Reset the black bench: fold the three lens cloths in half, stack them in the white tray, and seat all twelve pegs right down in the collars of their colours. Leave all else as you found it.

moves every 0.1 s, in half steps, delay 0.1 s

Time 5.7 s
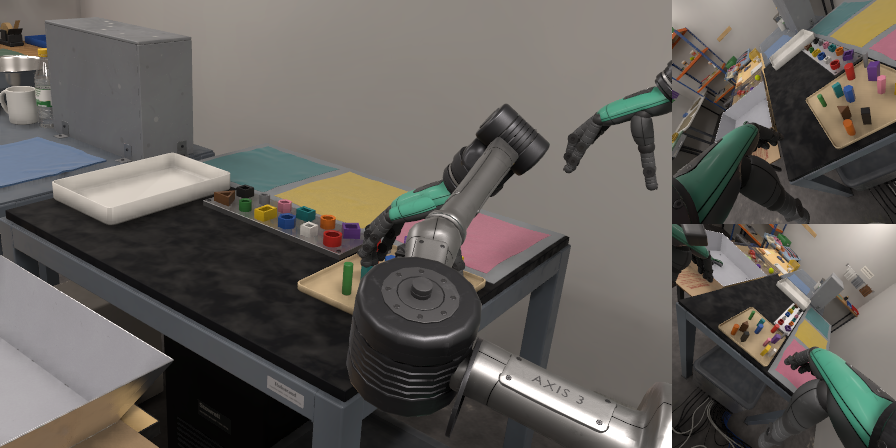C522 R607573508500600500416500555096t515488623i521606624m504606625r487607622l472604602e690582494 L533597465499600500584500445096t515512623i521394624m504394625r487393622l472396602e521568375

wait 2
L504502502502500496500
L506508505502500490500
L512514508503500484500e499500497
L517520510503500477500e499498497
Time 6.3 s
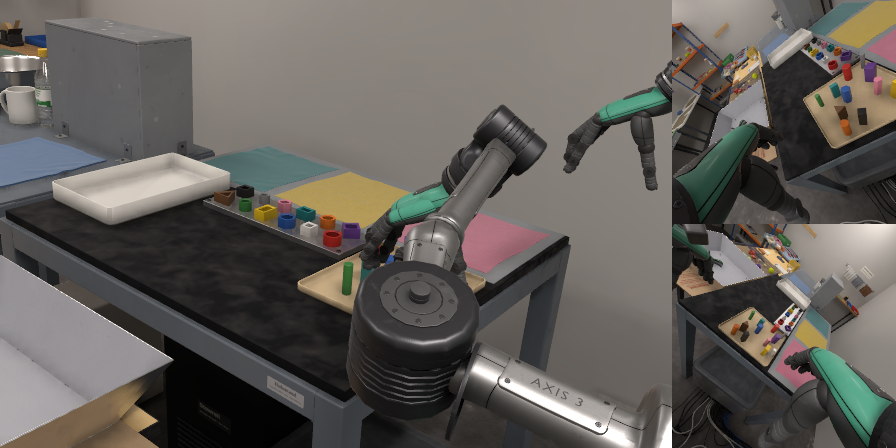C522 R607573508500600500416500555096t515488623i521606624m504606625r487607622l472604602e690582494 L535599466506600501584495445096t515512623i521394624m504394625r487393622l472396602e521569375

L522522514504500471500e497506497
L528526517506498463500e496514498
L533524519508496458500e495514496
L536520523511492450500e495510491
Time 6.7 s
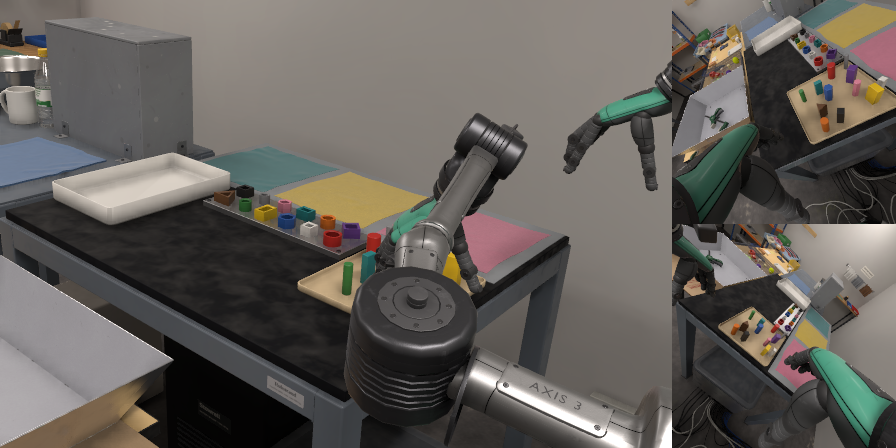C522 R607574508500600500416500555096t515488623i521606624m504606625r487607622l472604602e690582494 L541603469526596504582480446096t515512623i521394624m504394625r487393622l472396602e520570375

R501498498 L541516527512488444500e495514491
L542506530513484436500e495516496
L540500533514480430500e493520490
L530486540516474424500e493518490
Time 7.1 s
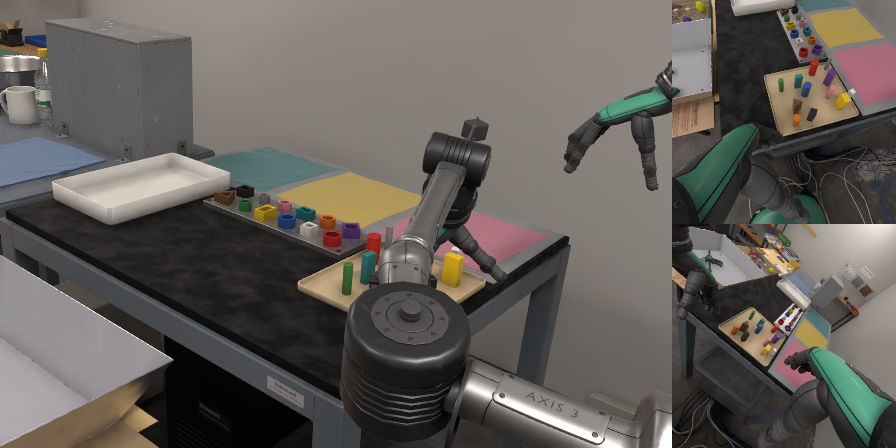C522 R607573508500600500416500555096t515488623i521606624m504606625r487607622l472604602e690582494 L551605475562577515572452450096t515512623i521394624m504394625r487393622l472396602e520573374

L519472546516468420500e494518489
L504460550515462413500e494522489
L486448555516454406500e494524489
L463442558515448402500e494526489
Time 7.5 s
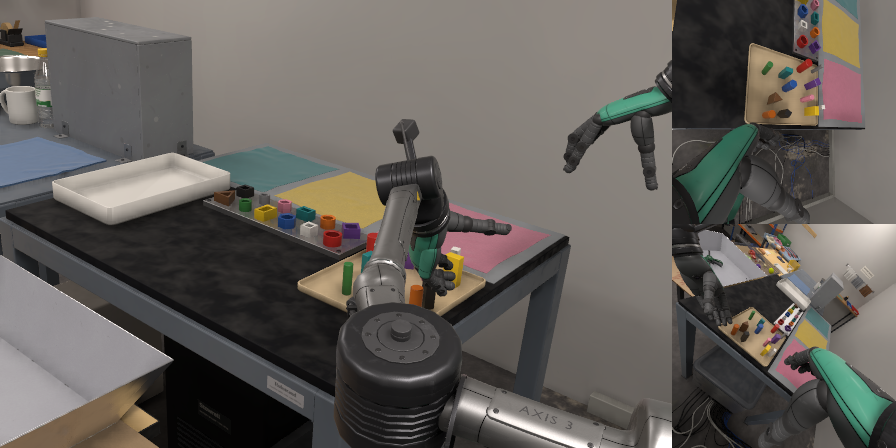C522 R607573508500600500416500555096t515488623i521606624m504606625r487607622l472604602e690582494 L555597486587528540545421458096t515512623i521394624m504394625r487393622l472396602e518576372

L441434559516444400500e495526487
L419436558515440393500e497530488
L410440554515438388500e499534493
L412454544511438387500e502536496
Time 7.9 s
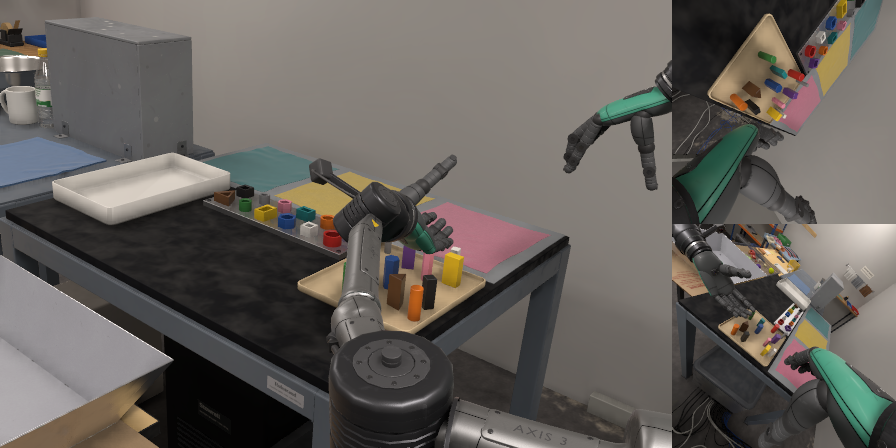C522 R607573508500600500416500555096t515488623i521606624m504606625r487607622l472604602e690582494 L539580501553458574491411456096t515512623i521394624m504394625r487393622l472396602e518583370

L426470533508444390500e504538502
L446484524505450391500e506538505
L462500516502454392500e509538510
L472510505498456392500e510532511
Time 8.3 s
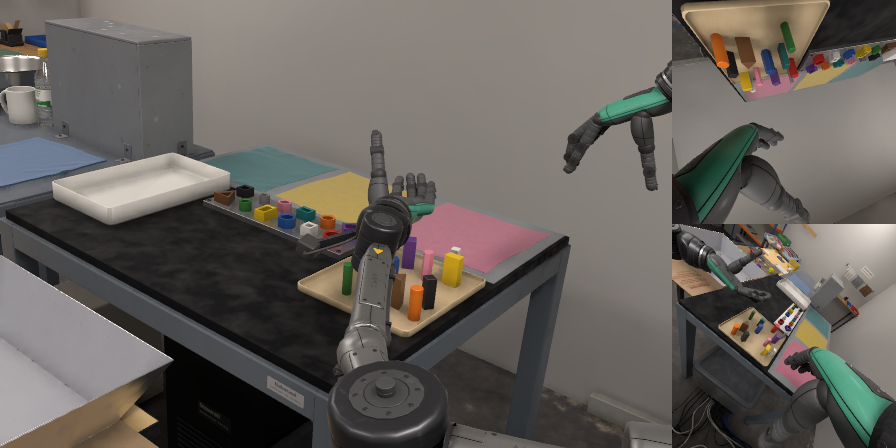C522 R607573508500600500416500555096t515488623i521606624m504606625r487607622l472604602e690582494 L524575508481442579448437442096t515512623i521394624m504394625r487393622l472396602e519591371

L472520494493458389500e511528509
L462528481485458386500e509522509
L453538468481456386500
L445544456477456389500
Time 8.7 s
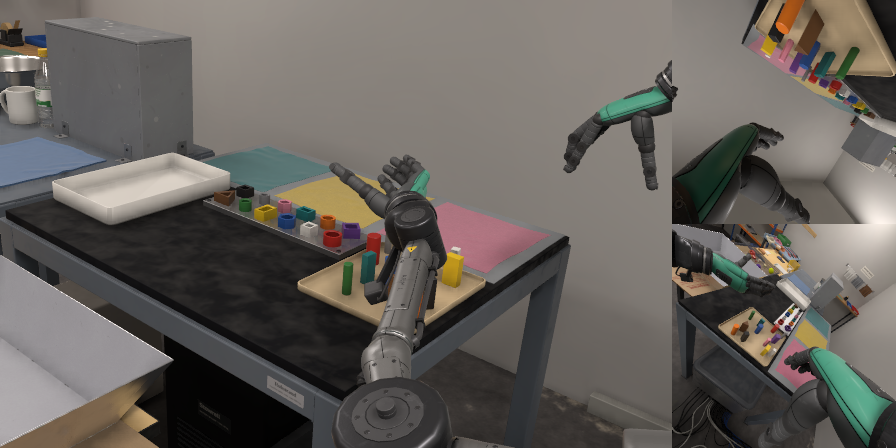C522 R607573508500600500416500555096t515488623i521606624m504606625r487607622l472604602e690582494 L514583504427489567436480426096t515512623i521394624m504394625r487393622l472396602e521595373

L442544448477458395500
L444540440475462403500
L450536431476466412500
L454530427473470422500
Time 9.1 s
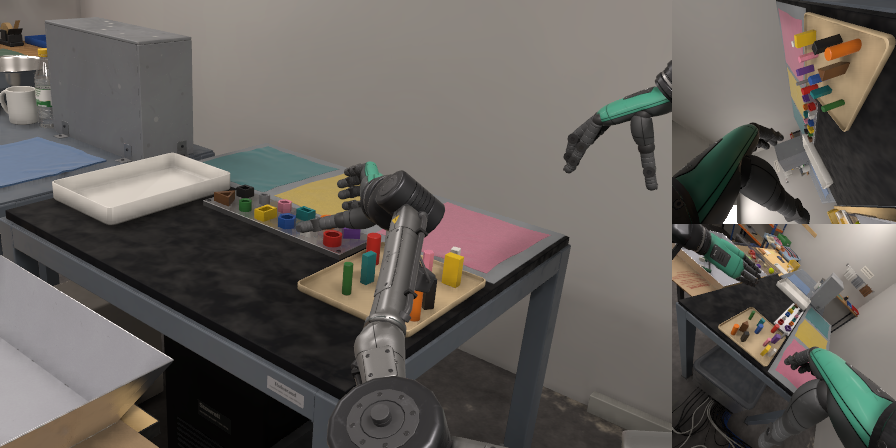C522 R607573508500600500416500555096t515488623i521606624m504606625r487607622l472604602e690582494 L502594491426553541454506411096t515512623i521394624m504394625r487393622l472396602e519593371

L458524422471476432500e487474481
L461518421470480439500e486470476
L464514418472486446500e486472476
L468506420476490452500e489474475
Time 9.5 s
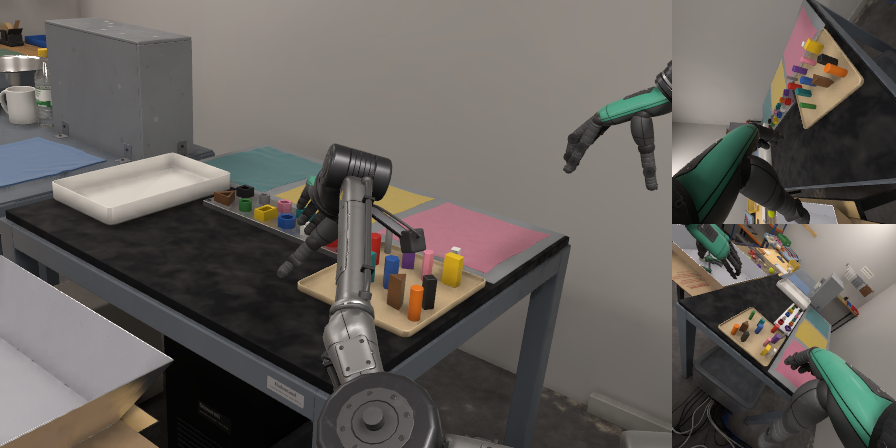C522 R607573508500600500416500555096t515488623i521606624m504606625r487607622l472604602e690582494 L495600474453587517471503404096t515512623i521394624m504394625r487393622l472396602e517588366

L470500421478494457500e490476474
L473494424482498461500e491476476
L477492428485502465500e492480474
L478486436489504471500e494478475
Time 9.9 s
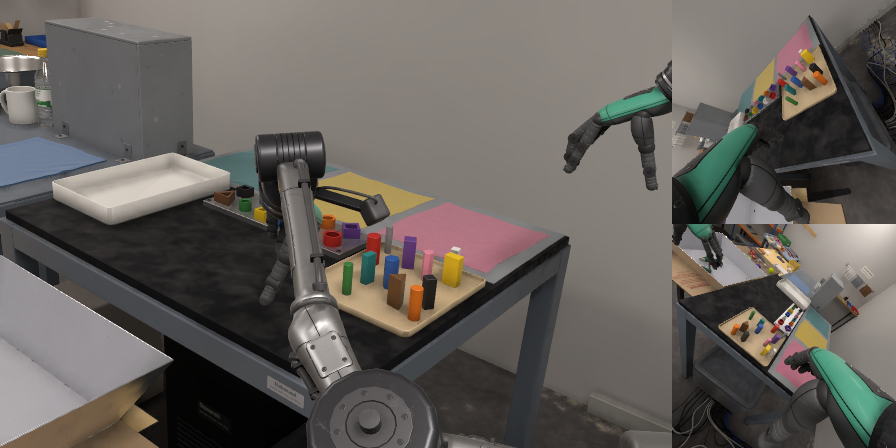C522 R607573508500600500416500555096t515488623i521606624m504606625r487607622l472604602e690582494 L490600457480598504473498404096t515512623i521394624m504394625r487393622l472396602e515584360

L481486444492504474500e496484480
L484482451496504480500e497486483
L488486458497504483500e498492486
L492488468498502486500e498488486
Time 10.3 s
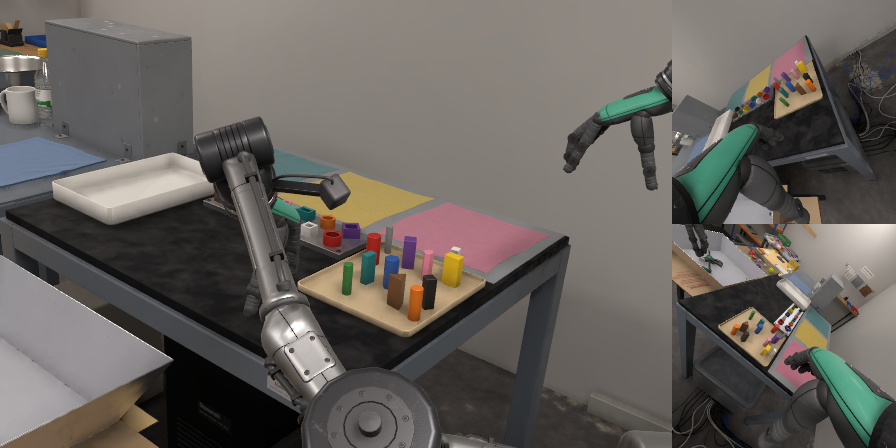C522 R607573508499600500416500555096t515488623i521606624m504606625r487607622l472604602e690582494 L487597446495600500470499405096t515512623i521394624m504394625r487393622l472396602e514581356

L495490478500502491500e498492490
L495492487500502496500
hold
L501500498
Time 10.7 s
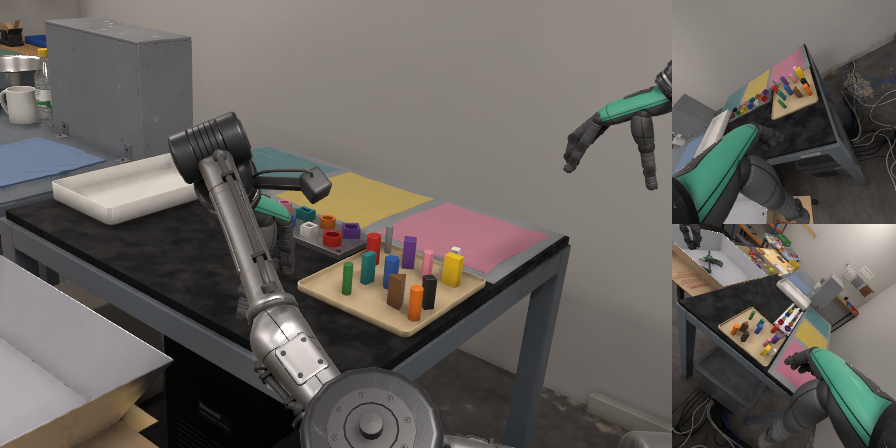C522 R607573508500600500416500555096t515488623i521606624m504606625r487607622l472604602e690582494 L487595443500600500469500405096t515512623i521394624m504394625r487393622l472396602e513580355

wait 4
R502500501
R503500503499500502500
R505498504
R505498504498498504500
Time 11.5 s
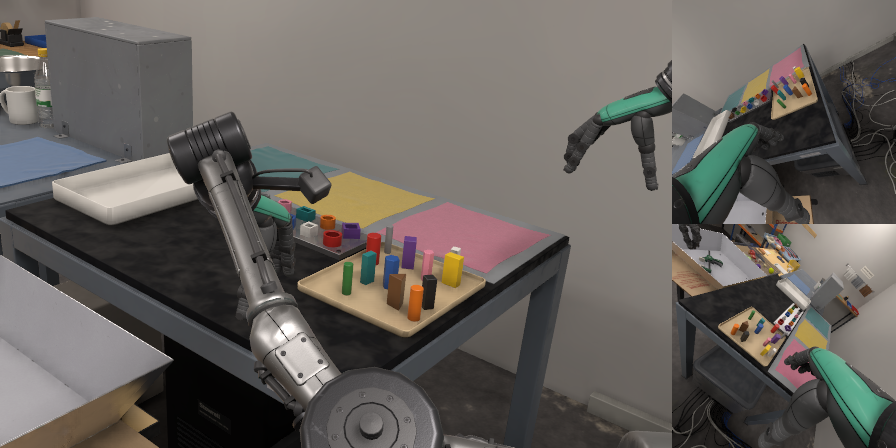C522 R607573508499600500416499555096t515488623i521606624m504606625r487607622l472604602e690582494 L487596443500600500469500405096t515512623i521394624m504394625r487393622l472396602e513580355

R506498507498498504500e499514497
R507500508498498505500e498520499
R507498510497496507500e501522498
R507500510497496507500e502520496
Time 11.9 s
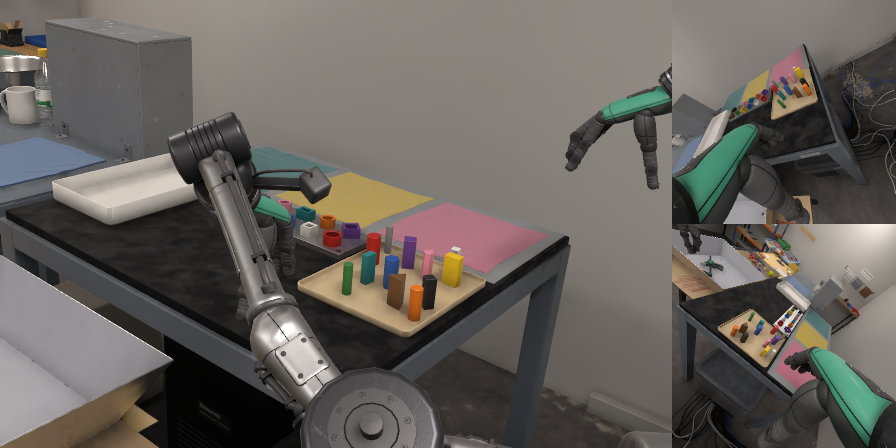C522 R608573509496600499416498554096t515488623i521606624m504606625r487607622l472604602e691585493 L487596443500600500469500405096t515512623i521394624m504394625r487393622l472396602e513580355

R507500510497494507500e499520497
R507500510496494509500e496524498
R504502511495492511500e494528499
R501502512494490513500e488532501
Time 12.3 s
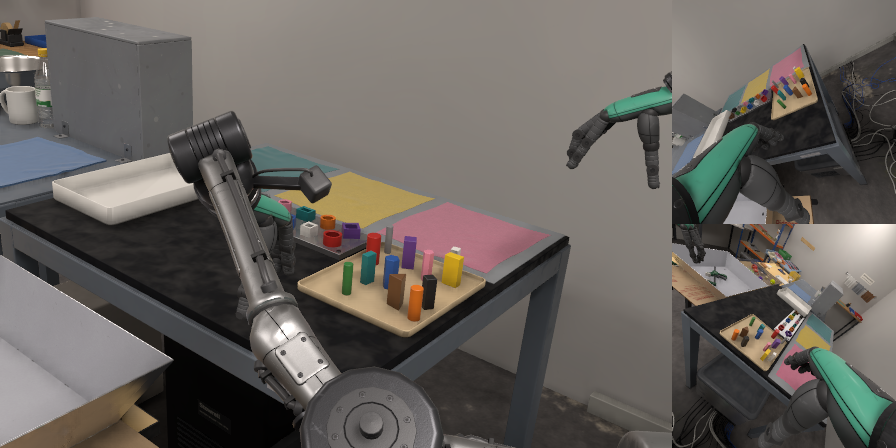C522 R609573512490599495414493550096t515488623i521606624m504606625r487607622l472604602e690591493 L487596443500600500469500405096t515512623i521394624m504394625r487393622l472396602e513580355

R498502510494488513500e488532501
R495502506494488513500e483534503
R489502504495486515500e479536504
R483498503496482518500e473538506
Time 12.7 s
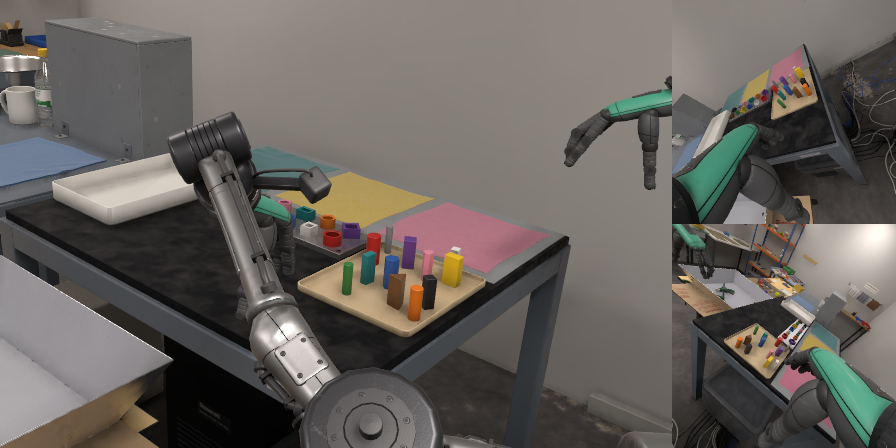C522 R608574513481598490411487543096t515488623i521606624m504606625r487607622l472604602e687598493 L487595443500600500469500405096t515512623i521394624m504394625r487393622l472396602e513580355

R478498501496480518500e467536509
R470496498499478517500e459534513
R463494494499476517500e454532515
R458488490500474520500e447528516 L500498500
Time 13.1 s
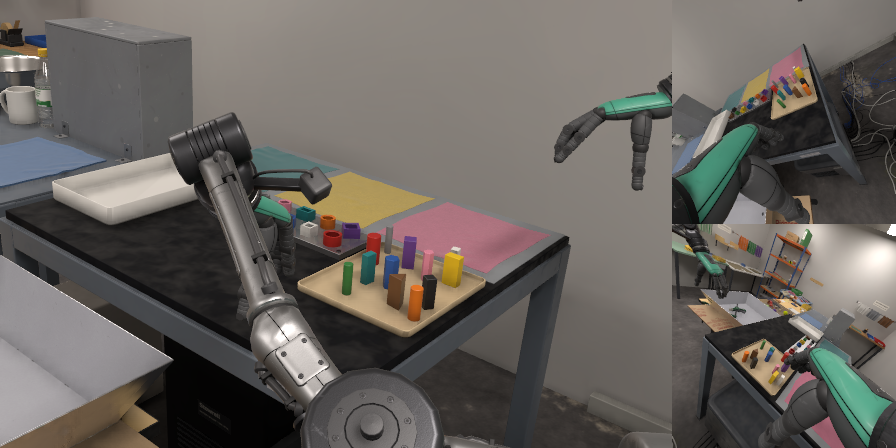C522 R602573513471594485407476529096t515488623i521606624m504606625r487607622l472604602e679604496 L487596443500600500469500405096t515512623i521394624m504394625r487393622l472396602e513580355

R455484484502472521500e442526516
R448478479504470520500e437518518
R441470471504470520500e432510520
R431458458495480522500e426508519
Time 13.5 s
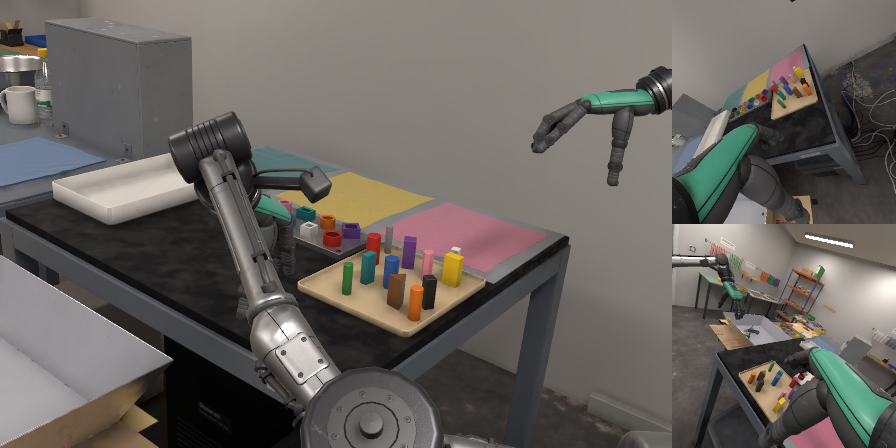C522 R592569509462590480407463509096t515488623i521606624m504606625r487607622l472604602e666608500 L487595443499600500469500405096t515512623i521394624m504394625r487393622l472396602e513580355

R421440441473500521500e420504517
R418424424454514519500e417500513
R413428411454506515500e413494509
R407466408477480507500e412492505
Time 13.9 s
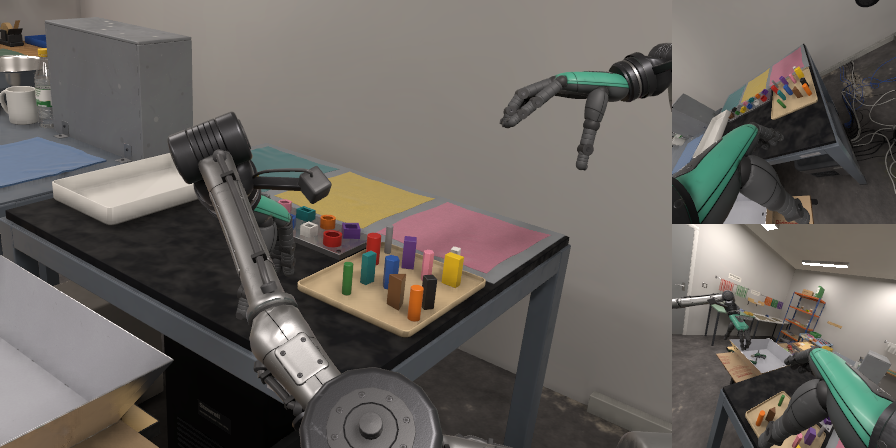C522 R577558498452581465412454514096t515488623i521606624m504606625r487607622l472604602e654608503 L487596443500600500469500405096t515512623i521394624m504394625r487393622l472396602e513580355

R406510412503458499500
R409536415519450497500
R417542412525448498500e428484494
R425542407527448499500e434478495
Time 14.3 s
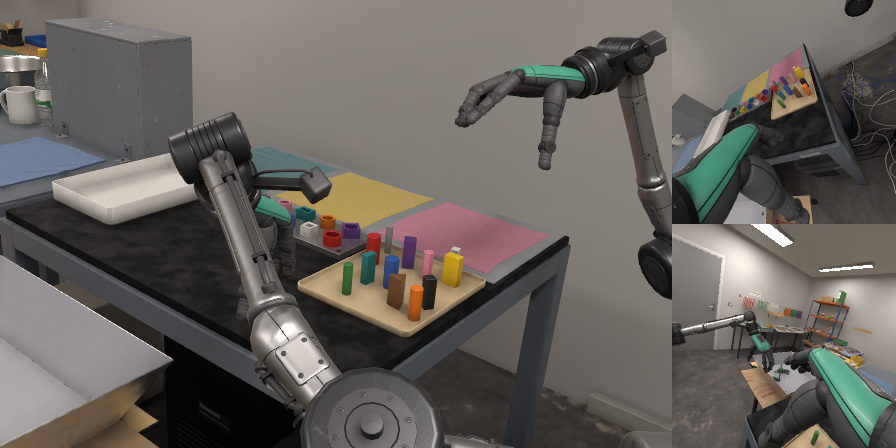C522 R556558477465581452411455490096t515488623i521606624m504606625r487607622l472604602e633604503 L487596443500600500469500405096t515512623i521394624m504394625r487393622l472396602e513580355

R433544404527450499500e437474494
R439546405527452499500e439474490
R448546411526454501500e444470488
R455548414524456500500e449470486
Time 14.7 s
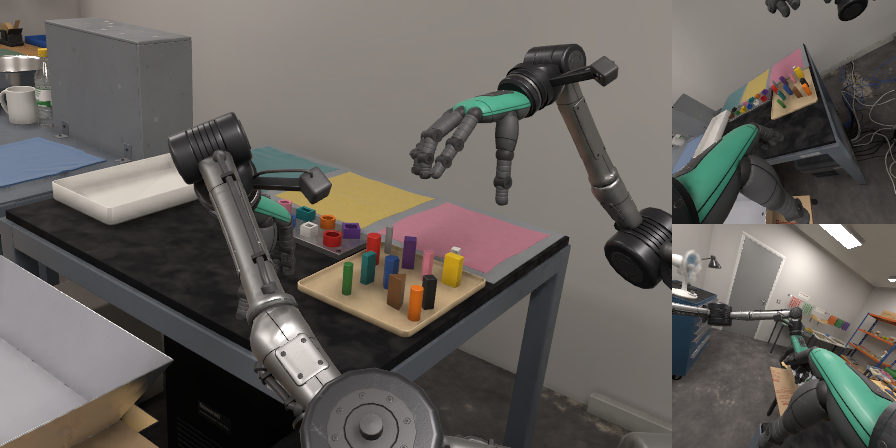C522 R543567458483590460421463451096t515488623i521606624m504606625r487607622l472604602e619598501 L487595443500600500469500405096t515512623i521394624m504394625r487393622l472396602e513580355

R463550422524460500500e454470486
R468550429524462500500e458468486
R474550436524466500500e463470486
R478548442522468499500e463472484
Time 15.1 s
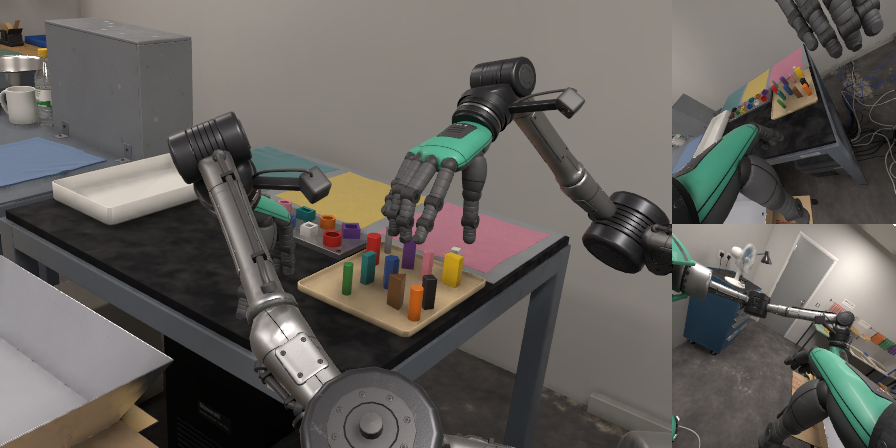C522 R536578442493596474439475424096t515488623i521606624m504606625r487607622l472604602e610591498 L487596443500600500469500405096t515512623i521394624m504394625r487393622l472396602e513580355

R482546452520472500500e469472486
R485542460518476499500e474472489
R489540466518478499500e479474488
R492536474515480500500e483476490
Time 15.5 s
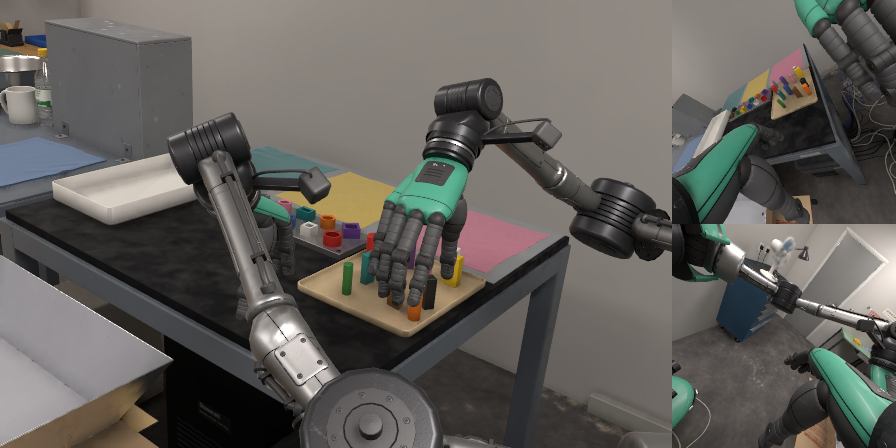C522 R533586434498599486454486412096t515488623i521606624m504606625r487607622l472604602e605586496 L487596443500600500469500405096t515512623i521394624m504394625r487393622l472396602e513580355

R494530480513484499500e483482488
R496526485512488499500e488482492
R497520488509490500500e490484493
R497516492506492501500e494490495
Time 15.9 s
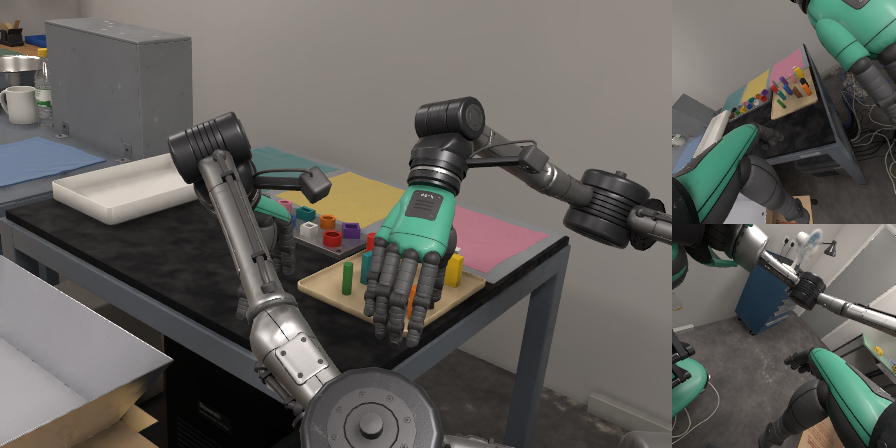C522 R531594430500600497466497406096t515488623i521606624m504606625r487607622l472604602e601581493 L487596443500600500469500405096t515512623i521394624m504394625r487393622l472396602e513580355

R498508495504494500500
R499504497
hold
hold
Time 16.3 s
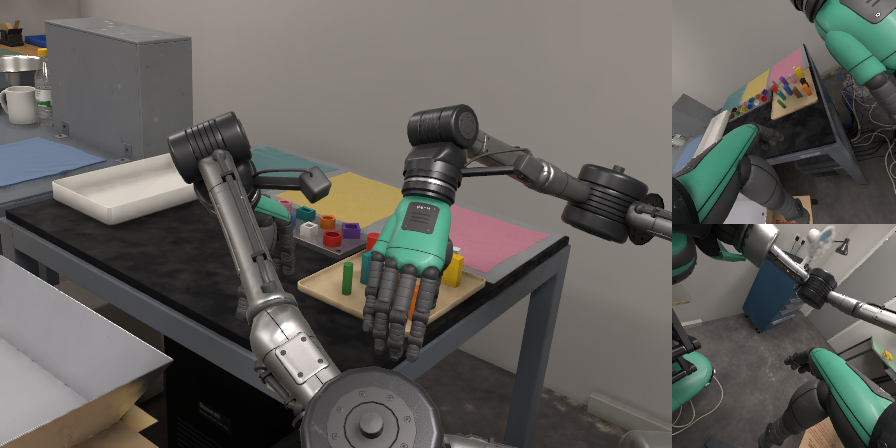C522 R531596429500600500469500405096t515488623i521606624m504606625r487607622l472604602e600581492 L487596443500600500469500405096t515512623i521394624m504394625r487393622l472396602e513580355

hold
B500499500
B499496501
B499491502
B498485504
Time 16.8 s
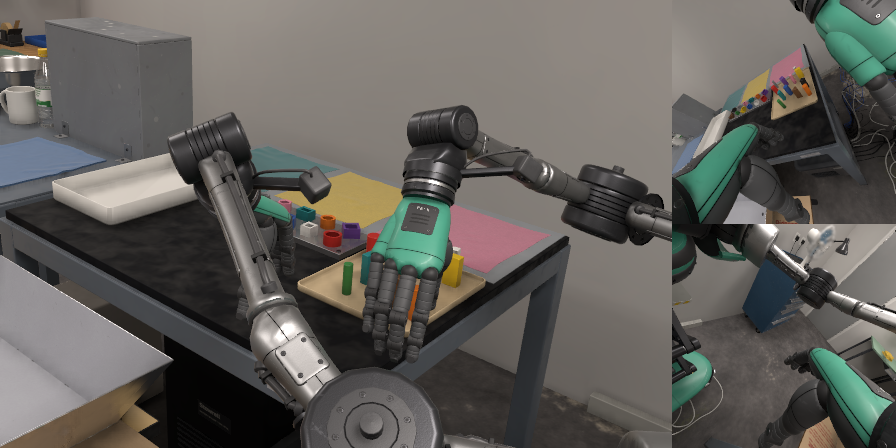C522 R531596429500600500469500405096t515488623i521606624m504606625r487607622l472604602e601581493 L487596443500600500469500405096t515512623i521394624m504394625r487393622l472396602e514580355

B498480505
B497475506
B496470507
B495465508
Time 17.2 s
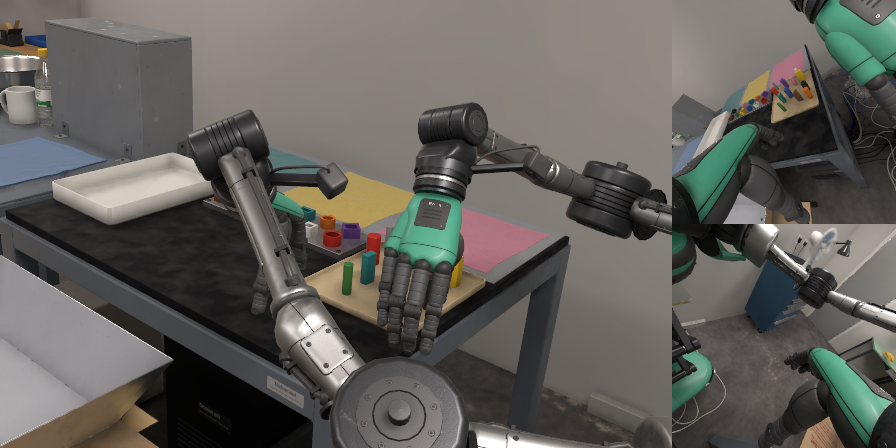C522 R536596435500600500471500404096t515488623i521606624m504606625r487607622l472604602e606581501 L492596448500600500470500405096t515512623i521394624m504394625r487393622l472396602e522580362

B495460509
B495456510
B495452511
B494448512
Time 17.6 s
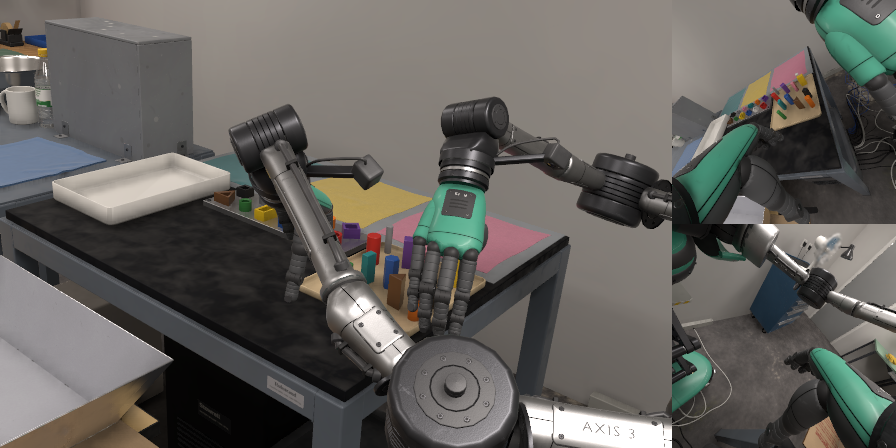C522 R544596444500600500473500404096t515488623i521606624m504606625r487607622l472604602e612581510 L500596456500600500472500404096t515512623i521394624m504394625r487393622l472396602e530580369

B494444513
B493442513
B493440514
B493437515
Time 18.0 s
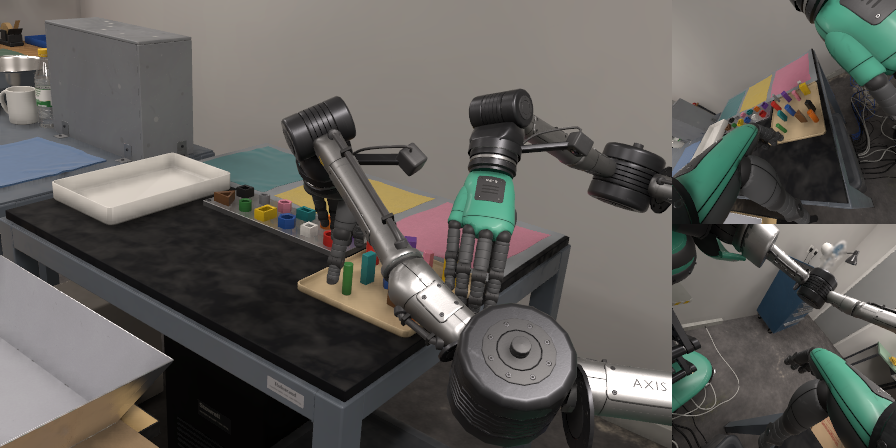C522 R557596458500600500476500403096t515488623i521606624m504606625r487607622l472604602e621581527 L512596469500600500476500403096t515512623i521394624m504394625r487393622l472396602e545580383

B493435515
B492434515
B492433515
B493432516
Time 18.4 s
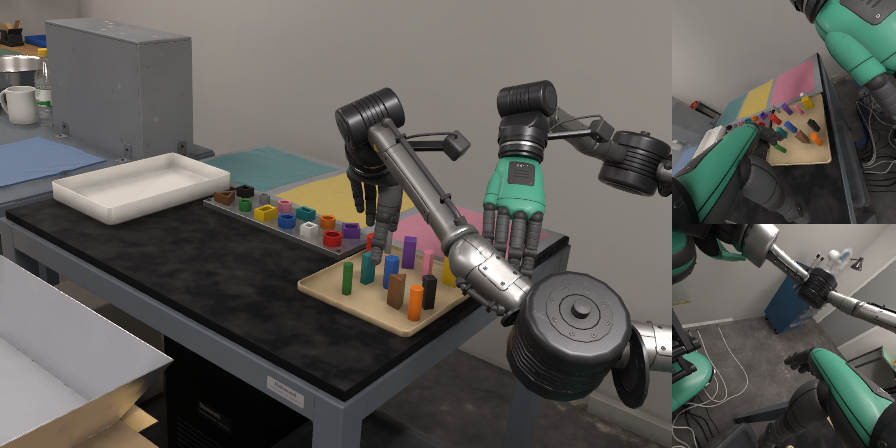C522 R572596479500600500481500402096t515488623i521606624m504606625r487607622l472604602e635581553 L527596487500600500481500402096t515512623i521394624m504394625r487393622l472396602e566580405

B493432516
B492433516
B492434515
B493435515
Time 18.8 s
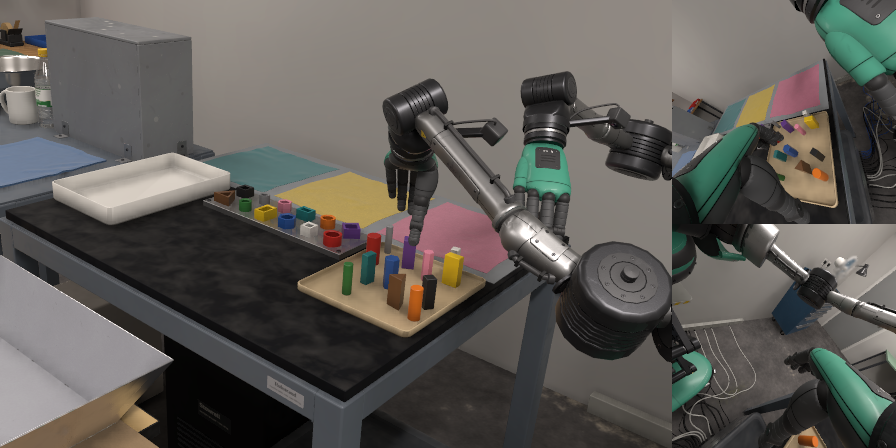C522 R584596496500600500485500401096t515488623i521606624m504606625r487607622l472604602e642581570 L538596503500600500485500401096t515512623i521394624m504394625r487393622l472396602e579580420

B493437514
B493439514
B493442513
B494445513
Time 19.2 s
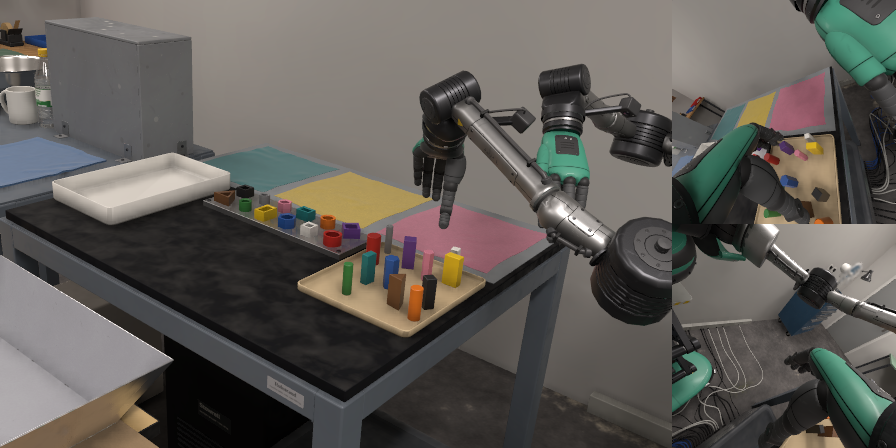C522 R596596514500600500489500401096t515488623i521606624m504606625r487607622l472604602e651581591 L550596520500600500489500401096t515512623i521394624m504394625r487393622l472396602e594580438

B494448512
B494452512
B495456510
B495460509
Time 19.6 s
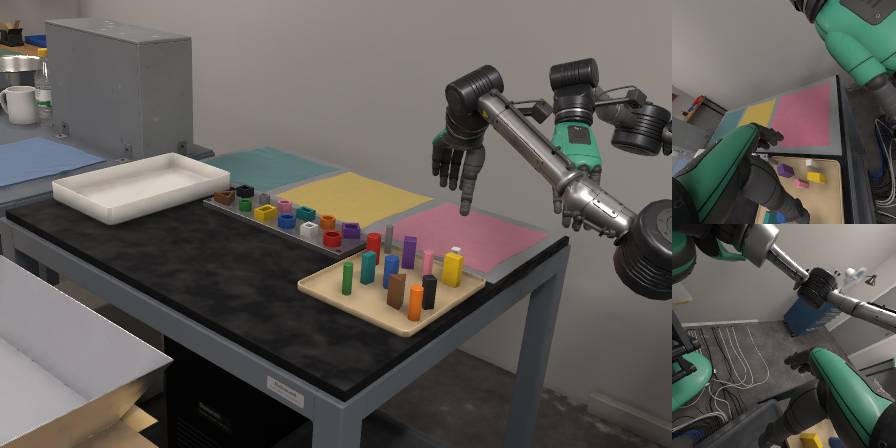C522 R606596532500600500493500400096t515488623i521606624m504606625r487607622l472604602e659581612 L560596535500600500493500400096t515512623i521394624m504394625r487393622l472396602e609580457

B496464508
B496469507
B497474506
B497480505
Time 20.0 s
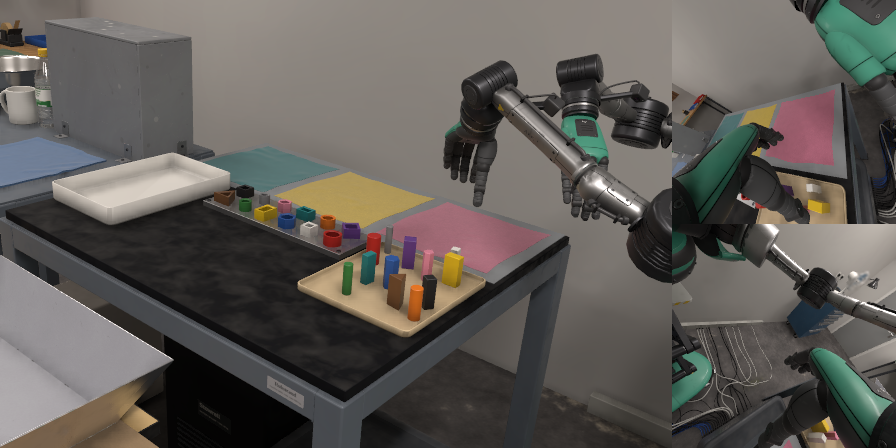C522 R612596543500600500495500400096t515488623i521606624m504606625r487607622l472604602e663581623 L566596545500600500495500400096t515512623i521394624m504394625r487393622l472396602e616580467

B498485504
B499491502
B500496501
hold
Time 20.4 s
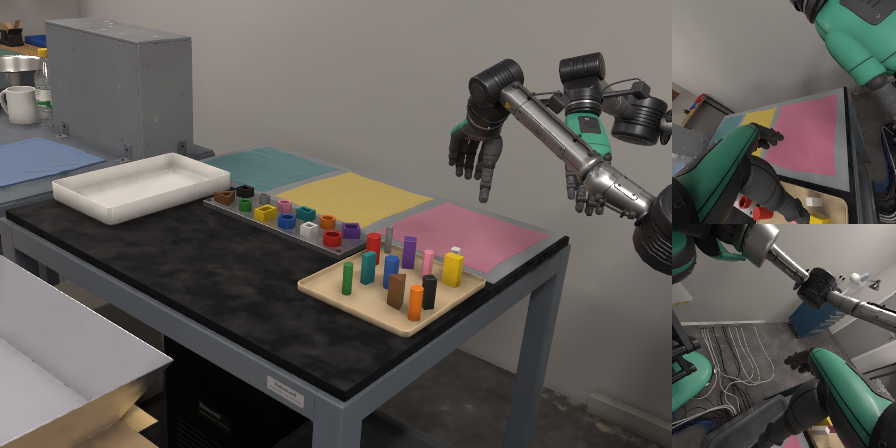C522 R614595546500600500496500400096t515488623i521606624m504606625r487607622l472604602e664581626 L568595548499600500496500400096t515512623i521394624m504394625r487393622l472396602e618580470

hold
hold
hold
hold
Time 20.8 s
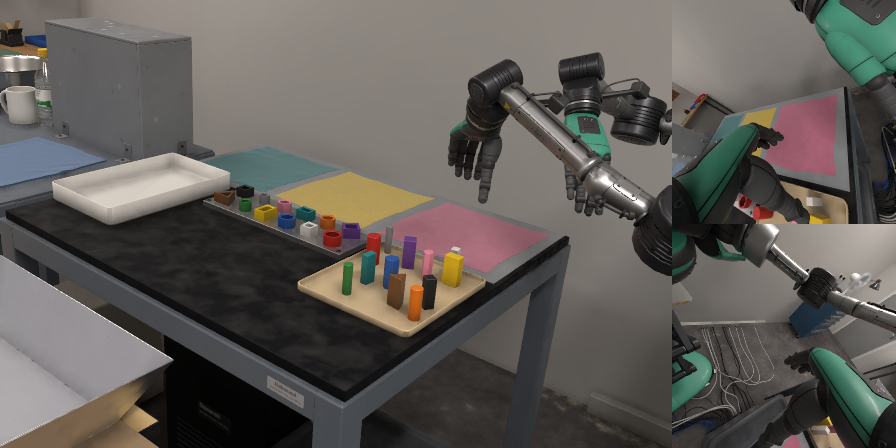C522 R614596546500600500496500400096t515488623i521606624m504606625r487607622l472604602e664581627 L568596548500600500496500400096t515512623i521394624m504394625r487393622l472396602e618580470

B500497504
B499491511
B498484519
B497476527
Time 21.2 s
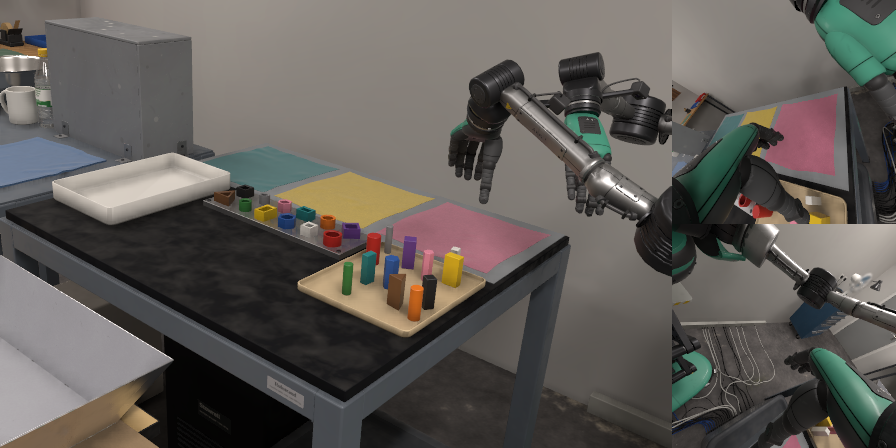C522 R614596546501600500498500400096t515488623i521606624m504606625r487607622l472604602e662581628 L568596547500600500498500400096t515512623i521394624m504394625r487393622l472396602e621580471

B497469536
B497463544
B497457550
B496451556
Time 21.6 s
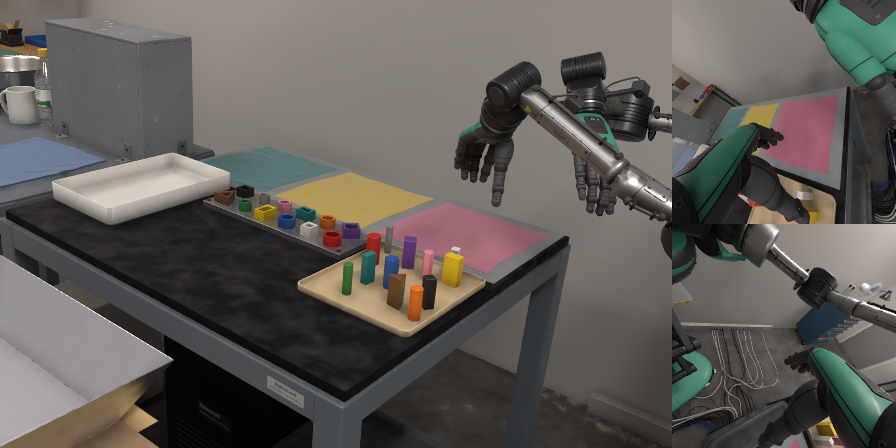C522 R618595547500600500509500400096t515488623i521606624m504606625r487607622l472604602e656581635 L572595543500600500509500400096t515512623i521394624m504394625r487393622l472396602e634580473

B496447562
B496443567
B496439571
B496437574
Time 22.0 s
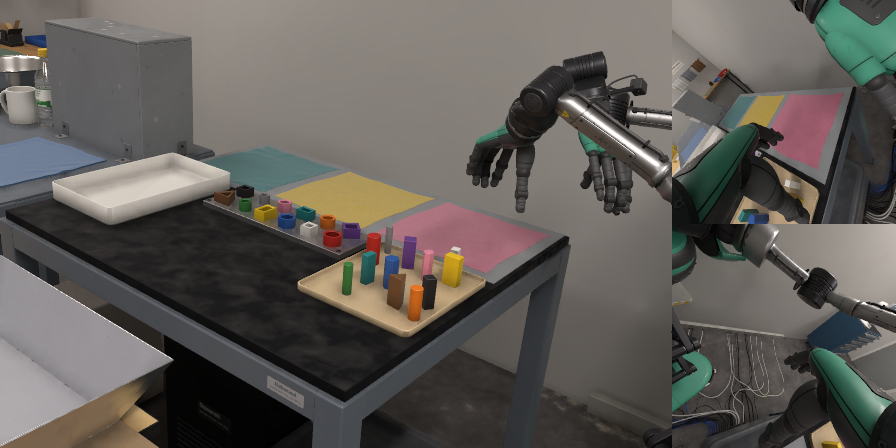C522 R623595550500600500525500403096t515488623i521606624m504606625r487607622l472604602e648581641 L578595538500600500524500403096t515512623i521394624m504394625r487393622l472396602e648580478

B497435576
B496434577
B496435576
B496436575
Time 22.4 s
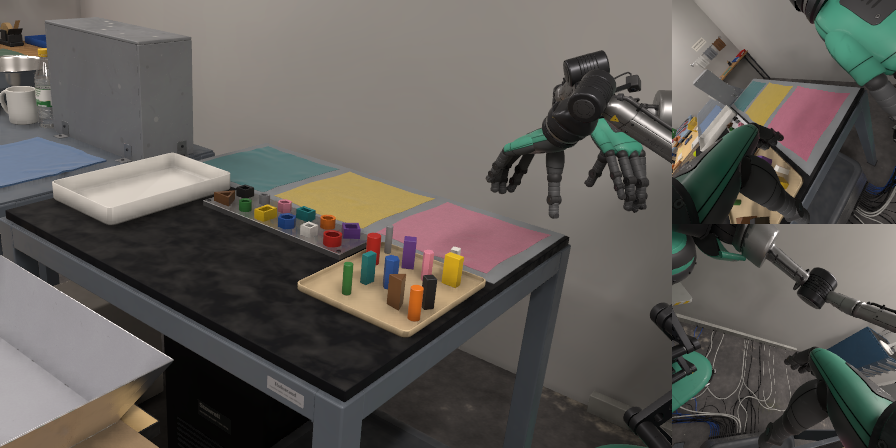C522 R629596554500600500545500411096t515488623i521606624m504606625r487607622l472604602e634581648 L588596533500600500545500410096t515512623i521394624m504394625r487393622l472396602e669580489

B497438573
B496440570
B496444565
B496448560
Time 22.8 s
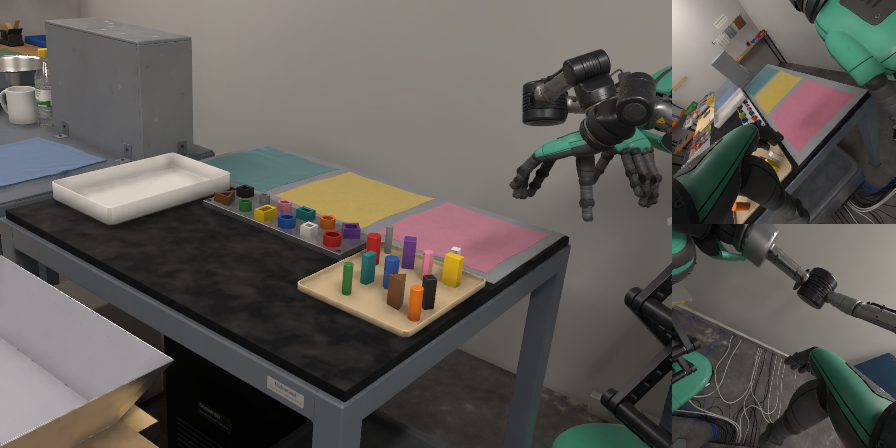C522 R634596560500600500564500424096t515488623i521606624m504606625r487607622l472604602e615581653 L599596530500600500564500423096t515512623i521394624m504394625r487393622l472396602e690580508

B497453555
B497459549
B497465541
B497472533
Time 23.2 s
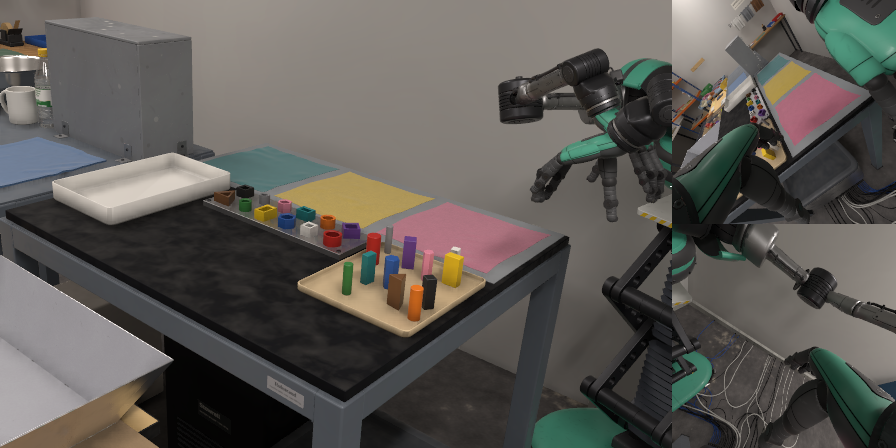C522 R637595564500600500575500434096t515488623i521606624m504606625r487607622l472604602e604581653 L606595530500600499575500434096t515512623i521394624m504394625r487393622l472396602e699580521

B497479525
B498486516
B499493508
B501493502
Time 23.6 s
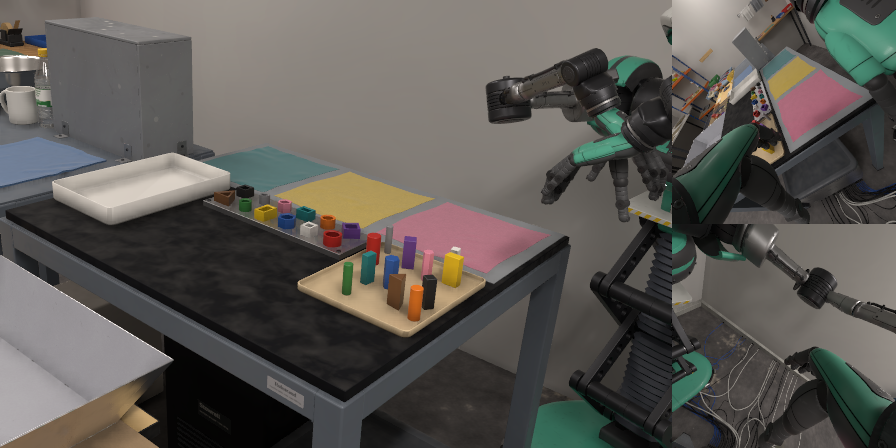C522 R638595567500600500579500439096t515488623i521606624m504606625r487607622l472604602e601581653 L609595530500600499579500439096t515512623i521394624m504394625r487393622l472396602e702580526

B504485500
B508473500
B512461500
B515450499
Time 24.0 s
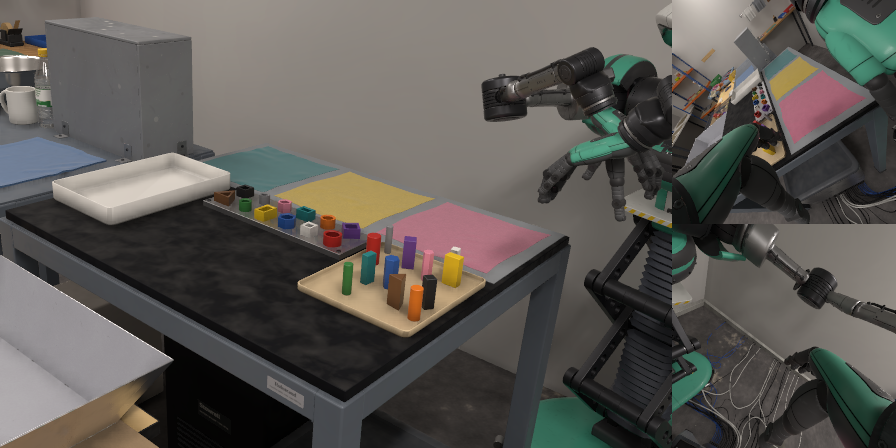C522 R632595570500600501580500440096t515488623i521606624m504606625r487607622l472604602e592581659 L604595533499600500579501439096t515512623i521394624m504394625r487393622l472396602e694580532

B517443499
B518439500
B519437500
B518437500
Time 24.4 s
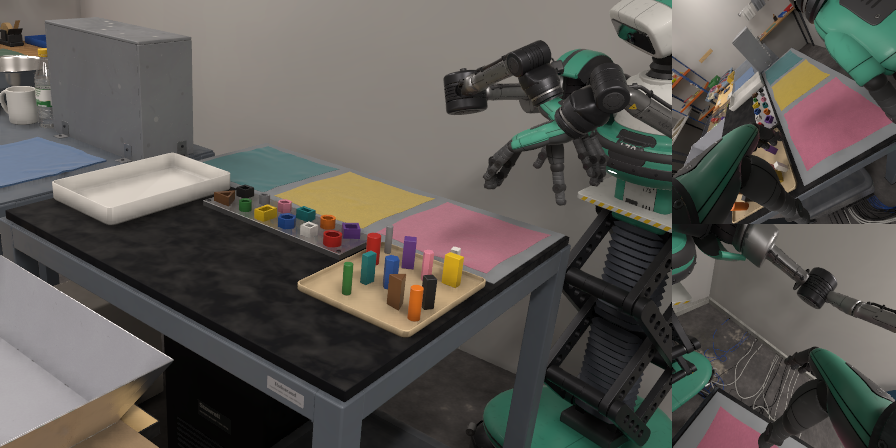C522 R614596584500600500579500439096t515488623i521606624m504606625r487607622l472604602e577581671 L586596547500600500579500439096t515512623i521394624m504394625r487393622l472396602e678580543

B517440500
B515447500
B513456500
B510467500
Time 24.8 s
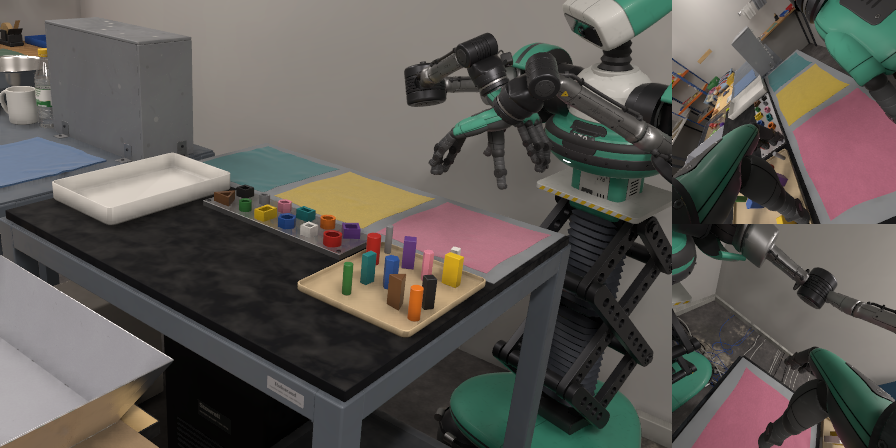C522 R590596601501600500579499439096t515488623i521606624m504606625r487607622l472604602e553581688 L562596564500600499579499439096t515512623i521394624m504394625r487393622l472396602e654580561

B506479500
hold
hold
hold
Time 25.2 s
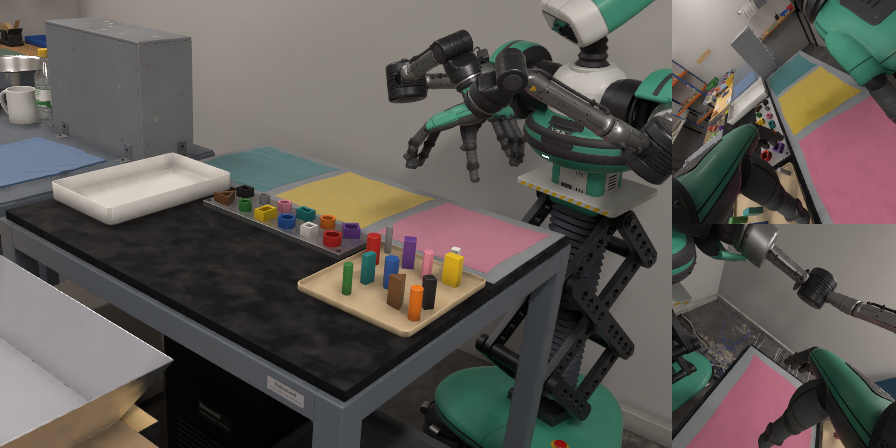C522 R584596605501600500579499439096t515488623i521606624m504606625r487607622l472604602e548581692 L556596568500600499579499439096t515512623i521394624m504394625r487393622l472396602e649580564

hold
hold
hold
hold
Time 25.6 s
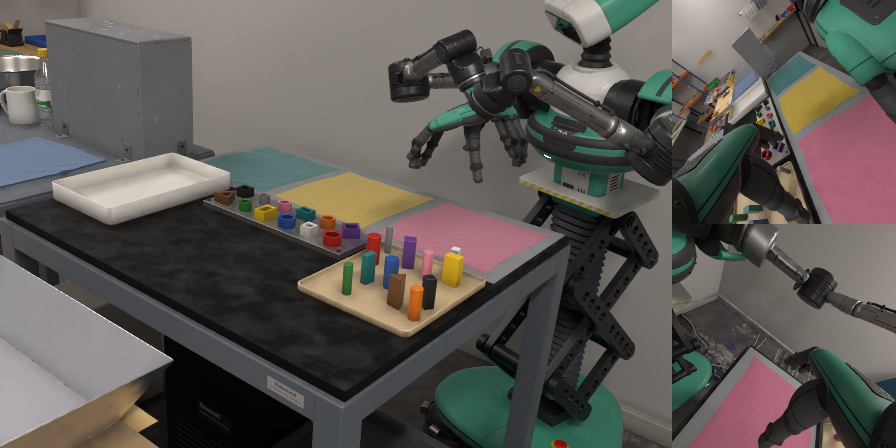C522 R585596605500600500579500439096t515488623i521606624m504606625r487607622l472604602e548581692 L557596568500600500579500439096t515512623i521394624m504394625r487393622l472396602e649580564

hold
hold
hold
R499504502t500501500i500499500m500499500r500499500l500499500 L499504502t500499500i500501500m500501500r500501500l500501500
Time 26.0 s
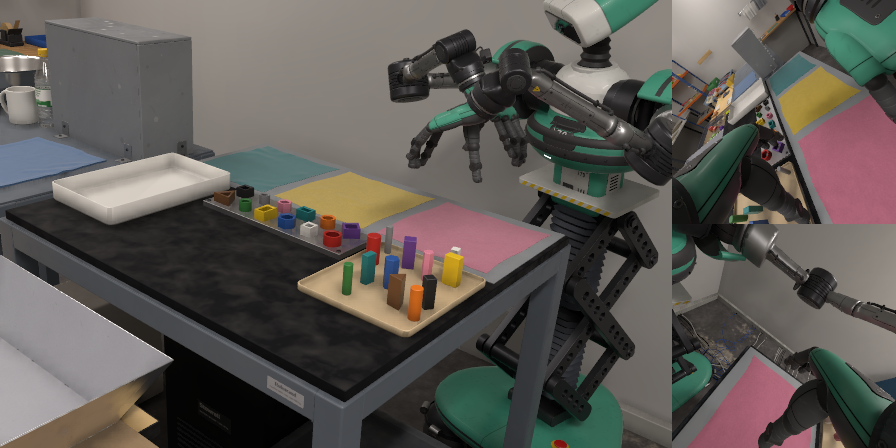C522 R585596605500600500579500439096t515488623i521606624m504606625r487607622l472604602e548581692 L557596568500600500579500439096t515512623i521394624m504394625r487393622l472396602e650580564

R501510503t500506501i500494501m500493500r500493500l500495503 L501510503t500494501i500506501m500507500r500507500l500505503
R501516503t500511501i500489501m500488500r500488500l500492504 L501516503t500489501i500511501m500512500r500512500l500508504
R503520503t500515501i500486501m500488500r500488500 L501520503t500485501i500514501m500512500r500512500
R503524503t500513500i500488500m500488500r500488500l501493503 L500524504t500487500i500512500m500512500r500512500l501507503
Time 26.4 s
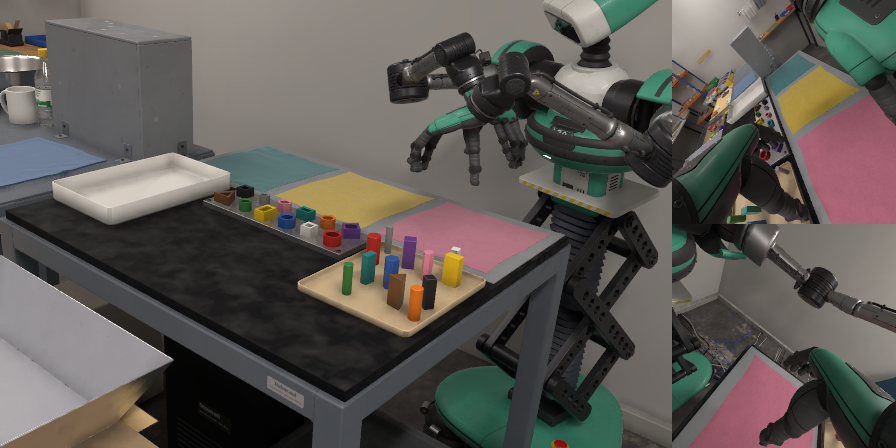C522 R585597605500600500579500439089t515494624i521598625m504599625r488599622l472599605e548582692 L557597568500600500579500439089t515506624i521402625m504401625r488401622l472400605e650581564

R502526505500502500500t500512500i500489500m500488500r500488500l501493503 L500526504t500488500i500511500m500512500r500512500l501507503
R500528504t500513500i500489500m500488500r500488500l500489502 L500528504500502500500t500487500i500511500m500512500r500512500l500511502
R502530505t500506500i500495500m500490500r500494500 L500530504t500494500i500505500m500510500r500510500
R503532503t500503500i500495500m500495500r500495500l500495500 L502532505t500497500i500505500m500505500r500505500l500505500
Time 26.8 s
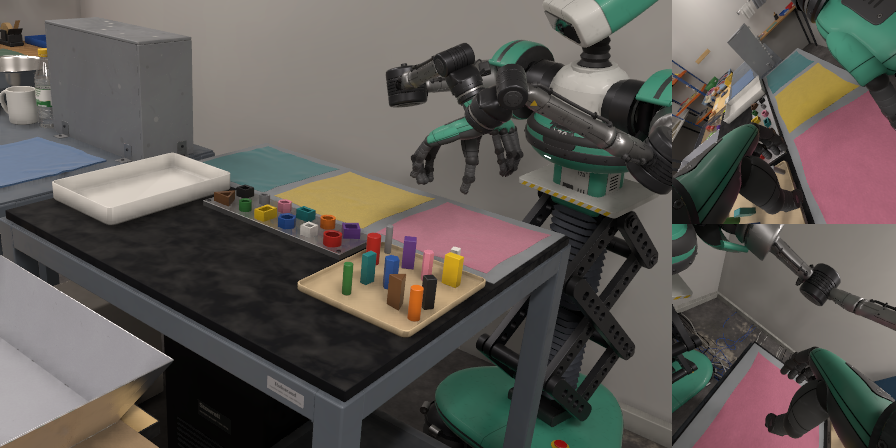C522 R586604606500600500579500439053t515513624i521581626m504582625r488582622l473586609e548586694 L557604569500600500579500438053t515487624i521419626m504419625r488418622l473414609e651585563

R503532503t500503500i500496500m500497500r500496500l500495500 L502532505t500498500i500504500m500503500r500503500l500505500
R502534505t500507499i500495499r500497500 L502534505t500493499i500505499r500501500
R502536505500502500500t500501500i500499500l500498500 L500534504t500499500i500501500l500502500
R502536505t500505500i500497500m500498500l500499500 L501536507500502500500t500495500i500503500m500502500l500501500
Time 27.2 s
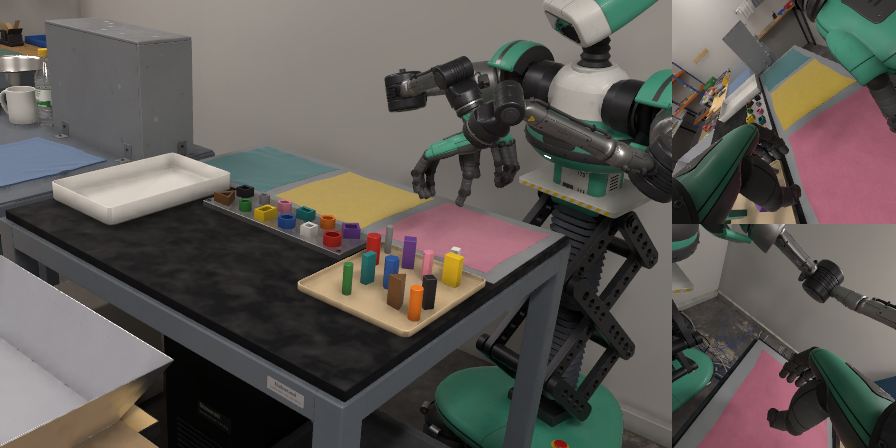C522 R586610606500600500579500439045t515517624i521576625m504577625r488578622l472580609e547588696 L558610570500600500579500438045t515483624i521424625m504423625r488422622l473420609e653588563

R502534505t500498500i500501500m500499500 L501536507t500501500i500499500m500501500
R502534505e499510513 L502536505t500501500m500499500
R504534506500502500500m500501500 L500534504m500499500
R504532506 L500532504
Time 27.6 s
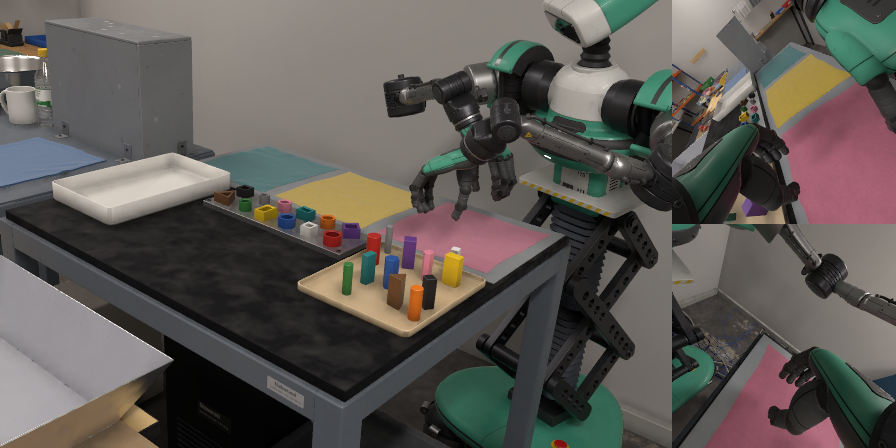C522 R586618607500600500578500438044t515517624i521576625m504576625r488578622l472580609e547592699 L558618571500600500578500438044t515482624i521424625m504423625r488422622l472420609e654593563

R502532505 L500530504
R501528503 L502528505500502500500
R503528503 L502528505
R503524503 L500524504e505504498
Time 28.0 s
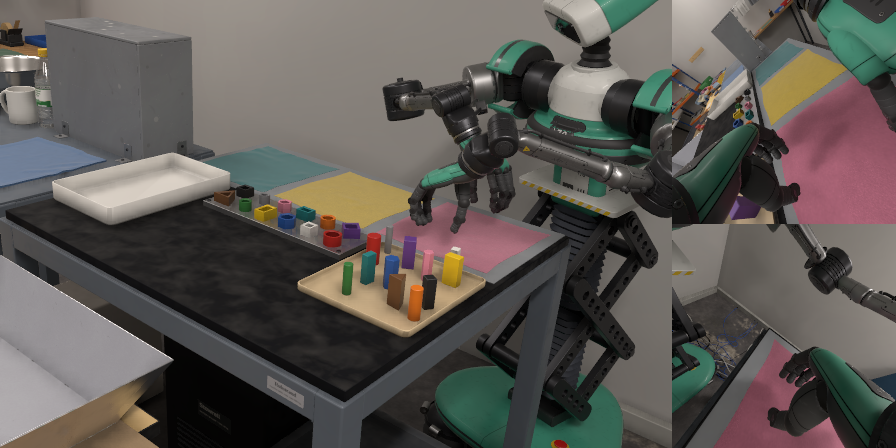C522 R587625608500600500578500437045t515517624i521577625m504577625r488578622l472580609e548595700 L558625572500600500578500437044t515483624i521423625m504423625r488422622l472420609e655596563

R501520503 L500520504
R501516503 L501516503
R501514503500502500500 L501514503
hold
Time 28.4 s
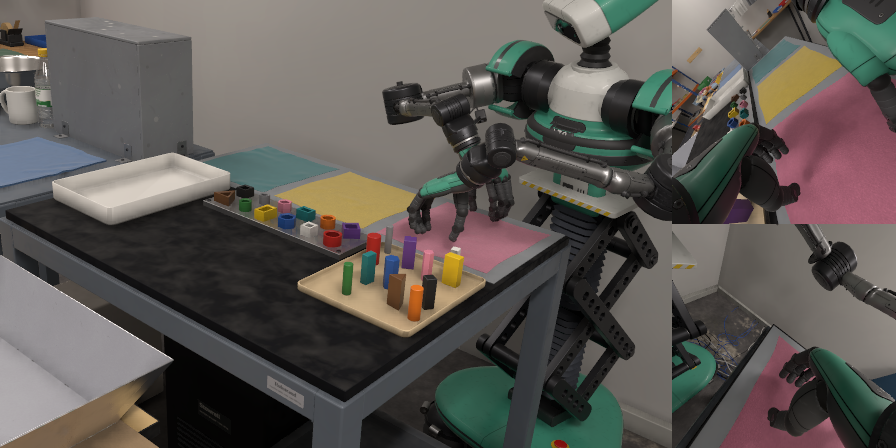C522 R587629609500600500578500437045t515517624i521577625m504577625r488578622l472580609e548597701 L558629573500600500577500437044t515483624i521423625m504423625r488422622l472420609e656596563

hold
L500500500
hold
R500500500
R500502500 L500502500
R502504501 L500504500
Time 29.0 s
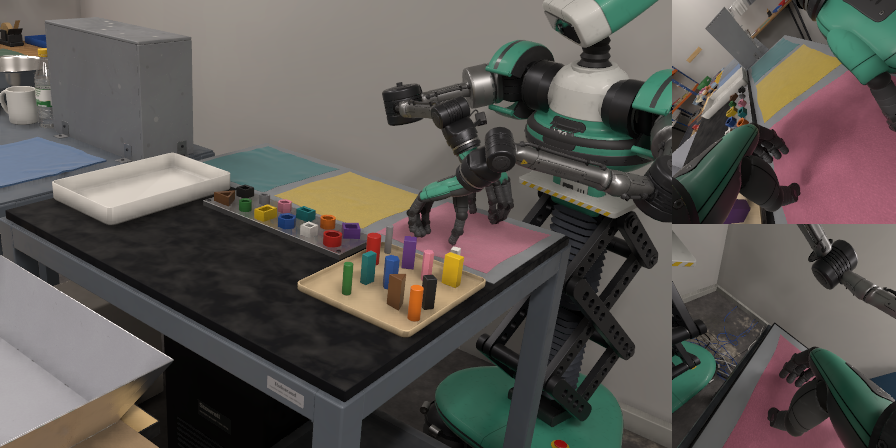C522 R587630609500600500577500436045t515517624i521577625m504577625r488578622l472580609e548597702 L558630573500600500578500437044t515483624i521423625m504423625r488422622l472420609e656597563

R502506501 L500506500
R500508500 L500506500
R500508500 L502506501
R500506500 L502506501
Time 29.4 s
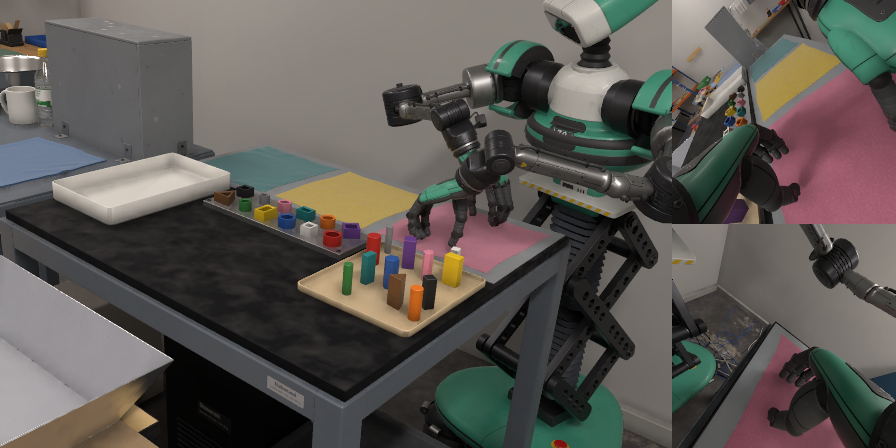C522 R587631609500600500577500436045t515517624i521577625m504577625r488578622l472580609e548598702 L558631573500600500577500437044t515483624i521423625m504423625r488422622l472420609e656597563

R502506501 L500506500
R500506500 L500506500
R499506502 L500506500
R499508502 L500506500
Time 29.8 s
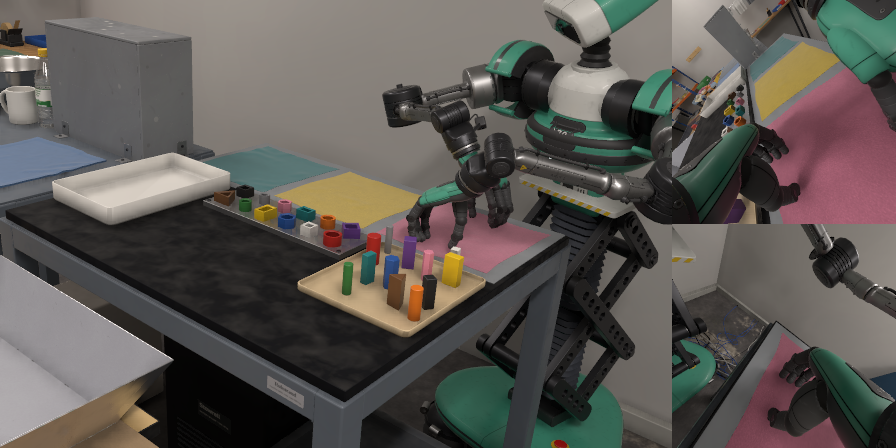C522 R587632609500600500577500436045t515516624i521577625m504577625r488578622l472580609e548598702 L558633573500600500577500437044t515483624i521423625m504423625r488422622l472420609e656598563

L500506500
R499506502t500501501 L500508500
L500508500
L500508500
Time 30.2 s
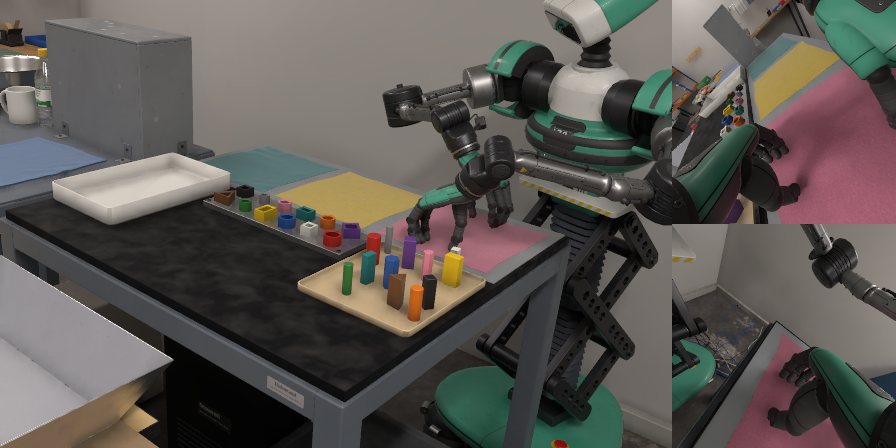C522 R587632609500600500577500436045t515517624i521577625m504577625r488578622l472580609e548598702 L558634573500600500577500437045t515483624i521423625m504423625r488422622l472420609e657598563

R500506500
hold
Rt501500500
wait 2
Rt501503499i500499500r500495500l500496500 Lt500497500i500501500m500501500r500505500l500505500
Rt501509499i500497500m500498500r500494500l500494500 Lt501490499i500504500m500502500r500506500l500506500
Rt501514498i500494500m500497500 Lt501484497i500507499m500504499
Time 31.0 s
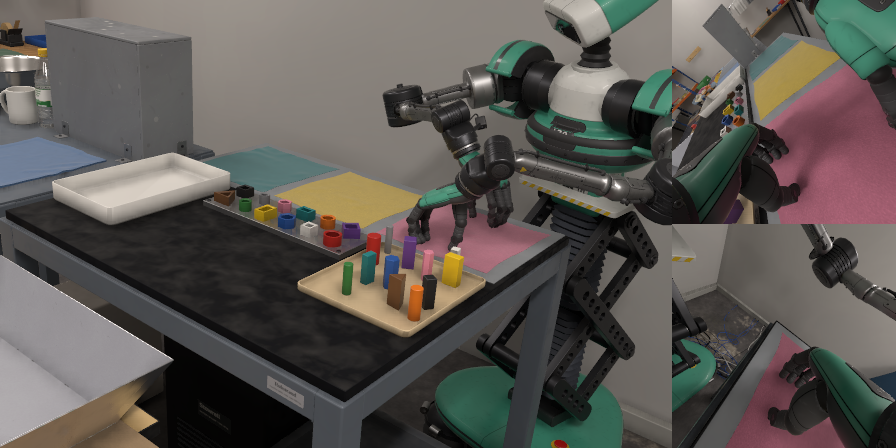C522 R587632609500600500577500436044t515517624i521576625m504577625r488575622l472577609e548598702 L558634573500600499578500437044t515483624i521424625m504423625r488425622l472423609e656598563

Rt501516497i500493499m500496499 Lt501482497i500508499m500505499l500502500
Rt502519496i500491499m500493499r500498500l500498500 Lt501482496i500511498m500507499r500503500l500503500
Rt499491502i500502501m500497501r500502500l500502500 Lt499511503i500500501m500500501r500498500l500498500
Rt499488503i500503501m500496501r500501500l500501500 Lt499513503i500500501m500500501r500499500l500499500
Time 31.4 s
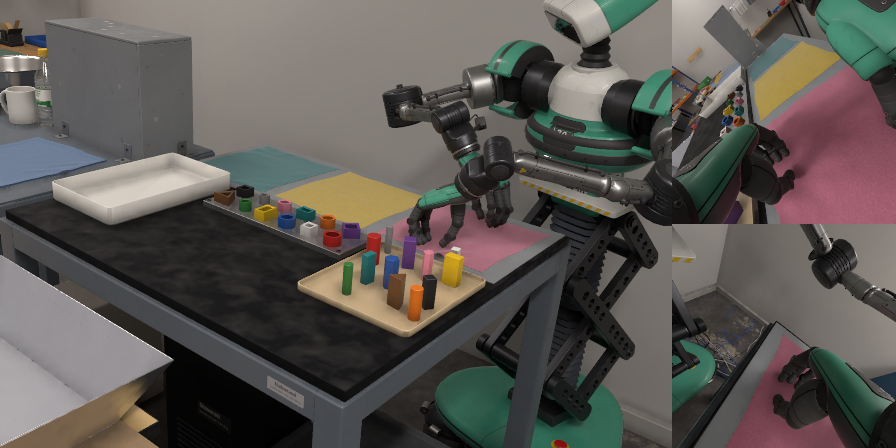C522 R587632609501600500577499437023t516534622i521568625m504575625r488571622l472573609e548599702 L558634574499600500578501437022t516466622i521429625m504429624r488429622l472427609e657599563

Rm500496501 L502508496m500499501
R497508501t500497501i500499500m500495500r500498500l500498500 Lt500502501r500503500l500503500
Rt500503500i500497500m500499500r500494500l500495500 Lt500502501i500501500
Rt500508499i500495499m500498499l500495500 Lt500497500i500503500m500501500r500505500l500505500
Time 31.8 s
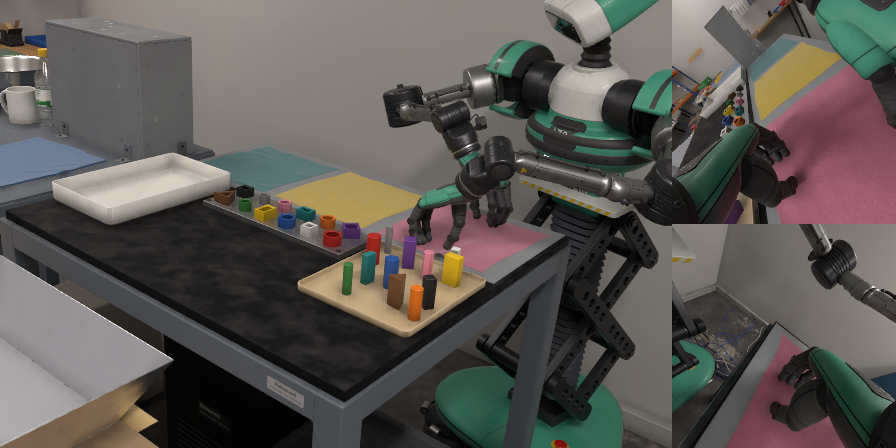C522 R588632609500600499577499437032t515525624i521570625m504574626r488570622l472572609e548599702 L558634573499600500578501437030t515473624i521428625m504428625r488430622l472428609e657598563

R497508501t501510498i500495499m500497499l500496500 L501508498t500493498i500506499m500503499r500504500l500504500
R497506501t501514496i500493498m500495498r500498500 Lt501487497i500509498m500505499r500503500
Rt501516496i500494499m500495499l500498500 Lt501484496i500511498m500505499r500502500l500502500
Rt502520493i500491498m501494499 Lt502481493i500514496m500506498r500502500
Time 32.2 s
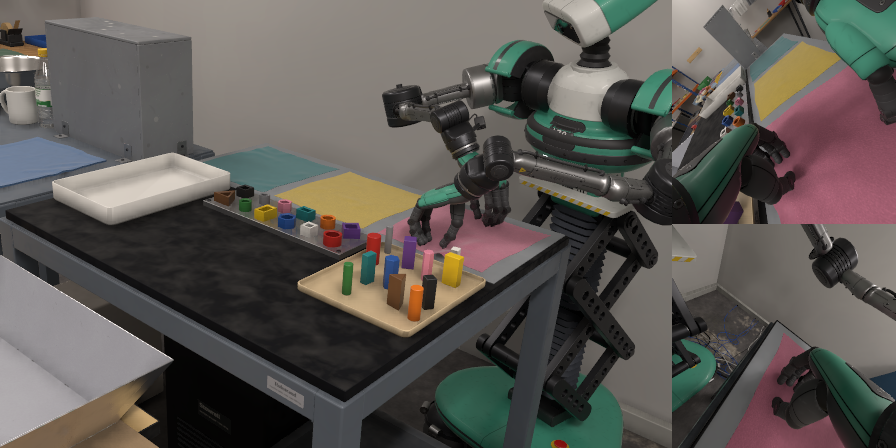C522 R587632609500600500577500436017t516535622i521563624m504571624r488566622l472568609e548598702 L557634574499600500577501437017t516464622i521431625m504432624r488434622l472432609e656599563

R501500498m501494499r500498500l500498500 L501500498500500500500t501487495i499513497m500505499r500503500l500503500
Rt501508497i500494498m500494499r500497500l501497500 Lt501492497i499509498m500505499r500503500l500504500
Ri499495499m500495500r500497500l501497500 Li500505499m500504500r500503500
Rt501505499i499494499m500497500r500497500l500497500 Lt501495499i500506499m500503500r500503500l500503500
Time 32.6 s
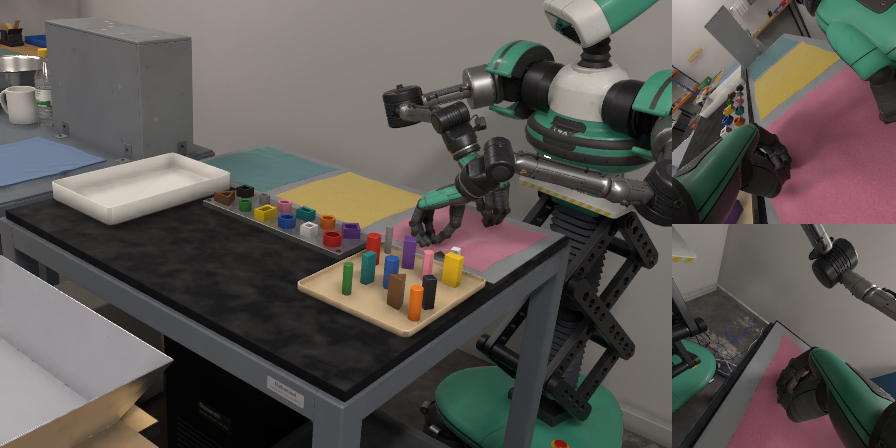C522 R587632609500600500577500437000t517548618i521558623m504564623r488564622l472565609e548599702 L558634573499600500578501437000t517451618i520441623m504439623r488437622l472436609e657599563

Rt501506498i499493498m500497500r500497500l500497500 Li500507498m500503500r500503500l500503500
Rt498482506i501506502m500501502r500499500l500499500 Lt498519506i500495502m500497502r500501500l500501500
Rt499478506i501510502m500505502r500506500l500506500 Lt498522506i500492502m500492502r500493500l500493500
Ri501510502
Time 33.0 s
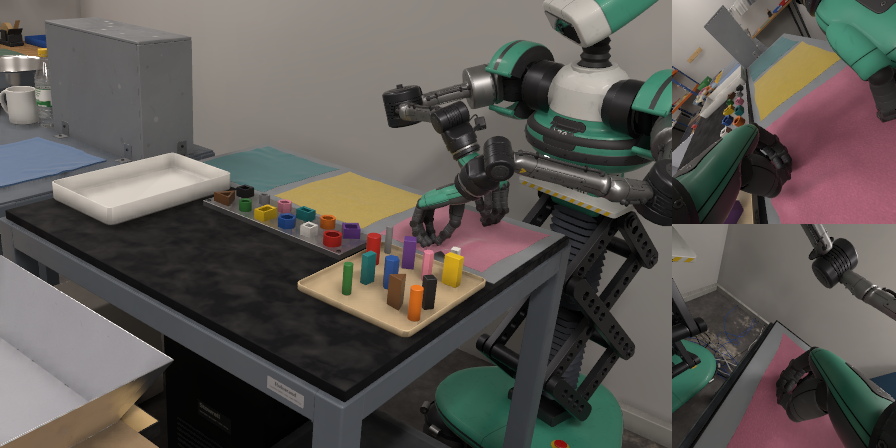C522 R587632609500600500577500436011t515535623i521560624m504563624r488563622l472564609e548598702 L558634573499600500578501437012t515465623i521439625m504437625r488438622l472436609e656599563

Ri500509501m500505501 Li500494501
Rt500494501i500507501 Lt500505500i500496500
hold
Rt499495501 Lt500505501
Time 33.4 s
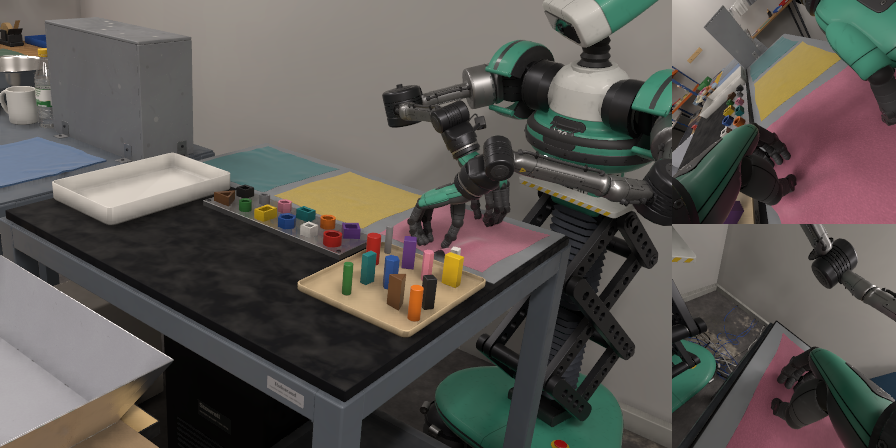C522 R587632609500600500577500436023t515529624i521567625m504567625r488567622l472569609e548598702 L558634574499600500577501437023t515472624i521433625m504433625r488433622l472431609e656599563

Rt499495501
Rm500499500
L500504500i500501500
R500506500t500495500i500501500
L500506500t501504501
Rt500495501i500500501 L501508498
hold
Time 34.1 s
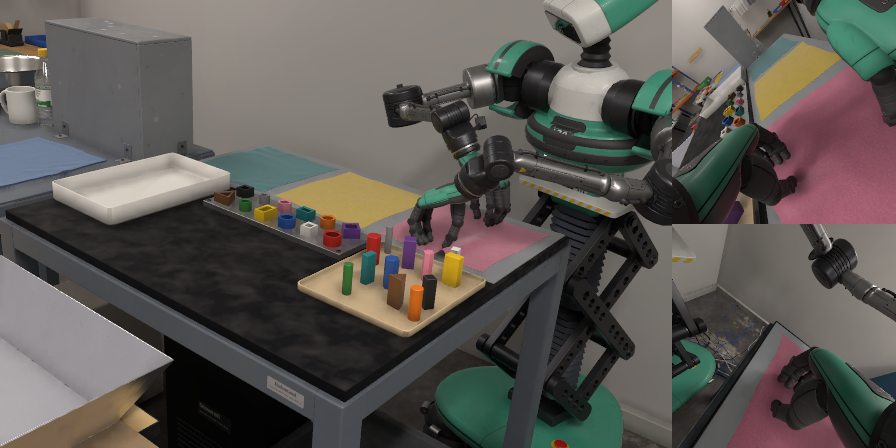C522 R587632609500600500577500436026t515526624i521569625m504566625r488567622l472569609e548598702 L557633574499600500578501437024t515473624i521433625m504433625r488433622l472431609e656598563

Lt500500501i500501500m500502500r500502500l501502500
R497508501i500500499 Lt500498500m500501500r500505500l501505500
Rt500498500 Lt501488497i500505499m500503499r500505500l500505500
Ri500499499 L500508500t502480493i500510497m500505498r500504500l500504500
Ri500499500 Lt502480494
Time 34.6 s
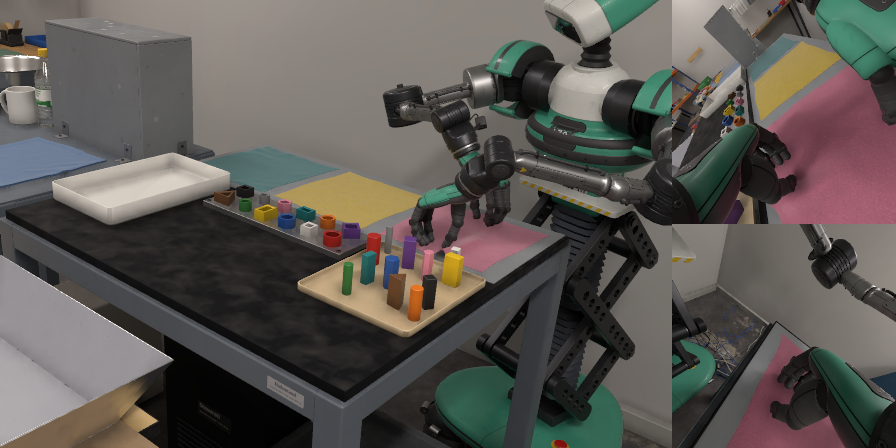C522 R587632609500600500577500437026t515526624i521568625m504566625r488567622l472569609e548598702 L558634573499600500578500437017t515468623i521437624m504436624r488438622l472436609e656599563

R499506502t500499501 Lt501492498i500504499m500502500r500502500
Lt499516505i500493503m500497502r500496500l500496500
L501504498i500491503m500496503
L500506500i501490503m500495502
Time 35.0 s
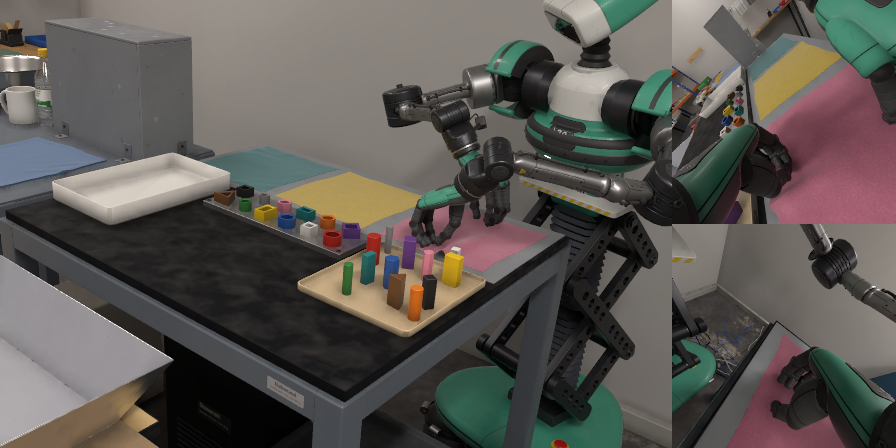C522 R587632609500600500577500437025t515526625i521567625m504566625r488567622l472569609e548598702 L558634574499600500578501437008t516462622i521441624m504438624r488437622l473435609e657599563

Lt499508502i501491503m500496502
Rt501503500i500498500m500498500r500497500l500497500 Lt499504501i500497501m500499501r500502500l500502500
Rt501505499m500499500r500494500l500494500 Lt500499500i500499500m500501500r500506500l500506500
Rt502517495i500493498m500496499 Lt500493498i500502499m500502499r500506500
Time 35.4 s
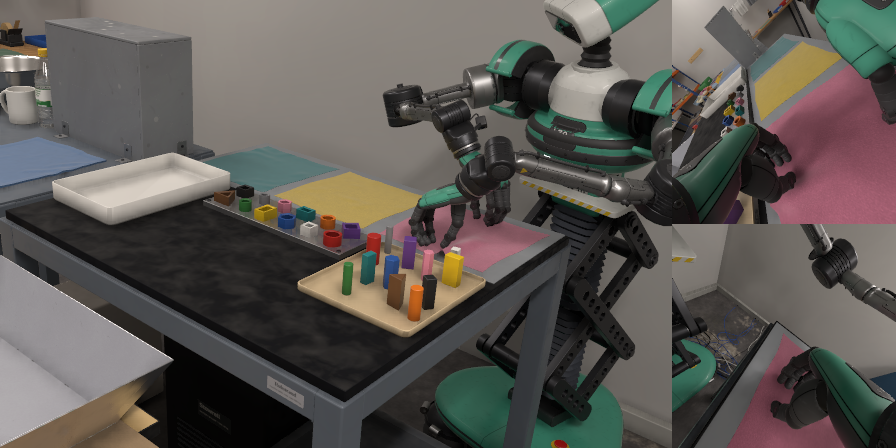C522 R587632609500600500577500437024t514527625i521566625m504565625r488565622l472567609e548598702 L558634574499600500578501437015t515467624i521438625m504437625r488436622l472434609e657599563

Rt503528490i500487496m500493498r500496500 L498508499t501489497i500504499m500503499
Rt504535484i499483494m500491496 Lt501485496i500506499m500504499
R498504499t504526485i499485494m500491496l500498500 L497506501t502477491i500510496m500505498
Rt503517491i499487495m500494498r500498500l500497500 Lt502481491i499511496m500506498r500501500l500501500
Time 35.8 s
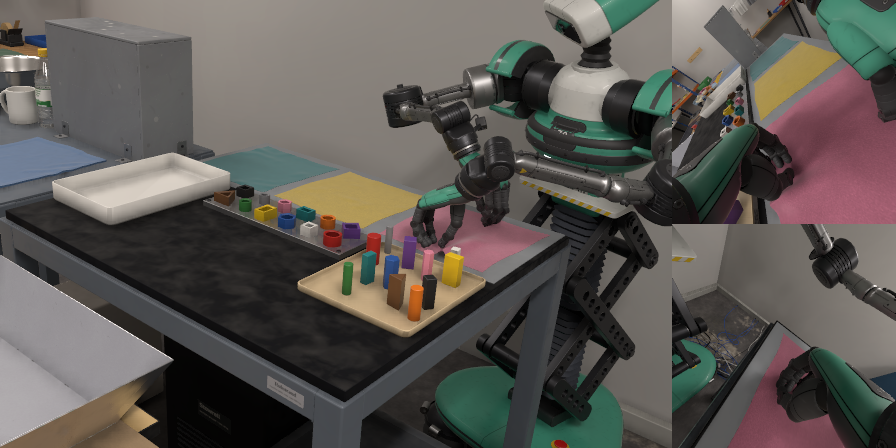C522 R587632609500600500577500437000t516551617i521557623m504557622r488560622l472563609e548599702 L557634574499600500577501437000t516455620i521442624m504440624r488441622l472439609e656599564

R500500500t500481508i501505502m500506504r500500499l501500500 L500500500t501488495r500502500l500502500
Rt501495504i500498500m500502502r500497500l500498500 Lt502491496r500502500l500502500
Rt502511496i500489497m500496500r500497500l500497500 Lt502490496i500511497m500502500r500502500l500502500
Rt504527485i499485494m500492497r500497500 Lm500503499r500502500l500502500
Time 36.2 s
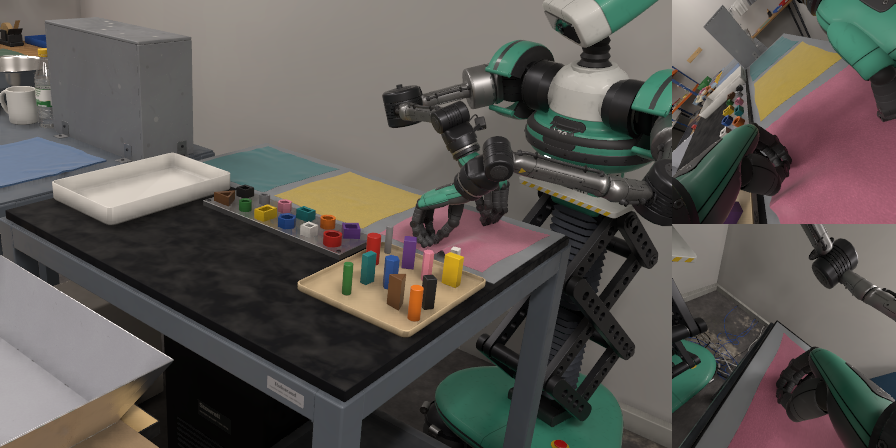C522 R587632609500600500577500436000t516544621i521557623m504558624r488558622l472560609e548599702 L557634574499600500577501437000t515450618i520442624m504445623r488443622l472441609e656599564

Rt503523487i499485494r500497500l500497500 Lt502489495i500512496m500503499r500502500l500502500
Rt500490505i501502502m500501503r500497500l500497500 L500500500t499511506i500500501m500499503r500503500l500503500
R498498499t500491506i501500502m500500503r500495500l500495500 L500496500t499509506i499502501m500500503r500505500l500505500
R501494498t500494504i501498501m500498502r500495500l500495500 L500494500t500506504i499503501m500502502r500506500l500505500
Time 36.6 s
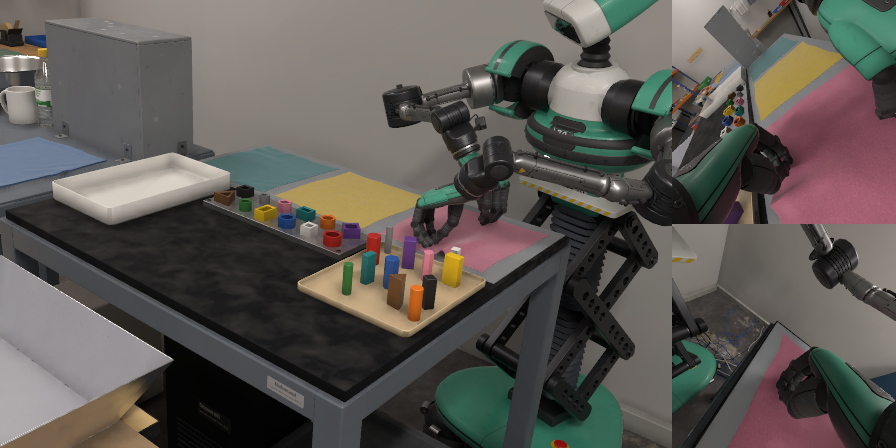C522 R587632609500600500577500437000t515549620i520557624m504554624r488555622l472557609e548599702 L557634574499600500578501437000t515451620i522443625m504445624r488445622l472443609e656599564

R501490498t500501501i500496500m500495500r500495500l500494500 L500490500t500498501i500505500m500505500r500506500l500505500
R500488500t500505500i500495500m500495500r500495500 L500486500t500495500i500506500m500506500l500504500
R499486502i500495500m500494500l501497500 L500484500i500506499m500506500
R500486500i500494499 L500486500i500507498m500505499
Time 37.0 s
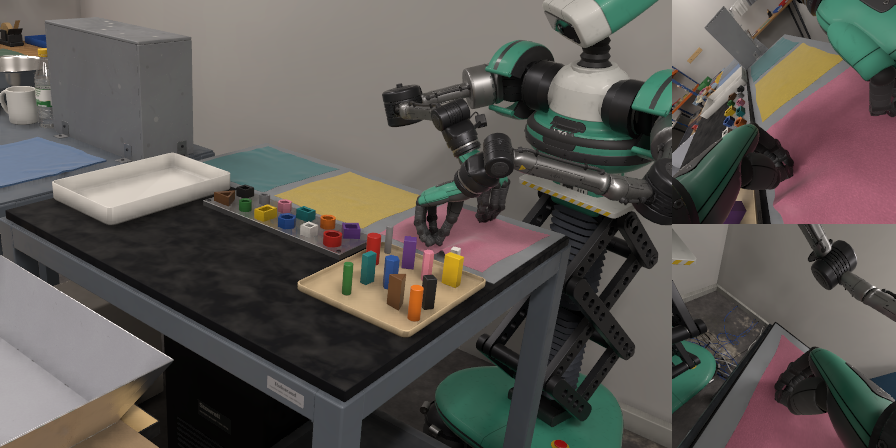C522 R587630609500600500577500437000t514543625i521554626m504551626r487548622l472550609e548598702 L557631573499600500577501437000t514457625i521447626m504449626r488453622l472450609e656598563

R500486500t501503499i500496499m500500499r500504500l500501500 L502486501t501499499i500503499m500500499r500496500l501497500
R500488500t501501499i500498499r500504500l500504500 L502488501
Ll500497500
Rt501514494i499491497m501497498
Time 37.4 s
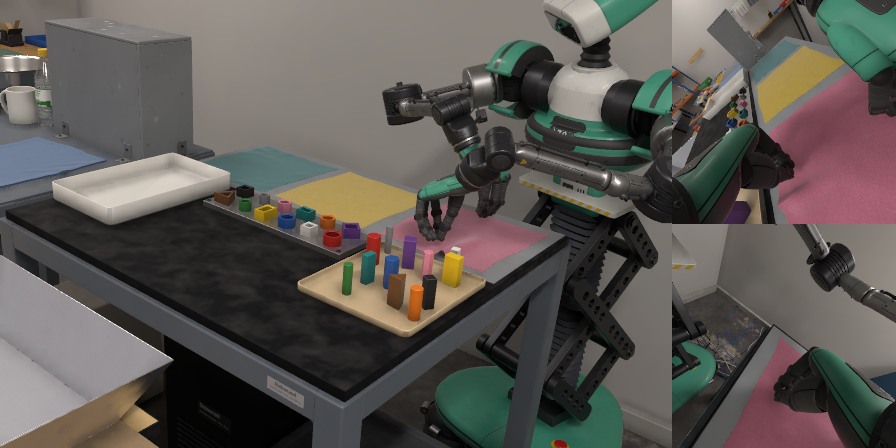C522 R587628609500600500577500436000t515542625i521552626m504550626r488550622l472551609e548597701 L558629574499600500578501437000t514460625i521450625m504450626r488449622l473448609e656597563

Rt503525489i498486494m501494496 Lt501496499
Rt502519492i498489495m500495497
Rt502512496i499492497m500497499
Rt502506497i501494498m500499499
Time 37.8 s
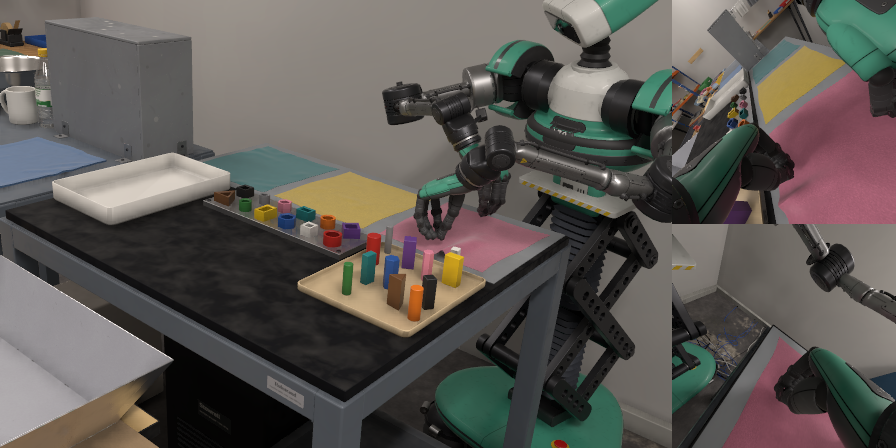C522 R587628609500600500577500436000t514545624i520552626m504550625r488551622l472553609e548597701 L557629574499600500578501437000t514460625i521450626m504450626r488449622l472447609e656597563

Rt501500499i501497499m501500500
Rm501500500
Rt500503499m500499500
hold
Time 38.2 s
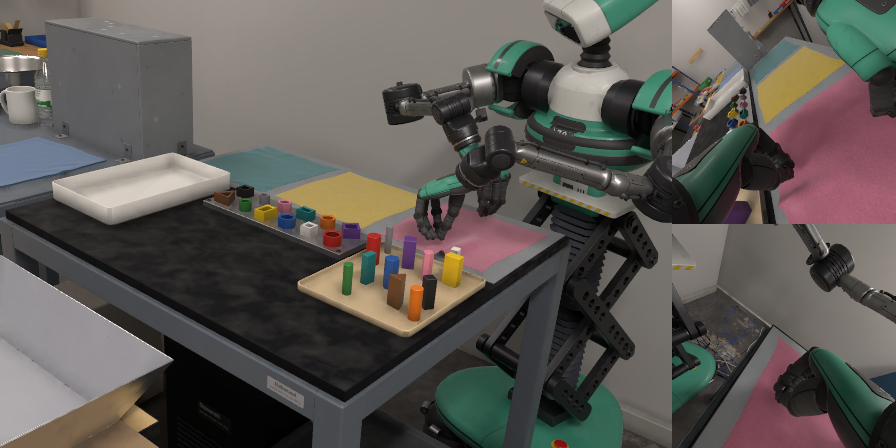C522 R587628609500600500577500437000t514543624i522552626m504550625r488551622l472553609e548597701 L557629574499600500578501437000t514459625i521450626m504450626r488449622l472447609e656597563

hold
hold
hold
hold
hold
L500498500
Lt500497499
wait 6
Rt500496500i500504501m500506501r499506501l499506501 Lt501503500i500493501m500494501r499494501l499494501
R502498501t500477502i501523503m499524503r499524503l497521503 Lt500521502i502476503m500482502r499482502l497480503
Rt500460501i502534502m499535502r499534501l499536499 Lt501535501i502460502m500464501r499464501l498466500
Rt500462499i499531499m501532499r501533499l501529497 Lt501535498i499466499m500465498r500464498l500470497
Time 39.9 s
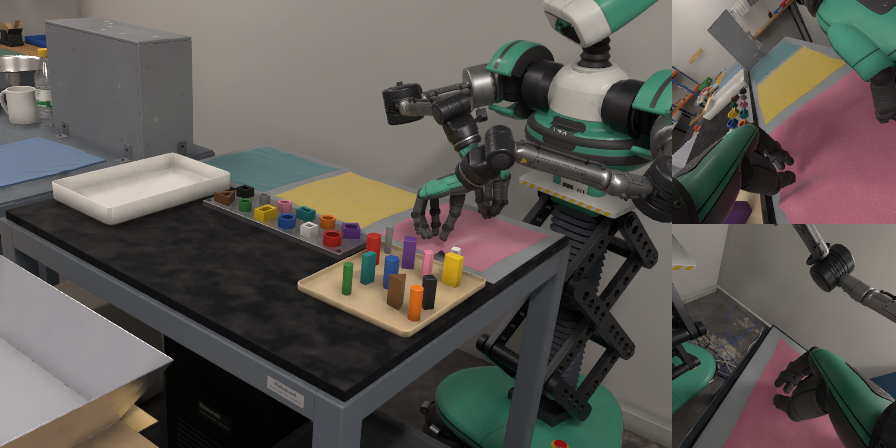C522 R587628609500600500577500437022t514529625i522567629m503566628r486567624l470568612e548597701 L557629574499600500578501437020t514472627i522437628m504437627r487436624l470433612e656597563

Ri499521497l502517496 Li498478497m500477498r501477497l503480495
Rm501511498r501510498l502509497 Lt500510498i499489496m500490498l503490496
R500500500t500497500 Lr501497500
Rr500502499
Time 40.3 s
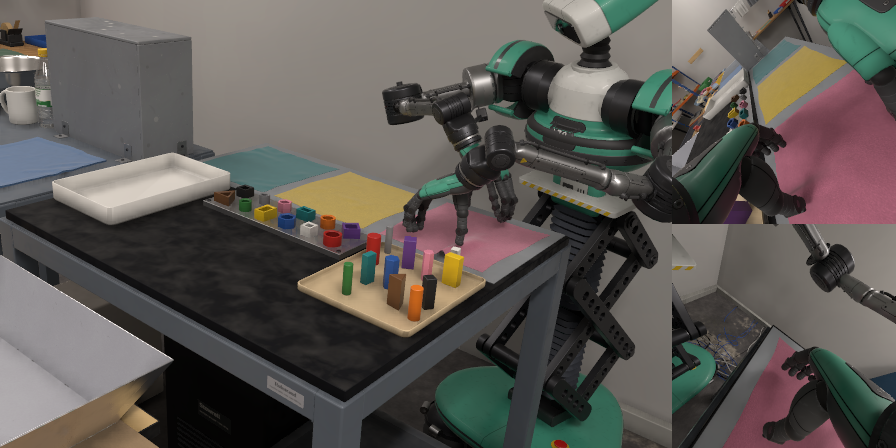C522 R587627609500600500577500437080t514499624i522594626m504593626r487593622l472594608e548597701 L557629574499600500578501437078t515500624i521407626m504407625r487406621l472406607e656597563

Rt501501501i499500500 Ll500499500
Rt501501500i499500499
hold
hold
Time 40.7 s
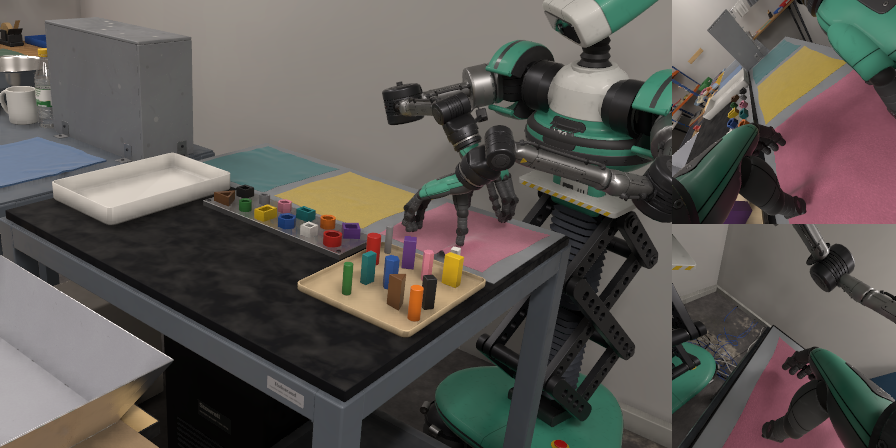C522 R587628609500600500577500437080t515499624i521594625m504595625r487595622l472595607e548597701 L557629574499600500578501437080t515501624i521406625m504406625r488405622l473404607e656597563

L503500499
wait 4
L501500498
R501500498
hold
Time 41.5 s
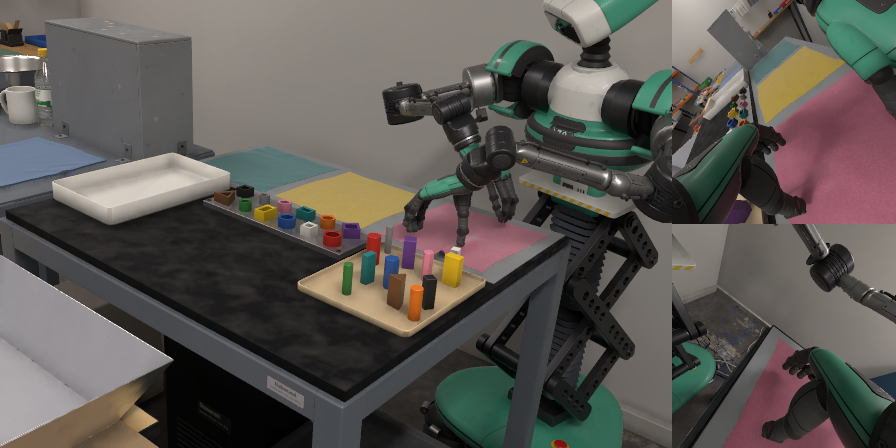C522 R587628609500600500577500437080t515499624i521595625m504595625r487595622l472595607e548597701 L558629573499600500578501437080t515501624i521406625m504406625r488405622l473404607e656597563

hold
L502500501
hold
L500500500501500498500
R500502500 L500502500
L500504500
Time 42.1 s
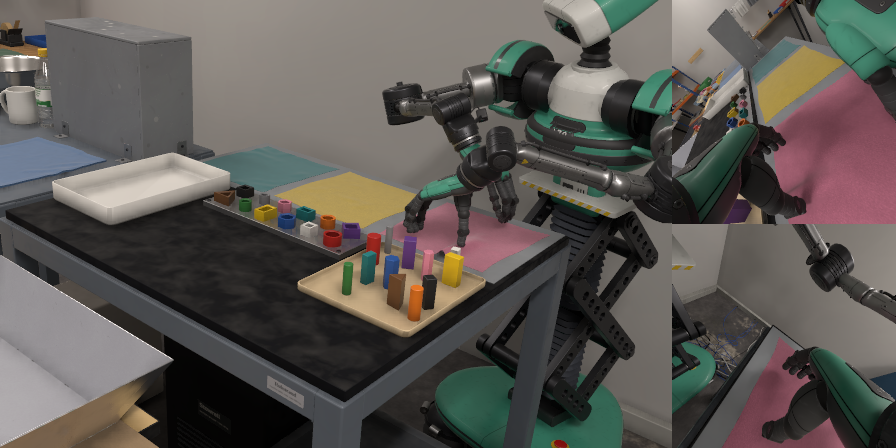C522 R587628609500600500577500437080t515499624i521595625m504595625r487595622l472595607e548597701 L558629573500600500578500437080t515501624i521406625m504406625r488405622l473404607e656597563

R500504500 L499504502
R502506501 L500506500
R501508503 L502506501
R499508502 L502508501
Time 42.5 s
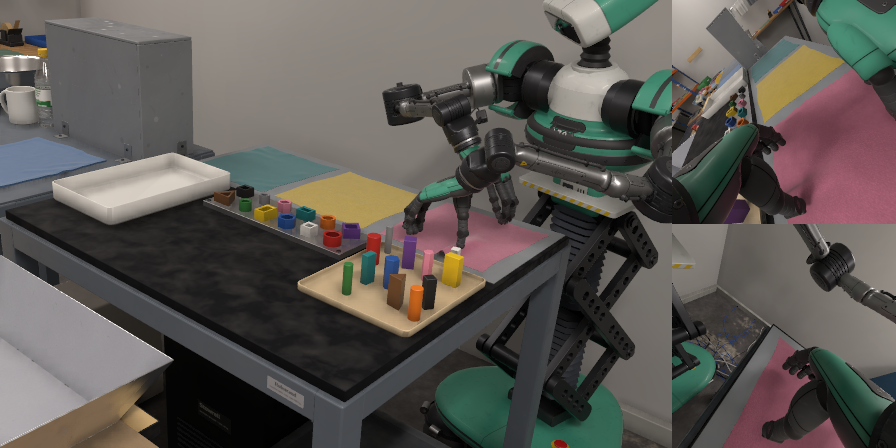C522 R587629609500600500577500437080t515499624i521595625m504595625r487595622l472595607e548597701 L558631573500600500578500437080t515501624i521406625m504406625r488405622l473404607e656598563

R500506500 L499506502
R500506500 L500506500
R502506501 L500504500
L500504500
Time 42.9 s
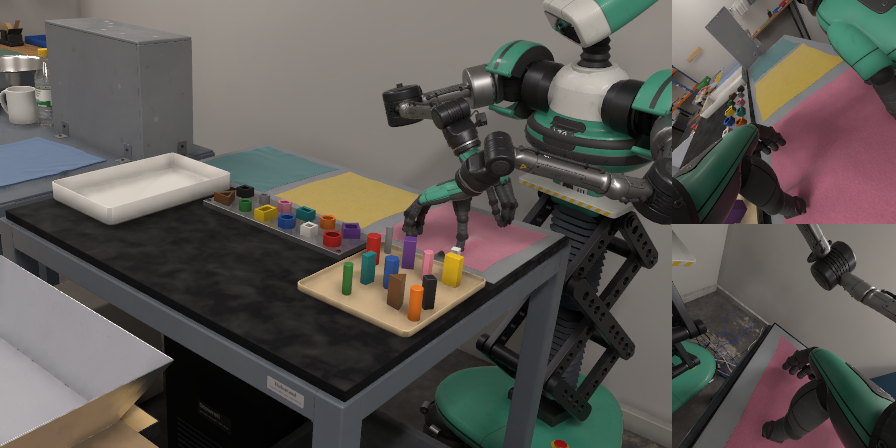C522 R587630609500600500577500437080t515499624i521595625m504595625r487595622l472595607e548598702 L558632573500600500578500437080t515501624i521406625m504406625r488405622l473404607e656598563

R500502500
L502502501
hold
hold
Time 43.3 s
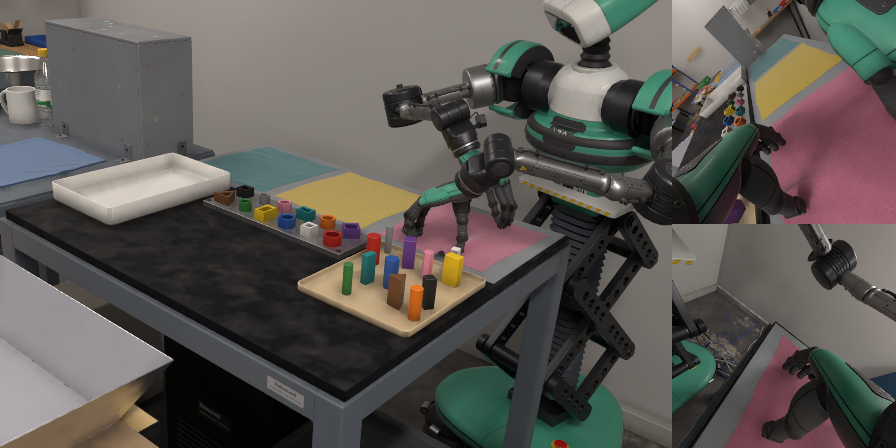C522 R587631609500600500577500436080t515499624i521595625m504595625r487595622l472595607e548598702 L558633573500600500577500437080t515501624i521406625m504406625r488405622l473404607e656598563

L500498500
R502500501 L500500500
R502504501 L500502500
R500506500 L500504500
R500506500 L500506500
R500504500 L500506500
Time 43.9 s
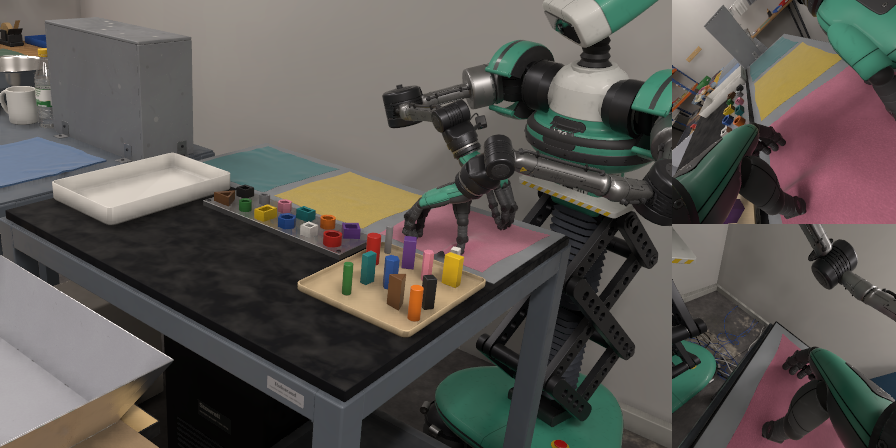C522 R587632609500600500577500437080t515499624i521595625m504595625r487595622l472595607e548599702 L558633573500600501578500437080t515501624i521406625m504406625r488405622l473404607e656599564

R500506500 L500506500
L500506500
Lm501499501
L500506500
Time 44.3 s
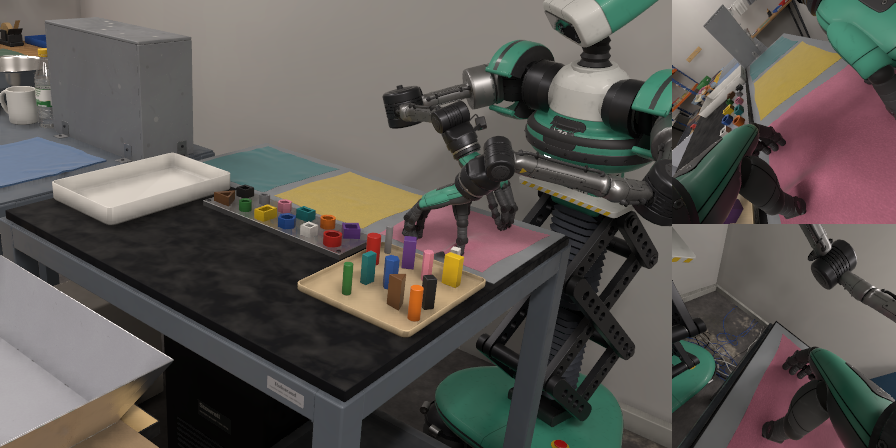C522 R587632609501600499577499436080t515499624i521595625m504594625r487595622l472595607e548599702 L558634573500600500578501437080t515501624i521406625m504406625r488405622l473404607e656599564

Rt500502500i500497500m500499500r500499500l500499500 Lt500499500i500502500m501501501l500501500
Rt500508500i500492500m500493500r500493500l500494502 Lt500493500i500508500m500507500r500506500l500506502
Rt500513500i500487500m500488500r500488500l500491502 Lt500488500i500513500m500512500r500511500l500508502
R500506500t500514500i500486500m500487500r500488500l500488501 Lt500488500i500513500m500512500r500511500l500511502
Rt500513500i500488500m500488500r500488500l500488500 Lt500487500i500512500m500512500r500511500l500513501
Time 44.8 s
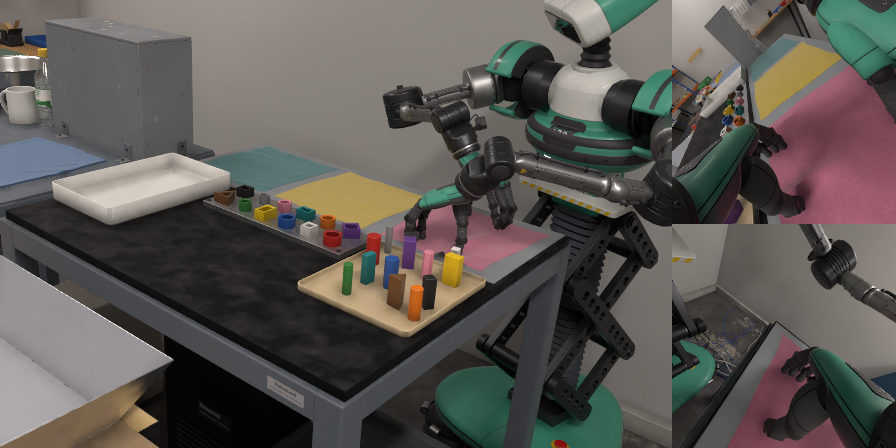C522 R588632609501600500577499437066t515505624i521584625m504589625r487585622l473587609e548599702 L558634573499600500578501437067t515497624i521416625m504412625r488413622l473412609e656599564

Rt500501500i500495500m500488500r500495500l500495500 Lt500488500i500505500m500512500r500510500l500505500
Rt500502500i500500501m500499500r500496500l500498500 Lt500488500i500504500r500505500l500504500
R497504501t501507500i500498500m500499500r500497500l500498500 Lm500505500r500504500l500502500
R497506501t501513500i500496500m500499500 Lt501496500m500505500
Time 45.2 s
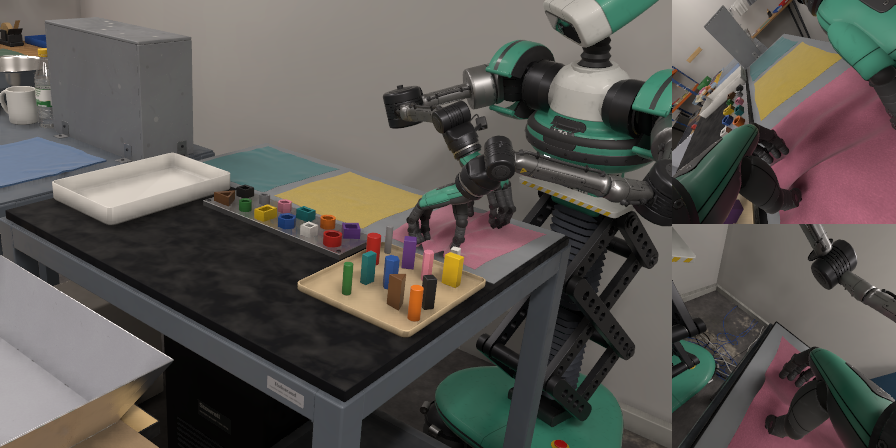C522 R588632609500600500577500437055t515510624i521576625m504582625r487576622l472578609e548599702 L558633573500600500578501437050t514488624i521425625m504422626r488424622l473422609e656599564

Rt501513499i500494499m500497500r500498500l500498500 Lt501499500m500501500r500503500l500502500
Rt501512499i500494499m500496500r500498500l500498500 Lt501494500i500503500m500503500r500505500l500505500
R500504500t501511499i500495499m500495500r500497500l500497500 L501506498t501489499i500505499m500503499l500505500
Rt500508500i500496500m500493500r500496500l500496500 Lt501487499i500505499m500504499
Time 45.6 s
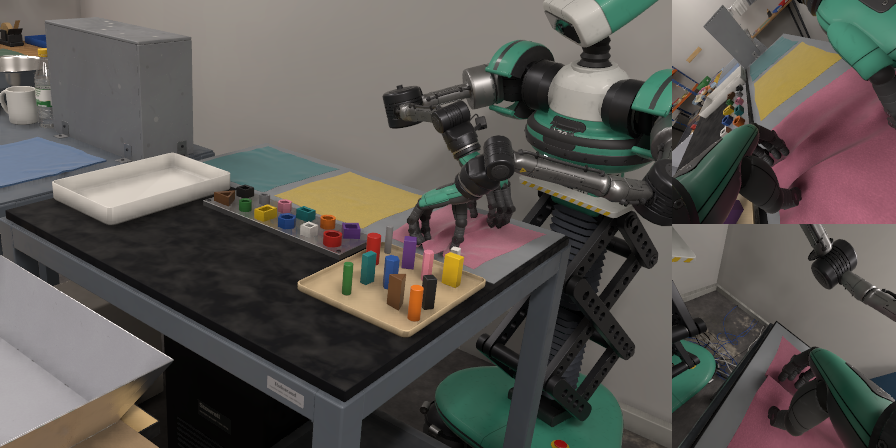C522 R588632609500600500577500437040t516521624i521569624m504582625r488573622l472575609e548599702 L558633573500600500577500437046t515487624i521428625m504423625r488429622l472427609e656599564

R497506501t500506500i500496500m500493500r500496500l500496500 Li500505499m500505499r500502500l500502500
Ri500496500m500493500r500496500l500496500 Lt501488499i500504500m500504500r500503500l500503500
Rm500493500r500496500l500496500 Li500504500m500503500r500504500l500504500
R497506501t499500500m500493500r500496500l500496500 Lt500495499m500502500r500504500l500504500
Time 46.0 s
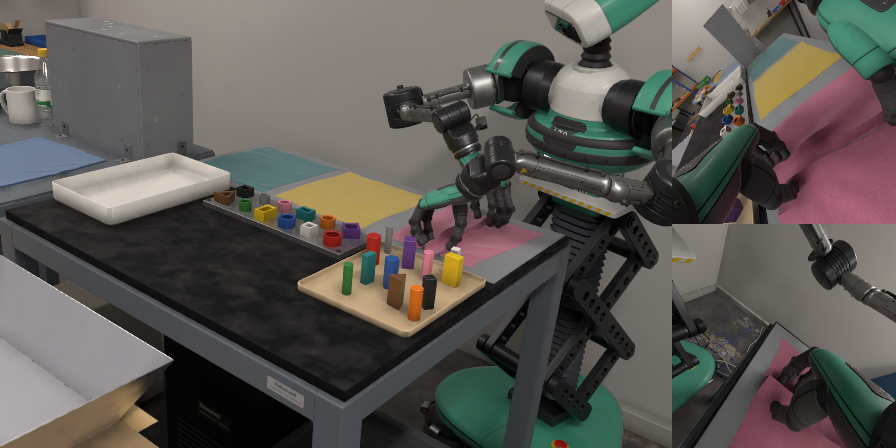C522 R588632609501600499577499437031t516526624i521564624m504579625r488568622l472570609e548599702 L558634573500600500578500437032t515478624i521432625m504429625r488432622l472430609e656599564

Rt500498500r500497500 Lt500498500i500503500m500502500r500504500l500504500
Rr500498500l500498500 Li500502500
Ri500501501 Lt500501500
Rt500498501r500499500 Li500502500r500501500l500502500
Rt500502500i500499500m500493499 Lt500496499i500504499m500502500
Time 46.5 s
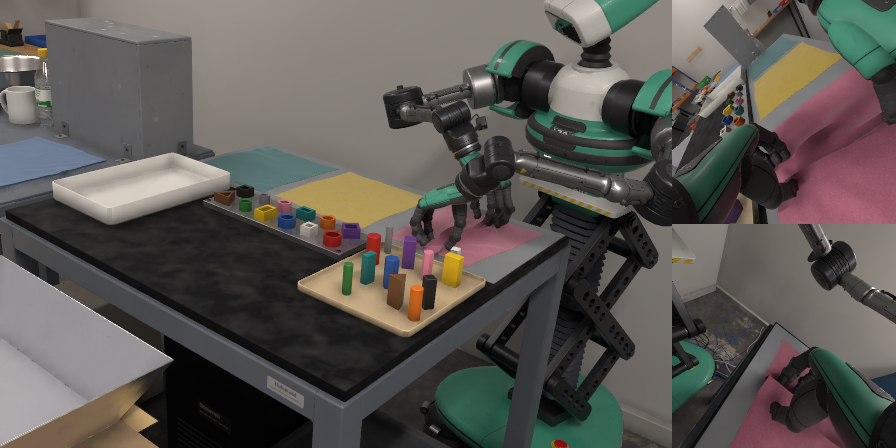C522 R588632609501600499577499437033t515524624i521565625m504578626r488565622l472567609e548599702 L558634573500600500578500437030t515477624i521433625m504431625r488436622l472435609e656599564

Rt500508499i500495499m500492499l500499500 Lt500491499i500506499m500503500
Rt500508498i500495499m500493499r500499500l500498500
R497504501t500508498i500496499m500495499r500498500 Lt500492499i500505500m500502500r500501500l500501500
Rt500506499i500497500m500495500r500498500l500498500 Lt500495499i499505500m500503500r500503500l500502500
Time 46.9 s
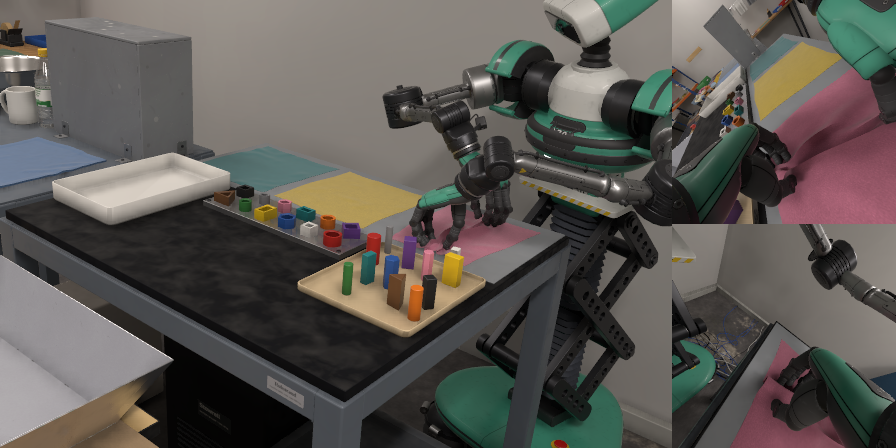C522 R588632609501600500577499437020t515531622i521560624m504572625r488563622l472565609e548599702 L558634574500600501577501437019t515469623i521437625m504434624r488437622l472436609e656599564

Rr500498500 Lt500496499i499505499m500503500r500503500l500503500
R498504499t500502500i500498500m500495500r500498500l500498500 L501506498t500496500i500506499m500503500r500504500l500503500
Rt500503499i500497499m500494499r500497500l501497500 Lm500503500
R497506501 Lt500497500i500505500r500503500l500502500
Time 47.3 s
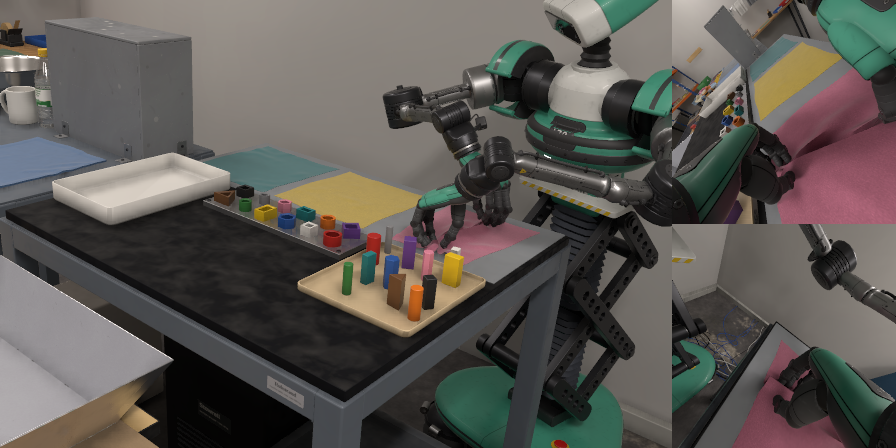C522 R588632609501600500577499437013t516535622i521557624m504569625r488560622l472562609e548599702 L558634574499600501577501437011t515465623i521440625m504437625r488441622l472439609e656599564

Rt500502500i500498500r500498500l500498500 Lt500497499i500506499m500503500r500503500l500503500
Lt500496499m500503500l500503500
Rt500501500i500499500m501496500r500499500l500499500 Li500506498m500503499r500503499l500503500
Rt500502500i500498500m501495500r500498500l500498500
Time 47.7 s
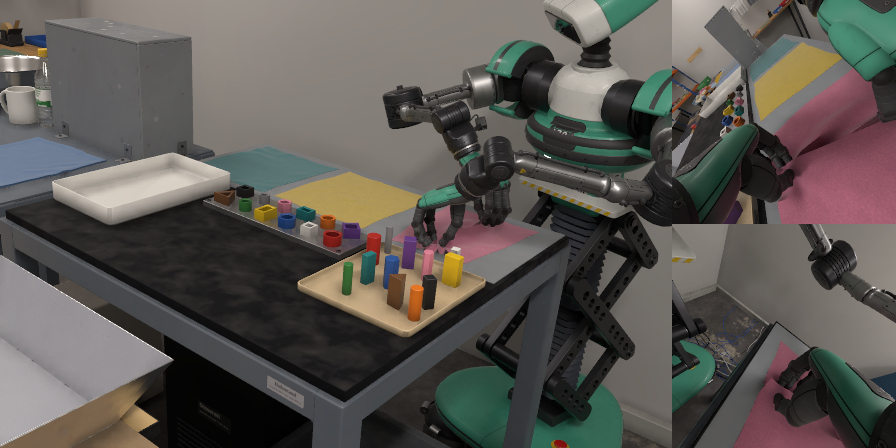C522 R588632609501600500577499437010t516537622i521555624m504568625r488558622l472560609e548599702 L558634574499600501577501437006t515463622i521443625m504441624r488445622l472443609e656599564

Lt500497500i499505499m500502500
Rt500502500i500498500 Ll500501500
Rt500502499i500498499m500495499r500498500l500499500 Li499505499r500501500
Rt500503499i500497499m500495499l500498500 Lt501496499i500506499m500502500r500503500l500502500
Lt501495499m500503500l501502500
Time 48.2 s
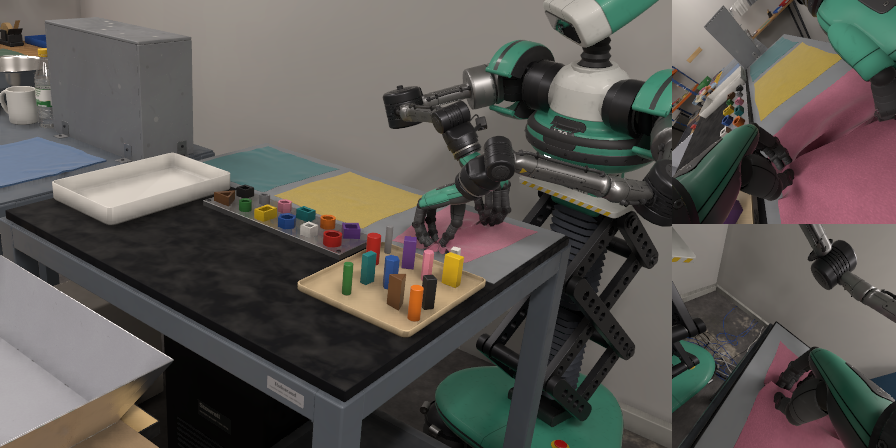C522 R588632609501600500577499437005t516538622i521554624m504564625r488556622l472558609e548599702 L558633574500600501577501437004t515462623i521445625m504443625r488447621l472445609e656599564

Ll501502500
Rm500498500r500499500 Lt501494498i499506498m500503499r500502500l500502500
Lt501493498l500502500
Rt501507498i500494498m500497499l500499500 Lt501489496i499508497m501504498
R497502501t501508497i500493498r500499500 L499504497t501487496i500509497
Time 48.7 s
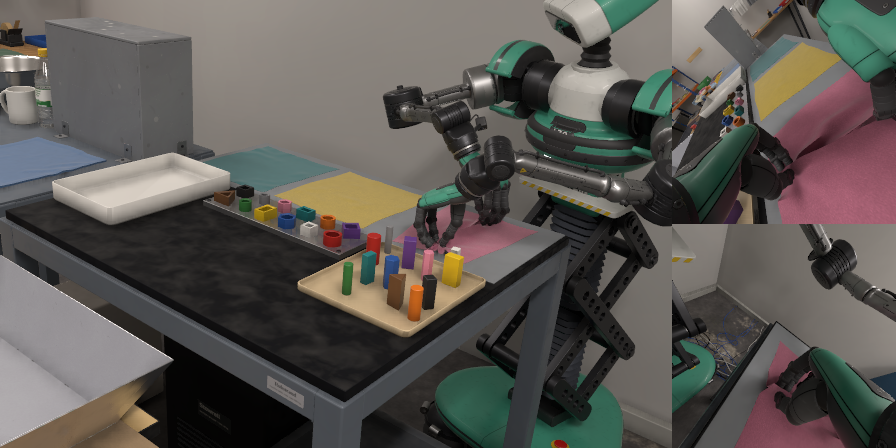C522 R588632609500600500577499436003t515539622i521553624m504561624r488555622l472557609e548599702 L558633574500600501577501437002t515462623i521446625m504445624r488450621l472448610e656599564

Rt501509497m500497499
Ri499493498r500499500 L501504498m500503499
Rm500497499r500498500l500499500 L501502498t501487495i499510497m500504499r500501500l500501500
Rt501510497i499492497 L501502498
R498500499m500497500l501499500 Lr500502500
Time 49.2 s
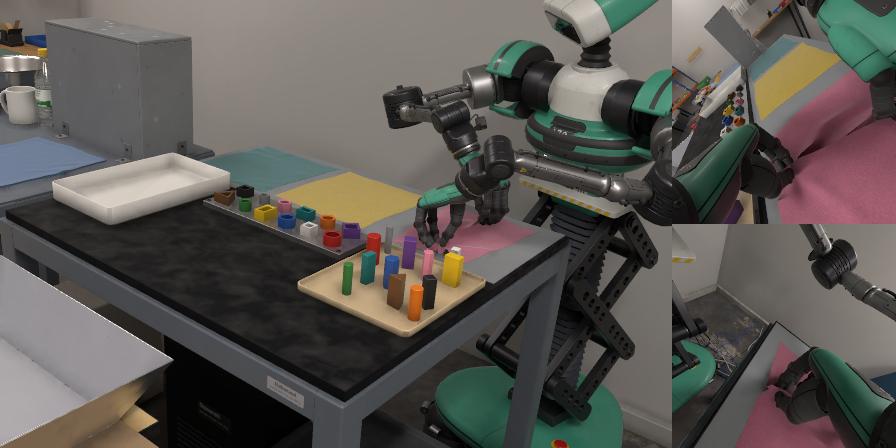C522 R588632609500600500577500437002t515540622i521553625m504560624r487554622l472555609e548599702 L558633573500600501578501437001t515462623i522446625m504446625r488450621l472449610e656599564

Lt501486495i499510496m500504498l500501500
Rm500497499r500498499l500499500 L501502498
R500502500t502510496i499491497m500497499l500498500 Li498510496
hold
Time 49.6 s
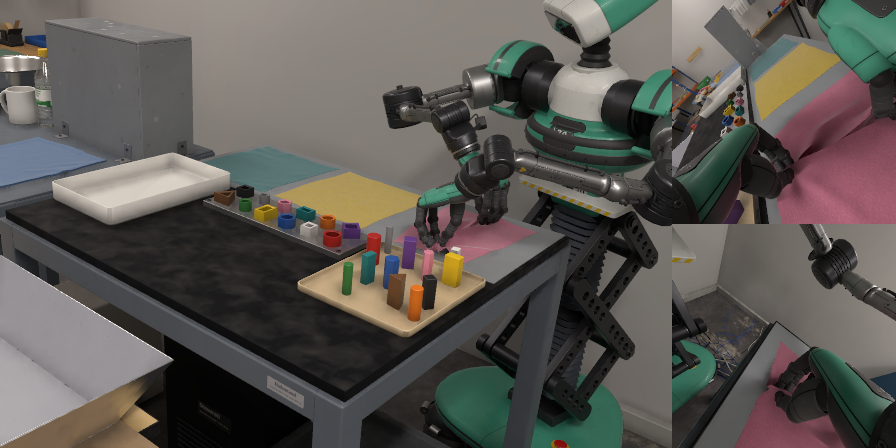C522 R587632609500600500577500437000t515540622i521553625m504556623r487552622l472553609e548599702 L558633573500600501578500437000t515462623i521447625m504446625r488452622l472450610e656599564

R500500500 Lt502486495
Rt502511496m500499500r500498500
Ri500490496
Rl500499500
Rm500499500
Rt502512496
R500498500 L500498500
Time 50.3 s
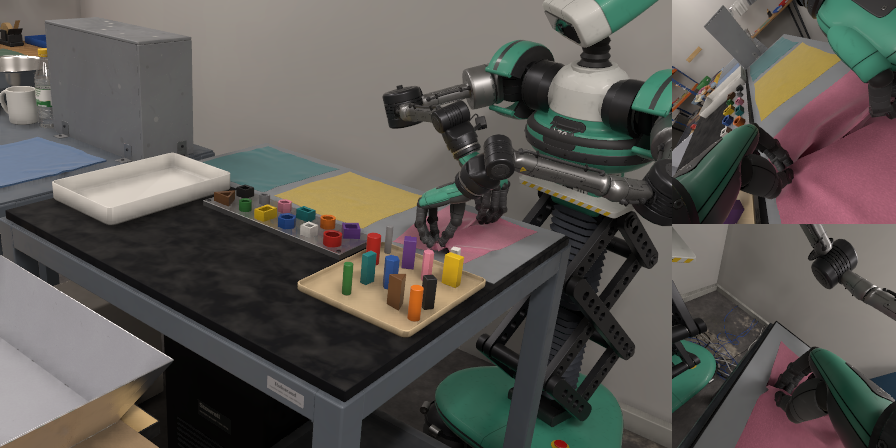C522 R587632609500600500577500437000t515540622i522553625m504555623r487551622l472552609e548599702 L558633573500600501577500437000t514461623i520447625m504446625r488452622l472450610e656599564

R500494500 L500494500
R500490500r500498500 L501490498
R500486500m500499500 L501484498i500510496
R502482501 L500482500
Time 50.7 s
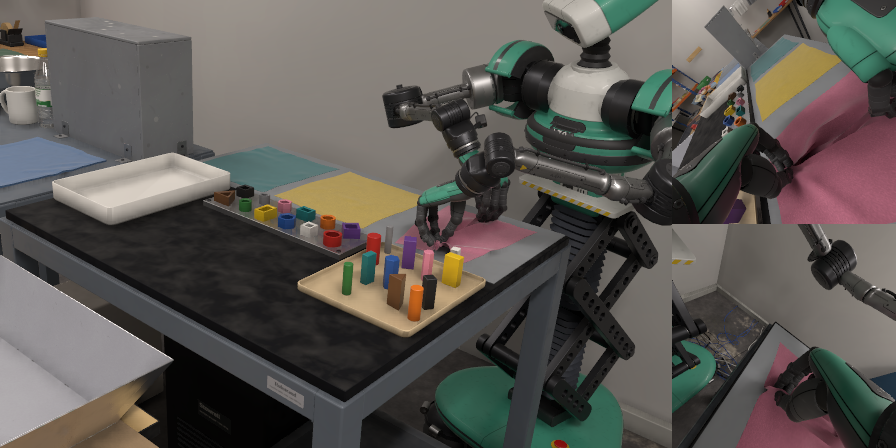C522 R587630609500600500577500437000t515541622i522553625m504554624r487550622l472552609e548598701 L558631573500600500578500437000t514461623i520447625m504446625r488452622l472450610e656598563

R502480501 L499480502
R500478500i498489497l500499500 L499480502
R500476500 L500476500
R500476500t502512496i499489496m500499500 L502474501
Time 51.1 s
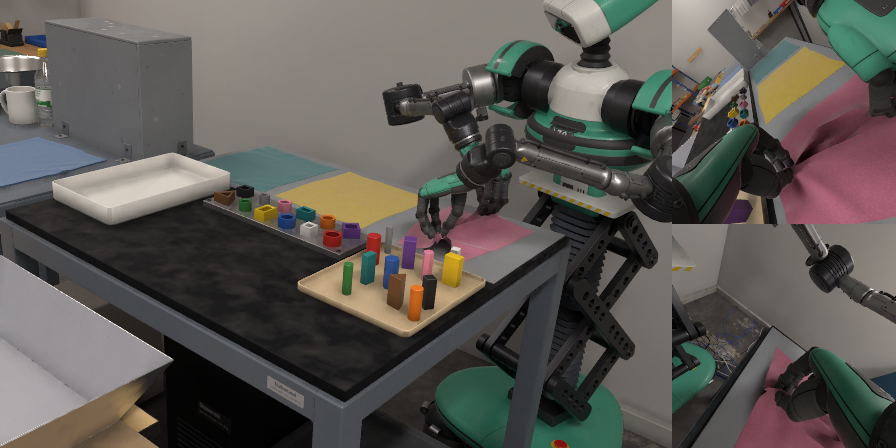C522 R587626609500600500577500437000t515541623i521553626m504554624r487550622l472551609e548597701 L558628573500600500578500437000t514461623i521447625m504446625r488452621l472450610e656597563

R499474502t502513495i499488495r500498500l500499500 L502474501
R499472502m500498499 L502474501
R500470500 L499470502
R500470500 L499468502
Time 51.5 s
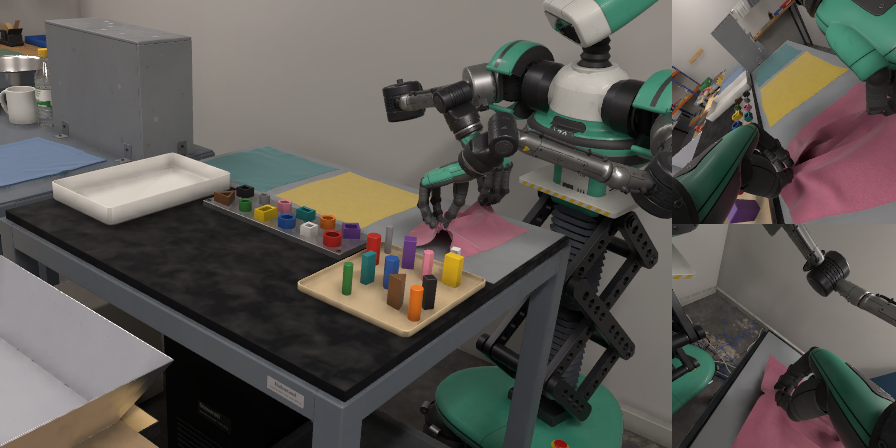C522 R587620609500600500577500437000t514541623i520553626m504553624r487548622l472550609e547594700 L558621573500600500578500437000t514461623i521447625m504446625r488452621l472450610e655594563

R500470500499500502500 L500470500
R500470500 L502470501
R500468500 L502468501
R500468500 L500468500498502499500
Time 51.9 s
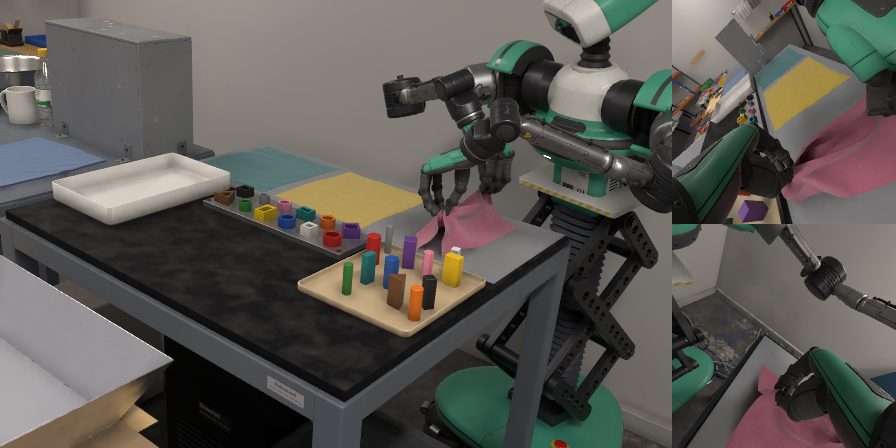C522 R587615609500600500577500437000t514541623i520553626m504553624r487548622l472550609e547592699 L558616573500600500578500437000t514461623i521447625m504446625r488452621l472450610e654592563

R500468500 L500470500
R500468500 L500468500
R500468500e498478495 L502468501
R500468500 L502468501
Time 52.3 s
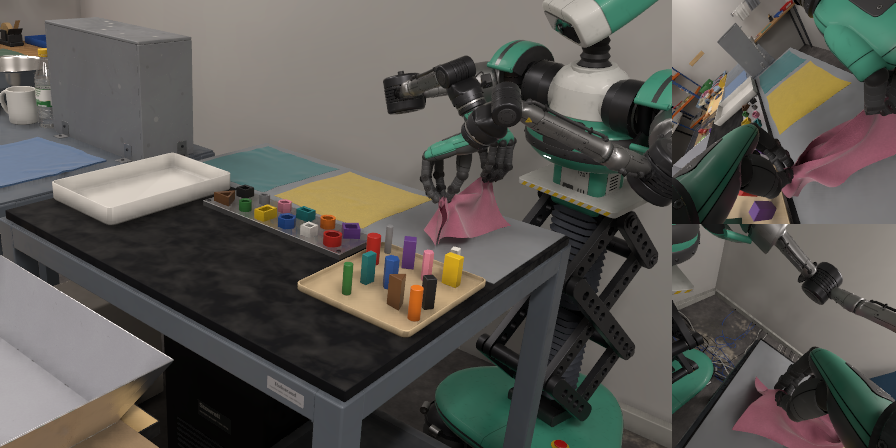C522 R587607609500600500577500437000t514541623i520553626m504553624r487548622l472550609e547588697 L558609573500600500577500436000t514461623i521447625m504446625r488452621l472450610e652589563

R500470500 L502470501
R502470501 L500470500
R500472500 L500472500e497482501
R500472500 L500472500e500480500
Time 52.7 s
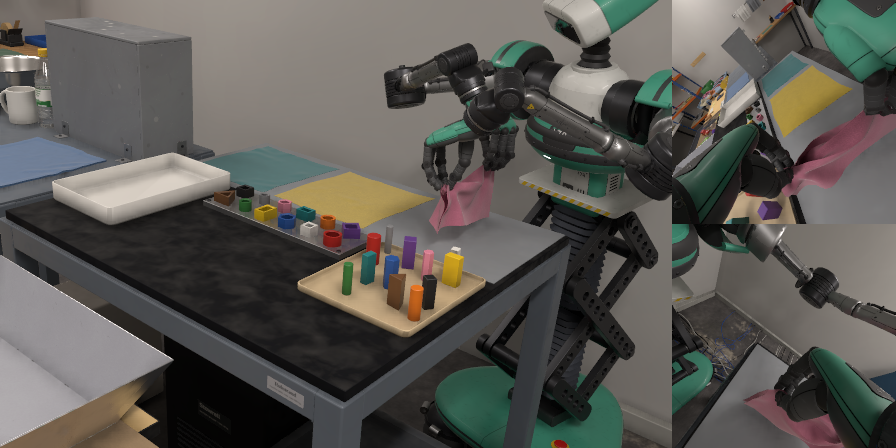C522 R587602609500600500577500437000t514541623i520553626m504553624r487548622l472550609e547586697 L558603573500600500577500436000t514461623i521447625m504446625r488452621l472450610e651587563

R500474500 L502476501
R500476500 L502476501
R500478500 L499478502
R500480500 L499480502
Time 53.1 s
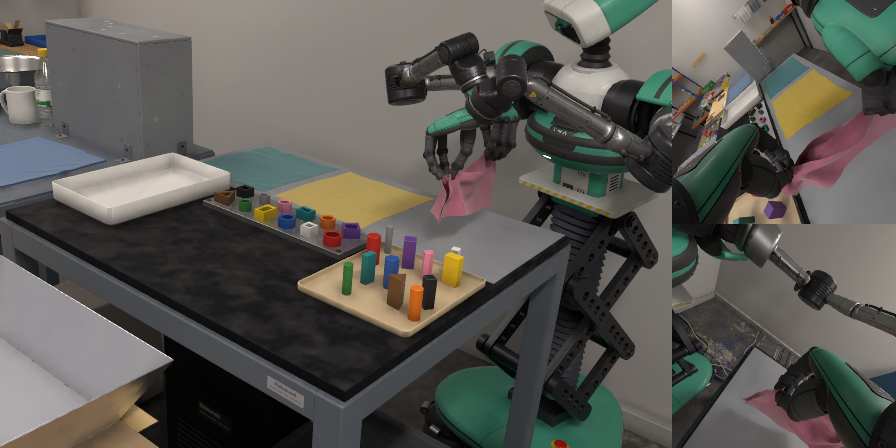C522 R587597609500600500577500437000t514541623i520553626m504553624r487548622l472550609e547583695 L558598573500600500577500436000t514461623i521447625m504446625r488452621l472450610e651583563

R500482500 L500482500
R500484500 L502482501
R502486501 L502486501
R502490501 L500490500
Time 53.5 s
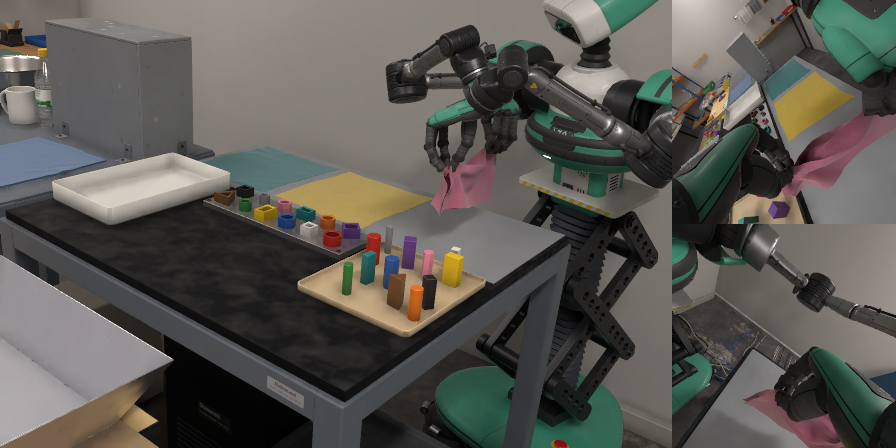C522 R587593609500600500577500437000t514541623i520553626m504553624r487548622l472550609e547581694 L558594573500600500577500436000t514461623i521447625m504446625r488452621l472450610e650581564

R500494500
hold
hold
hold
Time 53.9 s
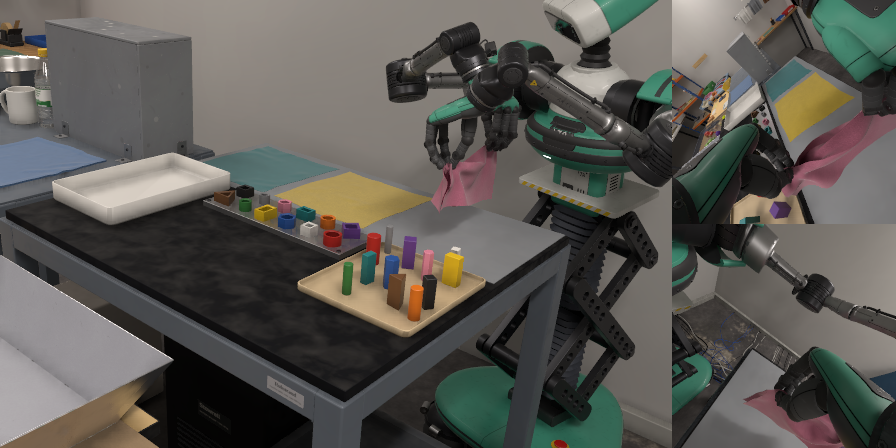C522 R587592609500600500577500437000t514541623i520553626m504553624r487548622l472550609e547581694 L558594573500600500577500436000t514461623i521447625m504446625r488452621l472450610e649581564

hold
hold
R504500500499498502500 L507500499499498502500
R508500497501498503500 L513500495499494502500
R513500495500496504500 L520498489499490502500
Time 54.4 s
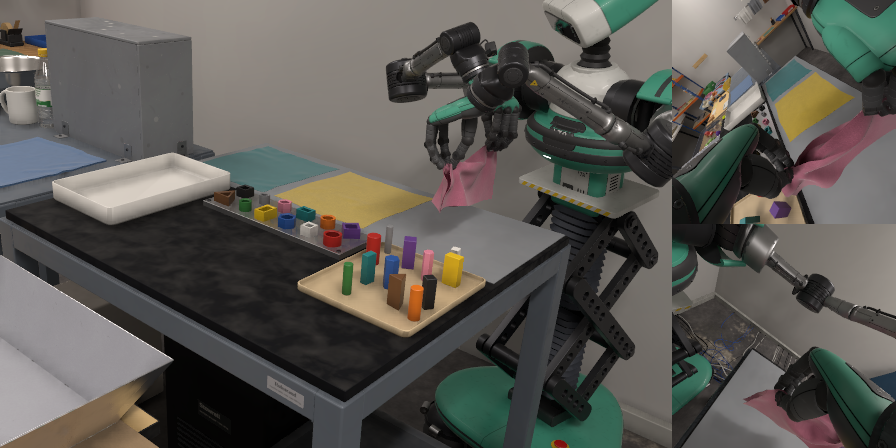C522 R587592609499600500578500437000t514541623i520553626m504553624r487548622l472550609e547581694 L559594573500600499577500437000t514461623i521447625m504446625r488452621l472450610e650581564

R516498494501494507500 L525498487497490501500
R517498492501494507500 L528500486497488501500
R517498492499494506500 L531500485497486503500
R518500493499494508500 L534500482497484503500
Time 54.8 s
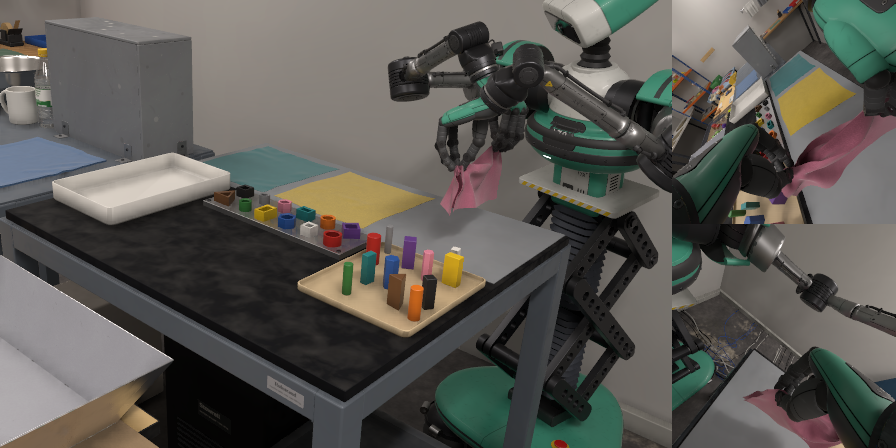C522 R590592607495600501580504440000t514541623i520553626m504553624r487548622l472550609e549579690 L564594570499600498583500444000t515461623i521447625m504446625r488452621l472450610e658583560

R521500492500492509500 L536498483497484503500
R524500491500492509500 L537498481497484501500
R521498492500492509500 L535498481497486501500
R518498493500494509500 L532500482497486501500
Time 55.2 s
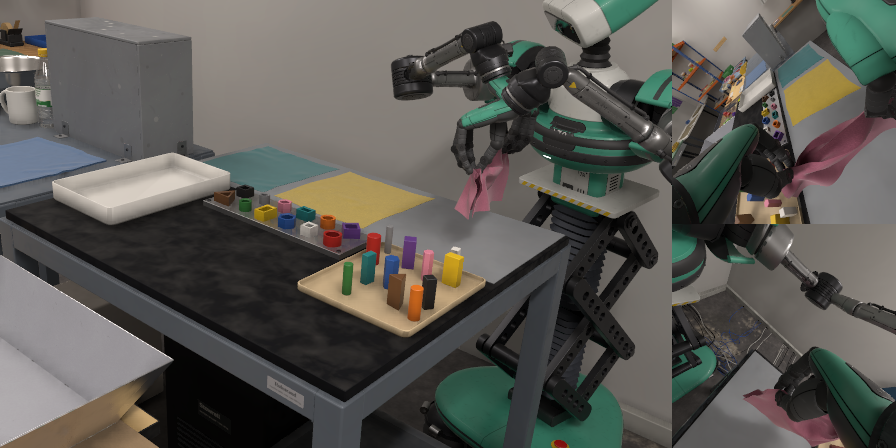C522 R594593605489599500583509444000t514541623i520553626m504553624r487548622l472550609e551577686 L571594566497600495589500454000t515461623i521447625m504446625r488452621l472450610e667584557

R517498492500494509500 L532500483497486503500
R517500492499494506500 L530500487497486501500
R516500494499494506500 L527498488499488502500
R513500495500496504500 L522500490499492502500
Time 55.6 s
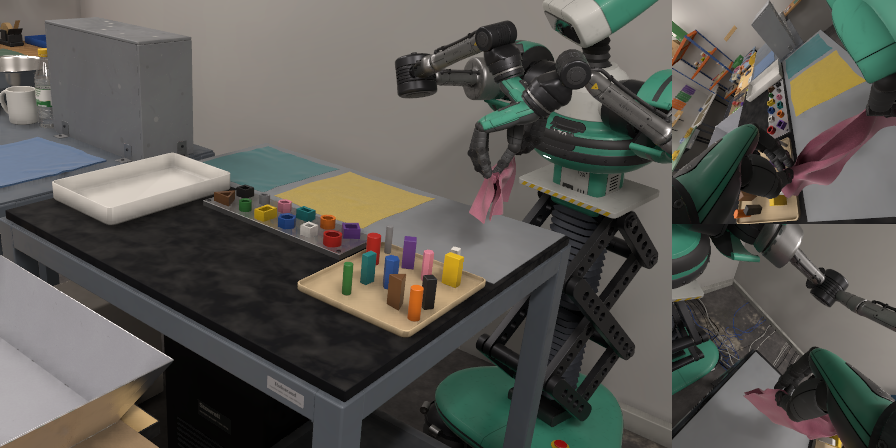C522 R598592604483599499584514448000t514541623i520553626m504553624r487548622l472550609e552575682 L578594563496600493593501463000t515461623i521447625m504446625r488452621l472450610e675585556

R511498496500496504500 L517500492499494502500e523494497
L509500495
L503498499500498500500
hold
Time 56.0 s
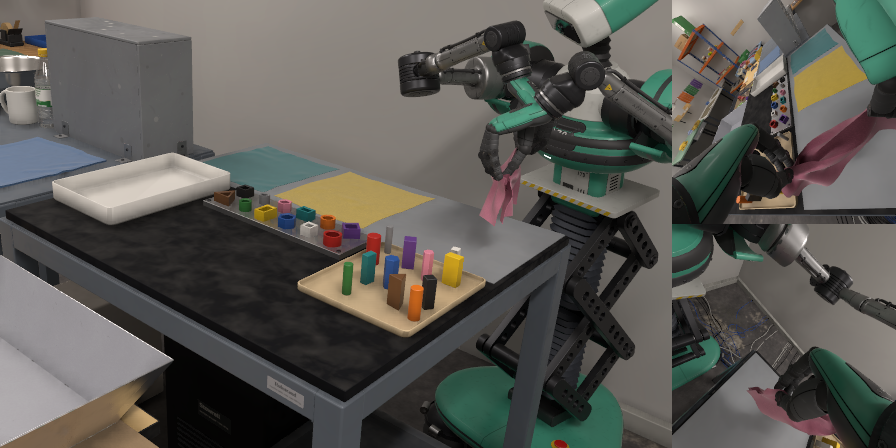C522 R599592603480598499585517450000t514541623i520553626m504553624r487548622l472550609e553574681 L580594562495600492594502466000t515461623i521447625m504446625r488452621l472450610e678584555

hold
hold
B501497499
B504489497
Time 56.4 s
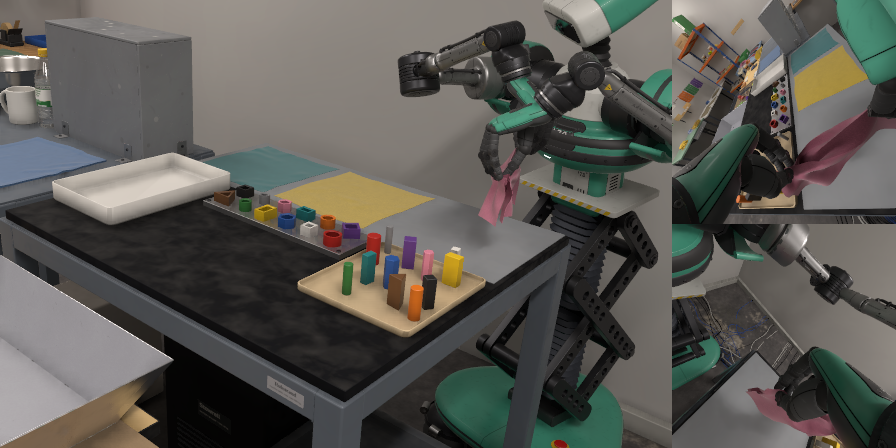C522 R599592603481598499585516450000t514541623i520553626m504553624r487548622l472550609e553574681 L580594562496600492594502467000t515461623i521447625m504446625r488452621l472450610e678584556

B508475494
B512461491
B515451489
B518444487
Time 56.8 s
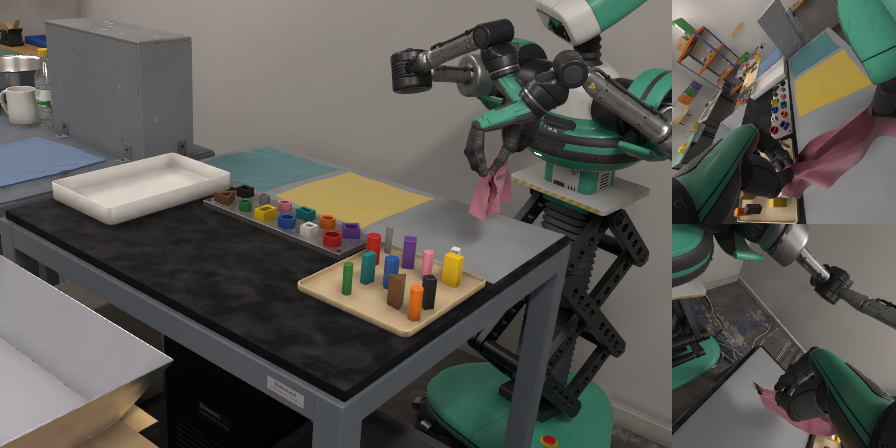C522 R588592610480598500584517449000t514541623i520553626m504553624r487548622l472550609e541574692 L569594570495600493594502465000t515461623i521447625m504446625r488452621l472450610e663584564

B519440486
B518441486
B516447487
B514455489
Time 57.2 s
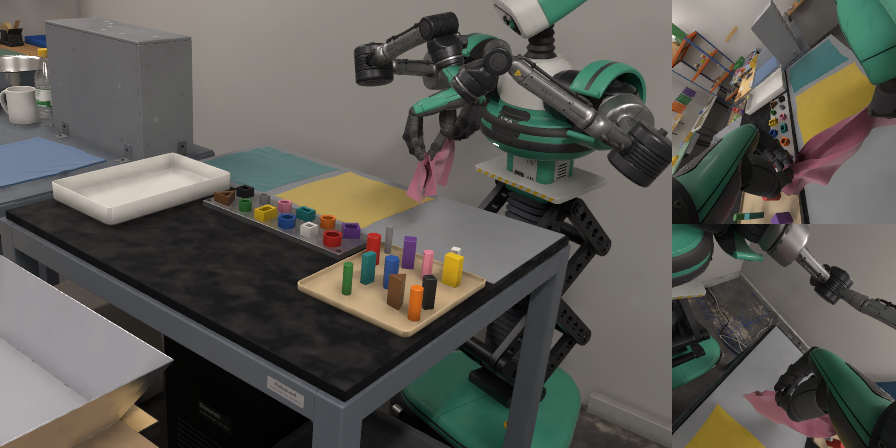C522 R564592629481598500582516445000t514541623i520553626m504553624r487548622l472550609e521574712 L543594589495600493592501461000t515461623i521447625m504446625r488452621l472450609e638584578

B511466492
B507480495
B504491497
B506492497
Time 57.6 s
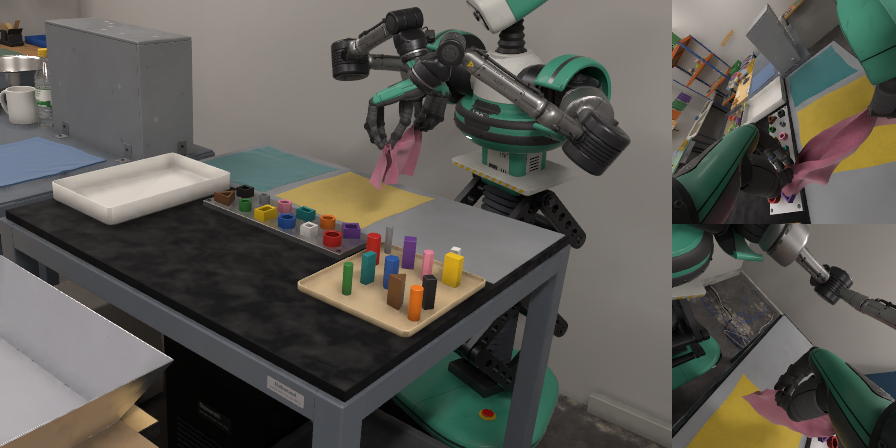C522 R552592639481598500581516444000t514541623i520553626m504553624r487548622l472550609e514575719 L530594599496600492591501459000t515461623i521447625m504446625r488452621l472450610e628584584

B513484495
B521475492
B527467488
B532462486
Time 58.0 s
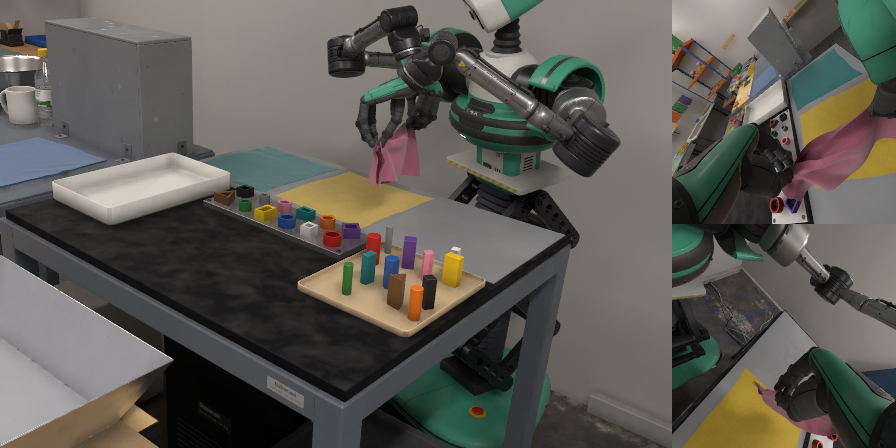C522 R544592642480598501580517442000t514541623i520553626m504553624r487548622l472550609e502574726 L521594603494600493591502458000t515461623i521447625m504446625r488452621l472450609e613584588

B535458485
B536457485
B535458485
B533460486
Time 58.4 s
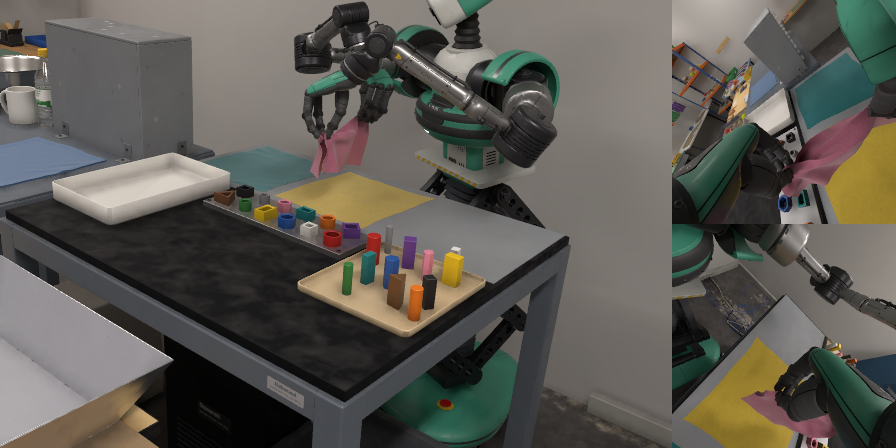C522 R518592652481598502577516439000t514541623i520553626m504553624r487548622l472550609e481574738 L494594614495600493589502454000t515461623i521447625m504446625r488452621l472450609e586584595

B529465488
B523471490
B517480492
B509489496
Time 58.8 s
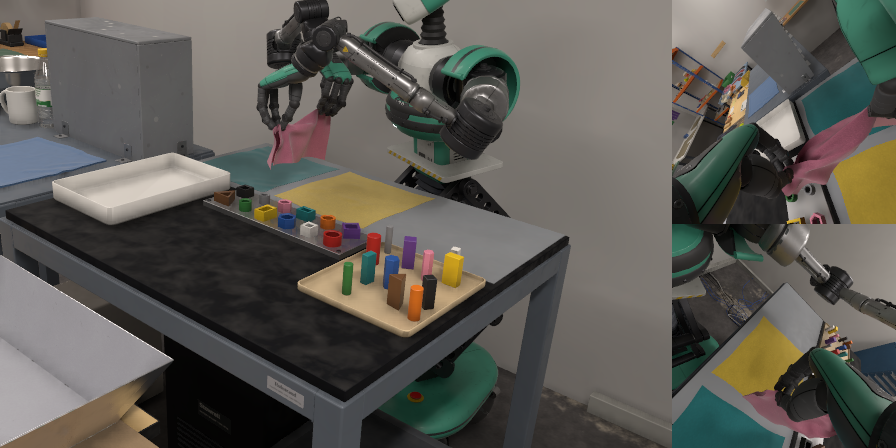C522 R500592661481598502575516436000t514541623i520553626m504553624r487548622l472550609e469574745 L474594624495600493587501451000t515461623i521447625m504446625r488452621l472450609e571584600

hold
B500499500
B501499500
B502498499
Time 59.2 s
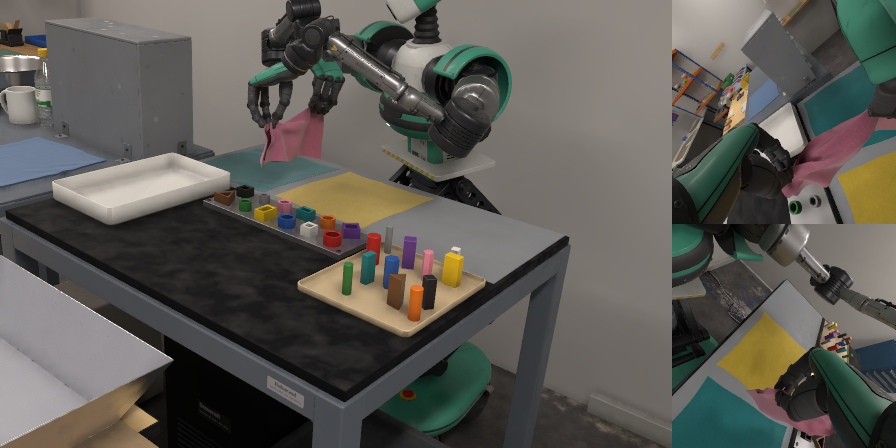C522 R498592662481598503575517436000t514541623i520553626m504553624r487548622l472550609e466574748 L472594625494600493587502450000t515461623i521447625m504446625r488452621l472450609e566584602

B503497499
B503496499
B503496499
B504496498
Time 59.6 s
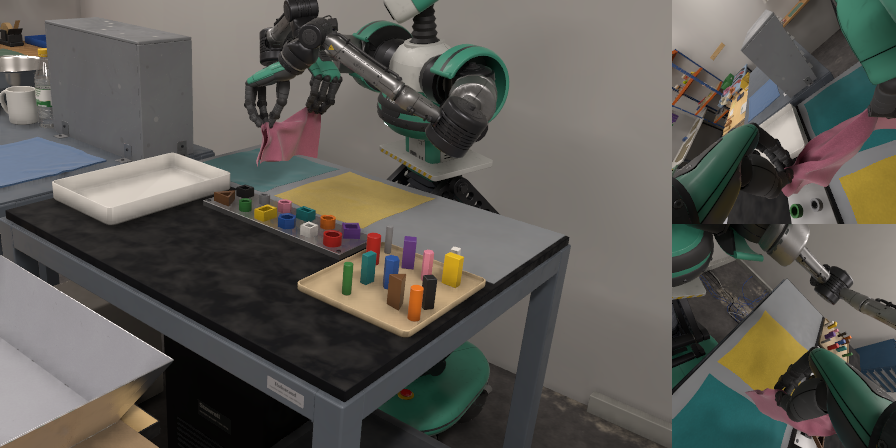C522 R495592663481598503575516436000t514541623i520553626m504553624r487548622l472550609e464574749 L469594626494600493587501450000t515461623i521447625m504446625r488452621l472450609e564584603

B505495498
B505494498
B506493497
B506492497
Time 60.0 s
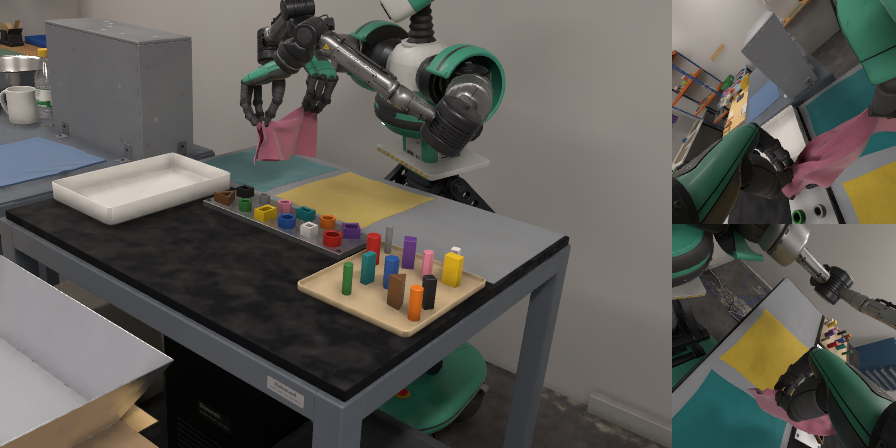C522 R493592665481598503574517435000t514541623i520553626m504553624r487548622l472550609e462574750 L467594628494600493586502450000t515461623i521447625m504446625r488452621l472450609e562584603

B506492497
B506492498
B507492497
B507492497
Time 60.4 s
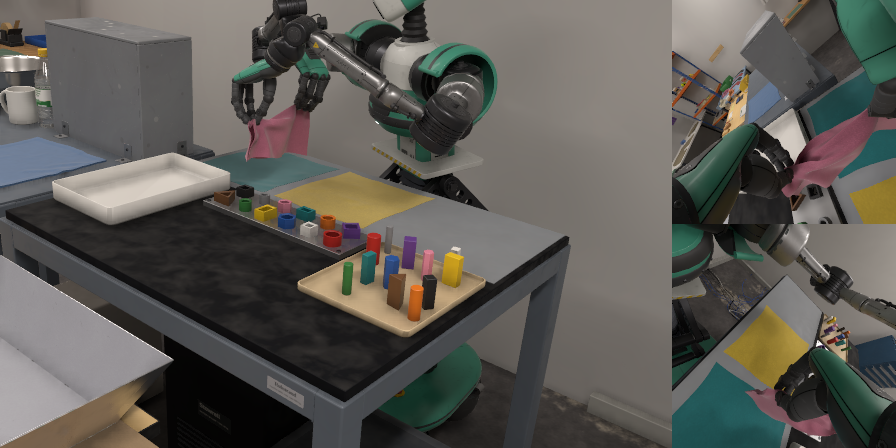C522 R488592667481598503574516435000t514541623i520553626m504553624r487548622l472550609e457574753 L461594631494600493586502449000t515461623i521447625m504446625r488452621l472450609e555584606

B507492497
B508491497
B508491497
B507491497
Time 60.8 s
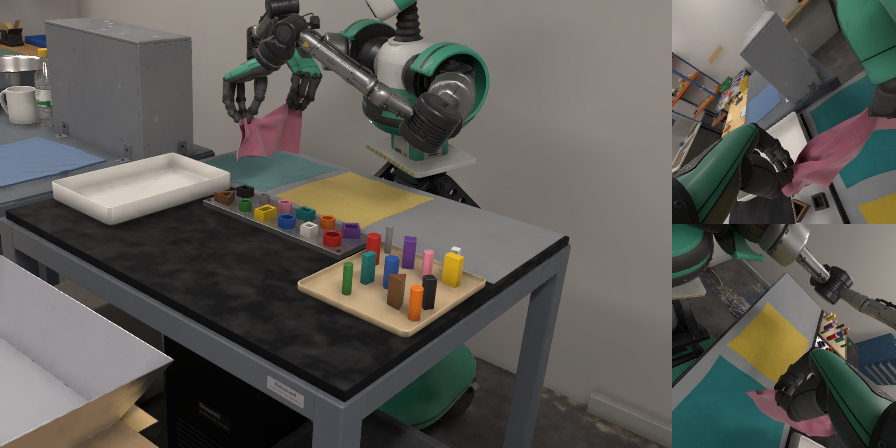C522 R483592670481598503573517434000t514541623i520553626m504553624r487548622l472550609e453574756 L456594633494600493585502448000t515461623i521447625m504446625r488452621l472450609e550584608

B507492497
B507492497
B507492497
B506492497
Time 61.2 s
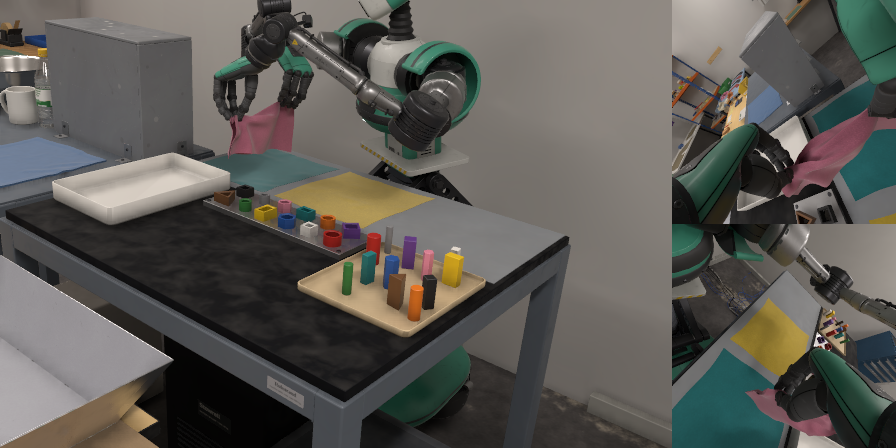C522 R479592672481598503573516433000t514541623i520553626m504553624r487548622l472550609e450574758 L452594636494600493585502447000t515461623i521447625m504446625r488452621l472450609e546584609

B506492497
B506493497
B506493498
B505494498
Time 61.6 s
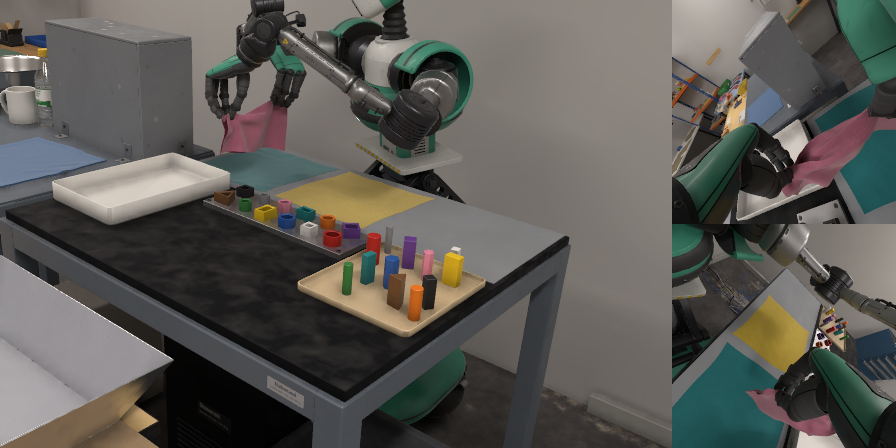C522 R474592675481598503572516433000t514541623i520553626m504553624r487548622l472550609e446574761 L447594639494600493585501447000t515461623i521447625m504446625r488452621l472450609e540584611

B505495498
B504496498
B503496499
B503496499
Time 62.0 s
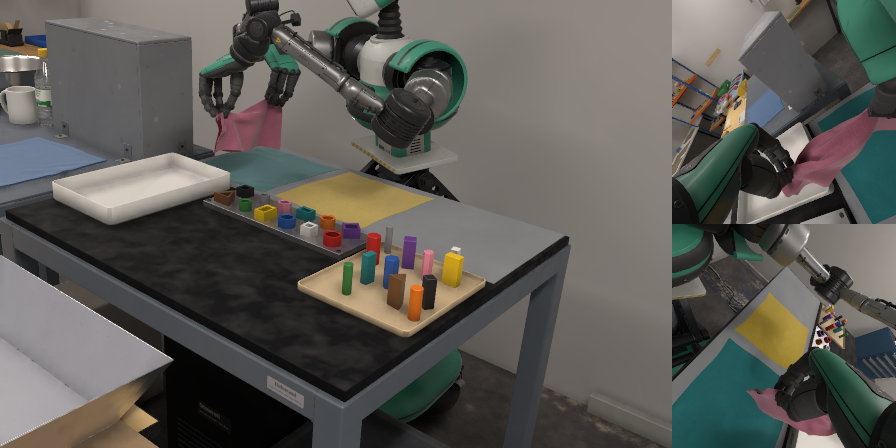C522 R471592676481598504572516432000t514541623i520553626m504553624r487548622l472550609e444574763 L444594640494600493584501446000t515461623i521447625m504446625r488452621l472450609e538584612

B503497499
B502498499
hold
hold
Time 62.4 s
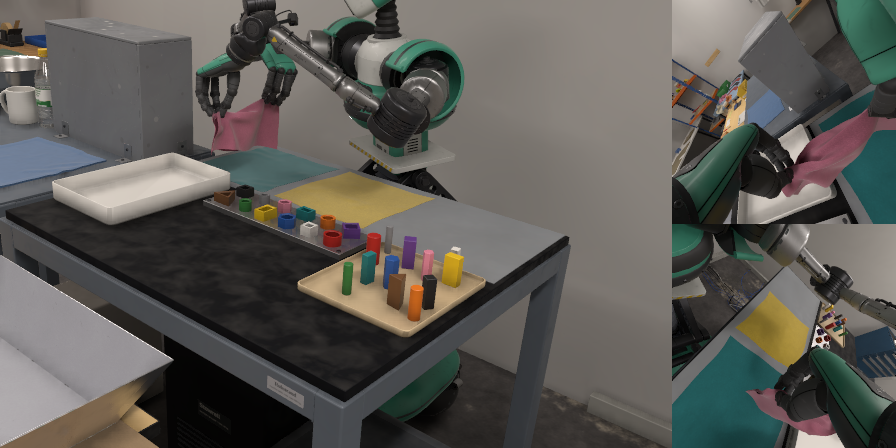C522 R470592677481598504572516432000t514541623i520553626m504553624r487548622l472550609e443574764 L442594641494600493584501446000t515461623i521447625m504446625r488452621l472450609e536584613

hold
hold
hold
hold
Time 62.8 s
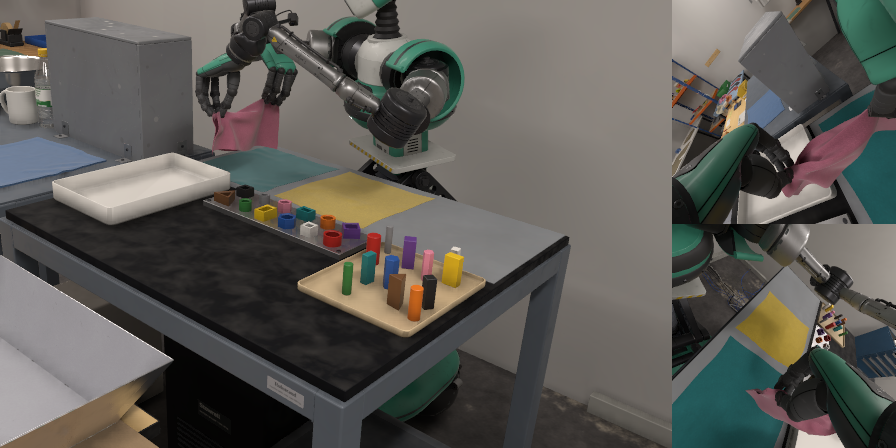C522 R470592677481598504572516432000t514541623i520553626m504553624r487548622l472550609e443574764 L442594641494600494584502446000t515461623i521447625m504446625r488452621l472450609e536584613

hold
hold
hold
hold
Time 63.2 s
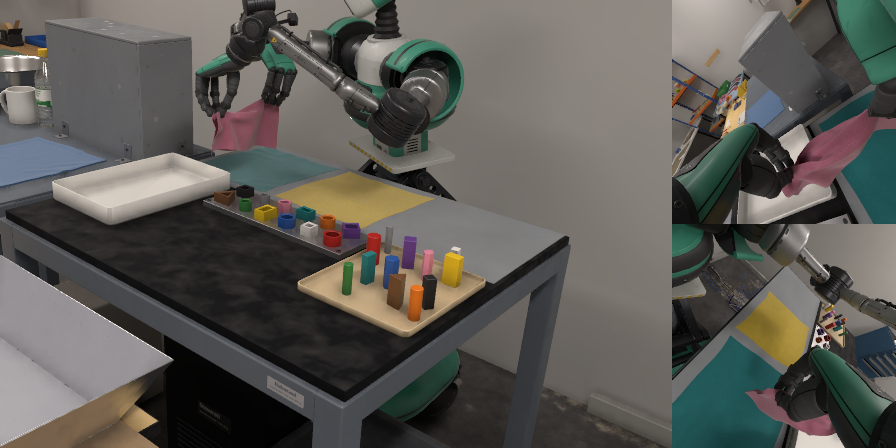C522 R470592677481598504572516432000t514541623i520553626m504553624r487548622l472550609e443574764 L442594641494600494584502446000t515461623i521447625m504446625r488452621l472450609e536584613

hold
hold
hold
hold
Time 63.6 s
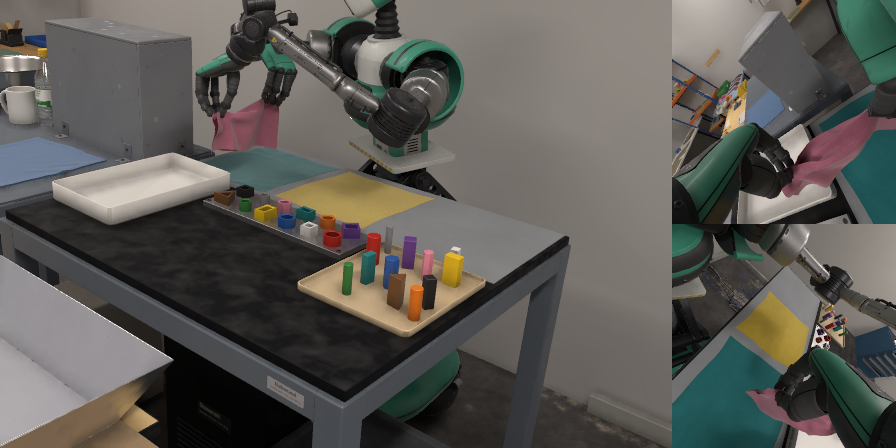C522 R470592677481598504572516432000t514541623i520553626m504553624r487548622l472550609e443574764 L442594641494600494584502446000t515461623i521447625m504446625r488452621l472450609e536584613

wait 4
R500498500 L500498500
Re499504497 L502496501e496504498
R502496501e496508494 Le492512499
Re495514491 Le488520497
Re494516489 Le484522497
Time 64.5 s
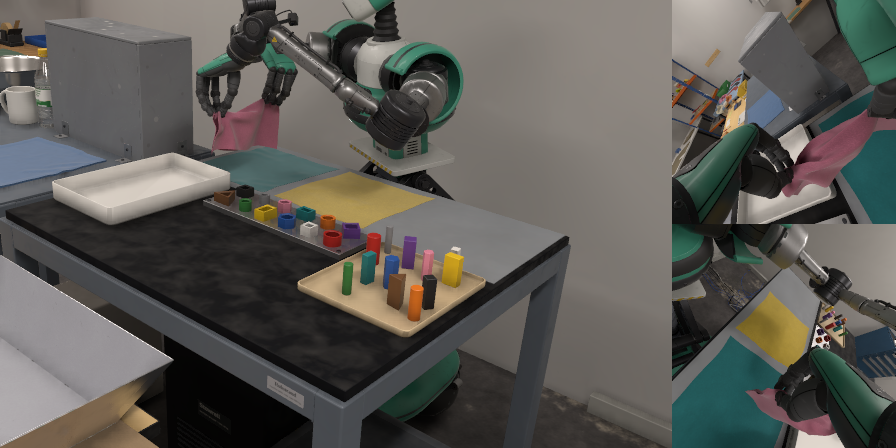C522 R470592677481598504572516432000t514541623i520553626m504553624r487548622l472550609e442576763 L442594641494600494584502446000t515461623i521447625m504446625r488452621l472450609e535586613

Re493520486 L500496500e482526496
Re491522485 Le480528495
Re492522483 Le478528495
R500498500e494522484 L502500501e477528497
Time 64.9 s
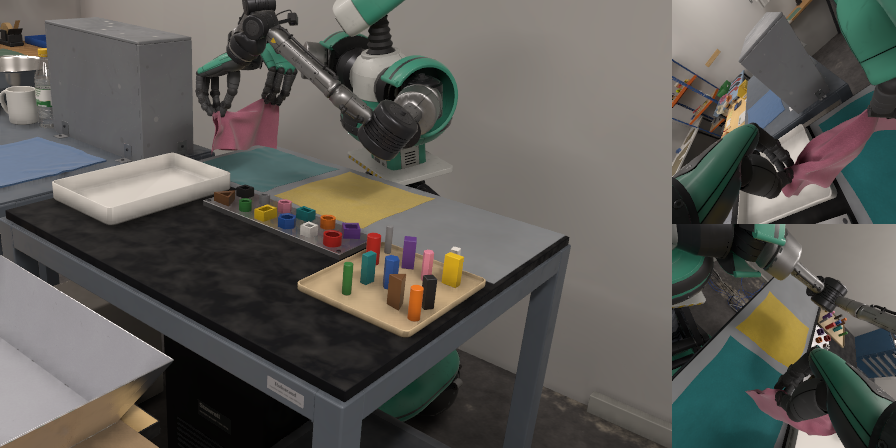C522 R470592677481598504572516432000t514541623i520553626m504553624r487548622l472550609e440581760 L442594641494600494584502446000t515461623i521447625m504446625r488452621l472450609e531592612

R500498500e495518487 Le481524498
R500498500e496514489 L500498500e484518497
Re495512491 L502500501e487514499
R500502500 L500502500
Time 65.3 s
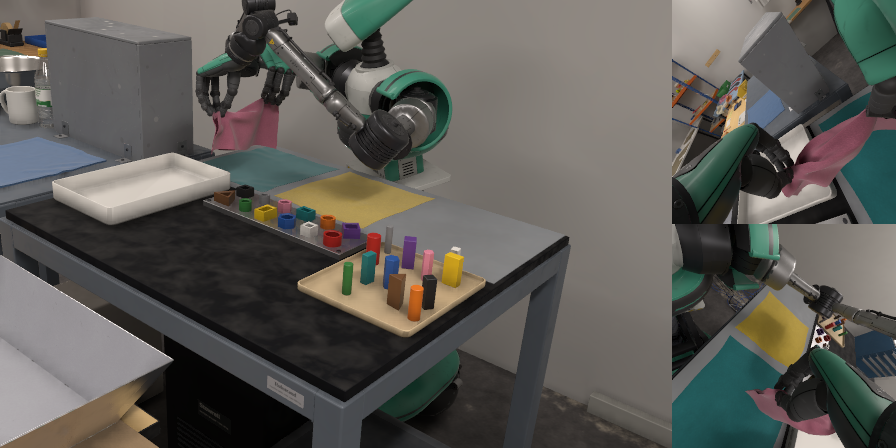C522 R470592677481598504572516432000t514541623i520553626m504553624r487548622l472550609e439584757 L442594641494600494584501446000t515461623i521447625m504446625r488452621l472450609e527597611

R500498500
R502500501
hold
hold
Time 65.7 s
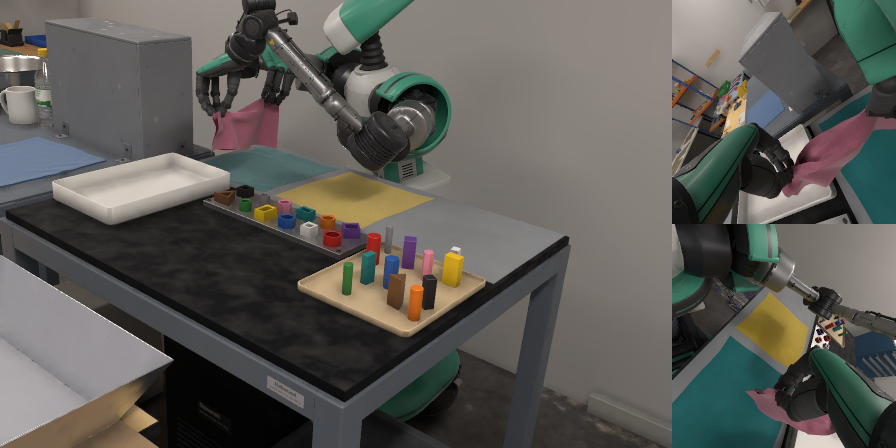C522 R470592677481598504572516432000t514541623i520553626m504553624r487548622l472550609e439584757 L442594641494600493584502446000t515461623i521447625m504446625r488452621l472450609e527597611

hold
hold
hold
hold
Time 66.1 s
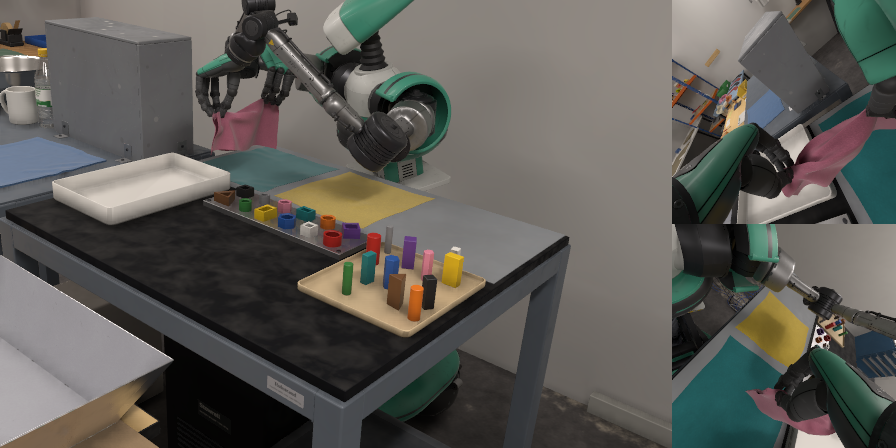C522 R470592677481598504572516432000t514541623i520553626m504553624r487548622l472550609e439584757 L442594641494600493584502446000t515461623i521447625m504446625r488452621l472450609e527597611

hold
hold
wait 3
R499500493 L498500495
R496500485497502501500 L495500487499502502500
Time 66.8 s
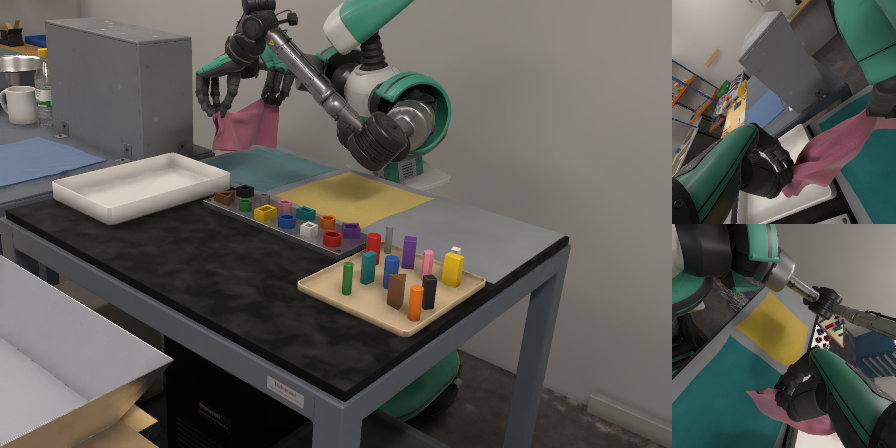C522 R470592676481598504572516432000t514541623i520553626m504553624r487548622l472550609e440584757 L442594641494600493584502446000t515461623i521447625m504446625r488452621l472450609e527597611

R494498480497502503500 L494500480498502504500
R493498477494502504500 L491500476498502504500
R493498473494504504500 L490498474497502503500
R490498469494504504500 L489500471496502505500
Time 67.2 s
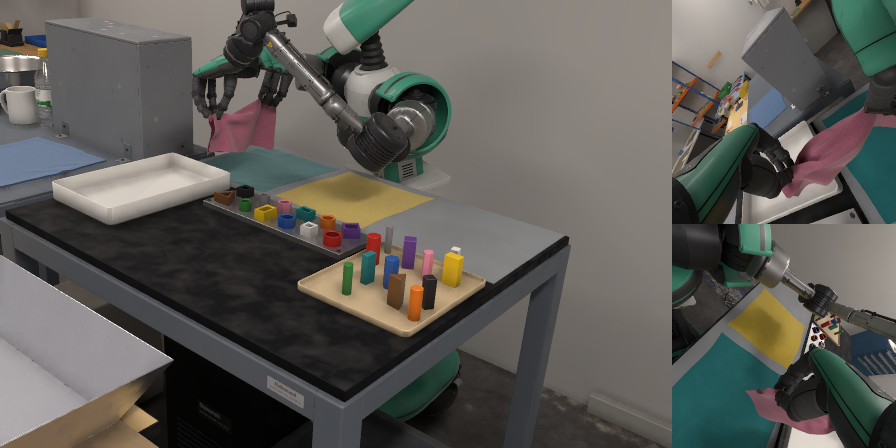C522 R468592671479598501570516430000t514541623i520553626m504553624r487548622l472550609e440584755 L440594636492599492583502445000t515461623i521447625m504446625r488452621l472450609e527597611

R488498468494504504500 L488500468496502505500
R487498466493504506500 L487502466498502505500
R486498463493504506500 L486500463498502505500
R487498461491504505500 L484500462495502506500
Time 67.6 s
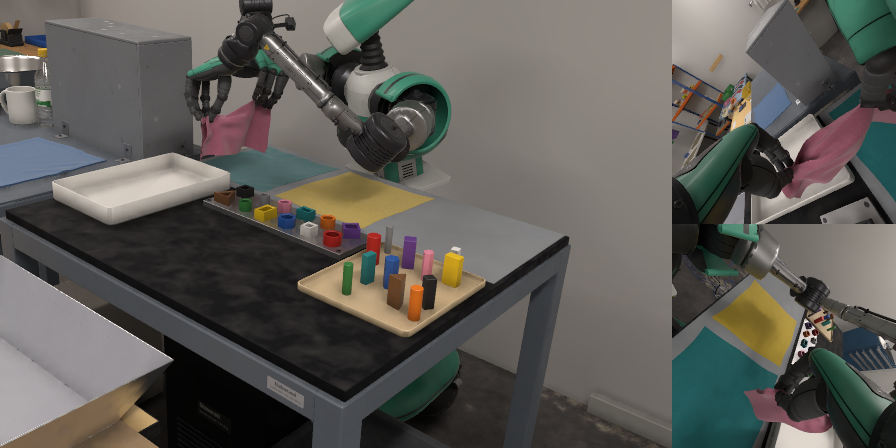C522 R465592664476597497567515428000t514541623i520553626m504553624r487548622l472550609e442582751 L437594629488599490582504443000t515461623i521447625m504446625r488452621l472450609e527597611

R485500460491504505500 L482500461495502506500
R483500460490504507500 L481502459495504506500
R481498459490504507500 L481504459495504506500
R481498459490504507500 L481504459495502506500
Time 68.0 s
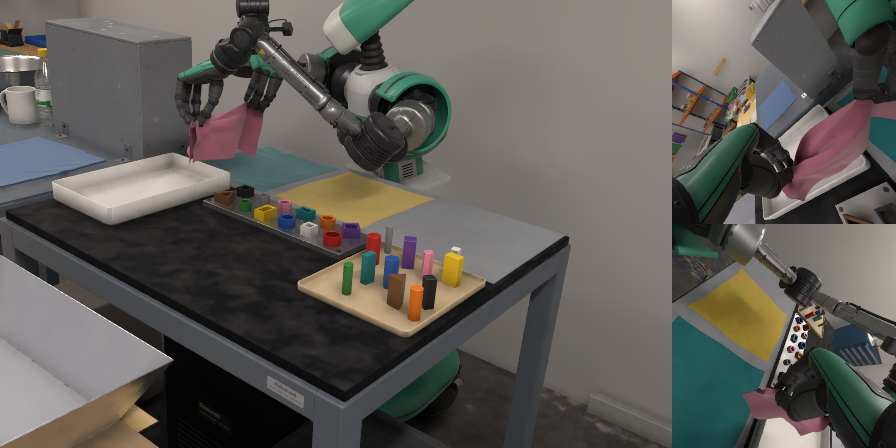C522 R461592655472596492565513425000t514541623i520553626m504553624r487549622l472550609e444582747 L433595620484598487581506441000t515461623i521447625m504446625r488452621l472450609e525597612

R481498459490506507500 L479502460495502506500
R479500460490506507500 L477502459495504506500
R479500460491504505500e511486490 L476504461495504506500
R476500461490504507500e511476496 L476506461495502506500
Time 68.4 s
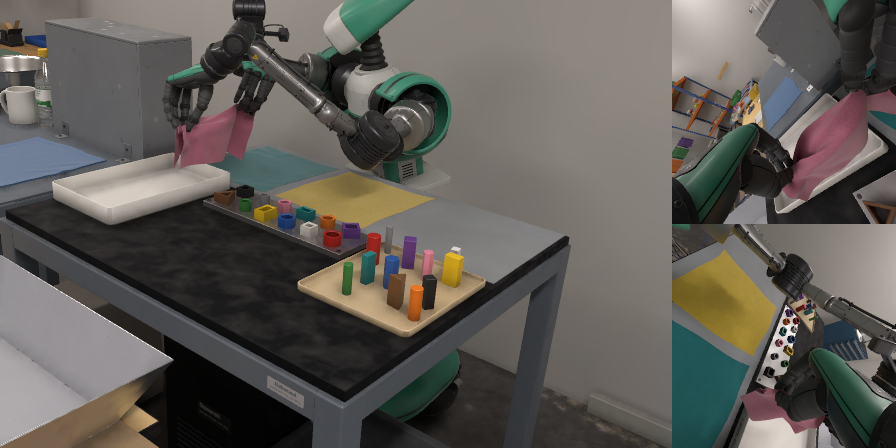C522 R457592646468594488562511422000t514541623i520553626m504553624r487549623l472550609e447580743 L428595611479597485579507439000t515461623i521447625m504446625r488452621l472450609e523596613

R475498463490506507500r501499499e511476494 L475506463495502506500
R476498465490506507500e511478494 L474504464494502508500
R475500467491504505500e511476496 L474504464494502508500l500501500
R474502469491504505500e512480497 L473508466494502508500
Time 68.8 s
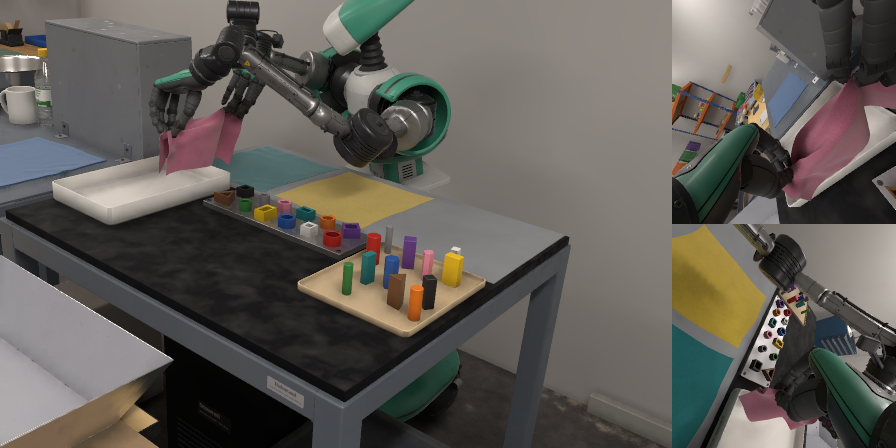C522 R451592639464592484558509419000t514541623i520553626m504553624r487550623l472550609e450575742 L423597604474595482578509437000t515461623i521447625m504446625r488452621l472450610e519596615

R474502469491504505500e512486492 L474508469496502509500
R476508470491502505500e511488490 L476512470496502509500
R477510472492502503500e511486494 L478514471494500508500
R479508473492502503500e511488494 L479514473494500508500
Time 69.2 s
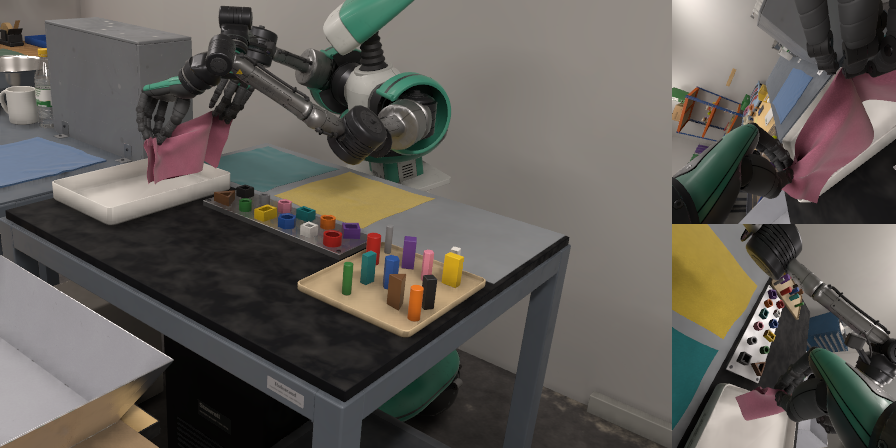C522 R446593632461590480556506418000t514541623i520553626m504553624r487550623l472550609e453572740 L417598597469593479576512436000t515461623i521447625m504446625r488452621l472451610e516595616

R482512477494502504500 L480518476495500506500m500505498
R483506479494502504500 L480512476495500506500
R484510482495502502500 L483514479495500506500
R486510483495502502500 L486512483498502505500
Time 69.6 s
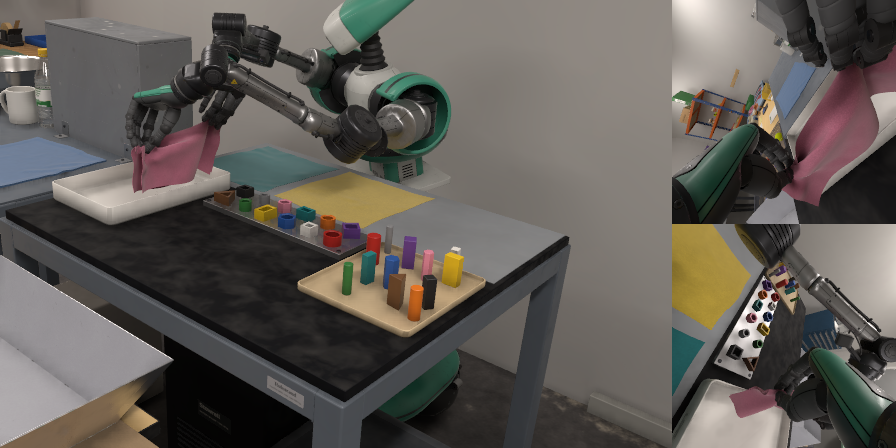C522 R442595627459588477555504417000t514541623i520553626m504554624r488549622l472550609e454573737 L413602592465590477575513435000t515461623i521447625m504446625r488452621l472451609e514595618

R489508484 L489510486498502505500t502486495
R492506488497502503500 L490508489
R496502494 L494504493r500501500
hold
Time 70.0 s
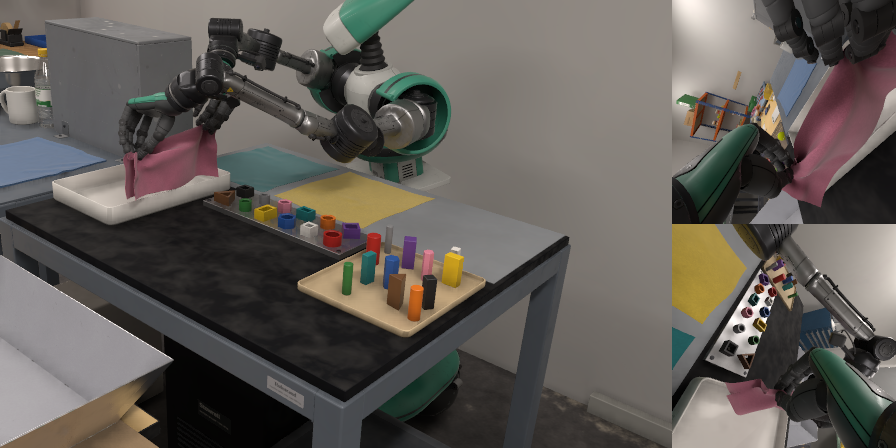C522 R440597624457587475554503416000t514541623i520553626m504554624r488548622l472550609e455575735 L411604590462589476574514435000t515461623i521447625m504446625r488452621l472451609e512595619

hold
hold
hold
L500500500499500502500
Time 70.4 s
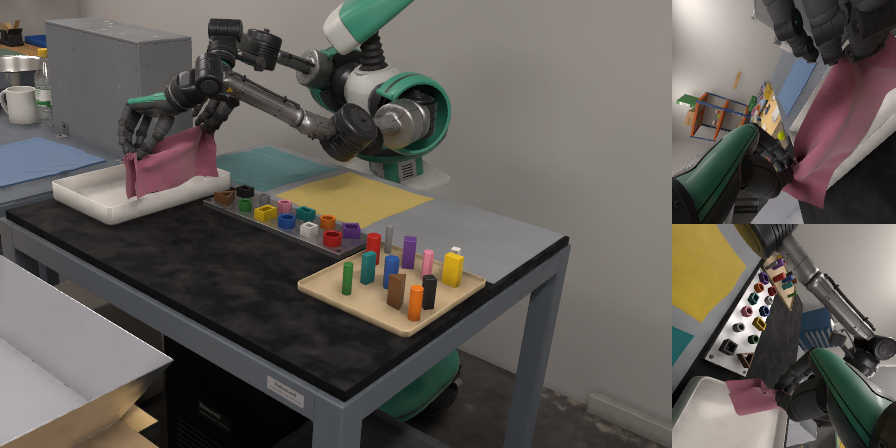C522 R440596625457587475554503416000t514541623i520553626m504554624r488548622l472550609e455575735 L411603590462589476574514435000t515461623i521447625m504446625r488453621l472451609e512595619

hold
R502498501
hold
hold
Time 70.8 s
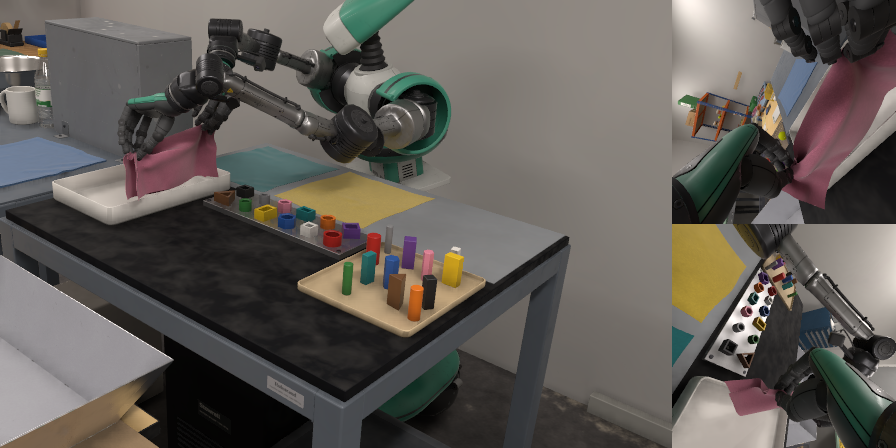C522 R440596625457587475554503416000t514541623i520553626m504554624r488548622l472550609e455574735 L411603590462589476574514435000t515461623i521447625m504446625r488453621l472451609e512595619

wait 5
R499500502
R498504504 L498502504
R495506506503500499500 L496506505
R493508506 L494508504
R495506506 L494506504
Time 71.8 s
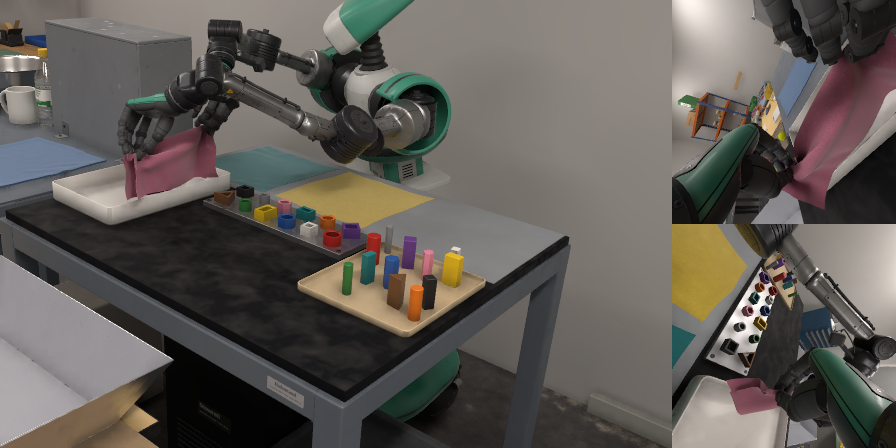C522 R439597625457587476554503416000t514541623i520553626m504554624r488548622l472550609e455575735 L410604590462589476574514435000t515461623i521447625m504446625r488453621l472451609e512596619

R495506506 L496506505
R495506506502500501500 L495506506
R493508506 L496506505
R493508506503498499500 L496506505
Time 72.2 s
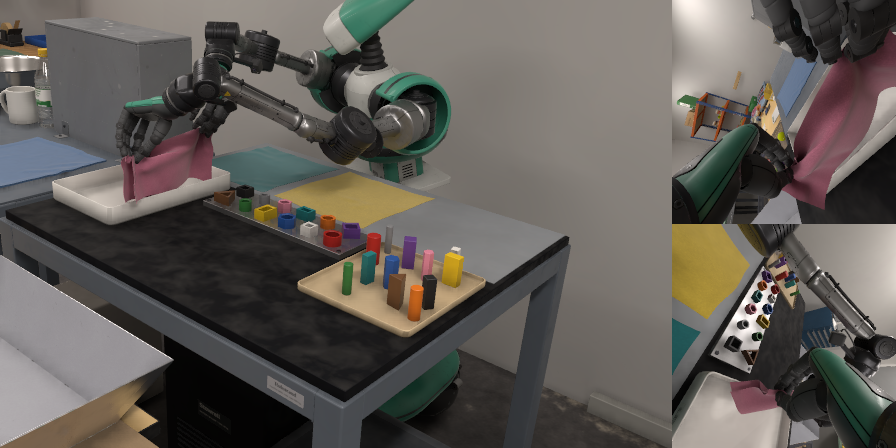C522 R438599626457587477554504416000t514541623i520553626m504554624r488548622l472550609e453576736 L409606591462589476574514435000t515461623i521447625m504446625r488453621l472451609e512597619

R495508506 L496506505
R495508506 L495506506
R495506506502500501500 L495506506498498499500
R493506506 L496506505
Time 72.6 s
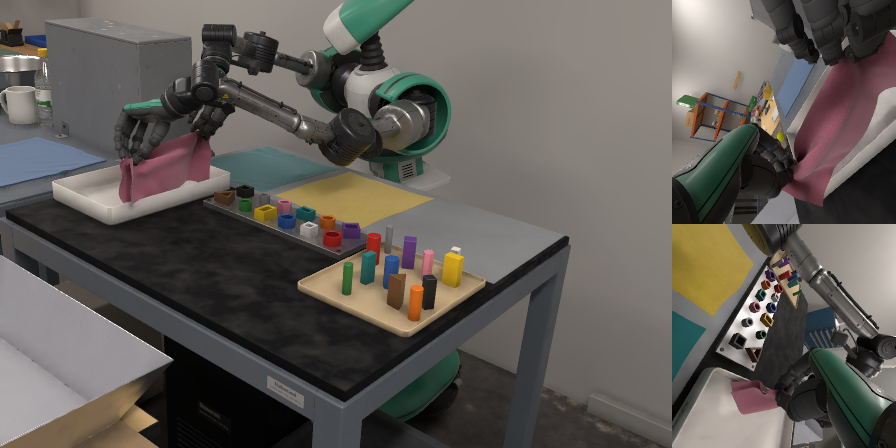C522 R437601627458588477555505417000t514541623i520553626m504554624r488548622l472550609e453577737 L408607592462589476574514435000t515461623i521447625m504446625r488453621l472451609e512597619

R495506506 L496506505499500502500
R493508506 L494508504
R493508506503500499500 L494508504
R495508506 L494506504
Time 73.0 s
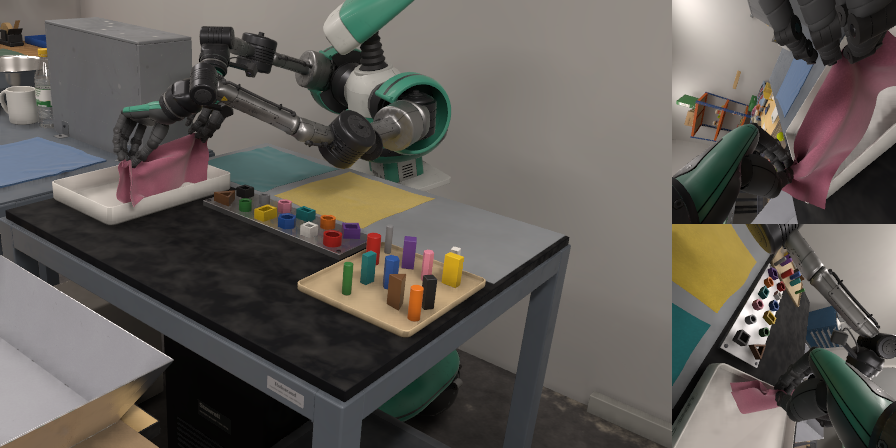C522 R435603629458588478555506417000t514541623i520553626m504554624r488548622l472550609e452578738 L407609593461589475574514435000t515461623i521447625m504446625r488453621l472451609e511599619

R495506506 L496506505
R493506506 L496506505
R493508506502498501500 L495506506
R495508506 L495506506
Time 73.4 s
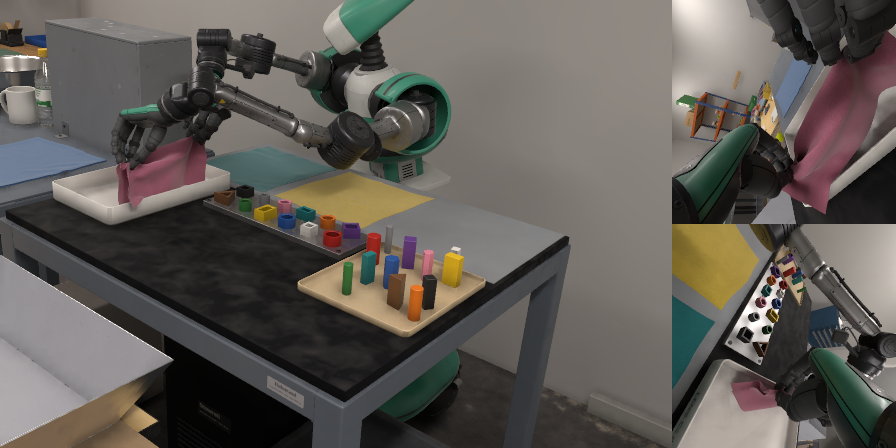C522 R434604630458588479555506417000t514541623i520553626m504554624r488548622l472550609e451578738 L406610594461589475575514435000t515461623i521447625m504446625r488453621l472451609e511599620

R495506506 L495506506
R493506506503500499500 L496506505
R495508506 L496506505
R495508506 L494506504
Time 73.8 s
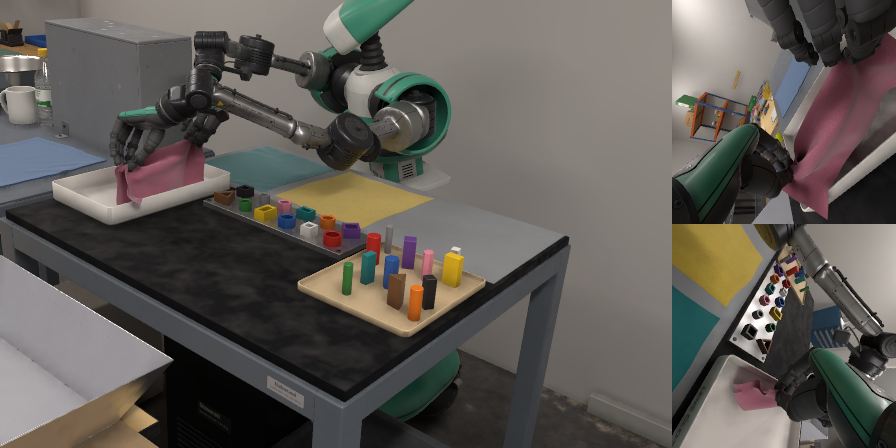C522 R432606631458589480556508417000t514541623i520553626m504554624r488548622l472550609e450579739 L405612595461589475575514435000t515461623i521447625m504446625r488453621l472451609e511600620

R493508506 L493506506
R493506506502500501500 L493506506
R495506506 L496506505
R495506506503498499500 L496506505
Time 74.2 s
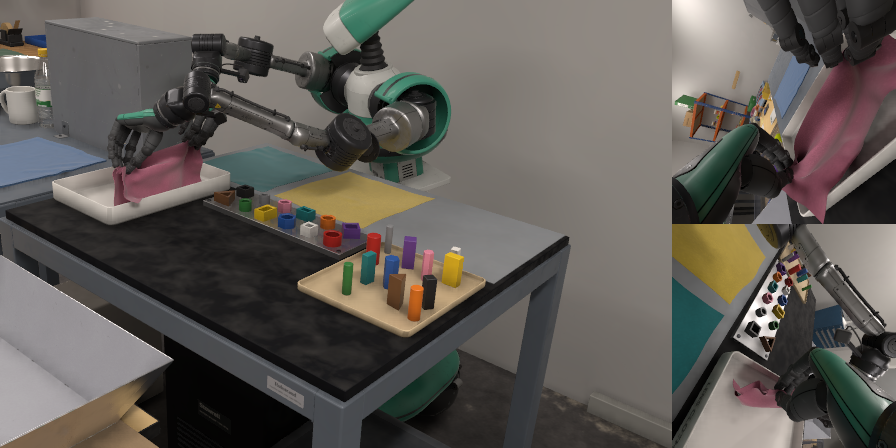C522 R431608632459589481556508417000t514541623i520553626m504554624r488548622l472550609e450580739 L403613596461589475574514435000t515461623i521447625m504446625r488453621l472451609e510601620

R493508506 L496506505497498501500
R493508506 L496506505
R493508506502500501500e498496504 L496506505500500500500
R495506506 L493506506
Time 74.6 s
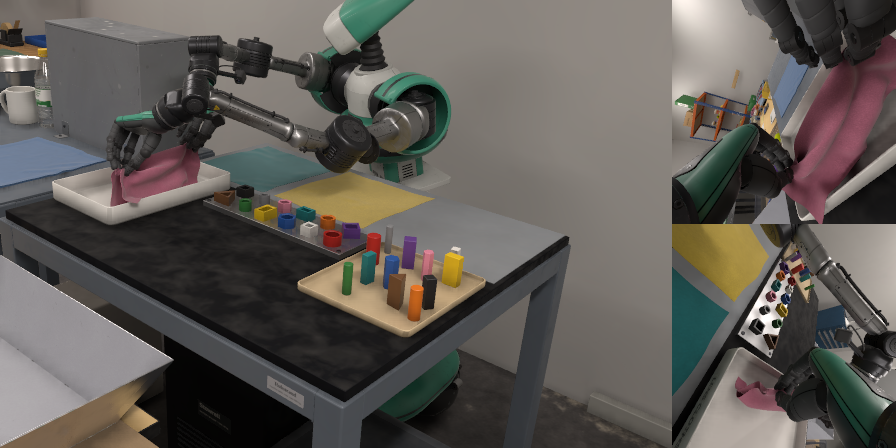C522 R429610633459589482557509418000t514541623i520553626m504554624r488548622l472550609e449581740 L402615597461588474575514435000t515461623i521447625m504446625r488453621l472451609e510602621

R495506506 L493506506
R495508506 L496506505
R493508506502500501500 L496506505
R493506506 L496506505
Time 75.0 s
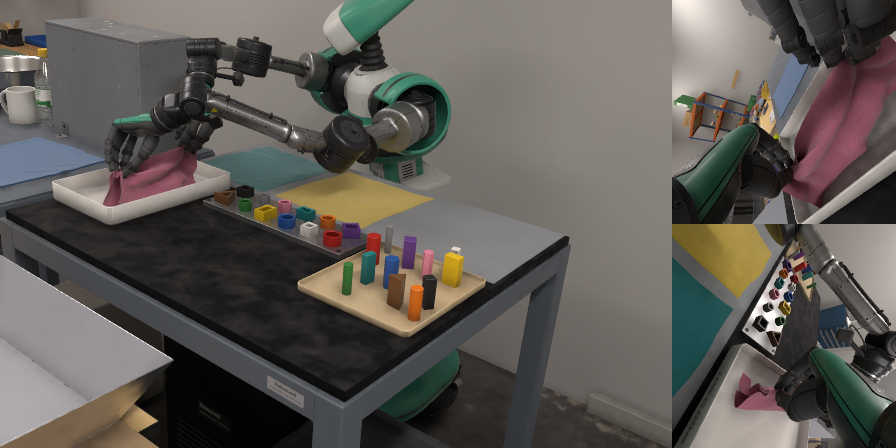C522 R428611634459589482557510418000t514541623i520553626m504554624r488548622l472550609e448581741 L401616598461588474575514435000t515461623i521447625m504446625r488453621l472451609e509602621

R495506506502500501500 L493506506e502496501
R495508506 L493506506
R492508507502500501500 L496504505
R492508507 L495506506499498502500
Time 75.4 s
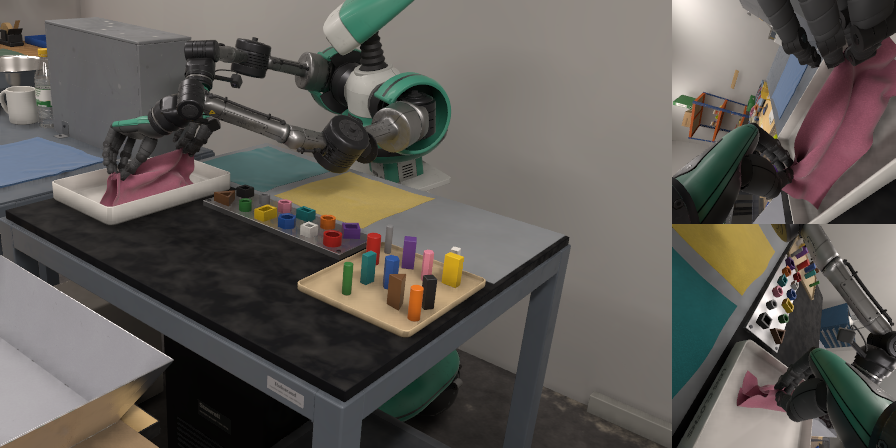C522 R427613636458589483557511418000t514541623i520553626m504554624r488548622l472550609e447582742 L400618599461588474575514435000t515461623i521447625m504446625r488453621l472451609e509602621

R493506506503500499500 L496508505
R496506505 L496508505
R496506505 L494506504
R493508506502500501500 L493504506
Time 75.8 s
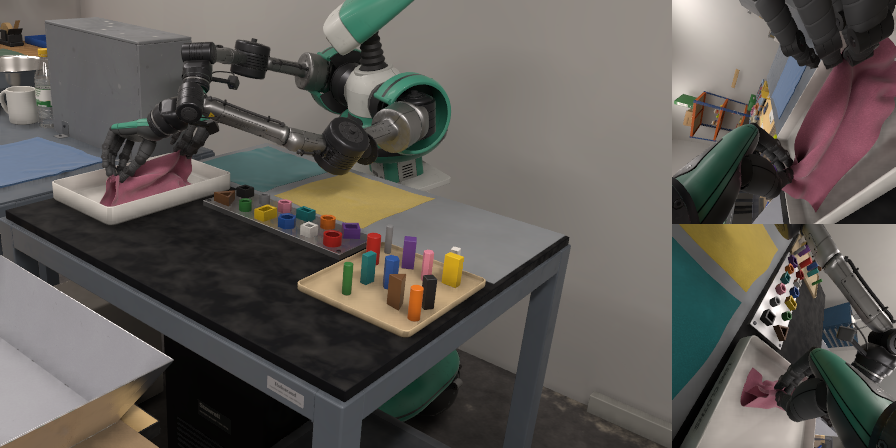C522 R425615637459590485557512419000t514541623i520553626m504554624r488548622l472550609e447583742 L399619600461588474575514436000t515461623i521447625m504446625r488453621l472451609e509603621

R492508507 L493504506
R495508506 L496506505
R495506506 L496506505
R495506506502498501500 L496506505
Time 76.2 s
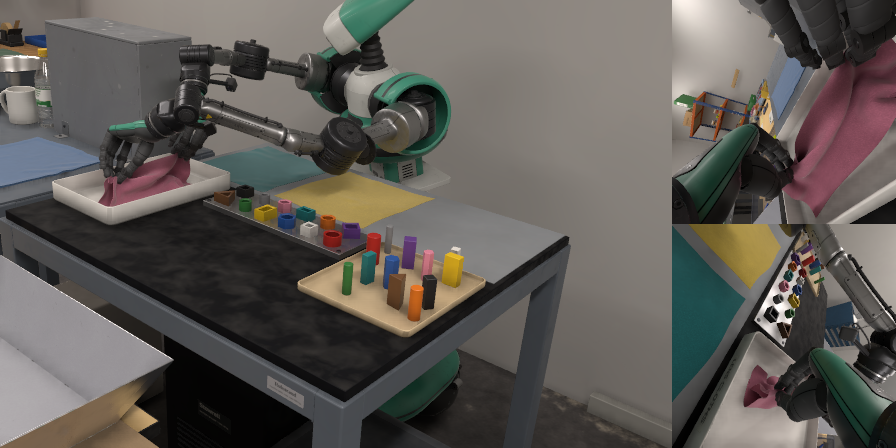C522 R424617638459590485557513419000t514541623i520553626m504554624r488548622l472550609e446583743 L397621601461588473575514436000t515461623i521447625m504446625r488453621l472451609e508604622

R493506506 L495506506
R493508506502500501500 L494506504
R493508506 L494506504
R495508506502500501500 L493506506
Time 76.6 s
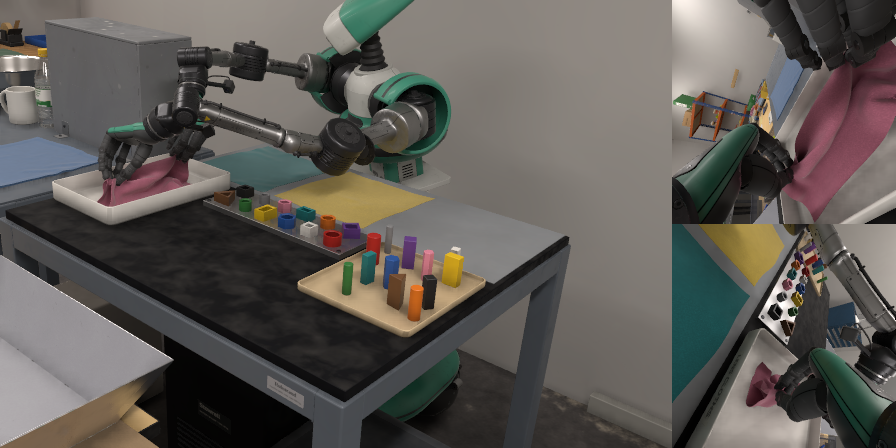C522 R422618639458590486557514419000t514541623i520553626m504554624r488548622l472550609e446584743 L396622602461588473575514436000t515461623i521447625m504446625r488453621l472451609e507604623

R495506506 L495506506
R495506506 L495506506
R495508506502500501500 L496506505499498502500
R495508506 L493506506
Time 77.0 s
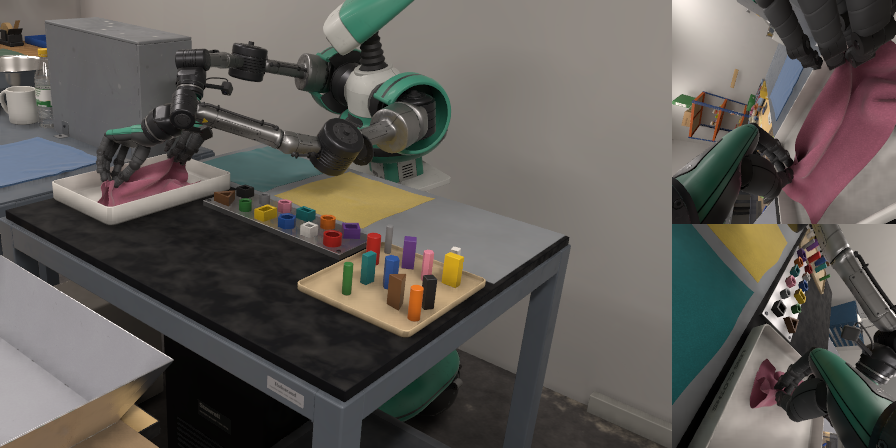C522 R421620640458590487557515419000t514541623i520553626m504554624r488548622l472550609e445585744 L395623603461588473575514436000t515461623i521447625m504446625r488453621l472451609e506605623

R493508506 L496506505
R493506506 L495504506
R495506506502500501500 L496506505
R495506506 L494506504
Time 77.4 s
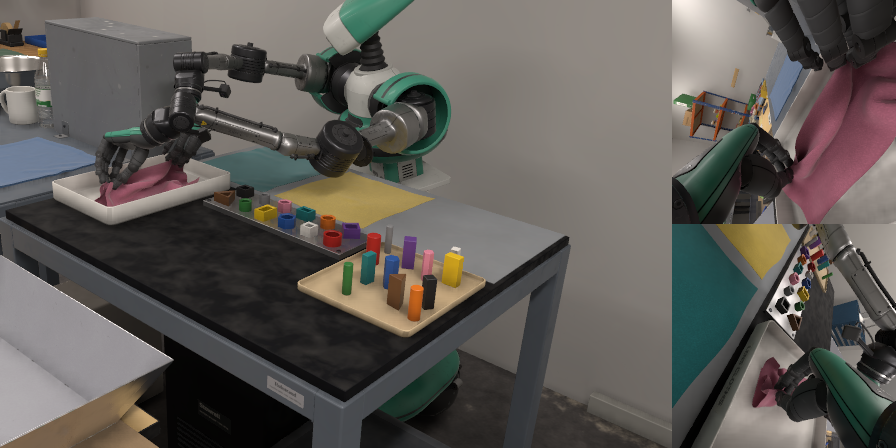C522 R419621641458590488557516420000t514541623i520553626m504554624r488548622l472550609e445586745 L394625604460588473576514436000t514461623i521447625m504446625r488453621l472451609e506605624

R493508506 L494506504
R493508506 L494504504
R495506506 L495506506
R495506506 L495506506
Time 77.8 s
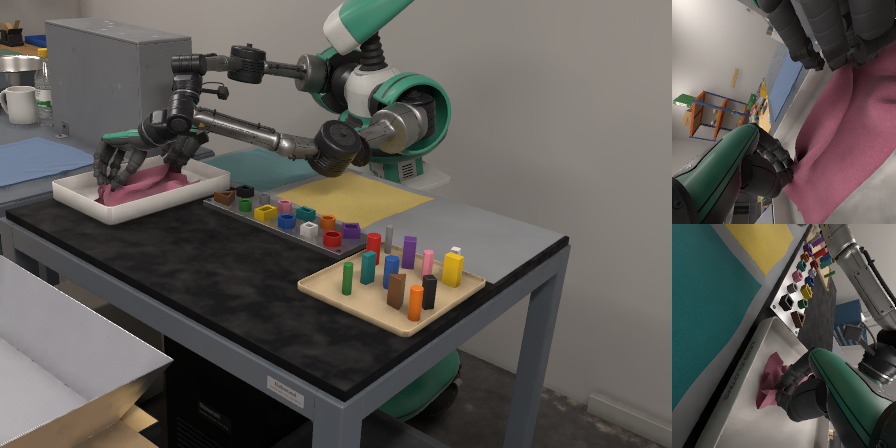C522 R418623643457590488557517420000t514541623i520553626m504554624r488548622l472550609e444587745 L392626605460588473576515436000t515461623i521447625m504446625r488453621l472451609e505606625

R493508506503500499500 L495506506
R493508506 L494506504
R496508505 L494506504500498500500
R495508506 L494506504
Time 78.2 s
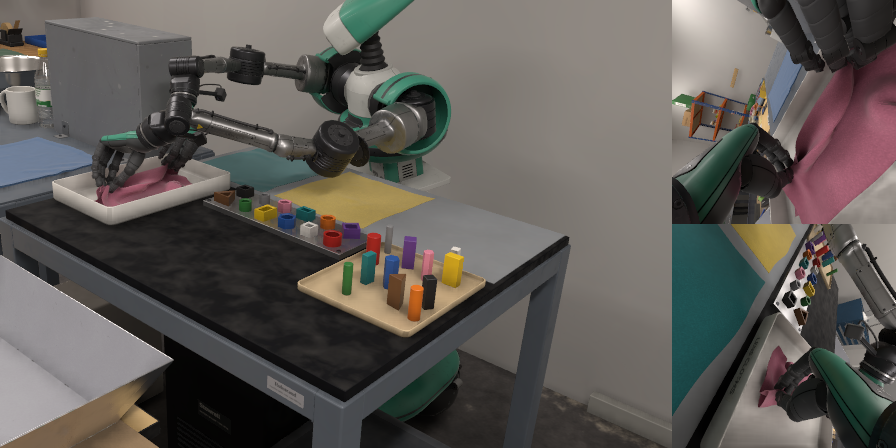C522 R417625644458590489557517420000t514541623i520553626m504554624r488548622l472550609e444588746 L391628606460588473576515436000t515461623i521447625m504446625r488453621l472451609e504606626

R495508506 L495506506
R493506506 L495506506
R493506506 L495506506
R493506506 L494506504
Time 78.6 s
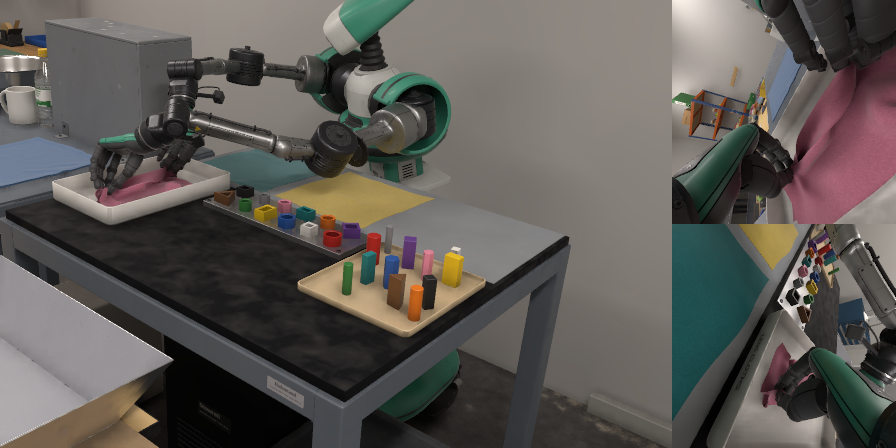C522 R415627645458590489557517420000t514541623i520553626m504554624r488548622l472550609e443589747 L390629607460588473576515437000t514461623i521447625m504446625r488453621l472451609e503607626

R495508506 L494506504
R495508506501500498500e498498504 L496506505
R493508506 L496506505502498501500
R493506506 L494506504
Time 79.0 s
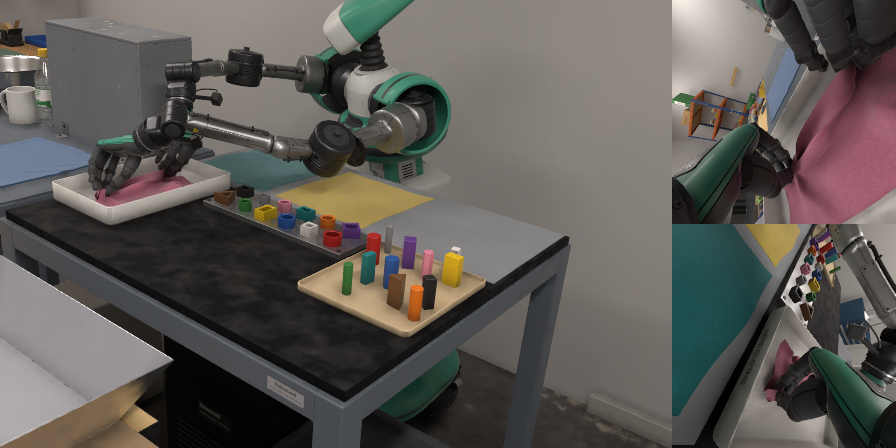C522 R414628646458590489557517420000t514541623i520553626m504554624r488548622l472550609e443589747 L389630608460588473576515437000t515461623i521447625m504446625r488453621l472451609e503607627

L497504503
hold
hold
hold
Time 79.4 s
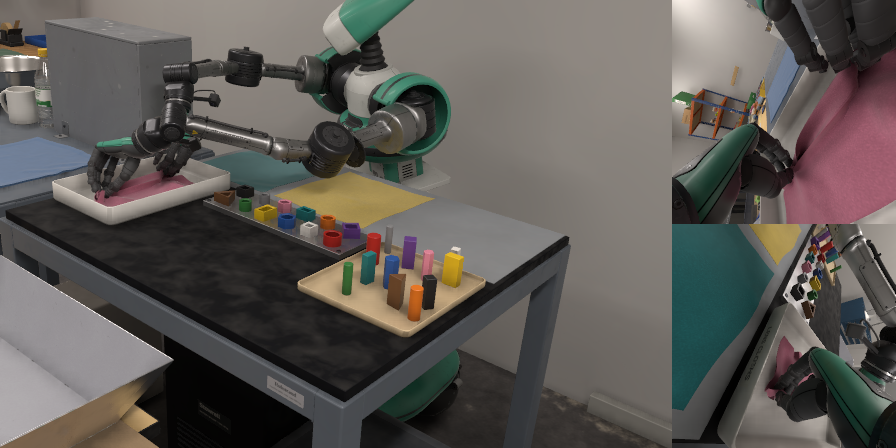C522 R413629647458590489558517420000t514541623i520553626m504554624r488548622l472550609e442589748 L388631608460588473577515438000t514461623i521447625m504446625r488453621l472451609e502607627

Rt502511496i500489496m500499500r500502500l500501500 Lt502488496i499508497m500503499r500498500l500498500
Rt502501499i500499498m500505500r499509501l499508501 Lt501498499i500499500m500496500r499491501l497491501
Rt501489501i500514501m500511501r500514501l499514501 Lt501511501i500487500m500487500r499479502l498483501
Rt501484502i500516500m500512501r500515500l499516500 Lt501517501i500482500m500486500r500479500l500482500
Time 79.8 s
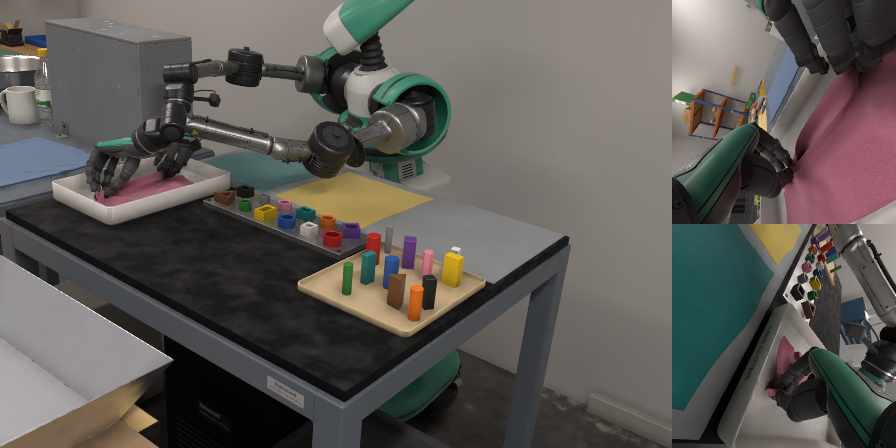C522 R413629647458590490558517420004t515539622i521556626m504560624r487555622l471558610e442589748 L388631608460588473577515437005t515463623i521444625m504441625r487443623l470441610e502607627

Rt500485502i500513500m500509501l501512499 Li500484500m500488500
Rt500493501i500505499r500508500l501507499 Li500492500r501494499l501493499
Rm500501500r500505500 Li500498500l501495499
Lr500499500
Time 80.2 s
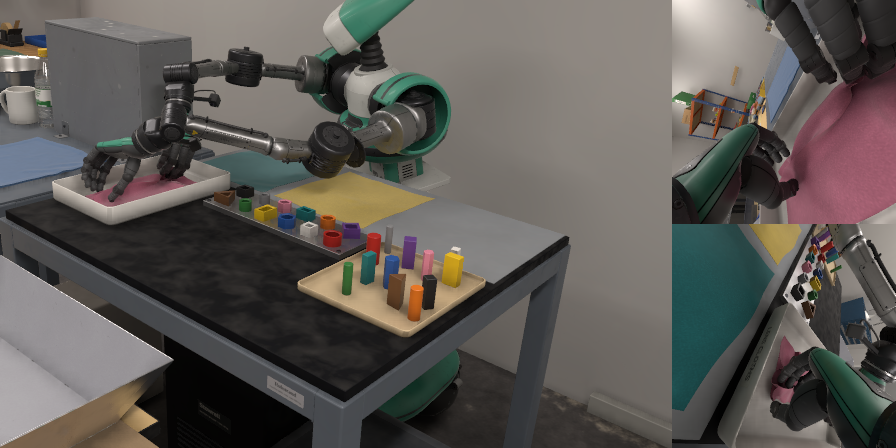C522 R413629647458590490558517420028t515525624i521569625m504569625r488568622l472570609e442589748 L388631608460588473577515437034t515478624i521428625m504429625r488428622l472428609e502607627

L499498502
R499500502 L497498501
R497500503 L497498503
R496500505 L496500505
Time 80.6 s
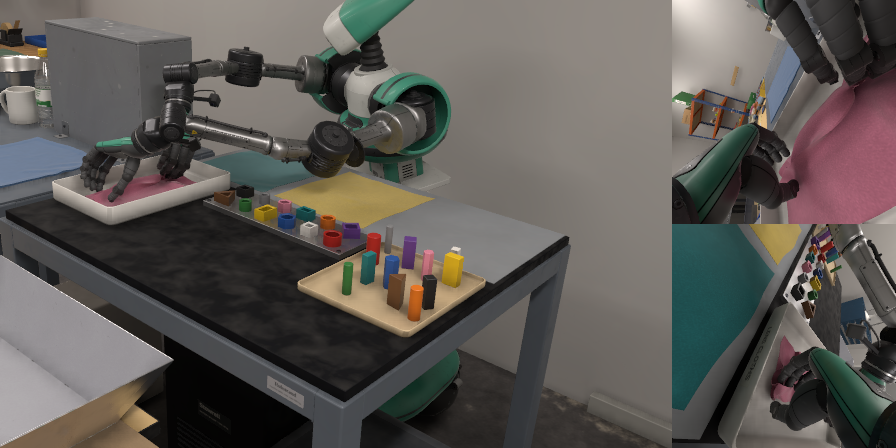C522 R413629647458590490558517420028t515525624i521569625m504568625r488569621l472570609e442589748 L388631609460588473576515437034t515478624i521429625m504429625r488428622l472426609e502607628

R496498505 L495500506
R496498505 L495500506
R496498505 L496498505
R496496505 L496498505
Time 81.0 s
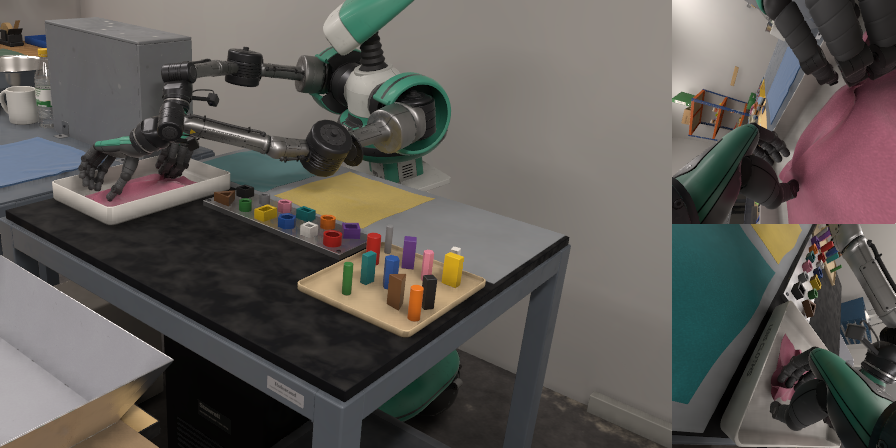C522 R412629648458590490558517420029t515525624i521569625m504568625r488569621l472570609e442589748 L387631610460588473576515437034t515478624i521429625m504429625r488428622l472426609e501607629

R496496505 L494498504
R493496506 L493500506
R493496506 L492498507
R493494506 L492496507
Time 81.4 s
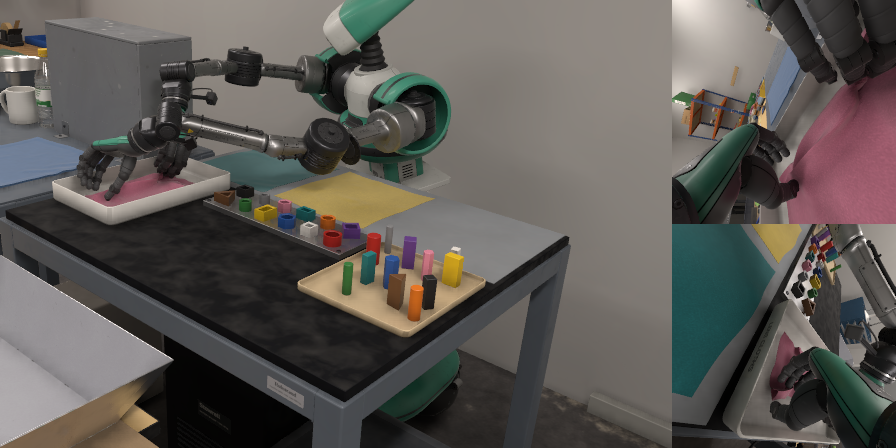C522 R411629649458590490557517420029t515525624i521569625m504568625r488569621l472570609e442589749 L385631611460588473576515437034t515478624i521429625m504429625r488428622l472426609e500606630

R495492506 L492492507
R495488506 L491492509
R495486506 L491490511
R493484506 L491486509
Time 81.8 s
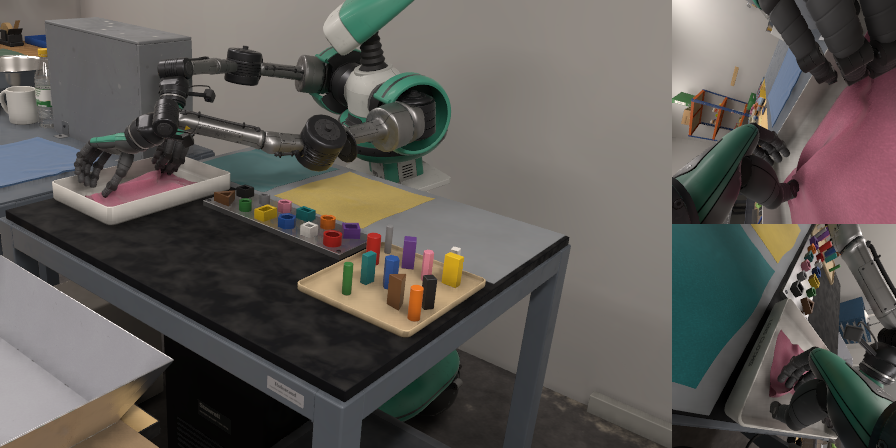C522 R409627650458590489558517420028t515525624i521569625m504568625r488569621l472570609e442588750 L383630613460588473576515437034t515478624i521429625m504429625r488428622l472426609e497604632

R494482504 L492480507
R497478503 L492476507
R501474503 L495472506
R506468501 L500466504
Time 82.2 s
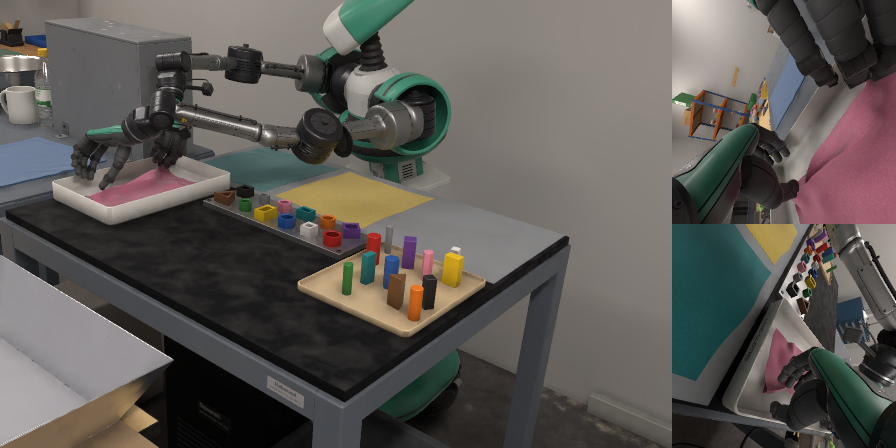C522 R408622651458590489558517420028t515525624i521569625m504568625r488569621l472570609e442587750 L382625614460588473577515437034t515478624i521429625m504429625r488428622l472426609e495601635

R513462499 L508460506
R520460500 L517456506
R528458501e503474508 L523454503
R532460501e503472508 L530456502
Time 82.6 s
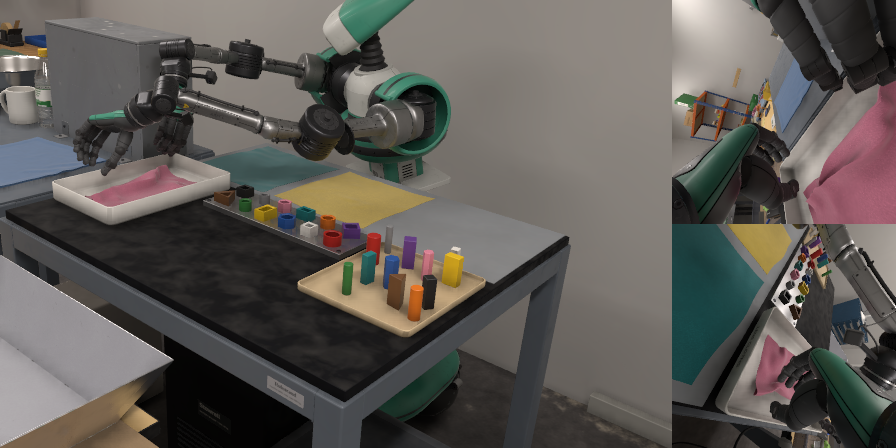C522 R412615651458590489558517420028t515525624i521569625m504568625r488569621l472570609e443583750 L384617615460588473577515438034t515478624i521429625m504429625r488428622l472426609e497599632

R535462500 L533462504
R535470500 L531470503
R527480499 L523478502e522494479
R513490501 L513488501e511494490
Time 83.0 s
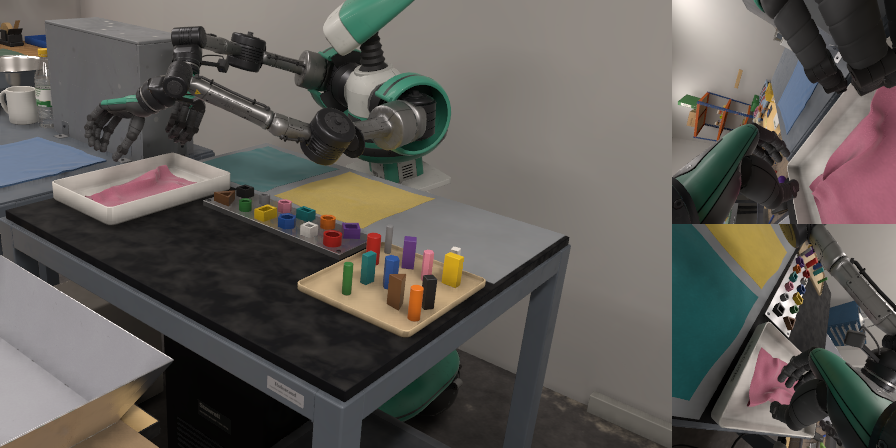C522 R419608651458590489558517420028t515525624i521569625m504568625r488569621l472570609e443579751 L390610615460588473577515438034t515478624i521429625m504429625r488428622l472426609e503600626

hold
hold
R500500500
R504500502t500496500i500504500m500505500r500505500l500505500 L503498503t500505500i500495500m500494500r500495500l500495500
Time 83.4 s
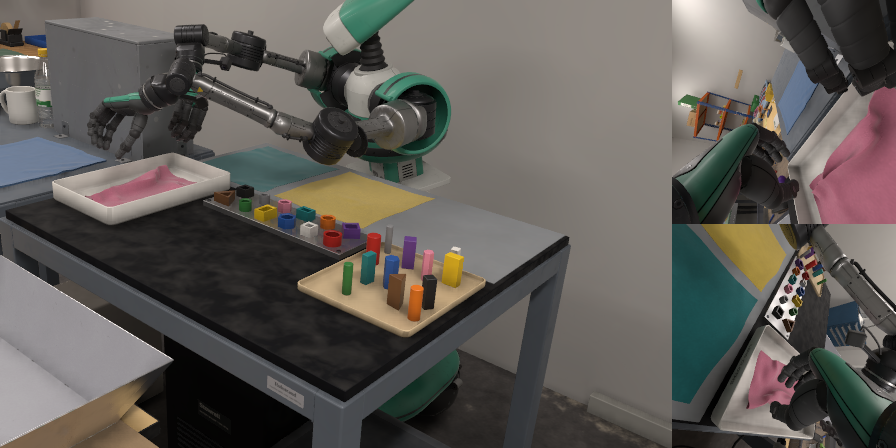C522 R419608651458590490558517420028t515525624i521569625m504568625r488569621l472570609e443579751 L391610615460588473577515438034t515478624i521429625m504429625r488428622l472426609e503599626

R512498508501498498500t500490500i500510500m500510500r500510500l501509500 L509498509501500498500t500510500i500489500m500489500r500489500l501491500
R516498514502498496500t500485500i500514500m500515500r500513500l500515500 L517500512502500496500t500515500i500485500m500485500r500486500l500485500
R521498516502498496500t500483500i500516500m500516500r500515500l501513500 L521500516502502496500t500514500i500487500m500487500r500486500l500489500
R525500518502498495500t500487500i500512500m500512500r500512500l501509500 L523498517502502495500i500492500
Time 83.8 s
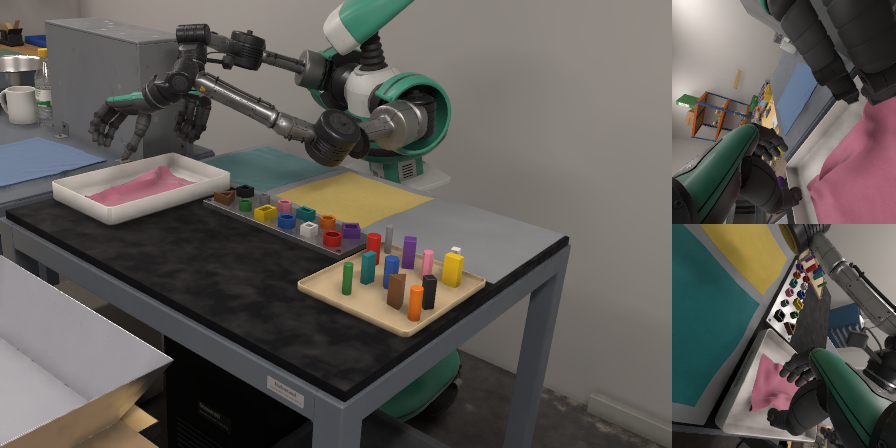C522 R422608653460591490559517421059t515510625i521584626m504584625r488583622l472586609e442579754 L394610618462589474577515437064t515493624i521413626m504413625r488413622l472410609e505600624

R526500520502498495500 L526498520502500495500l500497499
R529500524502496495500r500503500l500502500 L530498522503500493500
R532498525503496493500l499502499 L531500525505502494500
R534498526503496493500e494494524 L534498526506502492500
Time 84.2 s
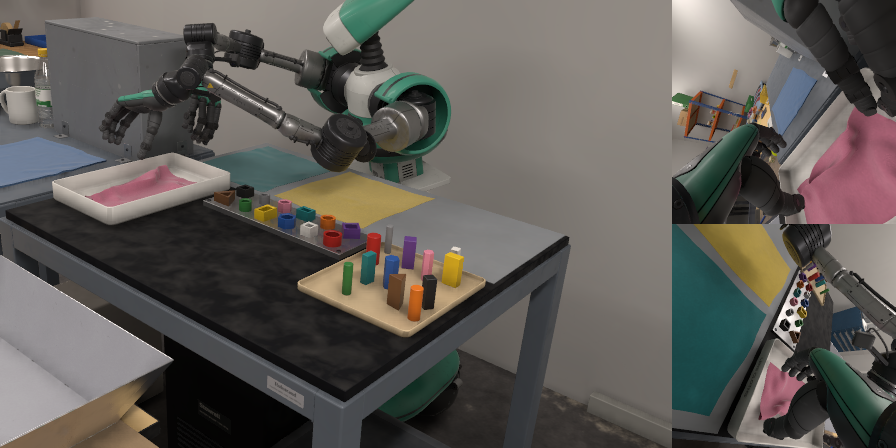C522 R428608657464593490561516423072t515503625i521590626m504590625r487590622l473590609e440579759 L399610622465591476577513437072t515497624i521410626m504410625r488409622l472408608e509602621

R536498527503496493500 L535500529506500492500
R540498529504496491500 L537498530504500491500
R541500531504496491500 L538498532506502492500
R541500531502496490500 L540498533507502490500
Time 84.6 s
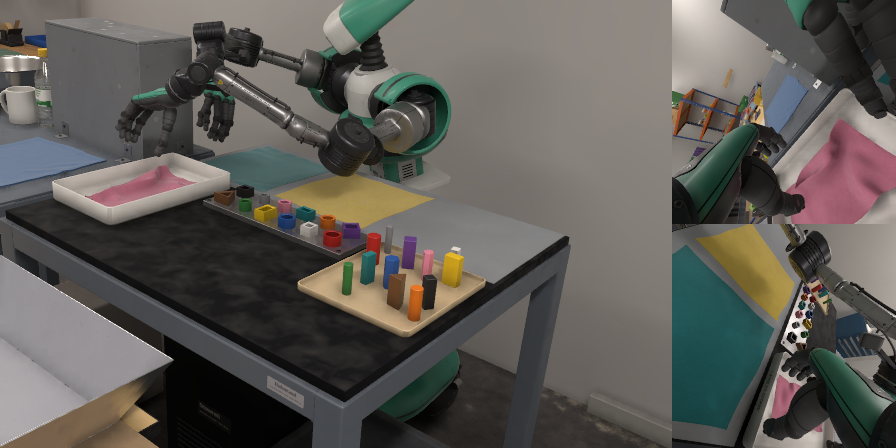C522 R435608663469595492564514424073t515503625i521590626m504590625r487590622l473588609e439578763 L406610628470593479577511437072t515497624i521410626m504410625r488409622l472408608e512603619

R543500532502494490500 L543500532507502490500e522498486
R542500534505494489500 L543500532507502490500
R544500535505494489500e497496523 L544500535507502490500
R546500534505496489500 L544500535507502490500
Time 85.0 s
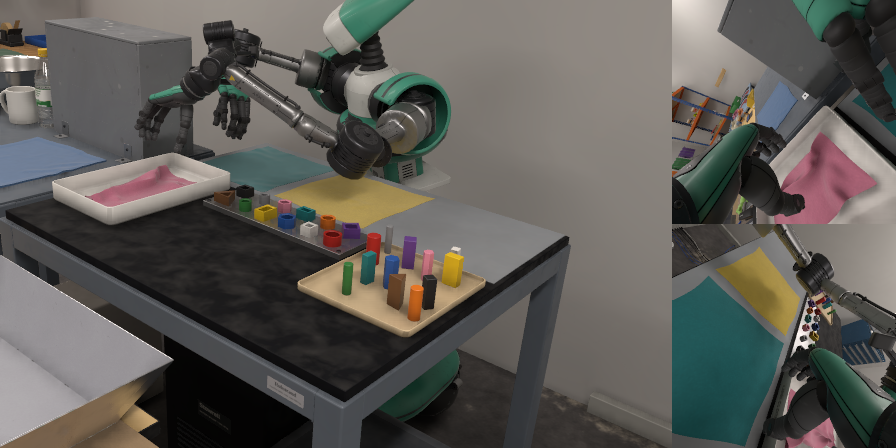C522 R445608670477597493568511428073t515503625i521590626m504590625r487590622l473588609e437579770 L416610636477596484577508437072t515497624i521410626m504410625r488409622l472408608e517603616

R545500536505496489500 L544500535505502489500
R545500536505494489500 L545500536506502487500
R544502535504494491500 L544498535508500488500
R544502535504494491500 L544500535507500490500
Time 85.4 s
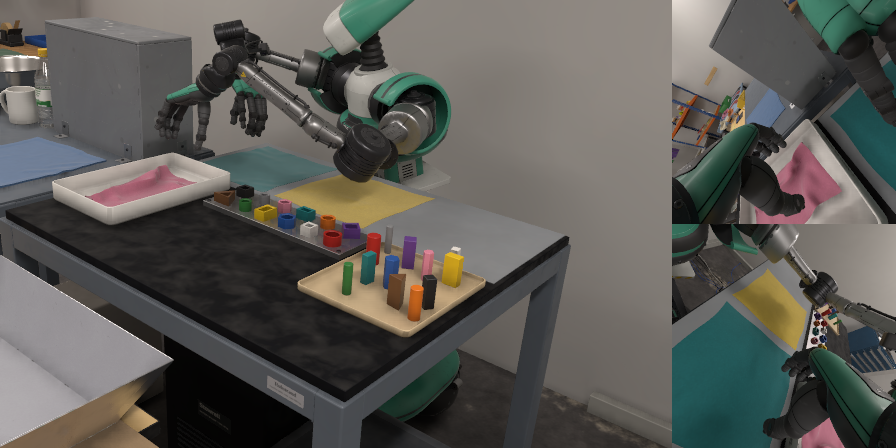C522 R454609677483598495571509430073t515503625i521590626m504590625r487590622l473588609e437580774 L425610642483598488577505436072t515497624i521410626m504410625r488409622l472408608e520604614

R544502533505496489500 L544500535507502490500
R545502536505496489500e498502523 L545502537507502490500
R547504536504496491500e499500526 L546504538507500490500
R548506539501496492500e499504526 L548506539506500492500
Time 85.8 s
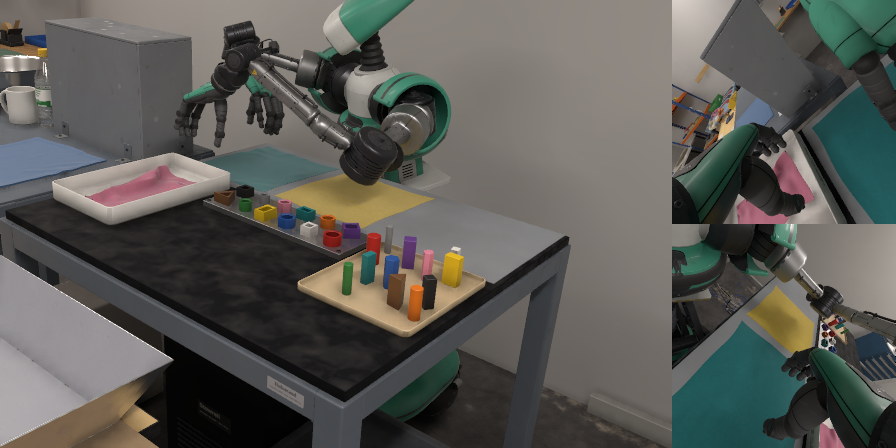C522 R464610685490599497574506433073t515503625i521590626m504590625r487591622l473588609e436581780 L435611651491599493577503436072t515497624i521410626m504410625r488409622l472408608e524605612

R549510537501496492500e499508528 L548508539506500492500
R545512536503496493500 L547512536506500492500
R540514533504496491500 L540514533506500492500
R534514526504496491500 L532516525505500494500
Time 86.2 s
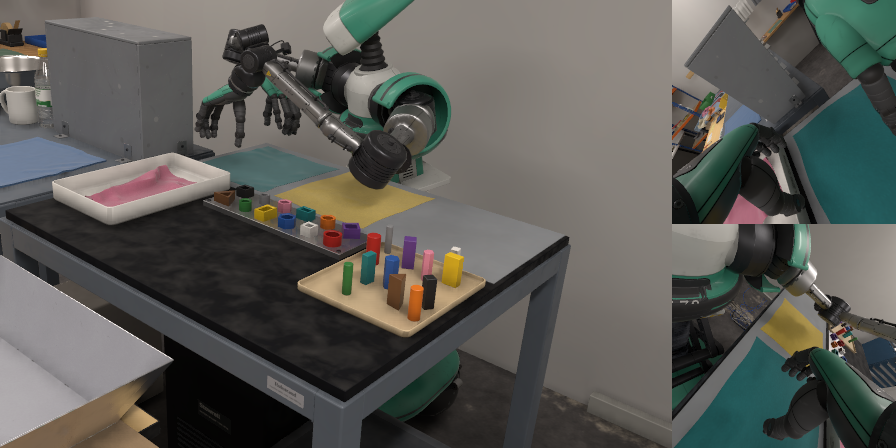C522 R474612693495600499576503435073t515503625i521590626m504590625r487591622l473588609e436583785 L445613658496600496577501436072t515497624i521410626m504410625r488409622l472408608e529606611

R526516520503498493500 L526516520505500494500
R518516514502498495500 L519518515505500494500e512500497
R511520509 L511520509
R508522506501498498500 L506524505
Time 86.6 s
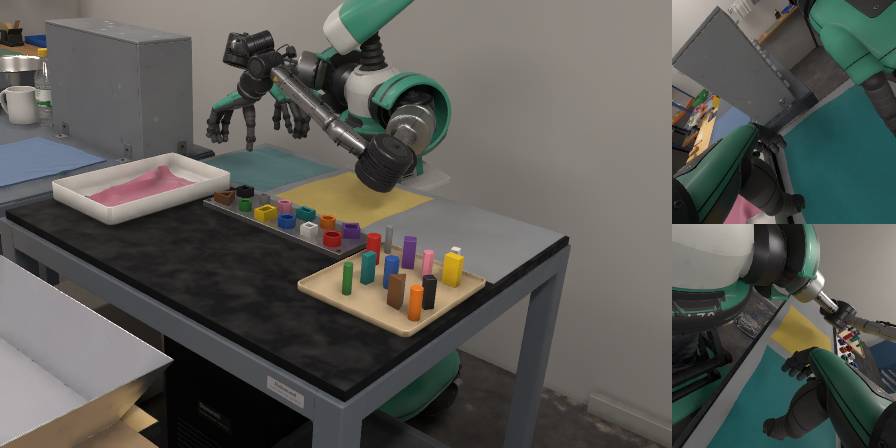C522 R478616696499600500577500436073t515503625i521590626m504590625r487591622l473588609e436586787 L449617662499600499577500436072t515497624i521410626m504410625r488409622l472408608e532607610

R505526504 L505528502501500498500
R504526502 L504528502
R502526501 L502526501
R502520501 L501520503
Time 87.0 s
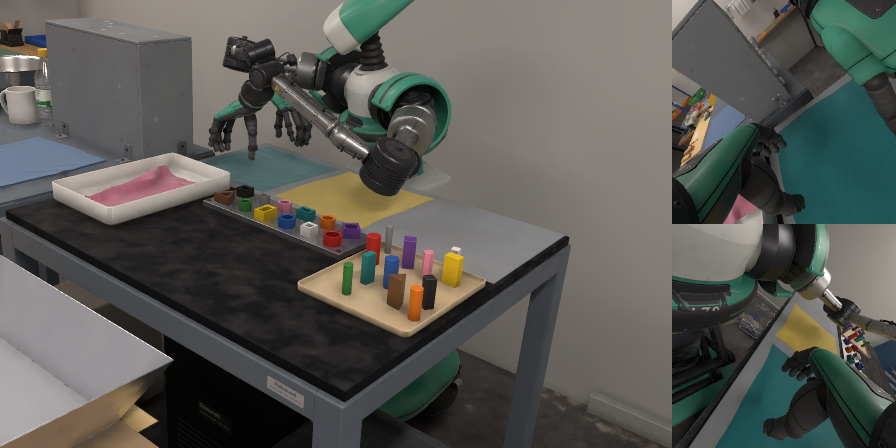C522 R479621696500600500577500437073t515503625i521590626m504590625r487591622l473588609e435588788 L450623662500600500577500436072t515497624i521410626m504410625r488409622l472408608e534609610

hold
hold
hold
R500504500 L501504498
R500508500e500498504 L501510498
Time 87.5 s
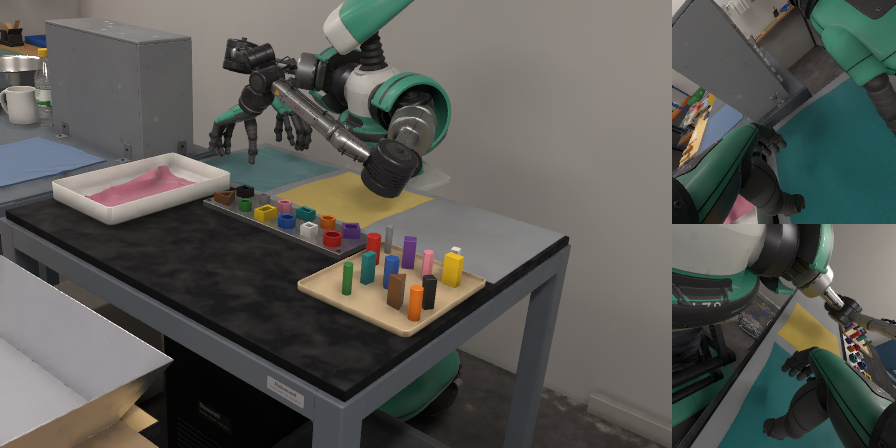C522 R479623696500600500577500437073t515503625i521590626m504590625r487591622l473588609e435589788 L450624663500600500577500436072t515497624i521410626m504410625r488409622l472408608e534610610

R502514501e500500504 L500514500
R502516501e499502506 L500516500
R502518501 L500518500
R500518500498500499500 L500518500
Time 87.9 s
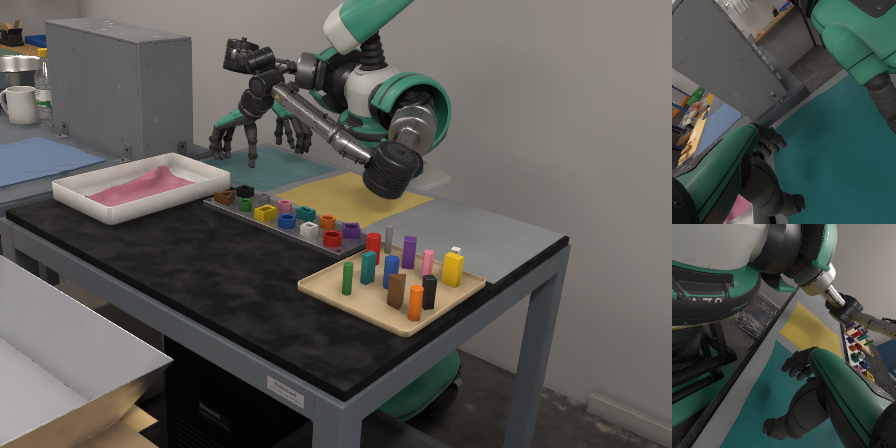C522 R479625696500600500577500437073t515503625i521590626m504590625r487591622l473588609e435589789 L450627662500600500577500436072t515497624i521410626m504410625r488409622l472408608e535611610

R500518500 L500518500
R500518500 L502518501
R500514500 L501514503
R500510500 L500510500
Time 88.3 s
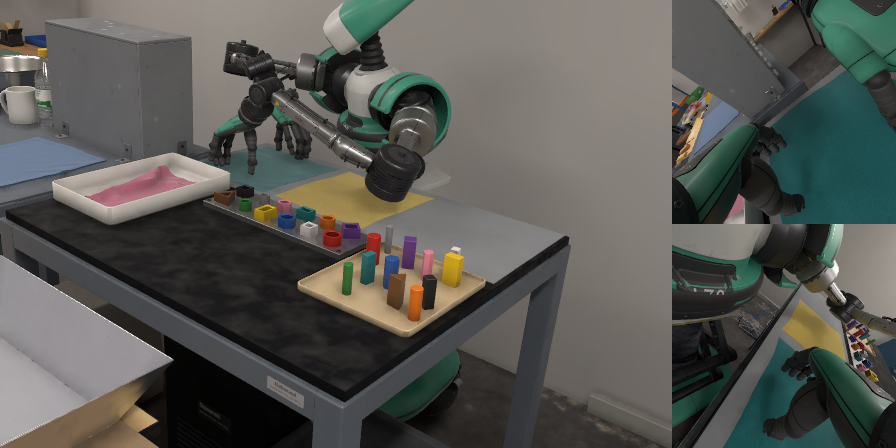C522 R479629696500600500577499437073t515503625i521590626m504590625r487591622l473588609e435591789 L450631662500600500577500436072t515497624i521410626m504410625r488409622l472408608e537612609

R500506500 L500506500
hold
hold
hold
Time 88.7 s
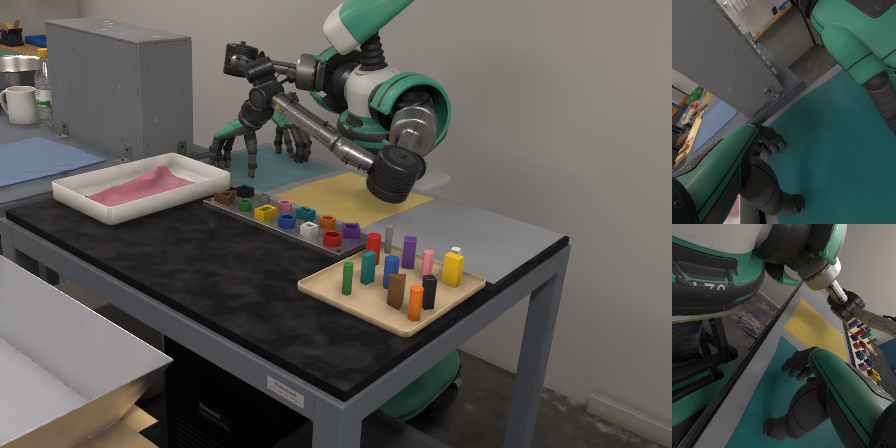C522 R479631696500600500577500437073t515503625i521590626m504590625r487591622l473588609e435592789 L450632663500600500577500436072t515497624i521410626m504410625r488409622l472408608e537613609

R502500501 L500500500
R502502501 L500502500
L500504500
R500504500 L500504500
L500504500
R500504500 L500504500
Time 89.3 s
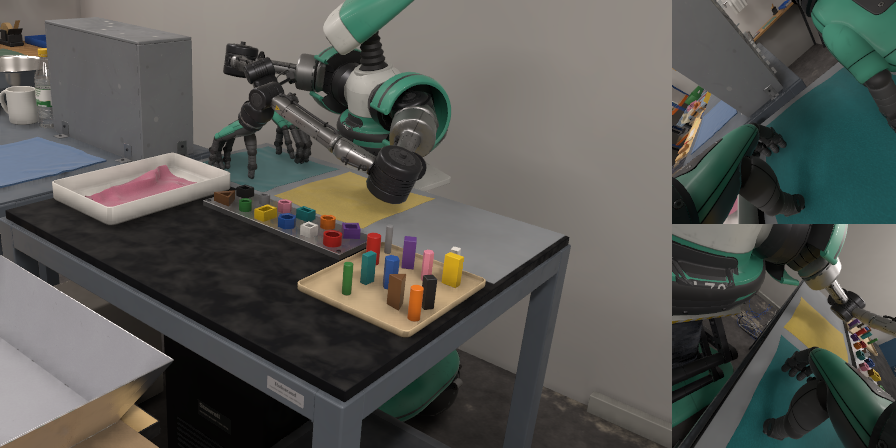C522 R479632696500600500577500437073t515503625i521590626m504590625r487591622l473588609e435592789 L450633662500600500577500436072t515497624i521410626m504410625r488409622l472408608e537613610

L502504501
R500504500 L502506501
R500504500 L500504500
R500504500
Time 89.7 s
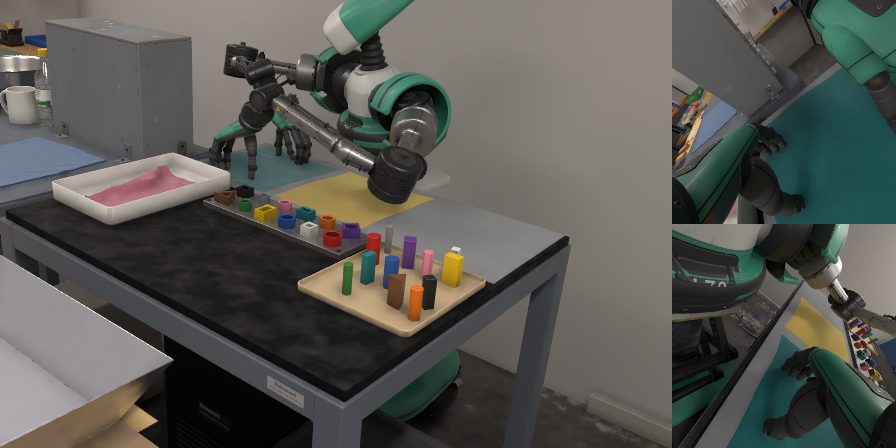C522 R479632696500600499577499437073t515503625i521590626m504590625r487591622l473588609e435593789 L450634663500600500577500436072t515497624i521410626m504410625r488409622l472408608e538613609

R500506500t500505500i500495500m500495500r500495500l500497500 Lt500494500i500505500m500506501r500505500l500505501
R500504500t500511500i500490500m500489500r500489500l500491500 Lt500488500i500510500m500511501r500510500l500511501
Rt500512500i500489500m500488500r500488500l499492499 Lt500487500i500511500m500512500r500511500l500513501
Rt500512500i500489500m500488500r500488500l499495498 Lt500488500i500511500m501500500r500512500l500511500
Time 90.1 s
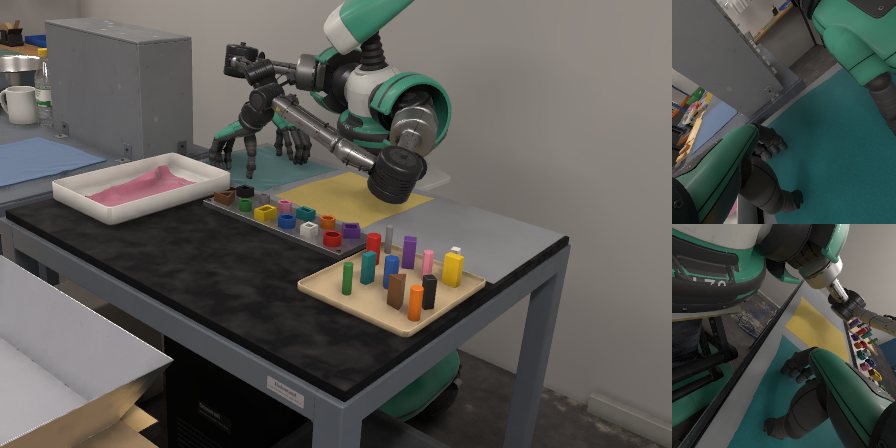C522 R479632696500600499577499437061t515507624i521581626m504584625r488581622l473579610e435593789 L450633663499600500577501436056t515487624i521419626m503414626r488418622l472419609e537613610

Rt500499500m500488500r500495500 Lt500494500i500506500m501500500r500507500l500501500
Ri500494500m500495500r500495500l500496500 Lt500496500i500501500m500502500r500502500l500499500
R500502500i500495500 Lt500492499i500503499m500506499r500500499l500499500
Rt501506500i500498500r500496500l500496500 Lt500490498i500505499m500507499l500502500
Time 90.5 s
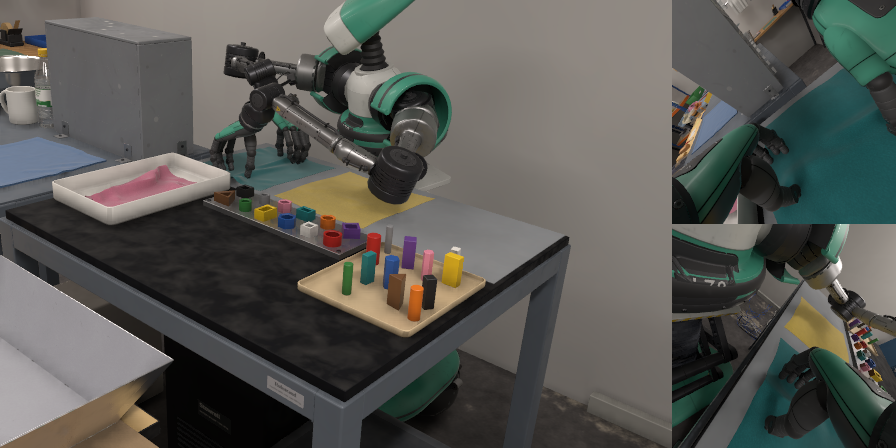C522 R480632696500600499577499437054t515506625i521574626m504577626r488573622l472575609e435593789 L450633662500600500577500436050t515484625i521423625m504415625r488424622l472421610e537613609

R497504501t501511500i500496499m501498499 Lt500490498i500506499r500502500
Rt501514499i500494498m501496499r500498500l500498500 Lt501490499i500506500m500504500r500503500l500503500
Rt501513499i500494499m500496499r500498500l500498500 L500502500i500506500m500504500r500504500l500504500
Rt501513499i500495500m500496500r500497500l500497500 Lt500496500i500506500m500504500r500503500
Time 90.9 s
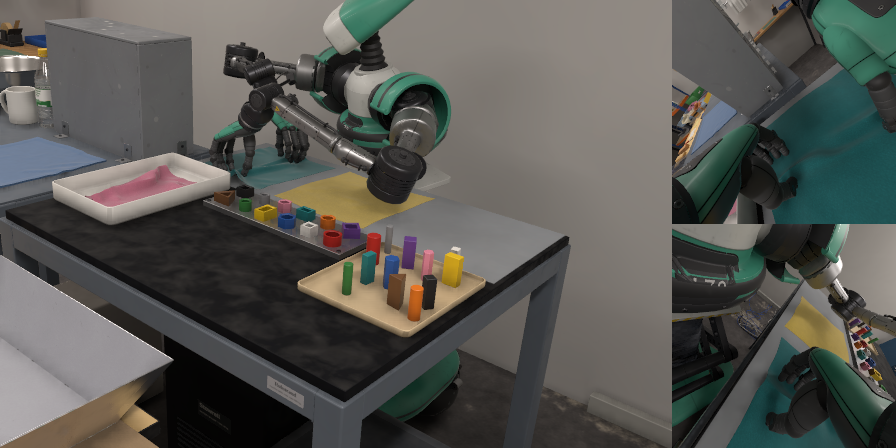C522 R479632697500600500577500437043t515513624i521568624m504574625r488570622l472572609e435593789 L450633663500600500577500436033t516473623i521427625m504423625r488427621l472425610e537613610

Rt501512499i500496500m500496500r500496500l500496500 L503504497t500496499i500507499m500504500r500504500l500504500
R503502499t500511499i500496500m500496500r500496500l500496500 Lt500496499i500507499m500503500r500504500l500504500
Rt500511499i500496500m500496500r500496500l500495500 Lt500496500i500507499m500503500
Rt501509499i500496500m500496500r500496500l500495500 Li500506499r500502500l500503500
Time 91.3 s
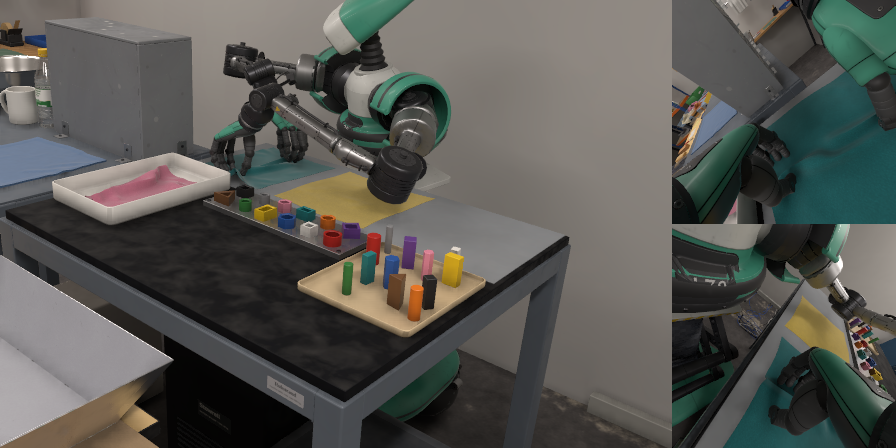C522 R479632697500600500577500437030t515522624i521563625m504569625r488565622l472567609e435593789 L450633663500600500577500436025t516469622i521430625m504427625r488432621l472430610e537613609

Rt501506500m500496500r500496500l500496500 L501504498t500500501m500502500r500502500
Rt500503500i500498500r500496500l500496500 Lt500502501i500504500r500503500l501503500
Rt500502500m500498500r500496500l500496500 Lt499503501
Rt500501500i500499500m500498500r500496500 Lr500502500l500502500
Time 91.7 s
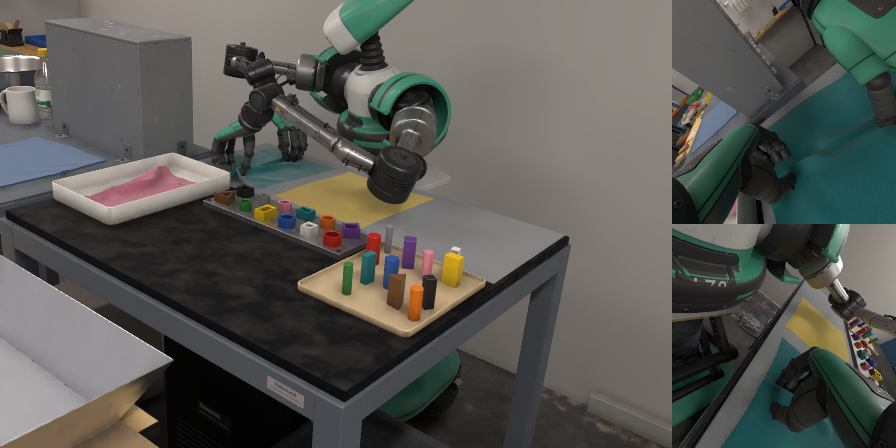C522 R479632697500600500577500437023t515524624i521560625m504565625r488560622l472561609e435593789 L450633663500600500577500436024t516469624i521432625m504429625r488435621l473433610e537613610

Rl501498500 Lm500501501r500502500l500502500
Rl501498500 Lt500502500
Rm500499500r500499500
Rt500502500i500499500l500499500 Lt500501500i500504500m500501500
Rt500506499i500496500m500498500r500499500 Lt500495499i500506499m500502499
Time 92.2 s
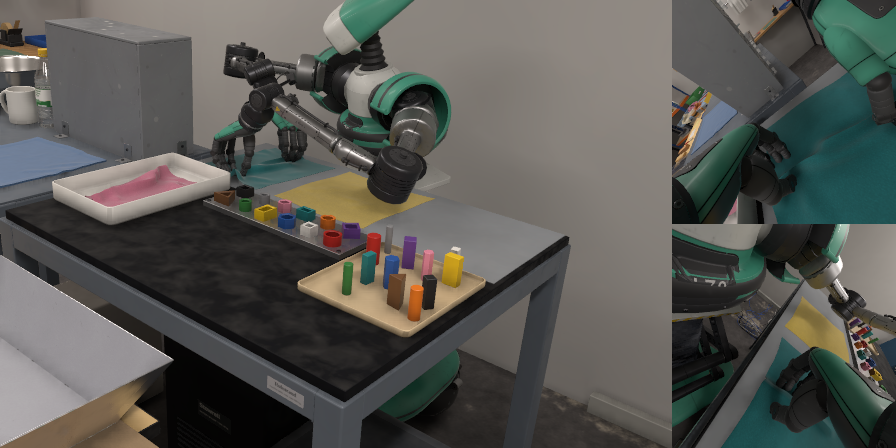C522 R479632697500600500577500437022t515524624i521560625m504563625r488557622l473559609e435593789 L450633663500600500577500436026t515472624i521432626m504430625r488437621l473435610e537613610

Rt501510498i500495499m500497500l500499500 Lt501491498i500508498m500503499
R501504498t501511498i500495499m500497500r500499500 Lr500501500l500501500
Rt501509498i500496499m500497499r500498500l500498500 Lm500502500
Ri500497500m500497500r500497500l500498500 Lt500498499i499505499r500501500
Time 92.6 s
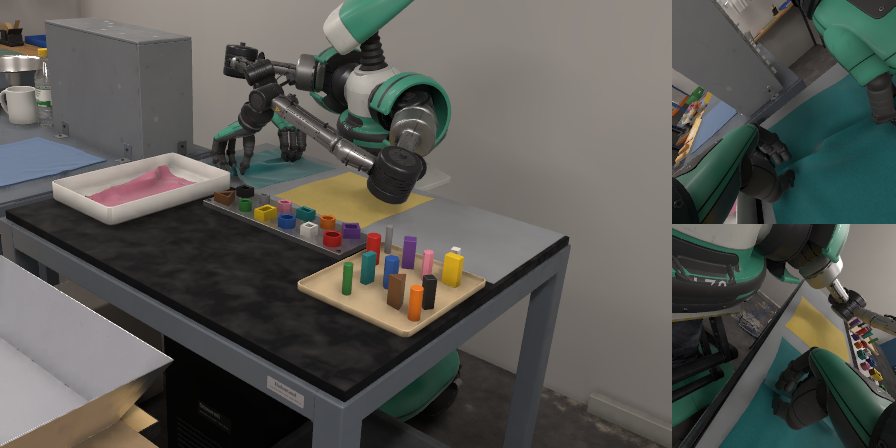C522 R479632696500600500577500437010t516532623i521554624m504560624r488556622l473558609e435593789 L450634663500600500577500436014t516464622i521437624m504432624r488437621l473435610e537613610

Rt500504500i500497500m500497500l500498500 Lt500498500m500502500r500501500l500501500
Rt500504499r500498500l500498500
R500504500t500506499i500496499m500497500r500498500l500497500 Li500501500m500503500r500501500l500501500
Rm500497500r500497500 L501506498t500499500i500501500r500502500l500501500
Ri500496499l500498500 Lt500499500m500504500l500502500
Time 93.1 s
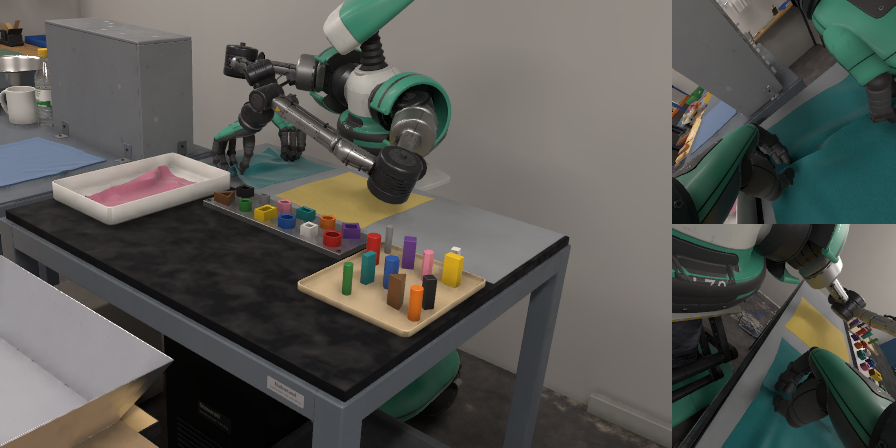C522 R479632696500600499577499437005t516534623i521553624m504557625r488552622l472554609e435593789 L450634663500600500577500436010t516462622i520441624m504432625r488439621l473437609e537613610

Rt500507499i499495499m500497499r500498500l500498500 Li500501500
Lt500498499i500501500
Ri499495498m500497499r500498500l500498500 L503506499i500502500r500501500
Rt501508498i500494498m500496499l500498500 Lm500504499l500501500
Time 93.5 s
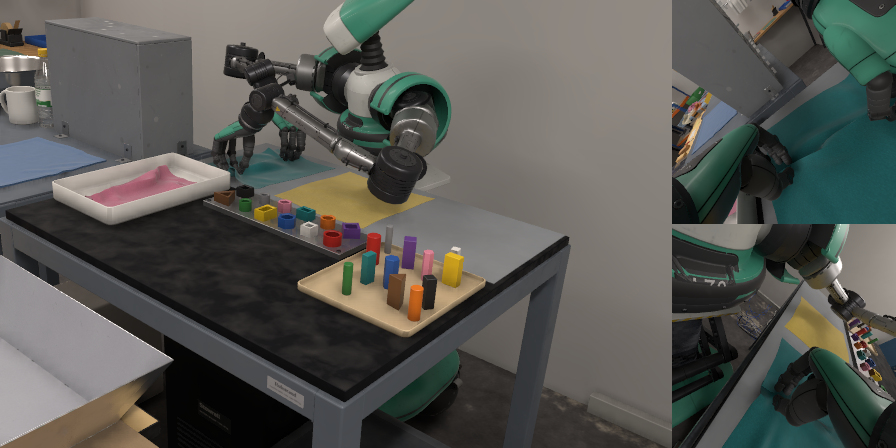C522 R480632696500600499577499437004t515535624i520552625m504555625r488550622l472551609e435593789 L450634663499600500577501436007t516460621i520443624m504433625r488440621l473439609e537613610

Lt499500500
R498504499t501511497i500492498m500496499r500499499 L501504498t500497499i500502499m500505499
R498502499t501515495i499490497m500495498 Lt500494498i500503499
Rr500499500l500499500 L501502498i500503499m500504499
R497502501t501515495i499490496m500495498 Lt500494498i500504499r500501500
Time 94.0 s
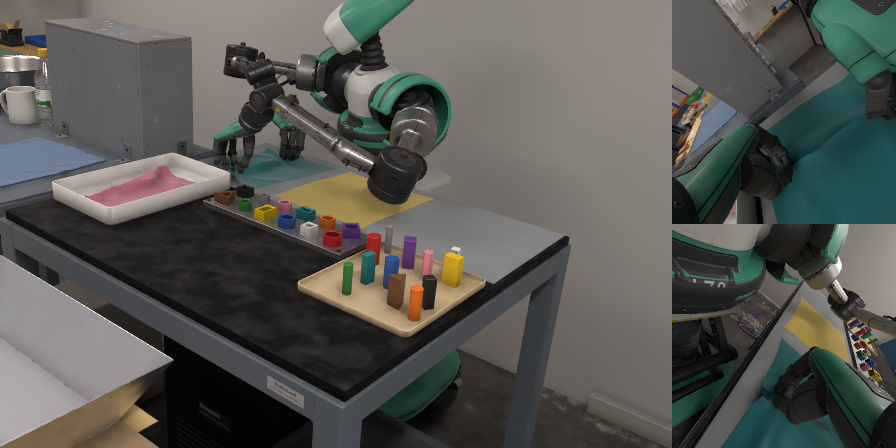C522 R480632696500600499577499437001t516536623i521551626m504553625r487548621l472550609e435593789 L450634663500600500577500436002t516457620i521444624m504436624r488441621l472440609e537613610

R497502501i499490496 Lm500503500l500501500
Ri499489496 L500500500
R500500500m501495499 Li500505498m500504499r500501500
Rt501515495 Lt501496499l500501500
Ri499489496m501494498 Li500505499r500501500
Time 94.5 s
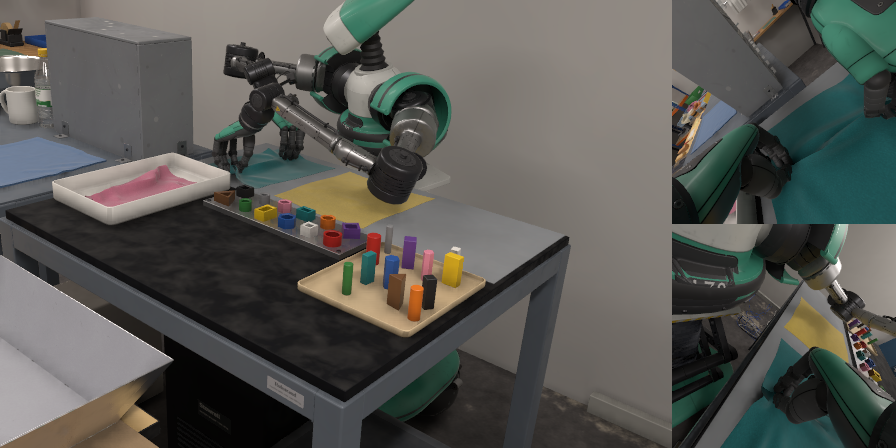C522 R480631696500600499577499437000t516537624i521550626m504553625r488547622l472549609e435593789 L450634663500600500577500436000t516455620i521444624m504438624r488442621l472440609e537613610

Rt501516495 Ll500501500
Ri499489495 Lt500495499r500501500
R499500502t501517494m500494498 Li499506498m500502500r500502500l500501500
Ri498490496m500493498 Ll500501500
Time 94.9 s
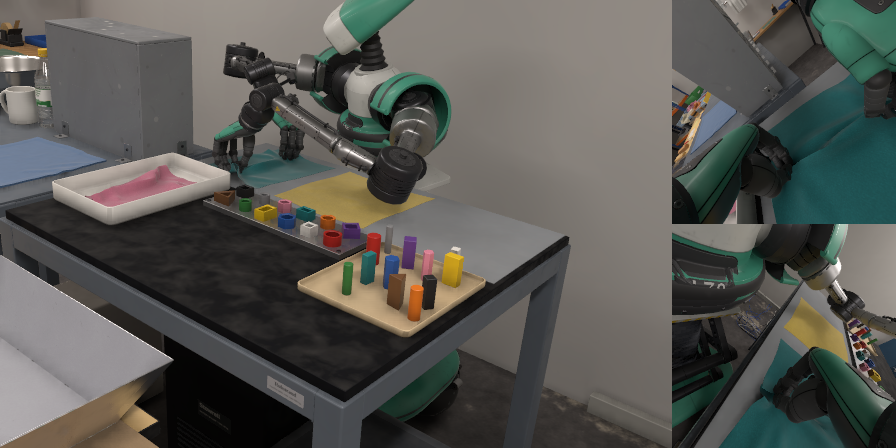C522 R480631696500600499577499437000t515536624i521548625m504552625r488547622l472549609e435593789 L450634663500600500577500436000t516455621i521445624m504440623r488443621l472441609e537613610

Rm500493497 Lt501494498i499507498m501503500r500502500l500502500
hold
Lt501494498
Ri500491496 L501500498t501494498i500506498m500501500r500501500l500501500
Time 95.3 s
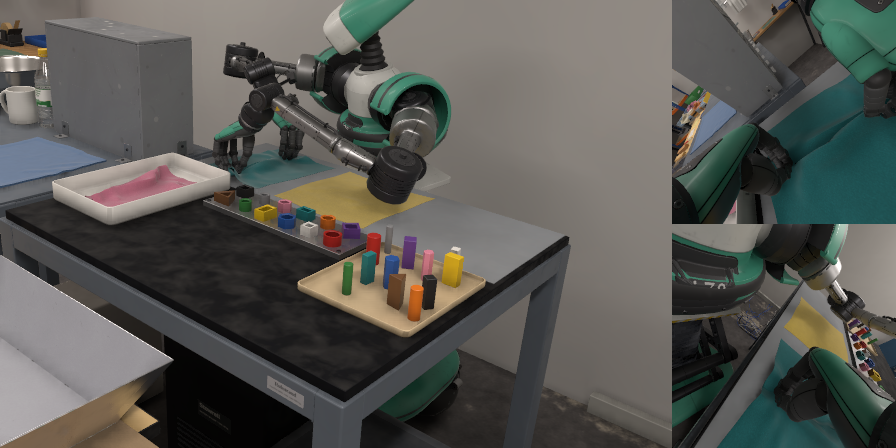C522 R479631696500600499577499437000t513540623i520547624m503550625r488547622l472549609e435593789 L450634663500600500577500436000t515454621i520447624m505443624r488446621l472444609e537613610

Lm500501500l500501500
Lr500501500l500502500
Li500508497m500501500r500501500
Lt502493497
L500498500m500501500r500501500
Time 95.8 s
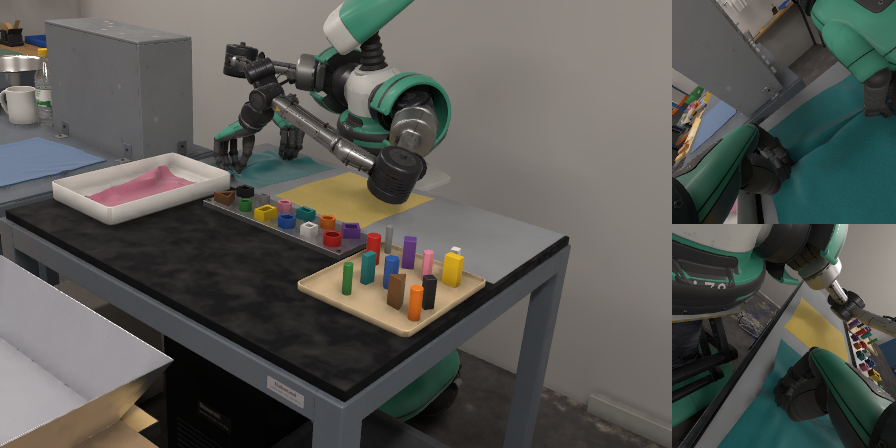C522 R479631696500600499577499437000t514540623i520547624m503551625r488547622l472549609e435593789 L450634662500600500577500436000t515453621i521446625m505444624r488447621l472446609e537613609

R500496500
R500494500 L499494502
R500492500 L499492502
R500492500 L500490500
R500490500 L500490500
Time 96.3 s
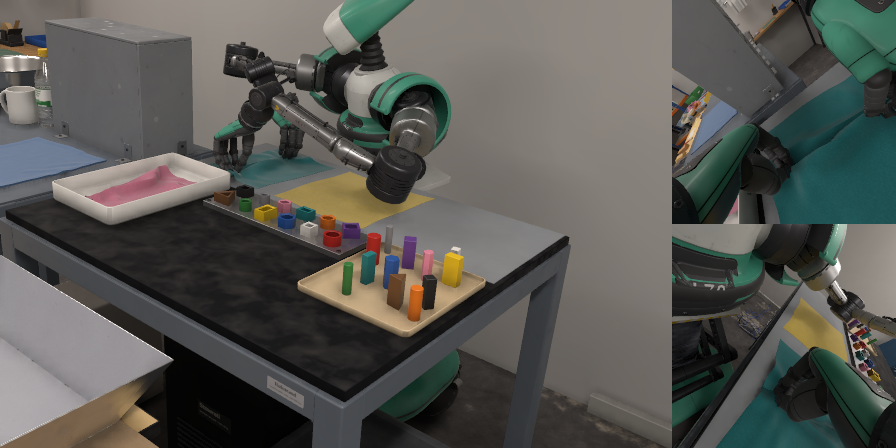C522 R479630696500600499577500437000t514540623i520547624m503550625r488547622l472549609e435592789 L450633663500600500577500436000t515453621i522446625m505444624r488448621l472446609e537613610

R500490500 L502488501
R500488500 L502488501
R500490500 L500488500t500506504i499502501m499502502r500504500l500505500
R500494500 Lt500505504i499503501r500501500l500502500
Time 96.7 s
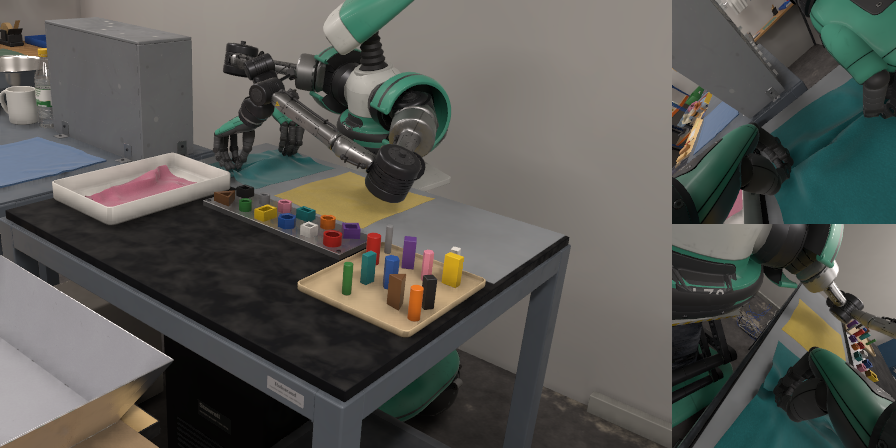C522 R479628696500600500577500437000t514540623i520547624m503550625r488547622l472549609e435591789 L450630663500600500577500436000t515453621i522446625m505444624r488448621l472446609e536612610

Lt501502503i500504500m500503501l501500500
Lt501499500i500504499
Lt502491496i499507497m500503498
L500496500t501495498i499505498m500502499
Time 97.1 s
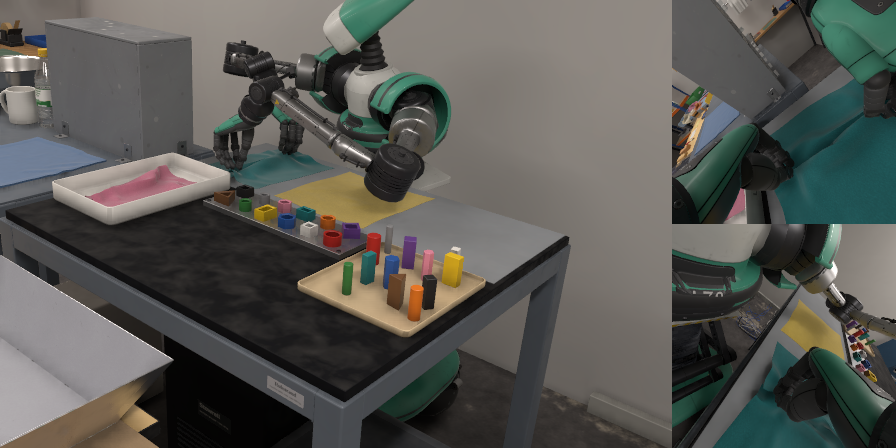C522 R479628696500600500577500437000t514540623i520547624m503550625r488547622l472549609e435591789 L450630662500600500577500436000t514458625i521448626m504447626r488449621l473447610e536612610

L499492502
L501488503t501498500i500502500m500499501r500498501l499498500
L501488503t501511502i501489502m500489502r499488502l497487502
L500490500t501529502i501471502m500476502r499471502l498473502
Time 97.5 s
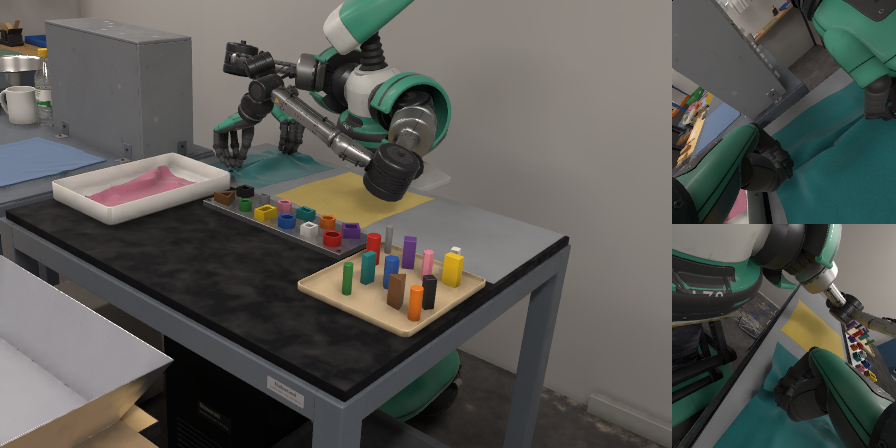C522 R479628696500600500577500437000t514540623i520547624m503550625r488547622l472549609e435591789 L450628663500600500577500436000t514458624i521447626m504447625r488447622l472445610e535612610

L500494500t500535500i500467499m500469500r500468500l499472500
Lt500526498l503480497
Lm500487498r501489498l502489497
Li500495498l502494498
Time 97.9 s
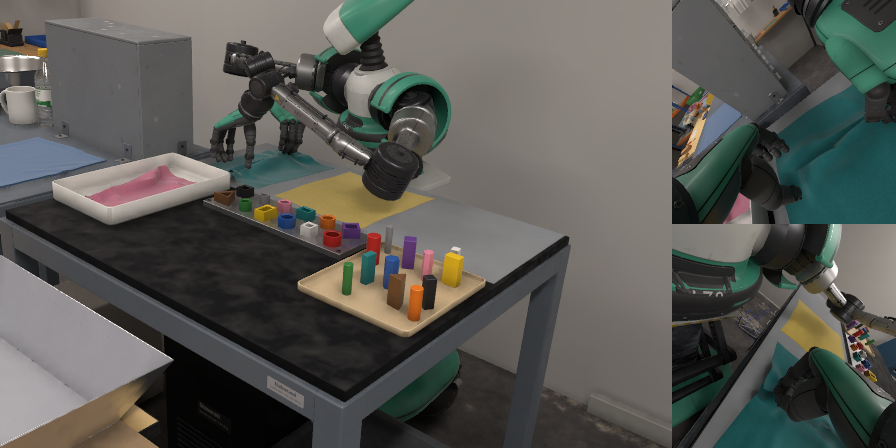C522 R479628696500600500577500437000t514540623i520547624m503550625r488547622l472549609e435591789 L450627663500600500577500436062t515492625i521415627m504415626r487414623l472414610e535611610

hold
Ll500498500
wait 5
L500500500
L500502500
hold
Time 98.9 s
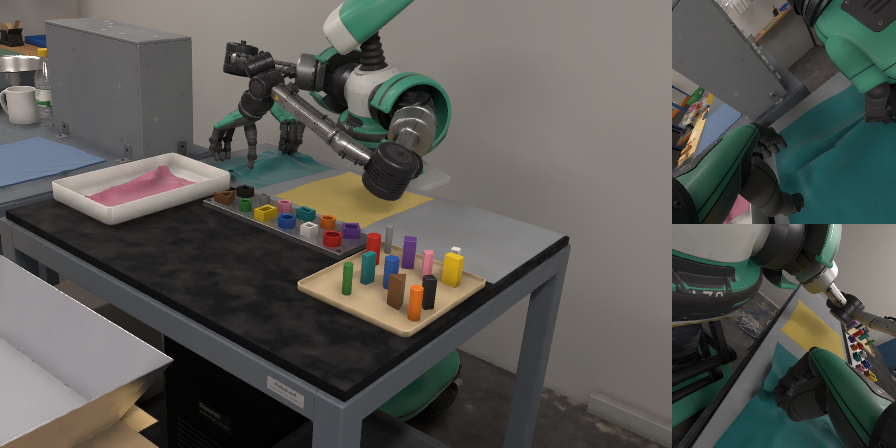C522 R479628696500600500577499437000t514540623i520547624m503550625r488547622l472549609e435591789 L450627663500600500577500436068t515495624i521412625m504412625r488411622l472409609e535611610

L502502501
L502504501
L500508500
L500512500
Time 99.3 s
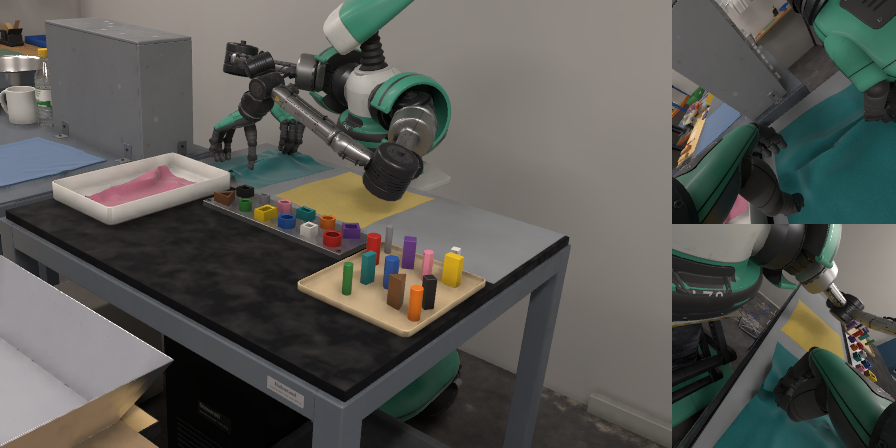C522 R479628696500600500577499437000t514540623i520547624m503550625r488547622l472549609e435591789 L450628663500600500577500436068t515495624i521412625m504412625r488411622l472409609e535612610

L500514500
L500514500
L500514500
L500514500
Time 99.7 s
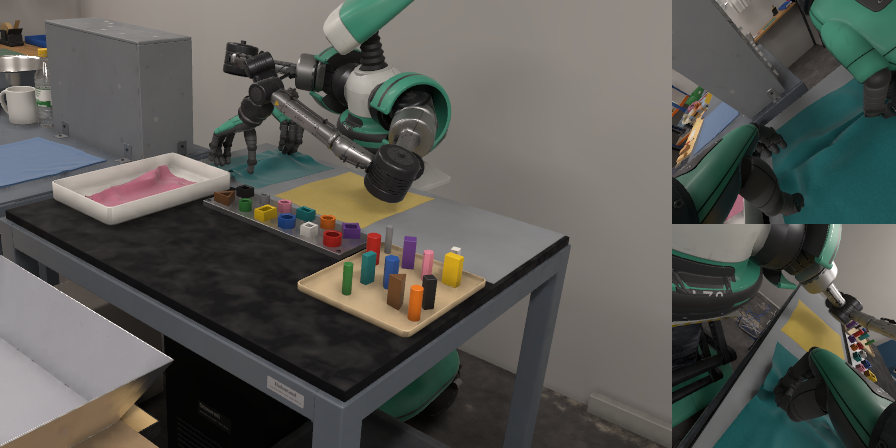C522 R479628696500600500577499437000t514540623i520547624m503550625r488547622l472549609e435591789 L450631663500600500577500436068t515495624i521412625m504412625r488411622l472409609e536613610

hold
hold
hold
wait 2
L502502501
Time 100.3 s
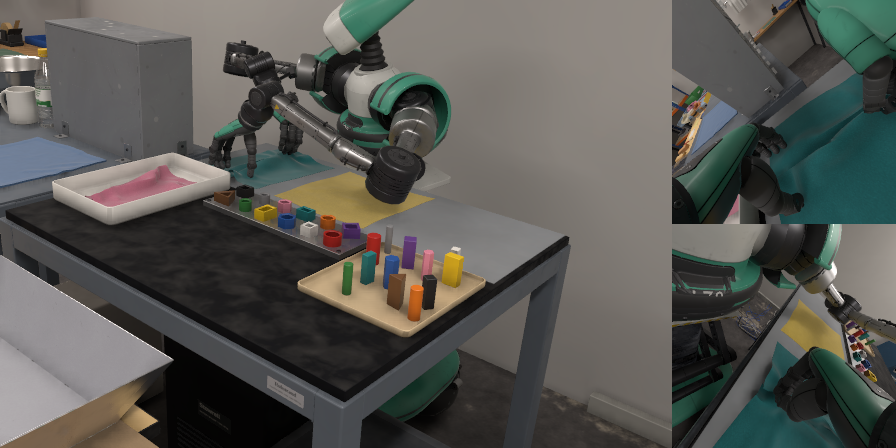C522 R479628696500600500577500437000t514540623i520547624m503550625r488547622l472549609e435591789 L450633663500600500577500436068t515495624i521412625m504412625r488411622l472409609e537613610

L502504501
L500506500
L500506500
L500506500
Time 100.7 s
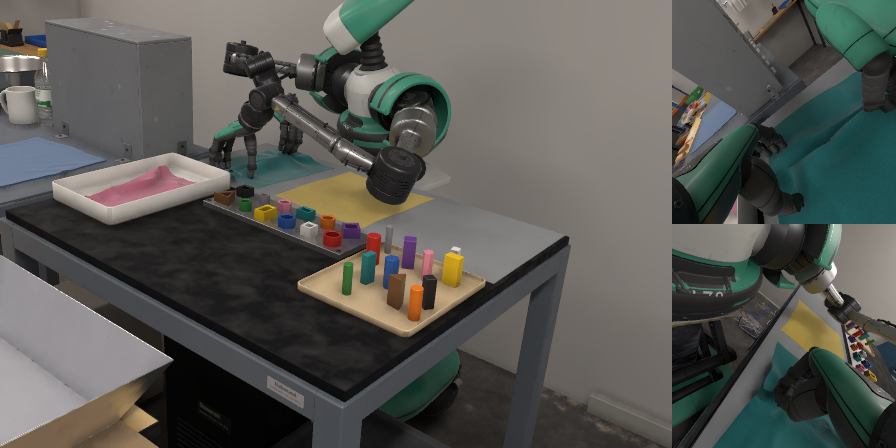C522 R479628696500600500577500437000t514540623i520547624m503550625r488547622l472549609e435591789 L450633663500600500577500436068t515495624i521412625m504412625r488411622l472409609e537614610

L500506500
hold
Lm500499501
L500506500
Lt500496500i500502500m500501501r500501500l500503501
Lt500491500i500508500m500507500r500507500l500508501
Lt500486500i500512500m500512500r500512500l500512500
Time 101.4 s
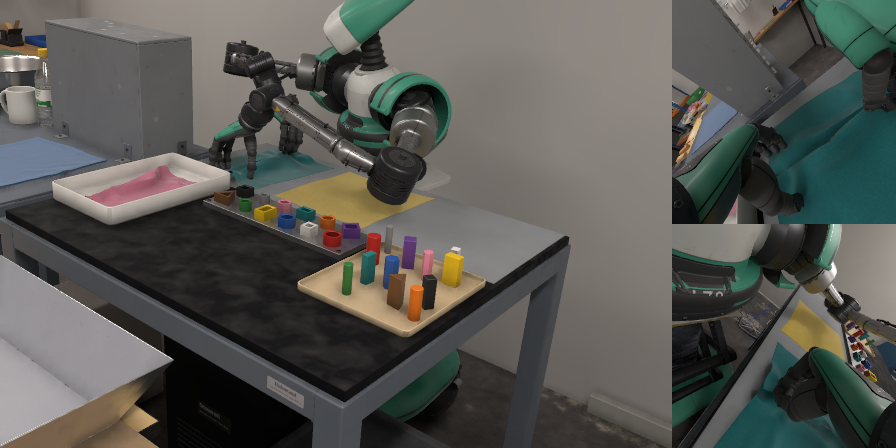C522 R479628696500600500577500437000t514540623i520547624m503550625r488547622l472549609e435591789 L450634663499600500577501436064t515493624i521415625m504413625r488413622l472413610e537614610

Lt500487500i500512500r500512500l500510499
Lt500488500i500512500m500512500r500512500l500509499
Lt500489500i500512500m500512500r500507500
L503506499t500490500i500500499m500505500r500505500l500506500
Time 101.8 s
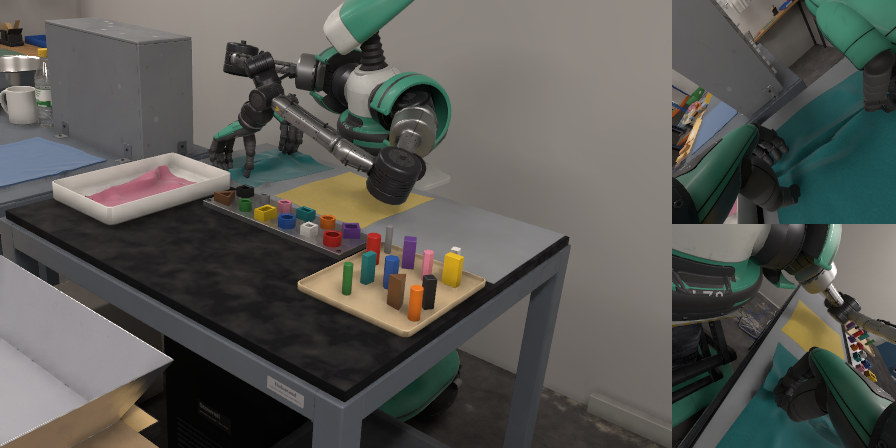C522 R479628696500600499577499437000t513540623i520547624m503550625r488547622l472549609e435591789 L450633663499600500577501436040t515480624i521423626m504427625r488429622l472426609e537614610

Lt500497500i500498499m500505500r500504500
Lt500496500m500501500
Lt501499499i500502500r500501500
Lt501495499i500506500m500502499
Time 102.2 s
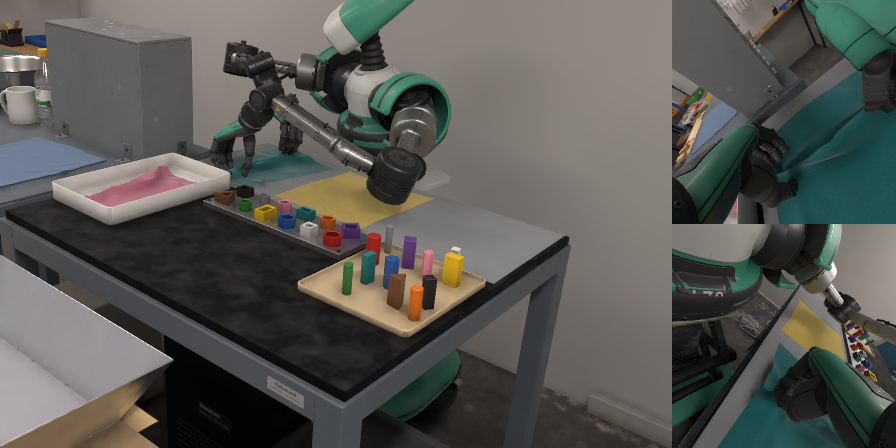C522 R479628696500600499577499437000t513540623i520547624m503550625r488547622l472549609e435591789 L450633663499600500577500436037t515477624i521422625m504427626r488432622l472430609e537614610

L500504500t501491498i499508500m500504499
Lt501491498
L503506499i500506499m500504499r500501500l500501500
Lt500496500i500506499m500503500r500502500l500502500
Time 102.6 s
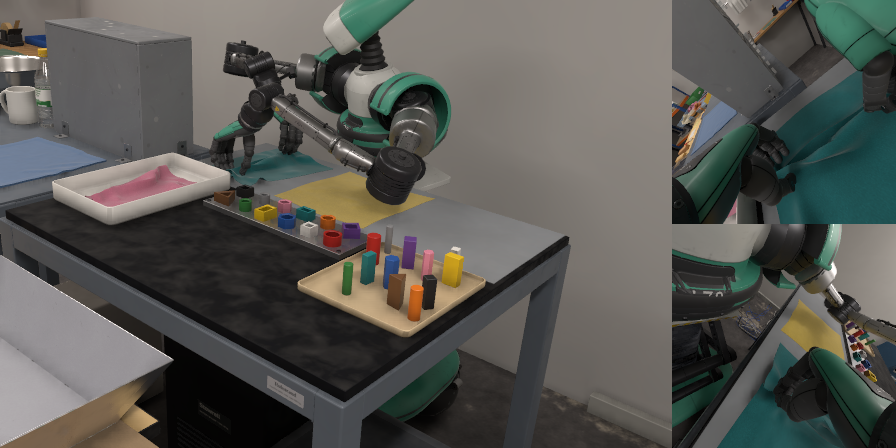C522 R479628696500600499577499437000t513540623i520547624m503550625r488547622l472549609e435591789 L450633663500600500577501436023t516467622i521427625m504432625r488432622l472430609e537614610

Lt500497500
Li500506499m500502500r500502500l500502500
Lt500497499i500507499r500502500l500502500
Li500507499m500502499r500502500l500502500
Lm500502500
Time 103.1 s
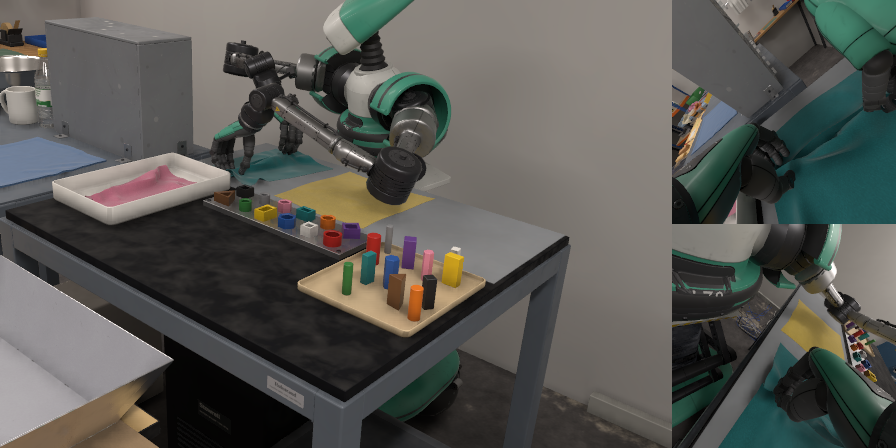C522 R479628696500600499577499437000t513540623i520547624m503550625r488547622l472549609e435591789 L450634663499600500577501436017t516464622i521429625m504435624r488435622l472433609e537614610

Lt500499500r500502500l500501500
L501504498t500497499i500506499m500502500
Lt500496499i500507499l500501500
L503502499t500495499r500502500l500502500
L503502499i500504500m500502500
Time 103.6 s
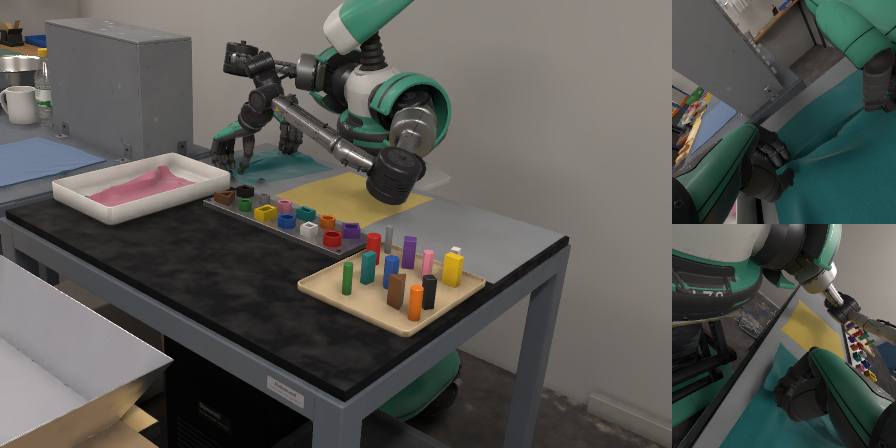C522 R479628696500600500577499437000t513540623i520547624m503550625r488547622l472549609e435591789 L450634663500600500577500436011t516461621i521434624m504437624r488436622l472434609e537614610

Lt500497500i500503500m500503500r500503500l500502500
Li500503500l500502500
Lt500497499i500504499m500503499r500503500l500502500
Lt500497499r500503500l500502500
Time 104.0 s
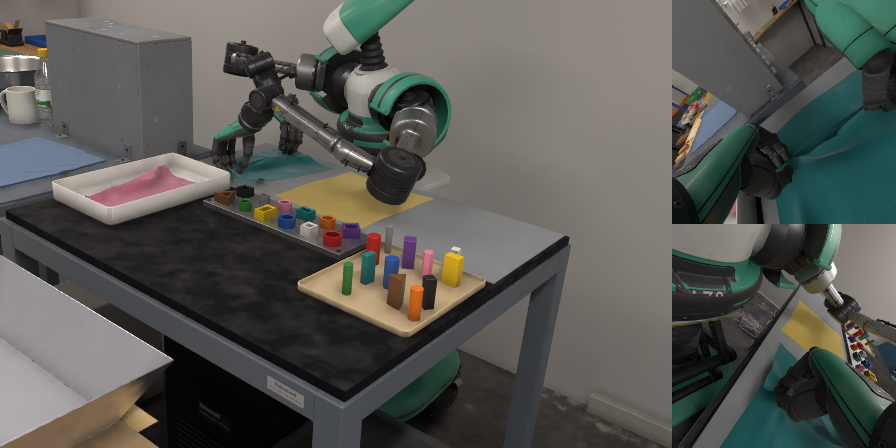C522 R479628696500600500577499437000t513540623i520547624m503550625r488547622l472549609e435591789 L450634663500600500577500436004t516458621i521438624m504439624r488439622l472437609e537614610

Lt500497499l500502500
hold
Li500502500m500502500
hold
Lt500497500r500501500
Lm500502500l500501500
Li500503499r500501500
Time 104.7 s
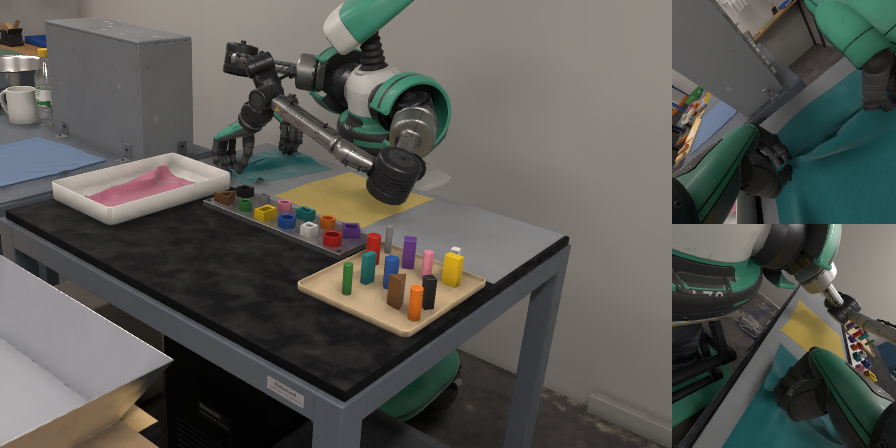C522 R479628696500600500577500437000t513540623i520547624m503550625r488547622l472549609e435591789 L450634663500600500577500436000t516456621i521440624m504441624r488442622l472440609e537614610

Lt500496499m500503500r500501500l501502500
L500502500r500502500
Li499504499
Lt500495498m500504499l500501500
hold
Li500504499
Ll500501500
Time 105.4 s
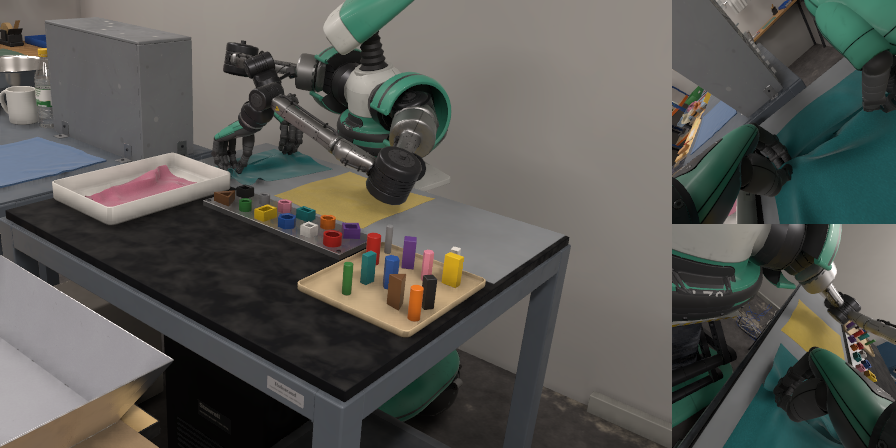C522 R479628696500600500577499437000t513540623i520547624m503550625r488547622l472549609e435591789 L450633663500600500577500436000t516456622i521441625m504442625r488444622l473443609e537614610

Lt501493498i500506499
L500502500500498500500t501492497i500506498m501504498r500501500
hold
L500500500t501491497i500506498m500504499l500501500
L500498500
L500496500
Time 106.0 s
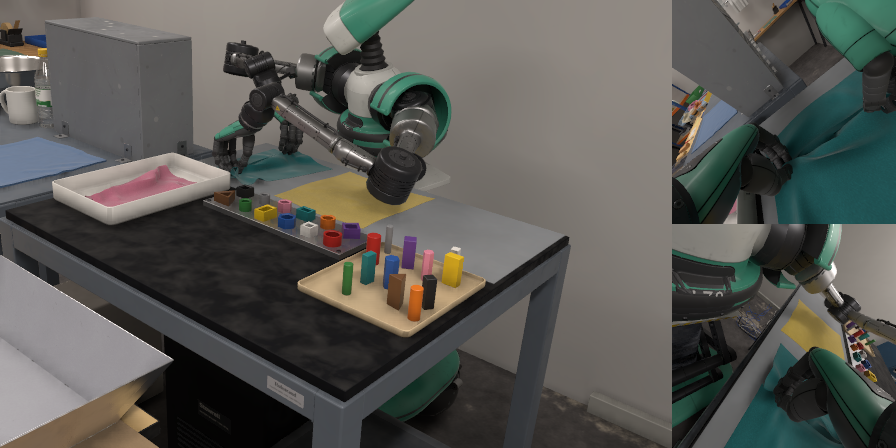C522 R479628696500600500577500437000t513540623i520547624m503550625r488547622l472549609e435591789 L450633663500600500578500437000t516455622i521441625m504444625r488445622l473444609e537614610

L500496500i499507498m500504499r500501500
L500492500l500501500
L500490500i500508498r500501500
L500486500t501491496r500501500
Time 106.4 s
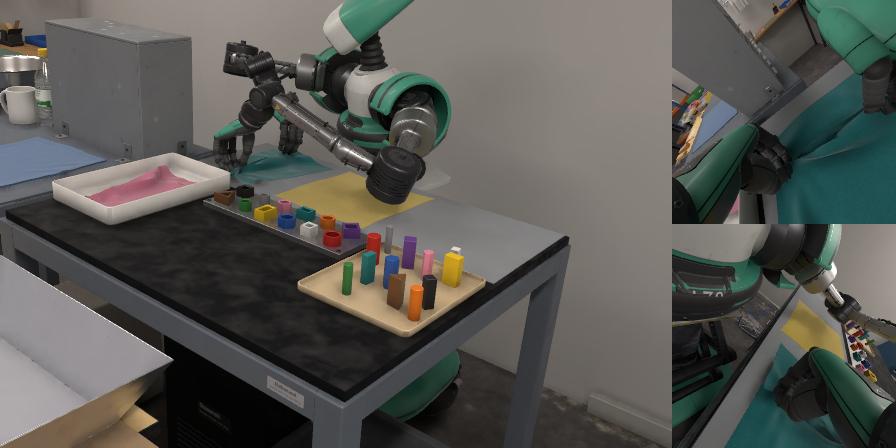C522 R479628696500600500577500437000t513540623i520547624m503550625r488547622l472549609e435591789 L450632663500600500578500437000t516455622i521441625m504445625r488446622l472445609e537613610

R500498500 L500484500t501490496
R500492500 L500480500m501503498r500501500l500501500
R500484500 L500480500i499508497
R502476501 L500476500m500503499
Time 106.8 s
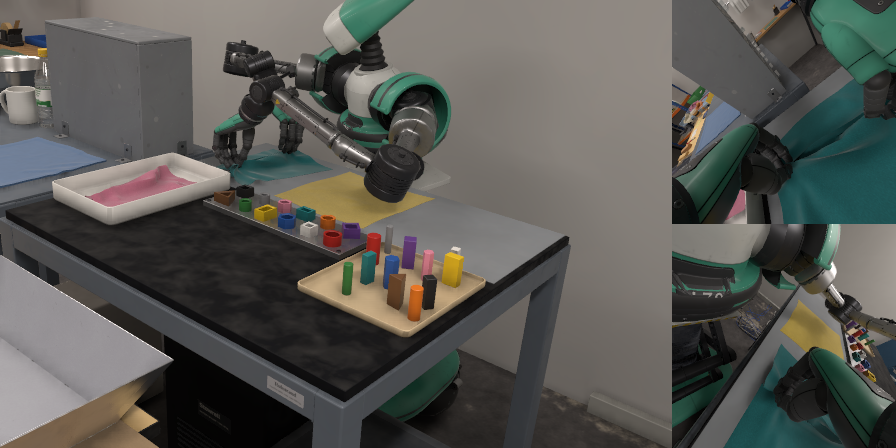C522 R479627696500600499577499437000t513540623i520547624m503550625r488547622l472549609e435591789 L450629663500600500578500437000t516455622i522441625m504446624r488447622l472445609e536612610

R502470501 L500472500
R500468500 L501470503
R500466500 L501470503
R500462500502500501500 L500466500
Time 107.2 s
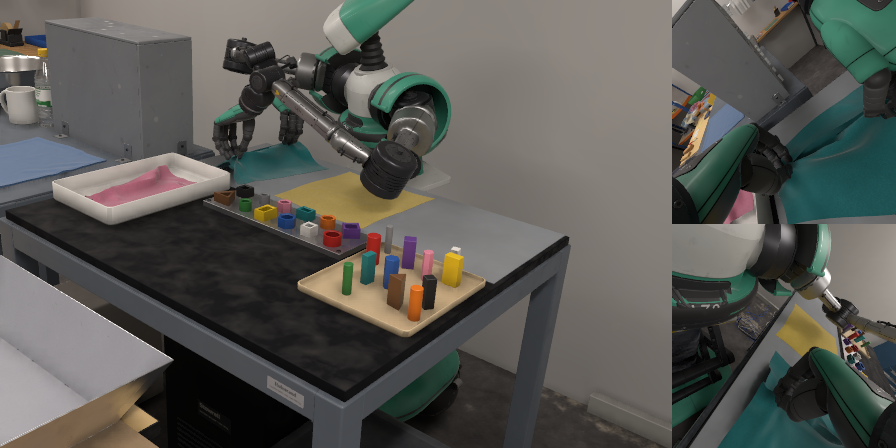C522 R479620696500600499577499437000t514540623i520547624m503550625r488547622l472549609e435589788 L450623663500600500578500437000t516455622i521441625m504446625r488447622l472446609e533610610

R500458500 L501464498
R500460500e503476497 L500462500
R500460500 L502462501
R500460500 L502464501
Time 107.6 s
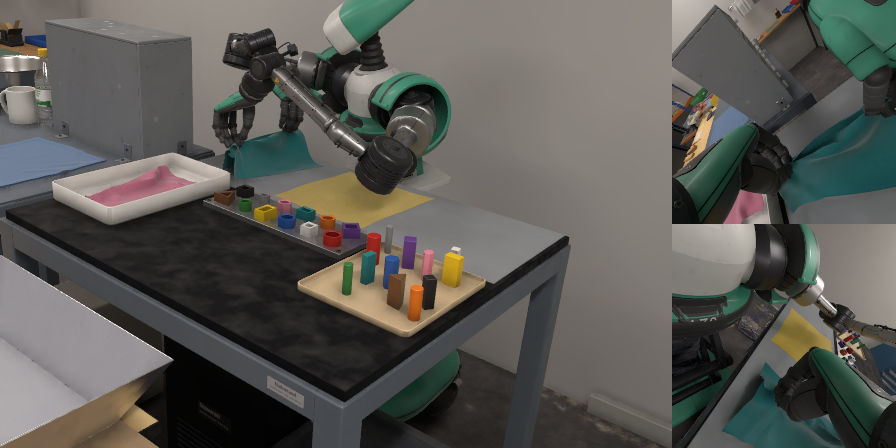C522 R479611696500600500577500437000t514540623i520547624m503550625r488547622l472549609e436584787 L450615663500600500578500437000t516455622i521441625m504446625r488447622l472446609e531608610

R502458501 L500464500
R500460500 L500464500
R500460500 L502464501
R500462500 L502466501
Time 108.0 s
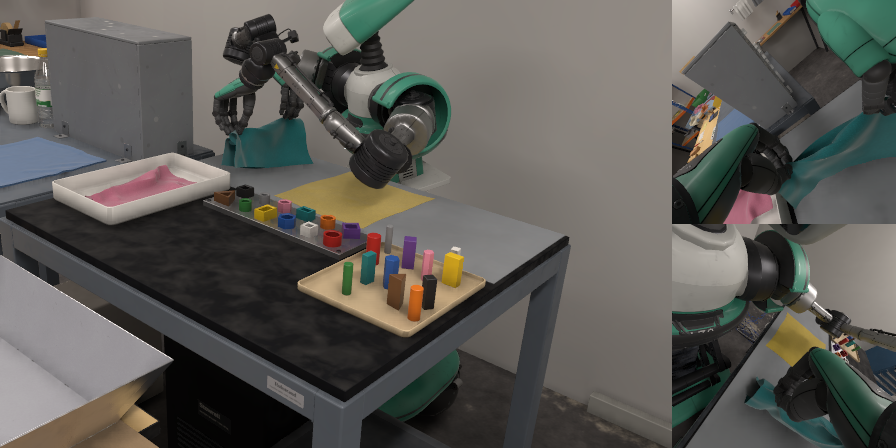C522 R479603696500600500577500437000t513540623i520547624m503550625r488547622l472549609e436581785 L450608663500600500578500437000t516455622i521441625m504446625r488447622l472446609e528605611

R502464501 L500468500
R500466500e504482495 L500468500
R500468500e506480496 L501470503e492482503
R500470500 L502472501e495482502
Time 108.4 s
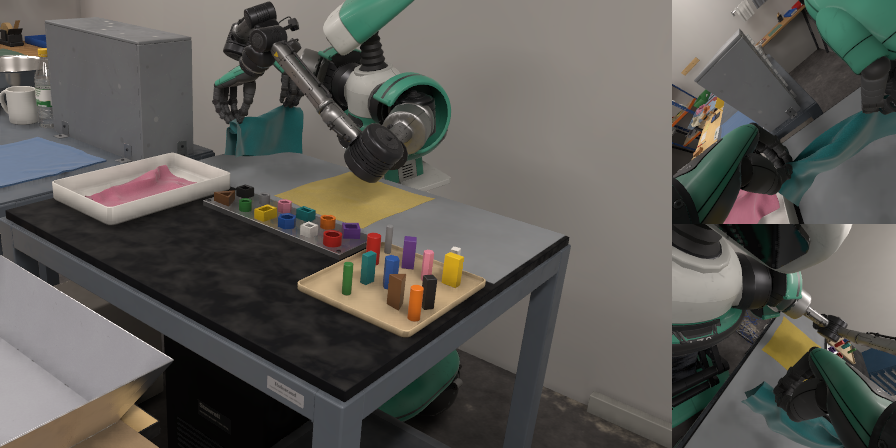C522 R479597696500600500577500437000t513540623i520547624m503550625r488547622l472549609e437579784 L450602663500600500578500437000t516455622i521441625m504446625r488447622l472446609e526603612

R500472500 L500474500
R500478500 L500482500
R500482500 L500486500
L500492500
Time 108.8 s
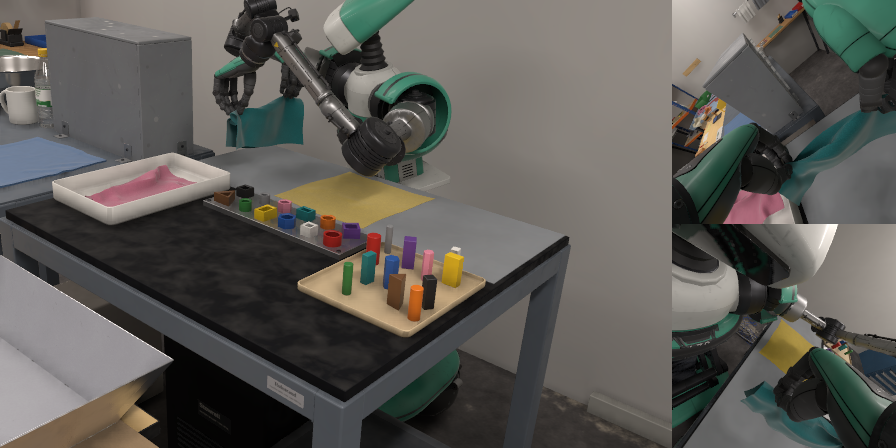C522 R479591696500600500577500437000t513540623i520547624m503550625r488547622l472549609e438576783 L450597663500600500578500437000t516455622i521441625m504446625r488447622l472446609e524600612

hold
hold
hold
hold
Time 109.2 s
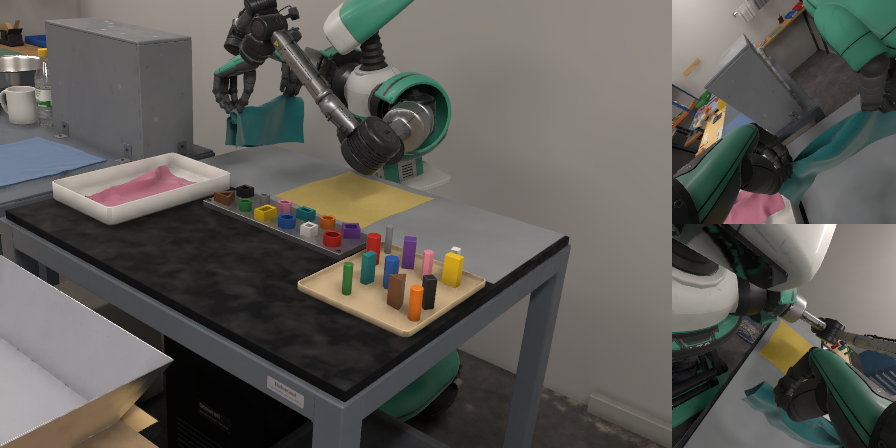C522 R479591696500600500577500437000t513540623i520547624m503550625r488547622l472549609e438576783 L450597663500600500578500437000t516455622i521441625m504446625r488447622l472446609e524599612

hold
hold
hold
R497500492 L499500493
R496498485497502501500 L497500483499502502500
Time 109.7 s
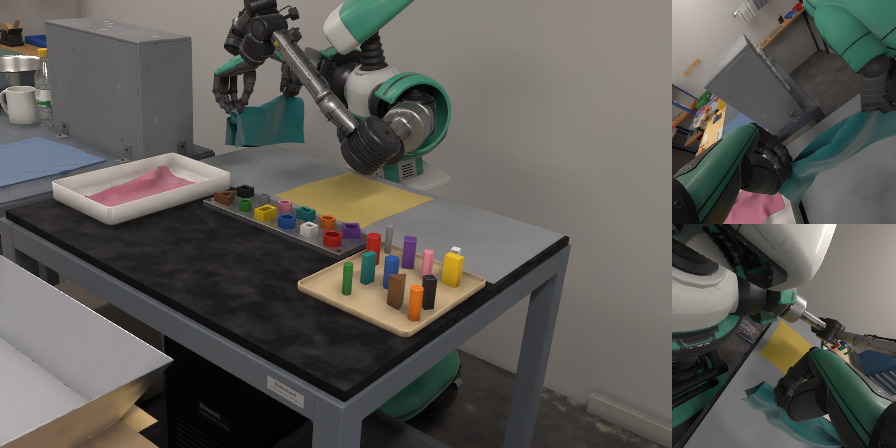C522 R479591696500600500577500437000t513540623i520547624m503550625r488547622l472549609e438576782 L450597663500600500578500437000t516455622i521441625m504446625r488447622l472446609e524599612

R493498477497502503500 L494498475498502504500
R493498473498504505500 L493498473498500504500
R492500470498504505500 L492498470498498504500
R491498467495504506500 L492500468498500504500
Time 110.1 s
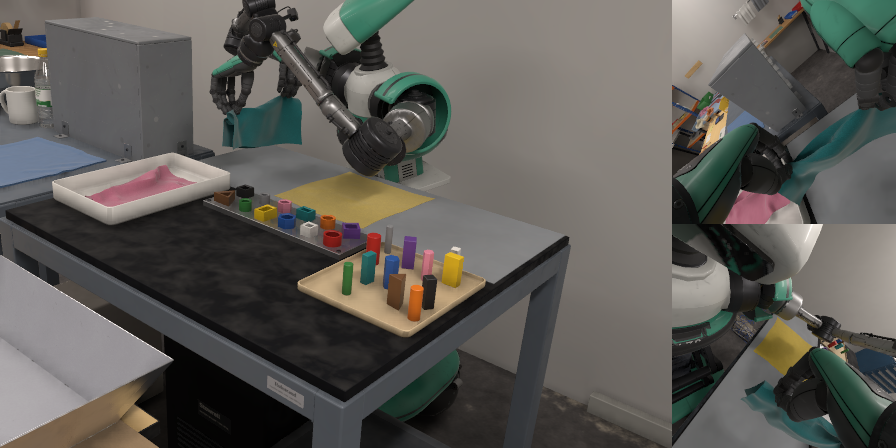C522 R478591691497600499576501435000t513540623i520547624m503550625r488547622l472549609e438575779 L448597657498600499578501437000t516455622i521441625m504446625r488447622l472446609e525600612

R490498465495504506500 L490498465498500505500
R487498461495504506500e507486475 L489498462496500505500
R486498459495504506500e509482475 L488498458496500505500
R486498459495504506500e507488475 L486500457496500505500
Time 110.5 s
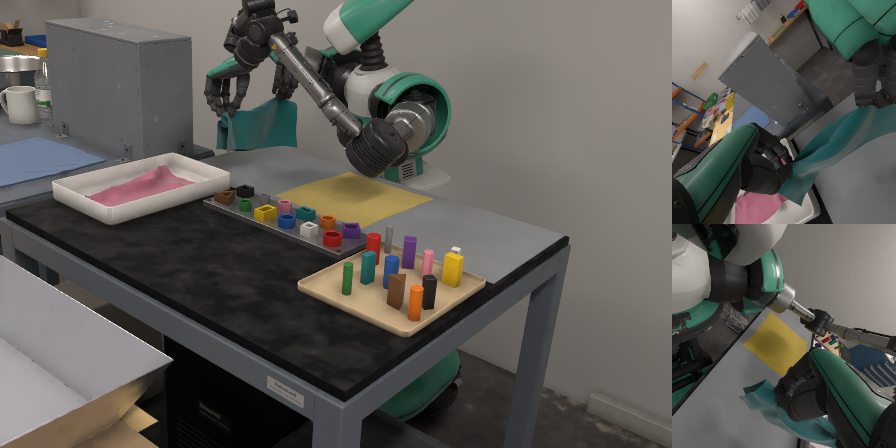C522 R475591683493600496574502433000t513540623i520547624m503551625r488547622l472549609e439572774 L446597650495600497577502437000t516455622i521441625m504446625r488447622l472446609e527600611

R485498456494504508500 L485498456495498506500
R484500453494506508500 L485500454495498506500
R482498452494506508500 L483500451497500507500
R482498452494506508500 L481498450497500507500
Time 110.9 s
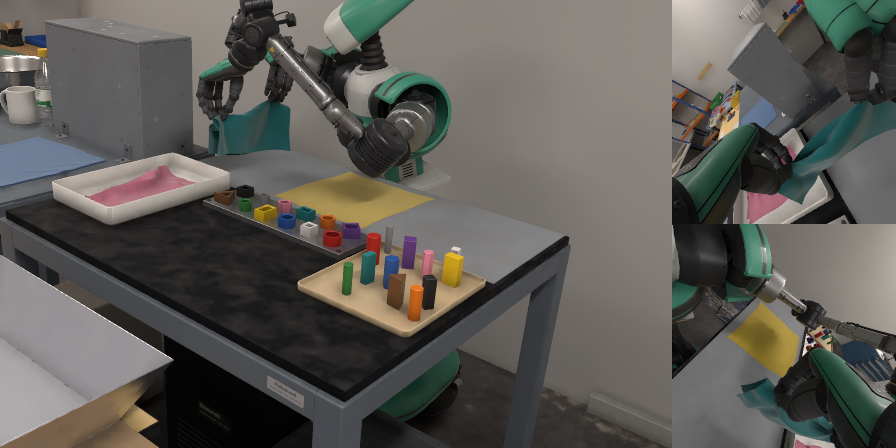C522 R471590674488599493572504430000t513540623i520547624m503551625r488547622l472549609e441571767 L443596640491599494578503437000t516455622i521441625m504446625r488447622l472446609e528600611

R480500452494506508500 L480498452495500506500
R480500452494506508500 L480498452495500506500
R478500451493506510500 L480498452495500506500
R478498451493506510500e515488472 L478498451494498508500
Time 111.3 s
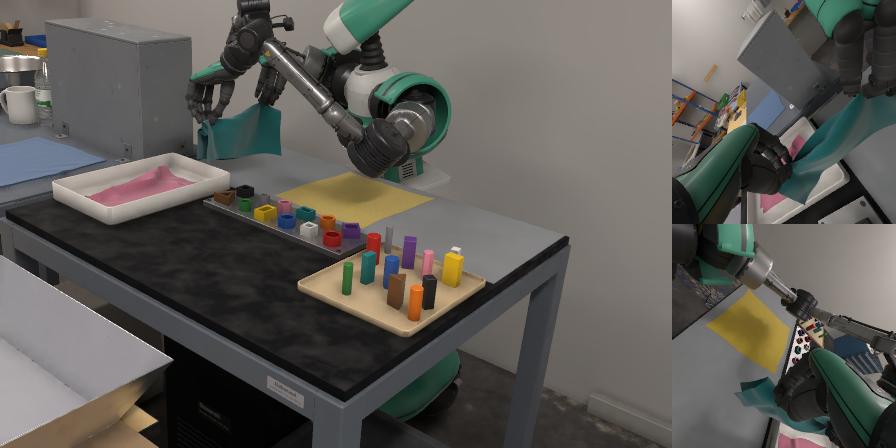C522 R467590663482598490569505427000t513540623i520547624m503551625r488547622l472549609e443570760 L438596630486599491577505437000t516455622i521441625m504446625r488447622l472446609e527600611

R476498452493506510500 L476498452494498508500
R475498454493506510500 L475500454495500506500
R475500454494506508500 L475500454495500506500
R474500455494506508500 L474500455495500506500
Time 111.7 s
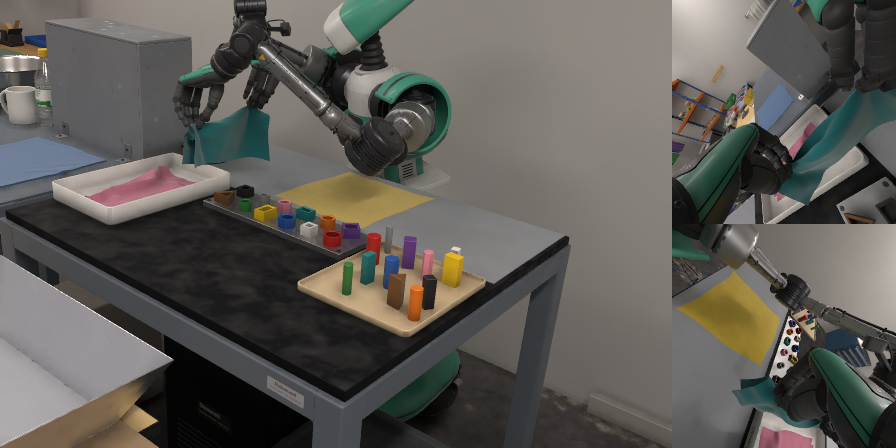C522 R461590653475596487565507424000t513540623i520547624m503551625r488547622l472549609e446568754 L433596619482598488577507437000t516455622i521441625m504446625r488447622l472446609e525599612

R474500455493506510500 L474500455494500508500
R473500457493506510500 L473500457494500508500
R472500459493506510500 L472500459497498507500
R471500461494506508500e519494473 L473500462495498506500
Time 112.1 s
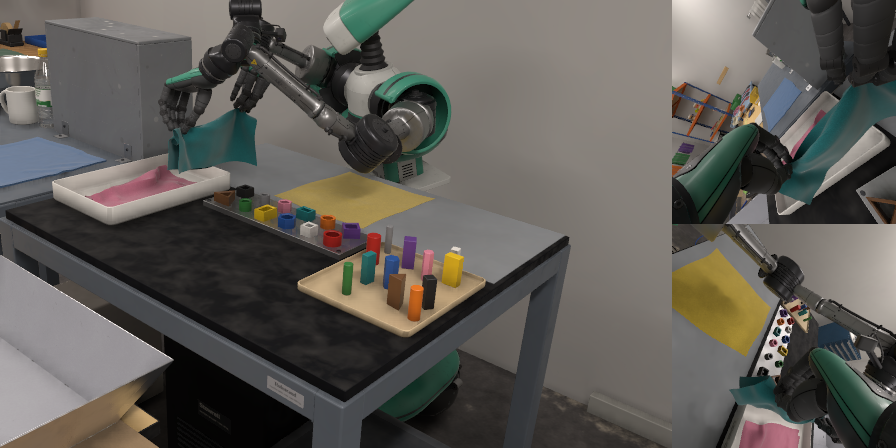C522 R456590645469594485562507422000t513540623i520547624m503551626r488547622l472549609e449568749 L428596611477596485577508437000t516455622i521441625m504446625r488447622l472446609e522598613

R473500462494506508500e521488477 L472500464495500506500e488486508
R472500464494504508500e522488481 L472500465494500508500
R473502466493504506500e516496479 L473502466494500508500
R474506469491504505500e510504483 L474510469494500508500
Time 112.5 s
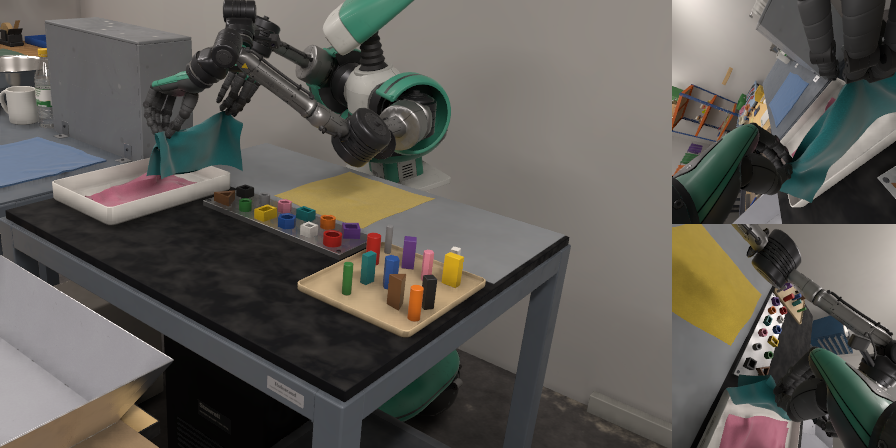C522 R449590636463591482558508419000t513540623i520547624m503551626r488547622l472549609e454567742 L421596602472594481577510437000t516455622i521441625m504446625r488447622l472446609e518595615

R476510470491502505500 L475514472494502508500
R475512472494502504500 L478516471494502508500
R479512473494502504500 L479516473496500509500
R482510477494504504500 L480516476497500507500
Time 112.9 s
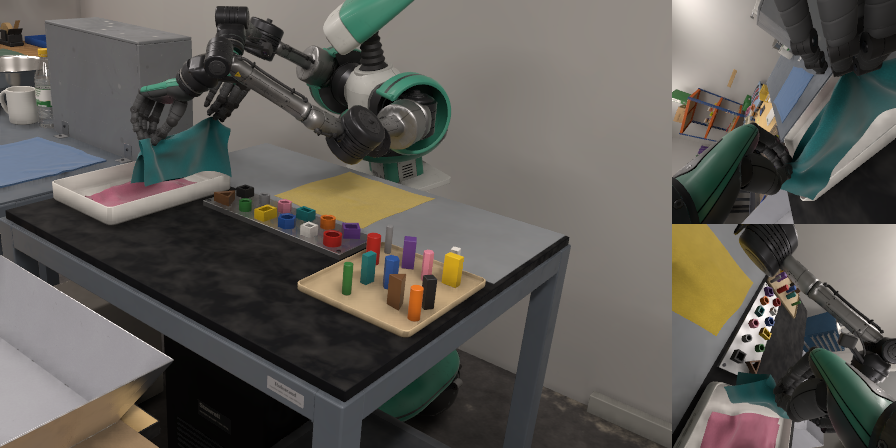C522 R444592630461589479556505418000t513540623i520547624m503551626r488547622l472549609e455569739 L416599596467592479576512436000t516455622i521441625m504446625r488447622l472446609e516595617

R483510479494502504500 L483514479495500506500
R484508482495502502500 L486512483495500506500
R488508484 L488512484498500505500
R490504487497502503500 L489508486498500504500
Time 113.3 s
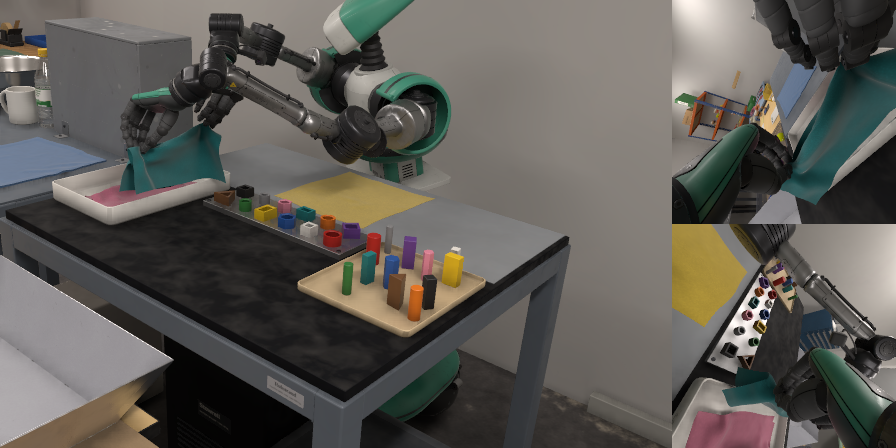C522 R440595625458588476555503416000t513540623i520547624m503551626r488547622l472549609e457572734 L412603591463590476575514435000t516455622i521441625m504446625r488447622l472446609e513596618

R494502493 L494502493
R498500499 L498500499
hold
hold
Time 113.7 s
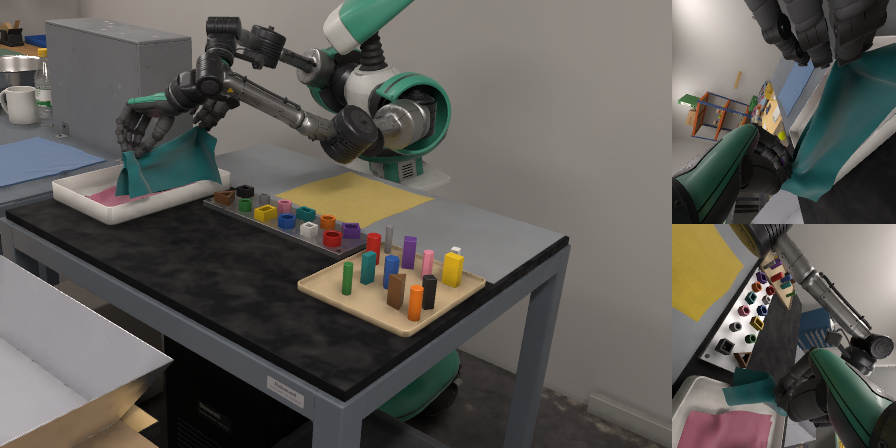C522 R439595623457587475554503416000t513540623i520547624m503551626r488547622l472549609e457572734 L411603590462589476575514435000t516455622i521441625m504446625r488447622l472446609e512596619

hold
R497502501 L499502502
R496504505 L497504503
R492508507503500499500 L494506504
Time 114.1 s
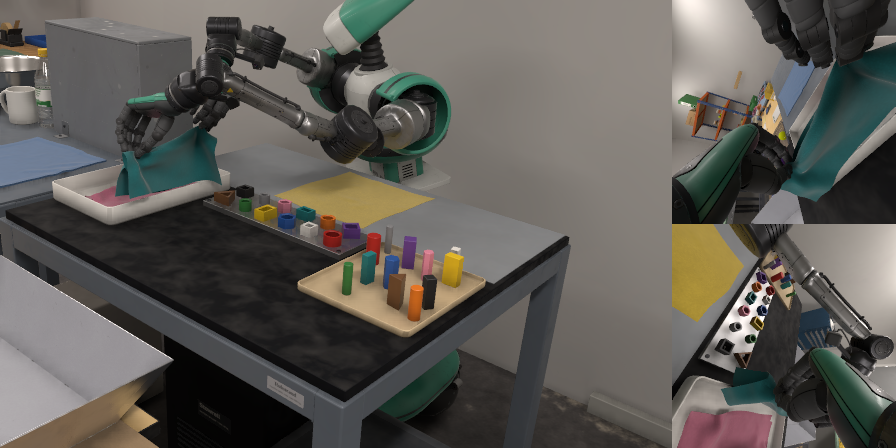C522 R439595623457587475554503416000t513540623i520547624m503551626r488547622l472549609e457572734 L411604590462589476575514435000t516455622i521441625m504446625r488447622l472446609e513596619

R492508507 L493506506
R492510507503498499500 L492508507
R491510509 L494508508
R489512510502500501500 L492508507499502502500
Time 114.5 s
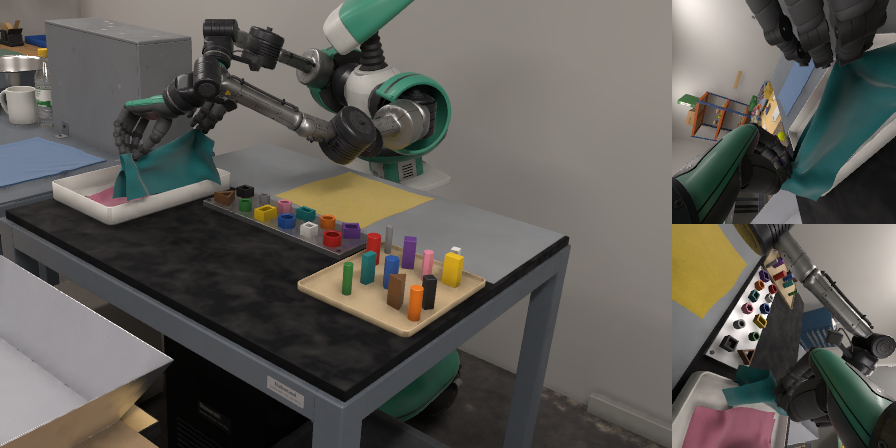C522 R437598625458588476555504416000t513540623i520547624m503551626r488547622l472549609e455574735 L409605591462589476575514435000t516455622i521441625m504446625r488447622l472446609e512597619

R489512510504500502500 L492510507
R489514510504498500500 L490512509
R486516511 L490512509
R485516513503500499500 L489512510
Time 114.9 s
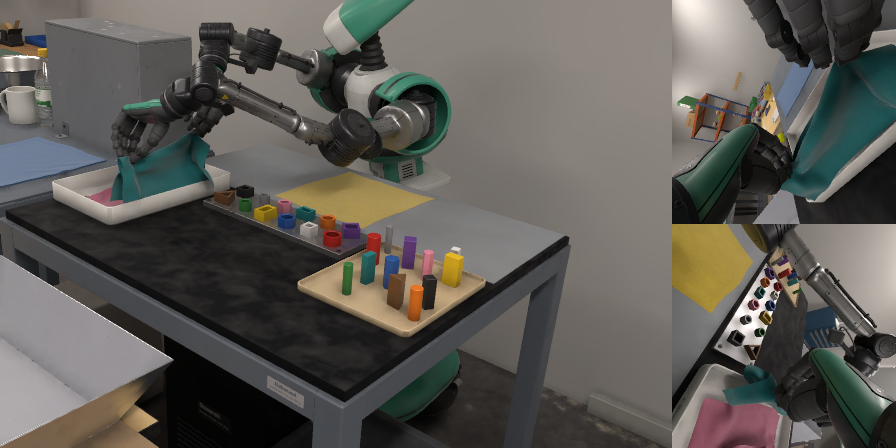C522 R435601627458588478555506417000t513540623i520547624m503551626r488547622l472549609e454575736 L407608593461589476574515434000t516455622i521441625m504446625r488447622l472446609e511598620

R485516513504500500500 L488512512
R485516513504498500500 L488512512497500501500
R485516513504498500500 L488514512
R485518515 L486516511
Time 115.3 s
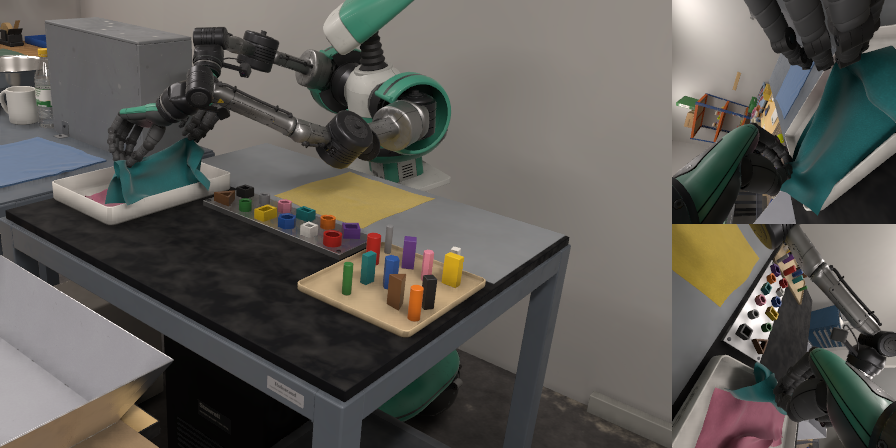C522 R431604630458589480556508417000t513540623i520547624m503551626r488547622l472549609e452577738 L405610595460588475574514434000t516455622i521441625m504446625r488447622l472446609e510600620

R483518514504500500500 L486514511
R482518516504498500500 L486514511
R483518514504498500500e495504506 L486514511
R485518515e491502509 L485514513499498502500
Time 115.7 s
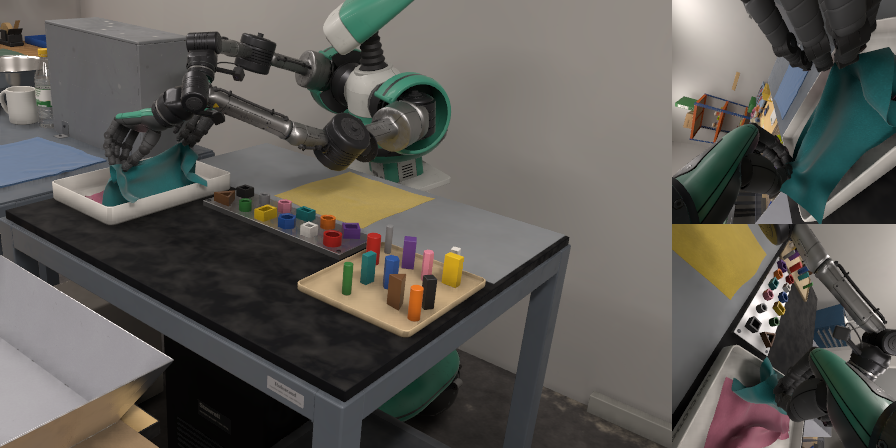C522 R428608633459589482557510418000t513540623i520547624m503551626r488547622l472549609e450578739 L402614597461588475574514434000t516455622i521441625m504446625r488447622l472446609e508601622

R483518514504500500500e496502509 L485514513
R482518516 L487514514
R482518516504500502500 L485516513
R483516514504500502500 L484512512
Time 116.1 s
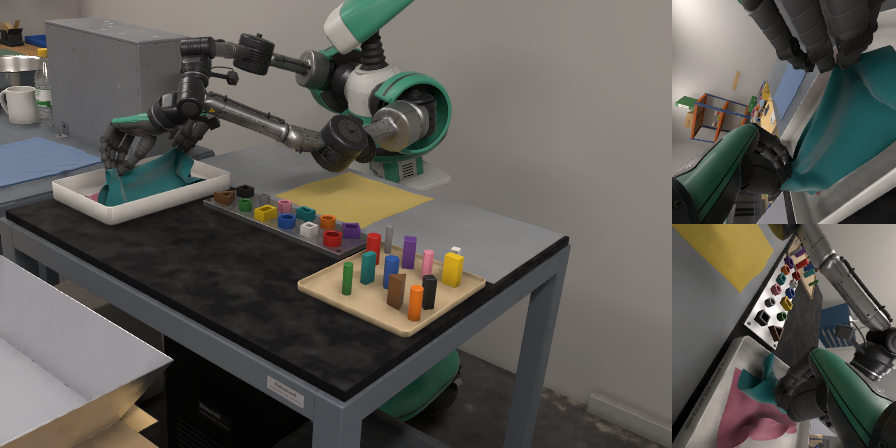C522 R424612636459590484557512419000t513540623i520547624m503551626r488547622l472549609e449579741 L399617600460588474574515435000t516455622i521441625m504446625r488447622l472446609e507603623

R485518515504500502500 L485512513
R483518514504500502500 L488512512499498502500
R483516514504498502500 L486512511
R485518515504498500500 L486514511
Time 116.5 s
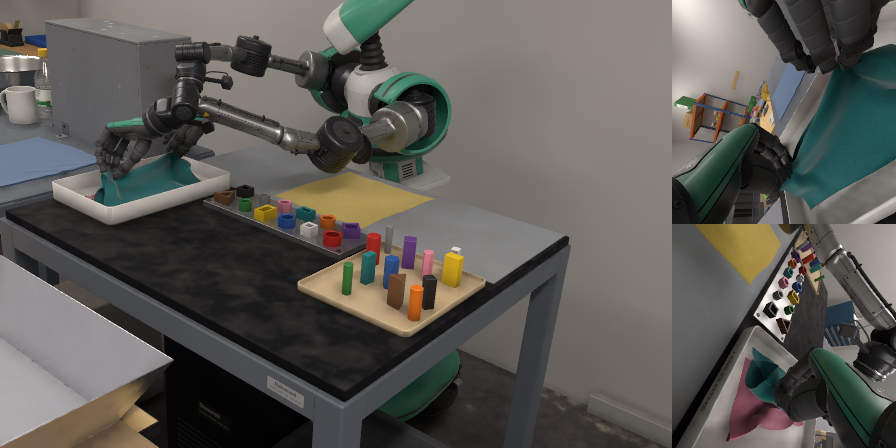C522 R420616639458590486557515419000t513540623i520547624m503551626r488547622l472549609e447581742 L396620603460588474575515435000t516455622i521441625m504446625r488447622l472446609e506604624

R485516515504500500500 L485514513
R485516513 L487514514
R486514511502500501500 L488512512
R486516511 L490510509499498502500
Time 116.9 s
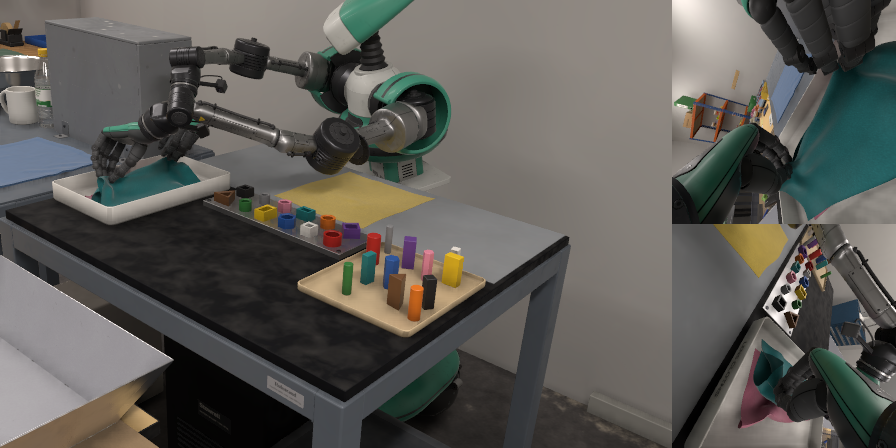C522 R417620642458590488557516420000t513540623i520547624m503551626r488547622l472549609e446583744 L393623605460588474575515435000t516455622i521441625m504446625r488447622l472446609e504605626

R489516510 L490510509
R489514510 L490512509
R489512510 L489510510
R489512510503500499500 L491510509500498500500
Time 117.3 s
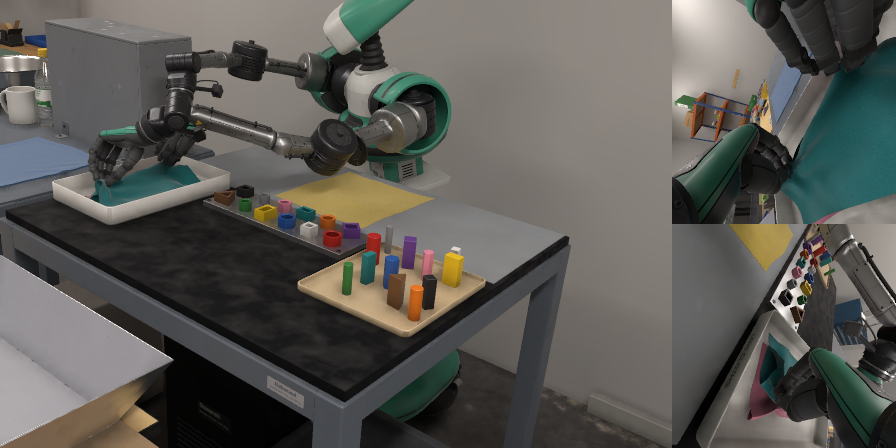C522 R415623644457590489557517420000t513540623i520547624m503551626r488547622l472549609e445584745 L391625607459587473575515436000t516455622i521441625m504446625r488447622l472446609e503606626

R491512509 L492510507
R493510506 L493508506
R493510506 L493506506
R495508506 L495506506
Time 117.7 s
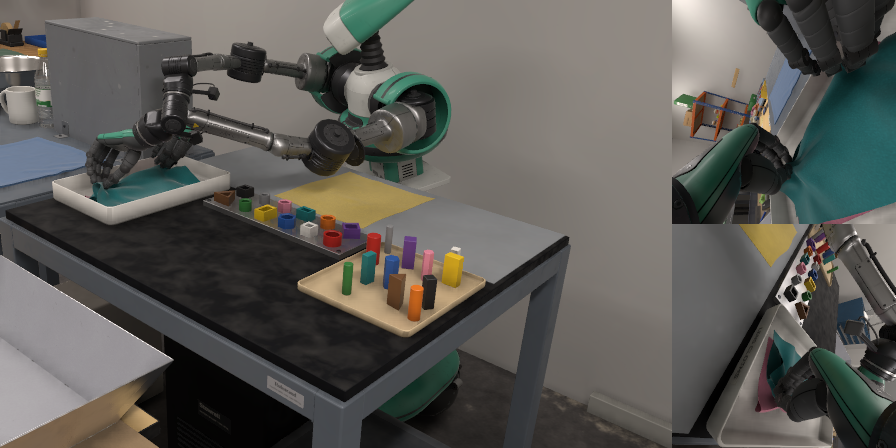C522 R412625645458590490557518420000t513540623i520547624m503551626r488547622l472549609e444585746 L389627608460587473576515437000t516455622i521441625m504446625r488447622l472446609e502606628

R496506505 L496506505
hold
hold
hold
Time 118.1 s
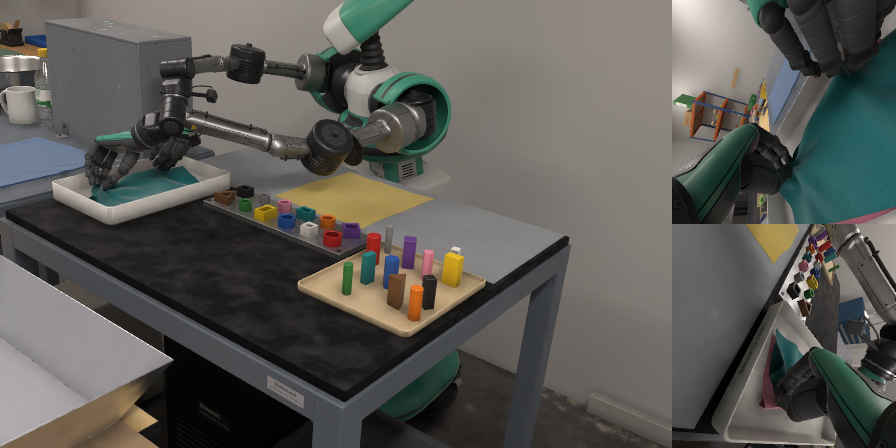C522 R411627646458590490557518420000t513540623i520547624m503551626r488547622l472549609e444586746 L388628609459587473576515436000t516455622i521441625m504446625r488447622l472446609e501606629

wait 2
Rt503507498i500498499m501500499r499505500l499505501 Lt500498499i499503499m500498500r499496500l499495501
Rt502495500i501512502m501510500r499514501l499513501 Lt499512502i500494500m500489501r500491500l499487501
Rt502486501i501519501m501513500r499518501l500520501 Lt499521502i500488500m500485500r500482500l500484500
Rt501485502i500516501m500514500r501512500l501514499 Lt499521502m500487500
Ri500511500m500509500r501509499l501506499 Lt500512501i500493500l501492499
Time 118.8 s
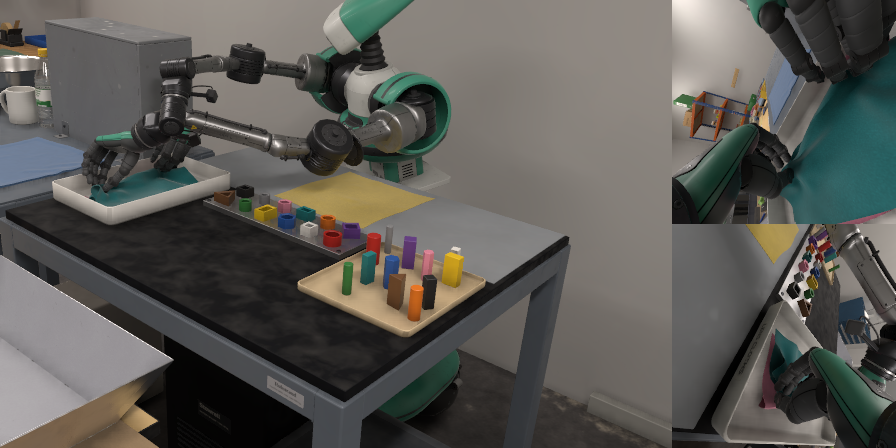C522 R411627646458590490557518420015t515531624i521561626m504561625r486563623l471565610e444586746 L388628609459587473576515436021t515470624i521433625m504434625r487434622l472432609e501606628

Rm500505500l501504499 Lr500497500
Rt500499500 Ll500498500
hold
hold
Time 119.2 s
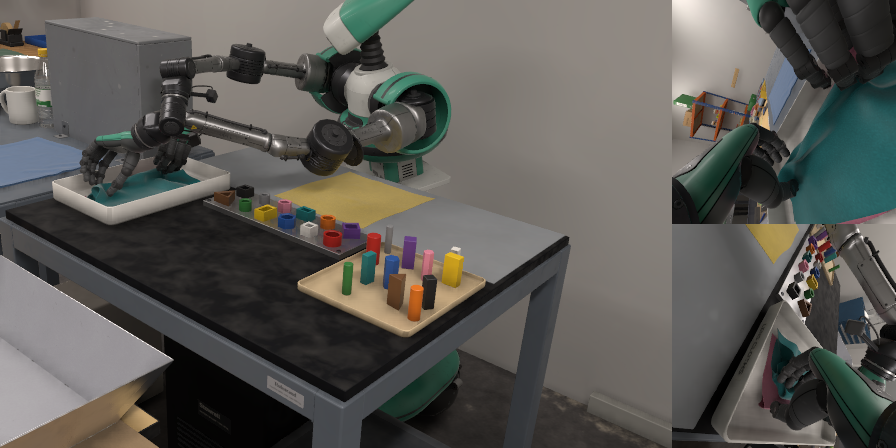C522 R411627646458590490557518420028t515525625i521568626m504568625r487569622l473571609e444586746 L388628609459587473576515436033t515478625i521429625m504429625r487428622l472426609e501606628

hold
R499500502 L499498502
R498500504 L497498503
R496500505 L496498505
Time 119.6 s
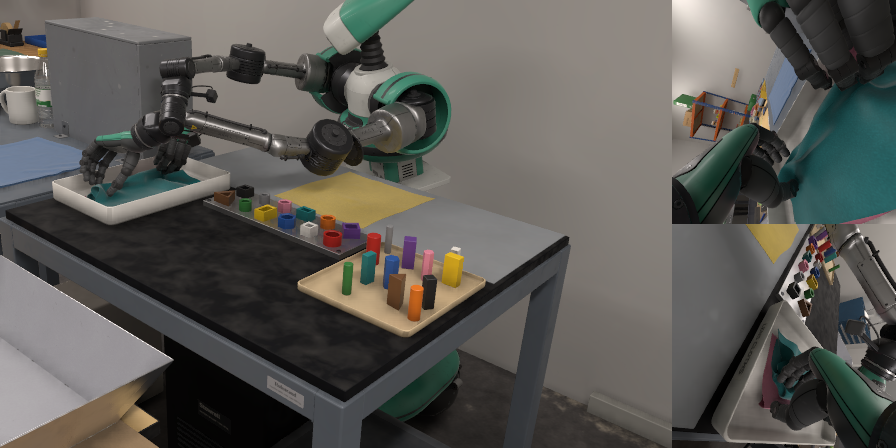C522 R411627646458590490557518420028t515525625i521568626m504568625r487569622l473571609e444586746 L387628609459587473576515436033t515478625i521429625m504429625r487428622l472426609e501606629

R496498505 L496500505
R496498505 L495500506
R496496505 L495498506
R496496505 L495498506
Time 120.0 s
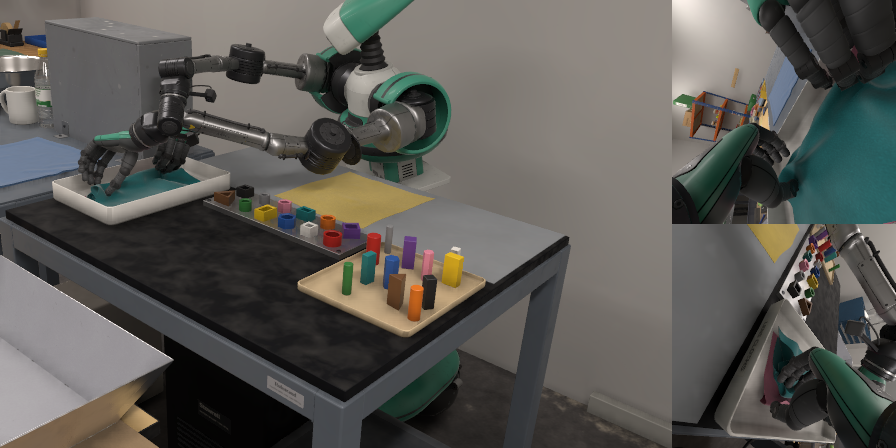C522 R410626647458590490557518420028t515525625i521568626m504568625r487569622l473571609e443586747 L386628610459587473576515436033t515478625i521429625m504429625r487428622l472426609e500606630

R493496506 L496498505
R494498504 L494500504
R496496505 L493498506
R496496505 L492496507502500501500
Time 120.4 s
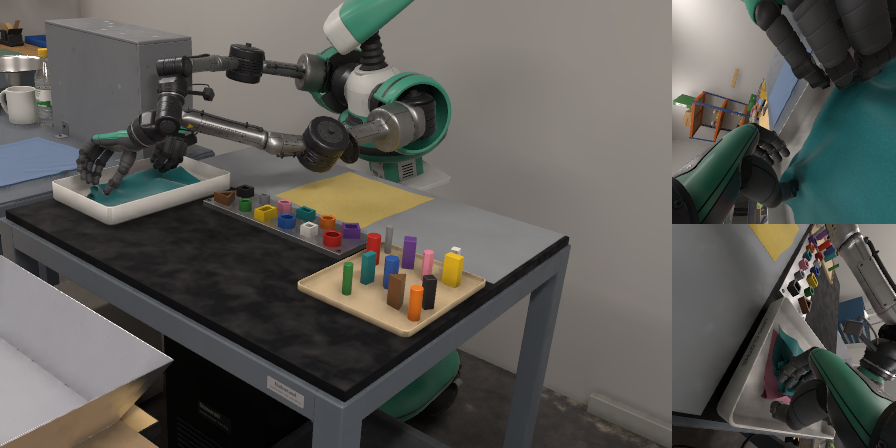C522 R409626648458590490557518420028t515525625i521568626m504568625r487569622l473571609e443586747 L385628611460587473576515436033t515478625i521429625m504429625r487428622l472426609e499605631

R493492506 L491494509
R492490507 L490492509
R494488508 L490490509
R495486506 L491486509
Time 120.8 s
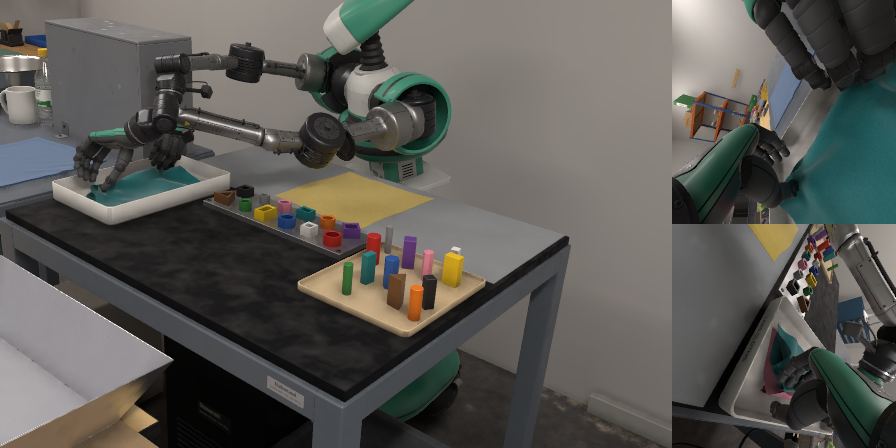C522 R408624649458590490557518420028t515525625i521568626m504568625r487569622l473571609e443586748 L383627612459587473576516437033t515478625i521429625m504429625r487428622l472426609e497604633

R496482505 L491482509
R497478503 L493478506
R499476502e504484495 L495474506
R504470502e505482498 L499468506
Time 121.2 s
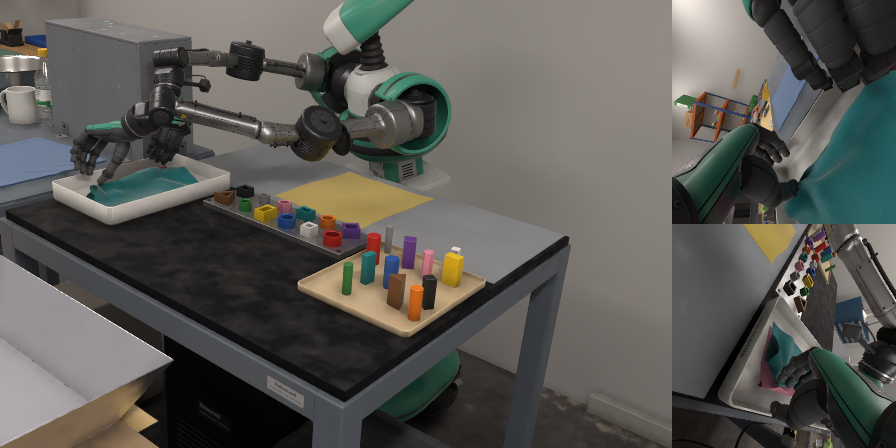C522 R407620650458590489558517420028t515525625i521568626m504568625r487569622l473571609e443584748 L381623614459587473576516437033t515478625i521429625m504429625r487428622l472426609e494600636

R508464501e505480498 L504464506
R517460501e505480504 L512458503
R523460502e503478503 L521456503
R530460500e503478508 L527456503
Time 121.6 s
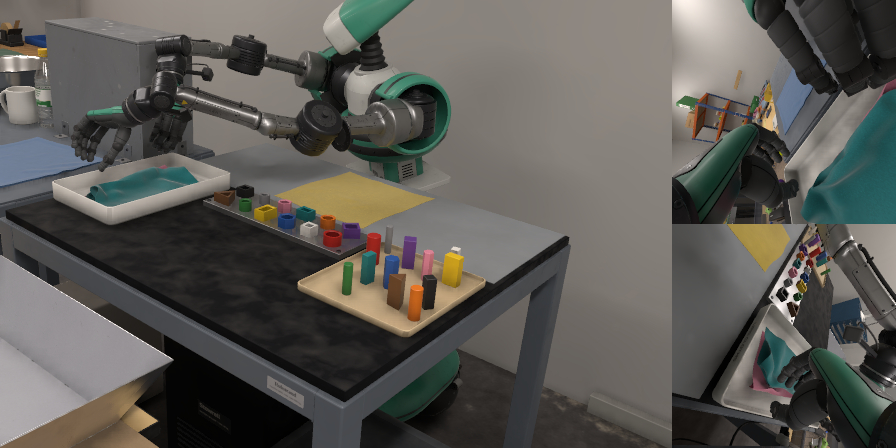C522 R409614650458590489558517420028t515525625i521568626m504568625r487569622l473571609e444581748 L383616615459587473576516437033t515478625i521429625m504429625r487428622l472426609e495598635

R535462500e503476508 L531458503
R535466500 L531464503e529496469
R530474500 L530474502
R520486500 L518484504
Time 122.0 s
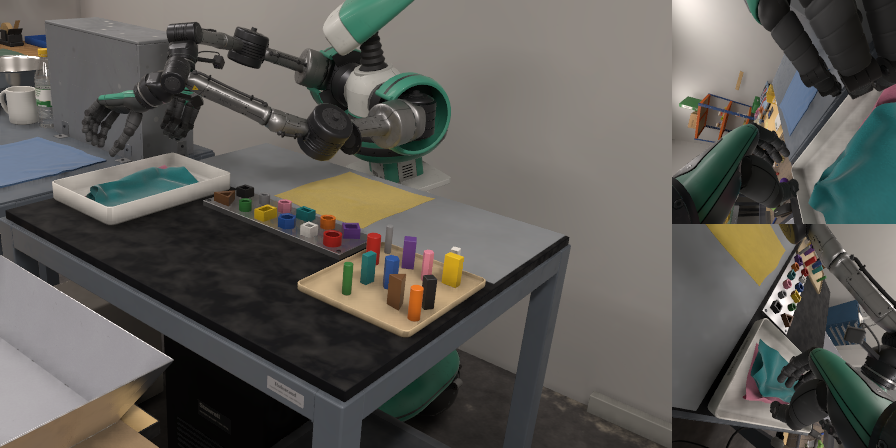C522 R416606650458590490557518420028t515525625i521568626m504568625r487569622l473571609e445575750 L389607616459587473576516437033t515478625i521429625m504429625r487428622l472426609e502598628

hold
hold
L498500499
Rt500504500i500496500m500497500r500497500l500497500 L501498498t500496500i500502501m500502501r500503500l500503500
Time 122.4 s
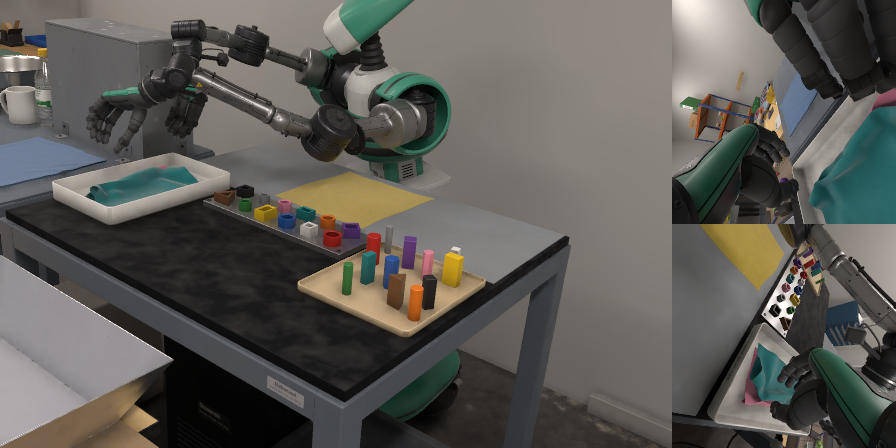C522 R417606650458590490557518420028t515525625i521568626m504568625r487569622l473571609e445575750 L390607616459587473576516437033t515478625i521429625m504429625r487428622l472426609e502598627

R507504494t500506500i500493500m500495500r500495500l500495500 L504502491t500494500i500507501m500508501r500509500l500509500
R510510487t500506500i500493500m500495500r500495500l500495500 L507510485499498502500t500494500i500511500m500510500r500505500l500508500
R513516482501500498500t500505500m500495500r500495500l500495500 L510516478501496503500t500495500i500507500m500506500r500506500
R516518479t500504499i500496499m500499500 L511518474501496503500t500495500i500504500m500503500r500504500l500503500
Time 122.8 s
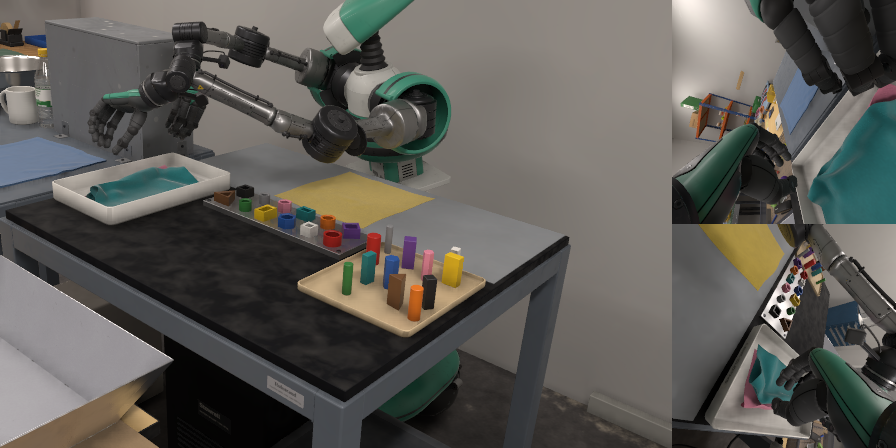C522 R419607649458590490557518420016t515531625i521561626m504563625r487564622l472566609e445575749 L391609614459587473576516437019t515472625i521437626m504438626r487435622l472434609e503598626

R519520478t500501500i500499500m500498500 L510518472501496503500t500500499i500502500m500501500
R519522478r500499500l500499500 L510520474500496504500t500495499i500504499m501503499
R518522475500500500500i500501500 L511522474502496505500t500498500i500500499m500501499
R516522474 L512524473502496505500i500499500
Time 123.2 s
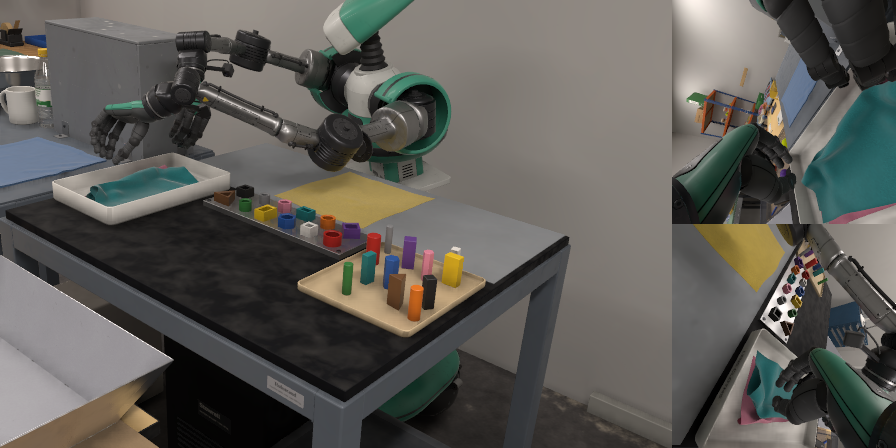C522 R422612643459591490558517420012t515533625i521560626m504561625r487561622l472563609e447578744 L393613608457586472578519440011t515467624i521441625m504440625r487439622l472437609e507603623

R515524476501500498500 L510524472500496504500m500499500
R513526480 L507524475500496504500
R510524483 L504524482500496504500
R507522485 L502524486501496503500
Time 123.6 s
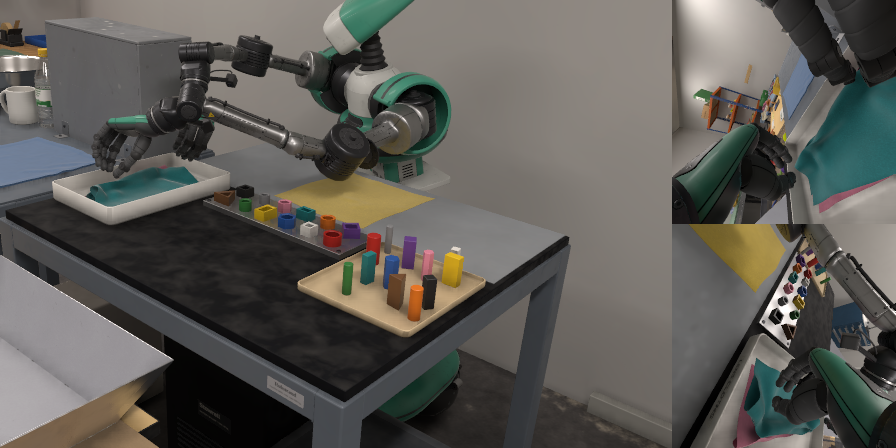C522 R425617639460591491558517420013t515533625i521560625m504561625r487561622l472563609e449580740 L395618602455585472579522442012t515467624i521439626m504440625r487439622l472437609e510607621

R503524488 L499524487501498503500
R502524490 L499526487
R500524489 L498526490
R500524489 L497522492
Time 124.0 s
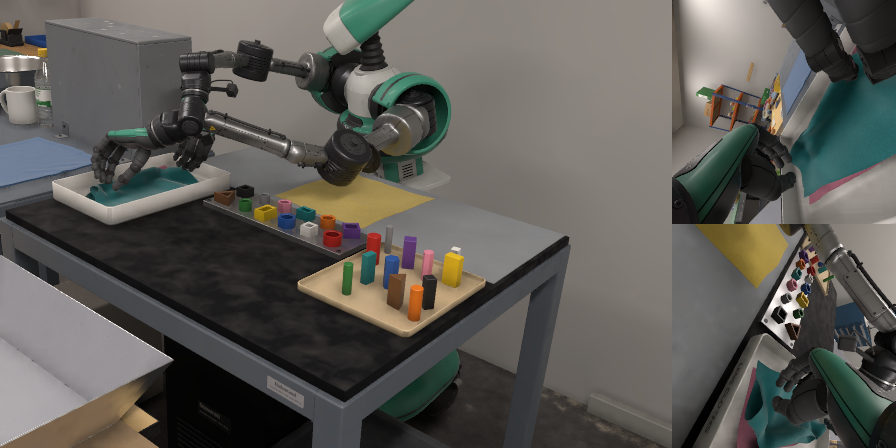C522 R425622637460591491558517420013t515533625i521560625m504561625r487561622l472563609e449583739 L395623600454584472579523443012t515467624i521439626m504440625r487439622l472437609e511609621

R501522492 L497520492
R500518496 L499518493
R499512497 L499514497
R497510503 L497510503
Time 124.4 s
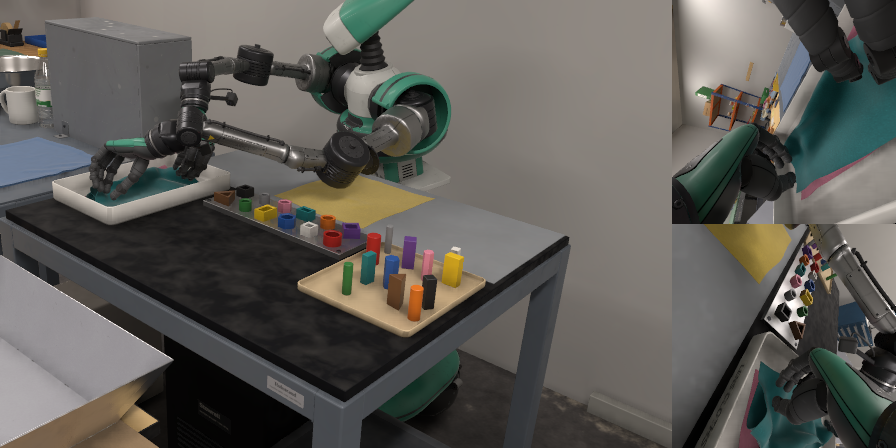C522 R425626635460591491558517420013t515533625i521560625m504561625r487561622l472563609e450586737 L394628598455584472579523443012t515467624i521439626m504440625r487439622l472437609e510611621

R490506509 L490506509
R483506514e492496507 L485504513
R478502519 L479502517
R476502520 L478502519
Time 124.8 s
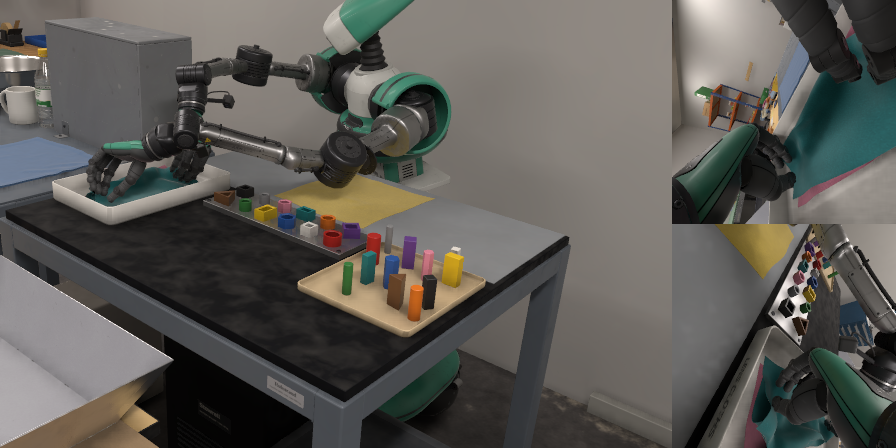C522 R422628637460591491558517420013t515533625i521560625m504561625r487561622l472563609e448585739 L391629600455584472579523443012t515467624i521439626m504440625r487439622l472437609e508611623

R475502522 L478500521
R476500520 L478500521
R478498521 L476498520
R475498522 L477498518
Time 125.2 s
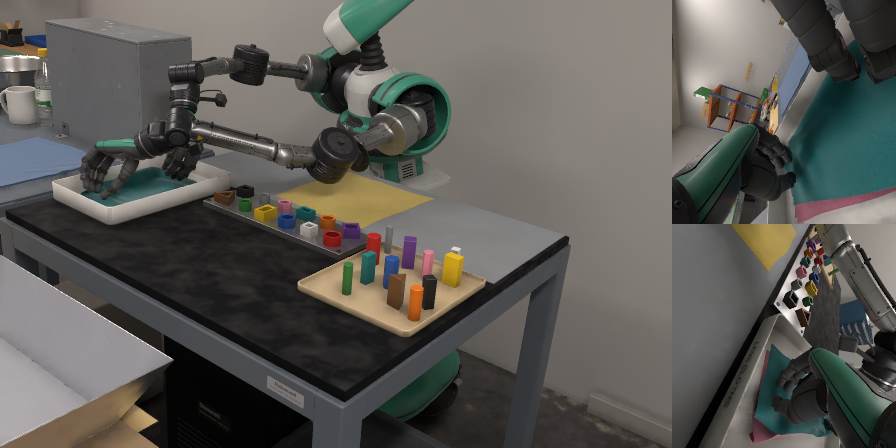C522 R417628641459591490558517420013t515533625i521560625m504561625r487561622l472563609e446586742 L386629605455585472579523443012t515467624i521440626m504440625r487439622l472437609e503609627

R475498522 L478498519
R476498520 L480498520
R482498516 L484498517
R488496512 L487496514
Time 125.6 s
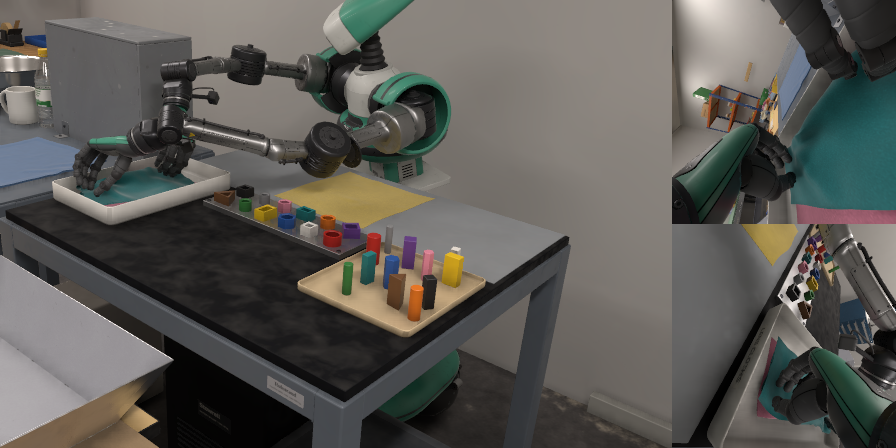C522 R412628645460591490558517420013t515533625i521560625m504561625r487561622l472563609e444587745 L382629608454584472579523443012t515467624i521440626m504440625r487439622l472437609e500608630

R491490511 L491492509
R495484511 L495484511
R498480510 L499480513
R500476509 L503478512
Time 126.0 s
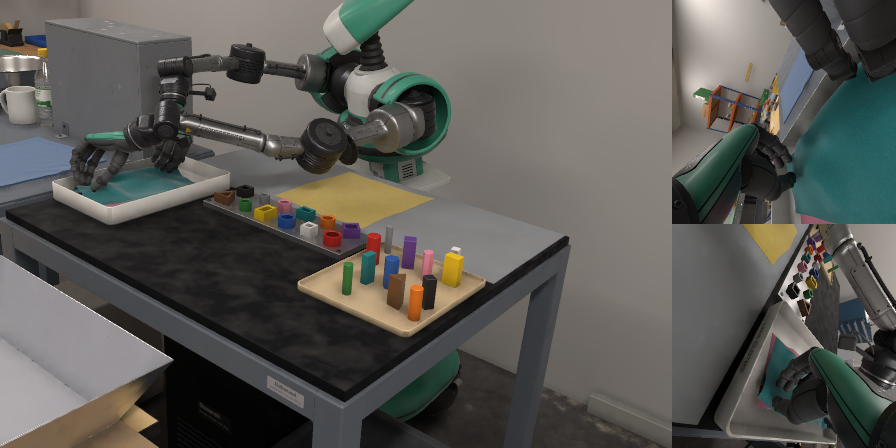C522 R411625647459591490558517420013t515533625i521560625m504561625r487561622l472563609e444586747 L380626611454584472579523443012t515467624i521440626m504440625r487439622l472437609e498606631

R503474508 L507474510501500498500
R507474508 L507474508500502496500
R510474507 L509472509
R510472507e501480507 L512472512500504496500
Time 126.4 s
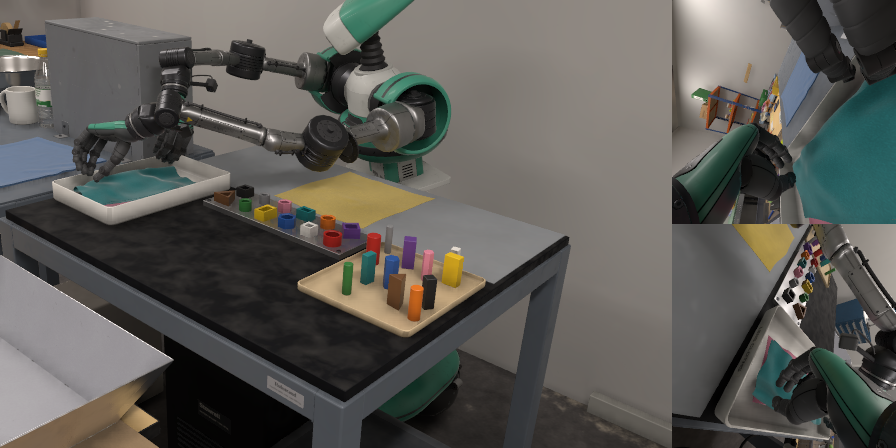C522 R412620649459591490558517420013t515533625i521560625m504561625r487561622l472563609e443583748 L382621612456585472579522442012t515467624i521440626m504440625r487439622l472437609e499604631

R512470508e501478507 L516470509500502496500
R515470507e500482504 L516470509500502496500
R515470507e500484504 L516470507500502496500
R515472507 L516472507
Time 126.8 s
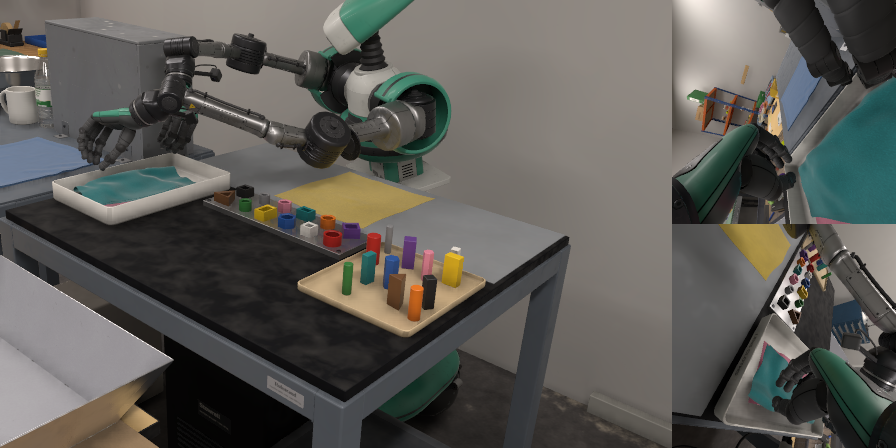C522 R415614650460591490558517420013t515533625i521560625m504561625r487561622l472563609e444579750 L385616614458587472578519441012t515467624i521440626m504440625r487439622l472437609e500602629

R513472506 L516472507499502497500
R514476504 L516476507499502497500e509486489
R514478502 L515476505499502497500
R512480503 L514480504
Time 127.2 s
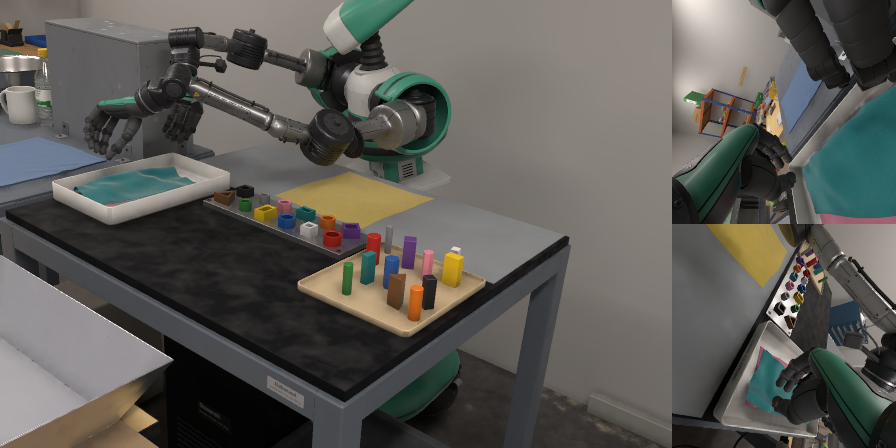C522 R417610651459591490558517420013t515533625i521560625m504561625r487561622l472563609e444577751 L388611615459587472578518440012t515467624i521440626m504440625r487439622l472437609e501601628

R508488501 L507490503501502498500
hold
hold
L500498500
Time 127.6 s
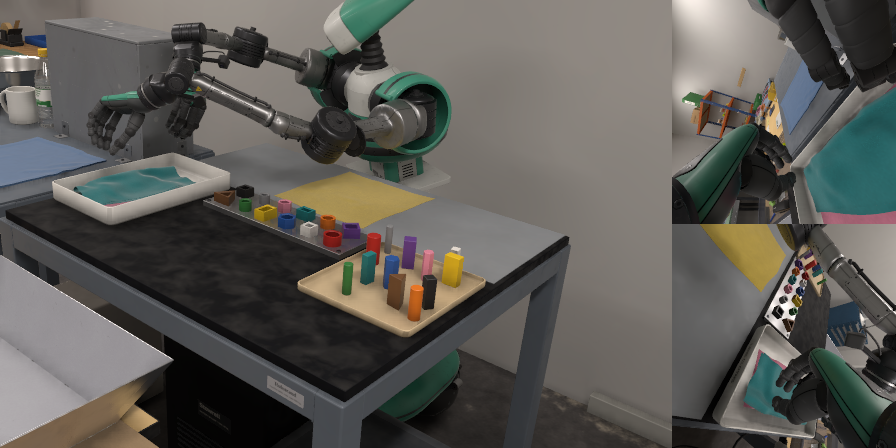C522 R418608651459591490558517420013t515533625i521560625m504561625r487561622l472563609e444576751 L389609616460587473578517439012t515467624i521440626m504440625r487439622l472437609e502599627

hold
hold
L502498501
L502498501
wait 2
R506498507501498498500t500495500i500506500m500505500r500505500l500505500 L506498505501500498500t500506500i500494500m500494500r500495500l500495500
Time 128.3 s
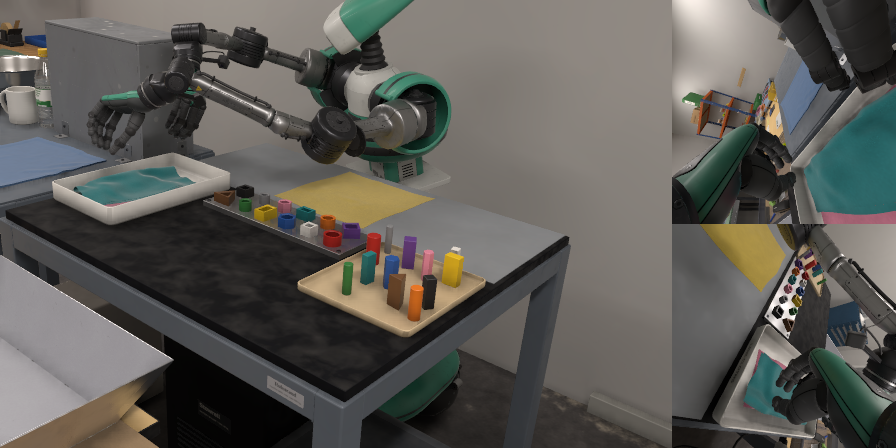C522 R418608651460591490558517420013t515533625i521560625m504561625r487561622l472563609e444576751 L389609616460587473578517439012t515467624i521440626m504440625r487439622l472437609e502599627

R512498512t500489500i500511500m500511500r500511500l500510500 L515498511502500496500t500511500i500489500m500489500r500490500l500489500
R519498517502498496500t500485500i500515500m500515500r500514500l500513500 L519498517502500496500t500515500i500485500m500485500r500489500l500487500
R522498519502498495500t500483500i500517500m500517500r500515500l500514500 L522498519502500495500t500517500i500483500m500483500r500488500l500485500
R526498520502498495500t500483500i500517500m500517500r500517500l500518500 L526498520502502495500t500518500i500483500m500483500r500486500l501486500
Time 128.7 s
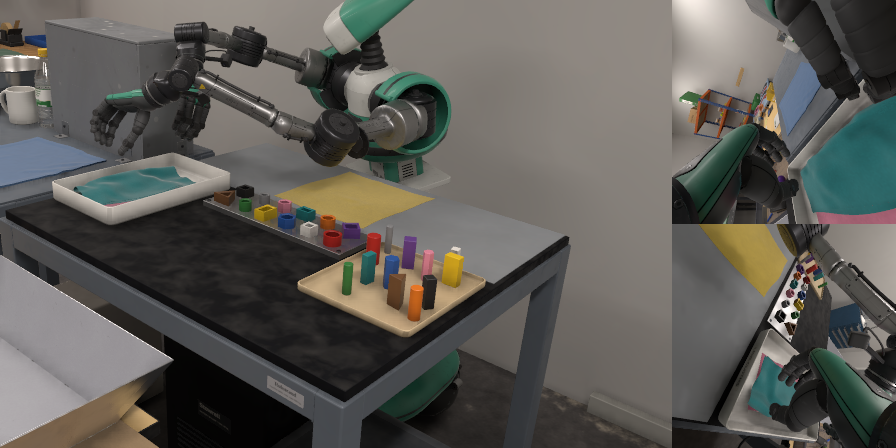C522 R422607654462592491559517421044t515518625i521577626m504577625r487576622l472577609e443576755 L393609619462589474578516440044t515483625i521423626m504423625r487426622l472422609e505600625

R529500524502498495500t500482500i500517500m500517500r500517500l500517498 L527498523503502493500t500518500i500483500m500483500r500483501l501487499
R532498525502496495500t500484500i500515500m500515500r500516500l500513496e492492527 L530500526505502494500t500515500i500486500m500485500r500482500l501489497
R532498527503496493500l500507497e494492528 L533498528505502494500m500491500r500487499l500492497
R535500529503496493500e492498527 L536500527504502491500r500493499l499494497
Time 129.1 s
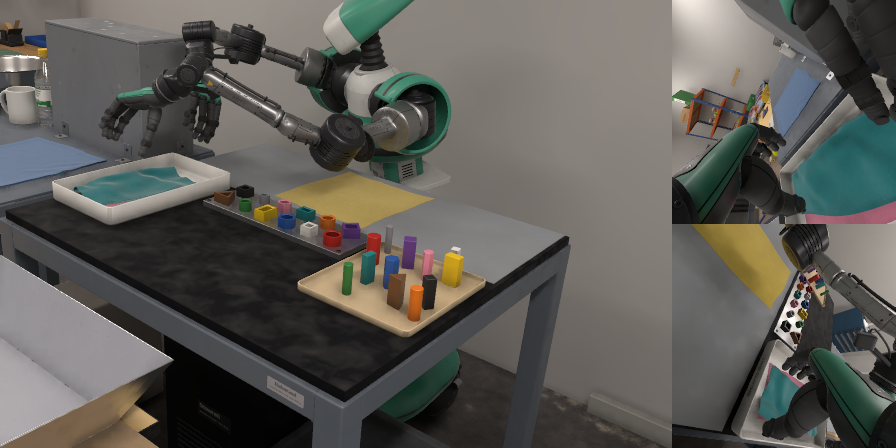C522 R428608659466594491562516423084t515497625i521597626m504596626r487596622l472595607e441575760 L399609624466591477578514439084t515503625i521404626m504404625r487405622l473406607e508602622

R538498528504496491500e492498527 L538498528504502491500
R539500531504496491500 L539500531507502490500
R541500531504496491500 L541500531507502490500l500499500
R543500532502494490500 L541498531507502490500
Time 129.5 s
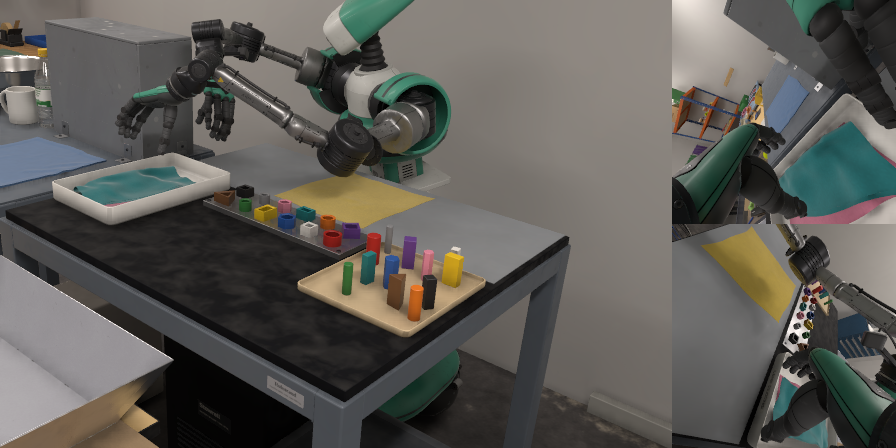C522 R436608665471596493565514425086t515496625i521597626m504597625r487597622l472596607e440575766 L407609630471594481578511439085t515504625i521403626m504403625r487402622l472402605e512604619

R543500532502494490500l500502499 L543500532505502489500e521498487
R544500533504494491500 L544500533505502489500
R545500531504496491500 L545500536507502490500
R545502531504496491500e496498524 L546502534507502490500
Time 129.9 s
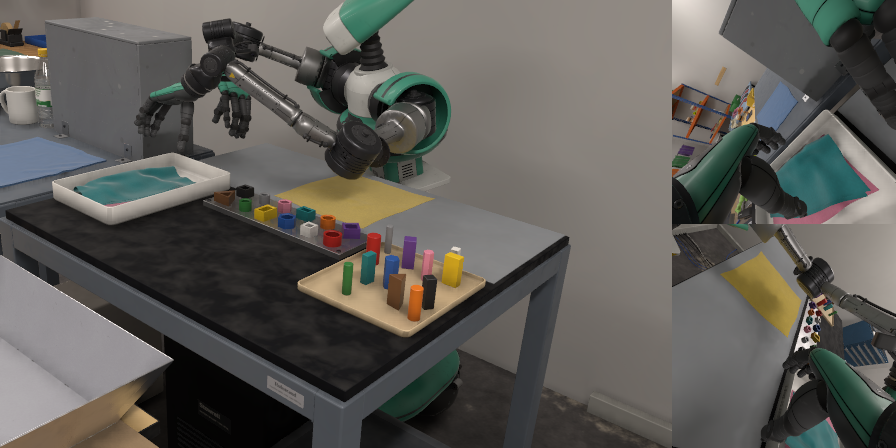C522 R446608672478597494569511428086t515496625i521597626m504597625r487598622l472596607e438576772 L417609637478596484578508438085t515504625i521403626m504403625r487402622l472402606e517604616

R545502531504494491500e498498525 L544500533507502490500
R545500531504494491500e497500521 L543502530505502489500
R545500531505496489500e497504523 L544502533507502490500
R545502531505496489500e497504521 L543502530507502490500
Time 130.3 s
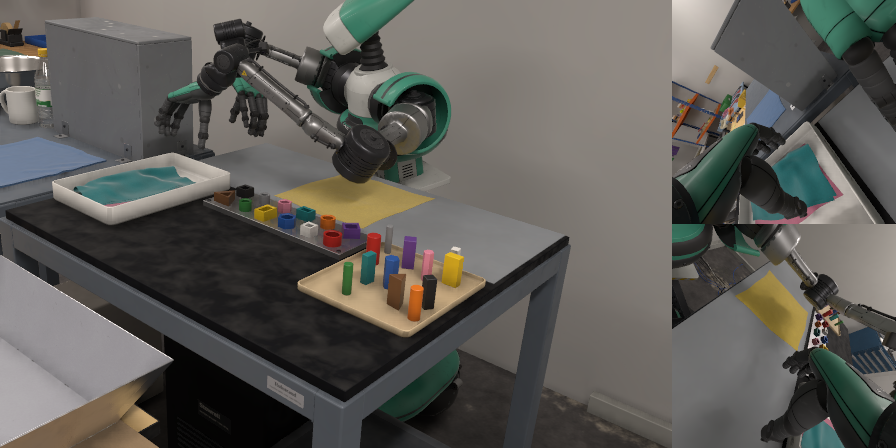C522 R455608679484599496572508431086t515496625i521597626m504597625r487598622l472596606e438576777 L426610644484598489578505437085t515504625i521403626m504403625r487402622l472402606e521605614

R543504530504494491500e497504521 L543502530507502490500
R542504528501496492500 L542504528505502489500
R541506527501496492500 L542506528506502492500
R541508525504496491500 L541510527506500492500
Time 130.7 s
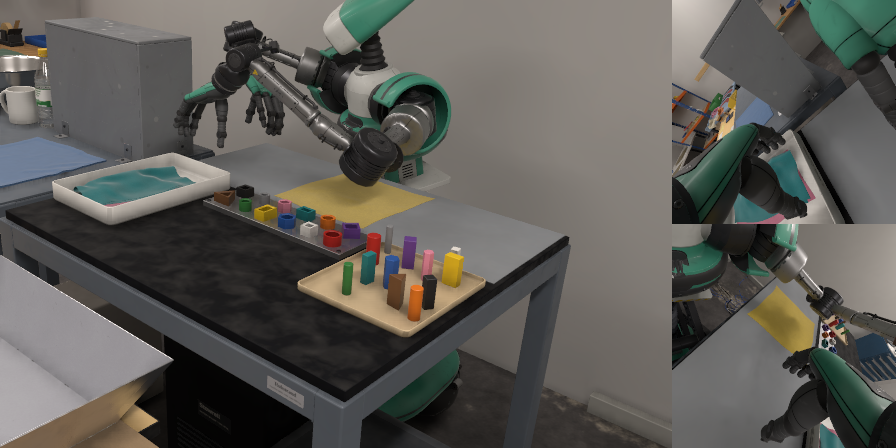C522 R464610685490599497574505433086t515496625i521597626m504597625r487598622l472596606e437577781 L435611650490599493577503436085t515504625i521403626m504403625r487402622l472402606e524606613

R540512524503496493500 L540512524506500492500
R537512521503498493500 L536514523505500494500
R535514520503498493500 L535514520505500494500
R533514519502498495500e500502509 L533514519505500494500
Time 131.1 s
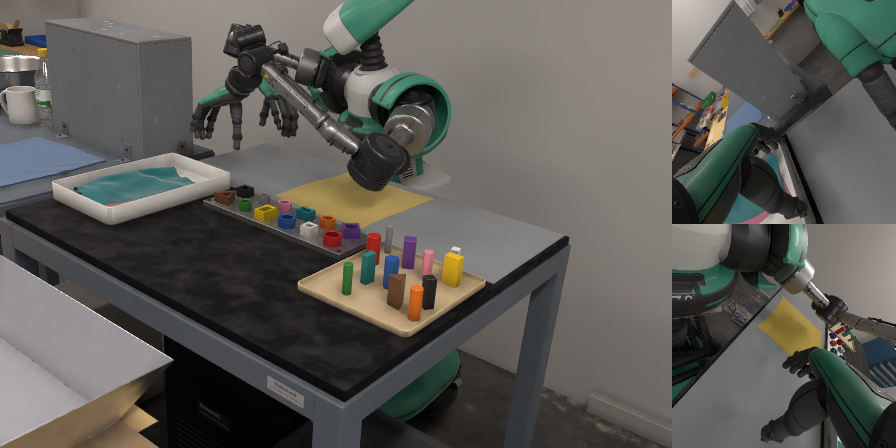C522 R472612689495600499576503435086t515496625i521597626m504597625r487598622l472597606e437579783 L443614655495600496577502437085t515504625i521403626m504403625r487402622l472402606e529608611

R529514518502498495500e501498512 L530514516502500495500
R528510517502498495500 L526512516502500495500
R524510515501498494500 L524512515504500495500
R519510511500498496500 L520510513
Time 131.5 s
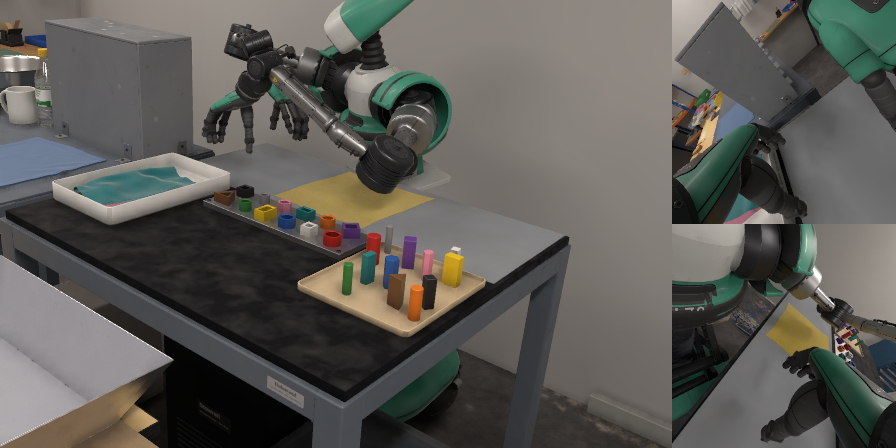C522 R478615693499600500577501436086t515496625i521597626m504597625r487598622l472597606e437579786 L449617659499600499577500437085t515504625i521403626m504403625r487402622l472402606e533608610

R516508509 L516508509502500496500
L509504504
R505500502
hold
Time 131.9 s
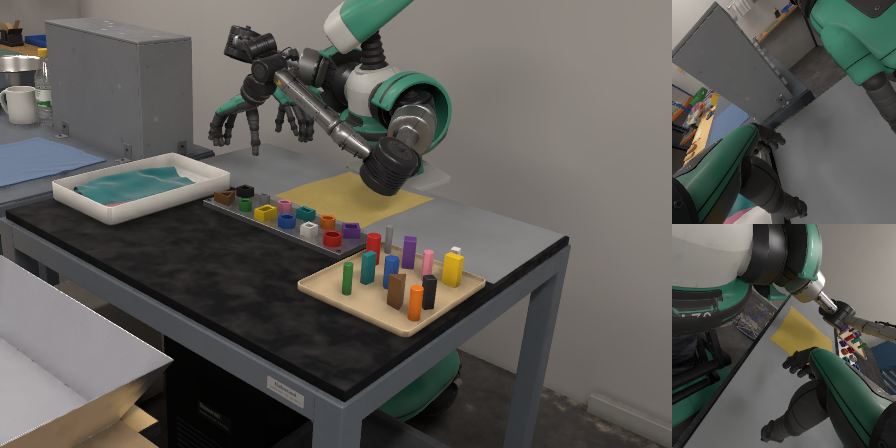C522 R480616694500600500577500436086t515496625i521597626m504597625r487598622l472597606e437580786 L451618660500600500578500437085t515504625i521403626m504403625r487402622l472402606e534609610

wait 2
L502498501
B499502500
B496507500
B493514500
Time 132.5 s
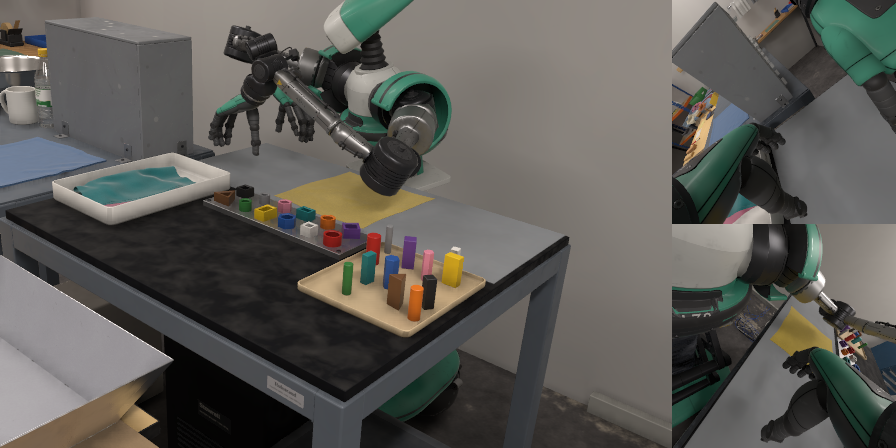C522 R480616694500600500577500436086t515496625i521597626m504597625r487598622l472597606e437580786 L452618660500600500577499437085t515504625i521403626m504403625r487402622l472402606e534609610

B489522500
B485529500
L503500497 B481536500
B479540501
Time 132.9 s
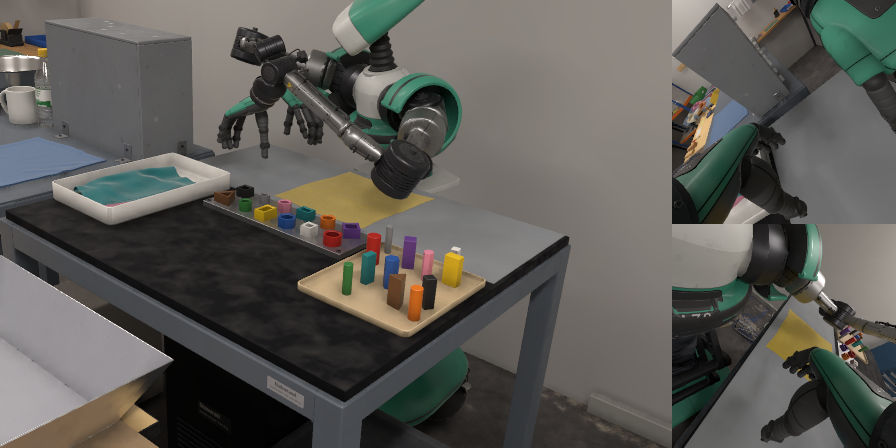C522 R489616687500600500577500436086t515496625i521597626m504597625r487598622l472597606e448580778 L460618653501600499577499437085t515504625i521403626m504403625r487402622l472402606e545609601

B477544501
B475547501
B474548500
B475548500
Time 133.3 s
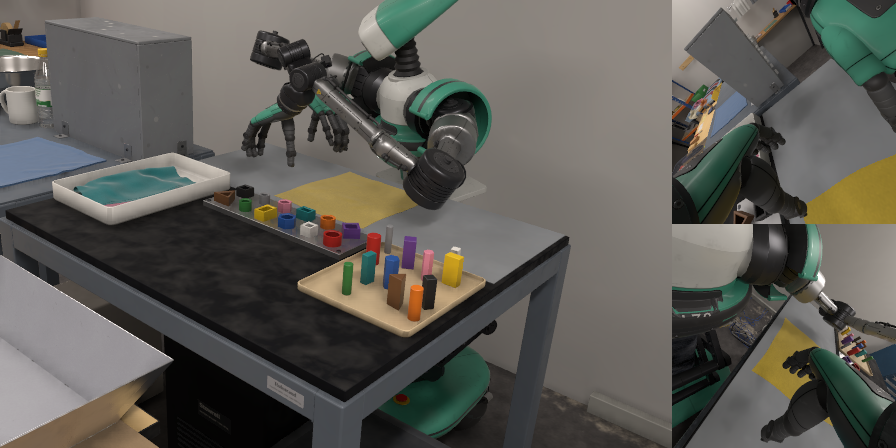C522 R506616674500600500577500437086t515496625i521597626m504597625r487598622l472597606e465580764 L477618640500600500578499437085t515504625i521403626m504403625r487402622l472402606e562609588

B476546500
B477543501
R497500501 B480539501
B483534500
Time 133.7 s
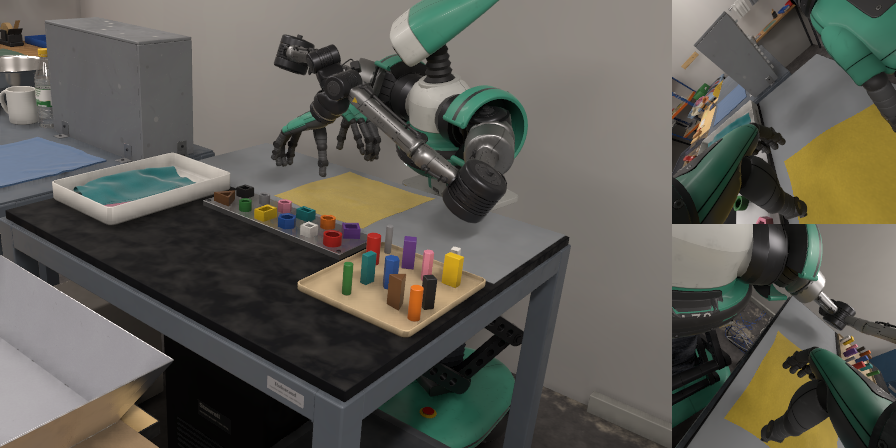C522 R521616662500600500577500437086t515496625i521597626m504597625r487598622l472597606e477580755 L492618628500600500578500437085t515504625i521403626m504403625r487402622l472402606e575609578

B486527500
B489520500
B493512500
hold
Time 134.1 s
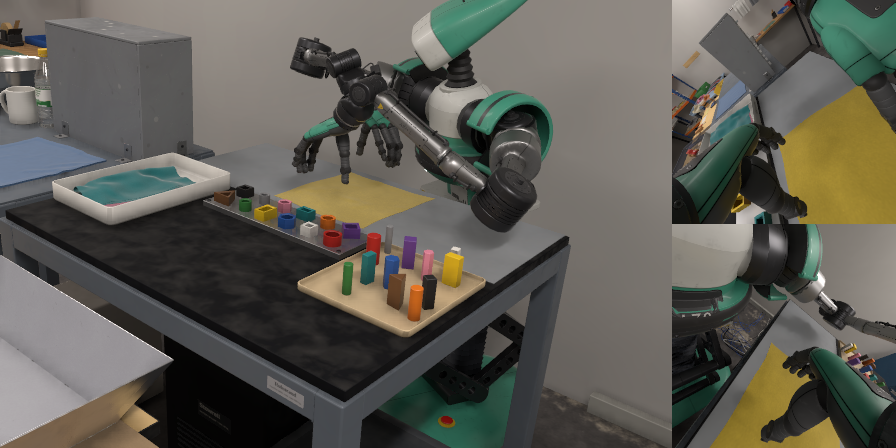C522 R532616654500600500577501437086t515496625i521597626m504597625r487598622l472597606e488580746 L503618620500600500578500437085t515504625i521403626m504403625r487402622l472402606e585609570

hold
hold
hold
hold
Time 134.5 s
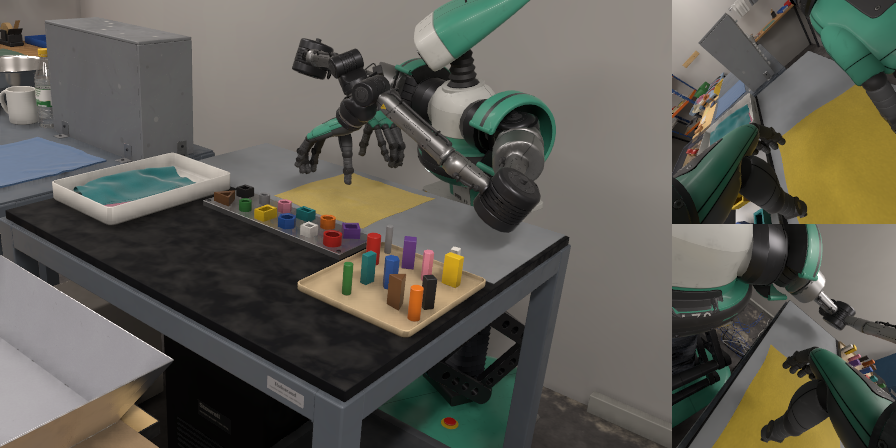C522 R532616654500600500577500437086t515496625i521597626m504597625r487598622l472597606e489580746 L504618620500600500578499437085t515504625i521403626m504403625r487402622l472402606e586609569

hold
hold
hold
R500504500 L500504500
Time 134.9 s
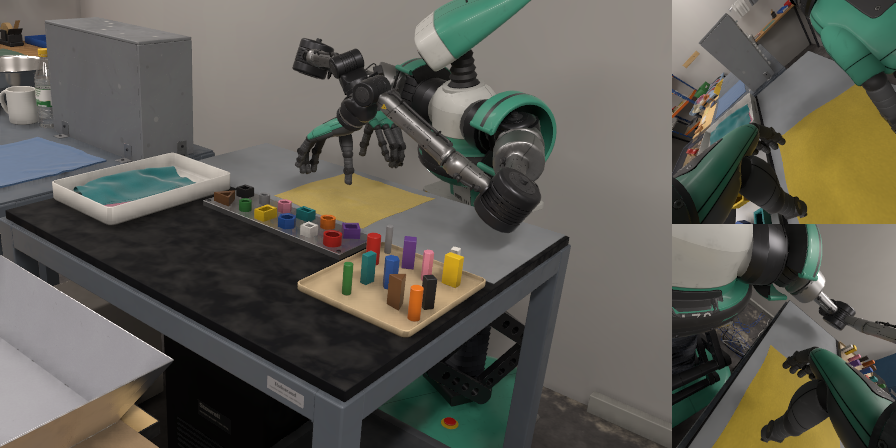C522 R533616653500600500577500437086t515496625i521597626m504597625r487598622l472597606e489580746 L504618619500600500578500437085t515504625i521403626m504403625r487402622l472402606e587609569

R503510499 L501510498
R503516499 L501516498
R502518501 L501518498
R502522501 L501520498
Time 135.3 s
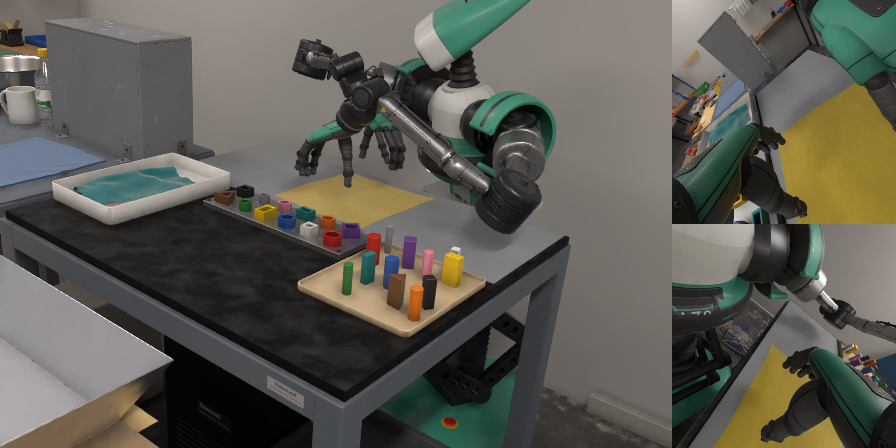C522 R533618653500600500577500437086t515496625i521597626m504597625r487598622l472597606e488581746 L504620619500600500578500437085t515504625i521403626m504403625r487402622l472402606e588610569

R502524501 L501524498
R503526499 L501526498
R503524499 L499526497
R503524499 L499524497
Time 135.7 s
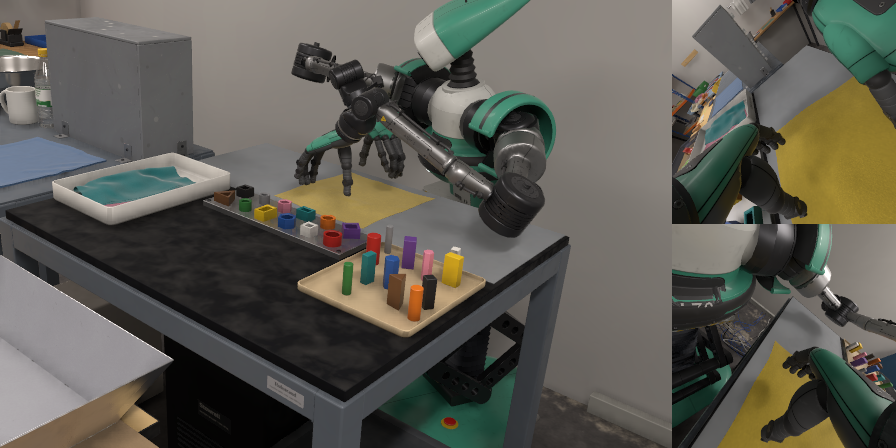C522 R533624653500600500577500437086t515496625i521597626m504597625r487598622l472597606e488584746 L504625619500600500578499437085t515504625i521403626m504403625r487402622l472402606e590612569

R502524501 L501524498
R502524501e499504502 L501522498
R503520499e499502502 L501520498
R503516499e499502502 L500516500
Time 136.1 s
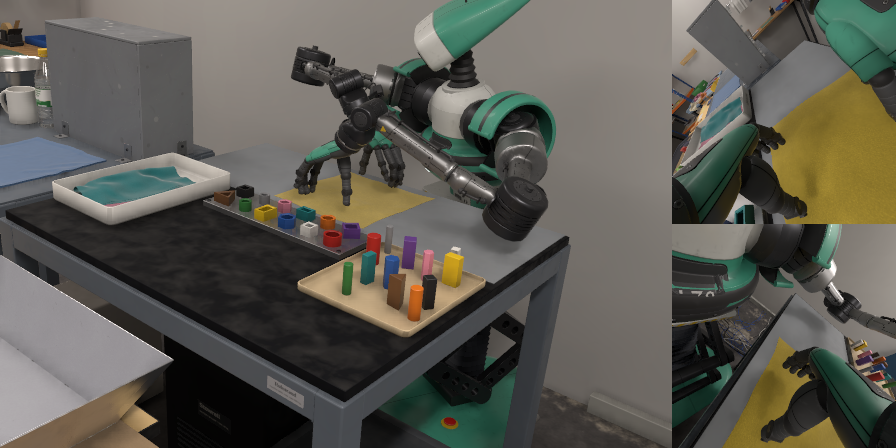C522 R533629653500600500577500437086t515496625i521597626m504597625r487598622l472597606e488585746 L504630618500600500578499437085t515504625i521403626m504403625r487402622l472402606e591613569

R503512499 L500512500
R502508501 L500508500
hold
hold
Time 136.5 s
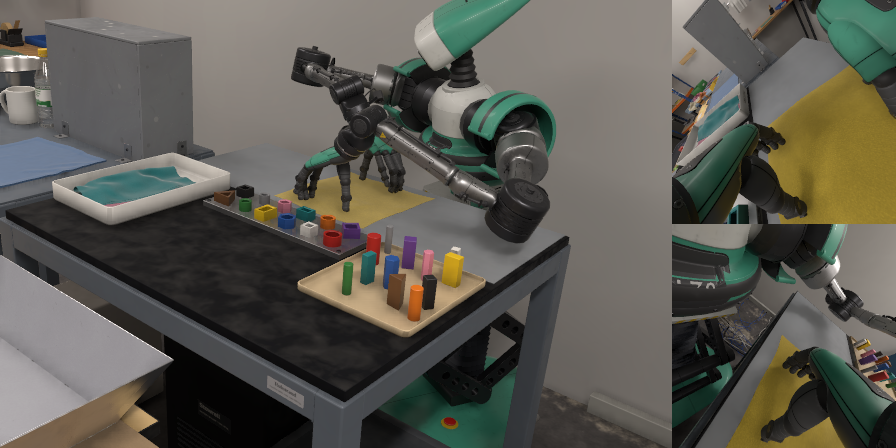C522 R534631653500600500577500437086t515496625i521597626m504597625r487598622l472597606e488586745 L504633618500600500578500437085t515504625i521403626m504403625r487402622l472402606e592614569

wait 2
R500502500 L500502500
R500504500 L500504500
R500506500 L500506500
R502504501 L500506500
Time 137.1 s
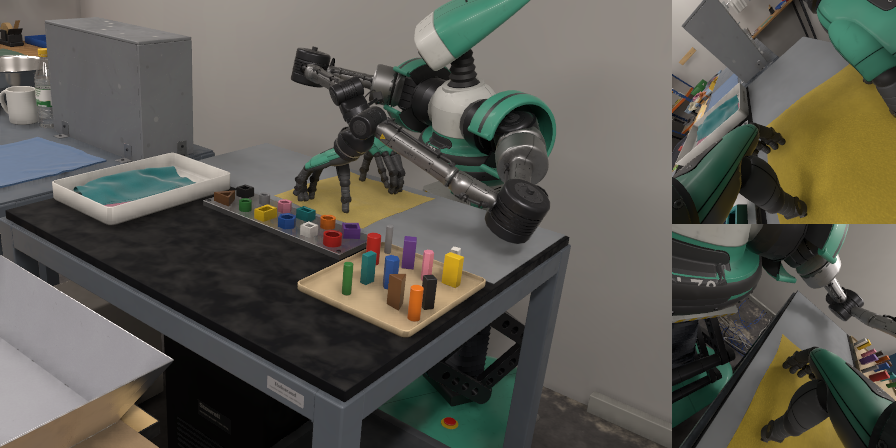C522 R534632653500600500577500437086t515496625i521597626m504597625r487598622l472597606e487586745 L504633618500600500578500437085t515504625i521403626m504403625r487402622l472402606e592614569

R502504501 L502506501
R500504500 L503506499
R500506500
Rt500502500i500499500m500499500r500496500l500498501 L500506500
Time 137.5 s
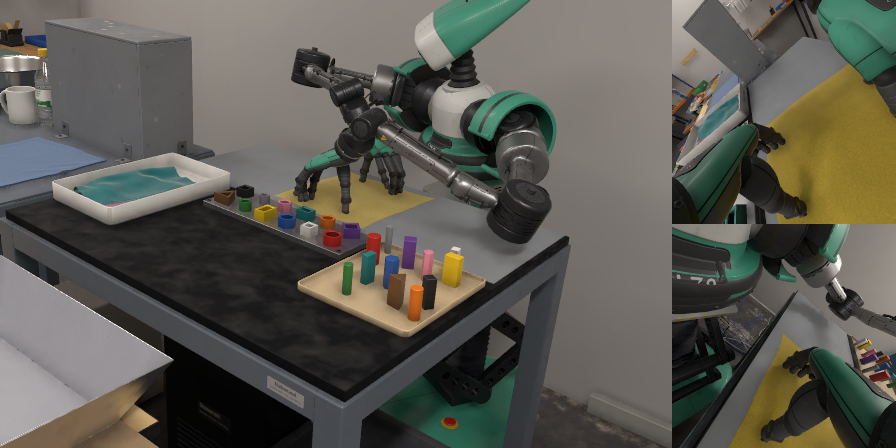C522 R534632653500600500577500437086t515496625i521597626m504597625r487598622l472597606e487586746 L504634618500600500578500437085t515503625i521403626m504402625r487402622l472402606e593614569

Rt500507501i500497500m500498500r500495500l500497501
Rt500511502i500495501m500496501r500495500 Lt500496500i500504500m500506501r500505500l500501501
Ri500495501l500498501 Lt500490500i500510500m500512501r500511500l501506503
Rt501510501 Lt500489500i500510500m500513501r500512500l501509503
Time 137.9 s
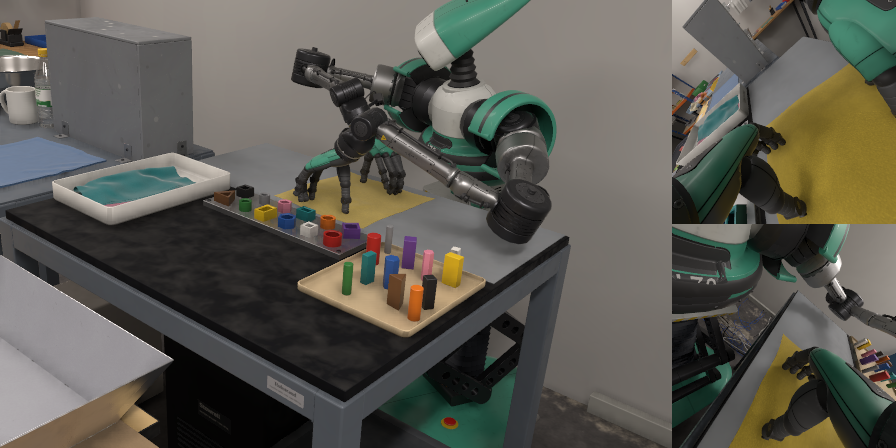C522 R534632653500600499577500437081t514500626i521594626m504597625r487592622l472594608e487586746 L504633618499600500578500437079t515500625i521408626m504404625r487408622l472404607e593614569

R500504500m500496500 L501506498501500498500t500489500i500510500m501500500r500512500l500511503
Lt500489500i500510500m500498500r500512500l500510501
Lt500489500i500510500r500512500l500512500
Rr500499500 Lt500489500i500511500r500505500l500511500
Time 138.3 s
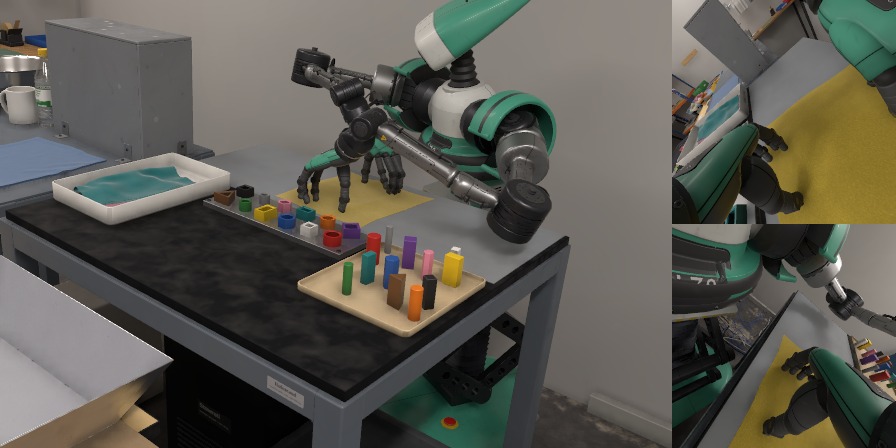C522 R534632653500600500577500437076t515503626i521592627m504595625r487592622l472592608e487586745 L504633618500600500578500437066t515492625i521418626m504404625r487424622l473420609e593614569

Ri500499500m500497500 L500506500t500501500i500504500r500497500l500498500
Lt501496500i500502499m500503500r500492500l500492500
Rt501506500i500498500r500499500 Lt501492499i500505499m500505500r500494500l500493500
R500504500l500499500 Lt501489499i500505499m500505500l500498500
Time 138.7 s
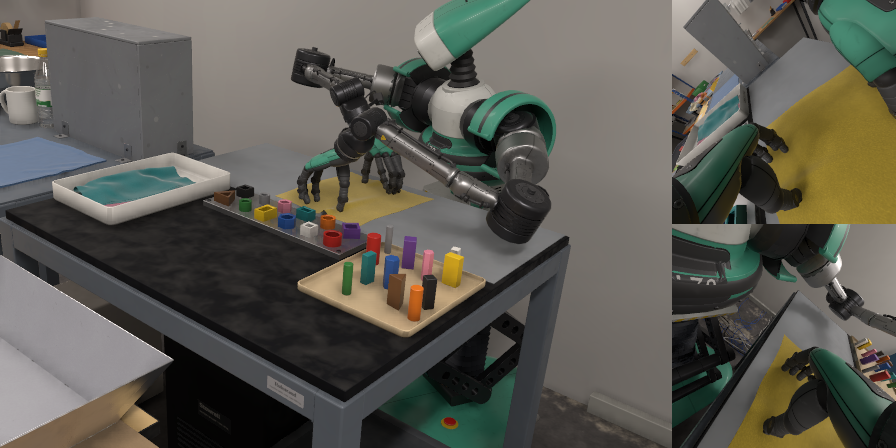C522 R534632653499600500577500437075t515503626i521592626m504594625r487591622l472592608e487586745 L504633618500600500578500437061t515489625i521421625m504405625r487420622l473417609e593614569

Rm500498500 Lt501489499i500505500m500506500r500501500l500502500
Rt500506500i500497500m500497500r500498500l500499500 L500504500t501490499i500504500m500508500r500503500l500503500
Li500504500m500508500r500504500l500504500
Rt501507500i500497500m500497500l500499501 L500506500t500493499i500505499m500508500r500504500l500504500
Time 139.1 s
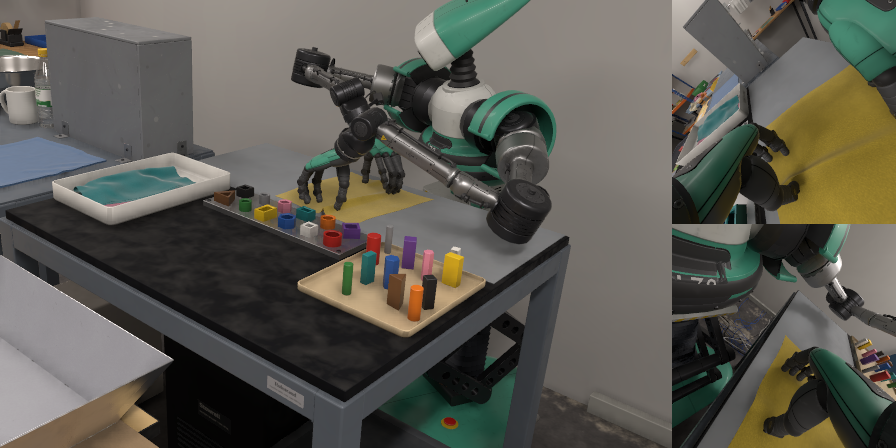C522 R534632653500600500577500437072t515504625i521590626m504592625r488589622l473591608e487586745 L504633618500600500578500437044t516478623i521428625m504410625r487422622l472419609e593614569

Ri500497500m500497500r500498500 Lt500495499i500505499r500504500l500504500
Rt501507500i500497500m500497500l500498501 Lt500495500m500507500r500503500l500503500
Rt501507500i500496500m500497500r500498500 Li500502500r500503500l500503500
Rt501508500m500497500r500498500l500498500 Lt500497500i500502500m501508500
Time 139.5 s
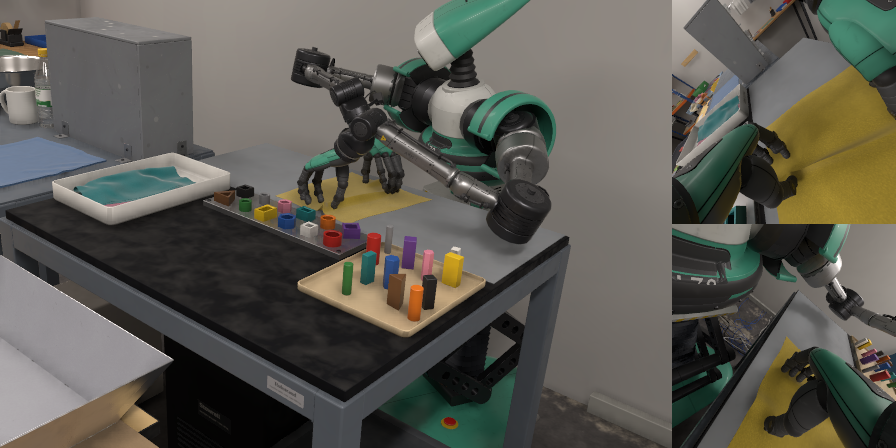C522 R534632653499600500577500437068t515506625i521589626m504590625r488587622l472589609e487586745 L503634618499600500578501437035t516472623i521432624m503412625r487426622l472424609e593614569

Ri500496500m500497500r500498500l500498500 Lt500497500i500503500r500503500l500503500
Rt500508500i500496500m500497500r500498500l500498500 Li500503500m500508500r500503500
Ri500495500m500497500r500498500l500498500 Lt500497500i500503500m500508500l500503500
Rt501508500m500497500r500498500l500498500 Lt500497499r500502500
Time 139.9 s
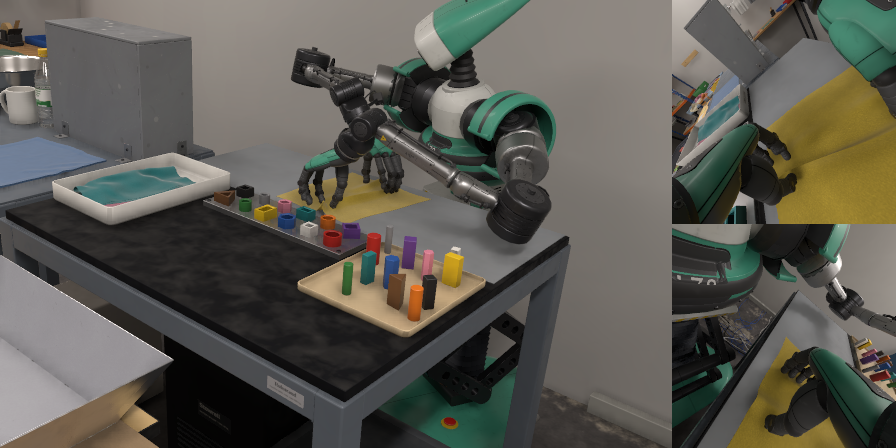C522 R534632653499600500577500437063t515508625i521586626m504587625r488585622l473586609e487586745 L503633618499600500578501437028t516469623i521436624m504415625r487429622l472427609e593614569

Rt501508499m500497500r500498500l500498500 Lt500497499i500503500m500508499r500503500l500503500
Rt501508499i500496499m500497500r500498500 Lt499499500i500502500
Rt501509499i500494499m500496500r500496500l500497500 Lr500502500l500502500
Rt500509499i500493499m500494499r500495500l500495500 Lt499502501m500505500l500502500
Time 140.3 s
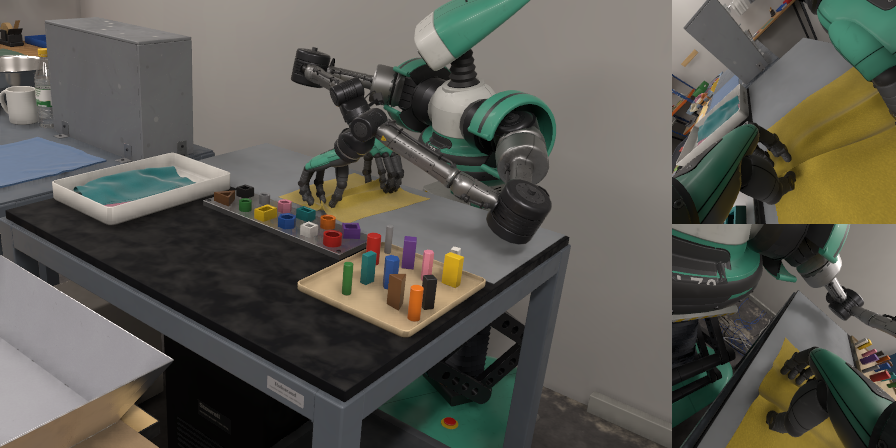C522 R534632653500600500577500437055t515514624i521582625m504585625r488582622l473583609e487586745 L504634618499600500578501437023t516467623i521438624m504420625r487432622l472430609e593614569

Rt500509499i500494500m500493500r500494500l500495500 Lr500502500
Rt501509499i500495500m500493500r500495500l500495500 Lt500503501l500502500
Rt501508499i500494500m500495500r500495500l500496500 Li500500501r500502500
Rt501506500i500493500m500494500r500495500l500495500 Lt500503501i500499501
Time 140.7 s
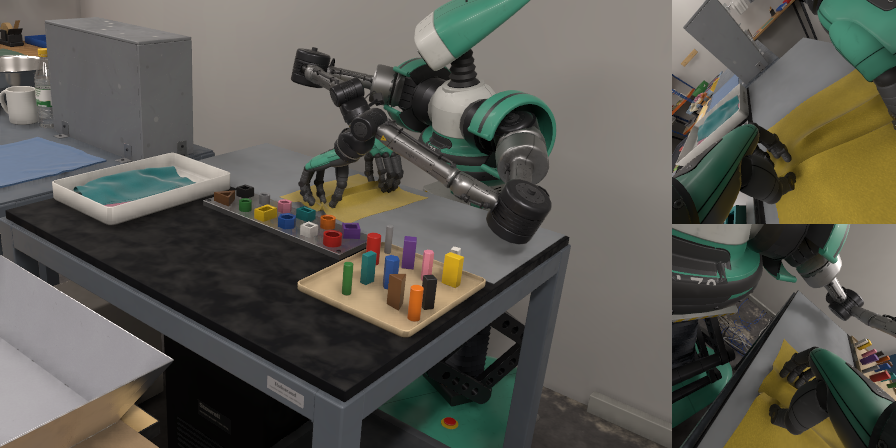C522 R534632653500600500577500437039t516523623i521577625m504578625r488575622l473577609e487586745 L504634618499600500578501437023t516468623i521438625m504421625r487434622l472432609e593614569

Rt500505500i500493500m500494500r500496500l500496500 Lm500503500
Rt500504500i500493500m500495500r500496500l500496500 Lr500501500l500501500
Rt500504499i500492499m500495500r500496500l500496500
Rt500504499i500491499m500495500r500496500l500496500 Lm500502500l500501500
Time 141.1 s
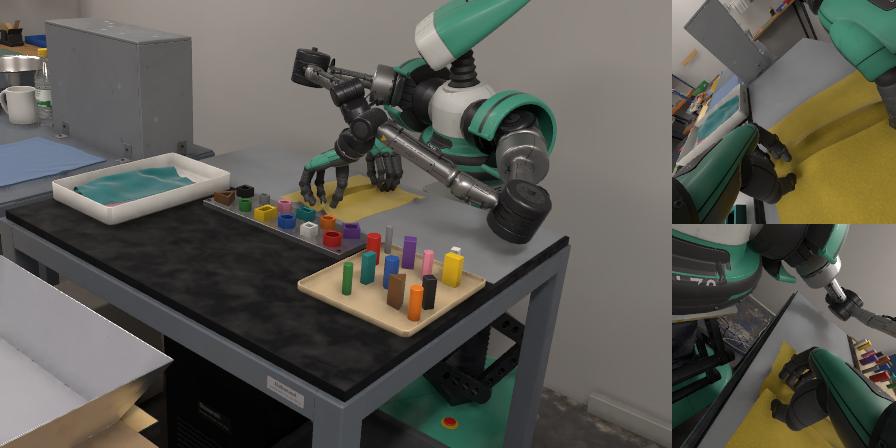C522 R534632653500600499577500437029t516529623i521574626m504572625r488569622l472571609e487586745 L504633618499600500578501437023t516469624i521438625m504423625r487435622l472433609e593614569

Rr500496500l500496500 Lt499502500
Rt500501500
Rt500499501m500498500r500497500l500497500
Rt500498501i500496500m500499500
Rt500500501i500495500m500498500r500498500l500498500 Lt500499500i500501500
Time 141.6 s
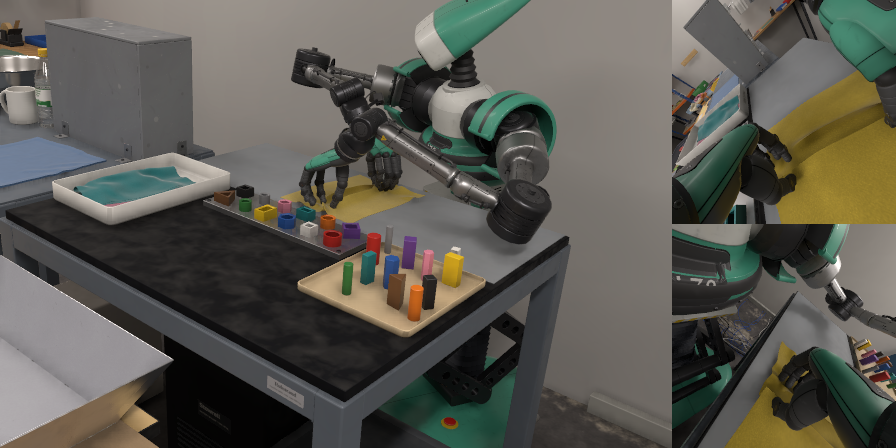C522 R534632653500600499577500437025t516530623i521571625m504568625r488564622l472566609e487586746 L504633618499600500578501437024t515470624i521438625m504423625r487436622l472434609e593614569

Rt500506499i500492499m500497500 Lt500495499i500503499m500503500
R497502501t501510497i500490498m500496499r500498500l500498500 L501504498t501490497i500506498m500504499
Rt501510497i500489498m500495499r500498500l500498500 Lt501490497i500506498m500505499
R498502499500500500500r500498500l500498500 Lr500501500l500501500
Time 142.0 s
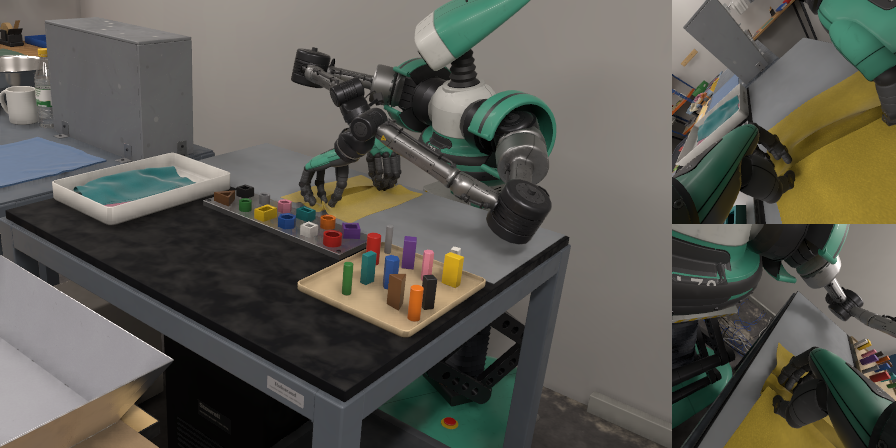C522 R534632653500600500577500437011t516537621i521562624m504563624r488562622l472564609e487586746 L504634618500600500578501437013t516462621i521443623m504425625r487436622l472434609e593614569

R498502499t500504499i500496499r500498500l500498500 Li500502500
Rt500503500m500498500r500498500l500498500 Lt500498500
Rt500503500i500497500m500498500r500498500l500498500 Lt500498500m500504500r500501500l500501500
Rm500498500r500498500l500498500 Lt500497500i500502500
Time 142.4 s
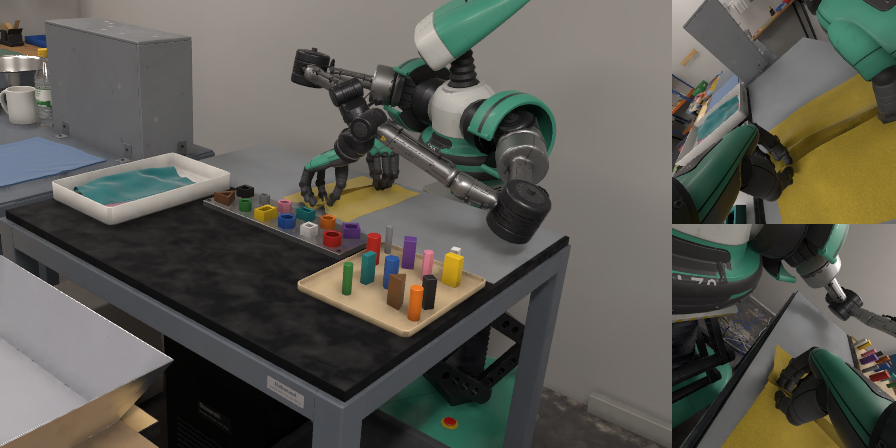C522 R534632653500600500577500437004t516541621i521559624m504560624r488559622l472561609e487587746 L504634618500600500578500437009t516460621i521444624m504427625r488437622l472435609e593614569

Rt500503499i500496499m500498499r500498500l500498500 Li500503499m500504500r500502500l500502500
Rt500504499m500497500r500497500l501497500 Lt500496499i500504499r500502500
Lm500504500r500502500l500502500
Lm500504499
Rt500504499i499496499 Lt500495499i499505499r500501500
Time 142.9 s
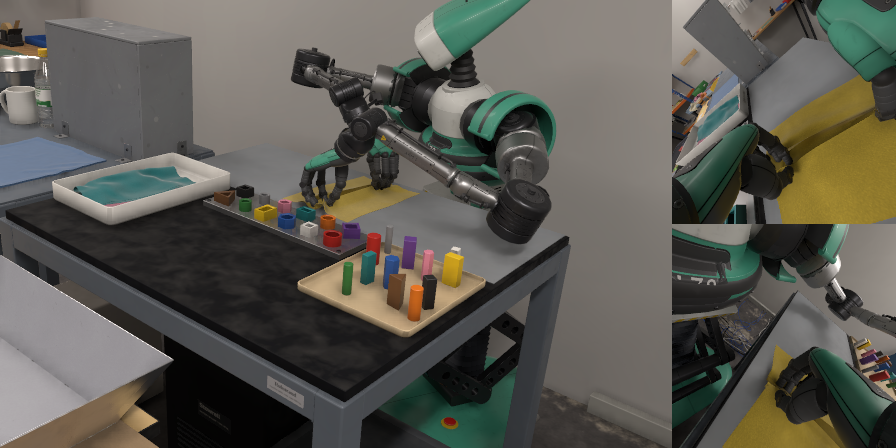C522 R534632653500600500577500437002t516541621i521558624m504558624r488556622l473558609e487587746 L504633618500600500578500437007t516459622i521444624m504429625r488439622l472437609e593614569

R500504500m500498499r500499500l500499500 L500502500r500501500l501501500
R500502500t501505499 Lm500502500r500501500
Ri500496499 Lt500494498i500506498m500503500r500502500l500502500
Rr500499500
Ri500495499m500498499l500499500
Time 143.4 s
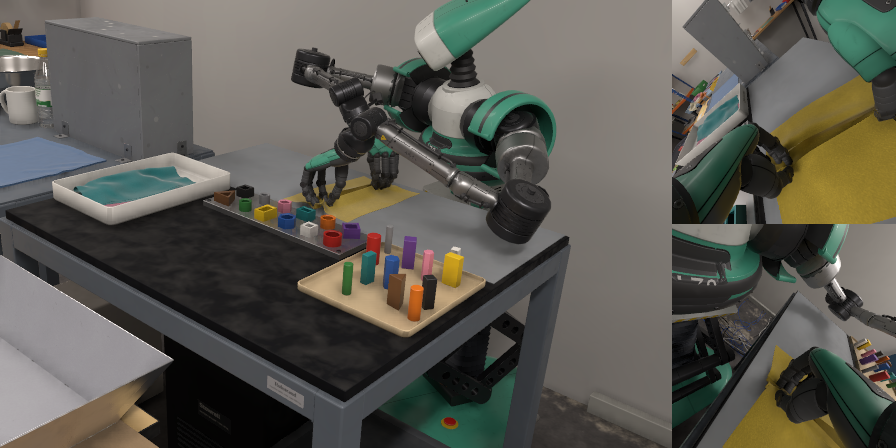C522 R534632653500600500577500437001t515542622i520558624m504558624r488555622l473557609e487587746 L504633618500600500578500437006t516459622i521444625m504432625r488442622l472439609e593614569

Rt501505498 L501504498t500493498i499507498l500501500
Rm500497500
Rt501507497i500494498r500499500 Lt500492497m500503499
R500502500t501508497m501497499 L499502497t501490496i500509497r500501500l500501500
Rt501509497i500493498m501497499 Lm500503499
R500500500l500499500
L500502500
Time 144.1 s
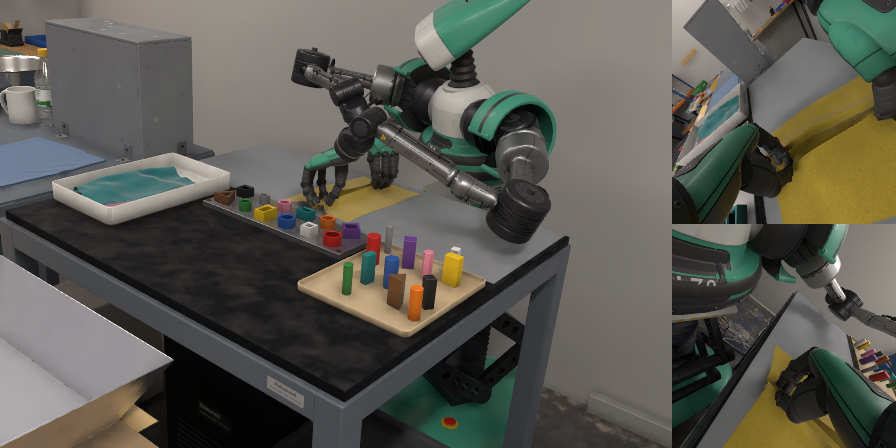C522 R534632653500600499577500437001t516541622i521557625m504557625r488554622l473556609e487586746 L504633618500600500578500437004t516458622i521444625m504434624r488443622l472441609e592614569

Rt501510497m500496499r500499500
Rl500499500
Ri499492497r500499500 L500500500
Rt501510496m500495498r500499500l500499500
Li499509497
hold
Lm500501500l500501500
Lt501490496r500501500
hold
R500500500 Lm500501500
L501500498
R500498500 L501498498
R500496500 L500496500i499510497
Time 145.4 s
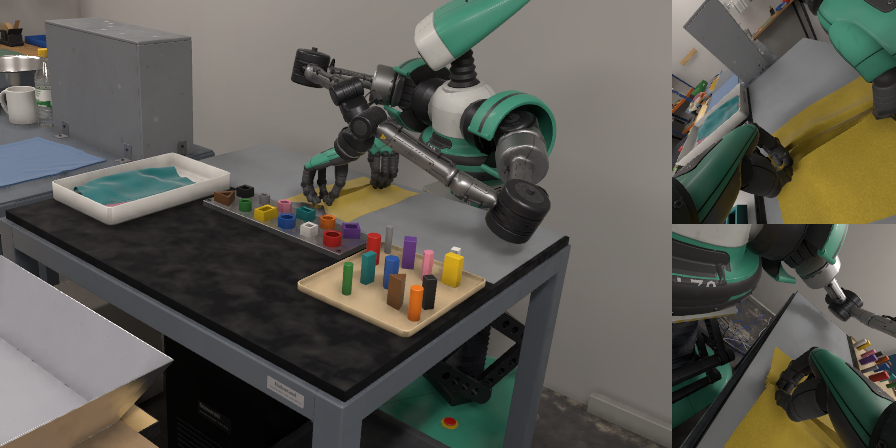C522 R534631653500600500577500437000t515542622i520557625m504556625r488552622l472554609e487586746 L504633618500600500578500437002t515458622i521445625m504436624r488444622l472442609e592614569

R500496500 L500496500m500501500
R500494500 L500494500i499510496
R500492500 L500492500t502490497m500501500r500501500l500501500
R500490500 L502488501
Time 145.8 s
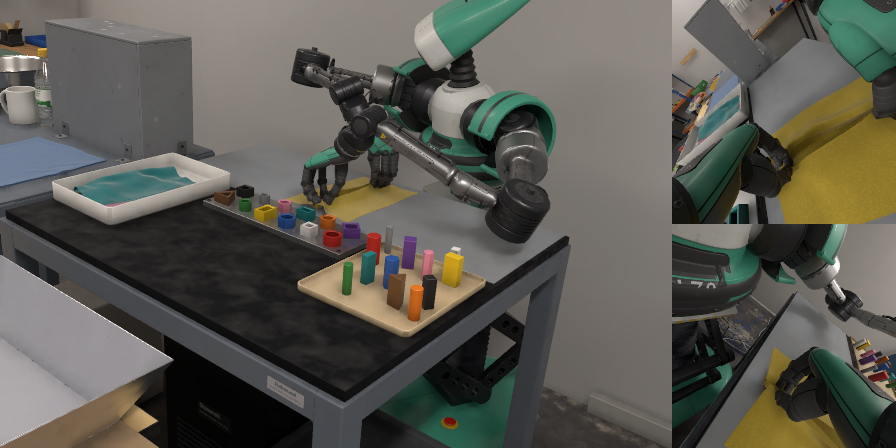C522 R534631653500600500577500437000t515542622i520557625m504556625r488552622l472554609e487586746 L504632618500600500578500437001t515457622i521445626m504437624r488444622l472442609e592614569

R500488500 L502488501
R500484500 L500486500i500512496m500501500
R500482500 L500482500t502490496r500501500l500501500
R500480500 L500478500
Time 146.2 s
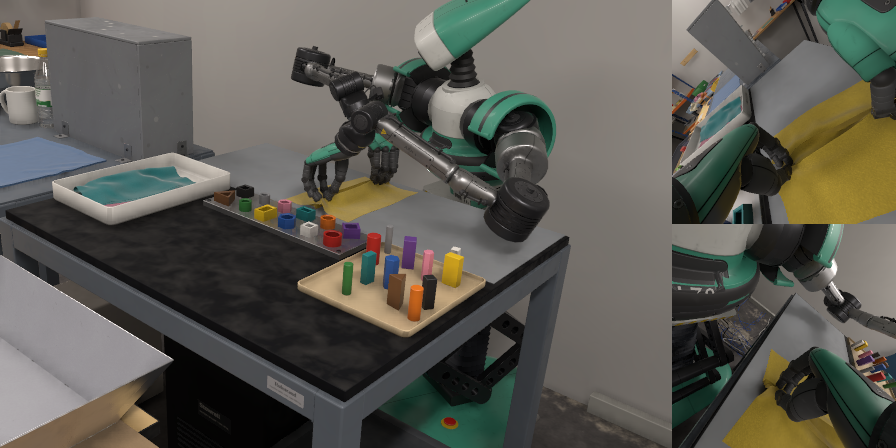C522 R534628653500600500577500437000t515542622i520557625m504556625r488552622l472554609e488585746 L504630618500600500578500437000t515456622i521444626m504438624r488445621l472443609e591613569

R502476501 L501476503m500501500r500501500
R500474500 L501474503l500501500
R500472500 L500472500t501507503i499502500m500500501r500502500l500504500
R500482500 L500482500t501505504i499504500m500502502r500505500l500506500
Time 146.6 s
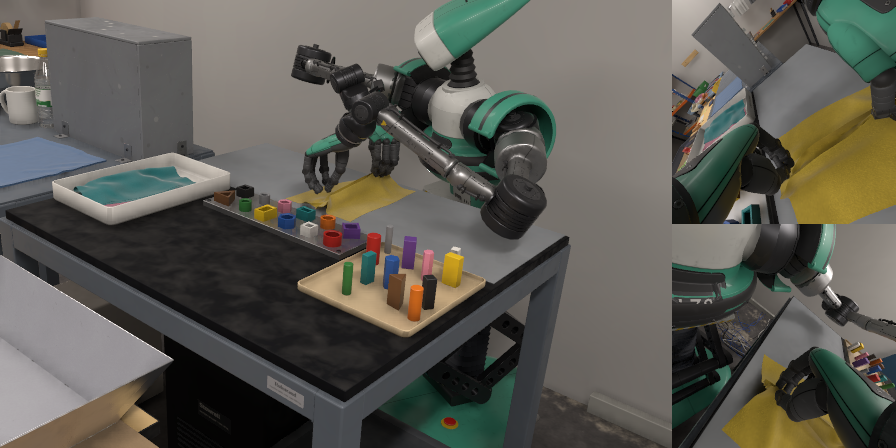C522 R534623653500600500577500437000t515542622i520557625m504556625r488552622l472554609e488583745 L504624618500600500578500437000t514453621i522448625m504439624r488446622l472444609e589611569

Li499502500r500503500l501502500
L500500500500502500500t501499501m500504500r500501500
Lm500506500
hold
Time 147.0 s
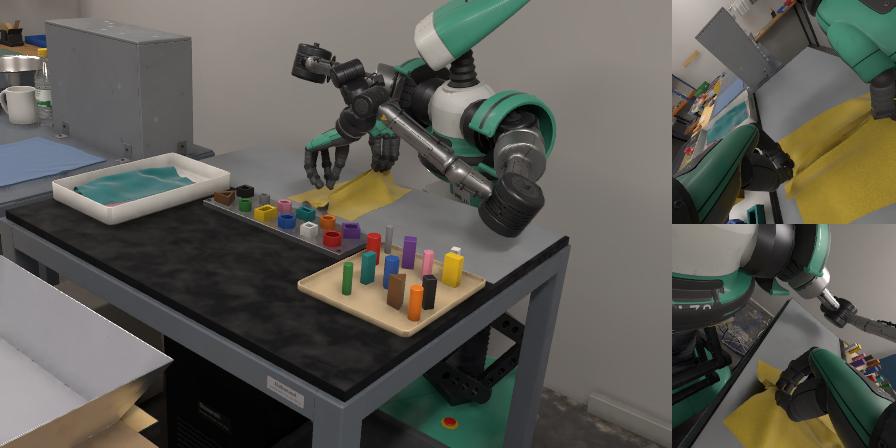C522 R534621653500600500577500437000t515542622i520557625m504556625r488552622l472554609e488583745 L504623618500600500577500437000t513459625i521450626m504441626r488450622l473448609e589611569

Lt502501500i500496500m500503500r500496500l500496500
L501500503t502507499i500493500m500495499r500492500l500492500
L501502503497500501500t502512499i500486500m500489499r500487500l500488500
L503502503497500503500t501516500i500482500m500486500r500485500l500488500
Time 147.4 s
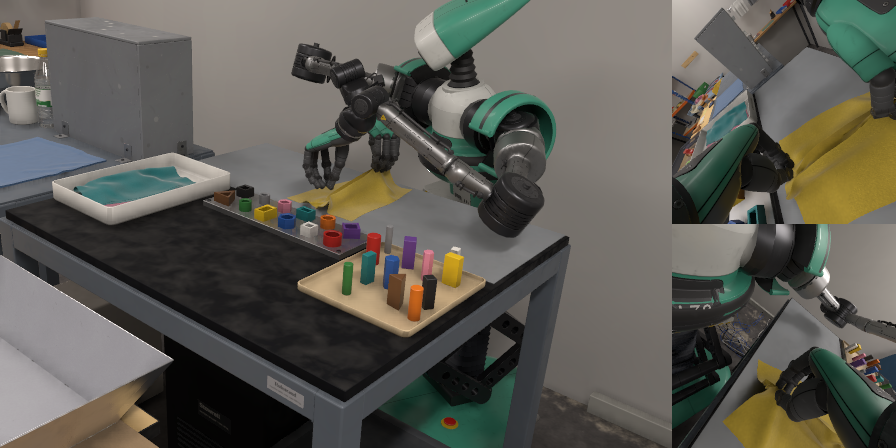C522 R534621653500600500577500437000t515542622i520557625m504556625r488552622l472554609e488583745 L504623618500600500577500436003t515463624i521446626m504443625r488443622l473441610e589611569

L503502503496500505500t500518500i500481500m500484501r500483500l500486500
L503502503t500518500i500481499m500483500r500483500l500484500
L503502503497500503500t500518500i500482499m500482500r500486500l499480499
L500502504497500503500t500512500i500488500r500488500l500485499
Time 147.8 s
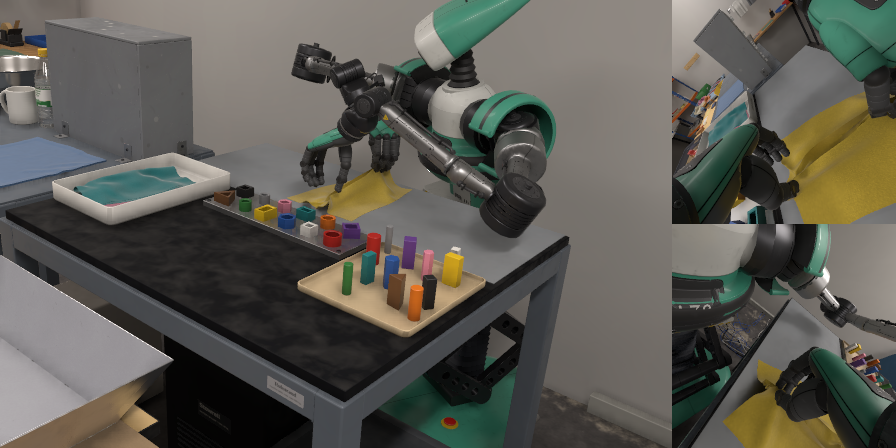C522 R534621653500600500577500437000t515542622i520557625m504556625r488552622l472554609e488583745 L504623619498600498577500436048t515485624i521422625m504422625r488422622l473422610e590611569

L500504504497500503500
L501504503497500503500r500496500
L502504501
L501502503
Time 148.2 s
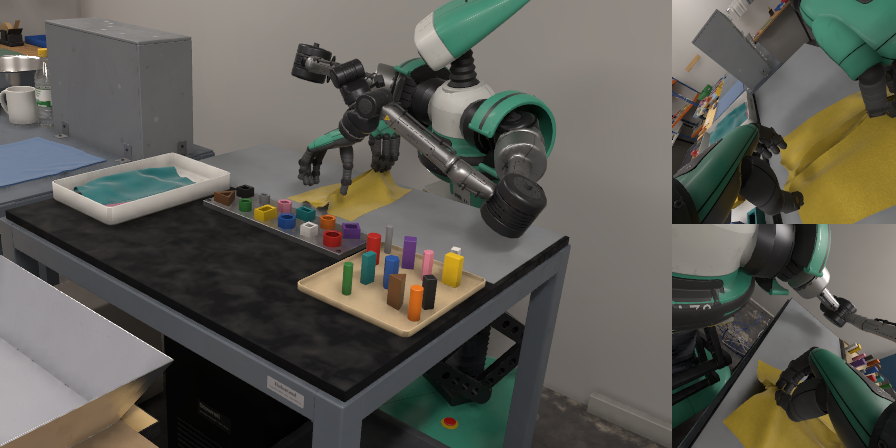C522 R534621653500600500577500437000t515542622i520557625m504556625r488552622l472554609e488583745 L504624619496600495577500436066t515494624i521413626m504413625r487413622l473410609e590611569

L501504503
L501504503
L501504503
L501504503
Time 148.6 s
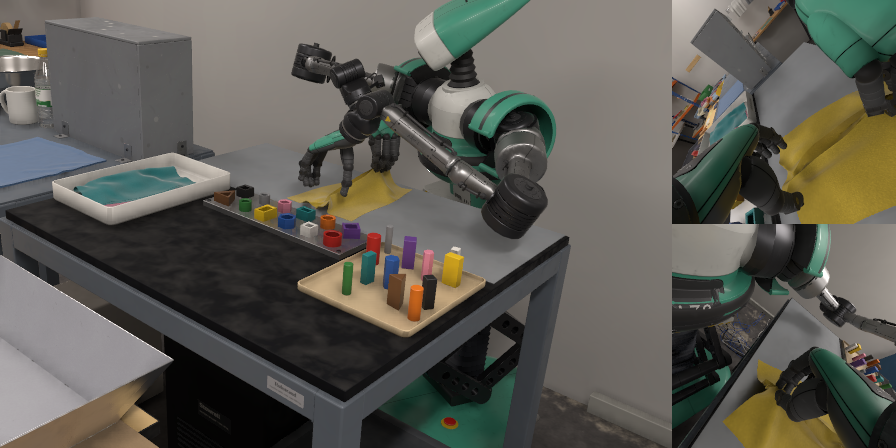C522 R534621653500600500577500437000t515542622i520557625m504556625r488552622l472554609e488583745 L504625620495600495577500436066t515494624i521413626m504413625r487412622l473410609e590612569

L502504501
L500506500
L500506500
L500508500
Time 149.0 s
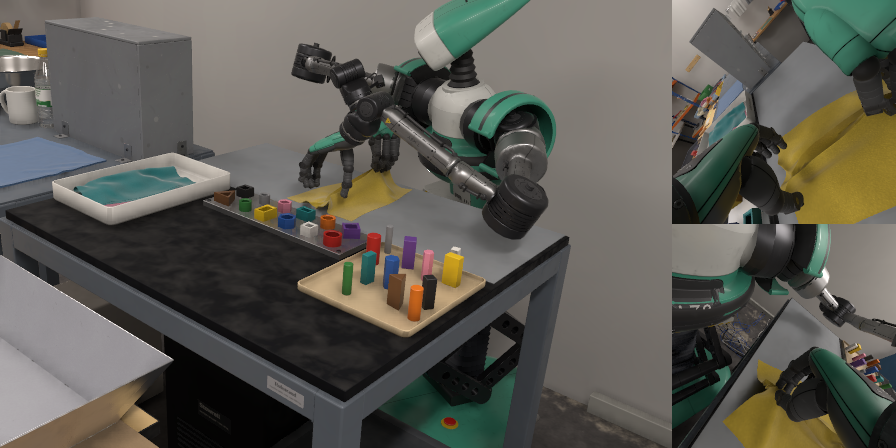C522 R534621653500600500577500437000t515542622i520557625m504556625r488552622l472554609e488583745 L504626620495600495577500436066t515494624i521413626m504413625r487412622l473410609e591612569

L500508500
L500510500
L500512500
L500514500
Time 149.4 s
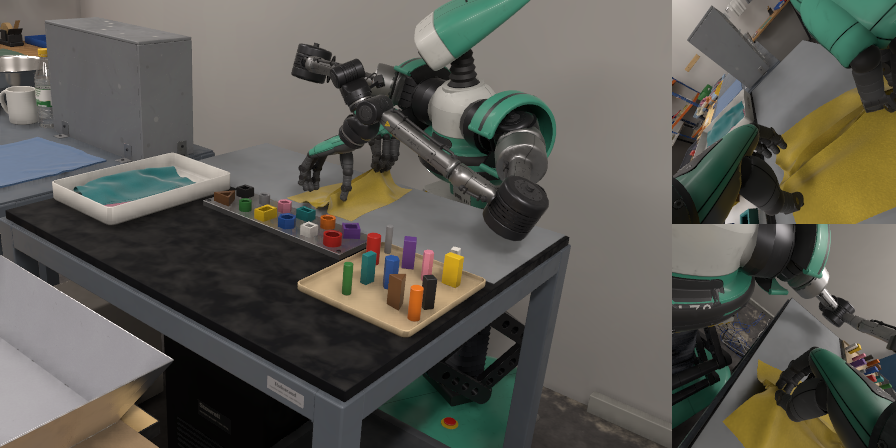C522 R534621653500600500577500437000t515542622i520557625m504556625r488552622l472554609e488583745 L504628620496600495577500436066t515494624i521413626m504413625r487412622l473410609e591613569

L502514501
L502516501
L500516500
L500510500
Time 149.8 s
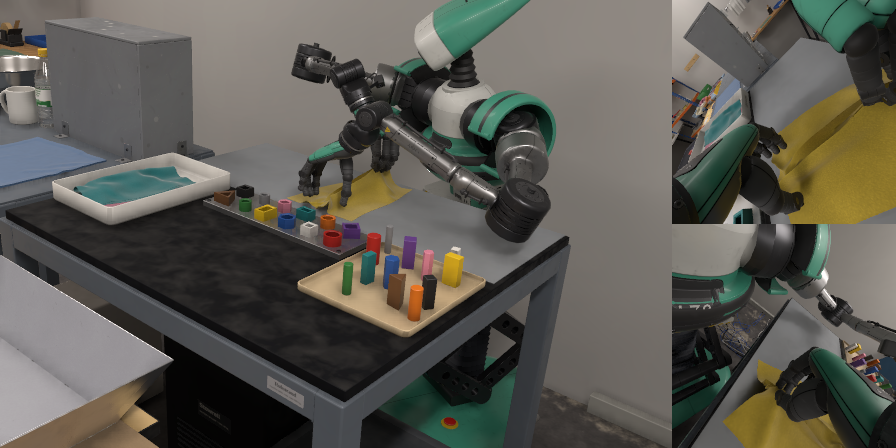C522 R534621653500600500577500437000t515542622i520557625m504556625r488552622l472554609e488583745 L504632620496600495577500436066t515494624i521413626m504413625r487412622l473410609e593614569

L500504500
hold
hold
hold
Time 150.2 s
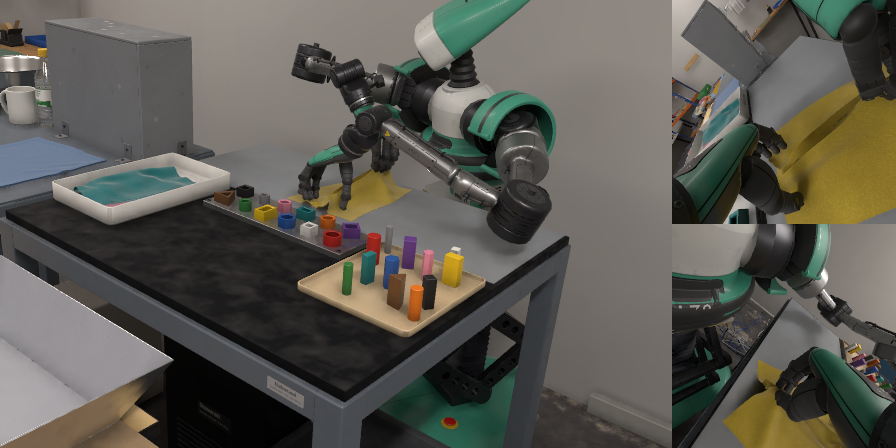C522 R534621653500600500577500437000t515542622i520557625m504556625r488552622l472554609e488583745 L504633620495600495577500436066t515494624i521413626m504413625r487412622l473410609e593614569

hold
hold
L500500500
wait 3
L500502500
hold
L500504500
L500504500
L500504500
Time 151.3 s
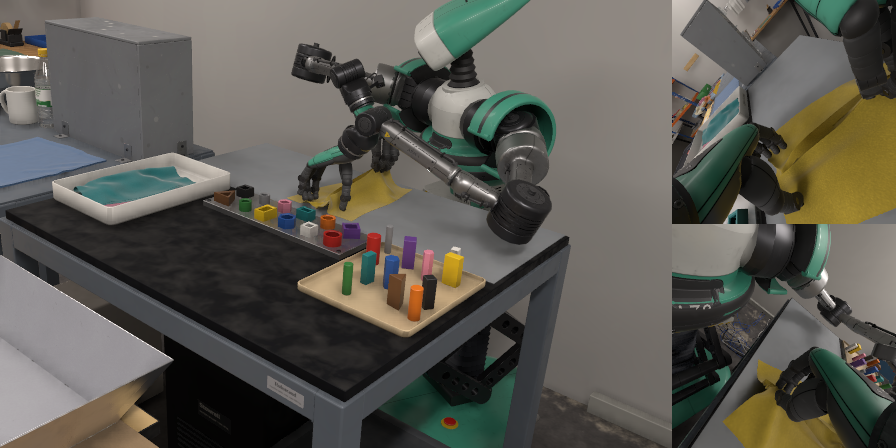C522 R534621653500600500577500437000t515542622i520557625m504556625r488552622l472554609e488583745 L504633620495600495577500436066t515494624i521413626m504413625r487412622l473410609e593614569

L500504500
hold
Lt500498500i500501500m500502500r500501500l500503500
Lt500492500i500507500m500507500r500507500l500508500
Lt500488500i500512500m500512500r500512500l500513500
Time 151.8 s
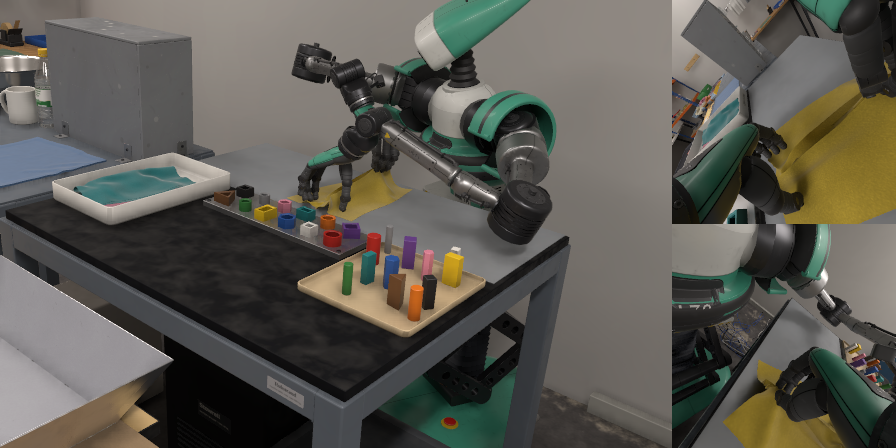C522 R534621653500600500577500437000t515542622i520557625m504556625r488552622l472554609e488583745 L504633620495600495577501436064t515493624i521413625m504415625r487415622l473415609e593614569

Lt500488500m500512500r500512500l500512500
Lt500489500i500511500m500512500r500512500l500506500
Lt500490500i500512500m500505500r500505500l500505500
Lt500498500i500505500m500501500r500503500l500502500
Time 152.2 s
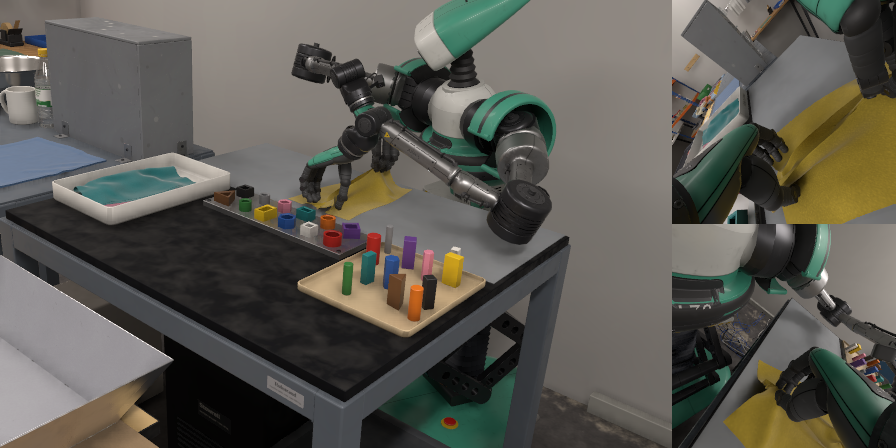C522 R534621653500600500577500437000t515542622i520557625m504556625r488552622l472554609e488583745 L504633620495600495577501436040t515481625i521422626m504430625r487429622l473426609e593614569

L503504499t501496499i500505499m500502499r500504500l500505500
Lt501492498i500508498m500505499r500505500l500505500
Lt501489498i500509498m500506499
hold
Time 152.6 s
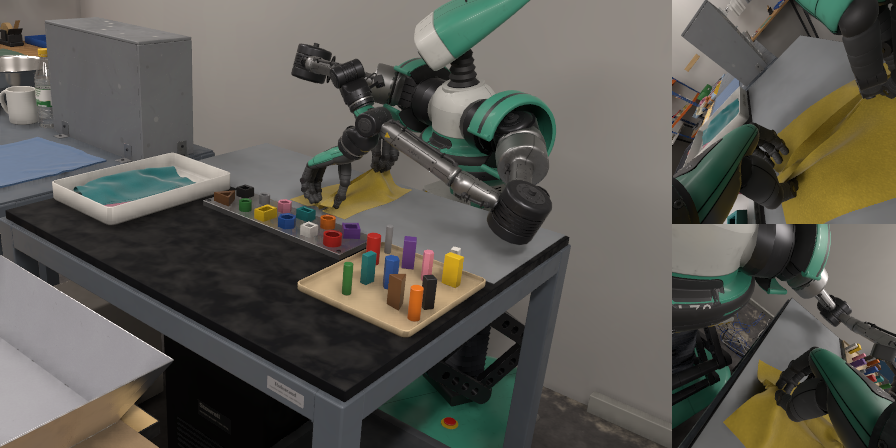C522 R534621653500600500577500437000t515542622i520557625m504556625r488552622l472554609e488583745 L504633620495600495577501436027t516473623i521427625m504434624r487434622l473432609e593615569

Lt500495499i500506500m500503500r500502500l500502500
Lt500497500i500506500m500503500r500502500l500503500
Lt500497500r500503500
L501504498i500506499m500502500r500503500l500503500
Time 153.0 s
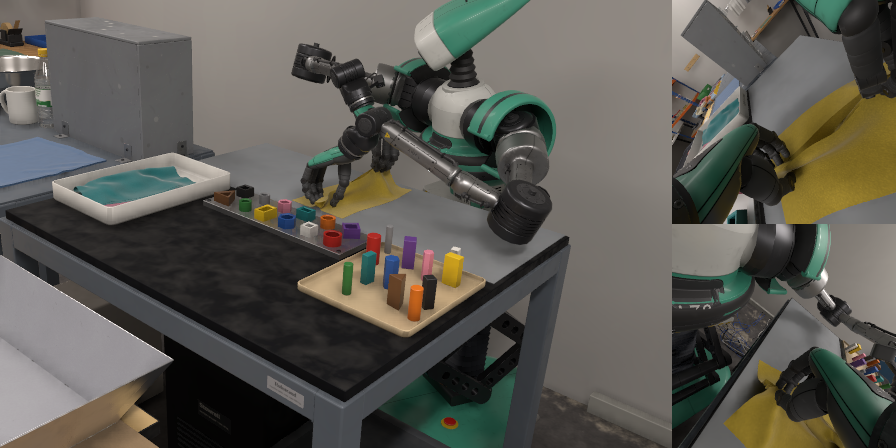C522 R534621653500600500577500437000t515542622i520557625m504556625r488552622l472554609e488583745 L504633620495600495577501436019t516468622i521430625m504437624r487436622l472434609e593614569

Lt500501500m500502500r500503500l500503500
Lt499503501i500504500r500503500l500503500
Lt499504501i500503500m500501501
Lt500500501i500504499m500501500
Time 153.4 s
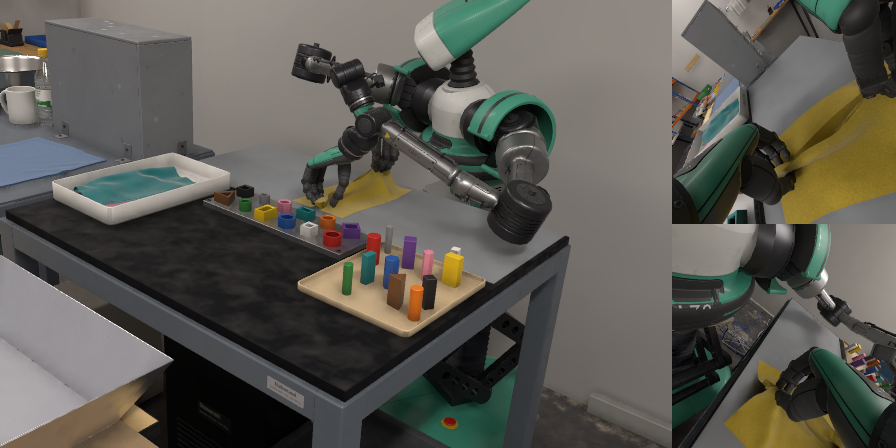C522 R534621653500600500577500437000t515542622i520557625m504556625r488552622l472554609e488583745 L504633620495600495577501436018t516469623i521431625m504439624r487440622l472438609e593614569

Lt501493499i500507499m500503500r500501500l500501500
L501502498t501489497i500509498m500504499r500501500
Li500510498r500502500l500502500
Lt500494498m500503499r500503500l500502500
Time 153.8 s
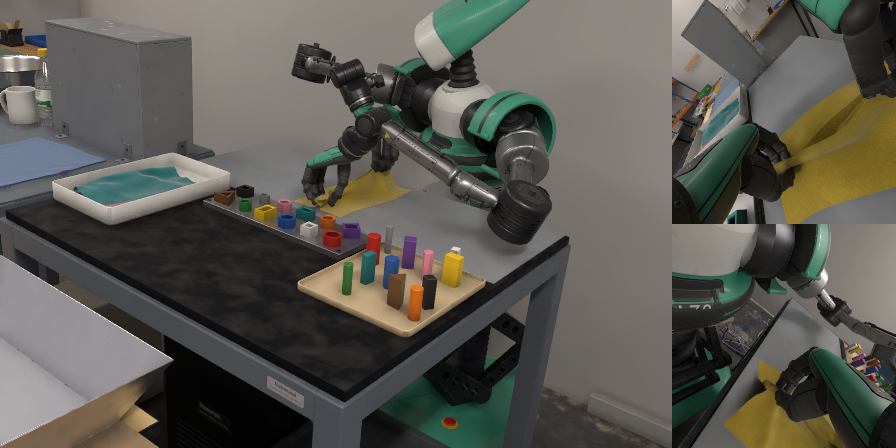C522 R534621653500600500577500437000t515542622i520557625m504556625r488552622l472554609e488583745 L504633620495600495577501436007t516462622i521437624m504443624r488441622l472439609e593615569

Li500503500l500502500
Li500502500l500502500
Lt500498500i500503500m500502500r500501500l500502500
Lt500497500m500502500r500502500l500502500
L502502501m500503500
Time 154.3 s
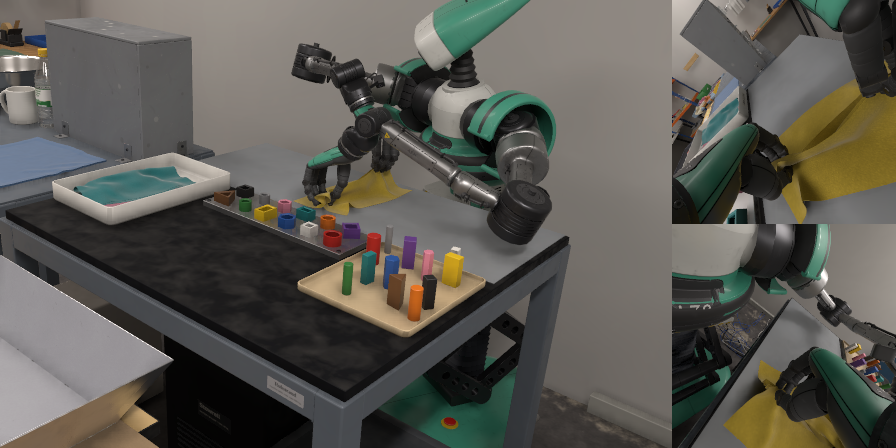C522 R534621653500600500577500437000t515542622i520557625m504556625r488552622l472554609e488583745 L504634620495600495577500436000t516458621i521442624m504445624r488445622l472443609e593614569

Lt500496499i500504499m500503499r500502500l500502500
Lm500504499r500502500l500502500
hold
L500502500t500495498i500504499
Li499505499r500501500l500501500
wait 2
Lt501494498m501503499r500501500l500501500
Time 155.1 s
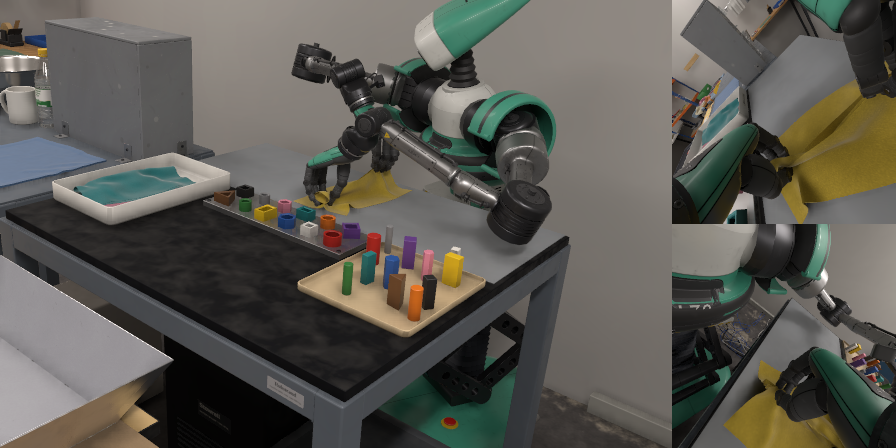C522 R534621653500600500577500437000t515542622i520557625m504556625r488552622l472554609e488583745 L504633620495600495577500436000t516458622i520443624m504447624r487448622l472446609e593615569

hold
Lt501493498i500505498
L501502498t501491497i500506498m500504499
L501500498
L503498499t501491497i500507498r500501500
Lm500504498l501501500
L501496498t500491497m500504498
L501494498i500508498r500501500l500501500
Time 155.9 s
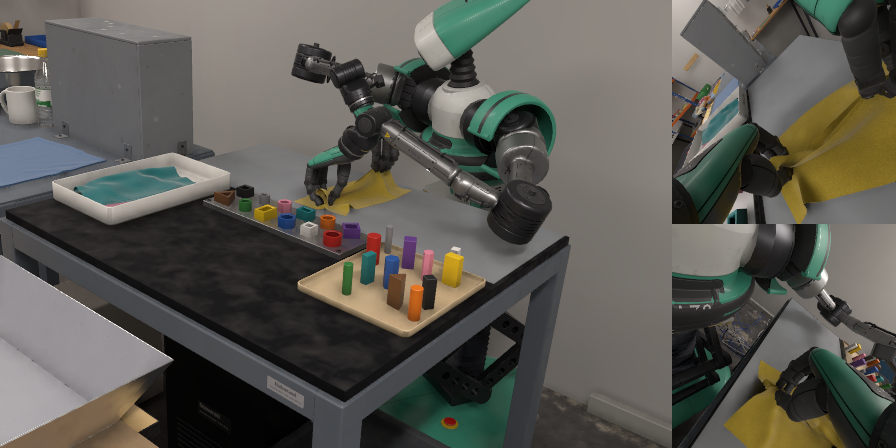C522 R534621653500600500577500437000t515542622i520557625m504556625r488552622l472554609e488583745 L504633620495600495577500436000t517457622i521443625m504448625r487449622l472447609e593614569

L500492500m500505498l500501500
L500490500t500490496
L500488500i499508497r500501500l500501500
L500486500t500489496l500501500
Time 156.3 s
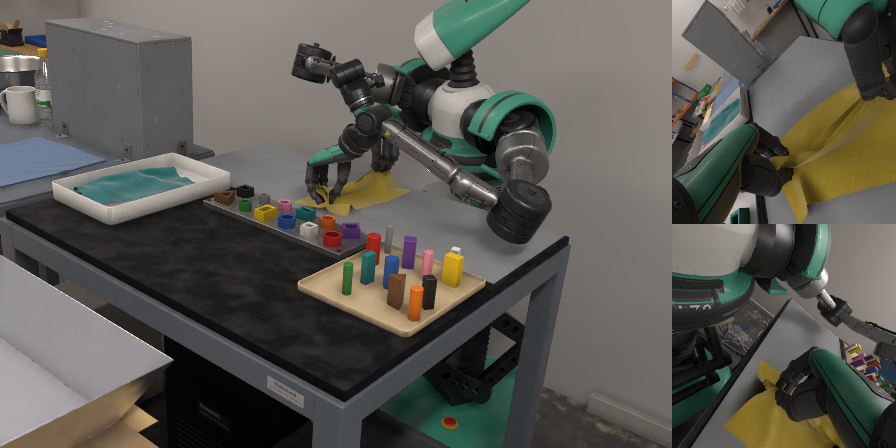C522 R534621653500600500577500437000t515542622i520557625m504556625r488552622l472554609e488583745 L504632619496600495577500436000t517458622i522443625m504449625r487450622l473448609e593614569

L500482500
L498480499
R500494500 L498476499i499509497m501505498r500501500
R500486500 L500474500
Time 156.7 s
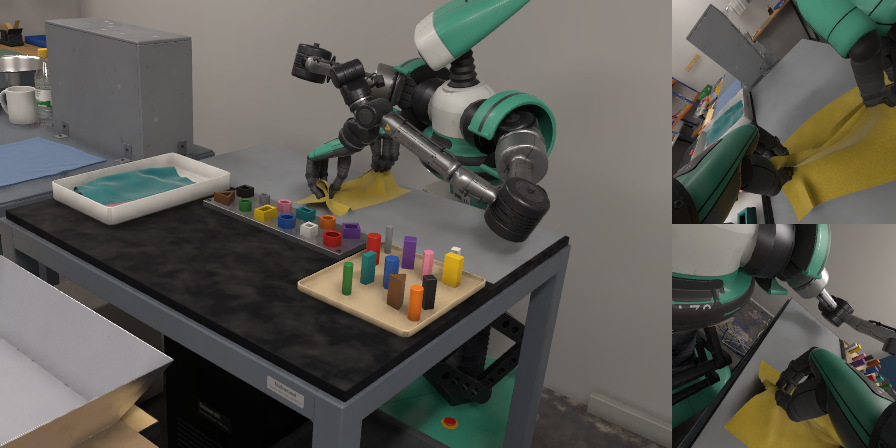C522 R534621653500600500577500437000t515542622i520557625m504556625r488552622l472554609e488583745 L504628619495600495577500436000t517457623i521443625m504449625r487451622l472449609e591613569

R500476500 L500468500
R500470500 L500466500l500501500
R500466500 L500464500
R500464500 L500464500t500488496
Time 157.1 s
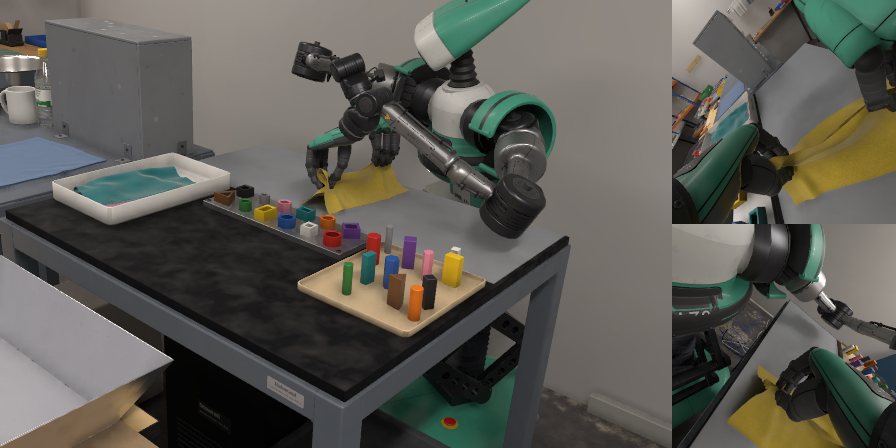C522 R534616653500600500577500437000t515542622i520557625m504556625r488552622l472554609e488581745 L504622619495600495577500436000t517458623i520443625m504450625r487452622l472450609e588611569

R500464500 L500464500
R500464500 L500464500
R500464500e504480500 L502464501t500488495r500501500
R500464500 L502464501i500510496m500506497
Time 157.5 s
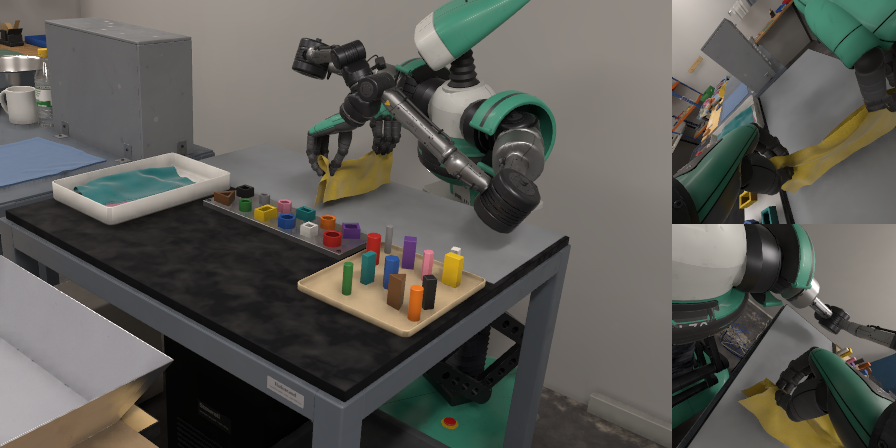C522 R534609653500600500577500437000t515542622i520557625m504556625r488552622l472554609e489578744 L504614619495600495577500436000t517457623i520443625m504449625r487452622l472450609e585608570

R502466501 L500466500
R500466500 L499468502
R500470500 L501470503m501505498
R500472500 L502472501e493482501
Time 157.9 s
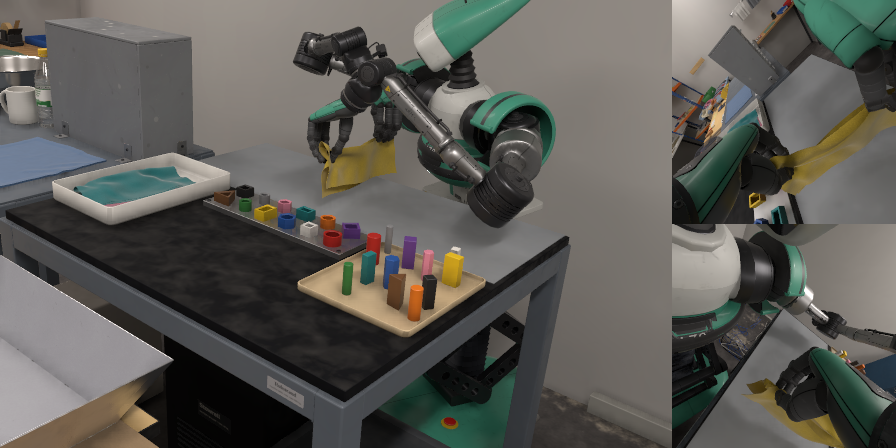C522 R534602653500600500578500437000t515542622i520557625m504556625r488552622l472554609e490576743 L504608619495600495577500436000t517457623i521443625m504450625r487453622l472450609e582606570

R502476501 L500474500
R502478501 L500478500
R500482500 L502482501
R498486499 L500486500
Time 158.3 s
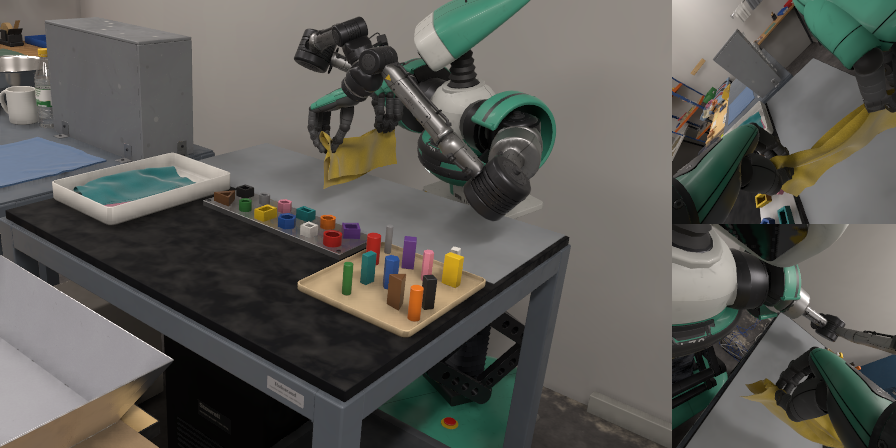C522 R534598653500600500577500437000t515542622i520557625m504556625r488552622l472554609e490574743 L504603619495600495577500436000t517457623i521443625m504450626r487453622l472450609e581604571

R500492500 L500490500
hold
hold
hold
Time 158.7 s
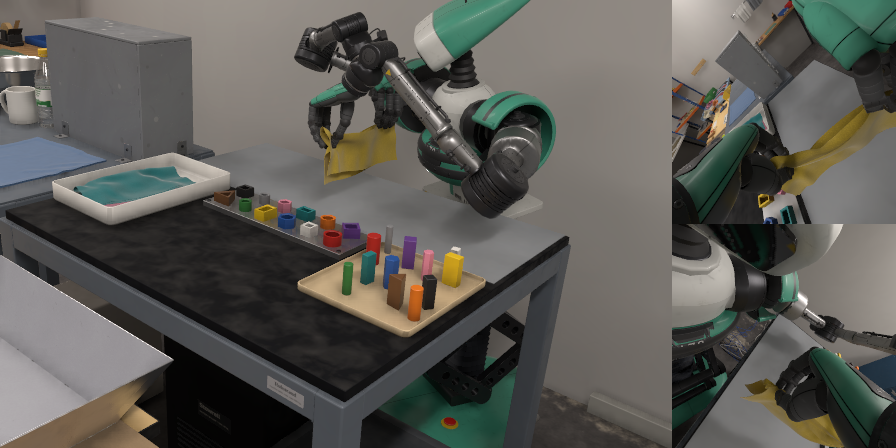C522 R534596653500600500577500437000t515542622i520557625m504556625r488552622l472554609e491573742 L504601619495600495577500437000t517457623i521443625m504450626r487453622l472450609e580603571

hold
hold
hold
hold
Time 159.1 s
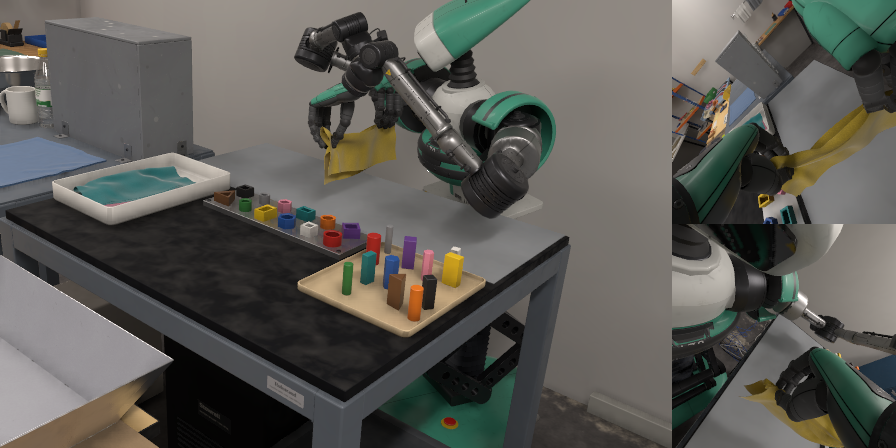C522 R534596653500600500577500437000t515542622i520557625m504556625r488552622l472554609e491574742 L504601619495600495577500437000t517457623i521443625m504450626r487453622l472450609e580603571

B501498500
B505490500
B511480499
B514476499
B510482499
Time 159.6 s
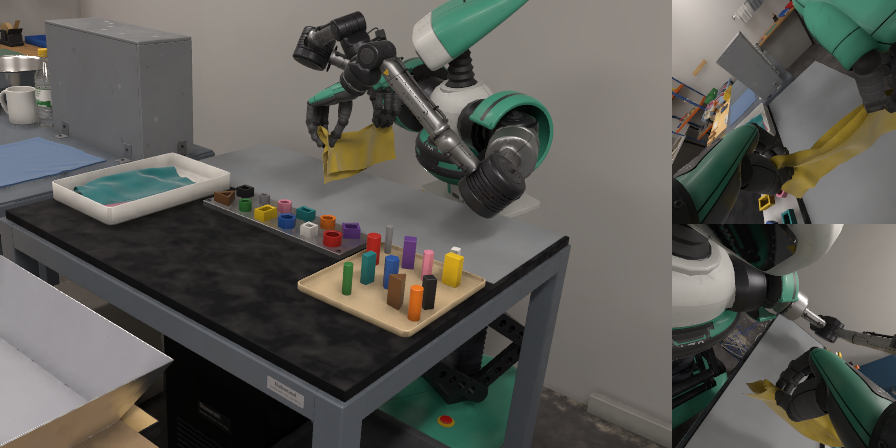C522 R530596656500600500577500437000t515542622i520557625m504556625r488552622l472554609e485573747 L500601622495600495577501436000t517457623i521443625m504450626r487453622l472450609e574603575

hold
hold
B501500500
B502498500
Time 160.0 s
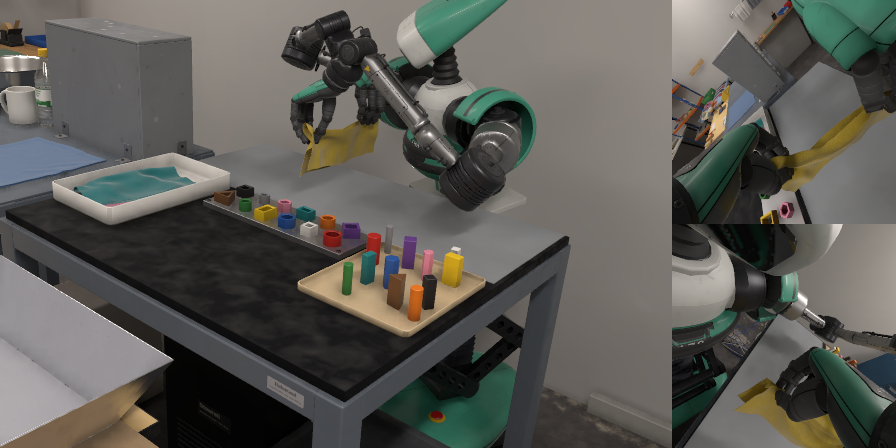C522 R526596659500600500577500437000t515542622i520557625m504556625r488552622l472554609e483573748 L496601625495600495577500436000t517457623i521443625m504450626r487453622l472450609e572603577

B502496500
B502495500
B503495500
B503495500
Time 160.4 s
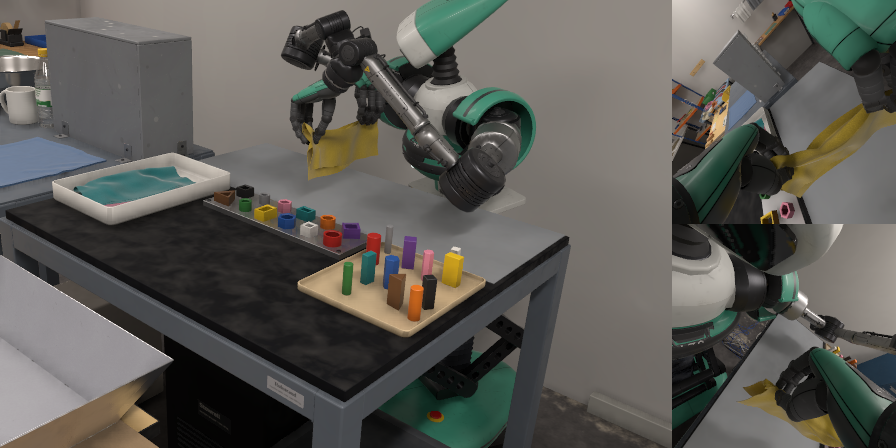C522 R524596660500600500577499437000t515542622i520557625m504556625r488552622l472554609e481574750 L494601627496600495577500436000t517457623i521443625m504450626r487453622l472450609e570603578

B503494500
B504493499
B505492499
B505492500
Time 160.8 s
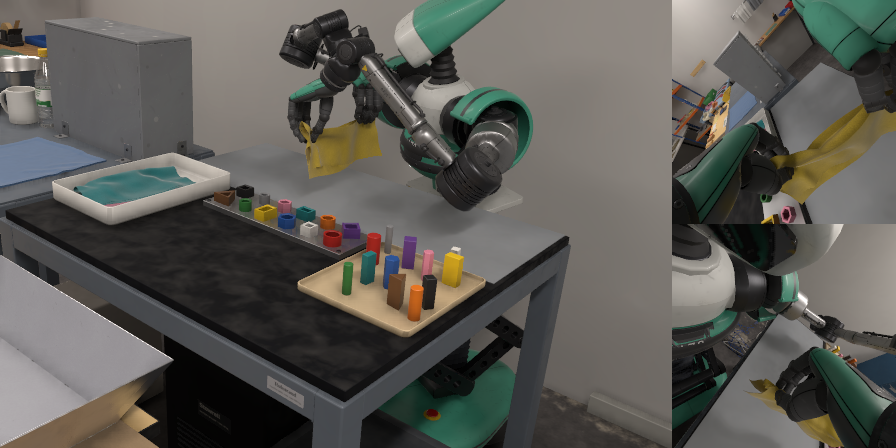C522 R522596662500600500577500436000t515542622i520557625m504556625r488552622l472554609e479574752 L492601628495600495577500436000t517457623i521443625m504450626r487453622l472450609e568603580

B505492500
B505491500
B505490499
B505490499
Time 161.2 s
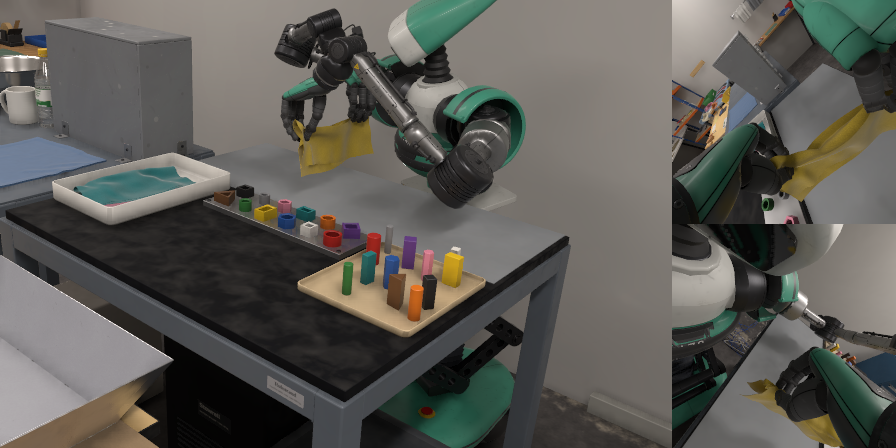C522 R518596664500600500577500436000t515542622i520557625m504556625r488552622l472554609e475574754 L489601630495600495577500436000t517457623i521443625m504450626r487453622l472450609e564603582

B505491499
B506490500
B506490500
B506490500
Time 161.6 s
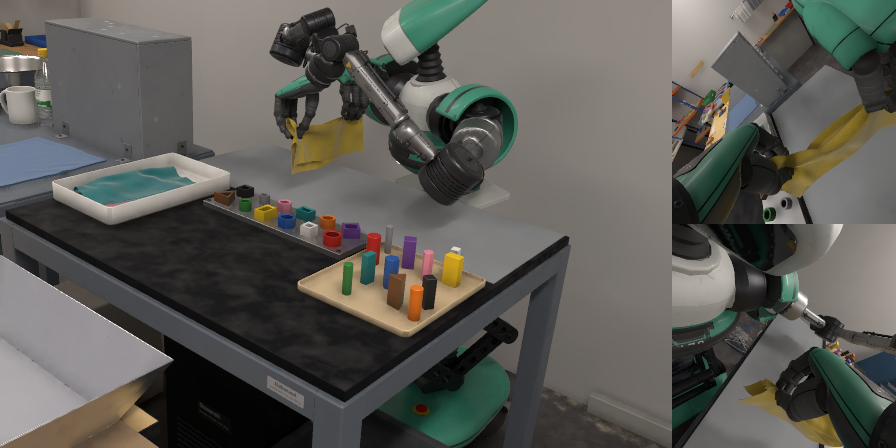C522 R515596667500600500577500436000t515542622i520557625m504556625r488552622l472554609e471574757 L485601633495600495577500436000t517457623i521443625m504450626r487453622l472450609e560603585

B505491500
B505490500
B505491499
B505491499
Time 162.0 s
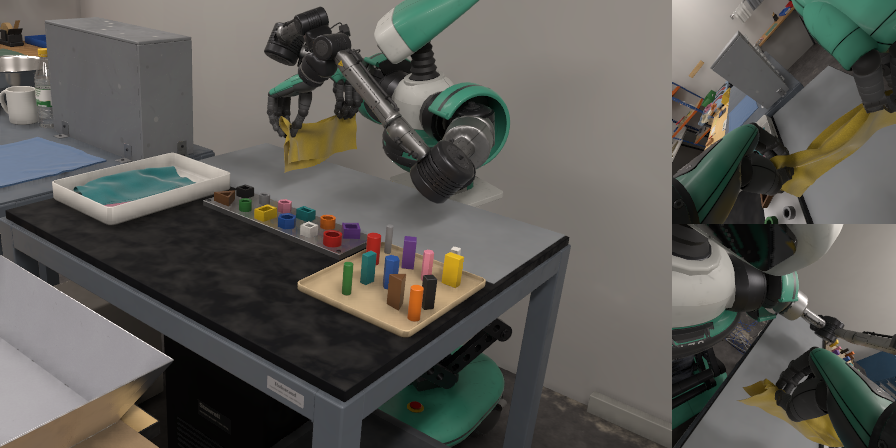C522 R511596670500600500577500436000t515542622i520557625m504556625r488552622l472554609e468574760 L481601636495600495577500436000t517457623i521443625m504450626r487453622l472450609e557603588

B505492500
B505492500
B504492500
B504493500
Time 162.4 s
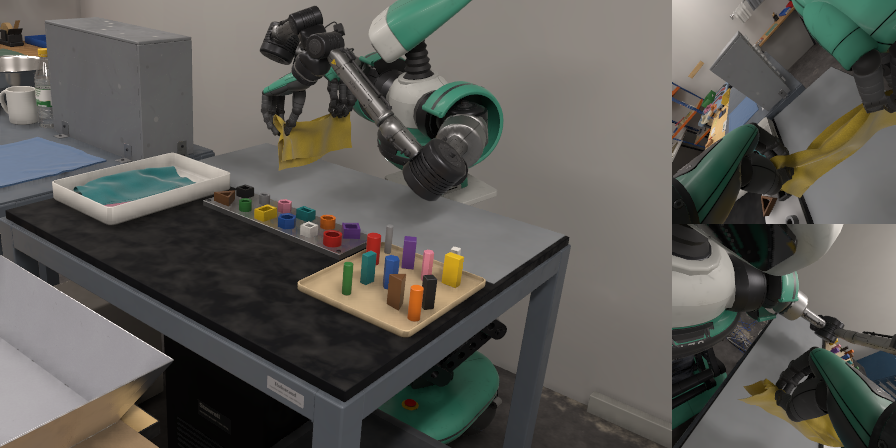C522 R507596672500600500577500436000t515542622i520557625m504556625r488552622l472554609e465574762 L477601639495600495577500436000t517457623i521443625m504450626r487453622l472450609e553603590

B503494500
B503495499
B503495499
B503496500
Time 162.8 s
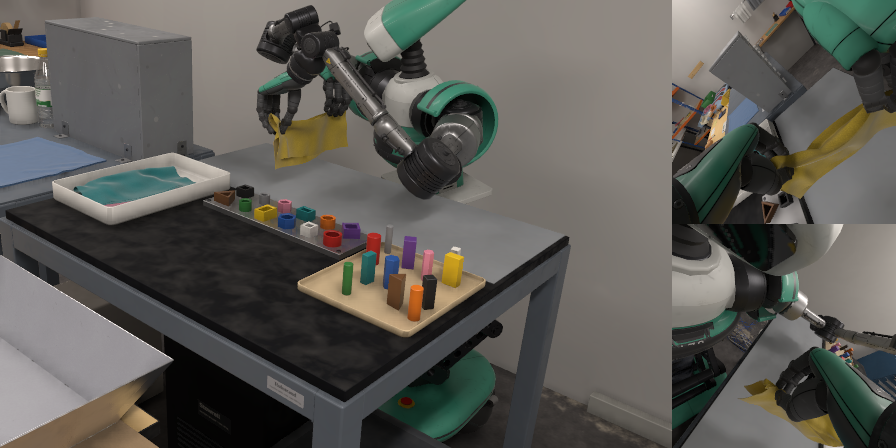C522 R505596674500600500577500436000t515542622i520557625m504556625r488552622l472554609e463574764 L475601641495600495577500436000t517457623i521443625m504450626r487453622l472450609e551603592

B502496500
hold
B501498500
hold
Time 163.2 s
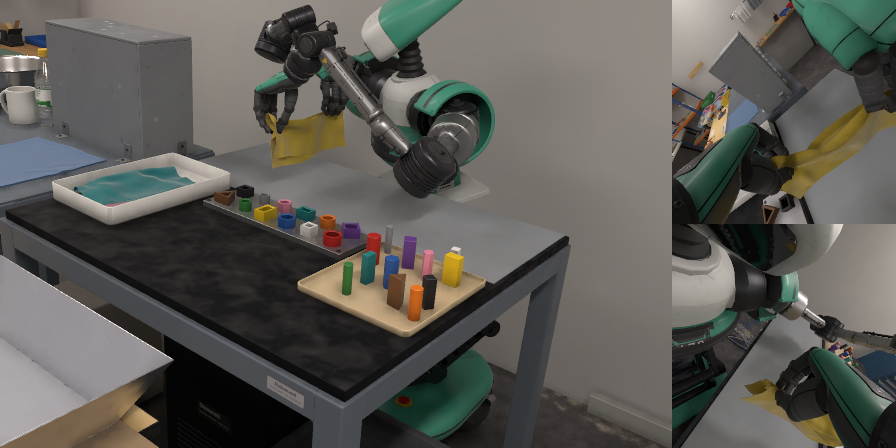C522 R504596675500600500577500436000t515542622i520557625m504556625r488552622l472554609e462574765 L474601642496600495577500436000t517457623i521443625m504450626r487453622l472450609e550603592

hold
hold
hold
hold
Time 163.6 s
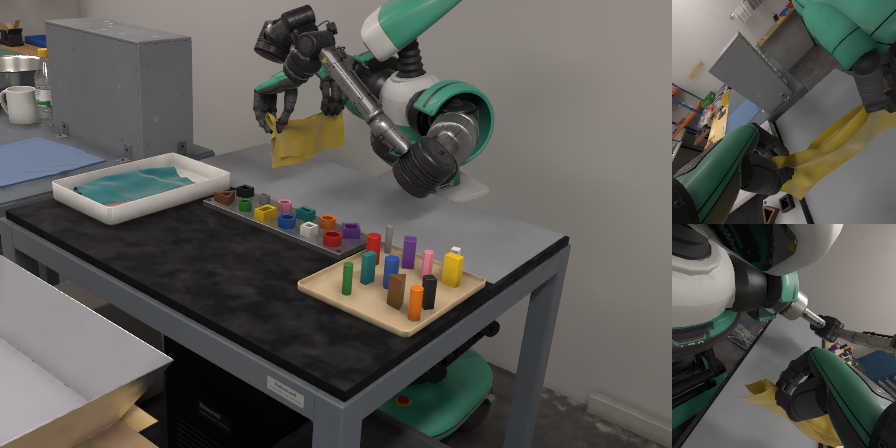C522 R504596675500600500577500436000t515542622i520557625m504556625r488552622l472554609e461574765 L474601642495600495577500436000t517457623i521443625m504450626r487453622l472450609e550603592

hold
hold
hold
hold
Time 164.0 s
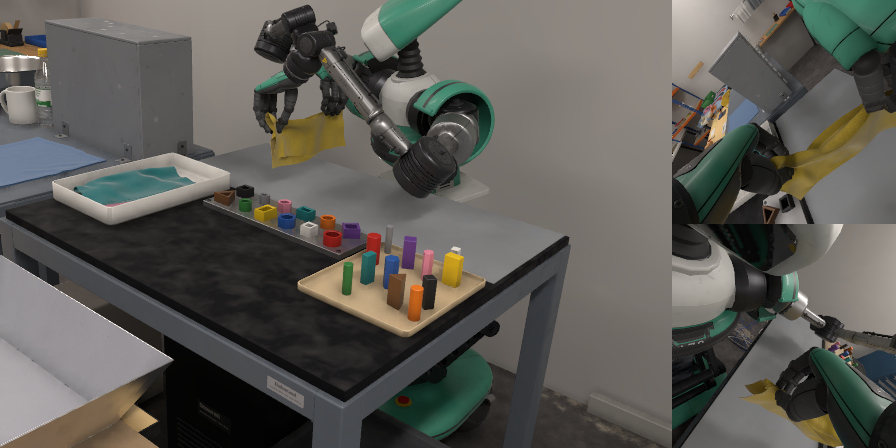C522 R504596675500600500577500436000t515542622i520557625m504556625r488552622l472554609e461574765 L474601642495600495577500436000t517457623i521443625m504450626r487453622l472450609e550603592

hold
hold
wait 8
B501497500
B506487499
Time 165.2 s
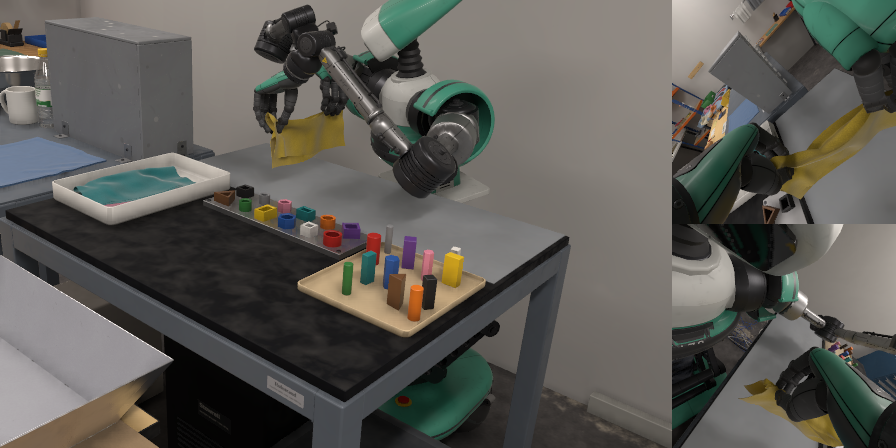C522 R504596675500600500577500436000t515542622i520557625m504556625r488552622l472554609e461574765 L474601642495600495577500436000t517457623i521443625m504450626r487453622l472450609e550603593

B512472497
B518460495
B521453495
B521452495
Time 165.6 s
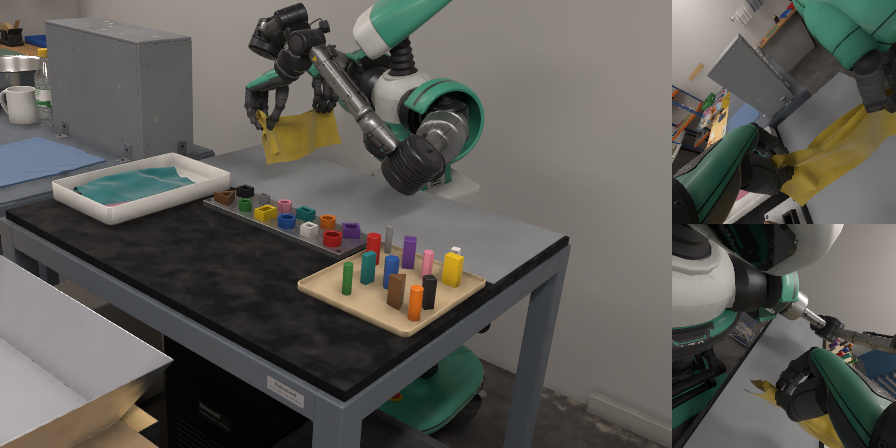C522 R494596685500600500576500435000t515542622i520557625m504556625r488552622l472554609e450573777 L463601651495600495576500435000t517457623i521443625m504450626r487453622l472450609e536603604

B518457496
B514469496
B508484498
hold
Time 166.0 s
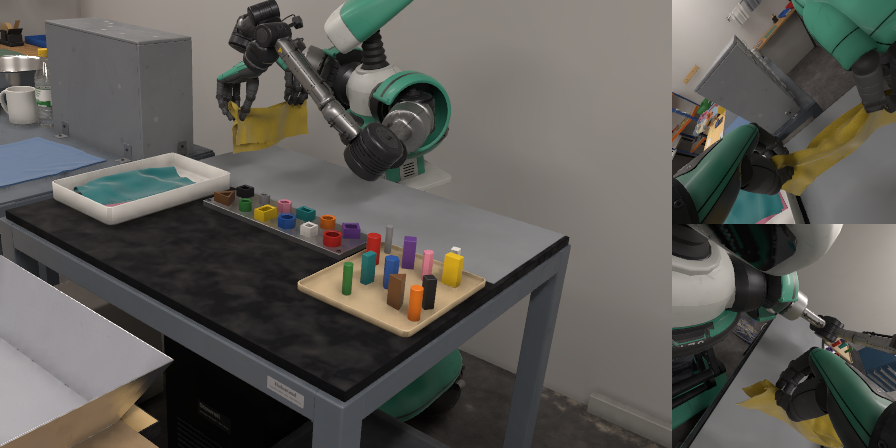C522 R480596698501600499575499434000t515542622i520557625m504556625r488552622l472554609e440574788 L449601665496600494575500434000t517457623i521443625m504450626r487453622l472450609e524603614

hold
hold
hold
hold
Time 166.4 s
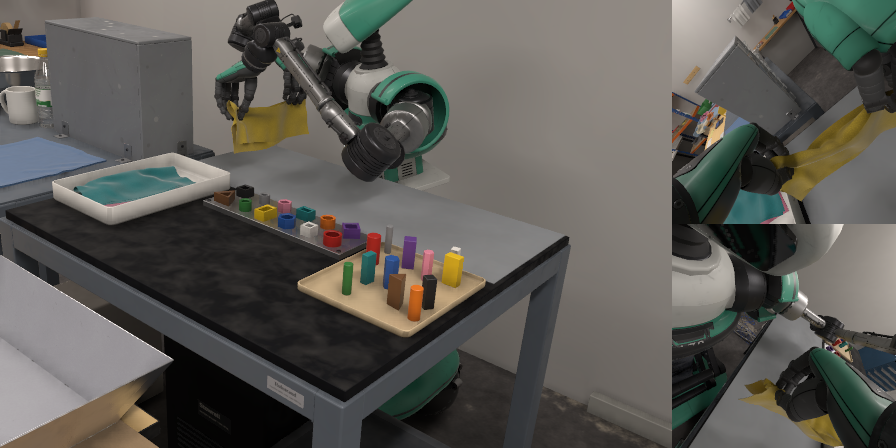C522 R480596697500600500576500435000t515542622i520557625m504556625r488552622l472554609e440573788 L450601664495600495575500434000t517457623i521443625m504450626r487453622l472450609e524603614

hold
hold
hold
hold
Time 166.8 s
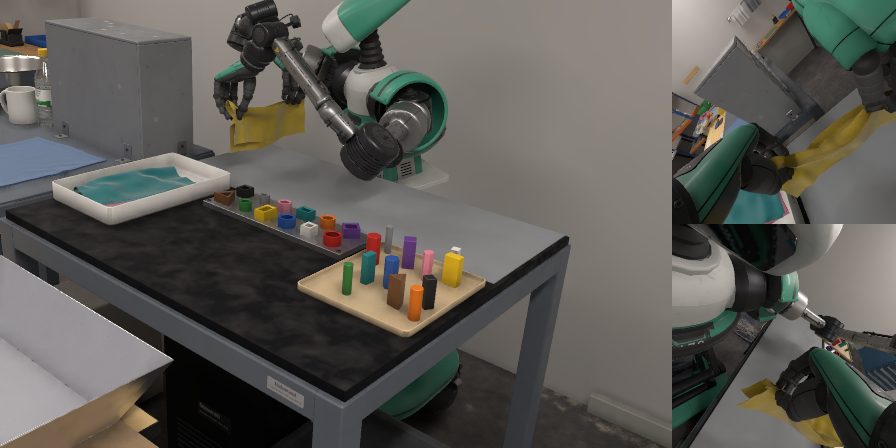C522 R480596697500600500576500434000t515542622i520557625m504556625r488552622l472554609e440574788 L449601665495600495575500434000t517457623i521443625m504450626r487453622l472450609e524603614

hold
hold
R499500493499500502500 L500498491
R497500483498502504500 L497498483499500502500
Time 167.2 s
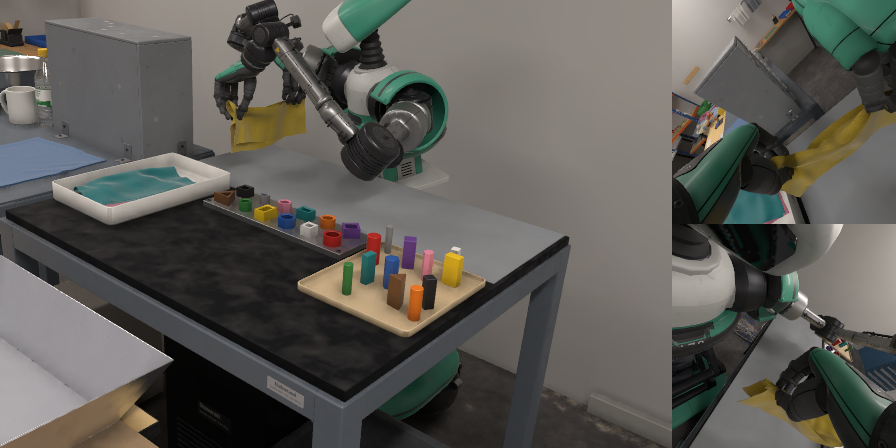C522 R480596697500600500576500434000t515542622i520557625m504556625r488552622l472554609e440573788 L449601665495600495575500434000t517457623i521443625m504450626r487453622l472450609e524603614

R494498475 L495498476
R490498474498502504500 L493498471498500504500
R491500472496502505500 L492498468498498504500
R491500467495504506500 L491498465498498504500
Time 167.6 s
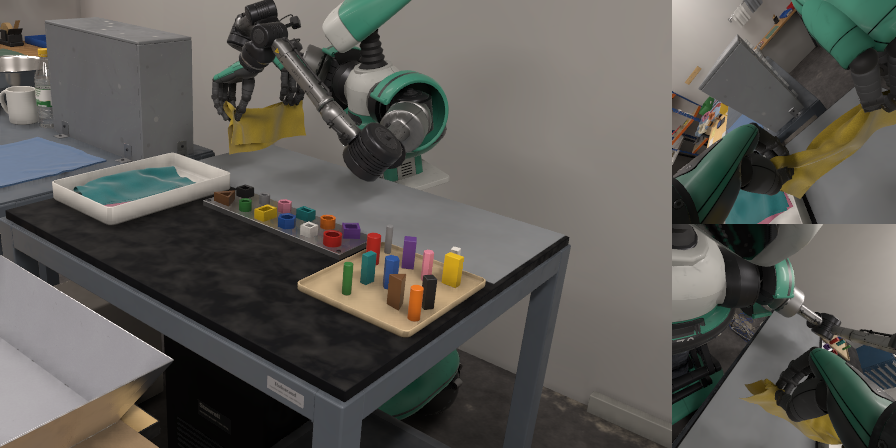C522 R479596693498600499575501434000t515542622i520557625m504556625r488552622l472554609e440573784 L448601660494600494575501434000t517457623i521443625m504450626r487453622l472450609e526603613

R490500465495504506500 L490496463498500504500
R487498461495504506500 L490496458496500505500
R486500459497504507500 L489498456
R486500457497504507500e509484469 L487498455498498505500
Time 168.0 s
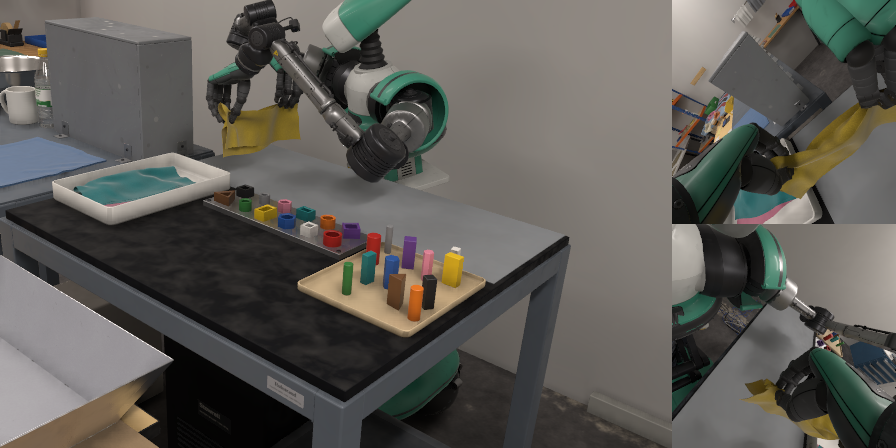C522 R475596684493600495573502431000t515542622i520557625m504556625r488552622l472554609e441571778 L446600651491599492576502435000t517457623i521443625m504450626r487453622l472450609e528603613

R485500456495504506500 L485498454498498505500
R483498455494504508500 L486498452498498505500
R482500452494506508500 L484498451496500505500
R480500452494506508500 L483498449496500505500
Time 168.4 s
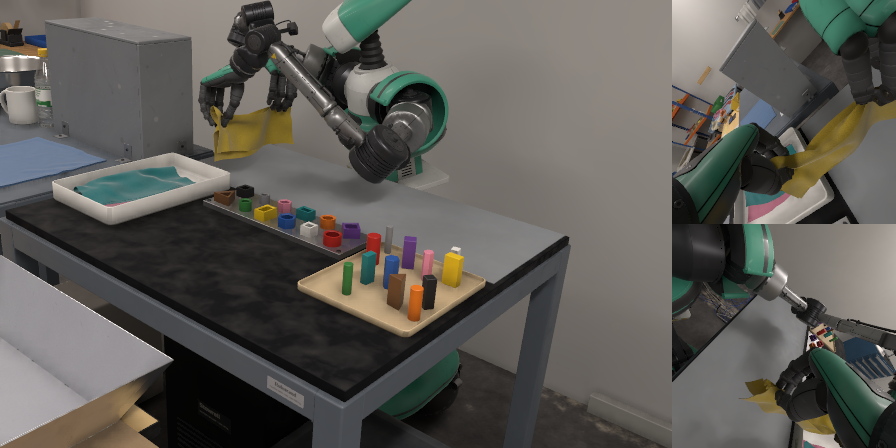C522 R472596675488599493571504429000t515542622i520557625m504556625r488552622l472554609e442569771 L442600641488599491576503436000t517457623i521443625m504450626r487453622l472450609e529603612

R478500451494506508500 L482498448498498505500
R478498451493504510500 L479498449497498507500
R478500451493504510500 L479498449495498506500
R478500451493506510500e515490467 L479498449495498506500
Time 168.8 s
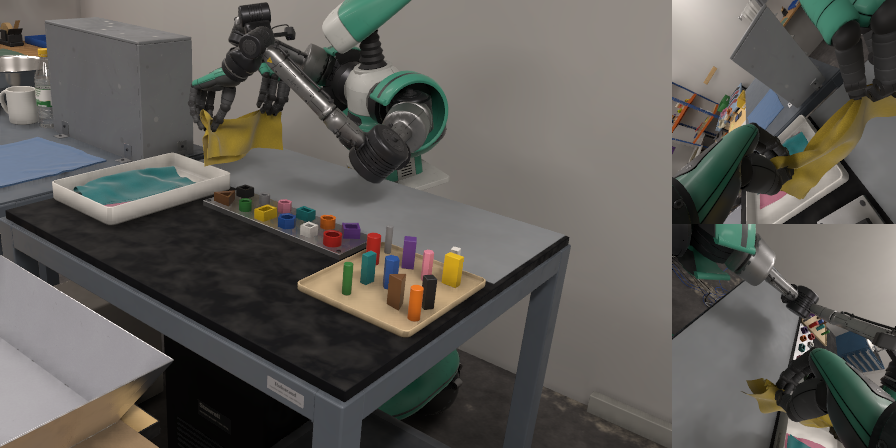C522 R468596666483598490568505427000t515542622i520557625m504556625r488552622l472554609e444569765 L439600632485598489577505436000t517457623i521443625m504450626r487453622l472450609e528603612

R476500452494506508500e517488468 L476498450498498505500
R476500452493506510500 L476498452498500505500
R473500453493506510500 L476498452495500506500
R473500453493504510500 L476500452495498506500
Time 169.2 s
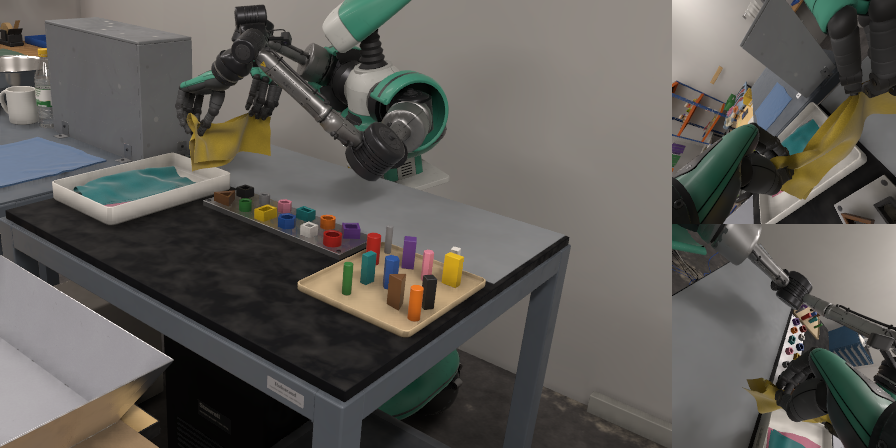C522 R462596654475596487564506424000t515542622i520557625m504556625r488552622l472554609e448567757 L433599620481597486577506436000t517457623i521443625m504450626r487453622l472450609e525602613

R472500455494504508500 L472500455497498507500
R474500455494506508500 L472500455498498505500
R473500457493506510500 L473498457496498505500
R472500459493504510500 L472498459495498506500
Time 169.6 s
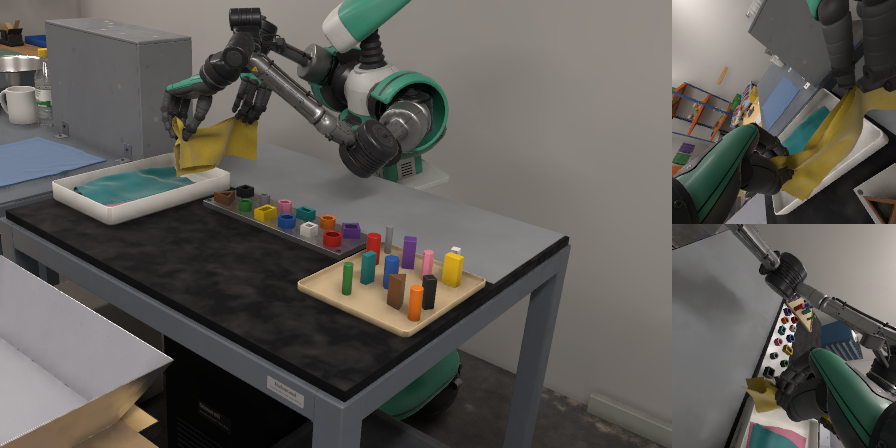C522 R456596644469594485561507421000t515542622i520557625m504556625r488552622l472554609e451568749 L427600610477596484577508437000t517457623i521443625m504450626r487453622l472450609e521600615

R471500463494504508500 L471500463495500506500
R472502465495504506500 L472502464497500507500
R473504466493504506500e515502476 L473504466496500509500
R473506466493504506500 L473508466494500508500
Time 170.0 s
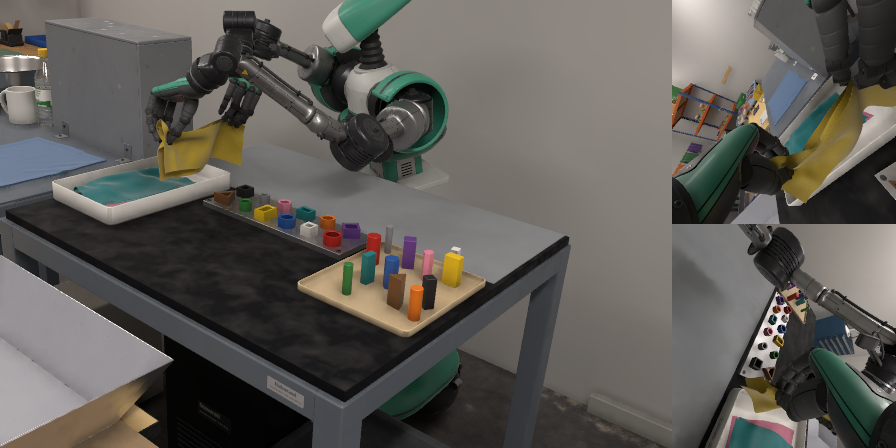C522 R449596636464591482558507419000t515542622i520557625m504556625r488552622l472554609e454570743 L421600602473594482577510437000t517457623i521443625m504450626r487453622l472450609e517599617

R474506469491504505500 L474510469494500508500
R477512472493504506500 L477516472494500508500
R479512473494502504500 L478516475494502508500
R480512476494502504500 L480516476494502508500
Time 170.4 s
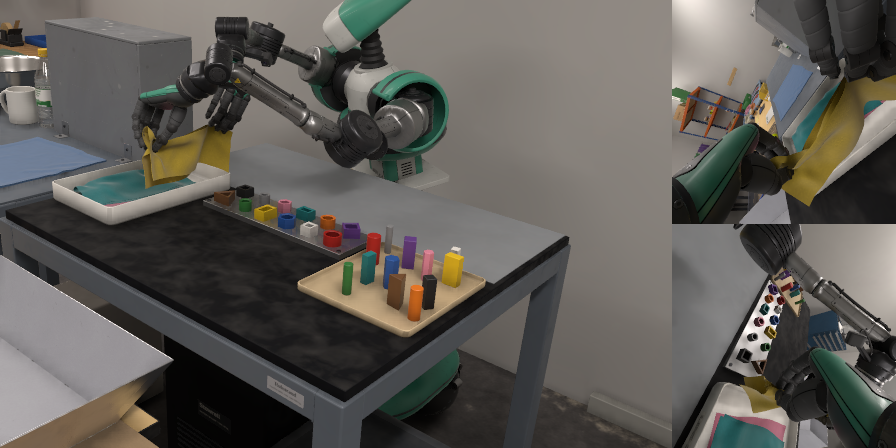C522 R444598630460589479556505417000t515542622i520557625m504556625r488552622l472554609e457572739 L416603595467592478576512436000t517457623i521443625m504450626r487453622l472450609e514598619

R482510477494502504500 L484514477495500506500
R484508482494502504500 L485514480496500505500
R488506484495502502500 L488510484498500505500
R489506486 L490508487498500505500
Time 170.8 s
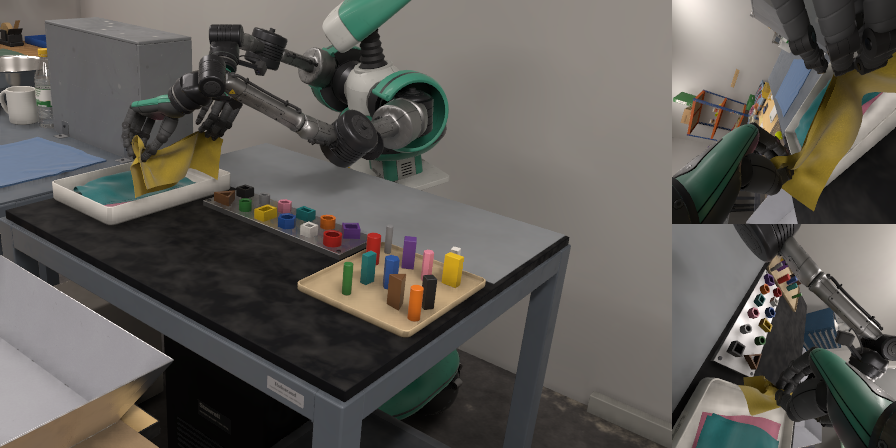C522 R440601625458588476555503416000t515542622i520557625m504556625r488552622l472554609e458575735 L412606590463590476575513435000t517457623i521443625m504450626r487453622l472450609e512598620

L494506493
R499500497499500502500
L500498500
hold
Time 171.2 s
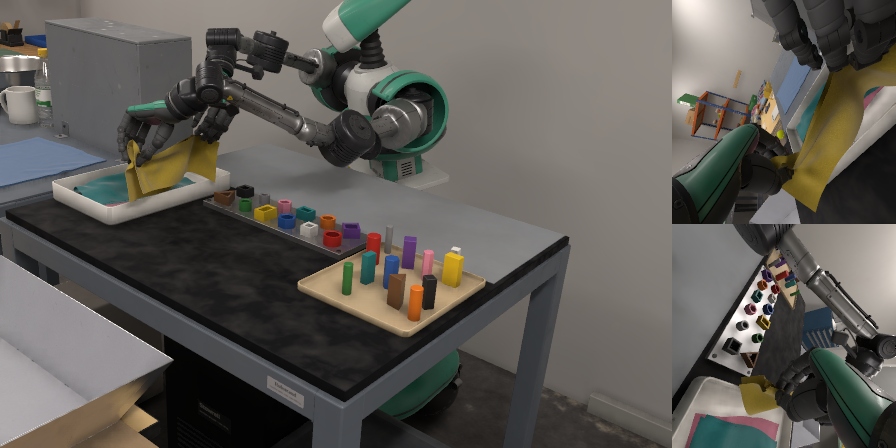C522 R439601624457587475554503416000t515542622i520557625m504556625r488552622l472554609e459575734 L411607589462589475575514435000t517457623i521443625m504450626r487453622l472450609e512598620

hold
hold
hold
hold
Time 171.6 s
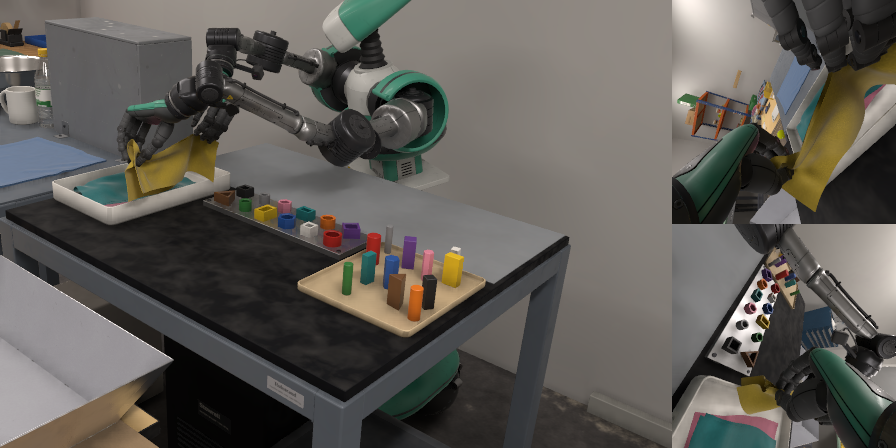C522 R439601624457587475554503416000t515542622i520557625m504556625r488552622l472554609e459575734 L411607589462589475575514435000t517457623i521443625m504450626r487453622l472450609e511598620

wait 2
R499502502 L499500502
R496504505 L496502505
R495506506503500499500 L493504506
R492506507 L493506506
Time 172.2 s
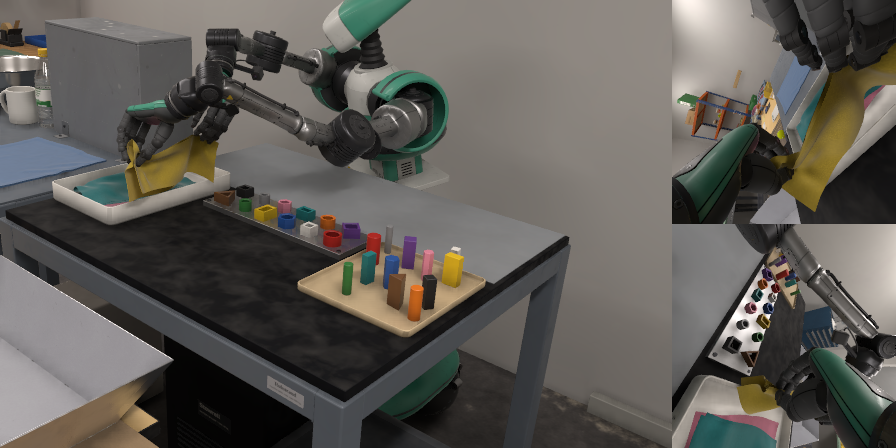C522 R438602624457587475554503416000t515542622i520557625m504556625r488552622l472554609e459576735 L410607589462589475575514435000t517457623i521443625m504450626r487453622l472450609e511598621

R492506507 L493506506
R492508507502498501500 L492506507
R491510509503498499500 L491508509
R489510510503500499500 L491510509
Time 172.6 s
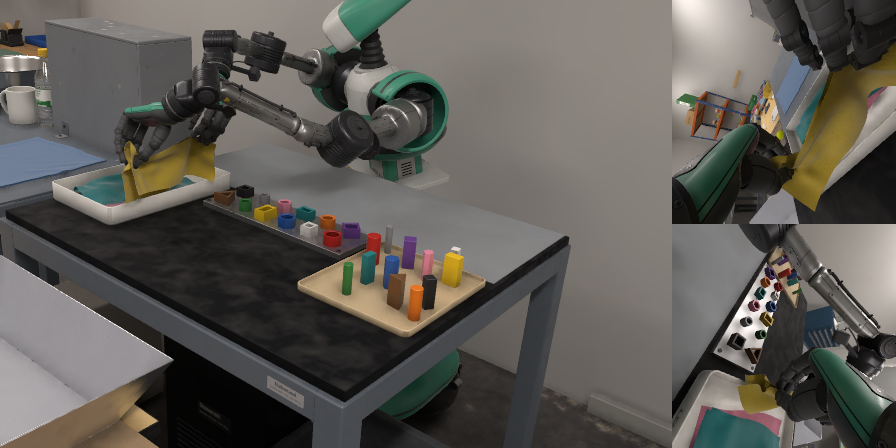C522 R437604626458588477555504416000t515542622i520557625m504556625r488552622l472554609e457577736 L409608591462589475575514435000t517457623i521443625m504450626r487453622l472450609e510599621

R487510510504500500500 L490510509
R487510510 L489510510
R488510512504498500500 L489510510499500502500
R485512513 L489510510
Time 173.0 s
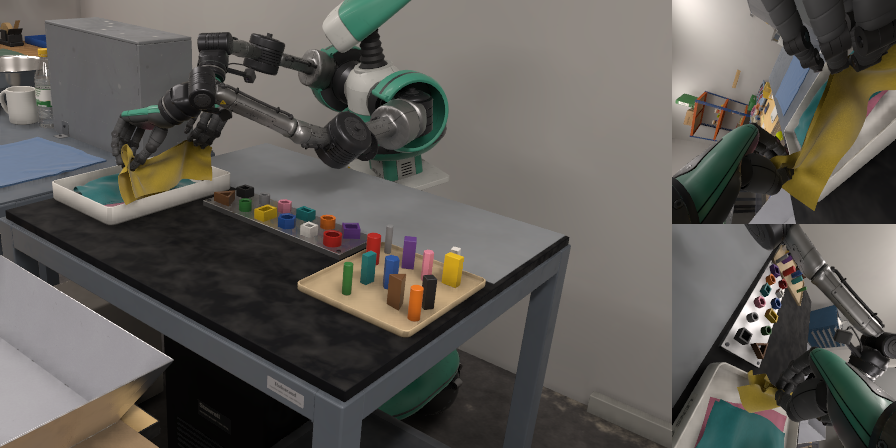C522 R434606628458588479555506417000t515542622i520557625m504556625r488552622l472554609e456578736 L406611593462589475575514435000t517457623i521443625m504450626r487453622l472450609e509601622

R486512511503498499500 L488510512
R485514513504500500500 L486510511
R485512513504500500500 L486510511e497498503
R485514515504498500500 L486510511
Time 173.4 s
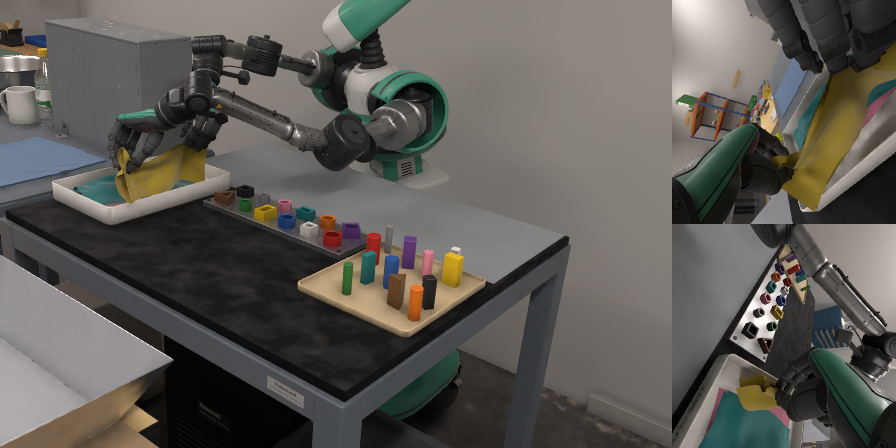C522 R431609630458589481556508417000t515542622i520557625m504556625r488552622l472554609e455579737 L404613595461589475575514435000t517457623i521443625m504450626r487453622l472450609e508601623

R483512514 L488510512
R483514514504500500500 L485512513499500502500
R485514513504500500500 L485512513
R485514513504500502500 L485512513
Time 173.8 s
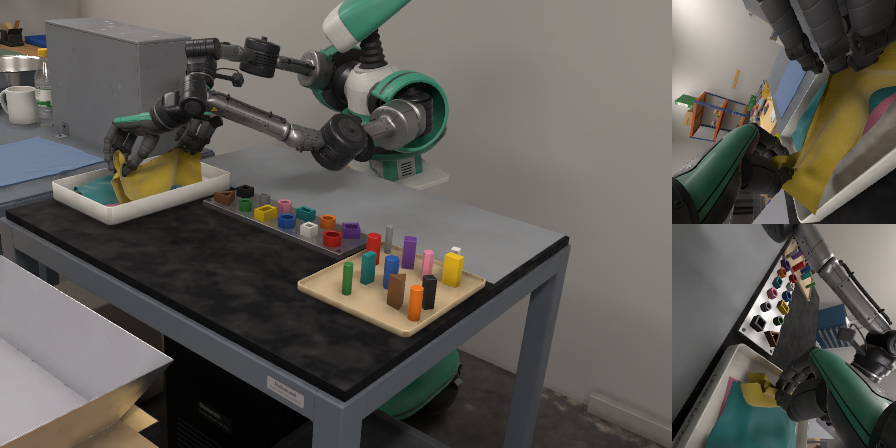C522 R427612633459590483556510418000t515542622i520557625m504556625r488552622l472554609e454581738 L401616597461588474575514435000t517457623i521443625m504450626r487453622l472450609e507602623

R483512514504500502500e495498506 L485510513
R482512516504498502500 L485510515
R482510516504498502500 L485510515499500502500
R485512515504500500500 L485510515
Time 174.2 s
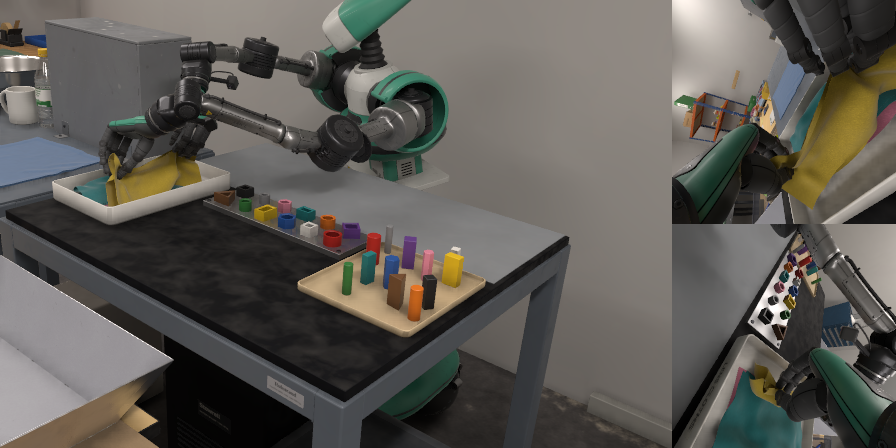C522 R424615636458589485557513419000t515542622i520557625m504556625r488552622l472554609e452581740 L397618600460588474575515435000t517457623i521443625m504450626r487453622l472450609e505603625

R483512514504500500500 L485510513499498502500
R483512514504500502500 L486508511
R485512513504500502500 L486510511
R485514513504500502500 L485510513
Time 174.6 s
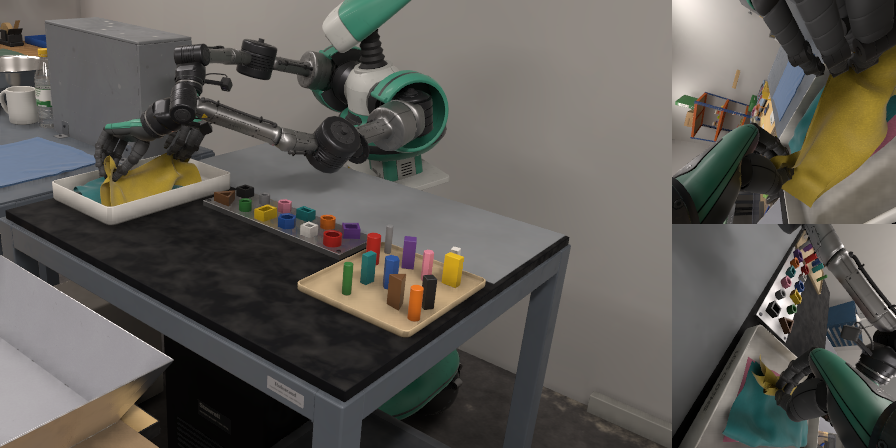C522 R420617639458590487557515419000t515542622i520557625m504556625r488552622l472554609e451582741 L394620603460588474575515436000t517457623i521443625m504450626r487453622l472450609e504604626

R485514513 L486510511
R486514511 L489510510
R489514510503500499500 L489510510500498500500
R489514510 L489512510
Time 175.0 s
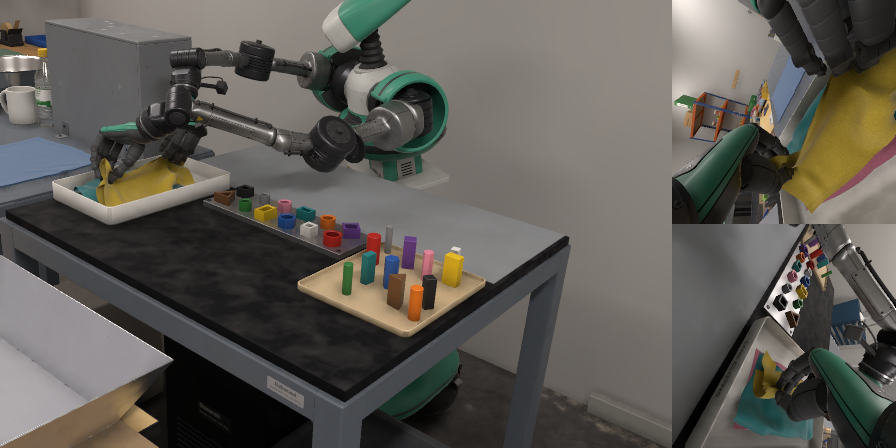C522 R417620642457590488557517420000t515542622i520557625m504556625r488552622l472554609e450584742 L391623605460588474575515436000t517457623i521443625m504450626r487453622l472450609e502604628

R491512511 L490512507
R490512509 L492510507
R491512509 L492510507
R492512507 L492508507499498502500
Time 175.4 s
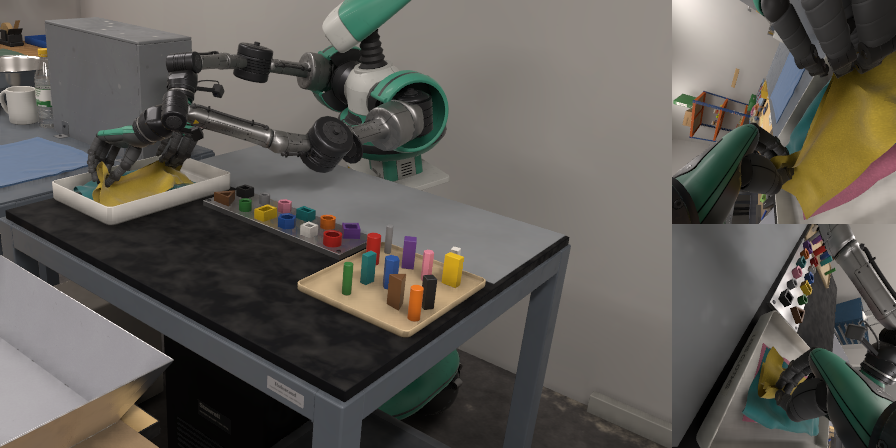C522 R415623644458590489557517420000t515542622i520557625m504556625r488552622l472554609e449585743 L389625607460588473576515436000t517457623i521443625m504450626r487453622l472450609e501605629

R493510506501500498500 L493508506
R493508506 L496506505
R496506505 L496506505
R496506505 L496506505
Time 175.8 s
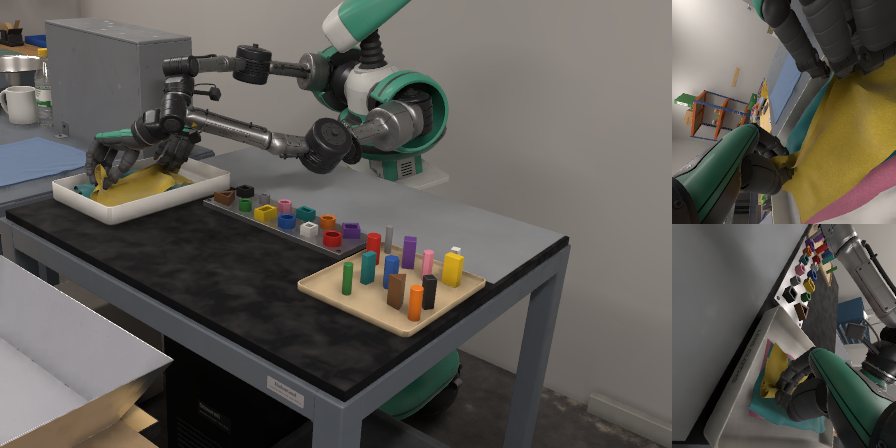C522 R413625645458590490557517420000t515542622i520557625m504556625r488552622l472554609e448586744 L388627608460587473576515437000t517457623i521443625m504450626r487453622l472450609e500606630

hold
hold
hold
Rm500496498
Rt501504499i500497499m500500499r499504500l499504500 Lt499496498i499504498m500499499r499494500l499495501
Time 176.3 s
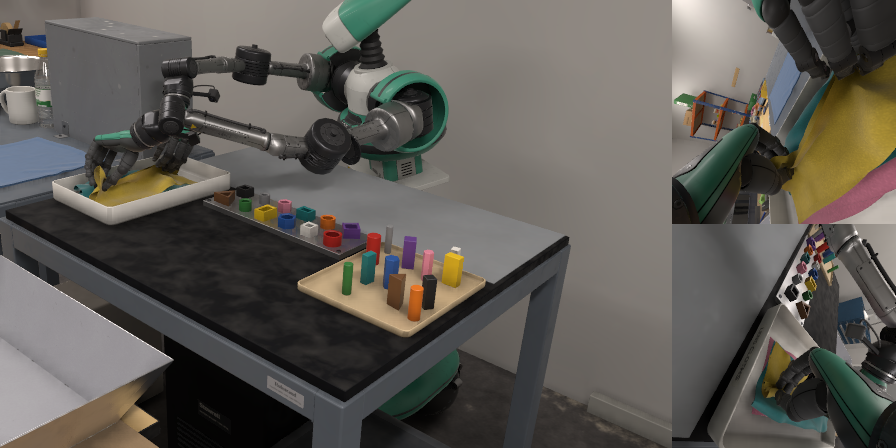C522 R413626645458590490557517420000t515542622i520557625m504556625r488552622l472554609e448587744 L387628608460587473576515437000t517457623i521443625m504450626r487453622l472450609e500606630

Rt500492501i501505500m500507500r499511500l500506500 Lt498510501i500494500m499487500r500486501l498488501
Rt500484502i501511501m500511500r500516500l500515500 Lt498519501i500487500m500482500r499479500l499481500
Rt500484502i500511501m500510501 Lt499520502i500486501m500486500r501485500l501482499
Lt500512501m500490500r501491499
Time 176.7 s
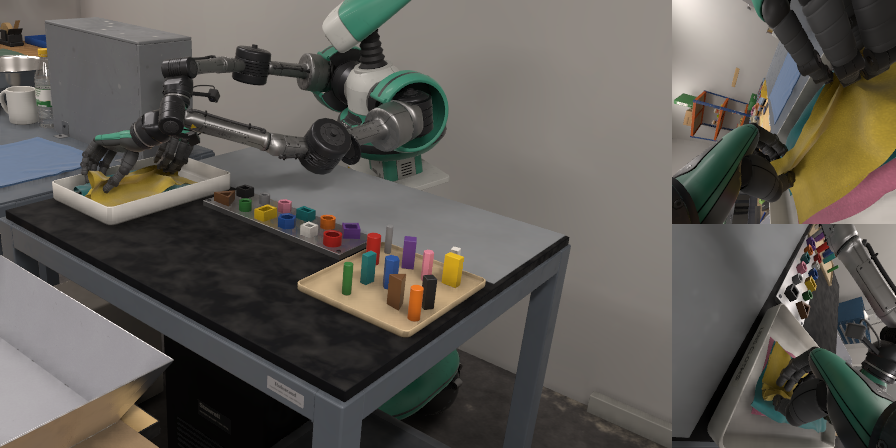C522 R413626645458590490557517420023t515529624i521566625m504566625r487567622l472567610e448587744 L387628608460587473576515437026t515473624i521432625m504434625r487433622l471431610e500606630

Ri500502500m500502500l500503500 Li500497500r501495499
hold
hold
hold
hold
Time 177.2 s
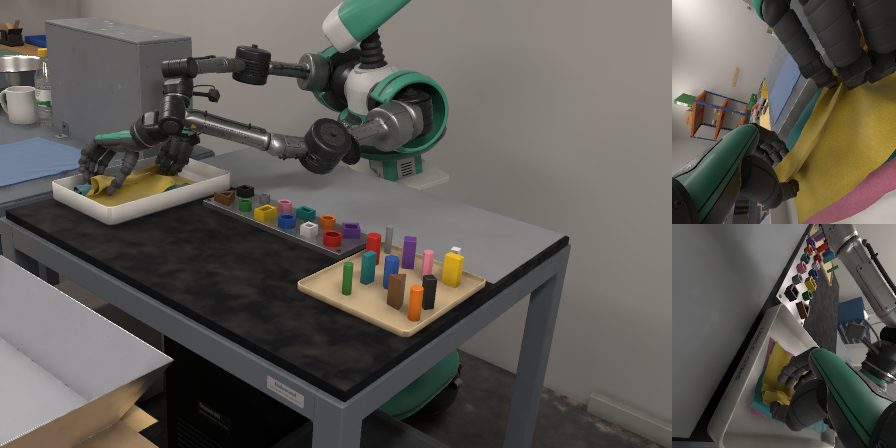C522 R413626645458590490557517420028t515525624i521568625m504568625r488569622l472570610e448587744 L387628608460587473576515437034t515478625i521429625m504428625r488428621l472427609e500606630

R499500502 L499498502
R498500504 L498498504
R496500505 L496498505
R496498505 L496500505
R496498505 L496500505
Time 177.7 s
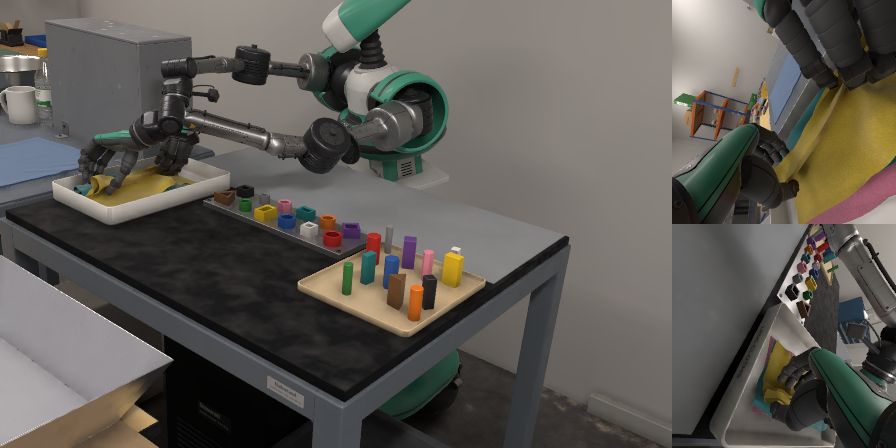C522 R412626646458590490557517420028t515525624i521568625m504568625r488569622l472570610e448587744 L387627609460587473576515437034t515478625i521429625m504428625r488428621l472427609e500606630

R496496505 L495498506
R496496505 L493498506
R496496505 L493498506
R496498505 L496500505
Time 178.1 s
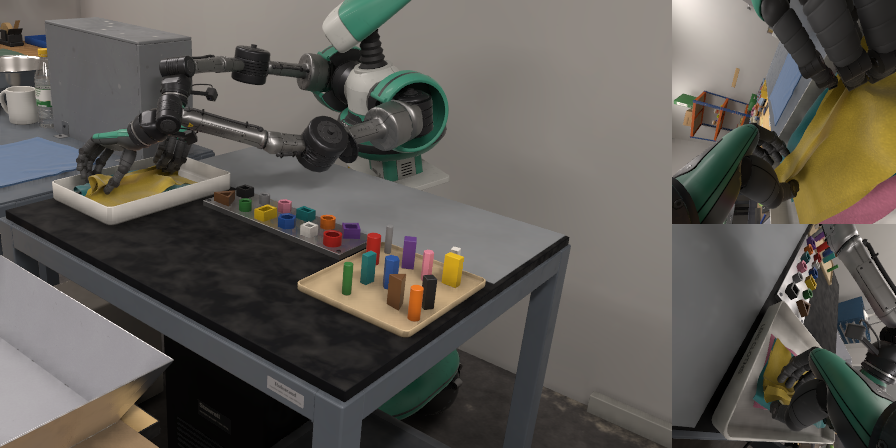C522 R411626647458590490557517420028t515525624i521568625m504568625r488569622l472570610e447587745 L385627610460587473576515437034t515478625i521429625m504428625r488428621l472427609e498605632

R494496504 L495498506
R493494506 L492498507
R495492506 L490494509
R495490506 L490492509
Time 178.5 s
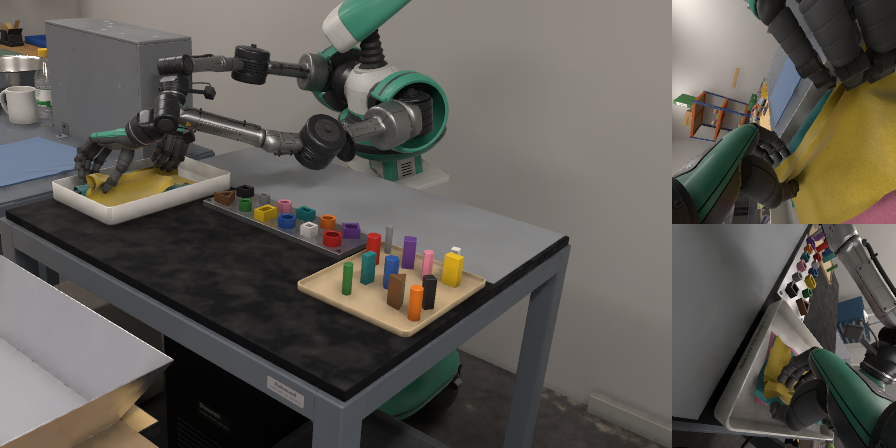C522 R410625648458590490557517420028t515525624i521568625m504568625r488569622l472570610e447587745 L384627611460587473576515437034t515478625i521429625m504428625r488428621l472427609e497605633

R493488506 L491488509500500500500
R493484506 L491488509
R496482505 L491484509
R496480505 L493478506
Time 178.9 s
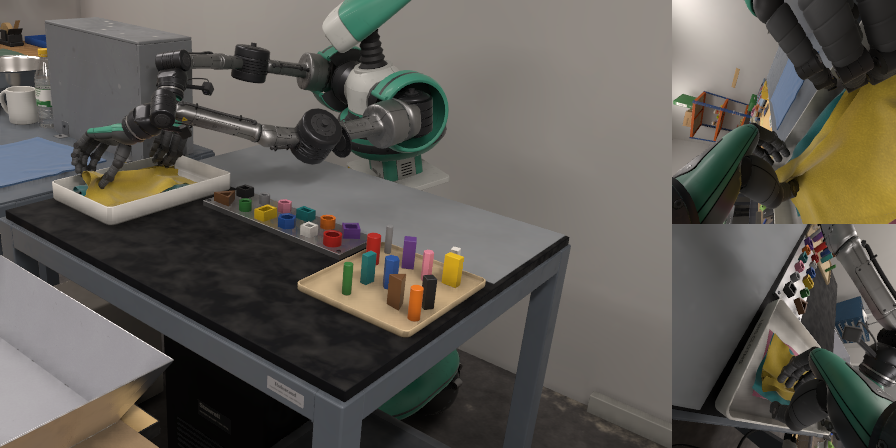C522 R408622649459590490557517420028t515525624i521568625m504568625r488569622l472570610e447585746 L382625613460587473576515437034t515478625i521429625m504428625r488428621l472427609e494602636

R498476504e505480498 L495472506
R504470502e506478496 L499468506
R508464501 L505462504
R517462501 L512458503
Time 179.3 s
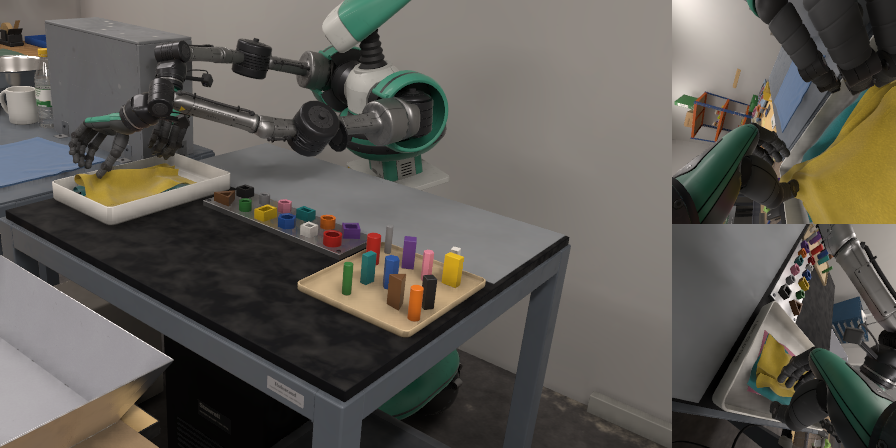C522 R409616649458590490557517420028t515525624i521568625m504568625r488569622l472570610e448582745 L381618614460587473576515437034t515478625i521429625m504428625r488428621l472427609e493598637

R524460500 L520456505
R532458501 L527456503
R537460501 L531460503
R535468500 L531464503
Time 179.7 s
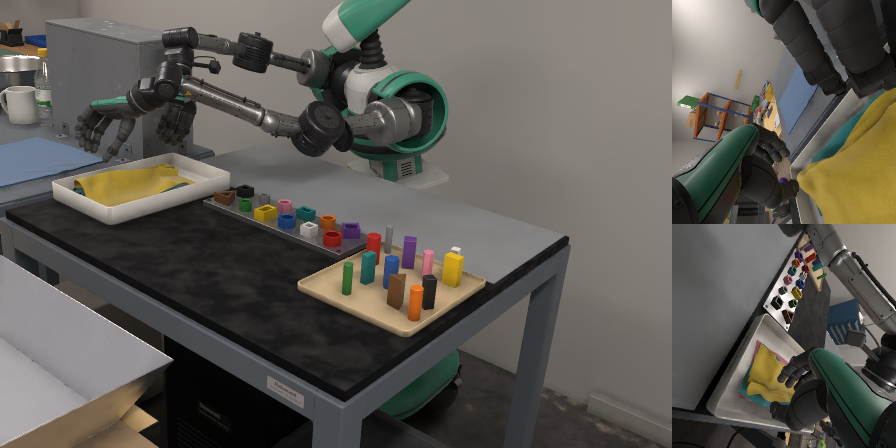C522 R415608649458590490557517420028t515525624i521568625m504568625r488569622l472570610e448577747 L386610615460587473576515437034t515478625i521429625m504428625r488428621l472427609e497598632

R530476500 L529472504e525500474
R519486502 L517486501
R506494501 L506496501
hold
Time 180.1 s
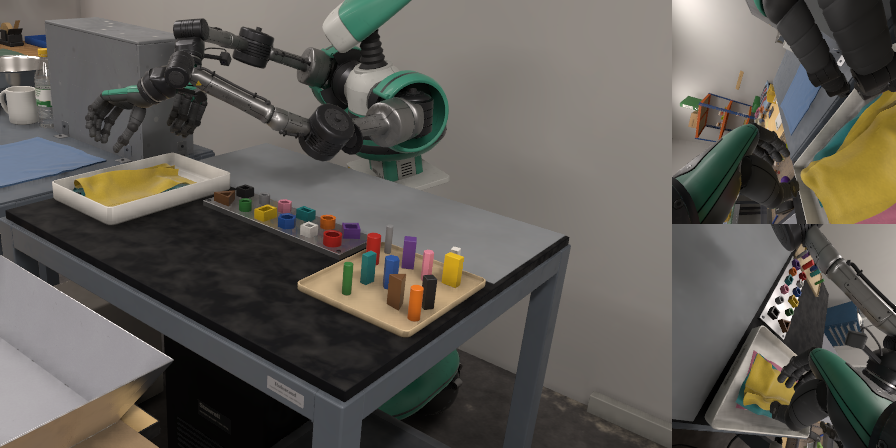C522 R419605649458590490557517420028t515525624i521568625m504568625r488569622l472570610e448575749 L390606615460587473576516437034t515478625i521429625m504428625r488428621l472427609e501598629

hold
hold
hold
R507498508t500505500i500495500m500495500r500494500l500494500 L500498500502498501500t500493500i500506500m500506500r500505500l500506500
R512498516501498498500 L498498499504494502500i500511500m500511500r500510500l500511500
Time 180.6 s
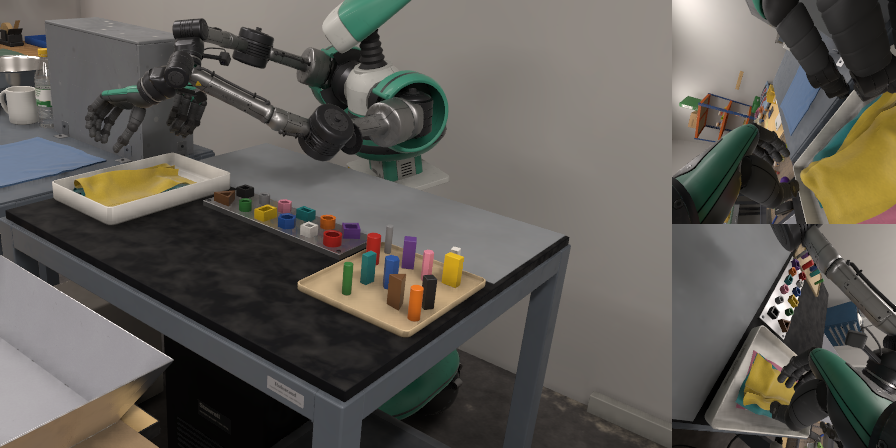C522 R419605649458590490557517420028t515525624i521568625m504568625r488569622l472570610e448576748 L390606615460587473576515437034t515478625i521429625m504428625r488428621l472427609e501598629

R516496523502498496500t500505500i500495500m500495500r500494500l501494500 L496498498505492502500t500494500i500505500m500506500r500510500l500505500
R521496527502500495500t500504500i500496500m500496500r500496500 L495500498505490502500t500495500i500505500m500505500r500504500l501505500
R524496530502500495500t500501500i500499500m500499500e486488536 L495500498507490503500t500495500r500502500
R527496534502498495500t500506498i500496499m500498499 L495500498507488503500t500498499m500502499l500502500
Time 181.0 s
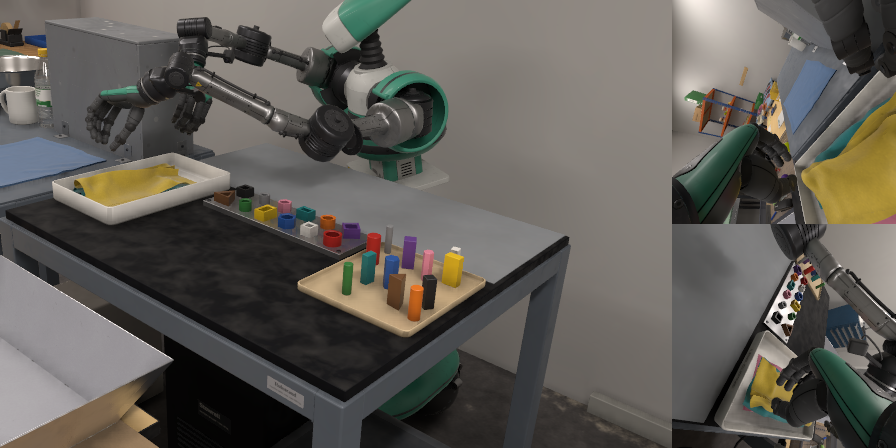C522 R423604654461591491558517420015t515531624i521561626m504561625r488561622l473563610e445574755 L389606615460588474579519442017t516470625i521438626m504438626r488438621l473436609e501599629

R529494537502498495500t500501500i500499500m500499500 L495502498507486503500t500492498i500505499m500503499
R530494540503500493500t500506499i500496499m500498500 L493504497509486504500t499499500i500501500m500501500
R531494543503500493500t501510497i500494498m500497499 L491502496508484506500i500499500
R534496546503498493500t499500500i500499500m500499500 L491502496508484506500
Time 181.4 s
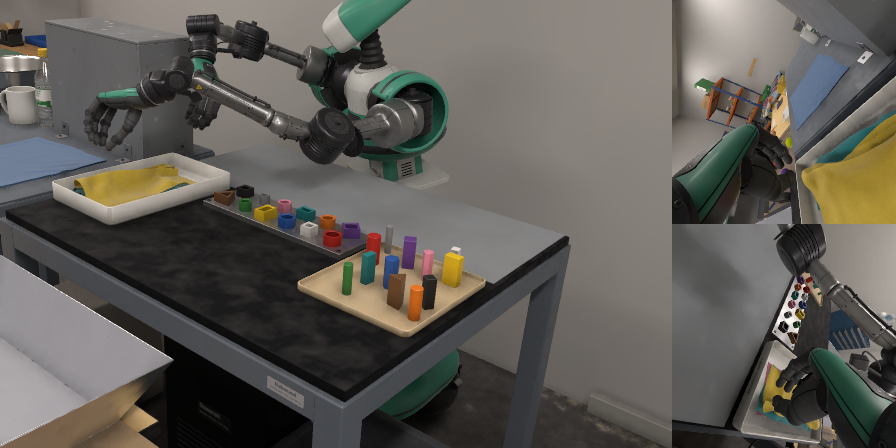C522 R429604662464593492559516421008t516536623i521558625m504560625r488561622l473563610e442573764 L388607614460588476584525452009t515465624i521441625m504440625r488439621l472437609e502601628

R537496549503498493500t499495501i500504501m500501500e491492549 L490504498509482504500
R536496551504498491500t499493502m500502501 L490506498511482505500
R537496554504498491500 L490506498511482505500
R539496555504498491500 L489506495511482505500
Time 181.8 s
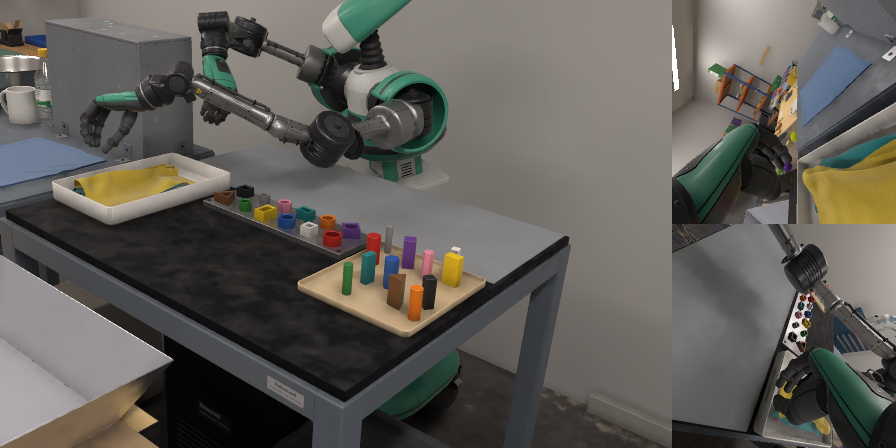C522 R436603672469595493561514422011t515534624i521560625m504560625r488560622l473563610e440572775 L385608613460589477588531465011t515466624i521440625m504440625r488439621l472437609e502603628

R540498557504500491500 L489506495513480506500
R539498559504502491500e499496552 L488508497513478506500
R540498562503502488500 L486512496515476507500
R540498566503504488500 L486514496516474507500
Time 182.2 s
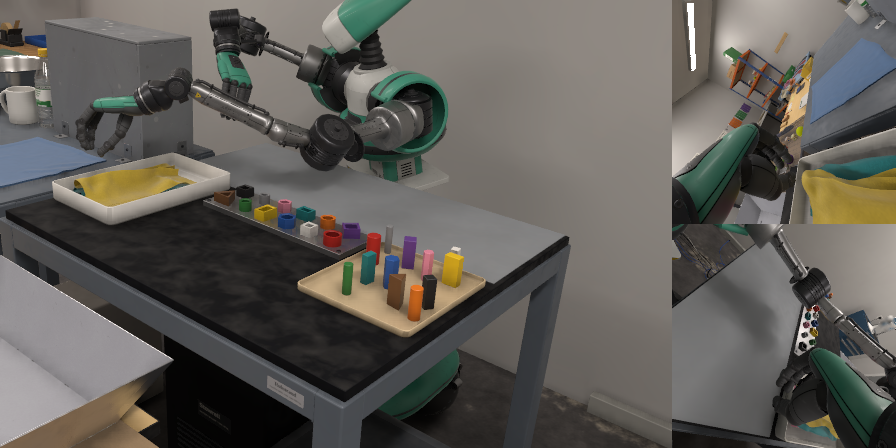C522 R445603684475597495562512422012t515533624i521561625m504560625r488560622l473563610e440572786 L383610613460589479591537481012t515466624i521440625m504440625r488439621l472437609e502604628

R537500569503504488500 L485520493517474506500
R534498570503504488500 L485518493515474505500
R533498569503504488500e509510563 L485522493515474505500
R533498567503504488500e513508565 L486522496515474507500
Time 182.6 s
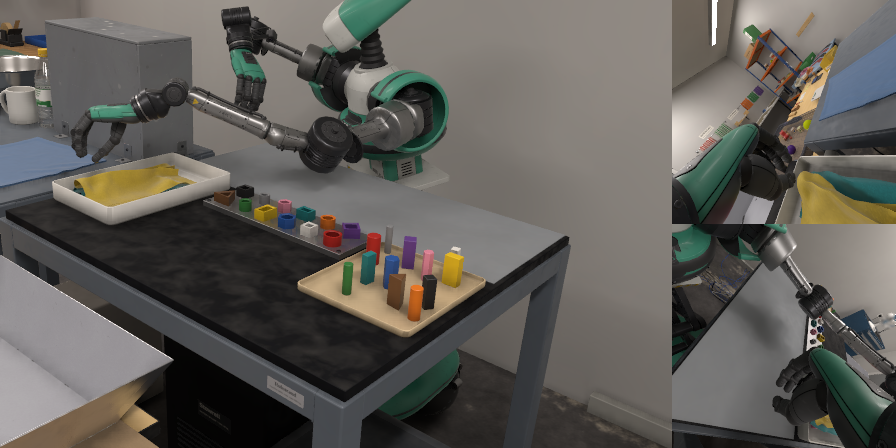C522 R453603699482598497560509421012t515533624i521561625m504560625r488560622l473563610e441575800 L380614611460590482591541503012t515466624i521440625m504440625r488439621l472437609e500606630

R531498564503504488500e514508557 L488522497515476507500
R526498560503504488500 L491514496515478507500
R522500554503504488500 L495518496514480504500
R521500547502504490500 L495518498510484502500
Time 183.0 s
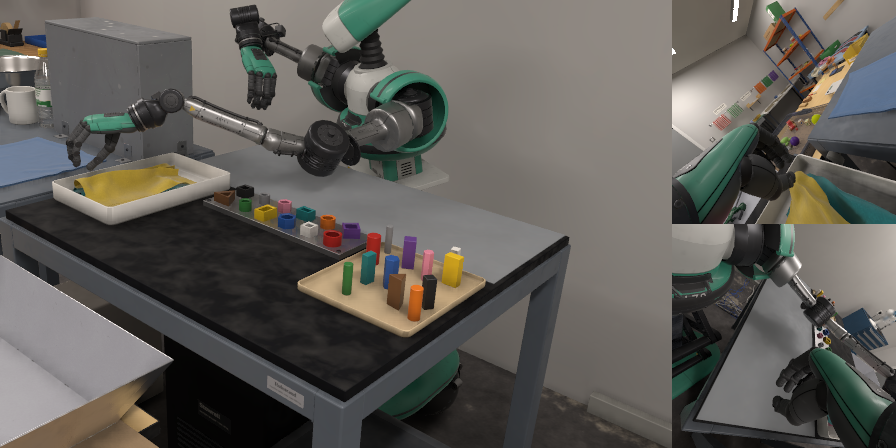C522 R459603712490599499558505419012t515533624i521561625m504560625r488560622l473563610e444577811 L377618611458590486587544523012t515466624i521440625m504440625r488439621l472437609e499608631

R517498540501506492500 L494514499
R516498538501506494500 L496512498
R514498533501506494500 L498510499
R513500530501506494500 L500510500
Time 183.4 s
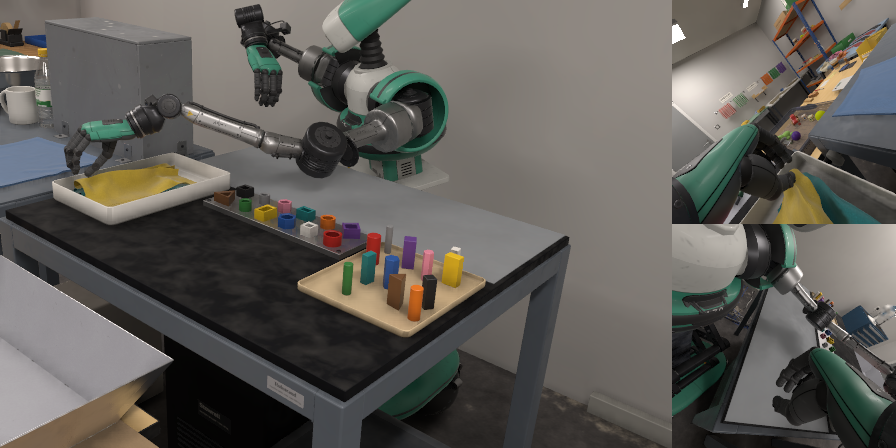C522 R463603720495600499555502417012t515533624i521561625m504560625r488560622l473563610e447580819 L376621610459590486585544529012t515466624i521440625m504440625r488439621l472437609e499609632

R511500525502506495500 L500508500
R508500521502504496500 L501506498
R505498518500504496500 L500504500
R505498513 L500504500
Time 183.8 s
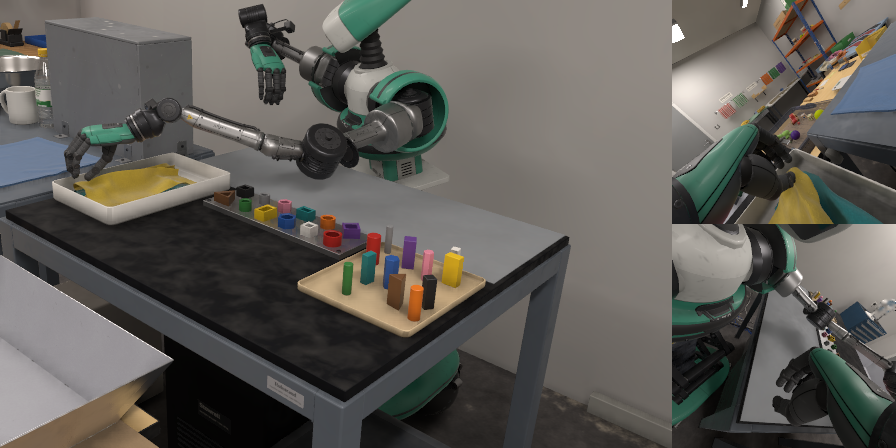C522 R465603725499600500552501415012t515533624i521561625m504560625r488560622l473563610e449581824 L376623610459590486585544528012t515466624i521440625m504440625r488439621l472437609e499610632

R503498508 L500504500
hold
R500500500
L500498500
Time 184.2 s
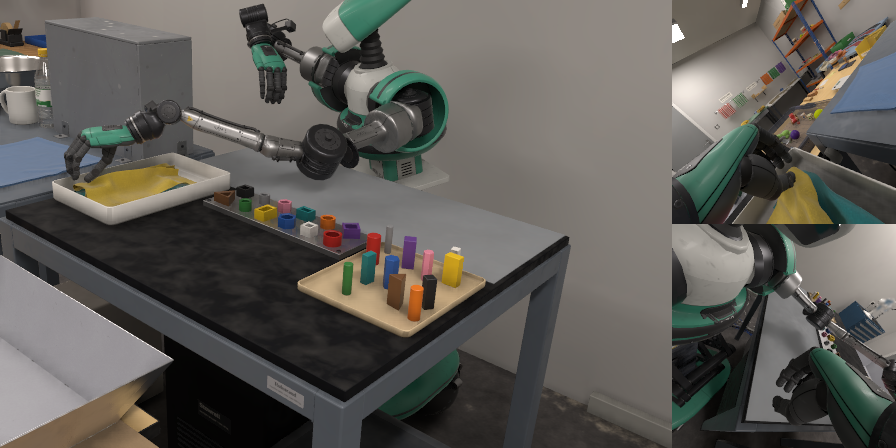C522 R465603727500600500552500414012t515533624i521561625m504560625r488560622l473563610e450582825 L376623610459590486585544528012t515466624i521440625m504440625r488439621l472437609e499610632

hold
hold
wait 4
L502504501
L502508501
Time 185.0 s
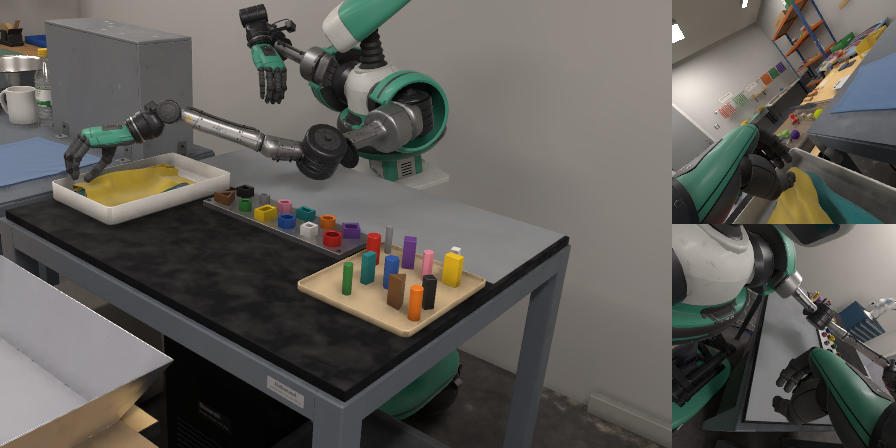C522 R465603727500600500552500414012t515533624i521561625m504560625r488560622l473563610e450582825 L376623610459590486585544528012t515466624i521440625m504440625r488439621l472437609e499610632

L500510500
L500508500
L500508500
L500508500
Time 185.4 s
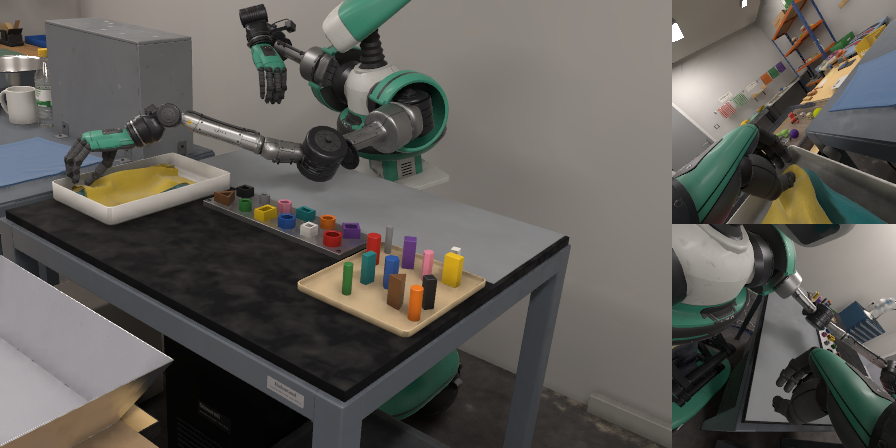C522 R465603727500600500552500414012t515533624i521561625m504560625r488560622l473563610e450582825 L376626610459590486585544528012t515466624i521440625m504440625r488439621l472437609e499611632

L500508500
L502510501
L502510501
L500510500
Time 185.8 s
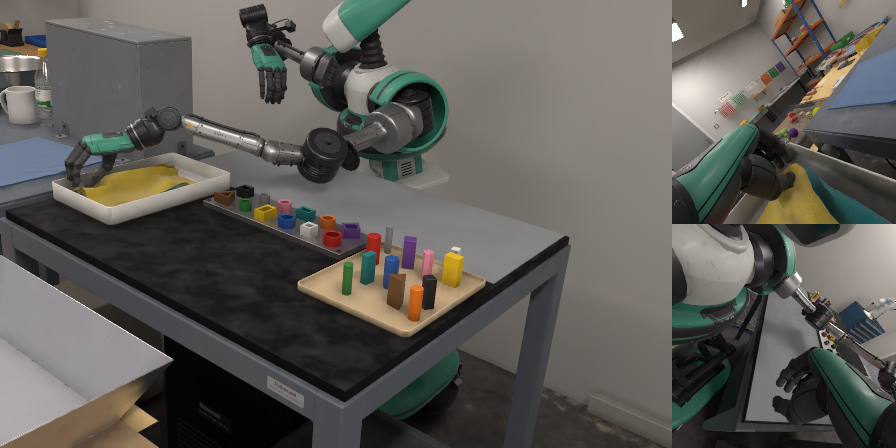C522 R465603727500600500552500414012t515533624i521561625m504560625r488560622l473563610e450582825 L376628610459590486585544528012t515466624i521440625m504440625r488439621l472437609e499613632

L500508500
L500506500
hold
hold
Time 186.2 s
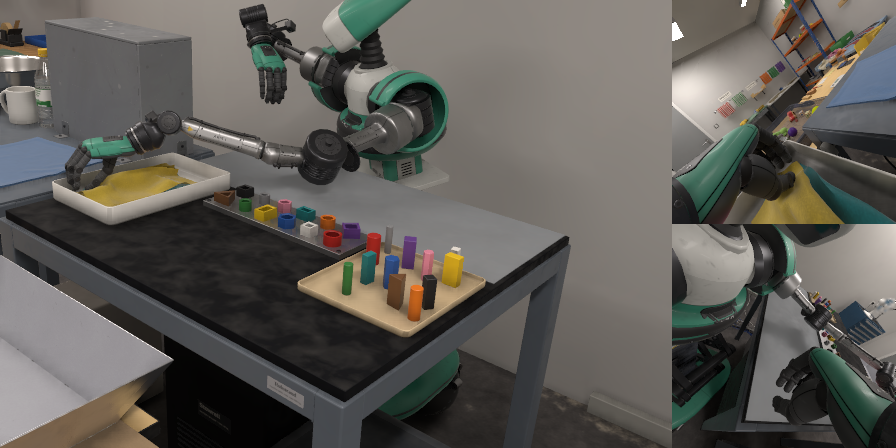C522 R465603727500600500552500414012t515533624i521561625m504560625r488560622l473563610e450582825 L376629610459590486585544528012t515466624i521440625m504440625r488439621l472437609e499613632

hold
L502490501t500502500i500498500m500498500r500498500l500498500
L502480501t500508500i500493500m500492500r500493500l500493500
L502470501t500511500i500489500m500488500r500489500l500489500
L504466502m500491500
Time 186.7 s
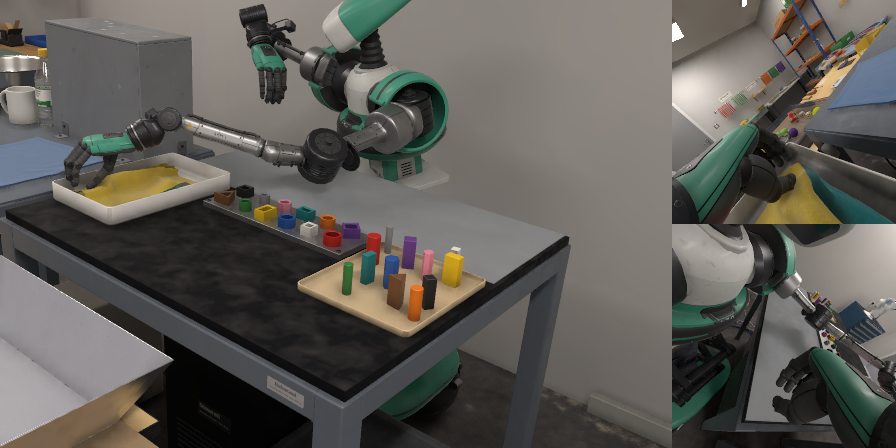C522 R465603727500600500552500414012t515533624i521561625m504560625r488560622l473563610e450582825 L376626610459590486585544528021t515471624i521435625m504435625r488434621l472432609e499612632

L505462502501498498500
L508458501502498496500e498474495
L514454502503498493500
L522452501504498491500
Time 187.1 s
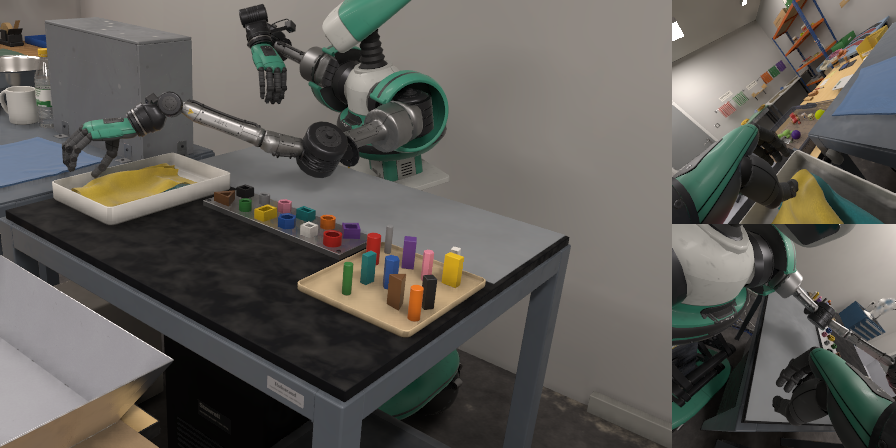C522 R465603727500600500552500414012t515533624i521561625m504560625r488560622l473563610e450582825 L378618611461591487586541530034t515478624i521428625m504428625r488428621l472426609e499607631

L529450504505498489500
L535454505503498488500
L540460503504496486500
L541466501504496486500
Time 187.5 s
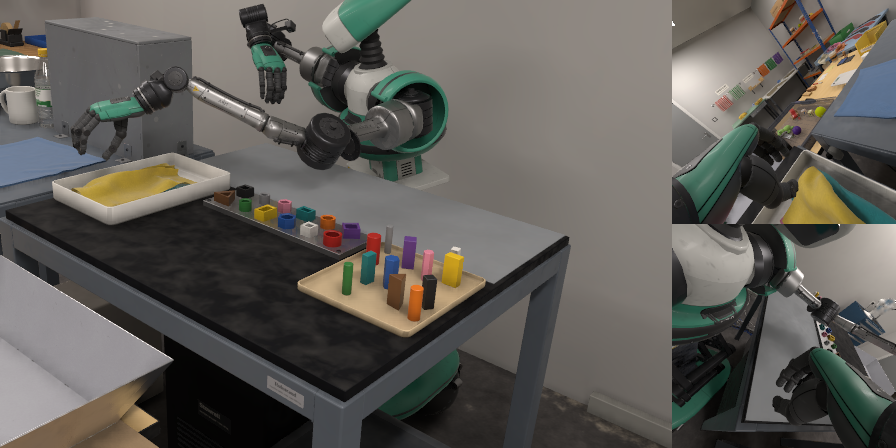C522 R465603727500600500552500414012t515533624i521561625m504560625r488560622l473563610e450582825 L385609611469594488588533533034t515478624i521428625m504428625r488428621l472426609e500603629

L541470501506494487500
L543476502505494489500
L546480501505494489500
L547482499505494489500
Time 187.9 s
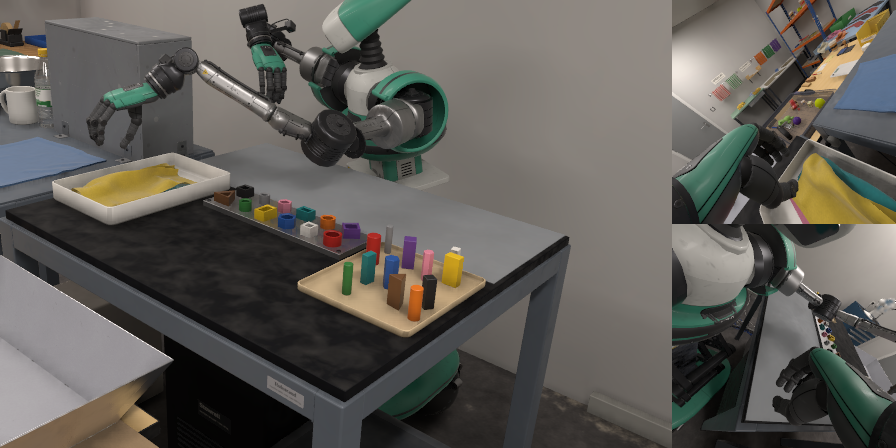C522 R465603727500600500552500414012t515533624i521561625m504560625r488560622l473563610e450582825 L393604612476597490589526537034t515478624i521428625m504428625r488428621l472426609e502601627

L545482498505494489500
L544486500504494491500
L542490499504494491500
L538494497504496491500
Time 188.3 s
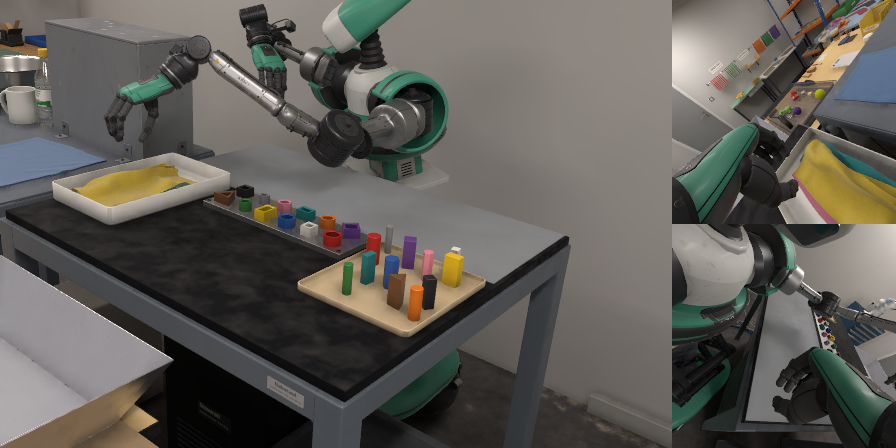C522 R465603727500600500552500414012t515533624i521561625m504560625r488560622l473563610e450582825 L404601611484598493589518543034t515478624i521428625m504428625r488428621l472426609e507600623

L532496497503498493500e516494488
L527498499502498495500e516492488
Le510496493
L506498501
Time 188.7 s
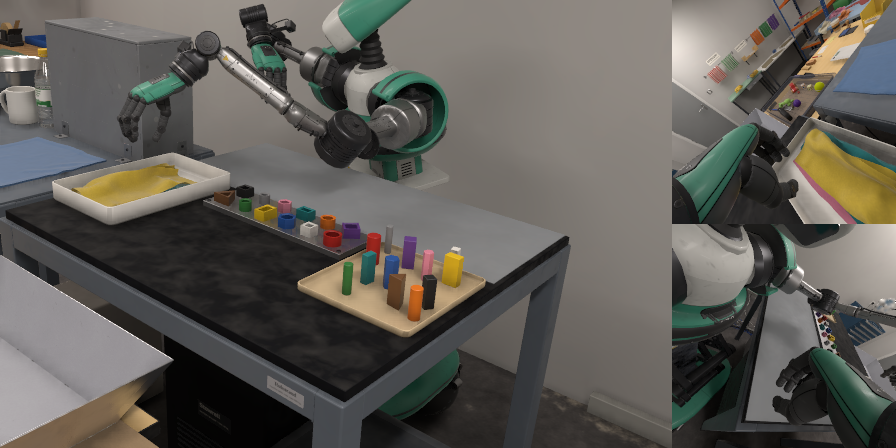C522 R465603727500600500552500414012t515533624i521561625m504560625r488560622l473563610e450582825 L409600611487599494588514544034t515478624i521428625m504428625r488428621l472426609e510599621

hold
hold
L500500500
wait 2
L500502500
hold
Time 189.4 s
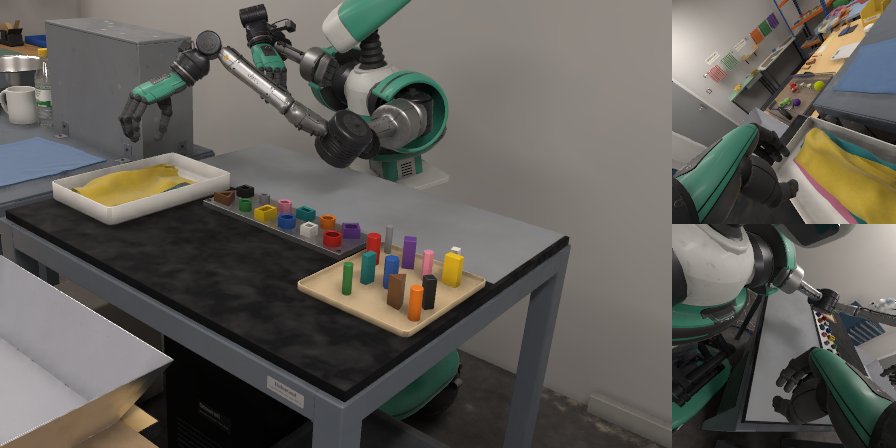C522 R465603727500600500552500414012t515533624i521561625m504560625r488560622l473563610e450582825 L409601611488599494589514544034t515478624i521428625m504428625r488428621l472426609e510599621

hold
hold
B499502500
B496508500
B491516500
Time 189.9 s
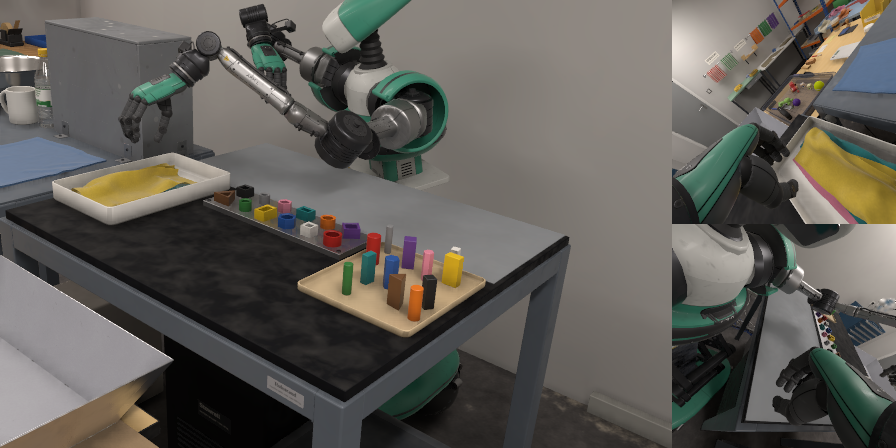C522 R465603727500600500552500414012t515533624i521561625m504560625r488560622l473563610e450582824 L409601611488599494589514544034t515478624i521428625m504428625r488428621l472426609e510599621

B487525500
B483533500
B479539500
B477543500
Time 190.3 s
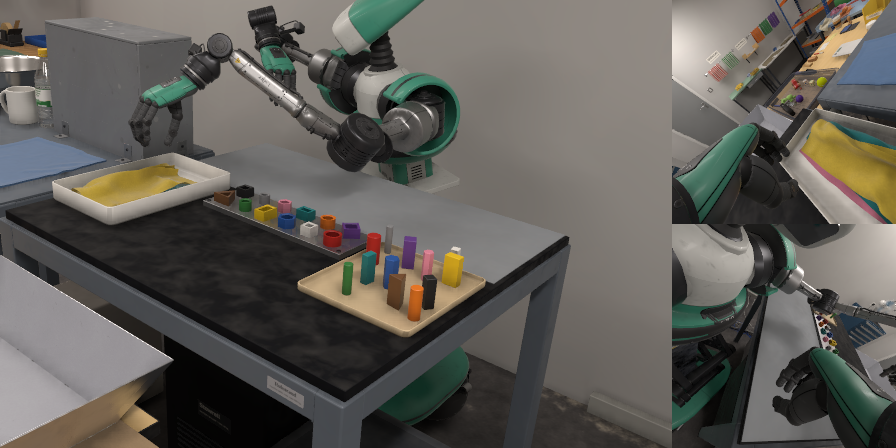C522 R475603718500600500552500414012t515533624i521561625m504560625r488560622l473563610e462582815 L419601603488599494589514544034t515478624i521428625m504428625r488428621l472426609e522599611

B475547499
B474548499
B474548500
B476546500
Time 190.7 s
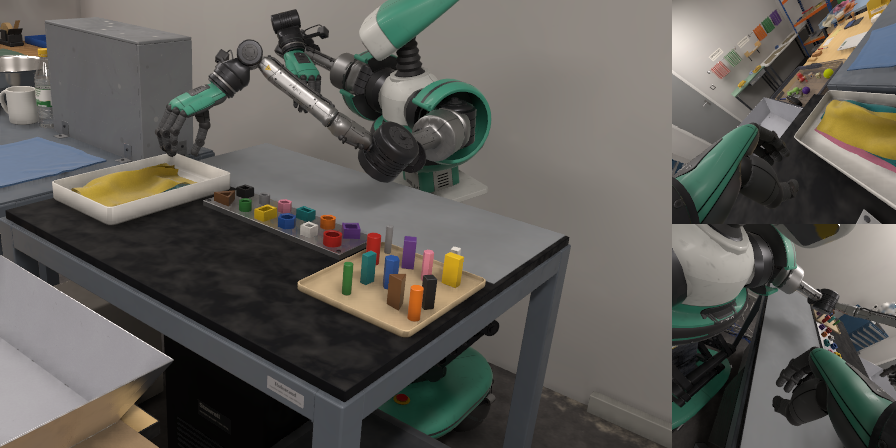C522 R492603705500600500552500414012t515533624i521561625m504560625r488560622l473563610e479582801 L436601589488599494589514544034t515478624i521428625m504428625r488428621l472426609e539599597

B478542500
L497500501 B481536500
B484530500
B488522499
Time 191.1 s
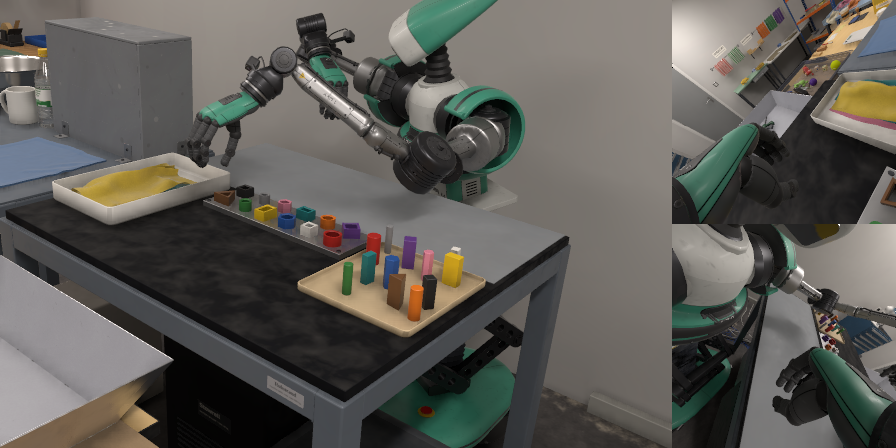C522 R507603692500600500552500414012t515533624i521561625m504560625r488560622l473563610e493582790 L451601577487599494589514544034t515478624i521428625m504428625r488428621l472426609e553599586

B493513500
hold
hold
hold
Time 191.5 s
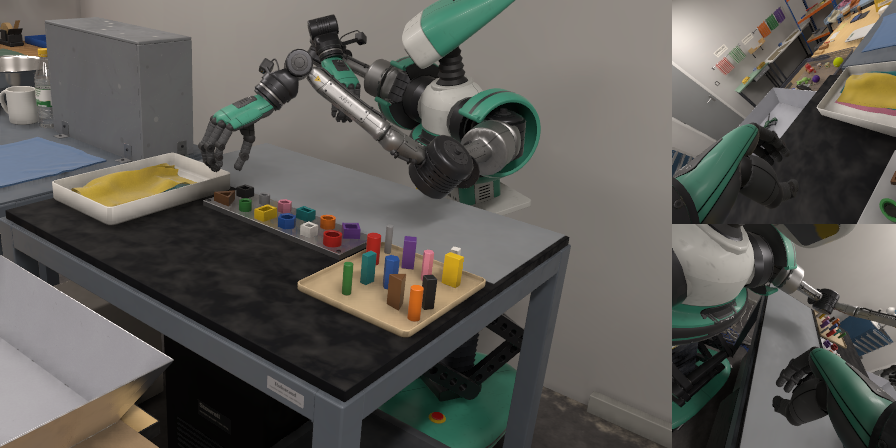C522 R511603689500600500552500414012t515533624i521561625m504560625r488560622l473563610e496582787 L455601574487599494589514544034t515478624i521428625m504428625r488428621l472426609e556599584

hold
hold
hold
hold
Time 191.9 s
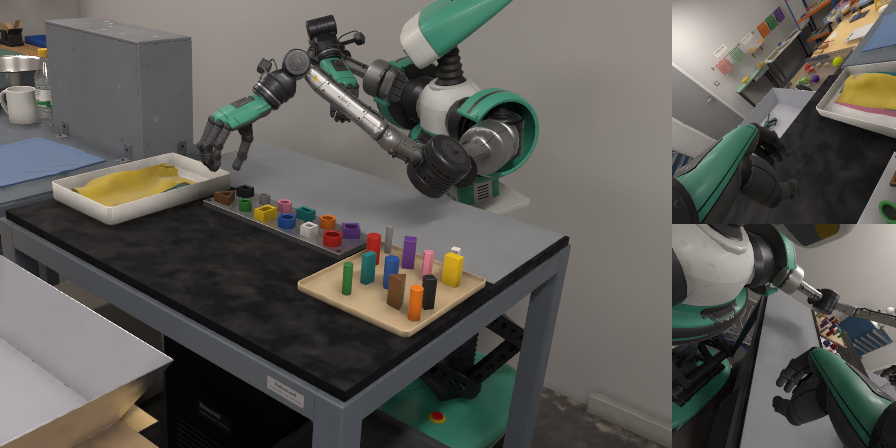C522 R511603689500600500552500414012t515533624i521561625m504560625r488560622l473563610e496582787 L455601574488599494589514544034t515478624i521428625m504428625r488428621l472426609e556599584

hold
Lt500501500i500499500
Lt500507501i500492502m500496501r500503499
Lt500518502i501481502m501486502r500517490l502511498
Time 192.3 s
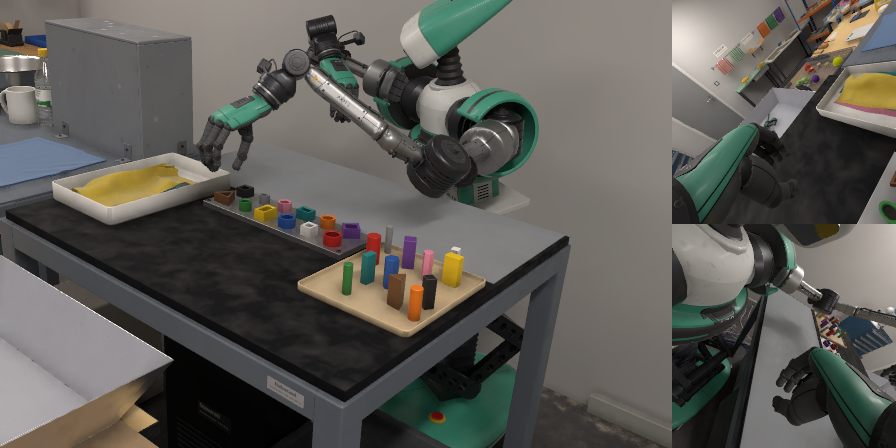C522 R511603690500600500552500414012t515533624i521561625m504560625r488560622l473563610e496582788 L455601574488599494589514544036t515478624i521427626m504428625r488428621l472426609e556599584

Lt500527500i502473499m502475501r501530470l506528485
Lt501526497i502476497m502472499r502527453l507534463
Lm502480498r502513461l504521456
Lr501501478l500506471
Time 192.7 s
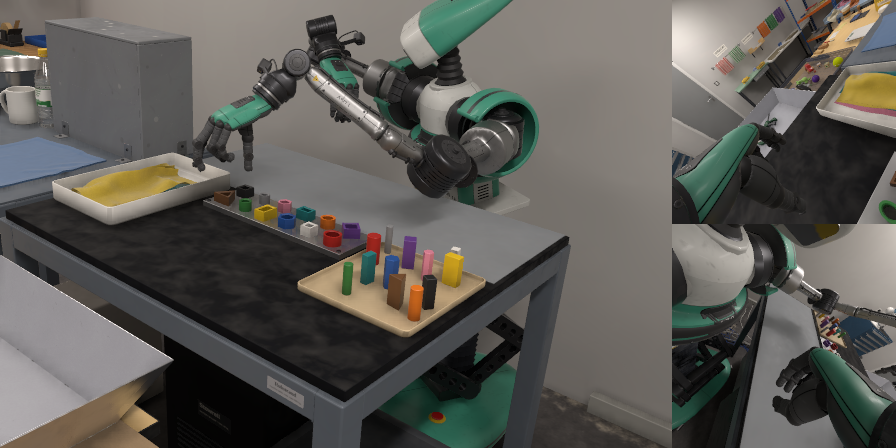C522 R511603690500600500552500414012t515533624i521561625m504560625r488560622l473563610e496582788 L455601574488599494589514544094t515507624i523397625m506399626r489461580l479461581e556599584

Lm500497499l500500490
Ll501500498
Lr500500499l501500498
hold
Ll500499499
hold
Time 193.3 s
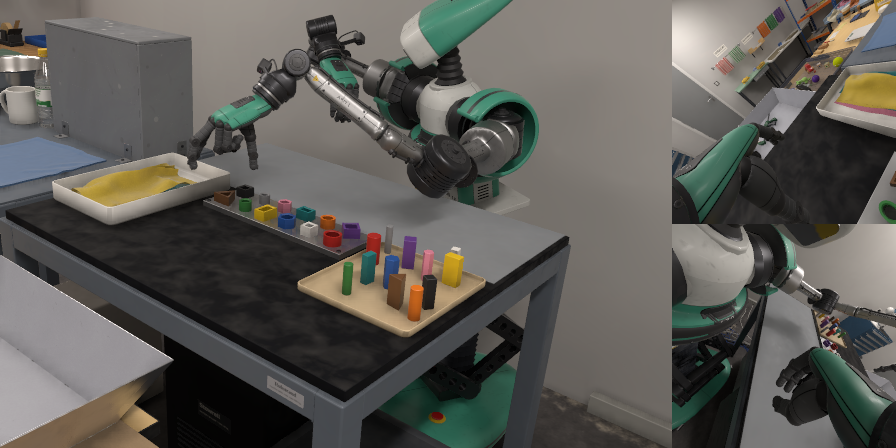C522 R511603690500600500552500414012t515533624i521561625m504560625r488560622l473563610e496582788 L455601574488599494589514544096t515512623i523394624m506393625r490460566l479461560e556599584

Ll500499499
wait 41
L513498495500498500500t500490501i500507501m500505500
L527498493501496498500t500484501i500513501m500510500
L541500487501496498500t499484501i501514500m500512500
L546500485502494496500t499486500i501511500m500512500
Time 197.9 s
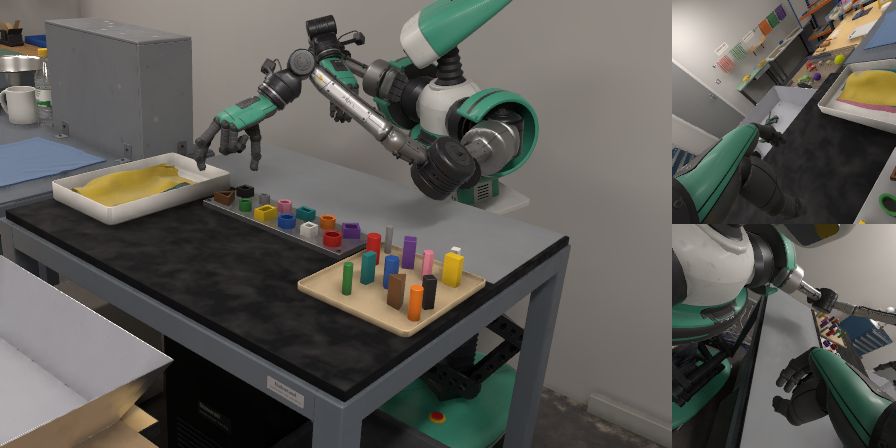C522 R511603690500600500552500414012t515533624i521561625m504560625r488560622l473563610e496582788 L459601572488599494588513546077t515497624i523408625m506403625r490460566l479461560e559600582

L554502482503494497500t500487500i500512500m500512500
L559502480503492497500t500494500i500512500m500512500
L564504478502492496500t500495500i500505500m500512500
L567504477502492495500i500504500m500505500
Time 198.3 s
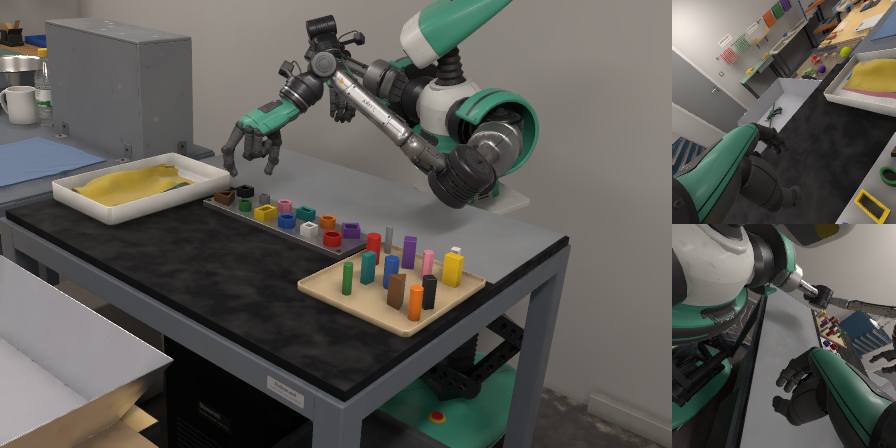C522 R511603690500600500552500414012t515533624i521561625m504560625r488560622l473563610e496582788 L471602568490599495585511551051t515486624i524421625m506419625r490460566l479461560e568602577

L570504476502492495500t500502500i500501500m500501500
L572508475504490495500t500497500i500504500m500501500r500500499
L575510474504490495500t500499500i500501500m500502500r500499500
L575512474502490495500t500495500i500502500
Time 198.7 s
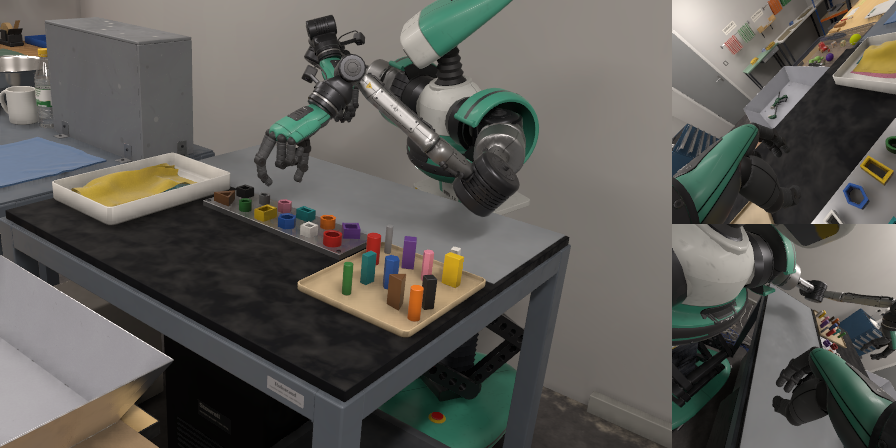C522 R511603690500600500552500414012t515533624i521561625m504560625r488560622l473563610e496582788 L486603563493600497582507557046t515484624i524424625m506421625r490460566l479461559e580604573

L575512474502490495500t500499500i500499500r500500501e567494488
L572512475504490495500e572490491
L572512475504490495500t500501500
L570514476502490495500t500501500
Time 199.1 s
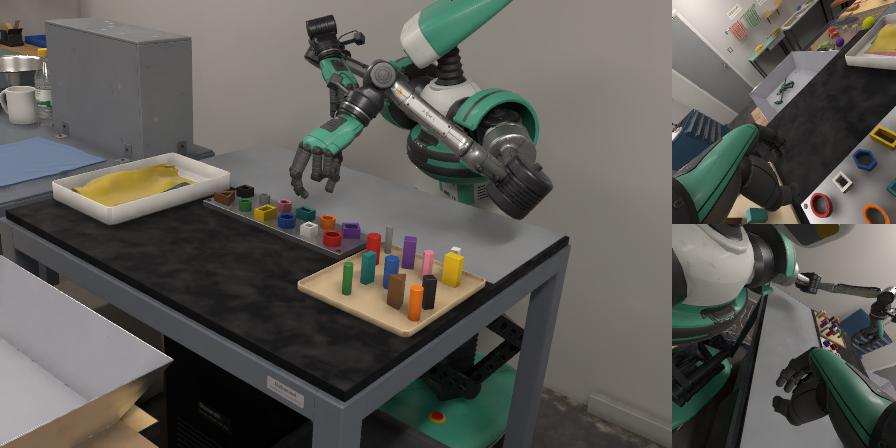C522 R511603690500600500552500414012t515533624i521561625m504560625r488560622l473563610e496582788 L502606558497600498578504563045t515483624i524423625m506422625r490460567l479461559e596602571

L565514477502490495500
L560516479504490495500
L557518480503492497500
L554520482501492498500
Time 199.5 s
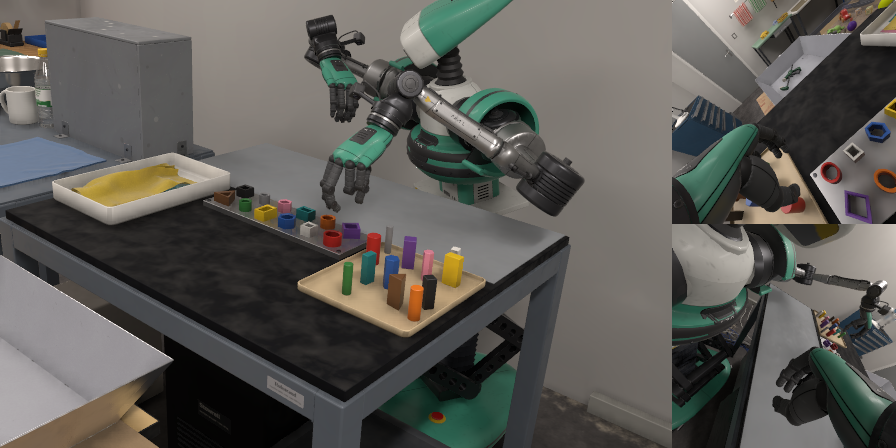C522 R511603690500600500551500414012t515533624i521561625m504560625r488560622l473563610e496582788 L515610554499600500573500568046t515483624i524423625m506422625r490460567l479461559e609599572

L547522484
L540524485500494500500
L533522486
L526518490500496500500
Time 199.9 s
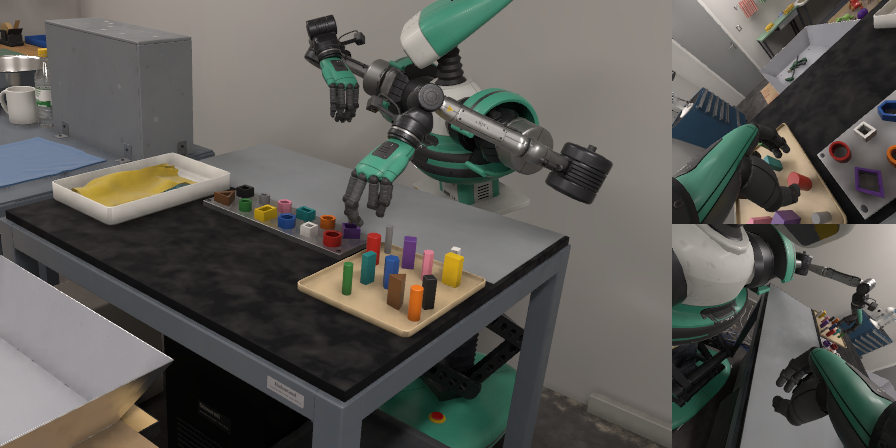C522 R511603690500600500552500414012t515533624i521561625m504560625r488560622l473563610e496582788 L523614551500600500571500571046t515483624i524423625m506422625r490460567l479461559e621594575

L515510496
hold
L500500500
hold
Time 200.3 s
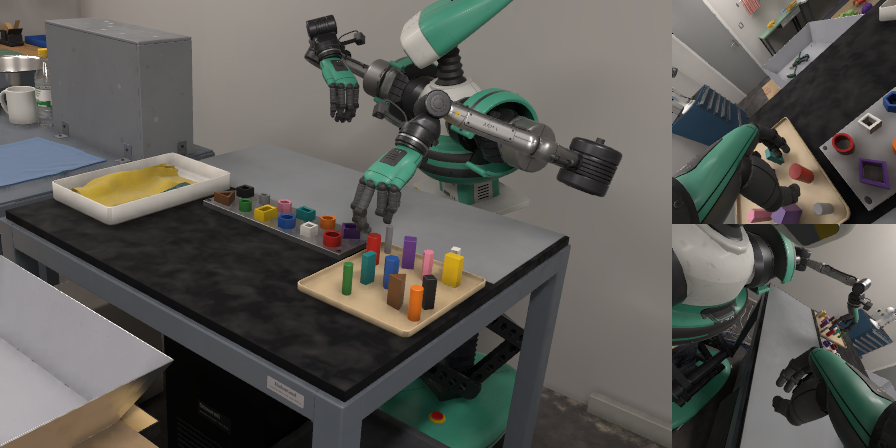C522 R511603690500600500552500414012t515533624i521561625m504560625r488560622l473563610e496582788 L525616550500600500570500571046t515483624i524423625m506422625r490460567l479461559e624593576

hold
hold
L502504501t500498500i500501500m500501500r500500499
L502510501t501492499i500504499m500504499r500500498l500500499
L503516499t500497500i500504500m500504500r500500499l500500501
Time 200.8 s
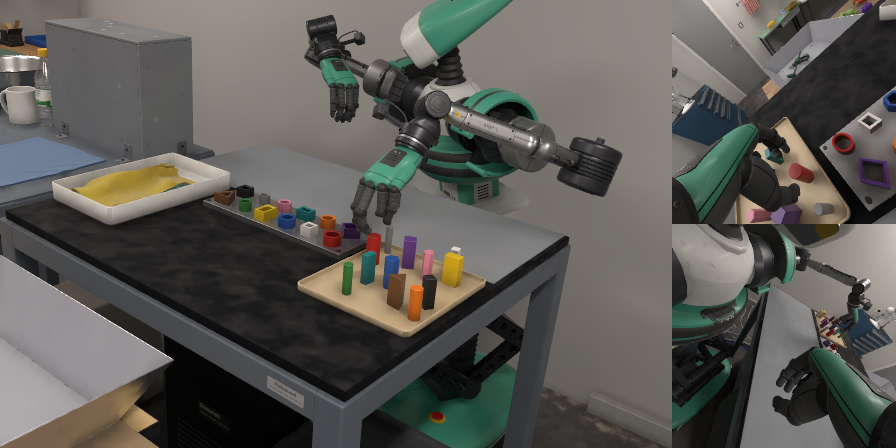C522 R511603690500600500552500414012t515533624i521561625m504560625r488560622l473563610e496582788 L525617550500600500570500571042t515481624i524424625m506424625r490460566l479461559e625592577

L503518499501500498500t500496500m500502500l501500500
L501522498t500500501r500500501l500500501
L500524500t500497500i500502500m500502500l500500499
L500522500t501489498i499506499m500506499r500500498l500500498
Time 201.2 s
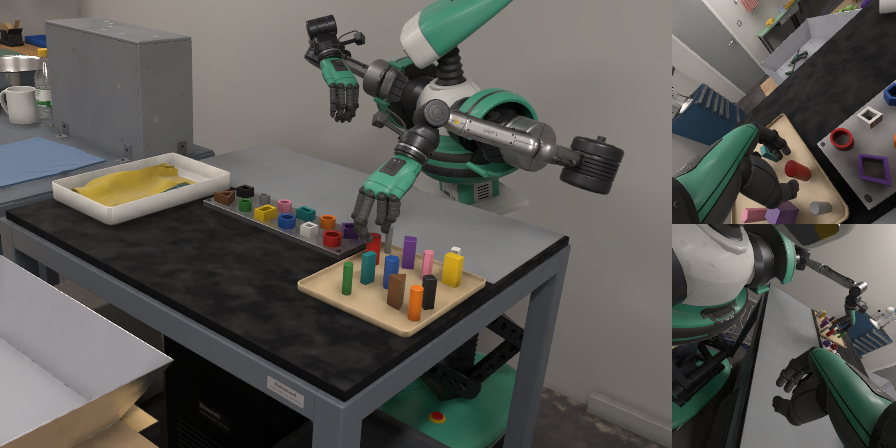C522 R511603689500600500552500414012t515533624i521561625m504560625r488560622l473563610e496582788 L526622550501600500570499571036t515478624i524427625m506426625r490460566l479461560e626592577

L500520500t500499500i500501500m501500500r499500500l501500500
L500518500t499504500m500499500r500500501l500500501
L500514500t499507501m500498501
Li500499500
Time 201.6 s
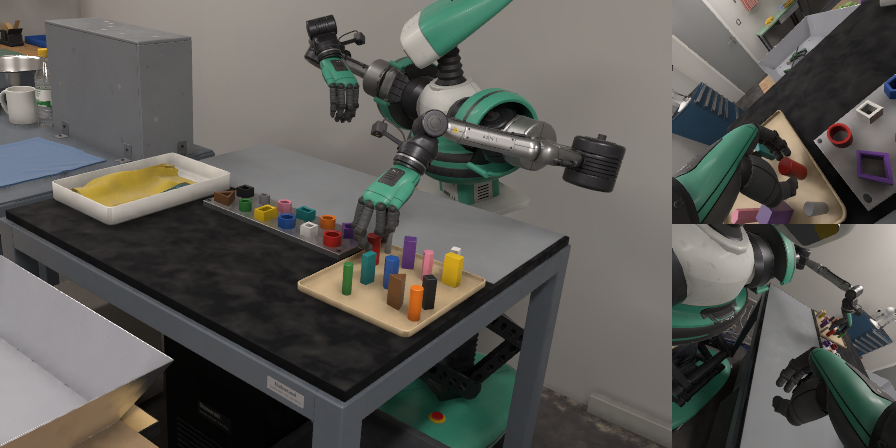C522 R511603690500600500552500414012t515533624i521561625m504560625r488560622l473563610e496582788 L526625550501600500570499571034t515477624i524428625m506427625r490460566l478461560e626591578

hold
hold
Lt500494500i500505500m500505500
hold
Lt500495500i500505500m500505500
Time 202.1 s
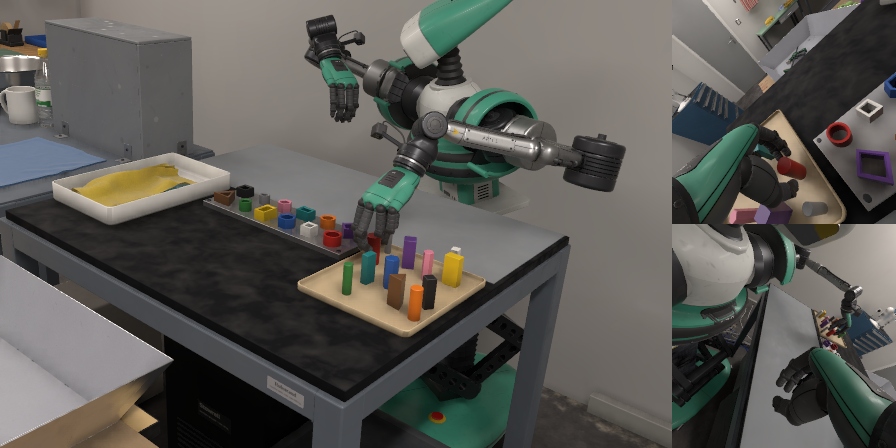C522 R511603690500600500552500414012t515533624i521561625m504560625r488560622l473563610e496582788 L526625550500600500570499571030t515476624i524431625m506430626r490460566l478461560e627591578

Lt500496500i500505500m500505500
Lt500496500i500505500m500505500
Lt500496500i500505500m500505500
Lt500501500i500499500m500505500
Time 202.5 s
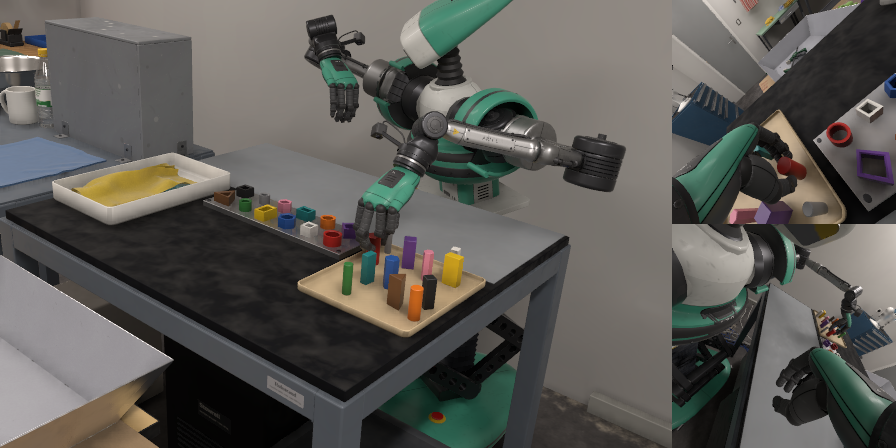C522 R511603690500600500552500414012t515533624i521561625m504560625r488560622l473563610e496582788 L526625550500600500570499571020t515472625i524436626m506437626r490460566l478461560e627591578

Li500499500m500505500
Lt500498499i500502499m500501499
Lt501490498i499506499m500502499r500500499l501500499
Lt501486497i499507499m500503498r500500497l501500497
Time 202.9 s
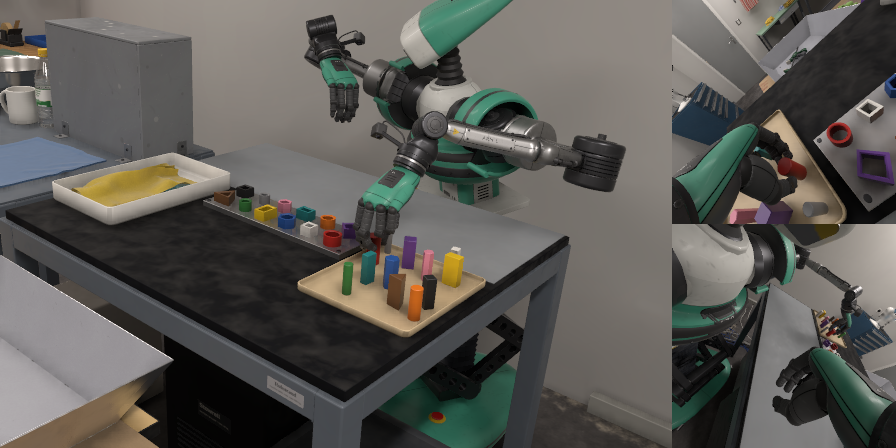C522 R511603689500600500552500414012t515533624i521561625m504560625r488560622l473563610e496582788 L526625550500600500570499571019t515472624i524436625m506439625r490460566l479461559e627591578

Lt501486496i499507498m500505497
Lt501485496i499509497m500507497r500500497l501500497
Lt502485496r500500497
Lr500500497l500500498
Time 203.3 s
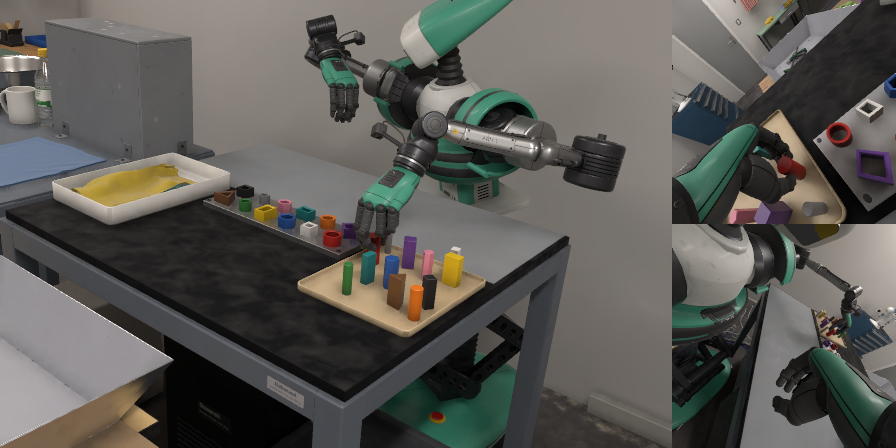C522 R511603690500600500552500414012t515533624i521561625m504560625r488560622l473563610e496582788 L526625550500600500570499571017t514470624i524437625m507440625r490460562l479461556e627591578

Lr500500497l500500498
Lr500500497l500500498
hold
Lr500499498l500499498
L502496501
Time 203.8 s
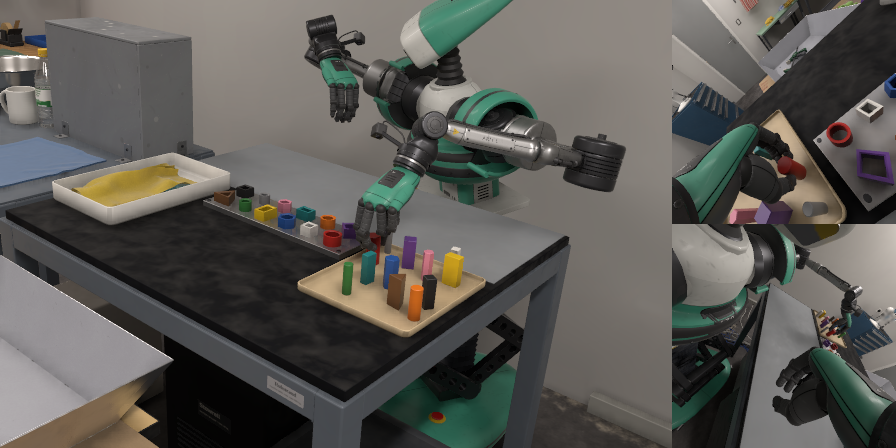C522 R511603690500600500552500414012t515533624i521561625m504560625r488560622l473563610e496582788 L526625550500600500570499571017t515470624i524437625m507440625r491460558l479460553e627591578

L502488501
L500480500r499499499l500499499
L500474500
L499472502
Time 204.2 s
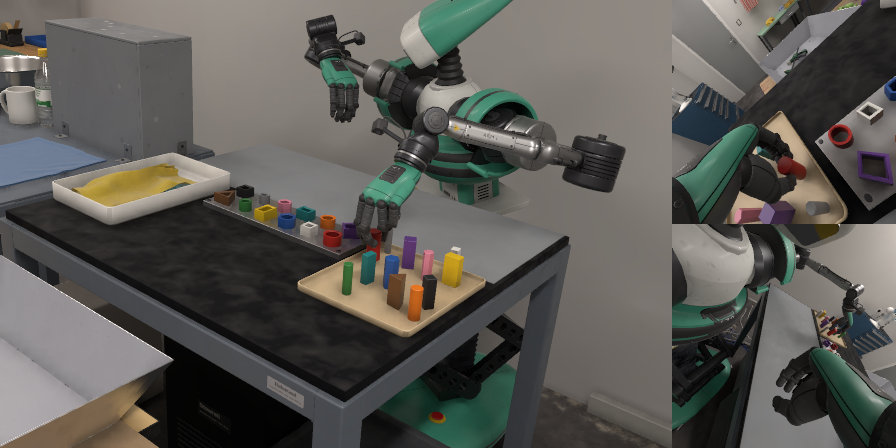C522 R511603690500600500552500414012t515533624i521561625m504560625r488560622l473563610e496582788 L526622550500600500570500571017t515470624i524437625m507440625r490459557l478459551e626592577

L498474504r500499499l500499499
L492476507
L485476513
L474476519
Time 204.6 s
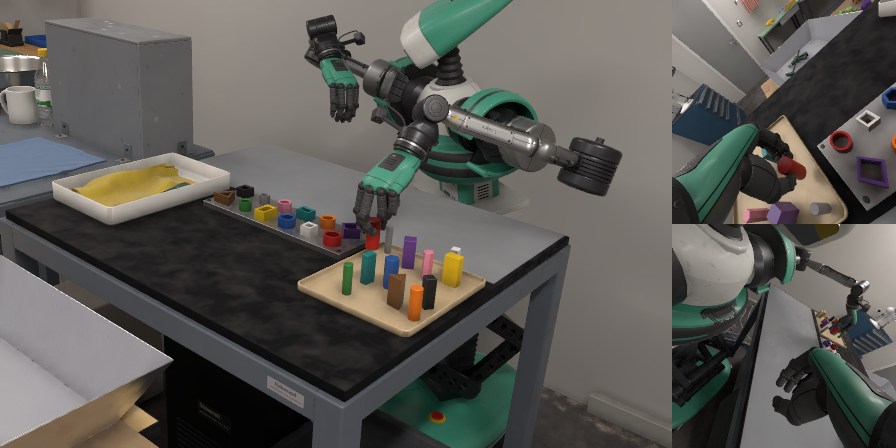C522 R511603690500600500552500414012t515533624i521561625m504560625r488560622l473563610e496582788 L524617551500600500570500571017t515470624i524437625m507440625r490458556l478458551e623593576

L467480525
L463486529
L463492529
L463496529
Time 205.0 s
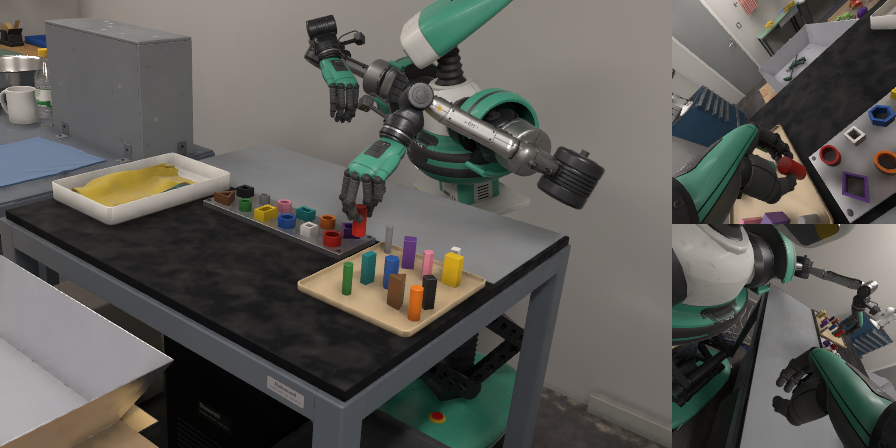C522 R511603689500600500552500414012t515533624i521561625m504560625r488560622l473563610e496582788 L517614556500600500570500572017t515470624i524437625m507440625r490458556l478458551e613599573

L463500529
L464502528
L467504525
L476504520
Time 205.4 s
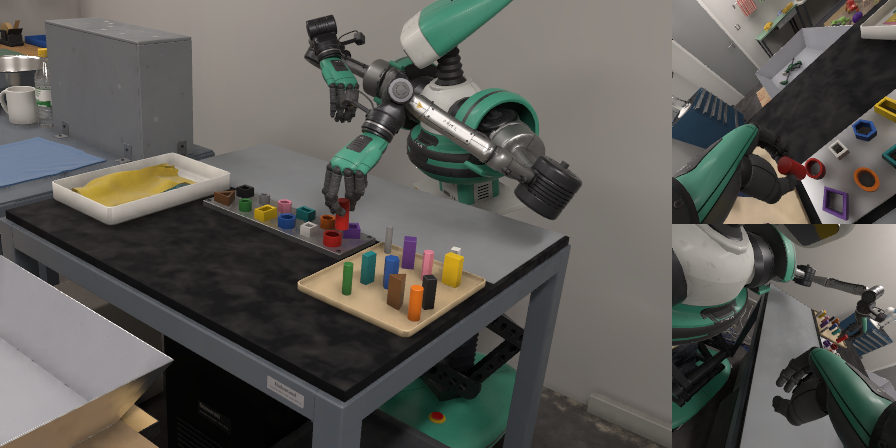C522 R511603689500600500552500414012t515533624i521561625m504560625r488560622l473563610e496582788 L509614562500600500570500571017t515470624i524437625m507440625r490458556l478458551e603603571

L485506513
L492508507
L497514503
L500512500
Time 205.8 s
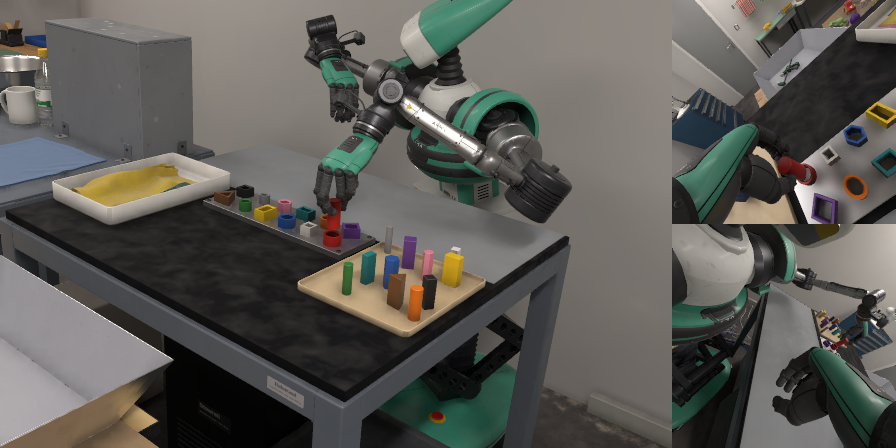C522 R511603690500600500552500414012t515533624i521561625m504560625r488560622l473563610e496582788 L507616564500600500570500571017t515470624i524437625m507440625r490458556l478458551e601604571

hold
Lt503484496i498509497m499506498r500499500
hold
hold
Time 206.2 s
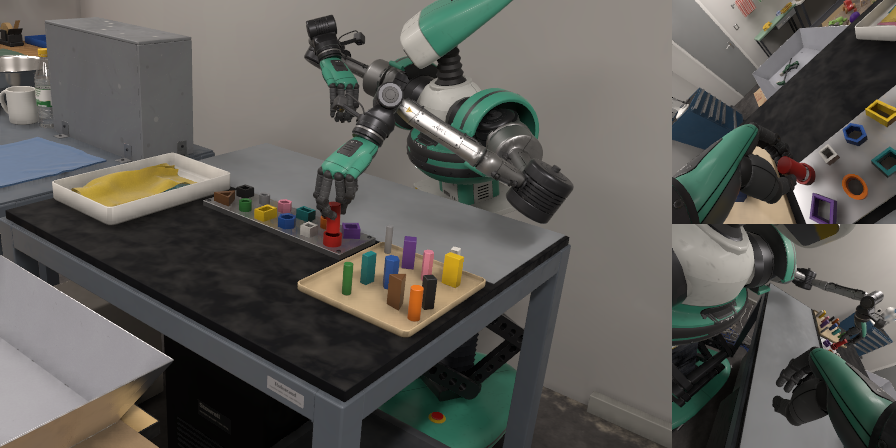C522 R511603690500600500552500414012t515533624i521561625m504560625r488560622l473563610e496582788 L507617564500600500570500571017t515470625i524437626m506440625r490457556l478458551e601604571

L500500500
hold
L500502500
L501504503
L501506503
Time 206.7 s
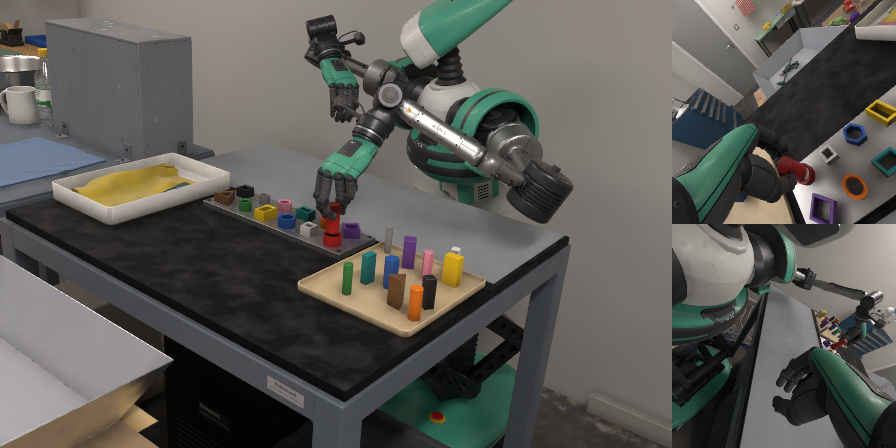C522 R511603690500600500552500414012t515533624i521561625m504560625r488560622l473563610e496582788 L507617564500600500570500571016t515470625i524436626m506440625r490457556l478458551e602604571

L500506500
L500506500
L500508500
L500508500
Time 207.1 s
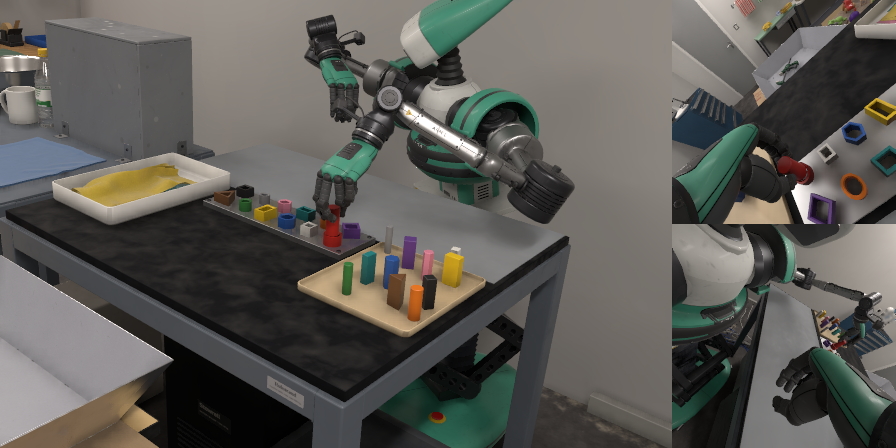C522 R511603690500600500552500414012t515533624i521561625m504560625r488560622l473563610e496582788 L507619564500600500570500571016t515470625i524436626m506440625r490457556l478458551e602604571

L500508500
L500506500t501485495i498510497m500504498
L500508500
L500508500
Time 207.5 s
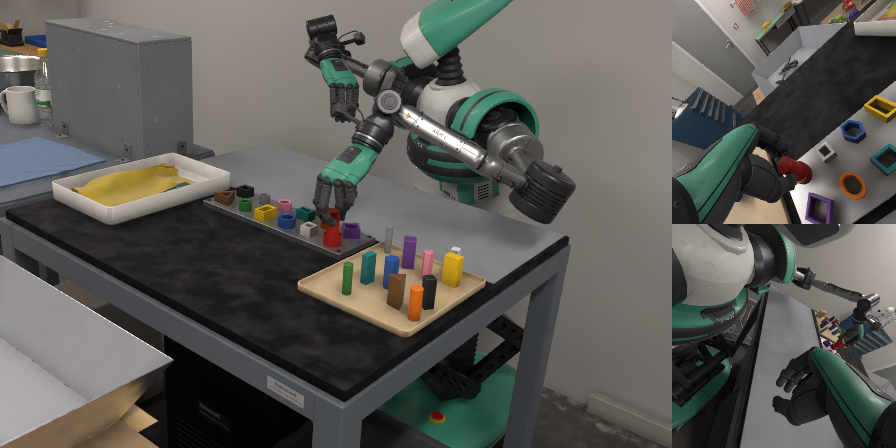C522 R511603690500600500552500414012t515533624i521561625m504560625r488560622l473563610e496582788 L507621564500600500570500571016t515470624i524436626m506440625r490457556l478458551e603605572

L500508500
L500508500e504494500
L500510500
L500508500
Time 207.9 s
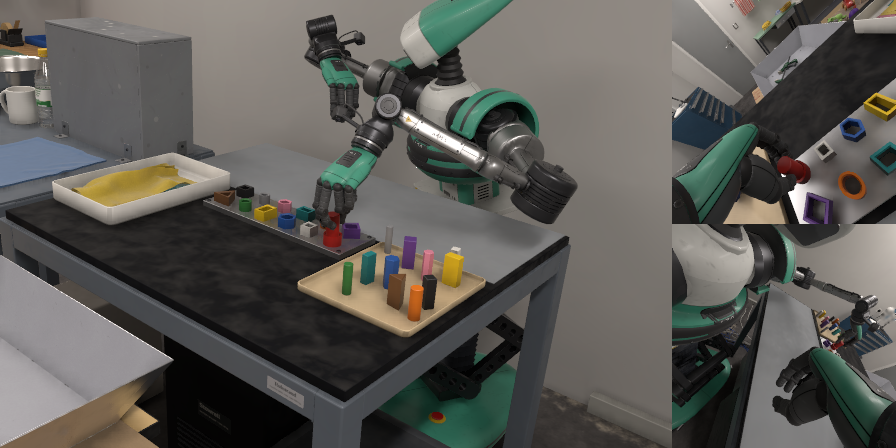C522 R511603690500600500552500414012t515533624i521561625m504560625r488560622l473563610e496582787 L507623564500600500570500571017t515470624i524436626m506440625r490457556l478458551e604604572

L500506500
L500506500
L500508500
Lt502483495i498511496m500505498
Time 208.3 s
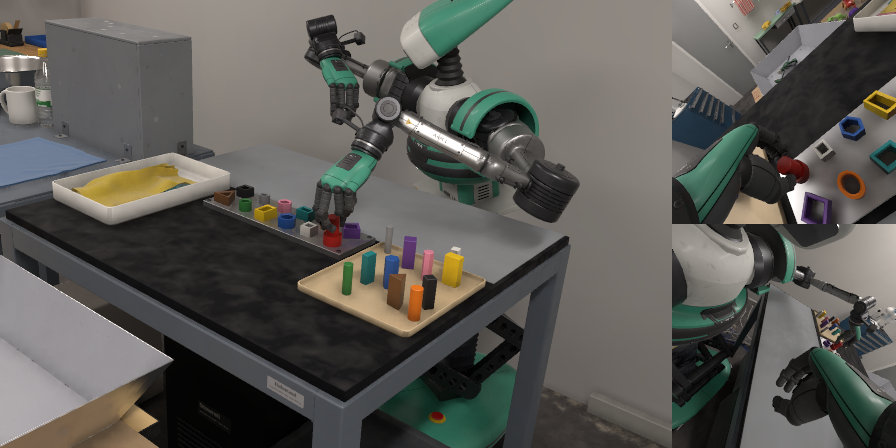C522 R511603690500600500552500414012t515533624i521561625m504560625r488560622l473563610e496582787 L507623564500600500570500571017t515470624i524437625m506440625r490457556l478458551e605604572

Lt502481494i498512496m500506498
Lt503479493i498513496m500507497
hold
Lt503475491i498515495m500509496
L500508500t505464484i497520492m499514493l500500501
Lt505463483i497521492m499515493
L500510500i496522491
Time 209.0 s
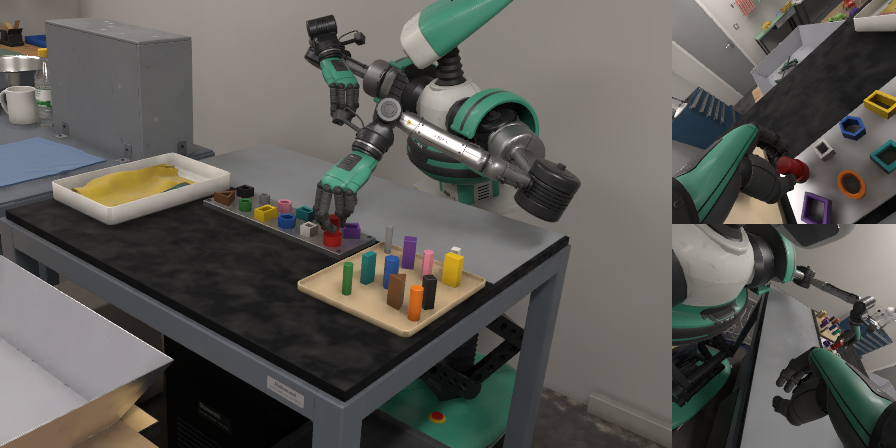C522 R511603690500600500552500414012t515533624i521561625m504560625r488560622l473563610e496582787 L507624564500600500570500572015t514469624i525437625m505441624r490457556l478458551e605604572

hold
L498512499
L498514499
hold
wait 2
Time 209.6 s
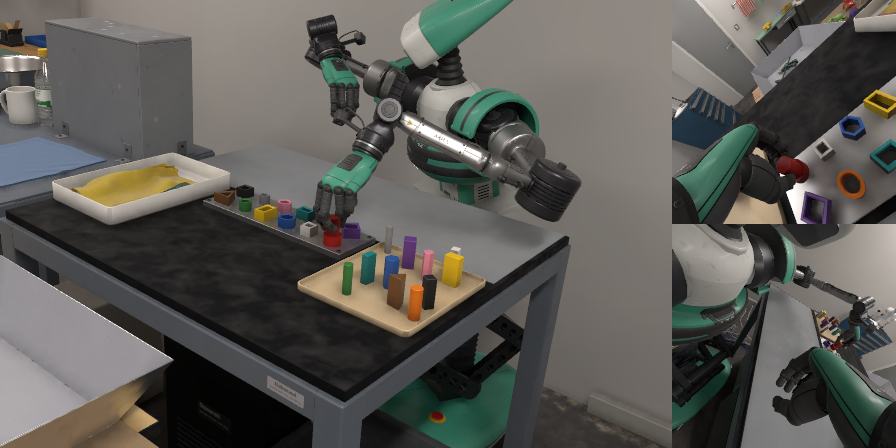C522 R511603690500600500552500414012t515533624i521561625m504560625r488560622l473563610e496582788 L507624564499600500570501571014t514469624i524437625m505442624r490457556l478458551e605604572

L498510499t503480493i498512496m501507497
L498508499t500499500i500501500m500501500
Lt500501500i500499500m500499500
L500506500t500501500i500498500m499498500
L500496500t500501500i500498500m500497500
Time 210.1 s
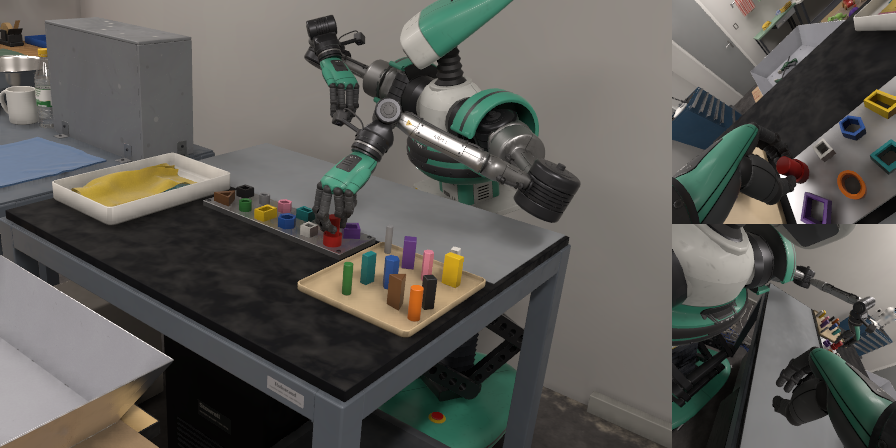C522 R511603690500600500551500414012t515533624i521561625m504560625r488560622l473563610e496582787 L507625564500600500570500571019t514472624i524435625m505440625r490457556l478458551e605604572

L499480502t500499500i500499500m500499500
L499466502t501505500i500495500m500493500r500501502l500501501
L506458501500498500500t501506500i500493500m501491501l501502503
L525456498500496500500i500495500m501492501r500502506l501502505
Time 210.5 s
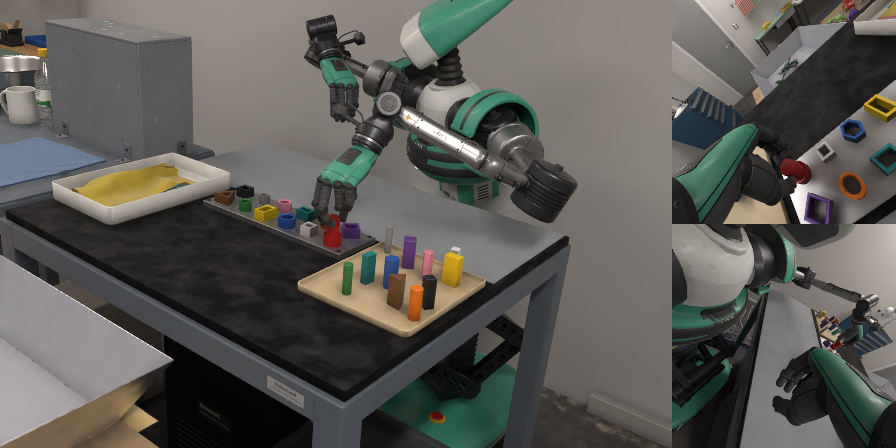C522 R511603690500600500551500414012t515533624i521561625m504560625r488560622l473563610e496582787 L507620564500600500570500572026t514474624i524432626m505435625r490458557l478459552e603604572

L547462497500492500500i500499500r500501504l500501503
L568476495500486500500m501498500l500500502
L577488495501482498500r500500502l500500502
L574498496501484498500
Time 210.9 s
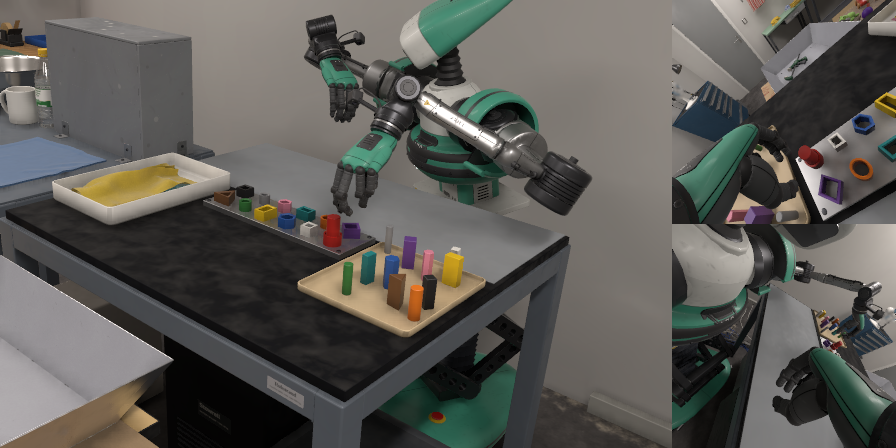C522 R511603689500600500552500414012t515533624i521561625m504560625r488560622l473563610e496582787 L520613563500600500563500578034t514478624i524429626m506429625r490459562l478460557e614598573

L565504496501486498500r500500502
L554510498501490498500t501500500r500500502l501500502
L540514498501494498500
L523516497500496500500r500500502
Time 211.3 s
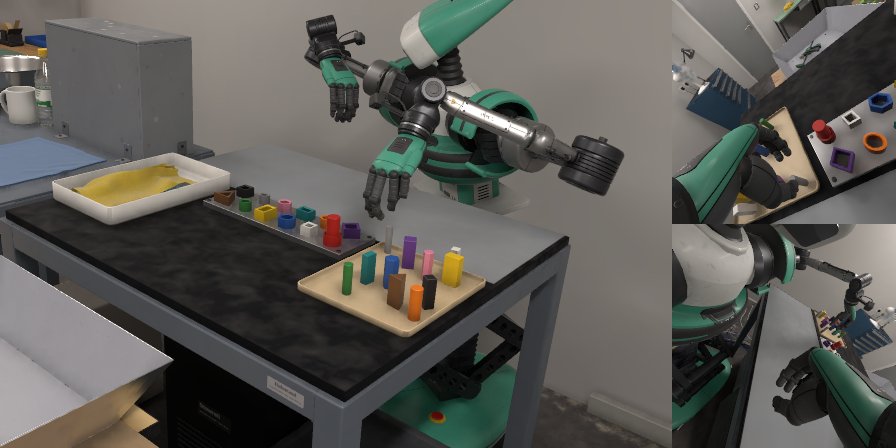C522 R511603690500600500552500414012t515533624i521561625m504560625r488560622l473563610e496582788 L531615563501600500557499582034t515478624i524429626m506429625r490459565l479460559e627591578

L510516498r500501501l500501501
L503510499
hold
hold
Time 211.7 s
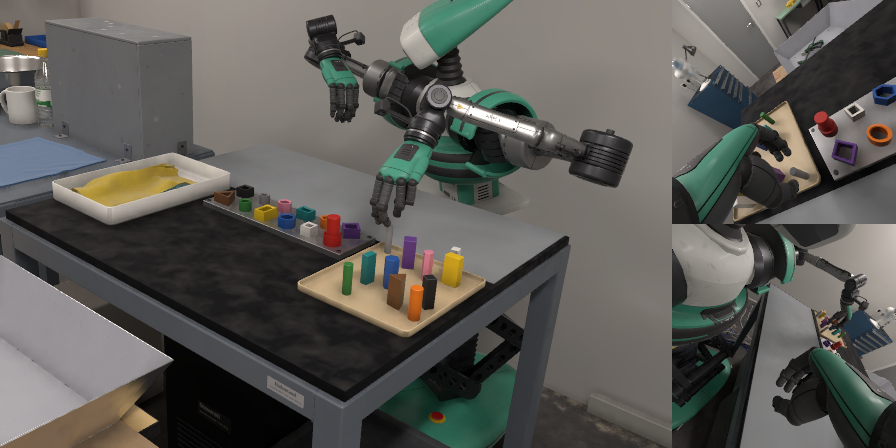C522 R511603690500600500552500414012t515533624i521561625m504560625r488560622l473563610e496582788 L533617562501600500556499583034t515478624i524429625m506429625r490460566l479461560e630589579

hold
L501504503t500495500i500505500m500505500
L503510503
L505514504499502502500t500495500i500505500m500505500
L503516503m500501500
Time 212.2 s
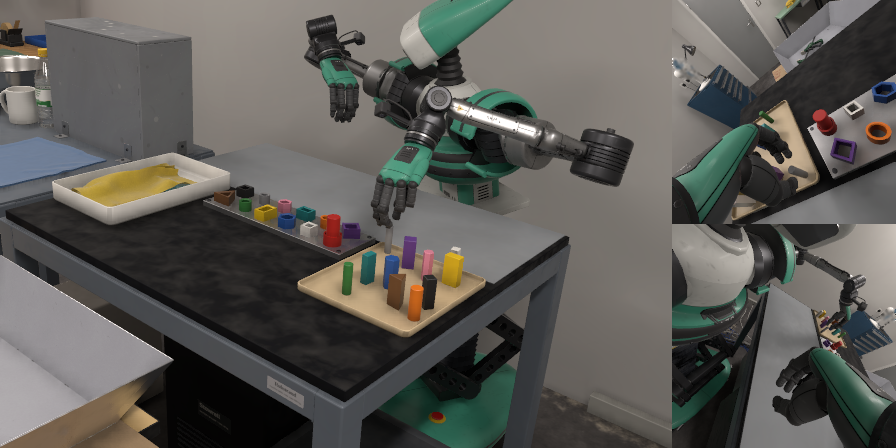C522 R511603689500600500552500414012t515533624i521561625m504560625r488560622l473563610e496582787 L533619563500600500556500583024t515473624i524434626m506434625r490460566l479461560e631588580

L504518502t500493499i499504499m500504499r500500499l500499498
L500520500t500499500i500501500m500501500r499500500l501500500
L500520500i500499500
L500520500r500500501l500500501
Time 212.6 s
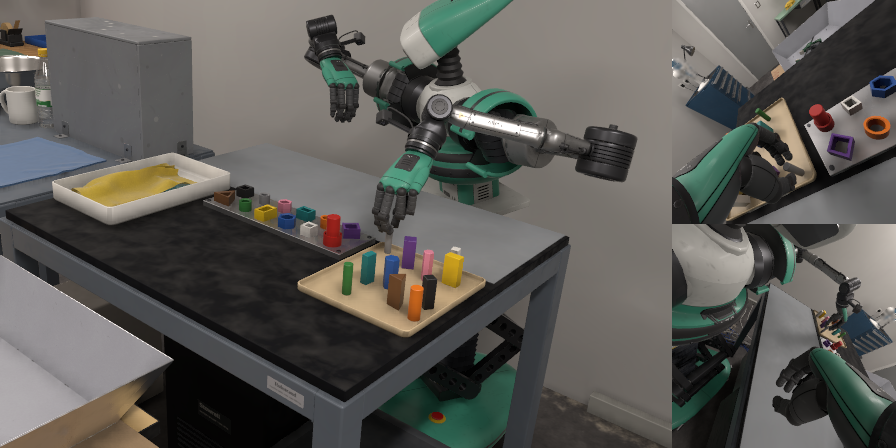C522 R511603690500600500552500414012t515533624i521561625m504560625r488560622l473563610e496582788 L533623563500600500557500582020t515470624i524436625m506436625r490460566l479461560e633587581

L500516500
L500512500
hold
hold
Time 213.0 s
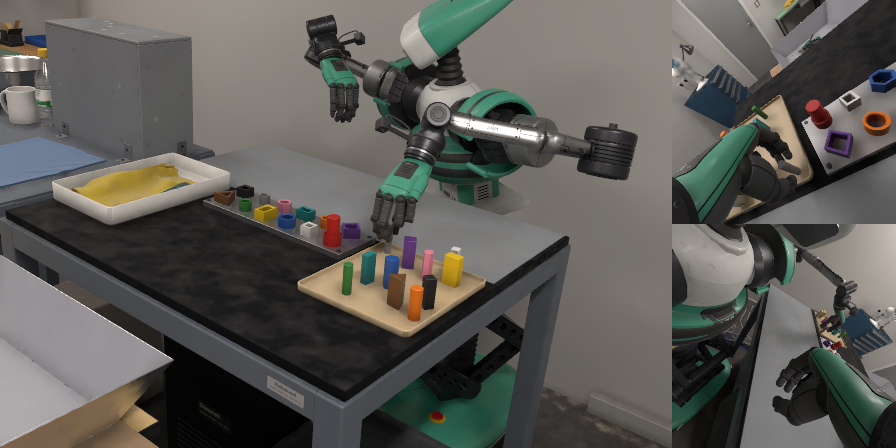C522 R511603690500600500552500414012t515533624i521561625m504560625r488560622l473563610e496582787 L533626563500600500557500582021t515471624i524435625m506435625r490460566l478461560e633587582

L500500500
Lt500495500i500505500m500505500
hold
Lt500495500i500505500m500505500
Lt500495500i500505500m500505500
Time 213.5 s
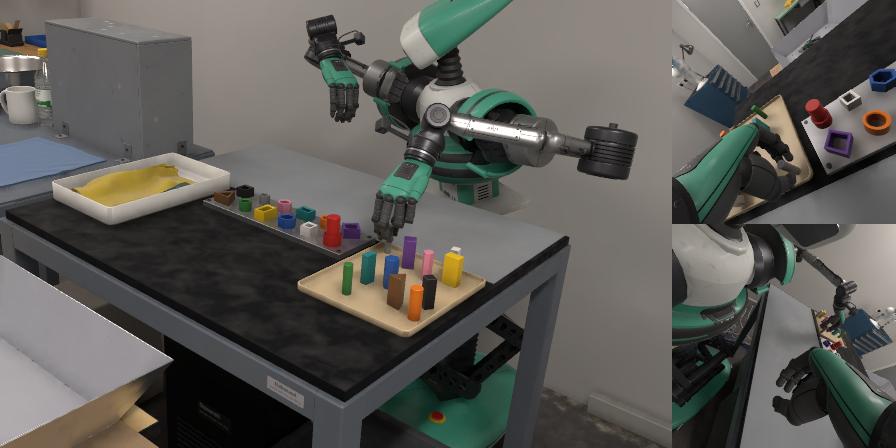C522 R511603690500600500552500414012t515533624i521561625m504560625r488560622l473563610e496582787 L533626563500600500557500582012t515467624i524440625m506440625r490460566l478461560e633587582

Li500505500m500505500
Lt500495500i500505500m500506500
Lt500498499i500501499m500502499
Lt500492498i499503499m500503498r500500499l501500499
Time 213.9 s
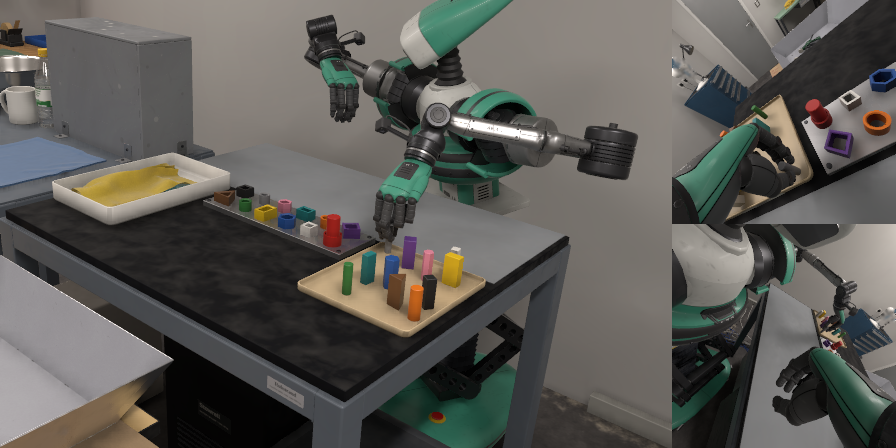C522 R511603690500600500552500414012t515533624i521561625m504560625r488560622l473563610e496582787 L533626563500600500557500582006t515465625i524444626m507444626r490460566l478461560e633587582

Lt501486495i499505498m499505497r500500497l501500497
Lt501484494i498507497m499507496
Lt501486495r500500497l501500497
Lt501486495i498508497m500508496r500500497l501500497
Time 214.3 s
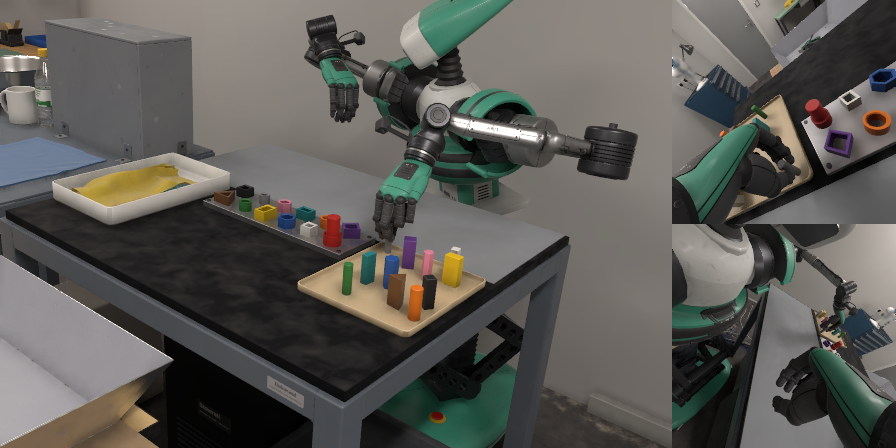C522 R511603690500600500552500414012t515533624i521561625m504560625r488560622l473563610e496582787 L533626563500600500557500582004t516463624i524443625m506444625r490460563l479461557e633587582

Lm500508497r500500497
Lr500500497l500500498
hold
Lr500499497l500500498
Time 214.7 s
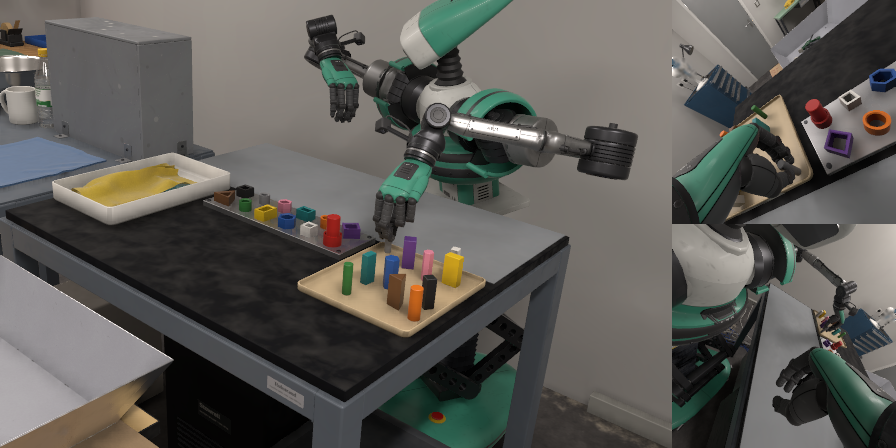C522 R511603690500600500552500414012t515533624i521561625m504560625r488560622l473563610e496582787 L533626563500600500557500582004t516463624i524444625m506444626r490460560l479461554e633587582

hold
L500494500
L500484500r499499499l500499499
L499470502
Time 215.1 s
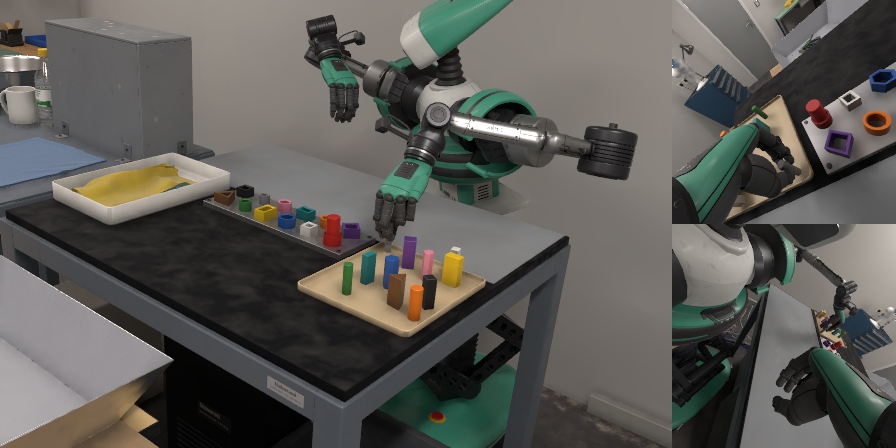C522 R511603690500600500552500414012t515533624i521561625m504560625r488560622l473563610e496582787 L533625563500600500557500582004t516463624i524444625m506444626r490459557l479460552e633587581

L498458504
L488452512r500499499l500499499
L472452525
L452464538
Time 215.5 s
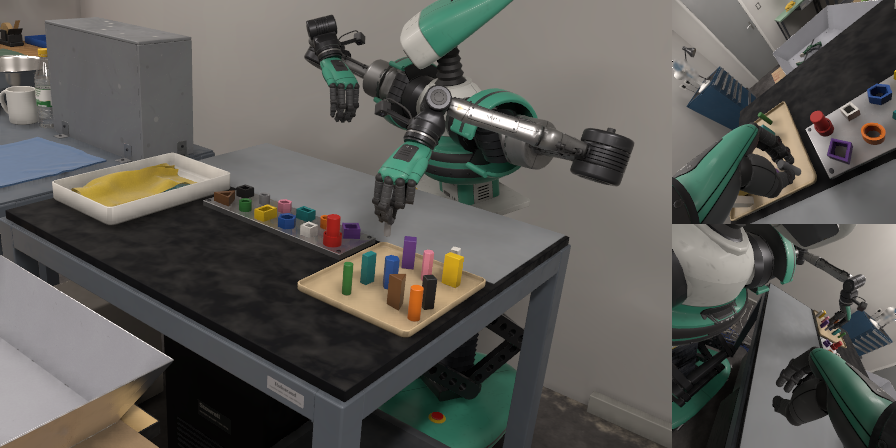C522 R511603690500600500552500414012t515533624i521561625m504560625r488560622l473563610e496582788 L531616565500600500557500582004t516463624i524444625m506444626r490458556l478459551e627591578

L436480550498500499500t500486495r500498499l500499500
L424492558e377560467
L419498563497502501500e372550482
L420498565e375538495
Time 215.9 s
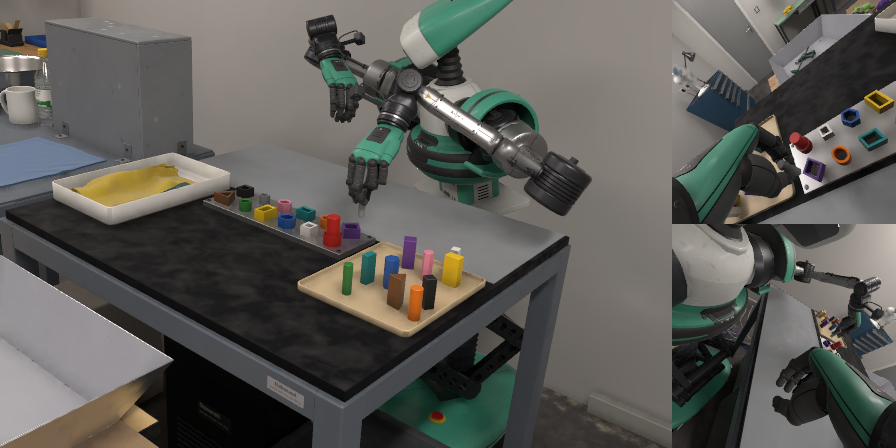C522 R511603689500600500552500414012t515533624i521561625m504560625r488560622l473563610e496582788 L516613576499600499557502582004t515463624i524444625m506444626r490457556l478458551e603602571

L422502566e385522503
L421500563497500501500e397494511
L421500563e411474513
L421498563497500501500e418460518
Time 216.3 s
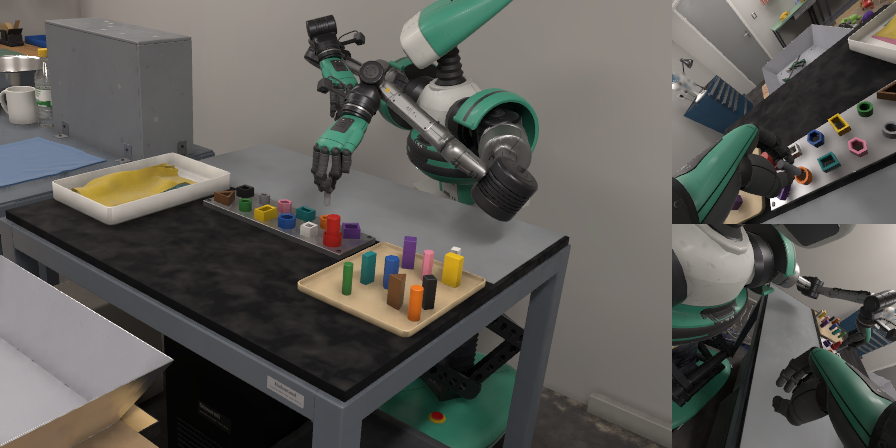C522 R511603689500600500552500414012t515533624i521561625m504560625r488560622l473563610e496582788 L499613590499600497557503582004t515463624i524444625m506444626r490457556l478458551e581603573

L423500564e422456522
L422498562e429448527
L425500561499500502500e434456530
L432500555e439456534
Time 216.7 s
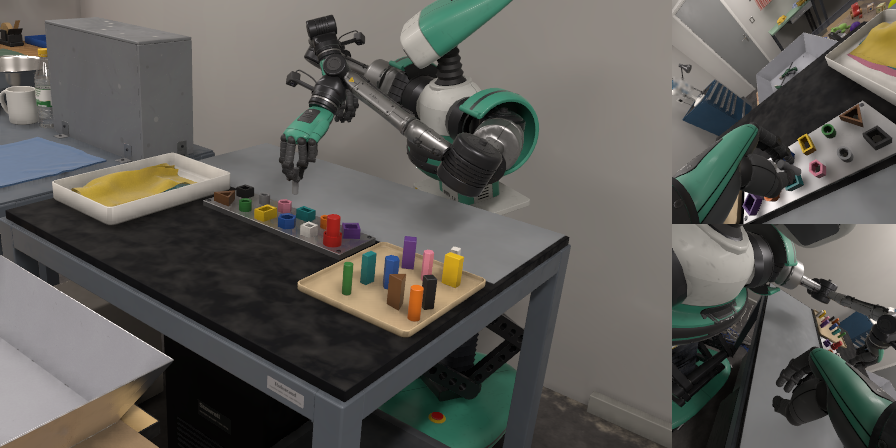C522 R511603690500600500552500414012t515533624i521561625m504560625r488560622l473563610e496582788 L483613603499600496557504582004t515463624i524444625m506444626r490457556l478458551e565593579

L440504550499502502500e446472533
L450508539e456486529
L462514531499500502500
L476518520
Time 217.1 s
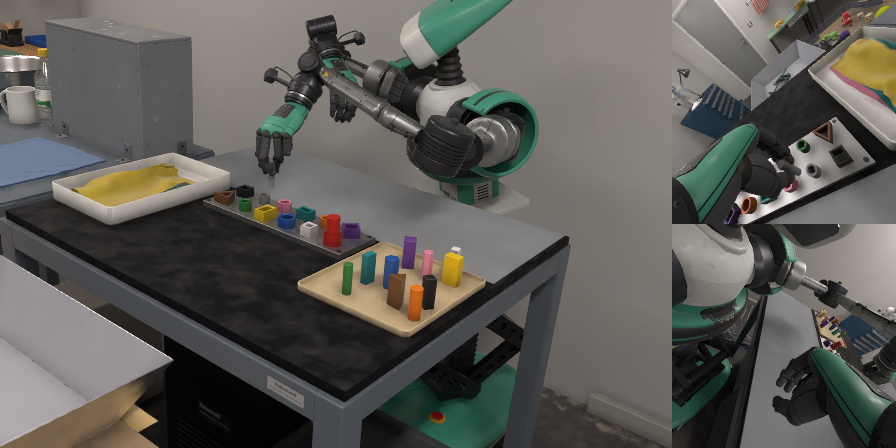C522 R511603690500600500552500414012t515533624i521561625m504560625r488560622l473563610e496582787 L473614611499600496558504582004t515463624i524444625m506444626r490457556l478458551e557589584

L489520510
L497514503
hold
hold
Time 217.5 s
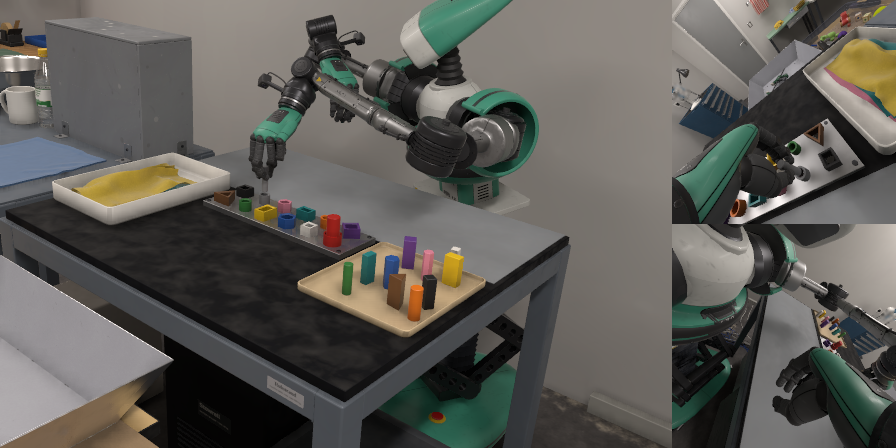C522 R511603689500600500552500414012t515533624i521561625m504560625r488560622l473563610e496582788 L471618612498600496557505582004t515463624i524444625m506444626r490457556l478458551e553590586

hold
L500500500
Lt501484494i498509497m499510495
L500502500t501482493i498510496m499511494
L500504500503500499500t501481493
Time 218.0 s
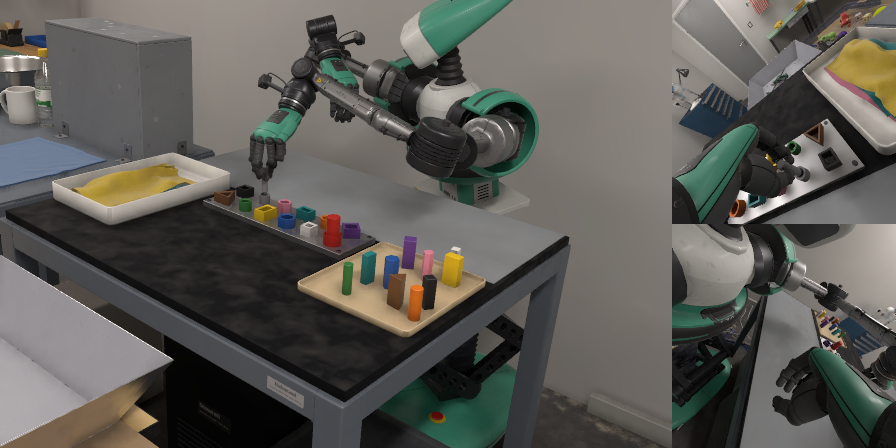C522 R511603690500600500552500414012t515533624i521561625m504560625r488560622l473563610e496582788 L471618612498600496557505582003t515463624i524444625m506444625r490457556l478458551e554590586

L500506500
L501506498
L500506500
L500506500
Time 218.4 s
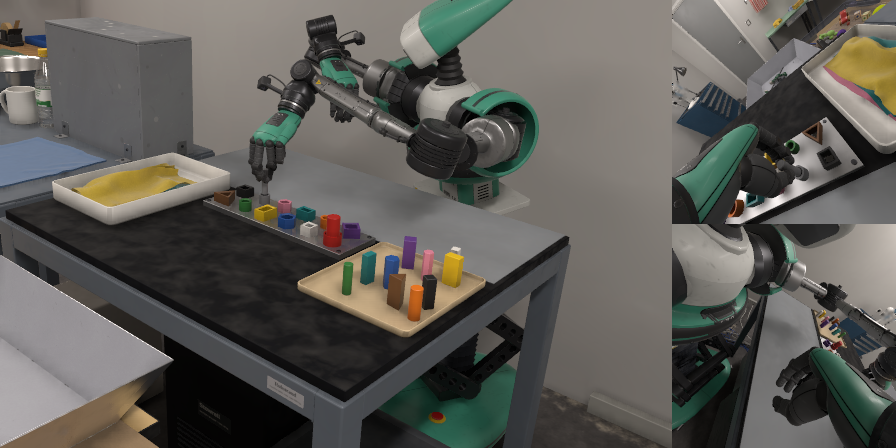C522 R511603690500600500552500414012t515533624i521561625m504560625r488560622l473563610e496582788 L471619612499600497557503582003t515463624i524444625m506444625r490457556l478458551e554591586

L500506500
L500506500
L500508500
L502510501
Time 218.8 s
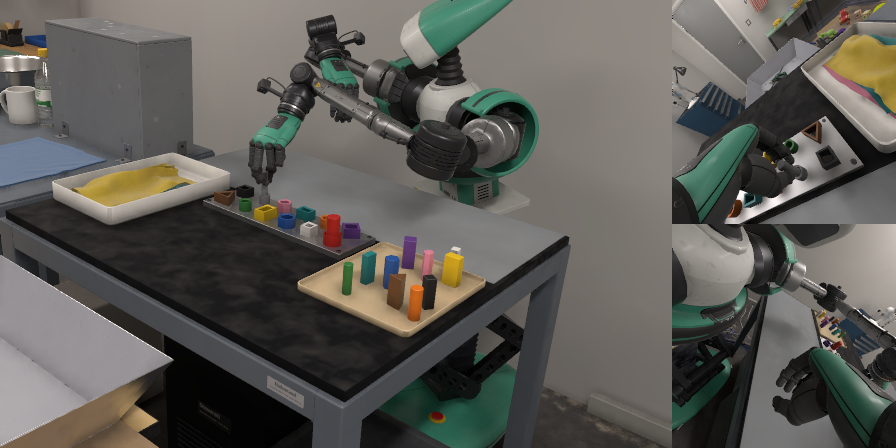C522 R511603690500600500552500414012t515533624i521561625m504560625r488560622l473563610e496582788 L471621612499600497557503582003t515463624i524444625m506445625r490457556l478458551e554592586

L502510501
L500510500
L500510500
L500510500
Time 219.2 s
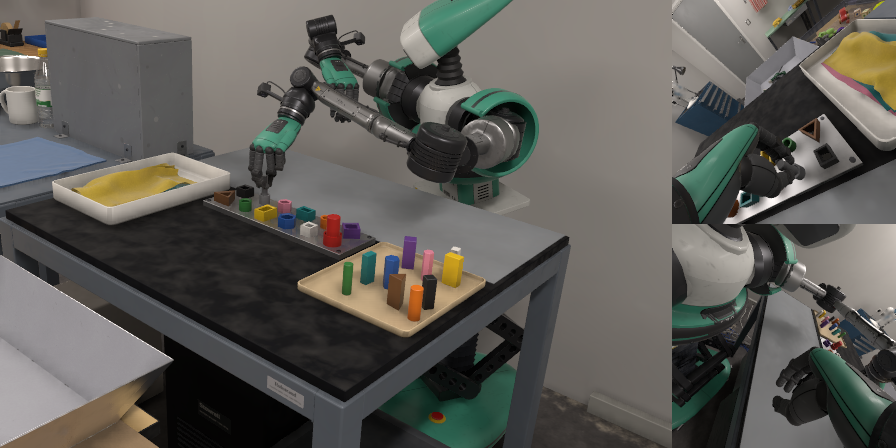C522 R511603690500600500552500414012t515533624i521561625m504560625r488560622l473563610e496582788 L471623612499600497557503582003t515463624i524444625m506445625r490457556l478458551e554593585

L500508500
L500506500
L500506500
L500510500
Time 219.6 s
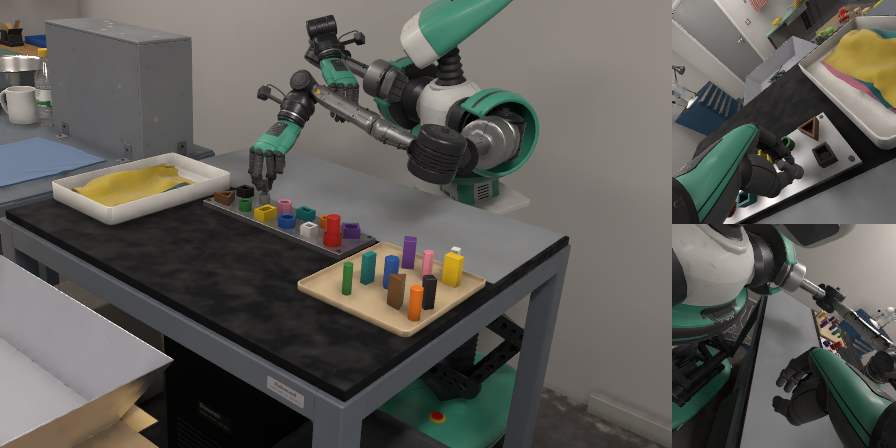C522 R511603690500600500552500414012t515533624i521561625m504560625r488560622l473563610e496582788 L471624612498600497557504582003t515463624i524444625m506445625r490457556l478458551e554594585

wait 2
L500504500t501485495i498507498m500508496
L500500500t500495499i499502500m500503499
Lt500501500i500500499m500499500
L500500500t500501500i500499500
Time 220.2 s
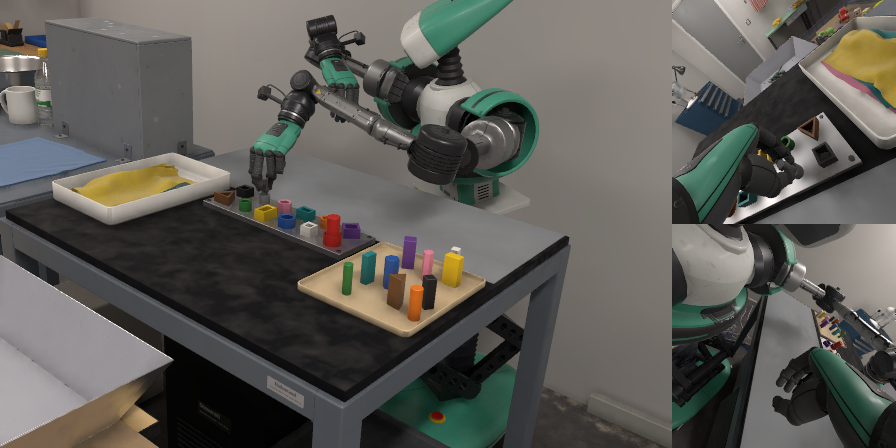C522 R511603690500600500552500414012t515533624i521561625m504560625r488560622l473563610e496582788 L471624612498600497557504582005t515464624i524444626m506444625r490457556l478458551e554594585

Lt500501500i500498500m500498500
Lt500502500i500498500m500498500
Lt500505500i500494500m500494500r500501501l500501501
Lt500508500i500492500m500491500r500501502l500500503
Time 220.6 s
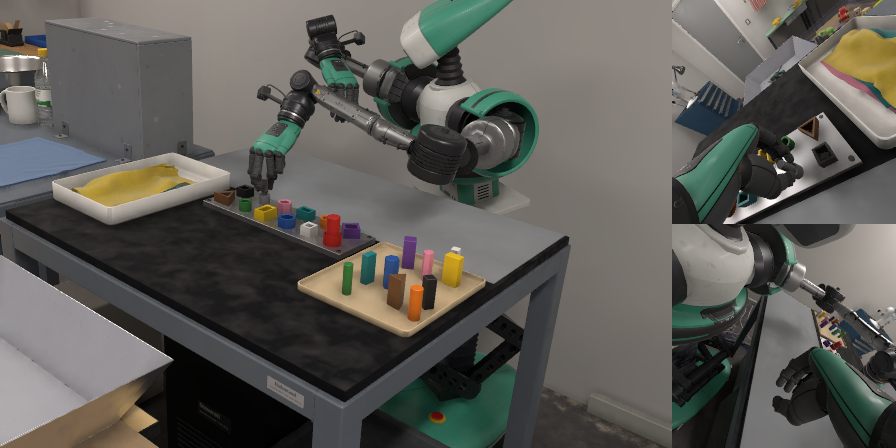C522 R511603690500600500551500414012t515533624i521561625m504560625r488560622l473563610e496582788 L471624612499600497557503582010t515466625i524441625m506441625r490457556l478458551e554594585

Lt500506500m500493500r500502506l500501504
Lr500501504l501503504
Lr500503504l501502504
L503498499r500502504l501501504
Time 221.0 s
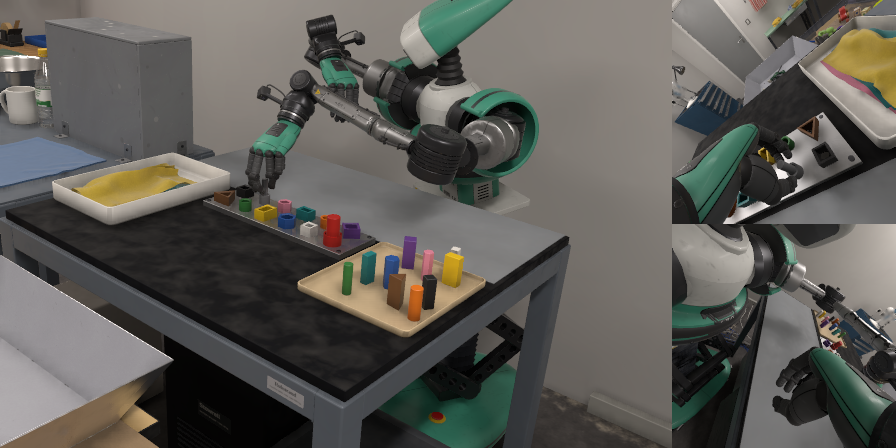C522 R511603690500600500552500414012t515533624i521561625m504560625r488560622l473563610e496582788 L471624612499600497557503582024t515473624i524434625m506433625r490459561l478461556e554594585

Ll501500502
Ll500500502
Lr500499501l500500501
Lr500499501
L500494500t500505500i500495500m500495500r500499501
L500484500t500509500i500491500m500491500
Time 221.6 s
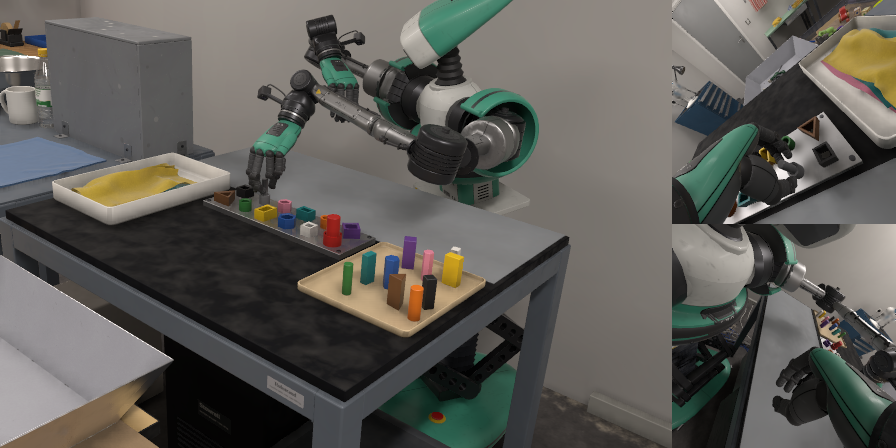C522 R511603690500600500552500414012t515533624i521561625m504560625r488560622l473563610e496582788 L471624612499600497557503582025t515473625i524433625m506433625r490460565l478461560e554594585

L500468500
L502454501
L513450490
L532454473500496500500e526474485
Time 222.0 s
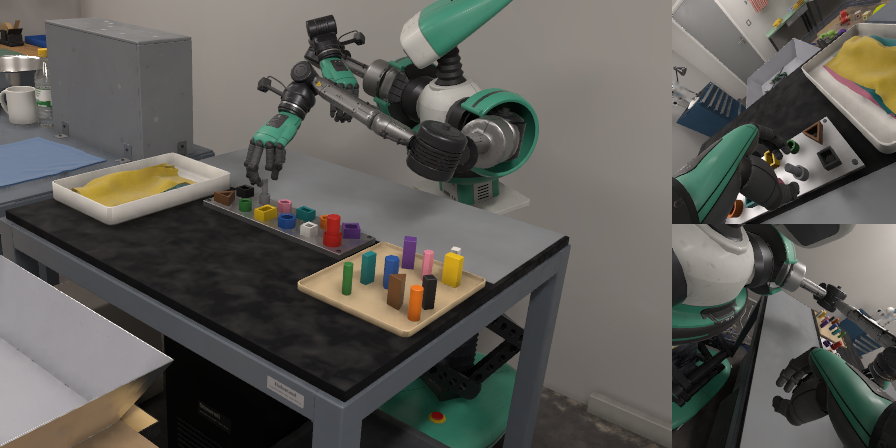C522 R511603690500600500552500414012t515533624i521561625m504560625r488560622l473563610e496582788 L471617612499600497557503582042t515481625i524425625m506424625r490460566l478461560e554591585

L552466453500492500500e552468471
L567482438500490500500e569480463
L576494433501488498500e574498463
L578496429501486498500e576504466
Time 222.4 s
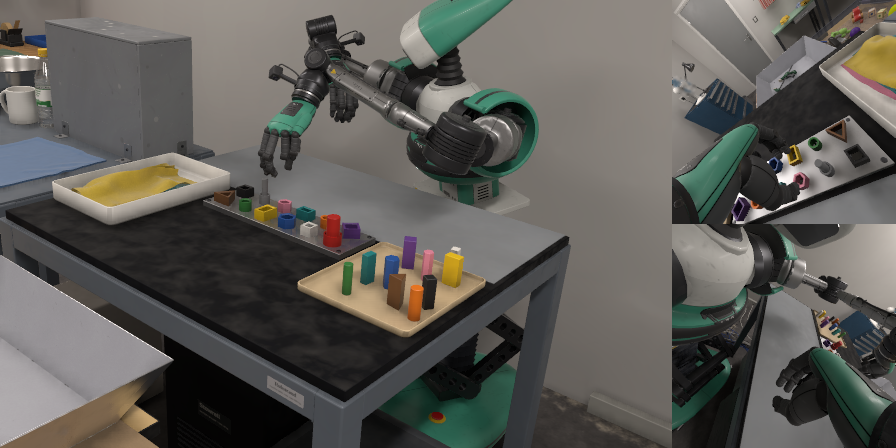C522 R511603690500600500552500414012t515533624i521561625m504560625r488560622l473563610e496582788 L482611602498600497553504585042t515482625i524425625m506424625r490460566l478461560e567587578

L578498429501484498500
L578500429503482499500
L577500431503482499500
L578500429501482498500
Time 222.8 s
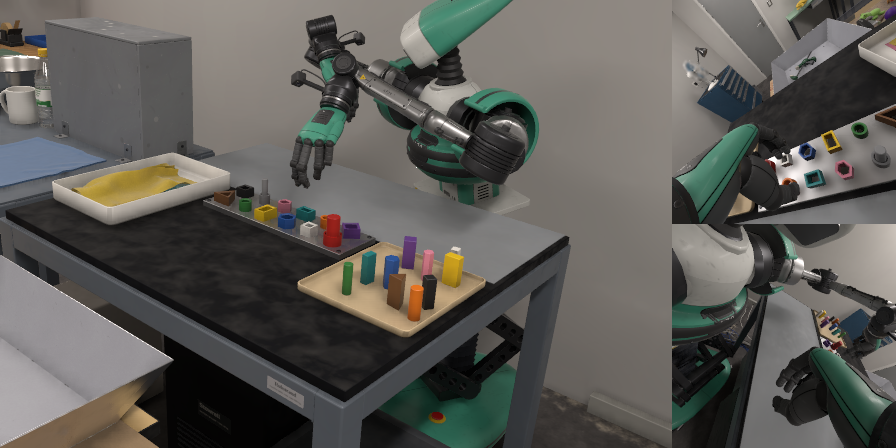C522 R511603690500600500552500414012t515533624i521561625m504560625r488560622l473563610e496582788 L498611587499600498542502591042t515482625i524425625m506424625r490460566l478461560e584589573

L578498429501482498500
L578498429501480498500
L578498429500480500500
L577500431500482500500
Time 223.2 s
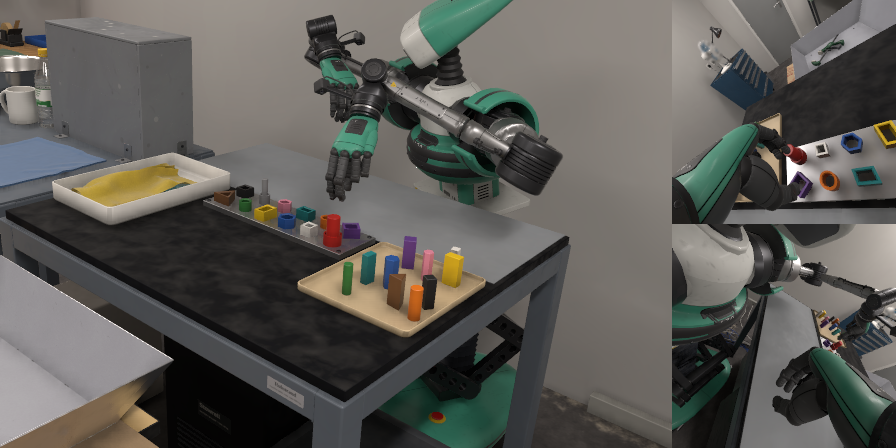C522 R511603690500600500551500414012t515533624i521561625m504560625r488560622l473563610e496582788 L514611573500600499529501596042t515482625i524425625m506424625r490460566l478461560e600592571

L577500431501484498500
L574498432501486498500
L570500437500486500500
L562504444500488500500
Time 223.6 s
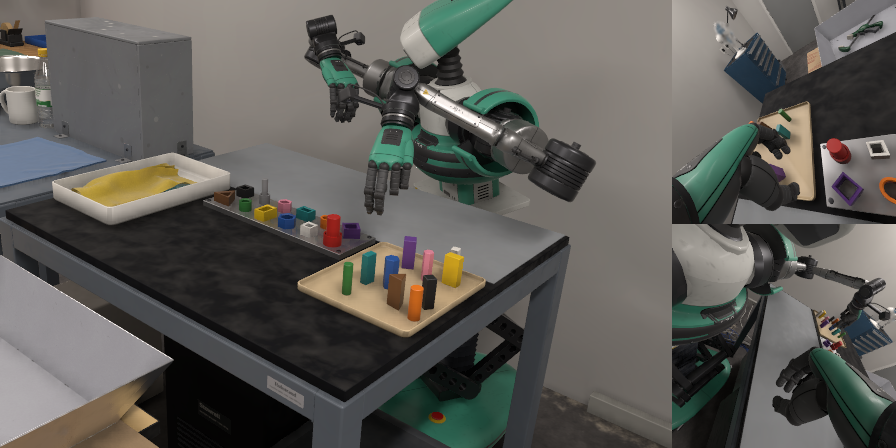C522 R511603690500600500552500414012t515533624i521561625m504560625r488560622l473563610e496582788 L528611560500600499520501598042t515482625i524425625m506424625r490460566l478461560e612594573

L552508453501492498500
L540514463500496500500
L527518475500496500500
L514518489
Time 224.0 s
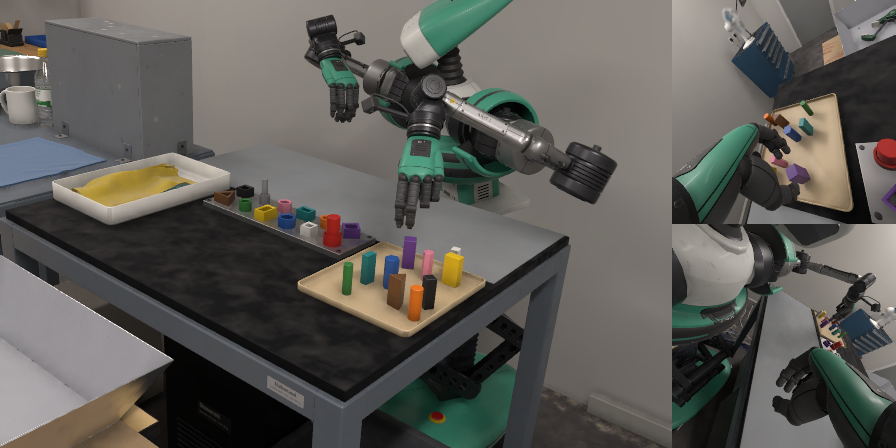C522 R511603689500600500552500414012t515533624i521561625m504560625r488560622l473563610e496582788 L540613549500600500514501599042t515482625i524425625m506424625r490460566l478461560e624596576

L503514497
L500508500
hold
hold
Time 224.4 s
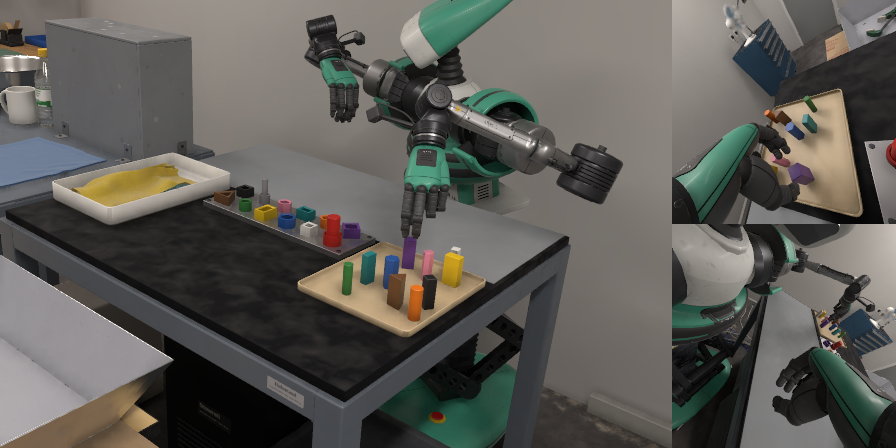C522 R511603690500600500552500414012t515533624i521561625m504560625r488560622l473563610e496582788 L541616548500600500513500599042t515482625i524425625m506424625r490460566l478461560e625596577

L502504501t500496500i500503500m500503500
L502510501497502501500t500495500i500502500m500502500
L502516501t501488498i499505499m500505499r500500499l501500499
L501518503497502503500t500498500i500501500m500501500r500500501l501500500
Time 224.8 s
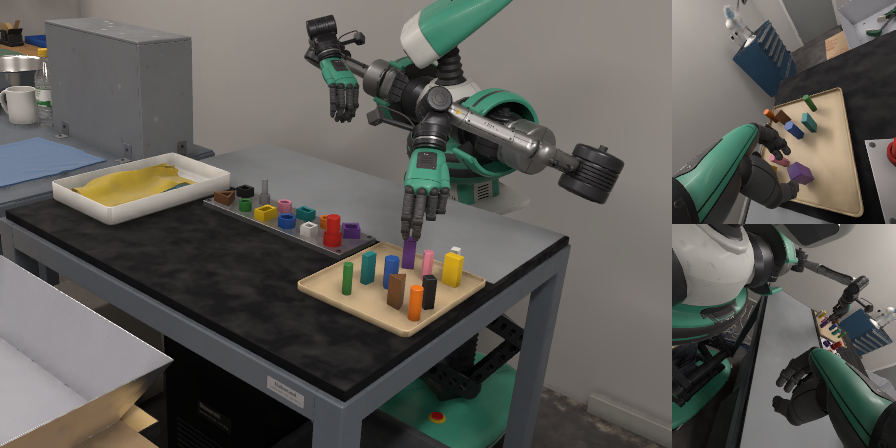C522 R511603690500600500552500414012t515533624i521561625m504560625r488560622l473563610e496582788 L541618548500600498514502599033t515476624i524428625m506427625r490460565l479461559e626596577

L500520500t501493499i500504500m500505499r500500499l500500499
L500522500t500504501i500500501m500501501r500500501l500500501
L500522500
L500520500i500499500m500499500
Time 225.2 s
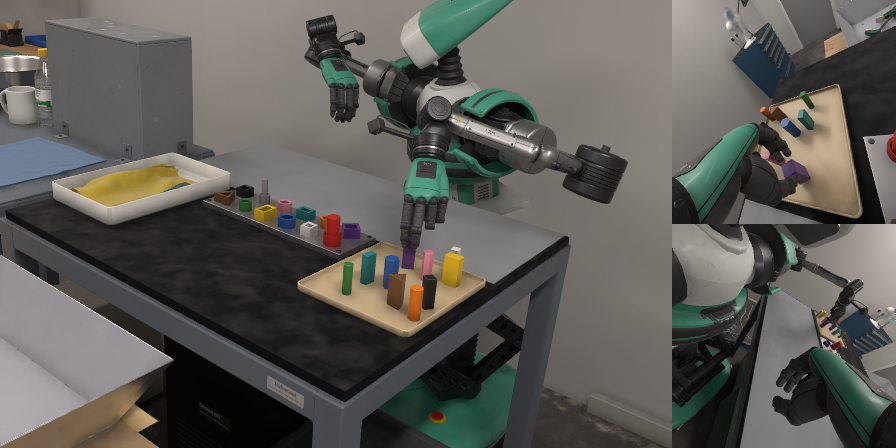C522 R511603690500600500552500414012t515533624i521561625m504560625r488560622l473563610e496582788 L541622548499600498514503599031t515475624i524429626m506430626r490460566l479461560e628596578

L500516500
L500514500
hold
hold
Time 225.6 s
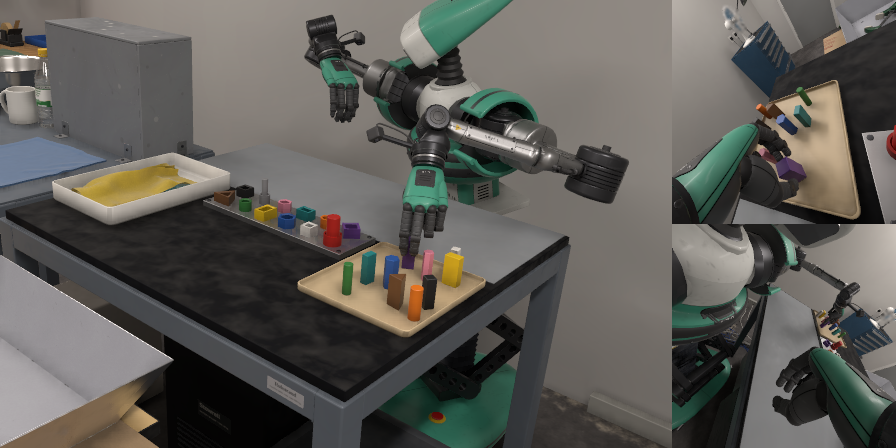C522 R511603690500600500552500414012t515533624i521561625m504560625r488560622l473563610e496582788 L541625548499600498514502599032t515477625i524429625m506429625r490460566l479461560e629597578

hold
Lt500494500i500505500m500504500
hold
Lt500494500i500505500m500504500
Lt500495500i500505500m500504500
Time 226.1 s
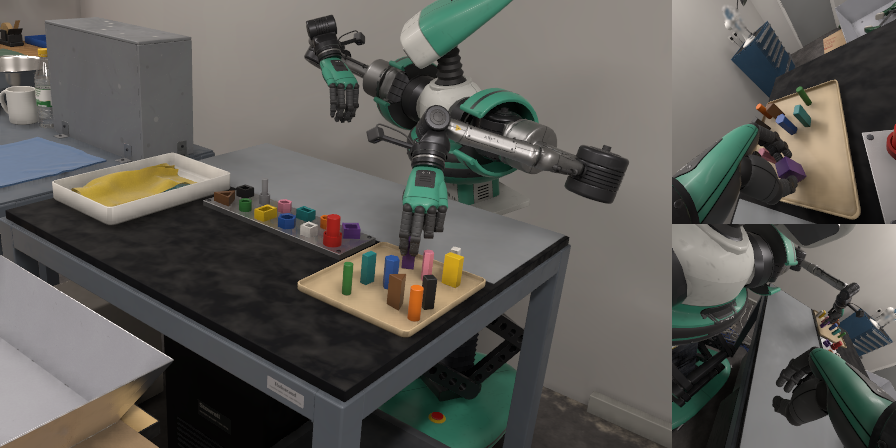C522 R511603690500600500552500414012t515533624i521561625m504560625r488560622l473563610e496582788 L541625548499600498514502599022t515471625i524434625m506433625r490460566l479461560e629597578

Lt500495500i500505500m500504500
Lt500501500i500501500m500504500
Lt500494498i500503499m500501499l500500499
Lt501485495i499507498m500504498r500500497l500500498
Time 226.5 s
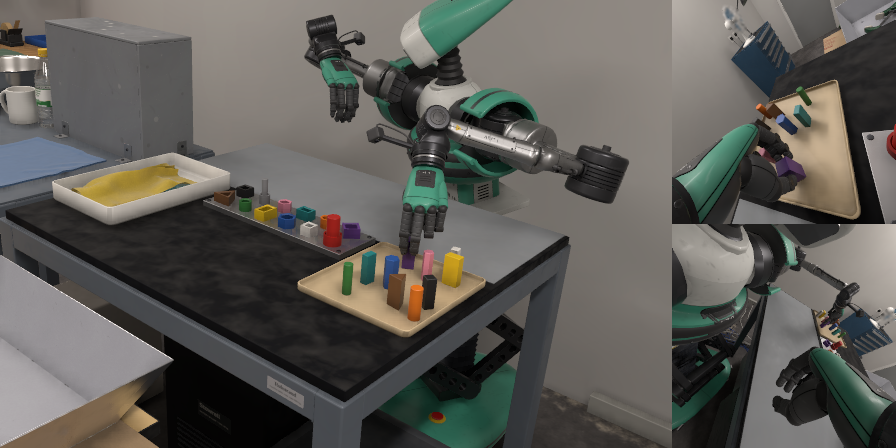C522 R511603690500600500552500414012t515533624i521561625m504560625r488560622l473563610e496582788 L541625548499600498514503599019t515471625i524436626m506436625r490460566l479461560e629597578

Lt502477492i498510497m500508497l501500497
Lt503477492i498512496m500510496r500500497
Lr500500497l501499497
Lr500500497
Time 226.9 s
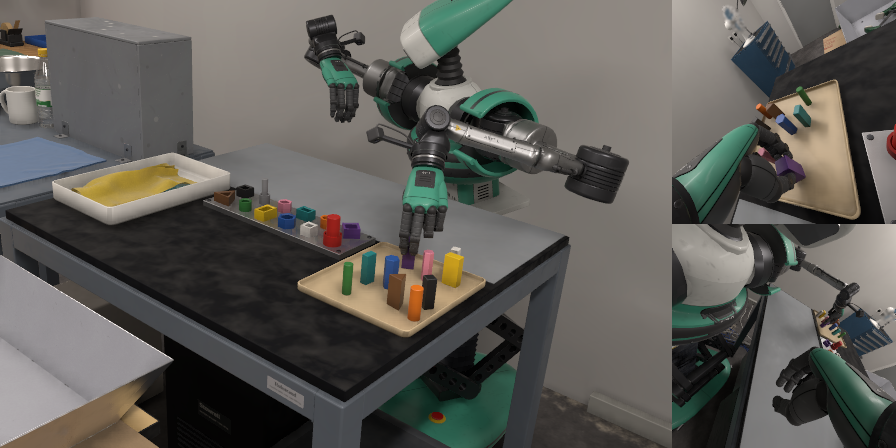C522 R511603690500600500552500414012t515533624i521561625m504560625r488560622l473563610e496582788 L541625548499600498514502599017t515468624i524437625m506436625r490460562l479461556e629597578

Lm499510496r500500497l500500498
Lr500500497l500500498
hold
Lr500499497l500499498
hold
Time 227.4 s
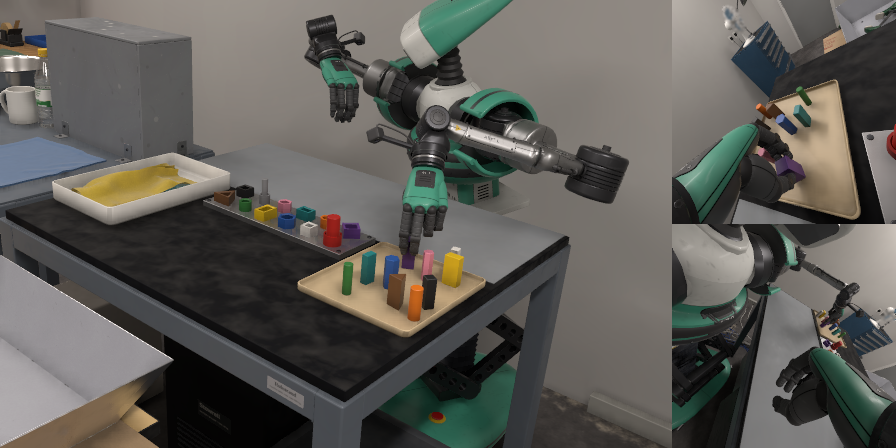C522 R511603690500600500552500414012t515533624i521561625m504560625r488560622l473563610e496582788 L541625548499600498514502599017t515468624i524437625m506436625r491460559l479460553e629597578

L502494501
L502484501r499499499l500499499
L499470502
L497458503
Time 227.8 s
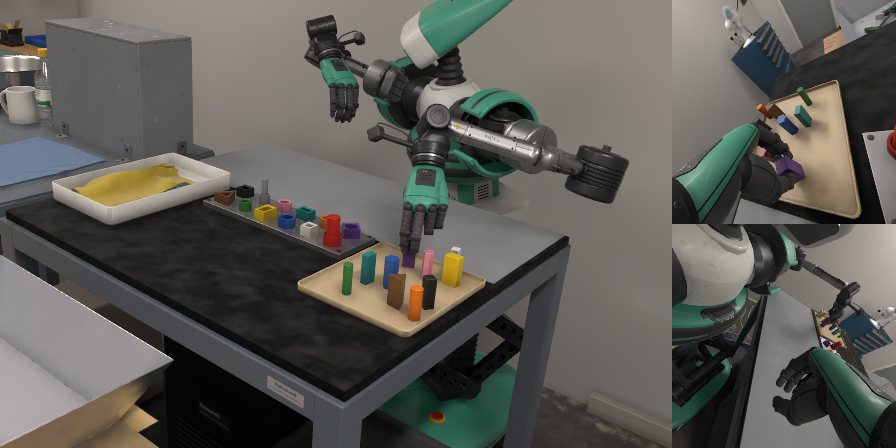C522 R511603689500600500552500414012t515533624i521561625m504560625r488560622l473563610e496582788 L541623548499600498514503599017t515468624i524437625m506436625r490459557l478459552e628596578

L488454512498496499500r500498499
L474456530498494499500
L456468548498488499500
L442482562496482498500
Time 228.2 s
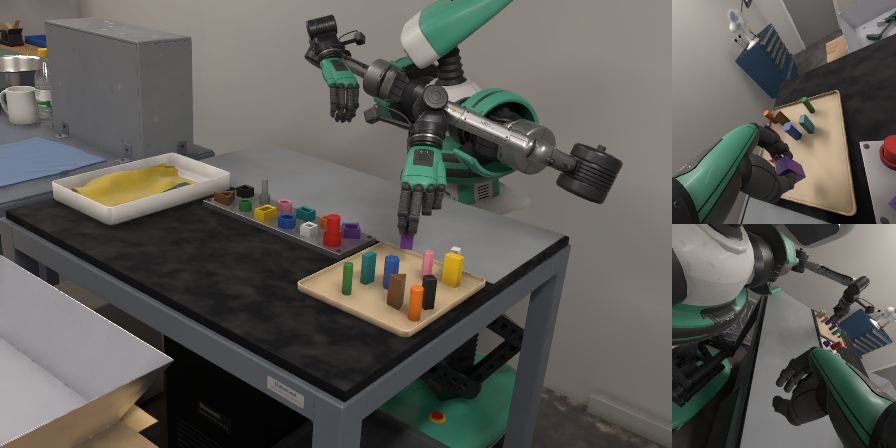C522 R511603689500600500552500414012t515533624i521561625m504560625r488560622l473563610e496582788 L538614552499600497511504599016t515468624i524437625m506436625r490457556l478458551e619595575

L443494558496482498500
L457498542498486499500
L474498530498490499500
L480496524498490499500
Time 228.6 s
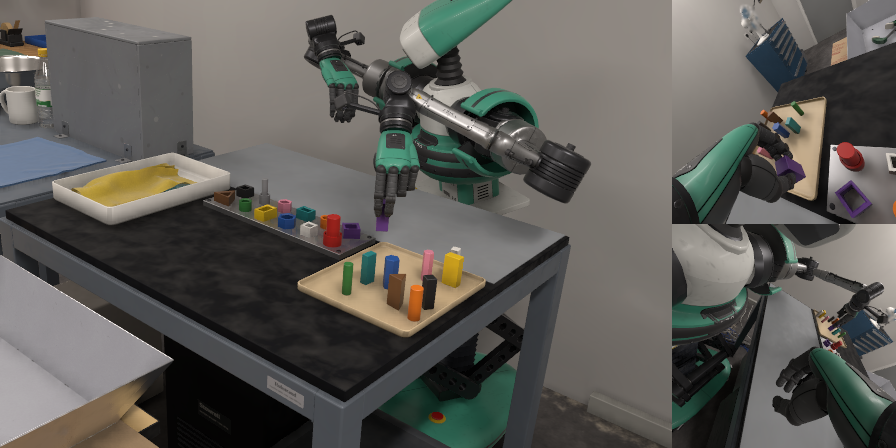C522 R511603689500600500552500414012t515533624i521561625m504560625r488560622l473563610e496582788 L527613563500600494499506600016t515468624i524437625m506436625r490457556l478458551e606591572

L480498524498492499500e478452505
L476500524498492499500e475452506
L468502532498490499500e462454507
L460504541498486499500e445452510
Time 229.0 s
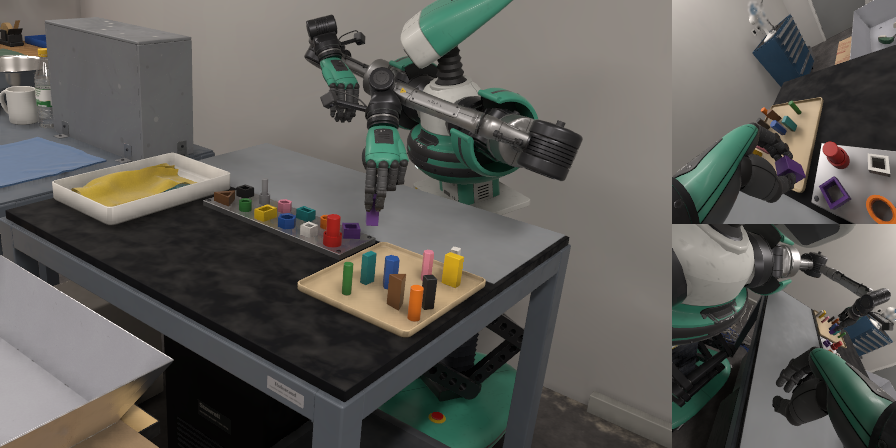C522 R511603690500600500552500414012t515533624i521561625m504560625r488560622l473563610e496582788 L523613568501600493493507599016t515468624i524437625m506436625r490457556l478458551e600581573

L462506542497488501500e447460511
L469512534
L482516520500498500500
L492516507
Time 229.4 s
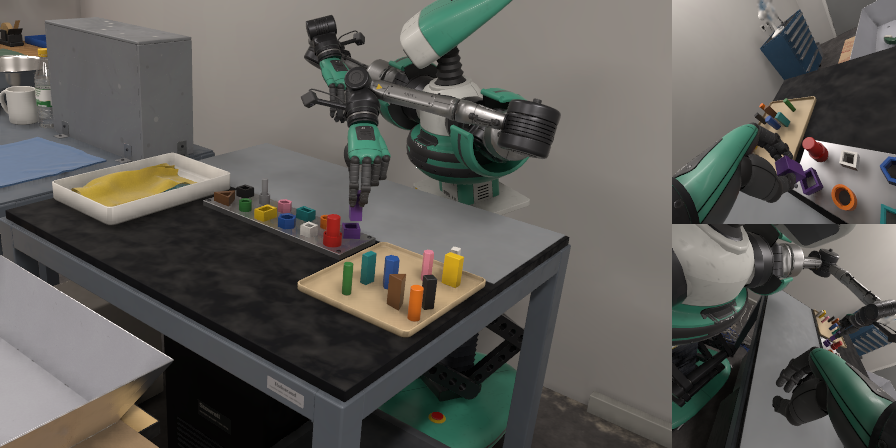C522 R511603690500600500552500414012t515533624i521561625m504560625r488560622l473563610e496582788 L516615575501600491486509599016t515468624i524437625m506436625r490457556l478458551e591576575

L499510502
hold
hold
hold
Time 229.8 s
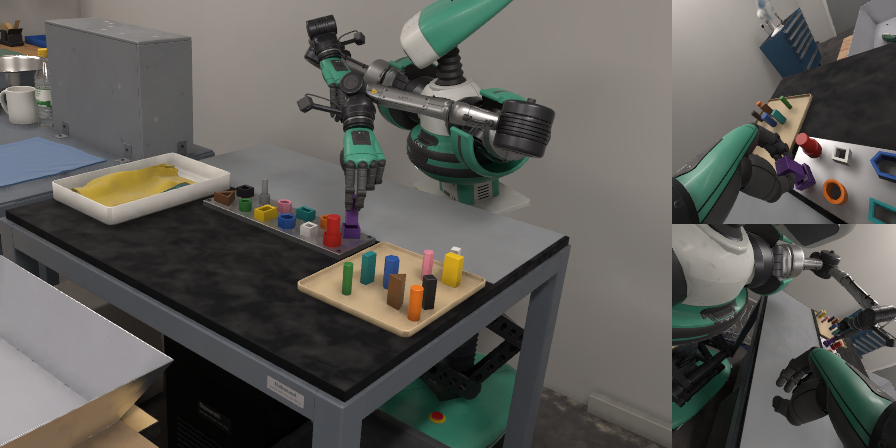C522 R511603689500600500552500414012t515533624i521561625m504560625r488560622l473563610e496582788 L515617576501600491486509599016t515468624i524437625m506436625r490457556l478458551e590576575

L502500501t504474490i498514495m500512494
L504504502500498504500t504473490i498515495
L505508502499498506500m499513495
L504510502t504473489m499512495l500500499
L502510501
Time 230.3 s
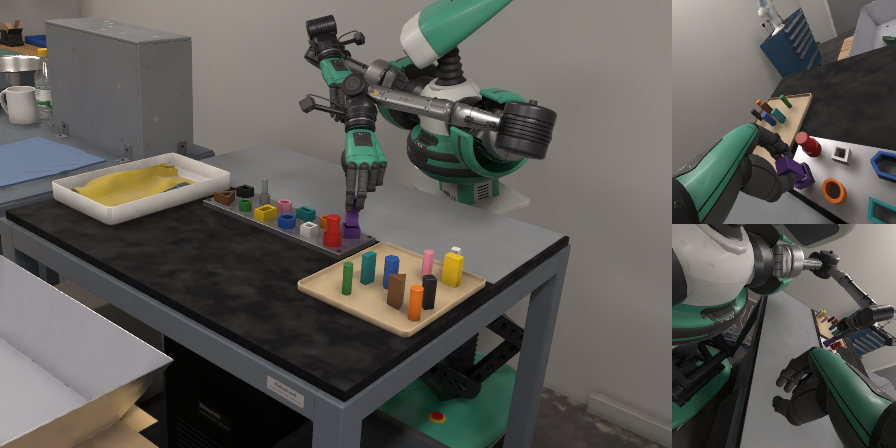C522 R511603690500600500552500414012t515533624i521561625m504560625r488560622l473563610e496582788 L516618576499600491485509599016t515468624i524437625m506437624r490457556l478458551e592577574

L500508500
L500506500
L500506500
L500508500
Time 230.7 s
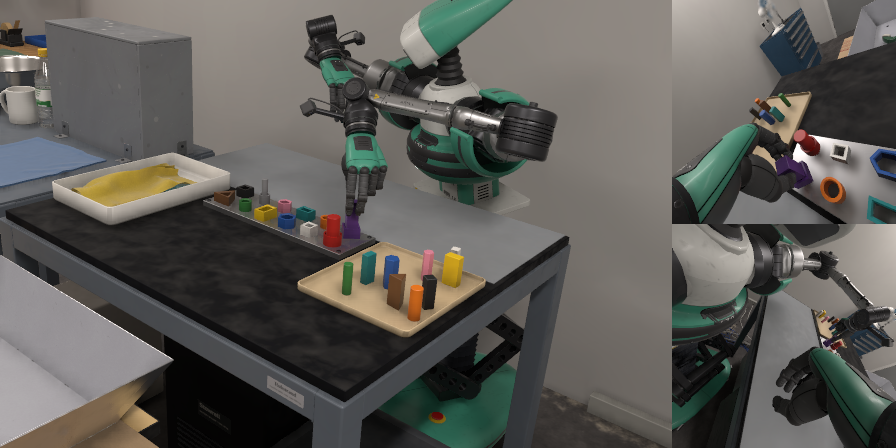C522 R511603690500600500552500414012t515533624i521561625m504560625r488560622l473563610e496582788 L516620576499600491485509599016t516468624i524437625m506436625r490457556l478458551e592578574

L500510500
L500510500
L502510501
L502510501
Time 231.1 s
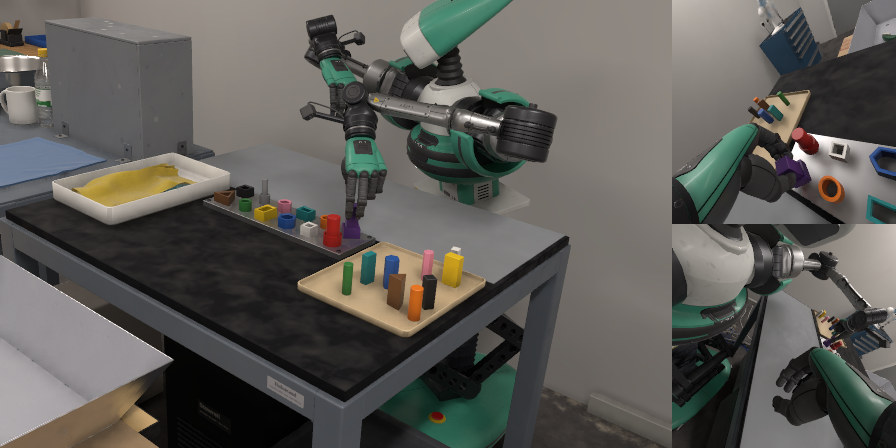C522 R511603690500600500552500414012t515533624i521561625m504560625r488560622l473563610e496582788 L516622576499600491485509599016t515468624i524437625m506436625r490457556l478458551e592578574

L500510500
L499510502
L499508502
L499510502
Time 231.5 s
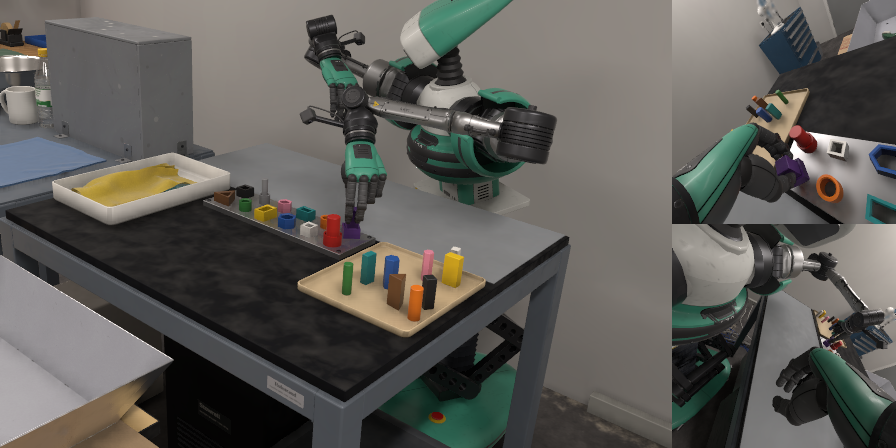C522 R511603690500600500552500414012t515533624i521561625m504560625r488560622l473563610e496582788 L516624576498600491485509599016t515467624i524437626m506436625r490457556l478458551e592579574

L500512500
L500514500
L500500500
hold
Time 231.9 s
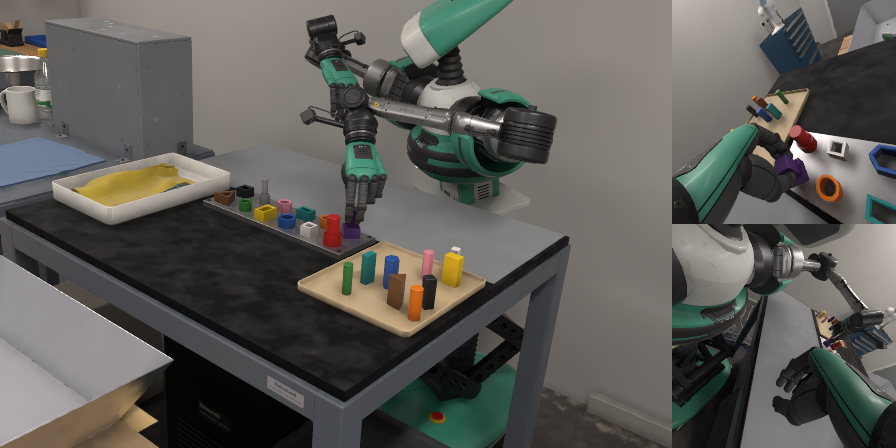C522 R511603690500600500552500414012t515533624i521561625m504560625r488560622l473563610e496582788 L516624576498600491485509598016t515467624i525436626m506436625r490457556l478458551e592579574

Lt504475490i497516494m499514494
hold
hold
hold
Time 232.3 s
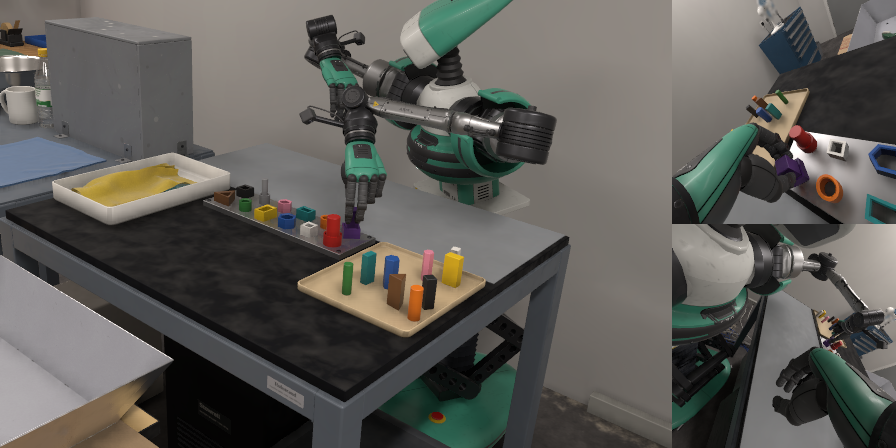C522 R511603690500600500551500414012t515533624i521561625m504560625r488560622l473563610e496582788 L516624576499600491485509599016t515467624i524436625m506436625r490457556l478458551e592579574

L502504501t505470487i497519493m500516493
L502508501t506462480i496523490m499520490
L502510501t506461480i496524490m499521490
L502512501
L502514501
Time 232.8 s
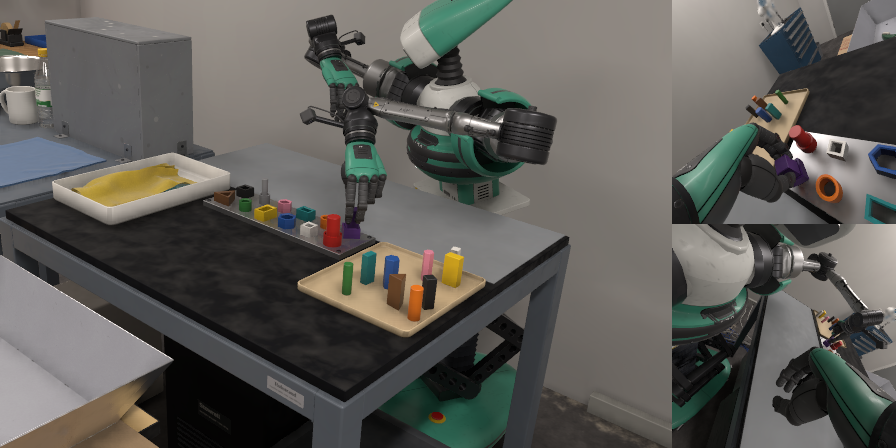C522 R511603690500600500552500414012t515533624i521561625m504560625r488560622l473563610e496582788 L516624576498600491485509598015t516467624i525437625m507436625r490457556l478458551e592580574

L500518500
L500520500
L500522500t505460478i495522491m498520491
hold
L500522500
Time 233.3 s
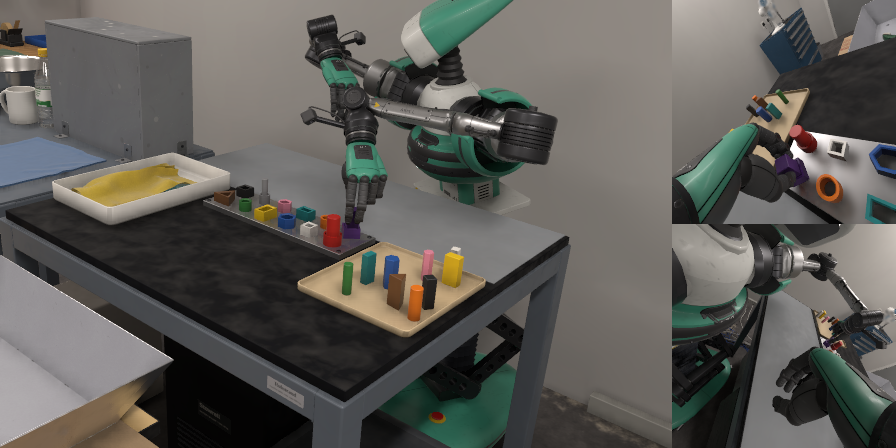C522 R511603690500600500552500414012t515533624i521561625m504560625r488560622l473563610e496582788 L516624576498600490485509598015t515466623i523436625m507436625r490457556l478458551e592580574

hold
hold
L503510499
L503502499t504469486i499518494m499516494
L503500499t501489496i500506498m500506498
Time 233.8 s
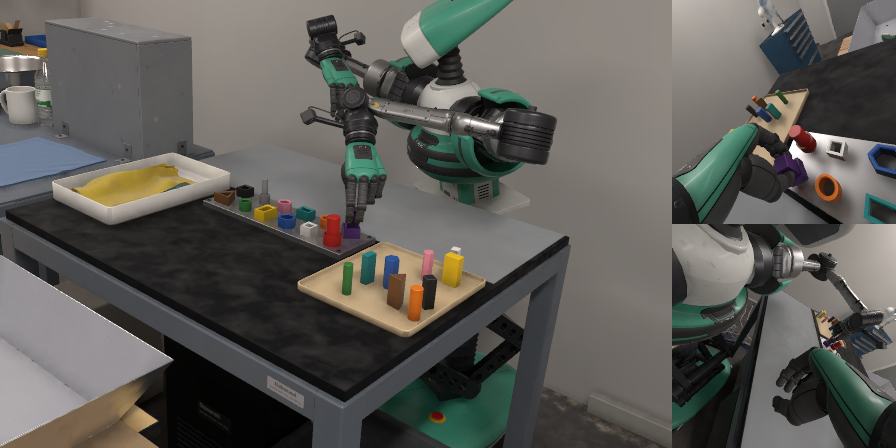C522 R511603690500600500551500414012t515533624i521561625m504560625r488560622l473563610e496582788 L516624576498600491485509599015t515466623i522436626m506435625r490457556l478458551e592580574

L502500501t500500499i499499500m500499500
Lt500501500i499499500
Lt500501500i499498500m500499500
Lt500501500i500498500m500498500
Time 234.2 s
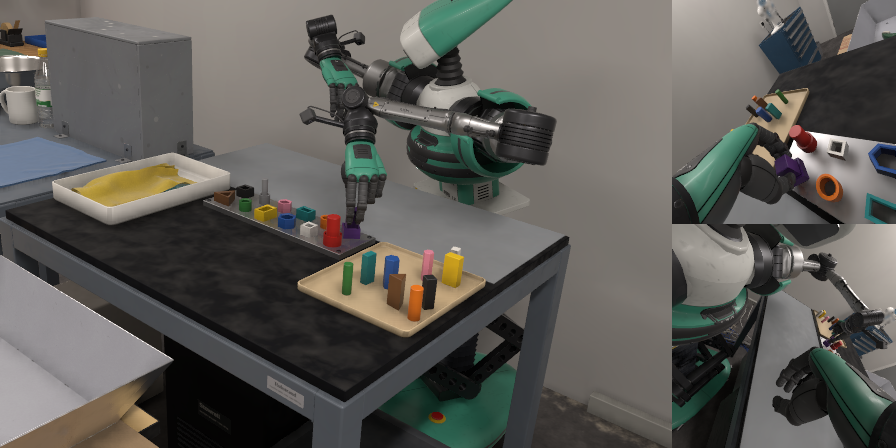C522 R511603690500600500552500414012t515533624i521561625m504560625r488560622l473563610e496582788 L516624576499600491485509599020t515469624i522434626m506433625r490457556l478458551e592580574

Lt500506500i500495500m500495500r500501501l500501501
Lt500510501i501495500m500493500r500501502l501503503
Lt500508501i501497500m500496500r500502506l500501504
Lm501500500r500501504l501501503
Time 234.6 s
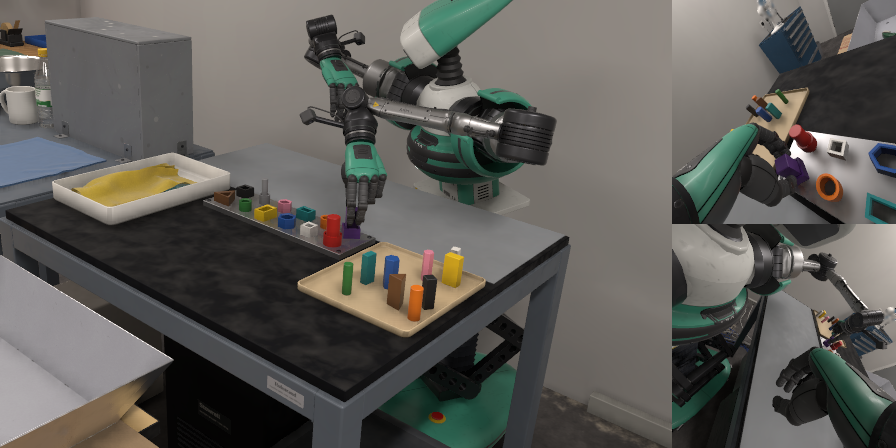C522 R511603690500600500552500414012t515533624i521561625m504560625r488560622l473563610e496582788 L516624576499600491485509599030t515474624i523429626m506428625r490458557l478460552e592580574

Lt500501500m500502500r500503504l501500505
Lr500502504
Ll500500503
Ll500500502
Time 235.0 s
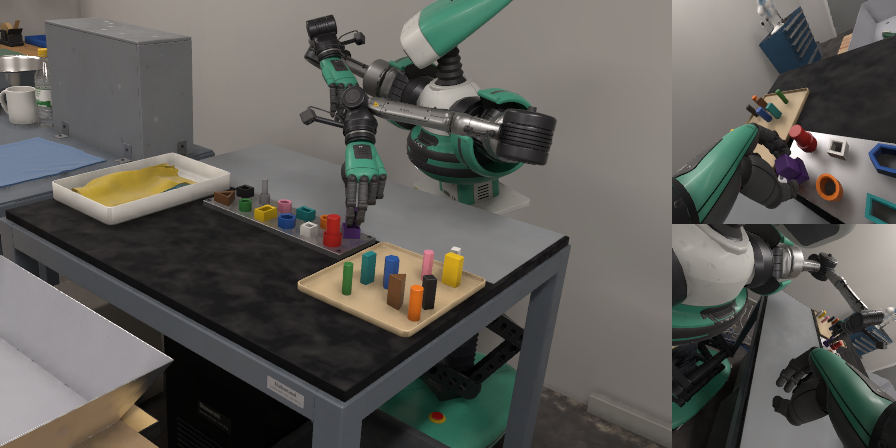C522 R511603690500600500552500414012t515533624i521561625m504560625r488560622l473563610e496582788 L516624576499600491485509599034t515478624i523428626m506429625r490461564l479461558e592580574

Lr500499501
Lr500499501
Lr500499501
L500498500
L500490500
L500476500
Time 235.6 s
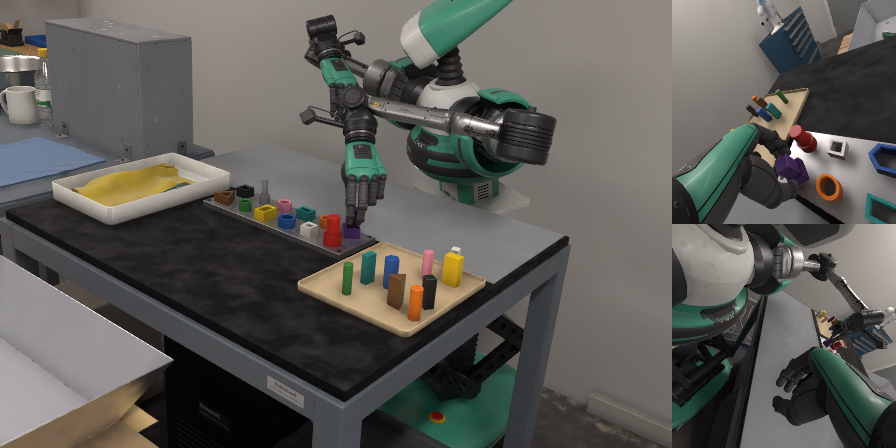C522 R511603690500600500552500414012t515533624i521561625m504560625r488560622l473563610e496582788 L516624576499600491485509599034t515478624i523428626m506429625r490460566l479461559e592580574

L503462499
L506452496e506482505
L519454478500502500500e526492501
L535462456501506498500e551512494
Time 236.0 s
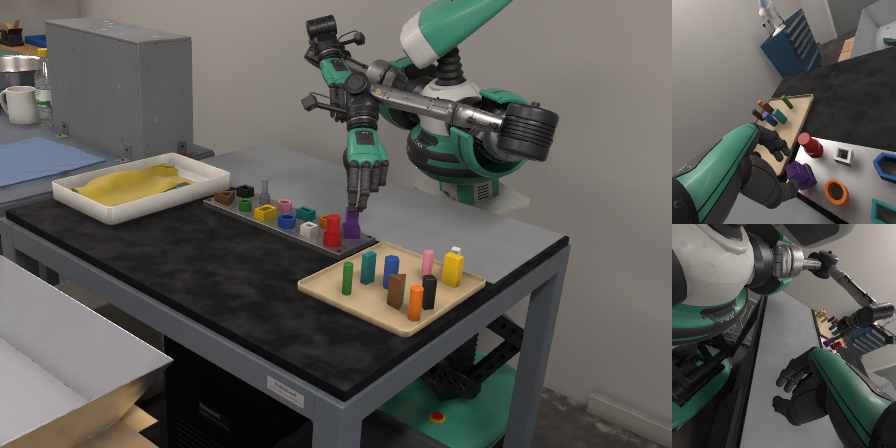C522 R511603690500600500552500414012t515533624i521561625m504560625r488560622l473563610e496582788 L517615574499600491486509599034t515478624i523428626m506429625r490460566l479461559e594577574

L553476436503510499500e571532492
L563490423505514498500e584548494
L566498420505516498500
L567500418505518498500
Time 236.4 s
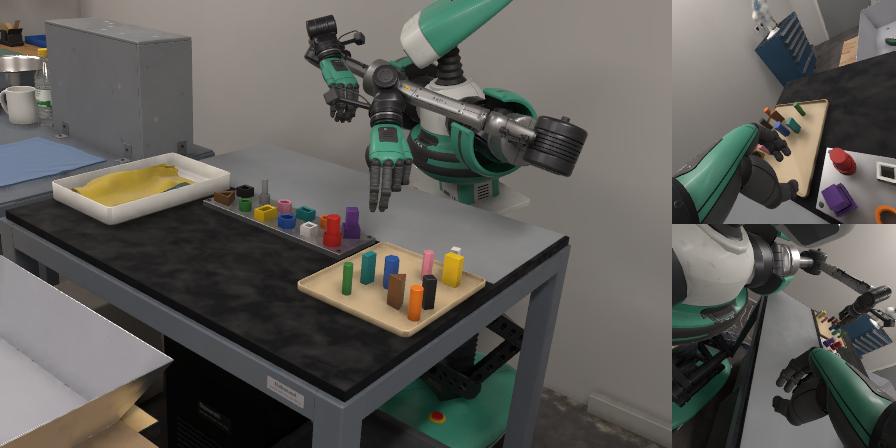C522 R511603689500600500552500414012t515533624i521561625m504560625r488560622l473563610e496582788 L529611560499600495495505600034t515478624i523428626m506429625r490460566l479461559e610586573

L564500421504518500500
L563500423504516500500
L557502431503512499500
L548506441503510499500
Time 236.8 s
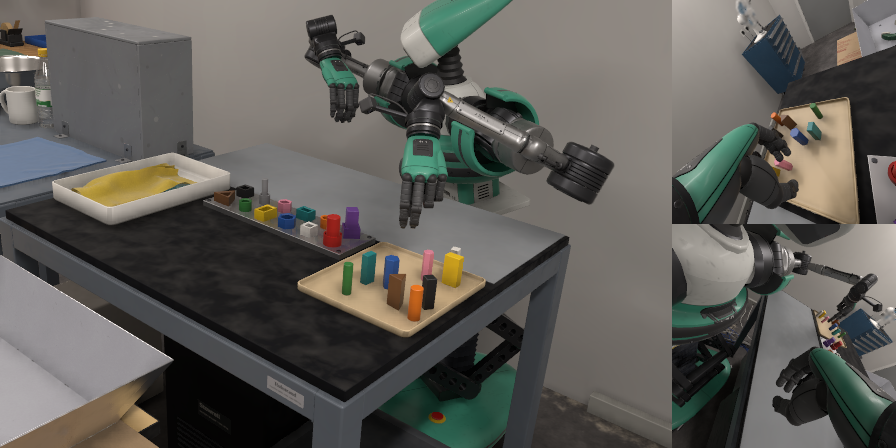C522 R511603690500600500552500414012t515533624i521561625m504560625r488560622l473563610e496582788 L540611546499600498505502600034t515478624i523428626m506429625r490460566l479461559e620595575

L538510454501508498500
L529516465
L518518480
L509518491500500500500
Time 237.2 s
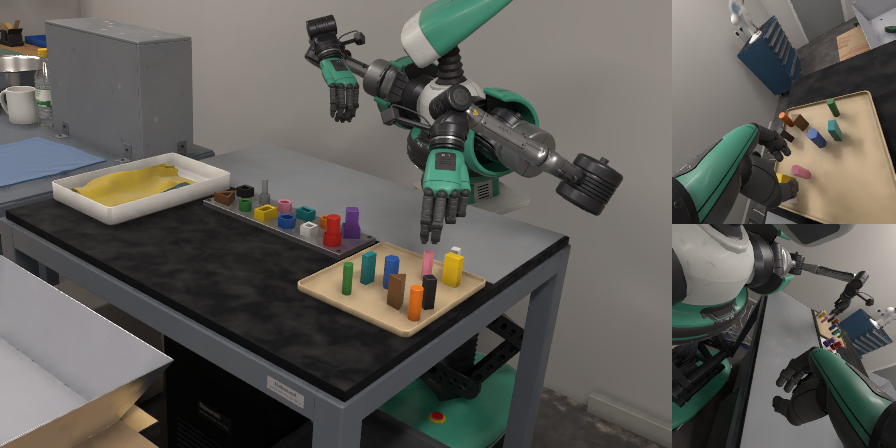C522 R511603689500600500551500414012t515533624i521561625m504560625r488560622l473563610e496582788 L548614536500600499510501599034t515478624i523428626m506429625r490460566l479461559e627602577

L503512499
L500504500
hold
hold
hold
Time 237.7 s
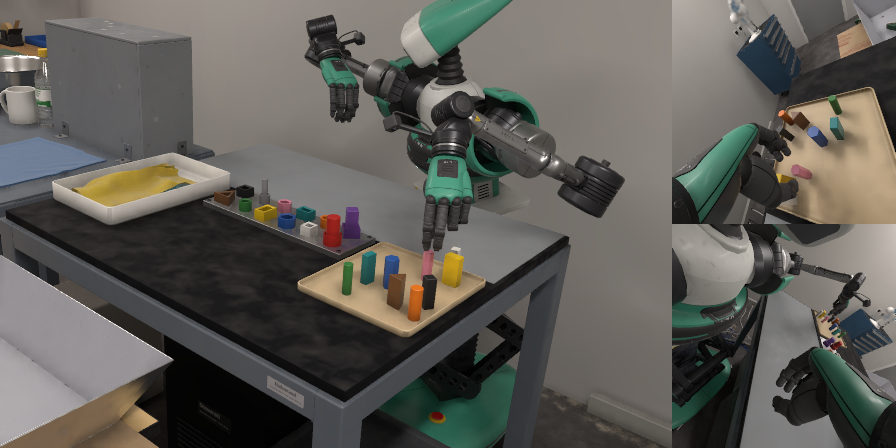C522 R511603690500600500552500414012t515533624i521561625m504560625r488560622l473563610e496582788 L548616536500600499510500599034t515478624i523428626m506429625r490460566l479461559e627603578

L499504502t500497500i500504500m500503500
L497510501497502501500i500502500m500501500
L497516501495502502500t501492499i500505499m500504499r500500499l500500499
L499518502495502502500t501500500i500502500m500501500r500500501l501500500
L501522503t500495499i500504499m500503499r500500499
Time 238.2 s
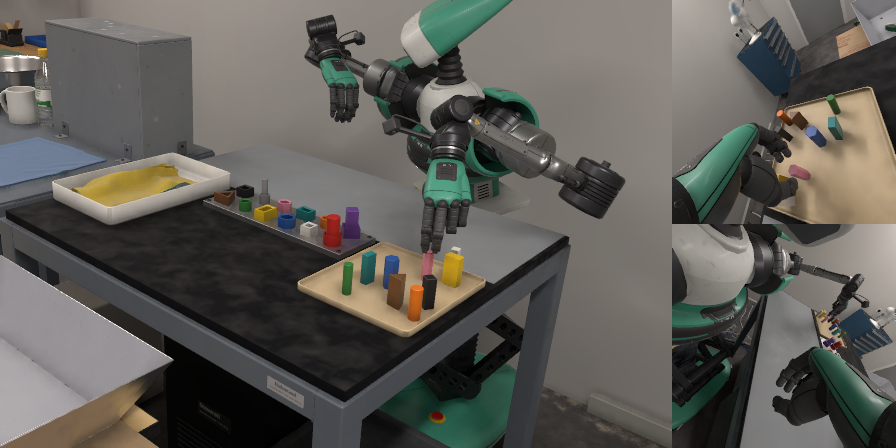C522 R511603690500600500552500414012t515533624i521561625m504560625r488560622l473563610e496582788 L548618536500600498511502599028t515474624i523432625m506431625r490460565l479461559e628604578

L500522500497500501500t500501500i501500500m500501500r500500501l500500501
L500522500t500496499i500502499m500502499r500500499l500500499
L500520500500500500500t500502501i500499501m500500501r500500501l499500500
L500518500l500500501
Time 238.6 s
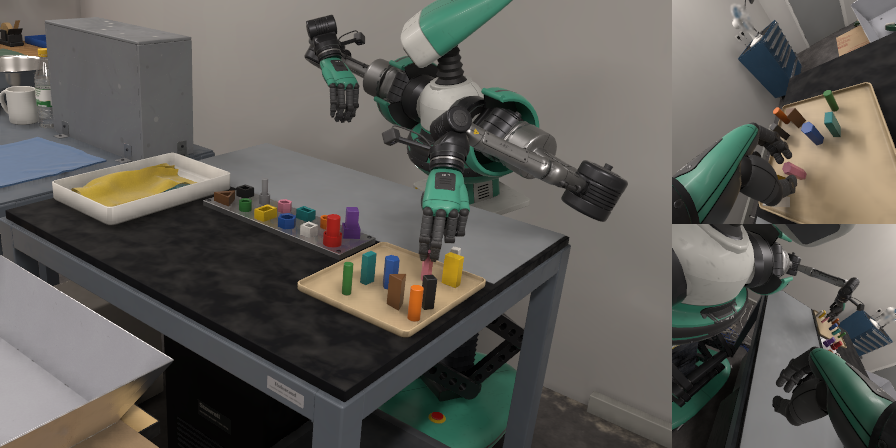C522 R511603690500600500552500414012t515533624i521561625m504560625r488560622l473563610e496582788 L548623536499600496511504599022t515471623i524435625m506434624r490460565l479461559e630605579

L500512500l500500501
L502506501
hold
L500500500
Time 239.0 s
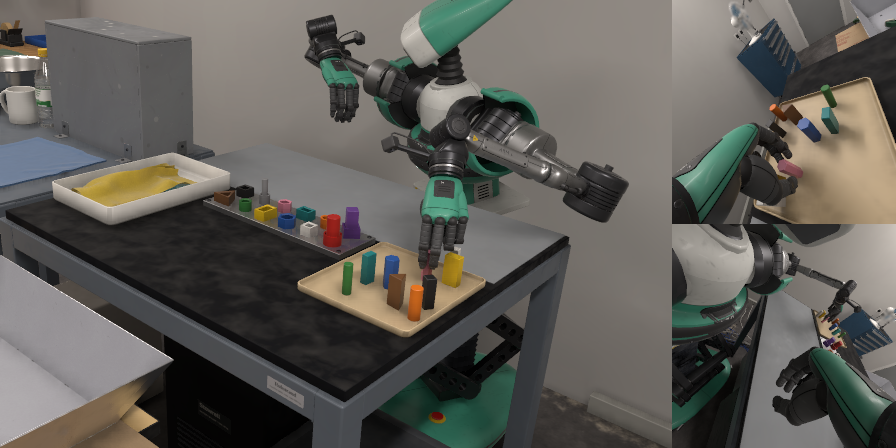C522 R511603689500600500552500414012t515533624i521561625m504560625r488560622l473563610e496582788 L548625536499600496511504599025t515474625i524433626m506433626r490460566l479461560e631606580

Lt500496500i500505500m500503500
Lt500494500i500507500m500505500
Lt500494500i500507500m500506500
Lt500495500i500507500m500506500
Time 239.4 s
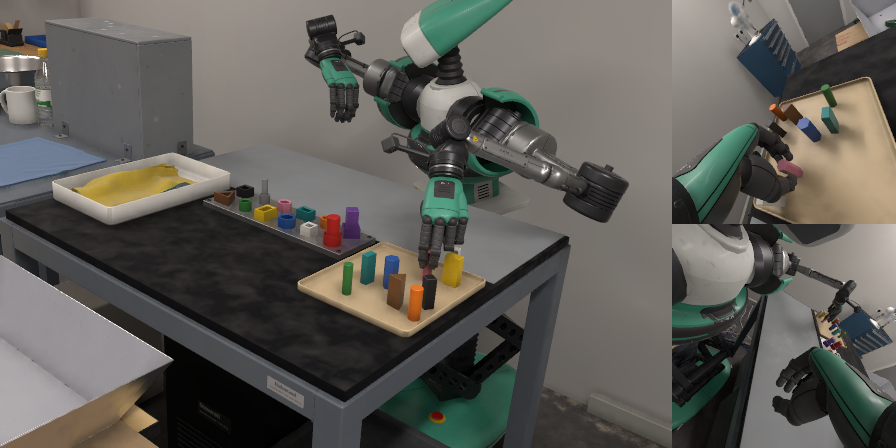C522 R511603690500600500552500414012t515533624i521561625m504560625r488560622l473563610e496582788 L548625536499600496511504599015t515468625i524439626m506438626r490460566l479461560e631606580

Lt500495500i500507500m500506500
Lt500500499i500502499m500506500
Lt500497499i499505498m500501499
Lt501489497i499507498m500503498r500500499l500500499
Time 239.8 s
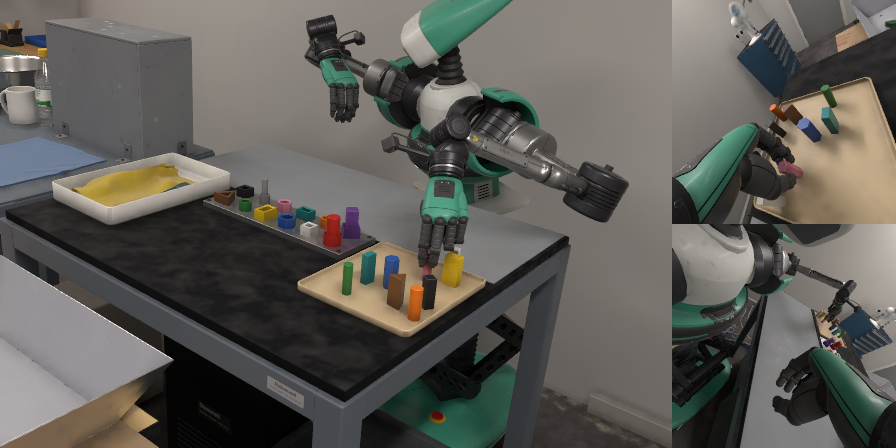C522 R511603690500600500552500414012t515533624i521561625m504560625r488560622l473563610e496582788 L548625536499600496511504599011t515469625i524443626m506443626r490460566l479461560e631606580

Lt502483495i498509497m500504497r500500497l501500497
Li498509497
Lr500500497l501499497
Lt502486496m499505498r500500497l501500497
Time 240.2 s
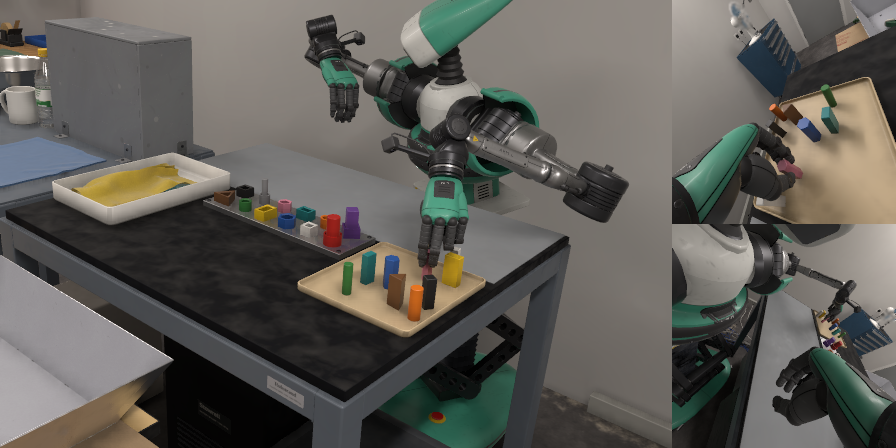C522 R511603690500600500552500414012t515533624i521561625m504560625r488560622l473563610e496582788 L548625536499600496511504599009t515467624i524443626m507442625r490460564l479461557e631606580

Lr500500497l500500498
Lr500500497l500500498
hold
Lr500499497l500499498
hold
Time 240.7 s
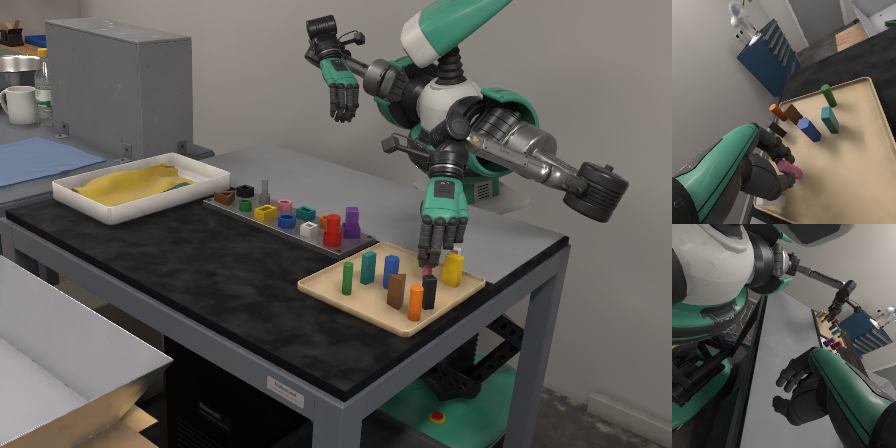C522 R511603690500600500552500414012t515533624i521561625m504560625r488560622l473563610e496582788 L548625536499600496511504599009t514467624i524443626m506443625r491460559l479460554e631606580

L500498500
L500488500t503486496i498510497r499499498l500499498
L500476500
L501462503
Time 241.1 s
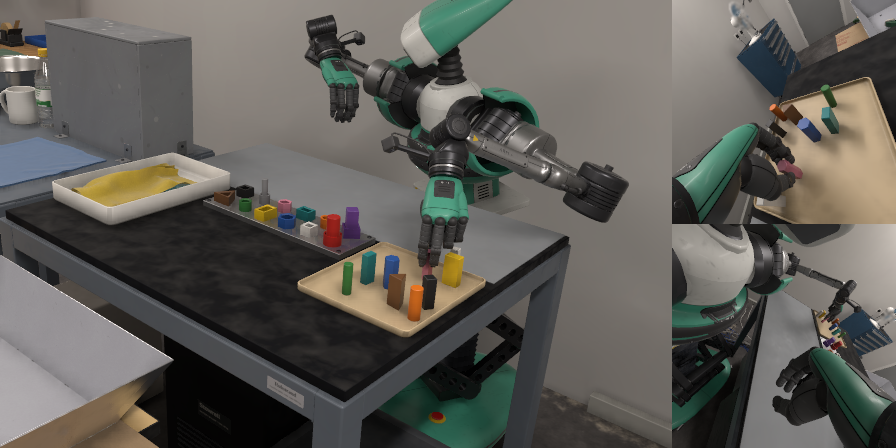C522 R511603689500600500552500414012t515533624i521561625m504560625r488560622l473563610e496582788 L548624536499600496511504599009t515467625i525443627m506443625r490459557l478459552e630605579

L498452504r500498499
L491442509
L480438520
L463446538500502500500
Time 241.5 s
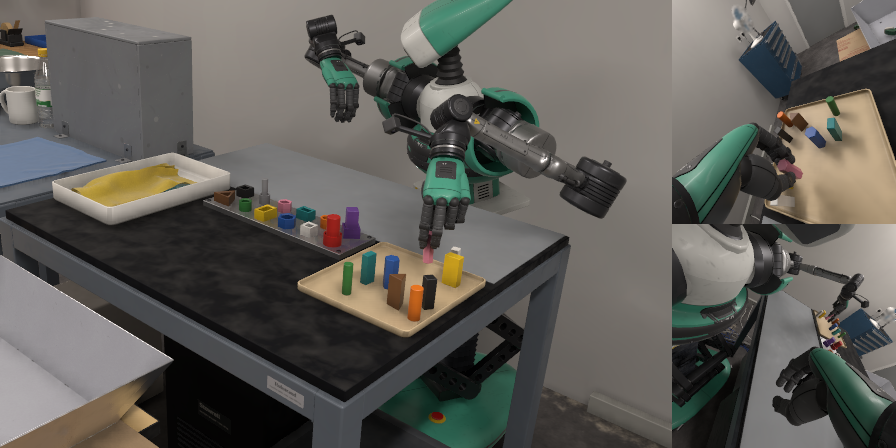C522 R511603689500600500552500414012t515533624i521561625m504560625r488560622l473563610e496582788 L547615537499600496511504599009t515467625i525443627m506443625r490457556l478459551e628602578

L444460556500504500500t503485495i497511496
L433478566498506499500
L429492571498506499500t503483495m500505498
L429500571500506500500t503482494i497512495m500506497
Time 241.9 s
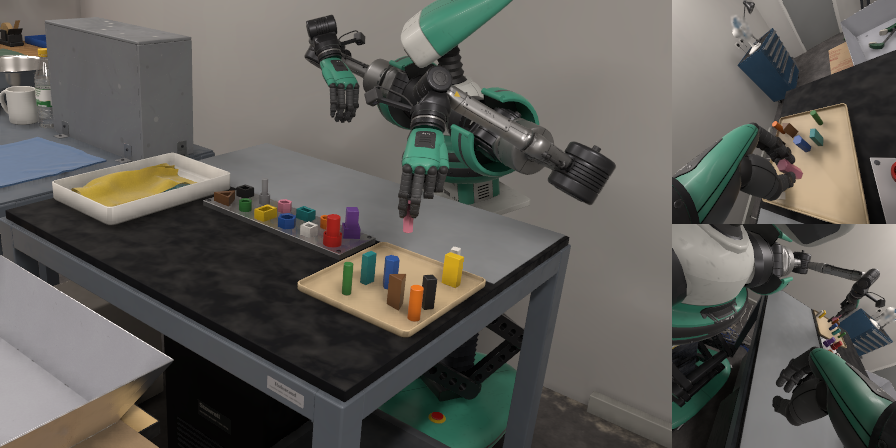C522 R511603690500600500552500414012t515533624i521561625m504560625r488560622l473563610e496582788 L535607549499600495514505599008t515466624i525443627m506443625r490457556l478459551e617592574

L428500573499508502500t503481494i496513495e450456495
L430498574499508502500
L431496572499508502500
L428500573502508501500
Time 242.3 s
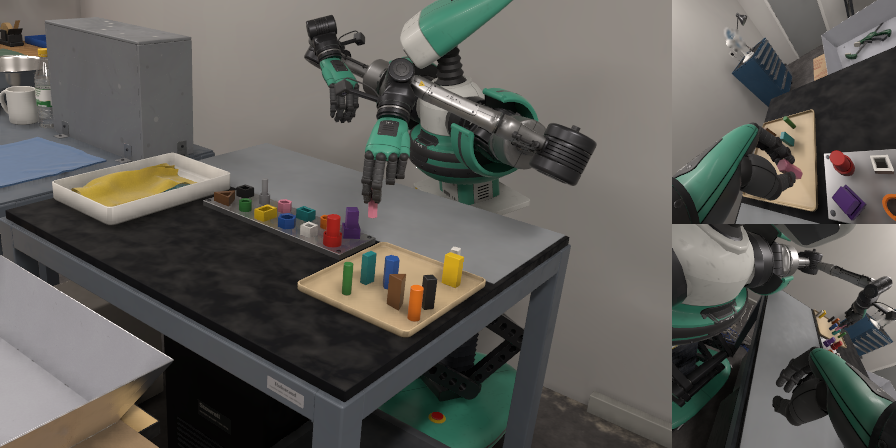C522 R511603689500600500552500414012t515533624i521561625m504560625r488560622l473563610e496582788 L520607564498600494519506598008t515466625i524443627m506443625r490457556l478459551e605583573

L429500571502508501500
L429498571499508502500e428456514
L428498573499508502500e428456518
L428498573499508502500e424462523
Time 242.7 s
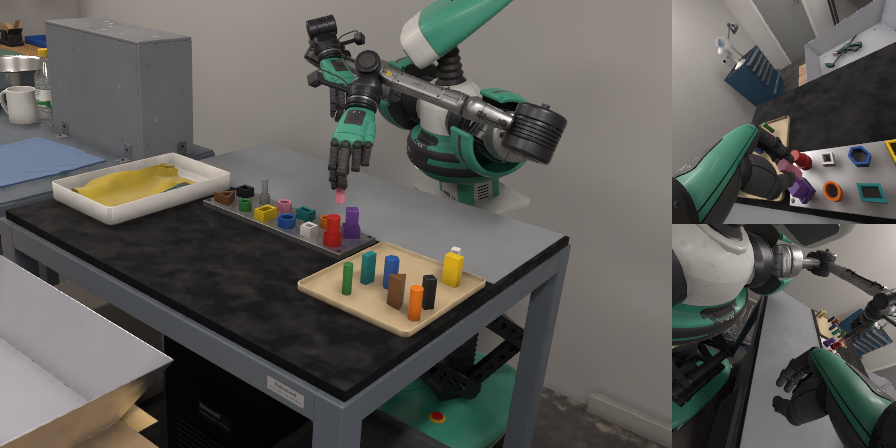C522 R511603689500600500552500414012t515533624i521561625m504560625r488560622l473563610e496582787 L505607579498600494525506597008t515466625i524443627m506443625r490457556l478459551e589574576

L430500574499508502500e422468527
L431502570499506502500e426476528
L436502565499504502500e426480533
L444516556500504500500e436488531
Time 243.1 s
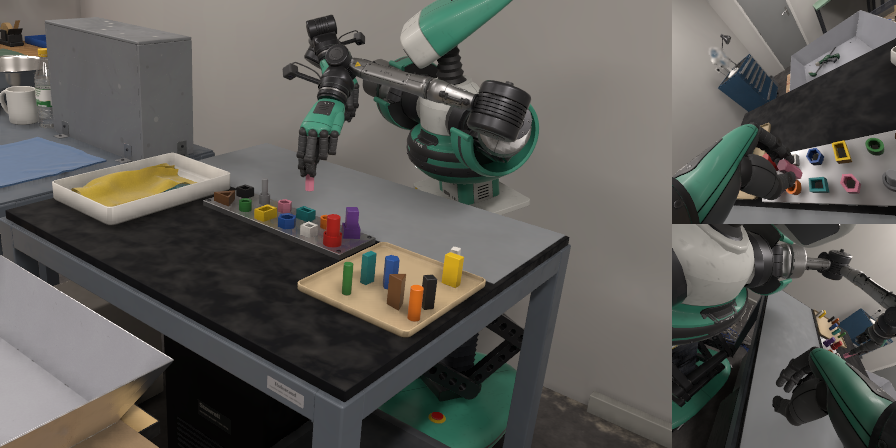C522 R511603690500600500552500414012t515533624i521561625m504560625r488560622l473563610e496582788 L492607592497600494529507596008t515466625i524443627m506443625r490457556l478459551e577569580

L455526546
L471536531
L484536517501502503500
L492532507
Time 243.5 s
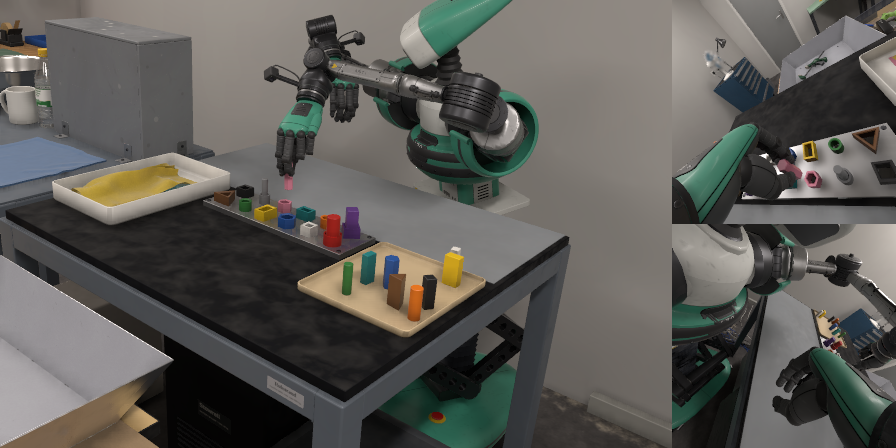C522 R511603690500600500552500414012t515533624i521561625m504560625r488560622l473563610e496582788 L482613602497600494530507595008t515466625i524443627m506443625r490457556l478459551e565569585

L497522501
L500512500
hold
hold
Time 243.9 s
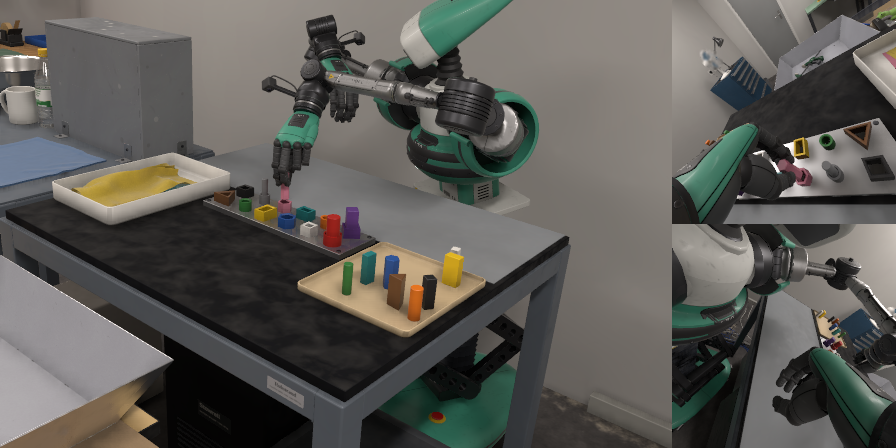C522 R511603689500600500552500414012t515533624i521561625m504560625r488560622l473563610e496582788 L482617603496600494531507595008t515466625i524443627m506443625r490457556l478459551e565570585

hold
L502500501502504501500
L504502500503510503500
L504504500505512504500m500505498
L503506499
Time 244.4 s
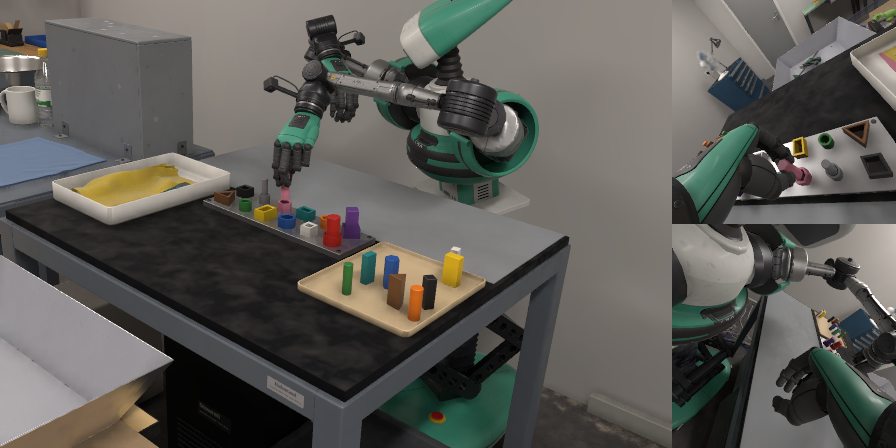C522 R511603690500600500552500414012t515533624i521561625m504560625r488560622l473563610e496582788 L482618603494600496535506593008t515466625i524443627m506443625r490457556l478459551e567571583

L500506500
L500506500
L500506500
L500508500
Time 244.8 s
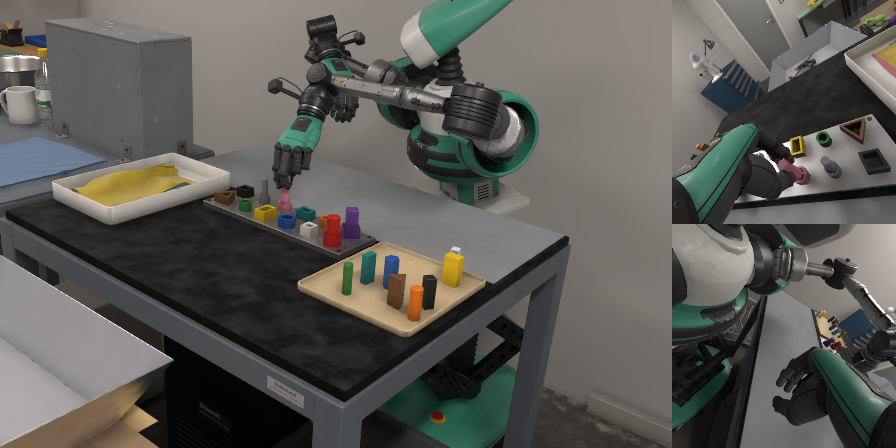C522 R511603690500600500551500414012t515533624i521561625m504560625r488560622l473563610e496582788 L482619603494600497537505593008t515466625i524442627m506443625r490457556l478459551e568572583

L500508500
L502510501
L502510501
L500510500
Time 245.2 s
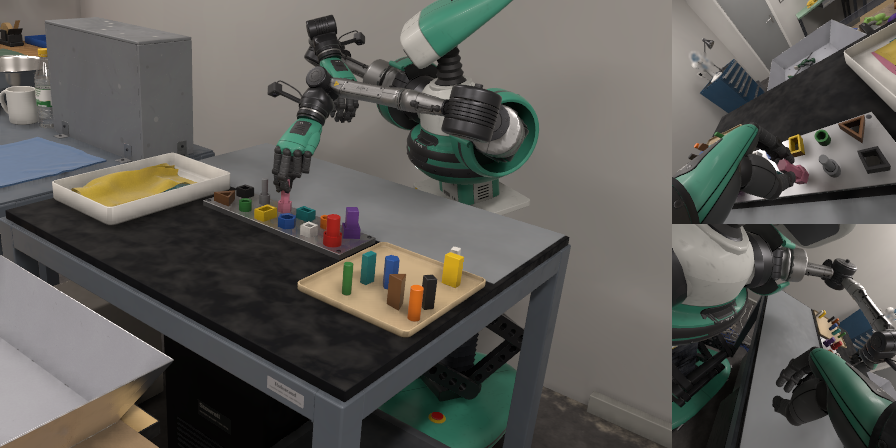C522 R511603690500600500552500414012t515533624i521561625m504560625r488560622l473563610e496582788 L482621603494600497537505593008t515466625i524442627m506443625r490457556l478459551e567573582

L500508500e499496502
L500508500
L500508500
L500508500
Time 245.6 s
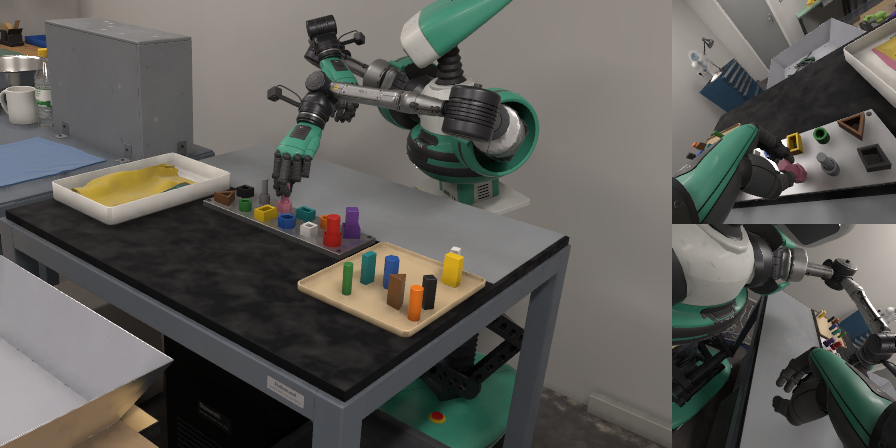C522 R511603690500600500552500414012t515533624i521561625m504560625r488560622l473563610e496582788 L482623603494600497537505593008t515466625i524442627m506443625r490457556l478459551e567573582

L500506500
L502508501
L502508501
L500508500500500500500
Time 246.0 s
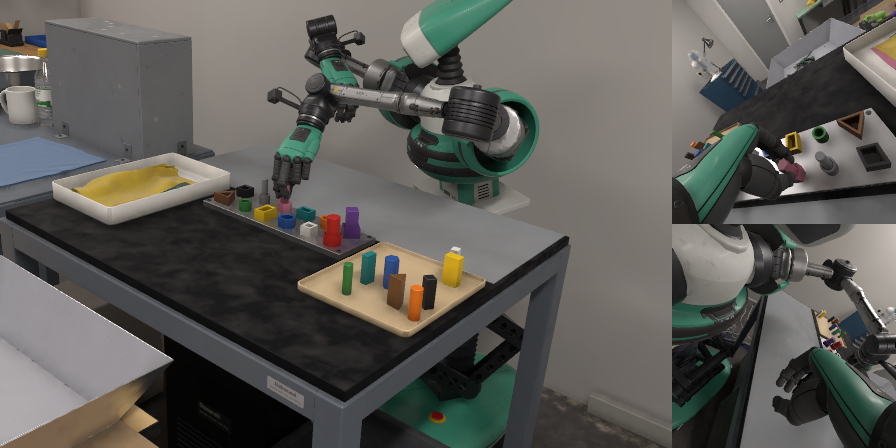C522 R511603690500600500552500414012t515533624i521561625m504560625r488560622l473563610e496582788 L482624603493600497537506593008t515466625i524442627m506443625r490457556l478459551e567573582

hold
hold
L500502500t502486496i498511496m500504499
L500498500t500495499i499504499m500501500
Lt500501500i500499500m500499500
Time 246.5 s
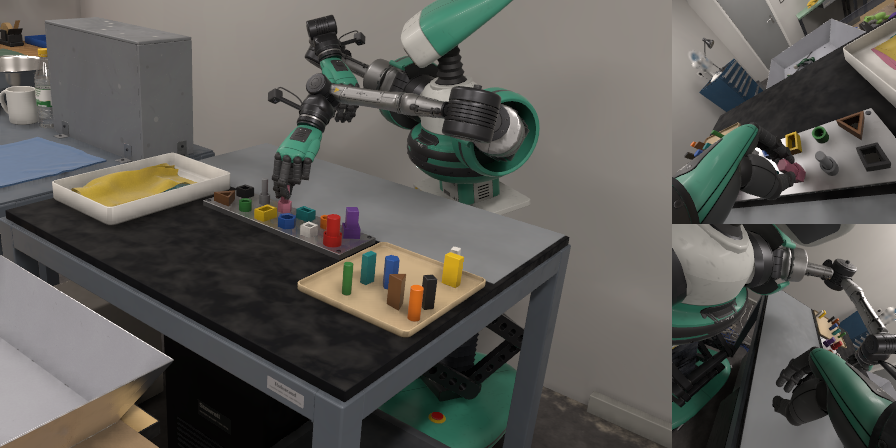C522 R511603690500600500552500414012t515533624i521561625m504560625r488560622l473563610e496582788 L482624603493600497537506593009t515467625i524442627m506443625r490457556l478459551e567573582

Lt500501500
Lt500501500i500498500m500498500
Lt500502500i499498500m500497500
Lt500505499i500493499m500494500r500501501l500501501
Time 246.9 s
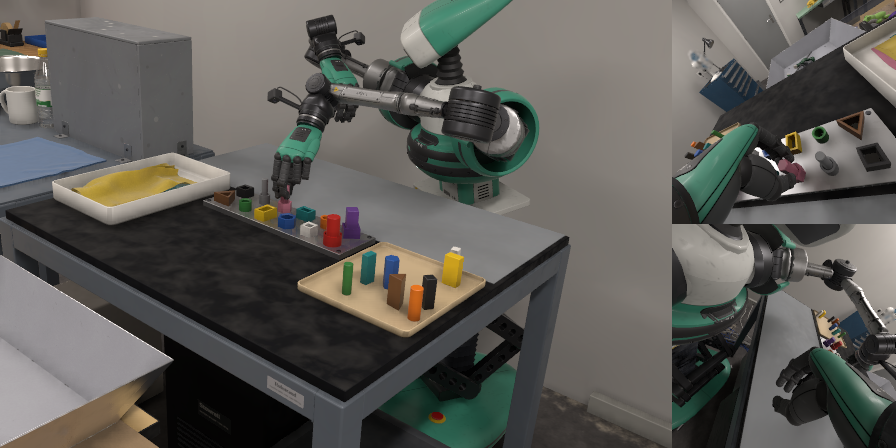C522 R511603690500600500551500414012t515533624i521561625m504560625r488560622l473563610e496582788 L482624603493600497537506593014t514469625i524440627m506440625r490457556l478459551e567573582

Lt501507500i499491499m500492500r500501502l501502503
Lt501504500i500494499r500502506l500502505
Lr500501504
L502496501t500494500i500505500m500503500r500501507l500500506
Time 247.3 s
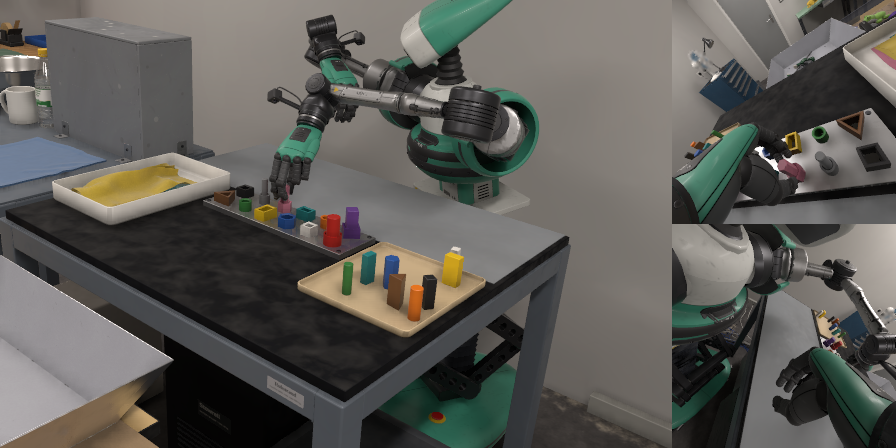C522 R511603690500600500552500414012t515533624i521561625m504560625r488560622l473563610e496582788 L482624603493600497537506593027t515474625i523432626m506433625r490459561l478461555e567573582

L502488501t500492500i500506500m500505500l501500504
L500476500i500506500m500505500
L501464498t500498500i500502500
L504454495t500495498i500504499m500502499
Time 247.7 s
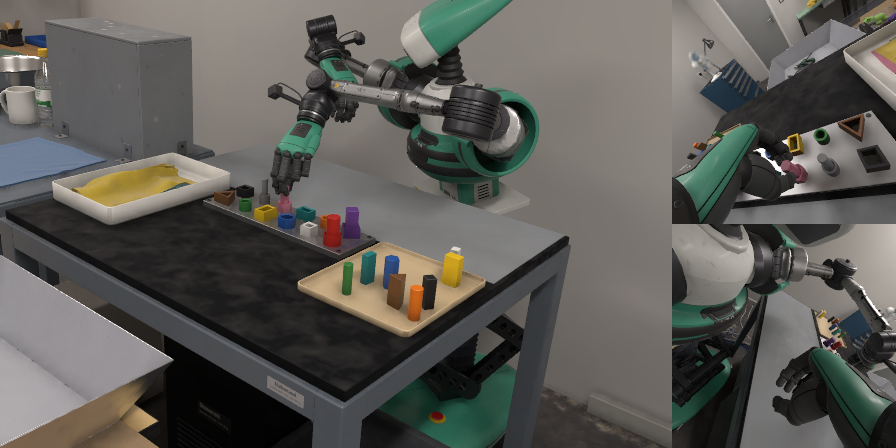C522 R511603689500600500552500414012t515533624i521561625m504560625r488560622l473563610e496582788 L482621603493600497537505593014t515467625i524438626m506438625r490459565l479461559e567572582

L516454479t501488496i499507498m500505498r500500498l500500498
L530460458t501486496i499508498m500506498e541494486
L544474436501500498500t501494498i499503499m500501499e561502477
L550488422t500507500i500493499m500492500r500500501l500500501
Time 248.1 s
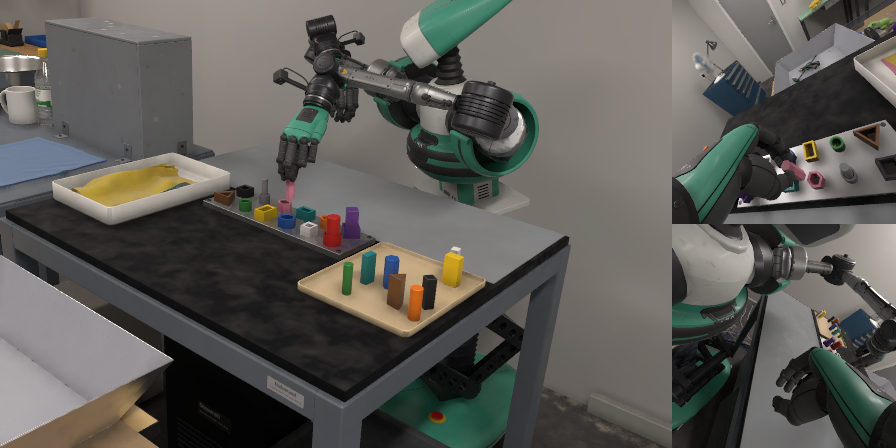C522 R511603690500600500552500414012t515533624i521561625m504560625r488560622l473563610e496582788 L487612595494600497537505593010t515464624i524439626m506440624r490459564l479461558e576571580

L555496417501500498500t500515501i500487500m500486501r500500502
L555500415501500498500t500517501i500487500m500487501l500500502
L556500418502500496500t500510500i500493500
L557500416t500504500m500498500r500500501e569526487
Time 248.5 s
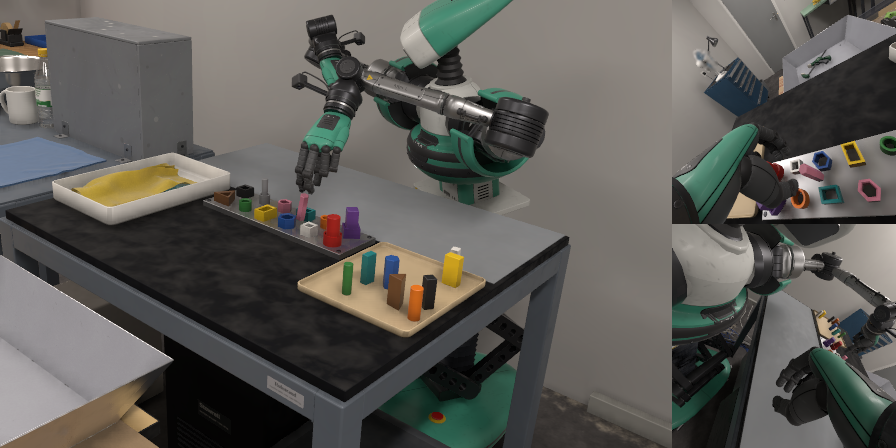C522 R511603689500600500551500414012t515533624i521561625m504560625r488560622l473563610e496582788 L499611578495600498537504593039t515480624i524426625m506426625r490459565l478461560e591578574

L557500416500500496500
L555498415
L555498417501500498500
L555500417501500498500
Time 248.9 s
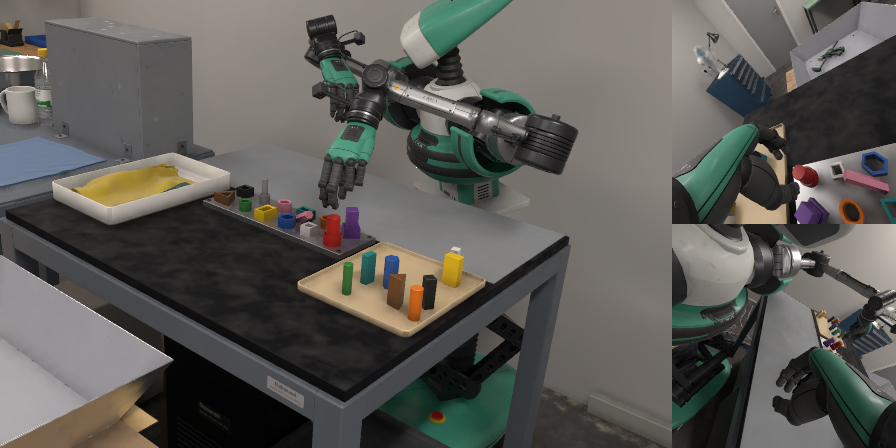C522 R511603690500600500551500414012t515533624i521561625m504560625r488560622l473563610e496582788 L510611560497600499537502593041t515481625i524426625m506425625r490460566l478461560e604584573

L557500416502500496500
L557500416
L554498419
L552500423499500497500
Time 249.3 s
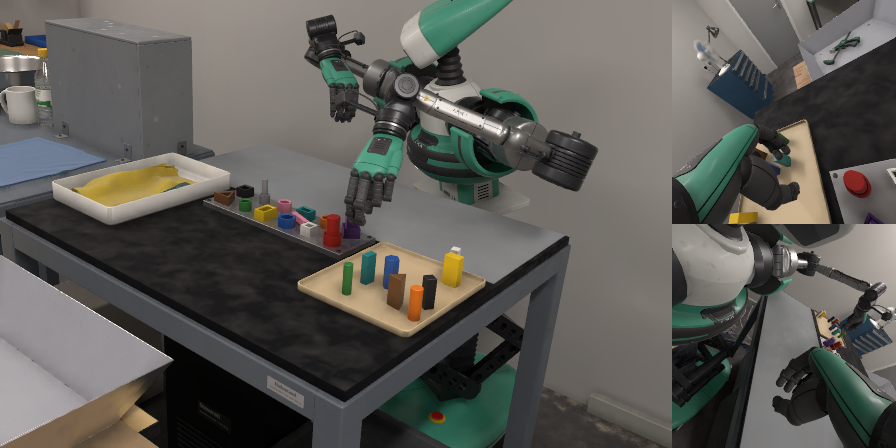C522 R511603690500600500551500414012t515533624i521561625m504560625r488560622l473563610e496582788 L522611543499600500537501593041t515481625i524426625m506425625r490460566l478461560e613591573

L546502431
L540506441
L532512453500500500500
L524516465
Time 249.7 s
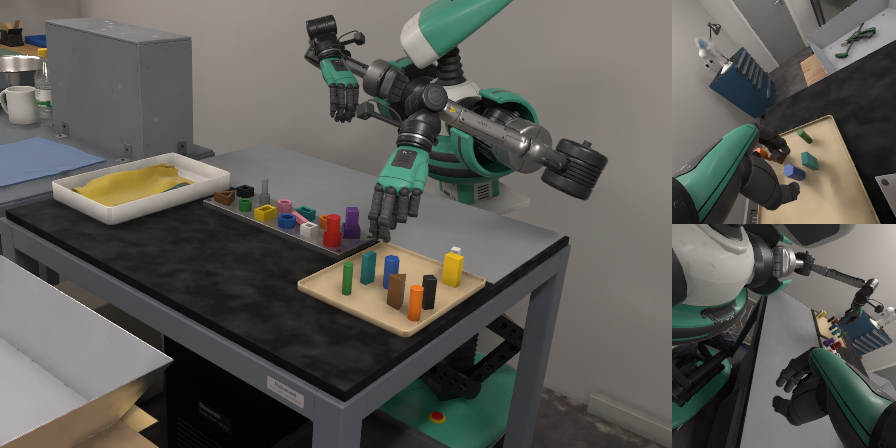C522 R511603689500600500552500414012t515533624i521561625m504560625r488560622l473563610e496582788 L530612531500600500537500593041t515481625i524426625m506425625r490460566l478461560e616593574

L513518480
L506516492
L501510498
hold
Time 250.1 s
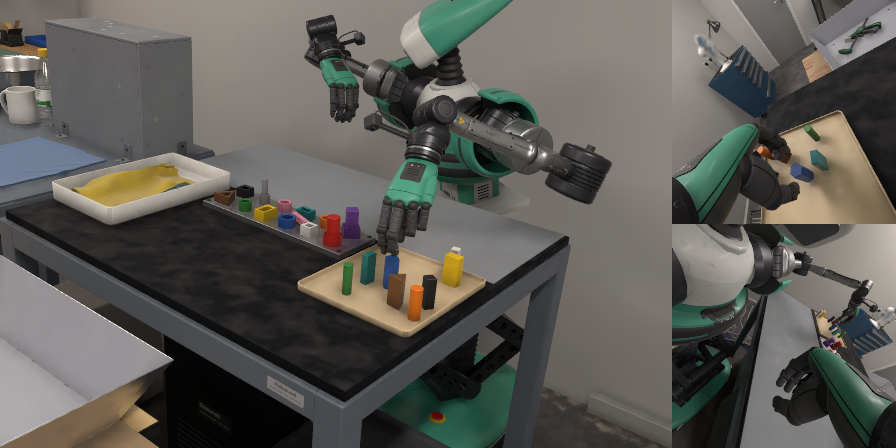C522 R511603689500600500552500414012t515533624i521561625m504560625r488560622l473563610e496582788 L532616527500600500537500593041t515481625i524426625m506425625r490460566l478461560e619596574

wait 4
Lt500503500i499495501m500504498
Lt500512501i497485502m499517488
Lt500523501i495478501m499529468
Lt500526499i494477498m500524459
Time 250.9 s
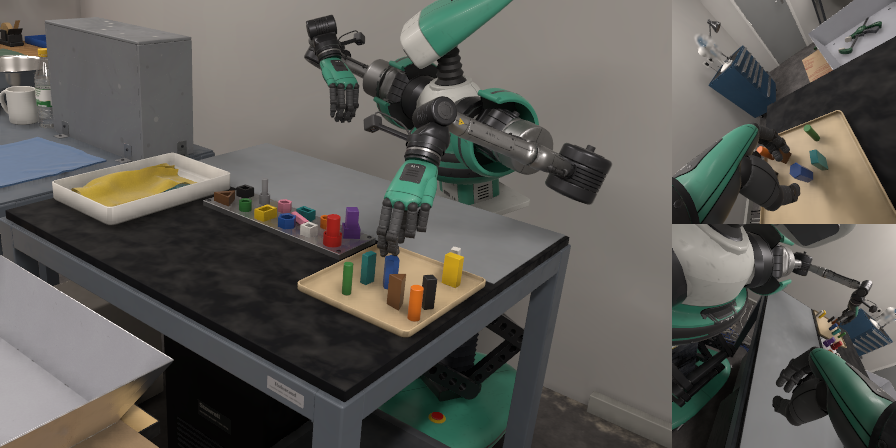C522 R511603690500600500552500414012t515533624i521561625m504560625r488560622l473563610e496582788 L532616527500600500537500593048t515489625i522414627m505439616r490460566l478461560e619596574

Lt501518497i495485496m501511466
Lm501502486
Lt500503499m501501494
Lm500500497
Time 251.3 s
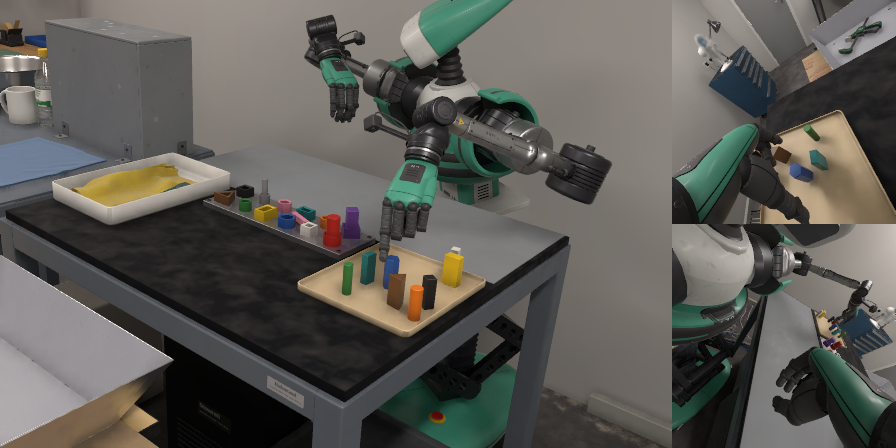C522 R511603690500600500552500414012t515533624i521561625m504560625r488560622l473563610e496582788 L532616527500600500537500593069t515511623i516398625m506457578r490460566l478461560e619596574

L502498501t499498501i499502501
L502488501t500492501i499507500
L499476502t500489501i500511500
L491466511500502500500t500487501i500510500
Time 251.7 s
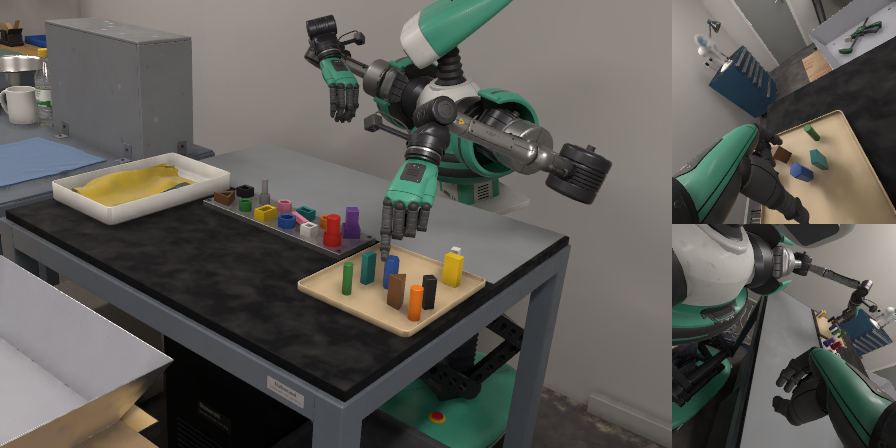C522 R511603689500600500552500414012t515533624i521561625m504560625r488560622l473563610e496582788 L532614527500600500537500593062t515508624i515405626m506457575r490460566l478461560e618595574

L482462525502504501500i500511500
L472468542503506503500i500511500
L461476557503508508500t500497498i500510499
L451488570506512511500t500492499i500511500
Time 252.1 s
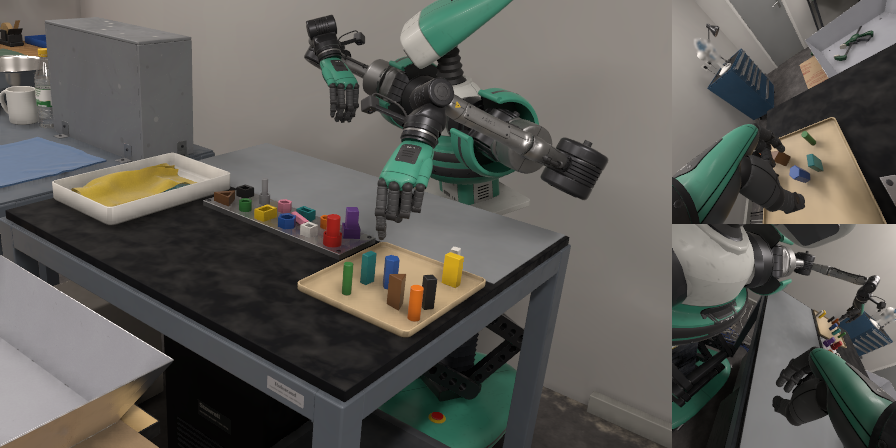C522 R511603690500600500552500414012t515533624i521561625m504560625r488560622l473563610e496582788 L528608534498600501540500592043t515496625i515419626m506457575r490460566l478461560e615592574

L445496578507516514500t500490500i500512500
L443500584509520515500t500489500i500505500
L443500584511522516500t500489500i500505500e493490501
L443498584510522517500t500490500e493488501
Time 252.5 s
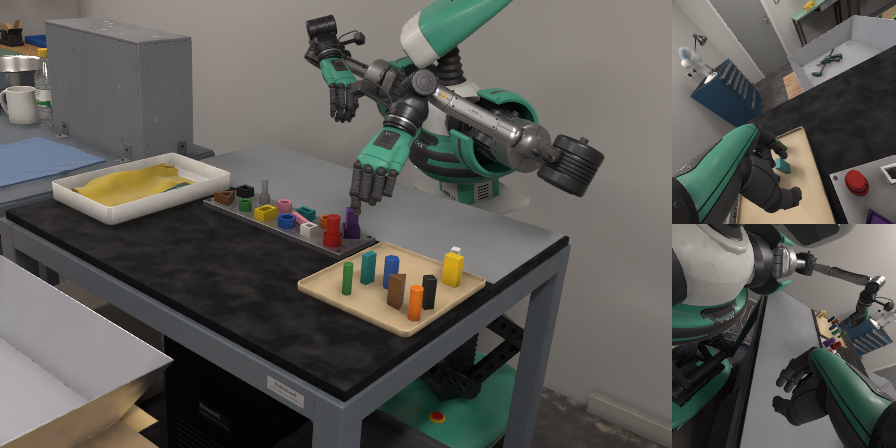C522 R511603690500600500552500414012t515533624i521561625m504560625r488560622l473563610e496582788 L518607548490599505549500587028t515486625i515430625m506457574r490460566l478461560e614592573

L443498584509520519500t500501500e491490500
L443502584510520517500t501495499i501509498m500500499r500500499l501500499e486492498
L441502583511520516500t500496500i500501500m500499500r500501500l501500500e477486498
L445516578508516512500e481486498
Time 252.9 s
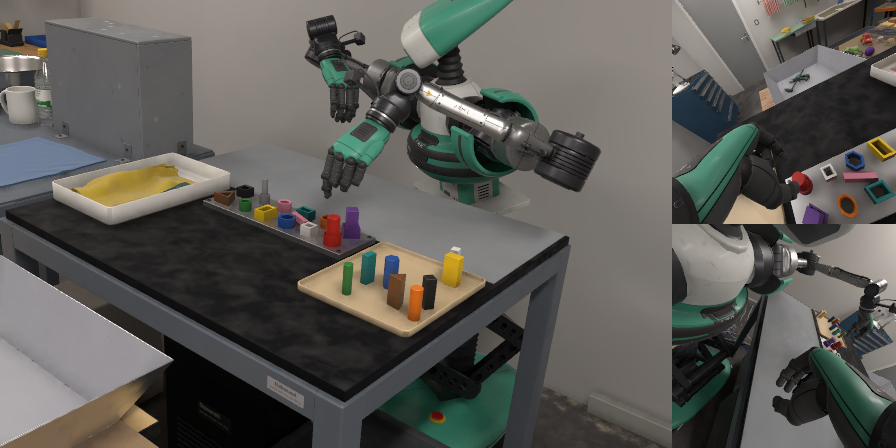C522 R511603690500600500552500414012t515533624i521561625m504560625r488560622l473563610e496582788 L504607568479596515563502578016t515478624i516436625m506457574r490460566l479461559e610588573

L451530570506512511500t500498500i500499500m500500501r499500500
L465548550505508509500t500498500i500499500
L478560530i499499500
L492560512
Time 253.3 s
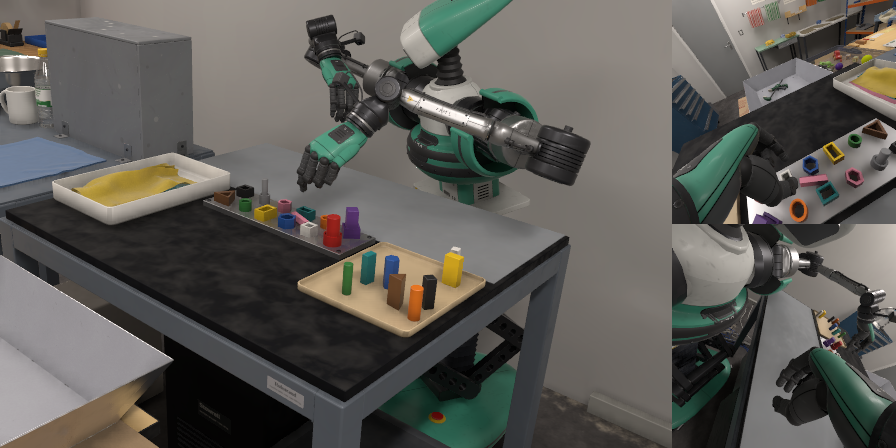C522 R511603690500600500552500414012t515533624i521561625m504560625r488560622l473563610e496582788 L495613581474594521569503573014t515474624i516434625m506456575r490460566l479461560e607587573

L498548504r501500500
L502534501
L500524500
L500512500
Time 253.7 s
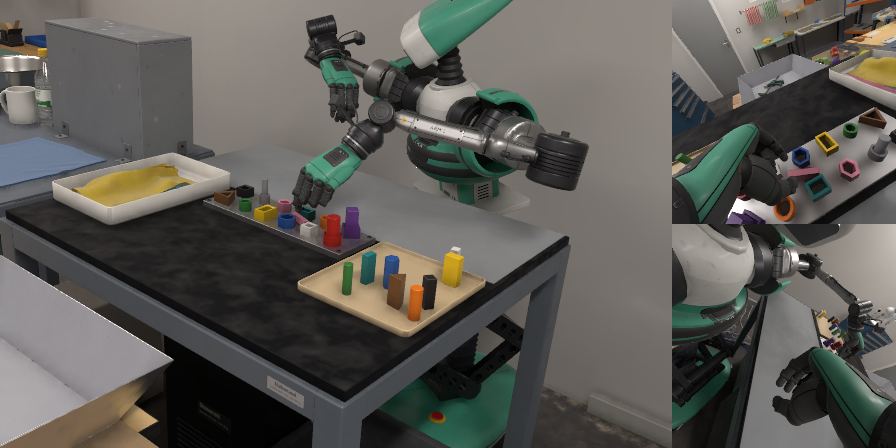C522 R511603689500600500552500414012t515533624i521561625m504560625r488560622l473563610e496582788 L494624582474594522569503572014t515473624i515433625m506456575r490460566l479461560e608590572

hold
hold
hold
L502504501
L502508501
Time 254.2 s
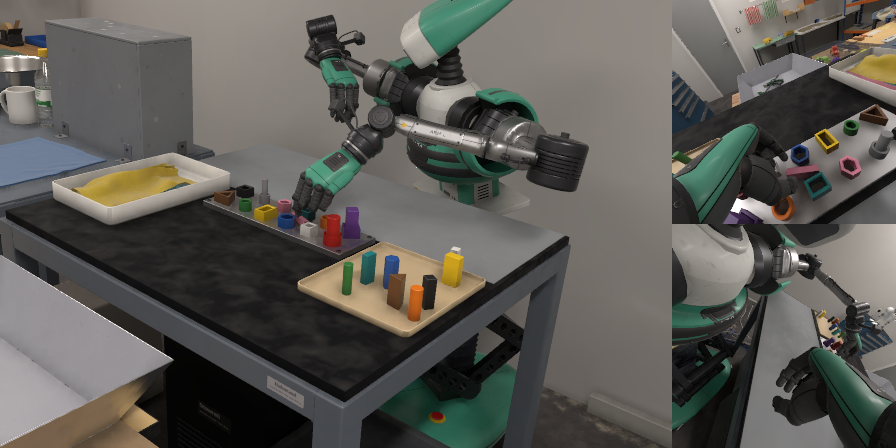C522 R511603690500600500552500414012t515533624i521561625m504560625r488560622l473563610e496582788 L494625582474594521569503572014t515473624i515433625m506456575r491460566l479461560e608590572

L502512501
L500512500
L500512500
L500510500
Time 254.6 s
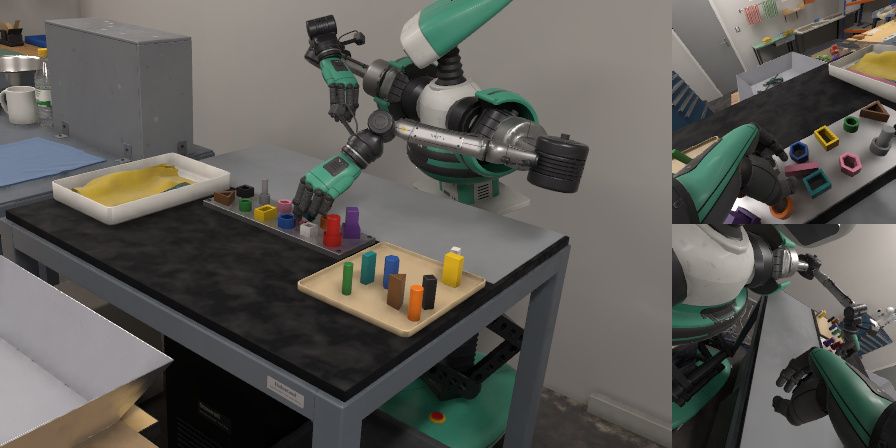C522 R511603690500600500552500414012t515533624i521561625m504560625r488560622l473563610e496582788 L494627583474594522569503572014t515473624i515433625m506456575r491460566l479461560e608591572

L500510500
L500510500
L500510500
L502508501
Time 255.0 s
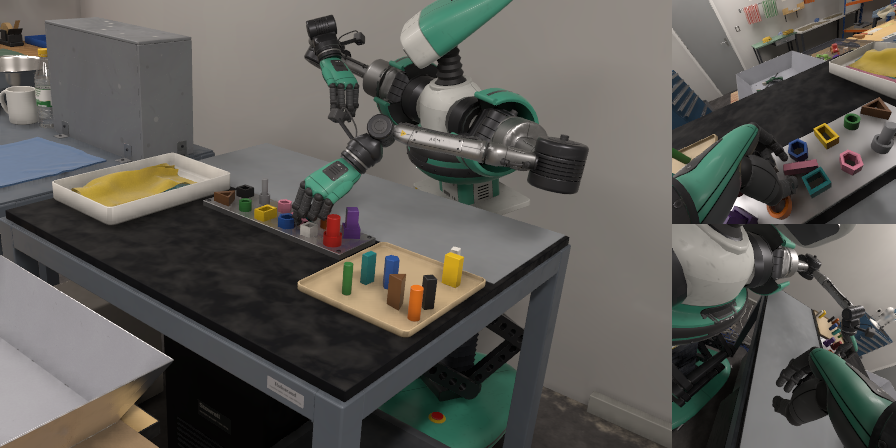C522 R511603690500600500552500414012t515533624i521561625m504560625r488560622l473563610e496582788 L494629583474594522569503572014t515473624i515433625m506456575r491460566l479461560e608591572

L502508501
L500506500
L500506500
L500500500
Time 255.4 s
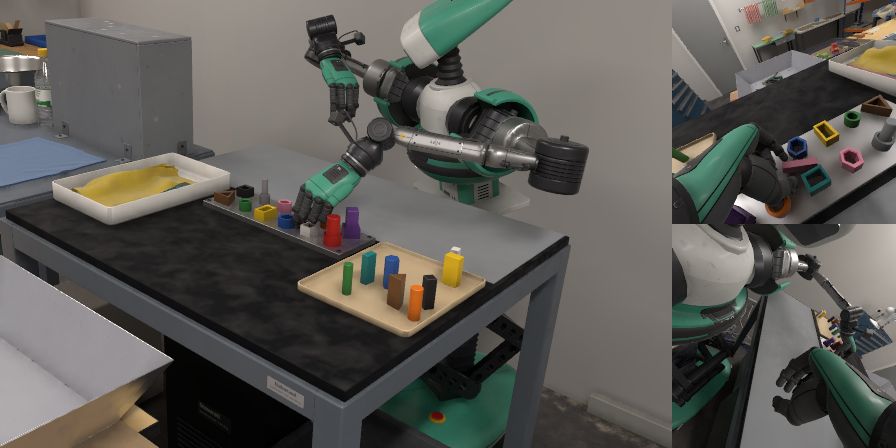C522 R511603690500600500552500414012t515533624i521561625m504560625r488560622l473563610e496582788 L494631583473594522569503572013t516473624i515433625m506456575r491460566l479461560e608592572

hold
Lt499501500
hold
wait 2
L499500497503502497500t499501500
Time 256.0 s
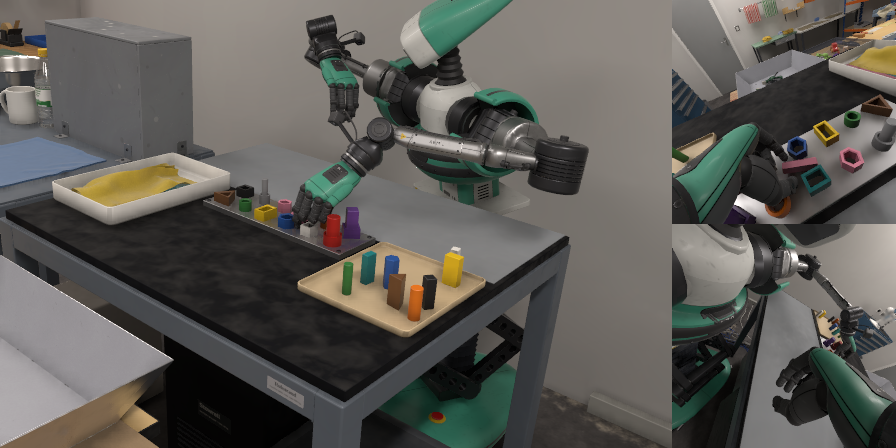C522 R511603690500600500552500414012t515533624i521561625m504560625r488560622l473563610e496582788 L494631583474594522569503572014t516474624i515433625m506456575r491460566l479461560e608592572

L498500499505504494500
L498500499507504494500
L498500499507504494500
hold
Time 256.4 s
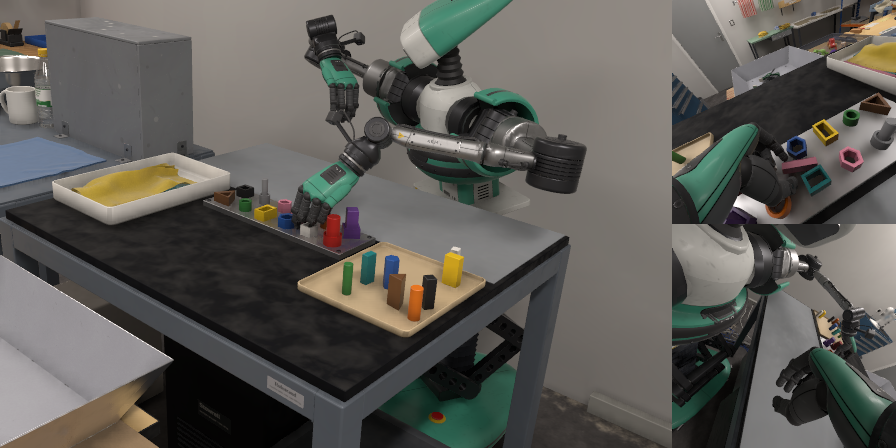C522 R511603690500600500552500414012t515533624i521561625m504560625r488560622l473563610e496582788 L494631582477594526570498571014t515474624i515433625m506456575r491460566l479461560e607591572

Li500499500
Lt500499500
Lt500495500i500504500
hold
Lt500495500i500505500
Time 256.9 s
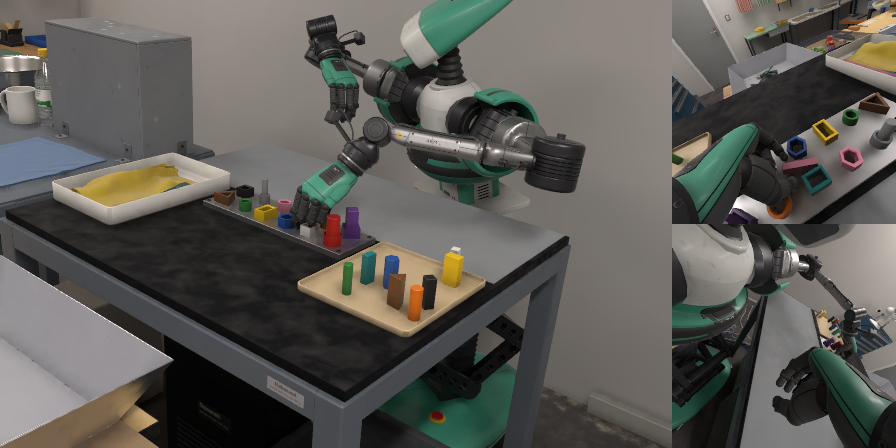C522 R511603690500600500552500414012t515533624i521561625m504560625r488560622l473563610e496582788 L494631582479594527571496570013t515473624i515434625m506456575r491460566l479461560e606591572

Lt500496500i500505500
Lt500496500i500505500
Lt500499499i500503499m500500499
Lt501495498i501506498m500500498r500500499l500500499
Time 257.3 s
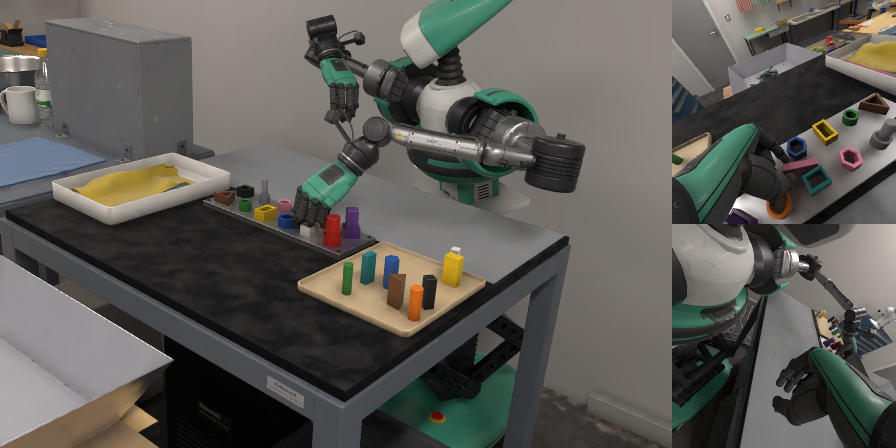C522 R511603690500600500552500414012t515533624i521561625m504560625r488560622l473563610e496582788 L494631582479594527571496570006t515468625i515438626m506457575r491460566l479461560e606591572

Lt501490497i502510497m500500497r500500497l500500497
Li501509497m500500497
Lt501491498i501507498m500500497r500500497l501500497
Lt500495499i500504499m500500497r500500497
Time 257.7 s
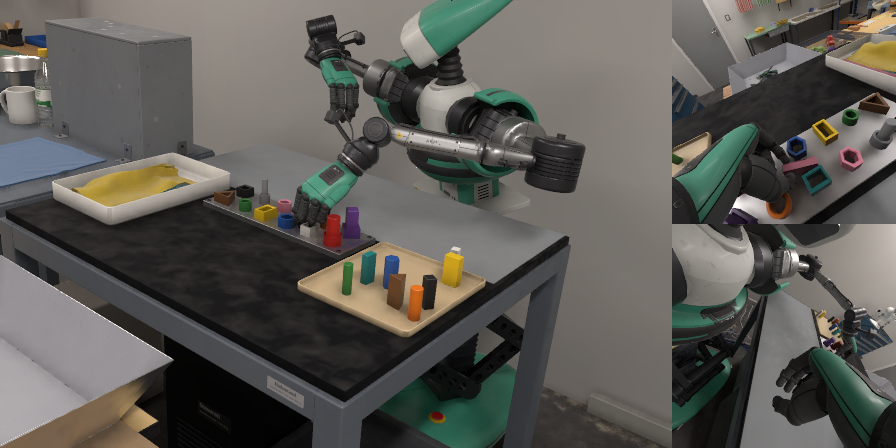C522 R511603690500600500552500414012t515533624i521561625m504560625r488560622l473563610e496582788 L494631582479594527571496570005t515468624i516440625m506456572r491460563l479461557e606591572

Lt500496499i500503499m500500497l500500498
Lm500500497r499499498l500499498
Ll500499499
hold
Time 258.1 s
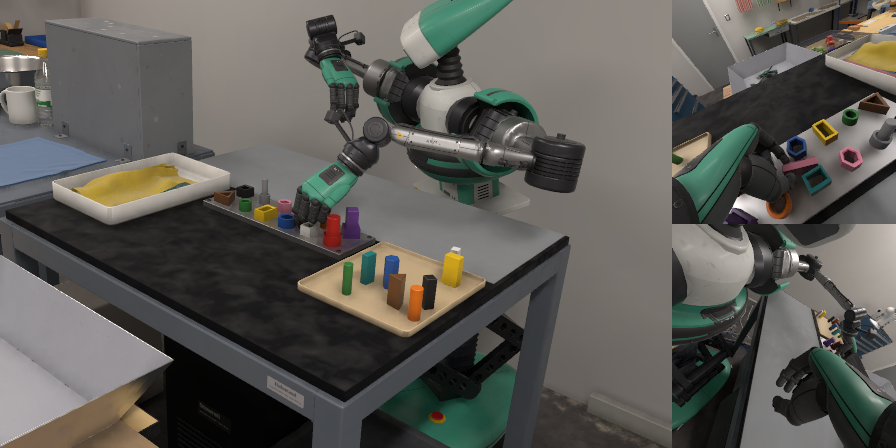C522 R511603690500600500552500414012t515533624i521561625m504560625r488560622l473563610e496582788 L494631582479594527571496570006t515468624i515439625m506456568r490459560l479460554e606591572

Lt501494499i501504499r500499500
Li501505499r500499499
Lm500500499
L502498501l500499499
L502496501t500495498
L500492500
L500488500
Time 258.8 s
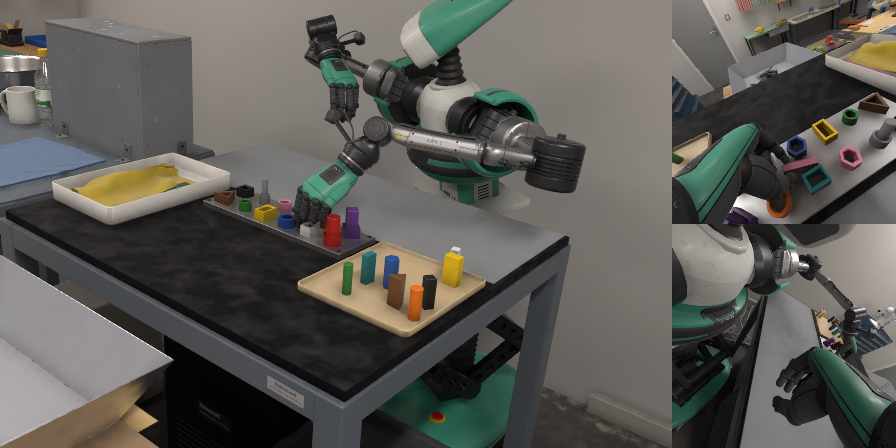C522 R511603690500600500552500414012t515533624i521561625m504560625r488560622l473563610e496582788 L494631582479594527571496570005t515468624i516439626m506456567r490458559l478459554e607591572

L500486500
L500484500
L500482500
L499480502
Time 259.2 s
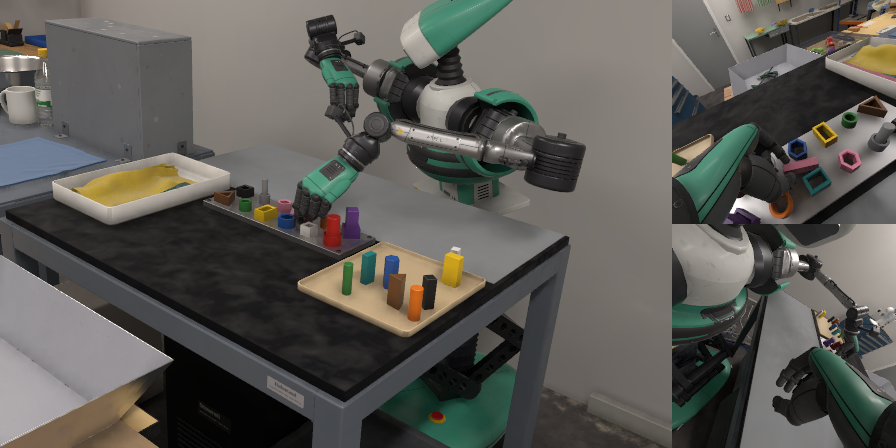C522 R511603690500600500552500414012t515533624i521561625m504560625r488560622l473563610e496582788 L494628582479594527571496570005t515468624i516439626m506456567r490458559l478459553e606590572

L499480502
L502480501
L502482501
L500488500
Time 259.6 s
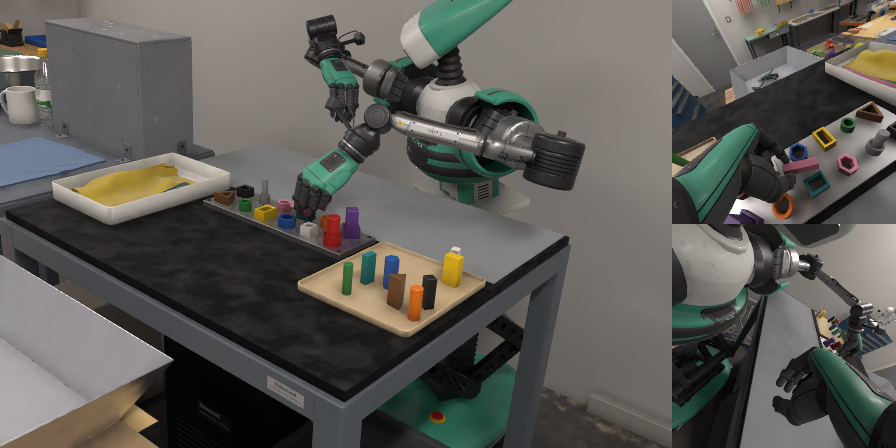C522 R511603690500600500552500414012t515533624i521561625m504560625r488560622l473563610e496582788 L494624583479594527571496570005t515468624i516439626m506456567r490458559l478459553e606590572

L500494500
hold
hold
L500490500
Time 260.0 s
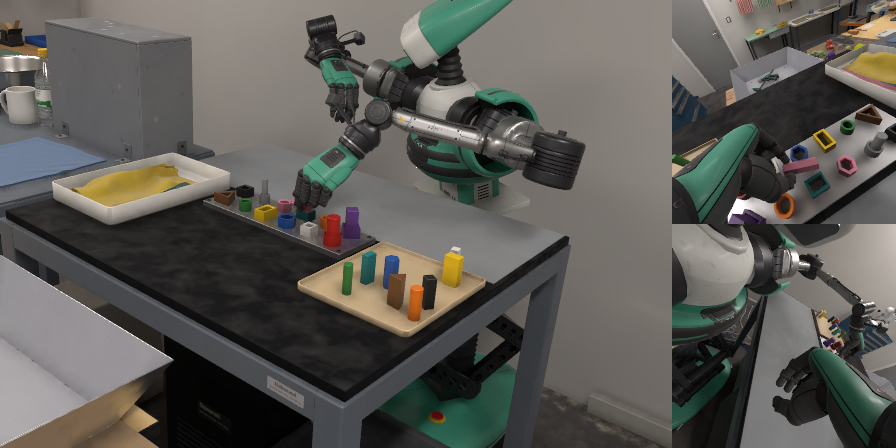C522 R511603690500600500552500414012t515533624i521561625m504560625r488560622l473563610e496582788 L494623582479594527571496570005t515468624i516439626m506456567r490458559l478459553e606589572

L500478500
L500464500
L500456504
L498450514495504498500
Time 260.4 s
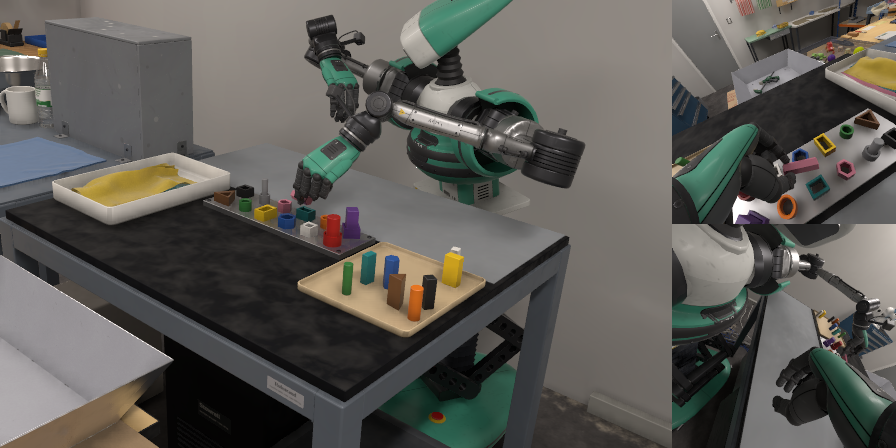C522 R511603689500600500552500414012t515533624i521561625m504560625r488560622l473563610e496582788 L494616583479594527571496570005t515468624i516439626m506456567r490458559l478459553e605588572

L493448525487508499500
L489458534481512498500
L489470539477514498500e476472505
L489482539475516498500e478472505
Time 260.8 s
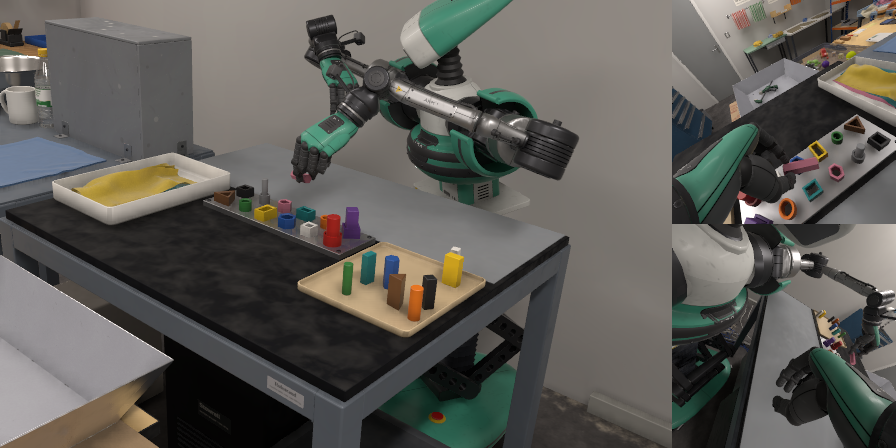C522 R511603690500600500552500414012t515533624i521561625m504560625r488560622l473563610e496582788 L492608589482597517576503565005t515468624i516439626m506456567r490458559l478459553e600583573

L490490537475516498500
L492496533475516498500
L492498532474516499500
L492498532474516499500
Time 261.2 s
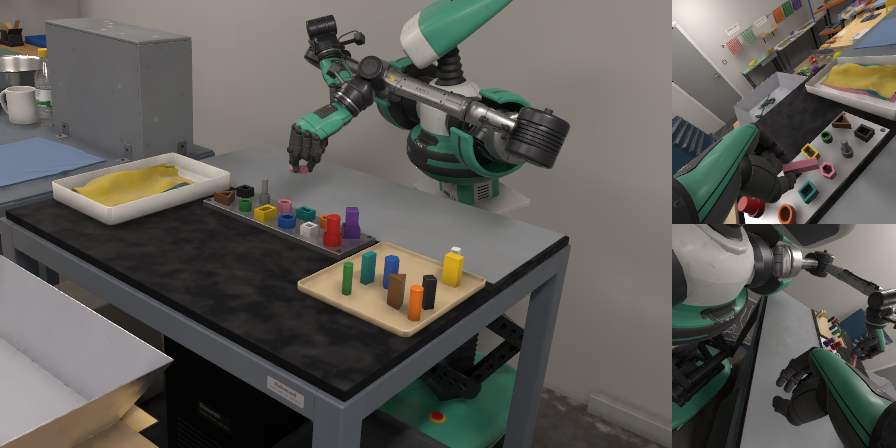C522 R511603690500600500552500414012t515533624i521561625m504560625r488560622l473563610e496582788 L490607595484599500583513554005t515468624i516439626m506456567r490458559l478459553e596579574

L492500532475516498500
L493500530475516498500
L494500528475516498500
L494500528475516498500
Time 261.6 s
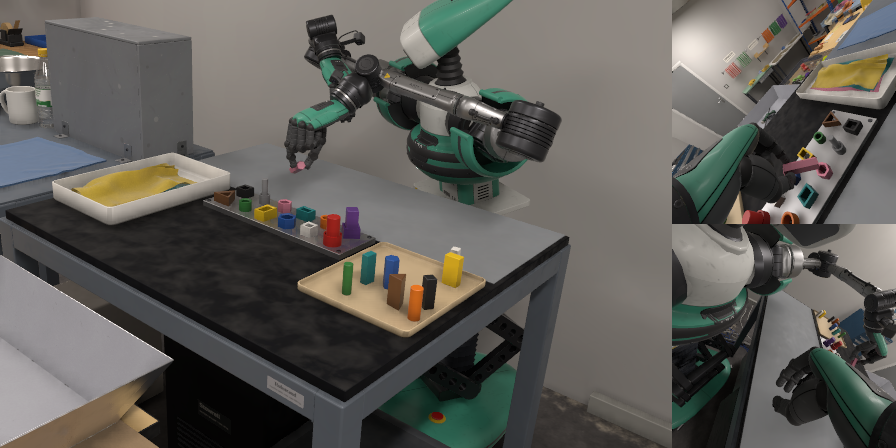C522 R511603690500600500552500414012t515533624i521561625m504560625r488560622l473563610e496582788 L489607600485598486588520543005t515468624i516439626m506456567r490458559l478459553e593577574

L494500528472516499500
L494500528474516499500
L494500528475516498500e481482509
L494500528475516498500e480480511
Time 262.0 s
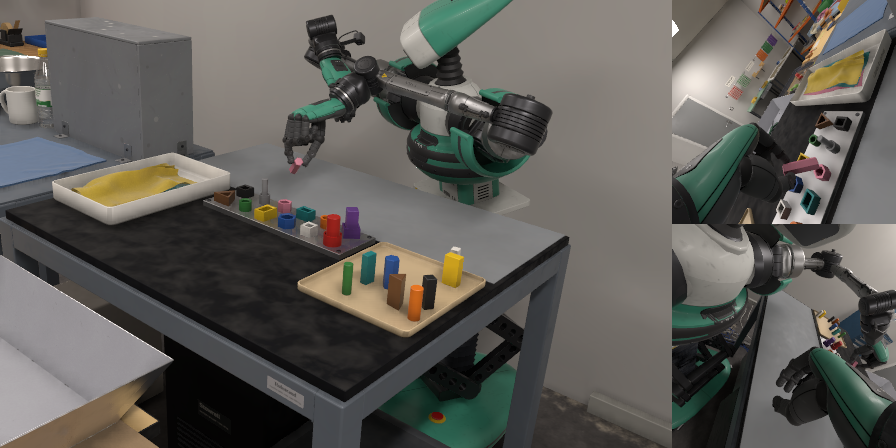C522 R511603690500600500552500414012t515533624i521561625m504560625r488560622l473563610e496582788 L488607606483593468593526526005t515468624i516439626m506456567r490458559l478459553e587574576

L494502528475516498500e480482511
L495502526474516499500
L495500526474516499500
L493500525475516498500
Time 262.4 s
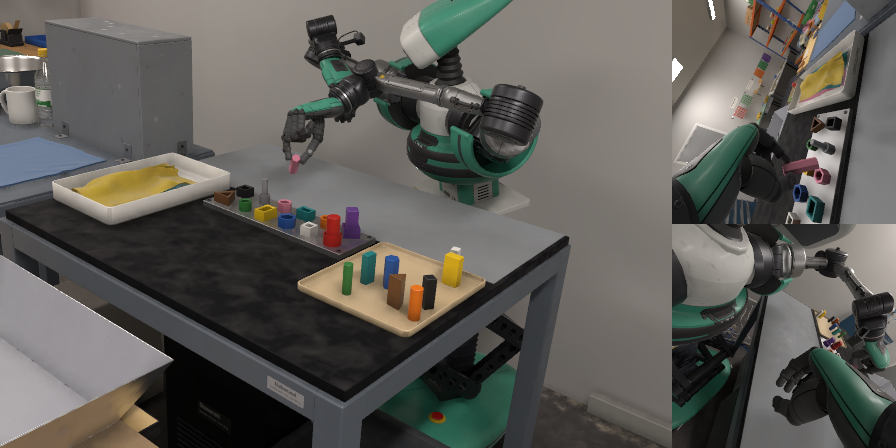C522 R511603690500600500552500414012t515533624i521561625m504560625r488560622l473563610e496582788 L486607610480587455595528512005t515468624i516439626m506456567r490458559l478459553e584571578

L494502528475516498500
L494502528475516498500
L494502528474516499500
L494502528475516498500
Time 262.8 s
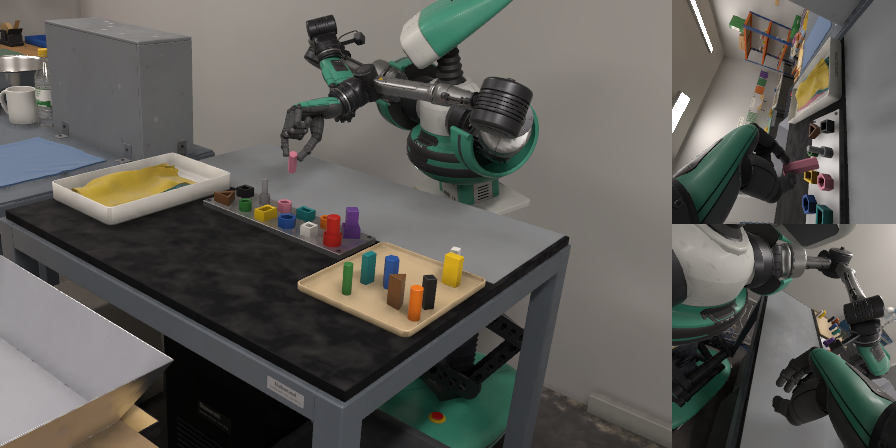C522 R511603690500600500552500414012t515533624i521561625m504560625r488560622l473563610e496582787 L485607616475576441596527494005t515468624i516439626m506456567r490458559l478459553e579568580

L496504529473516497500e479478517
L494502528475516498500
L493502530474516499500
L494506532475516498500
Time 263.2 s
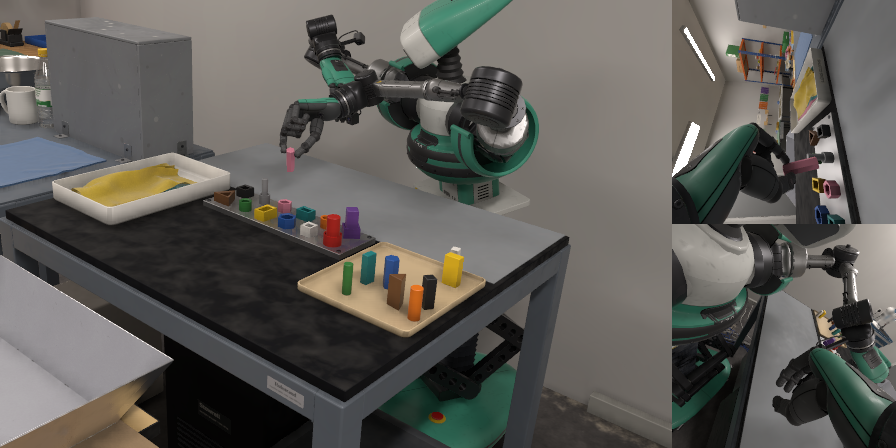C522 R511603690500600500552500414012t515533624i521561625m504560625r488560622l473563610e496582788 L483607621469567432595523480005t515468624i516439626m506456567r490458559l478459553e576565583

L493510534475516498500
L493518536475516498500
L491528535477514498500
L492540532480512500500t501495499
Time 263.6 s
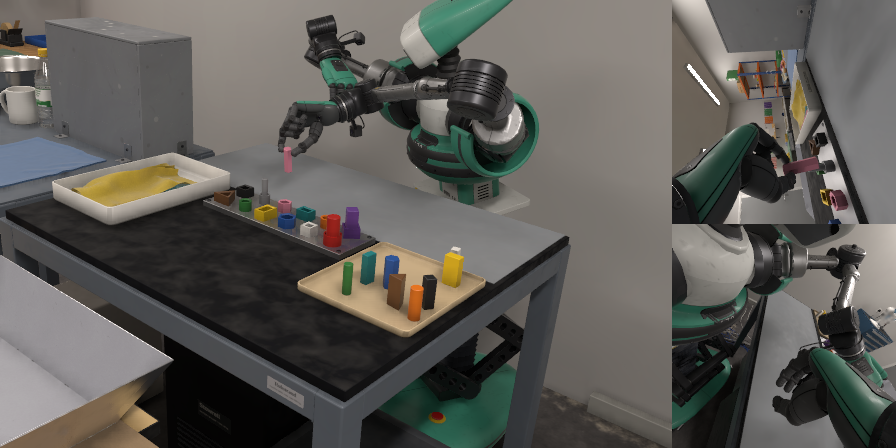C522 R511603690500600500552500414012t515533624i521561625m504560625r488560622l473563610e496582788 L481610628461552424592516464005t515468624i516439626m506456567r490458559l478459553e567562588

L495548526487510501500e461502524
L497550516492506499500e469506515
L499540506
L500530500500500500500
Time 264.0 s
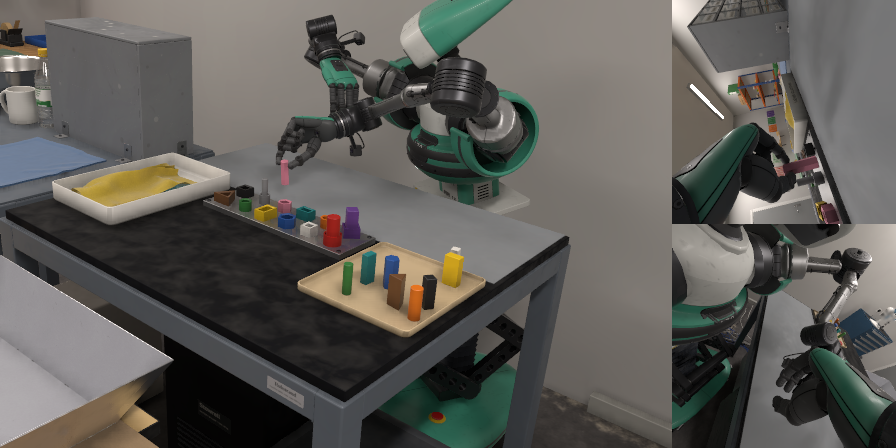C522 R511603690500600500552500414012t515533624i521561625m504560625r488560622l473563610e496582788 L480619632458547422590513459005t516468624i516439626m506456567r490458559l478459553e562563591

L501520498
L500510500
L500504500
L500500500
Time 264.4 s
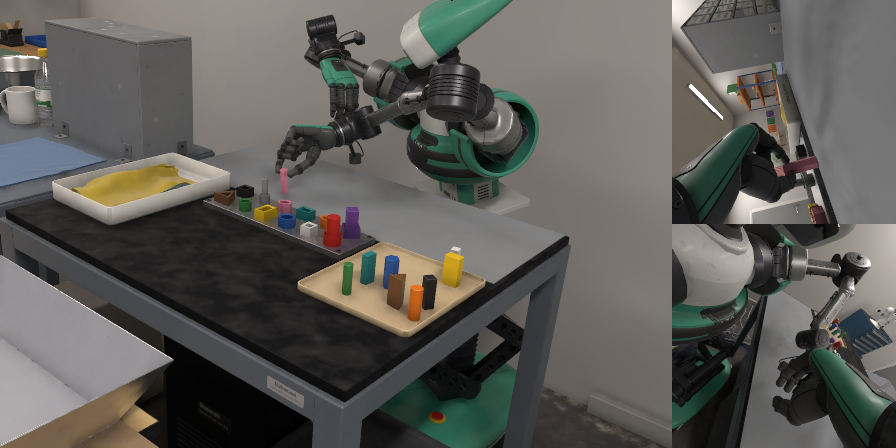C522 R511603689500600500552500414012t515533624i521561625m504560625r488560622l473563610e496582788 L480622632458547422590513459005t516468624i516439626m506456567r490458559l478459553e559565591

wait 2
L500502500501500498500
L498504499503500497500
L499506497504500495500
L499504497504500495500
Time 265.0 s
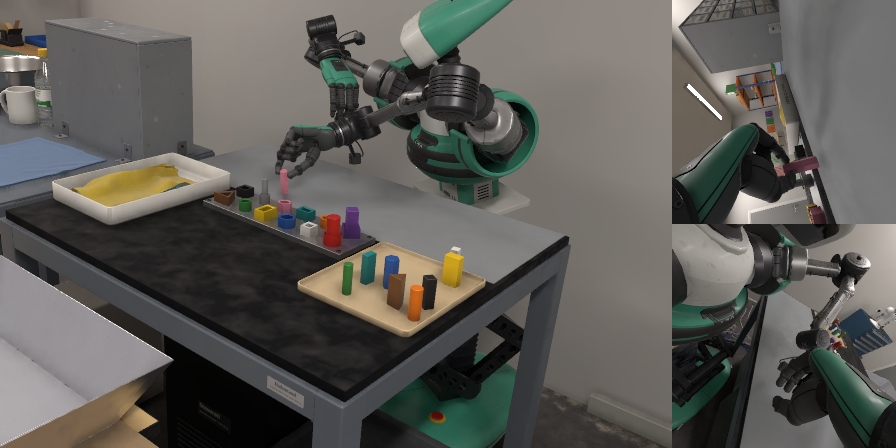C522 R511603690500600500552500414012t515533624i521561625m504560625r488560622l473563610e496582788 L480623632459549423590512459005t516468624i516439626m506456567r490458559l478459553e560566591

L500504500
L500504500
L500506500
L500506500
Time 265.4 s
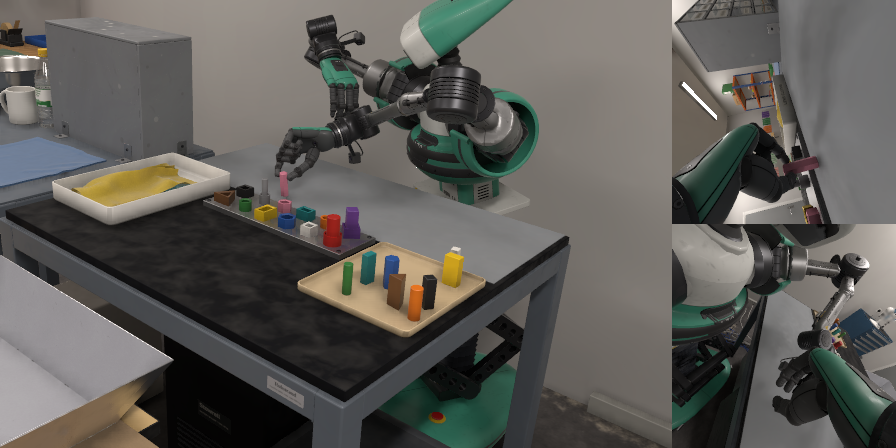C522 R511603690500600500552500414012t515533624i521561625m504560625r488560622l473563610e496582788 L480624631460551424591511459005t516468624i516439626m506456567r490458559l478459553e560566590

hold
L500498500t502494499i501507498m500500499
Lr500499499l500500499
Li501507498m500500499
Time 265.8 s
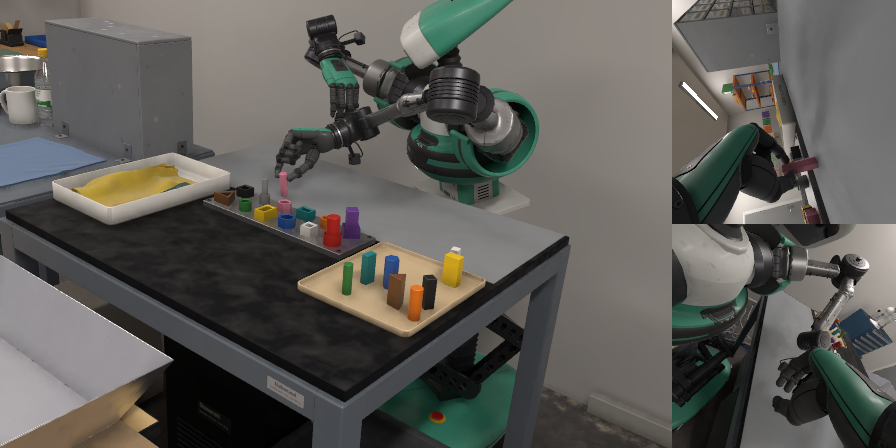C522 R511603690500600500552500414012t515533624i521561625m504560625r488560622l473563610e496582788 L480624632460551424591511459005t515468624i516440625m506456566r490458559l478459553e560566590

Lt501493498
hold
hold
L502500501497500503500t501494499i500505498
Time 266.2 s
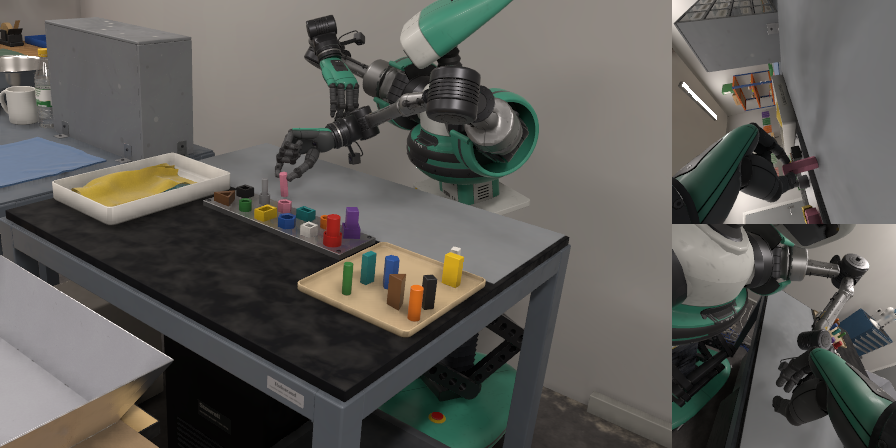C522 R511603690500600500552500414012t515533624i521561625m504560625r488560622l473563610e496582788 L480624632460551424591511459005t515468624i516440625m506456565r490458558l478459553e560566590

L505500504492500507500
L505502504491500509500l501500501
L505502504491500509500
hold
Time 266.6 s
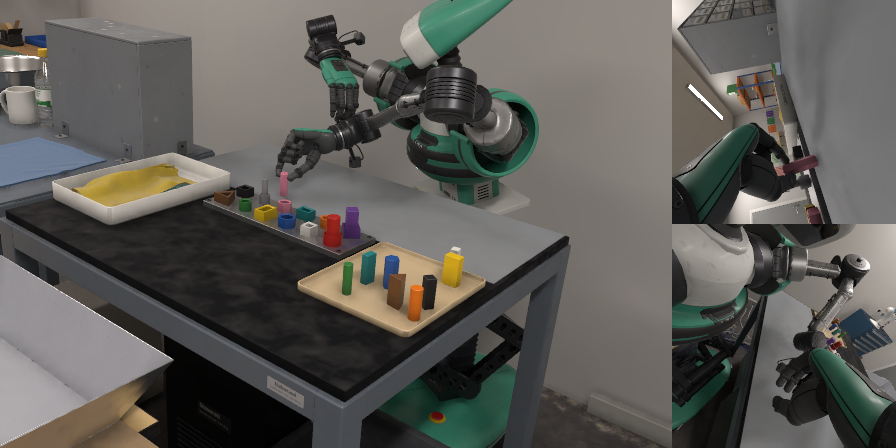C522 R511603690500600500552500414012t515533624i521561625m504560625r488560622l473563610e496582788 L480624632458546422590513459005t516468625i516440625m506456565r490458558l478459553e558566591

Lt501496499i501504499
Lt500499500i500501500
Lt500501500i500499500
Lt500501500i500499500
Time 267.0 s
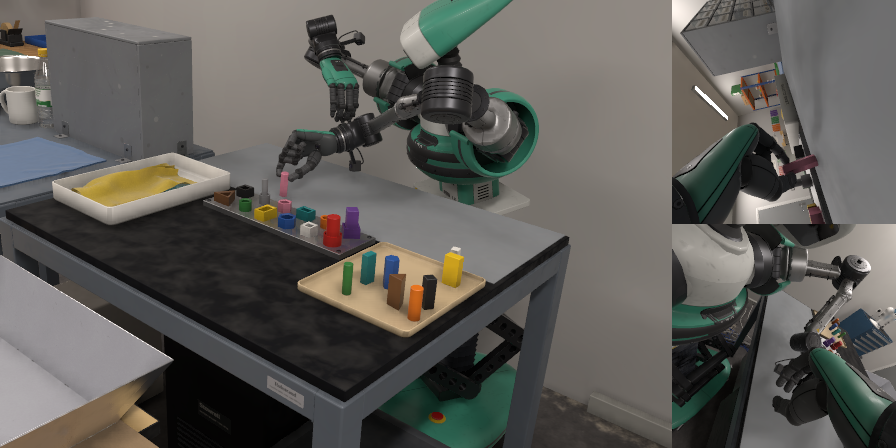C522 R511603690500600500552500414012t515533624i521561625m504560625r488560622l473563610e496582788 L481625632457543421590514459006t516469625i516439625m506456565r490458558l479459553e557567592

Lt500502500i500498500
Lt500503500i500498500
Lt500506500i499494500m500500501r500501501
Lt500508500i500491500m500502503r500500502l500502503
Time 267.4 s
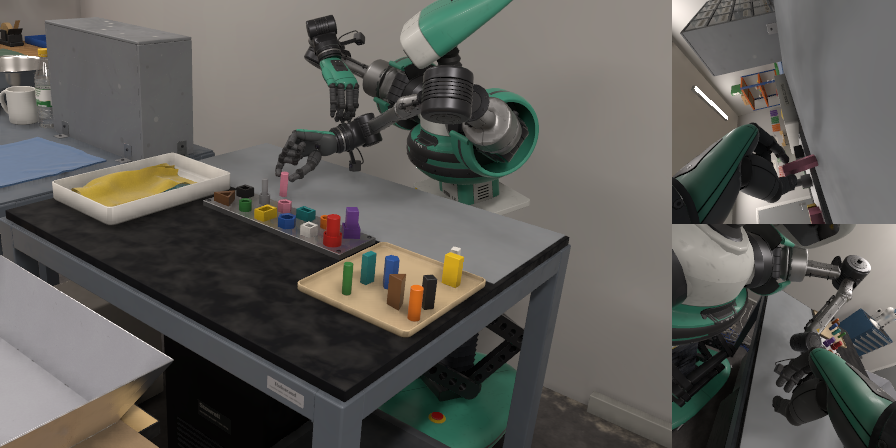C522 R511603690500600500552500414012t515533624i521561625m504560625r488560622l473563610e496582788 L481625632457543421590514459009t515471625i516437625m506456565r490458558l479459553e557567592

Li500493500m500502504r500500502l500501504
Li500496500m500502504r500500502l500501504
Lm500499505r500500502l501501503
Lm500498504r500500502l500500502
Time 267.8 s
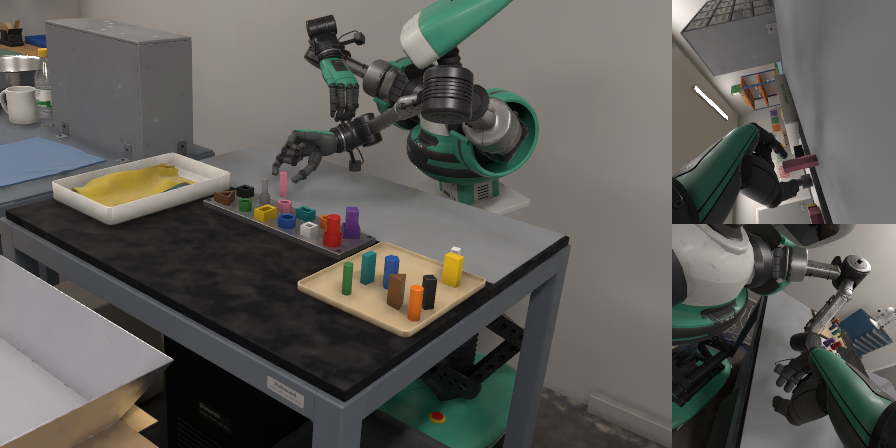C522 R511603690500600500552500414012t515533624i521561625m504560625r488560622l473563610e496582788 L481625632457543421590514459020t515478625i515428625m506458570r490458561l478461558e557567592

Lm500498503r500500502
Lr500500502l500500501
hold
Lr500501501
Lr500501501
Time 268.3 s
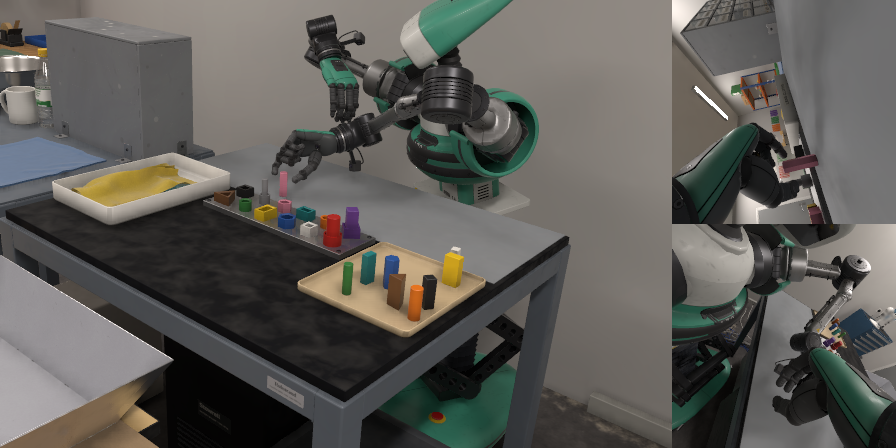C522 R511603690500600500552500414012t515533624i521561625m504560625r488560622l473563610e496582788 L481625632457543421590514459021t515479625i515428625m506456574r490460565l478461560e557567592

hold
Lr500501501
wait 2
L502494501
L502488501
L500478500503500499500
L500472500505500498500
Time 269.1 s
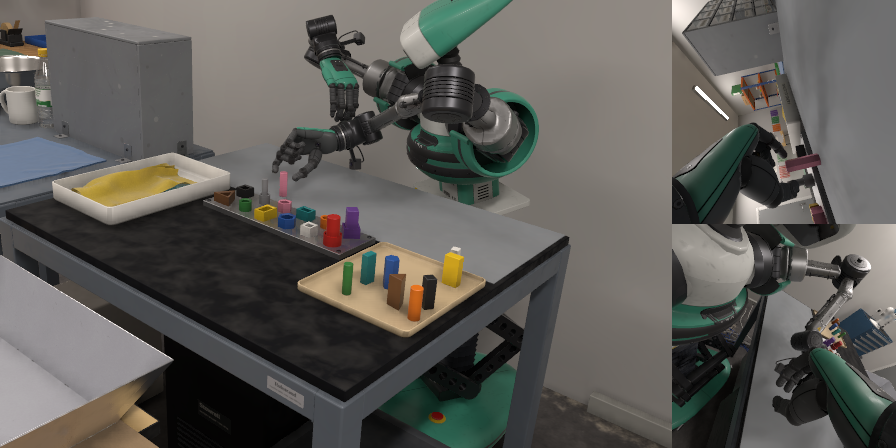C522 R511603690500600500552500414012t515533624i521561625m504560625r488560622l473563610e496582788 L481622632457544421590514459021t515479625i515428625m506456574r490460566l478461560e558566591

L500468500508498497500
L498470499513496495500
L498474499519496491500e522492490
L499480497524496491500e525494487
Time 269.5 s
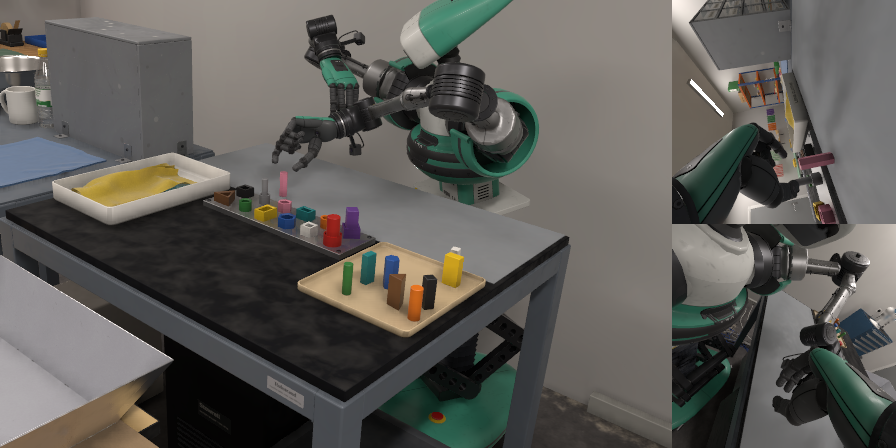C522 R511603690500600500552500414012t515533624i521561625m504560625r488560622l473563610e496582788 L480617632460552425591514462022t515479625i515428625m506456574r490460566l478461560e562564590

L499484497529494489500
L497490497532494488500
L497492497532494488500
L497494497534494487500
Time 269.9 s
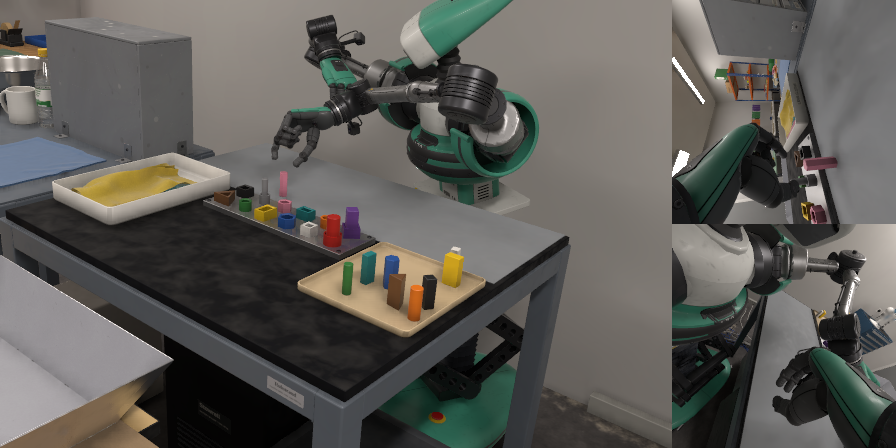C522 R511603690500600500552500414012t515533624i521561625m504560625r488560622l473563610e496582788 L480615632467568435594514468022t515479625i515428625m506456574r490460566l478461560e566565587

L497494497534492487500
L496496494534492487500
L496496494534494487500
L496496494534494487500
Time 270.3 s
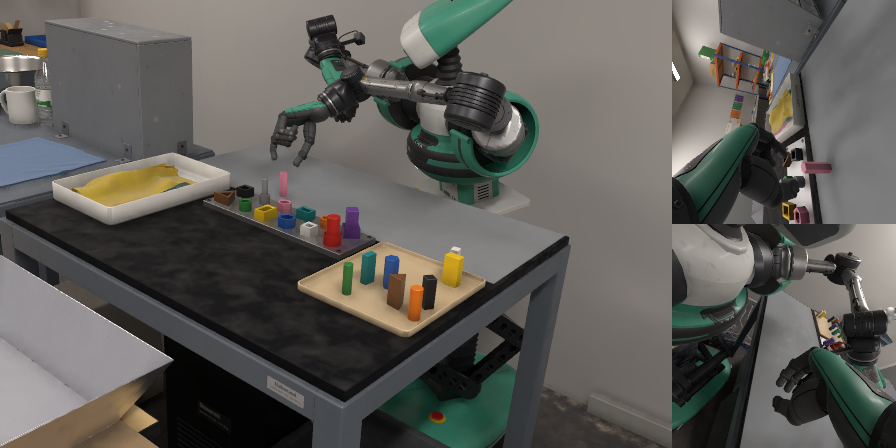C522 R511603690500600500552500414012t515533624i521561625m504560625r488560622l473563610e496582788 L480615632479586454597511477022t515479625i515428625m506456574r490460566l478461560e569568583

L497496497532494488500
L497498497532492488500e510508491
L496498494533492486500
L497496492533494486500
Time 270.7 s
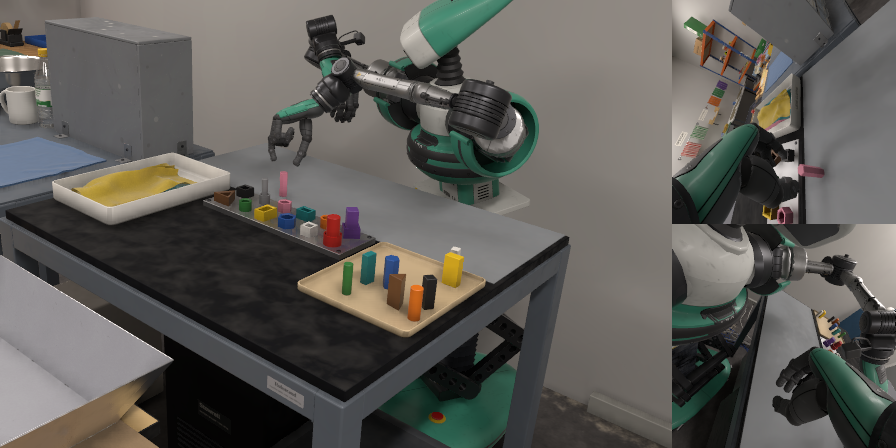C522 R511603690500600500552500414012t515533624i521561625m504560625r488560622l473563610e496582788 L480615632490596475599506485022t515479625i515428625m506456574r490460566l478461560e571571582

L498498495531494490500
L497498497528494491500
L498500495521496492500
L497498497517496492500
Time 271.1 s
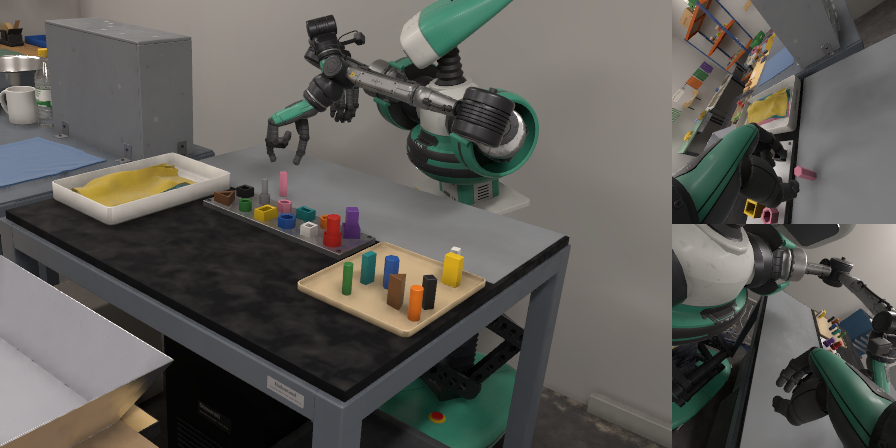C522 R511603689500600500552500414012t515533624i521561625m504560625r488560622l473563610e496582788 L479615631498600494599502489022t515479625i515428625m506456574r490460566l478461560e573574580

L499498497511498496500
L500500500507498499500
hold
L502500501501500498500
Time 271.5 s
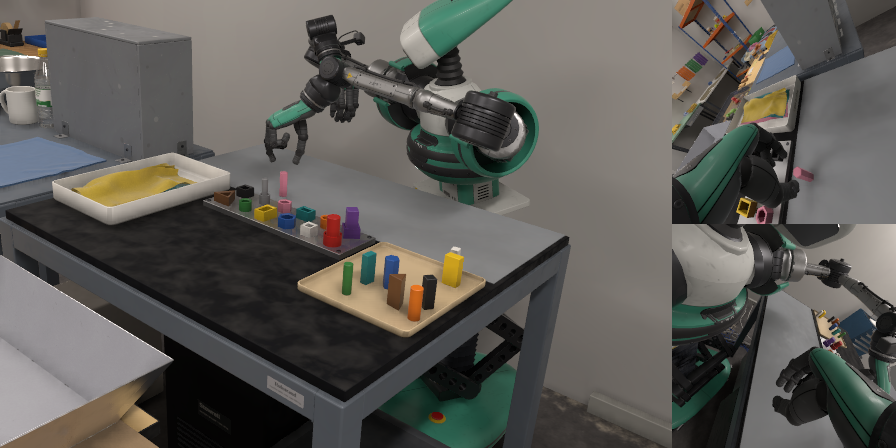C522 R511603690500600500552500414012t515533624i521561625m504560625r488560622l473563610e496582788 L479615631500600500600500491022t515479625i515428625m506456574r490460566l478461560e573575579

hold
L500498500500500500500
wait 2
L500500500t500501500i500498501m500500501
Lt499508501i501490502m499499511
Lt499520501i503480501m498487534
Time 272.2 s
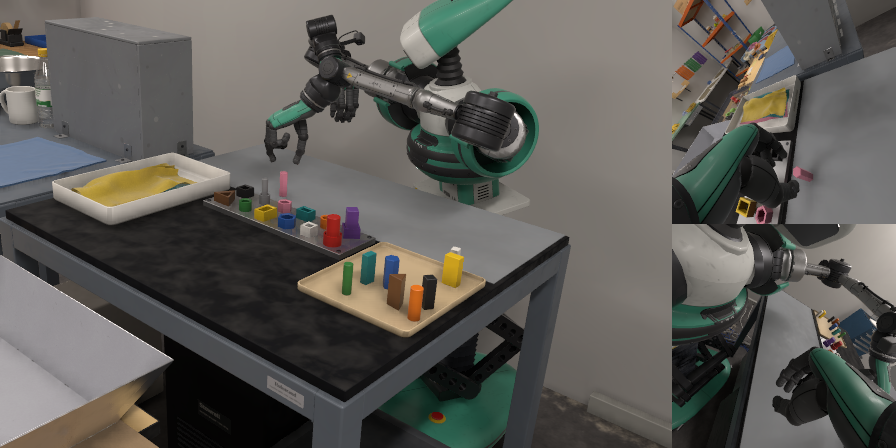C522 R511603690500600500552500414012t515533624i521561625m504560625r488560622l473563610e496582788 L479615631500600500600500491022t515479625i515427626m506456574r490460566l478461560e573575579

Lt500528499i507473498m497459546
Lt501524497i506479497m501447536
Li505488498m502454515
Li502495499m502475502
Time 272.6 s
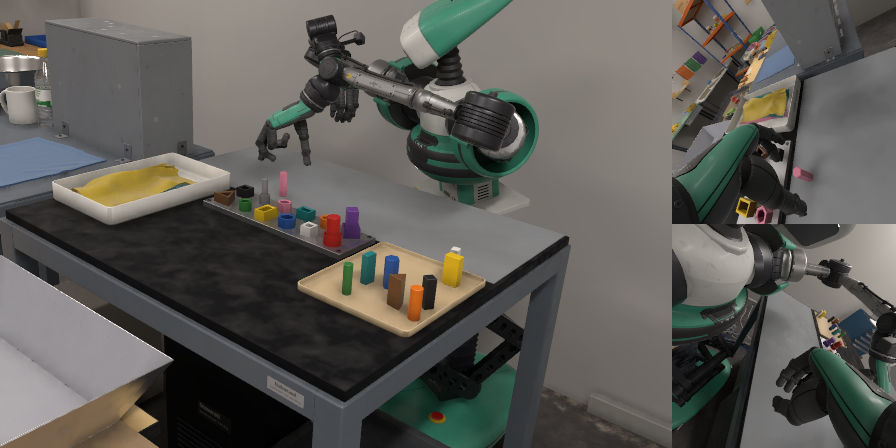C522 R511603690500600500552500414012t515533624i521561625m504560625r488560622l473563610e496582788 L479615631500600500600500491082t515506625i521399625m504419624r490460566l478461560e573575579

hold
hold
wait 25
Lt500498501i500501501
L502502501t500489502i500507501m500505500
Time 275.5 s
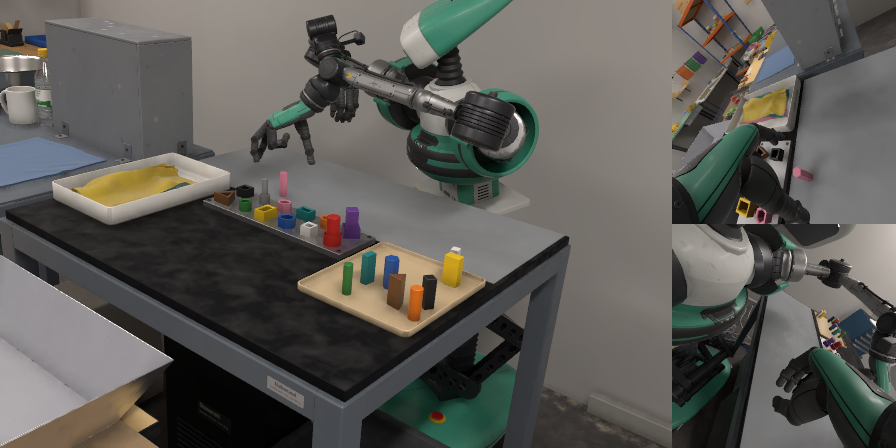C522 R511603690500600500552500414012t515533624i521561625m504560625r488560622l473563610e496582788 L479615631500600500600500491096t515512623i523395625m506394626r490460566l478461560e573575579

Lt500484501i500512501m500511500
L503504499499498502500i500512500m500511500
L503506499t499491500i500510500m500511500
L504508502501498503500t499490500i500510500m500512500
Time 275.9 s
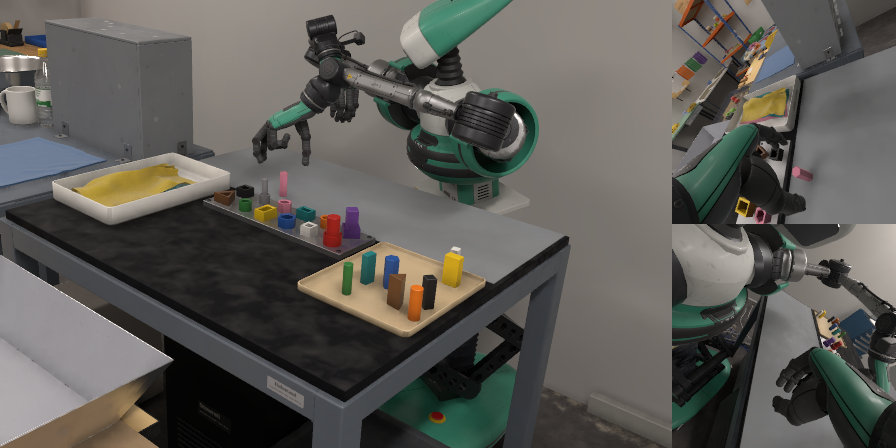C522 R511603690500600500552500414012t515533624i521561625m504560625r488560622l473563610e496582788 L479615631500600500600500491076t516497625i523408626m506404626r490460566l478461560e573575579

L504508502t500486500i500511500m500512500
L502508501501498503500t500488500i500511500m500512500
L502508501t500490500i500511500m500512500
L504510502499498502500t500491500i500512500m500512500
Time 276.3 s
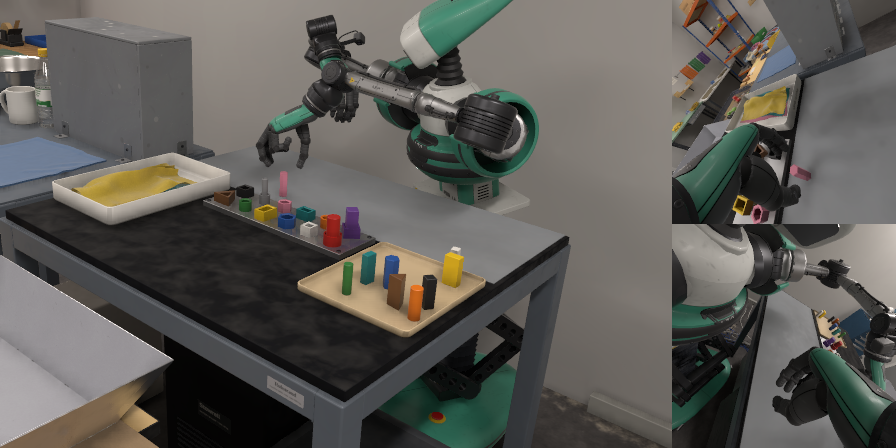C522 R511603690500600500552500414012t515533624i521561625m504560625r488560622l473563610e496582788 L480617631498600500600502493048t515483625i523421626m506419626r490460566l478461560e574576579

L504510502498498504500t500493500i500506500m500507500
L502510501t500497500i500505500m500506500e508498497
L501510498501498503500t500498499i500503499m500502499
L501510498t501493498i500506499m500505499r500500499l500500499
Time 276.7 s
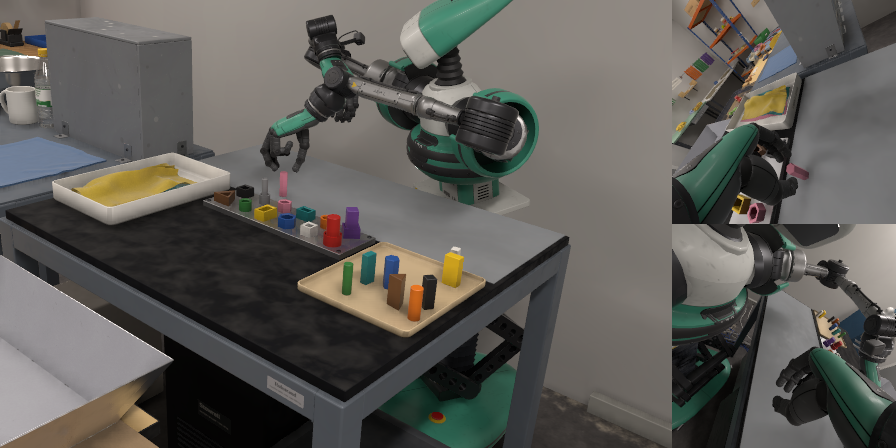C522 R511603690500600500552500414012t515533624i521561625m504560625r488560622l473563610e496582788 L480620631496600500600504494027t515474625i523432626m506432626r490460566l478461560e575576578

L500512500t500499500i501500500m500501500r500500501l501500500
L500510500r500500501
L500510500i500498500
L500508500
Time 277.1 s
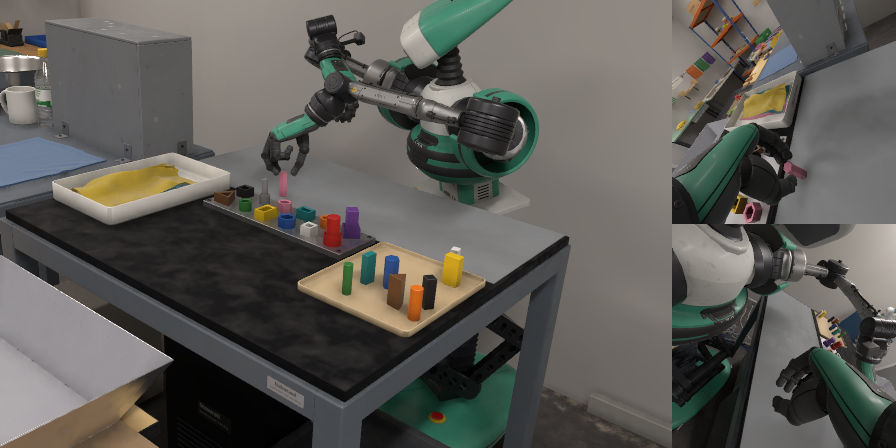C522 R511603690500600500552500414012t515533624i521561625m504560625r488560622l473563610e496582788 L480622631496600500600504494024t515472624i524434625m506433625r490460566l479461559e575577578

L500508500
L502508501
L502510501
L500508500
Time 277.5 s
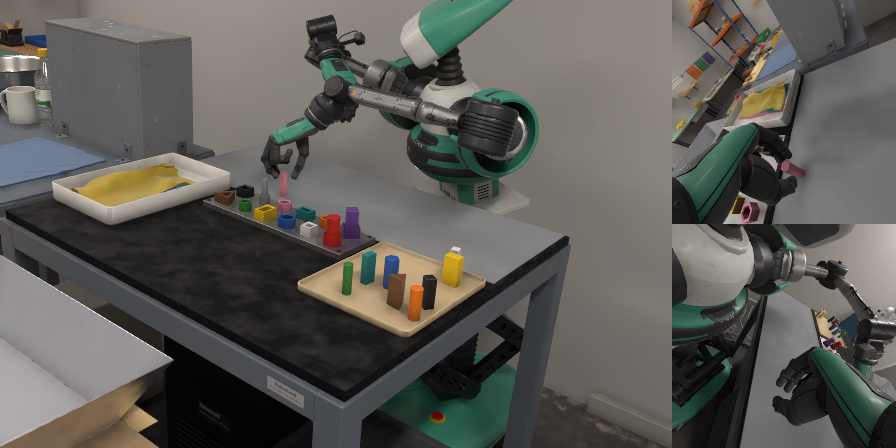C522 R511603690500600500552500414012t515533624i521561625m504560625r488560622l473563610e496582788 L480624631496600500600504494024t515473624i524434625m506433625r490460566l479461560e575578578

L500506500
L500504500
L500504500
hold
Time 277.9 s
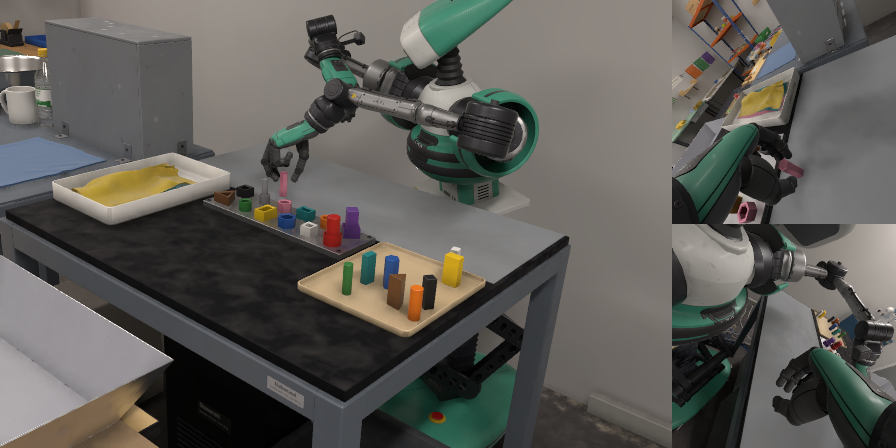C522 R511603690500600500552500414012t515533624i521561625m504560625r488560622l473563610e496582788 L480625631496600500600504494024t515473624i524434625m506433625r490460566l479461560e575579577

hold
Lt500496500i500502500m500503500
Lt500494500i500504500m500505500
Lm500505500
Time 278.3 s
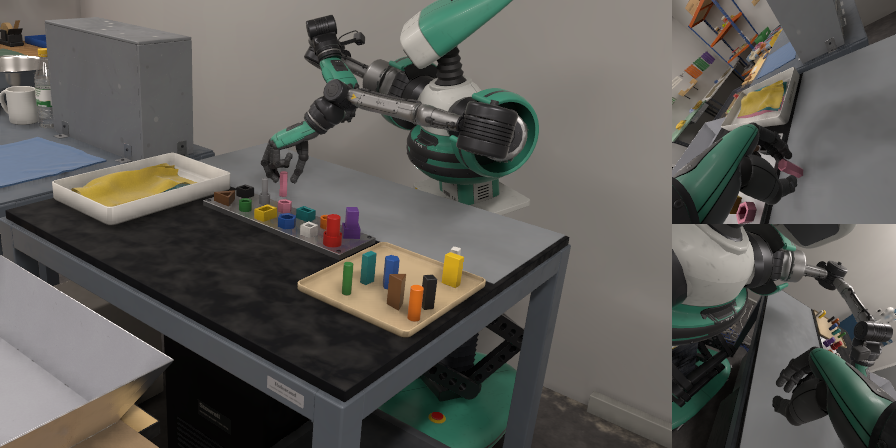C522 R511603690500600500552500414012t515533624i521561625m504560625r488560622l473563610e496582788 L480626631496600500600504494019t515470625i524436625m506436625r490460566l479461560e575579577

Lt500495500i500504500m500505500
Lt500495500i500504500m500505500
Lt500498500i500504500m500505500
Li500501500m500501499
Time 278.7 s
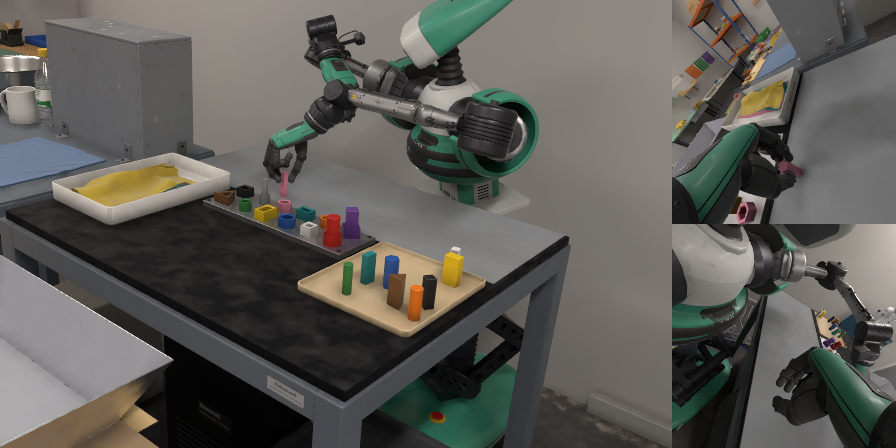C522 R511603690500600500552500414012t515533624i521561625m504560625r488560622l473563610e496582788 L480625631496600500600504494011t515467625i524440625m506440626r490460566l479461560e575579577

Lt501491497i499502499m500503498r500500499l500500499
Lt502484495i499505498m500506497r500500497l500500497
Lt502481493i499508497m500509496
Lt501483494r500500497l501500497
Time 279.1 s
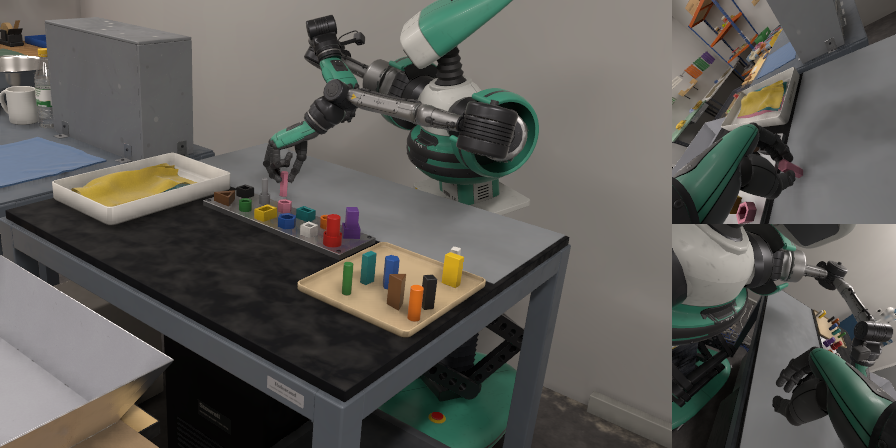C522 R511603690500600500552500414012t515533624i521561625m504560625r488560622l473563610e496582788 L480626631496600500600504494009t516464624i524440625m506441625r490460564l479461557e575579577

Lt500489496i499506498m500507497r500500497
Lr500500497l501499498
Lr500500497l500500498
Lr500500497l500500498
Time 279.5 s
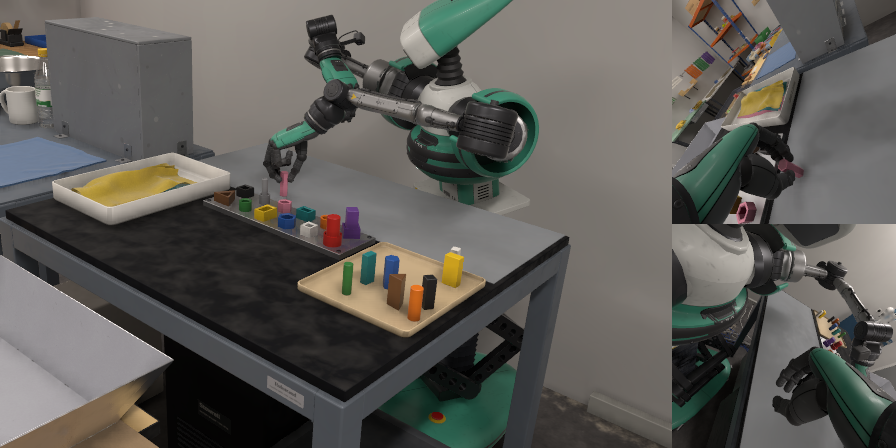C522 R511603690500600500552500414012t515533624i521561625m504560625r488560622l473563610e496582788 L480626631496600500600504494009t515464624i524440625m506441625r491460560l479460554e575579577

hold
Lr499499498l500499498
hold
L502490501
L502478501r500499499l500499499
L501462498
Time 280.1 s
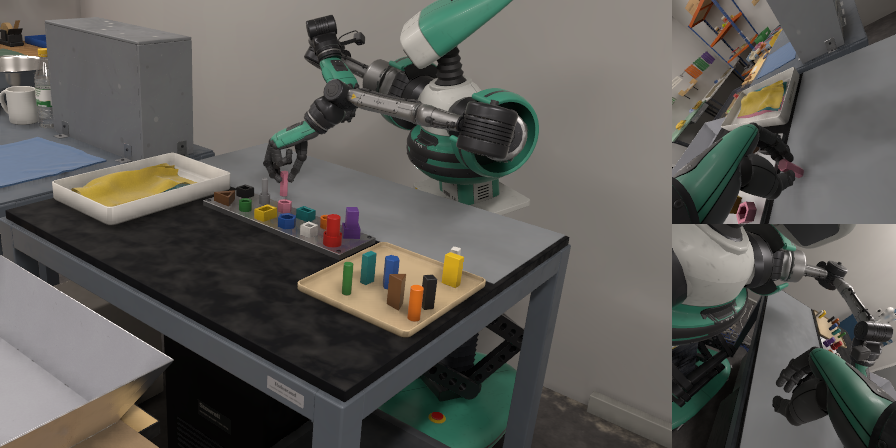C522 R511603689500600500552500414012t515533624i521561625m504560625r488560622l473563610e496582788 L480624631496600500600504494009t515464624i524440625m506441625r490459557l479460552e575578578

L501454492
L504452471500502500500t501489496r500499499l500499499e519490497
L506458448500506500500e527496494
L507472426501508498500e536508488
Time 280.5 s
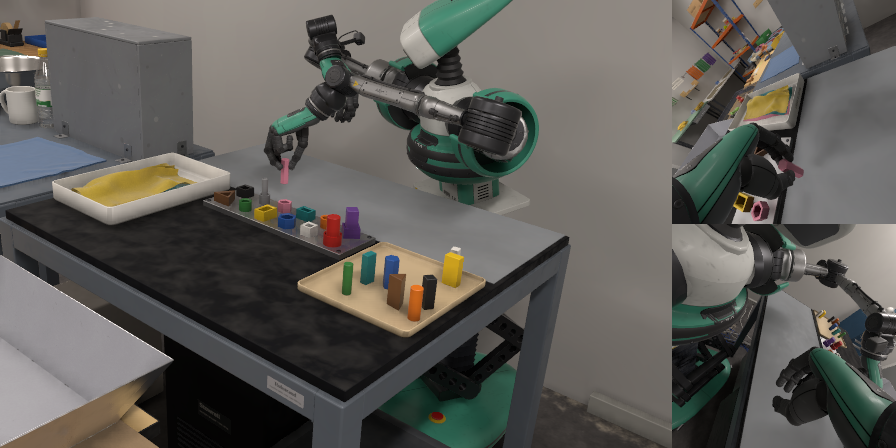C522 R511603690500600500552500414012t515533624i521561625m504560625r488560622l473563610e496582788 L481615628495600500600505493009t515464624i524440625m506441625r490458556l478458551e578576577

L507488416501510498500
L507496416503510499500
L507502426503508499500t501487496i498507498r500499500
L505508441501506498500t502485496m499508497
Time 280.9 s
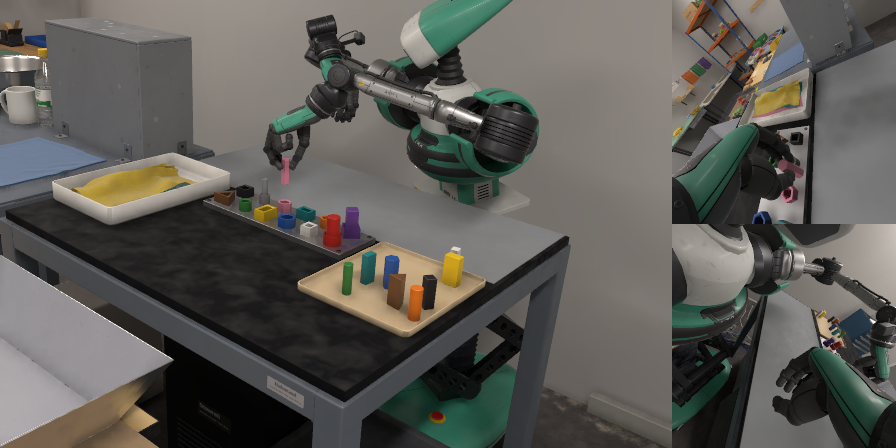C522 R511603689500600500552500414012t515533624i521561625m504560625r488560622l473563610e496582788 L482613611497600502599504487009t515464624i524440625m506441625r490458556l478458550e585581574

L503510453t502484495i498508497
L503514473
L501514487t501487496i499507498m500507497
L501512498t501489496i499506498m500506497
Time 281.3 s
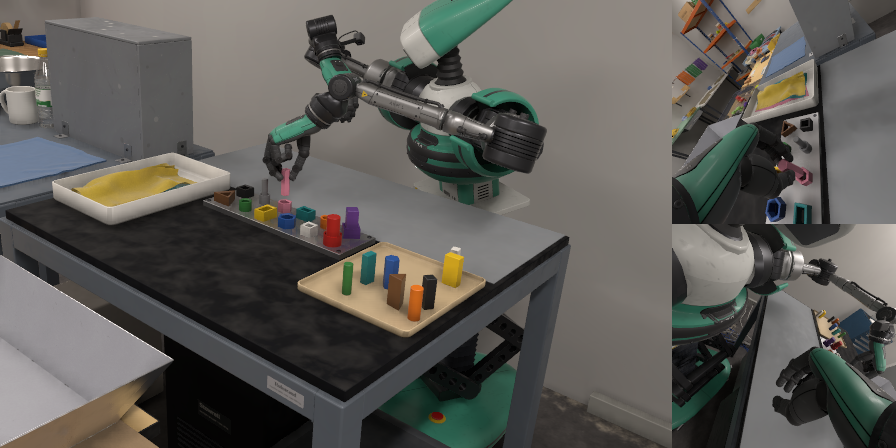C522 R511603690500600500552500414012t515533624i521561625m504560625r488560622l473563610e496582788 L483615603497600502599503485008t516464624i524440625m506441625r490457556l478458550e587583573

hold
hold
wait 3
L499498502
hold
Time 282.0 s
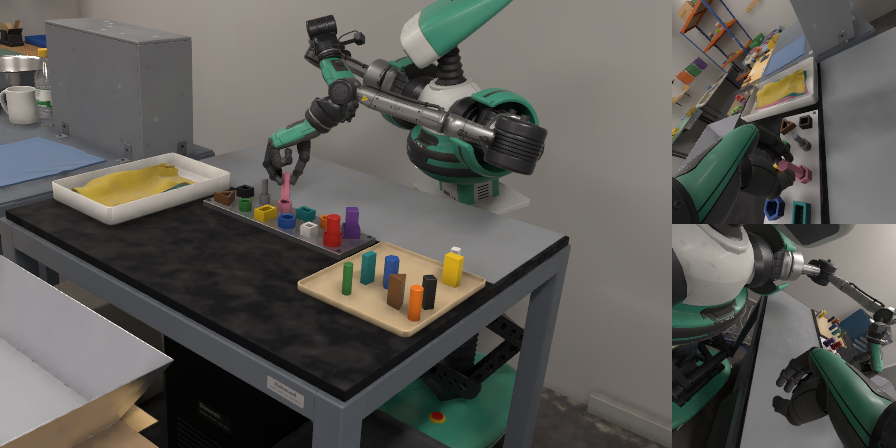C522 R511603690500600500552500414012t515533624i521561625m504560625r488560622l473563610e496582788 L483617603497600502599503485009t516465624i524440625m506442625r490457556l478458550e587583573

hold
hold
L500502500500502500500
L498504499
L498508499
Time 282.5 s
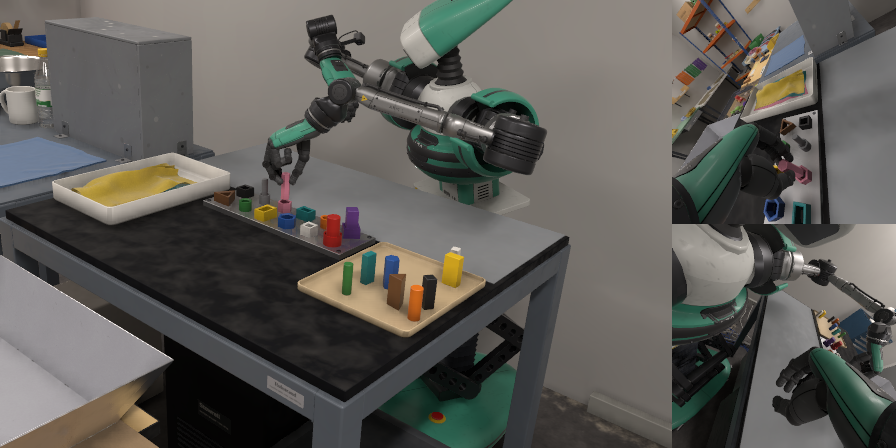C522 R511603690500600500552500414012t515533624i521561625m504560625r488560622l473563610e496582788 L482617603497600502599503484009t516465624i524440625m506442625r490457556l478458550e587583573

L500508500
L502508501
L503506499t500489497m500505498
L501506498
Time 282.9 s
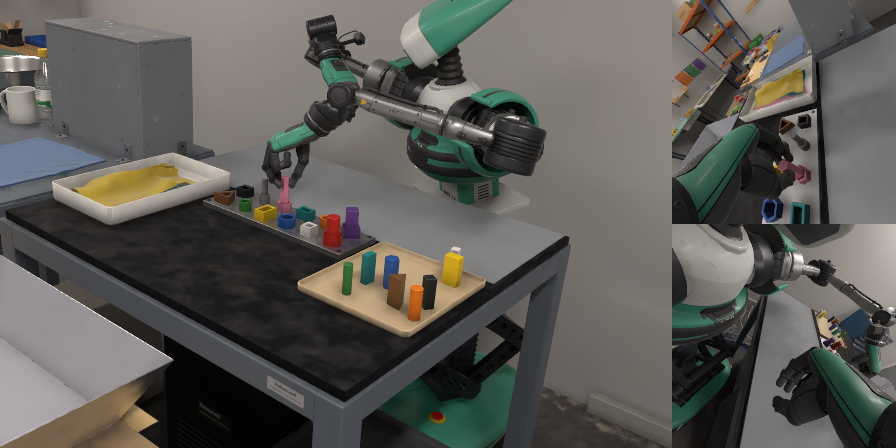C522 R511603690500600500552500414012t515533624i521561625m504560625r488560622l473563610e496582788 L482619603497600502599503484009t515465624i524440625m506442625r490457556l478458550e587584573

L500506500
L500508500
L500510500
L500510500
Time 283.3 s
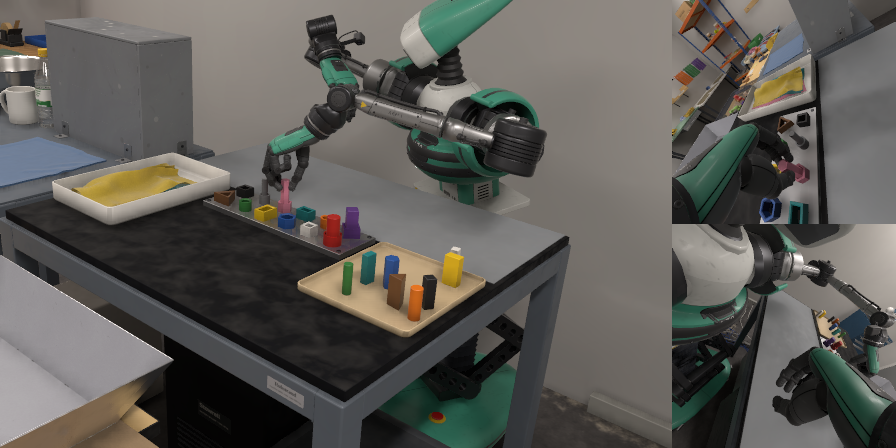C522 R511603690500600500552500414012t515533624i521561625m504560625r488560622l473563610e496582788 L482621603497600502599503484009t515465624i524440625m506441625r490457556l478458550e587585573

L500510500
L500510500499500502500
L500510500e503498499
L500508500e503498499
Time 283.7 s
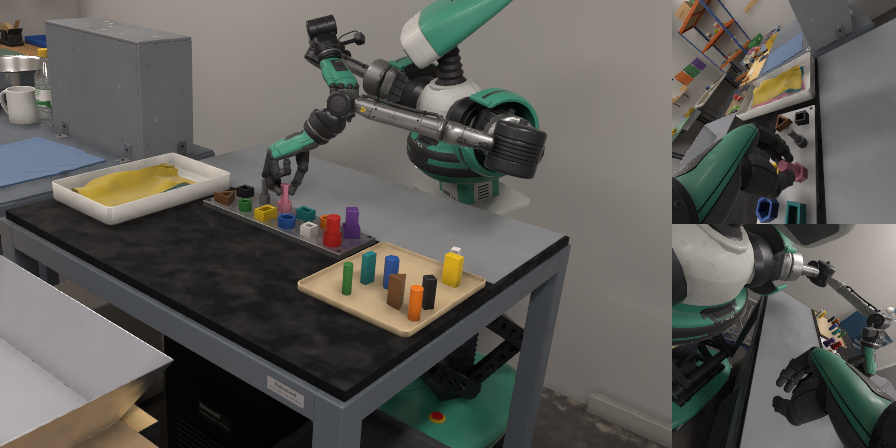C522 R511603689500600500552500414012t515533624i521561625m504560625r488560622l473563610e496582788 L482623603497600501599503484009t515465624i524440625m506441625r490457556l478458550e588585573

L500506500e500500500
L500508500e498504499
L500510500t500488496e503502499
Lt500486495i499507498m500506497e503502499
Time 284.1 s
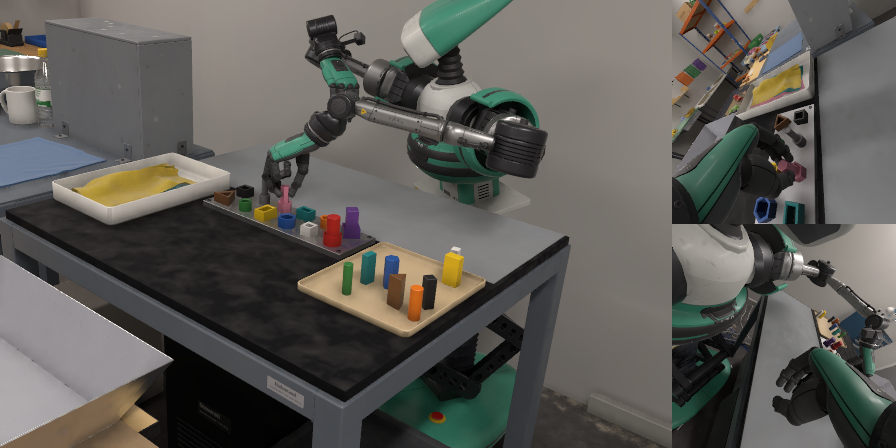C522 R511603690500600500552500414012t515533624i521561625m504560625r488560622l473563610e496582788 L482624603496600501599504484008t515465624i524440625m506442625r490457556l478458550e588585573

Lt501484494m500507497
L499510497t501484494i498508497
hold
hold
L498504499
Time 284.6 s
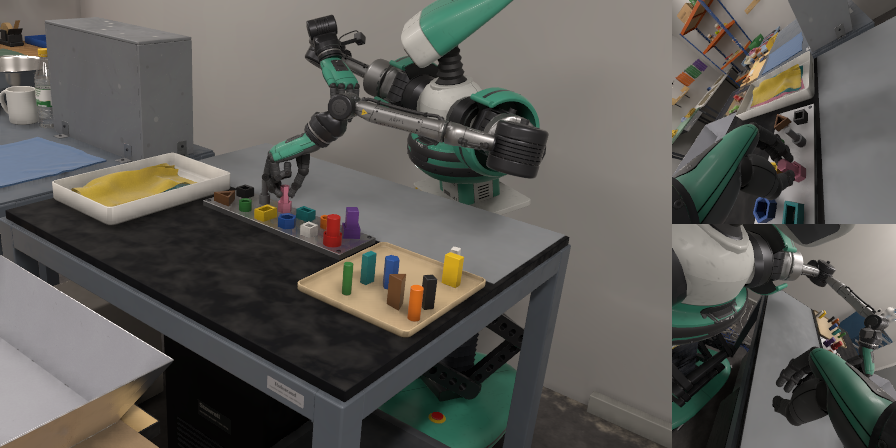C522 R511603690500600500552500414012t515533624i521561625m504560625r488560622l473563610e496582788 L482624603496600501599504484008t515464624i524441625m506442625r490457556l478458550e588585573

L498500499t501488496i499506498m500505498
L498498499t500496499i500502499m500502499
Lt500501500i500499500m500499500
L500500500t500501500i500499500m500499500
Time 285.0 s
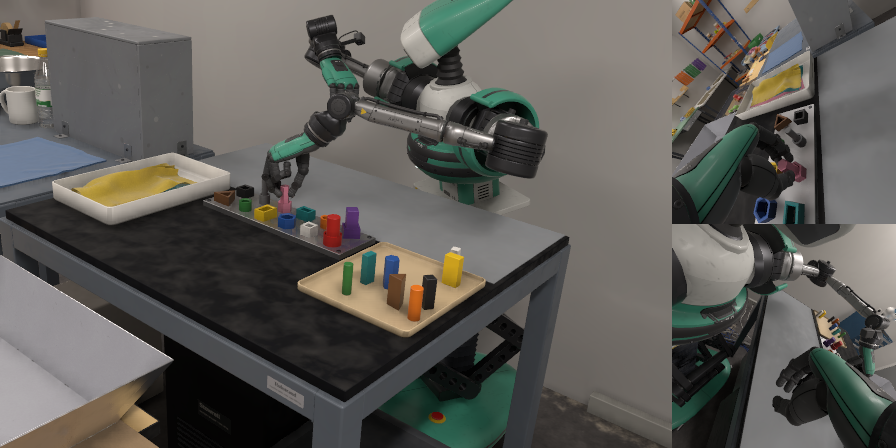C522 R511603690500600500552500414012t515533624i521561625m504560625r488560622l473563610e496582788 L482623603497600501599503484010t515465624i524440625m506441625r490457556l478458550e588585573

Lt500501500i500498500m500498500
Lt500502500i500498500m500497500
Lt500506500i499494500m500493500r500501501l500501501
Lt500508500i499493500m500492500r500501502l501503503
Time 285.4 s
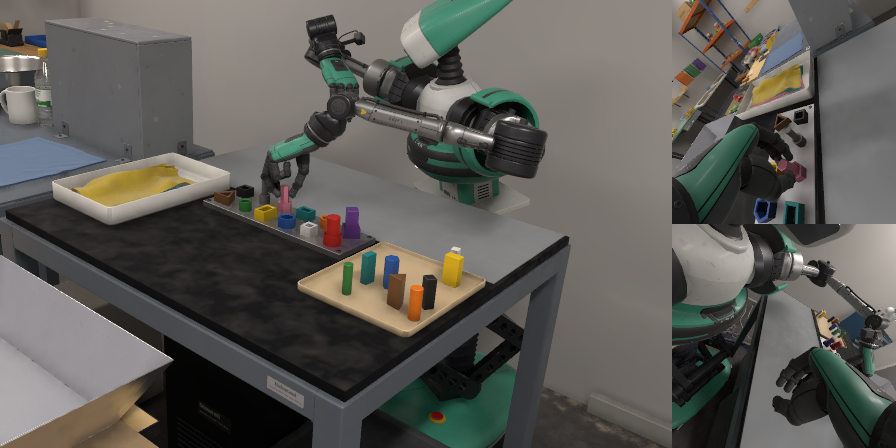C522 R511603690500600500552500414012t515533624i521561625m504560625r488560622l473563610e496582788 L482624603497600501599503484017t515469624i524436625m506437625r490457556l478458551e588585573

Lt500506500i500495500r500502506l500501504
Li500499500m501498500r500501504l500501503
Lr500503504l500501505
Lr500502503l501501504
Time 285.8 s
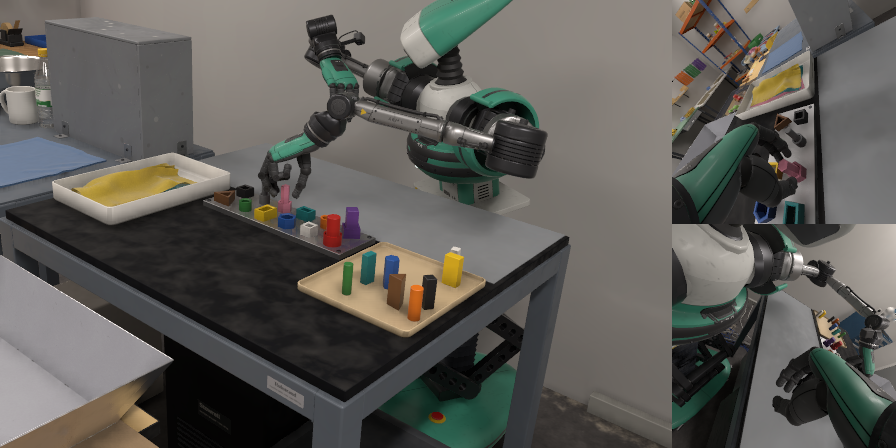C522 R511603690500600500552500414012t515533624i521561625m504560625r488560622l473563610e496582788 L482624603497600501599503484027t515474624i523432625m506432625r490460562l478461556e588585573

Lr500501503l501500504
hold
Lr500499501
Lr500499501
hold
L500498500r500499501
L500488500
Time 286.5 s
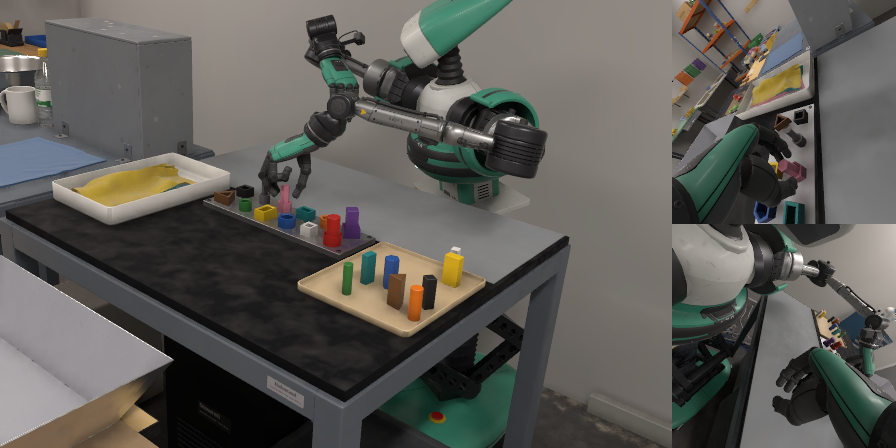C522 R511603690500600500552500414012t515533624i521561625m504560625r488560622l473563610e496582788 L482624603497600501599503484027t515475624i523432625m507432625r491460565l479461560e588585573

L502474501
L503460499
L509452495
L529454478500502500500
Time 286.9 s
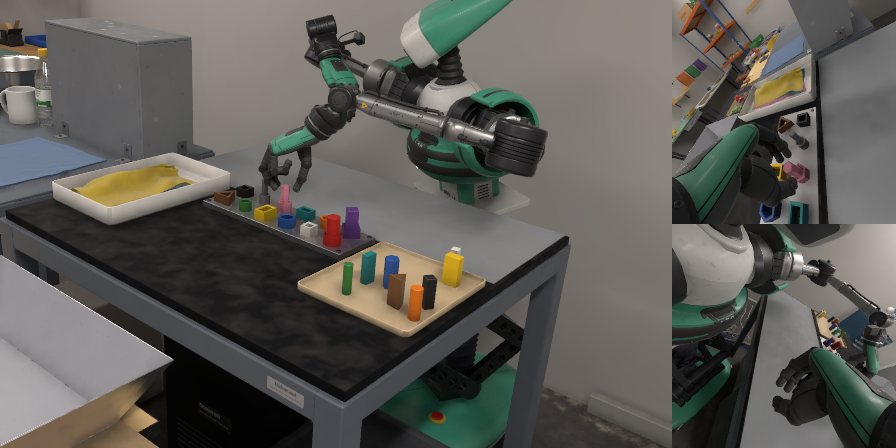C522 R511603690500600500552500414012t515533624i521561625m504560625r488560622l473563610e496582788 L482619602497600501599504484027t515475624i523432625m507432625r491460566l479461560e588584573

L551464459500504500500
L571480444501508498500
L581492437501510498500
L586498435501510498500
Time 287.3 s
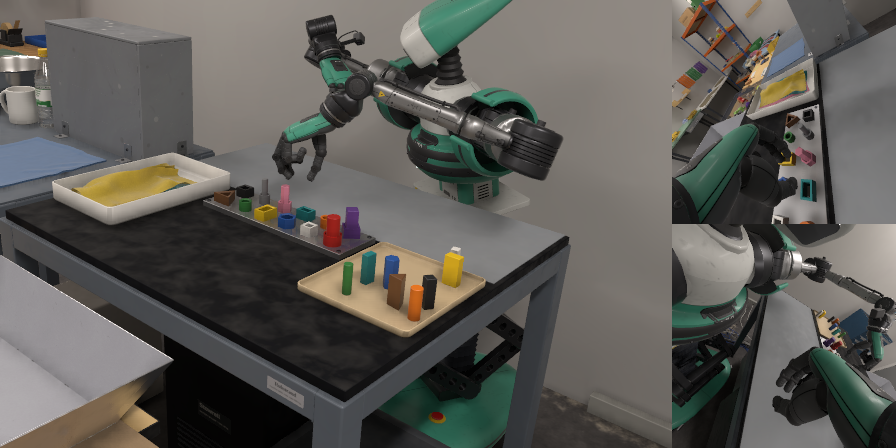C522 R511603690500600500552500414012t515533624i521561625m504560625r488560622l473563610e496582788 L494611594497600501598503480027t515475624i523432625m507432625r491460566l479461560e600587572

L587500434499510497500
L587502434499512497500
L587502434499514497500
L585500433499514497500
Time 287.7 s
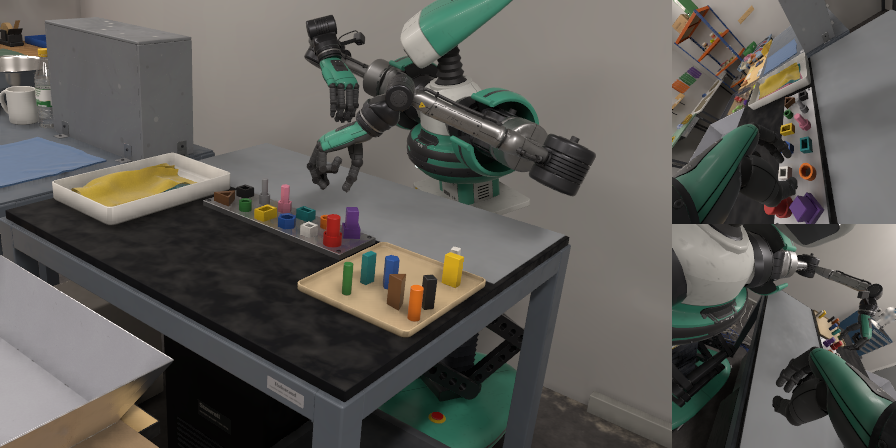C522 R511603690500600500552500414012t515533624i521561625m504560625r488560622l473563610e496582788 L511612580498600501596503473027t515475624i523432625m507432625r491460566l479461560e615593573

L585500433499512497500
L585500433501512498500
L587502434501514498500e537522514
L587502434499514497500e530522511
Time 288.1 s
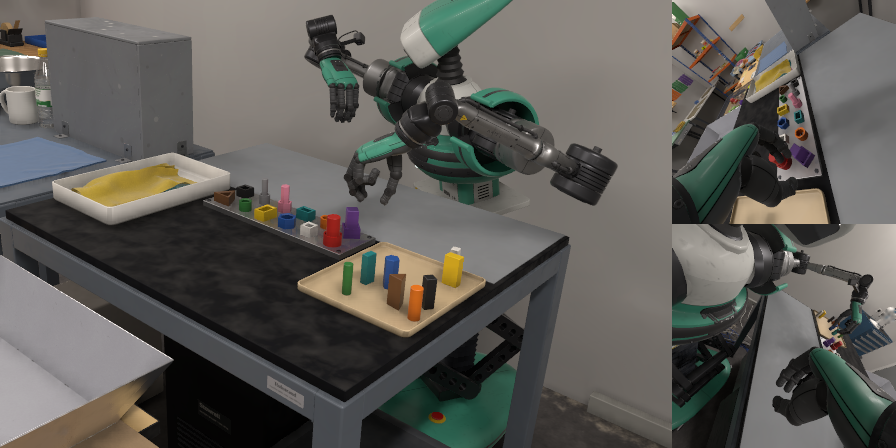C522 R511603690500600500551500414012t515533624i521561625m504560625r488560622l473563610e496582788 L529611566498600501593502464027t515475624i523432625m507432625r491460566l479461560e625598577

Re496504498 L585500433499512497500e522522510
L582498434499512497500
L581500436499510497500
L576502442499508497500
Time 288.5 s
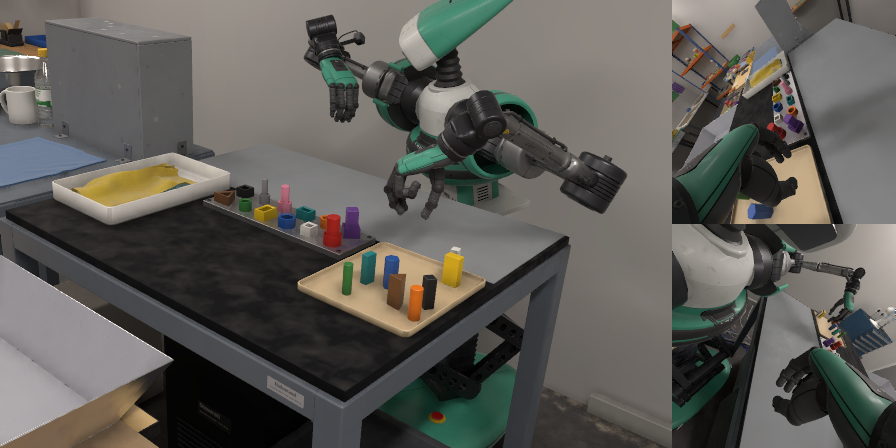C522 R511603689500600500551500414012t515533624i521561625m504560625r488560622l473563610e496583787 L546612552499600501590501456027t515475624i523432625m507432625r491460566l479461560e629601579

L566504451498506499500
L551512459498504499500
L538518469499504497500
L523520482
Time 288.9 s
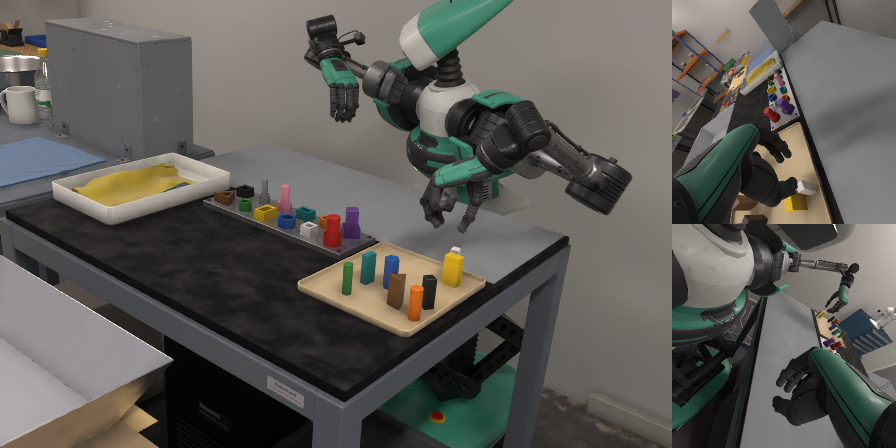C522 R511603690500600500552500414012t515533624i521561625m504560625r488560622l473563610e496583787 L559613543499600500588501452027t515475624i523432625m507432625r491460566l479461560e631602580

L510518491
L503512497
hold
hold
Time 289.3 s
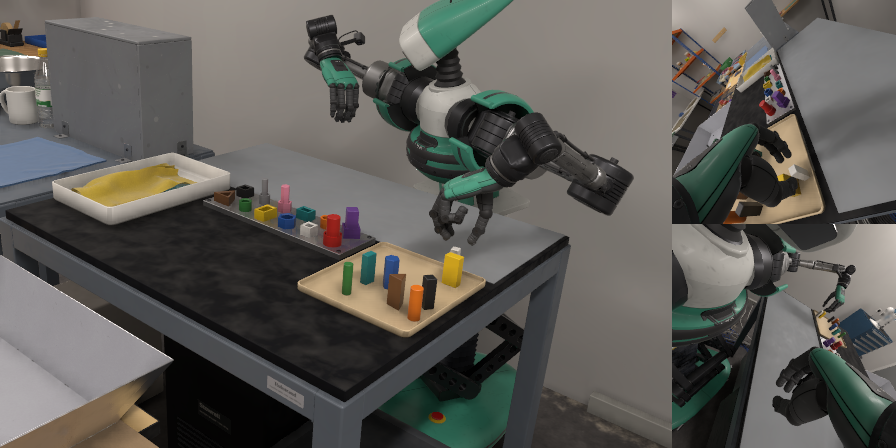C522 R511603690500600500551500414012t515533624i521561625m504560625r488560622l473563610e496583787 L561616541500600500588500452027t515475624i523432625m507432625r491460566l479461560e632602580

hold
L498502499501498503500t500499500i500499500
L498506499t501493499i500501500m500503499r499500499l500500499
L498510499500496504500t500499500i500499500m500501500r499500500l500501500
L498514499502494505500t501494499i500503500m500503500r500500499l500500499
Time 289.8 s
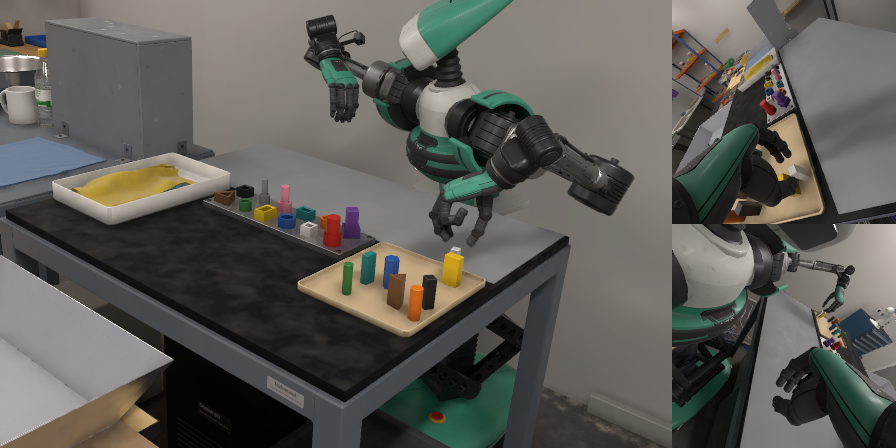C522 R511603690500600500552500414012t515533624i521561625m504560625r488560622l473563610e496583787 L561617541499600501588501453023t515471624i523432625m507433625r490460565l479461559e633603581

L498518499t500502501i500500501m500500501r500500501l500500501
L500520500501498503500t500498500i500501500m500501500r500500501l501500500
L500522500t500504500m500499500l500500501
L500522500t500503500
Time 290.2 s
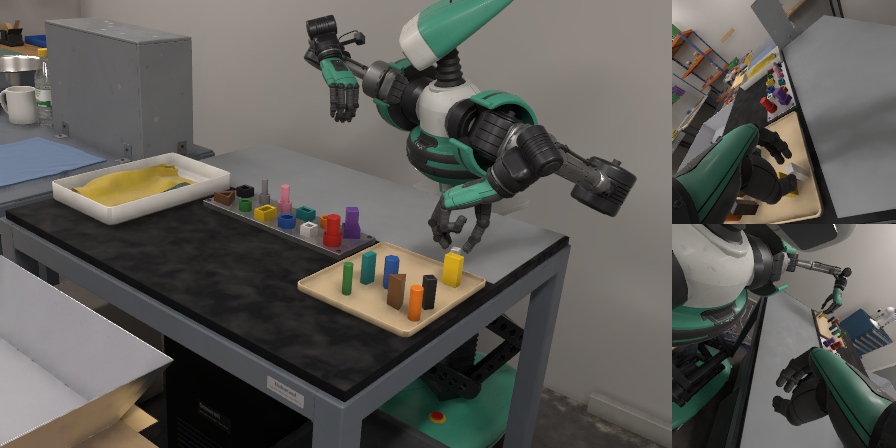C522 R511603689500600500552500414012t515533624i521561625m504560625r488560622l473563610e496583787 L561621541496600502589504455021t515470624i523433625m507434625r490460566l479461560e635604582

L500520500
L500516500
L500510500
hold
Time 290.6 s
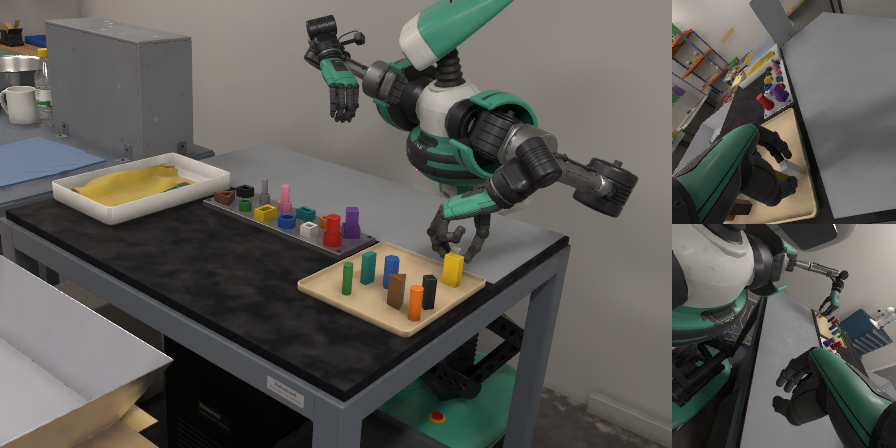C522 R511603690500600500552500414012t515533624i521561625m504560625r488560622l473563610e496583787 L561625540496600502589504455025t515473624i523434625m507433625r490460566l478461560e636604583

hold
Lt500498500i500501500m500502500
Lt500496500i500503500m500505500
Lt500496500
Lt500496500i500503500m500505500
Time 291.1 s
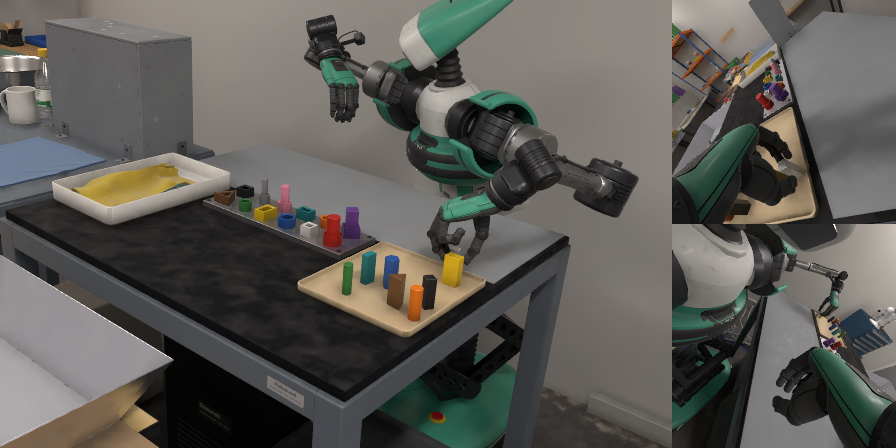C522 R511603690500600500552500414012t515533624i521561625m504560625r488560622l473563610e496583787 L561625541496600502589504455020t515471624i523435625m507437625r490460566l478461560e636604583

Lt500497500i500503500m500505500
Lt500497500i500503500m500505500
Lt500496500i500503500m500505500
Lt500501500i500503501m499500500
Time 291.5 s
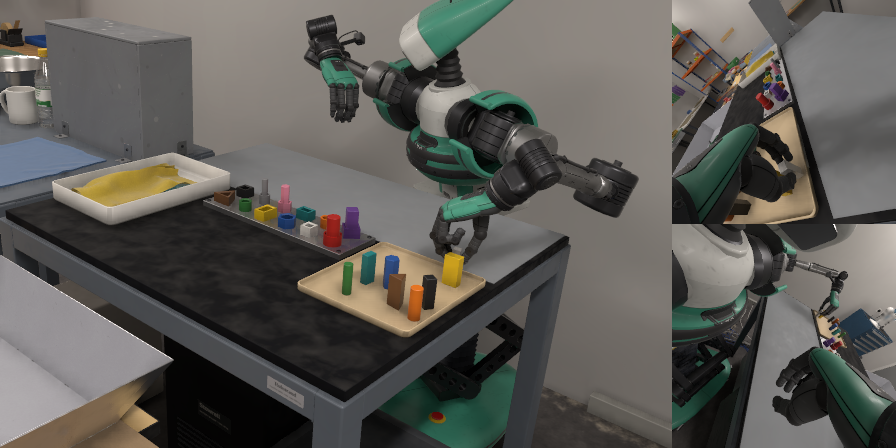C522 R511603690500600500552500414012t515533624i521561625m504560625r488560622l473563610e496583787 L561625540496600502589504455013t515468624i523439625m507441626r490460566l478461560e636604583

Li500503501
Li500505500m500499499
Li500507500
Lt500494499i500503499m500503499r500500499l501500499
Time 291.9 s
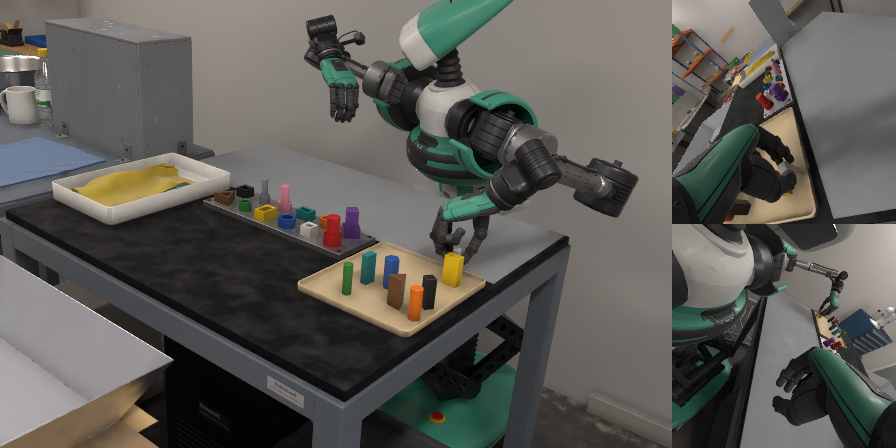C522 R511603690500600500552500414012t515533624i521561625m504560625r488560622l473563610e496583787 L561625541496600502589504455012t515469624i524442626m506441625r490460566l478461560e636604583

Lt501490498i499503498m500505499r500500497l501500497
Lm500504499
Lt501490497i499505498r500500497l501500497
Lt501489497i499506498m500505498r500500497l501500497
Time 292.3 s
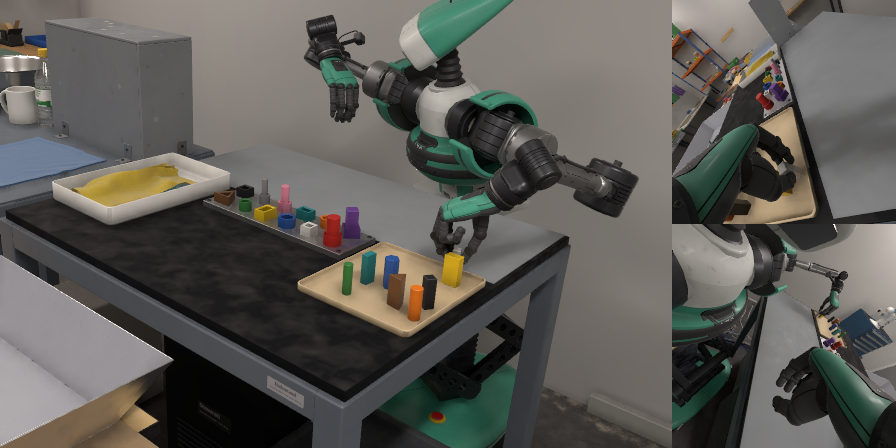C522 R511603690500600500552500414012t515533624i521561625m504560625r488560622l473563610e496583787 L561625540496600502589504455009t515467624i524443626m506443625r490460564l479461558e636604583

Lr500500497
Lr500500497l500500498
Lr500499497l500500498
Ll500500498
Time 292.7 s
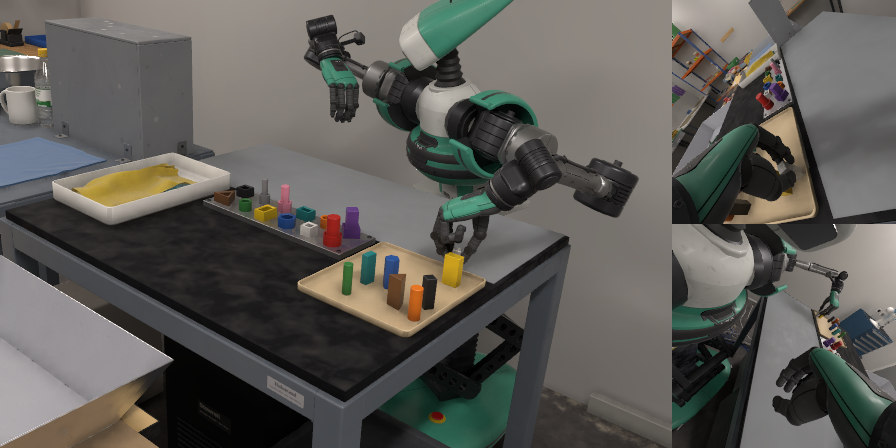C522 R511603690500600500552500414012t515533624i521561625m504560625r488560622l473563610e496583787 L561625540496600502589504455008t516466624i524443626m507443625r490460560l479461554e636604583

hold
L500498500r500499498l500499499
L500488500
L500474500
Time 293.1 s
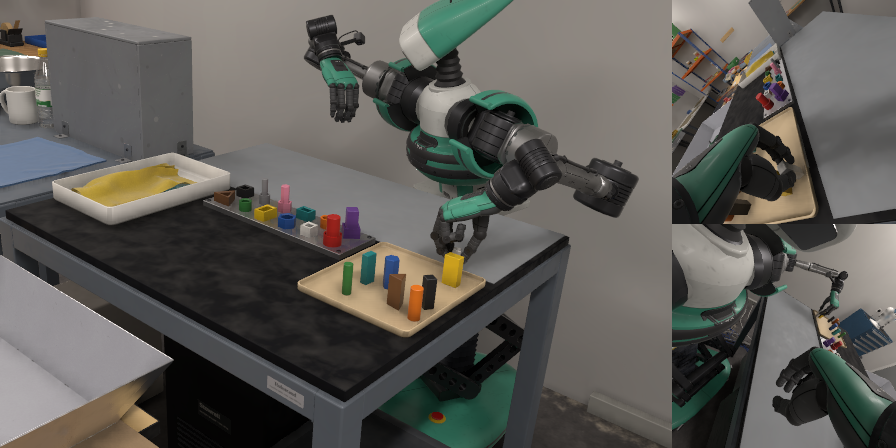C522 R511603690500600500552500414012t515533624i521561625m504560625r488560622l473563610e496583787 L561625540496600502589504455008t516466624i524443626m507443625r490459557l479460552e636604582

L502460501r499499499l500499499
L502446501
L497432503500498500500
L488426508500496500500
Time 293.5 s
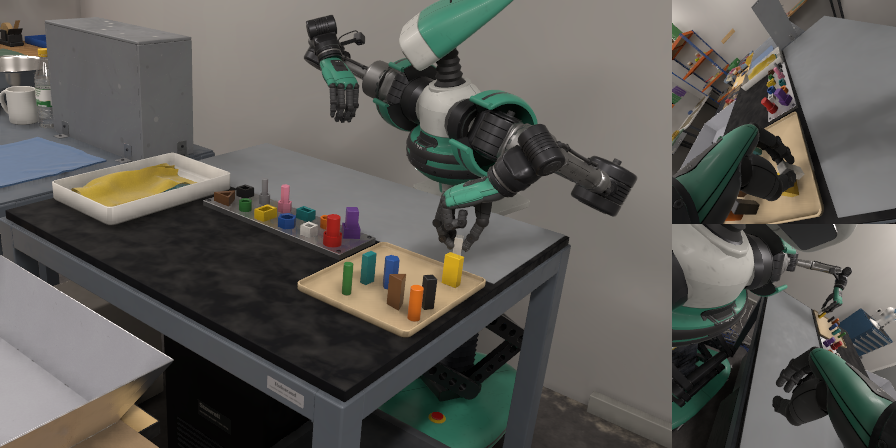C522 R511603689500600500552500414012t515533624i521561625m504560625r488560622l473563610e496583787 L561618540496600502589504455008t516466624i524443626m507443625r490458556l478459551e634603581

L460446521501486498500
L429470536501474498500
L415488543501466498500m499506497r500499499l500499500
L420496541500462500500t500489497i498506498
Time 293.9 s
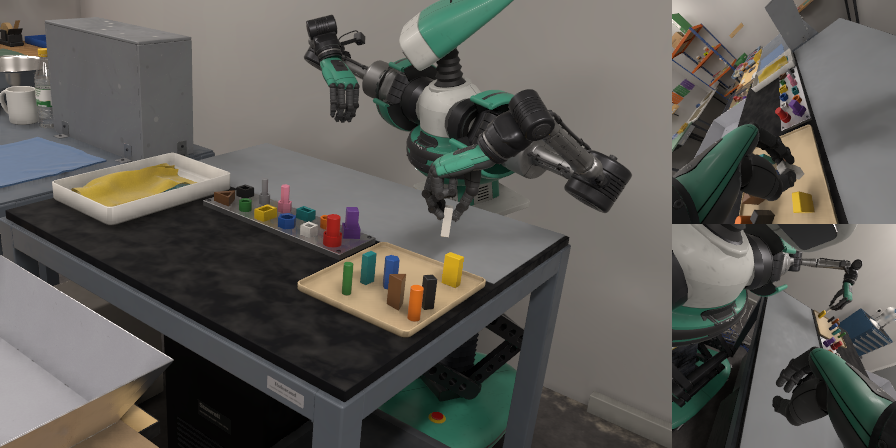C522 R511603689500600500552500414012t515533624i521561625m504560625r488560622l473563610e496583787 L551606546497600501594503467008t516466624i524443626m507443625r490458556l478459551e630600579

L429500536500462500500t500488496m499507497
L434500534500462500500t500486495i498507497m500508496
L435500532500462500500t500485495
L437500533499462497500t499486495
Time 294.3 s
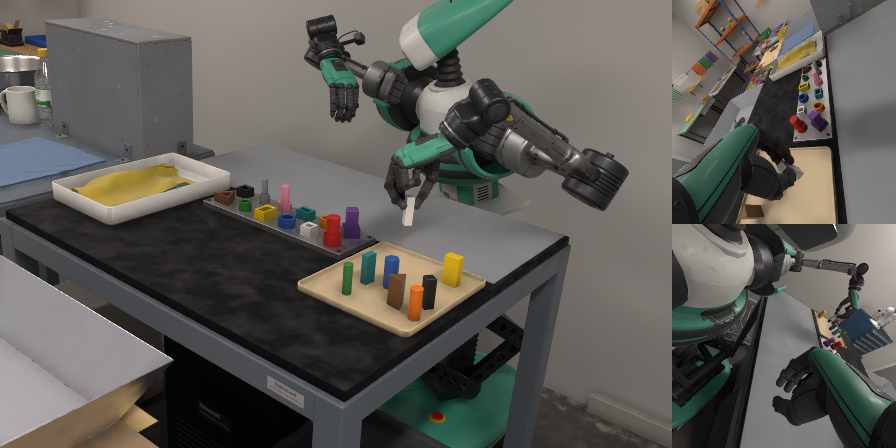C522 R511603690500600500552500414012t515533624i521561625m504560625r488560622l473563610e496583787 L538606552497600501599503490006t517465624i523444625m506443625r490457556l478458551e628599578

L438500531499462497500t499488496i499506498m499507497
L440498532500462500500t498489496i499505498m499506497
L440498532500462500500t498491497i499504499
L438498531500462500500
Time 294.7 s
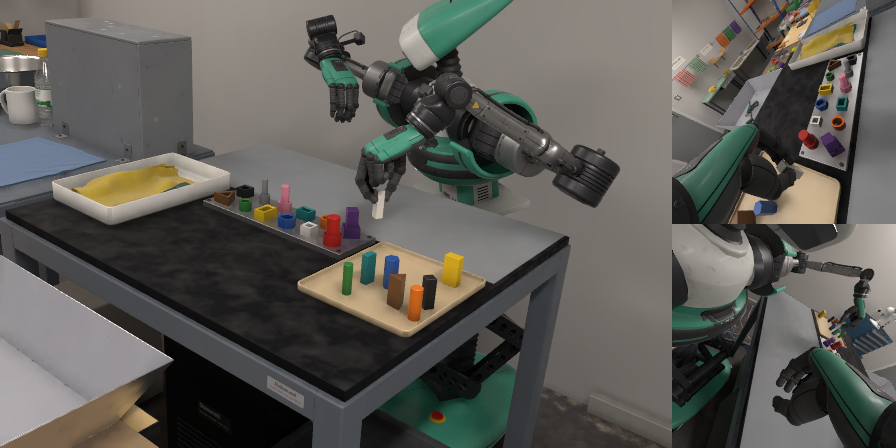C522 R511603690500600500552500414012t515533624i521561625m504560625r488560622l473563610e496583787 L523606560499600500598501521006t516465624i523445625m506443625r490457556l478458551e620596575

L435500532498462499500
L432500535499462497500e434476486
Re504496502 L426500539501462498500t498490497e423468490
L423502540500464500500t498491497e417468496
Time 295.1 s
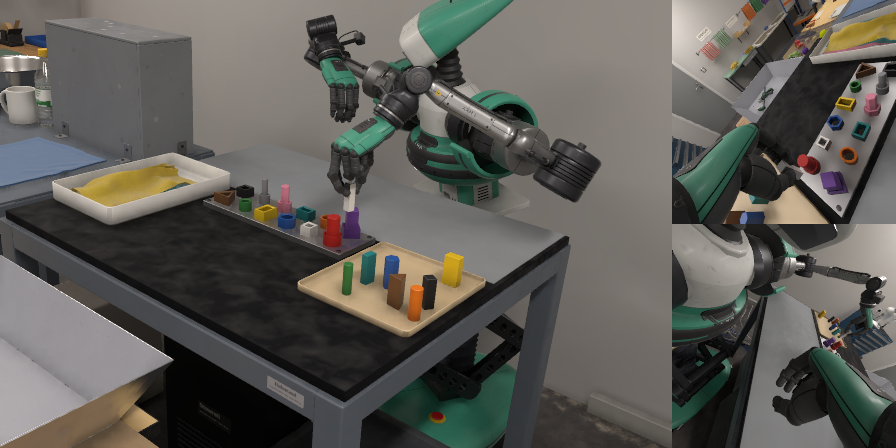C522 R511603689500600500552500414012t515533624i521561625m504560625r488560622l473563610e496582788 L509606566500600499589500546006t516465624i523445625m506443625r490457556l478458551e607591572

L429512536498472499500t498489496e426476500
L440522530498480499500t498491497
L466534518500488500500
L489542506
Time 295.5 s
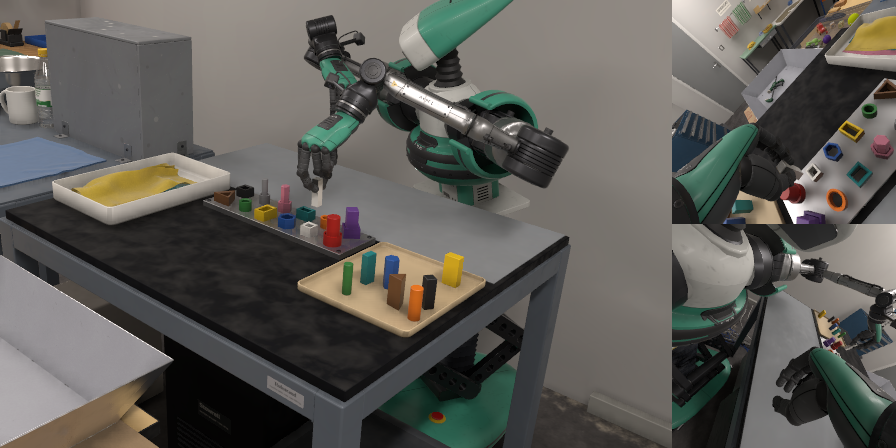C522 R511603690500600500551500414012t515533624i521561625m504560625r488560622l473563610e496583787 L496610573501600499579500562006t516465624i523445625m506443625r490457556l478458551e594588572

L503538499t497491497i500503498
L503526499
L500514500
hold
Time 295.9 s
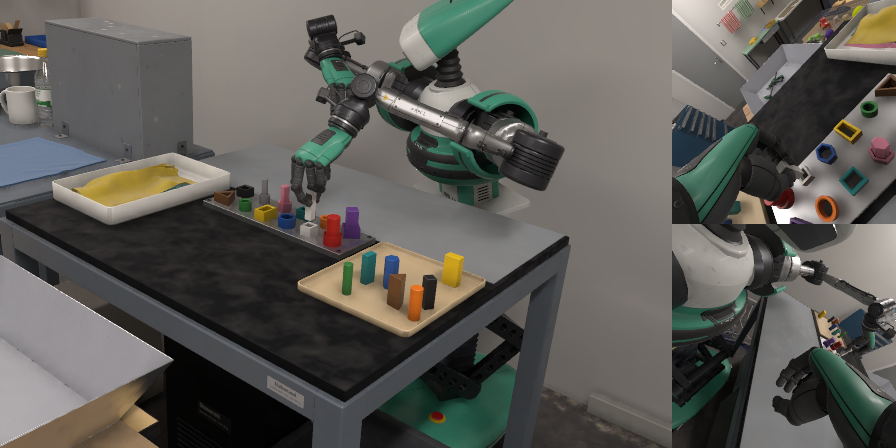C522 R511603689500600500552500414012t515533624i521561625m504560625r488560622l473563610e496583787 L495617573501600499578500562006t515466624i524445624m506443625r490457556l478458551e595590572

hold
hold
L502498501500502500500
L501502503498510499500
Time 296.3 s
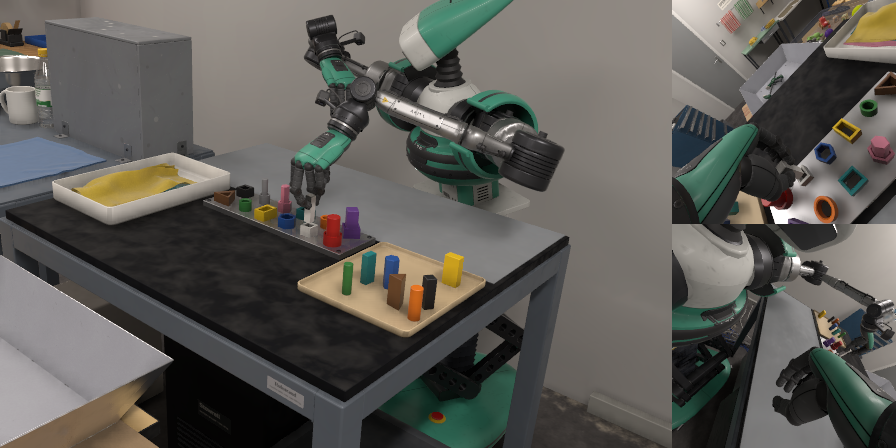C522 R511603690500600500552500414012t515533624i521561625m504560625r488560622l473563610e496583787 L495617574501600499578500562006t515466624i524445624m506443625r490457556l478458551e595590572

L502504505496518498500i499501500
L502506505498514499500
L501504503
L500506500
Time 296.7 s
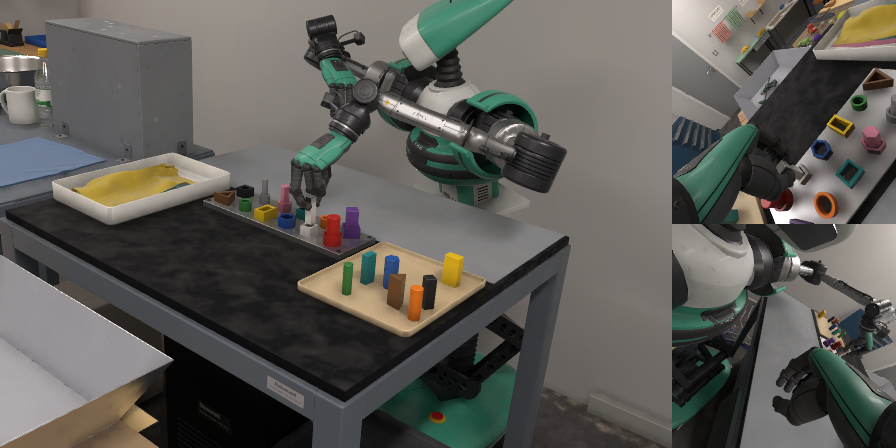C522 R511603690500600500552500414012t515533624i521561625m504560625r488560622l473563610e496583787 L495618574501600497584500555007t515465624i523444625m506443625r490457556l478458551e597591571

L500506500
L500508500
L500508500
L500510500
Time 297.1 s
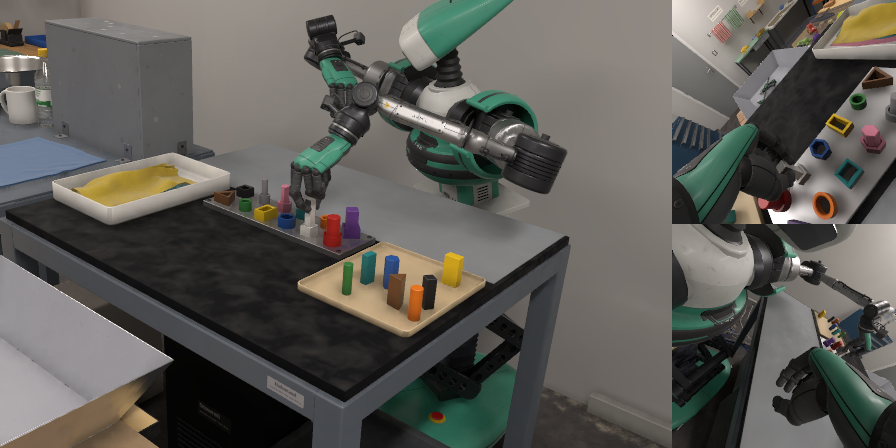C522 R511603690500600500552500414012t515533624i521561625m504560625r488560622l473563610e496583787 L495619574501600498583500555007t515465624i523444625m506443625r490457556l478458551e597591571

L502510501
L502510501
L500508500
L500508500
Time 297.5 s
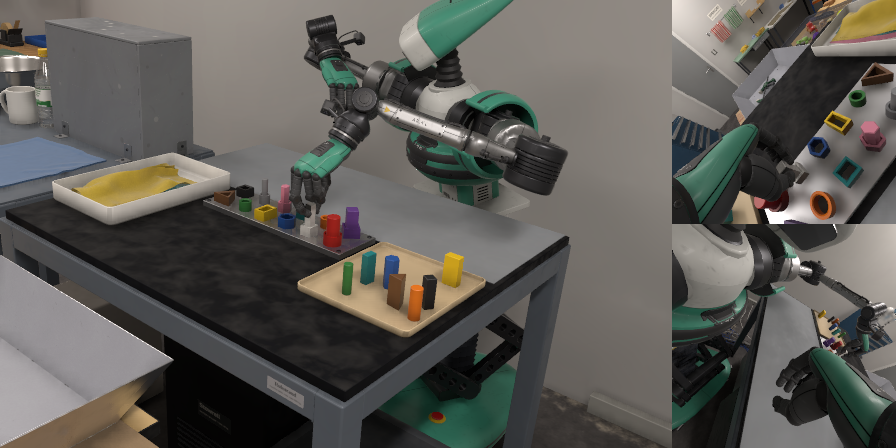C522 R511603689500600500552500414012t515533624i521561625m504560625r488560622l473563610e496583787 L495622574501600498583500555007t515465624i523444625m506443625r490457556l478458551e597592571

L500508500
L500508500
L500508500
L502508501
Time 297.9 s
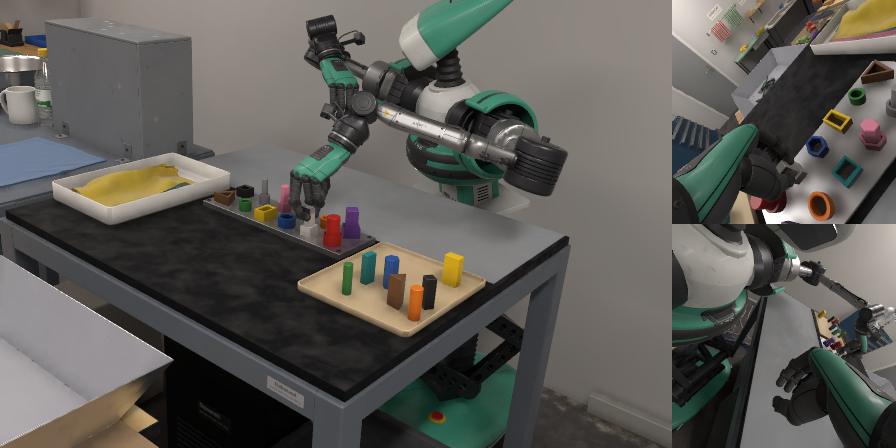C522 R511603690500600500552500414012t515533624i521561625m504560625r488560622l473563610e496583787 L495624574501600498583500555007t515465624i523444625m506443625r490457556l478458551e598592571

L502508501t497491497m500508496
Lt497490497i500502499
Lt497489496i500503499
Lt498487496i499504499m500509496
Lt498486495m500510495
hold
L500502500
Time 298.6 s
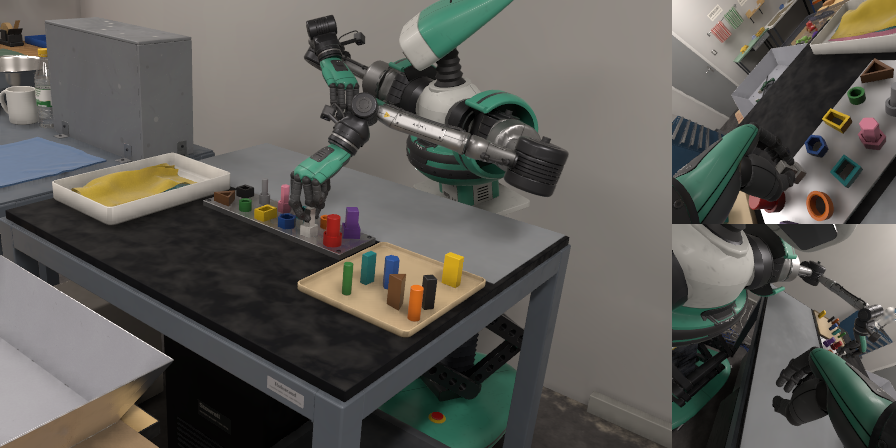C522 R511603690500600500552500414012t515533624i521561625m504560625r488560622l473563610e496583787 L495624574501600497583501555006t515465624i523445625m506443624r490457556l478458551e598592571

L500498500t498490497i500502499m500507497
Lt499497499i500501500m500503499
L500498500t500501500i500499500m499500500
Lt500501500i500499500m500499500
Lt500501500i500498500m500498500
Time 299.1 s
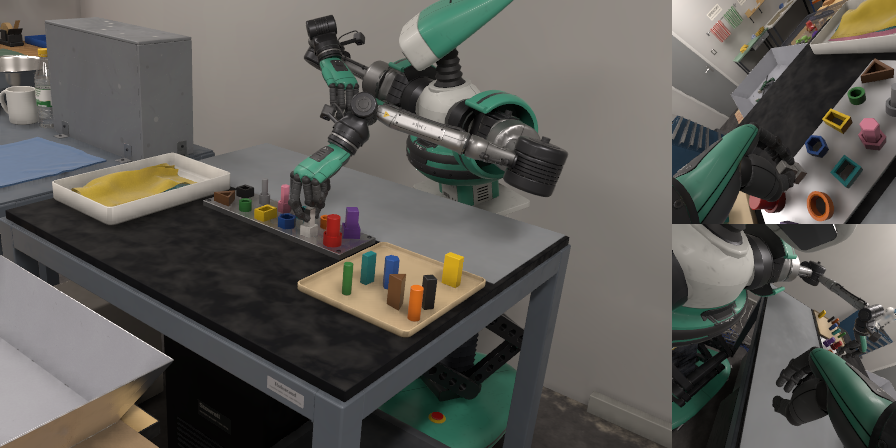C522 R511603690500600500551500414012t515533624i521561625m504560625r488560622l473563610e496583787 L495624574501600498583500555008t515467624i524445625m506442625r490457556l478458551e598592571

Lt500502500i500497500m500498500
Lt500506500i500492500m500494500r500501501l500501501
Lt500509500i500489500m500491500r500501502l500500503
Lt500506500i500491500r500502506l500501504
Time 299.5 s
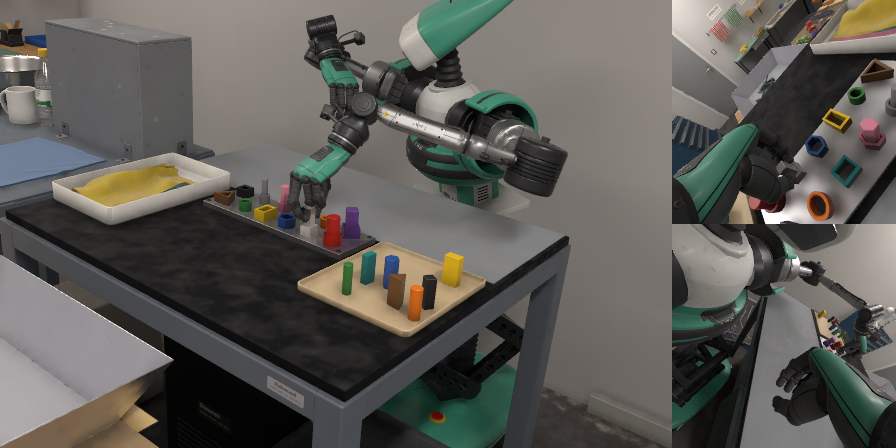C522 R511603690500600500552500414012t515533624i521561625m504560625r488560622l473563610e496583787 L495624574501600498583500555018t515471624i524439625m506437625r490458556l478459552e598592571

Lr500501504l501502506
Li500498501r500501507l501502504
Lm500499501l501500502
Li500499500r500501503l501500502
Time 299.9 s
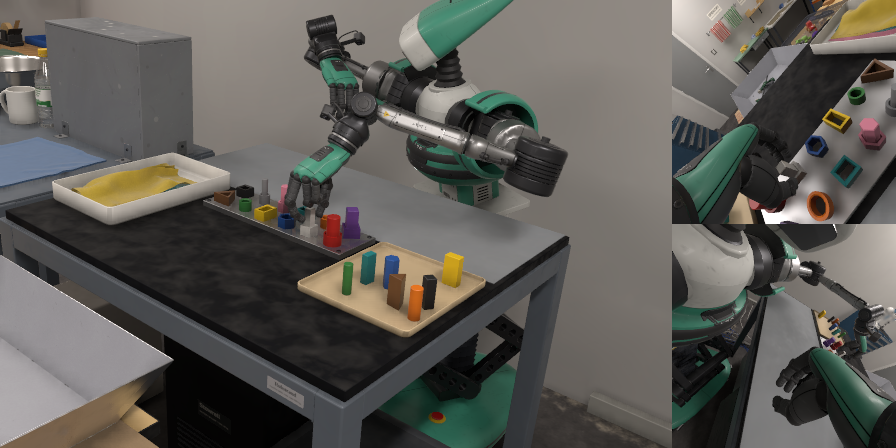C522 R511603690500600500552500414012t515533624i521561625m504560625r488560622l473563610e496583787 L495624574501600498583500555029t515475624i524431625m506431625r490460564l478460558e598592571

Lr500500501
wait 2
L502488501
L502476501
L502462501
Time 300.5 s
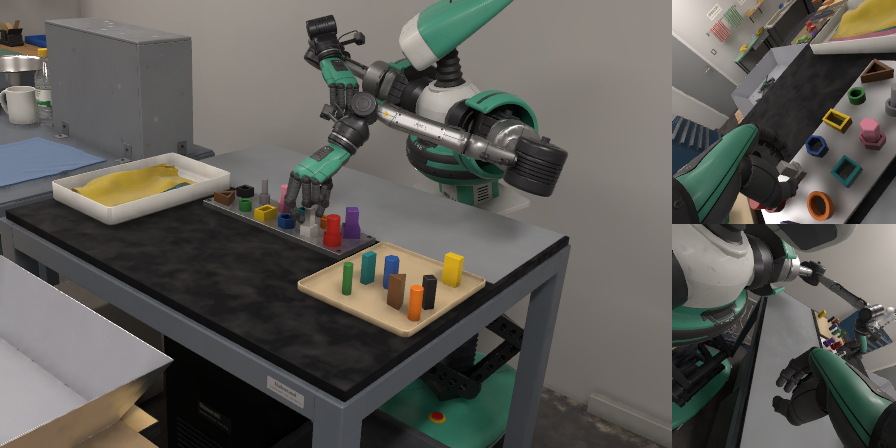C522 R511603689500600500552500414012t515533624i521561625m504560625r488560622l473563610e496583787 L495622574501600498583500555030t515476624i524431625m506431626r490460566l479460559e597592571

L504454495
L516454479500496500500
L532460457500490500500
L549476439500480500500
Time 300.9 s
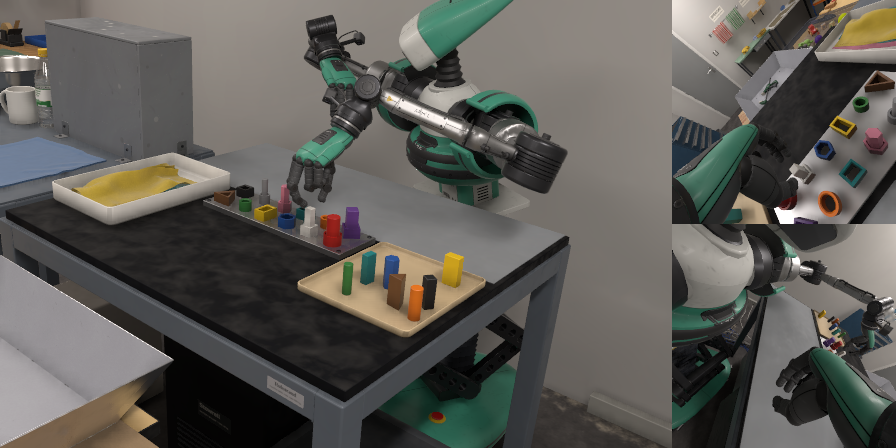C522 R511603690500600500552500414012t515533624i521561625m504560625r488560622l473563610e496583787 L498614571501600498582500557030t515476624i524431625m506431626r490460566l479460559e599591571

L559488428500474500500t500504500i500497500m500497499
L561498422502468501500i500496500m500496499
L561498422502466501500m500497500
L560498424500464500500
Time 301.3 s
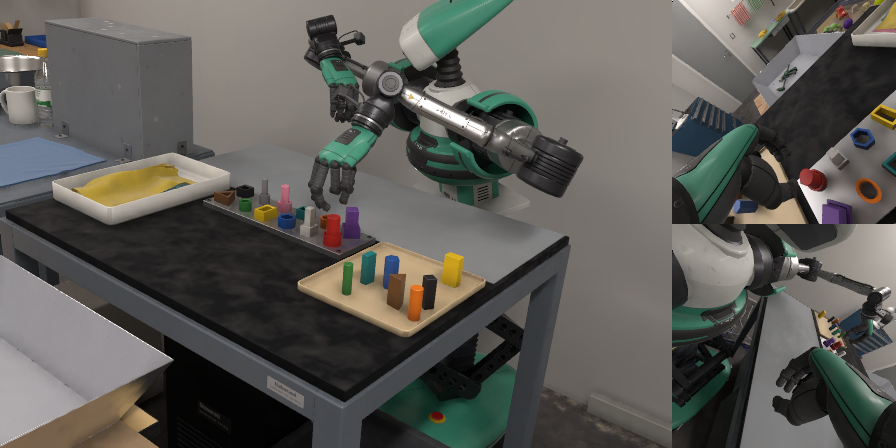C522 R511603689500600500552500414012t515533624i521561625m504560625r488560622l473563610e496583787 L508611558501600498572500569035t515478624i524428625m506428625r490460566l479460559e605592572

L560500424500464500500
L560500424500466500500
L559500426500470500500
L554502434500474500500
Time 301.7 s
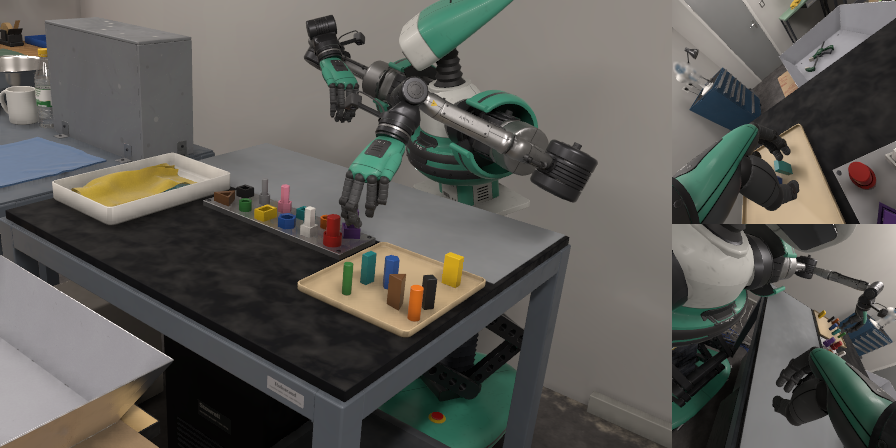C522 R511603690500600500551500414012t515533624i521561625m504560625r488560622l473563610e496583787 L522611541501600499550500587037t515479624i524427625m506427625r490460566l479460559e613595573

L545506443500480500500
L536512455500486500500
L526516466500490500500
L515518481
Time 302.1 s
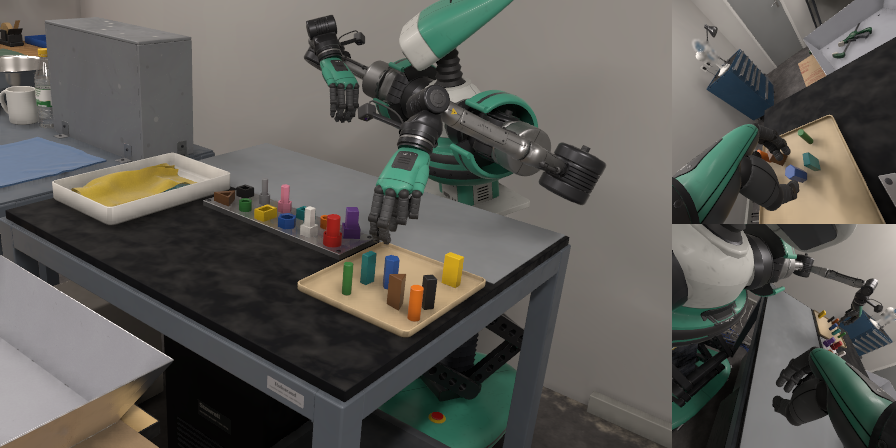C522 R511603690500600500552500414012t515533624i521561625m504560625r488560622l473563610e496583787 L530612530500600500539500592037t515479624i524427625m506427625r490460566l479460559e616596574

L506516492
L503510499
hold
L500500500
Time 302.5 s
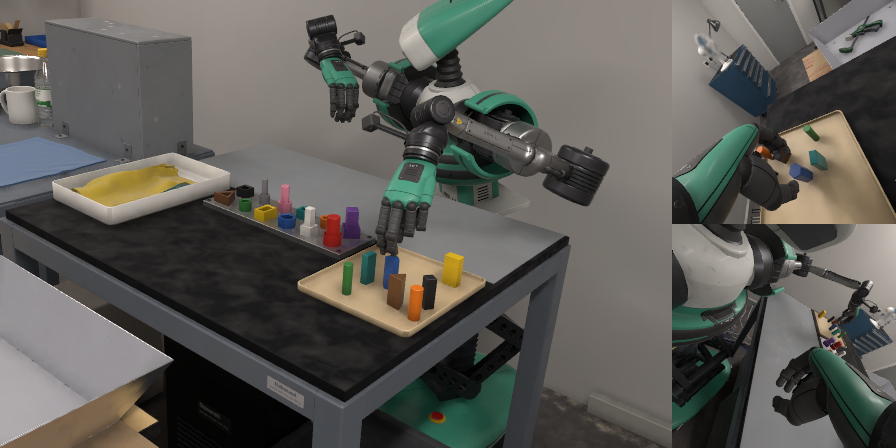C522 R511603690500600500551500414012t515533624i521561625m504560625r488560622l473563610e496583787 L532616528500600500537500593037t515479624i524427625m506427625r490460566l479460559e618596574

L500500500
Lt500498500i500502500m500503500
L500504500499500502500i500501500m500501500
L500510500497502503500t500492499i500504500m500504499r500500499l500500499
L502516501t500501500i500499500m500501500r500500501l500501500
L502520501497504503500t500495499i500503499m500504499r500500499
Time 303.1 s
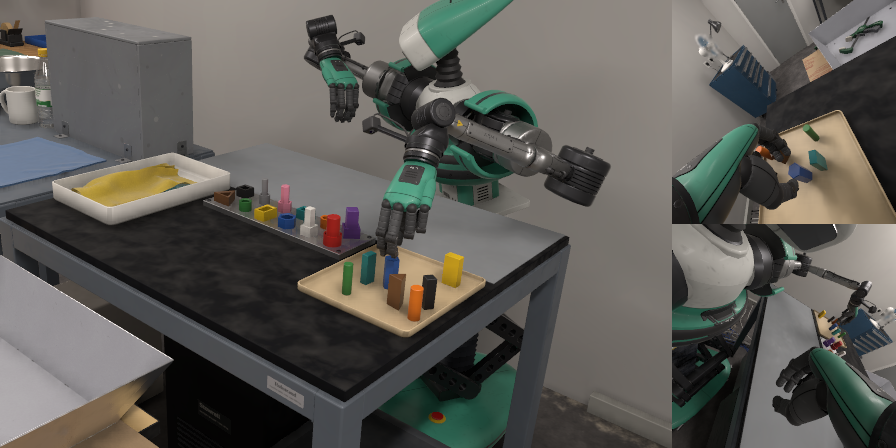C522 R511603690500600500552500414012t515533624i521561625m504560625r488560622l473563610e496583787 L532617527499600498538502593030t515475623i524429625m506430625r490460565l479460559e620597575

L500522500t500502501i500501500m500500501r500500501
L500522500t500496500i500503500m500502500r500500499
L500522500t501489498i499506499m500505498r500500497l501499498
L500522500t500502500i500499500m500499500r500500501l501500500
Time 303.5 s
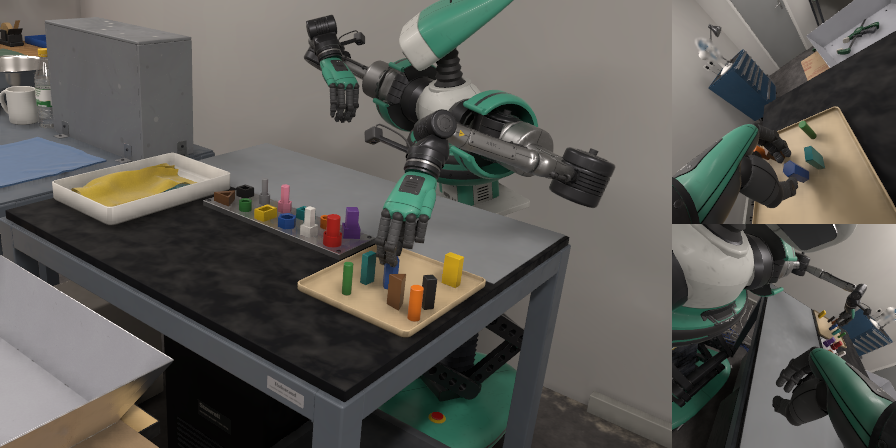C522 R511603690500600500552500414012t515533624i521561625m504560625r488560622l473563610e496583787 L532622527498600497539503592026t515473624i524431625m506432625r490460565l478461559e622598575

L500518500r500500501l500500501
L502514501t499508501m500496501
Lt500503501
L500502500
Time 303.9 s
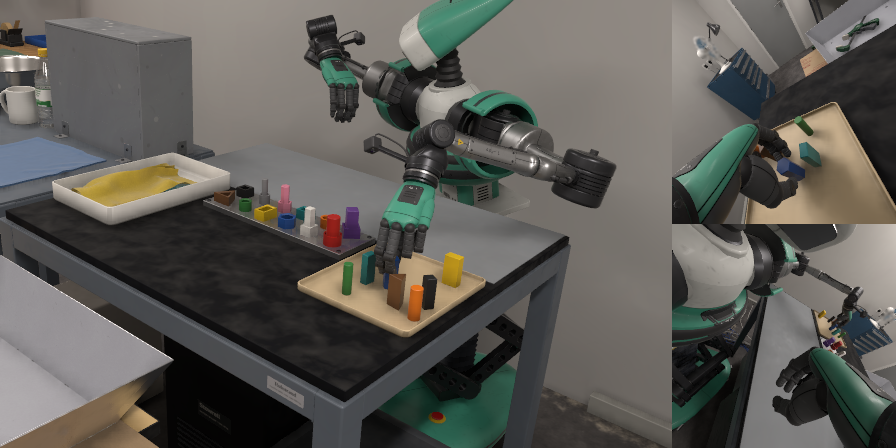C522 R511603689500600500552500414012t515533624i521561625m504560625r488560622l473563610e496583787 L532626528498600497539503592031t515476624i524430625m506430625r490460566l478461559e622598576

hold
Lt500494500i500503500m500505500
hold
Lt500495500i500504500m500505500
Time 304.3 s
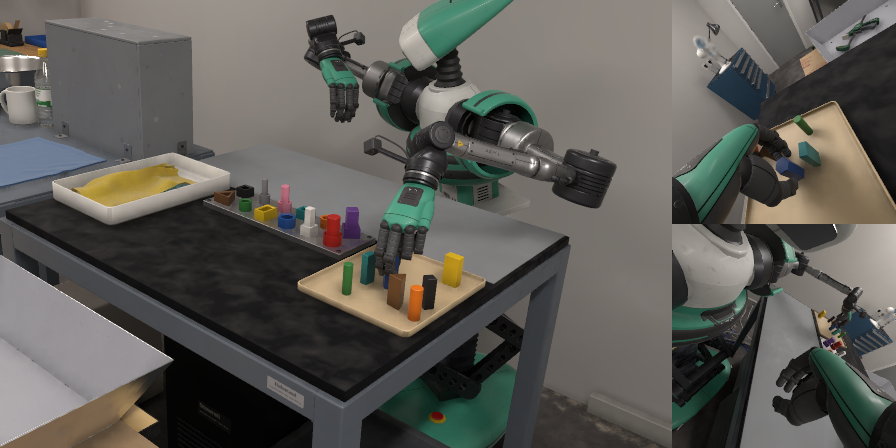C522 R511603690500600500552500414012t515533624i521561625m504560625r488560622l473563610e496583787 L532626527498600497539503592025t515473624i524432625m506434625r490460566l478461560e622598576

Lt500495500i500503500m500505500
Li500504500m500505500
Lt500501500m501500500
Li500504500m500499499
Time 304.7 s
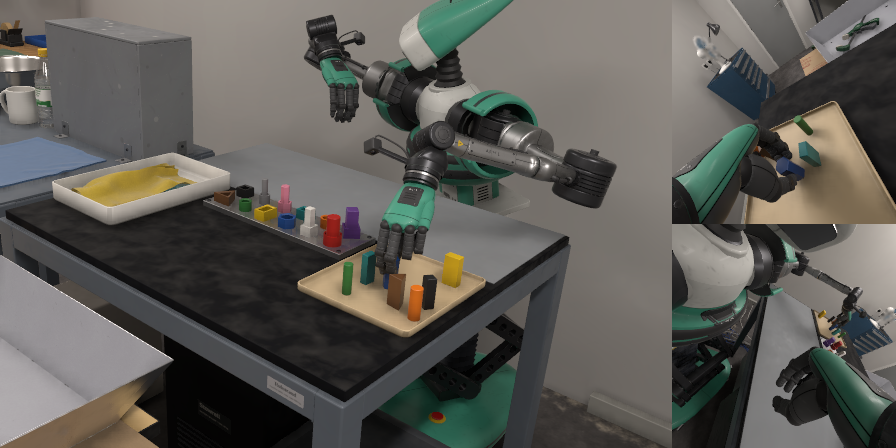C522 R511603690500600500552500414012t515533624i521561625m504560625r488560622l473563610e496583787 L532626527498600497539503592019t515471625i524436625m506437626r490460566l478461560e622598576

Lt500494499i500501500m500503499
Lt501485496i499503499m499507498r500500498l501500498
Lt501483495i499504498m500508497r500500497
Li499506498r500500497l501499497
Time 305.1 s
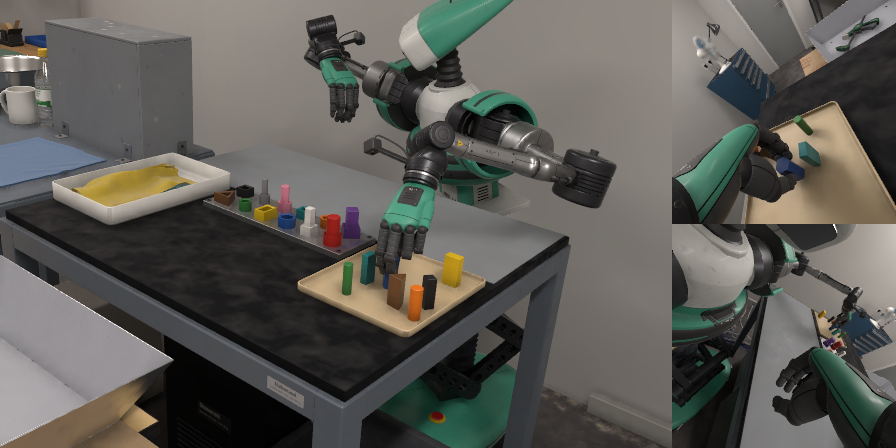C522 R511603690500600500552500414012t515533624i521561625m504560625r488560622l473563610e496583787 L532626527498600497539503592017t515469624i524436625m506437625r490460565l479461558e622598576

Lm500508497r500500497
Lr500500497l501500498
Li499507498m499509497r500500497l500500498
Lt501485495r500500497l500500498
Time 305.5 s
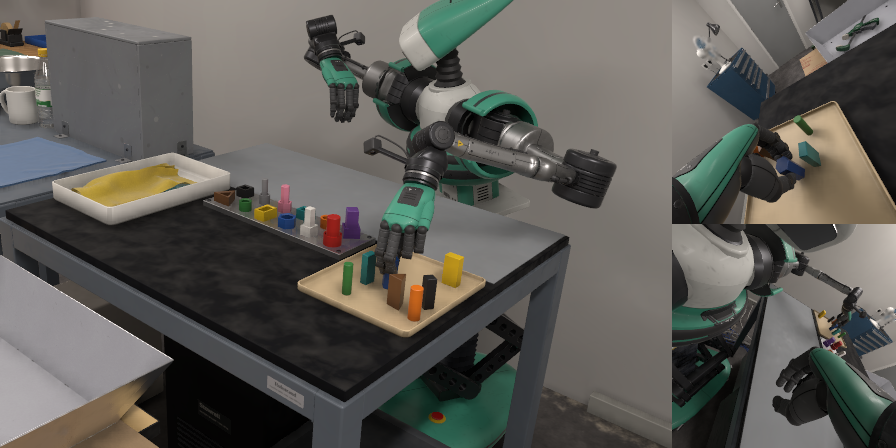C522 R511603690500600500552500414012t515533624i521561625m504560625r488560622l473563610e496583787 L532626527498600497539503592016t515468624i524436625m506437625r490460561l479460555e622598576

Lr500499497l500500498
Ll500499498
L500492500t501484495i499508498r500499498l500499498
L502482501
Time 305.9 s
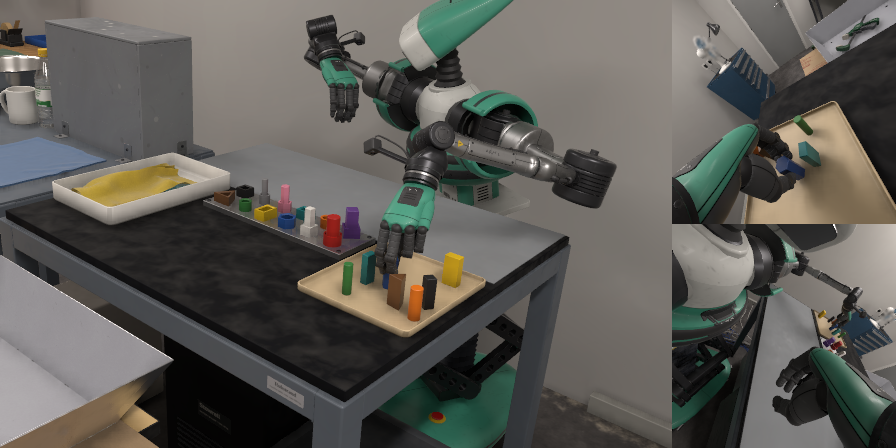C522 R511603689500600500552500414012t515533624i521561625m504560625r488560622l473563610e496583787 L532625527498600497539503592015t515468624i524436625m506438625r490459558l478459552e622598576

L502468501t502484495m500509497r500499499l500499499
L500456500m500509496l500499499
L499442502t502483494i498509497r499499499
L498430505t502482494r499499499
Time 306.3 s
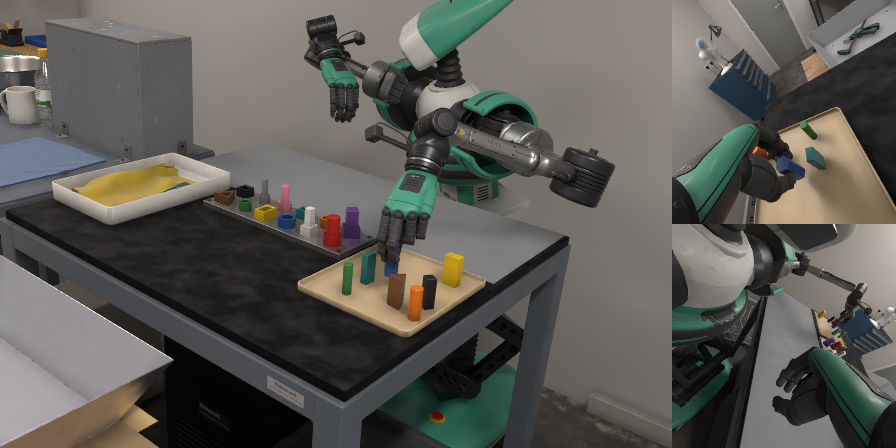C522 R511603690500600500552500414012t515533624i521561625m504560625r488560622l473563610e496583787 L532618527498600497539503592015t515468624i524436625m506439625r490458557l478458551e621597575

L483434523500502500500
L459452547500504500500r500499500
L441474568500508500500
L433490577500508500500
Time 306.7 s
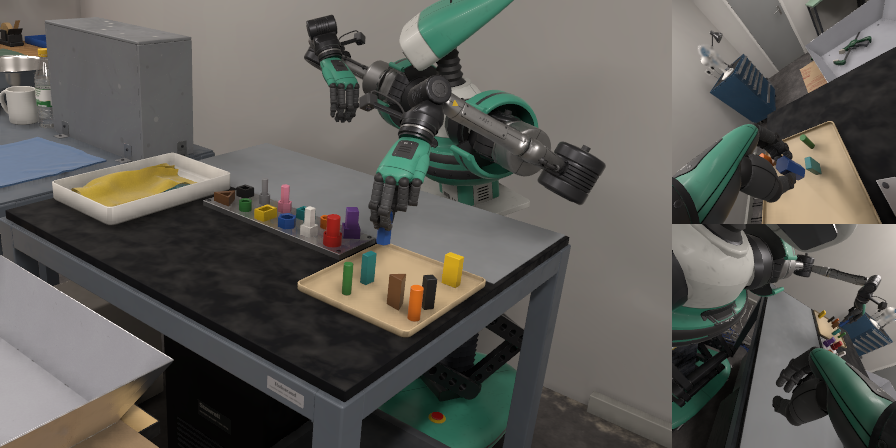C522 R511603690500600500552500414012t515533624i521561625m504560625r488560622l473563610e496583787 L525606536498600497542503591015t515468624i524436625m506439625r490457556l478458551e613595573

L432498579500510500500
L432498579500512500500e451484491
L434498580500512500500e452484494
L434498580500512500500e446484498
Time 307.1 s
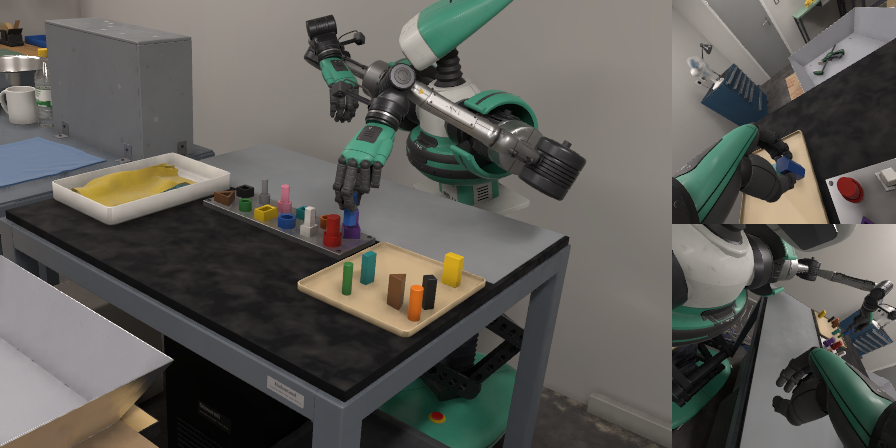C522 R511603689500600500552500414012t515533624i521561625m504560625r488560622l473563610e496582787 L511606552497600497548504587015t515468624i524436625m506439625r490457556l478458551e603592572

L434502580500512500500e444488499
L432500579500512500500e440486502
L434500578500512500500
L435500576502510501500
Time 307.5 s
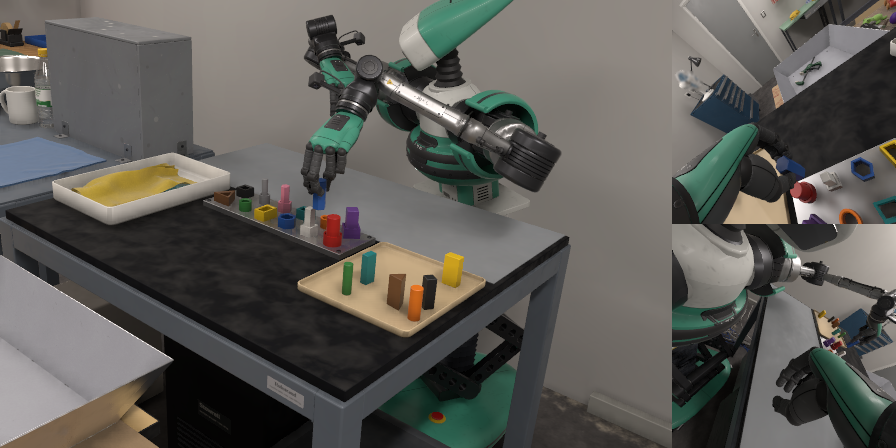C522 R511603689500600500552500414012t515533624i521561625m504560625r488560622l473563610e496583787 L497607569498600497556504583015t515468624i524436625m506439625r490457556l478458551e590589572

L440510570502508501500
L450524559499506502500
L464536541499504502500
L480540526
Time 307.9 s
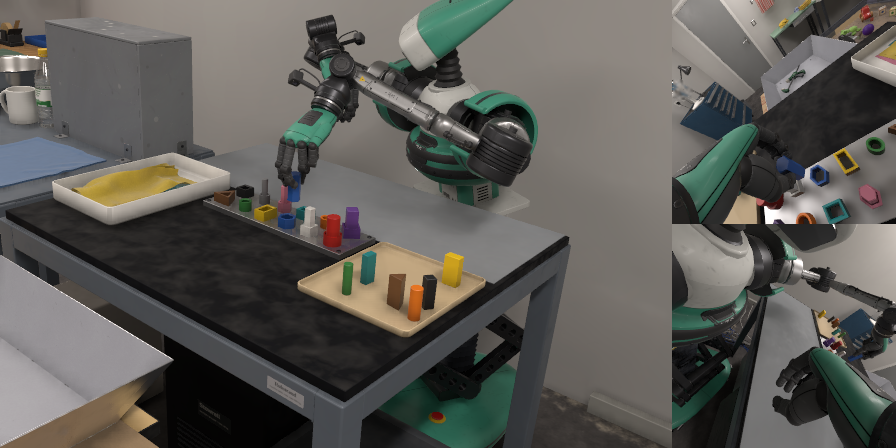C522 R511603690500600500552500414012t515533624i521561625m504560625r488560622l473563610e496583787 L486611581497600497559504580015t515468624i524436625m506439625r490457556l478458551e580589574

L490536513
L496528505
L499516502
L502506501
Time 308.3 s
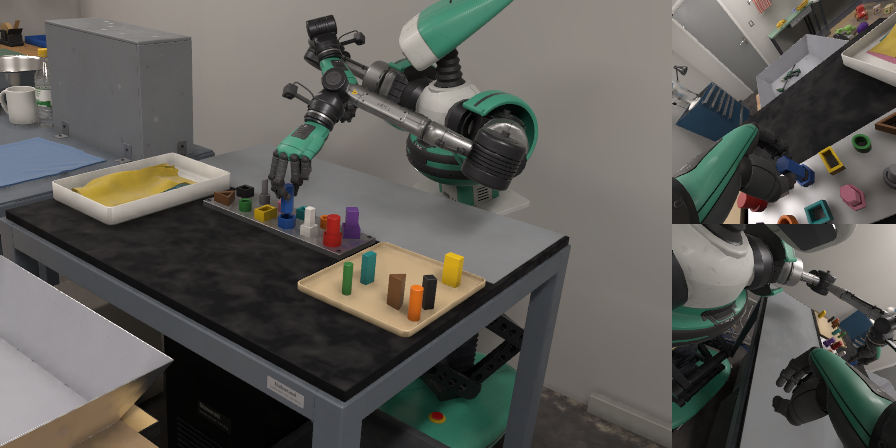C522 R511603689500600500552500414012t515533624i521561625m504560625r488560622l473563610e496583787 L485617583497600497560504580015t515468624i524436625m506439625r490457556l478458551e579591574

hold
hold
L501502498
L501504498e504494500
L500506500501502498500
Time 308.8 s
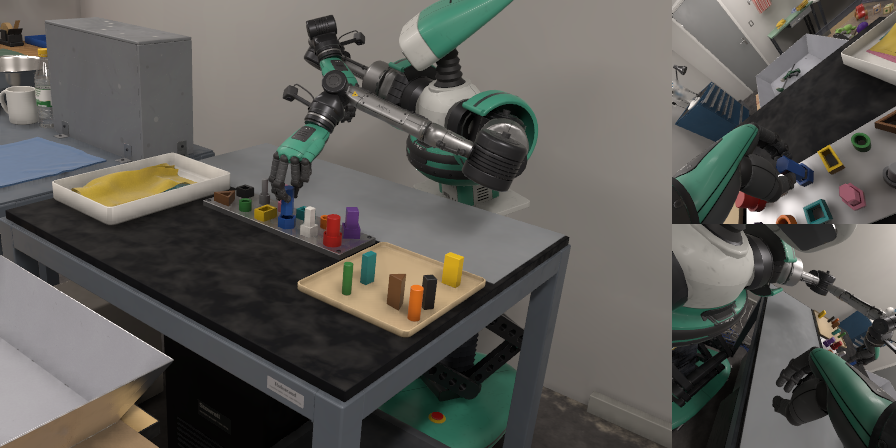C522 R511603690500600500551500414012t515533624i521561625m504560625r488560622l473563610e496583787 L485618583497600498560504580015t515468624i524436625m506439625r490457556l478458551e579591574

L500506500
L500508500
L500506500i498510497m500510495
L502506501
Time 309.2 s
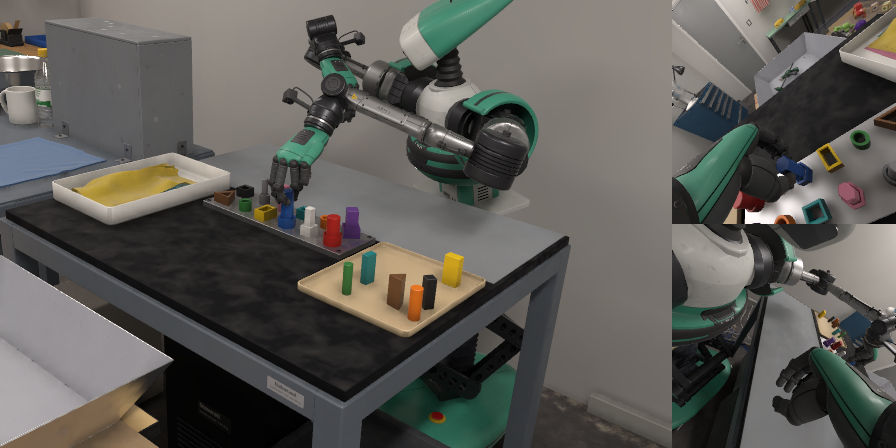C522 R511603690500600500552500414012t515533624i521561625m504560625r488560622l473563610e496582787 L485619583497600498560503580015t515468624i524437625m506439625r490457556l478458551e579591574

L502506501
L500508500
L500510500
L500510500
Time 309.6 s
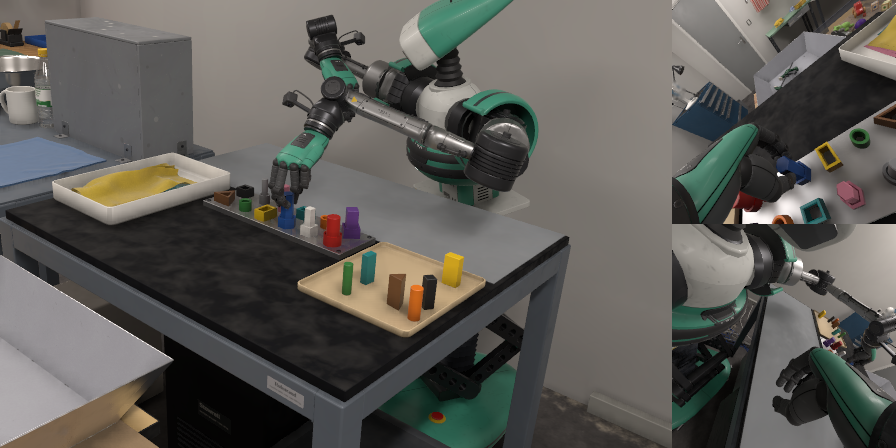C522 R511603690500600500552500414012t515533624i521561625m504560625r488560622l473563610e496582787 L485621583497600498560503580015t515468624i523437625m506439625r490457556l478458551e580592573

L500510500
L500510500
L502510501
L500508500
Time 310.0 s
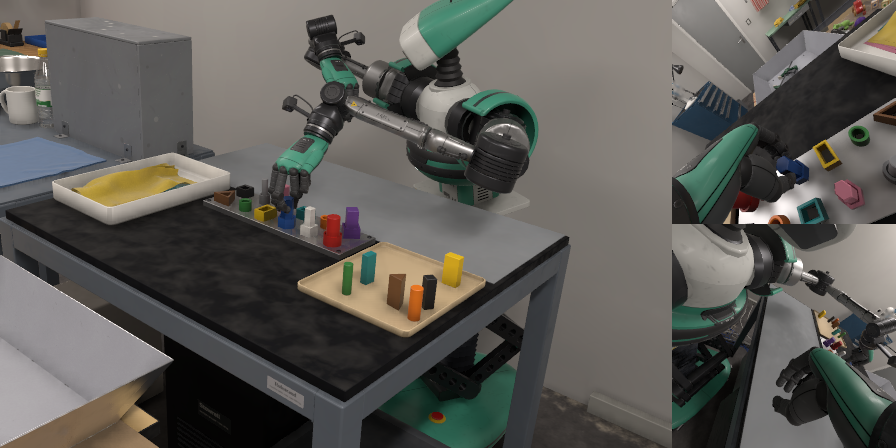C522 R511603690500600500552500414012t515533624i521561625m504560625r488560622l473563610e496582787 L485623583497600498560503580015t515468624i523437625m506439625r490457556l478458551e580592573

L500506500
L500506500
L500510500
hold
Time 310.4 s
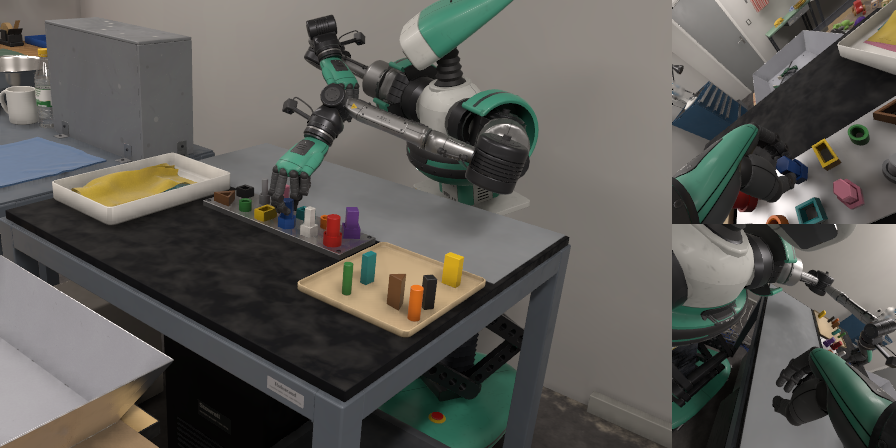C522 R511603690500600500552500414012t515533624i521561625m504560625r488560622l473563610e496582787 L485624583497600498560504580015t516468624i523437625m506439624r490457556l478458551e580593573

L500510500
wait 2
L500504500
L500500500t501486496i499507498m500507497
Lt500495499i500502499m500502499
L500500500t500501500i500499500m500499500
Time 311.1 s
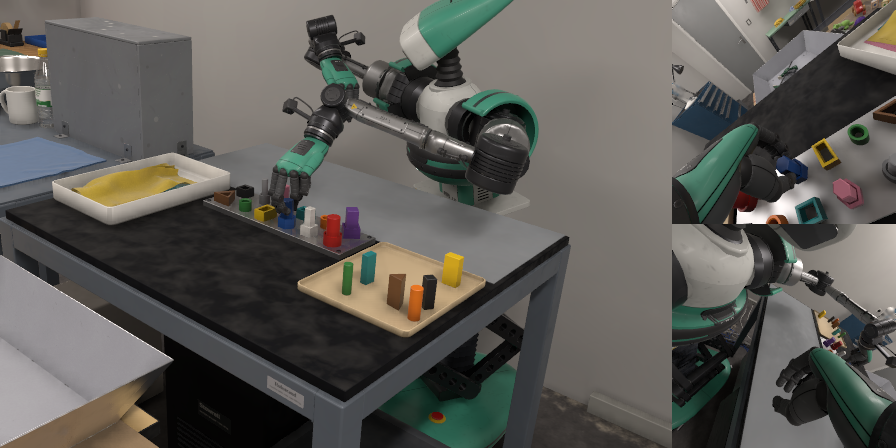C522 R511603690500600500552500414012t515533624i521561625m504560625r488560622l473563610e496583787 L485624583497600498560503580015t515468624i523437625m506439624r490457556l478458551e580593573

Lt500501500i500499500m500499500
Lt500502500i500498500m500498500
Lt500502500i500498500m500498500
Lt500506500i500494500m500493500r500501501l500501501
Lt500507500m500492500r500502504l500500503
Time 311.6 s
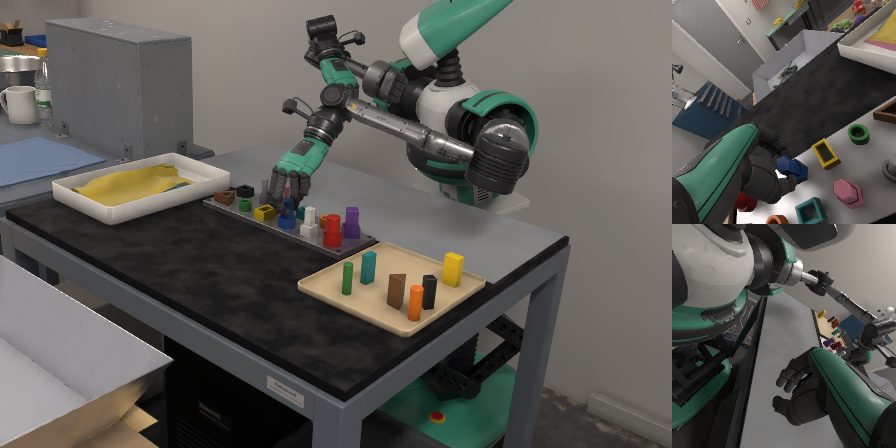C522 R511603690500600500552500414012t515533624i521561625m504560625r488560622l473563610e496582787 L485624583497600498560503580024t515473624i524432625m506435625r490457556l478459551e580593573

Lt500505500r500501503l500501503
Lr500501506l501502505
Lm500499501r500501505l501502504
Lr500501505l500500503
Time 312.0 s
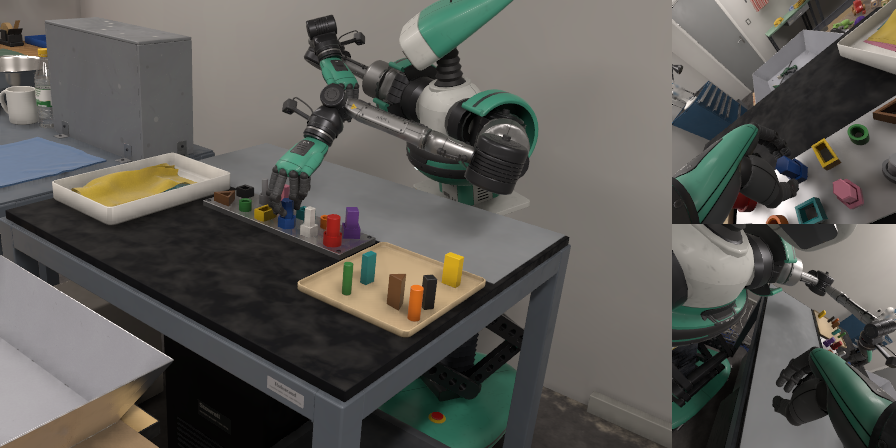C522 R511603690500600500552500414012t515533624i521561625m504560625r488560622l473563610e496582787 L485624583497600498560503580034t515477624i524429625m506429625r490460563l478461557e580593573

Lr500500502l500500502
Lr500500502
Ll501500501
Ll501500501
hold
L500498500
L500488500
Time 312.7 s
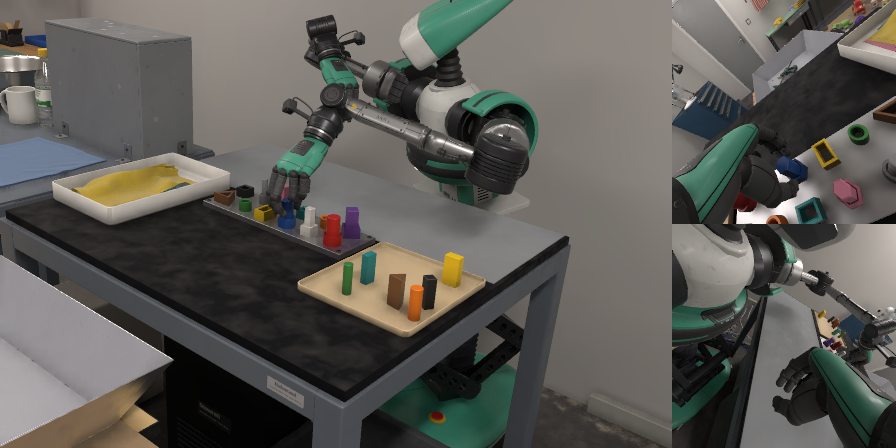C522 R511603690500600500552500414012t515533624i521561625m504560625r488560622l473563610e496582787 L485624583497600498560503580034t515478624i524429625m506428626r490460566l479461559e580593573

L502474501
L504458500
L509450495
L529452480
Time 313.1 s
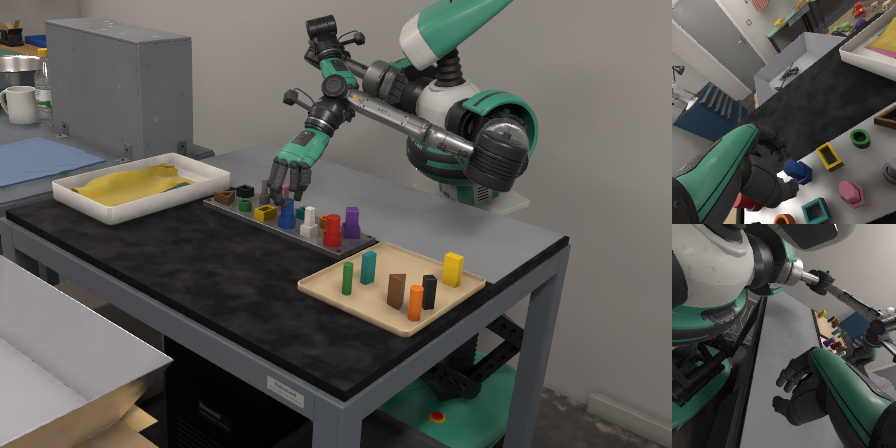C522 R511603690500600500552500414012t515533624i521561625m504560625r488560622l473563610e496582787 L485617582497600498560503580034t515478624i524429625m506428626r490460566l479461559e580591573

L553462465
L575478450
L586490444
L590498441
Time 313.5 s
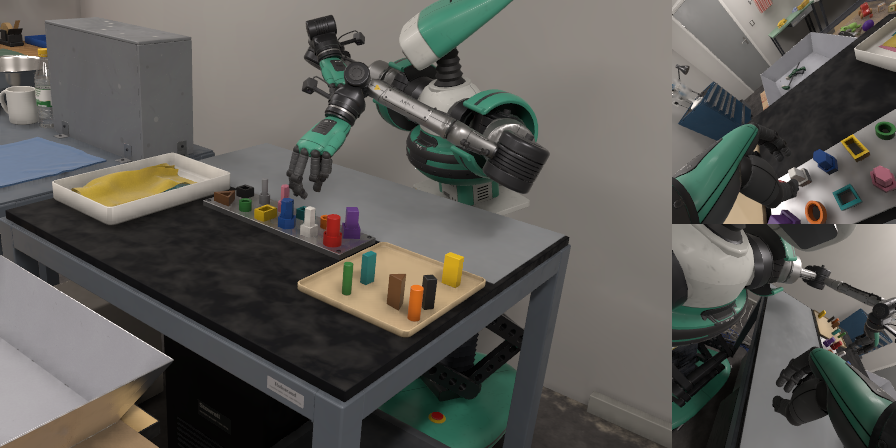C522 R511603690500600500552500414012t515533624i521561625m504560625r488560622l473563610e496582787 L497612575497600498560503580034t515478624i524429625m506428626r490460566l479461559e589591572

L590500441503500499500
L591500442
L592500440
L592500440501502498500
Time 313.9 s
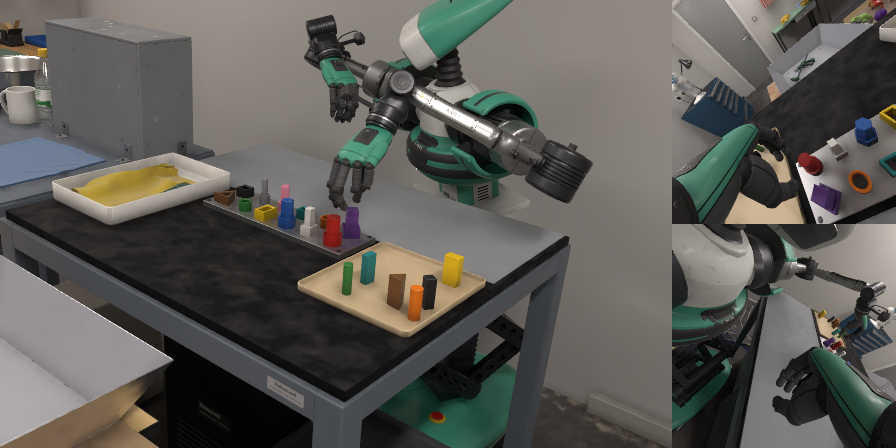C522 R511603690500600500552500414012t515533624i521561625m504560625r488560622l473563610e496583787 L518612561497600499560503580034t515478624i524429625m506428626r490460566l479461559e614595573

L590500440
L590500441501500498500e572518526
L590500441e565524527
L590500441501500498500
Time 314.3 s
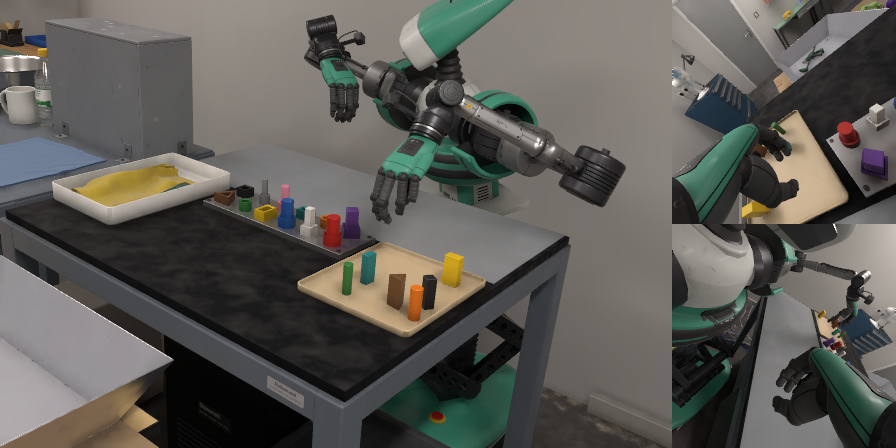C522 R511603690500600500551500414012t515533624i521561625m504560625r488560622l473563610e495583787 L537612549498600499561501579034t515478624i524429625m506428626r490460566l479461559e630599579

L587498443
L580504448
L568504456501500498500
L553510465
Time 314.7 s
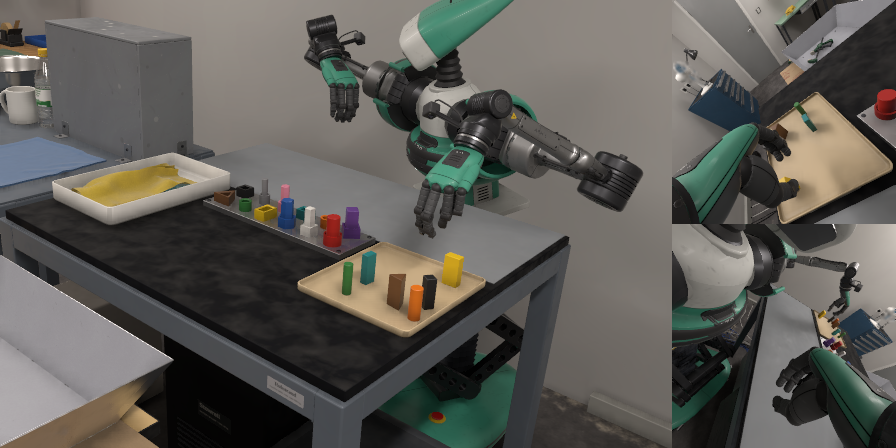C522 R511603690500600500552500414012t515533624i521561625m504560625r488560622l473563610e496583787 L553612538499600500561500579034t515478624i524429625m506428626r490460566l479461559e640602585

L541516472
L525520483
L512518492
L503512499
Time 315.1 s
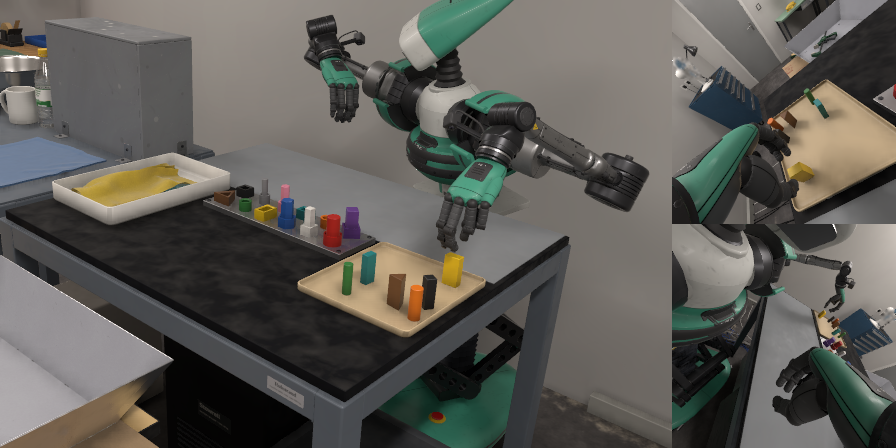C522 R511603690500600500552500414012t515533624i521561625m504560625r488560622l473563610e496583787 L559616534500600500561500579034t515478624i524429625m506428626r490460566l479461559e643603588

hold
hold
hold
L500504500497502501500t500496500i500504501m500504500
L500508500t500494499i500502500m500503499r500500499
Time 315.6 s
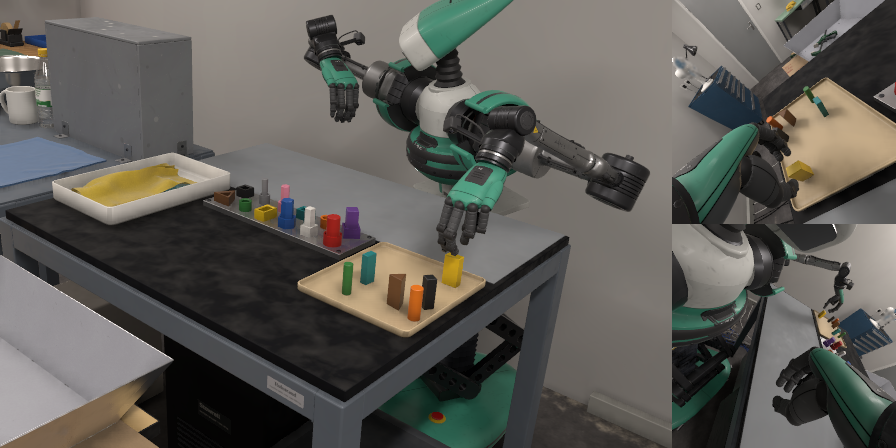C522 R511603690500600500552500414012t515533624i521561625m504560625r488560622l473563610e496583787 L559617534500600500561500579034t515477624i524429625m506428626r490460566l479461559e644603588

L500514500497502503500t500498500i500501500m500502500r500500499
L499516502496502505500t500497499i500503499m500502499
L500520500t501491498i499506499m500505499r500500498l500500498
L500522500t500499500i500501500m500501500r500500501l500501500e505510504
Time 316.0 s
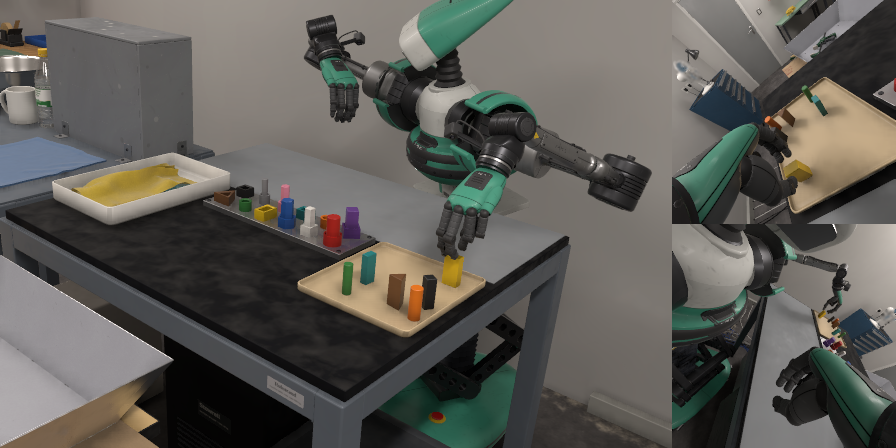C522 R511603690500600500552500414012t515533624i521561625m504560625r488560622l473563610e496583787 L559620534497600497562504578025t515472624i524433625m506432625r490460565l479461559e646604590

L500522500t500495499i500502500m500503499r500500499l500500499
L500520500t499505502i500498501m500498501r500500501l500500501
L503520499t499505501
L500514500
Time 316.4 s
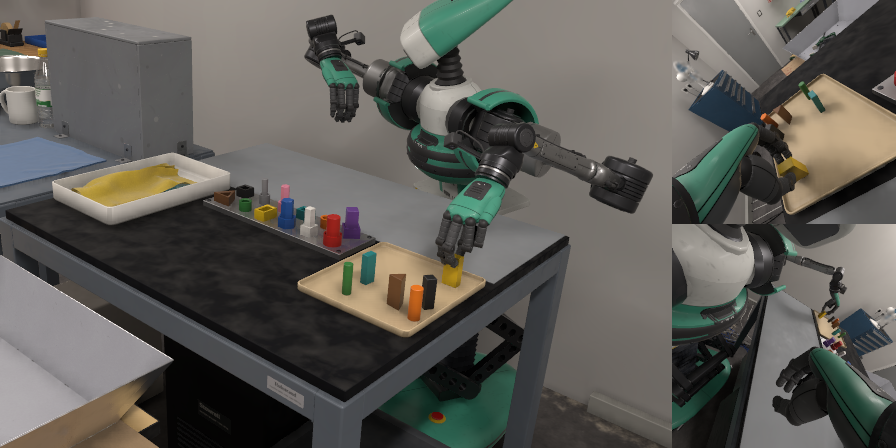C522 R511603690500600500552500414012t515533624i521561625m504560625r488560622l473563610e496582788 L559624534497600497562504578021t515471624i523434625m506434625r490460565l479461559e647605591

Lt500502500
hold
L500498500
Lt500495500i500506500m500505500
hold
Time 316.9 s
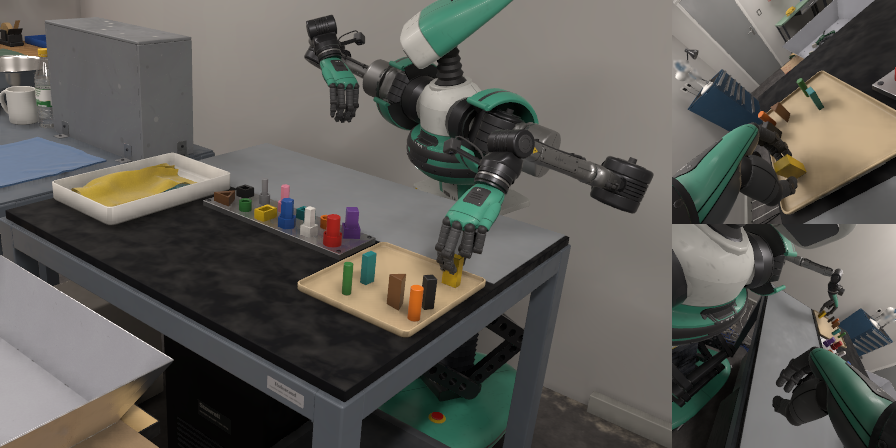C522 R511603690500600500552500414012t515533624i521561625m504560625r488560622l473563610e496582788 L559626534497600497562504578025t515474624i523434626m506433626r490460566l479461559e647605591

Lt500495500i500506500m500506500
Lt500496500i500506500m500506500
Lt500496500i500506500m500506500
Lt500499499i500502499m500501499
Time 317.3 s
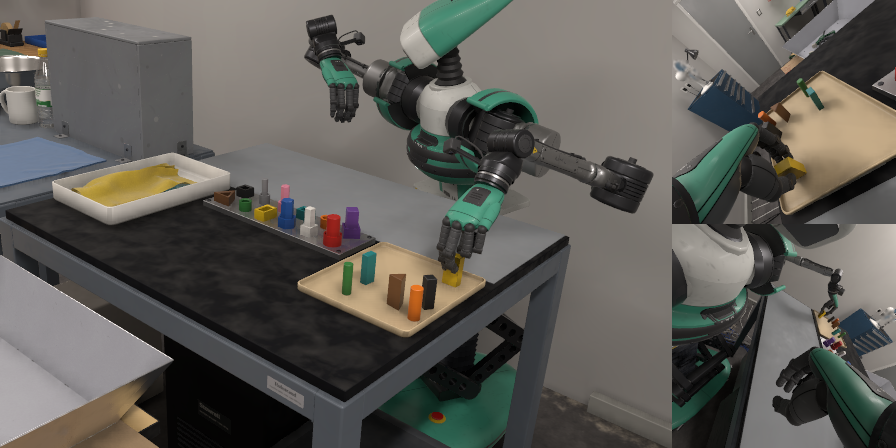C522 R511603690500600500552500414012t515533624i521561625m504560625r488560622l473563610e496582788 L559626534497600497562504578013t515469625i524441626m506440626r490460566l479461559e647605591

Lt501490497i499505498m500503498r500500499l500500499
Lt502481493i499508496m499507496r500500497l501500497
Lt503476491i498511496m499510495
Lt503478492r500500497l501499497
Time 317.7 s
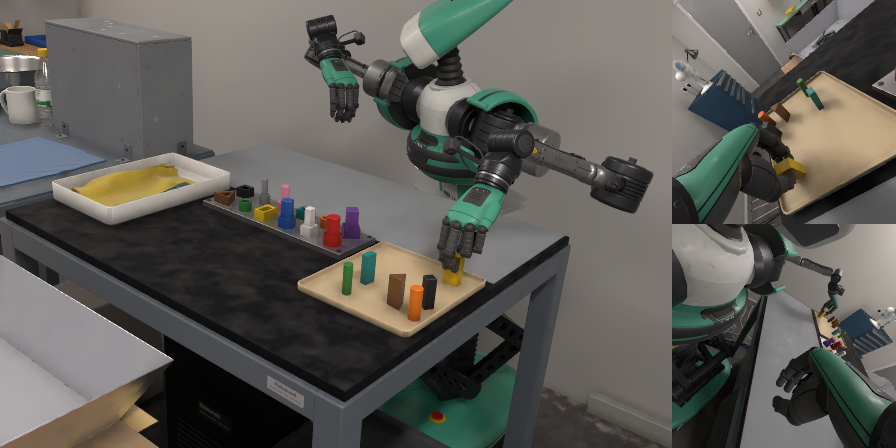C522 R511603689500600500552500414012t515533624i521561625m504560625r488560622l473563610e496582788 L559626534497600497562504578011t515467624i524442625m506441625r490460564l479461557e647605591

Lm500511495r500500497
Li498512495r500500497l500500498
Lr500500497l500500498
hold
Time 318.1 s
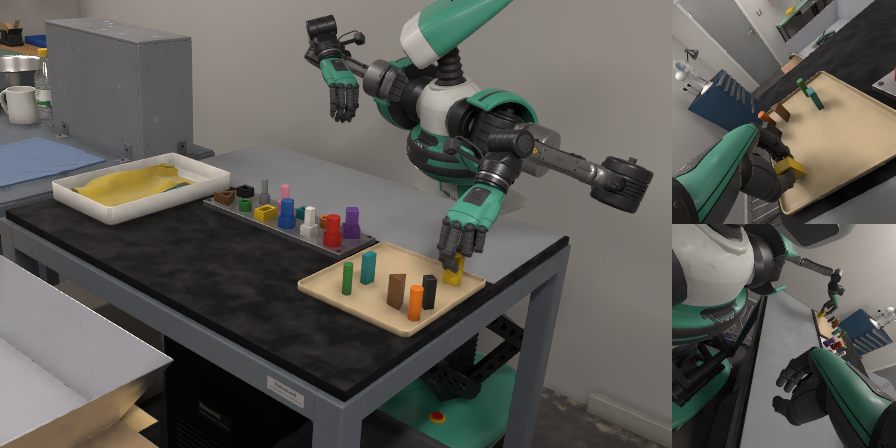C522 R511603690500600500552500414012t515533624i521561625m504560625r488560622l473563610e496582788 L559626534497600497562504578010t515467624i524442625m507441625r490460561l479460555e647605591

Li498511496r500499497l500499498
hold
hold
L500488500r499499499l500499499
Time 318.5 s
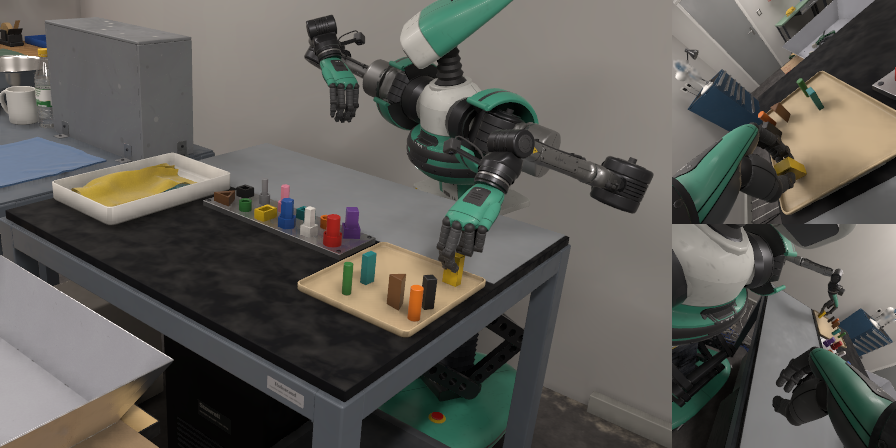C522 R511603690500600500552500414012t515533624i521561625m504560625r488560622l473563610e496582788 L559626534497600497562504578010t515467624i524442625m507441625r490459557l479459552e647605591

L500476500
L500460500
L499450502r500498499
L489438510500504500500
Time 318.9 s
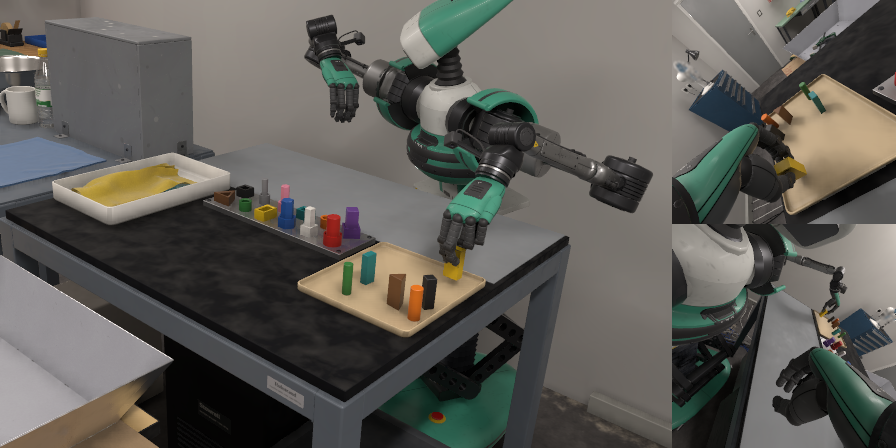C522 R511603689500600500552500414012t515533624i521561625m504560625r488560622l473563610e496582788 L559621533497600497562504578010t515467624i524442625m507441625r490459557l478458551e646605590

L474432519498508499500
L452442533498516499500e459490469
L433462547501526498500
L424482553501532498500
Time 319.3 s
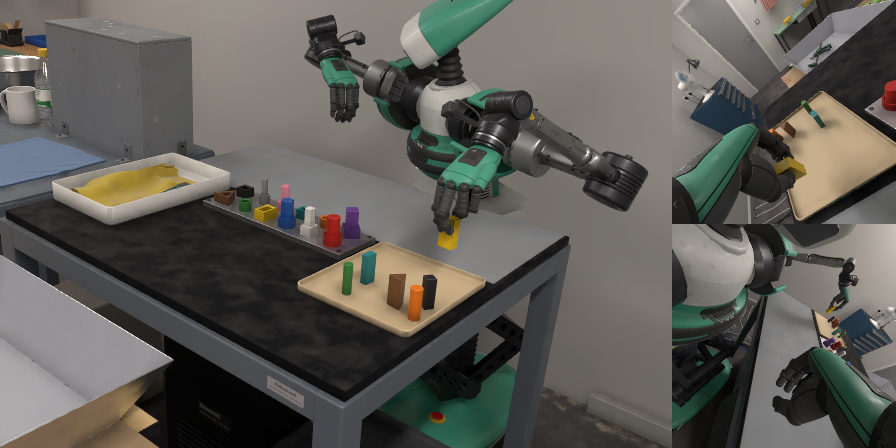C522 R511603690500600500552500414012t515533624i521561625m504560625r488560622l473563610e496582787 L554609537497600497567505574010t515467624i524442625m507441625r490457556l478458551e640602585

L422490553500534500500
L429500551500536500500
L433500547500538500500
L437500544500538500500
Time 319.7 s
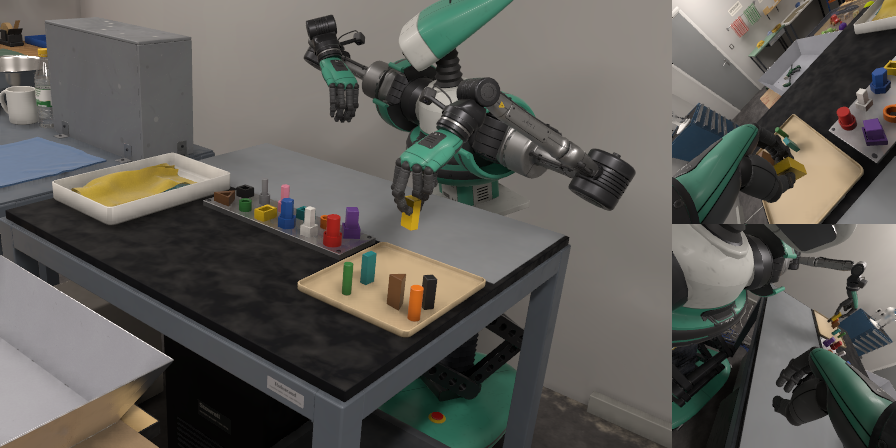C522 R511603690500600500551500414012t515533624i521561625m504560625r488560622l473563610e496583787 L536607549498600498584503553010t515467624i524442625m507441625r490457556l478458551e630599579

L437500542500536500500
L440500541500536500500
L443498540500536500500
L443498538500536500500t504478492
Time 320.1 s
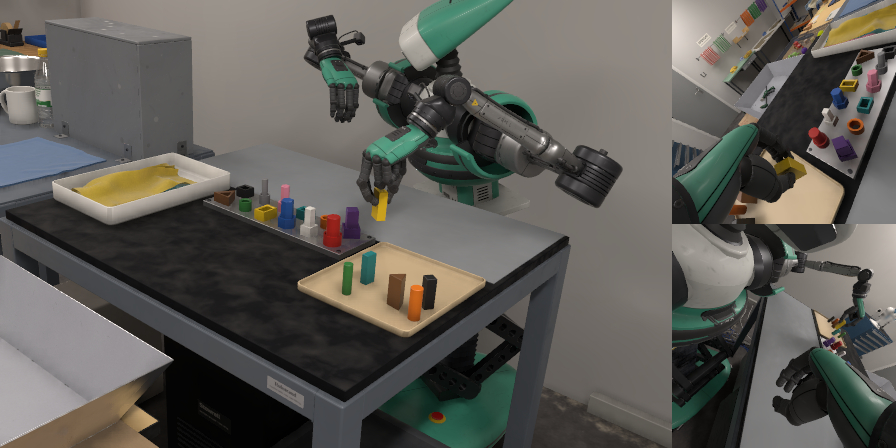C522 R511603689500600500552500414012t515533624i521561625m504560625r488560622l473563610e496583787 L524607558498600498596502529010t515467624i524442625m507441625r490457556l478458551e621596575

L443498540500536500500
L443500540500536500500
L443500540500536500500
L443498540499536502500e449486491
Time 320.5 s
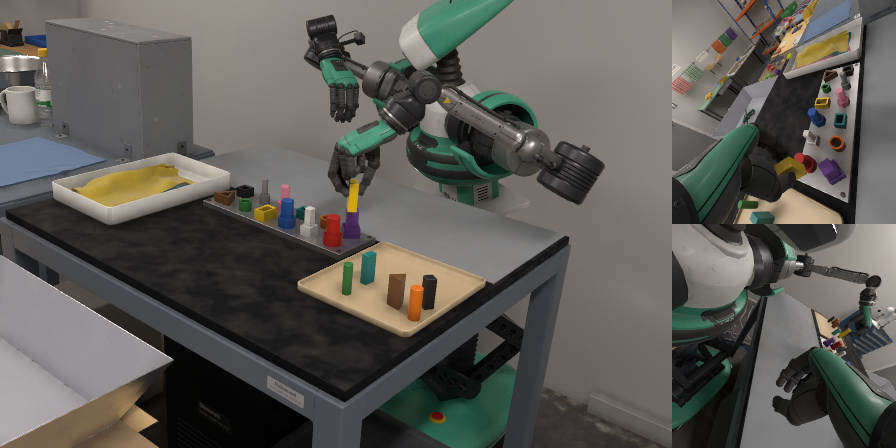C522 R511603690500600500552500414012t515533624i521561625m504560625r488560622l473563610e496583787 L513607565498600499600502507010t516467624i524442625m507441625r490457556l478458551e613595573

L440498541499536502500e445482491
L439498543500536500500
L437500544500536500500
L434500545500536500500
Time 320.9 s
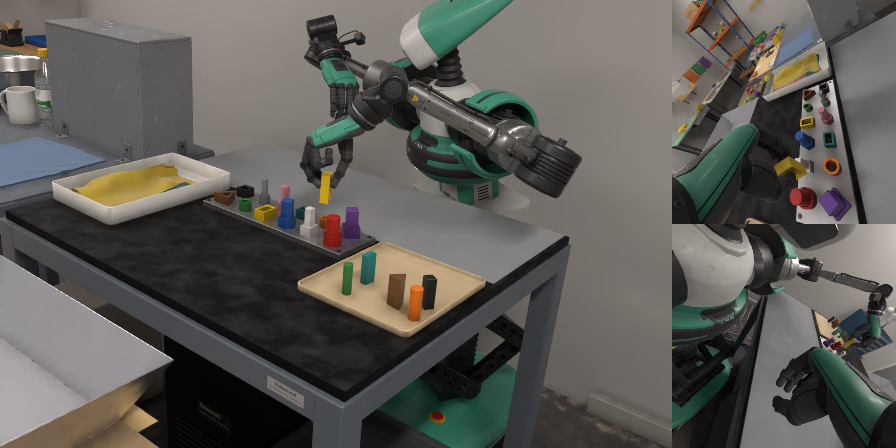C522 R511603690500600500552500414012t515533624i521561625m504560625r488560622l473563610e496582787 L499607575498600499597501477010t516467624i524442625m507441625r490457556l478458551e598591571

L430500548500536500500
L426500552500536500500
L425502554500534500500e416486517
L432514549499526502500
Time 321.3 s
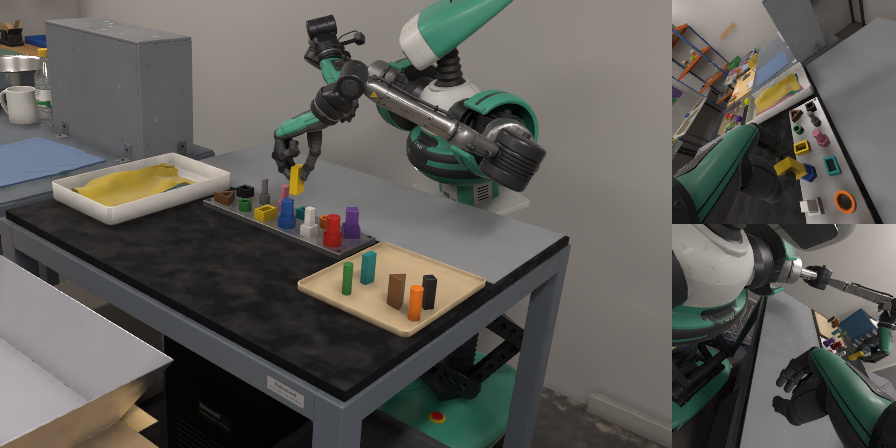C522 R511603689500600500552500414012t515533624i521561625m504560625r488560622l473563610e496582787 L484607585499600500588501453010t516467624i524442625m507441625r490457556l478458551e580589574

L443526538499518502500
L465536524499510502500
L484540511500504500500
L497534501
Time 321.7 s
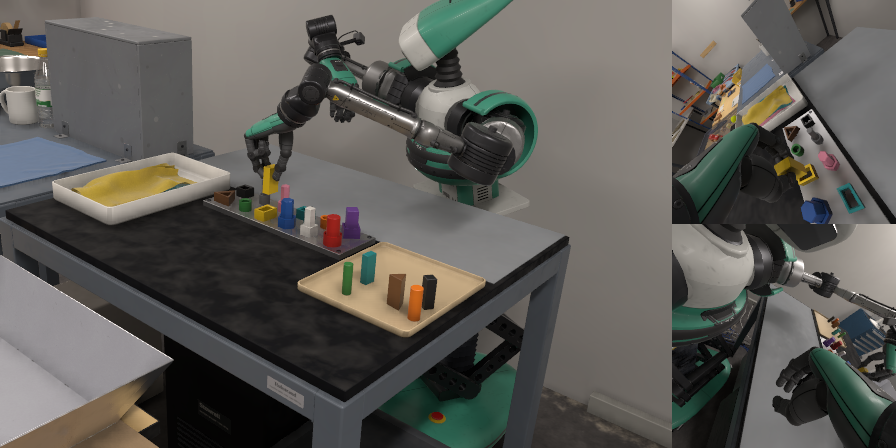C522 R511603690500600500552500414012t515533624i521561625m504560625r488560622l473563610e496583787 L474613592499600499582501443010t516467624i524442625m507441625r490457556l478458551e572591576

L500524500
L502512501
L502504501
hold
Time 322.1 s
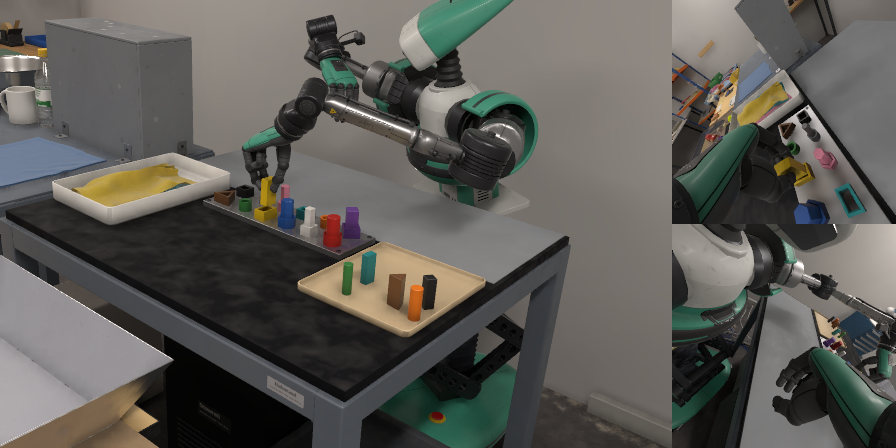C522 R511603689500600500552500414012t515533624i521561625m504560625r488560622l473563610e496583787 L474617592499600499582501443010t516467624i524442625m507441625r490457556l478458551e573592575

hold
L499500497500504500500
L497502497501508498500
L496504498501508498500
L496504498
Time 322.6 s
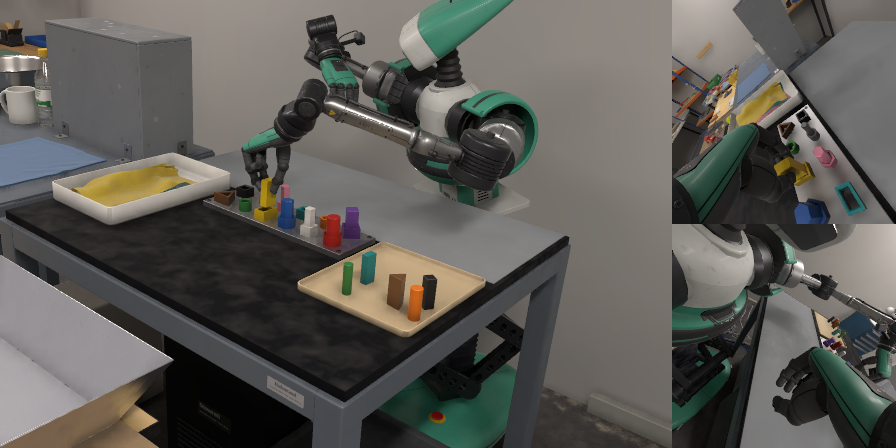C522 R511603690500600500552500414012t515533624i521561625m504560625r488560622l473563610e496583787 L474618592499600500580501440010t516467624i524442625m507441625r490457556l478458551e572592576

L498504499
L500506500
L502506501
L502508501
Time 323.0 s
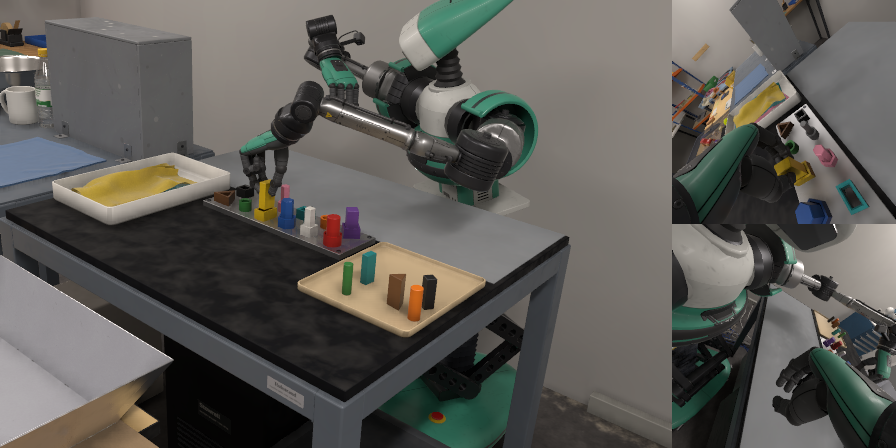C522 R511603690500600500552500414012t515533624i521561625m504560625r488560622l473563610e496583787 L473619592499600500579500439010t516467624i524442625m507441625r490457556l478458551e571593576

L500508500
L500510500
L501514498
L503516499
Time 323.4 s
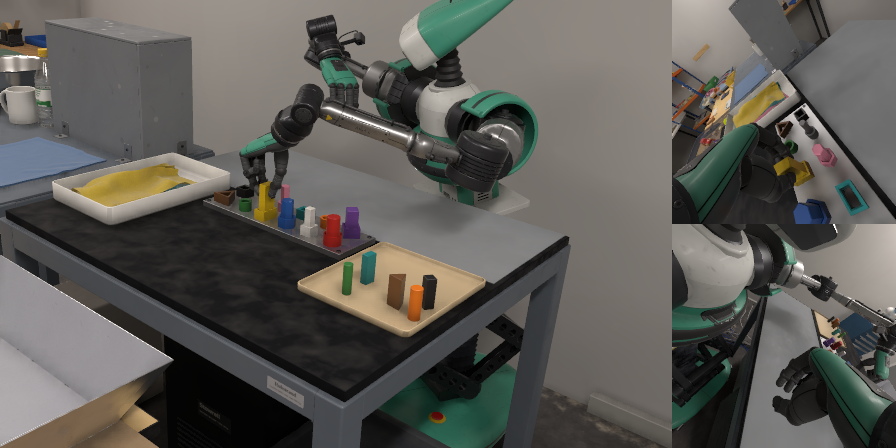C522 R511603690500600500551500414012t515533624i521561625m504560625r488560622l473563610e496583787 L473620592499600500579501439010t515467624i524442625m507441625r490457556l478458551e571593576

L503520499
L501500498
hold
hold
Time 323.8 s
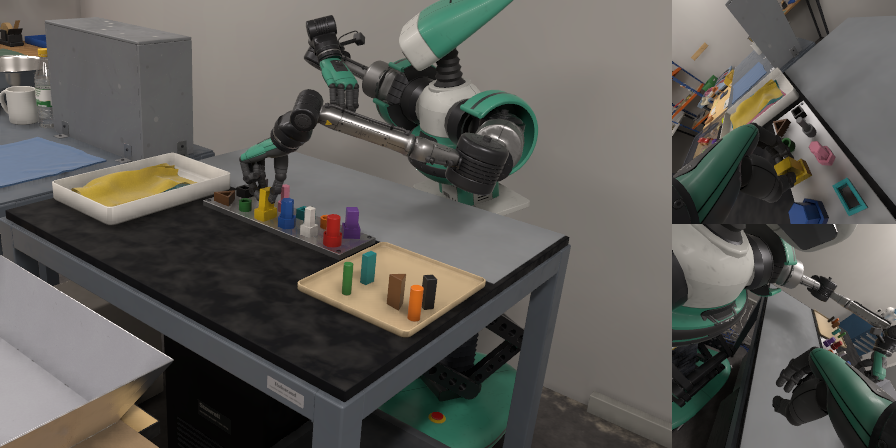C522 R511603689500600500551500414012t515533624i521561625m504560625r488560622l473563610e496583787 L473622592500600500579500439010t516467624i524442625m507441625r490457556l478458551e571594576

L504498502
hold
hold
Lt502478492
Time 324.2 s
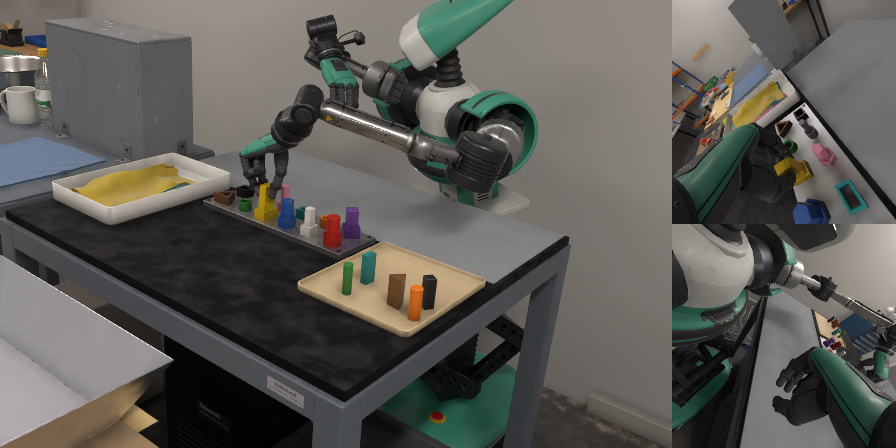C522 R511603690500600500552500414012t515533624i521561625m504560625r488560622l473563610e496583787 L473620592499600500579500439010t516467624i524442625m507441625r490457556l478458551e571593576

L502500501
L502502501
L502506501
L502506501
L502506501
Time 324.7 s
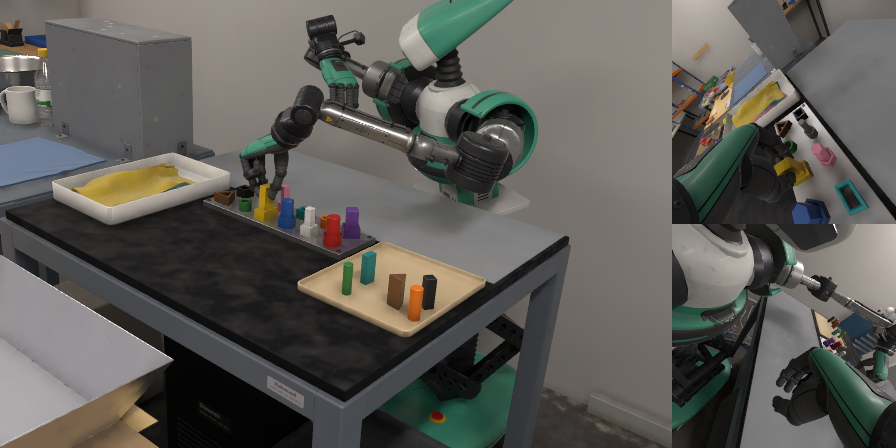C522 R511603690500600500552500414012t515533624i521561625m504560625r488560622l473563610e496583787 L473621592499600500579500439010t515467624i524442625m507441625r490457556l478458551e572594576

L503506499
L503508499
L500508500
L500508500
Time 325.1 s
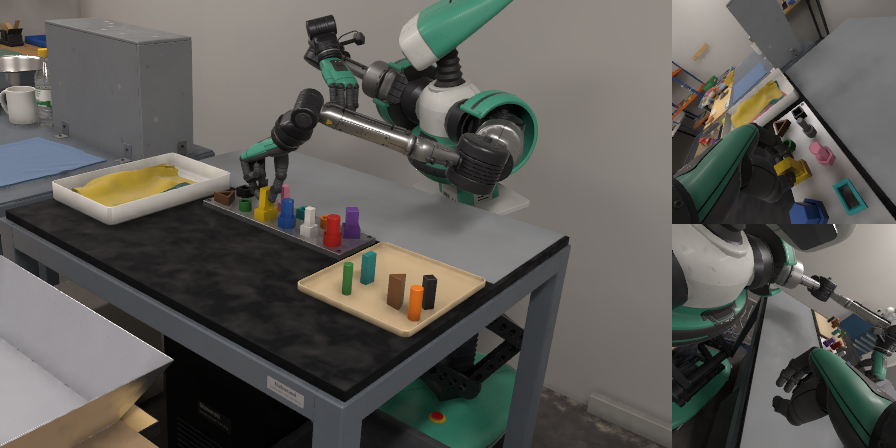C522 R511603690500600500552500414012t515533624i521561625m504560625r488560622l473563610e496583787 L473623592499600500579501439010t515467624i524442625m507441625r490457556l478458551e572595575

L503508499
L503506499
L503506499
L503506499
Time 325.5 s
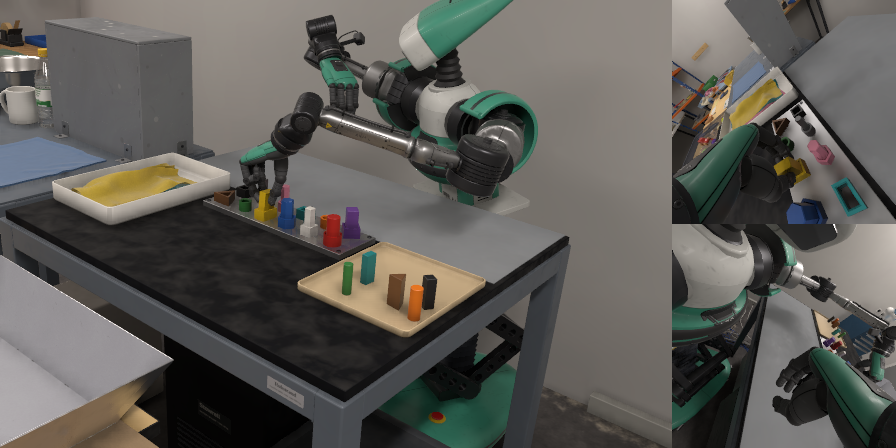C522 R511603690500600500551500414012t515533624i521561625m504560625r488560622l473563610e496583787 L473624592499600500579501439010t515467624i524441625m507441625r490457556l478458551e572595575

L503506499
hold
hold
L503502499
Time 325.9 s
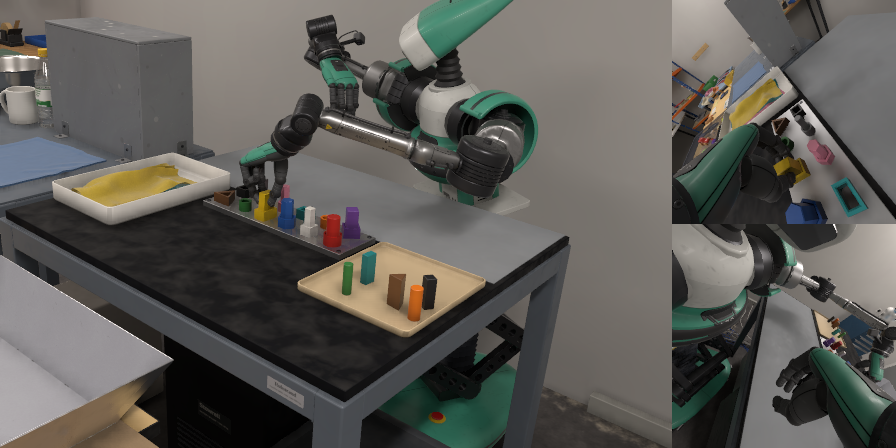C522 R511603690500600500552500414012t515533624i521561625m504560625r488560622l473563610e496583787 L473624592499600500579501439010t515467624i524441625m507441625r490457556l478458551e572595575

L503500499t502484495i498509497m499508497
Lt500494499i499503499m499503499
Lt500501500i500499500m500499500
L503500499t500501500i500499500
Lt500502500i500499500m501499500
Lt500502500i500498500m500498500
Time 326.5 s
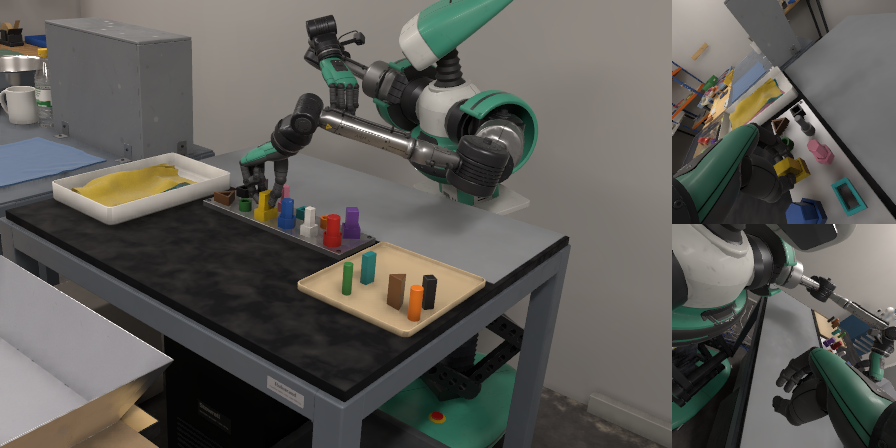C522 R511603690500600500552500414012t515533624i521561625m504560625r488560622l473563610e496583787 L473624592499600500579500439014t515468624i524439626m507439625r490457556l478458551e572595575

Lt500505500i500493500m500494500r500501501l500501501
Li500492499m499493499r500501502l500501504
Li500495500m499495500r500502506l500501503
Li500499500m499499500r500501504l501502503
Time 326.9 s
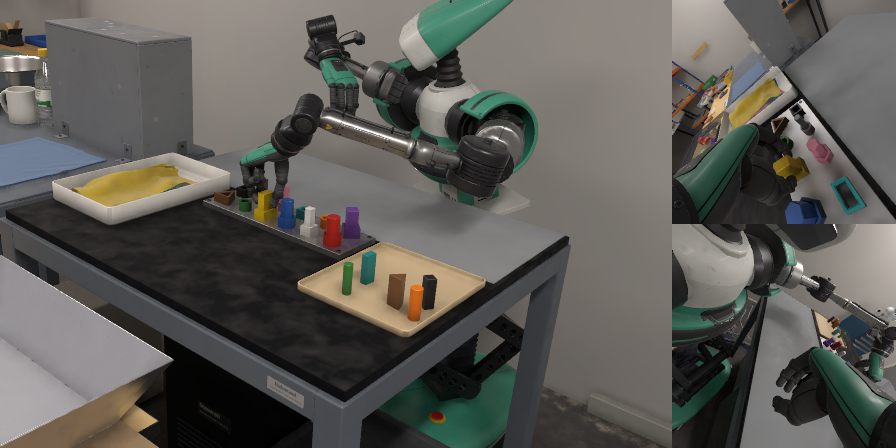C522 R511603689500600500552500414012t515533624i521561625m504560625r488560622l473563610e496583787 L474624592500600500579500439026t515473624i524432625m507432625r490458558l478460554e572595575

Lt500501500l501502503
Lr500502503l501501503
Lr500502503
Lr500501503l500500502
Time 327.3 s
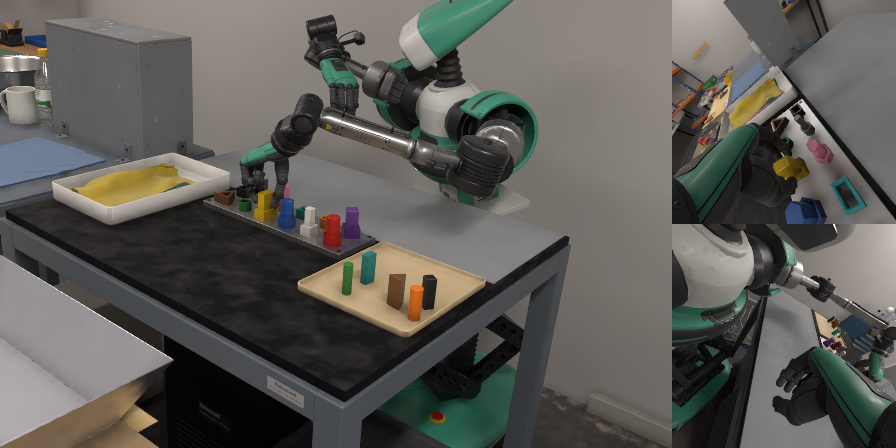C522 R511603690500600500552500414012t515533624i521561625m504560625r488560622l473563610e496583787 L474624592499600500579500439027t515474624i524432626m506432625r490460563l479461557e572595575

hold
Lr500499501l500500501
Lr500499501
L502498501r500499501
L502488501
L500476500
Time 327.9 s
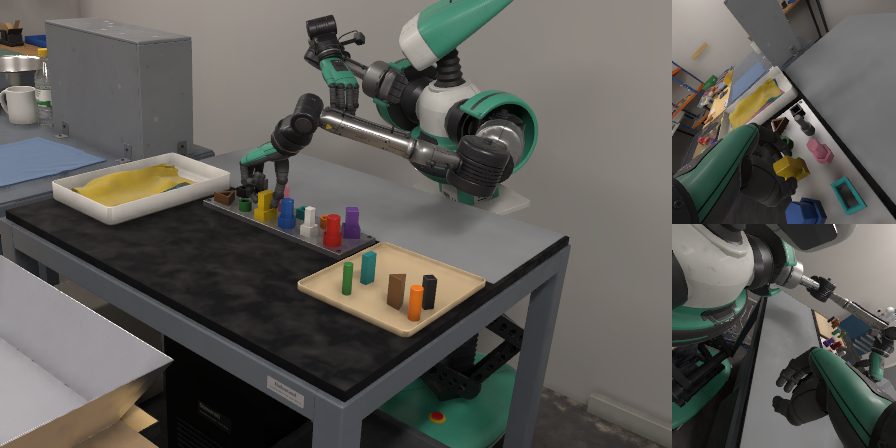C522 R511603690500600500552500414012t515533624i521561625m504560625r488560622l473563610e496583787 L474624592499600500579500439027t515474624i524432626m506432625r490460566l478461559e572595575

L500464500
L503456497
L516454483
L532456464500502500500
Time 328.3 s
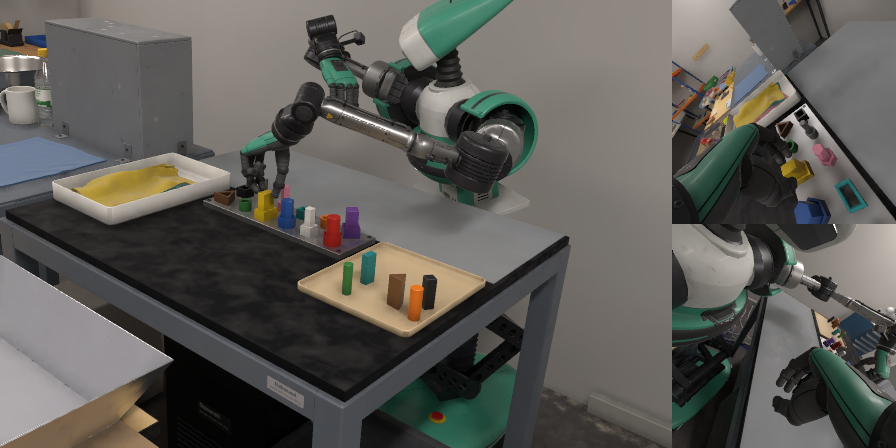C522 R511603690500600500552500414012t515533624i521561625m504560625r488560622l473563610e496583787 L474616591499600500579500439027t515474624i524432626m506432625r490460566l478461559e571592576

L548472442
L558486429500502500500t500502500i500499500m500498500e545496487
L562496425
L563498423500504500500
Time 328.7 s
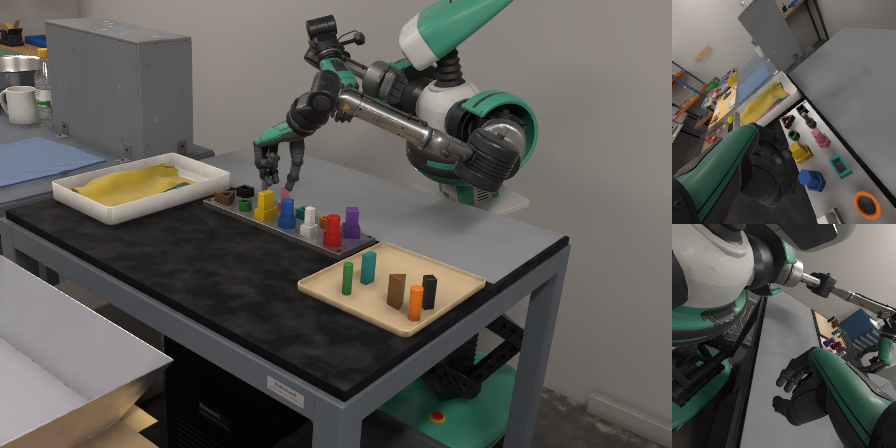C522 R511603690500600500552500414012t515533624i521561625m504560625r488560622l473563610e496583787 L482612581499600500579500438027t515474624i524432626m506432625r490460566l478461559e577592574

L563500423501504498500
L566500422501504498500
L565500424500504500500
L563500423500504500500
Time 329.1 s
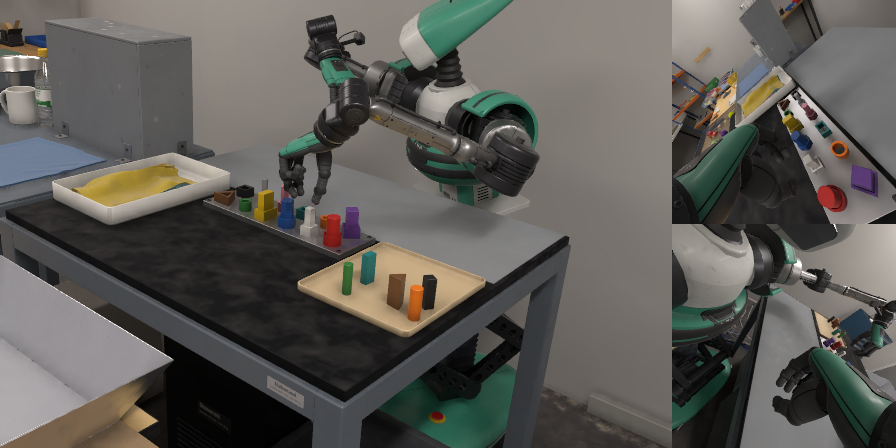C522 R511603690500600500552500414012t515533624i521561625m504560625r488560622l473563610e496583787 L497611563500600500577501436030t514476624i524431626m506430625r490460566l478461559e587593572

L563500423e519494497
L563500423499504497500e515488500
L562500425e508494501
L558500429500502500500e500494500
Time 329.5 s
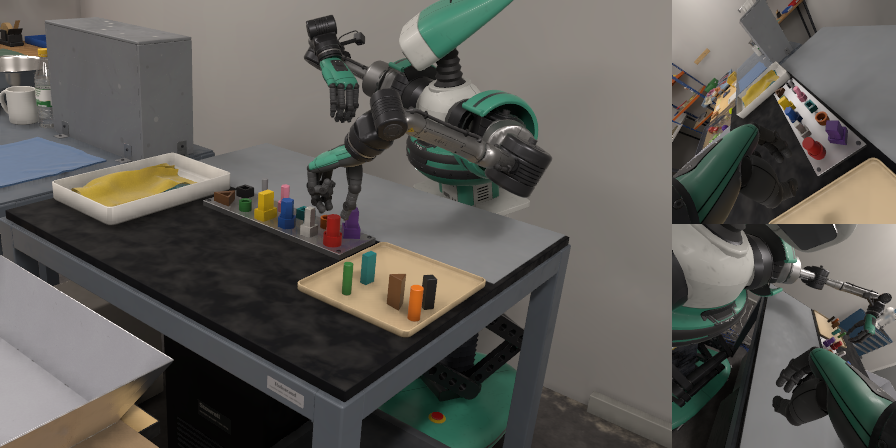C522 R511603690500600500551500414012t515533624i521561625m504560625r488560622l473563610e495583787 L510612547500600500575500434030t514476624i524431626m506430625r490460566l478461559e590592572

L552502438500502500500
L546508446
L537512457
L525516468
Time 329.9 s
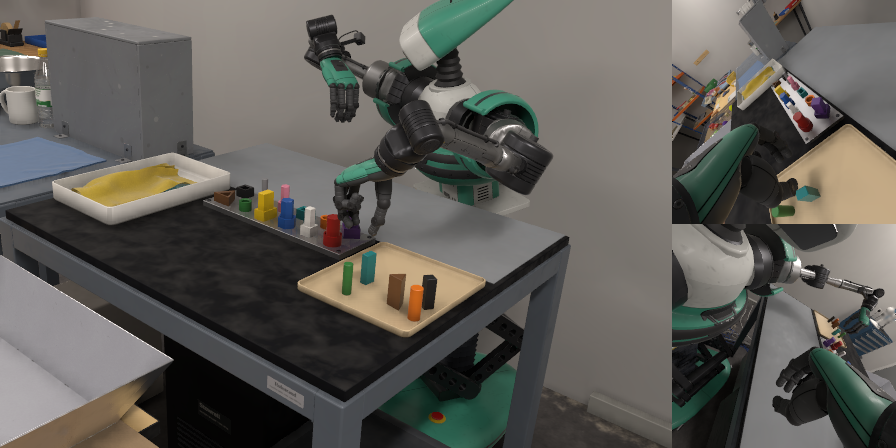C522 R511603690500600500552500414012t515533624i521561625m504560625r488560622l473563610e496583787 L521613534500600501575501433030t514476624i524431626m506430625r490460566l478461559e589591572

L515518481
L506516492
L503510499
hold
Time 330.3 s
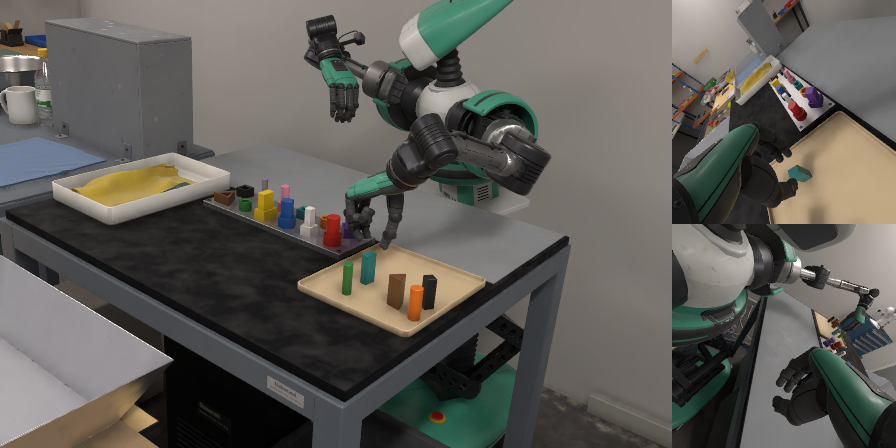C522 R511603689500600500552500414012t515533624i521561625m504560625r488560622l473563610e496583787 L524616530500600501575500433030t514476624i524431626m506430625r490460566l478461559e590592572

hold
L500498500500502500500
hold
hold
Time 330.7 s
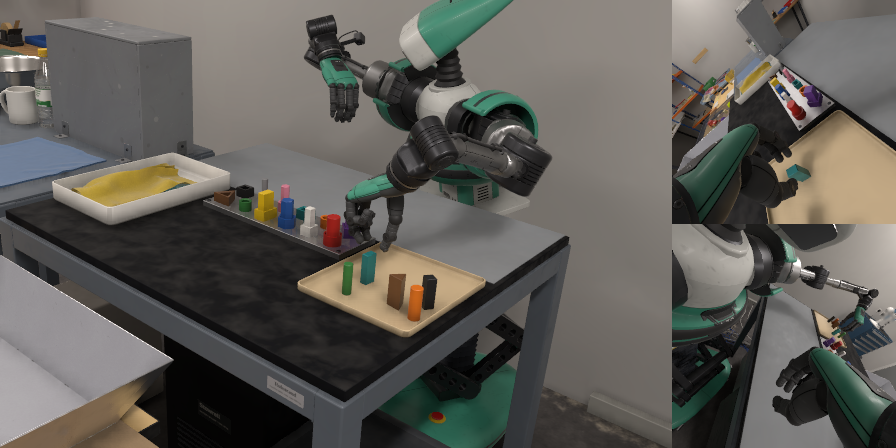C522 R511603690500600500552500414012t515533624i521561625m504560625r488560622l473563610e496583787 L524616530500600500574500433030t514476624i524431626m506430625r490460566l478461559e589592572

L498504499t501497500i500502500m500503500
L498510499501498503500t501496500m500502500
L496516498502498505500t501490498i499506499m500504499r500500498l501499499
L499518497502500505500t500499500i500502500m500501500r500500501l501500500
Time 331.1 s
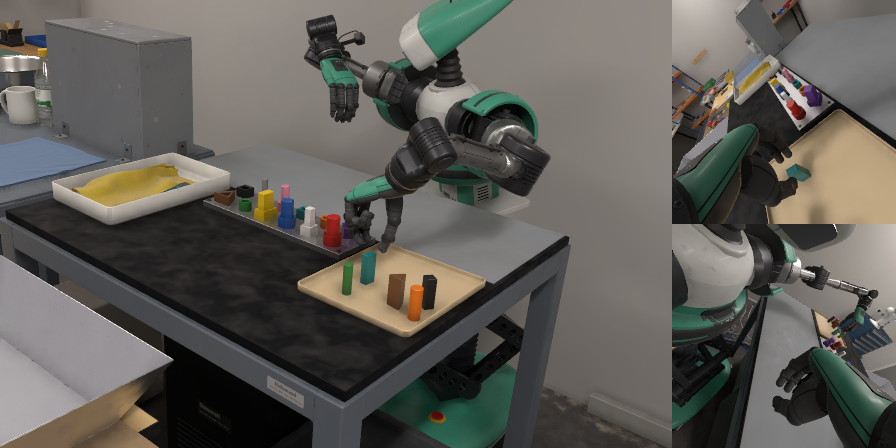C522 R511603690500600500552500414012t515533624i521561625m504560625r488560622l473563610e496583787 L523618530499600501574501433025t515473624i524433626m506433625r490460566l478461559e590593572

L499520497i500499500r500500501l500500501
L500520500r500500501
L500522500i500499500
L500520500
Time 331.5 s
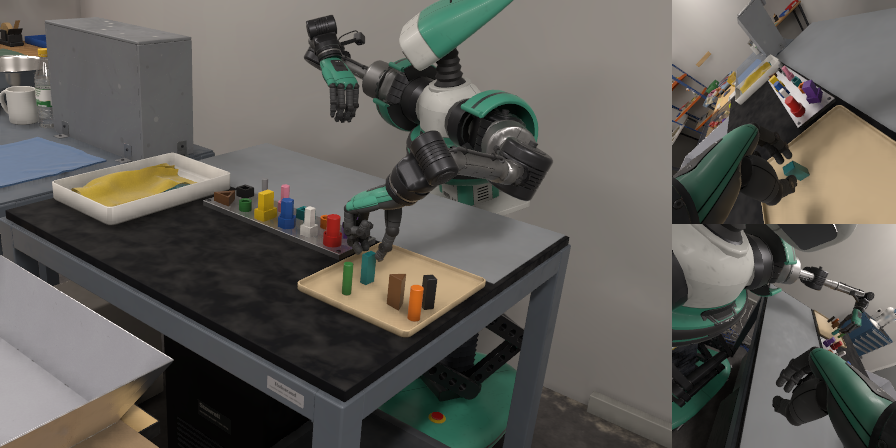C522 R511603690500600500552500414012t515533624i521561625m504560625r488560622l473563610e496583787 L523622530497600502574503433024t515472624i524433625m506433625r490460566l478461560e591595571

L500516500
L502512501
hold
L500502500
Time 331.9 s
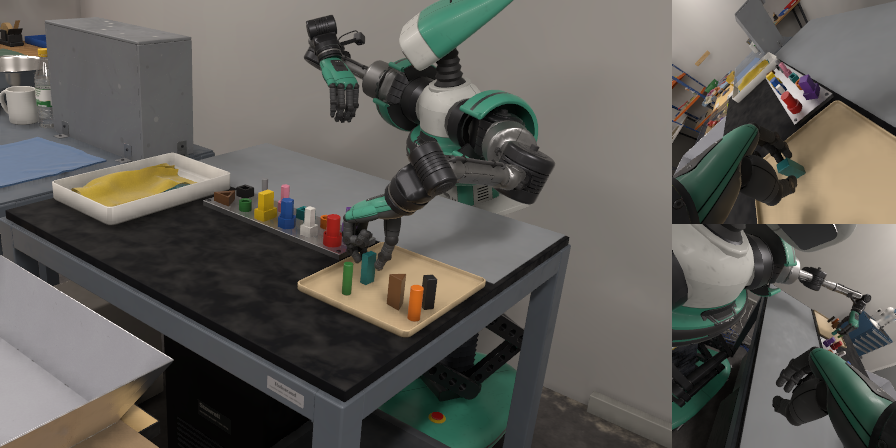C522 R511603689500600500552500414012t515533624i521561625m504560625r488560622l473563610e496583787 L523625530497600502574503433024t515472624i524434625m506433625r490460566l478461560e592596571

hold
Lt500496500i500505500m500505500
hold
Lt500496500i500505500m500505500
Lt500496500i500505500m500505500
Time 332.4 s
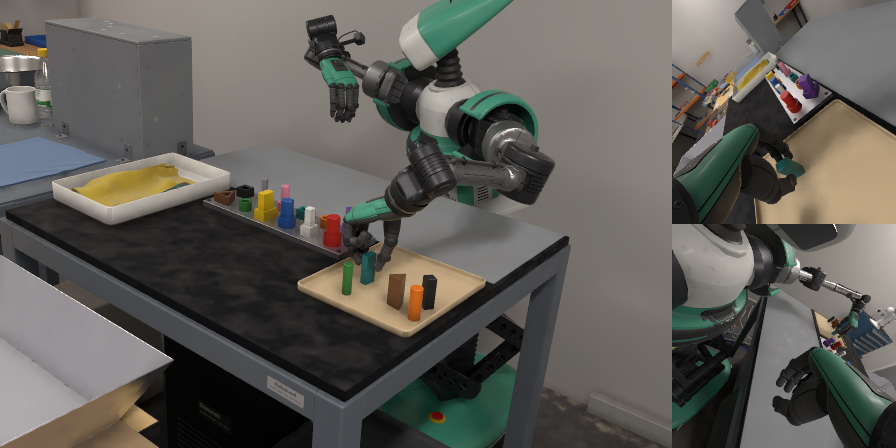C522 R511603690500600500552500414012t515533624i521561625m504560625r488560622l473563610e496583787 L523626530497600502574503433016t515469624i524438625m506438625r490460566l478461560e592596571

Li500505500m500505500
Lt500496500i500505500m500505500
Lt500497499i499502499m500501499
Lt501488496i499505498m500504497r500500498l501500498
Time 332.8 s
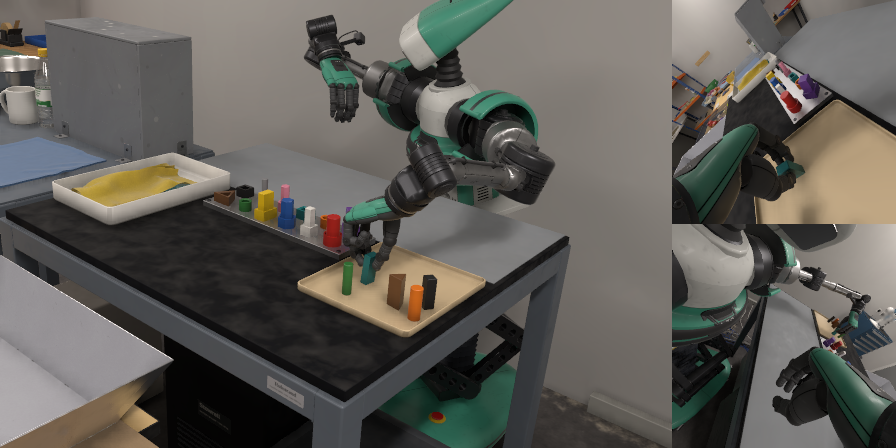C522 R511603690500600500552500414012t515533624i521561625m504560625r488560622l473563610e496583787 L523625530497600502574503433010t515468625i524442626m506442626r490460566l478461560e592596571

Lt502481493i498508497m500508496r500500497
Lt502479492i498510496m499509495r500500497l501500497
Li498511496m499510496r500500497
Lt502481493r500500497l501500497
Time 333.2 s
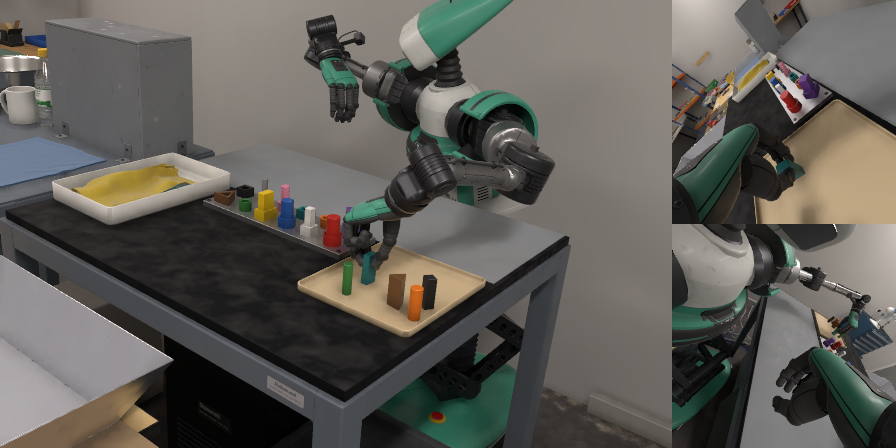C522 R511603689500600500552500414012t515533624i521561625m504560625r488560622l473563610e496583787 L523626530497600502574503433008t515465624i523442625m506442625r490460563l479461557e592596571

Lr500500497
Lr500500497l500500498
Lr500500497l500500498
hold
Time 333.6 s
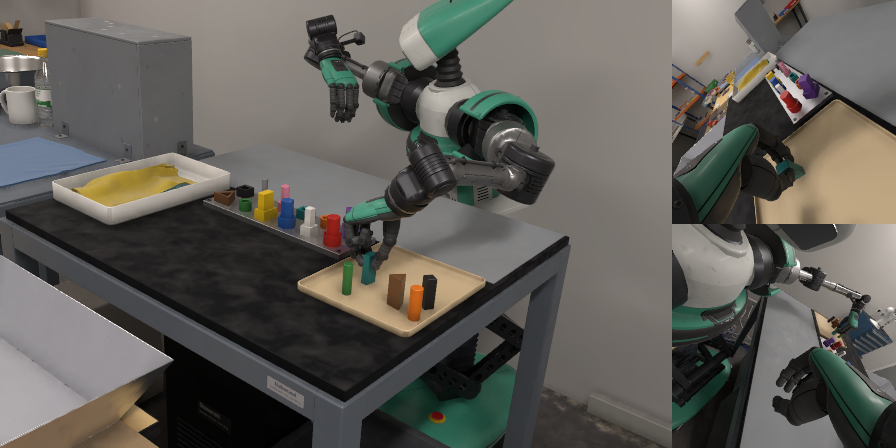C522 R511603689500600500552500414012t515533624i521561625m504560625r488560622l473563610e496583787 L523626530497600502574503433008t515465624i524443625m506442625r490460560l479461554e592596571

Lr500499498l500499498
L500492500
L500482500
L501468503r499499499l500499499
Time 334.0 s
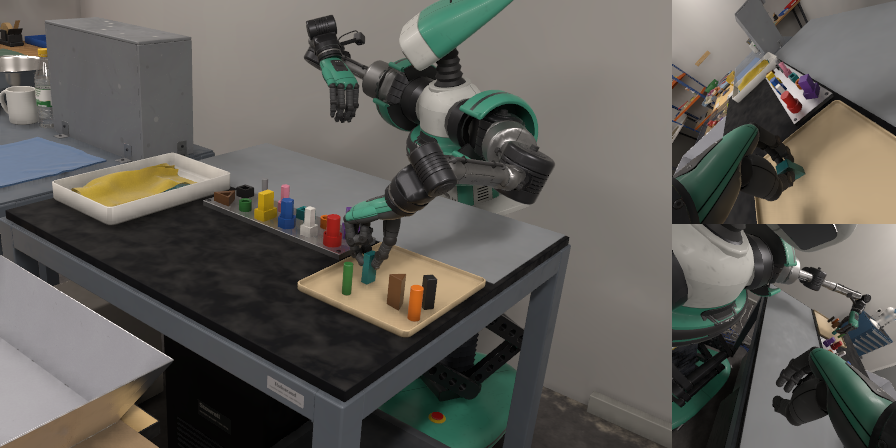C522 R511603689500600500552500414012t515533624i521561625m504560625r488560622l473563610e496583787 L523625530497600502574503433008t515465624i524443625m506442625r491459557l479460552e592596571

L501454503
L499442508500496500500
L491434520500490500500r500498499l500499500
L484440537500482500500
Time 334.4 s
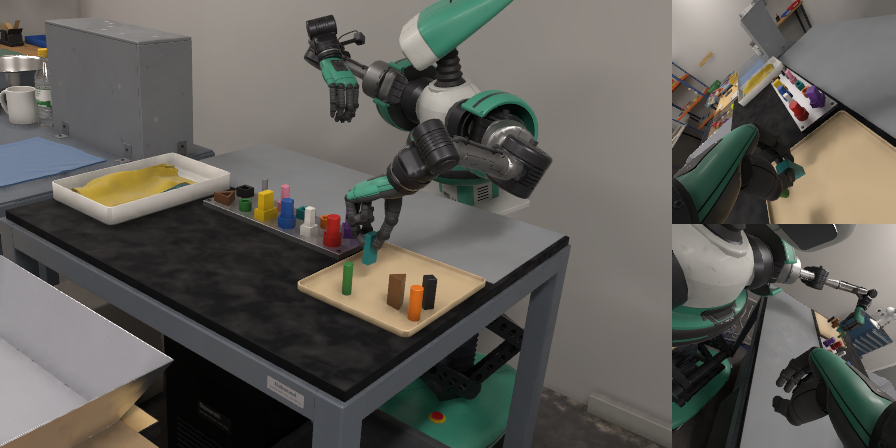C522 R511603689500600500552500414012t515533624i521561625m504560625r488560622l473563610e496583787 L522613532497600502576503435008t515465624i524443625m506442625r490458556l478459551e590592572

L477454551501474498500
L475472557501466498500
L475488557502464501500
L476498553502462501500
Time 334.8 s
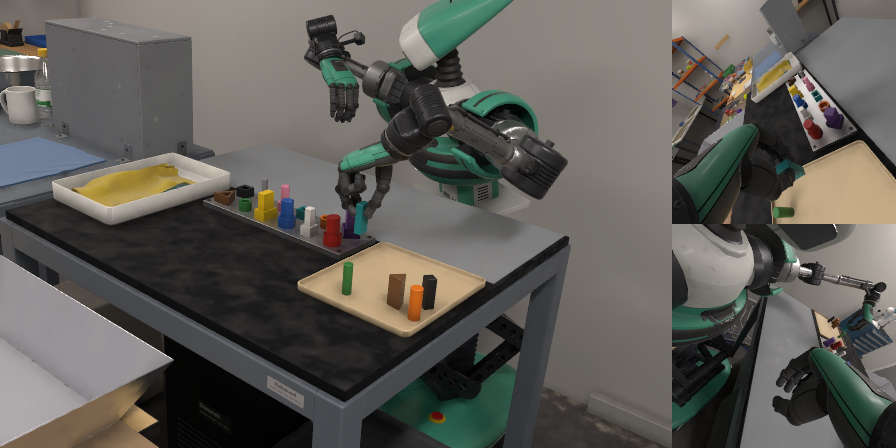C522 R511603690500600500552500414012t515533624i521561625m504560625r488560622l473563610e496583787 L518607541498600501587502451008t515465624i524443625m506442625r490457556l478458551e597593571

L476500548502462501500
L478500545500464500500
L480500544500464500500
L481500542502464501500
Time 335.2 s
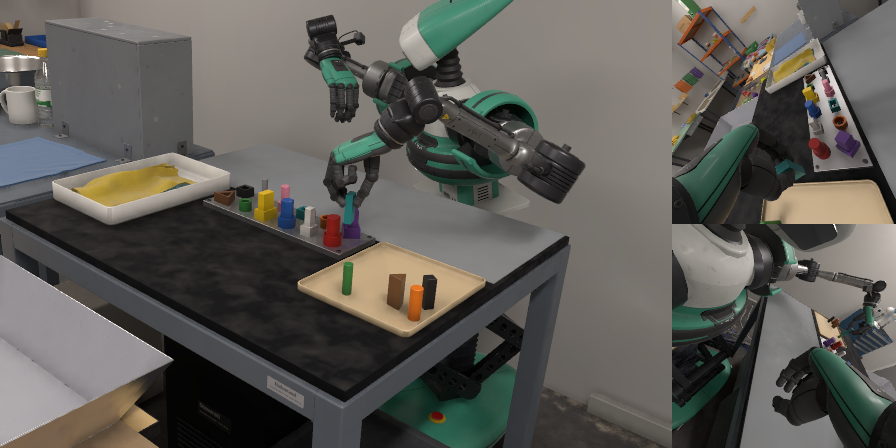C522 R511603689500600500552500414012t515533624i521561625m504560625r488560622l473563610e496583787 L513607551497600500597503475008t515465624i524443625m506442625r490457556l478458551e605595572

L481500542502464501500
L481500542500462500500
L479498541500462500500
L480498539501464498500e498492499
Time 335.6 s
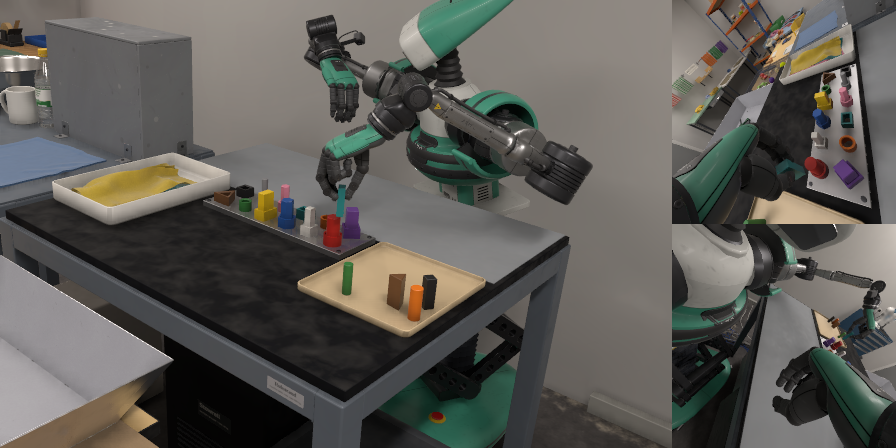C522 R511603689500600500552500414012t515533624i521561625m504560625r488560622l473563610e496583787 L508607561497600499600503505008t515465624i524443625m506442625r490457556l478458551e609595572

L480498539501464498500e493492497
L481498542500464500500e488492497
L481502542500464500500e479494497
L479498541500462500500
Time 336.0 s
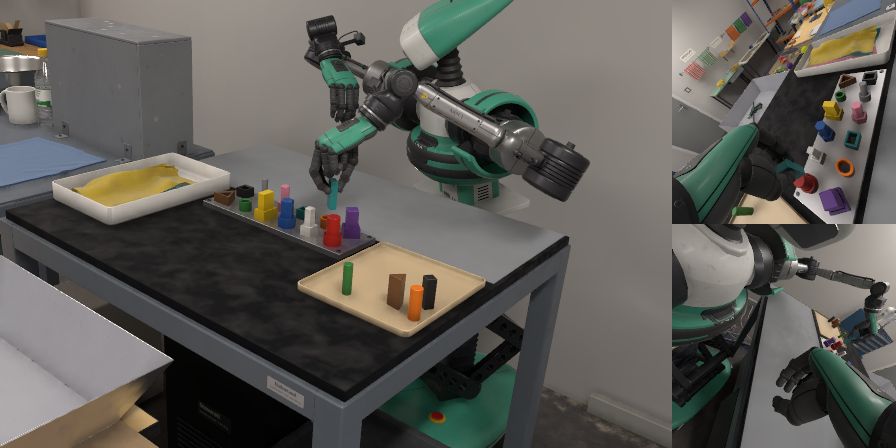C522 R511603690500600500552500414012t515533624i521561625m504560625r488560622l473563610e496583787 L504607569497600499595503530008t515465624i524443625m506442625r490457556l478458551e606593572

L479498543501462498500
L480498546501464498500
L479498547500464500500
L475500550500464500500
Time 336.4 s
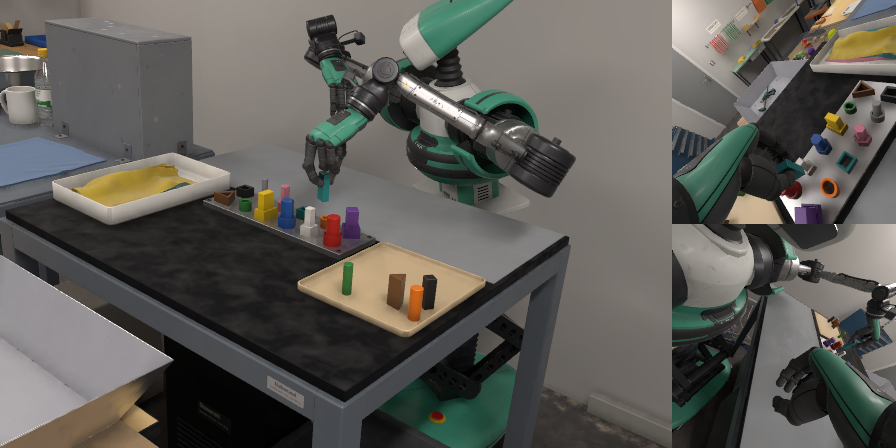C522 R511603690500600500552500414012t515533624i521561625m504560625r488560622l473563610e496582787 L501607577498600499586502552008t515465624i524443625m506442625r490457556l478458551e600592571

L475502552500464500500
L475510552501466498500
L476520553501470498500e441486509
L480532544500478500500e454488510
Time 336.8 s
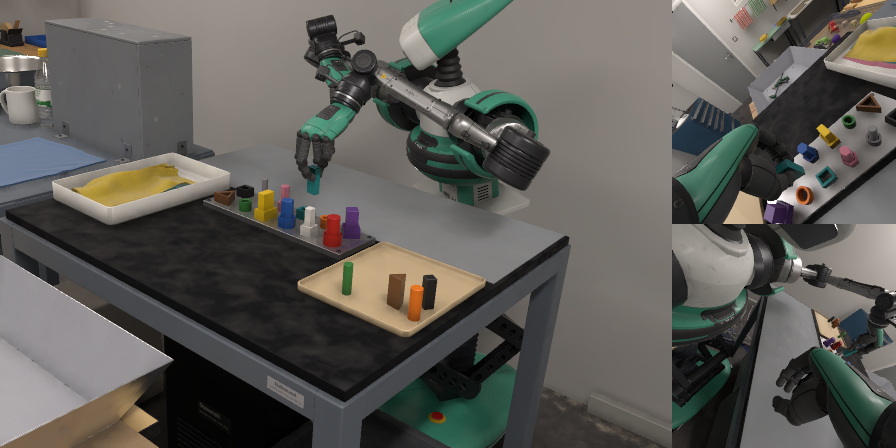C522 R511603690500600500552500414012t515533624i521561625m504560625r488560622l473563610e496582787 L495608588499600498570502571008t515465624i524443625m506442625r490457556l478458551e588589572

L486538531500486500500
L493536516500492500500
L497528507
L499518502
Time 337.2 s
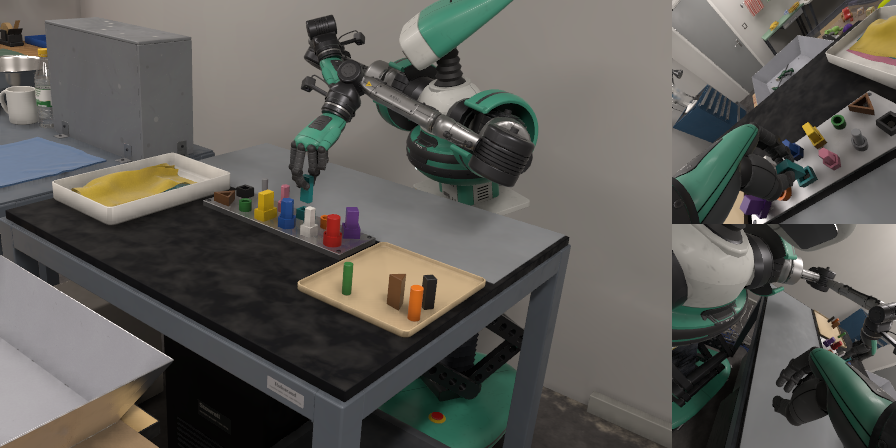C522 R511603690500600500552500414012t515533624i521561625m504560625r488560622l473563610e496582787 L493616594499600498563502578008t515465624i524443625m506442625r490457556l478458551e582589573

hold
hold
hold
L500500500
L500504500499500497500
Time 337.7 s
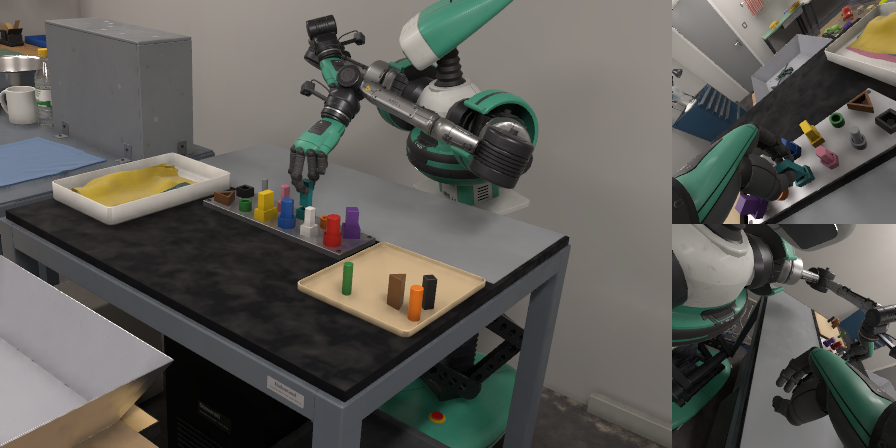C522 R511603690500600500552500414012t515533624i521561625m504560625r488560622l473563610e496582787 L493617594499600498563502578008t515465624i524443625m506442625r490457556l478458551e582590573

L503508499
L502508501
L500508500
L500508500
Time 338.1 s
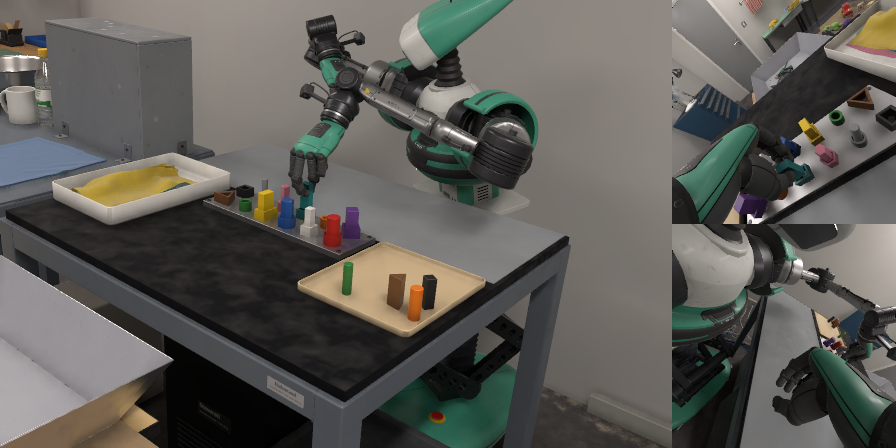C522 R511603690500600500552500414012t515533624i521561625m504560625r488560622l473563610e496582787 L493619594500600498563502578008t515465624i524443625m506442625r490457556l478458551e582590573

L500506500
L500506500
L500508500
L500510500
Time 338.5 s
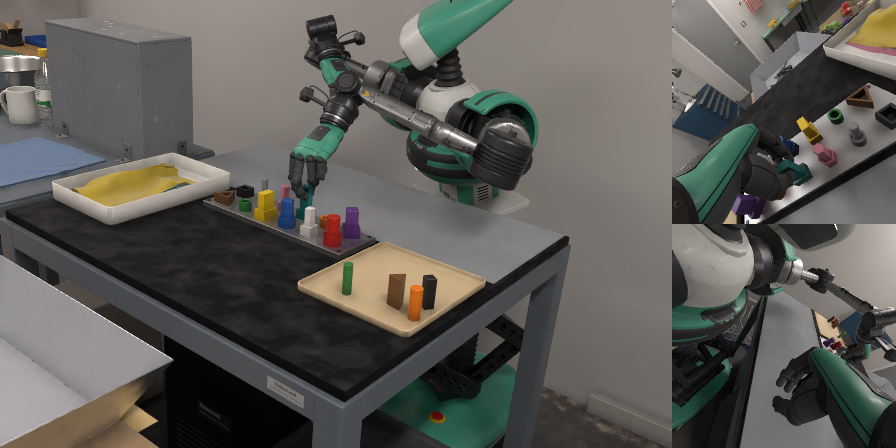C522 R511603690500600500552500414012t515533624i521561625m504560625r488560622l473563610e496582787 L493620594500600498563502578008t515465624i524443625m506442625r490457556l478458551e582591573

L500508500
L500508500
L502510501
L502510501
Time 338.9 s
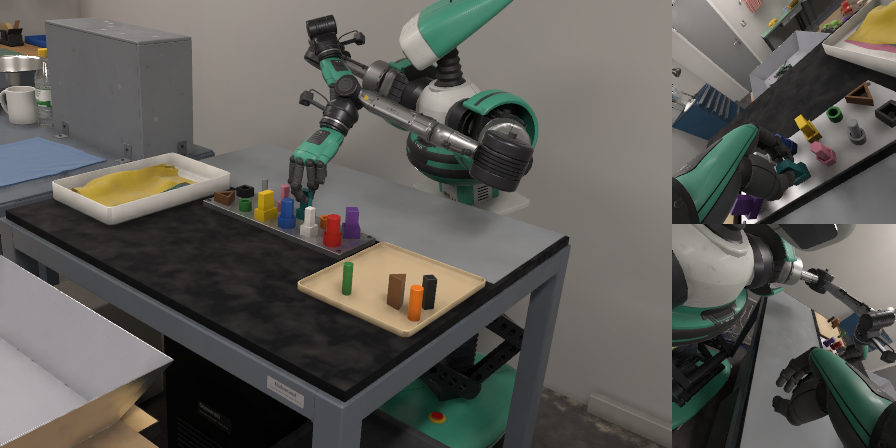C522 R511603690500600500552500414012t515533624i521561625m504560625r488560622l473563610e496582787 L493622594500600498563502578008t515465624i524443625m506442625r490457556l478458551e582591573

L500510500
L500508500
L500506500
L500508500
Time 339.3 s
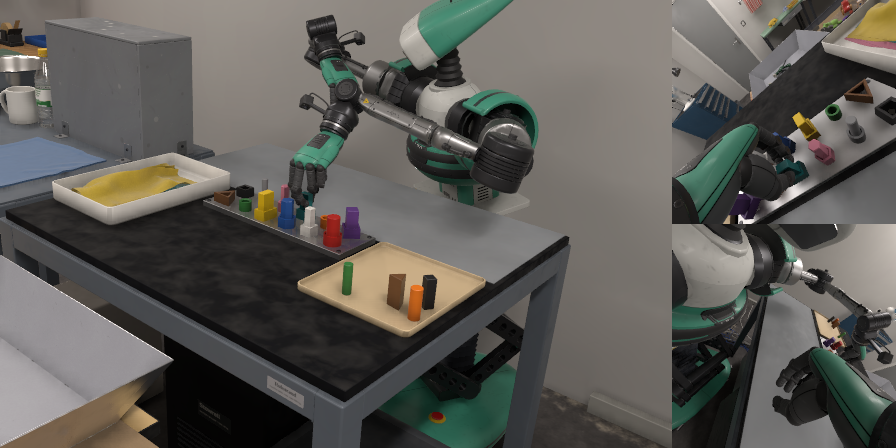C522 R511603690500600500552500414012t515533624i521561625m504560625r488560622l473563610e496582787 L493624594500600498563502578007t515465624i524443625m506442625r490457556l478458551e582592573

L500510500
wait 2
L500504500
L500500500t502485495i499508497m499508496
L500498500t501495499i499503499m500503499
Lt500501500i500499500m500499500
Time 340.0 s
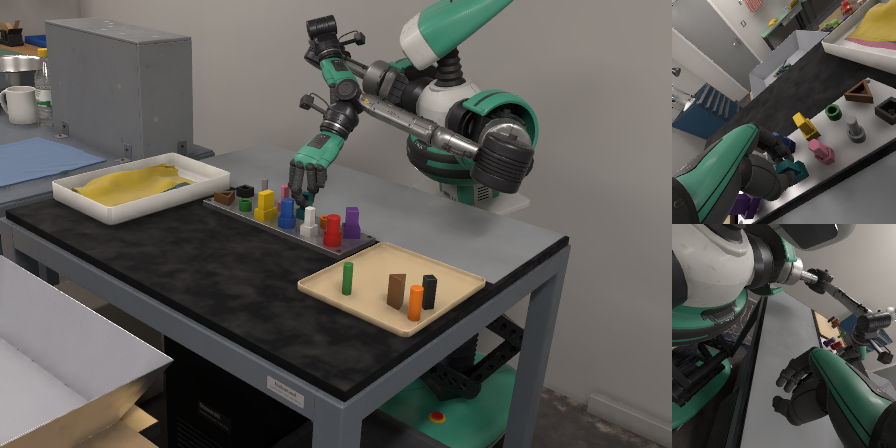C522 R511603690500600500552500414012t515533624i521561625m504560625r488560622l473563610e496583787 L493624594500600498563502578008t515466624i524443625m506442625r490457556l478458551e582592573

Lt500501500i500499500
Lt500501500i500498500m500498500
Lt500502500i500498500m500498500
Lt500505500i500493500m500493500r500501501l500501501
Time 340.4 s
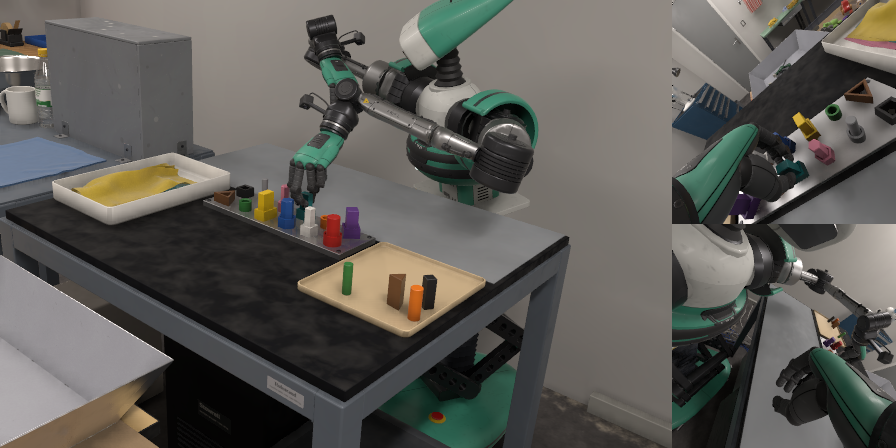C522 R511603690500600500551500414012t515533624i521561625m504560625r488560622l473563610e496582787 L493624594500600498563502578013t515468624i524440625m506440625r490457556l478458551e582592573

Lt500506500i500493500r500500503l500500503
Lt500503500r500501504l500501503
Lt500501500r500503504l501503504
Lm500499500r500502505l501502504
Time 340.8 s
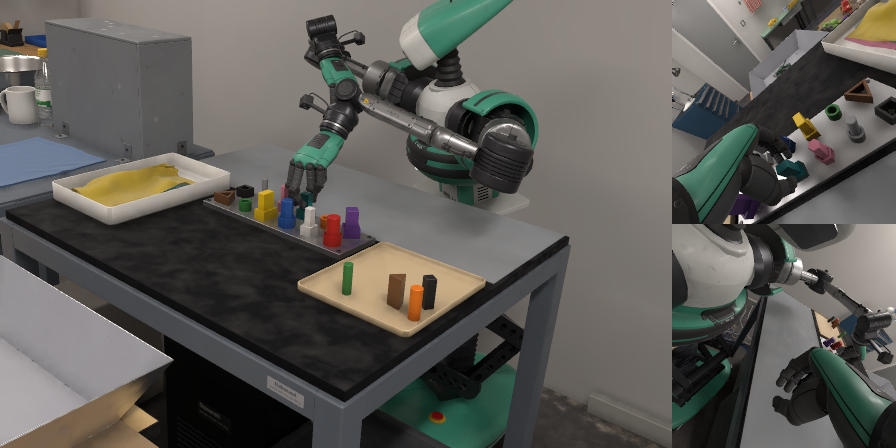C522 R511603690500600500552500414012t515533624i521561625m504560625r488560622l473563610e496582787 L493624594500600498563502578024t515473624i524433625m506434625r490458560l478459554e582592573

Lr500500504l501500502
Lr500499503l501500502
Lr500500502l500500502
hold
Lm500499500r500501501l500500501
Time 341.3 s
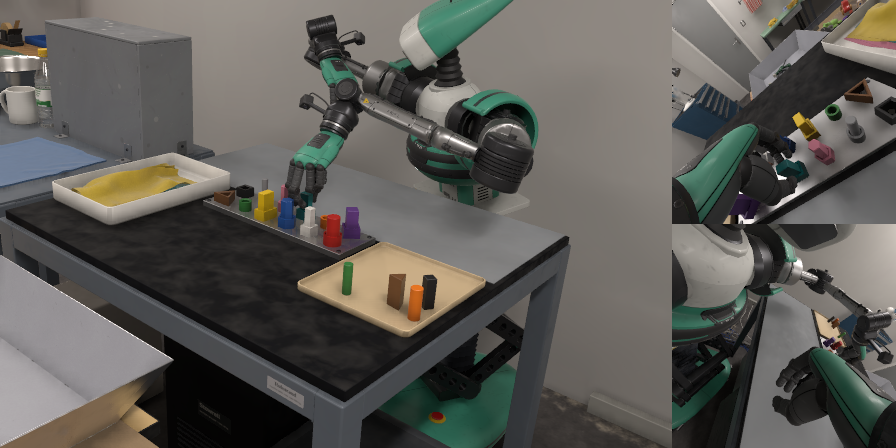C522 R511603690500600500552500414012t515533624i521561625m504560625r488560622l473563610e496582787 L493624594500600498563502578024t515473624i524433626m506434625r490460565l478461559e582592573

hold
Lr500500501
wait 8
Lm500499501
hold
hold
L500488500
L501476498
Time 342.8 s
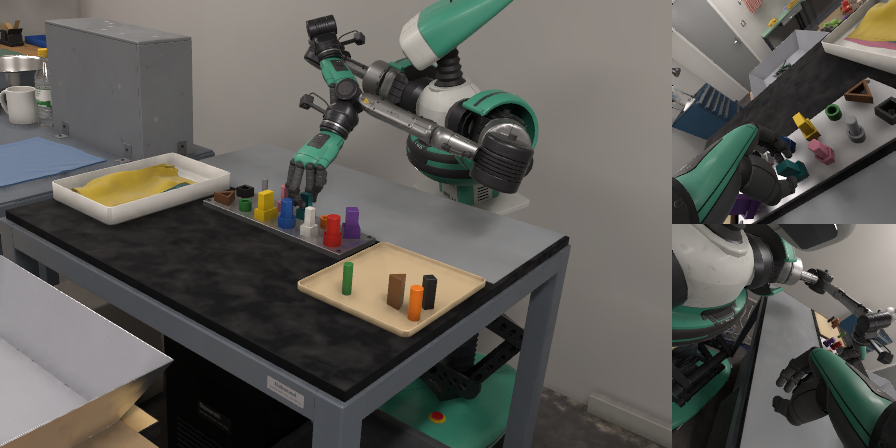C522 R511603690500600500552500414012t515533624i521561625m504560625r488560622l473563610e496582787 L493624594500600498563502578025t515473624i524433626m506433626r490460566l479461559e582592573

L503460499m500500499
L507452494
L519454471500494500500
L534464447500488500500
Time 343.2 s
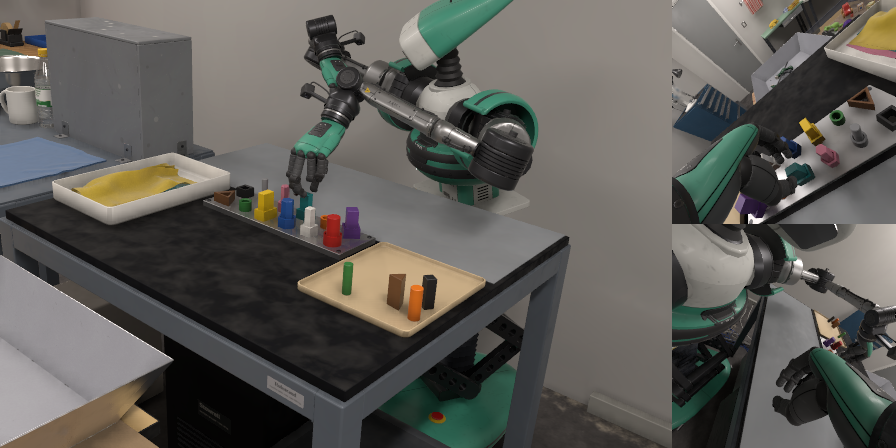C522 R511603690500600500552500414012t515533624i521561625m504560625r488560622l473563610e496582787 L494615593500600498563502578025t515473624i524433626m506433625r490460566l479461559e583590573

L548480427500482500500e554500491
L554490414502476501500t500502500i500499500m500499500e558504493
L558498410502472501500e559508496
L558500410500468500500i500499500e556510497
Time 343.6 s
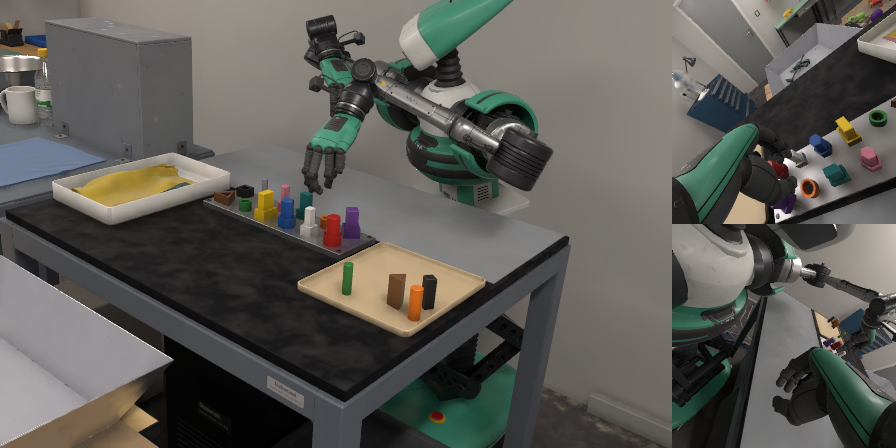C522 R511603689500600500551500414012t515533624i521561625m504560625r488560622l473563610e496583787 L503612577500600499551501586026t515474624i524433626m506432625r490460566l479461559e595591571

L559500412500466500500
L559500412501464498500
L557500412501462498500
L554500413500462500500
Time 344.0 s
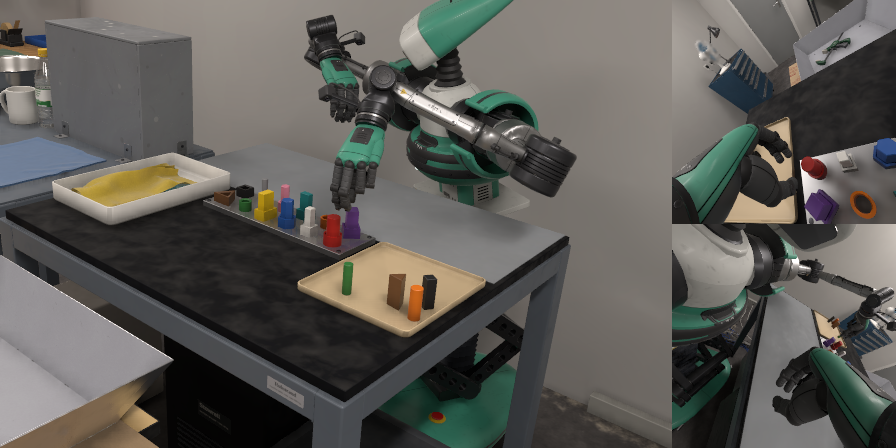C522 R511603690500600500552500414012t515533624i521561625m504560625r488560622l473563610e496583787 L516611558500600499528501596028t515475624i524432626m506432625r490460566l479461559e603593572

L556500413500462500500
L556500413500464500500
L557500412500464500500
L557500412500466500500
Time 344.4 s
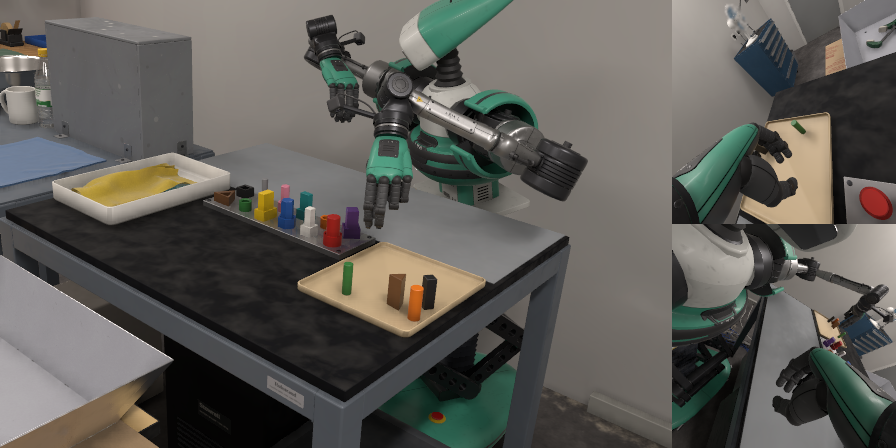C522 R511603690500600500552500414012t515533624i521561625m504560625r488560622l473563610e496583787 L527612540500600500502500600028t515475624i524432626m506432625r490460566l479461559e608594572

L557500412500468500500
L555500415500470500500
L549502424498476499500
L543506434498482499500
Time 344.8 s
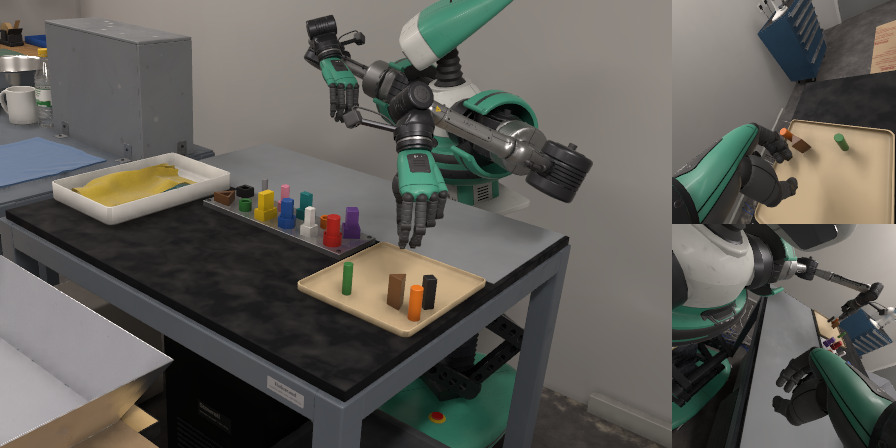C522 R511603689500600500552500414012t515533624i521561625m504560625r488560622l473563610e496583787 L539612522500600501479499598028t515475624i524432626m506432625r490460566l479461559e609595572

L534510447498488499500
L527516459500490500500
L515518476
L507518490
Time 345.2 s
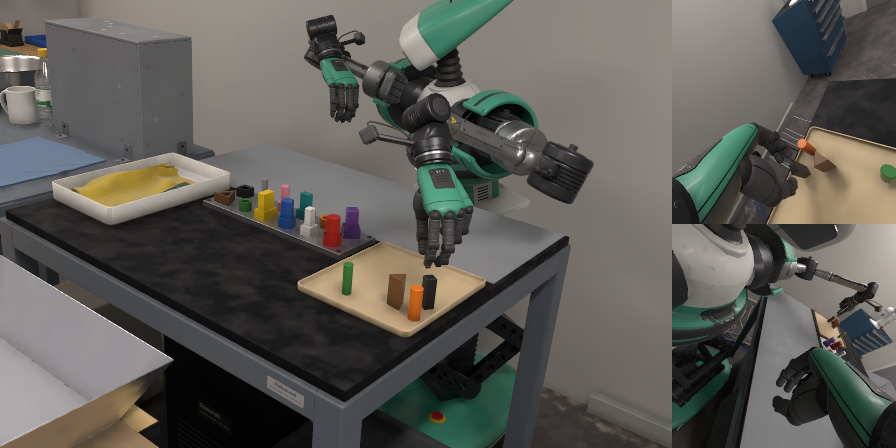C522 R511603690500600500551500414012t515533624i521561625m504560625r488560622l473563610e496583787 L545614512500600501471499596028t515475624i524432626m506432625r490460566l479461559e610595572

L501510498
L500504500
hold
hold
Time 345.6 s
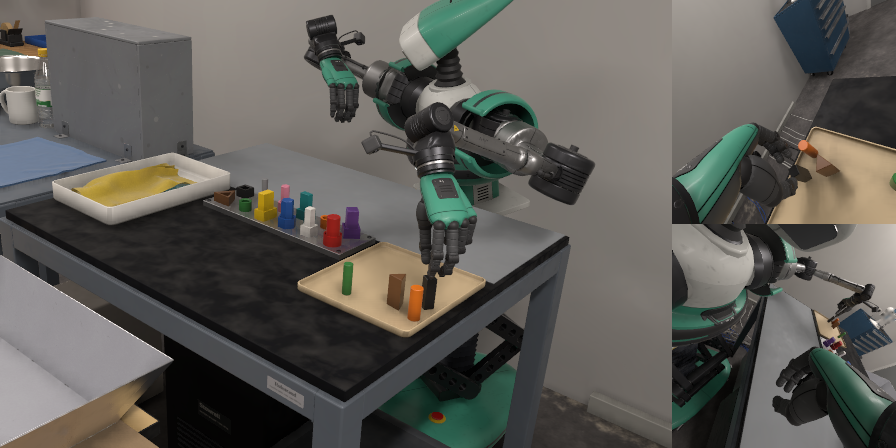C522 R511603690500600500552500414012t515533624i521561625m504560625r488560622l473563610e496583787 L546616511500600500471500596028t515475624i524432626m506432625r490460566l479461559e610595572

L501504503497498501500
L503508503496498500500
L503512503494498499500
L501516503
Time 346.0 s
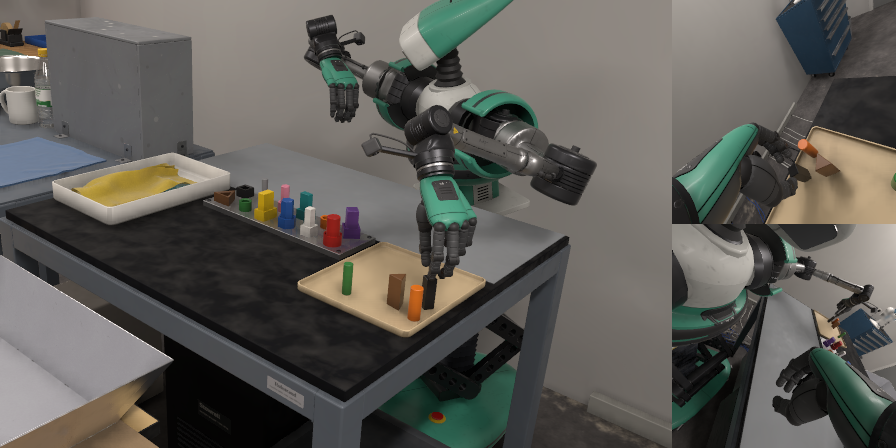C522 R511603690500600500552500414012t515533624i521561625m504560625r488560622l473563610e496583787 L546618511500600498470502595028t515475624i524432626m506432625r490460566l479461559e611596572

L499520502498498499500
L499520502498498499500
L500520500
L502520501
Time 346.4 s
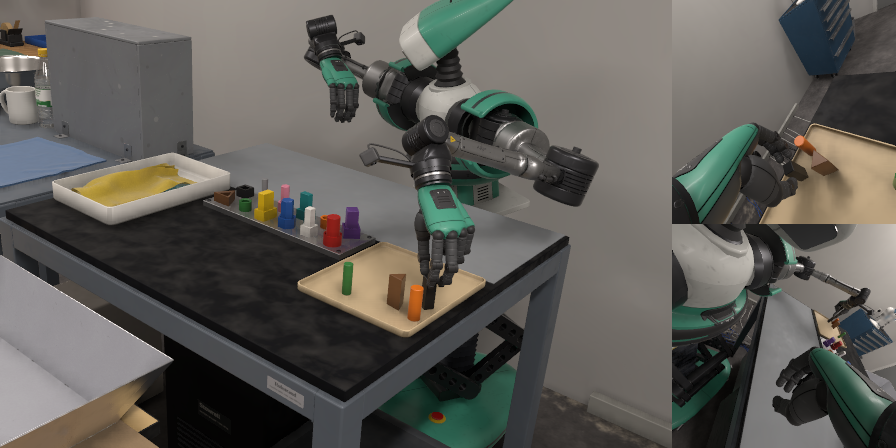C522 R511603689500600500552500414012t515533624i521561625m504560625r488560622l473563610e496583787 L546622511501600496469504595028t515475624i524432626m506432625r490460566l479461559e613597573

L502518501
L500514500
hold
L500502500
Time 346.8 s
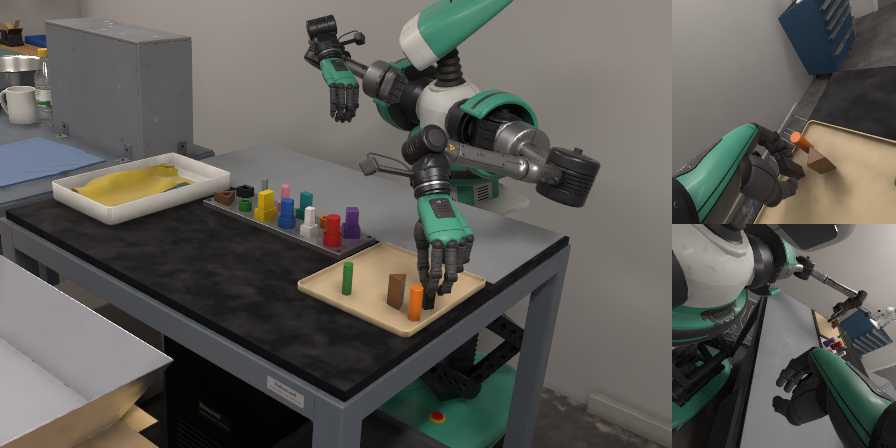C522 R511603690500600500552500414012t515533624i521561625m504560625r488560622l473563610e496583787 L546625511500600496469504595028t515475624i524432626m506432625r490460566l479461559e614597573

Lt500497500i500503500m500502500
Lt500495500i500506500m500505500
hold
Lt500496500i500506500m500505500
Lt500496500i500506500m500505500
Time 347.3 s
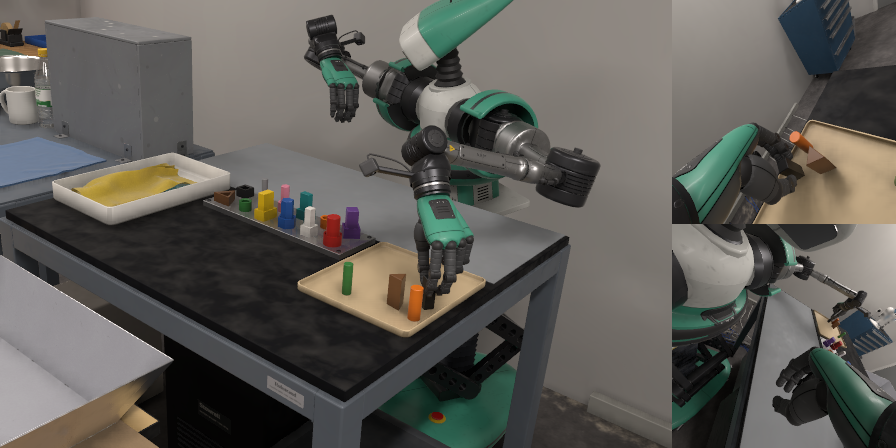C522 R511603690500600500552500414012t515533624i521561625m504560625r488560622l473563610e496583787 L546625511500600496469504595018t515470624i524438626m506437625r490460566l479461559e614597573

Lt500496500i500506500m500505500
Lt500501500i500501499m500502500
Lt501493498i499504498m500502499r500500499
Lt502485495i498507497m500505497r500500497l500499498
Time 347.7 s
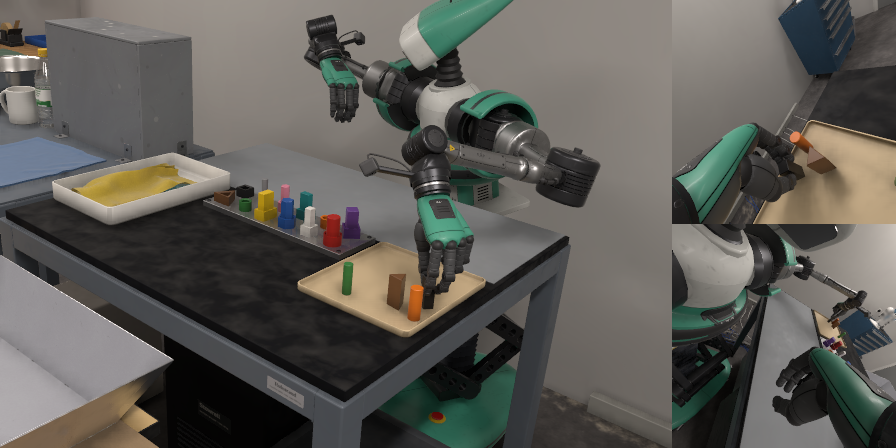C522 R511603690500600500552500414012t515533624i521561625m504560625r488560622l473563610e496583787 L546625511500600496469504595015t515470625i524441626m506440626r490460566l479461559e614597573

Lt502480493i498509497m500507496l501500497
Lr500500497l501499497
Li498510497m499508497r500500497l501499498
Lt502483495r500500497l500500498
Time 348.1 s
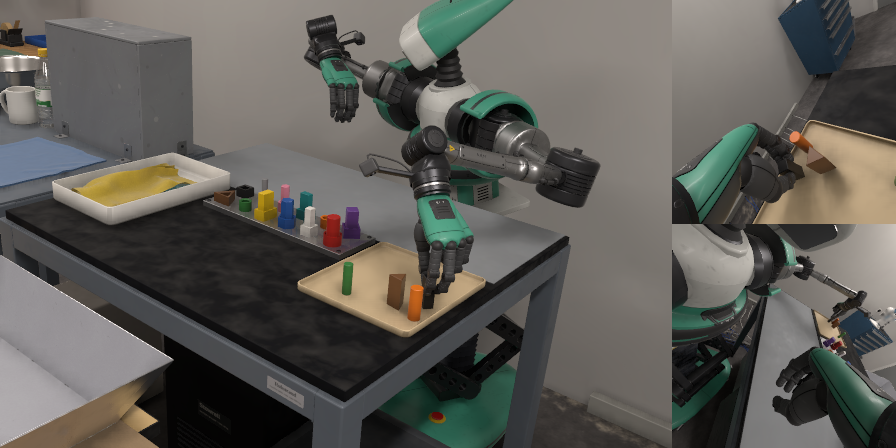C522 R511603690500600500552500414012t515533624i521561625m504560625r488560622l473563610e496583787 L546625511500600496469504595012t514467624i524441625m507440625r490460563l479460556e614597573

Lr500500497l500500498
hold
Lt503483494m500508496r500499497l500499498
hold
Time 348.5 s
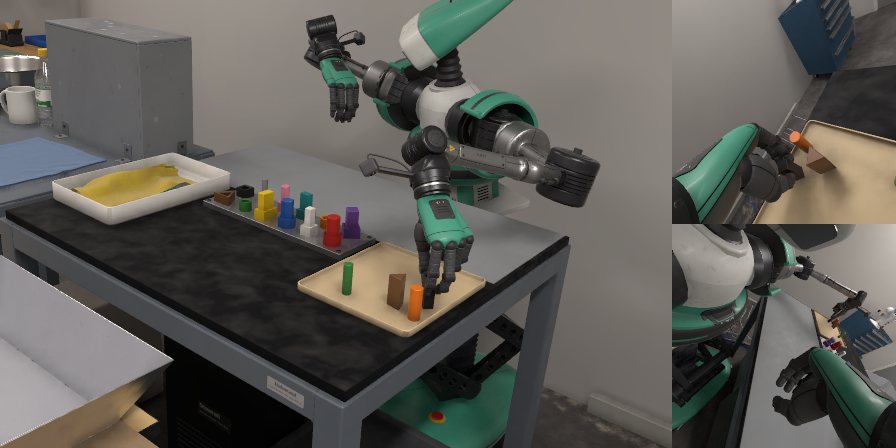C522 R511603689500600500552500414012t515533624i521561625m504560625r488560622l473563610e496583787 L546625511500600496469504595011t514467624i524442626m506440625r490460559l479460554e614597573

L500498500
L500488500r499499498l500499498
L500476500
L501462503
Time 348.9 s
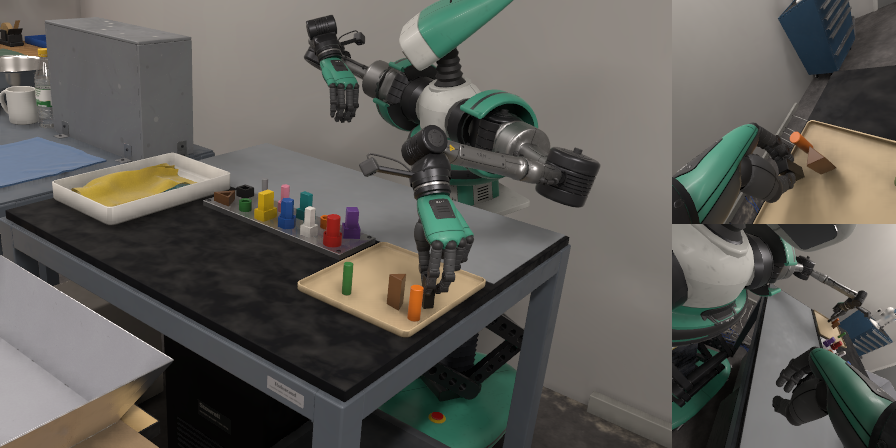C522 R511603689500600500552500414012t515533624i521561625m504560625r488560622l473563610e496583787 L546624511500600496469504595011t514467624i524442626m506440625r490458557l478459551e613597573

L498450504r500498499
L492440512500502500500
L480436524500504500500
L464446545500508500500
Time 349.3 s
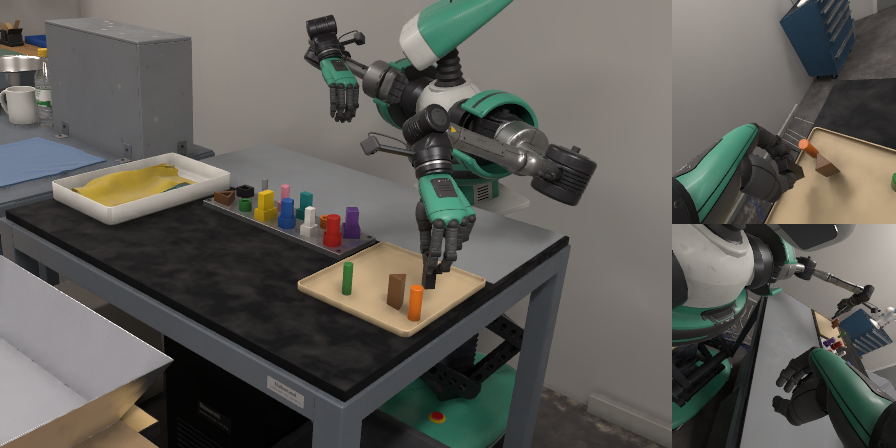C522 R511603689500600500552500414012t515533624i521561625m504560625r488560622l473563610e496583787 L545613513500600496469504595011t514467624i524442626m506440625r490457555l478458551e610595572

L449462565500510500500
L440482576500514500500
L436494579501516498500
L435498581501518498500
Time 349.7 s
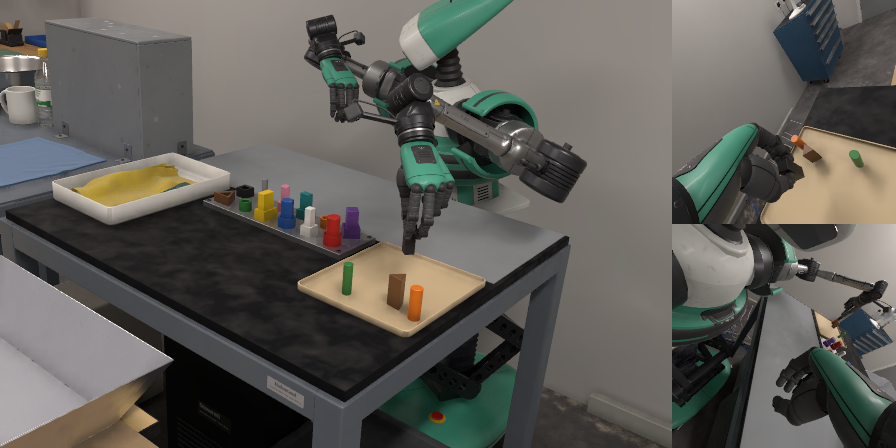C522 R511603690500600500552500414012t515533624i521561625m504560625r488560622l473563610e496583787 L534607526500600496477504597011t514467624i524442626m506440625r490457555l478458551e604594571

L435498581502518501500e470490498
L435498581502520501500
L437498582502522501500
L437500582500522500500
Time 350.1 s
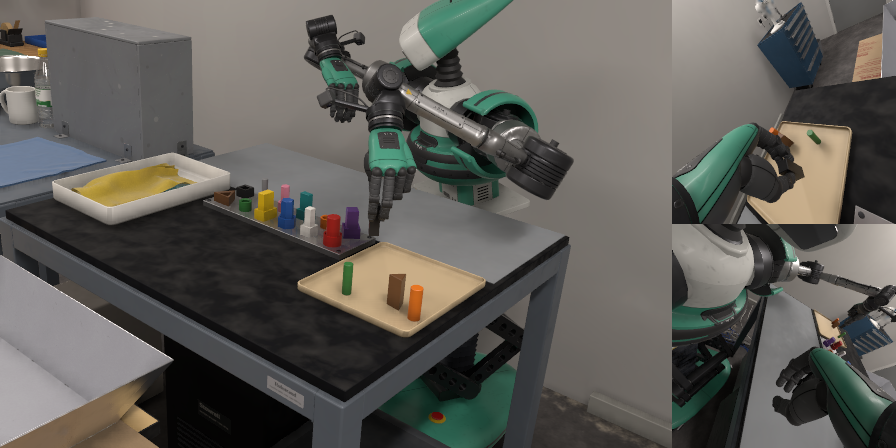C522 R511603689500600500552500414012t515533624i521561625m504560625r488560622l473563610e496582787 L522607541499600496489504599011t514467624i524442626m506440625r490457555l478458551e599593571

L435500581500522500500
L435498581502524501500
L435498581502524501500
L438500580500524500500e450490508
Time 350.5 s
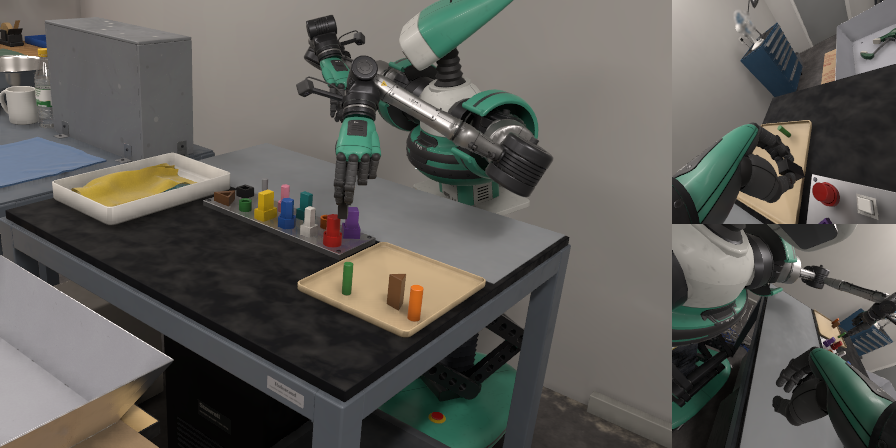C522 R511603689500600500552500414012t515533624i521561625m504560625r488560622l473563610e496582787 L507607560499600497507503600011t514467624i524442626m506440625r490457555l478458551e586592572

L437500582500526500500e451486511
L435498581501526503500e450478515
L435498581501524503500e452466518
L437500582500522500500e452470520
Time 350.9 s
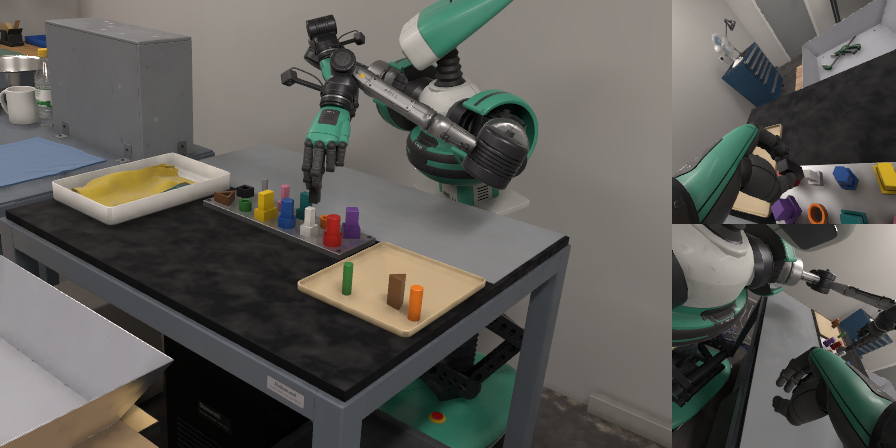C522 R511603689500600500552500414012t515533624i521561625m504560625r488560622l473563610e496583787 L494607577498600497525504597011t514467624i524442626m506440625r490457555l478458551e576587575

L437496582500522500500e446478524
L435500581502522501500e442488527
L435498581501522503500e440486532
L438498580499520502500
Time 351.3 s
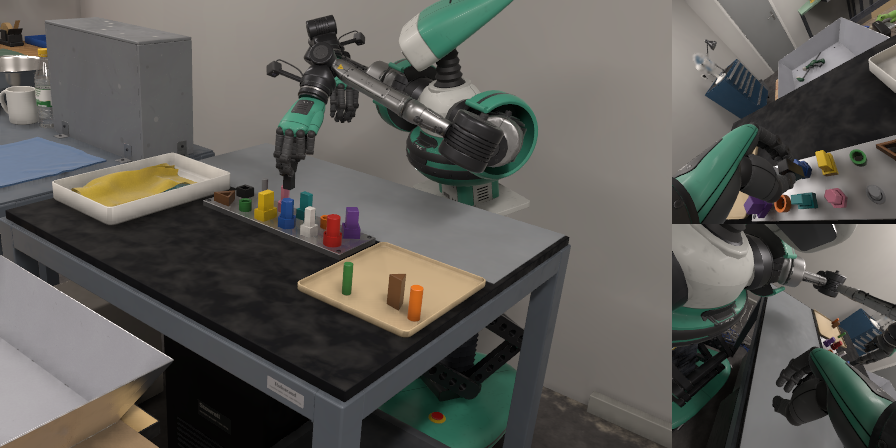C522 R511603690500600500552500414012t515533624i521561625m504560625r488560622l473563610e496582787 L481607594498600498540503592011t514467624i524442626m506440625r490457555l478458551e563583581

L438500580500518500500
L438500580502516501500
L440504576501514503500
L449514565499512502500
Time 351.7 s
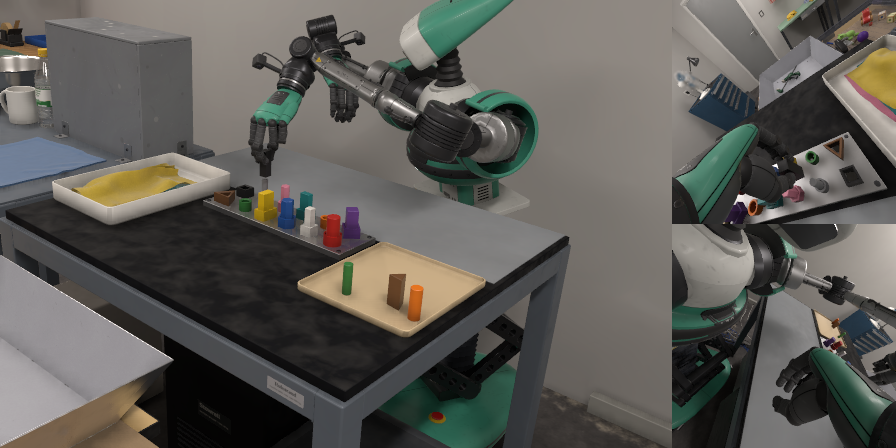C522 R511603690500600500552500414012t515533624i521561625m504560625r488560622l473563610e496582787 L468607610497600498551503586011t514467624i524442626m506440625r490457555l478458551e550582590

L459526552499510502500e464502532
L473536536
L484538521
L494532508
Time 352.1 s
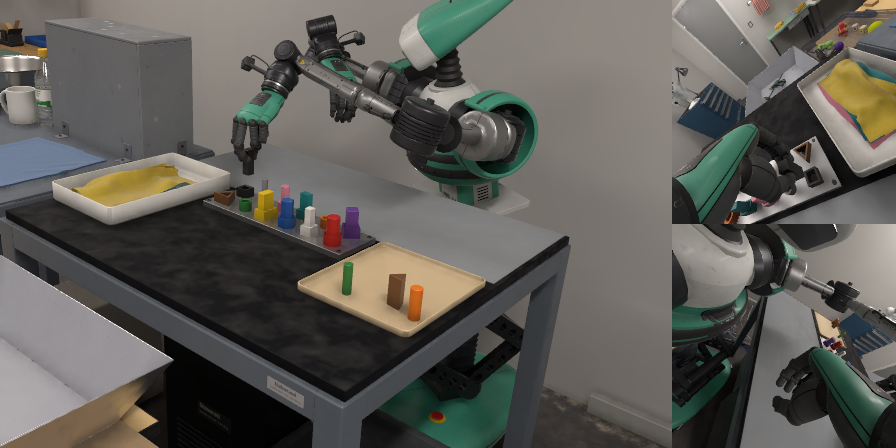C522 R511603690500600500552500414012t515533624i521561625m504560625r488560622l473563610e496583787 L460613620497600498556504583011t514467624i524442626m506440625r490457555l478458551e545584595

L497522501
L500510500
hold
hold
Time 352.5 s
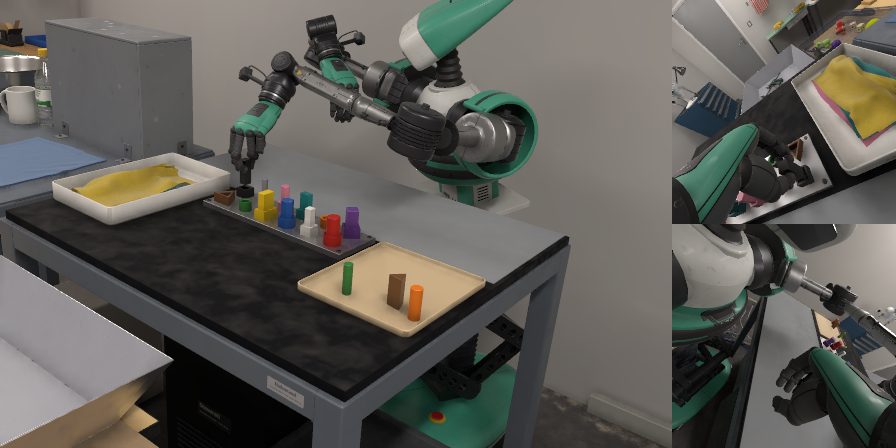C522 R511603689500600500552500414012t515533624i521561625m504560625r488560622l473563610e496583787 L459617621496600498556504583011t514467624i524442626m506440625r490457555l478458551e545586595

hold
L501502498500502500500
L501504498501502498500
L501506498
L500506500
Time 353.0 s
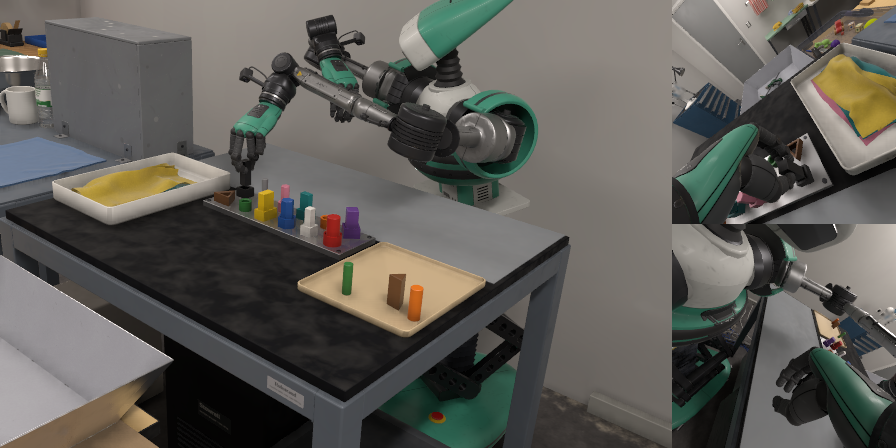C522 R511603690500600500552500414012t515533624i521561625m504560625r488560622l473563610e496583787 L459618621497600498557503582011t514467624i524442626m506440625r490457555l478458551e545586594

L500508500
L502506501
L503506499
L500506500
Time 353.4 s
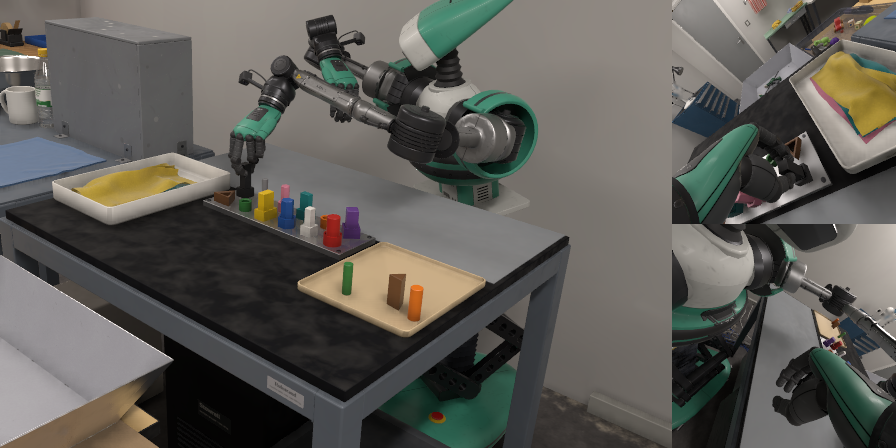C522 R511603690500600500552500414012t515533624i521561625m504560625r488560622l473563610e496583787 L459619621497600498556503582011t514467624i524442626m506440625r490457555l478458551e545587594

L500508500
L500510500
L500510500
L500510500
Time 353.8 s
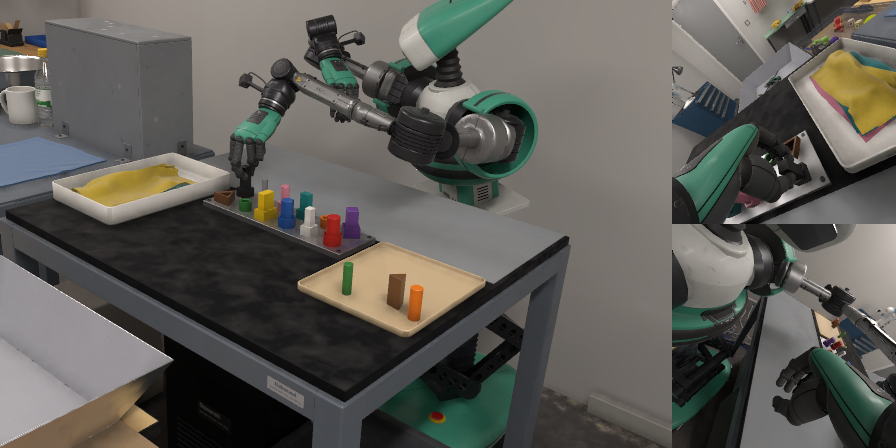C522 R511603690500600500552500414012t515533624i521561625m504560625r488560622l473563610e496583787 L459621620497600498557503582011t515467624i524442626m506440625r490457555l478458551e545588594

L502510501
L502510501
L500508500
L500506500
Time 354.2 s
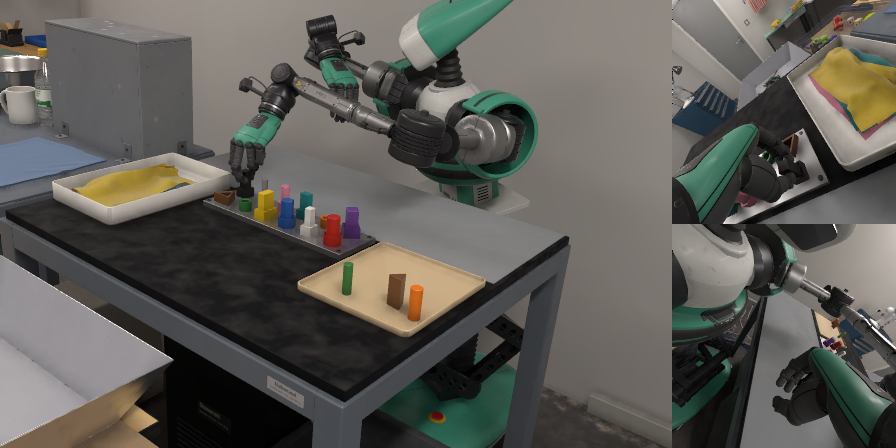C522 R511603690500600500552500414012t515533624i521561625m504560625r488560622l473563610e496583787 L459623621497600498557503582011t515467624i524441626m506440625r490457555l478458551e545589594

L500506500
L502508501
L500510500
hold
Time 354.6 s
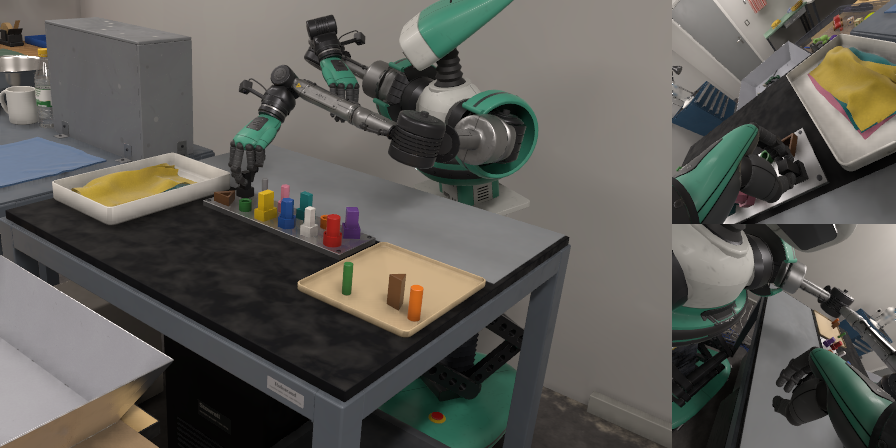C522 R511603690500600500552500414012t515533624i521561625m504560625r488560622l473563610e496583787 L459624621497600498557503582011t515467624i524442626m506440625r490457555l478458551e545589593

hold
L500504500
L500498500t503487496i499507497m499506497
Lt501496499i500503499m500502499
Lt500501500i500499500m500499500
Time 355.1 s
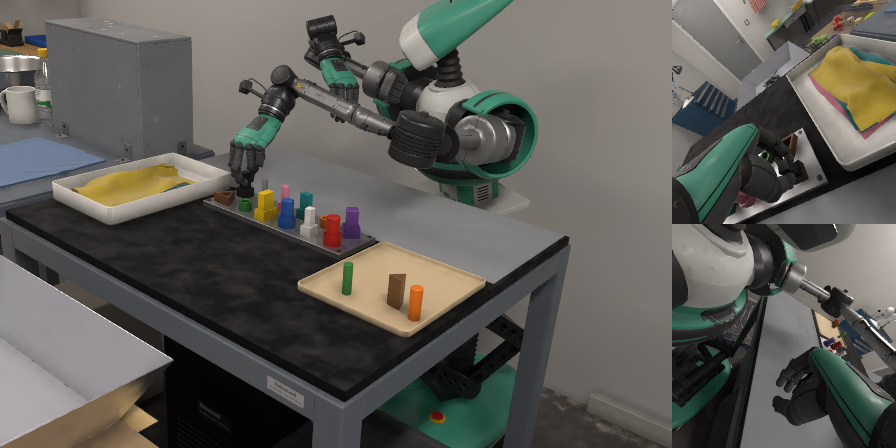C522 R511603690500600500552500414012t515533624i521561625m504560625r488560622l473563610e496583787 L459624621497600498557503582012t515468624i524441625m506440625r490457555l478458551e545589594

Lt500501500
Lt500501500i499498500m500498500
Lt500502500i500498500m500498500
Lt500506500i500493500m500494500r500501501l500501501
Li500492500r500501502
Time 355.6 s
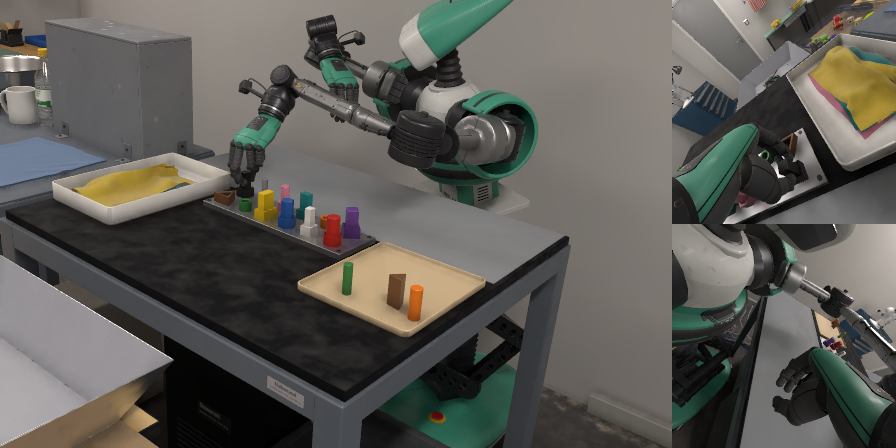C522 R511603690500600500551500414012t515533624i521561625m504560625r488560622l473563610e496583787 L459624621497600498557503582017t514470624i524439626m506438625r490457555l478458551e545589594

Lt500503500r500502506l500501504
Lm500498500r500501504
Lr500501507l501501506
Li500501500r500501505
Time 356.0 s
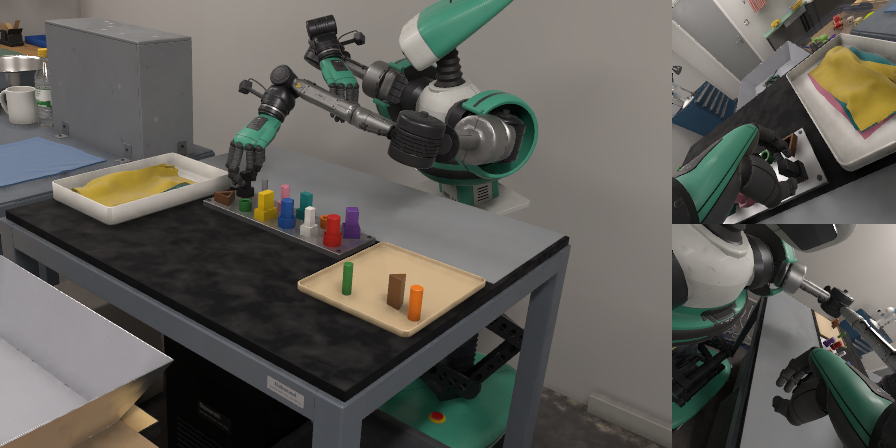C522 R511603690500600500552500414012t515533624i521561625m504560625r488560622l473563610e496583787 L459624621497600498557503582028t514475624i524431626m506432625r490459560l478460554e545589594

Lr500501503l501501504
Lr500500502
Lr500500501
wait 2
L502488501
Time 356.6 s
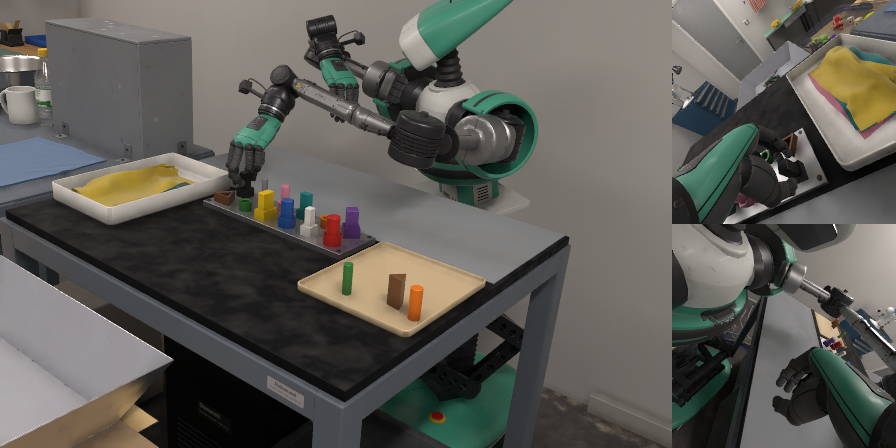C522 R511603690500600500552500414012t515533624i521561625m504560625r488560622l473563610e496583787 L459624621497600498557503582028t514475624i524432626m506432625r490460566l479461560e545589594

L503474499e501482503
L503458499
L505450494
L519454473
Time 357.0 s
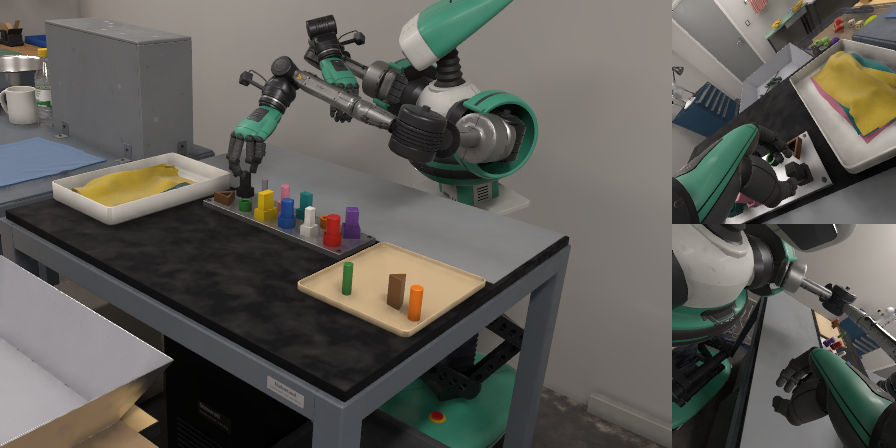C522 R511603690500600500552500414012t515533624i521561625m504560625r488560622l473563610e496583787 L460617620497600498557503582028t514475624i524432626m506432625r490460566l479461560e545585594

L536462448
L551478426500498500500
L557490416t501501501i500498500m500499501e570504446
L562498411501498498500e573506449
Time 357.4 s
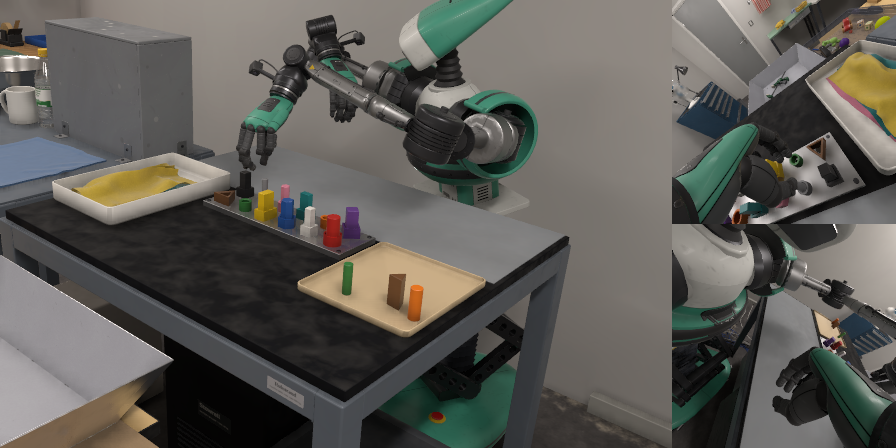C522 R511603689500600500552500414012t515533624i521561625m504560625r488560622l473563610e496583787 L469612607497600498556503583029t515475624i524432626m506431625r490460566l479461560e556585585

L562498411501496498500t500501500m500499500e578506454
L562500411
L559500412500496500500
L559500412
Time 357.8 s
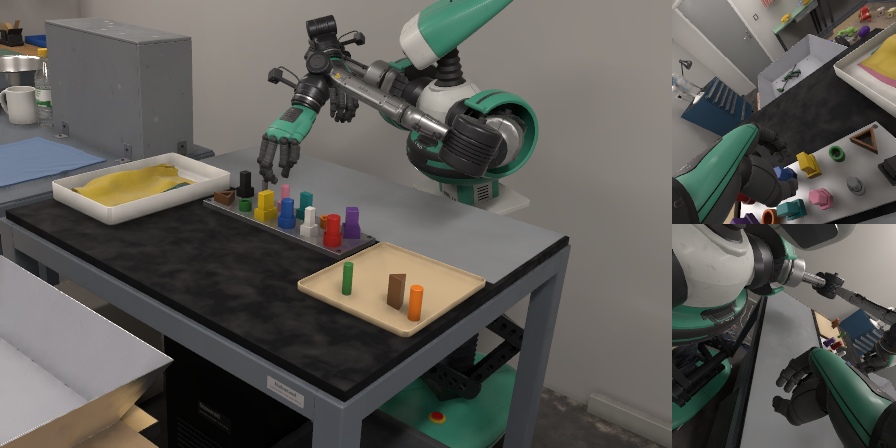C522 R511603690500600500552500414012t515533624i521561625m504560625r488560622l473563610e496582787 L480611591497600499554503584031t515476624i524430626m506430625r490460566l479461560e568586578

L562500411501496498500
L562500411501496498500
L562500411501496498500e572508486
L560500411e568506491
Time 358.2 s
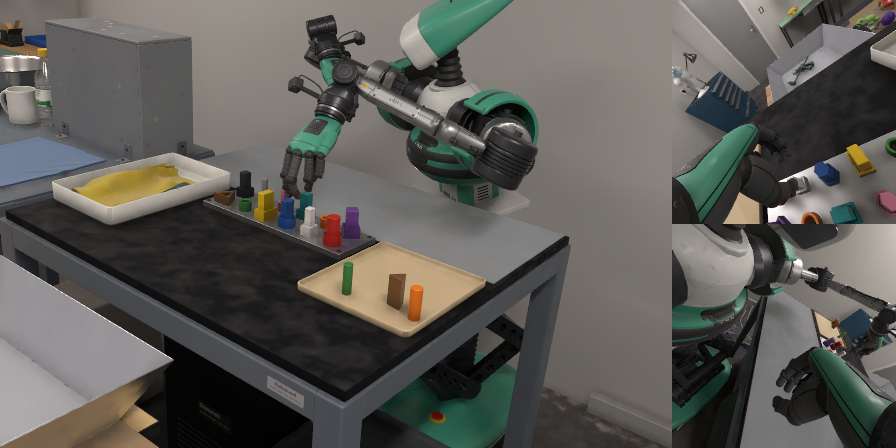C522 R511603690500600500551500414012t515533624i521561625m504560625r488560622l473563610e496582787 L494612570498600499552502586031t515476624i524430626m506430625r490460566l479461560e587590572

L560498411500496500500e569508493
L562500411500496500500
L562498411500496500500
L561500413501496498500
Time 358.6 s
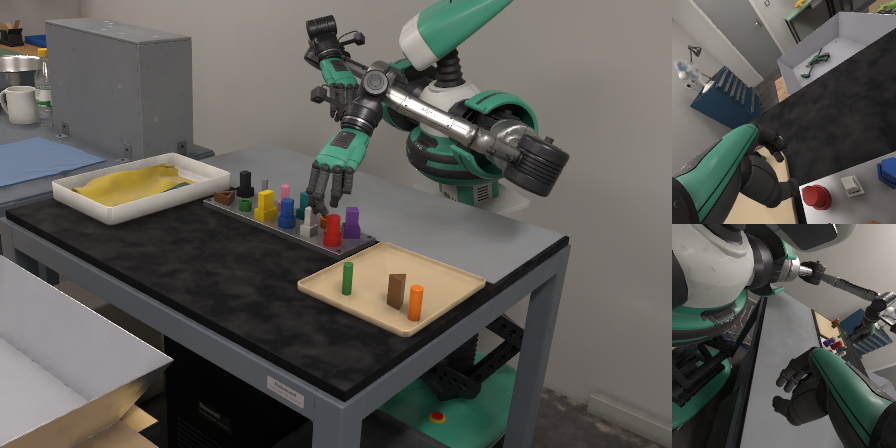C522 R511603689500600500551500414012t515533624i521561625m504560625r488560622l473563610e496583787 L506612551498600500550501587031t515476624i524430626m506430625r490460566l479461560e600593571

L561500413501496498500
L561500413500496500500
L562500411498496499500
L562500411498496499500
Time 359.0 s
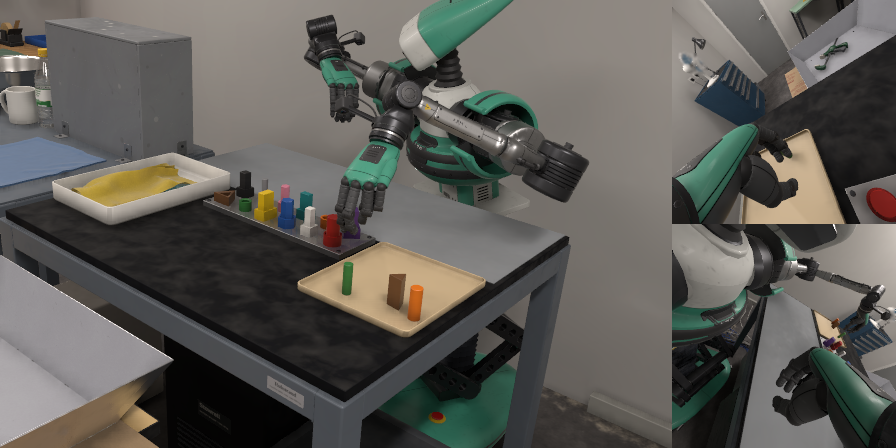C522 R511603690500600500552500414012t515533624i521561625m504560625r488560622l473563610e496583787 L519612533499600500547500588031t515476624i524430626m506430625r490460566l479461560e609595572

L559500412
L558500414500498500500
L557498416500496500500
L553502425
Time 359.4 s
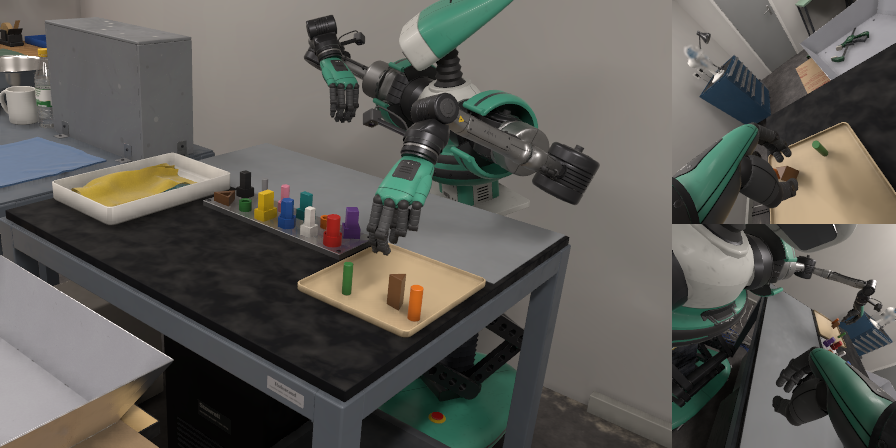C522 R511603690500600500552500414012t515533624i521561625m504560625r488560622l473563610e496583787 L530612517500600500546500589031t515476624i524430626m506430625r490460566l479461560e612595573

L546506435
L537510446
L527516459
L517518477
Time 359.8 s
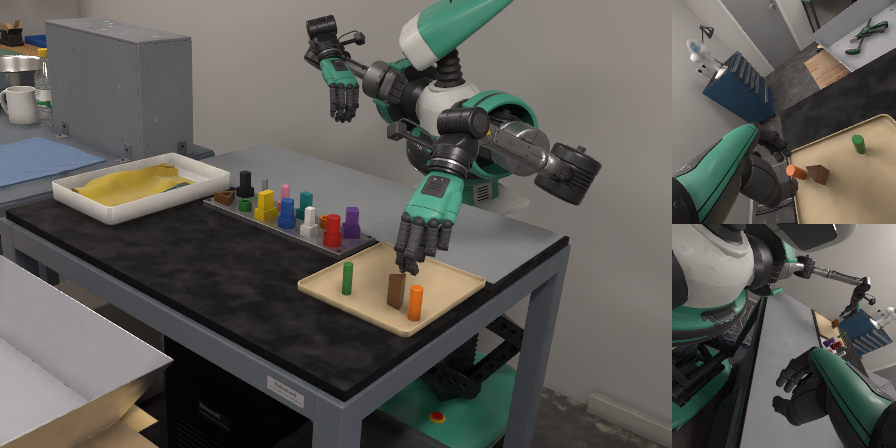C522 R511603689500600500551500414012t515533624i521561625m504560625r488560622l473563610e496583787 L539613504500600501545500589031t515476624i524430626m506430625r490460566l479461560e613596573

L509518491
L503512497
L500504500500498500500
hold
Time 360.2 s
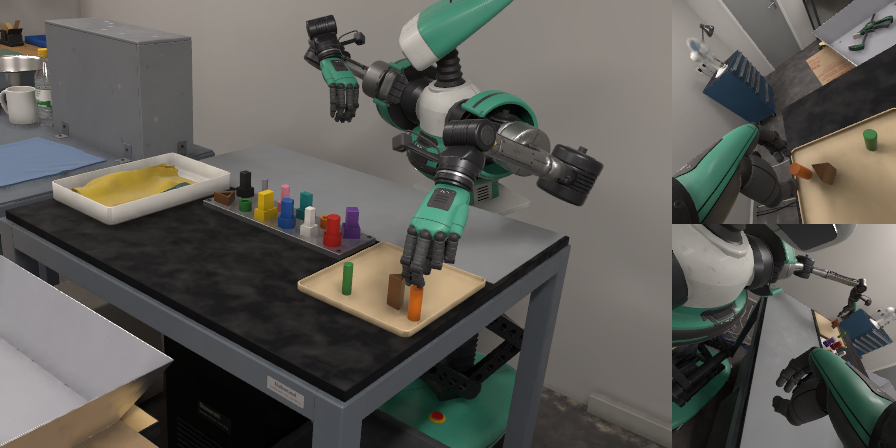C522 R511603690500600500552500414012t515533624i521561625m504560625r488560622l473563610e496583787 L540617502500600500545500590031t515476624i524430626m506430625r490460566l479461560e615596573

hold
L499502502497500501500t500498500i500502500m500502500
L497508501t501495499i500503499
L499514502495502502500t500498500i500502500
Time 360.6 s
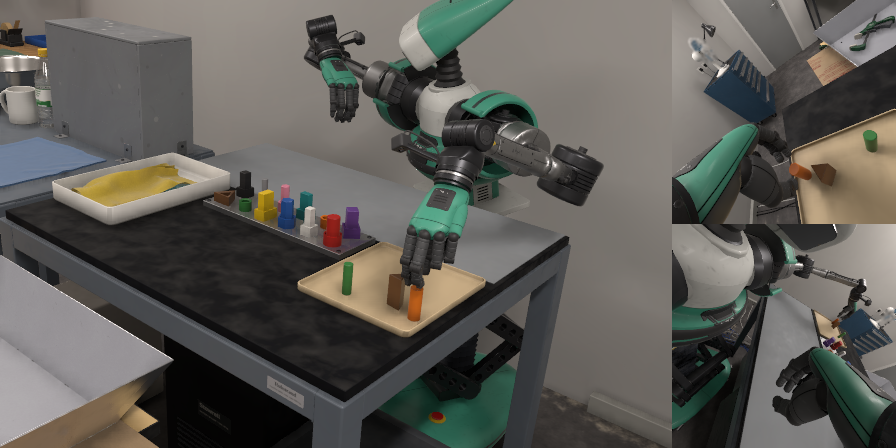C522 R511603690500600500552500414012t515533624i521561625m504560625r488560622l473563610e496583787 L540617502500600499544501590027t515474624i524432625m506432625r490460566l479461560e615596573

L499516502494502504500
L502520501
L500522500
L500522500
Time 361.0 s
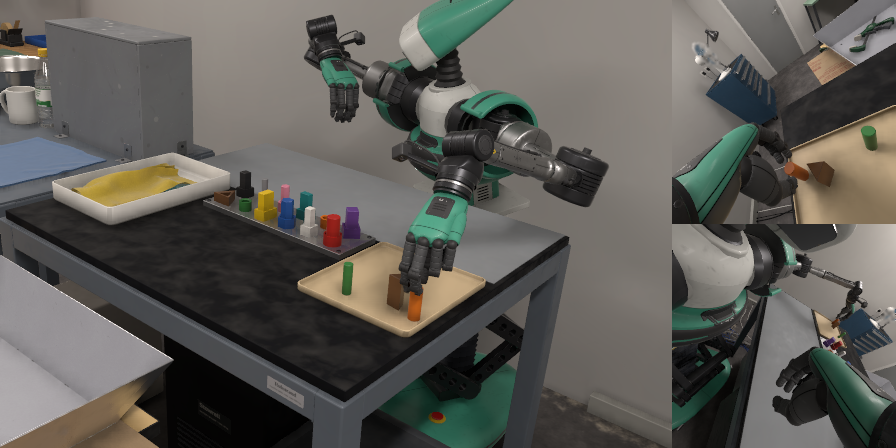C522 R511603690500600500552500414012t515533624i521561625m504560625r488560622l473563610e496583787 L540621502498600497545504589026t515474624i524433626m506432625r490460566l479461560e618597574

L500520500
L500518500
L500514500
hold
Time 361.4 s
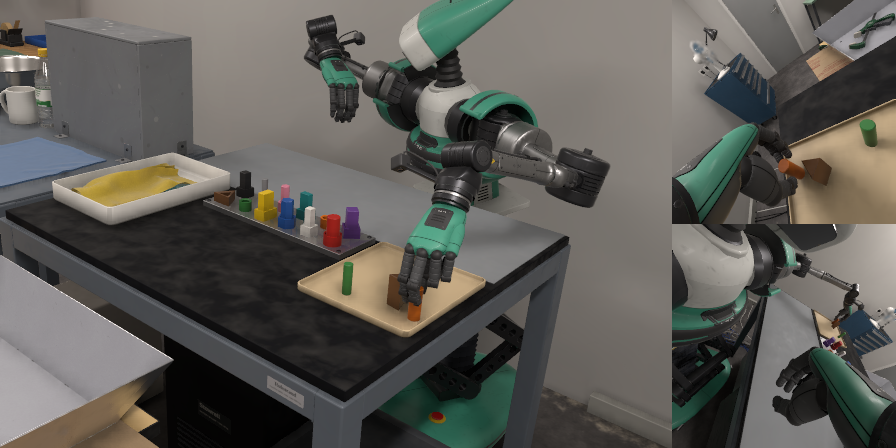C522 R511603690500600500552500414012t515533624i521561625m504560625r488560622l473563610e496583787 L540625502498600497545504589026t515474624i524433626m506432625r490460566l479461560e619597574

hold
hold
Lt500496500i500506500m500505500
hold
Lt500496500i500506500m500505500
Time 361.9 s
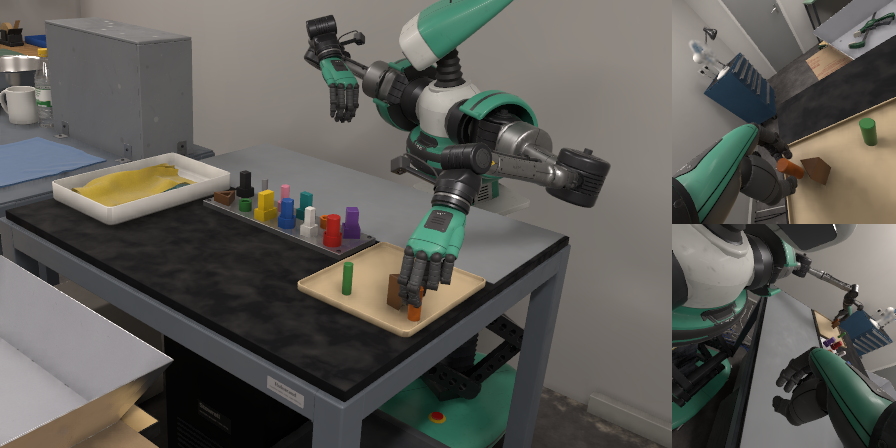C522 R511603690500600500552500414012t515533624i521561625m504560625r488560622l473563610e496583787 L540625502498600497545504589019t515471624i524437626m506436625r490460566l479461560e619597574

Lt500496500i500506500m500505500
Lt500496500i500506500m500505500
Lt500501500i500501499m500505500
Lt501494498i499504498m500502499
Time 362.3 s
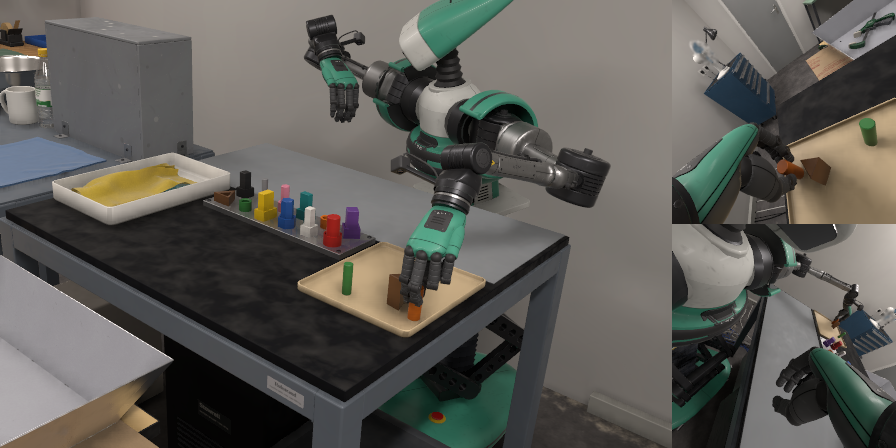C522 R511603690500600500552500414012t515533624i521561625m504560625r488560622l473563610e496583787 L540625502498600497545504589015t515471625i524441626m506441626r490460566l479461560e619597574

Lt501486496i498506498m500503498r500500497l500500498
Lt501485496l501500497
Lt501488497m500504498r500500497
Li499508497m499506497r500500497l501500497
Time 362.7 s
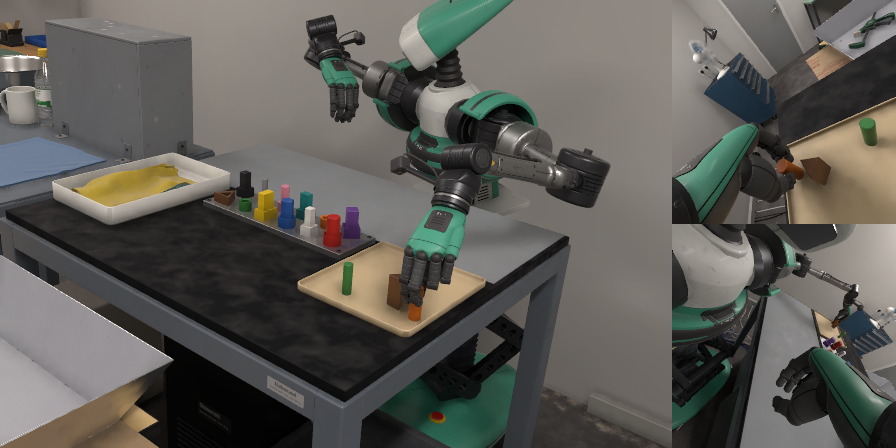C522 R511603689500600500552500414012t515533624i521561625m504560625r488560622l473563610e496583787 L540625502498600497545504589013t515468624i523441626m507440625r490460563l479461557e619597574

Lt502488497r500500497
Lr500500497l500500498
Lt502487496r500500497l500500498
Lt502486496l500500498
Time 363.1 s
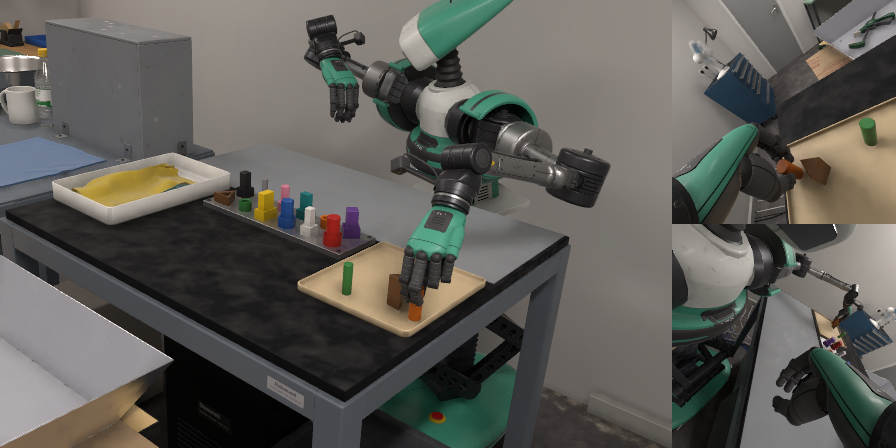C522 R511603690500600500552500414012t515533624i521561625m504560625r488560622l473563610e496583787 L540625502498600497545504589012t515468624i524442625m506440625r490460559l479461554e619597574

Lr500499498l500499498
Li498508498m500506498
L500494500t502486495r499499499l500499499
L500484500t502485495i498509497r499499499l500499499
L500470500m500507497
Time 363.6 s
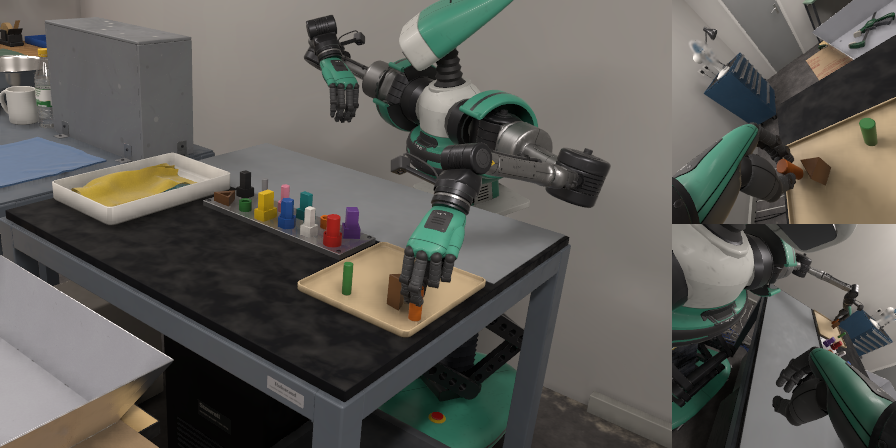C522 R511603689500600500552500414012t515533624i521561625m504560625r488560622l473563610e496583787 L540625502498600497545504589012t515468624i524441626m506440625r490459557l479460552e619597574

L501458503r500499499l500499499
L501444503
L501432503t502484495r500498499
L491436520i499510497
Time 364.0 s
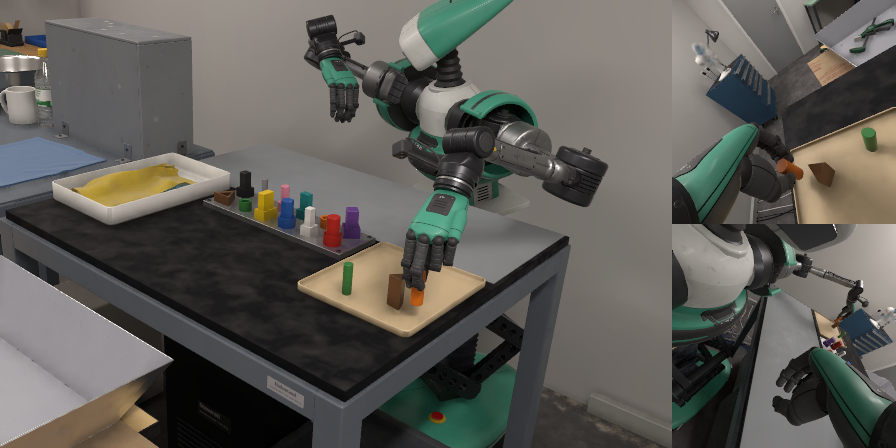C522 R511603690500600500552500414012t515533624i521561625m504560625r488560622l473563610e496583787 L540615502498600497545504589012t515468624i524441626m506440625r490458556l478458551e616596573

L476452553
L465470579i498510496m500508496
L462486590500502500500
L461496592
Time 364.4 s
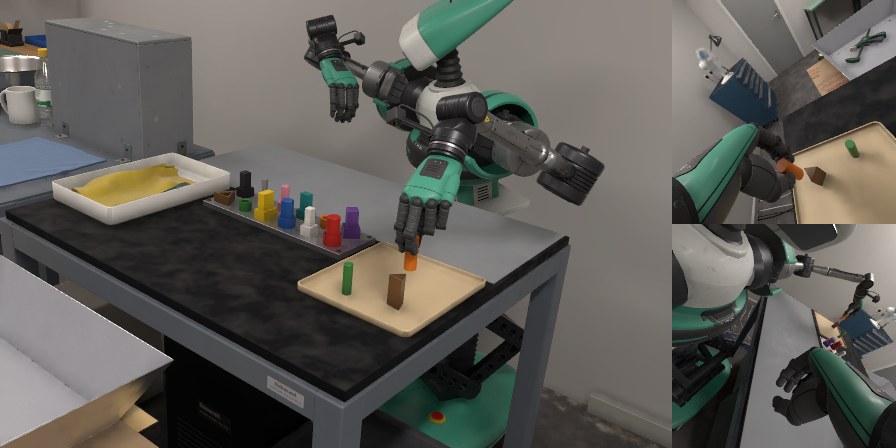C522 R511603689500600500552500414012t515533624i521561625m504560625r488560622l473563610e496583787 L536607511498600496545504589012t514468624i525442626m506440625r490457556l478458551e615596573

L461500592501502498500
L460502594501502498500
L459502596t503483495i498509497e488494497
L459500596502502501500e484492497
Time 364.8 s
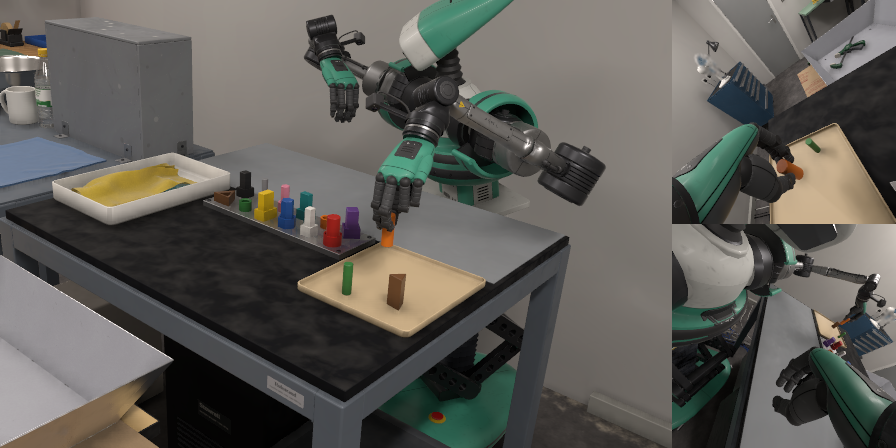C522 R511603689500600500552500414012t515533624i521561625m504560625r488560622l473563610e496583787 L528606530498600496546505589012t514468624i524442625m506440625r490457556l478458551e615596573

L460500594502504501500e478488495
L461502592e470492493
L458500593503502499500
Re502502501 L460500594503502499500e457488494
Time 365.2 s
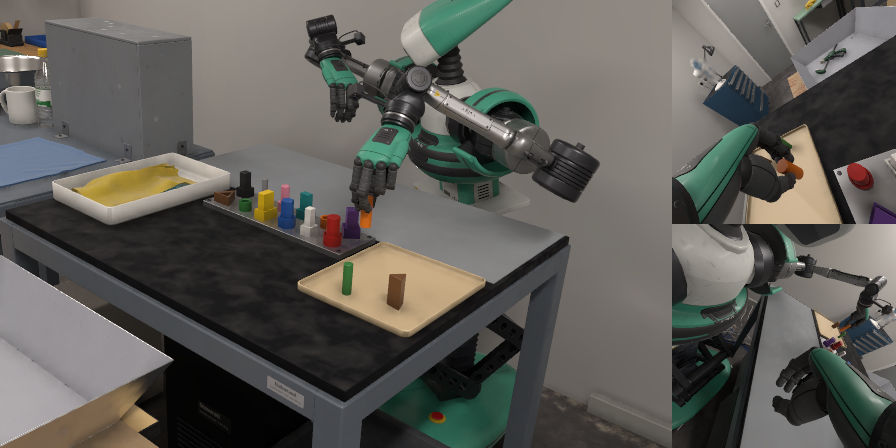C522 R511603690500600500552500414012t515533624i521561625m504560625r488560622l473563610e496582788 L519607552497600496548505588012t515468624i524442626m506440625r490457556l478458551e609594572

L460500594e454484495
L462500590500502500500e450486495
L463502588e442486498
L465510579501502498500e447486501
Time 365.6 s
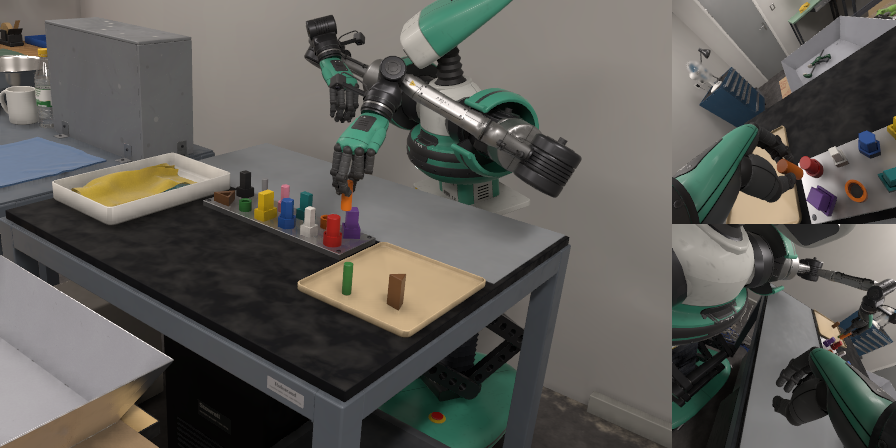C522 R511603690500600500551500414012t515533624i521561625m504560625r488560622l473563610e496583787 L510607571497600496549505587012t515468624i524442626m506440625r490457556l478458551e599591571

L470520568
L480534550
L489540530
L493536515
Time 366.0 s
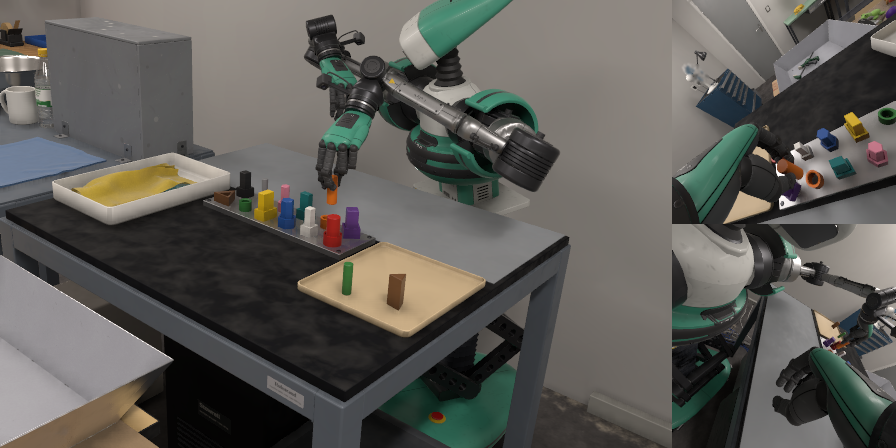C522 R511603690500600500552500414012t515533624i521561625m504560625r488560622l473563610e496582787 L505612584498600496549504587012t515468624i524442626m506440625r490457556l478458551e592590572

L498528505
L500516500
hold
hold
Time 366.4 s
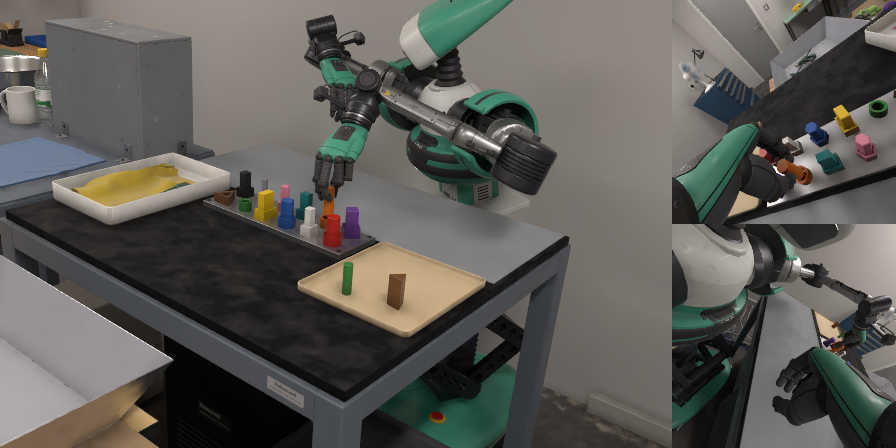C522 R511603689500600500552500414012t515533624i521561625m504560625r488560622l473563610e496582787 L504617585498600497549504587012t515468624i524442626m506440625r490457556l478458551e592592571

hold
L500500500
L500502500
L500504500
L500504500
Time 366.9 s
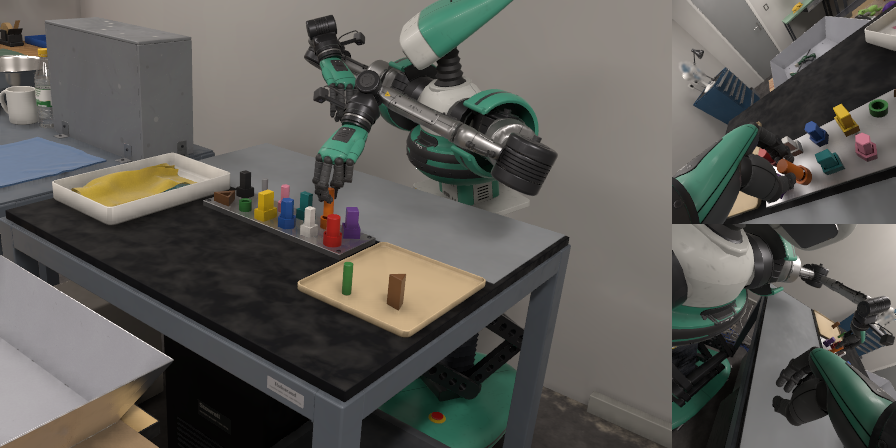C522 R511603690500600500552500414012t515533624i521561625m504560625r488560622l473563610e496582787 L504618585498600497549504587012t515468624i524442626m506440625r490457556l478458551e592592571

L500504500
L500506500
L502508501t504483494m499507497
L502508501
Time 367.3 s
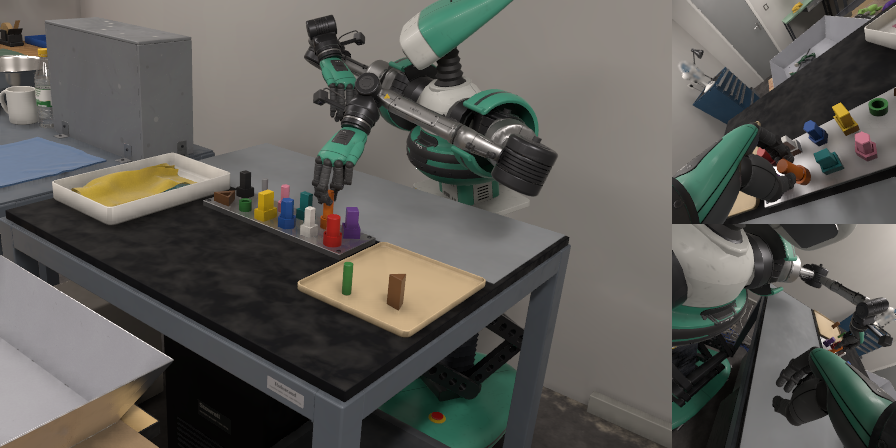C522 R511603690500600500552500414012t515533624i521561625m504560625r488560622l473563610e496582787 L504619585498600497550504587012t515468624i524442626m506440625r490457556l478458551e592592571

L500508500
L500508500
L500510500
L500510500
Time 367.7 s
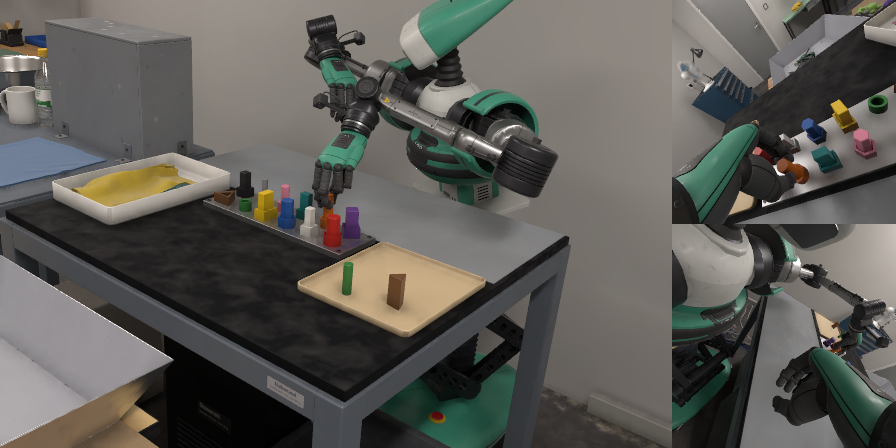C522 R511603690500600500552500414012t515533624i521561625m504560625r488560622l473563610e496582787 L504621585498600497550504587012t516468624i524441626m506441625r490457556l478458551e593593571

L500510500
L500508500
L500508500
L500508500t502484495i498511496
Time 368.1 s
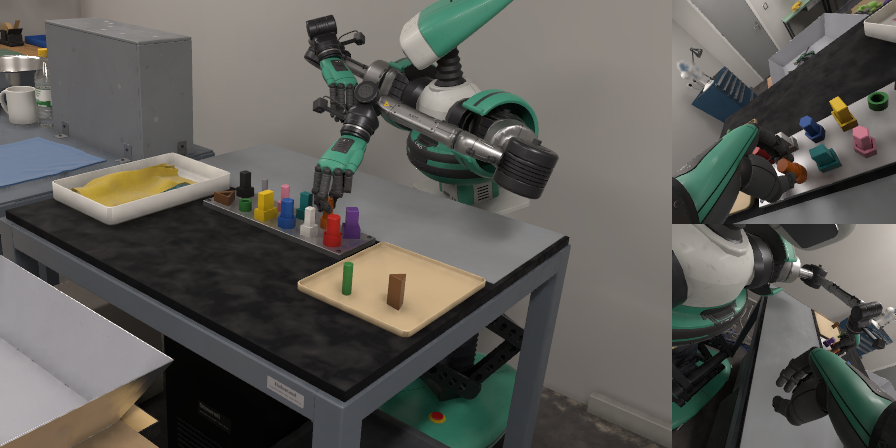C522 R511603690500600500552500414012t515533624i521561625m504560625r488560622l473563610e496582787 L504623585498600497550504587012t516468624i524441626m506441625r490457556l478458551e593593571

L500508500
L500508500
L500508500
L500508500
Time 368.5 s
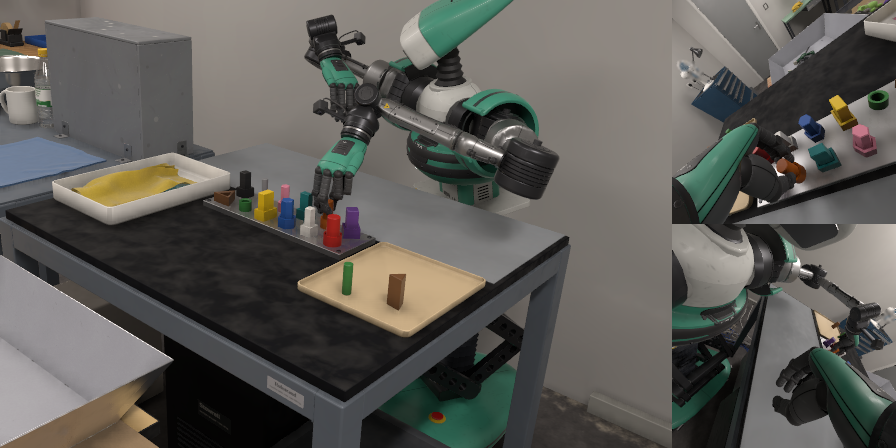C522 R511603690500600500552500414012t515533624i521561625m504560625r488560622l473563610e496582787 L504624585497600497549504587011t515468624i525442626m506441625r490457556l478458551e593594571

hold
hold
L500502500
L500498500t502488496i498507497m500505498
Lt500496499i499503499m500502499
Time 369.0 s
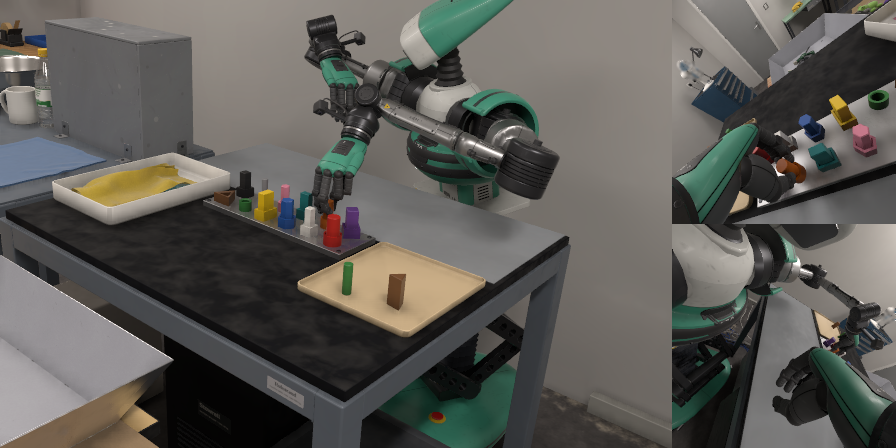C522 R511603690500600500552500414012t515533624i521561625m504560625r488560622l473563610e496582787 L504624585497600497549504587011t515468624i525442626m506441625r490457556l478458551e594594571

Lt500501500i500499500m500499500
Lt500501500i500499500
Lt500501500i500498500m500498500
Lt500502500i500498500m500498500
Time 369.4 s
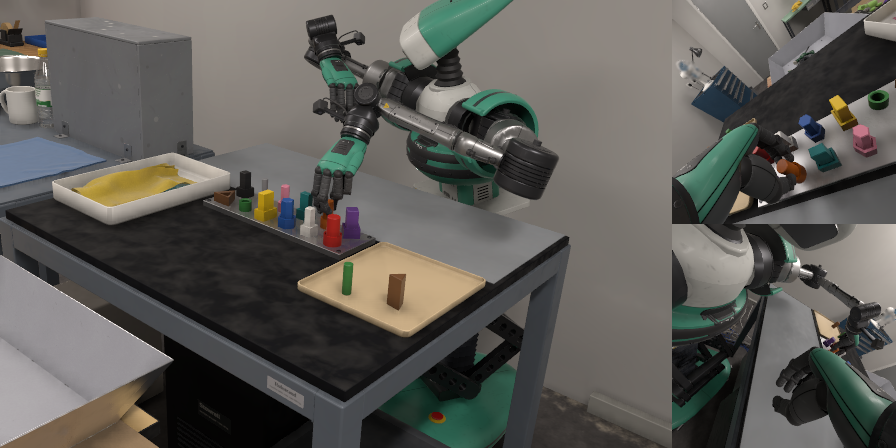C522 R511603690500600500551500414012t515533624i521561625m504560625r488560622l473563610e496582787 L504624585498600497550504587015t515470624i525440626m506439625r490457556l478458551e593594571

Lt500505500i500494500m500495500r500501501l500501501
Lt500504500i500494500r500501502
Lt500501500r500502506l501502505
Li499498500m501499500r500501504l501501504
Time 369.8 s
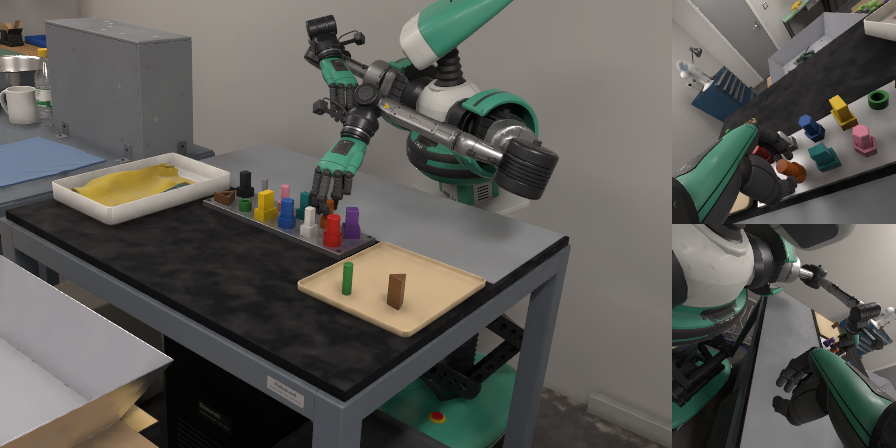C522 R511603690500600500552500414012t515533624i521561625m504560625r488560622l473563610e496582787 L504624585498600497550504587025t515474624i525434626m506434625r490458557l478459552e593594571

Lr500501507l501502504
Lr500501505l500500504
Lm500499500r500501503
Lr500500501l500500502
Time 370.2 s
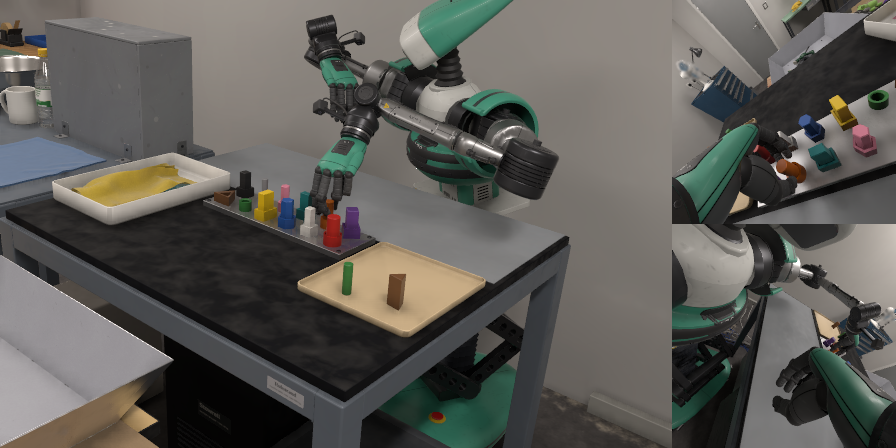C522 R511603690500600500552500414012t515533624i521561625m504560625r488560622l473563610e496582787 L504624585498600497550504587025t515473624i524433626m507434625r490460565l478461558e593594571

hold
hold
L500488500
L502476501
L502462501
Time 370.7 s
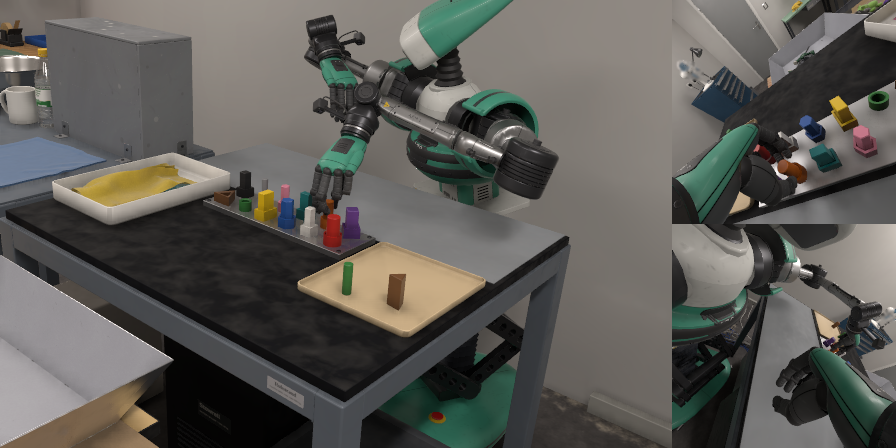C522 R511603689500600500552500414012t515533624i521561625m504560625r488560622l473563610e496582787 L504621585498600497550504587025t515473624i524433626m506433625r490460566l478461559e593593571

L502456496
L509456475502496501500
L519462452502492501500
L530474428500484500500
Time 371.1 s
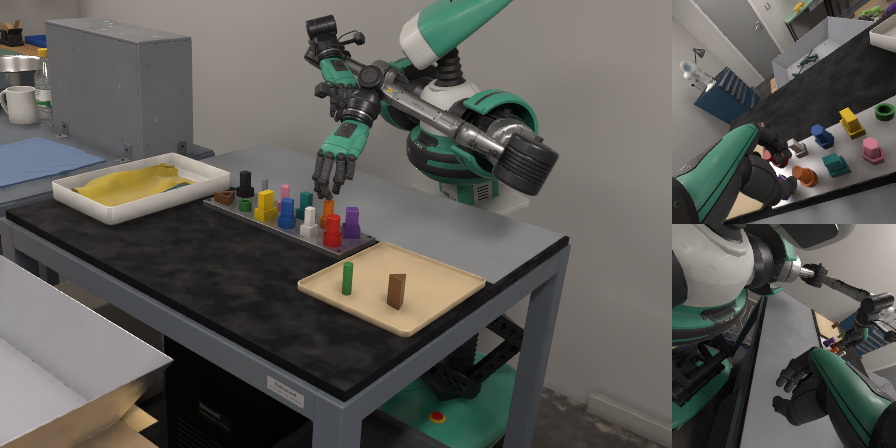C522 R511603690500600500552500414012t515533624i521561625m504560625r488560622l473563610e496582787 L505614582498600498548503588025t515473624i524433626m506433625r490460566l478461559e593592571

L535488417500480500500t500502500i500499500m500499500
L536498409502476501500
L537500407502472501500t500501500
L537500407501470498500
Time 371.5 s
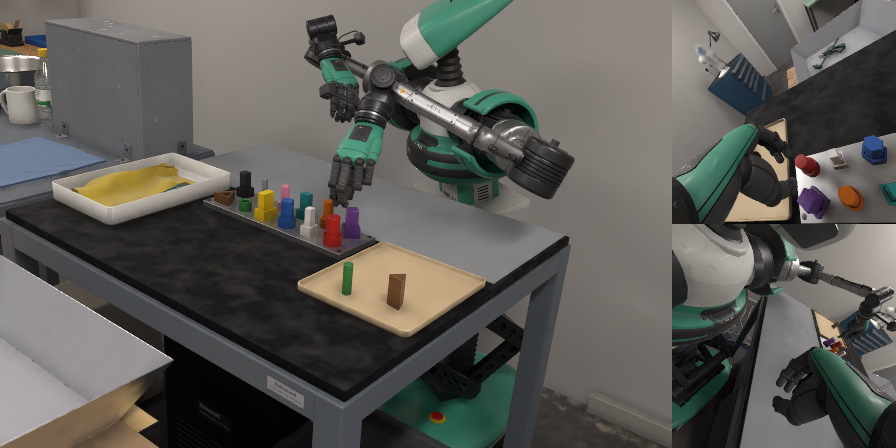C522 R511603690500600500552500414012t515533624i521561625m504560625r488560622l473563610e496582787 L512611564497600498534502594028t515475624i524432626m506432625r490460566l478461559e600593571

L537500407501468498500e518498499
L537500407500468500500e513496501
L537500407500468500500e511498500
L537500407500468500500
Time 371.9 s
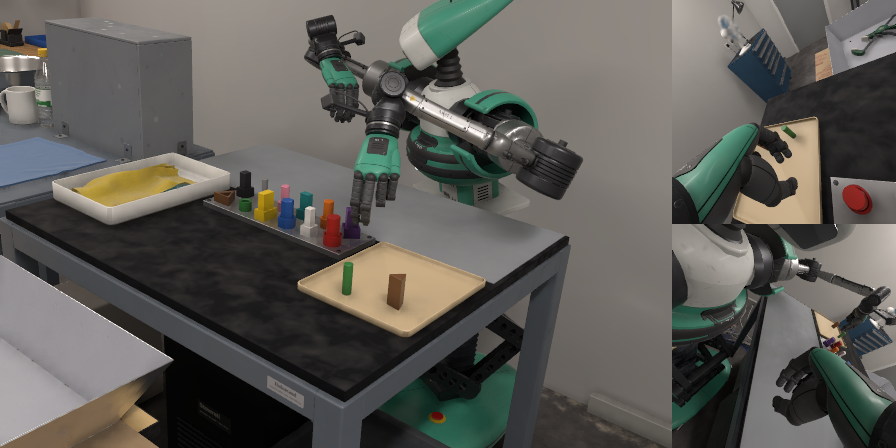C522 R511603690500600500551500414012t515533624i521561625m504560625r488560622l473563610e496582787 L521612542499600499509501600028t515475624i524432626m506432625r490460566l478461559e604593572

L537500407500470500500
L537500412501472498500
L534500414501476498500
L530502424500480500500
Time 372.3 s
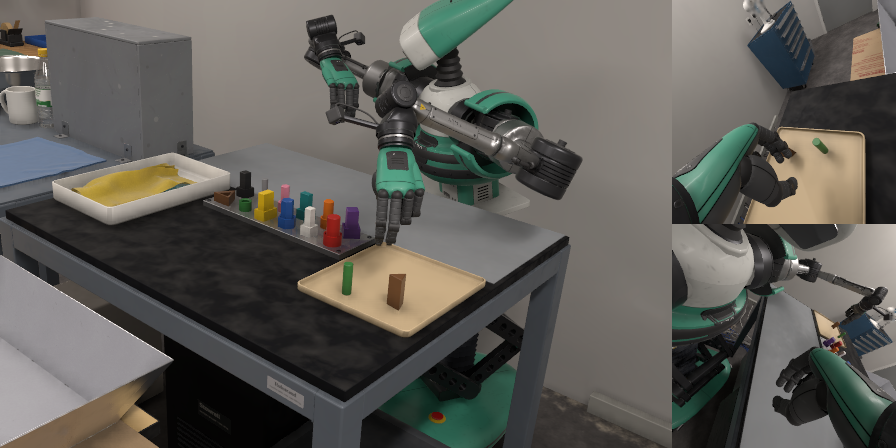C522 R511603689500600500552500414012t515533624i521561625m504560625r488560622l473563610e496582787 L529612524500600500489500599028t515475624i524432626m506432625r490460566l478461559e603593571

L525506434499484502500
L521512448500490500500
L515516461498492499500
L510520478
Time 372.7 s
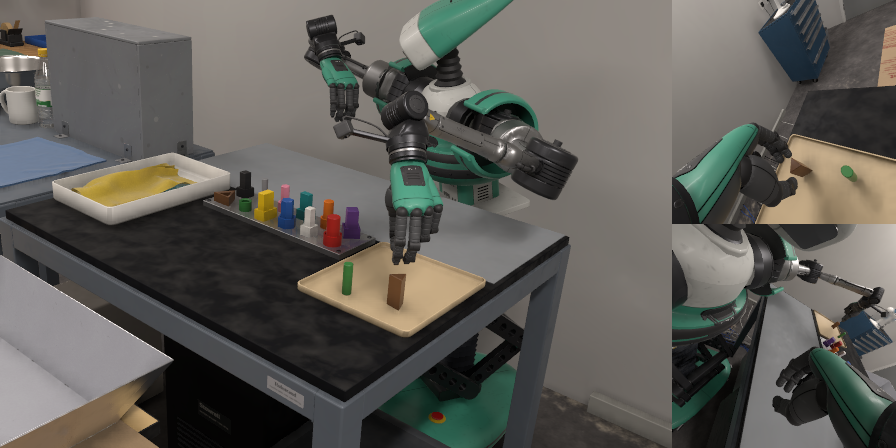C522 R511603690500600500552500414012t515533624i521561625m504560625r488560622l473563610e496582787 L533613513499600501481499598028t515475624i524432626m506432625r490460566l478461559e602593571

L503518493
L501510498
hold
hold
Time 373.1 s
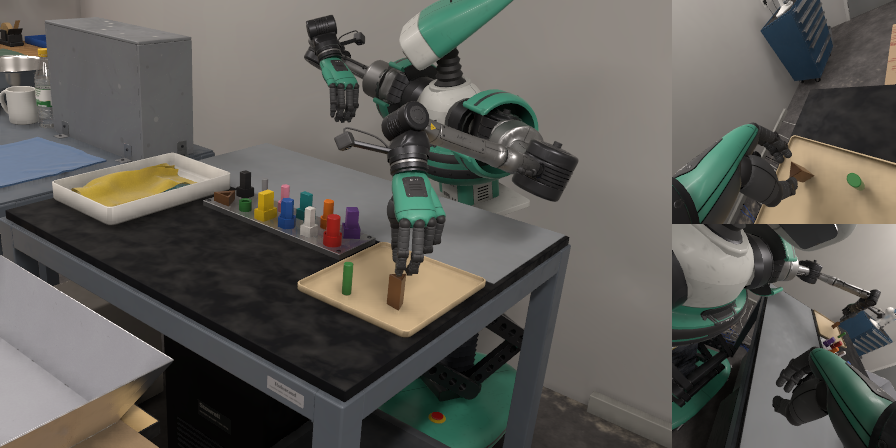C522 R511603690500600500552500414012t515533624i521561625m504560625r488560622l473563610e496582787 L534616511500600500480500598028t515475624i524432626m506432625r490460566l478461559e602594571

hold
L499504502
L499508502497502501500
L498514504496502500500
L500516504494504499500
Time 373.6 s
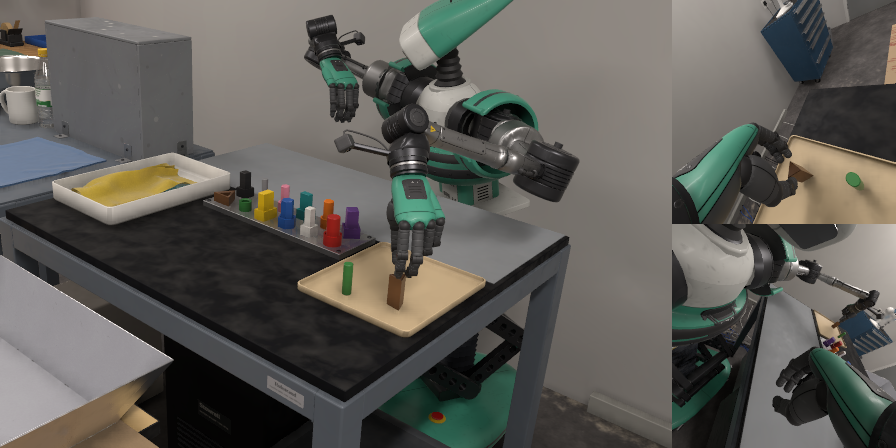C522 R511603690500600500552500414012t515533624i521561625m504560625r488560622l473563610e496582787 L533618511499600498481501598028t515475624i524432626m506432625r490460566l478461559e604595571

L499520502
L500522500
L500522500
L500520500
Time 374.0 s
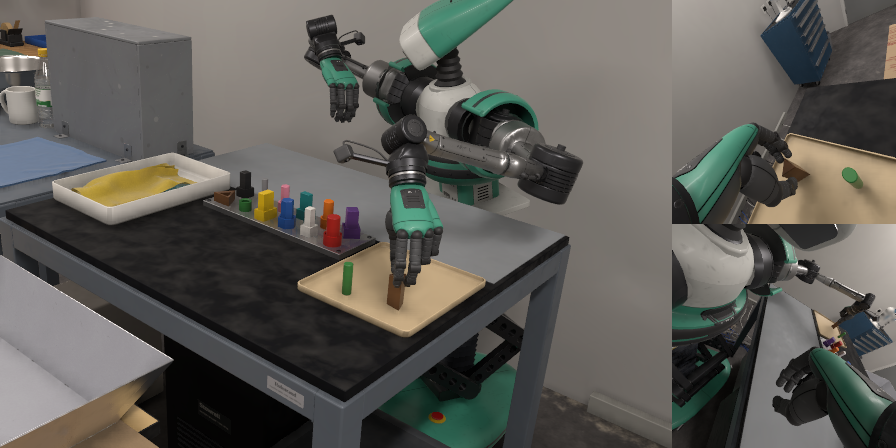C522 R511603689500600500552500414012t515533624i521561625m504560625r488560622l473563610e496582787 L533623511500600497482503598028t515475624i524432626m506432625r490460566l478461559e605596572

L500516500
L500514500
hold
hold
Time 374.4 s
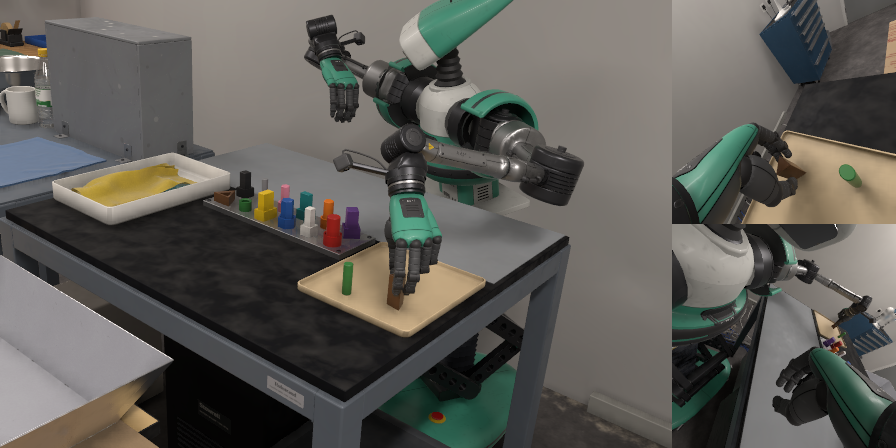C522 R511603690500600500552500414012t515533624i521561625m504560625r488560622l473563610e496582787 L533626511500600497482503598028t515475624i524432626m506432625r490460566l478461559e606596572

hold
Lt500495500i500506500m500505500
hold
Lt500495500i500506499m500505500
Lt500496500i500506499m500505500
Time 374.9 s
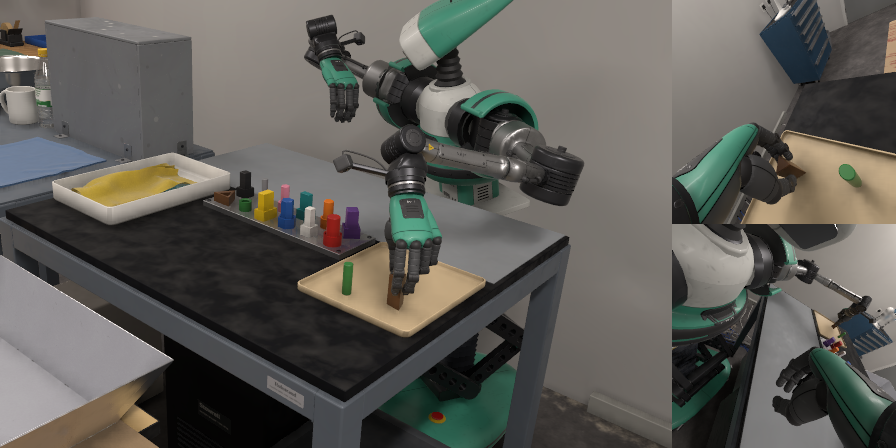C522 R511603690500600500552500414012t515533624i521561625m504560625r488560622l473563610e496582787 L533626511500600497482503598017t515470624i524438625m506437625r490460566l478461559e606596572

Lt500496500i500505500m500505500
Lt500496500i500504500m500505500
Lt500501500i500499500m500505500
Lm500506500
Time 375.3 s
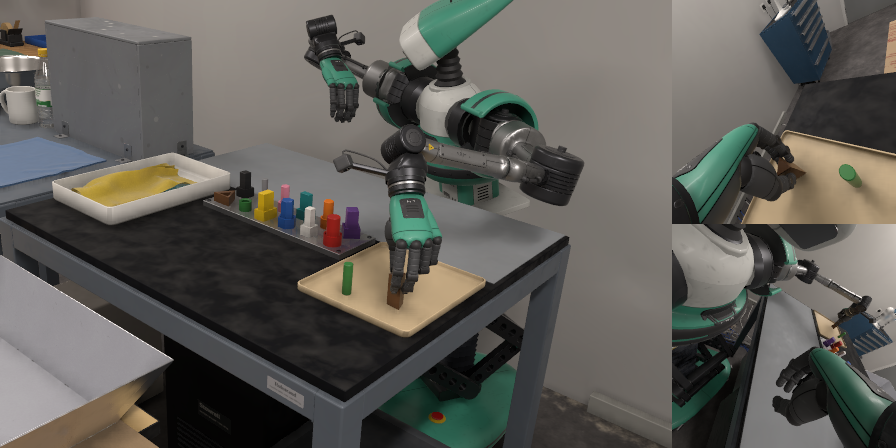C522 R511603690500600500552500414012t515533624i521561625m504560625r488560622l473563610e496582787 L533625511500600497482503598012t515469625i524441626m507441626r490460566l478461559e606596572

Lm500507500
Lt500496499i500501500m500502499
Lt501488497i499504499m499503497r500500499
Lt501483495i499507498m499505496r500500497l501500497
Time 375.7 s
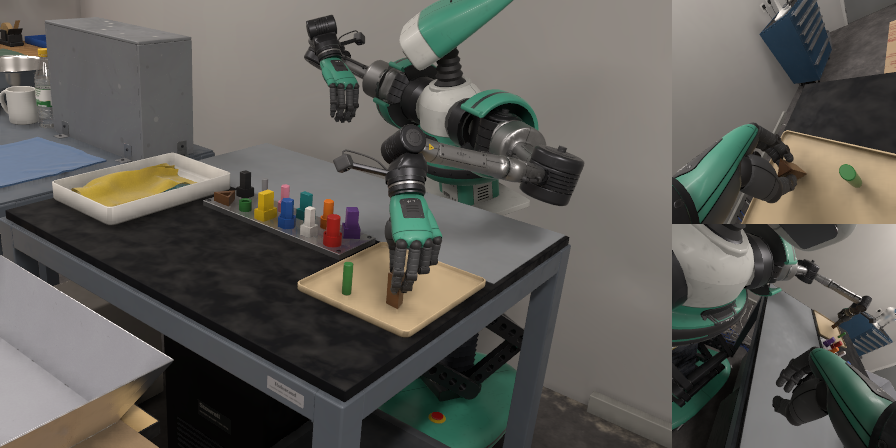C522 R511603690500600500552500414012t515533624i521561625m504560625r488560622l473563610e496582787 L533626511500600497482503598011t515469624i524440625m506444626r490460565l478461559e606596572

Lt501486496
Lt500489497r500500497
Lm500506497r500500497l501499497
hold
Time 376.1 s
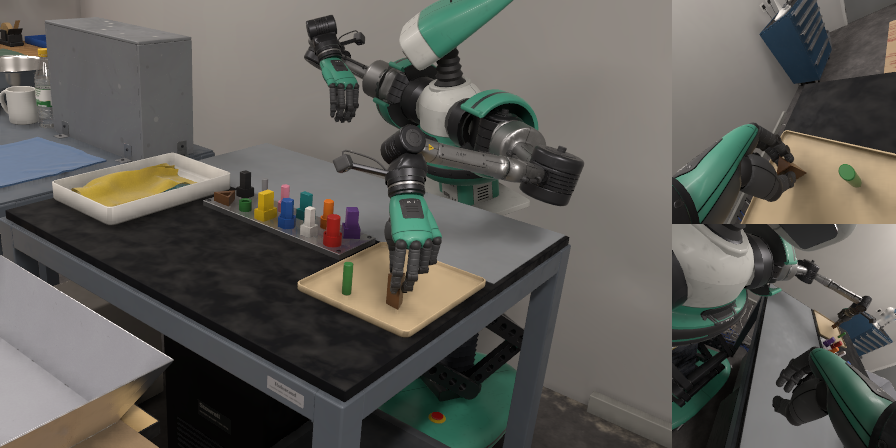C522 R511603690500600500552500414012t515533624i521561625m504560625r488560622l473563610e496582787 L533626511500600497482503598009t515467624i524441625m506444625r490460562l479461556e606596572

Lr500500497l500499498
Lr500499497l500500498
hold
L502494501r500499498l500499498
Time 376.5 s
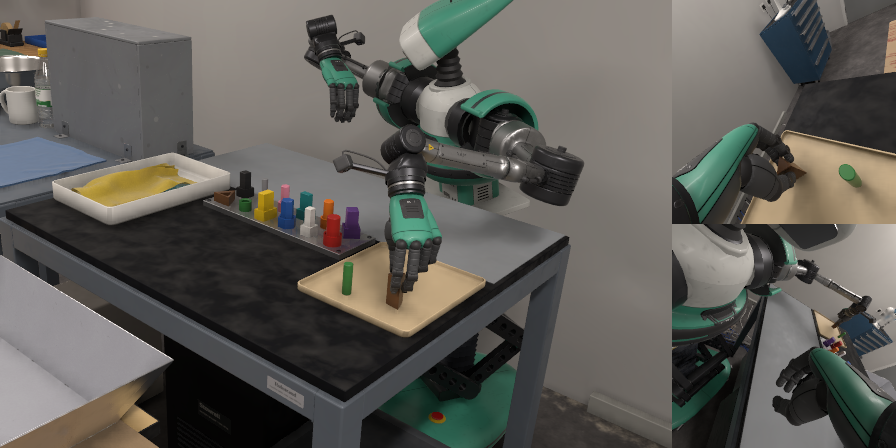C522 R511603689500600500552500414012t515533624i521561625m504560625r488560622l473563610e496582787 L533626511500600497482503598009t515467624i524441625m506444625r490459558l479460553e606596572

L502482501
L499468502
L499454502r499499499l500499499
L494444508498502499500
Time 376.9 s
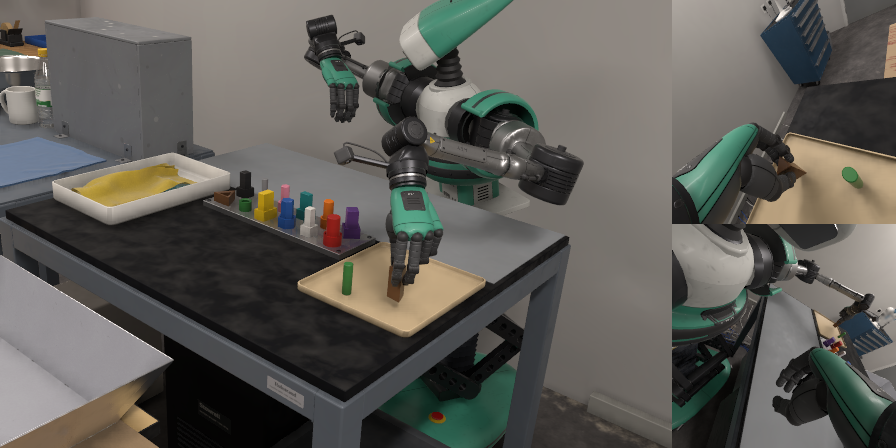C522 R511603689500600500552500414012t515533624i521561625m504560625r488560622l473563610e496582787 L533620511500600497482503598009t515467624i524441625m506444625r490458557l478459551e605595571

L486434518498504499500e481482498
L470438537500512500500e478480499
L452454558500522500500e480486500
L442474571501530498500e485490500
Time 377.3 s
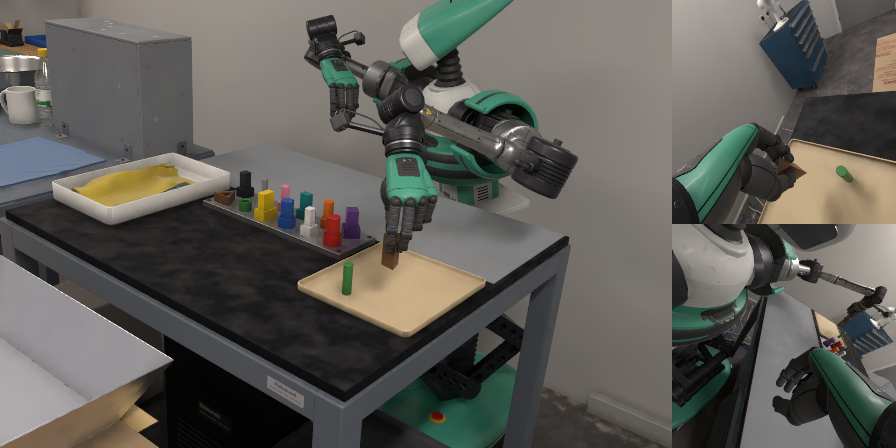C522 R511603690500600500552500414012t515533624i521561625m504560625r488560622l473563610e496582787 L527608518499600496490504599009t515467624i524441625m506444625r490458556l478458551e601592571

L438490575501534498500
L440498572500536500500t499488496i498507497r500499499
L443500569500536500500t499489497i498506498
L447500564500536500500t500487496i498507497
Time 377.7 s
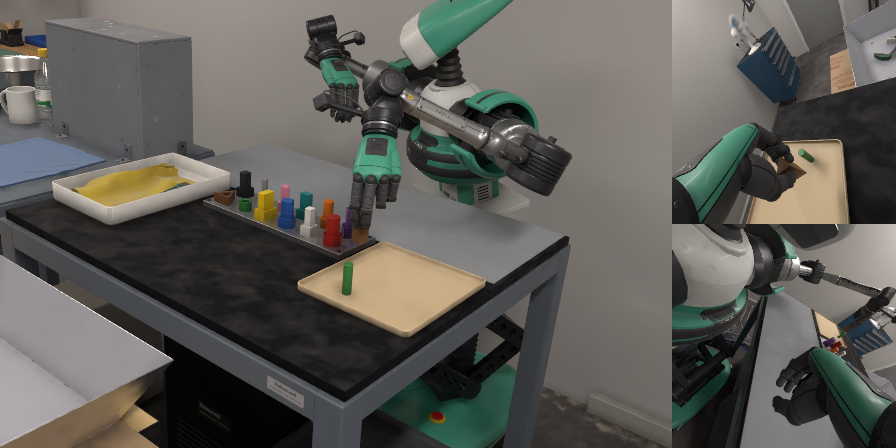C522 R511603690500600500552500414012t515533624i521561625m504560625r488560622l473563610e496582787 L516607531499600496512504599009t515467624i524441625m506444625r490457556l478458551e599591571

L451500561500538500500t500489497i499506498
L452498559500538500500
L452498558500536500500
L454500554500536500500m500505498e485492500
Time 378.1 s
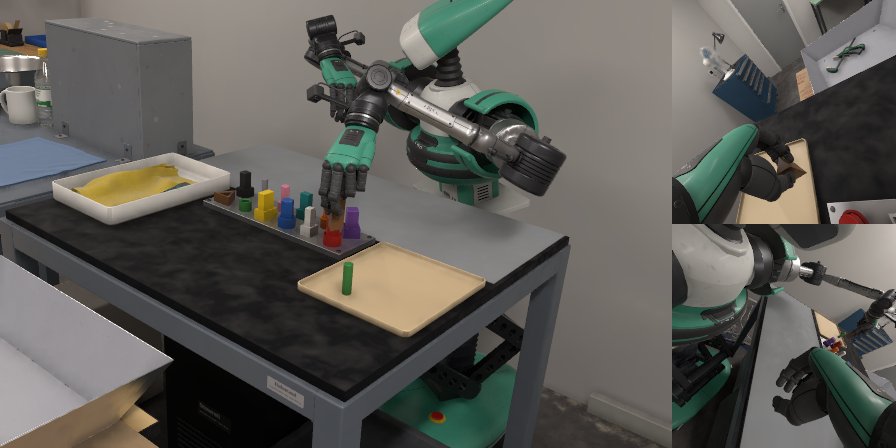C522 R511603690500600500552500414012t515533624i521561625m504560625r488560622l473563610e496582787 L505607546499600496541504591009t515467624i524442625m506444625r490457556l478458551e595592571

L457500553500536500500
L457498553500536500500t500488496m500506497
L457498553500538500500t500489497
L457500553500538500500
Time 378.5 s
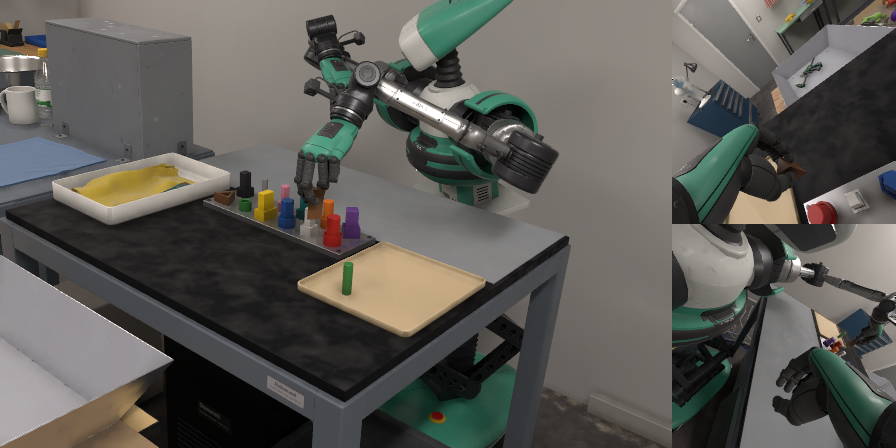C522 R511603689500600500551500414012t515533624i521561625m504560625r488560622l473563610e496583787 L497607555499600496561504579009t515466624i524441625m506444625r490457556l478458551e593591572

L457500553500536500500i498507498
L457498551500536500500i498506498
L457498553500536500500
L457498553500536500500t500488496
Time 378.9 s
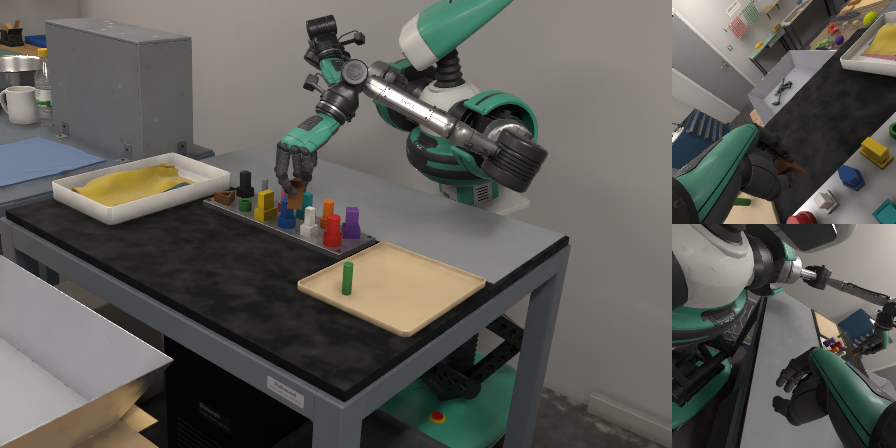C522 R511603689500600500552500414012t515533624i521561625m504560625r488560622l473563610e496583787 L486607568498600496581504558009t515467624i524441625m506444625r490457556l478458551e586590572

L457500553500536500500t500489497m500505498e473494506
L456500555502538501500e471494507
L453498556500538500500t500488496i499507497m500506497e465494509
L452500558500536500500t500487496m499507497
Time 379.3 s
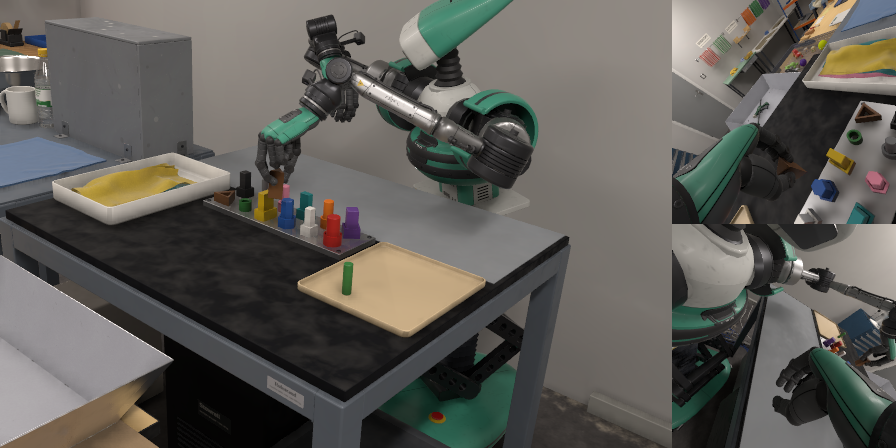C522 R511603690500600500552500414012t515533624i521561625m504560625r488560622l473563610e496583787 L477607579498600497594503534009t515467624i524441625m507444626r490457556l478458551e579589574

L450498559500536500500t500488496i499507498m499506497
L448500562500536500500t500489497i498506498
L446500566499536502500
L445500570500536500500
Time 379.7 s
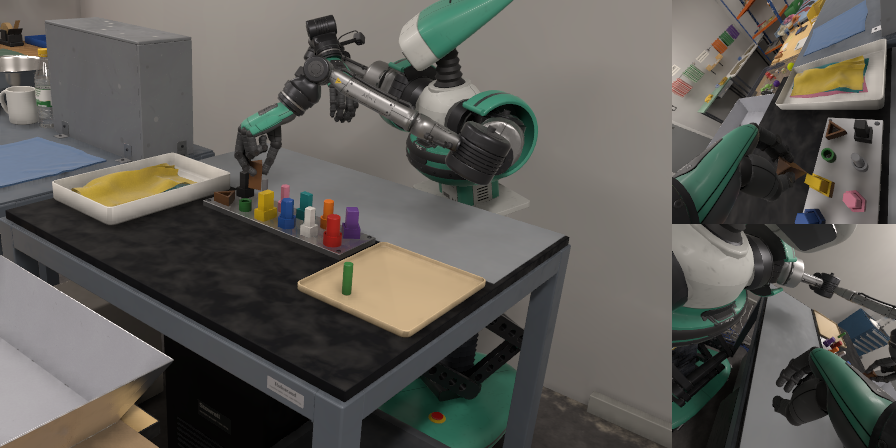C522 R511603689500600500552500414012t515533624i521561625m504560625r488560622l473563610e496583787 L466607592498600497600502509009t514467624i524441625m506444625r490457556l478458551e569589577

L441500572500536500500e440494530
L442506571502530501500i499507498e444496532
L449518560501524503500t500487496m500506497e455502528
L462532546500516500500t501485495i498508497m500507497
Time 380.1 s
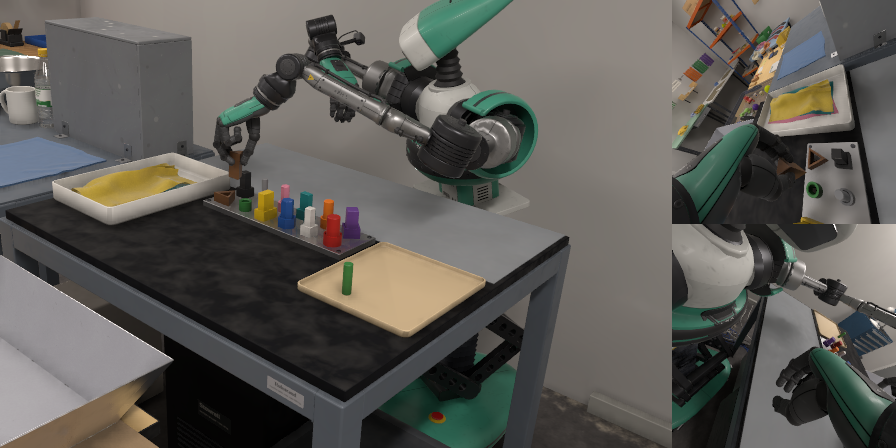C522 R511603690500600500552500414012t515533624i521561625m504560625r488560622l473563610e496582787 L454609606498600498599502487009t514467624i524442625m506444625r490457556l478458551e557589584

L476538529500510500500t501484495i498509497
L487538514t500487496i498508497
L496528505499502502500t500490497i499506498m500505498
L501516503
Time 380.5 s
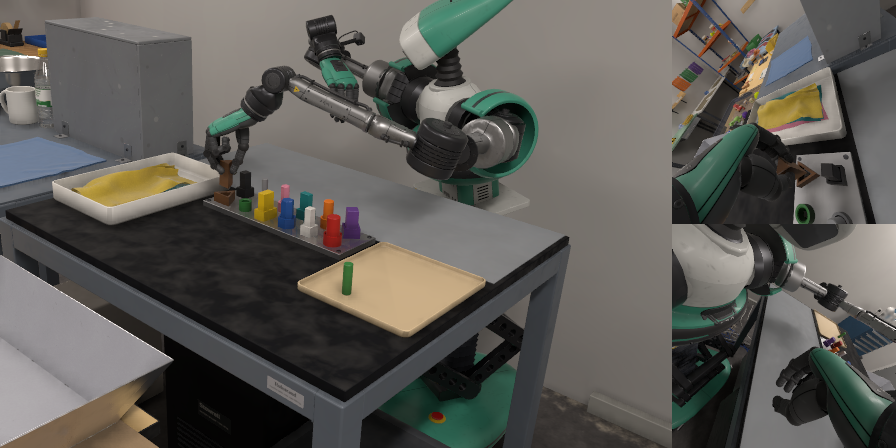C522 R511603690500600500552500414012t515533624i521561625m504560625r488560622l473563610e496582787 L451616610498600498598502482008t514466624i524442625m506444626r490457556l478458551e554591585

L502506501
Lm500506497
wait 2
L500500500501498498500
L498502499502496496500
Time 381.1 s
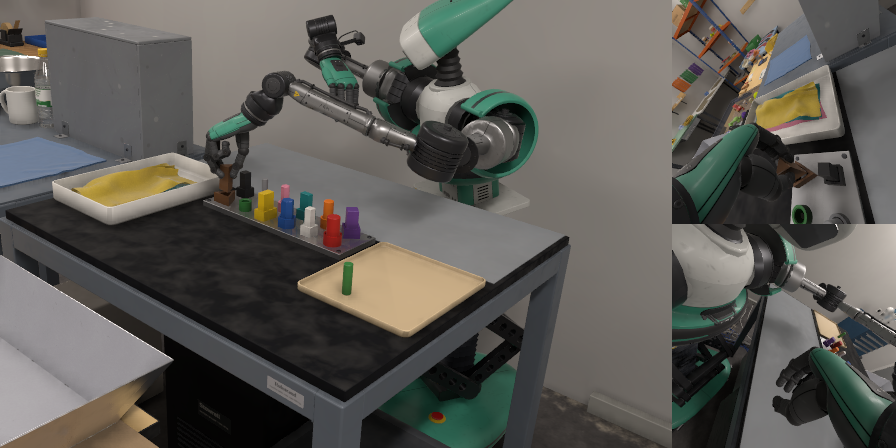C522 R511603690500600500552500414012t515533624i521561625m504560625r488560622l473563610e496582787 L451618610497600498598502482009t514467624i524442625m506444626r490457556l478458551e554592585

L497502501502498495500
L497502501
L500502500
L501504498
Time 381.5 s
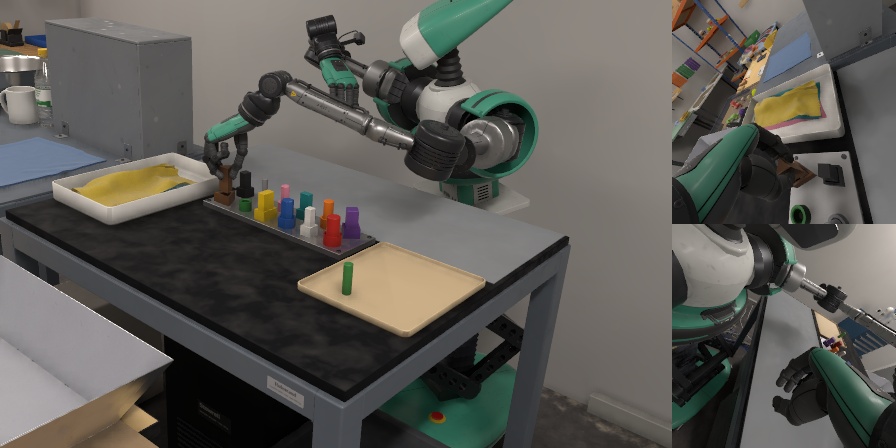C522 R511603690500600500552500414012t515533624i521561625m504560625r488560622l473563610e496582787 L450618610500600499599500483009t514467624i524442625m506444626r490457556l478458551e553592586

L500506500
L500508500
L502508501
L502510501
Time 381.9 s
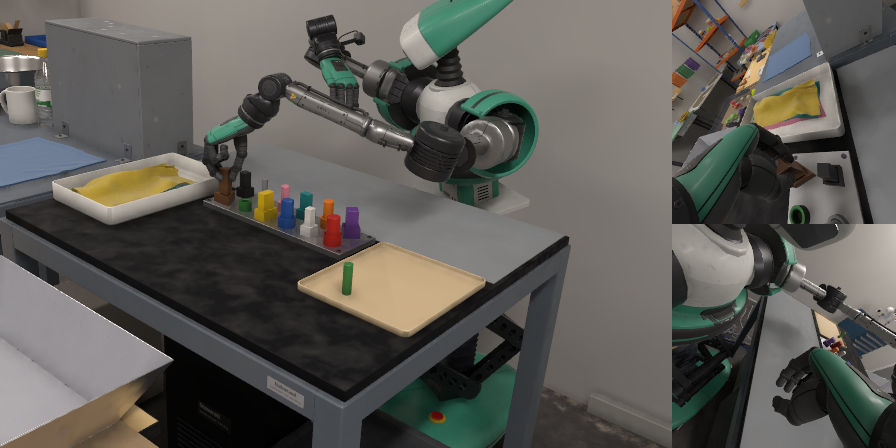C522 R511603690500600500552500414012t515533624i521561625m504560625r488560622l473563610e496582787 L450620610500600499599500483009t514467624i524442625m506444625r490457556l478458551e553593586

L501512503
L499512502i498507498m500505498
L500510500
L500508500
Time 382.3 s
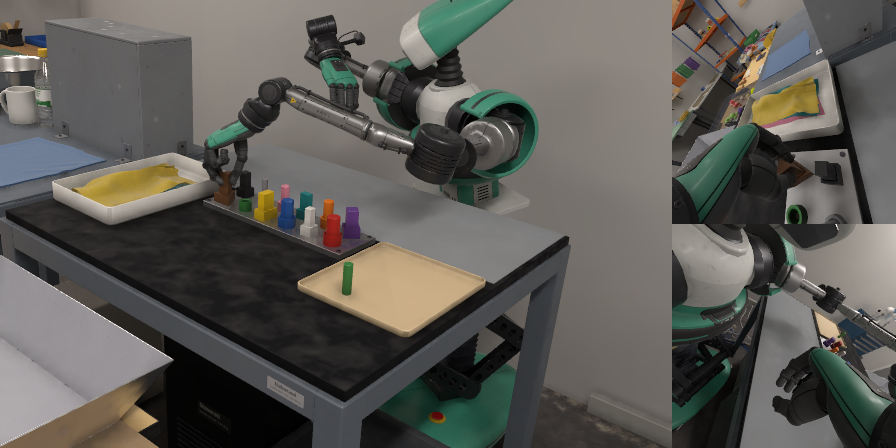C522 R511603689500600500552500414012t515533624i521561625m504560625r488560622l473563610e496582787 L451622610500600499599500483009t515467624i524441625m506444625r490457556l478458551e553594586

L502508501
L502506501
L500506500
L499508502
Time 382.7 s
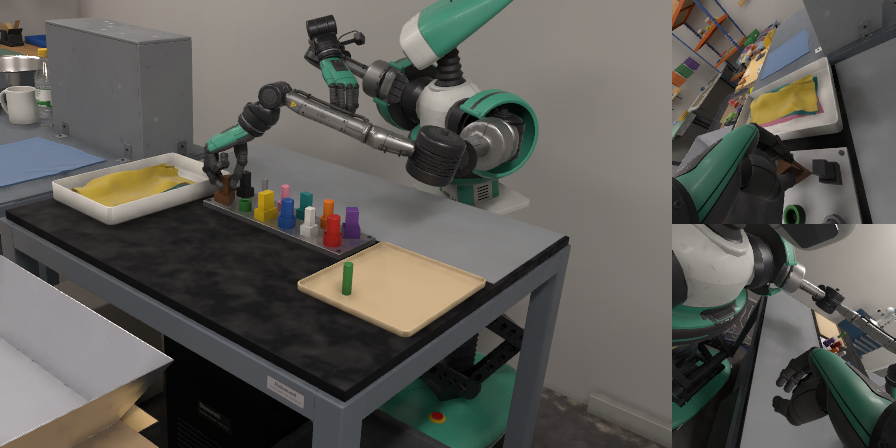C522 R511603689500600500552500414012t515533624i521561625m504560625r488560622l473563610e496582787 L451624610500600499599500483009t515467624i523441625m506444626r490457556l478458551e554595585

hold
L502504501t500488496i499507497
Lt500487496i499508497m500506497
Lt500485495i498509496
Lt500484495m500507497
hold
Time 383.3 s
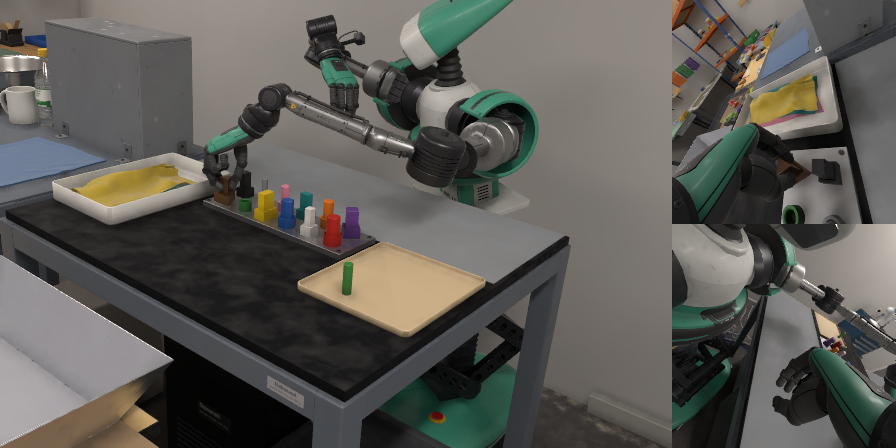C522 R511603690500600500552500414012t515533624i521561625m504560625r488560622l473563610e496582787 L451624610500600499599500483008t515467624i523442625m506444625r490457556l478458551e554595585

L501500503
L501498503t500492498i499505499m500504499
Lt500501500i500501500m500501500
Li500499500m500499500
Lt500501500i500499500m500498500
Lt500502500i500498500m500497500
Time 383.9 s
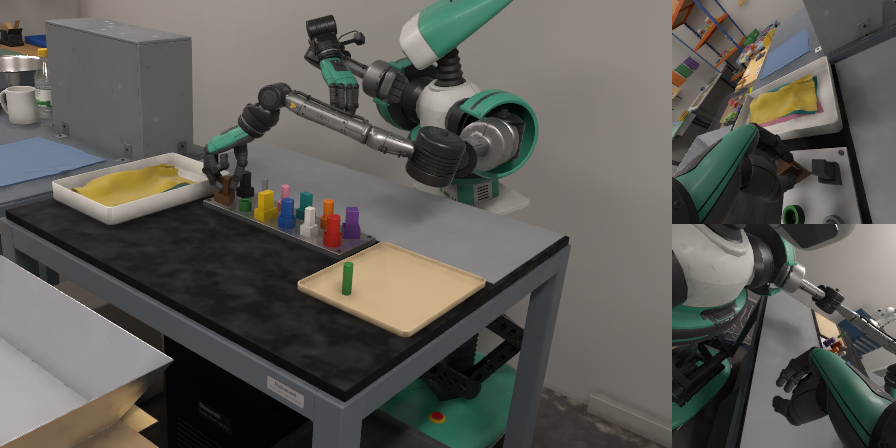C522 R511603689500600500552500414012t515533624i521561625m504560625r488560622l473563610e496582787 L451624610500600499599500483012t515468624i524440625m506443626r490457556l478458551e554595585

Lt500503500i500497500m500497500
Lt500506500i500492500m500488500r500501504l500501503
L500498500t500504500i500492500m500488499r500501503
Li500496500r500502506l501502506
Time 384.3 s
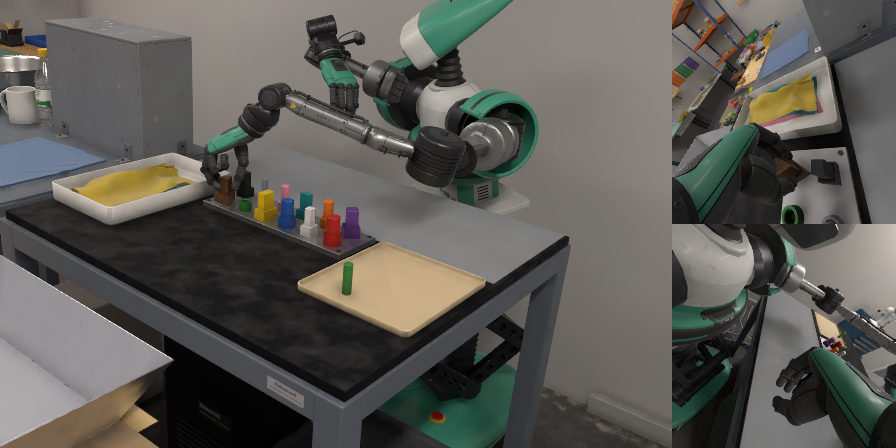C522 R511603690500600500551500414012t515533624i521561625m504560625r488560622l473563610e496582787 L451624611500600499599500483026t515473624i524433625m506433625r490458558l478459553e554595585

Lm500499500r500501504l500501503
Li500501500m500502500r500500504l500500503
Lr500500503l500500502
L500500500
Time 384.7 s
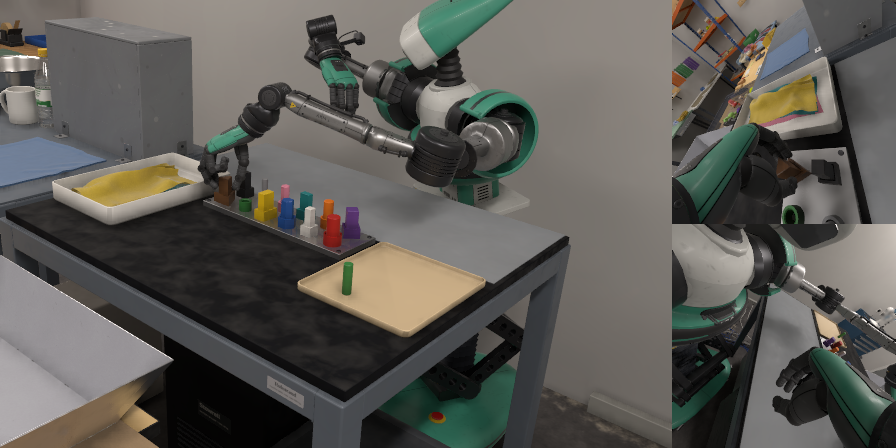C522 R511603690500600500552500414012t515533624i521561625m504560625r488560622l473563610e496582788 L451624610500600499599500483027t515474624i524432625m506432625r490459563l478460557e554595585

Lr500500502l501500501
Lr500500502l501500501
hold
Ll500501501
L500492500
L502482501
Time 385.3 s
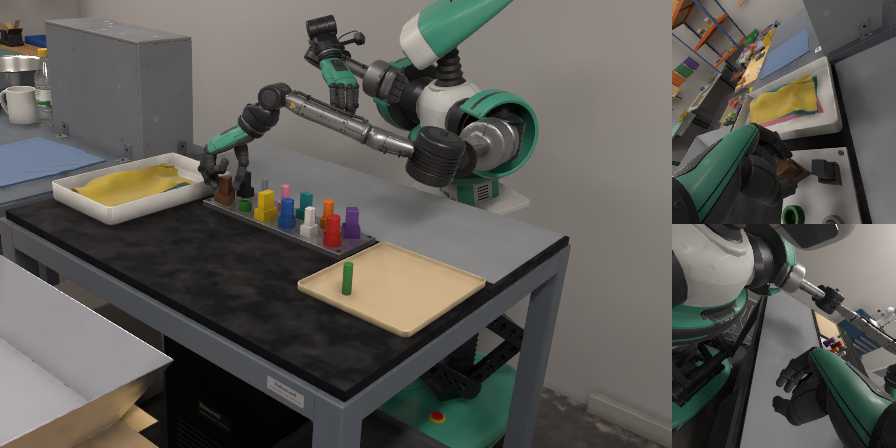C522 R511603690500600500552500414012t515533624i521561625m504560625r488560622l473563610e496582787 L451624610500600499599500483026t515474624i524433625m506432625r490459566l478461559e553595585

L502466501
L503454499500498500500
L512450483500496500500
L529456460500492500500e527478484
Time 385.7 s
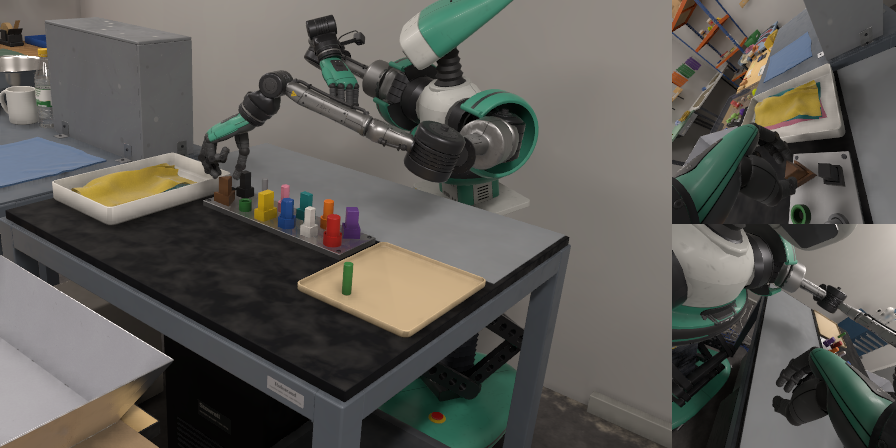C522 R511603690500600500552500414012t515533624i521561625m504560625r488560622l473563610e496582787 L451617610500600499599500484026t515474624i524433625m506432625r490459566l478461559e553592586

L546468437500488500500
L557484422500482500500
L561494413500478500500
L563498412500474500500
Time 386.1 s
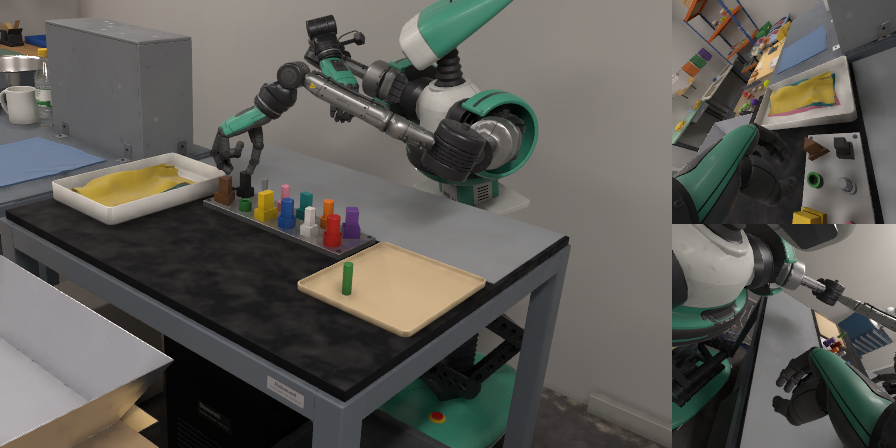C522 R511603689500600500552500414012t515533624i521561625m504560625r488560622l473563610e496582787 L462611594500600499600500496026t515474624i524433625m506432625r490459566l478461559e565591579

L563498414500472500500
L563498412500470500500e568500476
L563500412501468498500e561496481
L562500411501468498500
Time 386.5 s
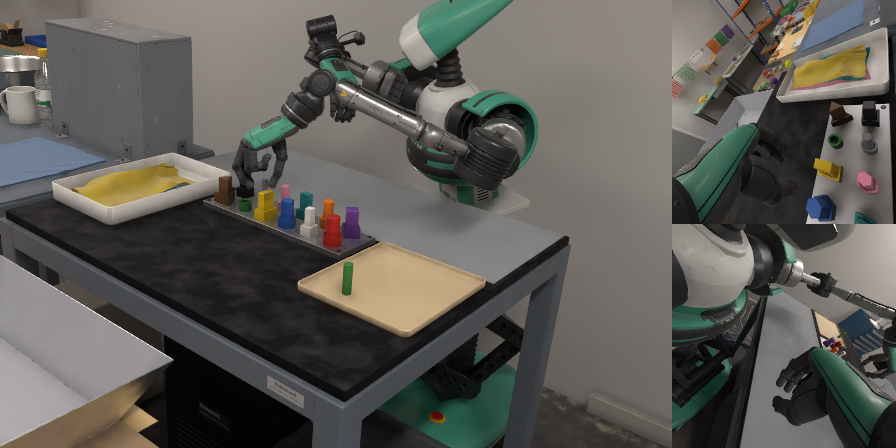C522 R511603690500600500551500414012t515533624i521561625m504560625r488560622l473563610e496583787 L473611578499600499599501515026t515474624i524433625m506432625r490459566l478461559e575591575

L561498413500468500500
L563500412500466500500
L563498412500466500500
L563500412501468498500
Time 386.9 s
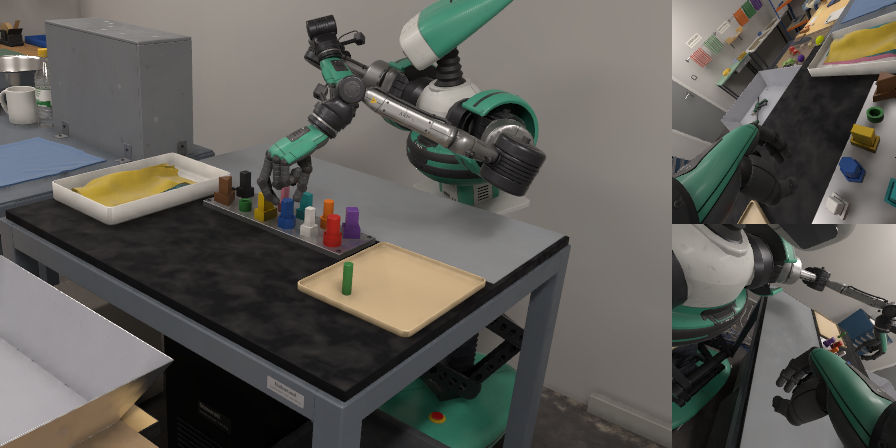C522 R511603690500600500552500414012t515533624i521561625m504560625r488560622l473563610e496582787 L488611558500600499591501541026t515474624i524433625m506432625r490459566l478461559e590593572

L563500414500468500500
L563500414498470499500
L563498414498472499500
L561498413500474500500
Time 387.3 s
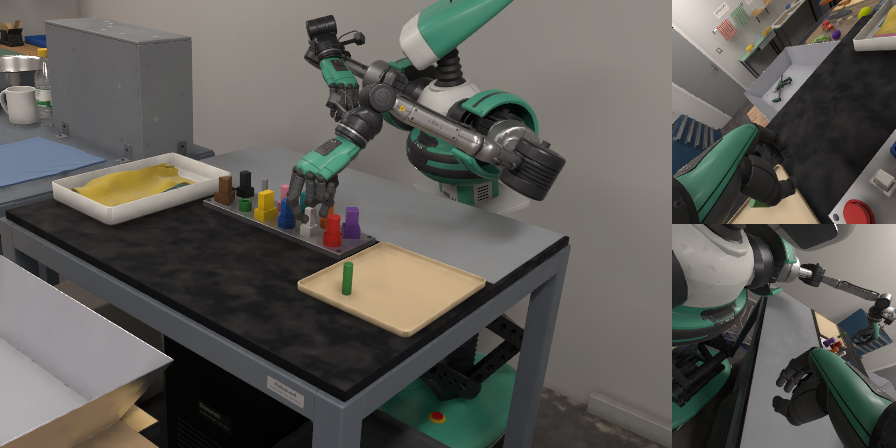C522 R511603690500600500551500414012t515533624i521561625m504560625r488560622l473563610e496582787 L501611540500600499580501559026t515474624i524433625m506432625r490459566l478461559e598594571

L556500420500478500500
L552502429500482500500e522494499
L544508441500486500500
L534512454500490500500
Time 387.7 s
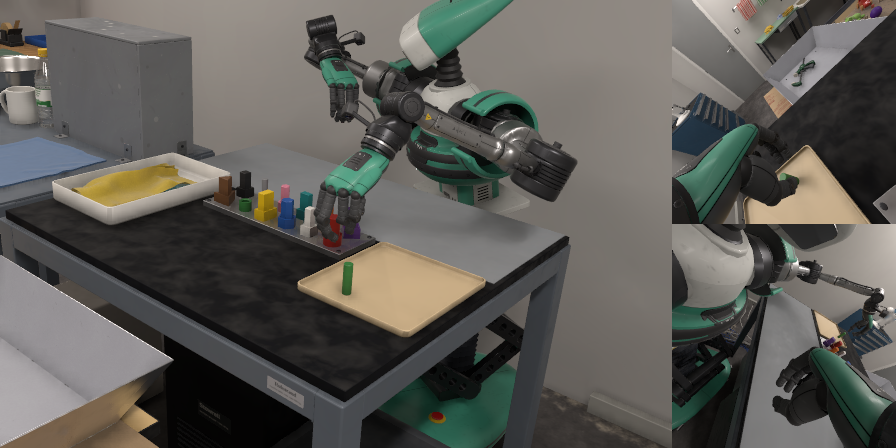C522 R511603689500600500551500414012t515533624i521561625m504560625r488560622l473563610e496583787 L511612524499600500572501570026t515474624i524433625m506432625r490459566l478461559e603594571

L523518469498494499500
L512518483
L504516495
L501508498
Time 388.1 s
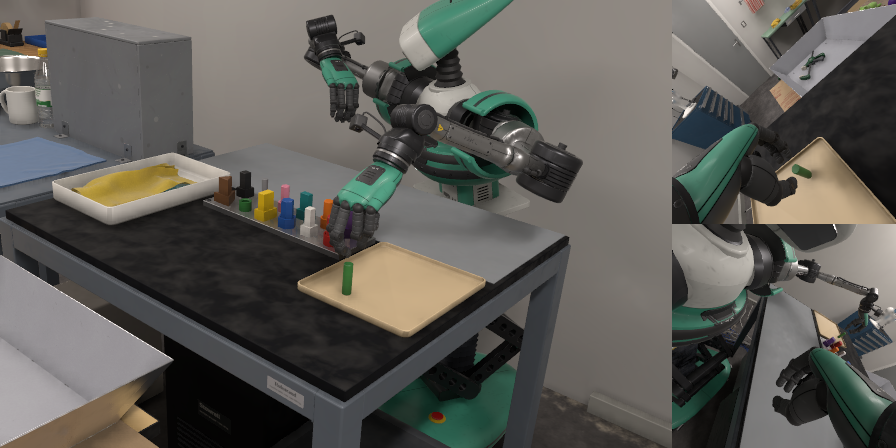C522 R511603689500600500551500414012t515533624i521561625m504560625r488560622l473563610e496583787 L514616520500600499570501572026t515474624i524433625m506432625r490459566l478461559e605595571

hold
hold
hold
L499504502t501499500
L499510502499500502500t501494499i500503500m500502500r500500499l501500499
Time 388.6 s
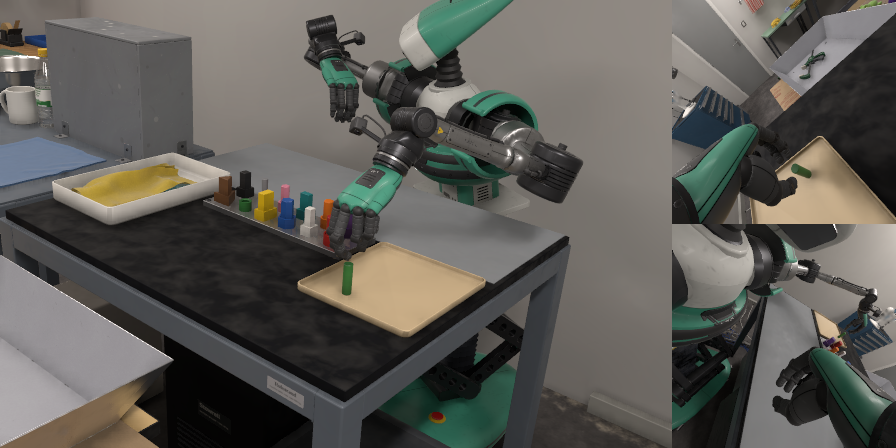C522 R511603690500600500552500414012t515533624i521561625m504560625r488560622l473563610e496583787 L514616520500600499570501572026t515474624i524433625m506432625r490459566l478461559e605595571

L499516502498500505500t500498500i500502500m500501500r500501500l501500500
L499520502498502505500t500496500m500501500
L500522500498502504500t500501500m500501500
L500522500499500502500
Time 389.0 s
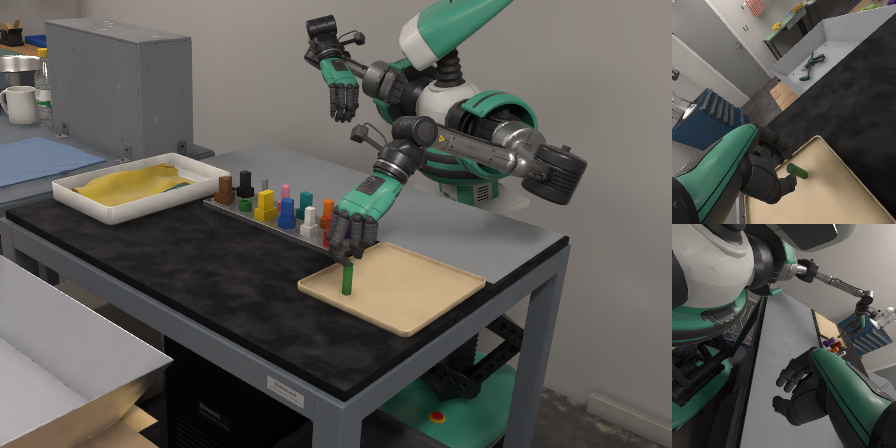C522 R511603690500600500552500414012t515533624i521561625m504560625r488560622l473563610e496583787 L514619520497600498570504571021t515470624i524435625m506434625r490460566l479461559e607596572

L500522500t500502500
L500522500
L500518500
L500514500
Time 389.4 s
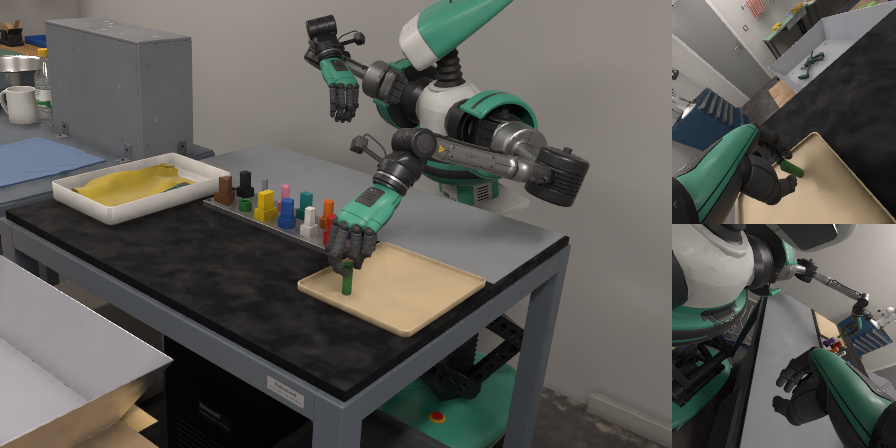C522 R511603690500600500552500414012t515533624i521561625m504560625r488560622l473563610e496583787 L514624520497600497570504571022t515472624i524435625m506434625r490460566l479461559e608597572

hold
hold
hold
Lt500496500i500505500m501504500
hold
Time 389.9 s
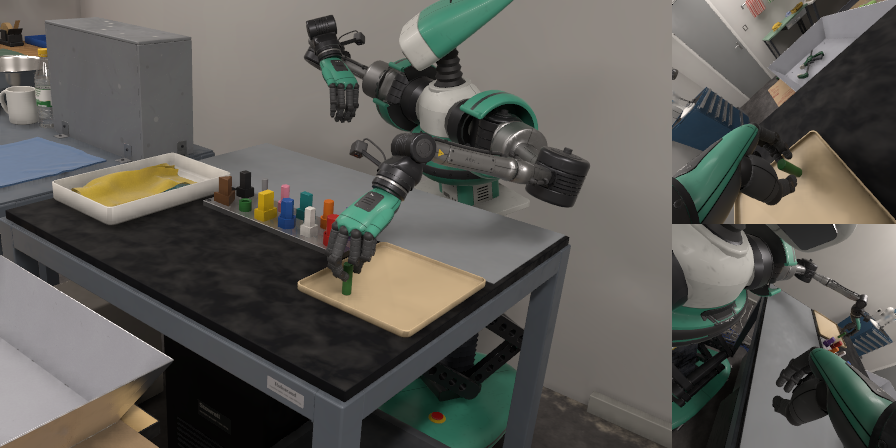C522 R511603690500600500552500414012t515533624i521561625m504560625r488560622l473563610e496583787 L514625520497600497570504571020t515471624i524436625m506435625r490460566l479461559e609597572

Lt500496500i500505500m500504500
Lt500496500i500505500m500504500
Li500505500m500504500
Lt500499500i500506500m500504500
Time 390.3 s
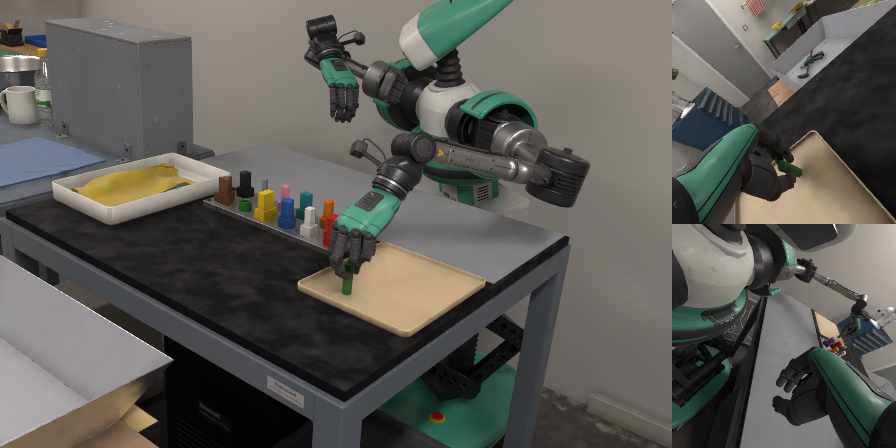C522 R511603690500600500552500414012t515533624i521561625m504560625r488560622l473563610e496583787 L514625520497600497570504571011t515467624i524442626m507440625r490460566l479461559e609597572

Lt500497499i499502499m500501499
Lt501489497i499504498m499503498r500499498l500499498
Lt502482494i498505497m499505497r500500497l500500497
Li498507497m500506497r500500497l501500497
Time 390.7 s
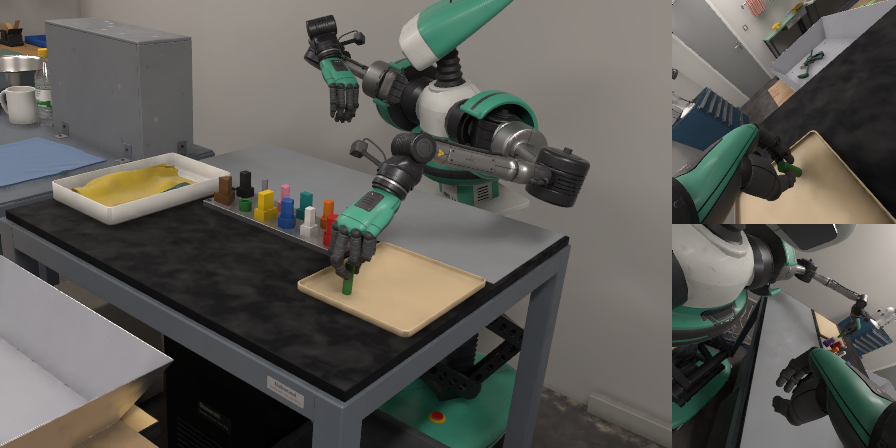C522 R511603689500600500552500414012t515533624i521561625m504560625r488560622l473563610e496583787 L514625520497600497570504571008t515465624i524443625m506441625r490460565l479461558e609597572

Li498509497m500508497r500500497l501500497
Lr500500497
Lt501485495r500500497l500500498
Lr500500497l500500498
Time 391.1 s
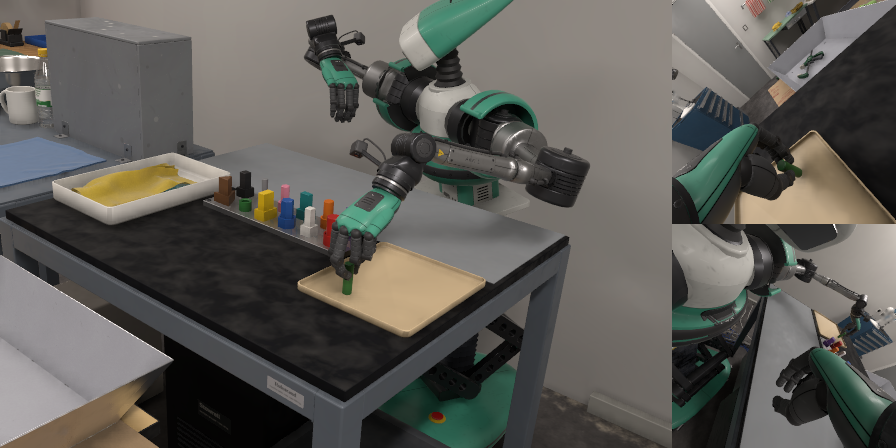C522 R511603690500600500552500414012t515533624i521561625m504560625r488560622l473563610e496583787 L514625520497600497570504571007t516465624i524443625m506441625r490460561l479461555e609597572

hold
Lr500499497l500499498
hold
L502494501
L502484501r499499499l500499499
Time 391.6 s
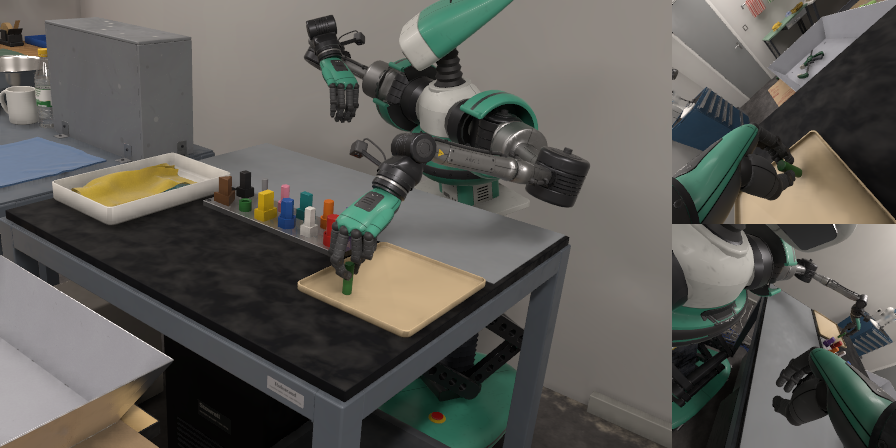C522 R511603690500600500552500414012t515533624i521561625m504560625r488560622l473563610e496583787 L514625520497600497570504571007t515465624i524443625m506441625r490459557l479460552e609597572

L500468500
L499456502
L497444507r500498499l500499500
L489436519
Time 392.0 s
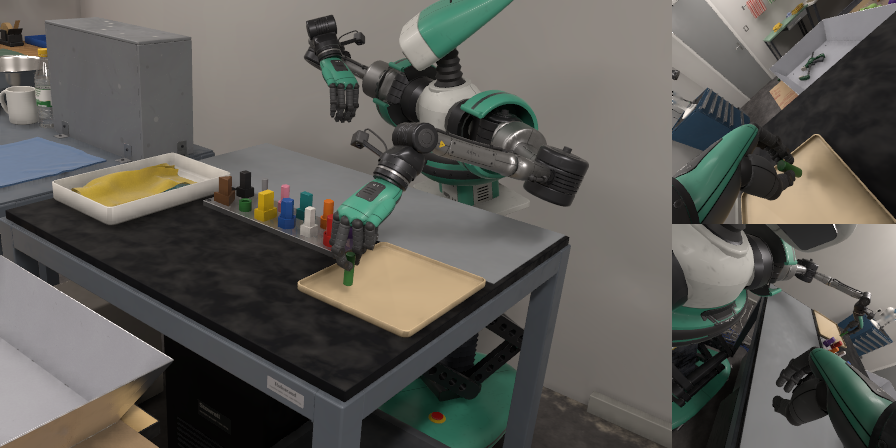C522 R511603689500600500552500414012t515533624i521561625m504560625r488560622l473563610e496583787 L514619520497600497570504571007t515465624i524443625m506441625r490459557l478459551e607596572

L477440538
L461454562
L451472576
L445488585e472488499
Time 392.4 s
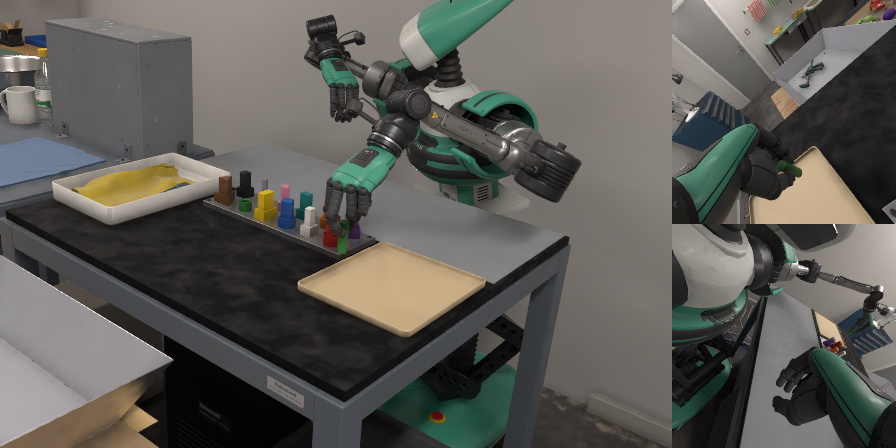C522 R511603689500600500552500414012t515533624i521561625m504560625r488560622l473563610e496583787 L508608529496600497570505571007t515465624i524443625m506441625r490457556l478458551e601594571

L444496587
L446498587
L446500587
L443500588
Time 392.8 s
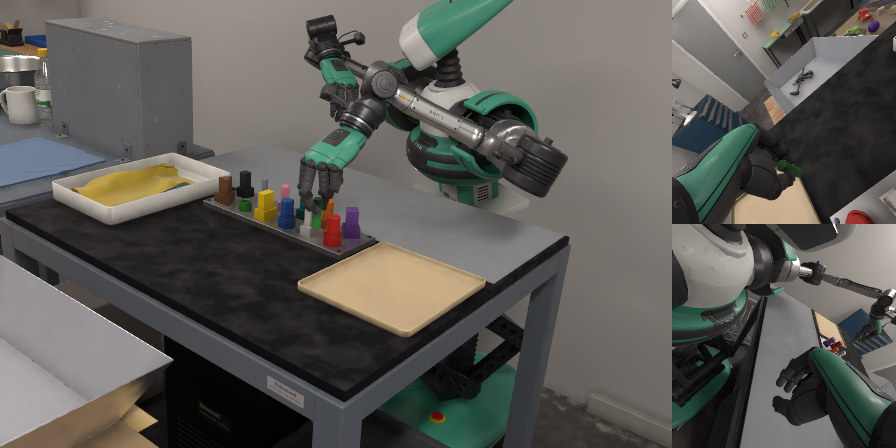C522 R511603690500600500552500414012t515533624i521561625m504560625r488560622l473563610e496583787 L497607547496600497570505571007t515465624i524443625m506441625r490457556l478458551e594592571

L443500588
L445500589499502497500
L446500587e440484512
L444500587500500500500e438482516
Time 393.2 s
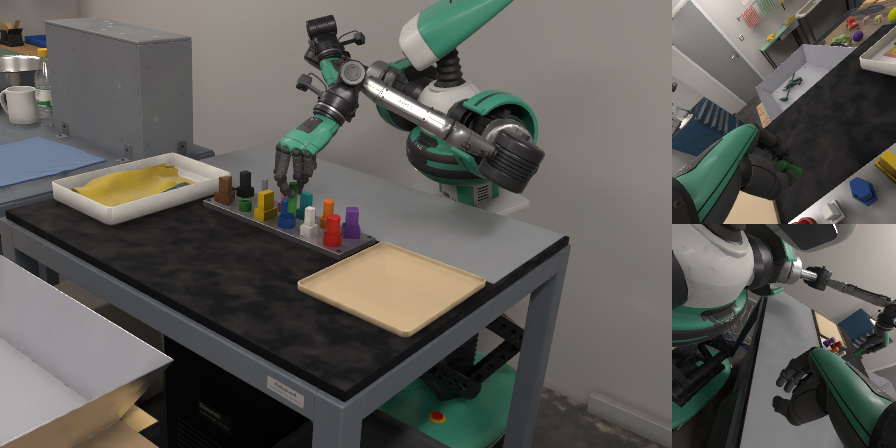C522 R511603689500600500552500414012t515533624i521561625m504560625r488560622l473563610e496583787 L485607566497600497571504571007t515465624i524443625m506441625r490457556l478458551e582590573

L444498587e436484520
L446500587
L446498586t500485495
L447502584
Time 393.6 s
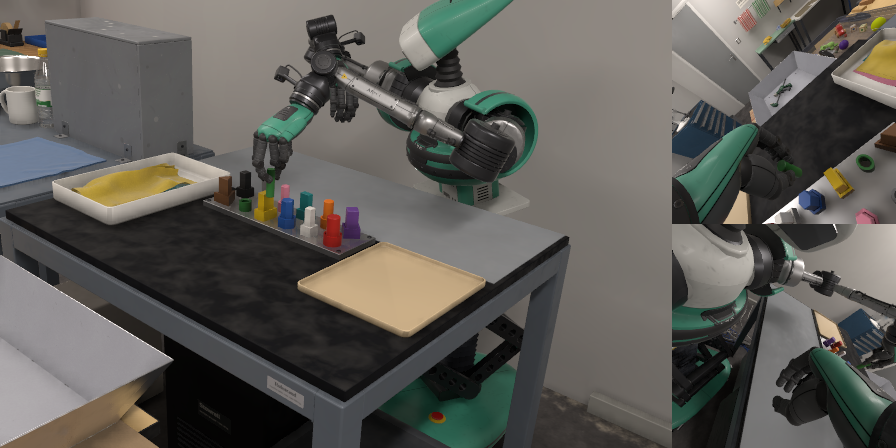C522 R511603690500600500552500414012t515533624i521561625m504560625r488560622l473563610e496582787 L474607584497600497570505571007t515465624i524443625m506441625r490457556l478458551e568587578

L451508576
L458520564
L470532548e467498520
L482538531e483506510
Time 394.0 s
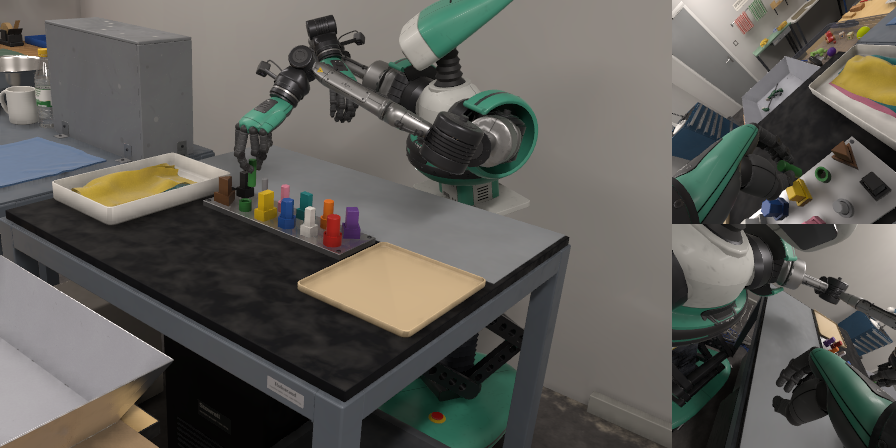C522 R511603690500600500552500414012t515533624i521561625m504560625r488560622l473563610e496582787 L464610598497600497570504571007t515465624i523443625m506441625r490457556l478458551e557587584

L491534516
L498530505
L499516502
hold
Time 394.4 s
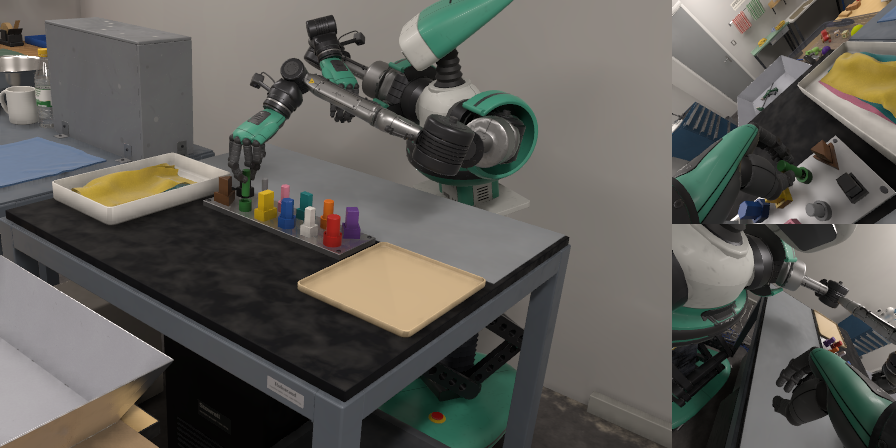C522 R511603689500600500551500414012t515533624i521561625m504560625r488560622l473563610e496583787 L462617602497600497570505571007t515465624i523443625m506441625r490457556l478458551e556589584

hold
hold
L500500500498500499500
L501502498
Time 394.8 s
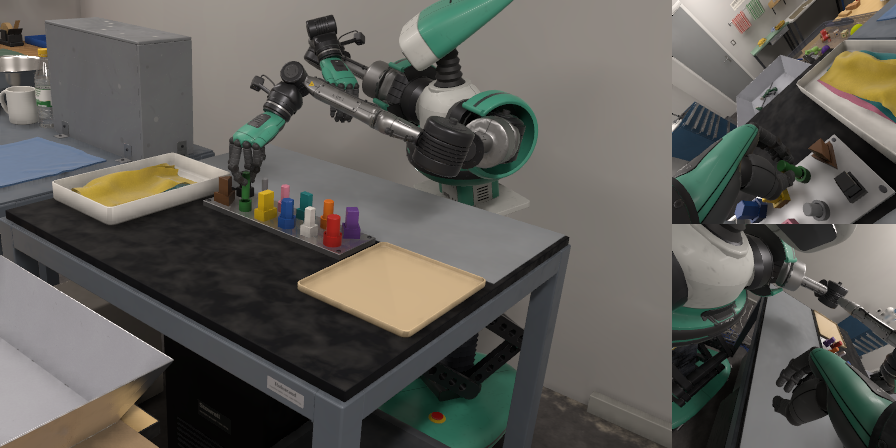C522 R511603690500600500552500414012t515533624i521561625m504560625r488560622l473563610e496583787 L462617602497600496570505571007t515465624i523443625m506441625r490457556l478458551e556589584

L500502500
L500504500
L500504500
L500506500
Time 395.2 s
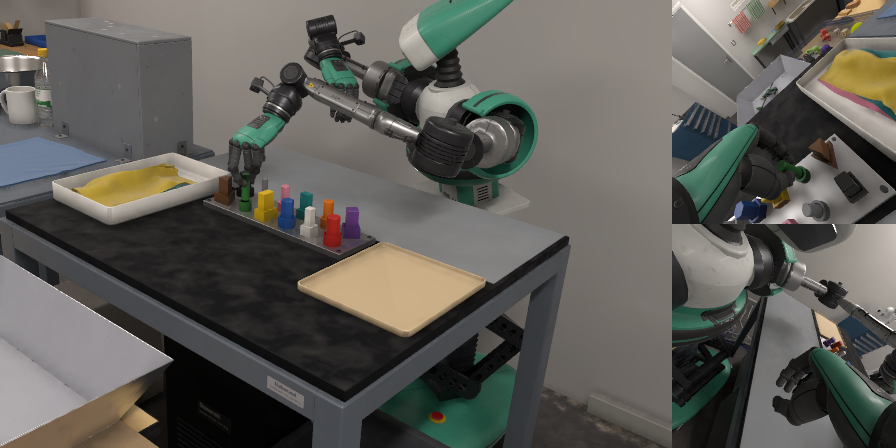C522 R511603690500600500552500414012t515533624i521561625m504560625r488560622l473563610e496583787 L462618602497600496570505571007t515465624i523443625m506441625r490457556l478458551e556589584

L500506500
L500506500
L500506500
L503510499
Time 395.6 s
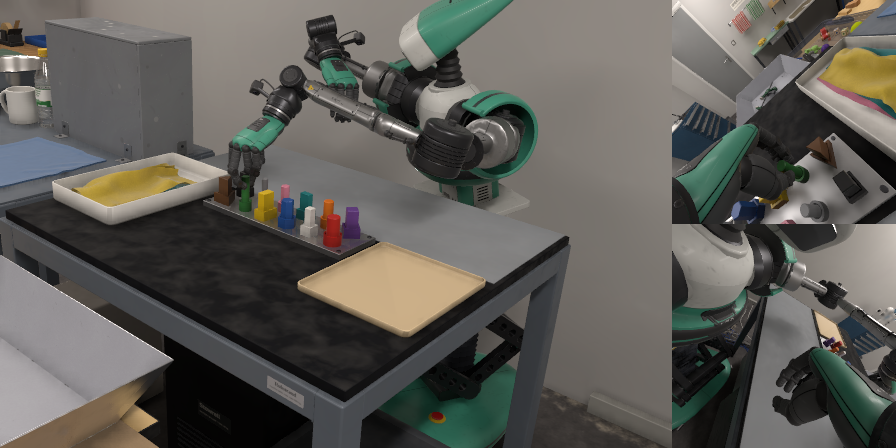C522 R511603690500600500552500414012t515533624i521561625m504560625r488560622l473563610e496583787 L462620602497600496570505571007t515465624i523444625m506441625r490457556l478458551e556590584

L501512498
L500510500
L500510500
L502510501
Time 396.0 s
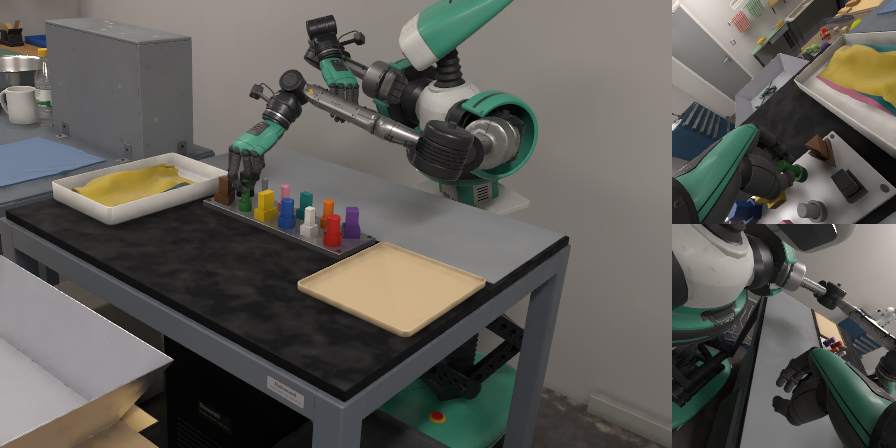C522 R511603690500600500552500414012t515533624i521561625m504560625r488560622l473563610e496583787 L462622601497600496570505571007t515465624i523444625m506441625r490457556l478458551e557591583

L502508501
L500506500
L500506500
L500508500
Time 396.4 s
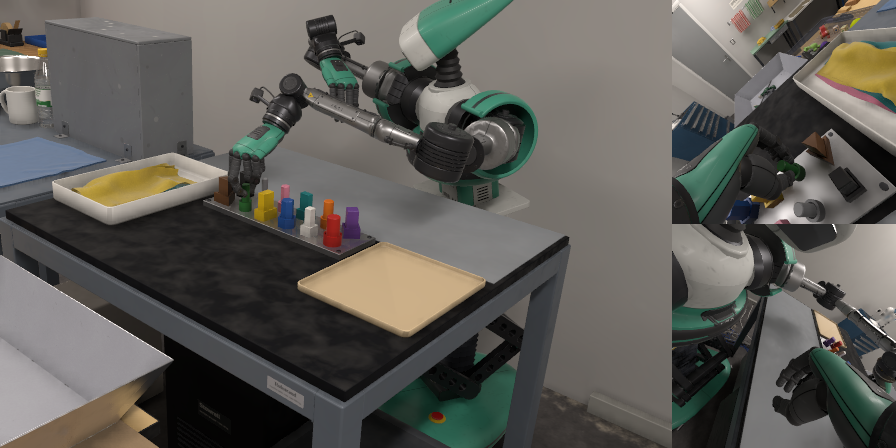C522 R511603690500600500552500414012t515533624i521561625m504560625r488560622l473563610e496583787 L462624601497600496570505571007t515465624i523444625m506441625r490457556l478458551e557592583

L500508500
L500506500501500498500
hold
hold
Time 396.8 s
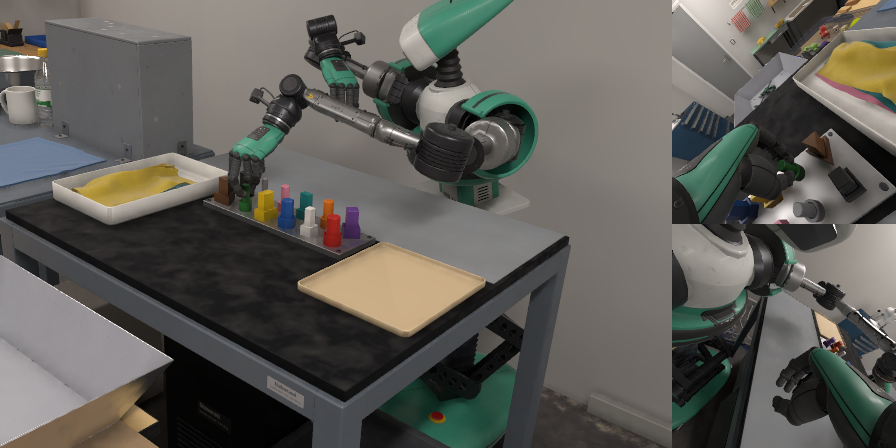C522 R511603690500600500552500414012t515533624i521561625m504560625r488560622l473563610e496583787 L462624602497600496570505571007t515465624i523444625m506441625r490457556l478458551e557592583

L500502500
L500498500t501489496i499506498m500506497
L500498500t500496499i500502499m500502499
Lt500501500i500499500m500499500
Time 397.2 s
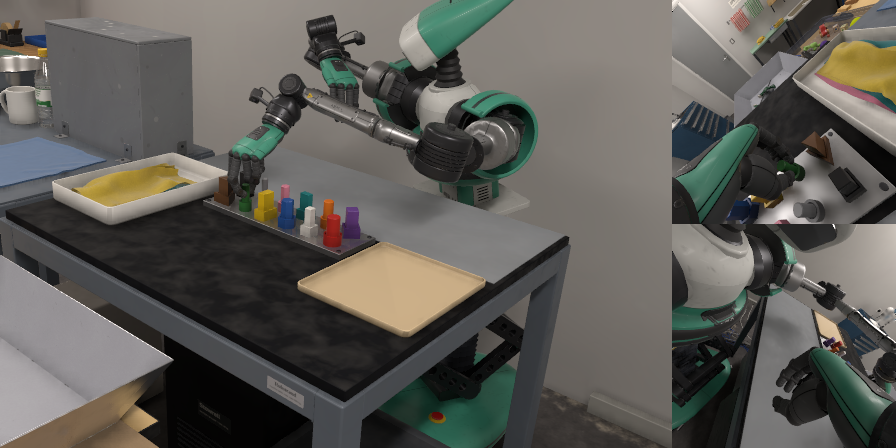C522 R511603690500600500552500414012t515533624i521561625m504560625r488560622l473563610e496583787 L462624601498600496570504571008t515465624i524443625m506441625r490457556l478458551e557592583

L502498501t500501500m500499500
Lt500502500i499498500m500498500
Lt500502500i500498500m500498500
Lt500505500i500492500m500494500r500501501l500501501
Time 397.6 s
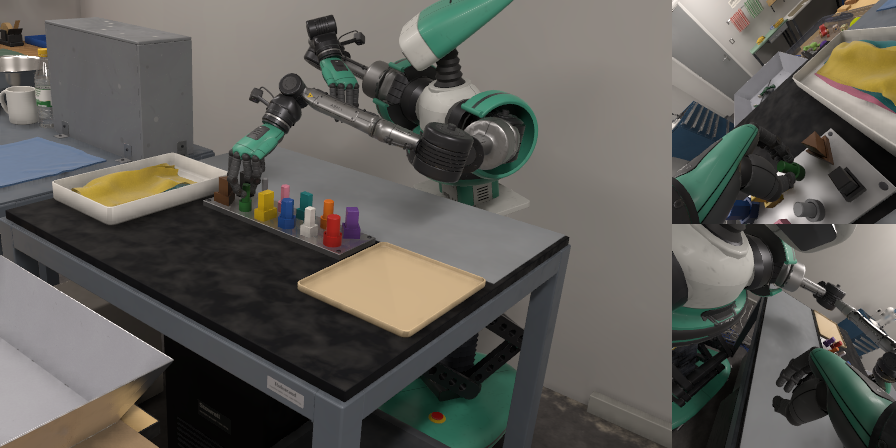C522 R511603690500600500552500414012t515533624i521561625m504560625r488560622l473563610e496583787 L462623602498600496570504571013t514468624i523441625m506438625r490457556l478458551e557592583

Lm500495500r500500503l500500503
Lm500497500r500501504l500501504
Lr500503504l501503504
Lt501501500r500502504l501502504
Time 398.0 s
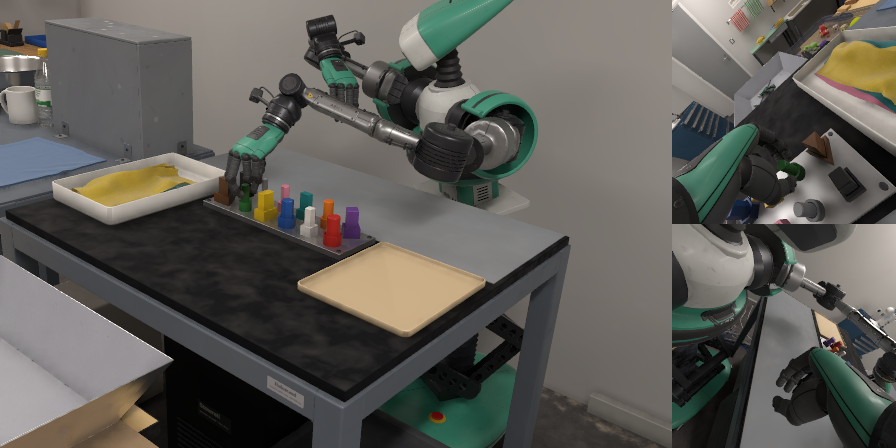C522 R511603690500600500552500414012t515533624i521561625m504560625r488560622l473563610e496583787 L462623602498600496570504571023t514472624i524434626m506434625r490459560l478460555e557592583

Lr500502504l501501504
Lr500500502
Lr500500502
hold
Lr500500502
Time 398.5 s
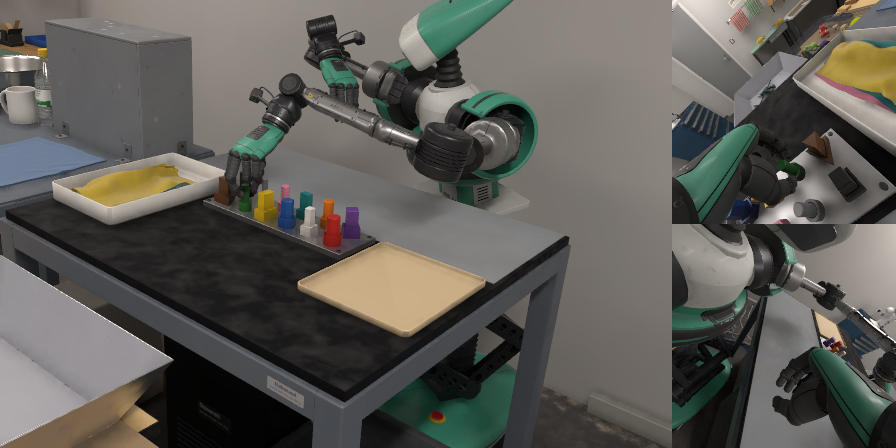C522 R511603690500600500552500414012t515533624i521561625m504560625r488560622l473563610e496583787 L462623602498600496570504571024t515472624i524434626m506434625r490460566l479461559e557592583

hold
L500498500
L500488500
L500476500
L502464501
L502452501e497472507
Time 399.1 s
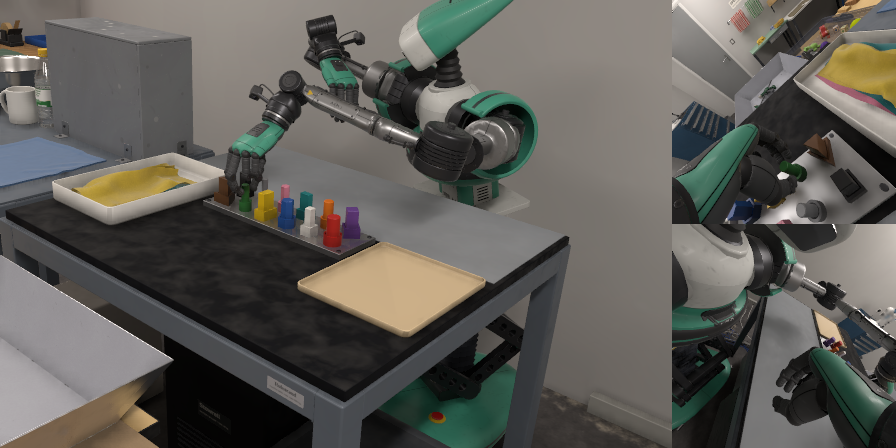C522 R511603690500600500552500414012t515533624i521561625m504560625r488560622l473563610e496583787 L462620601498600496570504571024t515472624i524434626m506434625r490460566l479461559e556590584

L507440499
L517430497
L542436490
L565442483
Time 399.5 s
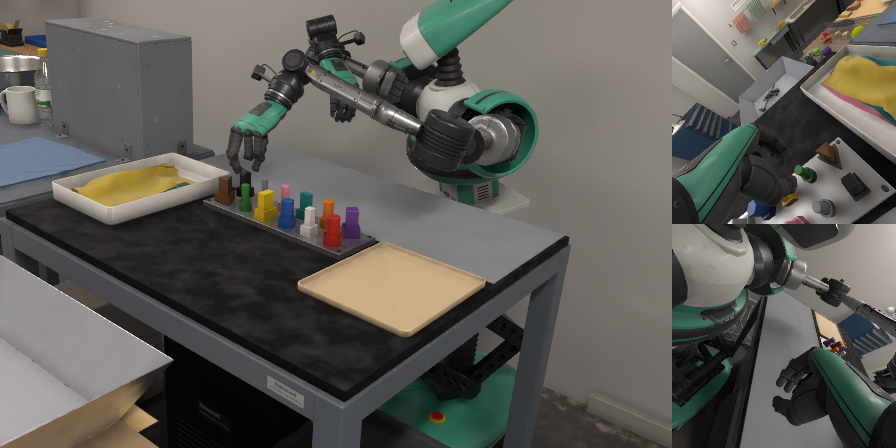C522 R511603690500600500552500414012t515533624i521561625m504560625r488560622l473563610e496582787 L464608601497600496570505571024t515472624i524434626m506434625r490460566l479461559e558585584

L582464478
L594484476501500498500t500503500i500497500m500497500
L599498474t500509500i500491500m500491500
L600500472503500497500t500513500i500488500m500488500e586510468
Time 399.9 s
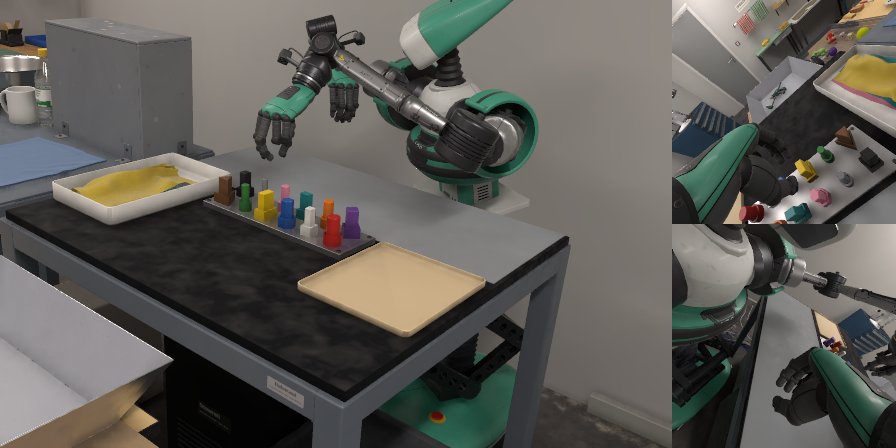C522 R511603690500600500552500414012t515533624i521561625m504560625r488560622l473563610e496582788 L479602597497600496570505571025t515473624i524433626m506433625r490460566l479461559e568585578

L599502474e590508475
L599500474503498497500t500505500
L599500474
L599500474
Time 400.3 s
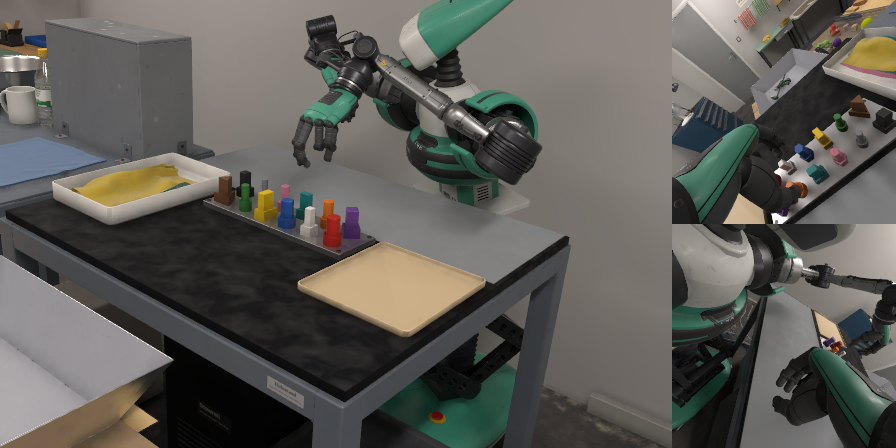C522 R511603690500600500551500414012t515533624i521561625m504560625r488560622l473563610e496582787 L502601591498600498570503572049t515485624i524421626m506421625r490460566l479461559e592588572

L597500475502500496500
L594500476
L584502478
L572502482
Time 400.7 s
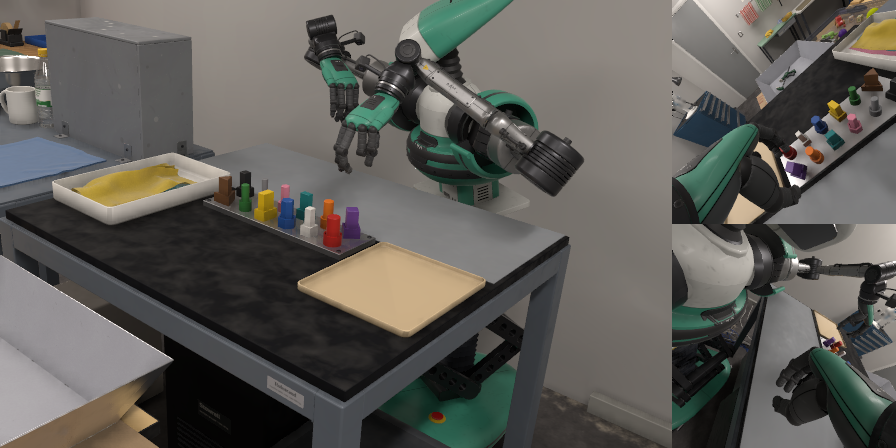C522 R511603690500600500552500414012t515533624i521561625m504560625r488560622l473563610e496582787 L519602587499600499570502572049t515486624i524421626m506421625r490460566l479461559e606591572

L558502484503500499500
L547504488
L535506491501500498500
L522504495
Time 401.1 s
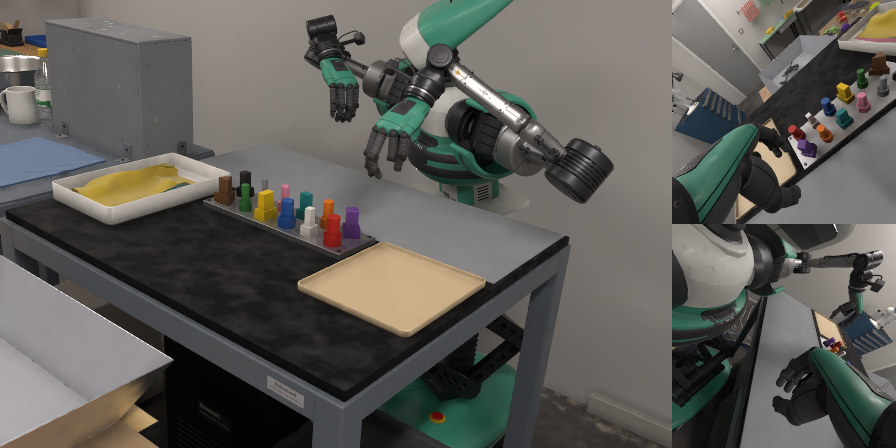C522 R511603690500600500551500414012t515533624i521561625m504560625r488560622l473563610e496582787 L532602583499600500570501572049t515486624i524421626m506421625r490460566l479461559e620595575

L510502498
hold
hold
hold
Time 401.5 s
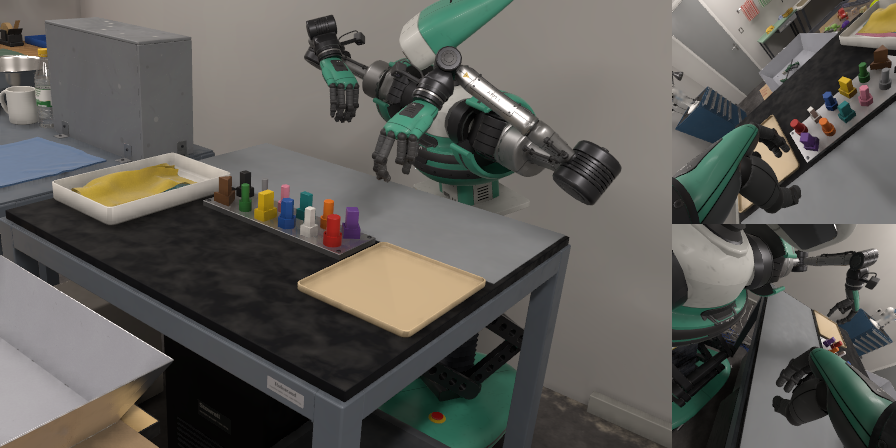C522 R511603690500600500552500414012t515533624i521561625m504560625r488560622l473563610e496582787 L535603583500600499570501572049t515486624i524421626m506421625r490460566l479461559e623595576

L500500500
hold
hold
hold
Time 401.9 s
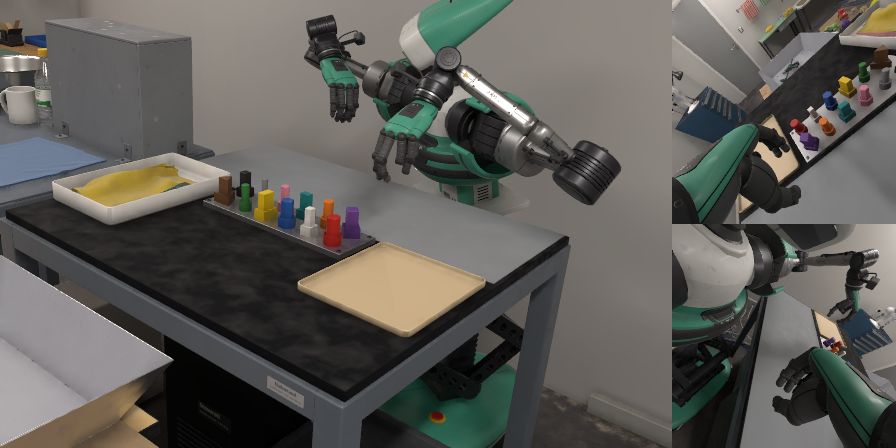C522 R511603690500600500552500414012t515533624i521561625m504560625r488560622l473563610e496582787 L535603583500600500570501572049t515486624i524421626m506421625r490460566l479461559e623595576

hold
hold
hold
hold
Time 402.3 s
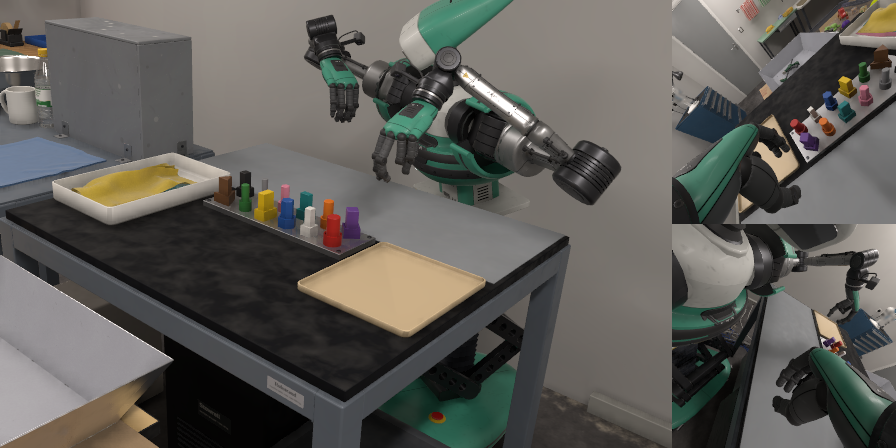C522 R511603690500600500552500414012t515533624i521561625m504560625r488560622l473563610e496582787 L535603583500600500570501572049t515486624i524421626m506421625r490460566l479461559e623595576

done
